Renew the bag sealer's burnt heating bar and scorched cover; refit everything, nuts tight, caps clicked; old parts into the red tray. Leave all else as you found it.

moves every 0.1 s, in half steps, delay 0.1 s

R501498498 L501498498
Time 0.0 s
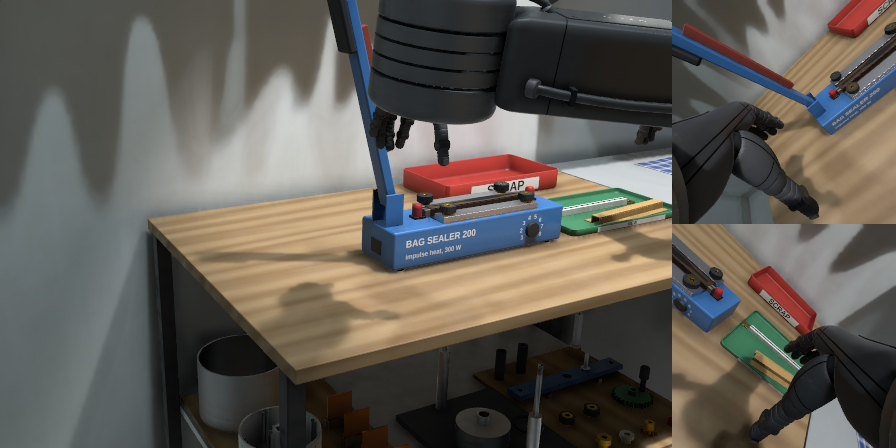C518 R629562547500600500451500587081t513490603i518589604m503590605r489590602l476588586e717511521 L527551485500600500550500413081t513510603i518411604m503410605r489410602l476412586e521511390

hold
Ri501500500r500491501l500498501
Rm501500500r500464495l502480506
Ri502500500m502500500r502447473l505455497
Rr502458456l506449473
Rr502481463l503469461
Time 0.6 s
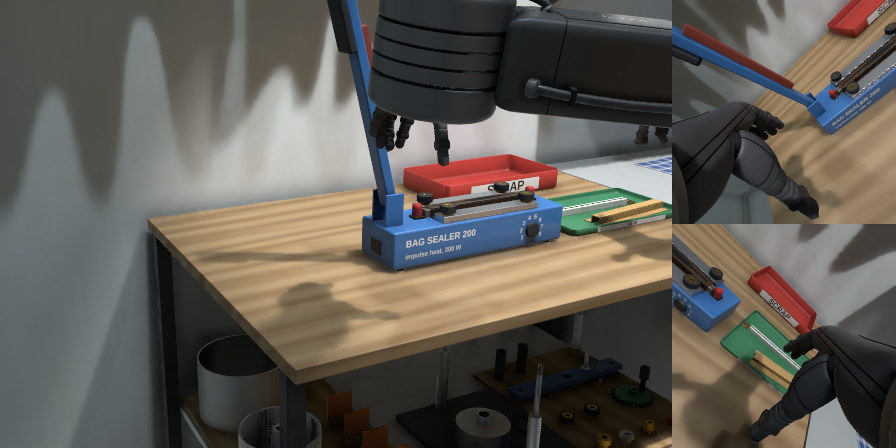C518 R629561547500600500451500587081t513490603i519589604m504590605r489552595l478564591e717511521 L527551485500600500550500413081t513510603i518411604m503410605r489410602l476412586e521511390

Rl501491471
Rl500500487
Rr500501496l501500495
R501494498 L501494498
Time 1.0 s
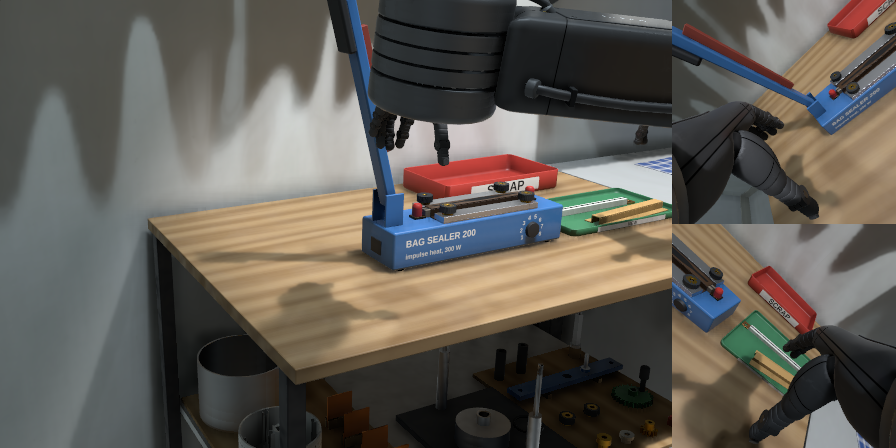C518 R629561547500600500451500587081t513489603i520589604m505590605r491533559l482533553e717511521 L527551485500600500550500413081t513510603i518411604m503410605r489410602l476412586e521511390

R501480498r500500498e499482502 L501480498e500482503
R501462498e499462502 L501460498e500462503
R501446498e499446502 L501446498e500446503
R501442498e499442502 L503442497e500440503
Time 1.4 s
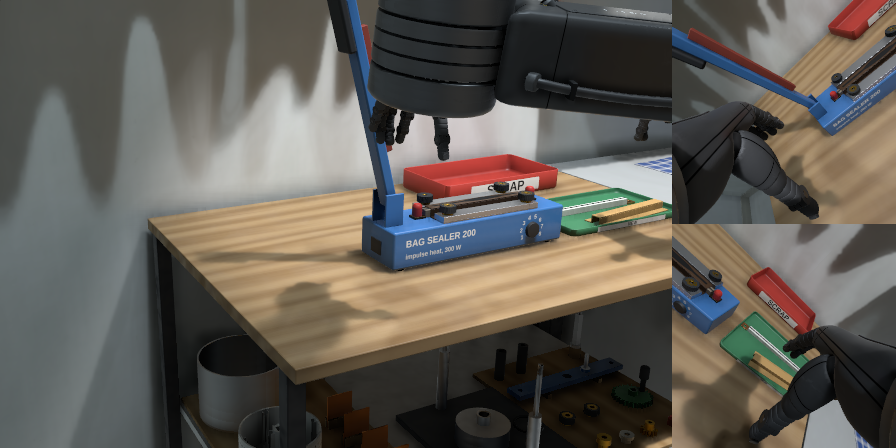C518 R629559547500600500451500587081t513489603i520589604m505590605r492534556l482533550e717509521 L527548485500600500550500413081t513510603i518411604m503410605r489410602l476412586e521509390

R501448498e499448502 L503450497e500448503
R501466498e499464502 L501464498e500464503
hold
hold
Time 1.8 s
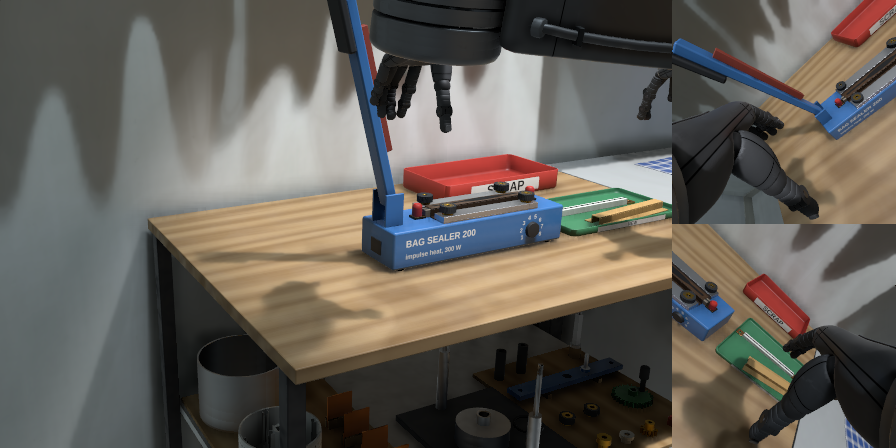C518 R629551547500600500451500587081t513489603i520589604m505590605r492533556l482533550e717501521 L527540484500600500550500413081t513510603i518411604m503410605r489410602l476412586e521500390

hold
hold
hold
hold
L499504489499504502500
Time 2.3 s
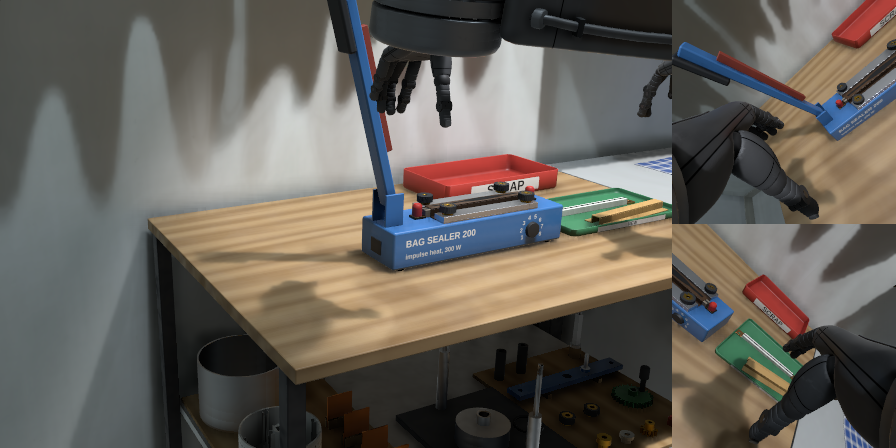C518 R629550547500600500451500587081t513489603i520589604m505590605r492533556l482533550e717500521 L527539485500600500550500413081t513510603i518411604m503410605r489410602l476412586e521499390

L489518463496514502500e504504463
L480540425492528504500e511512422
L481560393493542502500e524524384
L490572382498550499500e533540370
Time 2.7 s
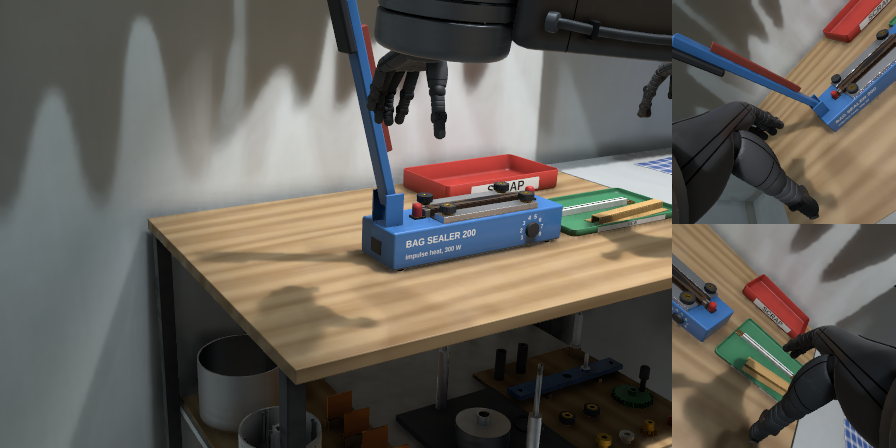C518 R629550547500600500451500587081t513489603i520589604m505590605r492533556l482533550e717500521 L525543478499600497542498409081t513510603i518411604m503410605r489410602l476412586e521500385

L507568395504548495500e537548384
L513550429507536495500
L513528462
hold
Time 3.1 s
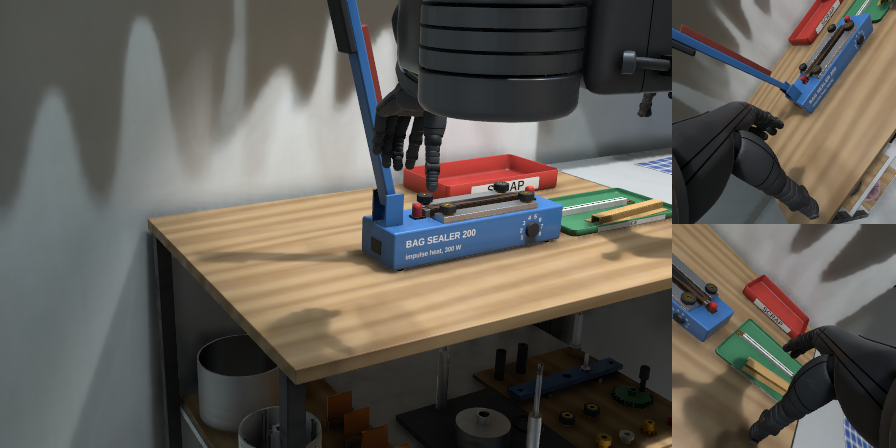C518 R629550547500600500451500587081t513489603i520589604m505590605r492533556l482533550e717500521 L525553463500600499519499402081t513510603i518411604m503410605r489410602l476412586e526506367

hold
R503498500
hold
hold
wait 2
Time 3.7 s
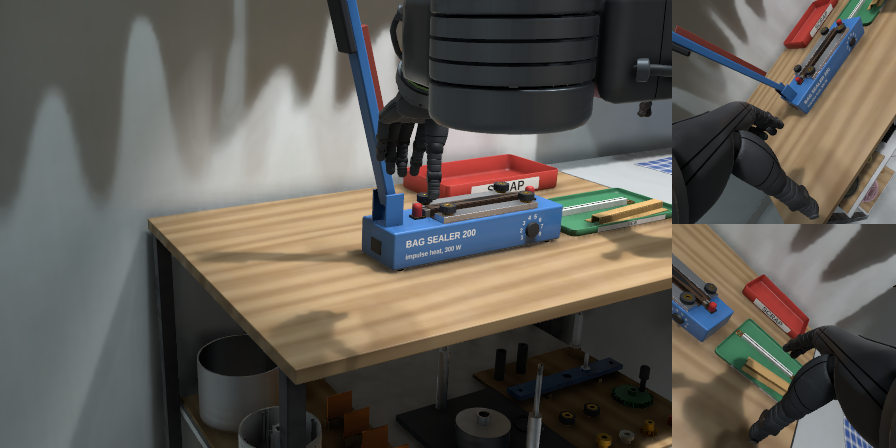C518 R629550547500600500451500587081t513489603i520589604m505590605r492533556l482533550e717500521 L526554462500600499517499401081t513510603i518411604m503410605r489410602l476412586e528508364

L504498498
hold
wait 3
B503503504
B512512513
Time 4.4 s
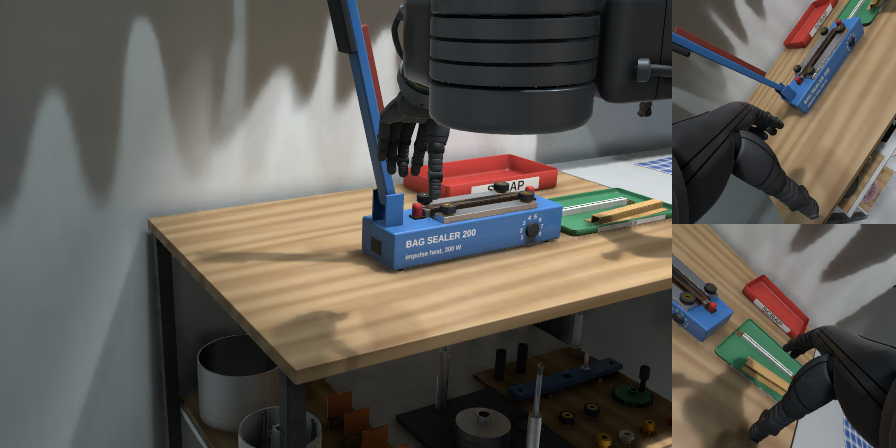C518 R629550547500600500451500587081t513489603i520589604m505590605r492533556l482533550e717500521 L526554462500600499517499401081t513510603i518411604m503410605r489410602l476412586e528508364

B522524525
B531534536
B536540542
B538541543
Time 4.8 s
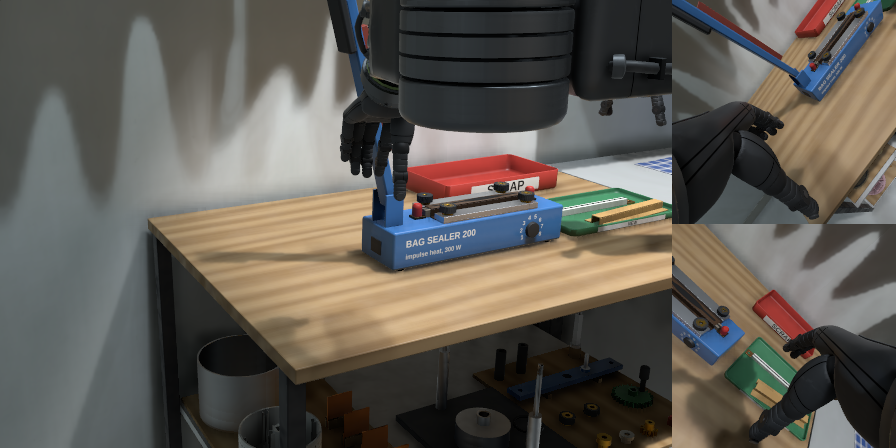C518 R609550548500600500445500583081t513489603i520589604m505590605r492533556l482533550e697500528 L512553456500600499524499403081t513510603i518411604m503410605r489410602l476412586e519508359

B535538539
B528530532
B517519521
hold
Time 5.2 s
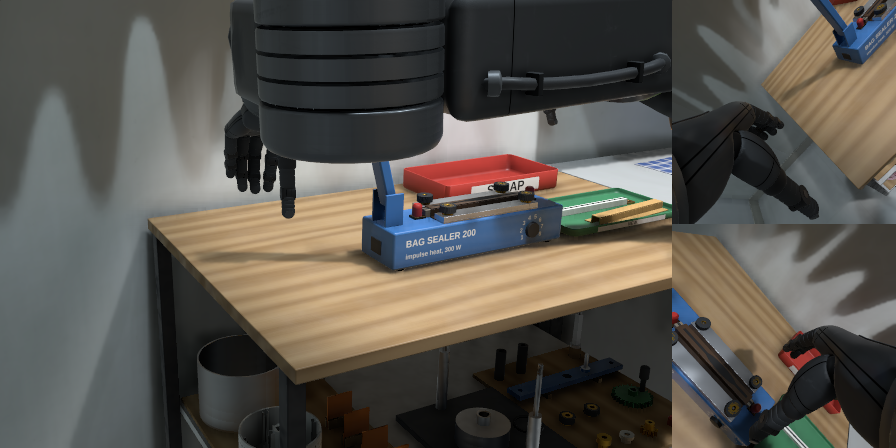C518 R570550546501600500436501576081t513489603i520589604m505590605r492533556l482533550e662500537 L484554444501600499535499406081t513510603i518411604m503410605r489410602l476412586e505508348

hold
hold
hold
hold
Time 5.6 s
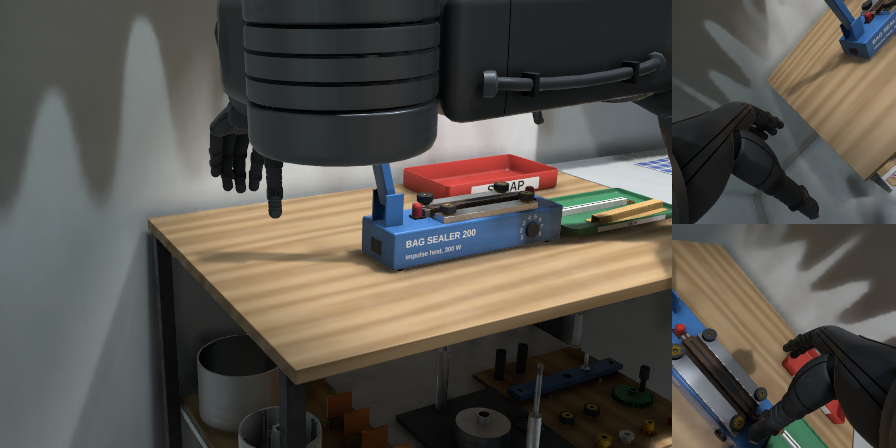C518 R568550546500600500435500576081t513489603i520589604m505590605r492533556l482533550e659500537 L484553442500600500536500407081t513510603i518411604m503410605r489410602l476412586e503508346

hold
hold
hold
hold
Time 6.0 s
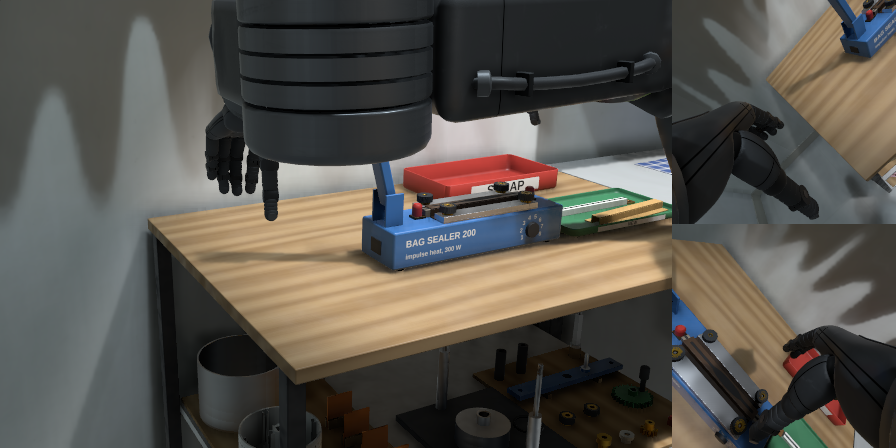C518 R567550546500600500434500575081t513489603i520589604m505590605r492533556l482533550e658500537 L482554442500600499536499407081t513510603i518411604m503410605r489410602l476412586e503508346

hold
hold
L501498498
hold
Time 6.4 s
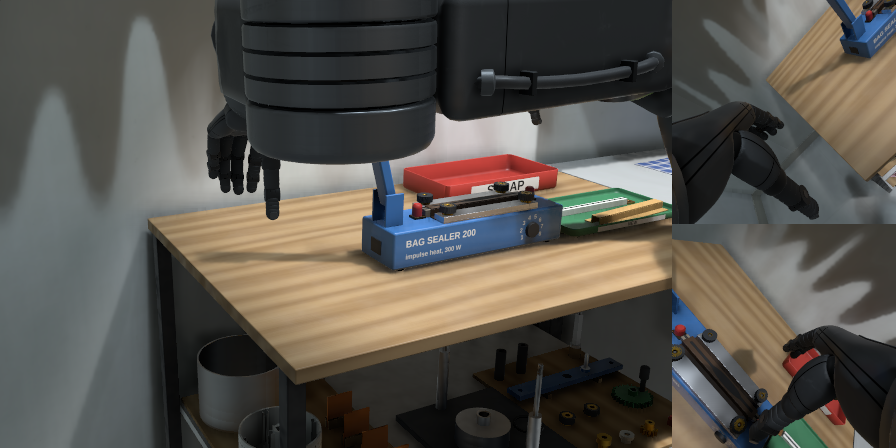C518 R567550546500600500434500576081t513489603i520589604m505590605r492533556l482533550e658500537 L482554442500600499536499407081t513510603i518411604m503410605r489410602l476412586e503508346

L503498500
R506502499500496500500
R518514497498486496500
R539532490496466492500
R563550482495446491500e573512482
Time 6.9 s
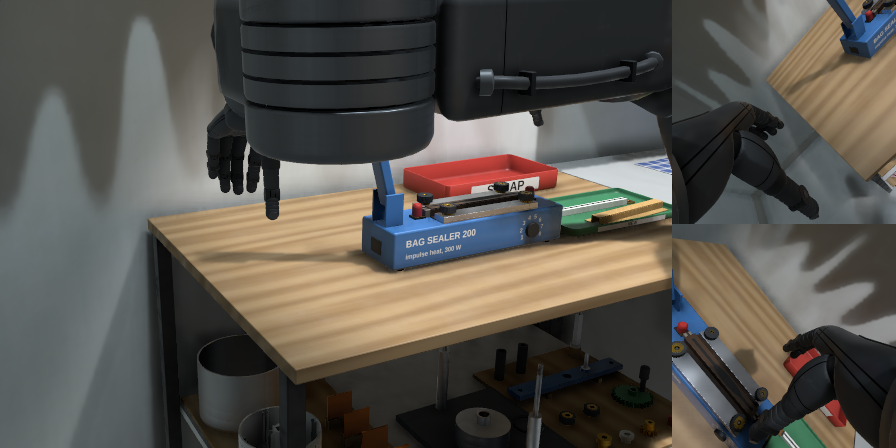C518 R568551546501600500432501573081t513489603i520589604m505590605r492533556l482533550e659500537 L482554442500600499536499407081t513510603i518411604m503410605r489410602l476412586e503508347

R578560473497430495500e591516473
R582560471497426503500e598516464
R572550468501432508500e591518463
R553534476501450511500e569514468
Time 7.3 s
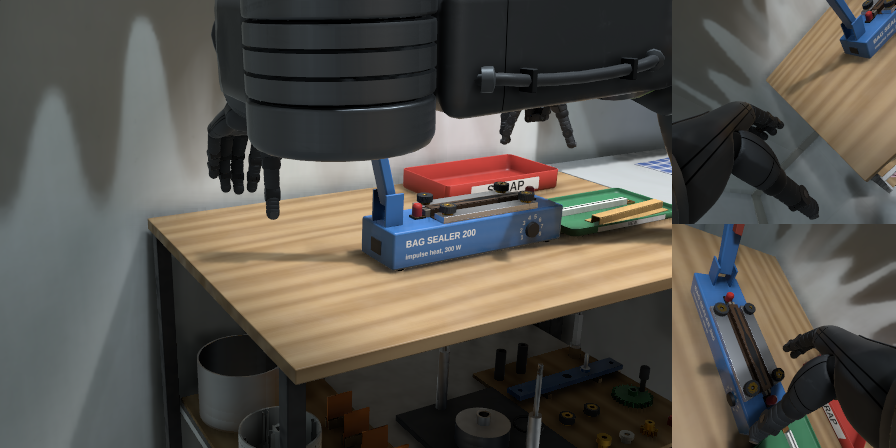C518 R580561542504600499410504544081t513489603i520589604m505590605r492533556l482533550e671503534 L483554442500600499536499407081t513510603i518411604m503410605r489410602l476412586e503507346

R532518482501470508500
hold
hold
hold
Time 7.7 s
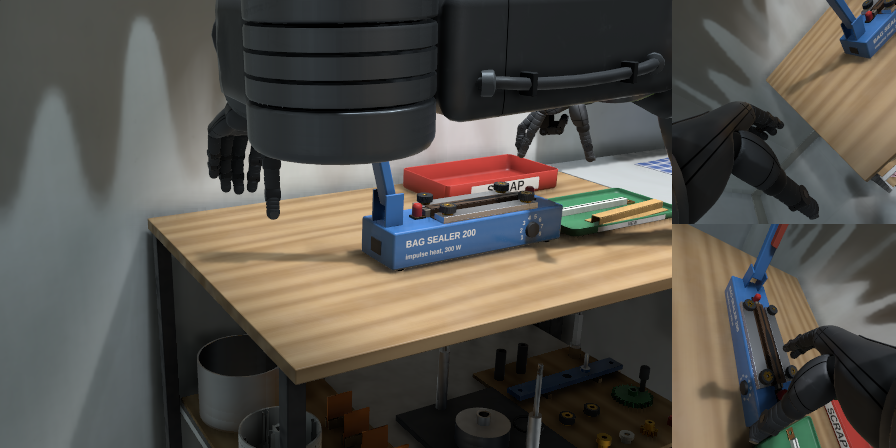C518 R585564539500600500404500528081t513489603i520589604m505590605r492533556l482533550e680505530 L483554442500600499536499407081t513510603i518411604m503410605r489410602l476412586e503508347

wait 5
R503498500
hold
hold
hold
R500488500500512500500t500504501i500494501m500496500
R497478500500528500500t500509501i500488501m500491500
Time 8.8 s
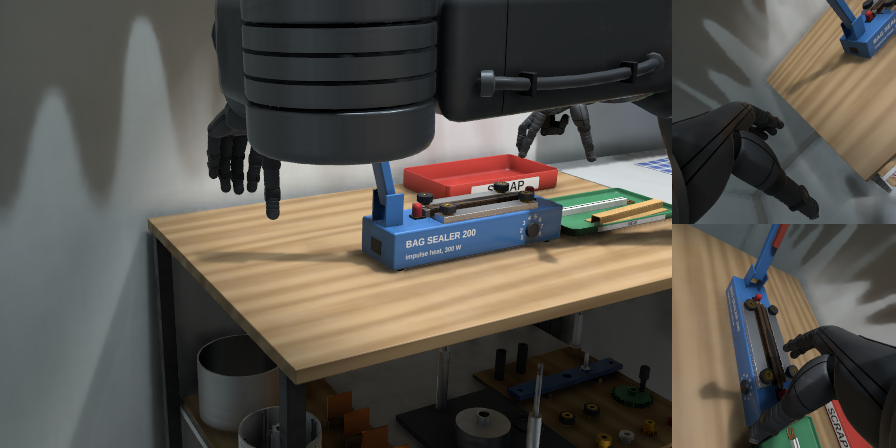C518 R585564539500600500404500528081t513489603i520589604m505590605r492533556l482533550e681505530 L483554442500600499536499407081t513510603i518411604m503410605r489410602l476412586e503508347

R493478502500562500500t500511501i500486501m500488500
R488486506500596500500t500513500i500489500m500488500
R484492507500620500500t500512500i500489500m500488500
R481496511502634501500t500512500i500489500m500488500e395482541
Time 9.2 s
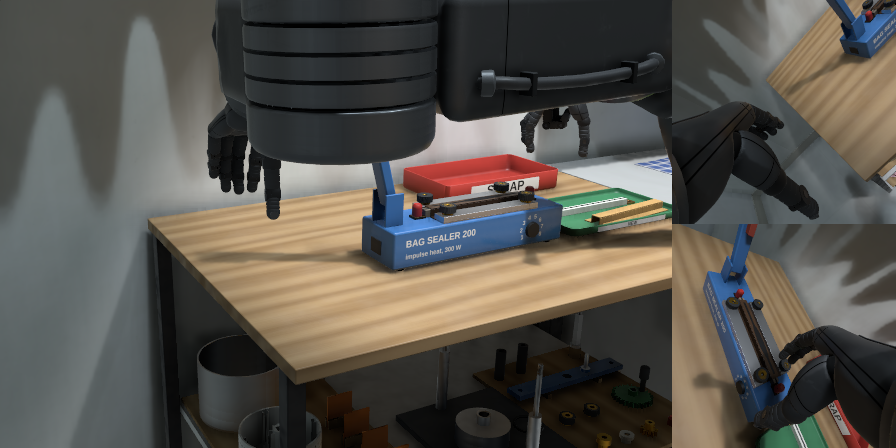C518 R584561540501600499415502552061t513502605i520574606m505577605r492533556l482533550e678504531 L483554442500600499536499407081t513510603i518411604m503410605r489410602l476412586e503508347

R478496508502634501500t500511500i500494500m500488500e362436538
R478498508504632501500t500504500i500495500m500495500e330378523
R483496512506634499500t500503500m500496500e310342497
R487494516507638495500t500502500e302342469
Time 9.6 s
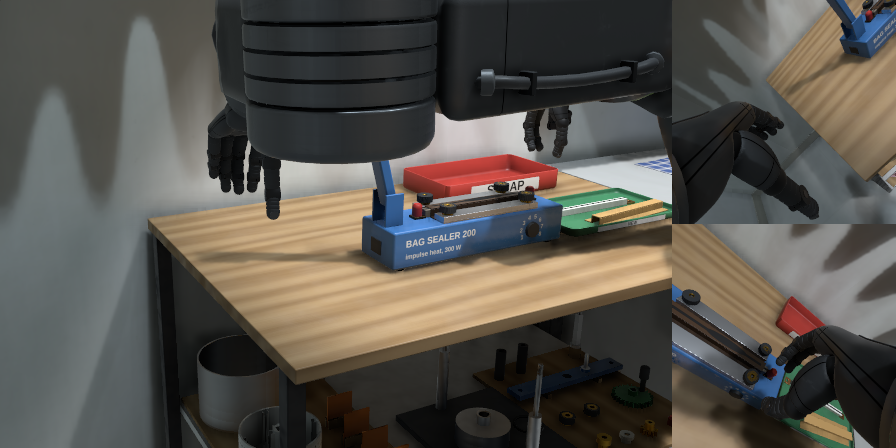C518 R580562540500600496468503595037t513514605i520564606m505564605r492533556l482533550e660497537 L483554442500600499536499407081t513510603i518411604m503410605r489410602l476412586e503508347

R491496518507640495500t501519496i499490498m500490497r500501498l500501499e310374450
R491504518505638497500t500502500i500499500m500499500r500501500l500501500e325418444
R490530512504618498500e351460450
R491556508504590498500r500500501l500500501e379500465 L503498500
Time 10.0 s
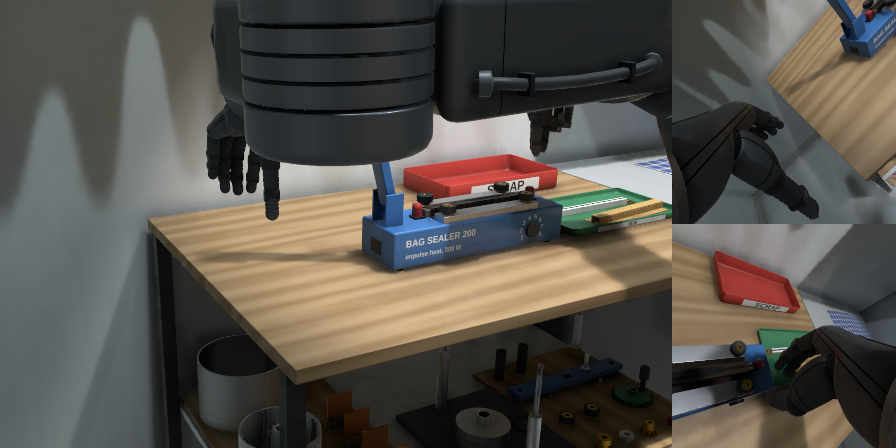C518 R578562543500600498540502592020t513524603i519557605m505558604r492534555l482533550e631476532 L482554442500600499536499407081t513510603i518411604m503410605r489410602l476412586e503508347

R493572505503556500500e413532484
R497572503i500501500e444542496
R502554501
hold
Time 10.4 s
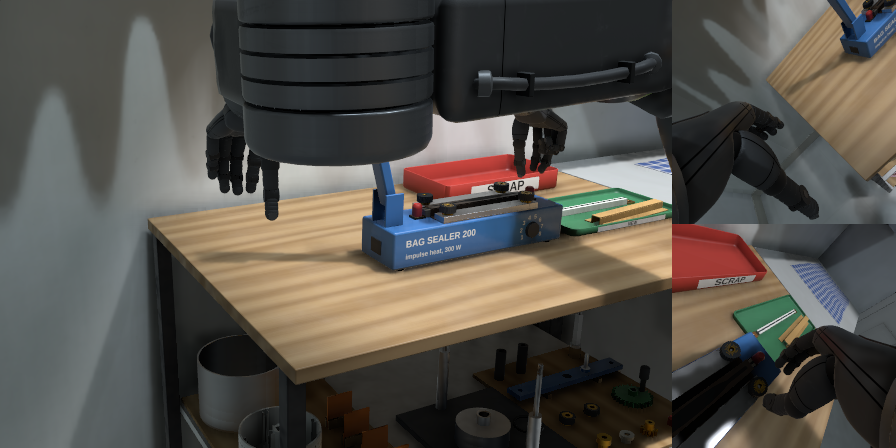C518 R576572544500600500572500569032t513517605i520561606m505561605r492534556l482533550e615478527 L482554442500600499536499407081t513510603i518411604m503410605r489410602l476412586e503508346

hold
hold
hold
R499516502
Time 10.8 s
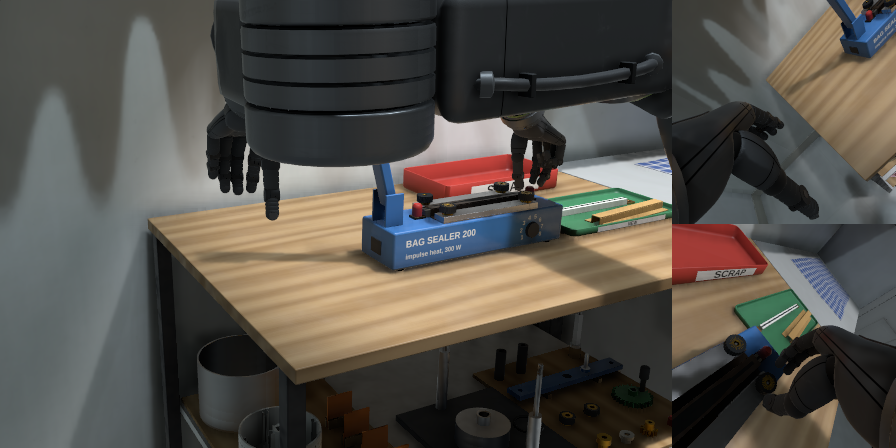C518 R576576544500600500573500568032t513517605i520562606m505561605r492534556l482533550e613480528 L482554442500600499536499407081t513510603i518411604m503410605r489410602l476412586e503508346

R495528503
R496528505
hold
hold
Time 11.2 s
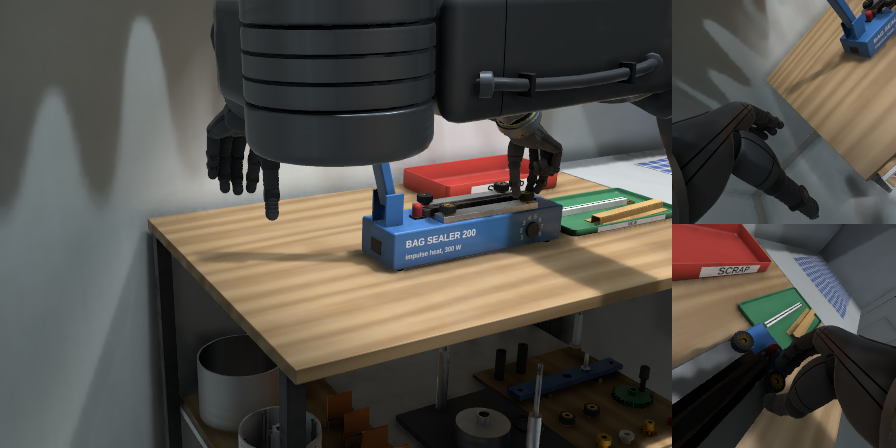C518 R575579544500600500573500568032t513517605i520562606m505561605r492534556l482533550e612483528 L482554442500600499536499407081t513510603i518411604m503410605r489410602l476412586e503508346

hold
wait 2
Rt500506500i500494500m500495500
hold
Ri500494500m500495500
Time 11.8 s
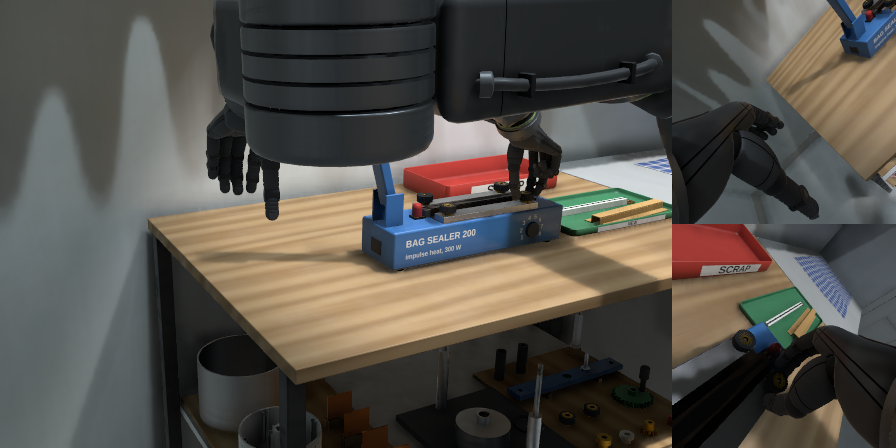C518 R575580545500600500573500568030t513518605i520560606m505560605r492534556l482533550e612483528 L482554442500600499536499407081t513510603i518411604m503410605r489410602l476412586e503508346

Rt500505500i500494500m500499500
R501500498t500504500i500499500
Rt500504499i500496499m500496499
Rt501515495i499490497m500490497r500500498l500500498
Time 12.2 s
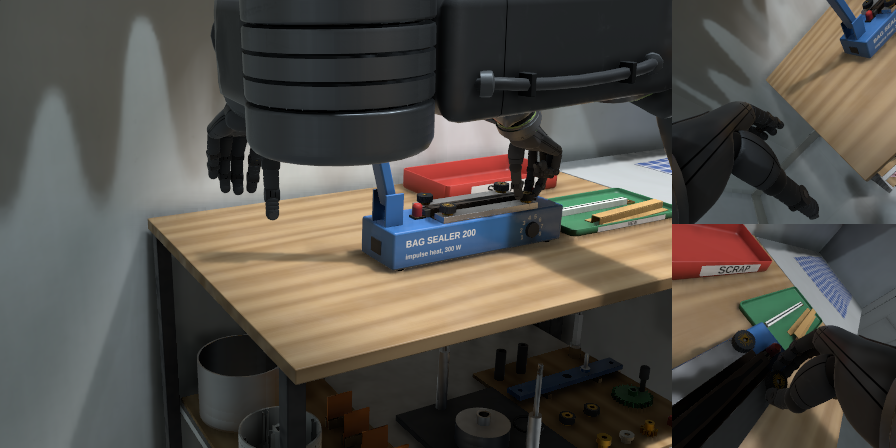C518 R576580545500600500573500568020t513524605i520556606m505558606r492534556l482533550e612483528 L482554442500600499536499407081t513510603i518411604m503410605r489410602l476412586e503508346

Rt503524490i498484494m499486494
R501498498500490500500t503527488i497483494m499484493r500500497l501500498
R501498498500474500500t504527488i497484494l501501498
R503498500500442500500t504528487i497483494m500483493r500500498
R503498500500402500500r500500498l500500498e555488518
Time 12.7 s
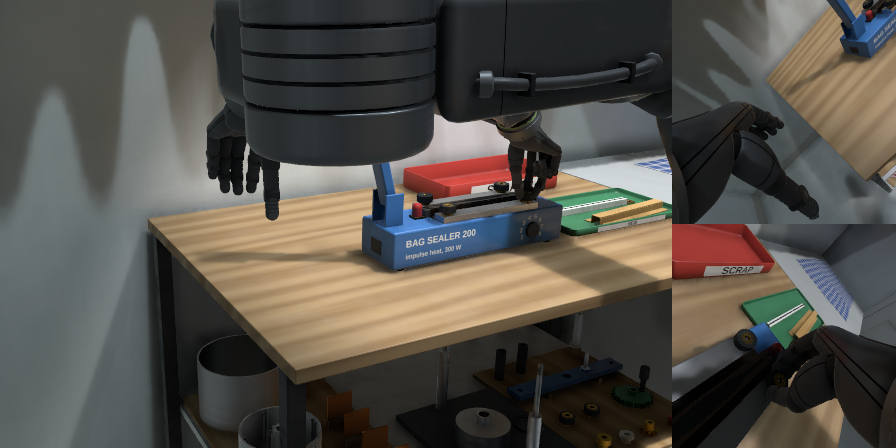C518 R575580545500600500570500571015t513527604i521553605m504556605r492534553l482534548e612483528 L482554442500600499536499407081t513510603i518411604m503410605r489410602l476412586e503508346

R503498500500368500500r500500498l500500498e590496531
R503500500499350502500r500500498e636524548
R501500498499342502500t503527488i496487495m501486494r500500498l500500498e676554552
R501500498499338502500t502525490i496489496m501488495r500500498e704582543
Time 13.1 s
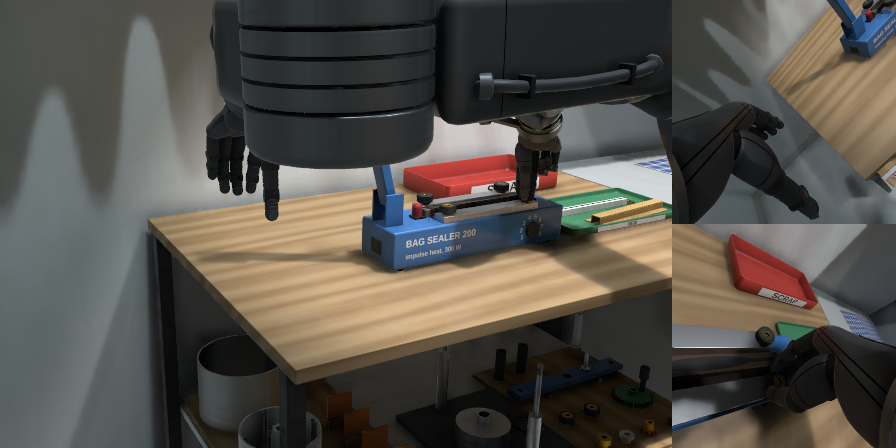C518 R576580545501600500517500598015t513525604i521551605m504554605r492534551l482534545e623482532 L482554442500600500536500407081t513510603i518411604m503410605r489410602l476412586e503508346

R501498498500338503500t502523491i497490496m501489495r500501498l500501498e700596522
R504498501503340503500t503521492i498491497e675590502
R506498502505354504500t503520492m500489495r500501499e633560491
R505498504503380505500t502522491m500488495r500501499
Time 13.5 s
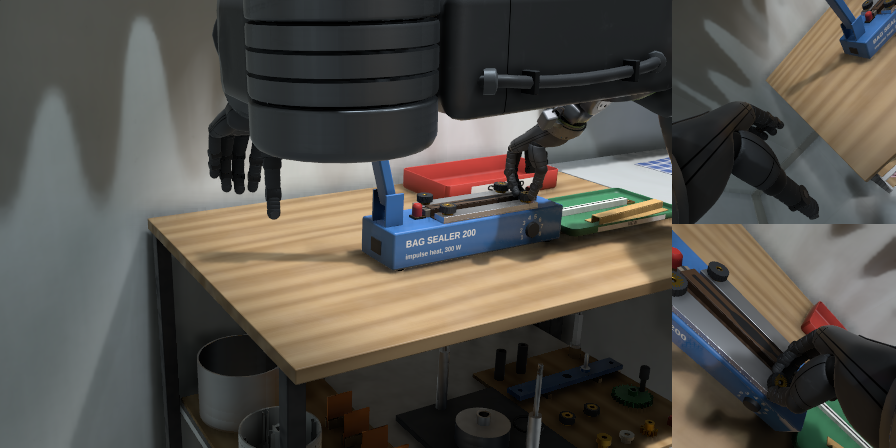C518 R576580544502600498436503577015t513525604i520551605m505555605r492535548l482535543e653495538 L483554442500600499536499407081t513510603i518411604m503410605r489410602l476412586e503508347

R503498503502406507500t502526489i498488496m500487495
R500498503501424506500t502529487i498486495m500485494e488458496
R502498504500432503500t501530486i498486494m499485493e476460498
R499498507502432501500e492498501
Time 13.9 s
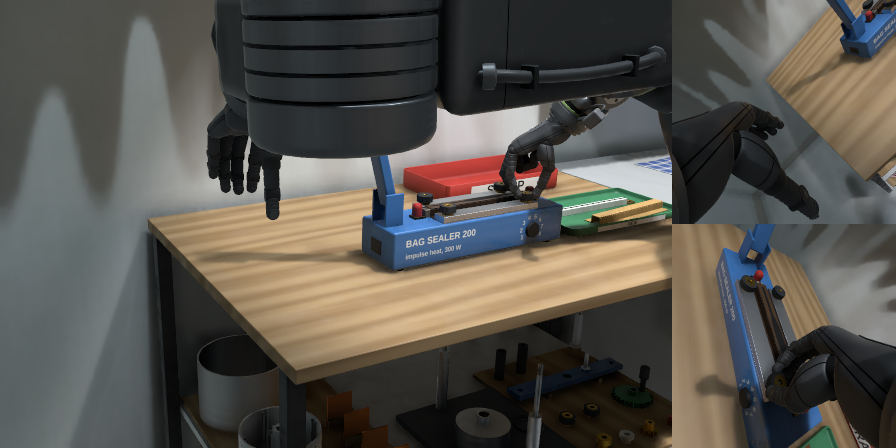C518 R576580544501600500404501528015t514526604i520551605m505555605r492536547l482535543e661495536 L482554442500600499536499407081t513510603i518411604m503410605r489410602l476412586e503507347

R498498506502428501500t501528487i497487495e519552502
R499498504500422503500
R500498503497416503500t498528487m500488495
R501498506497396503500
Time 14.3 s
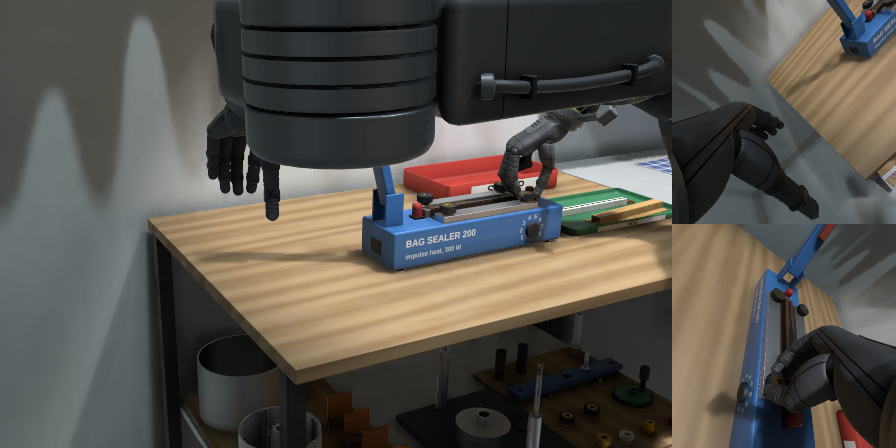C518 R576580544502600501401502490014t517526604i520551605m504553604r492536547l482535543e661499537 L482554442500600500536500407081t513510603i518411604m503410605r489410602l476412586e503508347

R499498504497374503500t495526488m501489495
R497498503497354503500
R497498503496344502500t494525489e380532512
R497498500496350502500e366510508
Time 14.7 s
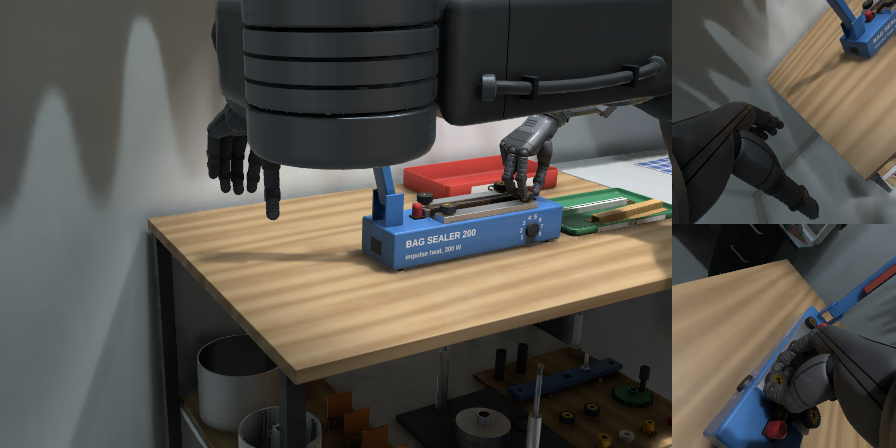C518 R576580545502600502425502434014t518526604i521553606m505554605r492536547l482535543e655509538 L482554442500600500536500407081t513510603i518411604m503410605r489410602l476412586e503508347

R496498499494364501500t493524490e356472500
R495500496496378499500e339424484 Le500498500
R496496499498408499500e358416476
R497496503t494526489i498488496m499490496
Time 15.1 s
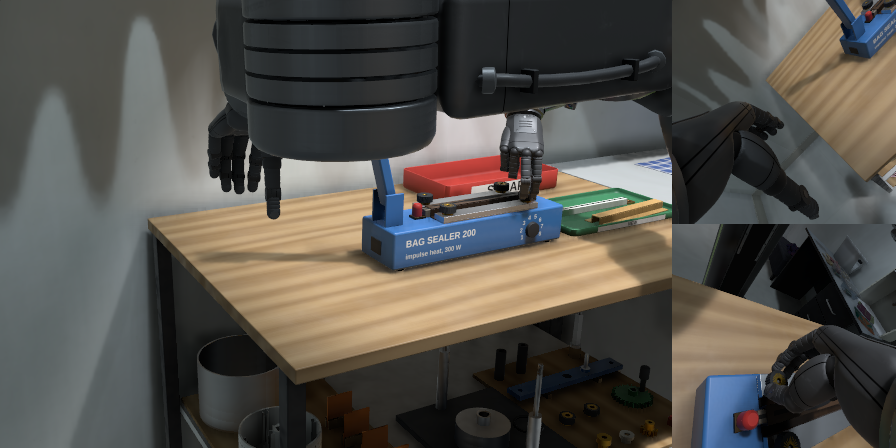C518 R576580545500600500491500400015t516525604i520552605m506553604r492536547l482535543e635506539 L483554442500600499536499407081t513510603i518411604m503410605r489410602l476412586e503508347

hold
Rt494525490i497489496
R497498500500496500500t494523490
Rt495521491m500488495
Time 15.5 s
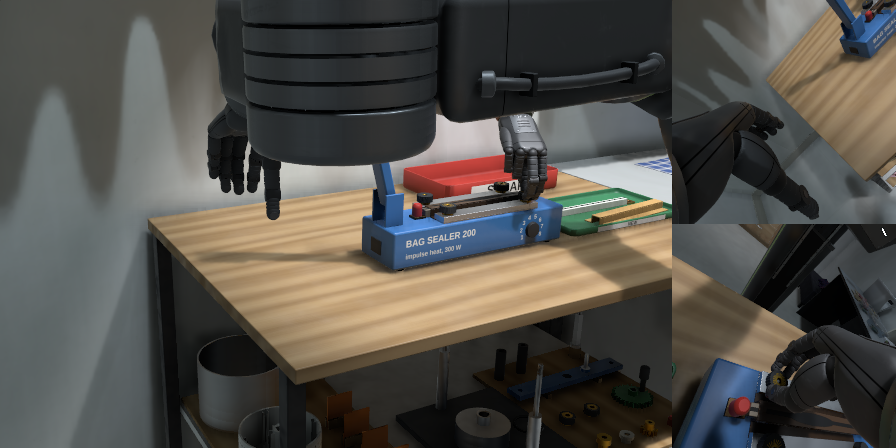C518 R576580545500600500515500401015t514526604i521552606m505555605r492536547l482535543e624499536 L483554442500600499536499407081t513510603i518411604m503410605r489410602l476412586e503508347

hold
Rt496519492i498488496m500488495
R497498497500502500500t498509497i499495498m500494498
R498496499500506500500t500499500i500501500m499500500
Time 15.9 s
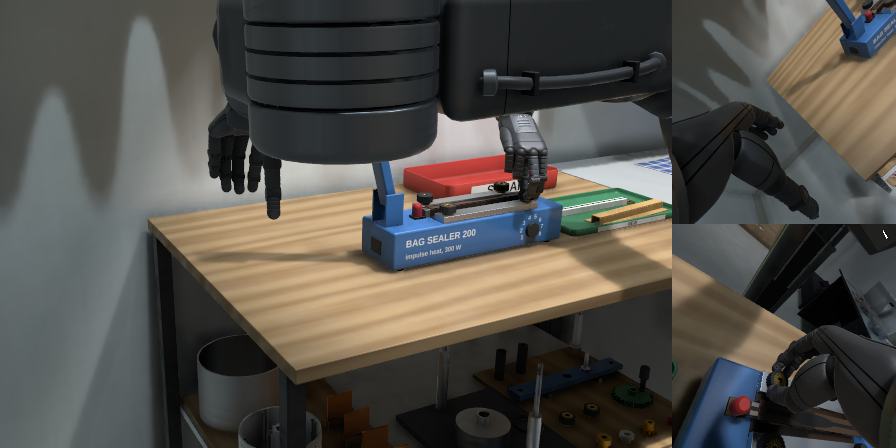C518 R576580545500600500516500401015t513526604i520553606m506556605r492536547l482535543e624499536 L483554442500600499536499407081t513510603i518411604m503410605r489410602l476412586e503508347

R500496500500514500500m499501500e515504504
R501496498501526498500t499499500i499501500m499501500e529510508
R503500497501558498500t499498500i499501500m500502500e570526515
R503500497501600498500t499496500i499503500m500503500e616542519
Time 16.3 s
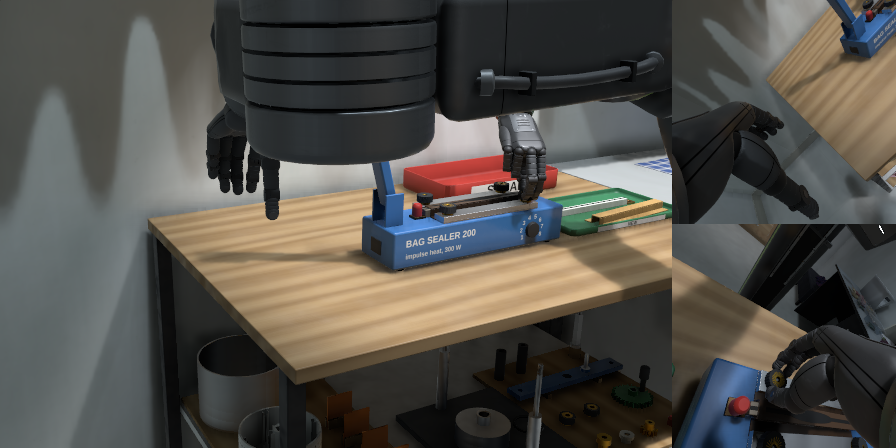C518 R576580545500600500510500400020t514525604i521556606m505558606r492536547l482535543e626499536 L482554442500600499536499407081t513510603i518411604m503410605r489410602l476412586e503508346

R504500498500634500500t499494500i499505499m500504500r500500501l500499501e652550514
R506496502499654502500m500501499r500499505l500498505e662538502
R506494502500662503500t500498500i500501499r500500504l500499504
R504494501500664503500r500499502
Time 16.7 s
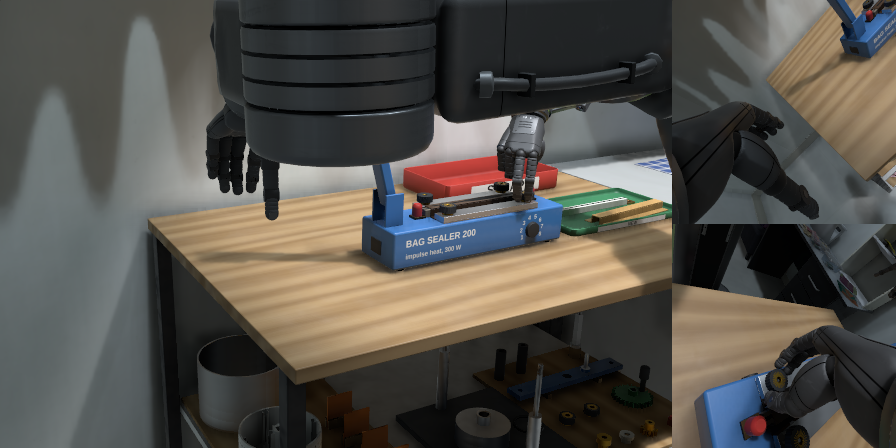C518 R576580545502600501452502412029t513519604i520561605m505561606r492535549l482534545e645505539 L482554442500600499536499407081t513510603i518411604m503410605r489410602l476412586e503508346

R500494497499648504500i500499500r500498503l500500501e585468484
R499494494498624506500l500500501
R498494493499602507500r500500503l500500501e523454490
R499496492498590506500i500498500l501499502e518478494
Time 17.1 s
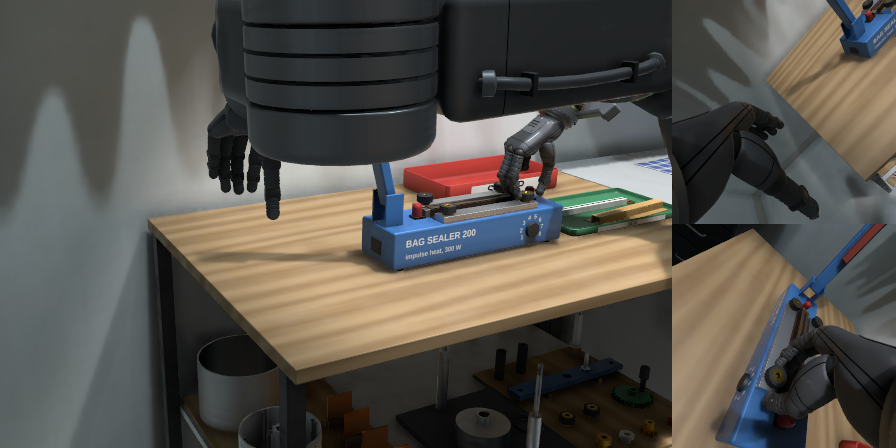C518 R577580546503600501403503476029t513519604i520561605m505560605r492533553l482533548e661501537 L483554442500600499536499407081t513510603i518411604m503410605r489410602l476412586e503508346

R499498489498592506500e528524494
R498498493499602504500i500499500e531562497
R499496502502614504500i500501500l500500501
R498494509505632504500i500501500
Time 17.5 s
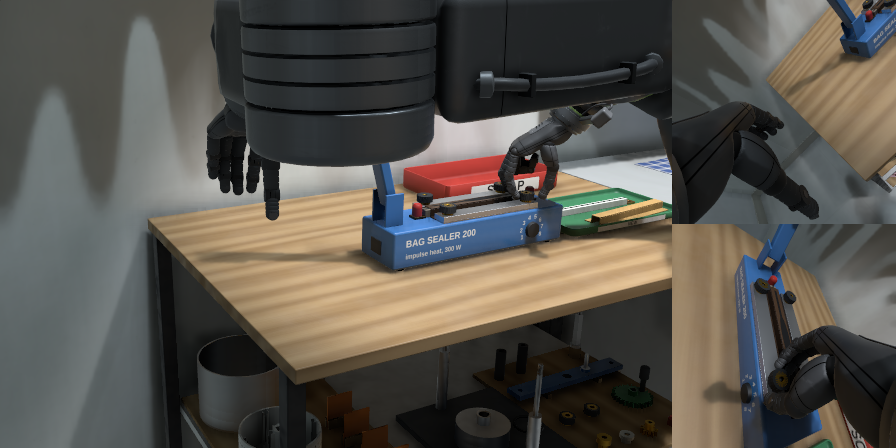C518 R577581544503600499403503525029t513519604i520559605m505561605r492534555l482532550e665502536 L482554442500600499536499407081t513510603i518411604m503410605r489410602l476412586e503508346

R498492509505648504500m501499500e439532515
R496494505505658504500e398512521
R496496499503664503500e353466520 Le500498503
R497500497504664501500e309410505
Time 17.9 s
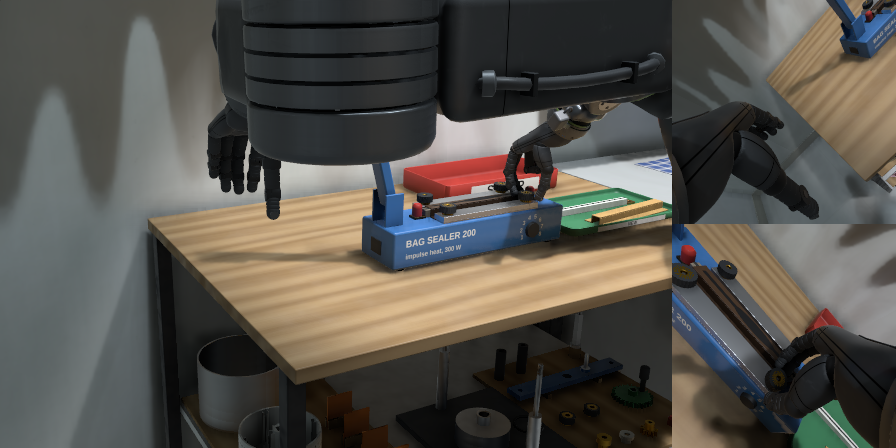C518 R577580545501600498445503584029t513519604i520560605m506560605r492534555l482533550e659508537 L483554442500600499536499407081t513510603i518411604m503410605r489410602l476412586e503508347

R500498500505664497500e289380482
R505494507507666495500e295384459
R508492509508660493500m499499500e329414448
R505490507507620495500i500503501m499498500e383452457
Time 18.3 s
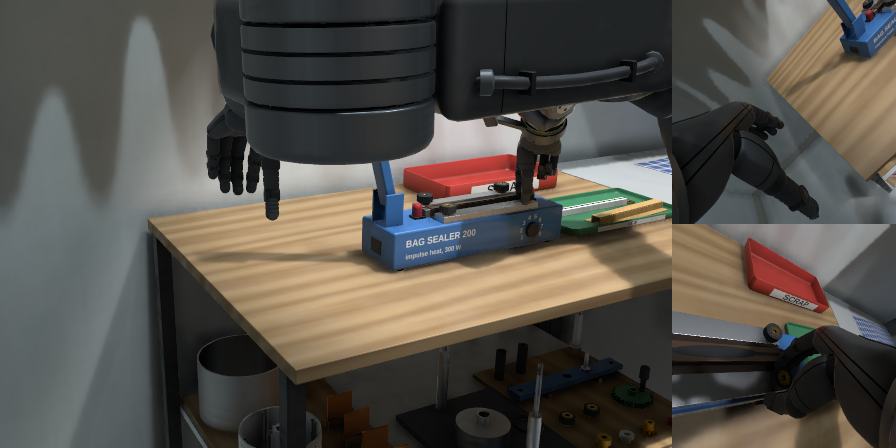C518 R575581544499600497529503596028t513519604i520558605m506561605r492534555l482533550e630494537 L482554442500600499536499407081t513510603i518411604m503410605r489410602l476412586e503508347

Ri500501500e433476472
R502494501501532498500
Ri500499500
Rm500501500
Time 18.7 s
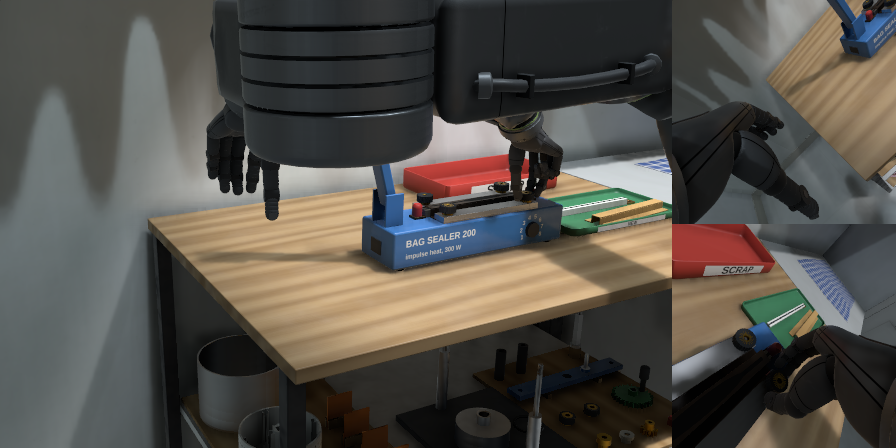C518 R576580545500600500572500569029t513519604i520560605m505559605r492534555l482533550e616488532 L482554442500600499536499407081t513510603i518411604m503410605r489410602l476412586e503508346

hold
Rt500502500i500497500m500497500
R503498500t500504500i500495500m500495500
Ri500495500m500495500
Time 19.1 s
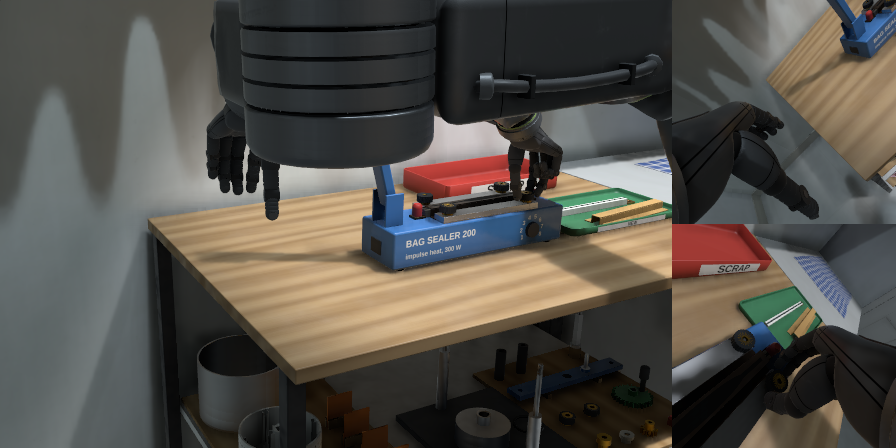C518 R576580545500600500573500568028t513519604i520559605m505559605r492534555l482533550e616488531 L482554442500600499536499407081t513510603i518411604m503410605r489410602l476412586e503508346

Rt500503500i500495500m500495500
Rt500503500i500496500m500499500
Rt500499500i500499500
Rt500507498i499496498m500496498l500500499
Rt501514496i499493498m500492497r500500497l501500498
R501500498500496500500t501513497m500493497
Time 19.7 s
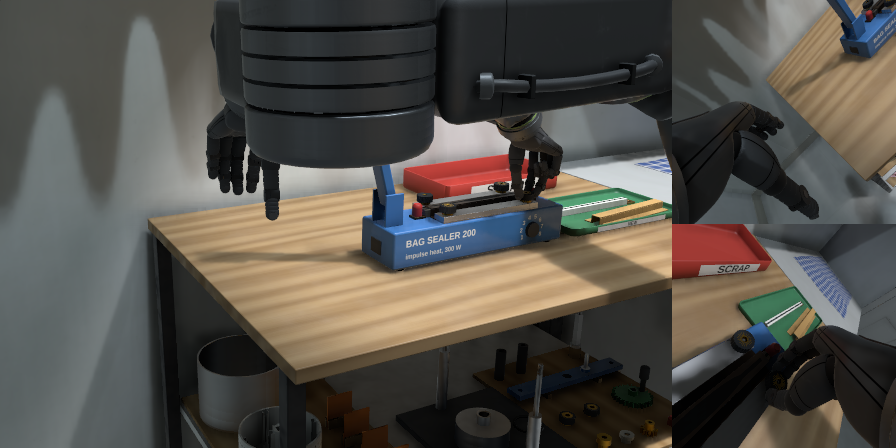C518 R576580545500600500573500568018t513523604i520553605m505555605r492534555l482533550e616488531 L482554442500600499536499407081t513510603i518411604m503410605r489410602l476412586e503508346

R503498500500482500500m500493498l501500498e497486495
R503498500500460500500r500500498l500500498
R503500500500422500500r500500498l500500498
R504500498500384500500r500500498l500500498e562484516
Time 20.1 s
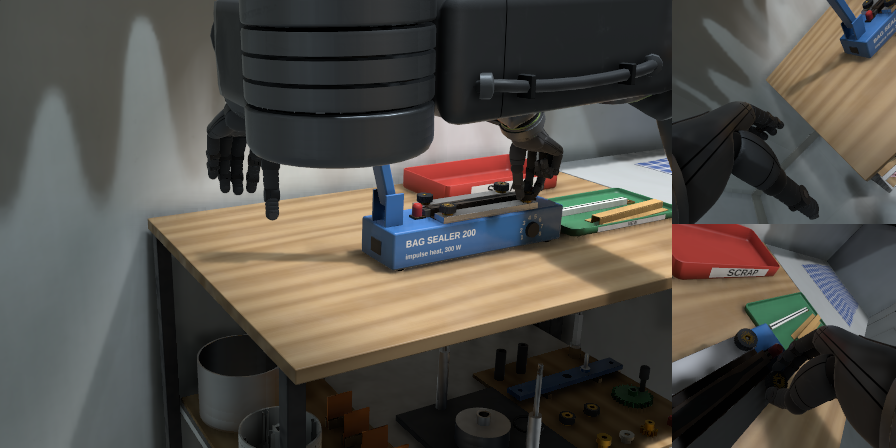C518 R576580545500600500565500576017t513524604i520553605m505554605r492534552l483533547e616486531 L482554442500600499536499407081t513510603i518411604m503410605r489410602l476412586e503508346

R504500498499356502500t500513496i499493498m500493497r500500498l500500498e619516537
R503500497499344502500t500516495m500493497r500500498e670556547
R503500497499340502500t500517494i499492497m500492496r500501498l500501498e699586539
R504498498500340503500t500518494m499491496e706600519
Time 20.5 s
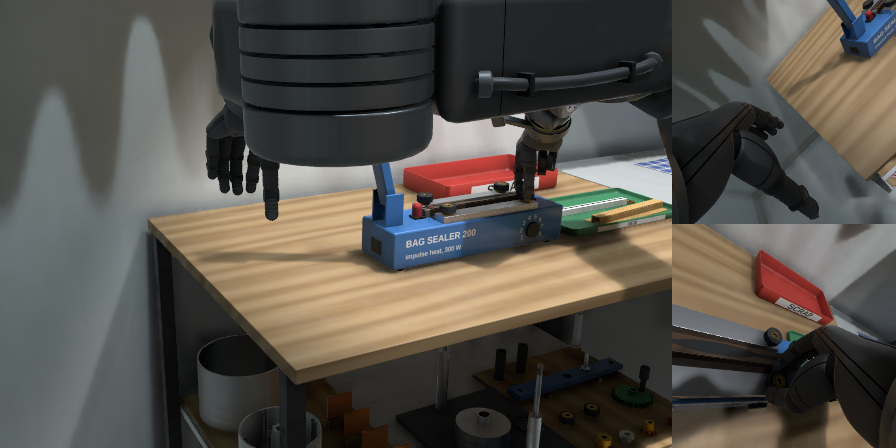C518 R576580545501600498496502600016t513524604i520552605m505554605r492534549l482533545e630487535 L482554442500600500536499407081t513510603i518411604m503410605r489410602l476412586e503508346

R506498499503342503500t501517494i498491497r499501499e682596497
R507498501505346504500r499501499l500501499e649578484
R507498503503362505500
R507498503502380507500e551506487
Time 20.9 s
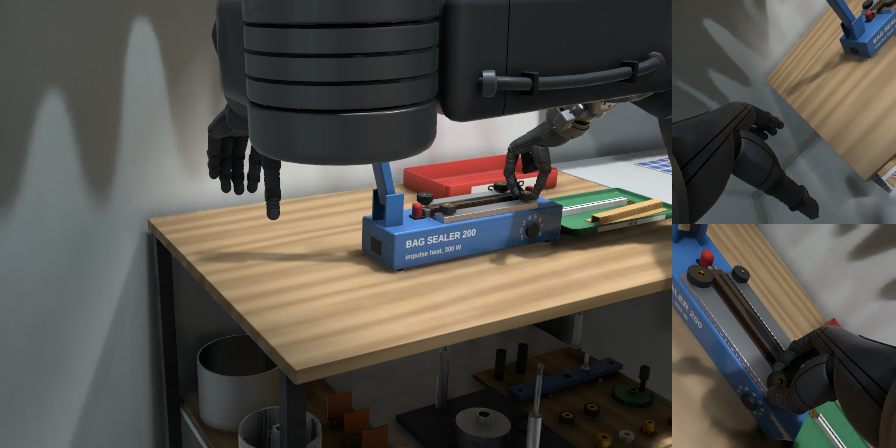C518 R576580544503600498422503563016t513525604i520553605m504555605r491535548l482534543e659501537 L483554442500600499536499407081t513510603i518411604m503410605r489410602l476412586e503508346

R506498505501396506500e518486494
R503498505502404504500e503504500
R502498507502406504500e502532501
R502498507500404503500t500515495i498489496r500501499l500501500
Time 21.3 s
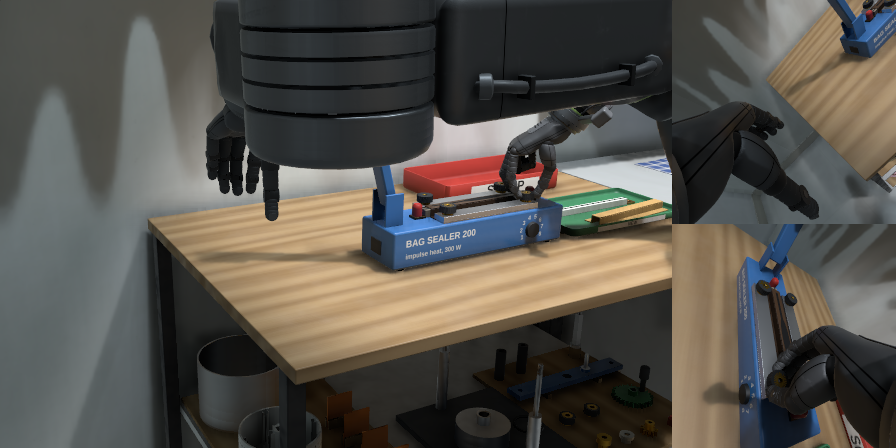C518 R576580544502600500400502509016t514526604i520554605m504555605r491535547l482535543e665501536 L482554442500600499536499407081t513510603i518411604m503410605r489410602l476412586e503508346

R502498504497396503500
R502498504496378502500
R500498503495358503500
R500498503495346503500t497514495e387536517
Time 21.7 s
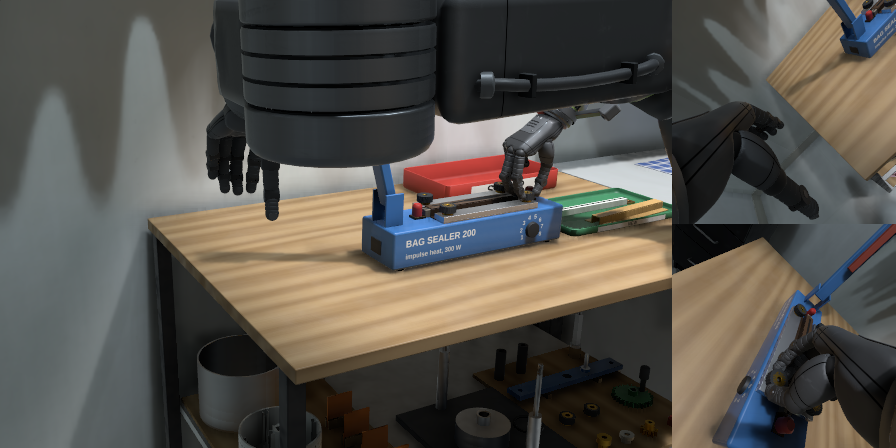C518 R577580545503600502412503453016t516526604i520555605m504555605r491536547l482535543e662508537 L482554442500600500536499407081t513510603i518411604m503410605r489410602l476412586e503508346

R500498500495342503500e366516513
R500500500495354503500e359482507
R498500496494366501500e343434495 Le497500503
R500498500497388500500t497515495e339404481
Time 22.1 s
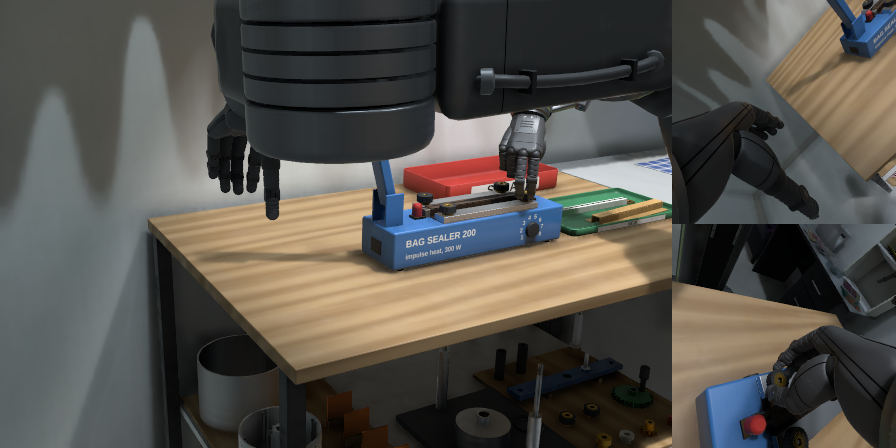C518 R576580545500600501474501403016t514525604i520553605m504554605r491536547l482535543e645511539 L482554442500600499536499407081t513510603i518411604m503410605r489410602l476412586e503508347

R500496503500426500500i499491498e377416478
R501494506t497518494i499493498m501494498
R501496506
hold
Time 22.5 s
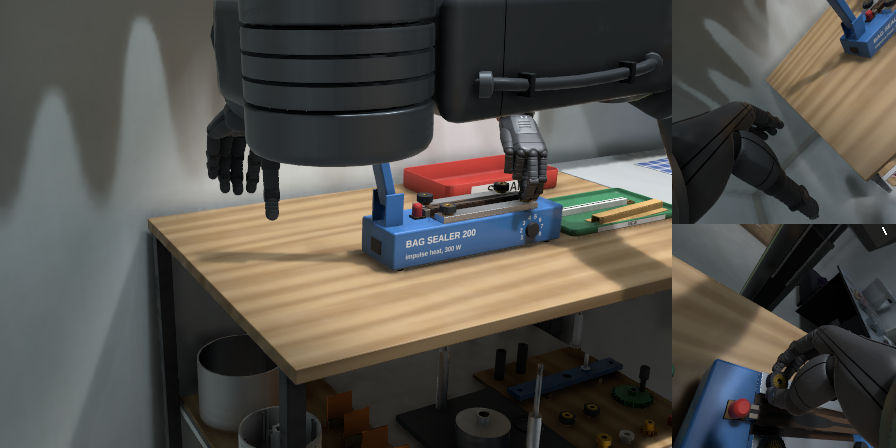C518 R576580545500600500514500401016t513524604i520552605m505554605r491536547l482535543e626499536 L482554442500600499536499407081t513510603i518411604m503410605r489410602l476412586e503508347

R500498503500498500500
Rt499516495i499491497m499490496
hold
Rt500510497i499494498m500493497
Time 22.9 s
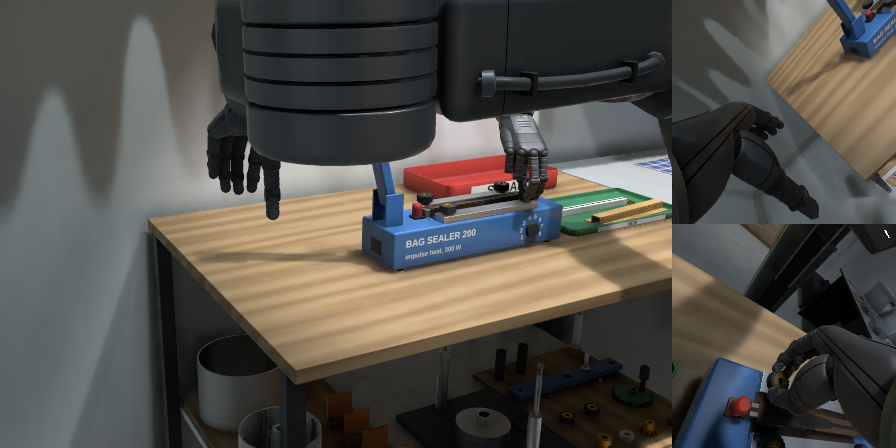C518 R576580545500600500516500401016t512525603i520553605m505555605r491536547l482535543e624498536 L482554442500600499536499407081t513510603i518411604m503410605r489410602l476412586e503508346

R500496500500504500500t500502500i499499500m501498500
R500494500500510500500t500499500i499501500m501501500e510506503
R500494500500520500500t500499500i499501500m500501500e519512508
R500496500500540500500t499498500i500501500m500502500e545518511
R501498498500580500500t500497500i500502500m500502500e587536519
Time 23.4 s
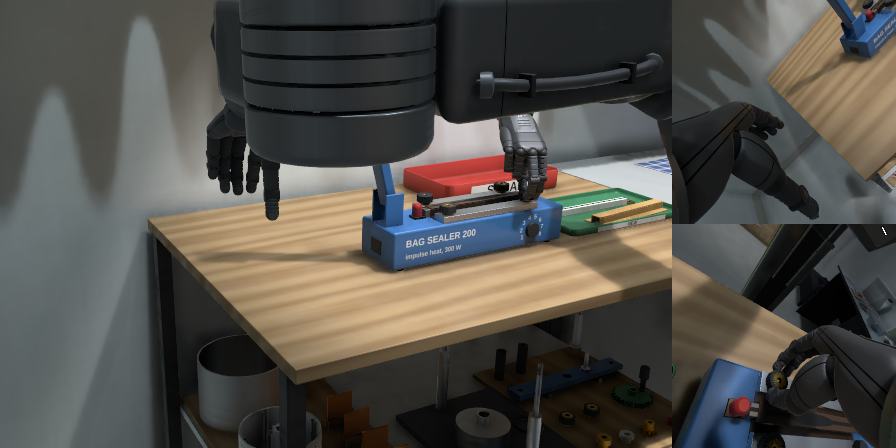C518 R576580545500600500512500401020t512524604i520555606m506557606r491536547l482535543e626499536 L482554442500600499536499407081t513510603i518411604m503410605r489410602l476412586e503508346

R503500497500618500500i500502499m500502499e636546516
R504498501499646502500i499502499e659548509
R506496502499656502500i500503500r500499501l500499501
R503494503499656504500t500499500l500500502
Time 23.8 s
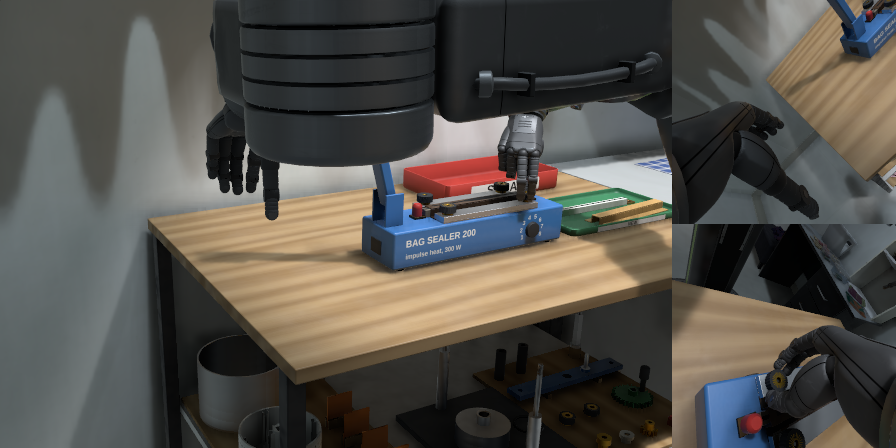C518 R576580545501600501461502408025t512521604i520558605m506560605r491536547l482535543e642504539 L482554442500600500536499407081t513510603i518411604m503410605r489410602l476412586e503508346

R501494498499650504500t500498500r500498505l500499503e606482483
R500494497499632504500
R499494494498612506500m499500500e534456489
R498494493498596506500r500500502l500500501e516460493
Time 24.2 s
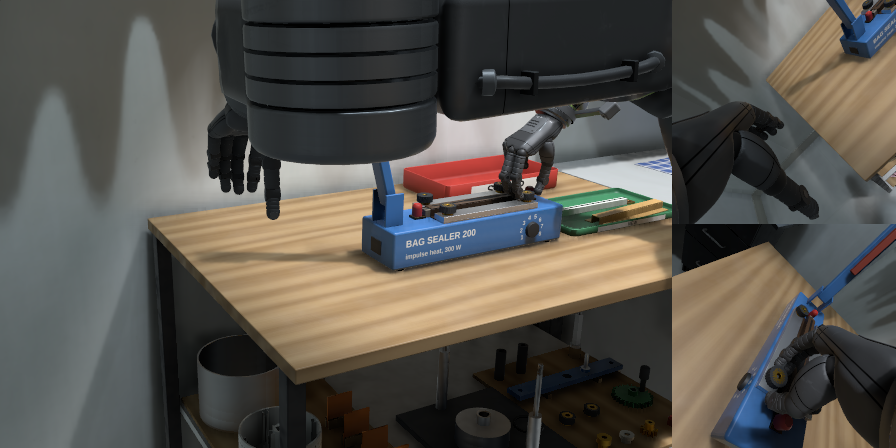C518 R577580546503600501406503465028t512520604i520561606m506560605r492534551l481534546e660503537 L483554442500600499536499407081t513510603i518411604m503410605r489410602l476412586e503508346

R499496492499590504500e518486494
R499498492497596503500l500500501e529534495
R498498496500606503500r500500502
R497496503502620504500l500500501
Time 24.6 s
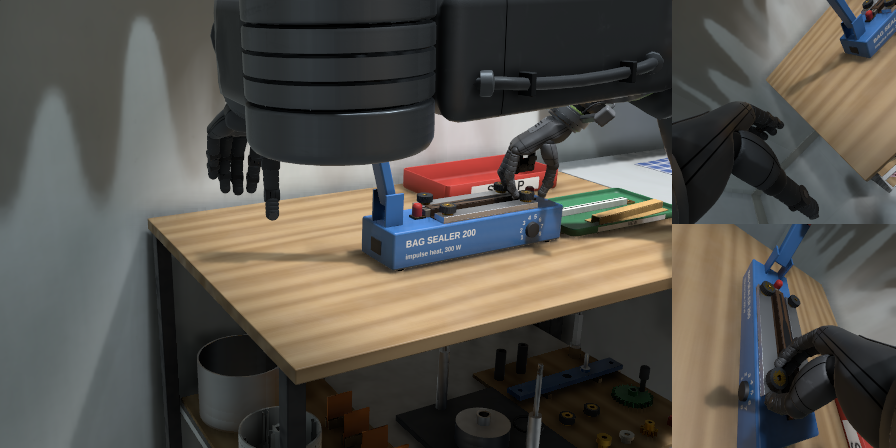C518 R577580544503600499401503515029t512519604i520560606m505560605r492534553l481534547e664500536 L482554442500600499536499407081t513510603i518411604m503410605r489410602l476412586e503508347

R497494507506638505500l501499502
R498494506506652505500e428534516
R496496502505660504500r500500501l501499502e388512521
R496498499503662503500e340452518 Le499506502
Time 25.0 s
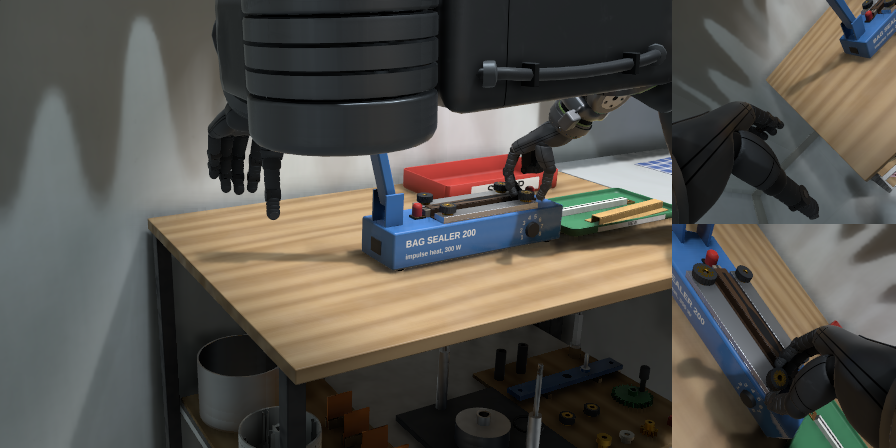C518 R577580544502600498434503575029t512519604i520560606m505561605r492534555l482533549e662508537 L483554442500600499536499407081t513510603i518411604m503410605r489410602l476412586e503507347

R498498499504664498500t501499501e301396499
R503496503505666497500e285376474
R507492508508668493500m500499500e301392454
R508490509507650495500e342424448
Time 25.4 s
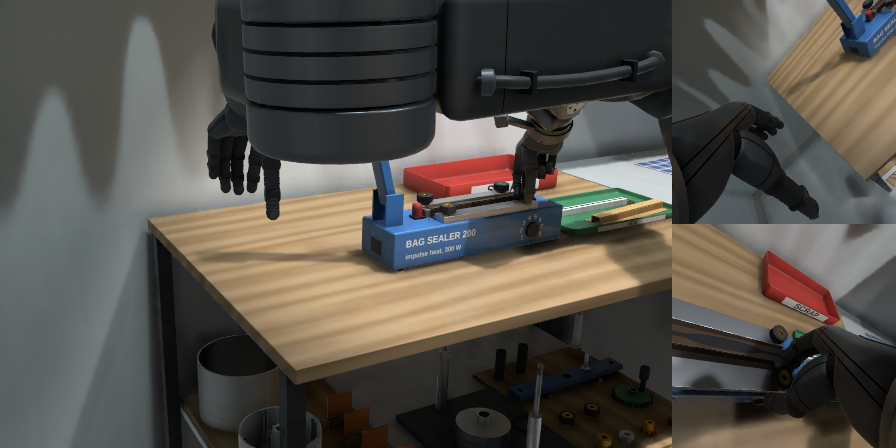C518 R575581543499600496514504599029t513518605i520558605m505562605r492534555l482533550e636498538 L482554442500600499536499407081t513510603i518411604m503410605r489410602l476412586e503508347

R505490507505604497500i499502500e399456460
hold
hold
hold
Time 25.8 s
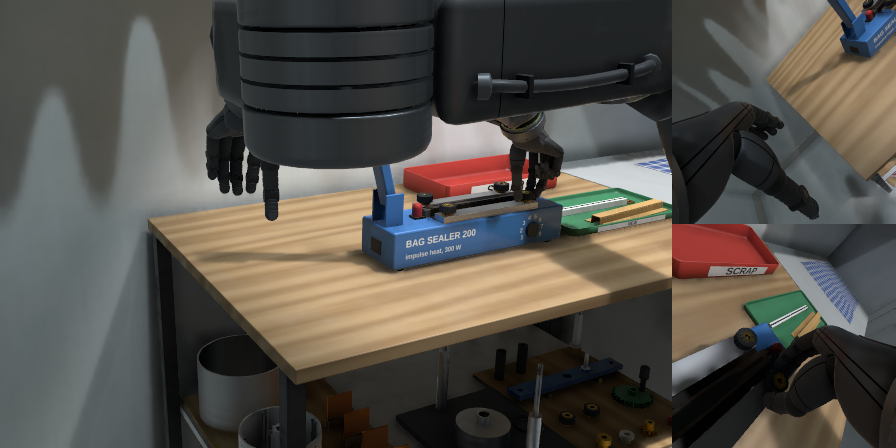C518 R576580545499600500571501571029t513518605i520560605m505560605r492534555l482533550e617488532 L482554442500600499536499407081t513510603i518411604m503410605r489410602l476412586e503508346

Ri501499500
hold
Rt500506500i500496500m500496500
Ri500495500m500495500
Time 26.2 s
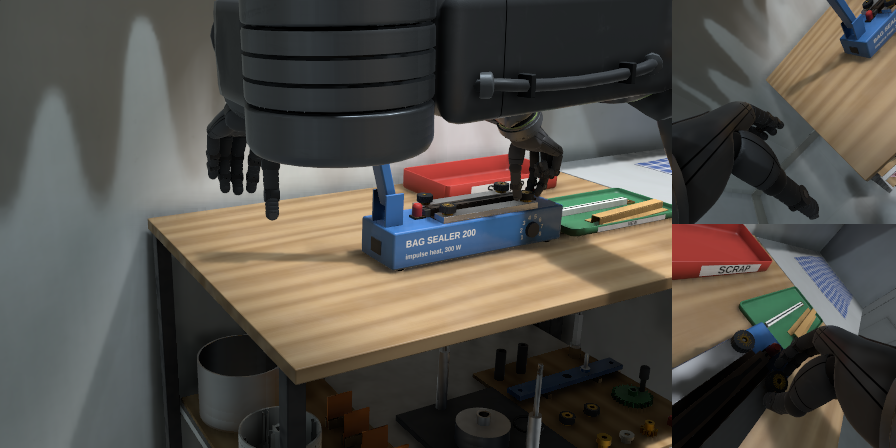C518 R576580545500600500573500568029t513518605i520560605m505560605r492534555l482533550e616488531 L482554442500600499536499407081t513510603i518411604m503410605r489410602l476412586e503508346

Rt500506500i500495500
Rt500505500i500495500m500495500
Rt500506498i500498499m500498499
Rt501513496i499496499m500495498r500500498l500500498
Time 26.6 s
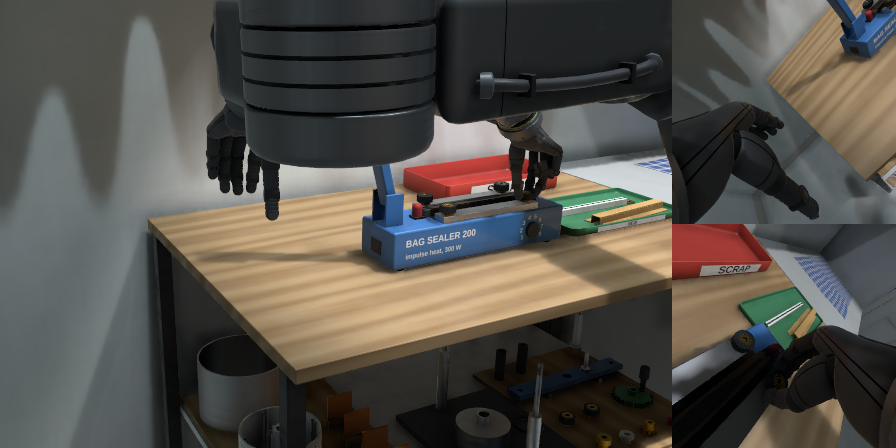C518 R576580545500600500573500568019t513523605i520554606m505555606r492534555l482533550e616488531 L482554442500600499536499407081t513510603i518411604m503410605r489410602l476412586e503508346

Rt501519493i499493497m500492496
Rt501519493i499492497m500491496r500500497
R503498500500494500500t501519493i499492497m500490496l501500498e495494496
R503498500500478500500r500500498e497484495
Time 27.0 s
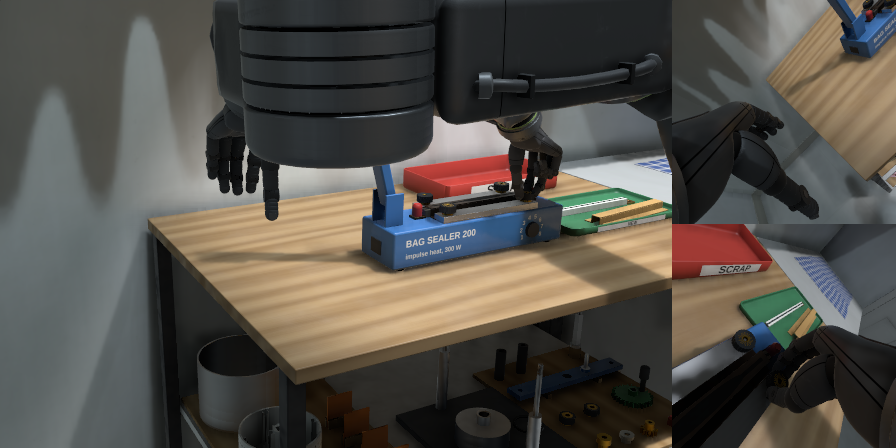C518 R576580545500600500573500568016t513525604i520553604m505555605r492534553l482533548e616488531 L482554442500600499536499407081t513510603i518411604m503410605r489410602l476412586e503508346

R503498500500450500500r500500498l501501498
R504498501500410500500i498493498r500500498l500500498
R506498499500374500500e579492523
R504500498500352500500i499493498r500500498l500500498e636528542
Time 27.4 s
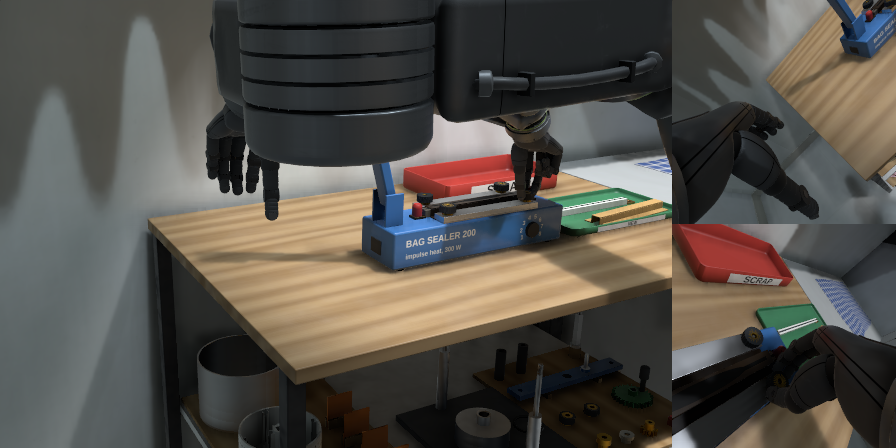C518 R576580545500600500549500587016t513525604i520553604m506554605r492534551l482533545e617485531 L482554442500600500536499407081t513510603i518411604m503410605r489410602l476412586e503508346

R504500498499342502500e679568546
R504498498499338502500e703590535
R506498499500338503500r500501499l500501499e705600513
R507496501503342503500e677592493
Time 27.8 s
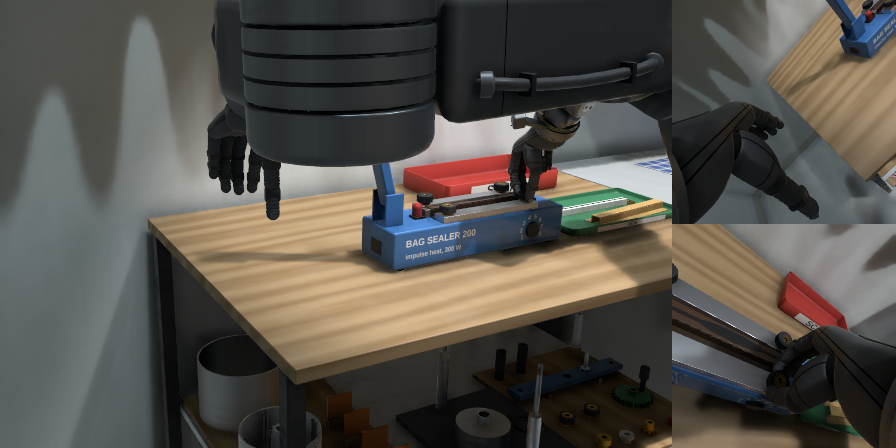C518 R576580544501600497468503595016t514525604i520553605m506555605r492534549l482534544e640491537 L483554442500600499536499407081t513510603i518411604m503410605r489410602l476412586e503508347

R507498501505350504500e639568483
R507498503503368505500
R506498502502384507500t500518494r500501499l500501500
R505498504501398506500e511488496
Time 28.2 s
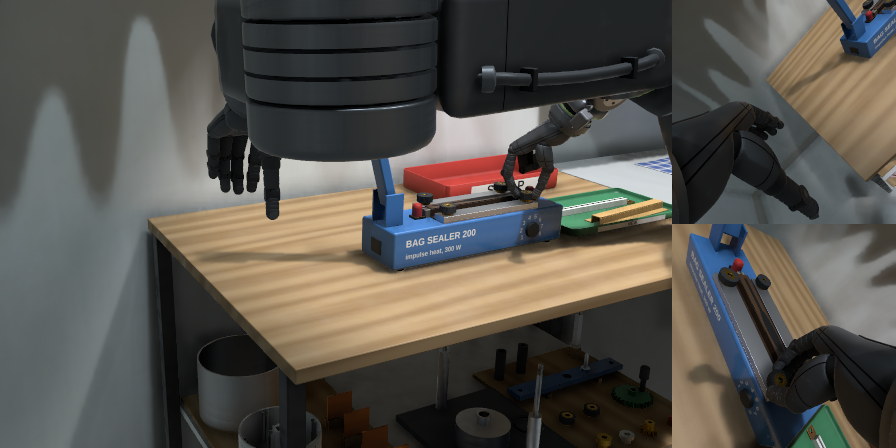C518 R576580544503600499410503544016t514526604i520554605m506555605r492535548l482534543e663502537 L482554442500600500536499407081t513510603i518411604m503410605r489410602l476412586e503507346

R502498507501404506500e503516500
R502498507502406504500
R501498506499402504500
R502498504499390504500
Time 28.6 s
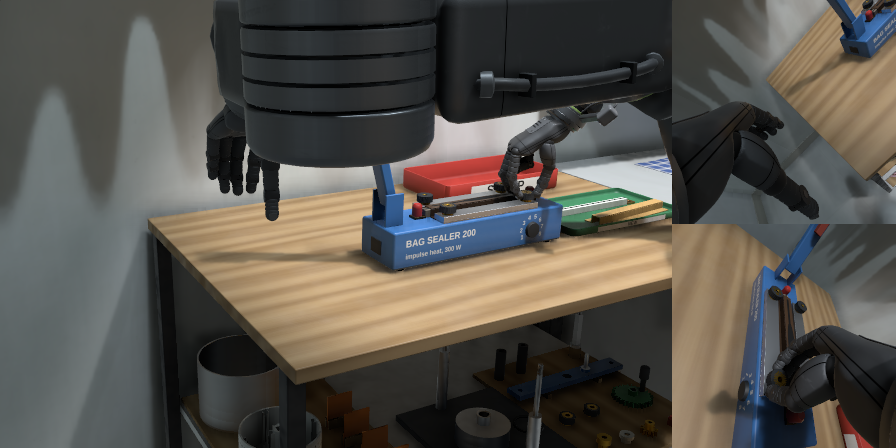C518 R577580545502600501400502493016t515526604i521555605m506556605r492535548l482535543e665503536 L482554442500600500536499407081t513510603i518411604m503410605r489410602l476412586e503508346

R500498503497372503500
R500498503496354505500t498516494i498490497m499489496r499501499
R499498502495344503500e383538514
R500498500495344503500e369512510
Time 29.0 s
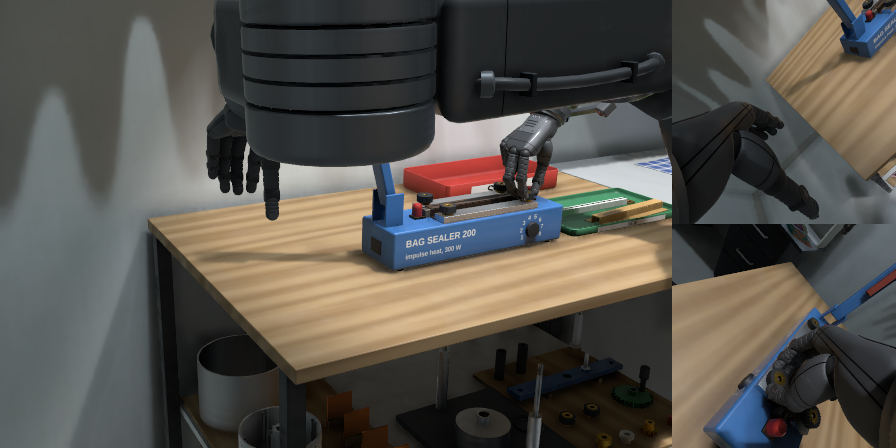C518 R577580545502600502427503431016t515527604i521555605m505556605r491536547l482535543e658510538 L482554442500600500536499407081t513510603i518411604m503410605r489410602l476412586e503508347

R498498499494358501500e354468503
R498500496494370501500e334420490 Le499498502
R500496500498398499500e348404478
R500494503500436500500t498519493i499493498m500492497
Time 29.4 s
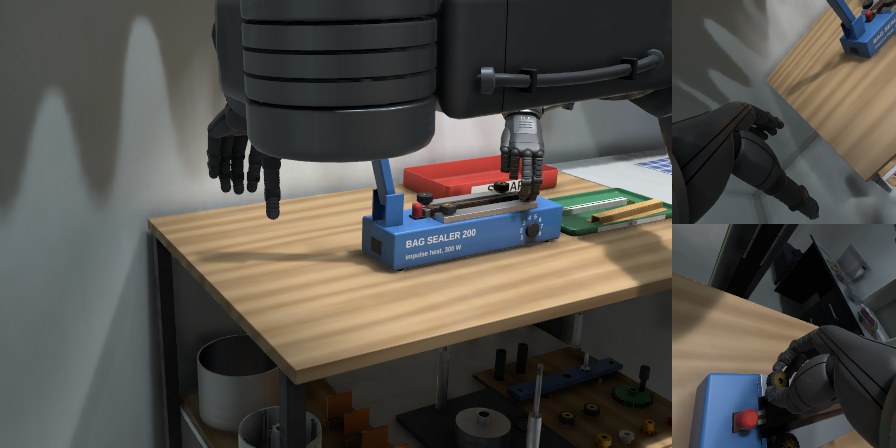C518 R576580544500600499495499400016t515524604i520552604m505553604r491536547l482535543e637508539 L483554442500600499536499407081t513510603i518411604m503410605r489410602l476412586e503508347

R501494506
hold
hold
Rt498518494m500490496
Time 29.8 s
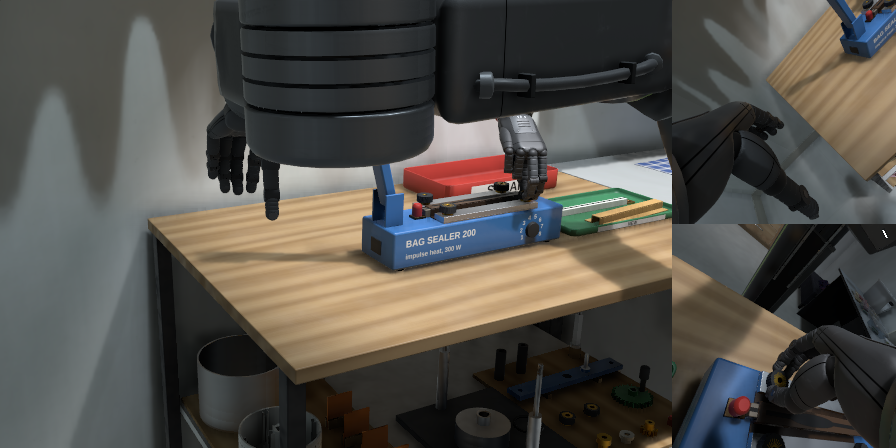C518 R576580545500600500515500401016t514526604i520554605m505555605r491536547l482535543e625499536 L482554442500600499536499407081t513510603i518411604m503410605r489410602l476412586e503508346

hold
R500496500502502501500t499509498i499496499m500494498
R500496500502506501500t501500500i500499500m499500500
R500494500500512500500t500499500i500501500m500501500
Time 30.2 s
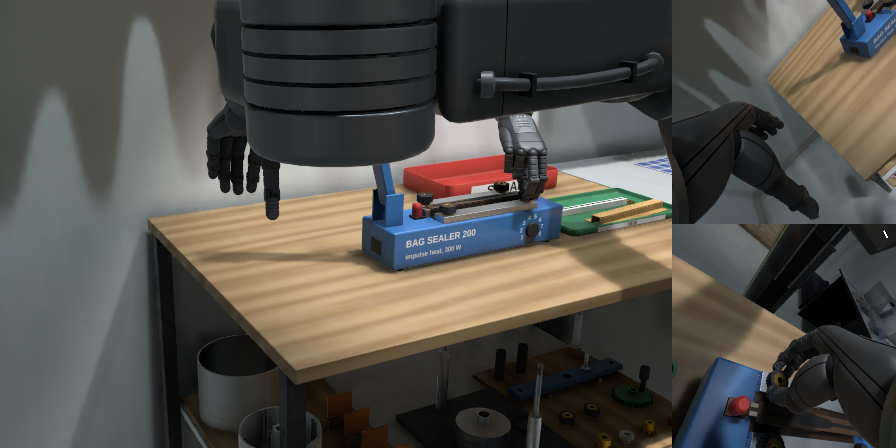C518 R576580545500600500515500401017t514525604i520554605m505556605r491536547l482535543e624499536 L482554442500600499536499407081t513510603i518411604m503410605r489410602l476412586e503508346

R500496500500522500500t500498500i500501500m500501500e521510506
R501498498500550500500i500502500m500501500e557520512
R504500498500592500500t500497500i500502500m500502500e606536518
R504500498500628500500i500503499e644548515
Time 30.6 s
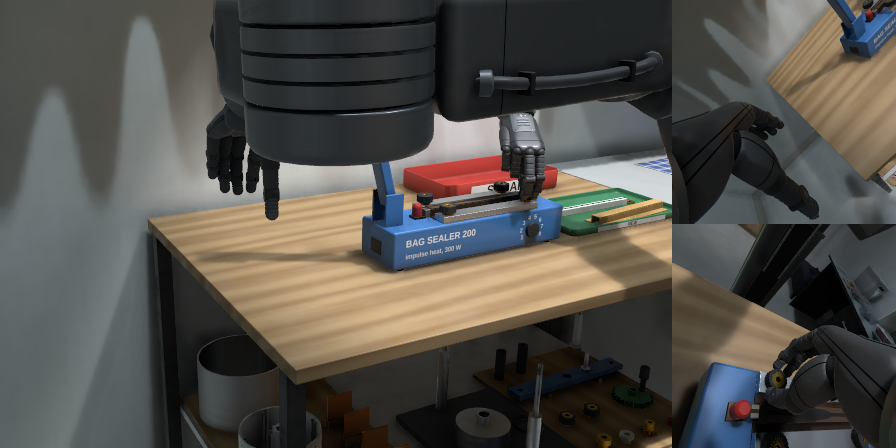C518 R576580545500600500499500400022t514523604i521557605m505558605r491536547l482535543e628500537 L482554442500600499536499407081t513510603i518411604m503410605r489410602l476412586e503508346

R504498501499650502500e663542505
R503494503500658503500t499498500r500500501l500500501
R503492503500654503500t499498500i499500501r501497503l500498504
R501492498499644504500t499498500i499500501r500499504l500499503e596474482
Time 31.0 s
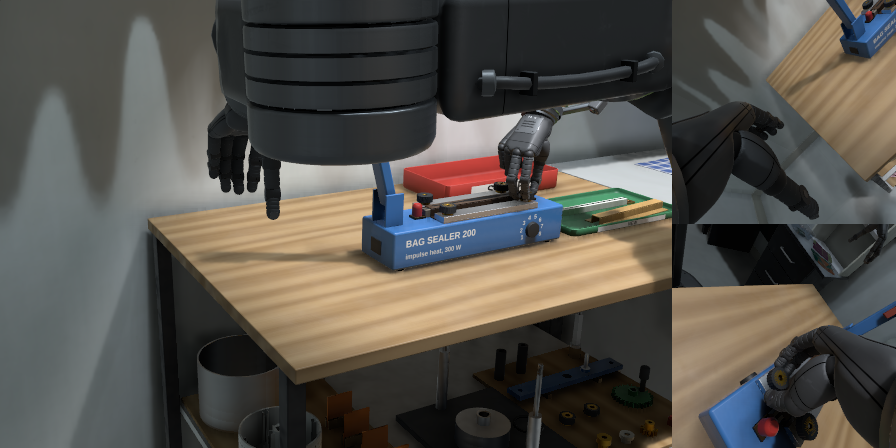C518 R577580545502600501429503429026t513521604i521560605m505560606r491536548l481535544e650505539 L483554442500600499536499407081t513510603i518411604m503410605r489410602l476412586e503508346

R500494497499626507500e561460485
R499496494499608507500r500500503l500500501e532456489
R498496493498594506500e516462493
R500496490496590505500l501500501e522500495
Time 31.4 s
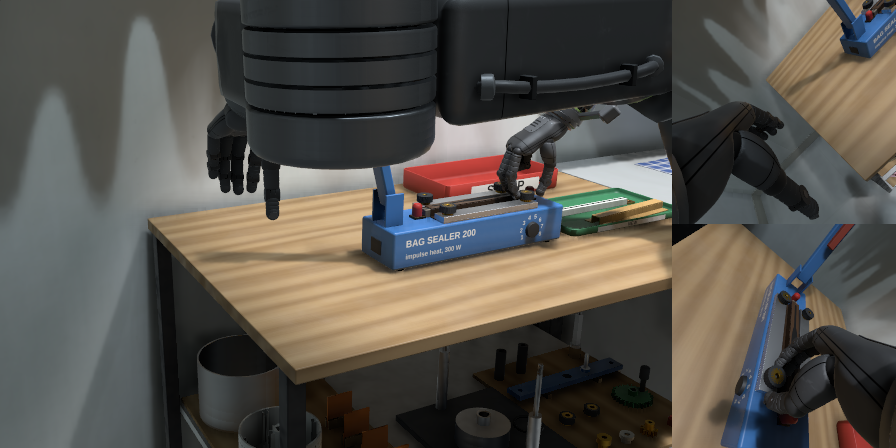C518 R577580546502600501401502490028t513519604i520560606m505560606r491534552l481534547e662500537 L482554442500600499536499407081t513510603i518411604m503410605r489410602l476412586e503508346

R499498492497598503500r500500501e532552495
R500496497500608503500r500500501
R498496506505626504500l500499501
R497494507505642504500e454540512
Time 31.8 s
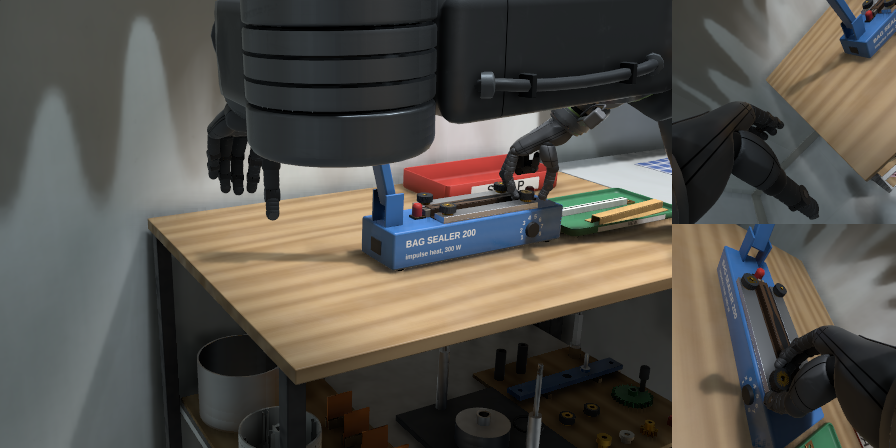C518 R577580544503600498409503540028t513519604i520560606m505560606r492534553l482534547e666504536 L482554442500600499536499407081t513510603i518411604m503410605r489410602l476412586e503508346

R496494505505656504500e413522520
R496494502505662504500e373494524
R496498499504664501500r500500501l501500501e324430512
R500498500504664498500e294384491
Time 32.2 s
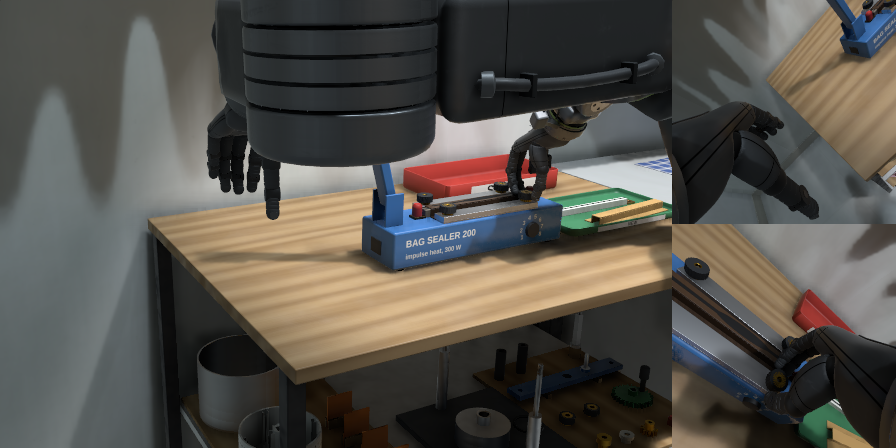C518 R576580544500600497467503594028t513519604i520560606m505560606r492534554l482533548e656508538 L482554442500600499536499407081t513510603i518411604m503410605r489410602l476412586e503508347

R503494505507666495500r500500501l500500501e290376468
R508490509508668493500i500502500e314400451
R507490508507638495500e359436451
R502490504505590497500
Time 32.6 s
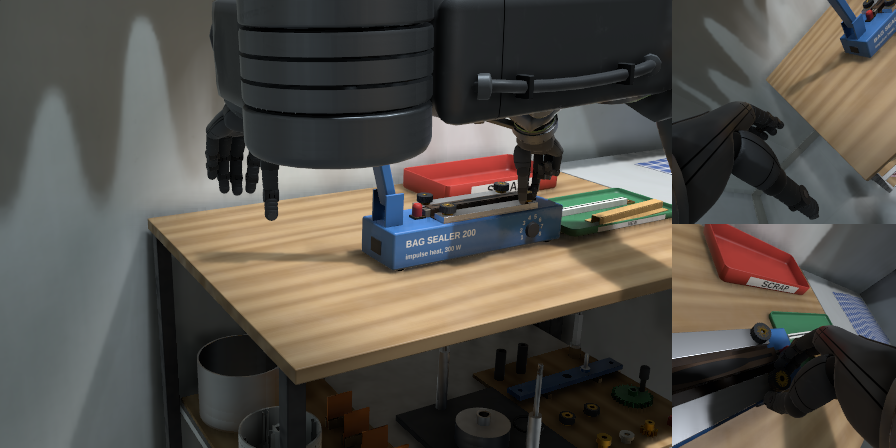C518 R576581544499600498551502586028t513519604i520560605m505560606r492534555l482533549e627492536 L482554442500600499536499407081t513510603i518411604m503410605r489410602l476412586e503508346

Rr500500501
Rl501500501
hold
hold
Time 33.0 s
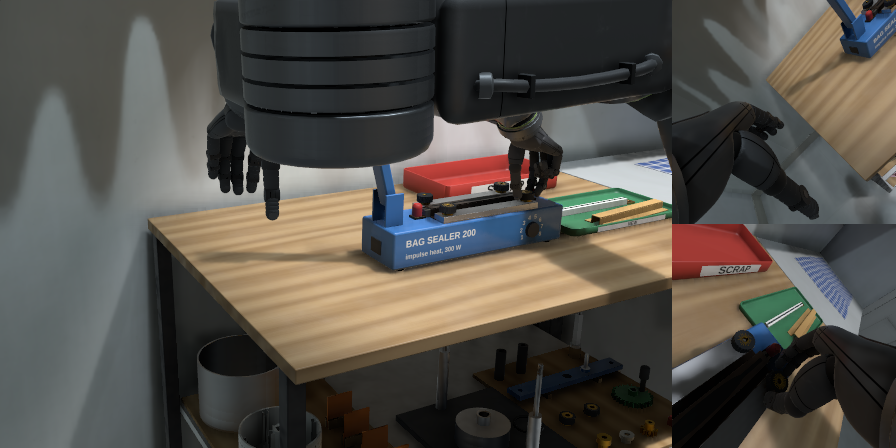C518 R576580545500600500573500568028t513519604i520560605m505560606r492534555l482533550e616488531 L482554442500600499536499407081t513510603i518411604m503410605r489410602l476412586e503508346

Rm500499500
Rt500504500i500495500m500494500
hold
Rt500504500i500495500m500494500
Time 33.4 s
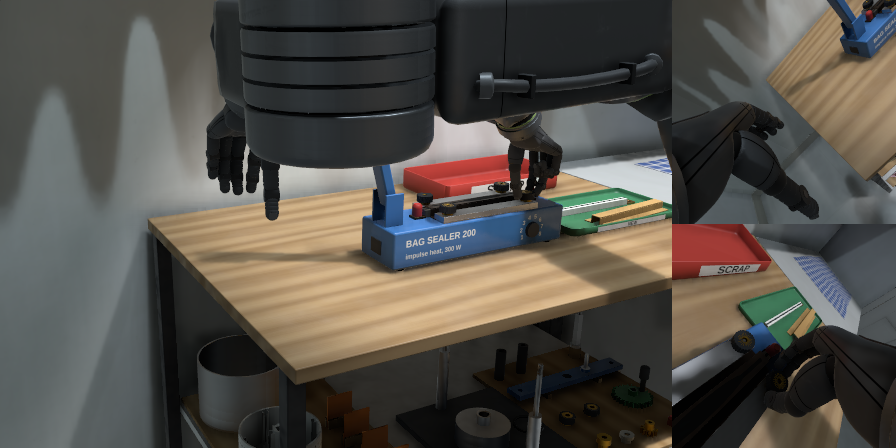C518 R576580545500600500573500568024t513521604i520558605m505557606r492534556l483533550e616488531 L482554442500600499536499407081t513510603i518411604m503410605r489410602l476412586e503508346

Rt500504500i500495500m500499499
Rt500499500i500499500m500498499
Rt500507498i500497499m500494498r500500499l500500499
Rt501514496i499494498m500491497r500500497l500500498
Rt501513496
R503498500500488500500m500491497l500500498e494490495
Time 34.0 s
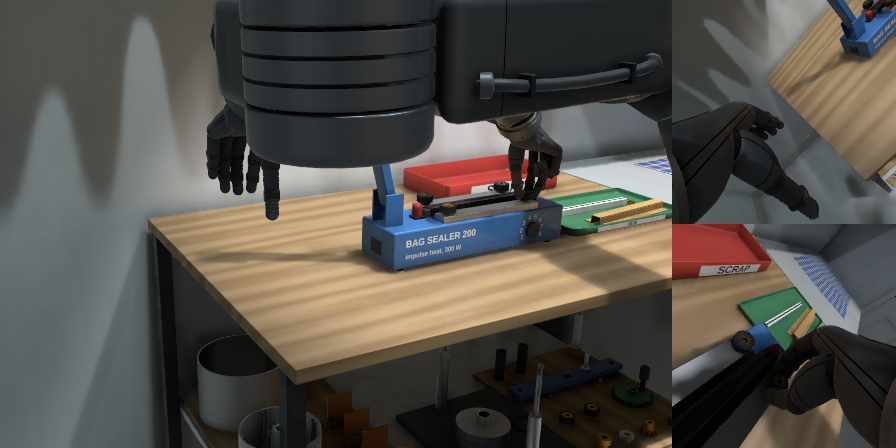C518 R576580545500600500573500568018t513524604i520554605m505555606r492534554l482533549e616488531 L482554442500600499536499407081t513510603i518411604m503410605r489410602l476412586e503508346

R504498498500472500500r500500498l501500498
R503498500500438500500r500500498
R504500498500398500500r500500498l500500498
R504500498499366502500e597502529
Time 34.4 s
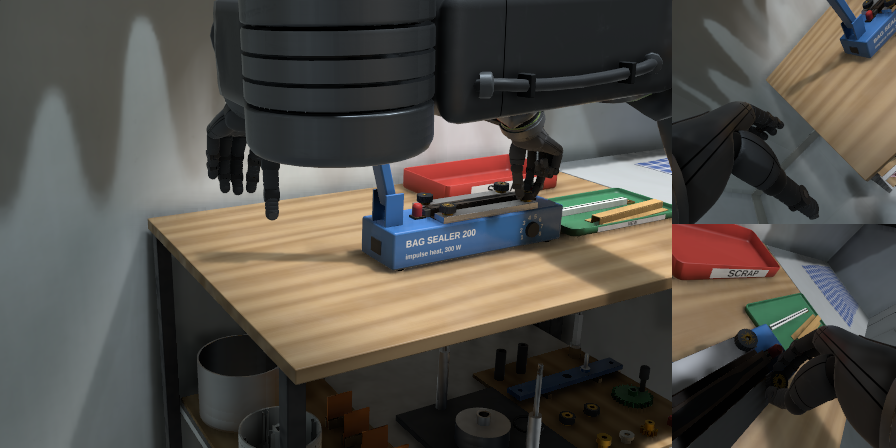C518 R576580545500600500564500577017t514524604i520553605m506554606r492534552l483533547e616486531 L482554442500600499536499407081t513510603i518411604m503410605r489410602l476412586e503508346

R505500497499348502500t500515496i499494499r500500498l500500498e650540543
R503500497499340502500t499517495i499494498m499491496r500500498e690576545
R504498498500338503500t499518494i499492497m499490496r500500498l500501498e706598527
R506498499503340503500r500501498e696600505
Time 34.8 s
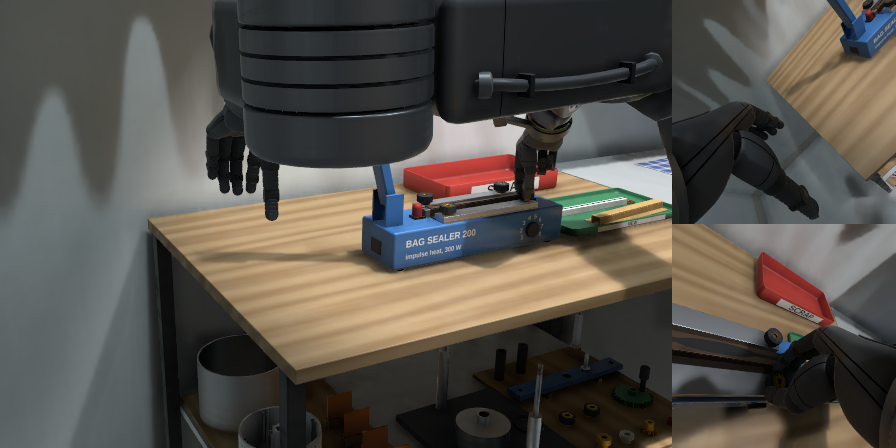C518 R576580545501600498494502600016t515525604i519553605m505554606r492534550l482533545e635489536 L482554442500600500536499407081t513510603i518411604m503410605r489410602l476412586e503508346

R507498501503344503500e664588488
R507498503503356503500l500501499e620560481
R507498503502374504500e568522485 Le499498502
R505498504501390506500
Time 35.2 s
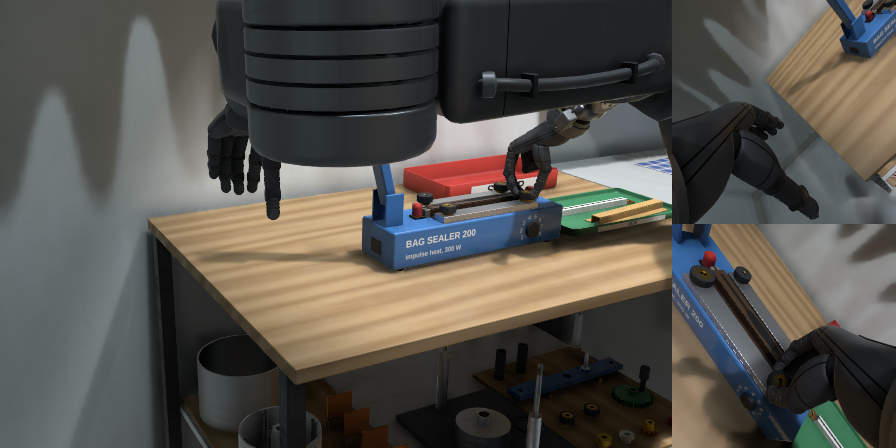C518 R576580544503600498421503561016t514526604i520553605m505555606r492535548l482534543e661502537 L482554442500600499536499407081t513510603i518411604m503410605r489410602l476412586e503508346

R503498505501402506500t498516495r499501499e507490498
R502498507501404506500e502522501
R502498507501404506500e502550501 Le499498502
R503498505499400504500
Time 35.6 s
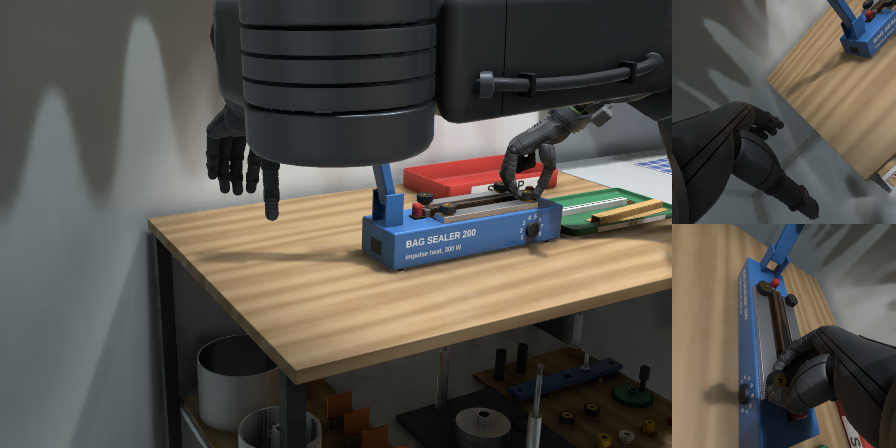C518 R576580544502600500400502508016t515526604i520554605m505555606r491535547l482535543e665502536 L482554442500600500536499407081t513510603i518411604m503410605r489410602l476412586e503508346

R503498505497386503500
R502498504496366502500
R500500503496350502500t495515495i499489497m500488495r500501500e397534517
R499498502495342503500e372522516
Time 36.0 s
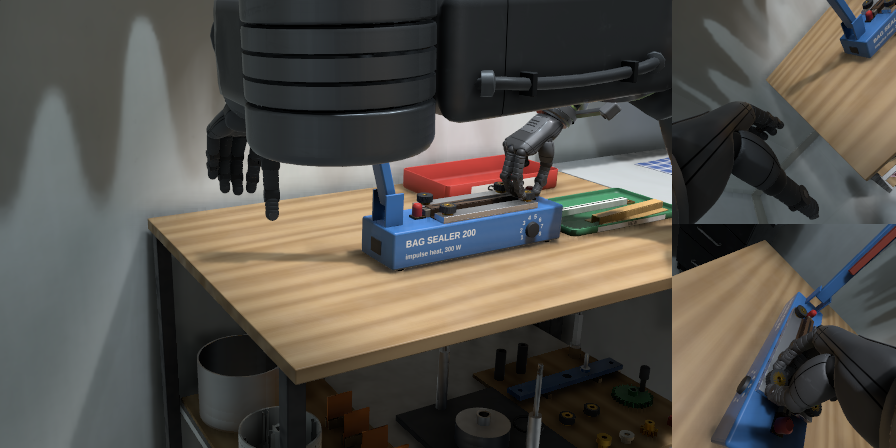C518 R577580545502600502413503451016t516527604i520555605m505555606r491535547l482535543e661510537 L482554442500600500536500407081t513510603i518411604m503410605r489410602l476412586e503508346

R500498500493348502500e359494510
R498500499494362501500e348452501 Le497500503
R498500499494378501500e330408485 Le499500502
R500498503498410499500t497517494i498493498e361406476
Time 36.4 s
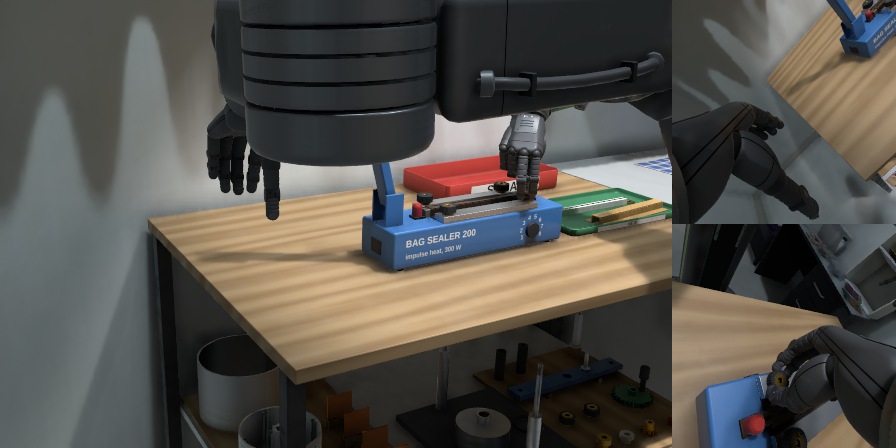C518 R577580545500600501476501403016t513525604i521552605m505555605r491536547l482535543e641510539 L482554442500600499536499407081t513510603i518411604m503410605r489410602l476412586e503508347

R501494506i498495498m500491497
hold
hold
R500498503
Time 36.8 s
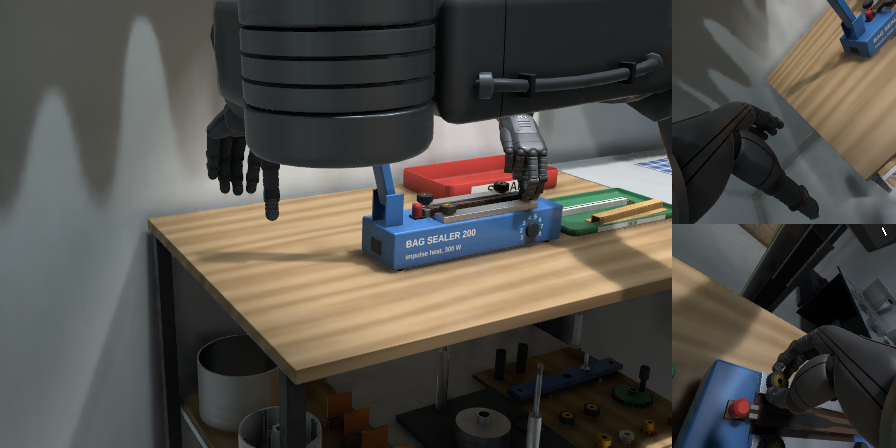C518 R576580545500600500514500401016t513525604i520553605m505554606r491536547l482535543e625499536 L482554442500600499536499407081t513510603i518411604m503410605r489410602l476412586e503508347

hold
Rt499514495i499493498m500489496
R500496500500502500500t500506498i500497499m500495498
R500494500500506500500t500499500i500501500m499500500
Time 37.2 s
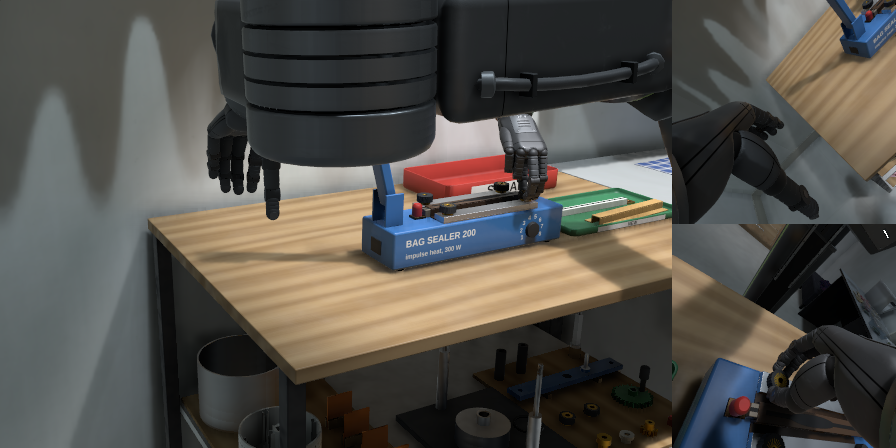C518 R576580545501600500516500401016t512526604i520553605m506555606r491536547l482535543e624499536 L482554442500600499536499407081t513510603i518411604m503410605r489410602l476412586e503508346

R500494500499516502500t500499500m500501500e517504504
R500496500499528502500t499498500i499501500m500501500e529512508
R501498498500560500500t500498500i499501500m500501500e567526515
R501500498500594500500t500496500i500504500m500504499e610536516
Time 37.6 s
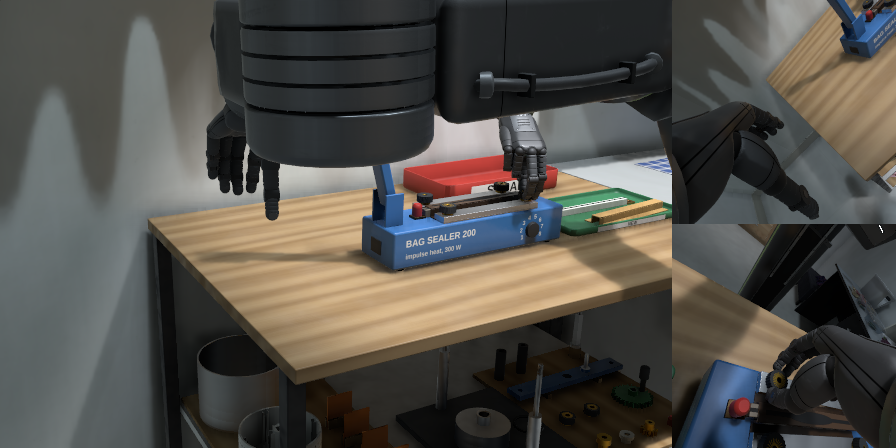C518 R576579545500600500509500400021t513524604i520556605m506558607r491536547l482535543e626499537 L482554442500600499536499407081t513510603i518411604m503410605r489410602l476412586e503508346

R503498500500624500500t500496500i500504500m500503499r500500503l500499501e640546514
R504498501500640503500m500502499r500498505l500498505e653540504
R504494501500646503500t500498500i500501500r500499503l500499503
R503494500500648503500m500499500r500499504l500500502
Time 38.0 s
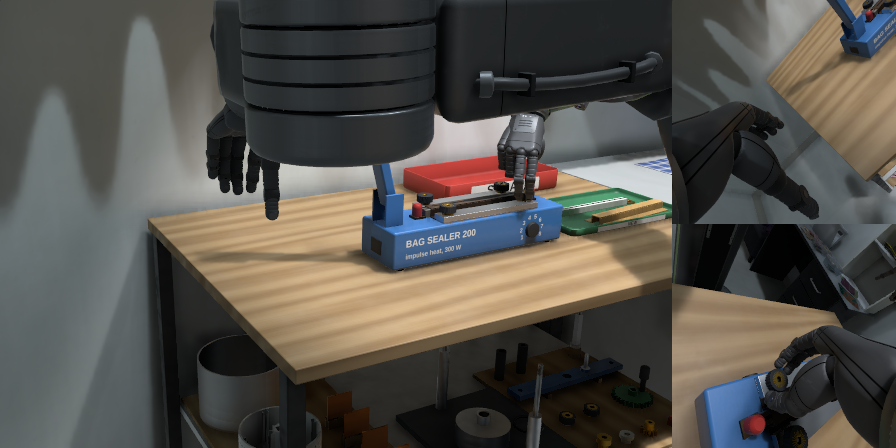C518 R576580545501600501455501411028t512520604i520560605m506561605r491536550l482534544e644504539 L482554442500600499536499407081t513510603i518411604m503410605r489410602l476412586e503508346

R501494498499636504500r500499504l501499502e592484484
R500496497499620504500l501499503
R498496496498606506500
R499496494499596504500r500500501e511454493
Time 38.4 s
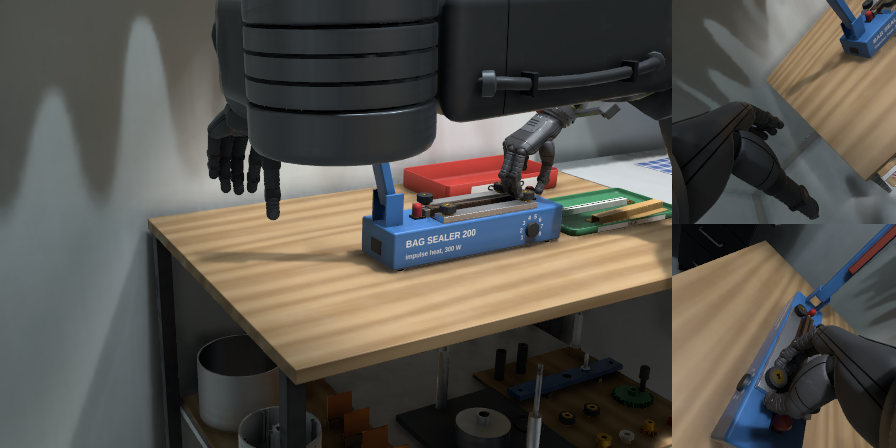C518 R577580546502600501406503466029t512519604i520561605m505560605r491534554l482532548e661503537 L483554442500600499536499407081t513510603i518411604m503410605r489410602l476412586e503508346

R499496492496590505500i500499500l500500501e515478494
R499496492499586504500e524520496
R499498494499590504500
R499496502502608504500
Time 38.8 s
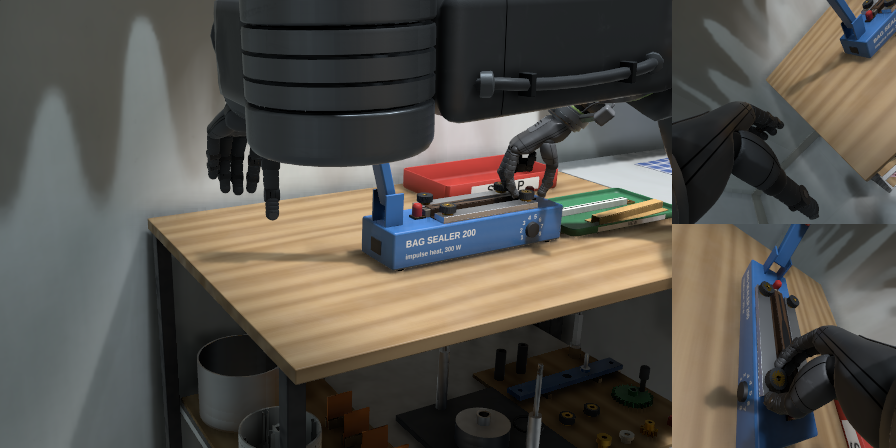C518 R577580545502600499401502515029t512519604i520560605m505560605r491534555l482532549e663498536 L482554442500600499536499407081t513510603i518411604m503410605r489410602l476412586e503508347

R499496504503628503500
R496494505505642504500e443534516
R496494505505648504500e413518520
R496496502505648504500e380494519 Le497502503
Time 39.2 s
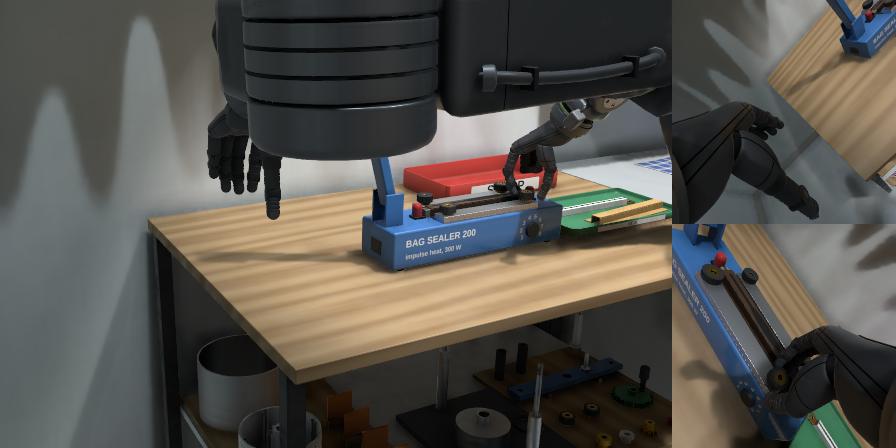C518 R577580544502600498429503570028t512519604i520560605m505560605r491534555l482532550e662506537 L483554442500600499536499407081t513510603i518411604m503410605r489410602l476412586e503507347

R497498497503648500500e343444510
R498498499504648498500e313400491
R503496503505648497500e310390471
R505492507507650495500i500501500e326406455
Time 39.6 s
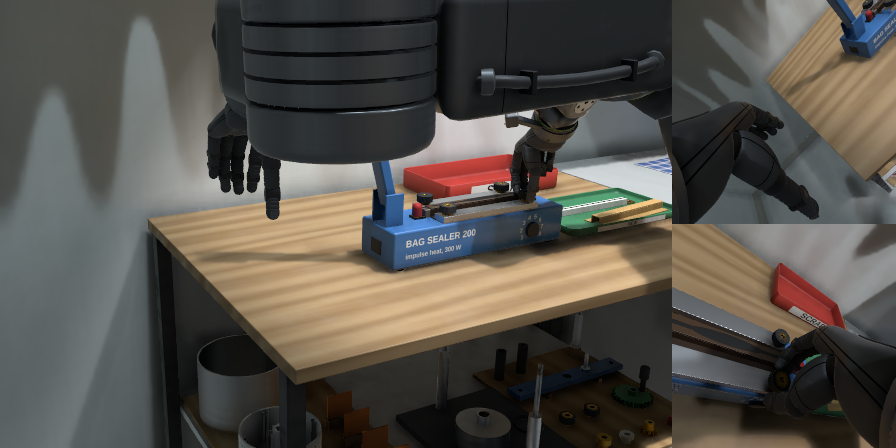C518 R576581544499600497499503600028t512519604i520559605m505560605r491534555l482532550e641501539 L482554442500600499536499407081t513510603i518411604m503410605r489410602l476412586e503508347

R505492507505638497500e361436453
R502492504503598497500e406462463
R502492501501556498500
hold
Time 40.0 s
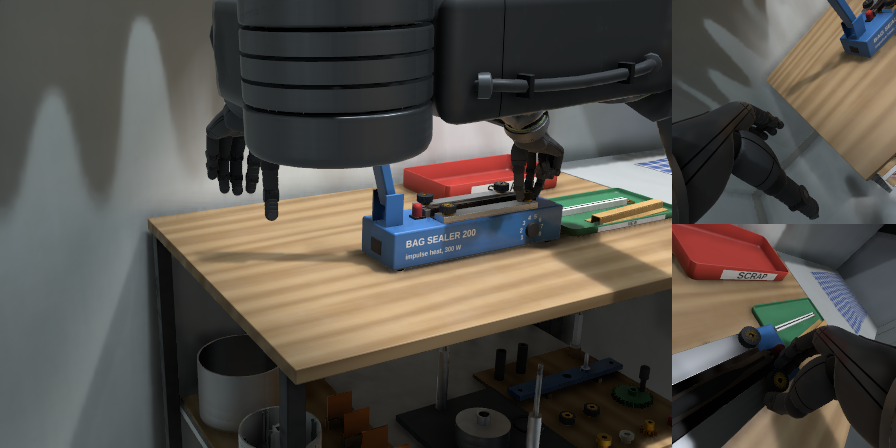C518 R576580545499600500566501575029t512519604i520560605m506560606r491534555l482532550e619489533 L482554442500600499536499407081t513510603i518411604m503410605r489410602l476412586e503508346

hold
hold
hold
Rt500503500i500496500m500495500
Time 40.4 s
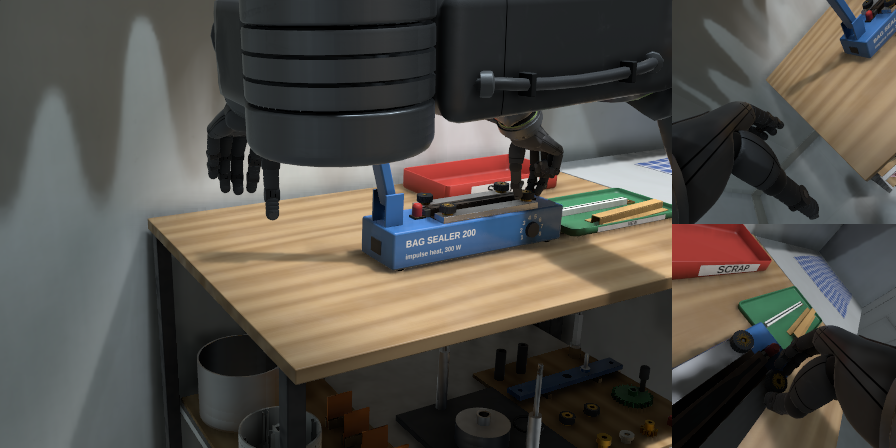C518 R576580545500600500573500568029t512519604i520560605m506560606r491534555l482532550e616488531 L482554442500600499536499407081t513510603i518411604m503410605r489410602l476412586e503508346

Rt500504500i500495500m500494500
Rt500504500i500495500m500494500
Rt500504500i500495500m500499499
Rt500501500
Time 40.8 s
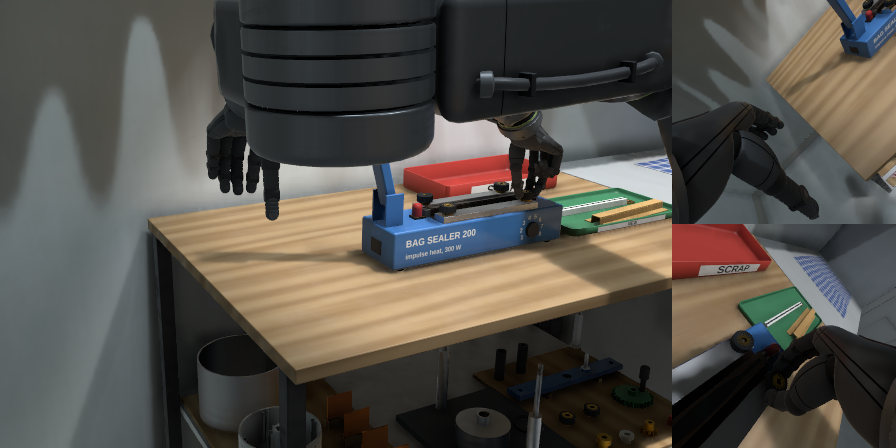C518 R576580545500600500573500568020t513522604i520555606m506556606r491534555l482532550e616488531 L482554442500600499536499407081t513510603i518411604m503410605r489410602l476412586e503508346

Rt500505499i499497499m500495498
Rt501511497i499495498m499492498r500500497l501501498
Rt501513497i499494498m499492498
R501500498500494500500t501513496i499494498m500492497
R501500498500478500500i499494498r500500498l500500498e497486495
R503500500500454500500r500500498
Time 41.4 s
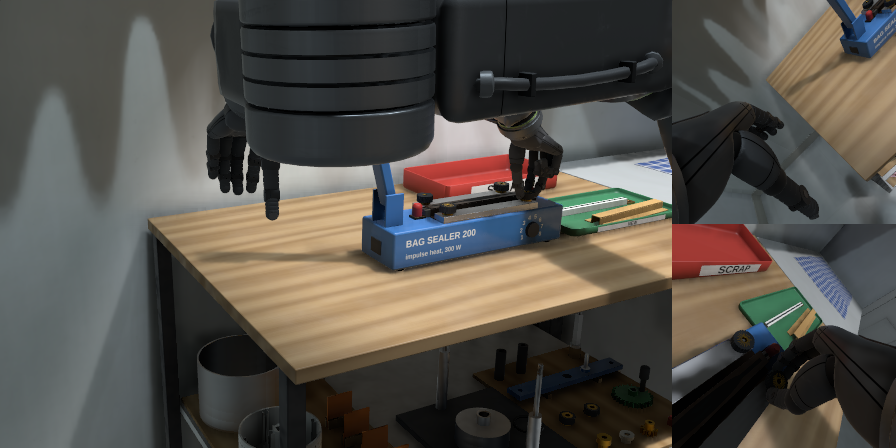C518 R576580545500600500572500569017t513524604i520554605m505554605r492534553l482533548e616488531 L482554442500600499536499407081t513510603i518411604m503410605r489410602l476412586e503508346

R503500500500414500500r500500498l500500498
R503500500500378500500e573492520
R504500498499354502500t501514496i499494498m499492497r500500498l500501498e628526539
R503500497499342502500t500517495i499494498m499491497e676564546
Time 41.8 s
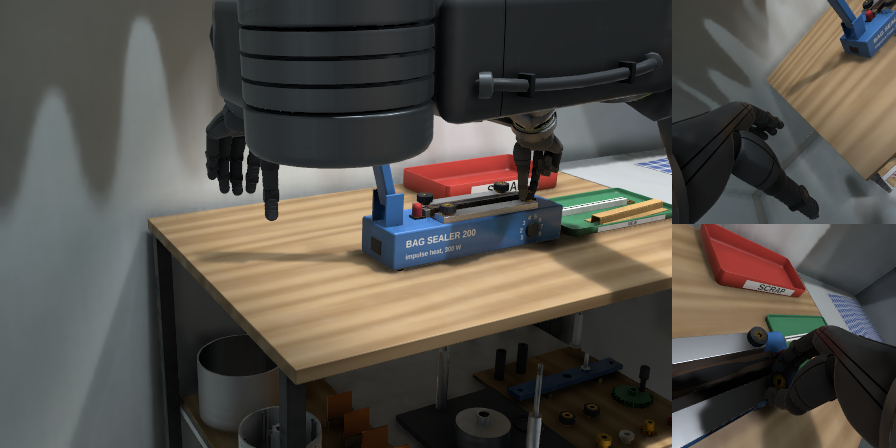C518 R576580545501600500534500594017t514524604i520552605m506554605r492534551l482533545e620484532 L482554442500600500536499407081t513510603i518411604m503410605r489410602l476412586e503508346

R503500497500338503500t500518494i499493498m499490497r500501498l500501498e705590536
R504498498502338504500i499492498r500501498e699600514
R507498501503342503500l500501499e681592494
R507498503505350504500m501489496r500501499e640576482
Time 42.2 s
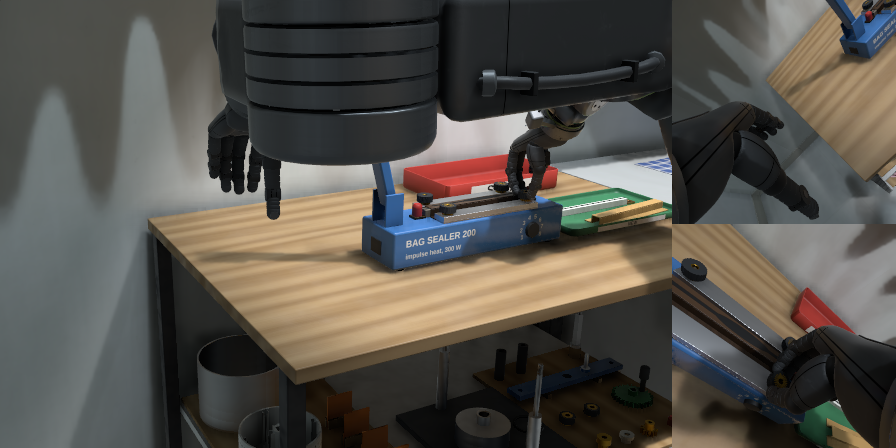C518 R576580544501600497450503587016t514525604i520552605m504555605r492535548l482535543e648495538 L483554442500600499536499407081t513510603i518411604m503410605r489410602l476412586e503508346

R507498503503366505500e589538482 Le499498502
R506500502502384507500
R505498504501398506500e511486496
R503498505502404504500e503506500
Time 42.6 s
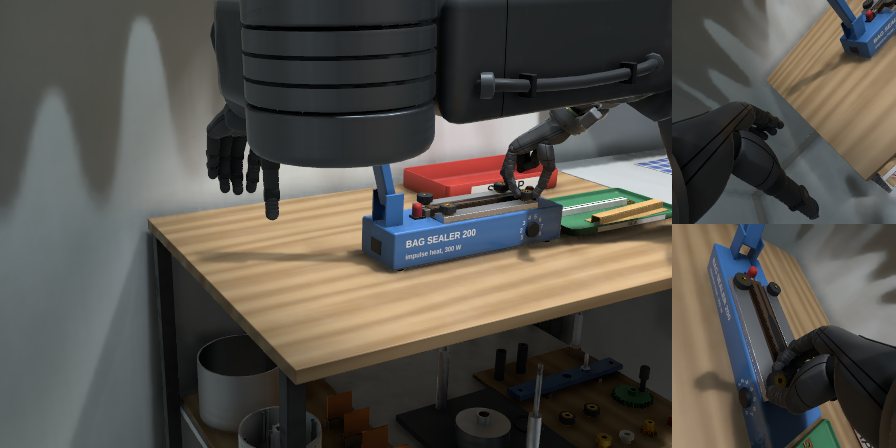C518 R576580544502600499405502532016t514526604i521553605m505555606r492535547l482535543e665502536 L482554442500600499536499407081t513510603i518411604m503410605r489410602l476412586e503508346

R502498507500406503500t499516495r500501499e500542503
R502498507500402503500
R502500504497392503500
R502500504496374502500t496515495i497491497
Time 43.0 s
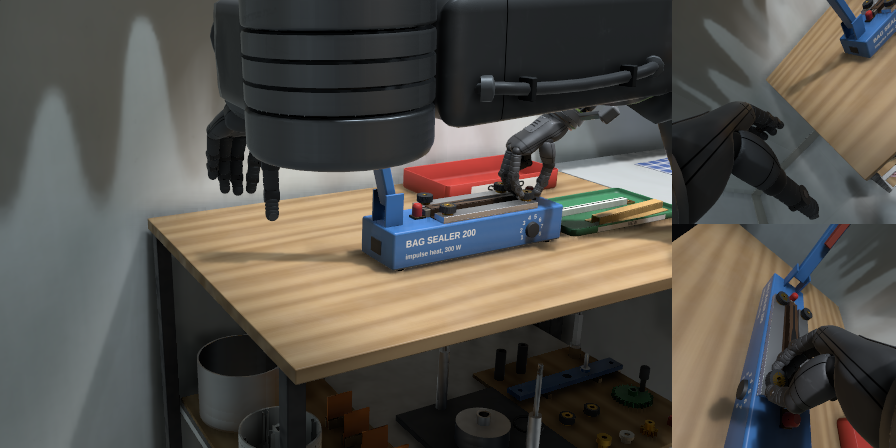C518 R576580545502600502402503481016t515526604i521554605m506555606r492536547l482535543e665506536 L482554442500600500536500407081t513510603i518411604m503410605r489410602l476412586e503508346

R500500503495356503500
R500500503495344503500e382526516
R502500501495344503500e365502512
R500500500496358502500e357466506
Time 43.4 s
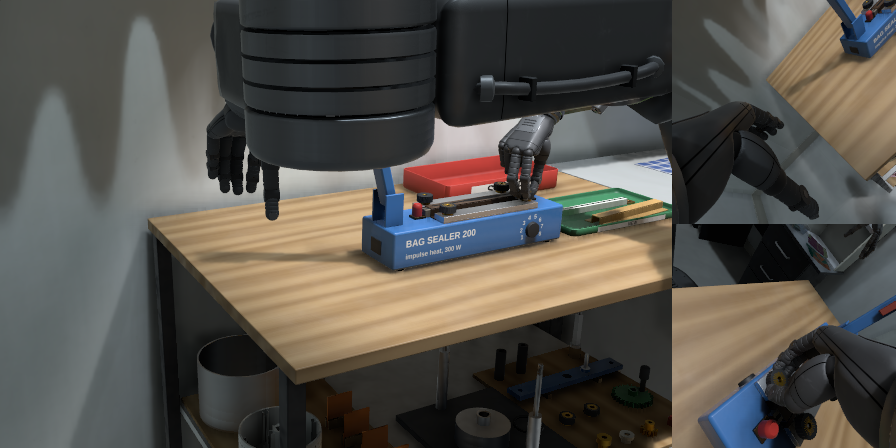C518 R576580545501600502442502418016t515526604i520554605m506555606r492536547l482535543e654512538 L482554442500600500536499407081t513510603i518411604m503410605r489410602l476412586e503508347

R498500499494372501500e340424492 Le499498502
R499498502497396500500e343404479
R499496504500432500500t496517494i499492498m500491497
hold
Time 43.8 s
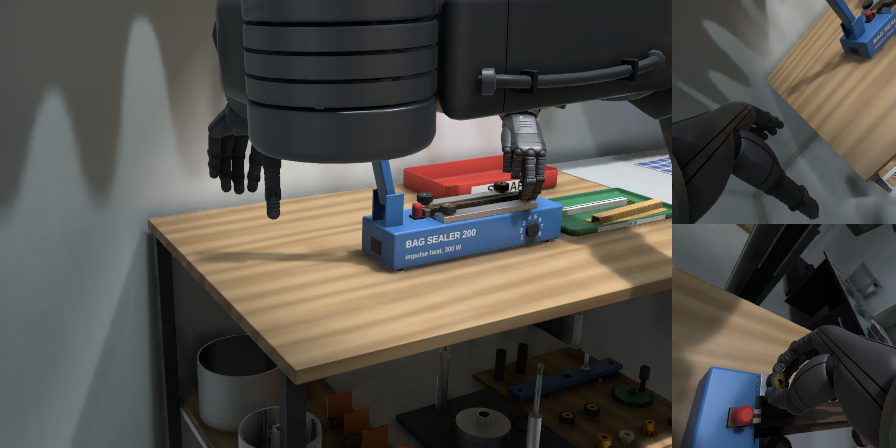C518 R576580544499600499506499400016t514524604i519552605m505553605r492536547l482535543e632504538 L483554442500600499536499407081t513510603i518411604m503410605r489410602l476412586e503508347

hold
R500498503
Rm499489495
hold
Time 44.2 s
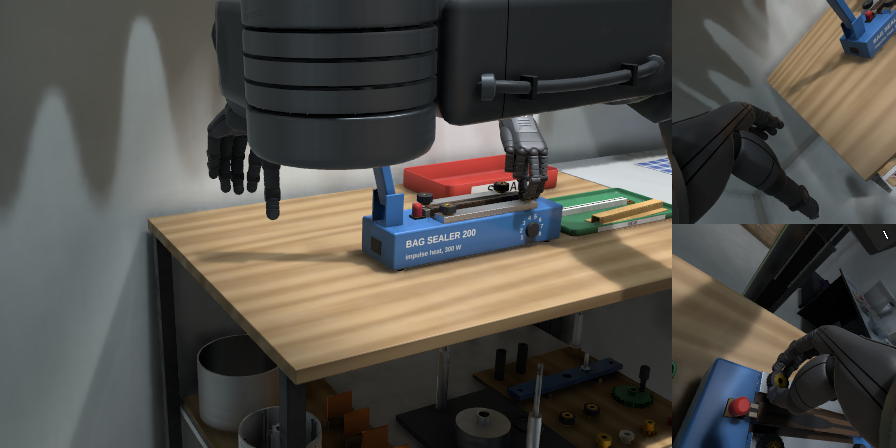C518 R577580545499600500516500401016t512525604i520553605m506555606r492536547l482535543e625499536 L483554442500600499536499407081t513510603i518411604m503410605r489410602l476412586e503508347

Rt499510497i499495498m500493497
R499496502500504500500t500502500i500499500m500499500
R499496502500512500500t500499500i500501500m500501500
R500496500500522500500t500498500i500501500m500501500e521508506
R501496498500544500500t500498500i499501500m500501500e548520513
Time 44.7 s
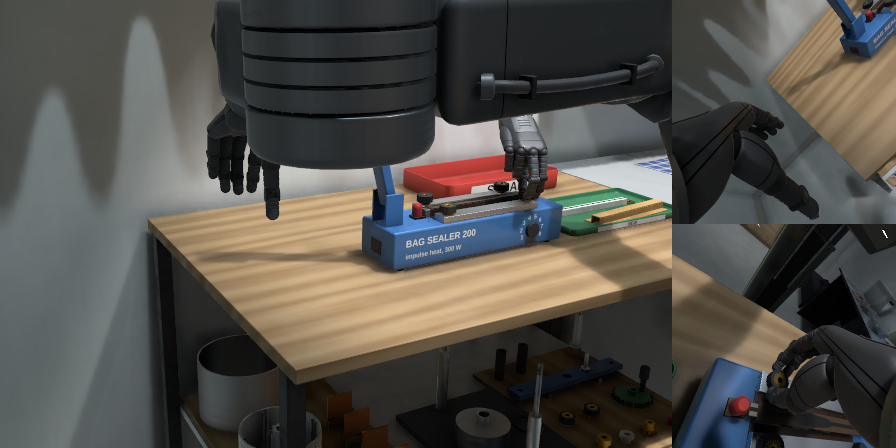C518 R576580545500600500514500401019t513525604i521555606m506557606r492536547l482535543e625498536 L482554442500600499536499407081t513510603i518411604m503410605r489410602l476412586e503508346

R501498498500584500500t500497500i499502500m500501500e590532518
R501498498500620500500t500497500i499503500m500503500e636546516
R503498500499646502500i500503499e660548508
R504496501499660502500i500503499r500499501l500499501
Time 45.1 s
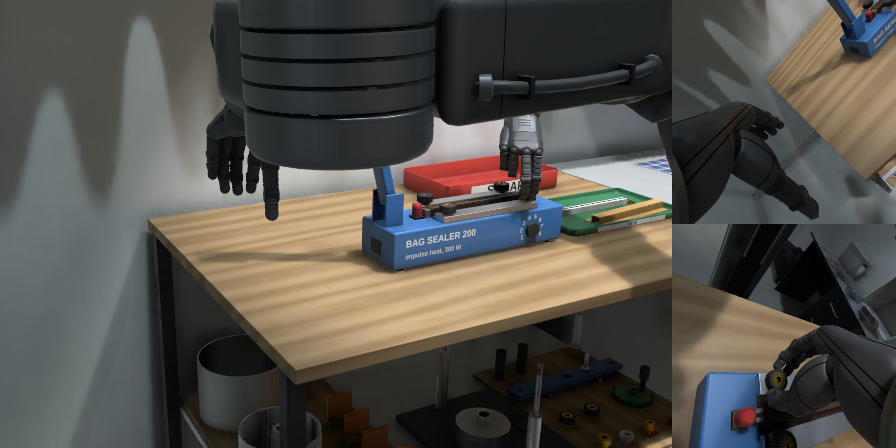C518 R576580545501600501478501402024t512522604i520558606m506559606r492536547l482535543e636502539 L482554442500600499536499407081t513510603i518411604m503410605r489410602l476412586e503508346

R504494501500664503500t500498500m500500499l500500502
R501492498499656504500i500501500r500498505l500499503
R498492496499632507500e567460484
R497494495499606507500i500499500l500500502e526450490
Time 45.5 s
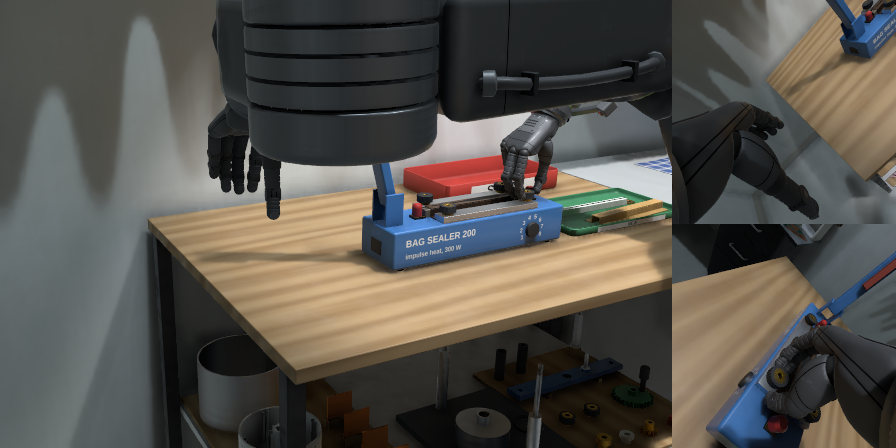C518 R577580546503600502412504453029t512520604i520561605m506561605r492535549l481535545e658503538 L483554442500600499536499407081t513510603i518411604m503410605r489410602l476412586e503508346

R498496493498588506500r500500502l500500501e505450494
R500498490496582505500l500500501e509476495
R500498490497590503500r500500502l501499503e527530496
R499498494500602503500m500499500r500500502e532570498
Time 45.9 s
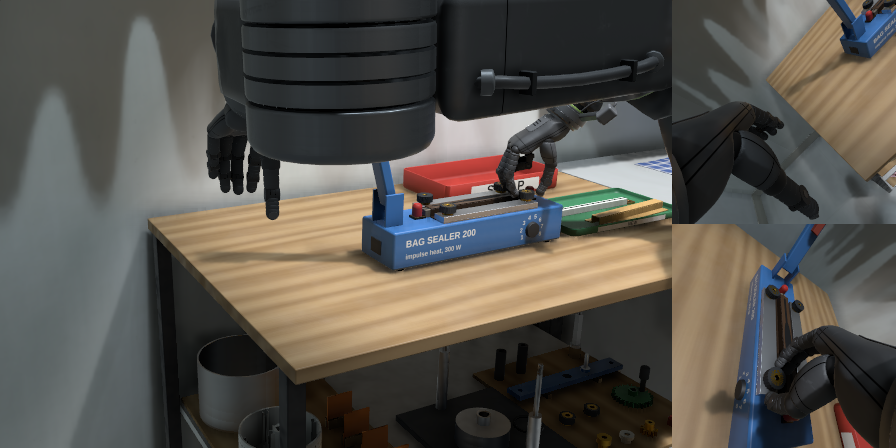C518 R577580545502600500400502505029t512519604i520560605m506561605r492534552l481534547e662496536 L482554442500600499536499407081t513510603i518411604m503410605r489410602l476412586e503508347

R499494504502618504500r500500502l501499502
R500494510505638504500
R498494509505652504500e432532517
R496496505505662504500e387506522
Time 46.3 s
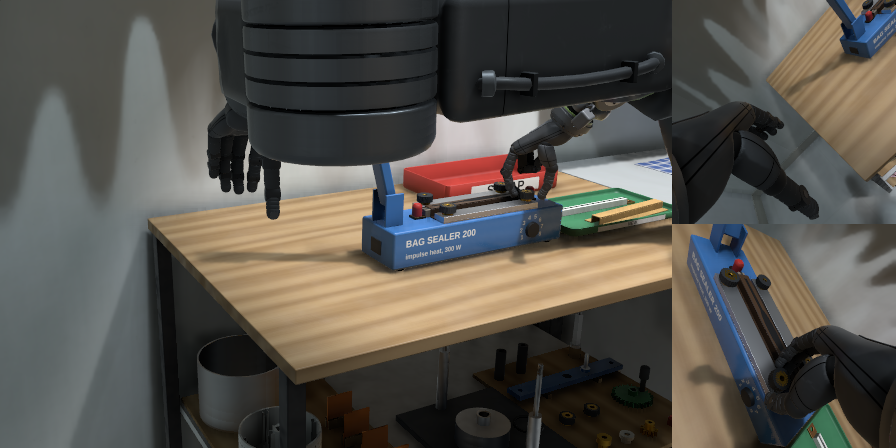C518 R577580544502600498419503559028t512519604i520560605m506560605r492534555l482533549e664506536 L483554442500600499536499407081t513510603i518411604m503410605r489410602l476412586e503508346

R496498499504664501500e341454516
R498498499506664499500e304400499
R502496501505664497500e288378474
R505492507507666495500e304388453
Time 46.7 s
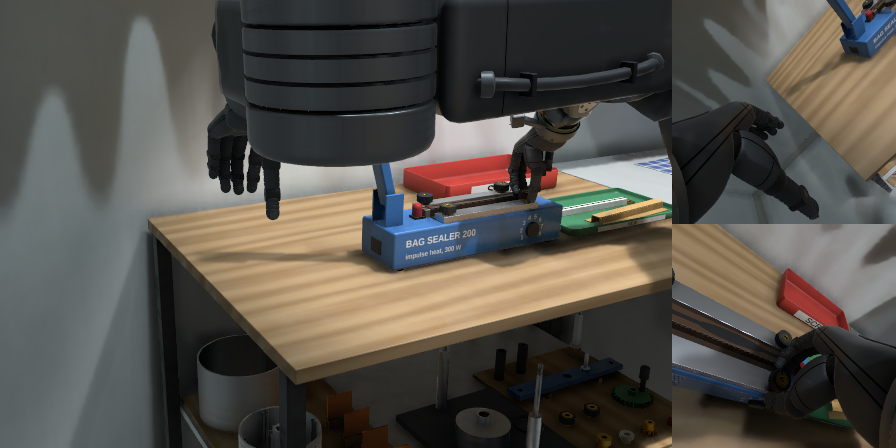C518 R576581544499600496493504600028t512519604i520559605m506560605r492534555l482533550e644503539 L482554442500600499536499407081t513510603i518411604m503410605r489410602l476412586e503508347

R507490508507650495500i500501501m499499500e342422448
R503490505505604497500e394458459
Rr500500501
R502494501501524498500
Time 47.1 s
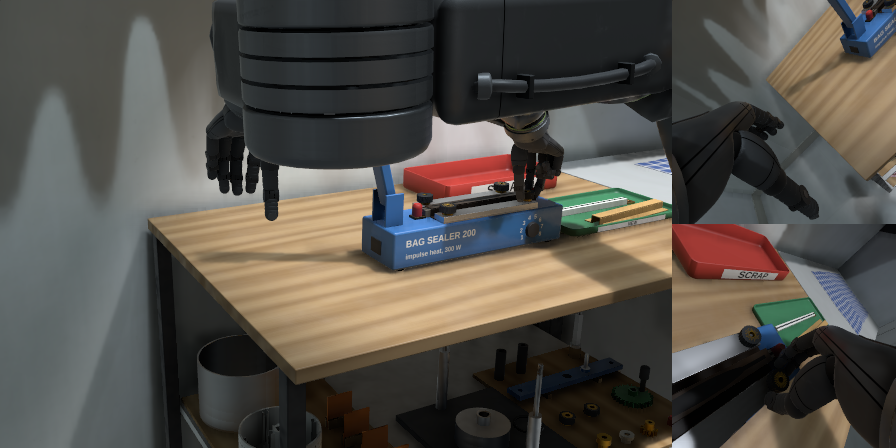C518 R576580545499600499566501575028t512519604i520560606m505560605r492534555l482533550e619488532 L482554442500600499536499407081t513510603i518411604m503410605r489410602l476412586e503508346

hold
hold
hold
Rt500503501i500494500m500495500
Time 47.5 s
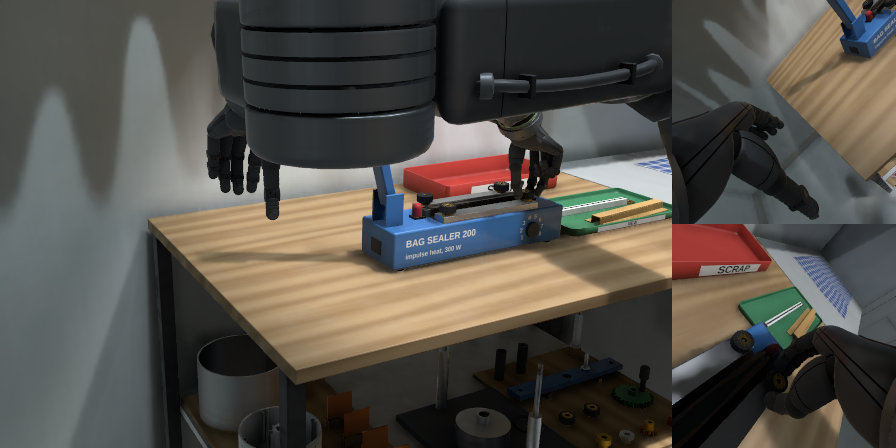C518 R576580545500600500573500568028t512519604i520560606m505560605r492534556l482533550e616487531 L482554442500600499536499407081t513510603i518411604m503410605r489410602l476412586e503508346

Ri500493500
Rt500504500i500493499m500494499
Rt500505500i500497500m500495500
Rt500503499i499497499m500498499
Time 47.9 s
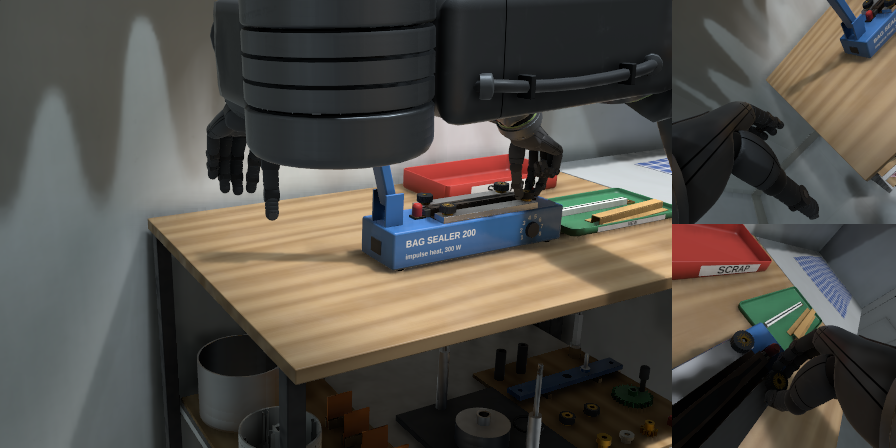C518 R576580545500600500573500568021t512522605i520555606m505556606r492534556l482533550e616487531 L482554442500600499536499407081t513510603i518411604m503410605r489410602l476412586e503508346

Rt501510497i499493498m500496498r500500498l500500499
Rt502517494i498490496m500492496l500500498
Rt502519494i498489496m500491496r500500497
R501498498500494500500m500491496l501500498
R503498500500478500500r500500498l501500498e497486495
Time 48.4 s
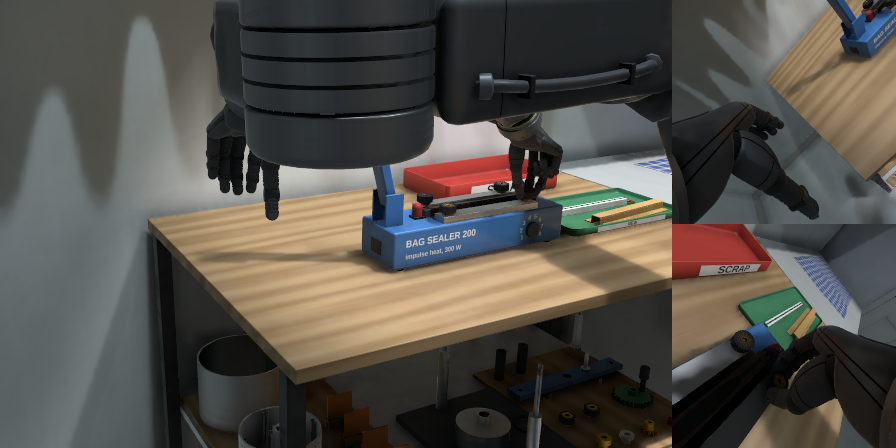C518 R576580545500600500573500568017t512524604i520553605m505554605r492534553l482533548e616487531 L482554442500600499536499407081t513510603i518411604m503410605r489410602l476412586e503508346

R503498500500450500500r500500498
R503498500500408500500m500491497r500500498l500500498
R504498498500374500500e581492524
R504500498499352502500r500500498l500500498e636528542
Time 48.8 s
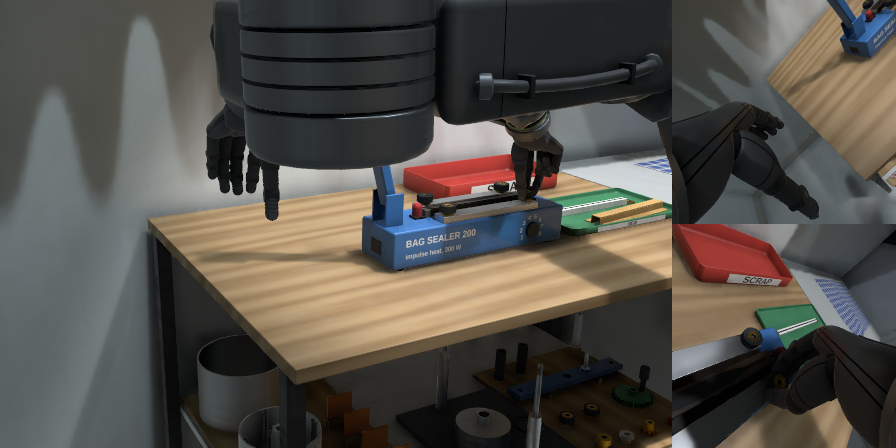C518 R576580545500600500549500587017t513524604i520553605m505554605r492534551l483533545e617484531 L482554442500600500536499407081t513510603i518411604m503410605r489410602l476412586e503508346

R503500497499342502500e680566547
R503498497500338503500i499490497m500492497r500500498l500501499e706592534
R504498498502340504500e698602512
R506498499503344503500e677596493
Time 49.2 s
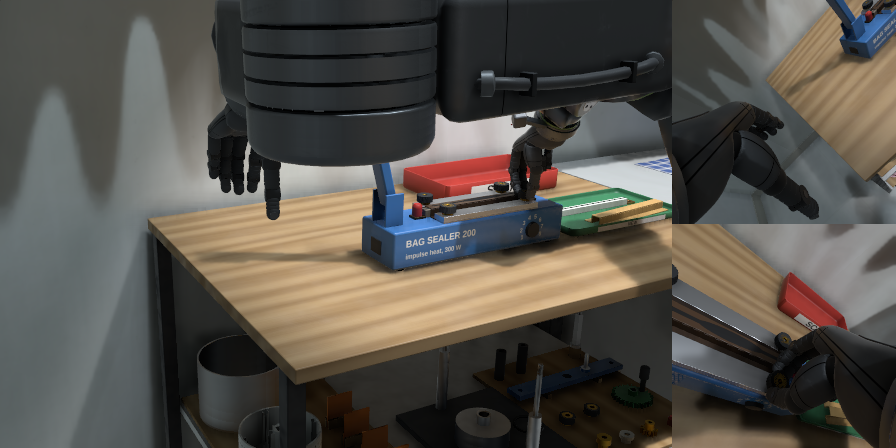C518 R576580544501600498468503595016t512525604i520553605m505554605r492534549l482534544e640491537 L483554442500600499536499407081t513510603i518411604m503410605r489410602l476412586e503508347

R507498501503350503500r499501499l500501499e635572482
R506498502505368504500 Le499498502
R506498502502384507500e533496491
R505498504501398506500e511484496
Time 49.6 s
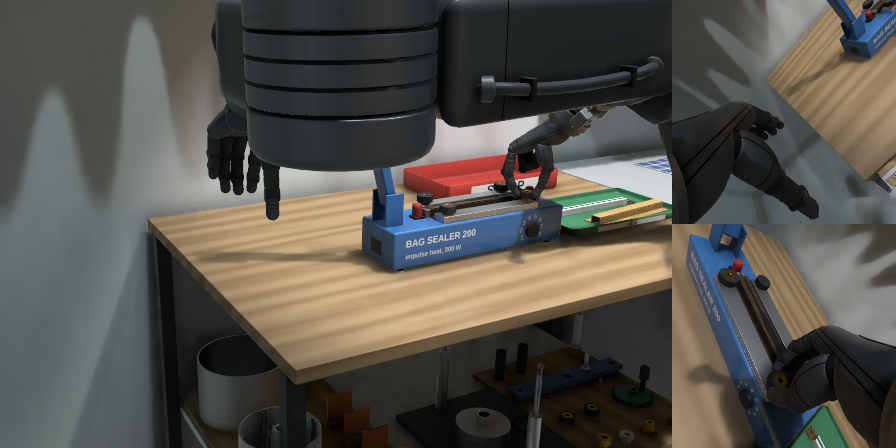C518 R576580544503600499410503544016t512525604i521553605m505555605r491534548l482535543e663502536 L482554442500600499536499407081t513510603i518411604m503410605r489410602l476412586e503509346

R503498505501404506500m500490496r500501499e506512499
R502498507500406503500e503544503
R502498504499404504500
R502498504497392503500
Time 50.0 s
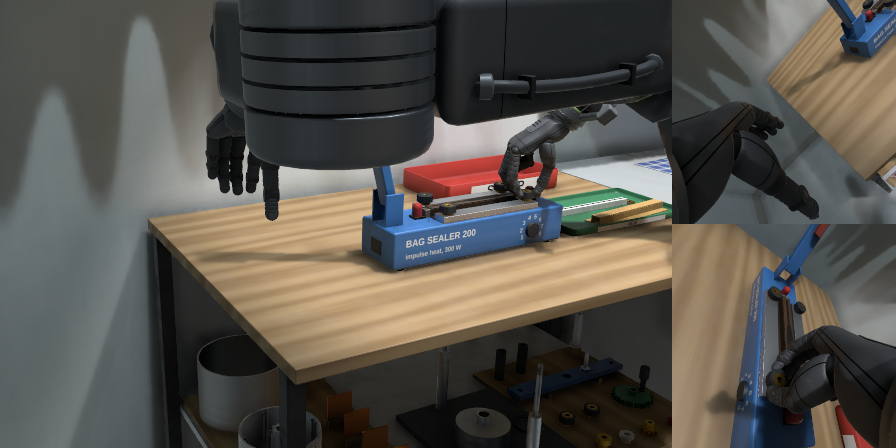C518 R576580545502600501400502493016t514526604i521554606m505555605r491535547l482535543e665503536 L482554442500600500536499407081t513510603i518411604m503410605r489410602l476412586e503508346

R500498503497372503500t499516494i497488496r500501500
R502498501496354502500e404538518
R502498501495342503500
R500498500493346502500t497515495i497486496e366508511
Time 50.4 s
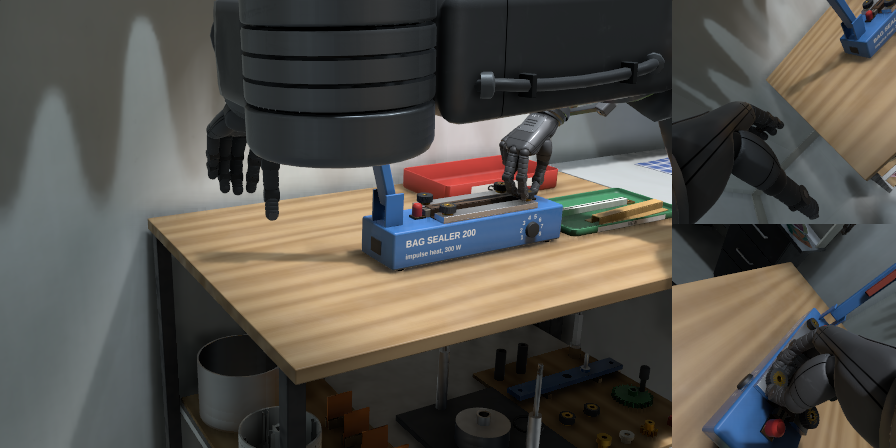C518 R576580545502600502428503431016t515526604i521555606m505555605r492536547l482535543e658511538 L482554442500600500536499407081t513510603i518411604m503410605r489410602l476412586e503508346

R500500497493360502500e358472504
R498500496494374501500e338420491 Le499502502
R500498500497398500500e345404479
R501496506500436500500t500519494i498491497m501493498
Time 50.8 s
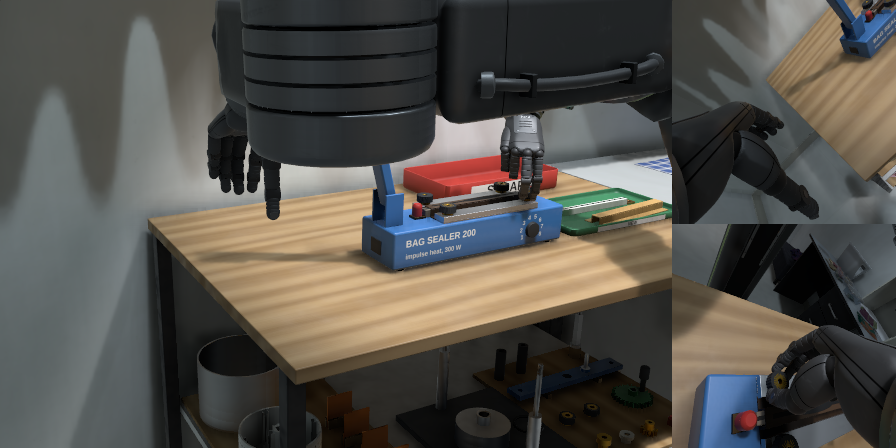C518 R576580544500600499495499400016t512523604i520551605m504552604r492536547l482535543e637508539 L483554442500600499536499407081t513510603i518411604m503410605r489410602l476412586e503508347

R501496506503468500500
R501496506
hold
Rt500517494i498489496m500491496
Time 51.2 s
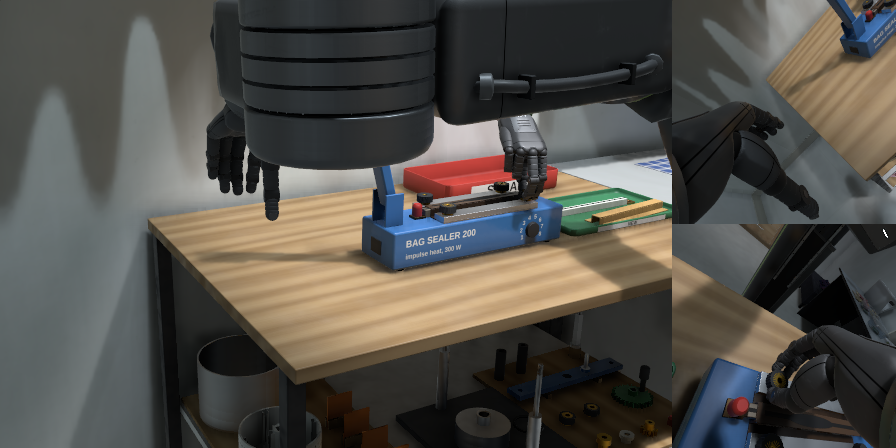C518 R576580545500600500515500401016t512525604i521553606m505555605r492536547l482535543e625499536 L482554442500600499536499407081t513510603i518411604m503410605r489410602l476412586e503508346

hold
R500498500500502500500t501509497i499494498m500494498
R500496500500506500500t500501500i499499500m500499500
R502494501500512500500t500499500i499501500m500501500
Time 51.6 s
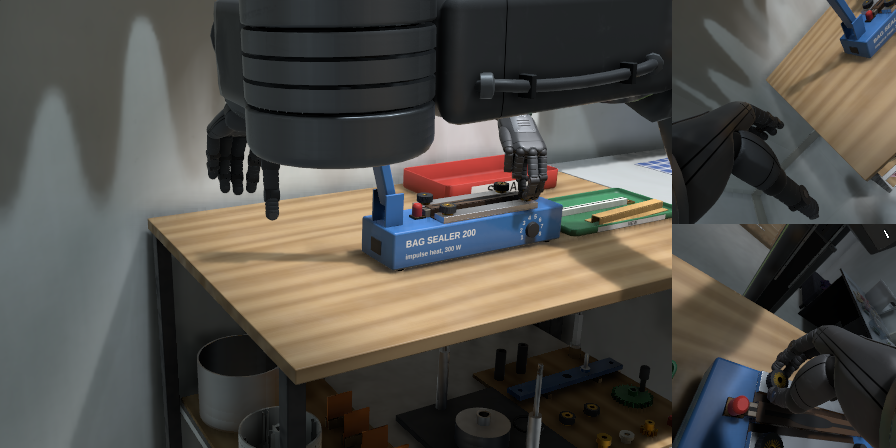C518 R576580545500600500516500401017t512525604i521554606m506556606r492536547l482535543e624499536 L482554442500600499536499407081t513510603i518411604m503410605r489410602l476412586e503508346

R502496501499522502500t500498500i499501500m500501500e521508506
R501498498499546502500t500498500i499501500m500501500e551520513
R501500498500588500500t500497500i500502500m500502500e599534518
R504498498500624500500t500496500i499505499m500504499r500499502l500499502e643550517
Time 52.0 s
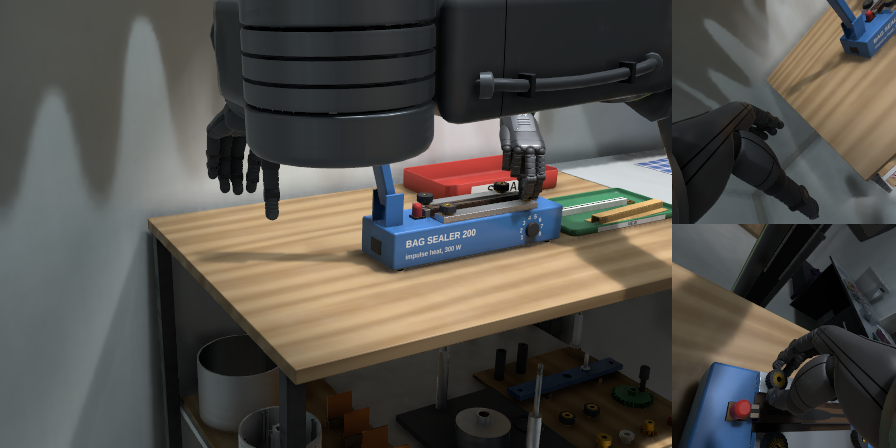C518 R576579545500600500500500400022t512523604i521557606m505558606r492536547l482535543e627499537 L482554442500600499536499407081t513510603i518411604m503410605r489410602l476412586e503508346

R504496501500650500500i499504499m500502499r500499503l500498505e664546506
R504494501500658503500r500497504l500499503
R502492501499656504500t501499500i500499500r500499505
R501494498499646504500i500499500l500500501
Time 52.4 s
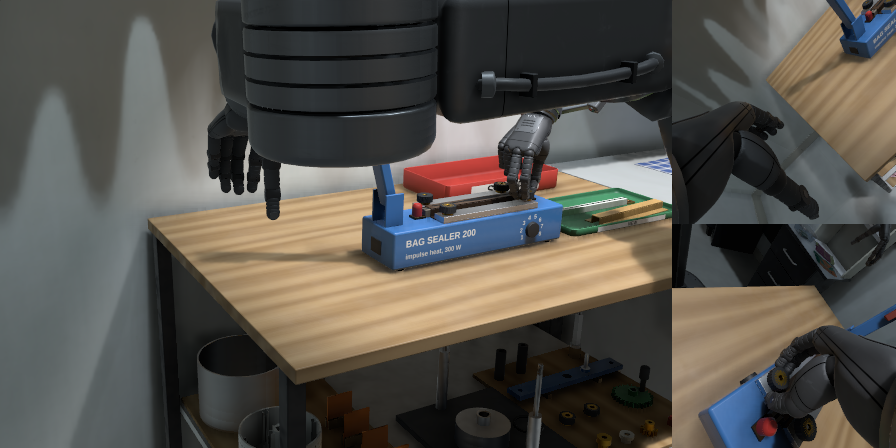C518 R577580545502600502431503428028t512520604i520561605m505560605r492534551l482533546e650505539 L483554442500600499536499407081t513510603i518411604m503410605r489410602l476412586e503508346

R500494497498626506500r500501503
R499496494499606507500r500500502e529454490
R499496494498592506500l500500501e516462493
R499496492497588503500l501500501e519496495
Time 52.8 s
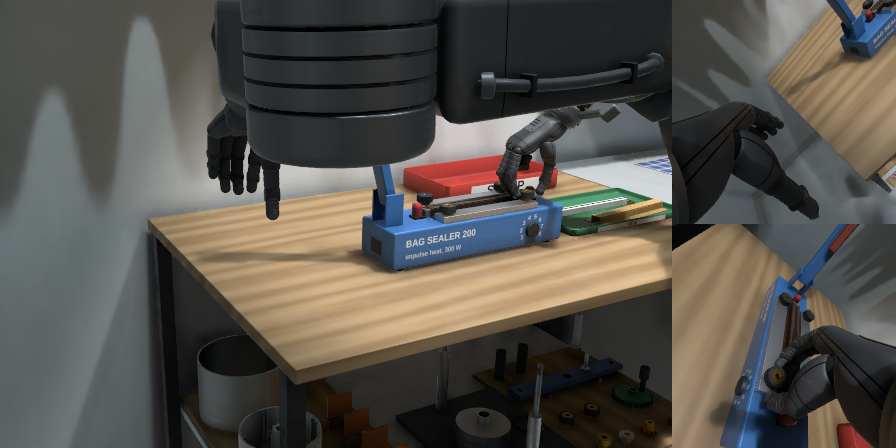C518 R577580546502600501401502488028t513519604i520560605m505560605r492534555l482533547e662500537 L482554442500600499536499407081t513510603i518411604m503410605r489410602l476412586e503508346

R499498492497596503500l501500501e529540495
R498496496500606503500l500500501
R499496504505622504500l500500502
R497494507506638505500
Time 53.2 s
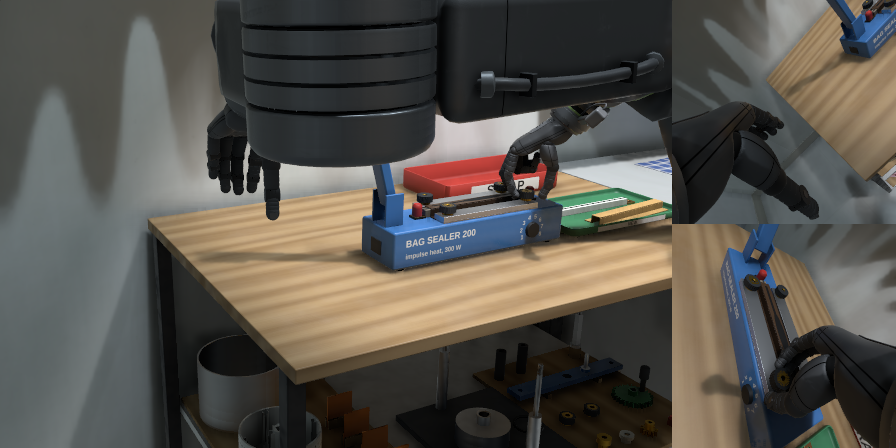C518 R577580544503600498407504538028t513519604i520560605m505561605r492534555l482533549e665502536 L483554442500600499536499407081t513510603i518411604m503410605r489410602l476412586e503508346

R496494505506652505500e427530518
R496494502505662504500e384506523
R496498499503664503500e332448514
R498498499503664500500e300396496
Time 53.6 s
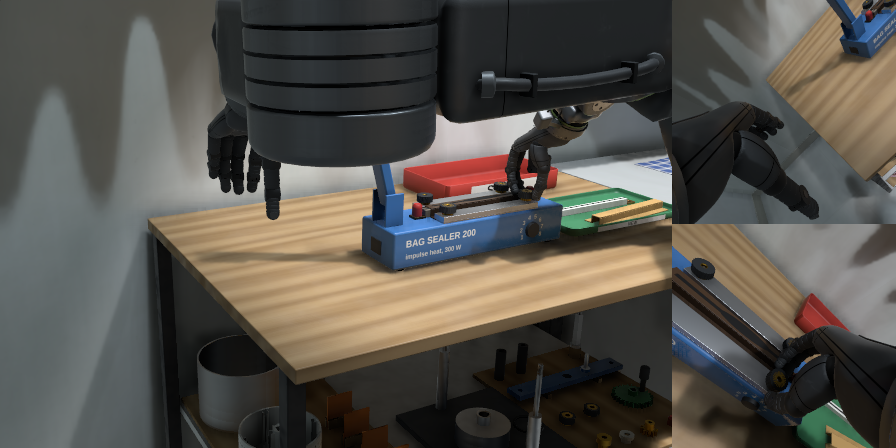C518 R576580544500600497463503593028t513519604i520560605m505560605r492534555l482533550e657508538 L483554442500600499536499407081t513510603i518411604m503410605r489410602l476412586e503508347

R502496504505664497500e289376472
R507492508507666495500e305392452
R507490508507646495500e346426449
R503488505505600497500e399458460
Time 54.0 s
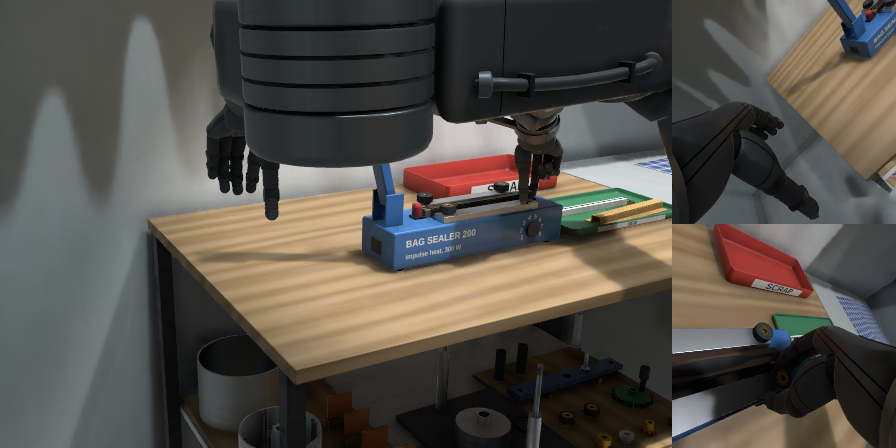C518 R576581544499600498547502588028t513519604i520559605m505560605r492534555l482533550e628493536 L482554442500600499536499407081t513510603i518411604m503410605r489410602l476412586e503508347

Re449480477
R502494501
hold
hold
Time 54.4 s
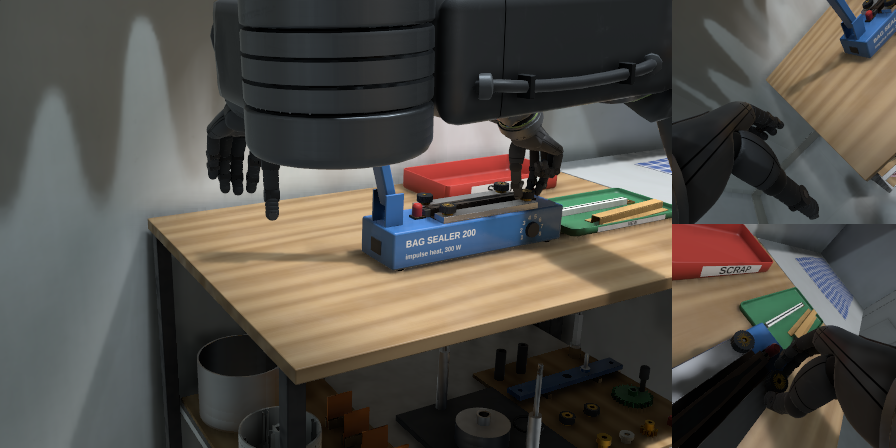C518 R576580545500600500573500569028t513519604i520560605m505560605r492534555l482533550e616487531 L482554442500600499536499407081t513510603i518411604m503410605r489410602l476412586e503508346

hold
Rt500504500i500495500m500495500
hold
Rt500504500i500495500m500495500
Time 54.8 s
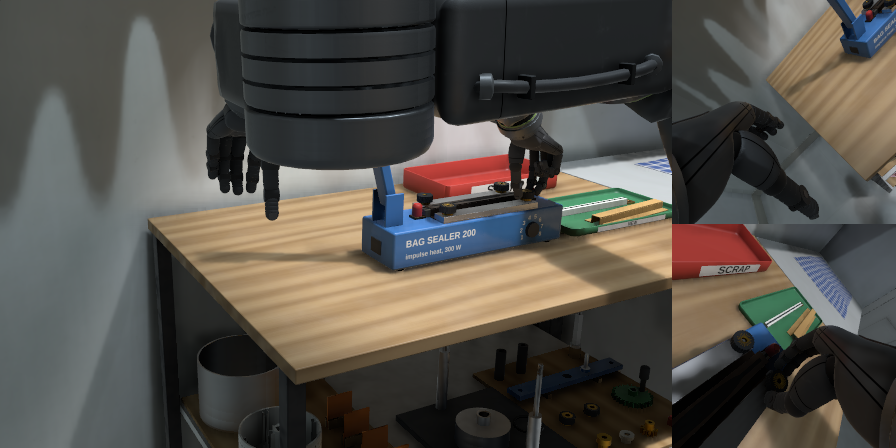C518 R576580545500600500573500568024t513521604i520557605m505558605r492534555l482533550e616487531 L482554442500600499536499407081t513510603i518411604m503410605r489410602l476412586e503508346

Rt500501500i500496500m500495500
Rt500505499i500498499m500498499
Rt501513497i499495498m500495498r500500498l500500498
Rt502519494i499492497m499493496
Rr500500497l501500498
R503500500500492500500t502518494i499490498m499491497l501501498e495494496
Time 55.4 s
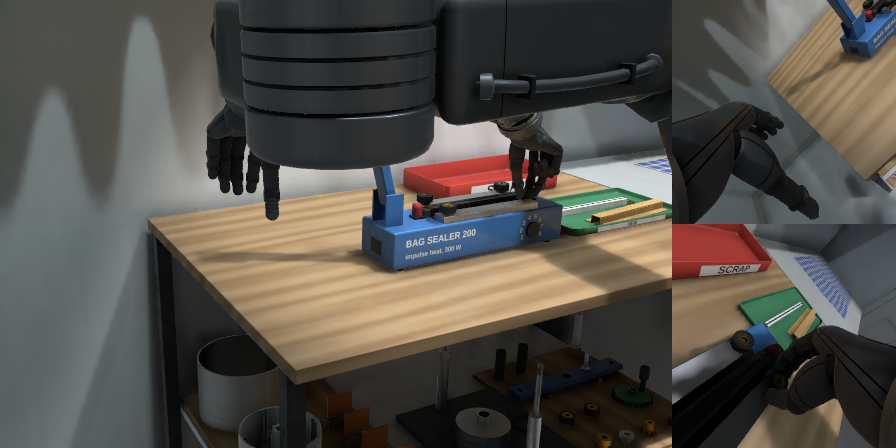C518 R576580545500600500573500568018t512524604i520554605m505555605r492534554l482533549e616487531 L482554442500600499536499407081t513510603i518411604m503410605r489410602l476412586e503508346

R503498500500476500500i498490497r500500498e497484495
R503498500500446500500m500492497r500500498l500500498
R503498500500406500500r500500498l500500498
R503500500500372500500e587496526
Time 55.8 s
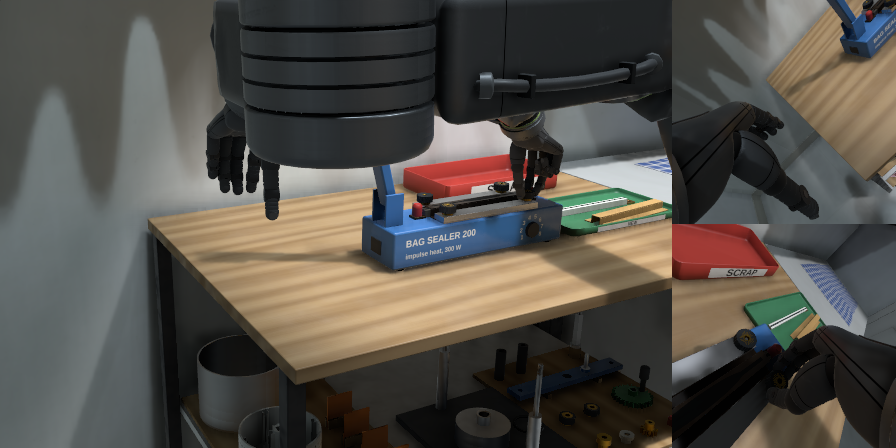C518 R576580545500600500565500576017t513524604i519554605m504554605r492534551l482534546e616485531 L482554442500600499536499407081t513510603i518411604m503410605r489410602l476412586e503508346

R504500498499350502500t502519494r500500498l500500498e643532543
R503500497499342502500e687572548
R504498498500338503500e707596533
R503496500502340504500r500501499l500501499e699600511
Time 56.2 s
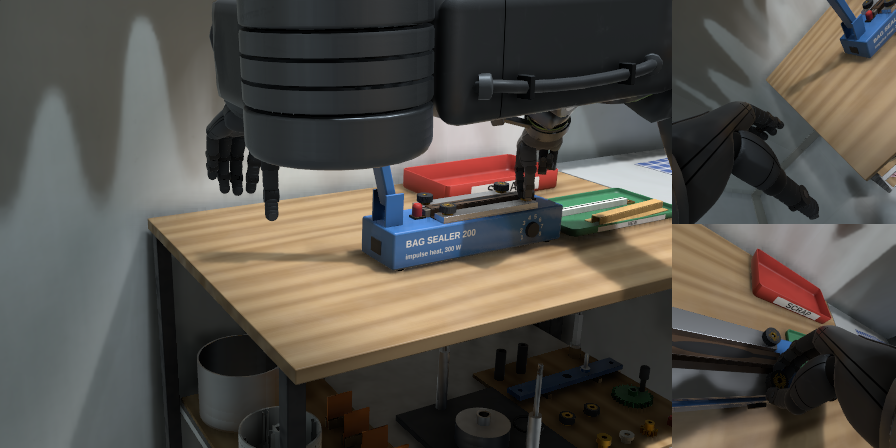C518 R576580545501600498498502600017t513524604i519554605m505554605r492534549l482534544e633487536 L482554442500600500536499407081t513510603i518411604m503410605r489410602l476412586e503508346

R504496501503344503500e676590492
R506496502505352504500e632564483
R506496502503368505500 Le499500502
R505496504503386505500t503517494r499501499
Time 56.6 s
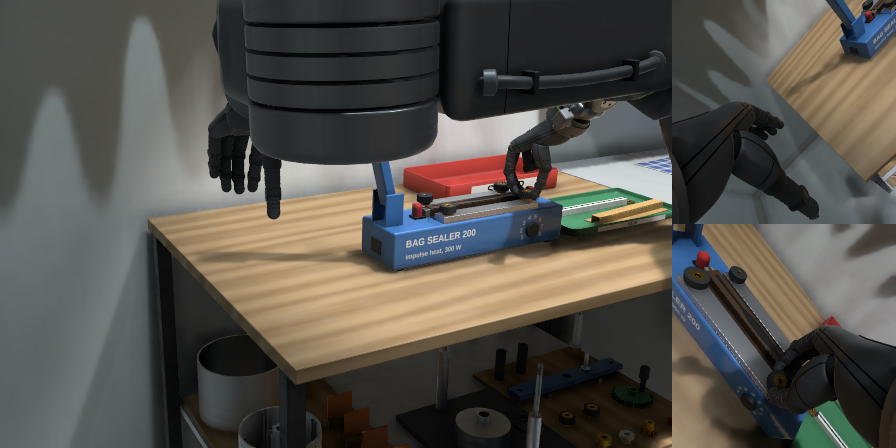C518 R576580544503600498424503564017t512525604i519554605m505555605r492535548l482535543e660501537 L483554442500600499536499407081t513510603i518411604m503410605r489410602l476412586e503508346

R503496505501400506500e511490496
R502496507502404504500e506514499
R501496506501404506500e503548503
R500494503499402504500
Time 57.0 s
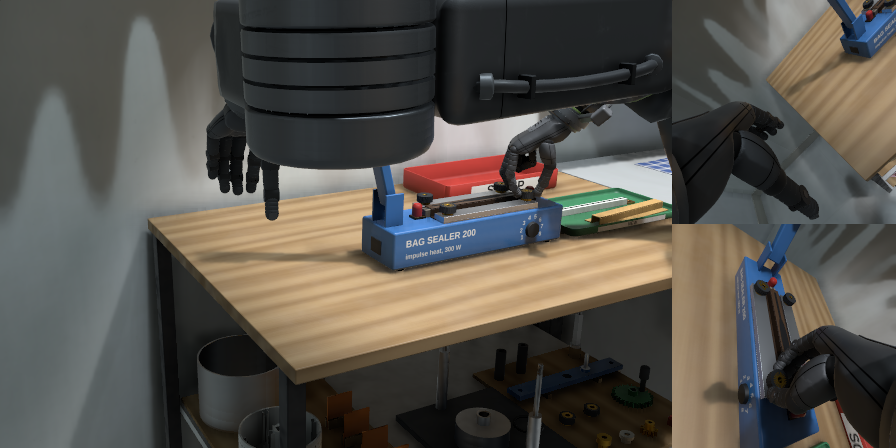C518 R577580545503600500401503510017t513525604i520555605m505555605r491535547l482535543e665501536 L482554442500600499536499407081t513510603i518411604m503410605r489410602l476412586e503508346

R500494503497388503500
R500494503497370503500
R500494500495352503500t500515495i499487496m500491497r500501499e401536518
R500492500495342503500e381520515
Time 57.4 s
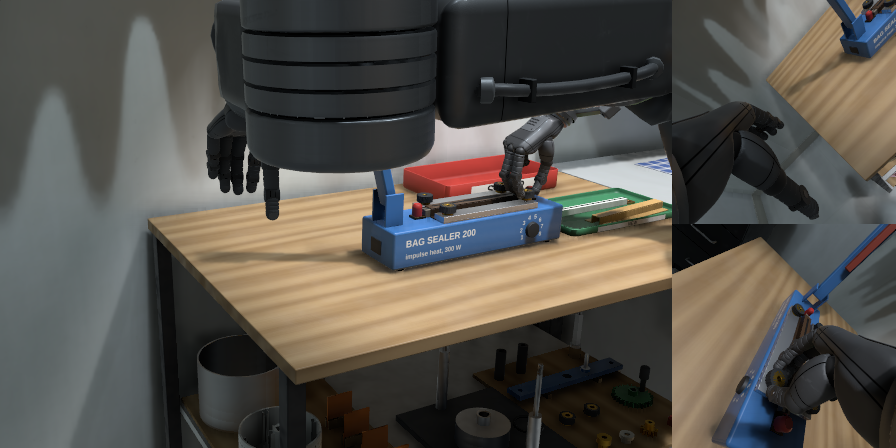C518 R577579545503600502411503454017t514526604i520556605m505555605r491535547l482535543e661509537 L482554442500600500536499407081t513510603i518411604m503410605r489410602l476412586e503509346

R500492500495364503500e380506512
R500492500495410503500e417498505
hold
hold
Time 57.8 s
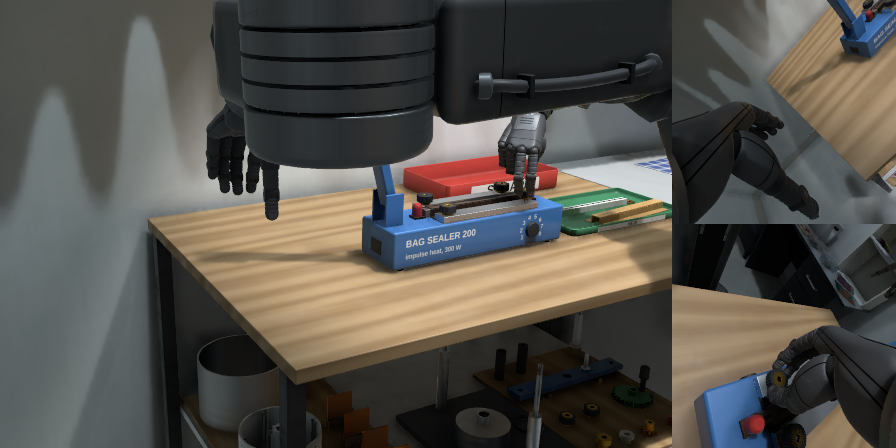C518 R576579545500600501465501406017t513525604i521555605m505555605r491536547l482535543e645512539 L482554442500600499536499407081t513510603i518411604m503410605r489410602l476412586e503508346

R503496500500494500500
hold
hold
R501484498
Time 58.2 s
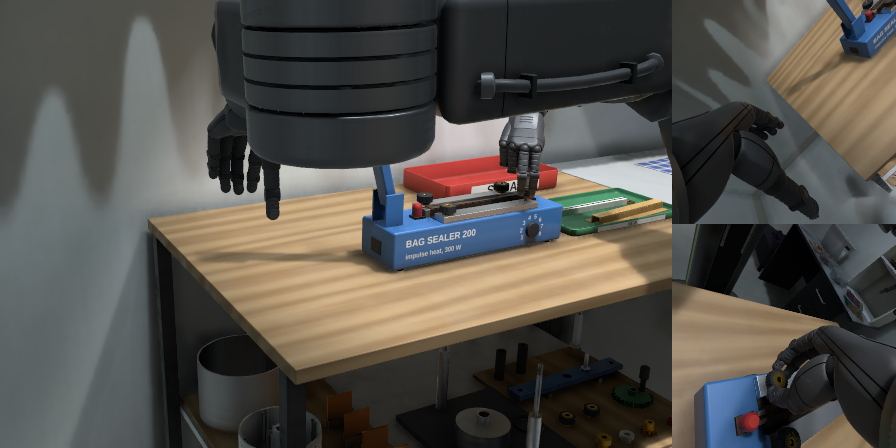C518 R576579545500600500472500404017t513525604i521555605m505555605r491536547l482535543e643511539 L482554442500600499536499407081t513510603i518411604m503410605r489410602l476412586e503508346

R503468497500504500500
R508460483500520500500e533472501
R513462464500544500500e565470498
R523474439500580500500t502518494m500492497e605470487
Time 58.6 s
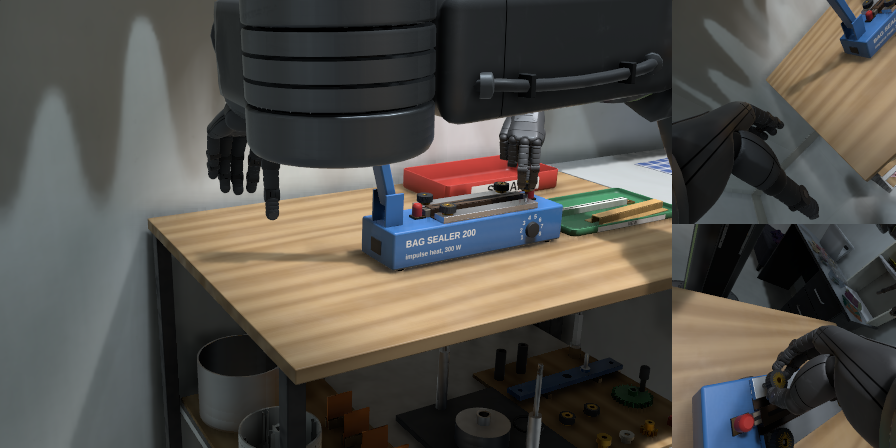C518 R576575545500600500470500405017t512525604i521554605m505554605r491536547l482535543e645509539 L482554442500600499536499407081t513510603i518411604m503410605r489410602l476412586e503508346

R531486417500610500500e634472477
R535494405499624502500e636474468
R535496402497624503500
R532506403496618505500e600490465
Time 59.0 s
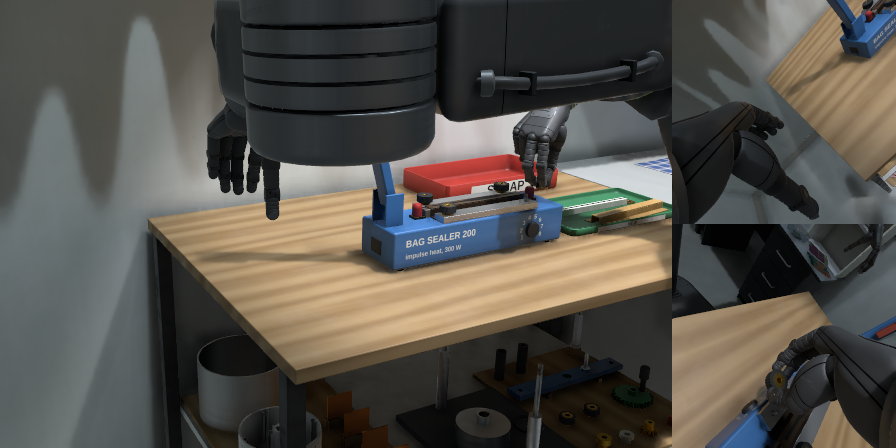C518 R581573535502600502428503431017t512525604i521554605m505554605r491536547l482535543e663504537 L482554442500600499536499407081t513510603i518411604m503410605r489410602l476412586e503508346

R528524404496610505500e576524469 Le497496503
R519544418497594507500e549548478 Le499498502
R511566442497566507500
R505574468499540507500
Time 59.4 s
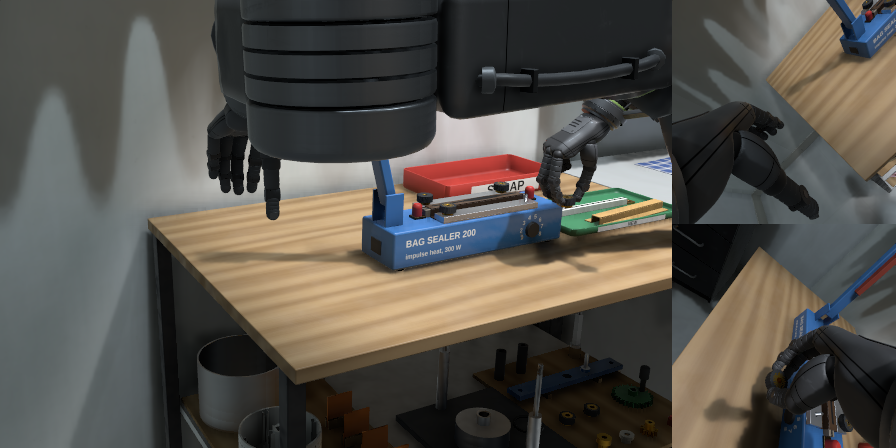C518 R586576521503600501401503484017t512525604i521554605m505554605r491536547l482535543e676506532 L482554442500600499536499407081t513510603i518411604m503410605r489410602l476412586e503508347

R501574486499520504500
R502566494
R503560497
R501558498
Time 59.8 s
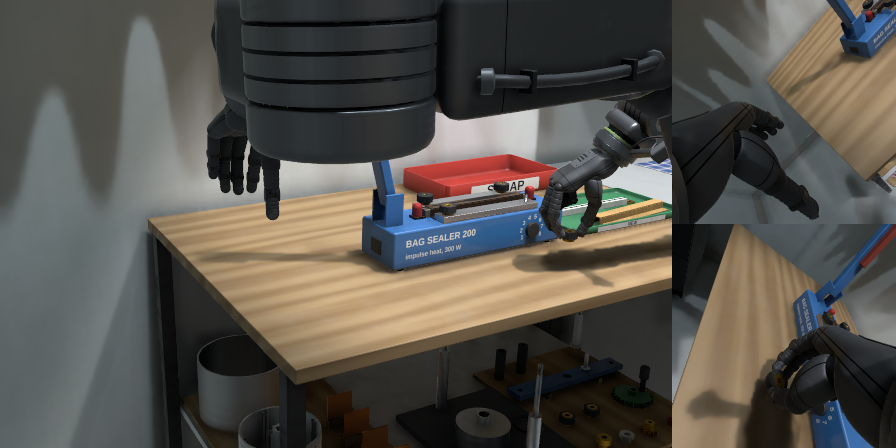C518 R586588517500600500400500502017t512525604i521554605m505554605r491536547l482535543e676513532 L482554442500600499536499407081t513510603i518411604m503410605r489410602l476412586e503508347

R501554498
R501546498
R501530498
R503514500
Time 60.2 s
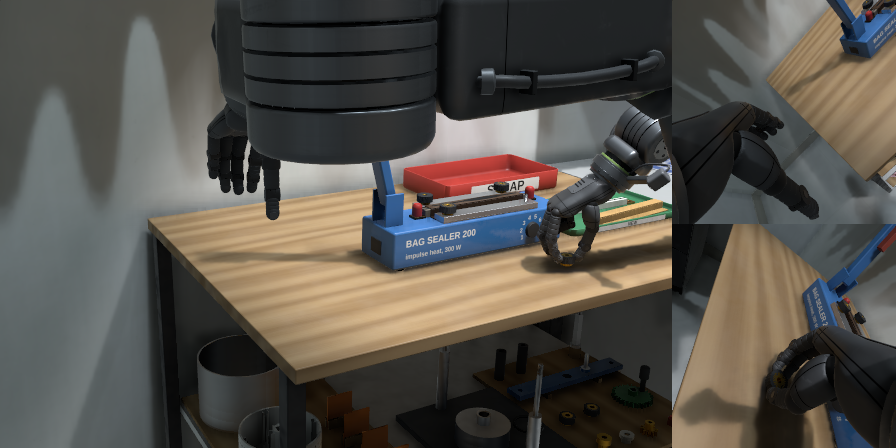C518 R586597517500600500400500502017t512525604i521554605m505554605r491536547l482535543e673517532 L482554442500600499536499407081t513510603i518411604m503410605r489410602l476412586e503508347

hold
hold
hold
Rt502514495i498491497m500494497
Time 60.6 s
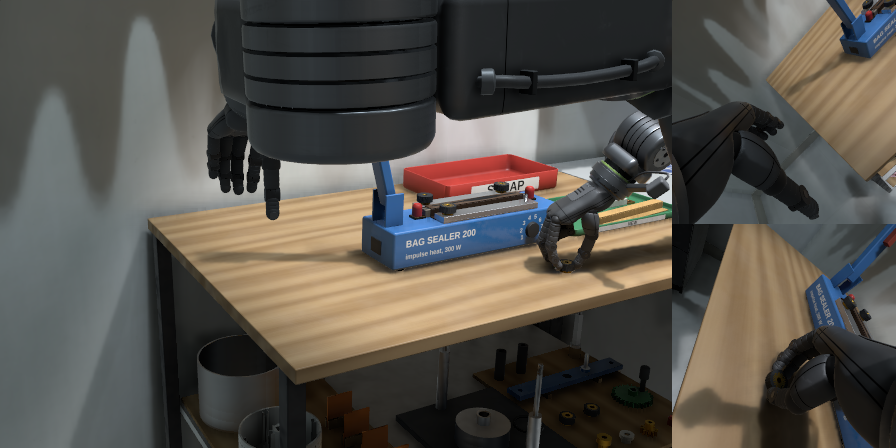C518 R586598517500600500400500502017t512525604i521554605m505554605r491536547l482535543e673518532 L482554442500600499536499407081t513510603i518411604m503410605r489410602l476412586e503508347

Rt501505499i499497499m500498499
Rt500499500i500501500m500501500
Rm500501500
Rt500499500i500502500m500502500
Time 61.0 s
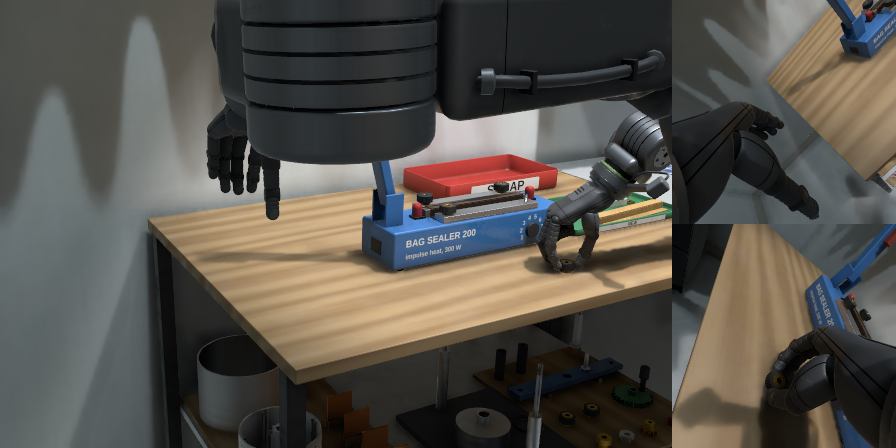C518 R586598517500600500400500502020t513523604i521555605m505555605r491536547l482535543e673518532 L482554442500600499536499407081t513510603i518411604m503410605r489410602l476412586e503508347

Rt500498500i500502500m500502500
Rt500495500i500505500m500505500r500500501l500500501
Ri500505500m500505500r500499503
Rr500497504l500498504
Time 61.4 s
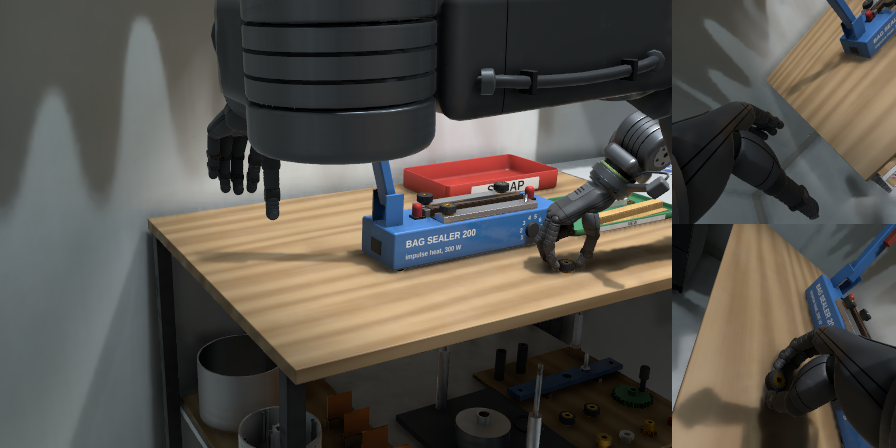C518 R586598517500600500400500502027t512519604i521559605m506559605r491536547l482535543e673518532 L482554442500600499536499407081t513510603i518411604m503410605r489410602l476412586e503508347

Ri499502500r500499505l500499503
R501496498l501498503
R501480498r500500502l501499502
R501460498r500500502l501499502
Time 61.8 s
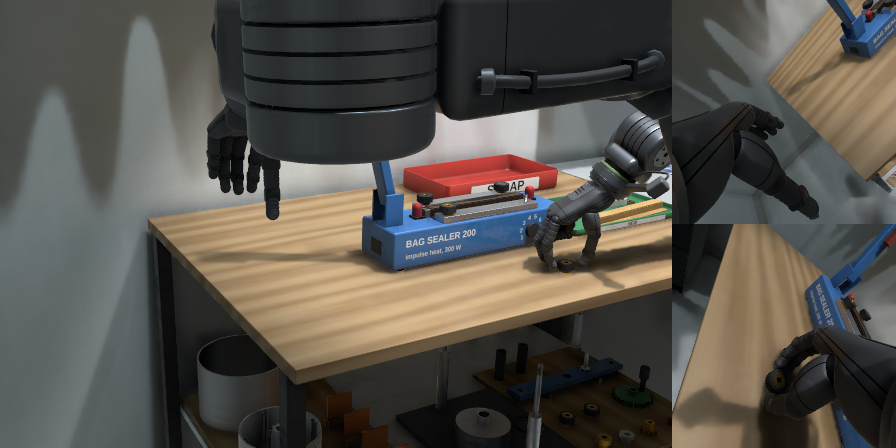C518 R586598517500600500400500502032t512517604i520562605m506561605r491534552l482533547e673518532 L482554442500600499536499407081t513510603i518411604m503410605r489410602l476412586e503508347

R500438500
R500422500r500500502l500500501
R492402501500510500500e514456498
R479390504500524500500l500501501
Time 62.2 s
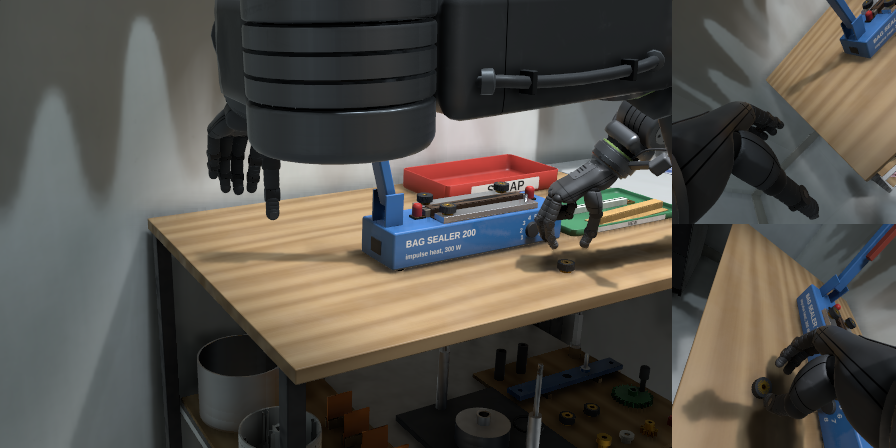C518 R586589517500600500400500502032t512517604i520562605m506562605r492534555l482532549e675514532 L482554442500600499536499407081t513510603i518411604m503410605r489410602l476412586e503508347

R451404510500556500500
R422430517500588500500
R399458524500616500500
R383478527500632503500e305510541
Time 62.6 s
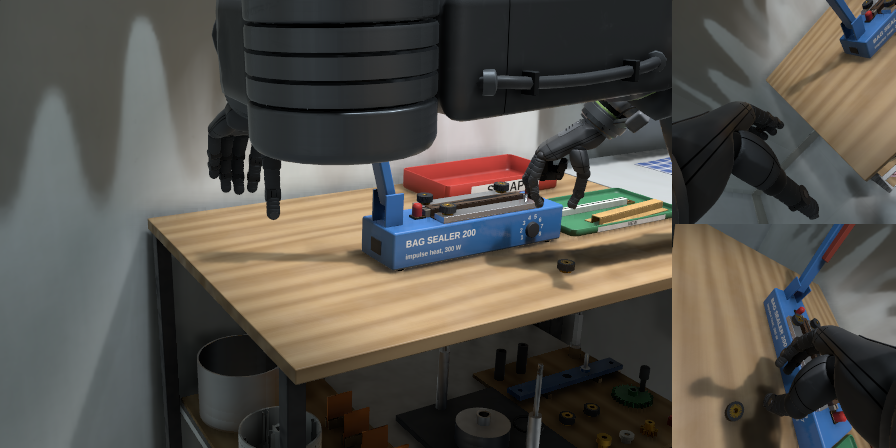C518 R578575519502600500405502532032t512517604i520562605m506562605r492534555l482533550e671510534 L483554442500600499536499407081t513510603i518411604m503410605r489410602l476412586e503508347

R373490527500640503500e267476526
R373496524503640503500e230406491
R375494525506640502500e224372451
R384494530508636499500e247370415
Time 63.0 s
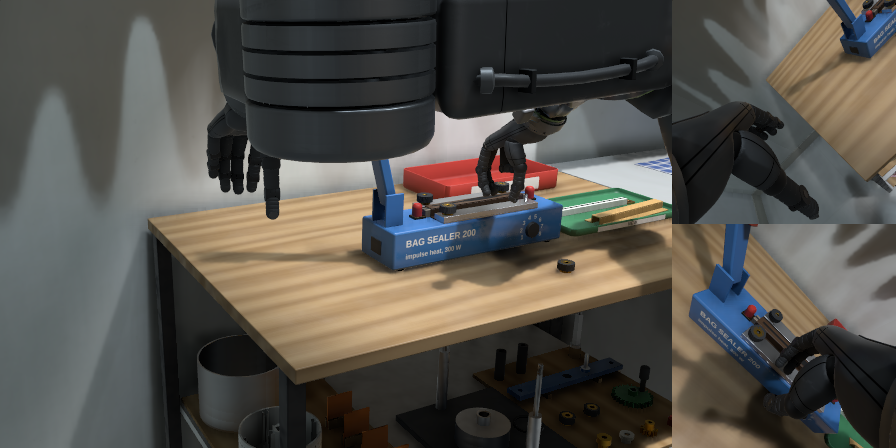C518 R559574522501600496451504587032t512517604i520562605m506562605r492534555l482533550e639508539 L482554442500600499536499407081t513510603i518411604m503410605r489410602l476412586e503508347

R408500529510610500500e304414409
R435510520507576501500e366452424
R466512511506542502500e424482452
R485510506503520503500
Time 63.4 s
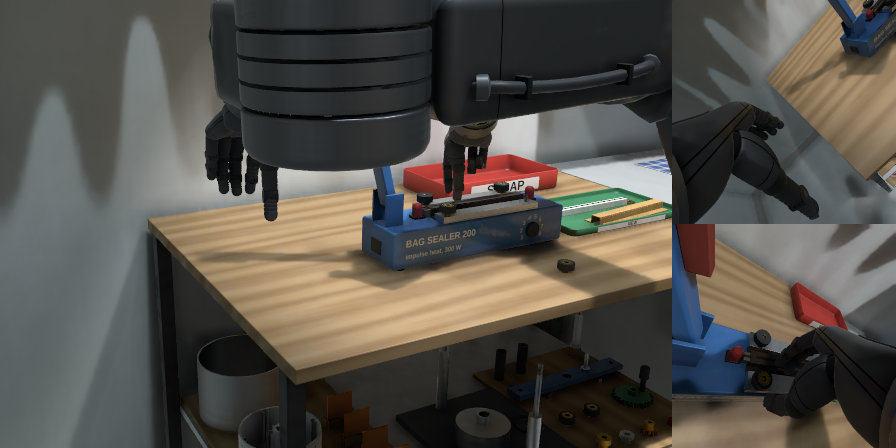C518 R544575526501600500508500600032t512517604i520562605m506562605r492534555l482533550e602491525 L482554442500600499536499407081t513510603i518411604m503410605r489410602l476412586e503508346

R496504502
hold
hold
hold
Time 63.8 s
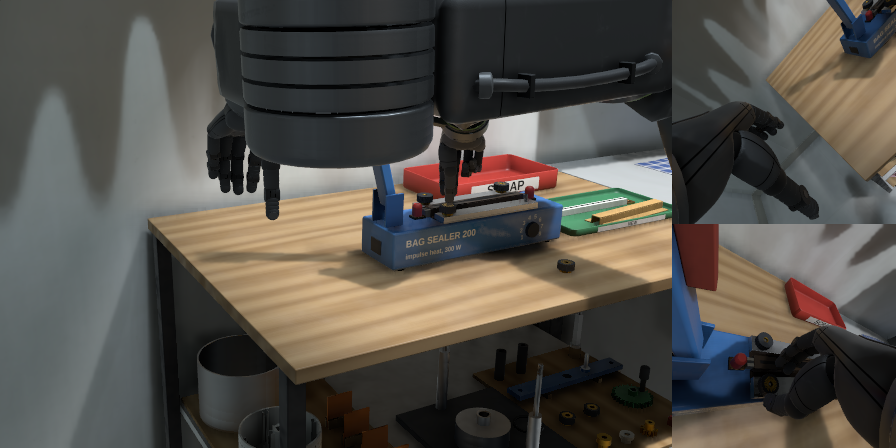C518 R543576526500600500512500599032t512517604i520562605m506562605r492534555l482533550e601491524 L482554442500600499536499407081t513510603i518411604m503410605r489410602l476412586e503508346

R503514500
R503528500
R500528500
hold
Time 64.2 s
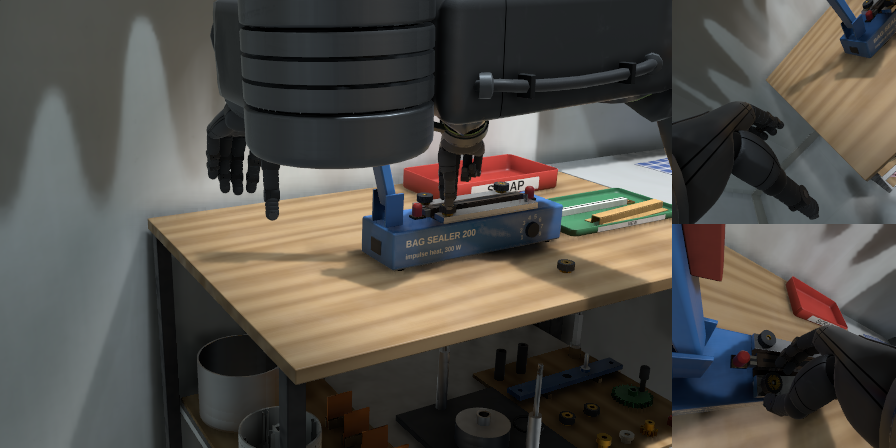C518 R543579526500600500511500599032t512517604i520562605m506562605r492534555l482533550e600492524 L482554442500600499536499407081t513510603i518411604m503410605r489410602l476412586e503508346

hold
R503502500
hold
hold
hold
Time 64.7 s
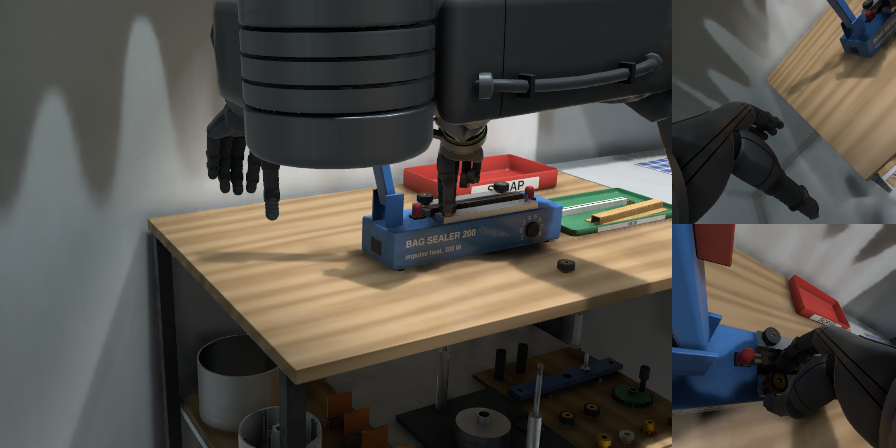C518 R543580527500600500511500599032t512517604i520562605m506562605r492534555l482533550e600494524 L482554442500600499536499407081t513510603i518411604m503410605r489410602l476412586e503508346

Rt500502500i500498500m500498500
Rt500508500i500492500m500492500
Rt500503500i500499500m500499500
Rt501513497i499494499m500494498r500500499l500500499
Rt502523492i499489497m499489496r500500497l501500498
Rt503528489i499486496m499486495
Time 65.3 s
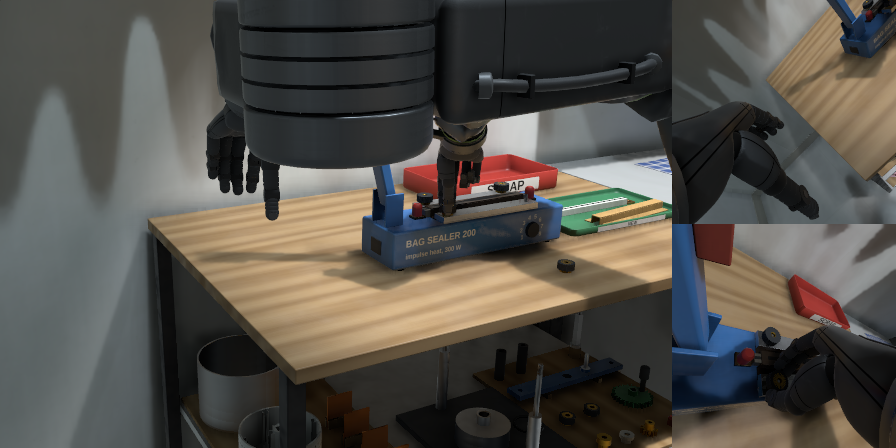C518 R543580526500600500511500599019t512524604i519556605m505556604r492534555l482533549e600494524 L482554442500600499536499407081t513510603i518411604m503410605r489410602l476412586e503508346

R503498500500498500500l501500498
R503498500500484500500t504527489i498487496m500487495r500500498l501500498
R503498500500462500500r500500498
R503498500500420500500t503520492i498490497m500490496r500500498l500500498
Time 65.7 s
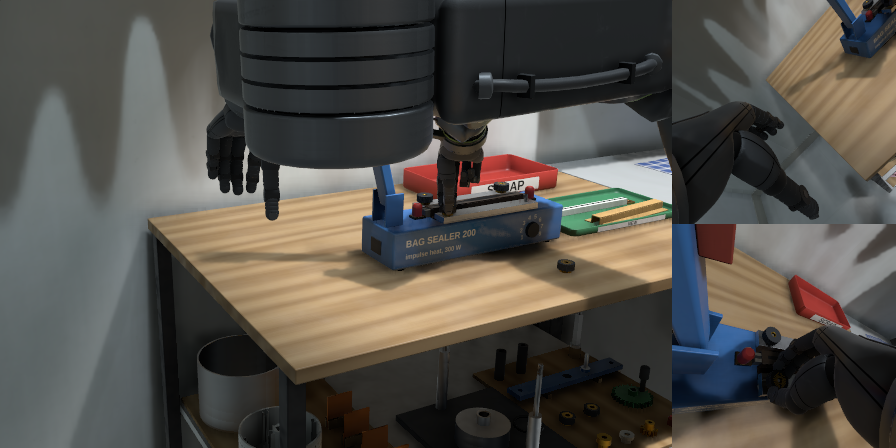C518 R543580526500600500510500600017t512526604i520555605m505555604r492534552l483533547e600494524 L482554442500600499536499407081t513510603i518411604m503410605r489410602l476412586e503508346

R503500500497384500500r500500498l500500498e588502550
R503498500497356500500t503524490i499489496m499489495r500500498e622528565
R504498501500346500500t504527489i498488496m500488495r500501498l500501498e640546566
R504498501502344501500t504530486i498486495m500487494e631542551
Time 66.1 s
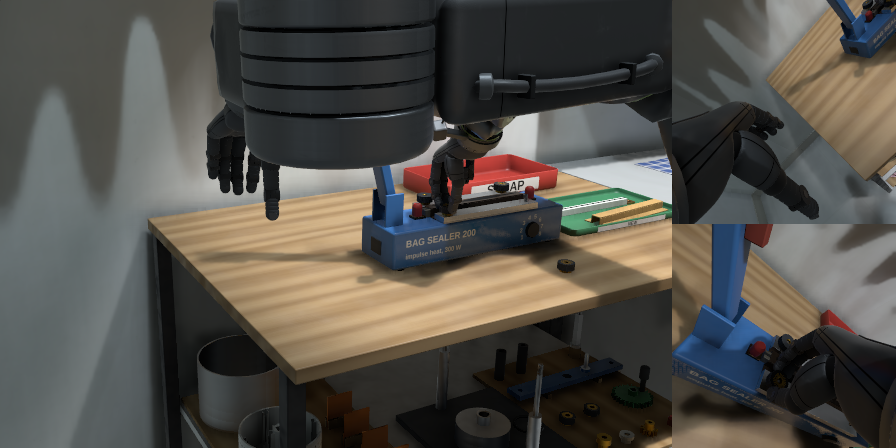C518 R543580526501600499459501591017t512525604i520554605m505555604r492534550l482533545e611493530 L482554442500600500536499407081t513510603i518411604m503410605r489410602l476412586e503508347

R504498501500348503500e606530534
R503498500500368503500r500501499l500501499
R503498500499392504500t504529487m499486494
R503498500499414504500e489458491
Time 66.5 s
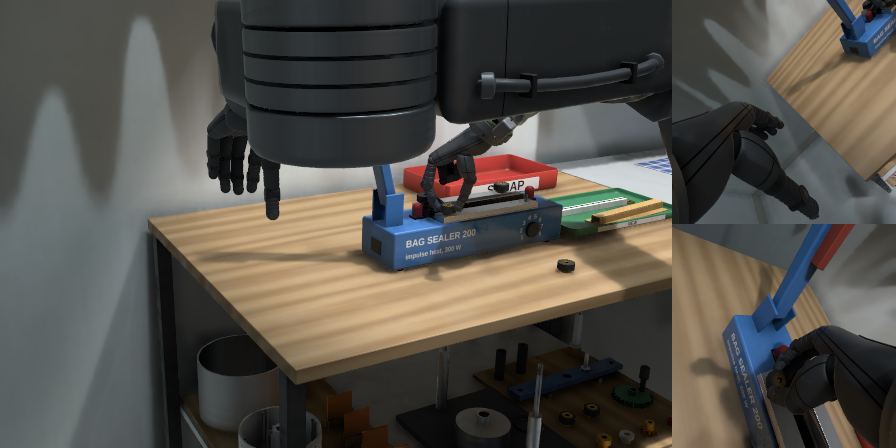C518 R544580526503600499406503533017t513526604i520555605m505555604r492535548l482534543e628498537 L482554442500600499536499407081t513510603i518411604m503410605r489410602l476412586e503508346

R500498503501426506500e493486497
R497498503502428504500e517542508
R497498503502418504500e534606515 Le497498503
R500498503500402503500
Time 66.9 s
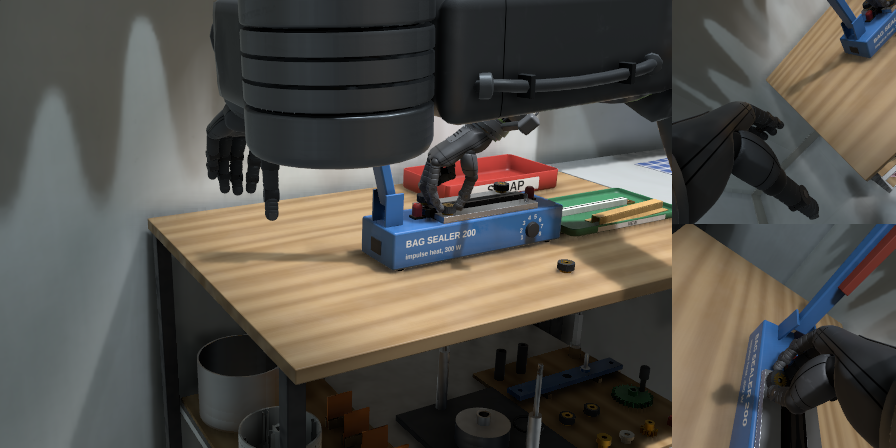C518 R544580527501600500401501488016t514526604i520554605m503554604r492535548l482535543e628495537 L482554442500600500536499407081t513510603i518411604m503410605r489410602l476412586e503508346

R502498501497386500500t500529486r499501499
R502498501497366500500
R501498498496358502500t497528487i498485495e413562474
R501498498495368503500
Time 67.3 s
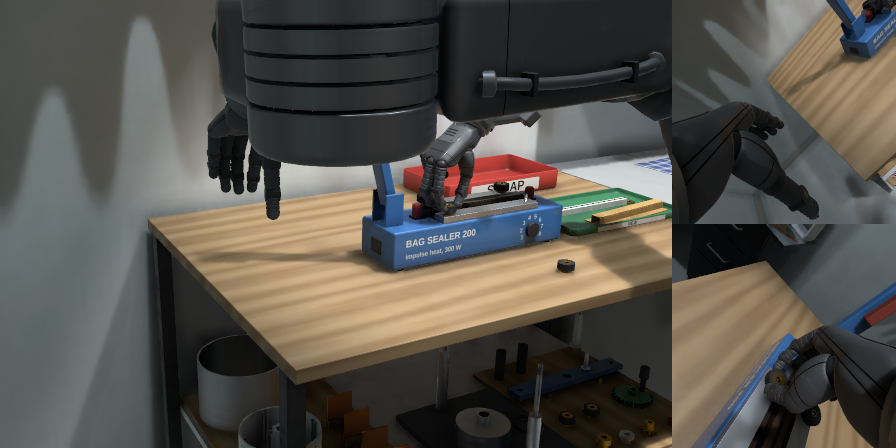C518 R543580527502600502422503437015t517526604i520555605m503553604r491536547l482535543e629513537 L482554442500600500536499407081t513510603i518411604m503410605r489410602l476412586e503508346

R501498498494382501500e392514462
R501498496497398500500e389480460
R500498497498426499500e412468463
R501498498500456500500t497527487m501487494
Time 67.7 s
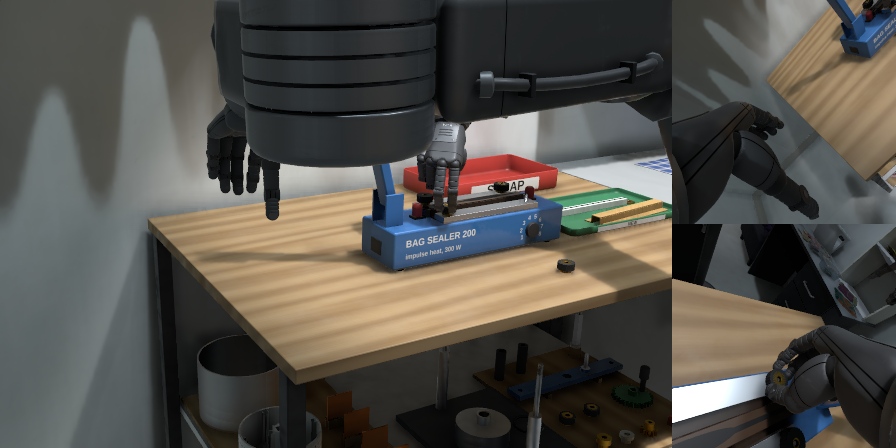C518 R543580527500600500478500402015t515526604i520555605m503554604r491536547l482535543e614516532 L482554442500600499536499407081t513510603i518411604m503410605r489410602l476412586e503508346

hold
hold
R501498498
hold
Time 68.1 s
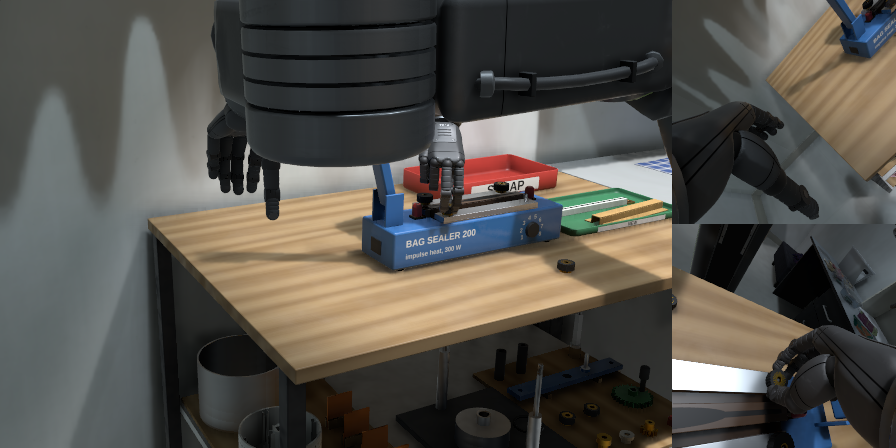C518 R543580527499600500497500400016t513526604i521554605m504554605r491536547l482535543e608513530 L482554442500600499536499407081t513510603i518411604m503410605r489410602l476412586e503508346

Rt499523491i497488496m500489495
R501496498501502498500t499509498i499495499m500496499
R501494498501508498500t500499500i500501500m500501500
R501494498501516498500t500499500
R501496498500528500500t500499500i500501500m500502500
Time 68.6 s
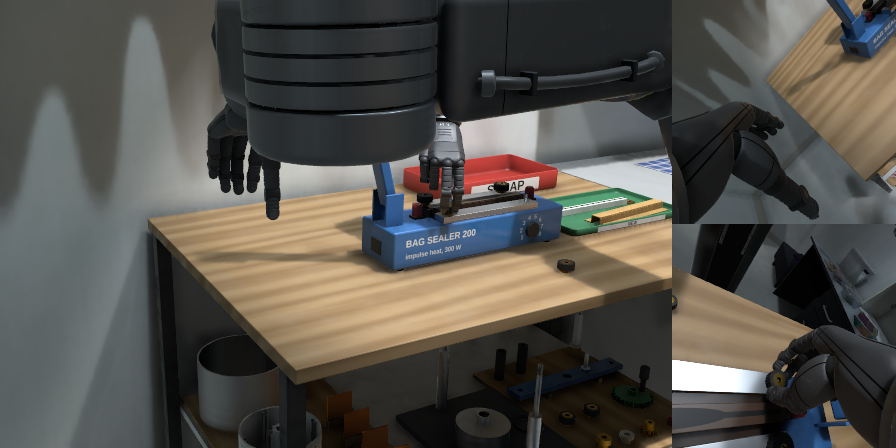C518 R543580527500600500496500400018t513525604i521556605m504555605r491536547l482535543e608513530 L482554442500600499536499407081t513510603i518411604m503410605r489410602l476412586e503508346

R503498500500560500500t500499500i500502500m500502500e552484524
R503498500500596500500t500497499i500504500m500504500
R506498499500622500500i500503500m500502500
R506498499499636502500i500501500e593448531 Le496498505
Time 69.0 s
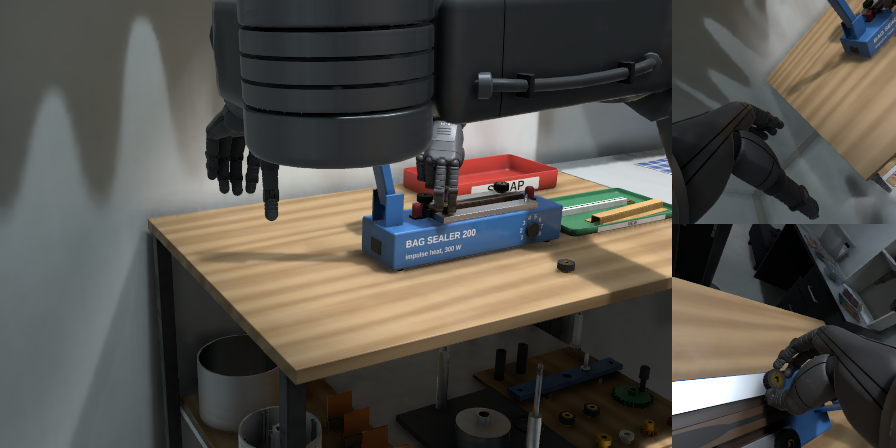C518 R543580527500600501470501405023t513522604i521558605m504558605r491536547l482535543e614511533 L482554442500600499536499407081t513510603i518411604m503410605r489410602l476412586e503508346

R506496499499636502500t500498500r500499503l500499503e575434519
R503496497497634503500t500498501i499500500m501501500e537416504
R502496494497610503500r500498506l500499505
R502496491498578506500r500500503
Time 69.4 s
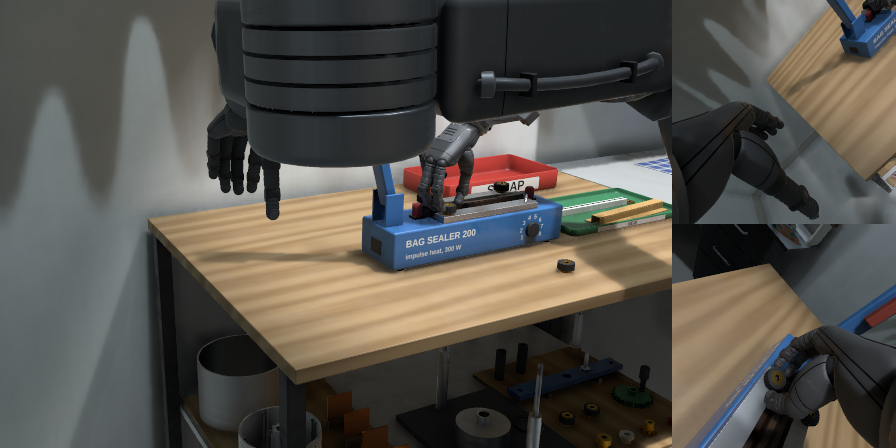C518 R543580528502600502414503449027t513519604i521560605m504559605r491535549l482534545e627501537 L482554442500600499536499407081t513510603i518411604m503410605r489410602l476412586e503508346

R502496494496552505500r500500503
R504496498497538503500l501500501e457432471
R504498501499532502500r500500502l501500501e469454478
R506498499500528500500e486478489
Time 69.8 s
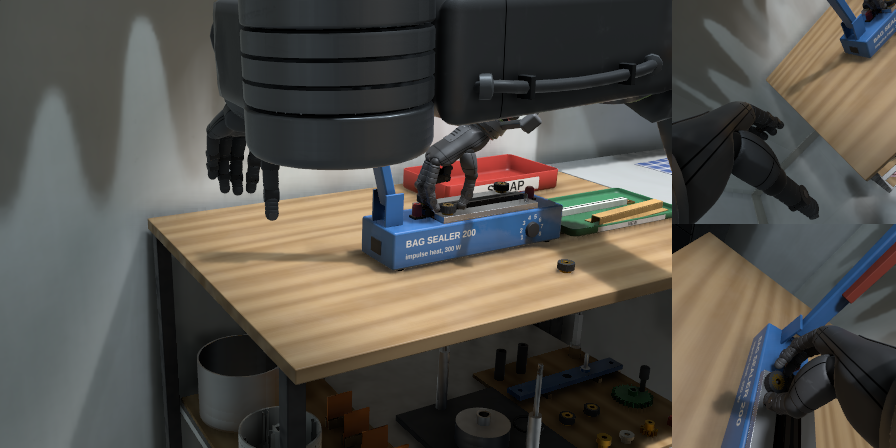C518 R543580527500600500401500484029t513519604i520560605m505560605r491535553l482534548e622487533 L482554442500600499536499407081t513510603i518411604m503410605r489410602l476412586e503508346

R503498497498528499500l500500501e503504503
R503498497500528500500r500499501e522526515
R501498498499530502500
R500498500500530503500
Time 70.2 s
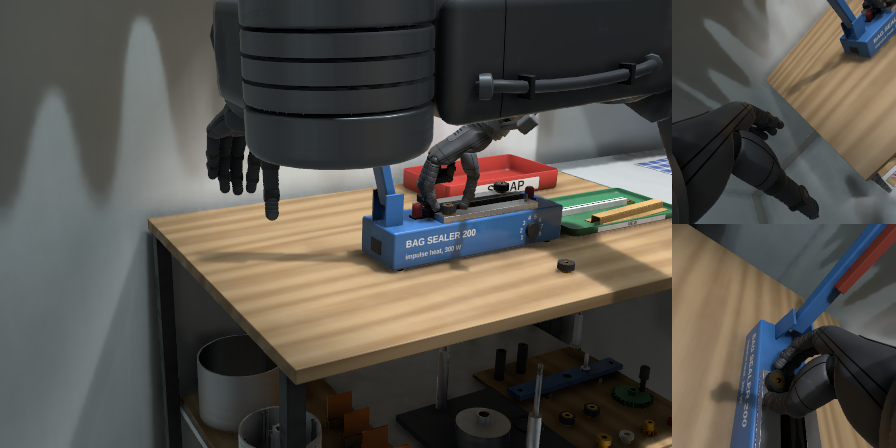C518 R544580527501600500400501499029t513519604i520560605m505560605r491534555l482533549e621486533 L482554442500600499536499407081t513510603i518411604m503410605r489410602l476412586e503508346

R500500500502548501500e540568524
R502500501502580501500
R502498501502612501500
R502496504502632501500e466562498
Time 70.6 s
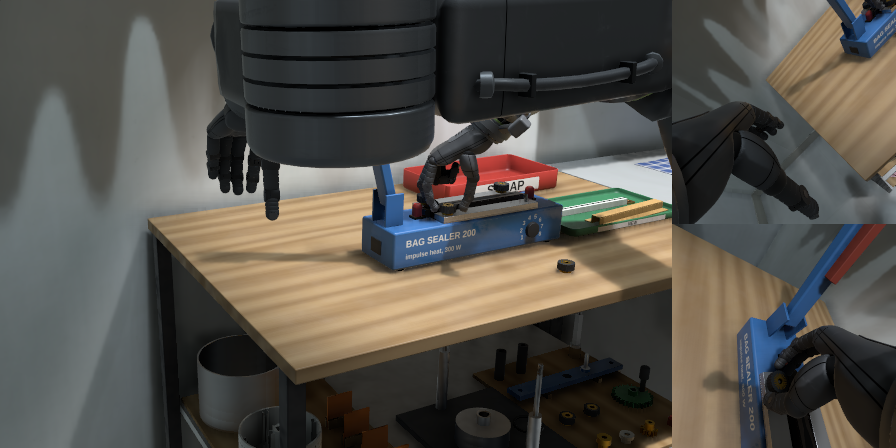C518 R543580526502600500403502523029t513519604i520560605m505560605r491534555l482533550e627495536 L482554442500600499536499407081t513510603i518411604m503410605r489410602l476412586e503508346

R500496503502640504500e427536482
R500498500502642501500e398502467
R500500497502644501500e375470448
R503498497503644500500e358448427
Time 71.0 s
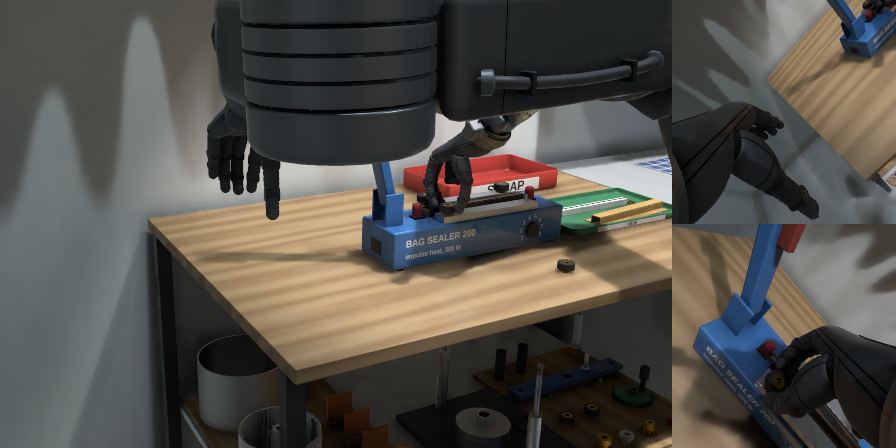C518 R543580527500600499442501581029t513519604i520560605m505560605r491534555l482533550e620502535 L482554442500600499536499407081t513510603i518411604m503410605r489410602l476412586e503508346

R503498497504622498500e377448427
R503496500504580498500
Ri500503500
hold
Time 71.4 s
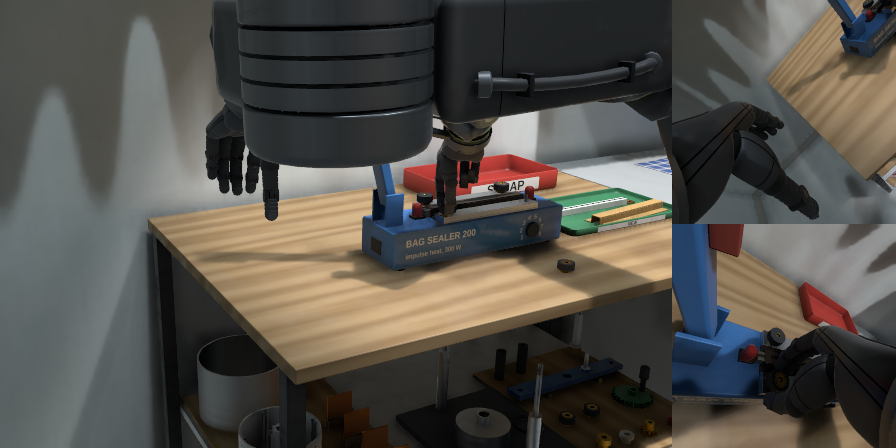C518 R543580526500600499505501600028t513519604i520558605m505560605r491534555l482533550e602495525 L482554442500600499536499407081t513510603i518411604m503410605r489410602l476412586e503508346

hold
Ri500499500
hold
Rt500505500i500496500m500496500l501499501
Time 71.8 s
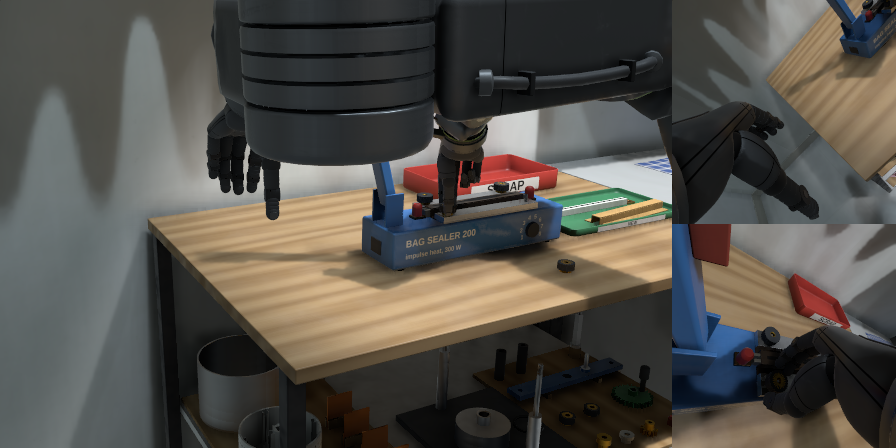C518 R543580527500600500512500599029t513519604i520561605m505560605r491534555l482533550e600494524 L482554442500600499536499407081t513510603i518411604m503410605r489410602l476412586e503508346

Ri500496500
Ri500496500m500496500
Rt500504500i500496500m500496500
Rt500499500i500496500m501500500
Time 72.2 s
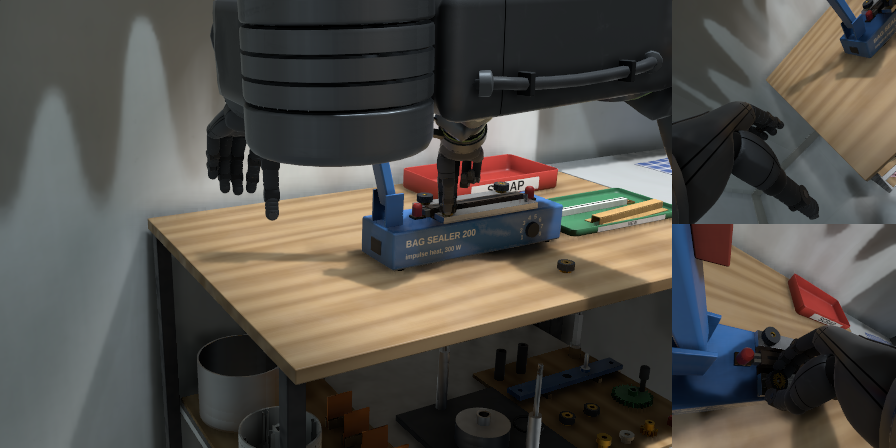C518 R543580527500600500512500599020t513523605i520556605m505556605r491534555l482533550e600494524 L482554442500600499536499407081t513510603i518411604m503410605r489410602l476412586e503508346

Rt500503499i500499500m500499499
Rt501511497i499496499m500495498r500500498l500500498
Rt501517495i499494498m500492497
R503498500500492500500t501512496i499495498m500494498r500500497l501500498
R503498500500474500500t501513496i499493498m500493498l501500498
R502498501500442500500r500500498e526482513
R503498500500402500500r500500498l500500498
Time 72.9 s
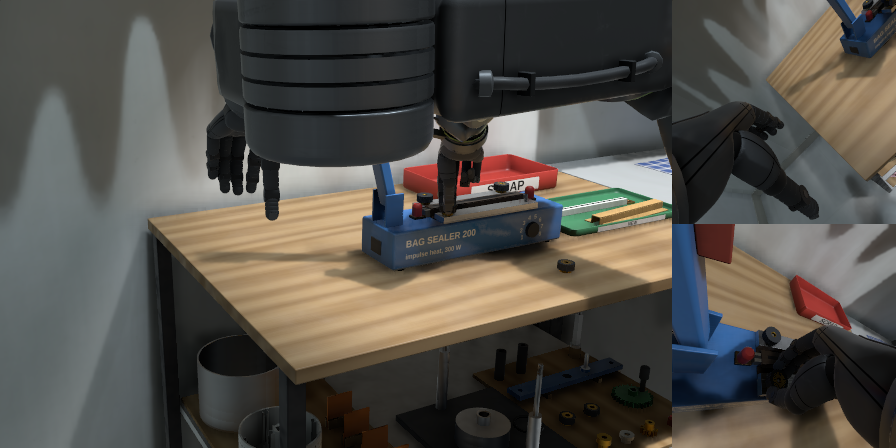C518 R543580526500600500508500600018t513525604i520555605m505555605r491533553l483533548e600494524 L482554442500600499536499407081t513510603i518411604m503410605r489410602l476412586e503508346

R503498500499368502500t501514496r500500498l500500498e600510554
R504500498499350502500t502516495i499493498r500500498e634544569
R506498499499344502500t502518494i499492498m499493497r500500498l500501498e644550564
R504498501500344503500t502519494m499491497r500501498e623544545
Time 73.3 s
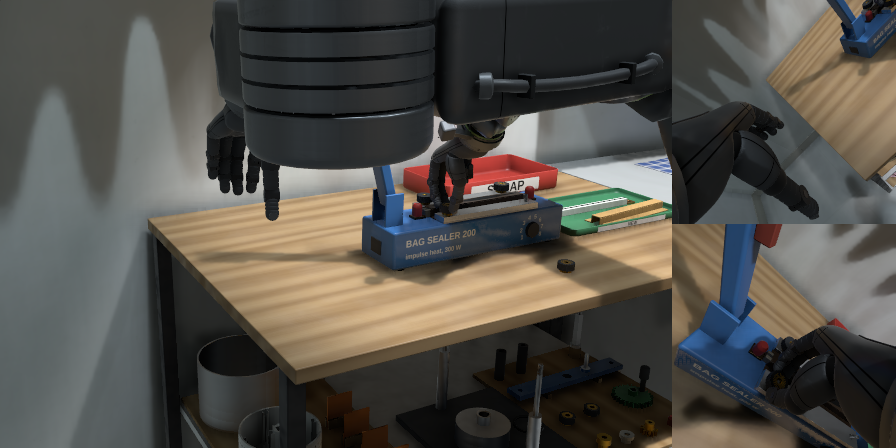C518 R543580526501600499450502586018t513524604i520554605m505555605r492533550l482533546e613493531 L482554442500600500536499407081t513510603i518411604m503410605r489410602l476412586e503508347

R504498501502356504500e587526526
R503498500501380506500t501517494i499491497r500501499l500501499
R503498500499404504500r500501499
R502498501499422504500e486464492
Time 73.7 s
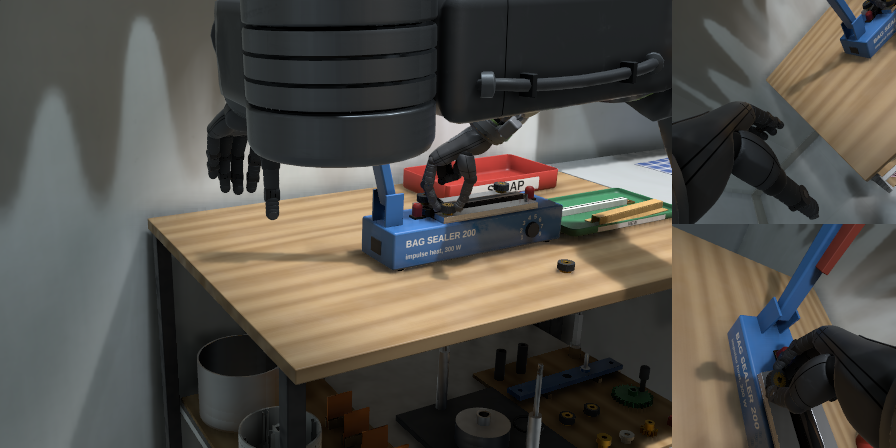C518 R544580526502600500403502525017t514526604i520555605m504555605r492534548l482534544e628498537 L482554442500600500536499407081t513510603i518411604m503410605r489410602l476412586e503508346

R500498503500430503500e502508501
R497498503500424503500e526580513
R499498502500410503500e533622513 Le496498505
R502498501499394502500t499518494m501493497r500501499l500501499
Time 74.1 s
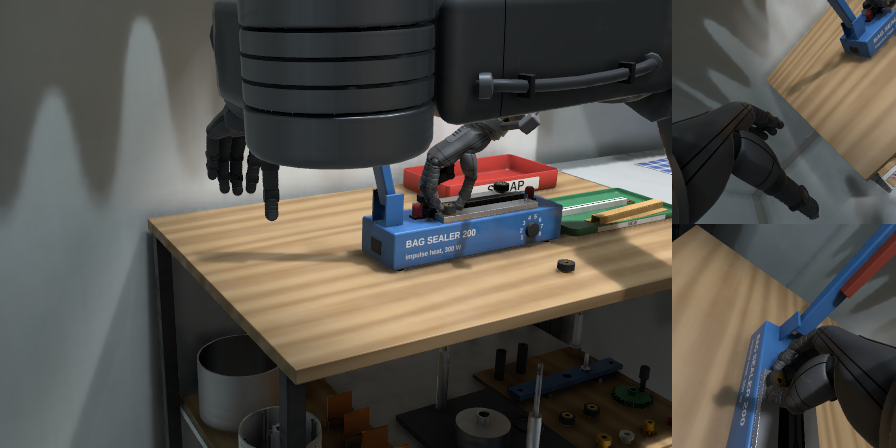C518 R543580527502600501401502484016t515525604i520554605m504554605r492535548l482535543e629497537 L482554442500600500536499407081t513510603i518411604m503410605r489410602l476412586e503508346

R503498503497376503500
R502498501496360502500e431572478
R501498498496362502500t497517494
R501498498496376502500e397524466
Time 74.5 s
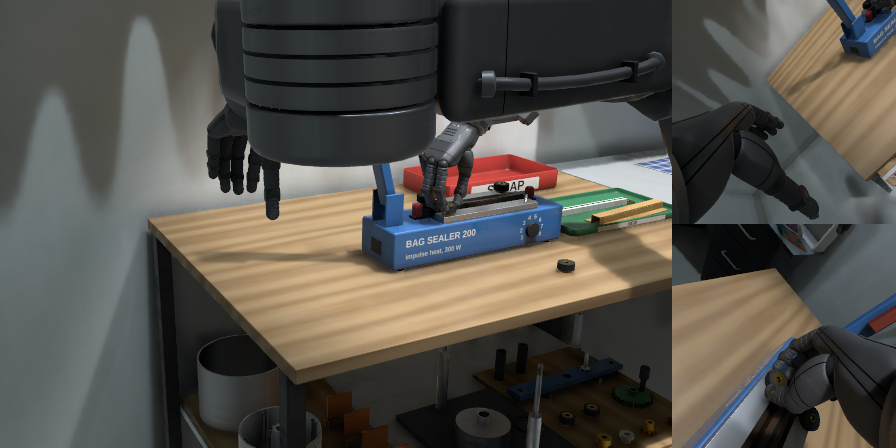C518 R543580527502600502429502430016t516526604i521555605m505554605r492536547l481535543e628514537 L482554442500600500536499407081t513510603i518411604m503410605r489410602l476412586e503508346

R501498498496390502500e395504462
R501498498497410500500e399472460
R501498498500440500500t497516495i498490497m500491496
hold
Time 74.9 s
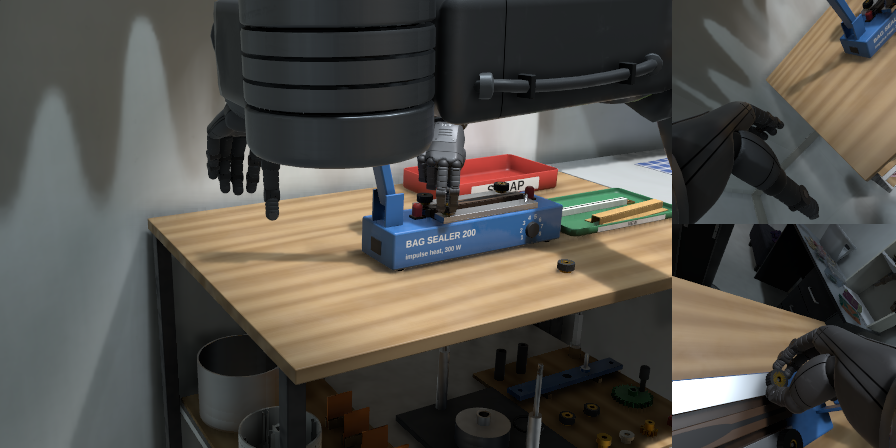C518 R543580527500600500484500401016t514526604i521555605m505555605r492536547l481535543e612516532 L482554442500600499536499407081t513510603i518411604m503410605r489410602l476412586e503508346

hold
hold
hold
hold
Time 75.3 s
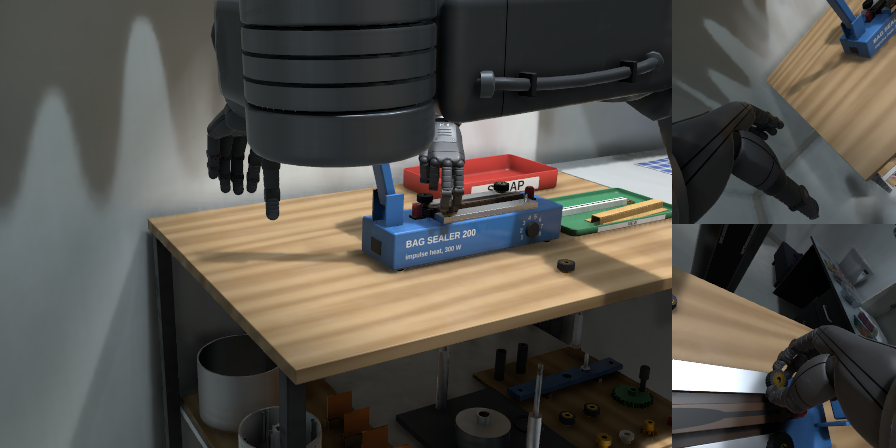C518 R543580527499600500497500400016t514526604i521555605m504554605r492536547l481535543e608513530 L482554442500600499536499407081t513510603i518411604m503410605r489410602l476412586e503508346

R501496498501504498500t499510497i499494499m501495498
R501494498501508498500t500502500i500499500m500499500
R501494498501516498500t500499500i500501500m500501500
R503496500500532500500t500499500i500501500m499502500
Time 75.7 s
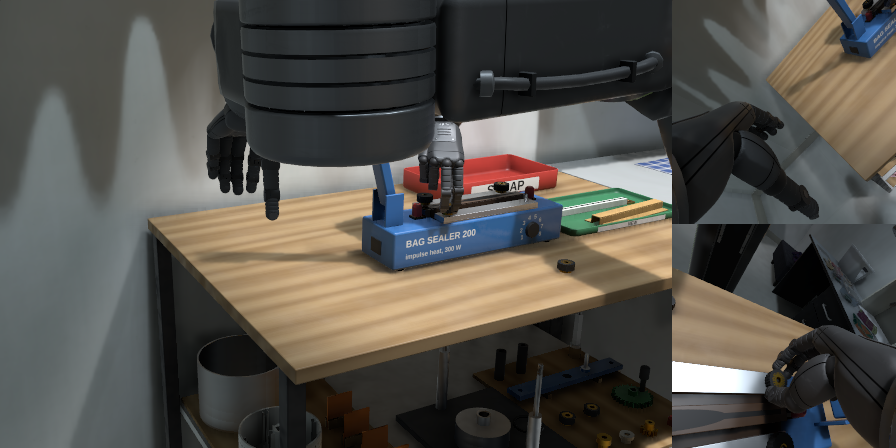C518 R543580527500600500495500400019t514524605i521555605m505555605r492536547l481535543e608513530 L482554442500600499536499407081t513510603i518411604m503410605r489410602l476412586e503508346

R503498500500570500500t499499500i500502500m500502500e560484528
R504498501500610500500t499498500i500502500m500503500
R504498501500640500500t500497500i500503500e604446537 Le499500502
R506498499499650502500i500501500e596438528
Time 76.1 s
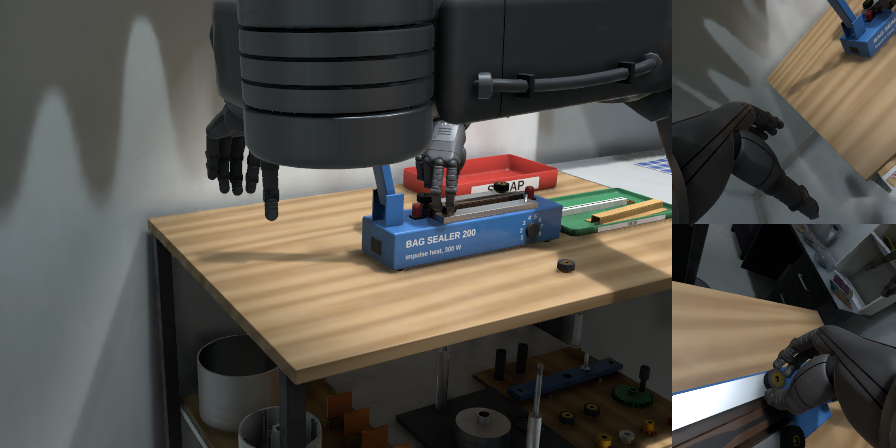C518 R543580527501600501457502410023t514522605i521558605m504558605r492536547l481535543e616511534 L482554442500600499536499407081t513510603i518411604m503410605r489410602l476412586e503508346

R505496497496624505500t500498500i499501500m500501500r500500502l500499503
R504494495496586505500r500500503
R502494494496556505500t499499500m501501500r500499503
R503498497499542502500r500497503l501499503
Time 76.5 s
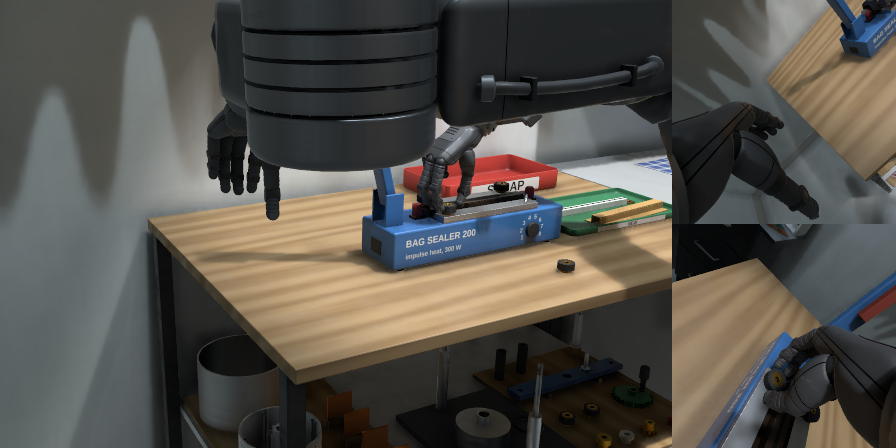C518 R543580527501600500412501453027t514520605i520559605m504559605r492536549l481535545e627501537 L482554442500600499536499407081t513510603i518411604m503410605r489410602l476412586e503508346

R503500497499536502500r500498503l500500502
R503500497500534500500r500499503l500500501
R503498497500532500500l500500501
R503498500500532500500r500501503l501499503
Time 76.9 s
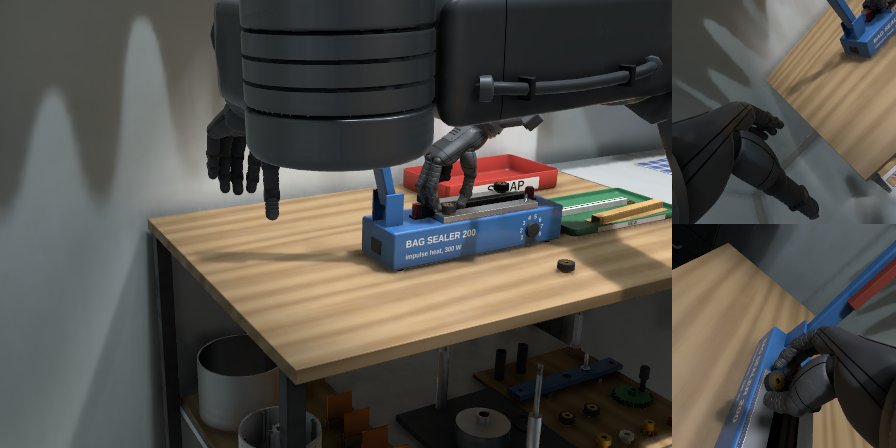C518 R543580527500600500404500472028t513519605i520559605m505560605r492533553l481534547e626494536 L482554442500600499536499407081t513510603i518411604m503410605r489410602l476412586e503508346

R503498503500534500500e459444475
R504500501500534500500e468458479
R504500498500532500500
R502500494500532500500e514514508
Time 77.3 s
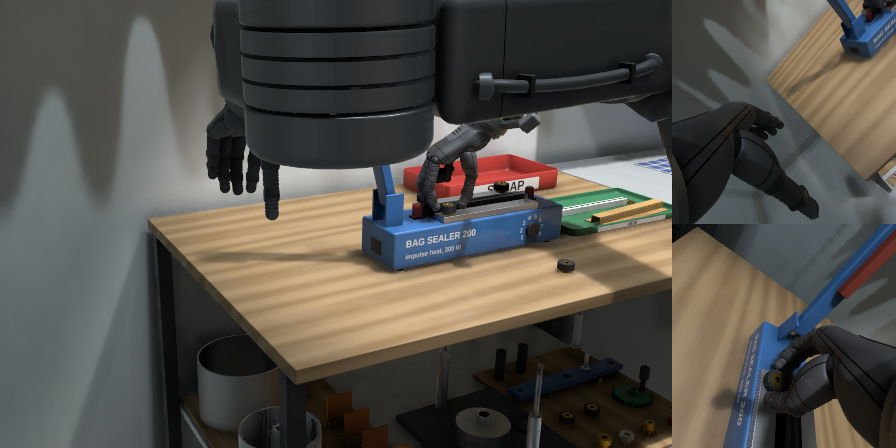C518 R543580527501600500401501490028t513519605i520559605m505560605r492534555l482533550e620485532 L482554442500600499536499407081t513510603i518411604m503410605r489410602l476412586e503508346

R503498497500534500500
R500496500500536503500
R500496503500536503500
R500498503502536501500
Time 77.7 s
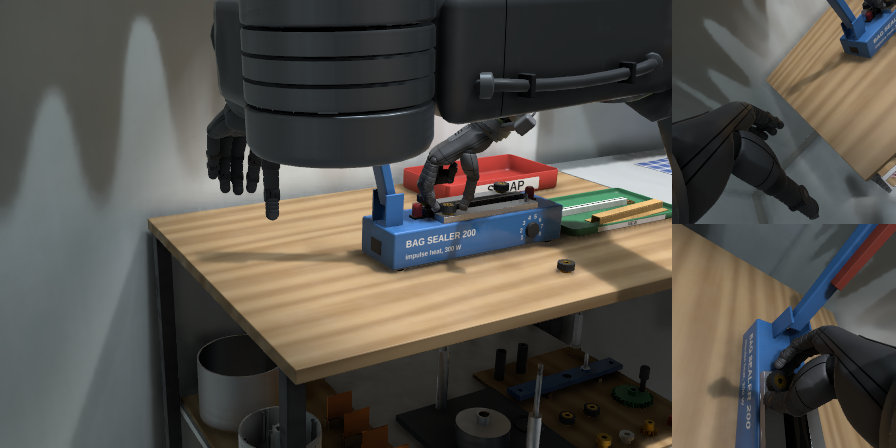C518 R544580526501600500400501507028t513519605i520559605m505560605r492534555l482533550e624489534 L482554442500600499536499407081t513510603i518411604m503410605r489410602l476412586e503508346

R502498501502534501500
R502498501502534501500
R503498500502536501500
R503500500500562500500e489530501
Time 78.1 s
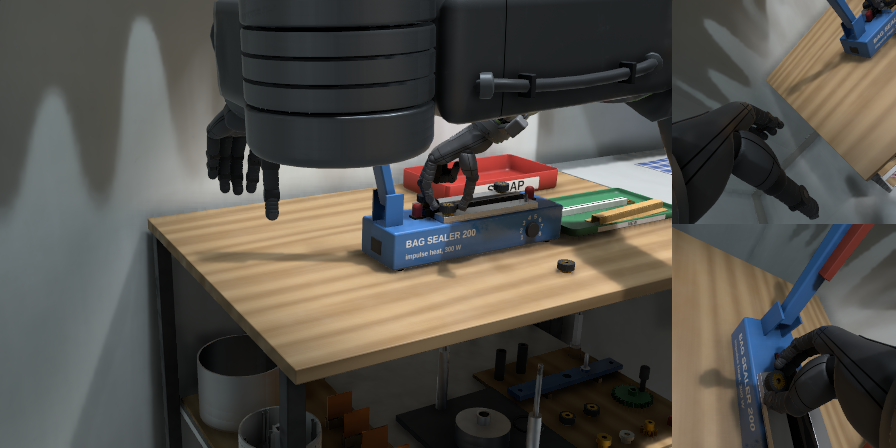C518 R543580527500600500403500526028t513519605i520559605m505560605r492534555l482533550e627495536 L482554442500600499536499407081t513510603i518411604m503410605r489410602l476412586e503508346

R501500498500600500500
R500500500500634500500e436540487
R500498497502652501500e404520472
R500500497502660501500e368486448
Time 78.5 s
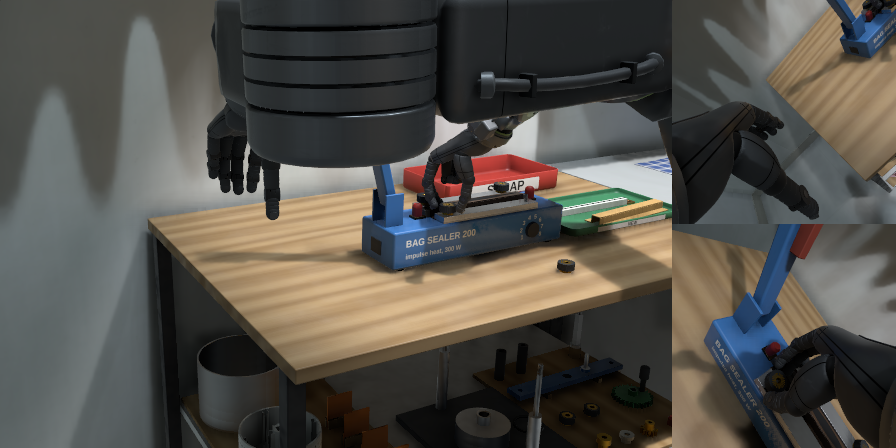C518 R543580527501600499430502571028t513519605i520559605m505560605r492534555l482533550e624500536 L482554442500600499536499407081t513510603i518411604m503410605r489410602l476412586e503508346

R503500497503660500500e352452425
R503498497506628499500i500501500e371450425
R503496500506582499500
Ri500503500
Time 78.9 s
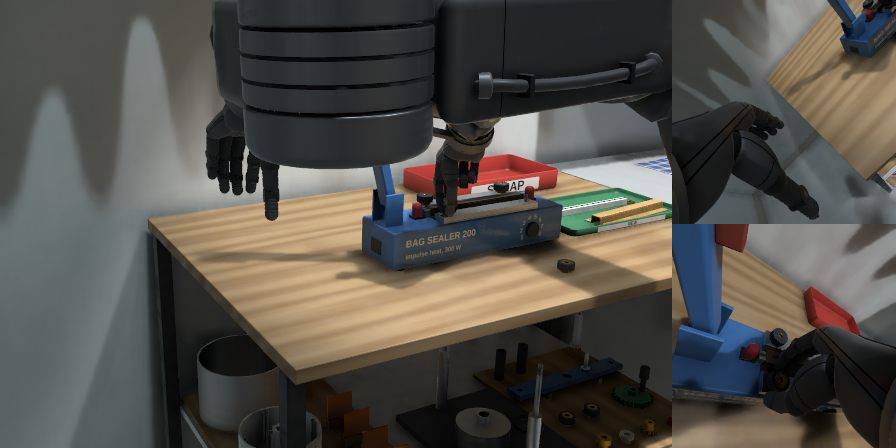C518 R543580526500600499501501600027t513519605i520558605m505560605r492534555l482533550e605496527 L482554442500600499536499407081t513510603i518411604m503410605r489410602l476412586e503508346

hold
hold
R503498500
Rt500502500m500499500
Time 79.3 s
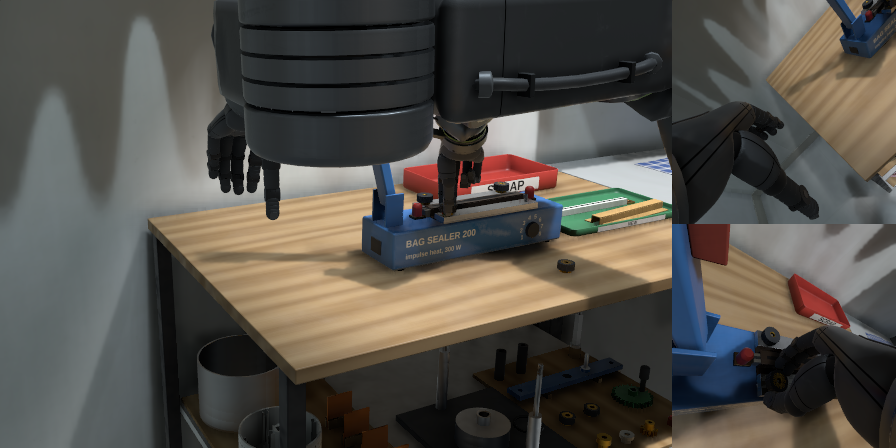C518 R543580527500600500512500599028t513519605i520561605m505560605r492534555l482533550e600494524 L482554442500600499536499407081t513510603i518411604m503410605r489410602l476412586e503508347

Rt500506500i500496500m500495500
hold
Rt500505500i500496500m500495500
Rt499500500i500496500m500501500
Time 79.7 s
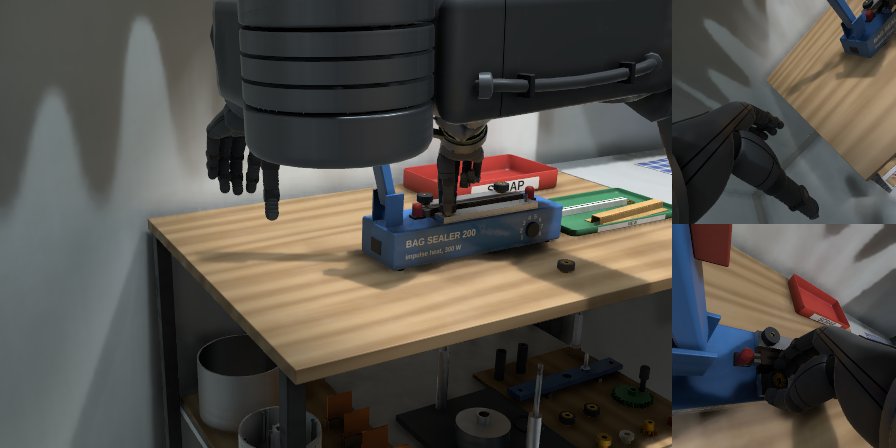C518 R543580527500600500512500599021t513523605i520557605m505556605r492534555l482533550e600494524 L482554442500600499536499407081t513510603i518411604m503410605r489410602l476412586e503508346

Ri500496501m500501500
Rt500503499i500501500m500498499
Rt501511497i499497499m500494498r500500499l500500499
Rt501515496i499495498m500493498r500500497l500500498
R503498500500488500500t501511497i499496499m500495499
R503498500500470500500t501512497i499495499l501500498
R502498501500432500500t501514496i499494498m500493498r500500498l501500498e533478516
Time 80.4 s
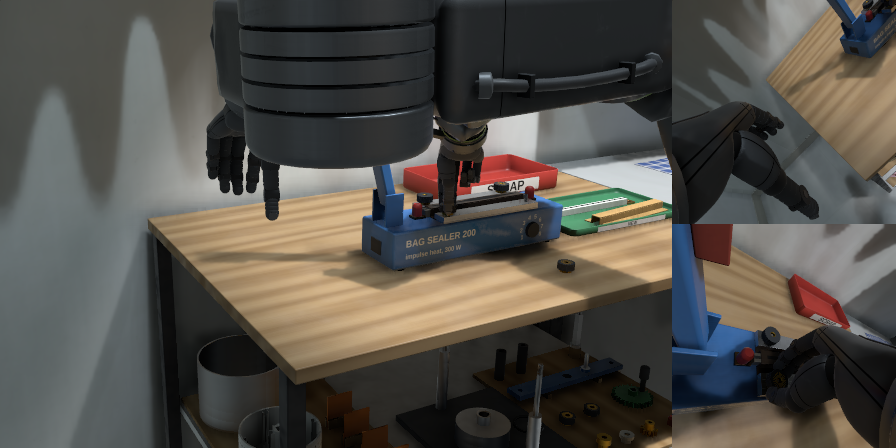C518 R543580526500600500511500599018t513525604i520556605m505556605r492534553l482533548e600494524 L482554442500600499536499407081t513510603i518411604m503410605r489410602l476412586e503508346

R503500500500394500500r500500498e565482534
R503500500499364502500t501516495i499493498m500493497r500500498l500500498e609518559
R504498498499348502500t502518494r500500498l500500498e641546570
R504498501499340502500t502520493i499493498m499492497r500500498e636544558
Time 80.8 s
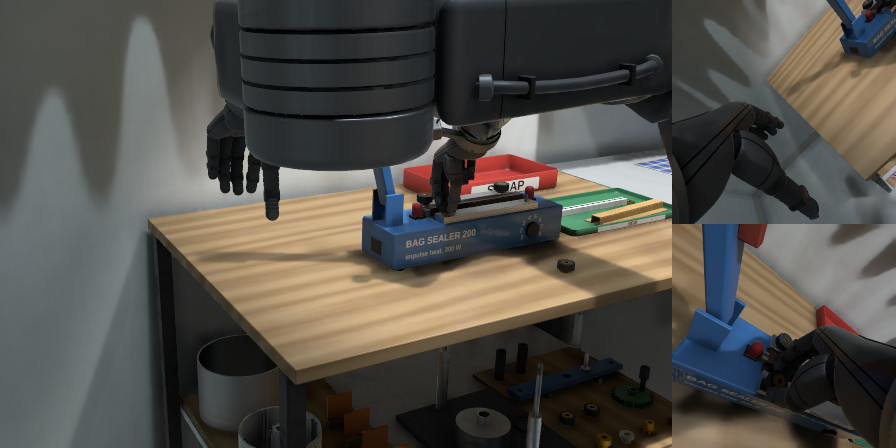C518 R543580527501600500465501594018t513525605i520555605m505555605r492534551l483533546e608492529 L482554442500600500536499407081t513510603i518411604m503410605r489410602l476412586e503508347

R504498501502338501500i499492498r500500498l500500498e611526538
R503498500502358504500
R503498500501390506500m501491497r499501498l500501499
R502498501501418506500t500518493i499491497
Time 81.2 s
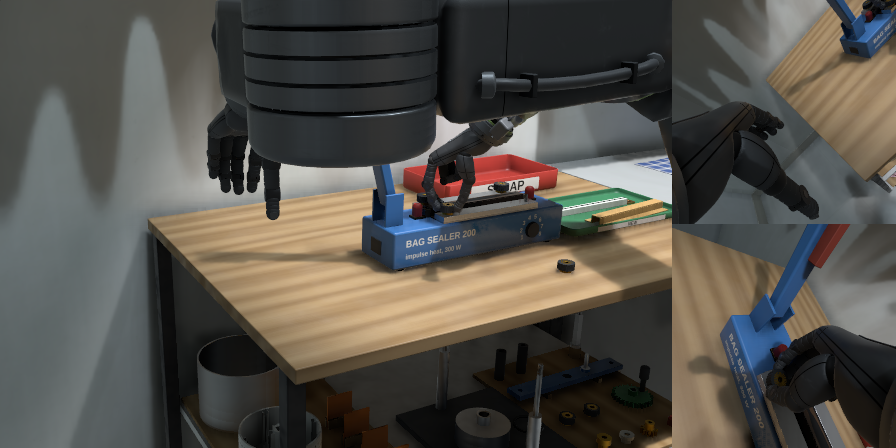C518 R544580526503600500407503536016t514526604i520555605m504555605r492534549l482533544e626497536 L482554442500600499536499407081t513510603i518411604m503410605r489410602l476412586e503508346

R502498501499436504500e474452484
R499498502500444503500e487488494
R499498502500444503500
R499498502502430501500t501518494r500501499l500501499
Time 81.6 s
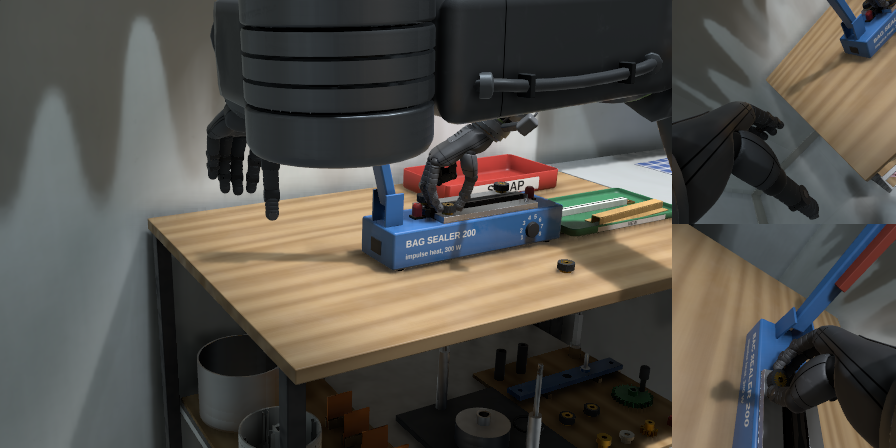C518 R544580527501600500400501495017t513526604i520555605m505555605r491535548l482534543e625490535 L482554442500600499536499407081t513510603i518411604m503410605r489410602l476412586e503508346

R500498503499412502500
R502498501499394502500e512614507
R502498501496374502500
R502498501496358502500t498519493r500501500e428574478
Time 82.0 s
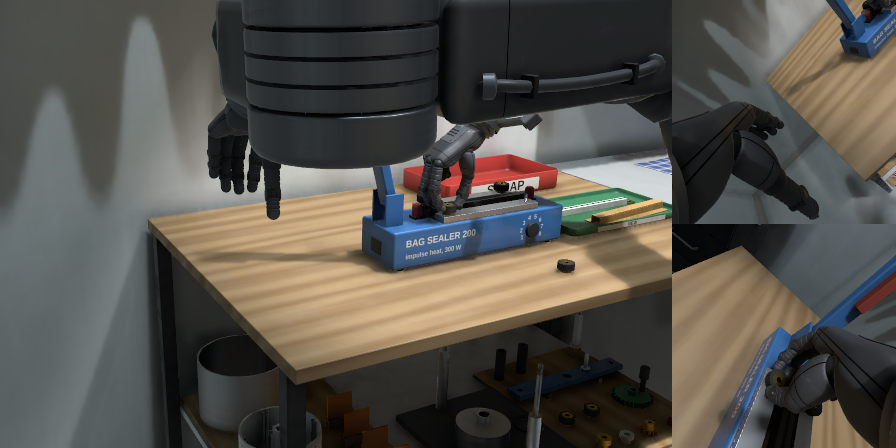C518 R543580527502600501411502455017t515525604i520555605m505554605r491535547l482535543e630506538 L483554442500600499536499407081t513510603i518411604m503410605r489410602l476412586e503508346

R503496500496356502500
R501498498496360502500e380524455
R501498498496384502500e384494453
R501496498497424500500t497517494
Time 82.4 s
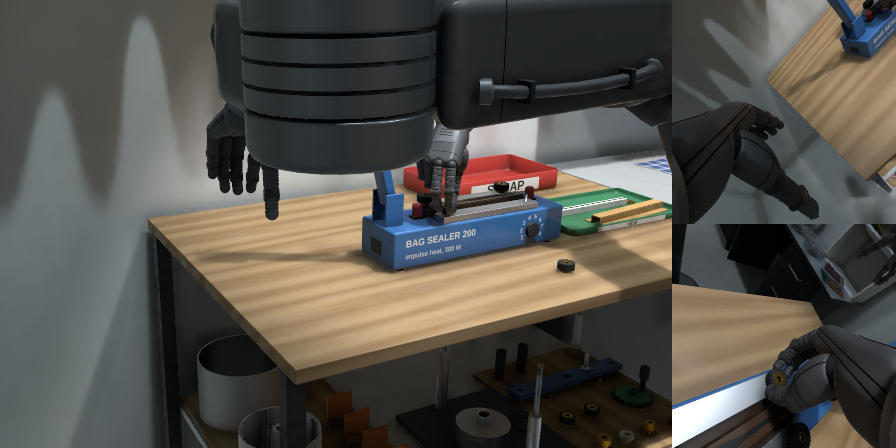C518 R543580527500600501465501406017t515526604i520555605m505555605r492536547l482535543e618515534 L482554442500600499536499407081t513510603i518411604m503410605r489410602l476412586e503509346

hold
hold
hold
hold
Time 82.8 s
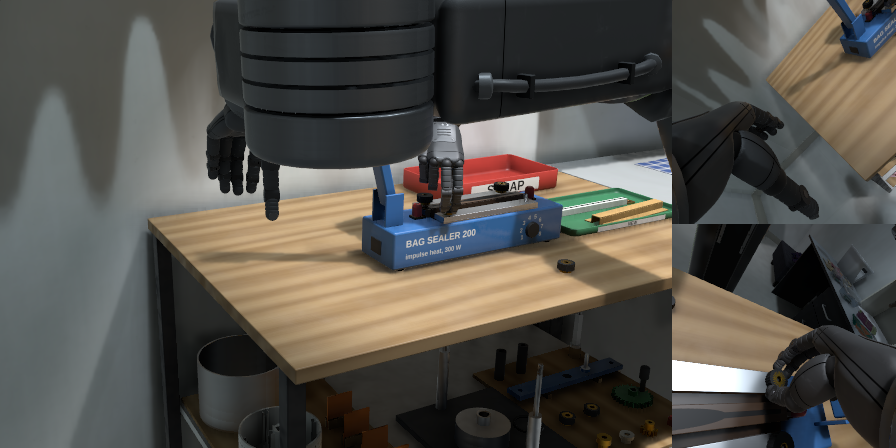C518 R543580527499600499496499400017t514526604i520555605m505555605r492536547l482535543e608513530 L482554442500600499536499407081t513510603i518411604m503410605r489410602l476412586e503508346

hold
R503496500501502498500t498510497i499495499m500495498
R503494500501508498500t500501500i500499500m500499500
R503494500501516498500t500499500i500501500m500501500
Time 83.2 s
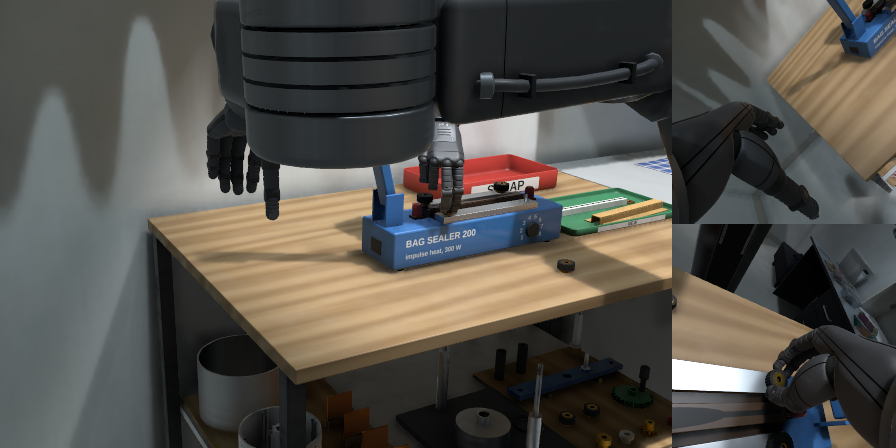C518 R543580527500600500496500400018t514526604i521556605m505555605r492536547l482535543e608513530 L482554442500600499536499407081t513510603i518411604m503410605r489410602l476412586e503508346

R503496500500532500500t500499500i500501500m500501500e526486513
R503498500500570500500t500499500i500502500m500502500
R504498501500610500500t500498500i500502500m500503500
R506498499500640500500t500497500i500503500m500503500e605450538 Le497498503
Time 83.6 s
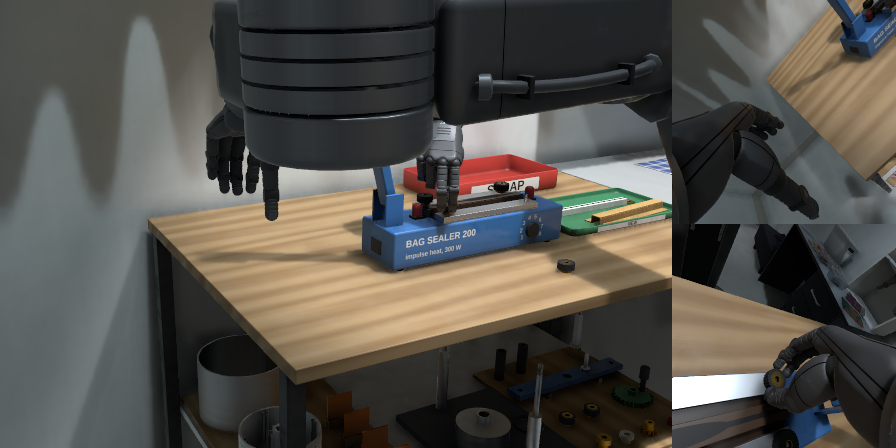C518 R543580527500600501474501403022t514523605i521558605m505557606r492536547l482535543e611511532 L482554442500600499536499407081t513510603i518411604m503410605r489410602l476412586e503508346

R507496498499650502500i500501500e597442529
R505496497497624503500t499497500r500500501l500499501
R504494495496588505500i499499500r500497503l501497503
R501496496496556505500i499500500r500498505l500498504
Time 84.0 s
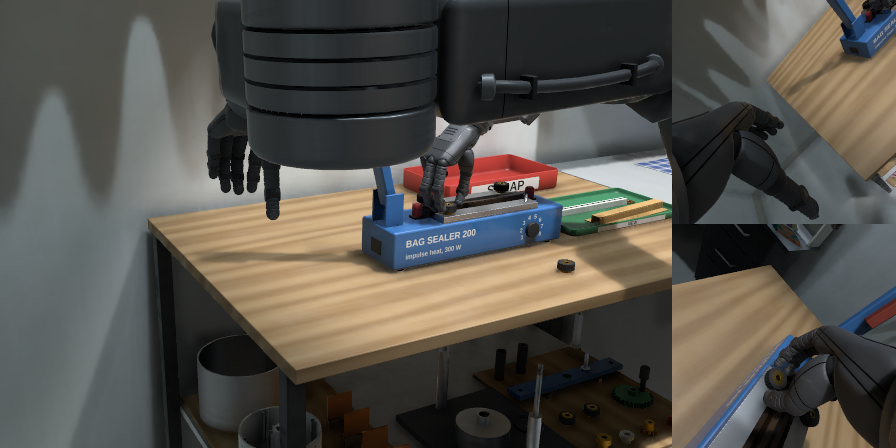C518 R543580527502600501416502446027t514520605i521559605m505560606r492536547l482535543e626503537 L483554442500600499536499407081t513510603i518411604m503410605r489410602l476412586e503508346

R501498496497542503500r500499503
R503498497499536502500r500500502l500500502
R503498497502534501500t499500500r500500502l500501503
R503498497500532500500
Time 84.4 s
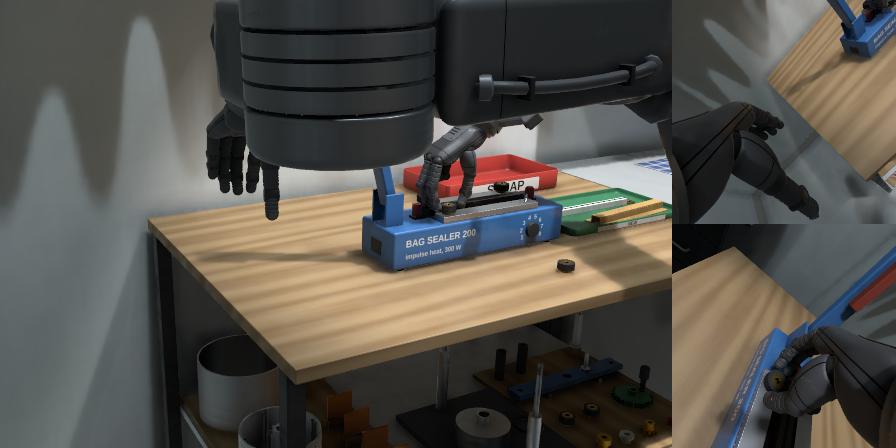C518 R543580527500600500405500468028t513519605i520559605m505560606r492534552l482533547e627496536 L482554442500600499536499407081t513510603i518411604m503410605r489410602l476412586e503508346

R503498500500534500500r500500502l501500501
R504500501500534500500r500500502l501500501e457442473
R504500501501534498500e468458479
R504498498500532500500r500500502l500500501e489482491
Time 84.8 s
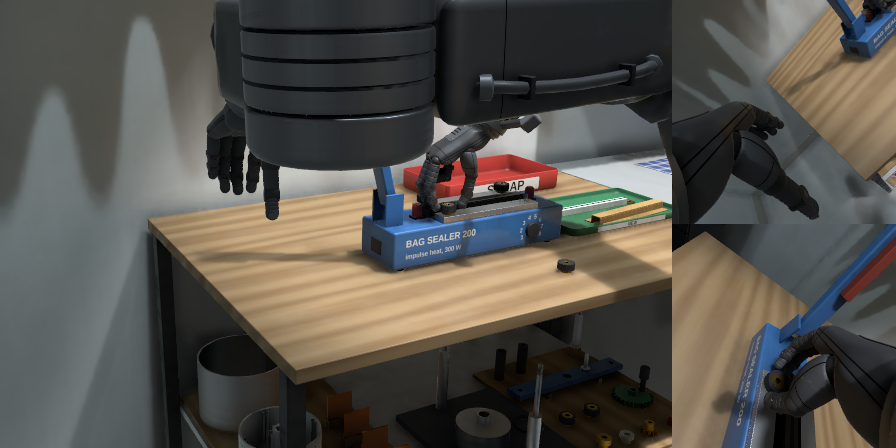C518 R543580527500600500401500486028t513519605i520560605m505560606r492534554l482533549e622487533 L482554442500600499536499407081t513510603i518411604m503410605r489410602l476412586e503508346

R502498494499532502500e517520511
R501498498499534502500
R500498500500536503500
R500498503502536501500
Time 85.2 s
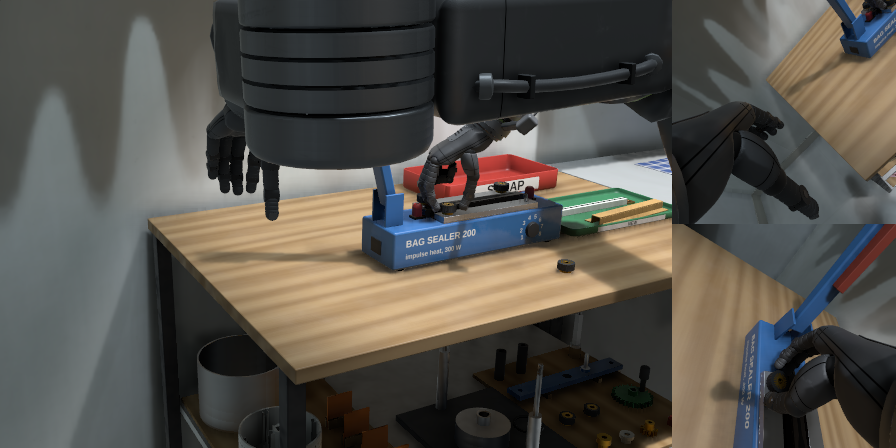C518 R544580526501600499400501503028t513519605i520560605m505560606r492534556l482533550e623487533 L482554442500600499536499407081t513510603i518411604m503410605r489410602l476412586e503508346

R502498501502536501500
R502498501502534501500
R502498501502534501500
R502498501500536500500
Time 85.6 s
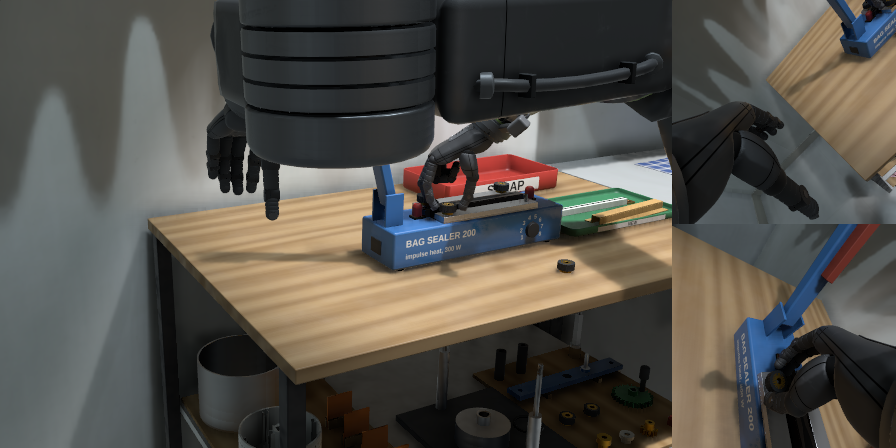C518 R543580527500600500402500522028t513519605i520560605m505560606r492534556l482533550e627494536 L482554442500600499536499407081t513510603i518411604m503410605r489410602l476412586e503508346

R503498500500566500500e489528501
R501500498500604500500
R501500498502636501500e434536486
R500500497502654501500e397518469
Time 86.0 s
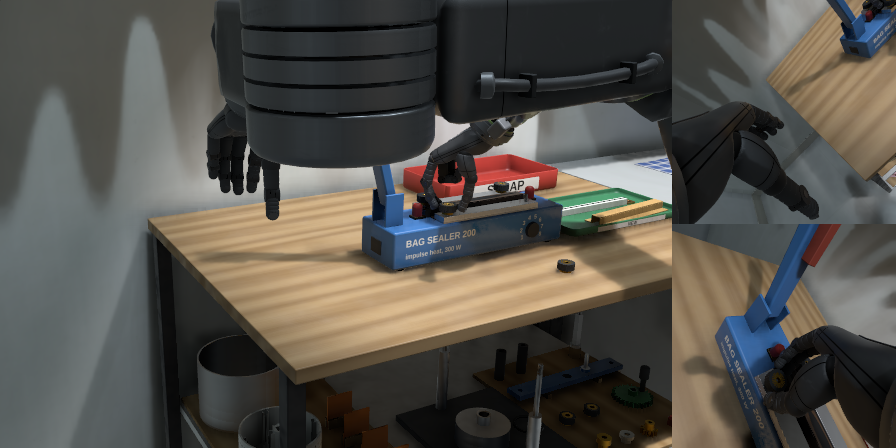C518 R543580527501600499418502557028t513519605i520560605m505560606r492534556l482533550e626498537 L482554442500600499536499407081t513510603i518411604m503410605r489410602l476412586e503508346

R500500497502660501500e364482445
R500498497503660500500e349452423
R501496498506624499500e377452427
R503496500506578499500
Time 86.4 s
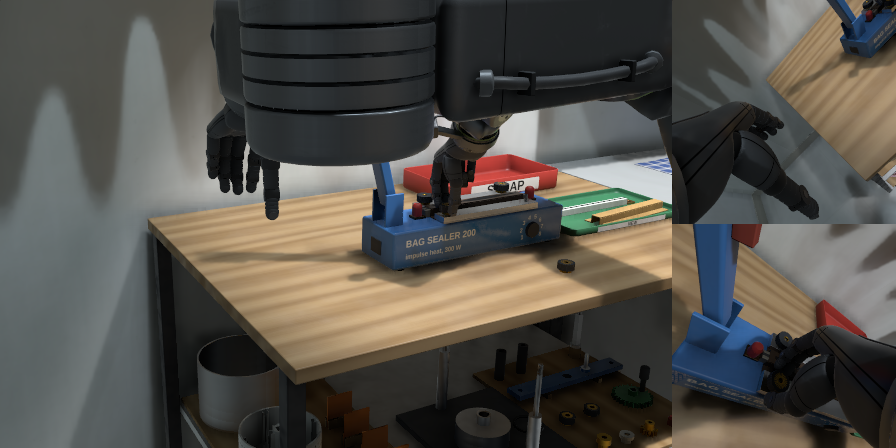C518 R543581526500600498488502599027t513519605i520558605m505560606r492534556l482533550e609498530 L482554442500600499536499407081t513510603i518411604m503410605r489410602l476412586e503508346

Ri500503501
hold
Ri500501500
hold
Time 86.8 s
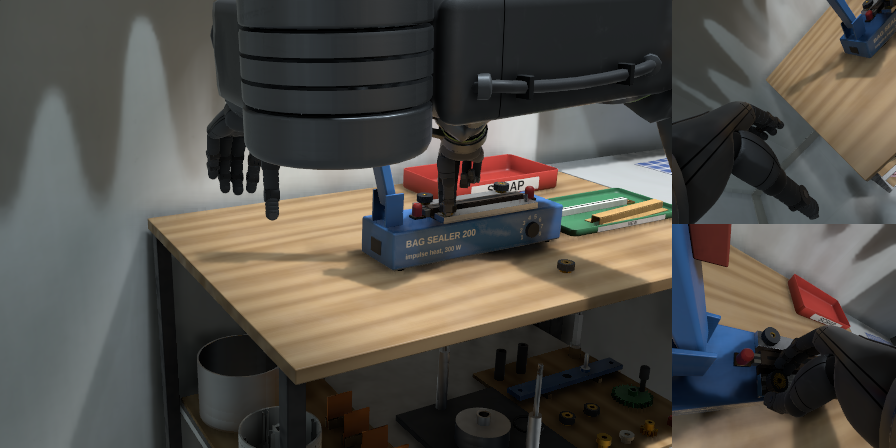C518 R543580527500600500512500599029t513519605i520561606m505560606r492534556l482533550e600494524 L482554442500600499536499407081t513510603i518411604m503410605r489410602l476412586e503508347

Rt500502500i500497500m500498500
Rt500506500i500494500m500494500
R503498500
Rt500505500i500494500m500494500
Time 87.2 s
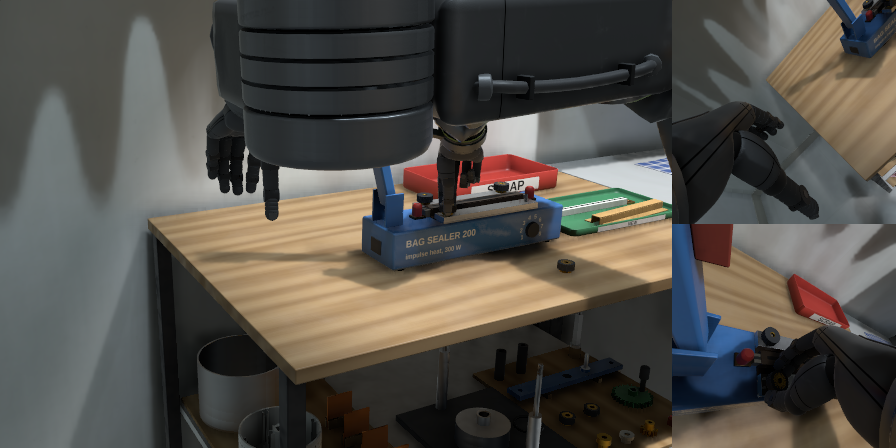C518 R543580527500600500512500599022t513522605i520557606m505557606r492534556l482533550e600494524 L482554442500600499536499407081t513510603i518411604m503410605r489410602l476412586e503508346

Rt500503499i500498499m500498499
Rt501510497i499495498m500495497r500500498l500500499
Rt502517494i499492497m499491496l500500498
Rt502517494r500500497l501500498
R503498500500498500500t501512496i499494498m500493497l501500498
R503498500500486500500r500500498l501500498
R503498500500466500500r500500498l500500498
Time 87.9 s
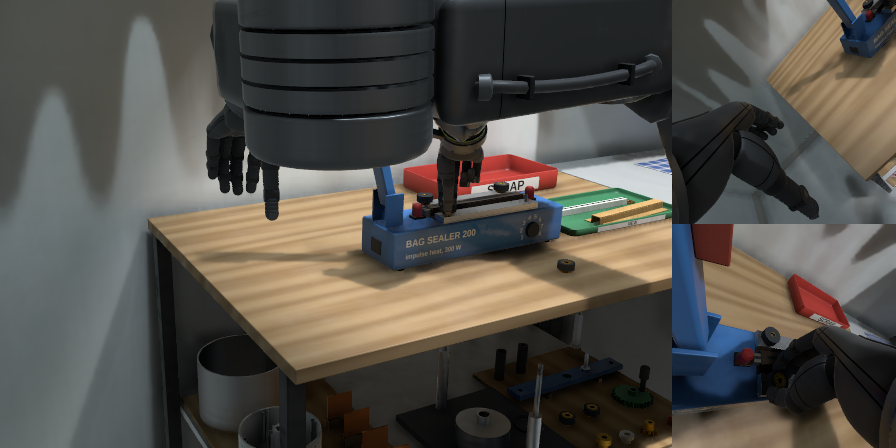C518 R543580526500600500512500599017t513525604i520554605m505555605r492534553l482533548e600494524 L482554442500600499536499407081t513510603i518411604m503410605r489410602l476412586e503508346

R503498500500428500500r500500498l500500498e536478519
R503498500499390502500e570486538
R504498498497362500500r500500498l500500498e615518561
R504498498499346502500t500515496r500500498e638544567
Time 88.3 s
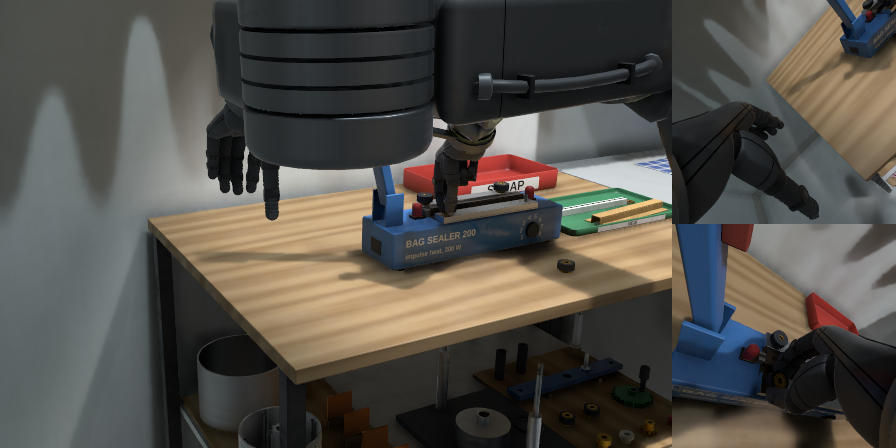C518 R543580527500600500481500598018t513524604i520553605m505555605r492534551l482533545e605492527 L482554442500600500536499407081t513510603i518411604m503410605r489410602l476412586e503508346

R506498499502340501500t500516495i499494498m499492497l500501498e639546557
R506498499500340503500t500517494i499493498m499491497r500501498e609524536
R504496501502362504500
R503496503501394506500i499492498m500490496l500501499
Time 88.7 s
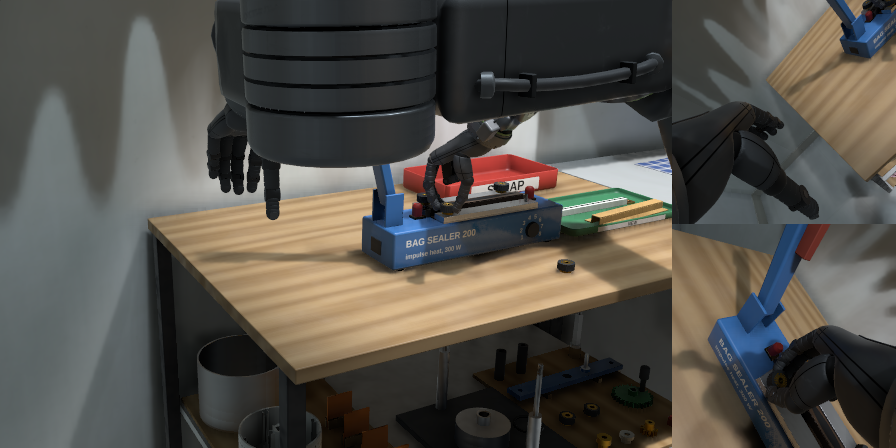C518 R543580526502600499414503552016t514526604i520554605m505555605r492534548l482534543e624497536 L482554442500600499536499407081t513510603i518411604m503410605r489410602l476412586e503508346

R503496503501422506500t499515495r499501499
R503496503499436504500e476454486
R499496504500444503500t498514495i499493498r500501500
R499496504500444503500r500501500
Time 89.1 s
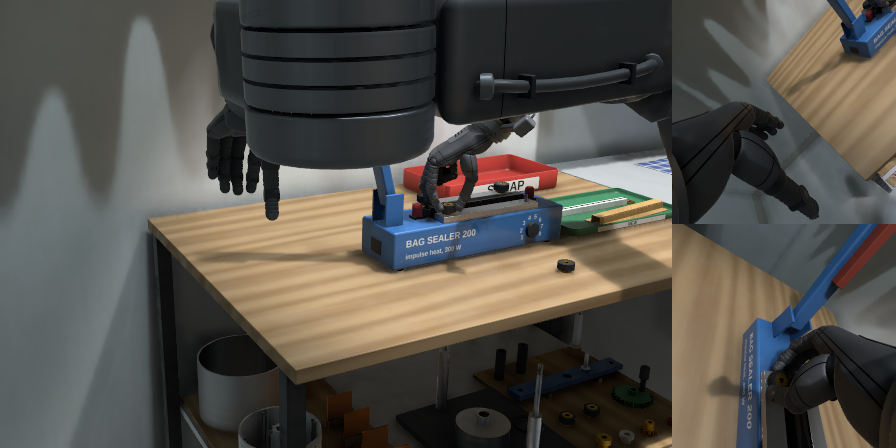C518 R544580526501600500400501502016t514526604i520554605m504555605r491535547l482535542e626491535 L482554442500600499536499407081t513510603i518411604m503410605r489410602l476412586e503508346

R499498504502428501500t498513496i499494498m501491497
R502496504499408502500t497516495i499493498
R502496504497388500500t497518494
R502496504496368502500e462596490
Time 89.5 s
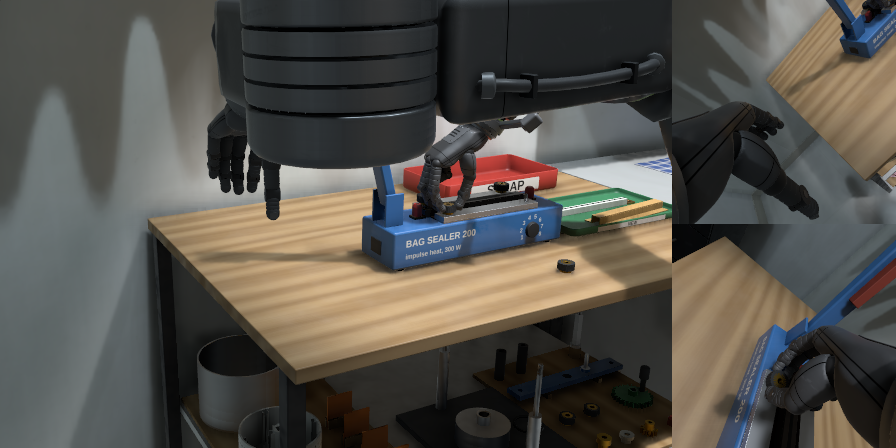C518 R543580527502600502406502466017t515524604i520553605m505554605r491536547l482535542e629501537 L483554442500600500536500407081t513510603i518411604m503410605r489410602l476412586e503508346

R503496503496358502500
R502496501495358503500
R501498498494366501500t496515494i498491497m499490496e380516455
R500498500494392501500e388490454
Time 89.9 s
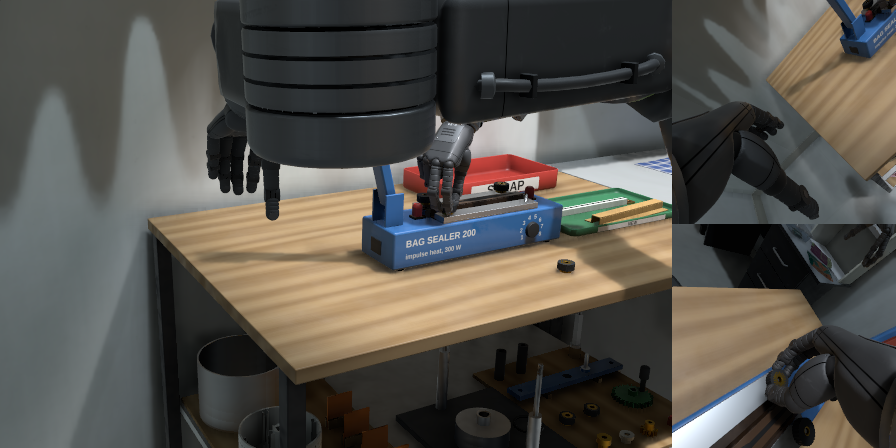C518 R543580527501600502451502413016t515526604i521554605m506556605r491536547l482535542e621514535 L482554442500600500536499407081t513510603i518411604m503410605r489410602l476412586e503508347

R500496500497430500500
hold
hold
hold
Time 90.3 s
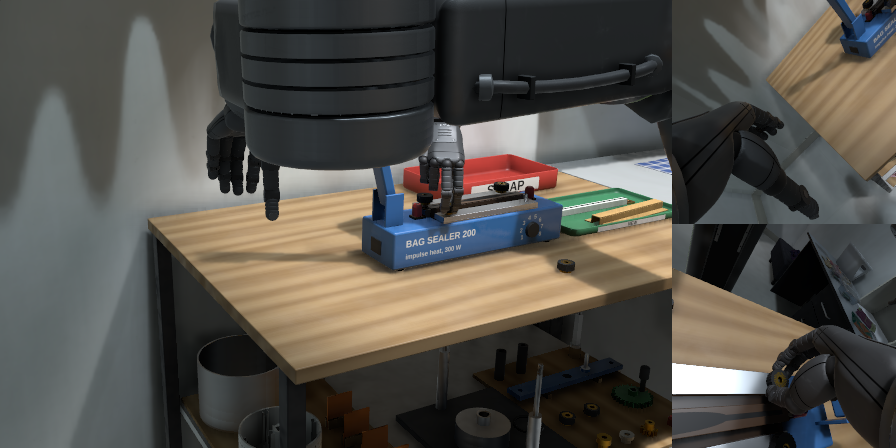C518 R543580527500600500495500400016t514526604i521554605m505555605r491536547l482535542e608513530 L482554442500600499536499407081t513510603i518411604m503410605r489410602l476412586e503508347

hold
Rt495515495i498492498
R500496500501502498500t497508498i499496499m500495498
R500494500501506498500t501500500i500499500m500499500
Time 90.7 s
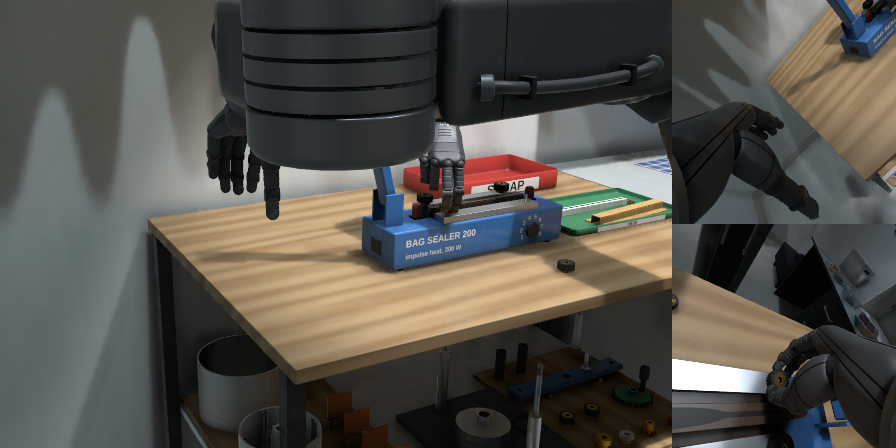C518 R543580527500600500497500400016t514526604i520554605m505555605r491536547l482535542e608513530 L482554442500600499536499407081t513510603i518411604m503410605r489410602l476412586e503508346

R500494500500512500500t500499500i500501500m500501500
R501494498500522500500t500499500i500501500m500501500
R503496500500550500500t499498500i500502500m500502500e542486521
R504496498500592500500t499498500m500503500
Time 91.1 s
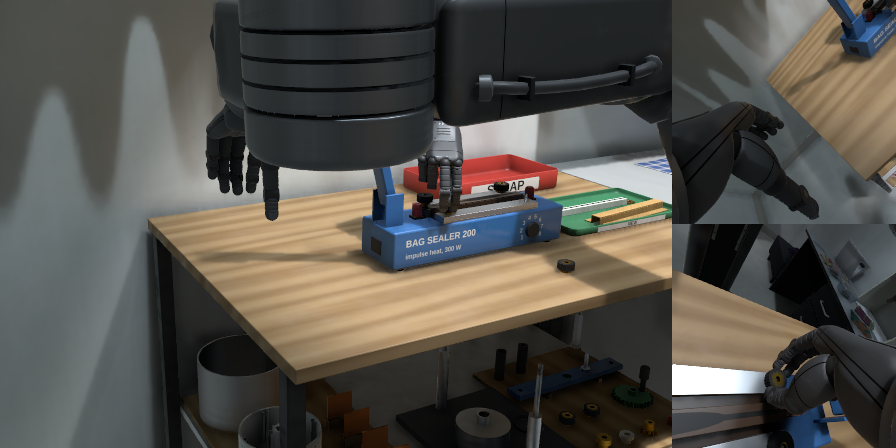C518 R543580527500600500490500401021t515524604i521557606m505557605r491536547l482535542e609513530 L482554442500600499536499407081t513510603i518411604m503410605r489410602l476412586e503508346

R506498499500628500500t499498499i500502499e600458539 Le497496503
R506498499500650500500
R505496497497638503500t500498500i499501500r500500501l500499502
R504494495496604505500t500498501r500500503l500499503
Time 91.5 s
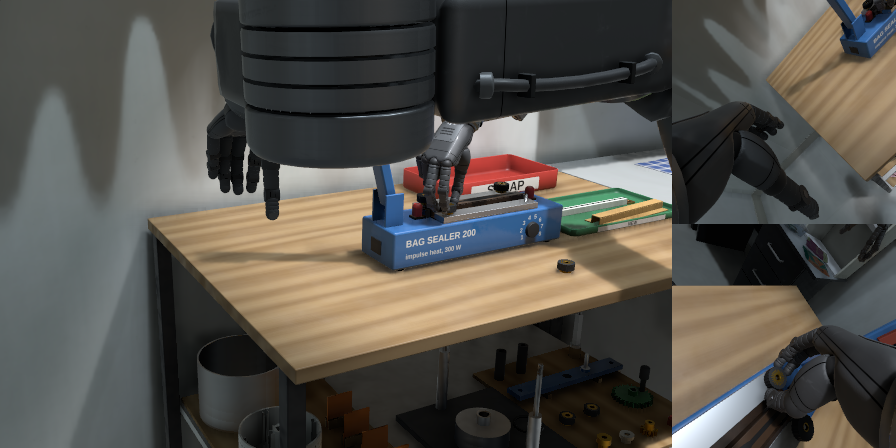C518 R543580528502600502425503434026t514521603i521559605m505560606r491536547l482535543e625504537 L482554442500600499536499407081t513510603i518411604m503410605r489410602l476412586e503508346

R504494495495570506500
R503498497497548503500t499499501r500500503l501499503
R503500497499540502500i500501500l501499503
R503498497500536500500r500498503l501499503
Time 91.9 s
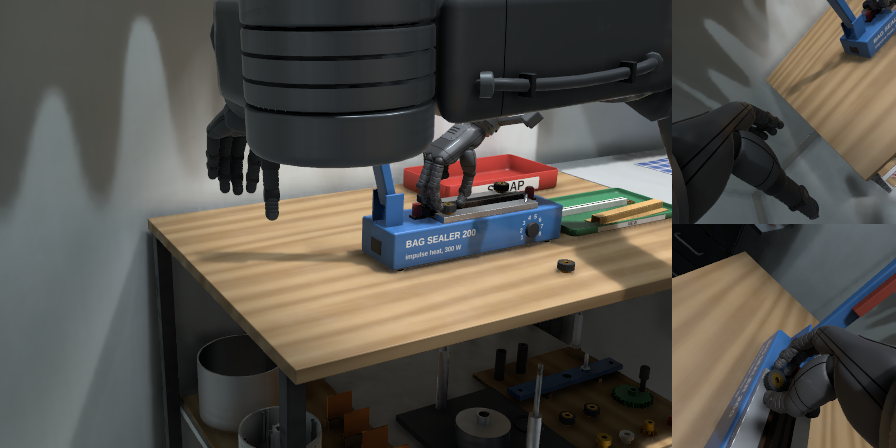C518 R543580527500600500408500461027t514519604i520559605m505560606r492536551l482534546e627498537 L482554442500600499536499407081t513510603i518411604m503410605r489410602l476412586e503508346

R503498497500534500500r500498503
R501498498500534500500r500499503
R503500500500534500500t500499500l500500502e462446474
R504498501500534500500r500500502e471458479
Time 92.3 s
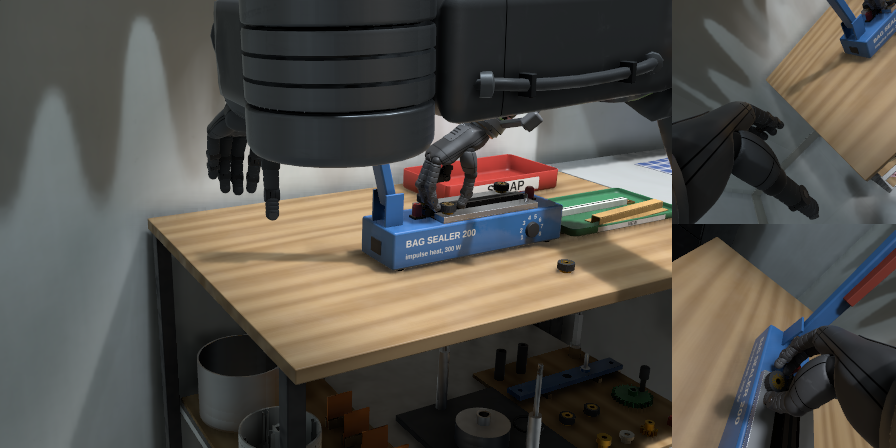C518 R543580527500600500402500479028t513519605i520560605m505560606r492534554l482533549e623489534 L482554442500600499536499407081t513510603i518411604m503410605r489410602l476412586e503508346

R506498499500534500500e484476487
R504498495497532500500e509506505
R503498497499534502500
R501498498500534503500
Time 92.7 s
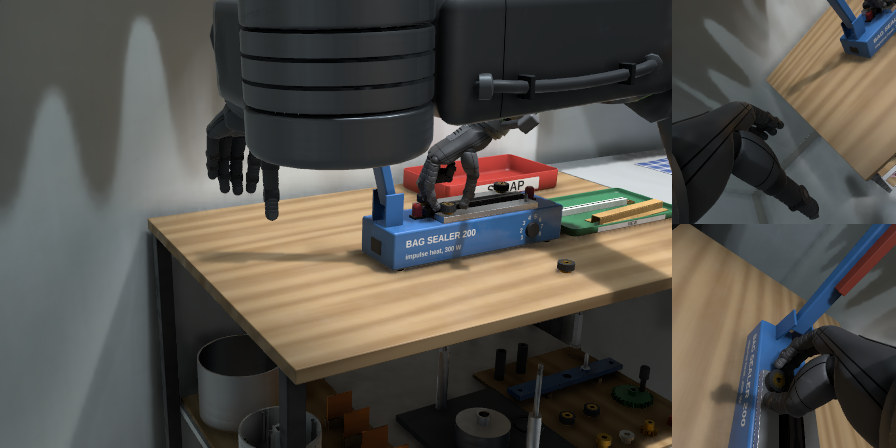C518 R544580527501600500400501497029t513518605i520560605m505560606r492534556l482533550e620484532 L482554442500600499536499407081t513510603i518411604m503410605r489410602l476412586e503508346

R500498503502536501500
R500498503502536501500
R500498503502536501500
R502498501502534501500
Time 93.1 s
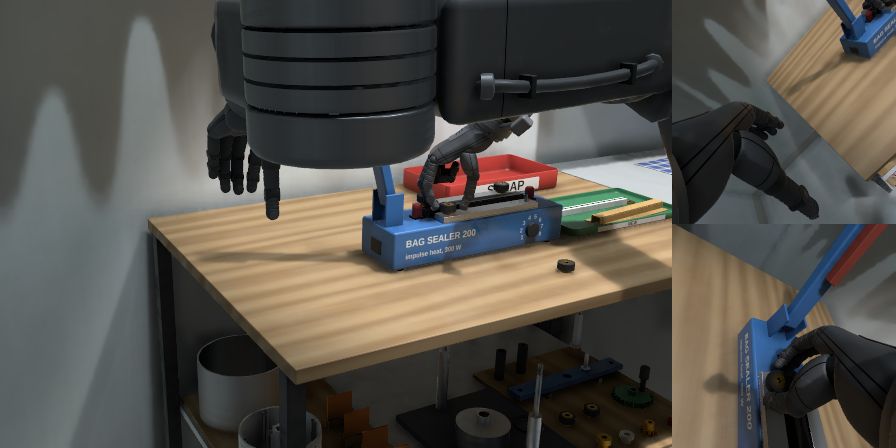C518 R543580527501600500401501515029t513518605i520560605m505560606r492534556l482533550e626492536 L482554442500600499536499407081t513510603i518411604m503410605r489410602l476412586e503508346

R502498501500534503500
R503500500500552500500e493524502
R501500498500588500500
R501500498500624500500e440534488
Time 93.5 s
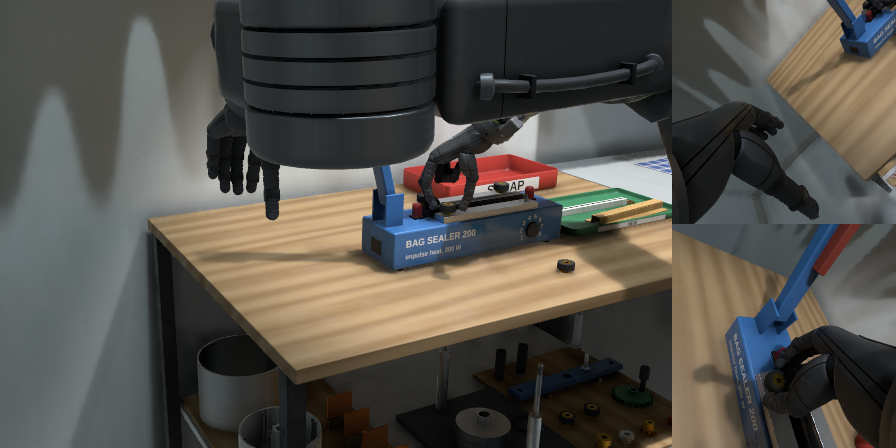C518 R543580527501600500407501538029t513518605i520560605m505560606r492534556l482533550e628497537 L482554442500600499536499407081t513510603i518411604m503410605r489410602l476412586e503508346

R498500499502648501500e409530476
R500500497502658501500e375492454
R501498496503662500500e351462430
R503498497503642500500e365444422
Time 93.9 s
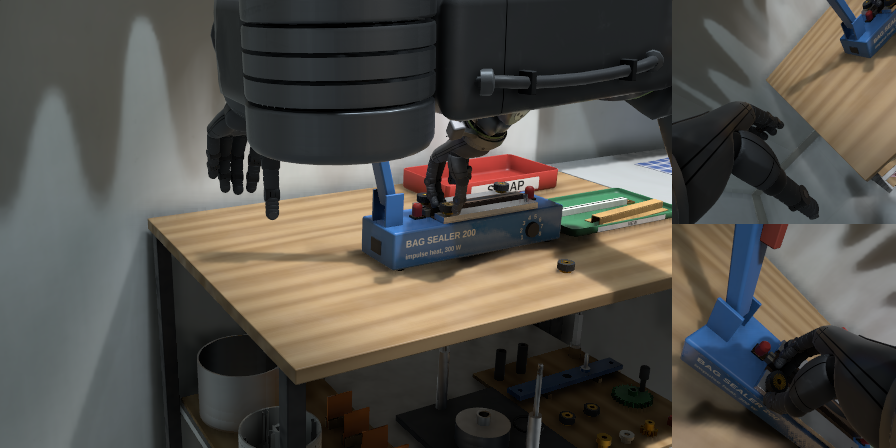C518 R543580527500600498460502591029t513518605i520560605m505560605r492534556l482533550e617501534 L482554442500600499536499407081t513510603i518411604m503410605r489410602l476412586e503508346

R504496498506596499500
hold
hold
hold
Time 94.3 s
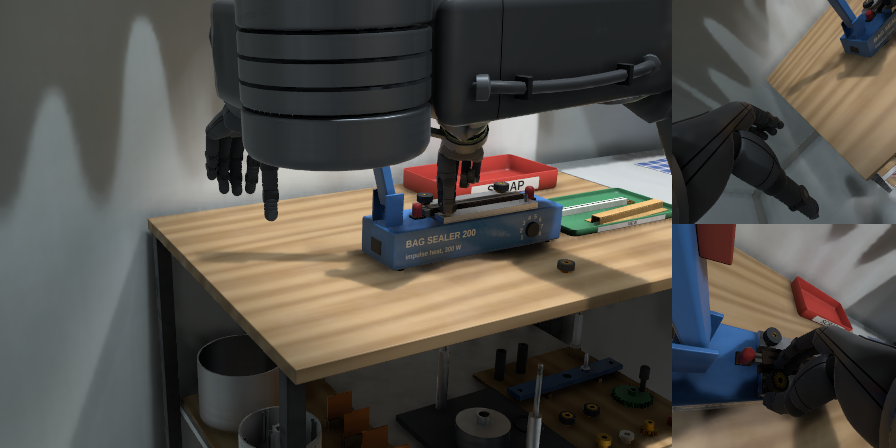C518 R543580526500600500510500600029t513518605i520560605m505560605r492534556l482533550e601494525 L482554442500600499536499407081t513510603i518411604m503410605r489410602l476412586e503508346

hold
hold
Rt500506500i500495500m500495500
hold
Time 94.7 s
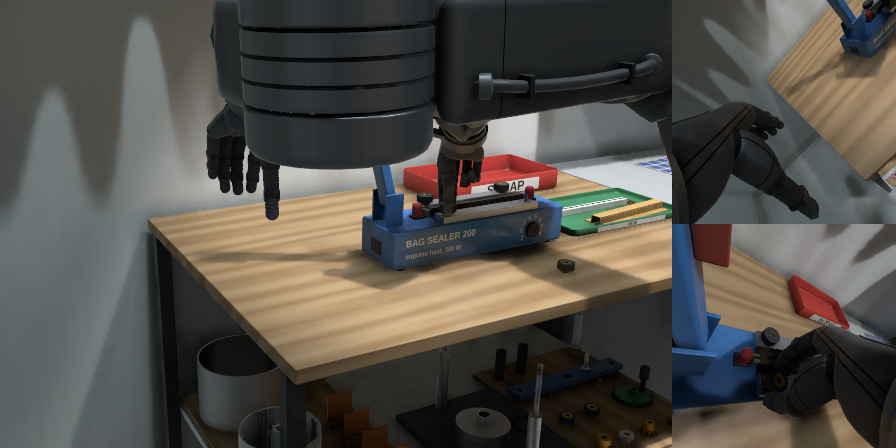C518 R543580526500600500511500599029t513519605i520560605m505560605r492534556l482533550e600494524 L482554442500600499536499407081t513510603i518411604m503410605r489410602l476412586e503508346

Rt500506500i500495500m500494500
Rm500499500
Rt500507498i499497499m500496498r500500499l500500499
Rt501514495i499494498m500493496r500500497l500500498
Rt501519493i498492497m499490496l501500498
Rt501512496i499495498m499493497l501500498
R503498500500494500500i499495499m500493498r500500498l501500498
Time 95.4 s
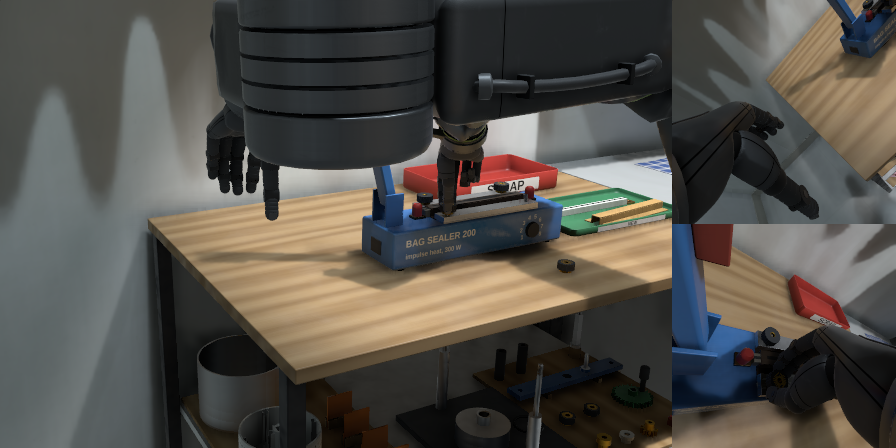C518 R543580526500600500511500599017t513525604i520554605m505556605r492534553l482533549e600494524 L482554442500600499536499407081t513510603i518411604m503410605r489410602l476412586e503508346

R503498500500476500500r500500498
R502498501500446500500r500500498l500500498
R503498503500406500500
R503500500497372500500t499511497m500494498r500500498l500500498e600504554
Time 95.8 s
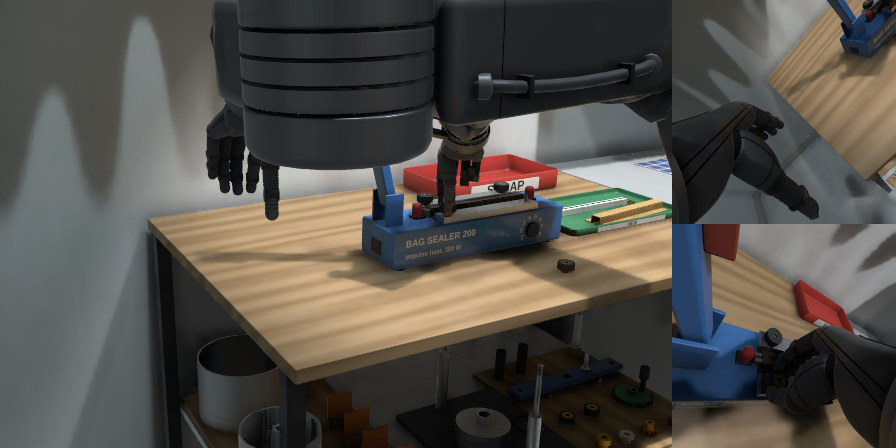C518 R543580527500600500500500600017t514525604i520554605m505555605r492534551l483533546e601493525 L482554442500600500536499407081t513510603i518411604m503410605r489410602l476412586e503508346

R504498498497352500500t499513496r500500498e631536567
R506498499499342502500t499515495i500495498m500494497r500500498l500501498e642544563
R504498501500338503500t500517494i499494498m499493497r500501498e623536545
R504498501502350504500t500517494m499492497
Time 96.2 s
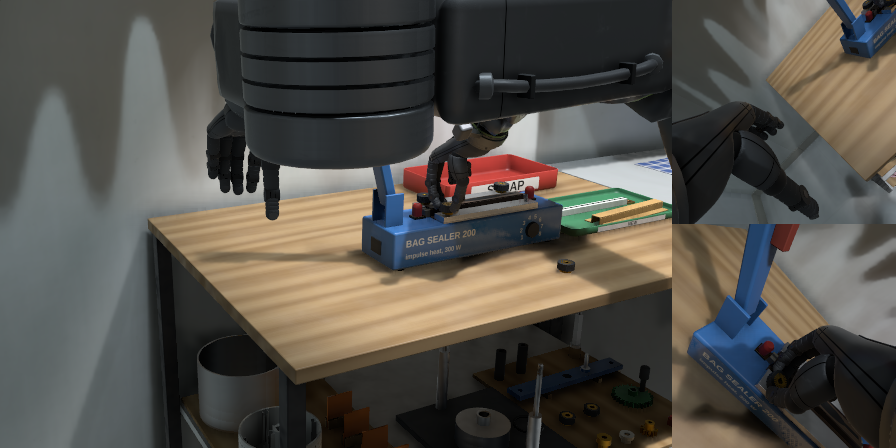C518 R543580526502600498434502575017t514525604i520553605m505555605r492534549l482533544e618495534 L482554442500600500536499407081t513510603i518411604m503410605r489410602l476412586e503508346

R504498501502380504500i499493498l500501499
R503498503501410506500r500501499
R503498503499432504500e480454487
R502496504499442504500e483478492
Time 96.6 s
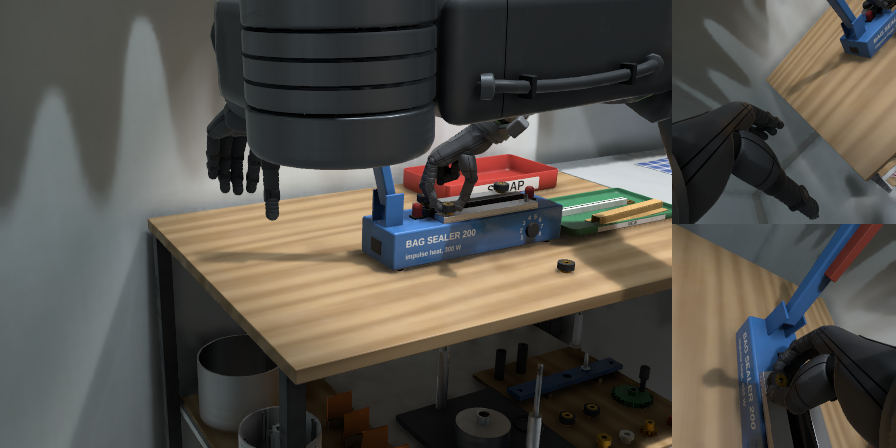C518 R544580526502600500401502514016t514526604i520554605m504555605r492535547l482535543e627494536 L482554442500600499536499407081t513510603i518411604m503410605r489410602l476412586e503508346

R499496504500446503500
R499498504500434503500
R500498503502416501500
R502498504499396502500t497517494r499501500
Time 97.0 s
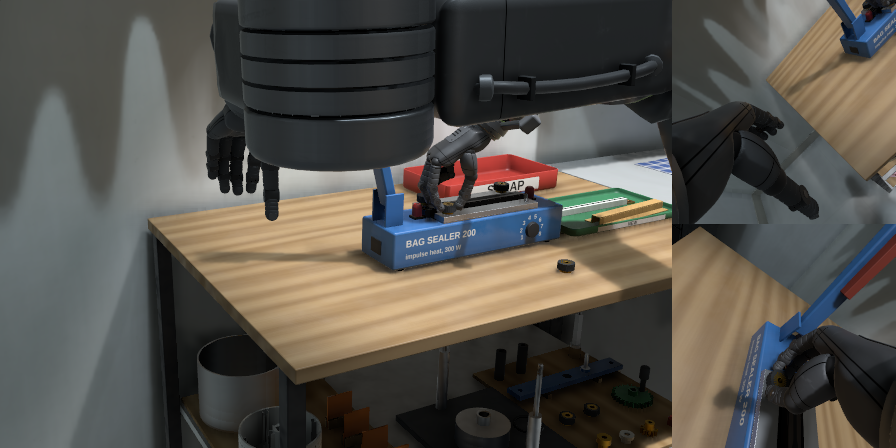C518 R543580527501600501402501483016t515525604i520553605m504554605r492535547l482535543e627495536 L482554442500600500536500407081t513510603i518411604m503410605r489410602l476412586e503508346

R502498504496376502500e475602496
R500498503496360502500
R502496501495356503500t495516494
R500498500495362503500e386536460
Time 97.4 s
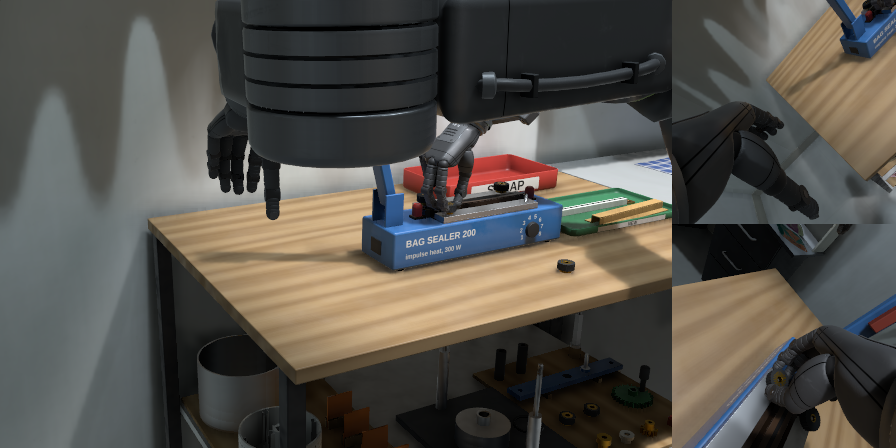C518 R543580527502600502429503429016t516526604i520554605m504555605r491536547l482535543e626511537 L482554442500600500536500407081t513510603i518411604m503410605r489410602l476412586e503508346

R501498498496378502500e380498455
R500496500497414500500
hold
hold
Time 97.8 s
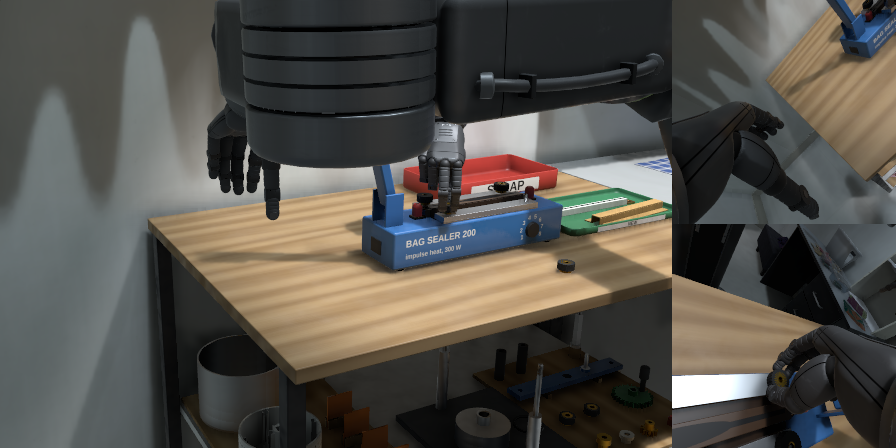C518 R543580527500600500488500401016t514526604i520554605m504555605r491536547l482535543e611514531 L482554442500600499536499407081t513510603i518411604m503410605r489410602l476412586e503508347

hold
Rt496515495
hold
Rt497510497i499494498m500494498
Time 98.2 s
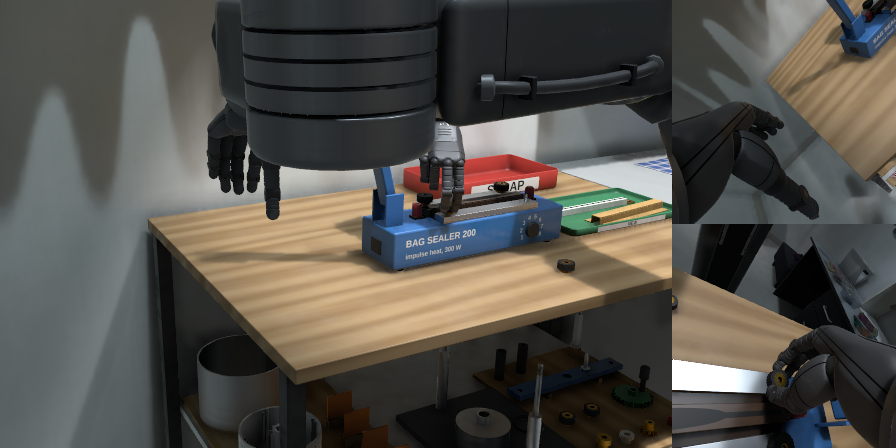C518 R543580527500600499497499400016t514526604i520554605m504555605r491536547l482535543e608513530 L482554442500600499536499407081t513510603i518411604m503410605r489410602l476412586e503508346

R500496500501504498500t499503499i500498499m500498499
R500494500501508498500t500499500i500501500m500501500e500490500
R501494498500518500500t500499500i500501500m500501500
R501496498500534500500t499498500i500502500m500502500
R503498500500568500500t499498500i500502500m500502500
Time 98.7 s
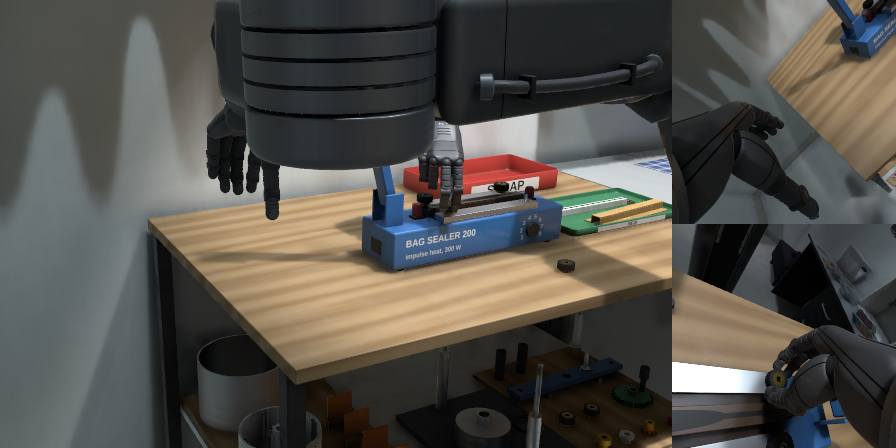C518 R543580527500600500494500400020t515524604i521556605m505557605r491536547l482535543e608512530 L482554442500600499536499407081t513510603i518411604m503410605r489410602l476412586e503508346

R504498501500602500500t499498500i499503500m500503500e586472536
R506498499500626500500
R507498498500636500500t500498500m500501500r500500501l500500501
R505496497499636502500t499498500l500499503
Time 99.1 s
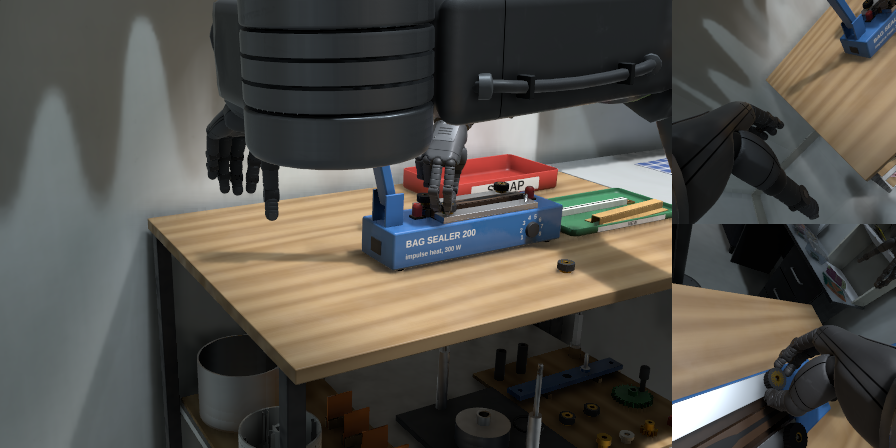C518 R543580527501600501451501413025t514522604i520559605m505560605r491536547l482535543e619509535 L482554442500600499536499407081t513510603i518411604m503410605r489410602l476412586e503508346

R502496494499630504500t499498500r500498505e530412501
R502496494498604506500m501500500r500499503l501499504
R501494493497572507500r501498504l500500503
R502494494496548505500t500499500r500499503
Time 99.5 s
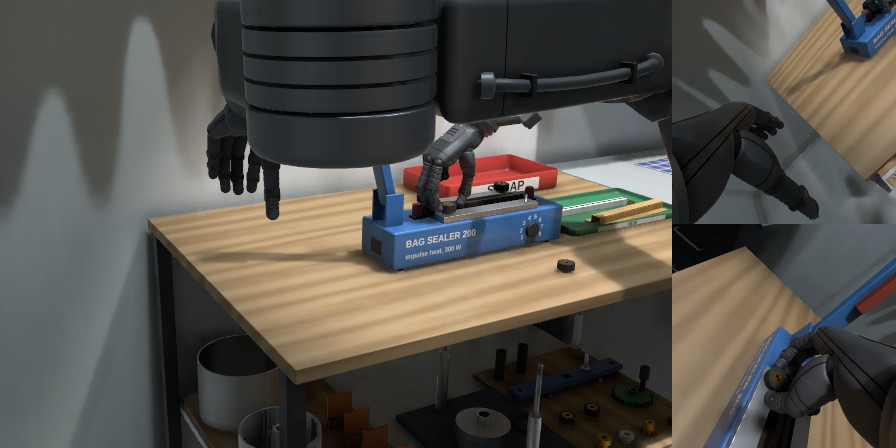C518 R543580527502600502406502465027t513520604i520560605m505560605r491534551l482534546e626496536 L482554442500600499536499407081t513510603i518411604m503410605r489410602l476412586e503508346

R504496498497536500500l500500501e457436471
R504498501498530499500r500500503l501499502e469456478
R504498501498528499500r500500502
R503498497499528502500e503504503
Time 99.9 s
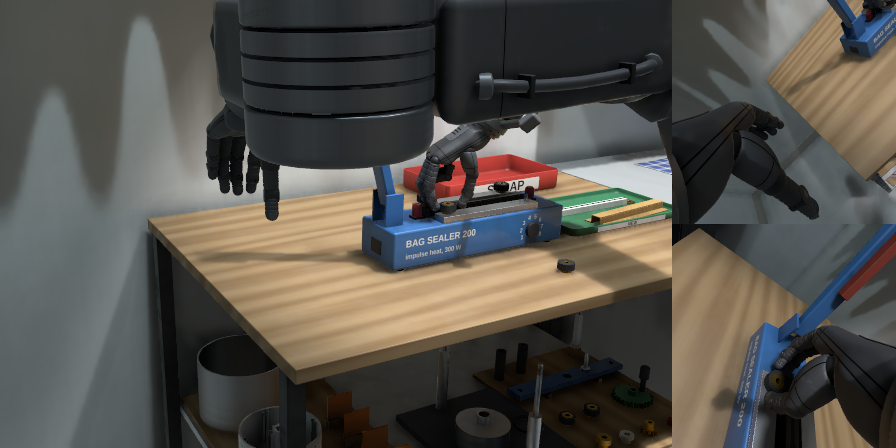C518 R543580527501600500401501489028t513519604i520560605m506560605r492533554l482533549e620485532 L482554442500600499536499407081t513510603i518411604m503410605r489410602l476412586e503508346

R501500496499528502500
R501500498500530503500
R500498500502532501500e543560527
R502498501502558501500
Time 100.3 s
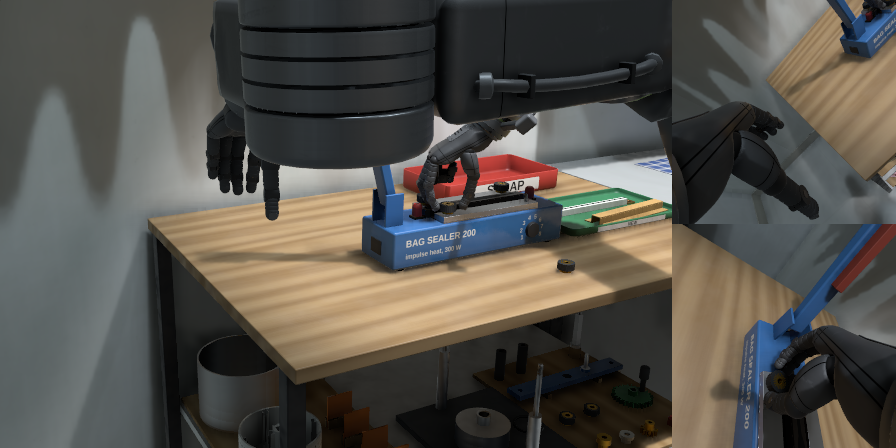C518 R543580526501600499400501503028t513519604i520560605m506560605r492533555l482533550e622487533 L482554442500600499536499407081t513510603i518411604m503410605r489410602l476412586e503508346

R502498501502592501500
R502498504502620501500e495572509
R501496506503636503500
R499496502503642503500e421528480
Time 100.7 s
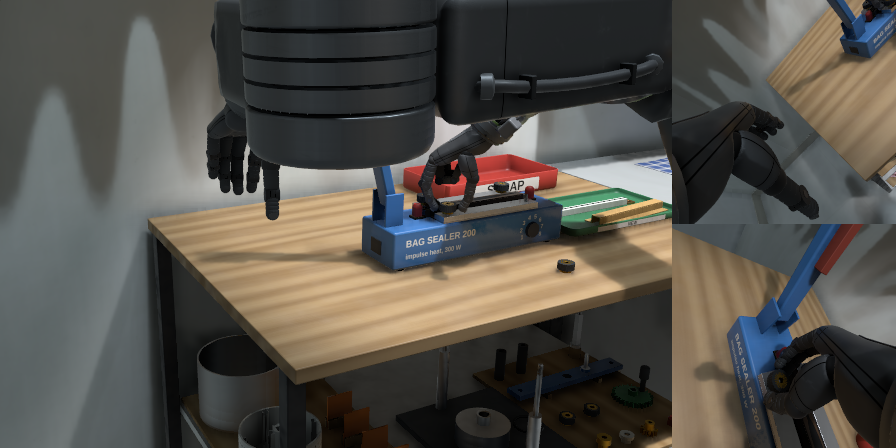C518 R544580526502600499409502542028t513519604i520560605m506560605r492533555l482533550e627499537 L482554442500600499536499407081t513510603i518411604m503410605r489410602l476412586e503508346

R500498497502644501500e388494461
R501500496502644501500e365460441
R503500497503640500500e359442423
R504498498504608498500e389452431
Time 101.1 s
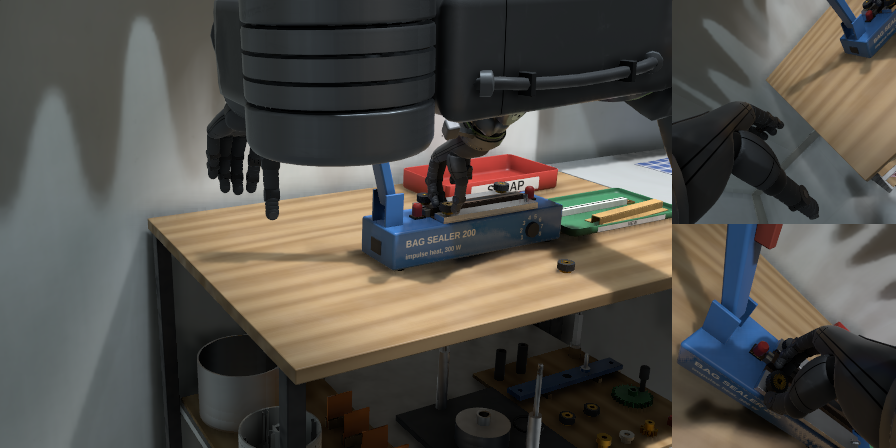C518 R543580527500600498464502593028t513519604i520560605m506560605r492533555l482533550e613500532 L482554442500600499536499407081t513510603i518411604m503410605r489410602l476412586e503508346

R503496500504568498500
hold
hold
hold
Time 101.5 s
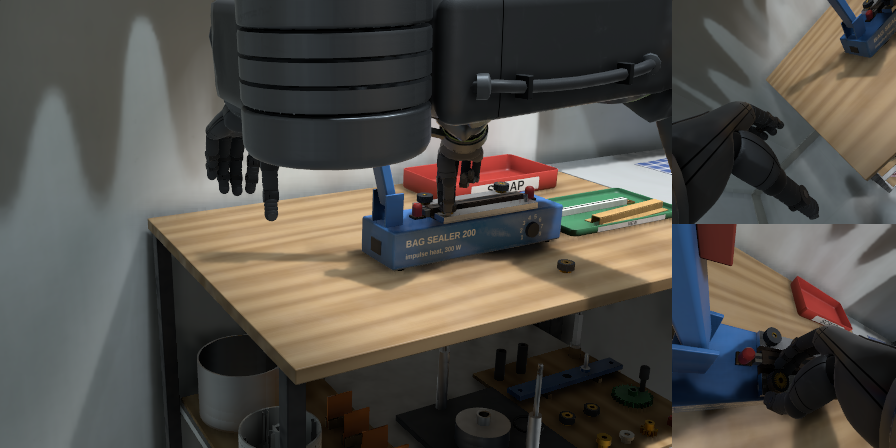C518 R543580526500600500510500599028t513519604i520559605m506560605r492533555l482533550e600494524 L482554442500600499536499407081t513510603i518411604m503410605r489410602l476412586e503508347

hold
Ri500499500m500498500
Rt500504500i500496500m500495500
Rm500495500
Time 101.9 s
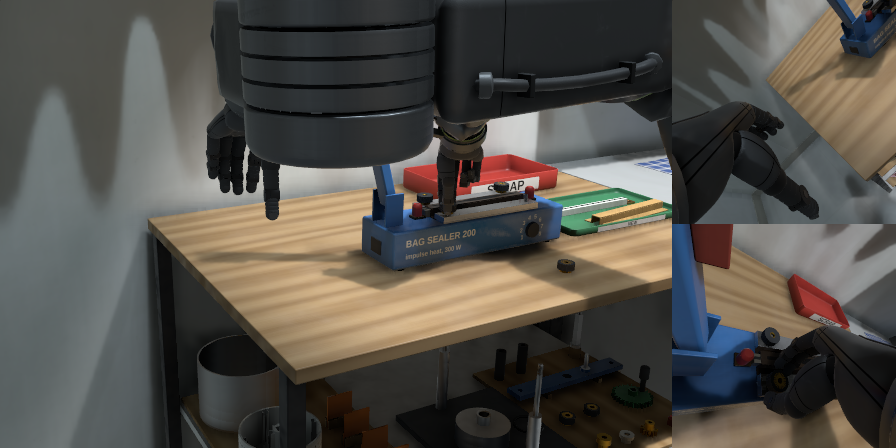C518 R543580526500600500512500599028t513519604i520559605m506559605r492533555l482533550e600494524 L482554442500600499536499407081t513510603i518411604m503410605r489410602l476412586e503508346

Ri500496500m500495500
Rt500503500i500496500m500500499
Rt499503500i500496500
Rt499500500i499500500m500498499
Rt500506499i499497499m499493499r500501499l500500499
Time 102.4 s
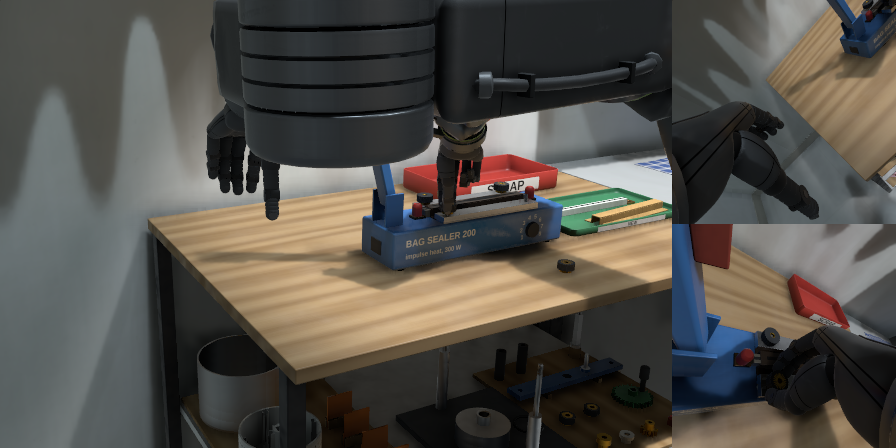C518 R543580527500600500512500599020t513523604i520554606m506557605r492533555l482533550e600494524 L482554442500600499536499407081t513510603i518411604m503410605r489410602l476412586e503508346

R503500500500498500500t501512497i499494498m499491498r500500497l500500498
R503500500500486500500l501500498
R503498500500466500500t501512496i499494498m500492497l501500498
R504498501500430500500t501514496i499493498m500491497r500500498l501500498e536478519
R504500498499390502500r500500498l500500498e576494543
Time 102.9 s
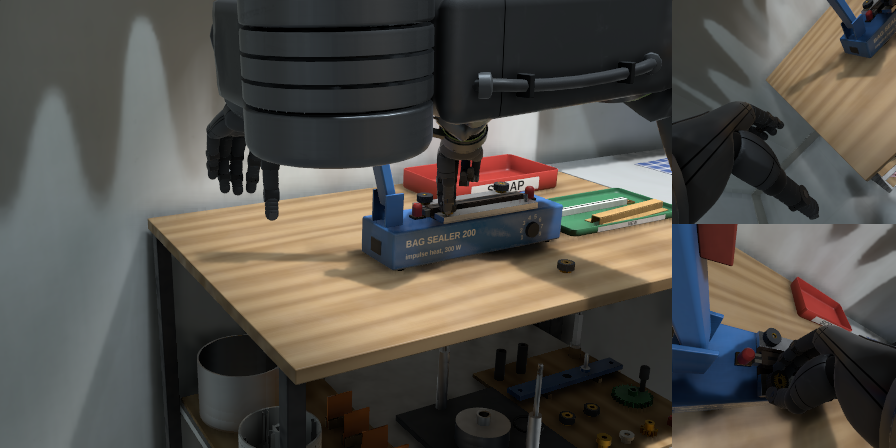C518 R543580527501600500505500600017t513525604i520553605m505555605r492533553l483533548e600493524 L482554442500600499536499407081t513510603i518411604m503410605r489410602l476412586e503508346

R504500498499362502500r500500498l500500498e620526565
R506498499499346502500t500517495i499493498m500491497r500500498l500500498e640548569
R506498499500344503500t500518493i499492497m500490496r500500498e637544556
R507498501500346503500r500501498l500501498e609532536
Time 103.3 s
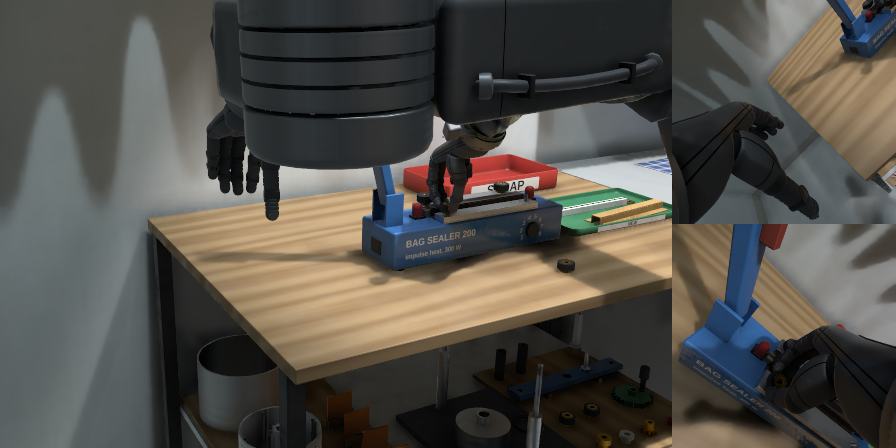C518 R543580527501600499444502583016t514525604i520553605m505554605r492533550l482533545e615495532 L482554442500600500536499407081t513510603i518411604m503410605r489410602l476412586e503508346

R504498501502362504500t499518494e572510519
R504498501502388504500t499517494
R504498501499410504500e495464493
R502498504499424504500r500501499l500501499e491480495
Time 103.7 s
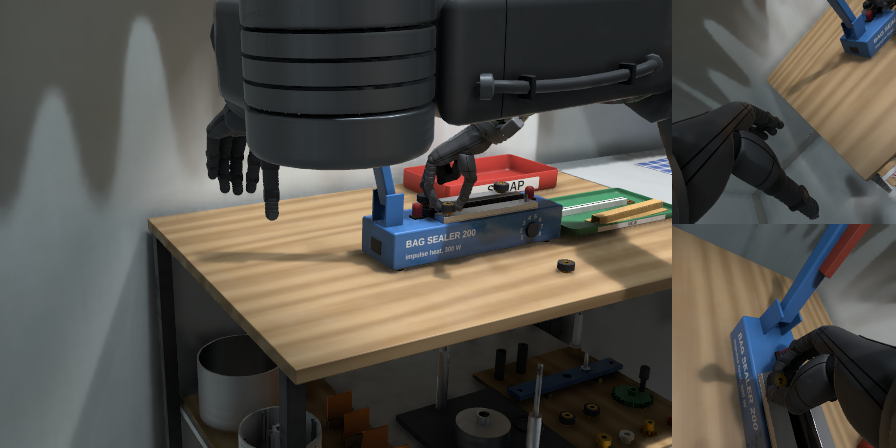C518 R543580526502600500402502521016t514525604i520553605m505555605r492534548l482534543e628497537 L482554442500600499536499407081t513510603i518411604m503410605r489410602l476412586e503508346

R499498504500430503500e511530506
R499498504500420503500e536604516
R502498504500404503500
R503498505496384502500i499492498r499501499
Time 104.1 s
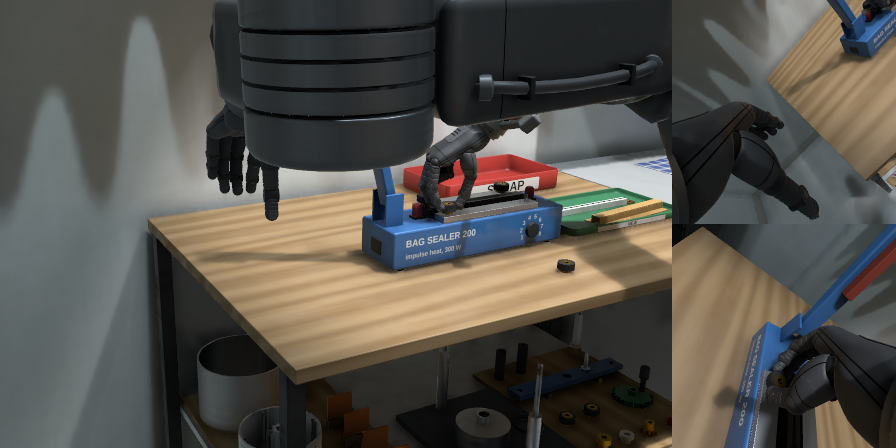C518 R543580526502600501402502480016t514524604i520553604m505554605r492535547l482535543e629499537 L482554442500600500536500407081t513510603i518411604m503410605r489410602l476412586e503508346

R502498504496366502500
R503498503493358502500e415560475
R502498501493370502500t496517494i498490497r500501500
R502498501493388502500e399514466
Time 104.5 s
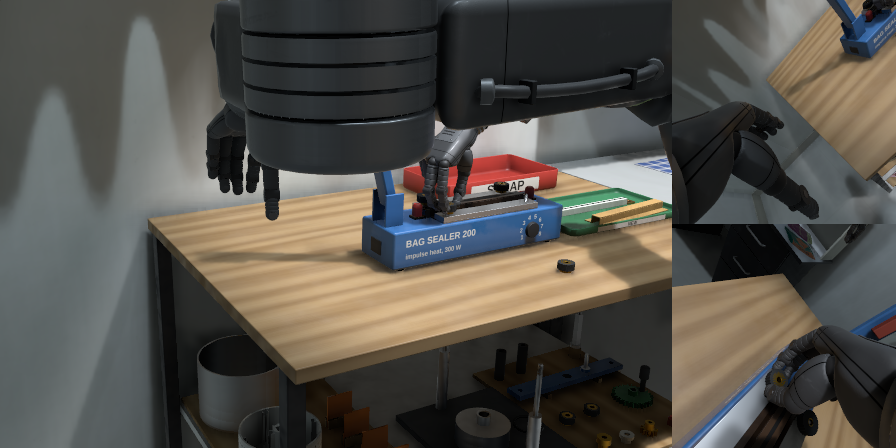C518 R543580527502600502435503424016t516525604i520554605m505554605r491536547l482535542e626515537 L482554442500600500536500407081t513510603i518411604m503410605r489410602l476412586e503509346

R501498498496402502500e401496464
R500498500497420500500e408472462
R500498500500448500500t496516495
hold
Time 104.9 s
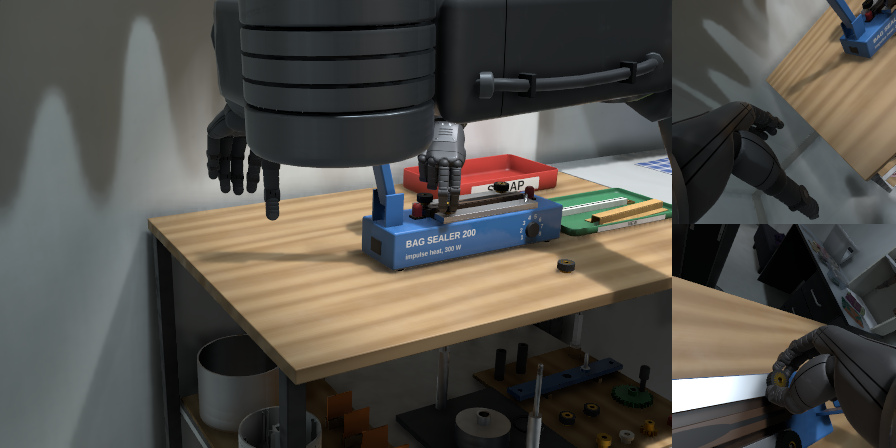C518 R543580527500600500486500401016t514526604i520553605m505554605r491536547l482535542e612515531 L482554442500600499536499407081t513510603i518411604m503410605r489410602l476412586e503508347

hold
hold
hold
hold
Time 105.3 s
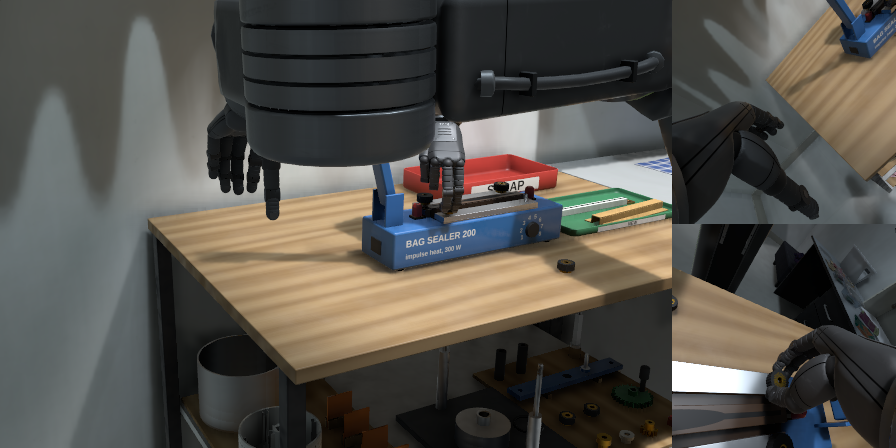C518 R543580527500600500497500400016t514525604i520553605m505555605r491536547l482535542e608513530 L482554442500600500536499407081t513510603i518411604m503410605r489410602l476412586e503508347

R500496500500504500500t498509497i499495499m500494498
R500496500500508500500t500501500i500499500m500499500
R500496500499516502500t500499500i500501500m500501500
R500496500499530502500t500499500i500501500m500501500e521488512
R502496501500564500500t499498500i500502500m500502500
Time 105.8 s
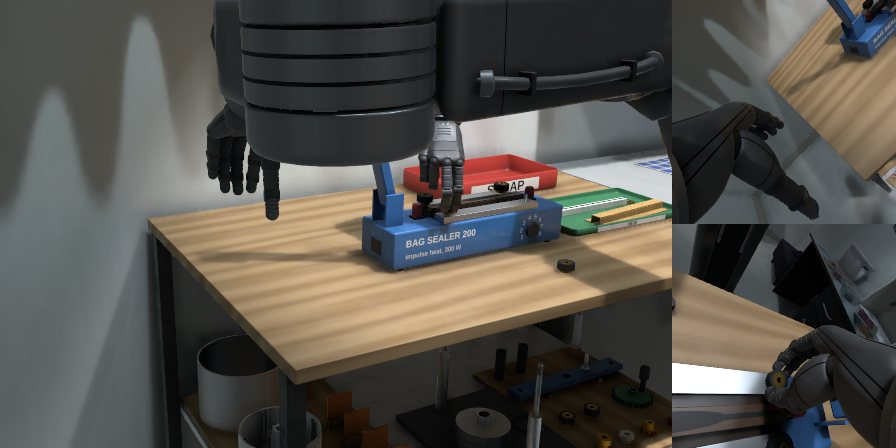C518 R543580527500600501494501400019t514524604i520555606m506556606r491536547l482535542e609513530 L482554442500600499536499407081t513510603i518411604m503410605r489410602l476412586e503508346

R503496500500600500500t499498500i500502500m500502500
R503498500500626500500t499496499i499503499m500503499e598462538
R506498499499636502500t500497500i499503499
R505496497497636503500i500502500
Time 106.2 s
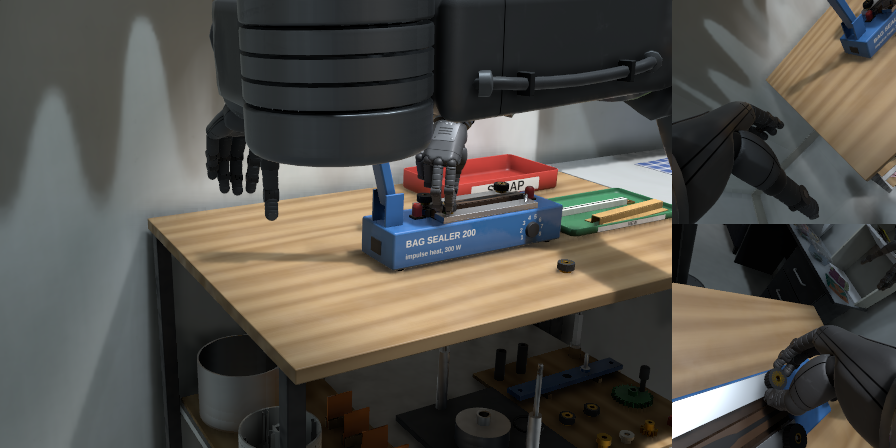C518 R543580527501600502453502412024t514521604i520558605m506559606r491536547l482535542e619509535 L482554442500600499536499407081t513510603i518411604m503410605r489410602l476412586e503508346

R504496495496632505500t500499500r500500501l500500501e534412502
R501496493496608505500i500499500r500500503
R501494493495576506500t499499500i500499500r500498505l500498504
R501494496496550505500r500499503l500499503
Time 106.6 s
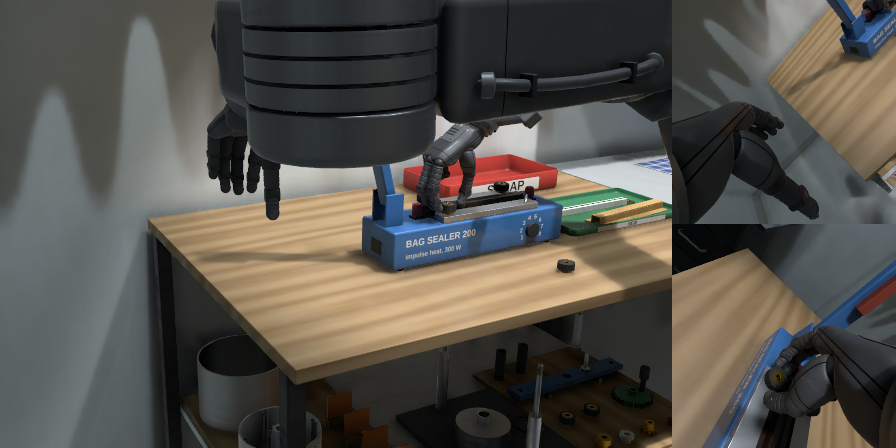C518 R543580527502600502407502464028t514519604i520560605m506560605r492536548l482535543e626496536 L482554442500600499536499407081t513510603i518411604m503410605r489410602l476412586e503508346

R503496500499536502500r500498503l501499505e458438472
R504498501500530500500r500498503e466458478
R506498499500528500500l501499503
R503498497499528502500r500500502e503502503
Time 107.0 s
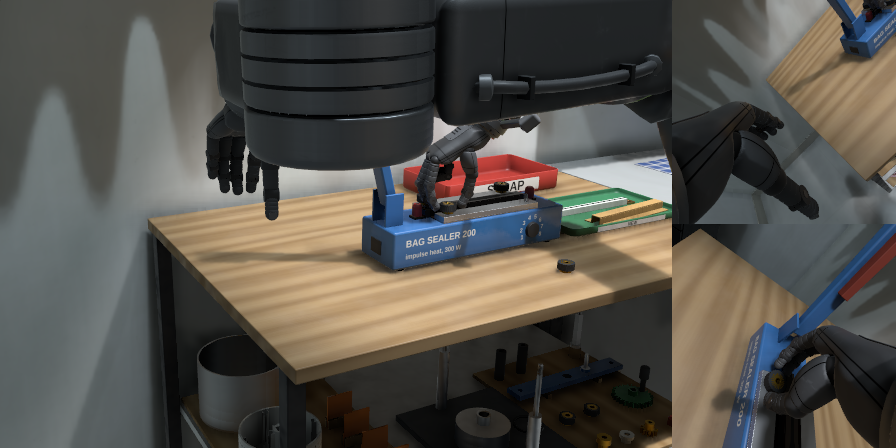C518 R543580527501600500401501488029t513519604i520559605m506560605r492534553l482533548e620485532 L482554442500600499536499407081t513510603i518411604m503410605r489410602l476412586e503508346

R503500497499530502500l500500501
R501500498500530503500
R502498501502530501500
R502498501502550501500r500500501e538568523
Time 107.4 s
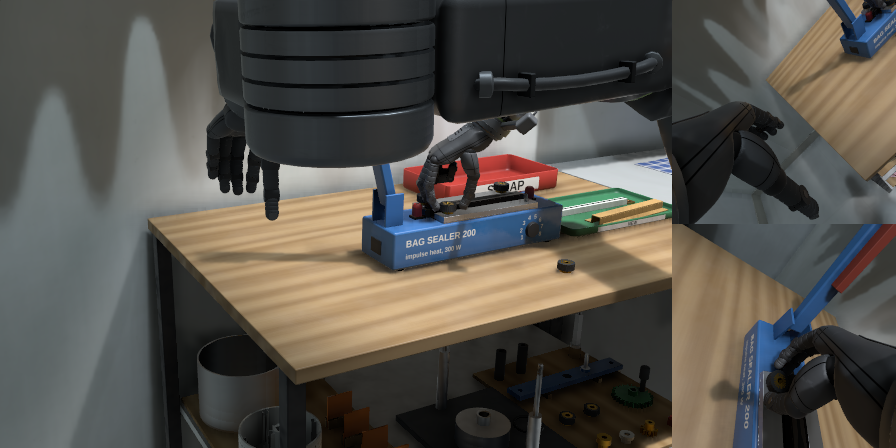C518 R544580526501600499400501503029t513519604i520559605m506560605r492533555l482533550e623487534 L482554442500600500536499407081t513510603i518411604m503410605r489410602l476412586e503508346

R500498500500584500500
R502498501502616501500
R500496503502634501500e461560497
R500496503503640503500e427532482
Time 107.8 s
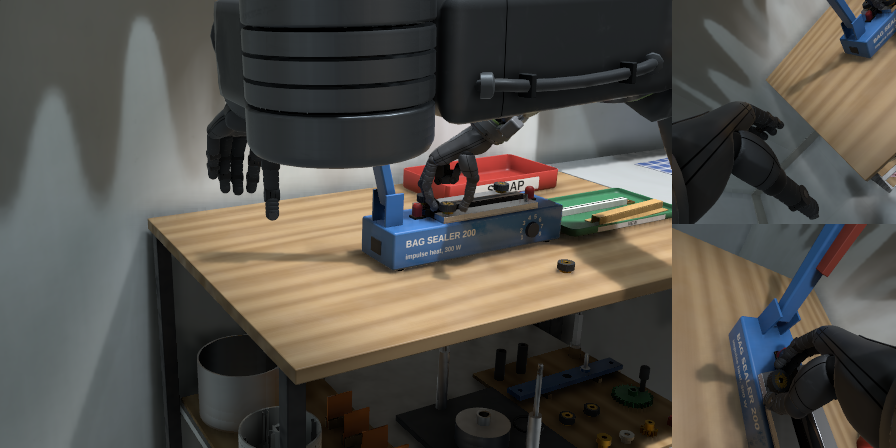C518 R543580526502600499408502539029t513519604i520559605m506560605r492533556l482533550e627498537 L482554442500600499536499407081t513510603i518411604m503410605r489410602l476412586e503508346

R498498499503642503500e397498466
R501500496502644501500e370468445
R503498497503644500500e360446426
R504498498504618498500e383450429
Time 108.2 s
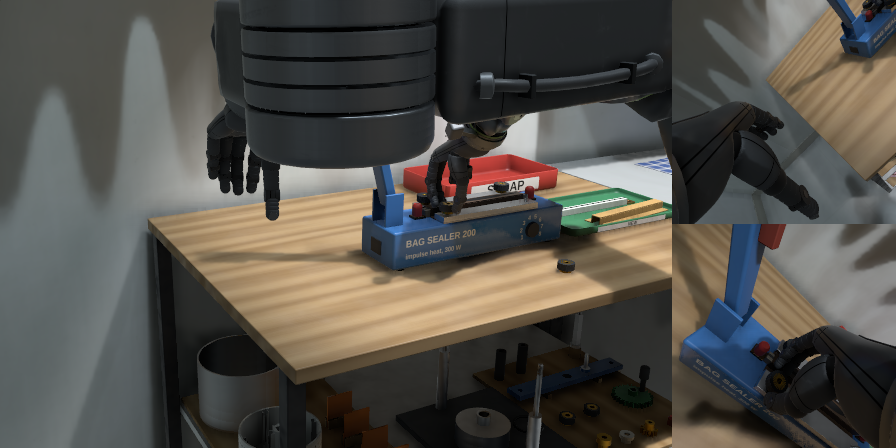C518 R543580527500600498460502592029t513519604i520559605m506560605r492533556l482533550e614500533 L482554442500600499536499407081t513510603i518411604m503410605r489410602l476412586e503508346

R503496500504576498500i500501500
hold
hold
hold
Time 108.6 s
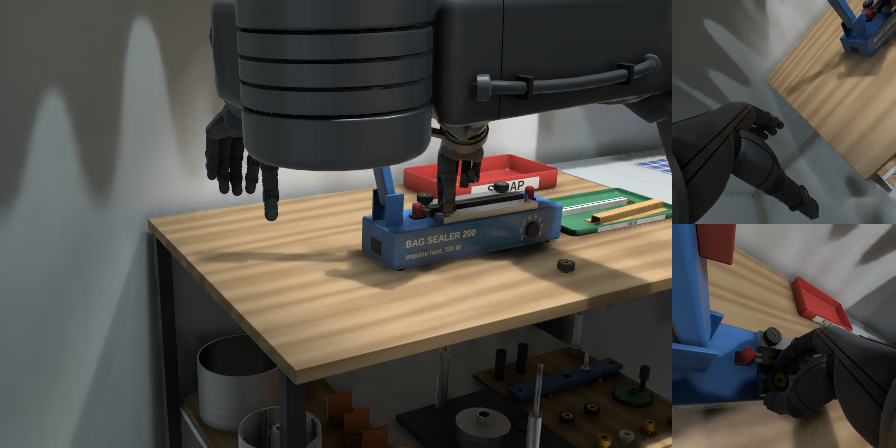C518 R543580526500600500510500599029t513519604i520560605m506560605r492533556l482533550e600494524 L482554442500600499536499407081t513510603i518411604m503410605r489410602l476412586e503508346

hold
hold
Rt500504500i500495500m500495500
hold
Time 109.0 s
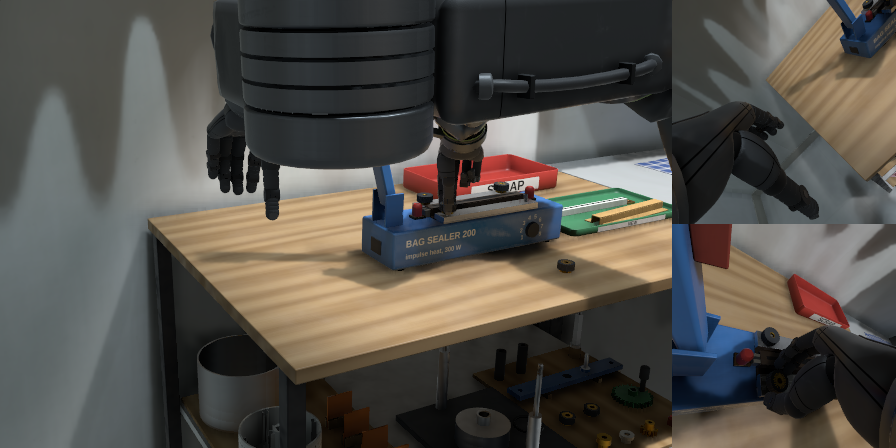C518 R543580527500600500512500599029t513519604i520560605m506560605r492533556l482533550e600494524 L482554442500600499536499407081t513510603i518411604m503410605r489410602l476412586e503508346

Rt500504500i500495500m500495500
Rt500504500i500495500m500495500
Rm499500500
Rt500501500i499499500m500499500
Rt500508498i499496499m500495498r500501499l500500499
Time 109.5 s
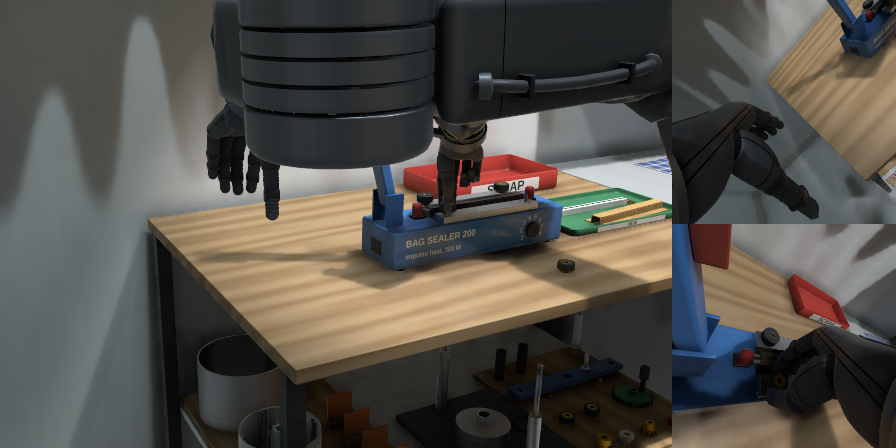C518 R543580527500600500512500599019t513523605i521554606m505556606r492533556l482533550e600494524 L482554442500600499536499407081t513510603i518411604m503410605r489410602l476412586e503508346

Rt501514495i498493497m500491496r500500497l500500498
R503500500500490500500t501512497m499492497l501500498
R503498500500472500500t501512497i499492498m499491497r500500498l501500498
R503498500500438500500r500500498l501500498e533476516
R504498498499398502500m500492497r500500498e565490537
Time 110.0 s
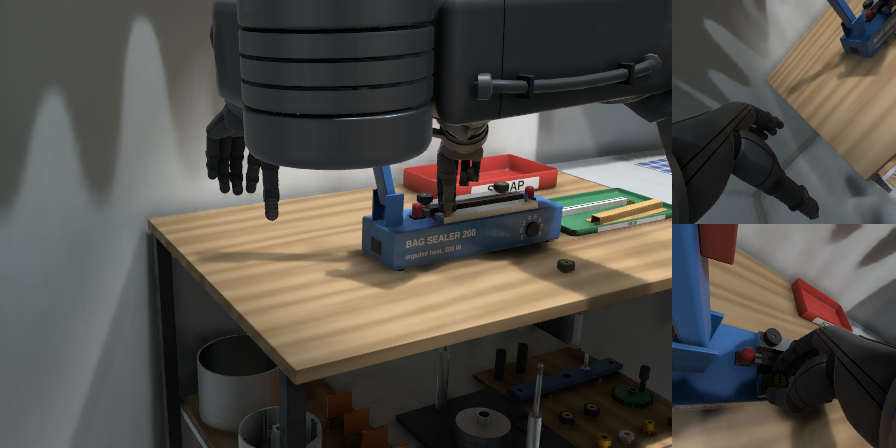C518 R543580527501600500504500600017t514524604i520553605m505554605r492534553l483533548e600494524 L482554442500600499536499407081t513510603i518411604m503410605r489410602l476412586e503508346

R504500498499366502500t499513496i499494498m500493498r500500498l500500498e614522563
R504500498499348502500e637544569
R506498499500344503500t500516495i499493498m500492497r500500498l500500498e636544558
R507498501500344503500t500517494i499491497m500491496r500500498e617534540
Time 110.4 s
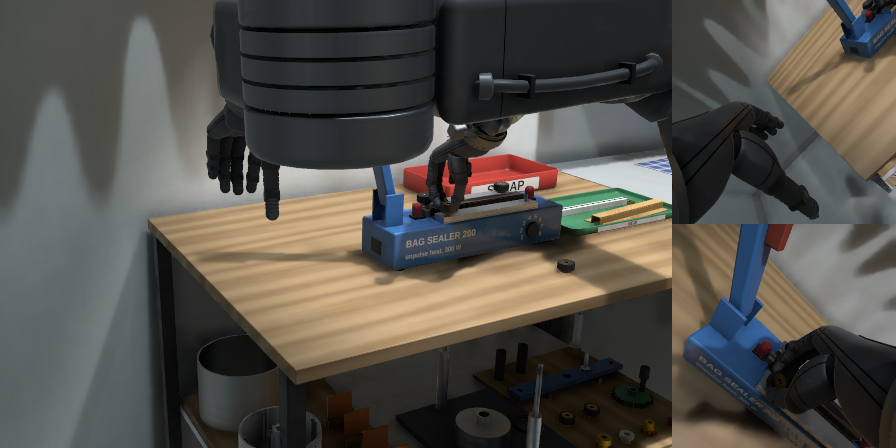C518 R543580526501600499439502579017t513524604i520553605m505554605r492533551l482533545e614494532 L482554442500600500536499407081t513510603i518411604m503410605r489410602l476412586e503508346

R504498501502358504500t500518494m500490496l500501498e584516523
R504498501502382504500r500501498
R504498501501406506500e501468496
R502498504499422504500l500501499e489472494
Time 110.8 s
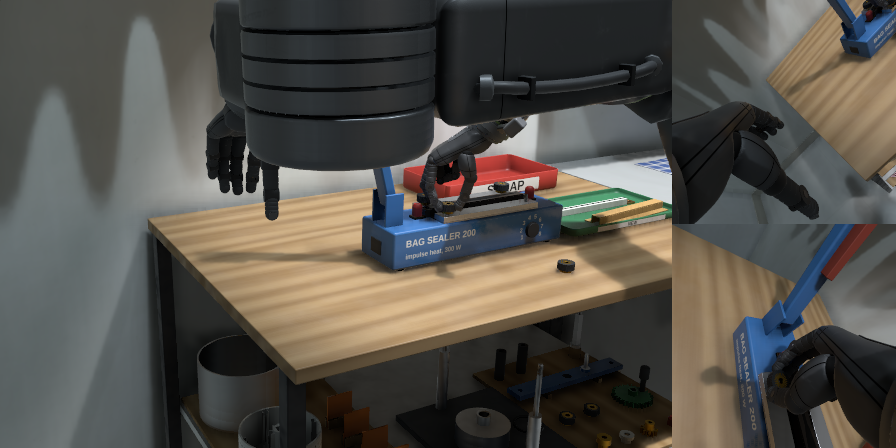C518 R543580526502600500402502517016t513525604i521553605m505555605r492534548l482534543e628497537 L482554442500600499536499407081t513510603i518411604m503410605r489410602l476412586e503508346

R501498506500430503500e505518504
R499498504500422503500r499501500e530586514
R502498504500408503500
R502498504496394502500
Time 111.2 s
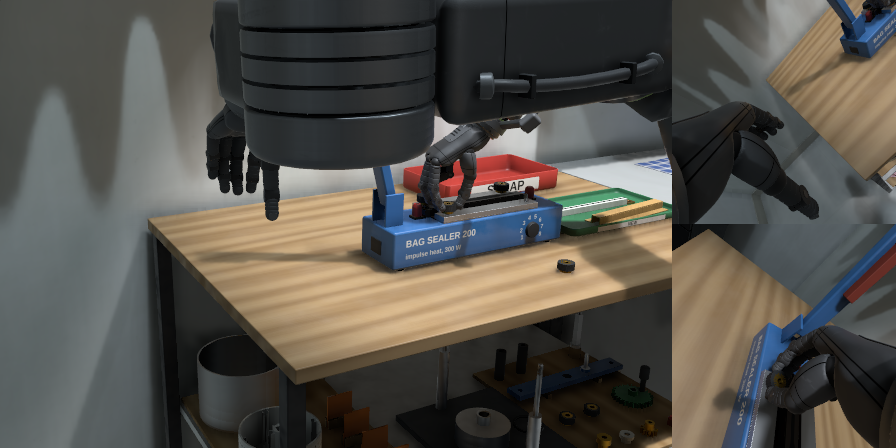C518 R543580527502600502403502477016t514524604i521552605m506554605r492535547l482535543e629498537 L482554442500600500536500407081t513510603i518411604m503410605r489410602l476412586e503508346

R502498504496374502500
R503498503494360501500t498518494i498490497r500501499e425572478
R502498501495366503500
R502498501493382502500e401528467
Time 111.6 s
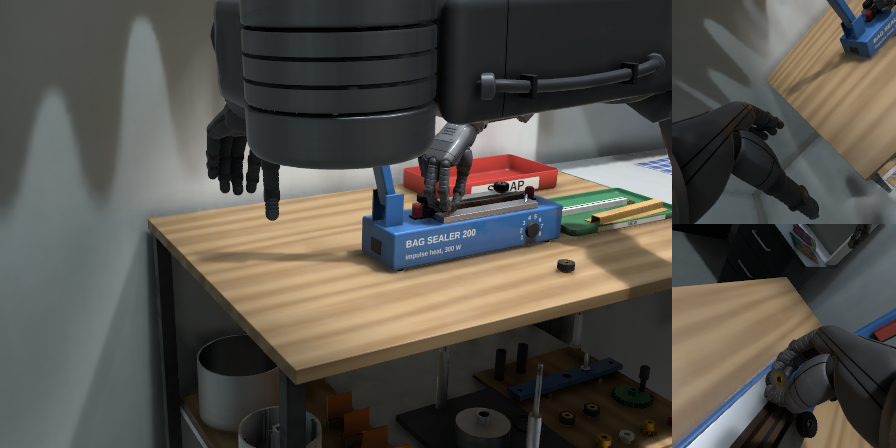C518 R543580527502600502438503422016t516526604i521554606m506554605r491535547l482535543e627514537 L482554442500600500536499407081t513510603i518411604m503410605r489410602l476412586e503508346

R501498498494398501500t496516494e399504463
R501498498497414500500e399472463
R500498500497440500500
R500498500500468500500
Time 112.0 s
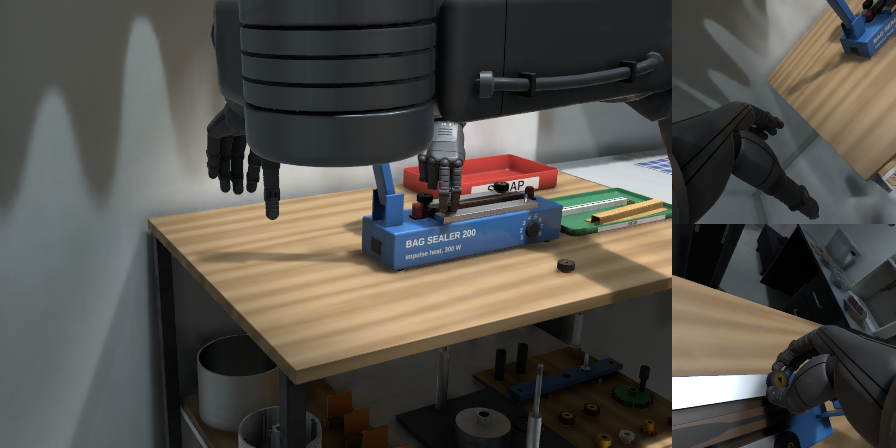C518 R543580527500600500488500401016t513525604i521553605m506555605r491536547l482535543e613516532 L482554442500600499536499407081t513510603i518411604m503410605r489410602l476412586e503508347

hold
hold
R500498500500498500500
hold
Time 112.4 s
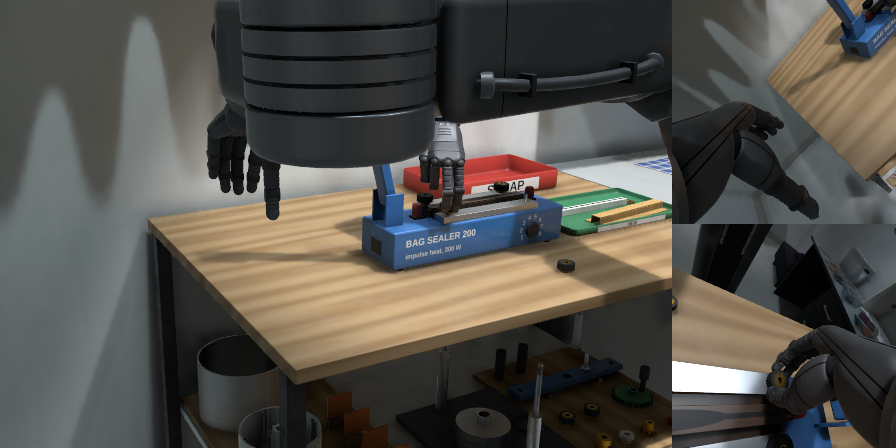C518 R543580527500600500497500400016t513525604i521553605m506555606r491536547l482535543e608513530 L482554442500600499536499407081t513510603i518411604m503410605r489410602l476412586e503508347

hold
R500496500500504500500t499511497i498493498m500493497
R500496500500508500500t500503499i500498499m500498499
R500494500500518500500t500499500i500501500m500501500
R500496500500532500500t500499500i500501500m500501500e521486512
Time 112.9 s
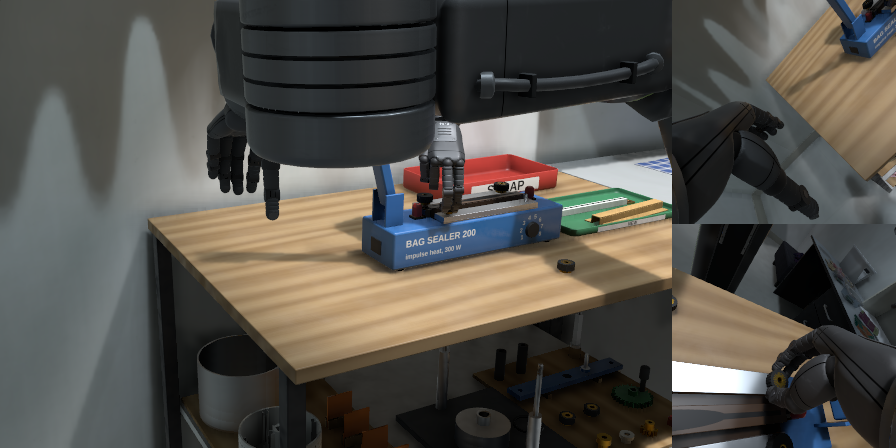C518 R543580527500600500496500400017t514525604i521554606m506555606r491536547l482535543e608513530 L482554442500600499536499407081t513510603i518411604m503410605r489410602l476412586e503508346

R502496501500572500500t499498500i500502500m500501500
R503496500500612500500t500498500i500502500m500502500
R506498499499642502500t499496500i499505499m500504499r500500501l500500501e606452537 Le499500502
R504496498497650503500m499503499r500497503l500498504e596440528
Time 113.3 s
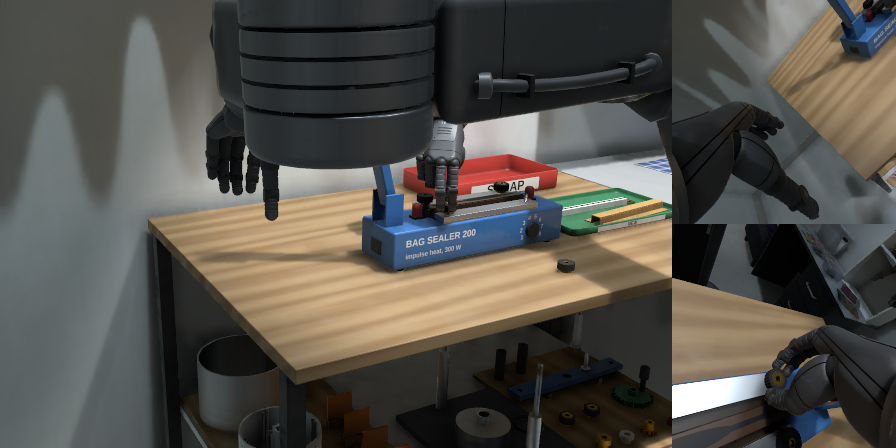C518 R543580527501600502466502406022t513522604i522557606m506558606r491536547l482535543e615510534 L482554442500600500536499407081t513510603i518411604m503410605r489410602l476412586e503508346

R504494495496622505500i498503500r500498505l500499503
R502494494495586506500i499500500r500499503l501498503
R502496494496556505500r500500502l501500504
R503498497497542503500r500500502
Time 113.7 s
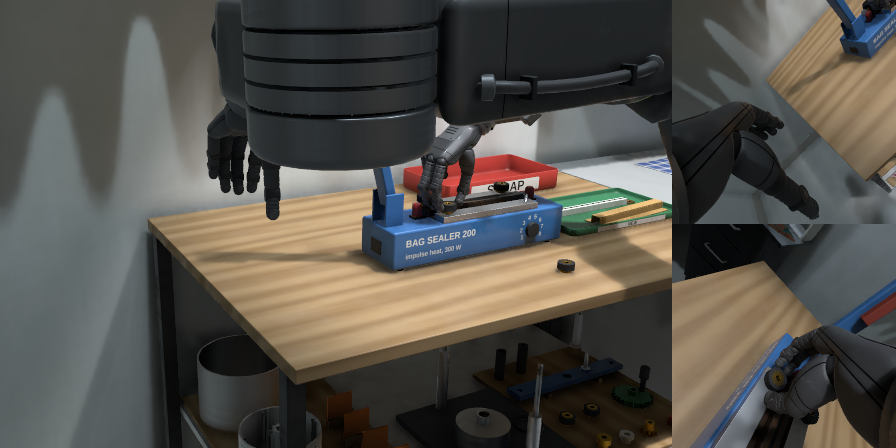C518 R543580527501600501414501449029t513519604i520561605m505560605r491534551l482533546e627501537 L482554442500600499536499407081t513510603i518411604m503410605r489410602l476412586e503508346

R503498497499536502500
R503498497500534500500r500500502
R503498497500534500500r500500502l500500501
R503498500500534500500
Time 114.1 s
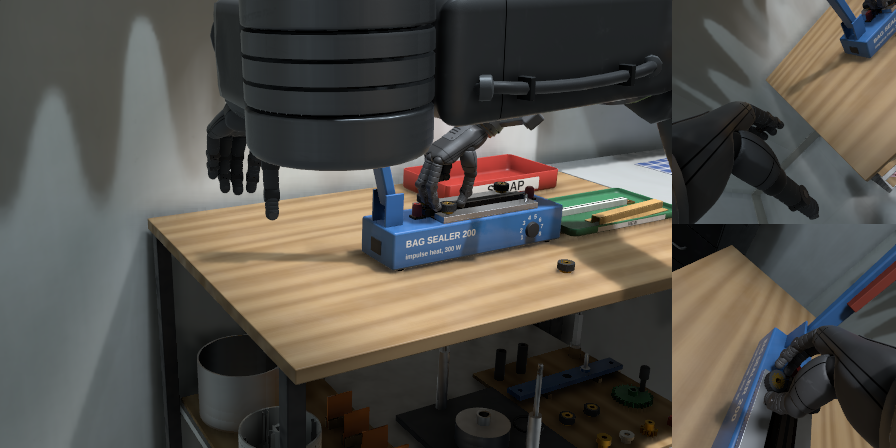C518 R543580527500600500405500469028t513519604i520560605m505560605r492534553l482533549e626494536 L482554442500600499536499407081t513510603i518411604m503410605r489410602l476412586e503508346

R503500503500534500500e459446475
R504498501500534500500r500500501e474462482
R504498498498532499500e491484492
R502498494497532500500e515516510
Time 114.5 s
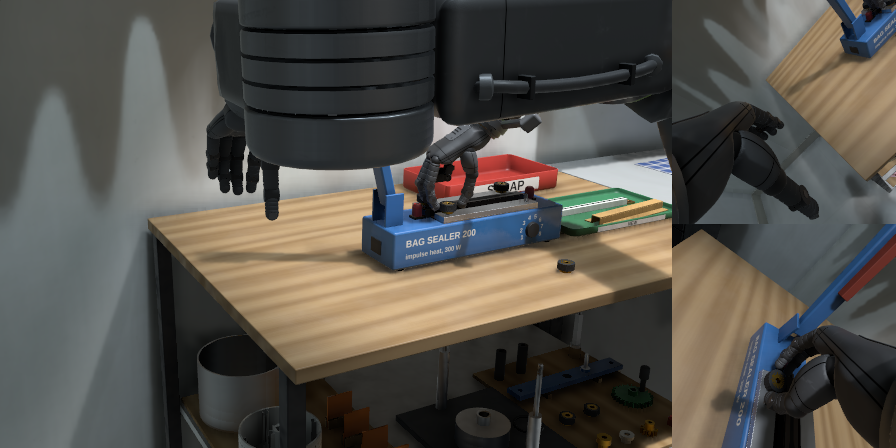C518 R543580527500600501401500487028t513519604i520560605m505560605r492533555l482533550e620485532 L482554442500600499536499407081t513510603i518411604m503410605r489410602l476412586e503508346

R501498498500534500500
R500498500502536501500
R500498503502536501500
R500498503500536503500
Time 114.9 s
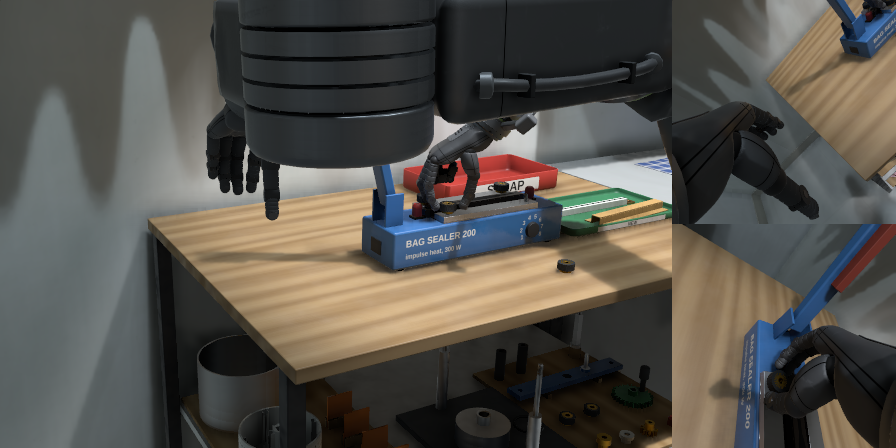C518 R544580526501600500400501505028t513519604i520560605m505560605r492533555l482533550e624489534 L482554442500600499536499407081t513510603i518411604m503410605r489410602l476412586e503508346

R502498501500536503500
R503498500502536501500
R503498500502538501500
R503500500500566500500e489528501
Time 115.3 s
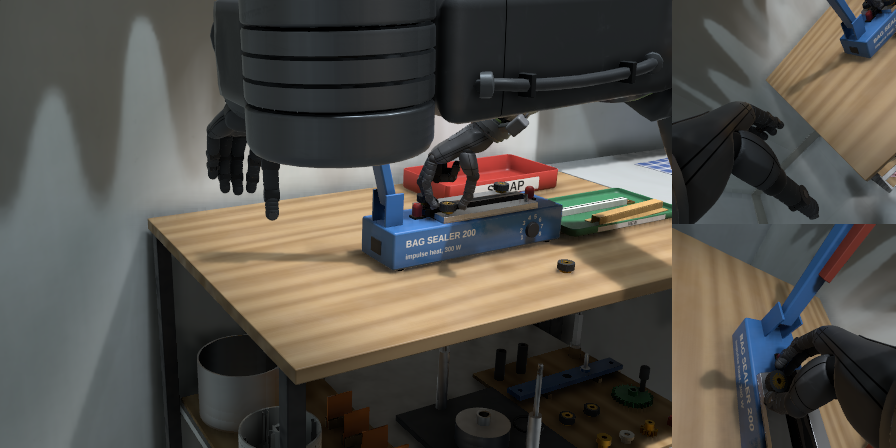C518 R543580527500600500403500524028t513519604i520560605m505560605r492533555l482533550e628495536 L482554442500600499536499407081t513510603i518411604m503410605r489410602l476412586e503508346

R501500498500602500500
R500500500500636500500e430536485
R498500499502654501500e399520470
R500500497503660500500e363480444
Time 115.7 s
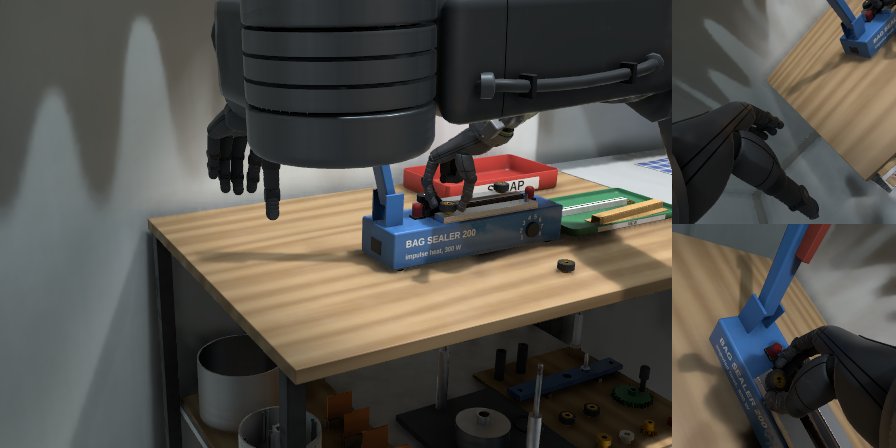C518 R543580527501600499424502565028t513519604i520560605m505560605r492533555l482533550e624500536 L482554442500600499536499407081t513510603i518411604m503410605r489410602l476412586e503508346

R503500497503660500500e352446422
R503496497506624499500e375448426
R504496498506578499500
hold
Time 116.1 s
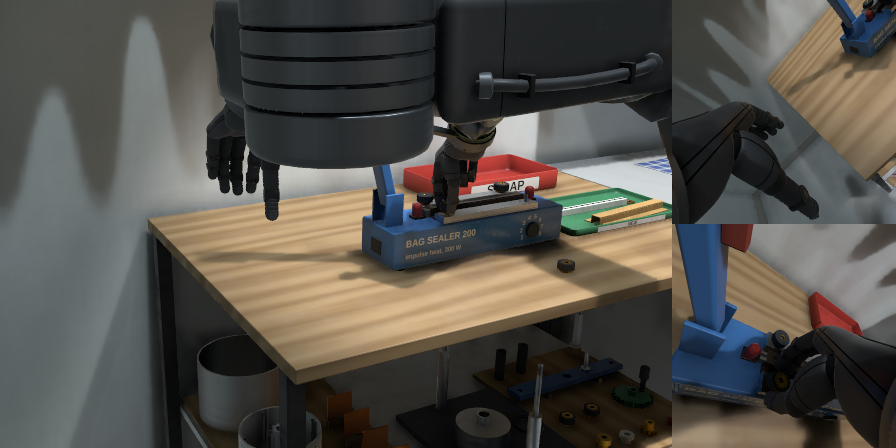C518 R543580526500600498496502600028t513519604i520559605m505560605r492533555l482533550e604496527 L482554442500600499536499407081t513510603i518411604m503410605r489410602l476412586e503508346

hold
hold
hold
Rt500501500m500499500
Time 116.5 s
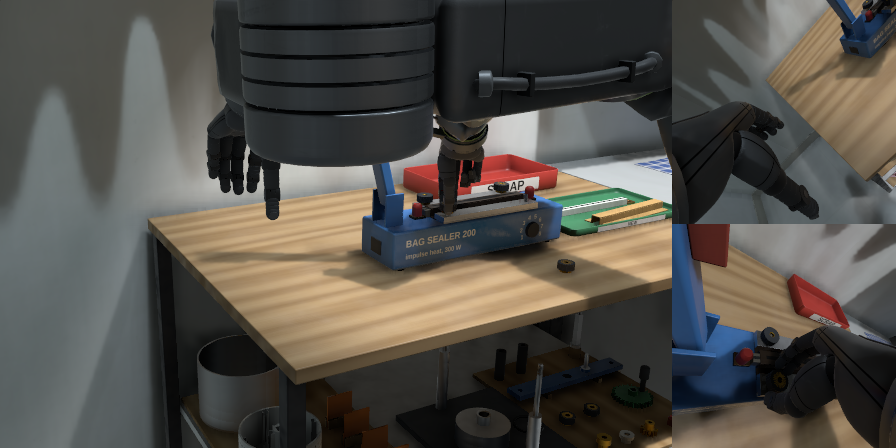C518 R543580527500600500512500599028t513519604i520560605m505560605r492533555l482533550e600494524 L482554442500600499536499407081t513510603i518411604m503410605r489410602l476412586e503508347

Rt500504500i500496500m500496500
hold
Rt500504500i500496500m500496500
Rt500503500i500496500m500496500
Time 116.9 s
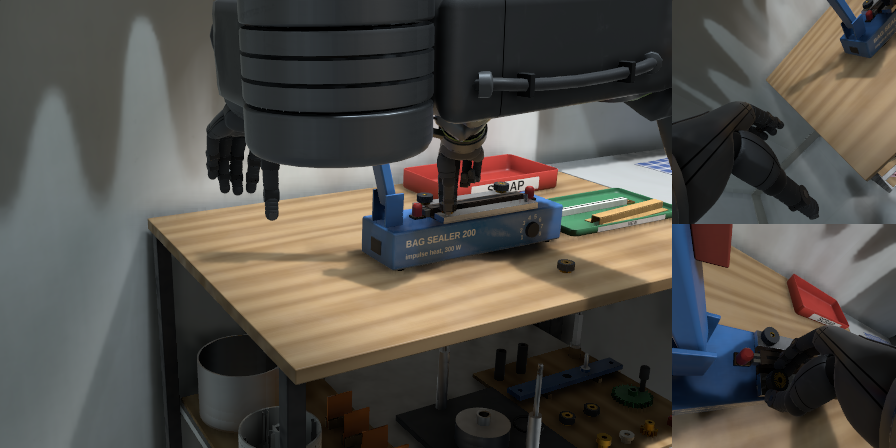C518 R543580526500600500512500599023t513522604i520557605m505557605r492533555l482533550e600494524 L482554442500600499536499407081t513510603i518411604m503410605r489410602l476412586e503508346

Rt500503500i500498500m500498500
Rt500504499
Rt501511497i499495499m500495498r500500498l500500498
R503498500500498500500t501517494i499492497m500492496
R503498500500486500500t501517494i499491497m500491496r500500497l501500498
R502498501500466500500t501517494i499491497m500490496l501501498
R502498501500430500500r500500498e536480519
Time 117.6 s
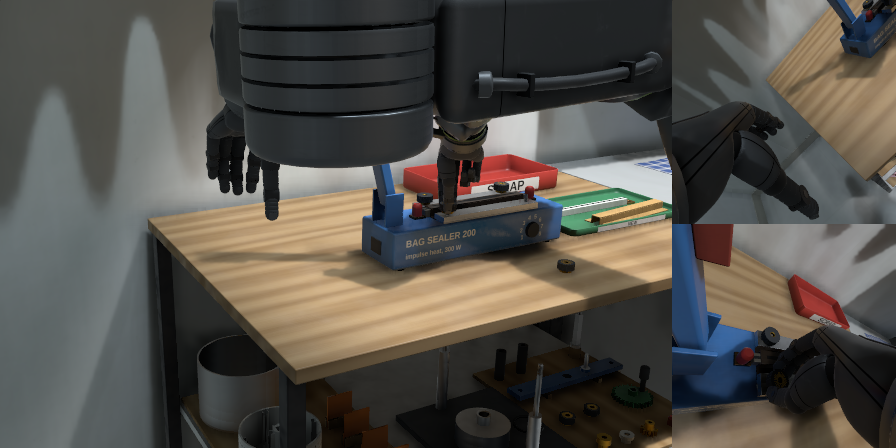C518 R543580526500600500510500599017t513525604i520554605m505555605r492533553l482533548e600494524 L482554442500600499536499407081t513510603i518411604m503410605r489410602l476412586e503508346

R503498500499390502500m500491497r500500498l500500498e570488538
R503498500497362500500t501518494r500500498l500500498e615518561
R506498499499346502500e640548569
R504498501500340503500r500500498l500500498e634546556
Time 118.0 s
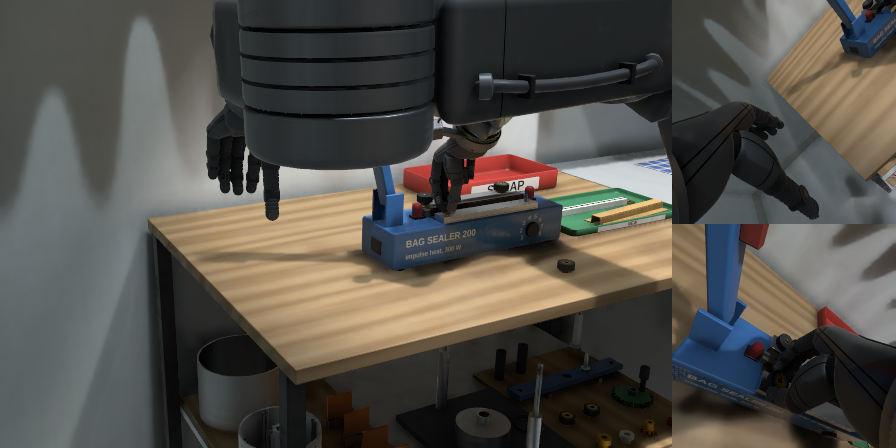C518 R543580526501600499463501593016t513525604i520553605m505555605r492533551l482534546e609492529 L482554442500600500536499407081t513510603i518411604m503410605r489410602l476412586e503508346

R506498499500338503500e609522536
R504498501502362504500
R503498500501394506500r500501499l500501499
R503498500501420506500
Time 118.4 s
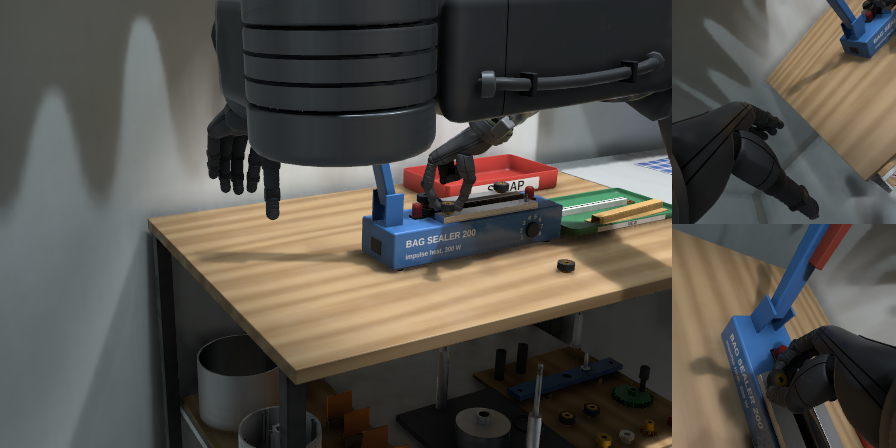C518 R544580526503600499406503534016t513526604i520554605m505555605r492533549l482534544e627496536 L482554442500600499536499407081t513510603i518411604m503410605r489410602l476412586e503508346

R502498501500436503500e474454484
R500496503500444503500
R499498504500444503500m499490496r500501499
R500498503500430503500
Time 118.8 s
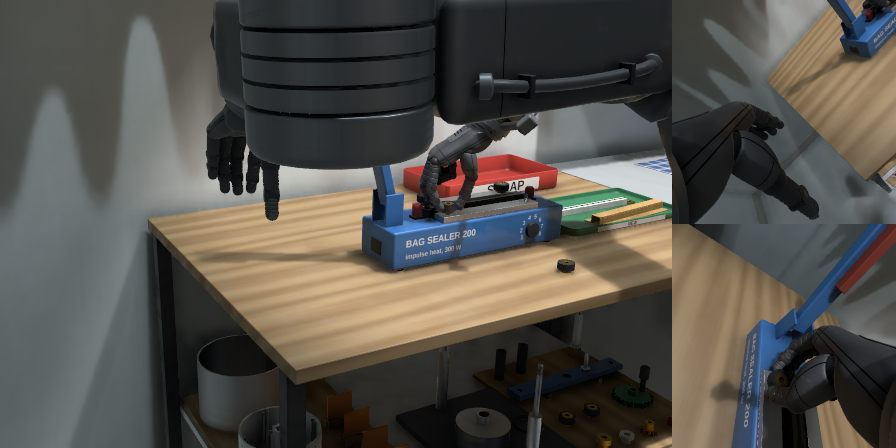C518 R544580526501600500400501494016t513526604i520554605m505555605r492534548l482535543e625490535 L482554442500600499536499407081t513510603i518411604m503410605r489410602l476412586e503508346

R500498503499410502500
R502498501499392502500
R502498501497372500500e466596491
R502498501496358502500t498518494m500493498r499501499
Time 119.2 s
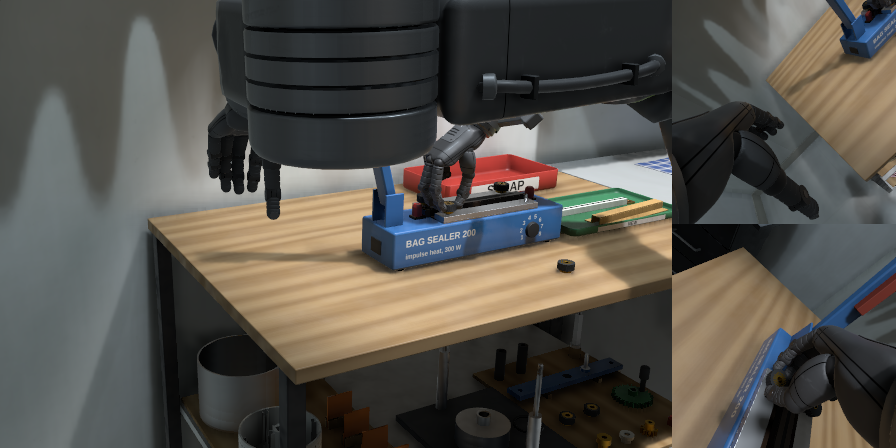C518 R543580527502600501411502454016t516525604i520554605m504554604r492535547l482535543e630506538 L483554442500600499536499407081t513510603i518411604m503410605r489410602l476412586e503508346

R502498501496356502500e394550466
R501498498493362502500e377520455
R501498498496388502500t496516494m500491497e387490456
R501496498497428500500
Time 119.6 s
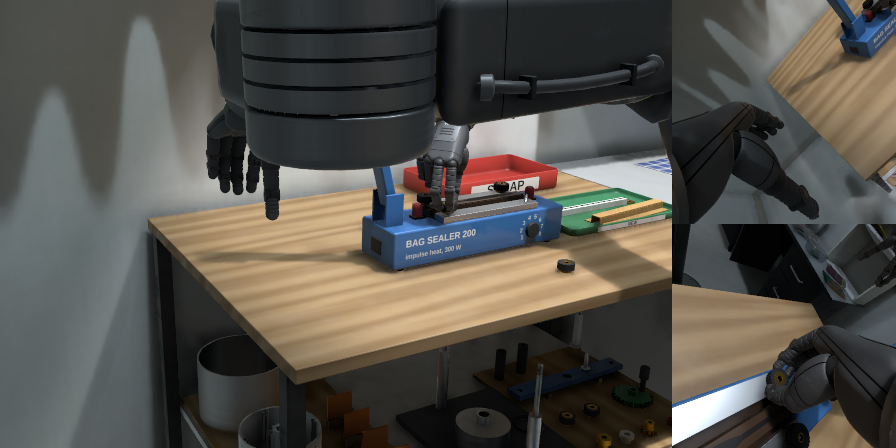C518 R543580527500600501466501406016t516526604i520555605m504555605r491536547l482535543e617515534 L482554442500600499536499407081t513510603i518411604m503410605r489410602l476412586e503508346

hold
hold
hold
hold
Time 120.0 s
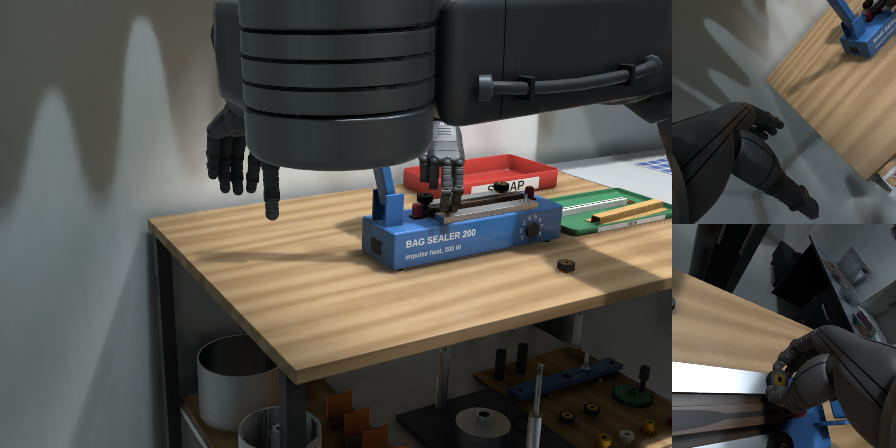C518 R543580527500600499496499400016t515526604i520554605m504555605r491536547l482535543e608513530 L482554442500600499536499407081t513510603i518411604m503410605r489410602l476412586e503508346

hold
R501496498501502498500t498509497i499496499m500495498
R501496498501506498500t499500500i500499500m500499500
R501494498501516498500t500499500i500501500m500501500
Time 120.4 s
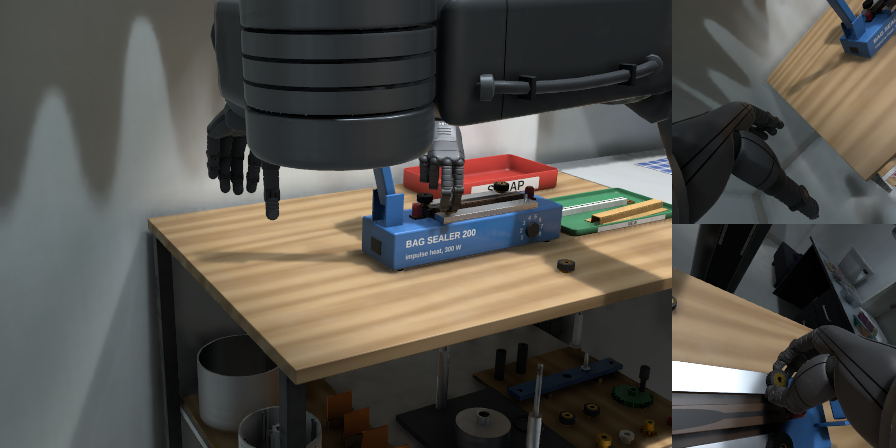C518 R543580527500600500496500400017t514525604i520555605m504555605r491536547l482535543e608513530 L482554442500600499536499407081t513510603i518411604m503410605r489410602l476412586e503508346

R502496501500532500500t500499500i500502500m500502500e524486512
R502496501502570501500t500499500i500502500m500503500
R504498501502610501500t500498500i500503500m500503500
R506498499500642500500i500503500m500503500e608454538 Le497500503
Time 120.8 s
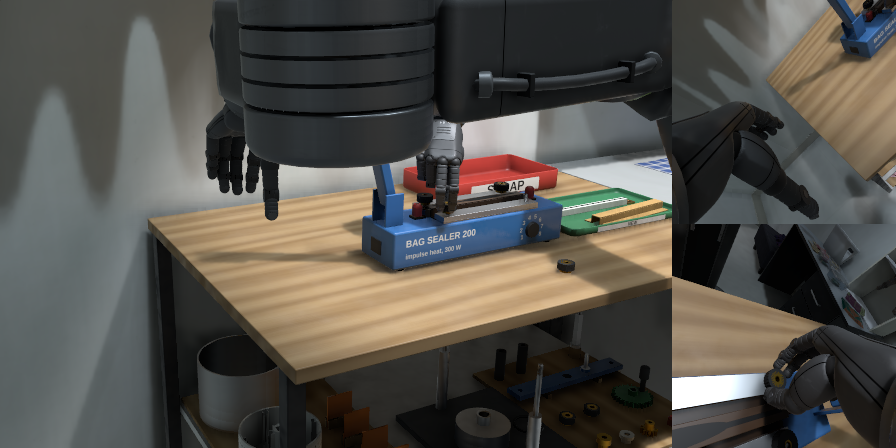C518 R543579527500600501474501403022t515523604i521558605m504558605r491536547l482535543e611511532 L482554442500600500536499407081t513510603i518411604m503410605r489410602l476412586e503508346

R506498499499650502500
R505496497496624505500t499498500i499500500r500498502l500499503e569446517
R504494495496586505500t498498500r500498505
R502496494496556505500t498498500i499500500m501500500r500499504
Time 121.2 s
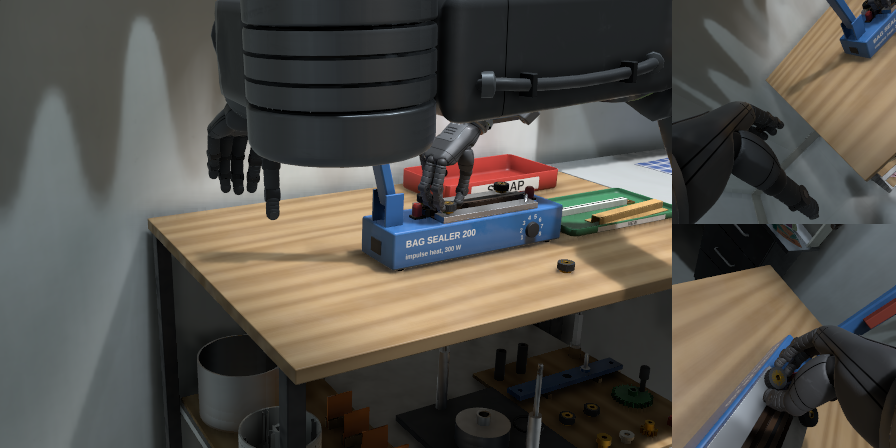C518 R543580527501600501416502446026t514521604i520559605m504560605r491534548l481534545e626503537 L482554442500600499536499407081t513510603i518411604m503410605r489410602l476412586e503508346

R503498497499542502500l501499503
R503498497499538502500i500501500r500501503l501499503
R503498497500536500500
R503498497500534500500r500500503
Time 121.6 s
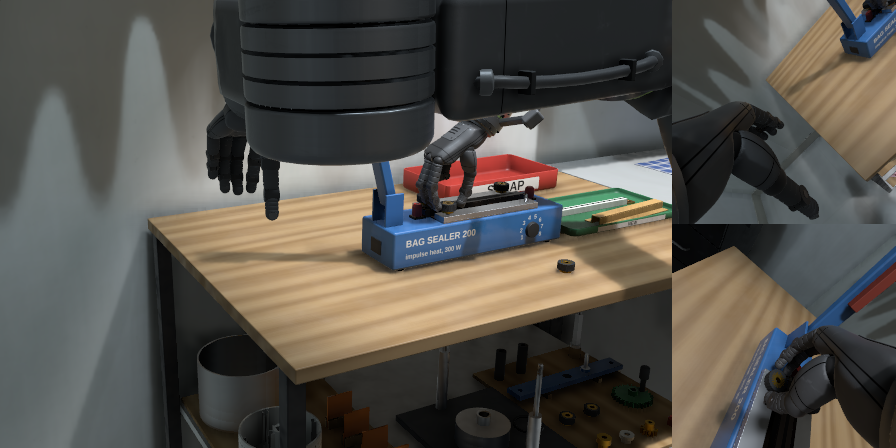C518 R543579527500600500405500468028t513519604i519560605m505560605r491534553l482533548e627496537 L482554442500600499536499407081t513510603i518411604m503410605r489410602l476412586e503508346

R503498500500534500500l500500501
R503498503500534500500e454442471
R504498501500534500500r500500501e471460479
R504500498500534500500e492488494
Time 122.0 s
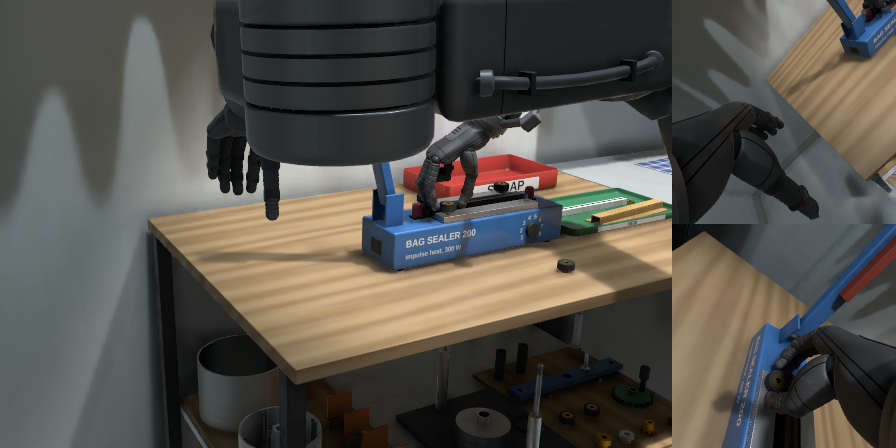C518 R543580527500600500401500486028t513519604i520560605m505560605r491534555l482533550e621486533 L482554442500600499536499407081t513510603i518411604m503410605r489410602l476412586e503508346

R502498494499534502500
R501498498499534502500
R500498500500536503500
R500498503502536501500
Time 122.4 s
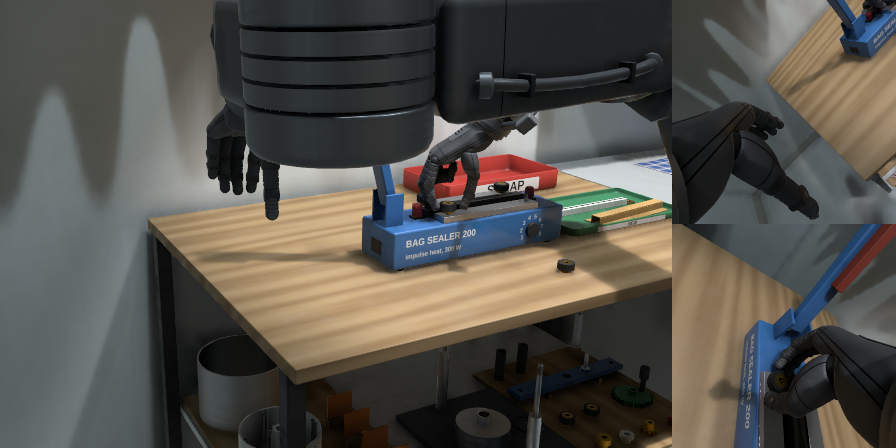C518 R544580526501600499400501506028t513519604i520560605m505560605r491534555l482533550e625489535 L482554442500600499536499407081t513510603i518411604m503410605r489410602l476412586e503508346

R502498501502536501500
R502498501502534501500
R502498501502534501500
R502498501502540501500
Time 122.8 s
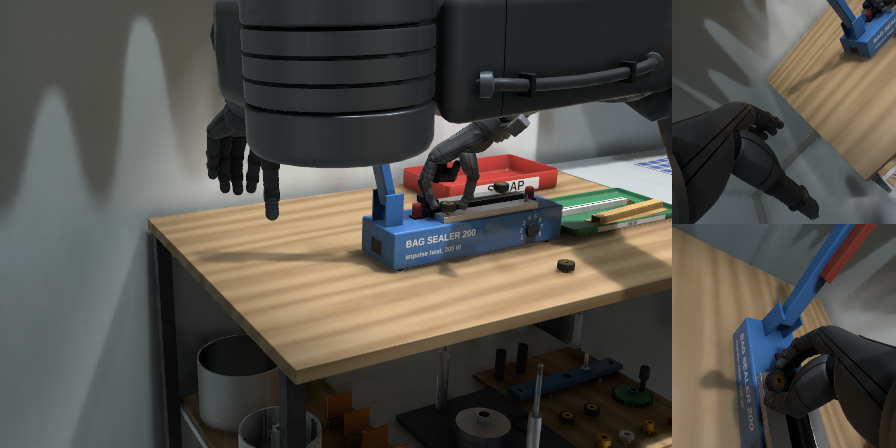C518 R543580527500600500403500523028t513519604i520560605m505560605r491534555l482533550e628494536 L482554442500600499536499407081t513510603i518411604m503410605r489410602l476412586e503508346

R502498501500572500500e484530500
R501500498500610500500e457534493
R501500498500640500500e423532482
R500500497502656501500e388512464
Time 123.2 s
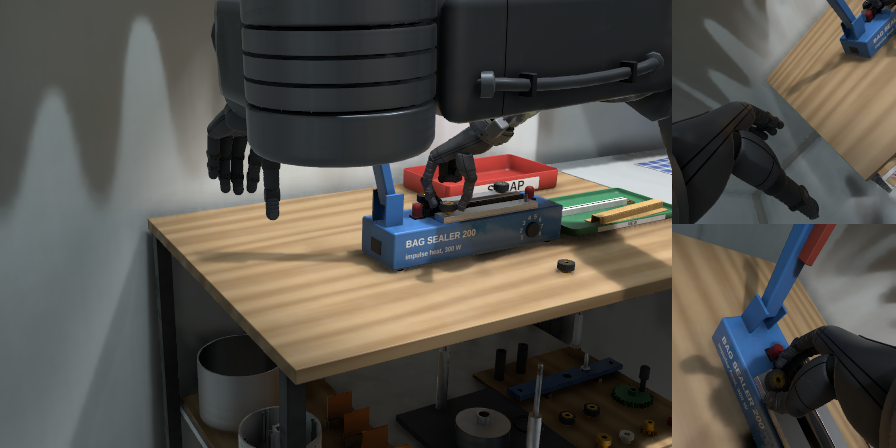C518 R543580527501600499420501560028t513519604i520560605m505560605r491534555l482533550e626499537 L482554442500600499536499407081t513510603i518411604m503410605r489410602l476412586e503508346

R501500496503662500500e363474441
R501500496503656500500e353448421
R503496497506616499500e387450430
hold
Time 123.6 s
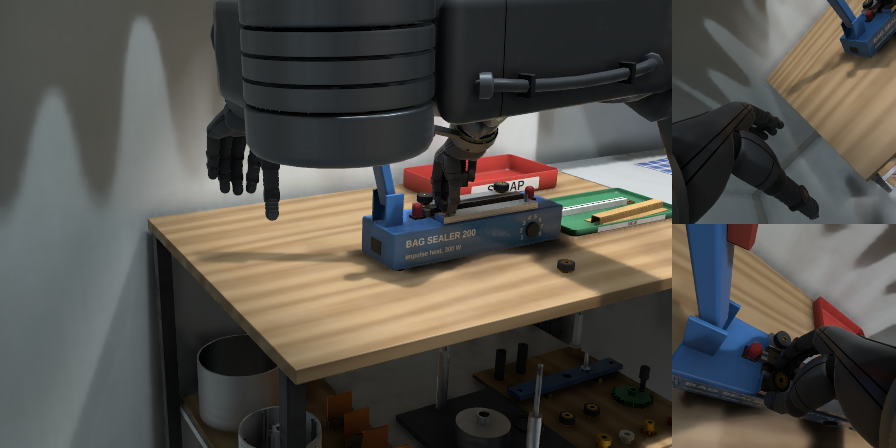C518 R543580526500600498491502600028t513519604i520560605m505560605r491534555l482533550e608498530 L482554442500600499536499407081t513510603i518411604m503410605r489410602l476412586e503508346

hold
hold
hold
hold
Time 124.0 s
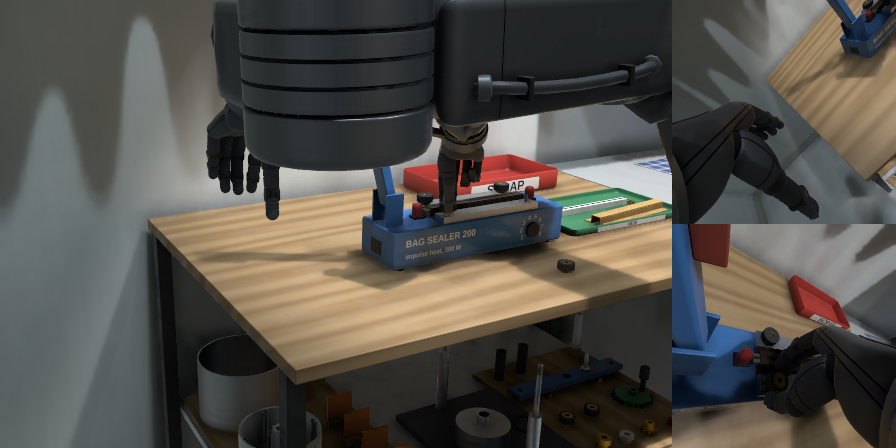C518 R543580527500600500511500599028t513519604i520560605m505560605r491534555l482533550e600494524 L482554442500600499536499407081t513510603i518411604m503410605r489410602l476412586e503508347

Rt500503500i500498500m500497500
Rt500505500i500496500m500495500
Rm500495500
Rt500504500i500496500m500494500
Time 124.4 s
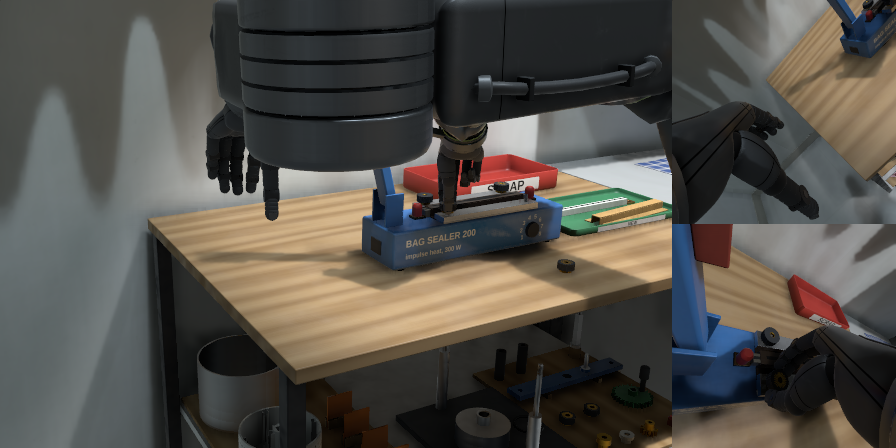C518 R543580526500600500511500599022t513523604i520557605m505557606r491534555l482533550e600494524 L482554442500600499536499407081t513510603i518411604m503410605r489410602l476412586e503508346

Rt500499500i500496500m500499499
Ri500496500m500500499
Rt500507498i500498499m500495498
Rt501515496i499495498m499491497r500500497l501500498
R501498498500498500500
R503498500500484500500i499494498
R503498500500462500500r500500498l501500498
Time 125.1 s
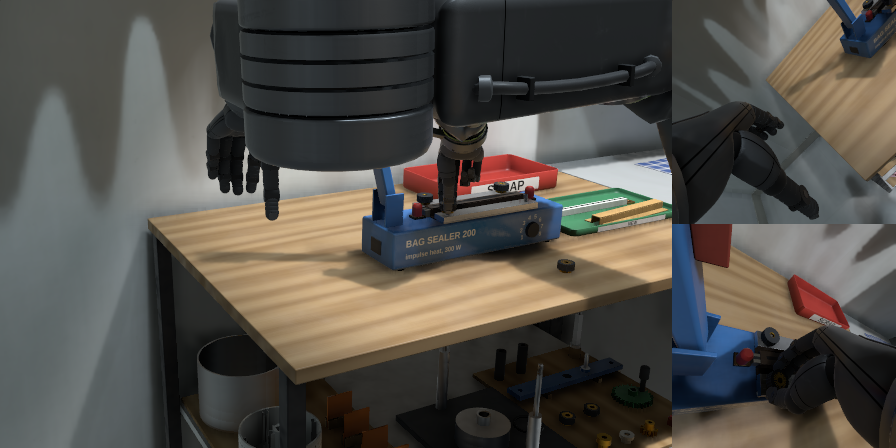C518 R543580527500600500511500599017t513525604i520554605m505555605r491534553l482533548e600494524 L482554442500600499536499407081t513510603i518411604m503410605r489410602l476412586e503508346

R502498501499422502500r500500498e544474522
R503498500499384502500r500500498l500500498e582490545
R504498498499358502500e624524566
R506498499500344500500t500515495m500492497r500500498l500500498e644552569
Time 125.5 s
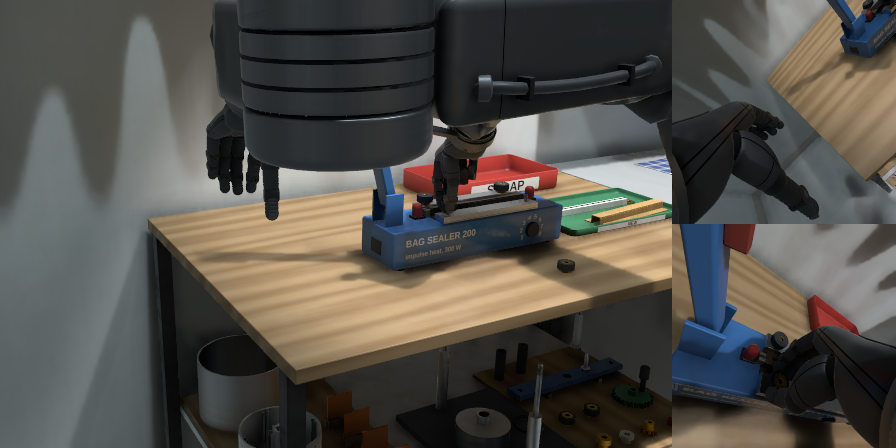C518 R543580527500600500478500598017t514524604i519553604m504554605r492534551l482533546e605491527 L482554442500600500536499407081t513510603i518411604m503410605r489410602l476412586e503508346

R504498501502340501500t500516495i499494499m500491497e636546555
R506496502500342503500t500518494i499493498m500490496r500501498l500501498e600518532
R504496501502368504500r500501498
R502496501501398506500
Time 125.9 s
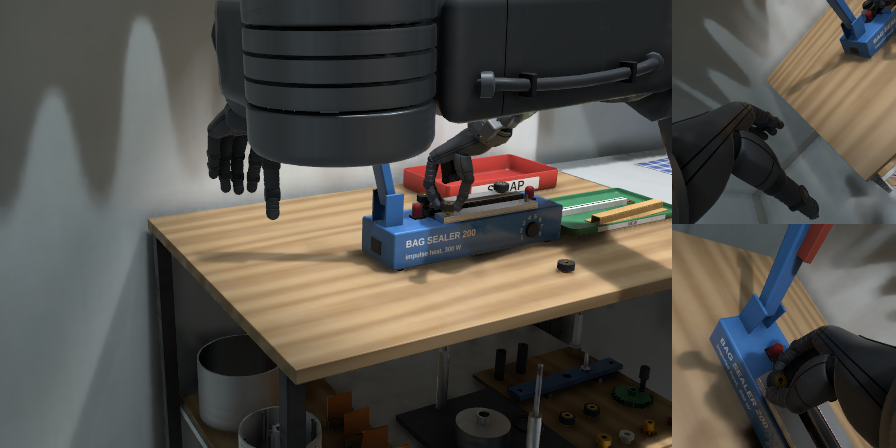C518 R543580526503600499413503549016t513525604i519554605m504554605r492534549l482533544e625497536 L483554442500600499536499407081t513510603i518411604m503410605r489410602l476412586e503508346

R502496501499422504500r500501499l500501499e484450487
R502494504499434504500e482468491
R499494504500440503500
R497494503502430504500e541588520
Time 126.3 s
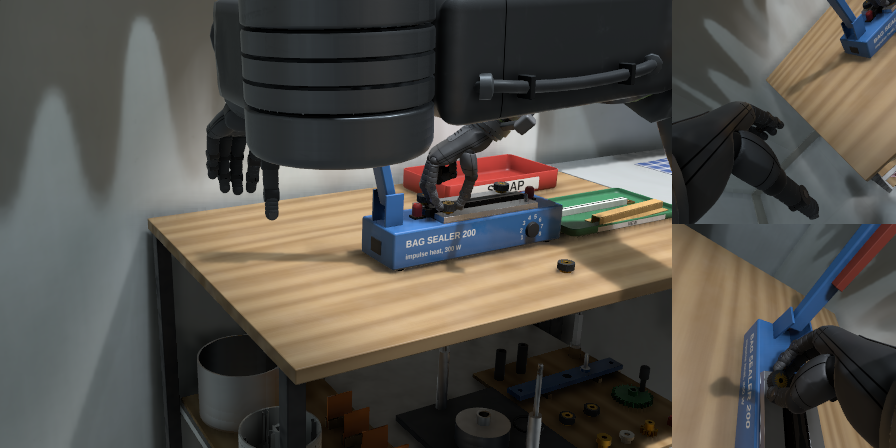C518 R544580526502600500400502499016t513525604i520554605m504555605r492535547l482535543e626491535 L482554442500600499536499407081t513510603i518411604m503410605r489410602l476412586e503508346

R500494503500412503500e548640520 Le499500502
R503494505499394502500
R503494505496374502500
R503494503496362502500
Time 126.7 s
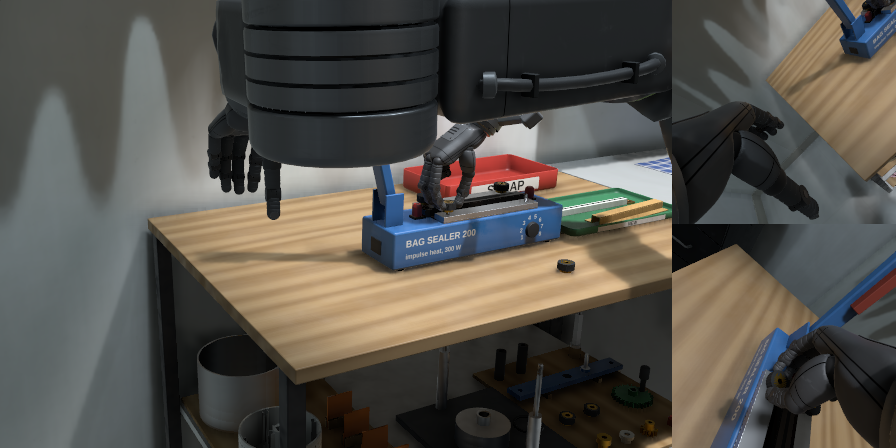C518 R543579527502600502409502458016t514524604i520553604m504554605r492535547l482535543e631506538 L483554442500600500536499407081t513510603i518411604m503410605r489410602l476412586e503508346

R503494500495388503500t497517494r500501499
R503494500495430503500
hold
hold
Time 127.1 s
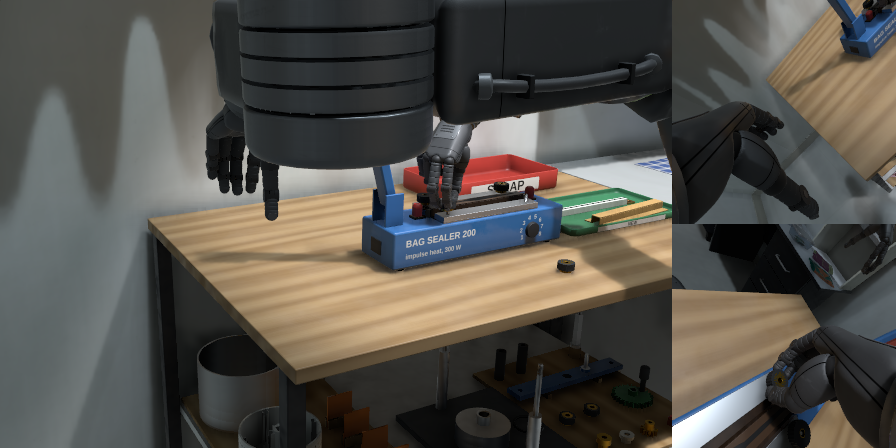C518 R543579527500600500449500414016t514525604i520554605m504554605r492536547l482535542e623517535 L482554442500600499536499407081t513510603i518411604m503410605r489410602l476412586e503508346

hold
hold
R502484501
R504470498500502500500e505478504
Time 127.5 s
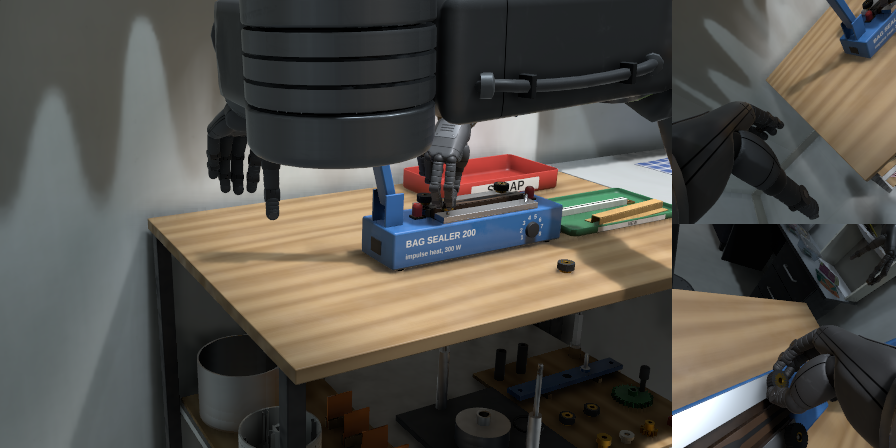C518 R543579527500600500454500411016t513525604i520554605m504555605r492536547l482535542e622517535 L482554442500600499536499407081t513510603i518411604m503410605r489410602l476412586e503508346

R513460487502516501500
R525462472501536498500t499514496i499495499m501490496
R544472448501570498500t499511496i500497499m501491496
R559486429501598498500t500514496i499495499m500490496
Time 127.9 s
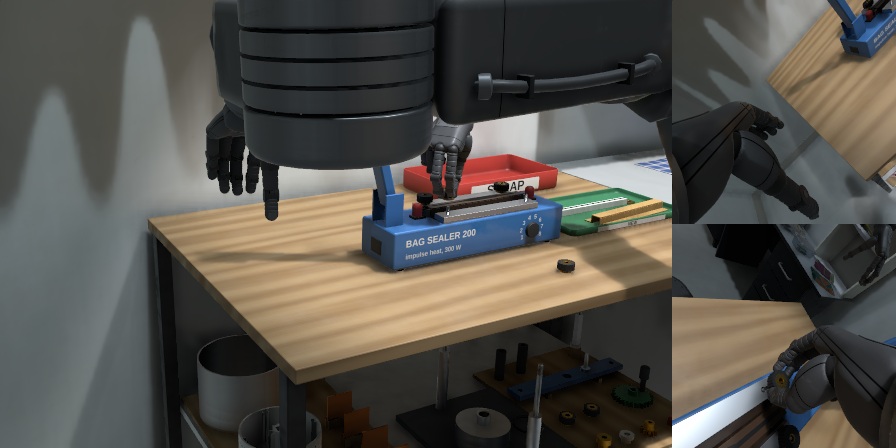C518 R544574526500600500448500415016t511525604i520553605m505555606r492536547l482535542e625513537 L482554442500600499536499407081t513510603i518411604m503410605r489410602l476412586e503508346

R565494419499606502500t501517494m499489495e599424510
R562498416496602505500t502518494e574430503
R559500417493592505500i499495498e561474500
R553522422493584505500m500488495e551538500 Le497498503
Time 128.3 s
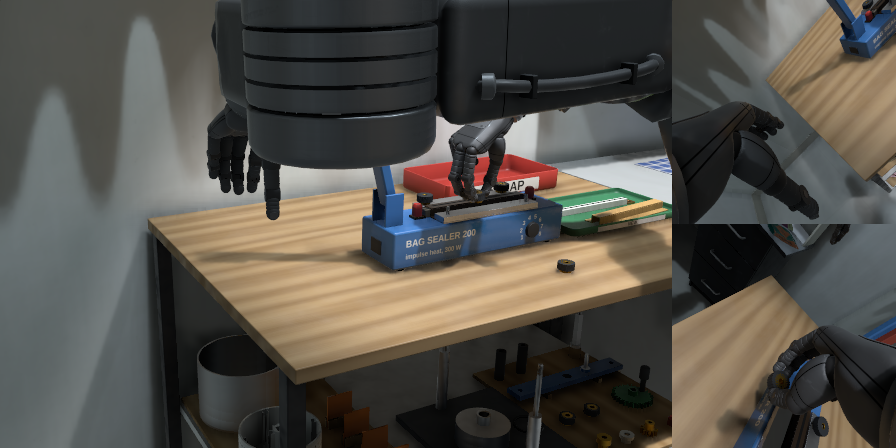C518 R553573516502600503412503453017t511525604i519553605m505555605r492536547l482535542e641503539 L483554442500600499536499407081t513510603i518411604m503410605r489410602l476412586e503508346

R545546434496578505500
R531566455498562506500
R517574475
R507572488499520504500
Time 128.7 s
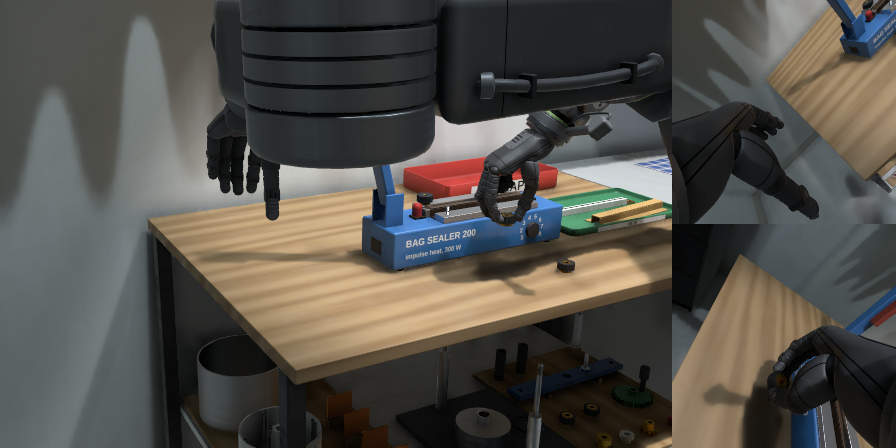C518 R561579505502600500400502493016t511525604i519553604m506555605r492536547l482535542e647511539 L482554442500600499536499407081t513510603i518411604m503410605r489410602l476412586e503508346

R504566495t502513496i500497499m499491496
R503558497t502512497i500498500
R503554500
R503552500
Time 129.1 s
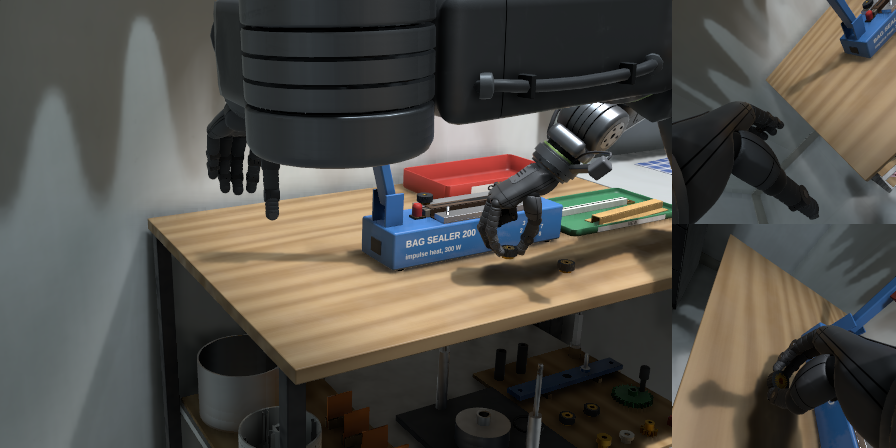C518 R562590503500600500400500502017t512525604i520554605m505555605r492536547l482535542e647520538 L482554442500600499536499407081t513510603i518411604m503410605r489410602l476412586e503508346

R503550500
R503538500
R501522498
hold
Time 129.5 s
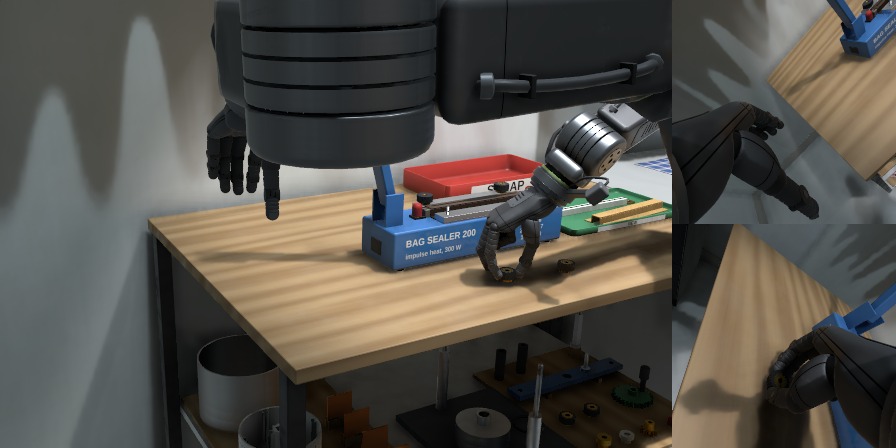C518 R562598503500600500400500502017t513525604i520554605m505555605r492536547l482535542e646525537 L482554442500600499536499407081t513510603i518411604m503410605r489410602l476412586e503508346

hold
hold
Rt500508498m500495498
Rt500501500i500499500m500499500
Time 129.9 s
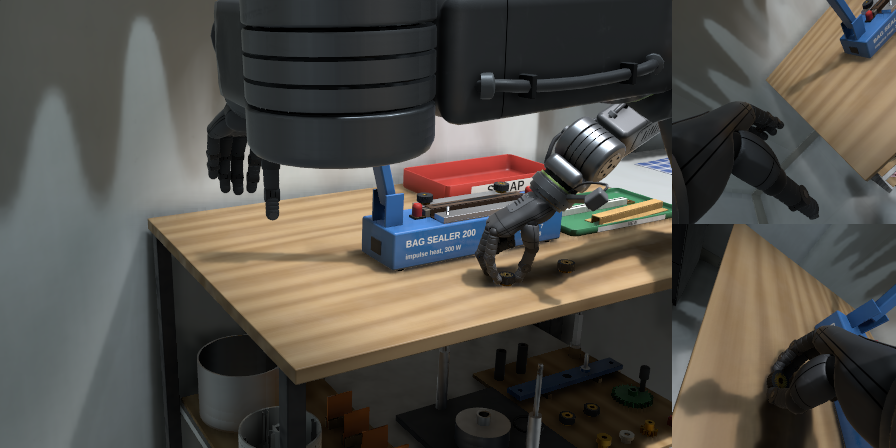C518 R562599503500600500400500502017t512525604i520554605m505554605r492536547l482535542e646526537 L482554442500600499536499407081t513510603i518411604m503410605r489410602l476412586e503508346

Rt500499500i500501500m500501500
Rt500499500i500502500m500501500
Rt500498500i500503500m500502500
Rt500498500i500503500m500503500
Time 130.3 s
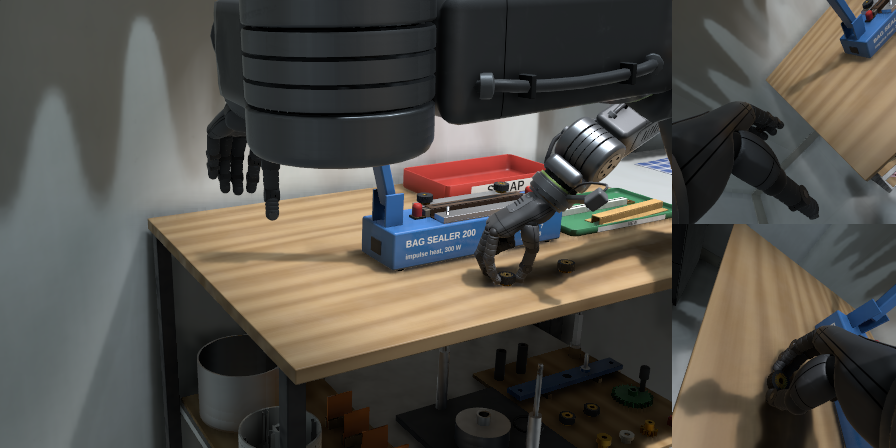C518 R562599503500600500400500502021t512523605i520555605m505556605r492536547l482535542e646526537 L482554442500600499536499407081t513510603i518411604m503410605r489410602l476412586e503508347

Rt500494500i500505500m500506500r500499502l500499502
Rt500495500i500505500m500504500r500499503l500499503
Rr500498506l501499505
Rl500500503
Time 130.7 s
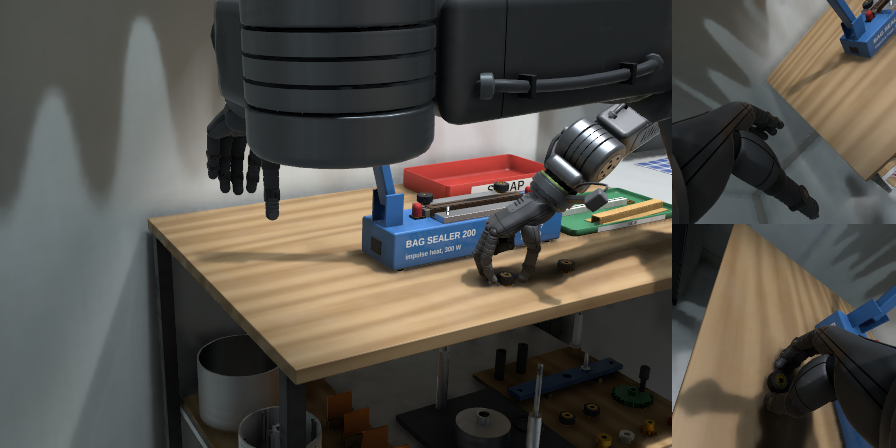C518 R562599503500600500400500502031t512518605i520561605m505561605r492535549l481534545e646526537 L482554442500600499536499407081t513510603i518411604m503410605r489410602l476412586e503508346

R503492500r500500503l500500502
R503474500r500500502l500500501e499480504
R503454500r500500503l501499503e499466507
R501438498
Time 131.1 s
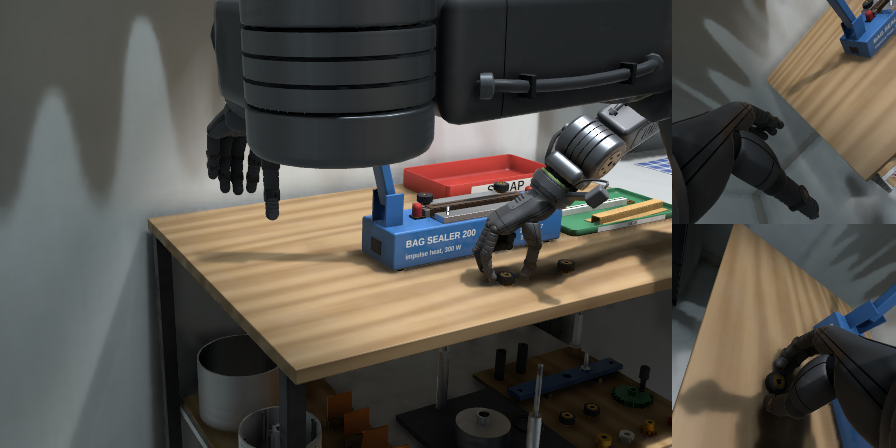C518 R562597503500600500400500502032t512517605i520562605m505561605r492534554l482533548e646525537 L482554442500600499536499407081t513510603i518411604m503410605r489410602l476412586e503508346

R499422502500502500500l500500501
R498404506500504500500
R489396520500516500500
R471406546500536500500l500500501
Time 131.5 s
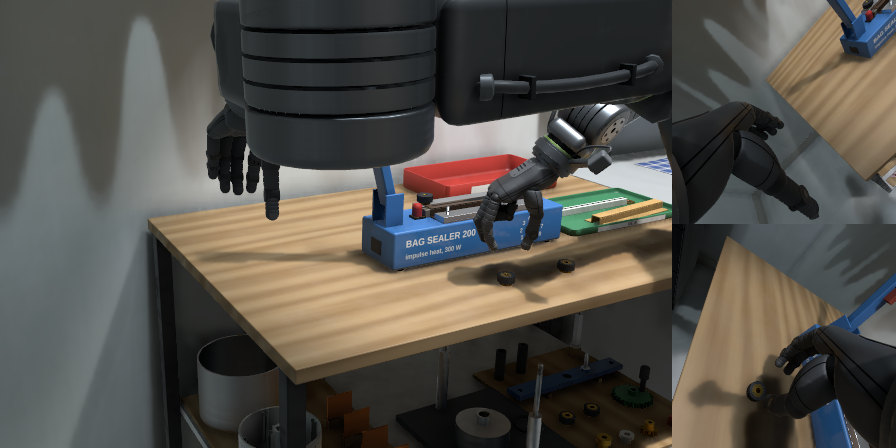C518 R561585504500600500400500503032t512517605i520562605m505561605r492534556l482533549e647518538 L482554442500600499536499407081t513510603i518411604m503410605r489410602l476412586e503508346

R451428571500556500500e466466504
R436456592500574500500e445480502
R427476603500584500500
R425490609500588500500
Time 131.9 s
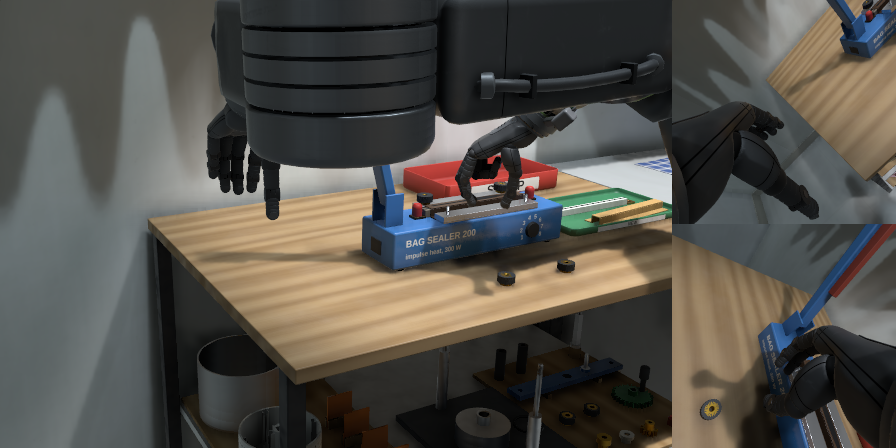C518 R554574515500600500405500532032t512517605i520562605m505561605r492534556l482533550e644512539 L482554442500600499536499407081t513510603i518411604m503410605r489410602l476412586e503508347

R424496611502590501500
R425498609502588501500
R434504598502580501500e410516482
R451514574502560501500e427514482
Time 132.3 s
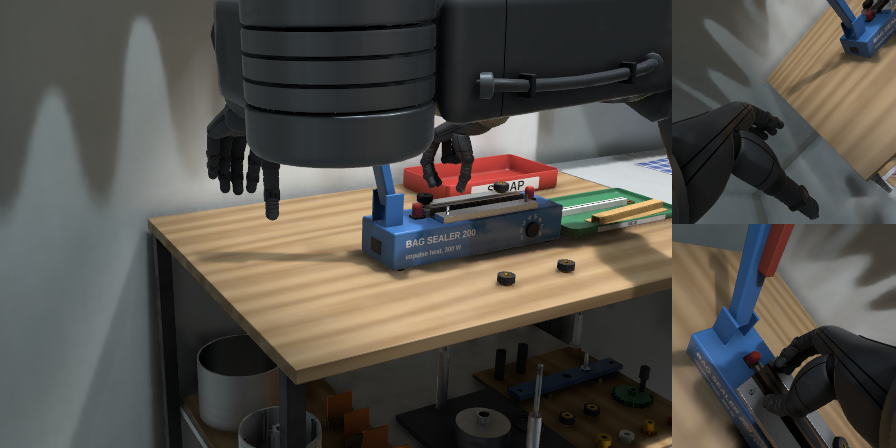C518 R541573532501600499431501572032t512517605i520562605m505561605r492534556l482533550e631513538 L482554442500600499536499407081t513510603i518411604m503410605r489410602l476412586e503508346

R471522546502538501500
R487520523
hold
hold
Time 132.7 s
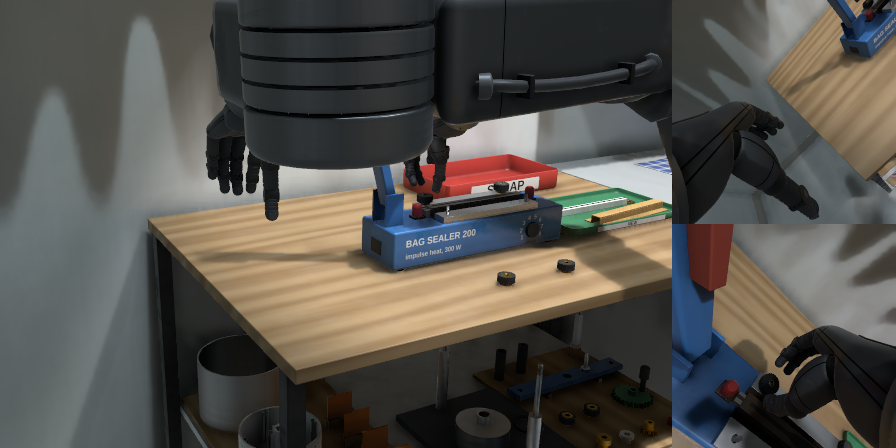C518 R536576539500600499447501585032t512517605i520562605m505561605r492534556l482533550e622515535 L482554442500600499536499407081t513510603i518411604m503410605r489410602l476412586e503508346

hold
hold
R503514500
R503528500
R503528500
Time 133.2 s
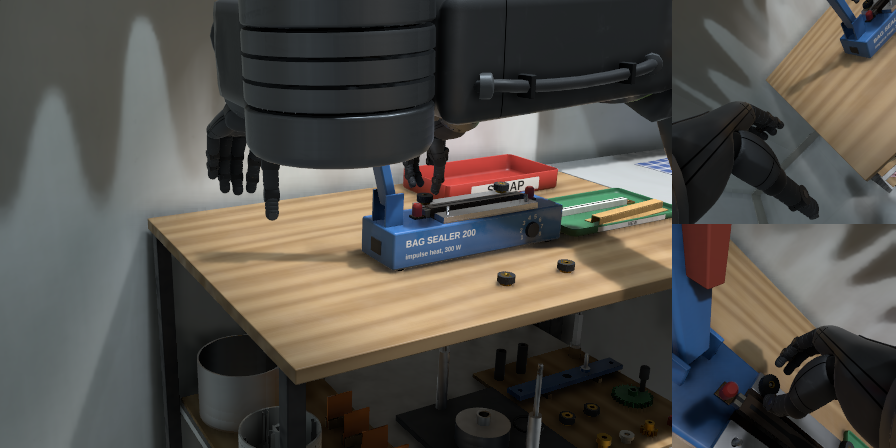C518 R536577540500600500448500585032t512517605i520562605m505561605r492534556l482533550e622516535 L482554442500600499536499407081t513510603i518411604m503410605r489410602l476412586e503508346

hold
hold
hold
hold
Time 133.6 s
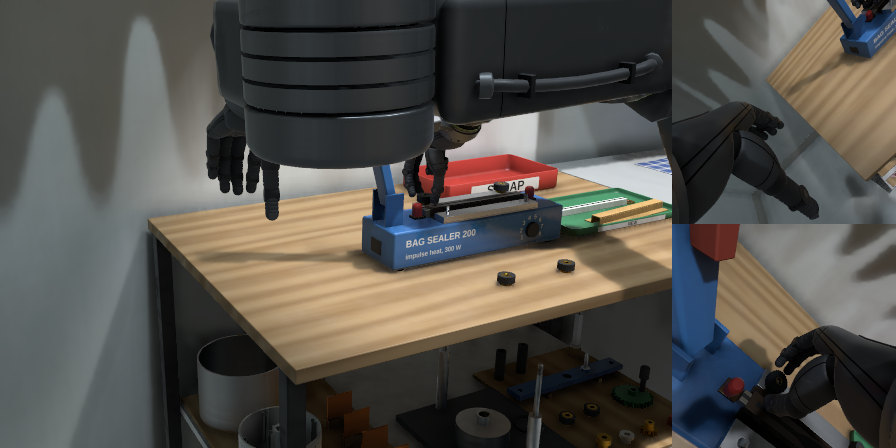C518 R536580540500600500448500585032t512517605i520562605m505561605r492534556l482533550e621518535 L482554442500600499536499407081t513510603i518411604m503410605r489410602l476412586e503508346

Rt500503500i500498500m500497500
Rt500505500i500492500m500495500
Rt500505500i500490500m500495500
Rt500505500i500495500m500495500
Rt500505500i500499500m500495500
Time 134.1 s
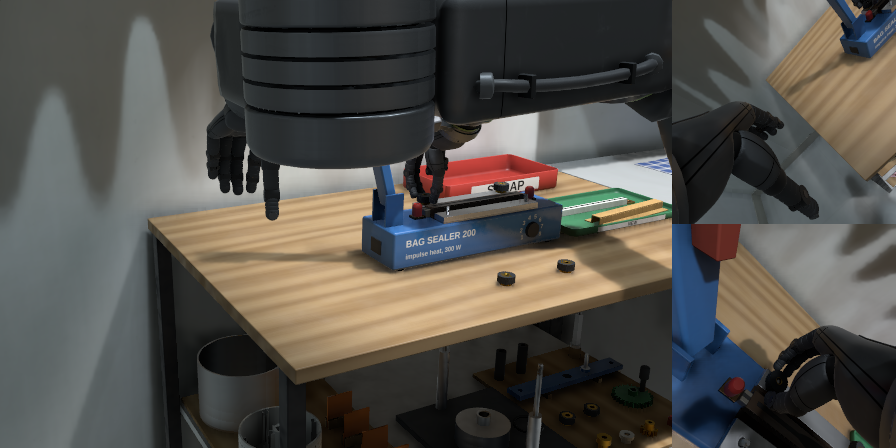C518 R536580540500600500448500585023t512520605i520555605m505557605r492534556l482533550e621518535 L482554442500600499536499407081t513510603i518411604m503410605r489410602l476412586e503508346

Rt500505500
Rt501507499i499495499m500497499l501500499
Rt502518494i498489497m500492496r500500498l501500498
Rt503522491i498487495m500489494
Rr500500497l500500498
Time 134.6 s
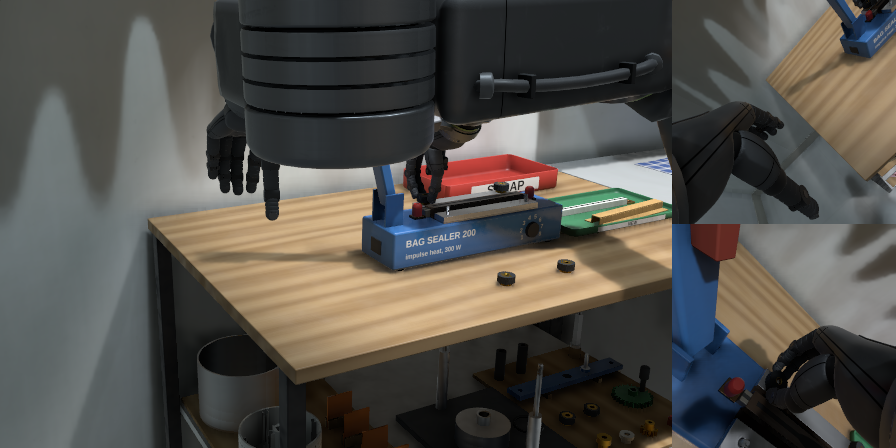C518 R536580540500600500448500585017t512524605i520554605m505554605r492534555l482533549e621518535 L482554442500600499536499407081t513510603i518411604m503410605r489410602l476412586e503508346

R503498500500498500500t502524491i498486495m499488495l500500498
R501498498500484500500i498486496r500500498
R501498498500462500500t503525491r500500498l501500498
R503498500500426500500t504523492i498487496m500490496r500500498e541486513
R503498500500396500500r500500498l500500498
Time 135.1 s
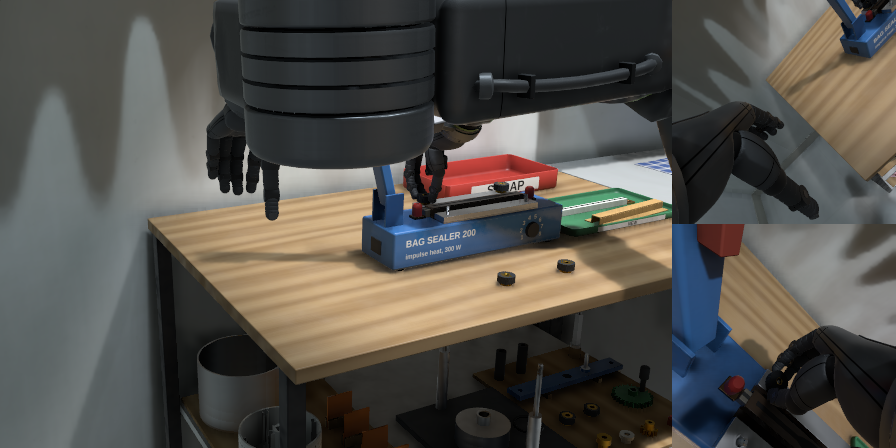C518 R536580540500600500442501581016t511524604i520553605m504553605r492534552l482533547e622518535 L482554442500600499536499407081t513510603i518411604m503410605r489410602l476412586e503508346

R504500498500378500500r500500498l500500498
R504500498499376502500t504524491i497486495m500489496r500500498e527470508
R504498501500378503500t504527489i497484494m500487494r500501498l500501499
R503498503500382503500t505529487i497483493m500485493l500501499
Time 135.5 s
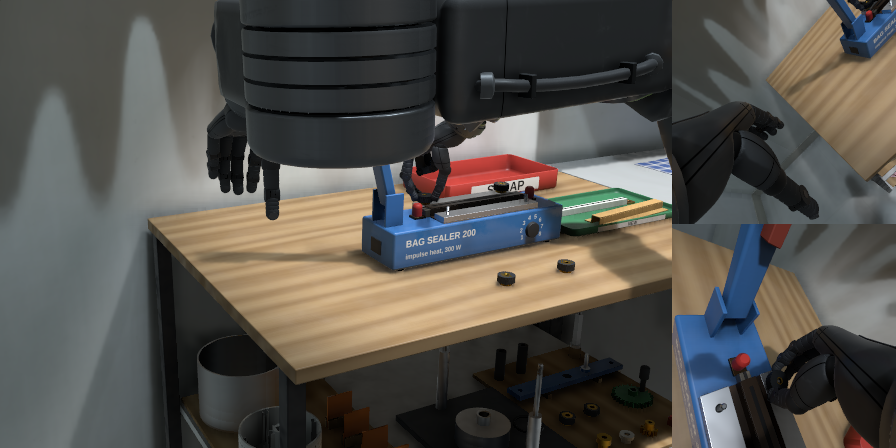C518 R536580540502600499406502535016t511524604i520553606m504553605r492534549l482533544e629514537 L482554442500600499536499407081t513510603i518411604m503410605r489410602l476412586e503508346

R502498504500382503500t506530487i497482493
R502498501499374504500t505529487r499501499l500501499
R502498501496366505500m501487494
R503500500495358503500t502527488i497483493m501489495e390536461
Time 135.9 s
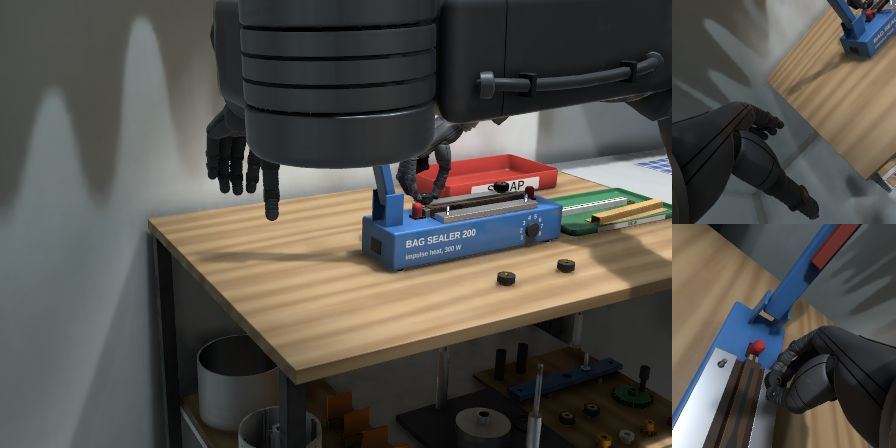C518 R536580540503600502404503472016t514525604i520553606m504552605r492535548l482534543e628517537 L482554442500600500536499407081t513510603i518411604m503410605r489410602l476412586e503508346

R503500500495364503500t501525490i497484494m500490495r500501499
R503498497495400503500t500523491i497485495m500490496
R503498497496442502500i497483494
Rt499523491
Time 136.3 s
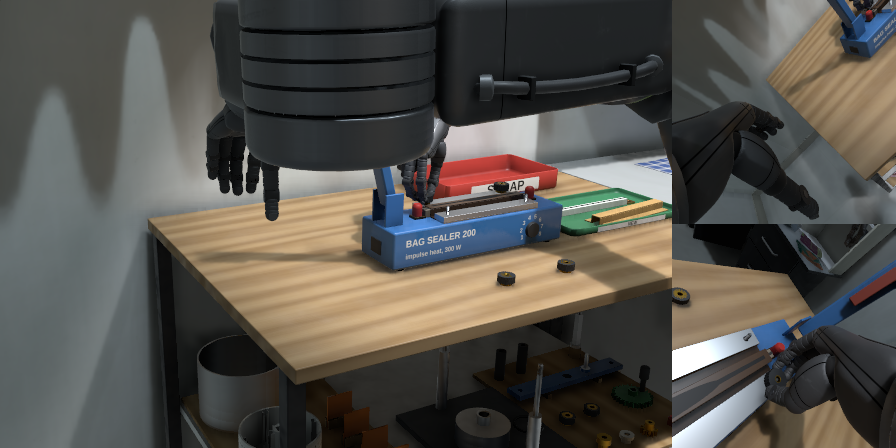C518 R536580540500600501445501417016t515525604i520554606m505553605r492536547l482535543e612522530 L482554442500600500536499407081t513510603i518411604m503410605r489410602l476412586e503508346

hold
Rt499519493i497485495m499491496
Rt500521493m499490496
Rt500512496i498491497m500494497
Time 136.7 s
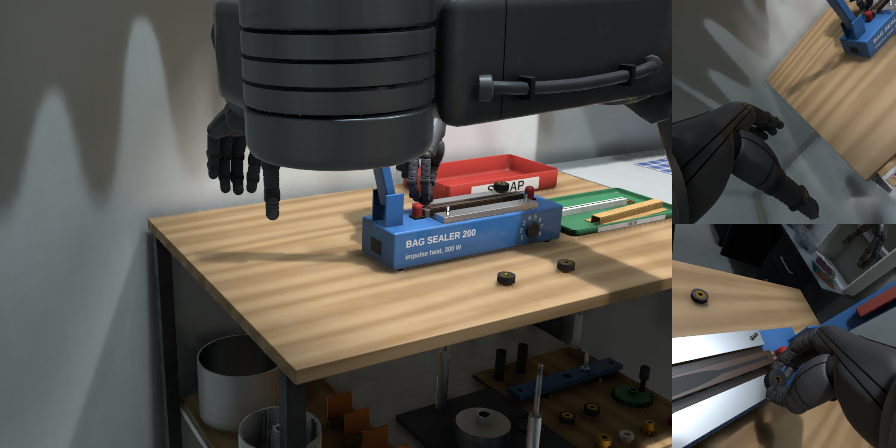C518 R536580540500600500454500411016t513525604i521554606m505553605r492536547l482535543e608522528 L482554442500600499536499407081t513510603i518411604m503410605r489410602l476412586e503508346

R503496500500504500500t500504499i500497499m501499499e502492501
R503496500500508500500t501500500i500501500m501501500
R504496498500518500500t500499500i500502500m500502500
R504496498500534500500i500502500m500502500
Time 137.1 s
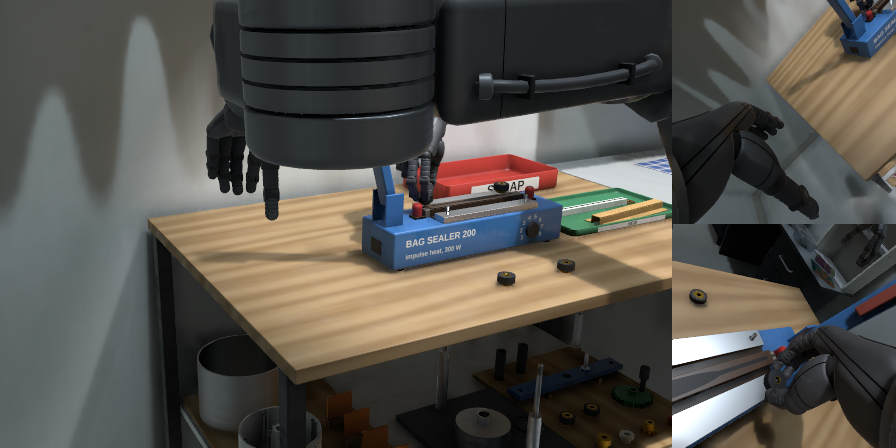C518 R536580540500600500452500412020t514523605i521555606m506554605r492536547l482535543e608521529 L482554442500600499536499407081t513510603i518411604m503410605r489410602l476412586e503508346

R506498499502570501500t500499500i500502500m500502500
R504498498502604501500t500496500i500505500m500505500r500500501l500500501e603476541
R504498498502626501500i499504500r500499504l500499503
R505496497500634503500r500497504
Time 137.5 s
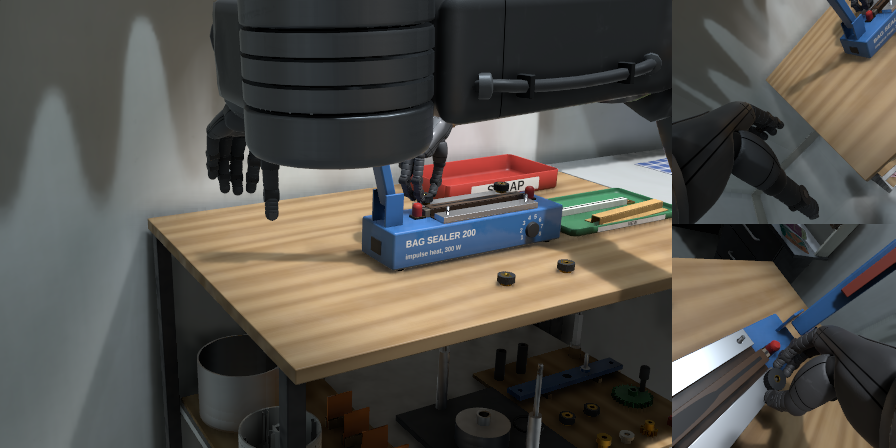C518 R536580541502600502423502437026t513520605i521559606m506558605r492536547l482535543e618520533 L482554442500600499536499407081t513510603i518411604m503410605r489410602l476412586e503508346

R502496494498628506500t499499500r500498505l500498504e542414518
R503496493497616507500r500500503l500500503e518424509
R503498490495608506500r500500503e507460503 Le497500503
R503500493496616505500t500501500l501500501e500502500 Le499500502
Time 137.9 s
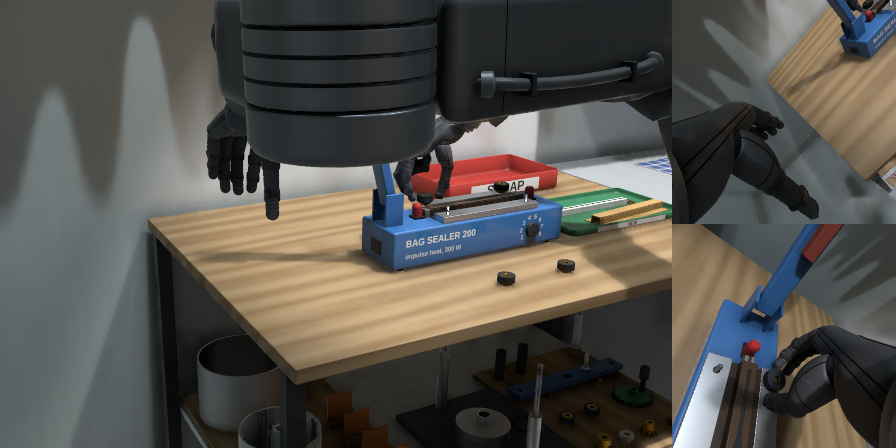C518 R536580540502600502400502499030t513518605i520560606m506560605r492534553l482533548e627508537 L482554442500600499536499407081t513510603i518411604m503410605r489410602l476412586e503508346

R500498497499630504500r500500502l500500501e481524495
R496496502503642505500l500500501
R496494502505638507500r500500501l500500501e437520483
R497496500505602507500t503497500
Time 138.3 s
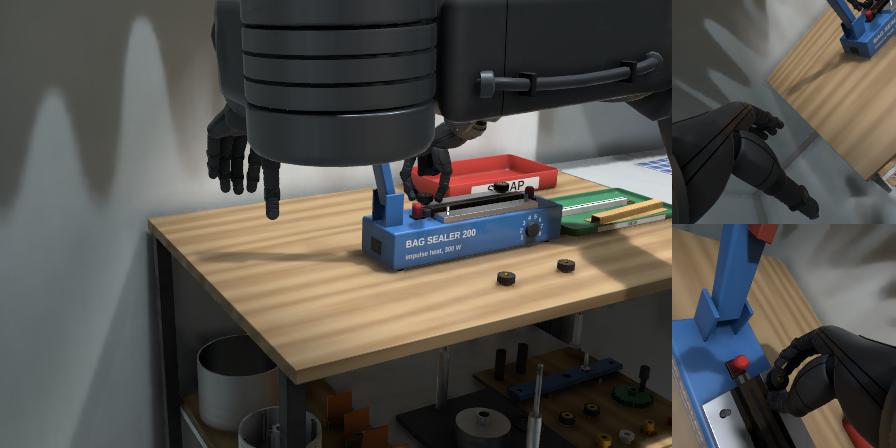C518 R537581540502600499422503562027t510521604i520560606m506560605r492534555l482534549e626509537 L482554442500600499536499407081t513510603i518411604m503410605r489410602l476412586e503508346

hold
R503498500502526501500t503496501
Rt500499500i500499499
hold
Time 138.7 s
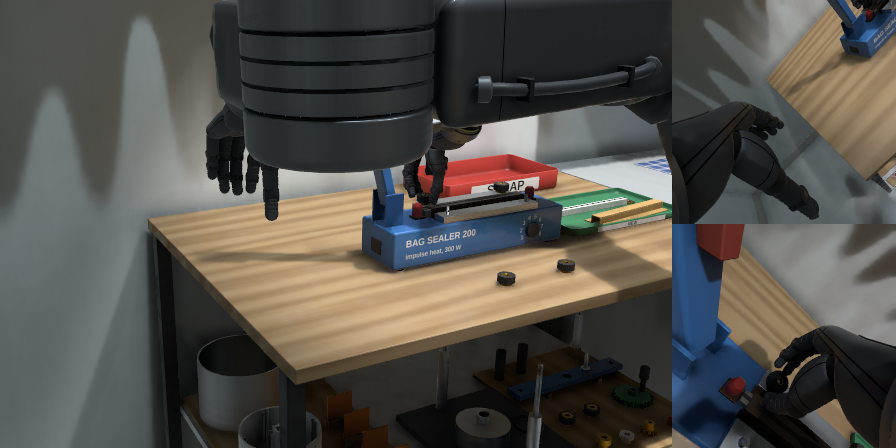C518 R536580540500600500447500585030t514518605i520560606m506560605r492534555l482533549e619511535 L482554442500600499536499407081t513510603i518411604m503410605r489410602l476412586e503508346

Rt499501500
Rt499503500i500497500m500497500l501499501
Rt500505500i500496500m500495500
Rm500495500
Rt500504500i500496500m500495500
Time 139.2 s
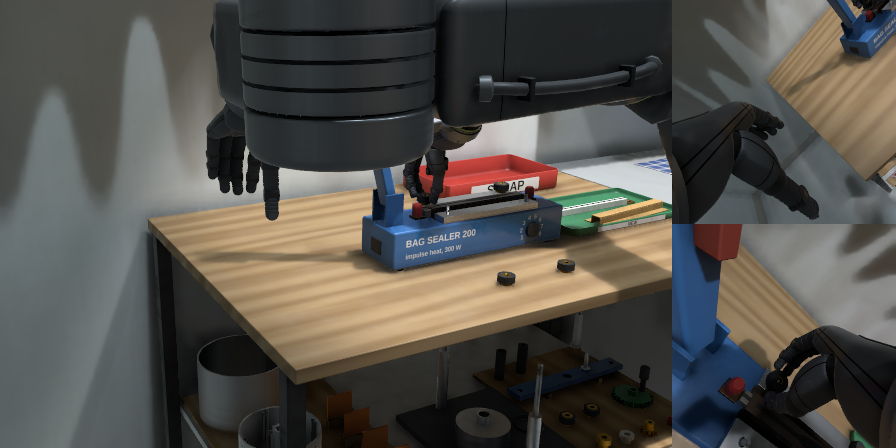C518 R536580540500600500448500585025t513520604i520557605m506558605r492534555l482533550e619511535 L482554442500600499536499407081t513510603i518411604m503410605r489410602l476412586e503508346

Rt500504500i500496500m499500500
Rt500501500i500501500
Rt500506498i499498499m500495498r500500499l500500499
Rt501511496i499495498m500491497r500500497l500500498
R502498501500496500500t500507498i499496499m500494498
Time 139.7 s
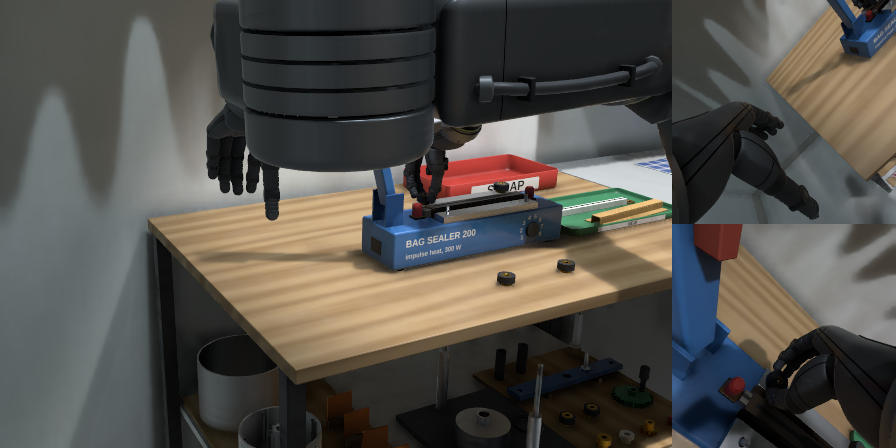C518 R536580540500600500448500585019t513524604i520556605m505556605r492534555l482533550e619511535 L482554442500600499536499407081t513510603i518411604m503410605r489410602l476412586e503508346

R503498500500482500500t501508498i499495499m500494498l501500498
R503498500500460500500t501510498i499495499m500493498r500500498l501500498e522490508
R503498500500424500500t501512497r500500498
R503500500500394500500i499494498m500492497r500500498l500500498e548478513
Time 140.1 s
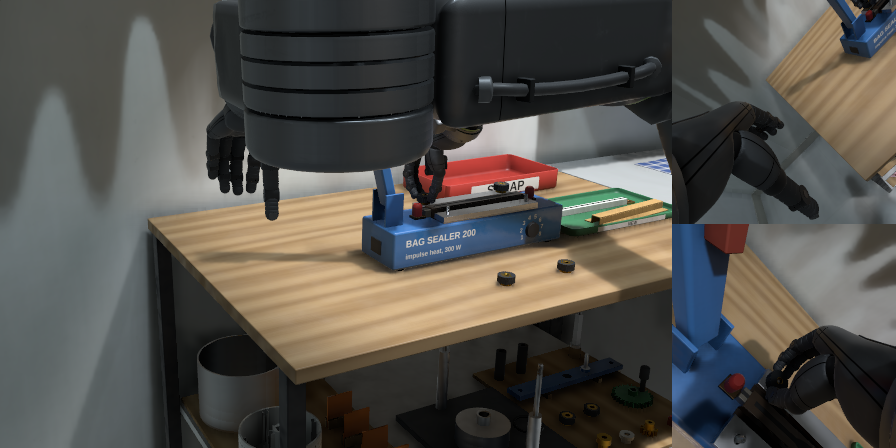C518 R536580540500600500438500578018t514525604i520554605m505555605r492534552l483533547e620510535 L482554442500600499536499407081t513510603i518411604m503410605r489410602l476412586e503508346

R503500500500382500500t499512497r500500498l500500498
R504498501499382502500t499513496r500500498
R504498501500388503500t499516494i499492498m500490496r500500498l500501498
R500498503499394504500t499516494r500501498
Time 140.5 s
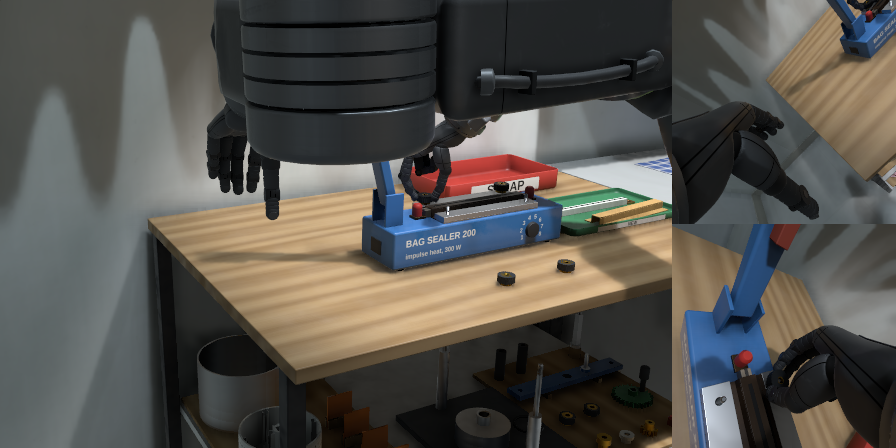C518 R536580539503600500404503528017t514526604i520554605m505556605r492533550l482533545e627507537 L482554442500600499536499407081t513510603i518411604m503410605r489410602l476412586e503508346

R500498503499396504500m500489496e504566498
R500498503499390504500l500501499
R500498503497376503500
R502498501496364502500r499501499
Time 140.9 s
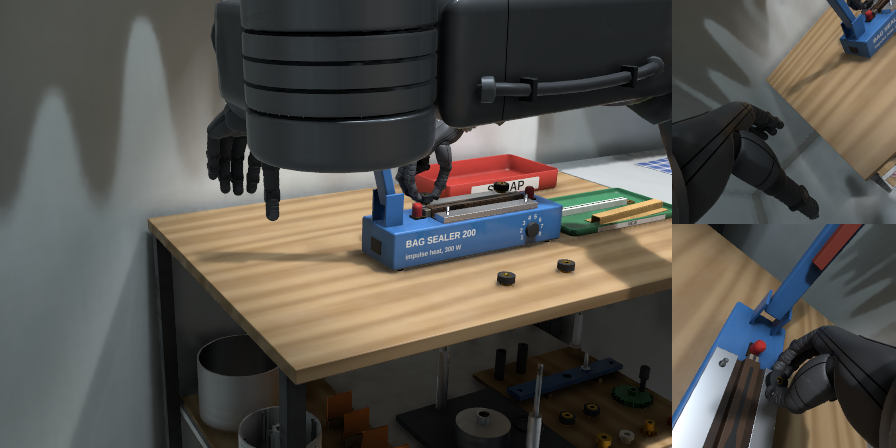C518 R536580540502600502404503471017t515525604i520554605m506554605r492534548l482534543e627513537 L482554442500600500536499407081t513510603i518411604m503410605r489410602l476412586e503508346

R502498501495356503500e376540450
R501498498495380503500t495516494l500501500
R503498497495422503500
R503498497
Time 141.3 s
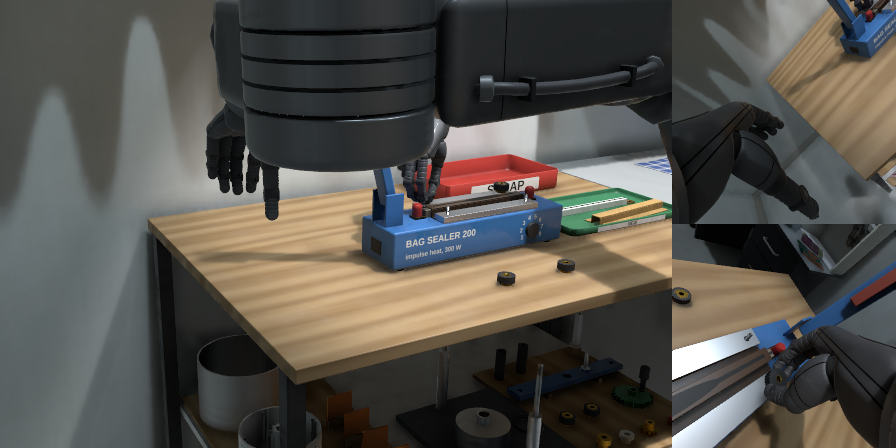C518 R536580540501600501445501416016t516526604i520555605m506555605r491535547l482535543e613521531 L482554442500600500536499407081t513510603i518411604m503410605r489410602l476412586e503508346

hold
hold
hold
Rt495515495m499491496r500501500
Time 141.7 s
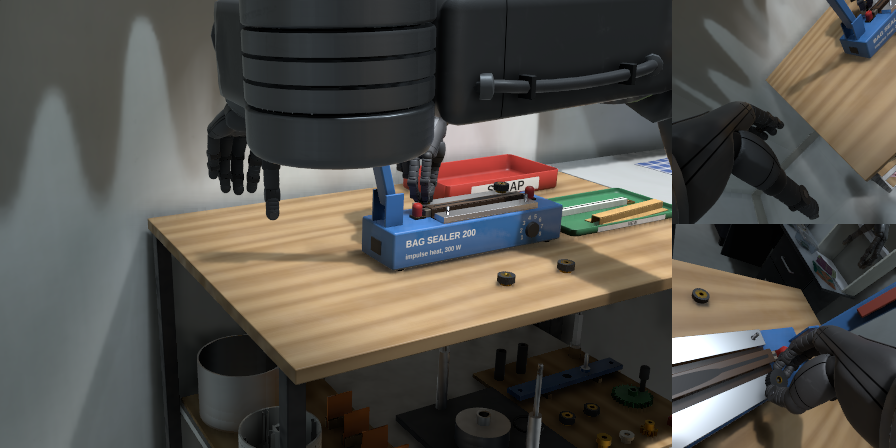C518 R536580540500600500454500411017t515526604i520554605m506555605r491535547l482535543e608521529 L482554442500600499536499407081t513510603i518411604m503410605r489410602l476412586e503508347

R501496498500504500500t498507498i499496499m500495498
R501494498500508500500t501500500i500501500m501500500r500499500
R501494498500516500500t500499500m500501500r500499500
R503496500498530499500t500499500i500502500m500502500
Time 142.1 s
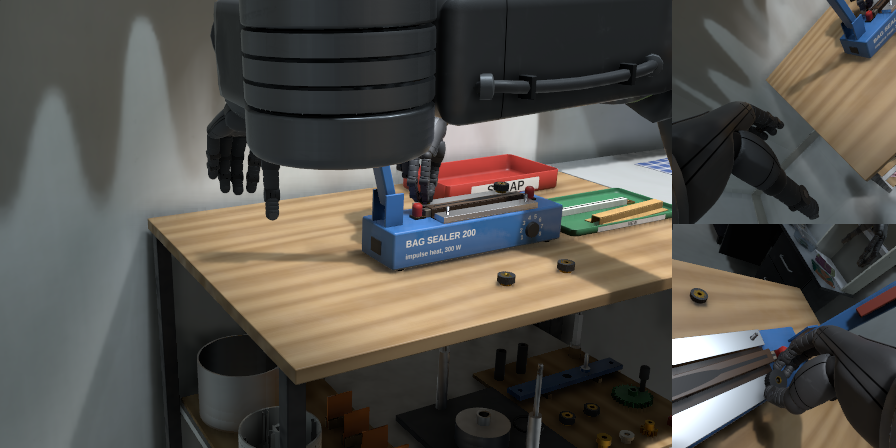C518 R536580540499600500452500412019t516524604i520556605m506556606r491535547l482535543e609521529 L482554442500600499536499407081t513510603i518411604m503410605r489410602l476412586e503508346

R503498500498566499500t499499500i500502500m500502500
R504498498500600500500t499498500i500503500m500503500e593478541
R504498498500626500500
R505496497500636503500m500502500r500500501l500500501
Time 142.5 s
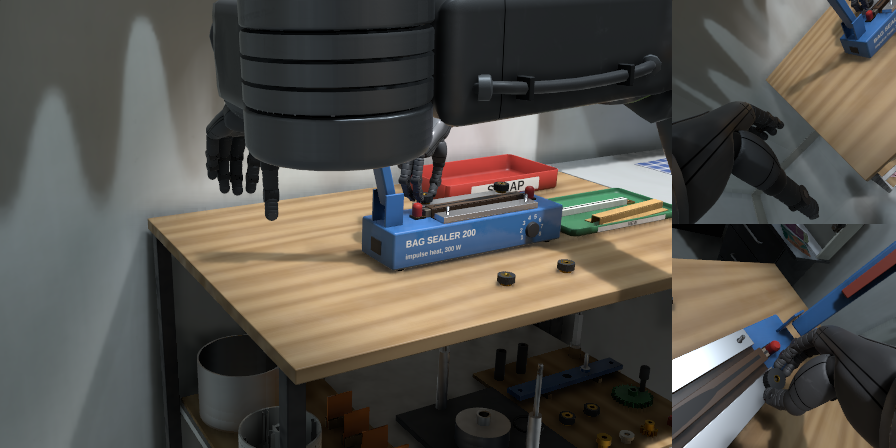C518 R536580541501600502424502435024t515522604i520559605m506559605r491535547l482535543e617520533 L482554442500600499536499407081t513510603i518411604m503410605r489410602l476412586e503508346

R505496494499630504500t499498500r500499503l500499503
R505498491498618506500t498498500m499501500l501498504
R503498490495612506500r500499505l501498504e509458505
R502498491496620505500r500500504l500500502e500498500 Le497502503
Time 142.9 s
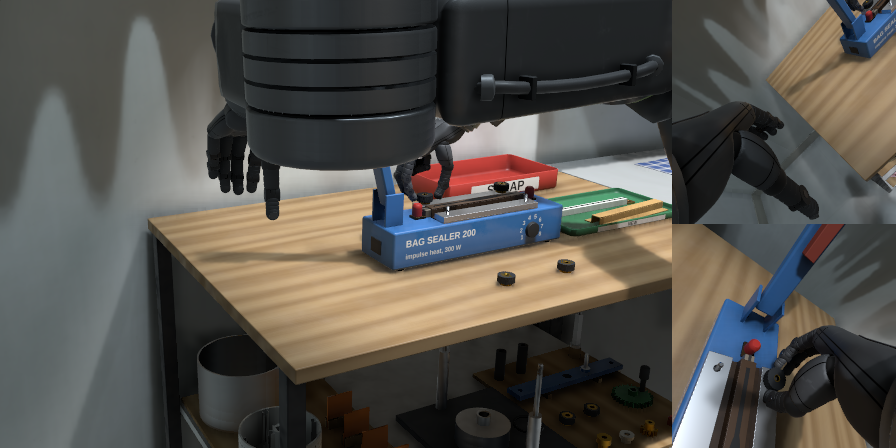C518 R536580540503600502400503498027t514520604i520559605m506560606r492534550l482534546e627509537 L482554442500600499536499407081t513510603i518411604m503410605r489410602l476412586e503508346

R500498497499632504500t499499500r500500503l500500501e488534496
R496494502503642505500r500500502l500500501e458528489
R496494502505638507500e437520483
R497496500505602507500t502498501r500500501l500500501
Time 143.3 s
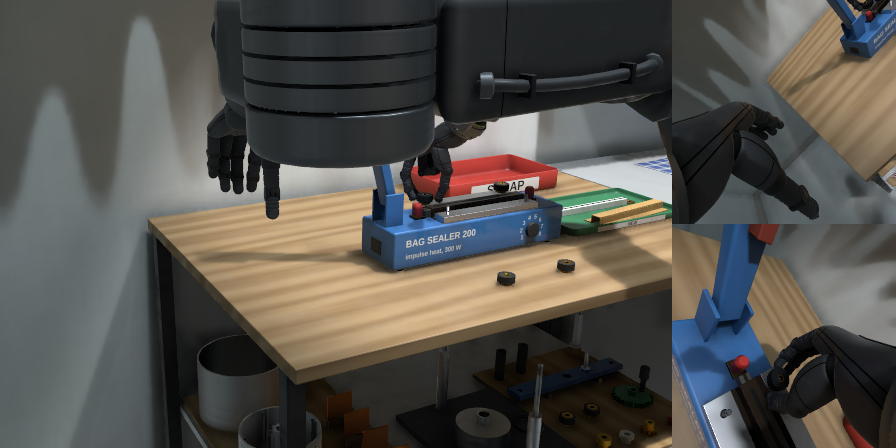C518 R537581539503600498422503562027t511520604i520559605m505560606r492533554l482533548e626510537 L482554442500600499536499407081t513510603i518411604m503410605r489410602l476412586e503508346

R499496502505560504500
hold
hold
Rl501500501
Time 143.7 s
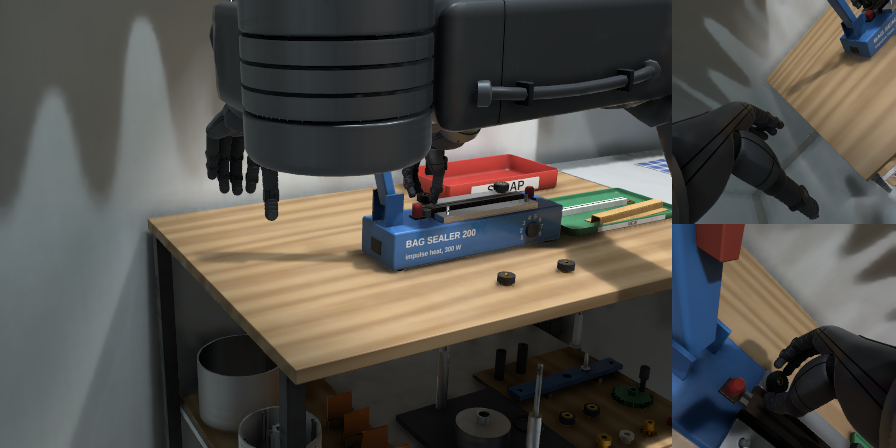C518 R536580540500600500447500585029t513518605i520559605m505560606r492533555l482533549e619511535 L482554442500600499536499407081t513510603i518411604m503410605r489410602l476412586e503509346

hold
Rt500504500i499497500m500496500l500499501
Rt500506500i499495500m500494500
Ri500495500
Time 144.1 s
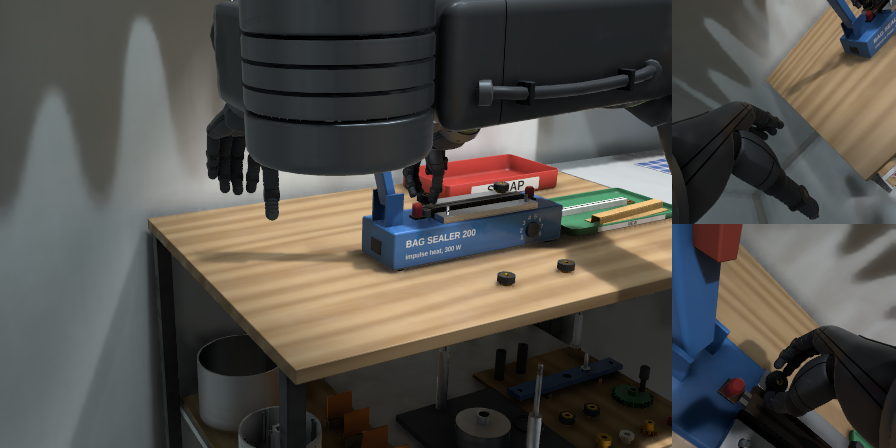C518 R536580540500600500448500585025t513520605i520558605m505558606r492533555l482533550e619511535 L482554442500600499536499407081t513510603i518411604m503410605r489410602l476412586e503509346

Rt500505500i500495500m500495500
Rt500505499i500499500m500498499
Rt501512496i499496498m500495497r500501498l501501498
Rt501519493i499492497m500491496r500500497
Rt501519493l501500498
R503498500500496500500t500512497i499495499m500494498r500500498l501500498
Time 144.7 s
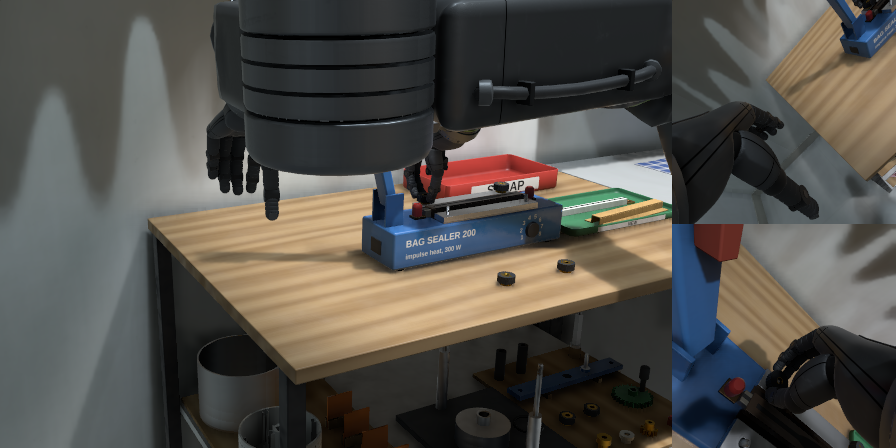C518 R536580540500600500448500585017t514524604i520554605m505555605r492534553l482533549e619511535 L482554442500600499536499407081t513510603i518411604m503410605r489410602l476412586e503509346

R503498500500480500500r500500498e510494503
R503498500500456500500r500500498l500500498
R504500501500418500500t500512496r500500498l500500498e541482513
R504500501499386502500
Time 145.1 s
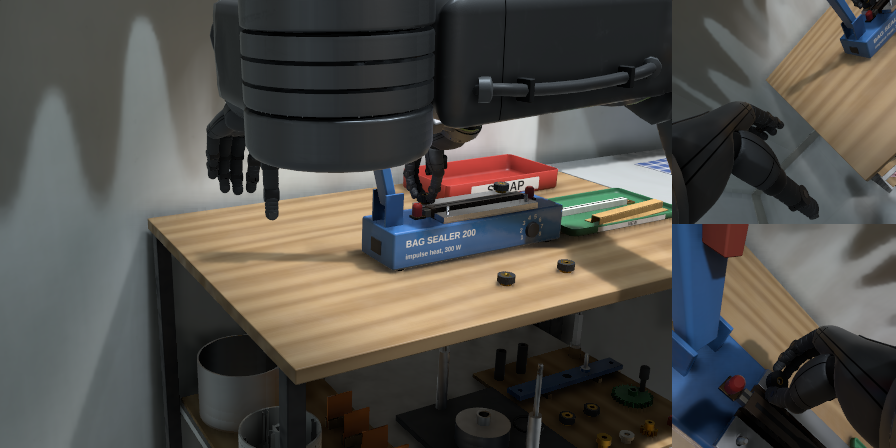C518 R536580540501600500441500581018t514524604i520554605m505555605r492534551l483533547e620511535 L482554442500600499536499407081t513510603i518411604m503410605r489410602l476412586e503508346

R504500501499374502500t500513496r500500498l500500498e538466510 Le499498502
R504498501499380502500t500514496i499494498m499492497r500501498
R503498503500388503500t500516494i499492497m499490496l500501498
R500498503500394503500e510542500
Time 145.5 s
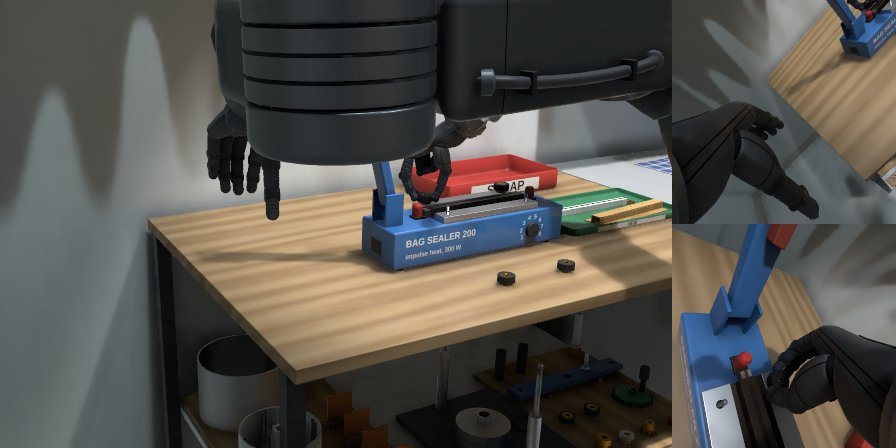C518 R536580539502600500405502531017t513525604i519555605m505555605r492534549l482533544e627506537 L482554442500600499536499407081t513510603i518411604m503410605r489410602l476412586e503508346

R499496504499394504500r500501499e504584495
R502496504499390504500m500492497l500501499
R502498504497374503500
R502498501495366503500e411554464
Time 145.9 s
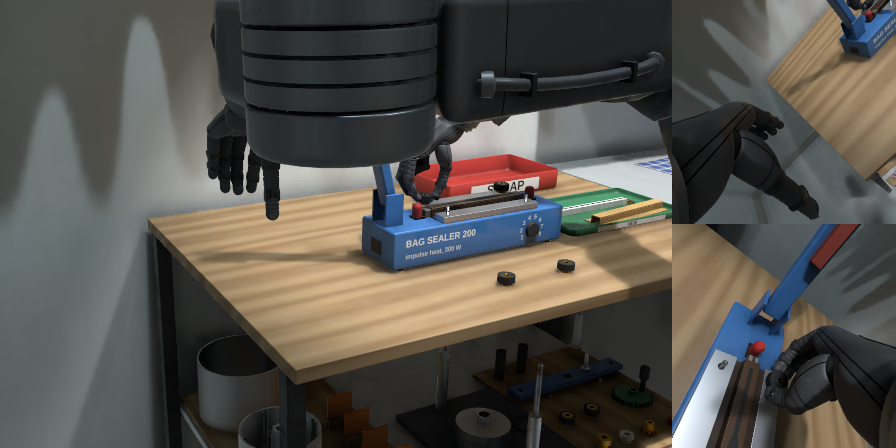C518 R536580540502600501403503475017t515524604i520554604m504554605r492535547l482534543e627514537 L482554442500600500536500407081t513510603i518411604m503410605r489410602l476412586e503508346

R501496498495394503500t497517495i499491498r499501499
R501496496493434505500
hold
hold
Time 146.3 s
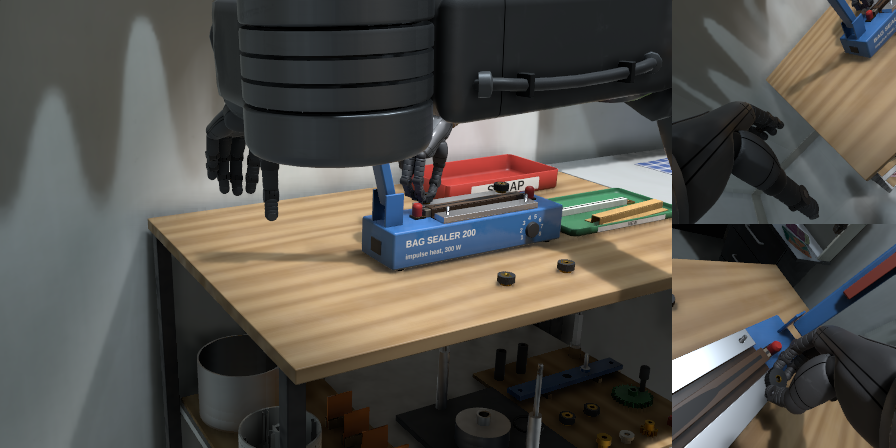C518 R536580540500600501433501426017t515525604i520555605m504553604r491536547l482535542e617521533 L482554442500600499536499407081t513510603i518411604m503410605r489410602l476412586e503508346

hold
Rt497513496m501495498
Rt497510497i499493498m501496499
Rt498508498i499495499m500497499
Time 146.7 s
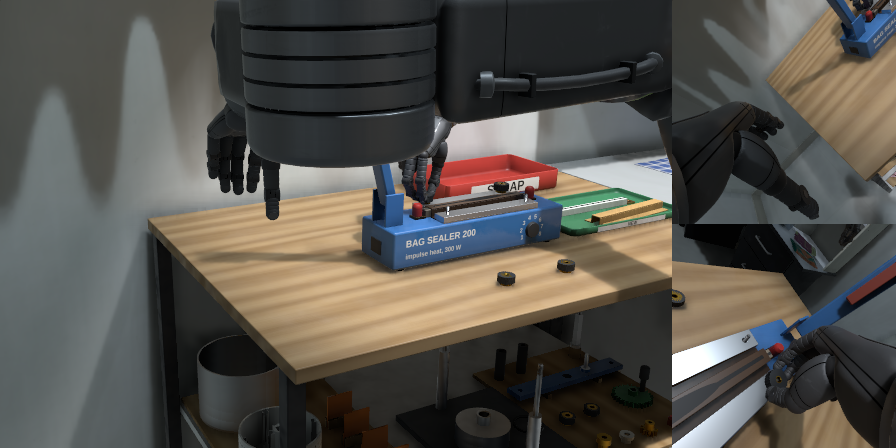C518 R536580540500600500437500422017t514525604i520555605m505553605r491536547l482535542e615521532 L482554442500600499536499407081t513510603i518411604m503410605r489410602l476412586e503508346

Rt500503499i500499499m499499499
Rt501500500i500501500m499500500
Rt501500500i500502500m500501500
Rt501499500i500502500m500502500
Rt500499500i500503500m500503500
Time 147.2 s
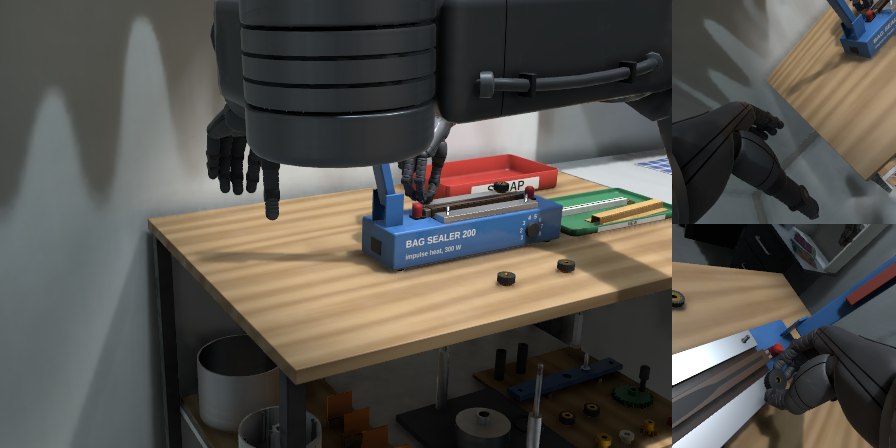C518 R536580540500600500437500422021t514522605i520556605m505555605r491536547l482535542e615521532 L482554442500600499536499407081t513510603i518411604m503410605r489410602l476412586e503508346

Rt500495500i500505500m500505500r500499501l500500501
Rt499494500m500505500l501498502
Rt499496500r500500504l500499503
Rm501502500r500499503l501499505
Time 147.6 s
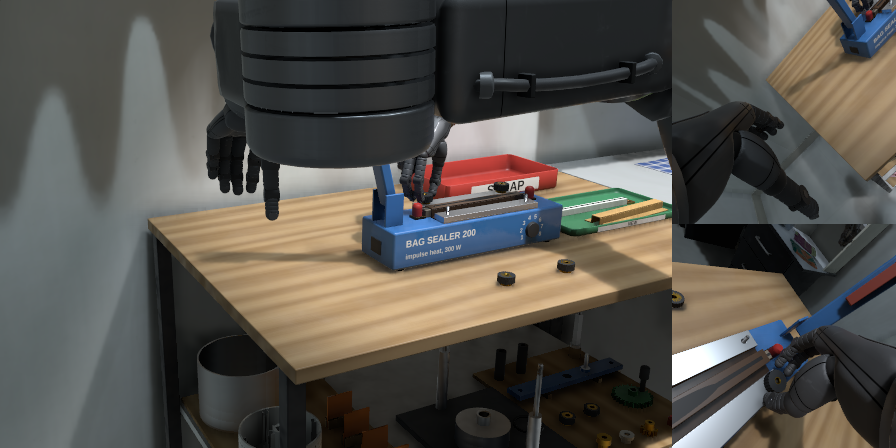C518 R536580540500600500437500422031t513517605i520561605m505560605r491535548l482534544e615521532 L482554442500600499536499407081t513510603i518411604m503410605r489410602l476412586e503508346

R503496500r500499506
R503480500l500500503
R506462502500506500500r500500504
R515458507501530498500l500500501e542466521
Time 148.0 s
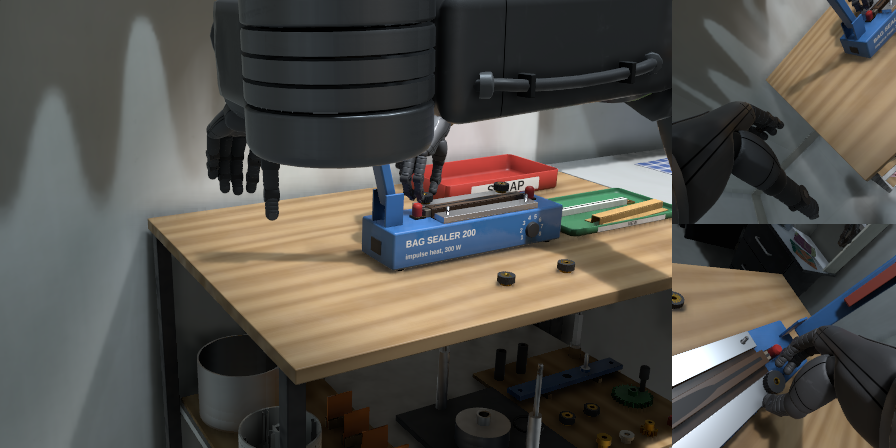C518 R536579540500600500437500422033t513516605i520562605m505561605r491534554l482533548e615521532 L482554442500600499536499407081t513510603i518411604m503410605r489410602l476412586e503508346

R528464513501558498500r500500501
R542478518500590500500
R551488523499612502500l500500501
R552494524500622503500
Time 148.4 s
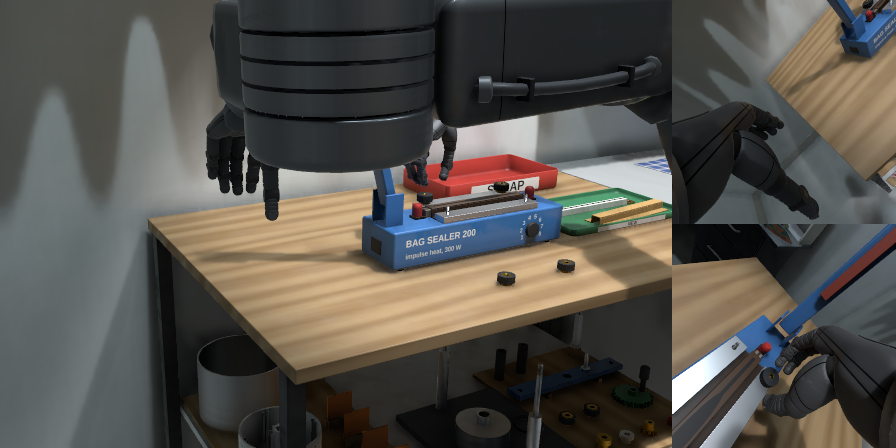C518 R540574542501600501416502447033t513516605i520562605m505561605r491534555l482533549e625516536 L482554442500600499536499407081t513510603i518411604m503410605r489410602l476412586e503508346

R552494521499622504500e581428511
R549496519496620505500l501499500e565444506
R550496517496620505500e552478503
R549498522497624503500e540502501
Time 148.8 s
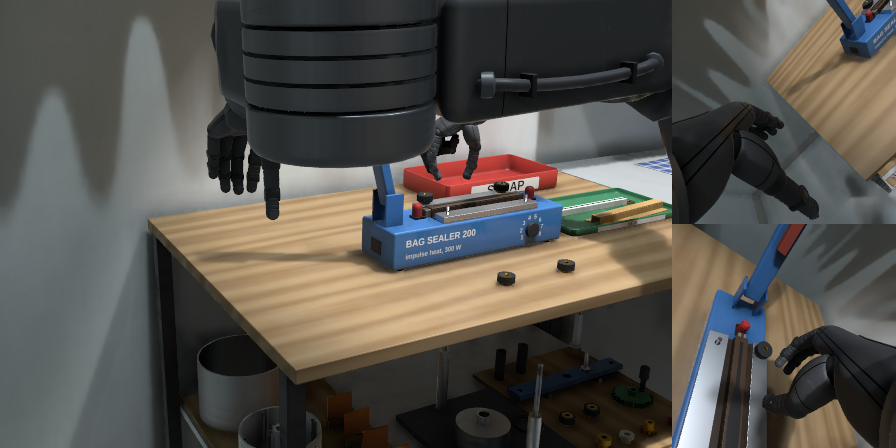C518 R548574546502600501400502509033t513516605i520562605m505561605r491534555l482533550e640506539 L482554442500600499536499407081t513510603i518411604m503410605r489410602l476412586e503508346

R550496527500628503500e522510502
R550494530502634504500e499508502
R552494531505636504500e482502501
R552496531503636503500e460490499
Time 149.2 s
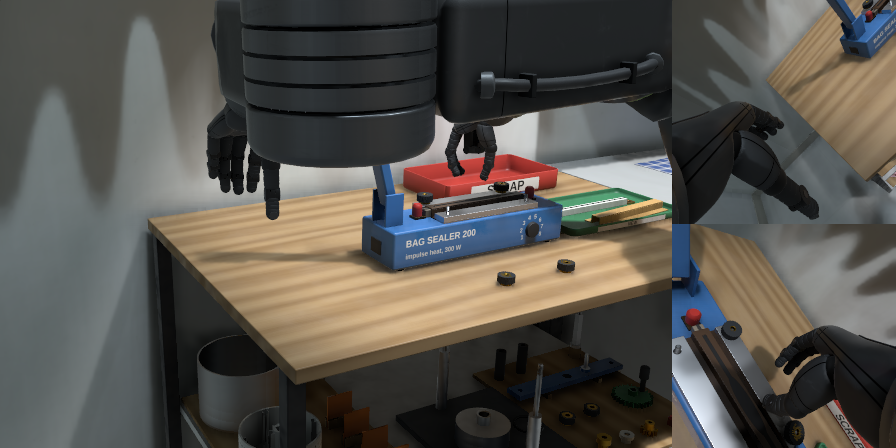C518 R556574550501600498429502570033t513516605i520562605m505561605r491534555l482533550e645506539 L482554442500600499536499407081t513510603i518411604m503410605r489410602l476412586e503508346

R553496530503636500500e434462496
R553498530503634500500e418436491
R554498528503630497500e410428484
R547502525503610497500e417440482
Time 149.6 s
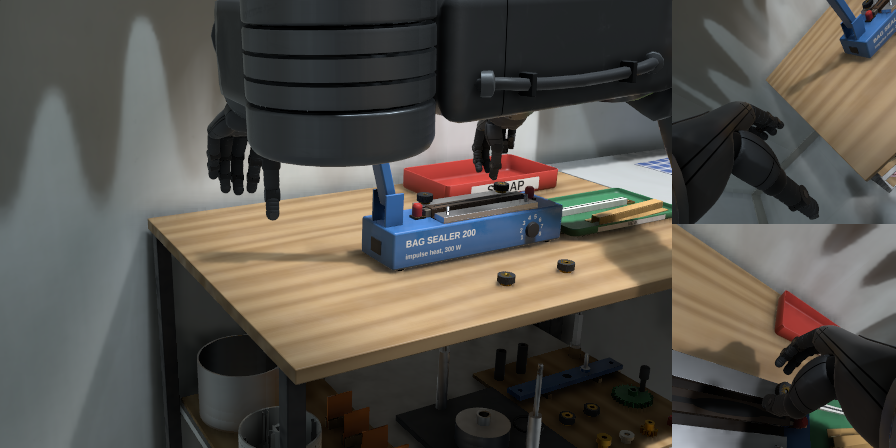C518 R563574554499600498493502600033t513516605i520562605m505561605r491534555l482533550e638502539 L482554442500600499536499407081t513510603i518411604m503410605r489410602l476412586e503508346

R535512518503580497500e431462483
R521514512503548497500
R511512506
R506506502501510498500
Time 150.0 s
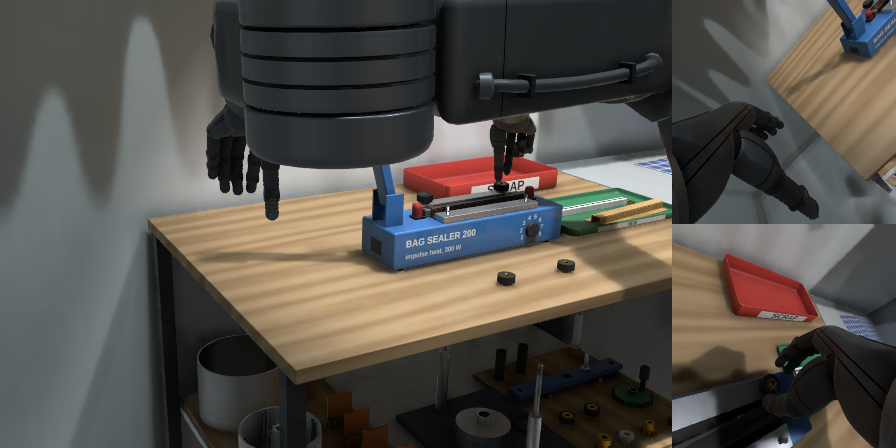C518 R568576557500600500534501594033t513516605i520562605m505561605r491534555l482533550e628495536 L482554442500600499536499407081t513510603i518411604m503410605r489410602l476412586e503508346

hold
hold
hold
R503500500
R503514500e485496496
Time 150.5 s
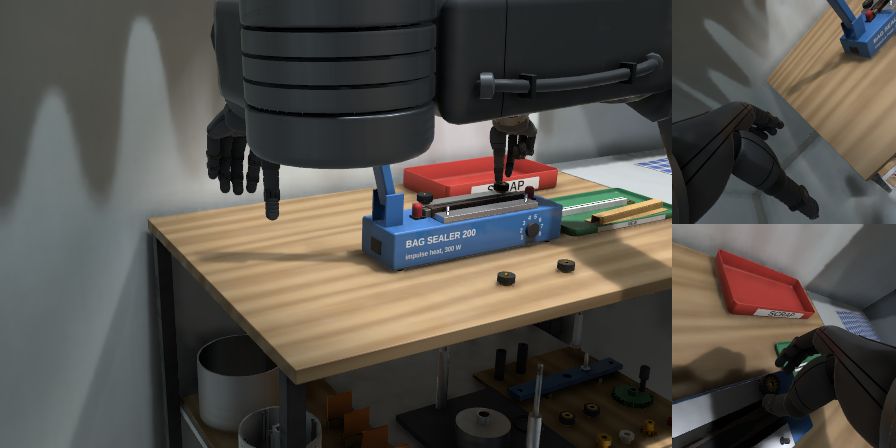C518 R569576558500600500537500593033t513516605i520562605m505561605r491534555l482533550e626495536 L482554442500600499536499407081t513510603i518411604m503410605r489410602l476412586e503508346

R503526500e477498494
R501526498e479496494
R501516498e487502497
hold
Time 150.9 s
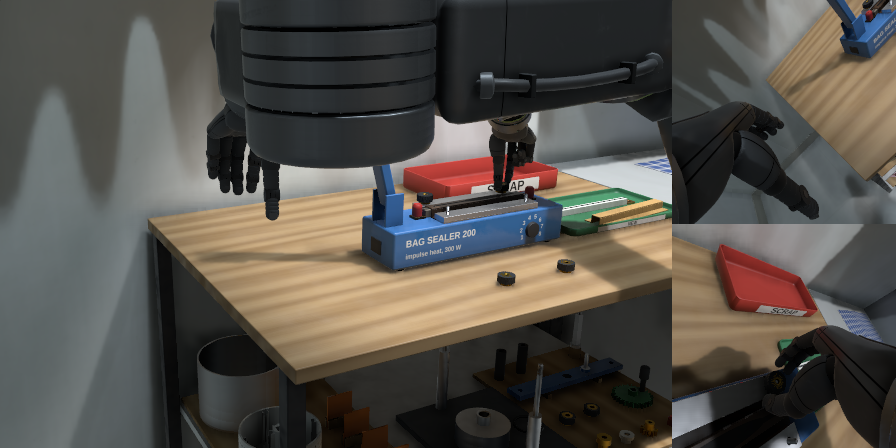C518 R569580558500600500537500593033t513516605i520562605m505561605r491534555l482533550e624494535 L482554442500600499536499407081t513510603i518411604m503410605r489410602l476412586e503508346

hold
hold
Rt500503500i500498500m500498500
Rt500506500i500492500m500492500
Ri500490500m500495500
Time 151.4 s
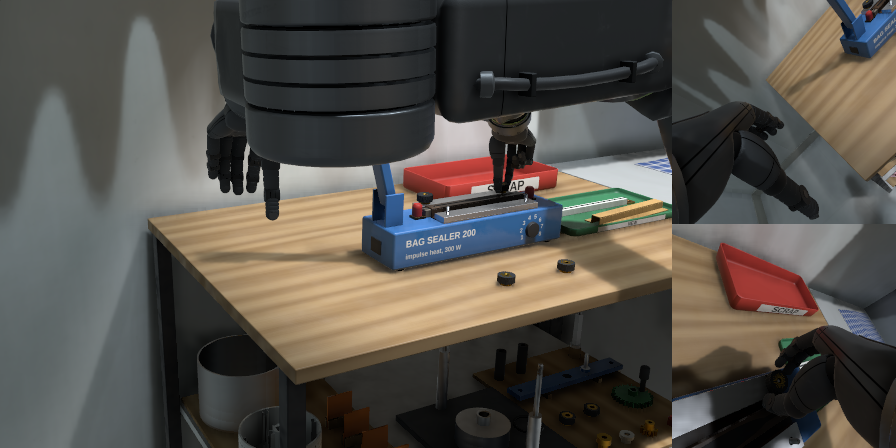C518 R569580558500600500537500593030t513518605i520560605m505560605r491534555l482533550e623494535 L482554442500600499536499407081t513510603i518411604m503410605r489410602l476412586e503508346

Rt500505500i500495500m500495500
Rt500505500i499500500m499500500
hold
Rt500506498i499495499m500496499
Rt501517494i499488497m500490496r500500498l500501498
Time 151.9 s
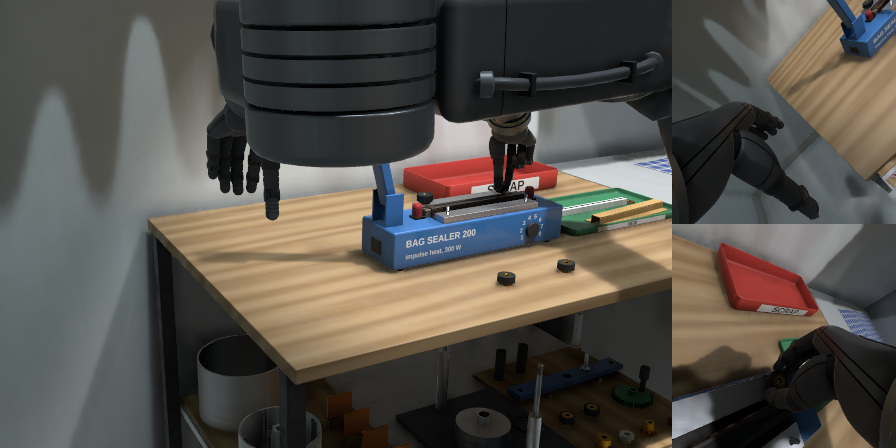C518 R569580558500600500537500593019t513524605i520555606m505556605r491534555l482533550e623494535 L482554442500600499536499407081t513510603i518411604m503410605r489410602l476412586e503508346

Rt503527488i498483494m500484493l500500498
Rt503529487i498483494m499484493r500500497l501500498
R503498500500498500500t503529486i497483493l501500498
R503498500500482500500r500500498
R503498500500462500500t502529487r500500498l500500498
R504500498499422502500r500500498l500500498e564498513
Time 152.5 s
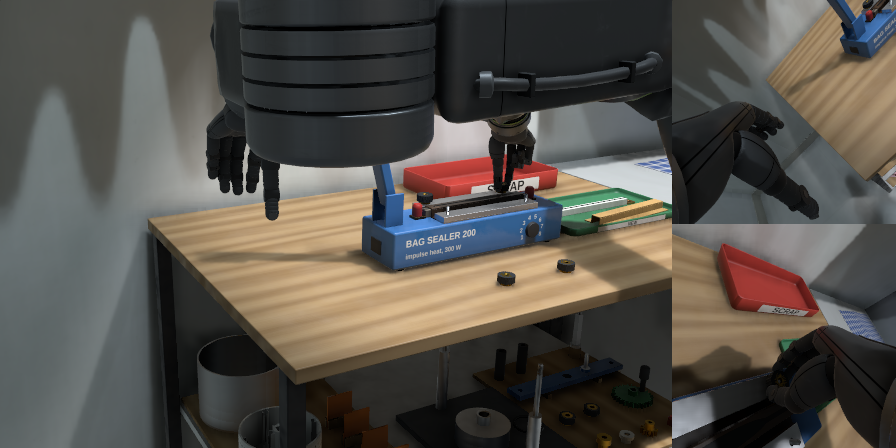C518 R568580558500600500535500594015t514526604i519553605m504554605r492534552l483533547e624494535 L482554442500600499536499407081t513510603i518411604m503410605r489410602l476412586e503508346

R504500498499388502500e613530522
R504500498499362502500t501529487r500500498l500501498e647558521
R506498499500350500500e655564511
R507498501502344501500
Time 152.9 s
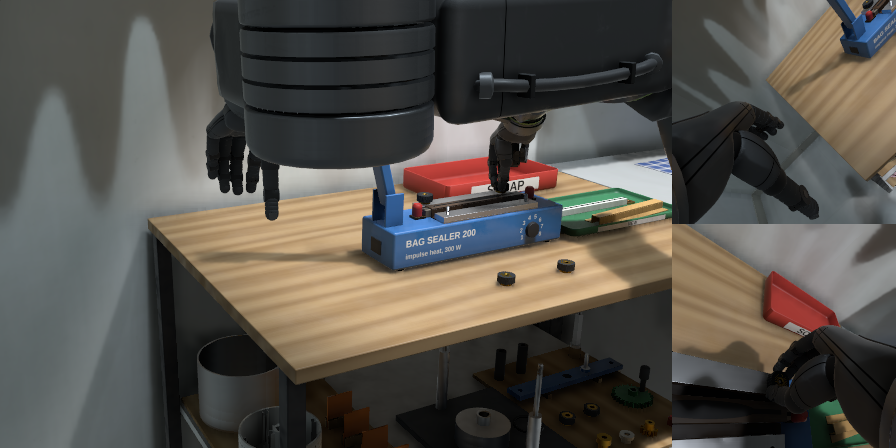C518 R568580558500600499486501599015t513526604i519553605m503554605r492534550l482533545e637497538 L482554442500600500536499407081t513510603i518411604m503410605r489410602l476412586e503508346

R507498501503346503500t501528487i499484494r500501499l500501499e597524494
R507498501502362504500
R506498502502382504500
R503498505502400507500e514510498
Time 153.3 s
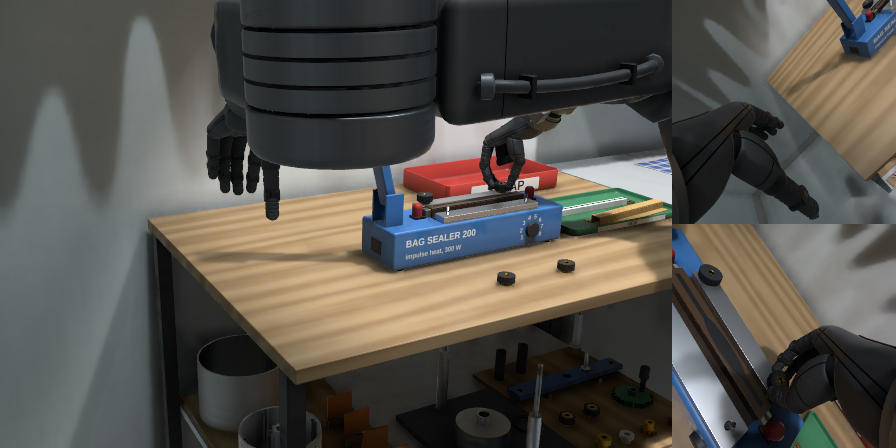C518 R569580557503600498418503557015t513526604i521552605m504554605r492534548l482535543e654502538 L482554442500600499536499407081t513510603i518411604m503410605r489410602l476412586e503508346

R501498506502404504500t502526488r500501499e514554498 Le500498500
R501498506502396504500
R502498504499386504500
R502498504496370505500
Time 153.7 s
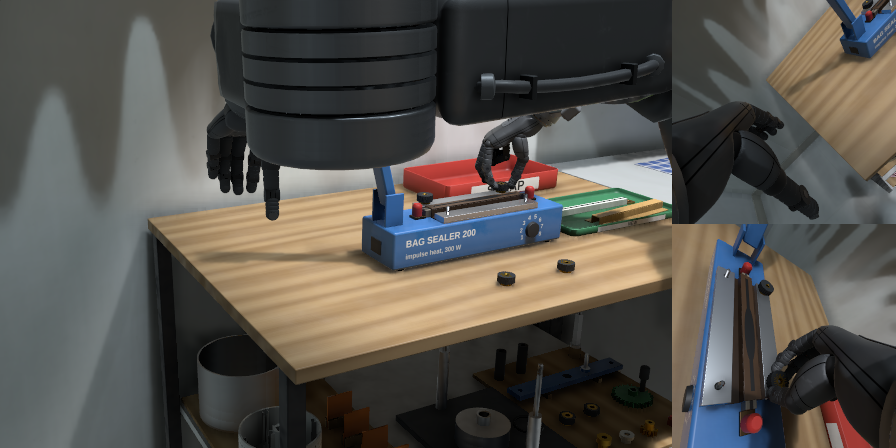C518 R569580557503600501400503506015t513525604i521552605m504554605r492535548l482535543e656506538 L482554442500600500536500407081t513510603i518411604m503410605r489410602l476412586e503508346

R502498504496360505500
R500498503495372506500e401538502
R500498503496396505500t499526489i496485494m501486494r500501499
R499498502497416503500
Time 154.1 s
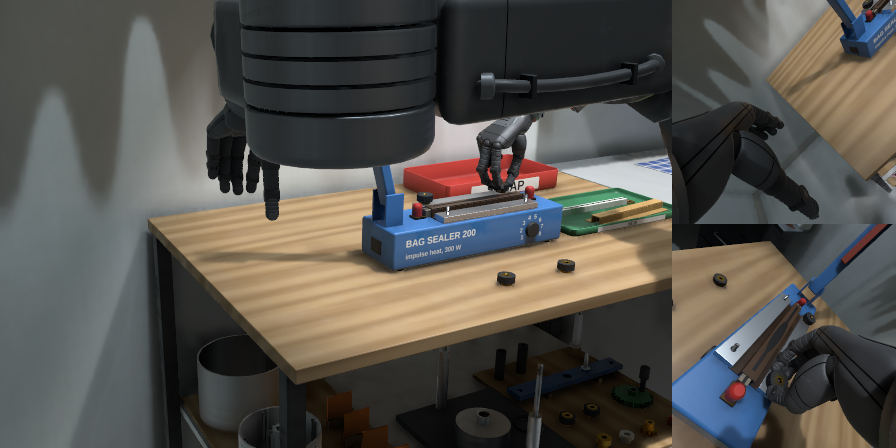C518 R569580558502600501420502440015t514526604i522552605m504554605r492535547l482535543e647516538 L482554442500600500536499407081t513510603i518411604m503410605r489410602l476412586e503508347

R500498500499426502500e418500493
R500498500499436502500t499525489m499487494e414478495
R499498502500456500500t499525490
R499498502500476500500t500525490i497486495
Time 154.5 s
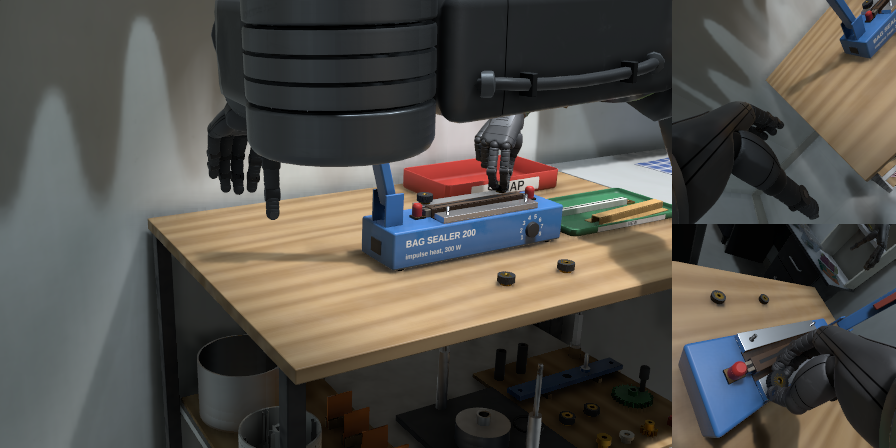C518 R569580558500600500452500412015t512525604i521552605m506554605r492536547l482535543e635516538 L483554442500600499536499407081t513510603i518411604m503410605r489410602l476412586e503508347

Rt501527489m499486494
hold
R499498502
Rt501525490m500486494
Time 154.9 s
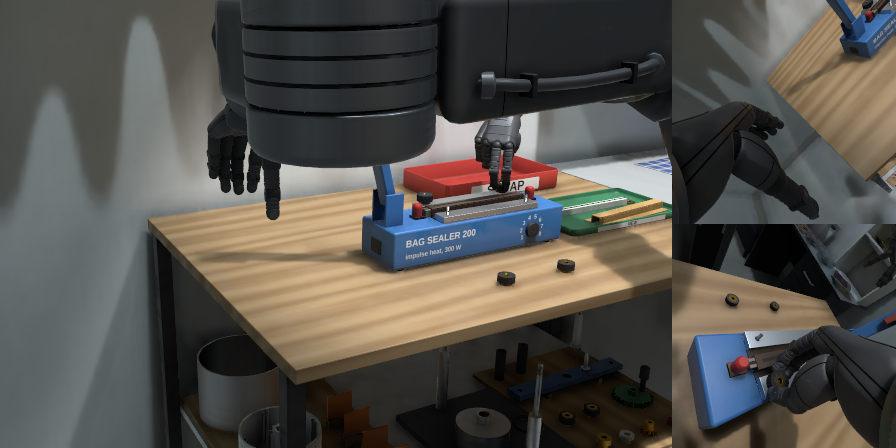C518 R569580558500600500462500408015t513526604i521552605m504554605r492536547l482535543e630514537 L483554442500600499536499407081t513510603i518411604m503410605r489410602l476412586e503508347

Rt500517494i498490496m500491496
R499496502500504500500t500504499i499498499m500498499e496490499
R499496502500510500500t500499500i500501500m500501500e506492499
R499494502500520500500t500499500i500501500m500501500e516492503
R500496500500538500500t499498500i500501500m500501500
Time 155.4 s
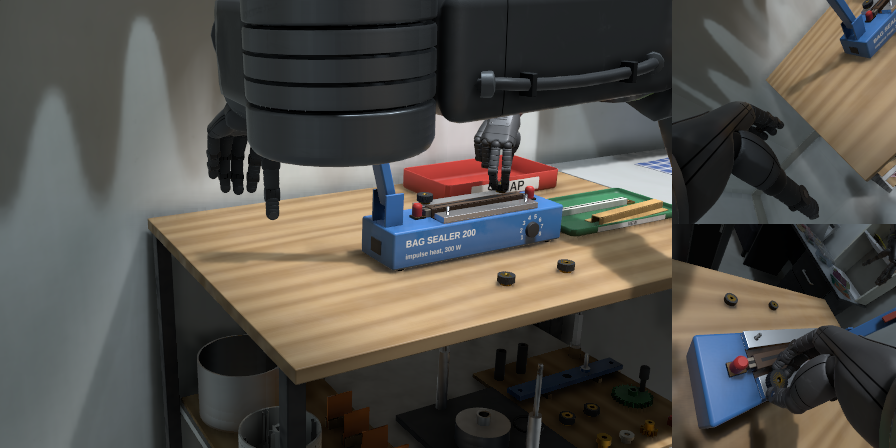C518 R569580558500600500459500409019t513524604i521555606m505556605r492536547l482535543e630513538 L482554442500600499536499407081t513510603i518411604m503410605r489410602l476412586e503508346

R501496498502578501500t499498500i500501500m500502500e577478510
R503498500502614501500t499494500i499505500m500505500r500500501l500500501
R504498498500640503500t500496500m500504500r500497503l501498502e616454503 Le499498502
R504498495499644504500i498504499m500501500r500498505l500498504
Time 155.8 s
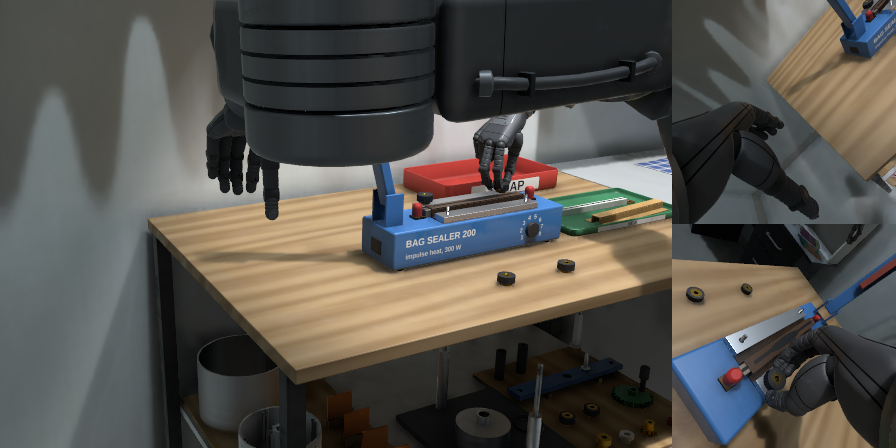C518 R569580559502600501426502433027t512520604i521559606m505560605r492536547l482535543e640510539 L482554442500600499536499407081t513510603i518411604m503410605r489410602l476412586e503508346

R502496494498622506500i499501500r500499503l500499503e572452493
R501494493498598506500r500500502l500500502
R498496493498576506500i500499500r500501503l500500501
R498498496499568504500m501500500l500500501
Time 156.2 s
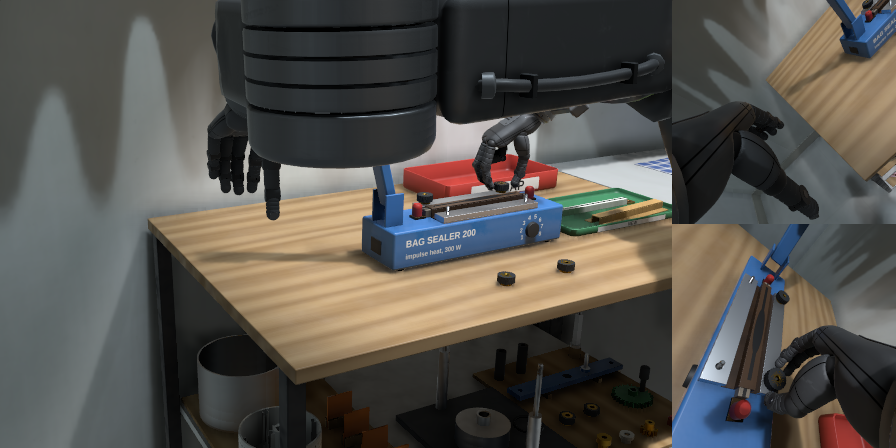C518 R569580558501600501400501492029t512519604i520561606m505560605r492534551l482533547e653502538 L482554442500600499536499407081t513510603i518411604m503410605r489410602l476412586e503508346

R501498496499564502500r500500503l500500501e462426493
R503496497499562502500l500500501e474450494
R502496494499558502500l501500502e501492498
R500498497499558502500e523532503
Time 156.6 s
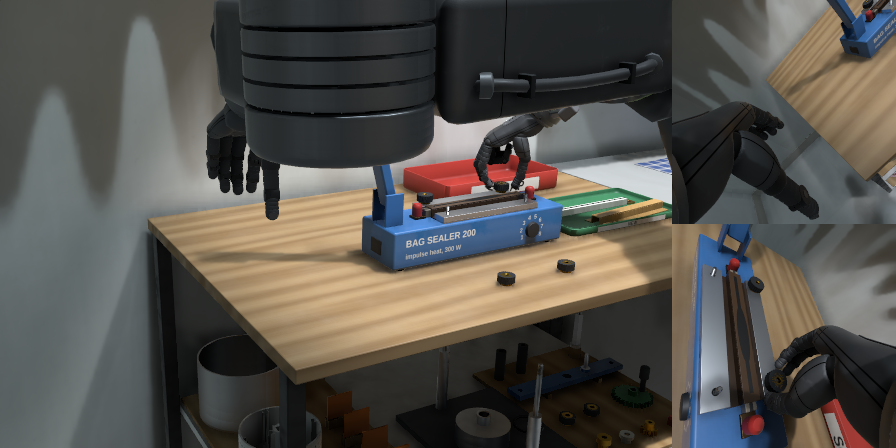C518 R569580558501600500404501526029t512519604i520560605m506560605r492534555l482533548e649492537 L482554442500600499536499407081t513510603i518411604m503410605r489410602l476412586e503508346

R500498500500560503500e532554505
R501496506502562501500l500500501e527558504
R502496504502584501500
R500498503502614501500
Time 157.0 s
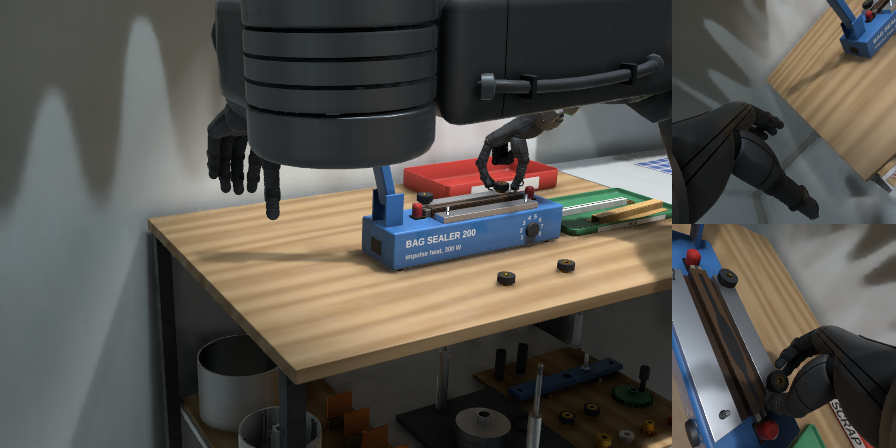C518 R569580557501600499417501555029t512519604i520560605m506560605r492534555l482533550e653497538 L483554442500600499536499407081t513510603i518411604m503410605r489410602l476412586e503508346

R499498502503638503500e437532508
R497498500504652501500e398516506
R498498499503656500500e364482496
R500500497503654500500e344456483
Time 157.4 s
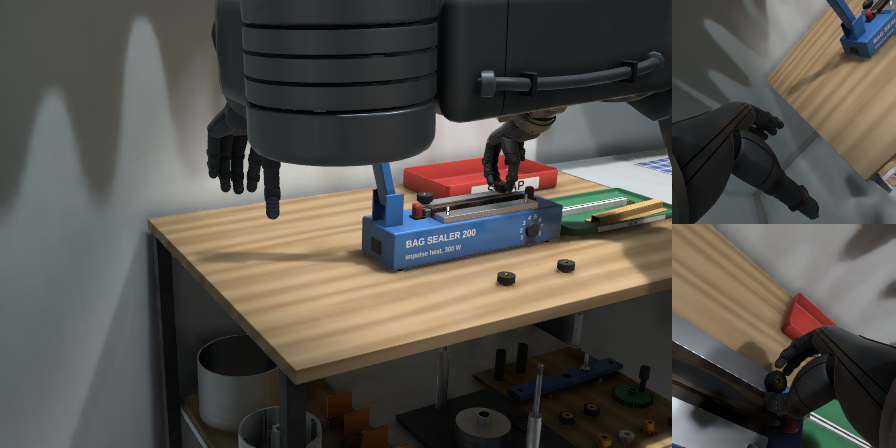C518 R569580558500600498474502596029t512519604i520560605m506560605r492534555l482533550e646503539 L482554442500600499536499407081t513510603i518411604m503410605r489410602l476412586e503508346

R501498498504620498500e367452478
R501496498504574498500
hold
R503498500501514498500
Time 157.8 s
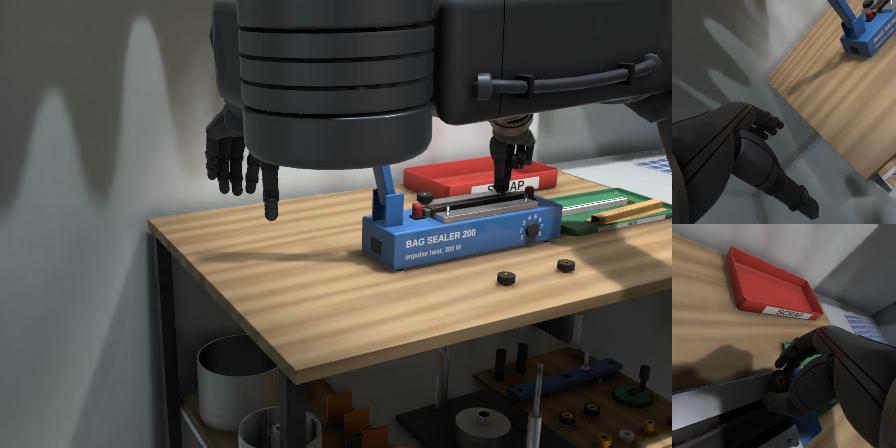C518 R568580558500600500533500594029t512519604i520560605m506560605r492534555l482533550e627497537 L482554442500600499536499407081t513510603i518411604m503410605r489410602l476412586e503508346

hold
R503498500
Rt500501500i500499500m500498500
Rt500504500i500495500m500495500
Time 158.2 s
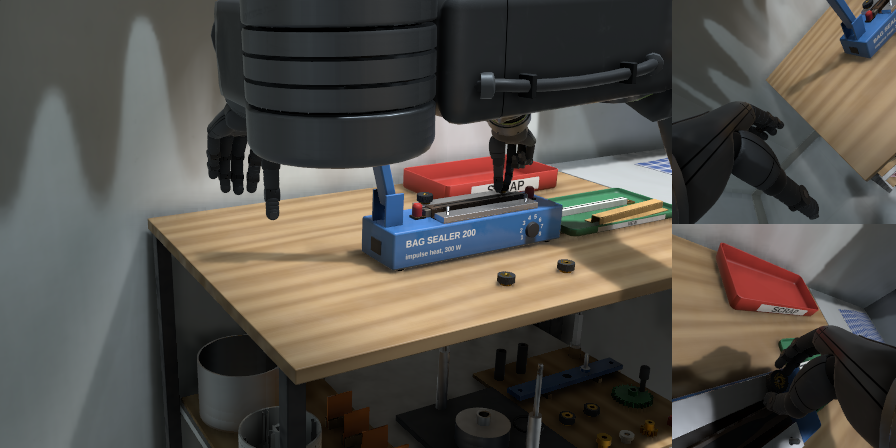C518 R569580558500600500537500593029t512519604i520560605m506560605r492534555l482533550e625497536 L482554442500600499536499407081t513510603i518411604m503410605r489410602l476412586e503508346

Rt500504500m500495500
Rt500504500i500495500m500494500
Rt500504500i500495500m500499500
Rt500499500i500498500m500498499
Rt500506499i500498499m499495498l500500499
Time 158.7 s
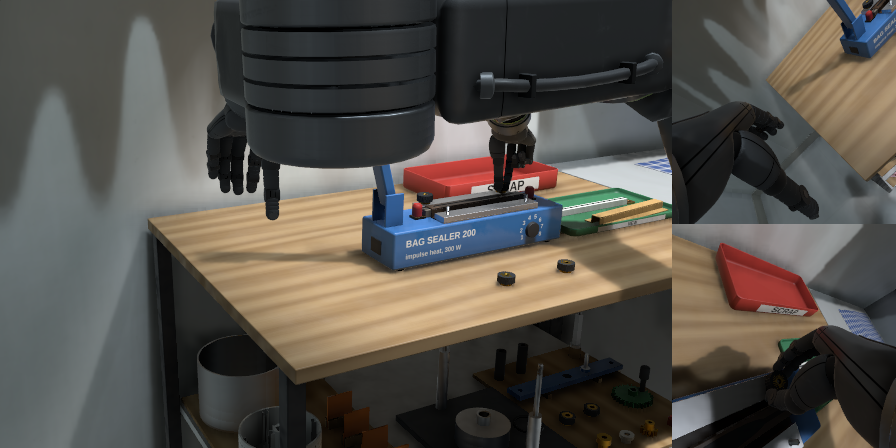C518 R569580558500600500537500593020t513523604i520554605m506555606r492534555l482533550e625497536 L482554442500600499536499407081t513510603i518411604m503410605r489410602l476412586e503508346

Rt501512496i499495498m499492497r500500497l500500498
R501500498500498500500t501513496i499494498
R503500500500486500500t501513496i499494498m500492497l501500498
R503500500500468500500r500500498l501501498
R503498500500434500500r500500498
R504500498499400502500t500512497r499500498l500500498e588504514
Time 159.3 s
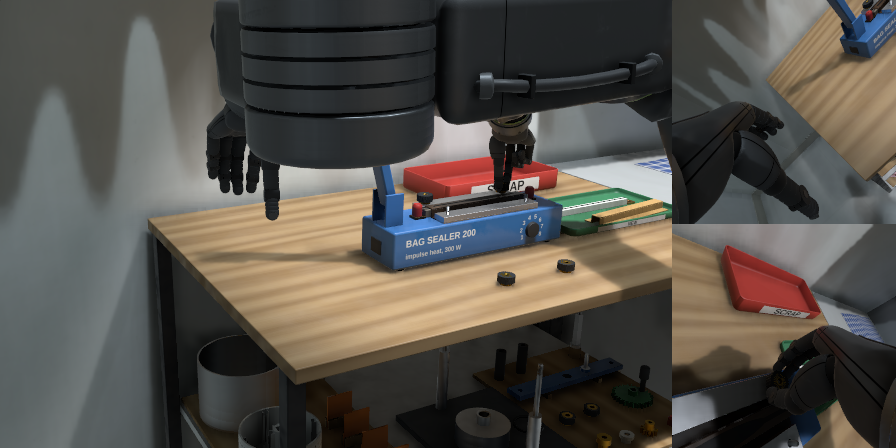C518 R569580558501600500531500595017t513524604i520553605m505554605r492534552l483533547e626496536 L482554442500600499536499407081t513510603i518411604m503410605r489410602l476412586e503508346

R503500497499374502500t500513496r499500498l500500498e623532516
R504498498499360502500r500500498e642552511
R506498499502356501500t500515495i499493498m500491496r500501498l500500498
R506498499502356501500t501517495i499492498m499490496e609534495
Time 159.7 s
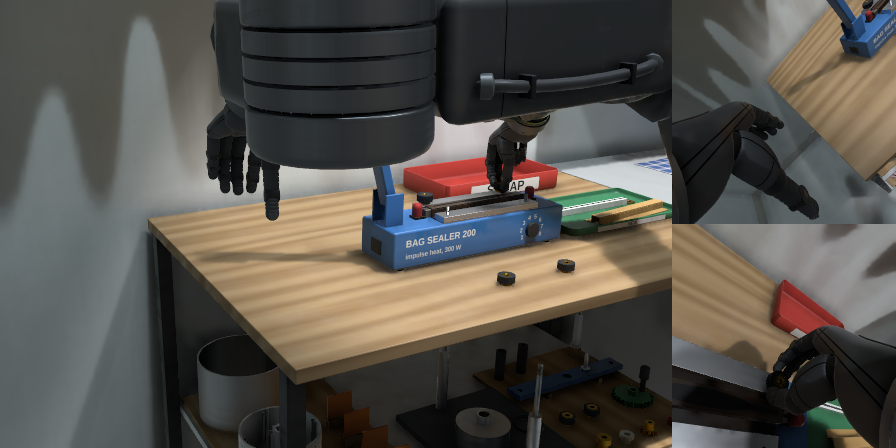C518 R569580558501600499473502596017t513524604i520553605m505554605r492534549l482534545e642499539 L482554442500600500536499407081t513510603i518411604m503410605r489410602l476412586e503508346

R506498499503366503500t501518494r500501499l500501499
R504498501502382504500r500501499l500501499
R503498503501398506500t500517494i499491497m500489496
R502498504499406504500
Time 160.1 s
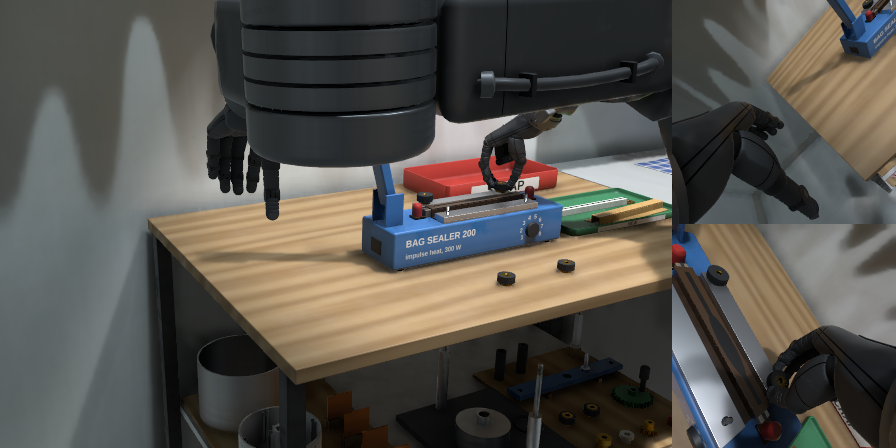C518 R569580557502600499415502553016t513525604i520554605m504555605r492535548l482534543e655502538 L482554442500600499536499407081t513510603i518411604m503410605r489410602l476412586e503508346

R502498504500408503500
R502498504500408503500
R502498504499398504500
R502498504497382503500
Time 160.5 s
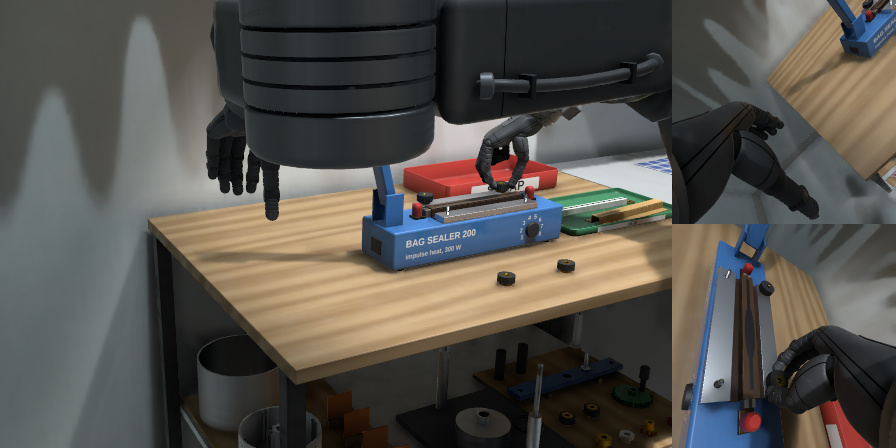C518 R569580558503600501400502505016t514525604i520554605m505554605r492536547l482535543e655504538 L482554442500600500536499407081t513510603i518411604m503410605r489410602l476412586e503508346

R500498503496368505500t497517494i498490497m500490496l500501500
R500498500496358505500e393544502
R500498500496378505500
R500498500496418505500
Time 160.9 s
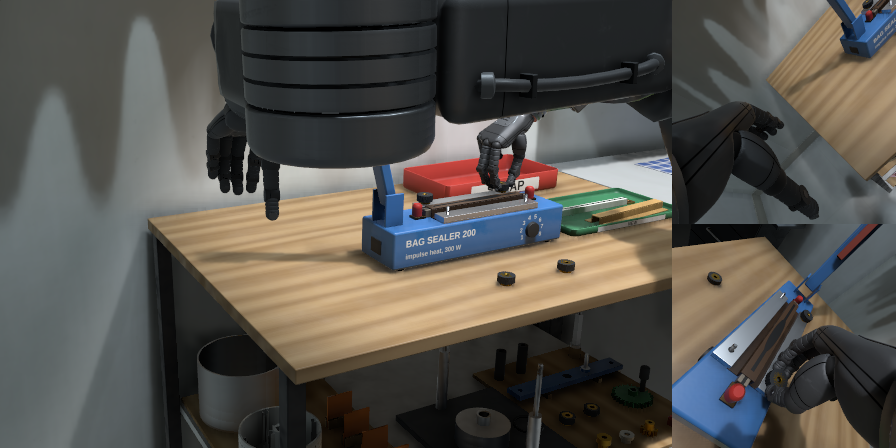C518 R569580558502600502418502443016t515525604i520554605m505554605r492536547l482535543e647514539 L482554442500600500536499407081t513510603i518411604m503410605r489410602l476412586e503508346

hold
Rt496516495
hold
hold
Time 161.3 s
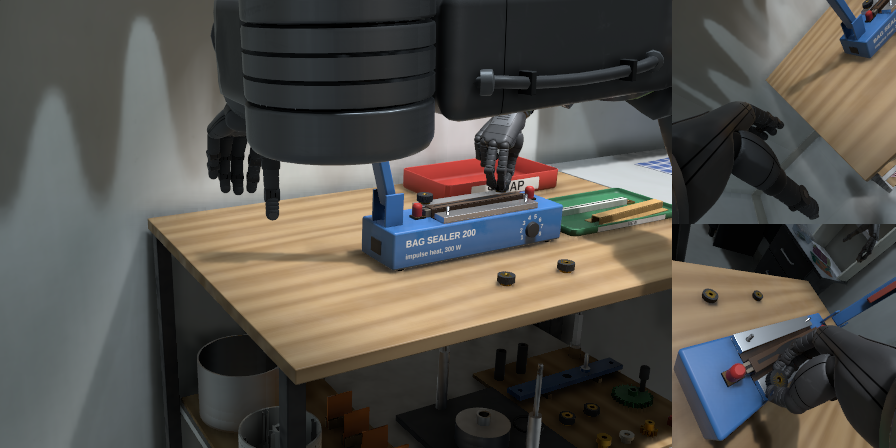C518 R569580558499600500443500418017t514525604i520554605m505555605r492536547l482535543e638515538 L482554442500600499536499407081t513510603i518411604m503410605r489410602l476412586e503508347

hold
Rt498509497i499495498m500494498 L519502518
R500496500t501500500i500501500m500499500 L537506537499498502500
R500480500t500499500m500501500 L562512563499496502500
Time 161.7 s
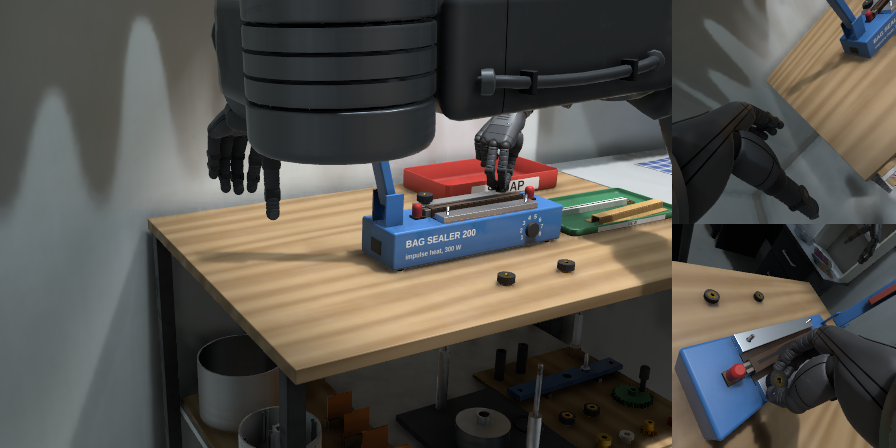C518 R569580558500600500444500417017t513525604i520554605m506555605r492536547l482535543e638516538 L483554442500600500536499407081t513510603i518411604m503410605r489410602l476412586e503508347

R501462498498506499500t500499500i500501500m500502500 L581518581500494503500
R509456492500530500500t499498500i500502500 L596520592500494503500
R520462485500560500500t499496500i500504500m500504500r500500501l500499501 L602520597500494503500e447452637
R529476477503592500500r500499504l500500502e618464497 L605520599500494503500e451454653
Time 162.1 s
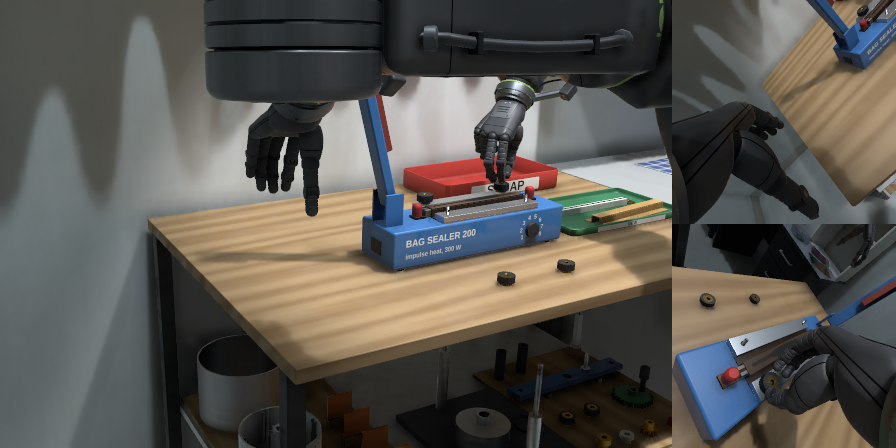C518 R569576558500600500440500420021t514523604i520556605m506557606r492536547l482535543e640513539 L493556454499600498539499408081t513510603i518411604m503410605r489410602l476412586e496502358

R535488472502612501500r500499503l500499503e627460486 L606520601500494503500e461460666
R536494468502620501500r500499505l501498505e617454479 L602520597500494503500e475472669
R536496465500620503500r500499504e597454478 L597520593e488482665
R533496462499616504500r500499504l500500502e577464477 L592520589502494501500e500492659
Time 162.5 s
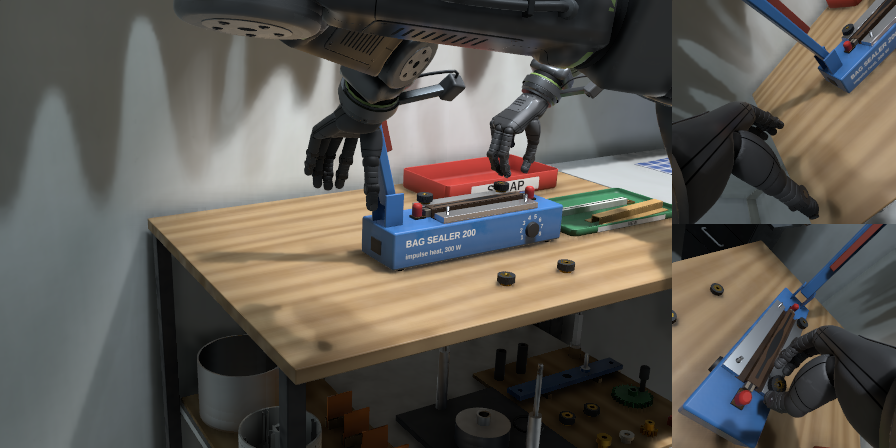C518 R574574555503600503408504462027t513520604i520559605m506560606r492535551l482534546e659507538 L509560470497600497542499409081t513510603i518411604m503410605r489410602l476412586e489496382

R528496461501614506500r500500502l500500501e566494478 L589520587e514498655
R530496463501614506500l500500501e552520483 L589518587502494501500
R529494467503622505500 L594520591500494503500
R531494471505626507500 L597522596500494503500
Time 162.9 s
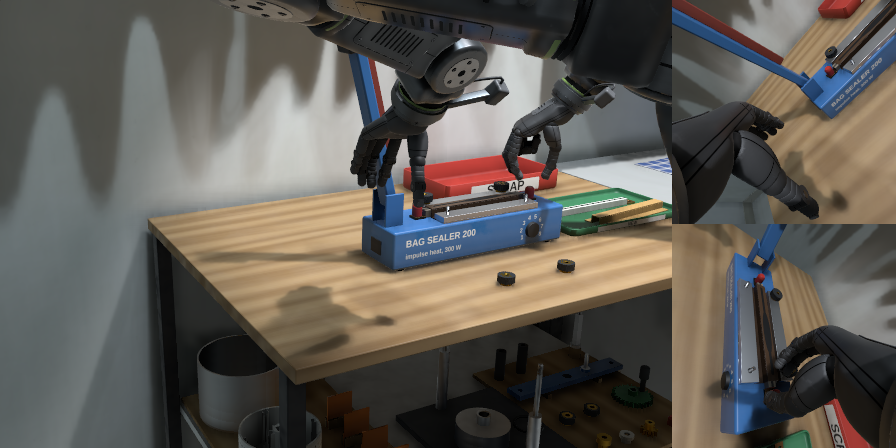C518 R580574549504600501403504523028t513520604i520559605m506560606r492534555l482533549e670504534 L522563484496600497544499410081t513510603i518411604m503410605r489410602l476412586e490494407

R528496474506626505500e481514508 L598526599500494503500e567500653
R525506479506608505500e463508514 L591536598e579504645
R517524485505574504500 L570550592502496501500e575518621
R509534492504542501500 L547562579502498501500e561540593
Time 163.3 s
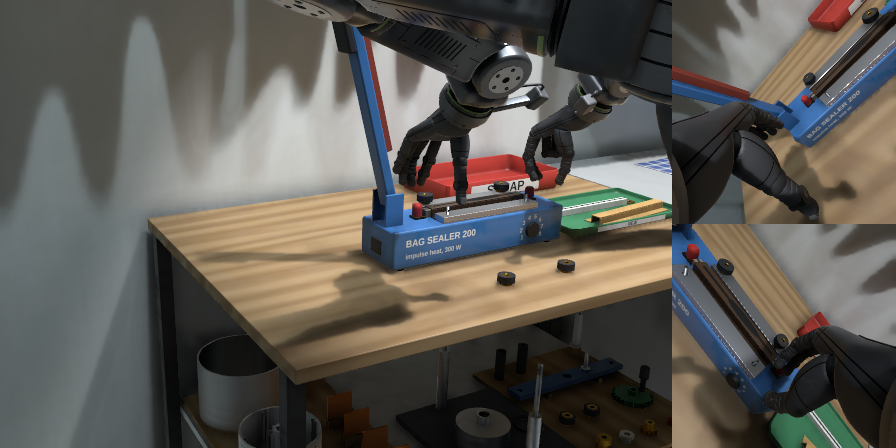C518 R585574545504600501436502577028t513520604i520559605m506560606r492534555l482533550e671508534 L537567500495600496547499412081t513510603i518411604m503410605r489410602l476412586e499495432

R504528495 L524564563e541548558
L509554543e525554536
L500536523502500501500
hold
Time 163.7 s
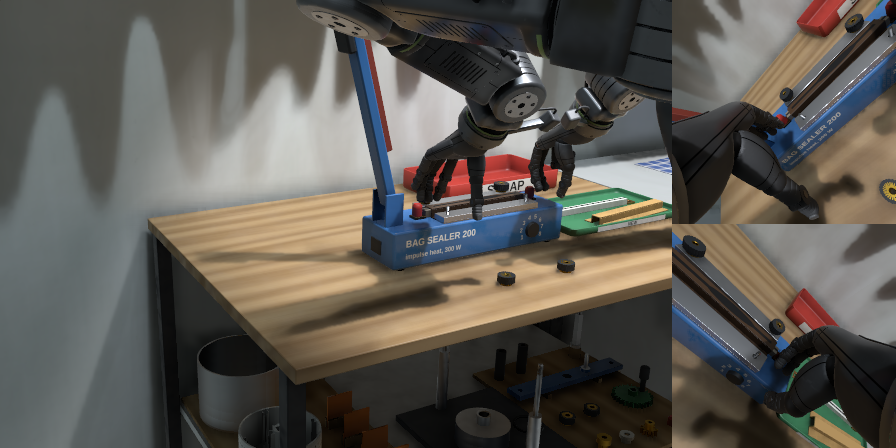C518 R586579544503600502451500587028t513520604i520559605m506560606r492534555l482533550e667510535 L543577511494600496548499412081t513510603i518411604m503410605r489410602l476412586e507501444

hold
hold
hold
hold
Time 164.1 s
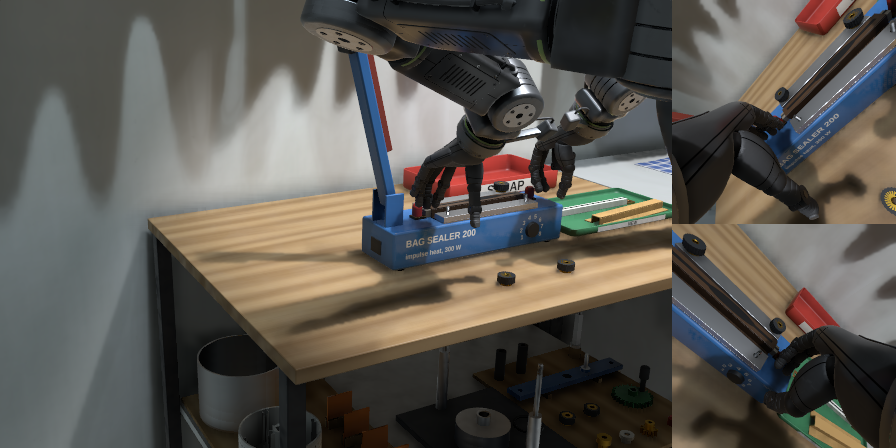C518 R586579544503600502452500588028t513520604i520559605m506560606r492534555l482533550e667509536 L543579513494600496548500412081t513510603i518411604m503410605r489410602l476412586e507504444

hold
L498500496
R498498496 L497500495
hold
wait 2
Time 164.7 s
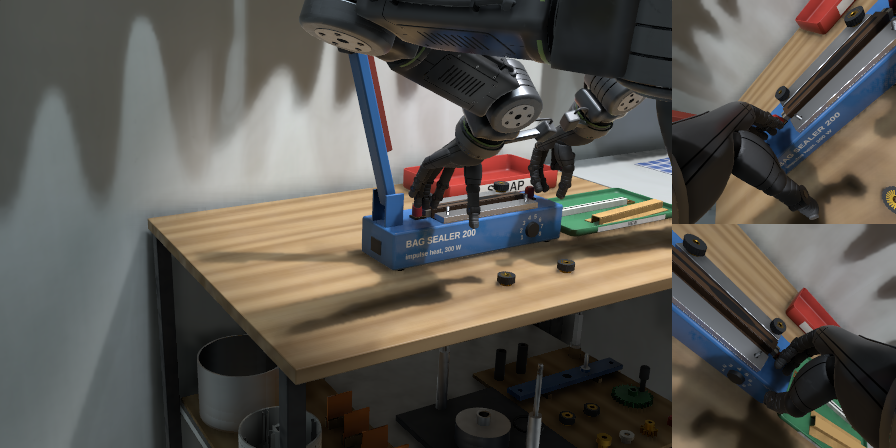C518 R586579544503600502452500587028t513520604i520559605m506560606r492534555l482533550e666509536 L542579512494600496548500412081t513510603i518411604m503410605r489410602l476412586e507504444

hold
R500510497 L501510496
R500520497 L501520496
R500528497 L501528496
R498528499 L503528497
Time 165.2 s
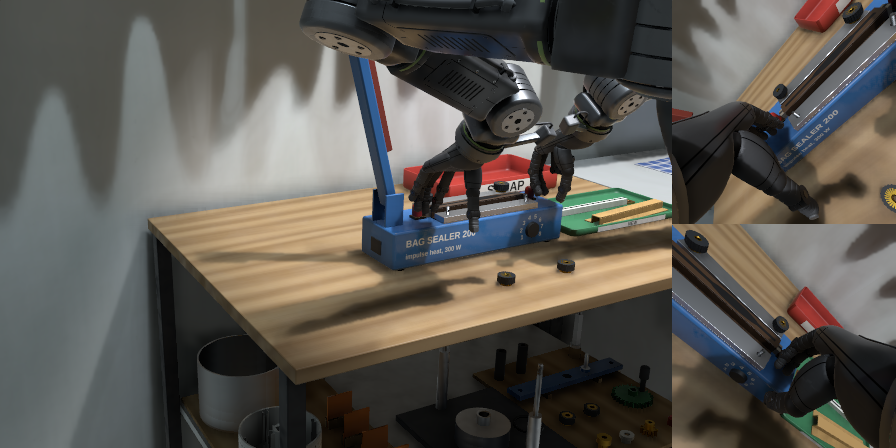C518 R586581544503600502452500587028t513520604i520559605m506560606r492534555l482533550e666510536 L543581512494600496548500412081t513510603i518411604m503410605r489410602l476412586e507505444

R497520497 L507520501
R492510494 L513510503
R489502491 L516502505
R489500491 L518500507
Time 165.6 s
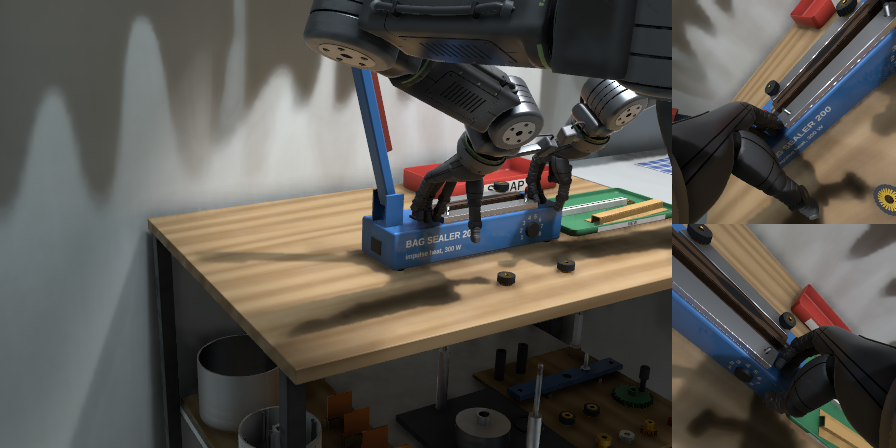C518 R585584544503600502452500588028t513520604i520559605m506560606r492534555l482533550e665512536 L544584512494600496548500412081t513510603i518411604m503410605r489410602l476412586e508508445

R491500492m500500499 L513500506
L510498503
R495492493 L507490501i503500500
R497484495 L506482499i505500500
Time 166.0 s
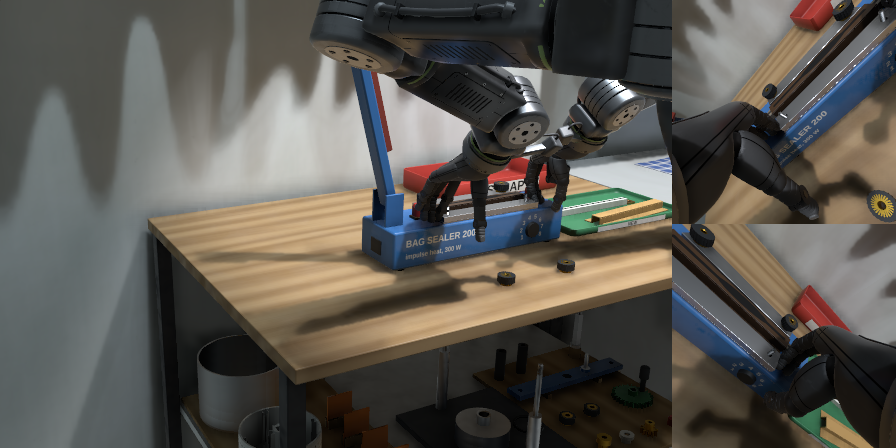C518 R584584544503600502452500588027t513520604i519559605m506560605r492534555l482533550e663512536 L545584513494600496549500413081t513510603i513411604m503410605r489410602l476412586e509509447

R497476495 L504476498i506499500
R497470495 L504470498i507499500
R497466495i502501500e498492499 L504466498i508499500e498476499
R497464495e503482500 L504464498e500474497
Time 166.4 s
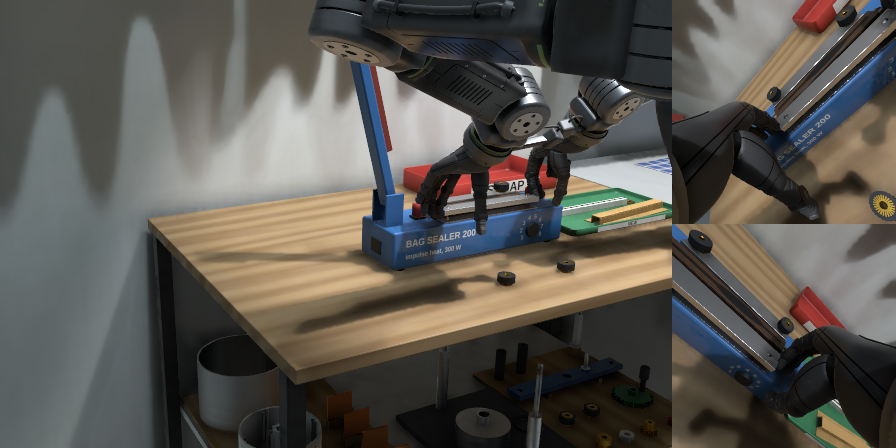C518 R584581543504600502452500588027t513520604i519559605m506560605r492534555l482533550e664511536 L545581513494600496549500413081t513510603i514412604m503410605r489410602l476412586e509507446

R495472496i503501500 L506472499
R497482495i503501501 Li507499500
Li507499500
Li508499500
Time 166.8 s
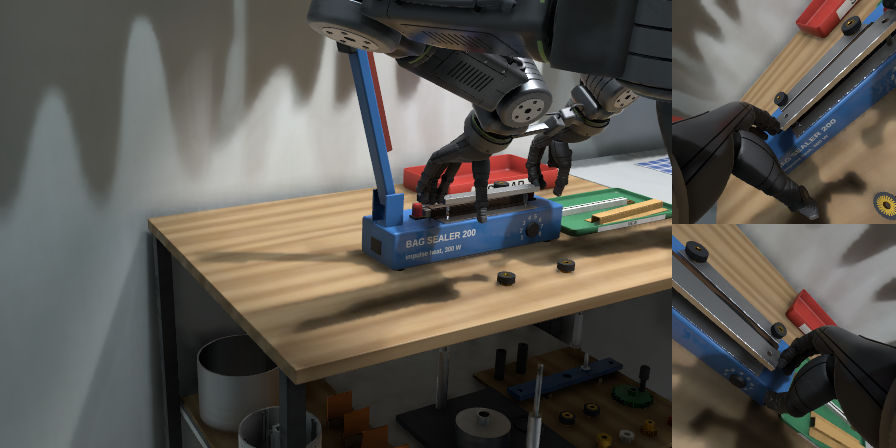C518 R584578544504600502452500588028t513520604i519560606m506560605r492534555l482533550e665509536 L545577513494600496550500413081t513510603i515411604m503410605r489410602l476412586e508504446

Ri503500500
Li508500500
R496496492i504500500 L505498497i509502501
R502494478 L514496483i509503501
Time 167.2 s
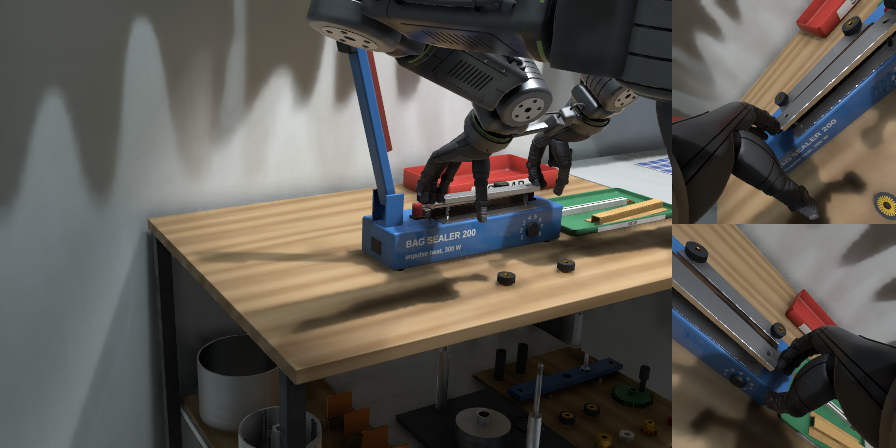C518 R584577544504600502452500588028t513520604i519559606m506560605r492534555l482533550e665509536 L545577513494600496550500413081t513510603i515411604m503410605r489410602l476412586e509504446

R513494462 L523496468i509505502
R523492442 L534494448
R530494427 L543496434i510503501e501482498
R531508423i503502499e511510496 L545508428i510503501e505474504
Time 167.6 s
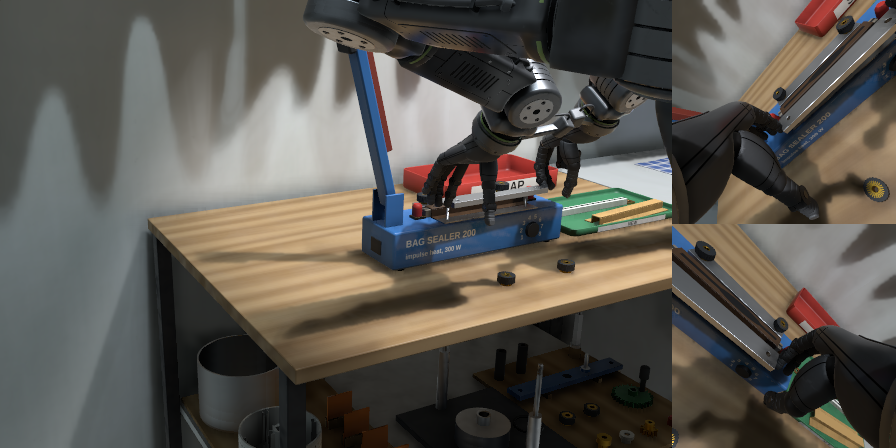C518 R587577539504600502453500588027t513520604i520559606m506560605r492534555l482533550e666509536 L548577508493600496550500413081t513510603i516417606m503410605r489410602l476412586e508504445

R529526428 L543526434e508488509
R521548445 L534550451e510514513
R509568463 L524570470i510500500
R502578478 L514580486i510498499
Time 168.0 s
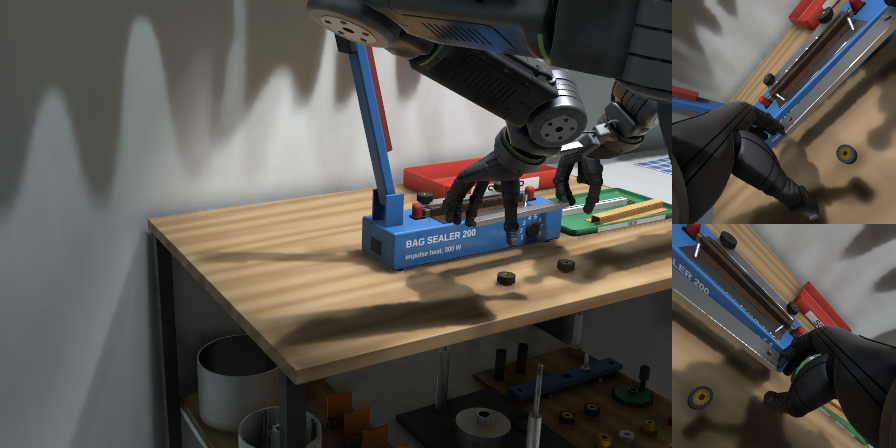C518 R592582529504600502453500588028t513520604i520560605m506560605r492534555l482533550e668511535 L553582499493600497550500413081t513510603i517420607m503410605r489410602l476412586e509502446

R496580486i503501501 L509580495
R496570489 L510570498i509498500
R495556491 L510556498
R493544492 L508544499
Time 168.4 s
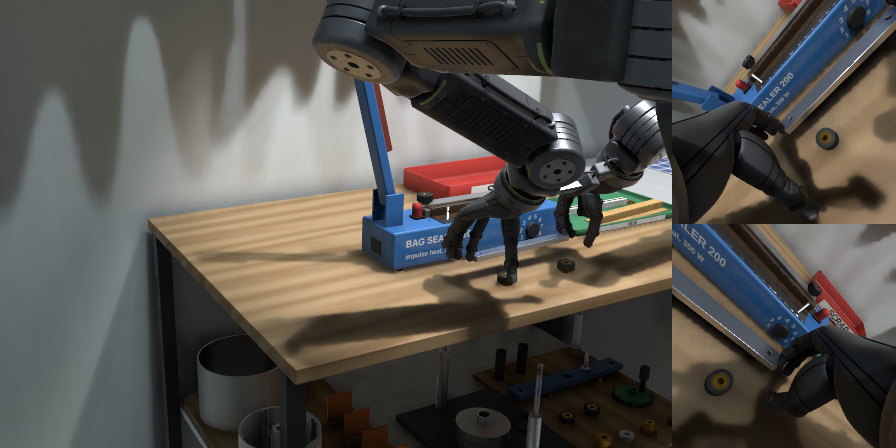C518 R593594528504600502453500588028t513520604i520561605m506560605r492534555l482533550e666517535 L553594498493600496550500414081t513511603i518419606m503410605r489410602l476412586e510511448

R493536492i503500500e485514503 L507536498i509497499
R497522495e490506502 L501524498i510495498
R501512498i504499500 L497512495i510494498
R506502499 L491504492
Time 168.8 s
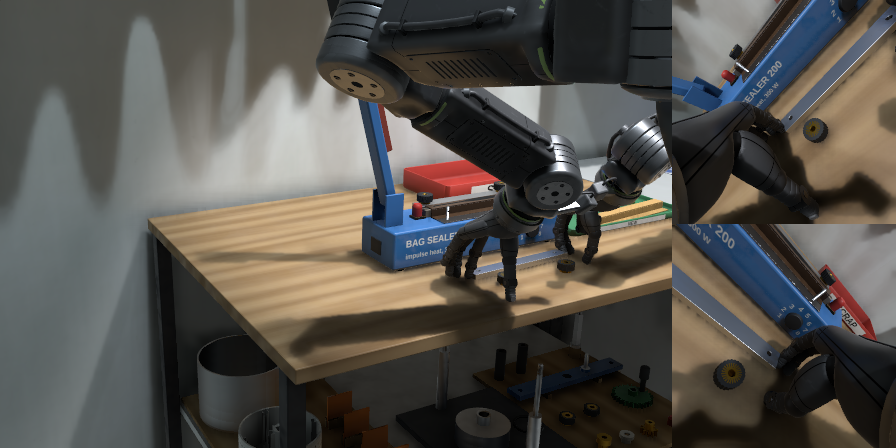C518 R593599528504600502453500588028t513520604i520560605m506560605r492534555l482533550e664520535 L553600497493600496550500413081t513511603i519417606m503410605r489410602l476412586e511516448

R507502501 L488500490i508498499
R506502499i502499500
Li504500500
Li502501500
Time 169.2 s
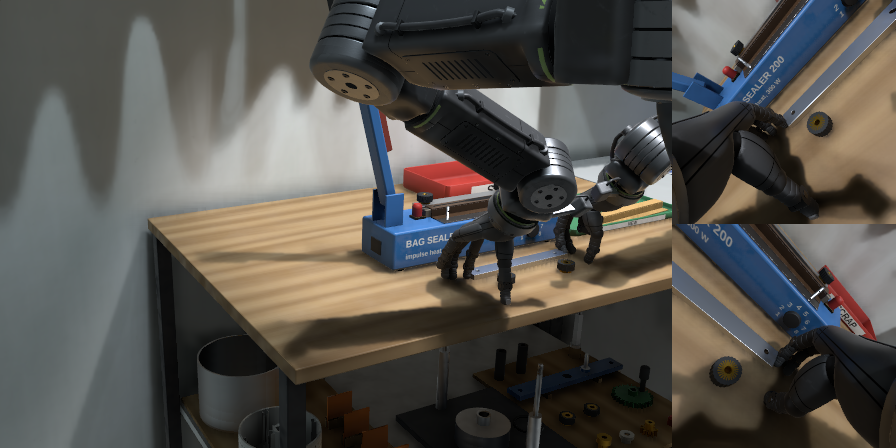C518 R594599529503600502452500588028t513520604i523560605m506560605r492534555l482533550e665520535 L552600496494600497549500413081t513511603i525415605m503410605r489410602l476412586e509516446

Rt499499500 Li500502501
Ri500499500 Li499502500
Ri499498500 Li498502500
R501498498t500502500i497495500m500498500 L500496497i498502500
R501480498t500504500m500496500 L500478497i497503501
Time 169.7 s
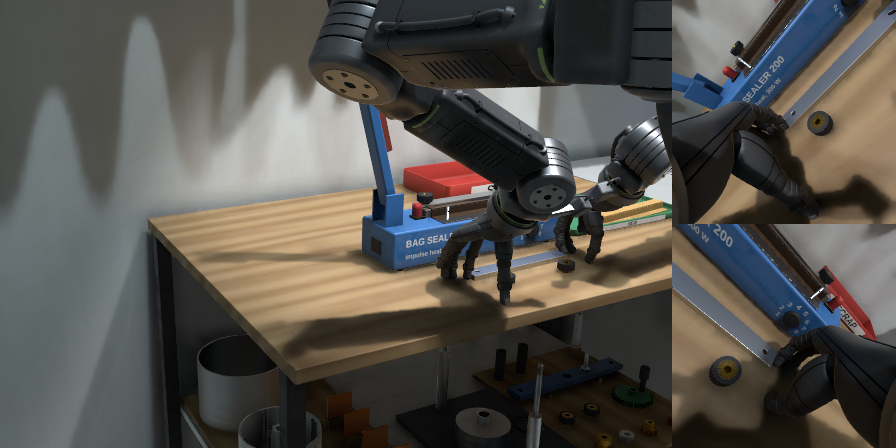C518 R594599529503600502452500588028t512519604i523560606m506560605r492534555l482533550e665520535 L551600496494600497548500412081t513511603i523417605m503410605r489410602l476412586e509516446

R501458498t500501500i498498500m500501501 L498454496i497504502
R501430498t501508499i499496499m500497500 L500426484i496497500
R498410499t501515496i499492498m499494498r500500497l500500498 L497406469i497493498
R489392501502500501500t500501500i500499500m500499500r500500501l500500501e516452500 L485394452501502498500i498493498e482382475
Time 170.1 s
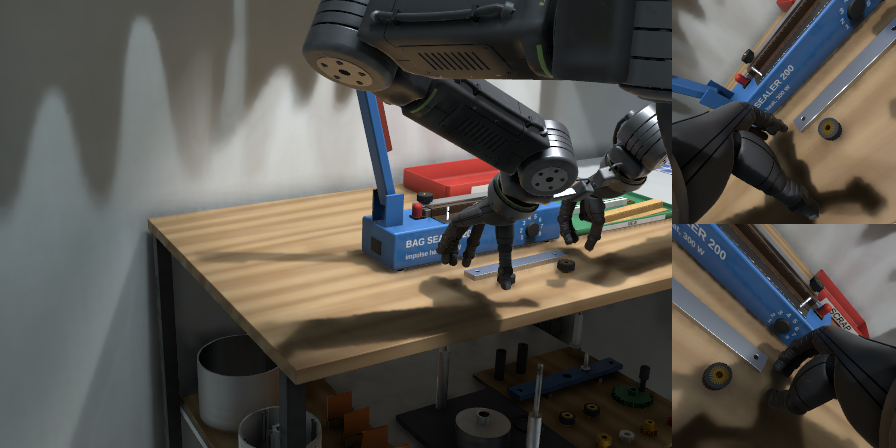C518 R594593529503600502452500588018t513525604i520555605m506557605r492534555l482533549e667518535 L551593495494600497548500412081t513511603i519417606m503410605r489410602l476412586e508512445

R471382507503500503500i500503501m500500501r500500501 L466392440e480360458
R437402518506500505500l500500501 L442404428501504498500e464368427
R404430531509500508500 L420422421500504497500i500498499e443412385
R376462539511500509500e388470528 L401440418500504497500e430444354
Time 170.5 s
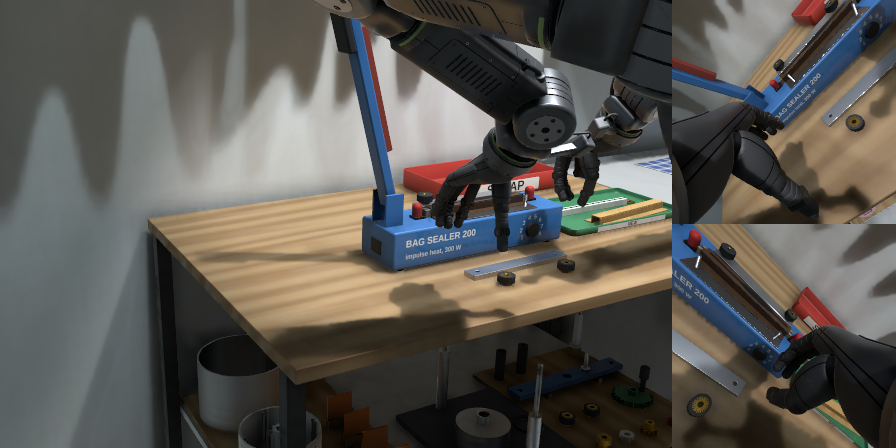C518 R589577531501600504452498588019t513524604i520555606m505556605r492534555l482533550e668511535 L546577487494600498547501412081t513511603i518412605m503410605r489410602l476412586e503494439

R363482544512500510500l501500500e376478524 L391454418500506497500e427478326
R361492545514500511500e375486515 L389458418500506497500e435510307
R368498543513500513500e384500507 L389462418500506497500i500497499e447538288
R398512534511500512500 L387462420500506497500e467558279
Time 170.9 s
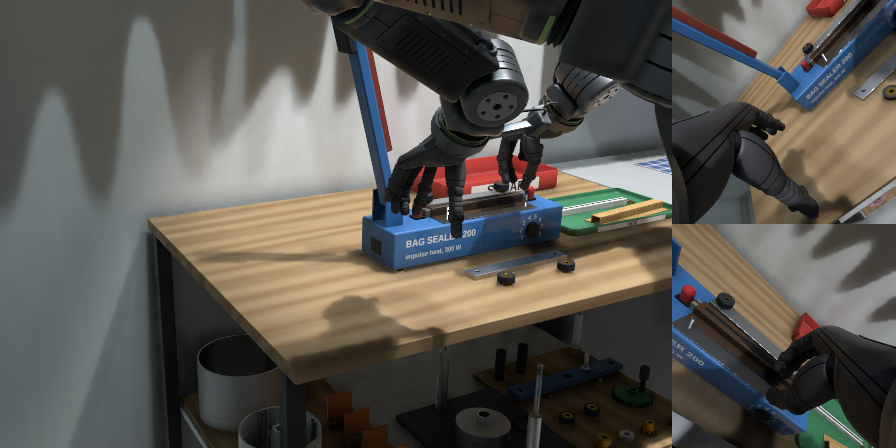C518 R568574538497599510452490587019t513524604i520556606m505555606r492534555l482533550e650507539 L529569474496600498544500410081t513510603i518414605m503410605r489410602l476412586e492488413

R433526520 L387464420501506498500e491562280
R467526509 L386464419501506498500e517556296
L386464419501506498500e537546319
L386462422501506498500e548542338
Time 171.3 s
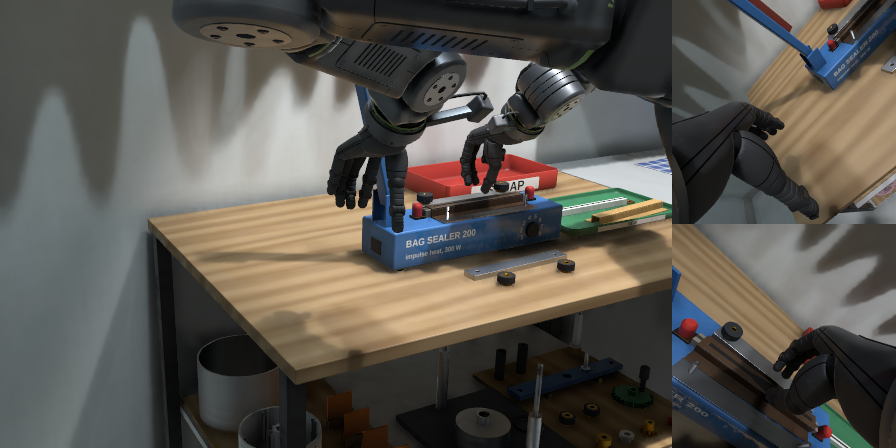C518 R556576541493599513453485587019t513524604i520556606m505555606r492534555l482533550e639509539 L511563462498600499541500409081t513510603i518412605m503410605r489410602l476412586e489497379

L388462423501506498500e552546362
L389464424501506498500
L394466425501506498500
L410470436501506498500
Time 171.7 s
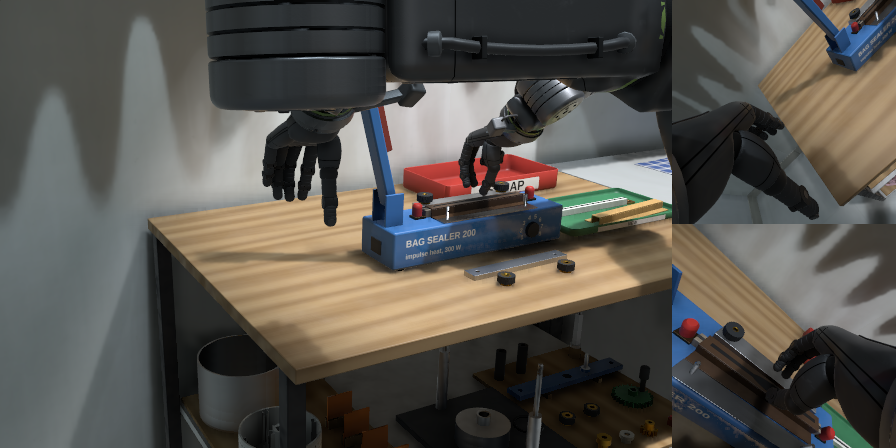C518 R556577541492599513453485587019t513524604i520556606m505555606r492534555l482533550e638510539 L494558450499600499538500408081t513510603i518412605m503410605r489410602l476412586e497504355

L430476449
L457484468
R502500501
hold
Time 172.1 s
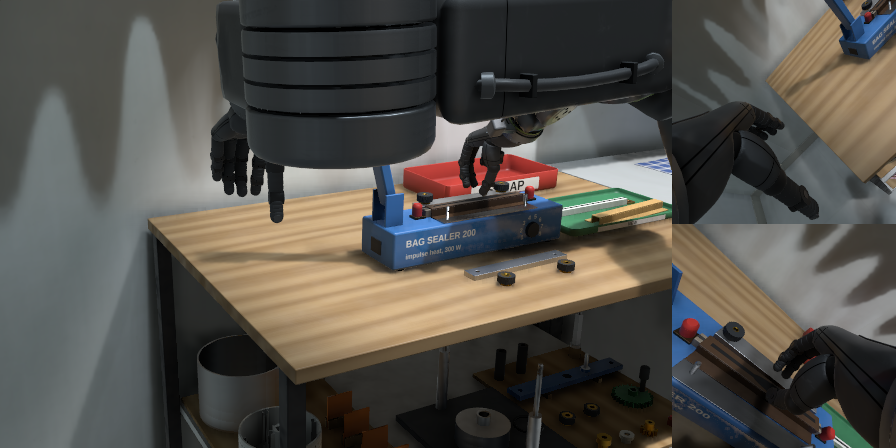C518 R556577541492599513453485587019t513524604i520556606m505555606r492534555l482533550e638510539 L483554442500600500536500407081t513510603i518412605m503410605r489410602l476412586e503508346

hold
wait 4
R504498501 L504498501
L506498502
hold
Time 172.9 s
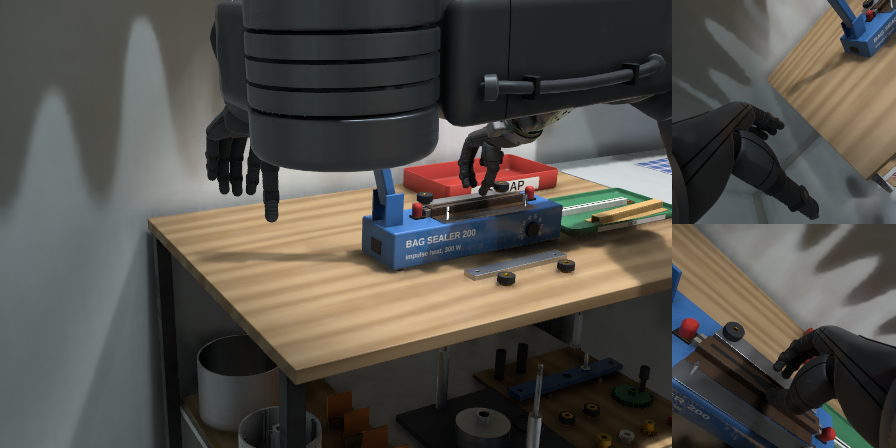C518 R556577542492599513453485587019t513524604i520556606m505555606r492534555l482533550e638510539 L482554441500600500536500407081t513510603i518412605m503410605r489410602l476412586e504508346

hold
R503500500
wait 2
R503512500
R503524500500498500500
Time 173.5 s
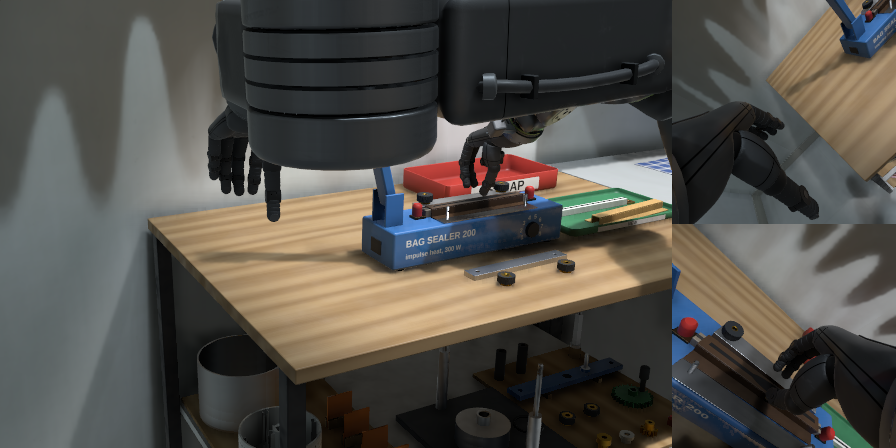C518 R556577542492599513453485587019t513524604i520556606m505555606r492534555l482533550e638510539 L483554442500600500536500407081t513510603i518412605m503410605r489410602l476412586e503508346

R503532500
R503532500
R503524500
hold
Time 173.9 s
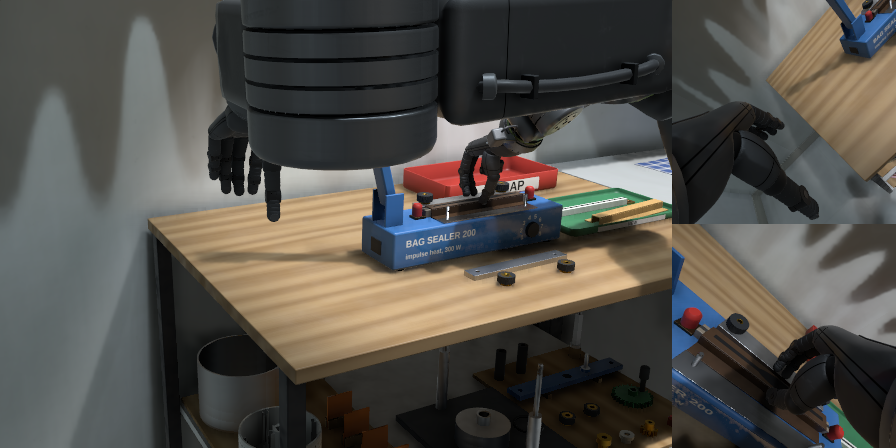C518 R556581542492599513452485586019t513524604i520556606m505555606r492534555l482533550e638512539 L483554442500600500536500407081t513510603i518412605m503410605r489410602l476412586e503508346

hold
R503502500
hold
Rt500499501
Rt500501501i500497500m500497500
Rt500504500i500494500m500495500
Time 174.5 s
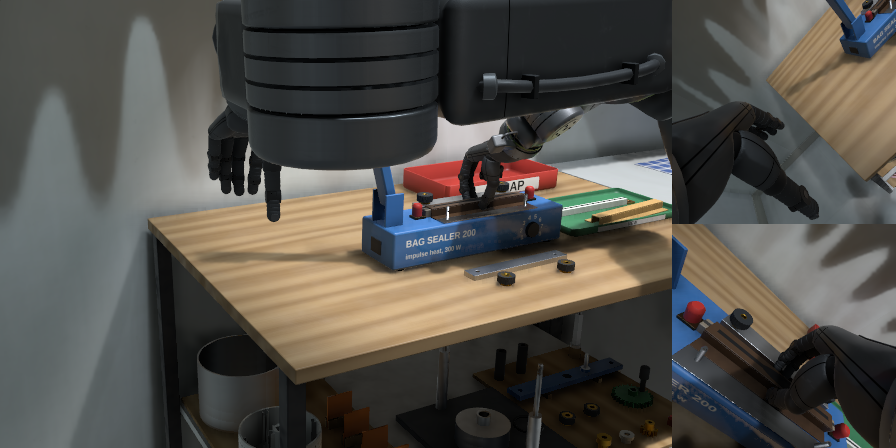C518 R557583542492599513452485586019t513524604i520555606m505555605r492534555l482533550e638513539 L483554442500600500536500407081t513510603i518412605m503410605r489410602l476412586e503508346

Rt500505500m500499500
Rt500506499i500499499
Rt500506498i499495498m500496498
Rt501511496i499492497m500492497r500500498l500500498
Rt501516495i499489497m499489496
R502498501495500496500t501516495m499491496r500500497l500500498
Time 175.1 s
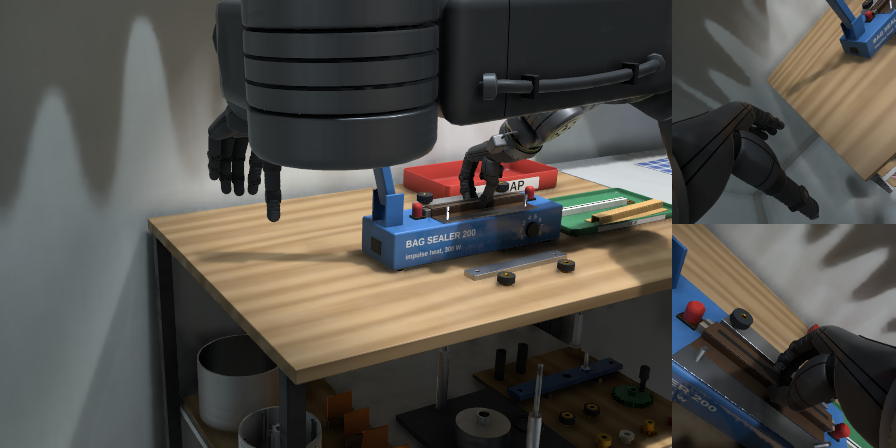C518 R557583542492599513452485586014t513527604i520553606m506553605r492534555l482533549e638513539 L483554442500600500536500407081t513510603i518412605m503410605r489410602l476412586e503508346

R500494503486502492500l500500498
R499492507476502486500r500500498
R497490510465502482500m500492497r500500498l501500498e492472501
R496488512459500477500e484468500
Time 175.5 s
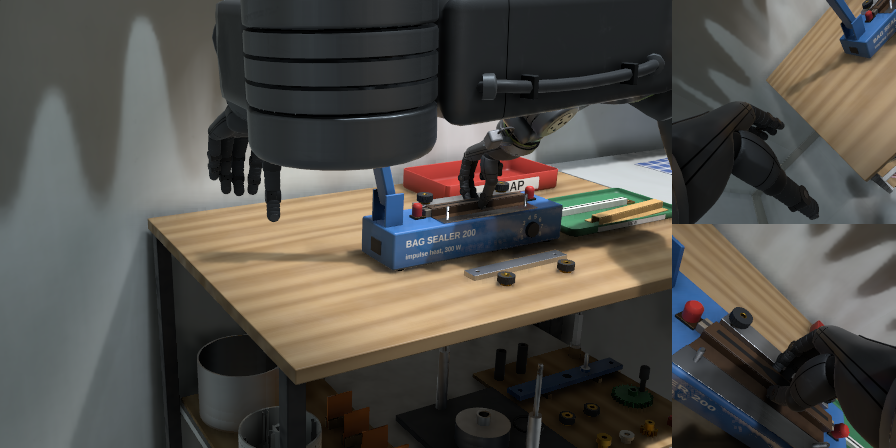C518 R557583542496600508452492587013t513526605i521552606m505552605r492534552l482533547e637512539 L483554442500600500536500407081t513510603i518412605m503410605r489410602l476412586e503508346

R494488511456500478500t502517494r500500498l500500498
R494490511455500477500
R494492511455500477500r500500498l500500498
R493492512455500477500
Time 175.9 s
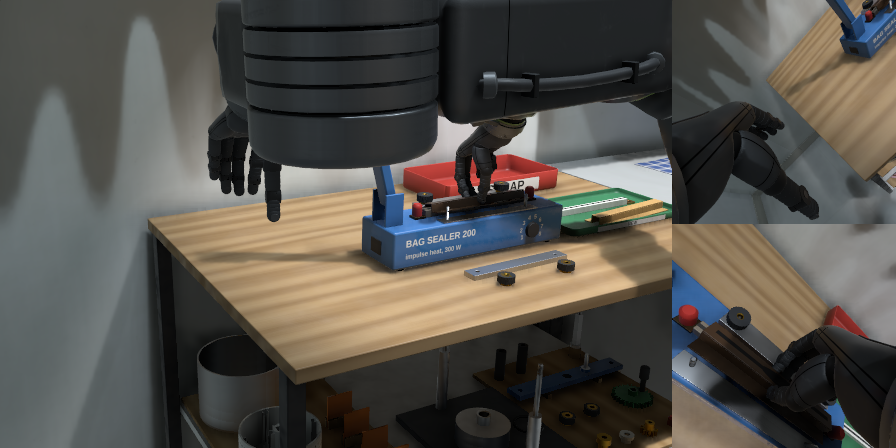C518 R556581543509598485453517587013t513526605i520551605m505552605r492534550l482533545e635508538 L483554442500600500536500407081t513510603i518412605m503410605r489410602l476412586e503508346

R494492513452500477500
R494494513452500477500i498492497m499494498r499501499l500501499
R496494512455500477500e445510489
R497496507467500484500e455504489 Le499500502
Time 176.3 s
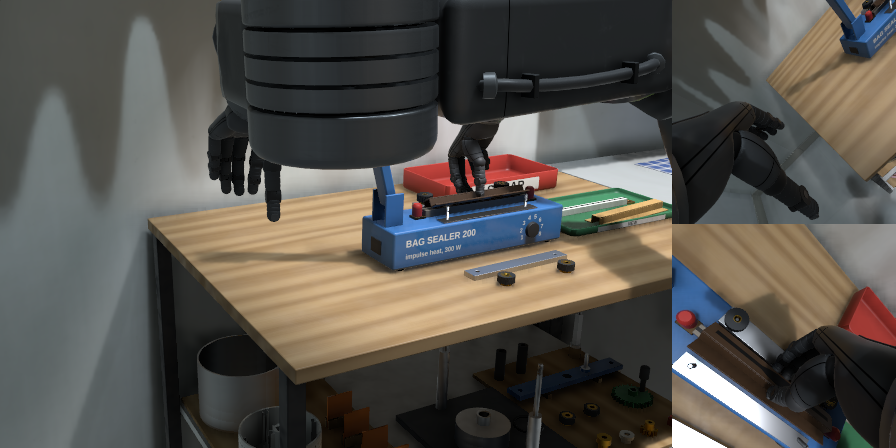C518 R555580545522589461457545579013t513526605i520551605m505552605r492534548l482534543e629509538 L483554442500600500536500407081t513510603i518412605m503410605r489410602l476412586e503508346

R499496502
Rr500501499l500501500
hold
hold
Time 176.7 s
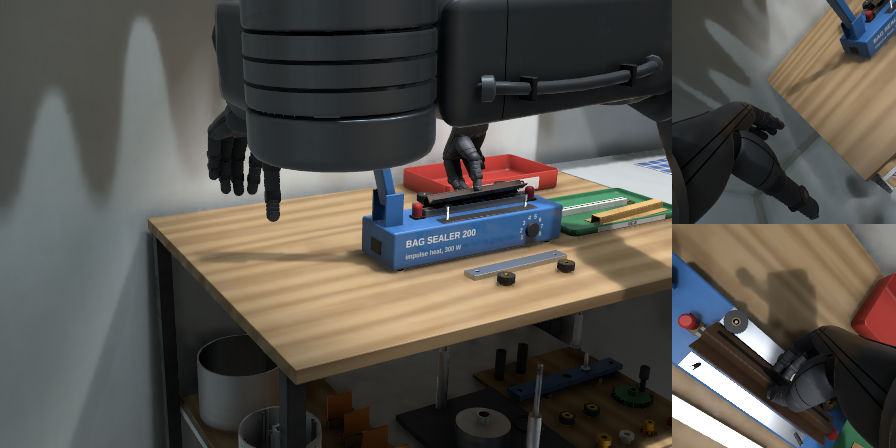C518 R555580545528581449461558571013t513526604i520552605m505552605r491535548l482535543e624509536 L483554442500600500536500407081t513510603i518412605m503410605r489410602l476412586e503508346

hold
R501496498495498496500
R501494498492498494500e481498495
R503490497492498494500e481486495
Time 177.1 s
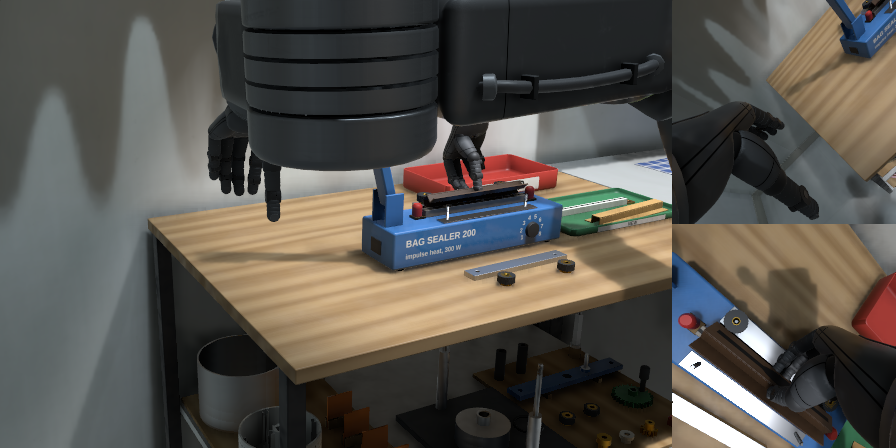C518 R555580545529580448461560570013t513526604i520552605m505552605r491535547l482535543e624509536 L483554442500600500536500407081t513510603i518412605m503410605r489410602l476412586e503508346

R504486495e488480498
R506484492e497476497
R508482491503500503500e504472501
R509480489507500503500e516474503
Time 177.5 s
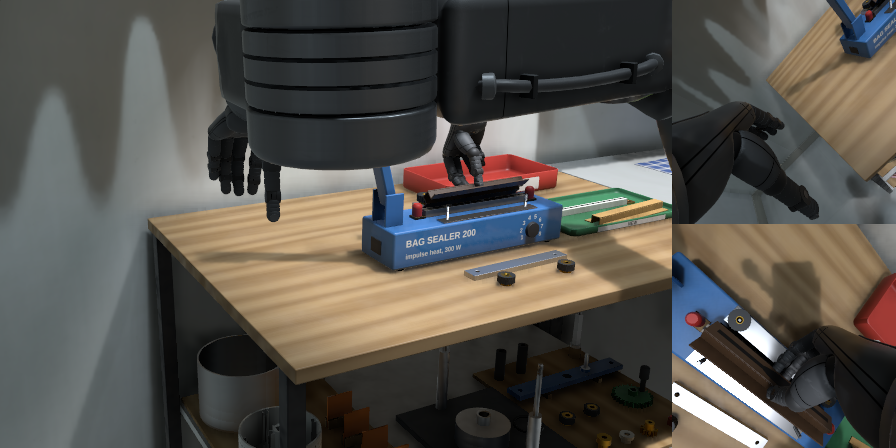C518 R555578544531578446462562569013t513526604i520552605m505552605r491535547l482535543e622507536 L483554442500600500536500407081t513510603i518412605m503410605r489410602l476412586e503508346

R509478489514500508500e522470505
R509478489526500513500e533470506
R509480489539500521500e543462507
R510480488553500530500
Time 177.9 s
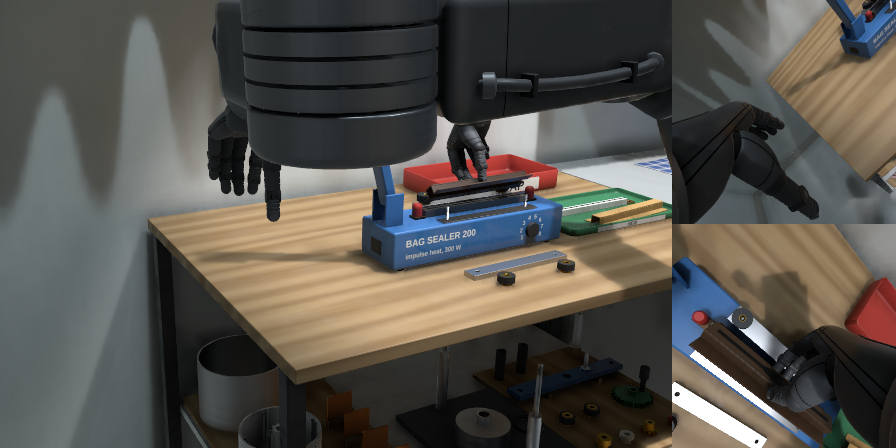C518 R556575543527584454460554574013t513526604i520552605m505552605r491535547l482535543e625502537 L483554442500600500536500407081t513510603i518412605m503410605r489410602l476412586e503508346

R510480485562500537500
R508482483567500541500
R506484487567500541500
R503486490562500537500
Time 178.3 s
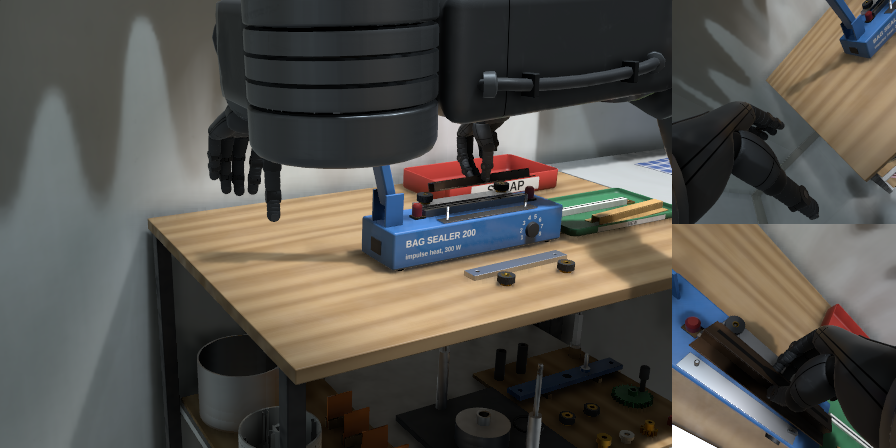C518 R557573542510598485453518586013t513526604i520552605m505552605r491535547l482535543e633496538 L483554442500600500536500407081t513510603i518412605m503410605r489410602l476412586e503508346

R502490491552498531500
R501492493535498523500
hold
hold
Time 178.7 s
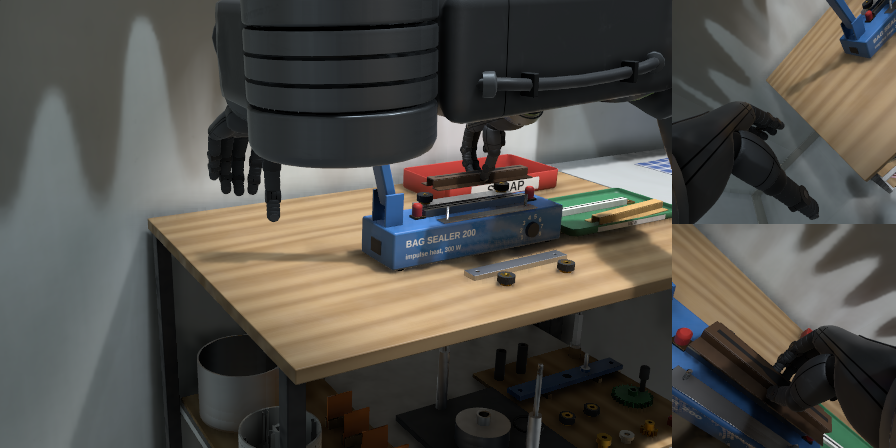C518 R557571542494599511452487587013t513526604i520552605m505552605r491535547l482535543e636497538 L483554442500600500536500407081t513510603i518412605m503410605r489410602l476412586e503508346

hold
hold
hold
R506500525t501517494r500501500e506494499
R510500554
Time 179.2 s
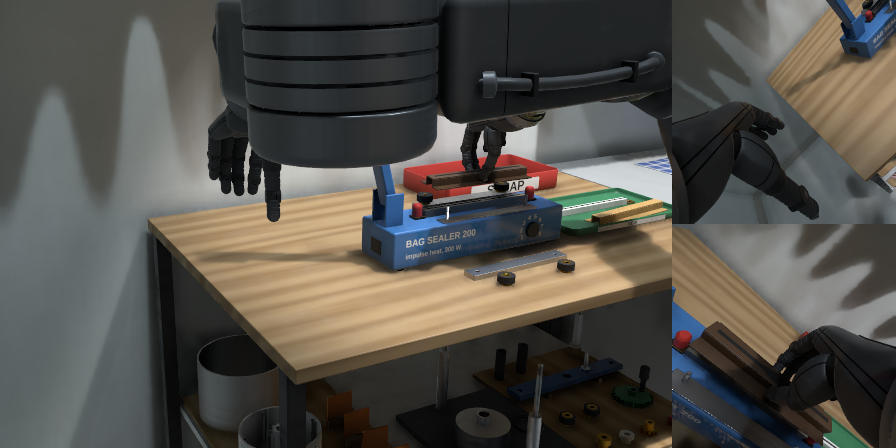C518 R556571542492599513452485586013t513526604i520552605m505552605r491535547l482535543e636498538 L483554442500600500536500407081t513510603i518412605m503410605r489410602l476412586e503508346

R517498591498500499500
R521496617497500497500
R526498637e543518504
R527498645497500497500
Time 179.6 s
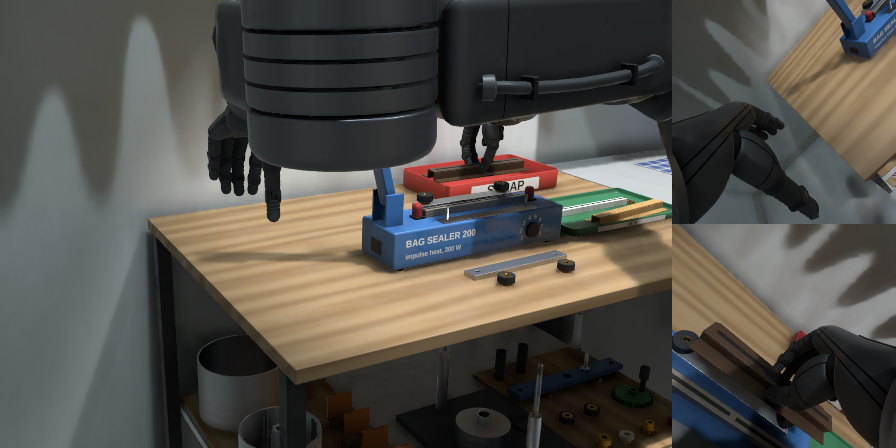C518 R558571556494599512452486587013t512526604i520552605m505552606r492536547l482535543e640497538 L483554442500600500536500407081t513510603i518412605m503410605r489410602l476412586e503508346

R528498648496502499500
R528498648496502499500
R526498647496500499500
R526496641
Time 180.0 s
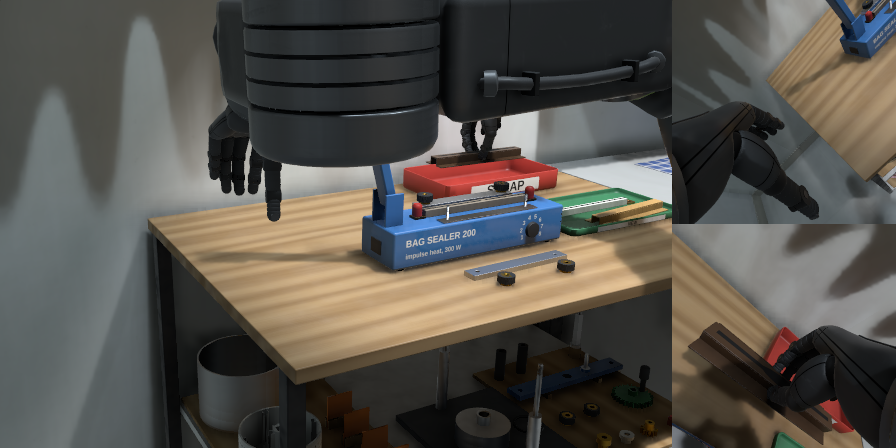C518 R562572579495599509452490587013t512526604i520552605m505552606r492536547l482535543e644500539 L483554442500600500536500407081t513510603i518412605m503410605r489410602l476412586e503508346

R521498617498500499500e470512499
R517502588e466514501
R510502554e476508498
hold
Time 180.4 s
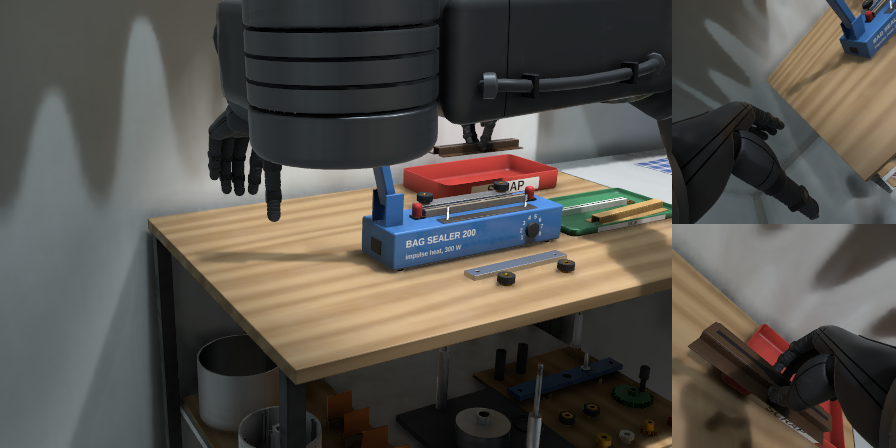C518 R565572596496600507452492587013t512526604i520552605m505552606r492536547l482535543e640502539 L483554442500600500536500407081t513510603i518412605m503410605r489410602l476412586e503508346

hold
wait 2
R501500498
hold
hold
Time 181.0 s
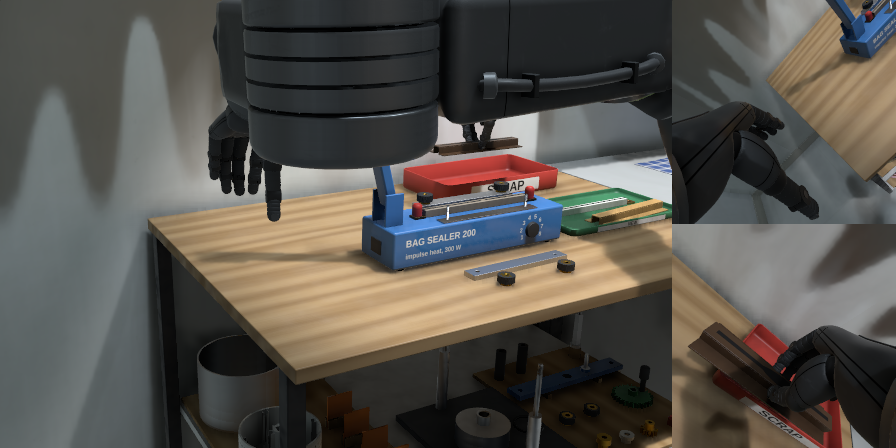C518 R565572599496600508452491587013t512526604i520552605m505552606r492536547l482535543e639502539 L483554442500600500536500407081t513510603i518412605m503410605r489410602l476412586e503508346

hold
R503500497
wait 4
R507498498 B501500502
R517498498500502500500 B502500504
R527498498500504500500 B502499508
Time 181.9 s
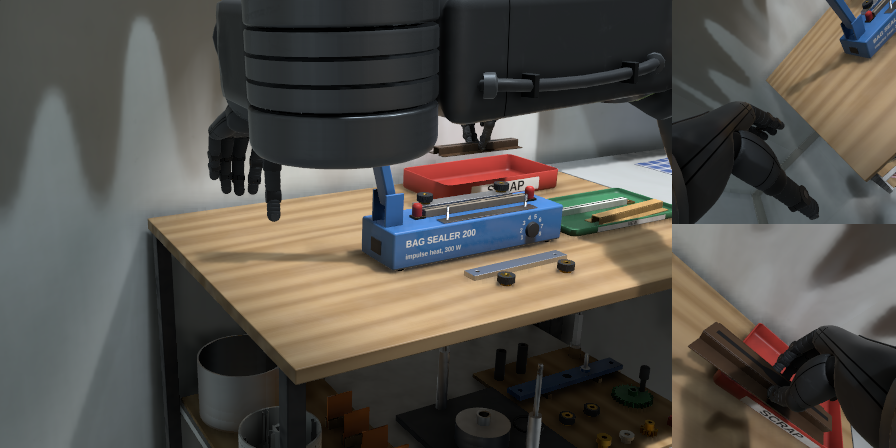C518 R565573599496600508452491587013t512526604i520552605m505552606r492536547l482535543e639503539 L483554442500600500536500407081t513510603i518412605m503410605r489410602l476412586e504508346

R538498500500506500500 B503499511
R550498499500506500500 B505498514
R561498500500508500500 B506498516
R570500499500510500500 B506498518
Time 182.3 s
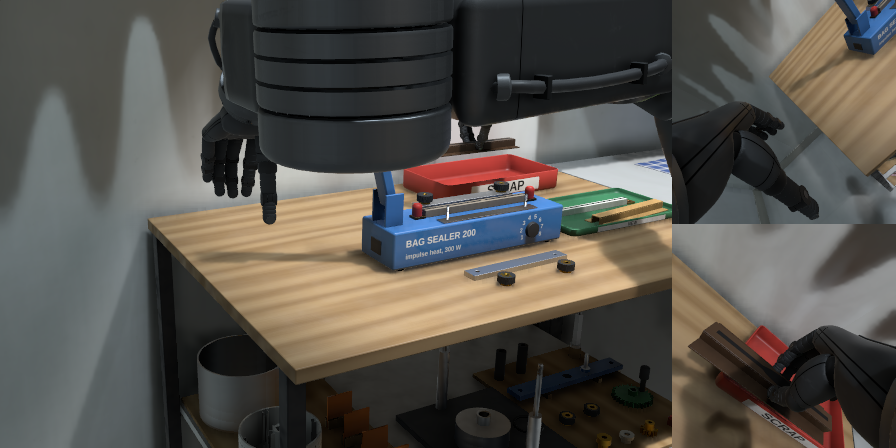C518 R564572598496600508451491587013t512526604i520552605m505552606r492536547l482535543e639502541 L481554439500600500539500408081t513510603i518412605m503410605r489410602l476412586e505508344

R578500498500512500500 B507499520
R582498497500512500500 B508498522
R587498498500512500500e569492494 B508498522
R590498500500512500500 B507498523
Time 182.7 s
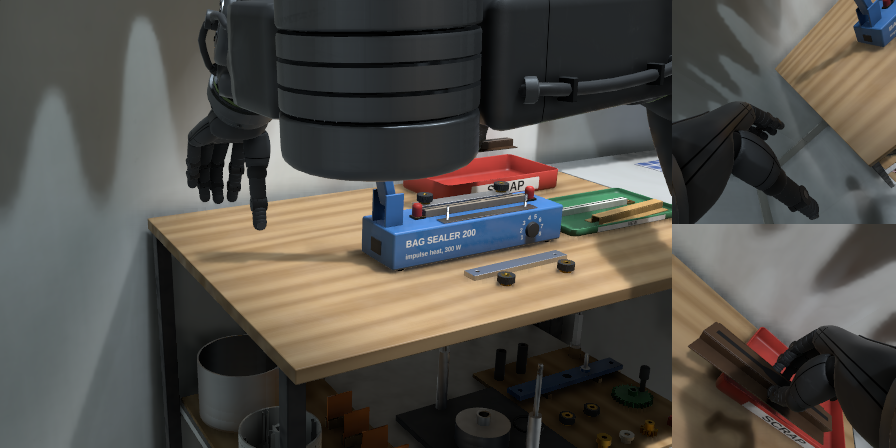C518 R563572599496600508451491587013t512526604i520552605m505552606r492536547l482535543e640502545 L479554434500600500544500410081t513510603i518412605m503410605r489410602l476412586e508508340

R591500499500512500500 B507498523
R589498497500512500500 B508498522
R587500498498512499500 B508498521
R581500498498512499500 B507498520
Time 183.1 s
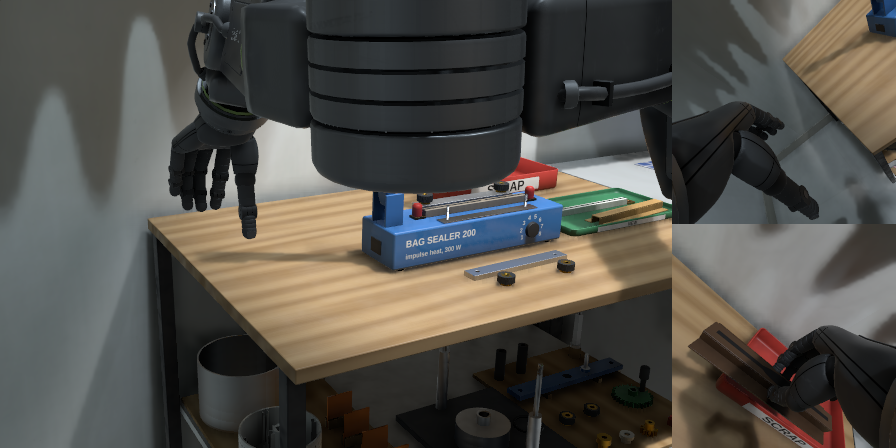C518 R563572598496600508451491587013t512526604i520552605m505552606r492536547l482535543e641501549 L476554427500600500550500414081t513510603i518412605m503410605r489410602l476412586e512508336

R575498499500510500500 B506498518
R568498498500510500500 B505498516
R558498498 B504499513
R547498499500506500500 B503499510
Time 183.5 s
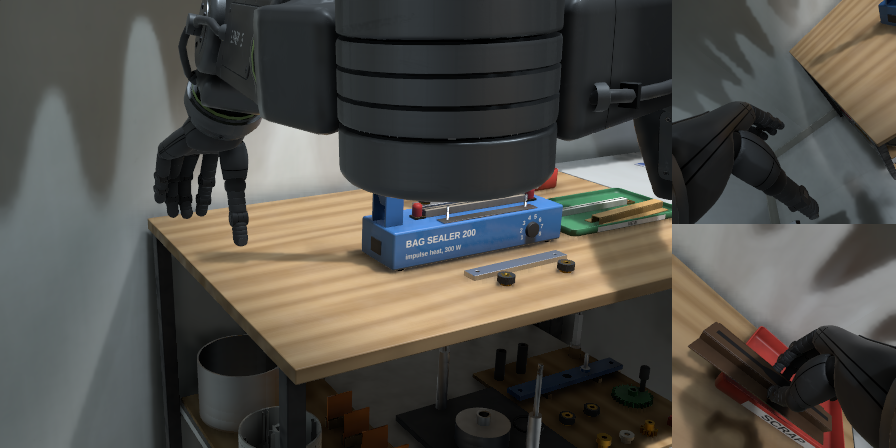C518 R563573599496600508451491587013t512526604i520552605m505552606r492536547l482535543e644503552 L474554423500600500555500416081t513510603i518412605m503410605r489410602l476412586e515508333

R534498499 B503499507
R521498499500504500500 B502499504
hold
hold
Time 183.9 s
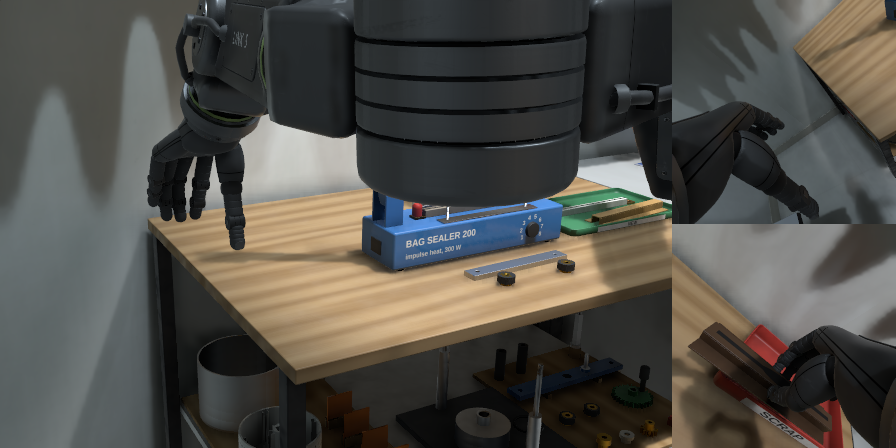C518 R565573599496600508452491587013t512526604i520552605m505552606r492536547l482535543e645504552 L474554420500600500557500418081t513510603i518412605m503410605r489410602l476412586e516508332

R504498498
hold
hold
hold
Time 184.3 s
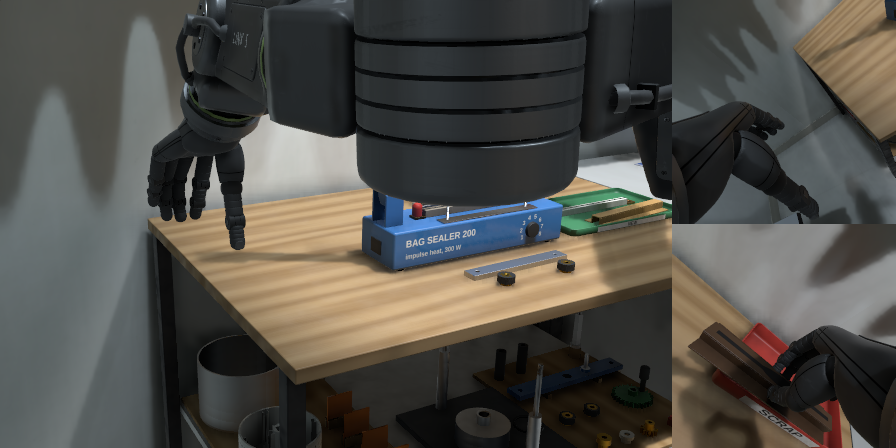C518 R566573599496600508453491588013t512526604i520552605m505552606r492536547l482535543e646504552 L474554420500600500557500418081t513510603i518412605m503410605r489410602l476412586e516508332

R501486508
R504476521502500501500e503502500
R507476555503498503500e493502502
R512486584505498504500e482508506
R515494609506498502500e464506510
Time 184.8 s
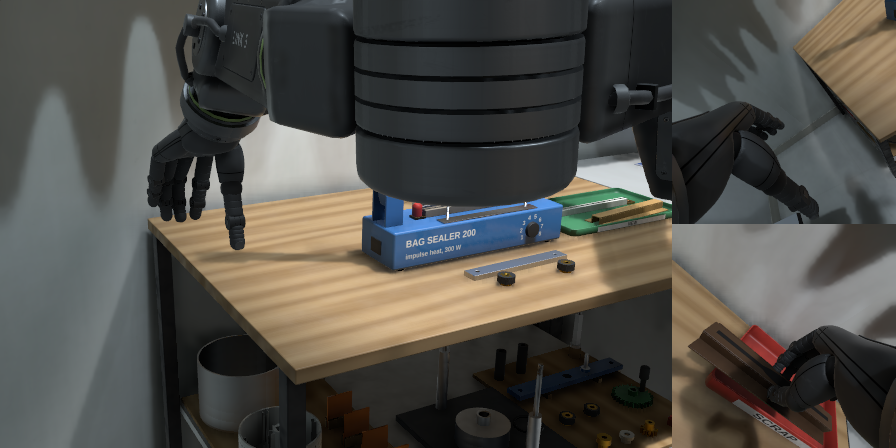C518 R566570602496600508452491587013t512526604i520552605m505552606r492536547l482535543e646504552 L474554420500600500557500418081t513510603i518412605m503410605r489410602l476412586e516508332

R515498622507498503500e450504511
R515506625507498503500
R513516618509498505500
R512538597507498503500
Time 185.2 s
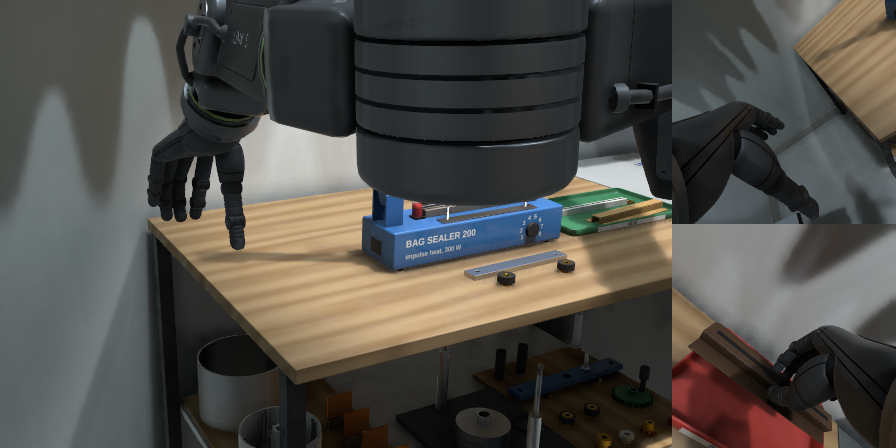C518 R568570620494599510451488586013t512526604i520552605m505552606r492536547l482535543e640504553 L474554421500600500557500418081t513510603i518412605m503410605r489410602l476412586e516508332

R509558569
R506566541
R504560521
R504542508
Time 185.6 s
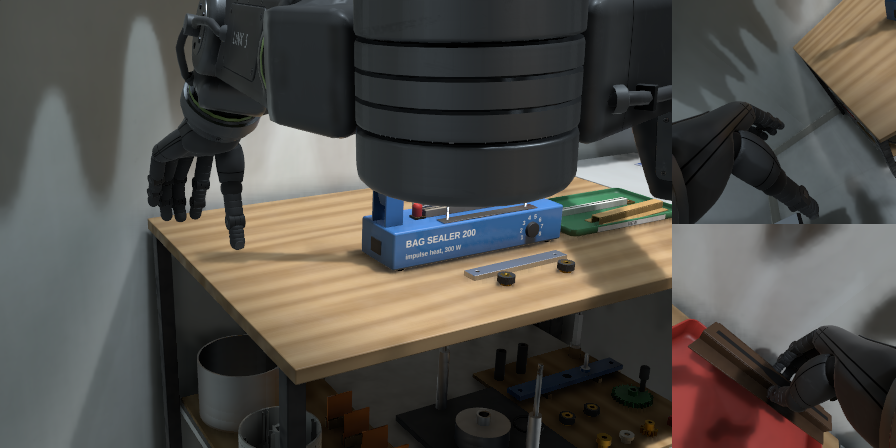C518 R569578633493599512450486586013t512526604i520552605m505552606r492536547l482535543e629510555 L474554421500600500557500418081t513510603i518412605m503410605r489410602l476412586e516508332

hold
R503508500502500501500
R501502498
hold
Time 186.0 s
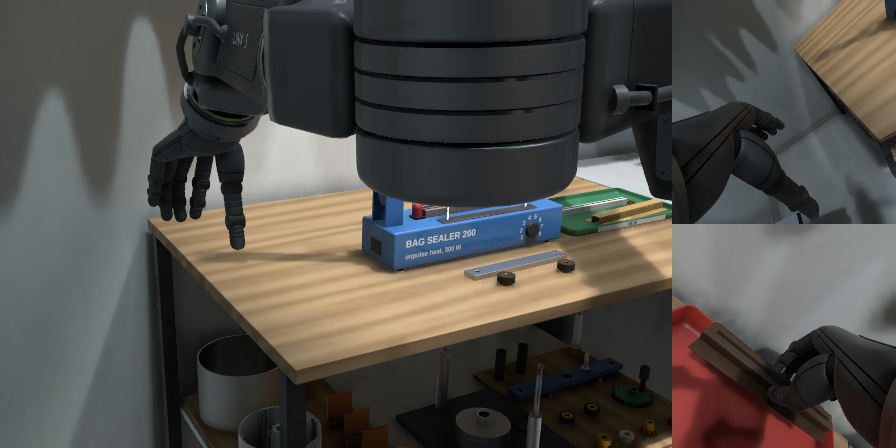C518 R569583634492599513451485586013t512526604i520552605m505552606r492536547l482535543e626513554 L474554420500600500557500418081t513510603i518412605m503410605r489410602l476412586e516508332

hold
hold
hold
R500496497
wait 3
R503520497500500497500
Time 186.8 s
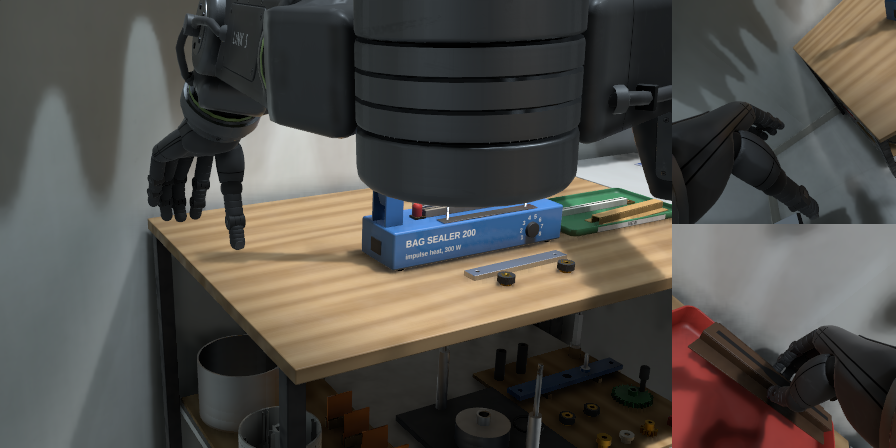C518 R569583634492599513450484585013t512526604i520552605m505552606r492536547l482535543e626513554 L474554420500600500557500418081t513510603i518412605m503410605r489410602l476412586e516508332

R503544497498502496500
R504562495497502495500
R505568497
R503558497498502496500
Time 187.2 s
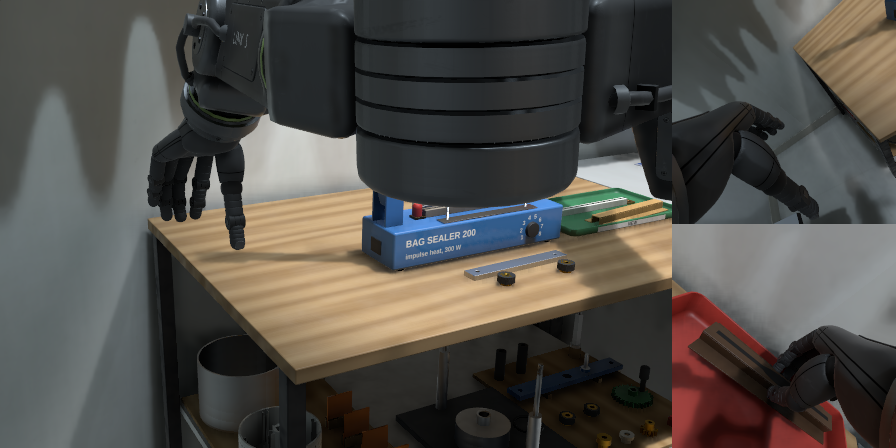C518 R569590634494599512451486586013t512526604i520552605m505552606r492536547l482535543e624516554 L474554420500600500557500418081t513510603i518412605m503410605r489410602l476412586e516508332

R504546498
R501528498
hold
hold
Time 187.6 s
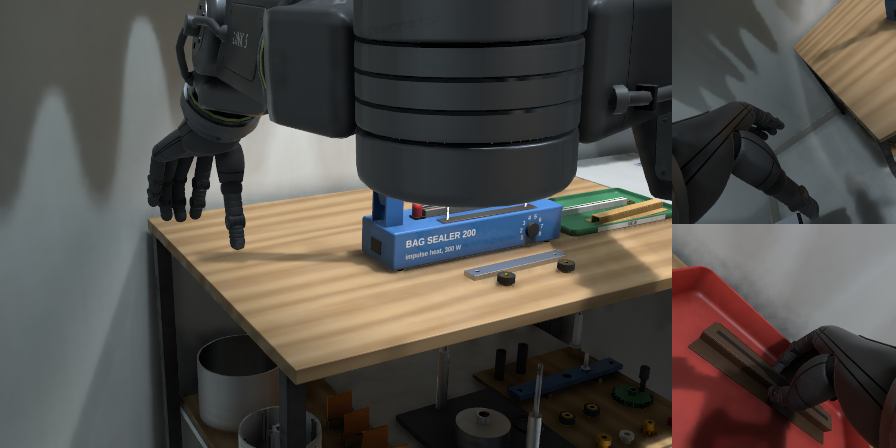C518 R569597634496599512451488586013t512526604i520552605m505552606r492536547l482535543e620522553 L474554421500600500557500418081t513510603i518412605m503410605r489410602l476412586e516508332

hold
Rt502518494m501493497
hold
Rt501514495i499494498m500494497
Rt500505499i500498500m499498500
Rt500499500i500501500m499500500
Rt500499500i500501500m499501500
Rt500498500i500502500m499502500
Rt500498500i500502500m500502500
Rt500495500i500504500m500504500
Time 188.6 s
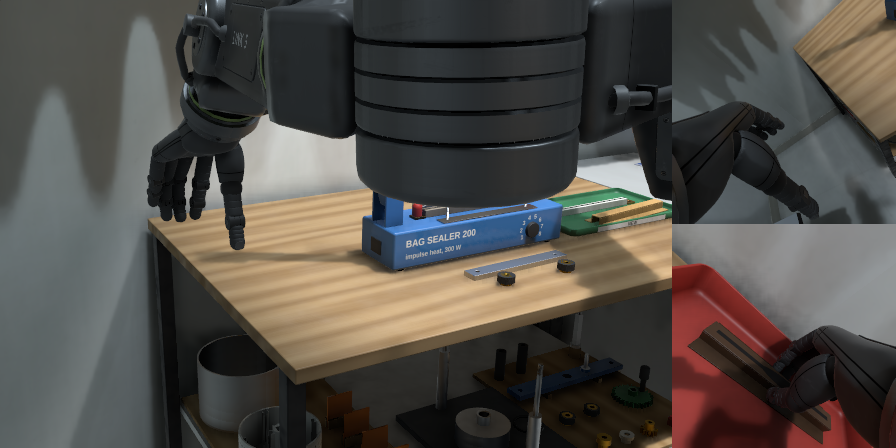C518 R569597634496599512451488586018t512524605i520554606m504555606r492536547l482535543e619523553 L474554420500600500557500418081t513510603i518412605m503410605r489410602l476412586e516508332

Rt500495500
Rt500495500
Rt500496500
R501496498
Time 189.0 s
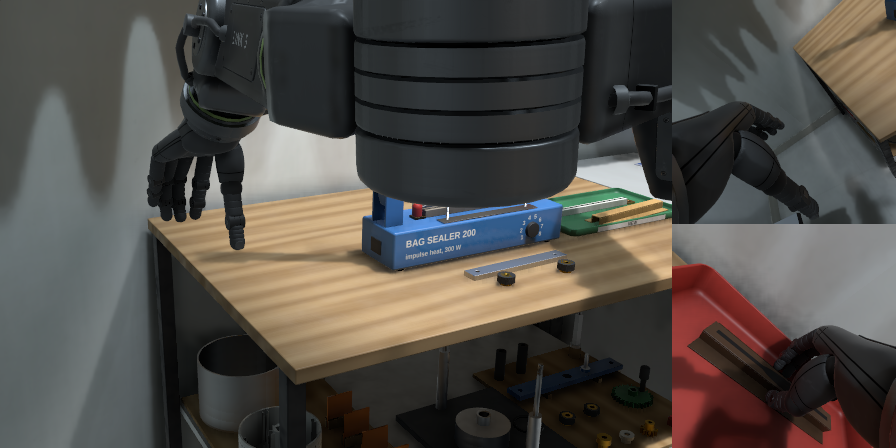C518 R569597634496599512451488586025t512520604i520558606m505558606r492536547l482535543e619523553 L474554420500600500557500418081t513510603i518412605m503410605r489410602l476412586e516508332

R501482498t500497500
R501462498e512468507
R501436498t500501500r500500501l500500501e522448510
R501416496t500502500m500500499r500498505l500500503e534438509
R503402497t501503500r500499503l500499503e539434506
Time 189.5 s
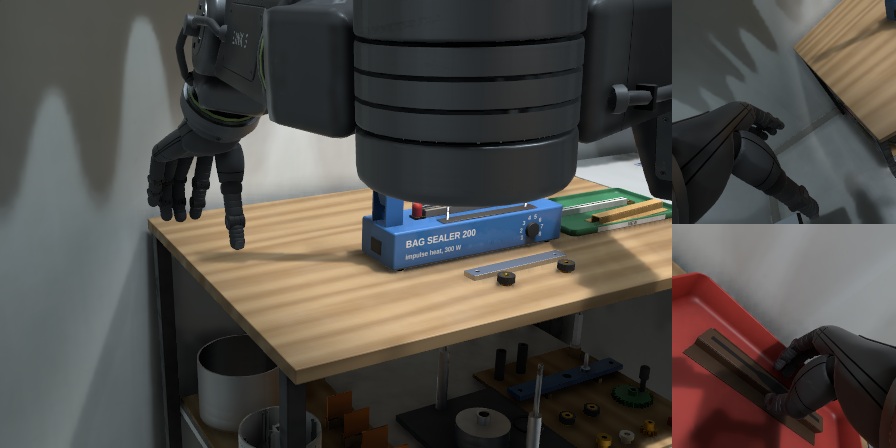C518 R569593634496599512451488586027t512518604i520558606m505558606r492536547l482535543e621519554 L474554421500600500557500418081t513510603i518412605m503410605r489410602l476412586e516508332

R501398496m501500500r500498504l501498505
R503410497r500498503l501498503
R503428497l500500502
R503454497r500500502l500500501
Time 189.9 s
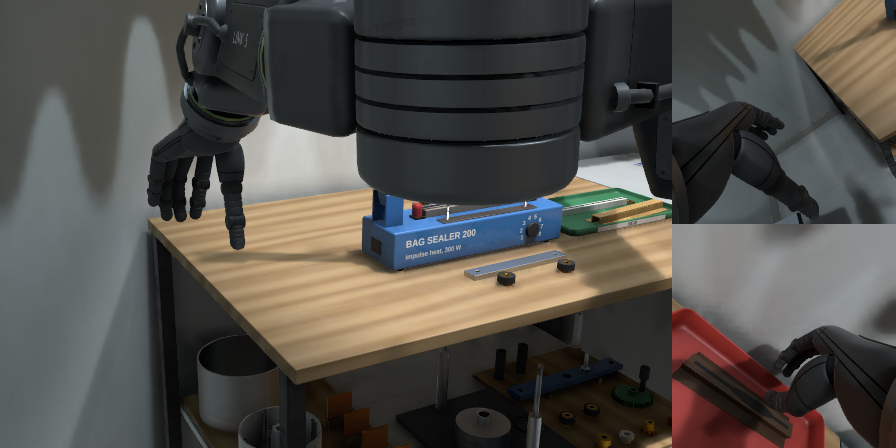C518 R569578634496599512451487586025t513521604i520558606m505558606r492534553l482533548e627510555 L474554420500600500557500418081t513510603i518412605m503410605r489410602l476412586e516508332

Rl500500501
R500490497
Rr500500501l500500501
hold
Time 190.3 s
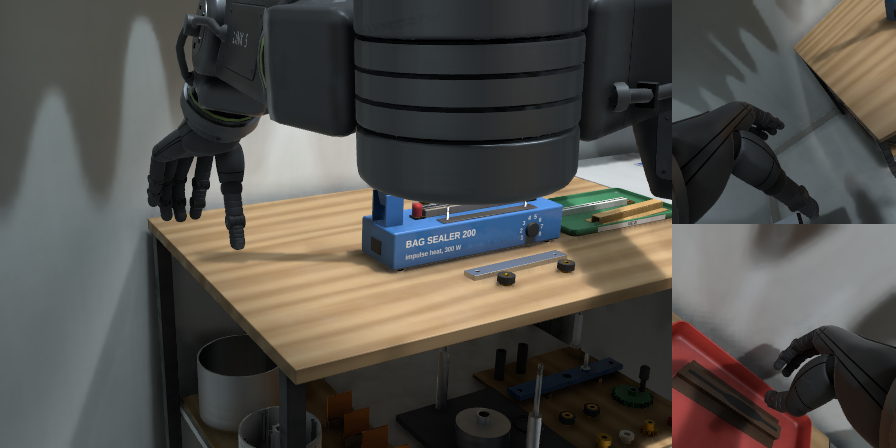C518 R569573634496599512451488586025t513521604i520558606m506558606r492533554l482533549e629507555 L474554420500600500557500418081t513510603i518412605m503410605r489410602l476412586e516508332

R501498498
B500501499
B502505490
B506514473
B510523455
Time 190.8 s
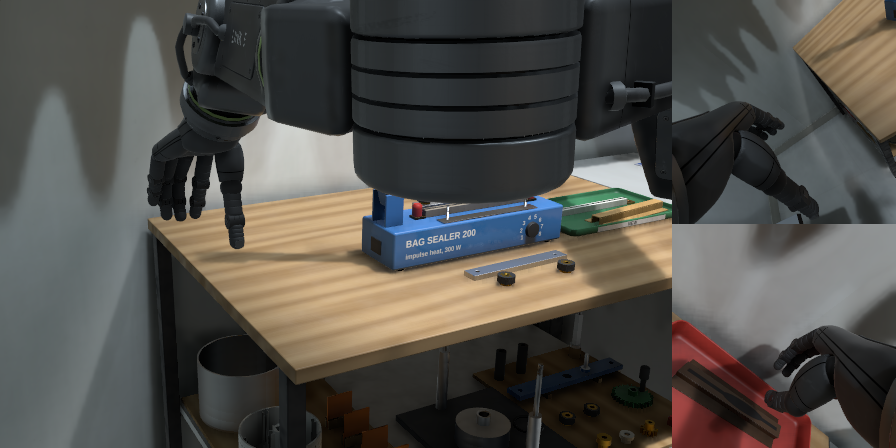C518 R571573634496599512452488587025t513521604i520558606m506558606r492533555l482533550e630507554 L473554421500600500556500417081t513510603i518412605m503410605r489410602l476412586e515508333

B513530444
B514532440
B513529444
B510523455
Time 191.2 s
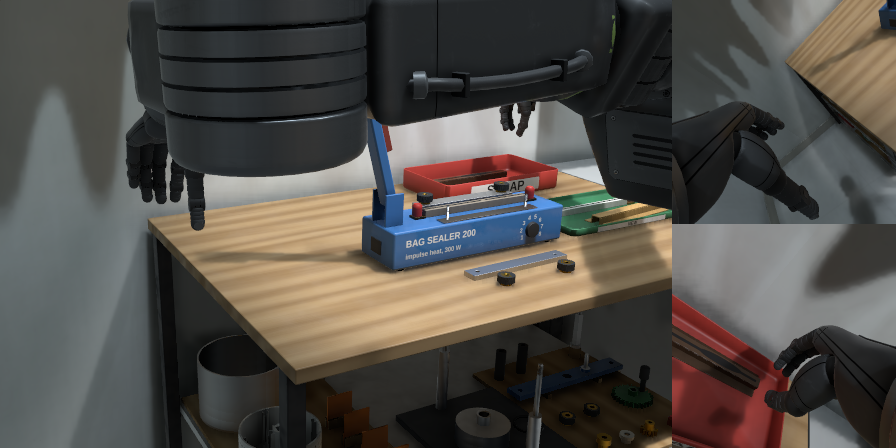C518 R592573631498599512466488593025t513521604i520558606m506558606r492533555l482533550e638507543 L463554436500600500543500410081t513510603i518412605m503410605r489410602l476412586e491508342

B506514473
hold
hold
hold
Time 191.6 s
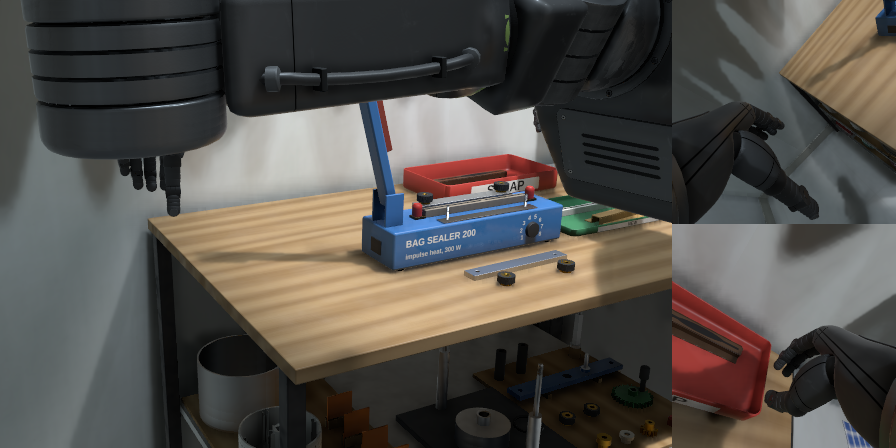C518 R604572628499599513474488596025t513521604i520558606m506558606r492533555l482533550e643507536 L458554445500600500534500406081t513510603i518412605m503410605r489410602l476412586e477508349

hold
hold
R496486486
R493476471
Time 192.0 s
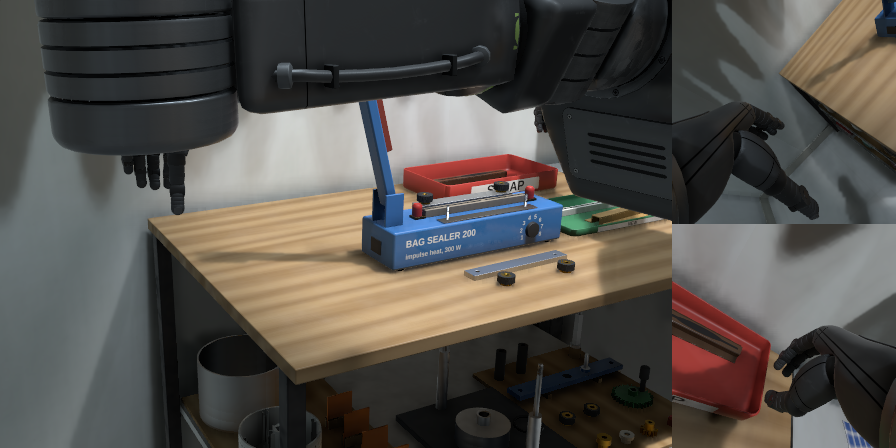C518 R604573628499599512474488596025t513521604i520558606m506558606r492533555l482533550e642507537 L459554445500600500535500406081t513510603i518412605m503410605r489410602l476412586e478508349

R482478439e555486480
R470484409502498501500
R462492388
R456494375
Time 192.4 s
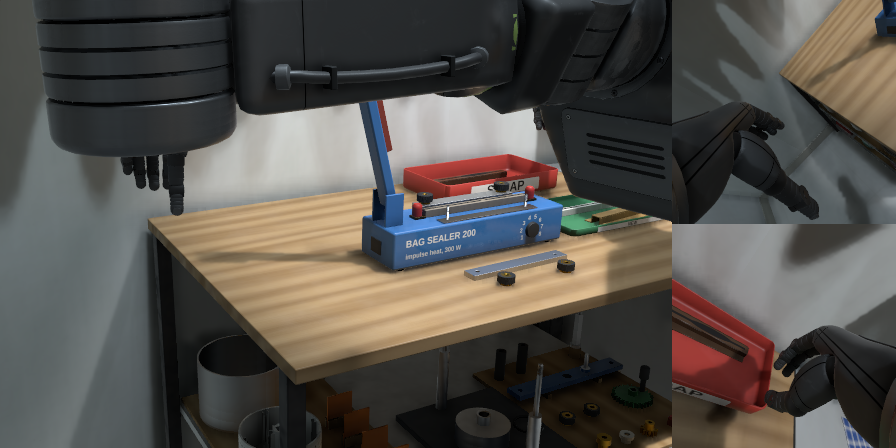C518 R602570621499599513474488596025t513521604i520558606m506558606r492533555l482533550e649505534 L459554445500600500535500406081t513510603i518412605m503410605r489410602l476412586e478508349

R454496368500498503500
R455496367500498503500
R454498366500498503500
R454498366500498503500
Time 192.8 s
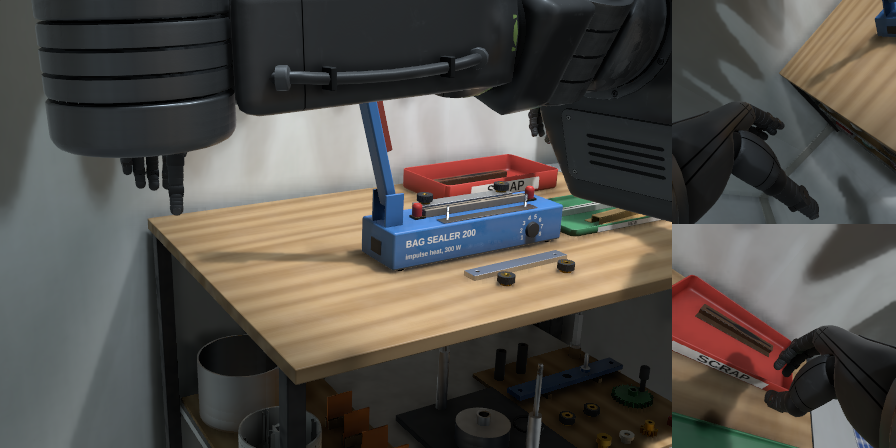C518 R595570602498599514473486595025t513521604i520558606m506558606r492533555l482533550e660506529 L459554445500600500535500406081t513510603i518412605m503410605r489410602l476412586e478508349

R454498366500498503500
R457500365
R457500365502498501500
R457500368e495500506
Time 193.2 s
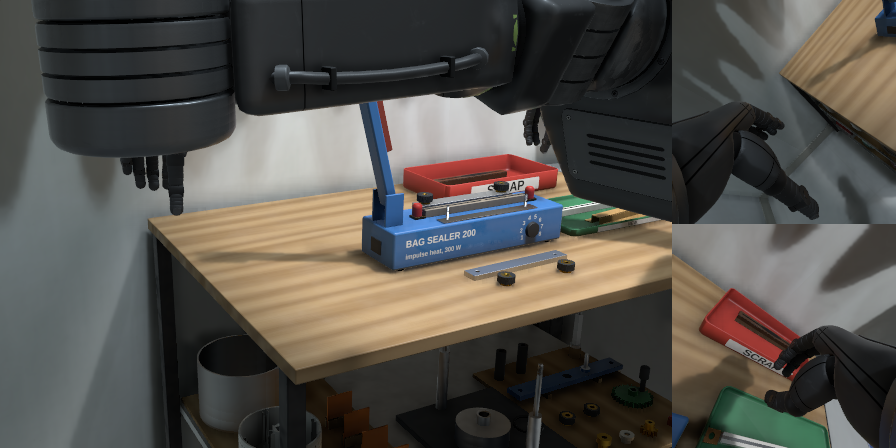C518 R588570581497599515473485595025t513521604i520558606m506558606r492533555l482533550e664507526 L459554445500600500535500406081t513510603i518412605m503410605r489410602l476412586e478508349

R458506374499498502500e484498513
R463512386499498502500e476498517
R474524415
R484534446
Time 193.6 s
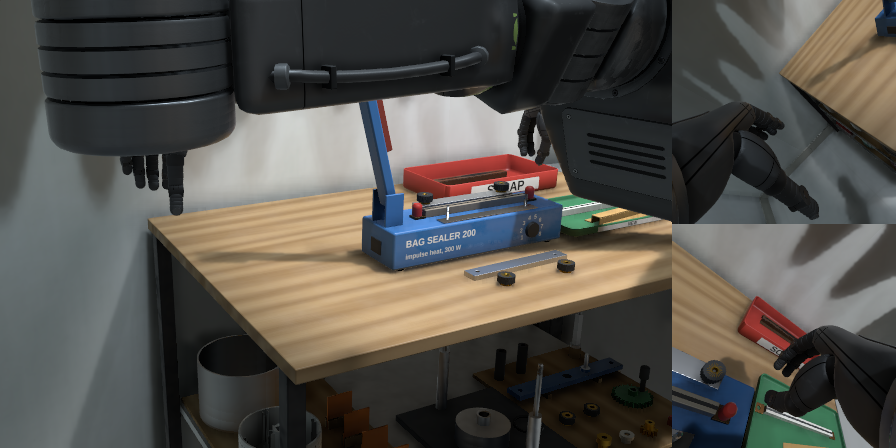C518 R582570562496599516472484595025t513521604i520558606m506558606r492533555l482533550e663507527 L459554445500600500535500406081t513510603i518412605m503410605r489410602l476412586e478508349

R493530474
hold
hold
hold
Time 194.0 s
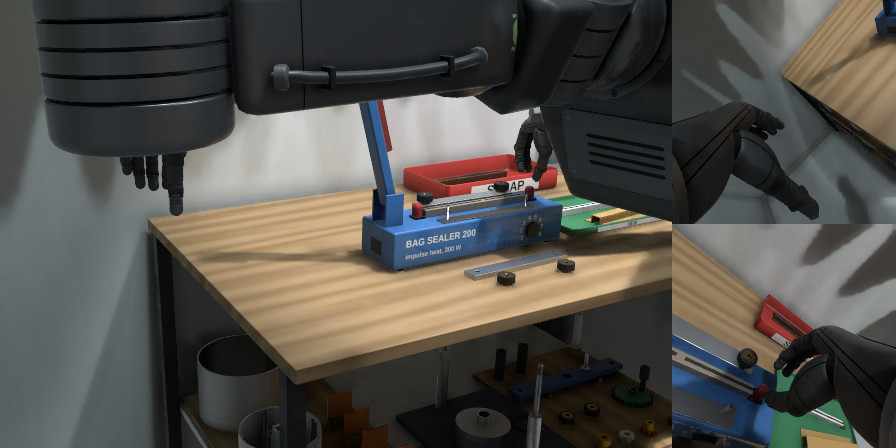C518 R580575555496599515472484595025t513521604i520558606m506558606r492533555l482533550e660508529 L459554445500600500535500406081t513510603i518412605m503410605r489410602l476412586e478508349

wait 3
R503500500
hold
hold
R504516501
R504534501
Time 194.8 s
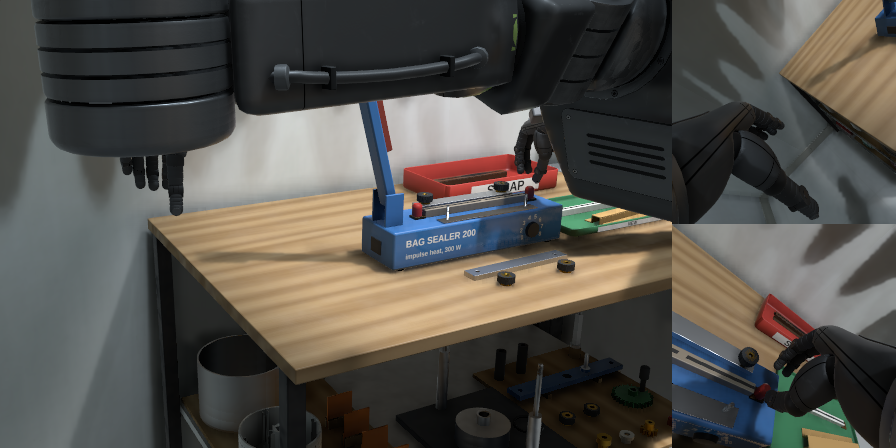C518 R580575555496599515472485595025t513521604i520558606m506558606r492533555l482533550e660508529 L459554445500600500535500406081t513510603i518412605m503410605r489410602l476412586e478508349

R506546499
R503546500
R504532498
hold
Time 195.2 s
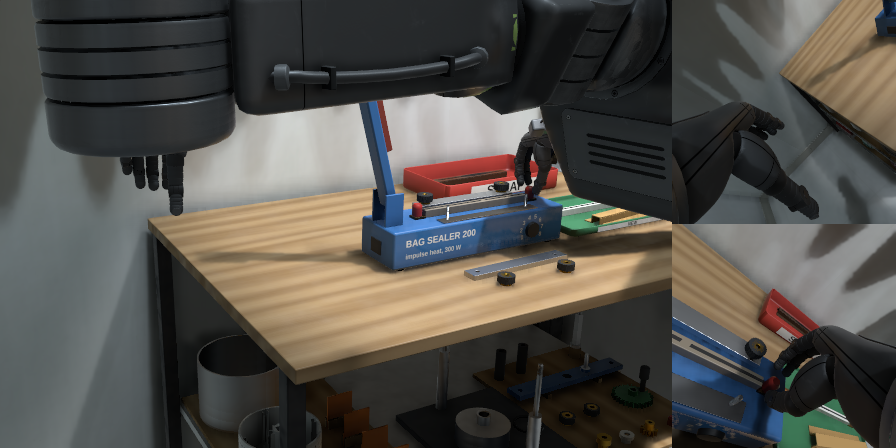C518 R580581555496599515472485595025t513521604i520558606m506558606r492533555l482533550e658510530 L459554445500600500535500406081t513510603i518412605m503410605r489410602l476412586e478508349

R501506498
hold
hold
hold
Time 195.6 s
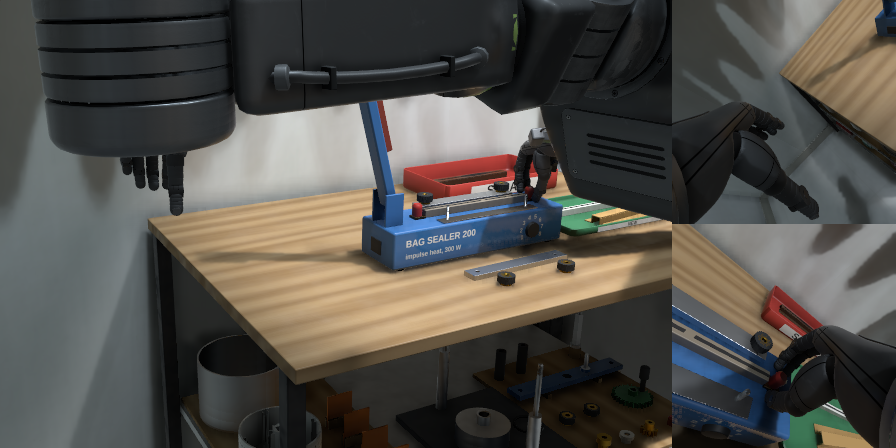C518 R580583555496599515472485595025t513521604i520558606m506558606r492533555l482533550e658511530 L459554445500600500535500406081t513510603i518412605m503410605r489410602l476412586e478508349

Rt500504501i500494500m500494500
hold
Rt500505500i500493499m500494499
Rt500506499i500493499m500494499
Rt500506500i500495500m500495500
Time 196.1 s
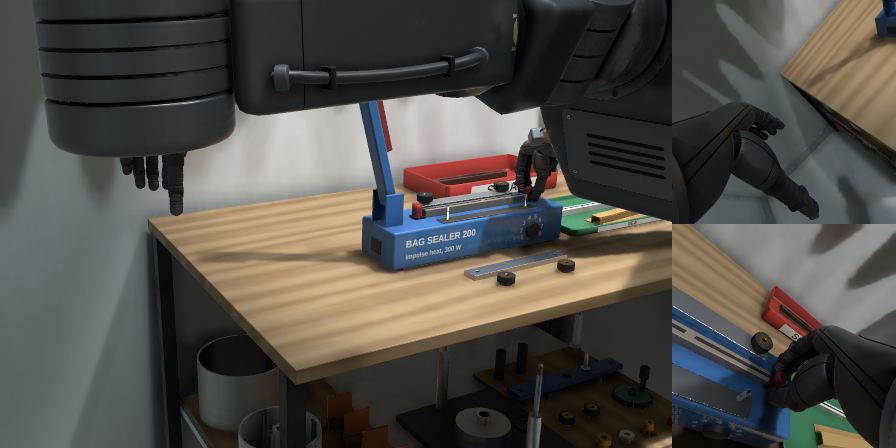C518 R580583555496599515472485595015t513525605i520552606m506552605r492533555l482533550e658511530 L459554445500600500535500406081t513510603i518412605m503410605r489410602l476412586e478508349

Rt500501500i500499500m500499500
Rt501509497i499497498m499497498r500501499l501500499
Rt502518492i498492496m499493495r500500498l500500498
Rt502524489i498489495m499490494r500500497l501500498
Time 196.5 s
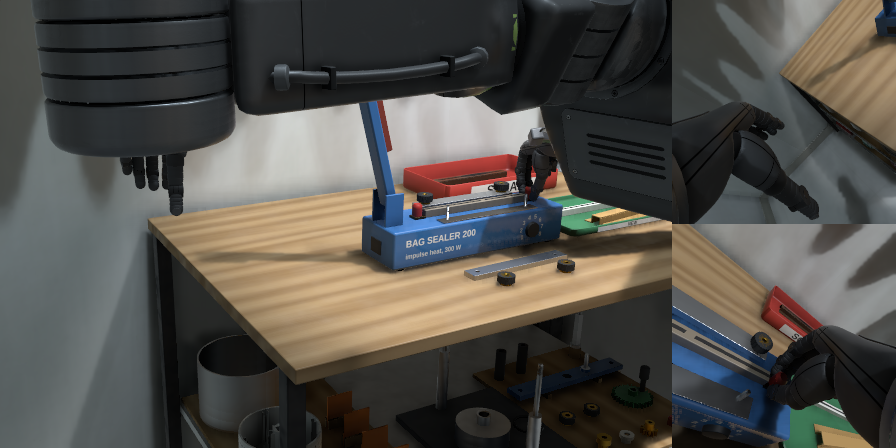C518 R580583555496599515472485595008t513528604i520549605m505549605r492534555l482533549e658511530 L459554445500600500535500406081t513510603i518412605m503410605r489410602l476412586e478508349

Rm500491496l500500498
Ri498488496r500500498l501500498
Rr500500498
Rr500500498l500500498
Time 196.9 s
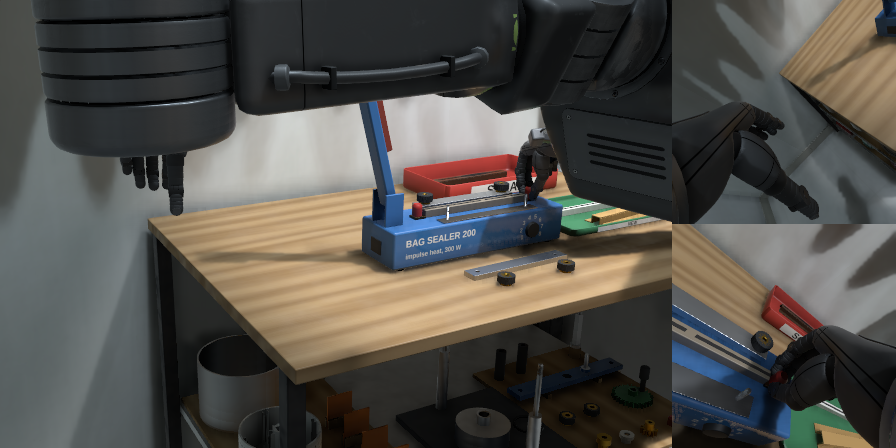C518 R580583555496599515472485595006t514530604i521548605m506548604r492533552l482533547e658511530 L459554445500600500535500406081t513510603i518412605m503410605r489410602l476412586e478508349

R500494500i496489495r500500498
R500492500
R500488500r500501498l500501498
R502486501
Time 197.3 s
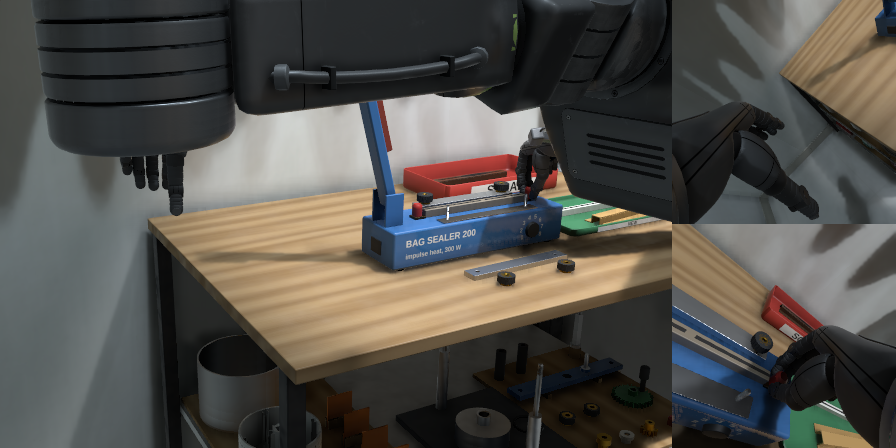C518 R580583555496599515472485595006t513529604i520548605m506548604r492533550l482533545e658511530 L459554445500600500535500406081t513510603i518412605m503410605r489410602l476412586e478508349

R503482500
R503480500
Rr500501499l500501499
hold
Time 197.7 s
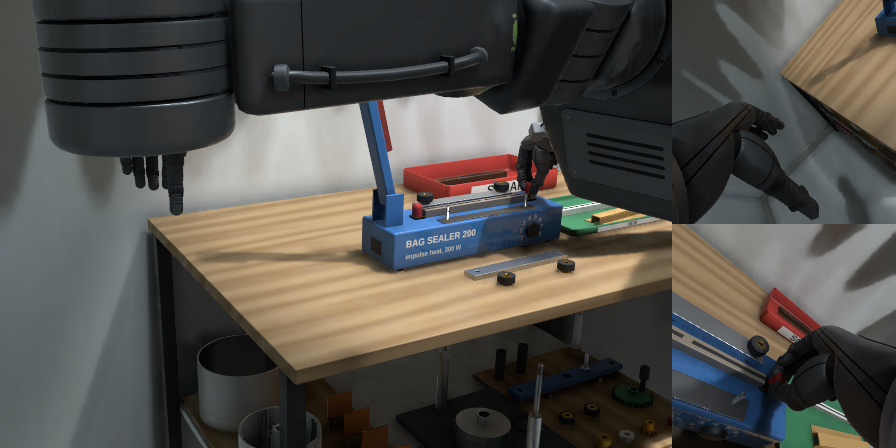C518 R580581555496599515472484595006t513530604i519548605m506548605r492534548l482534544e658510530 L459554445500600500535500406081t513510603i518412605m503410605r489410602l476412586e478508349

hold
hold
Rt502521491i498488495r499501499
hold
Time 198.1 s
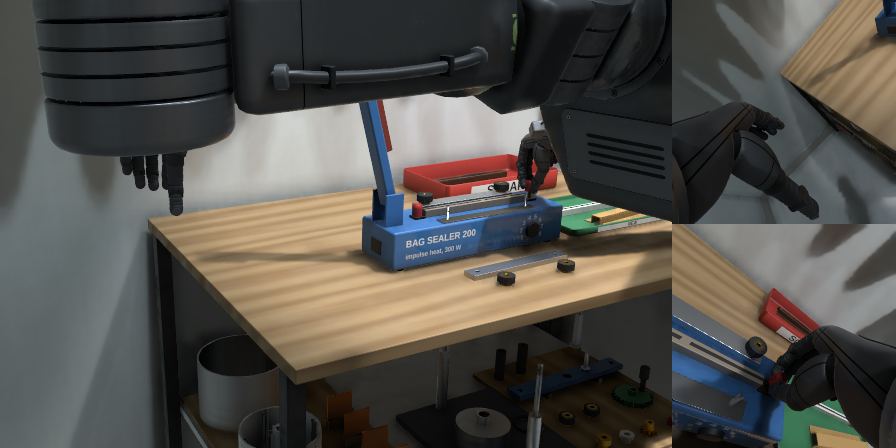C518 R580581555496599515472485595006t513530603i519548605m506548605r492535547l482535543e659510529 L459554445500600500535500406081t513510603i518412605m503410605r489410602l476412586e478508349

hold
R505488494500496500500t502518493i498490496m499492496
R512478489500490500500t501511496i499493497m499495497
R524478476500478500500t501510497
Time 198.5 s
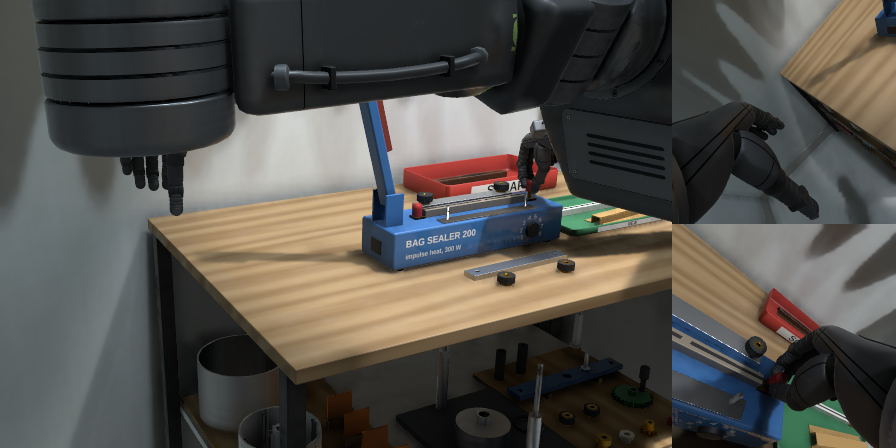C518 R581580555496599515471485595006t512530604i520548605m505548605r491536547l482535543e659510529 L459554445500600500535500406081t513510603i518412605m503410605r489410602l476412586e478508349

R536490465502466501500i499494498m500496498
R536512465502466501500
R530530473502474501500t502510497i499495498m500497499
R517536483
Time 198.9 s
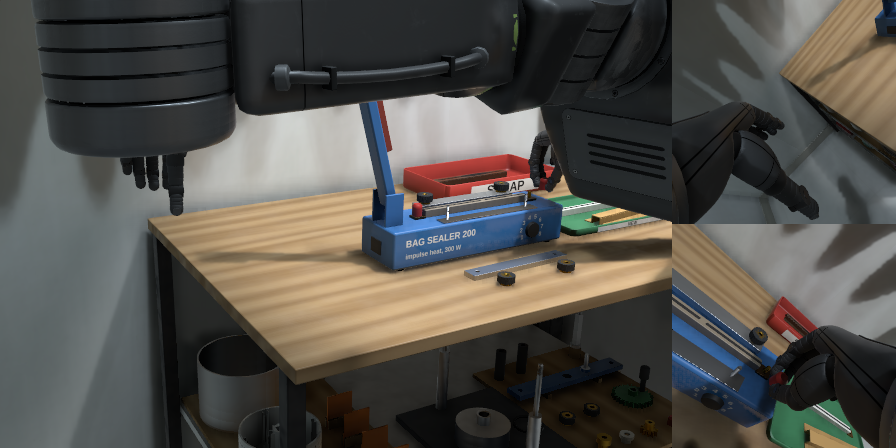C518 R585579550493599514457484589007t512529604i520548605m505548604r491536547l482535543e668510523 L459554445500600500535500406081t513510603i518412605m503410605r489410602l476412586e478508349

R509532492
R504522495
hold
hold
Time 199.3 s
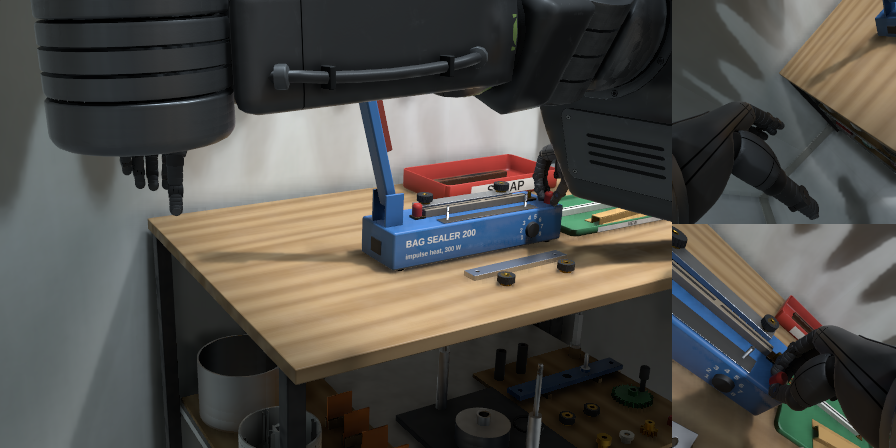C518 R587584549492599515453484587007t512529604i521548605m505548605r491536547l482535543e670511522 L459554445500600500535500406081t513510603i518412605m503410605r489410602l476412586e478508349

Rt502510497i498493498m500495498
Rt502511496i498492497m500493497
Rt502512496i498491497
Rt502509497i498493497m500495497
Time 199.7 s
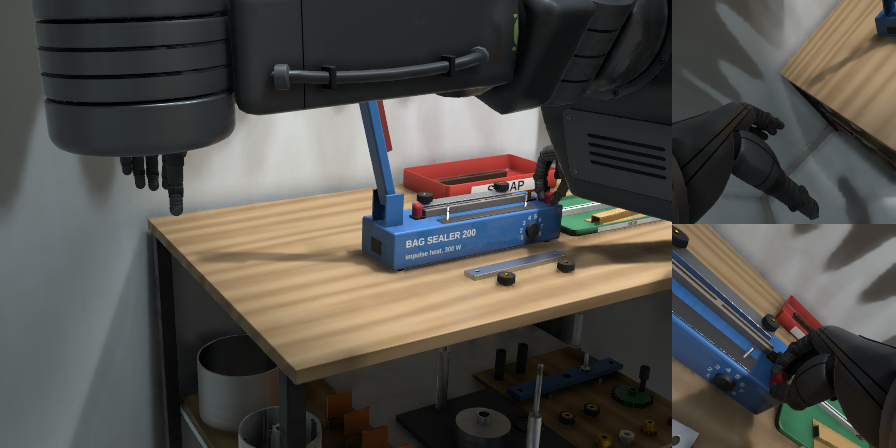C518 R587584549492599514453484587006t512530603i520549605m505549605r491536547l482535543e670511522 L459554445500600500535500406081t513510603i518412605m503410605r489410602l476412586e478508349

Rt501503499i499498499m500498499
Rt500499500i500501500m500501500
Rt500498500i500501500m500501500
Rt500498500i500502500m500502500
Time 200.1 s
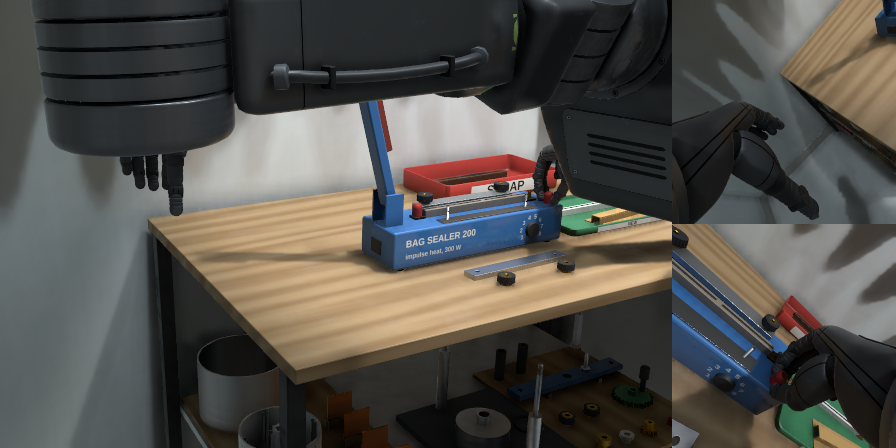C518 R587584549492599514453484587008t512530603i521550605m506551605r491536547l482535543e670511522 L459554445500600500535500406081t513510603i518412605m503410605r489410602l476412586e478508349

Rt500497501i500502500m500502500
Rt500492501i500506500m500506500r500499501l500499501
Rt500489501i499507500m500507500r500498503l500500502
Rt501487502i499505500r500499505l500499503
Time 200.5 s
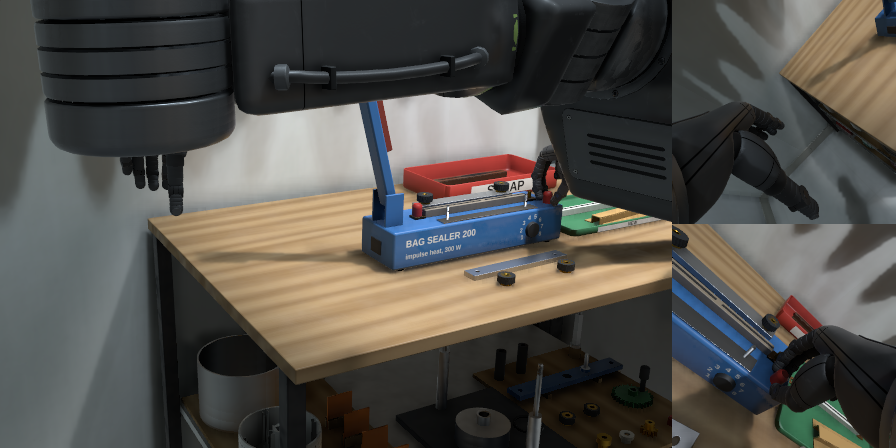C518 R587584549492599514453484587014t512529603i521555605m506555605r491535547l481535543e670511522 L459554445500600500535500406081t513510603i518412605m503410605r489410602l476412586e478508349

Rt501491501i499502500m500501500l501497504
R501494498t500499500r500500502l501498504
R501478498t500502500i500499500r500500502l500500502
R500458500l500500502
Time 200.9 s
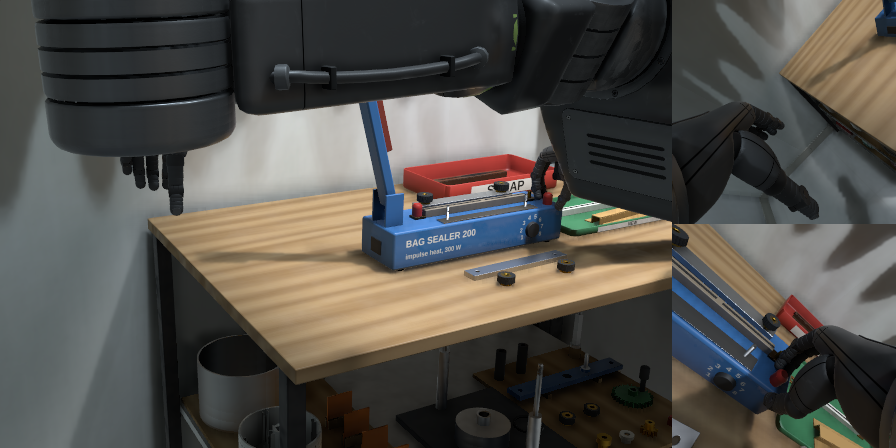C518 R587584549492599514453484587027t513519604i520558605m506558605r491534552l482533548e670511522 L459554445500600500535500406081t513510603i518412605m503410605r489410602l476412586e478508349

R497442497r500500502
R488434496500498500500t500501500
R457444483500494500500r500500502l501500501
R423462472500490500500
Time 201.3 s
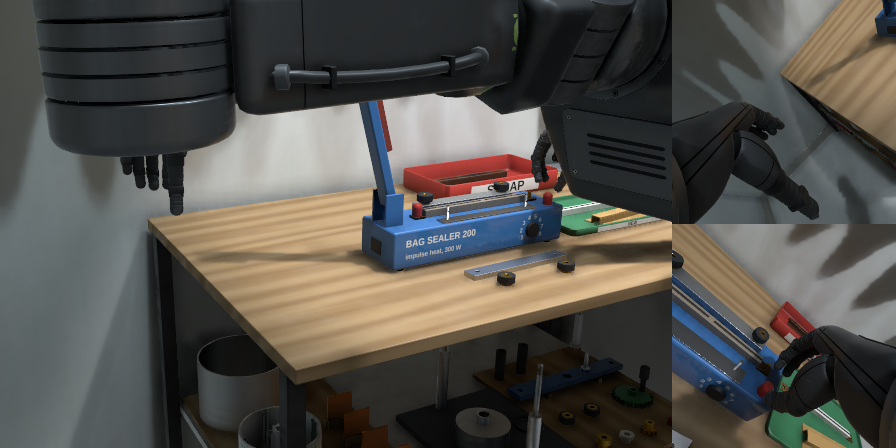C518 R586575549492599514453484587025t513520604i520558605m506558605r491534554l482533549e672510520 L459554445500600500535500406081t513510603i518412605m503410605r489410602l476412586e478508349

R393480461500488500500
R375490454500486500500
R368496451500486500500e361494578
R366498449500484500500e352496566
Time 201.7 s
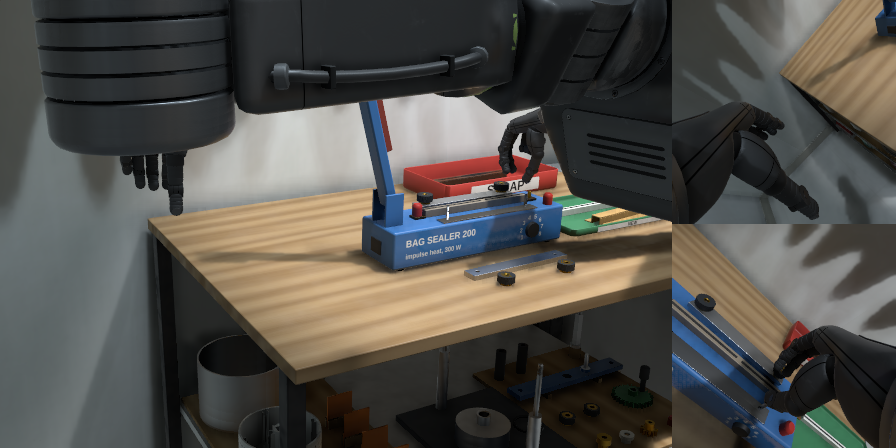C518 R569572543492599514447484584024t513521604i520557605m506558605r491534555l482533550e660509529 L459554445500600500535500406081t513510603i518412605m503410605r489410602l476412586e478508349

R366498449500484500500e349496554
R366498449500484500500e348498540
R366498449499486502500e351504526
R375500451499486502500e361504514
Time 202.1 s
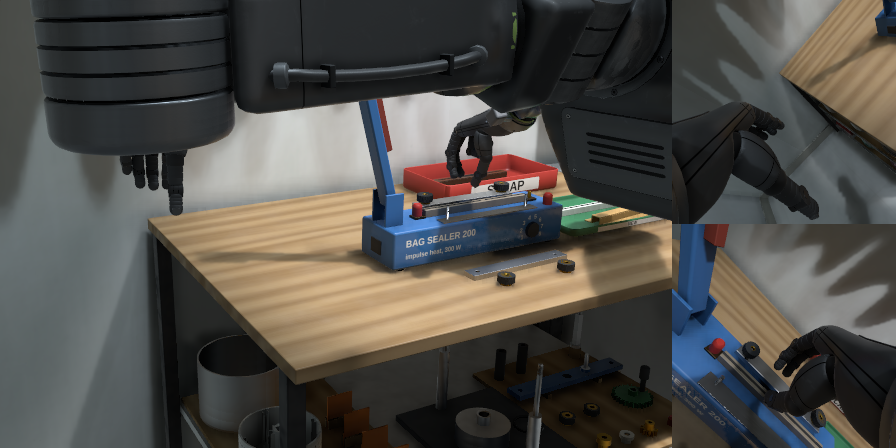C518 R548572535491599513440484579024t513521604i520557605m506558605r491534555l482533550e636509538 L459554445500600500535500406081t513510603i518412605m503410605r489410602l476412586e478508349

R402510462
R436518474500492503500
R468520485
hold
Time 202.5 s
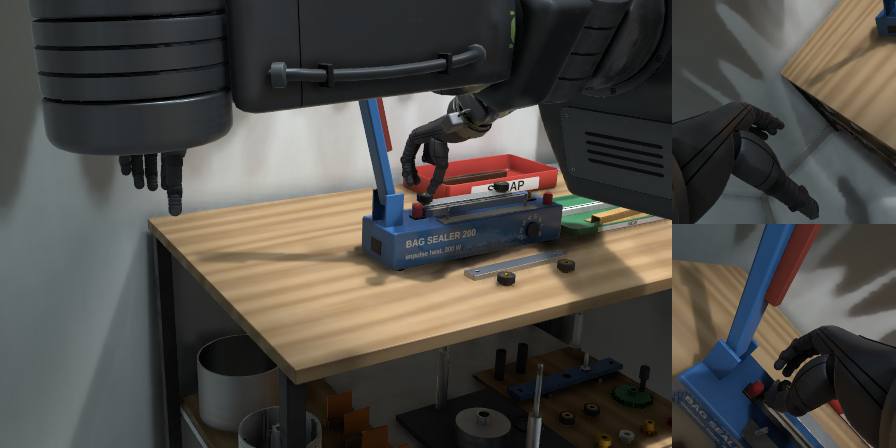C518 R533574530490599512436485576024t513521604i520557605m506558605r491534555l482533550e618510540 L458554445500600500535500406081t513510603i518412605m503410605r489410602l476412586e478508349

hold
R502500501500500500500
hold
hold
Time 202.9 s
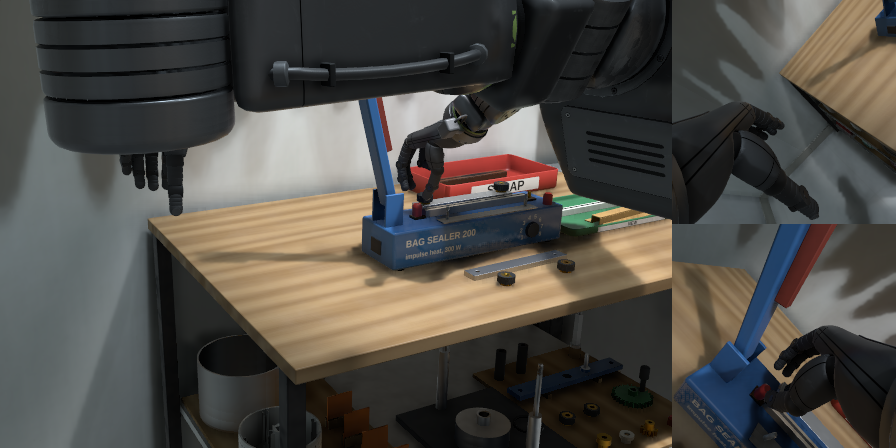C518 R532575529490599512436484575024t513521604i520557605m506558605r491534555l482533550e616511540 L459554445500600500535500406081t513510603i518412605m503410605r489410602l476412586e478508349

R503516500
R506532499
R506544499
R506544499
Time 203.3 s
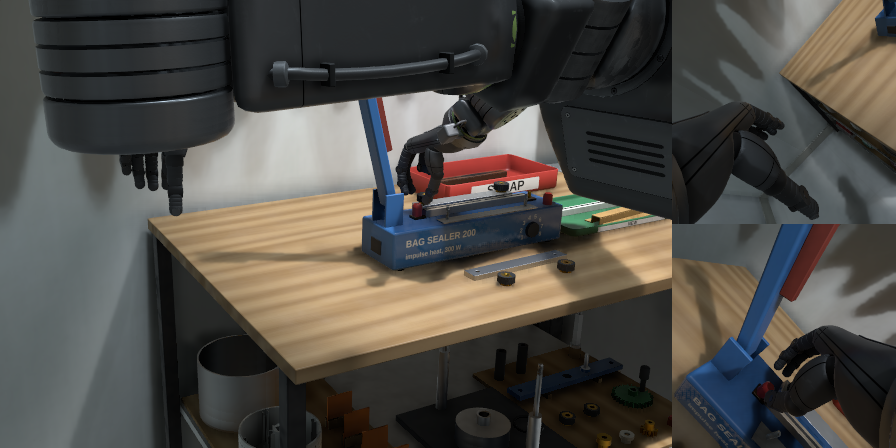C518 R532578529490599512436484575024t513521604i520557605m506558605r491534555l482533550e616512540 L459554445500600500535500406081t513510603i518412605m503410605r489410602l476412586e478508349

R503532500
hold
hold
R503502500
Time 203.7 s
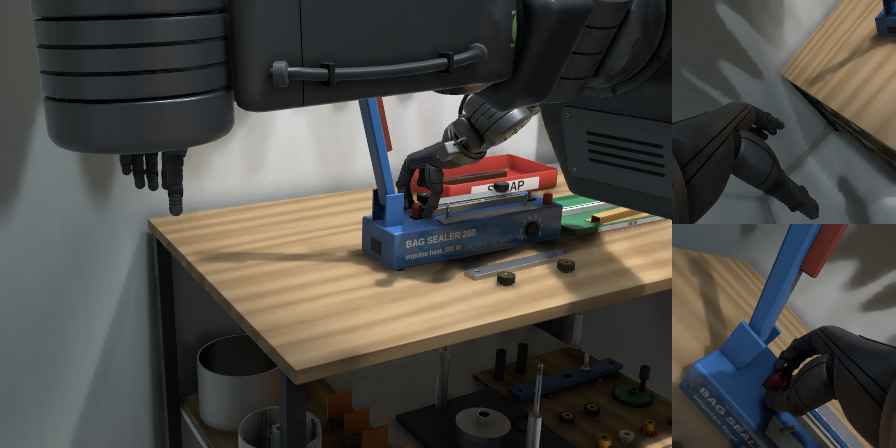C518 R532583529490599512436484575024t513521604i520557605m506558605r491534555l482533550e615516539 L459554445500600500535500406081t513510603i518412605m503410605r489410602l476412586e478508349

hold
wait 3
Rt500505500i500495500m500496500
hold
Ri500495500m500496500
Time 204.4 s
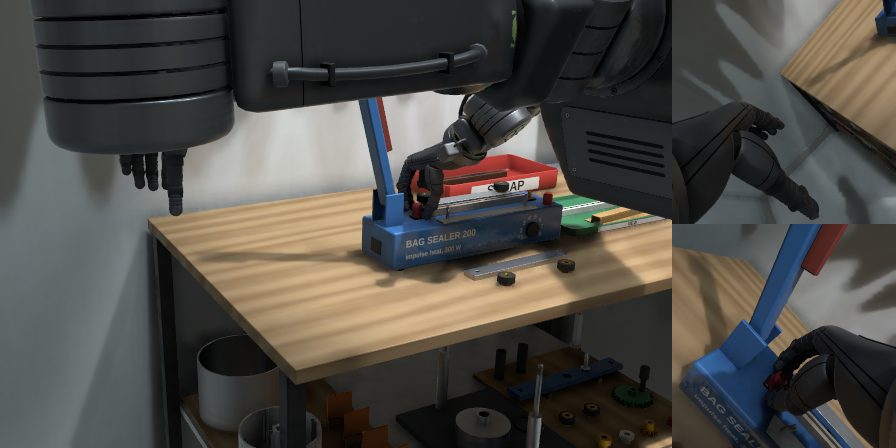C518 R532583529490599512436484575020t513523604i520555605m506556605r491534555l482533550e615516539 L459554445500600500535500406081t513510603i518412605m503410605r489410602l476412586e478508349

Rt500504500i500495500m500495500
Rt500504500i500495500
Rt500504500i500496500m500495500
Rt500504499i500498499m500499499
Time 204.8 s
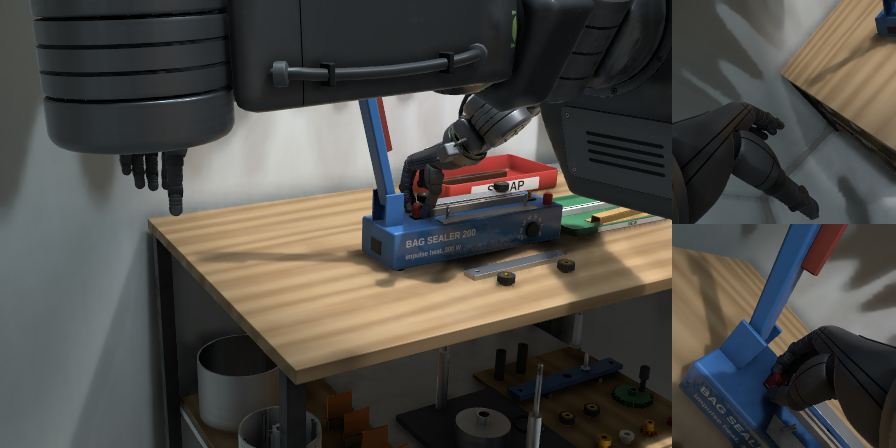C518 R532583529490599512436484575011t513527605i520550606m506550605r491534555l482533550e615516539 L459554445500600500535500406081t513510603i518412605m503410605r489410602l476412586e478508349

Rt501513495i499494497m499496497r500500498l500500499
Rt502521491i498489496m499492496l500500498
Ri498490496r500500498l501500498
Rt502516494i498491497m500495498r500500498l501500498
Rt503518493i498491496m500493497r500500498l501500498
R502496501t504520491i497489495m500492496r500500498l500500498
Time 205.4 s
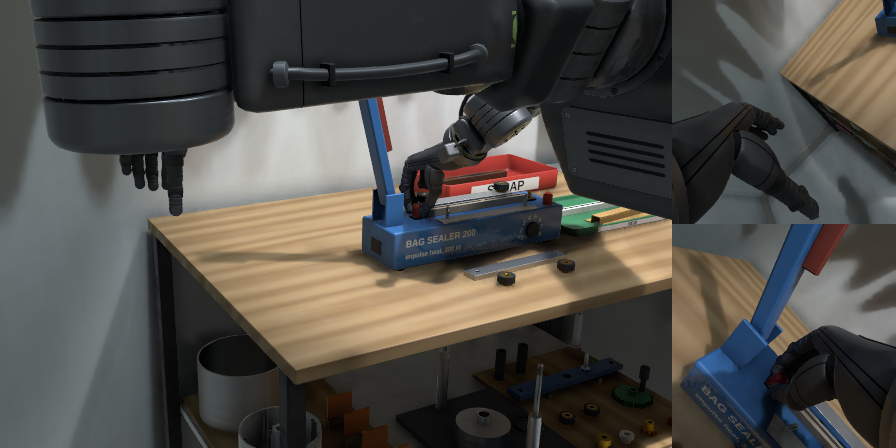C518 R532583529490599512436484575006t512529604i520548605m505548604r491534552l483533548e615516539 L459554445500600500535500406081t513510603i518412605m503410605r489410602l476412586e478508349

R502494501t504522490r500500498l500500498
R502492501r500500498l500500498
R502488501r500500498
R503486500
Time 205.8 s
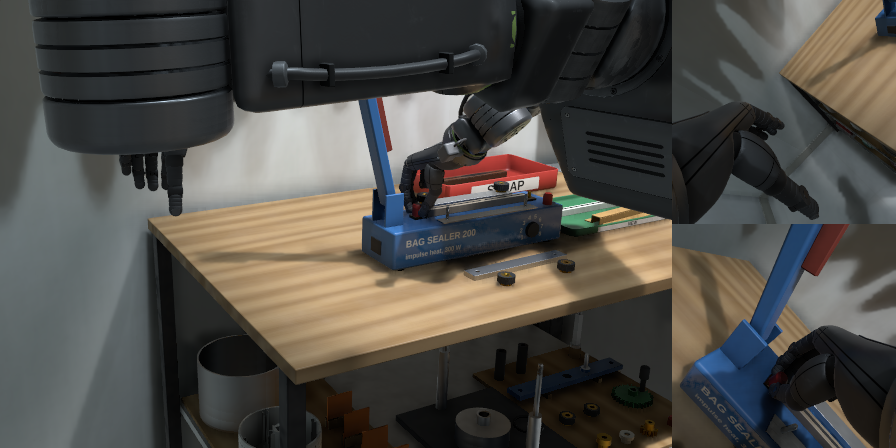C518 R532583529490599512436485575006t512530604i519549605m506548604r492534550l482533545e615516539 L458554445500600500535500406081t513510603i518412605m503410605r489410602l476412586e478508349

R503482500r500501498l500501499e500484503
R503480500
hold
hold
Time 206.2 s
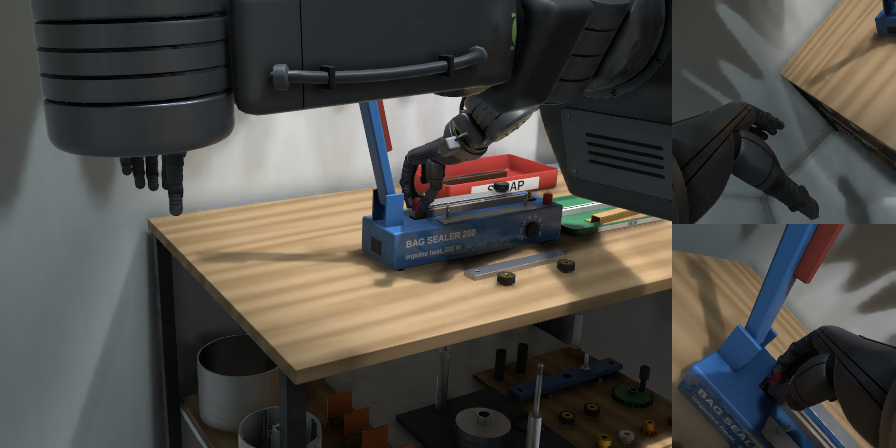C518 R533581529490599512436484575006t514530603i519549605m506548604r492535548l482534544e616514539 L459554445500600500535500406081t513510603i518412605m503410605r489410602l476412586e478508349

R500498500t501513495i499490497m499496498r500501499l500501499
Rt500513495
hold
hold
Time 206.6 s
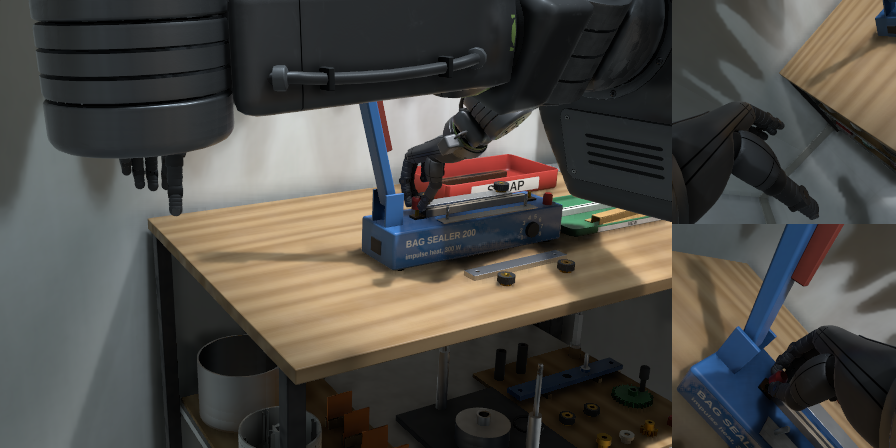C518 R532580529490599512436484575006t513530603i521549605m505548604r492536547l482535543e615514539 L459554445500600500535500406081t513510603i518412605m503410605r489410602l476412586e478508349

R505488494500504500500t501511496i498492496
R507478485500510500500t501510497i498492497m500497499
R510480462499522502500t501509497i498493497e458478497
R517492447497532500500e405414488 Le499498502
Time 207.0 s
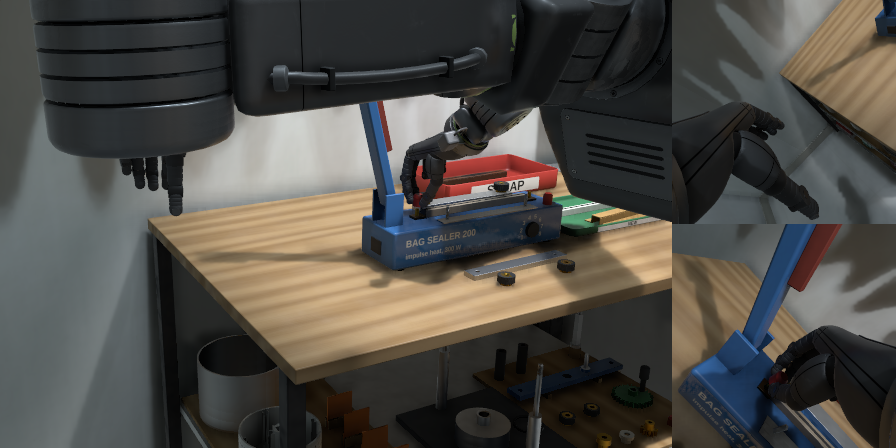C518 R533579528490599512438484577006t513530604i520549605m505548604r492536547l482535543e615514539 L459554445500600500535500406081t513510603i518412605m503410605r489410602l476412586e478508349

R520512452500532500500t501509497i498494498m501498499e393410483
R520528472501526498500t501510497i498493498m500497499e404428479
R514534488t501512496i498492497e438468484
R511532496501508498500t501513495i498491496m500496498e466498491
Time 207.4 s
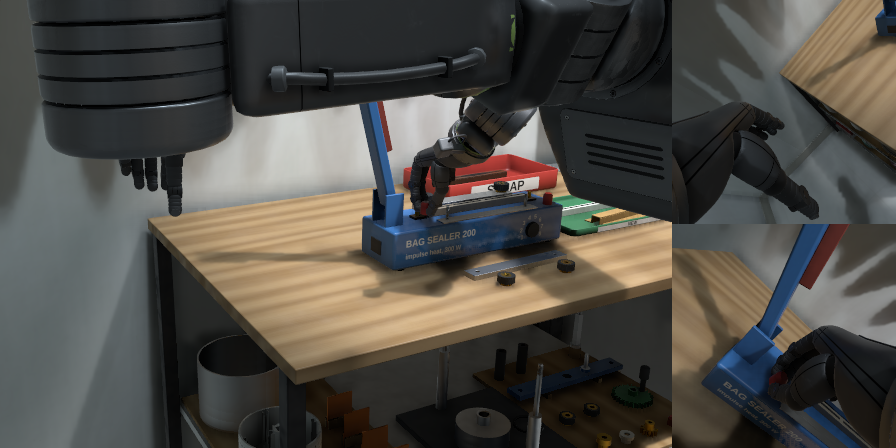C518 R535581521492599513451485586007t513530604i520549605m505548604r492536547l482535543e602503538 L458554445500600500535500406081t513510603i518412605m503410605r489410602l476412586e478508349

R507522498e481504495
Re491504498
Ri499491497
hold
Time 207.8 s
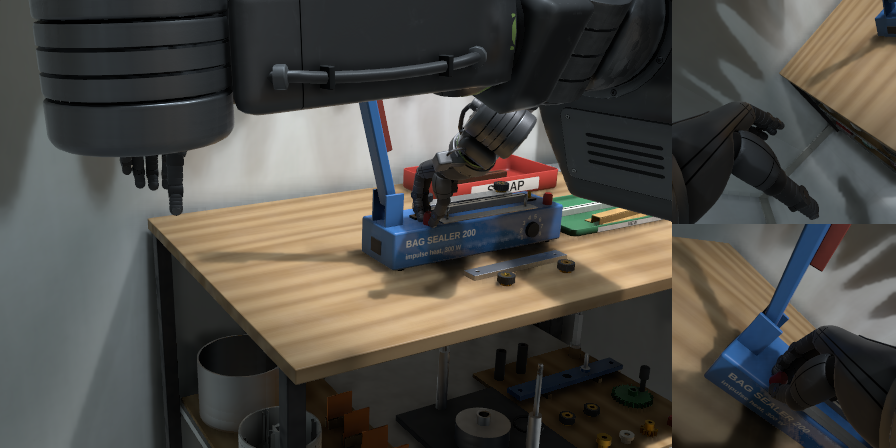C518 R536584521492599514453484587006t513530603i519549605m505548604r492536547l482535543e597502536 L459554445500600500535500406081t513510603i518412605m503410605r489410602l476412586e478508349

Rt501510497i499492497m500497499
R502500501t500507498i498494498m500498500l500501500
Rt500505498i499495498m500499499
Rt500502499i500498499m500499499l501500500
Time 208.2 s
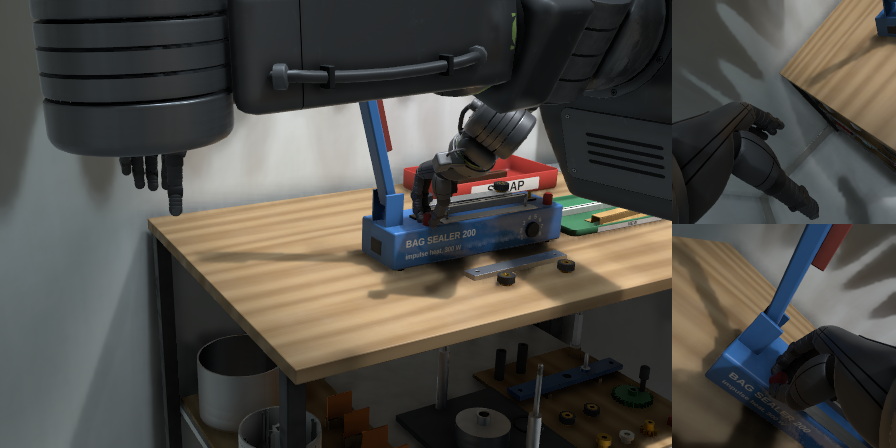C518 R536584521493599514453485587007t512530604i520549605m505549605r492536547l482535543e597502536 L459554445500600500535500406081t513510603i518412605m503410605r489410602l476412586e478508349

Rt501500500i501500500m500500499l500499500
Rt500499500i500501500m500501500
Rt500498500i500502500m500502500
Rt500497500i499502500m500502500
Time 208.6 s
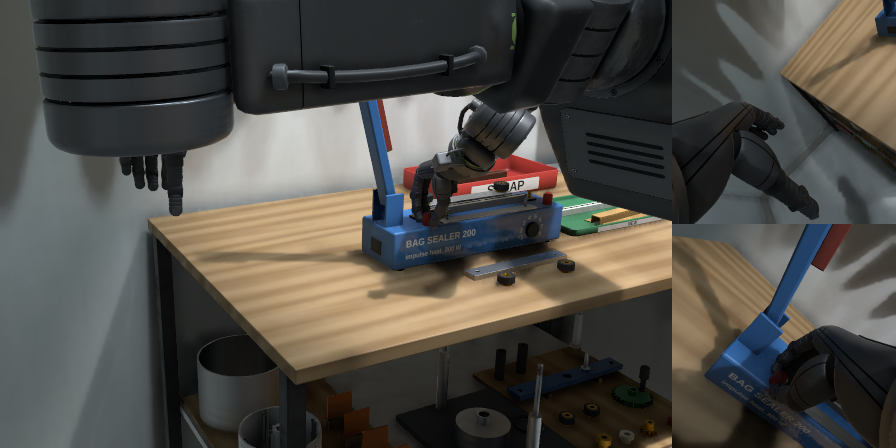C518 R536584521493599514453485587009t513529603i521551605m505550604r492536547l481534543e597502536 L459554445500600500535500406081t513510603i518412605m503410605r489410602l476412586e478508349

Rt500497500i499503500m500503500
Rt500497500
R503496500t500497500i500501500m500501500
R503482500t500499500
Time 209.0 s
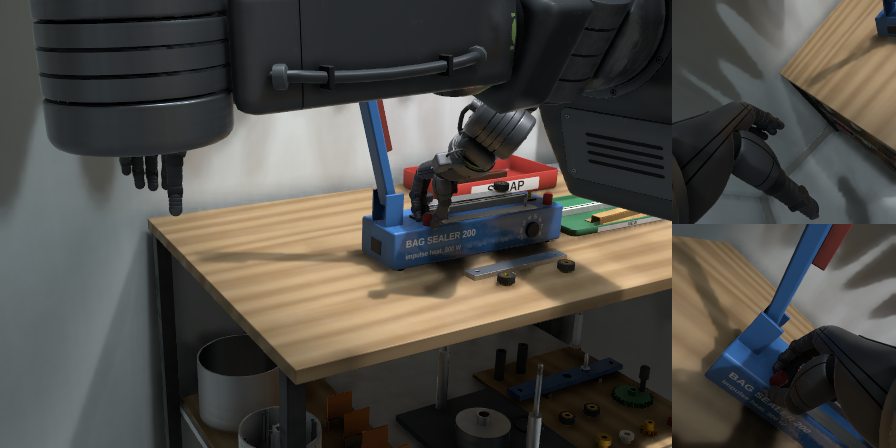C518 R536584521493599514453485587015t512526603i520554605m505553604r492536547l481534543e597502536 L459554445500600500535500406081t513510603i518412605m503410605r489410602l476412586e478508349

R503464500t500500501i500501500m500501501r500500501l501500501
R504450501t500500501r500499503l501499503e505450497
R508444506t500499501m500502501r500497504l501498504e511438496
R527452527498500499500i500501500r500499505l500499504e536438500
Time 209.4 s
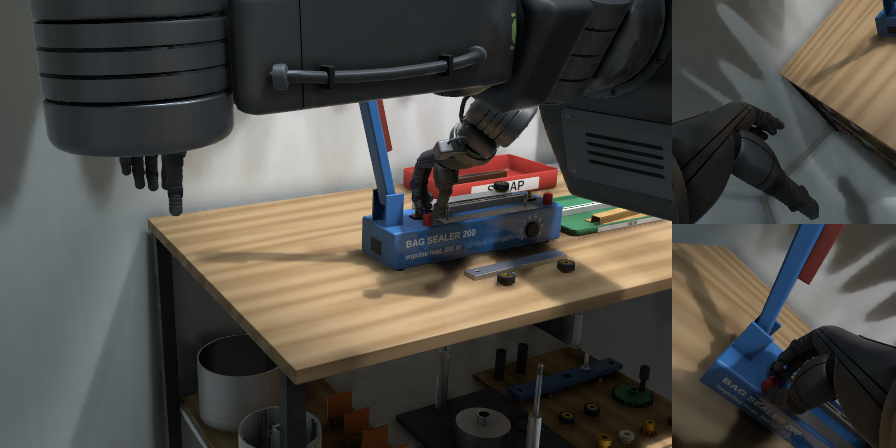C518 R536579521492599514453484587017t512525604i520555605m505554605r492535549l482534545e598499537 L459554445500600500535500406081t513510603i518412605m503410605r489410602l476412586e478508349

R548468549495500496500
R569482571493500497500r500500502l500500502
R582492583491500495500r500500502
R584496588491500495500l500500501e642514509
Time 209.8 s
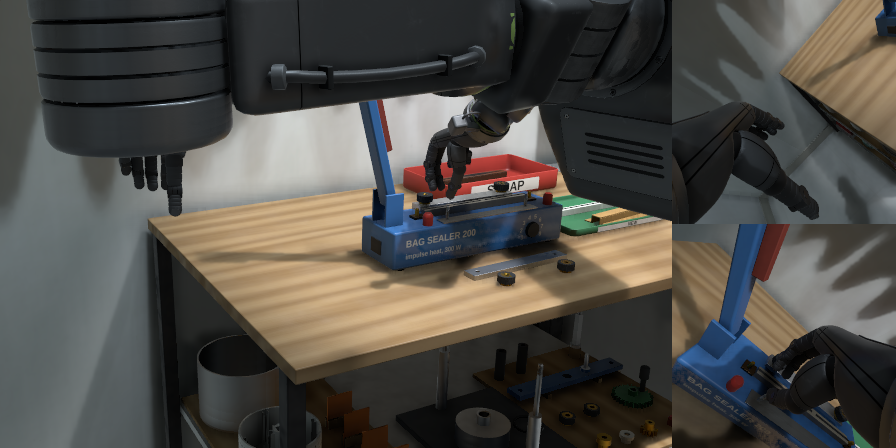C518 R543574529494599511452487587019t512524604i520555605m505555605r492534553l482533548e607491537 L458554445500600500535500406081t513510603i518412605m503410605r489410602l476412586e478508349

R579502581491502495500r500500502l500500501e641534503
R561512562e608546499
R542520541l501500501e571550498
R522518520498500499500
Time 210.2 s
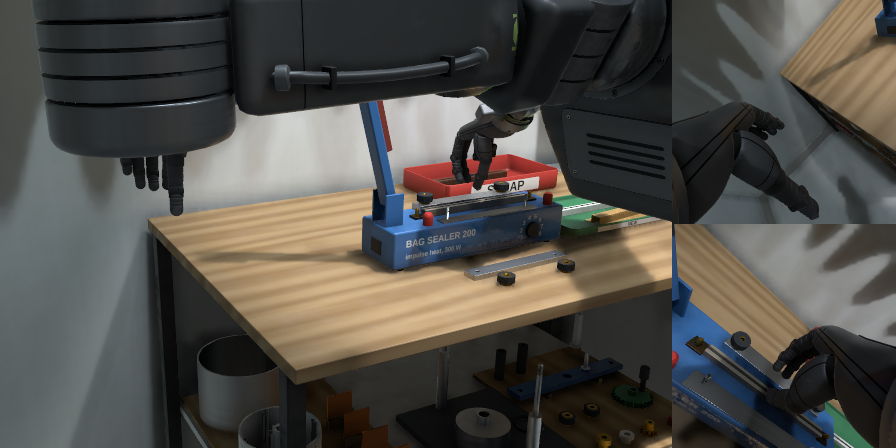C518 R555575541496600506453493588019t512524604i520555605m505555605r492534555l482533550e631497539 L459554445500600500535500406081t513510603i518412605m503410605r489410602l476412586e478508349

R511512509
hold
hold
hold
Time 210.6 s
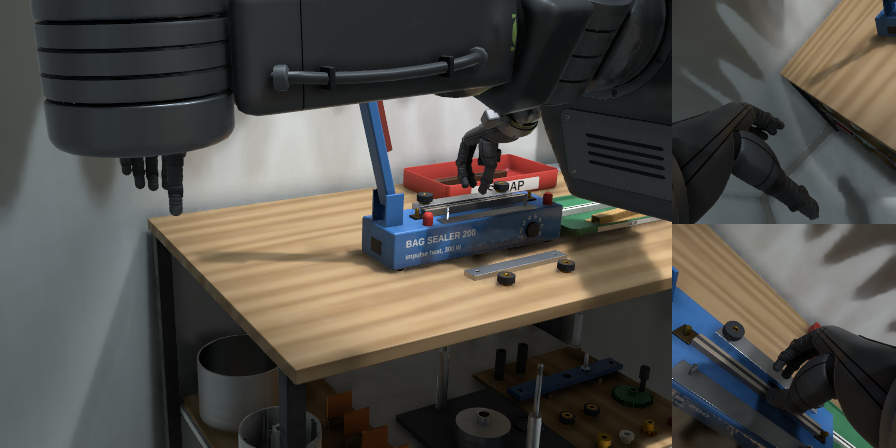C518 R556577542497600506452493588019t512524604i520555605m505555605r492534556l482533550e633499538 L459554445500600500535500406081t513510603i518412605m503410605r489410602l476412586e478508349

R503512500t500502500i500498500m500498500e502518501
R503526500t501504499m500498499e499532502
R504536498t501509498i499496499m500496498r500500498l500500499e503538503
R504538498t500501500i499500500m500499500r499500500l499500500e496534502
R504528498t500504499i499498500m500498500r500500499l500500499e496518502
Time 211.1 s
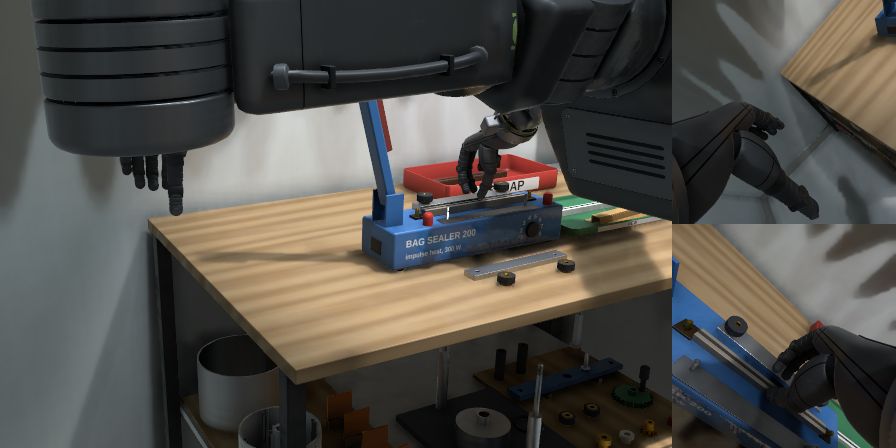C518 R556580542497600506452493588013t513528604i520553605m505553604r492534555l482533550e633503539 L459554445500600500535500406081t513510603i518412605m503410605r489410602l476412586e478508349

Rt500496501i500500501m500501501r500500501l500500501e494512501
Rt500503500i500499500m500499500r500501500l501500500
Rt500497501i501500500m500501501r500500501l500500501
Rm500502501
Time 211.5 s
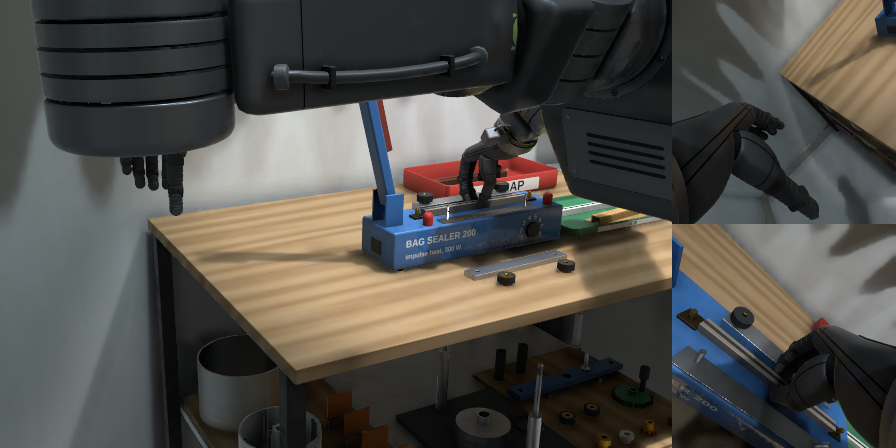C518 R556583542497600506452493588011t513528604i519552605m505551604r492534555l482533550e633505539 L459554445500600500535500406081t513510603i518412605m503410605r489410602l476412586e478508349

hold
Rt500502500i500498500
Rt500505500i500495500
Rt500504499i500499499m500500501
Rt501510497i499496498m500497499r500500498l500500498
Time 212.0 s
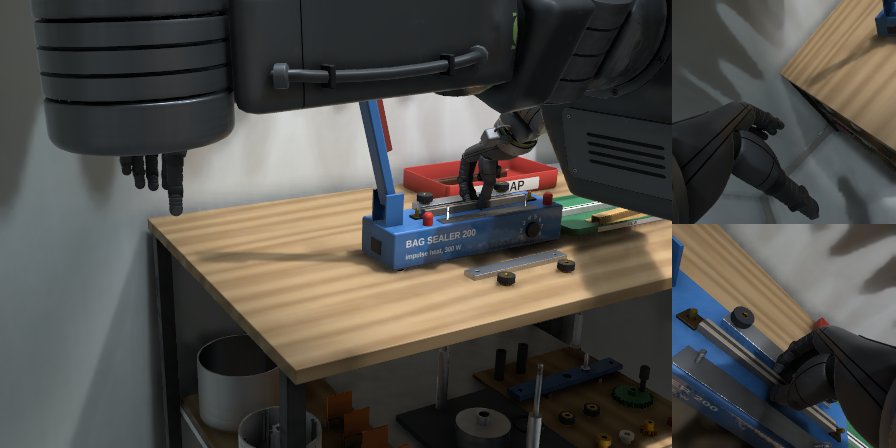C518 R556583542497600506452493588010t513528605i520551605m505551604r492534556l482533550e633505539 L459554445500600500535500406081t513510603i518412605m503410605r489410602l476412586e478508349

Rt502516493i498493497m500494497l501500498
Rt502517493i498492497m500493497r500500497
Rt502517493i499491497l501501498
R502496501r500500498l501500498
R500492503t501516494r500500498l500500498
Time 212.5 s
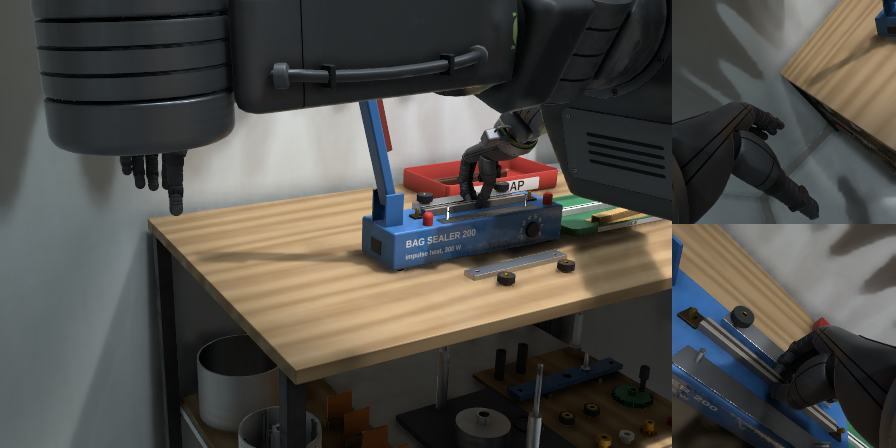C518 R556584542497600506452493588007t513530604i520550605m506550604r492534553l483533548e633505539 L459554445500600500535500406081t513510603i518412605m503410605r489410602l476412586e478508349

R499484502i498492497m499493497r500500498l500500498
R500478500
R501470498r500500498l500500498
R503466500
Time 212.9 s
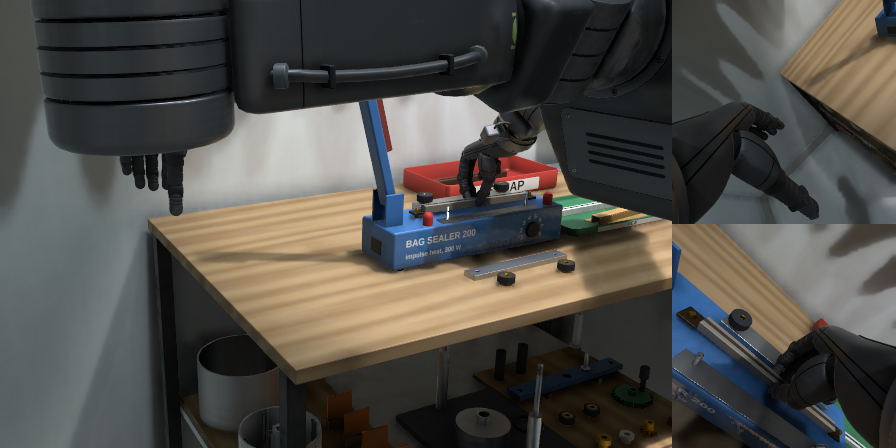C518 R556582542497600506452493588007t513530604i520549605m505550604r492534551l482533545e634504539 L459554445500600500535500406081t513510603i518412605m503410605r489410602l476412586e478508349

R503460500
R503460500r500501498l500501499
R501468498
hold
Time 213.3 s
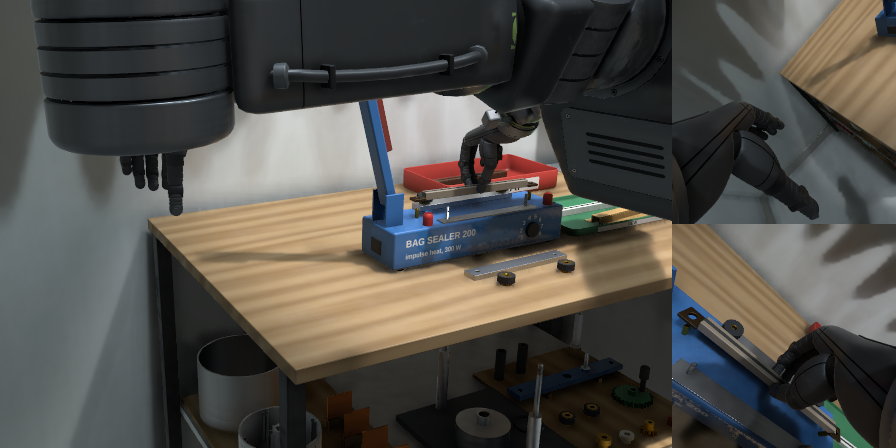C518 R556576542497600506452493588007t513530604i519550605m505550604r492534549l482533544e636502538 L459554445500600500535500406081t513510603i518412605m503410605r489410602l476412586e478508349

hold
hold
Rr499501499l500501499
hold
R502496501
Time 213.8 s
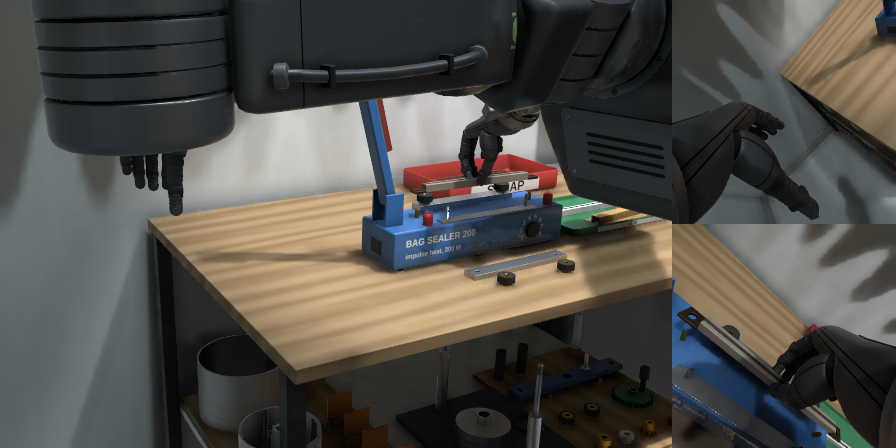C518 R556574542497600506452493588007t513530604i519550605m505550604r492535547l482535543e636501538 L459554445500600500535500406081t513510603i518412605m503410605r489410602l476412586e478508349

R504486511e507488498
R509478527502500501500e519484495
R517478559e533496491
R524484591503498503500e544512487
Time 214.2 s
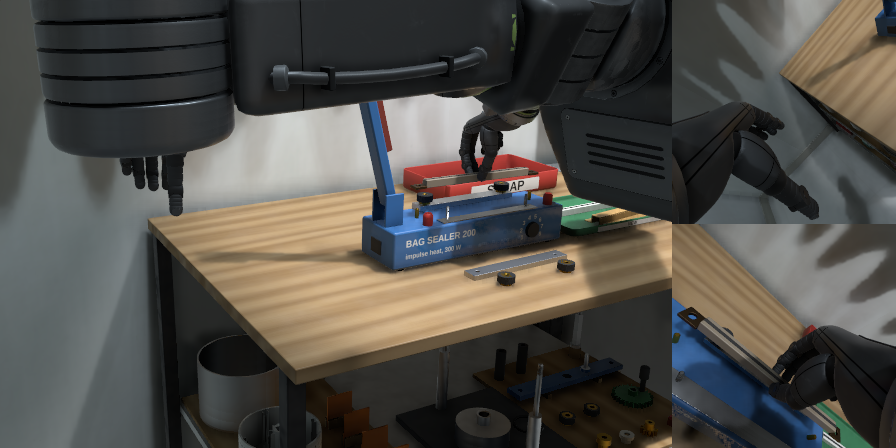C518 R557572545497600506452493588007t513530604i519550605m505550604r491535547l482535543e637500538 L459554445500600500535500406081t513510603i518412605m503410605r489410602l476412586e478508349

R530492616e547516486
R534496630504498501500e537508489
R536498634506500502500
R536496634506500502500
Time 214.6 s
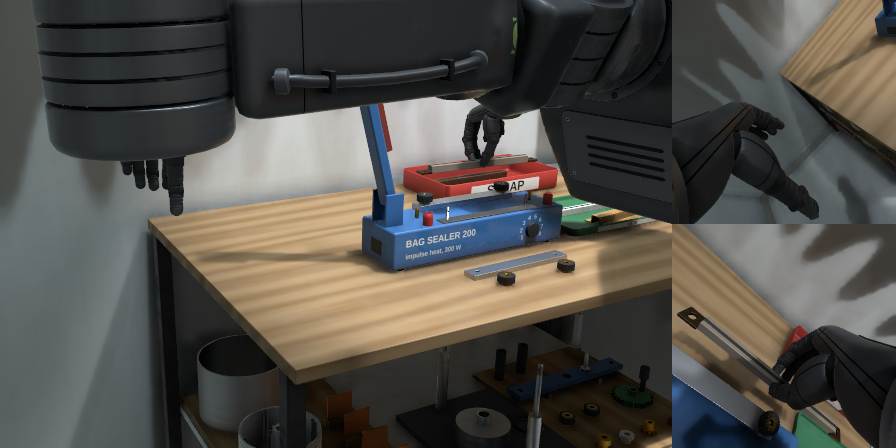C518 R560571562496600507451492587007t513530604i519550605m505550604r491535547l482535543e644501536 L459554445500600500535500406081t513510603i518412605m503410605r489410602l476412586e478508349

R536498634506500502500
R535498636505498504500
R535498636505498504500
R535498636506500502500
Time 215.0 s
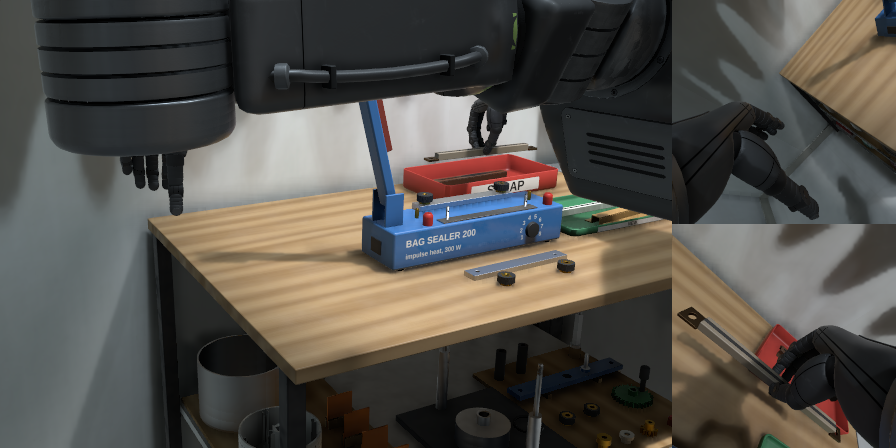C518 R565571584495599509451490587007t513530604i519550605m505550604r491535547l482535543e646502535 L459554445500600500535500406081t513510603i518412605m503410605r489410602l476412586e478508349

R535496636506500502500
R535498636506500502500
R535502636506500502500
R531510630507500503500
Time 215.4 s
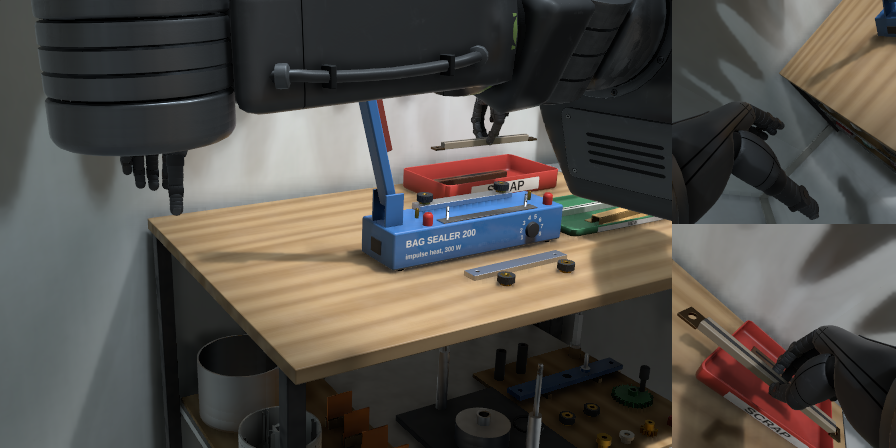C518 R571572605494599510451488586007t513530604i519550605m505550604r491535547l482535543e641503537 L459554445500600500535500406081t513510603i518412605m503410605r489410602l476412586e478508349

R526532608
R519552582506500502500
R513564551
R507564526
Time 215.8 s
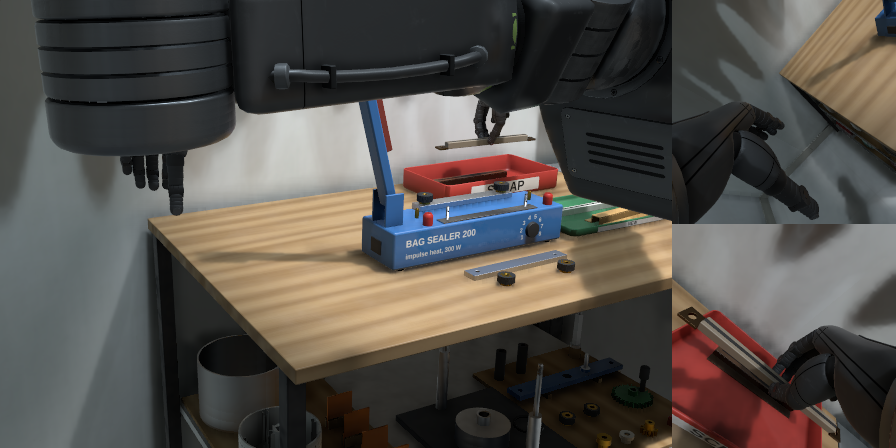C518 R574577622492599513451485586007t513530604i519550605m505550604r491535547l482535543e631509539 L459554445500600500535500406081t513510603i518412605m503410605r489410602l476412586e478508349

R504548508
hold
R501510498i499493498m500492497r500501500
hold
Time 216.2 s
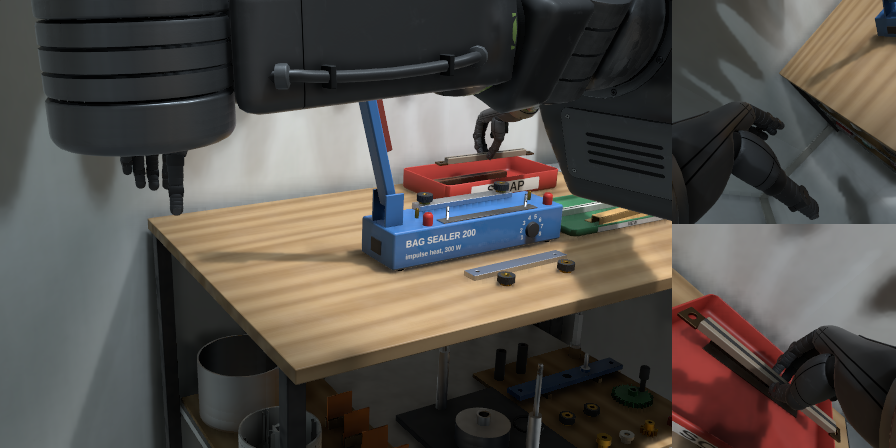C518 R575584624492599513451485586007t513530604i519550605m505550604r491535547l482535543e626516539 L459554445500600500535500406081t513510603i518412605m503410605r489410602l476412586e478508349

hold
hold
R500520497497498497500
R500542497492498494500
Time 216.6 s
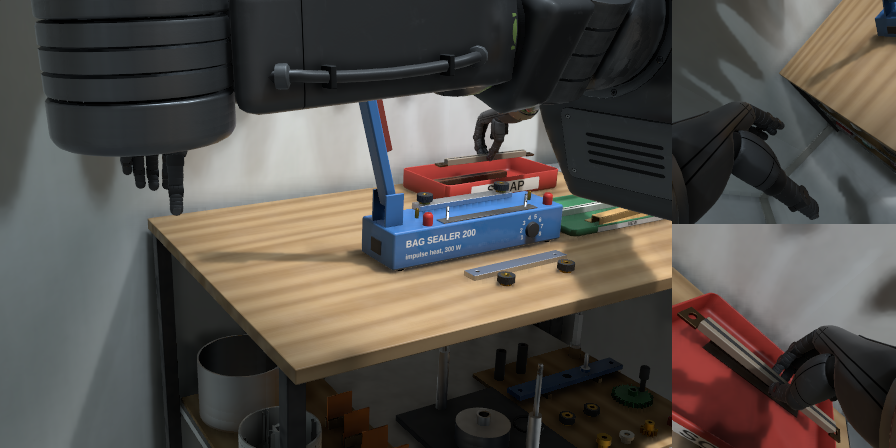C518 R575584624492599514451485586007t513530604i519550605m505550604r491536547l482535543e625517539 L459554445500600500535500406081t513510603i518412605m503410605r489410602l476412586e478508349

R500560497488498493500
R500564497486498492500
R501558496
R501548493
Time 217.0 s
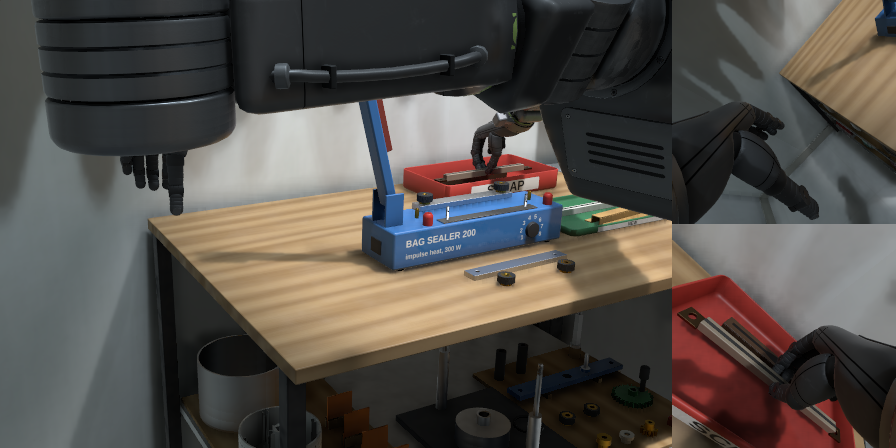C518 R575593625496600508449492586007t513530604i519550605m505550604r491536547l482535543e618524538 L459554445500600500535500406081t513510603i518412605m503410605r489410602l476412586e478508349

R503530493
R503516493t501516494m499491496
hold
hold
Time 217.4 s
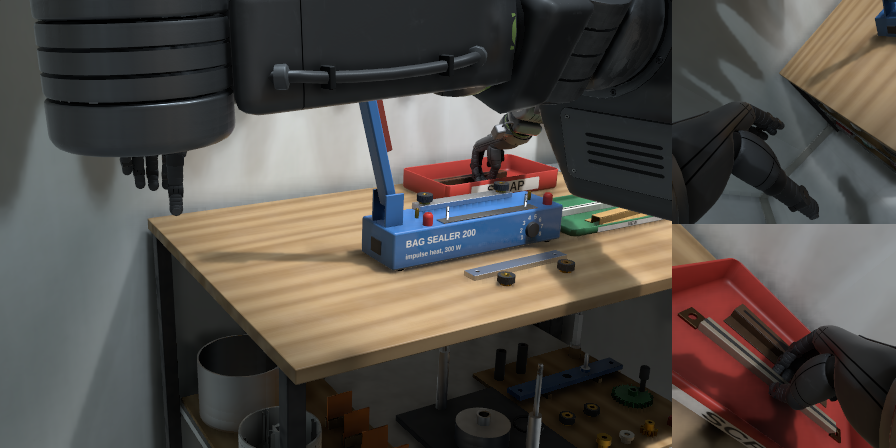C518 R575598624497600506449493586007t513530604i519550605m505549604r491536547l482535543e610530535 L459554445500600500535500406081t513510603i518412605m503410605r489410602l476412586e478508349

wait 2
Rt500508497i500497499m500496498
Rt500501500i500499500m500499500
Rt500499500i500501500m500501500
Rt500499500i500502500m500502500
Rt500498500i500503500m500503500
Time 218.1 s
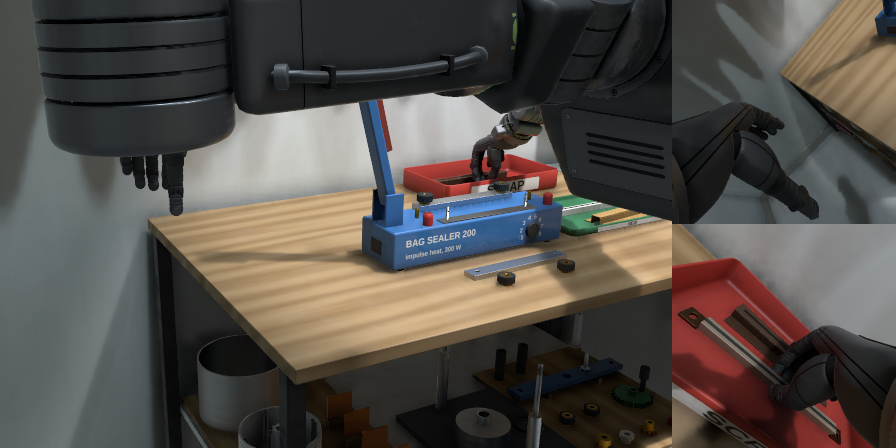C518 R575598624497600506449493586010t513528604i520551605m505550604r491536547l482535543e610530535 L459554445500600500535500406081t513510603i518412605m503410605r489410602l476412586e478508349

Rm500502500
Ri500501500m500501500
Rt500499500
R501486498m500499500
R501466498
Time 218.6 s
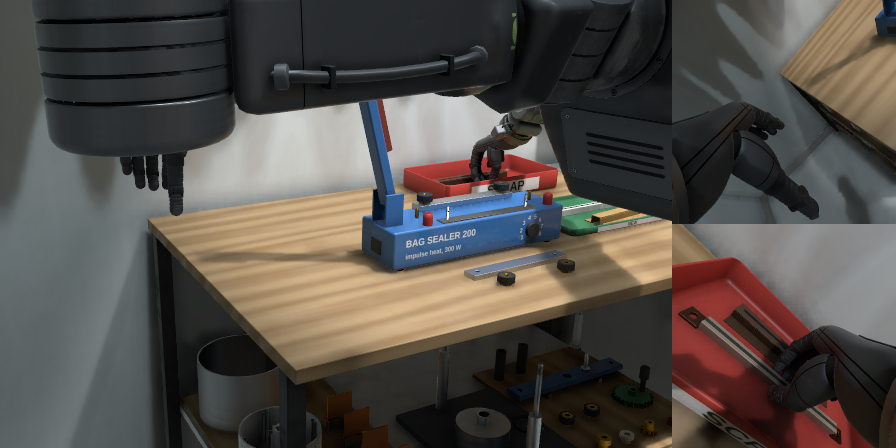C518 R575598624497600506449493586014t512527604i520553605m505553604r491536547l482535543e610531535 L459554445500600500535500406081t513510603i518412605m503410605r489410602l476412586e478508349

R501444498t500499500m500500501r500500501l500500501
R503432497m500501500
R517432485t500499500i500501500m500501500r500500501l501498503e570426518
R539446464m500501500r500498505l500499503e597418511
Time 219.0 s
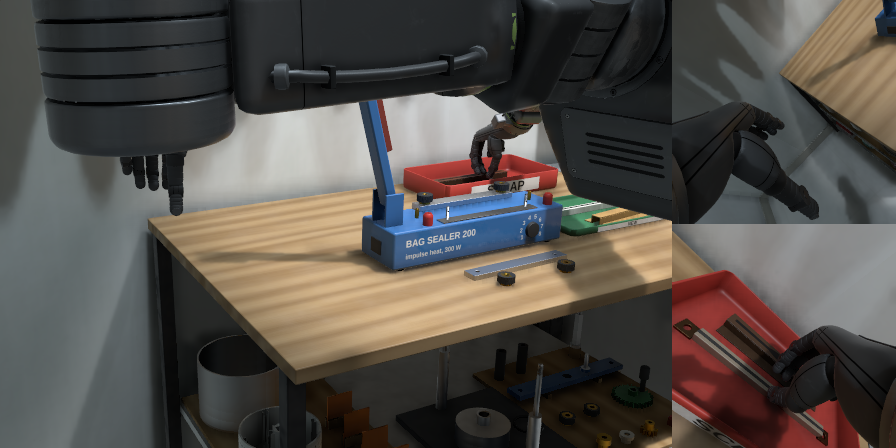C518 R575592624497600506449493586014t512526604i520553605m505552605r491536548l481535543e616525538 L459554445500600500535500406081t513510603i518412605m503410605r489410602l476412586e478508349

R568464441500502500500r500499503l501498503e627420499
R592484417l501499504
R606494400m500501500r500500502
R611498394497502503500l500500502
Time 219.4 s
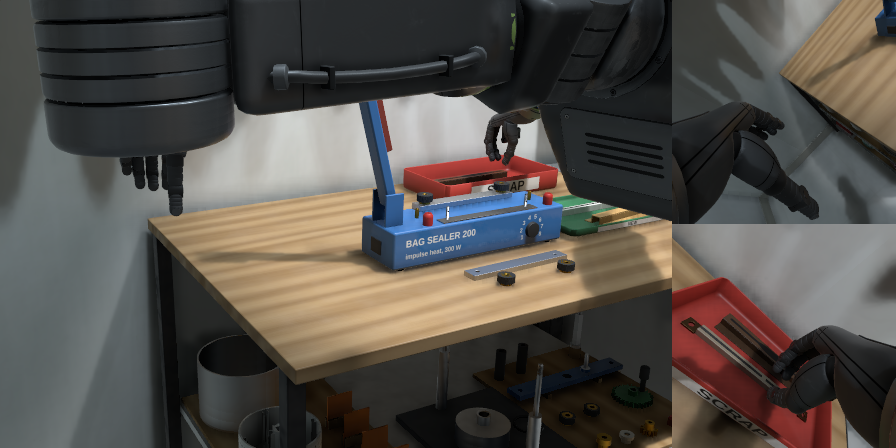C518 R583585618498600507450493586016t512525604i520554605m505553605r491535551l482533547e634512539 L459554445500600500535500406081t513510603i518412605m503410605r489410602l476412586e478508349

R612500392l500500501
R612500395r500500502l500500501
R608502400
R602508408
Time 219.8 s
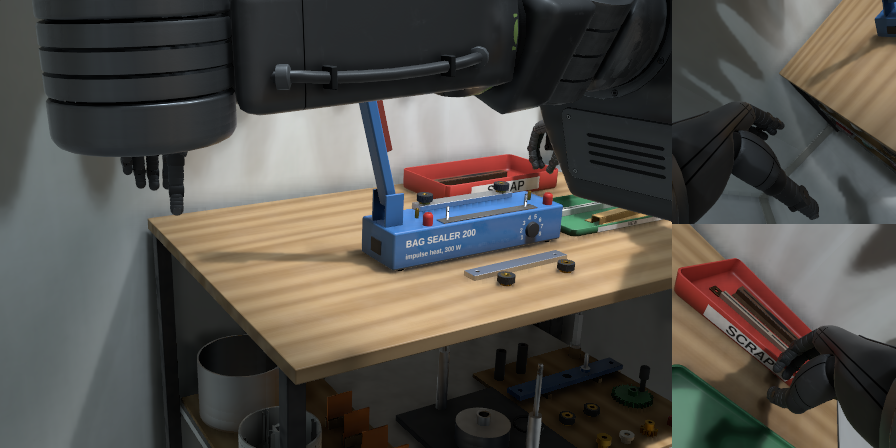C518 R600585602497600507451493587016t512525604i520554605m505554605r491534553l482533549e658508530 L459554445500600500535500406081t513510603i518412605m503410605r489410602l476412586e478508349

R583522425r500500501
R554540451
R528542474r500499501
R512532489
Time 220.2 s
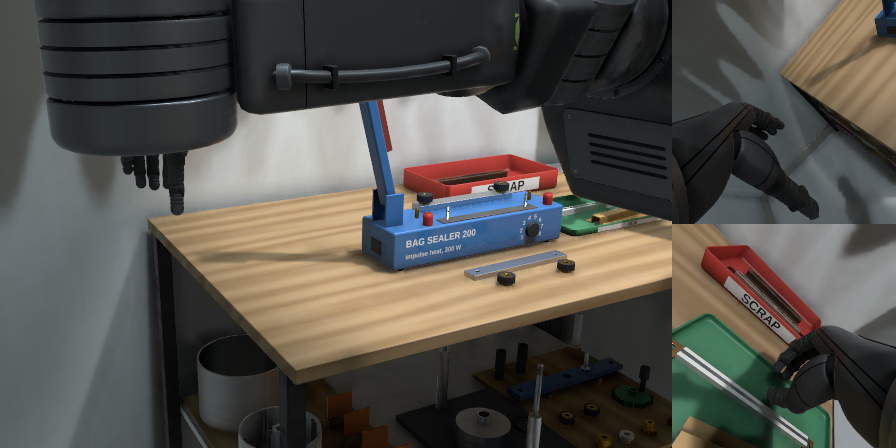C518 R614588590496600507451492587016t512525604i520554605m505554605r492534555l482533550e672510519 L459554445500600500535500406081t513510603i518412605m503410605r489410602l476412586e478508349

hold
hold
hold
hold
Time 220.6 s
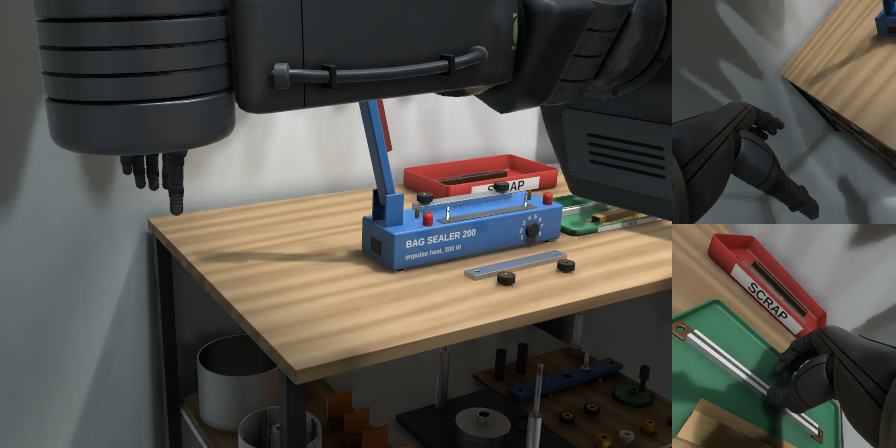C518 R615592589497600506450493587016t512525604i520554605m505554605r492533556l482533550e672510520 L459554445500600500535500406081t513510603i518412605m503410605r489410602l476412586e478508349

hold
R498512496
R495524493
R495536493
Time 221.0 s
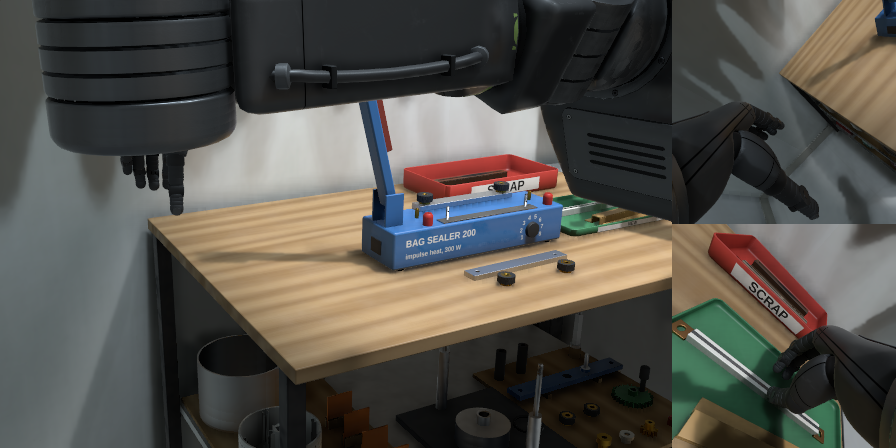C518 R615593589497600506450493587016t512525604i520554605m505554605r492533556l482533550e672510520 L459554445500600500535500406081t513510603i518412605m503410605r489410602l476412586e478508349

R497536495
R498526496
hold
R500506497
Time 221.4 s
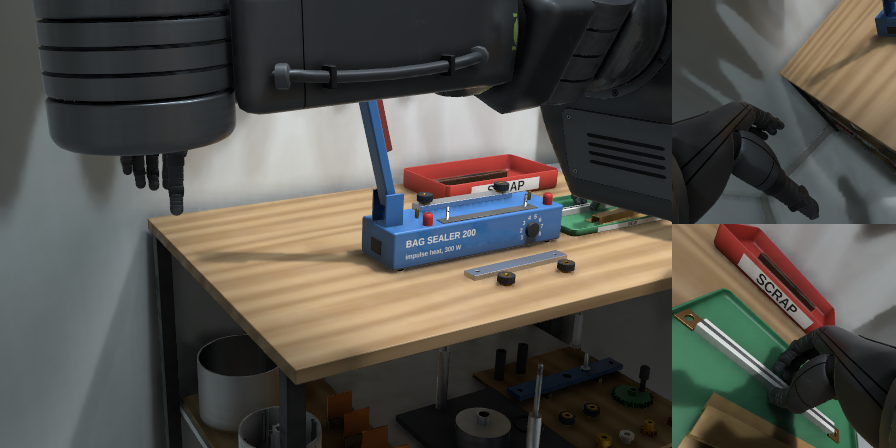C518 R615598588497600506450493587016t512525604i520554605m505554605r492533556l482533550e670511522 L459554445500600500535500406081t513510603i518412605m503410605r489410602l476412586e478508349

hold
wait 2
Rt501501500i500498500m500498500
Rt501503500i500496500m500496500
Ri500496500
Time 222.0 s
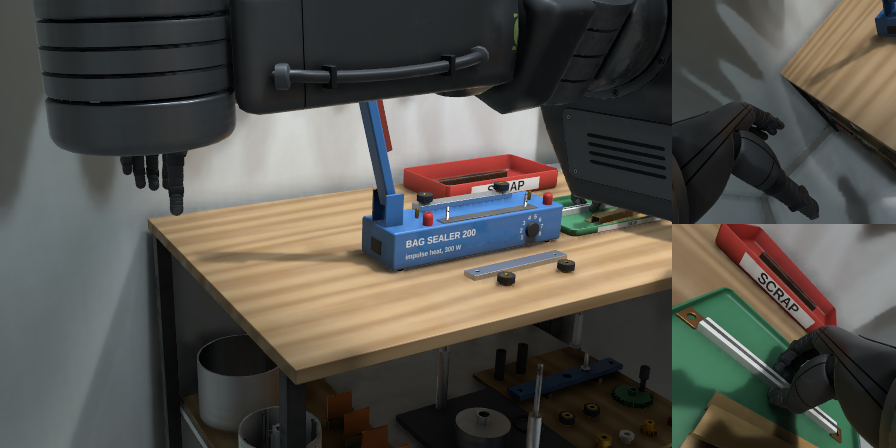C518 R615598588497600506450493587015t512526604i520553605m505553605r492533556l482533550e669511522 L459554445500600500535500406081t513510603i518412605m503410605r489410602l476412586e478508349

Rt500503500i500495500m500496500
Rt500503500m500496500
Rt501502500i500499500m500499500
Rt501509497i499497498m500498498r500501498l500500499
Rt502515495i499494497m500495497r500500497l501500498
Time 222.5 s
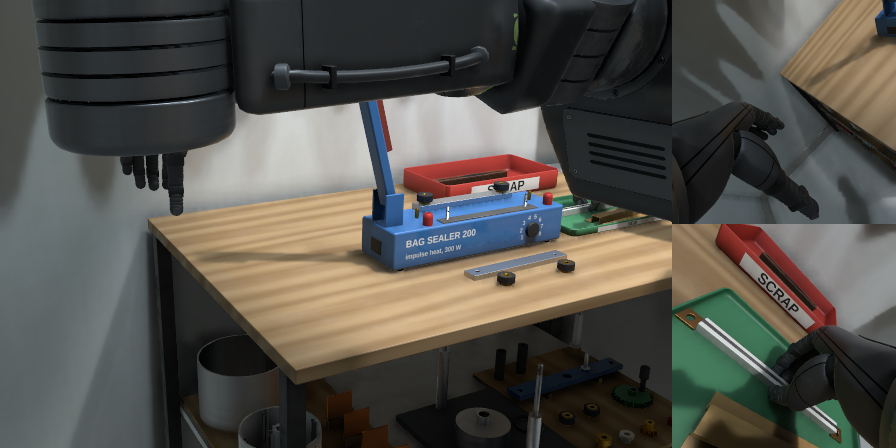C518 R615598588497600506450493587009t512528604i520549605m505549605r492534555l482533550e669511522 L459554445500600500535500406081t513510603i518412605m503410605r489410602l476412586e478508349

Rt502515494i499493497m500494497
R500494500i499492497m500493497r500500498l501501498
R500488500r500500498l501500498
R501474498r500500498l500500498
R501464498r500500498l500500498
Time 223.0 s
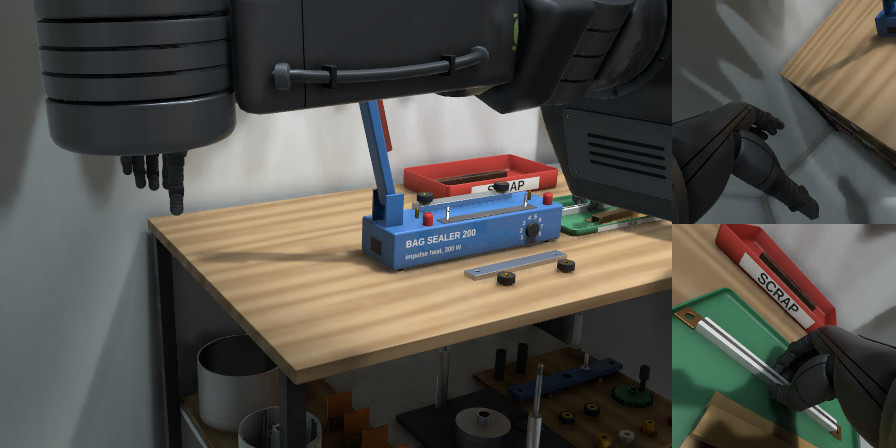C518 R615598588497600506450493587007t513529603i520549605m506549605r492534552l483533547e669511522 L459554445500600500535500406081t513510603i518412605m503410605r489410602l476412586e478508349

R501454498
R501452498r500500498l500500498
R500464497
hold
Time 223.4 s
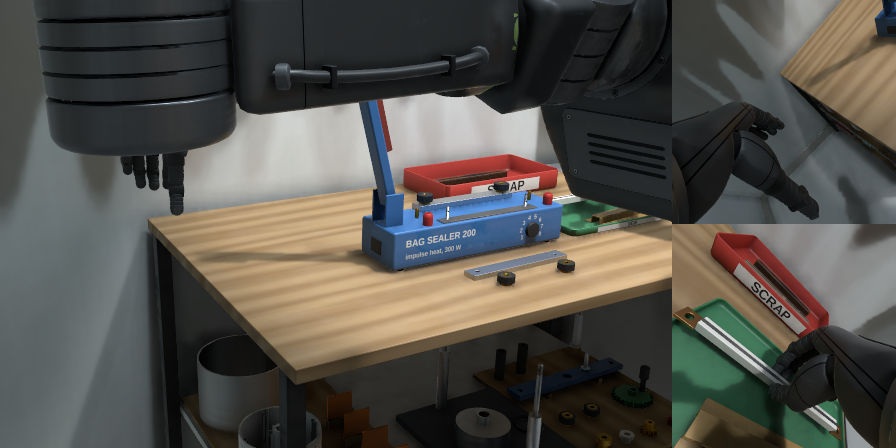C518 R615592588497600506450493587007t513529603i520549605m506549605r492534550l482533545e672510520 L459554445500600500535500406081t513510603i518412605m503410605r489410602l476412586e478508349

Rt502514496r500501498l500501499
hold
R501496498
hold
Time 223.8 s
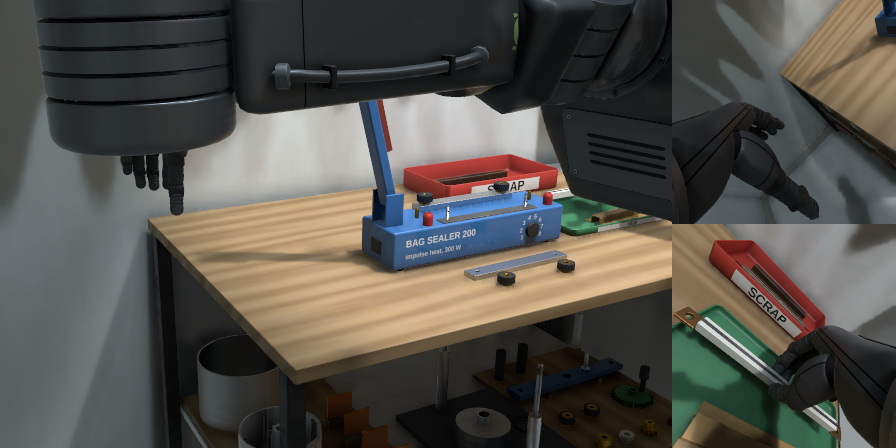C518 R615590588497600506450493587007t513529604i520549605m506549605r492534548l482534543e673510519 L459554445500600500535500406081t513510603i518412605m503410605r489410602l476412586e478508349

hold
R501472498
R498446496t502514495r500501499l500501500
R486416489500502500500
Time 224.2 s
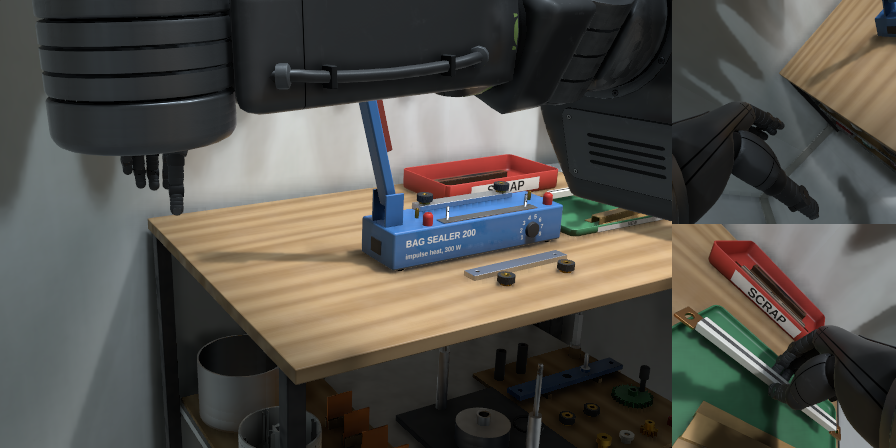C518 R615589588497600506450493587007t513529604i520549605m506549605r492534548l482534543e673510518 L459554445500600500535500406081t513510603i518412605m503410605r489410602l476412586e478508349

R469404475
R441420452
R414446431498502499500
R394470418
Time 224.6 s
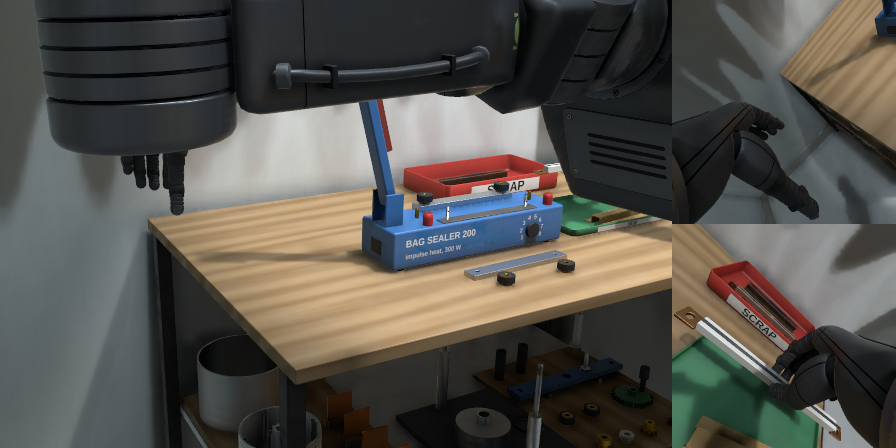C518 R611576585497600506451493587007t513529604i520549605m506549605r492535547l482535543e677509515 L459554445500600500535500406081t513510603i518412605m503410605r489410602l476412586e478508349

R385486410498502499500
R382494408497502500500
R380498407
R380498407496502499500
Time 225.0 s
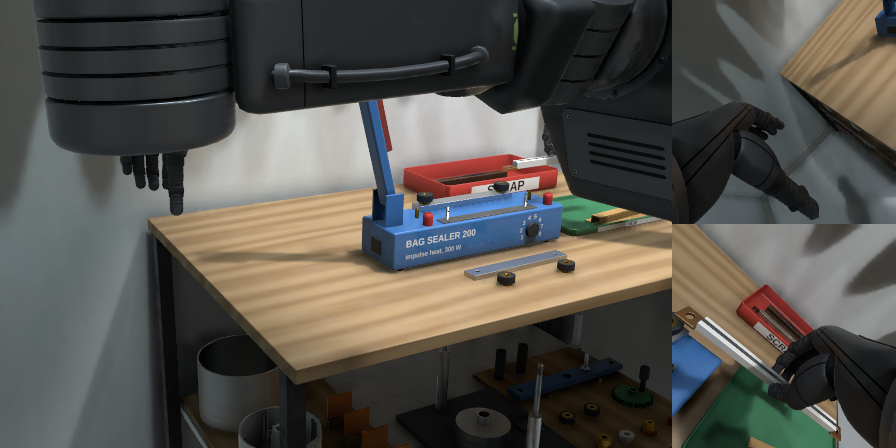C518 R594572572498600505452494588007t513529604i520549605m506549605r492535547l482535543e672509519 L459554445500600500535500406081t513510603i518412605m503410605r489410602l476412586e478508349

R380498407e411492567
R381498405497502497500
R382498408
R388502410498502499500
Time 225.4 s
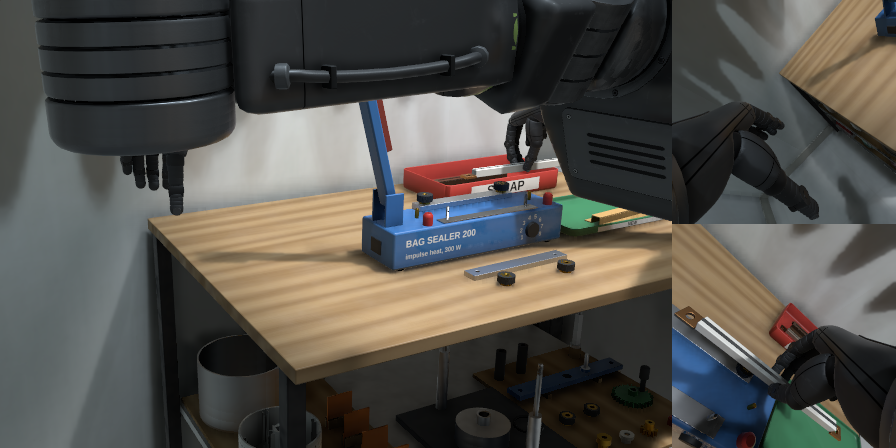C518 R575573557499600504453496588007t513529604i520549605m506549605r492535547l482535543e659508529 L459554445500600500535500406081t513510603i518412605m503410605r489410602l476412586e478508349

R397508417
R426526438497500500500
R458540463
R483536483
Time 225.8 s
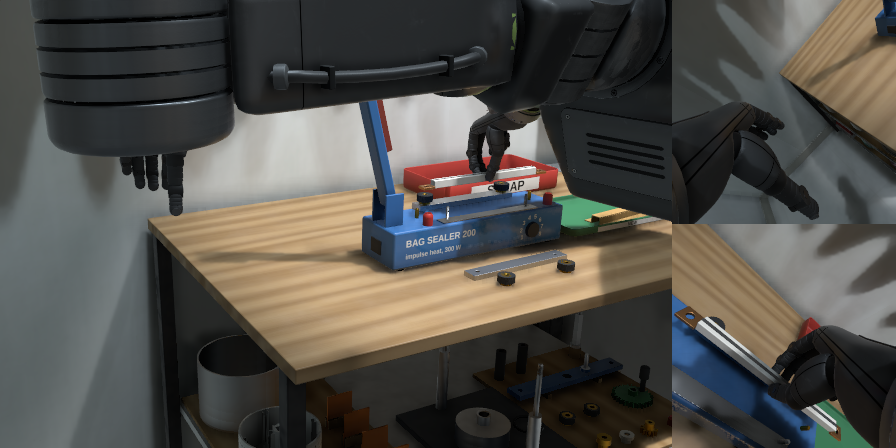C518 R558574544500600503454497589007t513529604i520549605m506549605r492535547l482535543e641509537 L459554445500600500535500406081t513510603i518412605m503410605r489410602l476412586e478508349

R495522493
hold
hold
hold
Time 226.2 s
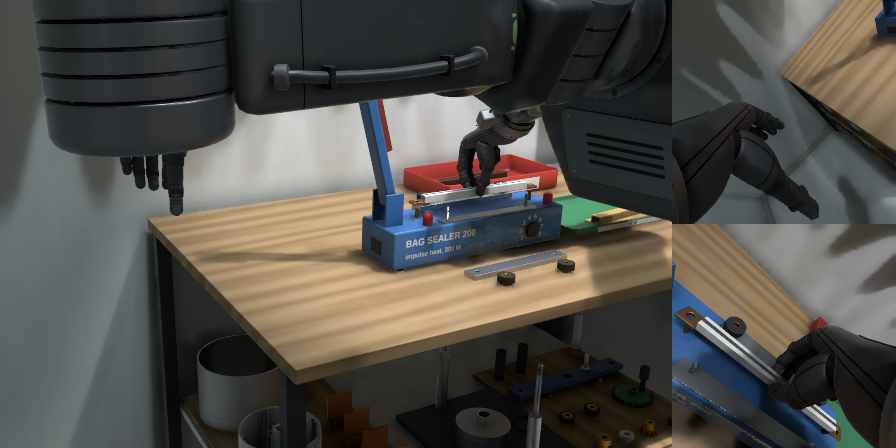C518 R556578542500600502454498589007t513529604i520549605m506549605r492535547l482535543e638511538 L459554445500600500535500406081t513510603i518412605m503410605r489410602l476412586e478508349

hold
R504504501
R504510501
R504516501e492500501
R503516500501500498500e493502502
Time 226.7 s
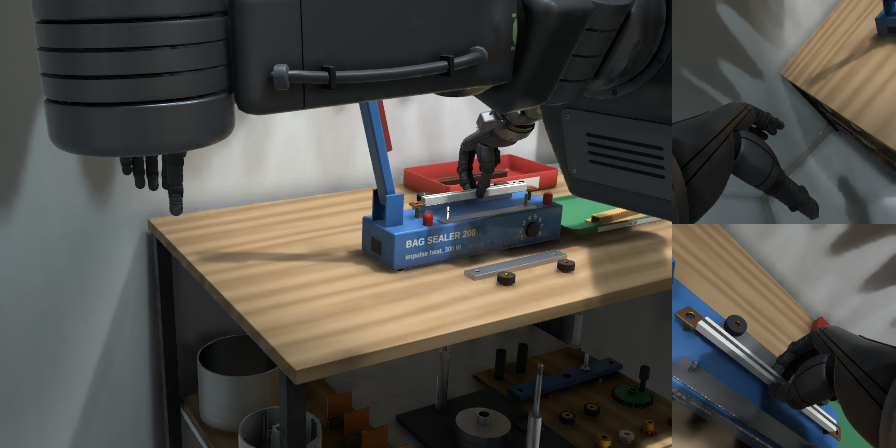C518 R556580543500600502454498589007t513529604i520549605m506549605r492535547l482535543e638512538 L459554445500600500535500406081t513510603i518412605m503410605r489410602l476412586e478508349

R503512500e493498502
Re499500502
hold
hold
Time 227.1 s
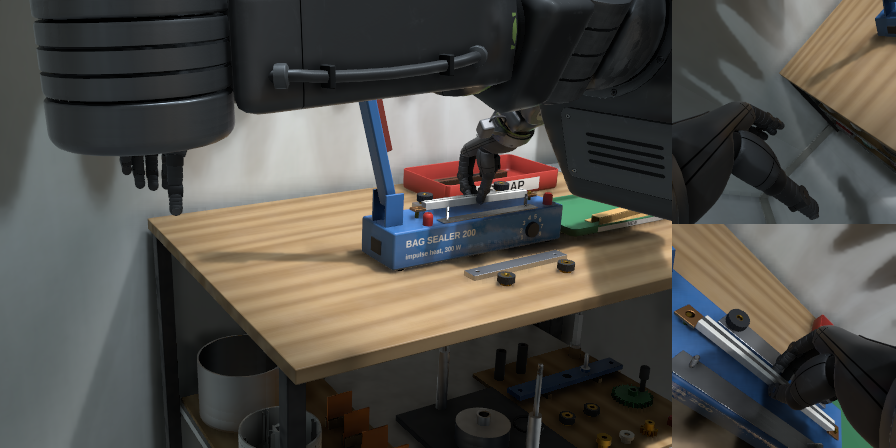C518 R556582543500600503454498589007t513529604i520549605m506549605r492535547l482535543e637512538 L459554445500600500535500406081t513510603i518412605m503410605r489410602l476412586e478508349

hold
R501506498
R501514498
R501514498
hold
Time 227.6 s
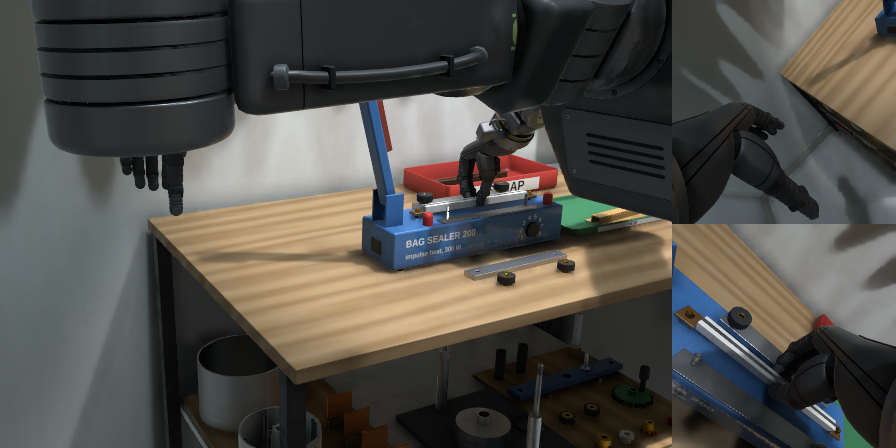C518 R556583543500600503453498588007t513529604i520549605m506549605r492535547l482535543e637512538 L459554445500600500535500406081t513510603i518412605m503410605r489410602l476412586e478508349

Rt502515494i498494498r499501500
hold
hold
Rt501508498i500497499m499497499
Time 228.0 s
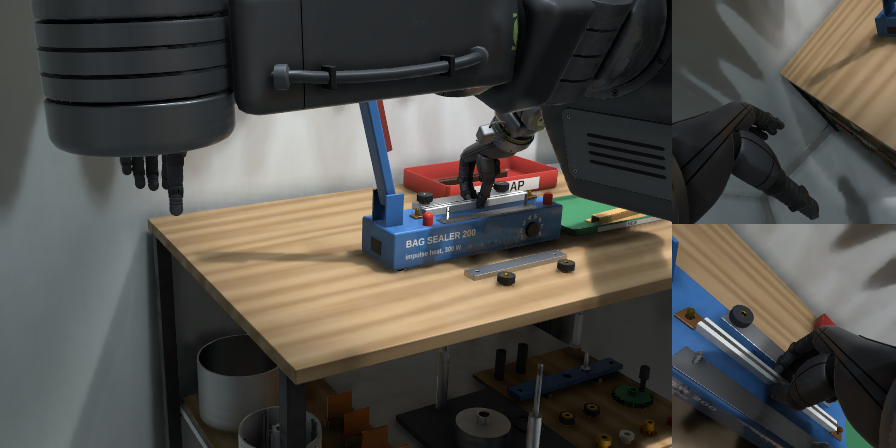C518 R556583542500600503453498588007t513529604i519549605m506549604r491536547l482535543e636513538 L459554445500600500535500406081t513510603i518412605m503410605r489410602l476412586e478508349

Rt500500501i501500500m500500501r501500500
Rt500499500i501501500m500501500
Rt500499500i500502500m500502500
Rt500499499i500503500m500504500
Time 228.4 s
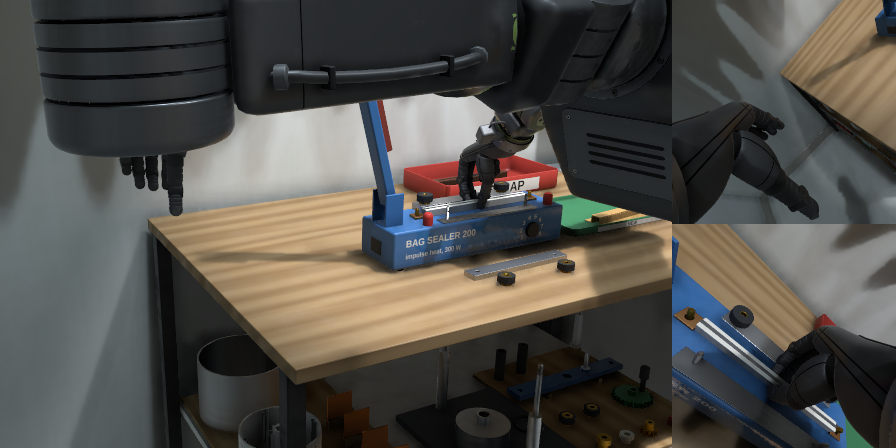C518 R556583542500600503453497588010t513526605i520550605m505549604r492536547l482535543e636513538 L459554445500600500535500406081t513510603i518412605m503410605r489410602l476412586e478508349

R503502500
Rm501504501
Rm501504502
R502490501i500502500m501505502
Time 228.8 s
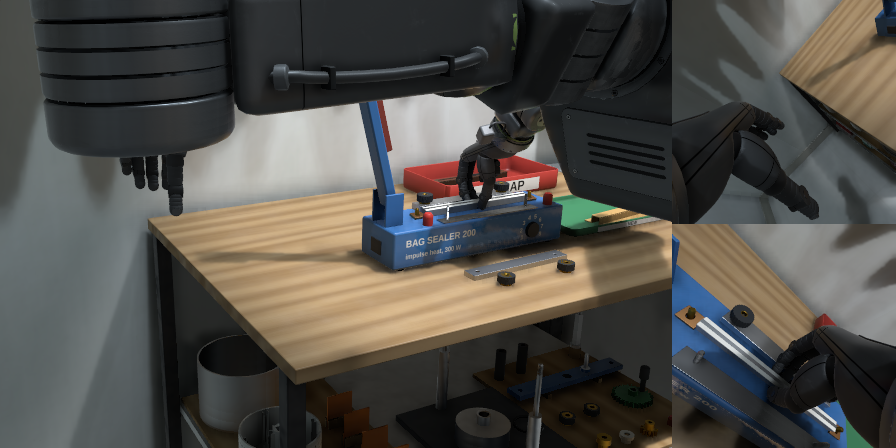C518 R556583542500600503453498588012t513526604i520551605m506550603r492536547l482535543e636513538 L459554445500600500535500406081t513510603i518412605m503410605r489410602l476412586e478508349

R502470501
R510452503i500501500
R527442504503498503500r499499501l500500501
R559450509506498505500t500499500m499500500r500498504l500499503
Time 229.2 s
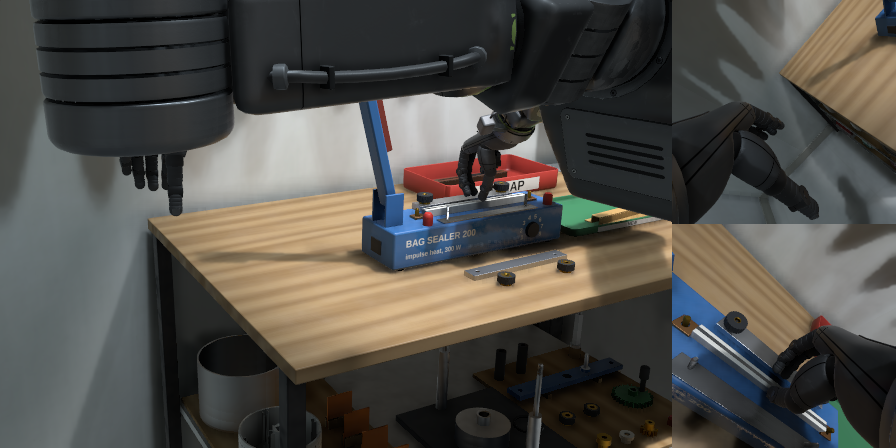C518 R557579543500600503453498588015t513526604i520553605m506554605r492536547l482535543e637511538 L458554445500600500535500406081t513510603i518412605m503410605r489410602l476412586e478508349

R597466516509498508500i500501501r500499503
R626484522514498508500r500499505l501498504
R641494526515498510500l500500502
R629504521514498508500r500500504l500500501
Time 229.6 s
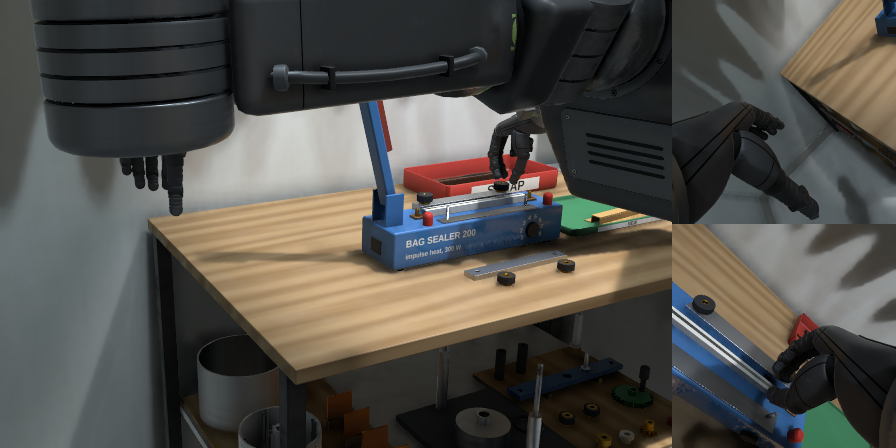C518 R571574546496600508453491588017t513525604i520554606m505554605r492534552l482533547e653510532 L459554445500600500535500406081t513510603i518412605m503410605r489410602l476412586e478508349

R596518515511500506500r500500502l500500501
R559522509r500500502
Rl501499502
Rl500500501
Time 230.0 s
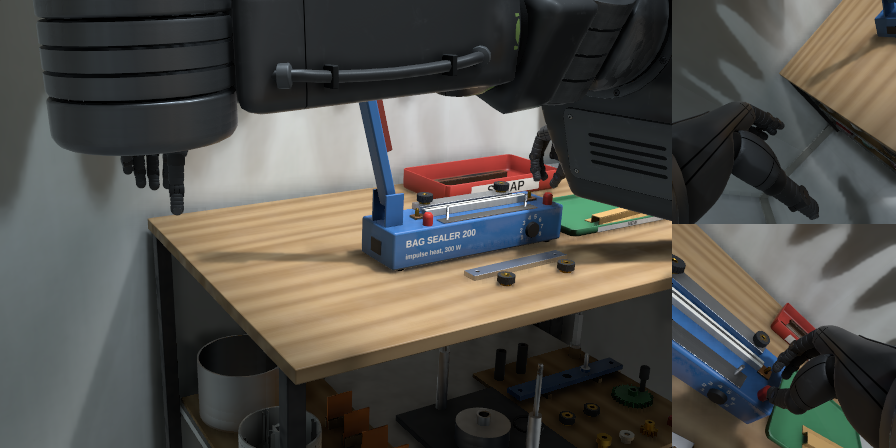C518 R585576549493599514453485587017t513525604i520554606m505554605r492534555l482533549e671510521 L459554445500600500535500406081t513510603i518412605m503410605r489410602l476412586e478508349

R506502499l500500501
hold
hold
hold
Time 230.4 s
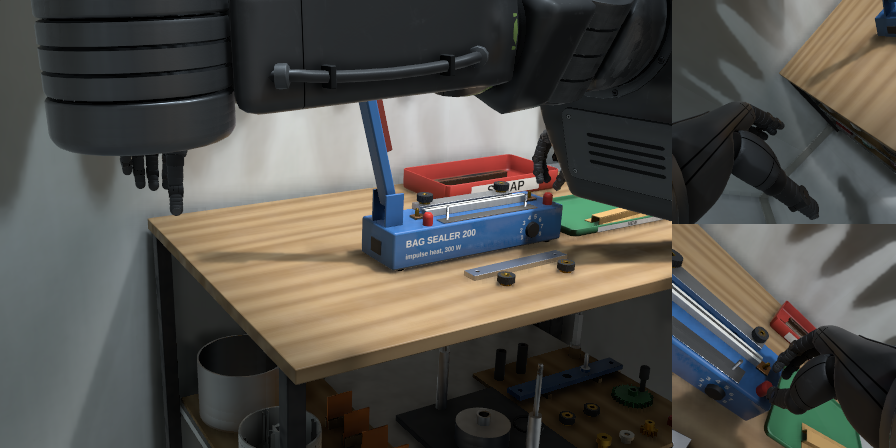C518 R586577549493599514453484587017t513525604i520554606m505554605r492534556l482533550e672510520 L459554445500600500535500406081t513510603i518412605m503410605r489410602l476412586e478508349

R502514501t500497500i500503499m500502500
R502526504
R503536503t500498501i500502500m500502500
R502536501
R501526498
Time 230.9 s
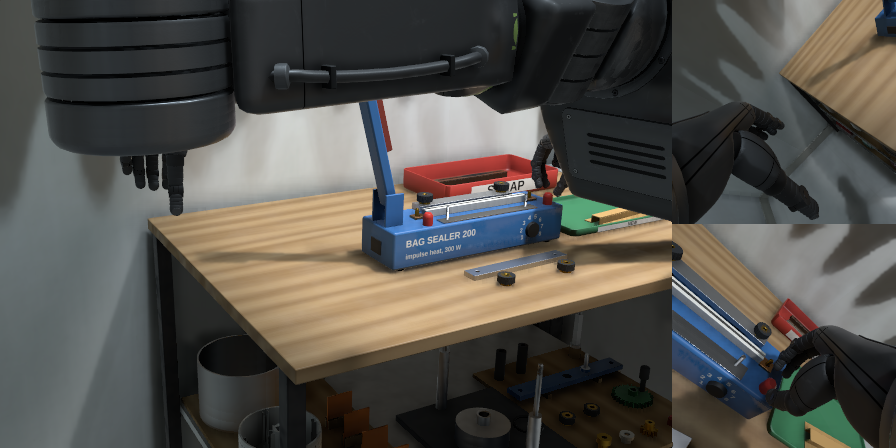C518 R587580549493599514453484587022t512522604i520557605m505556605r492534556l482533550e671511520 L459554445500600500535500406081t513510603i518412605m503410605r489410602l476412586e478508349

hold
hold
R501502498
hold
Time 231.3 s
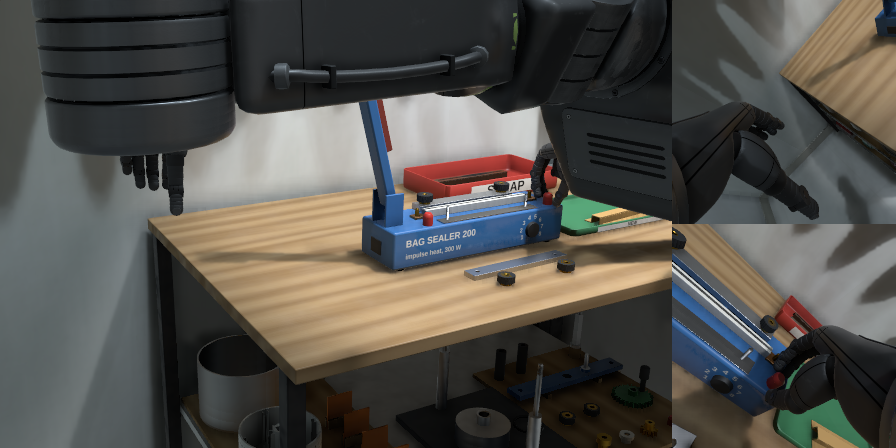C518 R587583550493599514453484587022t512522605i520557605m505557605r492534556l482533550e670512521 L459554445500600500535500406081t513510603i518412605m503410605r489410602l476412586e478508349

hold
Rt500505500i500497500m500497500
Rt500507500i500495500m500495500
Rt500507500i500495500
Rt500504500i500494500m500495500
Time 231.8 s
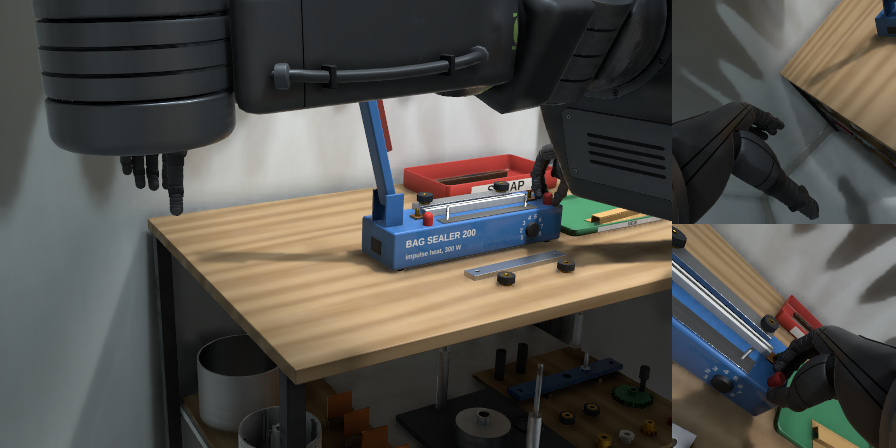C518 R587583550493599514453484587016t512526605i520554605m505554605r492534556l482533550e670512521 L459554445500600500535500406081t513510603i518412605m503410605r489410602l476412586e478508349

Rt500501499i500495500m500495500
Rt501507498i499498499m500499499
Rt501512496i499497498m500498498r500500498l501500499
R501494498t501513496l501500498
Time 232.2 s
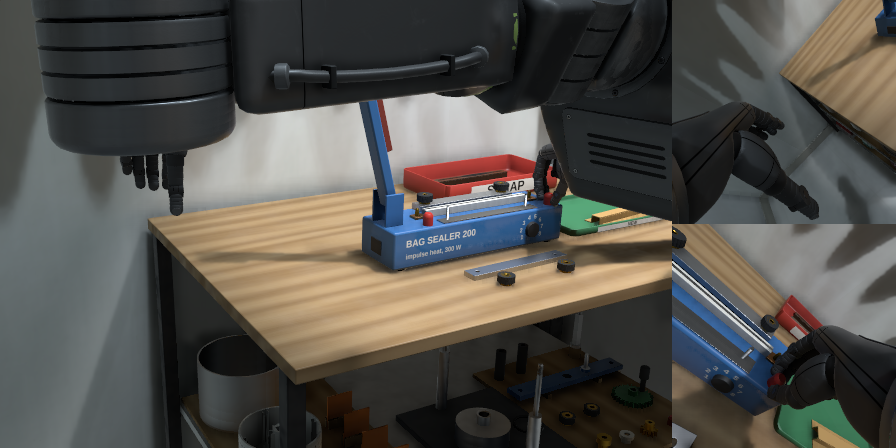C518 R587583550493599514453485587010t512527605i520549606m505549605r492534556l482533550e670512521 L459554445500600500535500406081t513510603i518412605m503410605r489410602l476412586e478508349

R500488500t502514496i499495499m500496499r500500497
R500478500i499493498m499495498l500500498
R497470503500502500500t502512496m499493497r500500498l500500498
R487472510502514501500t502513495i498491497r500500498l500500498
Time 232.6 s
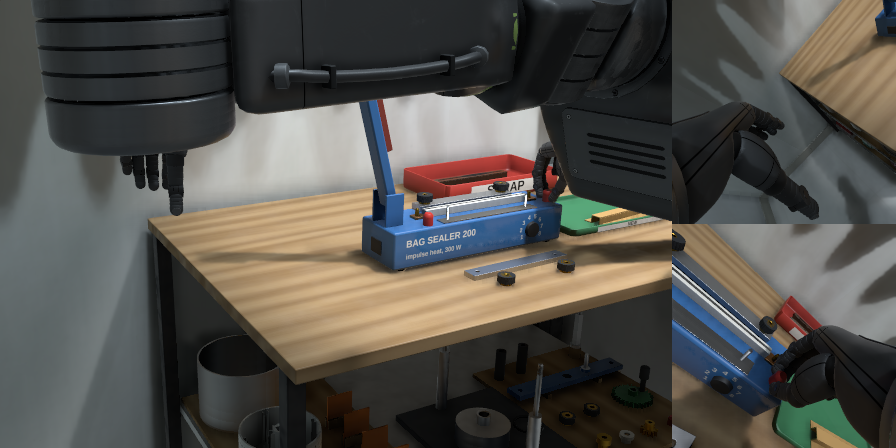C518 R586582550493599514453485587007t512531604i520551606m505550605r492534553l482533548e670511521 L459554445500600500535500406081t513510603i518412605m503410605r489410602l476412586e478508349

R475480521502524501500t502515495m500493497r500500498
R466490527500532500500t502516494i498491497r500500498l500501498e441498548
R465496528500532500500t502517493i498490496m500493497r500501498e430498549
R474500520500524500500t502518493m500492497
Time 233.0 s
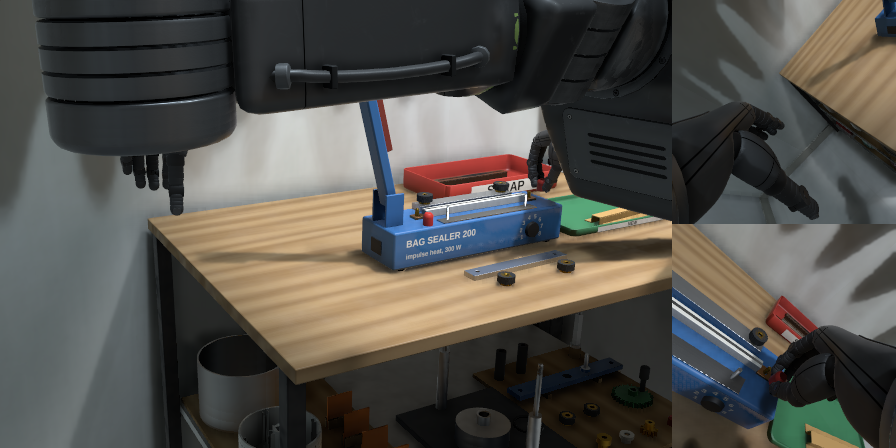C518 R583579552494599515462484591006t512531604i520550605m505550604r492534550l482533545e666511524 L459554445500600500535500406081t513510603i518412605m503410605r489410602l476412586e478508349

hold
Rr499501498l500501499
hold
hold
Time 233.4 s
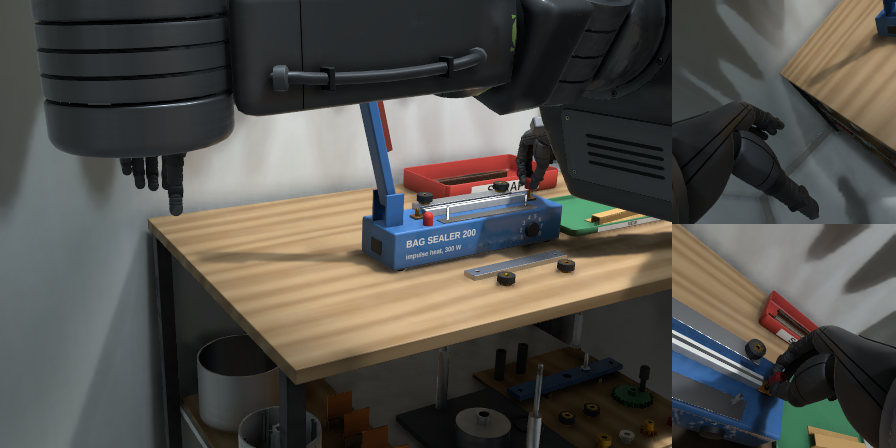C518 R580579555495599515471484595006t512531604i520550605m505550605r492535549l482534544e660511529 L459554445500600500535500406081t513510603i518412605m503410605r489410602l476412586e478508349

hold
R502504501
R503510500
R503514500
R501516498
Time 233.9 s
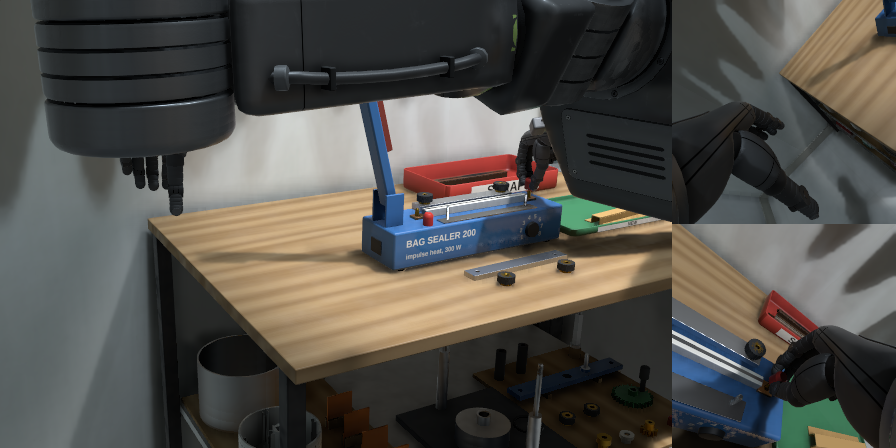C518 R580579555495599515471484595006t512531604i520550605m505550605r491535548l482535543e660511529 L459554445500600500535500406081t513510603i518412605m503410605r489410602l476412586e478508349

R501512498
hold
hold
hold
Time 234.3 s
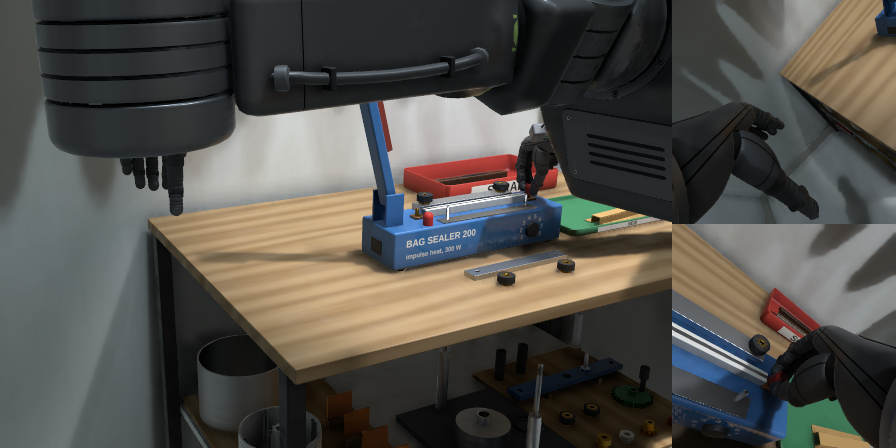C518 R580582555495599515471484595006t512531604i520549605m505549605r491535548l482535543e659512529 L459554445500600500535500406081t513510603i518412605m503410605r489410602l476412586e478508349

hold
Rt501509497i499495498m500496498
Rt500499500i500499500m500499500
Ri500501500m500501500
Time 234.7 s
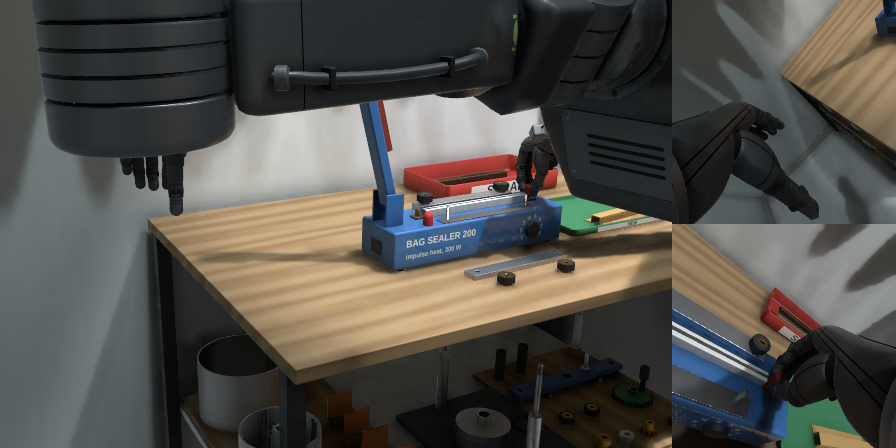C518 R580582555495599515471484595006t512531604i520550605m505549605r491535548l482535543e659512529 L459554445500600500535500406081t513510603i518412605m503410605r489410602l476412586e478508349

Rt500499500i500502500m500502500
Rt500499500i500503500m500503500
Rt500498500i500503500m500503500
Rt500492500i500507500m500507500r500499502l500500501
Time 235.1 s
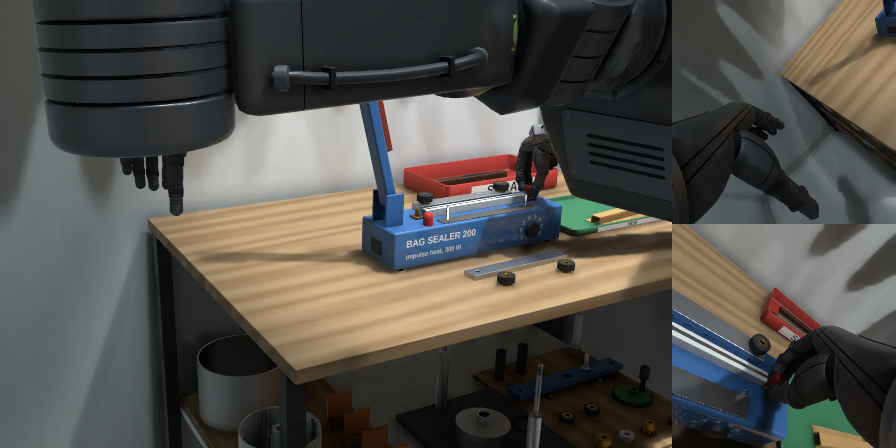C518 R580582555495599515471484595011t512528605i520552605m505552605r491535548l482535543e659512529 L459554445500600500535500406081t513510603i518412605m503410605r489410602l476412586e478508349

Rt501493500i500505500m500505500r500499505l500498504
Rl500499503
hold
R500496500r500500502l501499502
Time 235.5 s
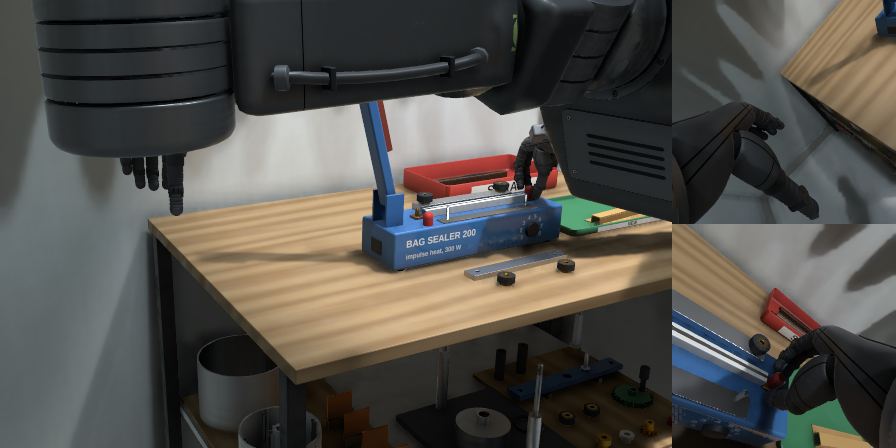C518 R580582555495599515471484595024t512521605i520558605m505557605r491534552l482534546e659512529 L459554445500600500535500406081t513510603i518412605m503410605r489410602l476412586e478508349

R500490500l501499503
R500482503r500500502
R500474503r500500502
R498474509l500500501
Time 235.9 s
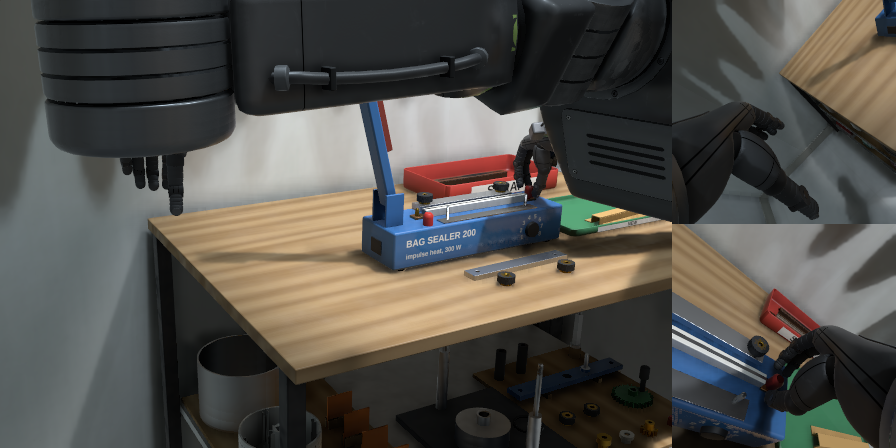C518 R580581555495599515471484595024t513521605i520558605m505558605r491534554l482533549e659511529 L459554445500600500535500406081t513510603i518412605m503410605r489410602l476412586e478508349

R496478515
R495486522498500499500
R496492525491500498500
R497500520490500497500
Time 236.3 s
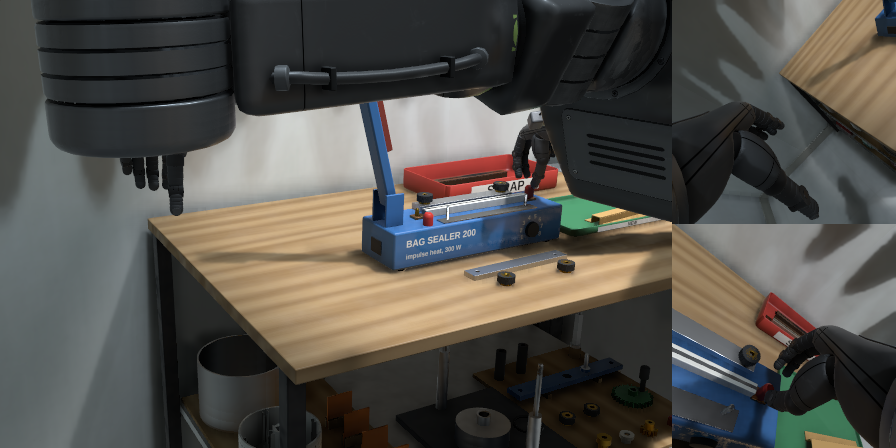C518 R579577557496599515471485595024t513521605i520558605m505558605r491534555l482533550e660510529 L459554445500600500535500406081t513510603i518412605m503410605r489410602l476412586e478508349

R498506512
R499512504
R500516500
R502524501
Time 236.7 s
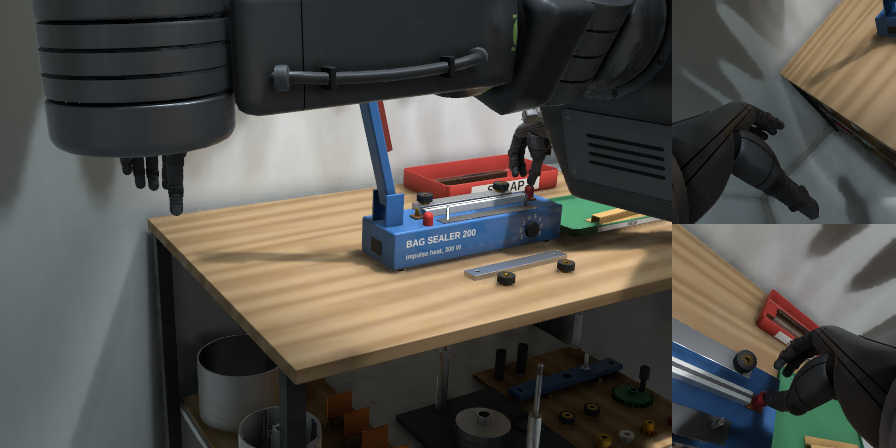C518 R579578560497599510471489595024t513521605i520558605m505558605r491534555l482533550e659510530 L459554445500600500535500406081t513510603i518412605m503410605r489410602l476412586e478508349

R502530501
R506532502
hold
Rt502498501
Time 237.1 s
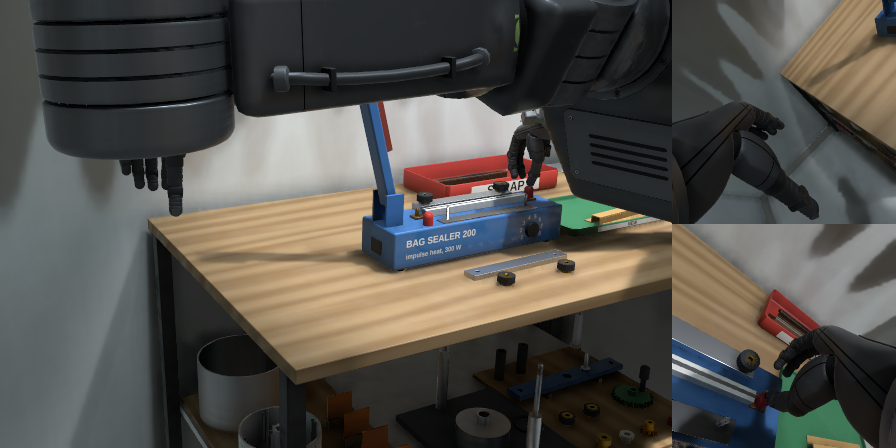C518 R578578559497599510471489595023t511523604i520558605m505558605r491534555l482533550e658510530 L459554444500600500535500406081t513510603i518412605m503410605r489410602l476412586e478508349

R505528509t502496501
R502528510
R498528509t501495502
R499528504
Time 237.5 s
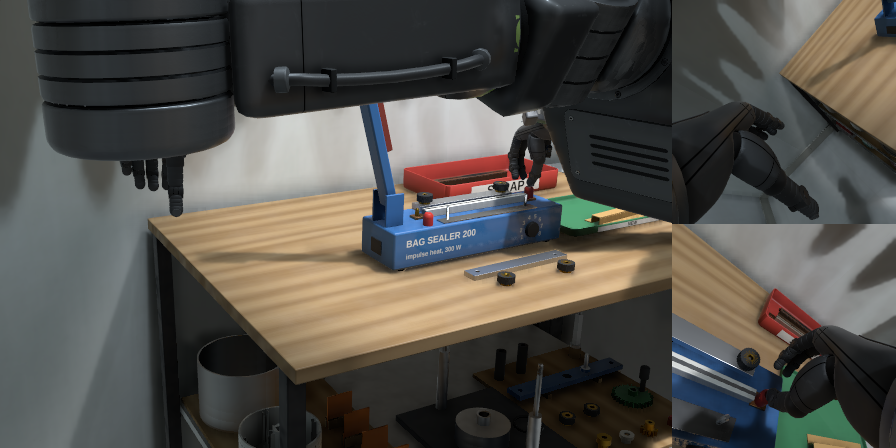C518 R579578559497599510471490595023t512523603i520558605m505558605r491534555l482533550e658510530 L459554444500600500535500406081t513510603i518412605m503410605r489410602l476412586e478508350

R502528501t502496503
R504528501
R505526504t503495503
R505522507t504494503
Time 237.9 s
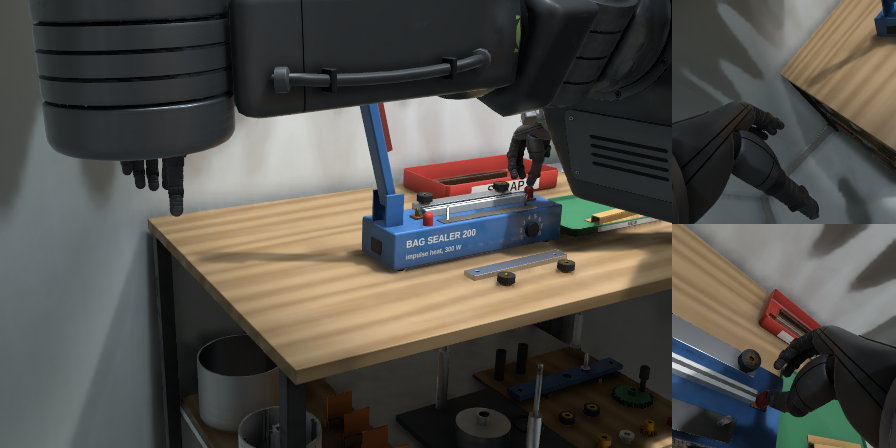C518 R578578559497599510471490595022t511523604i520558605m505558605r491534555l482533550e658510530 L459554444500600500535500406081t513510603i518412605m503410605r489410602l476412586e478508350

R505512507t504493502
R505504507t504492502
R503496505
R504492498504500501500t503493501
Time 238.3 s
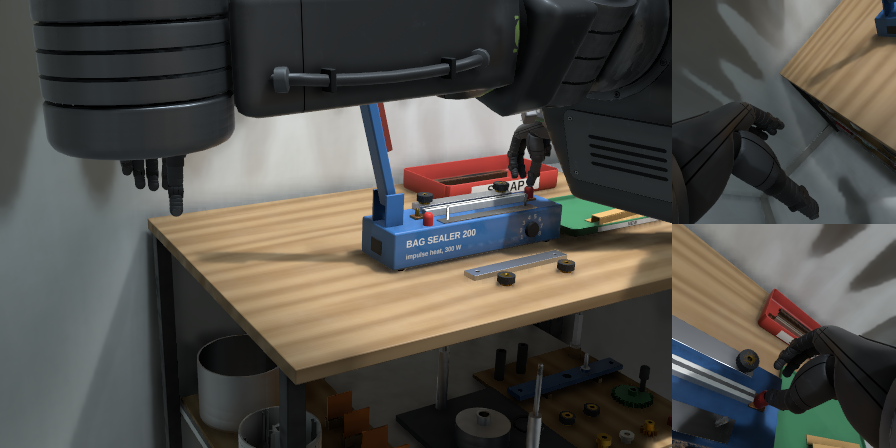C518 R579578559497600509471490595023t512522605i520558605m505558605r491534555l482533550e658510530 L459554445500600500535500406081t513510603i518412605m503410605r489410602l476412586e478508349

R506492487510500503500
R509494476512500504500
R510498472510500503500t499502499
R507508475t498505499
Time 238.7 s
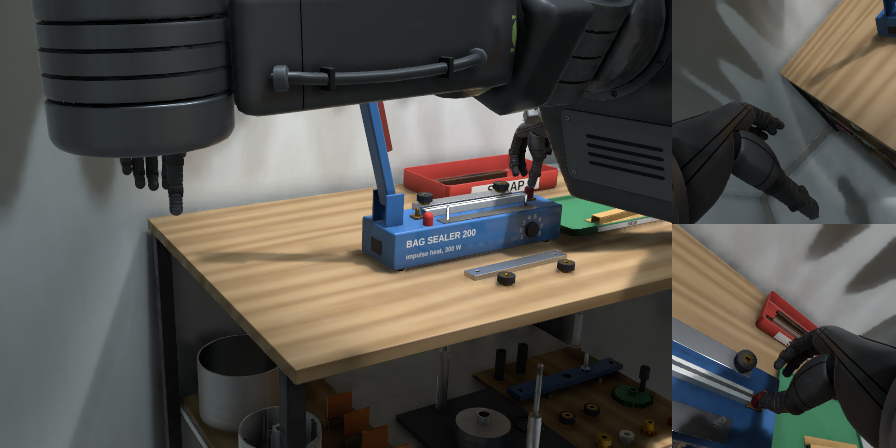C518 R579577559496599513471487595030t515516606i520558605m505558605r491534555l482533550e660511529 L459554445500600500535500406081t513510603i518412605m503410605r489410602l476412586e478508349

R505516481t498505499
R503524490t498503499
R502526494
R503522497
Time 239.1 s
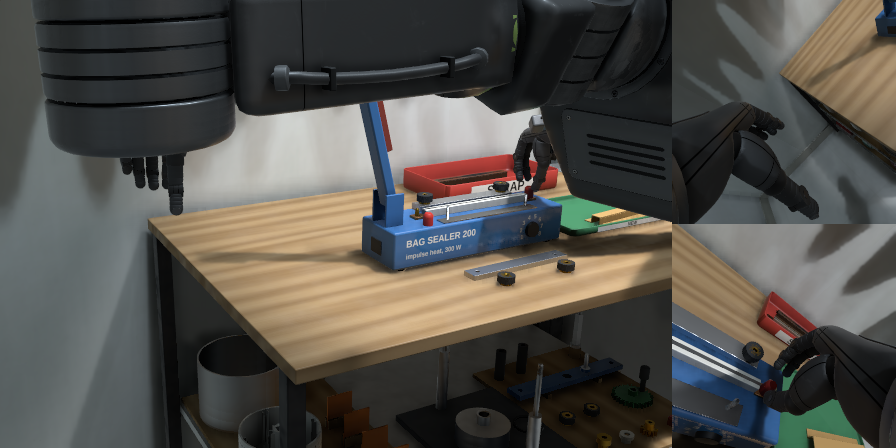C518 R580579556495599515471484594025t513520605i520558605m505558605r491534555l482533550e660512529 L459554445500600500535500406081t513510603i518412605m503410605r489410602l476412586e478508349

R503518497e491500505
hold
hold
hold
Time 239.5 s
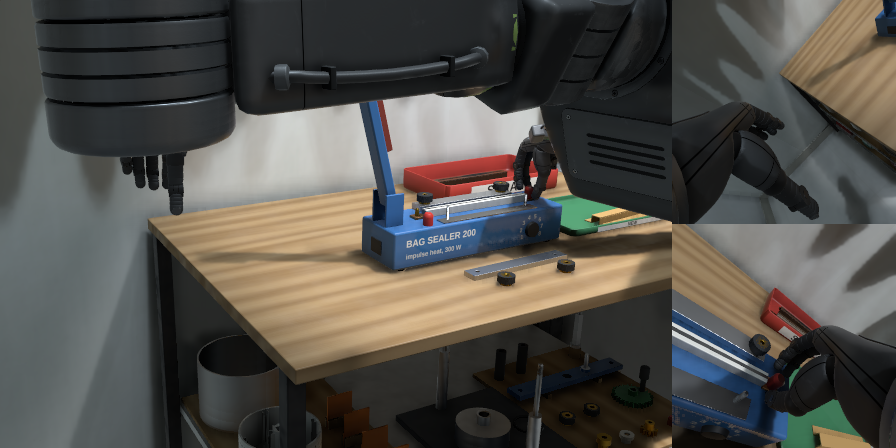C518 R580582555495599515471484594024t512521604i520558605m505558605r491534555l482533550e659512529 L459554445500600500535500406081t513510603i518412605m503410605r489410602l476412586e478508349

hold
hold
Rt500504500i500495500m500495500
hold
Rt500504500i500495500m500495500
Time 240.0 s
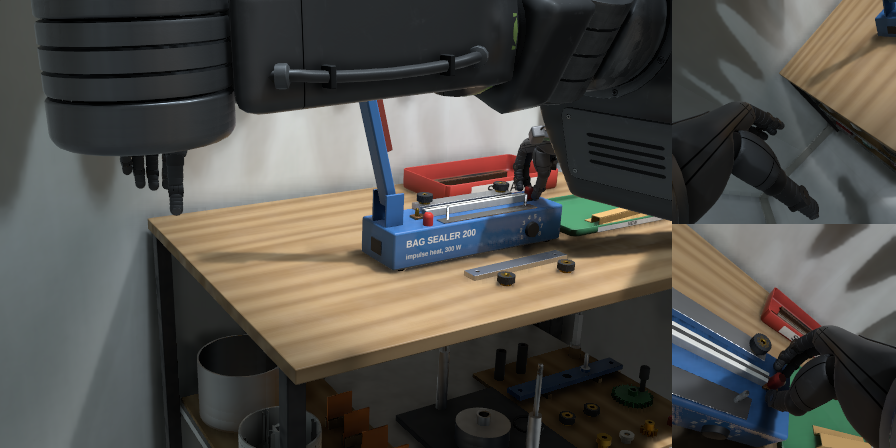C518 R580582555495599515471484594020t512523604i520555605m505555605r491534555l482533550e659512529 L459554445500600500535500406081t513510603i518412605m503410605r489410602l476412586e478508349

Rt500504500i500495500m500495500
Rt500504500i500495500m500495500
Rt500504500i500495500m500496500
Rt500504500m500499500
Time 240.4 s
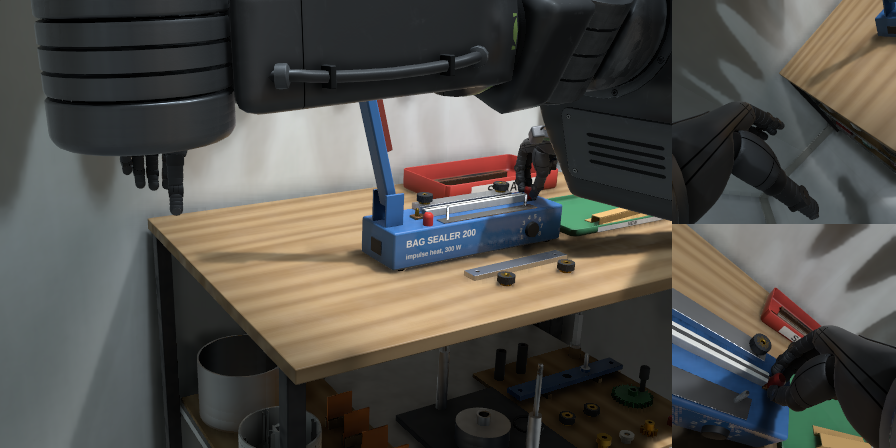C518 R580582555495599515471484594010t513527604i520550606m505550606r491534555l482533550e659512529 L459554445500600500535500406081t513510603i518412605m503410605r489410602l476412586e478508349

Rt500502499i499498499m500498499
Rr500500499l500500499
R501496498r500500498l500500498
R501494498
R501490498
hold
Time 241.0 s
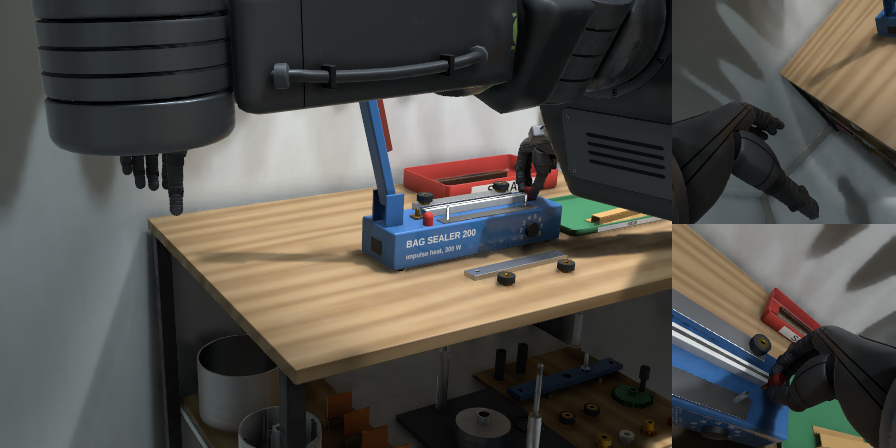C518 R580582555495599515471484594010t513527604i520549605m505549605r491534553l482533548e659512529 L459554445500600500535500406081t513510603i518412605m503410605r489410602l476412586e478508349

R501492498
hold
hold
hold
Ri500499500m500499500r500500499
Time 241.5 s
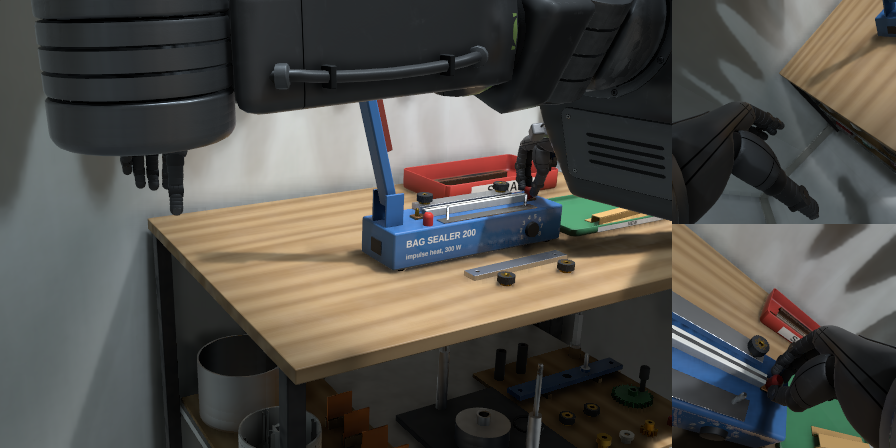C518 R580581555495599515471484594010t512527604i520550606m505550606r491534553l482533548e659512529 L459554445500600500535500406081t513510603i518412605m503410605r489410602l476412586e478508349

Rt500501500
Rt500499500i500501500m500501500r500500501
Rt500498500i500501500r500500501
Rt500498500i500502500m500502500
Rt500497500i500503500m500503500
Rt500496500i500506500m500506500
Rt500498500r500500501l500500501
hold
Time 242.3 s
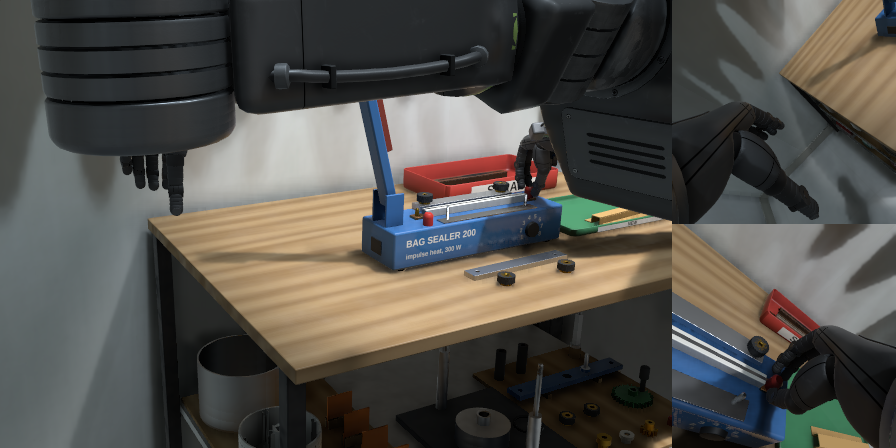C518 R580581555495599515471484594018t512523604i520554606m505554606r491534554l482533548e659511529 L459554445500600500535500406081t513510603i518412605m503410605r489410602l476412586e478508349

Rr500500501l501500501
R501496498r500500501l501500501
R501478498
R497460495
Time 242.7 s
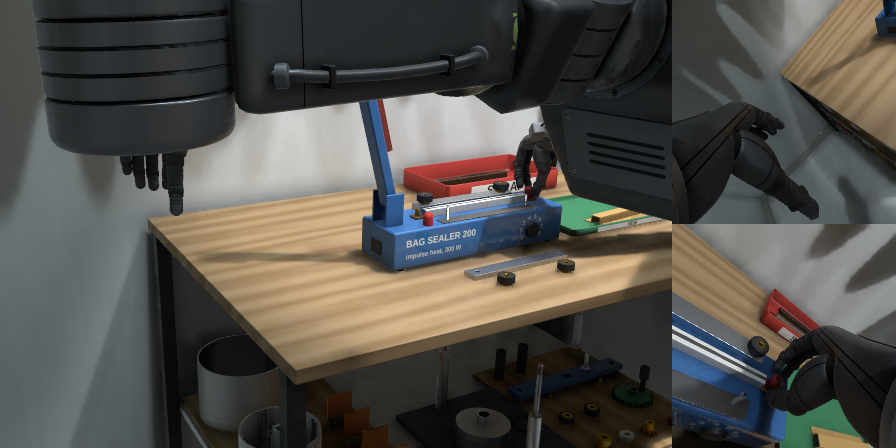C518 R580581555495599515471484594022t512522604i520557606m506557606r491534555l482533550e659511529 L459554445500600500535500406081t513510603i518412605m503410605r489410602l476412586e478508349

R475456480500498500500
R448464459500494500500
R419476438500490500500e426496541
R400488423500486500500e397500548
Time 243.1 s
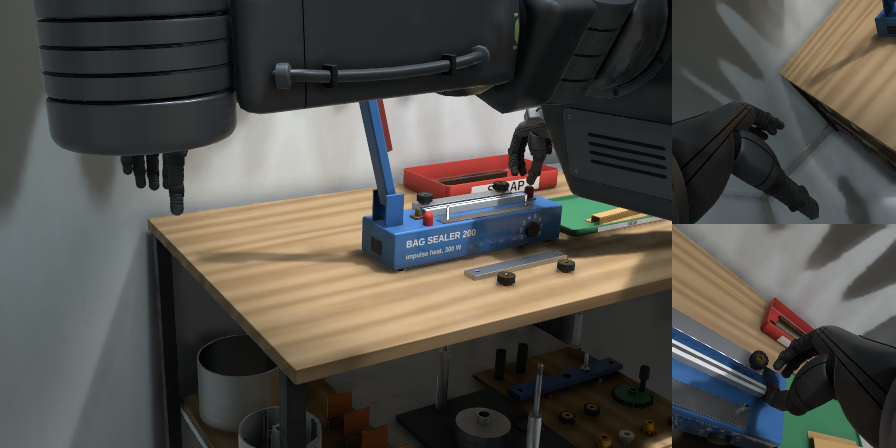C518 R575575552495599515470484594022t512522604i520557606m506557606r491534555l482533550e658510530 L459554445500600500535500406081t513510603i518412605m503410605r489410602l476412586e478508349

R389494414500484500500e363480552
R386498409500484500500e334448547 Le500500500
R386498409500484500500e313422535
R389498411500484500500e305420513
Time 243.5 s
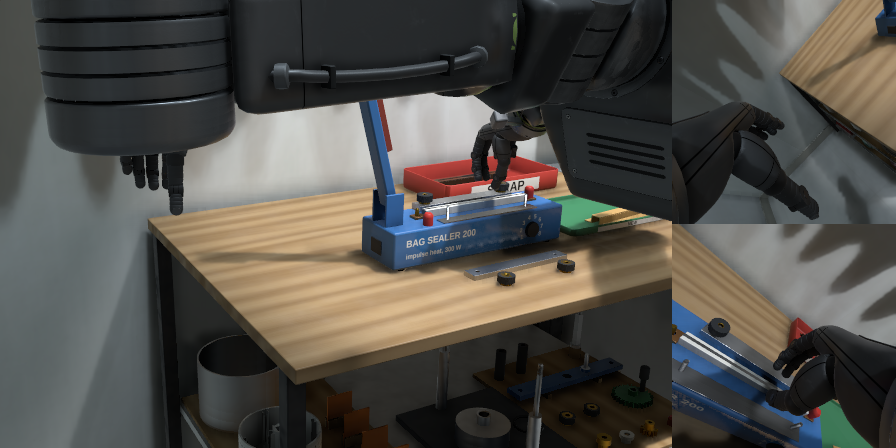C518 R558574538494599514462484591022t512522604i520557606m506557606r491534555l482533550e639508538 L459554445500600500535500406081t513510603i518412605m503410605r489410602l476412586e478508349

R391498412500484500500e313430494
R397500417500486500500e330446479
R419510435500488500500e365466474
R445518456e402478475
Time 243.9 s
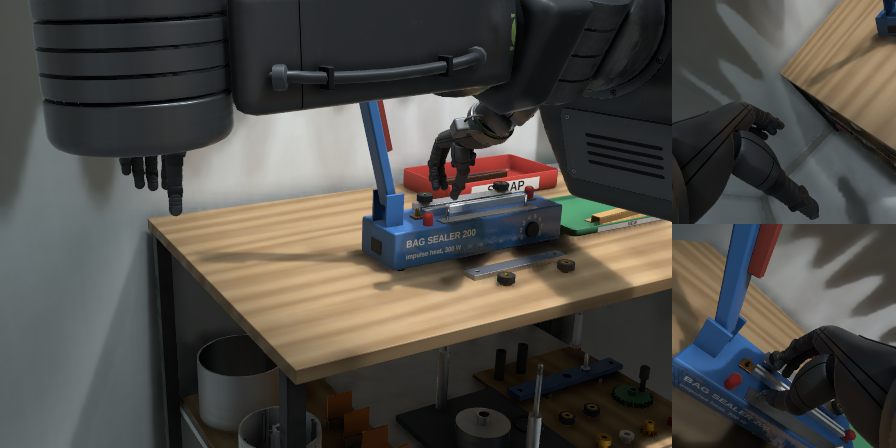C518 R541574525493599514455484588022t512522604i520557606m506557606r491534555l482533550e609497539 L458554445500600500535500406081t513510603i518412605m503410605r489410602l476412586e478508349

R472518475e440488482
hold
hold
hold
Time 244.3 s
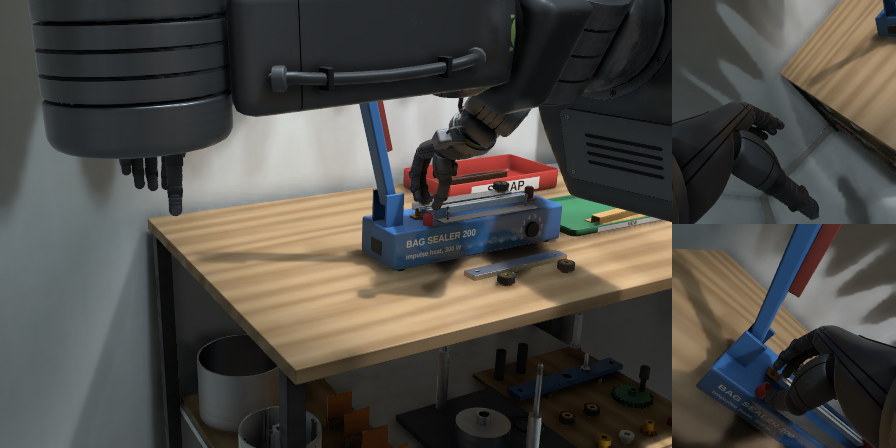C518 R535577521493599514453484587022t512522604i520557606m506557606r491534555l482533550e597494535 L459554445500600500535500406081t513510603i518412605m503410605r489410602l476412586e478508349

hold
R503512500
R504526501
R504536501
R504538501
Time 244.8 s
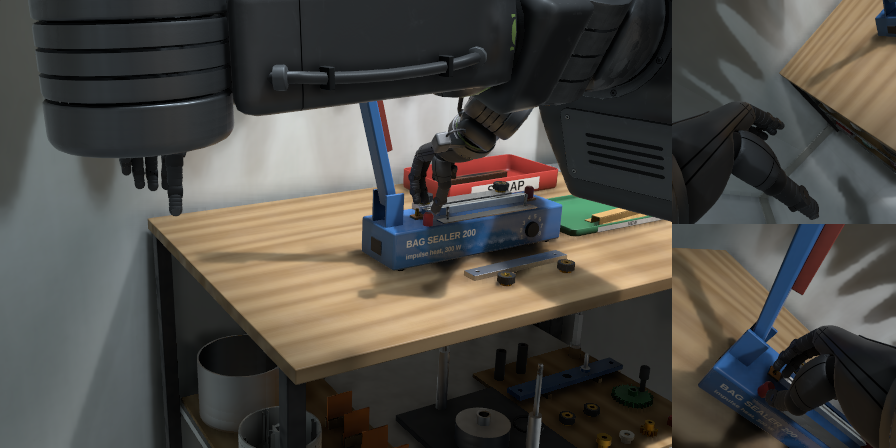C518 R535578521492599514453484587022t512522604i520557606m506557606r491534555l482533550e596495535 L459554445500600500535500406081t513510603i518412605m503410605r489410602l476412586e478508349

R504526501
hold
hold
hold
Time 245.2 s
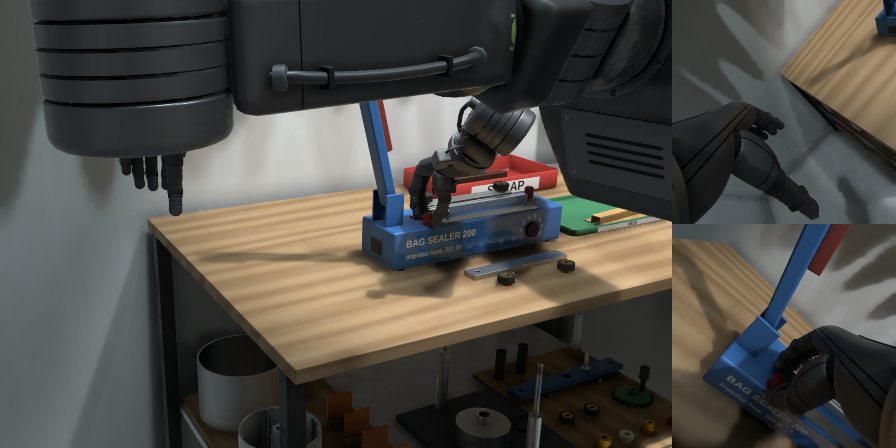C518 R536583521493599514453484587022t512522604i520557606m506557606r491534555l482533550e595499535 L458554445500600500535500406081t513510603i518412605m503410605r489410602l476412586e478508349

R503500500
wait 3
Rt500505500i500493499m500494499
hold
Rm500494500
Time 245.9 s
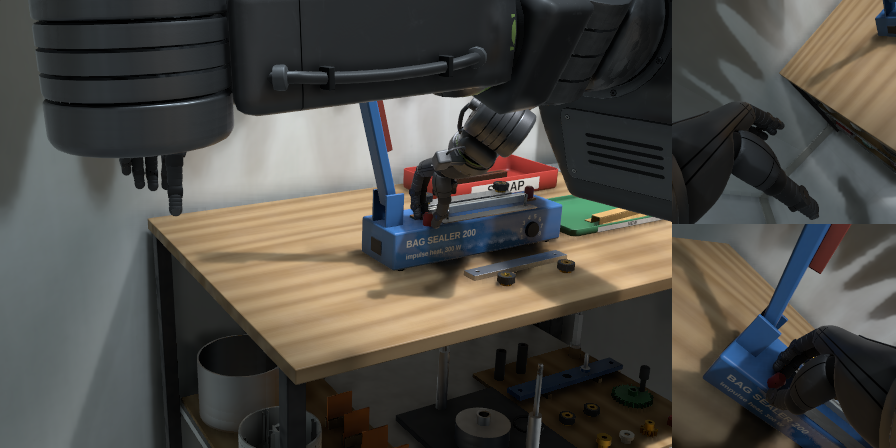C518 R536583521492599514453484587017t512525604i520553605m506554605r491534555l482533550e595499535 L459554445500600500535500406081t513510603i518412605m503410605r489410602l476412586e478508349

Rt500504500i500496500m500495500
Rt500504500i500496500
Rt500501499i499501500m500499499
Rt501508497i499498499m499497498r500500499
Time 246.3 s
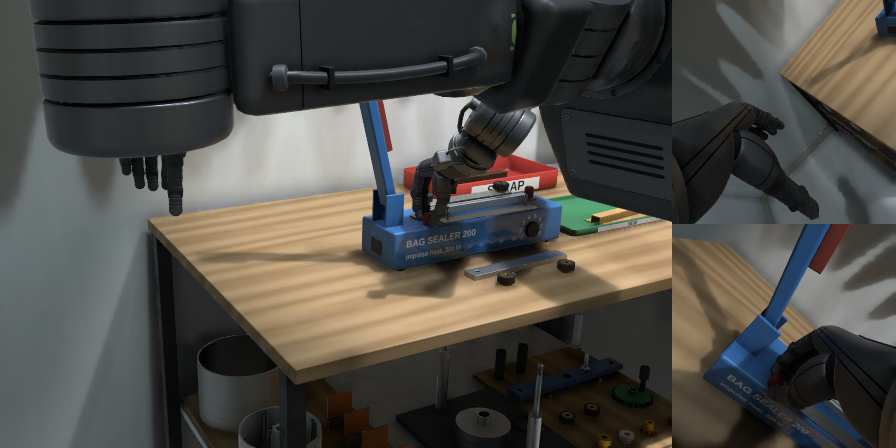C518 R536583521492599514453484587009t512527605i521549605m506549606r491534555l482533550e595499535 L459554445500600500535500406081t513510603i518412605m503410605r489410602l476412586e478508349

Rt502515495i498495498m499493497r500500497l500500498
Rt502518493i498492497m499491496
Rt502516494i498491497l501500498
R501496498t501516494r500500498l501501498
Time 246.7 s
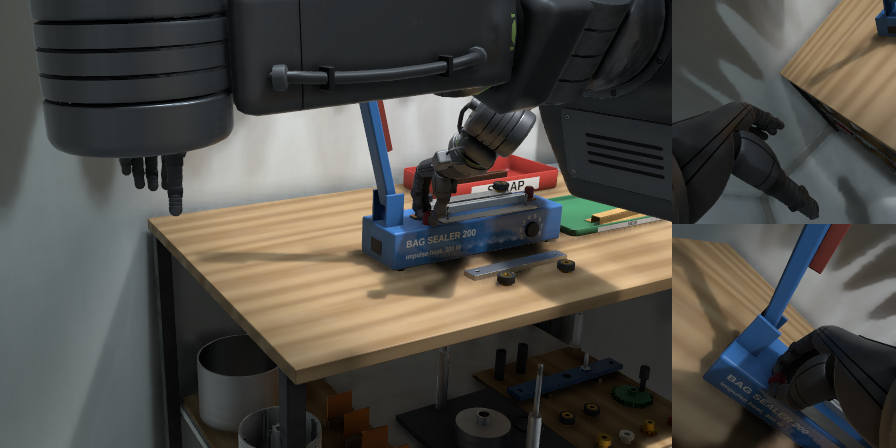C518 R536583521492599514453484587006t513530603i519550605m504548605r492534553l482533548e595499535 L459554445500600500535500406081t513510603i518412605m503410605r489410602l476412586e478508349

R501492498t501515494i499490496r500500498
R502484501500498500500r500500498l500500498
R502472501r500500498l500500498
R498470512500492500500t500513495i499493497m501493497r500500498e519472502
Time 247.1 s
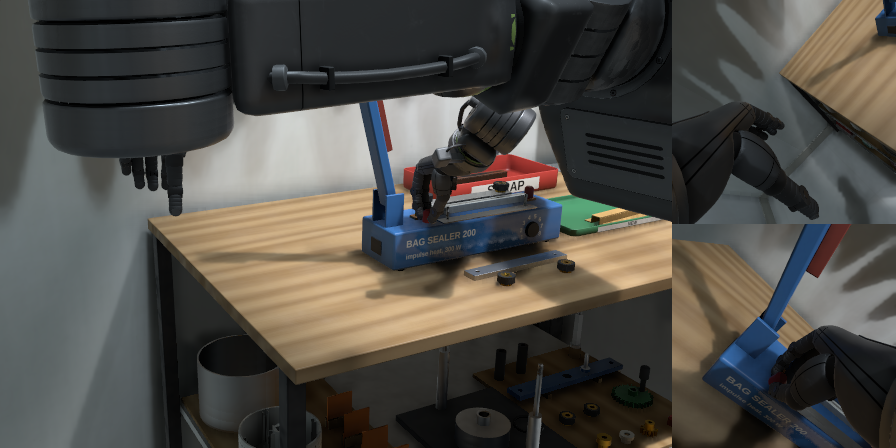C518 R536582521492599514452484586006t513530604i520549605m504548605r492534551l482533546e595498535 L458554445500600500535500406081t513510603i518412605m503410605r489410602l476412586e478508349

R494476526500480500500t500510497i499495499m501495498r500501498l500501498e532470505
R489486540500470500500r500501498e542478508
R485494547500466500500i498495498e556498514
R487498541500470500500t500512496r500501499l500501499e553510514
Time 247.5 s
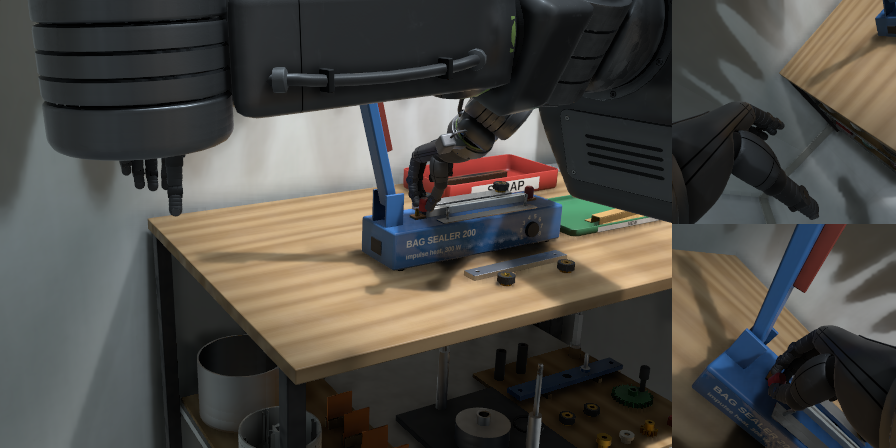C518 R534579525491599513444484581007t512529604i520549605m506548605r492535548l482534544e599494536 L459554445500600500535500406081t513510603i518412605m503410605r489410602l476412586e478508349

Rt500514495i499494497m499494497e534510509
Rt501515495i499493498m499493497
Rr500501499
Rt501515494
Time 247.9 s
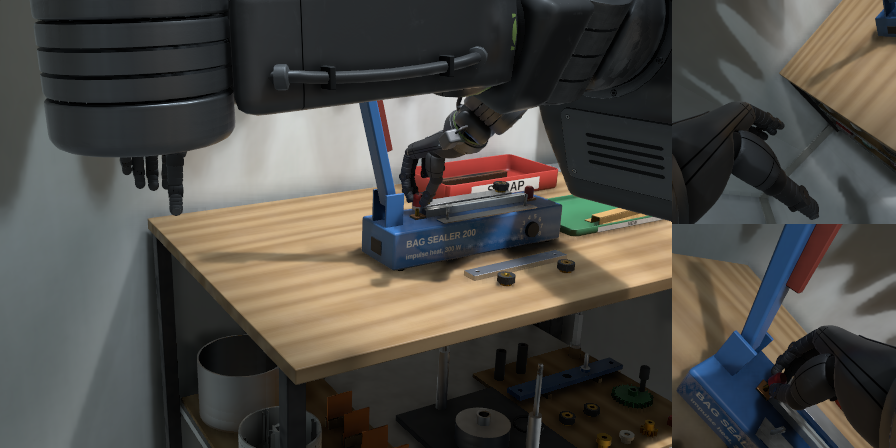C518 R533579529490599512435485575006t512530604i520549605m505548605r492535547l482535543e606495538 L459554445500600500535500406081t513510603i518412605m503410605r489410602l476412586e478508349

Ri498492497m500492496
Rt501515494
R502502501m500491496
R502508501t501516494e503518503
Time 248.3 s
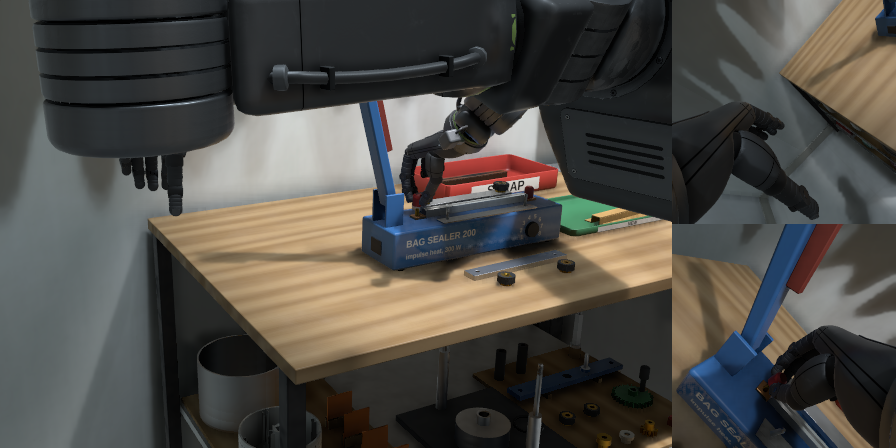C518 R532579529490599512435484574006t512530604i520549605m505548605r492536547l482535543e606495538 L459554445500600500535500406081t513510603i518412605m503410605r489410602l476412586e478508349

R502514501e505526504
R503518500e511534506
R503516500
hold
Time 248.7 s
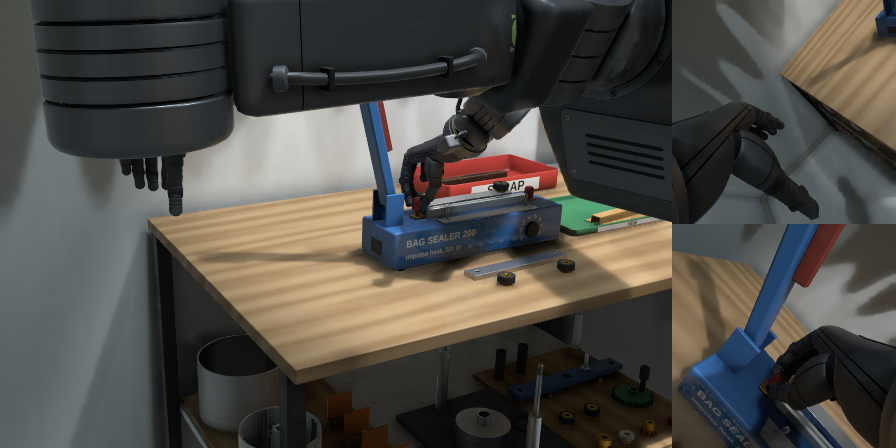C518 R533581529490599512435485575006t512530604i520548605m506548605r492536547l482535543e606498538 L459554445500600500535500406081t513510603i518412605m503410605r489410602l476412586e478508349

hold
hold
hold
Rt501508497i499496498m499496498
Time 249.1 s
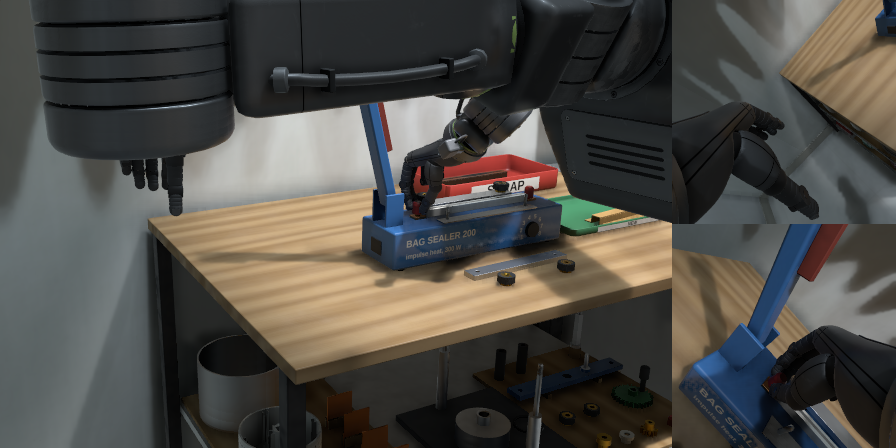C518 R532582529490599512435484575006t512530604i520548605m506548605r492536547l482535543e607500539 L459554445500600500535500406081t513510603i518412605m503410605r489410602l476412586e478508349

Rt501500500i500499500m500499500
Rt500499500i500501500m500501500
Rt500499500i500502500m501502500
Rt500499500i500503500m500503500
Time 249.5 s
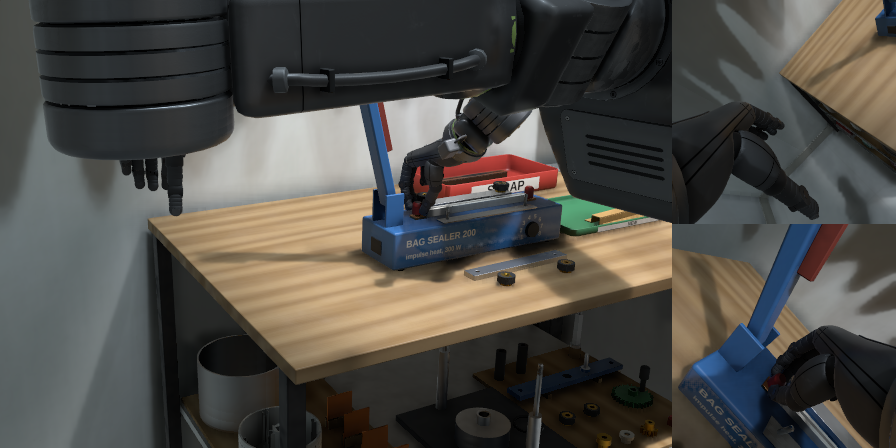C518 R532582529490599512435484575009t512527604i520549605m506549605r492536547l482535543e607501539 L459554445500600500535500406081t513510603i518412605m503410605r489410602l476412586e478508349

Rt500498500i500503500m500503500
Rt500493500i500507500m500508500r500499503l500499503
Rt500494500
Rt501497500m500505500r500498506l500499505
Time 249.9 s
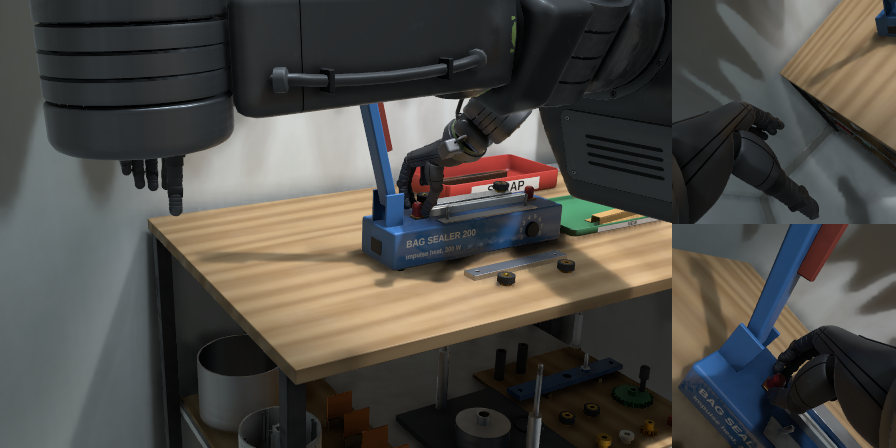C518 R532582529490599512435484575020t512523604i520555605m506555605r492535548l482534544e607501539 L459554445500600500535500406081t513510603i518412605m503410605r489410602l476412586e478508349

hold
R503496500r500500503
R503488500r500500502l500500501
R503480500l500500501
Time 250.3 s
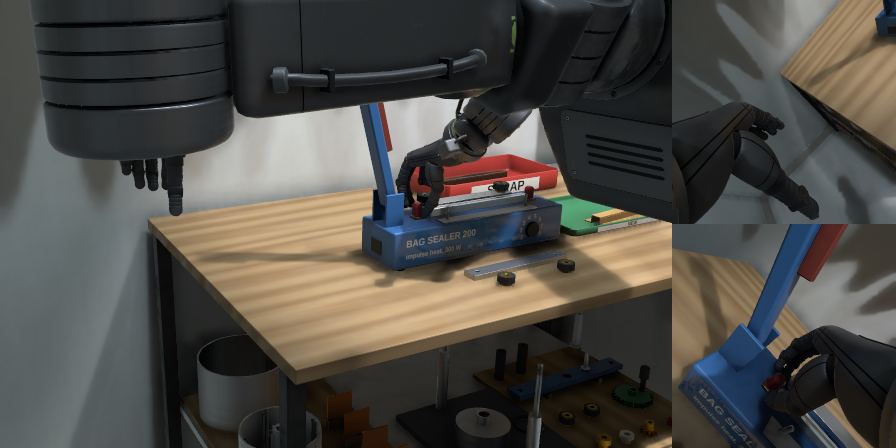C518 R532582529490599512435484575024t513521604i520558605m506558605r492534553l482534548e607500539 L459554445500600500535500406081t513510603i518412605m503410605r489410602l476412586e478508349

R502474501r500500502l501499502
R497474507
R492478514
R488486518498500499500e504500501
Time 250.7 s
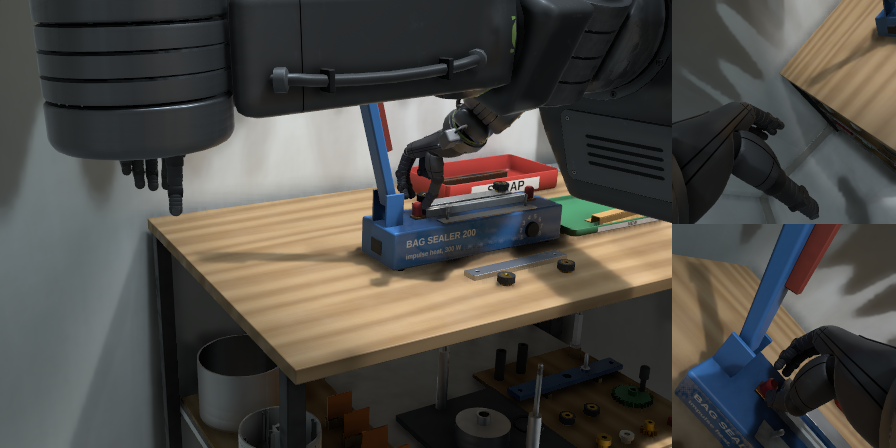C518 R532578530490599512435484575024t513521604i520558605m506558605r492534555l482533550e608499539 L459554445500600500535500406081t513510603i518412605m503410605r489410602l476412586e478508349

R485492519494500495500e506510502
R487500516492500494500
R494506511
R499512504
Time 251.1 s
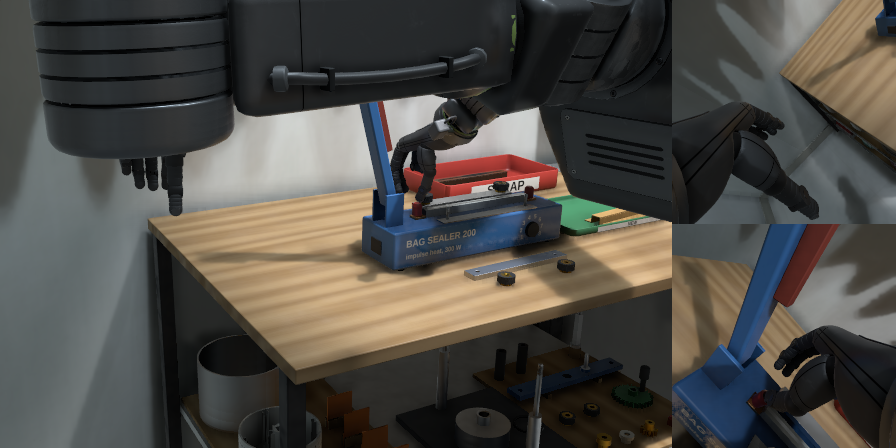C518 R530577532493599509435488575024t513521604i520558605m506558605r492534555l482533550e609499539 L459554445500600500535500406081t513510603i518412605m503410605r489410602l476412586e478508349

R502516501
R502522501
R502528501t500498501
R503530503t499498501
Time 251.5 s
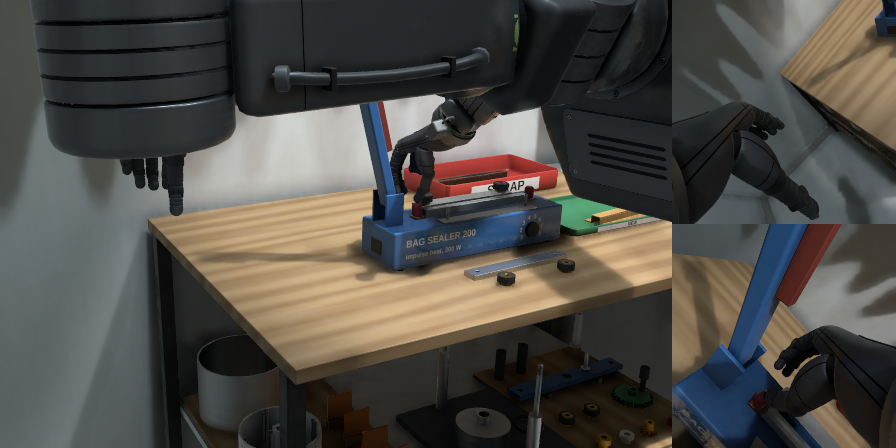C518 R530578532493599508435489575023t513522604i520558605m506558605r492534555l482533550e609500539 L459554445500600500535500406081t513510603i518412605m503410605r489410602l476412586e478508349

R506530502
R506530505t500497502
R504528508t500496502
R500528510t500494503
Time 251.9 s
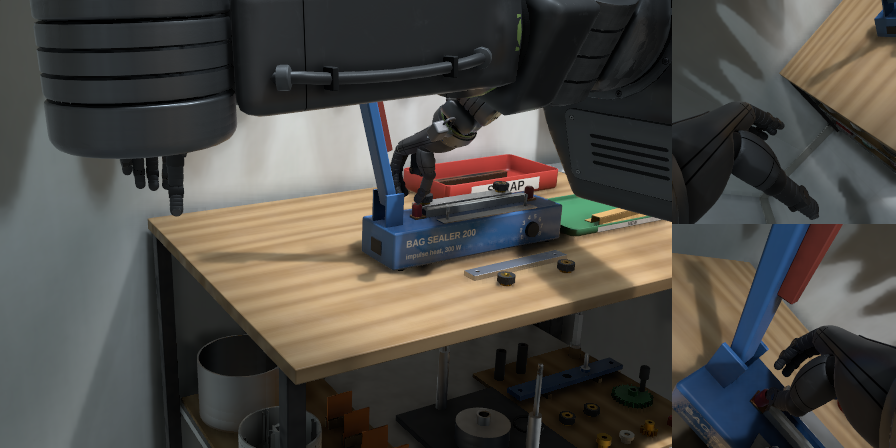C518 R530578532493599508435490575021t513524603i520558605m506558605r492534555l482533550e609501539 L459554444500600500535500406081t513510603i518412605m503410605r489410602l476412586e478508349

R495528509
R496530505t499493502
R499530502
R502530501t501494502
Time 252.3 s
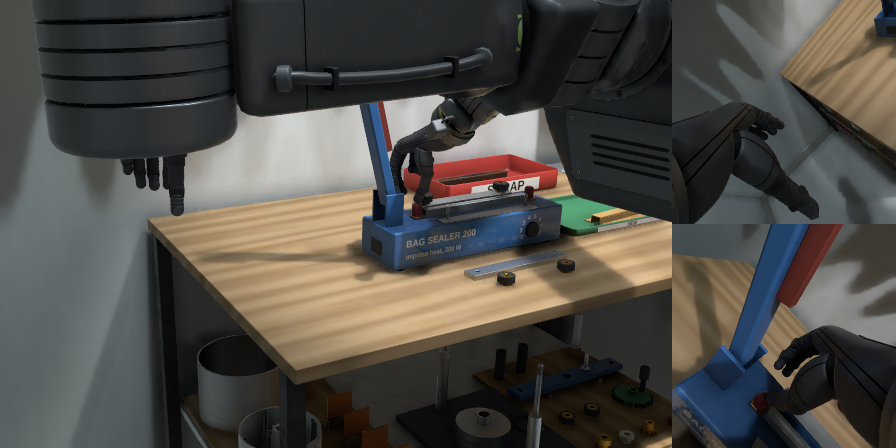C518 R529578532493599508435490575023t512522604i520558605m506558605r492534555l482533550e608500539 L459554444500600500535500406081t513510603i518412605m503410605r489410602l476412586e478508349

R505530504
R505524507t502493502
R505514507t503492502
R503506505
R502496504t502491501e500490500
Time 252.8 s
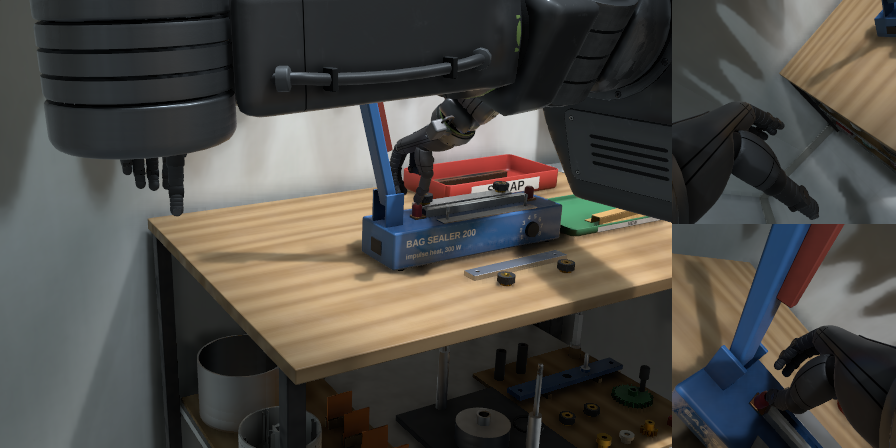C518 R529578532493599508435490575023t512523605i520558605m506558605r492534555l482533550e609500539 L459554445500600500535500406081t513510603i518412605m503410605r489410602l476412586e478508349

R507494498503500503500
R512492489508500506500
R518494481509500508500
R520498478t499502499
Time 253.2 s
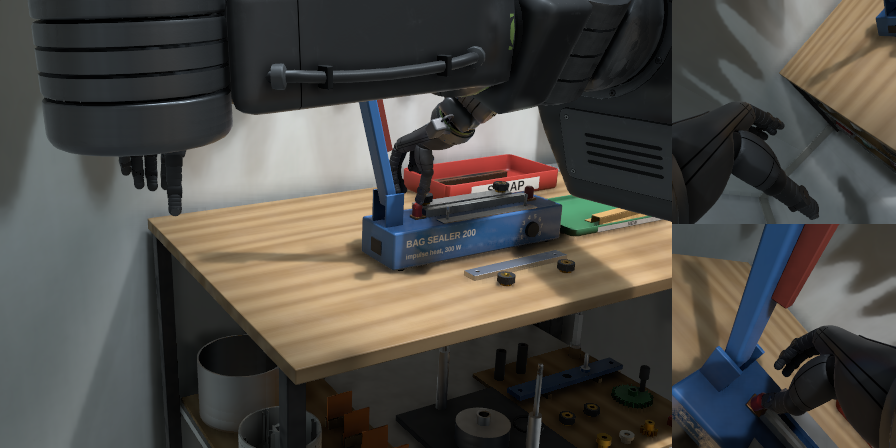C518 R530577532492599509435488575030t514515606i520558605m506558605r492534555l482533550e609500539 L458554445500600500535500406081t513510603i518412605m503410605r489410602l476412586e478508349

R518508481t499506499
R514518486
R509524492
R505524497
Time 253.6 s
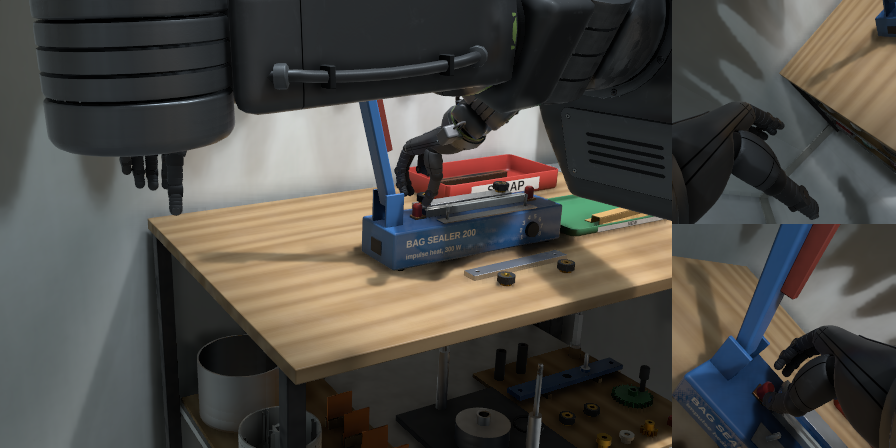C518 R532578530490599512435485575026t513519605i520558605m506558605r492534555l482533550e610501539 L459554445500600500535500406081t513510603i518412605m503410605r489410602l476412586e478508349

R504522498
R503516500
R503510500
hold
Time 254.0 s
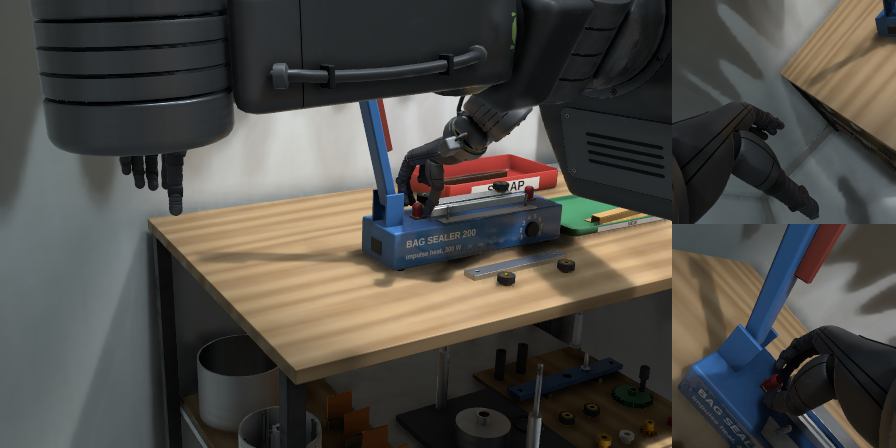C518 R532582529490599512435485575025t513520605i520558605m506558605r492534555l482533550e610504539 L459554445500600500535500406081t513510603i518412605m503410605r489410602l476412586e478508349

hold
hold
hold
R501500498t500505500i500496501m499494500
hold
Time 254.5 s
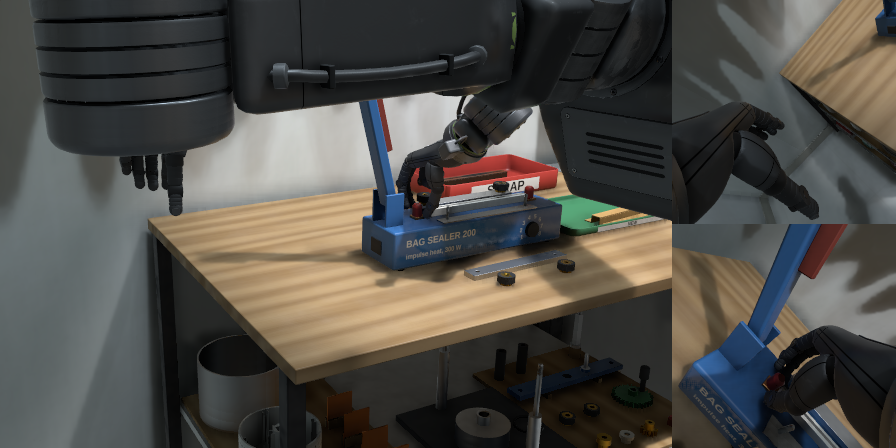C518 R533582529490599512435485575025t513520605i520558605m506558605r492534555l482533550e609504539 L459554445500600500535500406081t513510603i518412605m503410605r489410602l476412586e478508349

Rt500505500i500495500m500494500
Rt499505500i500493500m500494500
R503500500t499505500i500493500m500495500
Rt500505500
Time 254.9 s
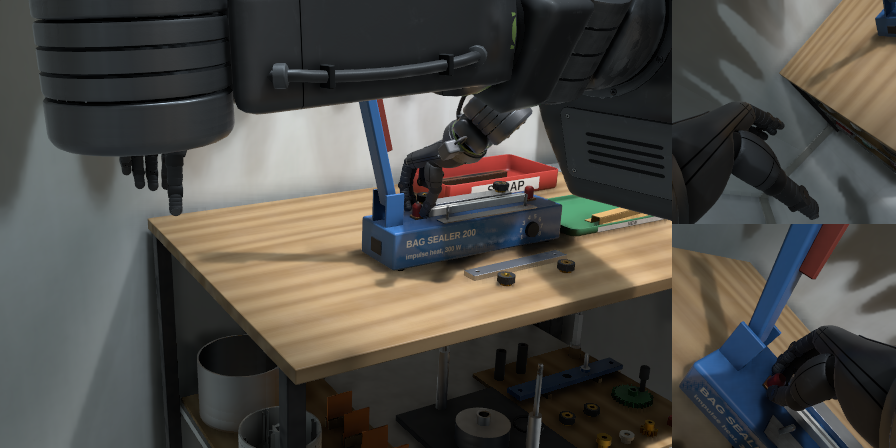C518 R532582529490599512435485575011t513527605i520551606m505550606r492534555l482533550e609504539 L459554445500600500535500406081t513510603i518412605m503410605r489410602l476412586e478508349

Rt500503499i500499499m500499499r500500499l500500499
Rr500500498l500500498
R503498500m500499499
R503496500r500500498
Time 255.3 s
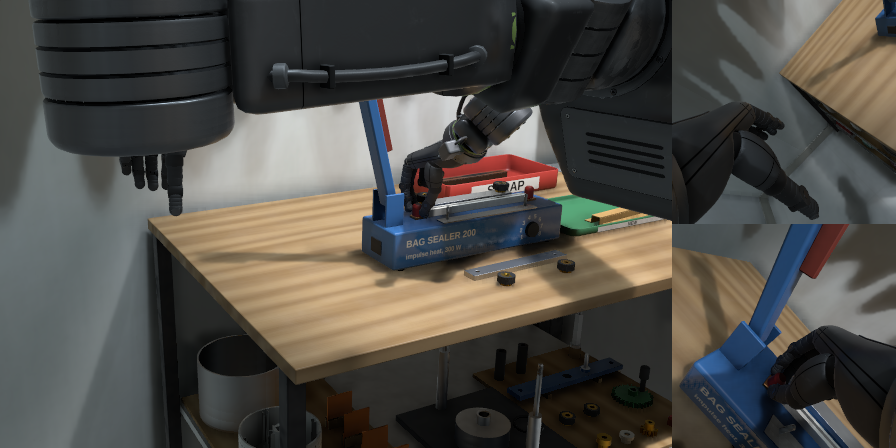C518 R533582529490599512435485574009t513528605i520550605m505549605r492534554l482533549e609504539 L459554445500600500535500406081t513510603i518412605m503410605r489410602l476412586e478508349

R503492500
R503490500
hold
hold
hold
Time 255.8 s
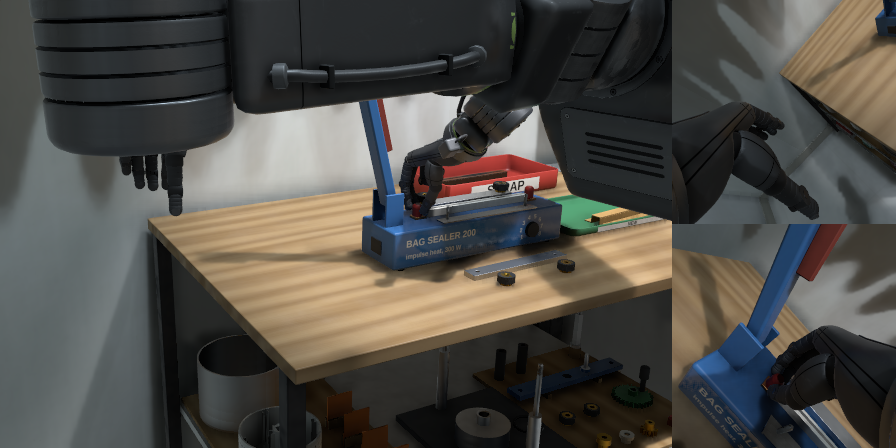C518 R533582529490599512435485574010t513527605i520550606m505549605r492534553l482533548e610504539 L459554445500600500535500406081t513510603i518412605m503410605r489410602l476412586e478508349

hold
Rt501502499
Rt500501500i500499500m500499500
Rt500499500i500501500m500501500
Rt500499500i500502500m500502500
Rt500498500i500502500m500503500
Rt500497500i500503500m500503500
Rt500495500i500506500m500506500r500500501l500500501
Rt500495500i500506500m500507500r500500502
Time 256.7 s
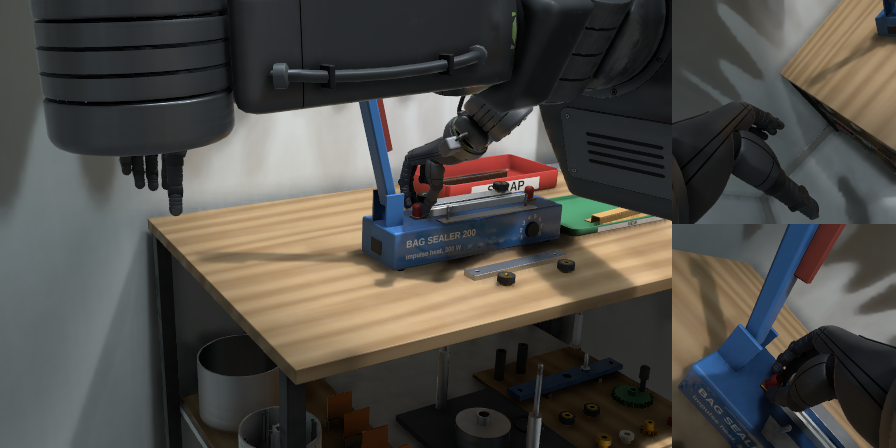C518 R533581529490599512435485574015t512525605i521553606m505552606r492534553l482533548e610504539 L459554445500600500535500406081t513510603i518412605m503410605r489410602l476412586e478508349

Rm500505500
Ri499502500l500500501
Rr500500501
hold
R502494501e494492498
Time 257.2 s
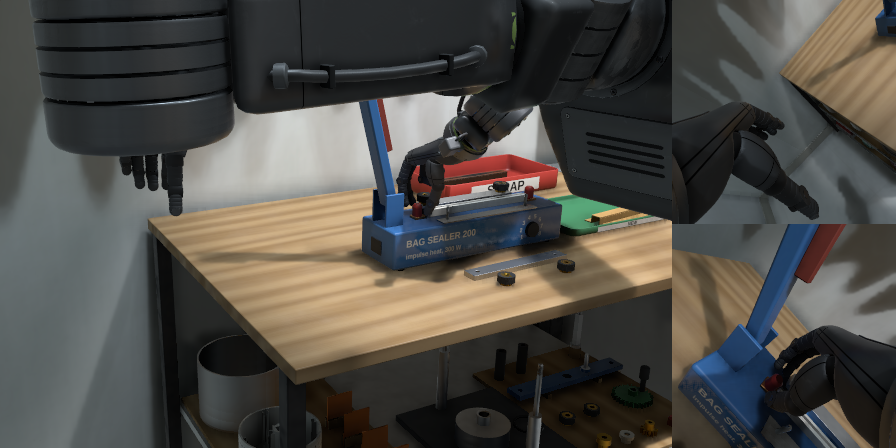C518 R533581529490599512435485574026t512520605i520559606m505559606r492534555l482533550e610504539 L459554445500600500535500406081t513510603i518412605m503410605r489410602l476412586e478508349

R503478500e503482500
R506460502e513472500
R530456514502502501500e542470503
R557462528
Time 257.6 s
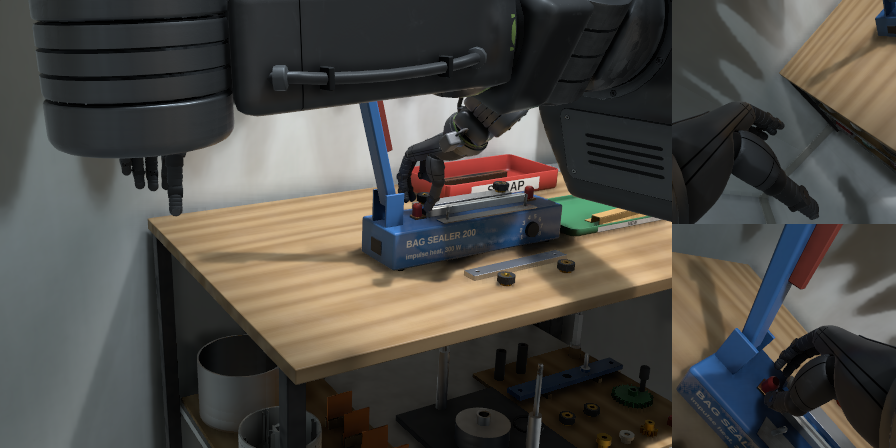C518 R533579529490599512435485574026t512520605i520559606m505559606r492534555l482533550e610502539 L459554445500600500535500406081t513510603i518412605m503410605r489410602l476412586e478508349

R587476544e615502500
R609488556500502500500e651522493
R622496562500504500500e670540480
R628498564e671542463
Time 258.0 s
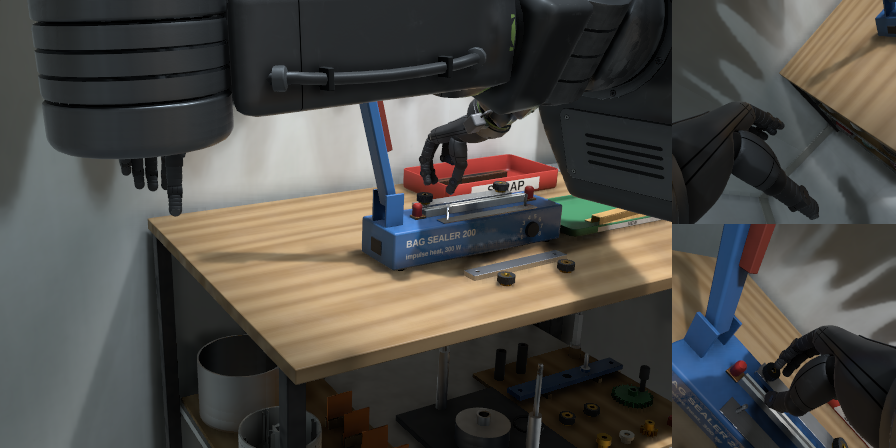C518 R543574535490599512436484575026t512520605i520559606m505559606r492534555l482533550e626500540 L458554445500600500535500406081t513510603i518412605m503410605r489410602l476412586e478508349

R631498567500504500500
R631500567500504500500
R628500567500504500500
R628500567500504500500
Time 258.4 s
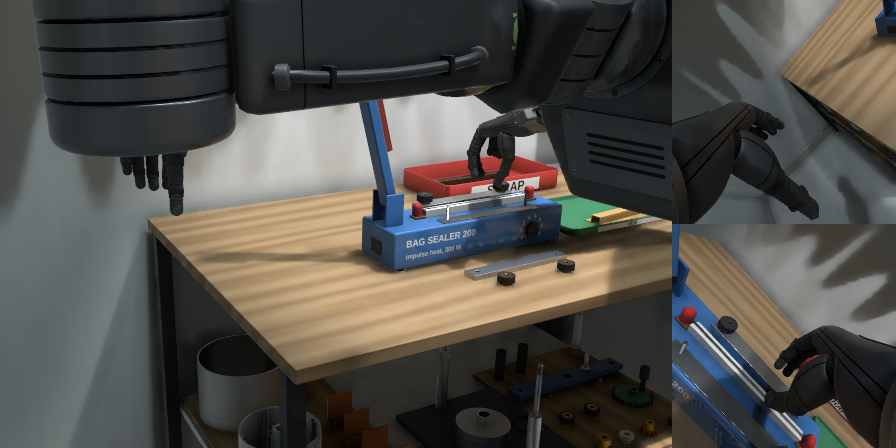C518 R563574546490599512437484576026t512520605i520559606m505559606r492534555l482533550e652506533 L459554445500600500535500406081t513510603i518412605m503410605r489410602l476412586e478508349

R628498567500504500500
R630498565500504500500
R630498565500504500500
R630500565501504498500
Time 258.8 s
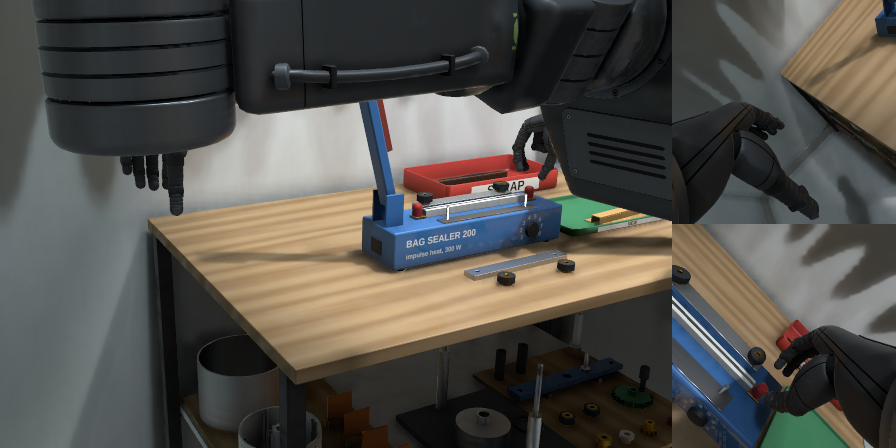C518 R583574556490599512439485577026t512520605i520559606m505559606r492534555l482533550e672509520 L459554445500600500535500406081t513510603i518412605m503410605r489410602l476412586e478508349

R630500565503504500500
R630498565503504500500
R630498565502506501500
R628500567
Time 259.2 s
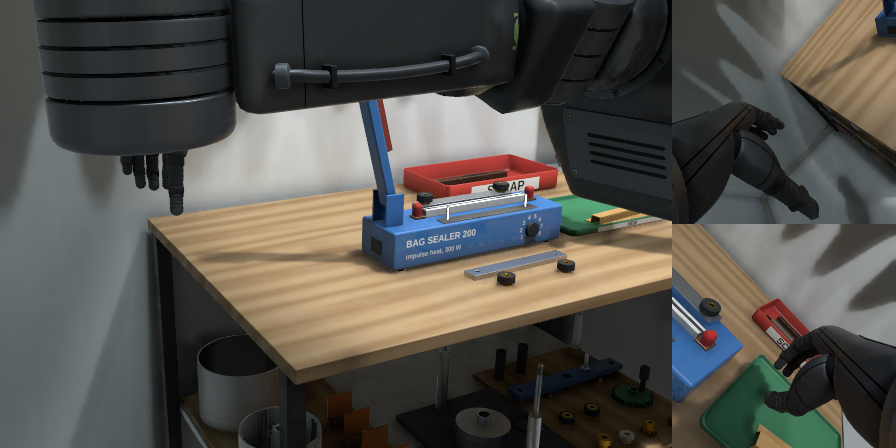C518 R603574567490599512440484579026t512520605i520559606m505559606r492534555l482533550e683511507 L459554445500600500535500406081t513510603i518412605m503410605r489410602l476412586e478508349

R625508564501504498500
R618522561501504498500
R593550547e496496505
R566572533e488504518
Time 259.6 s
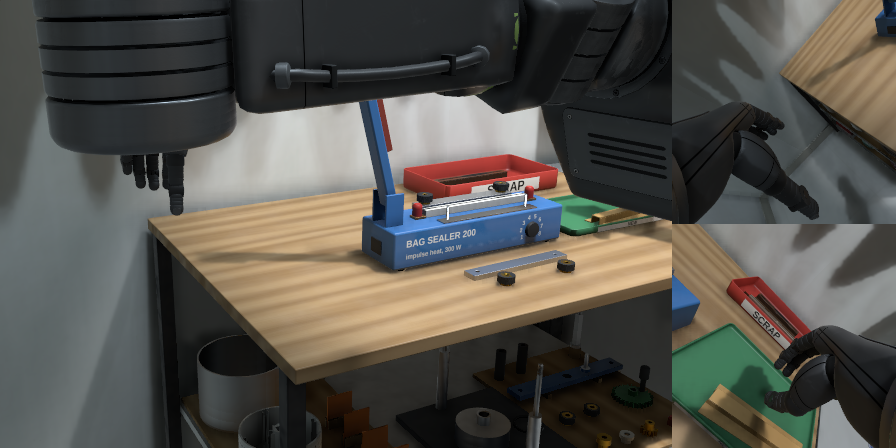C518 R622576578490599512442485580026t512520605i520559606m505559606r492534555l482533550e686509502 L459554445500600500535500406081t513510603i518412605m503410605r489410602l476412586e478508349

R537580517
R519572508
R507550501
hold
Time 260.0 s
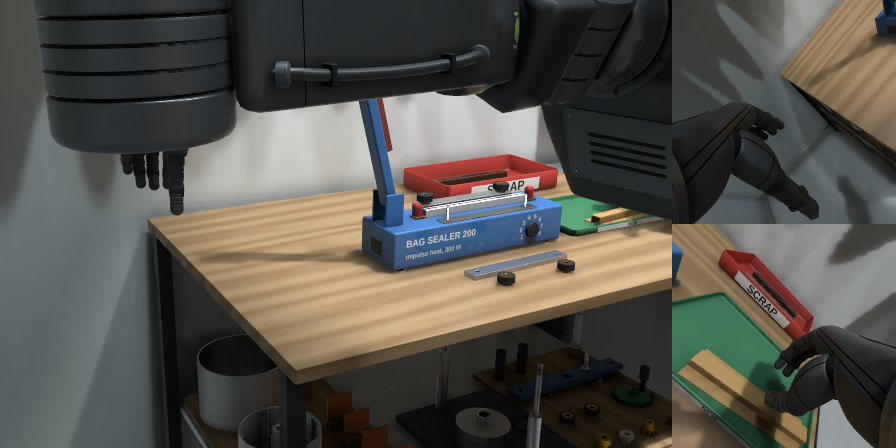C518 R630587582491599512443484580026t512520605i520559606m505559606r492534555l482533550e684509505 L459554445500600500535500406081t513510603i518412605m503410605r489410602l476412586e478508349

R501510498
R501502498
hold
hold
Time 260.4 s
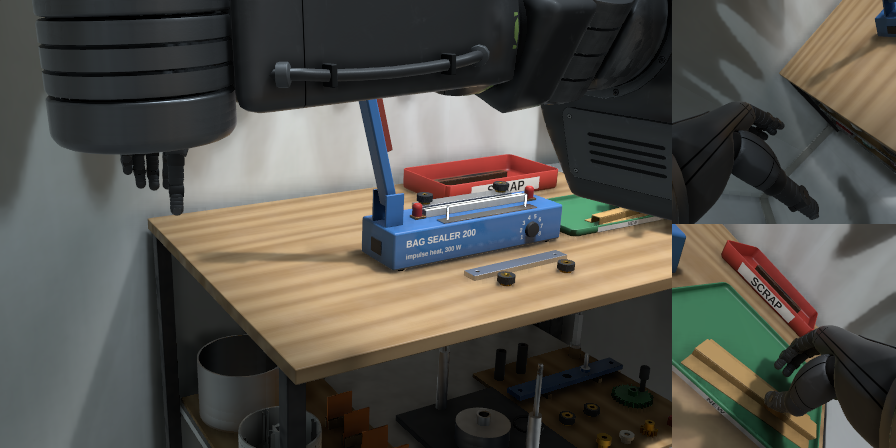C518 R630591582491599513443484580026t512520605i520559606m505559606r492534555l482533550e683510507 L459554445500600500535500406081t513510603i518412605m503410605r489410602l476412586e478508349

R503512500
R506524499
R506534499500502500500
R503534500
R501524498
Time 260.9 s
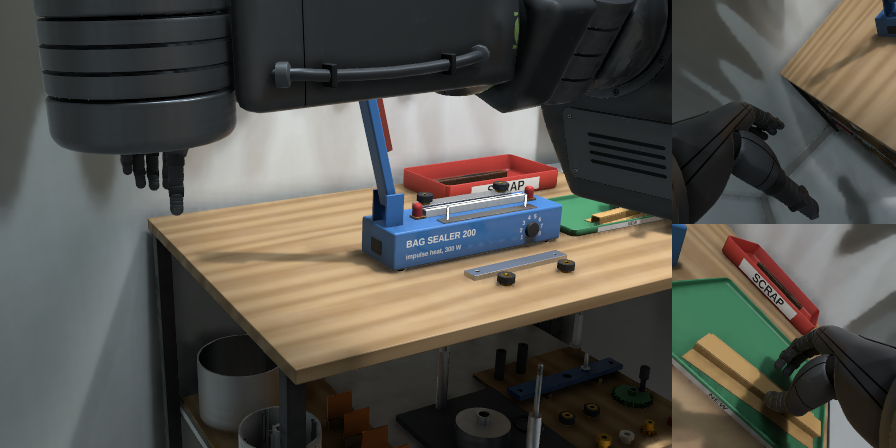C518 R631594582491599513443485581026t512520605i520559606m505559606r492534555l482533550e682510509 L459554445500600500535500406081t513510603i518412605m503410605r489410602l476412586e478508349

R501514498
hold
hold
hold
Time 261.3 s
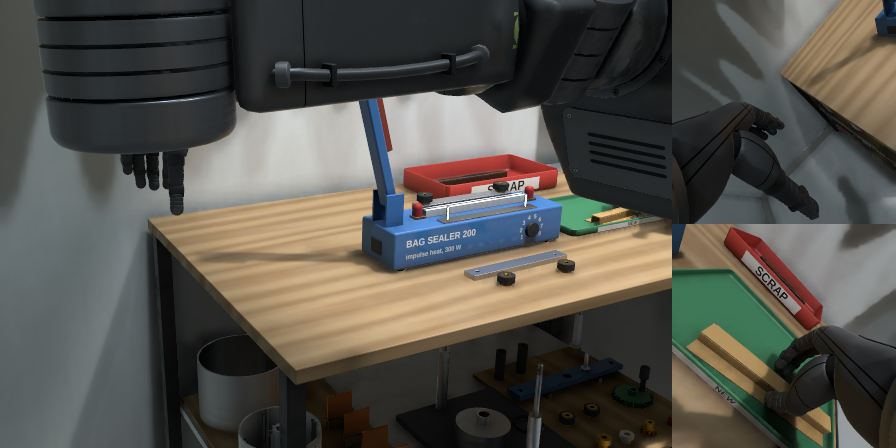C518 R631597582491599513443485581026t512520605i520559606m505559606r492534555l482533550e681511510 L459554445500600500535500406081t513510603i518412605m503410605r489410602l476412586e478508349

hold
Rt500504500i500496500m500496500
Rt500506500i500490500m500491500
Rt500506500i500494500m500494500
Rt500505500i500493500m500494500
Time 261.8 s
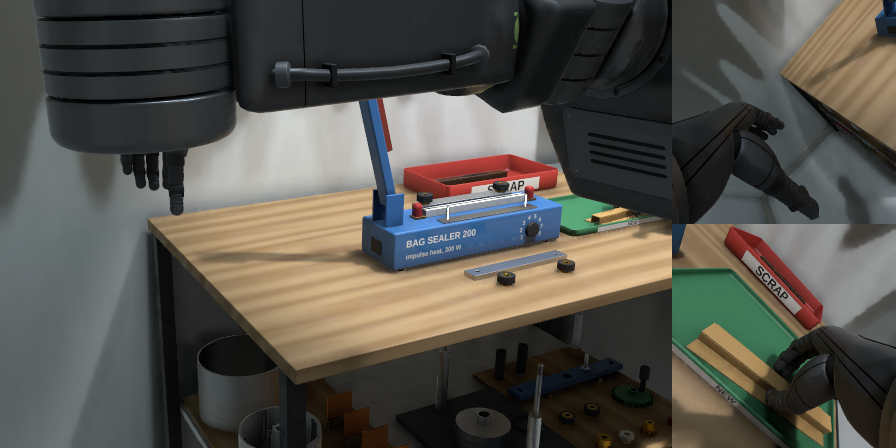C518 R631597582491599513443485581019t512523605i520555606m505555606r492534555l482533550e681511510 L459554445500600500535500406081t513510603i518412605m503410605r489410602l476412586e478508349

Rt501504499i500497499m500498499
Rt501510497i499494498m500495498r500500499l500500499
Rt502517494i499492497m500493496r500500497l501500498
Rt502518494i499492497m499492496
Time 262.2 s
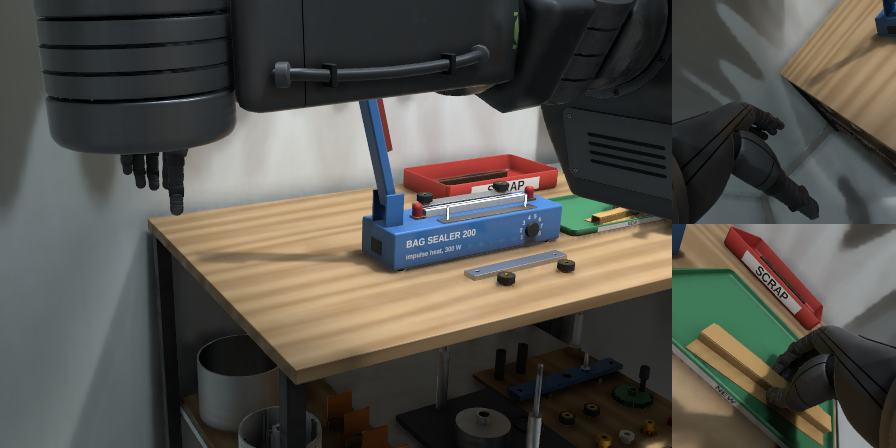C518 R631597582491599513443485581014t513525605i520551606m505552606r492534555l482533549e681511510 L459554445500600500535500406081t513510603i518412605m503410605r489410602l476412586e478508349

Rt502518494i499490497m499491496l501500498
R500494500r499500498l500500498
R501488498r499500498l500500498
R500476497r500500498l500500498
R500464497
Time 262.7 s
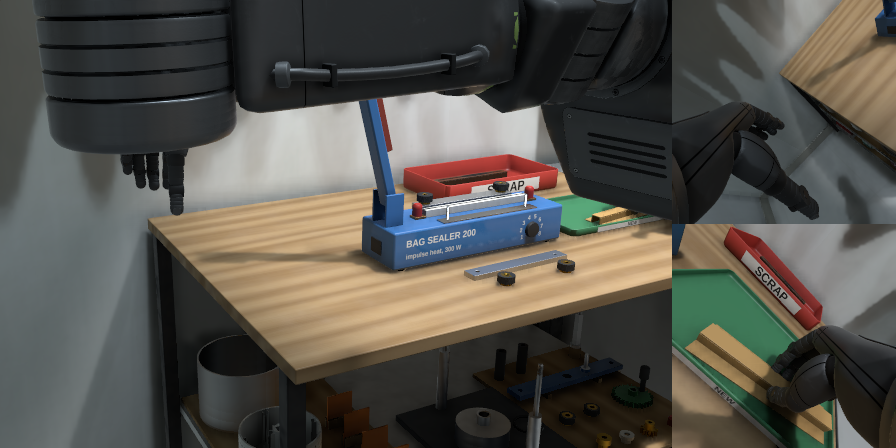C518 R631597582491599513443485581013t513525605i521551606m505551605r492534551l482533546e681511510 L459554445500600500535500406081t513510603i518412605m503410605r489410602l476412586e478508349

R500454497r500500498l500501498
R501452498
R501462498
Rr500501498l500501499
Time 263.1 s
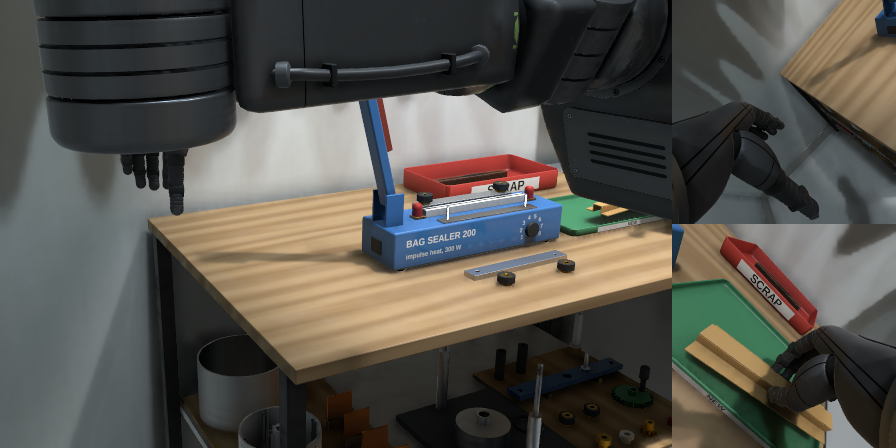C518 R631591582491599513443484581013t513525605i521551606m505551605r492534549l482534544e683510507 L459554445500600500535500406081t513510603i518412605m503410605r489410602l476412586e478508349

hold
hold
hold
R501482498
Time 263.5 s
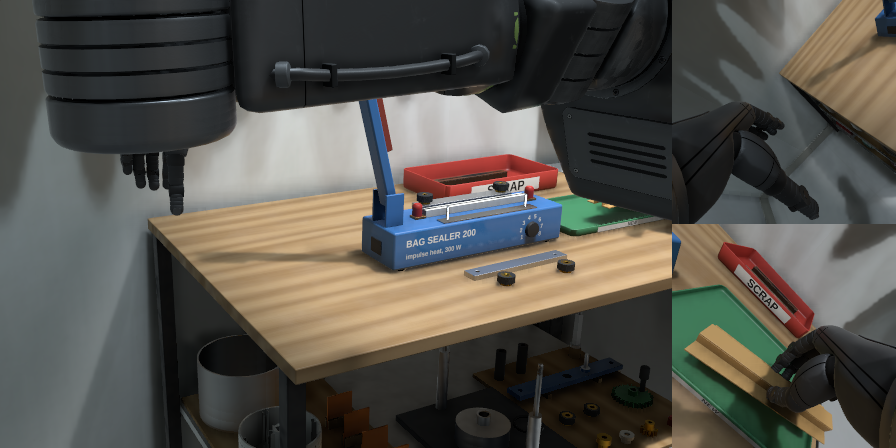C518 R631588582491599513443485581013t513525605i521551606m505551605r492535547l482534543e684509506 L459554445500600500535500406081t513510603i518412605m503410605r489410602l476412586e478508349

R501464498i497490496m500492497r500501500
R501440498
R500428497
R500428497
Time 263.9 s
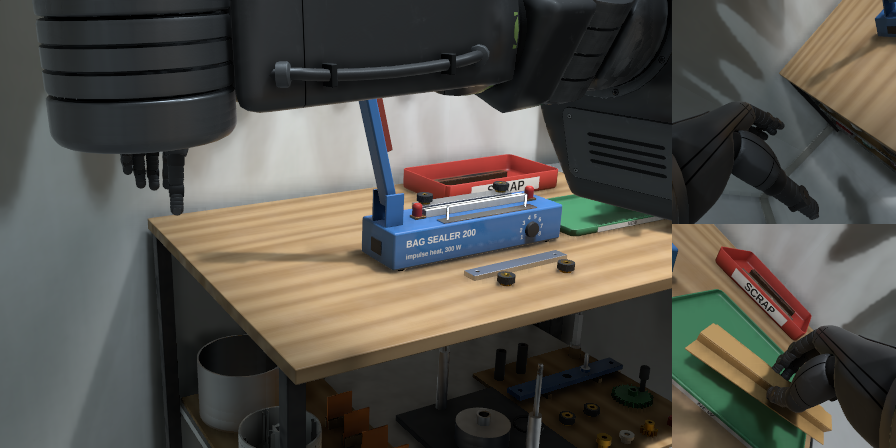C518 R631584582491599513443485581013t513525605i520551606m506551605r492535547l482535543e685509504 L459554445500600500535500406081t513510603i518412605m503410605r489410602l476412586e478508349

R500438497
R498458499
hold
hold
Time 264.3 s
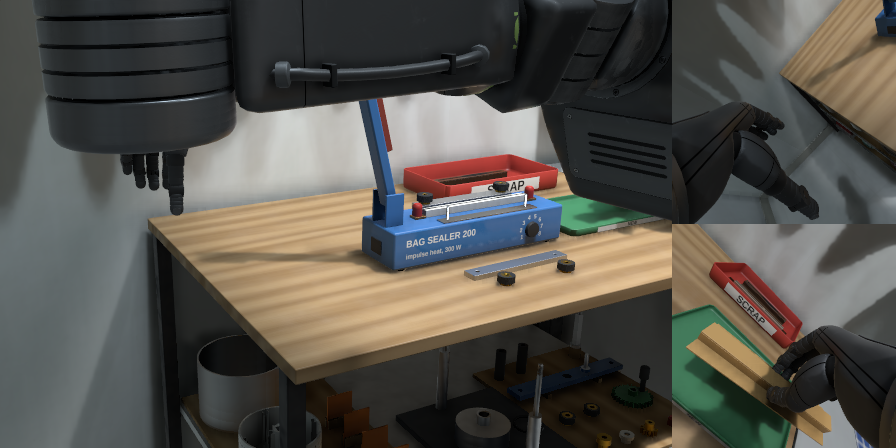C518 R631574582491599513443484581013t513525605i519551606m506551605r492535547l482535543e687508501 L459554445500600500535500406081t513510603i518412605m503410605r489410602l476412586e478508349

R501496498
hold
hold
hold
R498498499 B499499500
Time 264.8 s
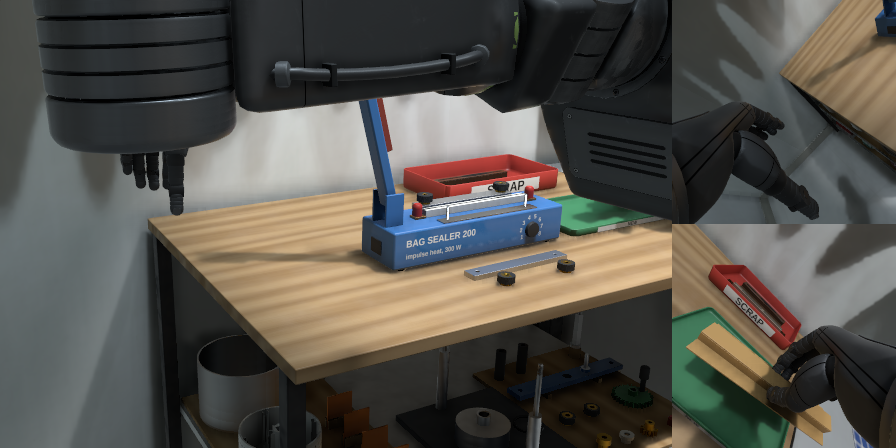C518 R631573582491599513443485581013t513525605i519551606m506551605r492535547l482535543e687507500 L459554445500600500535500406081t513510603i518412605m503410605r489410602l476412586e478508349

R494498498 B498498500
R490498500 B496496500
R486498499 B495494501
R480500499 B493493501
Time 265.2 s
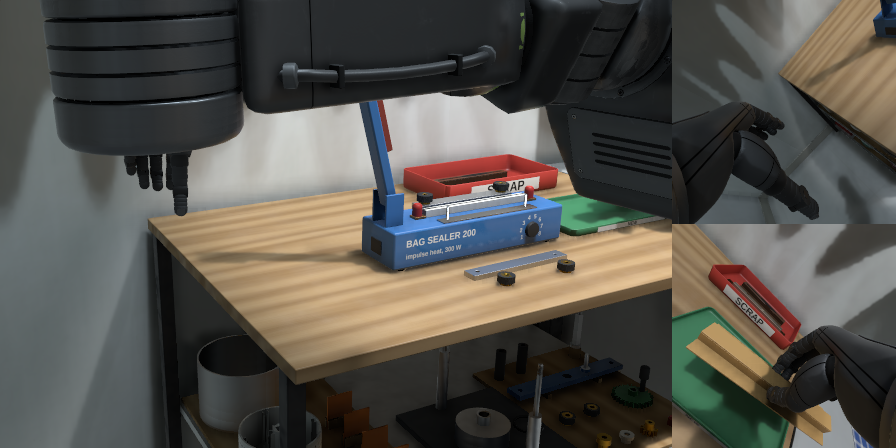C518 R631573582491599513443485581013t513525605i519551606m506551605r492535547l482535543e688507500 L460554445500600500535500406081t513510603i518412605m503410605r489410602l476412586e479508349

R477500500 B492492501
R473500499 B491491501
R468498498 B491489501
R464498500 B490489501
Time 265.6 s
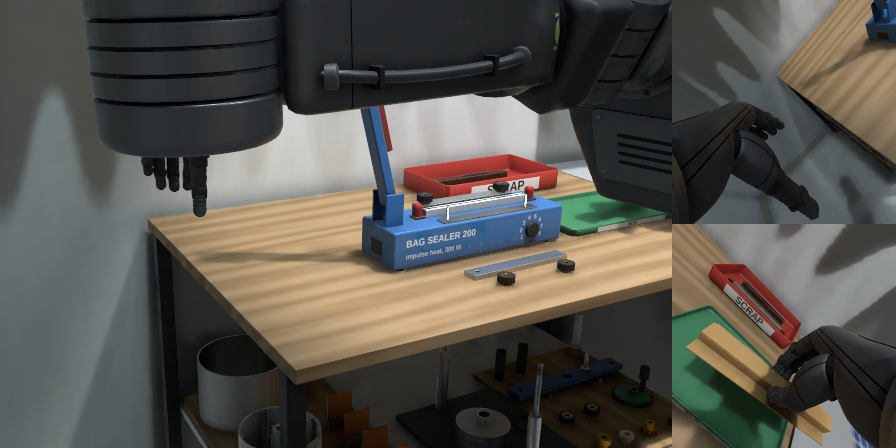C518 R632573582491599513443485581013t513525605i519551606m506551605r492535547l482535543e692508502 L465554444500600500535500406081t513510603i518412605m503410605r489410602l476412586e484508349

R463498501 B489489501
R462498500 B489488501
R461498497502502501500 B489488501
R462500500 B490489501
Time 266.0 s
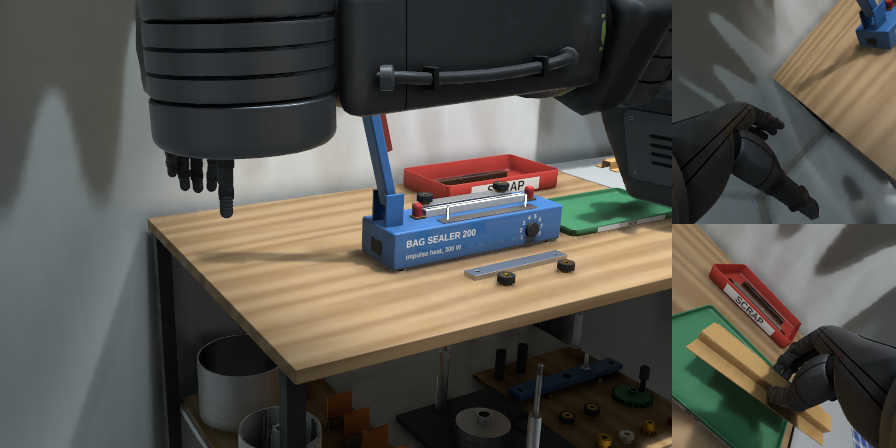C518 R632573582491599513443485581013t513525605i519551606m506551605r492535547l482535543e696508505 L472554444500600500535500406081t513510603i518412605m503410605r489410602l476412586e491508348

R464500500 B490489501
R464498500 B490490501
R468498498 B491491501
R471496497 B493492500
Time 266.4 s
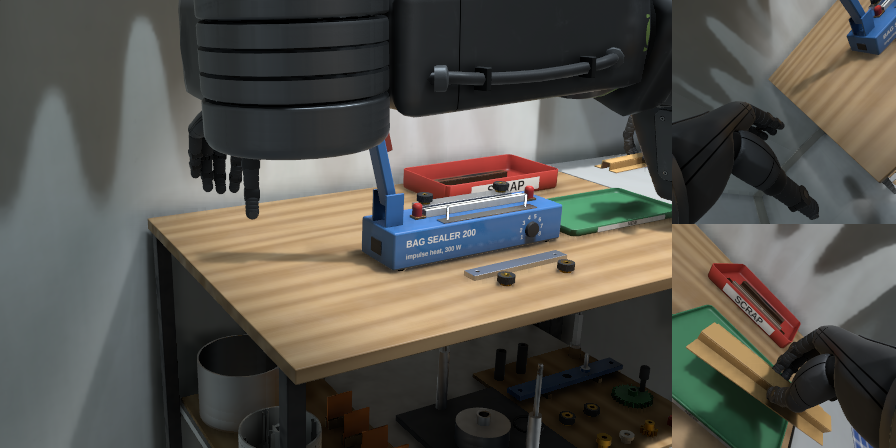C518 R633573582491599513443484581013t513525605i519551606m506551605r492535547l482535543e700508508 L478554443500600500535500407081t513510603i518412605m503410605r489410602l476412586e497508347

R473496499 B494493500
R479498501t501518494i499491497 B495495501
R486498499 B496496501
R491498498
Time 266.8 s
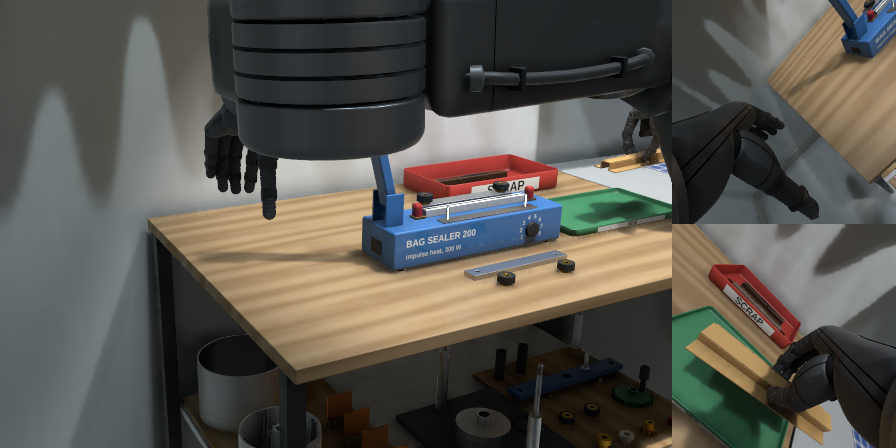C518 R632573582491599513443484581013t512525605i520551606m506551606r492535547l482535543e702508511 L482554443500600500536500407081t513510603i518412605m503410605r489410602l476412586e501508347

hold
hold
hold
hold
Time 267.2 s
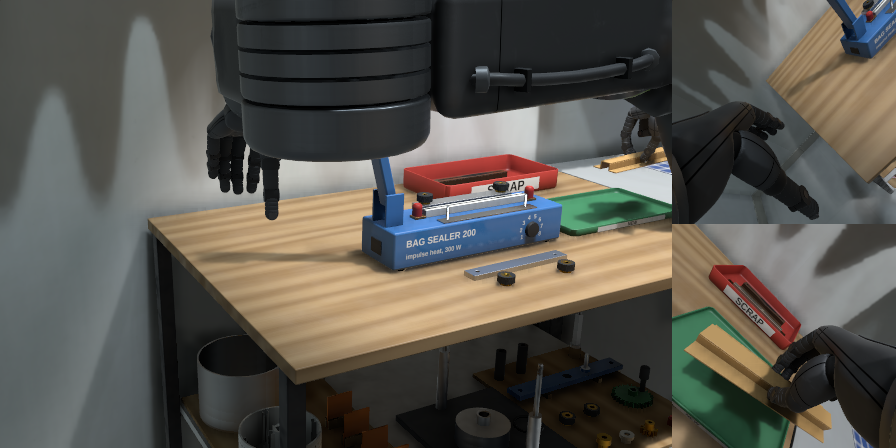C518 R631573582491599513443484581013t512525605i520551606m506551606r492535547l482535543e702509511 L482554443500600500536500407081t513510603i518412605m503410605r489410602l476412586e502508347

hold
R489486491497500497500
R471476485494502495500
R437476470486502492500
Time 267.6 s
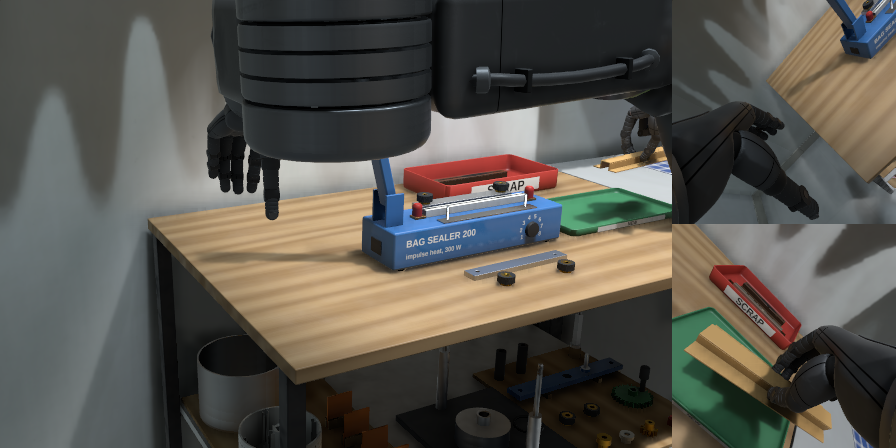C518 R631572581491599512443485581013t512525605i520551606m506551606r492535547l482535543e702508511 L482554443500600500536500407081t513510603i518412605m503410605r489410602l476412586e502508347

R405484455479504488500t503518494
R383492445473506483500
R369496439469506481500
R366498436469506481500
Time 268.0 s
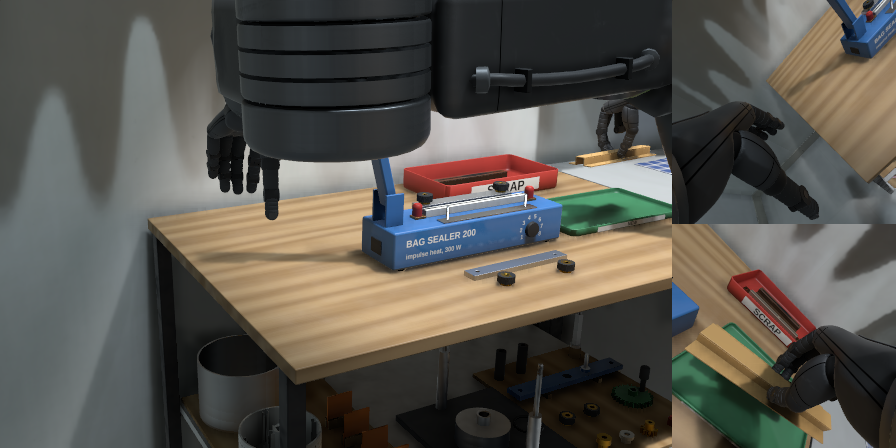C518 R617570575498600501445498583013t512525605i520551606m506551606r492535547l482535543e696508518 L482554443500600500536500407081t513510603i518412605m503410605r489410602l476412586e502508347

R365498435469506481500e380492583
R368498435469506481500
R366498436468508479500
R368498435468508479500
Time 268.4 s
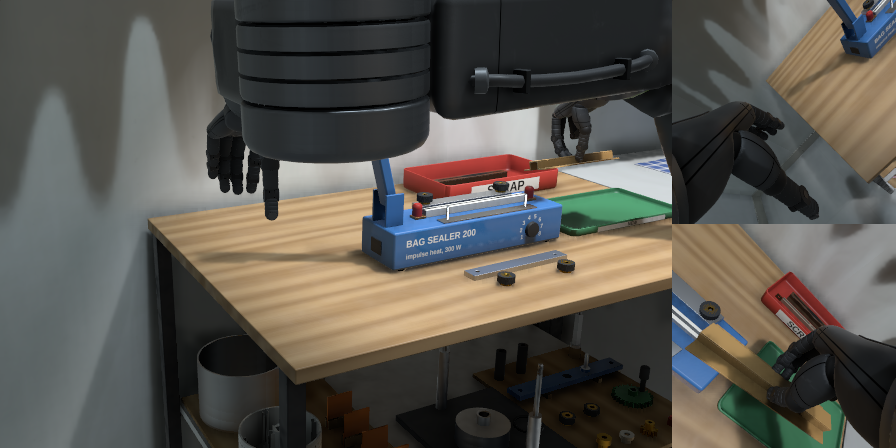C518 R596570564509598484448518584013t512525605i520551606m506551606r492535547l482535543e679508530 L482554443500600500536500407081t513510603i518412605m503410605r489410602l476412586e502508347

R365498435468506479500
R366500434469506481500e338486532 Le500500500
R366500434468506482500e333470517 Le499498502
R369500436470506483500e331454503
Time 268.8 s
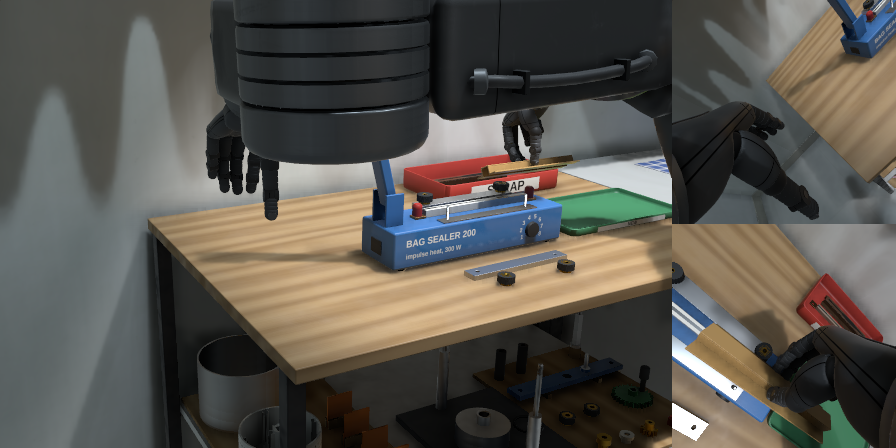C518 R575570554519592467455538581013t512525605i520551606m506551606r492535547l482535543e655507538 L482554443500600500536500407081t513510603i518412605m503410605r489410602l476412586e502508347

R380504442473506483500e337458490
R410516456480504487500e370470483
R444528473488504493500e414490485
R474526487
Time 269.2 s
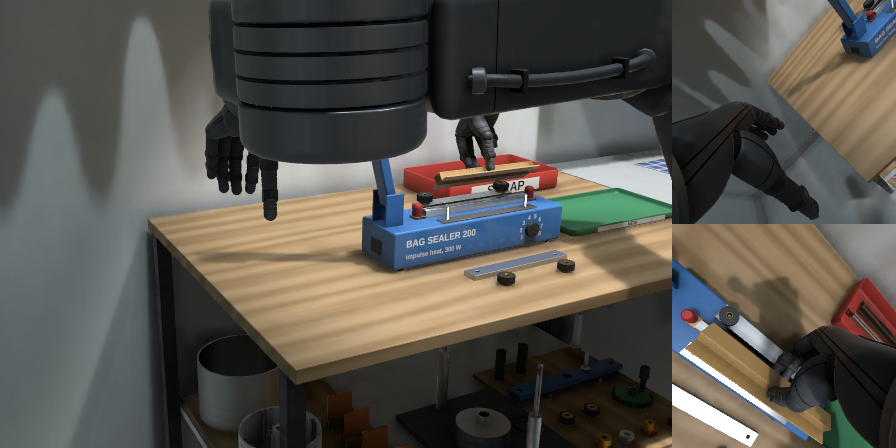C518 R558572544526584453461554575013t512525605i520551606m506551606r492535547l482535543e630501538 L482554443500600500536500407081t513510603i518412605m503410605r489410602l476412586e502508347

hold
hold
hold
hold
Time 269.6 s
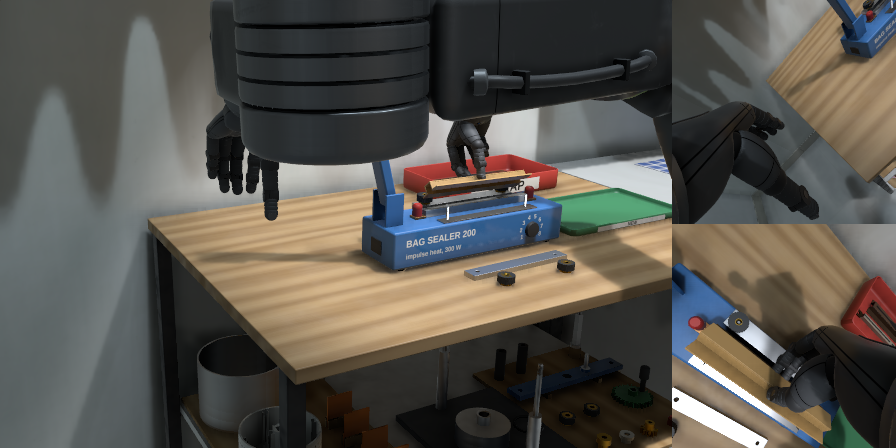C518 R555574543526584452462555575013t512525605i520551606m506551606r492535547l482535543e625500537 L482554443500600500536500407081t513510603i518412605m503410605r489410602l476412586e502508347

hold
R500508503500498497500
R501516506500496497500
R499522507498496496500
R499520507497498497500
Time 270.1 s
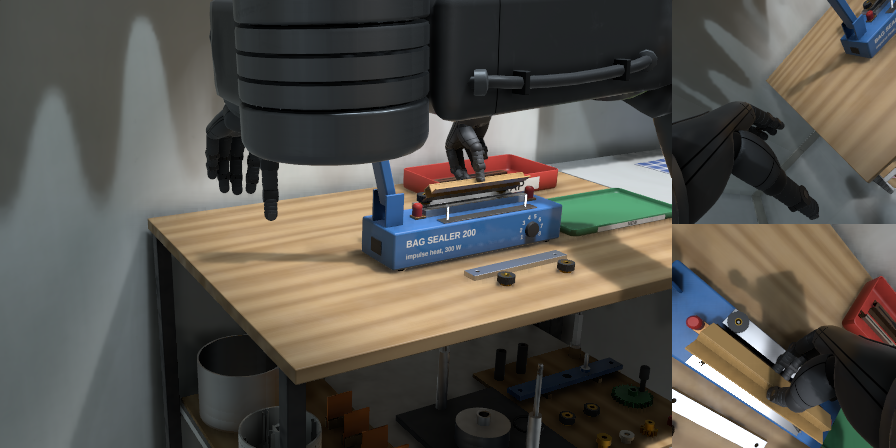C518 R555576544527583452462555574013t512525605i520551606m506551606r492535547l482535543e624501537 L482554443500600500536500407081t513510603i518412605m503410605r489410602l476412586e502508347

R499518504
R500516503498500499500
R500514503
R500512503
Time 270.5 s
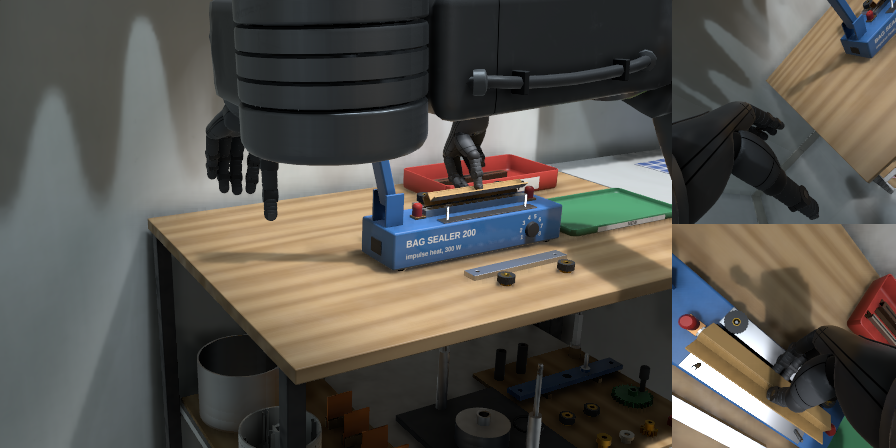C518 R555579545529582451462557573013t512525605i520551606m506551606r492535547l482535543e622504536 L482554443500600500536500407081t513510603i518412605m503410605r489410602l476412586e502508347

R502508501502500501500
R503506500503500503500
R503504500506500502500
R503504500507500503500
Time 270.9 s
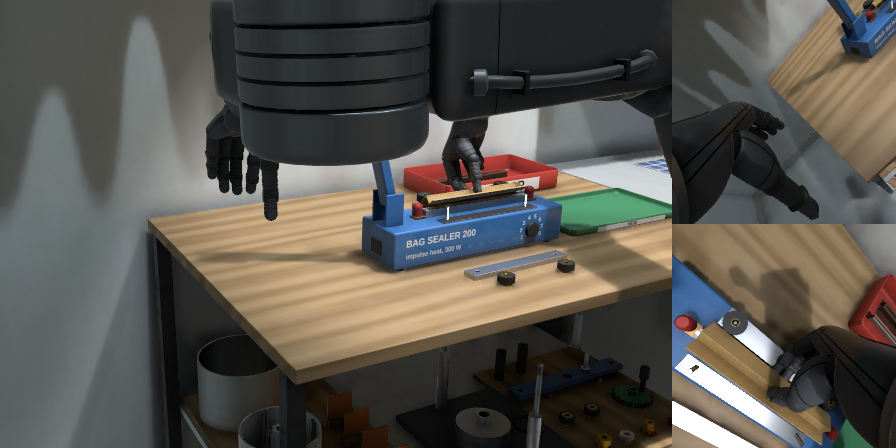C518 R555580545528583452462556574013t512525605i520550606m506551606r492535547l482535543e622505536 L482554442500600500536500407081t513510603i518412605m503410605r489410602l476412586e502508347

R504504498509500505500
R504504498509500505500
R504502498511500506500
R504502498512500507500
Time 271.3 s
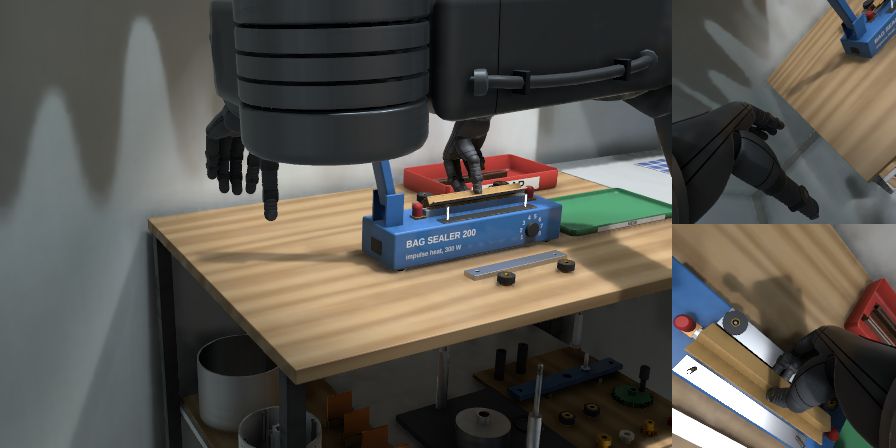C518 R555581545526586456461551576013t512524605i520550605m506550605r492535547l482535543e623504536 L482554442500600500536500407081t513510603i518412605m503410605r489410602l476412586e502508347

R505502497515500510500
R505502497520500511500
R507502495526500513500t504520494i499493498e516482503
R508502493530500517500e516480503
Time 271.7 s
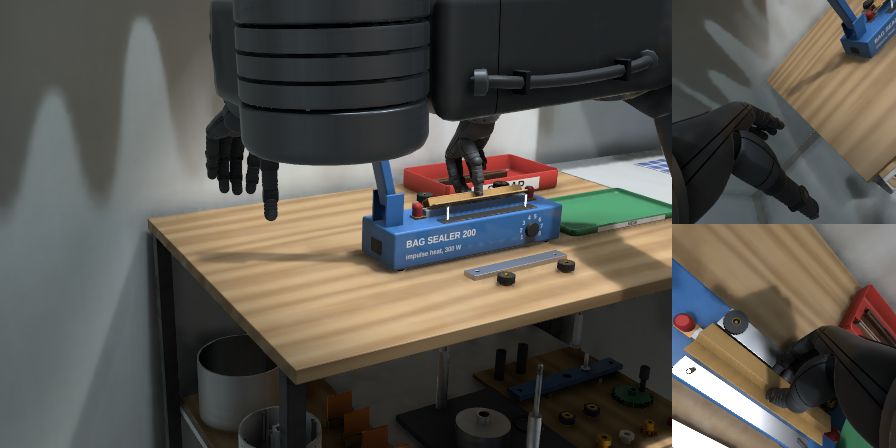C518 R555581545522590464458543580013t512524605i520549605m506550605r492535547l482535543e625502537 L482554442500600500536500407081t513510603i518412605m503410605r489410602l476412586e502508347

R508504491535500520500e519480502
R509504489537500522500
R506504492527500517500
R505502494517500511500
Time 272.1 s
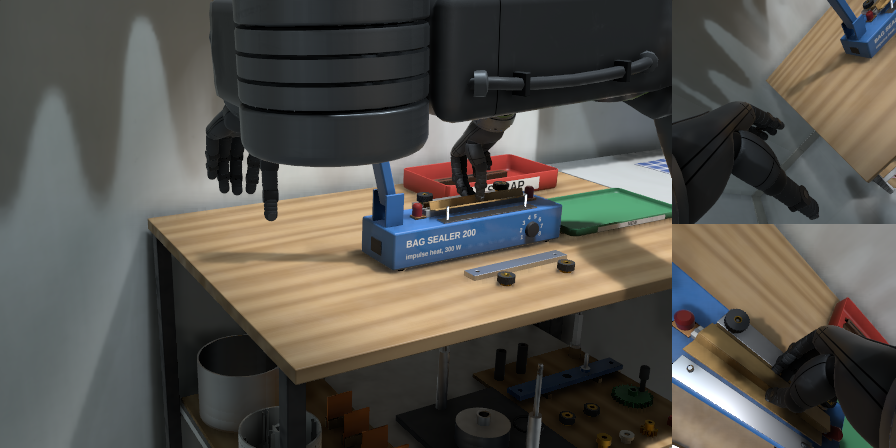C518 R555581544513597481455523586013t513524605i520549606m506550605r492535547l482535543e628499537 L482554442500600500536500407081t513510603i518412605m503410605r489410602l476412586e502508347

hold
hold
hold
hold
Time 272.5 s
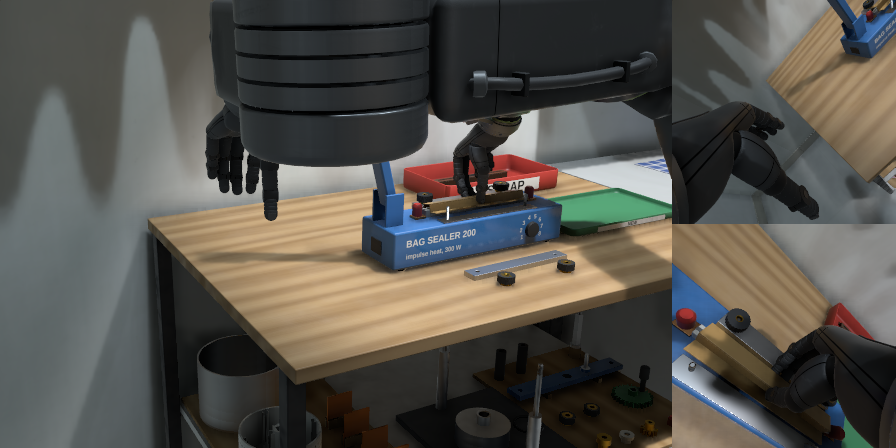C518 R555582544510599486454517587013t513524605i520549606m506550605r492535547l482535543e629499538 L482554443500600500536500407081t513510603i518412605m503410605r489410602l476412586e502508347

hold
R502500501
hold
hold
hold
Rt502520493m499495498
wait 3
R505502497515500507500
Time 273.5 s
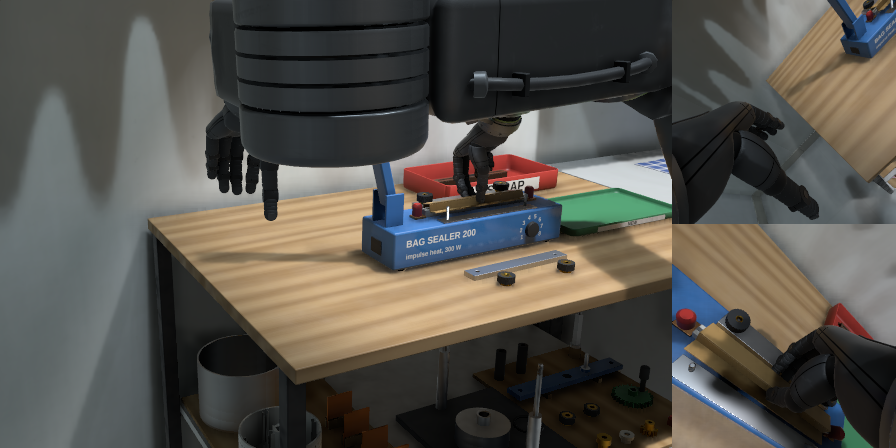C518 R555582544509599486454517587013t513524605i520550606m505550605r492535547l482535543e629499538 L482554442500600500536500407081t513510603i518412605m503410605r489410602l476412586e502508347

R508504493527500514500
R508506491536500519500
R508508491539500521500
R506508492533500519500
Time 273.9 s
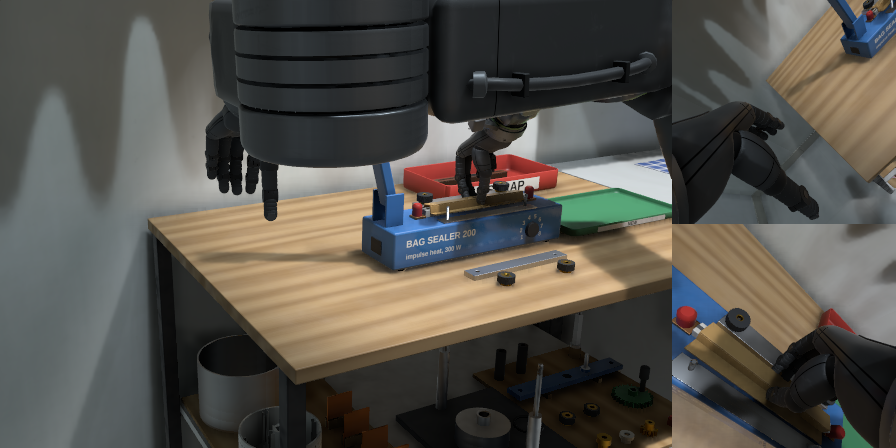C518 R556582543505600497454505589013t513525605i520550606m505550605r492535547l482535543e630500538 L482554442500600500536500407081t513510603i518412605m503410605r489410602l476412586e502508347

R505506491526500516500e499512502
hold
hold
R503502497503500503500
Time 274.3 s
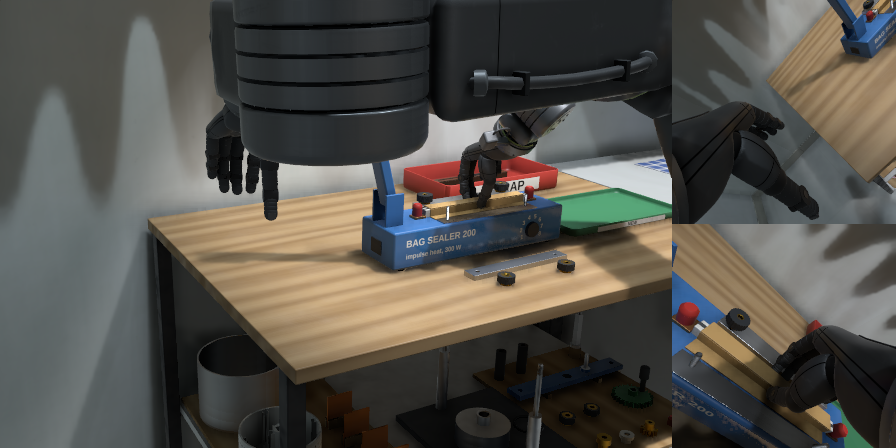C518 R556583543496599512454487588013t513525604i520551606m505551606r492535547l482535543e630502538 L482554443500600500536500407081t513510603i518412605m503410605r489410602l476412586e502508347

Ri498491497m500492497
hold
hold
Rt502514496i499493498m500494498
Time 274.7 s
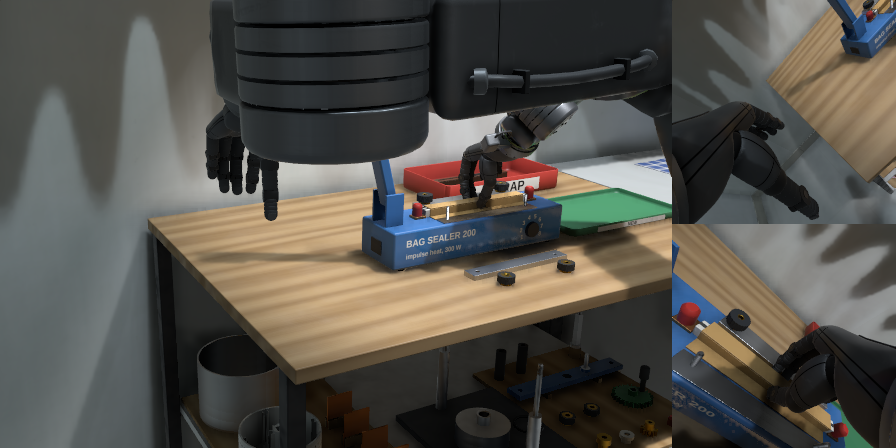C518 R556583543495599514454485588013t512526604i520551606m505552606r492535547l482535543e630502538 L482554443500600500536500407081t513510603i518412605m503410605r489410602l476412586e502508347

Rt501505499i500498499m500498499
Rt500499500i500501500m500501500
Rt500499500i500501500
Rt500498500i500502500m500502500
Rt500498500i500503500m500503500
Rt500494500i500508500m500507500r500500501l500500501
R502502501t500489500i500513500m500513500r500499504l500499503
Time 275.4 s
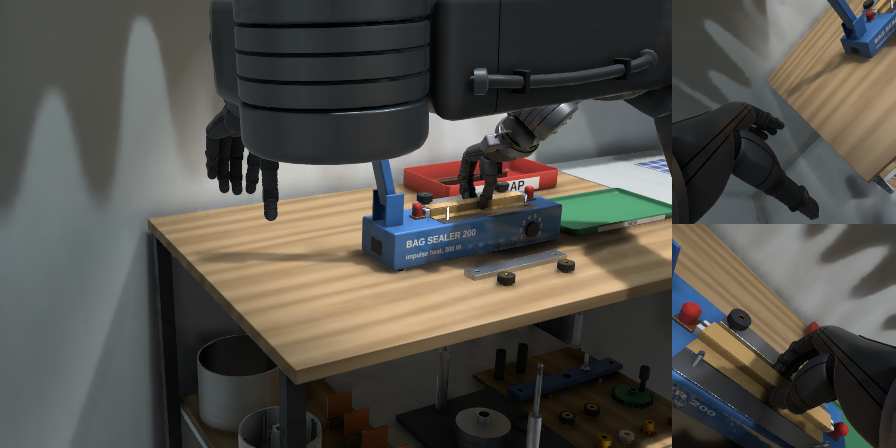C518 R556583542495599513454486588017t512523604i520553606m505553605r492535548l482535543e630502538 L482554442500600500536500407081t513510603i518412605m503410605r489410602l476412586e502508347

Rt501488500i500514499m500513500r500499503l500499502
Rt501490500i500514499m500512500r500499505l501498503
Ri501513500l501498503
Rt500497500i501505500r500500504
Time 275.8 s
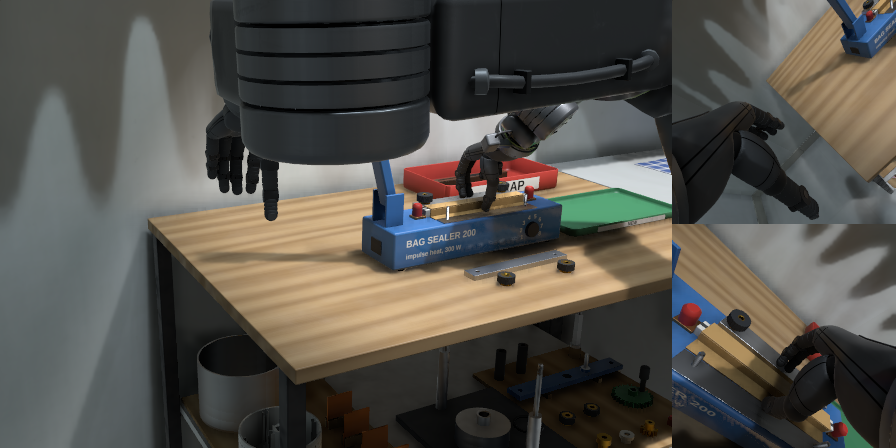C518 R556583543495599513454486588042t513513604i519568604m505567605r492534553l482532547e630502538 L482554442500600500536500407081t513510603i518412605m503410605r489410602l476412586e502508347

Ri500496501m500497500r500500502
Rt500499501i500494501m500495501l500500501
Rt500500501i500495501m500495501
Ri500496500m500496500l500501501
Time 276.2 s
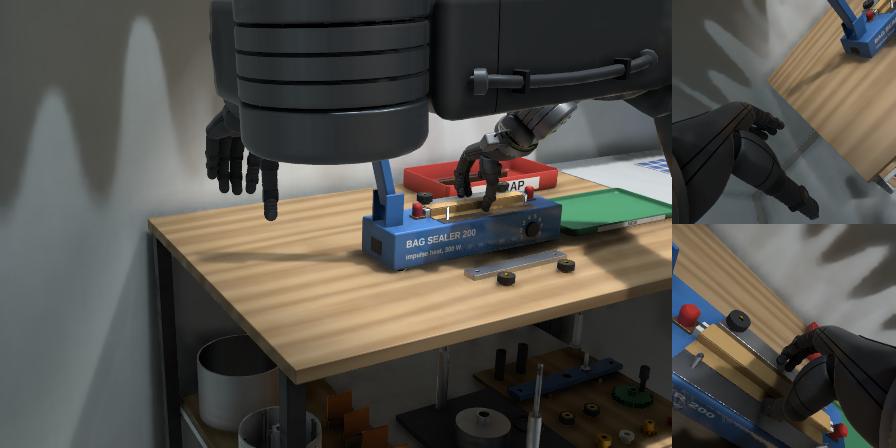C518 R556582543495599513454486588041t513512604i520565605m505566605r492534555l482532549e630502538 L482554442500600500536500407081t513510603i518412605m503410605r489410602l476412586e502508347

Rt500501500i500497500m500495500
Rt500502500i500497500
Rt500502500
Rt500503500m500497500
R504502498
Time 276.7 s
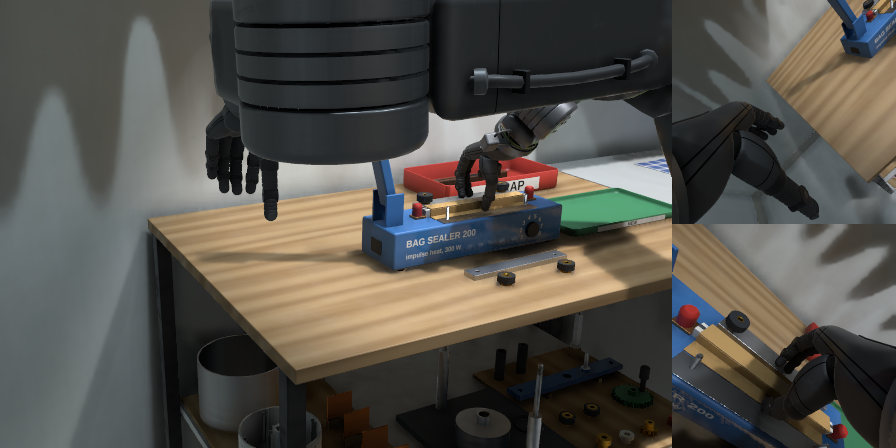C518 R556582543494599514454485588036t513513605i520562606m505562605r492534555l482533550e630502538 L482554442500600500536500407081t513510603i518412605m503410605r489410602l476412586e502508347

R504486498
R505466497t500502500
R510452485496500499500m500499500
R519448467494498498500i500501500m500501500
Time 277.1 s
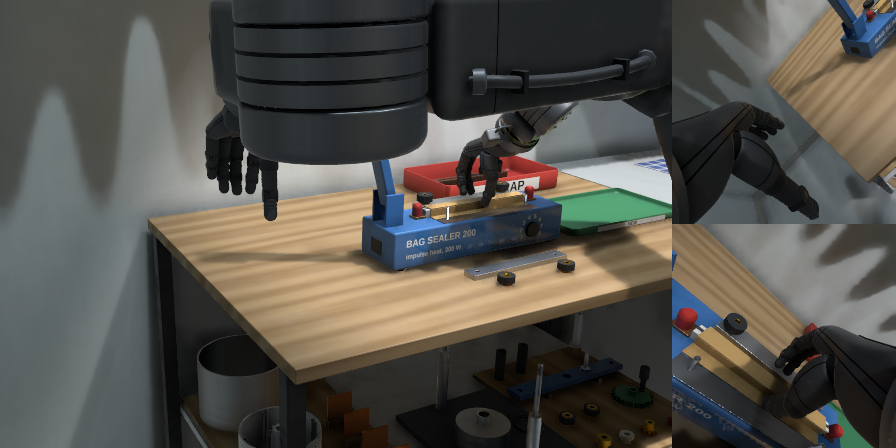C518 R556580543495599514454485588032t513516605i520561606m505560605r492534555l482533550e631501538 L482554443500600500536500407081t513510603i518412605m503410605r489410602l476412586e502508347

R537464435488498496500m500502500e523470500
R551482410485498493500e520482501
R557510397482496493500e510498500
R554534400482496493500e497516500
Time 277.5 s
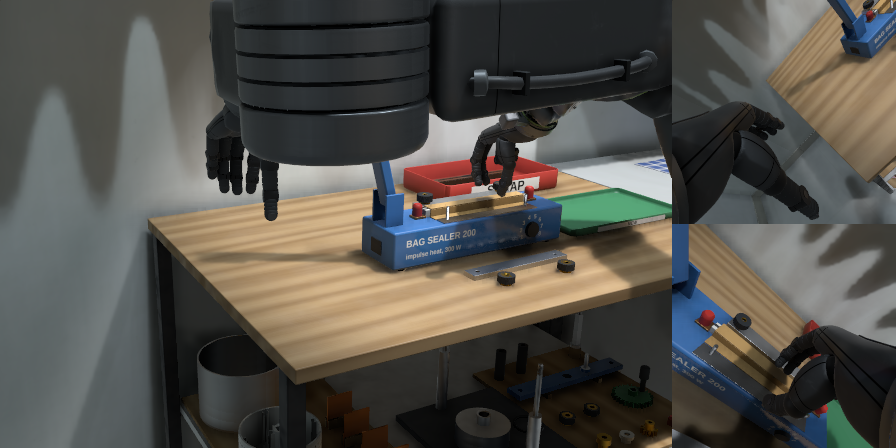C518 R562575533497600508453492588033t513516605i520562606m505562605r492534555l482533550e634497538 L482554442500600500536500407081t513510603i518412605m503410605r489410602l476412586e502508347

R544566423487498494500
R528588448491498495500
R517590473
R507578488
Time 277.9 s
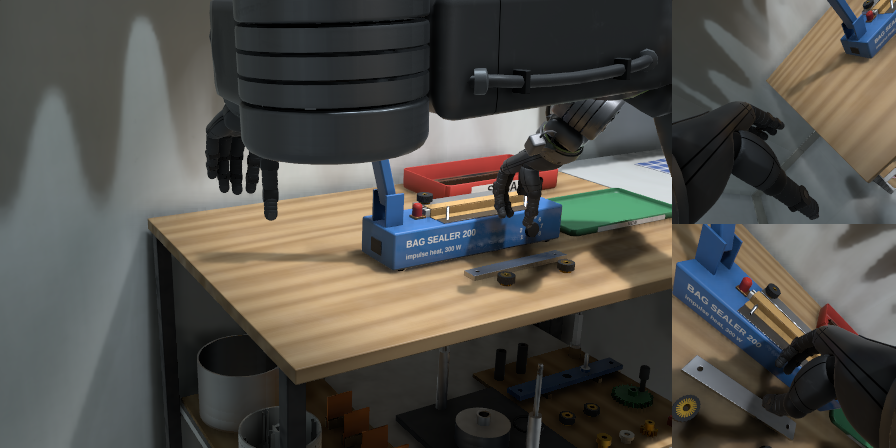C518 R568585521500600501452499588033t513516605i520562606m505562605r492534555l482533550e633501538 L482554443500600500536500407081t513510603i518412605m503410605r489410602l476412586e502508347

R505552497e484530497
R504528498e491518498
Re496506499
hold
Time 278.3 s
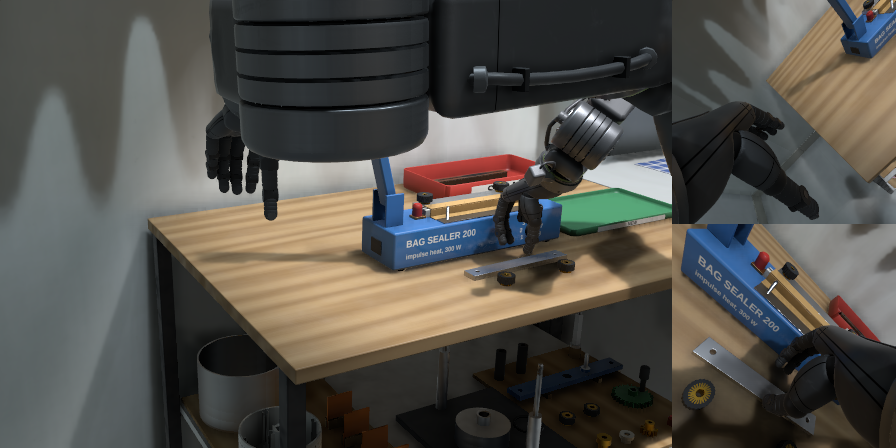C518 R568593520500600501452499588033t513516605i520562606m505562605r492534555l482533550e631508538 L482554443500600500536500407081t513510603i518412605m503410605r489410602l476412586e502508347

hold
hold
R504514498500498500500
R506528499500494500500
R506538499
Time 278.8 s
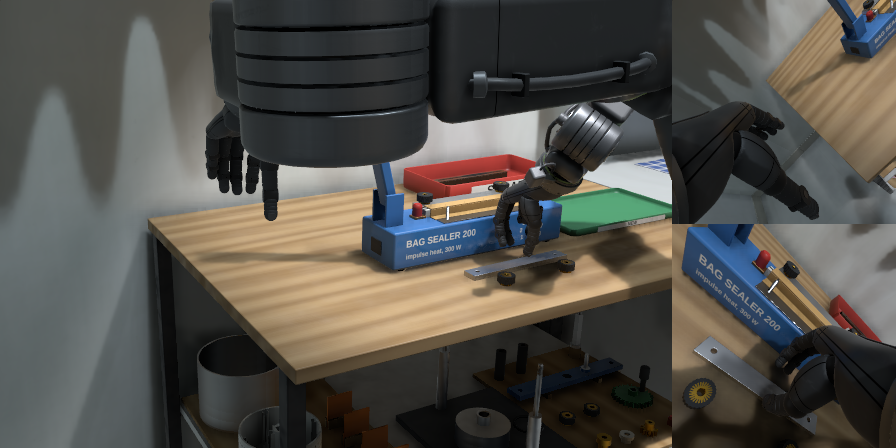C518 R568593520500600500451500587033t513516605i520562606m505562605r492534555l482533550e631509538 L482554443500600500536500407081t513510603i518412605m503410605r489410602l476412586e502508347

R504538501
R503528500
hold
R503506500
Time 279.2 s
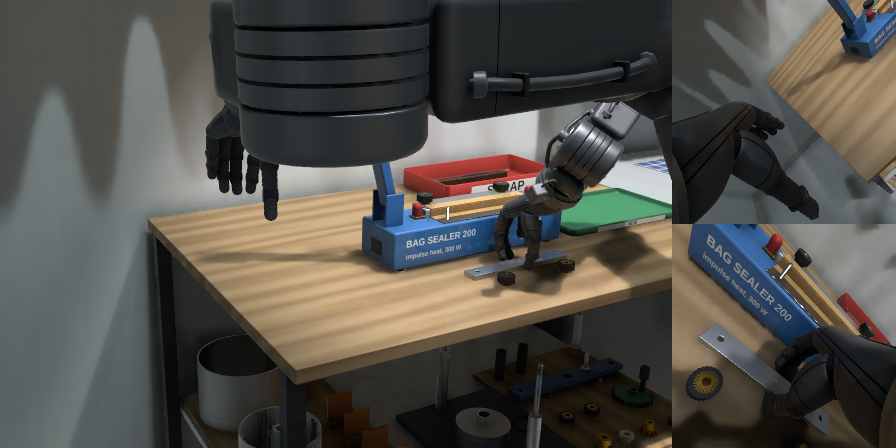C518 R569599520500600500449500586033t513516605i520562606m505562605r492534555l482533550e630512538 L482554443500600500536500407081t513510603i518412605m503410605r489410602l476412586e502508347

hold
hold
Rt500503500i500496500m500497500
Rt500506500i500494500m500491500
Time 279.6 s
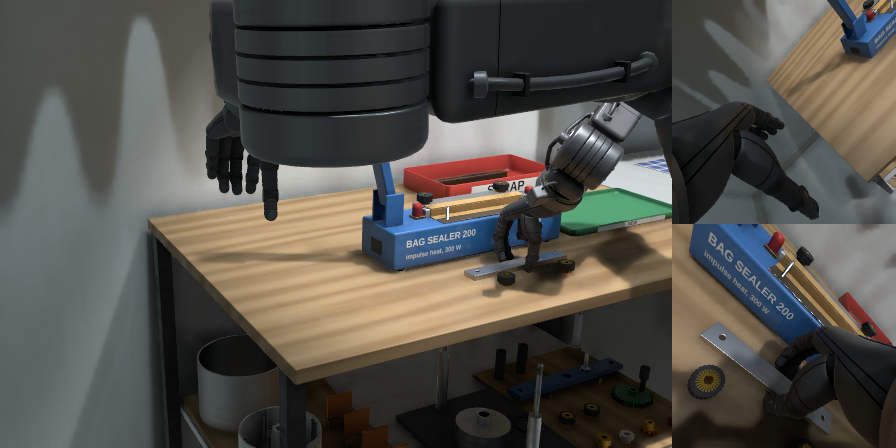C518 R569599520500600500449500586033t513517605i520562606m505562605r492534555l482533550e630513538 L482554442500600500536500407081t513510603i518412605m503410605r489410602l476412586e502508347

Rm500495500
Ri500493500m500495500
Rt500507500i500494500m500500499
hold
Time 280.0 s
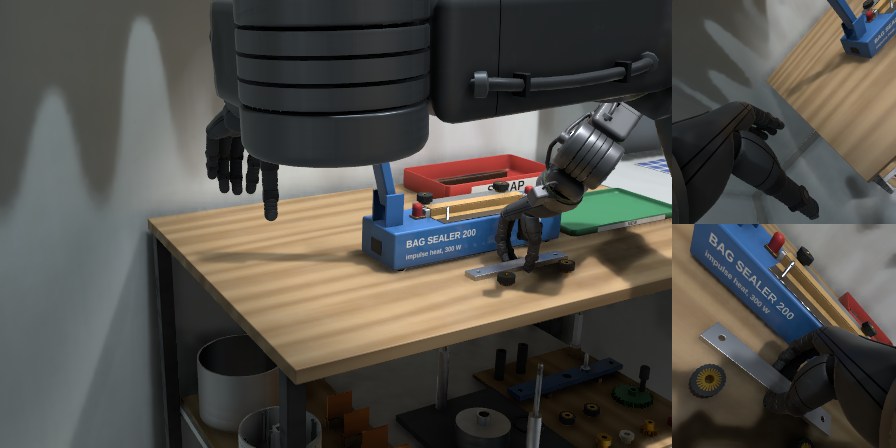C518 R569599520500600500449500586025t513518605i520555606m505555605r492534555l482533550e630513538 L482554442500600500536500407081t513510603i518412605m503410605r489410602l476412586e502508347

Rt500508499m500501500
Rt500507498i499496499m500498500
Rt501514497i499493498m500495499r500500499l500500499
Rt502519494i498490496m500492497r500500497l500500498
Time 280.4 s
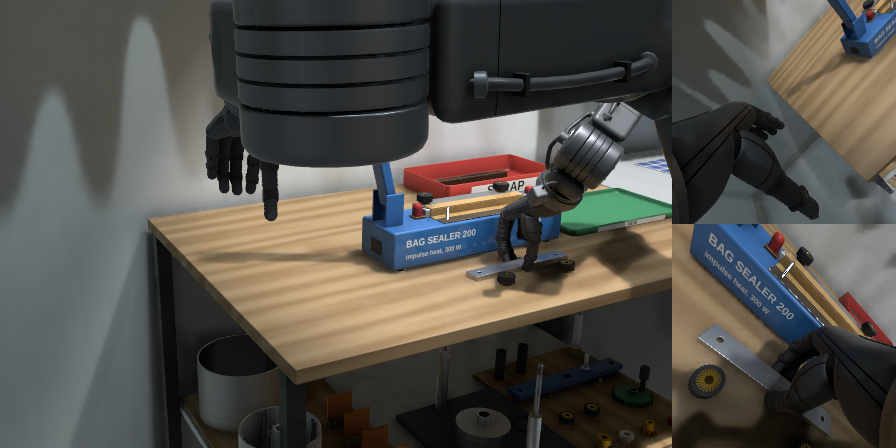C518 R569599520500600500449500586021t512520605i520553606m505555605r492534555l482533550e630513538 L482554442500600500536500407081t513510603i518412605m503410605r489410602l476412586e502508347

R503504500500500500500t502521494i498489496l501500498
R503498500m499493498l501500498e497494500
R502488501m499493498r500500498l501501498e499484502
R503468503r500500498l500500498
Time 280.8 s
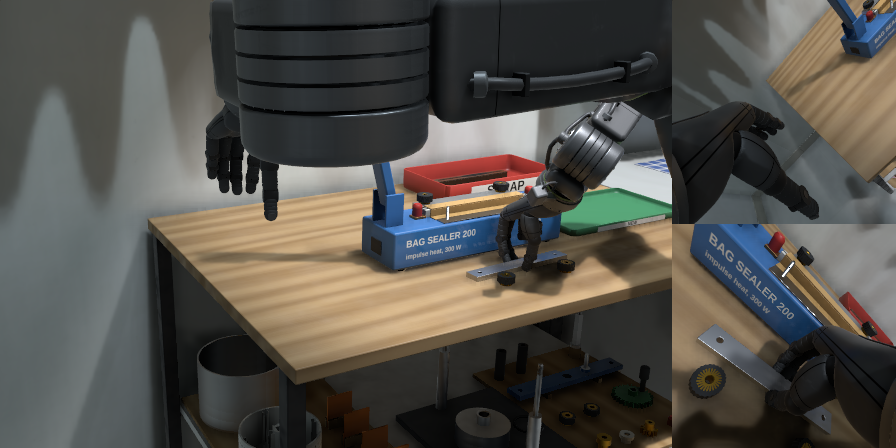C518 R569599520500600500449500586019t512521605i520553605m505553605r492534552l483533547e630513538 L482554443500600500536500407081t513510603i518412605m503410605r489410602l476412586e502508347

R503444500
R503416500t503520494m500493497r500500498l500500498
R502394501e524430502
R492390517r499500498e524424499
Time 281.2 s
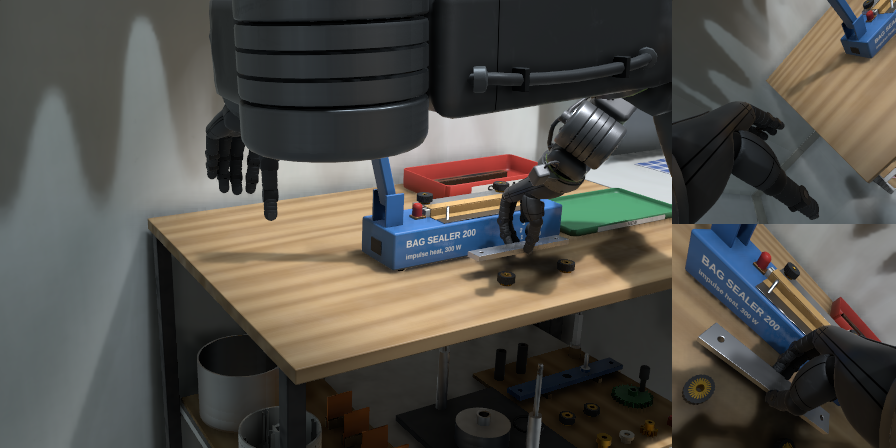C518 R569591520500600500449500586019t512521605i520553605m505553605r492534550l482533545e632508538 L482554443500600500536500407081t513510603i518412605m503410605r489410602l476412586e502508347

R481400536500502500500
R467430561
R457464579500504500500
R459492577r500501499l500501499
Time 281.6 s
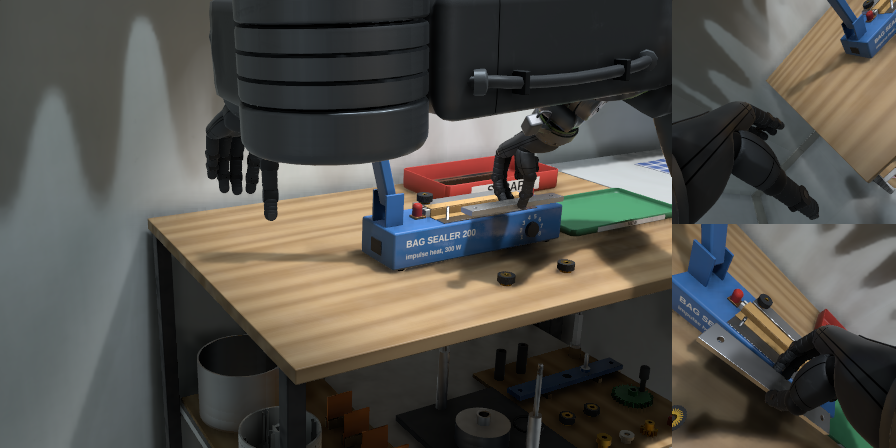C518 R565576526500600500450500587019t512521605i520553605m505553605r491534549l482533544e636497538 L482554442500600500536500407081t513510603i518412605m503410605r489410602l476412586e502508347

R466508565e486502499
R480510541502502501500
R491506521
hold
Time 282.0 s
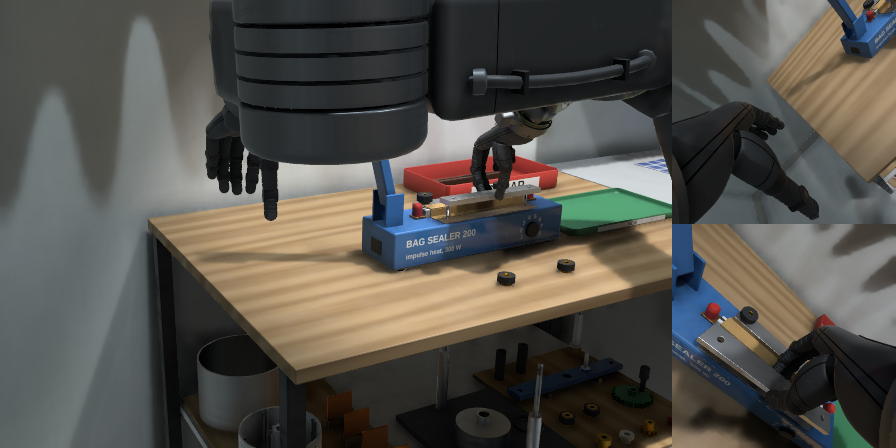C518 R560577536500600500451500587019t512521605i520553605m505553605r492535548l482534543e635497538 L482554443500600500536500407081t513510603i518412605m503410605r489410602l476412586e502508347

hold
hold
R500498500498504499500
R497496500500506497500
hold
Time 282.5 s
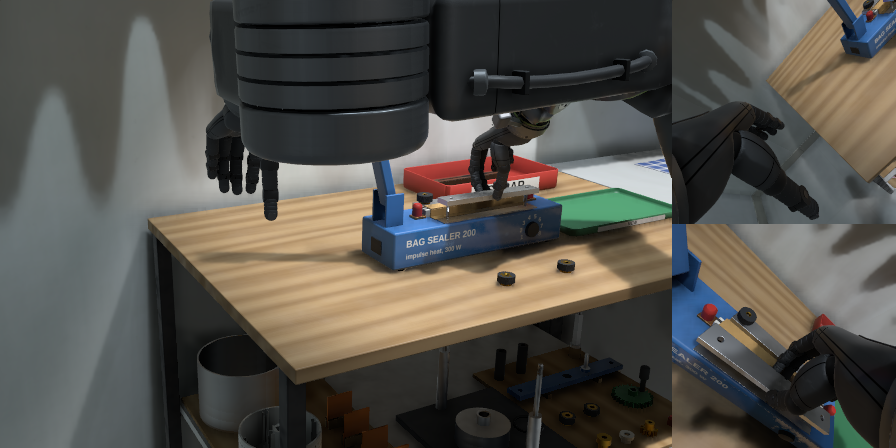C518 R560577536500600500452500588019t512521605i520553605m505553605r492535548l482534543e634497538 L482554443500600500536500407081t513510603i518412605m503410605r489410602l476412586e502508347

R500496500500504497500
hold
hold
hold
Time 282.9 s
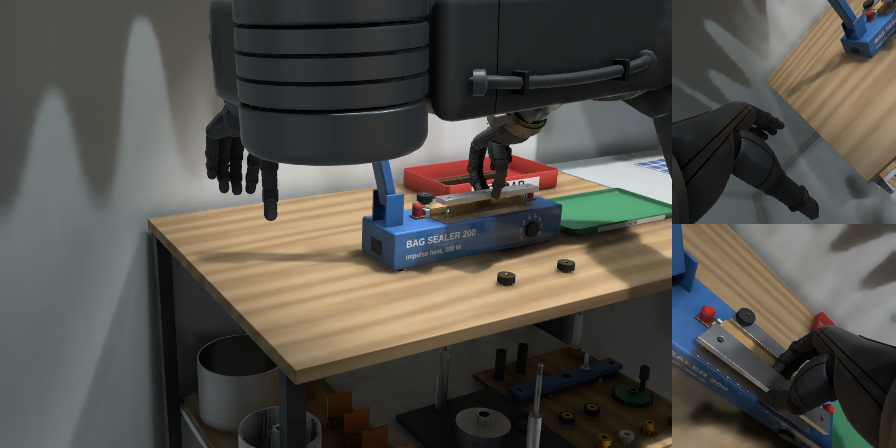C518 R559577536502600500454501589019t512521605i520553605m505553605r492535548l482534543e633496538 L482554443500600500536500407081t513510603i518412605m503410605r489410602l476412586e502508347

hold
R501504498
R500508500503498500500
R502514501
R502514501
R503510500
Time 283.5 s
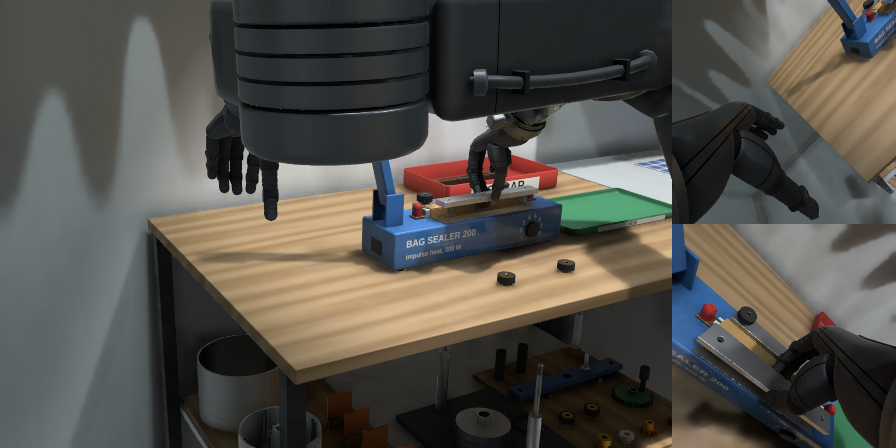C518 R559578536502600501454500589019t512521605i520553605m505553605r492535548l482534543e632497538 L482554443500600500536500407081t513510603i518412605m503410605r489410602l476412586e502508347

hold
hold
Rm500492496r500501499l500501500
hold
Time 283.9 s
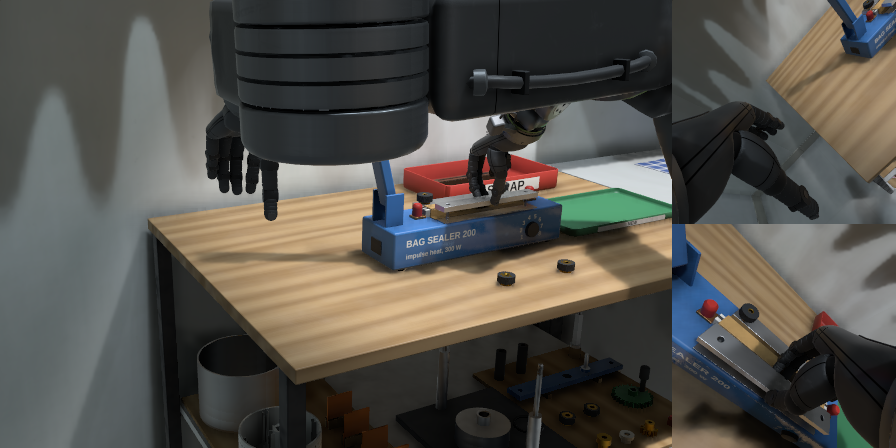C518 R559580536502600501453500588019t512521605i520553605m505553605r492535548l482534543e632498538 L482554443500600500536500407081t513510603i518412605m503410605r489410602l476412586e502508347

hold
R503508500
R503514500
R503514500
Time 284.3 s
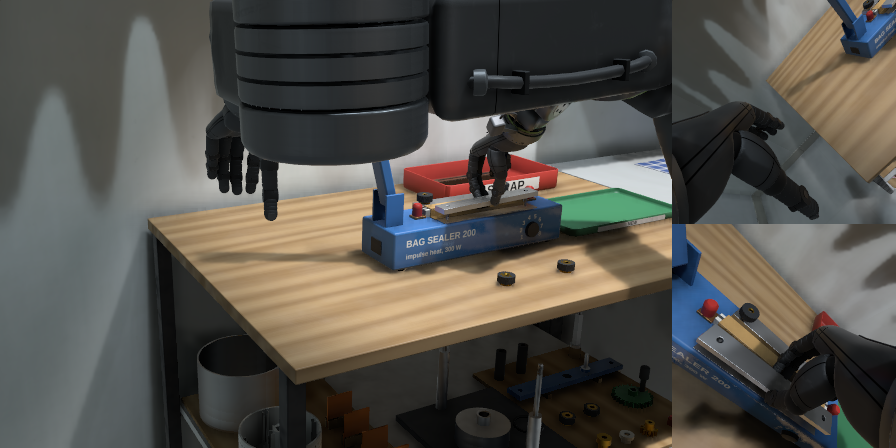C518 R559580536502600501453500588019t512521605i520553605m506553604r492535547l482535543e632498538 L482554443500600500536500407081t513510603i518412605m503410605r489410602l476412586e502508347

hold
hold
hold
R501502498t501510498i500495499m499496499
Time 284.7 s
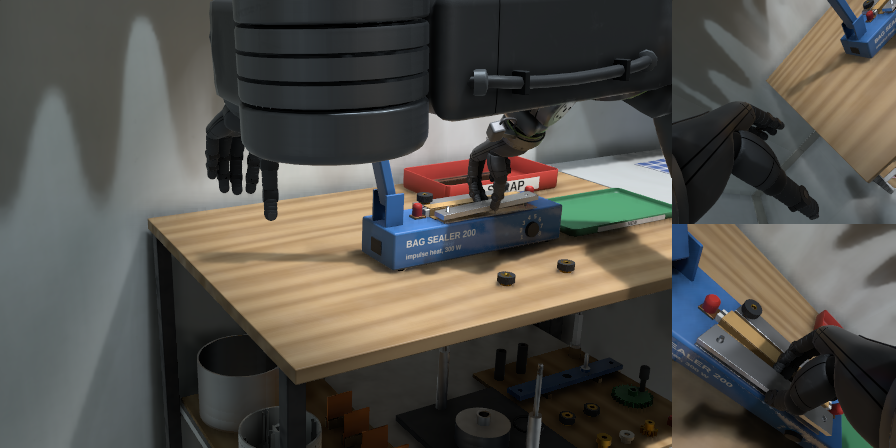C518 R559582536502600501453500588019t513521605i520553605m506553604r492536547l482535543e631499538 L482554442500600500536500407081t513510603i518412605m503410605r489410602l476412586e502508347

Rt499500500i500499500m500500501
Rt500499500i500501500m500501500
Rt500499500i499502500m500502500
Rt500499500i500503500m500503500
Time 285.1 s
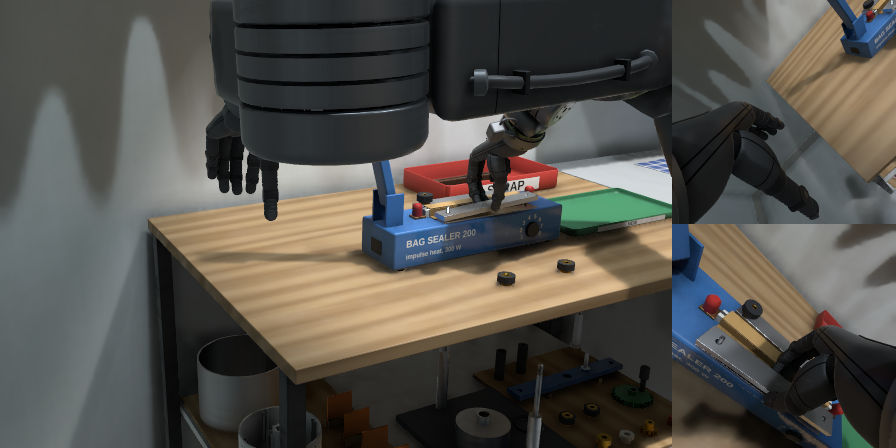C518 R559582536502600501453500588022t512519605i520553606m505553604r492536547l482535543e631500538 L482554442500600500536500407081t513510603i518412605m503410605r489410602l476412586e502508347

Rt500498500i500504500m501504501
Rt500496499i500510500m501509501r500500502l500499502
Rt500498500i500511500m500510502r500499503l501498503
Ri501511500m500512502r500499506l501498504
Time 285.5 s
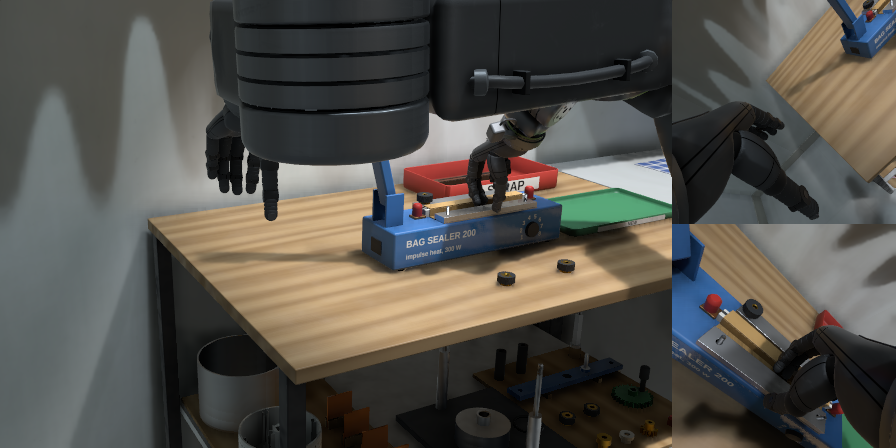C518 R559582536502600501453500588025t512517605i519555605m506555604r492535547l482535543e631500538 L482554442500600500536500407081t513510603i518412605m503410605r489410602l476412586e502508347

Rt501501500i501511500m500512502l500499503
R501490506i501511501m500512503l500500502
R499470507i501512501m500513502r500500502
R500456497499488502500m500513503l500500501e518468499
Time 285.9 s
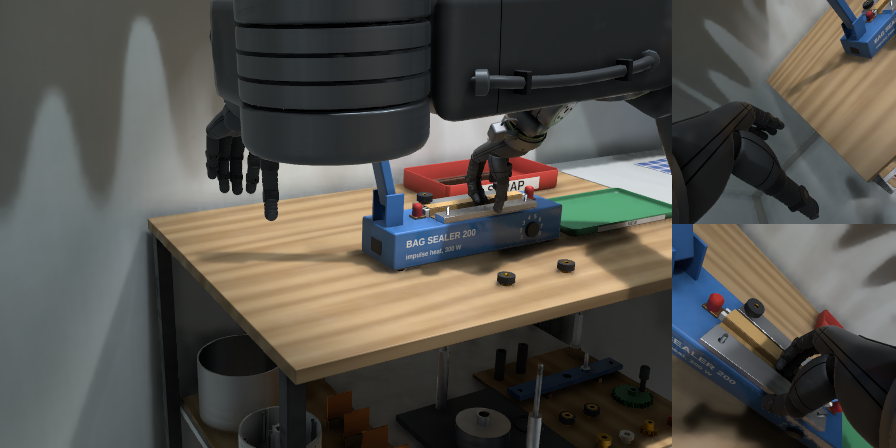C518 R560582535502600501453500588029t513517605i519558604m505558603r492534553l482533548e631500538 L482554442500600500536500407081t513510603i518412605m503410605r489410602l476412586e502508347

R503452474499464502500i501507501m500506501r500500502l500500501e531466499
R509460443499430502500i500496501m500495500l500500501e559486503
R512474418499398502500i500493500m500492499l501500501e569500504
R512488402499376502500e572516503
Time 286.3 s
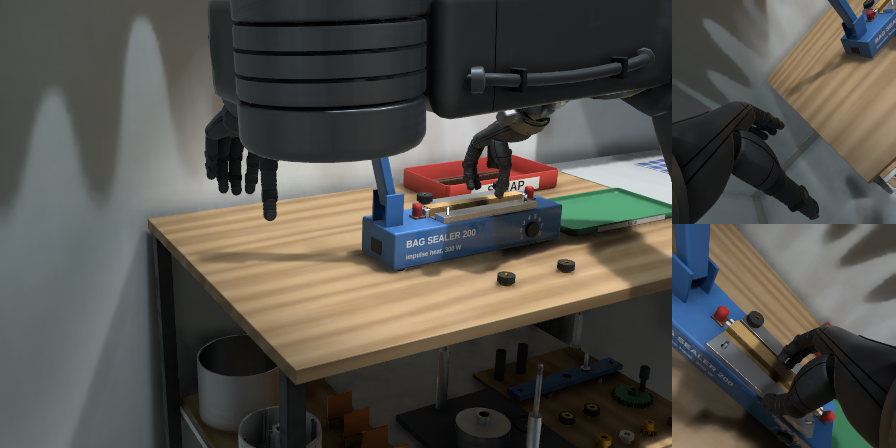C518 R559575533502600501440500580039t513517605i520568606m505568606r492534555l482533549e636495538 L482554443500600500536500407081t513510603i518412605m503410605r489410602l476412586e502508347

R511494393499362502500r500499500l500500501e558512501
R511504391497358503500i500499500l500500501e543510501
R511514391497360503500e517516501
R508536407496380505500e497534503
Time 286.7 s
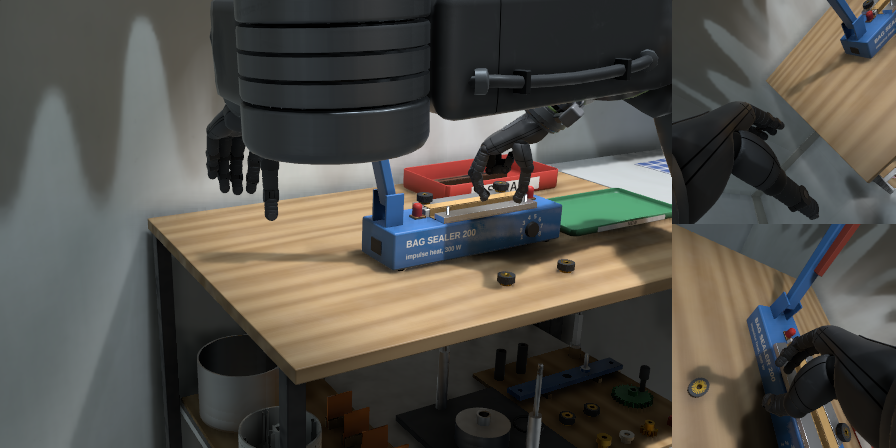C518 R561574517502600501403502523033t513517605i520562605m505562605r492534555l482533550e645497539 L482554443500600500536500407081t513510603i518412605m503410605r489410602l476412586e502508347

R505566430496410505500e476550504
R502586456496444505500
R503588477
R503570490499488502500
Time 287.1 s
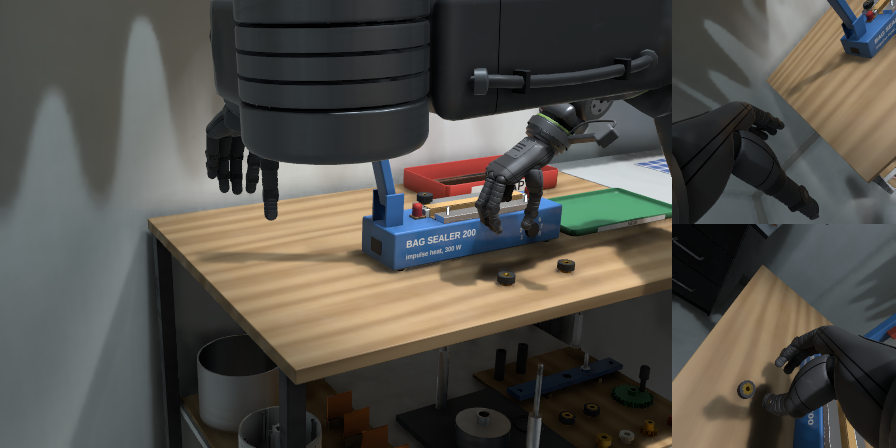C518 R562582505501600501405501469033t513517605i520562605m505562605r492533555l482533550e644503539 L482554443500600500536500407081t513510603i518412605m503410605r489410602l476412586e502508347

R504542495
R503520497
hold
hold
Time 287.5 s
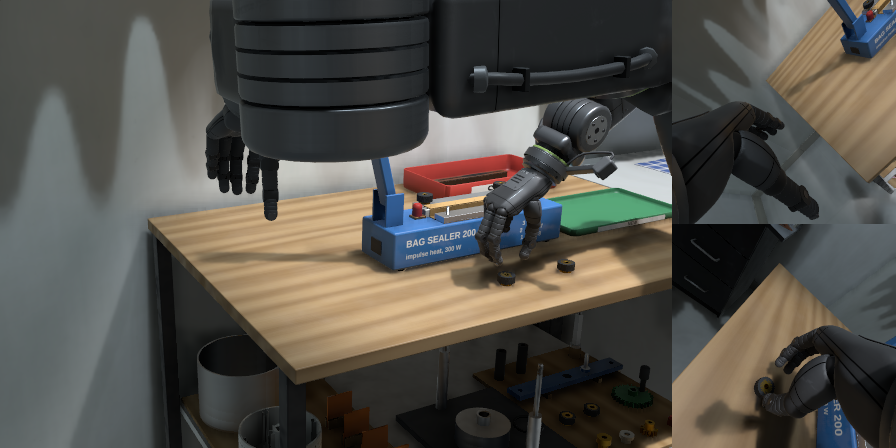C518 R562591503500600500407500464033t513517605i520562605m505562605r492533555l482533550e642509539 L482554443500600500536500407081t513510603i518412605m503410605r489410602l476412586e502508347

hold
hold
R502512501
R502526504
R502536504
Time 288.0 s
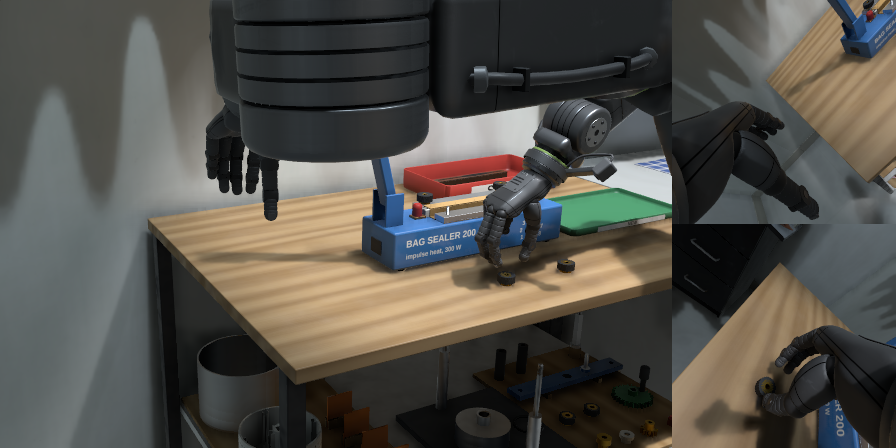C518 R562592503500600500407500464033t513517605i520562605m505562605r492533555l482533550e641509539 L482554443500600500536500407081t513510603i518412605m503410605r489410602l476412586e502508347

R500538503
R502528501
hold
hold
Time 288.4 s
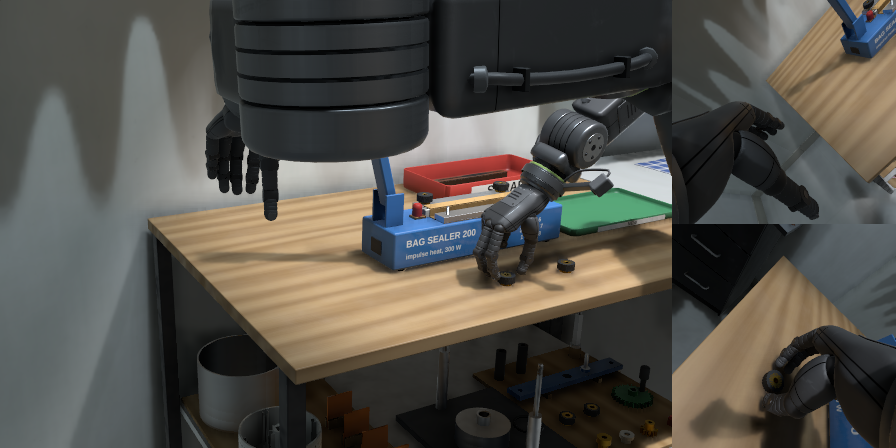C518 R562598504500600500407500464033t513517605i520562605m505562605r492533555l482533550e640513539 L482554443500600500536500407081t513510603i518412605m503410605r489410602l476412586e502508347

hold
hold
Rt500503500i500497500m500497500
Rt500505500i500492500m500492500
Rt500505500i500495500
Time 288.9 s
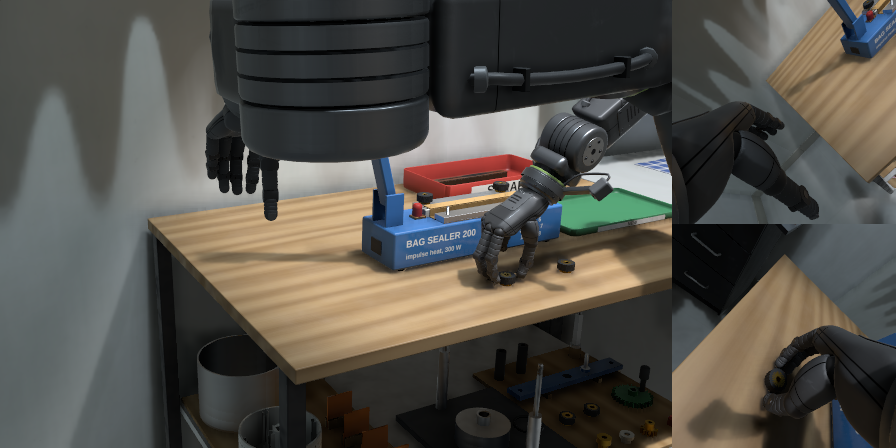C518 R562598504500600500407500464032t513517605i520561605m505562605r492533555l482533550e640514539 L482554443500600500536500407081t513510603i518412605m503410605r489410602l476412586e502508347

Rt500505500i500495500m500495500
Rt500505500i500496500m500496500
Rt499500500i500498500m500499500
Rt500507498i499497499m500497499l500500499
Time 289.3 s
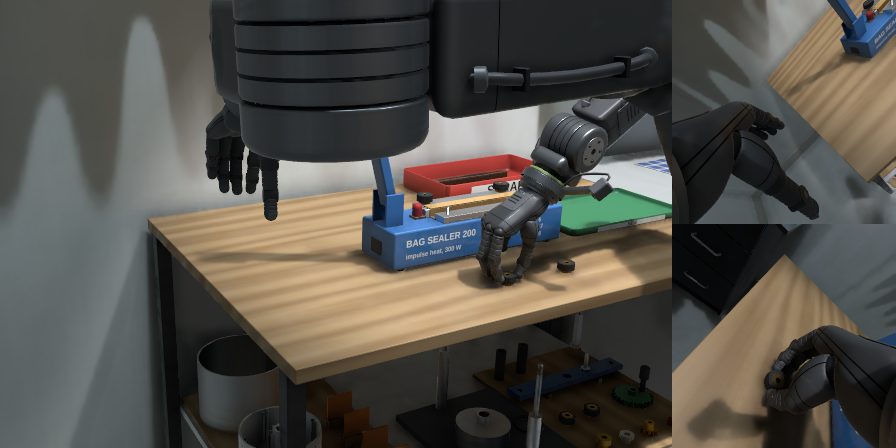C518 R562598504500600500407500464020t513522605i520555606m505554605r492533555l482533550e640514539 L482554443500600500536500407081t513510603i518412605m503410605r489410602l476412586e502508347

Rt501515495i499494498m500494497r500500498l500500498
R501498498t502520493i499492497m499492496l501500498
R501492498t502518494i499491497m499492496r500500497l501500498
R501482498t502518494i498489496m499491496l501500498
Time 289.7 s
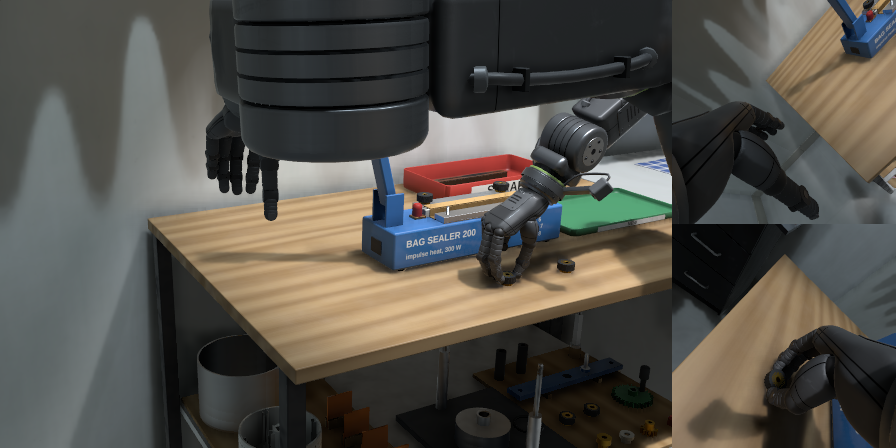C518 R562598504500600500407500464017t513525604i520555605m505553605r492533554l482533549e640514539 L482554443500600500536500407081t513510603i518412605m503410605r489410602l476412586e502508347

R503462500i498489497m500491497r500500498
R503442500r500500498l500500498
R502412501500498500500
R499394504500492500500r500500498l500500498e518436499
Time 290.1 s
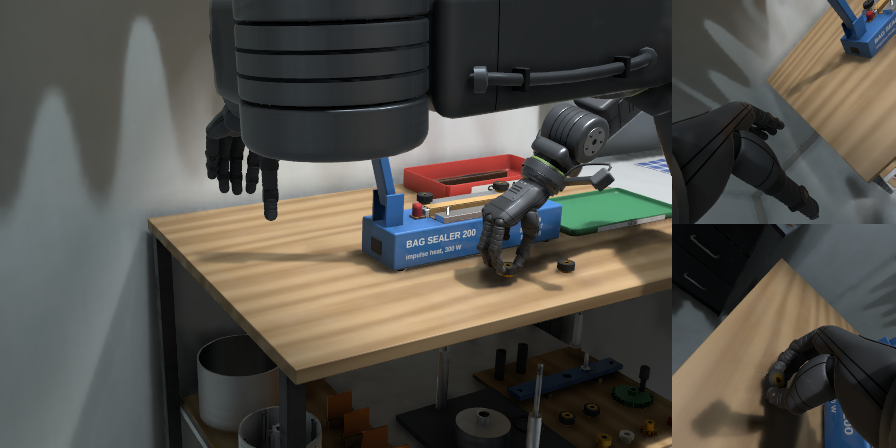C518 R562594504500600500407500464016t513525604i520554605m505553605r492533551l483533546e641511539 L482554443500600500536500407081t513510603i518412605m503410605r489410602l476412586e502508347

R488400518501472498500e511454499
R475418531501448498500e503492500
R461440548501422498500r500501498l500501499e476522501
R447462563498396499500e433548497
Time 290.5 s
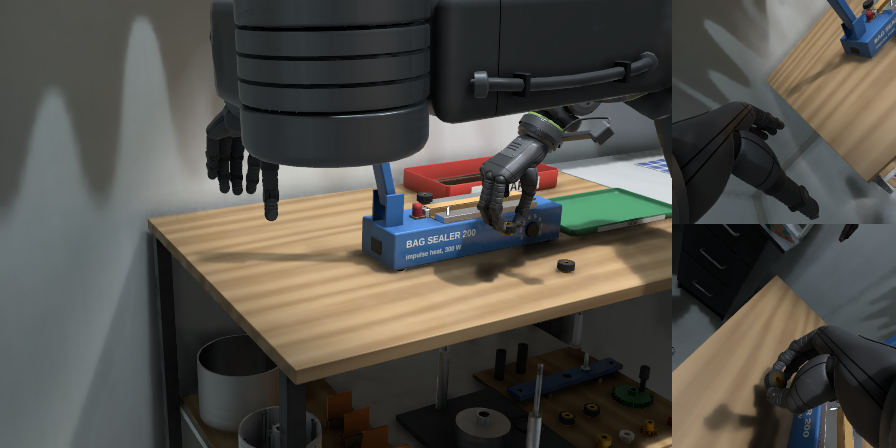C518 R560579507501600502411502454016t513524604i520554605m505553605r492533550l482533545e643503539 L482554442500600500536500407081t513510603i518412605m503410605r489410602l476412586e502508347

R438478571496376502500e388556490
R432488576493366502500e354554475
R434494570492374504500e335534460
R447504557493400502500r499501499l500501499e347508451
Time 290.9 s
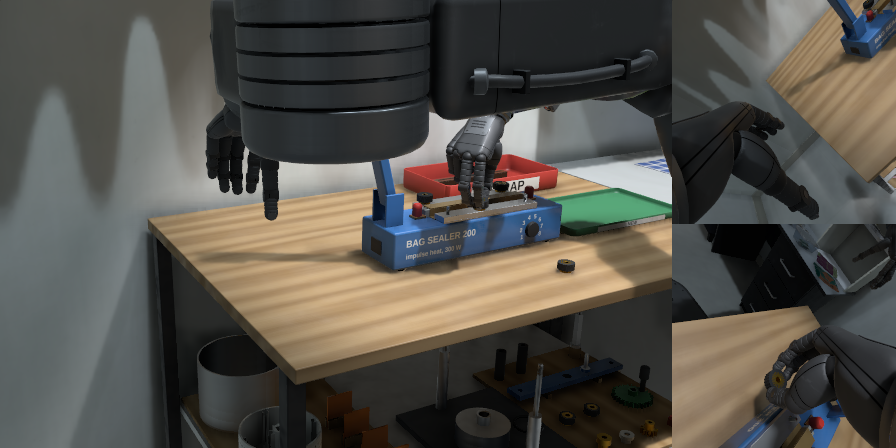C518 R551575518502600503452503412016t513524604i520554605m505553605r492534548l482534544e630510538 L482554443500600500536500407081t513510603i518412605m503410605r489410602l476412586e502508347

R463508542496434502500e377488455
R479506527500464503500e423484469
Re458484482
Rr500501500
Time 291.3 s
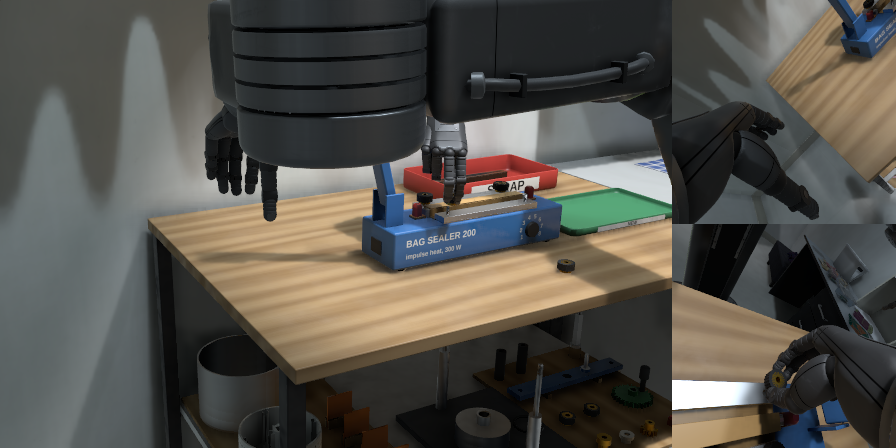C518 R544576526500600499495499400016t513524604i520554605m505553605r491535547l482535543e610511531 L482554442500600500536500407081t513510603i518412605m503410605r489410602l476412586e502508347

hold
hold
hold
R503504503
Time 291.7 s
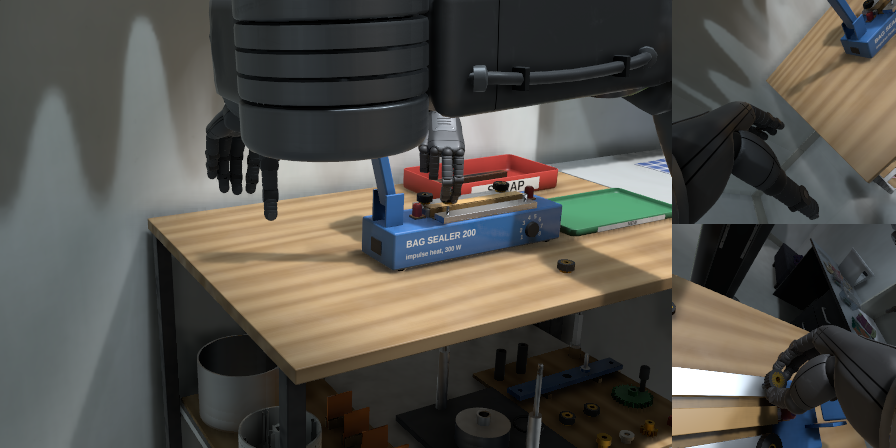C518 R543576527500600500497500400016t513524604i520554605m505553605r491536547l482535543e608510530 L482554443500600500536500407081t513510603i518412605m503410605r489410602l476412586e502507347

R503508503
R503512503
R503514500
hold
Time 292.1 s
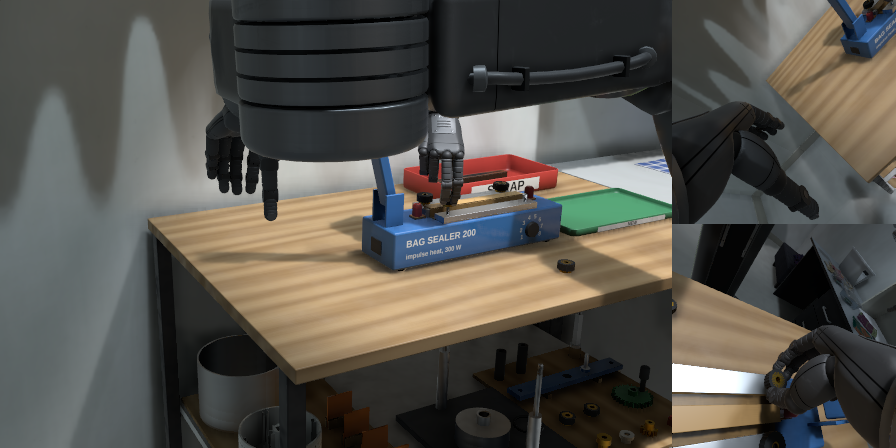C518 R543577527500600500497500400016t513524604i520554605m505553605r491536547l482535543e608510530 L482554443500600500536500407081t513510603i518412605m503410605r489410602l476412586e502507347

hold
hold
hold
hold
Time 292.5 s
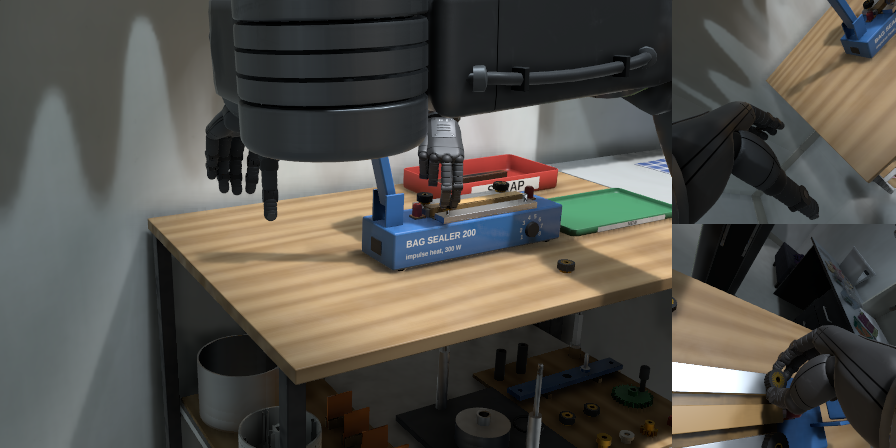C518 R543578527500600500497500400016t513525604i520554605m505553605r491536547l482535543e607511530 L482554443500600500536500407081t513510603i518412605m503410605r489410602l476412586e502507347

R504502501
R504504501
R504506501
R502506501500502500500
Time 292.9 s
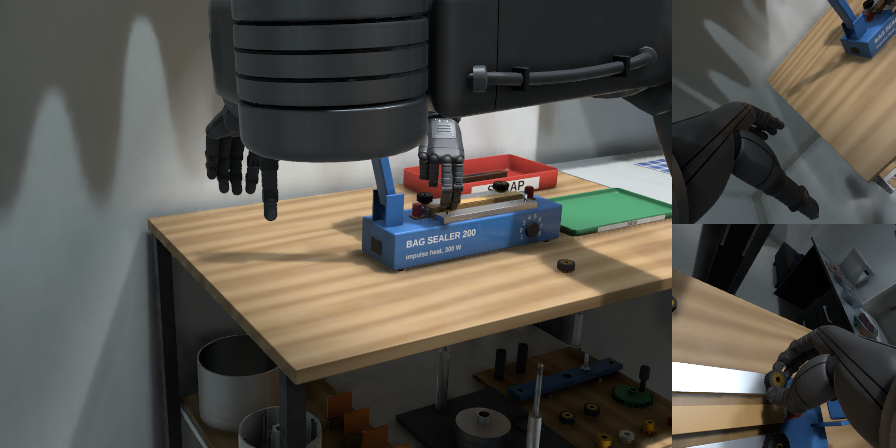C518 R543579527500600500497500400016t513525604i520554605m505553605r491536547l482535543e607511530 L482554442500600500536500407081t513510603i518412605m503410605r489410602l476412586e502507347

R502504501500516500500
R503502503500536500500
R503500503502576501500e567486531
R505500504502614501500e594468539
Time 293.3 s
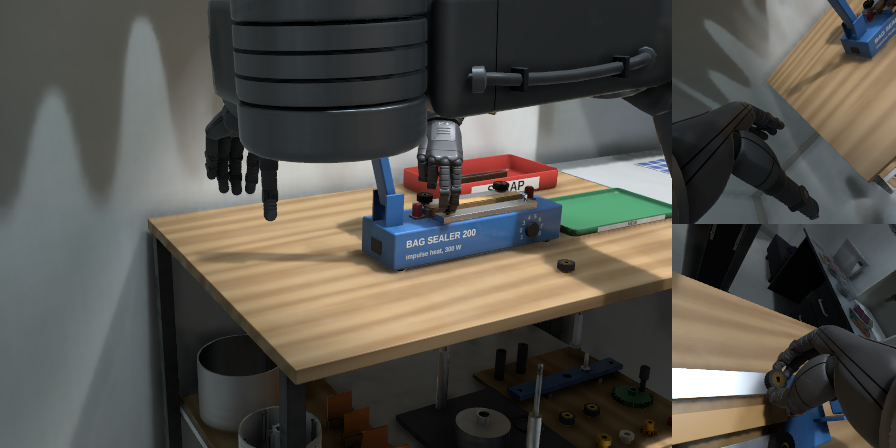C518 R543580527500600500487500401016t512525604i520554605m505553605r491536547l482535543e609512531 L482554442500600500536500407081t513510603i518412605m503410605r489410602l476412586e502507347

R505500504500644500500
R505498504499652502500
R504498501496622505500t502516495i498488496
R504496501495584506500
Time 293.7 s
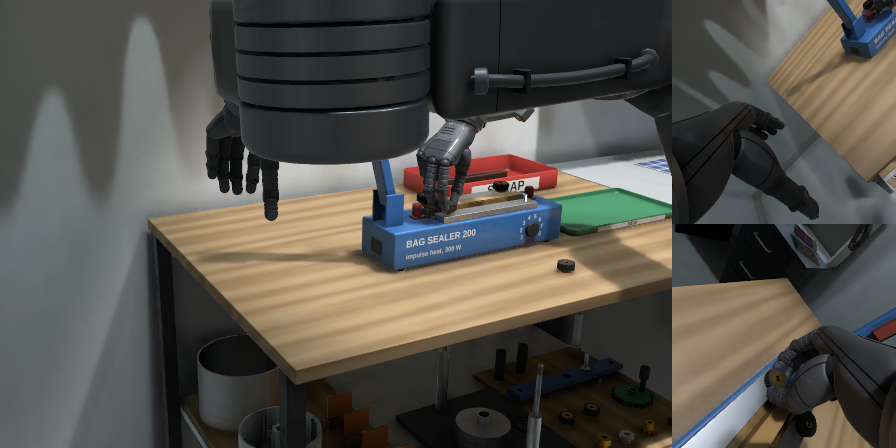C518 R543580527502600502425503434016t513526604i520555606m505553605r491536547l482535543e623505536 L482554442500600500536500407081t513510603i518412605m503410605r489410602l476412586e502508347

R503498500496554505500
R503498500499540502500
R503498500500534500500
R503498500500532500500
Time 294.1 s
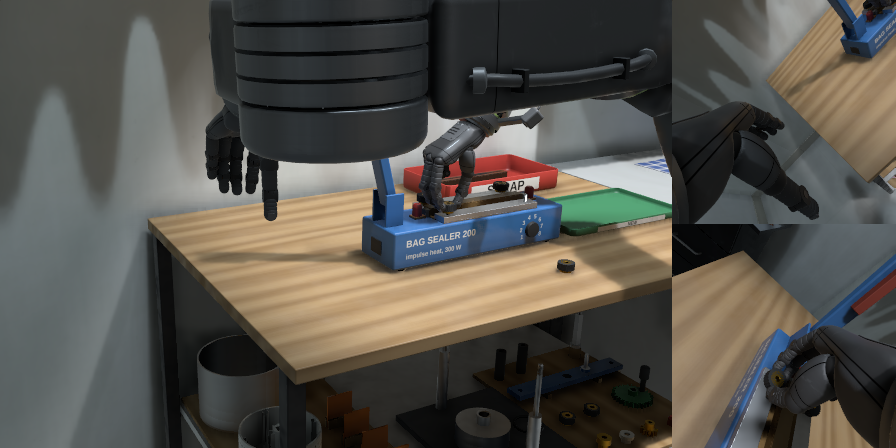C518 R543580527500600500408500462016t513525604i520554605m505552605r491536547l482535543e627498537 L482554443500600500536500407081t513510603i518412605m503410605r489410602l476412586e502508347

R503498500500532500500
R503498500500530500500
R503498500500530500500
R504498501502530501500e466454478
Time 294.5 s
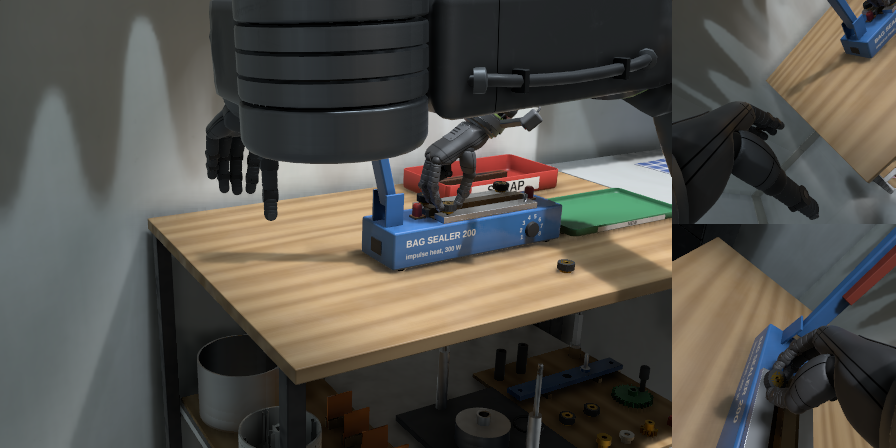C518 R543580527500600500403500478016t513524604i520554605m505552605r491536547l482535543e624490535 L482554443500600500536500407081t513510603i518412605m503410605r489410602l476412586e502508347

R504498501500530500500e477470484
R506500499500532500500e494490495
R504500498500532500500e521520512
R503500500499534502500
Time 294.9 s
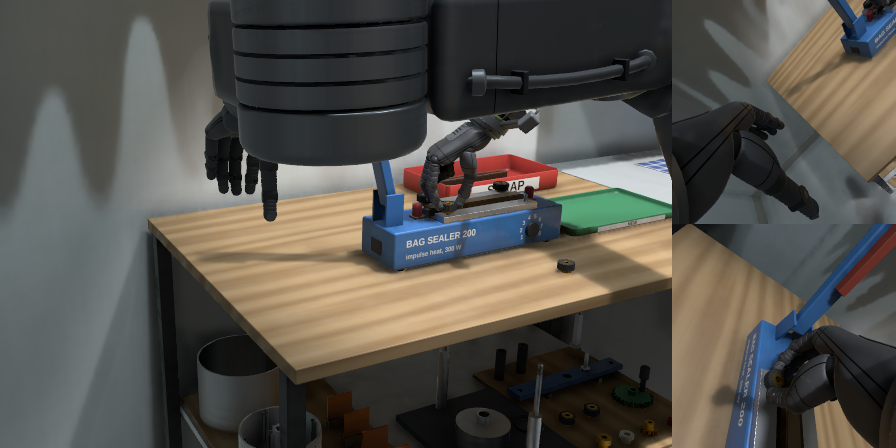C518 R543580527501600500400501494016t513525604i520554605m505552605r491536547l482535543e620484532 L482554442500600500536500407081t513510603i518412605m503410605r489410602l476412586e502508347

R503498500500536503500
R503498503500536503500
R502498501502536501500
R502498501500536500500
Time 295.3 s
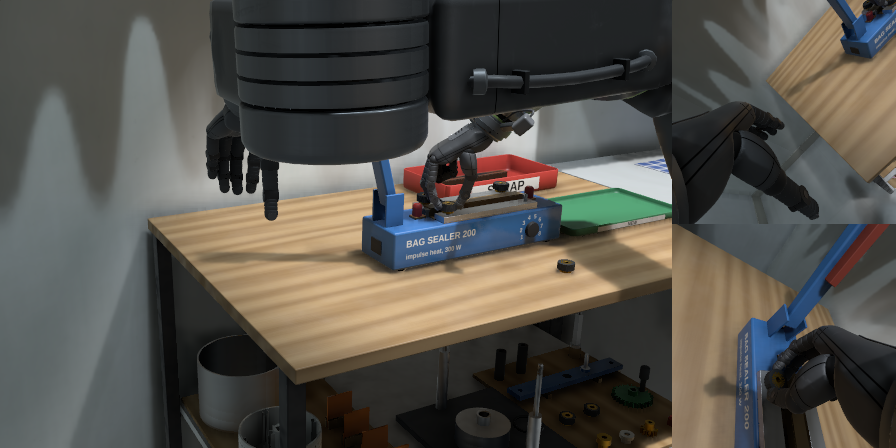C518 R543580527500600500401500512016t512525604i520554605m505552605r491536547l482535543e626491535 L482554443500600500536500407081t513510603i518412605m503410605r489410602l476412586e502508347

R502498501500536500500t503518494
R503498503500538500500
R503500500500566500500e490534502
R503500500500604500500e467534497
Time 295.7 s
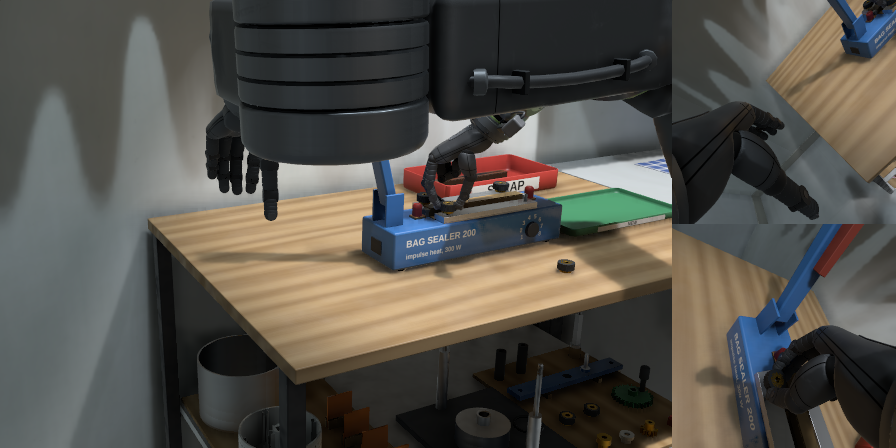C518 R543580527501600500405501532016t513524604i520554605m505552605r491536547l482535543e628496537 L482554443500600500536500407081t513510603i518412605m503410605r489410602l476412586e502508347

R503498500502636501500
R503498500502654501500e400520471
R501500498502660501500e369480449
R503500497503658500500e350450426
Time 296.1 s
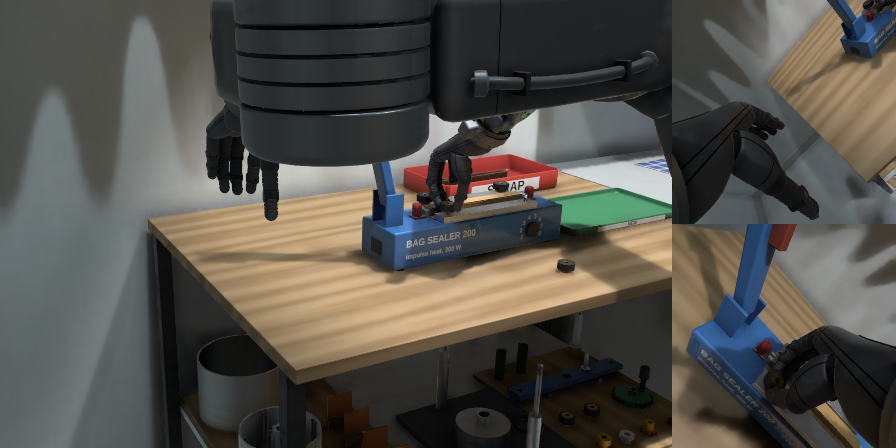C518 R544580527501600498448502585016t513524604i520553605m505551605r491536547l482535543e620501535 L482554442500600500536500407081t513510603i518412605m503410605r489410602l476412586e502508347

R503498500504624501500e377450430
R503498500506576499500
R503498500503536500500
Rt505519494m500493497
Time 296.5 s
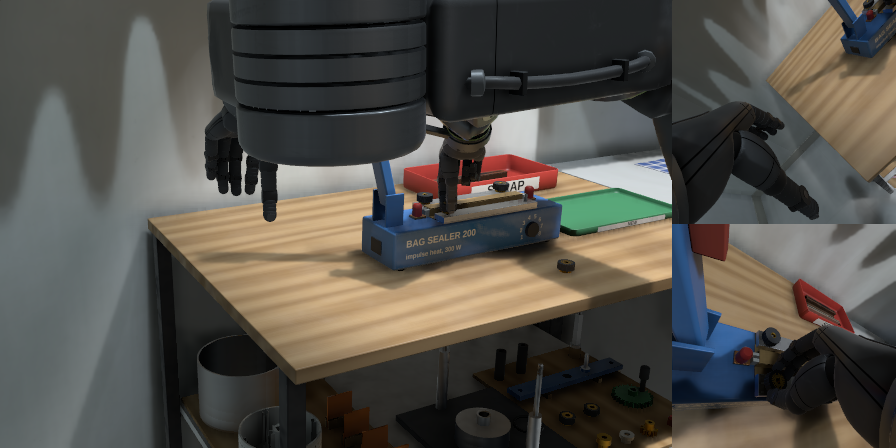C518 R544580527500600500508500600016t511524604i520553605m505552605r491536547l482535543e602494526 L482554442500600500536500407081t513510603i518412605m503410605r489410602l476412586e502508347

hold
hold
R500496500500498500500t504517495i498492498m500494498
R500496497500492500500t501507498i499497499m500498499
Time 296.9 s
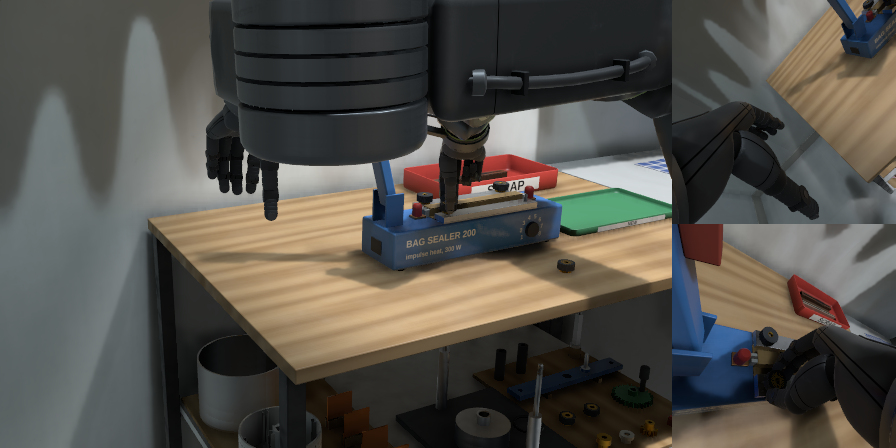C518 R544580527500600500511500599016t512523604i520553605m505552605r491536547l482535543e600494525 L482554443500600500536500407081t513510603i518412605m503410605r489410602l476412586e502508347

R498496496500482500500t500499500i501500500m500500499
R500496497500468500500i500501500m500501500
R500496497500430500500t500498500i500501500m500501500e537474517
R501498498500390500500t500498500i500502500m500502500e576492540
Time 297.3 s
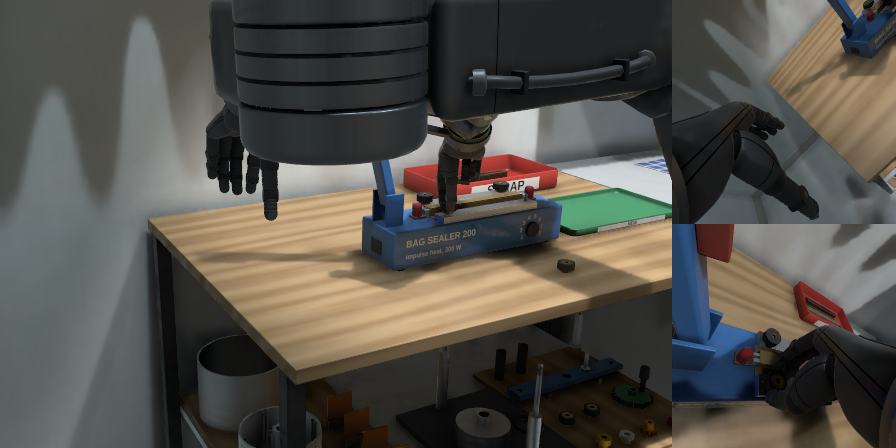C518 R543580527500600500500500600020t512522605i520555605m505554605r491536547l482535543e601493525 L482554443500600500536500407081t513510603i518412605m503410605r489410602l476412586e502508347

R503498497500358500500t500495500i500504500m500504500e619524562
R505500497500344500500t500497500m500505499r500499504l501498502e640546566
R507498501499338502500r500499503l500498505e637542553
R507498503500340503500t501500500m500502500r500499506l500498505e605520533
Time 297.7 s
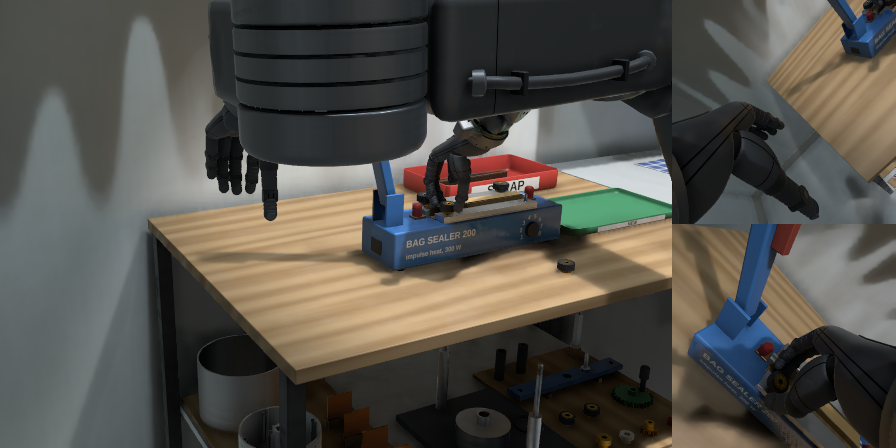C518 R543580526501600499434502575028t512518604i520559605m505559605r491535549l482534544e615494533 L482554443500600500536500407081t513510603i518412605m503410605r489410602l476412586e502508347

R504496501502366504500l500500502
R502496501501396506500r500499504l501500501
R502496501499420504500r500500502l501500501e484450487
R499496504499434504500e479462488
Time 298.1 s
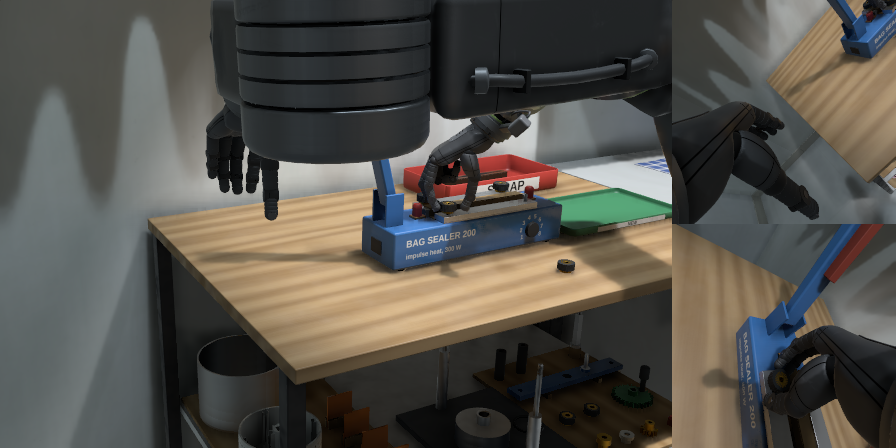C518 R544580526502600500401502513029t513518604i520559605m505560605r492534555l482533548e627495537 L482554443500600500536500407081t513510603i518412605m503410605r489410602l476412586e502508347

R498494506501438506500l500500502
R496496505502430504500
R500498503500414503500
R504498501499400502500
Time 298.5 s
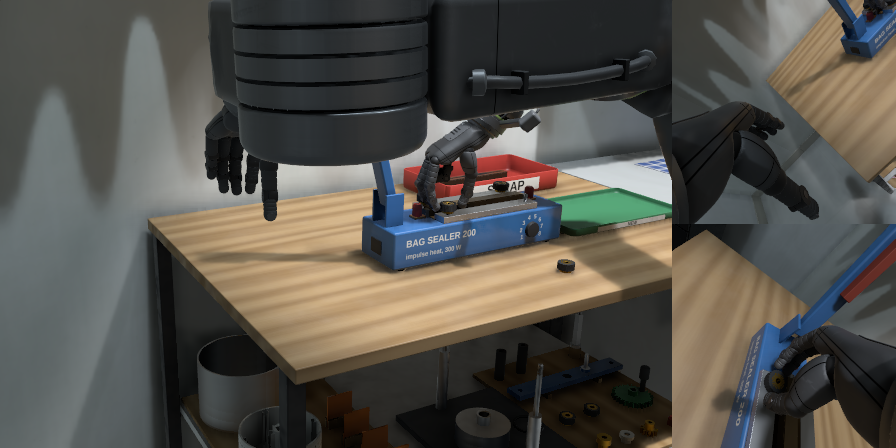C518 R543580527501600501402501478029t513518604i520559605m505560605r492534555l482533550e627494536 L482554442500600500536500407081t513510603i518412605m503410605r489410602l476412586e502508347

R506498499496380502500e484604497
R504498498497362503500
R503498497497346503500e397558469
R501500496496340502500e362522451
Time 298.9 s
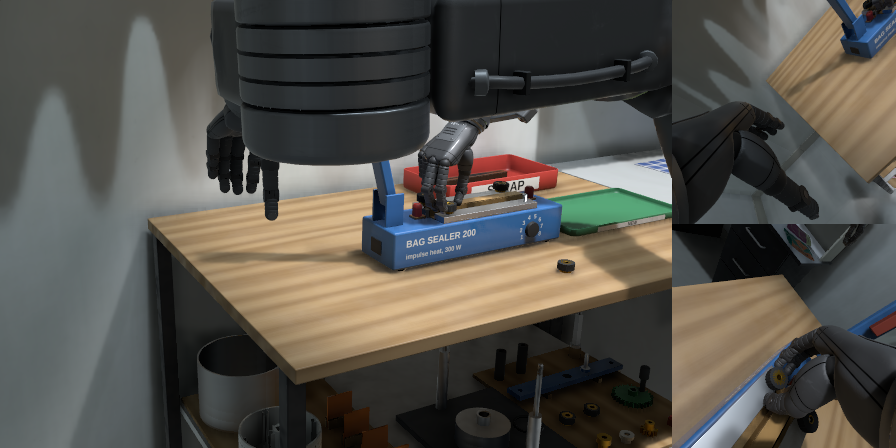C518 R543580527501600502435502424029t513518604i520559605m505560605r492534555l482533550e627511537 L482554443500600500536500407081t513510603i518412605m503410605r489410602l476412586e502508347

R501498496496370502500e375494451
R501496496497418500500
hold
hold
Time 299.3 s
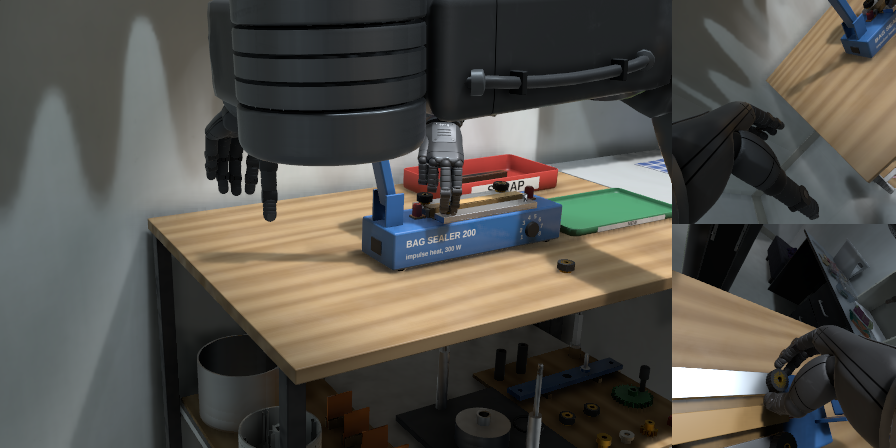C518 R543580527500600499494499400029t513518604i520560605m505560605r492534555l482533550e610513531 L482554442500600500536500407081t513510603i518412605m503410605r489410602l476412586e502508347

hold
hold
Rt500501500i500498500m500499500
Rt500505500i500494500m500495500
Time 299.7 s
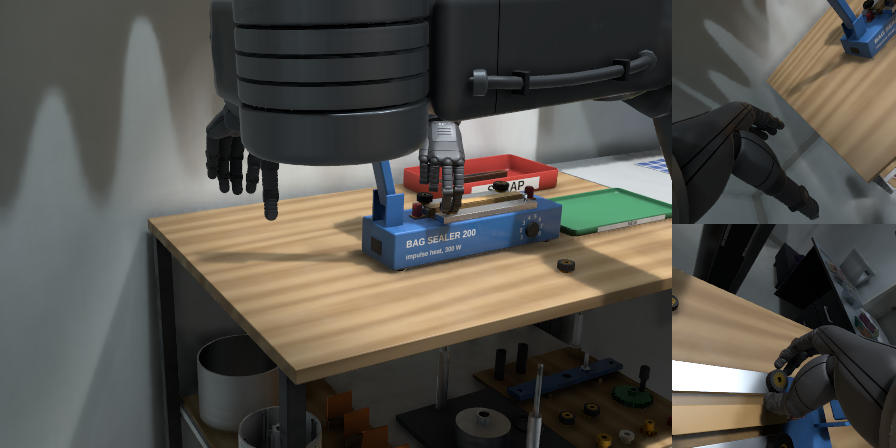C518 R543580527500600500498500400029t513518604i520559605m505560605r492534555l482533550e608513530 L482554443500600500536500407081t513510603i518412605m503410605r489410602l476412586e502508347

hold
Rt500505500i500494500m500495500
Rt500504500i500499500m500495500
Rt500501499i500497499m500499499
Rt501509498i499494498m500497498r500500499l500500499
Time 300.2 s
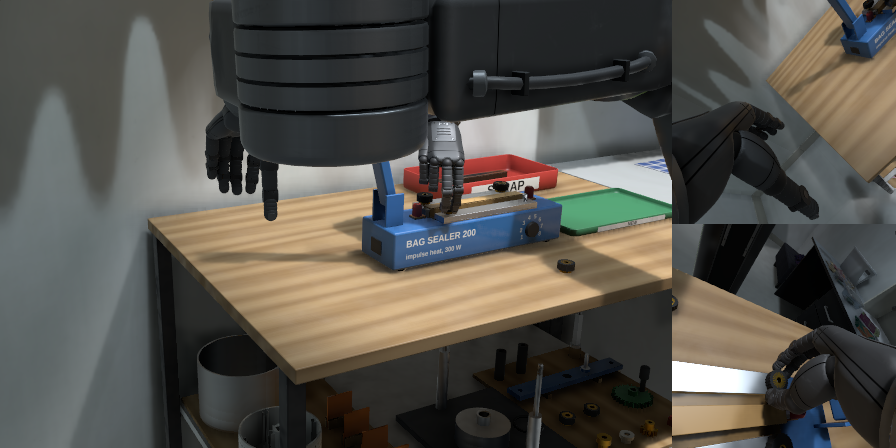C518 R543580527500600500498500400020t513523604i520555606m505555605r492534555l482533550e607513530 L482554442500600500536500407081t513510603i518412605m503410605r489410602l476412586e502508347

Rt501513496i499491497m500494497r500500497l501500498
hold
R503498500500512500500i498491498l501501498
R503498500500530500500t501512497r500500498l501500498
R503498500502566501500r500500498l500500498
R504498501502606501500r500500498l500500498e592476538
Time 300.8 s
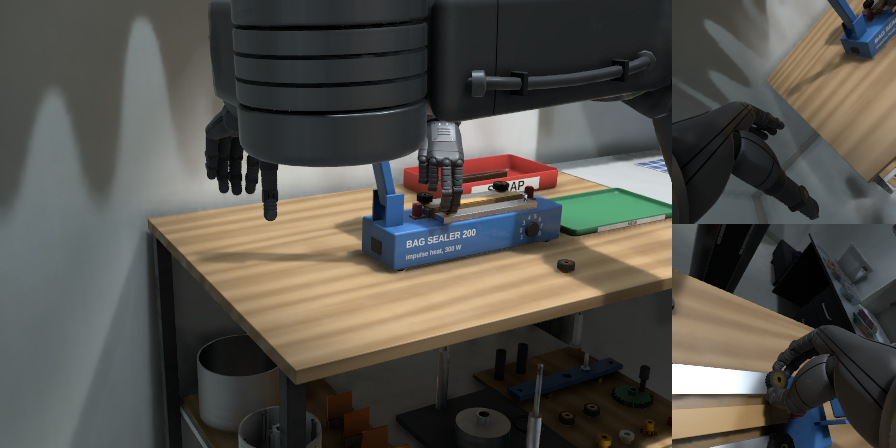C518 R543580527501600500492500400017t512524604i520554606m506554605r492534552l483533547e609513531 L482554442500600500536500407081t513510603i518412605m503410605r489410602l476412586e502508347

R504498501500638503500t503514496i499491497m499493498r500500498l500500498e607456539 Le497498503
R503498500499654502500t503516495i499489496m499492497r500500498
R503498500496642505500t503517494i498488496m499491497r500501498l500501498e561412513
R503498497496618505500r500501498
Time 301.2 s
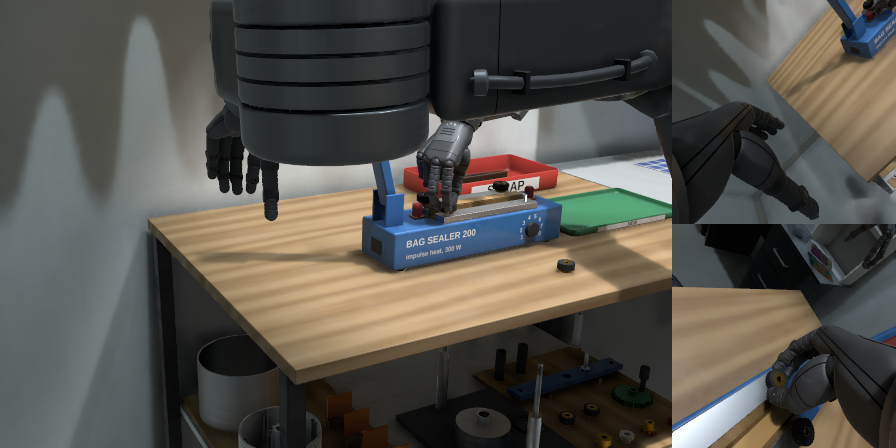C518 R543580527502600502435503424017t513525604i521554606m505554605r492534550l482533545e623507536 L482554442500600500536500407081t513510603i518412605m503410605r489410602l476412586e502508347

R503498497498598506500t503518494m500493497
R504498498499582504500r500501499l500501499e453388465
R504496498497558503500e460422470
R504496498497534503500e486472489
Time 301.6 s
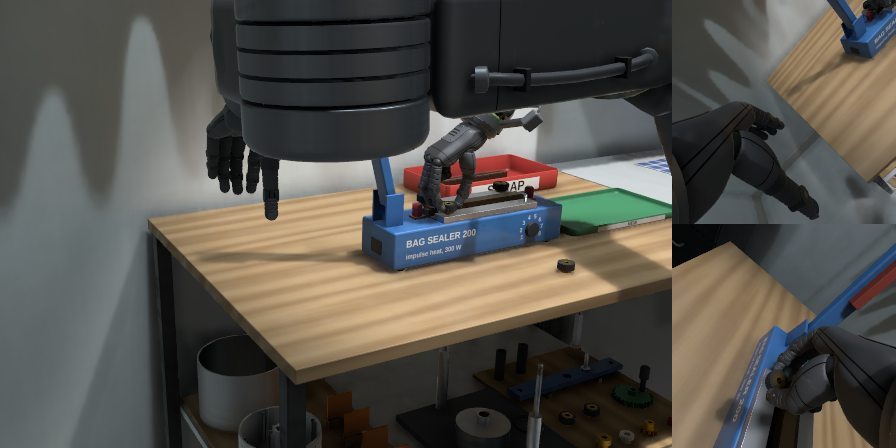C518 R543580527501600501403501474016t513524604i520553605m505552604r492535548l482534543e623490535 L482554443500600500536500407081t513510603i518412605m503410605r489410602l476412586e502508347

Rt502516495i499491497m500495498r499501499e517514508
Rt503513496i499492498m500497499e537544522
Rm500496499e548562526
R501498498500504500500e551576526
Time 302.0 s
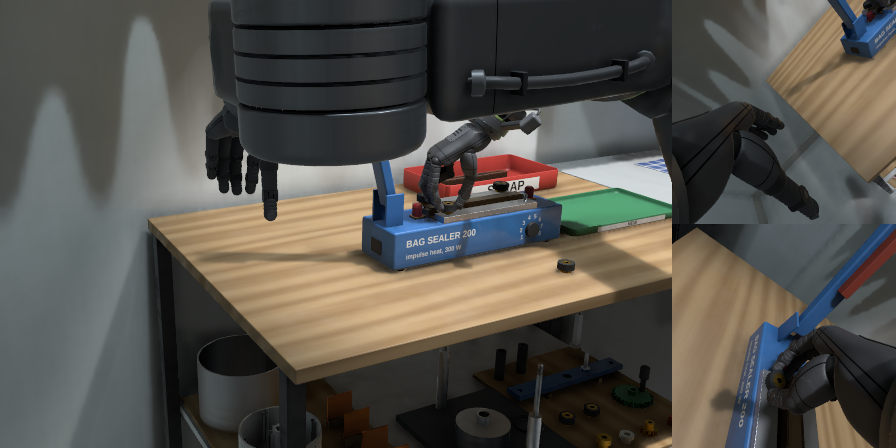C518 R543580527500600500401500488017t512524604i520554606m505553605r491536547l482535543e623488534 L482554443500600500536500407081t513510603i518412605m503410605r489410602l476412586e502508347

R504498498500524500500t504515496i498491497m500494498e548572520
R504498498500550500500t504517494i498490496m500493497e546580516
R503498500500572500500t505519494
R503498500502586501500i498489496m500492496
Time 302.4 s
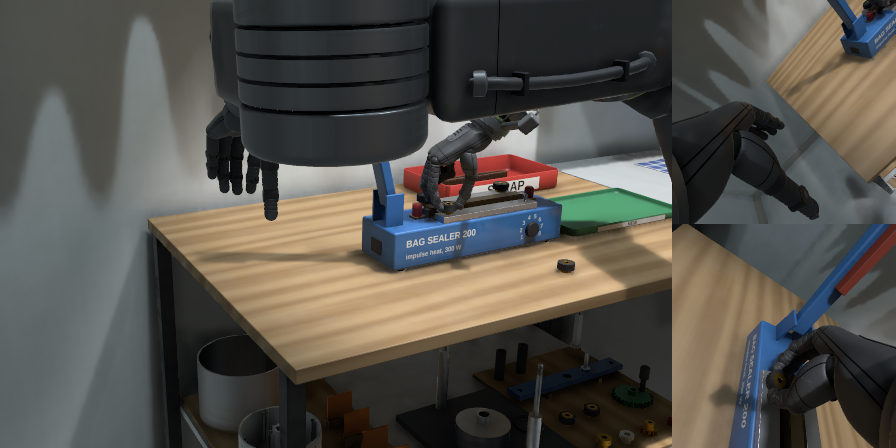C518 R543580527501600500400501498017t511524604i520554606m505554605r491536547l482535543e631499538 L482554443500600500536500407081t513510603i518412605m503410605r489410602l476412586e502508347

R503498500502610501500
R501498498502632501500t505517494
R500498497500650503500e413524481
R500498497500660503500e374478468
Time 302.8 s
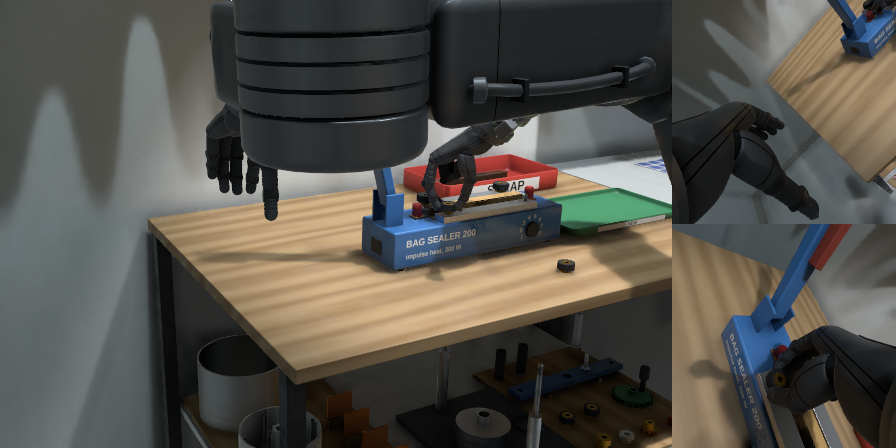C518 R544580527502600499413502549017t512525604i520554605m505554605r491536547l482535543e631509538 L482554442500600500536500407081t513510603i518412605m503410605r489410602l476412586e502509347

R500498497502662501500e342432445
R500498497506658499500e331408423
R501496498507620498500e370418429
hold
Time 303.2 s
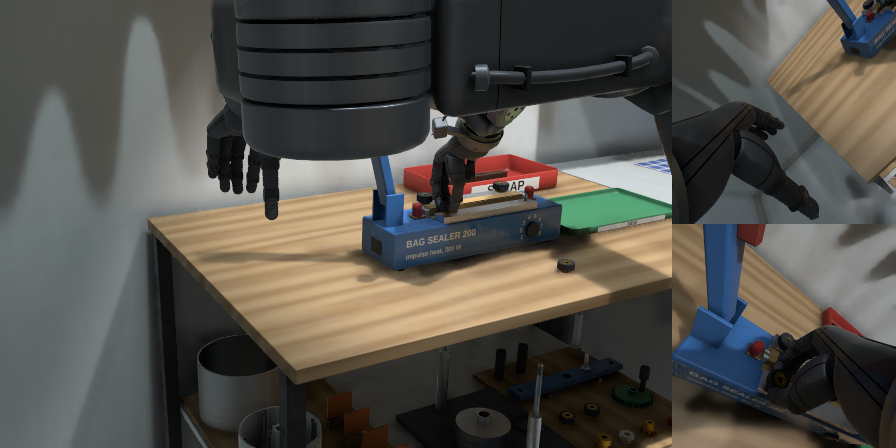C518 R543580526499600497480502598017t512525604i520554605m505554604r491536547l482535543e611502532 L482554443500600500536500407081t513510603i518412605m503410605r489410602l476412586e502508347

R502496501503534500500
R502496501
hold
hold
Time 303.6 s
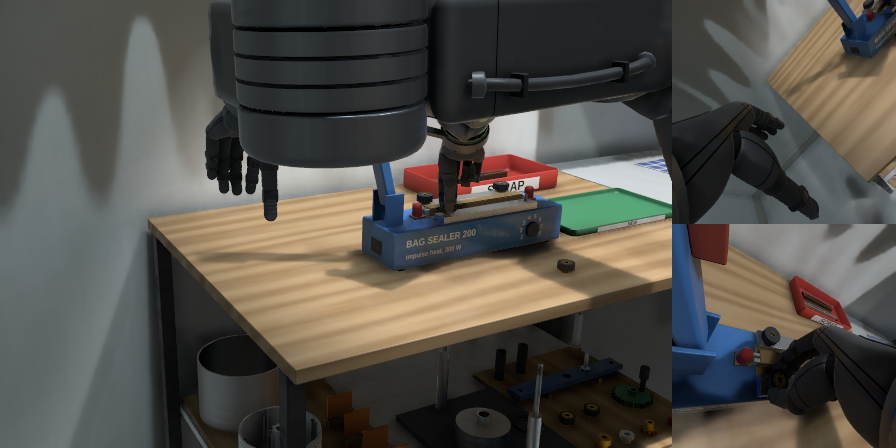C518 R543580527499600500511500599017t512525604i520554605m505554604r491536547l482535543e601496526 L482554442500600500536500407081t513510603i518412605m503410605r489410602l476412586e502508347

R501494498501496498500t505515496i499491498m500494498e494492495
R501494498501492498500t502506499i500496499m500498499e497482495
R503494500500482500500t500499500i500501500m500501500e500482497
R503494500498468499500t500499500
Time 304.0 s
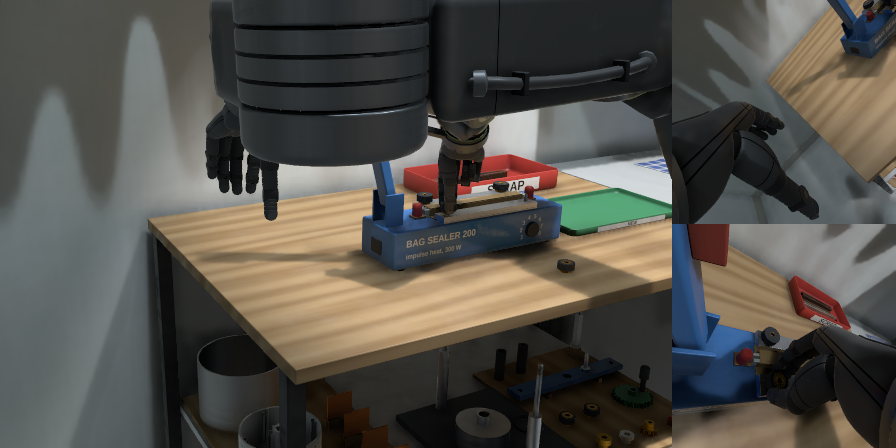C518 R543580527499600500510500600018t512524604i520554606m505554605r491536547l482535543e601495525 L482554443500600500536500407081t513510603i518412605m503410605r489410602l476412586e502508347

R503496500498430499500t500499500i499502500m500502500
R503498500498390499500t500498500i500502500m500502500
R504500498500360500500t500497500i500503500m500503500e613516557
R507498498500344500500e635542562
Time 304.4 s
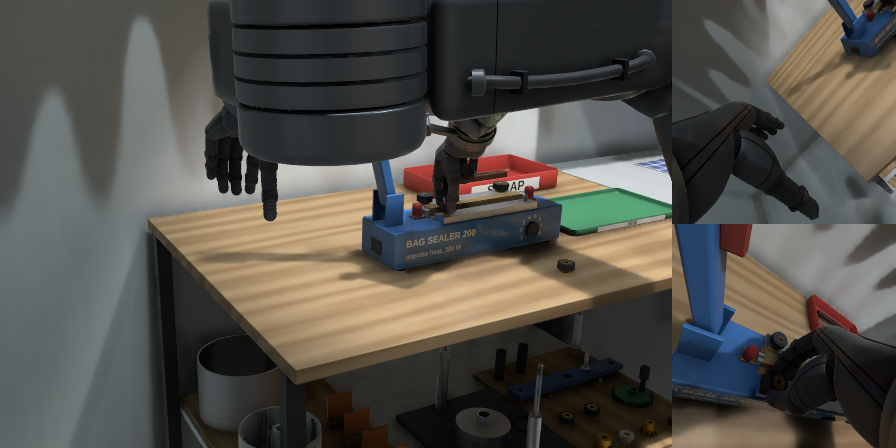C518 R543579527500600500479500598022t512522604i520556606m505557605r491536547l482535543e606492528 L482554442500600500536500407081t513510603i518412605m503410605r489410602l476412586e502508347

R508500499502342501500i500502500r500500501l500500501e634548554
R506498502502346501500t501499500r500499504l500499503e612532536
R504498501502368504500m500501500r500499503l501498503
R502496501501392506500i500501500r500499505l500499503e526480503
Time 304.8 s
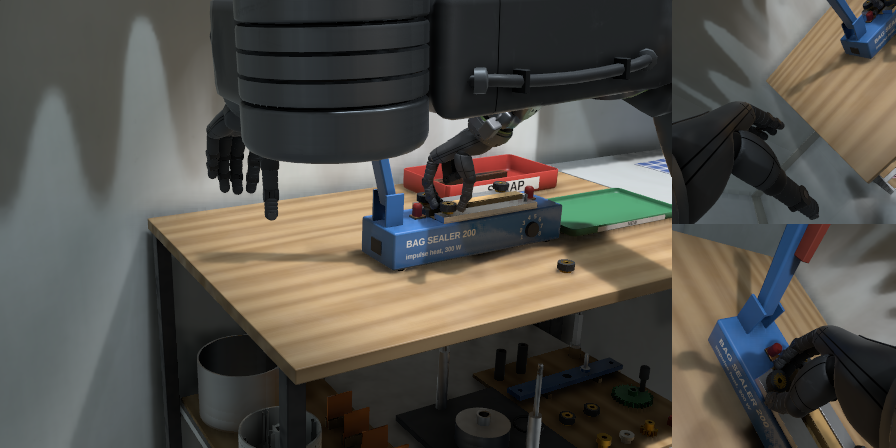C518 R544580526502600499414502551027t512519604i520559606m505559605r491536548l481535544e625497536 L482554443500600500536500407081t513510603i518412605m503410605r489410602l476412586e502508347

R502496501499414504500r500500503e493458492
R499494504499426504500r500501503l500500501e488470493
R498496506500430503500r500500502l501500501
R498496506502422504500l501500501
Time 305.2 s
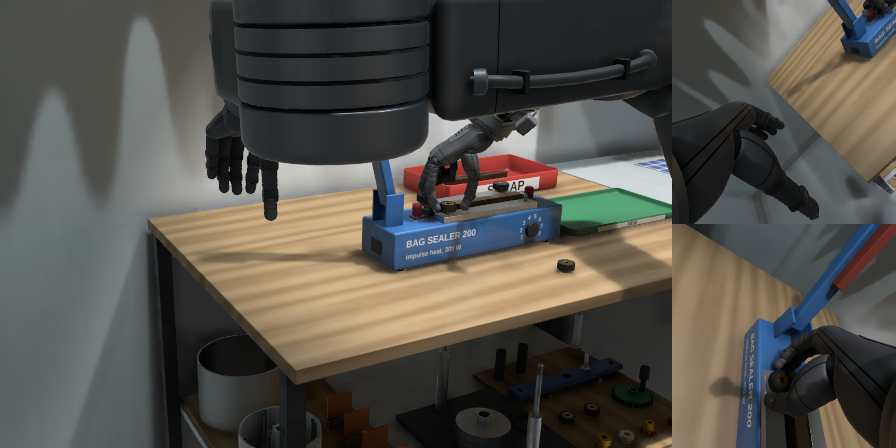C518 R544580526502600500400502499028t512519604i520560606m505560605r491535553l481533547e627493536 L482554443500600500536500407081t513510603i518412605m503410605r489410602l476412586e502508347

R500498503500408503500l500500501
R504498501497394503500r500499501l500500501
R504498498496374502500l500500501
R503498497496358502500l501500501e425574478
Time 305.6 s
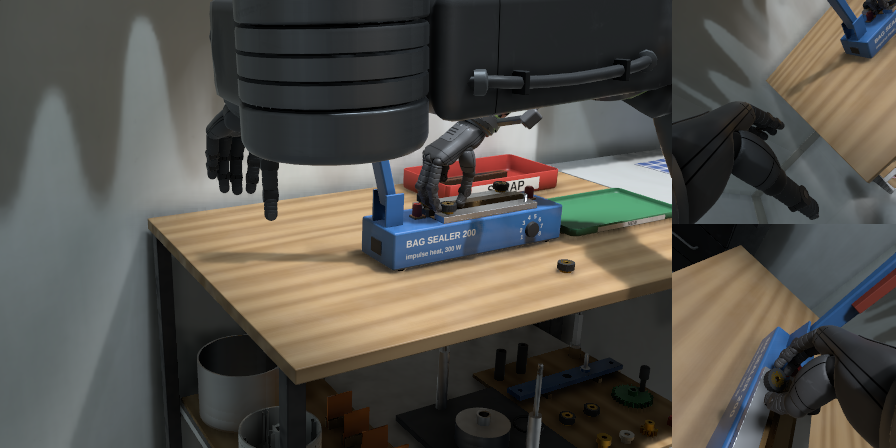C518 R543580527502600502411502455028t512519604i520560606m505560605r491535554l482533548e630506538 L482554443500600500536500407081t513510603i518412605m503410605r489410602l476412586e502508347

R501498496496352502500r500500501l501500501
R502500494496354502500e370512455
R502498494496384502500l500500501e384488456
R501496498499426502500
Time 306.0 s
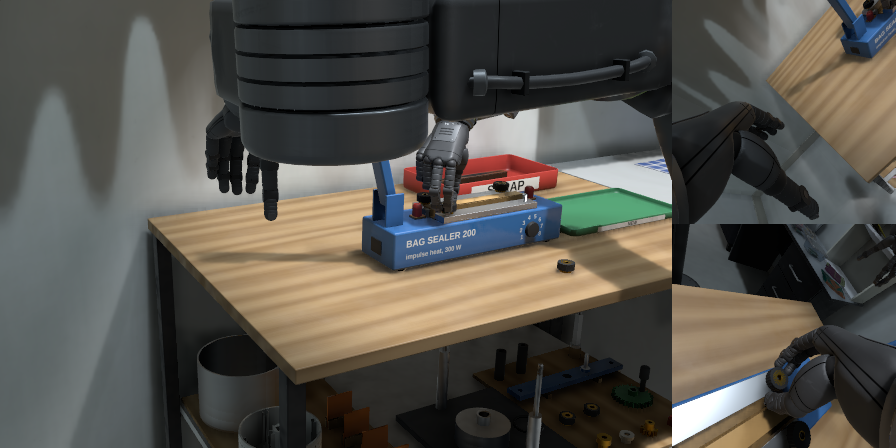C518 R543580527501600501466501406028t512519604i520560606m505560605r491534556l482533549e617516534 L482554443500600500536500407081t513510603i518412605m503410605r489410602l476412586e502508347

hold
hold
R504498501
R503498500
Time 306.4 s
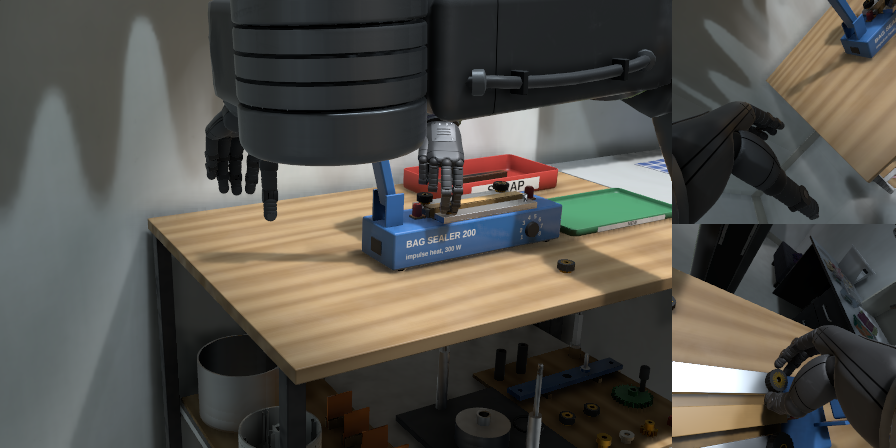C518 R543580527500600500497500400028t512519604i520560606m505560605r491534556l482533550e608513530 L482554442500600500536500407081t513510603i518412605m503410605r489410602l476412586e502508347

Ri500498500
Rt500505500i500494500m500495500
Ri500494500
Ri500494499m500495500
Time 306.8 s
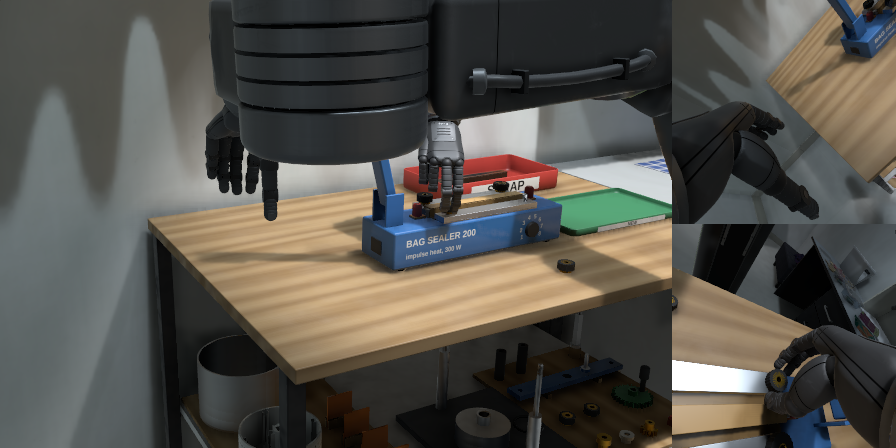C518 R543580527500600500497500400026t512520604i520558606m505559605r491534556l482533550e608513530 L482554443500600500536500407081t513510603i518412605m503410605r489410602l476412586e502508347

Rt500504500i500499499m500495500
Ri499496499m500499499
Rt501510497i499493498m500496498r500500498l500500499
Rt501513496i499491498m500495498l501500498
Rr500500497
R503498500500510500500i498490498m500494498l501500498
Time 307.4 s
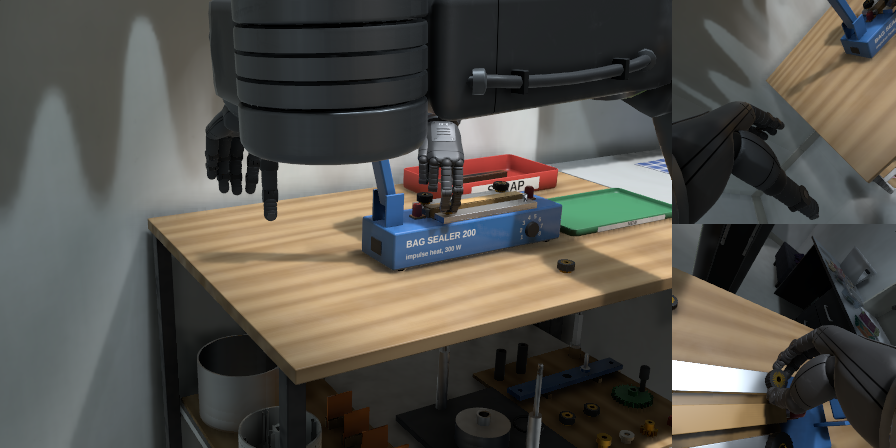C518 R543580527500600500497500400017t512525604i520555605m505554605r491534554l482533548e608513530 L482554443500600500536500407081t513510603i518412605m503410605r489410602l476412586e502508347

R503498500500528500500r500500498l500500498
R504498501500562500500r500500498l500500498e554488525
R504500501502602501500t502512496i499491497r500500498l500500498
R504500501500634503500t503513496m499494498r500500498e604456540
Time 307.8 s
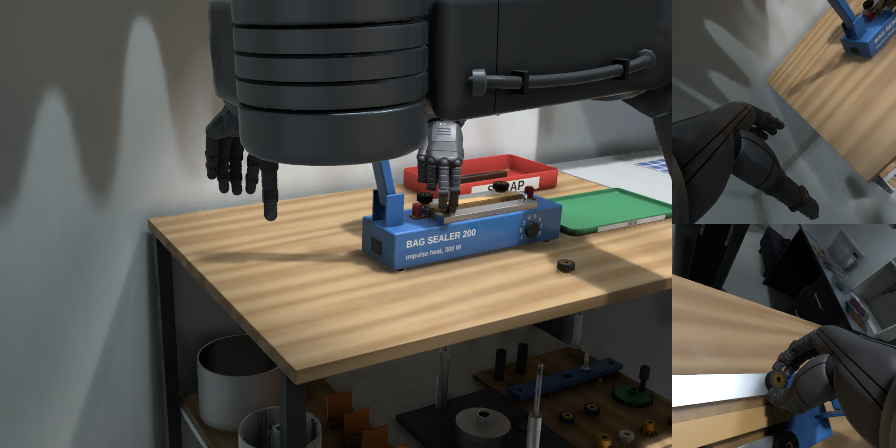C518 R543580527501600501479501402017t511525604i520554606m505554605r492534552l482533546e611512532 L482554442500600500536500407081t513510603i518412605m503410605r489410602l476412586e502508347

R504498501500652503500t503515495i498490497m499493497r500500498l500501498
R504498498496644505500t504517495i498489497m500492497r500500498
R503496497496622505500t503517494i498487496m500492497r500501498e528404500
R503498497496600505500l500501499
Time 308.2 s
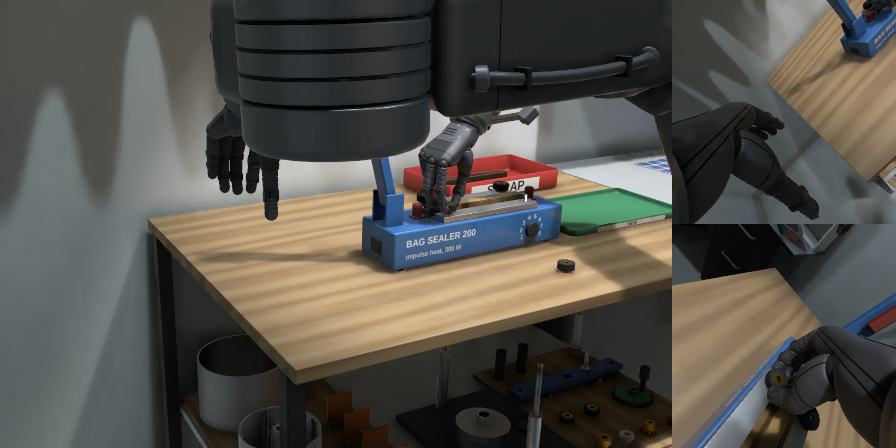C518 R543580527502600502417502444016t512525604i521555606m505553605r492534549l482534544e625504537 L482554442500600500536500407081t513510603i518412605m503410605r489410602l476412586e502507347

R504498498497584503500t503518494i498488496r500501499e449382464
R504496498497560503500e454412468
R504496498497536503500e480458484
Rt505517495i498491497m500495498r500501499e513508506
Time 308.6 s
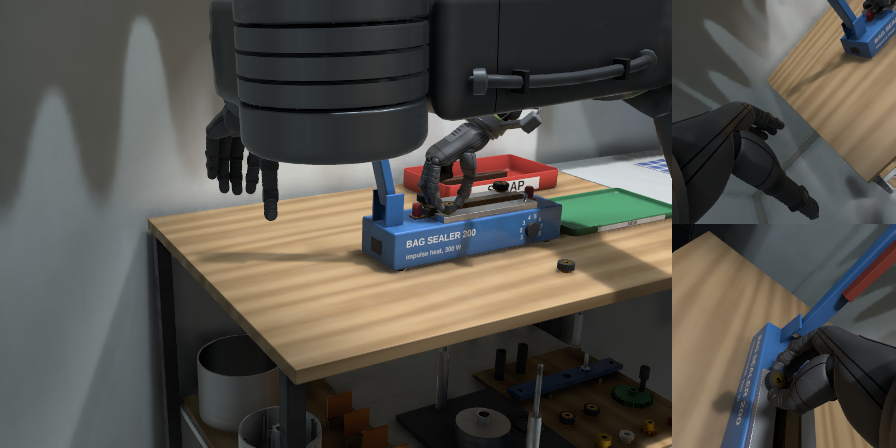C518 R543580527500600500401500484016t511524604i521553605m505553605r492535548l482535543e621487534 L482554442500600500536500407081t513510603i518412605m503410605r489410602l476412586e502508347

Rt505518494m500494497e535544520
Rt505517495m500495498e550566527
R501498498500504500500t506519494i497490497m500493497e551574526
R504498498501522498500e545574521
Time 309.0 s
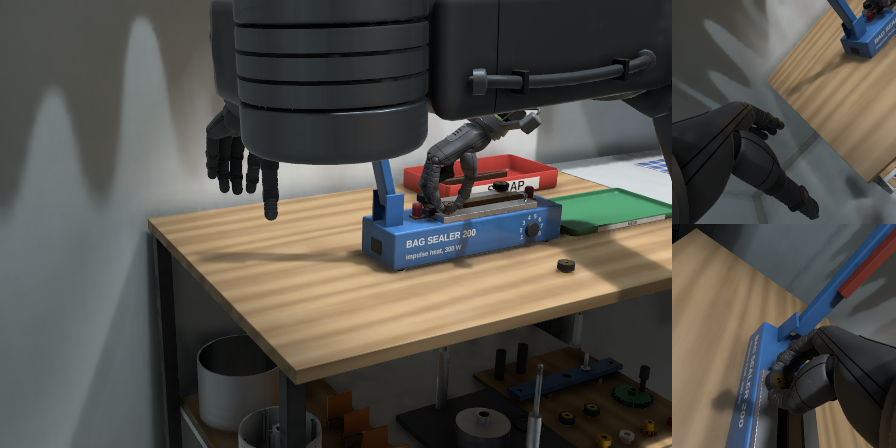C518 R543580527500600499401500488016t511524604i521553605m505553605r492536547l482535543e625490535 L482554443500600500536500407081t513510603i518412605m503410605r489410602l476412586e502508347

R504498498501548498500e546576516
R504498498500570500500e534580512
R503498500502586501500
R503498500502608501500
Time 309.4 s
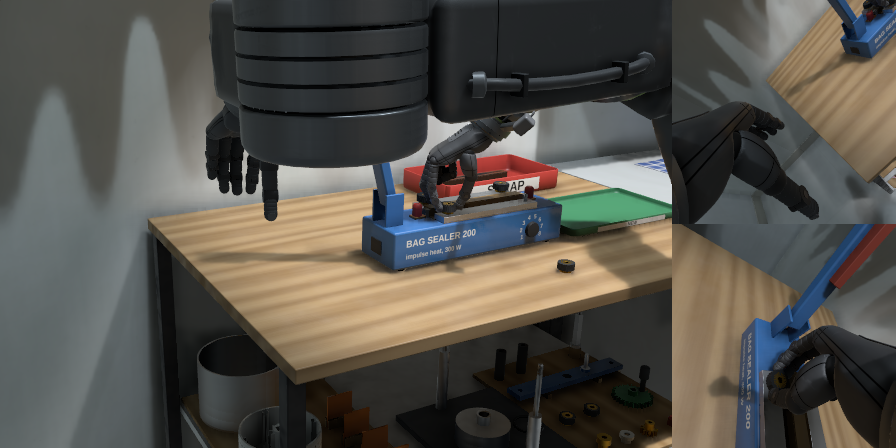C518 R544580527501600499401501512016t510525604i520554606m505554605r492536547l482535543e632501538 L482554443500600500536500407081t513510603i518412605m503410605r489410602l476412586e502508347

R500498500502632501500e459552493
R500498497500650503500t507518494i499487496m500491496e418524483
R500498497502660501500e377482471
R500498497503662503500e345436447
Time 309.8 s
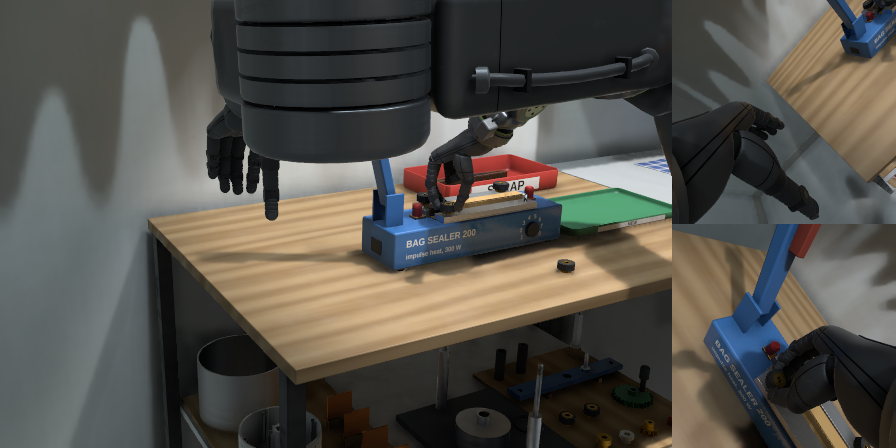C518 R544580527501600498431502572016t512525604i521554606m505554605r492536547l482535543e628510538 L482554443500600500536500407081t513510603i518412605m503410605r489410602l476412586e502508347

R500498497504660498500e334406426
R500496500506624499500e365416428
R500496500506578499500
hold
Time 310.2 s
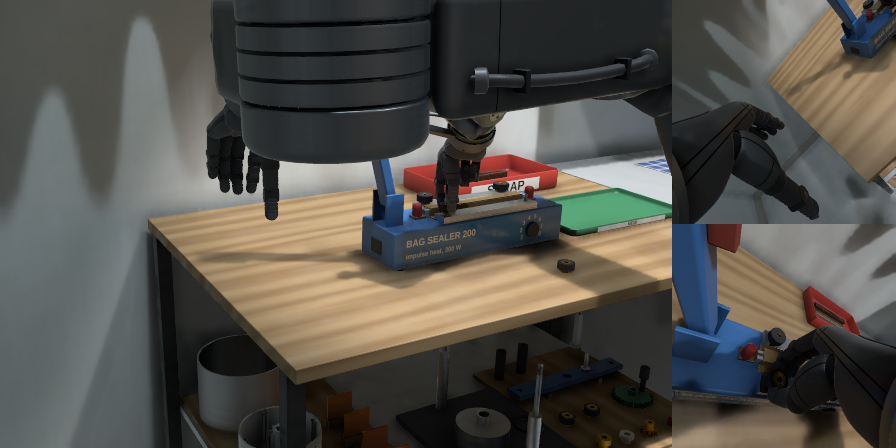C518 R543580527499600499501501600016t512525604i521554606m505554605r492536547l482535543e606499529 L482554442500600500536500407081t513510603i518412605m503410605r489410602l476412586e502508347

R502496501501516498500
hold
R500498500
hold
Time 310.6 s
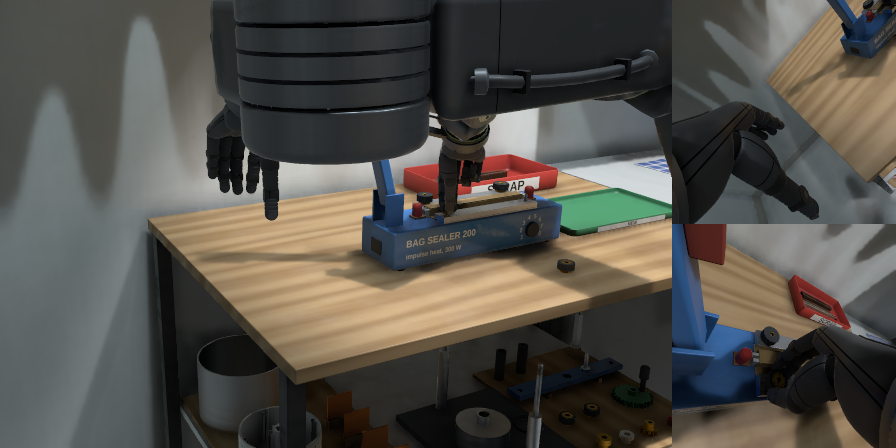C518 R543580527499600500511500599016t512525604i521553606m505553605r492536547l482535543e601496526 L482554443500600500536500407081t513510603i518412605m503410605r489410602l476412586e502508347

Rt506516495i497490497m499493498
R500496500500498500500t503507498i499496499m500497499
R500494500500494500500t500499500i501500500m501500500e498486496
R501494498500486500500t500499500i501501500m501501500e500484497
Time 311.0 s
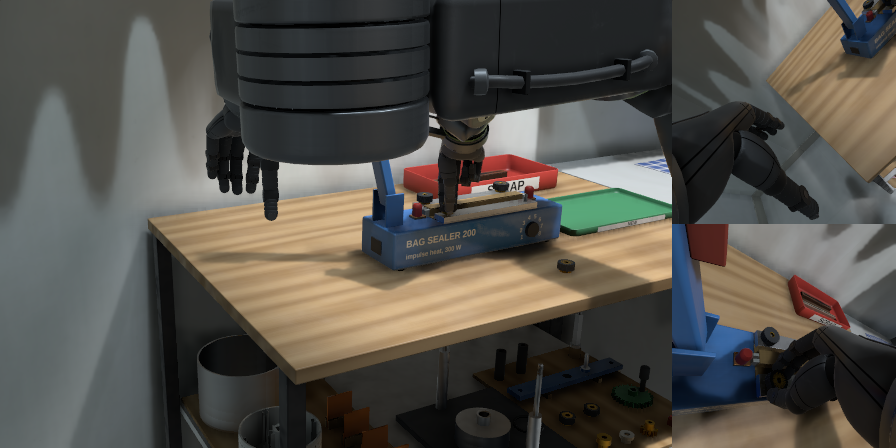C518 R543580527499600500511500599018t511524604i521554606m505554605r492536547l482535543e601496526 L482554443500600500536500407081t513510603i518412605m503410605r489410602l476412586e502508347

R501494498498474499500t500499500i500502500m500502500
R501496498498442499500t501499500i500503500m500502500
R504498498498408499500t501496500i500505500m500504499
R506500499500380500500i499505499m500505499r500499504l500500502e594510549
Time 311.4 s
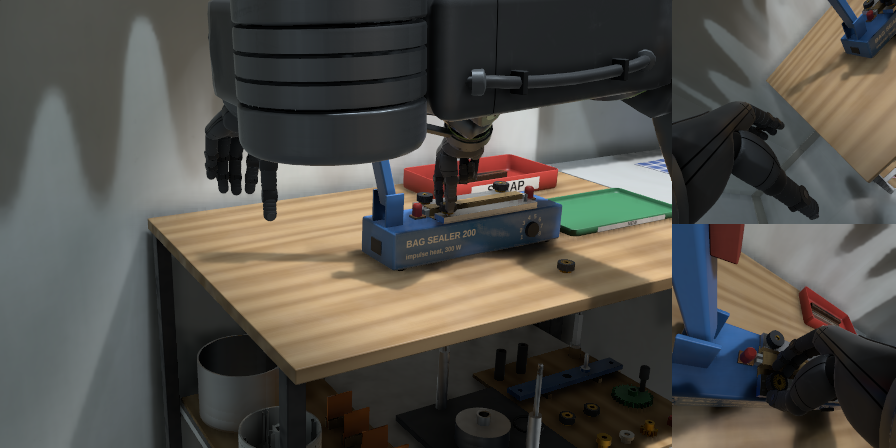C518 R543579527500600500492500600023t511522604i521557606m505557605r492536547l482535543e602493526 L482554442500600500536500407081t513510603i518412605m503410605r489410602l476412586e502508347

R507500498500366500500i499503500m500504500r500499503l500498504e617536558
R506500499502360501500t501499500i499501500m500501501r500498504l500499503e626542554
R506498502502358501500r500499504l501499504e616534541
R506498502502360501500l501499503e590518526
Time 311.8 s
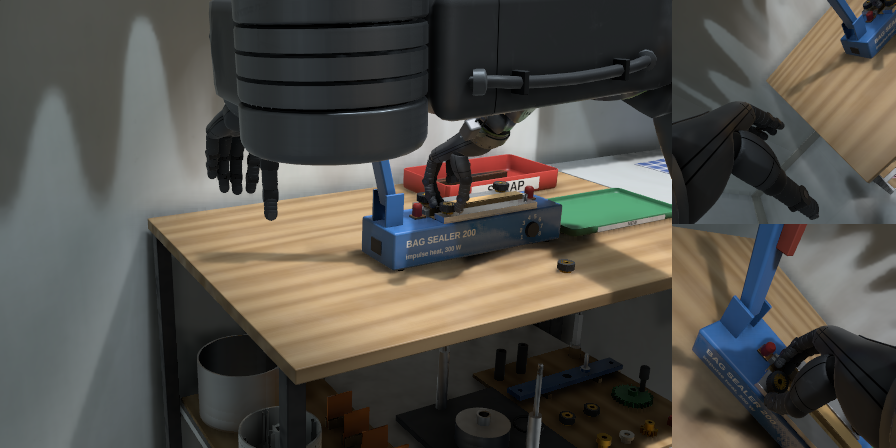C518 R543580526501600499429501570030t512519604i520561606m506561605r492534551l481534546e618495534 L482554443500600500536500407081t513510603i518412605m503410605r489410602l476412586e502508347

R506498499499364502500m500499500r500501503e551486510
R504498501499380504500r500500502l500500501e512464497
R498494506499402507500l500500501e498474496
R494492508501420508500
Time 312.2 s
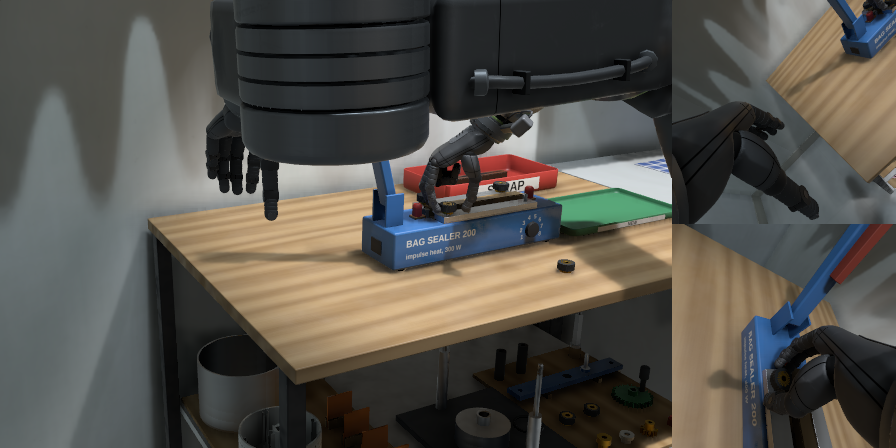C518 R544581526503600499400503506030t513518604i520561606m505561606r492534555l482533549e628495537 L482554443500600500536500407081t513510603i518412605m503410605r489410602l476412586e502508347

R495492506501430506500e526572513
R500496503500426503500e533604513 Le499500502
R504498501499404502500
R506500502499382502500
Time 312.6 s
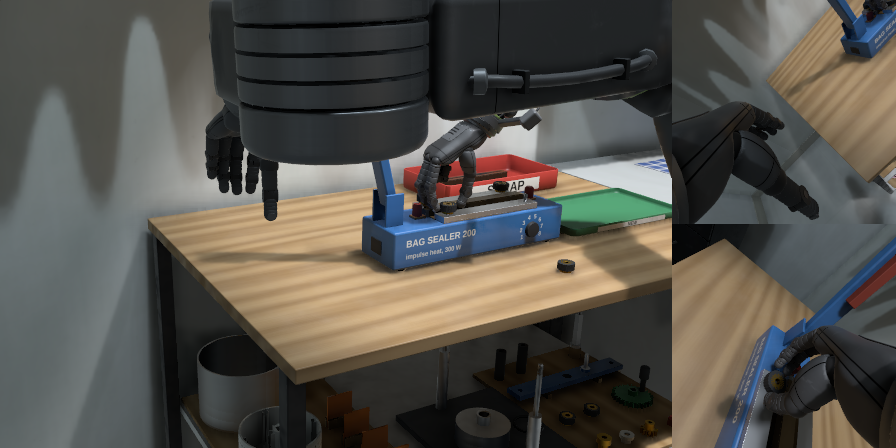C518 R543580527502600501406502467029t513518604i520561606m505560606r492534555l482533550e630501538 L482554443500600500536500407081t513510603i518412605m503410605r489410602l476412586e502508347

R503500500497366503500
R503498497495360503500e406546473
R501498496496360502500
R501498496497368503500e373488454
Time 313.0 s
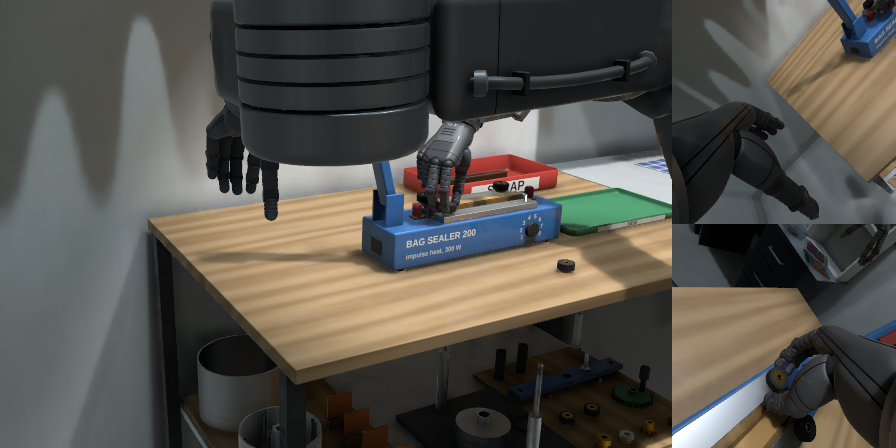C518 R544580527501600501449501414029t513518604i520561606m506560606r492534555l482533550e624515536 L482554443500600500536500407081t513510603i518412605m503410605r489410602l476412586e502508347

R501496496499404502500
Re436478474
hold
hold
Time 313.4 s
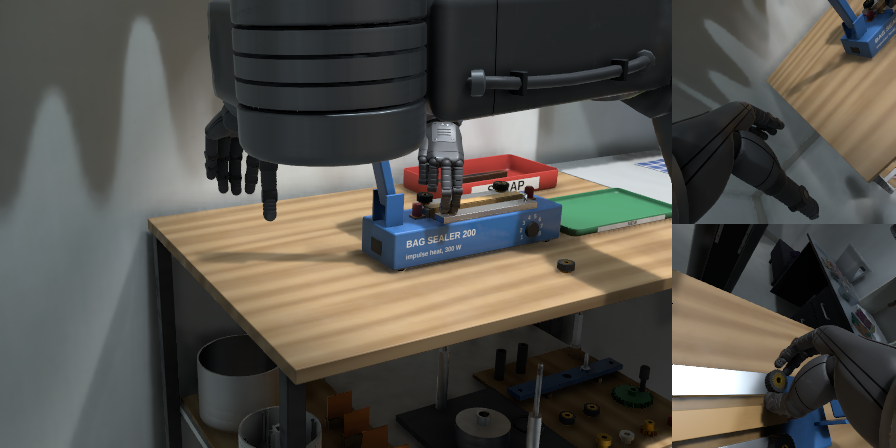C518 R543580527500600499496499400029t513518604i520561606m506560606r492534555l482533550e609514531 L482554442500600500536500407081t513510603i518412605m503410605r489410602l476412586e502508347

hold
hold
Rt500503500i500496500m500497500
Rt500505500i500494500m500494500
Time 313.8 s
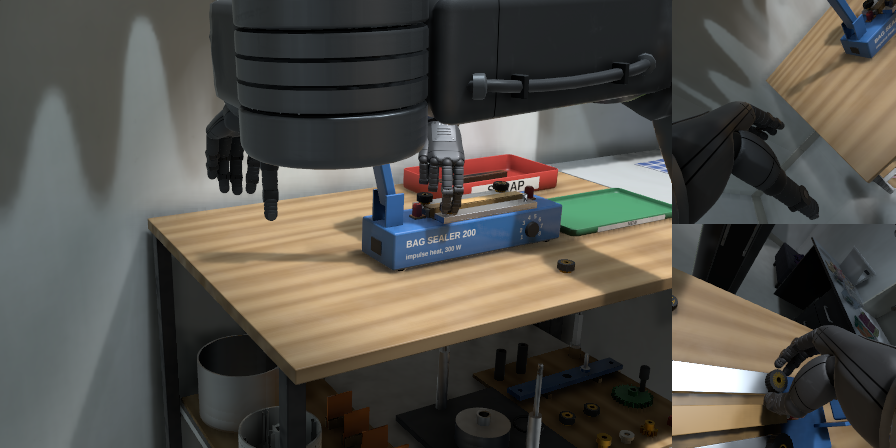C518 R543580527500600500497500400029t513518604i520560606m506560605r492534555l482533550e608513530 L482554443500600500536500407081t513510603i518412605m503410605r489410602l476412586e502508347

Ri500494500
Rt500504500i500494500m500495500
Rt500504500i500498499m500499499
Rt500504499i499496499m500497499
Rt501511497i499493498m499494498r500500498l500500499
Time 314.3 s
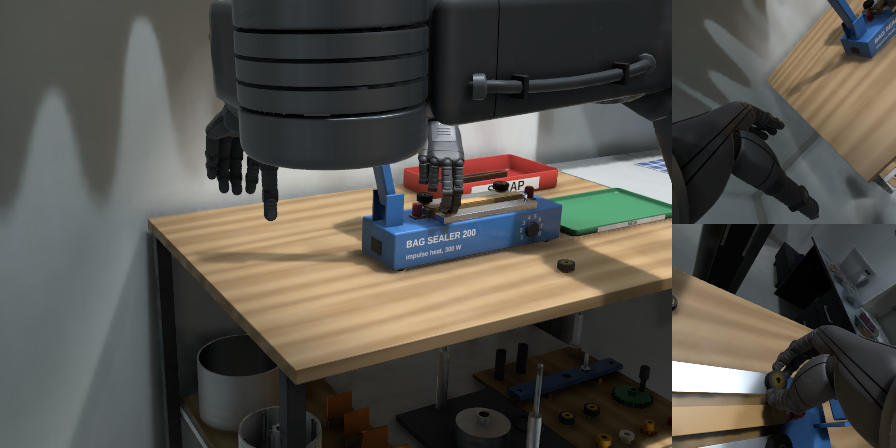C518 R543580527500600500497500400019t513524605i520555606m506555606r492534555l482533550e608513530 L482554442500600500536500407081t513510603i518412605m503410605r489410602l476412586e502508347

Rt502517494i498489497m499490496l501500498
R503498500500502500500t502518494i498488496r500500497
R503498500500516500500t502518494i498487496m500490496l501500498
R503498500500540500500r500500498l500500498
R502498501502580501500r500500498l500500498e567482531
R503498503502616501500r500500498l500500498
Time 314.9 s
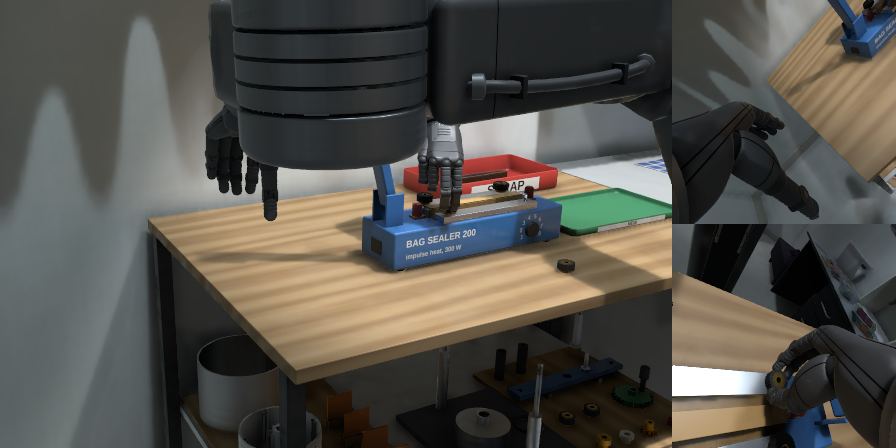C518 R543580527500600500490500400016t512525604i520554606m505553605r492534552l483533547e610513531 L482554442500600500536500407081t513510603i518412605m503410605r489410602l476412586e502508347

R504498501500642503500e605448538
R504498501497652503500t503518494r500500498l500501498
R504498498496636505500e549408509
R503498497496612505500
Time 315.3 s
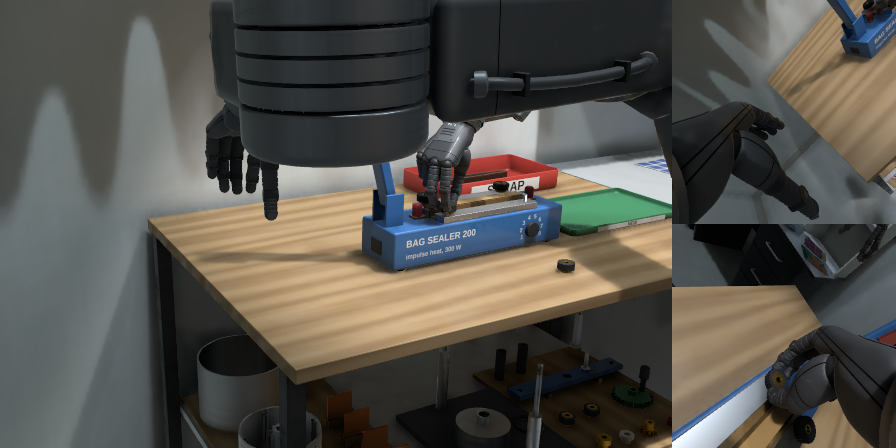C518 R543580527502600502431503428016t512525604i520554606m505553605r492534550l482533545e624506537 L482554442500600500536500407081t513510603i518412605m503410605r489410602l476412586e502508347

R503498497496594505500r500501499l500501499
R503498500497576503500e448392463
R504496498497552503500e464432474
Rt504520493i498490496m500493497r499501499l500501499e495480493
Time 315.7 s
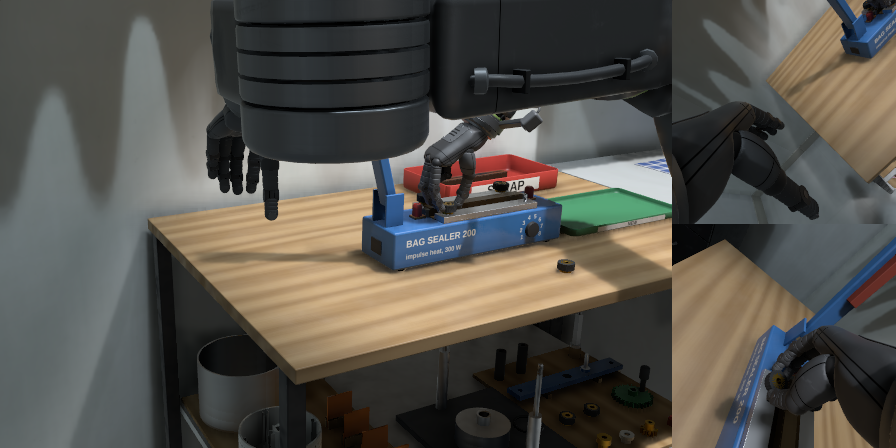C518 R543580527500600500403501477016t512524604i520553605m505552605r492534548l482534543e622489534 L482554443500600500536500407081t513510603i518412605m503410605r489410602l476412586e502508347

Re523524513
Re542552524
Re554572528
R504498498501508498500e550576524
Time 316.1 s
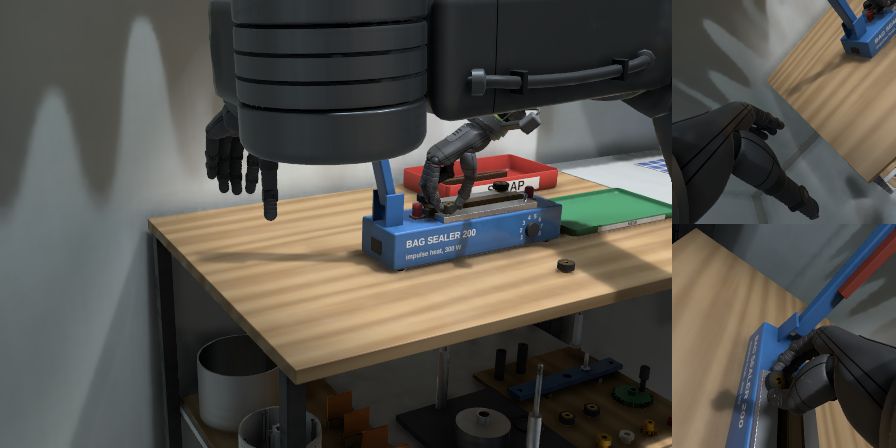C518 R543580527500600499401500488016t511524604i520553605m506553605r491535547l482535543e623489534 L482554443500600500536500407081t513510603i518412605m503410605r489410602l476412586e502508347

R504498498501532498500e546572519
R504498498501558498500e544578515
R503498500502578501500t506519494m499490496r500501499
R502498501502594501500
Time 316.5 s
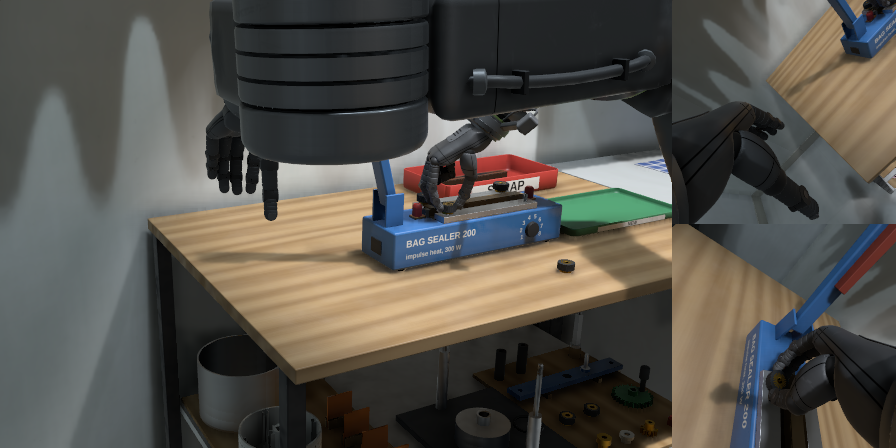C518 R543580526501600500400501500016t510525604i520553605m506554605r491535547l482535543e631500538 L482554443500600500536500407081t513510603i518412605m503410605r489410602l476412586e502508347

R502498501500616503500
R501498498500638503500e445548489
R500498497500654503500e398506477
R500498497502662501500e362460461 Le497500503
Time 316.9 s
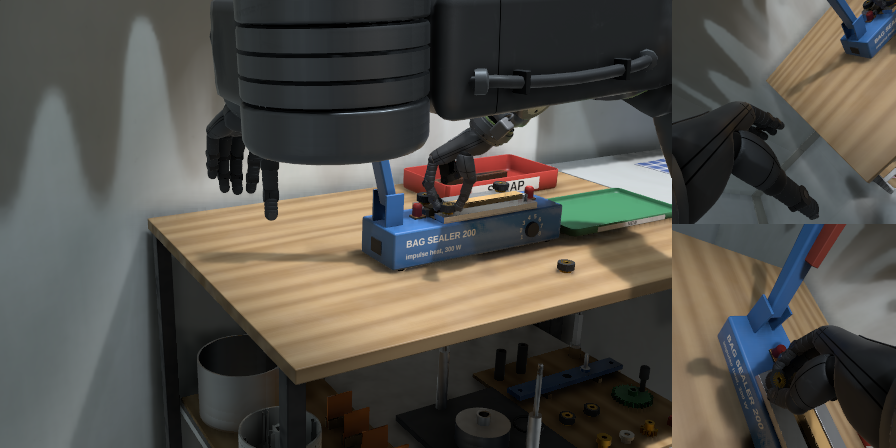C518 R543580527501600499416502554016t512525604i520554605m505553605r491536547l482535542e630509538 L482554443500600500536500407081t513510603i518412605m503410605r489410602l476412586e502508347

R500498497503664500500e337420438
R501498498506650499500e339410422
R501496498507606498500e382432433
R501496498506560499500
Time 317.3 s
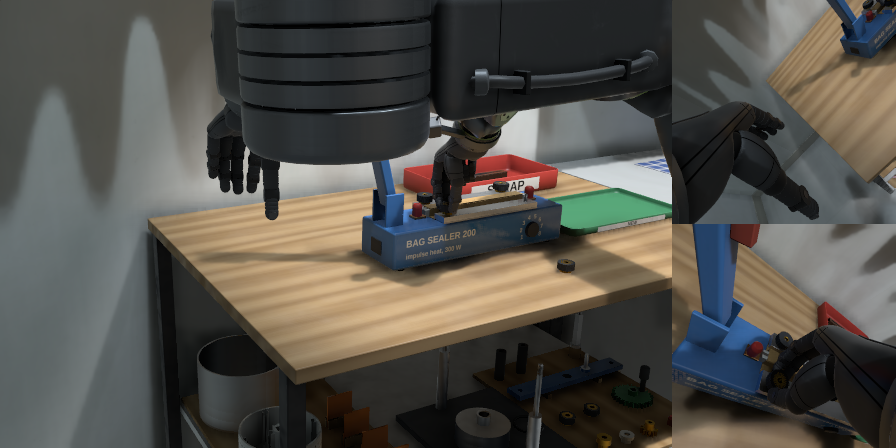C518 R543580527499600498485502599016t511525604i520554605m505553605r491536547l482535542e609501531 L482554443500600500536500407081t513510603i518412605m503410605r489410602l476412586e502508347

hold
hold
hold
Rt507519493
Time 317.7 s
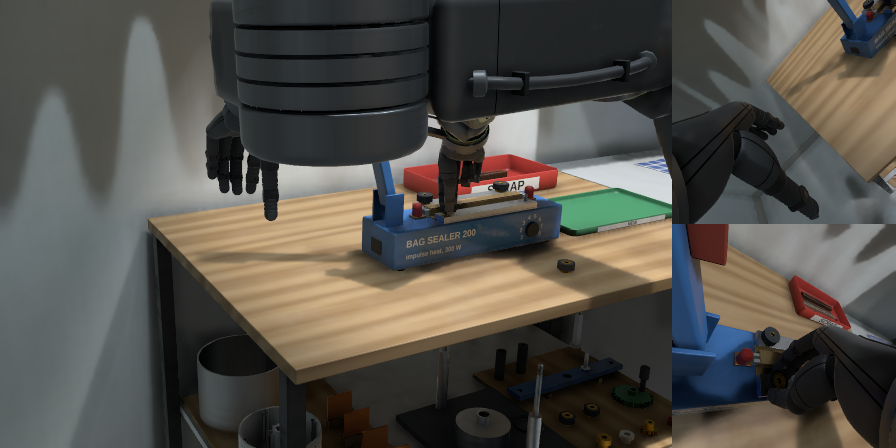C518 R543580527499600500511500599016t511525604i520554605m505553605r491536547l482535542e601496526 L482554443500600500536500407081t513510603i518412605m503410605r489410602l476412586e502508347

Rt504513496i499492498m500494498
R501496498498496499500t501503500i500498500m500498500e494490495
R501494498498490499500t500499500i500501500m500501500e498482496
R501494498498480499500t500499500i500501500m500501500
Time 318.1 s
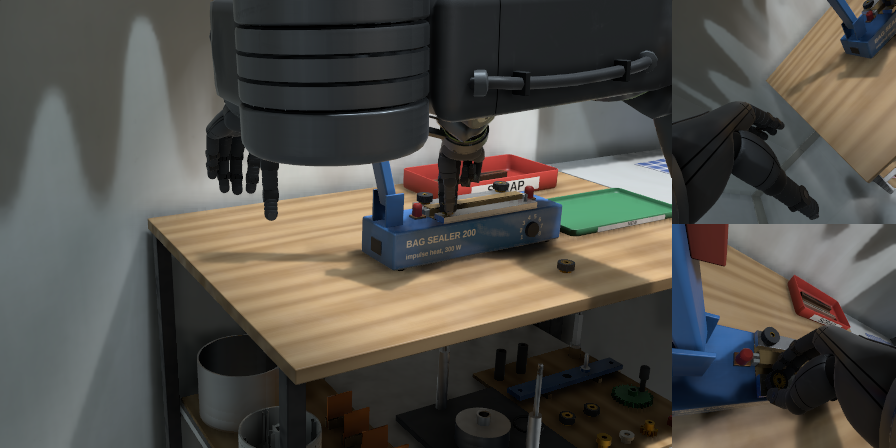C518 R543580527499600501511500599018t511524604i520554606m505554606r491536547l482535542e601496526 L482554443500600500536500407081t513510603i518412605m503410605r489410602l476412586e502508347

R503496500498462499500t500498499i500502499m500502499
R503496500500422500500t500498500i500502500m500502500e539476518
R506498499500384500500t500496500i500504500m500504499r500500501l500500501e580490541
R506498499500356500500t501497500m501504499r500498505l501498503e619522559
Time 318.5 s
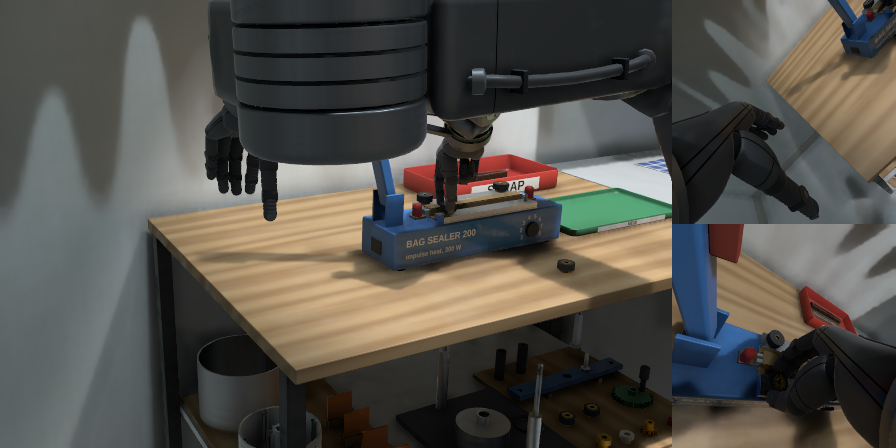C518 R543580527500600500484500599023t511521604i520557605m505557606r491536547l482535542e606492528 L482554442500600500536500407081t513510603i518412605m503410605r489410602l476412586e502508347

R507500498500344500500m501503500r500499504l500499503e639544563
R507500501502342501500r500498504l500498505e629548550
R506498502502348501500r500499504l500499503e605532533
R504496501502372504500m500499500r500500504l500500502
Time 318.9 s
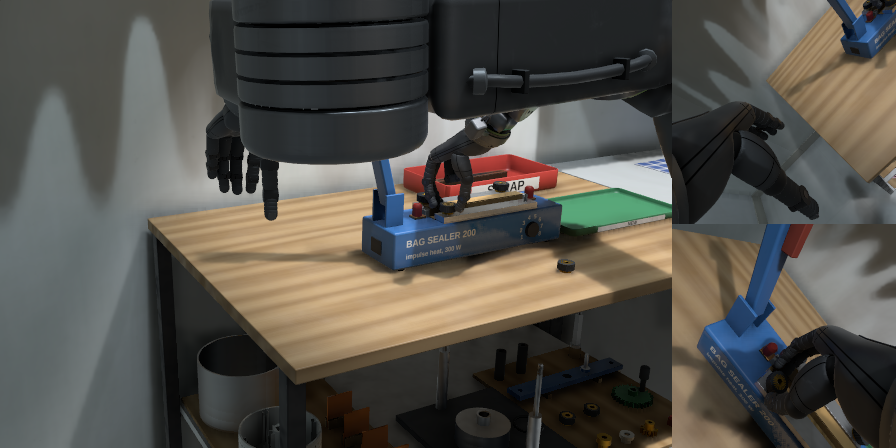C518 R543580526502600499424502564029t512519604i520560606m505561605r492534551l482534546e621496535 L482554443500600500536500407081t513510603i518412605m503410605r489410602l476412586e502508347

R502496501501398506500l501500501
R502496501499418504500l500500501e488454490
R499496504499428504500r500500501l500500501e489476494
R498496506502430504500l500500501
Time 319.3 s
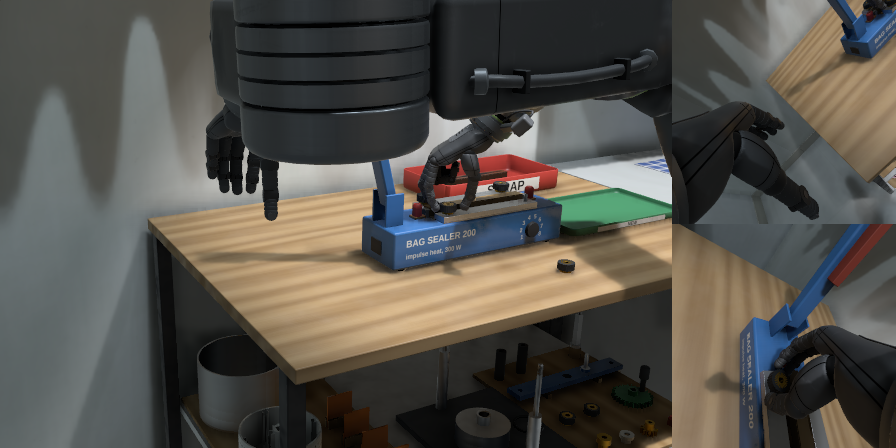C518 R544580526502600500400502506029t512519604i520560606m505560605r492534555l482533549e628495537 L482554443500600500536500407081t513510603i518412605m503410605r489410602l476412586e502508347

R498496506502420504500
R500498503500408503500
R504498501497394503500
R504498501496374502500e462594490
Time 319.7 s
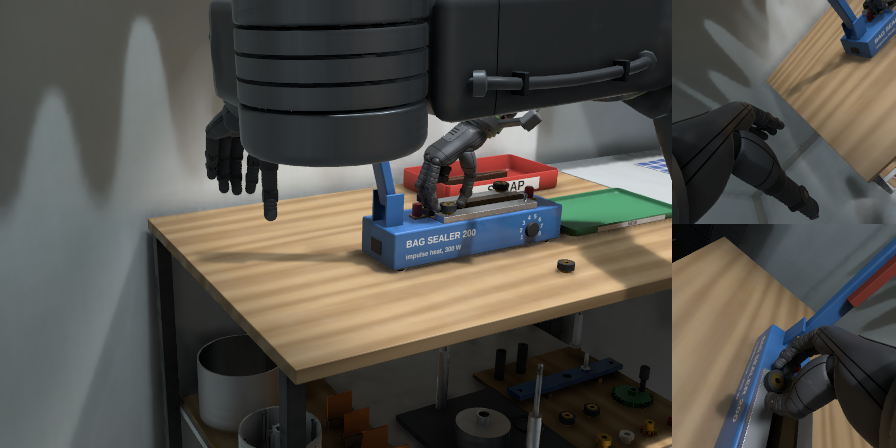C518 R543580527502600502406502466029t512519604i520560606m505560605r492534555l482533549e630502538 L482554443500600500536500407081t513510603i518412605m503410605r489410602l476412586e502508347

R503498497496358502500
R501498496496352502500e389548465
R502500494496356502500e370512455
R501498496497388503500e386484457
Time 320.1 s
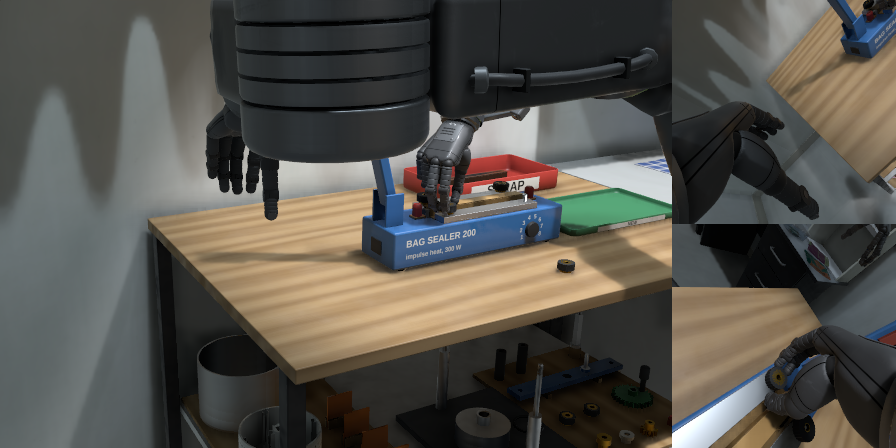C518 R543580527501600501450502413029t512519604i520560606m505560605r492534556l482533550e622515536 L482554443500600500536500407081t513510603i518412605m503410605r489410602l476412586e502508347

R501494498499430502500
hold
hold
hold
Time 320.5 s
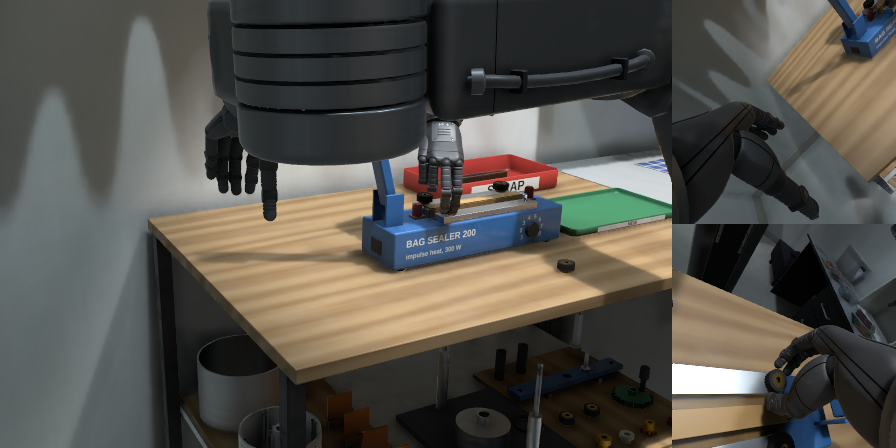C518 R543580527500600499496499400029t512519604i520560606m505560605r492534556l482533550e608513530 L482554442500600500536500407081t513510603i518412605m503410605r489410602l476412586e502508347

hold
Ri500498500m500498500
Rt501504501i500494500m500495500
Rm500495500
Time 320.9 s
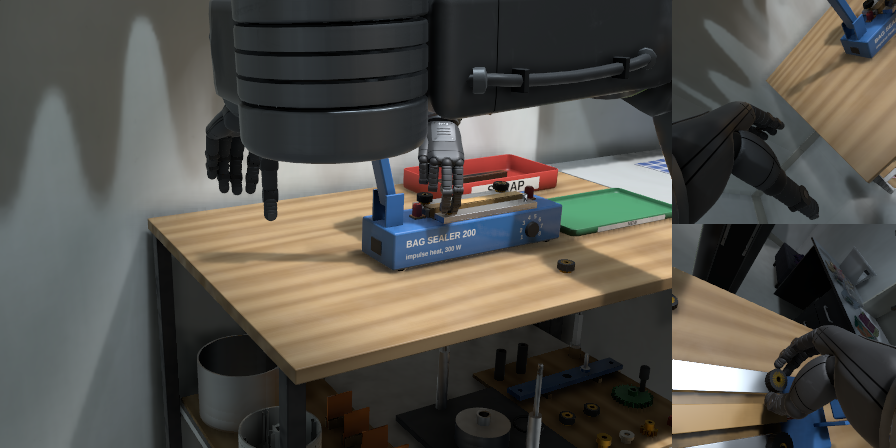C518 R543580527500600500498500400027t512519604i520559606m505559605r492534556l482533550e607513530 L482554443500600500536500407081t513510603i518412605m503410605r489410602l476412586e502508347

Rt501504500i500494500m500495500
Rt500505500i500499500m500499500
Rt500503499i499497499m500498499
Rt501510497i499493497m500495497r500500498l501500499
R503500500t502516495i498489497m499491496l501500498
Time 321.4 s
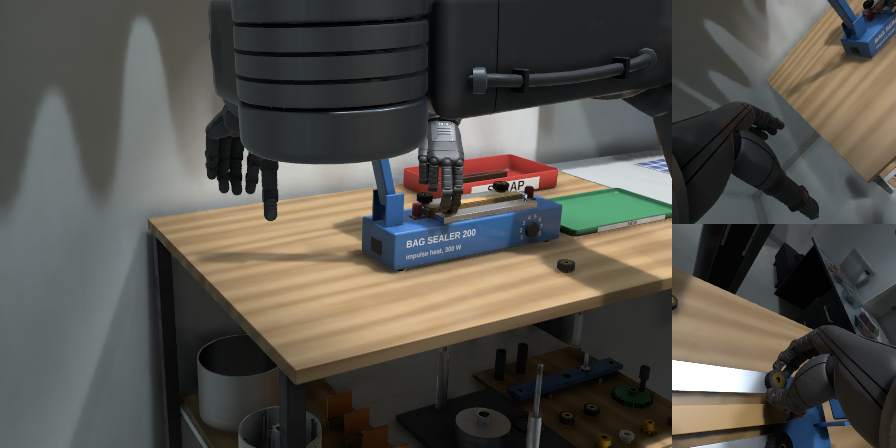C518 R543580527500600500498500400018t513524604i520555606m506555605r492534555l482533549e607513530 L482554442500600500536500407081t513510603i518412605m503410605r489410602l476412586e502508347

Rt502518494i498488496m499490496r500500497
R503498500500512500500l500500498
R503498500500530500500r500500498l500500498
R503498500502566501500i499489497m500492497r500500498
R504498501502606501500r500500498l500501498e592472538
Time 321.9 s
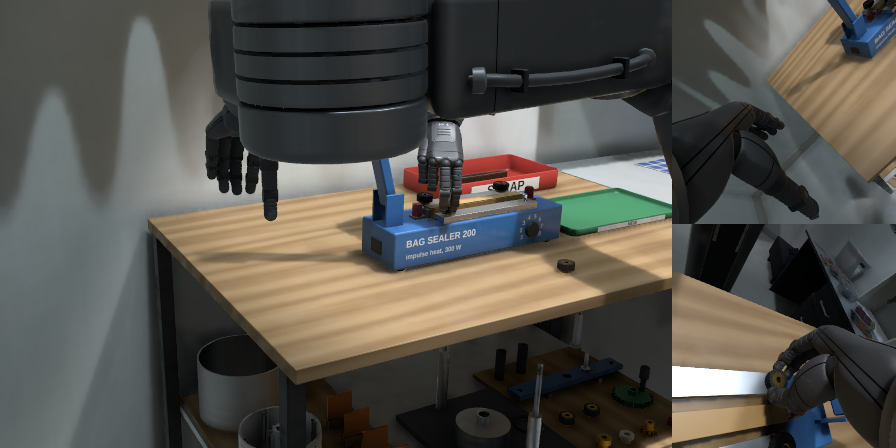C518 R543580527500600500489500401016t512525604i520555605m505553605r492534552l482533546e609513531 L482554443500600500536500407081t513510603i518412605m503410605r489410602l476412586e502508347

R504498501502638501500
R504498501499654502500r500500498l500501498e597432529 Le497500503
R504498498496642505500
R503498497495618506500r500501498l500501498e520404498
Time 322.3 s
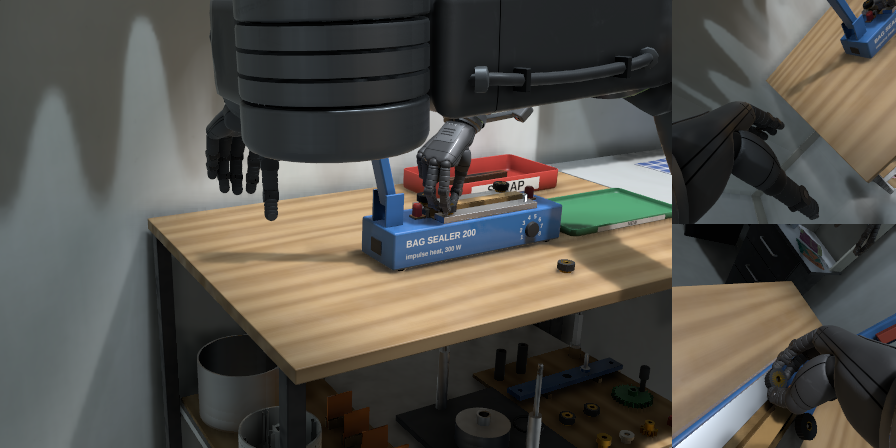C518 R543580527502600502427503431016t512525604i521555605m505553605r492534550l482534544e623507536 L482554442500600500536500407081t513510603i518412605m503410605r489410602l476412586e502508347

R503498497496596505500
R504498498497582503500e448384463
R503496500499560502500e455418469
R504496498t504519494r500501499e483466486
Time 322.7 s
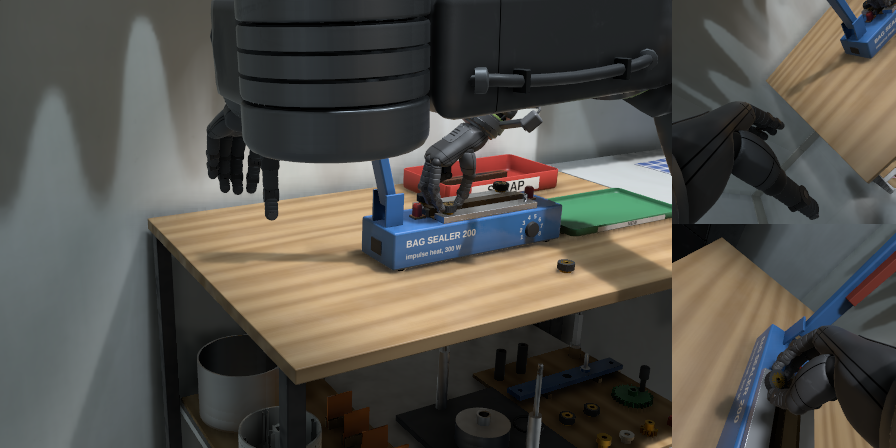C518 R543580527501600500402501479016t511524604i521553605m505553605r492535548l482535543e623491535 L482554443500600500536500407081t513510603i518412605m503410605r489410602l476412586e502508347

Re517512508
Re537546522
Re550566527
R501498498500504500500e551578526
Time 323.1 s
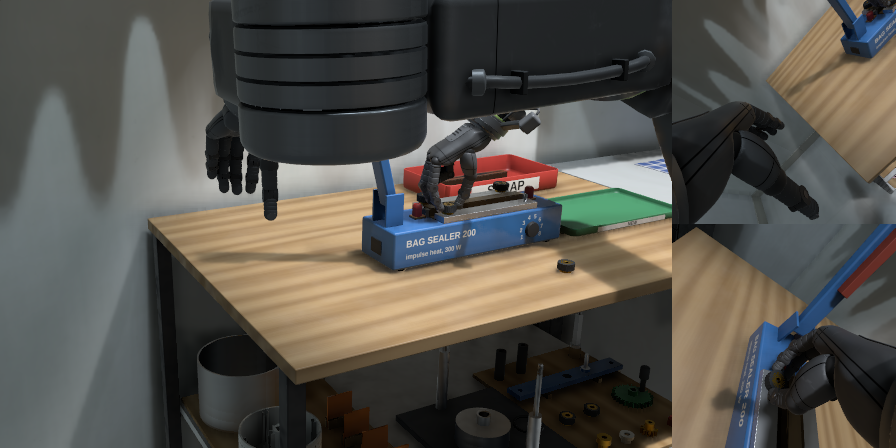C518 R543580527500600500401500488016t511525604i521553605m505553605r492536547l482535543e623488534 L482554443500600500536500407081t513510603i518412605m503410605r489410602l476412586e502508347

R504498498500524500500e548572520
R504500498500550500500e542578515
R504500498502572501500
R503498500502588501500t507518494
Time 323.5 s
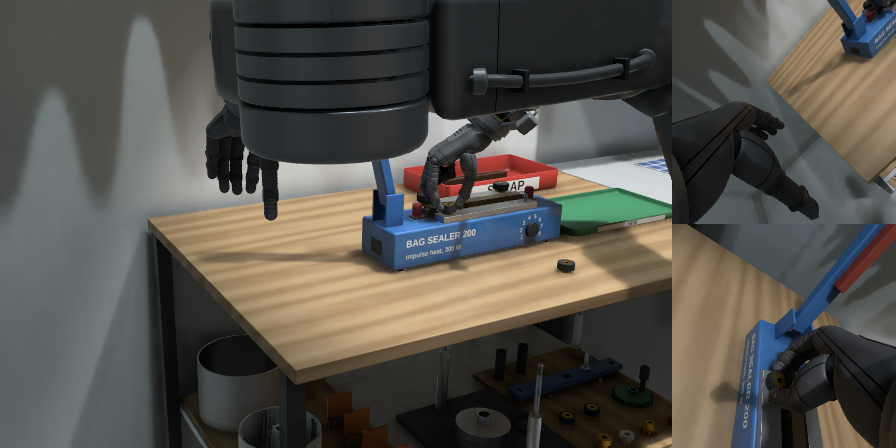C518 R544580527501600499400501502016t510525604i521554605m505554605r492536547l482535543e631499538 L482554443500600500536500407081t513510603i518412605m503410605r489410602l476412586e502508347

R502498501502610501500
R500498500500632503500
R500498497500650503500e413524481
R500498497503660503500e374480468
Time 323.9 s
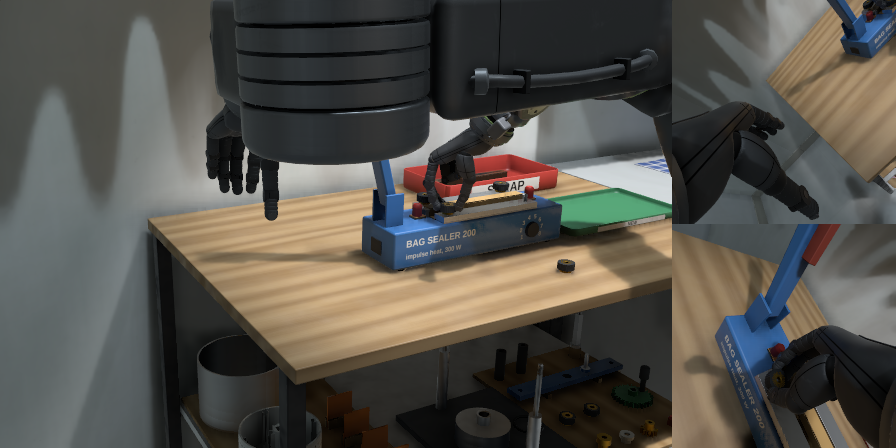C518 R544580527501600499418502558016t512525604i521554606m505553605r492536547l482535543e631509538 L482554443500600500536500407081t513510603i518412605m503410605r489410602l476412586e502508347

R498500496503662500500e343430446
R500498497506658499500e329406422
R500496500506620499500e370416429
R500496500t506518494i497489496
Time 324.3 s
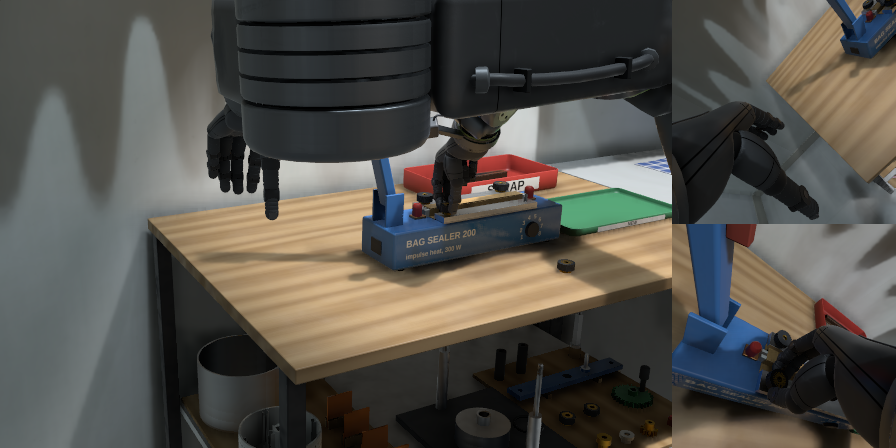C518 R543580526500600498489502599016t511525604i521554605m505554605r492536547l482535543e611502532 L482554443500600500536500407081t513510603i518412605m503410605r489410602l476412586e502508347

R500496500503534500500
hold
hold
hold
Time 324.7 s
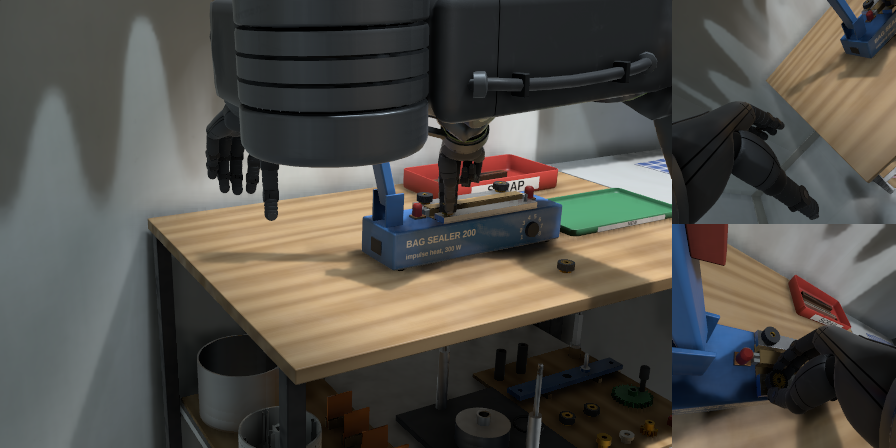C518 R543580527499600500511500599016t512525604i519554605m505553605r492536547l482535543e601496526 L482554443500600500536500407081t513510603i518412605m503410605r489410602l476412586e502508347

R500496500501496498500t505515495i499491497m500494498
R501494498501492498500t502506498i500497499m500498499e497482495
R501494498500482500500t500499500i500501500m500501500
R503494500498468499500t500499500m500501500
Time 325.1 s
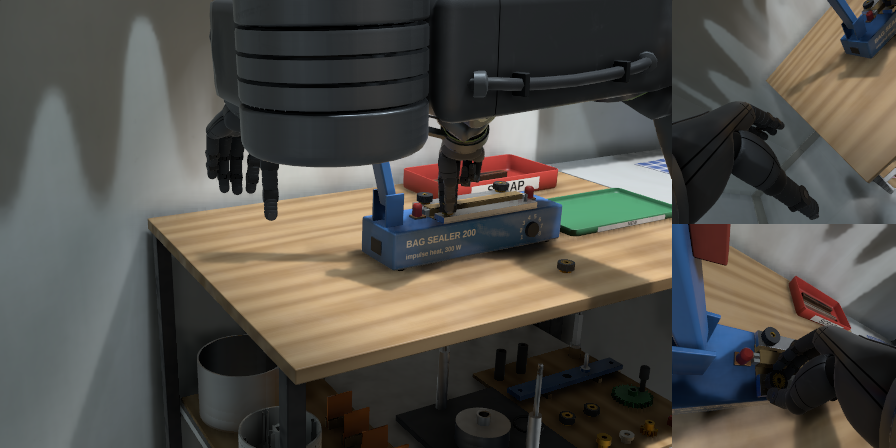C518 R543580527499600501509500600018t512524604i520555605m505554605r492536547l482535543e601495525 L482554443500600500536500407081t513510603i518412605m503410605r489410602l476412586e502508347

R502496501498430499500t500499500i500501500m500502500
R503498500498390499500t500498500i500502500m500502500
R504500498500360500500t500496500i500504500m500504500e613516557
R507498498500344500500t500496500m500503500e635540562
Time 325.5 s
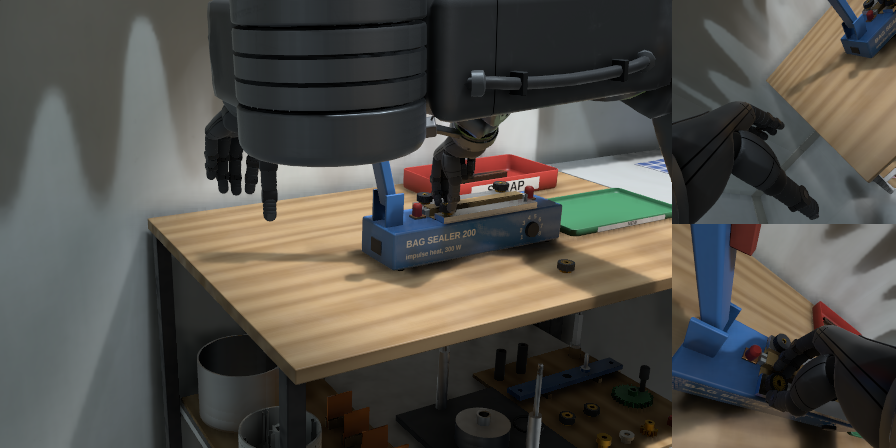C518 R543580527500600500470500595023t512521604i520557605m504557605r492536547l482535543e605492528 L482554442500600500536500407081t513510603i518412605m503410605r489410602l476412586e502508347

R508500499502342501500e634548554
R509498502502346501500t501499500r500499504l500499501e612534536
R506498502502368504500m501500500r500499503l500498504e570508518
R503498500501392506500r500499506l500499503
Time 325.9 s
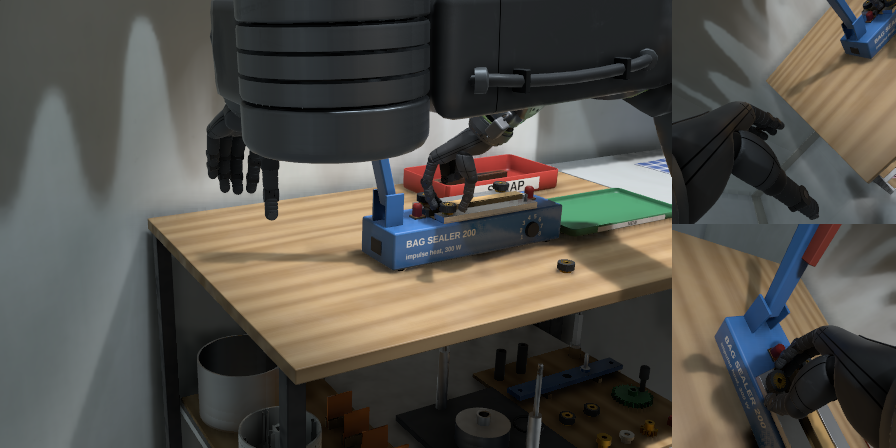C518 R544580526503600499409503542029t512518604i520560605m505559605r492535549l482535543e625497536 L482554443500600500536500407081t513510603i518412605m503410605r489410602l476412586e502508347

R502496501499414504500l501499505e489456491
R499496504499426504500r500499504e483470492
R498494506502430504500r500500502l500499503
R496496505502422504500
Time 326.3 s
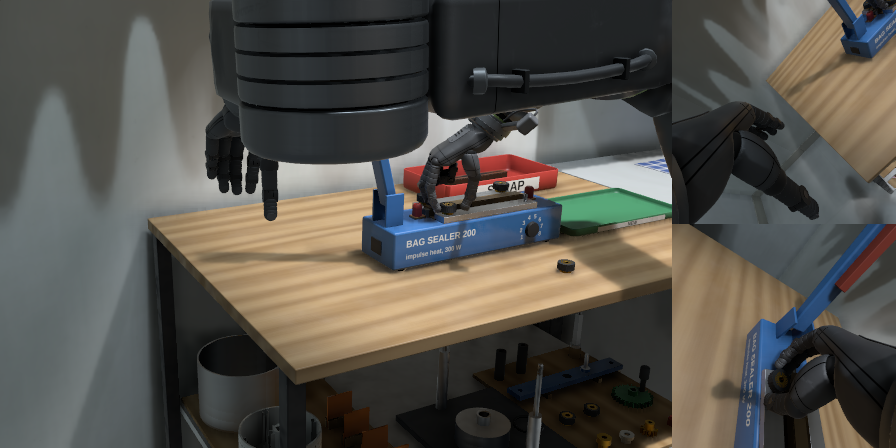C518 R544580526502600500400502495029t512518604i520560605m505560605r492534555l482533549e627493536 L482554442500600500536500407081t513510603i518412605m503410605r489410602l476412586e502508347

R500496503500410503500l500500501
R504498501497398503500
R506498499496378502500
R504498498496360502500e429574479
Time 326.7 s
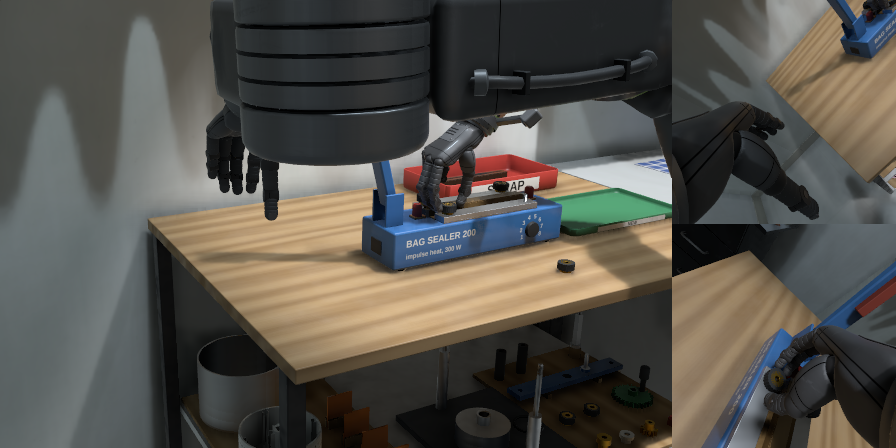C518 R543580527502600501414502450029t512518604i520560605m505560605r492534555l482533550e630506538 L482554443500600500536500407081t513510603i518412605m503410605r489410602l476412586e502508347

R501498496496350502500
R499500494496348502500e364518452
R499498494496380502500e381492453
R500496497499424502500
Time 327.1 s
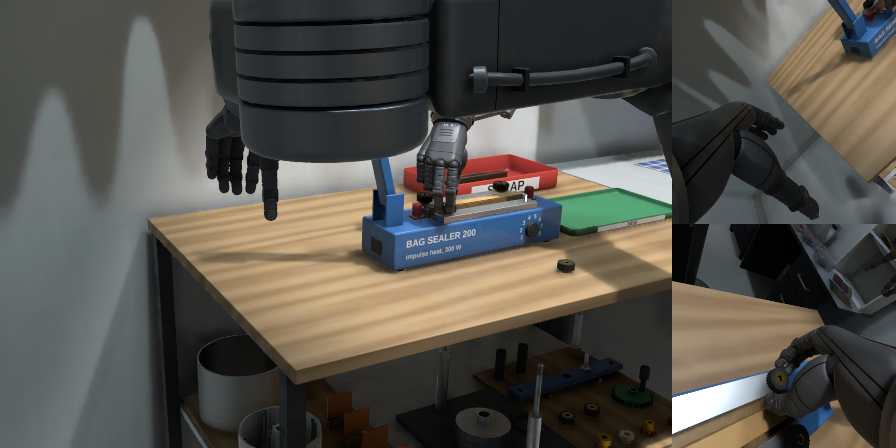C518 R543581527501600500474500403029t512518604i520560605m505559605r492534555l482533550e618516534 L482554443500600500536500407081t513510603i518412605m503410605r489410602l476412586e502508347

hold
hold
R504498501
hold
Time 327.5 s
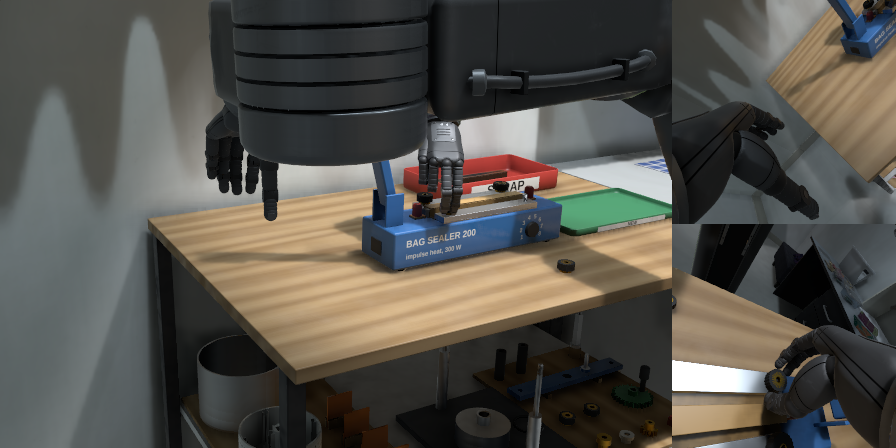C518 R543580527500600500497500400029t512518604i520560605m505559605r492534555l482533550e608514530 L482554443500600500536500407081t513510603i518412605m503410605r489410602l476412586e502508347

Rt500501500i500498500m500499500
Rt500505500i500495500m500495500
Ri500495500m500495500
Rt500504500i500494500m500495500
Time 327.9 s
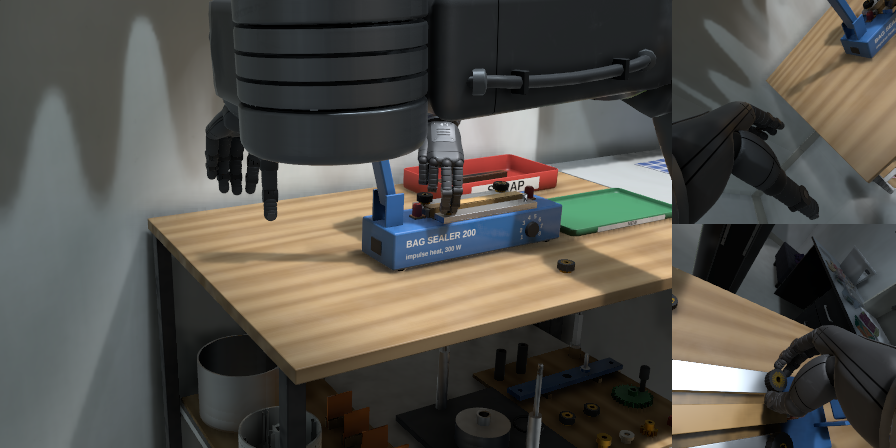C518 R543580527500600500497500400023t513521604i520557606m505557605r492534555l482533550e608513530 L482554443500600500536500407081t513510603i518412605m503410605r489410602l476412586e502508347

Rt500504500i500499500m500496500
Rm500500499
Rt500505499i500495499m500497499
Rt501511496i499491497m499493497r500500498l500500498
Rt502517494i499487496m499489496
R503498500500512500500t502517494r500500497l501500498
R504498501500530500500t502517494l501501498
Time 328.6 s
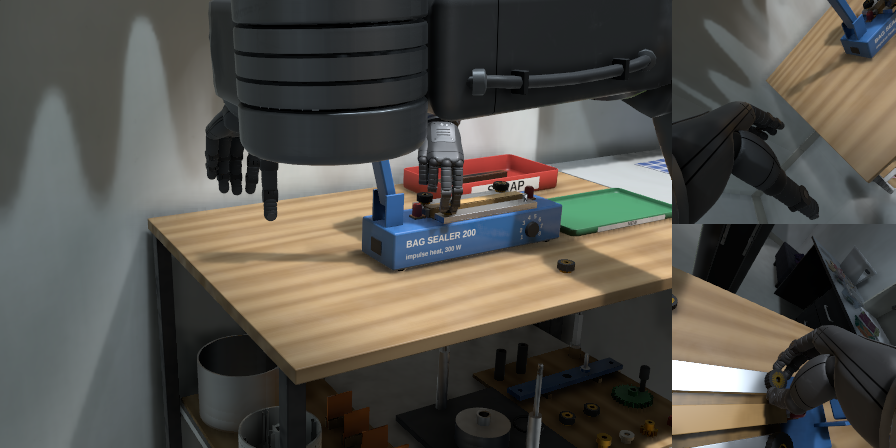C518 R543580527500600500497500400017t512525604i520555605m505553605r492534554l482533548e608513530 L482554442500600500536500407081t513510603i518412605m503410605r489410602l476412586e502508347

R504498501500568500500r500500498e560486528
R504498501502606501500r500500498l500500498
R504498501500638503500e607452539
R506498499500652503500r500500498l500500498
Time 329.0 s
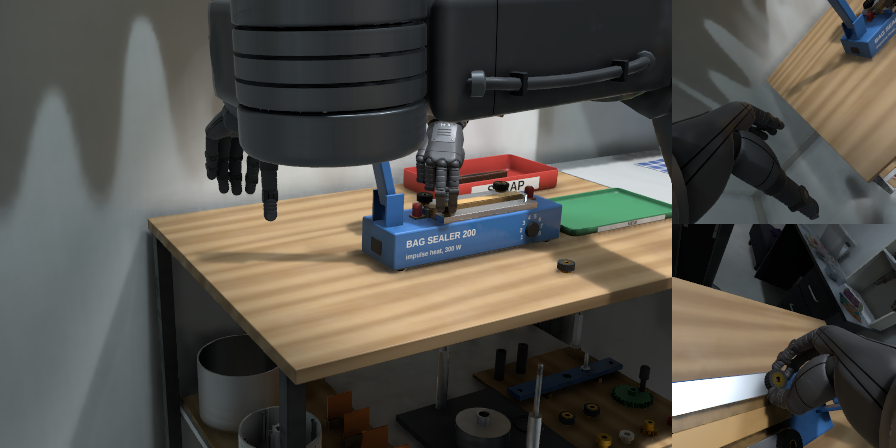C518 R543580527501600501469501405016t512525604i521554605m505553605r492534551l483534546e615512534 L482554442500600500536500407081t513510603i518412605m503410605r489410602l476412586e502508347

R506496499496642505500
R504496498496620505500t504517494i497488496r500500498l500501498e524404499
R504498495496598505500
R504498498497582503500e445382463
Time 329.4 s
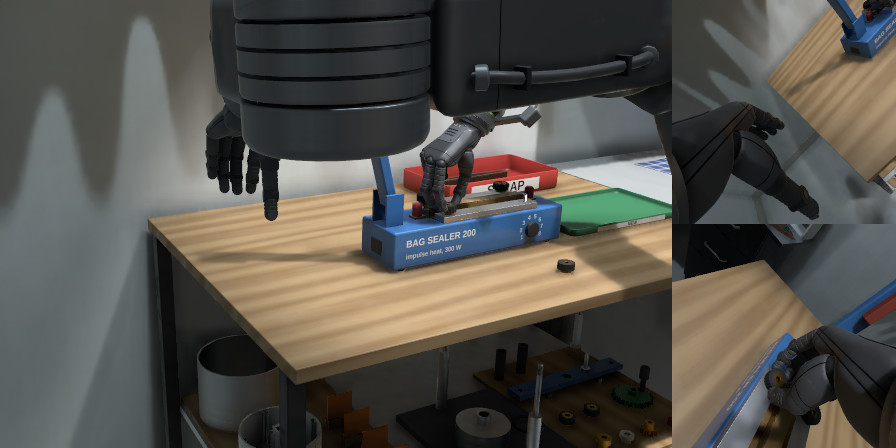C518 R543580527501600502412502452016t512525604i521554605m505553605r492534549l482534544e627500537 L482554442500600500536500407081t513510603i518412605m503410605r489410602l476412586e502507347

R504496498497558503500i498489497m500493497r499501499l500501499e454414468
Re483464486
Re517514508
Re539544521
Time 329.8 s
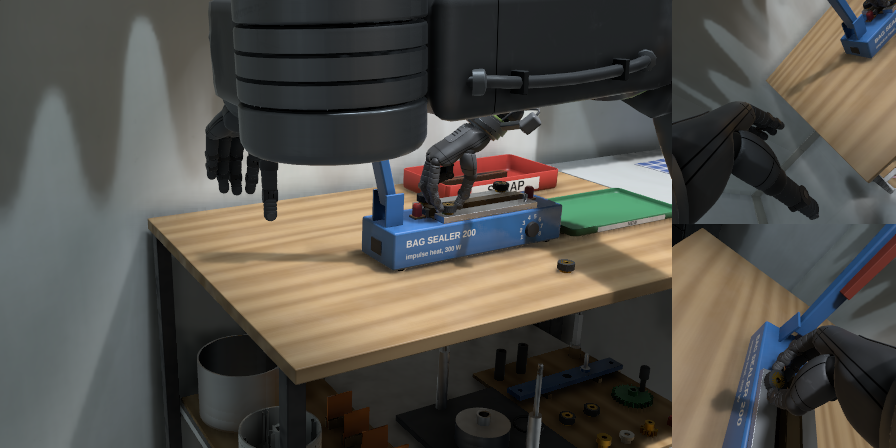C518 R543580527500600500401500486016t512524604i521553605m505552605r492535548l482535543e621486533 L482554442500600500536500407081t513510603i518412605m503410605r489410602l476412586e502508347

Rr500501499e550568527
R503498497500504500500e554576525
R504498498500526500500e548574520
R505498497500552500500e546584516
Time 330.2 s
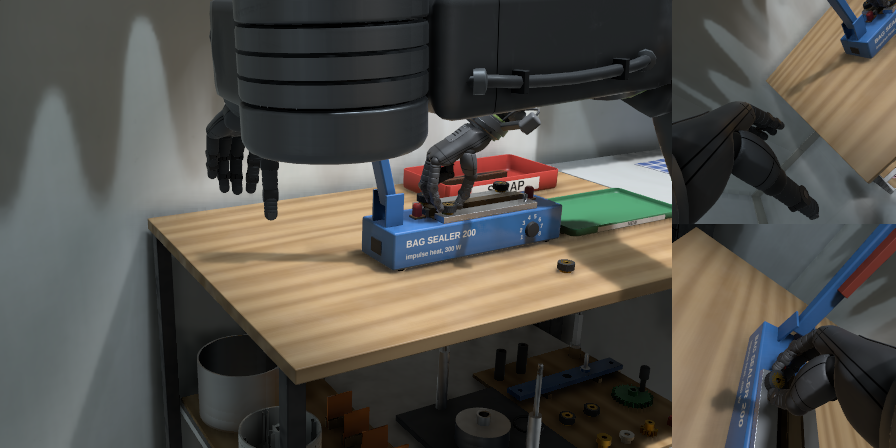C518 R543580527500600500401500488016t511524604i521553606m505552605r491535547l482535543e627494536 L482554443500600500536500407081t513510603i518412605m503410605r489410602l476412586e502508347

R504498498500574500500
R503498500502590501500t507518494r500501500
R503498500502614501500
R501498498502636501500e449552490
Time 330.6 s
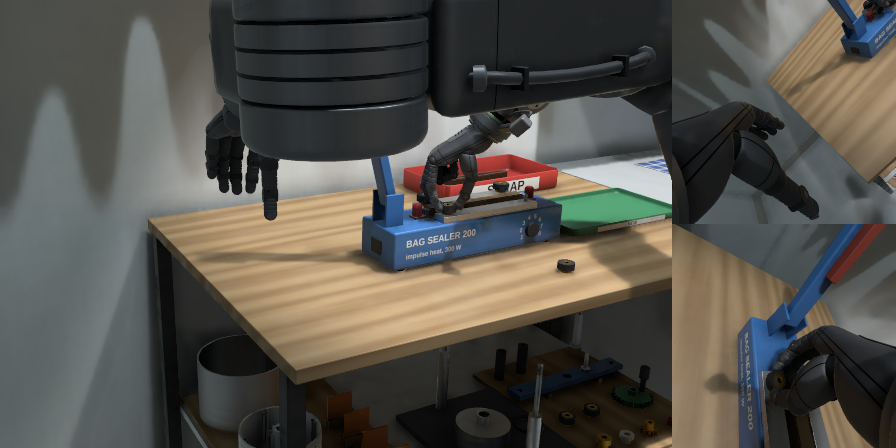C518 R543580527501600499402501520016t510525603i521554606m505554605r492536547l482535543e633505538 L482554443500600500536500407081t513510603i518412605m503410605r489410602l476412586e502507347

R500498497502652501500t508517494m500490496e408520480
R500498497503660503500i497488495e370476467
R500498497504662501500e340428444
R500498497506656499500e334404423
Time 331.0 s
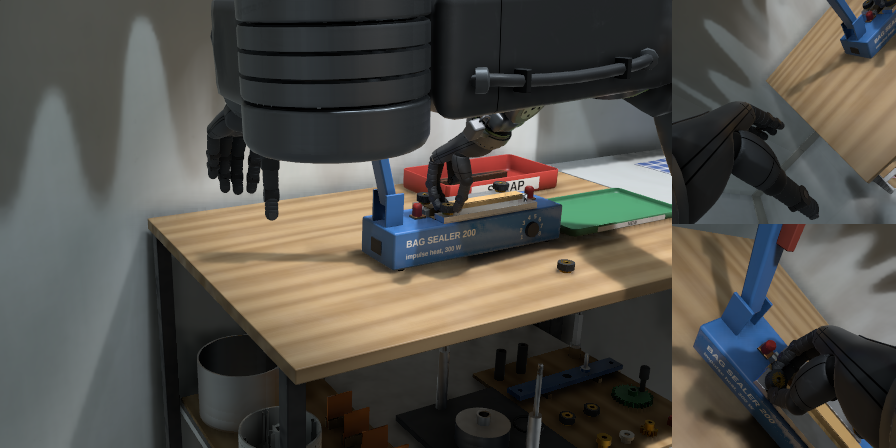C518 R544580527501600498442502582016t512525604i520554606m505553605r492536547l482535543e623509536 L482554443500600500536500407081t513510603i518412605m503410605r489410602l476412586e502508347

R500496497506616499500i498488496m500492497e370420429
R500494500506570499500
hold
hold
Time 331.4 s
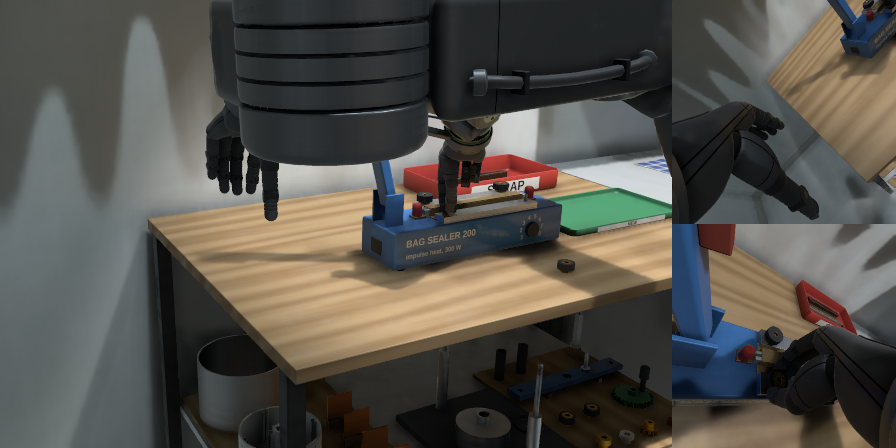C518 R543580526499600500506500600016t513525604i519555605m505553605r492536547l482535543e602497527 L482554442500600500536500407081t513510603i518412605m503410605r489410602l476412586e502508347

hold
hold
R500496500498498499500t504514496i499491498m500494498e495494496
R500494500498492499500t501505499i500497499m500498499e498484496
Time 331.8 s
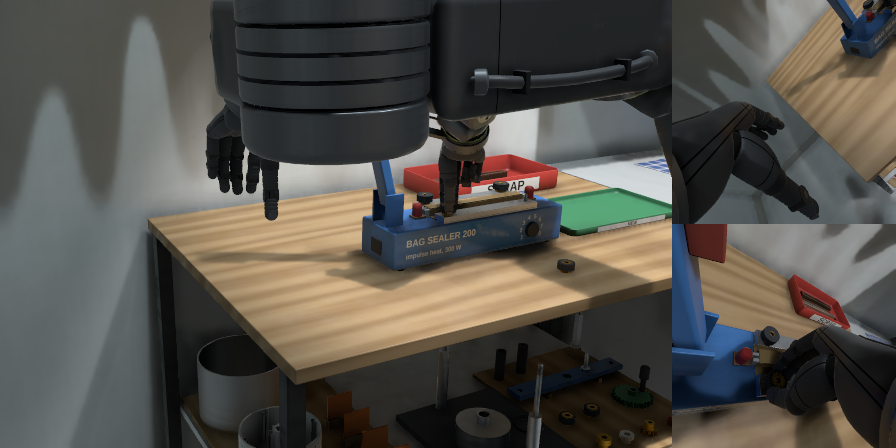C518 R543580527499600501511500599016t513524604i519554605m505552605r492536547l482535543e601496526 L482554443500600500536500407081t513510603i518412605m503410605r489410602l476412586e502508347

R500494500500482500500t500499500i500501500m500501500e500484497
R500494500500468500500t500499500i500501500
R501494498500430500500t501499500i500502500m500502500
R504498498498392499500t501498500i500502500m500502500
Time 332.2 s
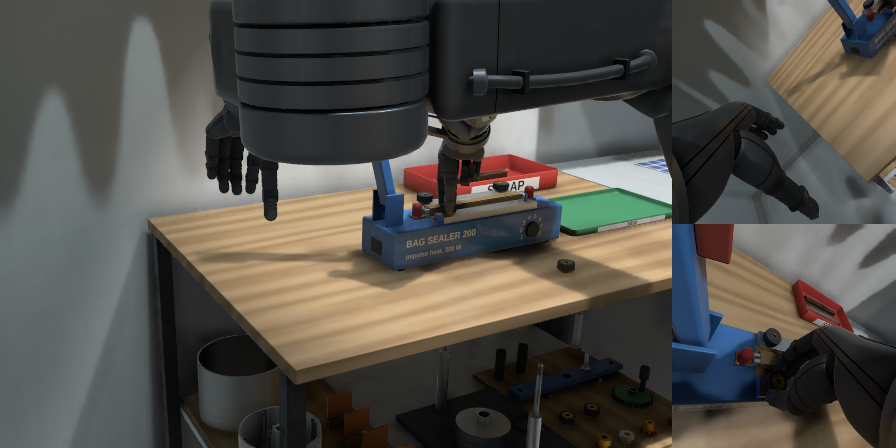C518 R543580527500600500504500600020t512522604i519556605m504554606r492536547l482535543e601494525 L482554442500600500536500407081t513510603i518412605m503410605r489410602l476412586e502508347

R504498498498360499500t501497500i500503500m500503500e615518558
R507498498500346500500e636542563
R507500501502340501500t500499500m500503500r500499502l500499502e640548556
R507498503502344504500i500501500m501502500r500498503l500499503
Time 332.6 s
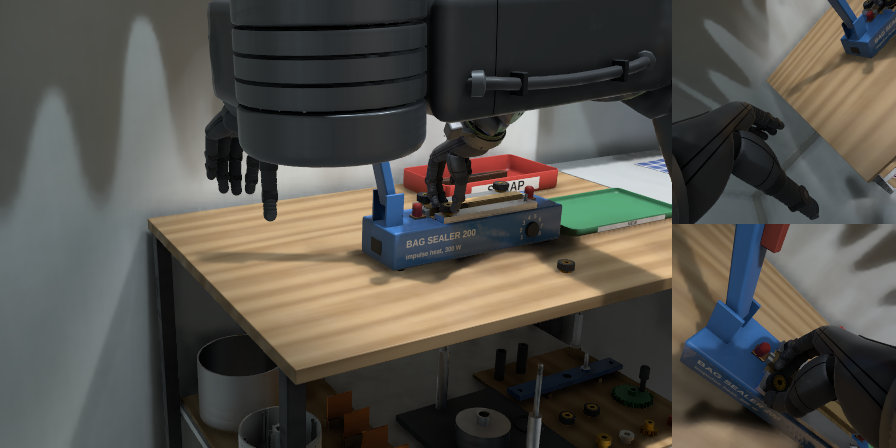C518 R543580526501600499443502582026t513520604i520558605m504558606r492536547l482535543e615494533 L482554442500600500536500407081t513510603i518412605m503410605r489410602l476412586e502508347

R506498502502374504500t500499500r500498506l500498505
R502496501501410506500l500500503
R500494503501438506500r500500503l500500502
R500496500500452503500r500500502l500500501
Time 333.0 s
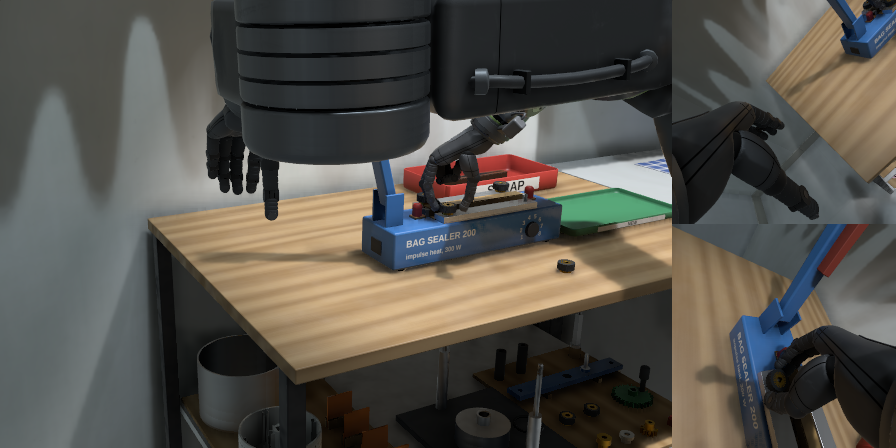C518 R544580526501600500403501523028t513519604i520559605m505559606r492534552l482533547e627495537 L482554443500600500536500407081t513510603i518412605m503410605r489410602l476412586e502508347

R503498500500458500500r500500502l500500501e462450480
R503498503500460500500l500500501e459452477
R500498503502462501500e483484492
R497496503500458503500r500500501l501500501e522542515
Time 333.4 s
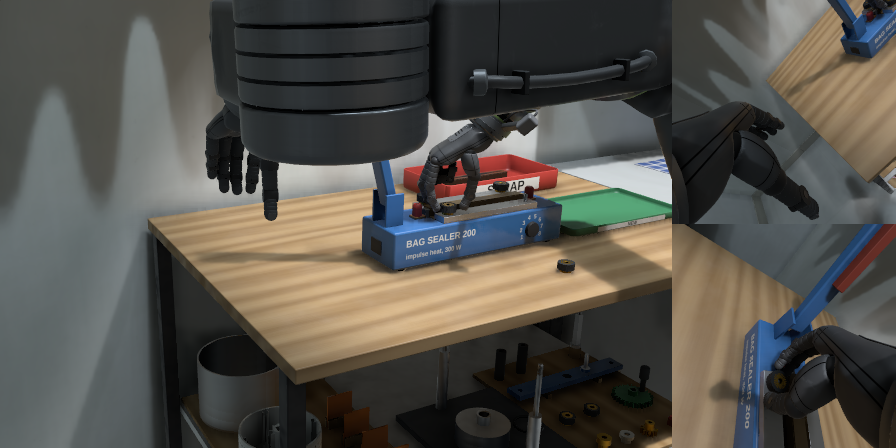C518 R544580526501600500400501498028t513519604i520559605m505559606r492534555l481534548e623488534 L482554443500600500536500407081t513510603i518412605m503410605r489410602l476412586e502508347

R499498502502442501500l501499502
R504500501500420500500l501500501
R507498503499400502500l500499501
R506498502499378502500e486610499
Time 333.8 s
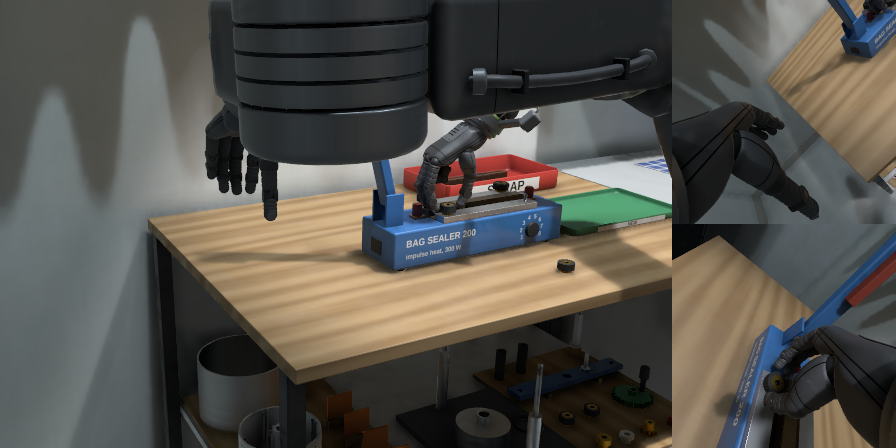C518 R543580527501600501405502470028t513519604i520559605m505559606r492534556l482533550e628498537 L482554443500600500536500407081t513510603i518412605m503410605r489410602l476412586e502508347

R504498501497360503500
R503500497496346502500e394554466
R501498496496348502500
R501496496496386502500
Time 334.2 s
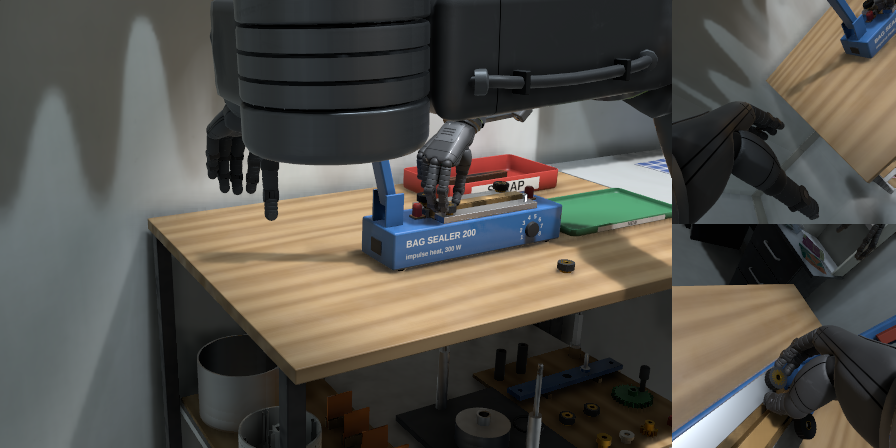C518 R543580528501600502446502416029t513519604i520560606m505559606r492534556l482532550e622513536 L482554443500600500536500407081t513510603i518412605m503410605r489410602l476412586e502508347

R501496496497432500500
hold
hold
hold
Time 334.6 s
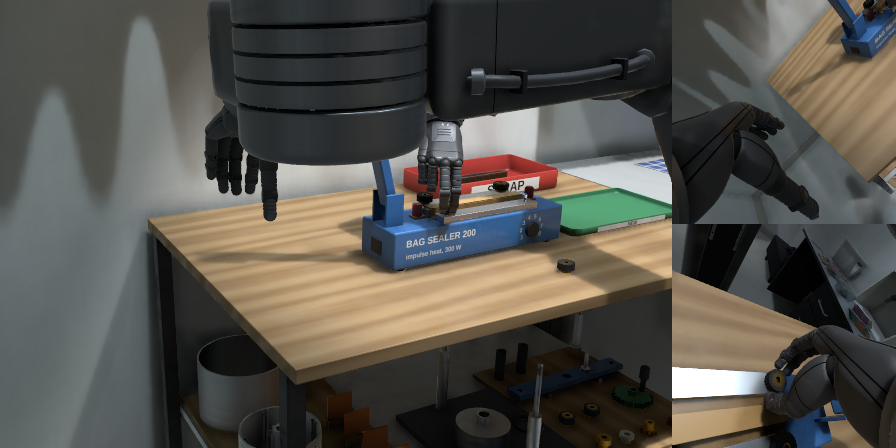C518 R543580527500600499492499400028t513519604i520560606m505559606r492534556l482532550e610516531 L482554442500600500536500407081t513510603i518412605m503410605r489410602l476412586e502508347

hold
Rt500502501i500497500m500496500
R503498500t500504501i500494500m500494500
Rt500505500m500494500
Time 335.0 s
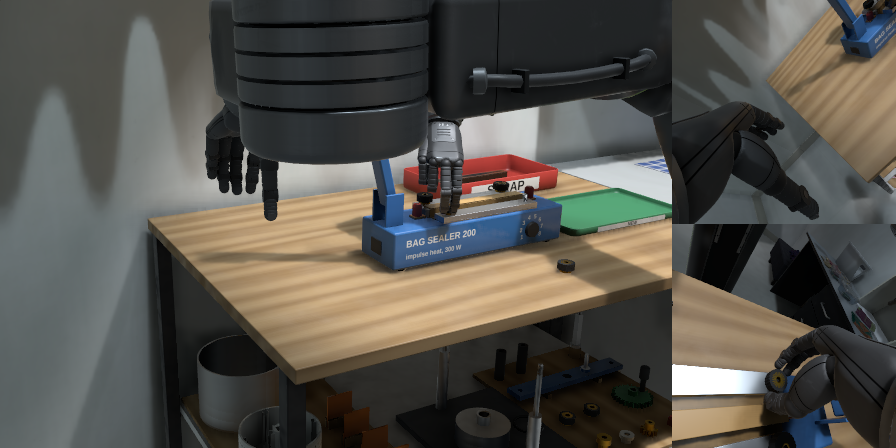C518 R543580527500600500493500400027t513519604i520559606m505559606r492534556l482532550e609516531 L482554443500600500536500407081t513510603i518412605m503410605r489410602l476412586e502508347

Rt500506500i500495500m500495500
Rt500503499i500498499m500498499
Rt500509497i500495498m500495497r500500498l501501499
Rt501516495i499491497m499492496l501500498
Rt502518494i499489497m499490496r500500497l501500498
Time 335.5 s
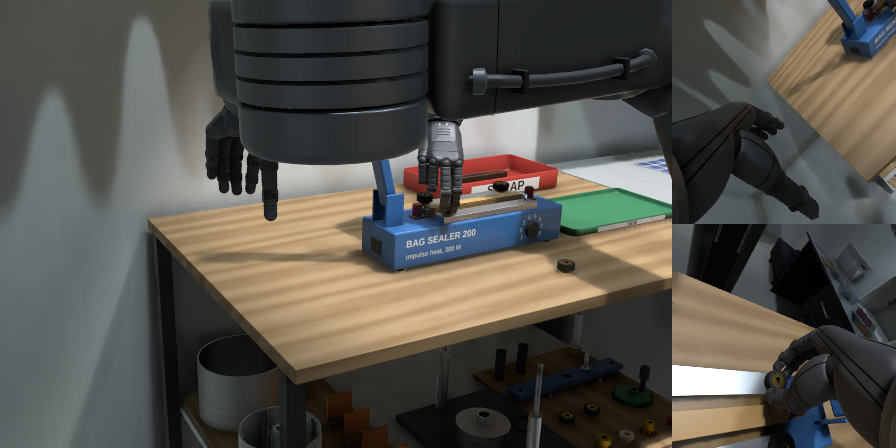C518 R543580527500600500493500400018t513524604i520555605m505554605r492534555l482533550e609516531 L482554442500600500536500407081t513510603i518412605m503410605r489410602l476412586e502508347

R503498500502502501500i498489497l500500498
R503498500502518501500t502517494r500500498l501500498
R503498500502540501500r500500498l501500498e535492518
R504498501500578500500r500500498l500500498
R504498501500614500500e595470535
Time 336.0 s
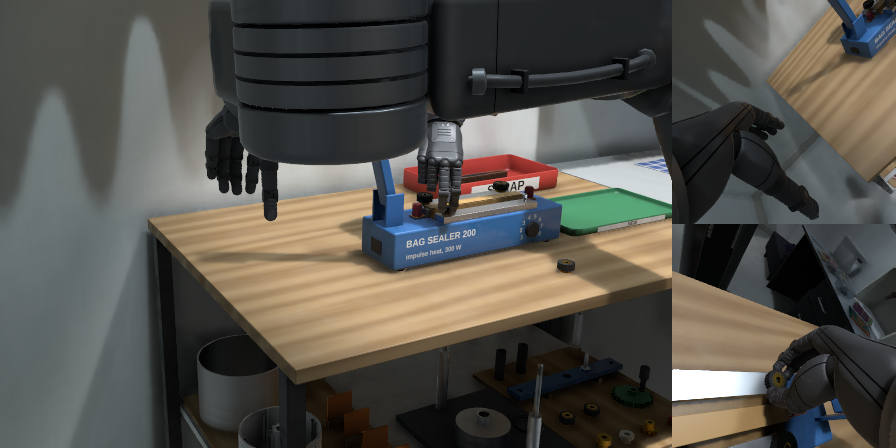C518 R543580527500600501486501401016t513525604i520555605m505553605r492534552l483533547e612515532 L482554443500600500536500407081t513510603i518412605m503410605r489410602l476412586e502508347

R504498501499642502500i499488496r500500498l500500498
R506498499497648503500e590430526 Le497494503
R504496498496620505500
R504496498495582506500r500501498l500501499
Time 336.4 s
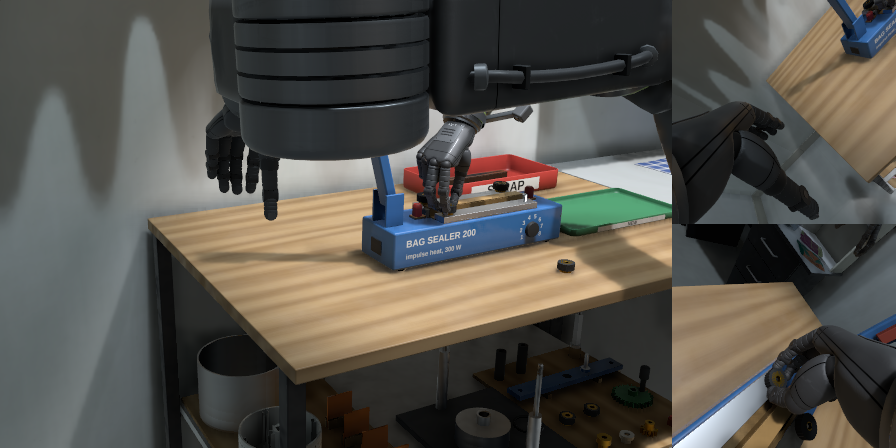C518 R543580527502600502428503431016t513525604i521555605m504553605r492534550l482533545e626509537 L482554442500600500536500407081t513510603i518412605m503410605r489410602l476412586e502507347

R504496498496552505500
R504498498499538502500
R503498497500532500500
R503498497500530500500
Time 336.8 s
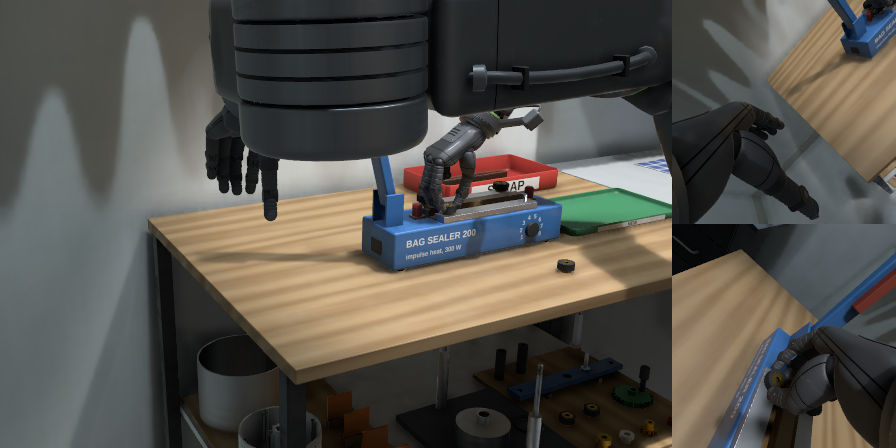C518 R543580527500600500407500463016t512525604i521554605m504553605r492534548l482534544e629501538 L482554443500600500536500407081t513510603i518412605m503410605r489410602l476412586e502507347

R503498497500528500500t503518494r499501499l500501499
R501498498500528500500
R501498498500528500500
R504498498500528500500e454436471
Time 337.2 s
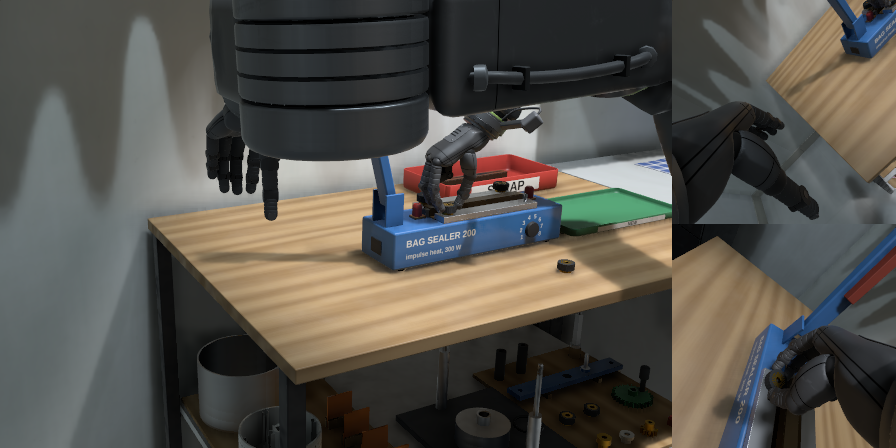C518 R543580527500600500402500479016t511525604i521554605m504553605r491535547l482535543e626493536 L482554443500600500536500407081t513510603i518412605m503410605r489410602l476412586e502507347

R504498495498532499500t505518494i497490497r500501500e480472487
R505500494498548499500
R503500497500568500500
R503498500503586503500
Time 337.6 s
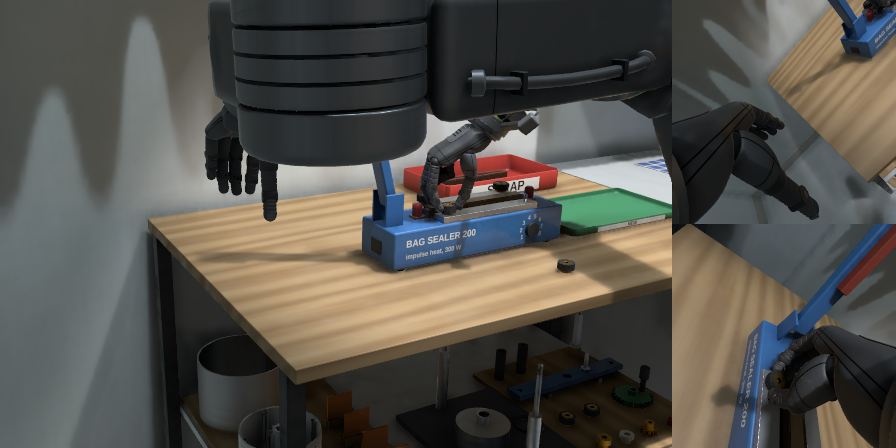C518 R543580526501600499400501495016t510525604i520554605m504553605r491536547l482535543e622487534 L482554443500600500536500407081t513510603i518412605m503410605r489410602l476412586e502508347

R502496501505606504500t509517495m501489496e522586518
R500496503502628504500e482570503
R500498500502646504500e438550488
R500498500500656503500e402520472
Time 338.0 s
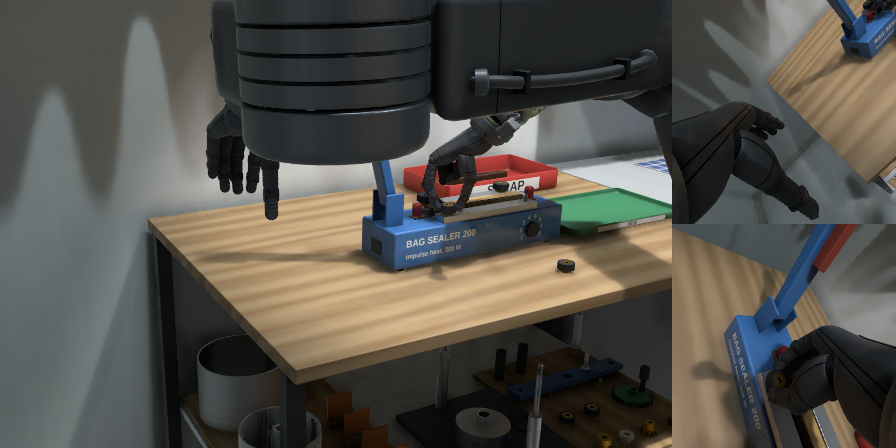C518 R544580527502600500411502545016t512525604i520554605m505554605r491536547l482535543e627500537 L482554443500600500536500407081t513510603i518412605m503410605r489410602l476412586e502508347

R500498497502660501500t504519494m500492497e368480451
R501498496503662500500e348448427
R500498497504632498500e369444426
R500496497504586498500
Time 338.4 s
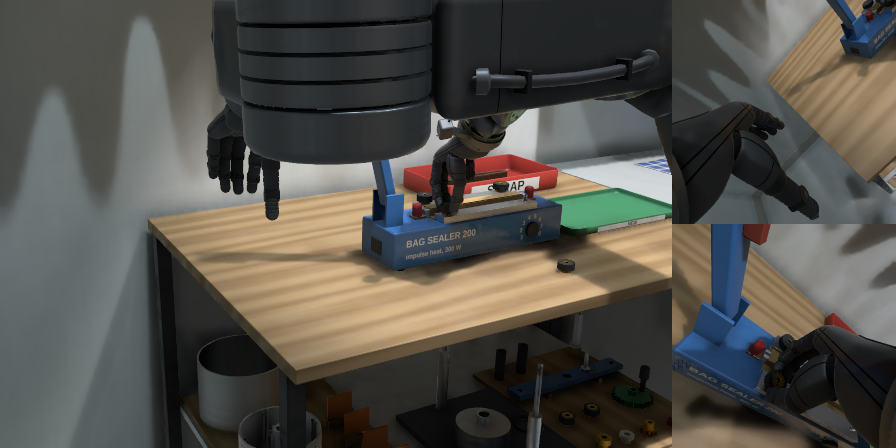C518 R544580527500600498474502597017t513524604i520554605m505552605r491536547l482535543e611499531 L482554443500600500536500407081t513510603i518412605m503410605r489410602l476412586e502508347

hold
hold
hold
hold
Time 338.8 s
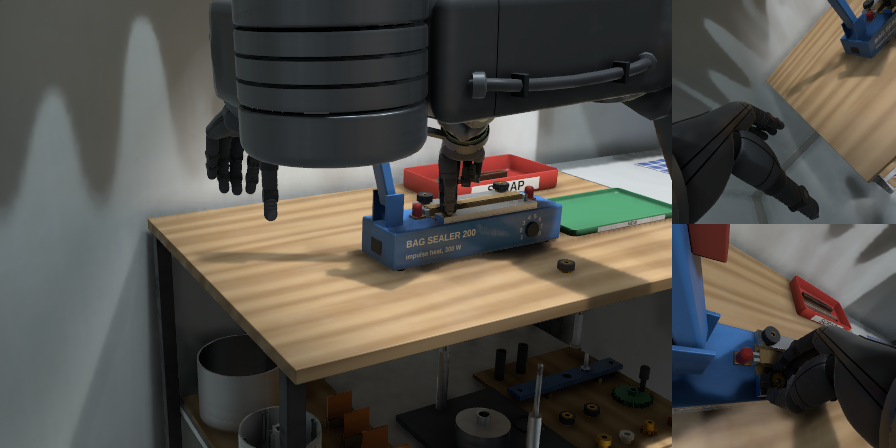C518 R543580527500600500510500599017t512524604i520554605m505553606r491536547l482535543e600494525 L482554443500600500536500407081t513510603i518412605m503410605r489410602l476412586e502508347

Rt506518494
R501496498500498500500t503509498i499495499m500496499
R500494500500494500500t500499500i500501500m500500501
R500494500500484500500m500501500
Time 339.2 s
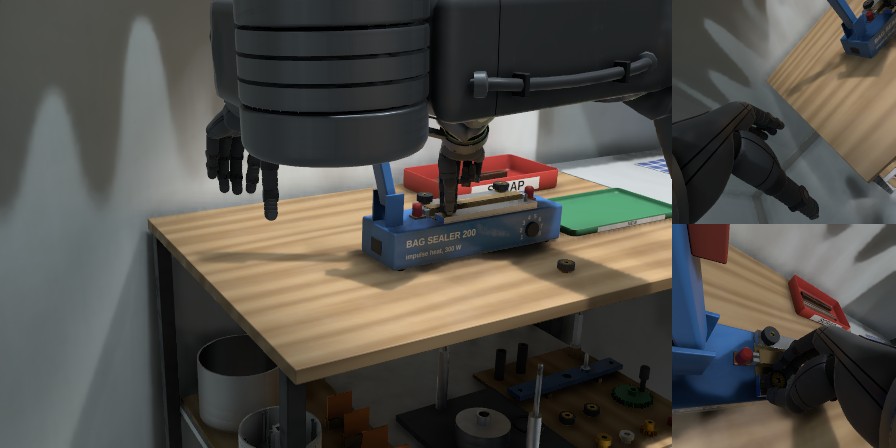C518 R543580527500600500510500599018t512524604i520555606m505553606r491536547l482535543e600494525 L482554443500600500536500407081t513510603i518412605m503410605r489410602l476412586e502508347

R501496498500470500500t500499500i500501500m500501499
R503498500500432500500t501499500i500502500m500502499e536480519
R504500498498394499500t501497500i500503500m500503499e572482538
R504498498498364499500t501496500i500504500m500505500r500500502l500498502e612518559
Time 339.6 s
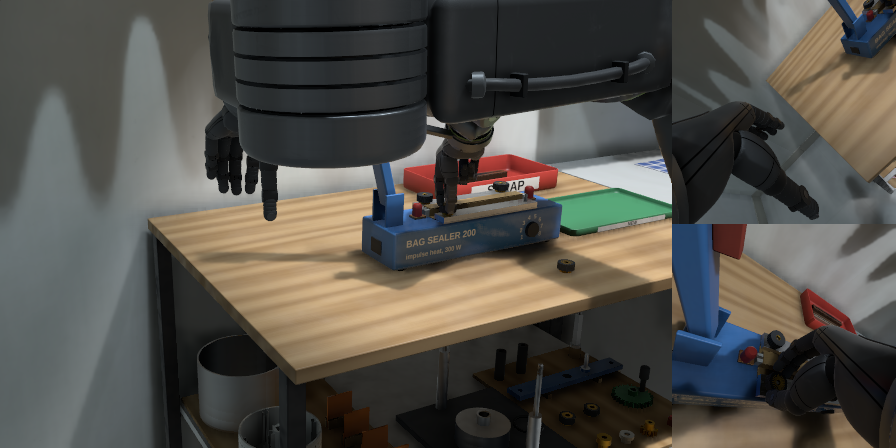C518 R543580527500600501488499599023t512521605i520557606m505556606r491536547l482535543e602493526 L482554442500600500536500407081t513510603i518412605m503410605r489410602l476412586e502508347

R507500498498350499500m500504500r500500503l500498505e635542565
R507498501499344502500t500499500m500502500r500499503e636544555
R506498502500346503500r500498505l501500502e614530537
R506496502502370504500r500499503l501500501
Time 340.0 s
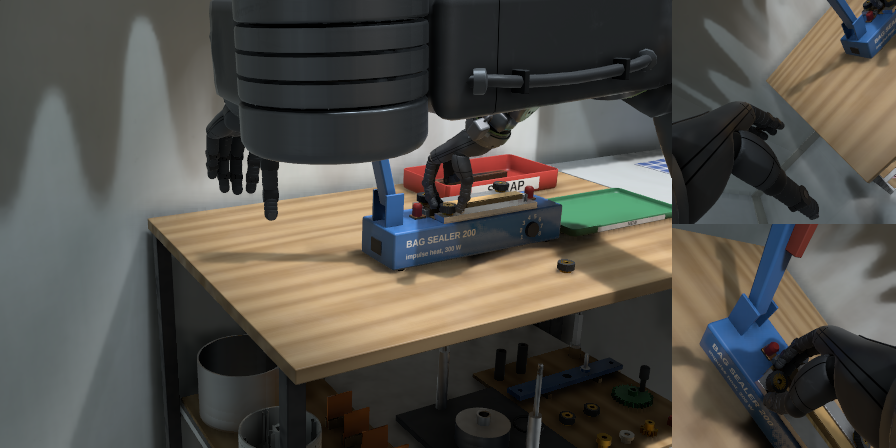C518 R543580526502600499421502561029t513518605i520560606m505560606r491535551l482533547e620496535 L482554443500600500536500407081t513510603i518412605m503410605r489410602l476412586e502508347

R503496503501398506500r500500503l501500501
R502496501501420506500r500500502
R502498501499432504500l500500501e476450486
R499496504500438503500l500500502e485480493
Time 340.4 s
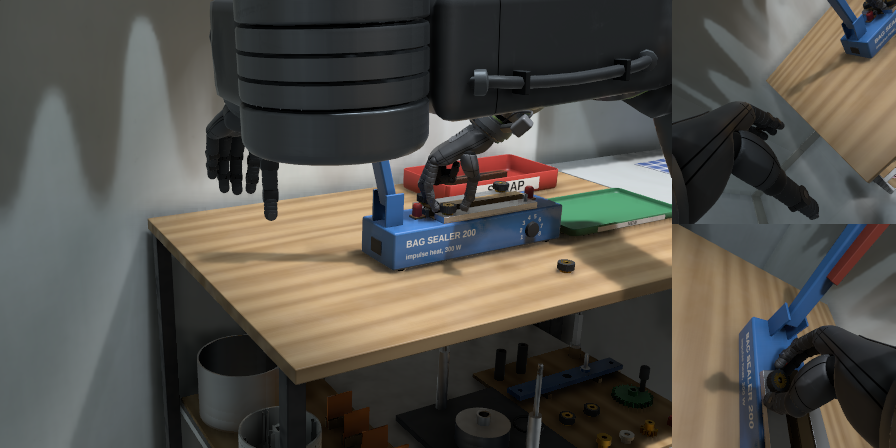C518 R544580526501600500400501508029t513518605i520560606m505560606r492534554l482533548e627494537 L482554443500600500536500407081t513510603i518412605m503410605r489410602l476412586e502508347

R498496506502434504500r500499501e521552512
R497496503502424504500e547616522
R504498501499414502500
R507498503499400502500
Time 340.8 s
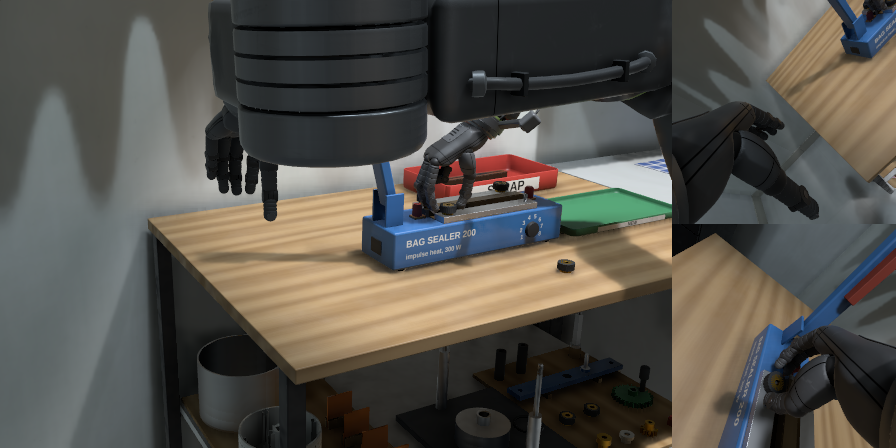C518 R543580527501600501404501472029t513518605i520560606m505560606r492534555l482533550e628498537 L482554442500600500536500407081t513510603i518412605m503410605r489410602l476412586e502508347

R506498502499378502500
R503500500497360503500e423572477
R501500496496348502500e385542464
R501498496496364502500e379510459
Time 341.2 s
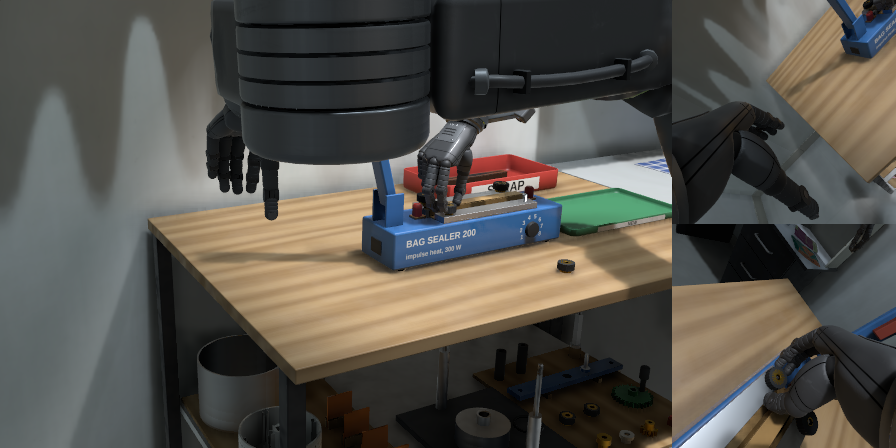C518 R543580528501600502440502420029t513518605i520560606m505560606r492533555l482533550e627514537 L482554443500600500536500407081t513510603i518412605m503410605r489410602l476412586e502508347

R501496496496406502500
R501494496499450502500
hold
hold
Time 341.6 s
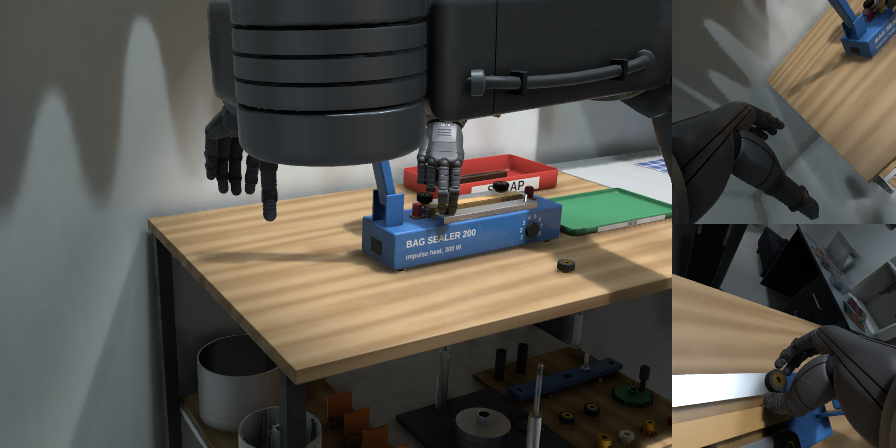C518 R543580527500600499485499401029t513518605i520560606m505560606r492533555l482533550e612516532 L482554442500600500536500407081t513510603i518412605m503410605r489410602l476412586e502508347

hold
hold
Rt500506500i500494500m500494500
hold
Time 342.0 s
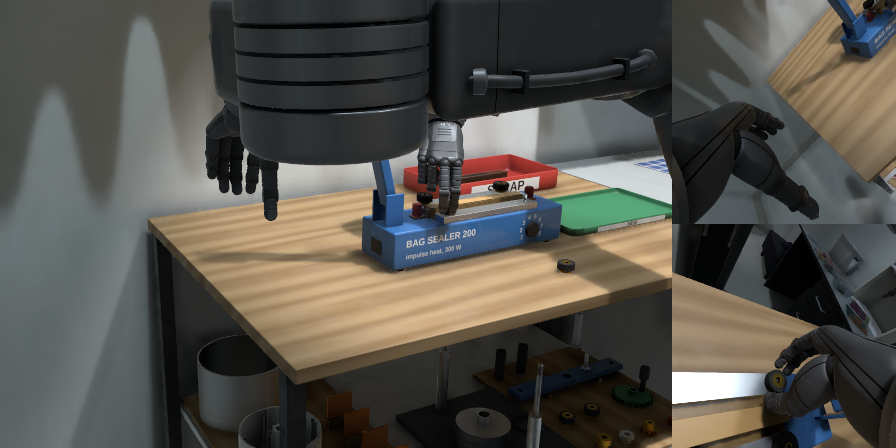C518 R543580527500600500487500401029t513519605i520560606m505560606r492533555l482533550e611515532 L482554443500600500536500407081t513510603i518412605m503410605r489410602l476412586e502508347

Rt500505500i500494500m500494500
Rt500501500m500498500
Rt501507498i500495498m500497498r500500499l500500499
Rt501515495i499492497m500494497r500500498l500500498
Rt502520493i499490496m500491496r500500497l501500498
Rt502518494l501500498
R503498500500508500500t502518494i498489497r500500498l501501498
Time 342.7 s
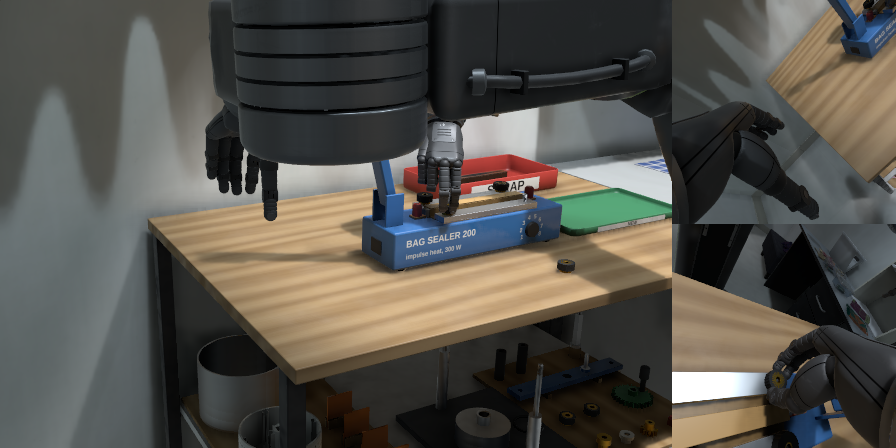C518 R543580527500600500487500401017t512525604i520554605m506554605r492533553l482533548e611515532 L482554443500600500536500407081t513510603i518412605m503410605r489410602l476412586e502508347

R504498501500524500500r500500498
R504498501500554500500t503518494r500500498l500500498
R504498501500592500500e579482530
R504498501502624501500m499491497r500500498l500500498
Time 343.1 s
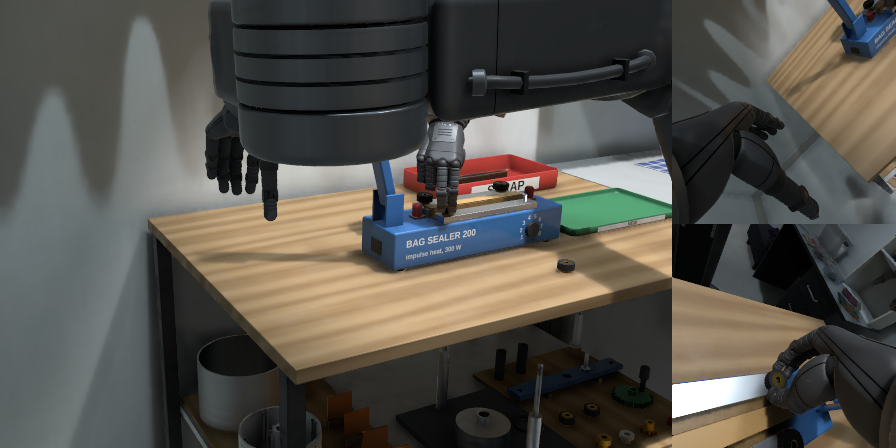C518 R543580527500600500471500404017t512525604i520554605m506554605r492533551l482533546e614515533 L482554442500600500536500407081t513510603i518412605m503410605r489410602l476412586e502508347

R504498501502644501500e593440528
R504498498497638503500
R504498498496606505500r500501498l500501499e533424506
R503498497495574506500
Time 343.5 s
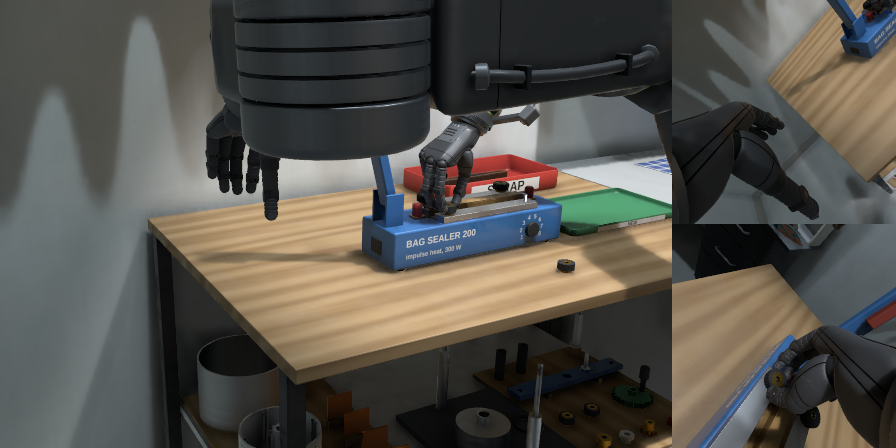C518 R543580527502600502415503447016t513525604i520555606m505553605r492533549l482533544e628507538 L482554442500600500536500407081t513510603i518412605m503410605r489410602l476412586e502507347

R503498497497552503500
R503498497499544502500
R503498497500540500500
R503498500500540500500e439412467
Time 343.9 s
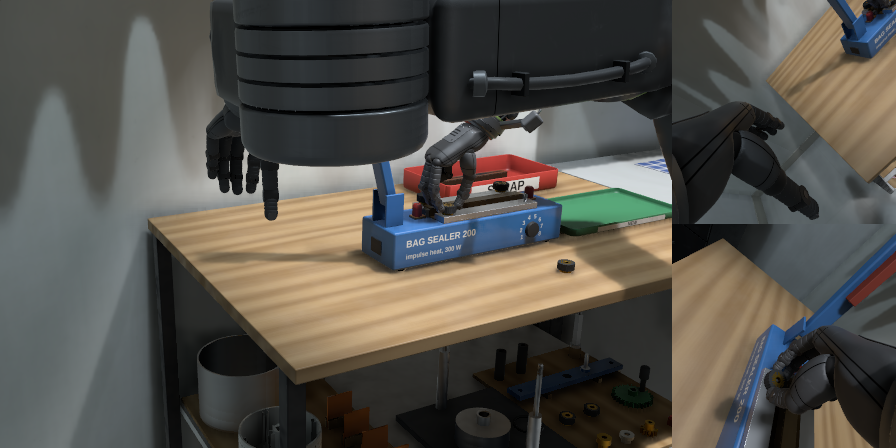C518 R543580527500600500403500476016t512524604i520554605m505553605r492534548l482534544e628497537 L482554443500600500536500407081t513510603i518412605m503410605r489410602l476412586e502508347

R505500497498538499500e458440476
R505500494498544499500e509508505
R505500494498568499500m500493497r500501499l500501499e548572526
R503498500500596503500e552594528
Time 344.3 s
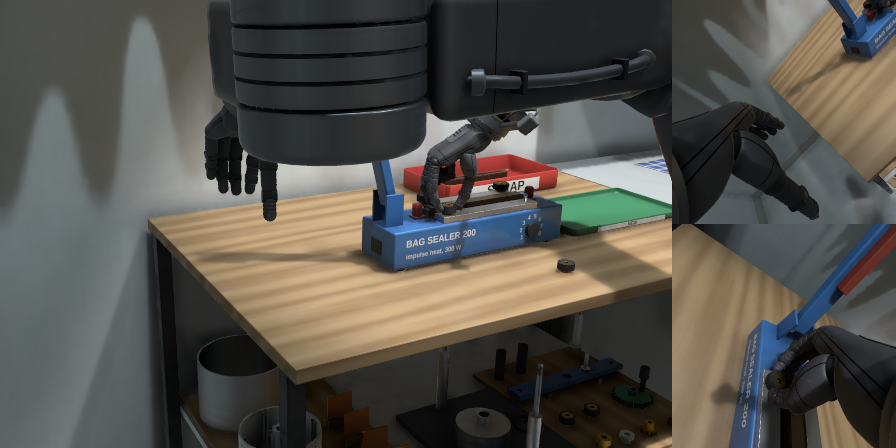C518 R543580526502600500400502497017t510525604i520554605m505554605r492534548l482534544e622487534 L482554442500600500536500407081t513510603i518412605m503410605r489410602l476412586e502508347

R500498503502622504500t508518494m500490496
R500496503503640505500e478574502
R499496502502652504500e432548486
R500498500503656503500e394510469
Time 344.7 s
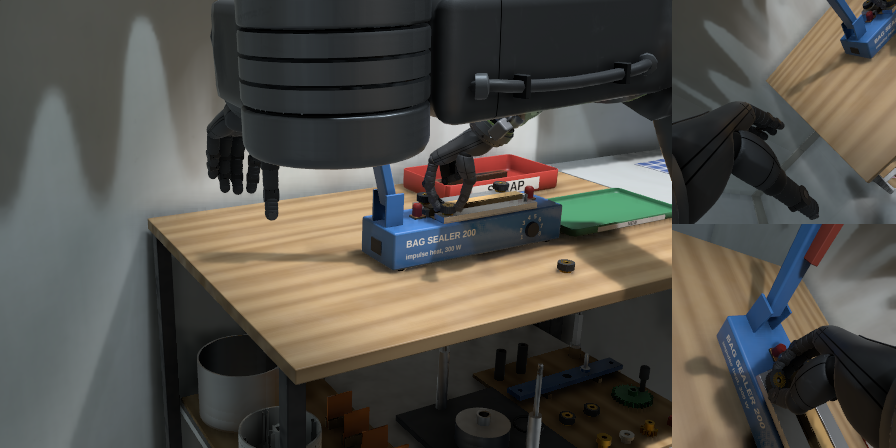C518 R544580527501600499417502556016t511525604i520554606m505554605r492535547l482535543e627500537 L482554442500600500536500407081t513510603i518412605m503410605r489410602l476412586e502508347

R500500497502658501500e360466444
R500498497503658500500e345440422
R501498498504626498500e371444425
R501496498504580498500
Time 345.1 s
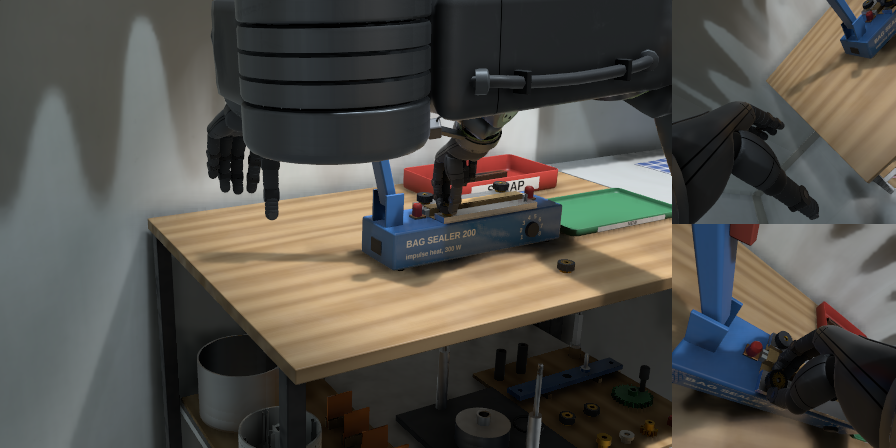C518 R543580527499600498486502599017t512525604i520554605m505553605r492535547l482535543e609498531 L482554443500600500536500407081t513510603i518412605m503410605r489410602l476412586e502508347

hold
hold
hold
hold
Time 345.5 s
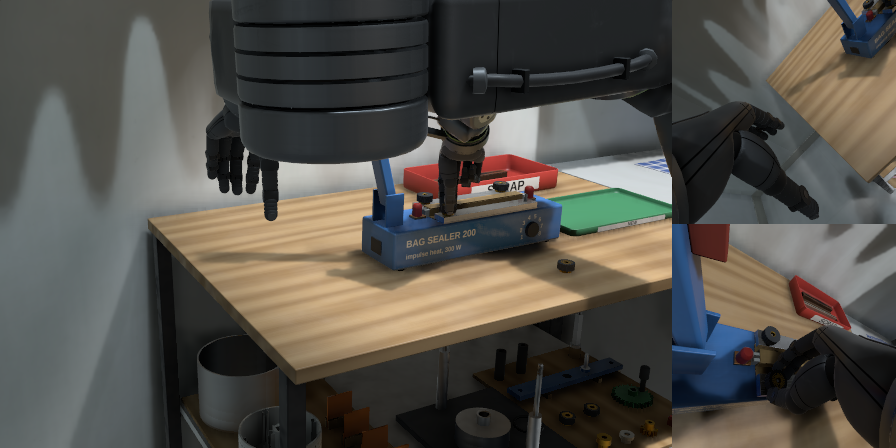C518 R543580527500600500510500599017t512524604i520554605m505553605r492535547l482535543e600493524 L482554443500600500536500407081t513510603i518412605m503410605r489410602l476412586e502508347

R500496500500498500500t505517495i499490497m500493498r499501500
R500494500500494500500t502508498i499496499m500497499r500501500
R501494498500484500500t500499500i500501500m500500499r500499500
R501494498498470499500m500501500r500499500
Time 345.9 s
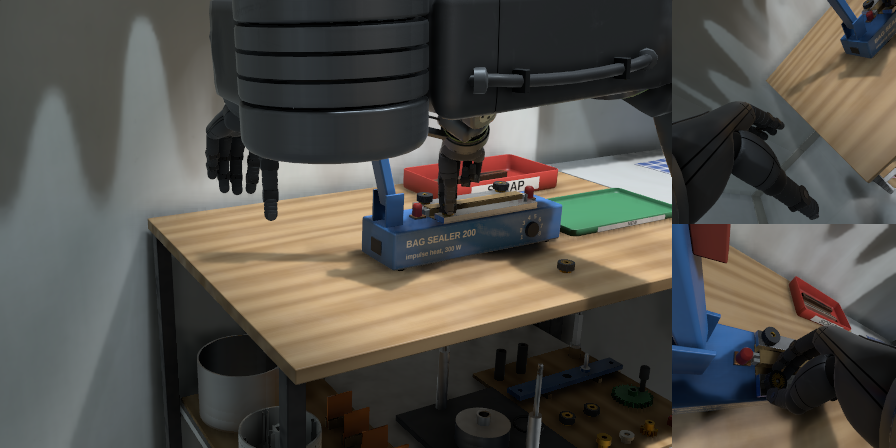C518 R543580527500600501509499600018t512524604i520554606m505554605r492536547l482535543e600493524 L482554443500600500536500407081t513510603i518412605m503410605r489410602l476412586e502508347

R501496498498434499500t500499500i500502500m500502500e533480516
R503498500498396499500t500499500i500502500m500502500e571492539
R504500498498368499500t500497500i500504500m500503500e611526560
R507498498500354500500t501496500i500504500m500504500r500500502l500499503e640550569
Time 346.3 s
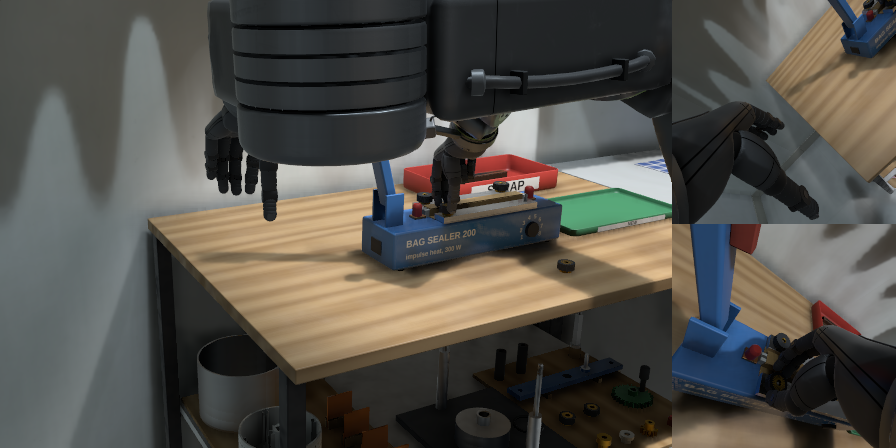C518 R543580527500600500472500596023t512521605i520557606m505557605r492535547l482535543e604491527 L482554442500600500536500407081t513510603i518412605m503410605r489410602l476412586e502508347

R507498501500348503500t501497500m500503500r500499505e633544555
R507498503500352503500t501499500r500499504l501498505e615536539
R506496502502372504500l500500503e579524523
R503496503502398504500r500501503l500500501
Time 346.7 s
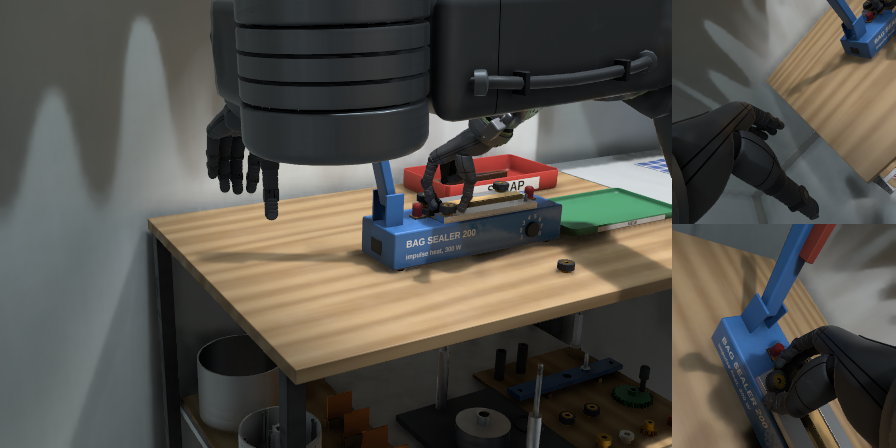C518 R544580526502600499412502547029t512518604i520560606m505560605r492534551l482533547e624497536 L482554443500600500536500407081t513510603i518412605m503410605r489410602l476412586e502508347

R502498501499420504500r500500504l500500501
R502498501497430503500
R500496503500436503500l500500501e478464490
R498494506502438504500l500500501
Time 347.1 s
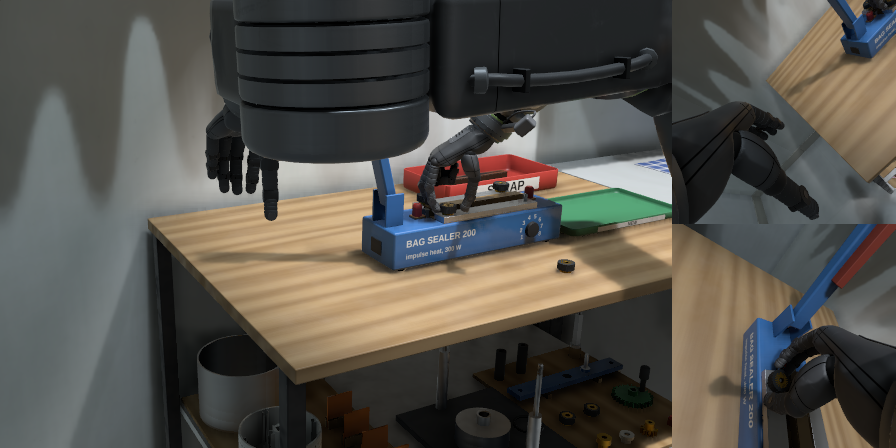C518 R544580526502600499400502502029t513519604i520560606m505560605r492534555l482534548e628494537 L482554443500600500536500407081t513510603i518412605m503410605r489410602l476412586e502508347

R498496506502436504500
R502498501500434503500l501499501
R504500501499430502500l501499501
R503498500499412502500e494582501
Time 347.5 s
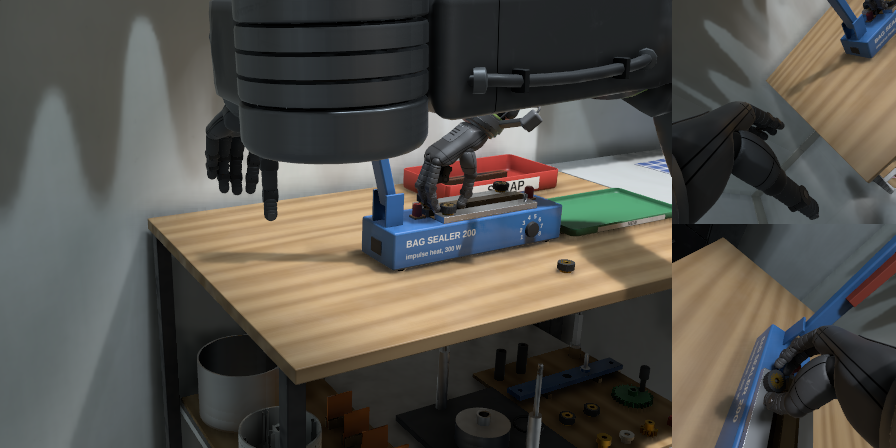C518 R543580527501600501405501469029t513519604i520560606m505560605r492534555l482533549e629499538 L482554443500600500536500407081t513510603i518412605m503410605r489410602l476412586e502508347

R503500500499386502500
R501498498499364502500
R503500497496354502500
R501498496496380502500e404534467
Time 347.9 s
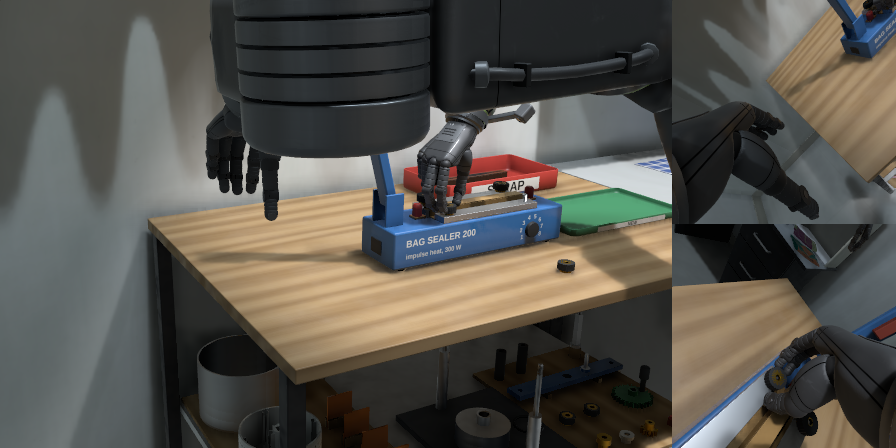C518 R543580528501600502439502421029t513519604i520560606m505560605r492534555l482533550e626512537 L482554443500600500536500407081t513510603i518412605m503410605r489410602l476412586e502507347

R502498494496424502500
hold
hold
hold
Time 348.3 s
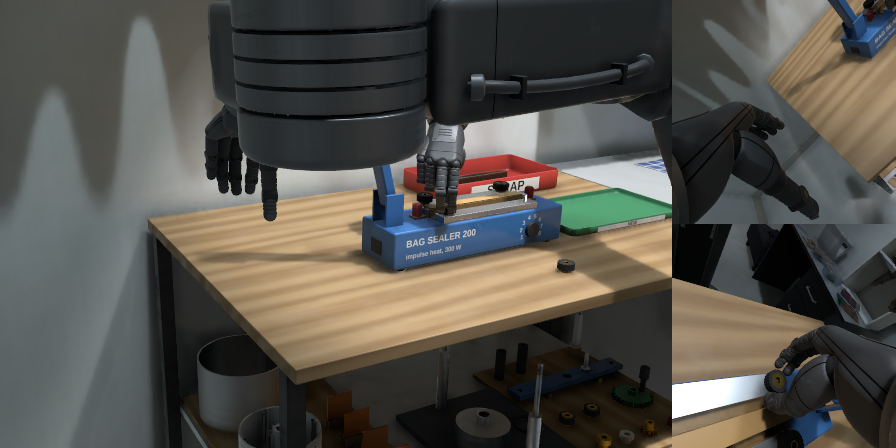C518 R543580527500600499477499403029t513519604i520560606m505560605r492534555l482533550e615516533 L482554442500600500536500407081t513510603i518412605m503410605r489410602l476412586e502508347

hold
Rt500501500i500498500m500499500
Rt500505500i500494500m500495500
Ri500494500
R503498500t500505500i500494500m500495500
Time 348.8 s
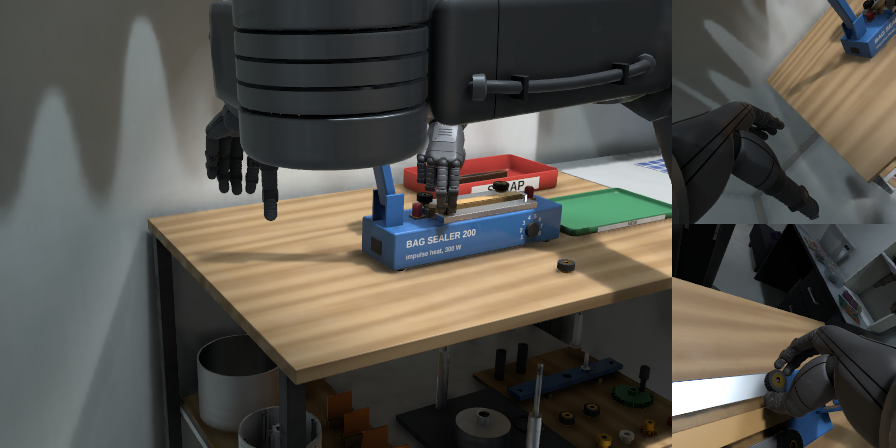C518 R543580527500600500478500402026t513520604i520558606m505558605r492534555l482533550e614516533 L482554443500600500536500407081t513510603i518412605m503410605r489410602l476412586e502508347

Rt500502500i500498500m500495500
Rt501507498i499495498m500497498
Rt501516495i499491497m500494497r500500498l500500498
Rt502524491i498487495m499490495
Rt502522492r500500497l501500498
R503498500500512500500t503522492i498487496m499489496l501500498
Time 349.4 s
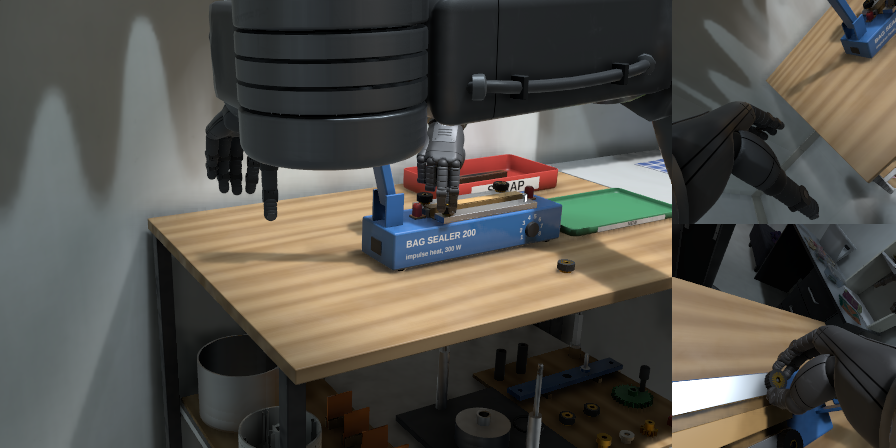C518 R543580527500600500478500402017t512525604i520554605m505554605r492534554l482533548e614516533 L482554443500600500536500407081t513510603i518412605m503410605r489410602l476412586e502508347

R503498500500530500500t503518494i498489497m500491497r500500498
R503498500502560501500t504515495i499490497m500493497r500500498l500500498
R504498501502590501500r500500498l500500498e577480526
R504498501500614500500t503517495i498489497m500492497r500500498
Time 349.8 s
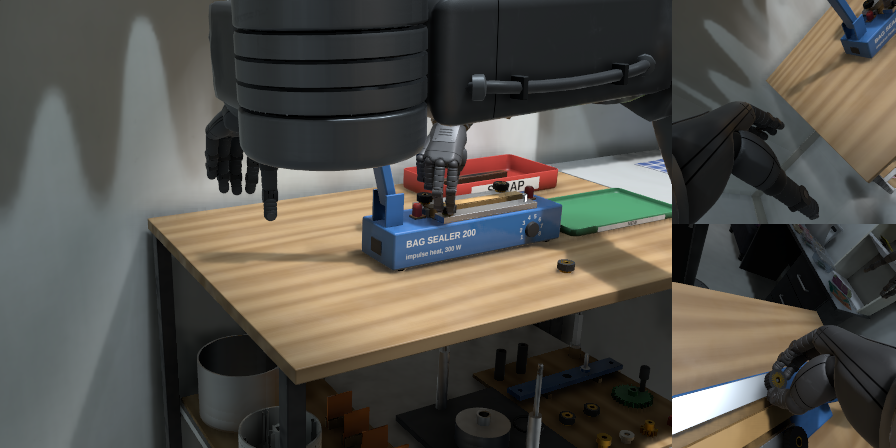C518 R543580527500600500460501408017t512524604i521554605m505554605r492533551l483533546e618516534 L482554442500600500536500407081t513510603i518412605m503410605r489410602l476412586e502508347

R504498501499626502500t503520493i497488496r500500498l500501498e578442521
R504498498497618503500t503522492i497487496m500490496r500501498
R504498498499600504500i498486495
R503498497497584503500t504522492r500501499l500501499
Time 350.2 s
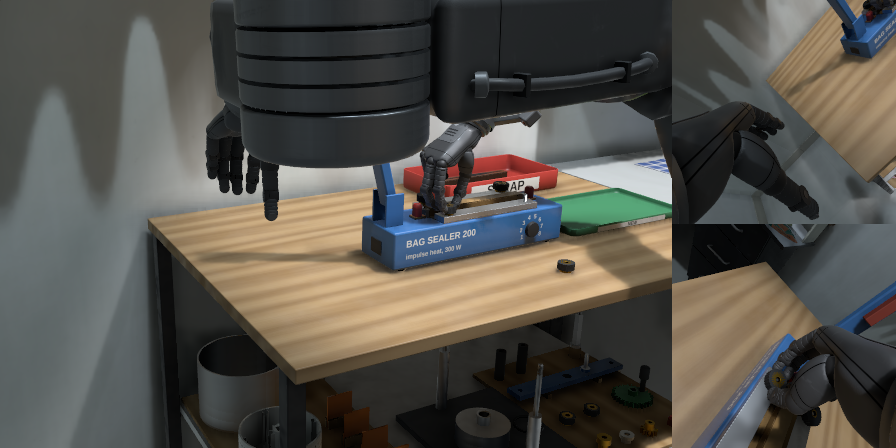C518 R543580527501600501413502450017t511525604i520554606m505554605r492534549l482534544e629509538 L482554442500600500536500407081t513510603i518412605m503410605r489410602l476412586e502508347

R501498498497576503500
R504498498497568503500t506520493i497489496r499501499e458408479
R505498497497562500500t507517495i497491497m500492497e482460491
R503498497497558500500t508519493i497490496m499491496l500501500
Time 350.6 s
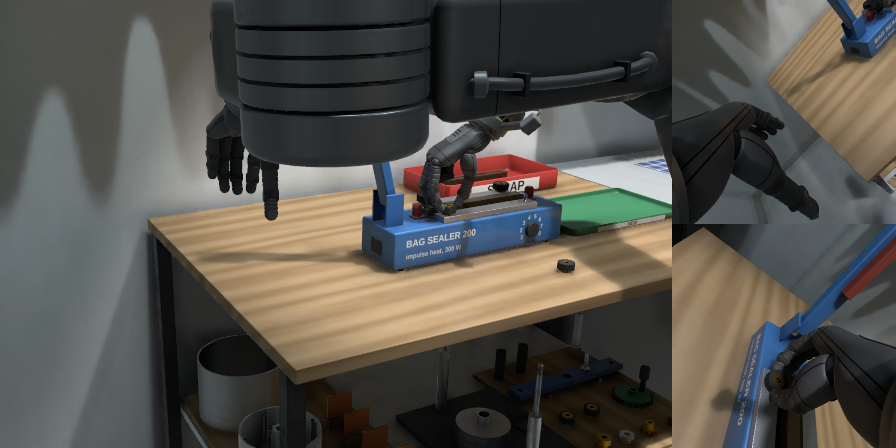C518 R543580527500600501400501492017t510525604i520553605m505555605r491535548l482535543e626492536 L482554442500600500536500407081t513510603i518412605m503410605r489410602l476412586e502508347

R503498500499560502500t508518494i498491497r500501499
R503498503500570503500t508520493i498490497m499488495
R502498504502590501500t508522492i498489497m500487495
R500498503502596501500i498489496m500486494e486550502
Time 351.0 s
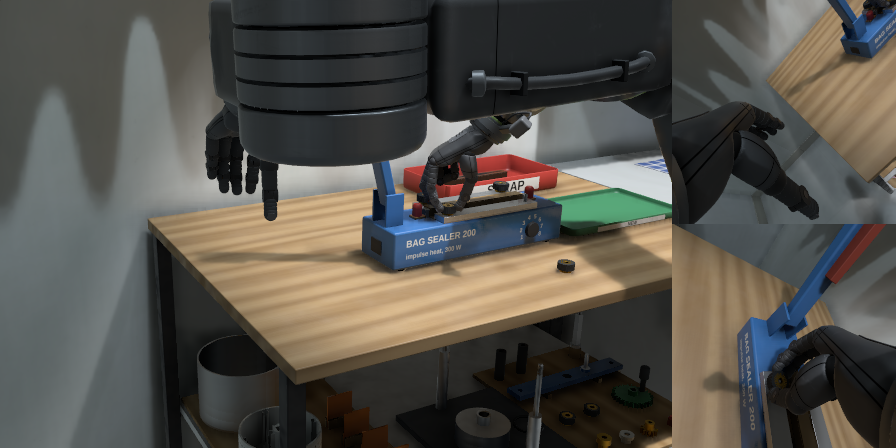C518 R544580526501600499402501521016t510526604i520552605m505556605r491536547l482536543e629497537 L482554443500600500536500407081t513510603i518412605m503410605r489410602l476412586e502508347

R500496503502574504500i497488496
R502496504502544504500t509521492
hold
Rt511522491
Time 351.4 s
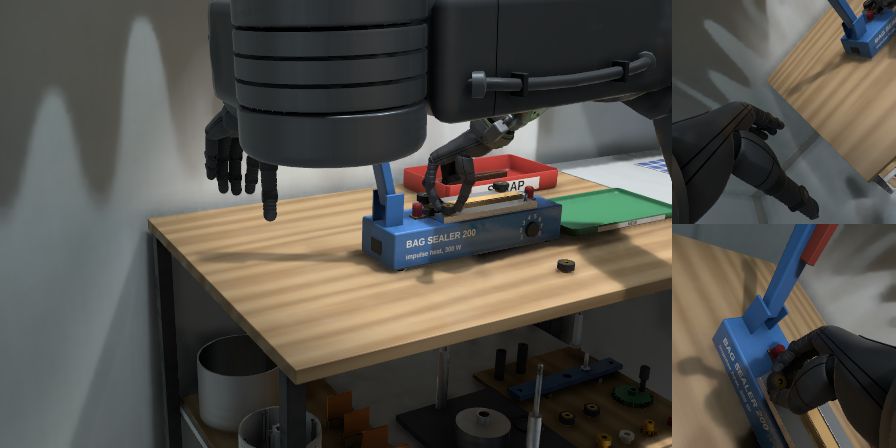C518 R543580526500600500416500555015t509525604i520551605m505555605r491536547l482536543e628503538 L482554442500600500536500407081t513510603i518412605m503410605r489410602l476412586e502508347

hold
hold
R503498503498546499500
R503498503498584499500t512522492e444516486
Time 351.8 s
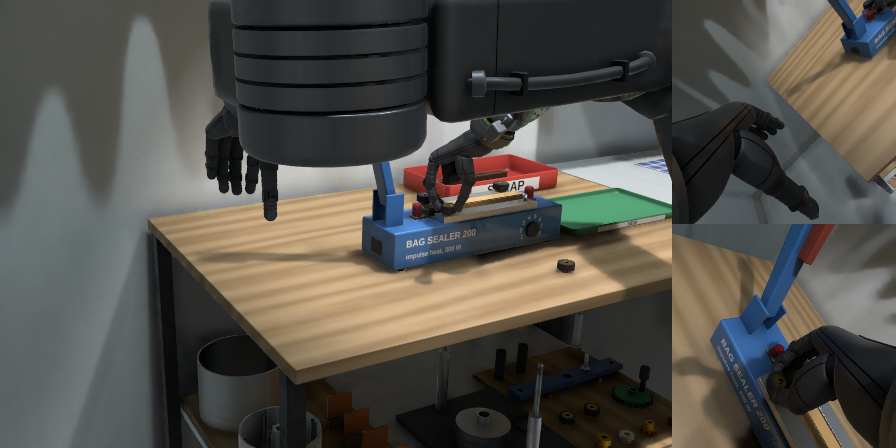C518 R543580526499600500418499557016t510525604i521552605m505555605r491536547l482536543e628504537 L482554442500600500536500407081t513510603i518412605m503410605r489410602l476412586e502508347

R503498503500582500500
hold
R505498504502526501500
Rt513523491
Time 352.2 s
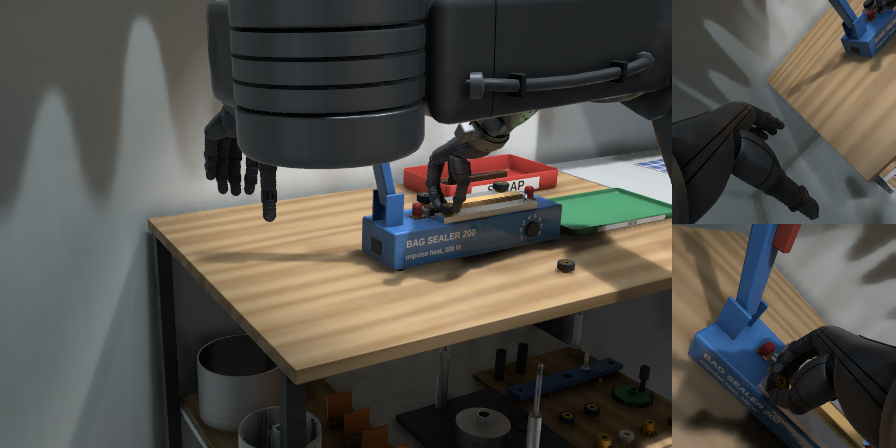C518 R543580526499600500443500582016t510525604i520551605m505555605r491536547l482536543e621506536 L482554442500600500536500407081t513510603i518412605m503410605r489410602l476412586e502508347

hold
hold
R506498502500548497500e447472480
R506498502498584499500t514524491e408454462
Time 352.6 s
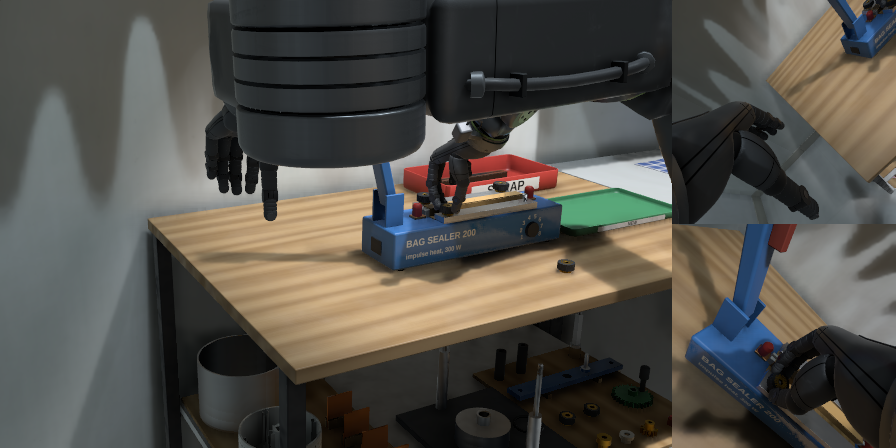C518 R543580526499600500446499584016t510525604i520551605m505555605r491536547l482536543e620506536 L482554442500600500536500407081t513510603i518412605m503410605r489410602l476412586e502508347

R506498502500584497500e409454460
R507498503501556498500i497488496m499484494
Rt494514494i498491497m499486495
Rt492504499i499493498m500488496
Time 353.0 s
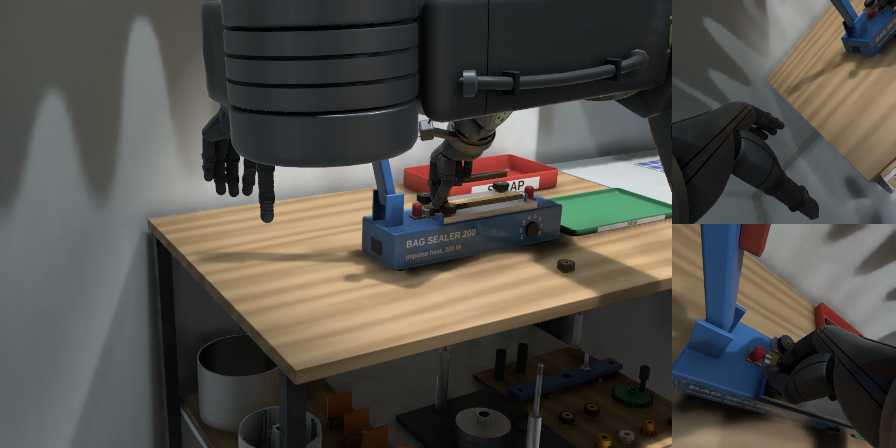C518 R542580527499600500481500598000t523542599i519547604m505552605r491536547l482536543e609500531 L481555443500600500536500407081t513510603i518412605m503410605r489410602l476412586e502508347

R512498494t492482507i501505501m501500501r500498506l501498505
Rt490479507i501506501
Rt485475507i501508501m500501501
Rt483467504i500509500m500506499r500500502
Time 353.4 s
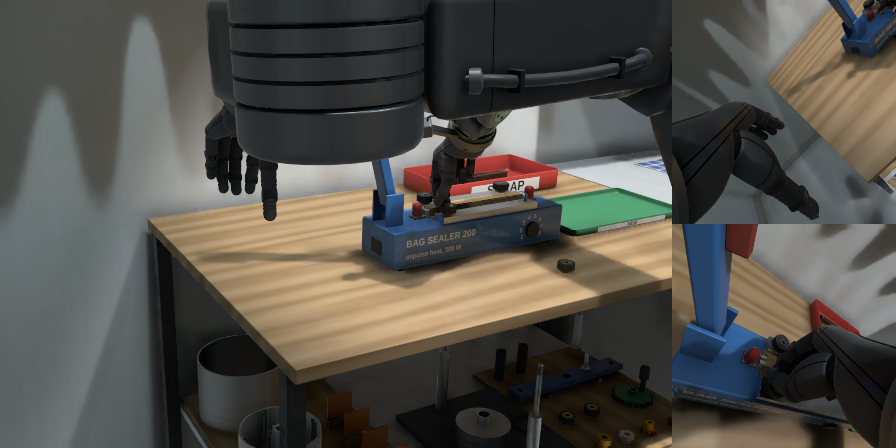C518 R542580527499600501484499599001t524539601i520552605m506553606r492534552l482534547e608499530 L482554443500600500536500407081t513510603i518412605m503410605r489410602l476412586e503508347

Rt480462502i500509500m500511499r500500502l500500501
Rt478460500m500509499l500500501
Rt478466497m500504500r500500502l500500501
Rt500501500l500500501
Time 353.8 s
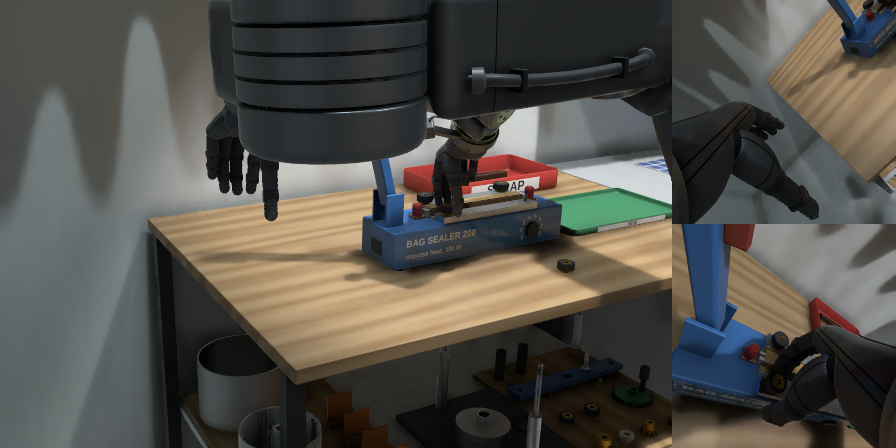C518 R543580527499600500484499599047t505503603i520561606m506563605r492534554l482533549e608499530 L482554442500600500536500407081t513510603i518412605m503410605r489410602l476412586e502508347

Rt508515502m500499500
Rt510518502
Rt506511500l500499501
hold
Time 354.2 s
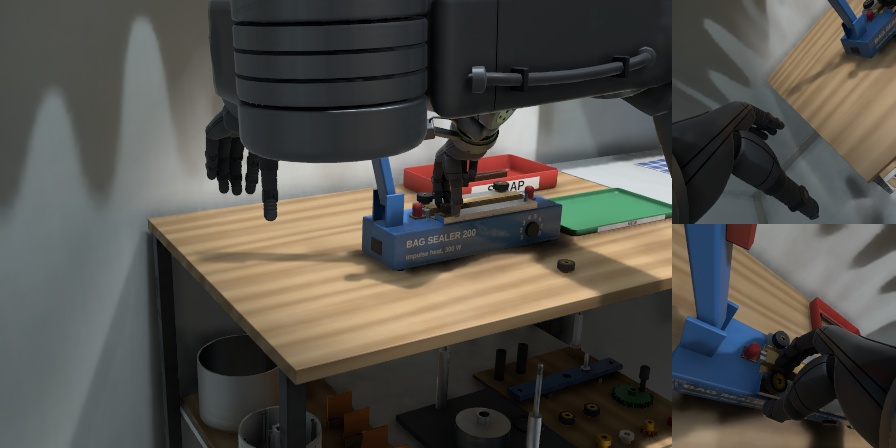C518 R543580527500600500484500599036t511514605i520562606m506562605r492534555l482533549e608500530 L482554443500600500536500407081t513510603i518412605m503410605r489410602l476412586e502508347

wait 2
R503496500
R503480500e498478496
R502462501500496500500e501466496
R499456504500474500500e520458503
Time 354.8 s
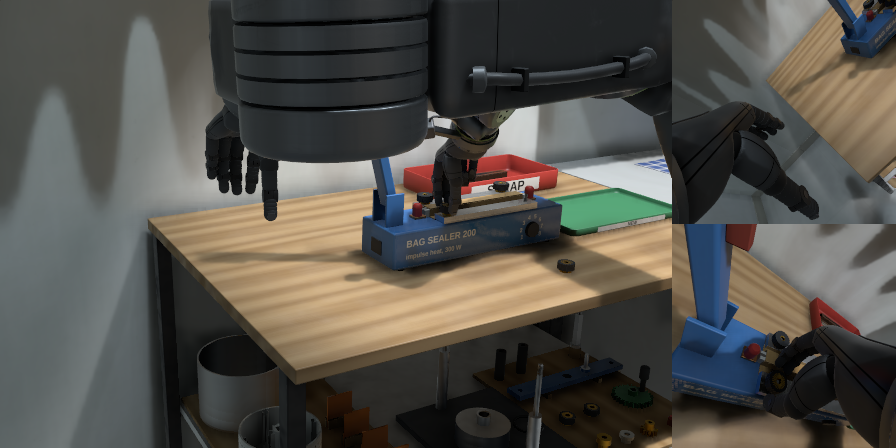C518 R543580527500600500483500599033t513517604i520562606m506562605r492534555l482532550e608499530 L482554443500600500536500407081t513510603i518412605m503410605r489410602l476412586e502508347

R497462510500446500500e541462513
R495474516500414500500e562474522
R492486522500390500500e578484527
R491492524500374500500e587498529
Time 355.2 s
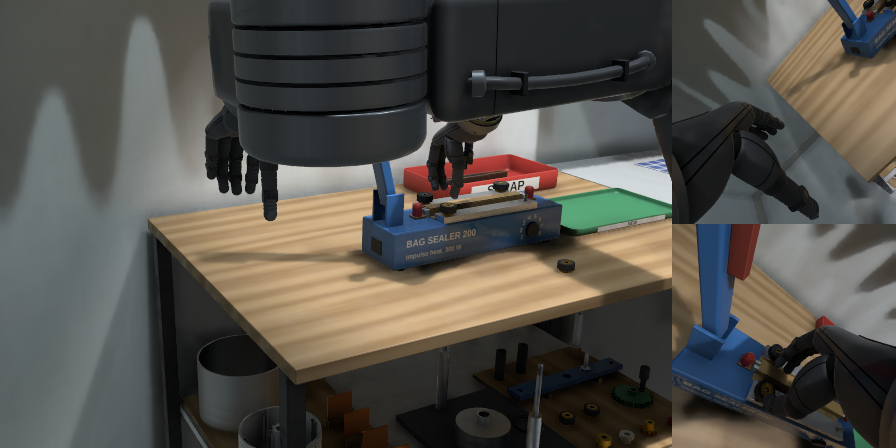C518 R542574528500600500462500592033t513517604i520562606m506562605r492534555l482532550e613493532 L482554442500600500536500407081t513510603i518412605m503410605r489410602l476412586e502508347

R491496524500370500500e586516528
R492498522500376503500e574526523
R492498522500386503500e544512512
R492498522499396504500e521510506
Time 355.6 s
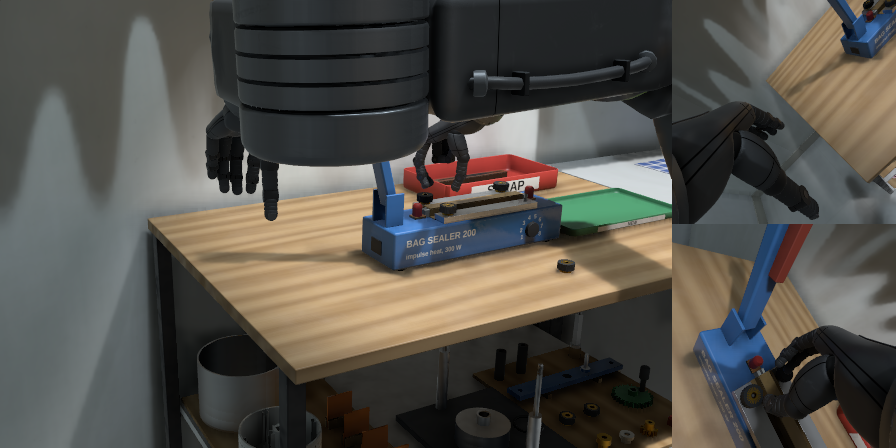C518 R541573531502600499412502548033t513517604i520562606m506562605r492534555l482532550e626493536 L482554443500600500536500407081t513510603i518412605m503410605r489410602l476412586e502508347

R491494524501404506500e515528507
R488494524501408506500
R488494524501404506500
R490498522499392504500
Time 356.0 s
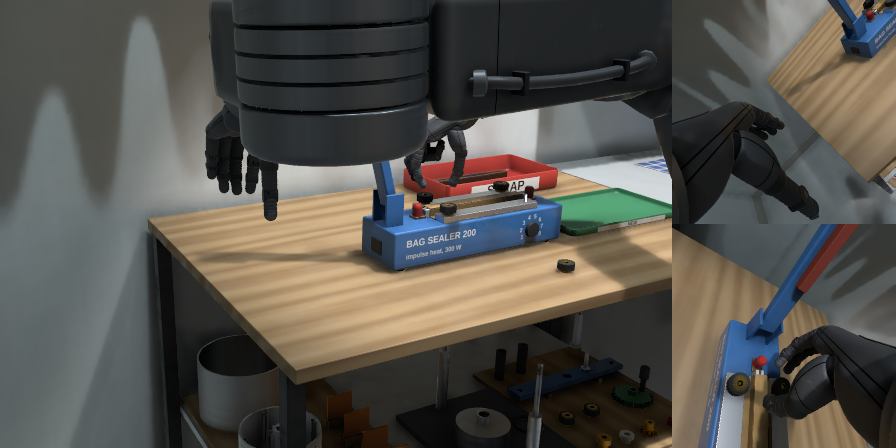C518 R539573535502600500400502496033t513517604i520562606m506562605r492534555l482532550e629497537 L482554442500600500536500407081t513510603i518412605m503410605r489410602l476412586e502508347

R491498521497380503500
R491498518497374503500e408572475
R490502515496382505500e393550461
R492512509496412505500
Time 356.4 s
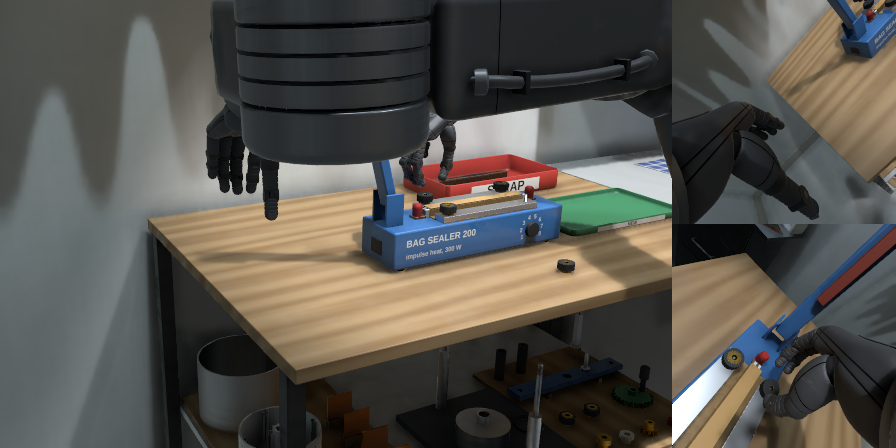C518 R537573539502600501420503441033t513517604i520562606m506562605r492534555l482532550e623512536 L482554443500600500536500407081t513510603i518412605m503410605r489410602l476412586e502508347

R496518505497444503500
R502516501
R504510501502486501500
hold
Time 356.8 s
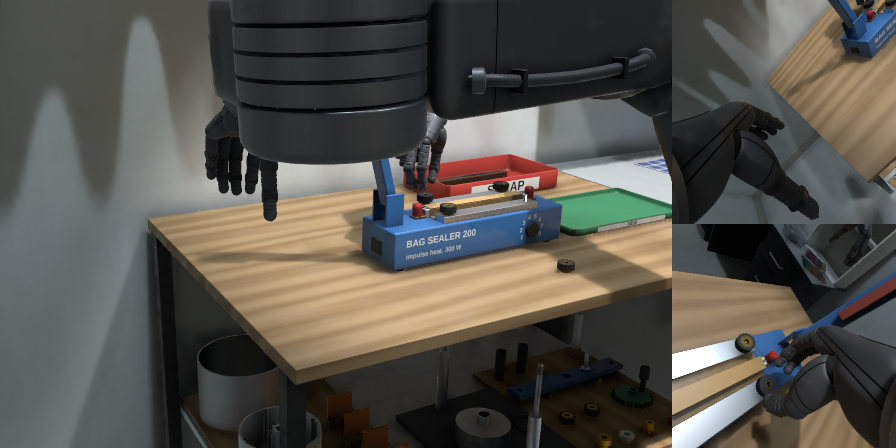C518 R536576540500600499448500414033t513517604i520562606m506562605r492534555l482532550e611517531 L482554443500600500536500407081t513510603i518412605m503410605r489410602l476412586e502508347

hold
R503498500500500500500
hold
hold
R503514500
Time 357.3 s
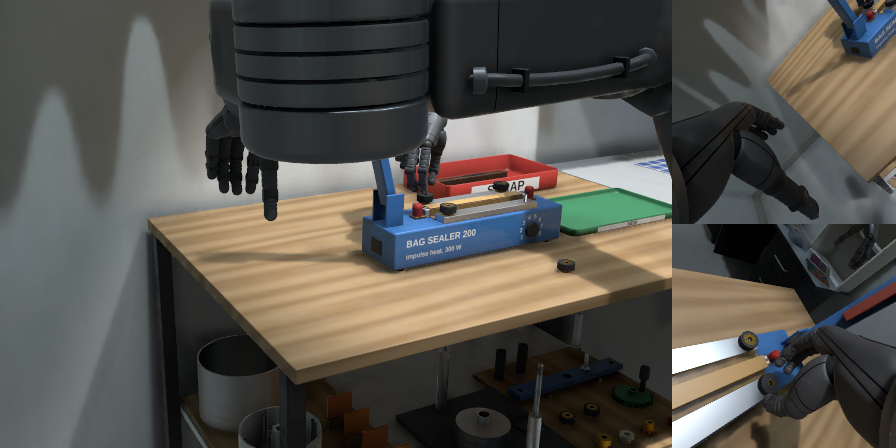C518 R536576540500600500450500413033t513517604i520562606m506562605r492534555l482532550e610517531 L482554443500600500536500407081t513510603i518412605m503410605r489410602l476412586e502508347

R501526498
R503528497
hold
hold
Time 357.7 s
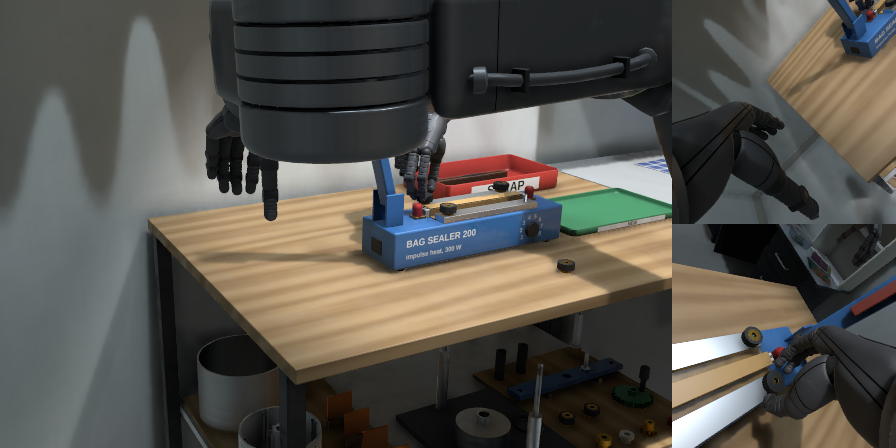C518 R536579540500600500450500413033t513517604i520562606m506562605r492534555l482532550e610519530 L482554443500600500536500407081t513510603i518412605m503410605r489410602l476412586e502508347

hold
hold
R503498500t500501500i500496500m500497500
Rt500507500i500494500m500492500
Rt500510500i500494500m500495500
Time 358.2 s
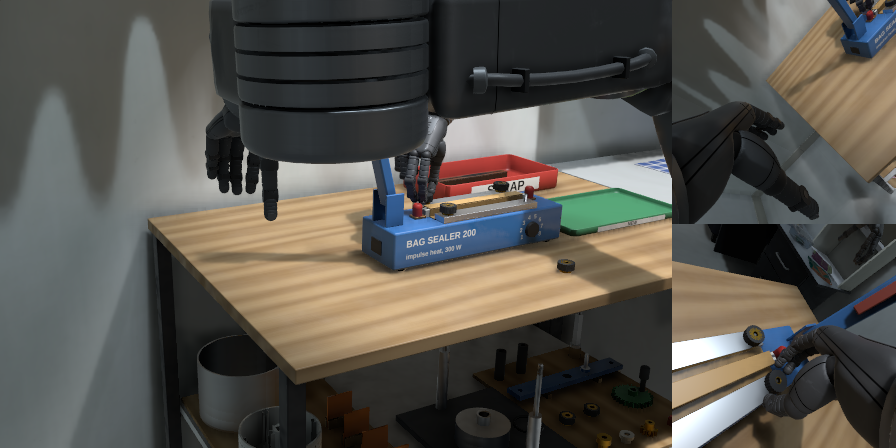C518 R536580540500600500450500413030t513517604i520560606m506560605r492534555l482532550e610519530 L482554443500600500536500407081t513510603i518412605m503410605r489410602l476412586e502508347

Rt500506500i500494500m500495500
Rt500503500i500495500m500495500
Rt500503499i499497499m500498499
Rt501511497i499494498m499496498r500500498l501501498
Rt502518494i498491497m499493497
R503498500500502500500t502518494i499490497m499492497r500500497l501500498
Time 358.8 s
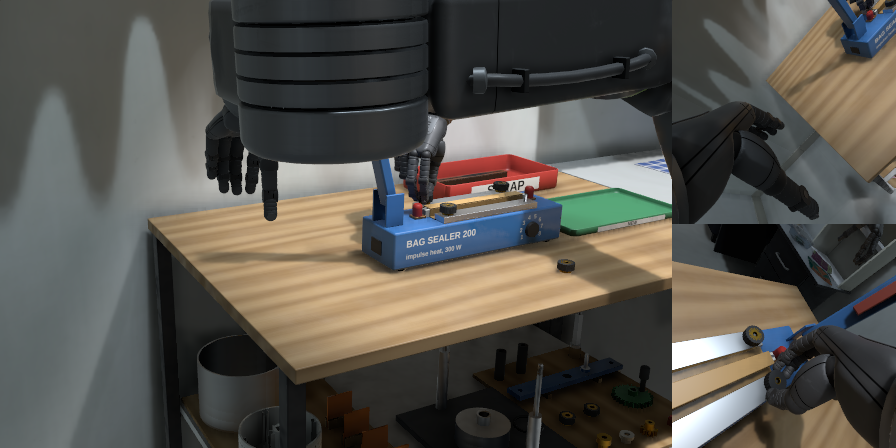C518 R536580540500600500450500413019t513524604i520555606m505555605r492534555l482533550e610519530 L482554442500600500536500407081t513510603i518412605m503410605r489410602l476412586e502508347

R503498500500516500500t502518494i498489497m500491497l500500498
R503498500500538500500i498488496m500492497r500500498l500500498
R503498500502578501500r500500498l500500498e581480534
R504498501502612501500r500500498l500500498
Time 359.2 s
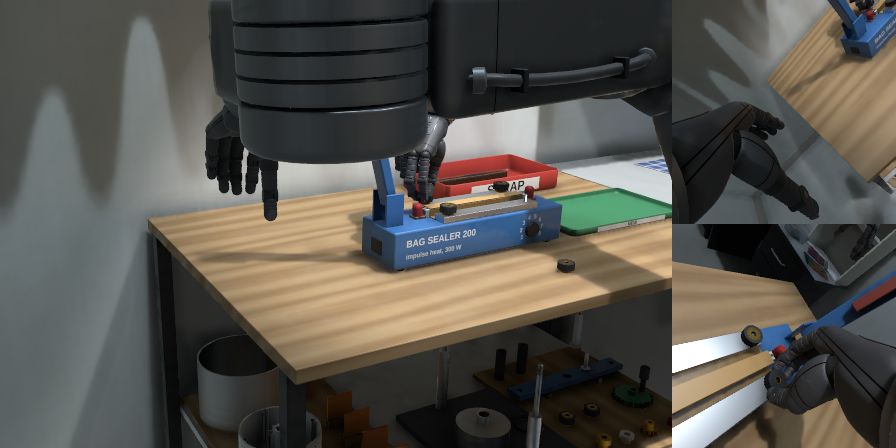C518 R536580540500600500444500417016t512525604i520554606m505553605r492534552l482533547e612519531 L482554443500600500536500407081t513510603i518412605m503410605r489410602l476412586e502508347

R504498498500626503500e588440534
R504498498497624503500r500500498l500501498
R503498497496616505500
R503498497496604505500
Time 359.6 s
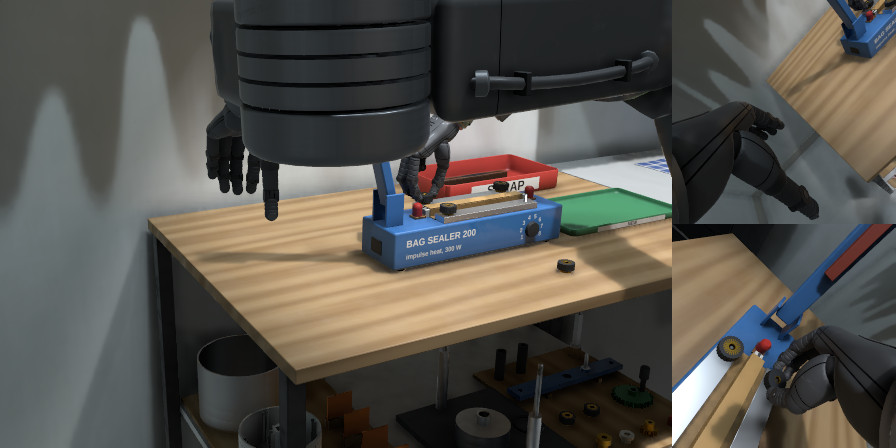C518 R536580540502600502407502464016t513525604i520554605m505553605r492534550l482533545e625511537 L482554442500600500536500407081t513510603i518412605m503410605r489410602l476412586e502508347

R504498495497592503500m500494498r500501498l500501499e478418490
R505498494497586503500e497476497
R504500495499594502500e505528504
R501498498500616503500
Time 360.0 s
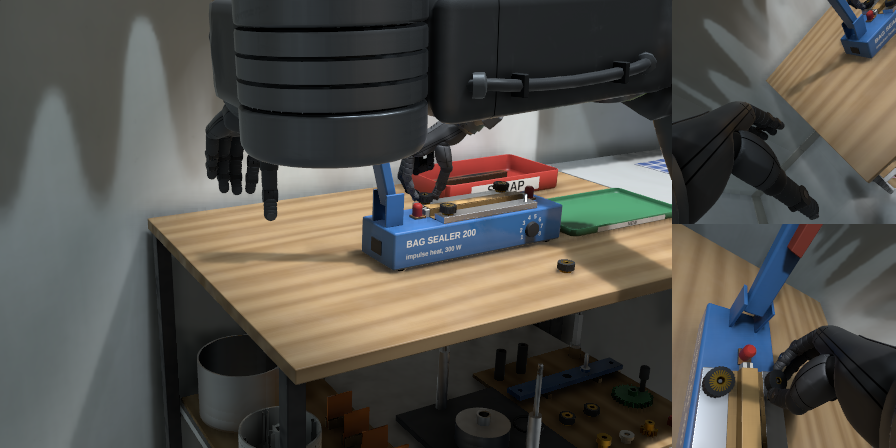C518 R536580540502600500401501516016t511525604i520554605m505554605r492534548l482535543e623498536 L482554443500600500536500407081t513510603i518412605m503410605r489410602l476412586e502508347

R502498501502638504500t506517494i499490497m500491496r500501499e461542492
R500498500502652504500e428526478
R500498500503636503500
R501496498503594503500
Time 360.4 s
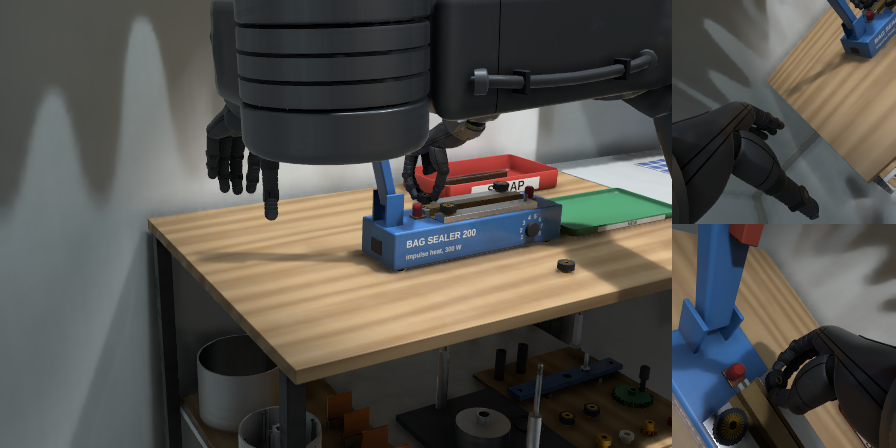C518 R536580540501600499432502573016t510525604i520554605m505554605r492535547l482535543e620504536 L482554443500600500536500407081t513510603i518412605m503410605r489410602l476412586e502508347

hold
Rt506518494i498490497m499492497r499501500
R501498498
hold
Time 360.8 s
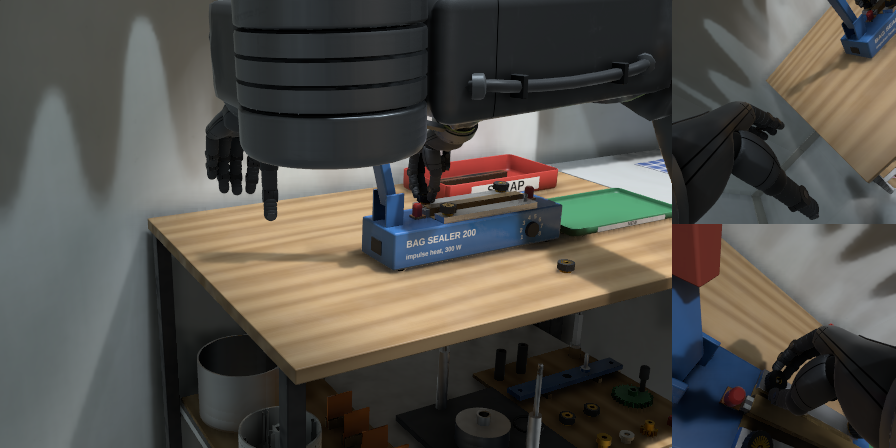C518 R536580540499600500466500594016t510525604i520554605m505554605r492536547l482535543e613505533 L482554443500600500536500407081t513510603i518412605m503410605r489410602l476412586e502508347

R501498498
Rt504510497i499494498m500496498
R501494498500496500500t500501500i500499500m500499500
R501494498500490500500t500499500i500501500m500501500
R501494498498480499500t500499500i500502500m500502500
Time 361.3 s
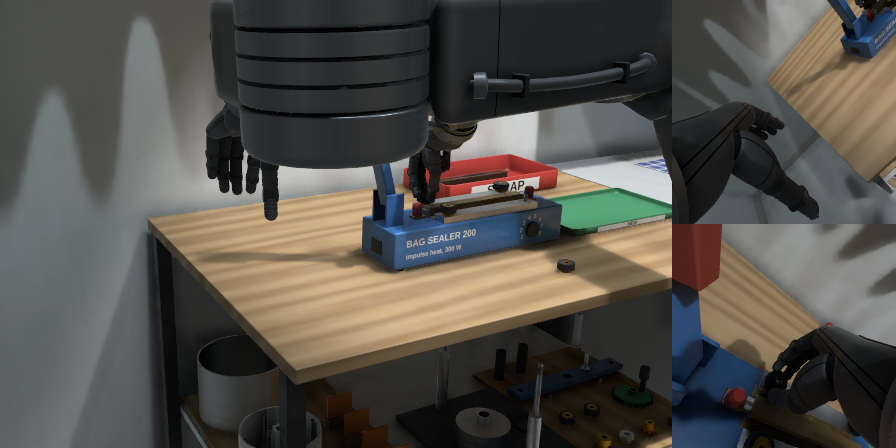C518 R536580540499600500466499594018t510524604i520554605m505554605r491536547l482535543e613505533 L482554443500600500536500407081t513510603i518412605m503410605r489410602l476412586e502508347

R503496500498456499500t501499500i500502500m500502500e525490510
R503498500498416499500t501498500i500503500m500502500
R504500501500382500500t500496500i500503500m500503500e563478520
R507500501500366500500t500497500
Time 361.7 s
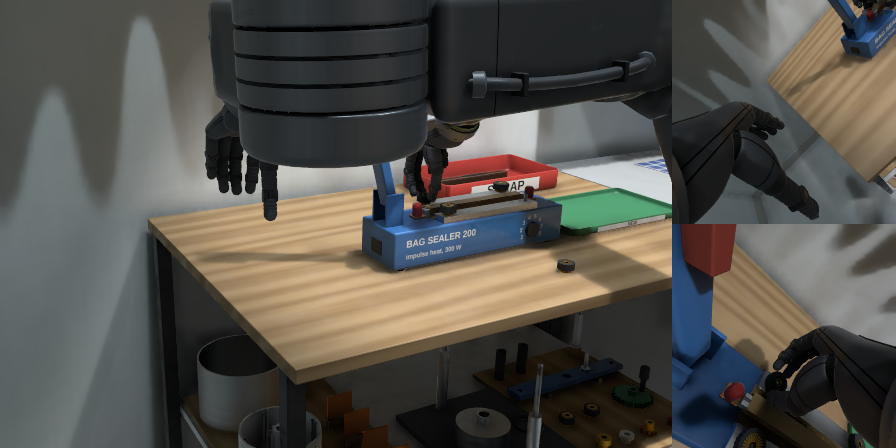C518 R536580539500600500448501585022t511522604i520557606m504557605r491536547l482535543e616504534 L482554442500600500536500407081t513510603i518412605m503410605r489410602l476412586e502508347

R507498501499364502500i500502500r500500501l500500501
R504496501500378503500t501499500r500500503l500499503
R501494506501394506500m501501500r500499503
R498494506502406507500t501500500
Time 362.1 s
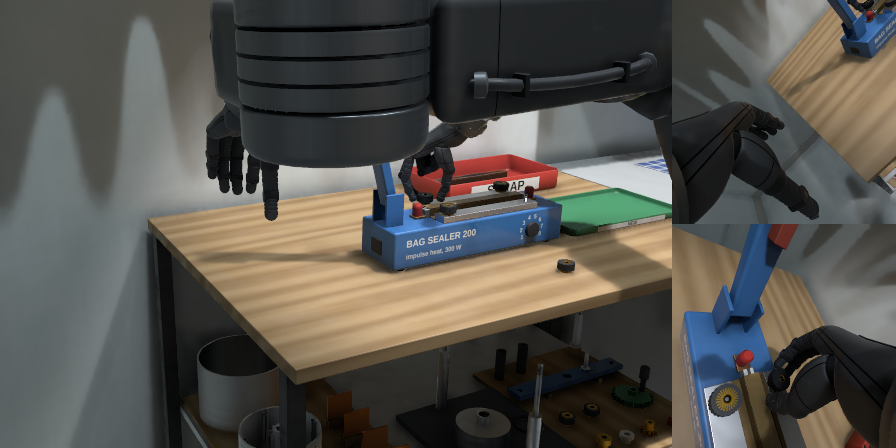C518 R537580539503600499405503530028t511519604i520560606m504560605r491536548l481535544e624500536 L482554443500600500536500407081t513510603i518412605m503410605r489410602l476412586e502508347

R498496506501404506500r500500502l500500501
R500498503499390504500t501500500r500500502l500500501
R503500500497372503500
R501500498497358503500r500500502l501500501e415576468
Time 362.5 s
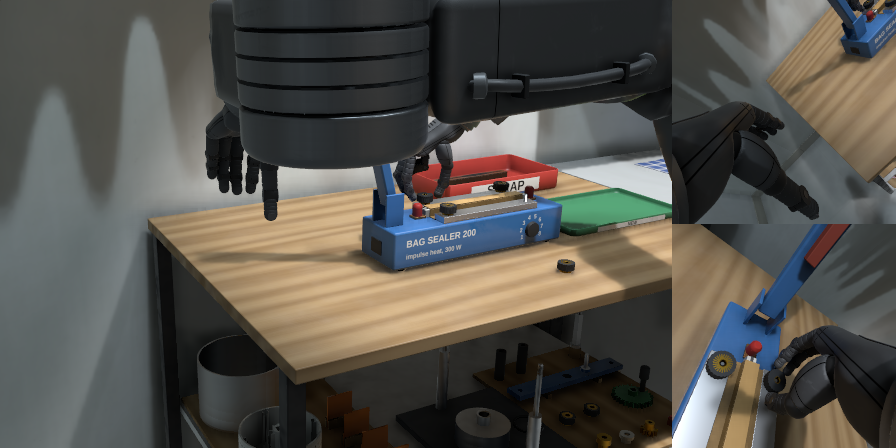C518 R536580540502600501402502478028t512519604i520560606m505560605r491535551l481534547e626509537 L482554442500600500536500407081t513510603i518412605m503410605r489410602l476412586e502508347

R501498496496362505500l501500501
R501496493496400505500r500500502l500500501
R503496493496442505500l500500501
Rl500500501
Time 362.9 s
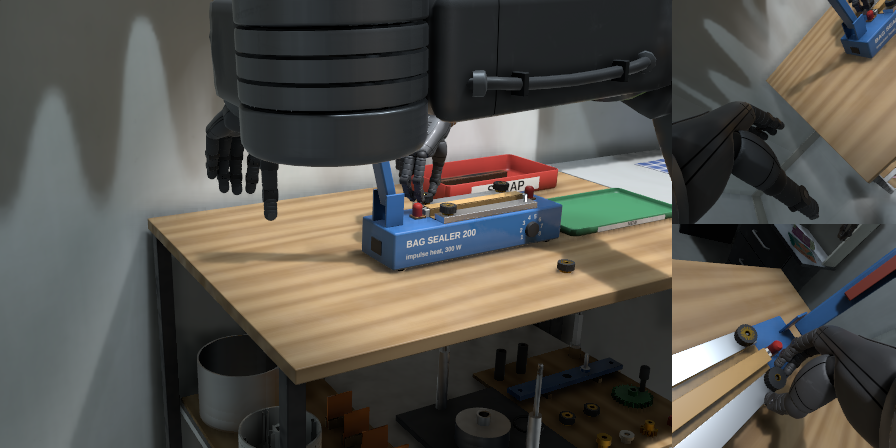C518 R536580541501600500439501420029t512519604i520560606m505560605r491535553l482534548e614519532 L482554443500600500536500407081t513510603i518412605m503410605r489410602l476412586e502508347

Rr500499501
hold
hold
Rr500499501
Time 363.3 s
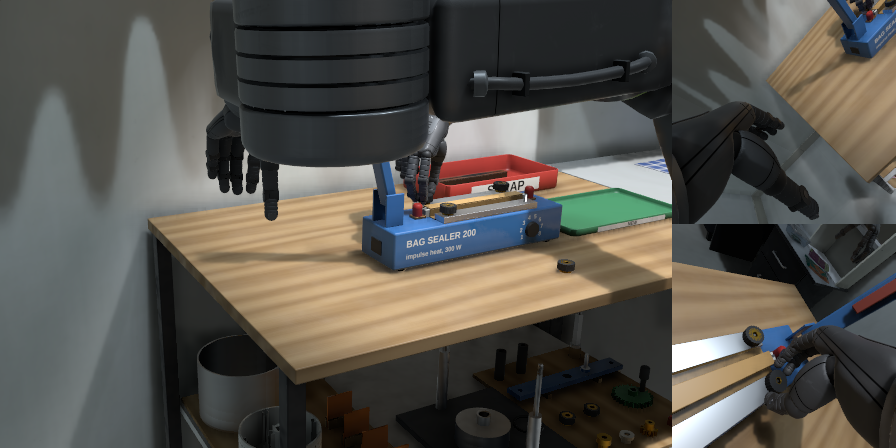C518 R536580540499600499448499414029t512519604i520560606m505560605r491534555l481534549e611520531 L482554443500600500536500407081t513510603i518412605m503410605r489410602l476412586e502508347

Rt500503501i499495500m500496500l501499501
Rt500504501i499494500m500495500
Rt500504500i500494500m500495500
Rt500506500i500495500m500495500
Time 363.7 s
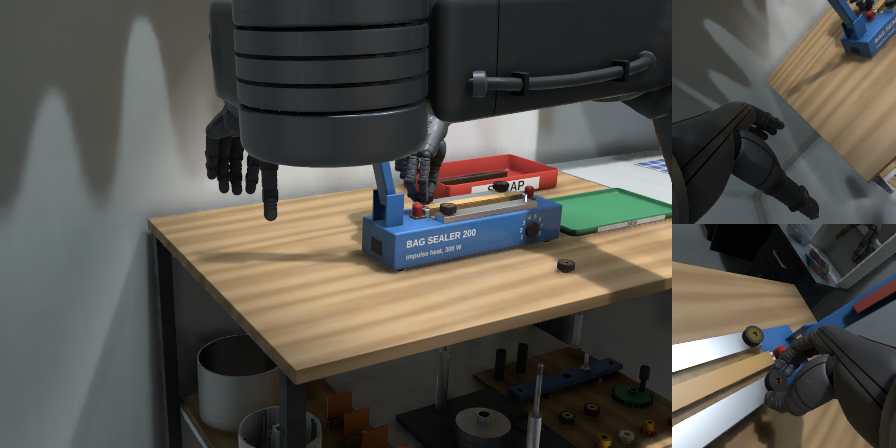C518 R536580540500600500448499414023t512521605i520557606m505557605r491534556l482533550e611520531 L482554443500600500536500407081t513510603i518412605m503410605r489410602l476412586e502508347

Rt501506498i500497499m500498499
Rt501513496i499494497m500495497r500500498l500500498
Rt502519493i498490496m499492496
Rt502515496i499492498m499494498r500500497l501500498
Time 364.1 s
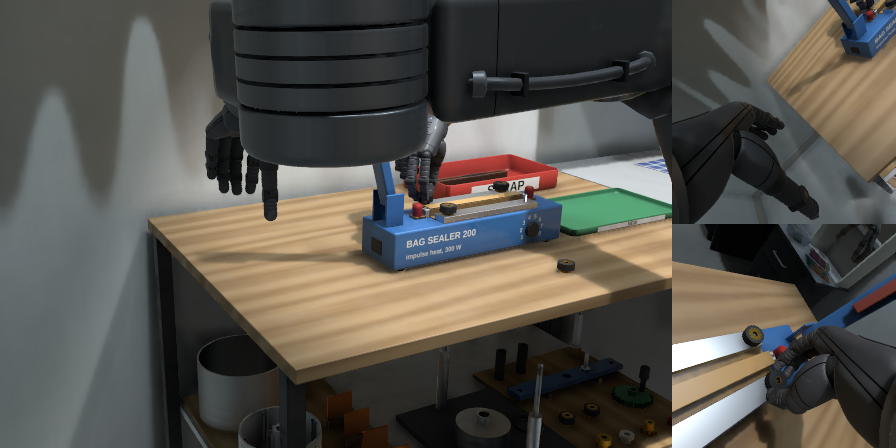C518 R536580540500600500448500414018t512524604i520554605m506554605r491533555l482533549e611520531 L482554443500600500536500407081t513510603i518412605m503410605r489410602l476412586e502508347

R501498498500506500500t502512496i499493498m500495498l501501498
R501498498500520500500t502511497r500500498
R503498500500546500500r500500498l500500498
R503498500503584500500t503512496r500500498l500500498e579476533
R504498501502614501500
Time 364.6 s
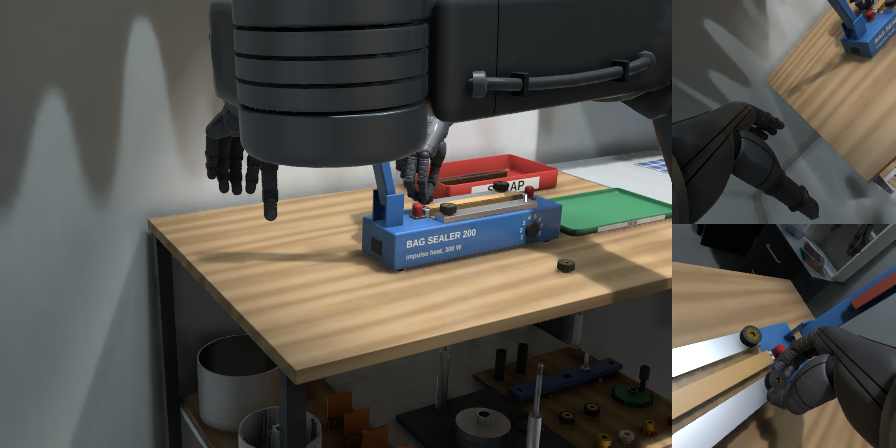C518 R536580540500600500441500419018t512524604i520554605m506554604r492533552l482534546e613520532 L482554443500600500536500407081t513510603i518412605m503410605r489410602l476412586e502508347

R504498498500624503500t502514496i499492498r500500498l500500498e579438530
R503496497499620504500t501515495i498491497m499494498r500501498l500501498
R503496497498612506500t501517495i498489497m499493498
R504498495496602505500r500501498e490410497
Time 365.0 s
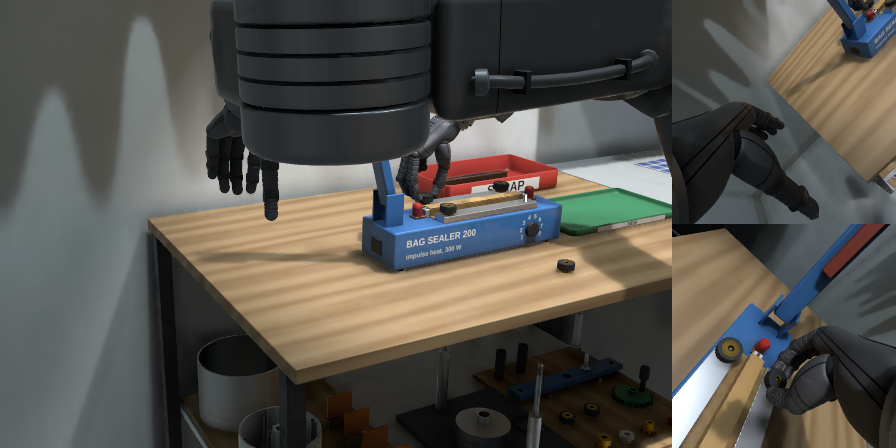C518 R536580540502600502405502468017t513525604i521555605m505554604r492533549l482534544e625511537 L482554442500600500536500407081t513510603i518412605m503410605r489410602l476412586e502508347

R504498495496594505500e490452497
R502498494496590505500r500501499e502506501
R503498497497606503500
R501498498500628503500
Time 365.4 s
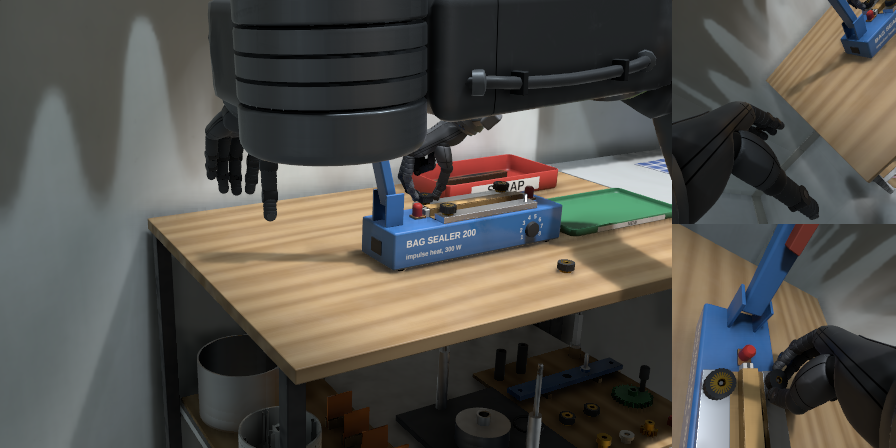C518 R536580540502600500402501520017t511525604i520554605m505554605r492535548l482535543e625501537 L482554443500600500536500407081t513510603i518412605m503410605r489410602l476412586e502508347

R500498500502646504500t505516495m500492497r500501499e443540485
R500498500503652503500e416522474
R500496500503620503500
Re441498481
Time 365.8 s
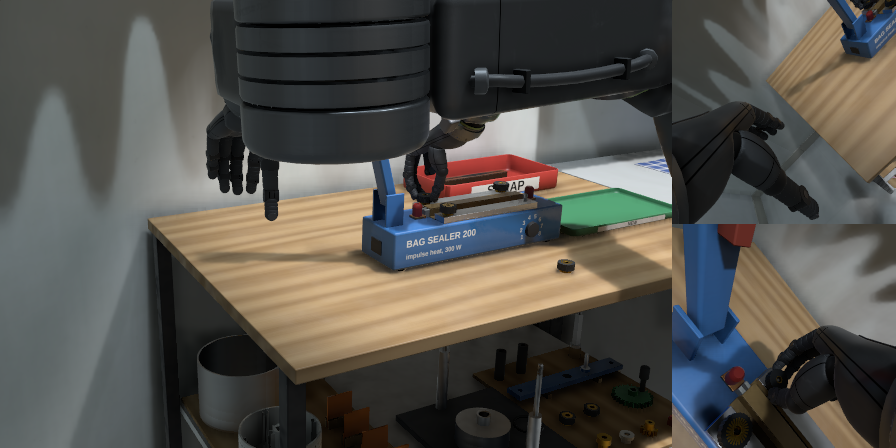C518 R536580540501600499439501579017t511525604i520554605m505554605r492536547l482535543e620507535 L482554443500600500536500407081t513510603i518412605m503410605r489410602l476412586e502508347

R501498498503536500500
Rt505518494
hold
R503498500500502500500
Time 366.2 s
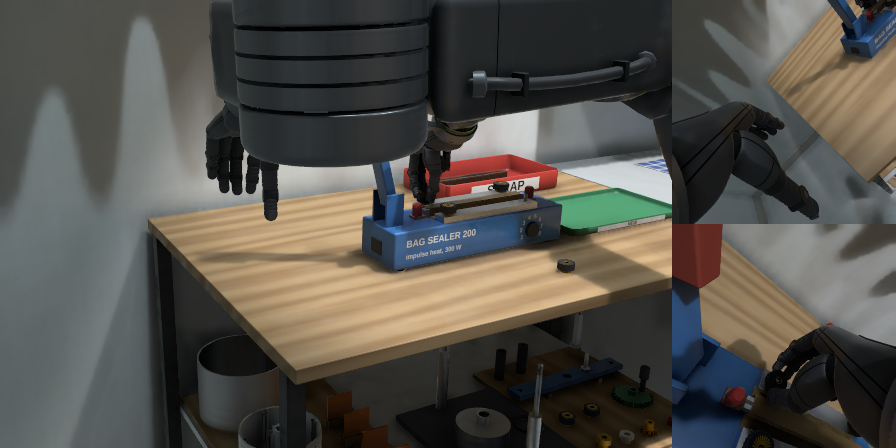C518 R536580540500600500467500594017t511525604i520554605m505554605r492536547l482535543e613507533 L482554443500600500536500407081t513510603i518412605m503410605r489410602l476412586e502508347

hold
hold
R500496500498498499500t505515495i498491497m500494497
R500494500498492499500t502506498i499496499m500497499
R500494500498484499500t500499500i500501500m500501500
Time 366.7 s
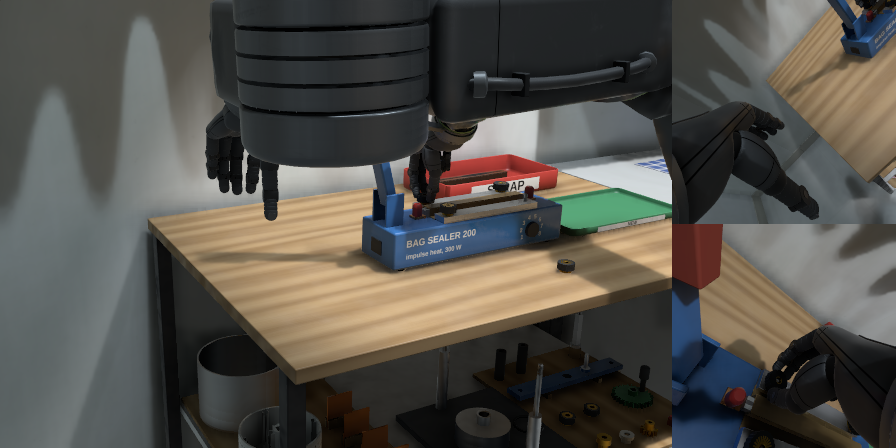C518 R536580540499600501467499594017t511524604i520554605m505554605r492536547l482535543e613506533 L482554443500600500536500407081t513510603i518412605m503410605r489410602l476412586e502508347

R501494498500470500500
R503494500500436500500t500499500i500502500m500502500
R503498500500398500500t500499500i500502500m500502500e561488520
R506500499498370499500t500497500i500504500m500504500
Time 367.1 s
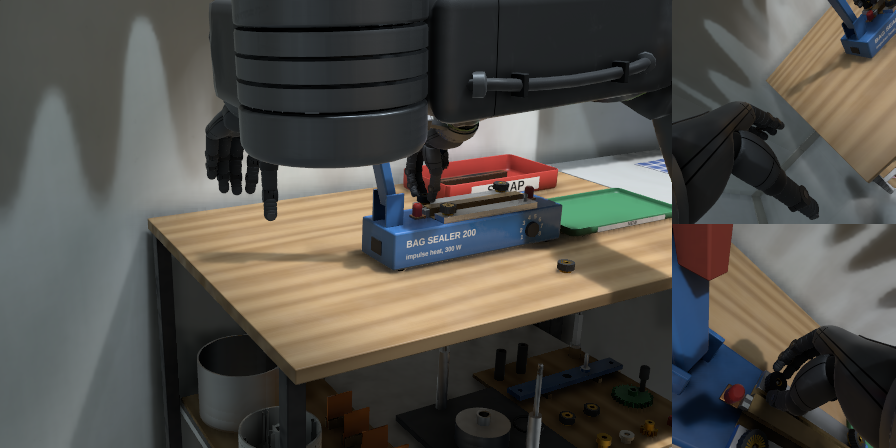C518 R536580540500600500453500588021t511522604i520555605m505556605r492536547l482535543e616506534 L482554442500600500536500407081t513510603i518412605m503410605r489410602l476412586e502508347

R507500501500360500500m500504500e551466513
R507500501499370502500m500502500r500500501l500500501
R502494504501386506500t501499500i500501500r500498505l501498502e517490504
R499494507501398506500t501499500l500498504
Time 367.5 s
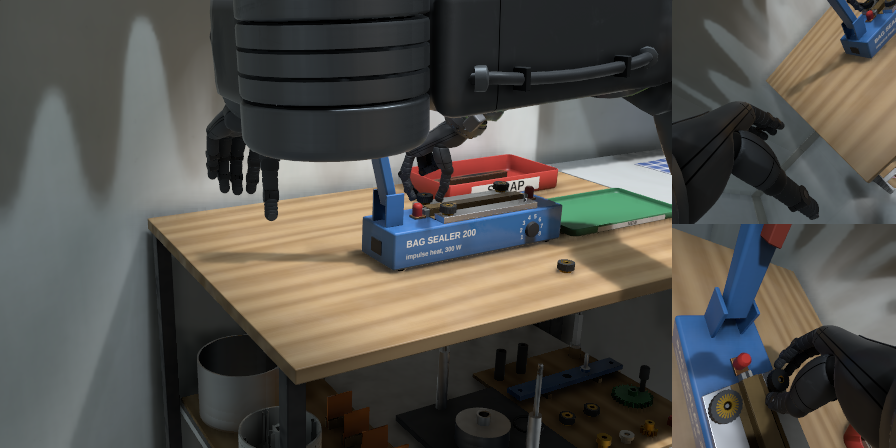C518 R537580539503600499407503536027t511520604i520559605m505560605r492536547l482535543e624502537 L482554443500600500536500407081t513510603i518412605m503410605r489410602l476412586e502508347

R497494507501398506500
R499498504500390503500r500500502
R502498501499376504500m501500500r500500503l500500502
R501500498496364505500l500501502
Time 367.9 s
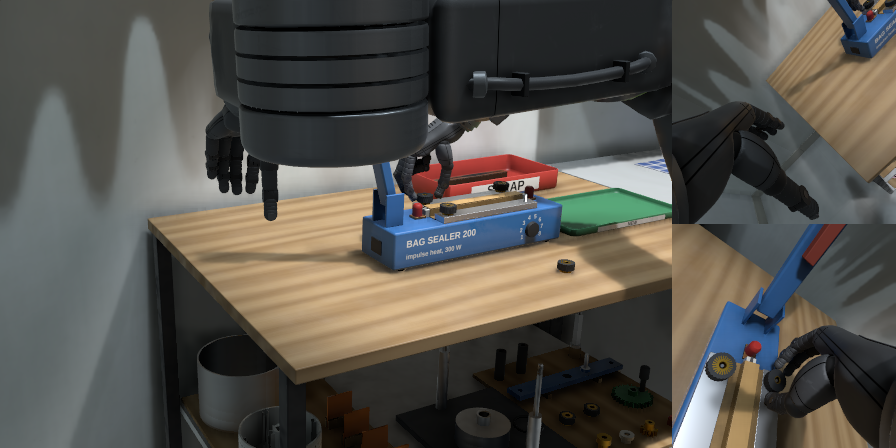C518 R536580540503600501402503482028t512519604i520560605m505560605r492534552l482533547e626509537 L482554443500600500536500407081t513510603i518412605m503410605r489410602l476412586e502508347

R502498494495376506500l500500502
R502498494496412505500r500500501
Rr500500501l501500501e455508482
hold
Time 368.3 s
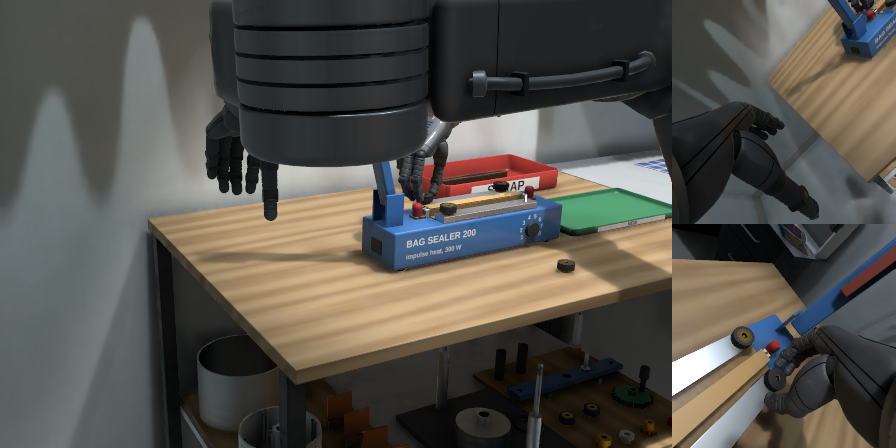C518 R536580540500600500433500426028t512519604i520560605m506560605r492534554l482533549e617520533 L482554443500600500536500407081t513510603i518412605m503410605r489410602l476412586e502508347

R504498498
hold
R501498498500500500500
hold
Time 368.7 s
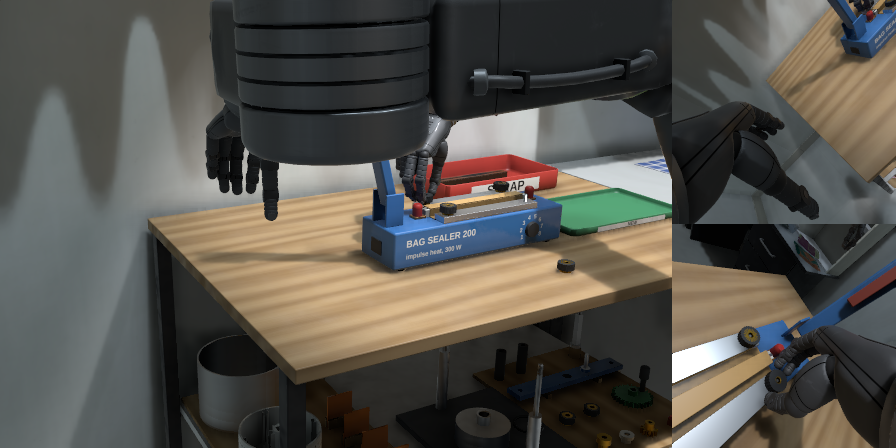C518 R536580540500600500439500421028t512519604i520560605m506560605r492534555l482533550e614519532 L482554443500600500536500407081t513510603i518412605m503410605r489410602l476412586e502508347

Rt500505500i500495500m500495500
hold
Ri500494500m500495500
Rt501500500i500499500m499500500
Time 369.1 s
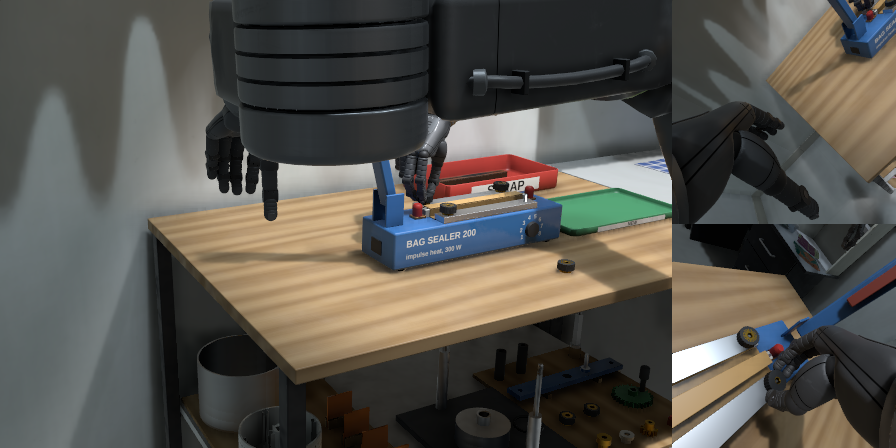C518 R536580540500600500439500421021t512522604i520556606m506556605r492534555l482533550e614519532 L482554443500600500536500407081t513510603i518412605m503410605r489410602l476412586e502508347

Rt501507498i499497499m500497499
Rt502515496i499493498m500494498r500500498l500500498
Rt502519494i499491497m500492497
Rr500500497
R503500500500508500500t501518494i498490497m499491496l500500498
R503500500500524500500r500500498
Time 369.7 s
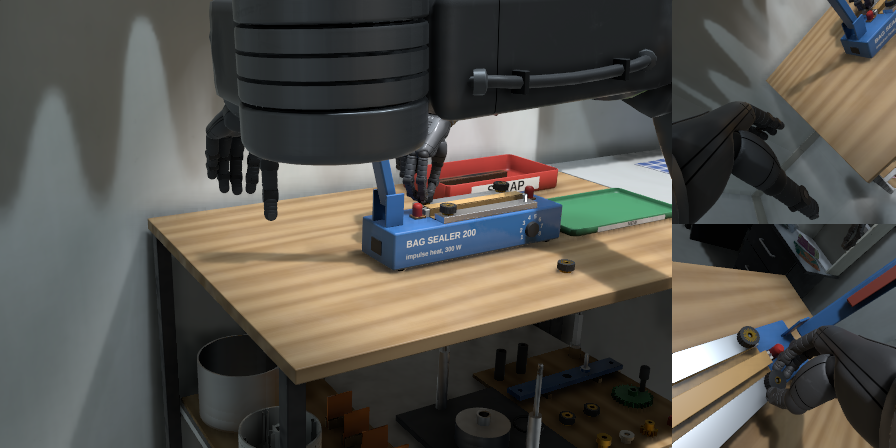C518 R536580540500600500439500421017t513524604i520554605m506555605r492534553l482533548e614519532 L482554443500600500536500407081t513510603i518412605m503410605r489410602l476412586e502508347

R503500500500552500500r500500498l501501498
R504498501500588500500r500500498l501501498e574470526
R503498500502612501500
R503498500500614503500r500500498l500500498e551422520
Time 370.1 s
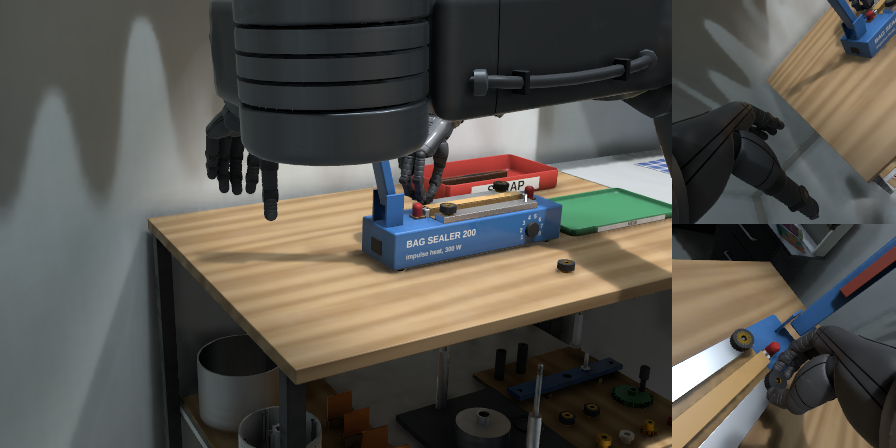C518 R536580540501600501423501436017t512524604i520554605m505554604r492534551l483534545e620518535 L482554442500600500536500407081t513510603i518412605m503410605r489410602l476412586e502508347

R501500498499608504500
R504500498498598506500
R505500497497592503500m500492497r499501499l500501499e482420493
R504500495497588503500e493470497
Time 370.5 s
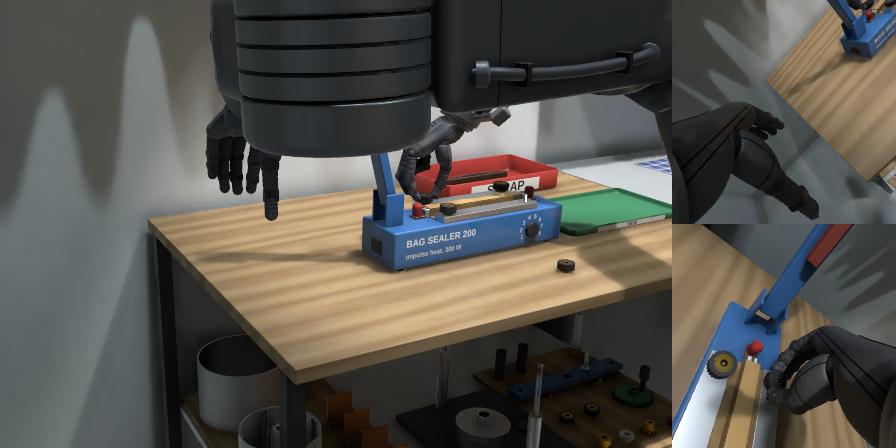C518 R536580540501600501400501492017t513524604i520554605m505554604r492534549l482534544e625505537 L482554442500600500536500407081t513510603i518412605m503410605r489410602l476412586e502507347

R503500497497590503500e504514501
R503498500500604503500
R502498501500624503500m500490496r500501499
R502498501502638501500e437530483
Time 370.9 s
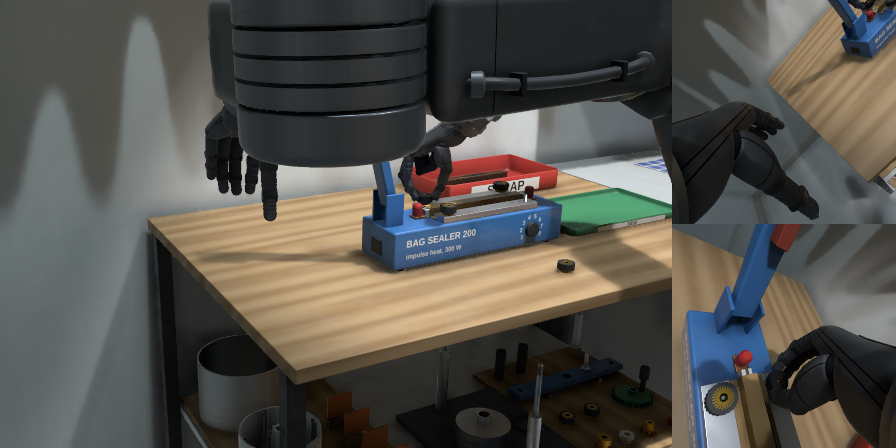C518 R536580539501600499408501539017t510526604i520554605m505556605r491535548l482535543e625502537 L482554443500600500536500407081t513510603i518412605m503410605r489410602l476412586e502508347

R500498500503642503500e414518472
R502498501503608503500
R503498500503566503500t505517495m500490497r500501499
hold
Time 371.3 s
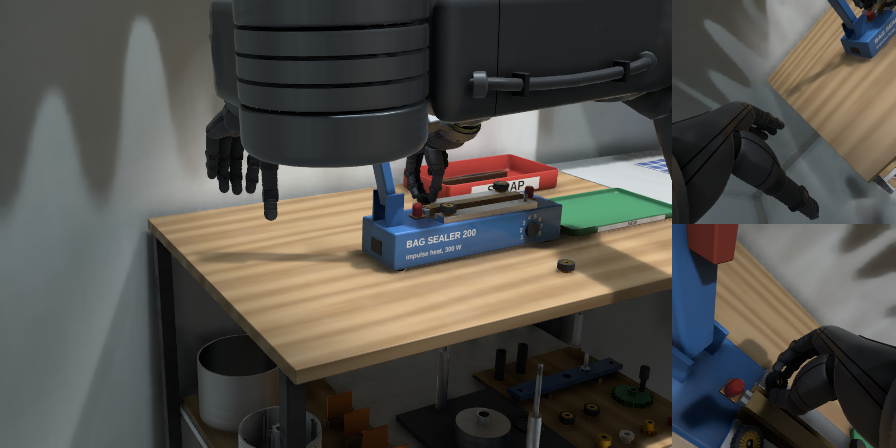C518 R536580540500600499455501589017t510525604i520553605m505555605r491535547l482535543e615505534 L482554442500600500536500407081t513510603i518412605m503410605r489410602l476412586e502508347

Rt507515495i499493497m500491497
Rt506513496i499494498m499492497
Rt506515495i498493498
Rt504513496i498493498m499493497
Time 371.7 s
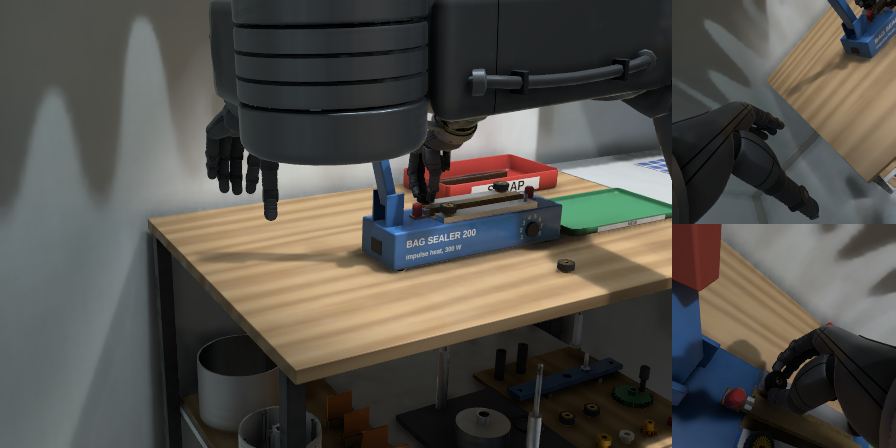C518 R536580540499600500467500594017t511525604i521553605m505555605r492536547l482535543e613506533 L482554443500600500536500407081t513510603i518412605m503410605r489410602l476412586e502508347

R503496500500498500500t501505499i499497499m500497499
R503496500500494500500t500499500i501500500m501500500
R503494500500486500500t500499500i500501500m501501500
R503496500500472500500t500498500i500502500m501502500
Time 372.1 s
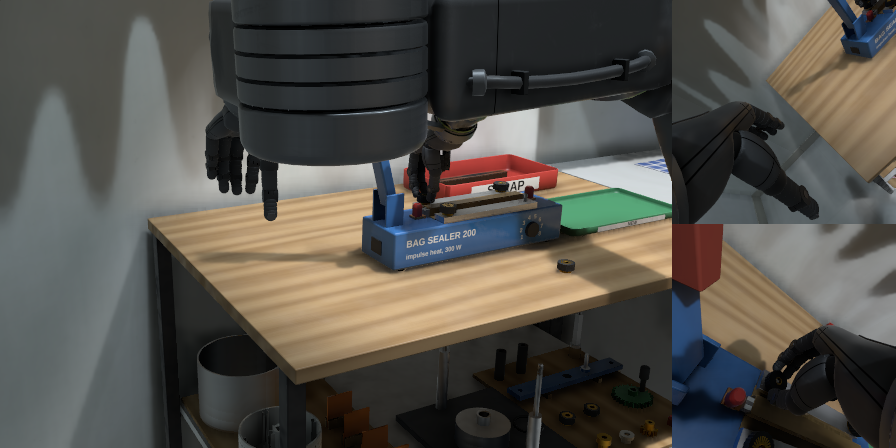C518 R536580540499600500466500594019t511524604i520554605m505556605r492536547l482535543e613506533 L482554443500600500536500407081t513510603i518412605m503410605r489410602l476412586e502508347

R503496500500440500500t500498500i500502500m500502500e540488514
R503498500500406500500t500497500i500503500m500503500
R504500501500378500500e562478519
R506500499500366500500t501498500r500500501l500500501
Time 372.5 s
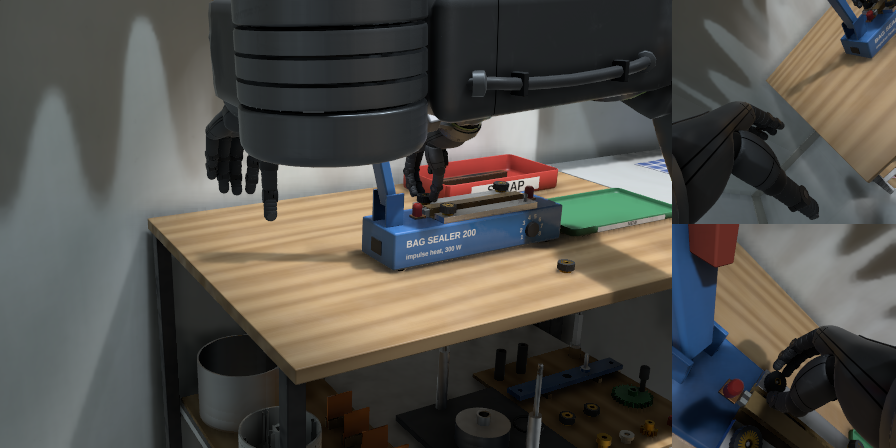C518 R536580540500600500443500582024t511521604i521557605m505558605r492536547l482535543e618504535 L482554442500600500536500407081t513510603i518412605m503410605r489410602l476412586e502508347

R506498499500372500500i500501500r500499503l500499503
R503496503500386503500t501499500i500501500r500498506
R499494504501398506500l500498504e521526506
R496494505501400506500r500499504e525582507
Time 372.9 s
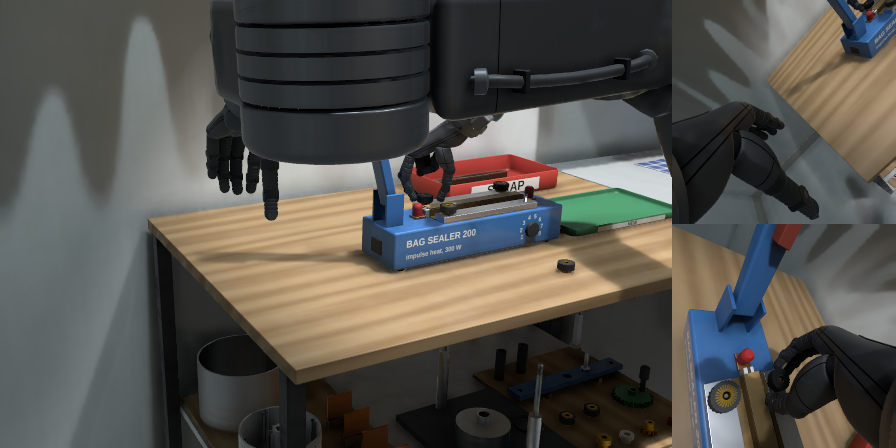C518 R537581539503600500404503526028t512519604i521559605m506560605r492535550l482534545e624500537 L482554443500600500536500407081t513510603i518412605m503410605r489410602l476412586e502508347

R499496504499394504500t501500500l501499502
R503498503499382504500r500500502l501500501
R504498501497370503500l500500501
R503498497496382505500i499501500l500500501
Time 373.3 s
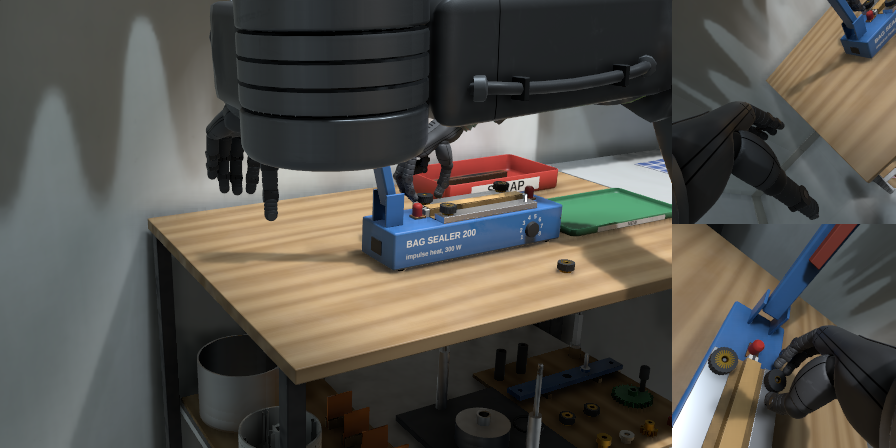C518 R536580540503600501404503472028t512519604i521559605m506560605r492534554l482533548e626513537 L482554443500600500536500407081t513510603i518412605m503410605r489410602l476412586e502509347

R501498493496418505500r500500501l500500501
R502498494496456505500l500500501
hold
hold
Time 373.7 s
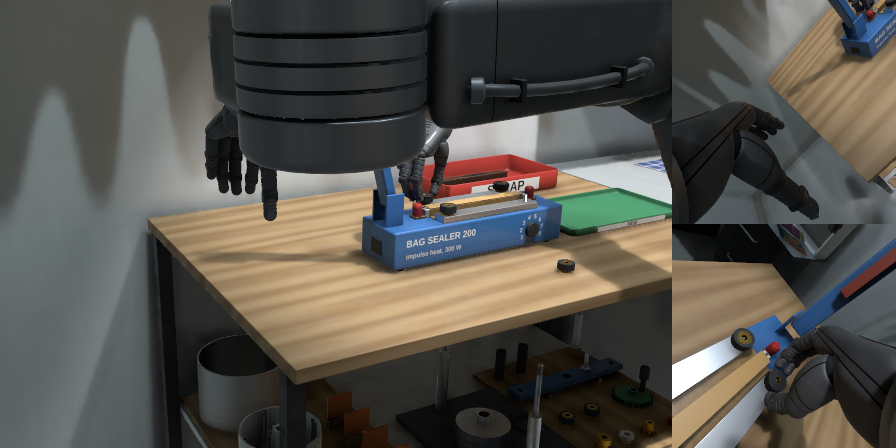C518 R536580540500600500430500429029t512519604i520560605m506560605r492534555l482533549e618520534 L482554443500600500536500407081t513510603i518412605m503410605r489410602l476412586e502509347

hold
hold
hold
Rt500504500i500495500m500495500
hold
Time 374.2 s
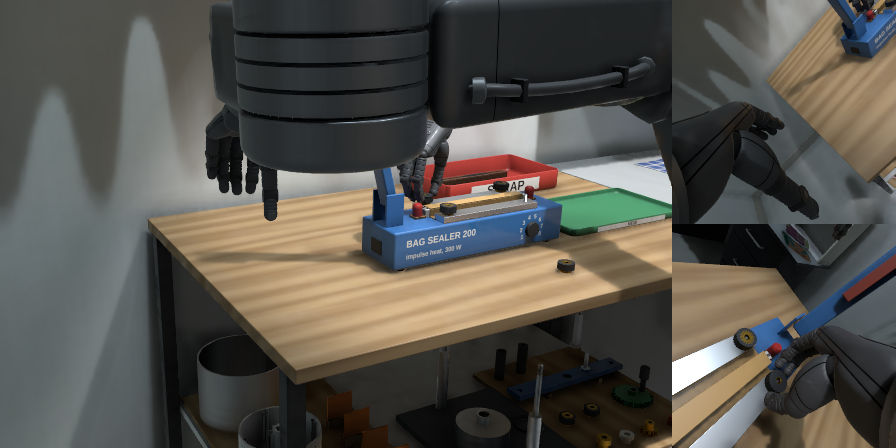C518 R536580540500600500432500427028t512519604i520560605m506560605r492534555l482533550e618521534 L482554443500600500536500407081t513510603i518412605m503410605r489410602l476412586e502509347

Ri500495500m500495500
Rt500503501i500495500m500495500
Ri500499500m500499500
Rt501506498i500496498m500496498
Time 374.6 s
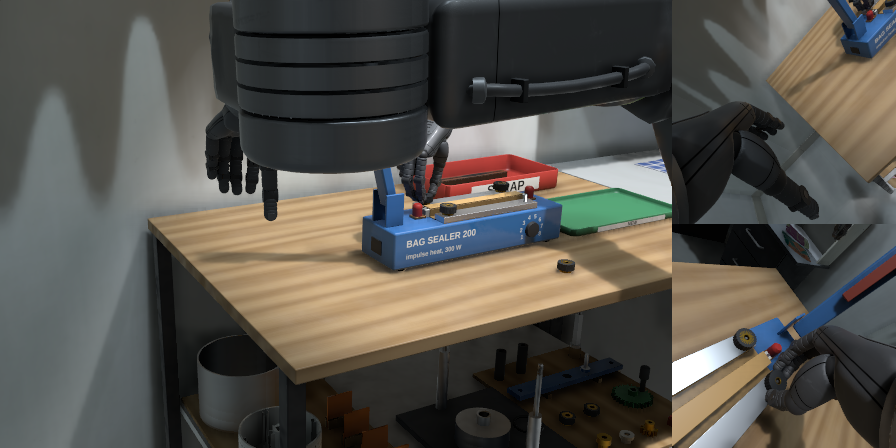C518 R536580540500600500432500427020t512522605i520555606m506555606r492534555l482533550e618521534 L482554442500600500536500407081t513510603i518412605m503410605r489410602l476412586e502509347

Rt502515495i499492497m499492496r500500498l501501498
Rt502523491i498488496m499488495
R503498500500508500500t502521492m499489495r500500497e502492501
R503498500500524500500t503522492i498488496m500489495l500500498
R503498500502552501500t503521492r500500498
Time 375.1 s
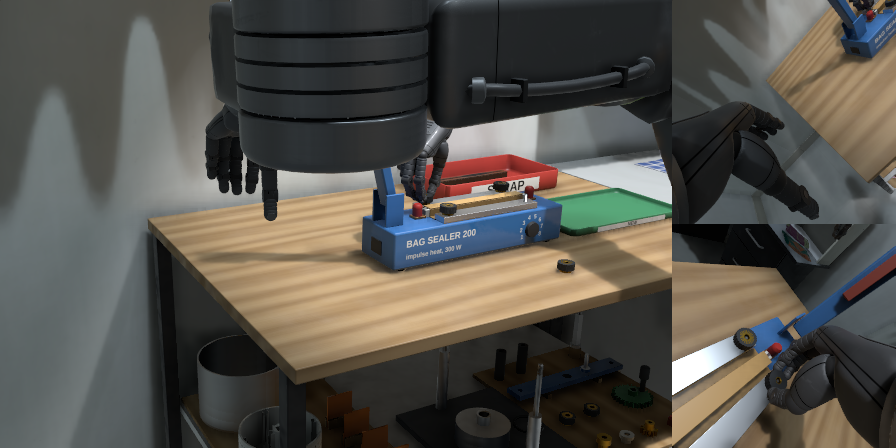C518 R536580540500600500431500427017t512525604i520554605m505554605r492534553l482534548e618521534 L482554443500600500536500407081t513510603i518412605m503410605r489410602l476412586e502509347

R502500501503590500500r500500498l500500498
R503498500502614501500e554432523
R503498500500616503500t505521492m499488495r500500498l500501498
R504498498499608504500
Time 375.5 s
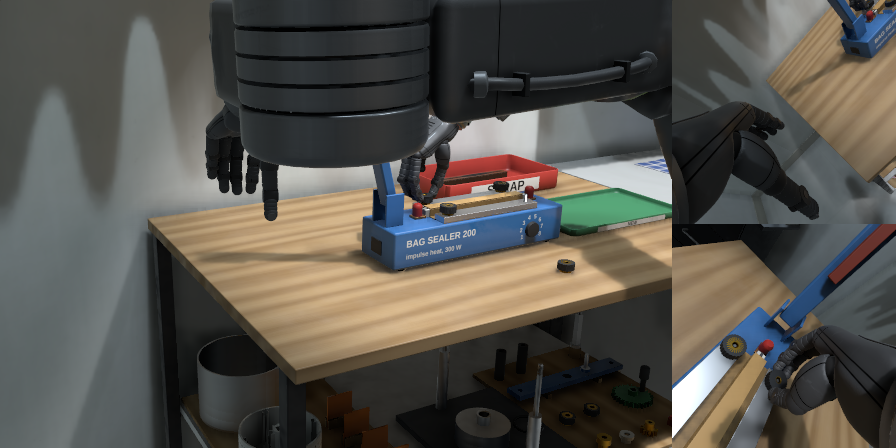C518 R536580540502600502409502459016t511525604i520554605m506554605r492534551l482534546e625516536 L482554442500600500536500407081t513510603i518412605m503410605r489410602l476412586e502508347

R504498498496592505500r500500498l500501498e497428500
R503498500496562505500
Rt508522492i498489497r500501498
hold
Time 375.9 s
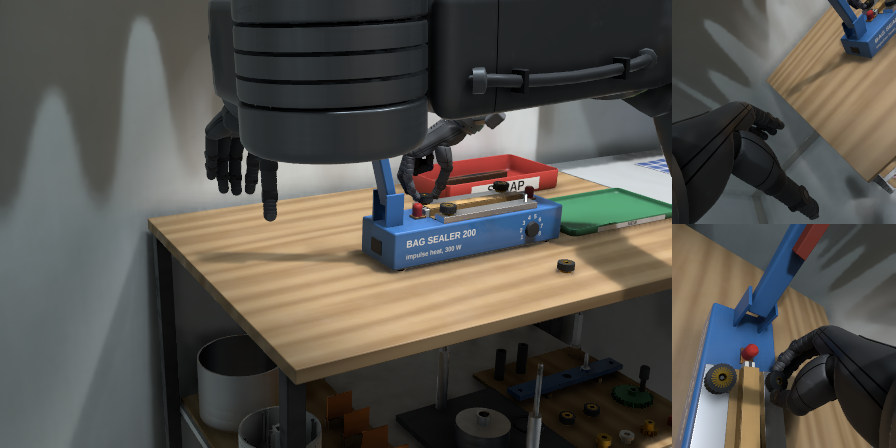C518 R536580540501600500400501509016t508525604i520553605m506554605r492534549l482535543e626503537 L482554442500600500536500407081t513510603i518412605m503410605r489410602l476412586e502508347

Rt511522492
hold
hold
Rt512523492r499501499
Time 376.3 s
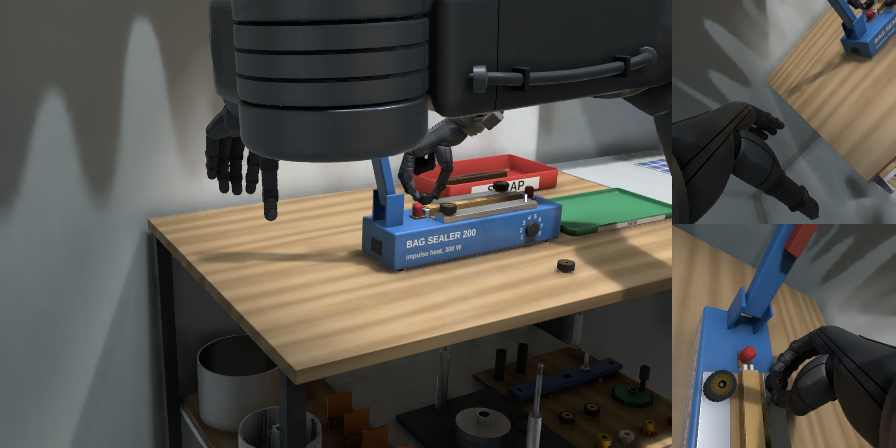C518 R536580540500600500401500515016t508524604i520552605m506554605r492535547l482535543e626503537 L482554442500600500536500407081t513510603i518412605m503410605r489410602l476412586e502508347

R503500500501512498500e500506500
R504500501501546498500e502522501
R503500503500580500500t505522491r500501500
R502498504502578501500
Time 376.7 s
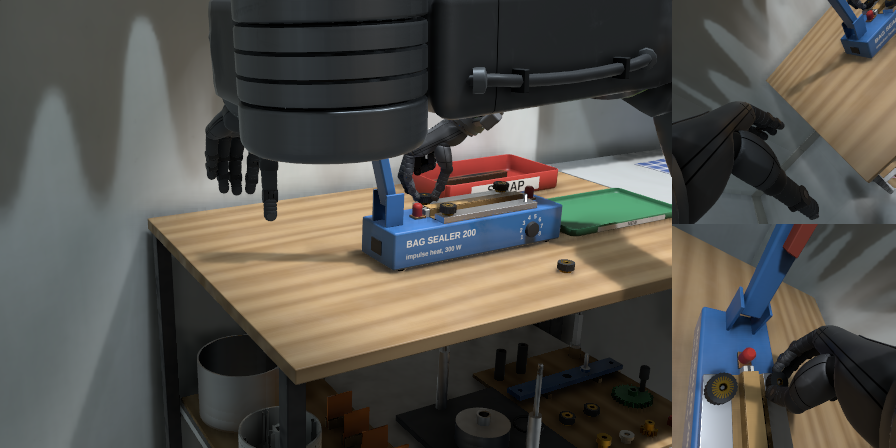C518 R536580539500600500402500521015t514526604i520552605m506555605r491535547l482535543e626503537 L482554442500600500536500407081t513510603i518412605m503410605r489410602l476412586e502508347

R503496505502554504500t505520492m498485494
hold
R503498505502512501500
hold
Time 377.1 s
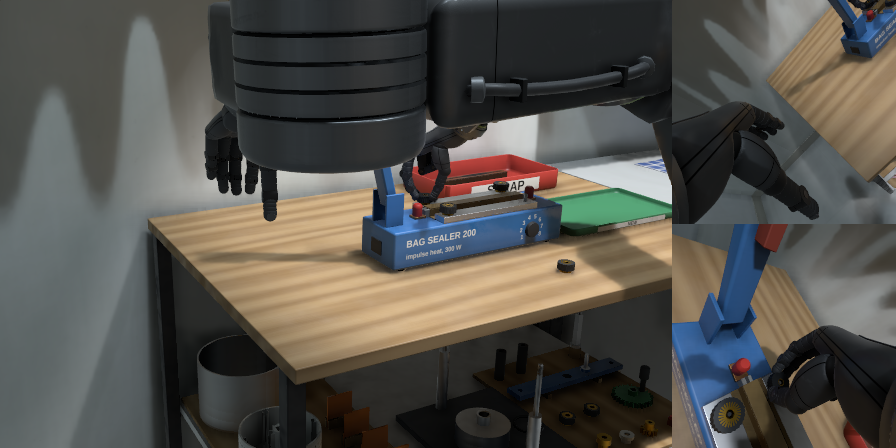C518 R536580539499600500414499551015t512525604i520551605m505556605r491536547l482535543e626507537 L482554442500600500536500407081t513510603i518412605m503410605r489410602l476412586e502508347

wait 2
Rt506519493i499494498m500488495
Rt502508498i499497499m500495498
Rt500499500i500501500m499500500
Rt500499500m499501500
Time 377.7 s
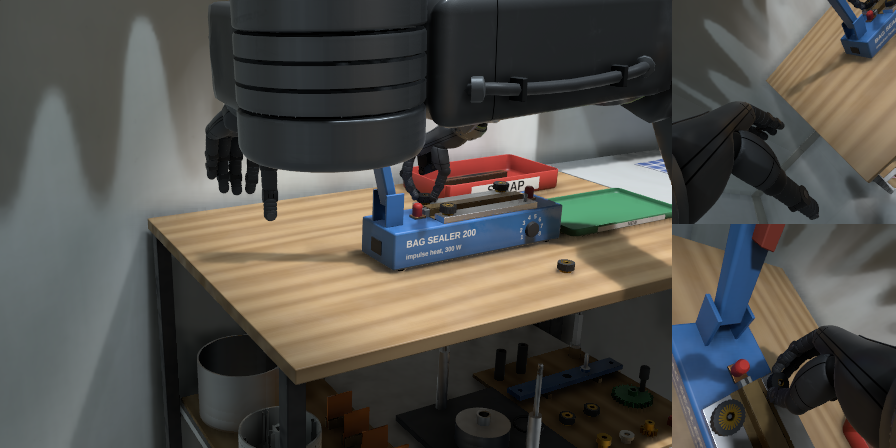C518 R536580539499600500415499552017t512524604i520551605m505556606r491536547l482535543e626507537 L482554442500600500536500407081t513510603i518412605m503410605r489410602l476412586e502508347

Rt500499500i500502500m500502500
Rt500499500i499502500m500502500
Rt500496500i499504500m500504500
Rt500494500i499508500m500504500r500500503l500499503
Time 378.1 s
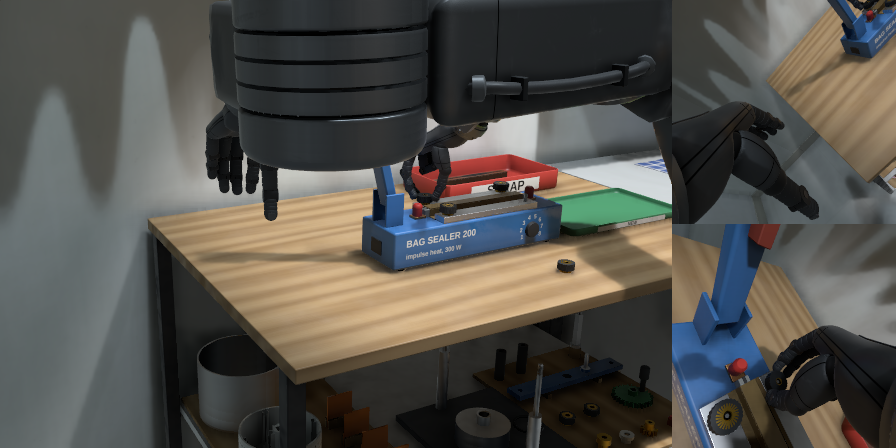C518 R536580540499600500415499553022t512522604i520555605m505558606r491536547l482535543e626507537 L482554443500600500536500407081t513510603i518412605m503410605r489410602l476412586e502508347

Ri500508500r500499503
R503498500t500498500i500504500r500498506l501498505
Rr500499503
R503484500r500501503l501499503
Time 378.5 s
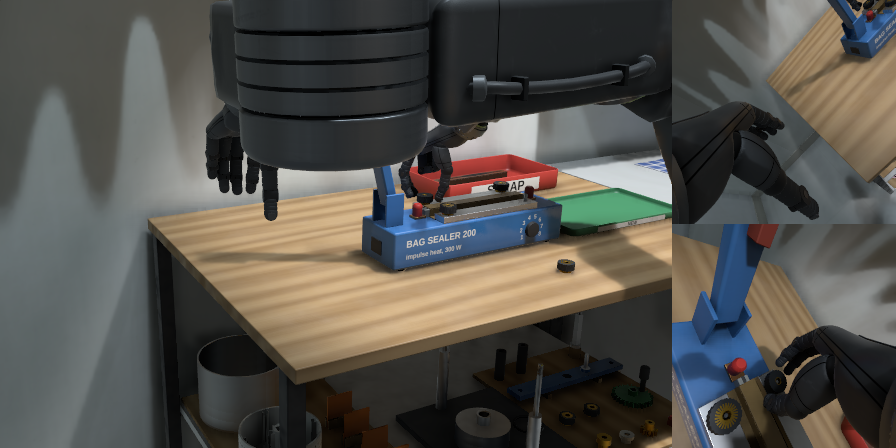C518 R536580540500600500415499553033t512517604i520563605m505562606r492534552l482533547e626507537 L482554443500600500536500407081t513510603i518412605m503410605r489410602l476412586e502509347

R504468501500498500500r500500502
R519458508500484500500l500500501
R541460520498462499500
R565472531498440499500r500499501
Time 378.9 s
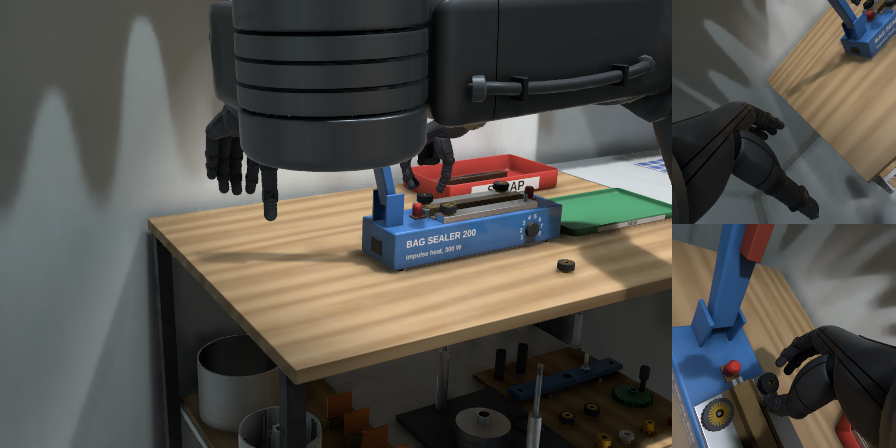C518 R537576540500600500413500549032t512517604i520562605m505562606r492534554l482532550e627505537 L482554442500600500536500407081t513510603i518412605m503410605r489410602l476412586e502509347

R581482542498422499500
R589490548500414500500
R591494553500408503500
R594496555500404503500
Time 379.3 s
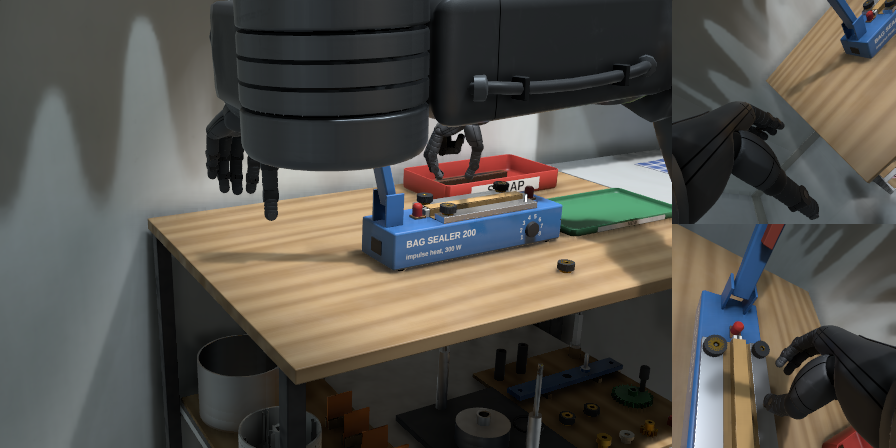C518 R549573547502600500401502511032t512517604i520562605m505562606r492534555l482532550e640502539 L482554443500600500536500407081t513510603i518412605m503410605r489410602l476412586e502509347

R599498556499400504500
R598500553499398504500
R580508541499418504500
R556518527497442503500
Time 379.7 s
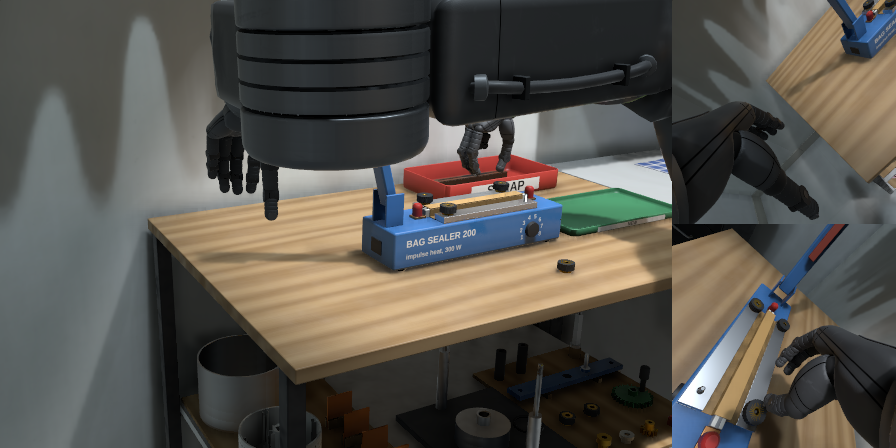C518 R564573556501600501408501460032t512517604i520562605m505562606r492534555l482532550e650510539 L482554443500600500536500407081t513510603i518412605m503410605r489410602l476412586e502509347

R531518512499468502500
hold
hold
hold
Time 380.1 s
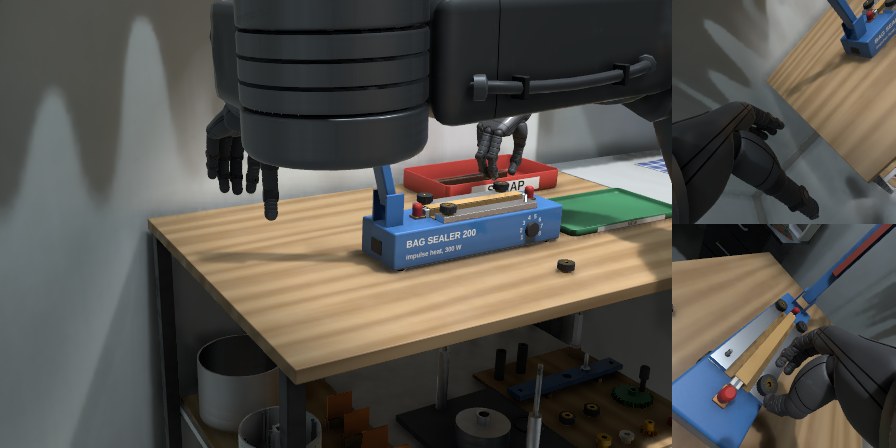C518 R569576558499600500417499444032t512517604i520562605m505562606r492534555l482532550e650514539 L482554443500600500536500407081t513510603i518412605m503410605r489410602l476412586e502509347

hold
hold
R501516498
R501528498
R503528500
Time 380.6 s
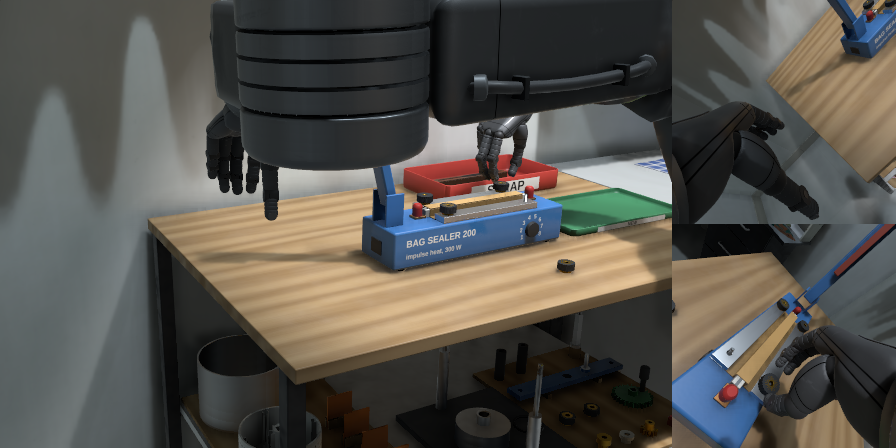C518 R569577558500600500418500443032t512517604i520562605m505562606r492534555l482532550e649515539 L482554443500600500536500407081t513510603i518412605m503410605r489410602l476412586e502508347

hold
hold
R501502498
hold
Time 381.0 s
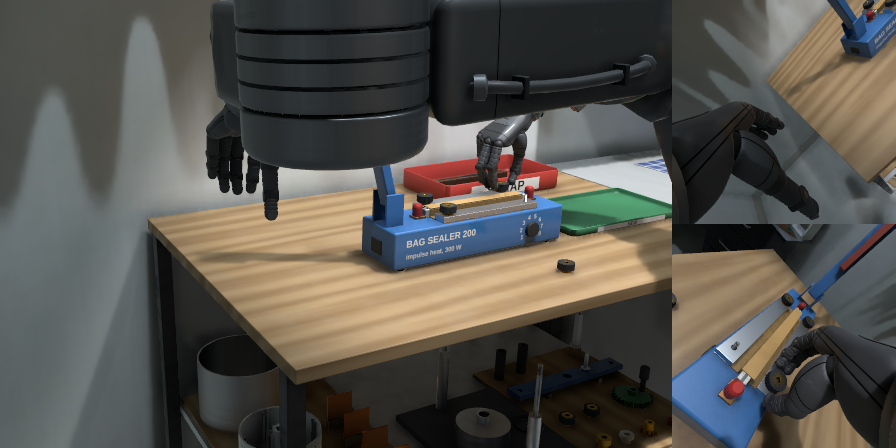C518 R569580558500600500417500443032t512517604i520562605m505562606r492534555l482532550e649516538 L482554443500600500536500407081t513510603i518412605m503410605r489410602l476412586e502508347

hold
Rt500505500i500495500m501494499
Rt500510500i500489500
Rt500504500i500495500m500495500
Rt500504500i500497500m500495500
Rt500498500i500500499m500495500
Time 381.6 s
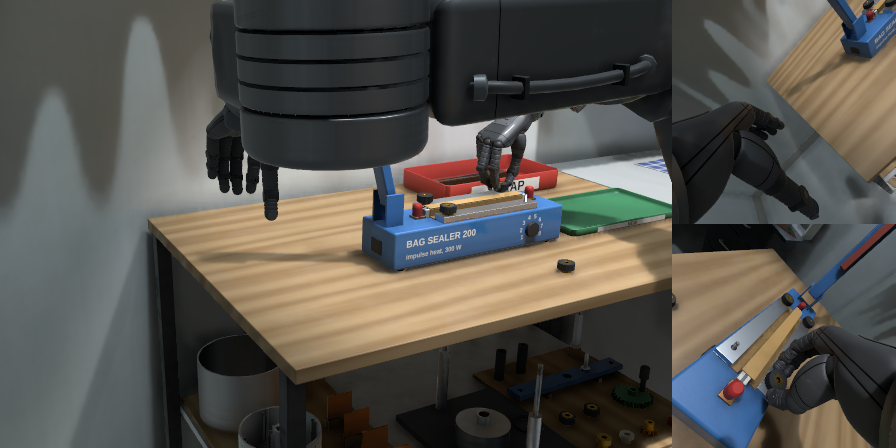C518 R569580558500600500418500443021t512523604i520556606m505556605r492534555l482532550e649517538 L482554443500600500536500407081t513510603i518412605m503410605r489410602l476412586e502508347

Rt501506499i500495499m500498499
Rt501512497i499492498m500496498r500500498l500500498
Rt501513496i499491498m499495497l501500498
R503498500500508500500r500500497
R503498500500526500500t501512497i499491498m500493498l501501498
R503498500500554500500t502513496m500494498r500500498
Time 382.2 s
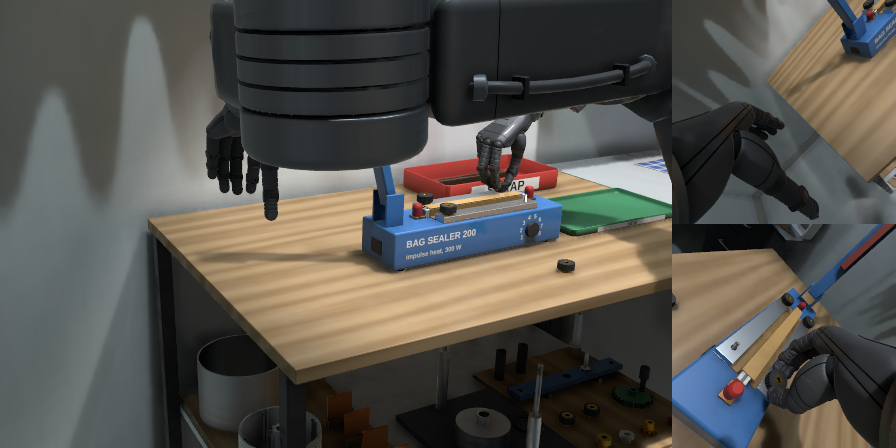C518 R569580558500600500417500444017t512525604i520555605m505554605r492534553l483532548e649517538 L482554443500600500536500407081t513510603i518412605m503410605r489410602l476412586e502509347

R503500500501590498500i498490497r500500498l500500498e552466496
R504500498500612500500t503516495i498489497m500493497r500500498l500500498
R504498498500618503500t503517494i498488496m500492497r500500498
R504498495499614504500i498487496r500500498l500501498
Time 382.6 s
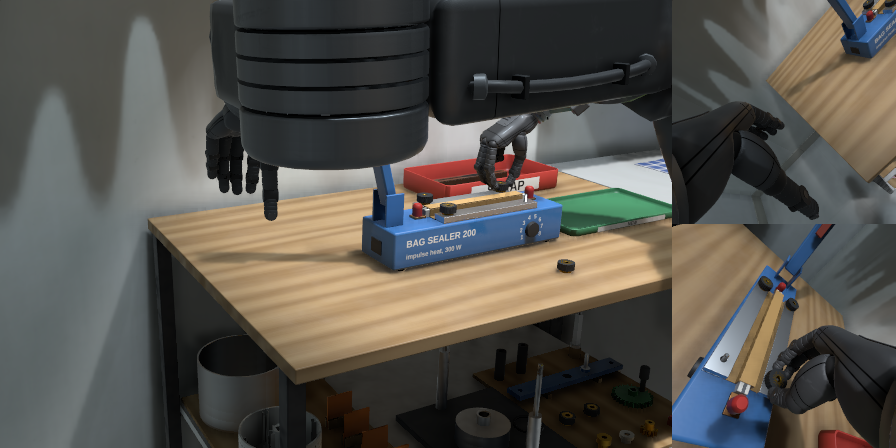C518 R569580558502600501402502480016t512526604i520555606m505554605r492534551l482533545e655513538 L482554442500600500536500407081t513510603i518412605m503410605r489410602l476412586e502508347

R502498494499612504500r500501498
R501498496499618504500
R500498497502626504500
R498498499503638505500
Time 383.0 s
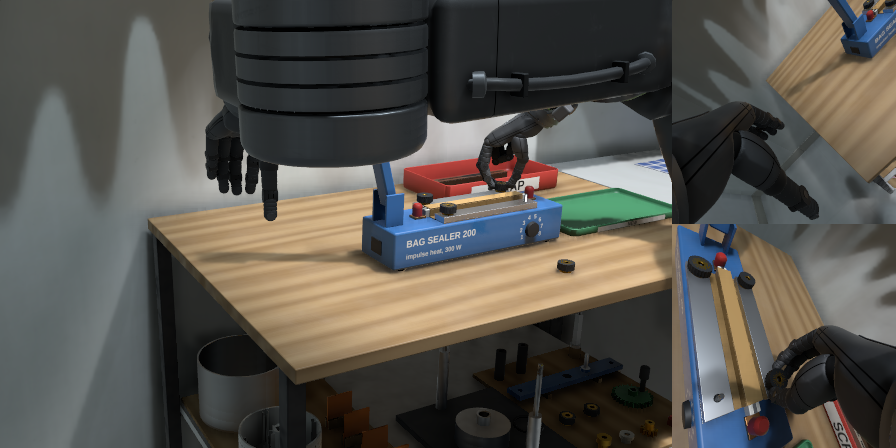C518 R569580558502600499409503541016t510526603i521555606m505555605r492534548l482534544e659507538 L482554443500600500536500407081t513510603i518412605m503410605r489410602l476412586e502508347

R498498499505646504500t506516495r500501499l500501499
R498498499503650503500e397508510
R498498499502650501500e368472507
R498500496503650500500e337422495 Le497496503
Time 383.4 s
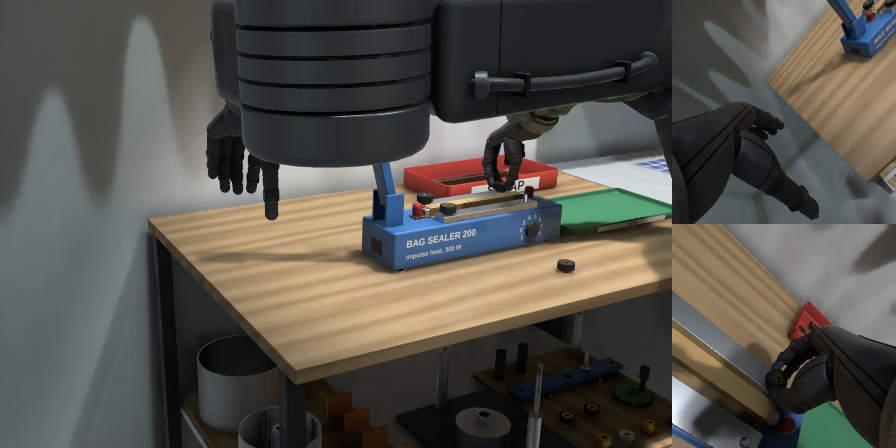C518 R569580558500600498461502592016t511526604i521555606m505554605r492535547l482535543e651511539 L482554443500600500536500407081t513510603i518412605m503410605r489410602l476412586e502508347

R500500497503650497500e317396476
R500498500504652495500e314398456
R502496501504636495500e339424448
R500494503505596497500
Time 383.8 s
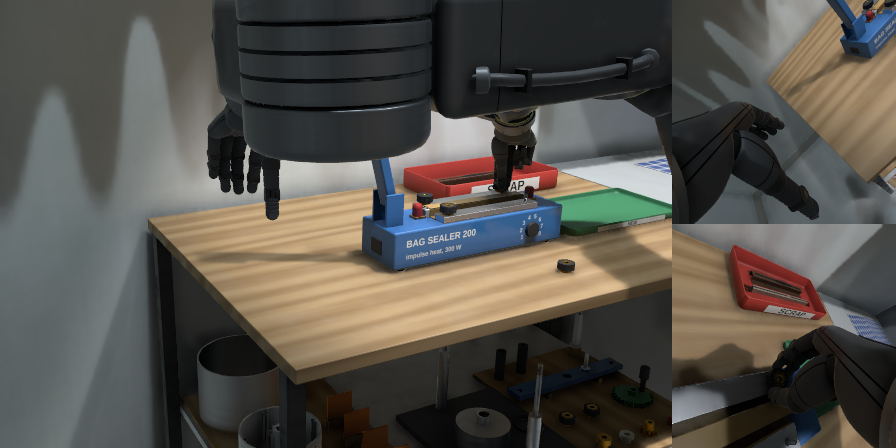C518 R569581558499600498539503592016t511526604i521555606m505554605r492535547l482535543e626498537 L482554443500600500536500407081t513510603i518412605m503410605r489410602l476412586e502508347

hold
R502496501
Rt507517494m500493497r499501499
hold
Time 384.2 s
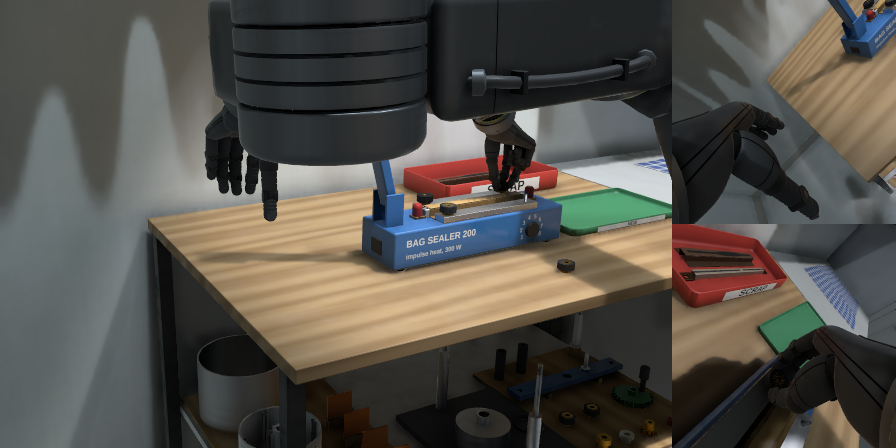C518 R569580558500600500572500569016t511525604i521554606m505554605r492535547l482535543e613493532 L482554442500600500536500407081t513510603i518412605m503410605r489410602l476412586e502508347

hold
R500496500500498500500t504511497i498492498m500496499e494492495
R499494502500492500500t500502500i500499500m500499500e492486494
R499494502500484500500t500499500i500501500m500501500e497484495
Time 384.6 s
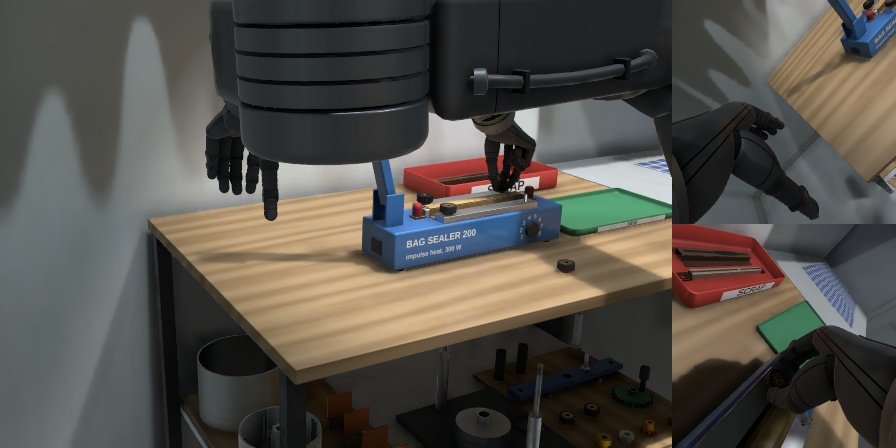C518 R569580558500600500573500569017t512525604i521554606m506554605r491536547l482535543e613493532 L482554442500600500536500407081t513510603i518412605m503410605r489410602l476412586e502508347

R500494500500468500500t500499500i500501500m500501500
R502496501500434500500t500498499i500502499m500502499
R503498500500396500500t500498500i500502500m500502500e568482521
R504500498499370502500t501496500i500504500m500504500r500500501l500499502e612508536
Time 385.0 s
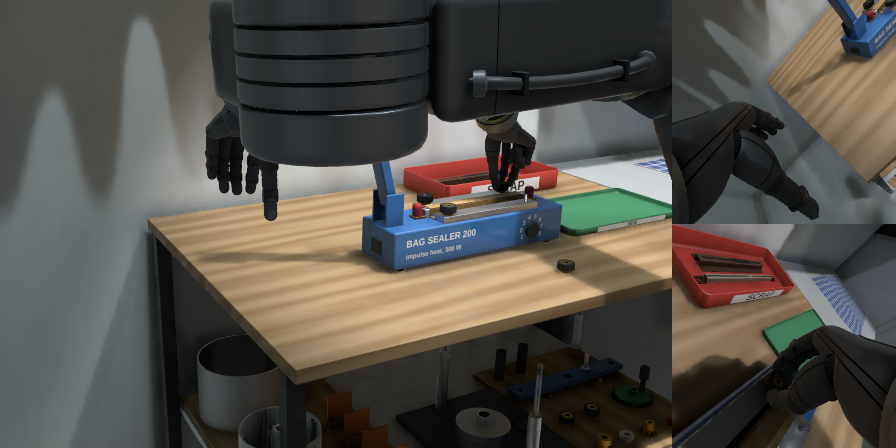C518 R569580558500600500561500579021t511523604i521556606m505556605r491536547l482535543e614490531 L482554443500600500536500407081t513510603i518412605m503410605r489410602l476412586e502508347

R504500495499356502500r501498505e650540543
R503498497499350502500i499502500m500502500r500499504l501498505e672566538
R504496498502348501500r500498504l500500503e673580524
R504496501503348503500r500499504l500500502e653572507
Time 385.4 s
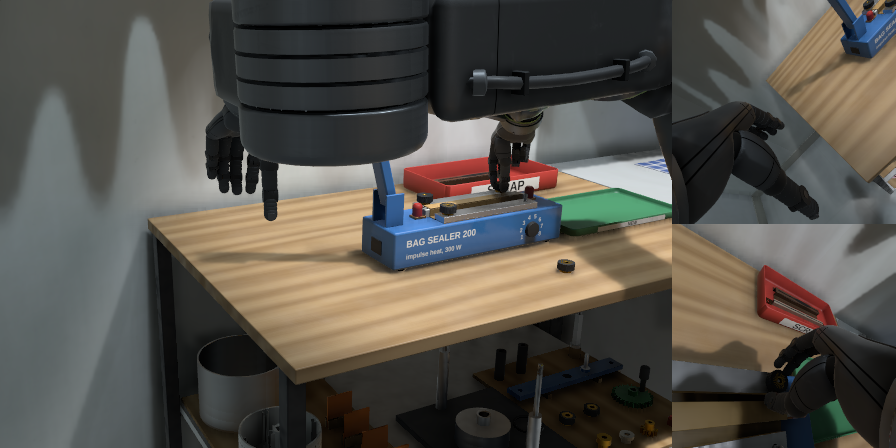C518 R568580558501600498493502600029t512519604i520560606m505560605r492534550l482534545e633493537 L482554443500600500536500407081t513510603i518412605m503410605r489410602l476412586e502508347

R507498503505352504500r500499504l500500501
R506496505503368505500r500501503l500500501
R505496504502388504500r500500501l500500501
R502496504502402504500r500500501l500500501e510484498
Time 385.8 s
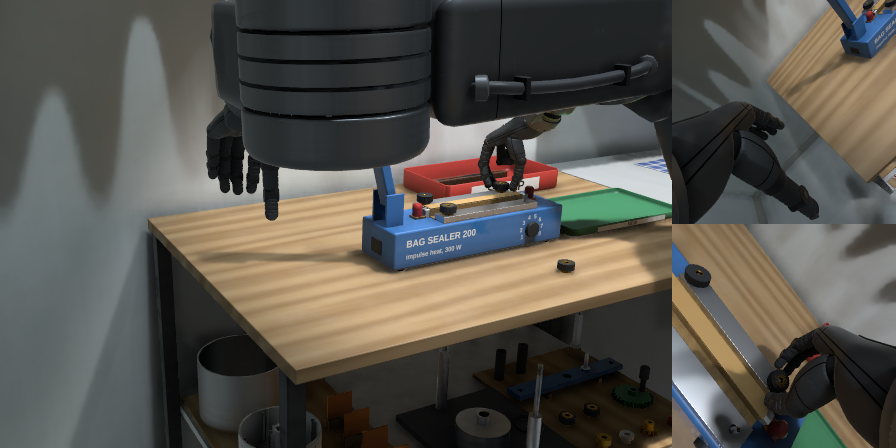C518 R569580557502600499424502565029t512519604i520560606m505560605r492534555l482533548e653501538 L482554443500600500536500407081t513510603i518412605m503410605r489410602l476412586e502509347

R501496506502410504500l500500501e507514501
R499496507502412504500l501499502e516556503
R499496504502408504500l501500501
R502498501500400503500
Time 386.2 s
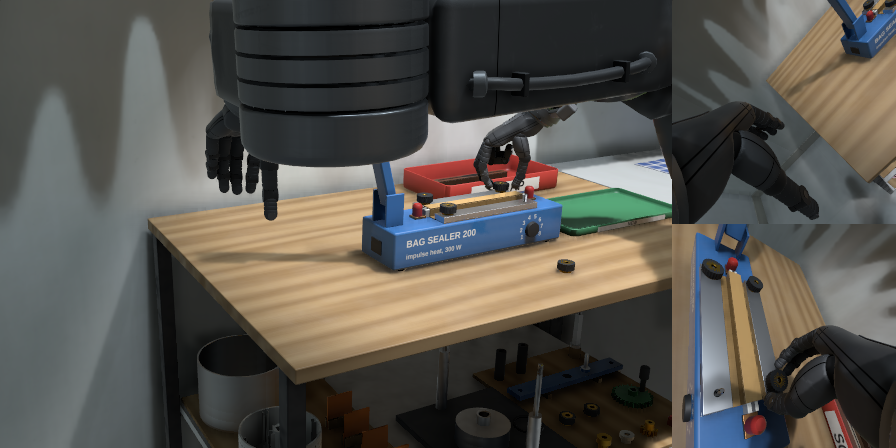C518 R569580558502600500402502519029t512519604i520560606m505560605r492534556l482533549e655502538 L482554443500600500536500407081t513510603i518412605m503410605r489410602l476412586e502508347

R501498498499382504500
R500498497498382506500l500500501
R498496496498412506500
R499496494498450506500
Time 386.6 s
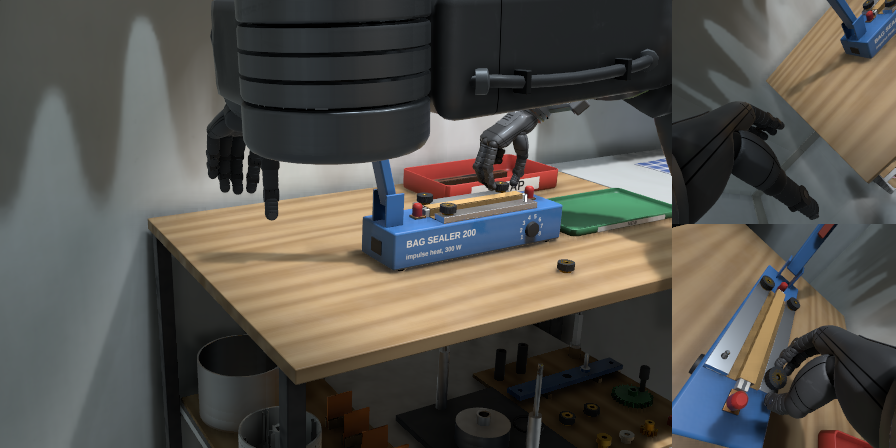C518 R569580559502600501407502462029t512519604i520560606m505560605r492534556l482533550e652513538 L482554443500600500536500407081t513510603i518412605m503410605r489410602l476412586e502508347

hold
R503498497
hold
hold
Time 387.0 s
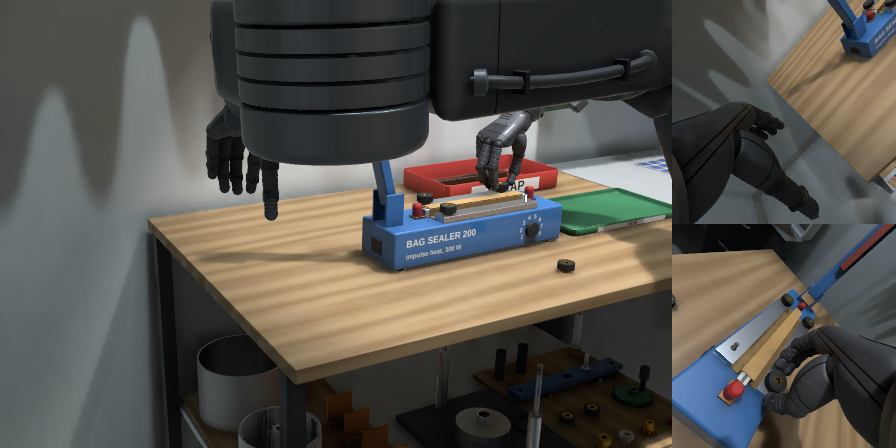C518 R569580558499600500418499443029t512519604i520560606m505560605r492534556l482533550e648515539 L482554443500600500536500407081t513510603i518412605m503410605r489410602l476412586e502508347

hold
Rt501504500i500494500m500495500
hold
Rt500504500i500493500m500495500
Rt500504500m500495500
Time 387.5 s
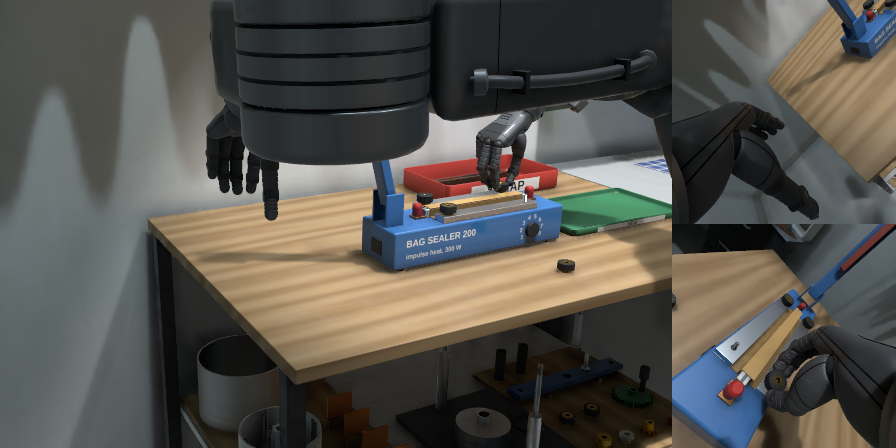C518 R569580558499600500418499443021t513522604i520556606m505556605r492534556l482533550e648515538 L482554443500600500536500407081t513510603i518412605m503410605r489410602l476412586e502508347

Rt500501500i500497499m500499500
Rt501508498i499494498m500496498r500500498l500500499
Rt502516495i499491497m499493496l500500498
Rt502519494i498489497m499491496r500500497
R503498500500506500500l501500498
R503498500500522500500t502513496i498490497m500493498r500500498l501500498
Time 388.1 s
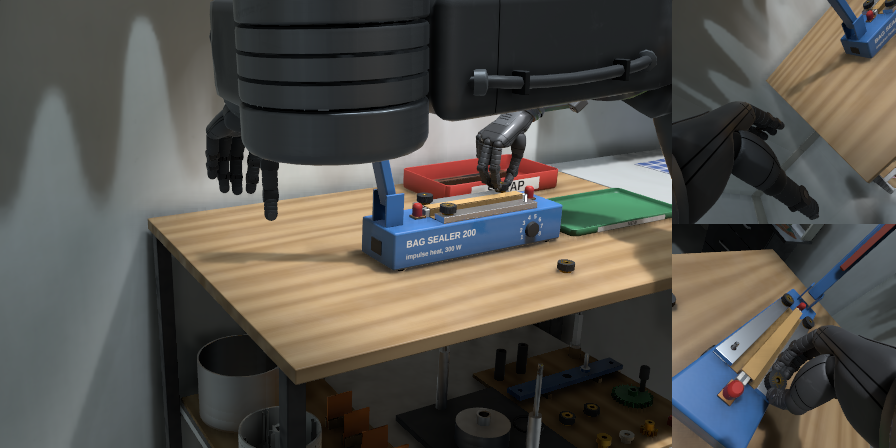C518 R569580558499600500418499443017t512524604i520554606m505554605r492533554l482533549e648515538 L482554443500600500536500407081t513510603i518412605m503410605r489410602l476412586e502508347

R503500500501548498500t502512497i499491497m500494498r500500498
R503500500501584498500t502513496i499490497r500500498l500500498
R503500500501610498500t503516495i499489496m500492497r500500498l500500498e552452496
R503500500499618502500t503518494i498488496m500491496r500500498
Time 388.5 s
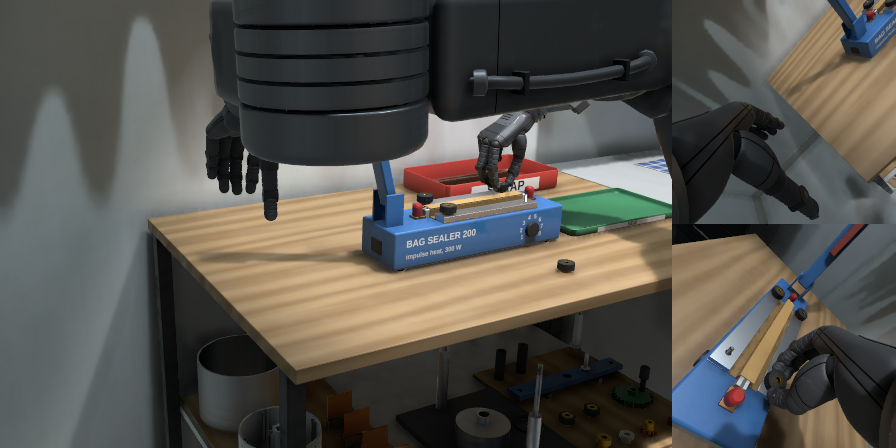C518 R569580558501600501408501462017t512524604i520554606m505554605r492533551l482533547e652514538 L482554442500600500536500407081t513510603i518412605m503410605r489410602l476412586e502508347

R503500497499612504500r500500498l500500498e527454498
R502500494498610506500r500501498e521488496 Le499500502
R502500494499616504500l500501498
R501498496502626504500
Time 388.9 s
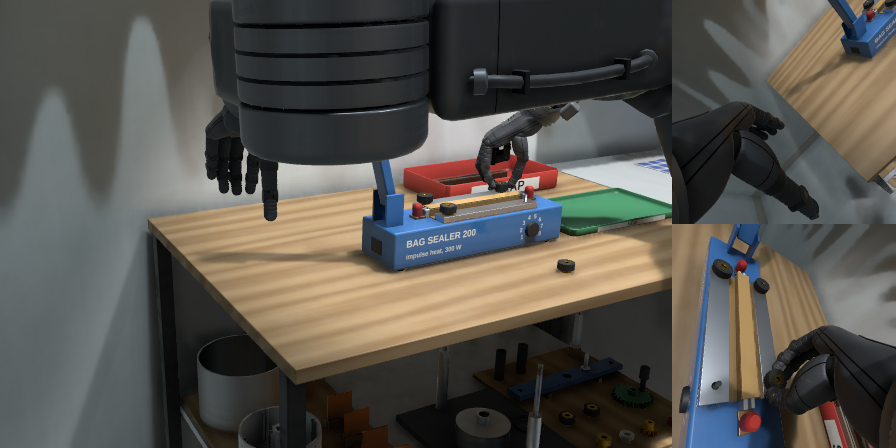C518 R569580558502600500403502522017t512525604i521554606m505553605r492533549l482533544e658507538 L482554442500600500536500407081t513510603i518412605m503410605r489410602l476412586e502508347

R500498497502638504500
R498498499505646504500t504516495i497487496r500501499l500501499e431524509
R498498499505650504500e404506511
R498498499504652501500e373476508
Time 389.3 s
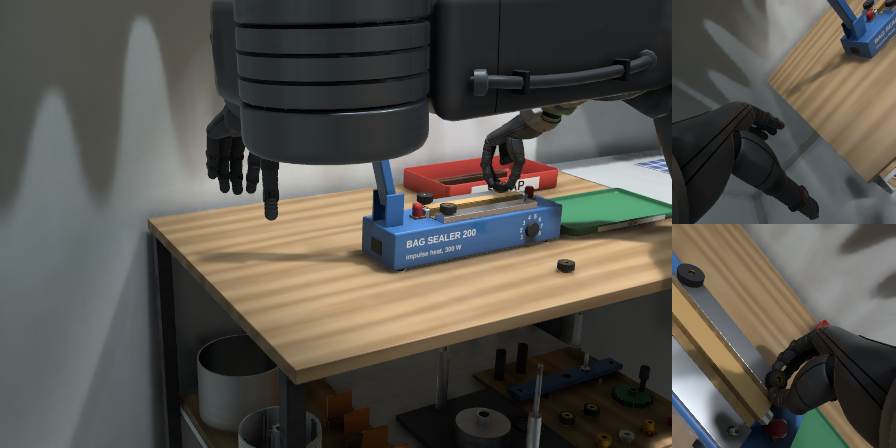C518 R569580558501600498440502580017t511525604i520554606m505554605r492534548l482535543e655511538 L482554443500600500536500407081t513510603i518412605m503410605r489410602l476412586e502508347

R498500496503652500500e343434497 Le499498502
R500500497503652497500t504518494m500492497r499501500e321404480
R501498498503652497500e314402461
R502496501505642497500e332418447
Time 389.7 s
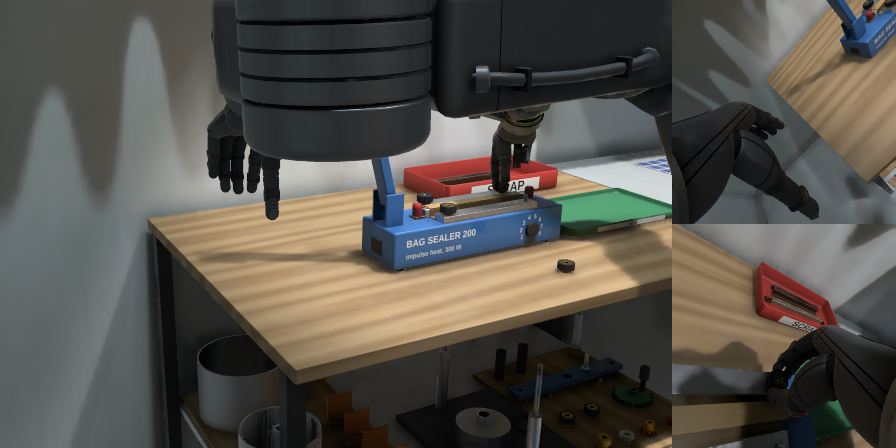C518 R569581558499600497516503599017t511525604i520554606m505554605r492535547l482535542e634503539 L482554443500600500536500407081t513510603i518412605m503410605r489410602l476412586e502508347

R500496500505604497500
hold
hold
hold
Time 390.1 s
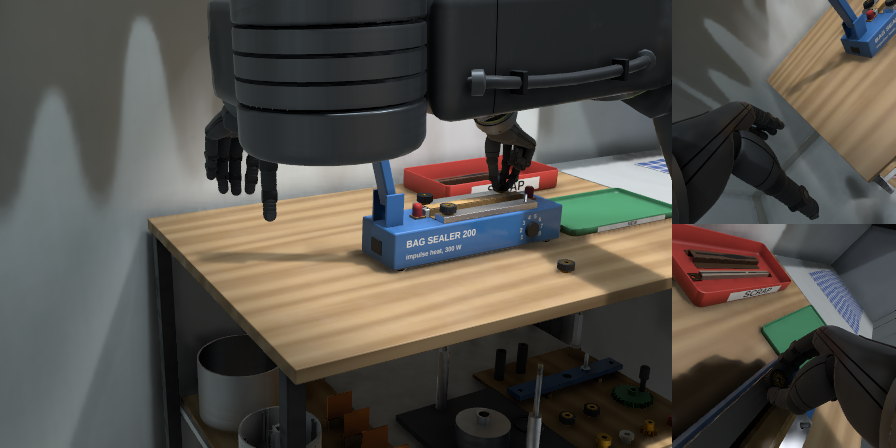C518 R569580558500600500570500571017t512525604i520554606m505554605r491536547l482535542e614494532 L482554442500600500536500407081t513510603i518412605m503410605r489410602l476412586e502508347

hold
hold
hold
Rt505518494
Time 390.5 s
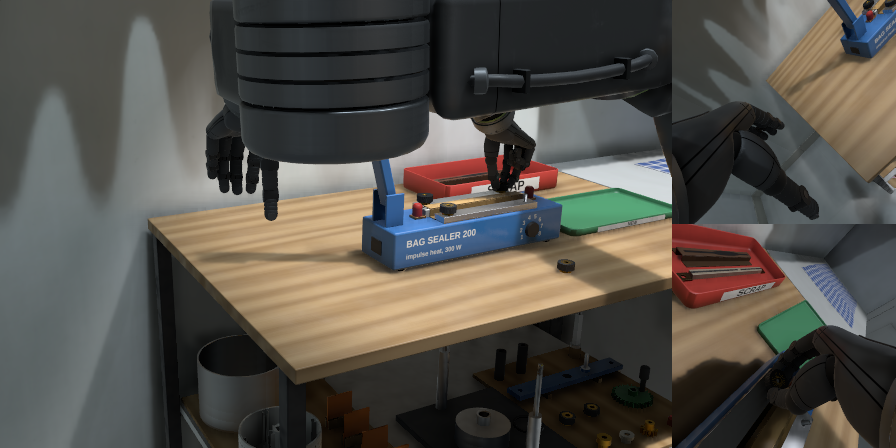C518 R569580558500600500573500568017t512525604i520554606m505554605r491536547l482535542e613493532 L482554442500600500536500407081t513510603i518412605m503410605r489410602l476412586e502508347

hold
hold
hold
hold
R500496500500498500500t503509498i499494499m500496499
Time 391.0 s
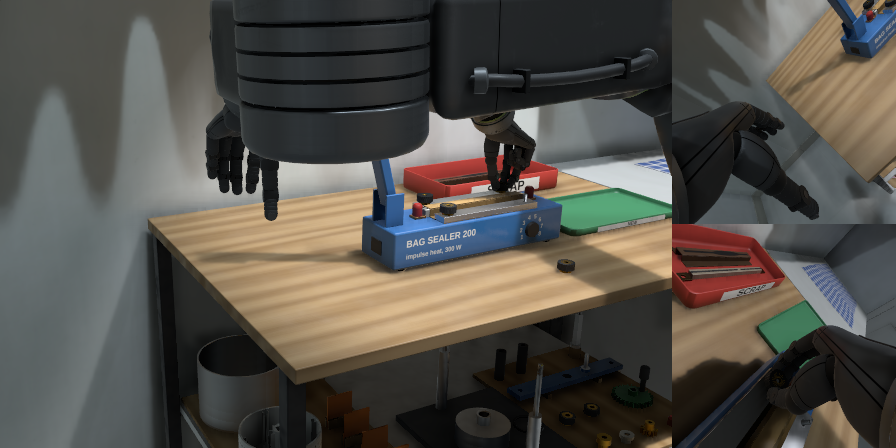C518 R569580558500600500573500568017t512525604i520554606m505554605r491536547l482535542e613493532 L482554443500600500536500407081t513510603i518412605m503410605r489410602l476412586e502508347

R500494500500492500500t499500500i500499500m500499500
R500494500500484500500t500499500i500501500m500501500e504486498
R500496500499468502500t500499500i500501500m500501500
R502496501500434500500t500498499i500502499m500502499
R503498500500398500500t500498499i500503499m500502499
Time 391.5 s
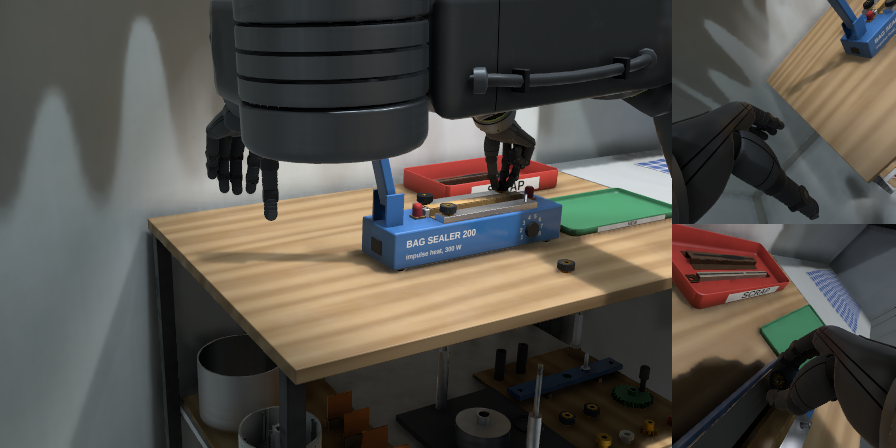C518 R569580558500600500568500574021t511522604i520556606m505556606r491536547l482535542e613492532 L482554443500600500536500407081t513510603i518412605m503410605r489410602l476412586e502508347

R504500498500370500500t500497500i500504500m500504500e606500531
R504500495499356502500m500503500e645534539
R504500495499350502500t501498501i500502500r500499503l500499501e668566537
R504498498500348503500l500498504e673578524
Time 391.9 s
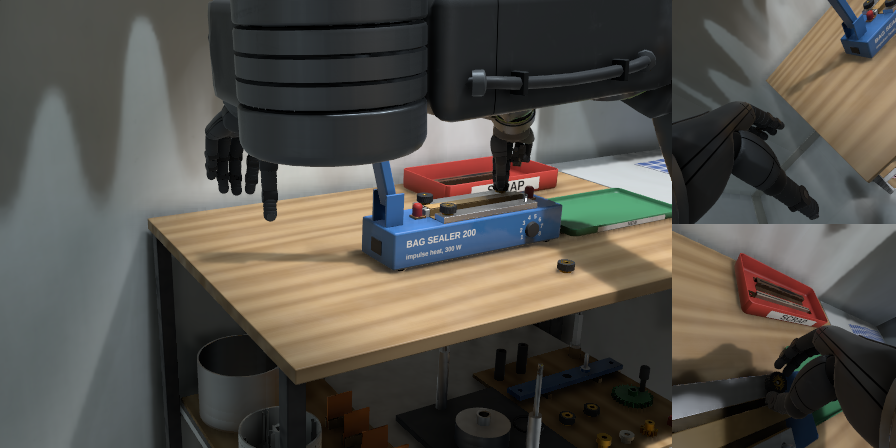C518 R569580558501600499513501599027t511520604i520560606m505559605r491536547l482535542e626491536 L482554442500600500536500407081t513510603i518412605m503410605r489410602l476412586e502508347

R504496501503350503500r500498504l500499503e657572508
R507496503503352503500r500499504l501499505
R506496505505368504500r500500504
R505498504503386505500i500499500r500500504l501499503
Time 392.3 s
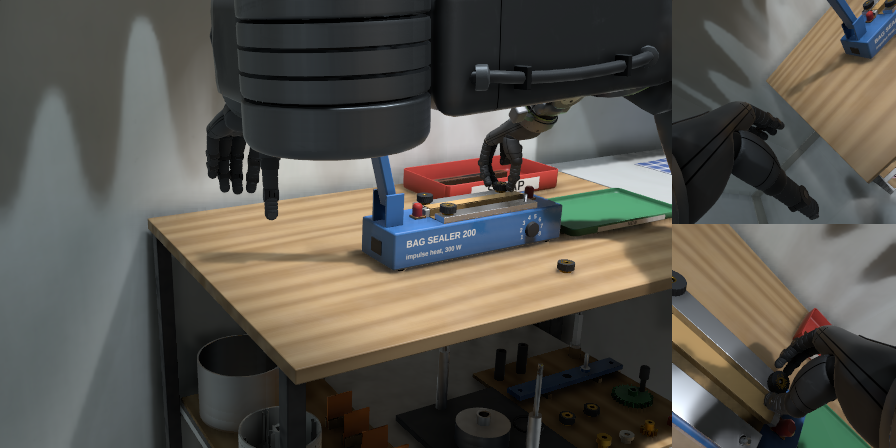C518 R569580557502600498437503578029t512519605i520560605m505560605r491534552l482533546e650501539 L482554443500600500536500407081t513510603i518412605m503410605r489410602l476412586e502507347

R502498504501402506500r500500502e511482496
R501496506502412504500l500500501e508512499
R499496507502412504500e513552500 Le500504503
R499496507500410503500e511580499
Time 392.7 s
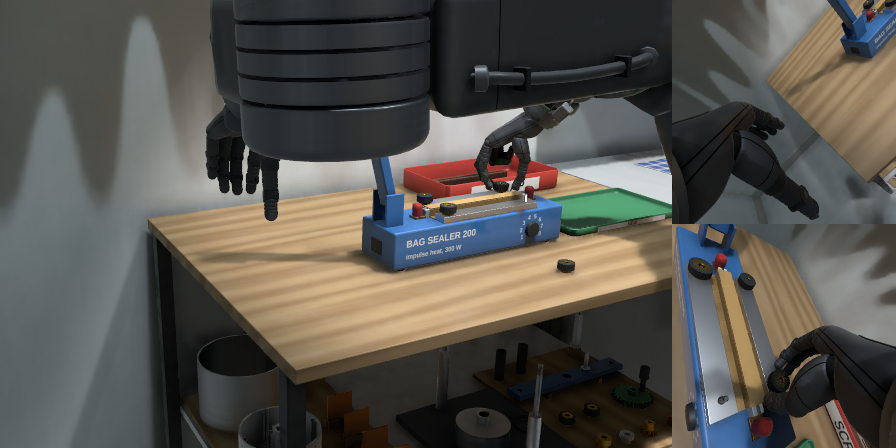C518 R569580557502600500404502530029t513519604i520560605m505560605r491534555l482532549e655499538 L482554443500600500536500407081t513510603i518412605m503410605r489410602l476412586e502508347

R502498504500400503500
R503498500497382503500
R500496497498382506500
R499496494497412507500
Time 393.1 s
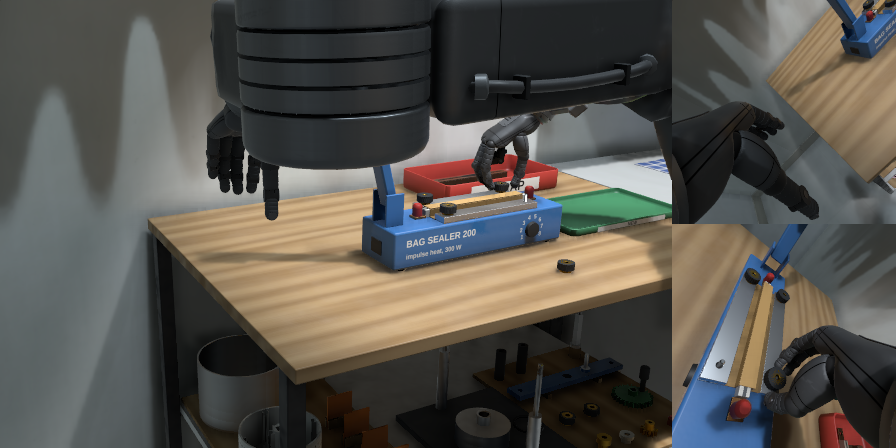C518 R569580559503600501402503479029t513519605i520560605m505560605r491534555l482533550e654511538 L482554443500600500536500407081t513510603i518412605m503410605r489410602l476412586e502509347

R499496494498450506500
R501498496
hold
hold
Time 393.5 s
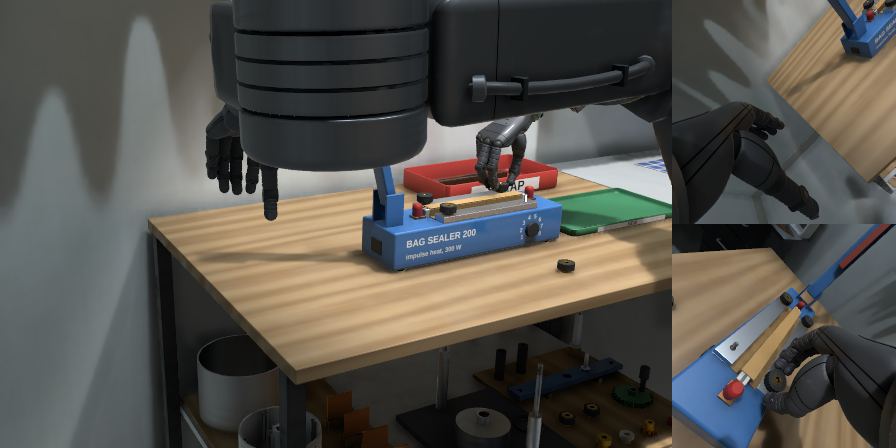C518 R569580558499600500417499444029t512519605i520560605m505560605r491534555l482533550e649516538 L482554443500600500536500407081t513510603i518412605m503410605r489410602l476412586e502509347

hold
Rt500505500i500495500m500496500
Ri500494500
Rt500505500i500494500m500496500
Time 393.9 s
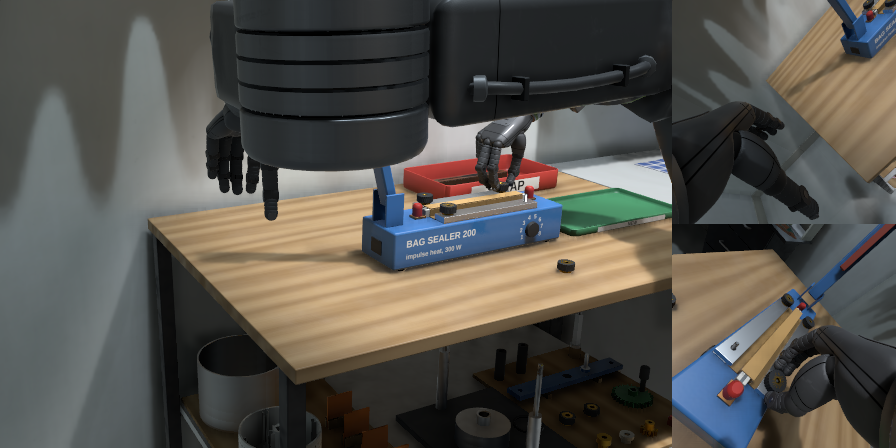C518 R569580558500600500418500443024t513521605i520557606m505558605r491534555l482533550e648516538 L482554443500600500536500407081t513510603i518412605m503410605r489410602l476412586e502509347

Rt500499500i500496500m500496500
Rt500499500i500499500m500496501
Rt501508498i499495498m500498499
Rt502517495i499491497m500495497r500500498l500501498
Rt502518495i499490497m499494497l501500498
R503498500500506500500t501517495r500500497l501500498
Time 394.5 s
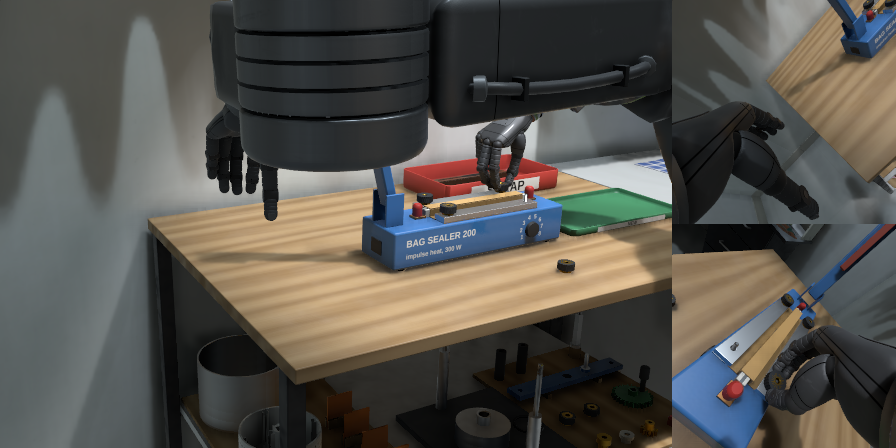C518 R569580558500600500418500443018t513523604i520554605m505554605r491534555l482533549e648516539 L482554443500600500536500407081t513510603i518412605m503410605r489410602l476412586e502509347

R503498500500522500500i498490497m500493497l501500498
R502498501500548500500r500500498e530482498
R502500501501580498500r500500498l500500498
R502500501501606498500t502519494i498489497m499492497r500500498l500500498
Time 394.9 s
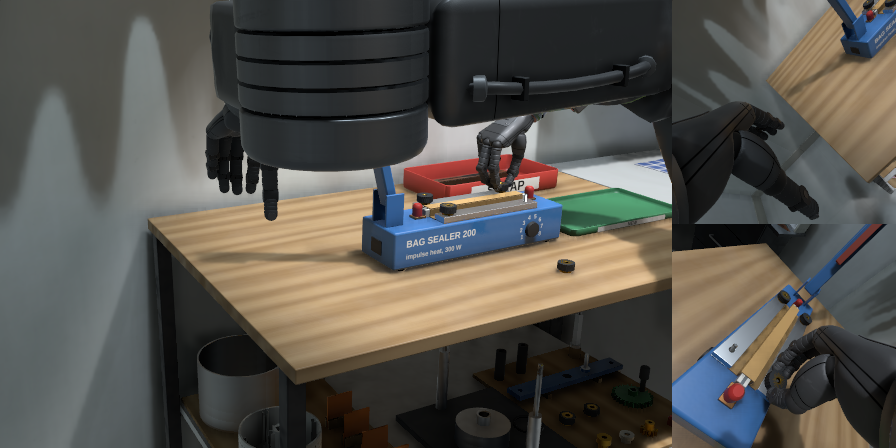C518 R569580558500600500413500452017t512524604i520554605m506554605r491534552l483533547e650515538 L482554443500600500536500407081t513510603i518412605m503410605r489410602l476412586e502508347

R503500500502616501500t502521492i498487495m499490496r500500498
R501500498499612504500t502522492i498486495r500501498l500501498
R503500497499606504500r500501498
R501500496499610504500
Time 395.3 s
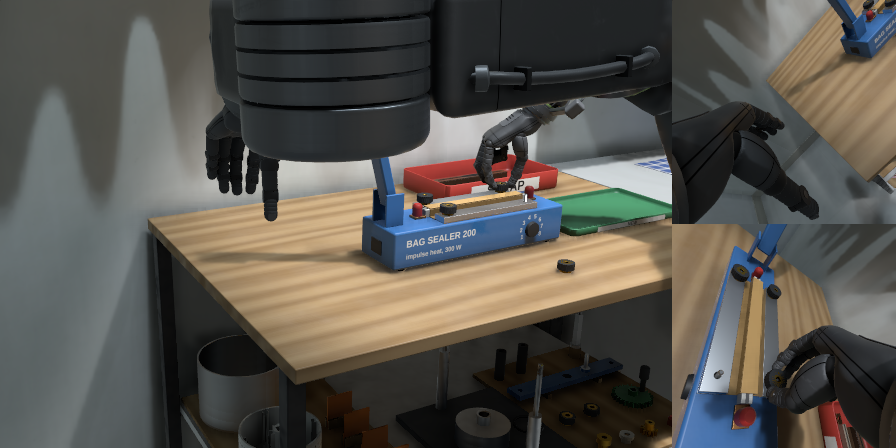C518 R569580558503600501400503507017t513525604i521554605m505554605r492534549l482533544e657508538 L482554442500600500536500407081t513510603i518412605m503410605r489410602l476412586e502507347

R500498497502622504500r500501499l500501499
R500498500503636505500
R499498502505648504500e440528508
R499496502505636504500t508520493m500488496r500501499
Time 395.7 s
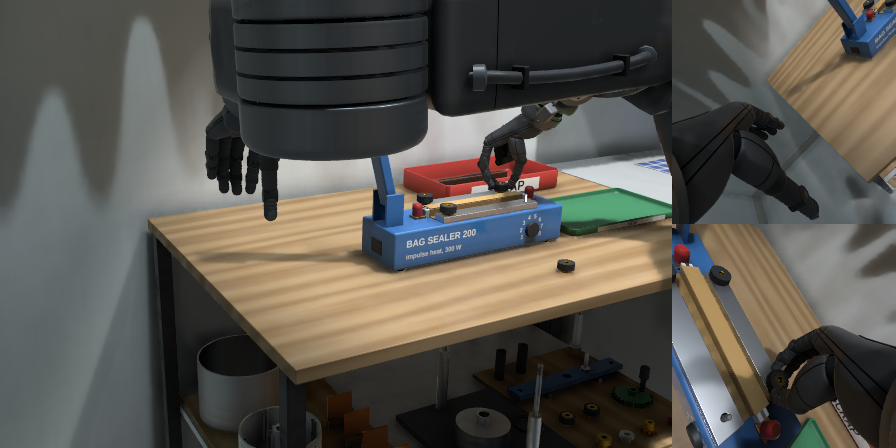C518 R569580558502600498423503564015t508526604i522553605m505556605r492535548l482535543e656507538 L482554443500600500536500407081t513510603i518412605m503410605r489410602l476412586e502507347

R502496501505594504500
Rt510521492i496488496m499488495
hold
Rt512521492
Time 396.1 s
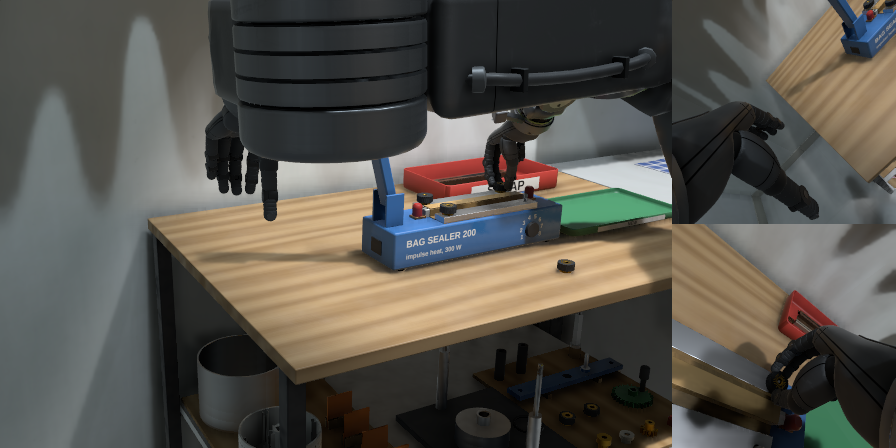C518 R569580558500600500471500596015t507526604i522551605m506555605r492536547l482535543e648510539 L482554443500600500536500407081t513510603i518412605m503410605r489410602l476412586e502508347

hold
Rt513521492
R502498501498522499500e473492502
R502500501498564499500e429474502
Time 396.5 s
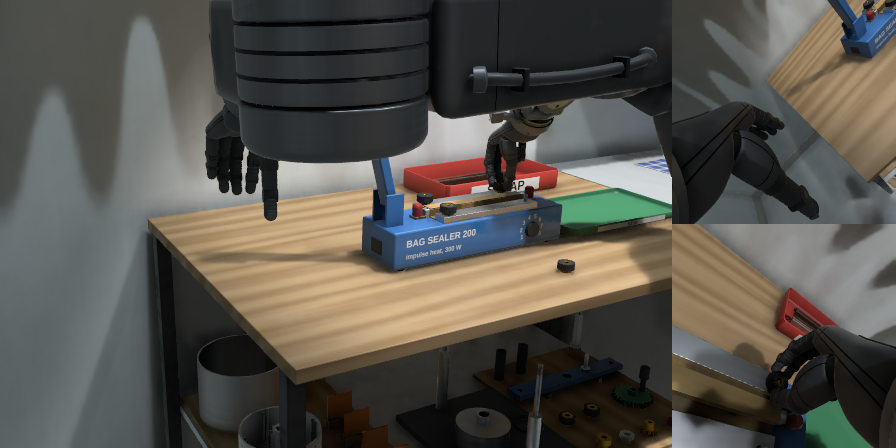C518 R569580558499600500473500596015t508526604i521552605m504554605r492536547l482535543e647511539 L482554443500600500536500407081t513510603i518412605m503410605r489410602l476412586e502508347

R502498501498584499500e409462501
R502498501501568498500
R503498500503540500500
Rt512523491i497488495
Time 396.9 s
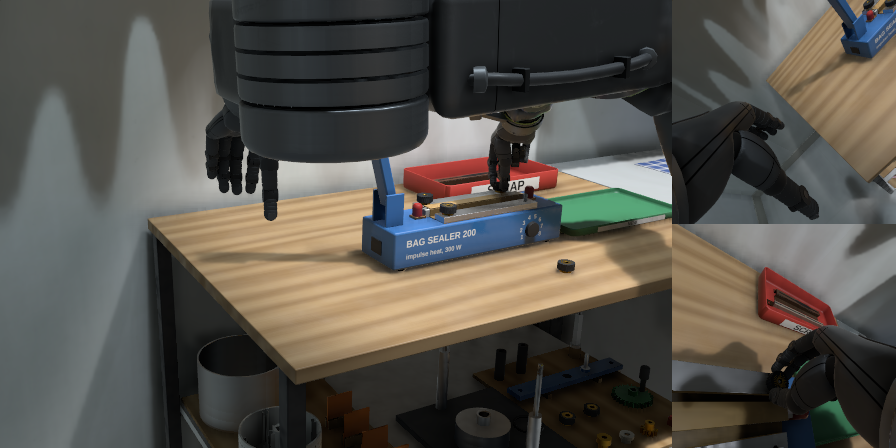C518 R568580558500600499506501600015t509525604i521551605m504555605r492536547l482535543e637506539 L482554443500600500536500407081t513510603i518412605m503410605r489410602l476412586e502507347

hold
hold
Rt514523491
R504498498498520499500e468474495 Le497500503
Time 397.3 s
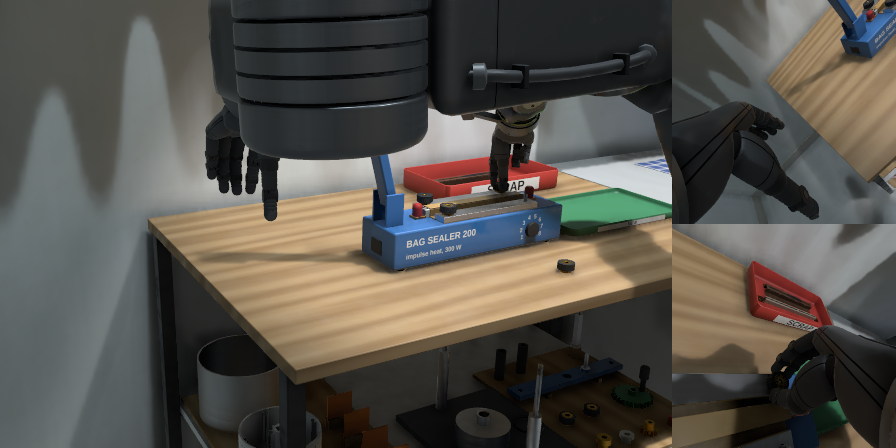C518 R568580558500600501513500599015t509525604i521551605m505555605r492536547l482535543e635506539 L482554443500600500536500407081t513510603i518412605m503410605r489410602l476412586e502507347

R504500498497562500500e414440482
R504498501500584500500e393430473
R504496501500572500500
Rt514522491i496487495
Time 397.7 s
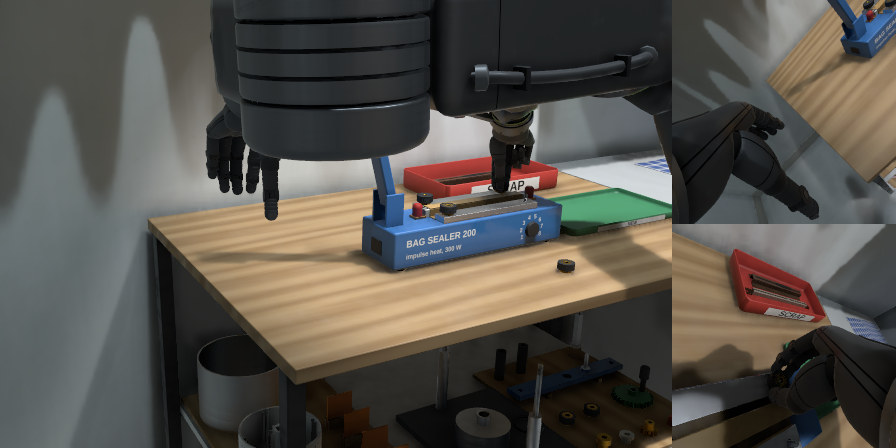C518 R568580558499600499535501594015t510526604i522551605m505556605r492536547l482535543e627499537 L482554443500600500536500407081t513510603i518412605m503410605r489410602l476412586e502508347

Rt503519492i496487495m500485494
R508496493500506500500t492509497i498492498m500489496
Ri499492497
Rt492503500i500493498m500493498
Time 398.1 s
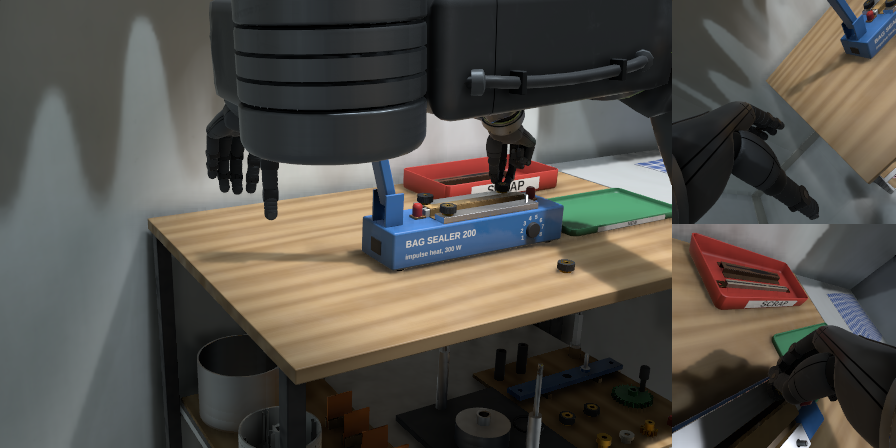C518 R569580559500600500552500586000t523542598i518546604m505550604r492536547l482535543e621496535 L482554443500600500536500407081t513510603i518412605m503410605r489410602l476412586e503508347

Rt492499501i500495498m500494498
Rt492496502i500496499m500496499
Rt492493503i500497500m500497499
Rt491492504i499497500
Rt491491504i499497499m500498499r500500501l500500501
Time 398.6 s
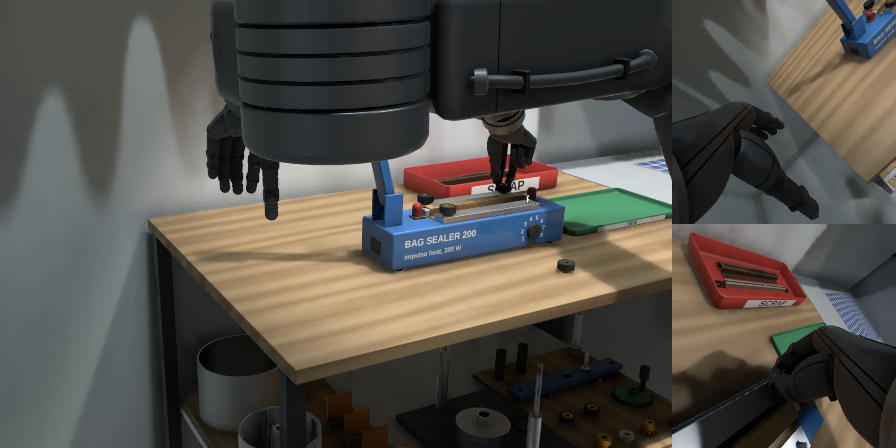C518 R569580558500600501552500585000t521541600i520548606m505551605r492536547l482535543e621496535 L482554443500600500536500407081t513510603i518412605m503410605r489410602l476412586e503508347

Rm500498500r500499502l501499502
Rt492491503r500499503l501499503
Ri500498500m500499500r500499503
Rt493491503l500499502
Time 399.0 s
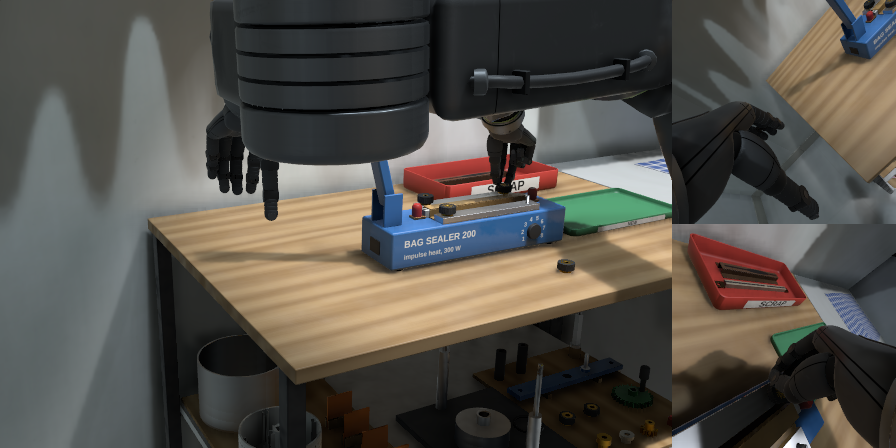C518 R569580558500600501552499585000t520540601i520548605m505551605r492535550l482534545e621496535 L482554443500600500536500407081t513510603i518412605m503410605r489410602l476412586e502508347

Rt493491503r500499502l500499502
hold
Rt493491503r500500502
Rl500500501
hold
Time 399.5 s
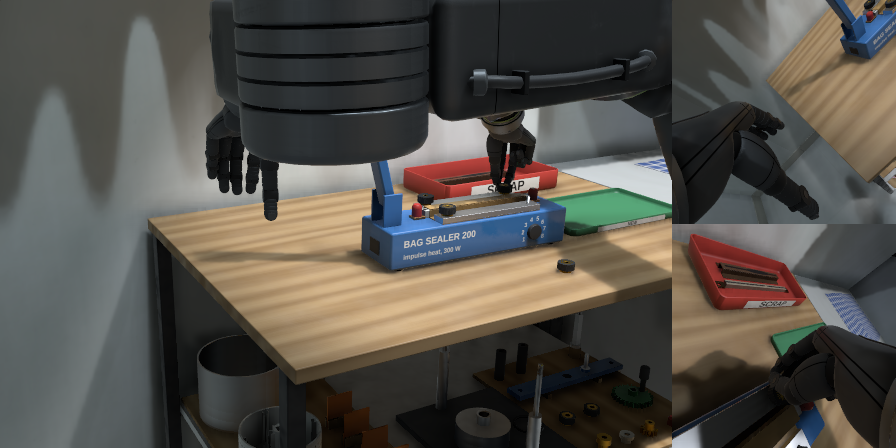C518 R569580558500600501552499585000t519538601i520547606m505551605r492534553l482533547e621496535 L482554443500600500536500407081t513510603i518412605m503410605r489410602l476412586e502508347

hold
Rt495490503i500504499m500501500
Rr500500501l500500501
hold
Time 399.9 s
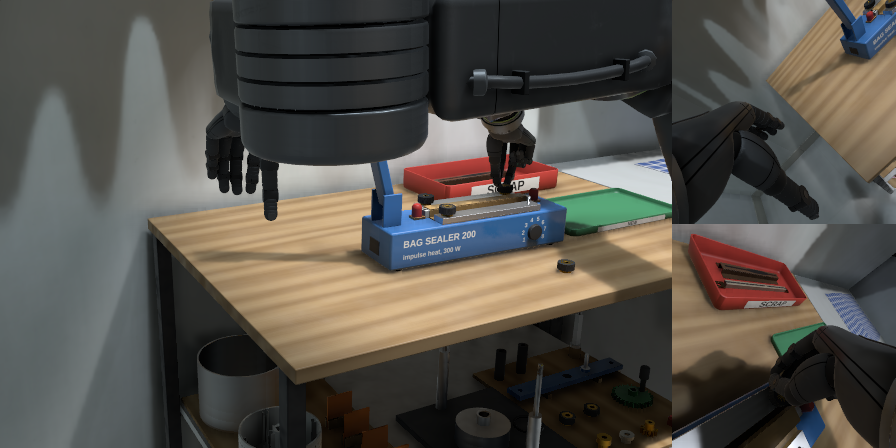C518 R569580558500600501552500585000t518537602i520549605m505551605r492534553l482533548e621496535 L482554443500600500536500407081t513510603i518412605m503410605r489410602l476412586e502508347

Rt494489503r500500502l500500501
Rt493488503l501500501
Rt492487503
Rt492486503
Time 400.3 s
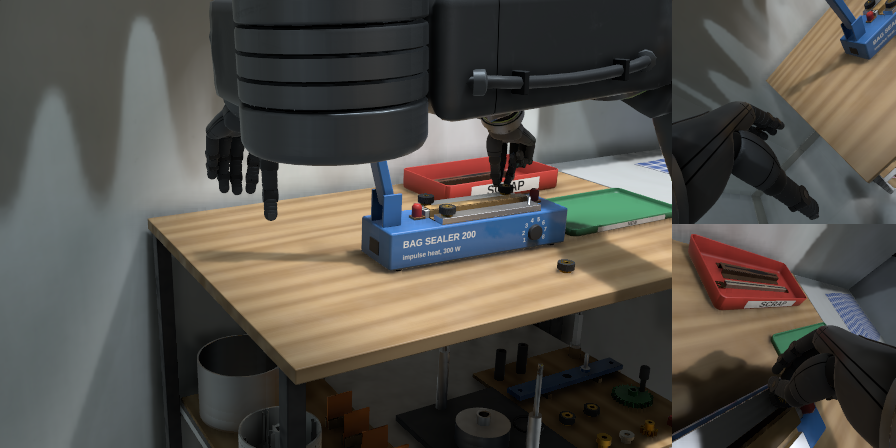C518 R568580558500600501552499585005t517534603i520551605m505551605r492534555l482533549e621496535 L482554443500600500536500407081t513510603i518412605m503410605r489410602l476412586e502508347

Rt491485503r500499500
Rt491485502
Rt491485502
Rt490485502
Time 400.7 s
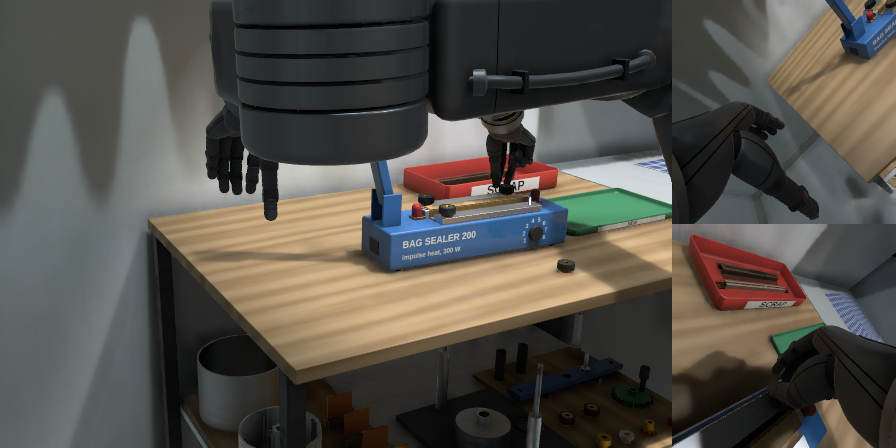C518 R568580559500600501552499585009t515530604i520551605m505551605r492534555l483533550e621496535 L482554443500600500536500407081t513510603i518412605m503410605r489410602l476412586e502508347

Rt490486501
Rt494491499i500504500m500504500
Rt497489498i500509501m500509500
Rt504497499i500509500m500509500
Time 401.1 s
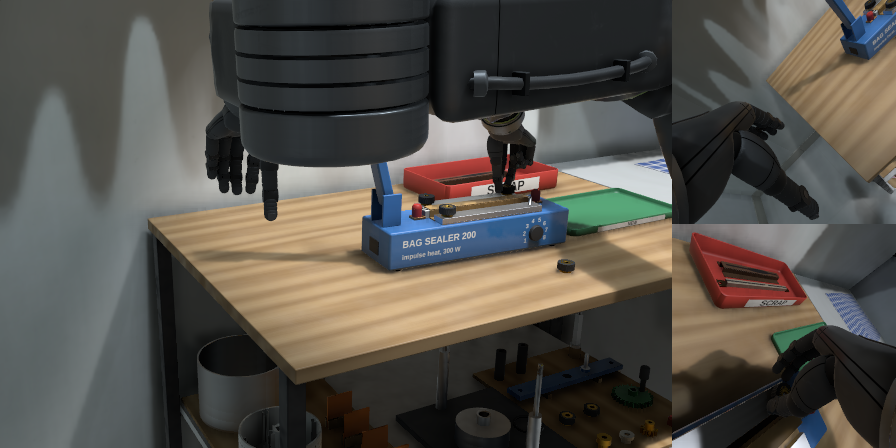C518 R569580558500600500552500586027t506514605i520554605m505554605r492533555l483533550e621496535 L482554442500600500536500407081t513510603i518412605m503410605r489410602l476412586e502508347

Rt506503500i500506500
Rt506507500
hold
R503494500e494494498
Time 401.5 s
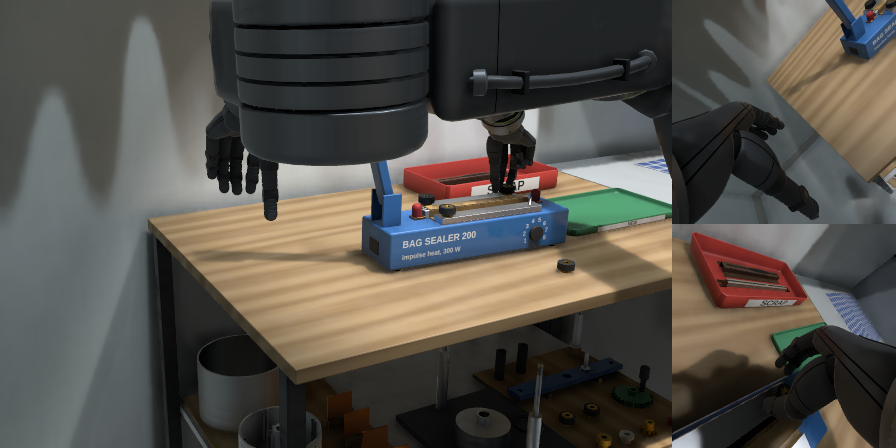C518 R569580558500600500552500586033t511515605i520561605m505561605r492533555l483533550e621496535 L482554443500600500536500407081t513510603i518412605m503410605r489410602l476412586e502508347

R503476500500498500500e498476496
R505460494500490500500e503454493
R511460473500460500500e527442496
R523468452500426500500e554442500
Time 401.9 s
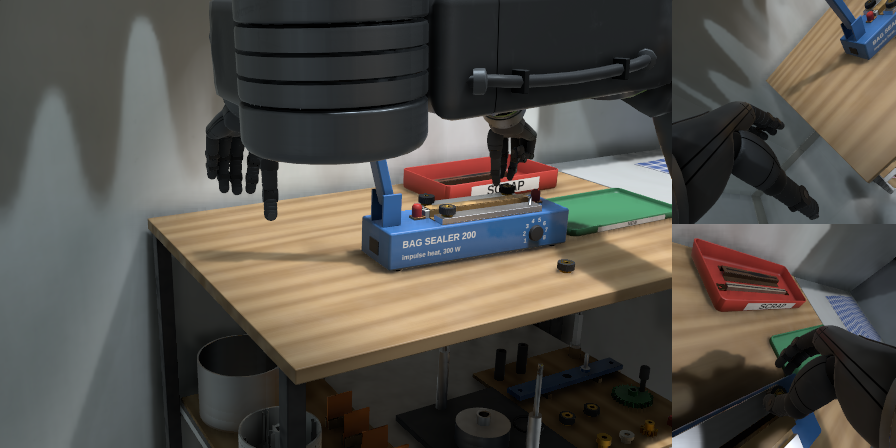C518 R569577558500600500549500587032t512517604i520561605m505561605r492533555l483533550e621493535 L482554443500600500536500407081t513510603i518412605m503410605r489410602l476412586e502508347

R531482433500394500500e583452505
R538492418498374499500e621488515
R538498410497364500500e656534520
R538500408497360500500e678572515
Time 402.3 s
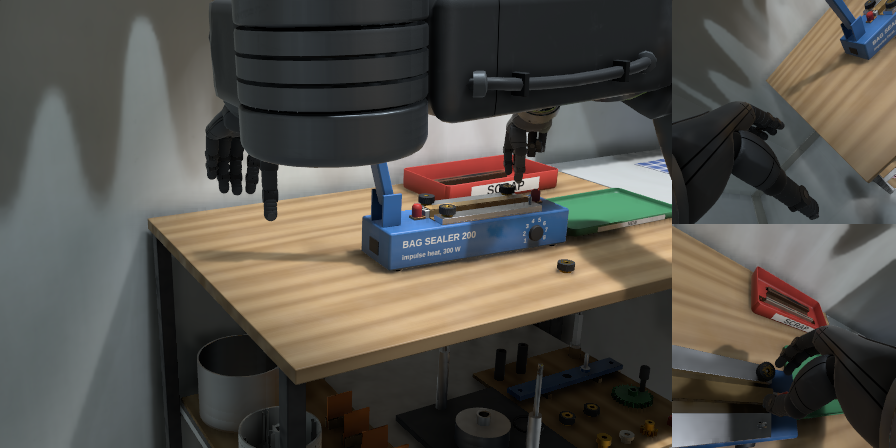C518 R573574548501600500496500600032t512517604i520561605m505561605r492533555l483533550e632486535 L482554442500600500536500407081t513510603i518412605m503410605r489410602l476412586e502508347

R538498408499360502500e685592500
R540496412500358503500e680594480
R542496413502358504500e656580466
R542500416502360504500e624556461
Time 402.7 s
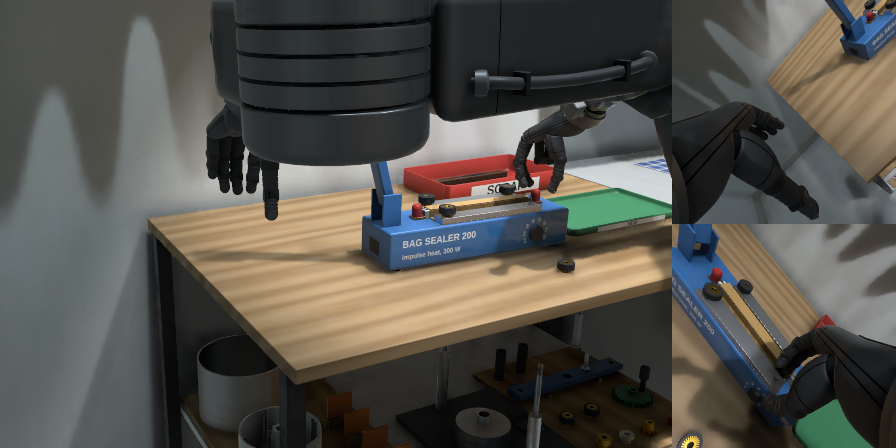C518 R579574533502600499428502569032t512517604i520561605m505561605r492533555l483533550e659497537 L482554443500600500536500407081t513510603i518412605m503410605r489410602l476412586e502508347

R539510419502364504500e592540466
R534528425501374506500e554530477
R525556443499402504500
R516580461499434504500
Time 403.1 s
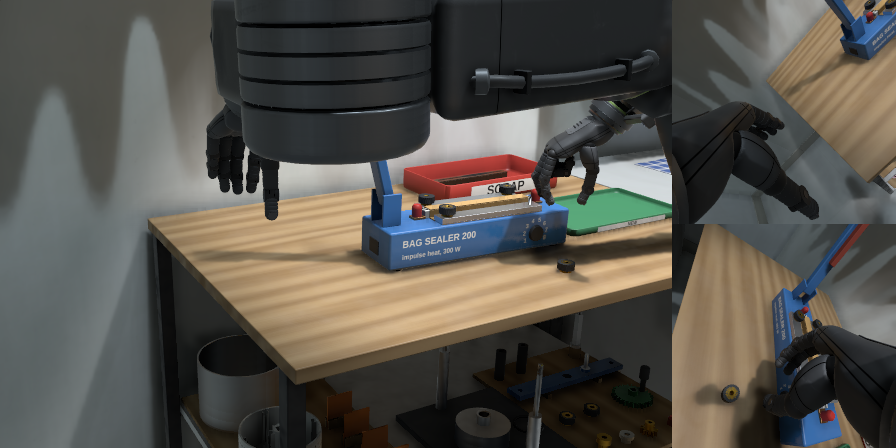C518 R585576520501600500400501504032t512517604i520561605m505561605r492533555l483533550e676505532 L482554443500600500536500407081t513510603i518412605m503410605r489410602l476412586e502508347

R508588481e478540508
R505580491499484502500
R504552495
R504528498
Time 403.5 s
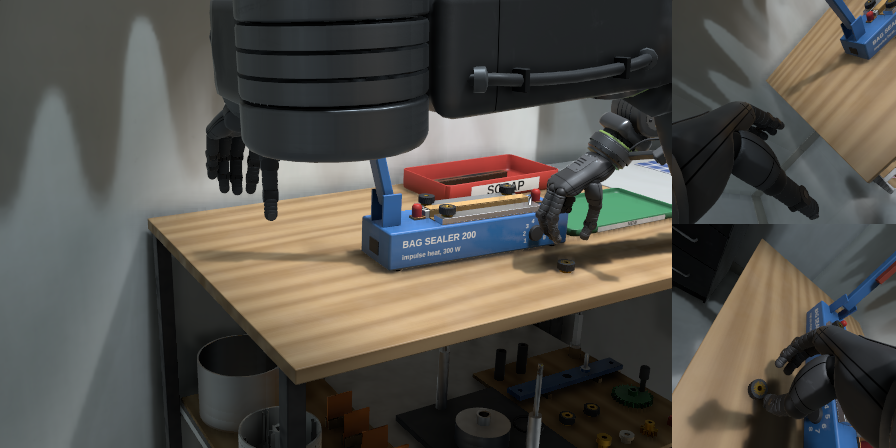C518 R586589517500600500402500482032t512517604i520561605m505561605r492533555l483533550e674510533 L482554443500600500536500407081t513510603i518412605m503410605r489410602l476412586e502508347

hold
hold
hold
hold
R500512500
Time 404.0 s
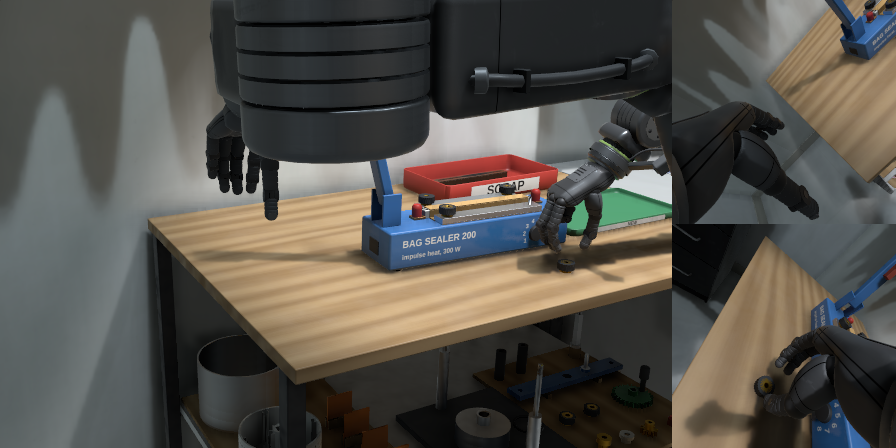C518 R586592517500600500402500482032t512517604i520561605m505561605r492533555l483533550e673512533 L482554443500600500536500407081t513510603i518412605m503410605r489410602l476412586e502508347

R500526500
R500536500
R500538500
R500528500
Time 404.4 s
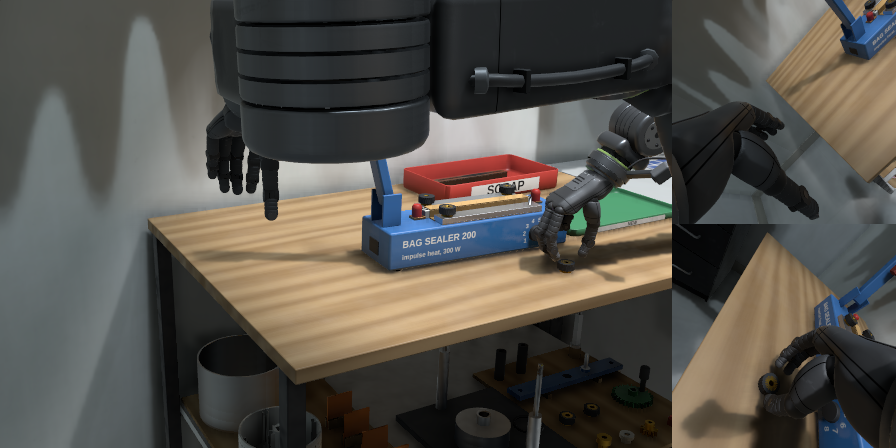C518 R586595517500600500402500482032t512517604i520561605m505561605r492533555l483533550e672513533 L482554443500600500536500407081t513510603i518412605m503410605r489410602l476412586e502508347

hold
hold
hold
hold
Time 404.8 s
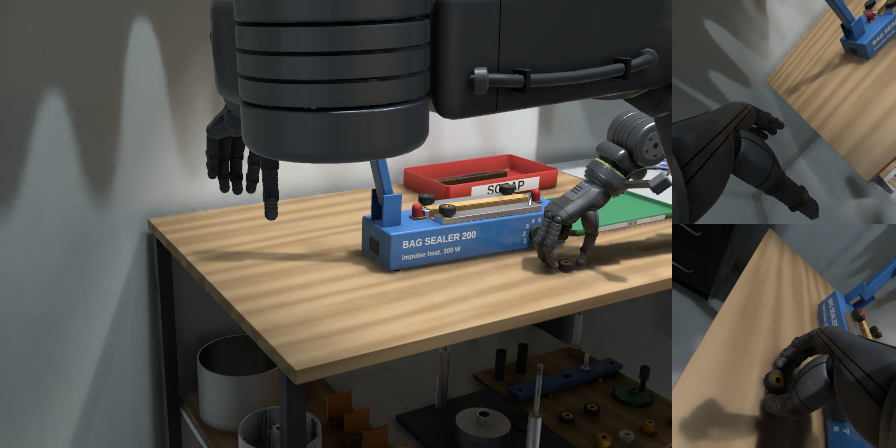C518 R586598517500600500402500482032t512517604i520561605m505561605r492533555l483533550e671515534 L482554443500600500536500407081t513510603i518412605m503410605r489410602l476412586e502508347

Rt500503500i500498500m500497500
Rt500508500i500492500m500495500
Rt500505500i500496500m500495500
Rt500505500i500495500m500495500
Rt500504500i500496500m500495500
Rt501500500i500497500m500498500
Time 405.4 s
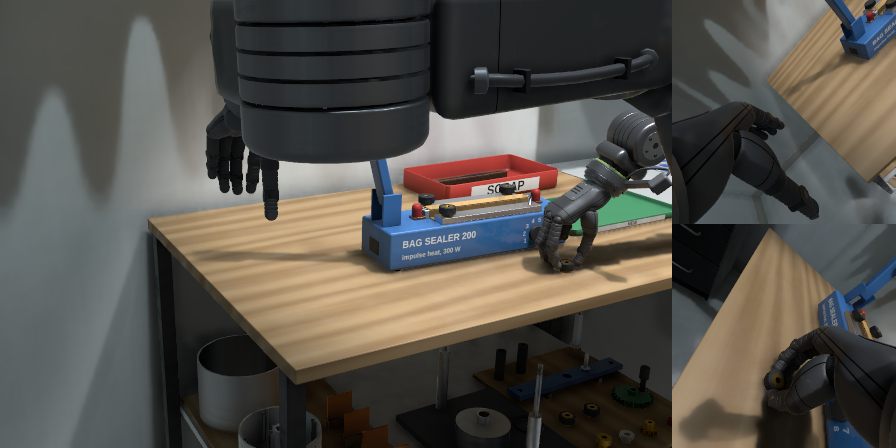C518 R586598517500600500402500482021t512522605i520556605m505556605r492533555l483533550e671515534 L482554443500600500536500407081t513510603i518412605m503410605r489410602l476412586e502508347

Rt501507498i499497499m500498499
Rt502515495i499494498m500495497r500500498l500500498
R501498498t502520493i499492497m500492496
R501492498t502517494i499491497r500500497
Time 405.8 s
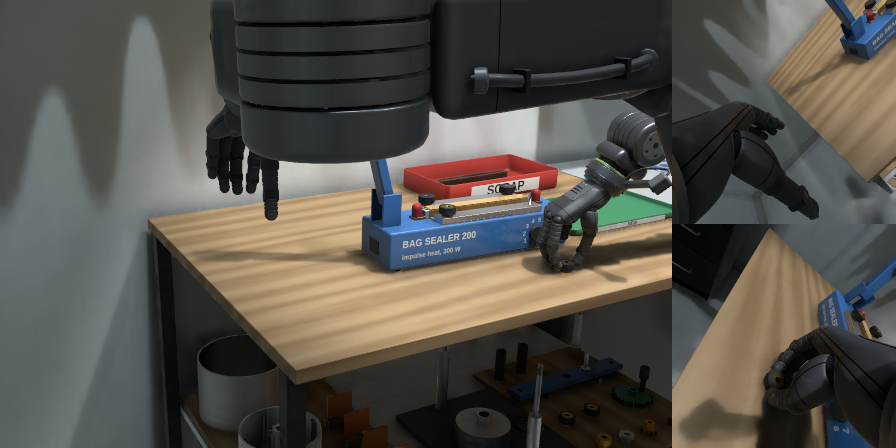C518 R586598517500600500402500482017t513524604i520555605m505553605r492533555l482533549e671515534 L482554443500600500536500407081t513510603i518412605m503410605r489410602l476412586e502508347

R501484498t501511497i499492498m500494498l501500498
R501466498r500500498
R501448498r500500498l500500498
R501420498t501512497r500500498l500500498
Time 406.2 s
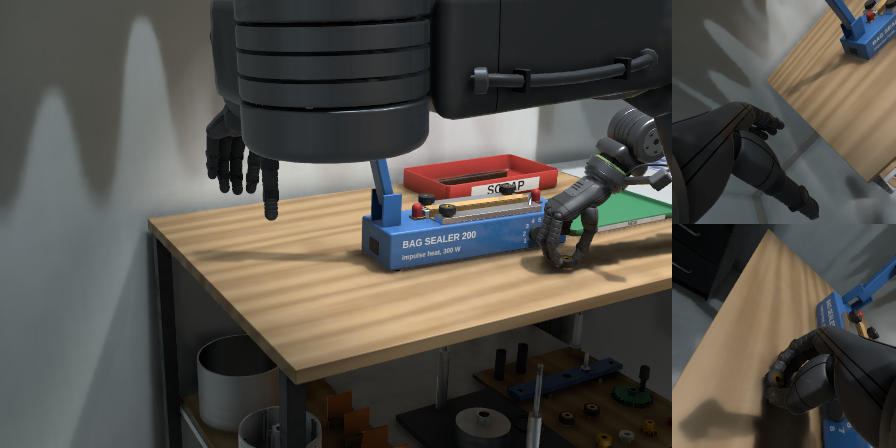C518 R586596517500600500402500482017t513525604i520555605m505553605r492533552l483533547e672514533 L482554443500600500536500407081t513510603i518412605m503410605r489410602l476412586e502508347

R502402504500496500500
R495396522501482498500r500500498l500501498
R488406544501466498500t502515496i498492498
R477434571501444498500t502517494i498491497m500494497r500501498
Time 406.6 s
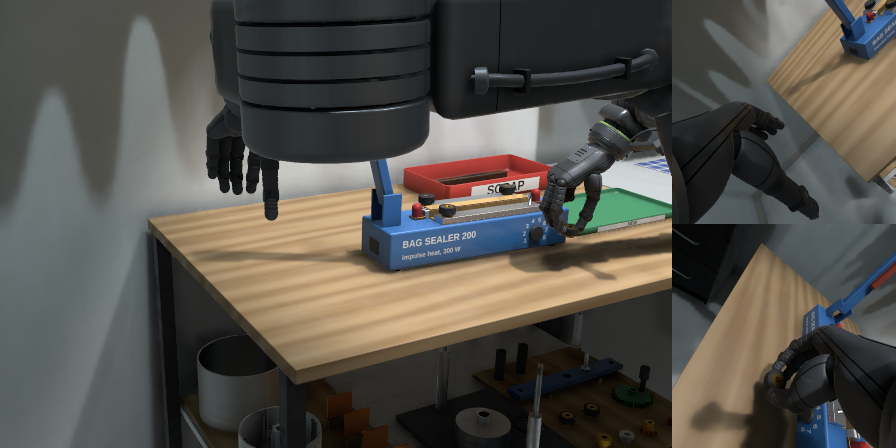C518 R586583518500600500402500480017t512524604i520555605m505552605r492533550l482533545e676509532 L482554443500600500536500407081t513510603i518412605m503410605r489410602l476412586e502508347

R467460592498430499500t502518494i498490497m500493497l500501499
R462480602497420500500
R460488601497420503500m500492497r499501499e400512532
R465498582498434506500e405514526
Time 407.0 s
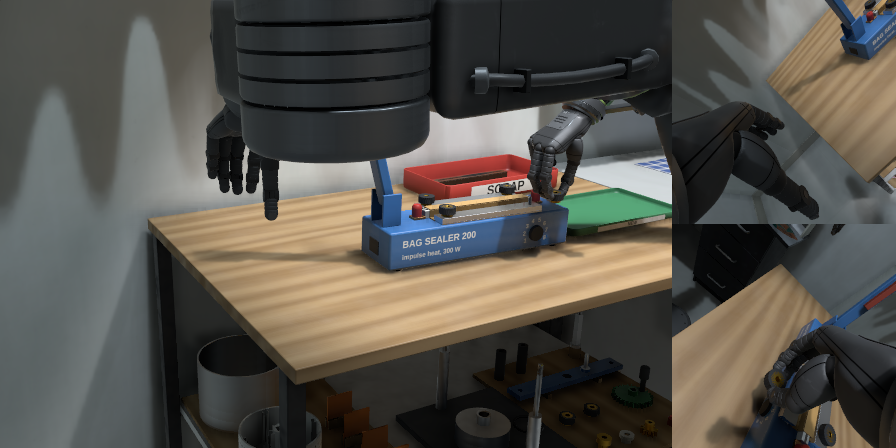C518 R582575531502600501414503450016t512525604i520555605m505553605r492534548l482535543e669506535 L482554443500600500536500407081t513510603i518412605m503410605r489410602l476412586e502508347

R471506562498454506500
R483506537
R492506519
hold
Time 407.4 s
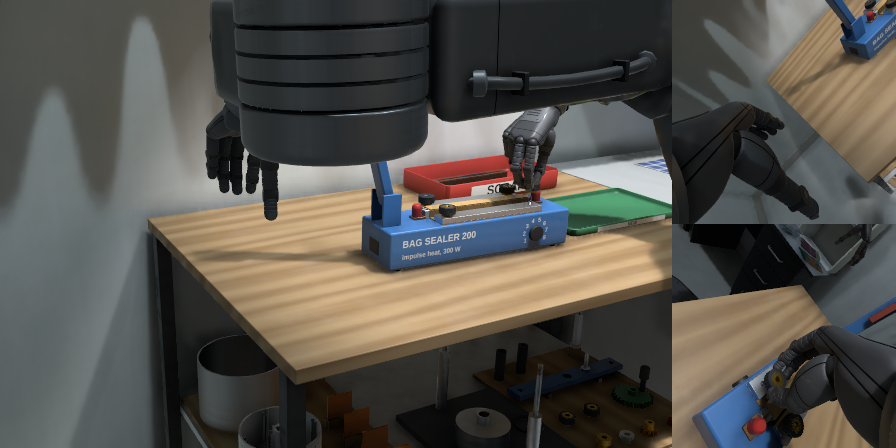C518 R577576543500600499432500426016t512525604i520555605m506553605r491535547l482535543e656508538 L482554443500600500536500407081t513510603i518412605m503410605r489410602l476412586e502508347

Rt502512496i499492497m499495498r500501499
hold
Rr500501500
Ri499492498
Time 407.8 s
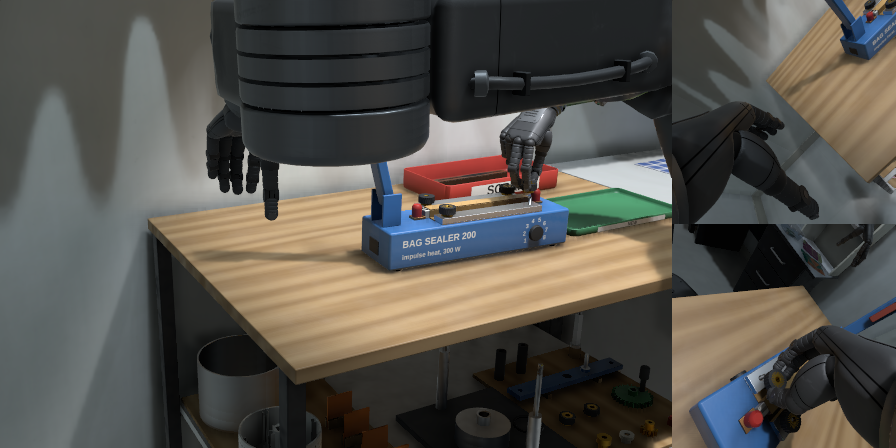C518 R576576544500600500433499425017t512525604i520555605m505553605r491535547l482535543e655508538 L482554443500600500536500407081t513510603i518412605m503410605r489410602l476412586e502508347

R502500494
R503502490
R506504487
R504506485
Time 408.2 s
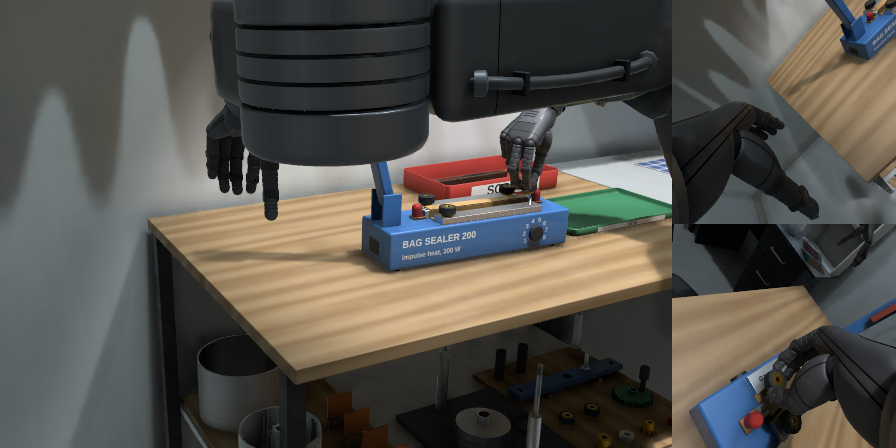C518 R576576543500600500433500425017t512525604i520555605m505553605r492536547l482535543e655508538 L482554443500600500536500407081t513510603i518412605m503410605r489410602l476412586e502508347

R504510488
R503514493
R504512495
hold
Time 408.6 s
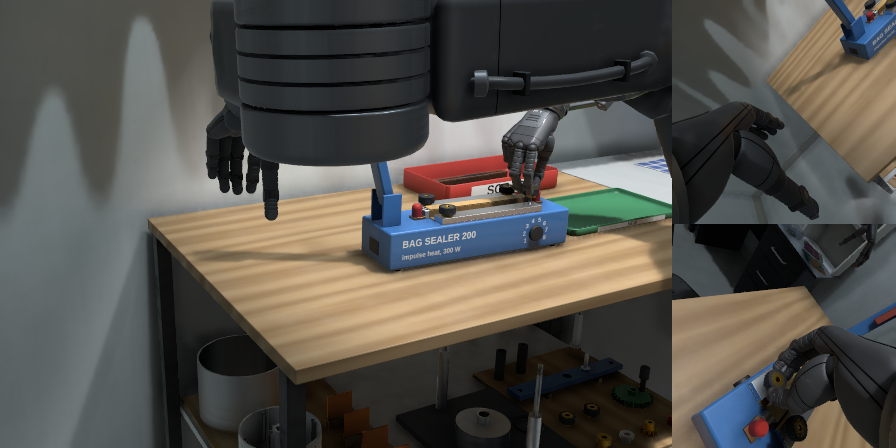C518 R577578541500600500433500425017t512525604i520555605m505553605r492536547l482535543e656509538 L482554443500600500536500407081t513510603i518412605m503410605r489410602l476412586e502508347

Rt502512497
hold
hold
R500502500
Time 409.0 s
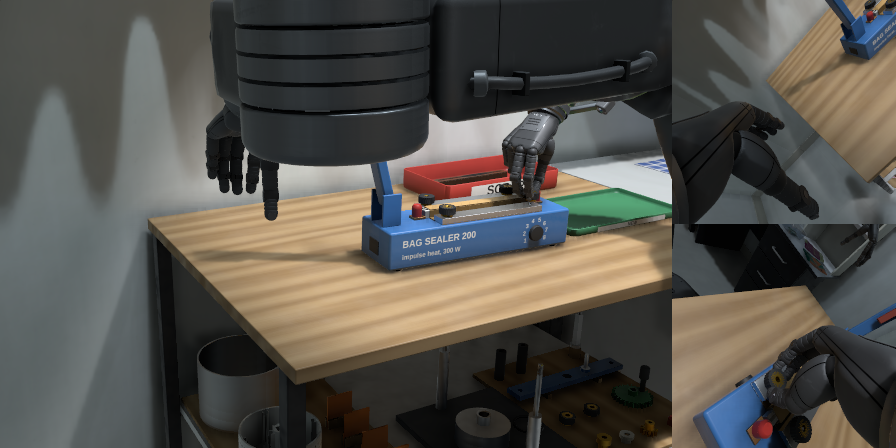C518 R577579541500600500433500425017t513525604i520555605m505553605r492536547l482535543e656509538 L482554443500600500536500407081t513510603i518412605m503410605r489410602l476412586e502508347

R500504500
hold
R501504498500502500500
R503502500500514500500
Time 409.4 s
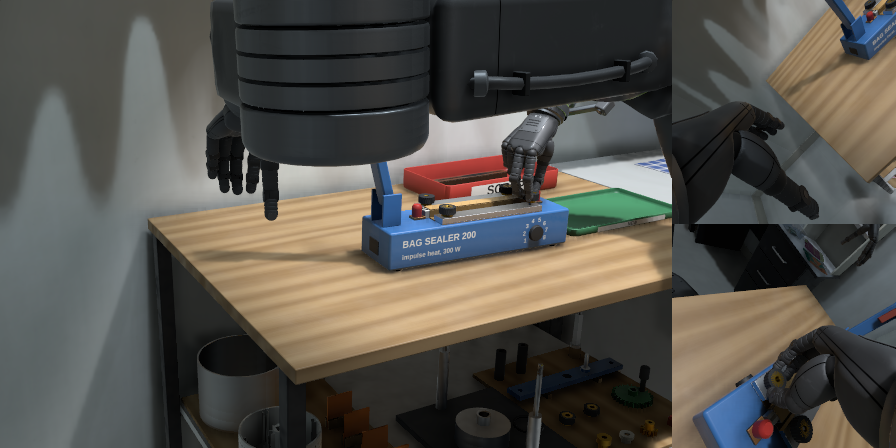C518 R577579541500600500433500425017t513525604i520555605m505552605r492536547l482535543e656510538 L482554443500600500536500407081t513510603i518412605m503410605r489410602l476412586e502508347

R503502500500534500500m500496499
R503500500501570498500
R504500501501602498500t502513496i498491497m500495498e554468487 Le500498503
R503500500502616501500t502514496i498490497m500494498
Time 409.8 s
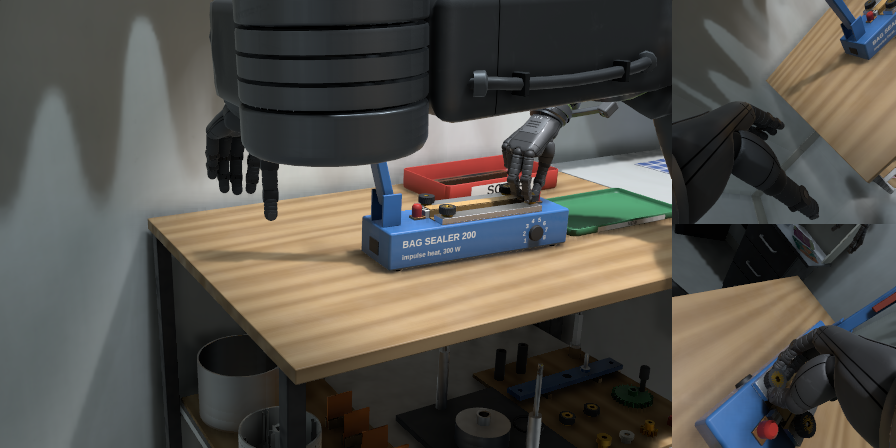C518 R577580541500600500423500437016t512525604i520555605m505553605r492536547l482535543e659509538 L482554443500600500536500407081t513510603i518412605m503410605r489410602l476412586e502508347

R504500498500614503500t502516494i498488496m500493497e540458488
R503500497499608504500t502516494i498487496e530482491
R501500496499606504500
R501500496499606504500t502516495
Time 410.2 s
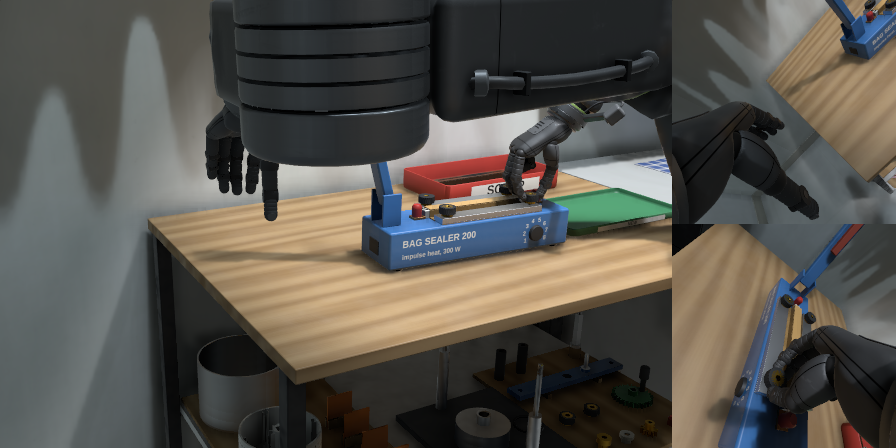C518 R577580541502600501400502493016t513526604i520555605m505552605r492536547l482535543e666503536 L482554442500600500536500407081t513510603i518412605m503410605r489410602l476412586e502508347

R500498497501614506500
R501498498502626504500
R500498500502638504500e448534514
R500498500505644504500
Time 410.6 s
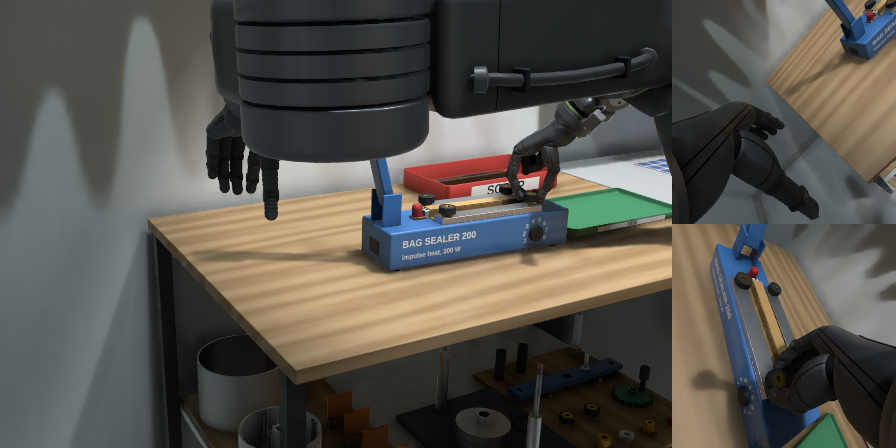C518 R577580541502600499413502550016t510526604i520555605m505553605r492536547l482535543e667508535 L482554443500600500536500407081t513510603i518412605m503410605r489410602l476412586e502508347

R497500497503646503500e378494525
R497502495502646501500t505517494e329420519 Le497500503
R500500497503646500500e299370501
R502498501505648497500t508517495i498489497m500491497e295362477
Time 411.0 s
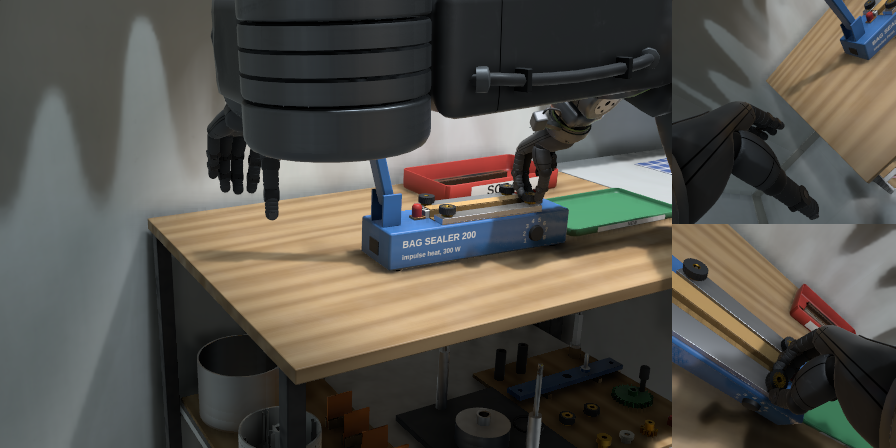C518 R577580540499600497472503596016t509526604i520554605m504554605r492536547l482535543e652508539 L482554443500600500536500407081t513510603i518412605m503410605r489410602l476412586e502508347

R505496504505648494500t506516495i499491498e312392457
R503496503505650494500e342428451
R500496503504626495500e384458456
R499498502504582498500
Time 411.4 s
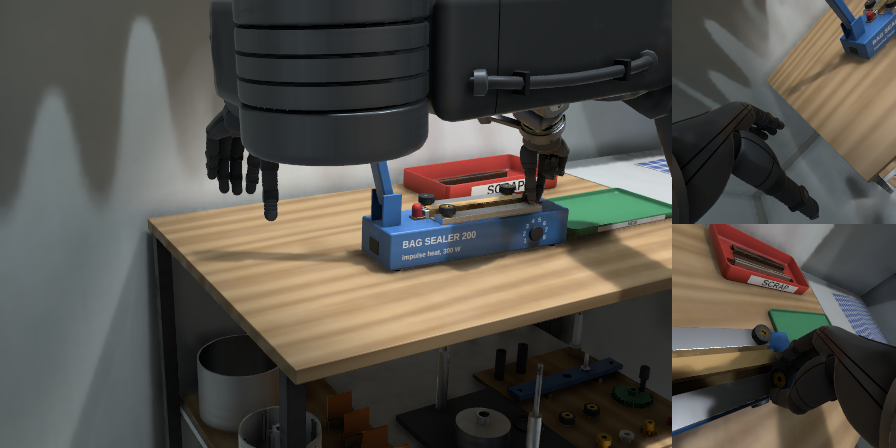C518 R577580540499600499548502588015t509526604i521554605m504553605r492536547l482535543e623489534 L482554442500600500536500407081t513510603i518412605m503410605r489410602l476412586e502508347

R500498500503542500500
hold
hold
hold
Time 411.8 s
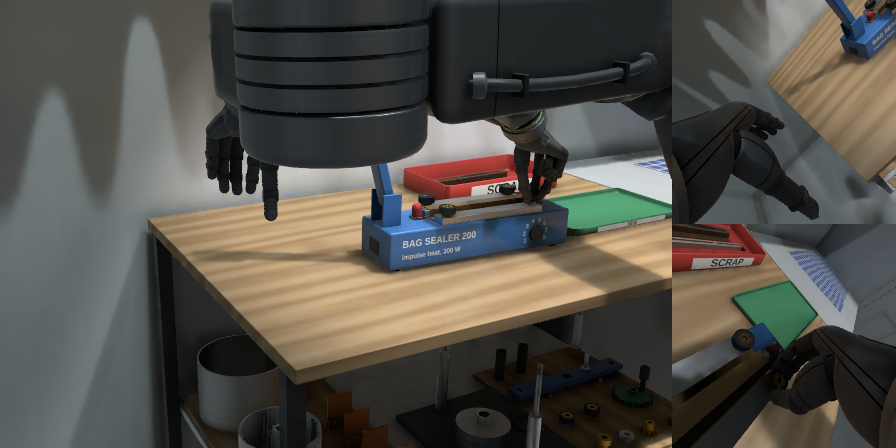C518 R577580541499600501576500565015t508526604i521554605m504553605r492536547l482535543e615487531 L482554442500600500536500407081t513510603i518412605m503410605r489410602l476412586e502508347

hold
R502496501498496499500t503509498i499496499m500496499e495492496
R500496500498492499500t500499500i500499500m500499500e491484492
R500494500498484499500i500501500m500501500e489476488
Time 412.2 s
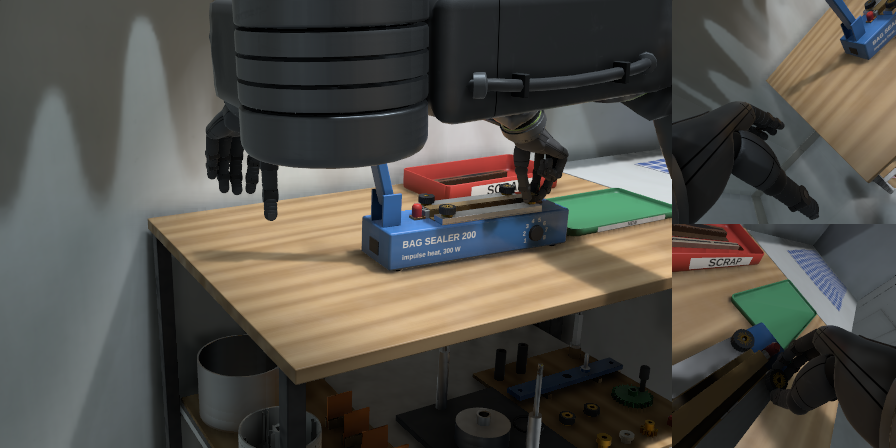C518 R577580541500600501576500565016t508525604i521554605m504553605r492536547l482535543e615486531 L482554442500600500536500407081t513510603i518412605m503410605r489410602l476412586e502508347

R501496498500468500500t500499500i500502500m500502500
R503496500500430500500t500499500i500502500
R503498500500390500500t500498500i500503500m500502500
R504498498500360500500t502495500i500504500m500505499r500500501l500500502e584488523
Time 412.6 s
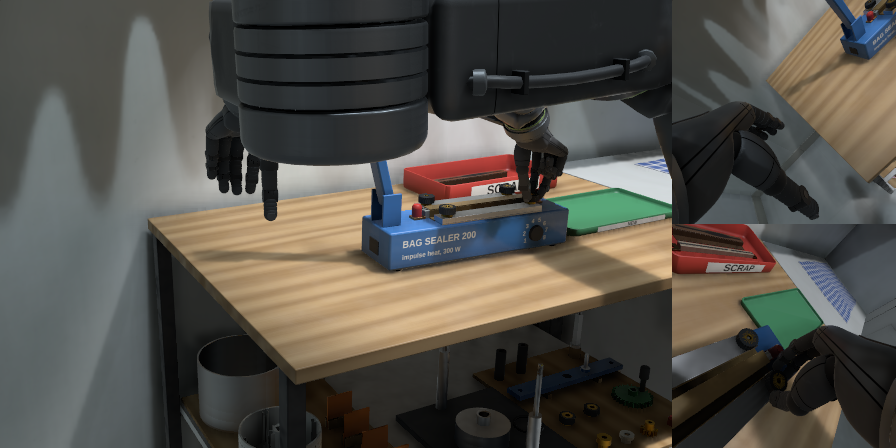C518 R577579541500600500565500576020t508523604i521556606m504556606r492536547l482535543e614483529 L482554443500600500536500407081t513510603i518412605m503410605r489410602l476412586e502508347

R505500497500344500500t504495500m501504499r500498505l500499503e624510538
R504500495499338502500t504496500r500499504l500498505e657534541
R503500497500336503500t503499500i499500499e676546533
R504498498500336503500t501501500r500500502l500500502e676552518
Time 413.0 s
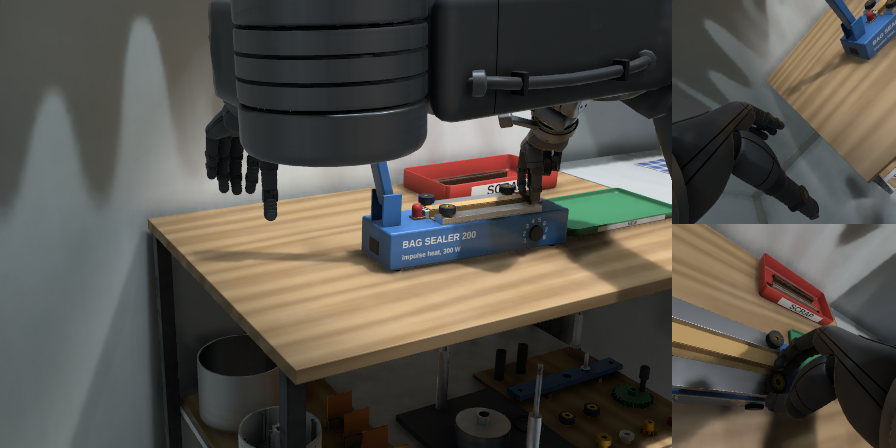C518 R577579541501600499492501600030t511518604i521560606m505560605r492534551l482534546e630482534 L482554443500600500536500407081t513510603i518412605m503410605r489410602l476412586e502508347

R506498499503340503500i499500500l501500501e656548504
R506498499503362503500r500500502l501500501e621538497
R504498501503388505500r500500502l500500501
R503498503502408504500l500500502
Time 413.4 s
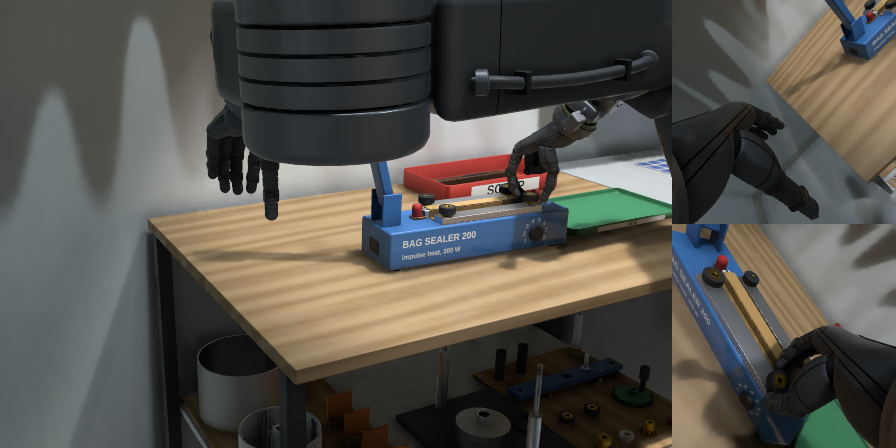C518 R577580540502600499420502559029t513518604i520560605m505560605r492534553l482533548e654489536 L482554443500600500536500407081t513510603i518412605m503410605r489410602l476412586e502508347

R502498504500418503500l500500501
R500496503500424503500r500500501e513512500
R497496503502428504500e516532503
R497496503501430506500
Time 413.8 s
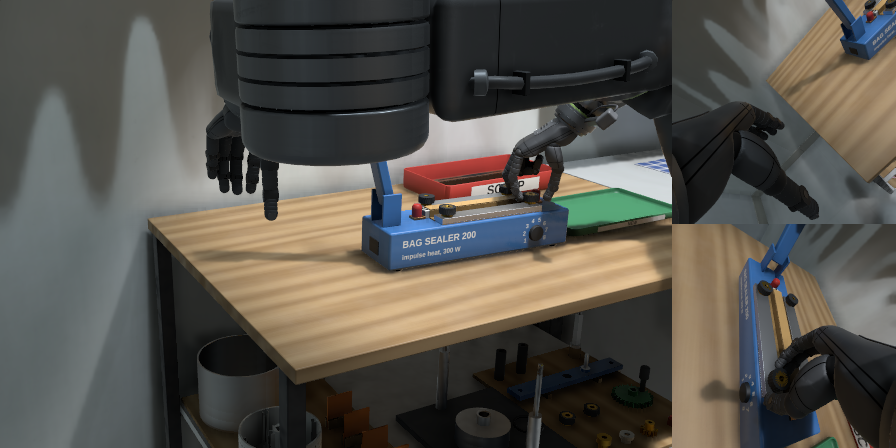C518 R578580540502600499401502516029t513519604i520560605m505560605r492534555l482533550e659491536 L482554443500600500536500407081t513510603i518412605m503410605r489410602l476412586e502508347

R499498502500432503500e529576503
R501498498497428503500e520586503
R501498498499404502500
R503498500499382502500
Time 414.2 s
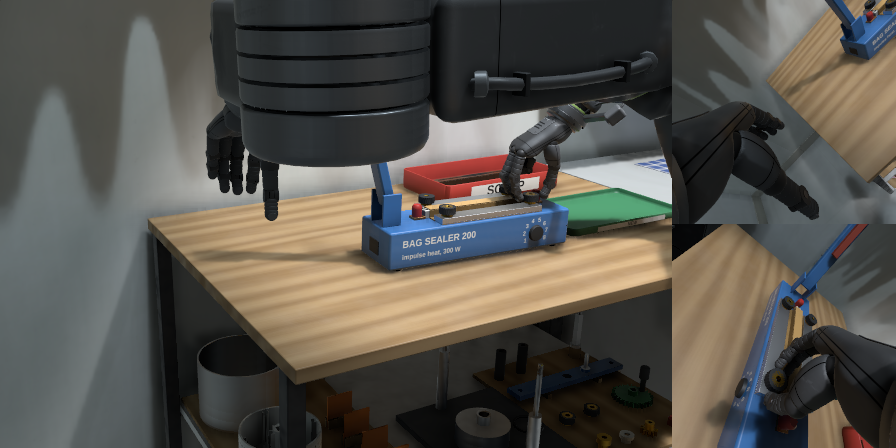C518 R577580541501600501402502479029t513519604i520560605m505560605r492534555l482533550e663500536 L482554443500600500536500407081t513510603i518412605m503410605r489410602l476412586e502508347

R500498497497396503500
R498496496
R499496494499468504500
R503498497
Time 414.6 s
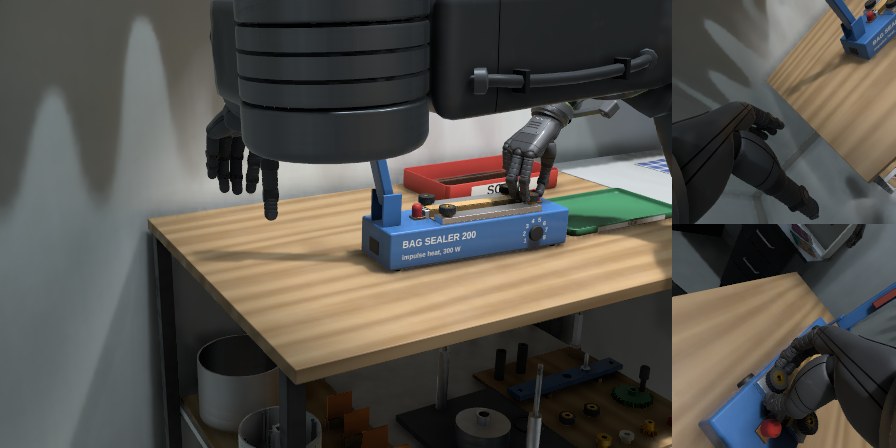C518 R577580541501600500426501432029t513519604i520560605m505560605r492534555l482533550e657509538 L482554443500600500536500407081t513510603i518412605m503410605r489410602l476412586e502508347

hold
hold
hold
Rt500501500i500497500m500498500
Rt500504500i500495500m500496500
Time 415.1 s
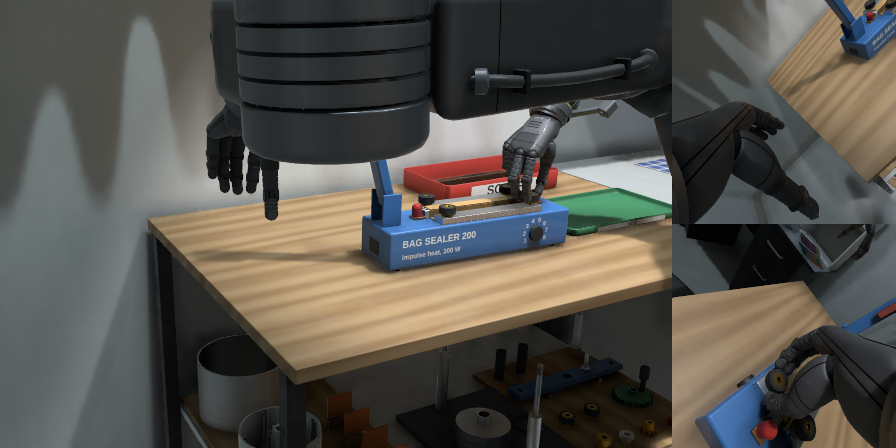C518 R577580541500600500430500429029t513519604i520560605m505560605r492534555l482533550e657509538 L482554443500600500536500407081t513510603i518412605m503410605r489410602l476412586e502508347

Ri500495500m500496500
Rt500504500i500494500m500496500
Rt500503500i500499499m500496500
Rt500503500i500500499m500496500
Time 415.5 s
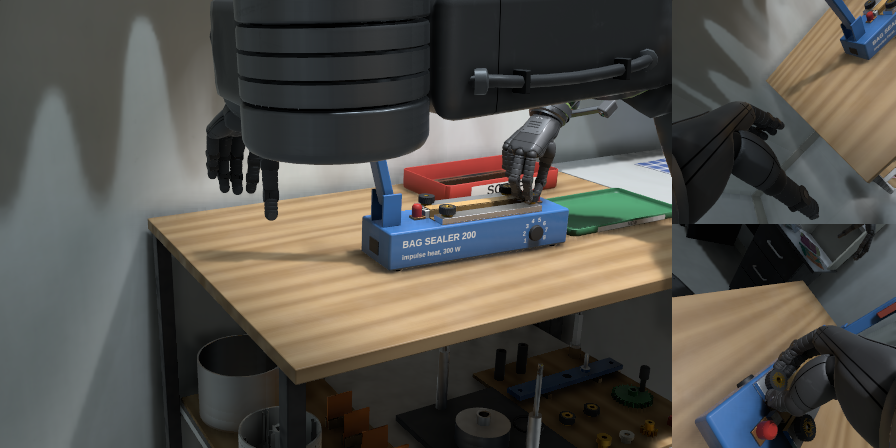C518 R577580541500600500430500429021t513522604i520556606m505556605r492534555l482533550e657509538 L482554443500600500536500407081t513510603i518412605m503410605r489410602l476412586e502508347

Rt500504499i500495499m500498499
Rt501510497i499491498m500496498r500500498l500500498
R503498500500502500500t501512497i499490498m500495498l501500498
R503498500500516500500t501512497m500494498r500500498
R503498500500536500500r500500498l501501498
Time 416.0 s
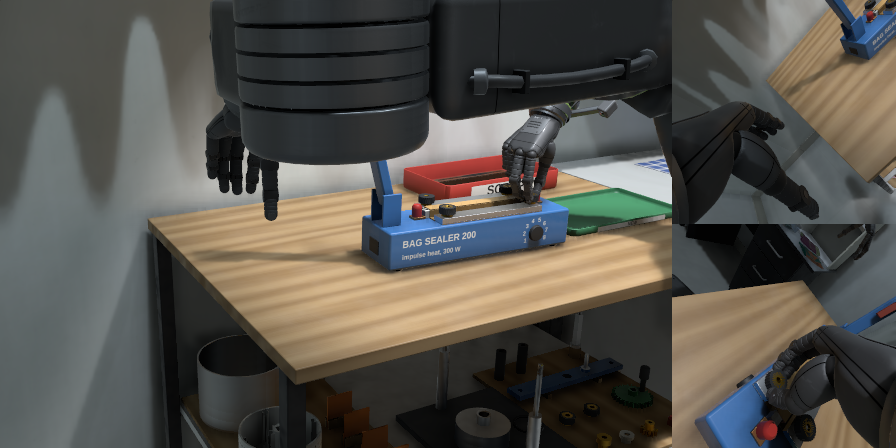C518 R577580541500600500429500429018t512524604i520554606m505554605r492534553l482533548e657509538 L482554443500600500536500407081t513510603i518412605m503410605r489410602l476412586e502508347

R503500500500568500500r500500498
R504500501500598500500t503513496i498491497r500500498l500500498e547468489 Le499500502
R503500500500614500500t503515495i498490497m499493497r500500498l500500498
R504500498499614502500t503516495i498488497m499492497r500500498e540466488
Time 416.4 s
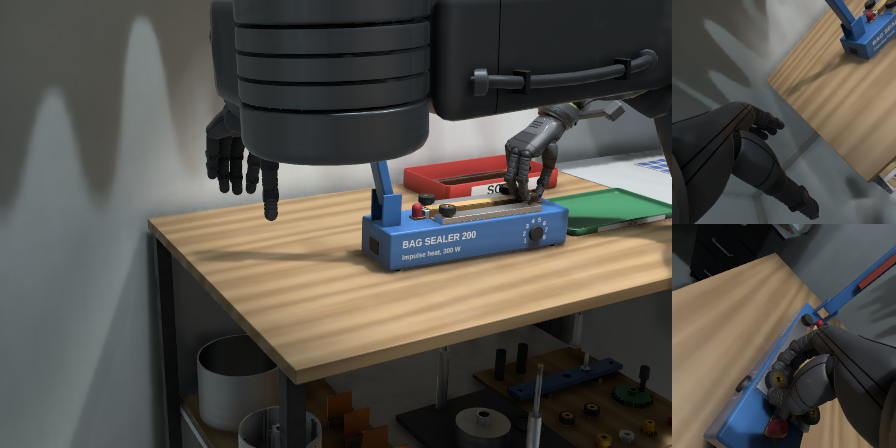C518 R577580541502600501409502460017t512525604i520555606m506554605r492534551l482533546e662507537 L482554442500600500536500407081t513510603i518412605m503410605r489410602l476412586e502508347

R504498495499608504500t502516495i498487496r500500498l500500498
R502500494499608504500r500500498
R501500496499618504500r500501498l500501498
R500498497502630504500
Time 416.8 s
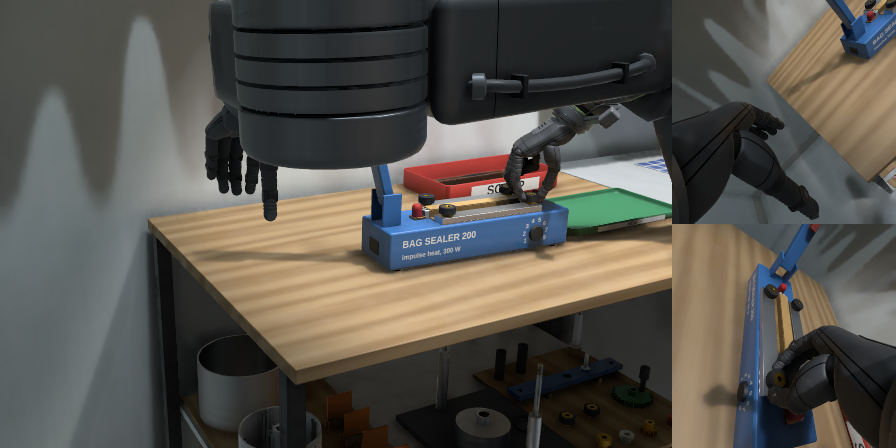C518 R577580541502600500402503518016t511526604i521554606m505554605r492534549l482534544e667503535 L482554443500600500536500407081t513510603i518412605m503410605r489410602l476412586e502508347

R500498500503644505500
R500498500505654504500t506516495m500491496r499501499e423534520
R498498499505654504500e386510524
R497500495503648503500e344444521 Le497496503
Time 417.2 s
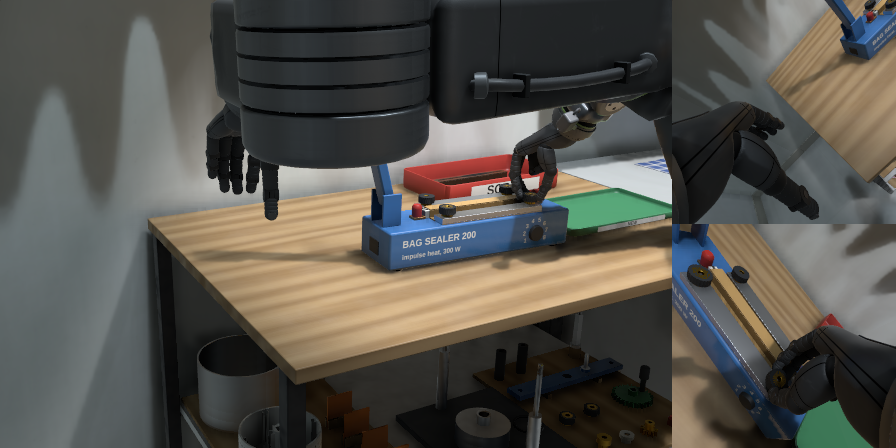C518 R577580541501600498441502581016t512525604i521554606m505554605r491535547l482535543e663509537 L482554443500600500536500407081t513510603i518412605m503410605r489410602l476412586e502508347

R498500496503646500500e309386505
R500498500504650498500e290362480
R503496503505658497500e302380459
R503496503507664495500e325418447
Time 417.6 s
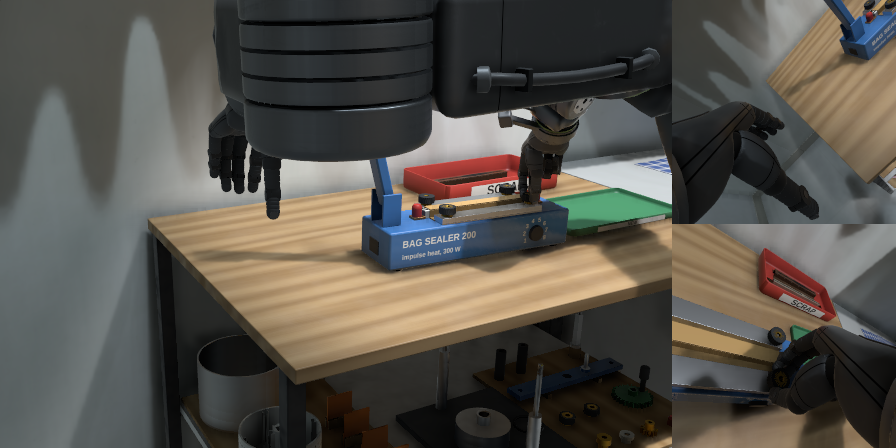C518 R577580540499600497516503599016t510526604i521554606m505555604r491536547l482535543e638498538 L482554443500600500536500407081t513510603i518412605m503410605r489410602l476412586e502508347

R502496501505636497500e375452454
R499496502504588498500
Rt506517495i497487496m500492498
hold
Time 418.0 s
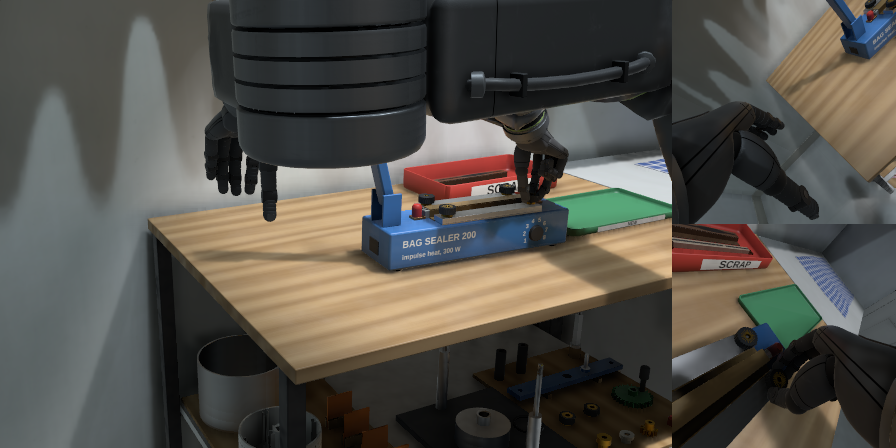C518 R577580541499600500575500566017t512525604i520554606m505554604r491536547l482535543e615487531 L482554443500600500536500407081t513510603i518412605m503410605r489410602l476412586e502508347

R500498500
hold
Rt505517494i499488496m500493497
R500498500500498500500t502508498i499494499m500497499e494492495
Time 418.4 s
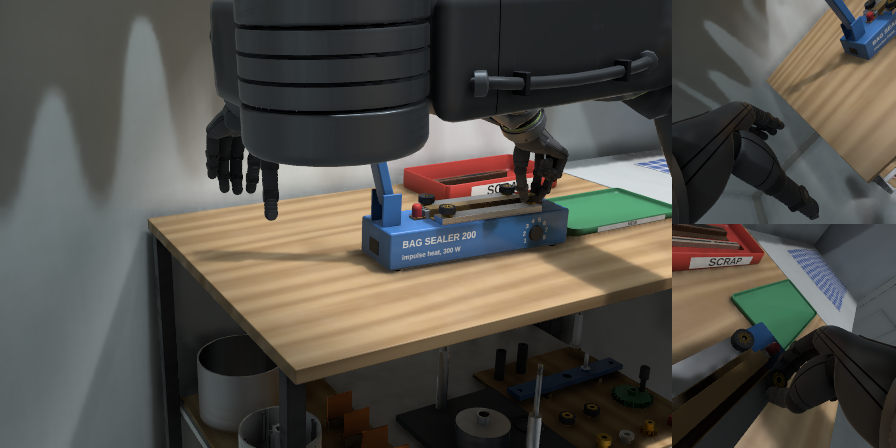C518 R577580541500600500576500565017t513525604i519554606m505553605r491536547l482535543e615487531 L482554442500600500536500407081t513510603i518412605m503410605r489410602l476412586e502508347

R500496500500494500500t500499500i499500500m500501500e492488494
R500496500500486500500t500499500i499501500e489478488
R502496501500478500500t500498500i500501500m500501500
R502496501500446500500t500498500i500502500m500502500
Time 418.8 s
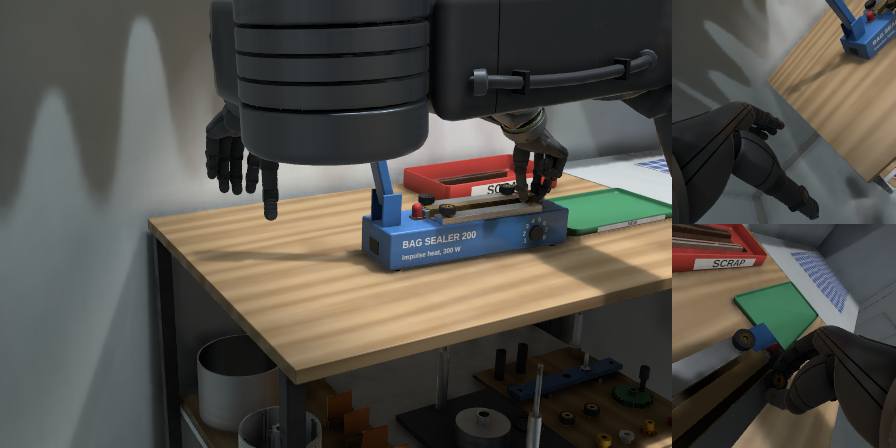C518 R577580541499600500574500568020t513523604i519556606m505555605r491536547l482535543e614485530 L482554443500600500536500407081t513510603i518412605m503410605r489410602l476412586e502508347

R504498501500406500500t500497500i500503500m500503500
R504498501500370500500t500496500i500504499m500504499r500498502l500499502e564482516
R504500498500350500500t500497500i501502499r500498505l500499505e606500531
R504498495500340500500m501502500r500499505l500499503e641522539
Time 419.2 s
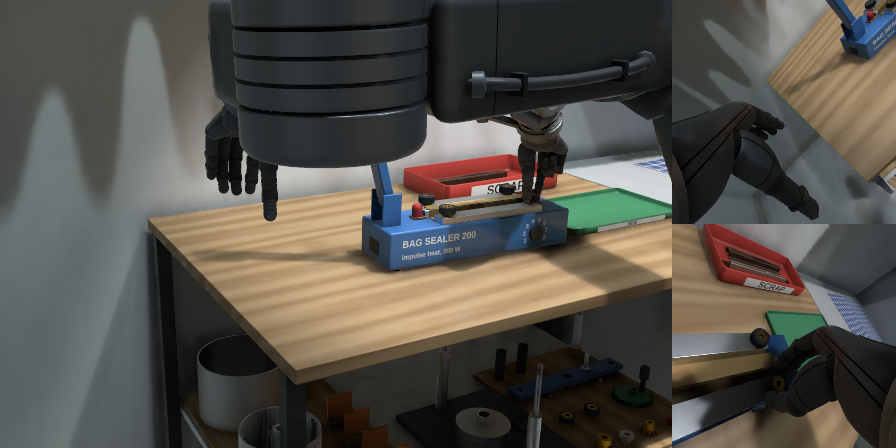C518 R577579541500600500532500595027t512520604i519560606m505559605r491534548l482534544e618481530 L482554442500600500536500407081t513510603i518412605m503410605r489410602l476412586e502508347

R504500495500338500500e668540537
R504498495502336501500l501500501e678550525
R504498498502336501500r500500502e669552510
R506498499503352503500
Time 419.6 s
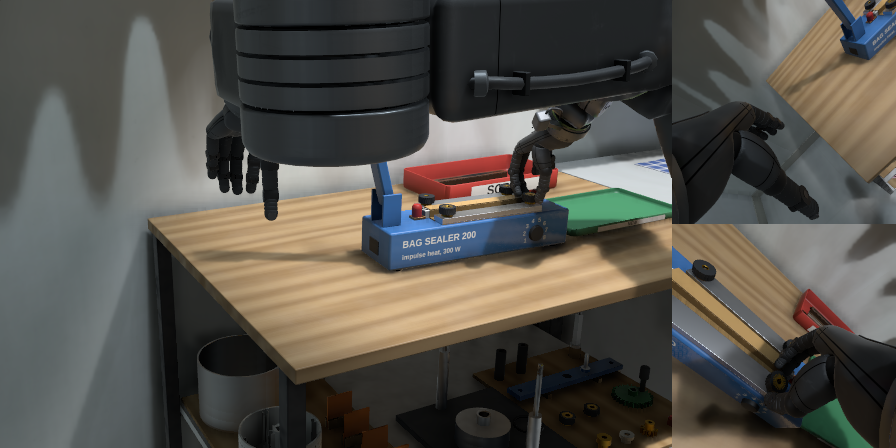C518 R577580541501600498448502586029t512519604i520560605m506560605r491534552l482533547e641485536 L482554443500600500536500407081t513510603i518412605m503410605r489410602l476412586e502508347

R506496502503378505500l500500501
R503498503501400506500r500500502l500500501
R503498503499414504500l500500501
R500498503500422503500l500500501
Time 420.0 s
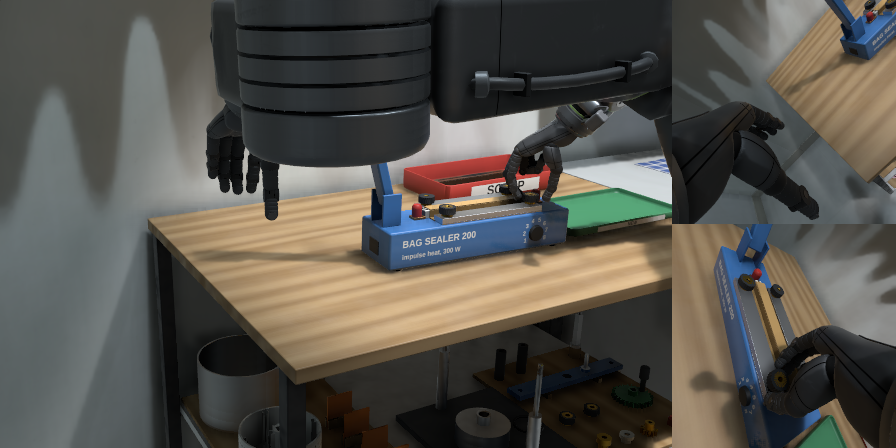C518 R577580540502600500406502535029t512519604i520560605m506560605r491534555l482533548e658490536 L482554443500600500536500407081t513510603i518412605m503410605r489410602l476412586e502508347

R499496504502428504500l500500501e512522502
R496496505502432504500
R497496503502432504500e527574504
R498498499500430503500e529584503
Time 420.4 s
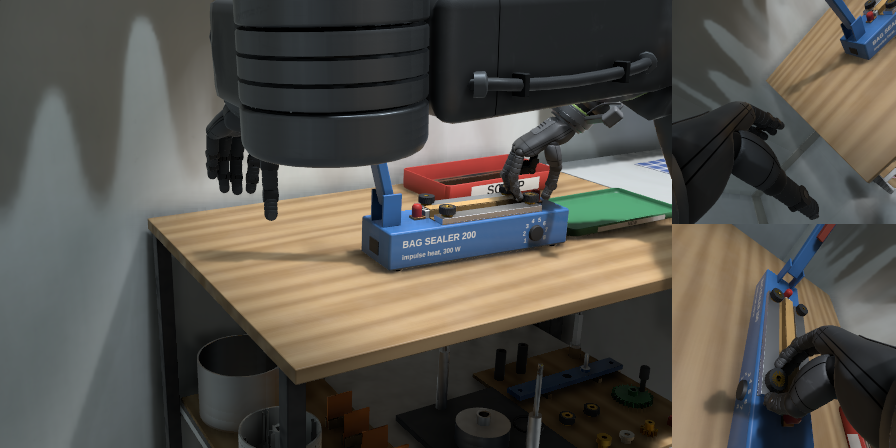C518 R577580541502600500400502497029t512519604i520560605m506560605r491534555l482533549e660493536 L482554443500600500536500407081t513510603i518412605m503410605r489410602l476412586e502508347

R501498498499414502500
R504500498499386502500
R501498498497388503500
R498496496496418505500
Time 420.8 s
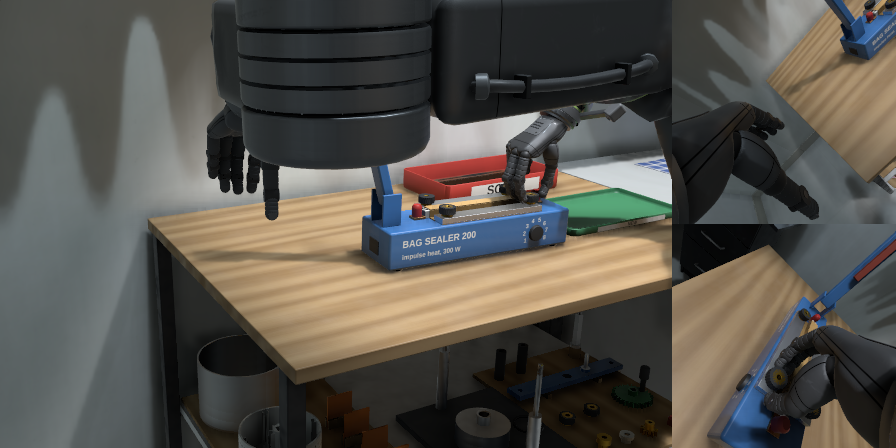C518 R577580541502600501413503450029t512519604i520560605m506560605r491534555l482533549e662505537 L482554443500600500536500407081t513510603i518412605m503410605r489410602l476412586e502508347

hold
hold
hold
hold
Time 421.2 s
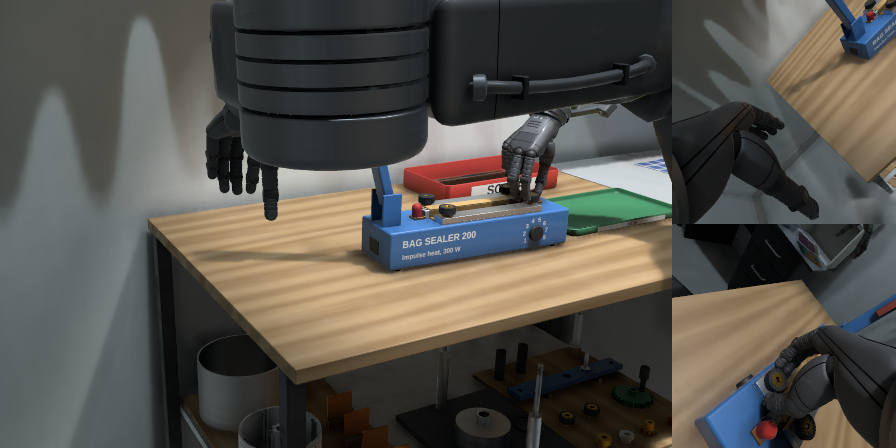C518 R577580541500600500429500429029t512519604i520560605m506560605r491534555l482533549e657509538 L482554443500600500536500407081t513510603i518412605m503410605r489410602l476412586e502509347

hold
Rt500505500i500495500m500495500l501499501
hold
Rt500505500i500495500m500495500
Rt500504500i500495500m500495500
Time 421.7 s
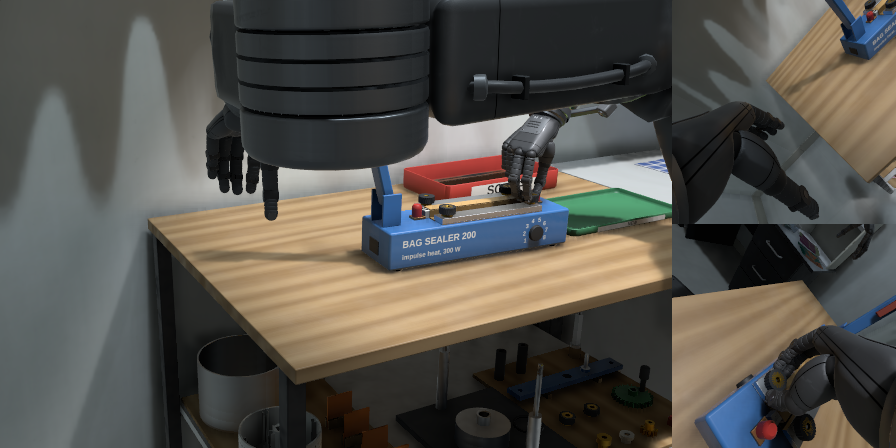C518 R577580541500600500430500429021t513522604i520556605m506556605r491534556l482532550e657509538 L482554443500600500536500407081t513510603i518412605m503410605r489410602l476412586e502508347

Rt500499500i500499500m500498500
R503500500t501507498i499496499m499497499r500500499l500501499
Rt501514495i499493497m499494497r500500497l500500498
Rt502519493i498490496m499492496l501500498
R503498500500508500500t502517494l501500498
R503498500500526500500t502517495i498489497m500492497r500500498l501500498
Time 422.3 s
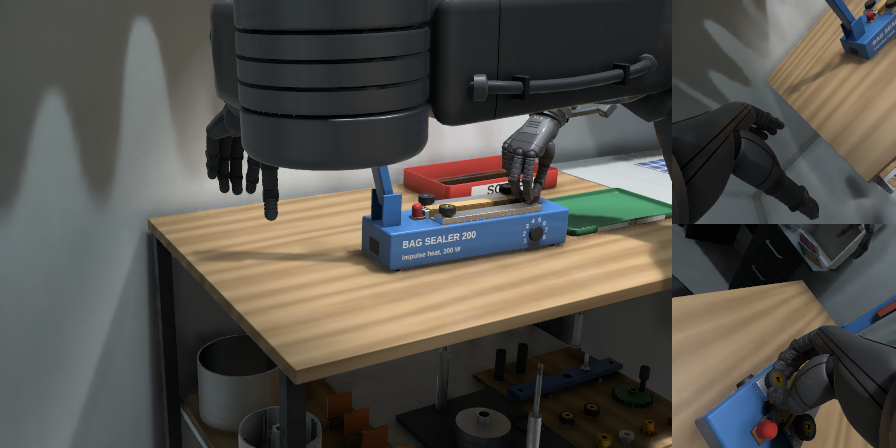C518 R577580541500600500430500429017t512525604i520555605m505553605r491534553l482533548e657509538 L482554443500600500536500407081t513510603i518412605m503410605r489410602l476412586e502508347

R503498500500554500500r500500498
R503500500503588500500r500500498l500500498
R503500500503610500500e543458488
R504498498500614503500r500500498l500500498e537460489
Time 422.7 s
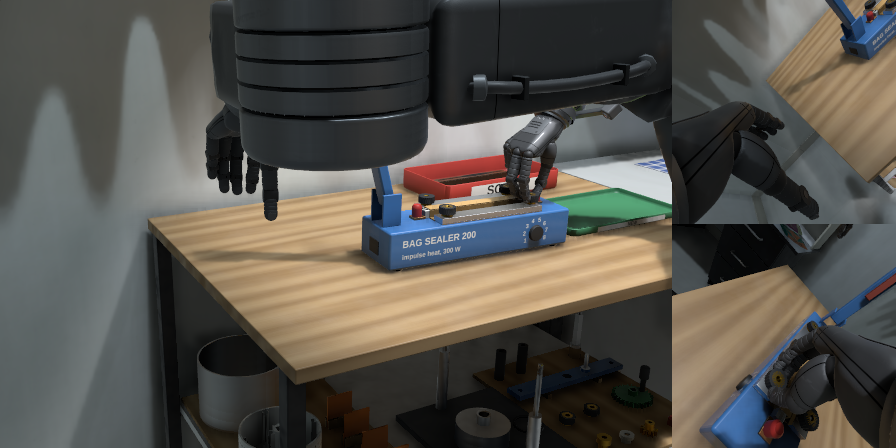C518 R577580541502600501411502454016t512526604i520555605m505554605r492534551l482533546e663506537 L482554442500600500536500407081t513510603i518412605m503410605r489410602l476412586e502508347

R503498497499610504500e530480491
R502500494498606506500r500501498l500501498
R501500496499612504500
R500498497499624504500
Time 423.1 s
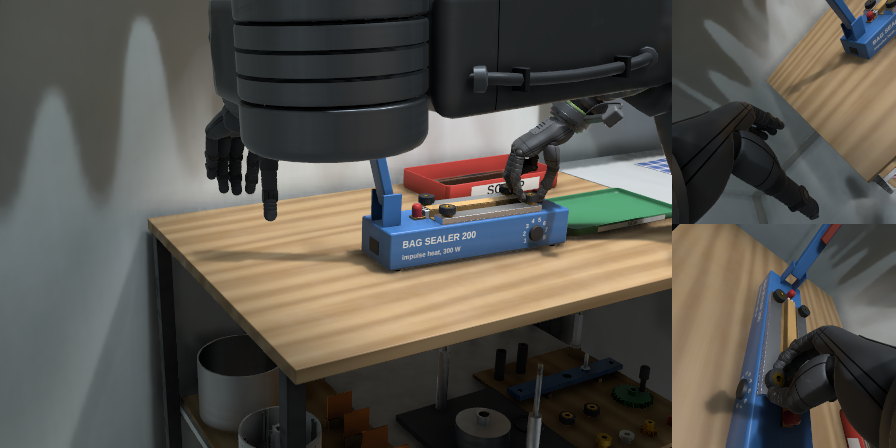C518 R577580541502600500400502505016t512526604i520556605m505554605r492534549l482533544e667503535 L482554442500600500536500407081t513510603i518412605m503410605r489410602l476412586e502507347

R498498499502640504500
R498498499503652505500m500490496r500501499l500501499e435538517
R498498499505656504500e402522524
R497500497503650503500e360470524 Le500504500
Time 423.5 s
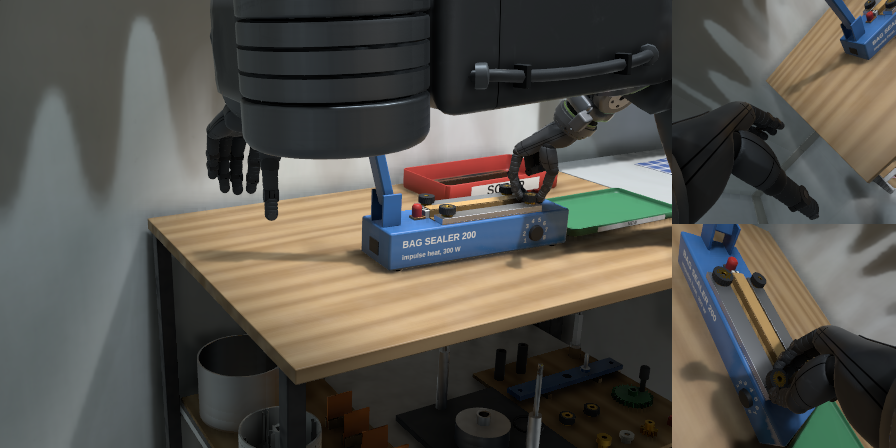C518 R577580541502600498427503568016t510526604i520555605m505554605r492535548l482534543e664509536 L482554443500600500536500407081t513510603i518412605m503410605r489410602l476412586e502507347

R495500496503646500500e315404513
R498498499504648498500t506517495r500501499e294364491
R503498503505656497500e291370466
R505496504507662495500t509515495i499489497e317402451
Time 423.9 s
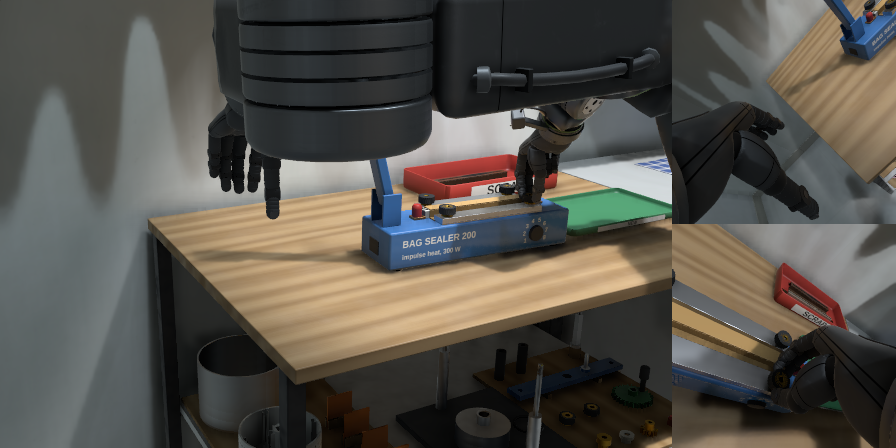C518 R577580540499600497498503600016t508527604i520555605m505555605r492536547l482535543e641500539 L482554443500600500536500407081t513510603i518412605m503410605r489410602l476412586e502508347

R502496504507650495500e352438448
R499496502504606498500
R499496502503560500500t505518494m500492497
hold
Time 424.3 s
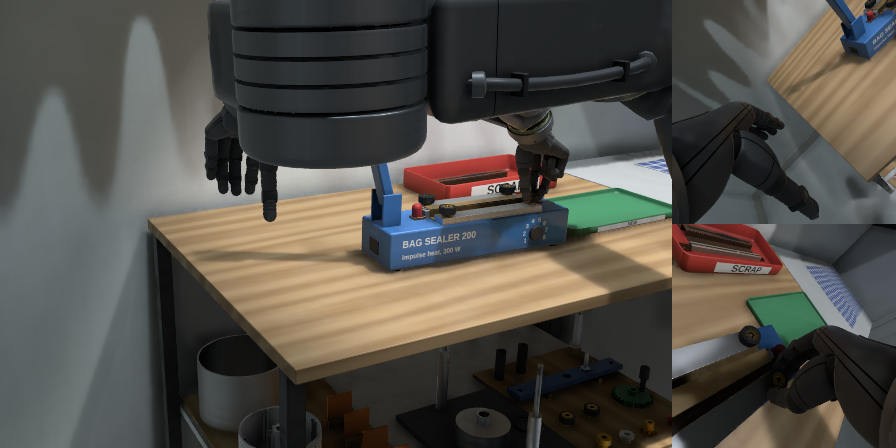C518 R577580540500600500569500573016t512525604i520554605m505553605r492536547l482535542e617487532 L482554442500600500536500407081t513510603i518412605m503410605r489410602l476412586e502508347

hold
hold
hold
R500496500498496499500t504512497i498493498m500495498e492490494
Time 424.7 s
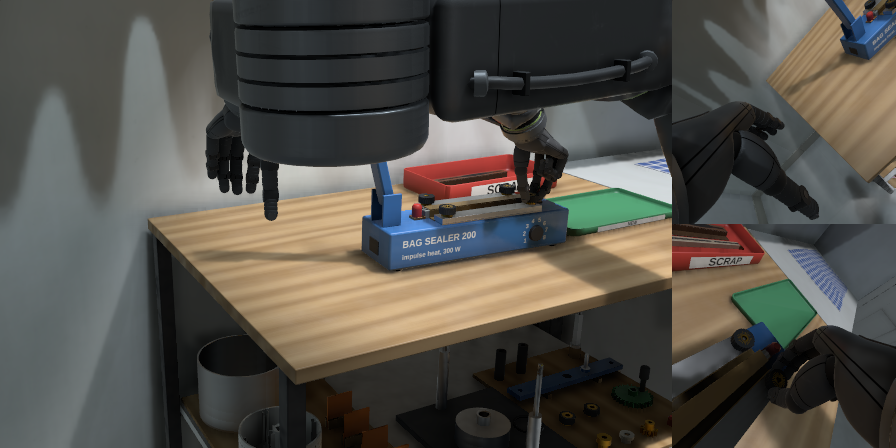C518 R577580540499600500576500565016t511525604i520554605m505554605r492536547l482535542e615487531 L482554442500600500536500407081t513510603i518412605m503410605r489410602l476412586e502508347

R500496500498492499500t501503500i500498500m500499500e489484491
R500494500500484500500t500499500i500501500m500501500e486474486
R502496501500470500500t500499500i500501500m500501500
R502496501500434500500t500498499i500502499m500502499
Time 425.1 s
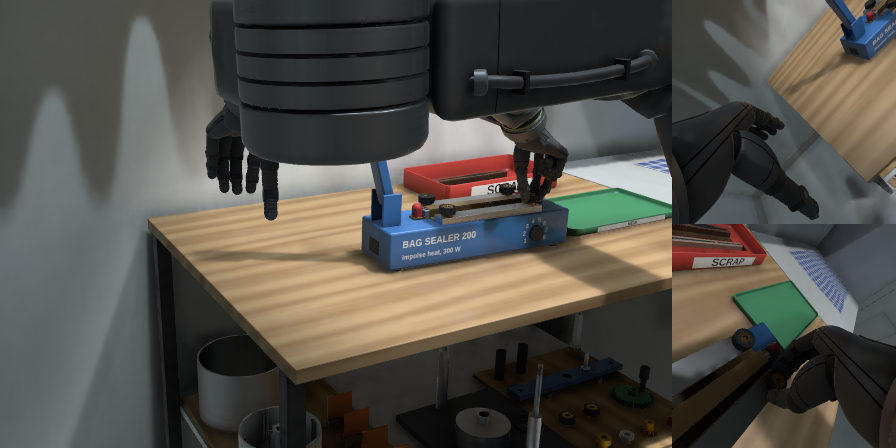C518 R577580541500600500574500567019t511524605i521555606m505555605r492536547l482535542e614485530 L482554443500600500536500407081t513510603i518412605m503410605r489410602l476412586e502508347

R503498500500400500500t500498500i500502500m500502500
R503498500500374500500t501496500i500504500m500504500r500500501l500500501e569486519
R504500498500362500500r500497503l500499502e605502533
R505500497500356500500t502498500r500498505l501498505e635524539
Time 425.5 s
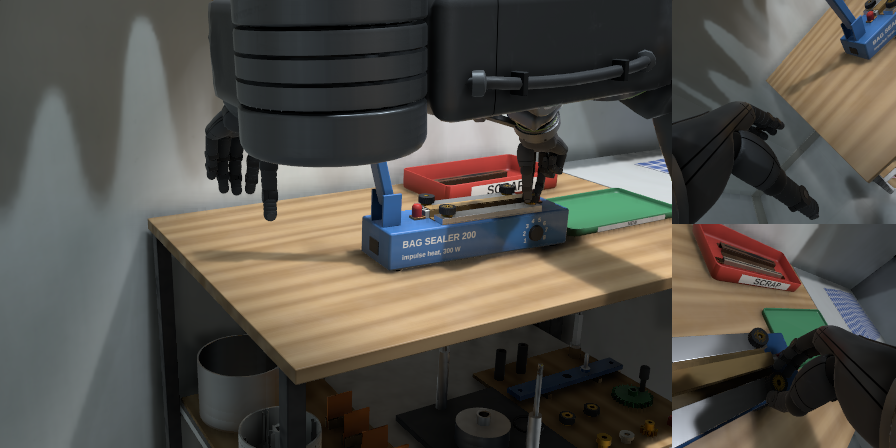C518 R577579541500600500538500592025t511521604i520558605m505558605r492536547l482535543e618481530 L482554442500600500536500407081t513510603i518412605m503410605r489410602l476412586e502508347

R504500495502354501500t501499500r500499503l500499503e653536536
R503498497502354501500r500500502l500500502e659544525
R504498498502354501500r500501503l500500501e656546513
R506500499502356501500e640544502
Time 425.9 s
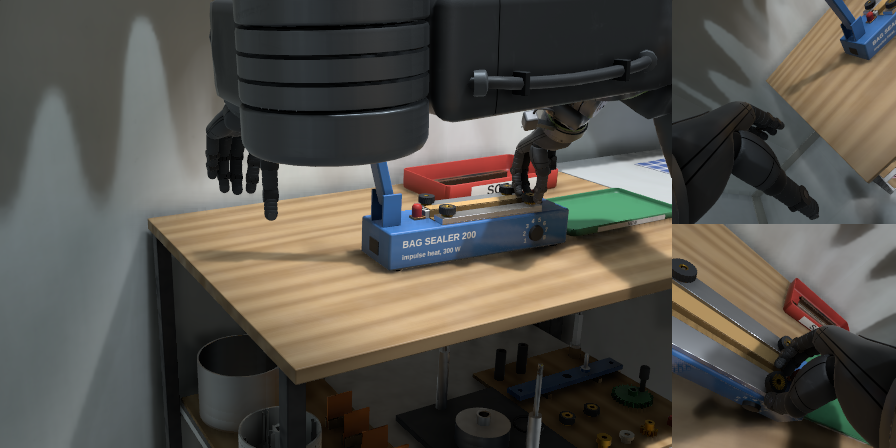C518 R577580541501600499462501593029t512519604i520560605m505560605r492534551l482533546e639485536 L482554443500600500536500407081t513510603i518412605m503410605r489410602l476412586e502508347

R507500501500360503500l500500501
R506500502502378504500r500500501l500500501
R502496504501402506500l500500501e542516495
R499496504501422506500r500499501l501500501e520510498
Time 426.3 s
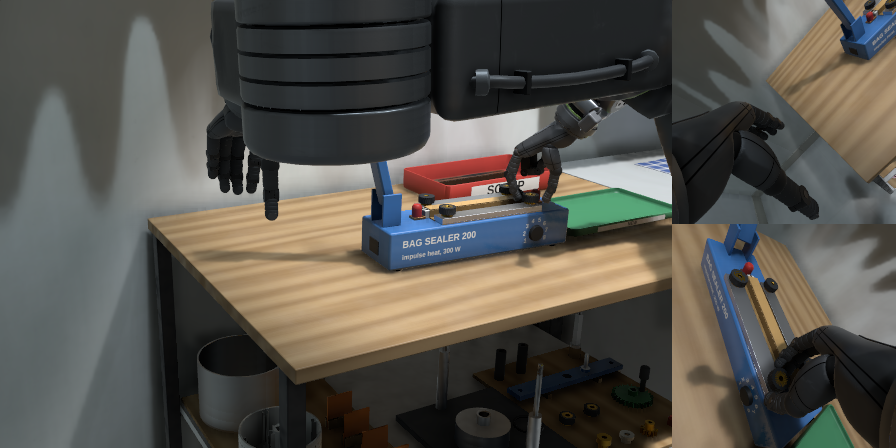C518 R578580540503600499409503542029t512519604i520560605m505560605r492535554l482533548e657490536 L482554443500600500536500407081t513510603i518412605m503410605r489410602l476412586e502508347

R498496506501432506500r500499501l501500502e507514501
R496496505502430504500e517548504
R496498505502418504500e530582504
R500498500500406503500
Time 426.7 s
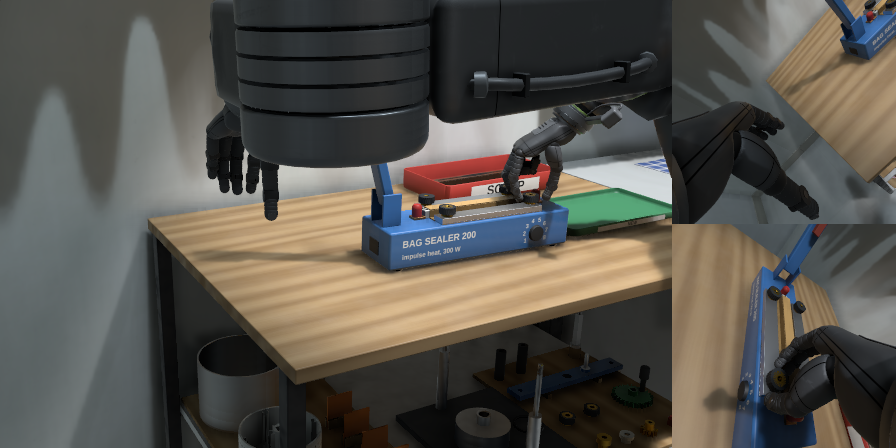C518 R577580541502600500400502502029t512519604i520560605m505560605r492534555l482533550e660493536 L482554443500600500536500407081t513510603i518412605m503410605r489410602l476412586e502508347

R503498497497418503500
R503494497496444505500
hold
hold
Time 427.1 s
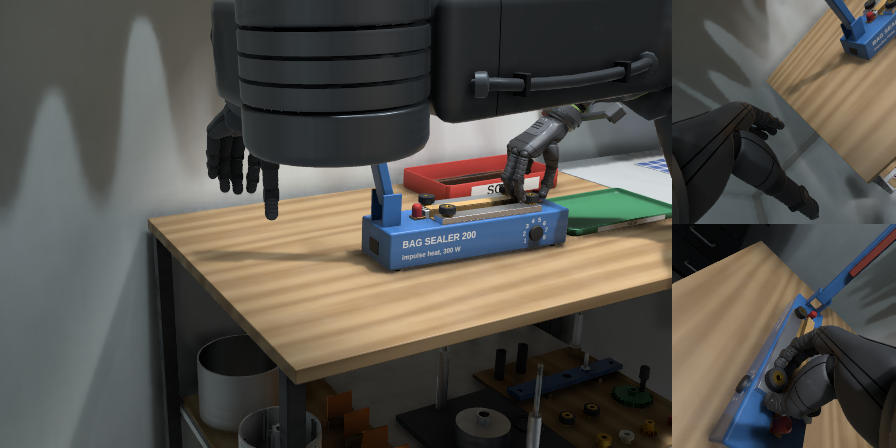C518 R577580541501600500408501460029t512519604i520560605m505560605r492534555l482533550e662504537 L482554443500600500536500407081t513510603i518412605m503410605r489410602l476412586e502508347

hold
R501500498
Ri500499500m500499500
Rt500505500i500494500m500495500
hold
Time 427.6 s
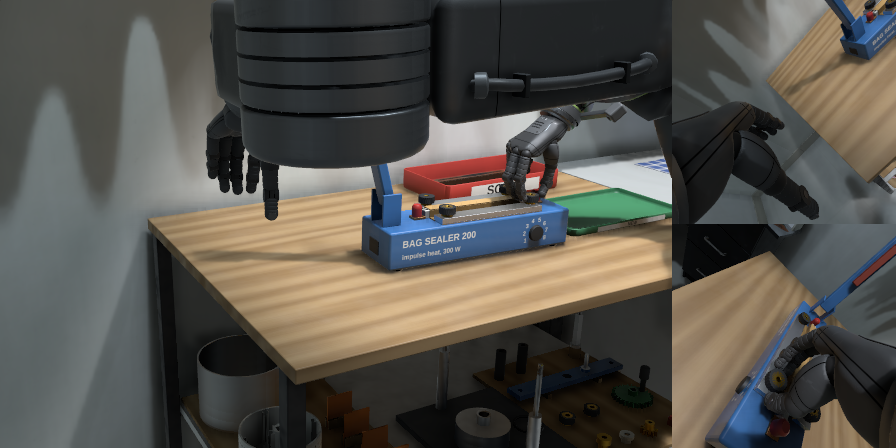C518 R577580541500600500410500456029t512519604i520560605m505560605r492534555l482533550e662505537 L482554443500600500536500407081t513510603i518412605m503410605r489410602l476412586e502508347

Rt500505500i500494500m500495500
Rt500504500i499499500m500495500
Rt501503499i499497499m500498499
Rt501511497i499493498m500495498r500500498l500500499
Rt502518494i499490497m500492496l500500498
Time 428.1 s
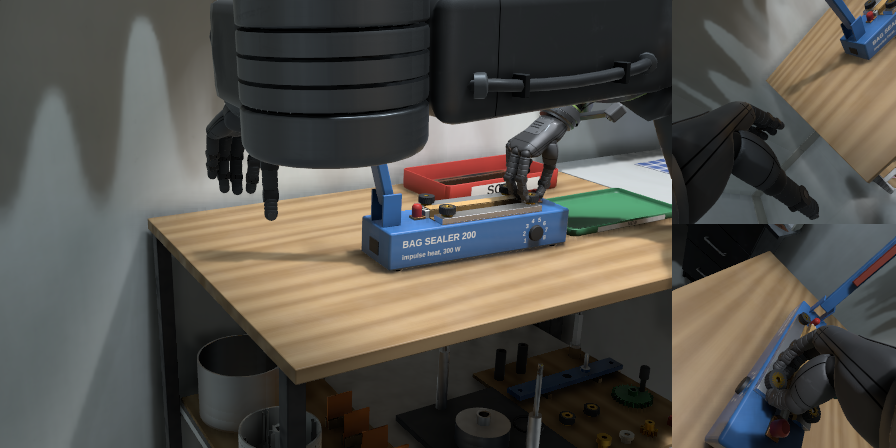C518 R577580541500600500410500456019t513524604i520555606m505555605r492534555l482533550e662505537 L482554443500600500536500407081t513510603i518412605m503410605r489410602l476412586e502508347

Rt502518494i498489497m500491496r500500497
R501498498502512501500t502518494i498489497m500490496l501500498
R501498498502528501500t501518494r500500498l501500498
R503498500500550500500r500500498
R503498500500568500500r500500498l500500498
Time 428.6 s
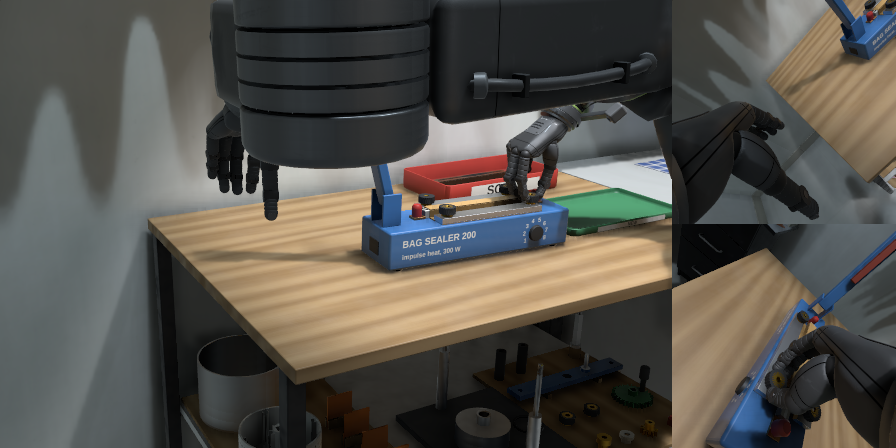C518 R577580541500600500408500461017t513524604i520554606m506554605r492534552l483533547e663505537 L482554443500600500536500407081t513510603i518412605m503410605r489410602l476412586e502508347

R503498500500580500500e515468494
R503500497499588502500r500500498l500500498e521498493
R503500497499596502500e531538494
R501498498500604503500
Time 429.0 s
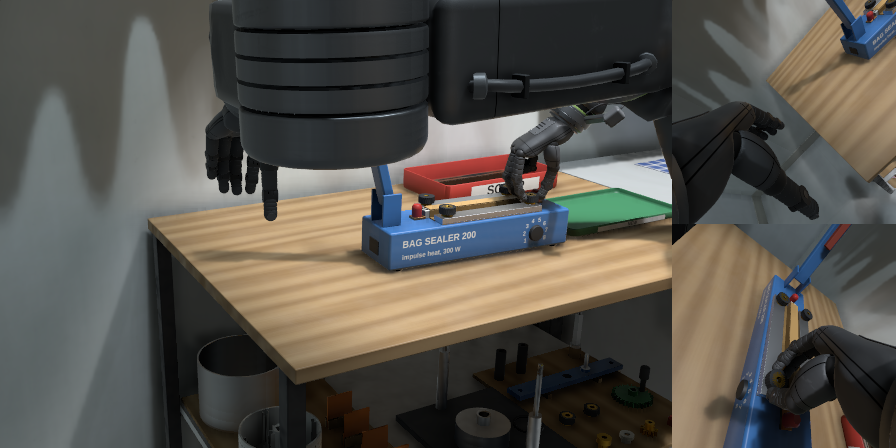C518 R577580541501600500400501499017t512525604i520554606m506554605r492534550l482533545e665501536 L482554442500600500536500407081t513510603i518412605m503410605r489410602l476412586e502508347

R502498501503620503500t504518494r499501499l500501499
R502498501503632503500
R502498501505642504500e432530517
R500498500503646505500e403514522
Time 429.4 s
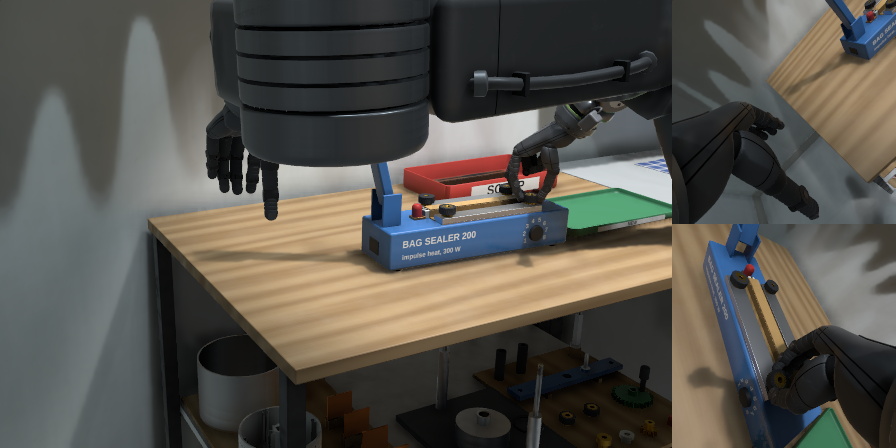C518 R577580540502600499416502555017t511525604i520554606m506555605r492534548l482534544e666508536 L482554443500600500536500407081t513510603i518412605m503410605r489410602l476412586e502508347

R497500497503646503500r500501499l500501499e360464524 Le499498502
R498500496502646501500e321404513
R500498500503646497500e297370491
R503496503504646495500t506517495m499488496r500501499e304376469
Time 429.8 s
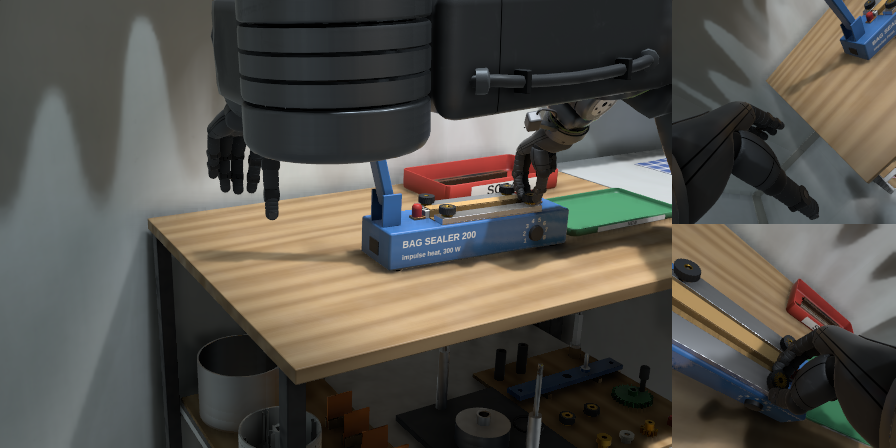C518 R577580540499600497479502598016t510526604i520553605m506556605r491535547l482535543e649505539 L482554443500600500536500407081t513510603i518412605m503410605r489410602l476412586e502508347

R505496504505648494500e329406455
R503496503504646495500e359440451
R502496501503614497500e400468461
hold
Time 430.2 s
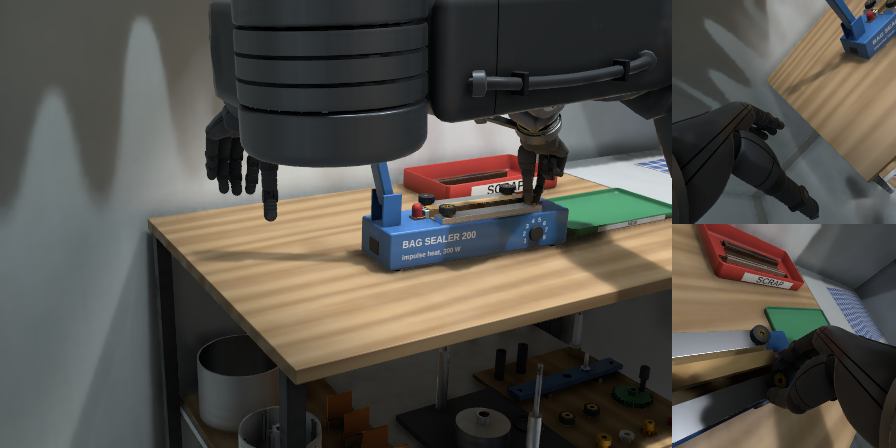C518 R577580541499600499554501584017t512524604i520553605m505554605r492536547l482535543e621489534 L482554442500600500536500407081t513510603i518412605m503410605r489410602l476412586e502508347

R501498498501532498500
R501498498t505519494m500490496
hold
hold
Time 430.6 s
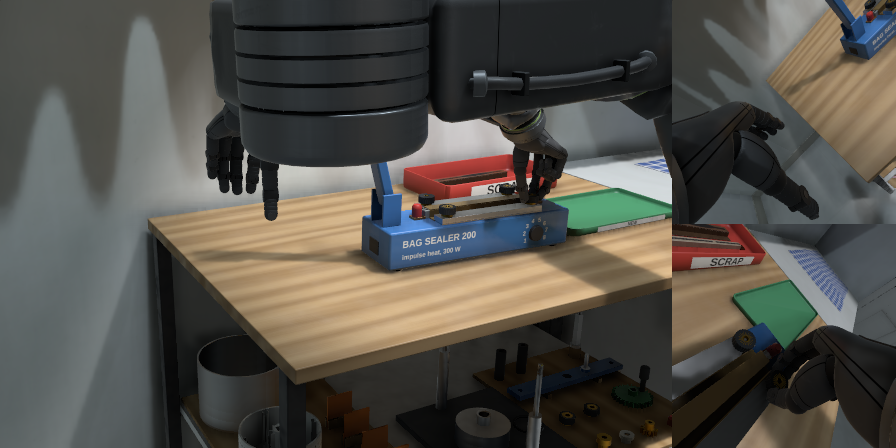C518 R577580541500600500576500565017t512524604i520553605m505554605r492536547l482535543e615487531 L482554443500600500536500407081t513510603i518412605m503410605r489410602l476412586e502508347

R501496498500498500500t504516495i499492498m499492497e495492496
R501494498500492500500t502507498i500497499m500496499e492482491
R501494498500482500500t500499500i499500500m501500500e489478488
R501496498500468500500t500499500i500501500m501501500
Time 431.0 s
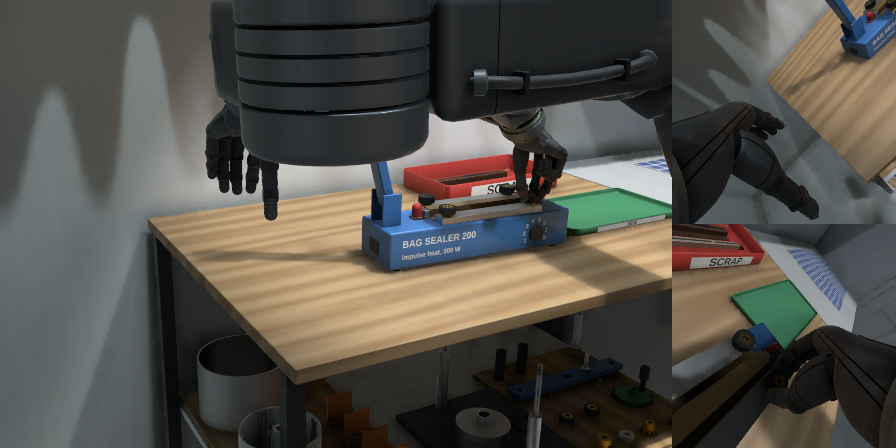C518 R577580541500600500576500565017t512524604i520553606m505555606r492536547l482535543e614486530 L482554443500600500536500407081t513510603i518412605m503410605r489410602l476412586e502508347

R503496500500434500500t500499500i500501500m500502500
R504498498500400500500t500498500i500502500m500502500
R504498498500372500500t500496500i500505500m500504500e572482519
R505500497500360500500t500496500r500498502l500499501e603504531
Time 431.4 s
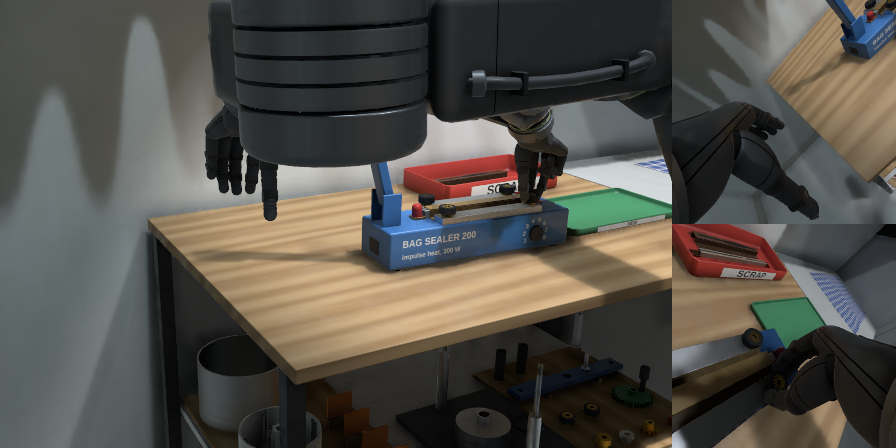C518 R576579541500600500554500584022t512521605i520555606m505557606r492536547l482535543e616482530 L482554443500600500536500407081t513510603i518412605m503410605r489410602l476412586e502508347

R504500495500354500500r500498505l500498504e634524538
R503500497500354500500t500499500m500500499r500499504l500499503e653538536
R503498497502352501500r500500506l500499502e662546525
R504498498502352501500t500501500l501499504e659546512
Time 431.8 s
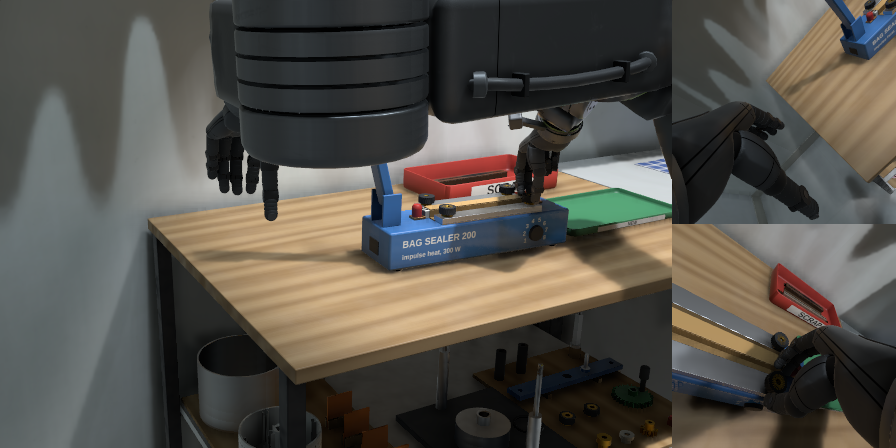C518 R577580541500600499480501598029t512518605i520560606m506560606r492534551l482534546e633483535 L482554443500600500536500407081t513510603i518412605m503410605r489410602l476412586e502508347

R506500499502356501500e640542502
R507500501500360503500e605532494
R506498502502380504500r500500501
R502496504501400506500
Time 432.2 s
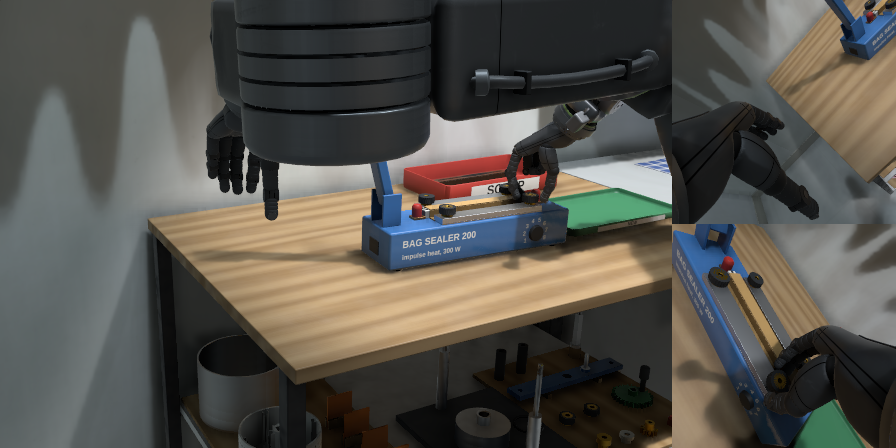C518 R577580540503600499417503556028t512519605i520560606m506560605r492534555l482532549e655489536 L482554443500600500536500407081t513510603i518412605m503410605r489410602l476412586e502508347

R499496504501420506500e517510498
R498496506501430506500e512522502
R496498505502426504500e522558505
R497498503502414504500e523588506
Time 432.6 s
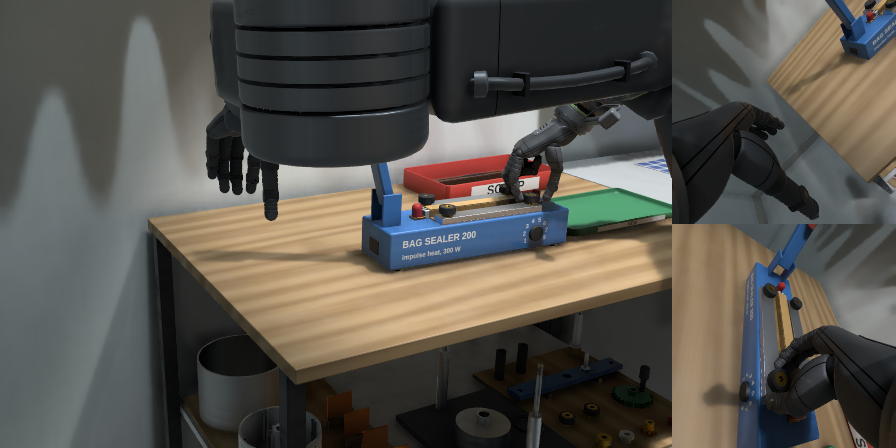C518 R578580541502600500400502509028t512519605i520560606m506560605r492534555l482532550e660491536 L482554443500600500536500407081t513510603i518412605m503410605r489410602l476412586e502508347

R501498498499400504500
R503496497498416506500
hold
R501496496499474504500
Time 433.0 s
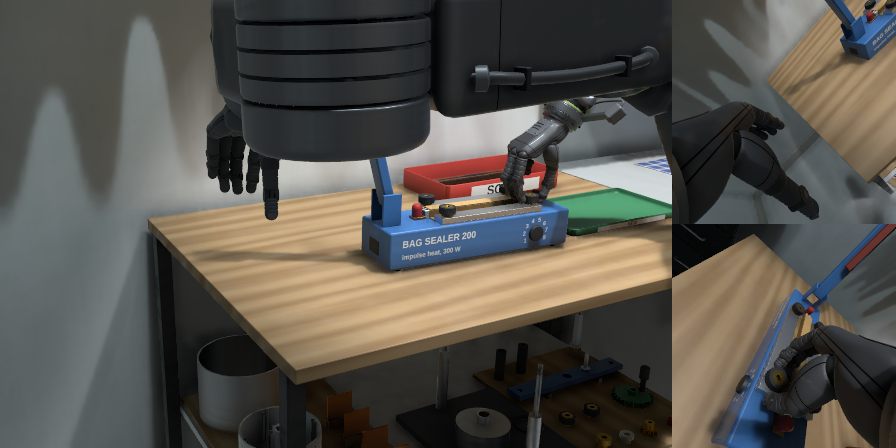C518 R577580541501600501407501463028t512519605i520560606m506560605r492534555l482532550e662503537 L482554443500600500536500407081t513510603i518412605m503410605r489410602l476412586e502508347

hold
R501498498
hold
Rt500502500i500496499m500499500
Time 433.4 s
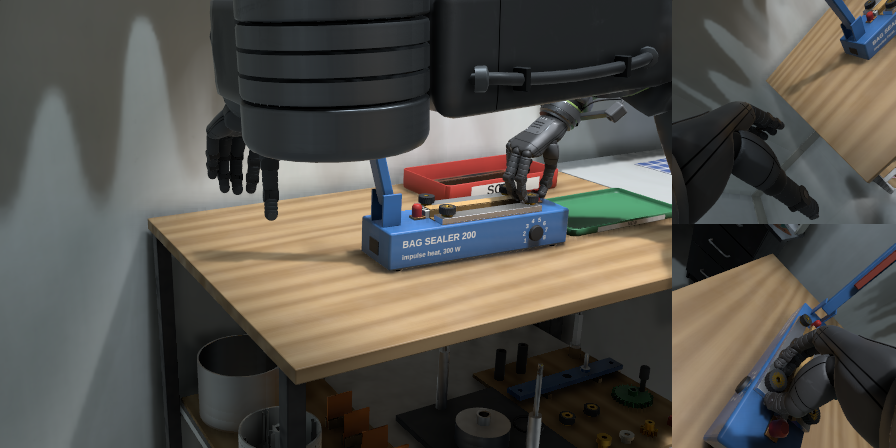C518 R577580541499600500412499453028t512519605i520560606m506560605r492534555l482532550e662505537 L482554443500600500536500407081t513510603i518412605m503410605r489410602l476412586e502508347

Rt500505500i500493499m500495500
Rt500505500
Rt500505500i499500500m500495500
Rt500501500i499499500m500499500
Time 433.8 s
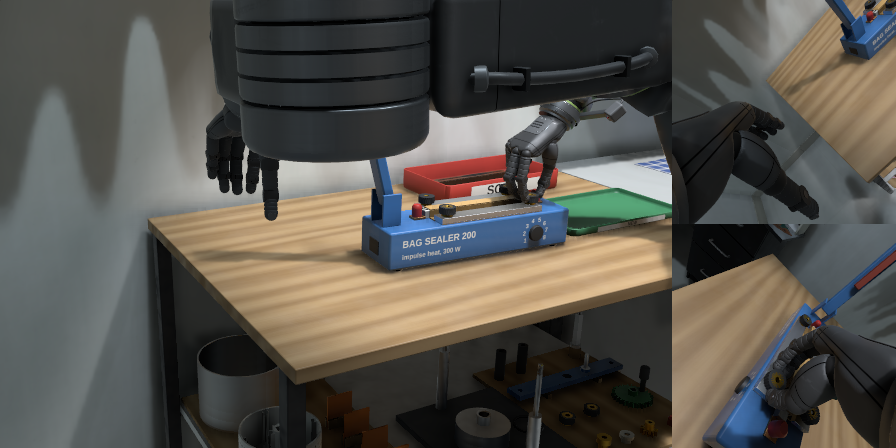C518 R577580541499600500412500453020t512523605i520556605m506555605r492534555l482532550e662505537 L482554443500600500536500407081t513510603i518412605m503410605r489410602l476412586e502508347

Rt501507498i499495499m500498499r500500499
Rt501512496i499492498m499495498r500500497l500500498
Rt501513496i499492498
R501500498500502500500i499491498m500494498l501500498
R501500498500514500500r500500498l501501498
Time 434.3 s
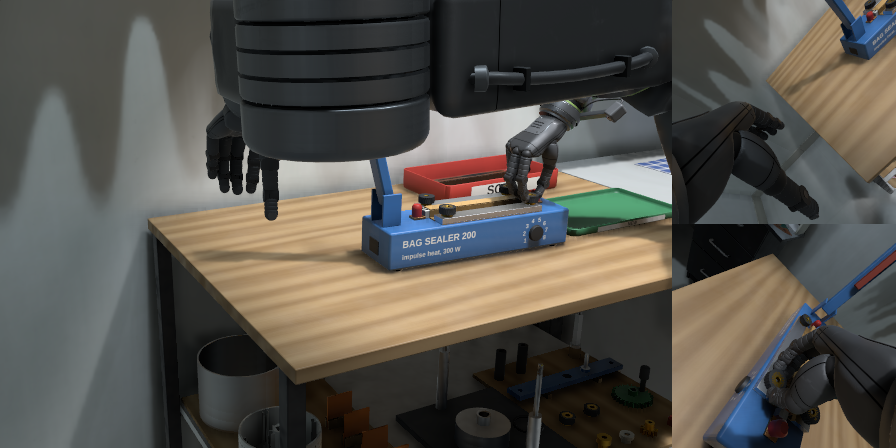C518 R577580541499600500412500453017t513525604i520556605m505554605r492534553l482533548e662505537 L482554443500600500536500407081t513510603i518412605m503410605r489410602l476412586e502508347

R501500498500532500500r500500498
R503500500501554498500r500500498l500500498
R503500500501572498500
R504500498500582500500t503513496i498491497r500500498l500500498e512464494
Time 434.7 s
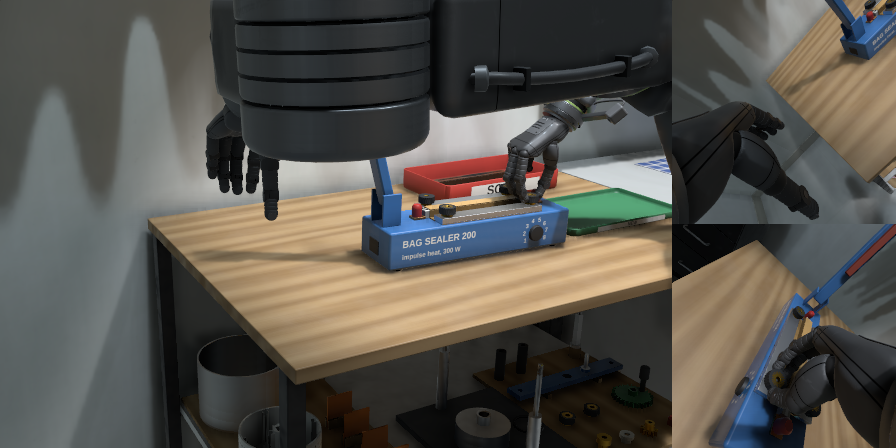C518 R577580541501600501405501470017t511525604i521555606m506554605r492534551l483533546e663504537 L482554443500600500536500407081t513510603i518412605m503410605r489410602l476412586e502508347

R504500495499588502500t503515496i498490497m499494498r500500498e521494493
R502500494497594503500t503516494i498489496m499493497r500500498e531538494
R501500496497602503500t504517494m500492497r500501498l500501499
R500498500500616503500
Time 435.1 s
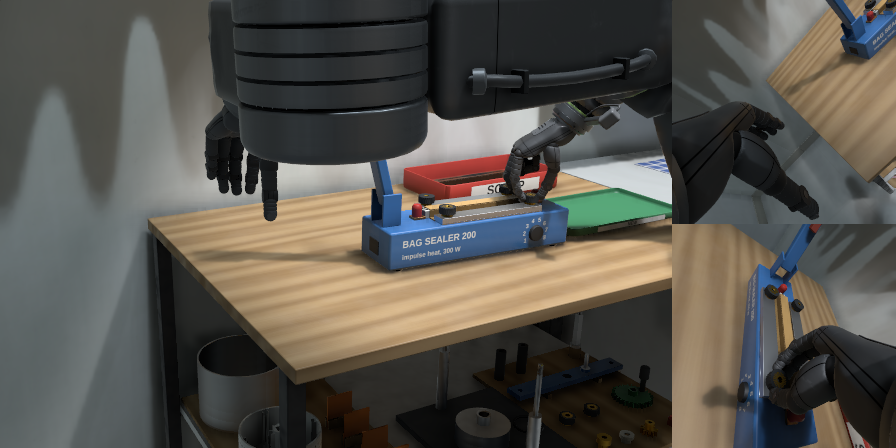C518 R577580541502600500401502517016t509526604i520554605m505554605r492534549l482533544e666502536 L482554443500600500536500407081t513510603i518412605m503410605r489410602l476412586e502508347

R500498500503630503500t507516495e471538510
R500498500503642503500
R498498499503646503500e404512523
R497498497503648503500t507517495i498489497r499501499l500501499e365478525
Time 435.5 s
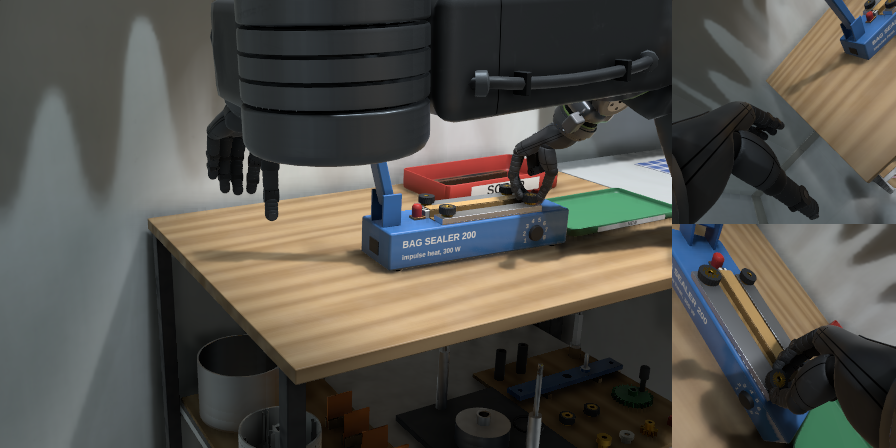C518 R577580541501600499434502575016t510526604i521555605m506554605r492535548l482534543e664509536 L482554443500600500536500407081t513510603i518412605m503410605r489410602l476412586e502508347

R497500495502648501500e316410512
R498498499503648500500e299378492
R502498501504648495500t505517494i498490497r500501500e297376468
R502496504505650494500e326406455
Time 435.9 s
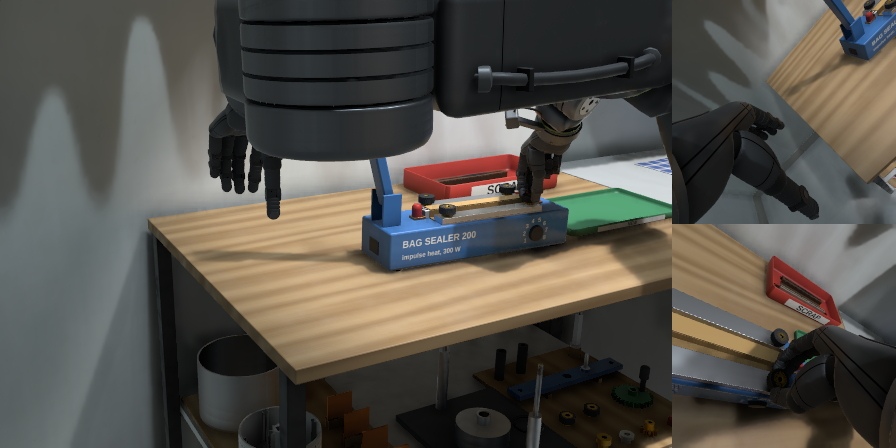C518 R577580540498600497507503600016t509527604i521555605m506555605r491535547l482535542e641500539 L483554443500600500536500407081t513510603i518412605m503410605r489410602l476412586e502508347

R500496503504646495500e355438451
R500496500503614497500e399466460
R500498500501570498500
hold
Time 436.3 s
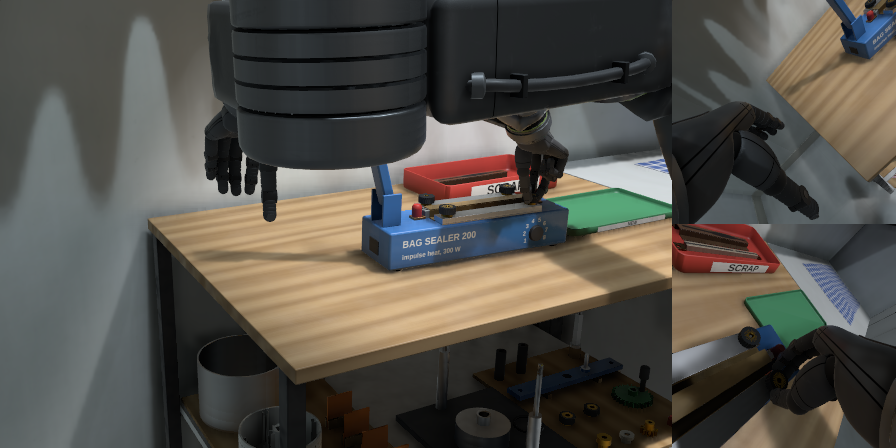C518 R577580541499600500570500571016t508526604i521554605m506554605r491536547l482535542e618488532 L482554442500600500536500407081t513510603i518412605m503410605r489410602l476412586e502508347

hold
hold
hold
R501496498500498500500t506516495i498493498m499493497e495494496
R501494498500494500500t503507498i499497499m500497499e492488494
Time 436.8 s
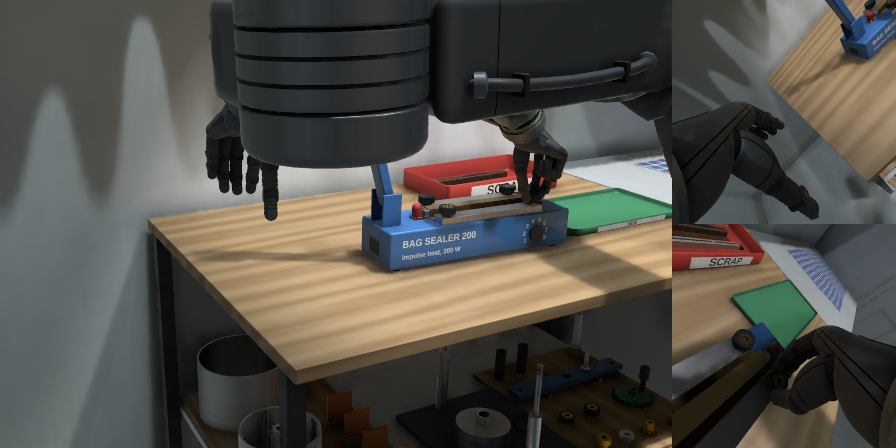C518 R577580541500600500576500565016t508525604i521553605m506554605r491536547l482535542e614487531 L482554442500600500536500407081t513510603i518412605m503410605r489410602l476412586e502508347

R501494498500484500500t500499500i501500500m501500500e489476488
R501494498498470499500t500499500i500501500m501501500
R501496498498434499500t500499500i500502500m500502500
R501498498498398499500t500499500i500502500m500502500
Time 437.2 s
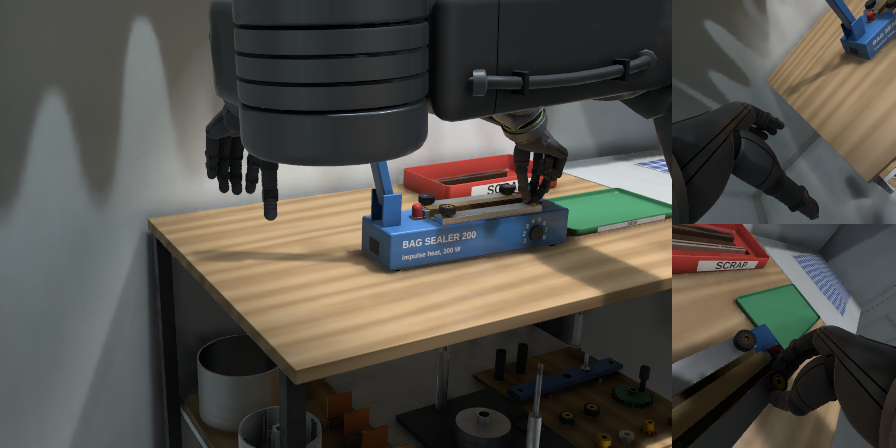C518 R577580541499600501572500570020t508523604i521555605m506556605r491536547l482535542e613484530 L482554443500600500536500407081t513510603i518412605m503410605r489410602l476412586e502508347

R504498498500370500500t500497500i500504500m500504500e572486519
R505500497500358500500t500497500i500503500e607504532
R505500497500354500500t500497500m500501500e640524540
R504500495500352500500e656538535
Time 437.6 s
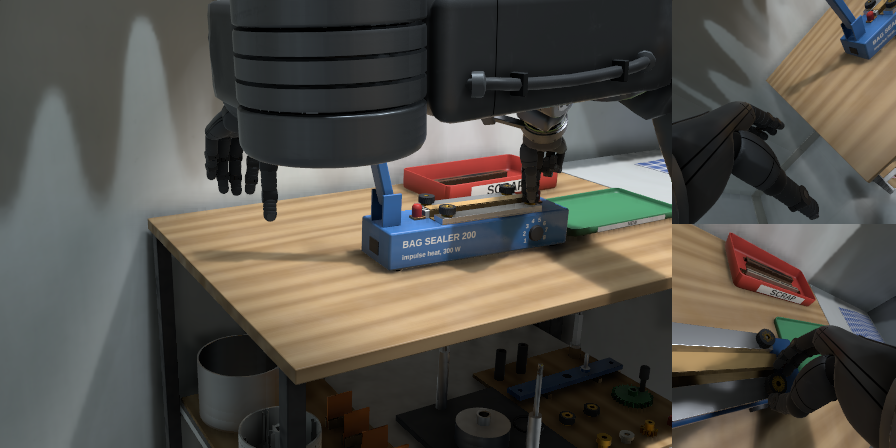C518 R577579541500600500519500598027t508520604i521559605m506559605r491536547l482535542e622481532 L482554442500600500536500407081t513510603i518412605m503410605r489410602l476412586e502508347

R503498497502350501500t502499500r500500503l500499501e661546524
R503498497502352501500t503500500m500501500l500498504e655546511
R506498499502356501500t503500500i499501500r500497504l500499503e635542501
R507500501502362501500t502500500r500498505l501499505e606534495
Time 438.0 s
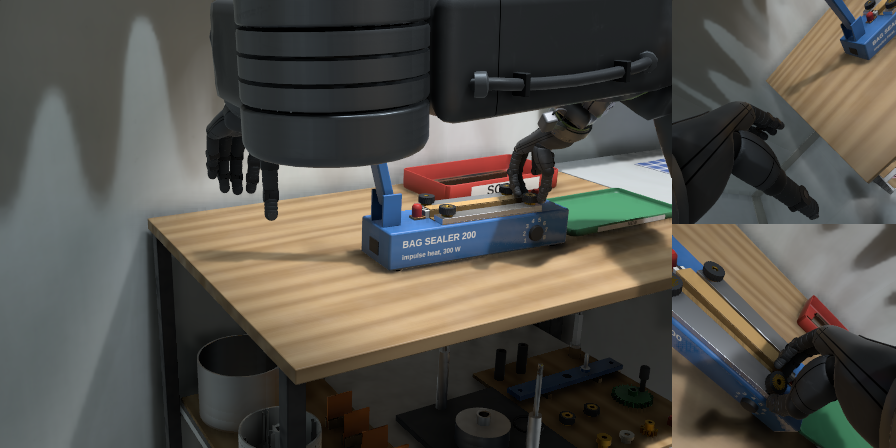C518 R577580541501600499443501582028t510519604i521559605m506559605r492536549l482534544e646486536 L482554443500600500536500407081t513510603i518412605m503410605r489410602l476412586e502508347

R506500502500380503500t502500500m499500500r500500503e569526494
R502498504501400506500r500501503l500499503
R499496504499418507500r500500502e517508498
R496494505501428506500l500500501e512520502
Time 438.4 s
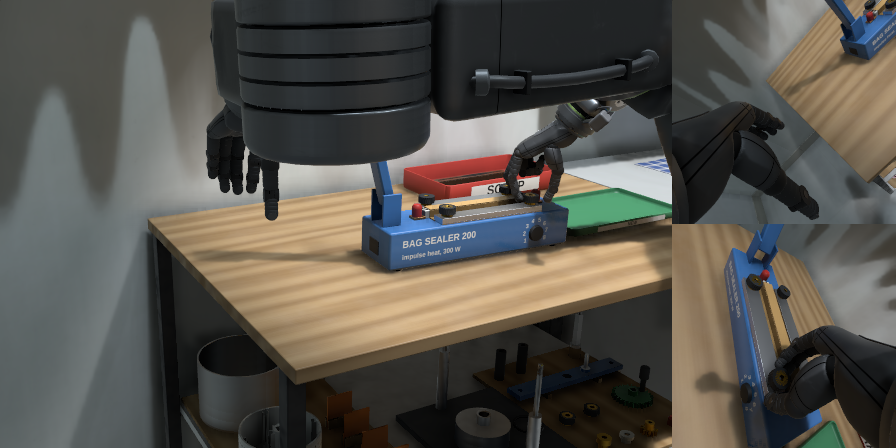C518 R578580540503600499404503528029t512519604i520560605m505560605r492535554l482533549e659491536 L482554443500600500536500407081t513510603i518412605m503410605r489410602l476412586e502508347

R496496505502426504500e523556503
R497498503500412503500e523592506
R500498500499398504500
R503496497498414506500
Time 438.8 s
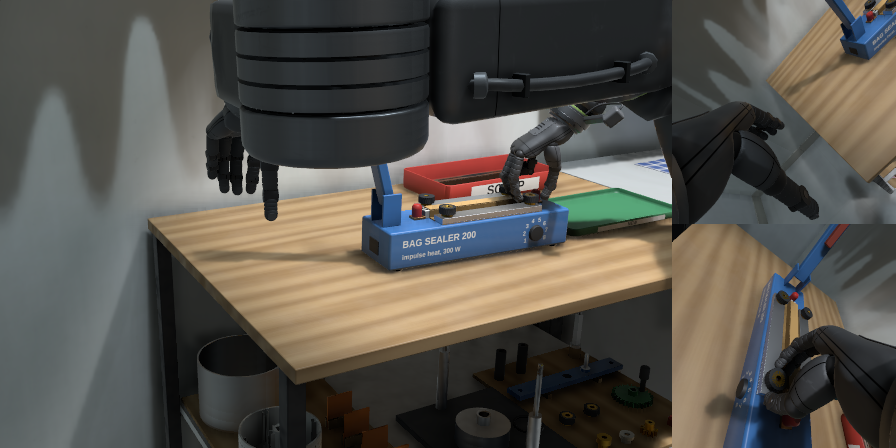C518 R577580541502600501401502488029t513519604i520560605m505560605r492534555l482533550e662497536 L482554443500600500536500407081t513510603i518412605m503410605r489410602l476412586e502508347

hold
R501496496499474504500
hold
hold
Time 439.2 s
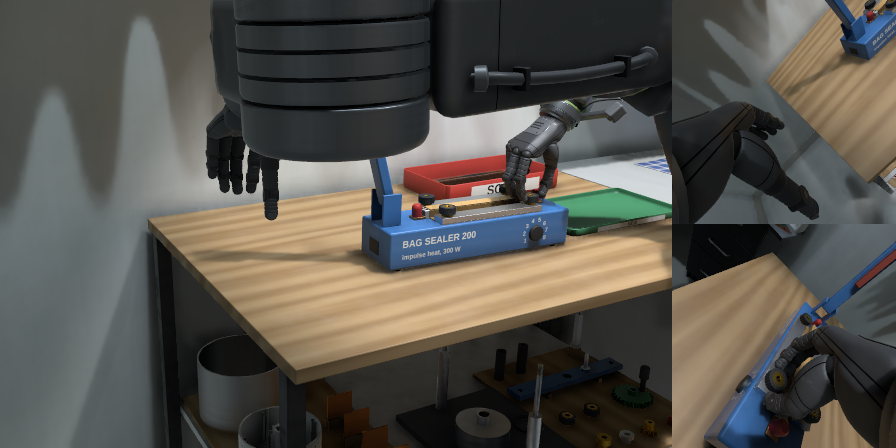C518 R577580541500600500412500453029t513519604i520560605m505560605r492534555l482533550e662506537 L482554443500600500536500407081t513510603i518412605m503410605r489410602l476412586e502508347

hold
hold
Rt500501500i500499500m500498500
R501498498t500504500i500495500m500495500
hold
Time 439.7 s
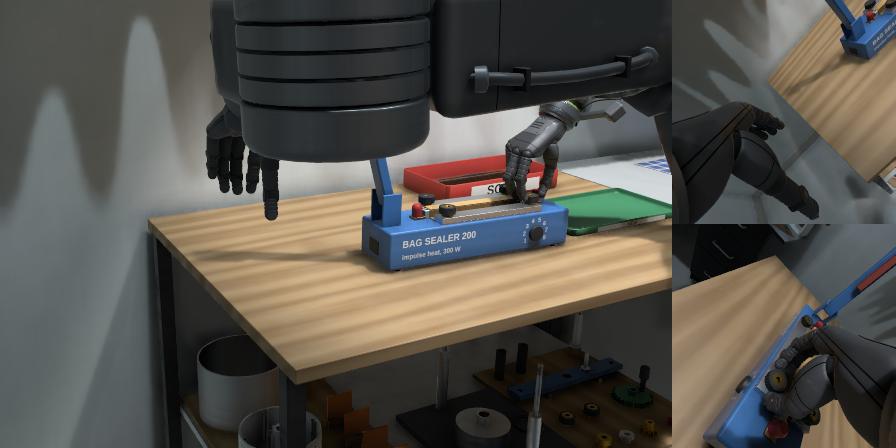C518 R577580541500600500413500451026t513520604i520558605m505558605r492534555l482533550e662506537 L482554443500600500536500407081t513510603i518412605m503410605r489410602l476412586e502508347

Rt500504500i500495500m500495500
Rt500503500m500496500
Rt500499501i500499500m500499500
Rt500506499i500496499m500497498
Rt501513496i499493498m500494497r500500497l500500498
Rt502519494i499490497m500491496l501500498
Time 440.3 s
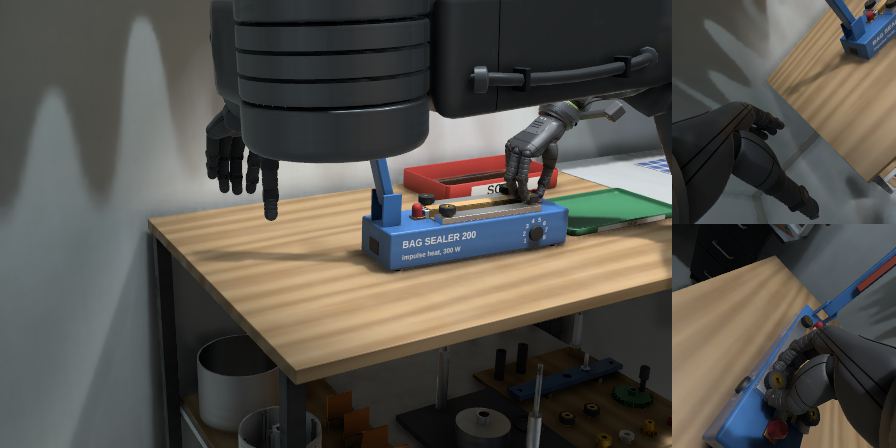C518 R577580541500600500413500451019t513523605i520555606m505555605r492534555l482533550e661506537 L482554443500600500536500407081t513510603i518412605m503410605r489410602l476412586e502508347

R503500500500514500500
R501500498500532500500t501518494i498489497m500489496r500500498l501501498
R503500500500554500500r500500498
R503500500500570500500i498490497r500500498l500500498e512458494
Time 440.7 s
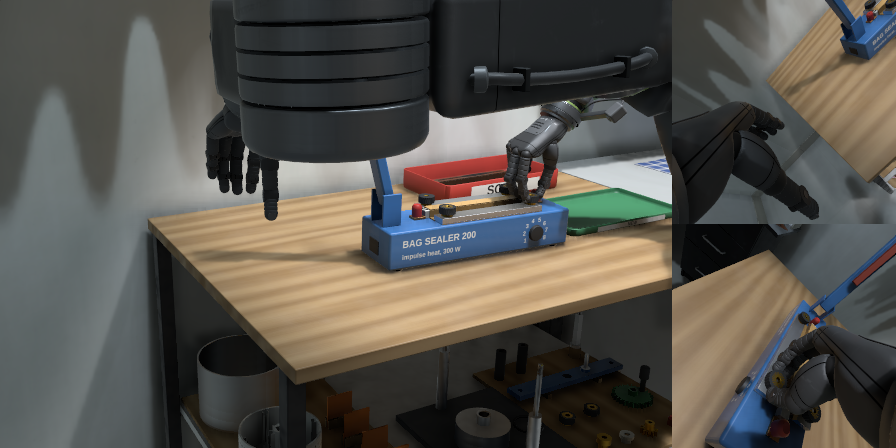C518 R577580541500600500408500460017t513524604i520554605m506554605r492534552l483533547e662505537 L482554443500600500536500407081t513510603i518412605m503410605r489410602l476412586e502508347

R503500500500582500500r500500498l500500498e507452495
R503500497499586502500e515476494
R501500496499590502500r500500498l500501498e525520494
R503500497499594502500
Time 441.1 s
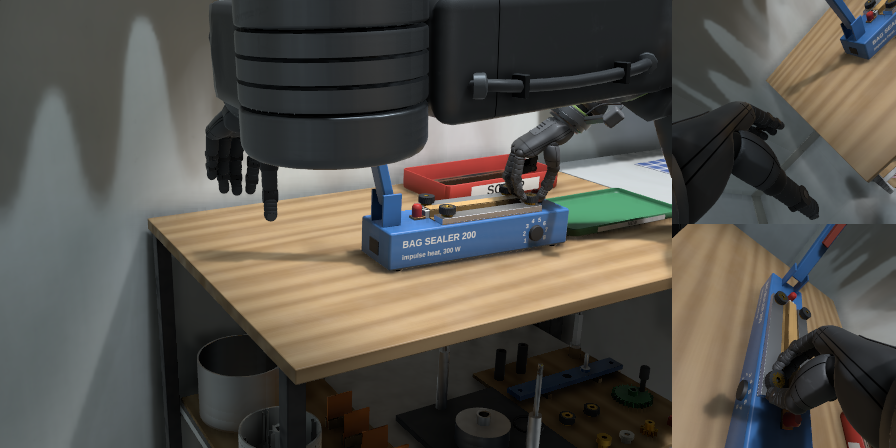C518 R577580541501600500400501501017t512525604i520554605m506554605r492534550l482533545e664500536 L482554442500600500536500407081t513510603i518412605m503410605r489410602l476412586e502508347

R503500500500606503500
R502498501503624503500t505517494r500501499l500501499
R502498501503638503500
R500498500503646503500e417528521
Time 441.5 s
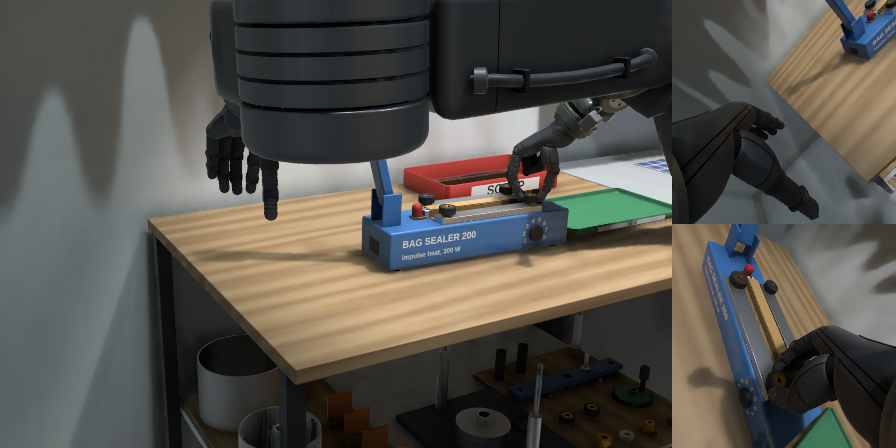C518 R577580540502600499417502555017t512525604i520554605m506555605r492535548l482535543e666506536 L482554443500600500536500407081t513510603i518412605m503410605r489410602l476412586e502508347

R500500500502648504500e384502523
R498500496502646501500r500501499e337434518 Le499500502
R500500497503644500500e305384500
R503498500504646495500e297370478
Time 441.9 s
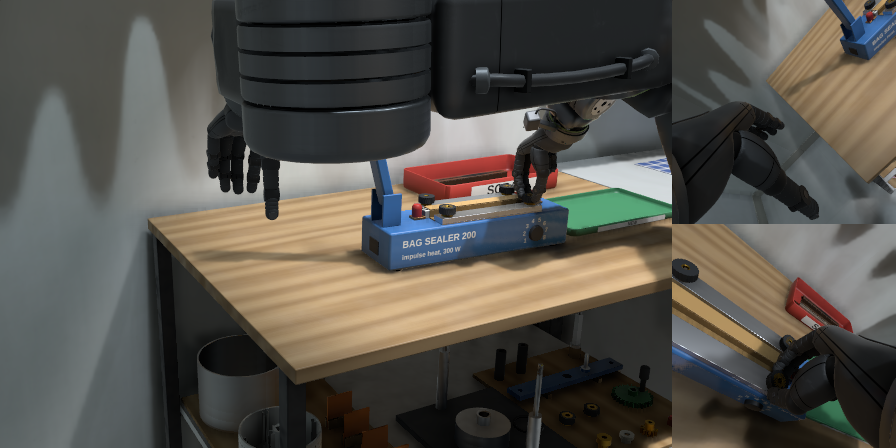C518 R577580540499600497480503598017t511525604i520553605m506555605r492536547l482535543e652507539 L482554443500600500536500407081t513510603i518412605m503410605r489410602l476412586e502508347

R503498503505648494500e315390459
R503496503504650495500t506516495m499487495e342424451
R502496501503630497500e380456455
R500498500501588498500
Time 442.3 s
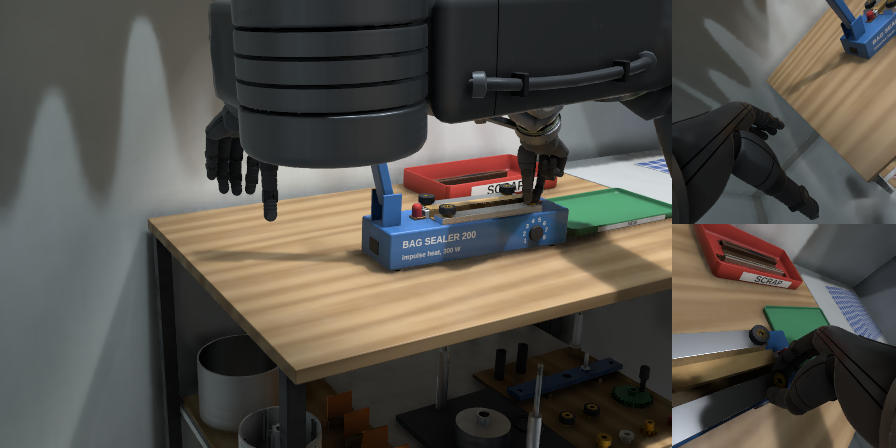C518 R577580541499600499555501584017t513525604i520553605m505554605r492536547l482535543e623489535 L482554442500600500536500407081t513510603i518412605m503410605r489410602l476412586e502508347

R498498499501546498500t503518494m499490496
hold
hold
R501498498
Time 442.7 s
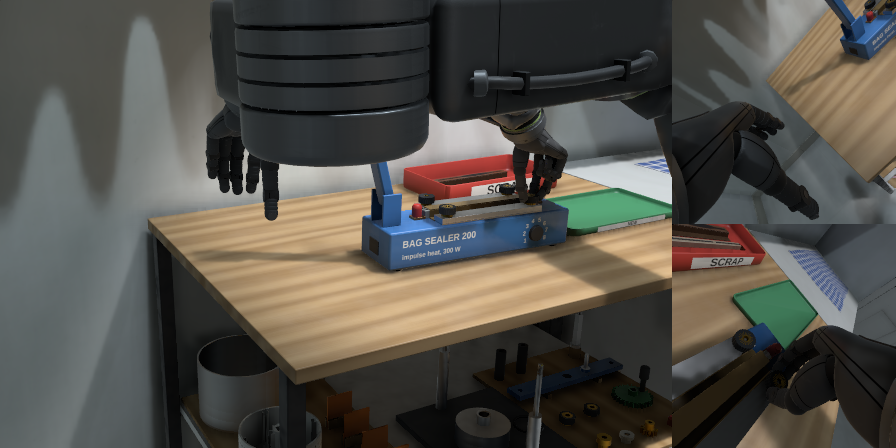C518 R577580541500600500576500565017t513524604i520553605m504554605r492536547l482535543e615487531 L482554443500600500536500407081t513510603i518412605m503410605r489410602l476412586e502508347

hold
Rt502510497i499495498m500494498
R501496498500496500500t500501500i500499500m500499500e494492495
R501494498500490500500t500499500i500501500m500501500e490480490
R501496498498480499500t500499500i500501500m500502500e490474487
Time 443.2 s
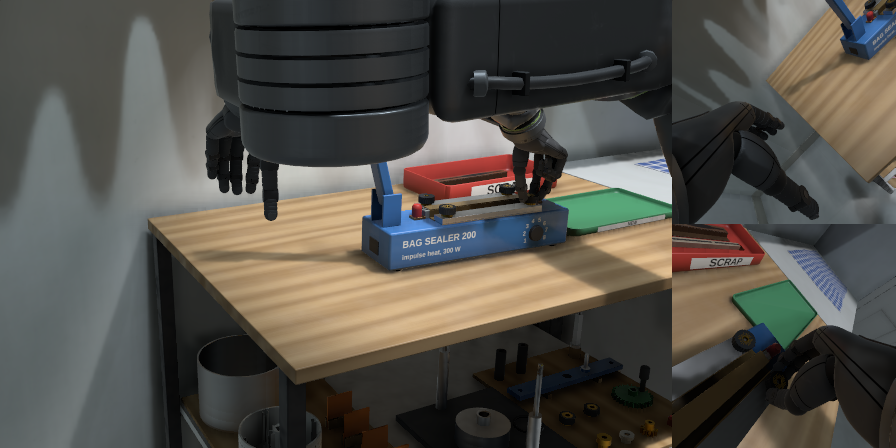C518 R577580541500600501576500565019t512523604i520554605m504555606r492536547l482535543e614486531 L482554443500600500536500407081t513510603i518412605m503410605r489410602l476412586e502508347

R501496498498456499500t500499500i500502500
R503498500500418500500t500498500i500503500m500502500
R504498498500384500500t500497500i500503500m500503500e554478513
R505500497500364500500e590492528
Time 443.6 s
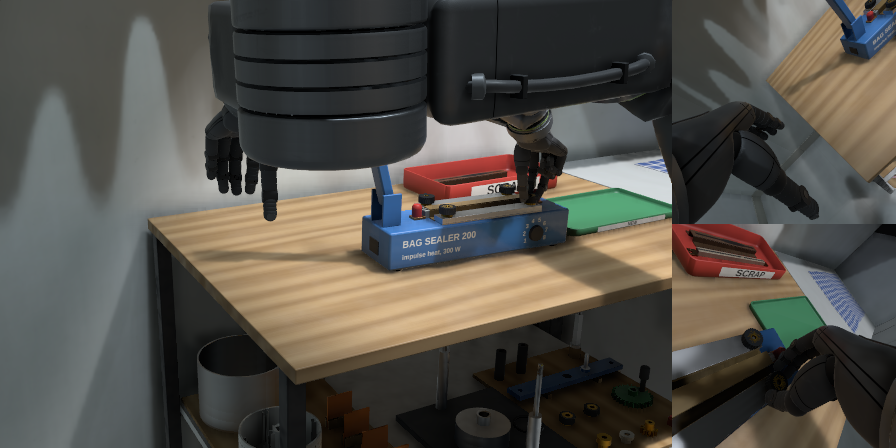C518 R576579541500600500555500583023t513521604i520557605m504557606r492536547l482535543e614482529 L482554442500600500536500407081t513510603i518412605m503410605r489410602l476412586e502508347

R504500495500354500500e621514538
R504500495500350500500i500502500r500498502l500499501e648532539
R503498497502350501500m501501500r500498505l500498505e664542532
R504498498502350501500r500498505l500499503e664548519
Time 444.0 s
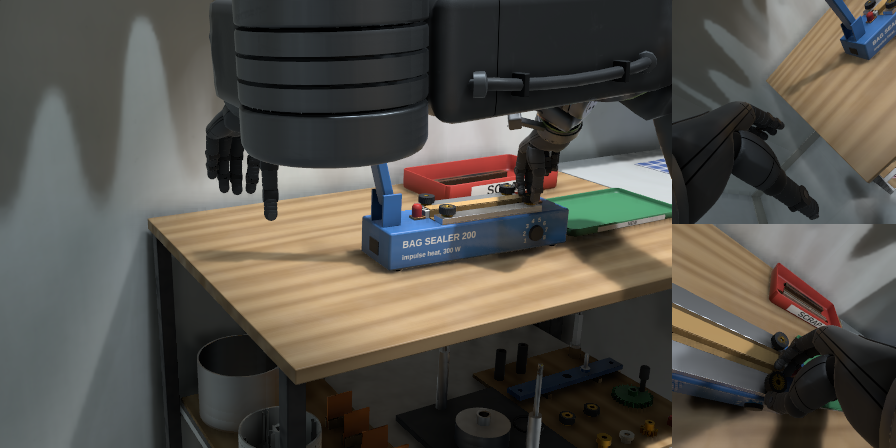C518 R577580541501600499480501598027t512519604i520559605m504559606r492535548l482534543e630482534 L482554443500600500536500407081t513510603i518412605m503410605r489410602l476412586e502508347

R506498499502352501500r500500503e651546506
R506500499502360501500r500500502l500500501e618538497
R506500502500370503500r500500502
R503498503501390506500
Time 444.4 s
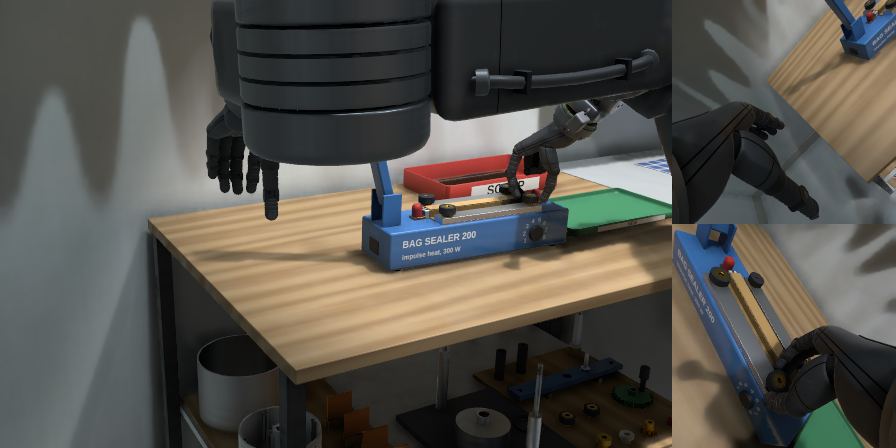C518 R577580540503600499417503555028t512519604i520560605m505560606r492534553l482533547e653489537 L482554443500600500536500407081t513510603i518412605m503410605r489410602l476412586e502508347

R499496504501410506500r500500502l501499503
R498496506501426506500e513512500
R498496506502432504500
R496498505502428504500e527568504
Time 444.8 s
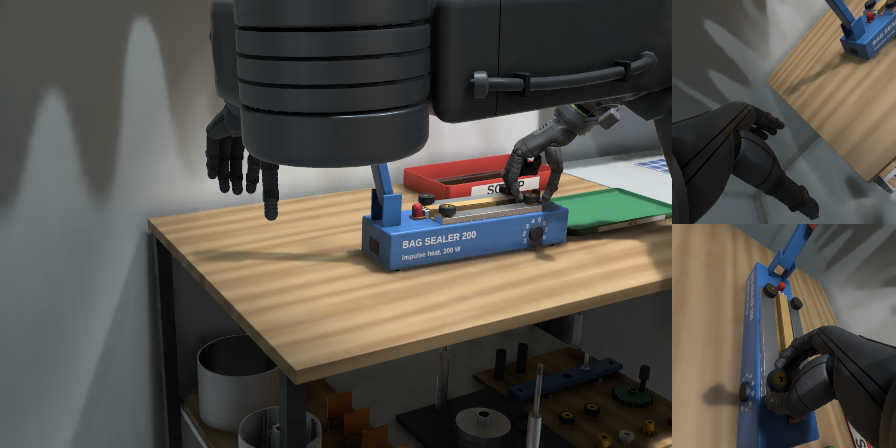C518 R578580541502600500400502509028t512519604i520560605m505560606r492534555l482532549e659491536 L482554443500600500536500407081t513510603i518412605m503410605r489410602l476412586e502508347

R499498502500408503500e523596506
R501498498497396503500
R503496497496414505500
R501494496497446507500
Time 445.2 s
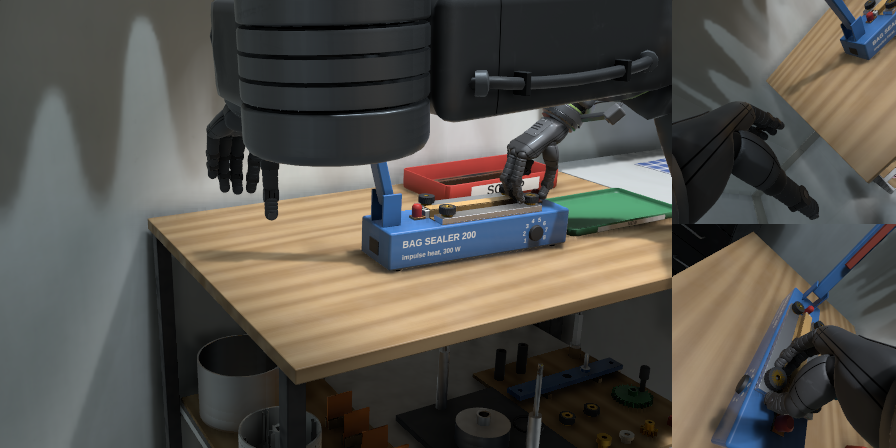C518 R577580542502600501407502463028t512519604i520560605m505560606r492534555l482532550e662502537 L482554443500600500536500407081t513510603i518412605m503410605r489410602l476412586e502508347

hold
hold
hold
hold
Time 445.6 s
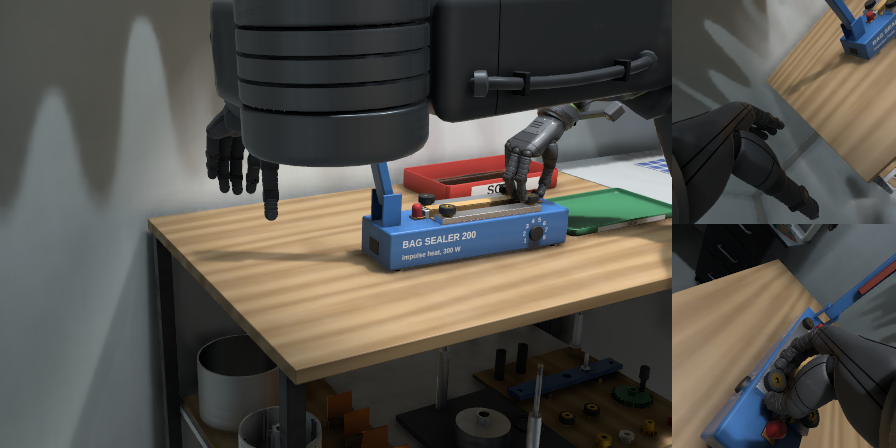C518 R577580541499600500414499448028t512519604i520560605m505560606r492534555l482532550e661507537 L482554443500600500536500407081t513510603i518412605m503410605r489410602l476412586e502508347

hold
Rt500502500i500497500m500496500
Rt500504500i500495500m500494500
Ri500495500m500494500
Rt500504501i500494500m500495500
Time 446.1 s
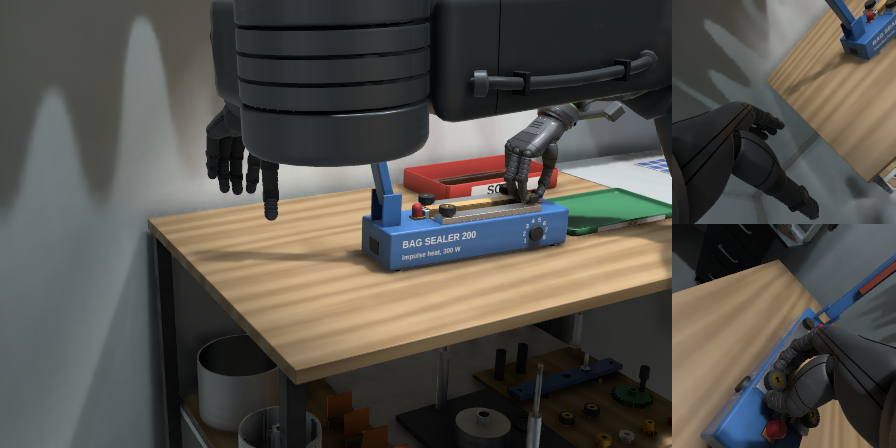C518 R577580541499600500414499448022t513522604i520557606m505556606r492534555l482532550e661507537 L482554443500600500536500407081t513510603i518412605m503410605r489410602l476412586e502508347

Rt500504500i500500499m500499499
Rt500503499i500497499m500497498
Rt501510496i499494498m500494497r500500498l500501499
Rt502517494i498489497m500490496l500500498
R501498498500502500500t502517494r500500497
R503498500501518498500i498489497m499490496l501500498
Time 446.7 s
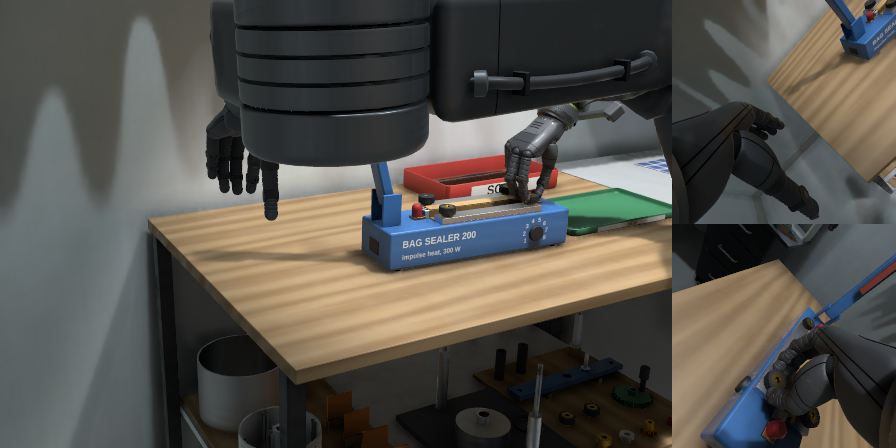C518 R577580541499600500414499448018t513524604i520555605m505554605r492534554l482533549e661507537 L482554443500600500536500407081t513510603i518412605m503410605r489410602l476412586e502508347

R503498500501536498500t501517495r500500498l501501498
R503500500501558498500r500500498
R503500500500576500500r500500498l500500498
R504500498500586500500
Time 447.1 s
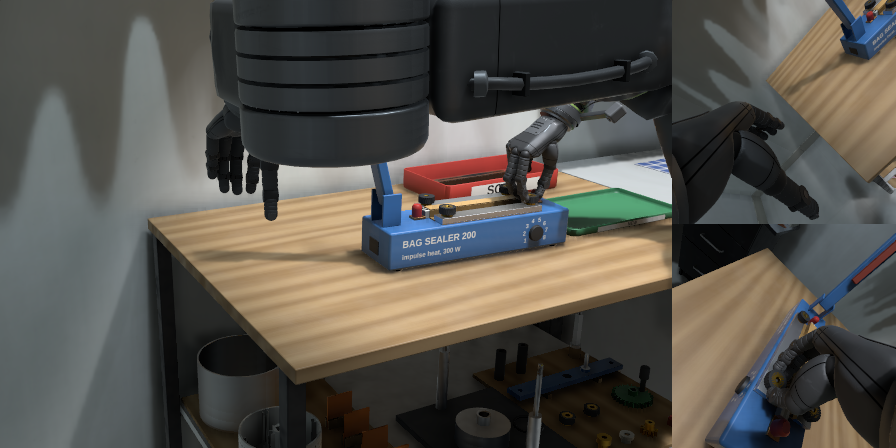C518 R577580541500600500408501462017t513525604i520555605m504553605r492534551l483533546e663505537 L482554442500600500536500407081t513510603i518412605m503410605r489410602l476412586e502508347

R503500497499590502500m501491497r499500498l500500498e521484493
R502500494497592503500e526528493
R501500496499596504500
R503500497500610503500r500501499l500501499
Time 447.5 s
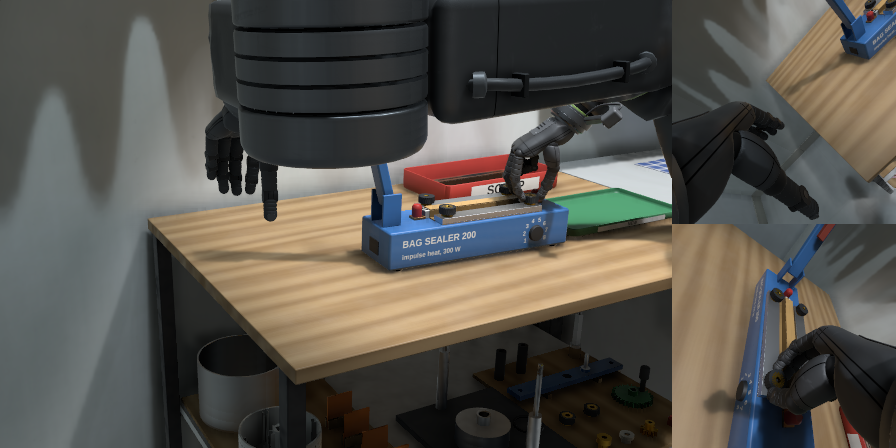C518 R577580541502600500400502507017t511525604i520555605m505554605r492533549l482533544e666502536 L482554442500600500536500407081t513510603i518412605m503410605r489410602l476412586e502508347

R501498498503626503500t506516495
R500498500503640503500e443532516
R500498500502648504500e408518521
R498500496502650504500r500501499l500501499e372484526
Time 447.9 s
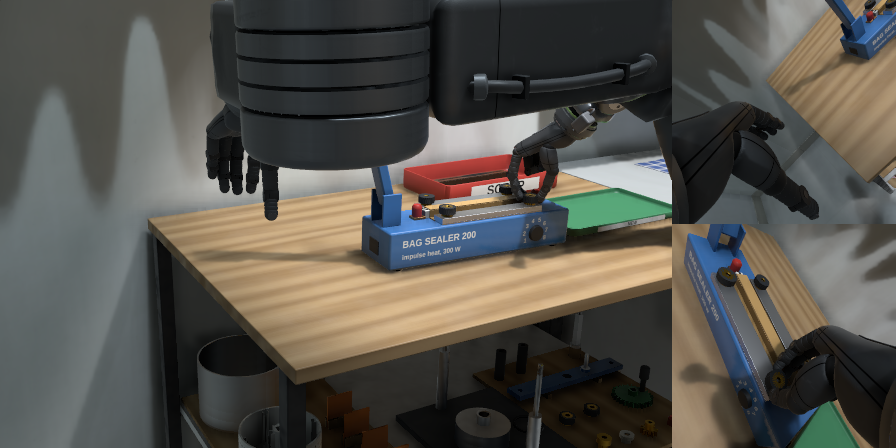C518 R577580541502600499424502565017t510525604i520555605m506554606r492534548l482534543e665509536 L482554443500600500536500407081t513510603i518412605m503410605r489410602l476412586e502508347

R497502495502650501500e321420515
R498500496503650500500t506517494m499490496r500501499e293376496
R500498500505650497500e294370473
R503496503504652495500t505515495i499490497r500501500e316398455
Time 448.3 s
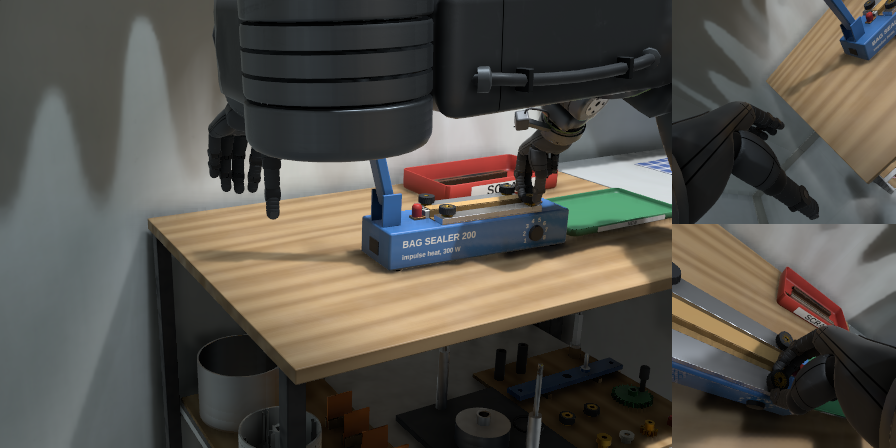C518 R577580540499600497493503600016t509526603i520555605m505555606r492535547l482535543e643501539 L483554443500600500536500407081t513510603i518412605m503410605r489410602l476412586e502508347

R503496503504652495500e346432449
R502496501503622497500e391458456
hold
R500498500501536498500
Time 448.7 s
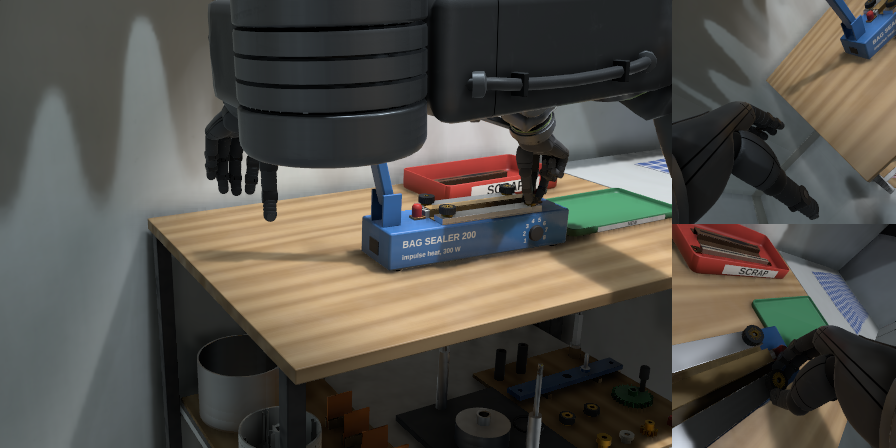C518 R577580541500600499565501576016t509525603i521554605m505553605r492536547l482535543e618487532 L482554442500600500536500407081t513510603i518412605m503410605r489410602l476412586e502508347

hold
hold
R500498500500502500500t506517494m500491496
hold
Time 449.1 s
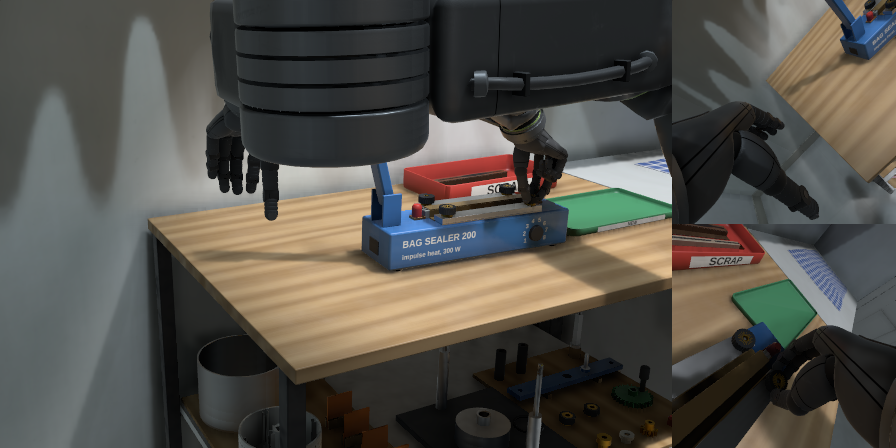C518 R577580541500600500576500565016t508525603i521554605m505554605r492536547l482535543e614486530 L482554442500600500536500407081t513510603i518412605m503410605r489410602l476412586e502508347

Rt505516495i498492498m500492497
R500496500500498500500t502507498i499496499m500496498
R500494500500494500500t500499500i500501500m499500500e492490494
R501494498500486500500m500501500e489478488
R501496498500476500500t501499500i500502500m500501500
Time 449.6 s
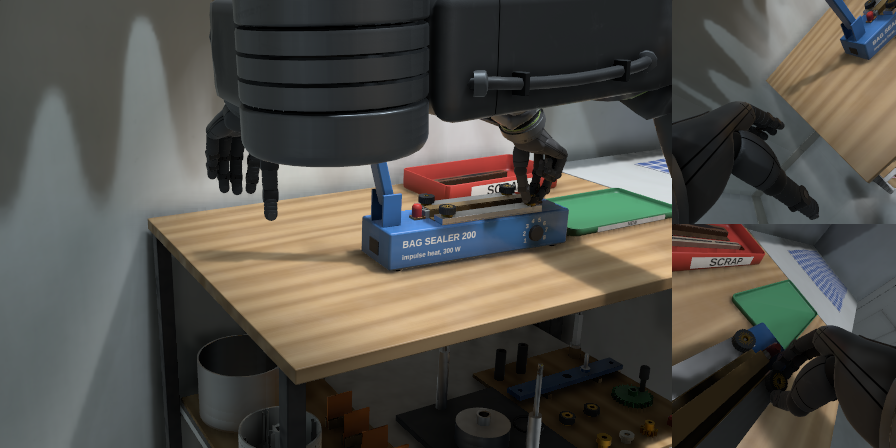C518 R577580541500600500576500565019t508524604i521555605m505555606r492536547l482535543e614486530 L482554443500600500536500407081t513510603i518412605m503410605r489410602l476412586e502508347

R501496498500444500500t501498500i500502500m500502500e505468491
R503498500500406500500t500496500i500503500m500503500e533474503
R503498500500374500500i500503500m500503499e569484519
R505500497500356500500t501498500m500503499r500499501l500499501e608502535
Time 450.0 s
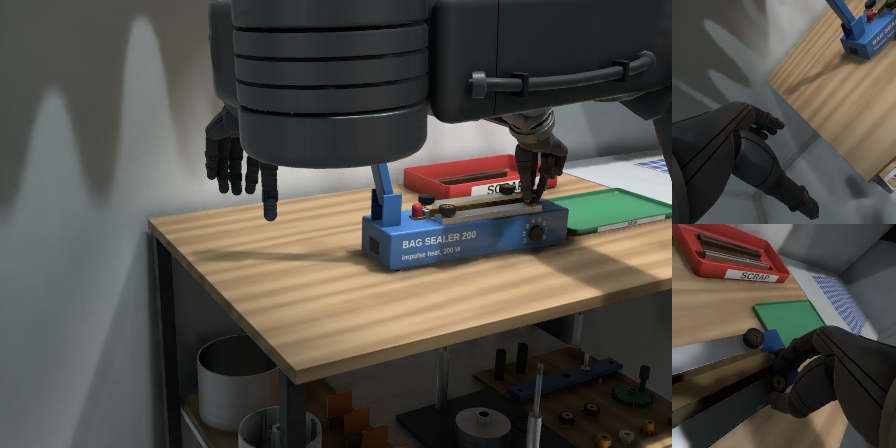C518 R576580541500600500550500586025t508521604i521558605m505558606r492536547l482535543e614482529 L482554442500600500536500407081t513510603i518412605m503410605r489410602l476412586e502508347

R505500497500348500500t502499501r500499504e637522540
R504500495500346500500t503499501m500501500r500499503l500498504e659538538
R503498497502346501500t503499501r500499506e668546527
R504498498502346501500i499500500r500499504e664548513
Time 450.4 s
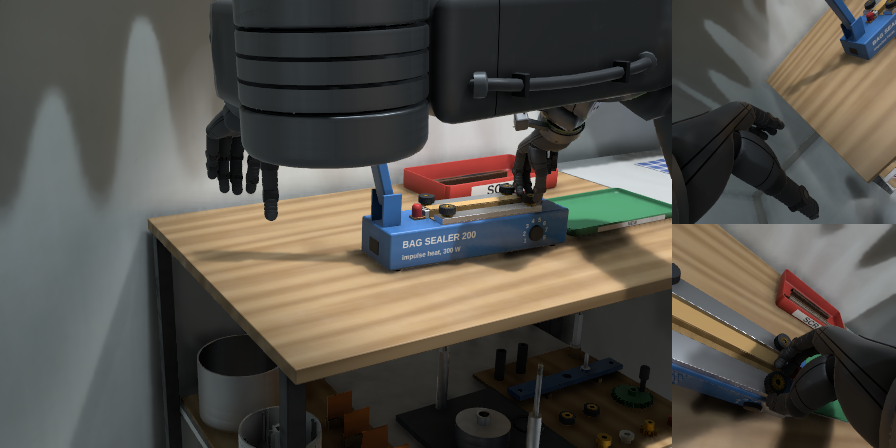C518 R577580541501600499472501596028t511519604i521560605m505560605r492535550l482533545e633483535 L482554443500600500536500407081t513510603i518412605m503410605r489410602l476412586e502508347

R506498499502356504500r500499504l501499502e642542501
R507500501500368503500t501500500l501499502e606534495
R504500501500382503500e569524494
R502498504500398503500l500500501
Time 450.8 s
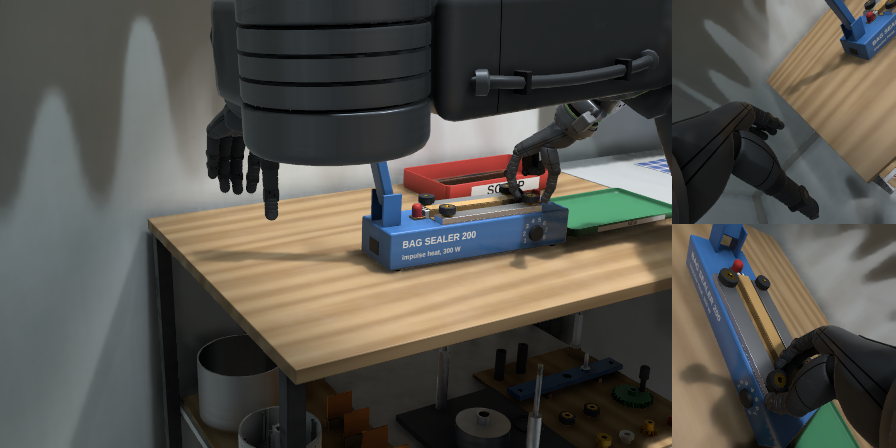C518 R577580540502600499413502550029t512519605i520560605m505561605r492534555l482532548e655489536 L482554443500600500536500407081t513510603i518412605m503410605r489410602l476412586e502508347

R499496504501414506500
R497494507502428507500l500500501e510514500
R496496505502434507500e520546503
R497498503502428504500l500501501
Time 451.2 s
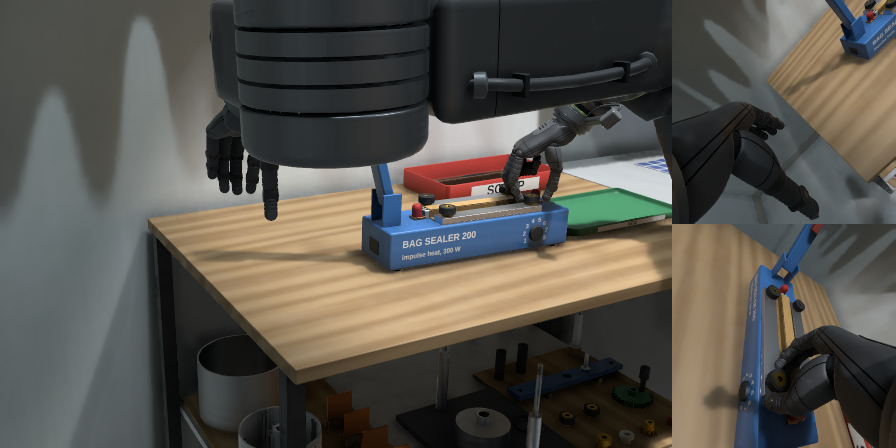C518 R577580541502600500400502505029t513519605i520560605m505561605r492533555l482532549e659491536 L482554443500600500536500407081t513510603i518412605m503410605r489410602l476412586e502508347

R502500501500404500500
R501498498499388502500
R501496496496408505500
R499494494497442507500
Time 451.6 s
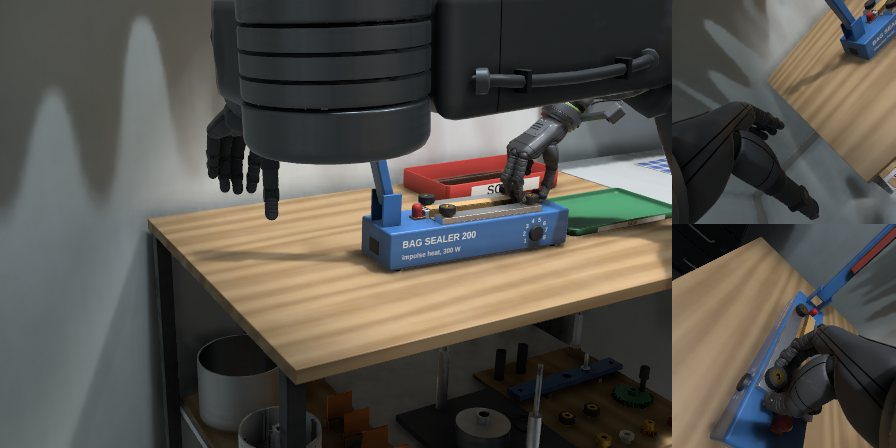C518 R577581542502600501410503457029t513519605i520560606m505561605r492533555l482533550e661502537 L482554443500600500536500407081t513510603i518412605m503410605r489410602l476412586e502508347

hold
hold
hold
hold
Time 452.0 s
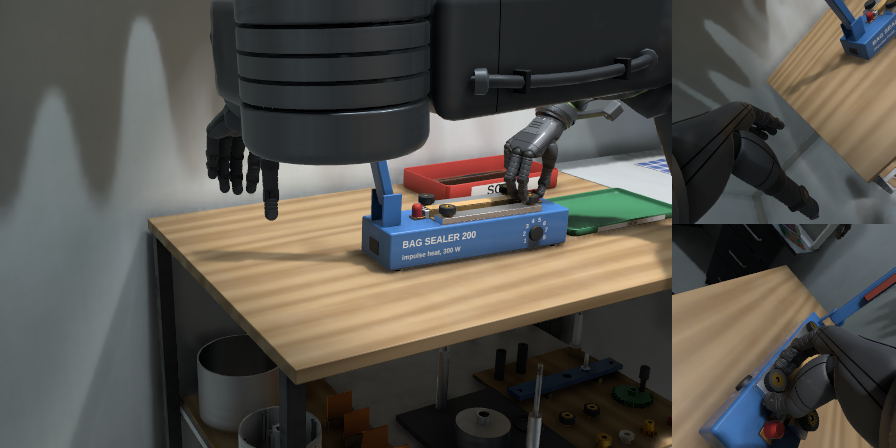C518 R577580541499600500418499442029t513519605i520560606m505561605r492533555l482533550e659506537 L482554443500600500536500407081t513510603i518412605m503410605r489410602l476412586e502508347

hold
Rt500504500i500496500m500497500
Rt500506500i500494500m500495500
Ri500494500
Rt500505500i500497500m500495500
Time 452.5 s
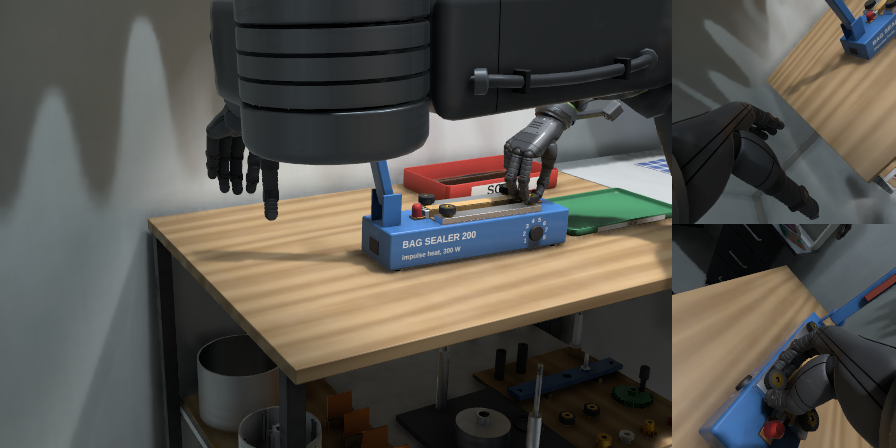C518 R577580541499600500418499442021t513523605i520556606m505557605r492533555l482533550e659506537 L482554443500600500536500407081t513510603i518412605m503410605r489410602l476412586e502508347

Rt500500499m500497500
Rt501508498i499494498m500498499
Rt501515495i499491497m500495497r500500498l500500498
Rt501514496l501500498
R501498498500504500500r500500497
R501498498500520500500i499491498m500496499l501500498
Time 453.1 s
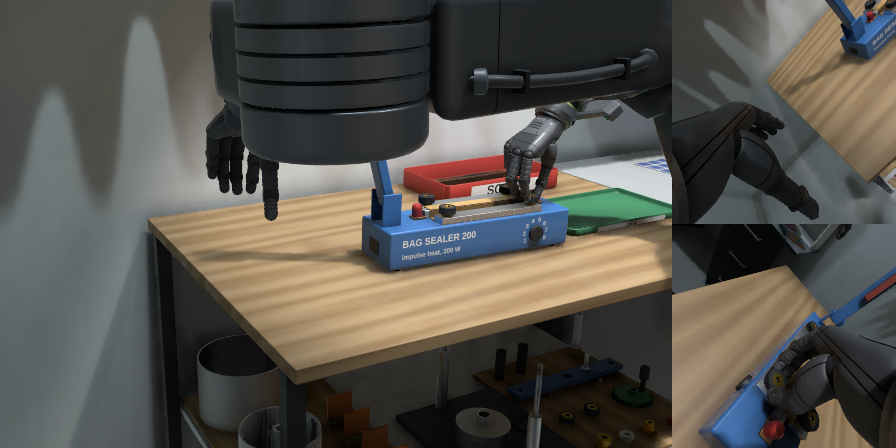C518 R577580541499600500418500442017t512525604i520555605m505554604r492534554l482533548e659506537 L482554443500600500536500407081t513510603i518412605m503410605r489410602l476412586e502508347

R501498498500538500500r500500498
R503500500501560498500r500500498l500500498
R503500500500576500500
R503500500500586500500t504514496i498491497m500495498r500500498l500500498
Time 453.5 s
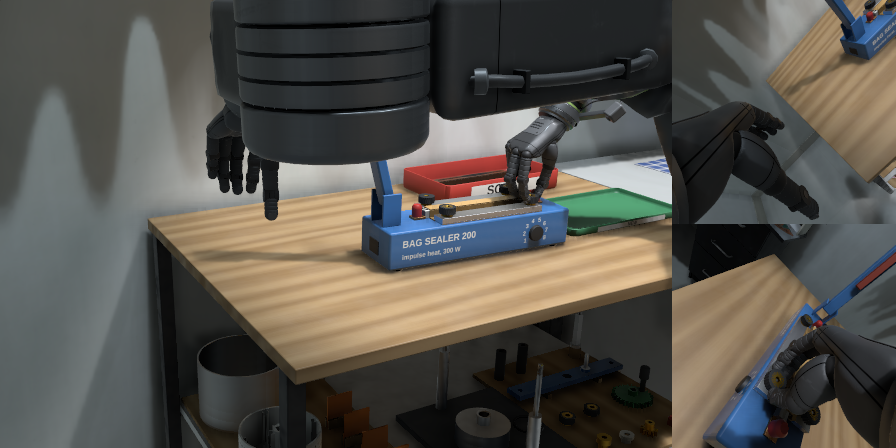C518 R577580541500600500410500456017t511525604i521554606m505554605r492533551l483533546e662505537 L482554443500600500536500407081t513510603i518412605m503410605r489410602l476412586e502508347

R503500497499588502500t504515495i498490496m500494497r500500498e509460495
R502500494497586503500t504517494i498489496m500493497l500501498e515490494
R501498493497584503500t503518494i498488496r499501498e525528494
R501498496499592502500t504518494
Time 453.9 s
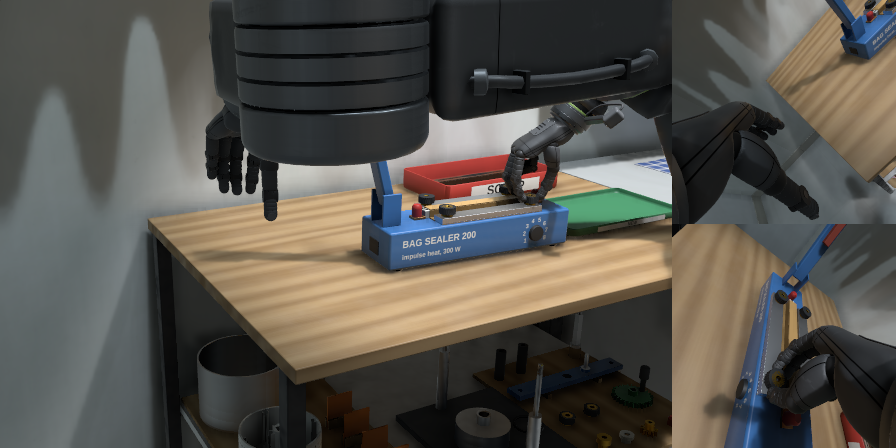C518 R577580541501600500400501501016t512525604i521555605m505554604r492533549l482533544e664499536 L482554442500600500536500407081t513510603i518412605m503410605r489410602l476412586e502508347

R500498497502612501500m499492497l500501499
R500498500503632503500
R498498499503648503500t507517494r500501499e435540517
R498498499503654505500e400518522
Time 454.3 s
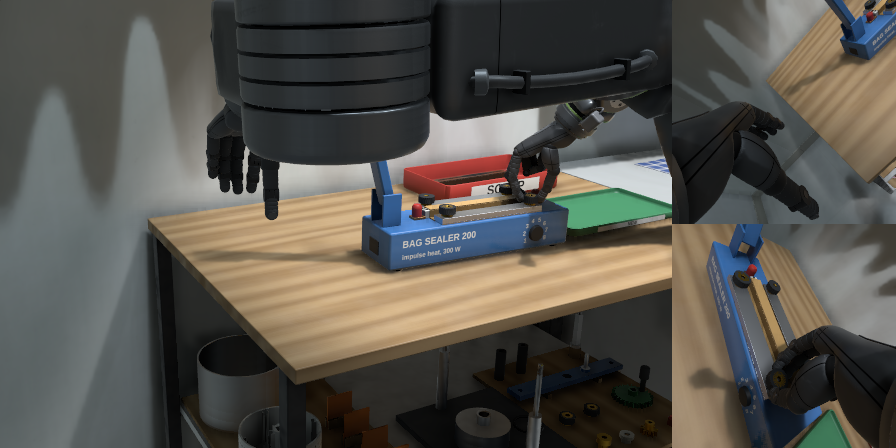C518 R577580541502600499415503553016t510526604i521554605m505555604r491534548l482535543e666506536 L482554443500600500536500407081t513510603i518412605m503410605r489410602l476412586e502508347

R497498497503654503500e353468523 Le499498502
R495500496503654500500e310408510
R498498499504654498500e291376486
R500496503504656495500t508518494r500501500e297382463
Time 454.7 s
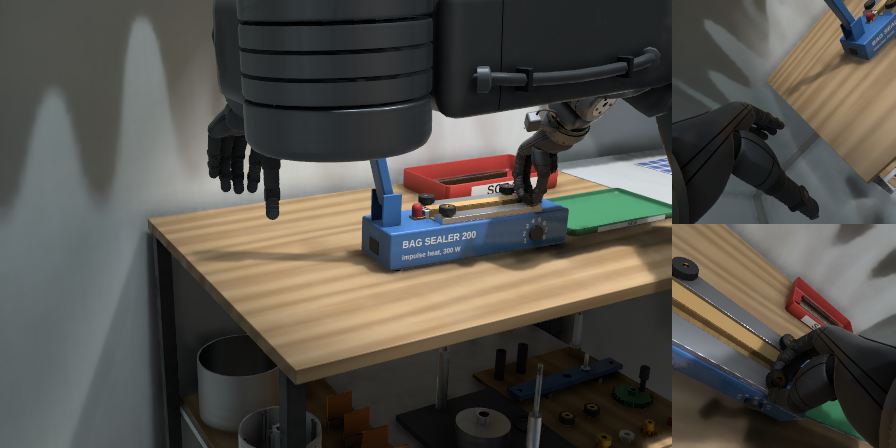C518 R577581540499600497481503598016t511526604i521554605m504555604r492535547l482535543e648504539 L482554443500600500536500407081t513510603i518412605m503410605r489410602l476412586e502508347

R502496504505656494500e327412451
R500496503504644495500e362448451
R499496502504602498500
Ri497488496m500494498
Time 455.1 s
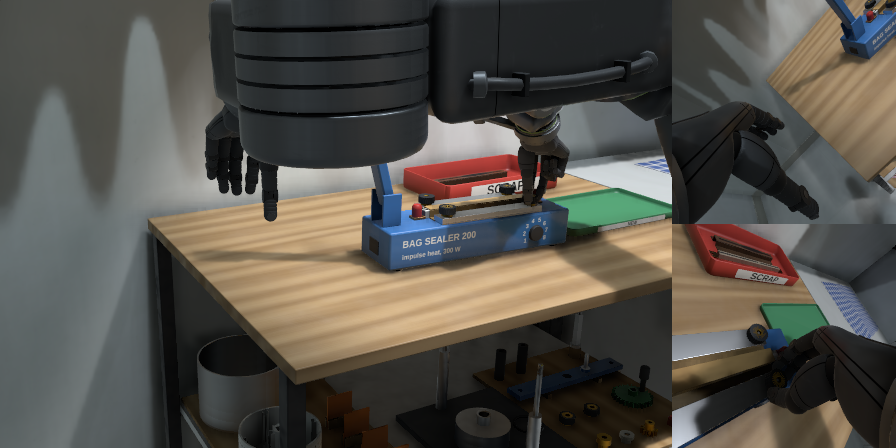C518 R577580540499600499558501581016t512525604i521554605m505553604r492536547l482535543e620488533 L482554442500600500536500407081t513510603i518412605m503410605r489410602l476412586e502508347

hold
hold
R500498500498504499500
hold
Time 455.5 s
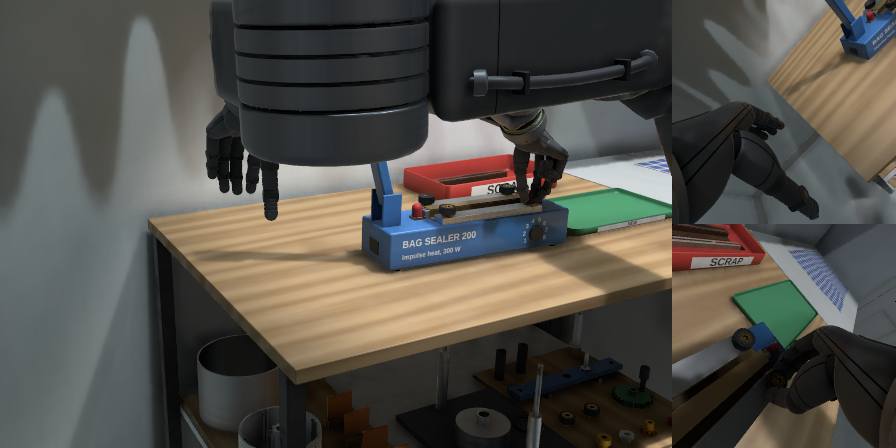C518 R577580541499600501576500565017t512525604i519554605m504553604r492536547l482535543e615487531 L482554442500600500536500407081t513510603i518412605m503410605r489410602l476412586e502508347

hold
hold
R500496500500496500500t504513496i499492498m500496499e492492494
R500494500500492500500t501503500i500498500m500499500e492482491
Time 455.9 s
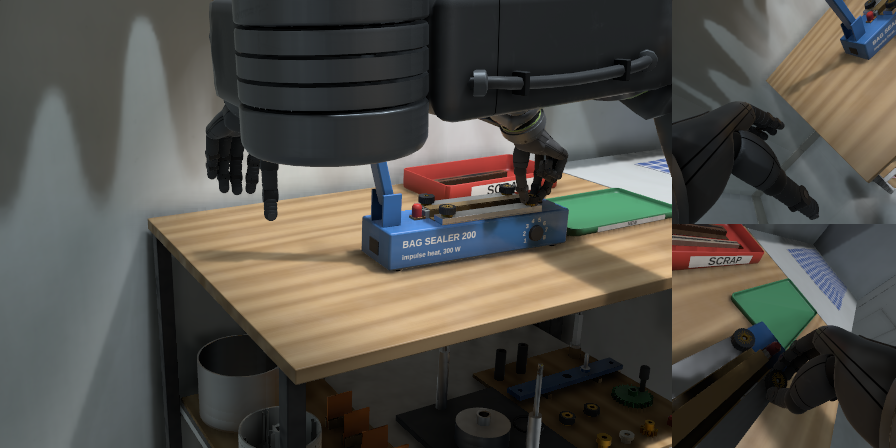C518 R577580541500600500577500564017t512525604i519554605m504553604r492536547l482535543e615487531 L482554442500600500536500407081t513510603i518412605m503410605r489410602l476412586e502508347

R500494500500484500500t500499500i500501500m500501500e487476487
R500496500498468499500t500499500i500501500m500501500
R501496498498432499500t500499500i500502500m500502500
R504498498498394499500t501498500i500503500m500502500
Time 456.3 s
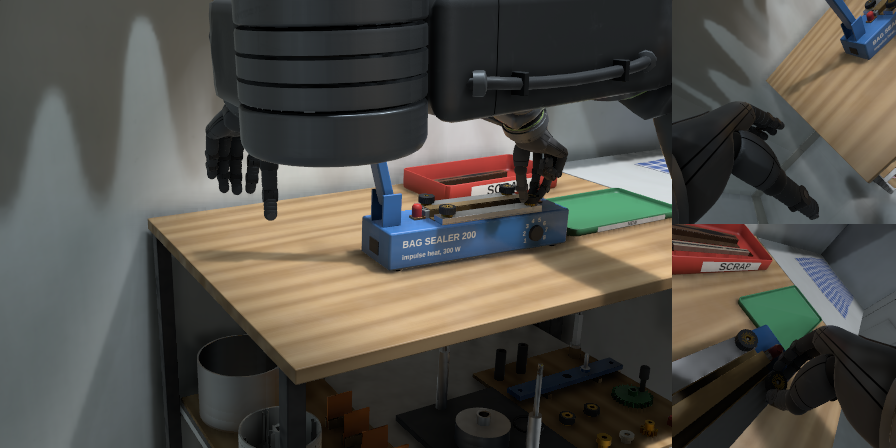C518 R577580541500600500569500572021t512522605i519556606m504555605r492536547l482535543e613484530 L482554443500600500536500407081t513510603i518412605m503410605r489410602l476412586e502508347

R504498498500364500500t500497499i500503499m500503499e578486521
R505500497500350500500e613510534
R504500495500344500500t500499500i500501500m500501500e651534542
R502500494499344502500e684562540
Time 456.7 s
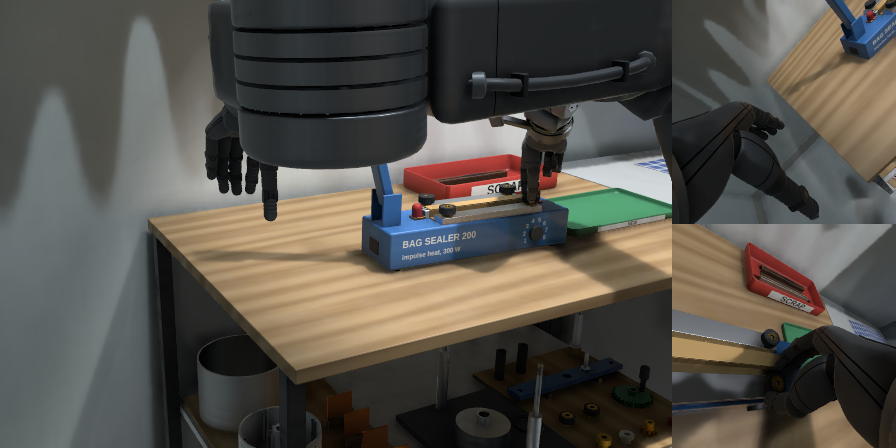C518 R577580541500600499506501600027t512519604i519559605m504558604r492536547l482535543e623481532 L482554442500600500536500407081t513510603i518412605m503410605r489410602l476412586e502508347

R504500495500342503500t500499500r500498502l500498502e693582524
R506498499503344503500m501501500r500498505l500498505e684586507
R507498503503346503500i501500500r500499505e651568493
R507498503502352504500r500500503l500500502e583516489
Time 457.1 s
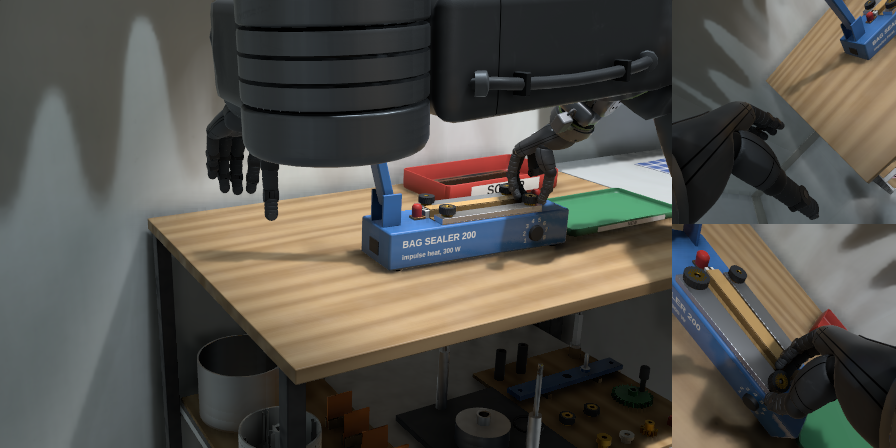C518 R577580540502600498429503570028t512519604i519559605m505559605r492534551l482533546e650491537 L482554443500600500536500407081t513510603i518412605m503410605r489410602l476412586e502508347

R503496505502372507500r500500502l501500501e527484491
R499494507502400510500m500499500r500500502l501500501e498476496
R495492509504422508500e503504500
R494494508502434507500m500499501l500500501e516544503
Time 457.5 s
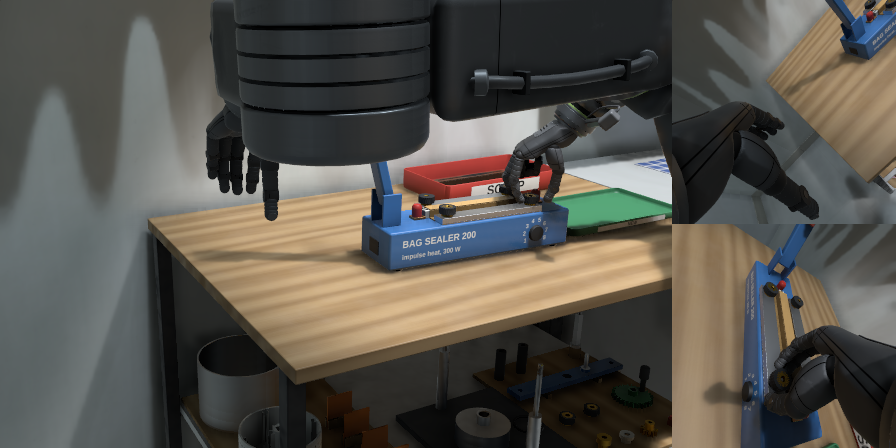C518 R578581540502600499401502510029t512519604i520559605m505560605r492534554l482533548e660492536 L482554443500600500536500407081t513510603i518412605m503410605r489410602l476412586e502508347

R497496503502432504500r500500501l500500501e526574503
R502498501499410502500r500500501l500500501e515598507
R503498500499386502500r500500501l500500501
R503498497497400503500m500500499
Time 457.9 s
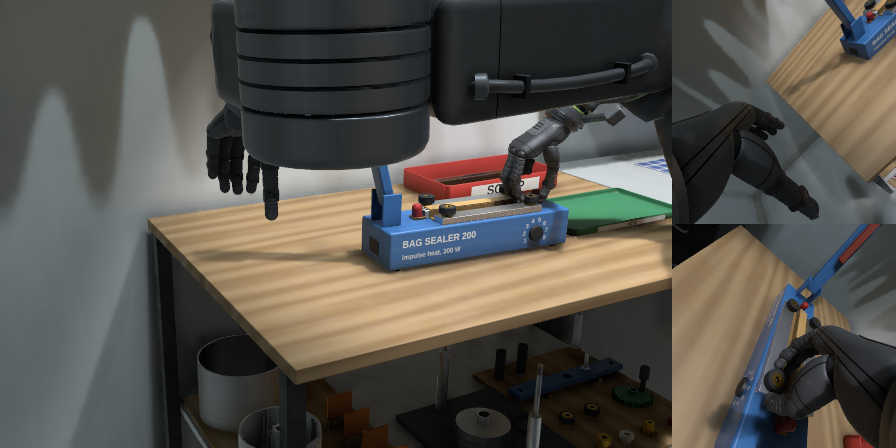C518 R577580541502600501405502470028t512519604i520559605m505560606r492534555l482533549e663501536 L482554443500600500536500407081t513510603i518412605m503410605r489410602l476412586e502508347

hold
hold
hold
hold
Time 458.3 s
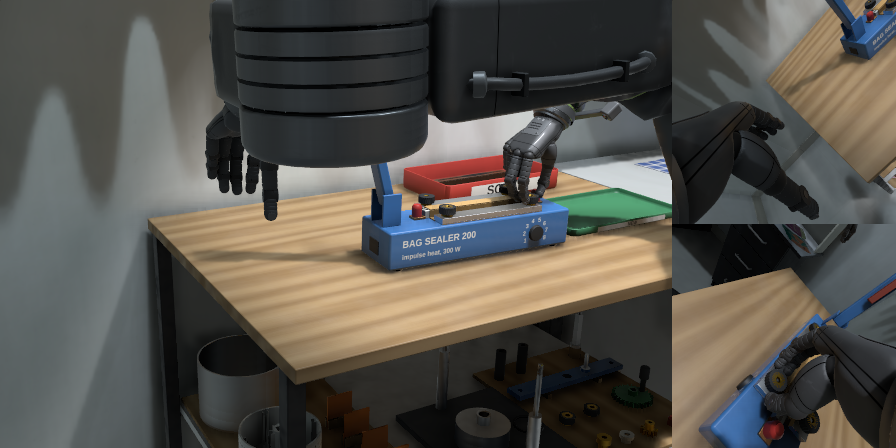C518 R577580541500600500421500439028t512519604i520559605m505560605r492534555l482533550e659509537 L482554443500600500536500407081t513510603i518412605m503410605r489410602l476412586e502508347

R501498498500498500500
hold
hold
Rt501501500i500498500m500499500
Rt501504500i500495500m500496500
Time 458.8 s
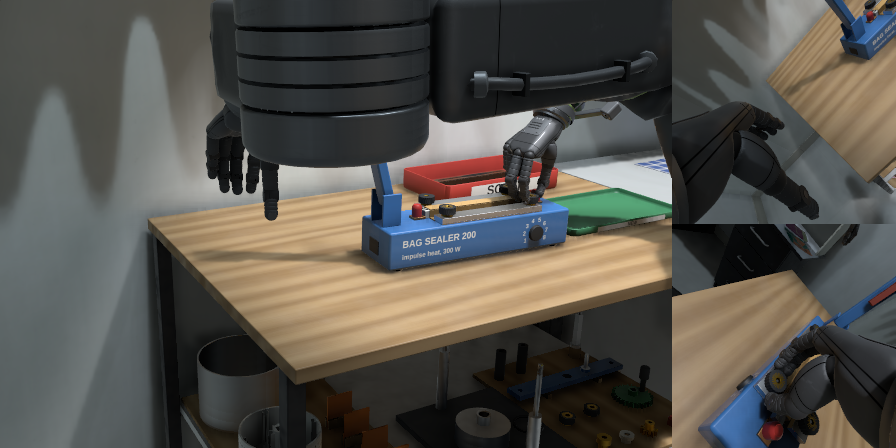C518 R577580541500600500422500438028t512519604i520559605m505560605r492534555l482533550e659509537 L482554443500600500536500407081t513510603i518412605m503410605r489410602l476412586e502508347

hold
Ri500495500m500496500
Rt500503501i500496500m500496501
Rt500498501i500499500m500498501
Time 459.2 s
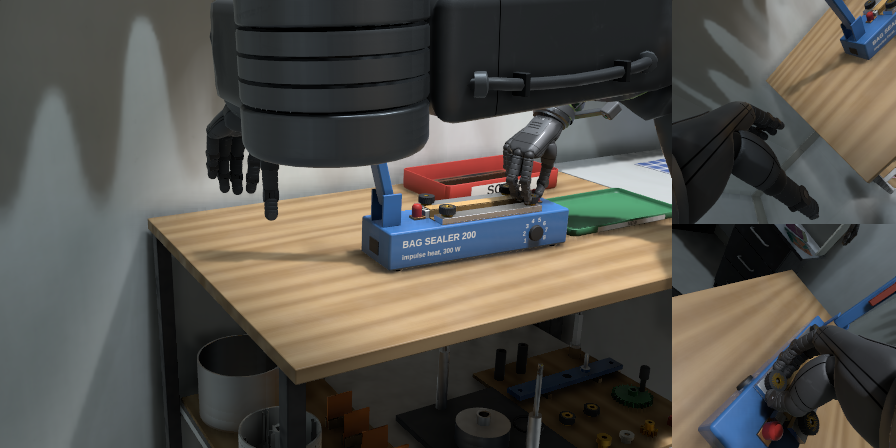C518 R577580541500600500422500438021t513522604i520555606m505556605r492534555l482533550e659509537 L482554443500600500536500407081t513510603i518412605m503410605r489410602l476412586e502508347

Rt500505499i499496499m500498499
Rt501513496i498493498m500495497r500500498l500500498
R502500501500502500500t502518494i498490497m500493496l501500498
R502500501500516500500r500500497
R503498500500534500500t501512497m500494498l501501498e518488497
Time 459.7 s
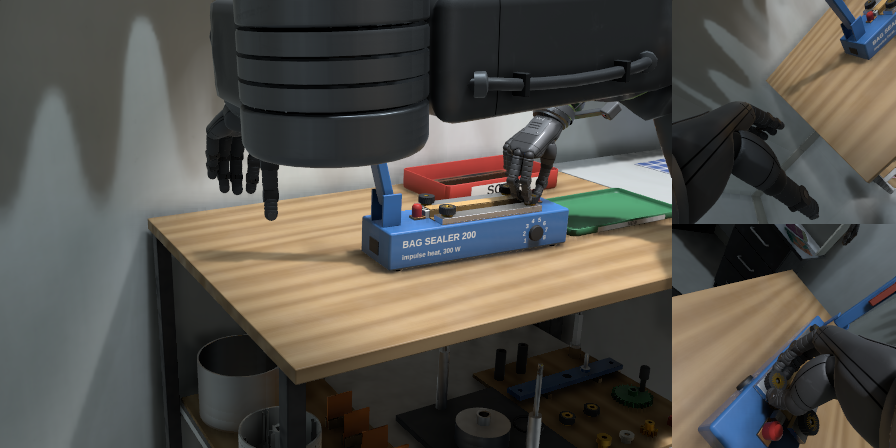C518 R577580541500600500422500438017t512524604i520554606m505554605r492534554l482533548e659509537 L482554443500600500536500407081t513510603i518412605m503410605r489410602l476412586e502508347

R503498500500562500500r500500498
R503500500502584501500r500500498l500500498e530462491
R503500500502600501500t502514496i499490497m500493497r500500498l500500498
R504500498500602503500t502515495i499489496m500492497r500500498e525468492
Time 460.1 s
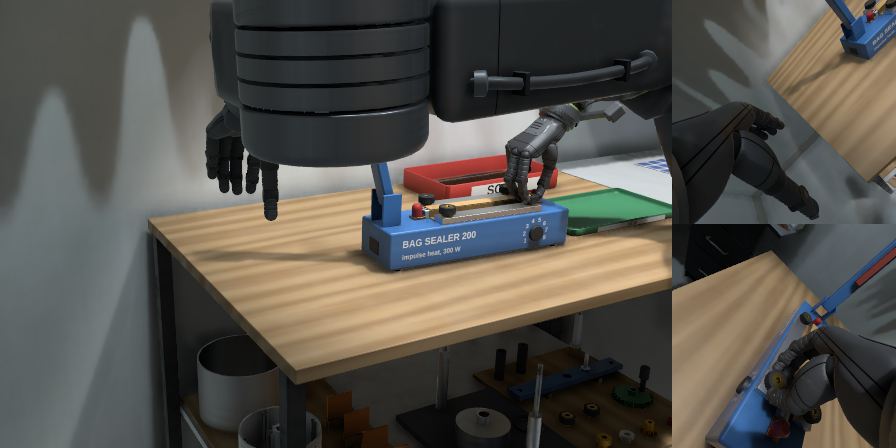C518 R577580541501600500408501461017t512524604i520554606m505554605r492534551l483533546e663506537 L482554442500600500536500407081t513510603i518412605m503410605r489410602l476412586e502508347

R503500497497598503500t502517495i498487496m499491497r500500498l500500498e532510492
R501500496497596503500r500501498l500501498
R503498497500610503500
R501498498503630503500t505517494
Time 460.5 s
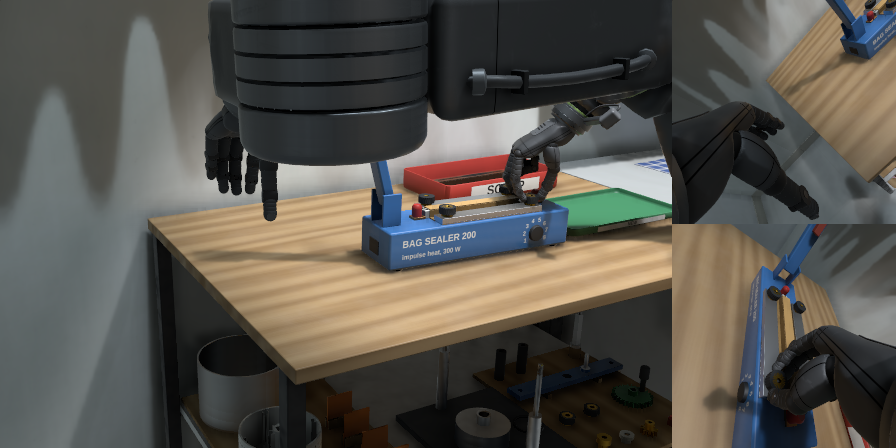C518 R577580541502600499401502513017t511524604i521553605m505554605r492534549l482534544e667504535 L482554443500600500536500407081t513510603i518412605m503410605r489410602l476412586e502508347

R500498500505646504500e454544512
R500498500503656505500t506516495m500490496r499501499l500501500e420532520
R498498499503652505500e390504525
R498500496503644503500e344440521 Le500502500
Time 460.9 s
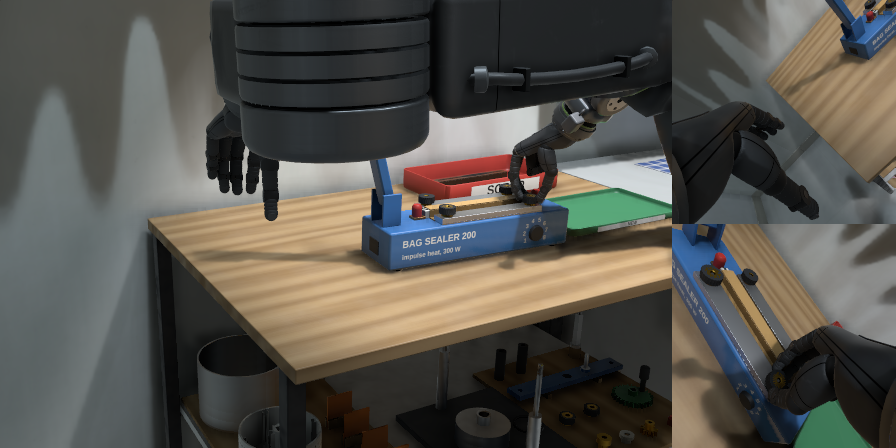C518 R577580541502600498434502575017t511525604i520554606m505554605r492535548l482535543e663510537 L482554443500600500536500407081t513510603i518412605m503410605r489410602l476412586e502508347

R498500496503640500500e309384505
R501498498504644495500e292362482
R506496502505652494500m500488496e302380459
R506496502505656494500e331416449
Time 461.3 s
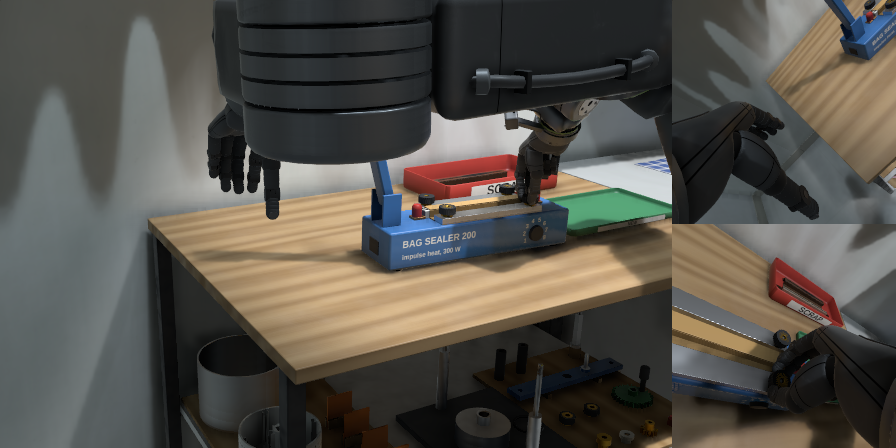C518 R576581540499600497505503600015t513526604i520553605m505556605r491536547l482535543e638498539 L482554443500600500536500407081t513510603i518412605m503410605r489410602l476412586e502508347

R504496501505638497500e374450453
R503496500504594498500
hold
hold
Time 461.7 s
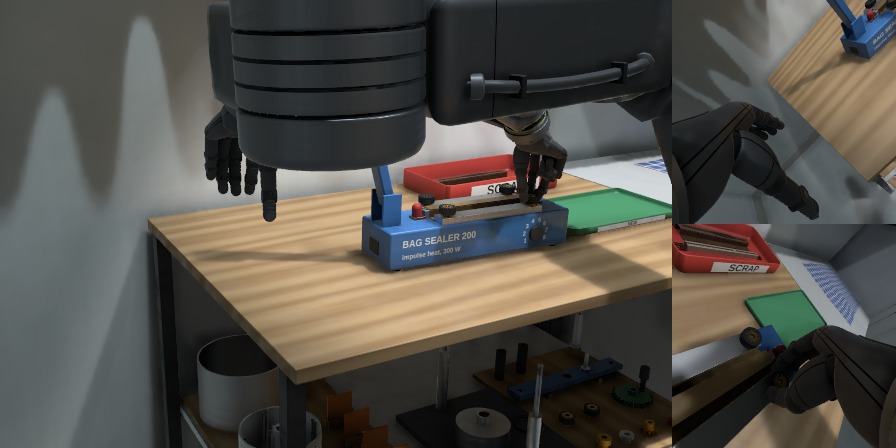C518 R576580541500600500570500571016t513525604i520552605m505555605r491536547l482535543e616487532 L482554442500600500536500407081t513510603i518412605m503410605r489410602l476412586e502508347

hold
hold
hold
R504496495499498502500t503510498i499495499m500494498e495492496
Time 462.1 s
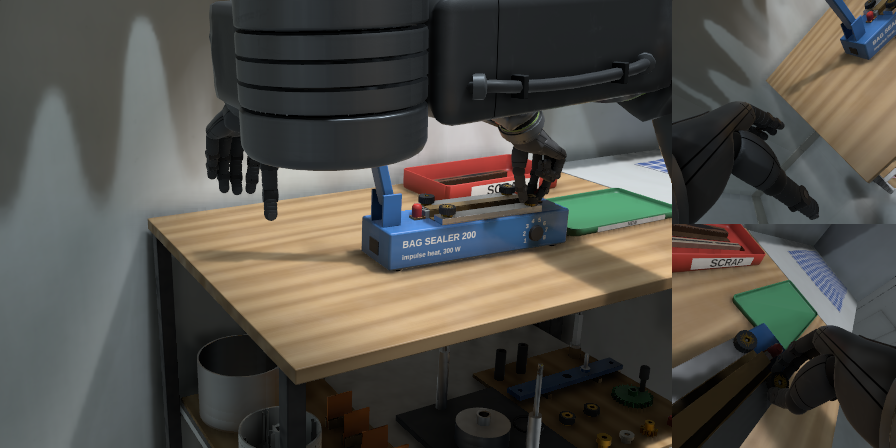C518 R576580541500600501576500565016t512525604i520551605m505555605r491536547l482535543e614487531 L482554443500600500536500407081t513510603i518412605m503410605r489410602l476412586e502508347

R504494495499494502500t500501500i500499500m500499500e491486492
R504494495500484500500t500499500i500501500m500501500e489476488
R504496495498470499500t500499500i500501500m500501500
R503496497498436499500t500498499i499502499m500502499
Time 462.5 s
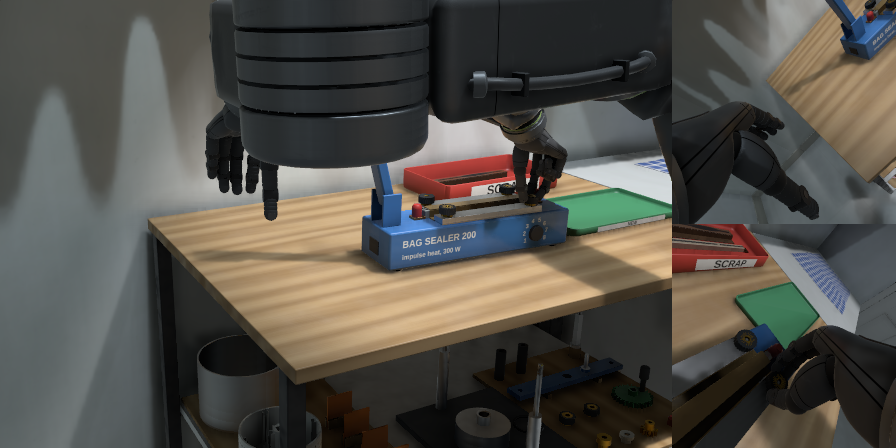C518 R576580541499600501573500568019t512523605i521553606m505557606r491536547l482535543e614485530 L482554443500600500536500407081t513510603i518412605m503410605r489410602l476412586e502508347

R504498498500402500500t500498499i499502499m500502499
R504498498500376500500t500496500i499506499m500504500r500499502l500500501e566484517
R504500498500364500500m500502500r500499505l500498504e597502529
R503500497500360500500t501498500l500499503e626520537
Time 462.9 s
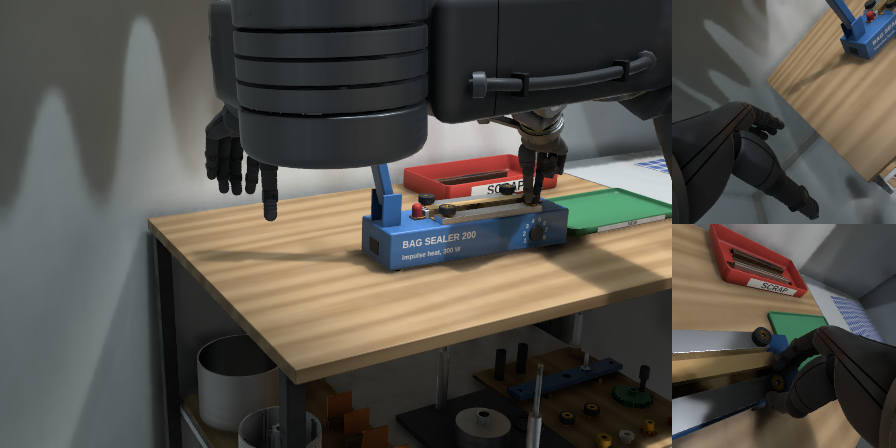C518 R577580541500600500530500595026t512520604i520558605m505560605r491535548l482535544e618481530 L482554442500600500536500407081t513510603i518412605m503410605r489410602l476412586e502508347

R503500497502358501500t501499500l501498504e646534535
R504498498502356501500r500500502l501499503e658542527
R504498498502356501500e655546514
R506498499502356501500r500500502e641544503
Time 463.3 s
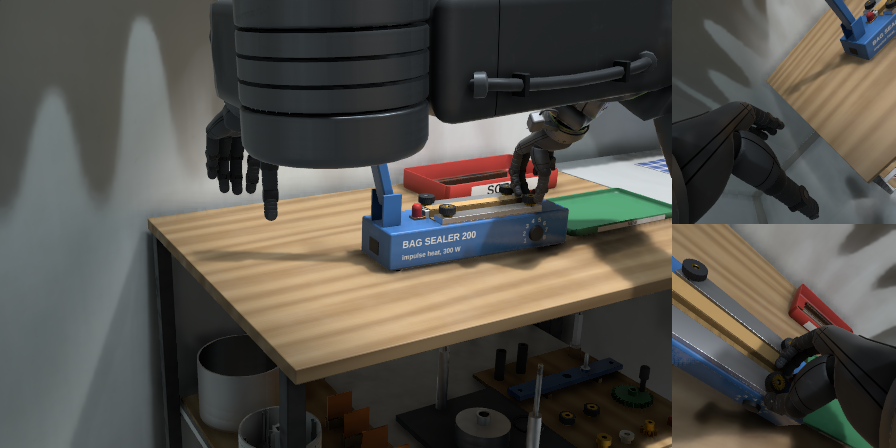C518 R577580541501600499456501590029t512519604i520560605m505560605r491534553l482533548e638485536 L482554443500600500536500407081t513510603i518412605m503410605r489410602l476412586e502508347

R506500499500360503500l500500501e616536496
R506498502502380504500l500500501e575526493
R502498504501404506500r500500501
R501496506501422506500
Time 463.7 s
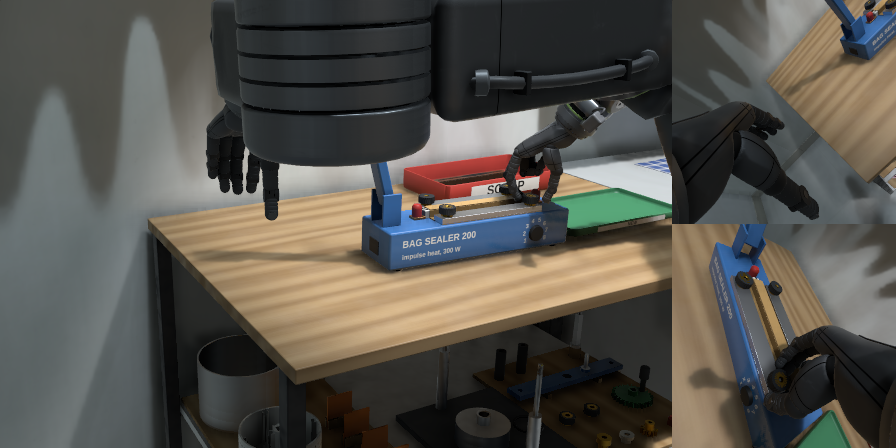C518 R578580540502600500407502538029t512518604i520560605m505560605r491534554l482533550e657490536 L482554443500600500536500407081t513510603i518412605m503410605r489410602l476412586e502508347

R499496504501432506500r500499501e507512501
R498496506502432504500e516536503
R497498503502426504500e525570504
R500498500500422503500
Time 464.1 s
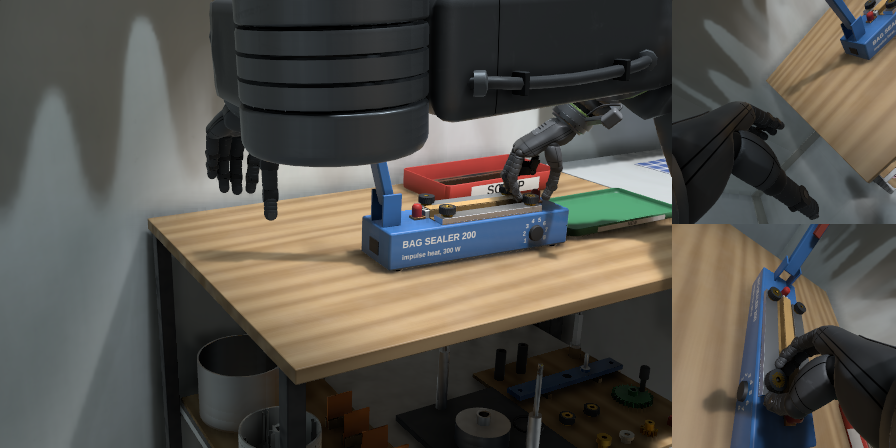C518 R577580541501600500400501501029t512518604i520560605m505560605r491534556l482533550e660492536 L482554443500600500536500407081t513510603i518412605m503410605r489410602l476412586e502508347

R501498498499414502500
R503498497499396502500
R500498497497388503500
R498496496496412505500
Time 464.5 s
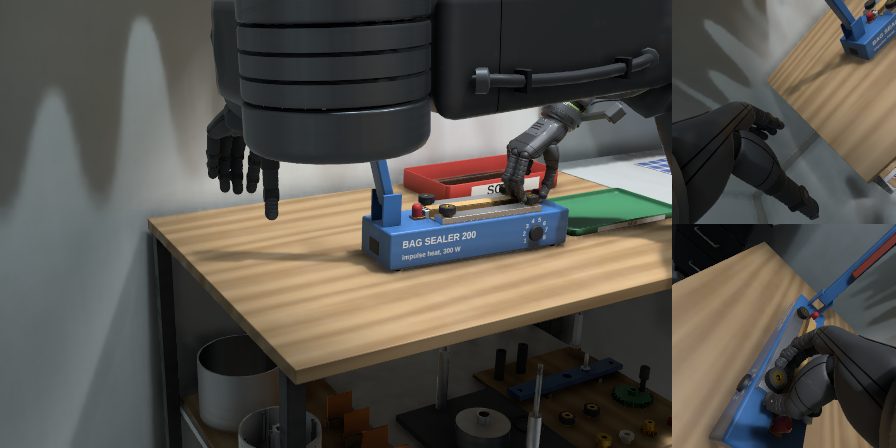C518 R577580541502600501411502454029t512518604i520560605m505560605r491533556l482533550e662503537 L482554443500600500536500407081t513510603i518412605m503410605r489410602l476412586e502508347

R498496496496446505500
hold
hold
hold
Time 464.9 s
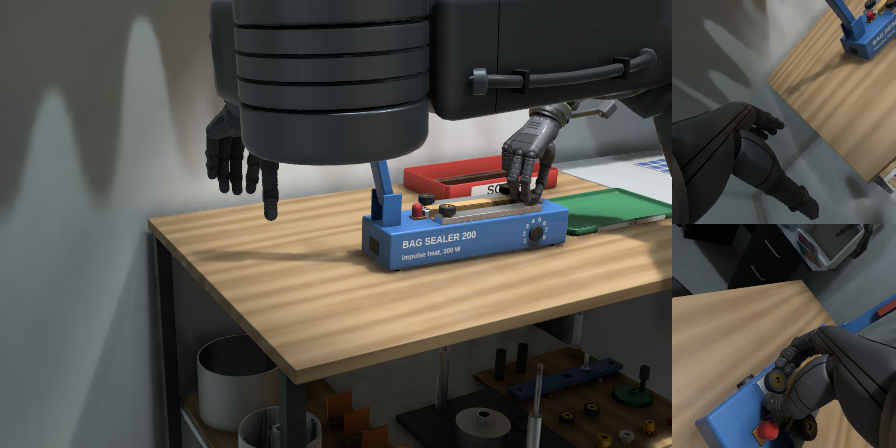C518 R577580541500600499429499429029t512518604i520560605m505560605r491533556l482533550e656508538 L482554443500600500536500407081t513510603i518412605m503410605r489410602l476412586e502508347

hold
Rt500502500i500498500m500497500
Rt500504500i500492500m500495500
Ri500497500m500495500
Rt500504500i500496500m500495500
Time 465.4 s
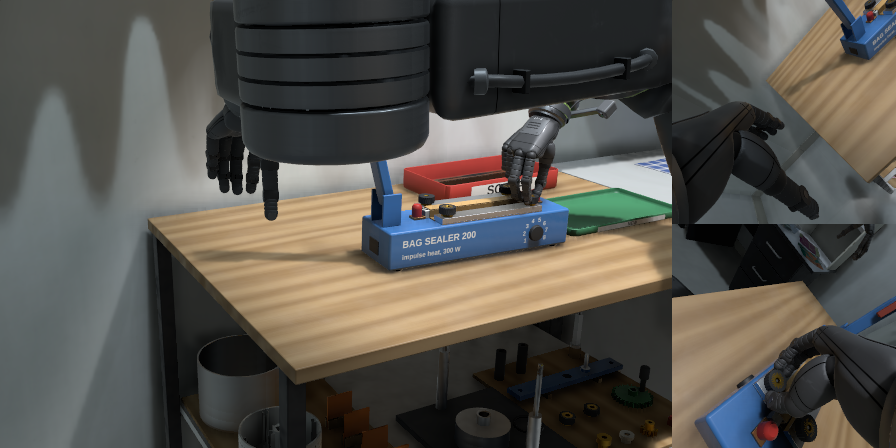C518 R577580541500600499430499429023t513521604i520556605m505556605r491533556l482533550e656508538 L482554443500600500536500407081t513510603i518412605m503410605r489410602l476412586e502508347

Ri500501500m500496500
Rt500499500m500499499
Rt501508498i499497499m500495498r500500499l500500499
Rt502517495i499492498m499491496r500500497l501500498
R503500500502504501500t501515496m499492497
R503498500502520501500t501515496m500491497r500500497l501500498
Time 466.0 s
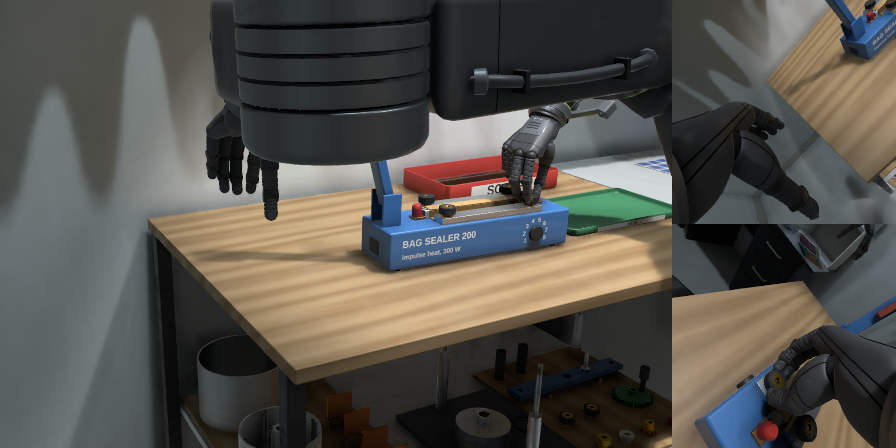C518 R577580541500600499430499429018t513524604i520555605m505554605r491533554l482533549e656508538 L482554443500600500536500407081t513510603i518412605m503410605r489410602l476412586e502508347

R503498500501542498500l501500498
R503500500501576498500i499493498r500500498e540474491 Le499500502
R503500500501606498500t502515495m499490496r500500498l500500498
R503500500502614501500t503517494i498491497m499489495r500500498l500500498
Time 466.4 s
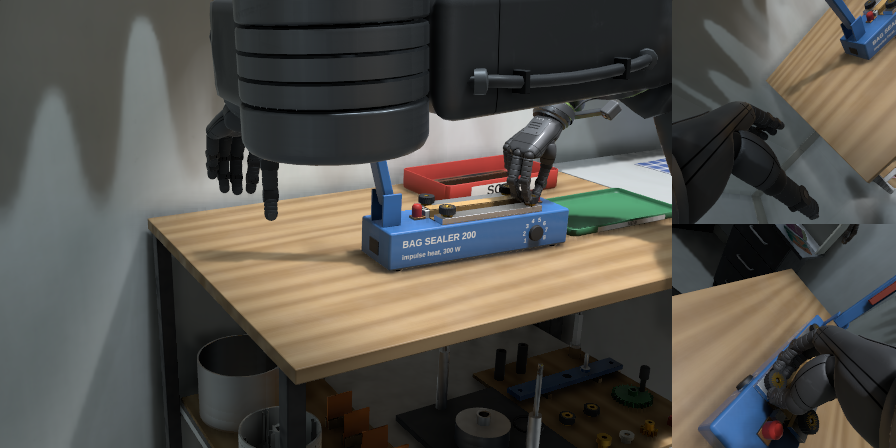C518 R577580541501600500418501443017t511525604i521555605m506554605r492533552l483533546e659507537 L482554443500600500536500407081t513510603i518412605m503410605r489410602l476412586e502508347

R503498497499608504500t505518494i497489497m499488495r500500498e526456490
R502498494498598506500t507518493i497488496r500501498l500501498e525490492
R502498491496600505500e533538491 Le499498502
R501498496499618504500t510518494m500488495e525566494 Le497494503
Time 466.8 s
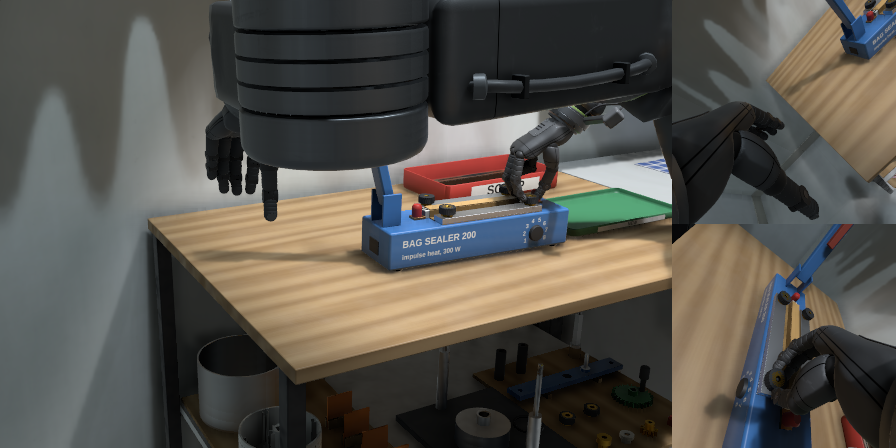C518 R577581541502600501400502498015t507527603i520554605m505554605r492533549l482533544e664500536 L482554442500600500536500407081t513510603i518412605m503410605r489410602l476412586e502509347

R501496498502636504500t513518494i498490497m500487494r500501499l500501499
R502496501505650504500t516518494m499485494e458554510
R500496500505656504500e423534520
R497496497505658504500t518517494i497488496r500501499e376494526
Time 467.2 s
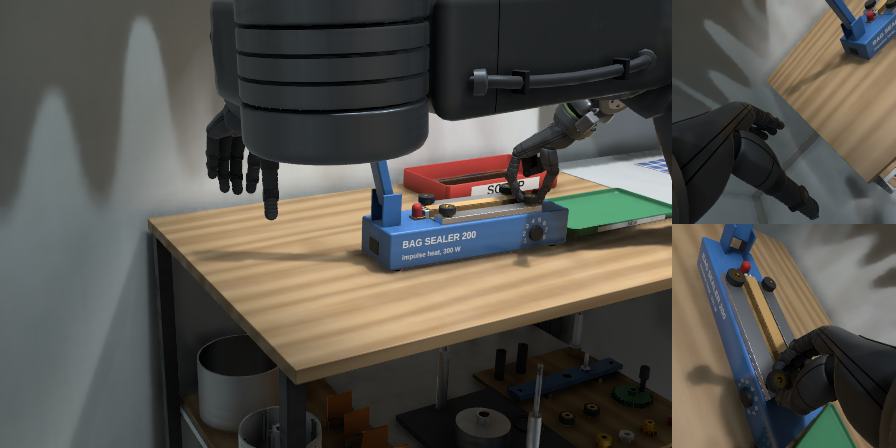C518 R577581541502600498419503559013t504529602i521554605m505555605r492535548l482535543e666509536 L482554443500600500536500407081t513510603i518412605m503410605r489410602l476412586e502508347

R497496495505638504500t519517494m500489495e357450521 Le497498503
R495494493506594502500t510515495i498490497m501493496e383440514
R495494493506550499500t511516494i498487496m501492497r500501500
hold
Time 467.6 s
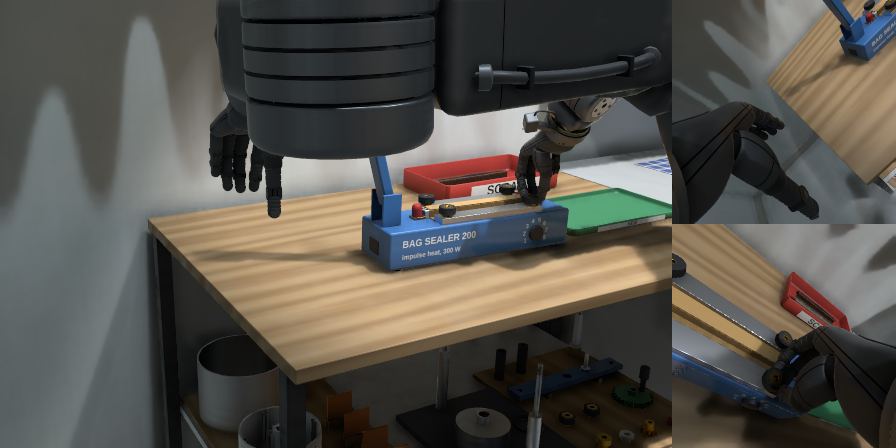C518 R578581541499600498481501598004t503534601i520554605m504547603r492535547l482535543e649506539 L483554443500600500536500407081t513510603i518412605m503410605r489410602l476412586e502508347

Rt509507498i499489497m500493498
Rt509502501i499492498m500496499
Rt508497502i499494498m500498499
Rt508496502i498495498m500499499
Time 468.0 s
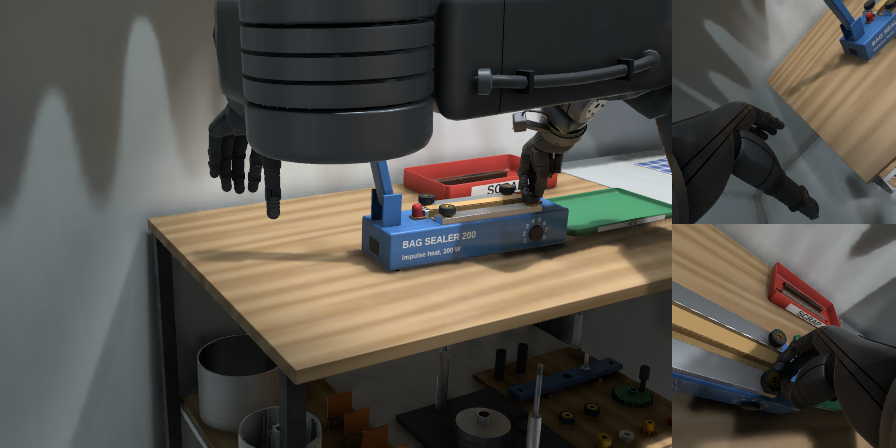C518 R578580541500600500490500600000t505540599i521553605m505547604r492536547l482535543e645503539 L483554443500600500536500407081t513510603i518412605m503410605r489410602l476412586e502508347

Rt508489504i499500499m500504500r500499501l501499503
Rt508482505i500506500m500511501r500498506l501498506
Rt508479505i500508500m500513501r500498507l500499504
Rt510477505i500507500l500500503
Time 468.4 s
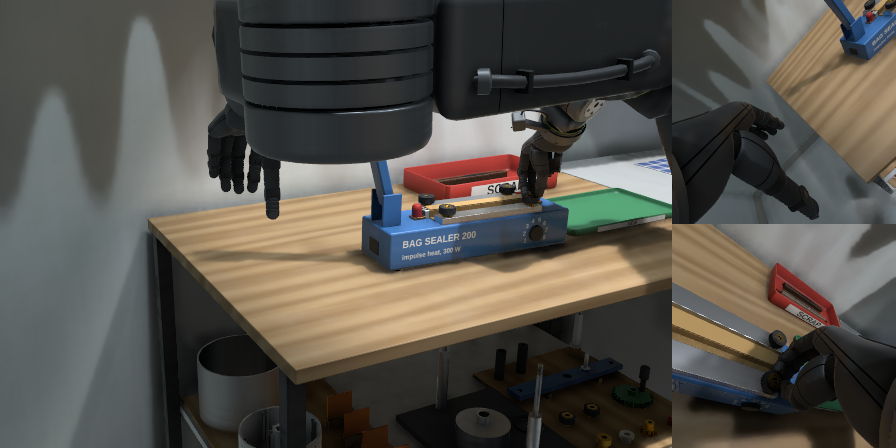C518 R578580541500600500490500599004t503537599i520555605m505552605r492535549l482533545e645503539 L482554443500600500536500407081t513510603i518412605m503410605r489410602l476412586e502508347

R495502493t513476505i500504500r500500503l500500501
Rt512481503l500500501
Rt502497501l500500501
R504492501t498504500l500500501
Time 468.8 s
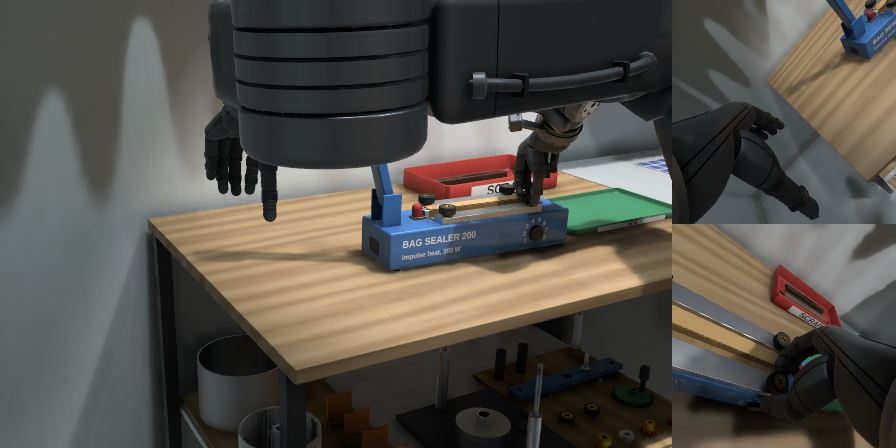C518 R576580540500600500489500599037t515512605i520562605m505561605r492534555l482533548e644503539 L482554442500600500536500407081t513510603i518412605m503410605r489410602l476412586e502508347

R504480498t496507499l500500501e494476498
R503468500e497458497
R501462498t499502500e495454496
R503466500e498460496
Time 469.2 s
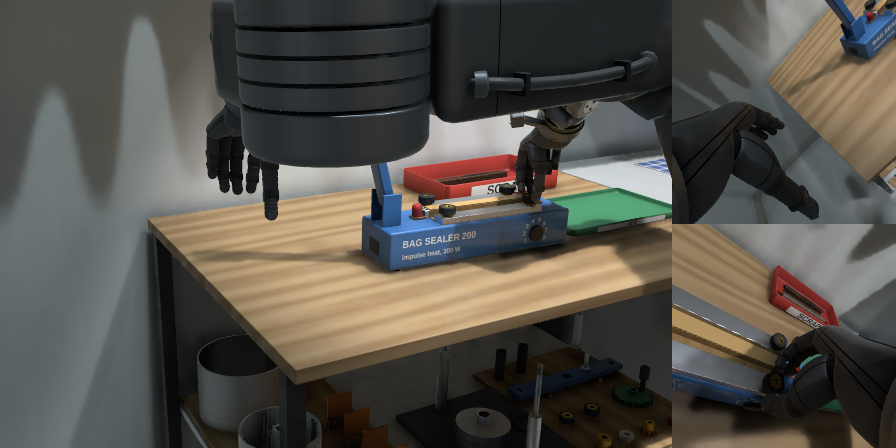C518 R577578541500600500490500599033t513516604i520562605m505562605r492534555l482533549e644500539 L482554443500600500536500407081t513510603i518412605m503410605r489410602l476412586e502508347

R501476498e495476496
hold
hold
hold
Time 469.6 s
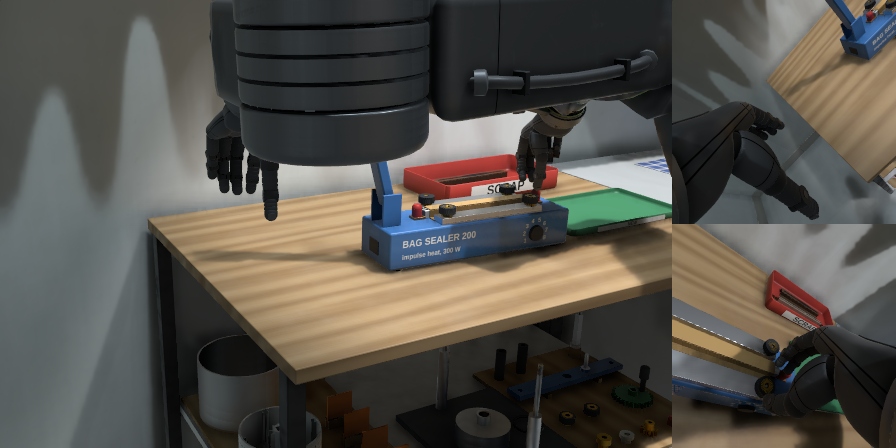C518 R577574540500600500490500599032t513517605i520562605m505562605r492534555l482533549e644495538 L482554443500600500536500407081t513510603i518412605m503410605r489410602l476412586e502508347

hold
R503476500500498500500t500498500i500502500m500502500e501476496
R504452498500494500500t500492500i500508500m500508500e509456492
R509430492500476500500t500487500i500513500m500513500e540448488
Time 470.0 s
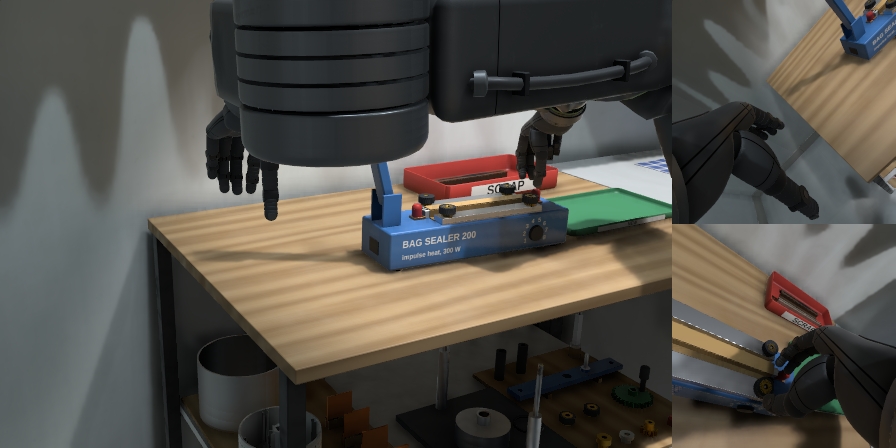C518 R577572541500600500489500599035t513516605i520563605m505563605r492534555l482533550e644494538 L482554443500600500536500407081t513510603i518412605m503410605r489410602l476412586e502508347

R518422484500454500500t500484500i500516500m500516500
R529438470500422500500t500482499i500517500m500517500e619490483
R540460460500394500500t500485498i500514499m500515500e652540476
R545480454500378500500e663572466
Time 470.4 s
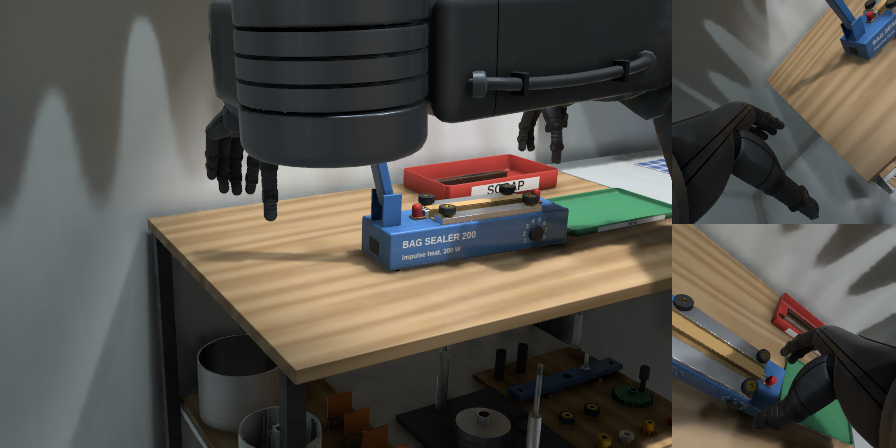C518 R579562538500600500463500593075t513496605i520584606m505583606r492534555l482533550e653488536 L482554442500600500536500407081t513510603i518412605m503410605r489410602l476412586e502508347

R546490455502374501500e659580455
R540494463502388504500e627564453
R531496471502410504500t500499500
R519498482502442504500
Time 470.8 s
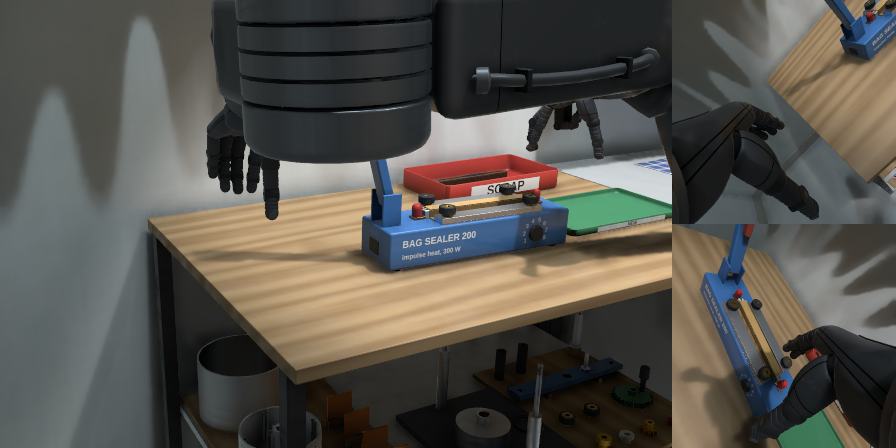C518 R586560531501600500415501552081t513490603i520589604m505589606r492534555l482533550e677498531 L482554443500600500536500407081t513510603i518412605m503410605r489410602l476412586e502508347

hold
hold
hold
hold
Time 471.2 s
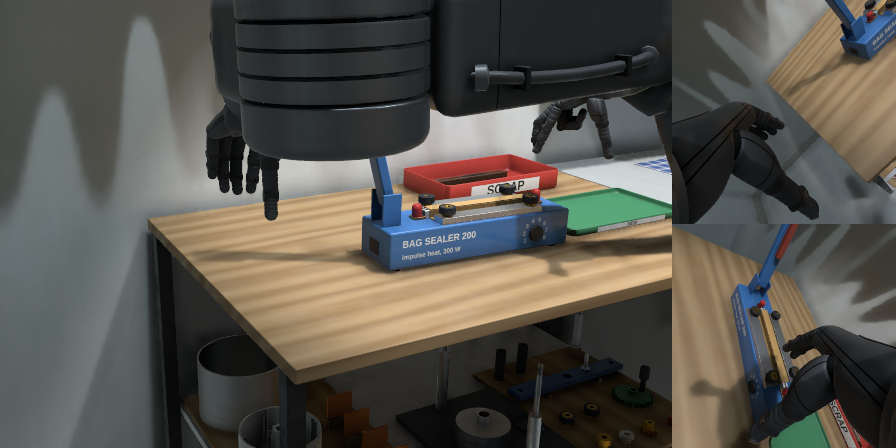C518 R588560529499600500406499535081t513489603i520589604m505589606r492534555l482533550e683501528 L482554443500600500536500407081t513510603i518412605m503410605r489410602l476412586e502508347

R501498498
hold
hold
hold
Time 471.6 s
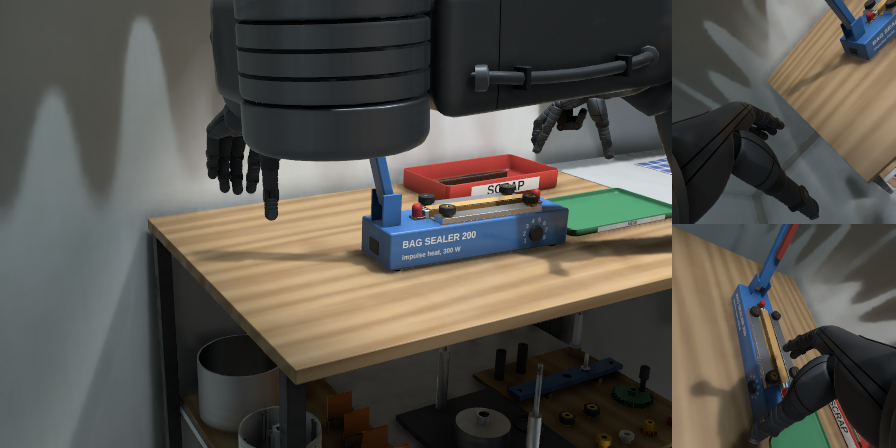C518 R588560529499600500406499535081t513489603i520589604m505589606r492534555l482533550e683501528 L482554443500600500536500407081t513510603i518412605m503410605r489410602l476412586e502508347

hold
hold
hold
hold
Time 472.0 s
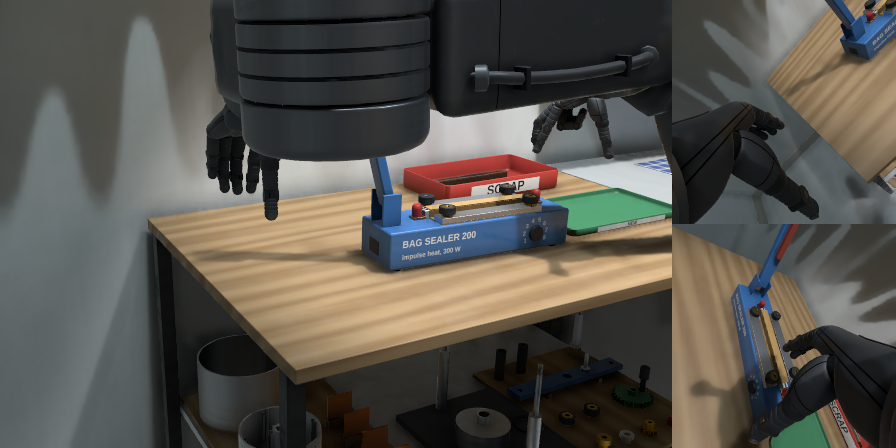C518 R588560529499600500406499535081t513489603i520589604m505589606r492534555l482533550e683501528 L482554443500600500536500407081t513510603i518412605m503410605r489410602l476412586e502508347

done
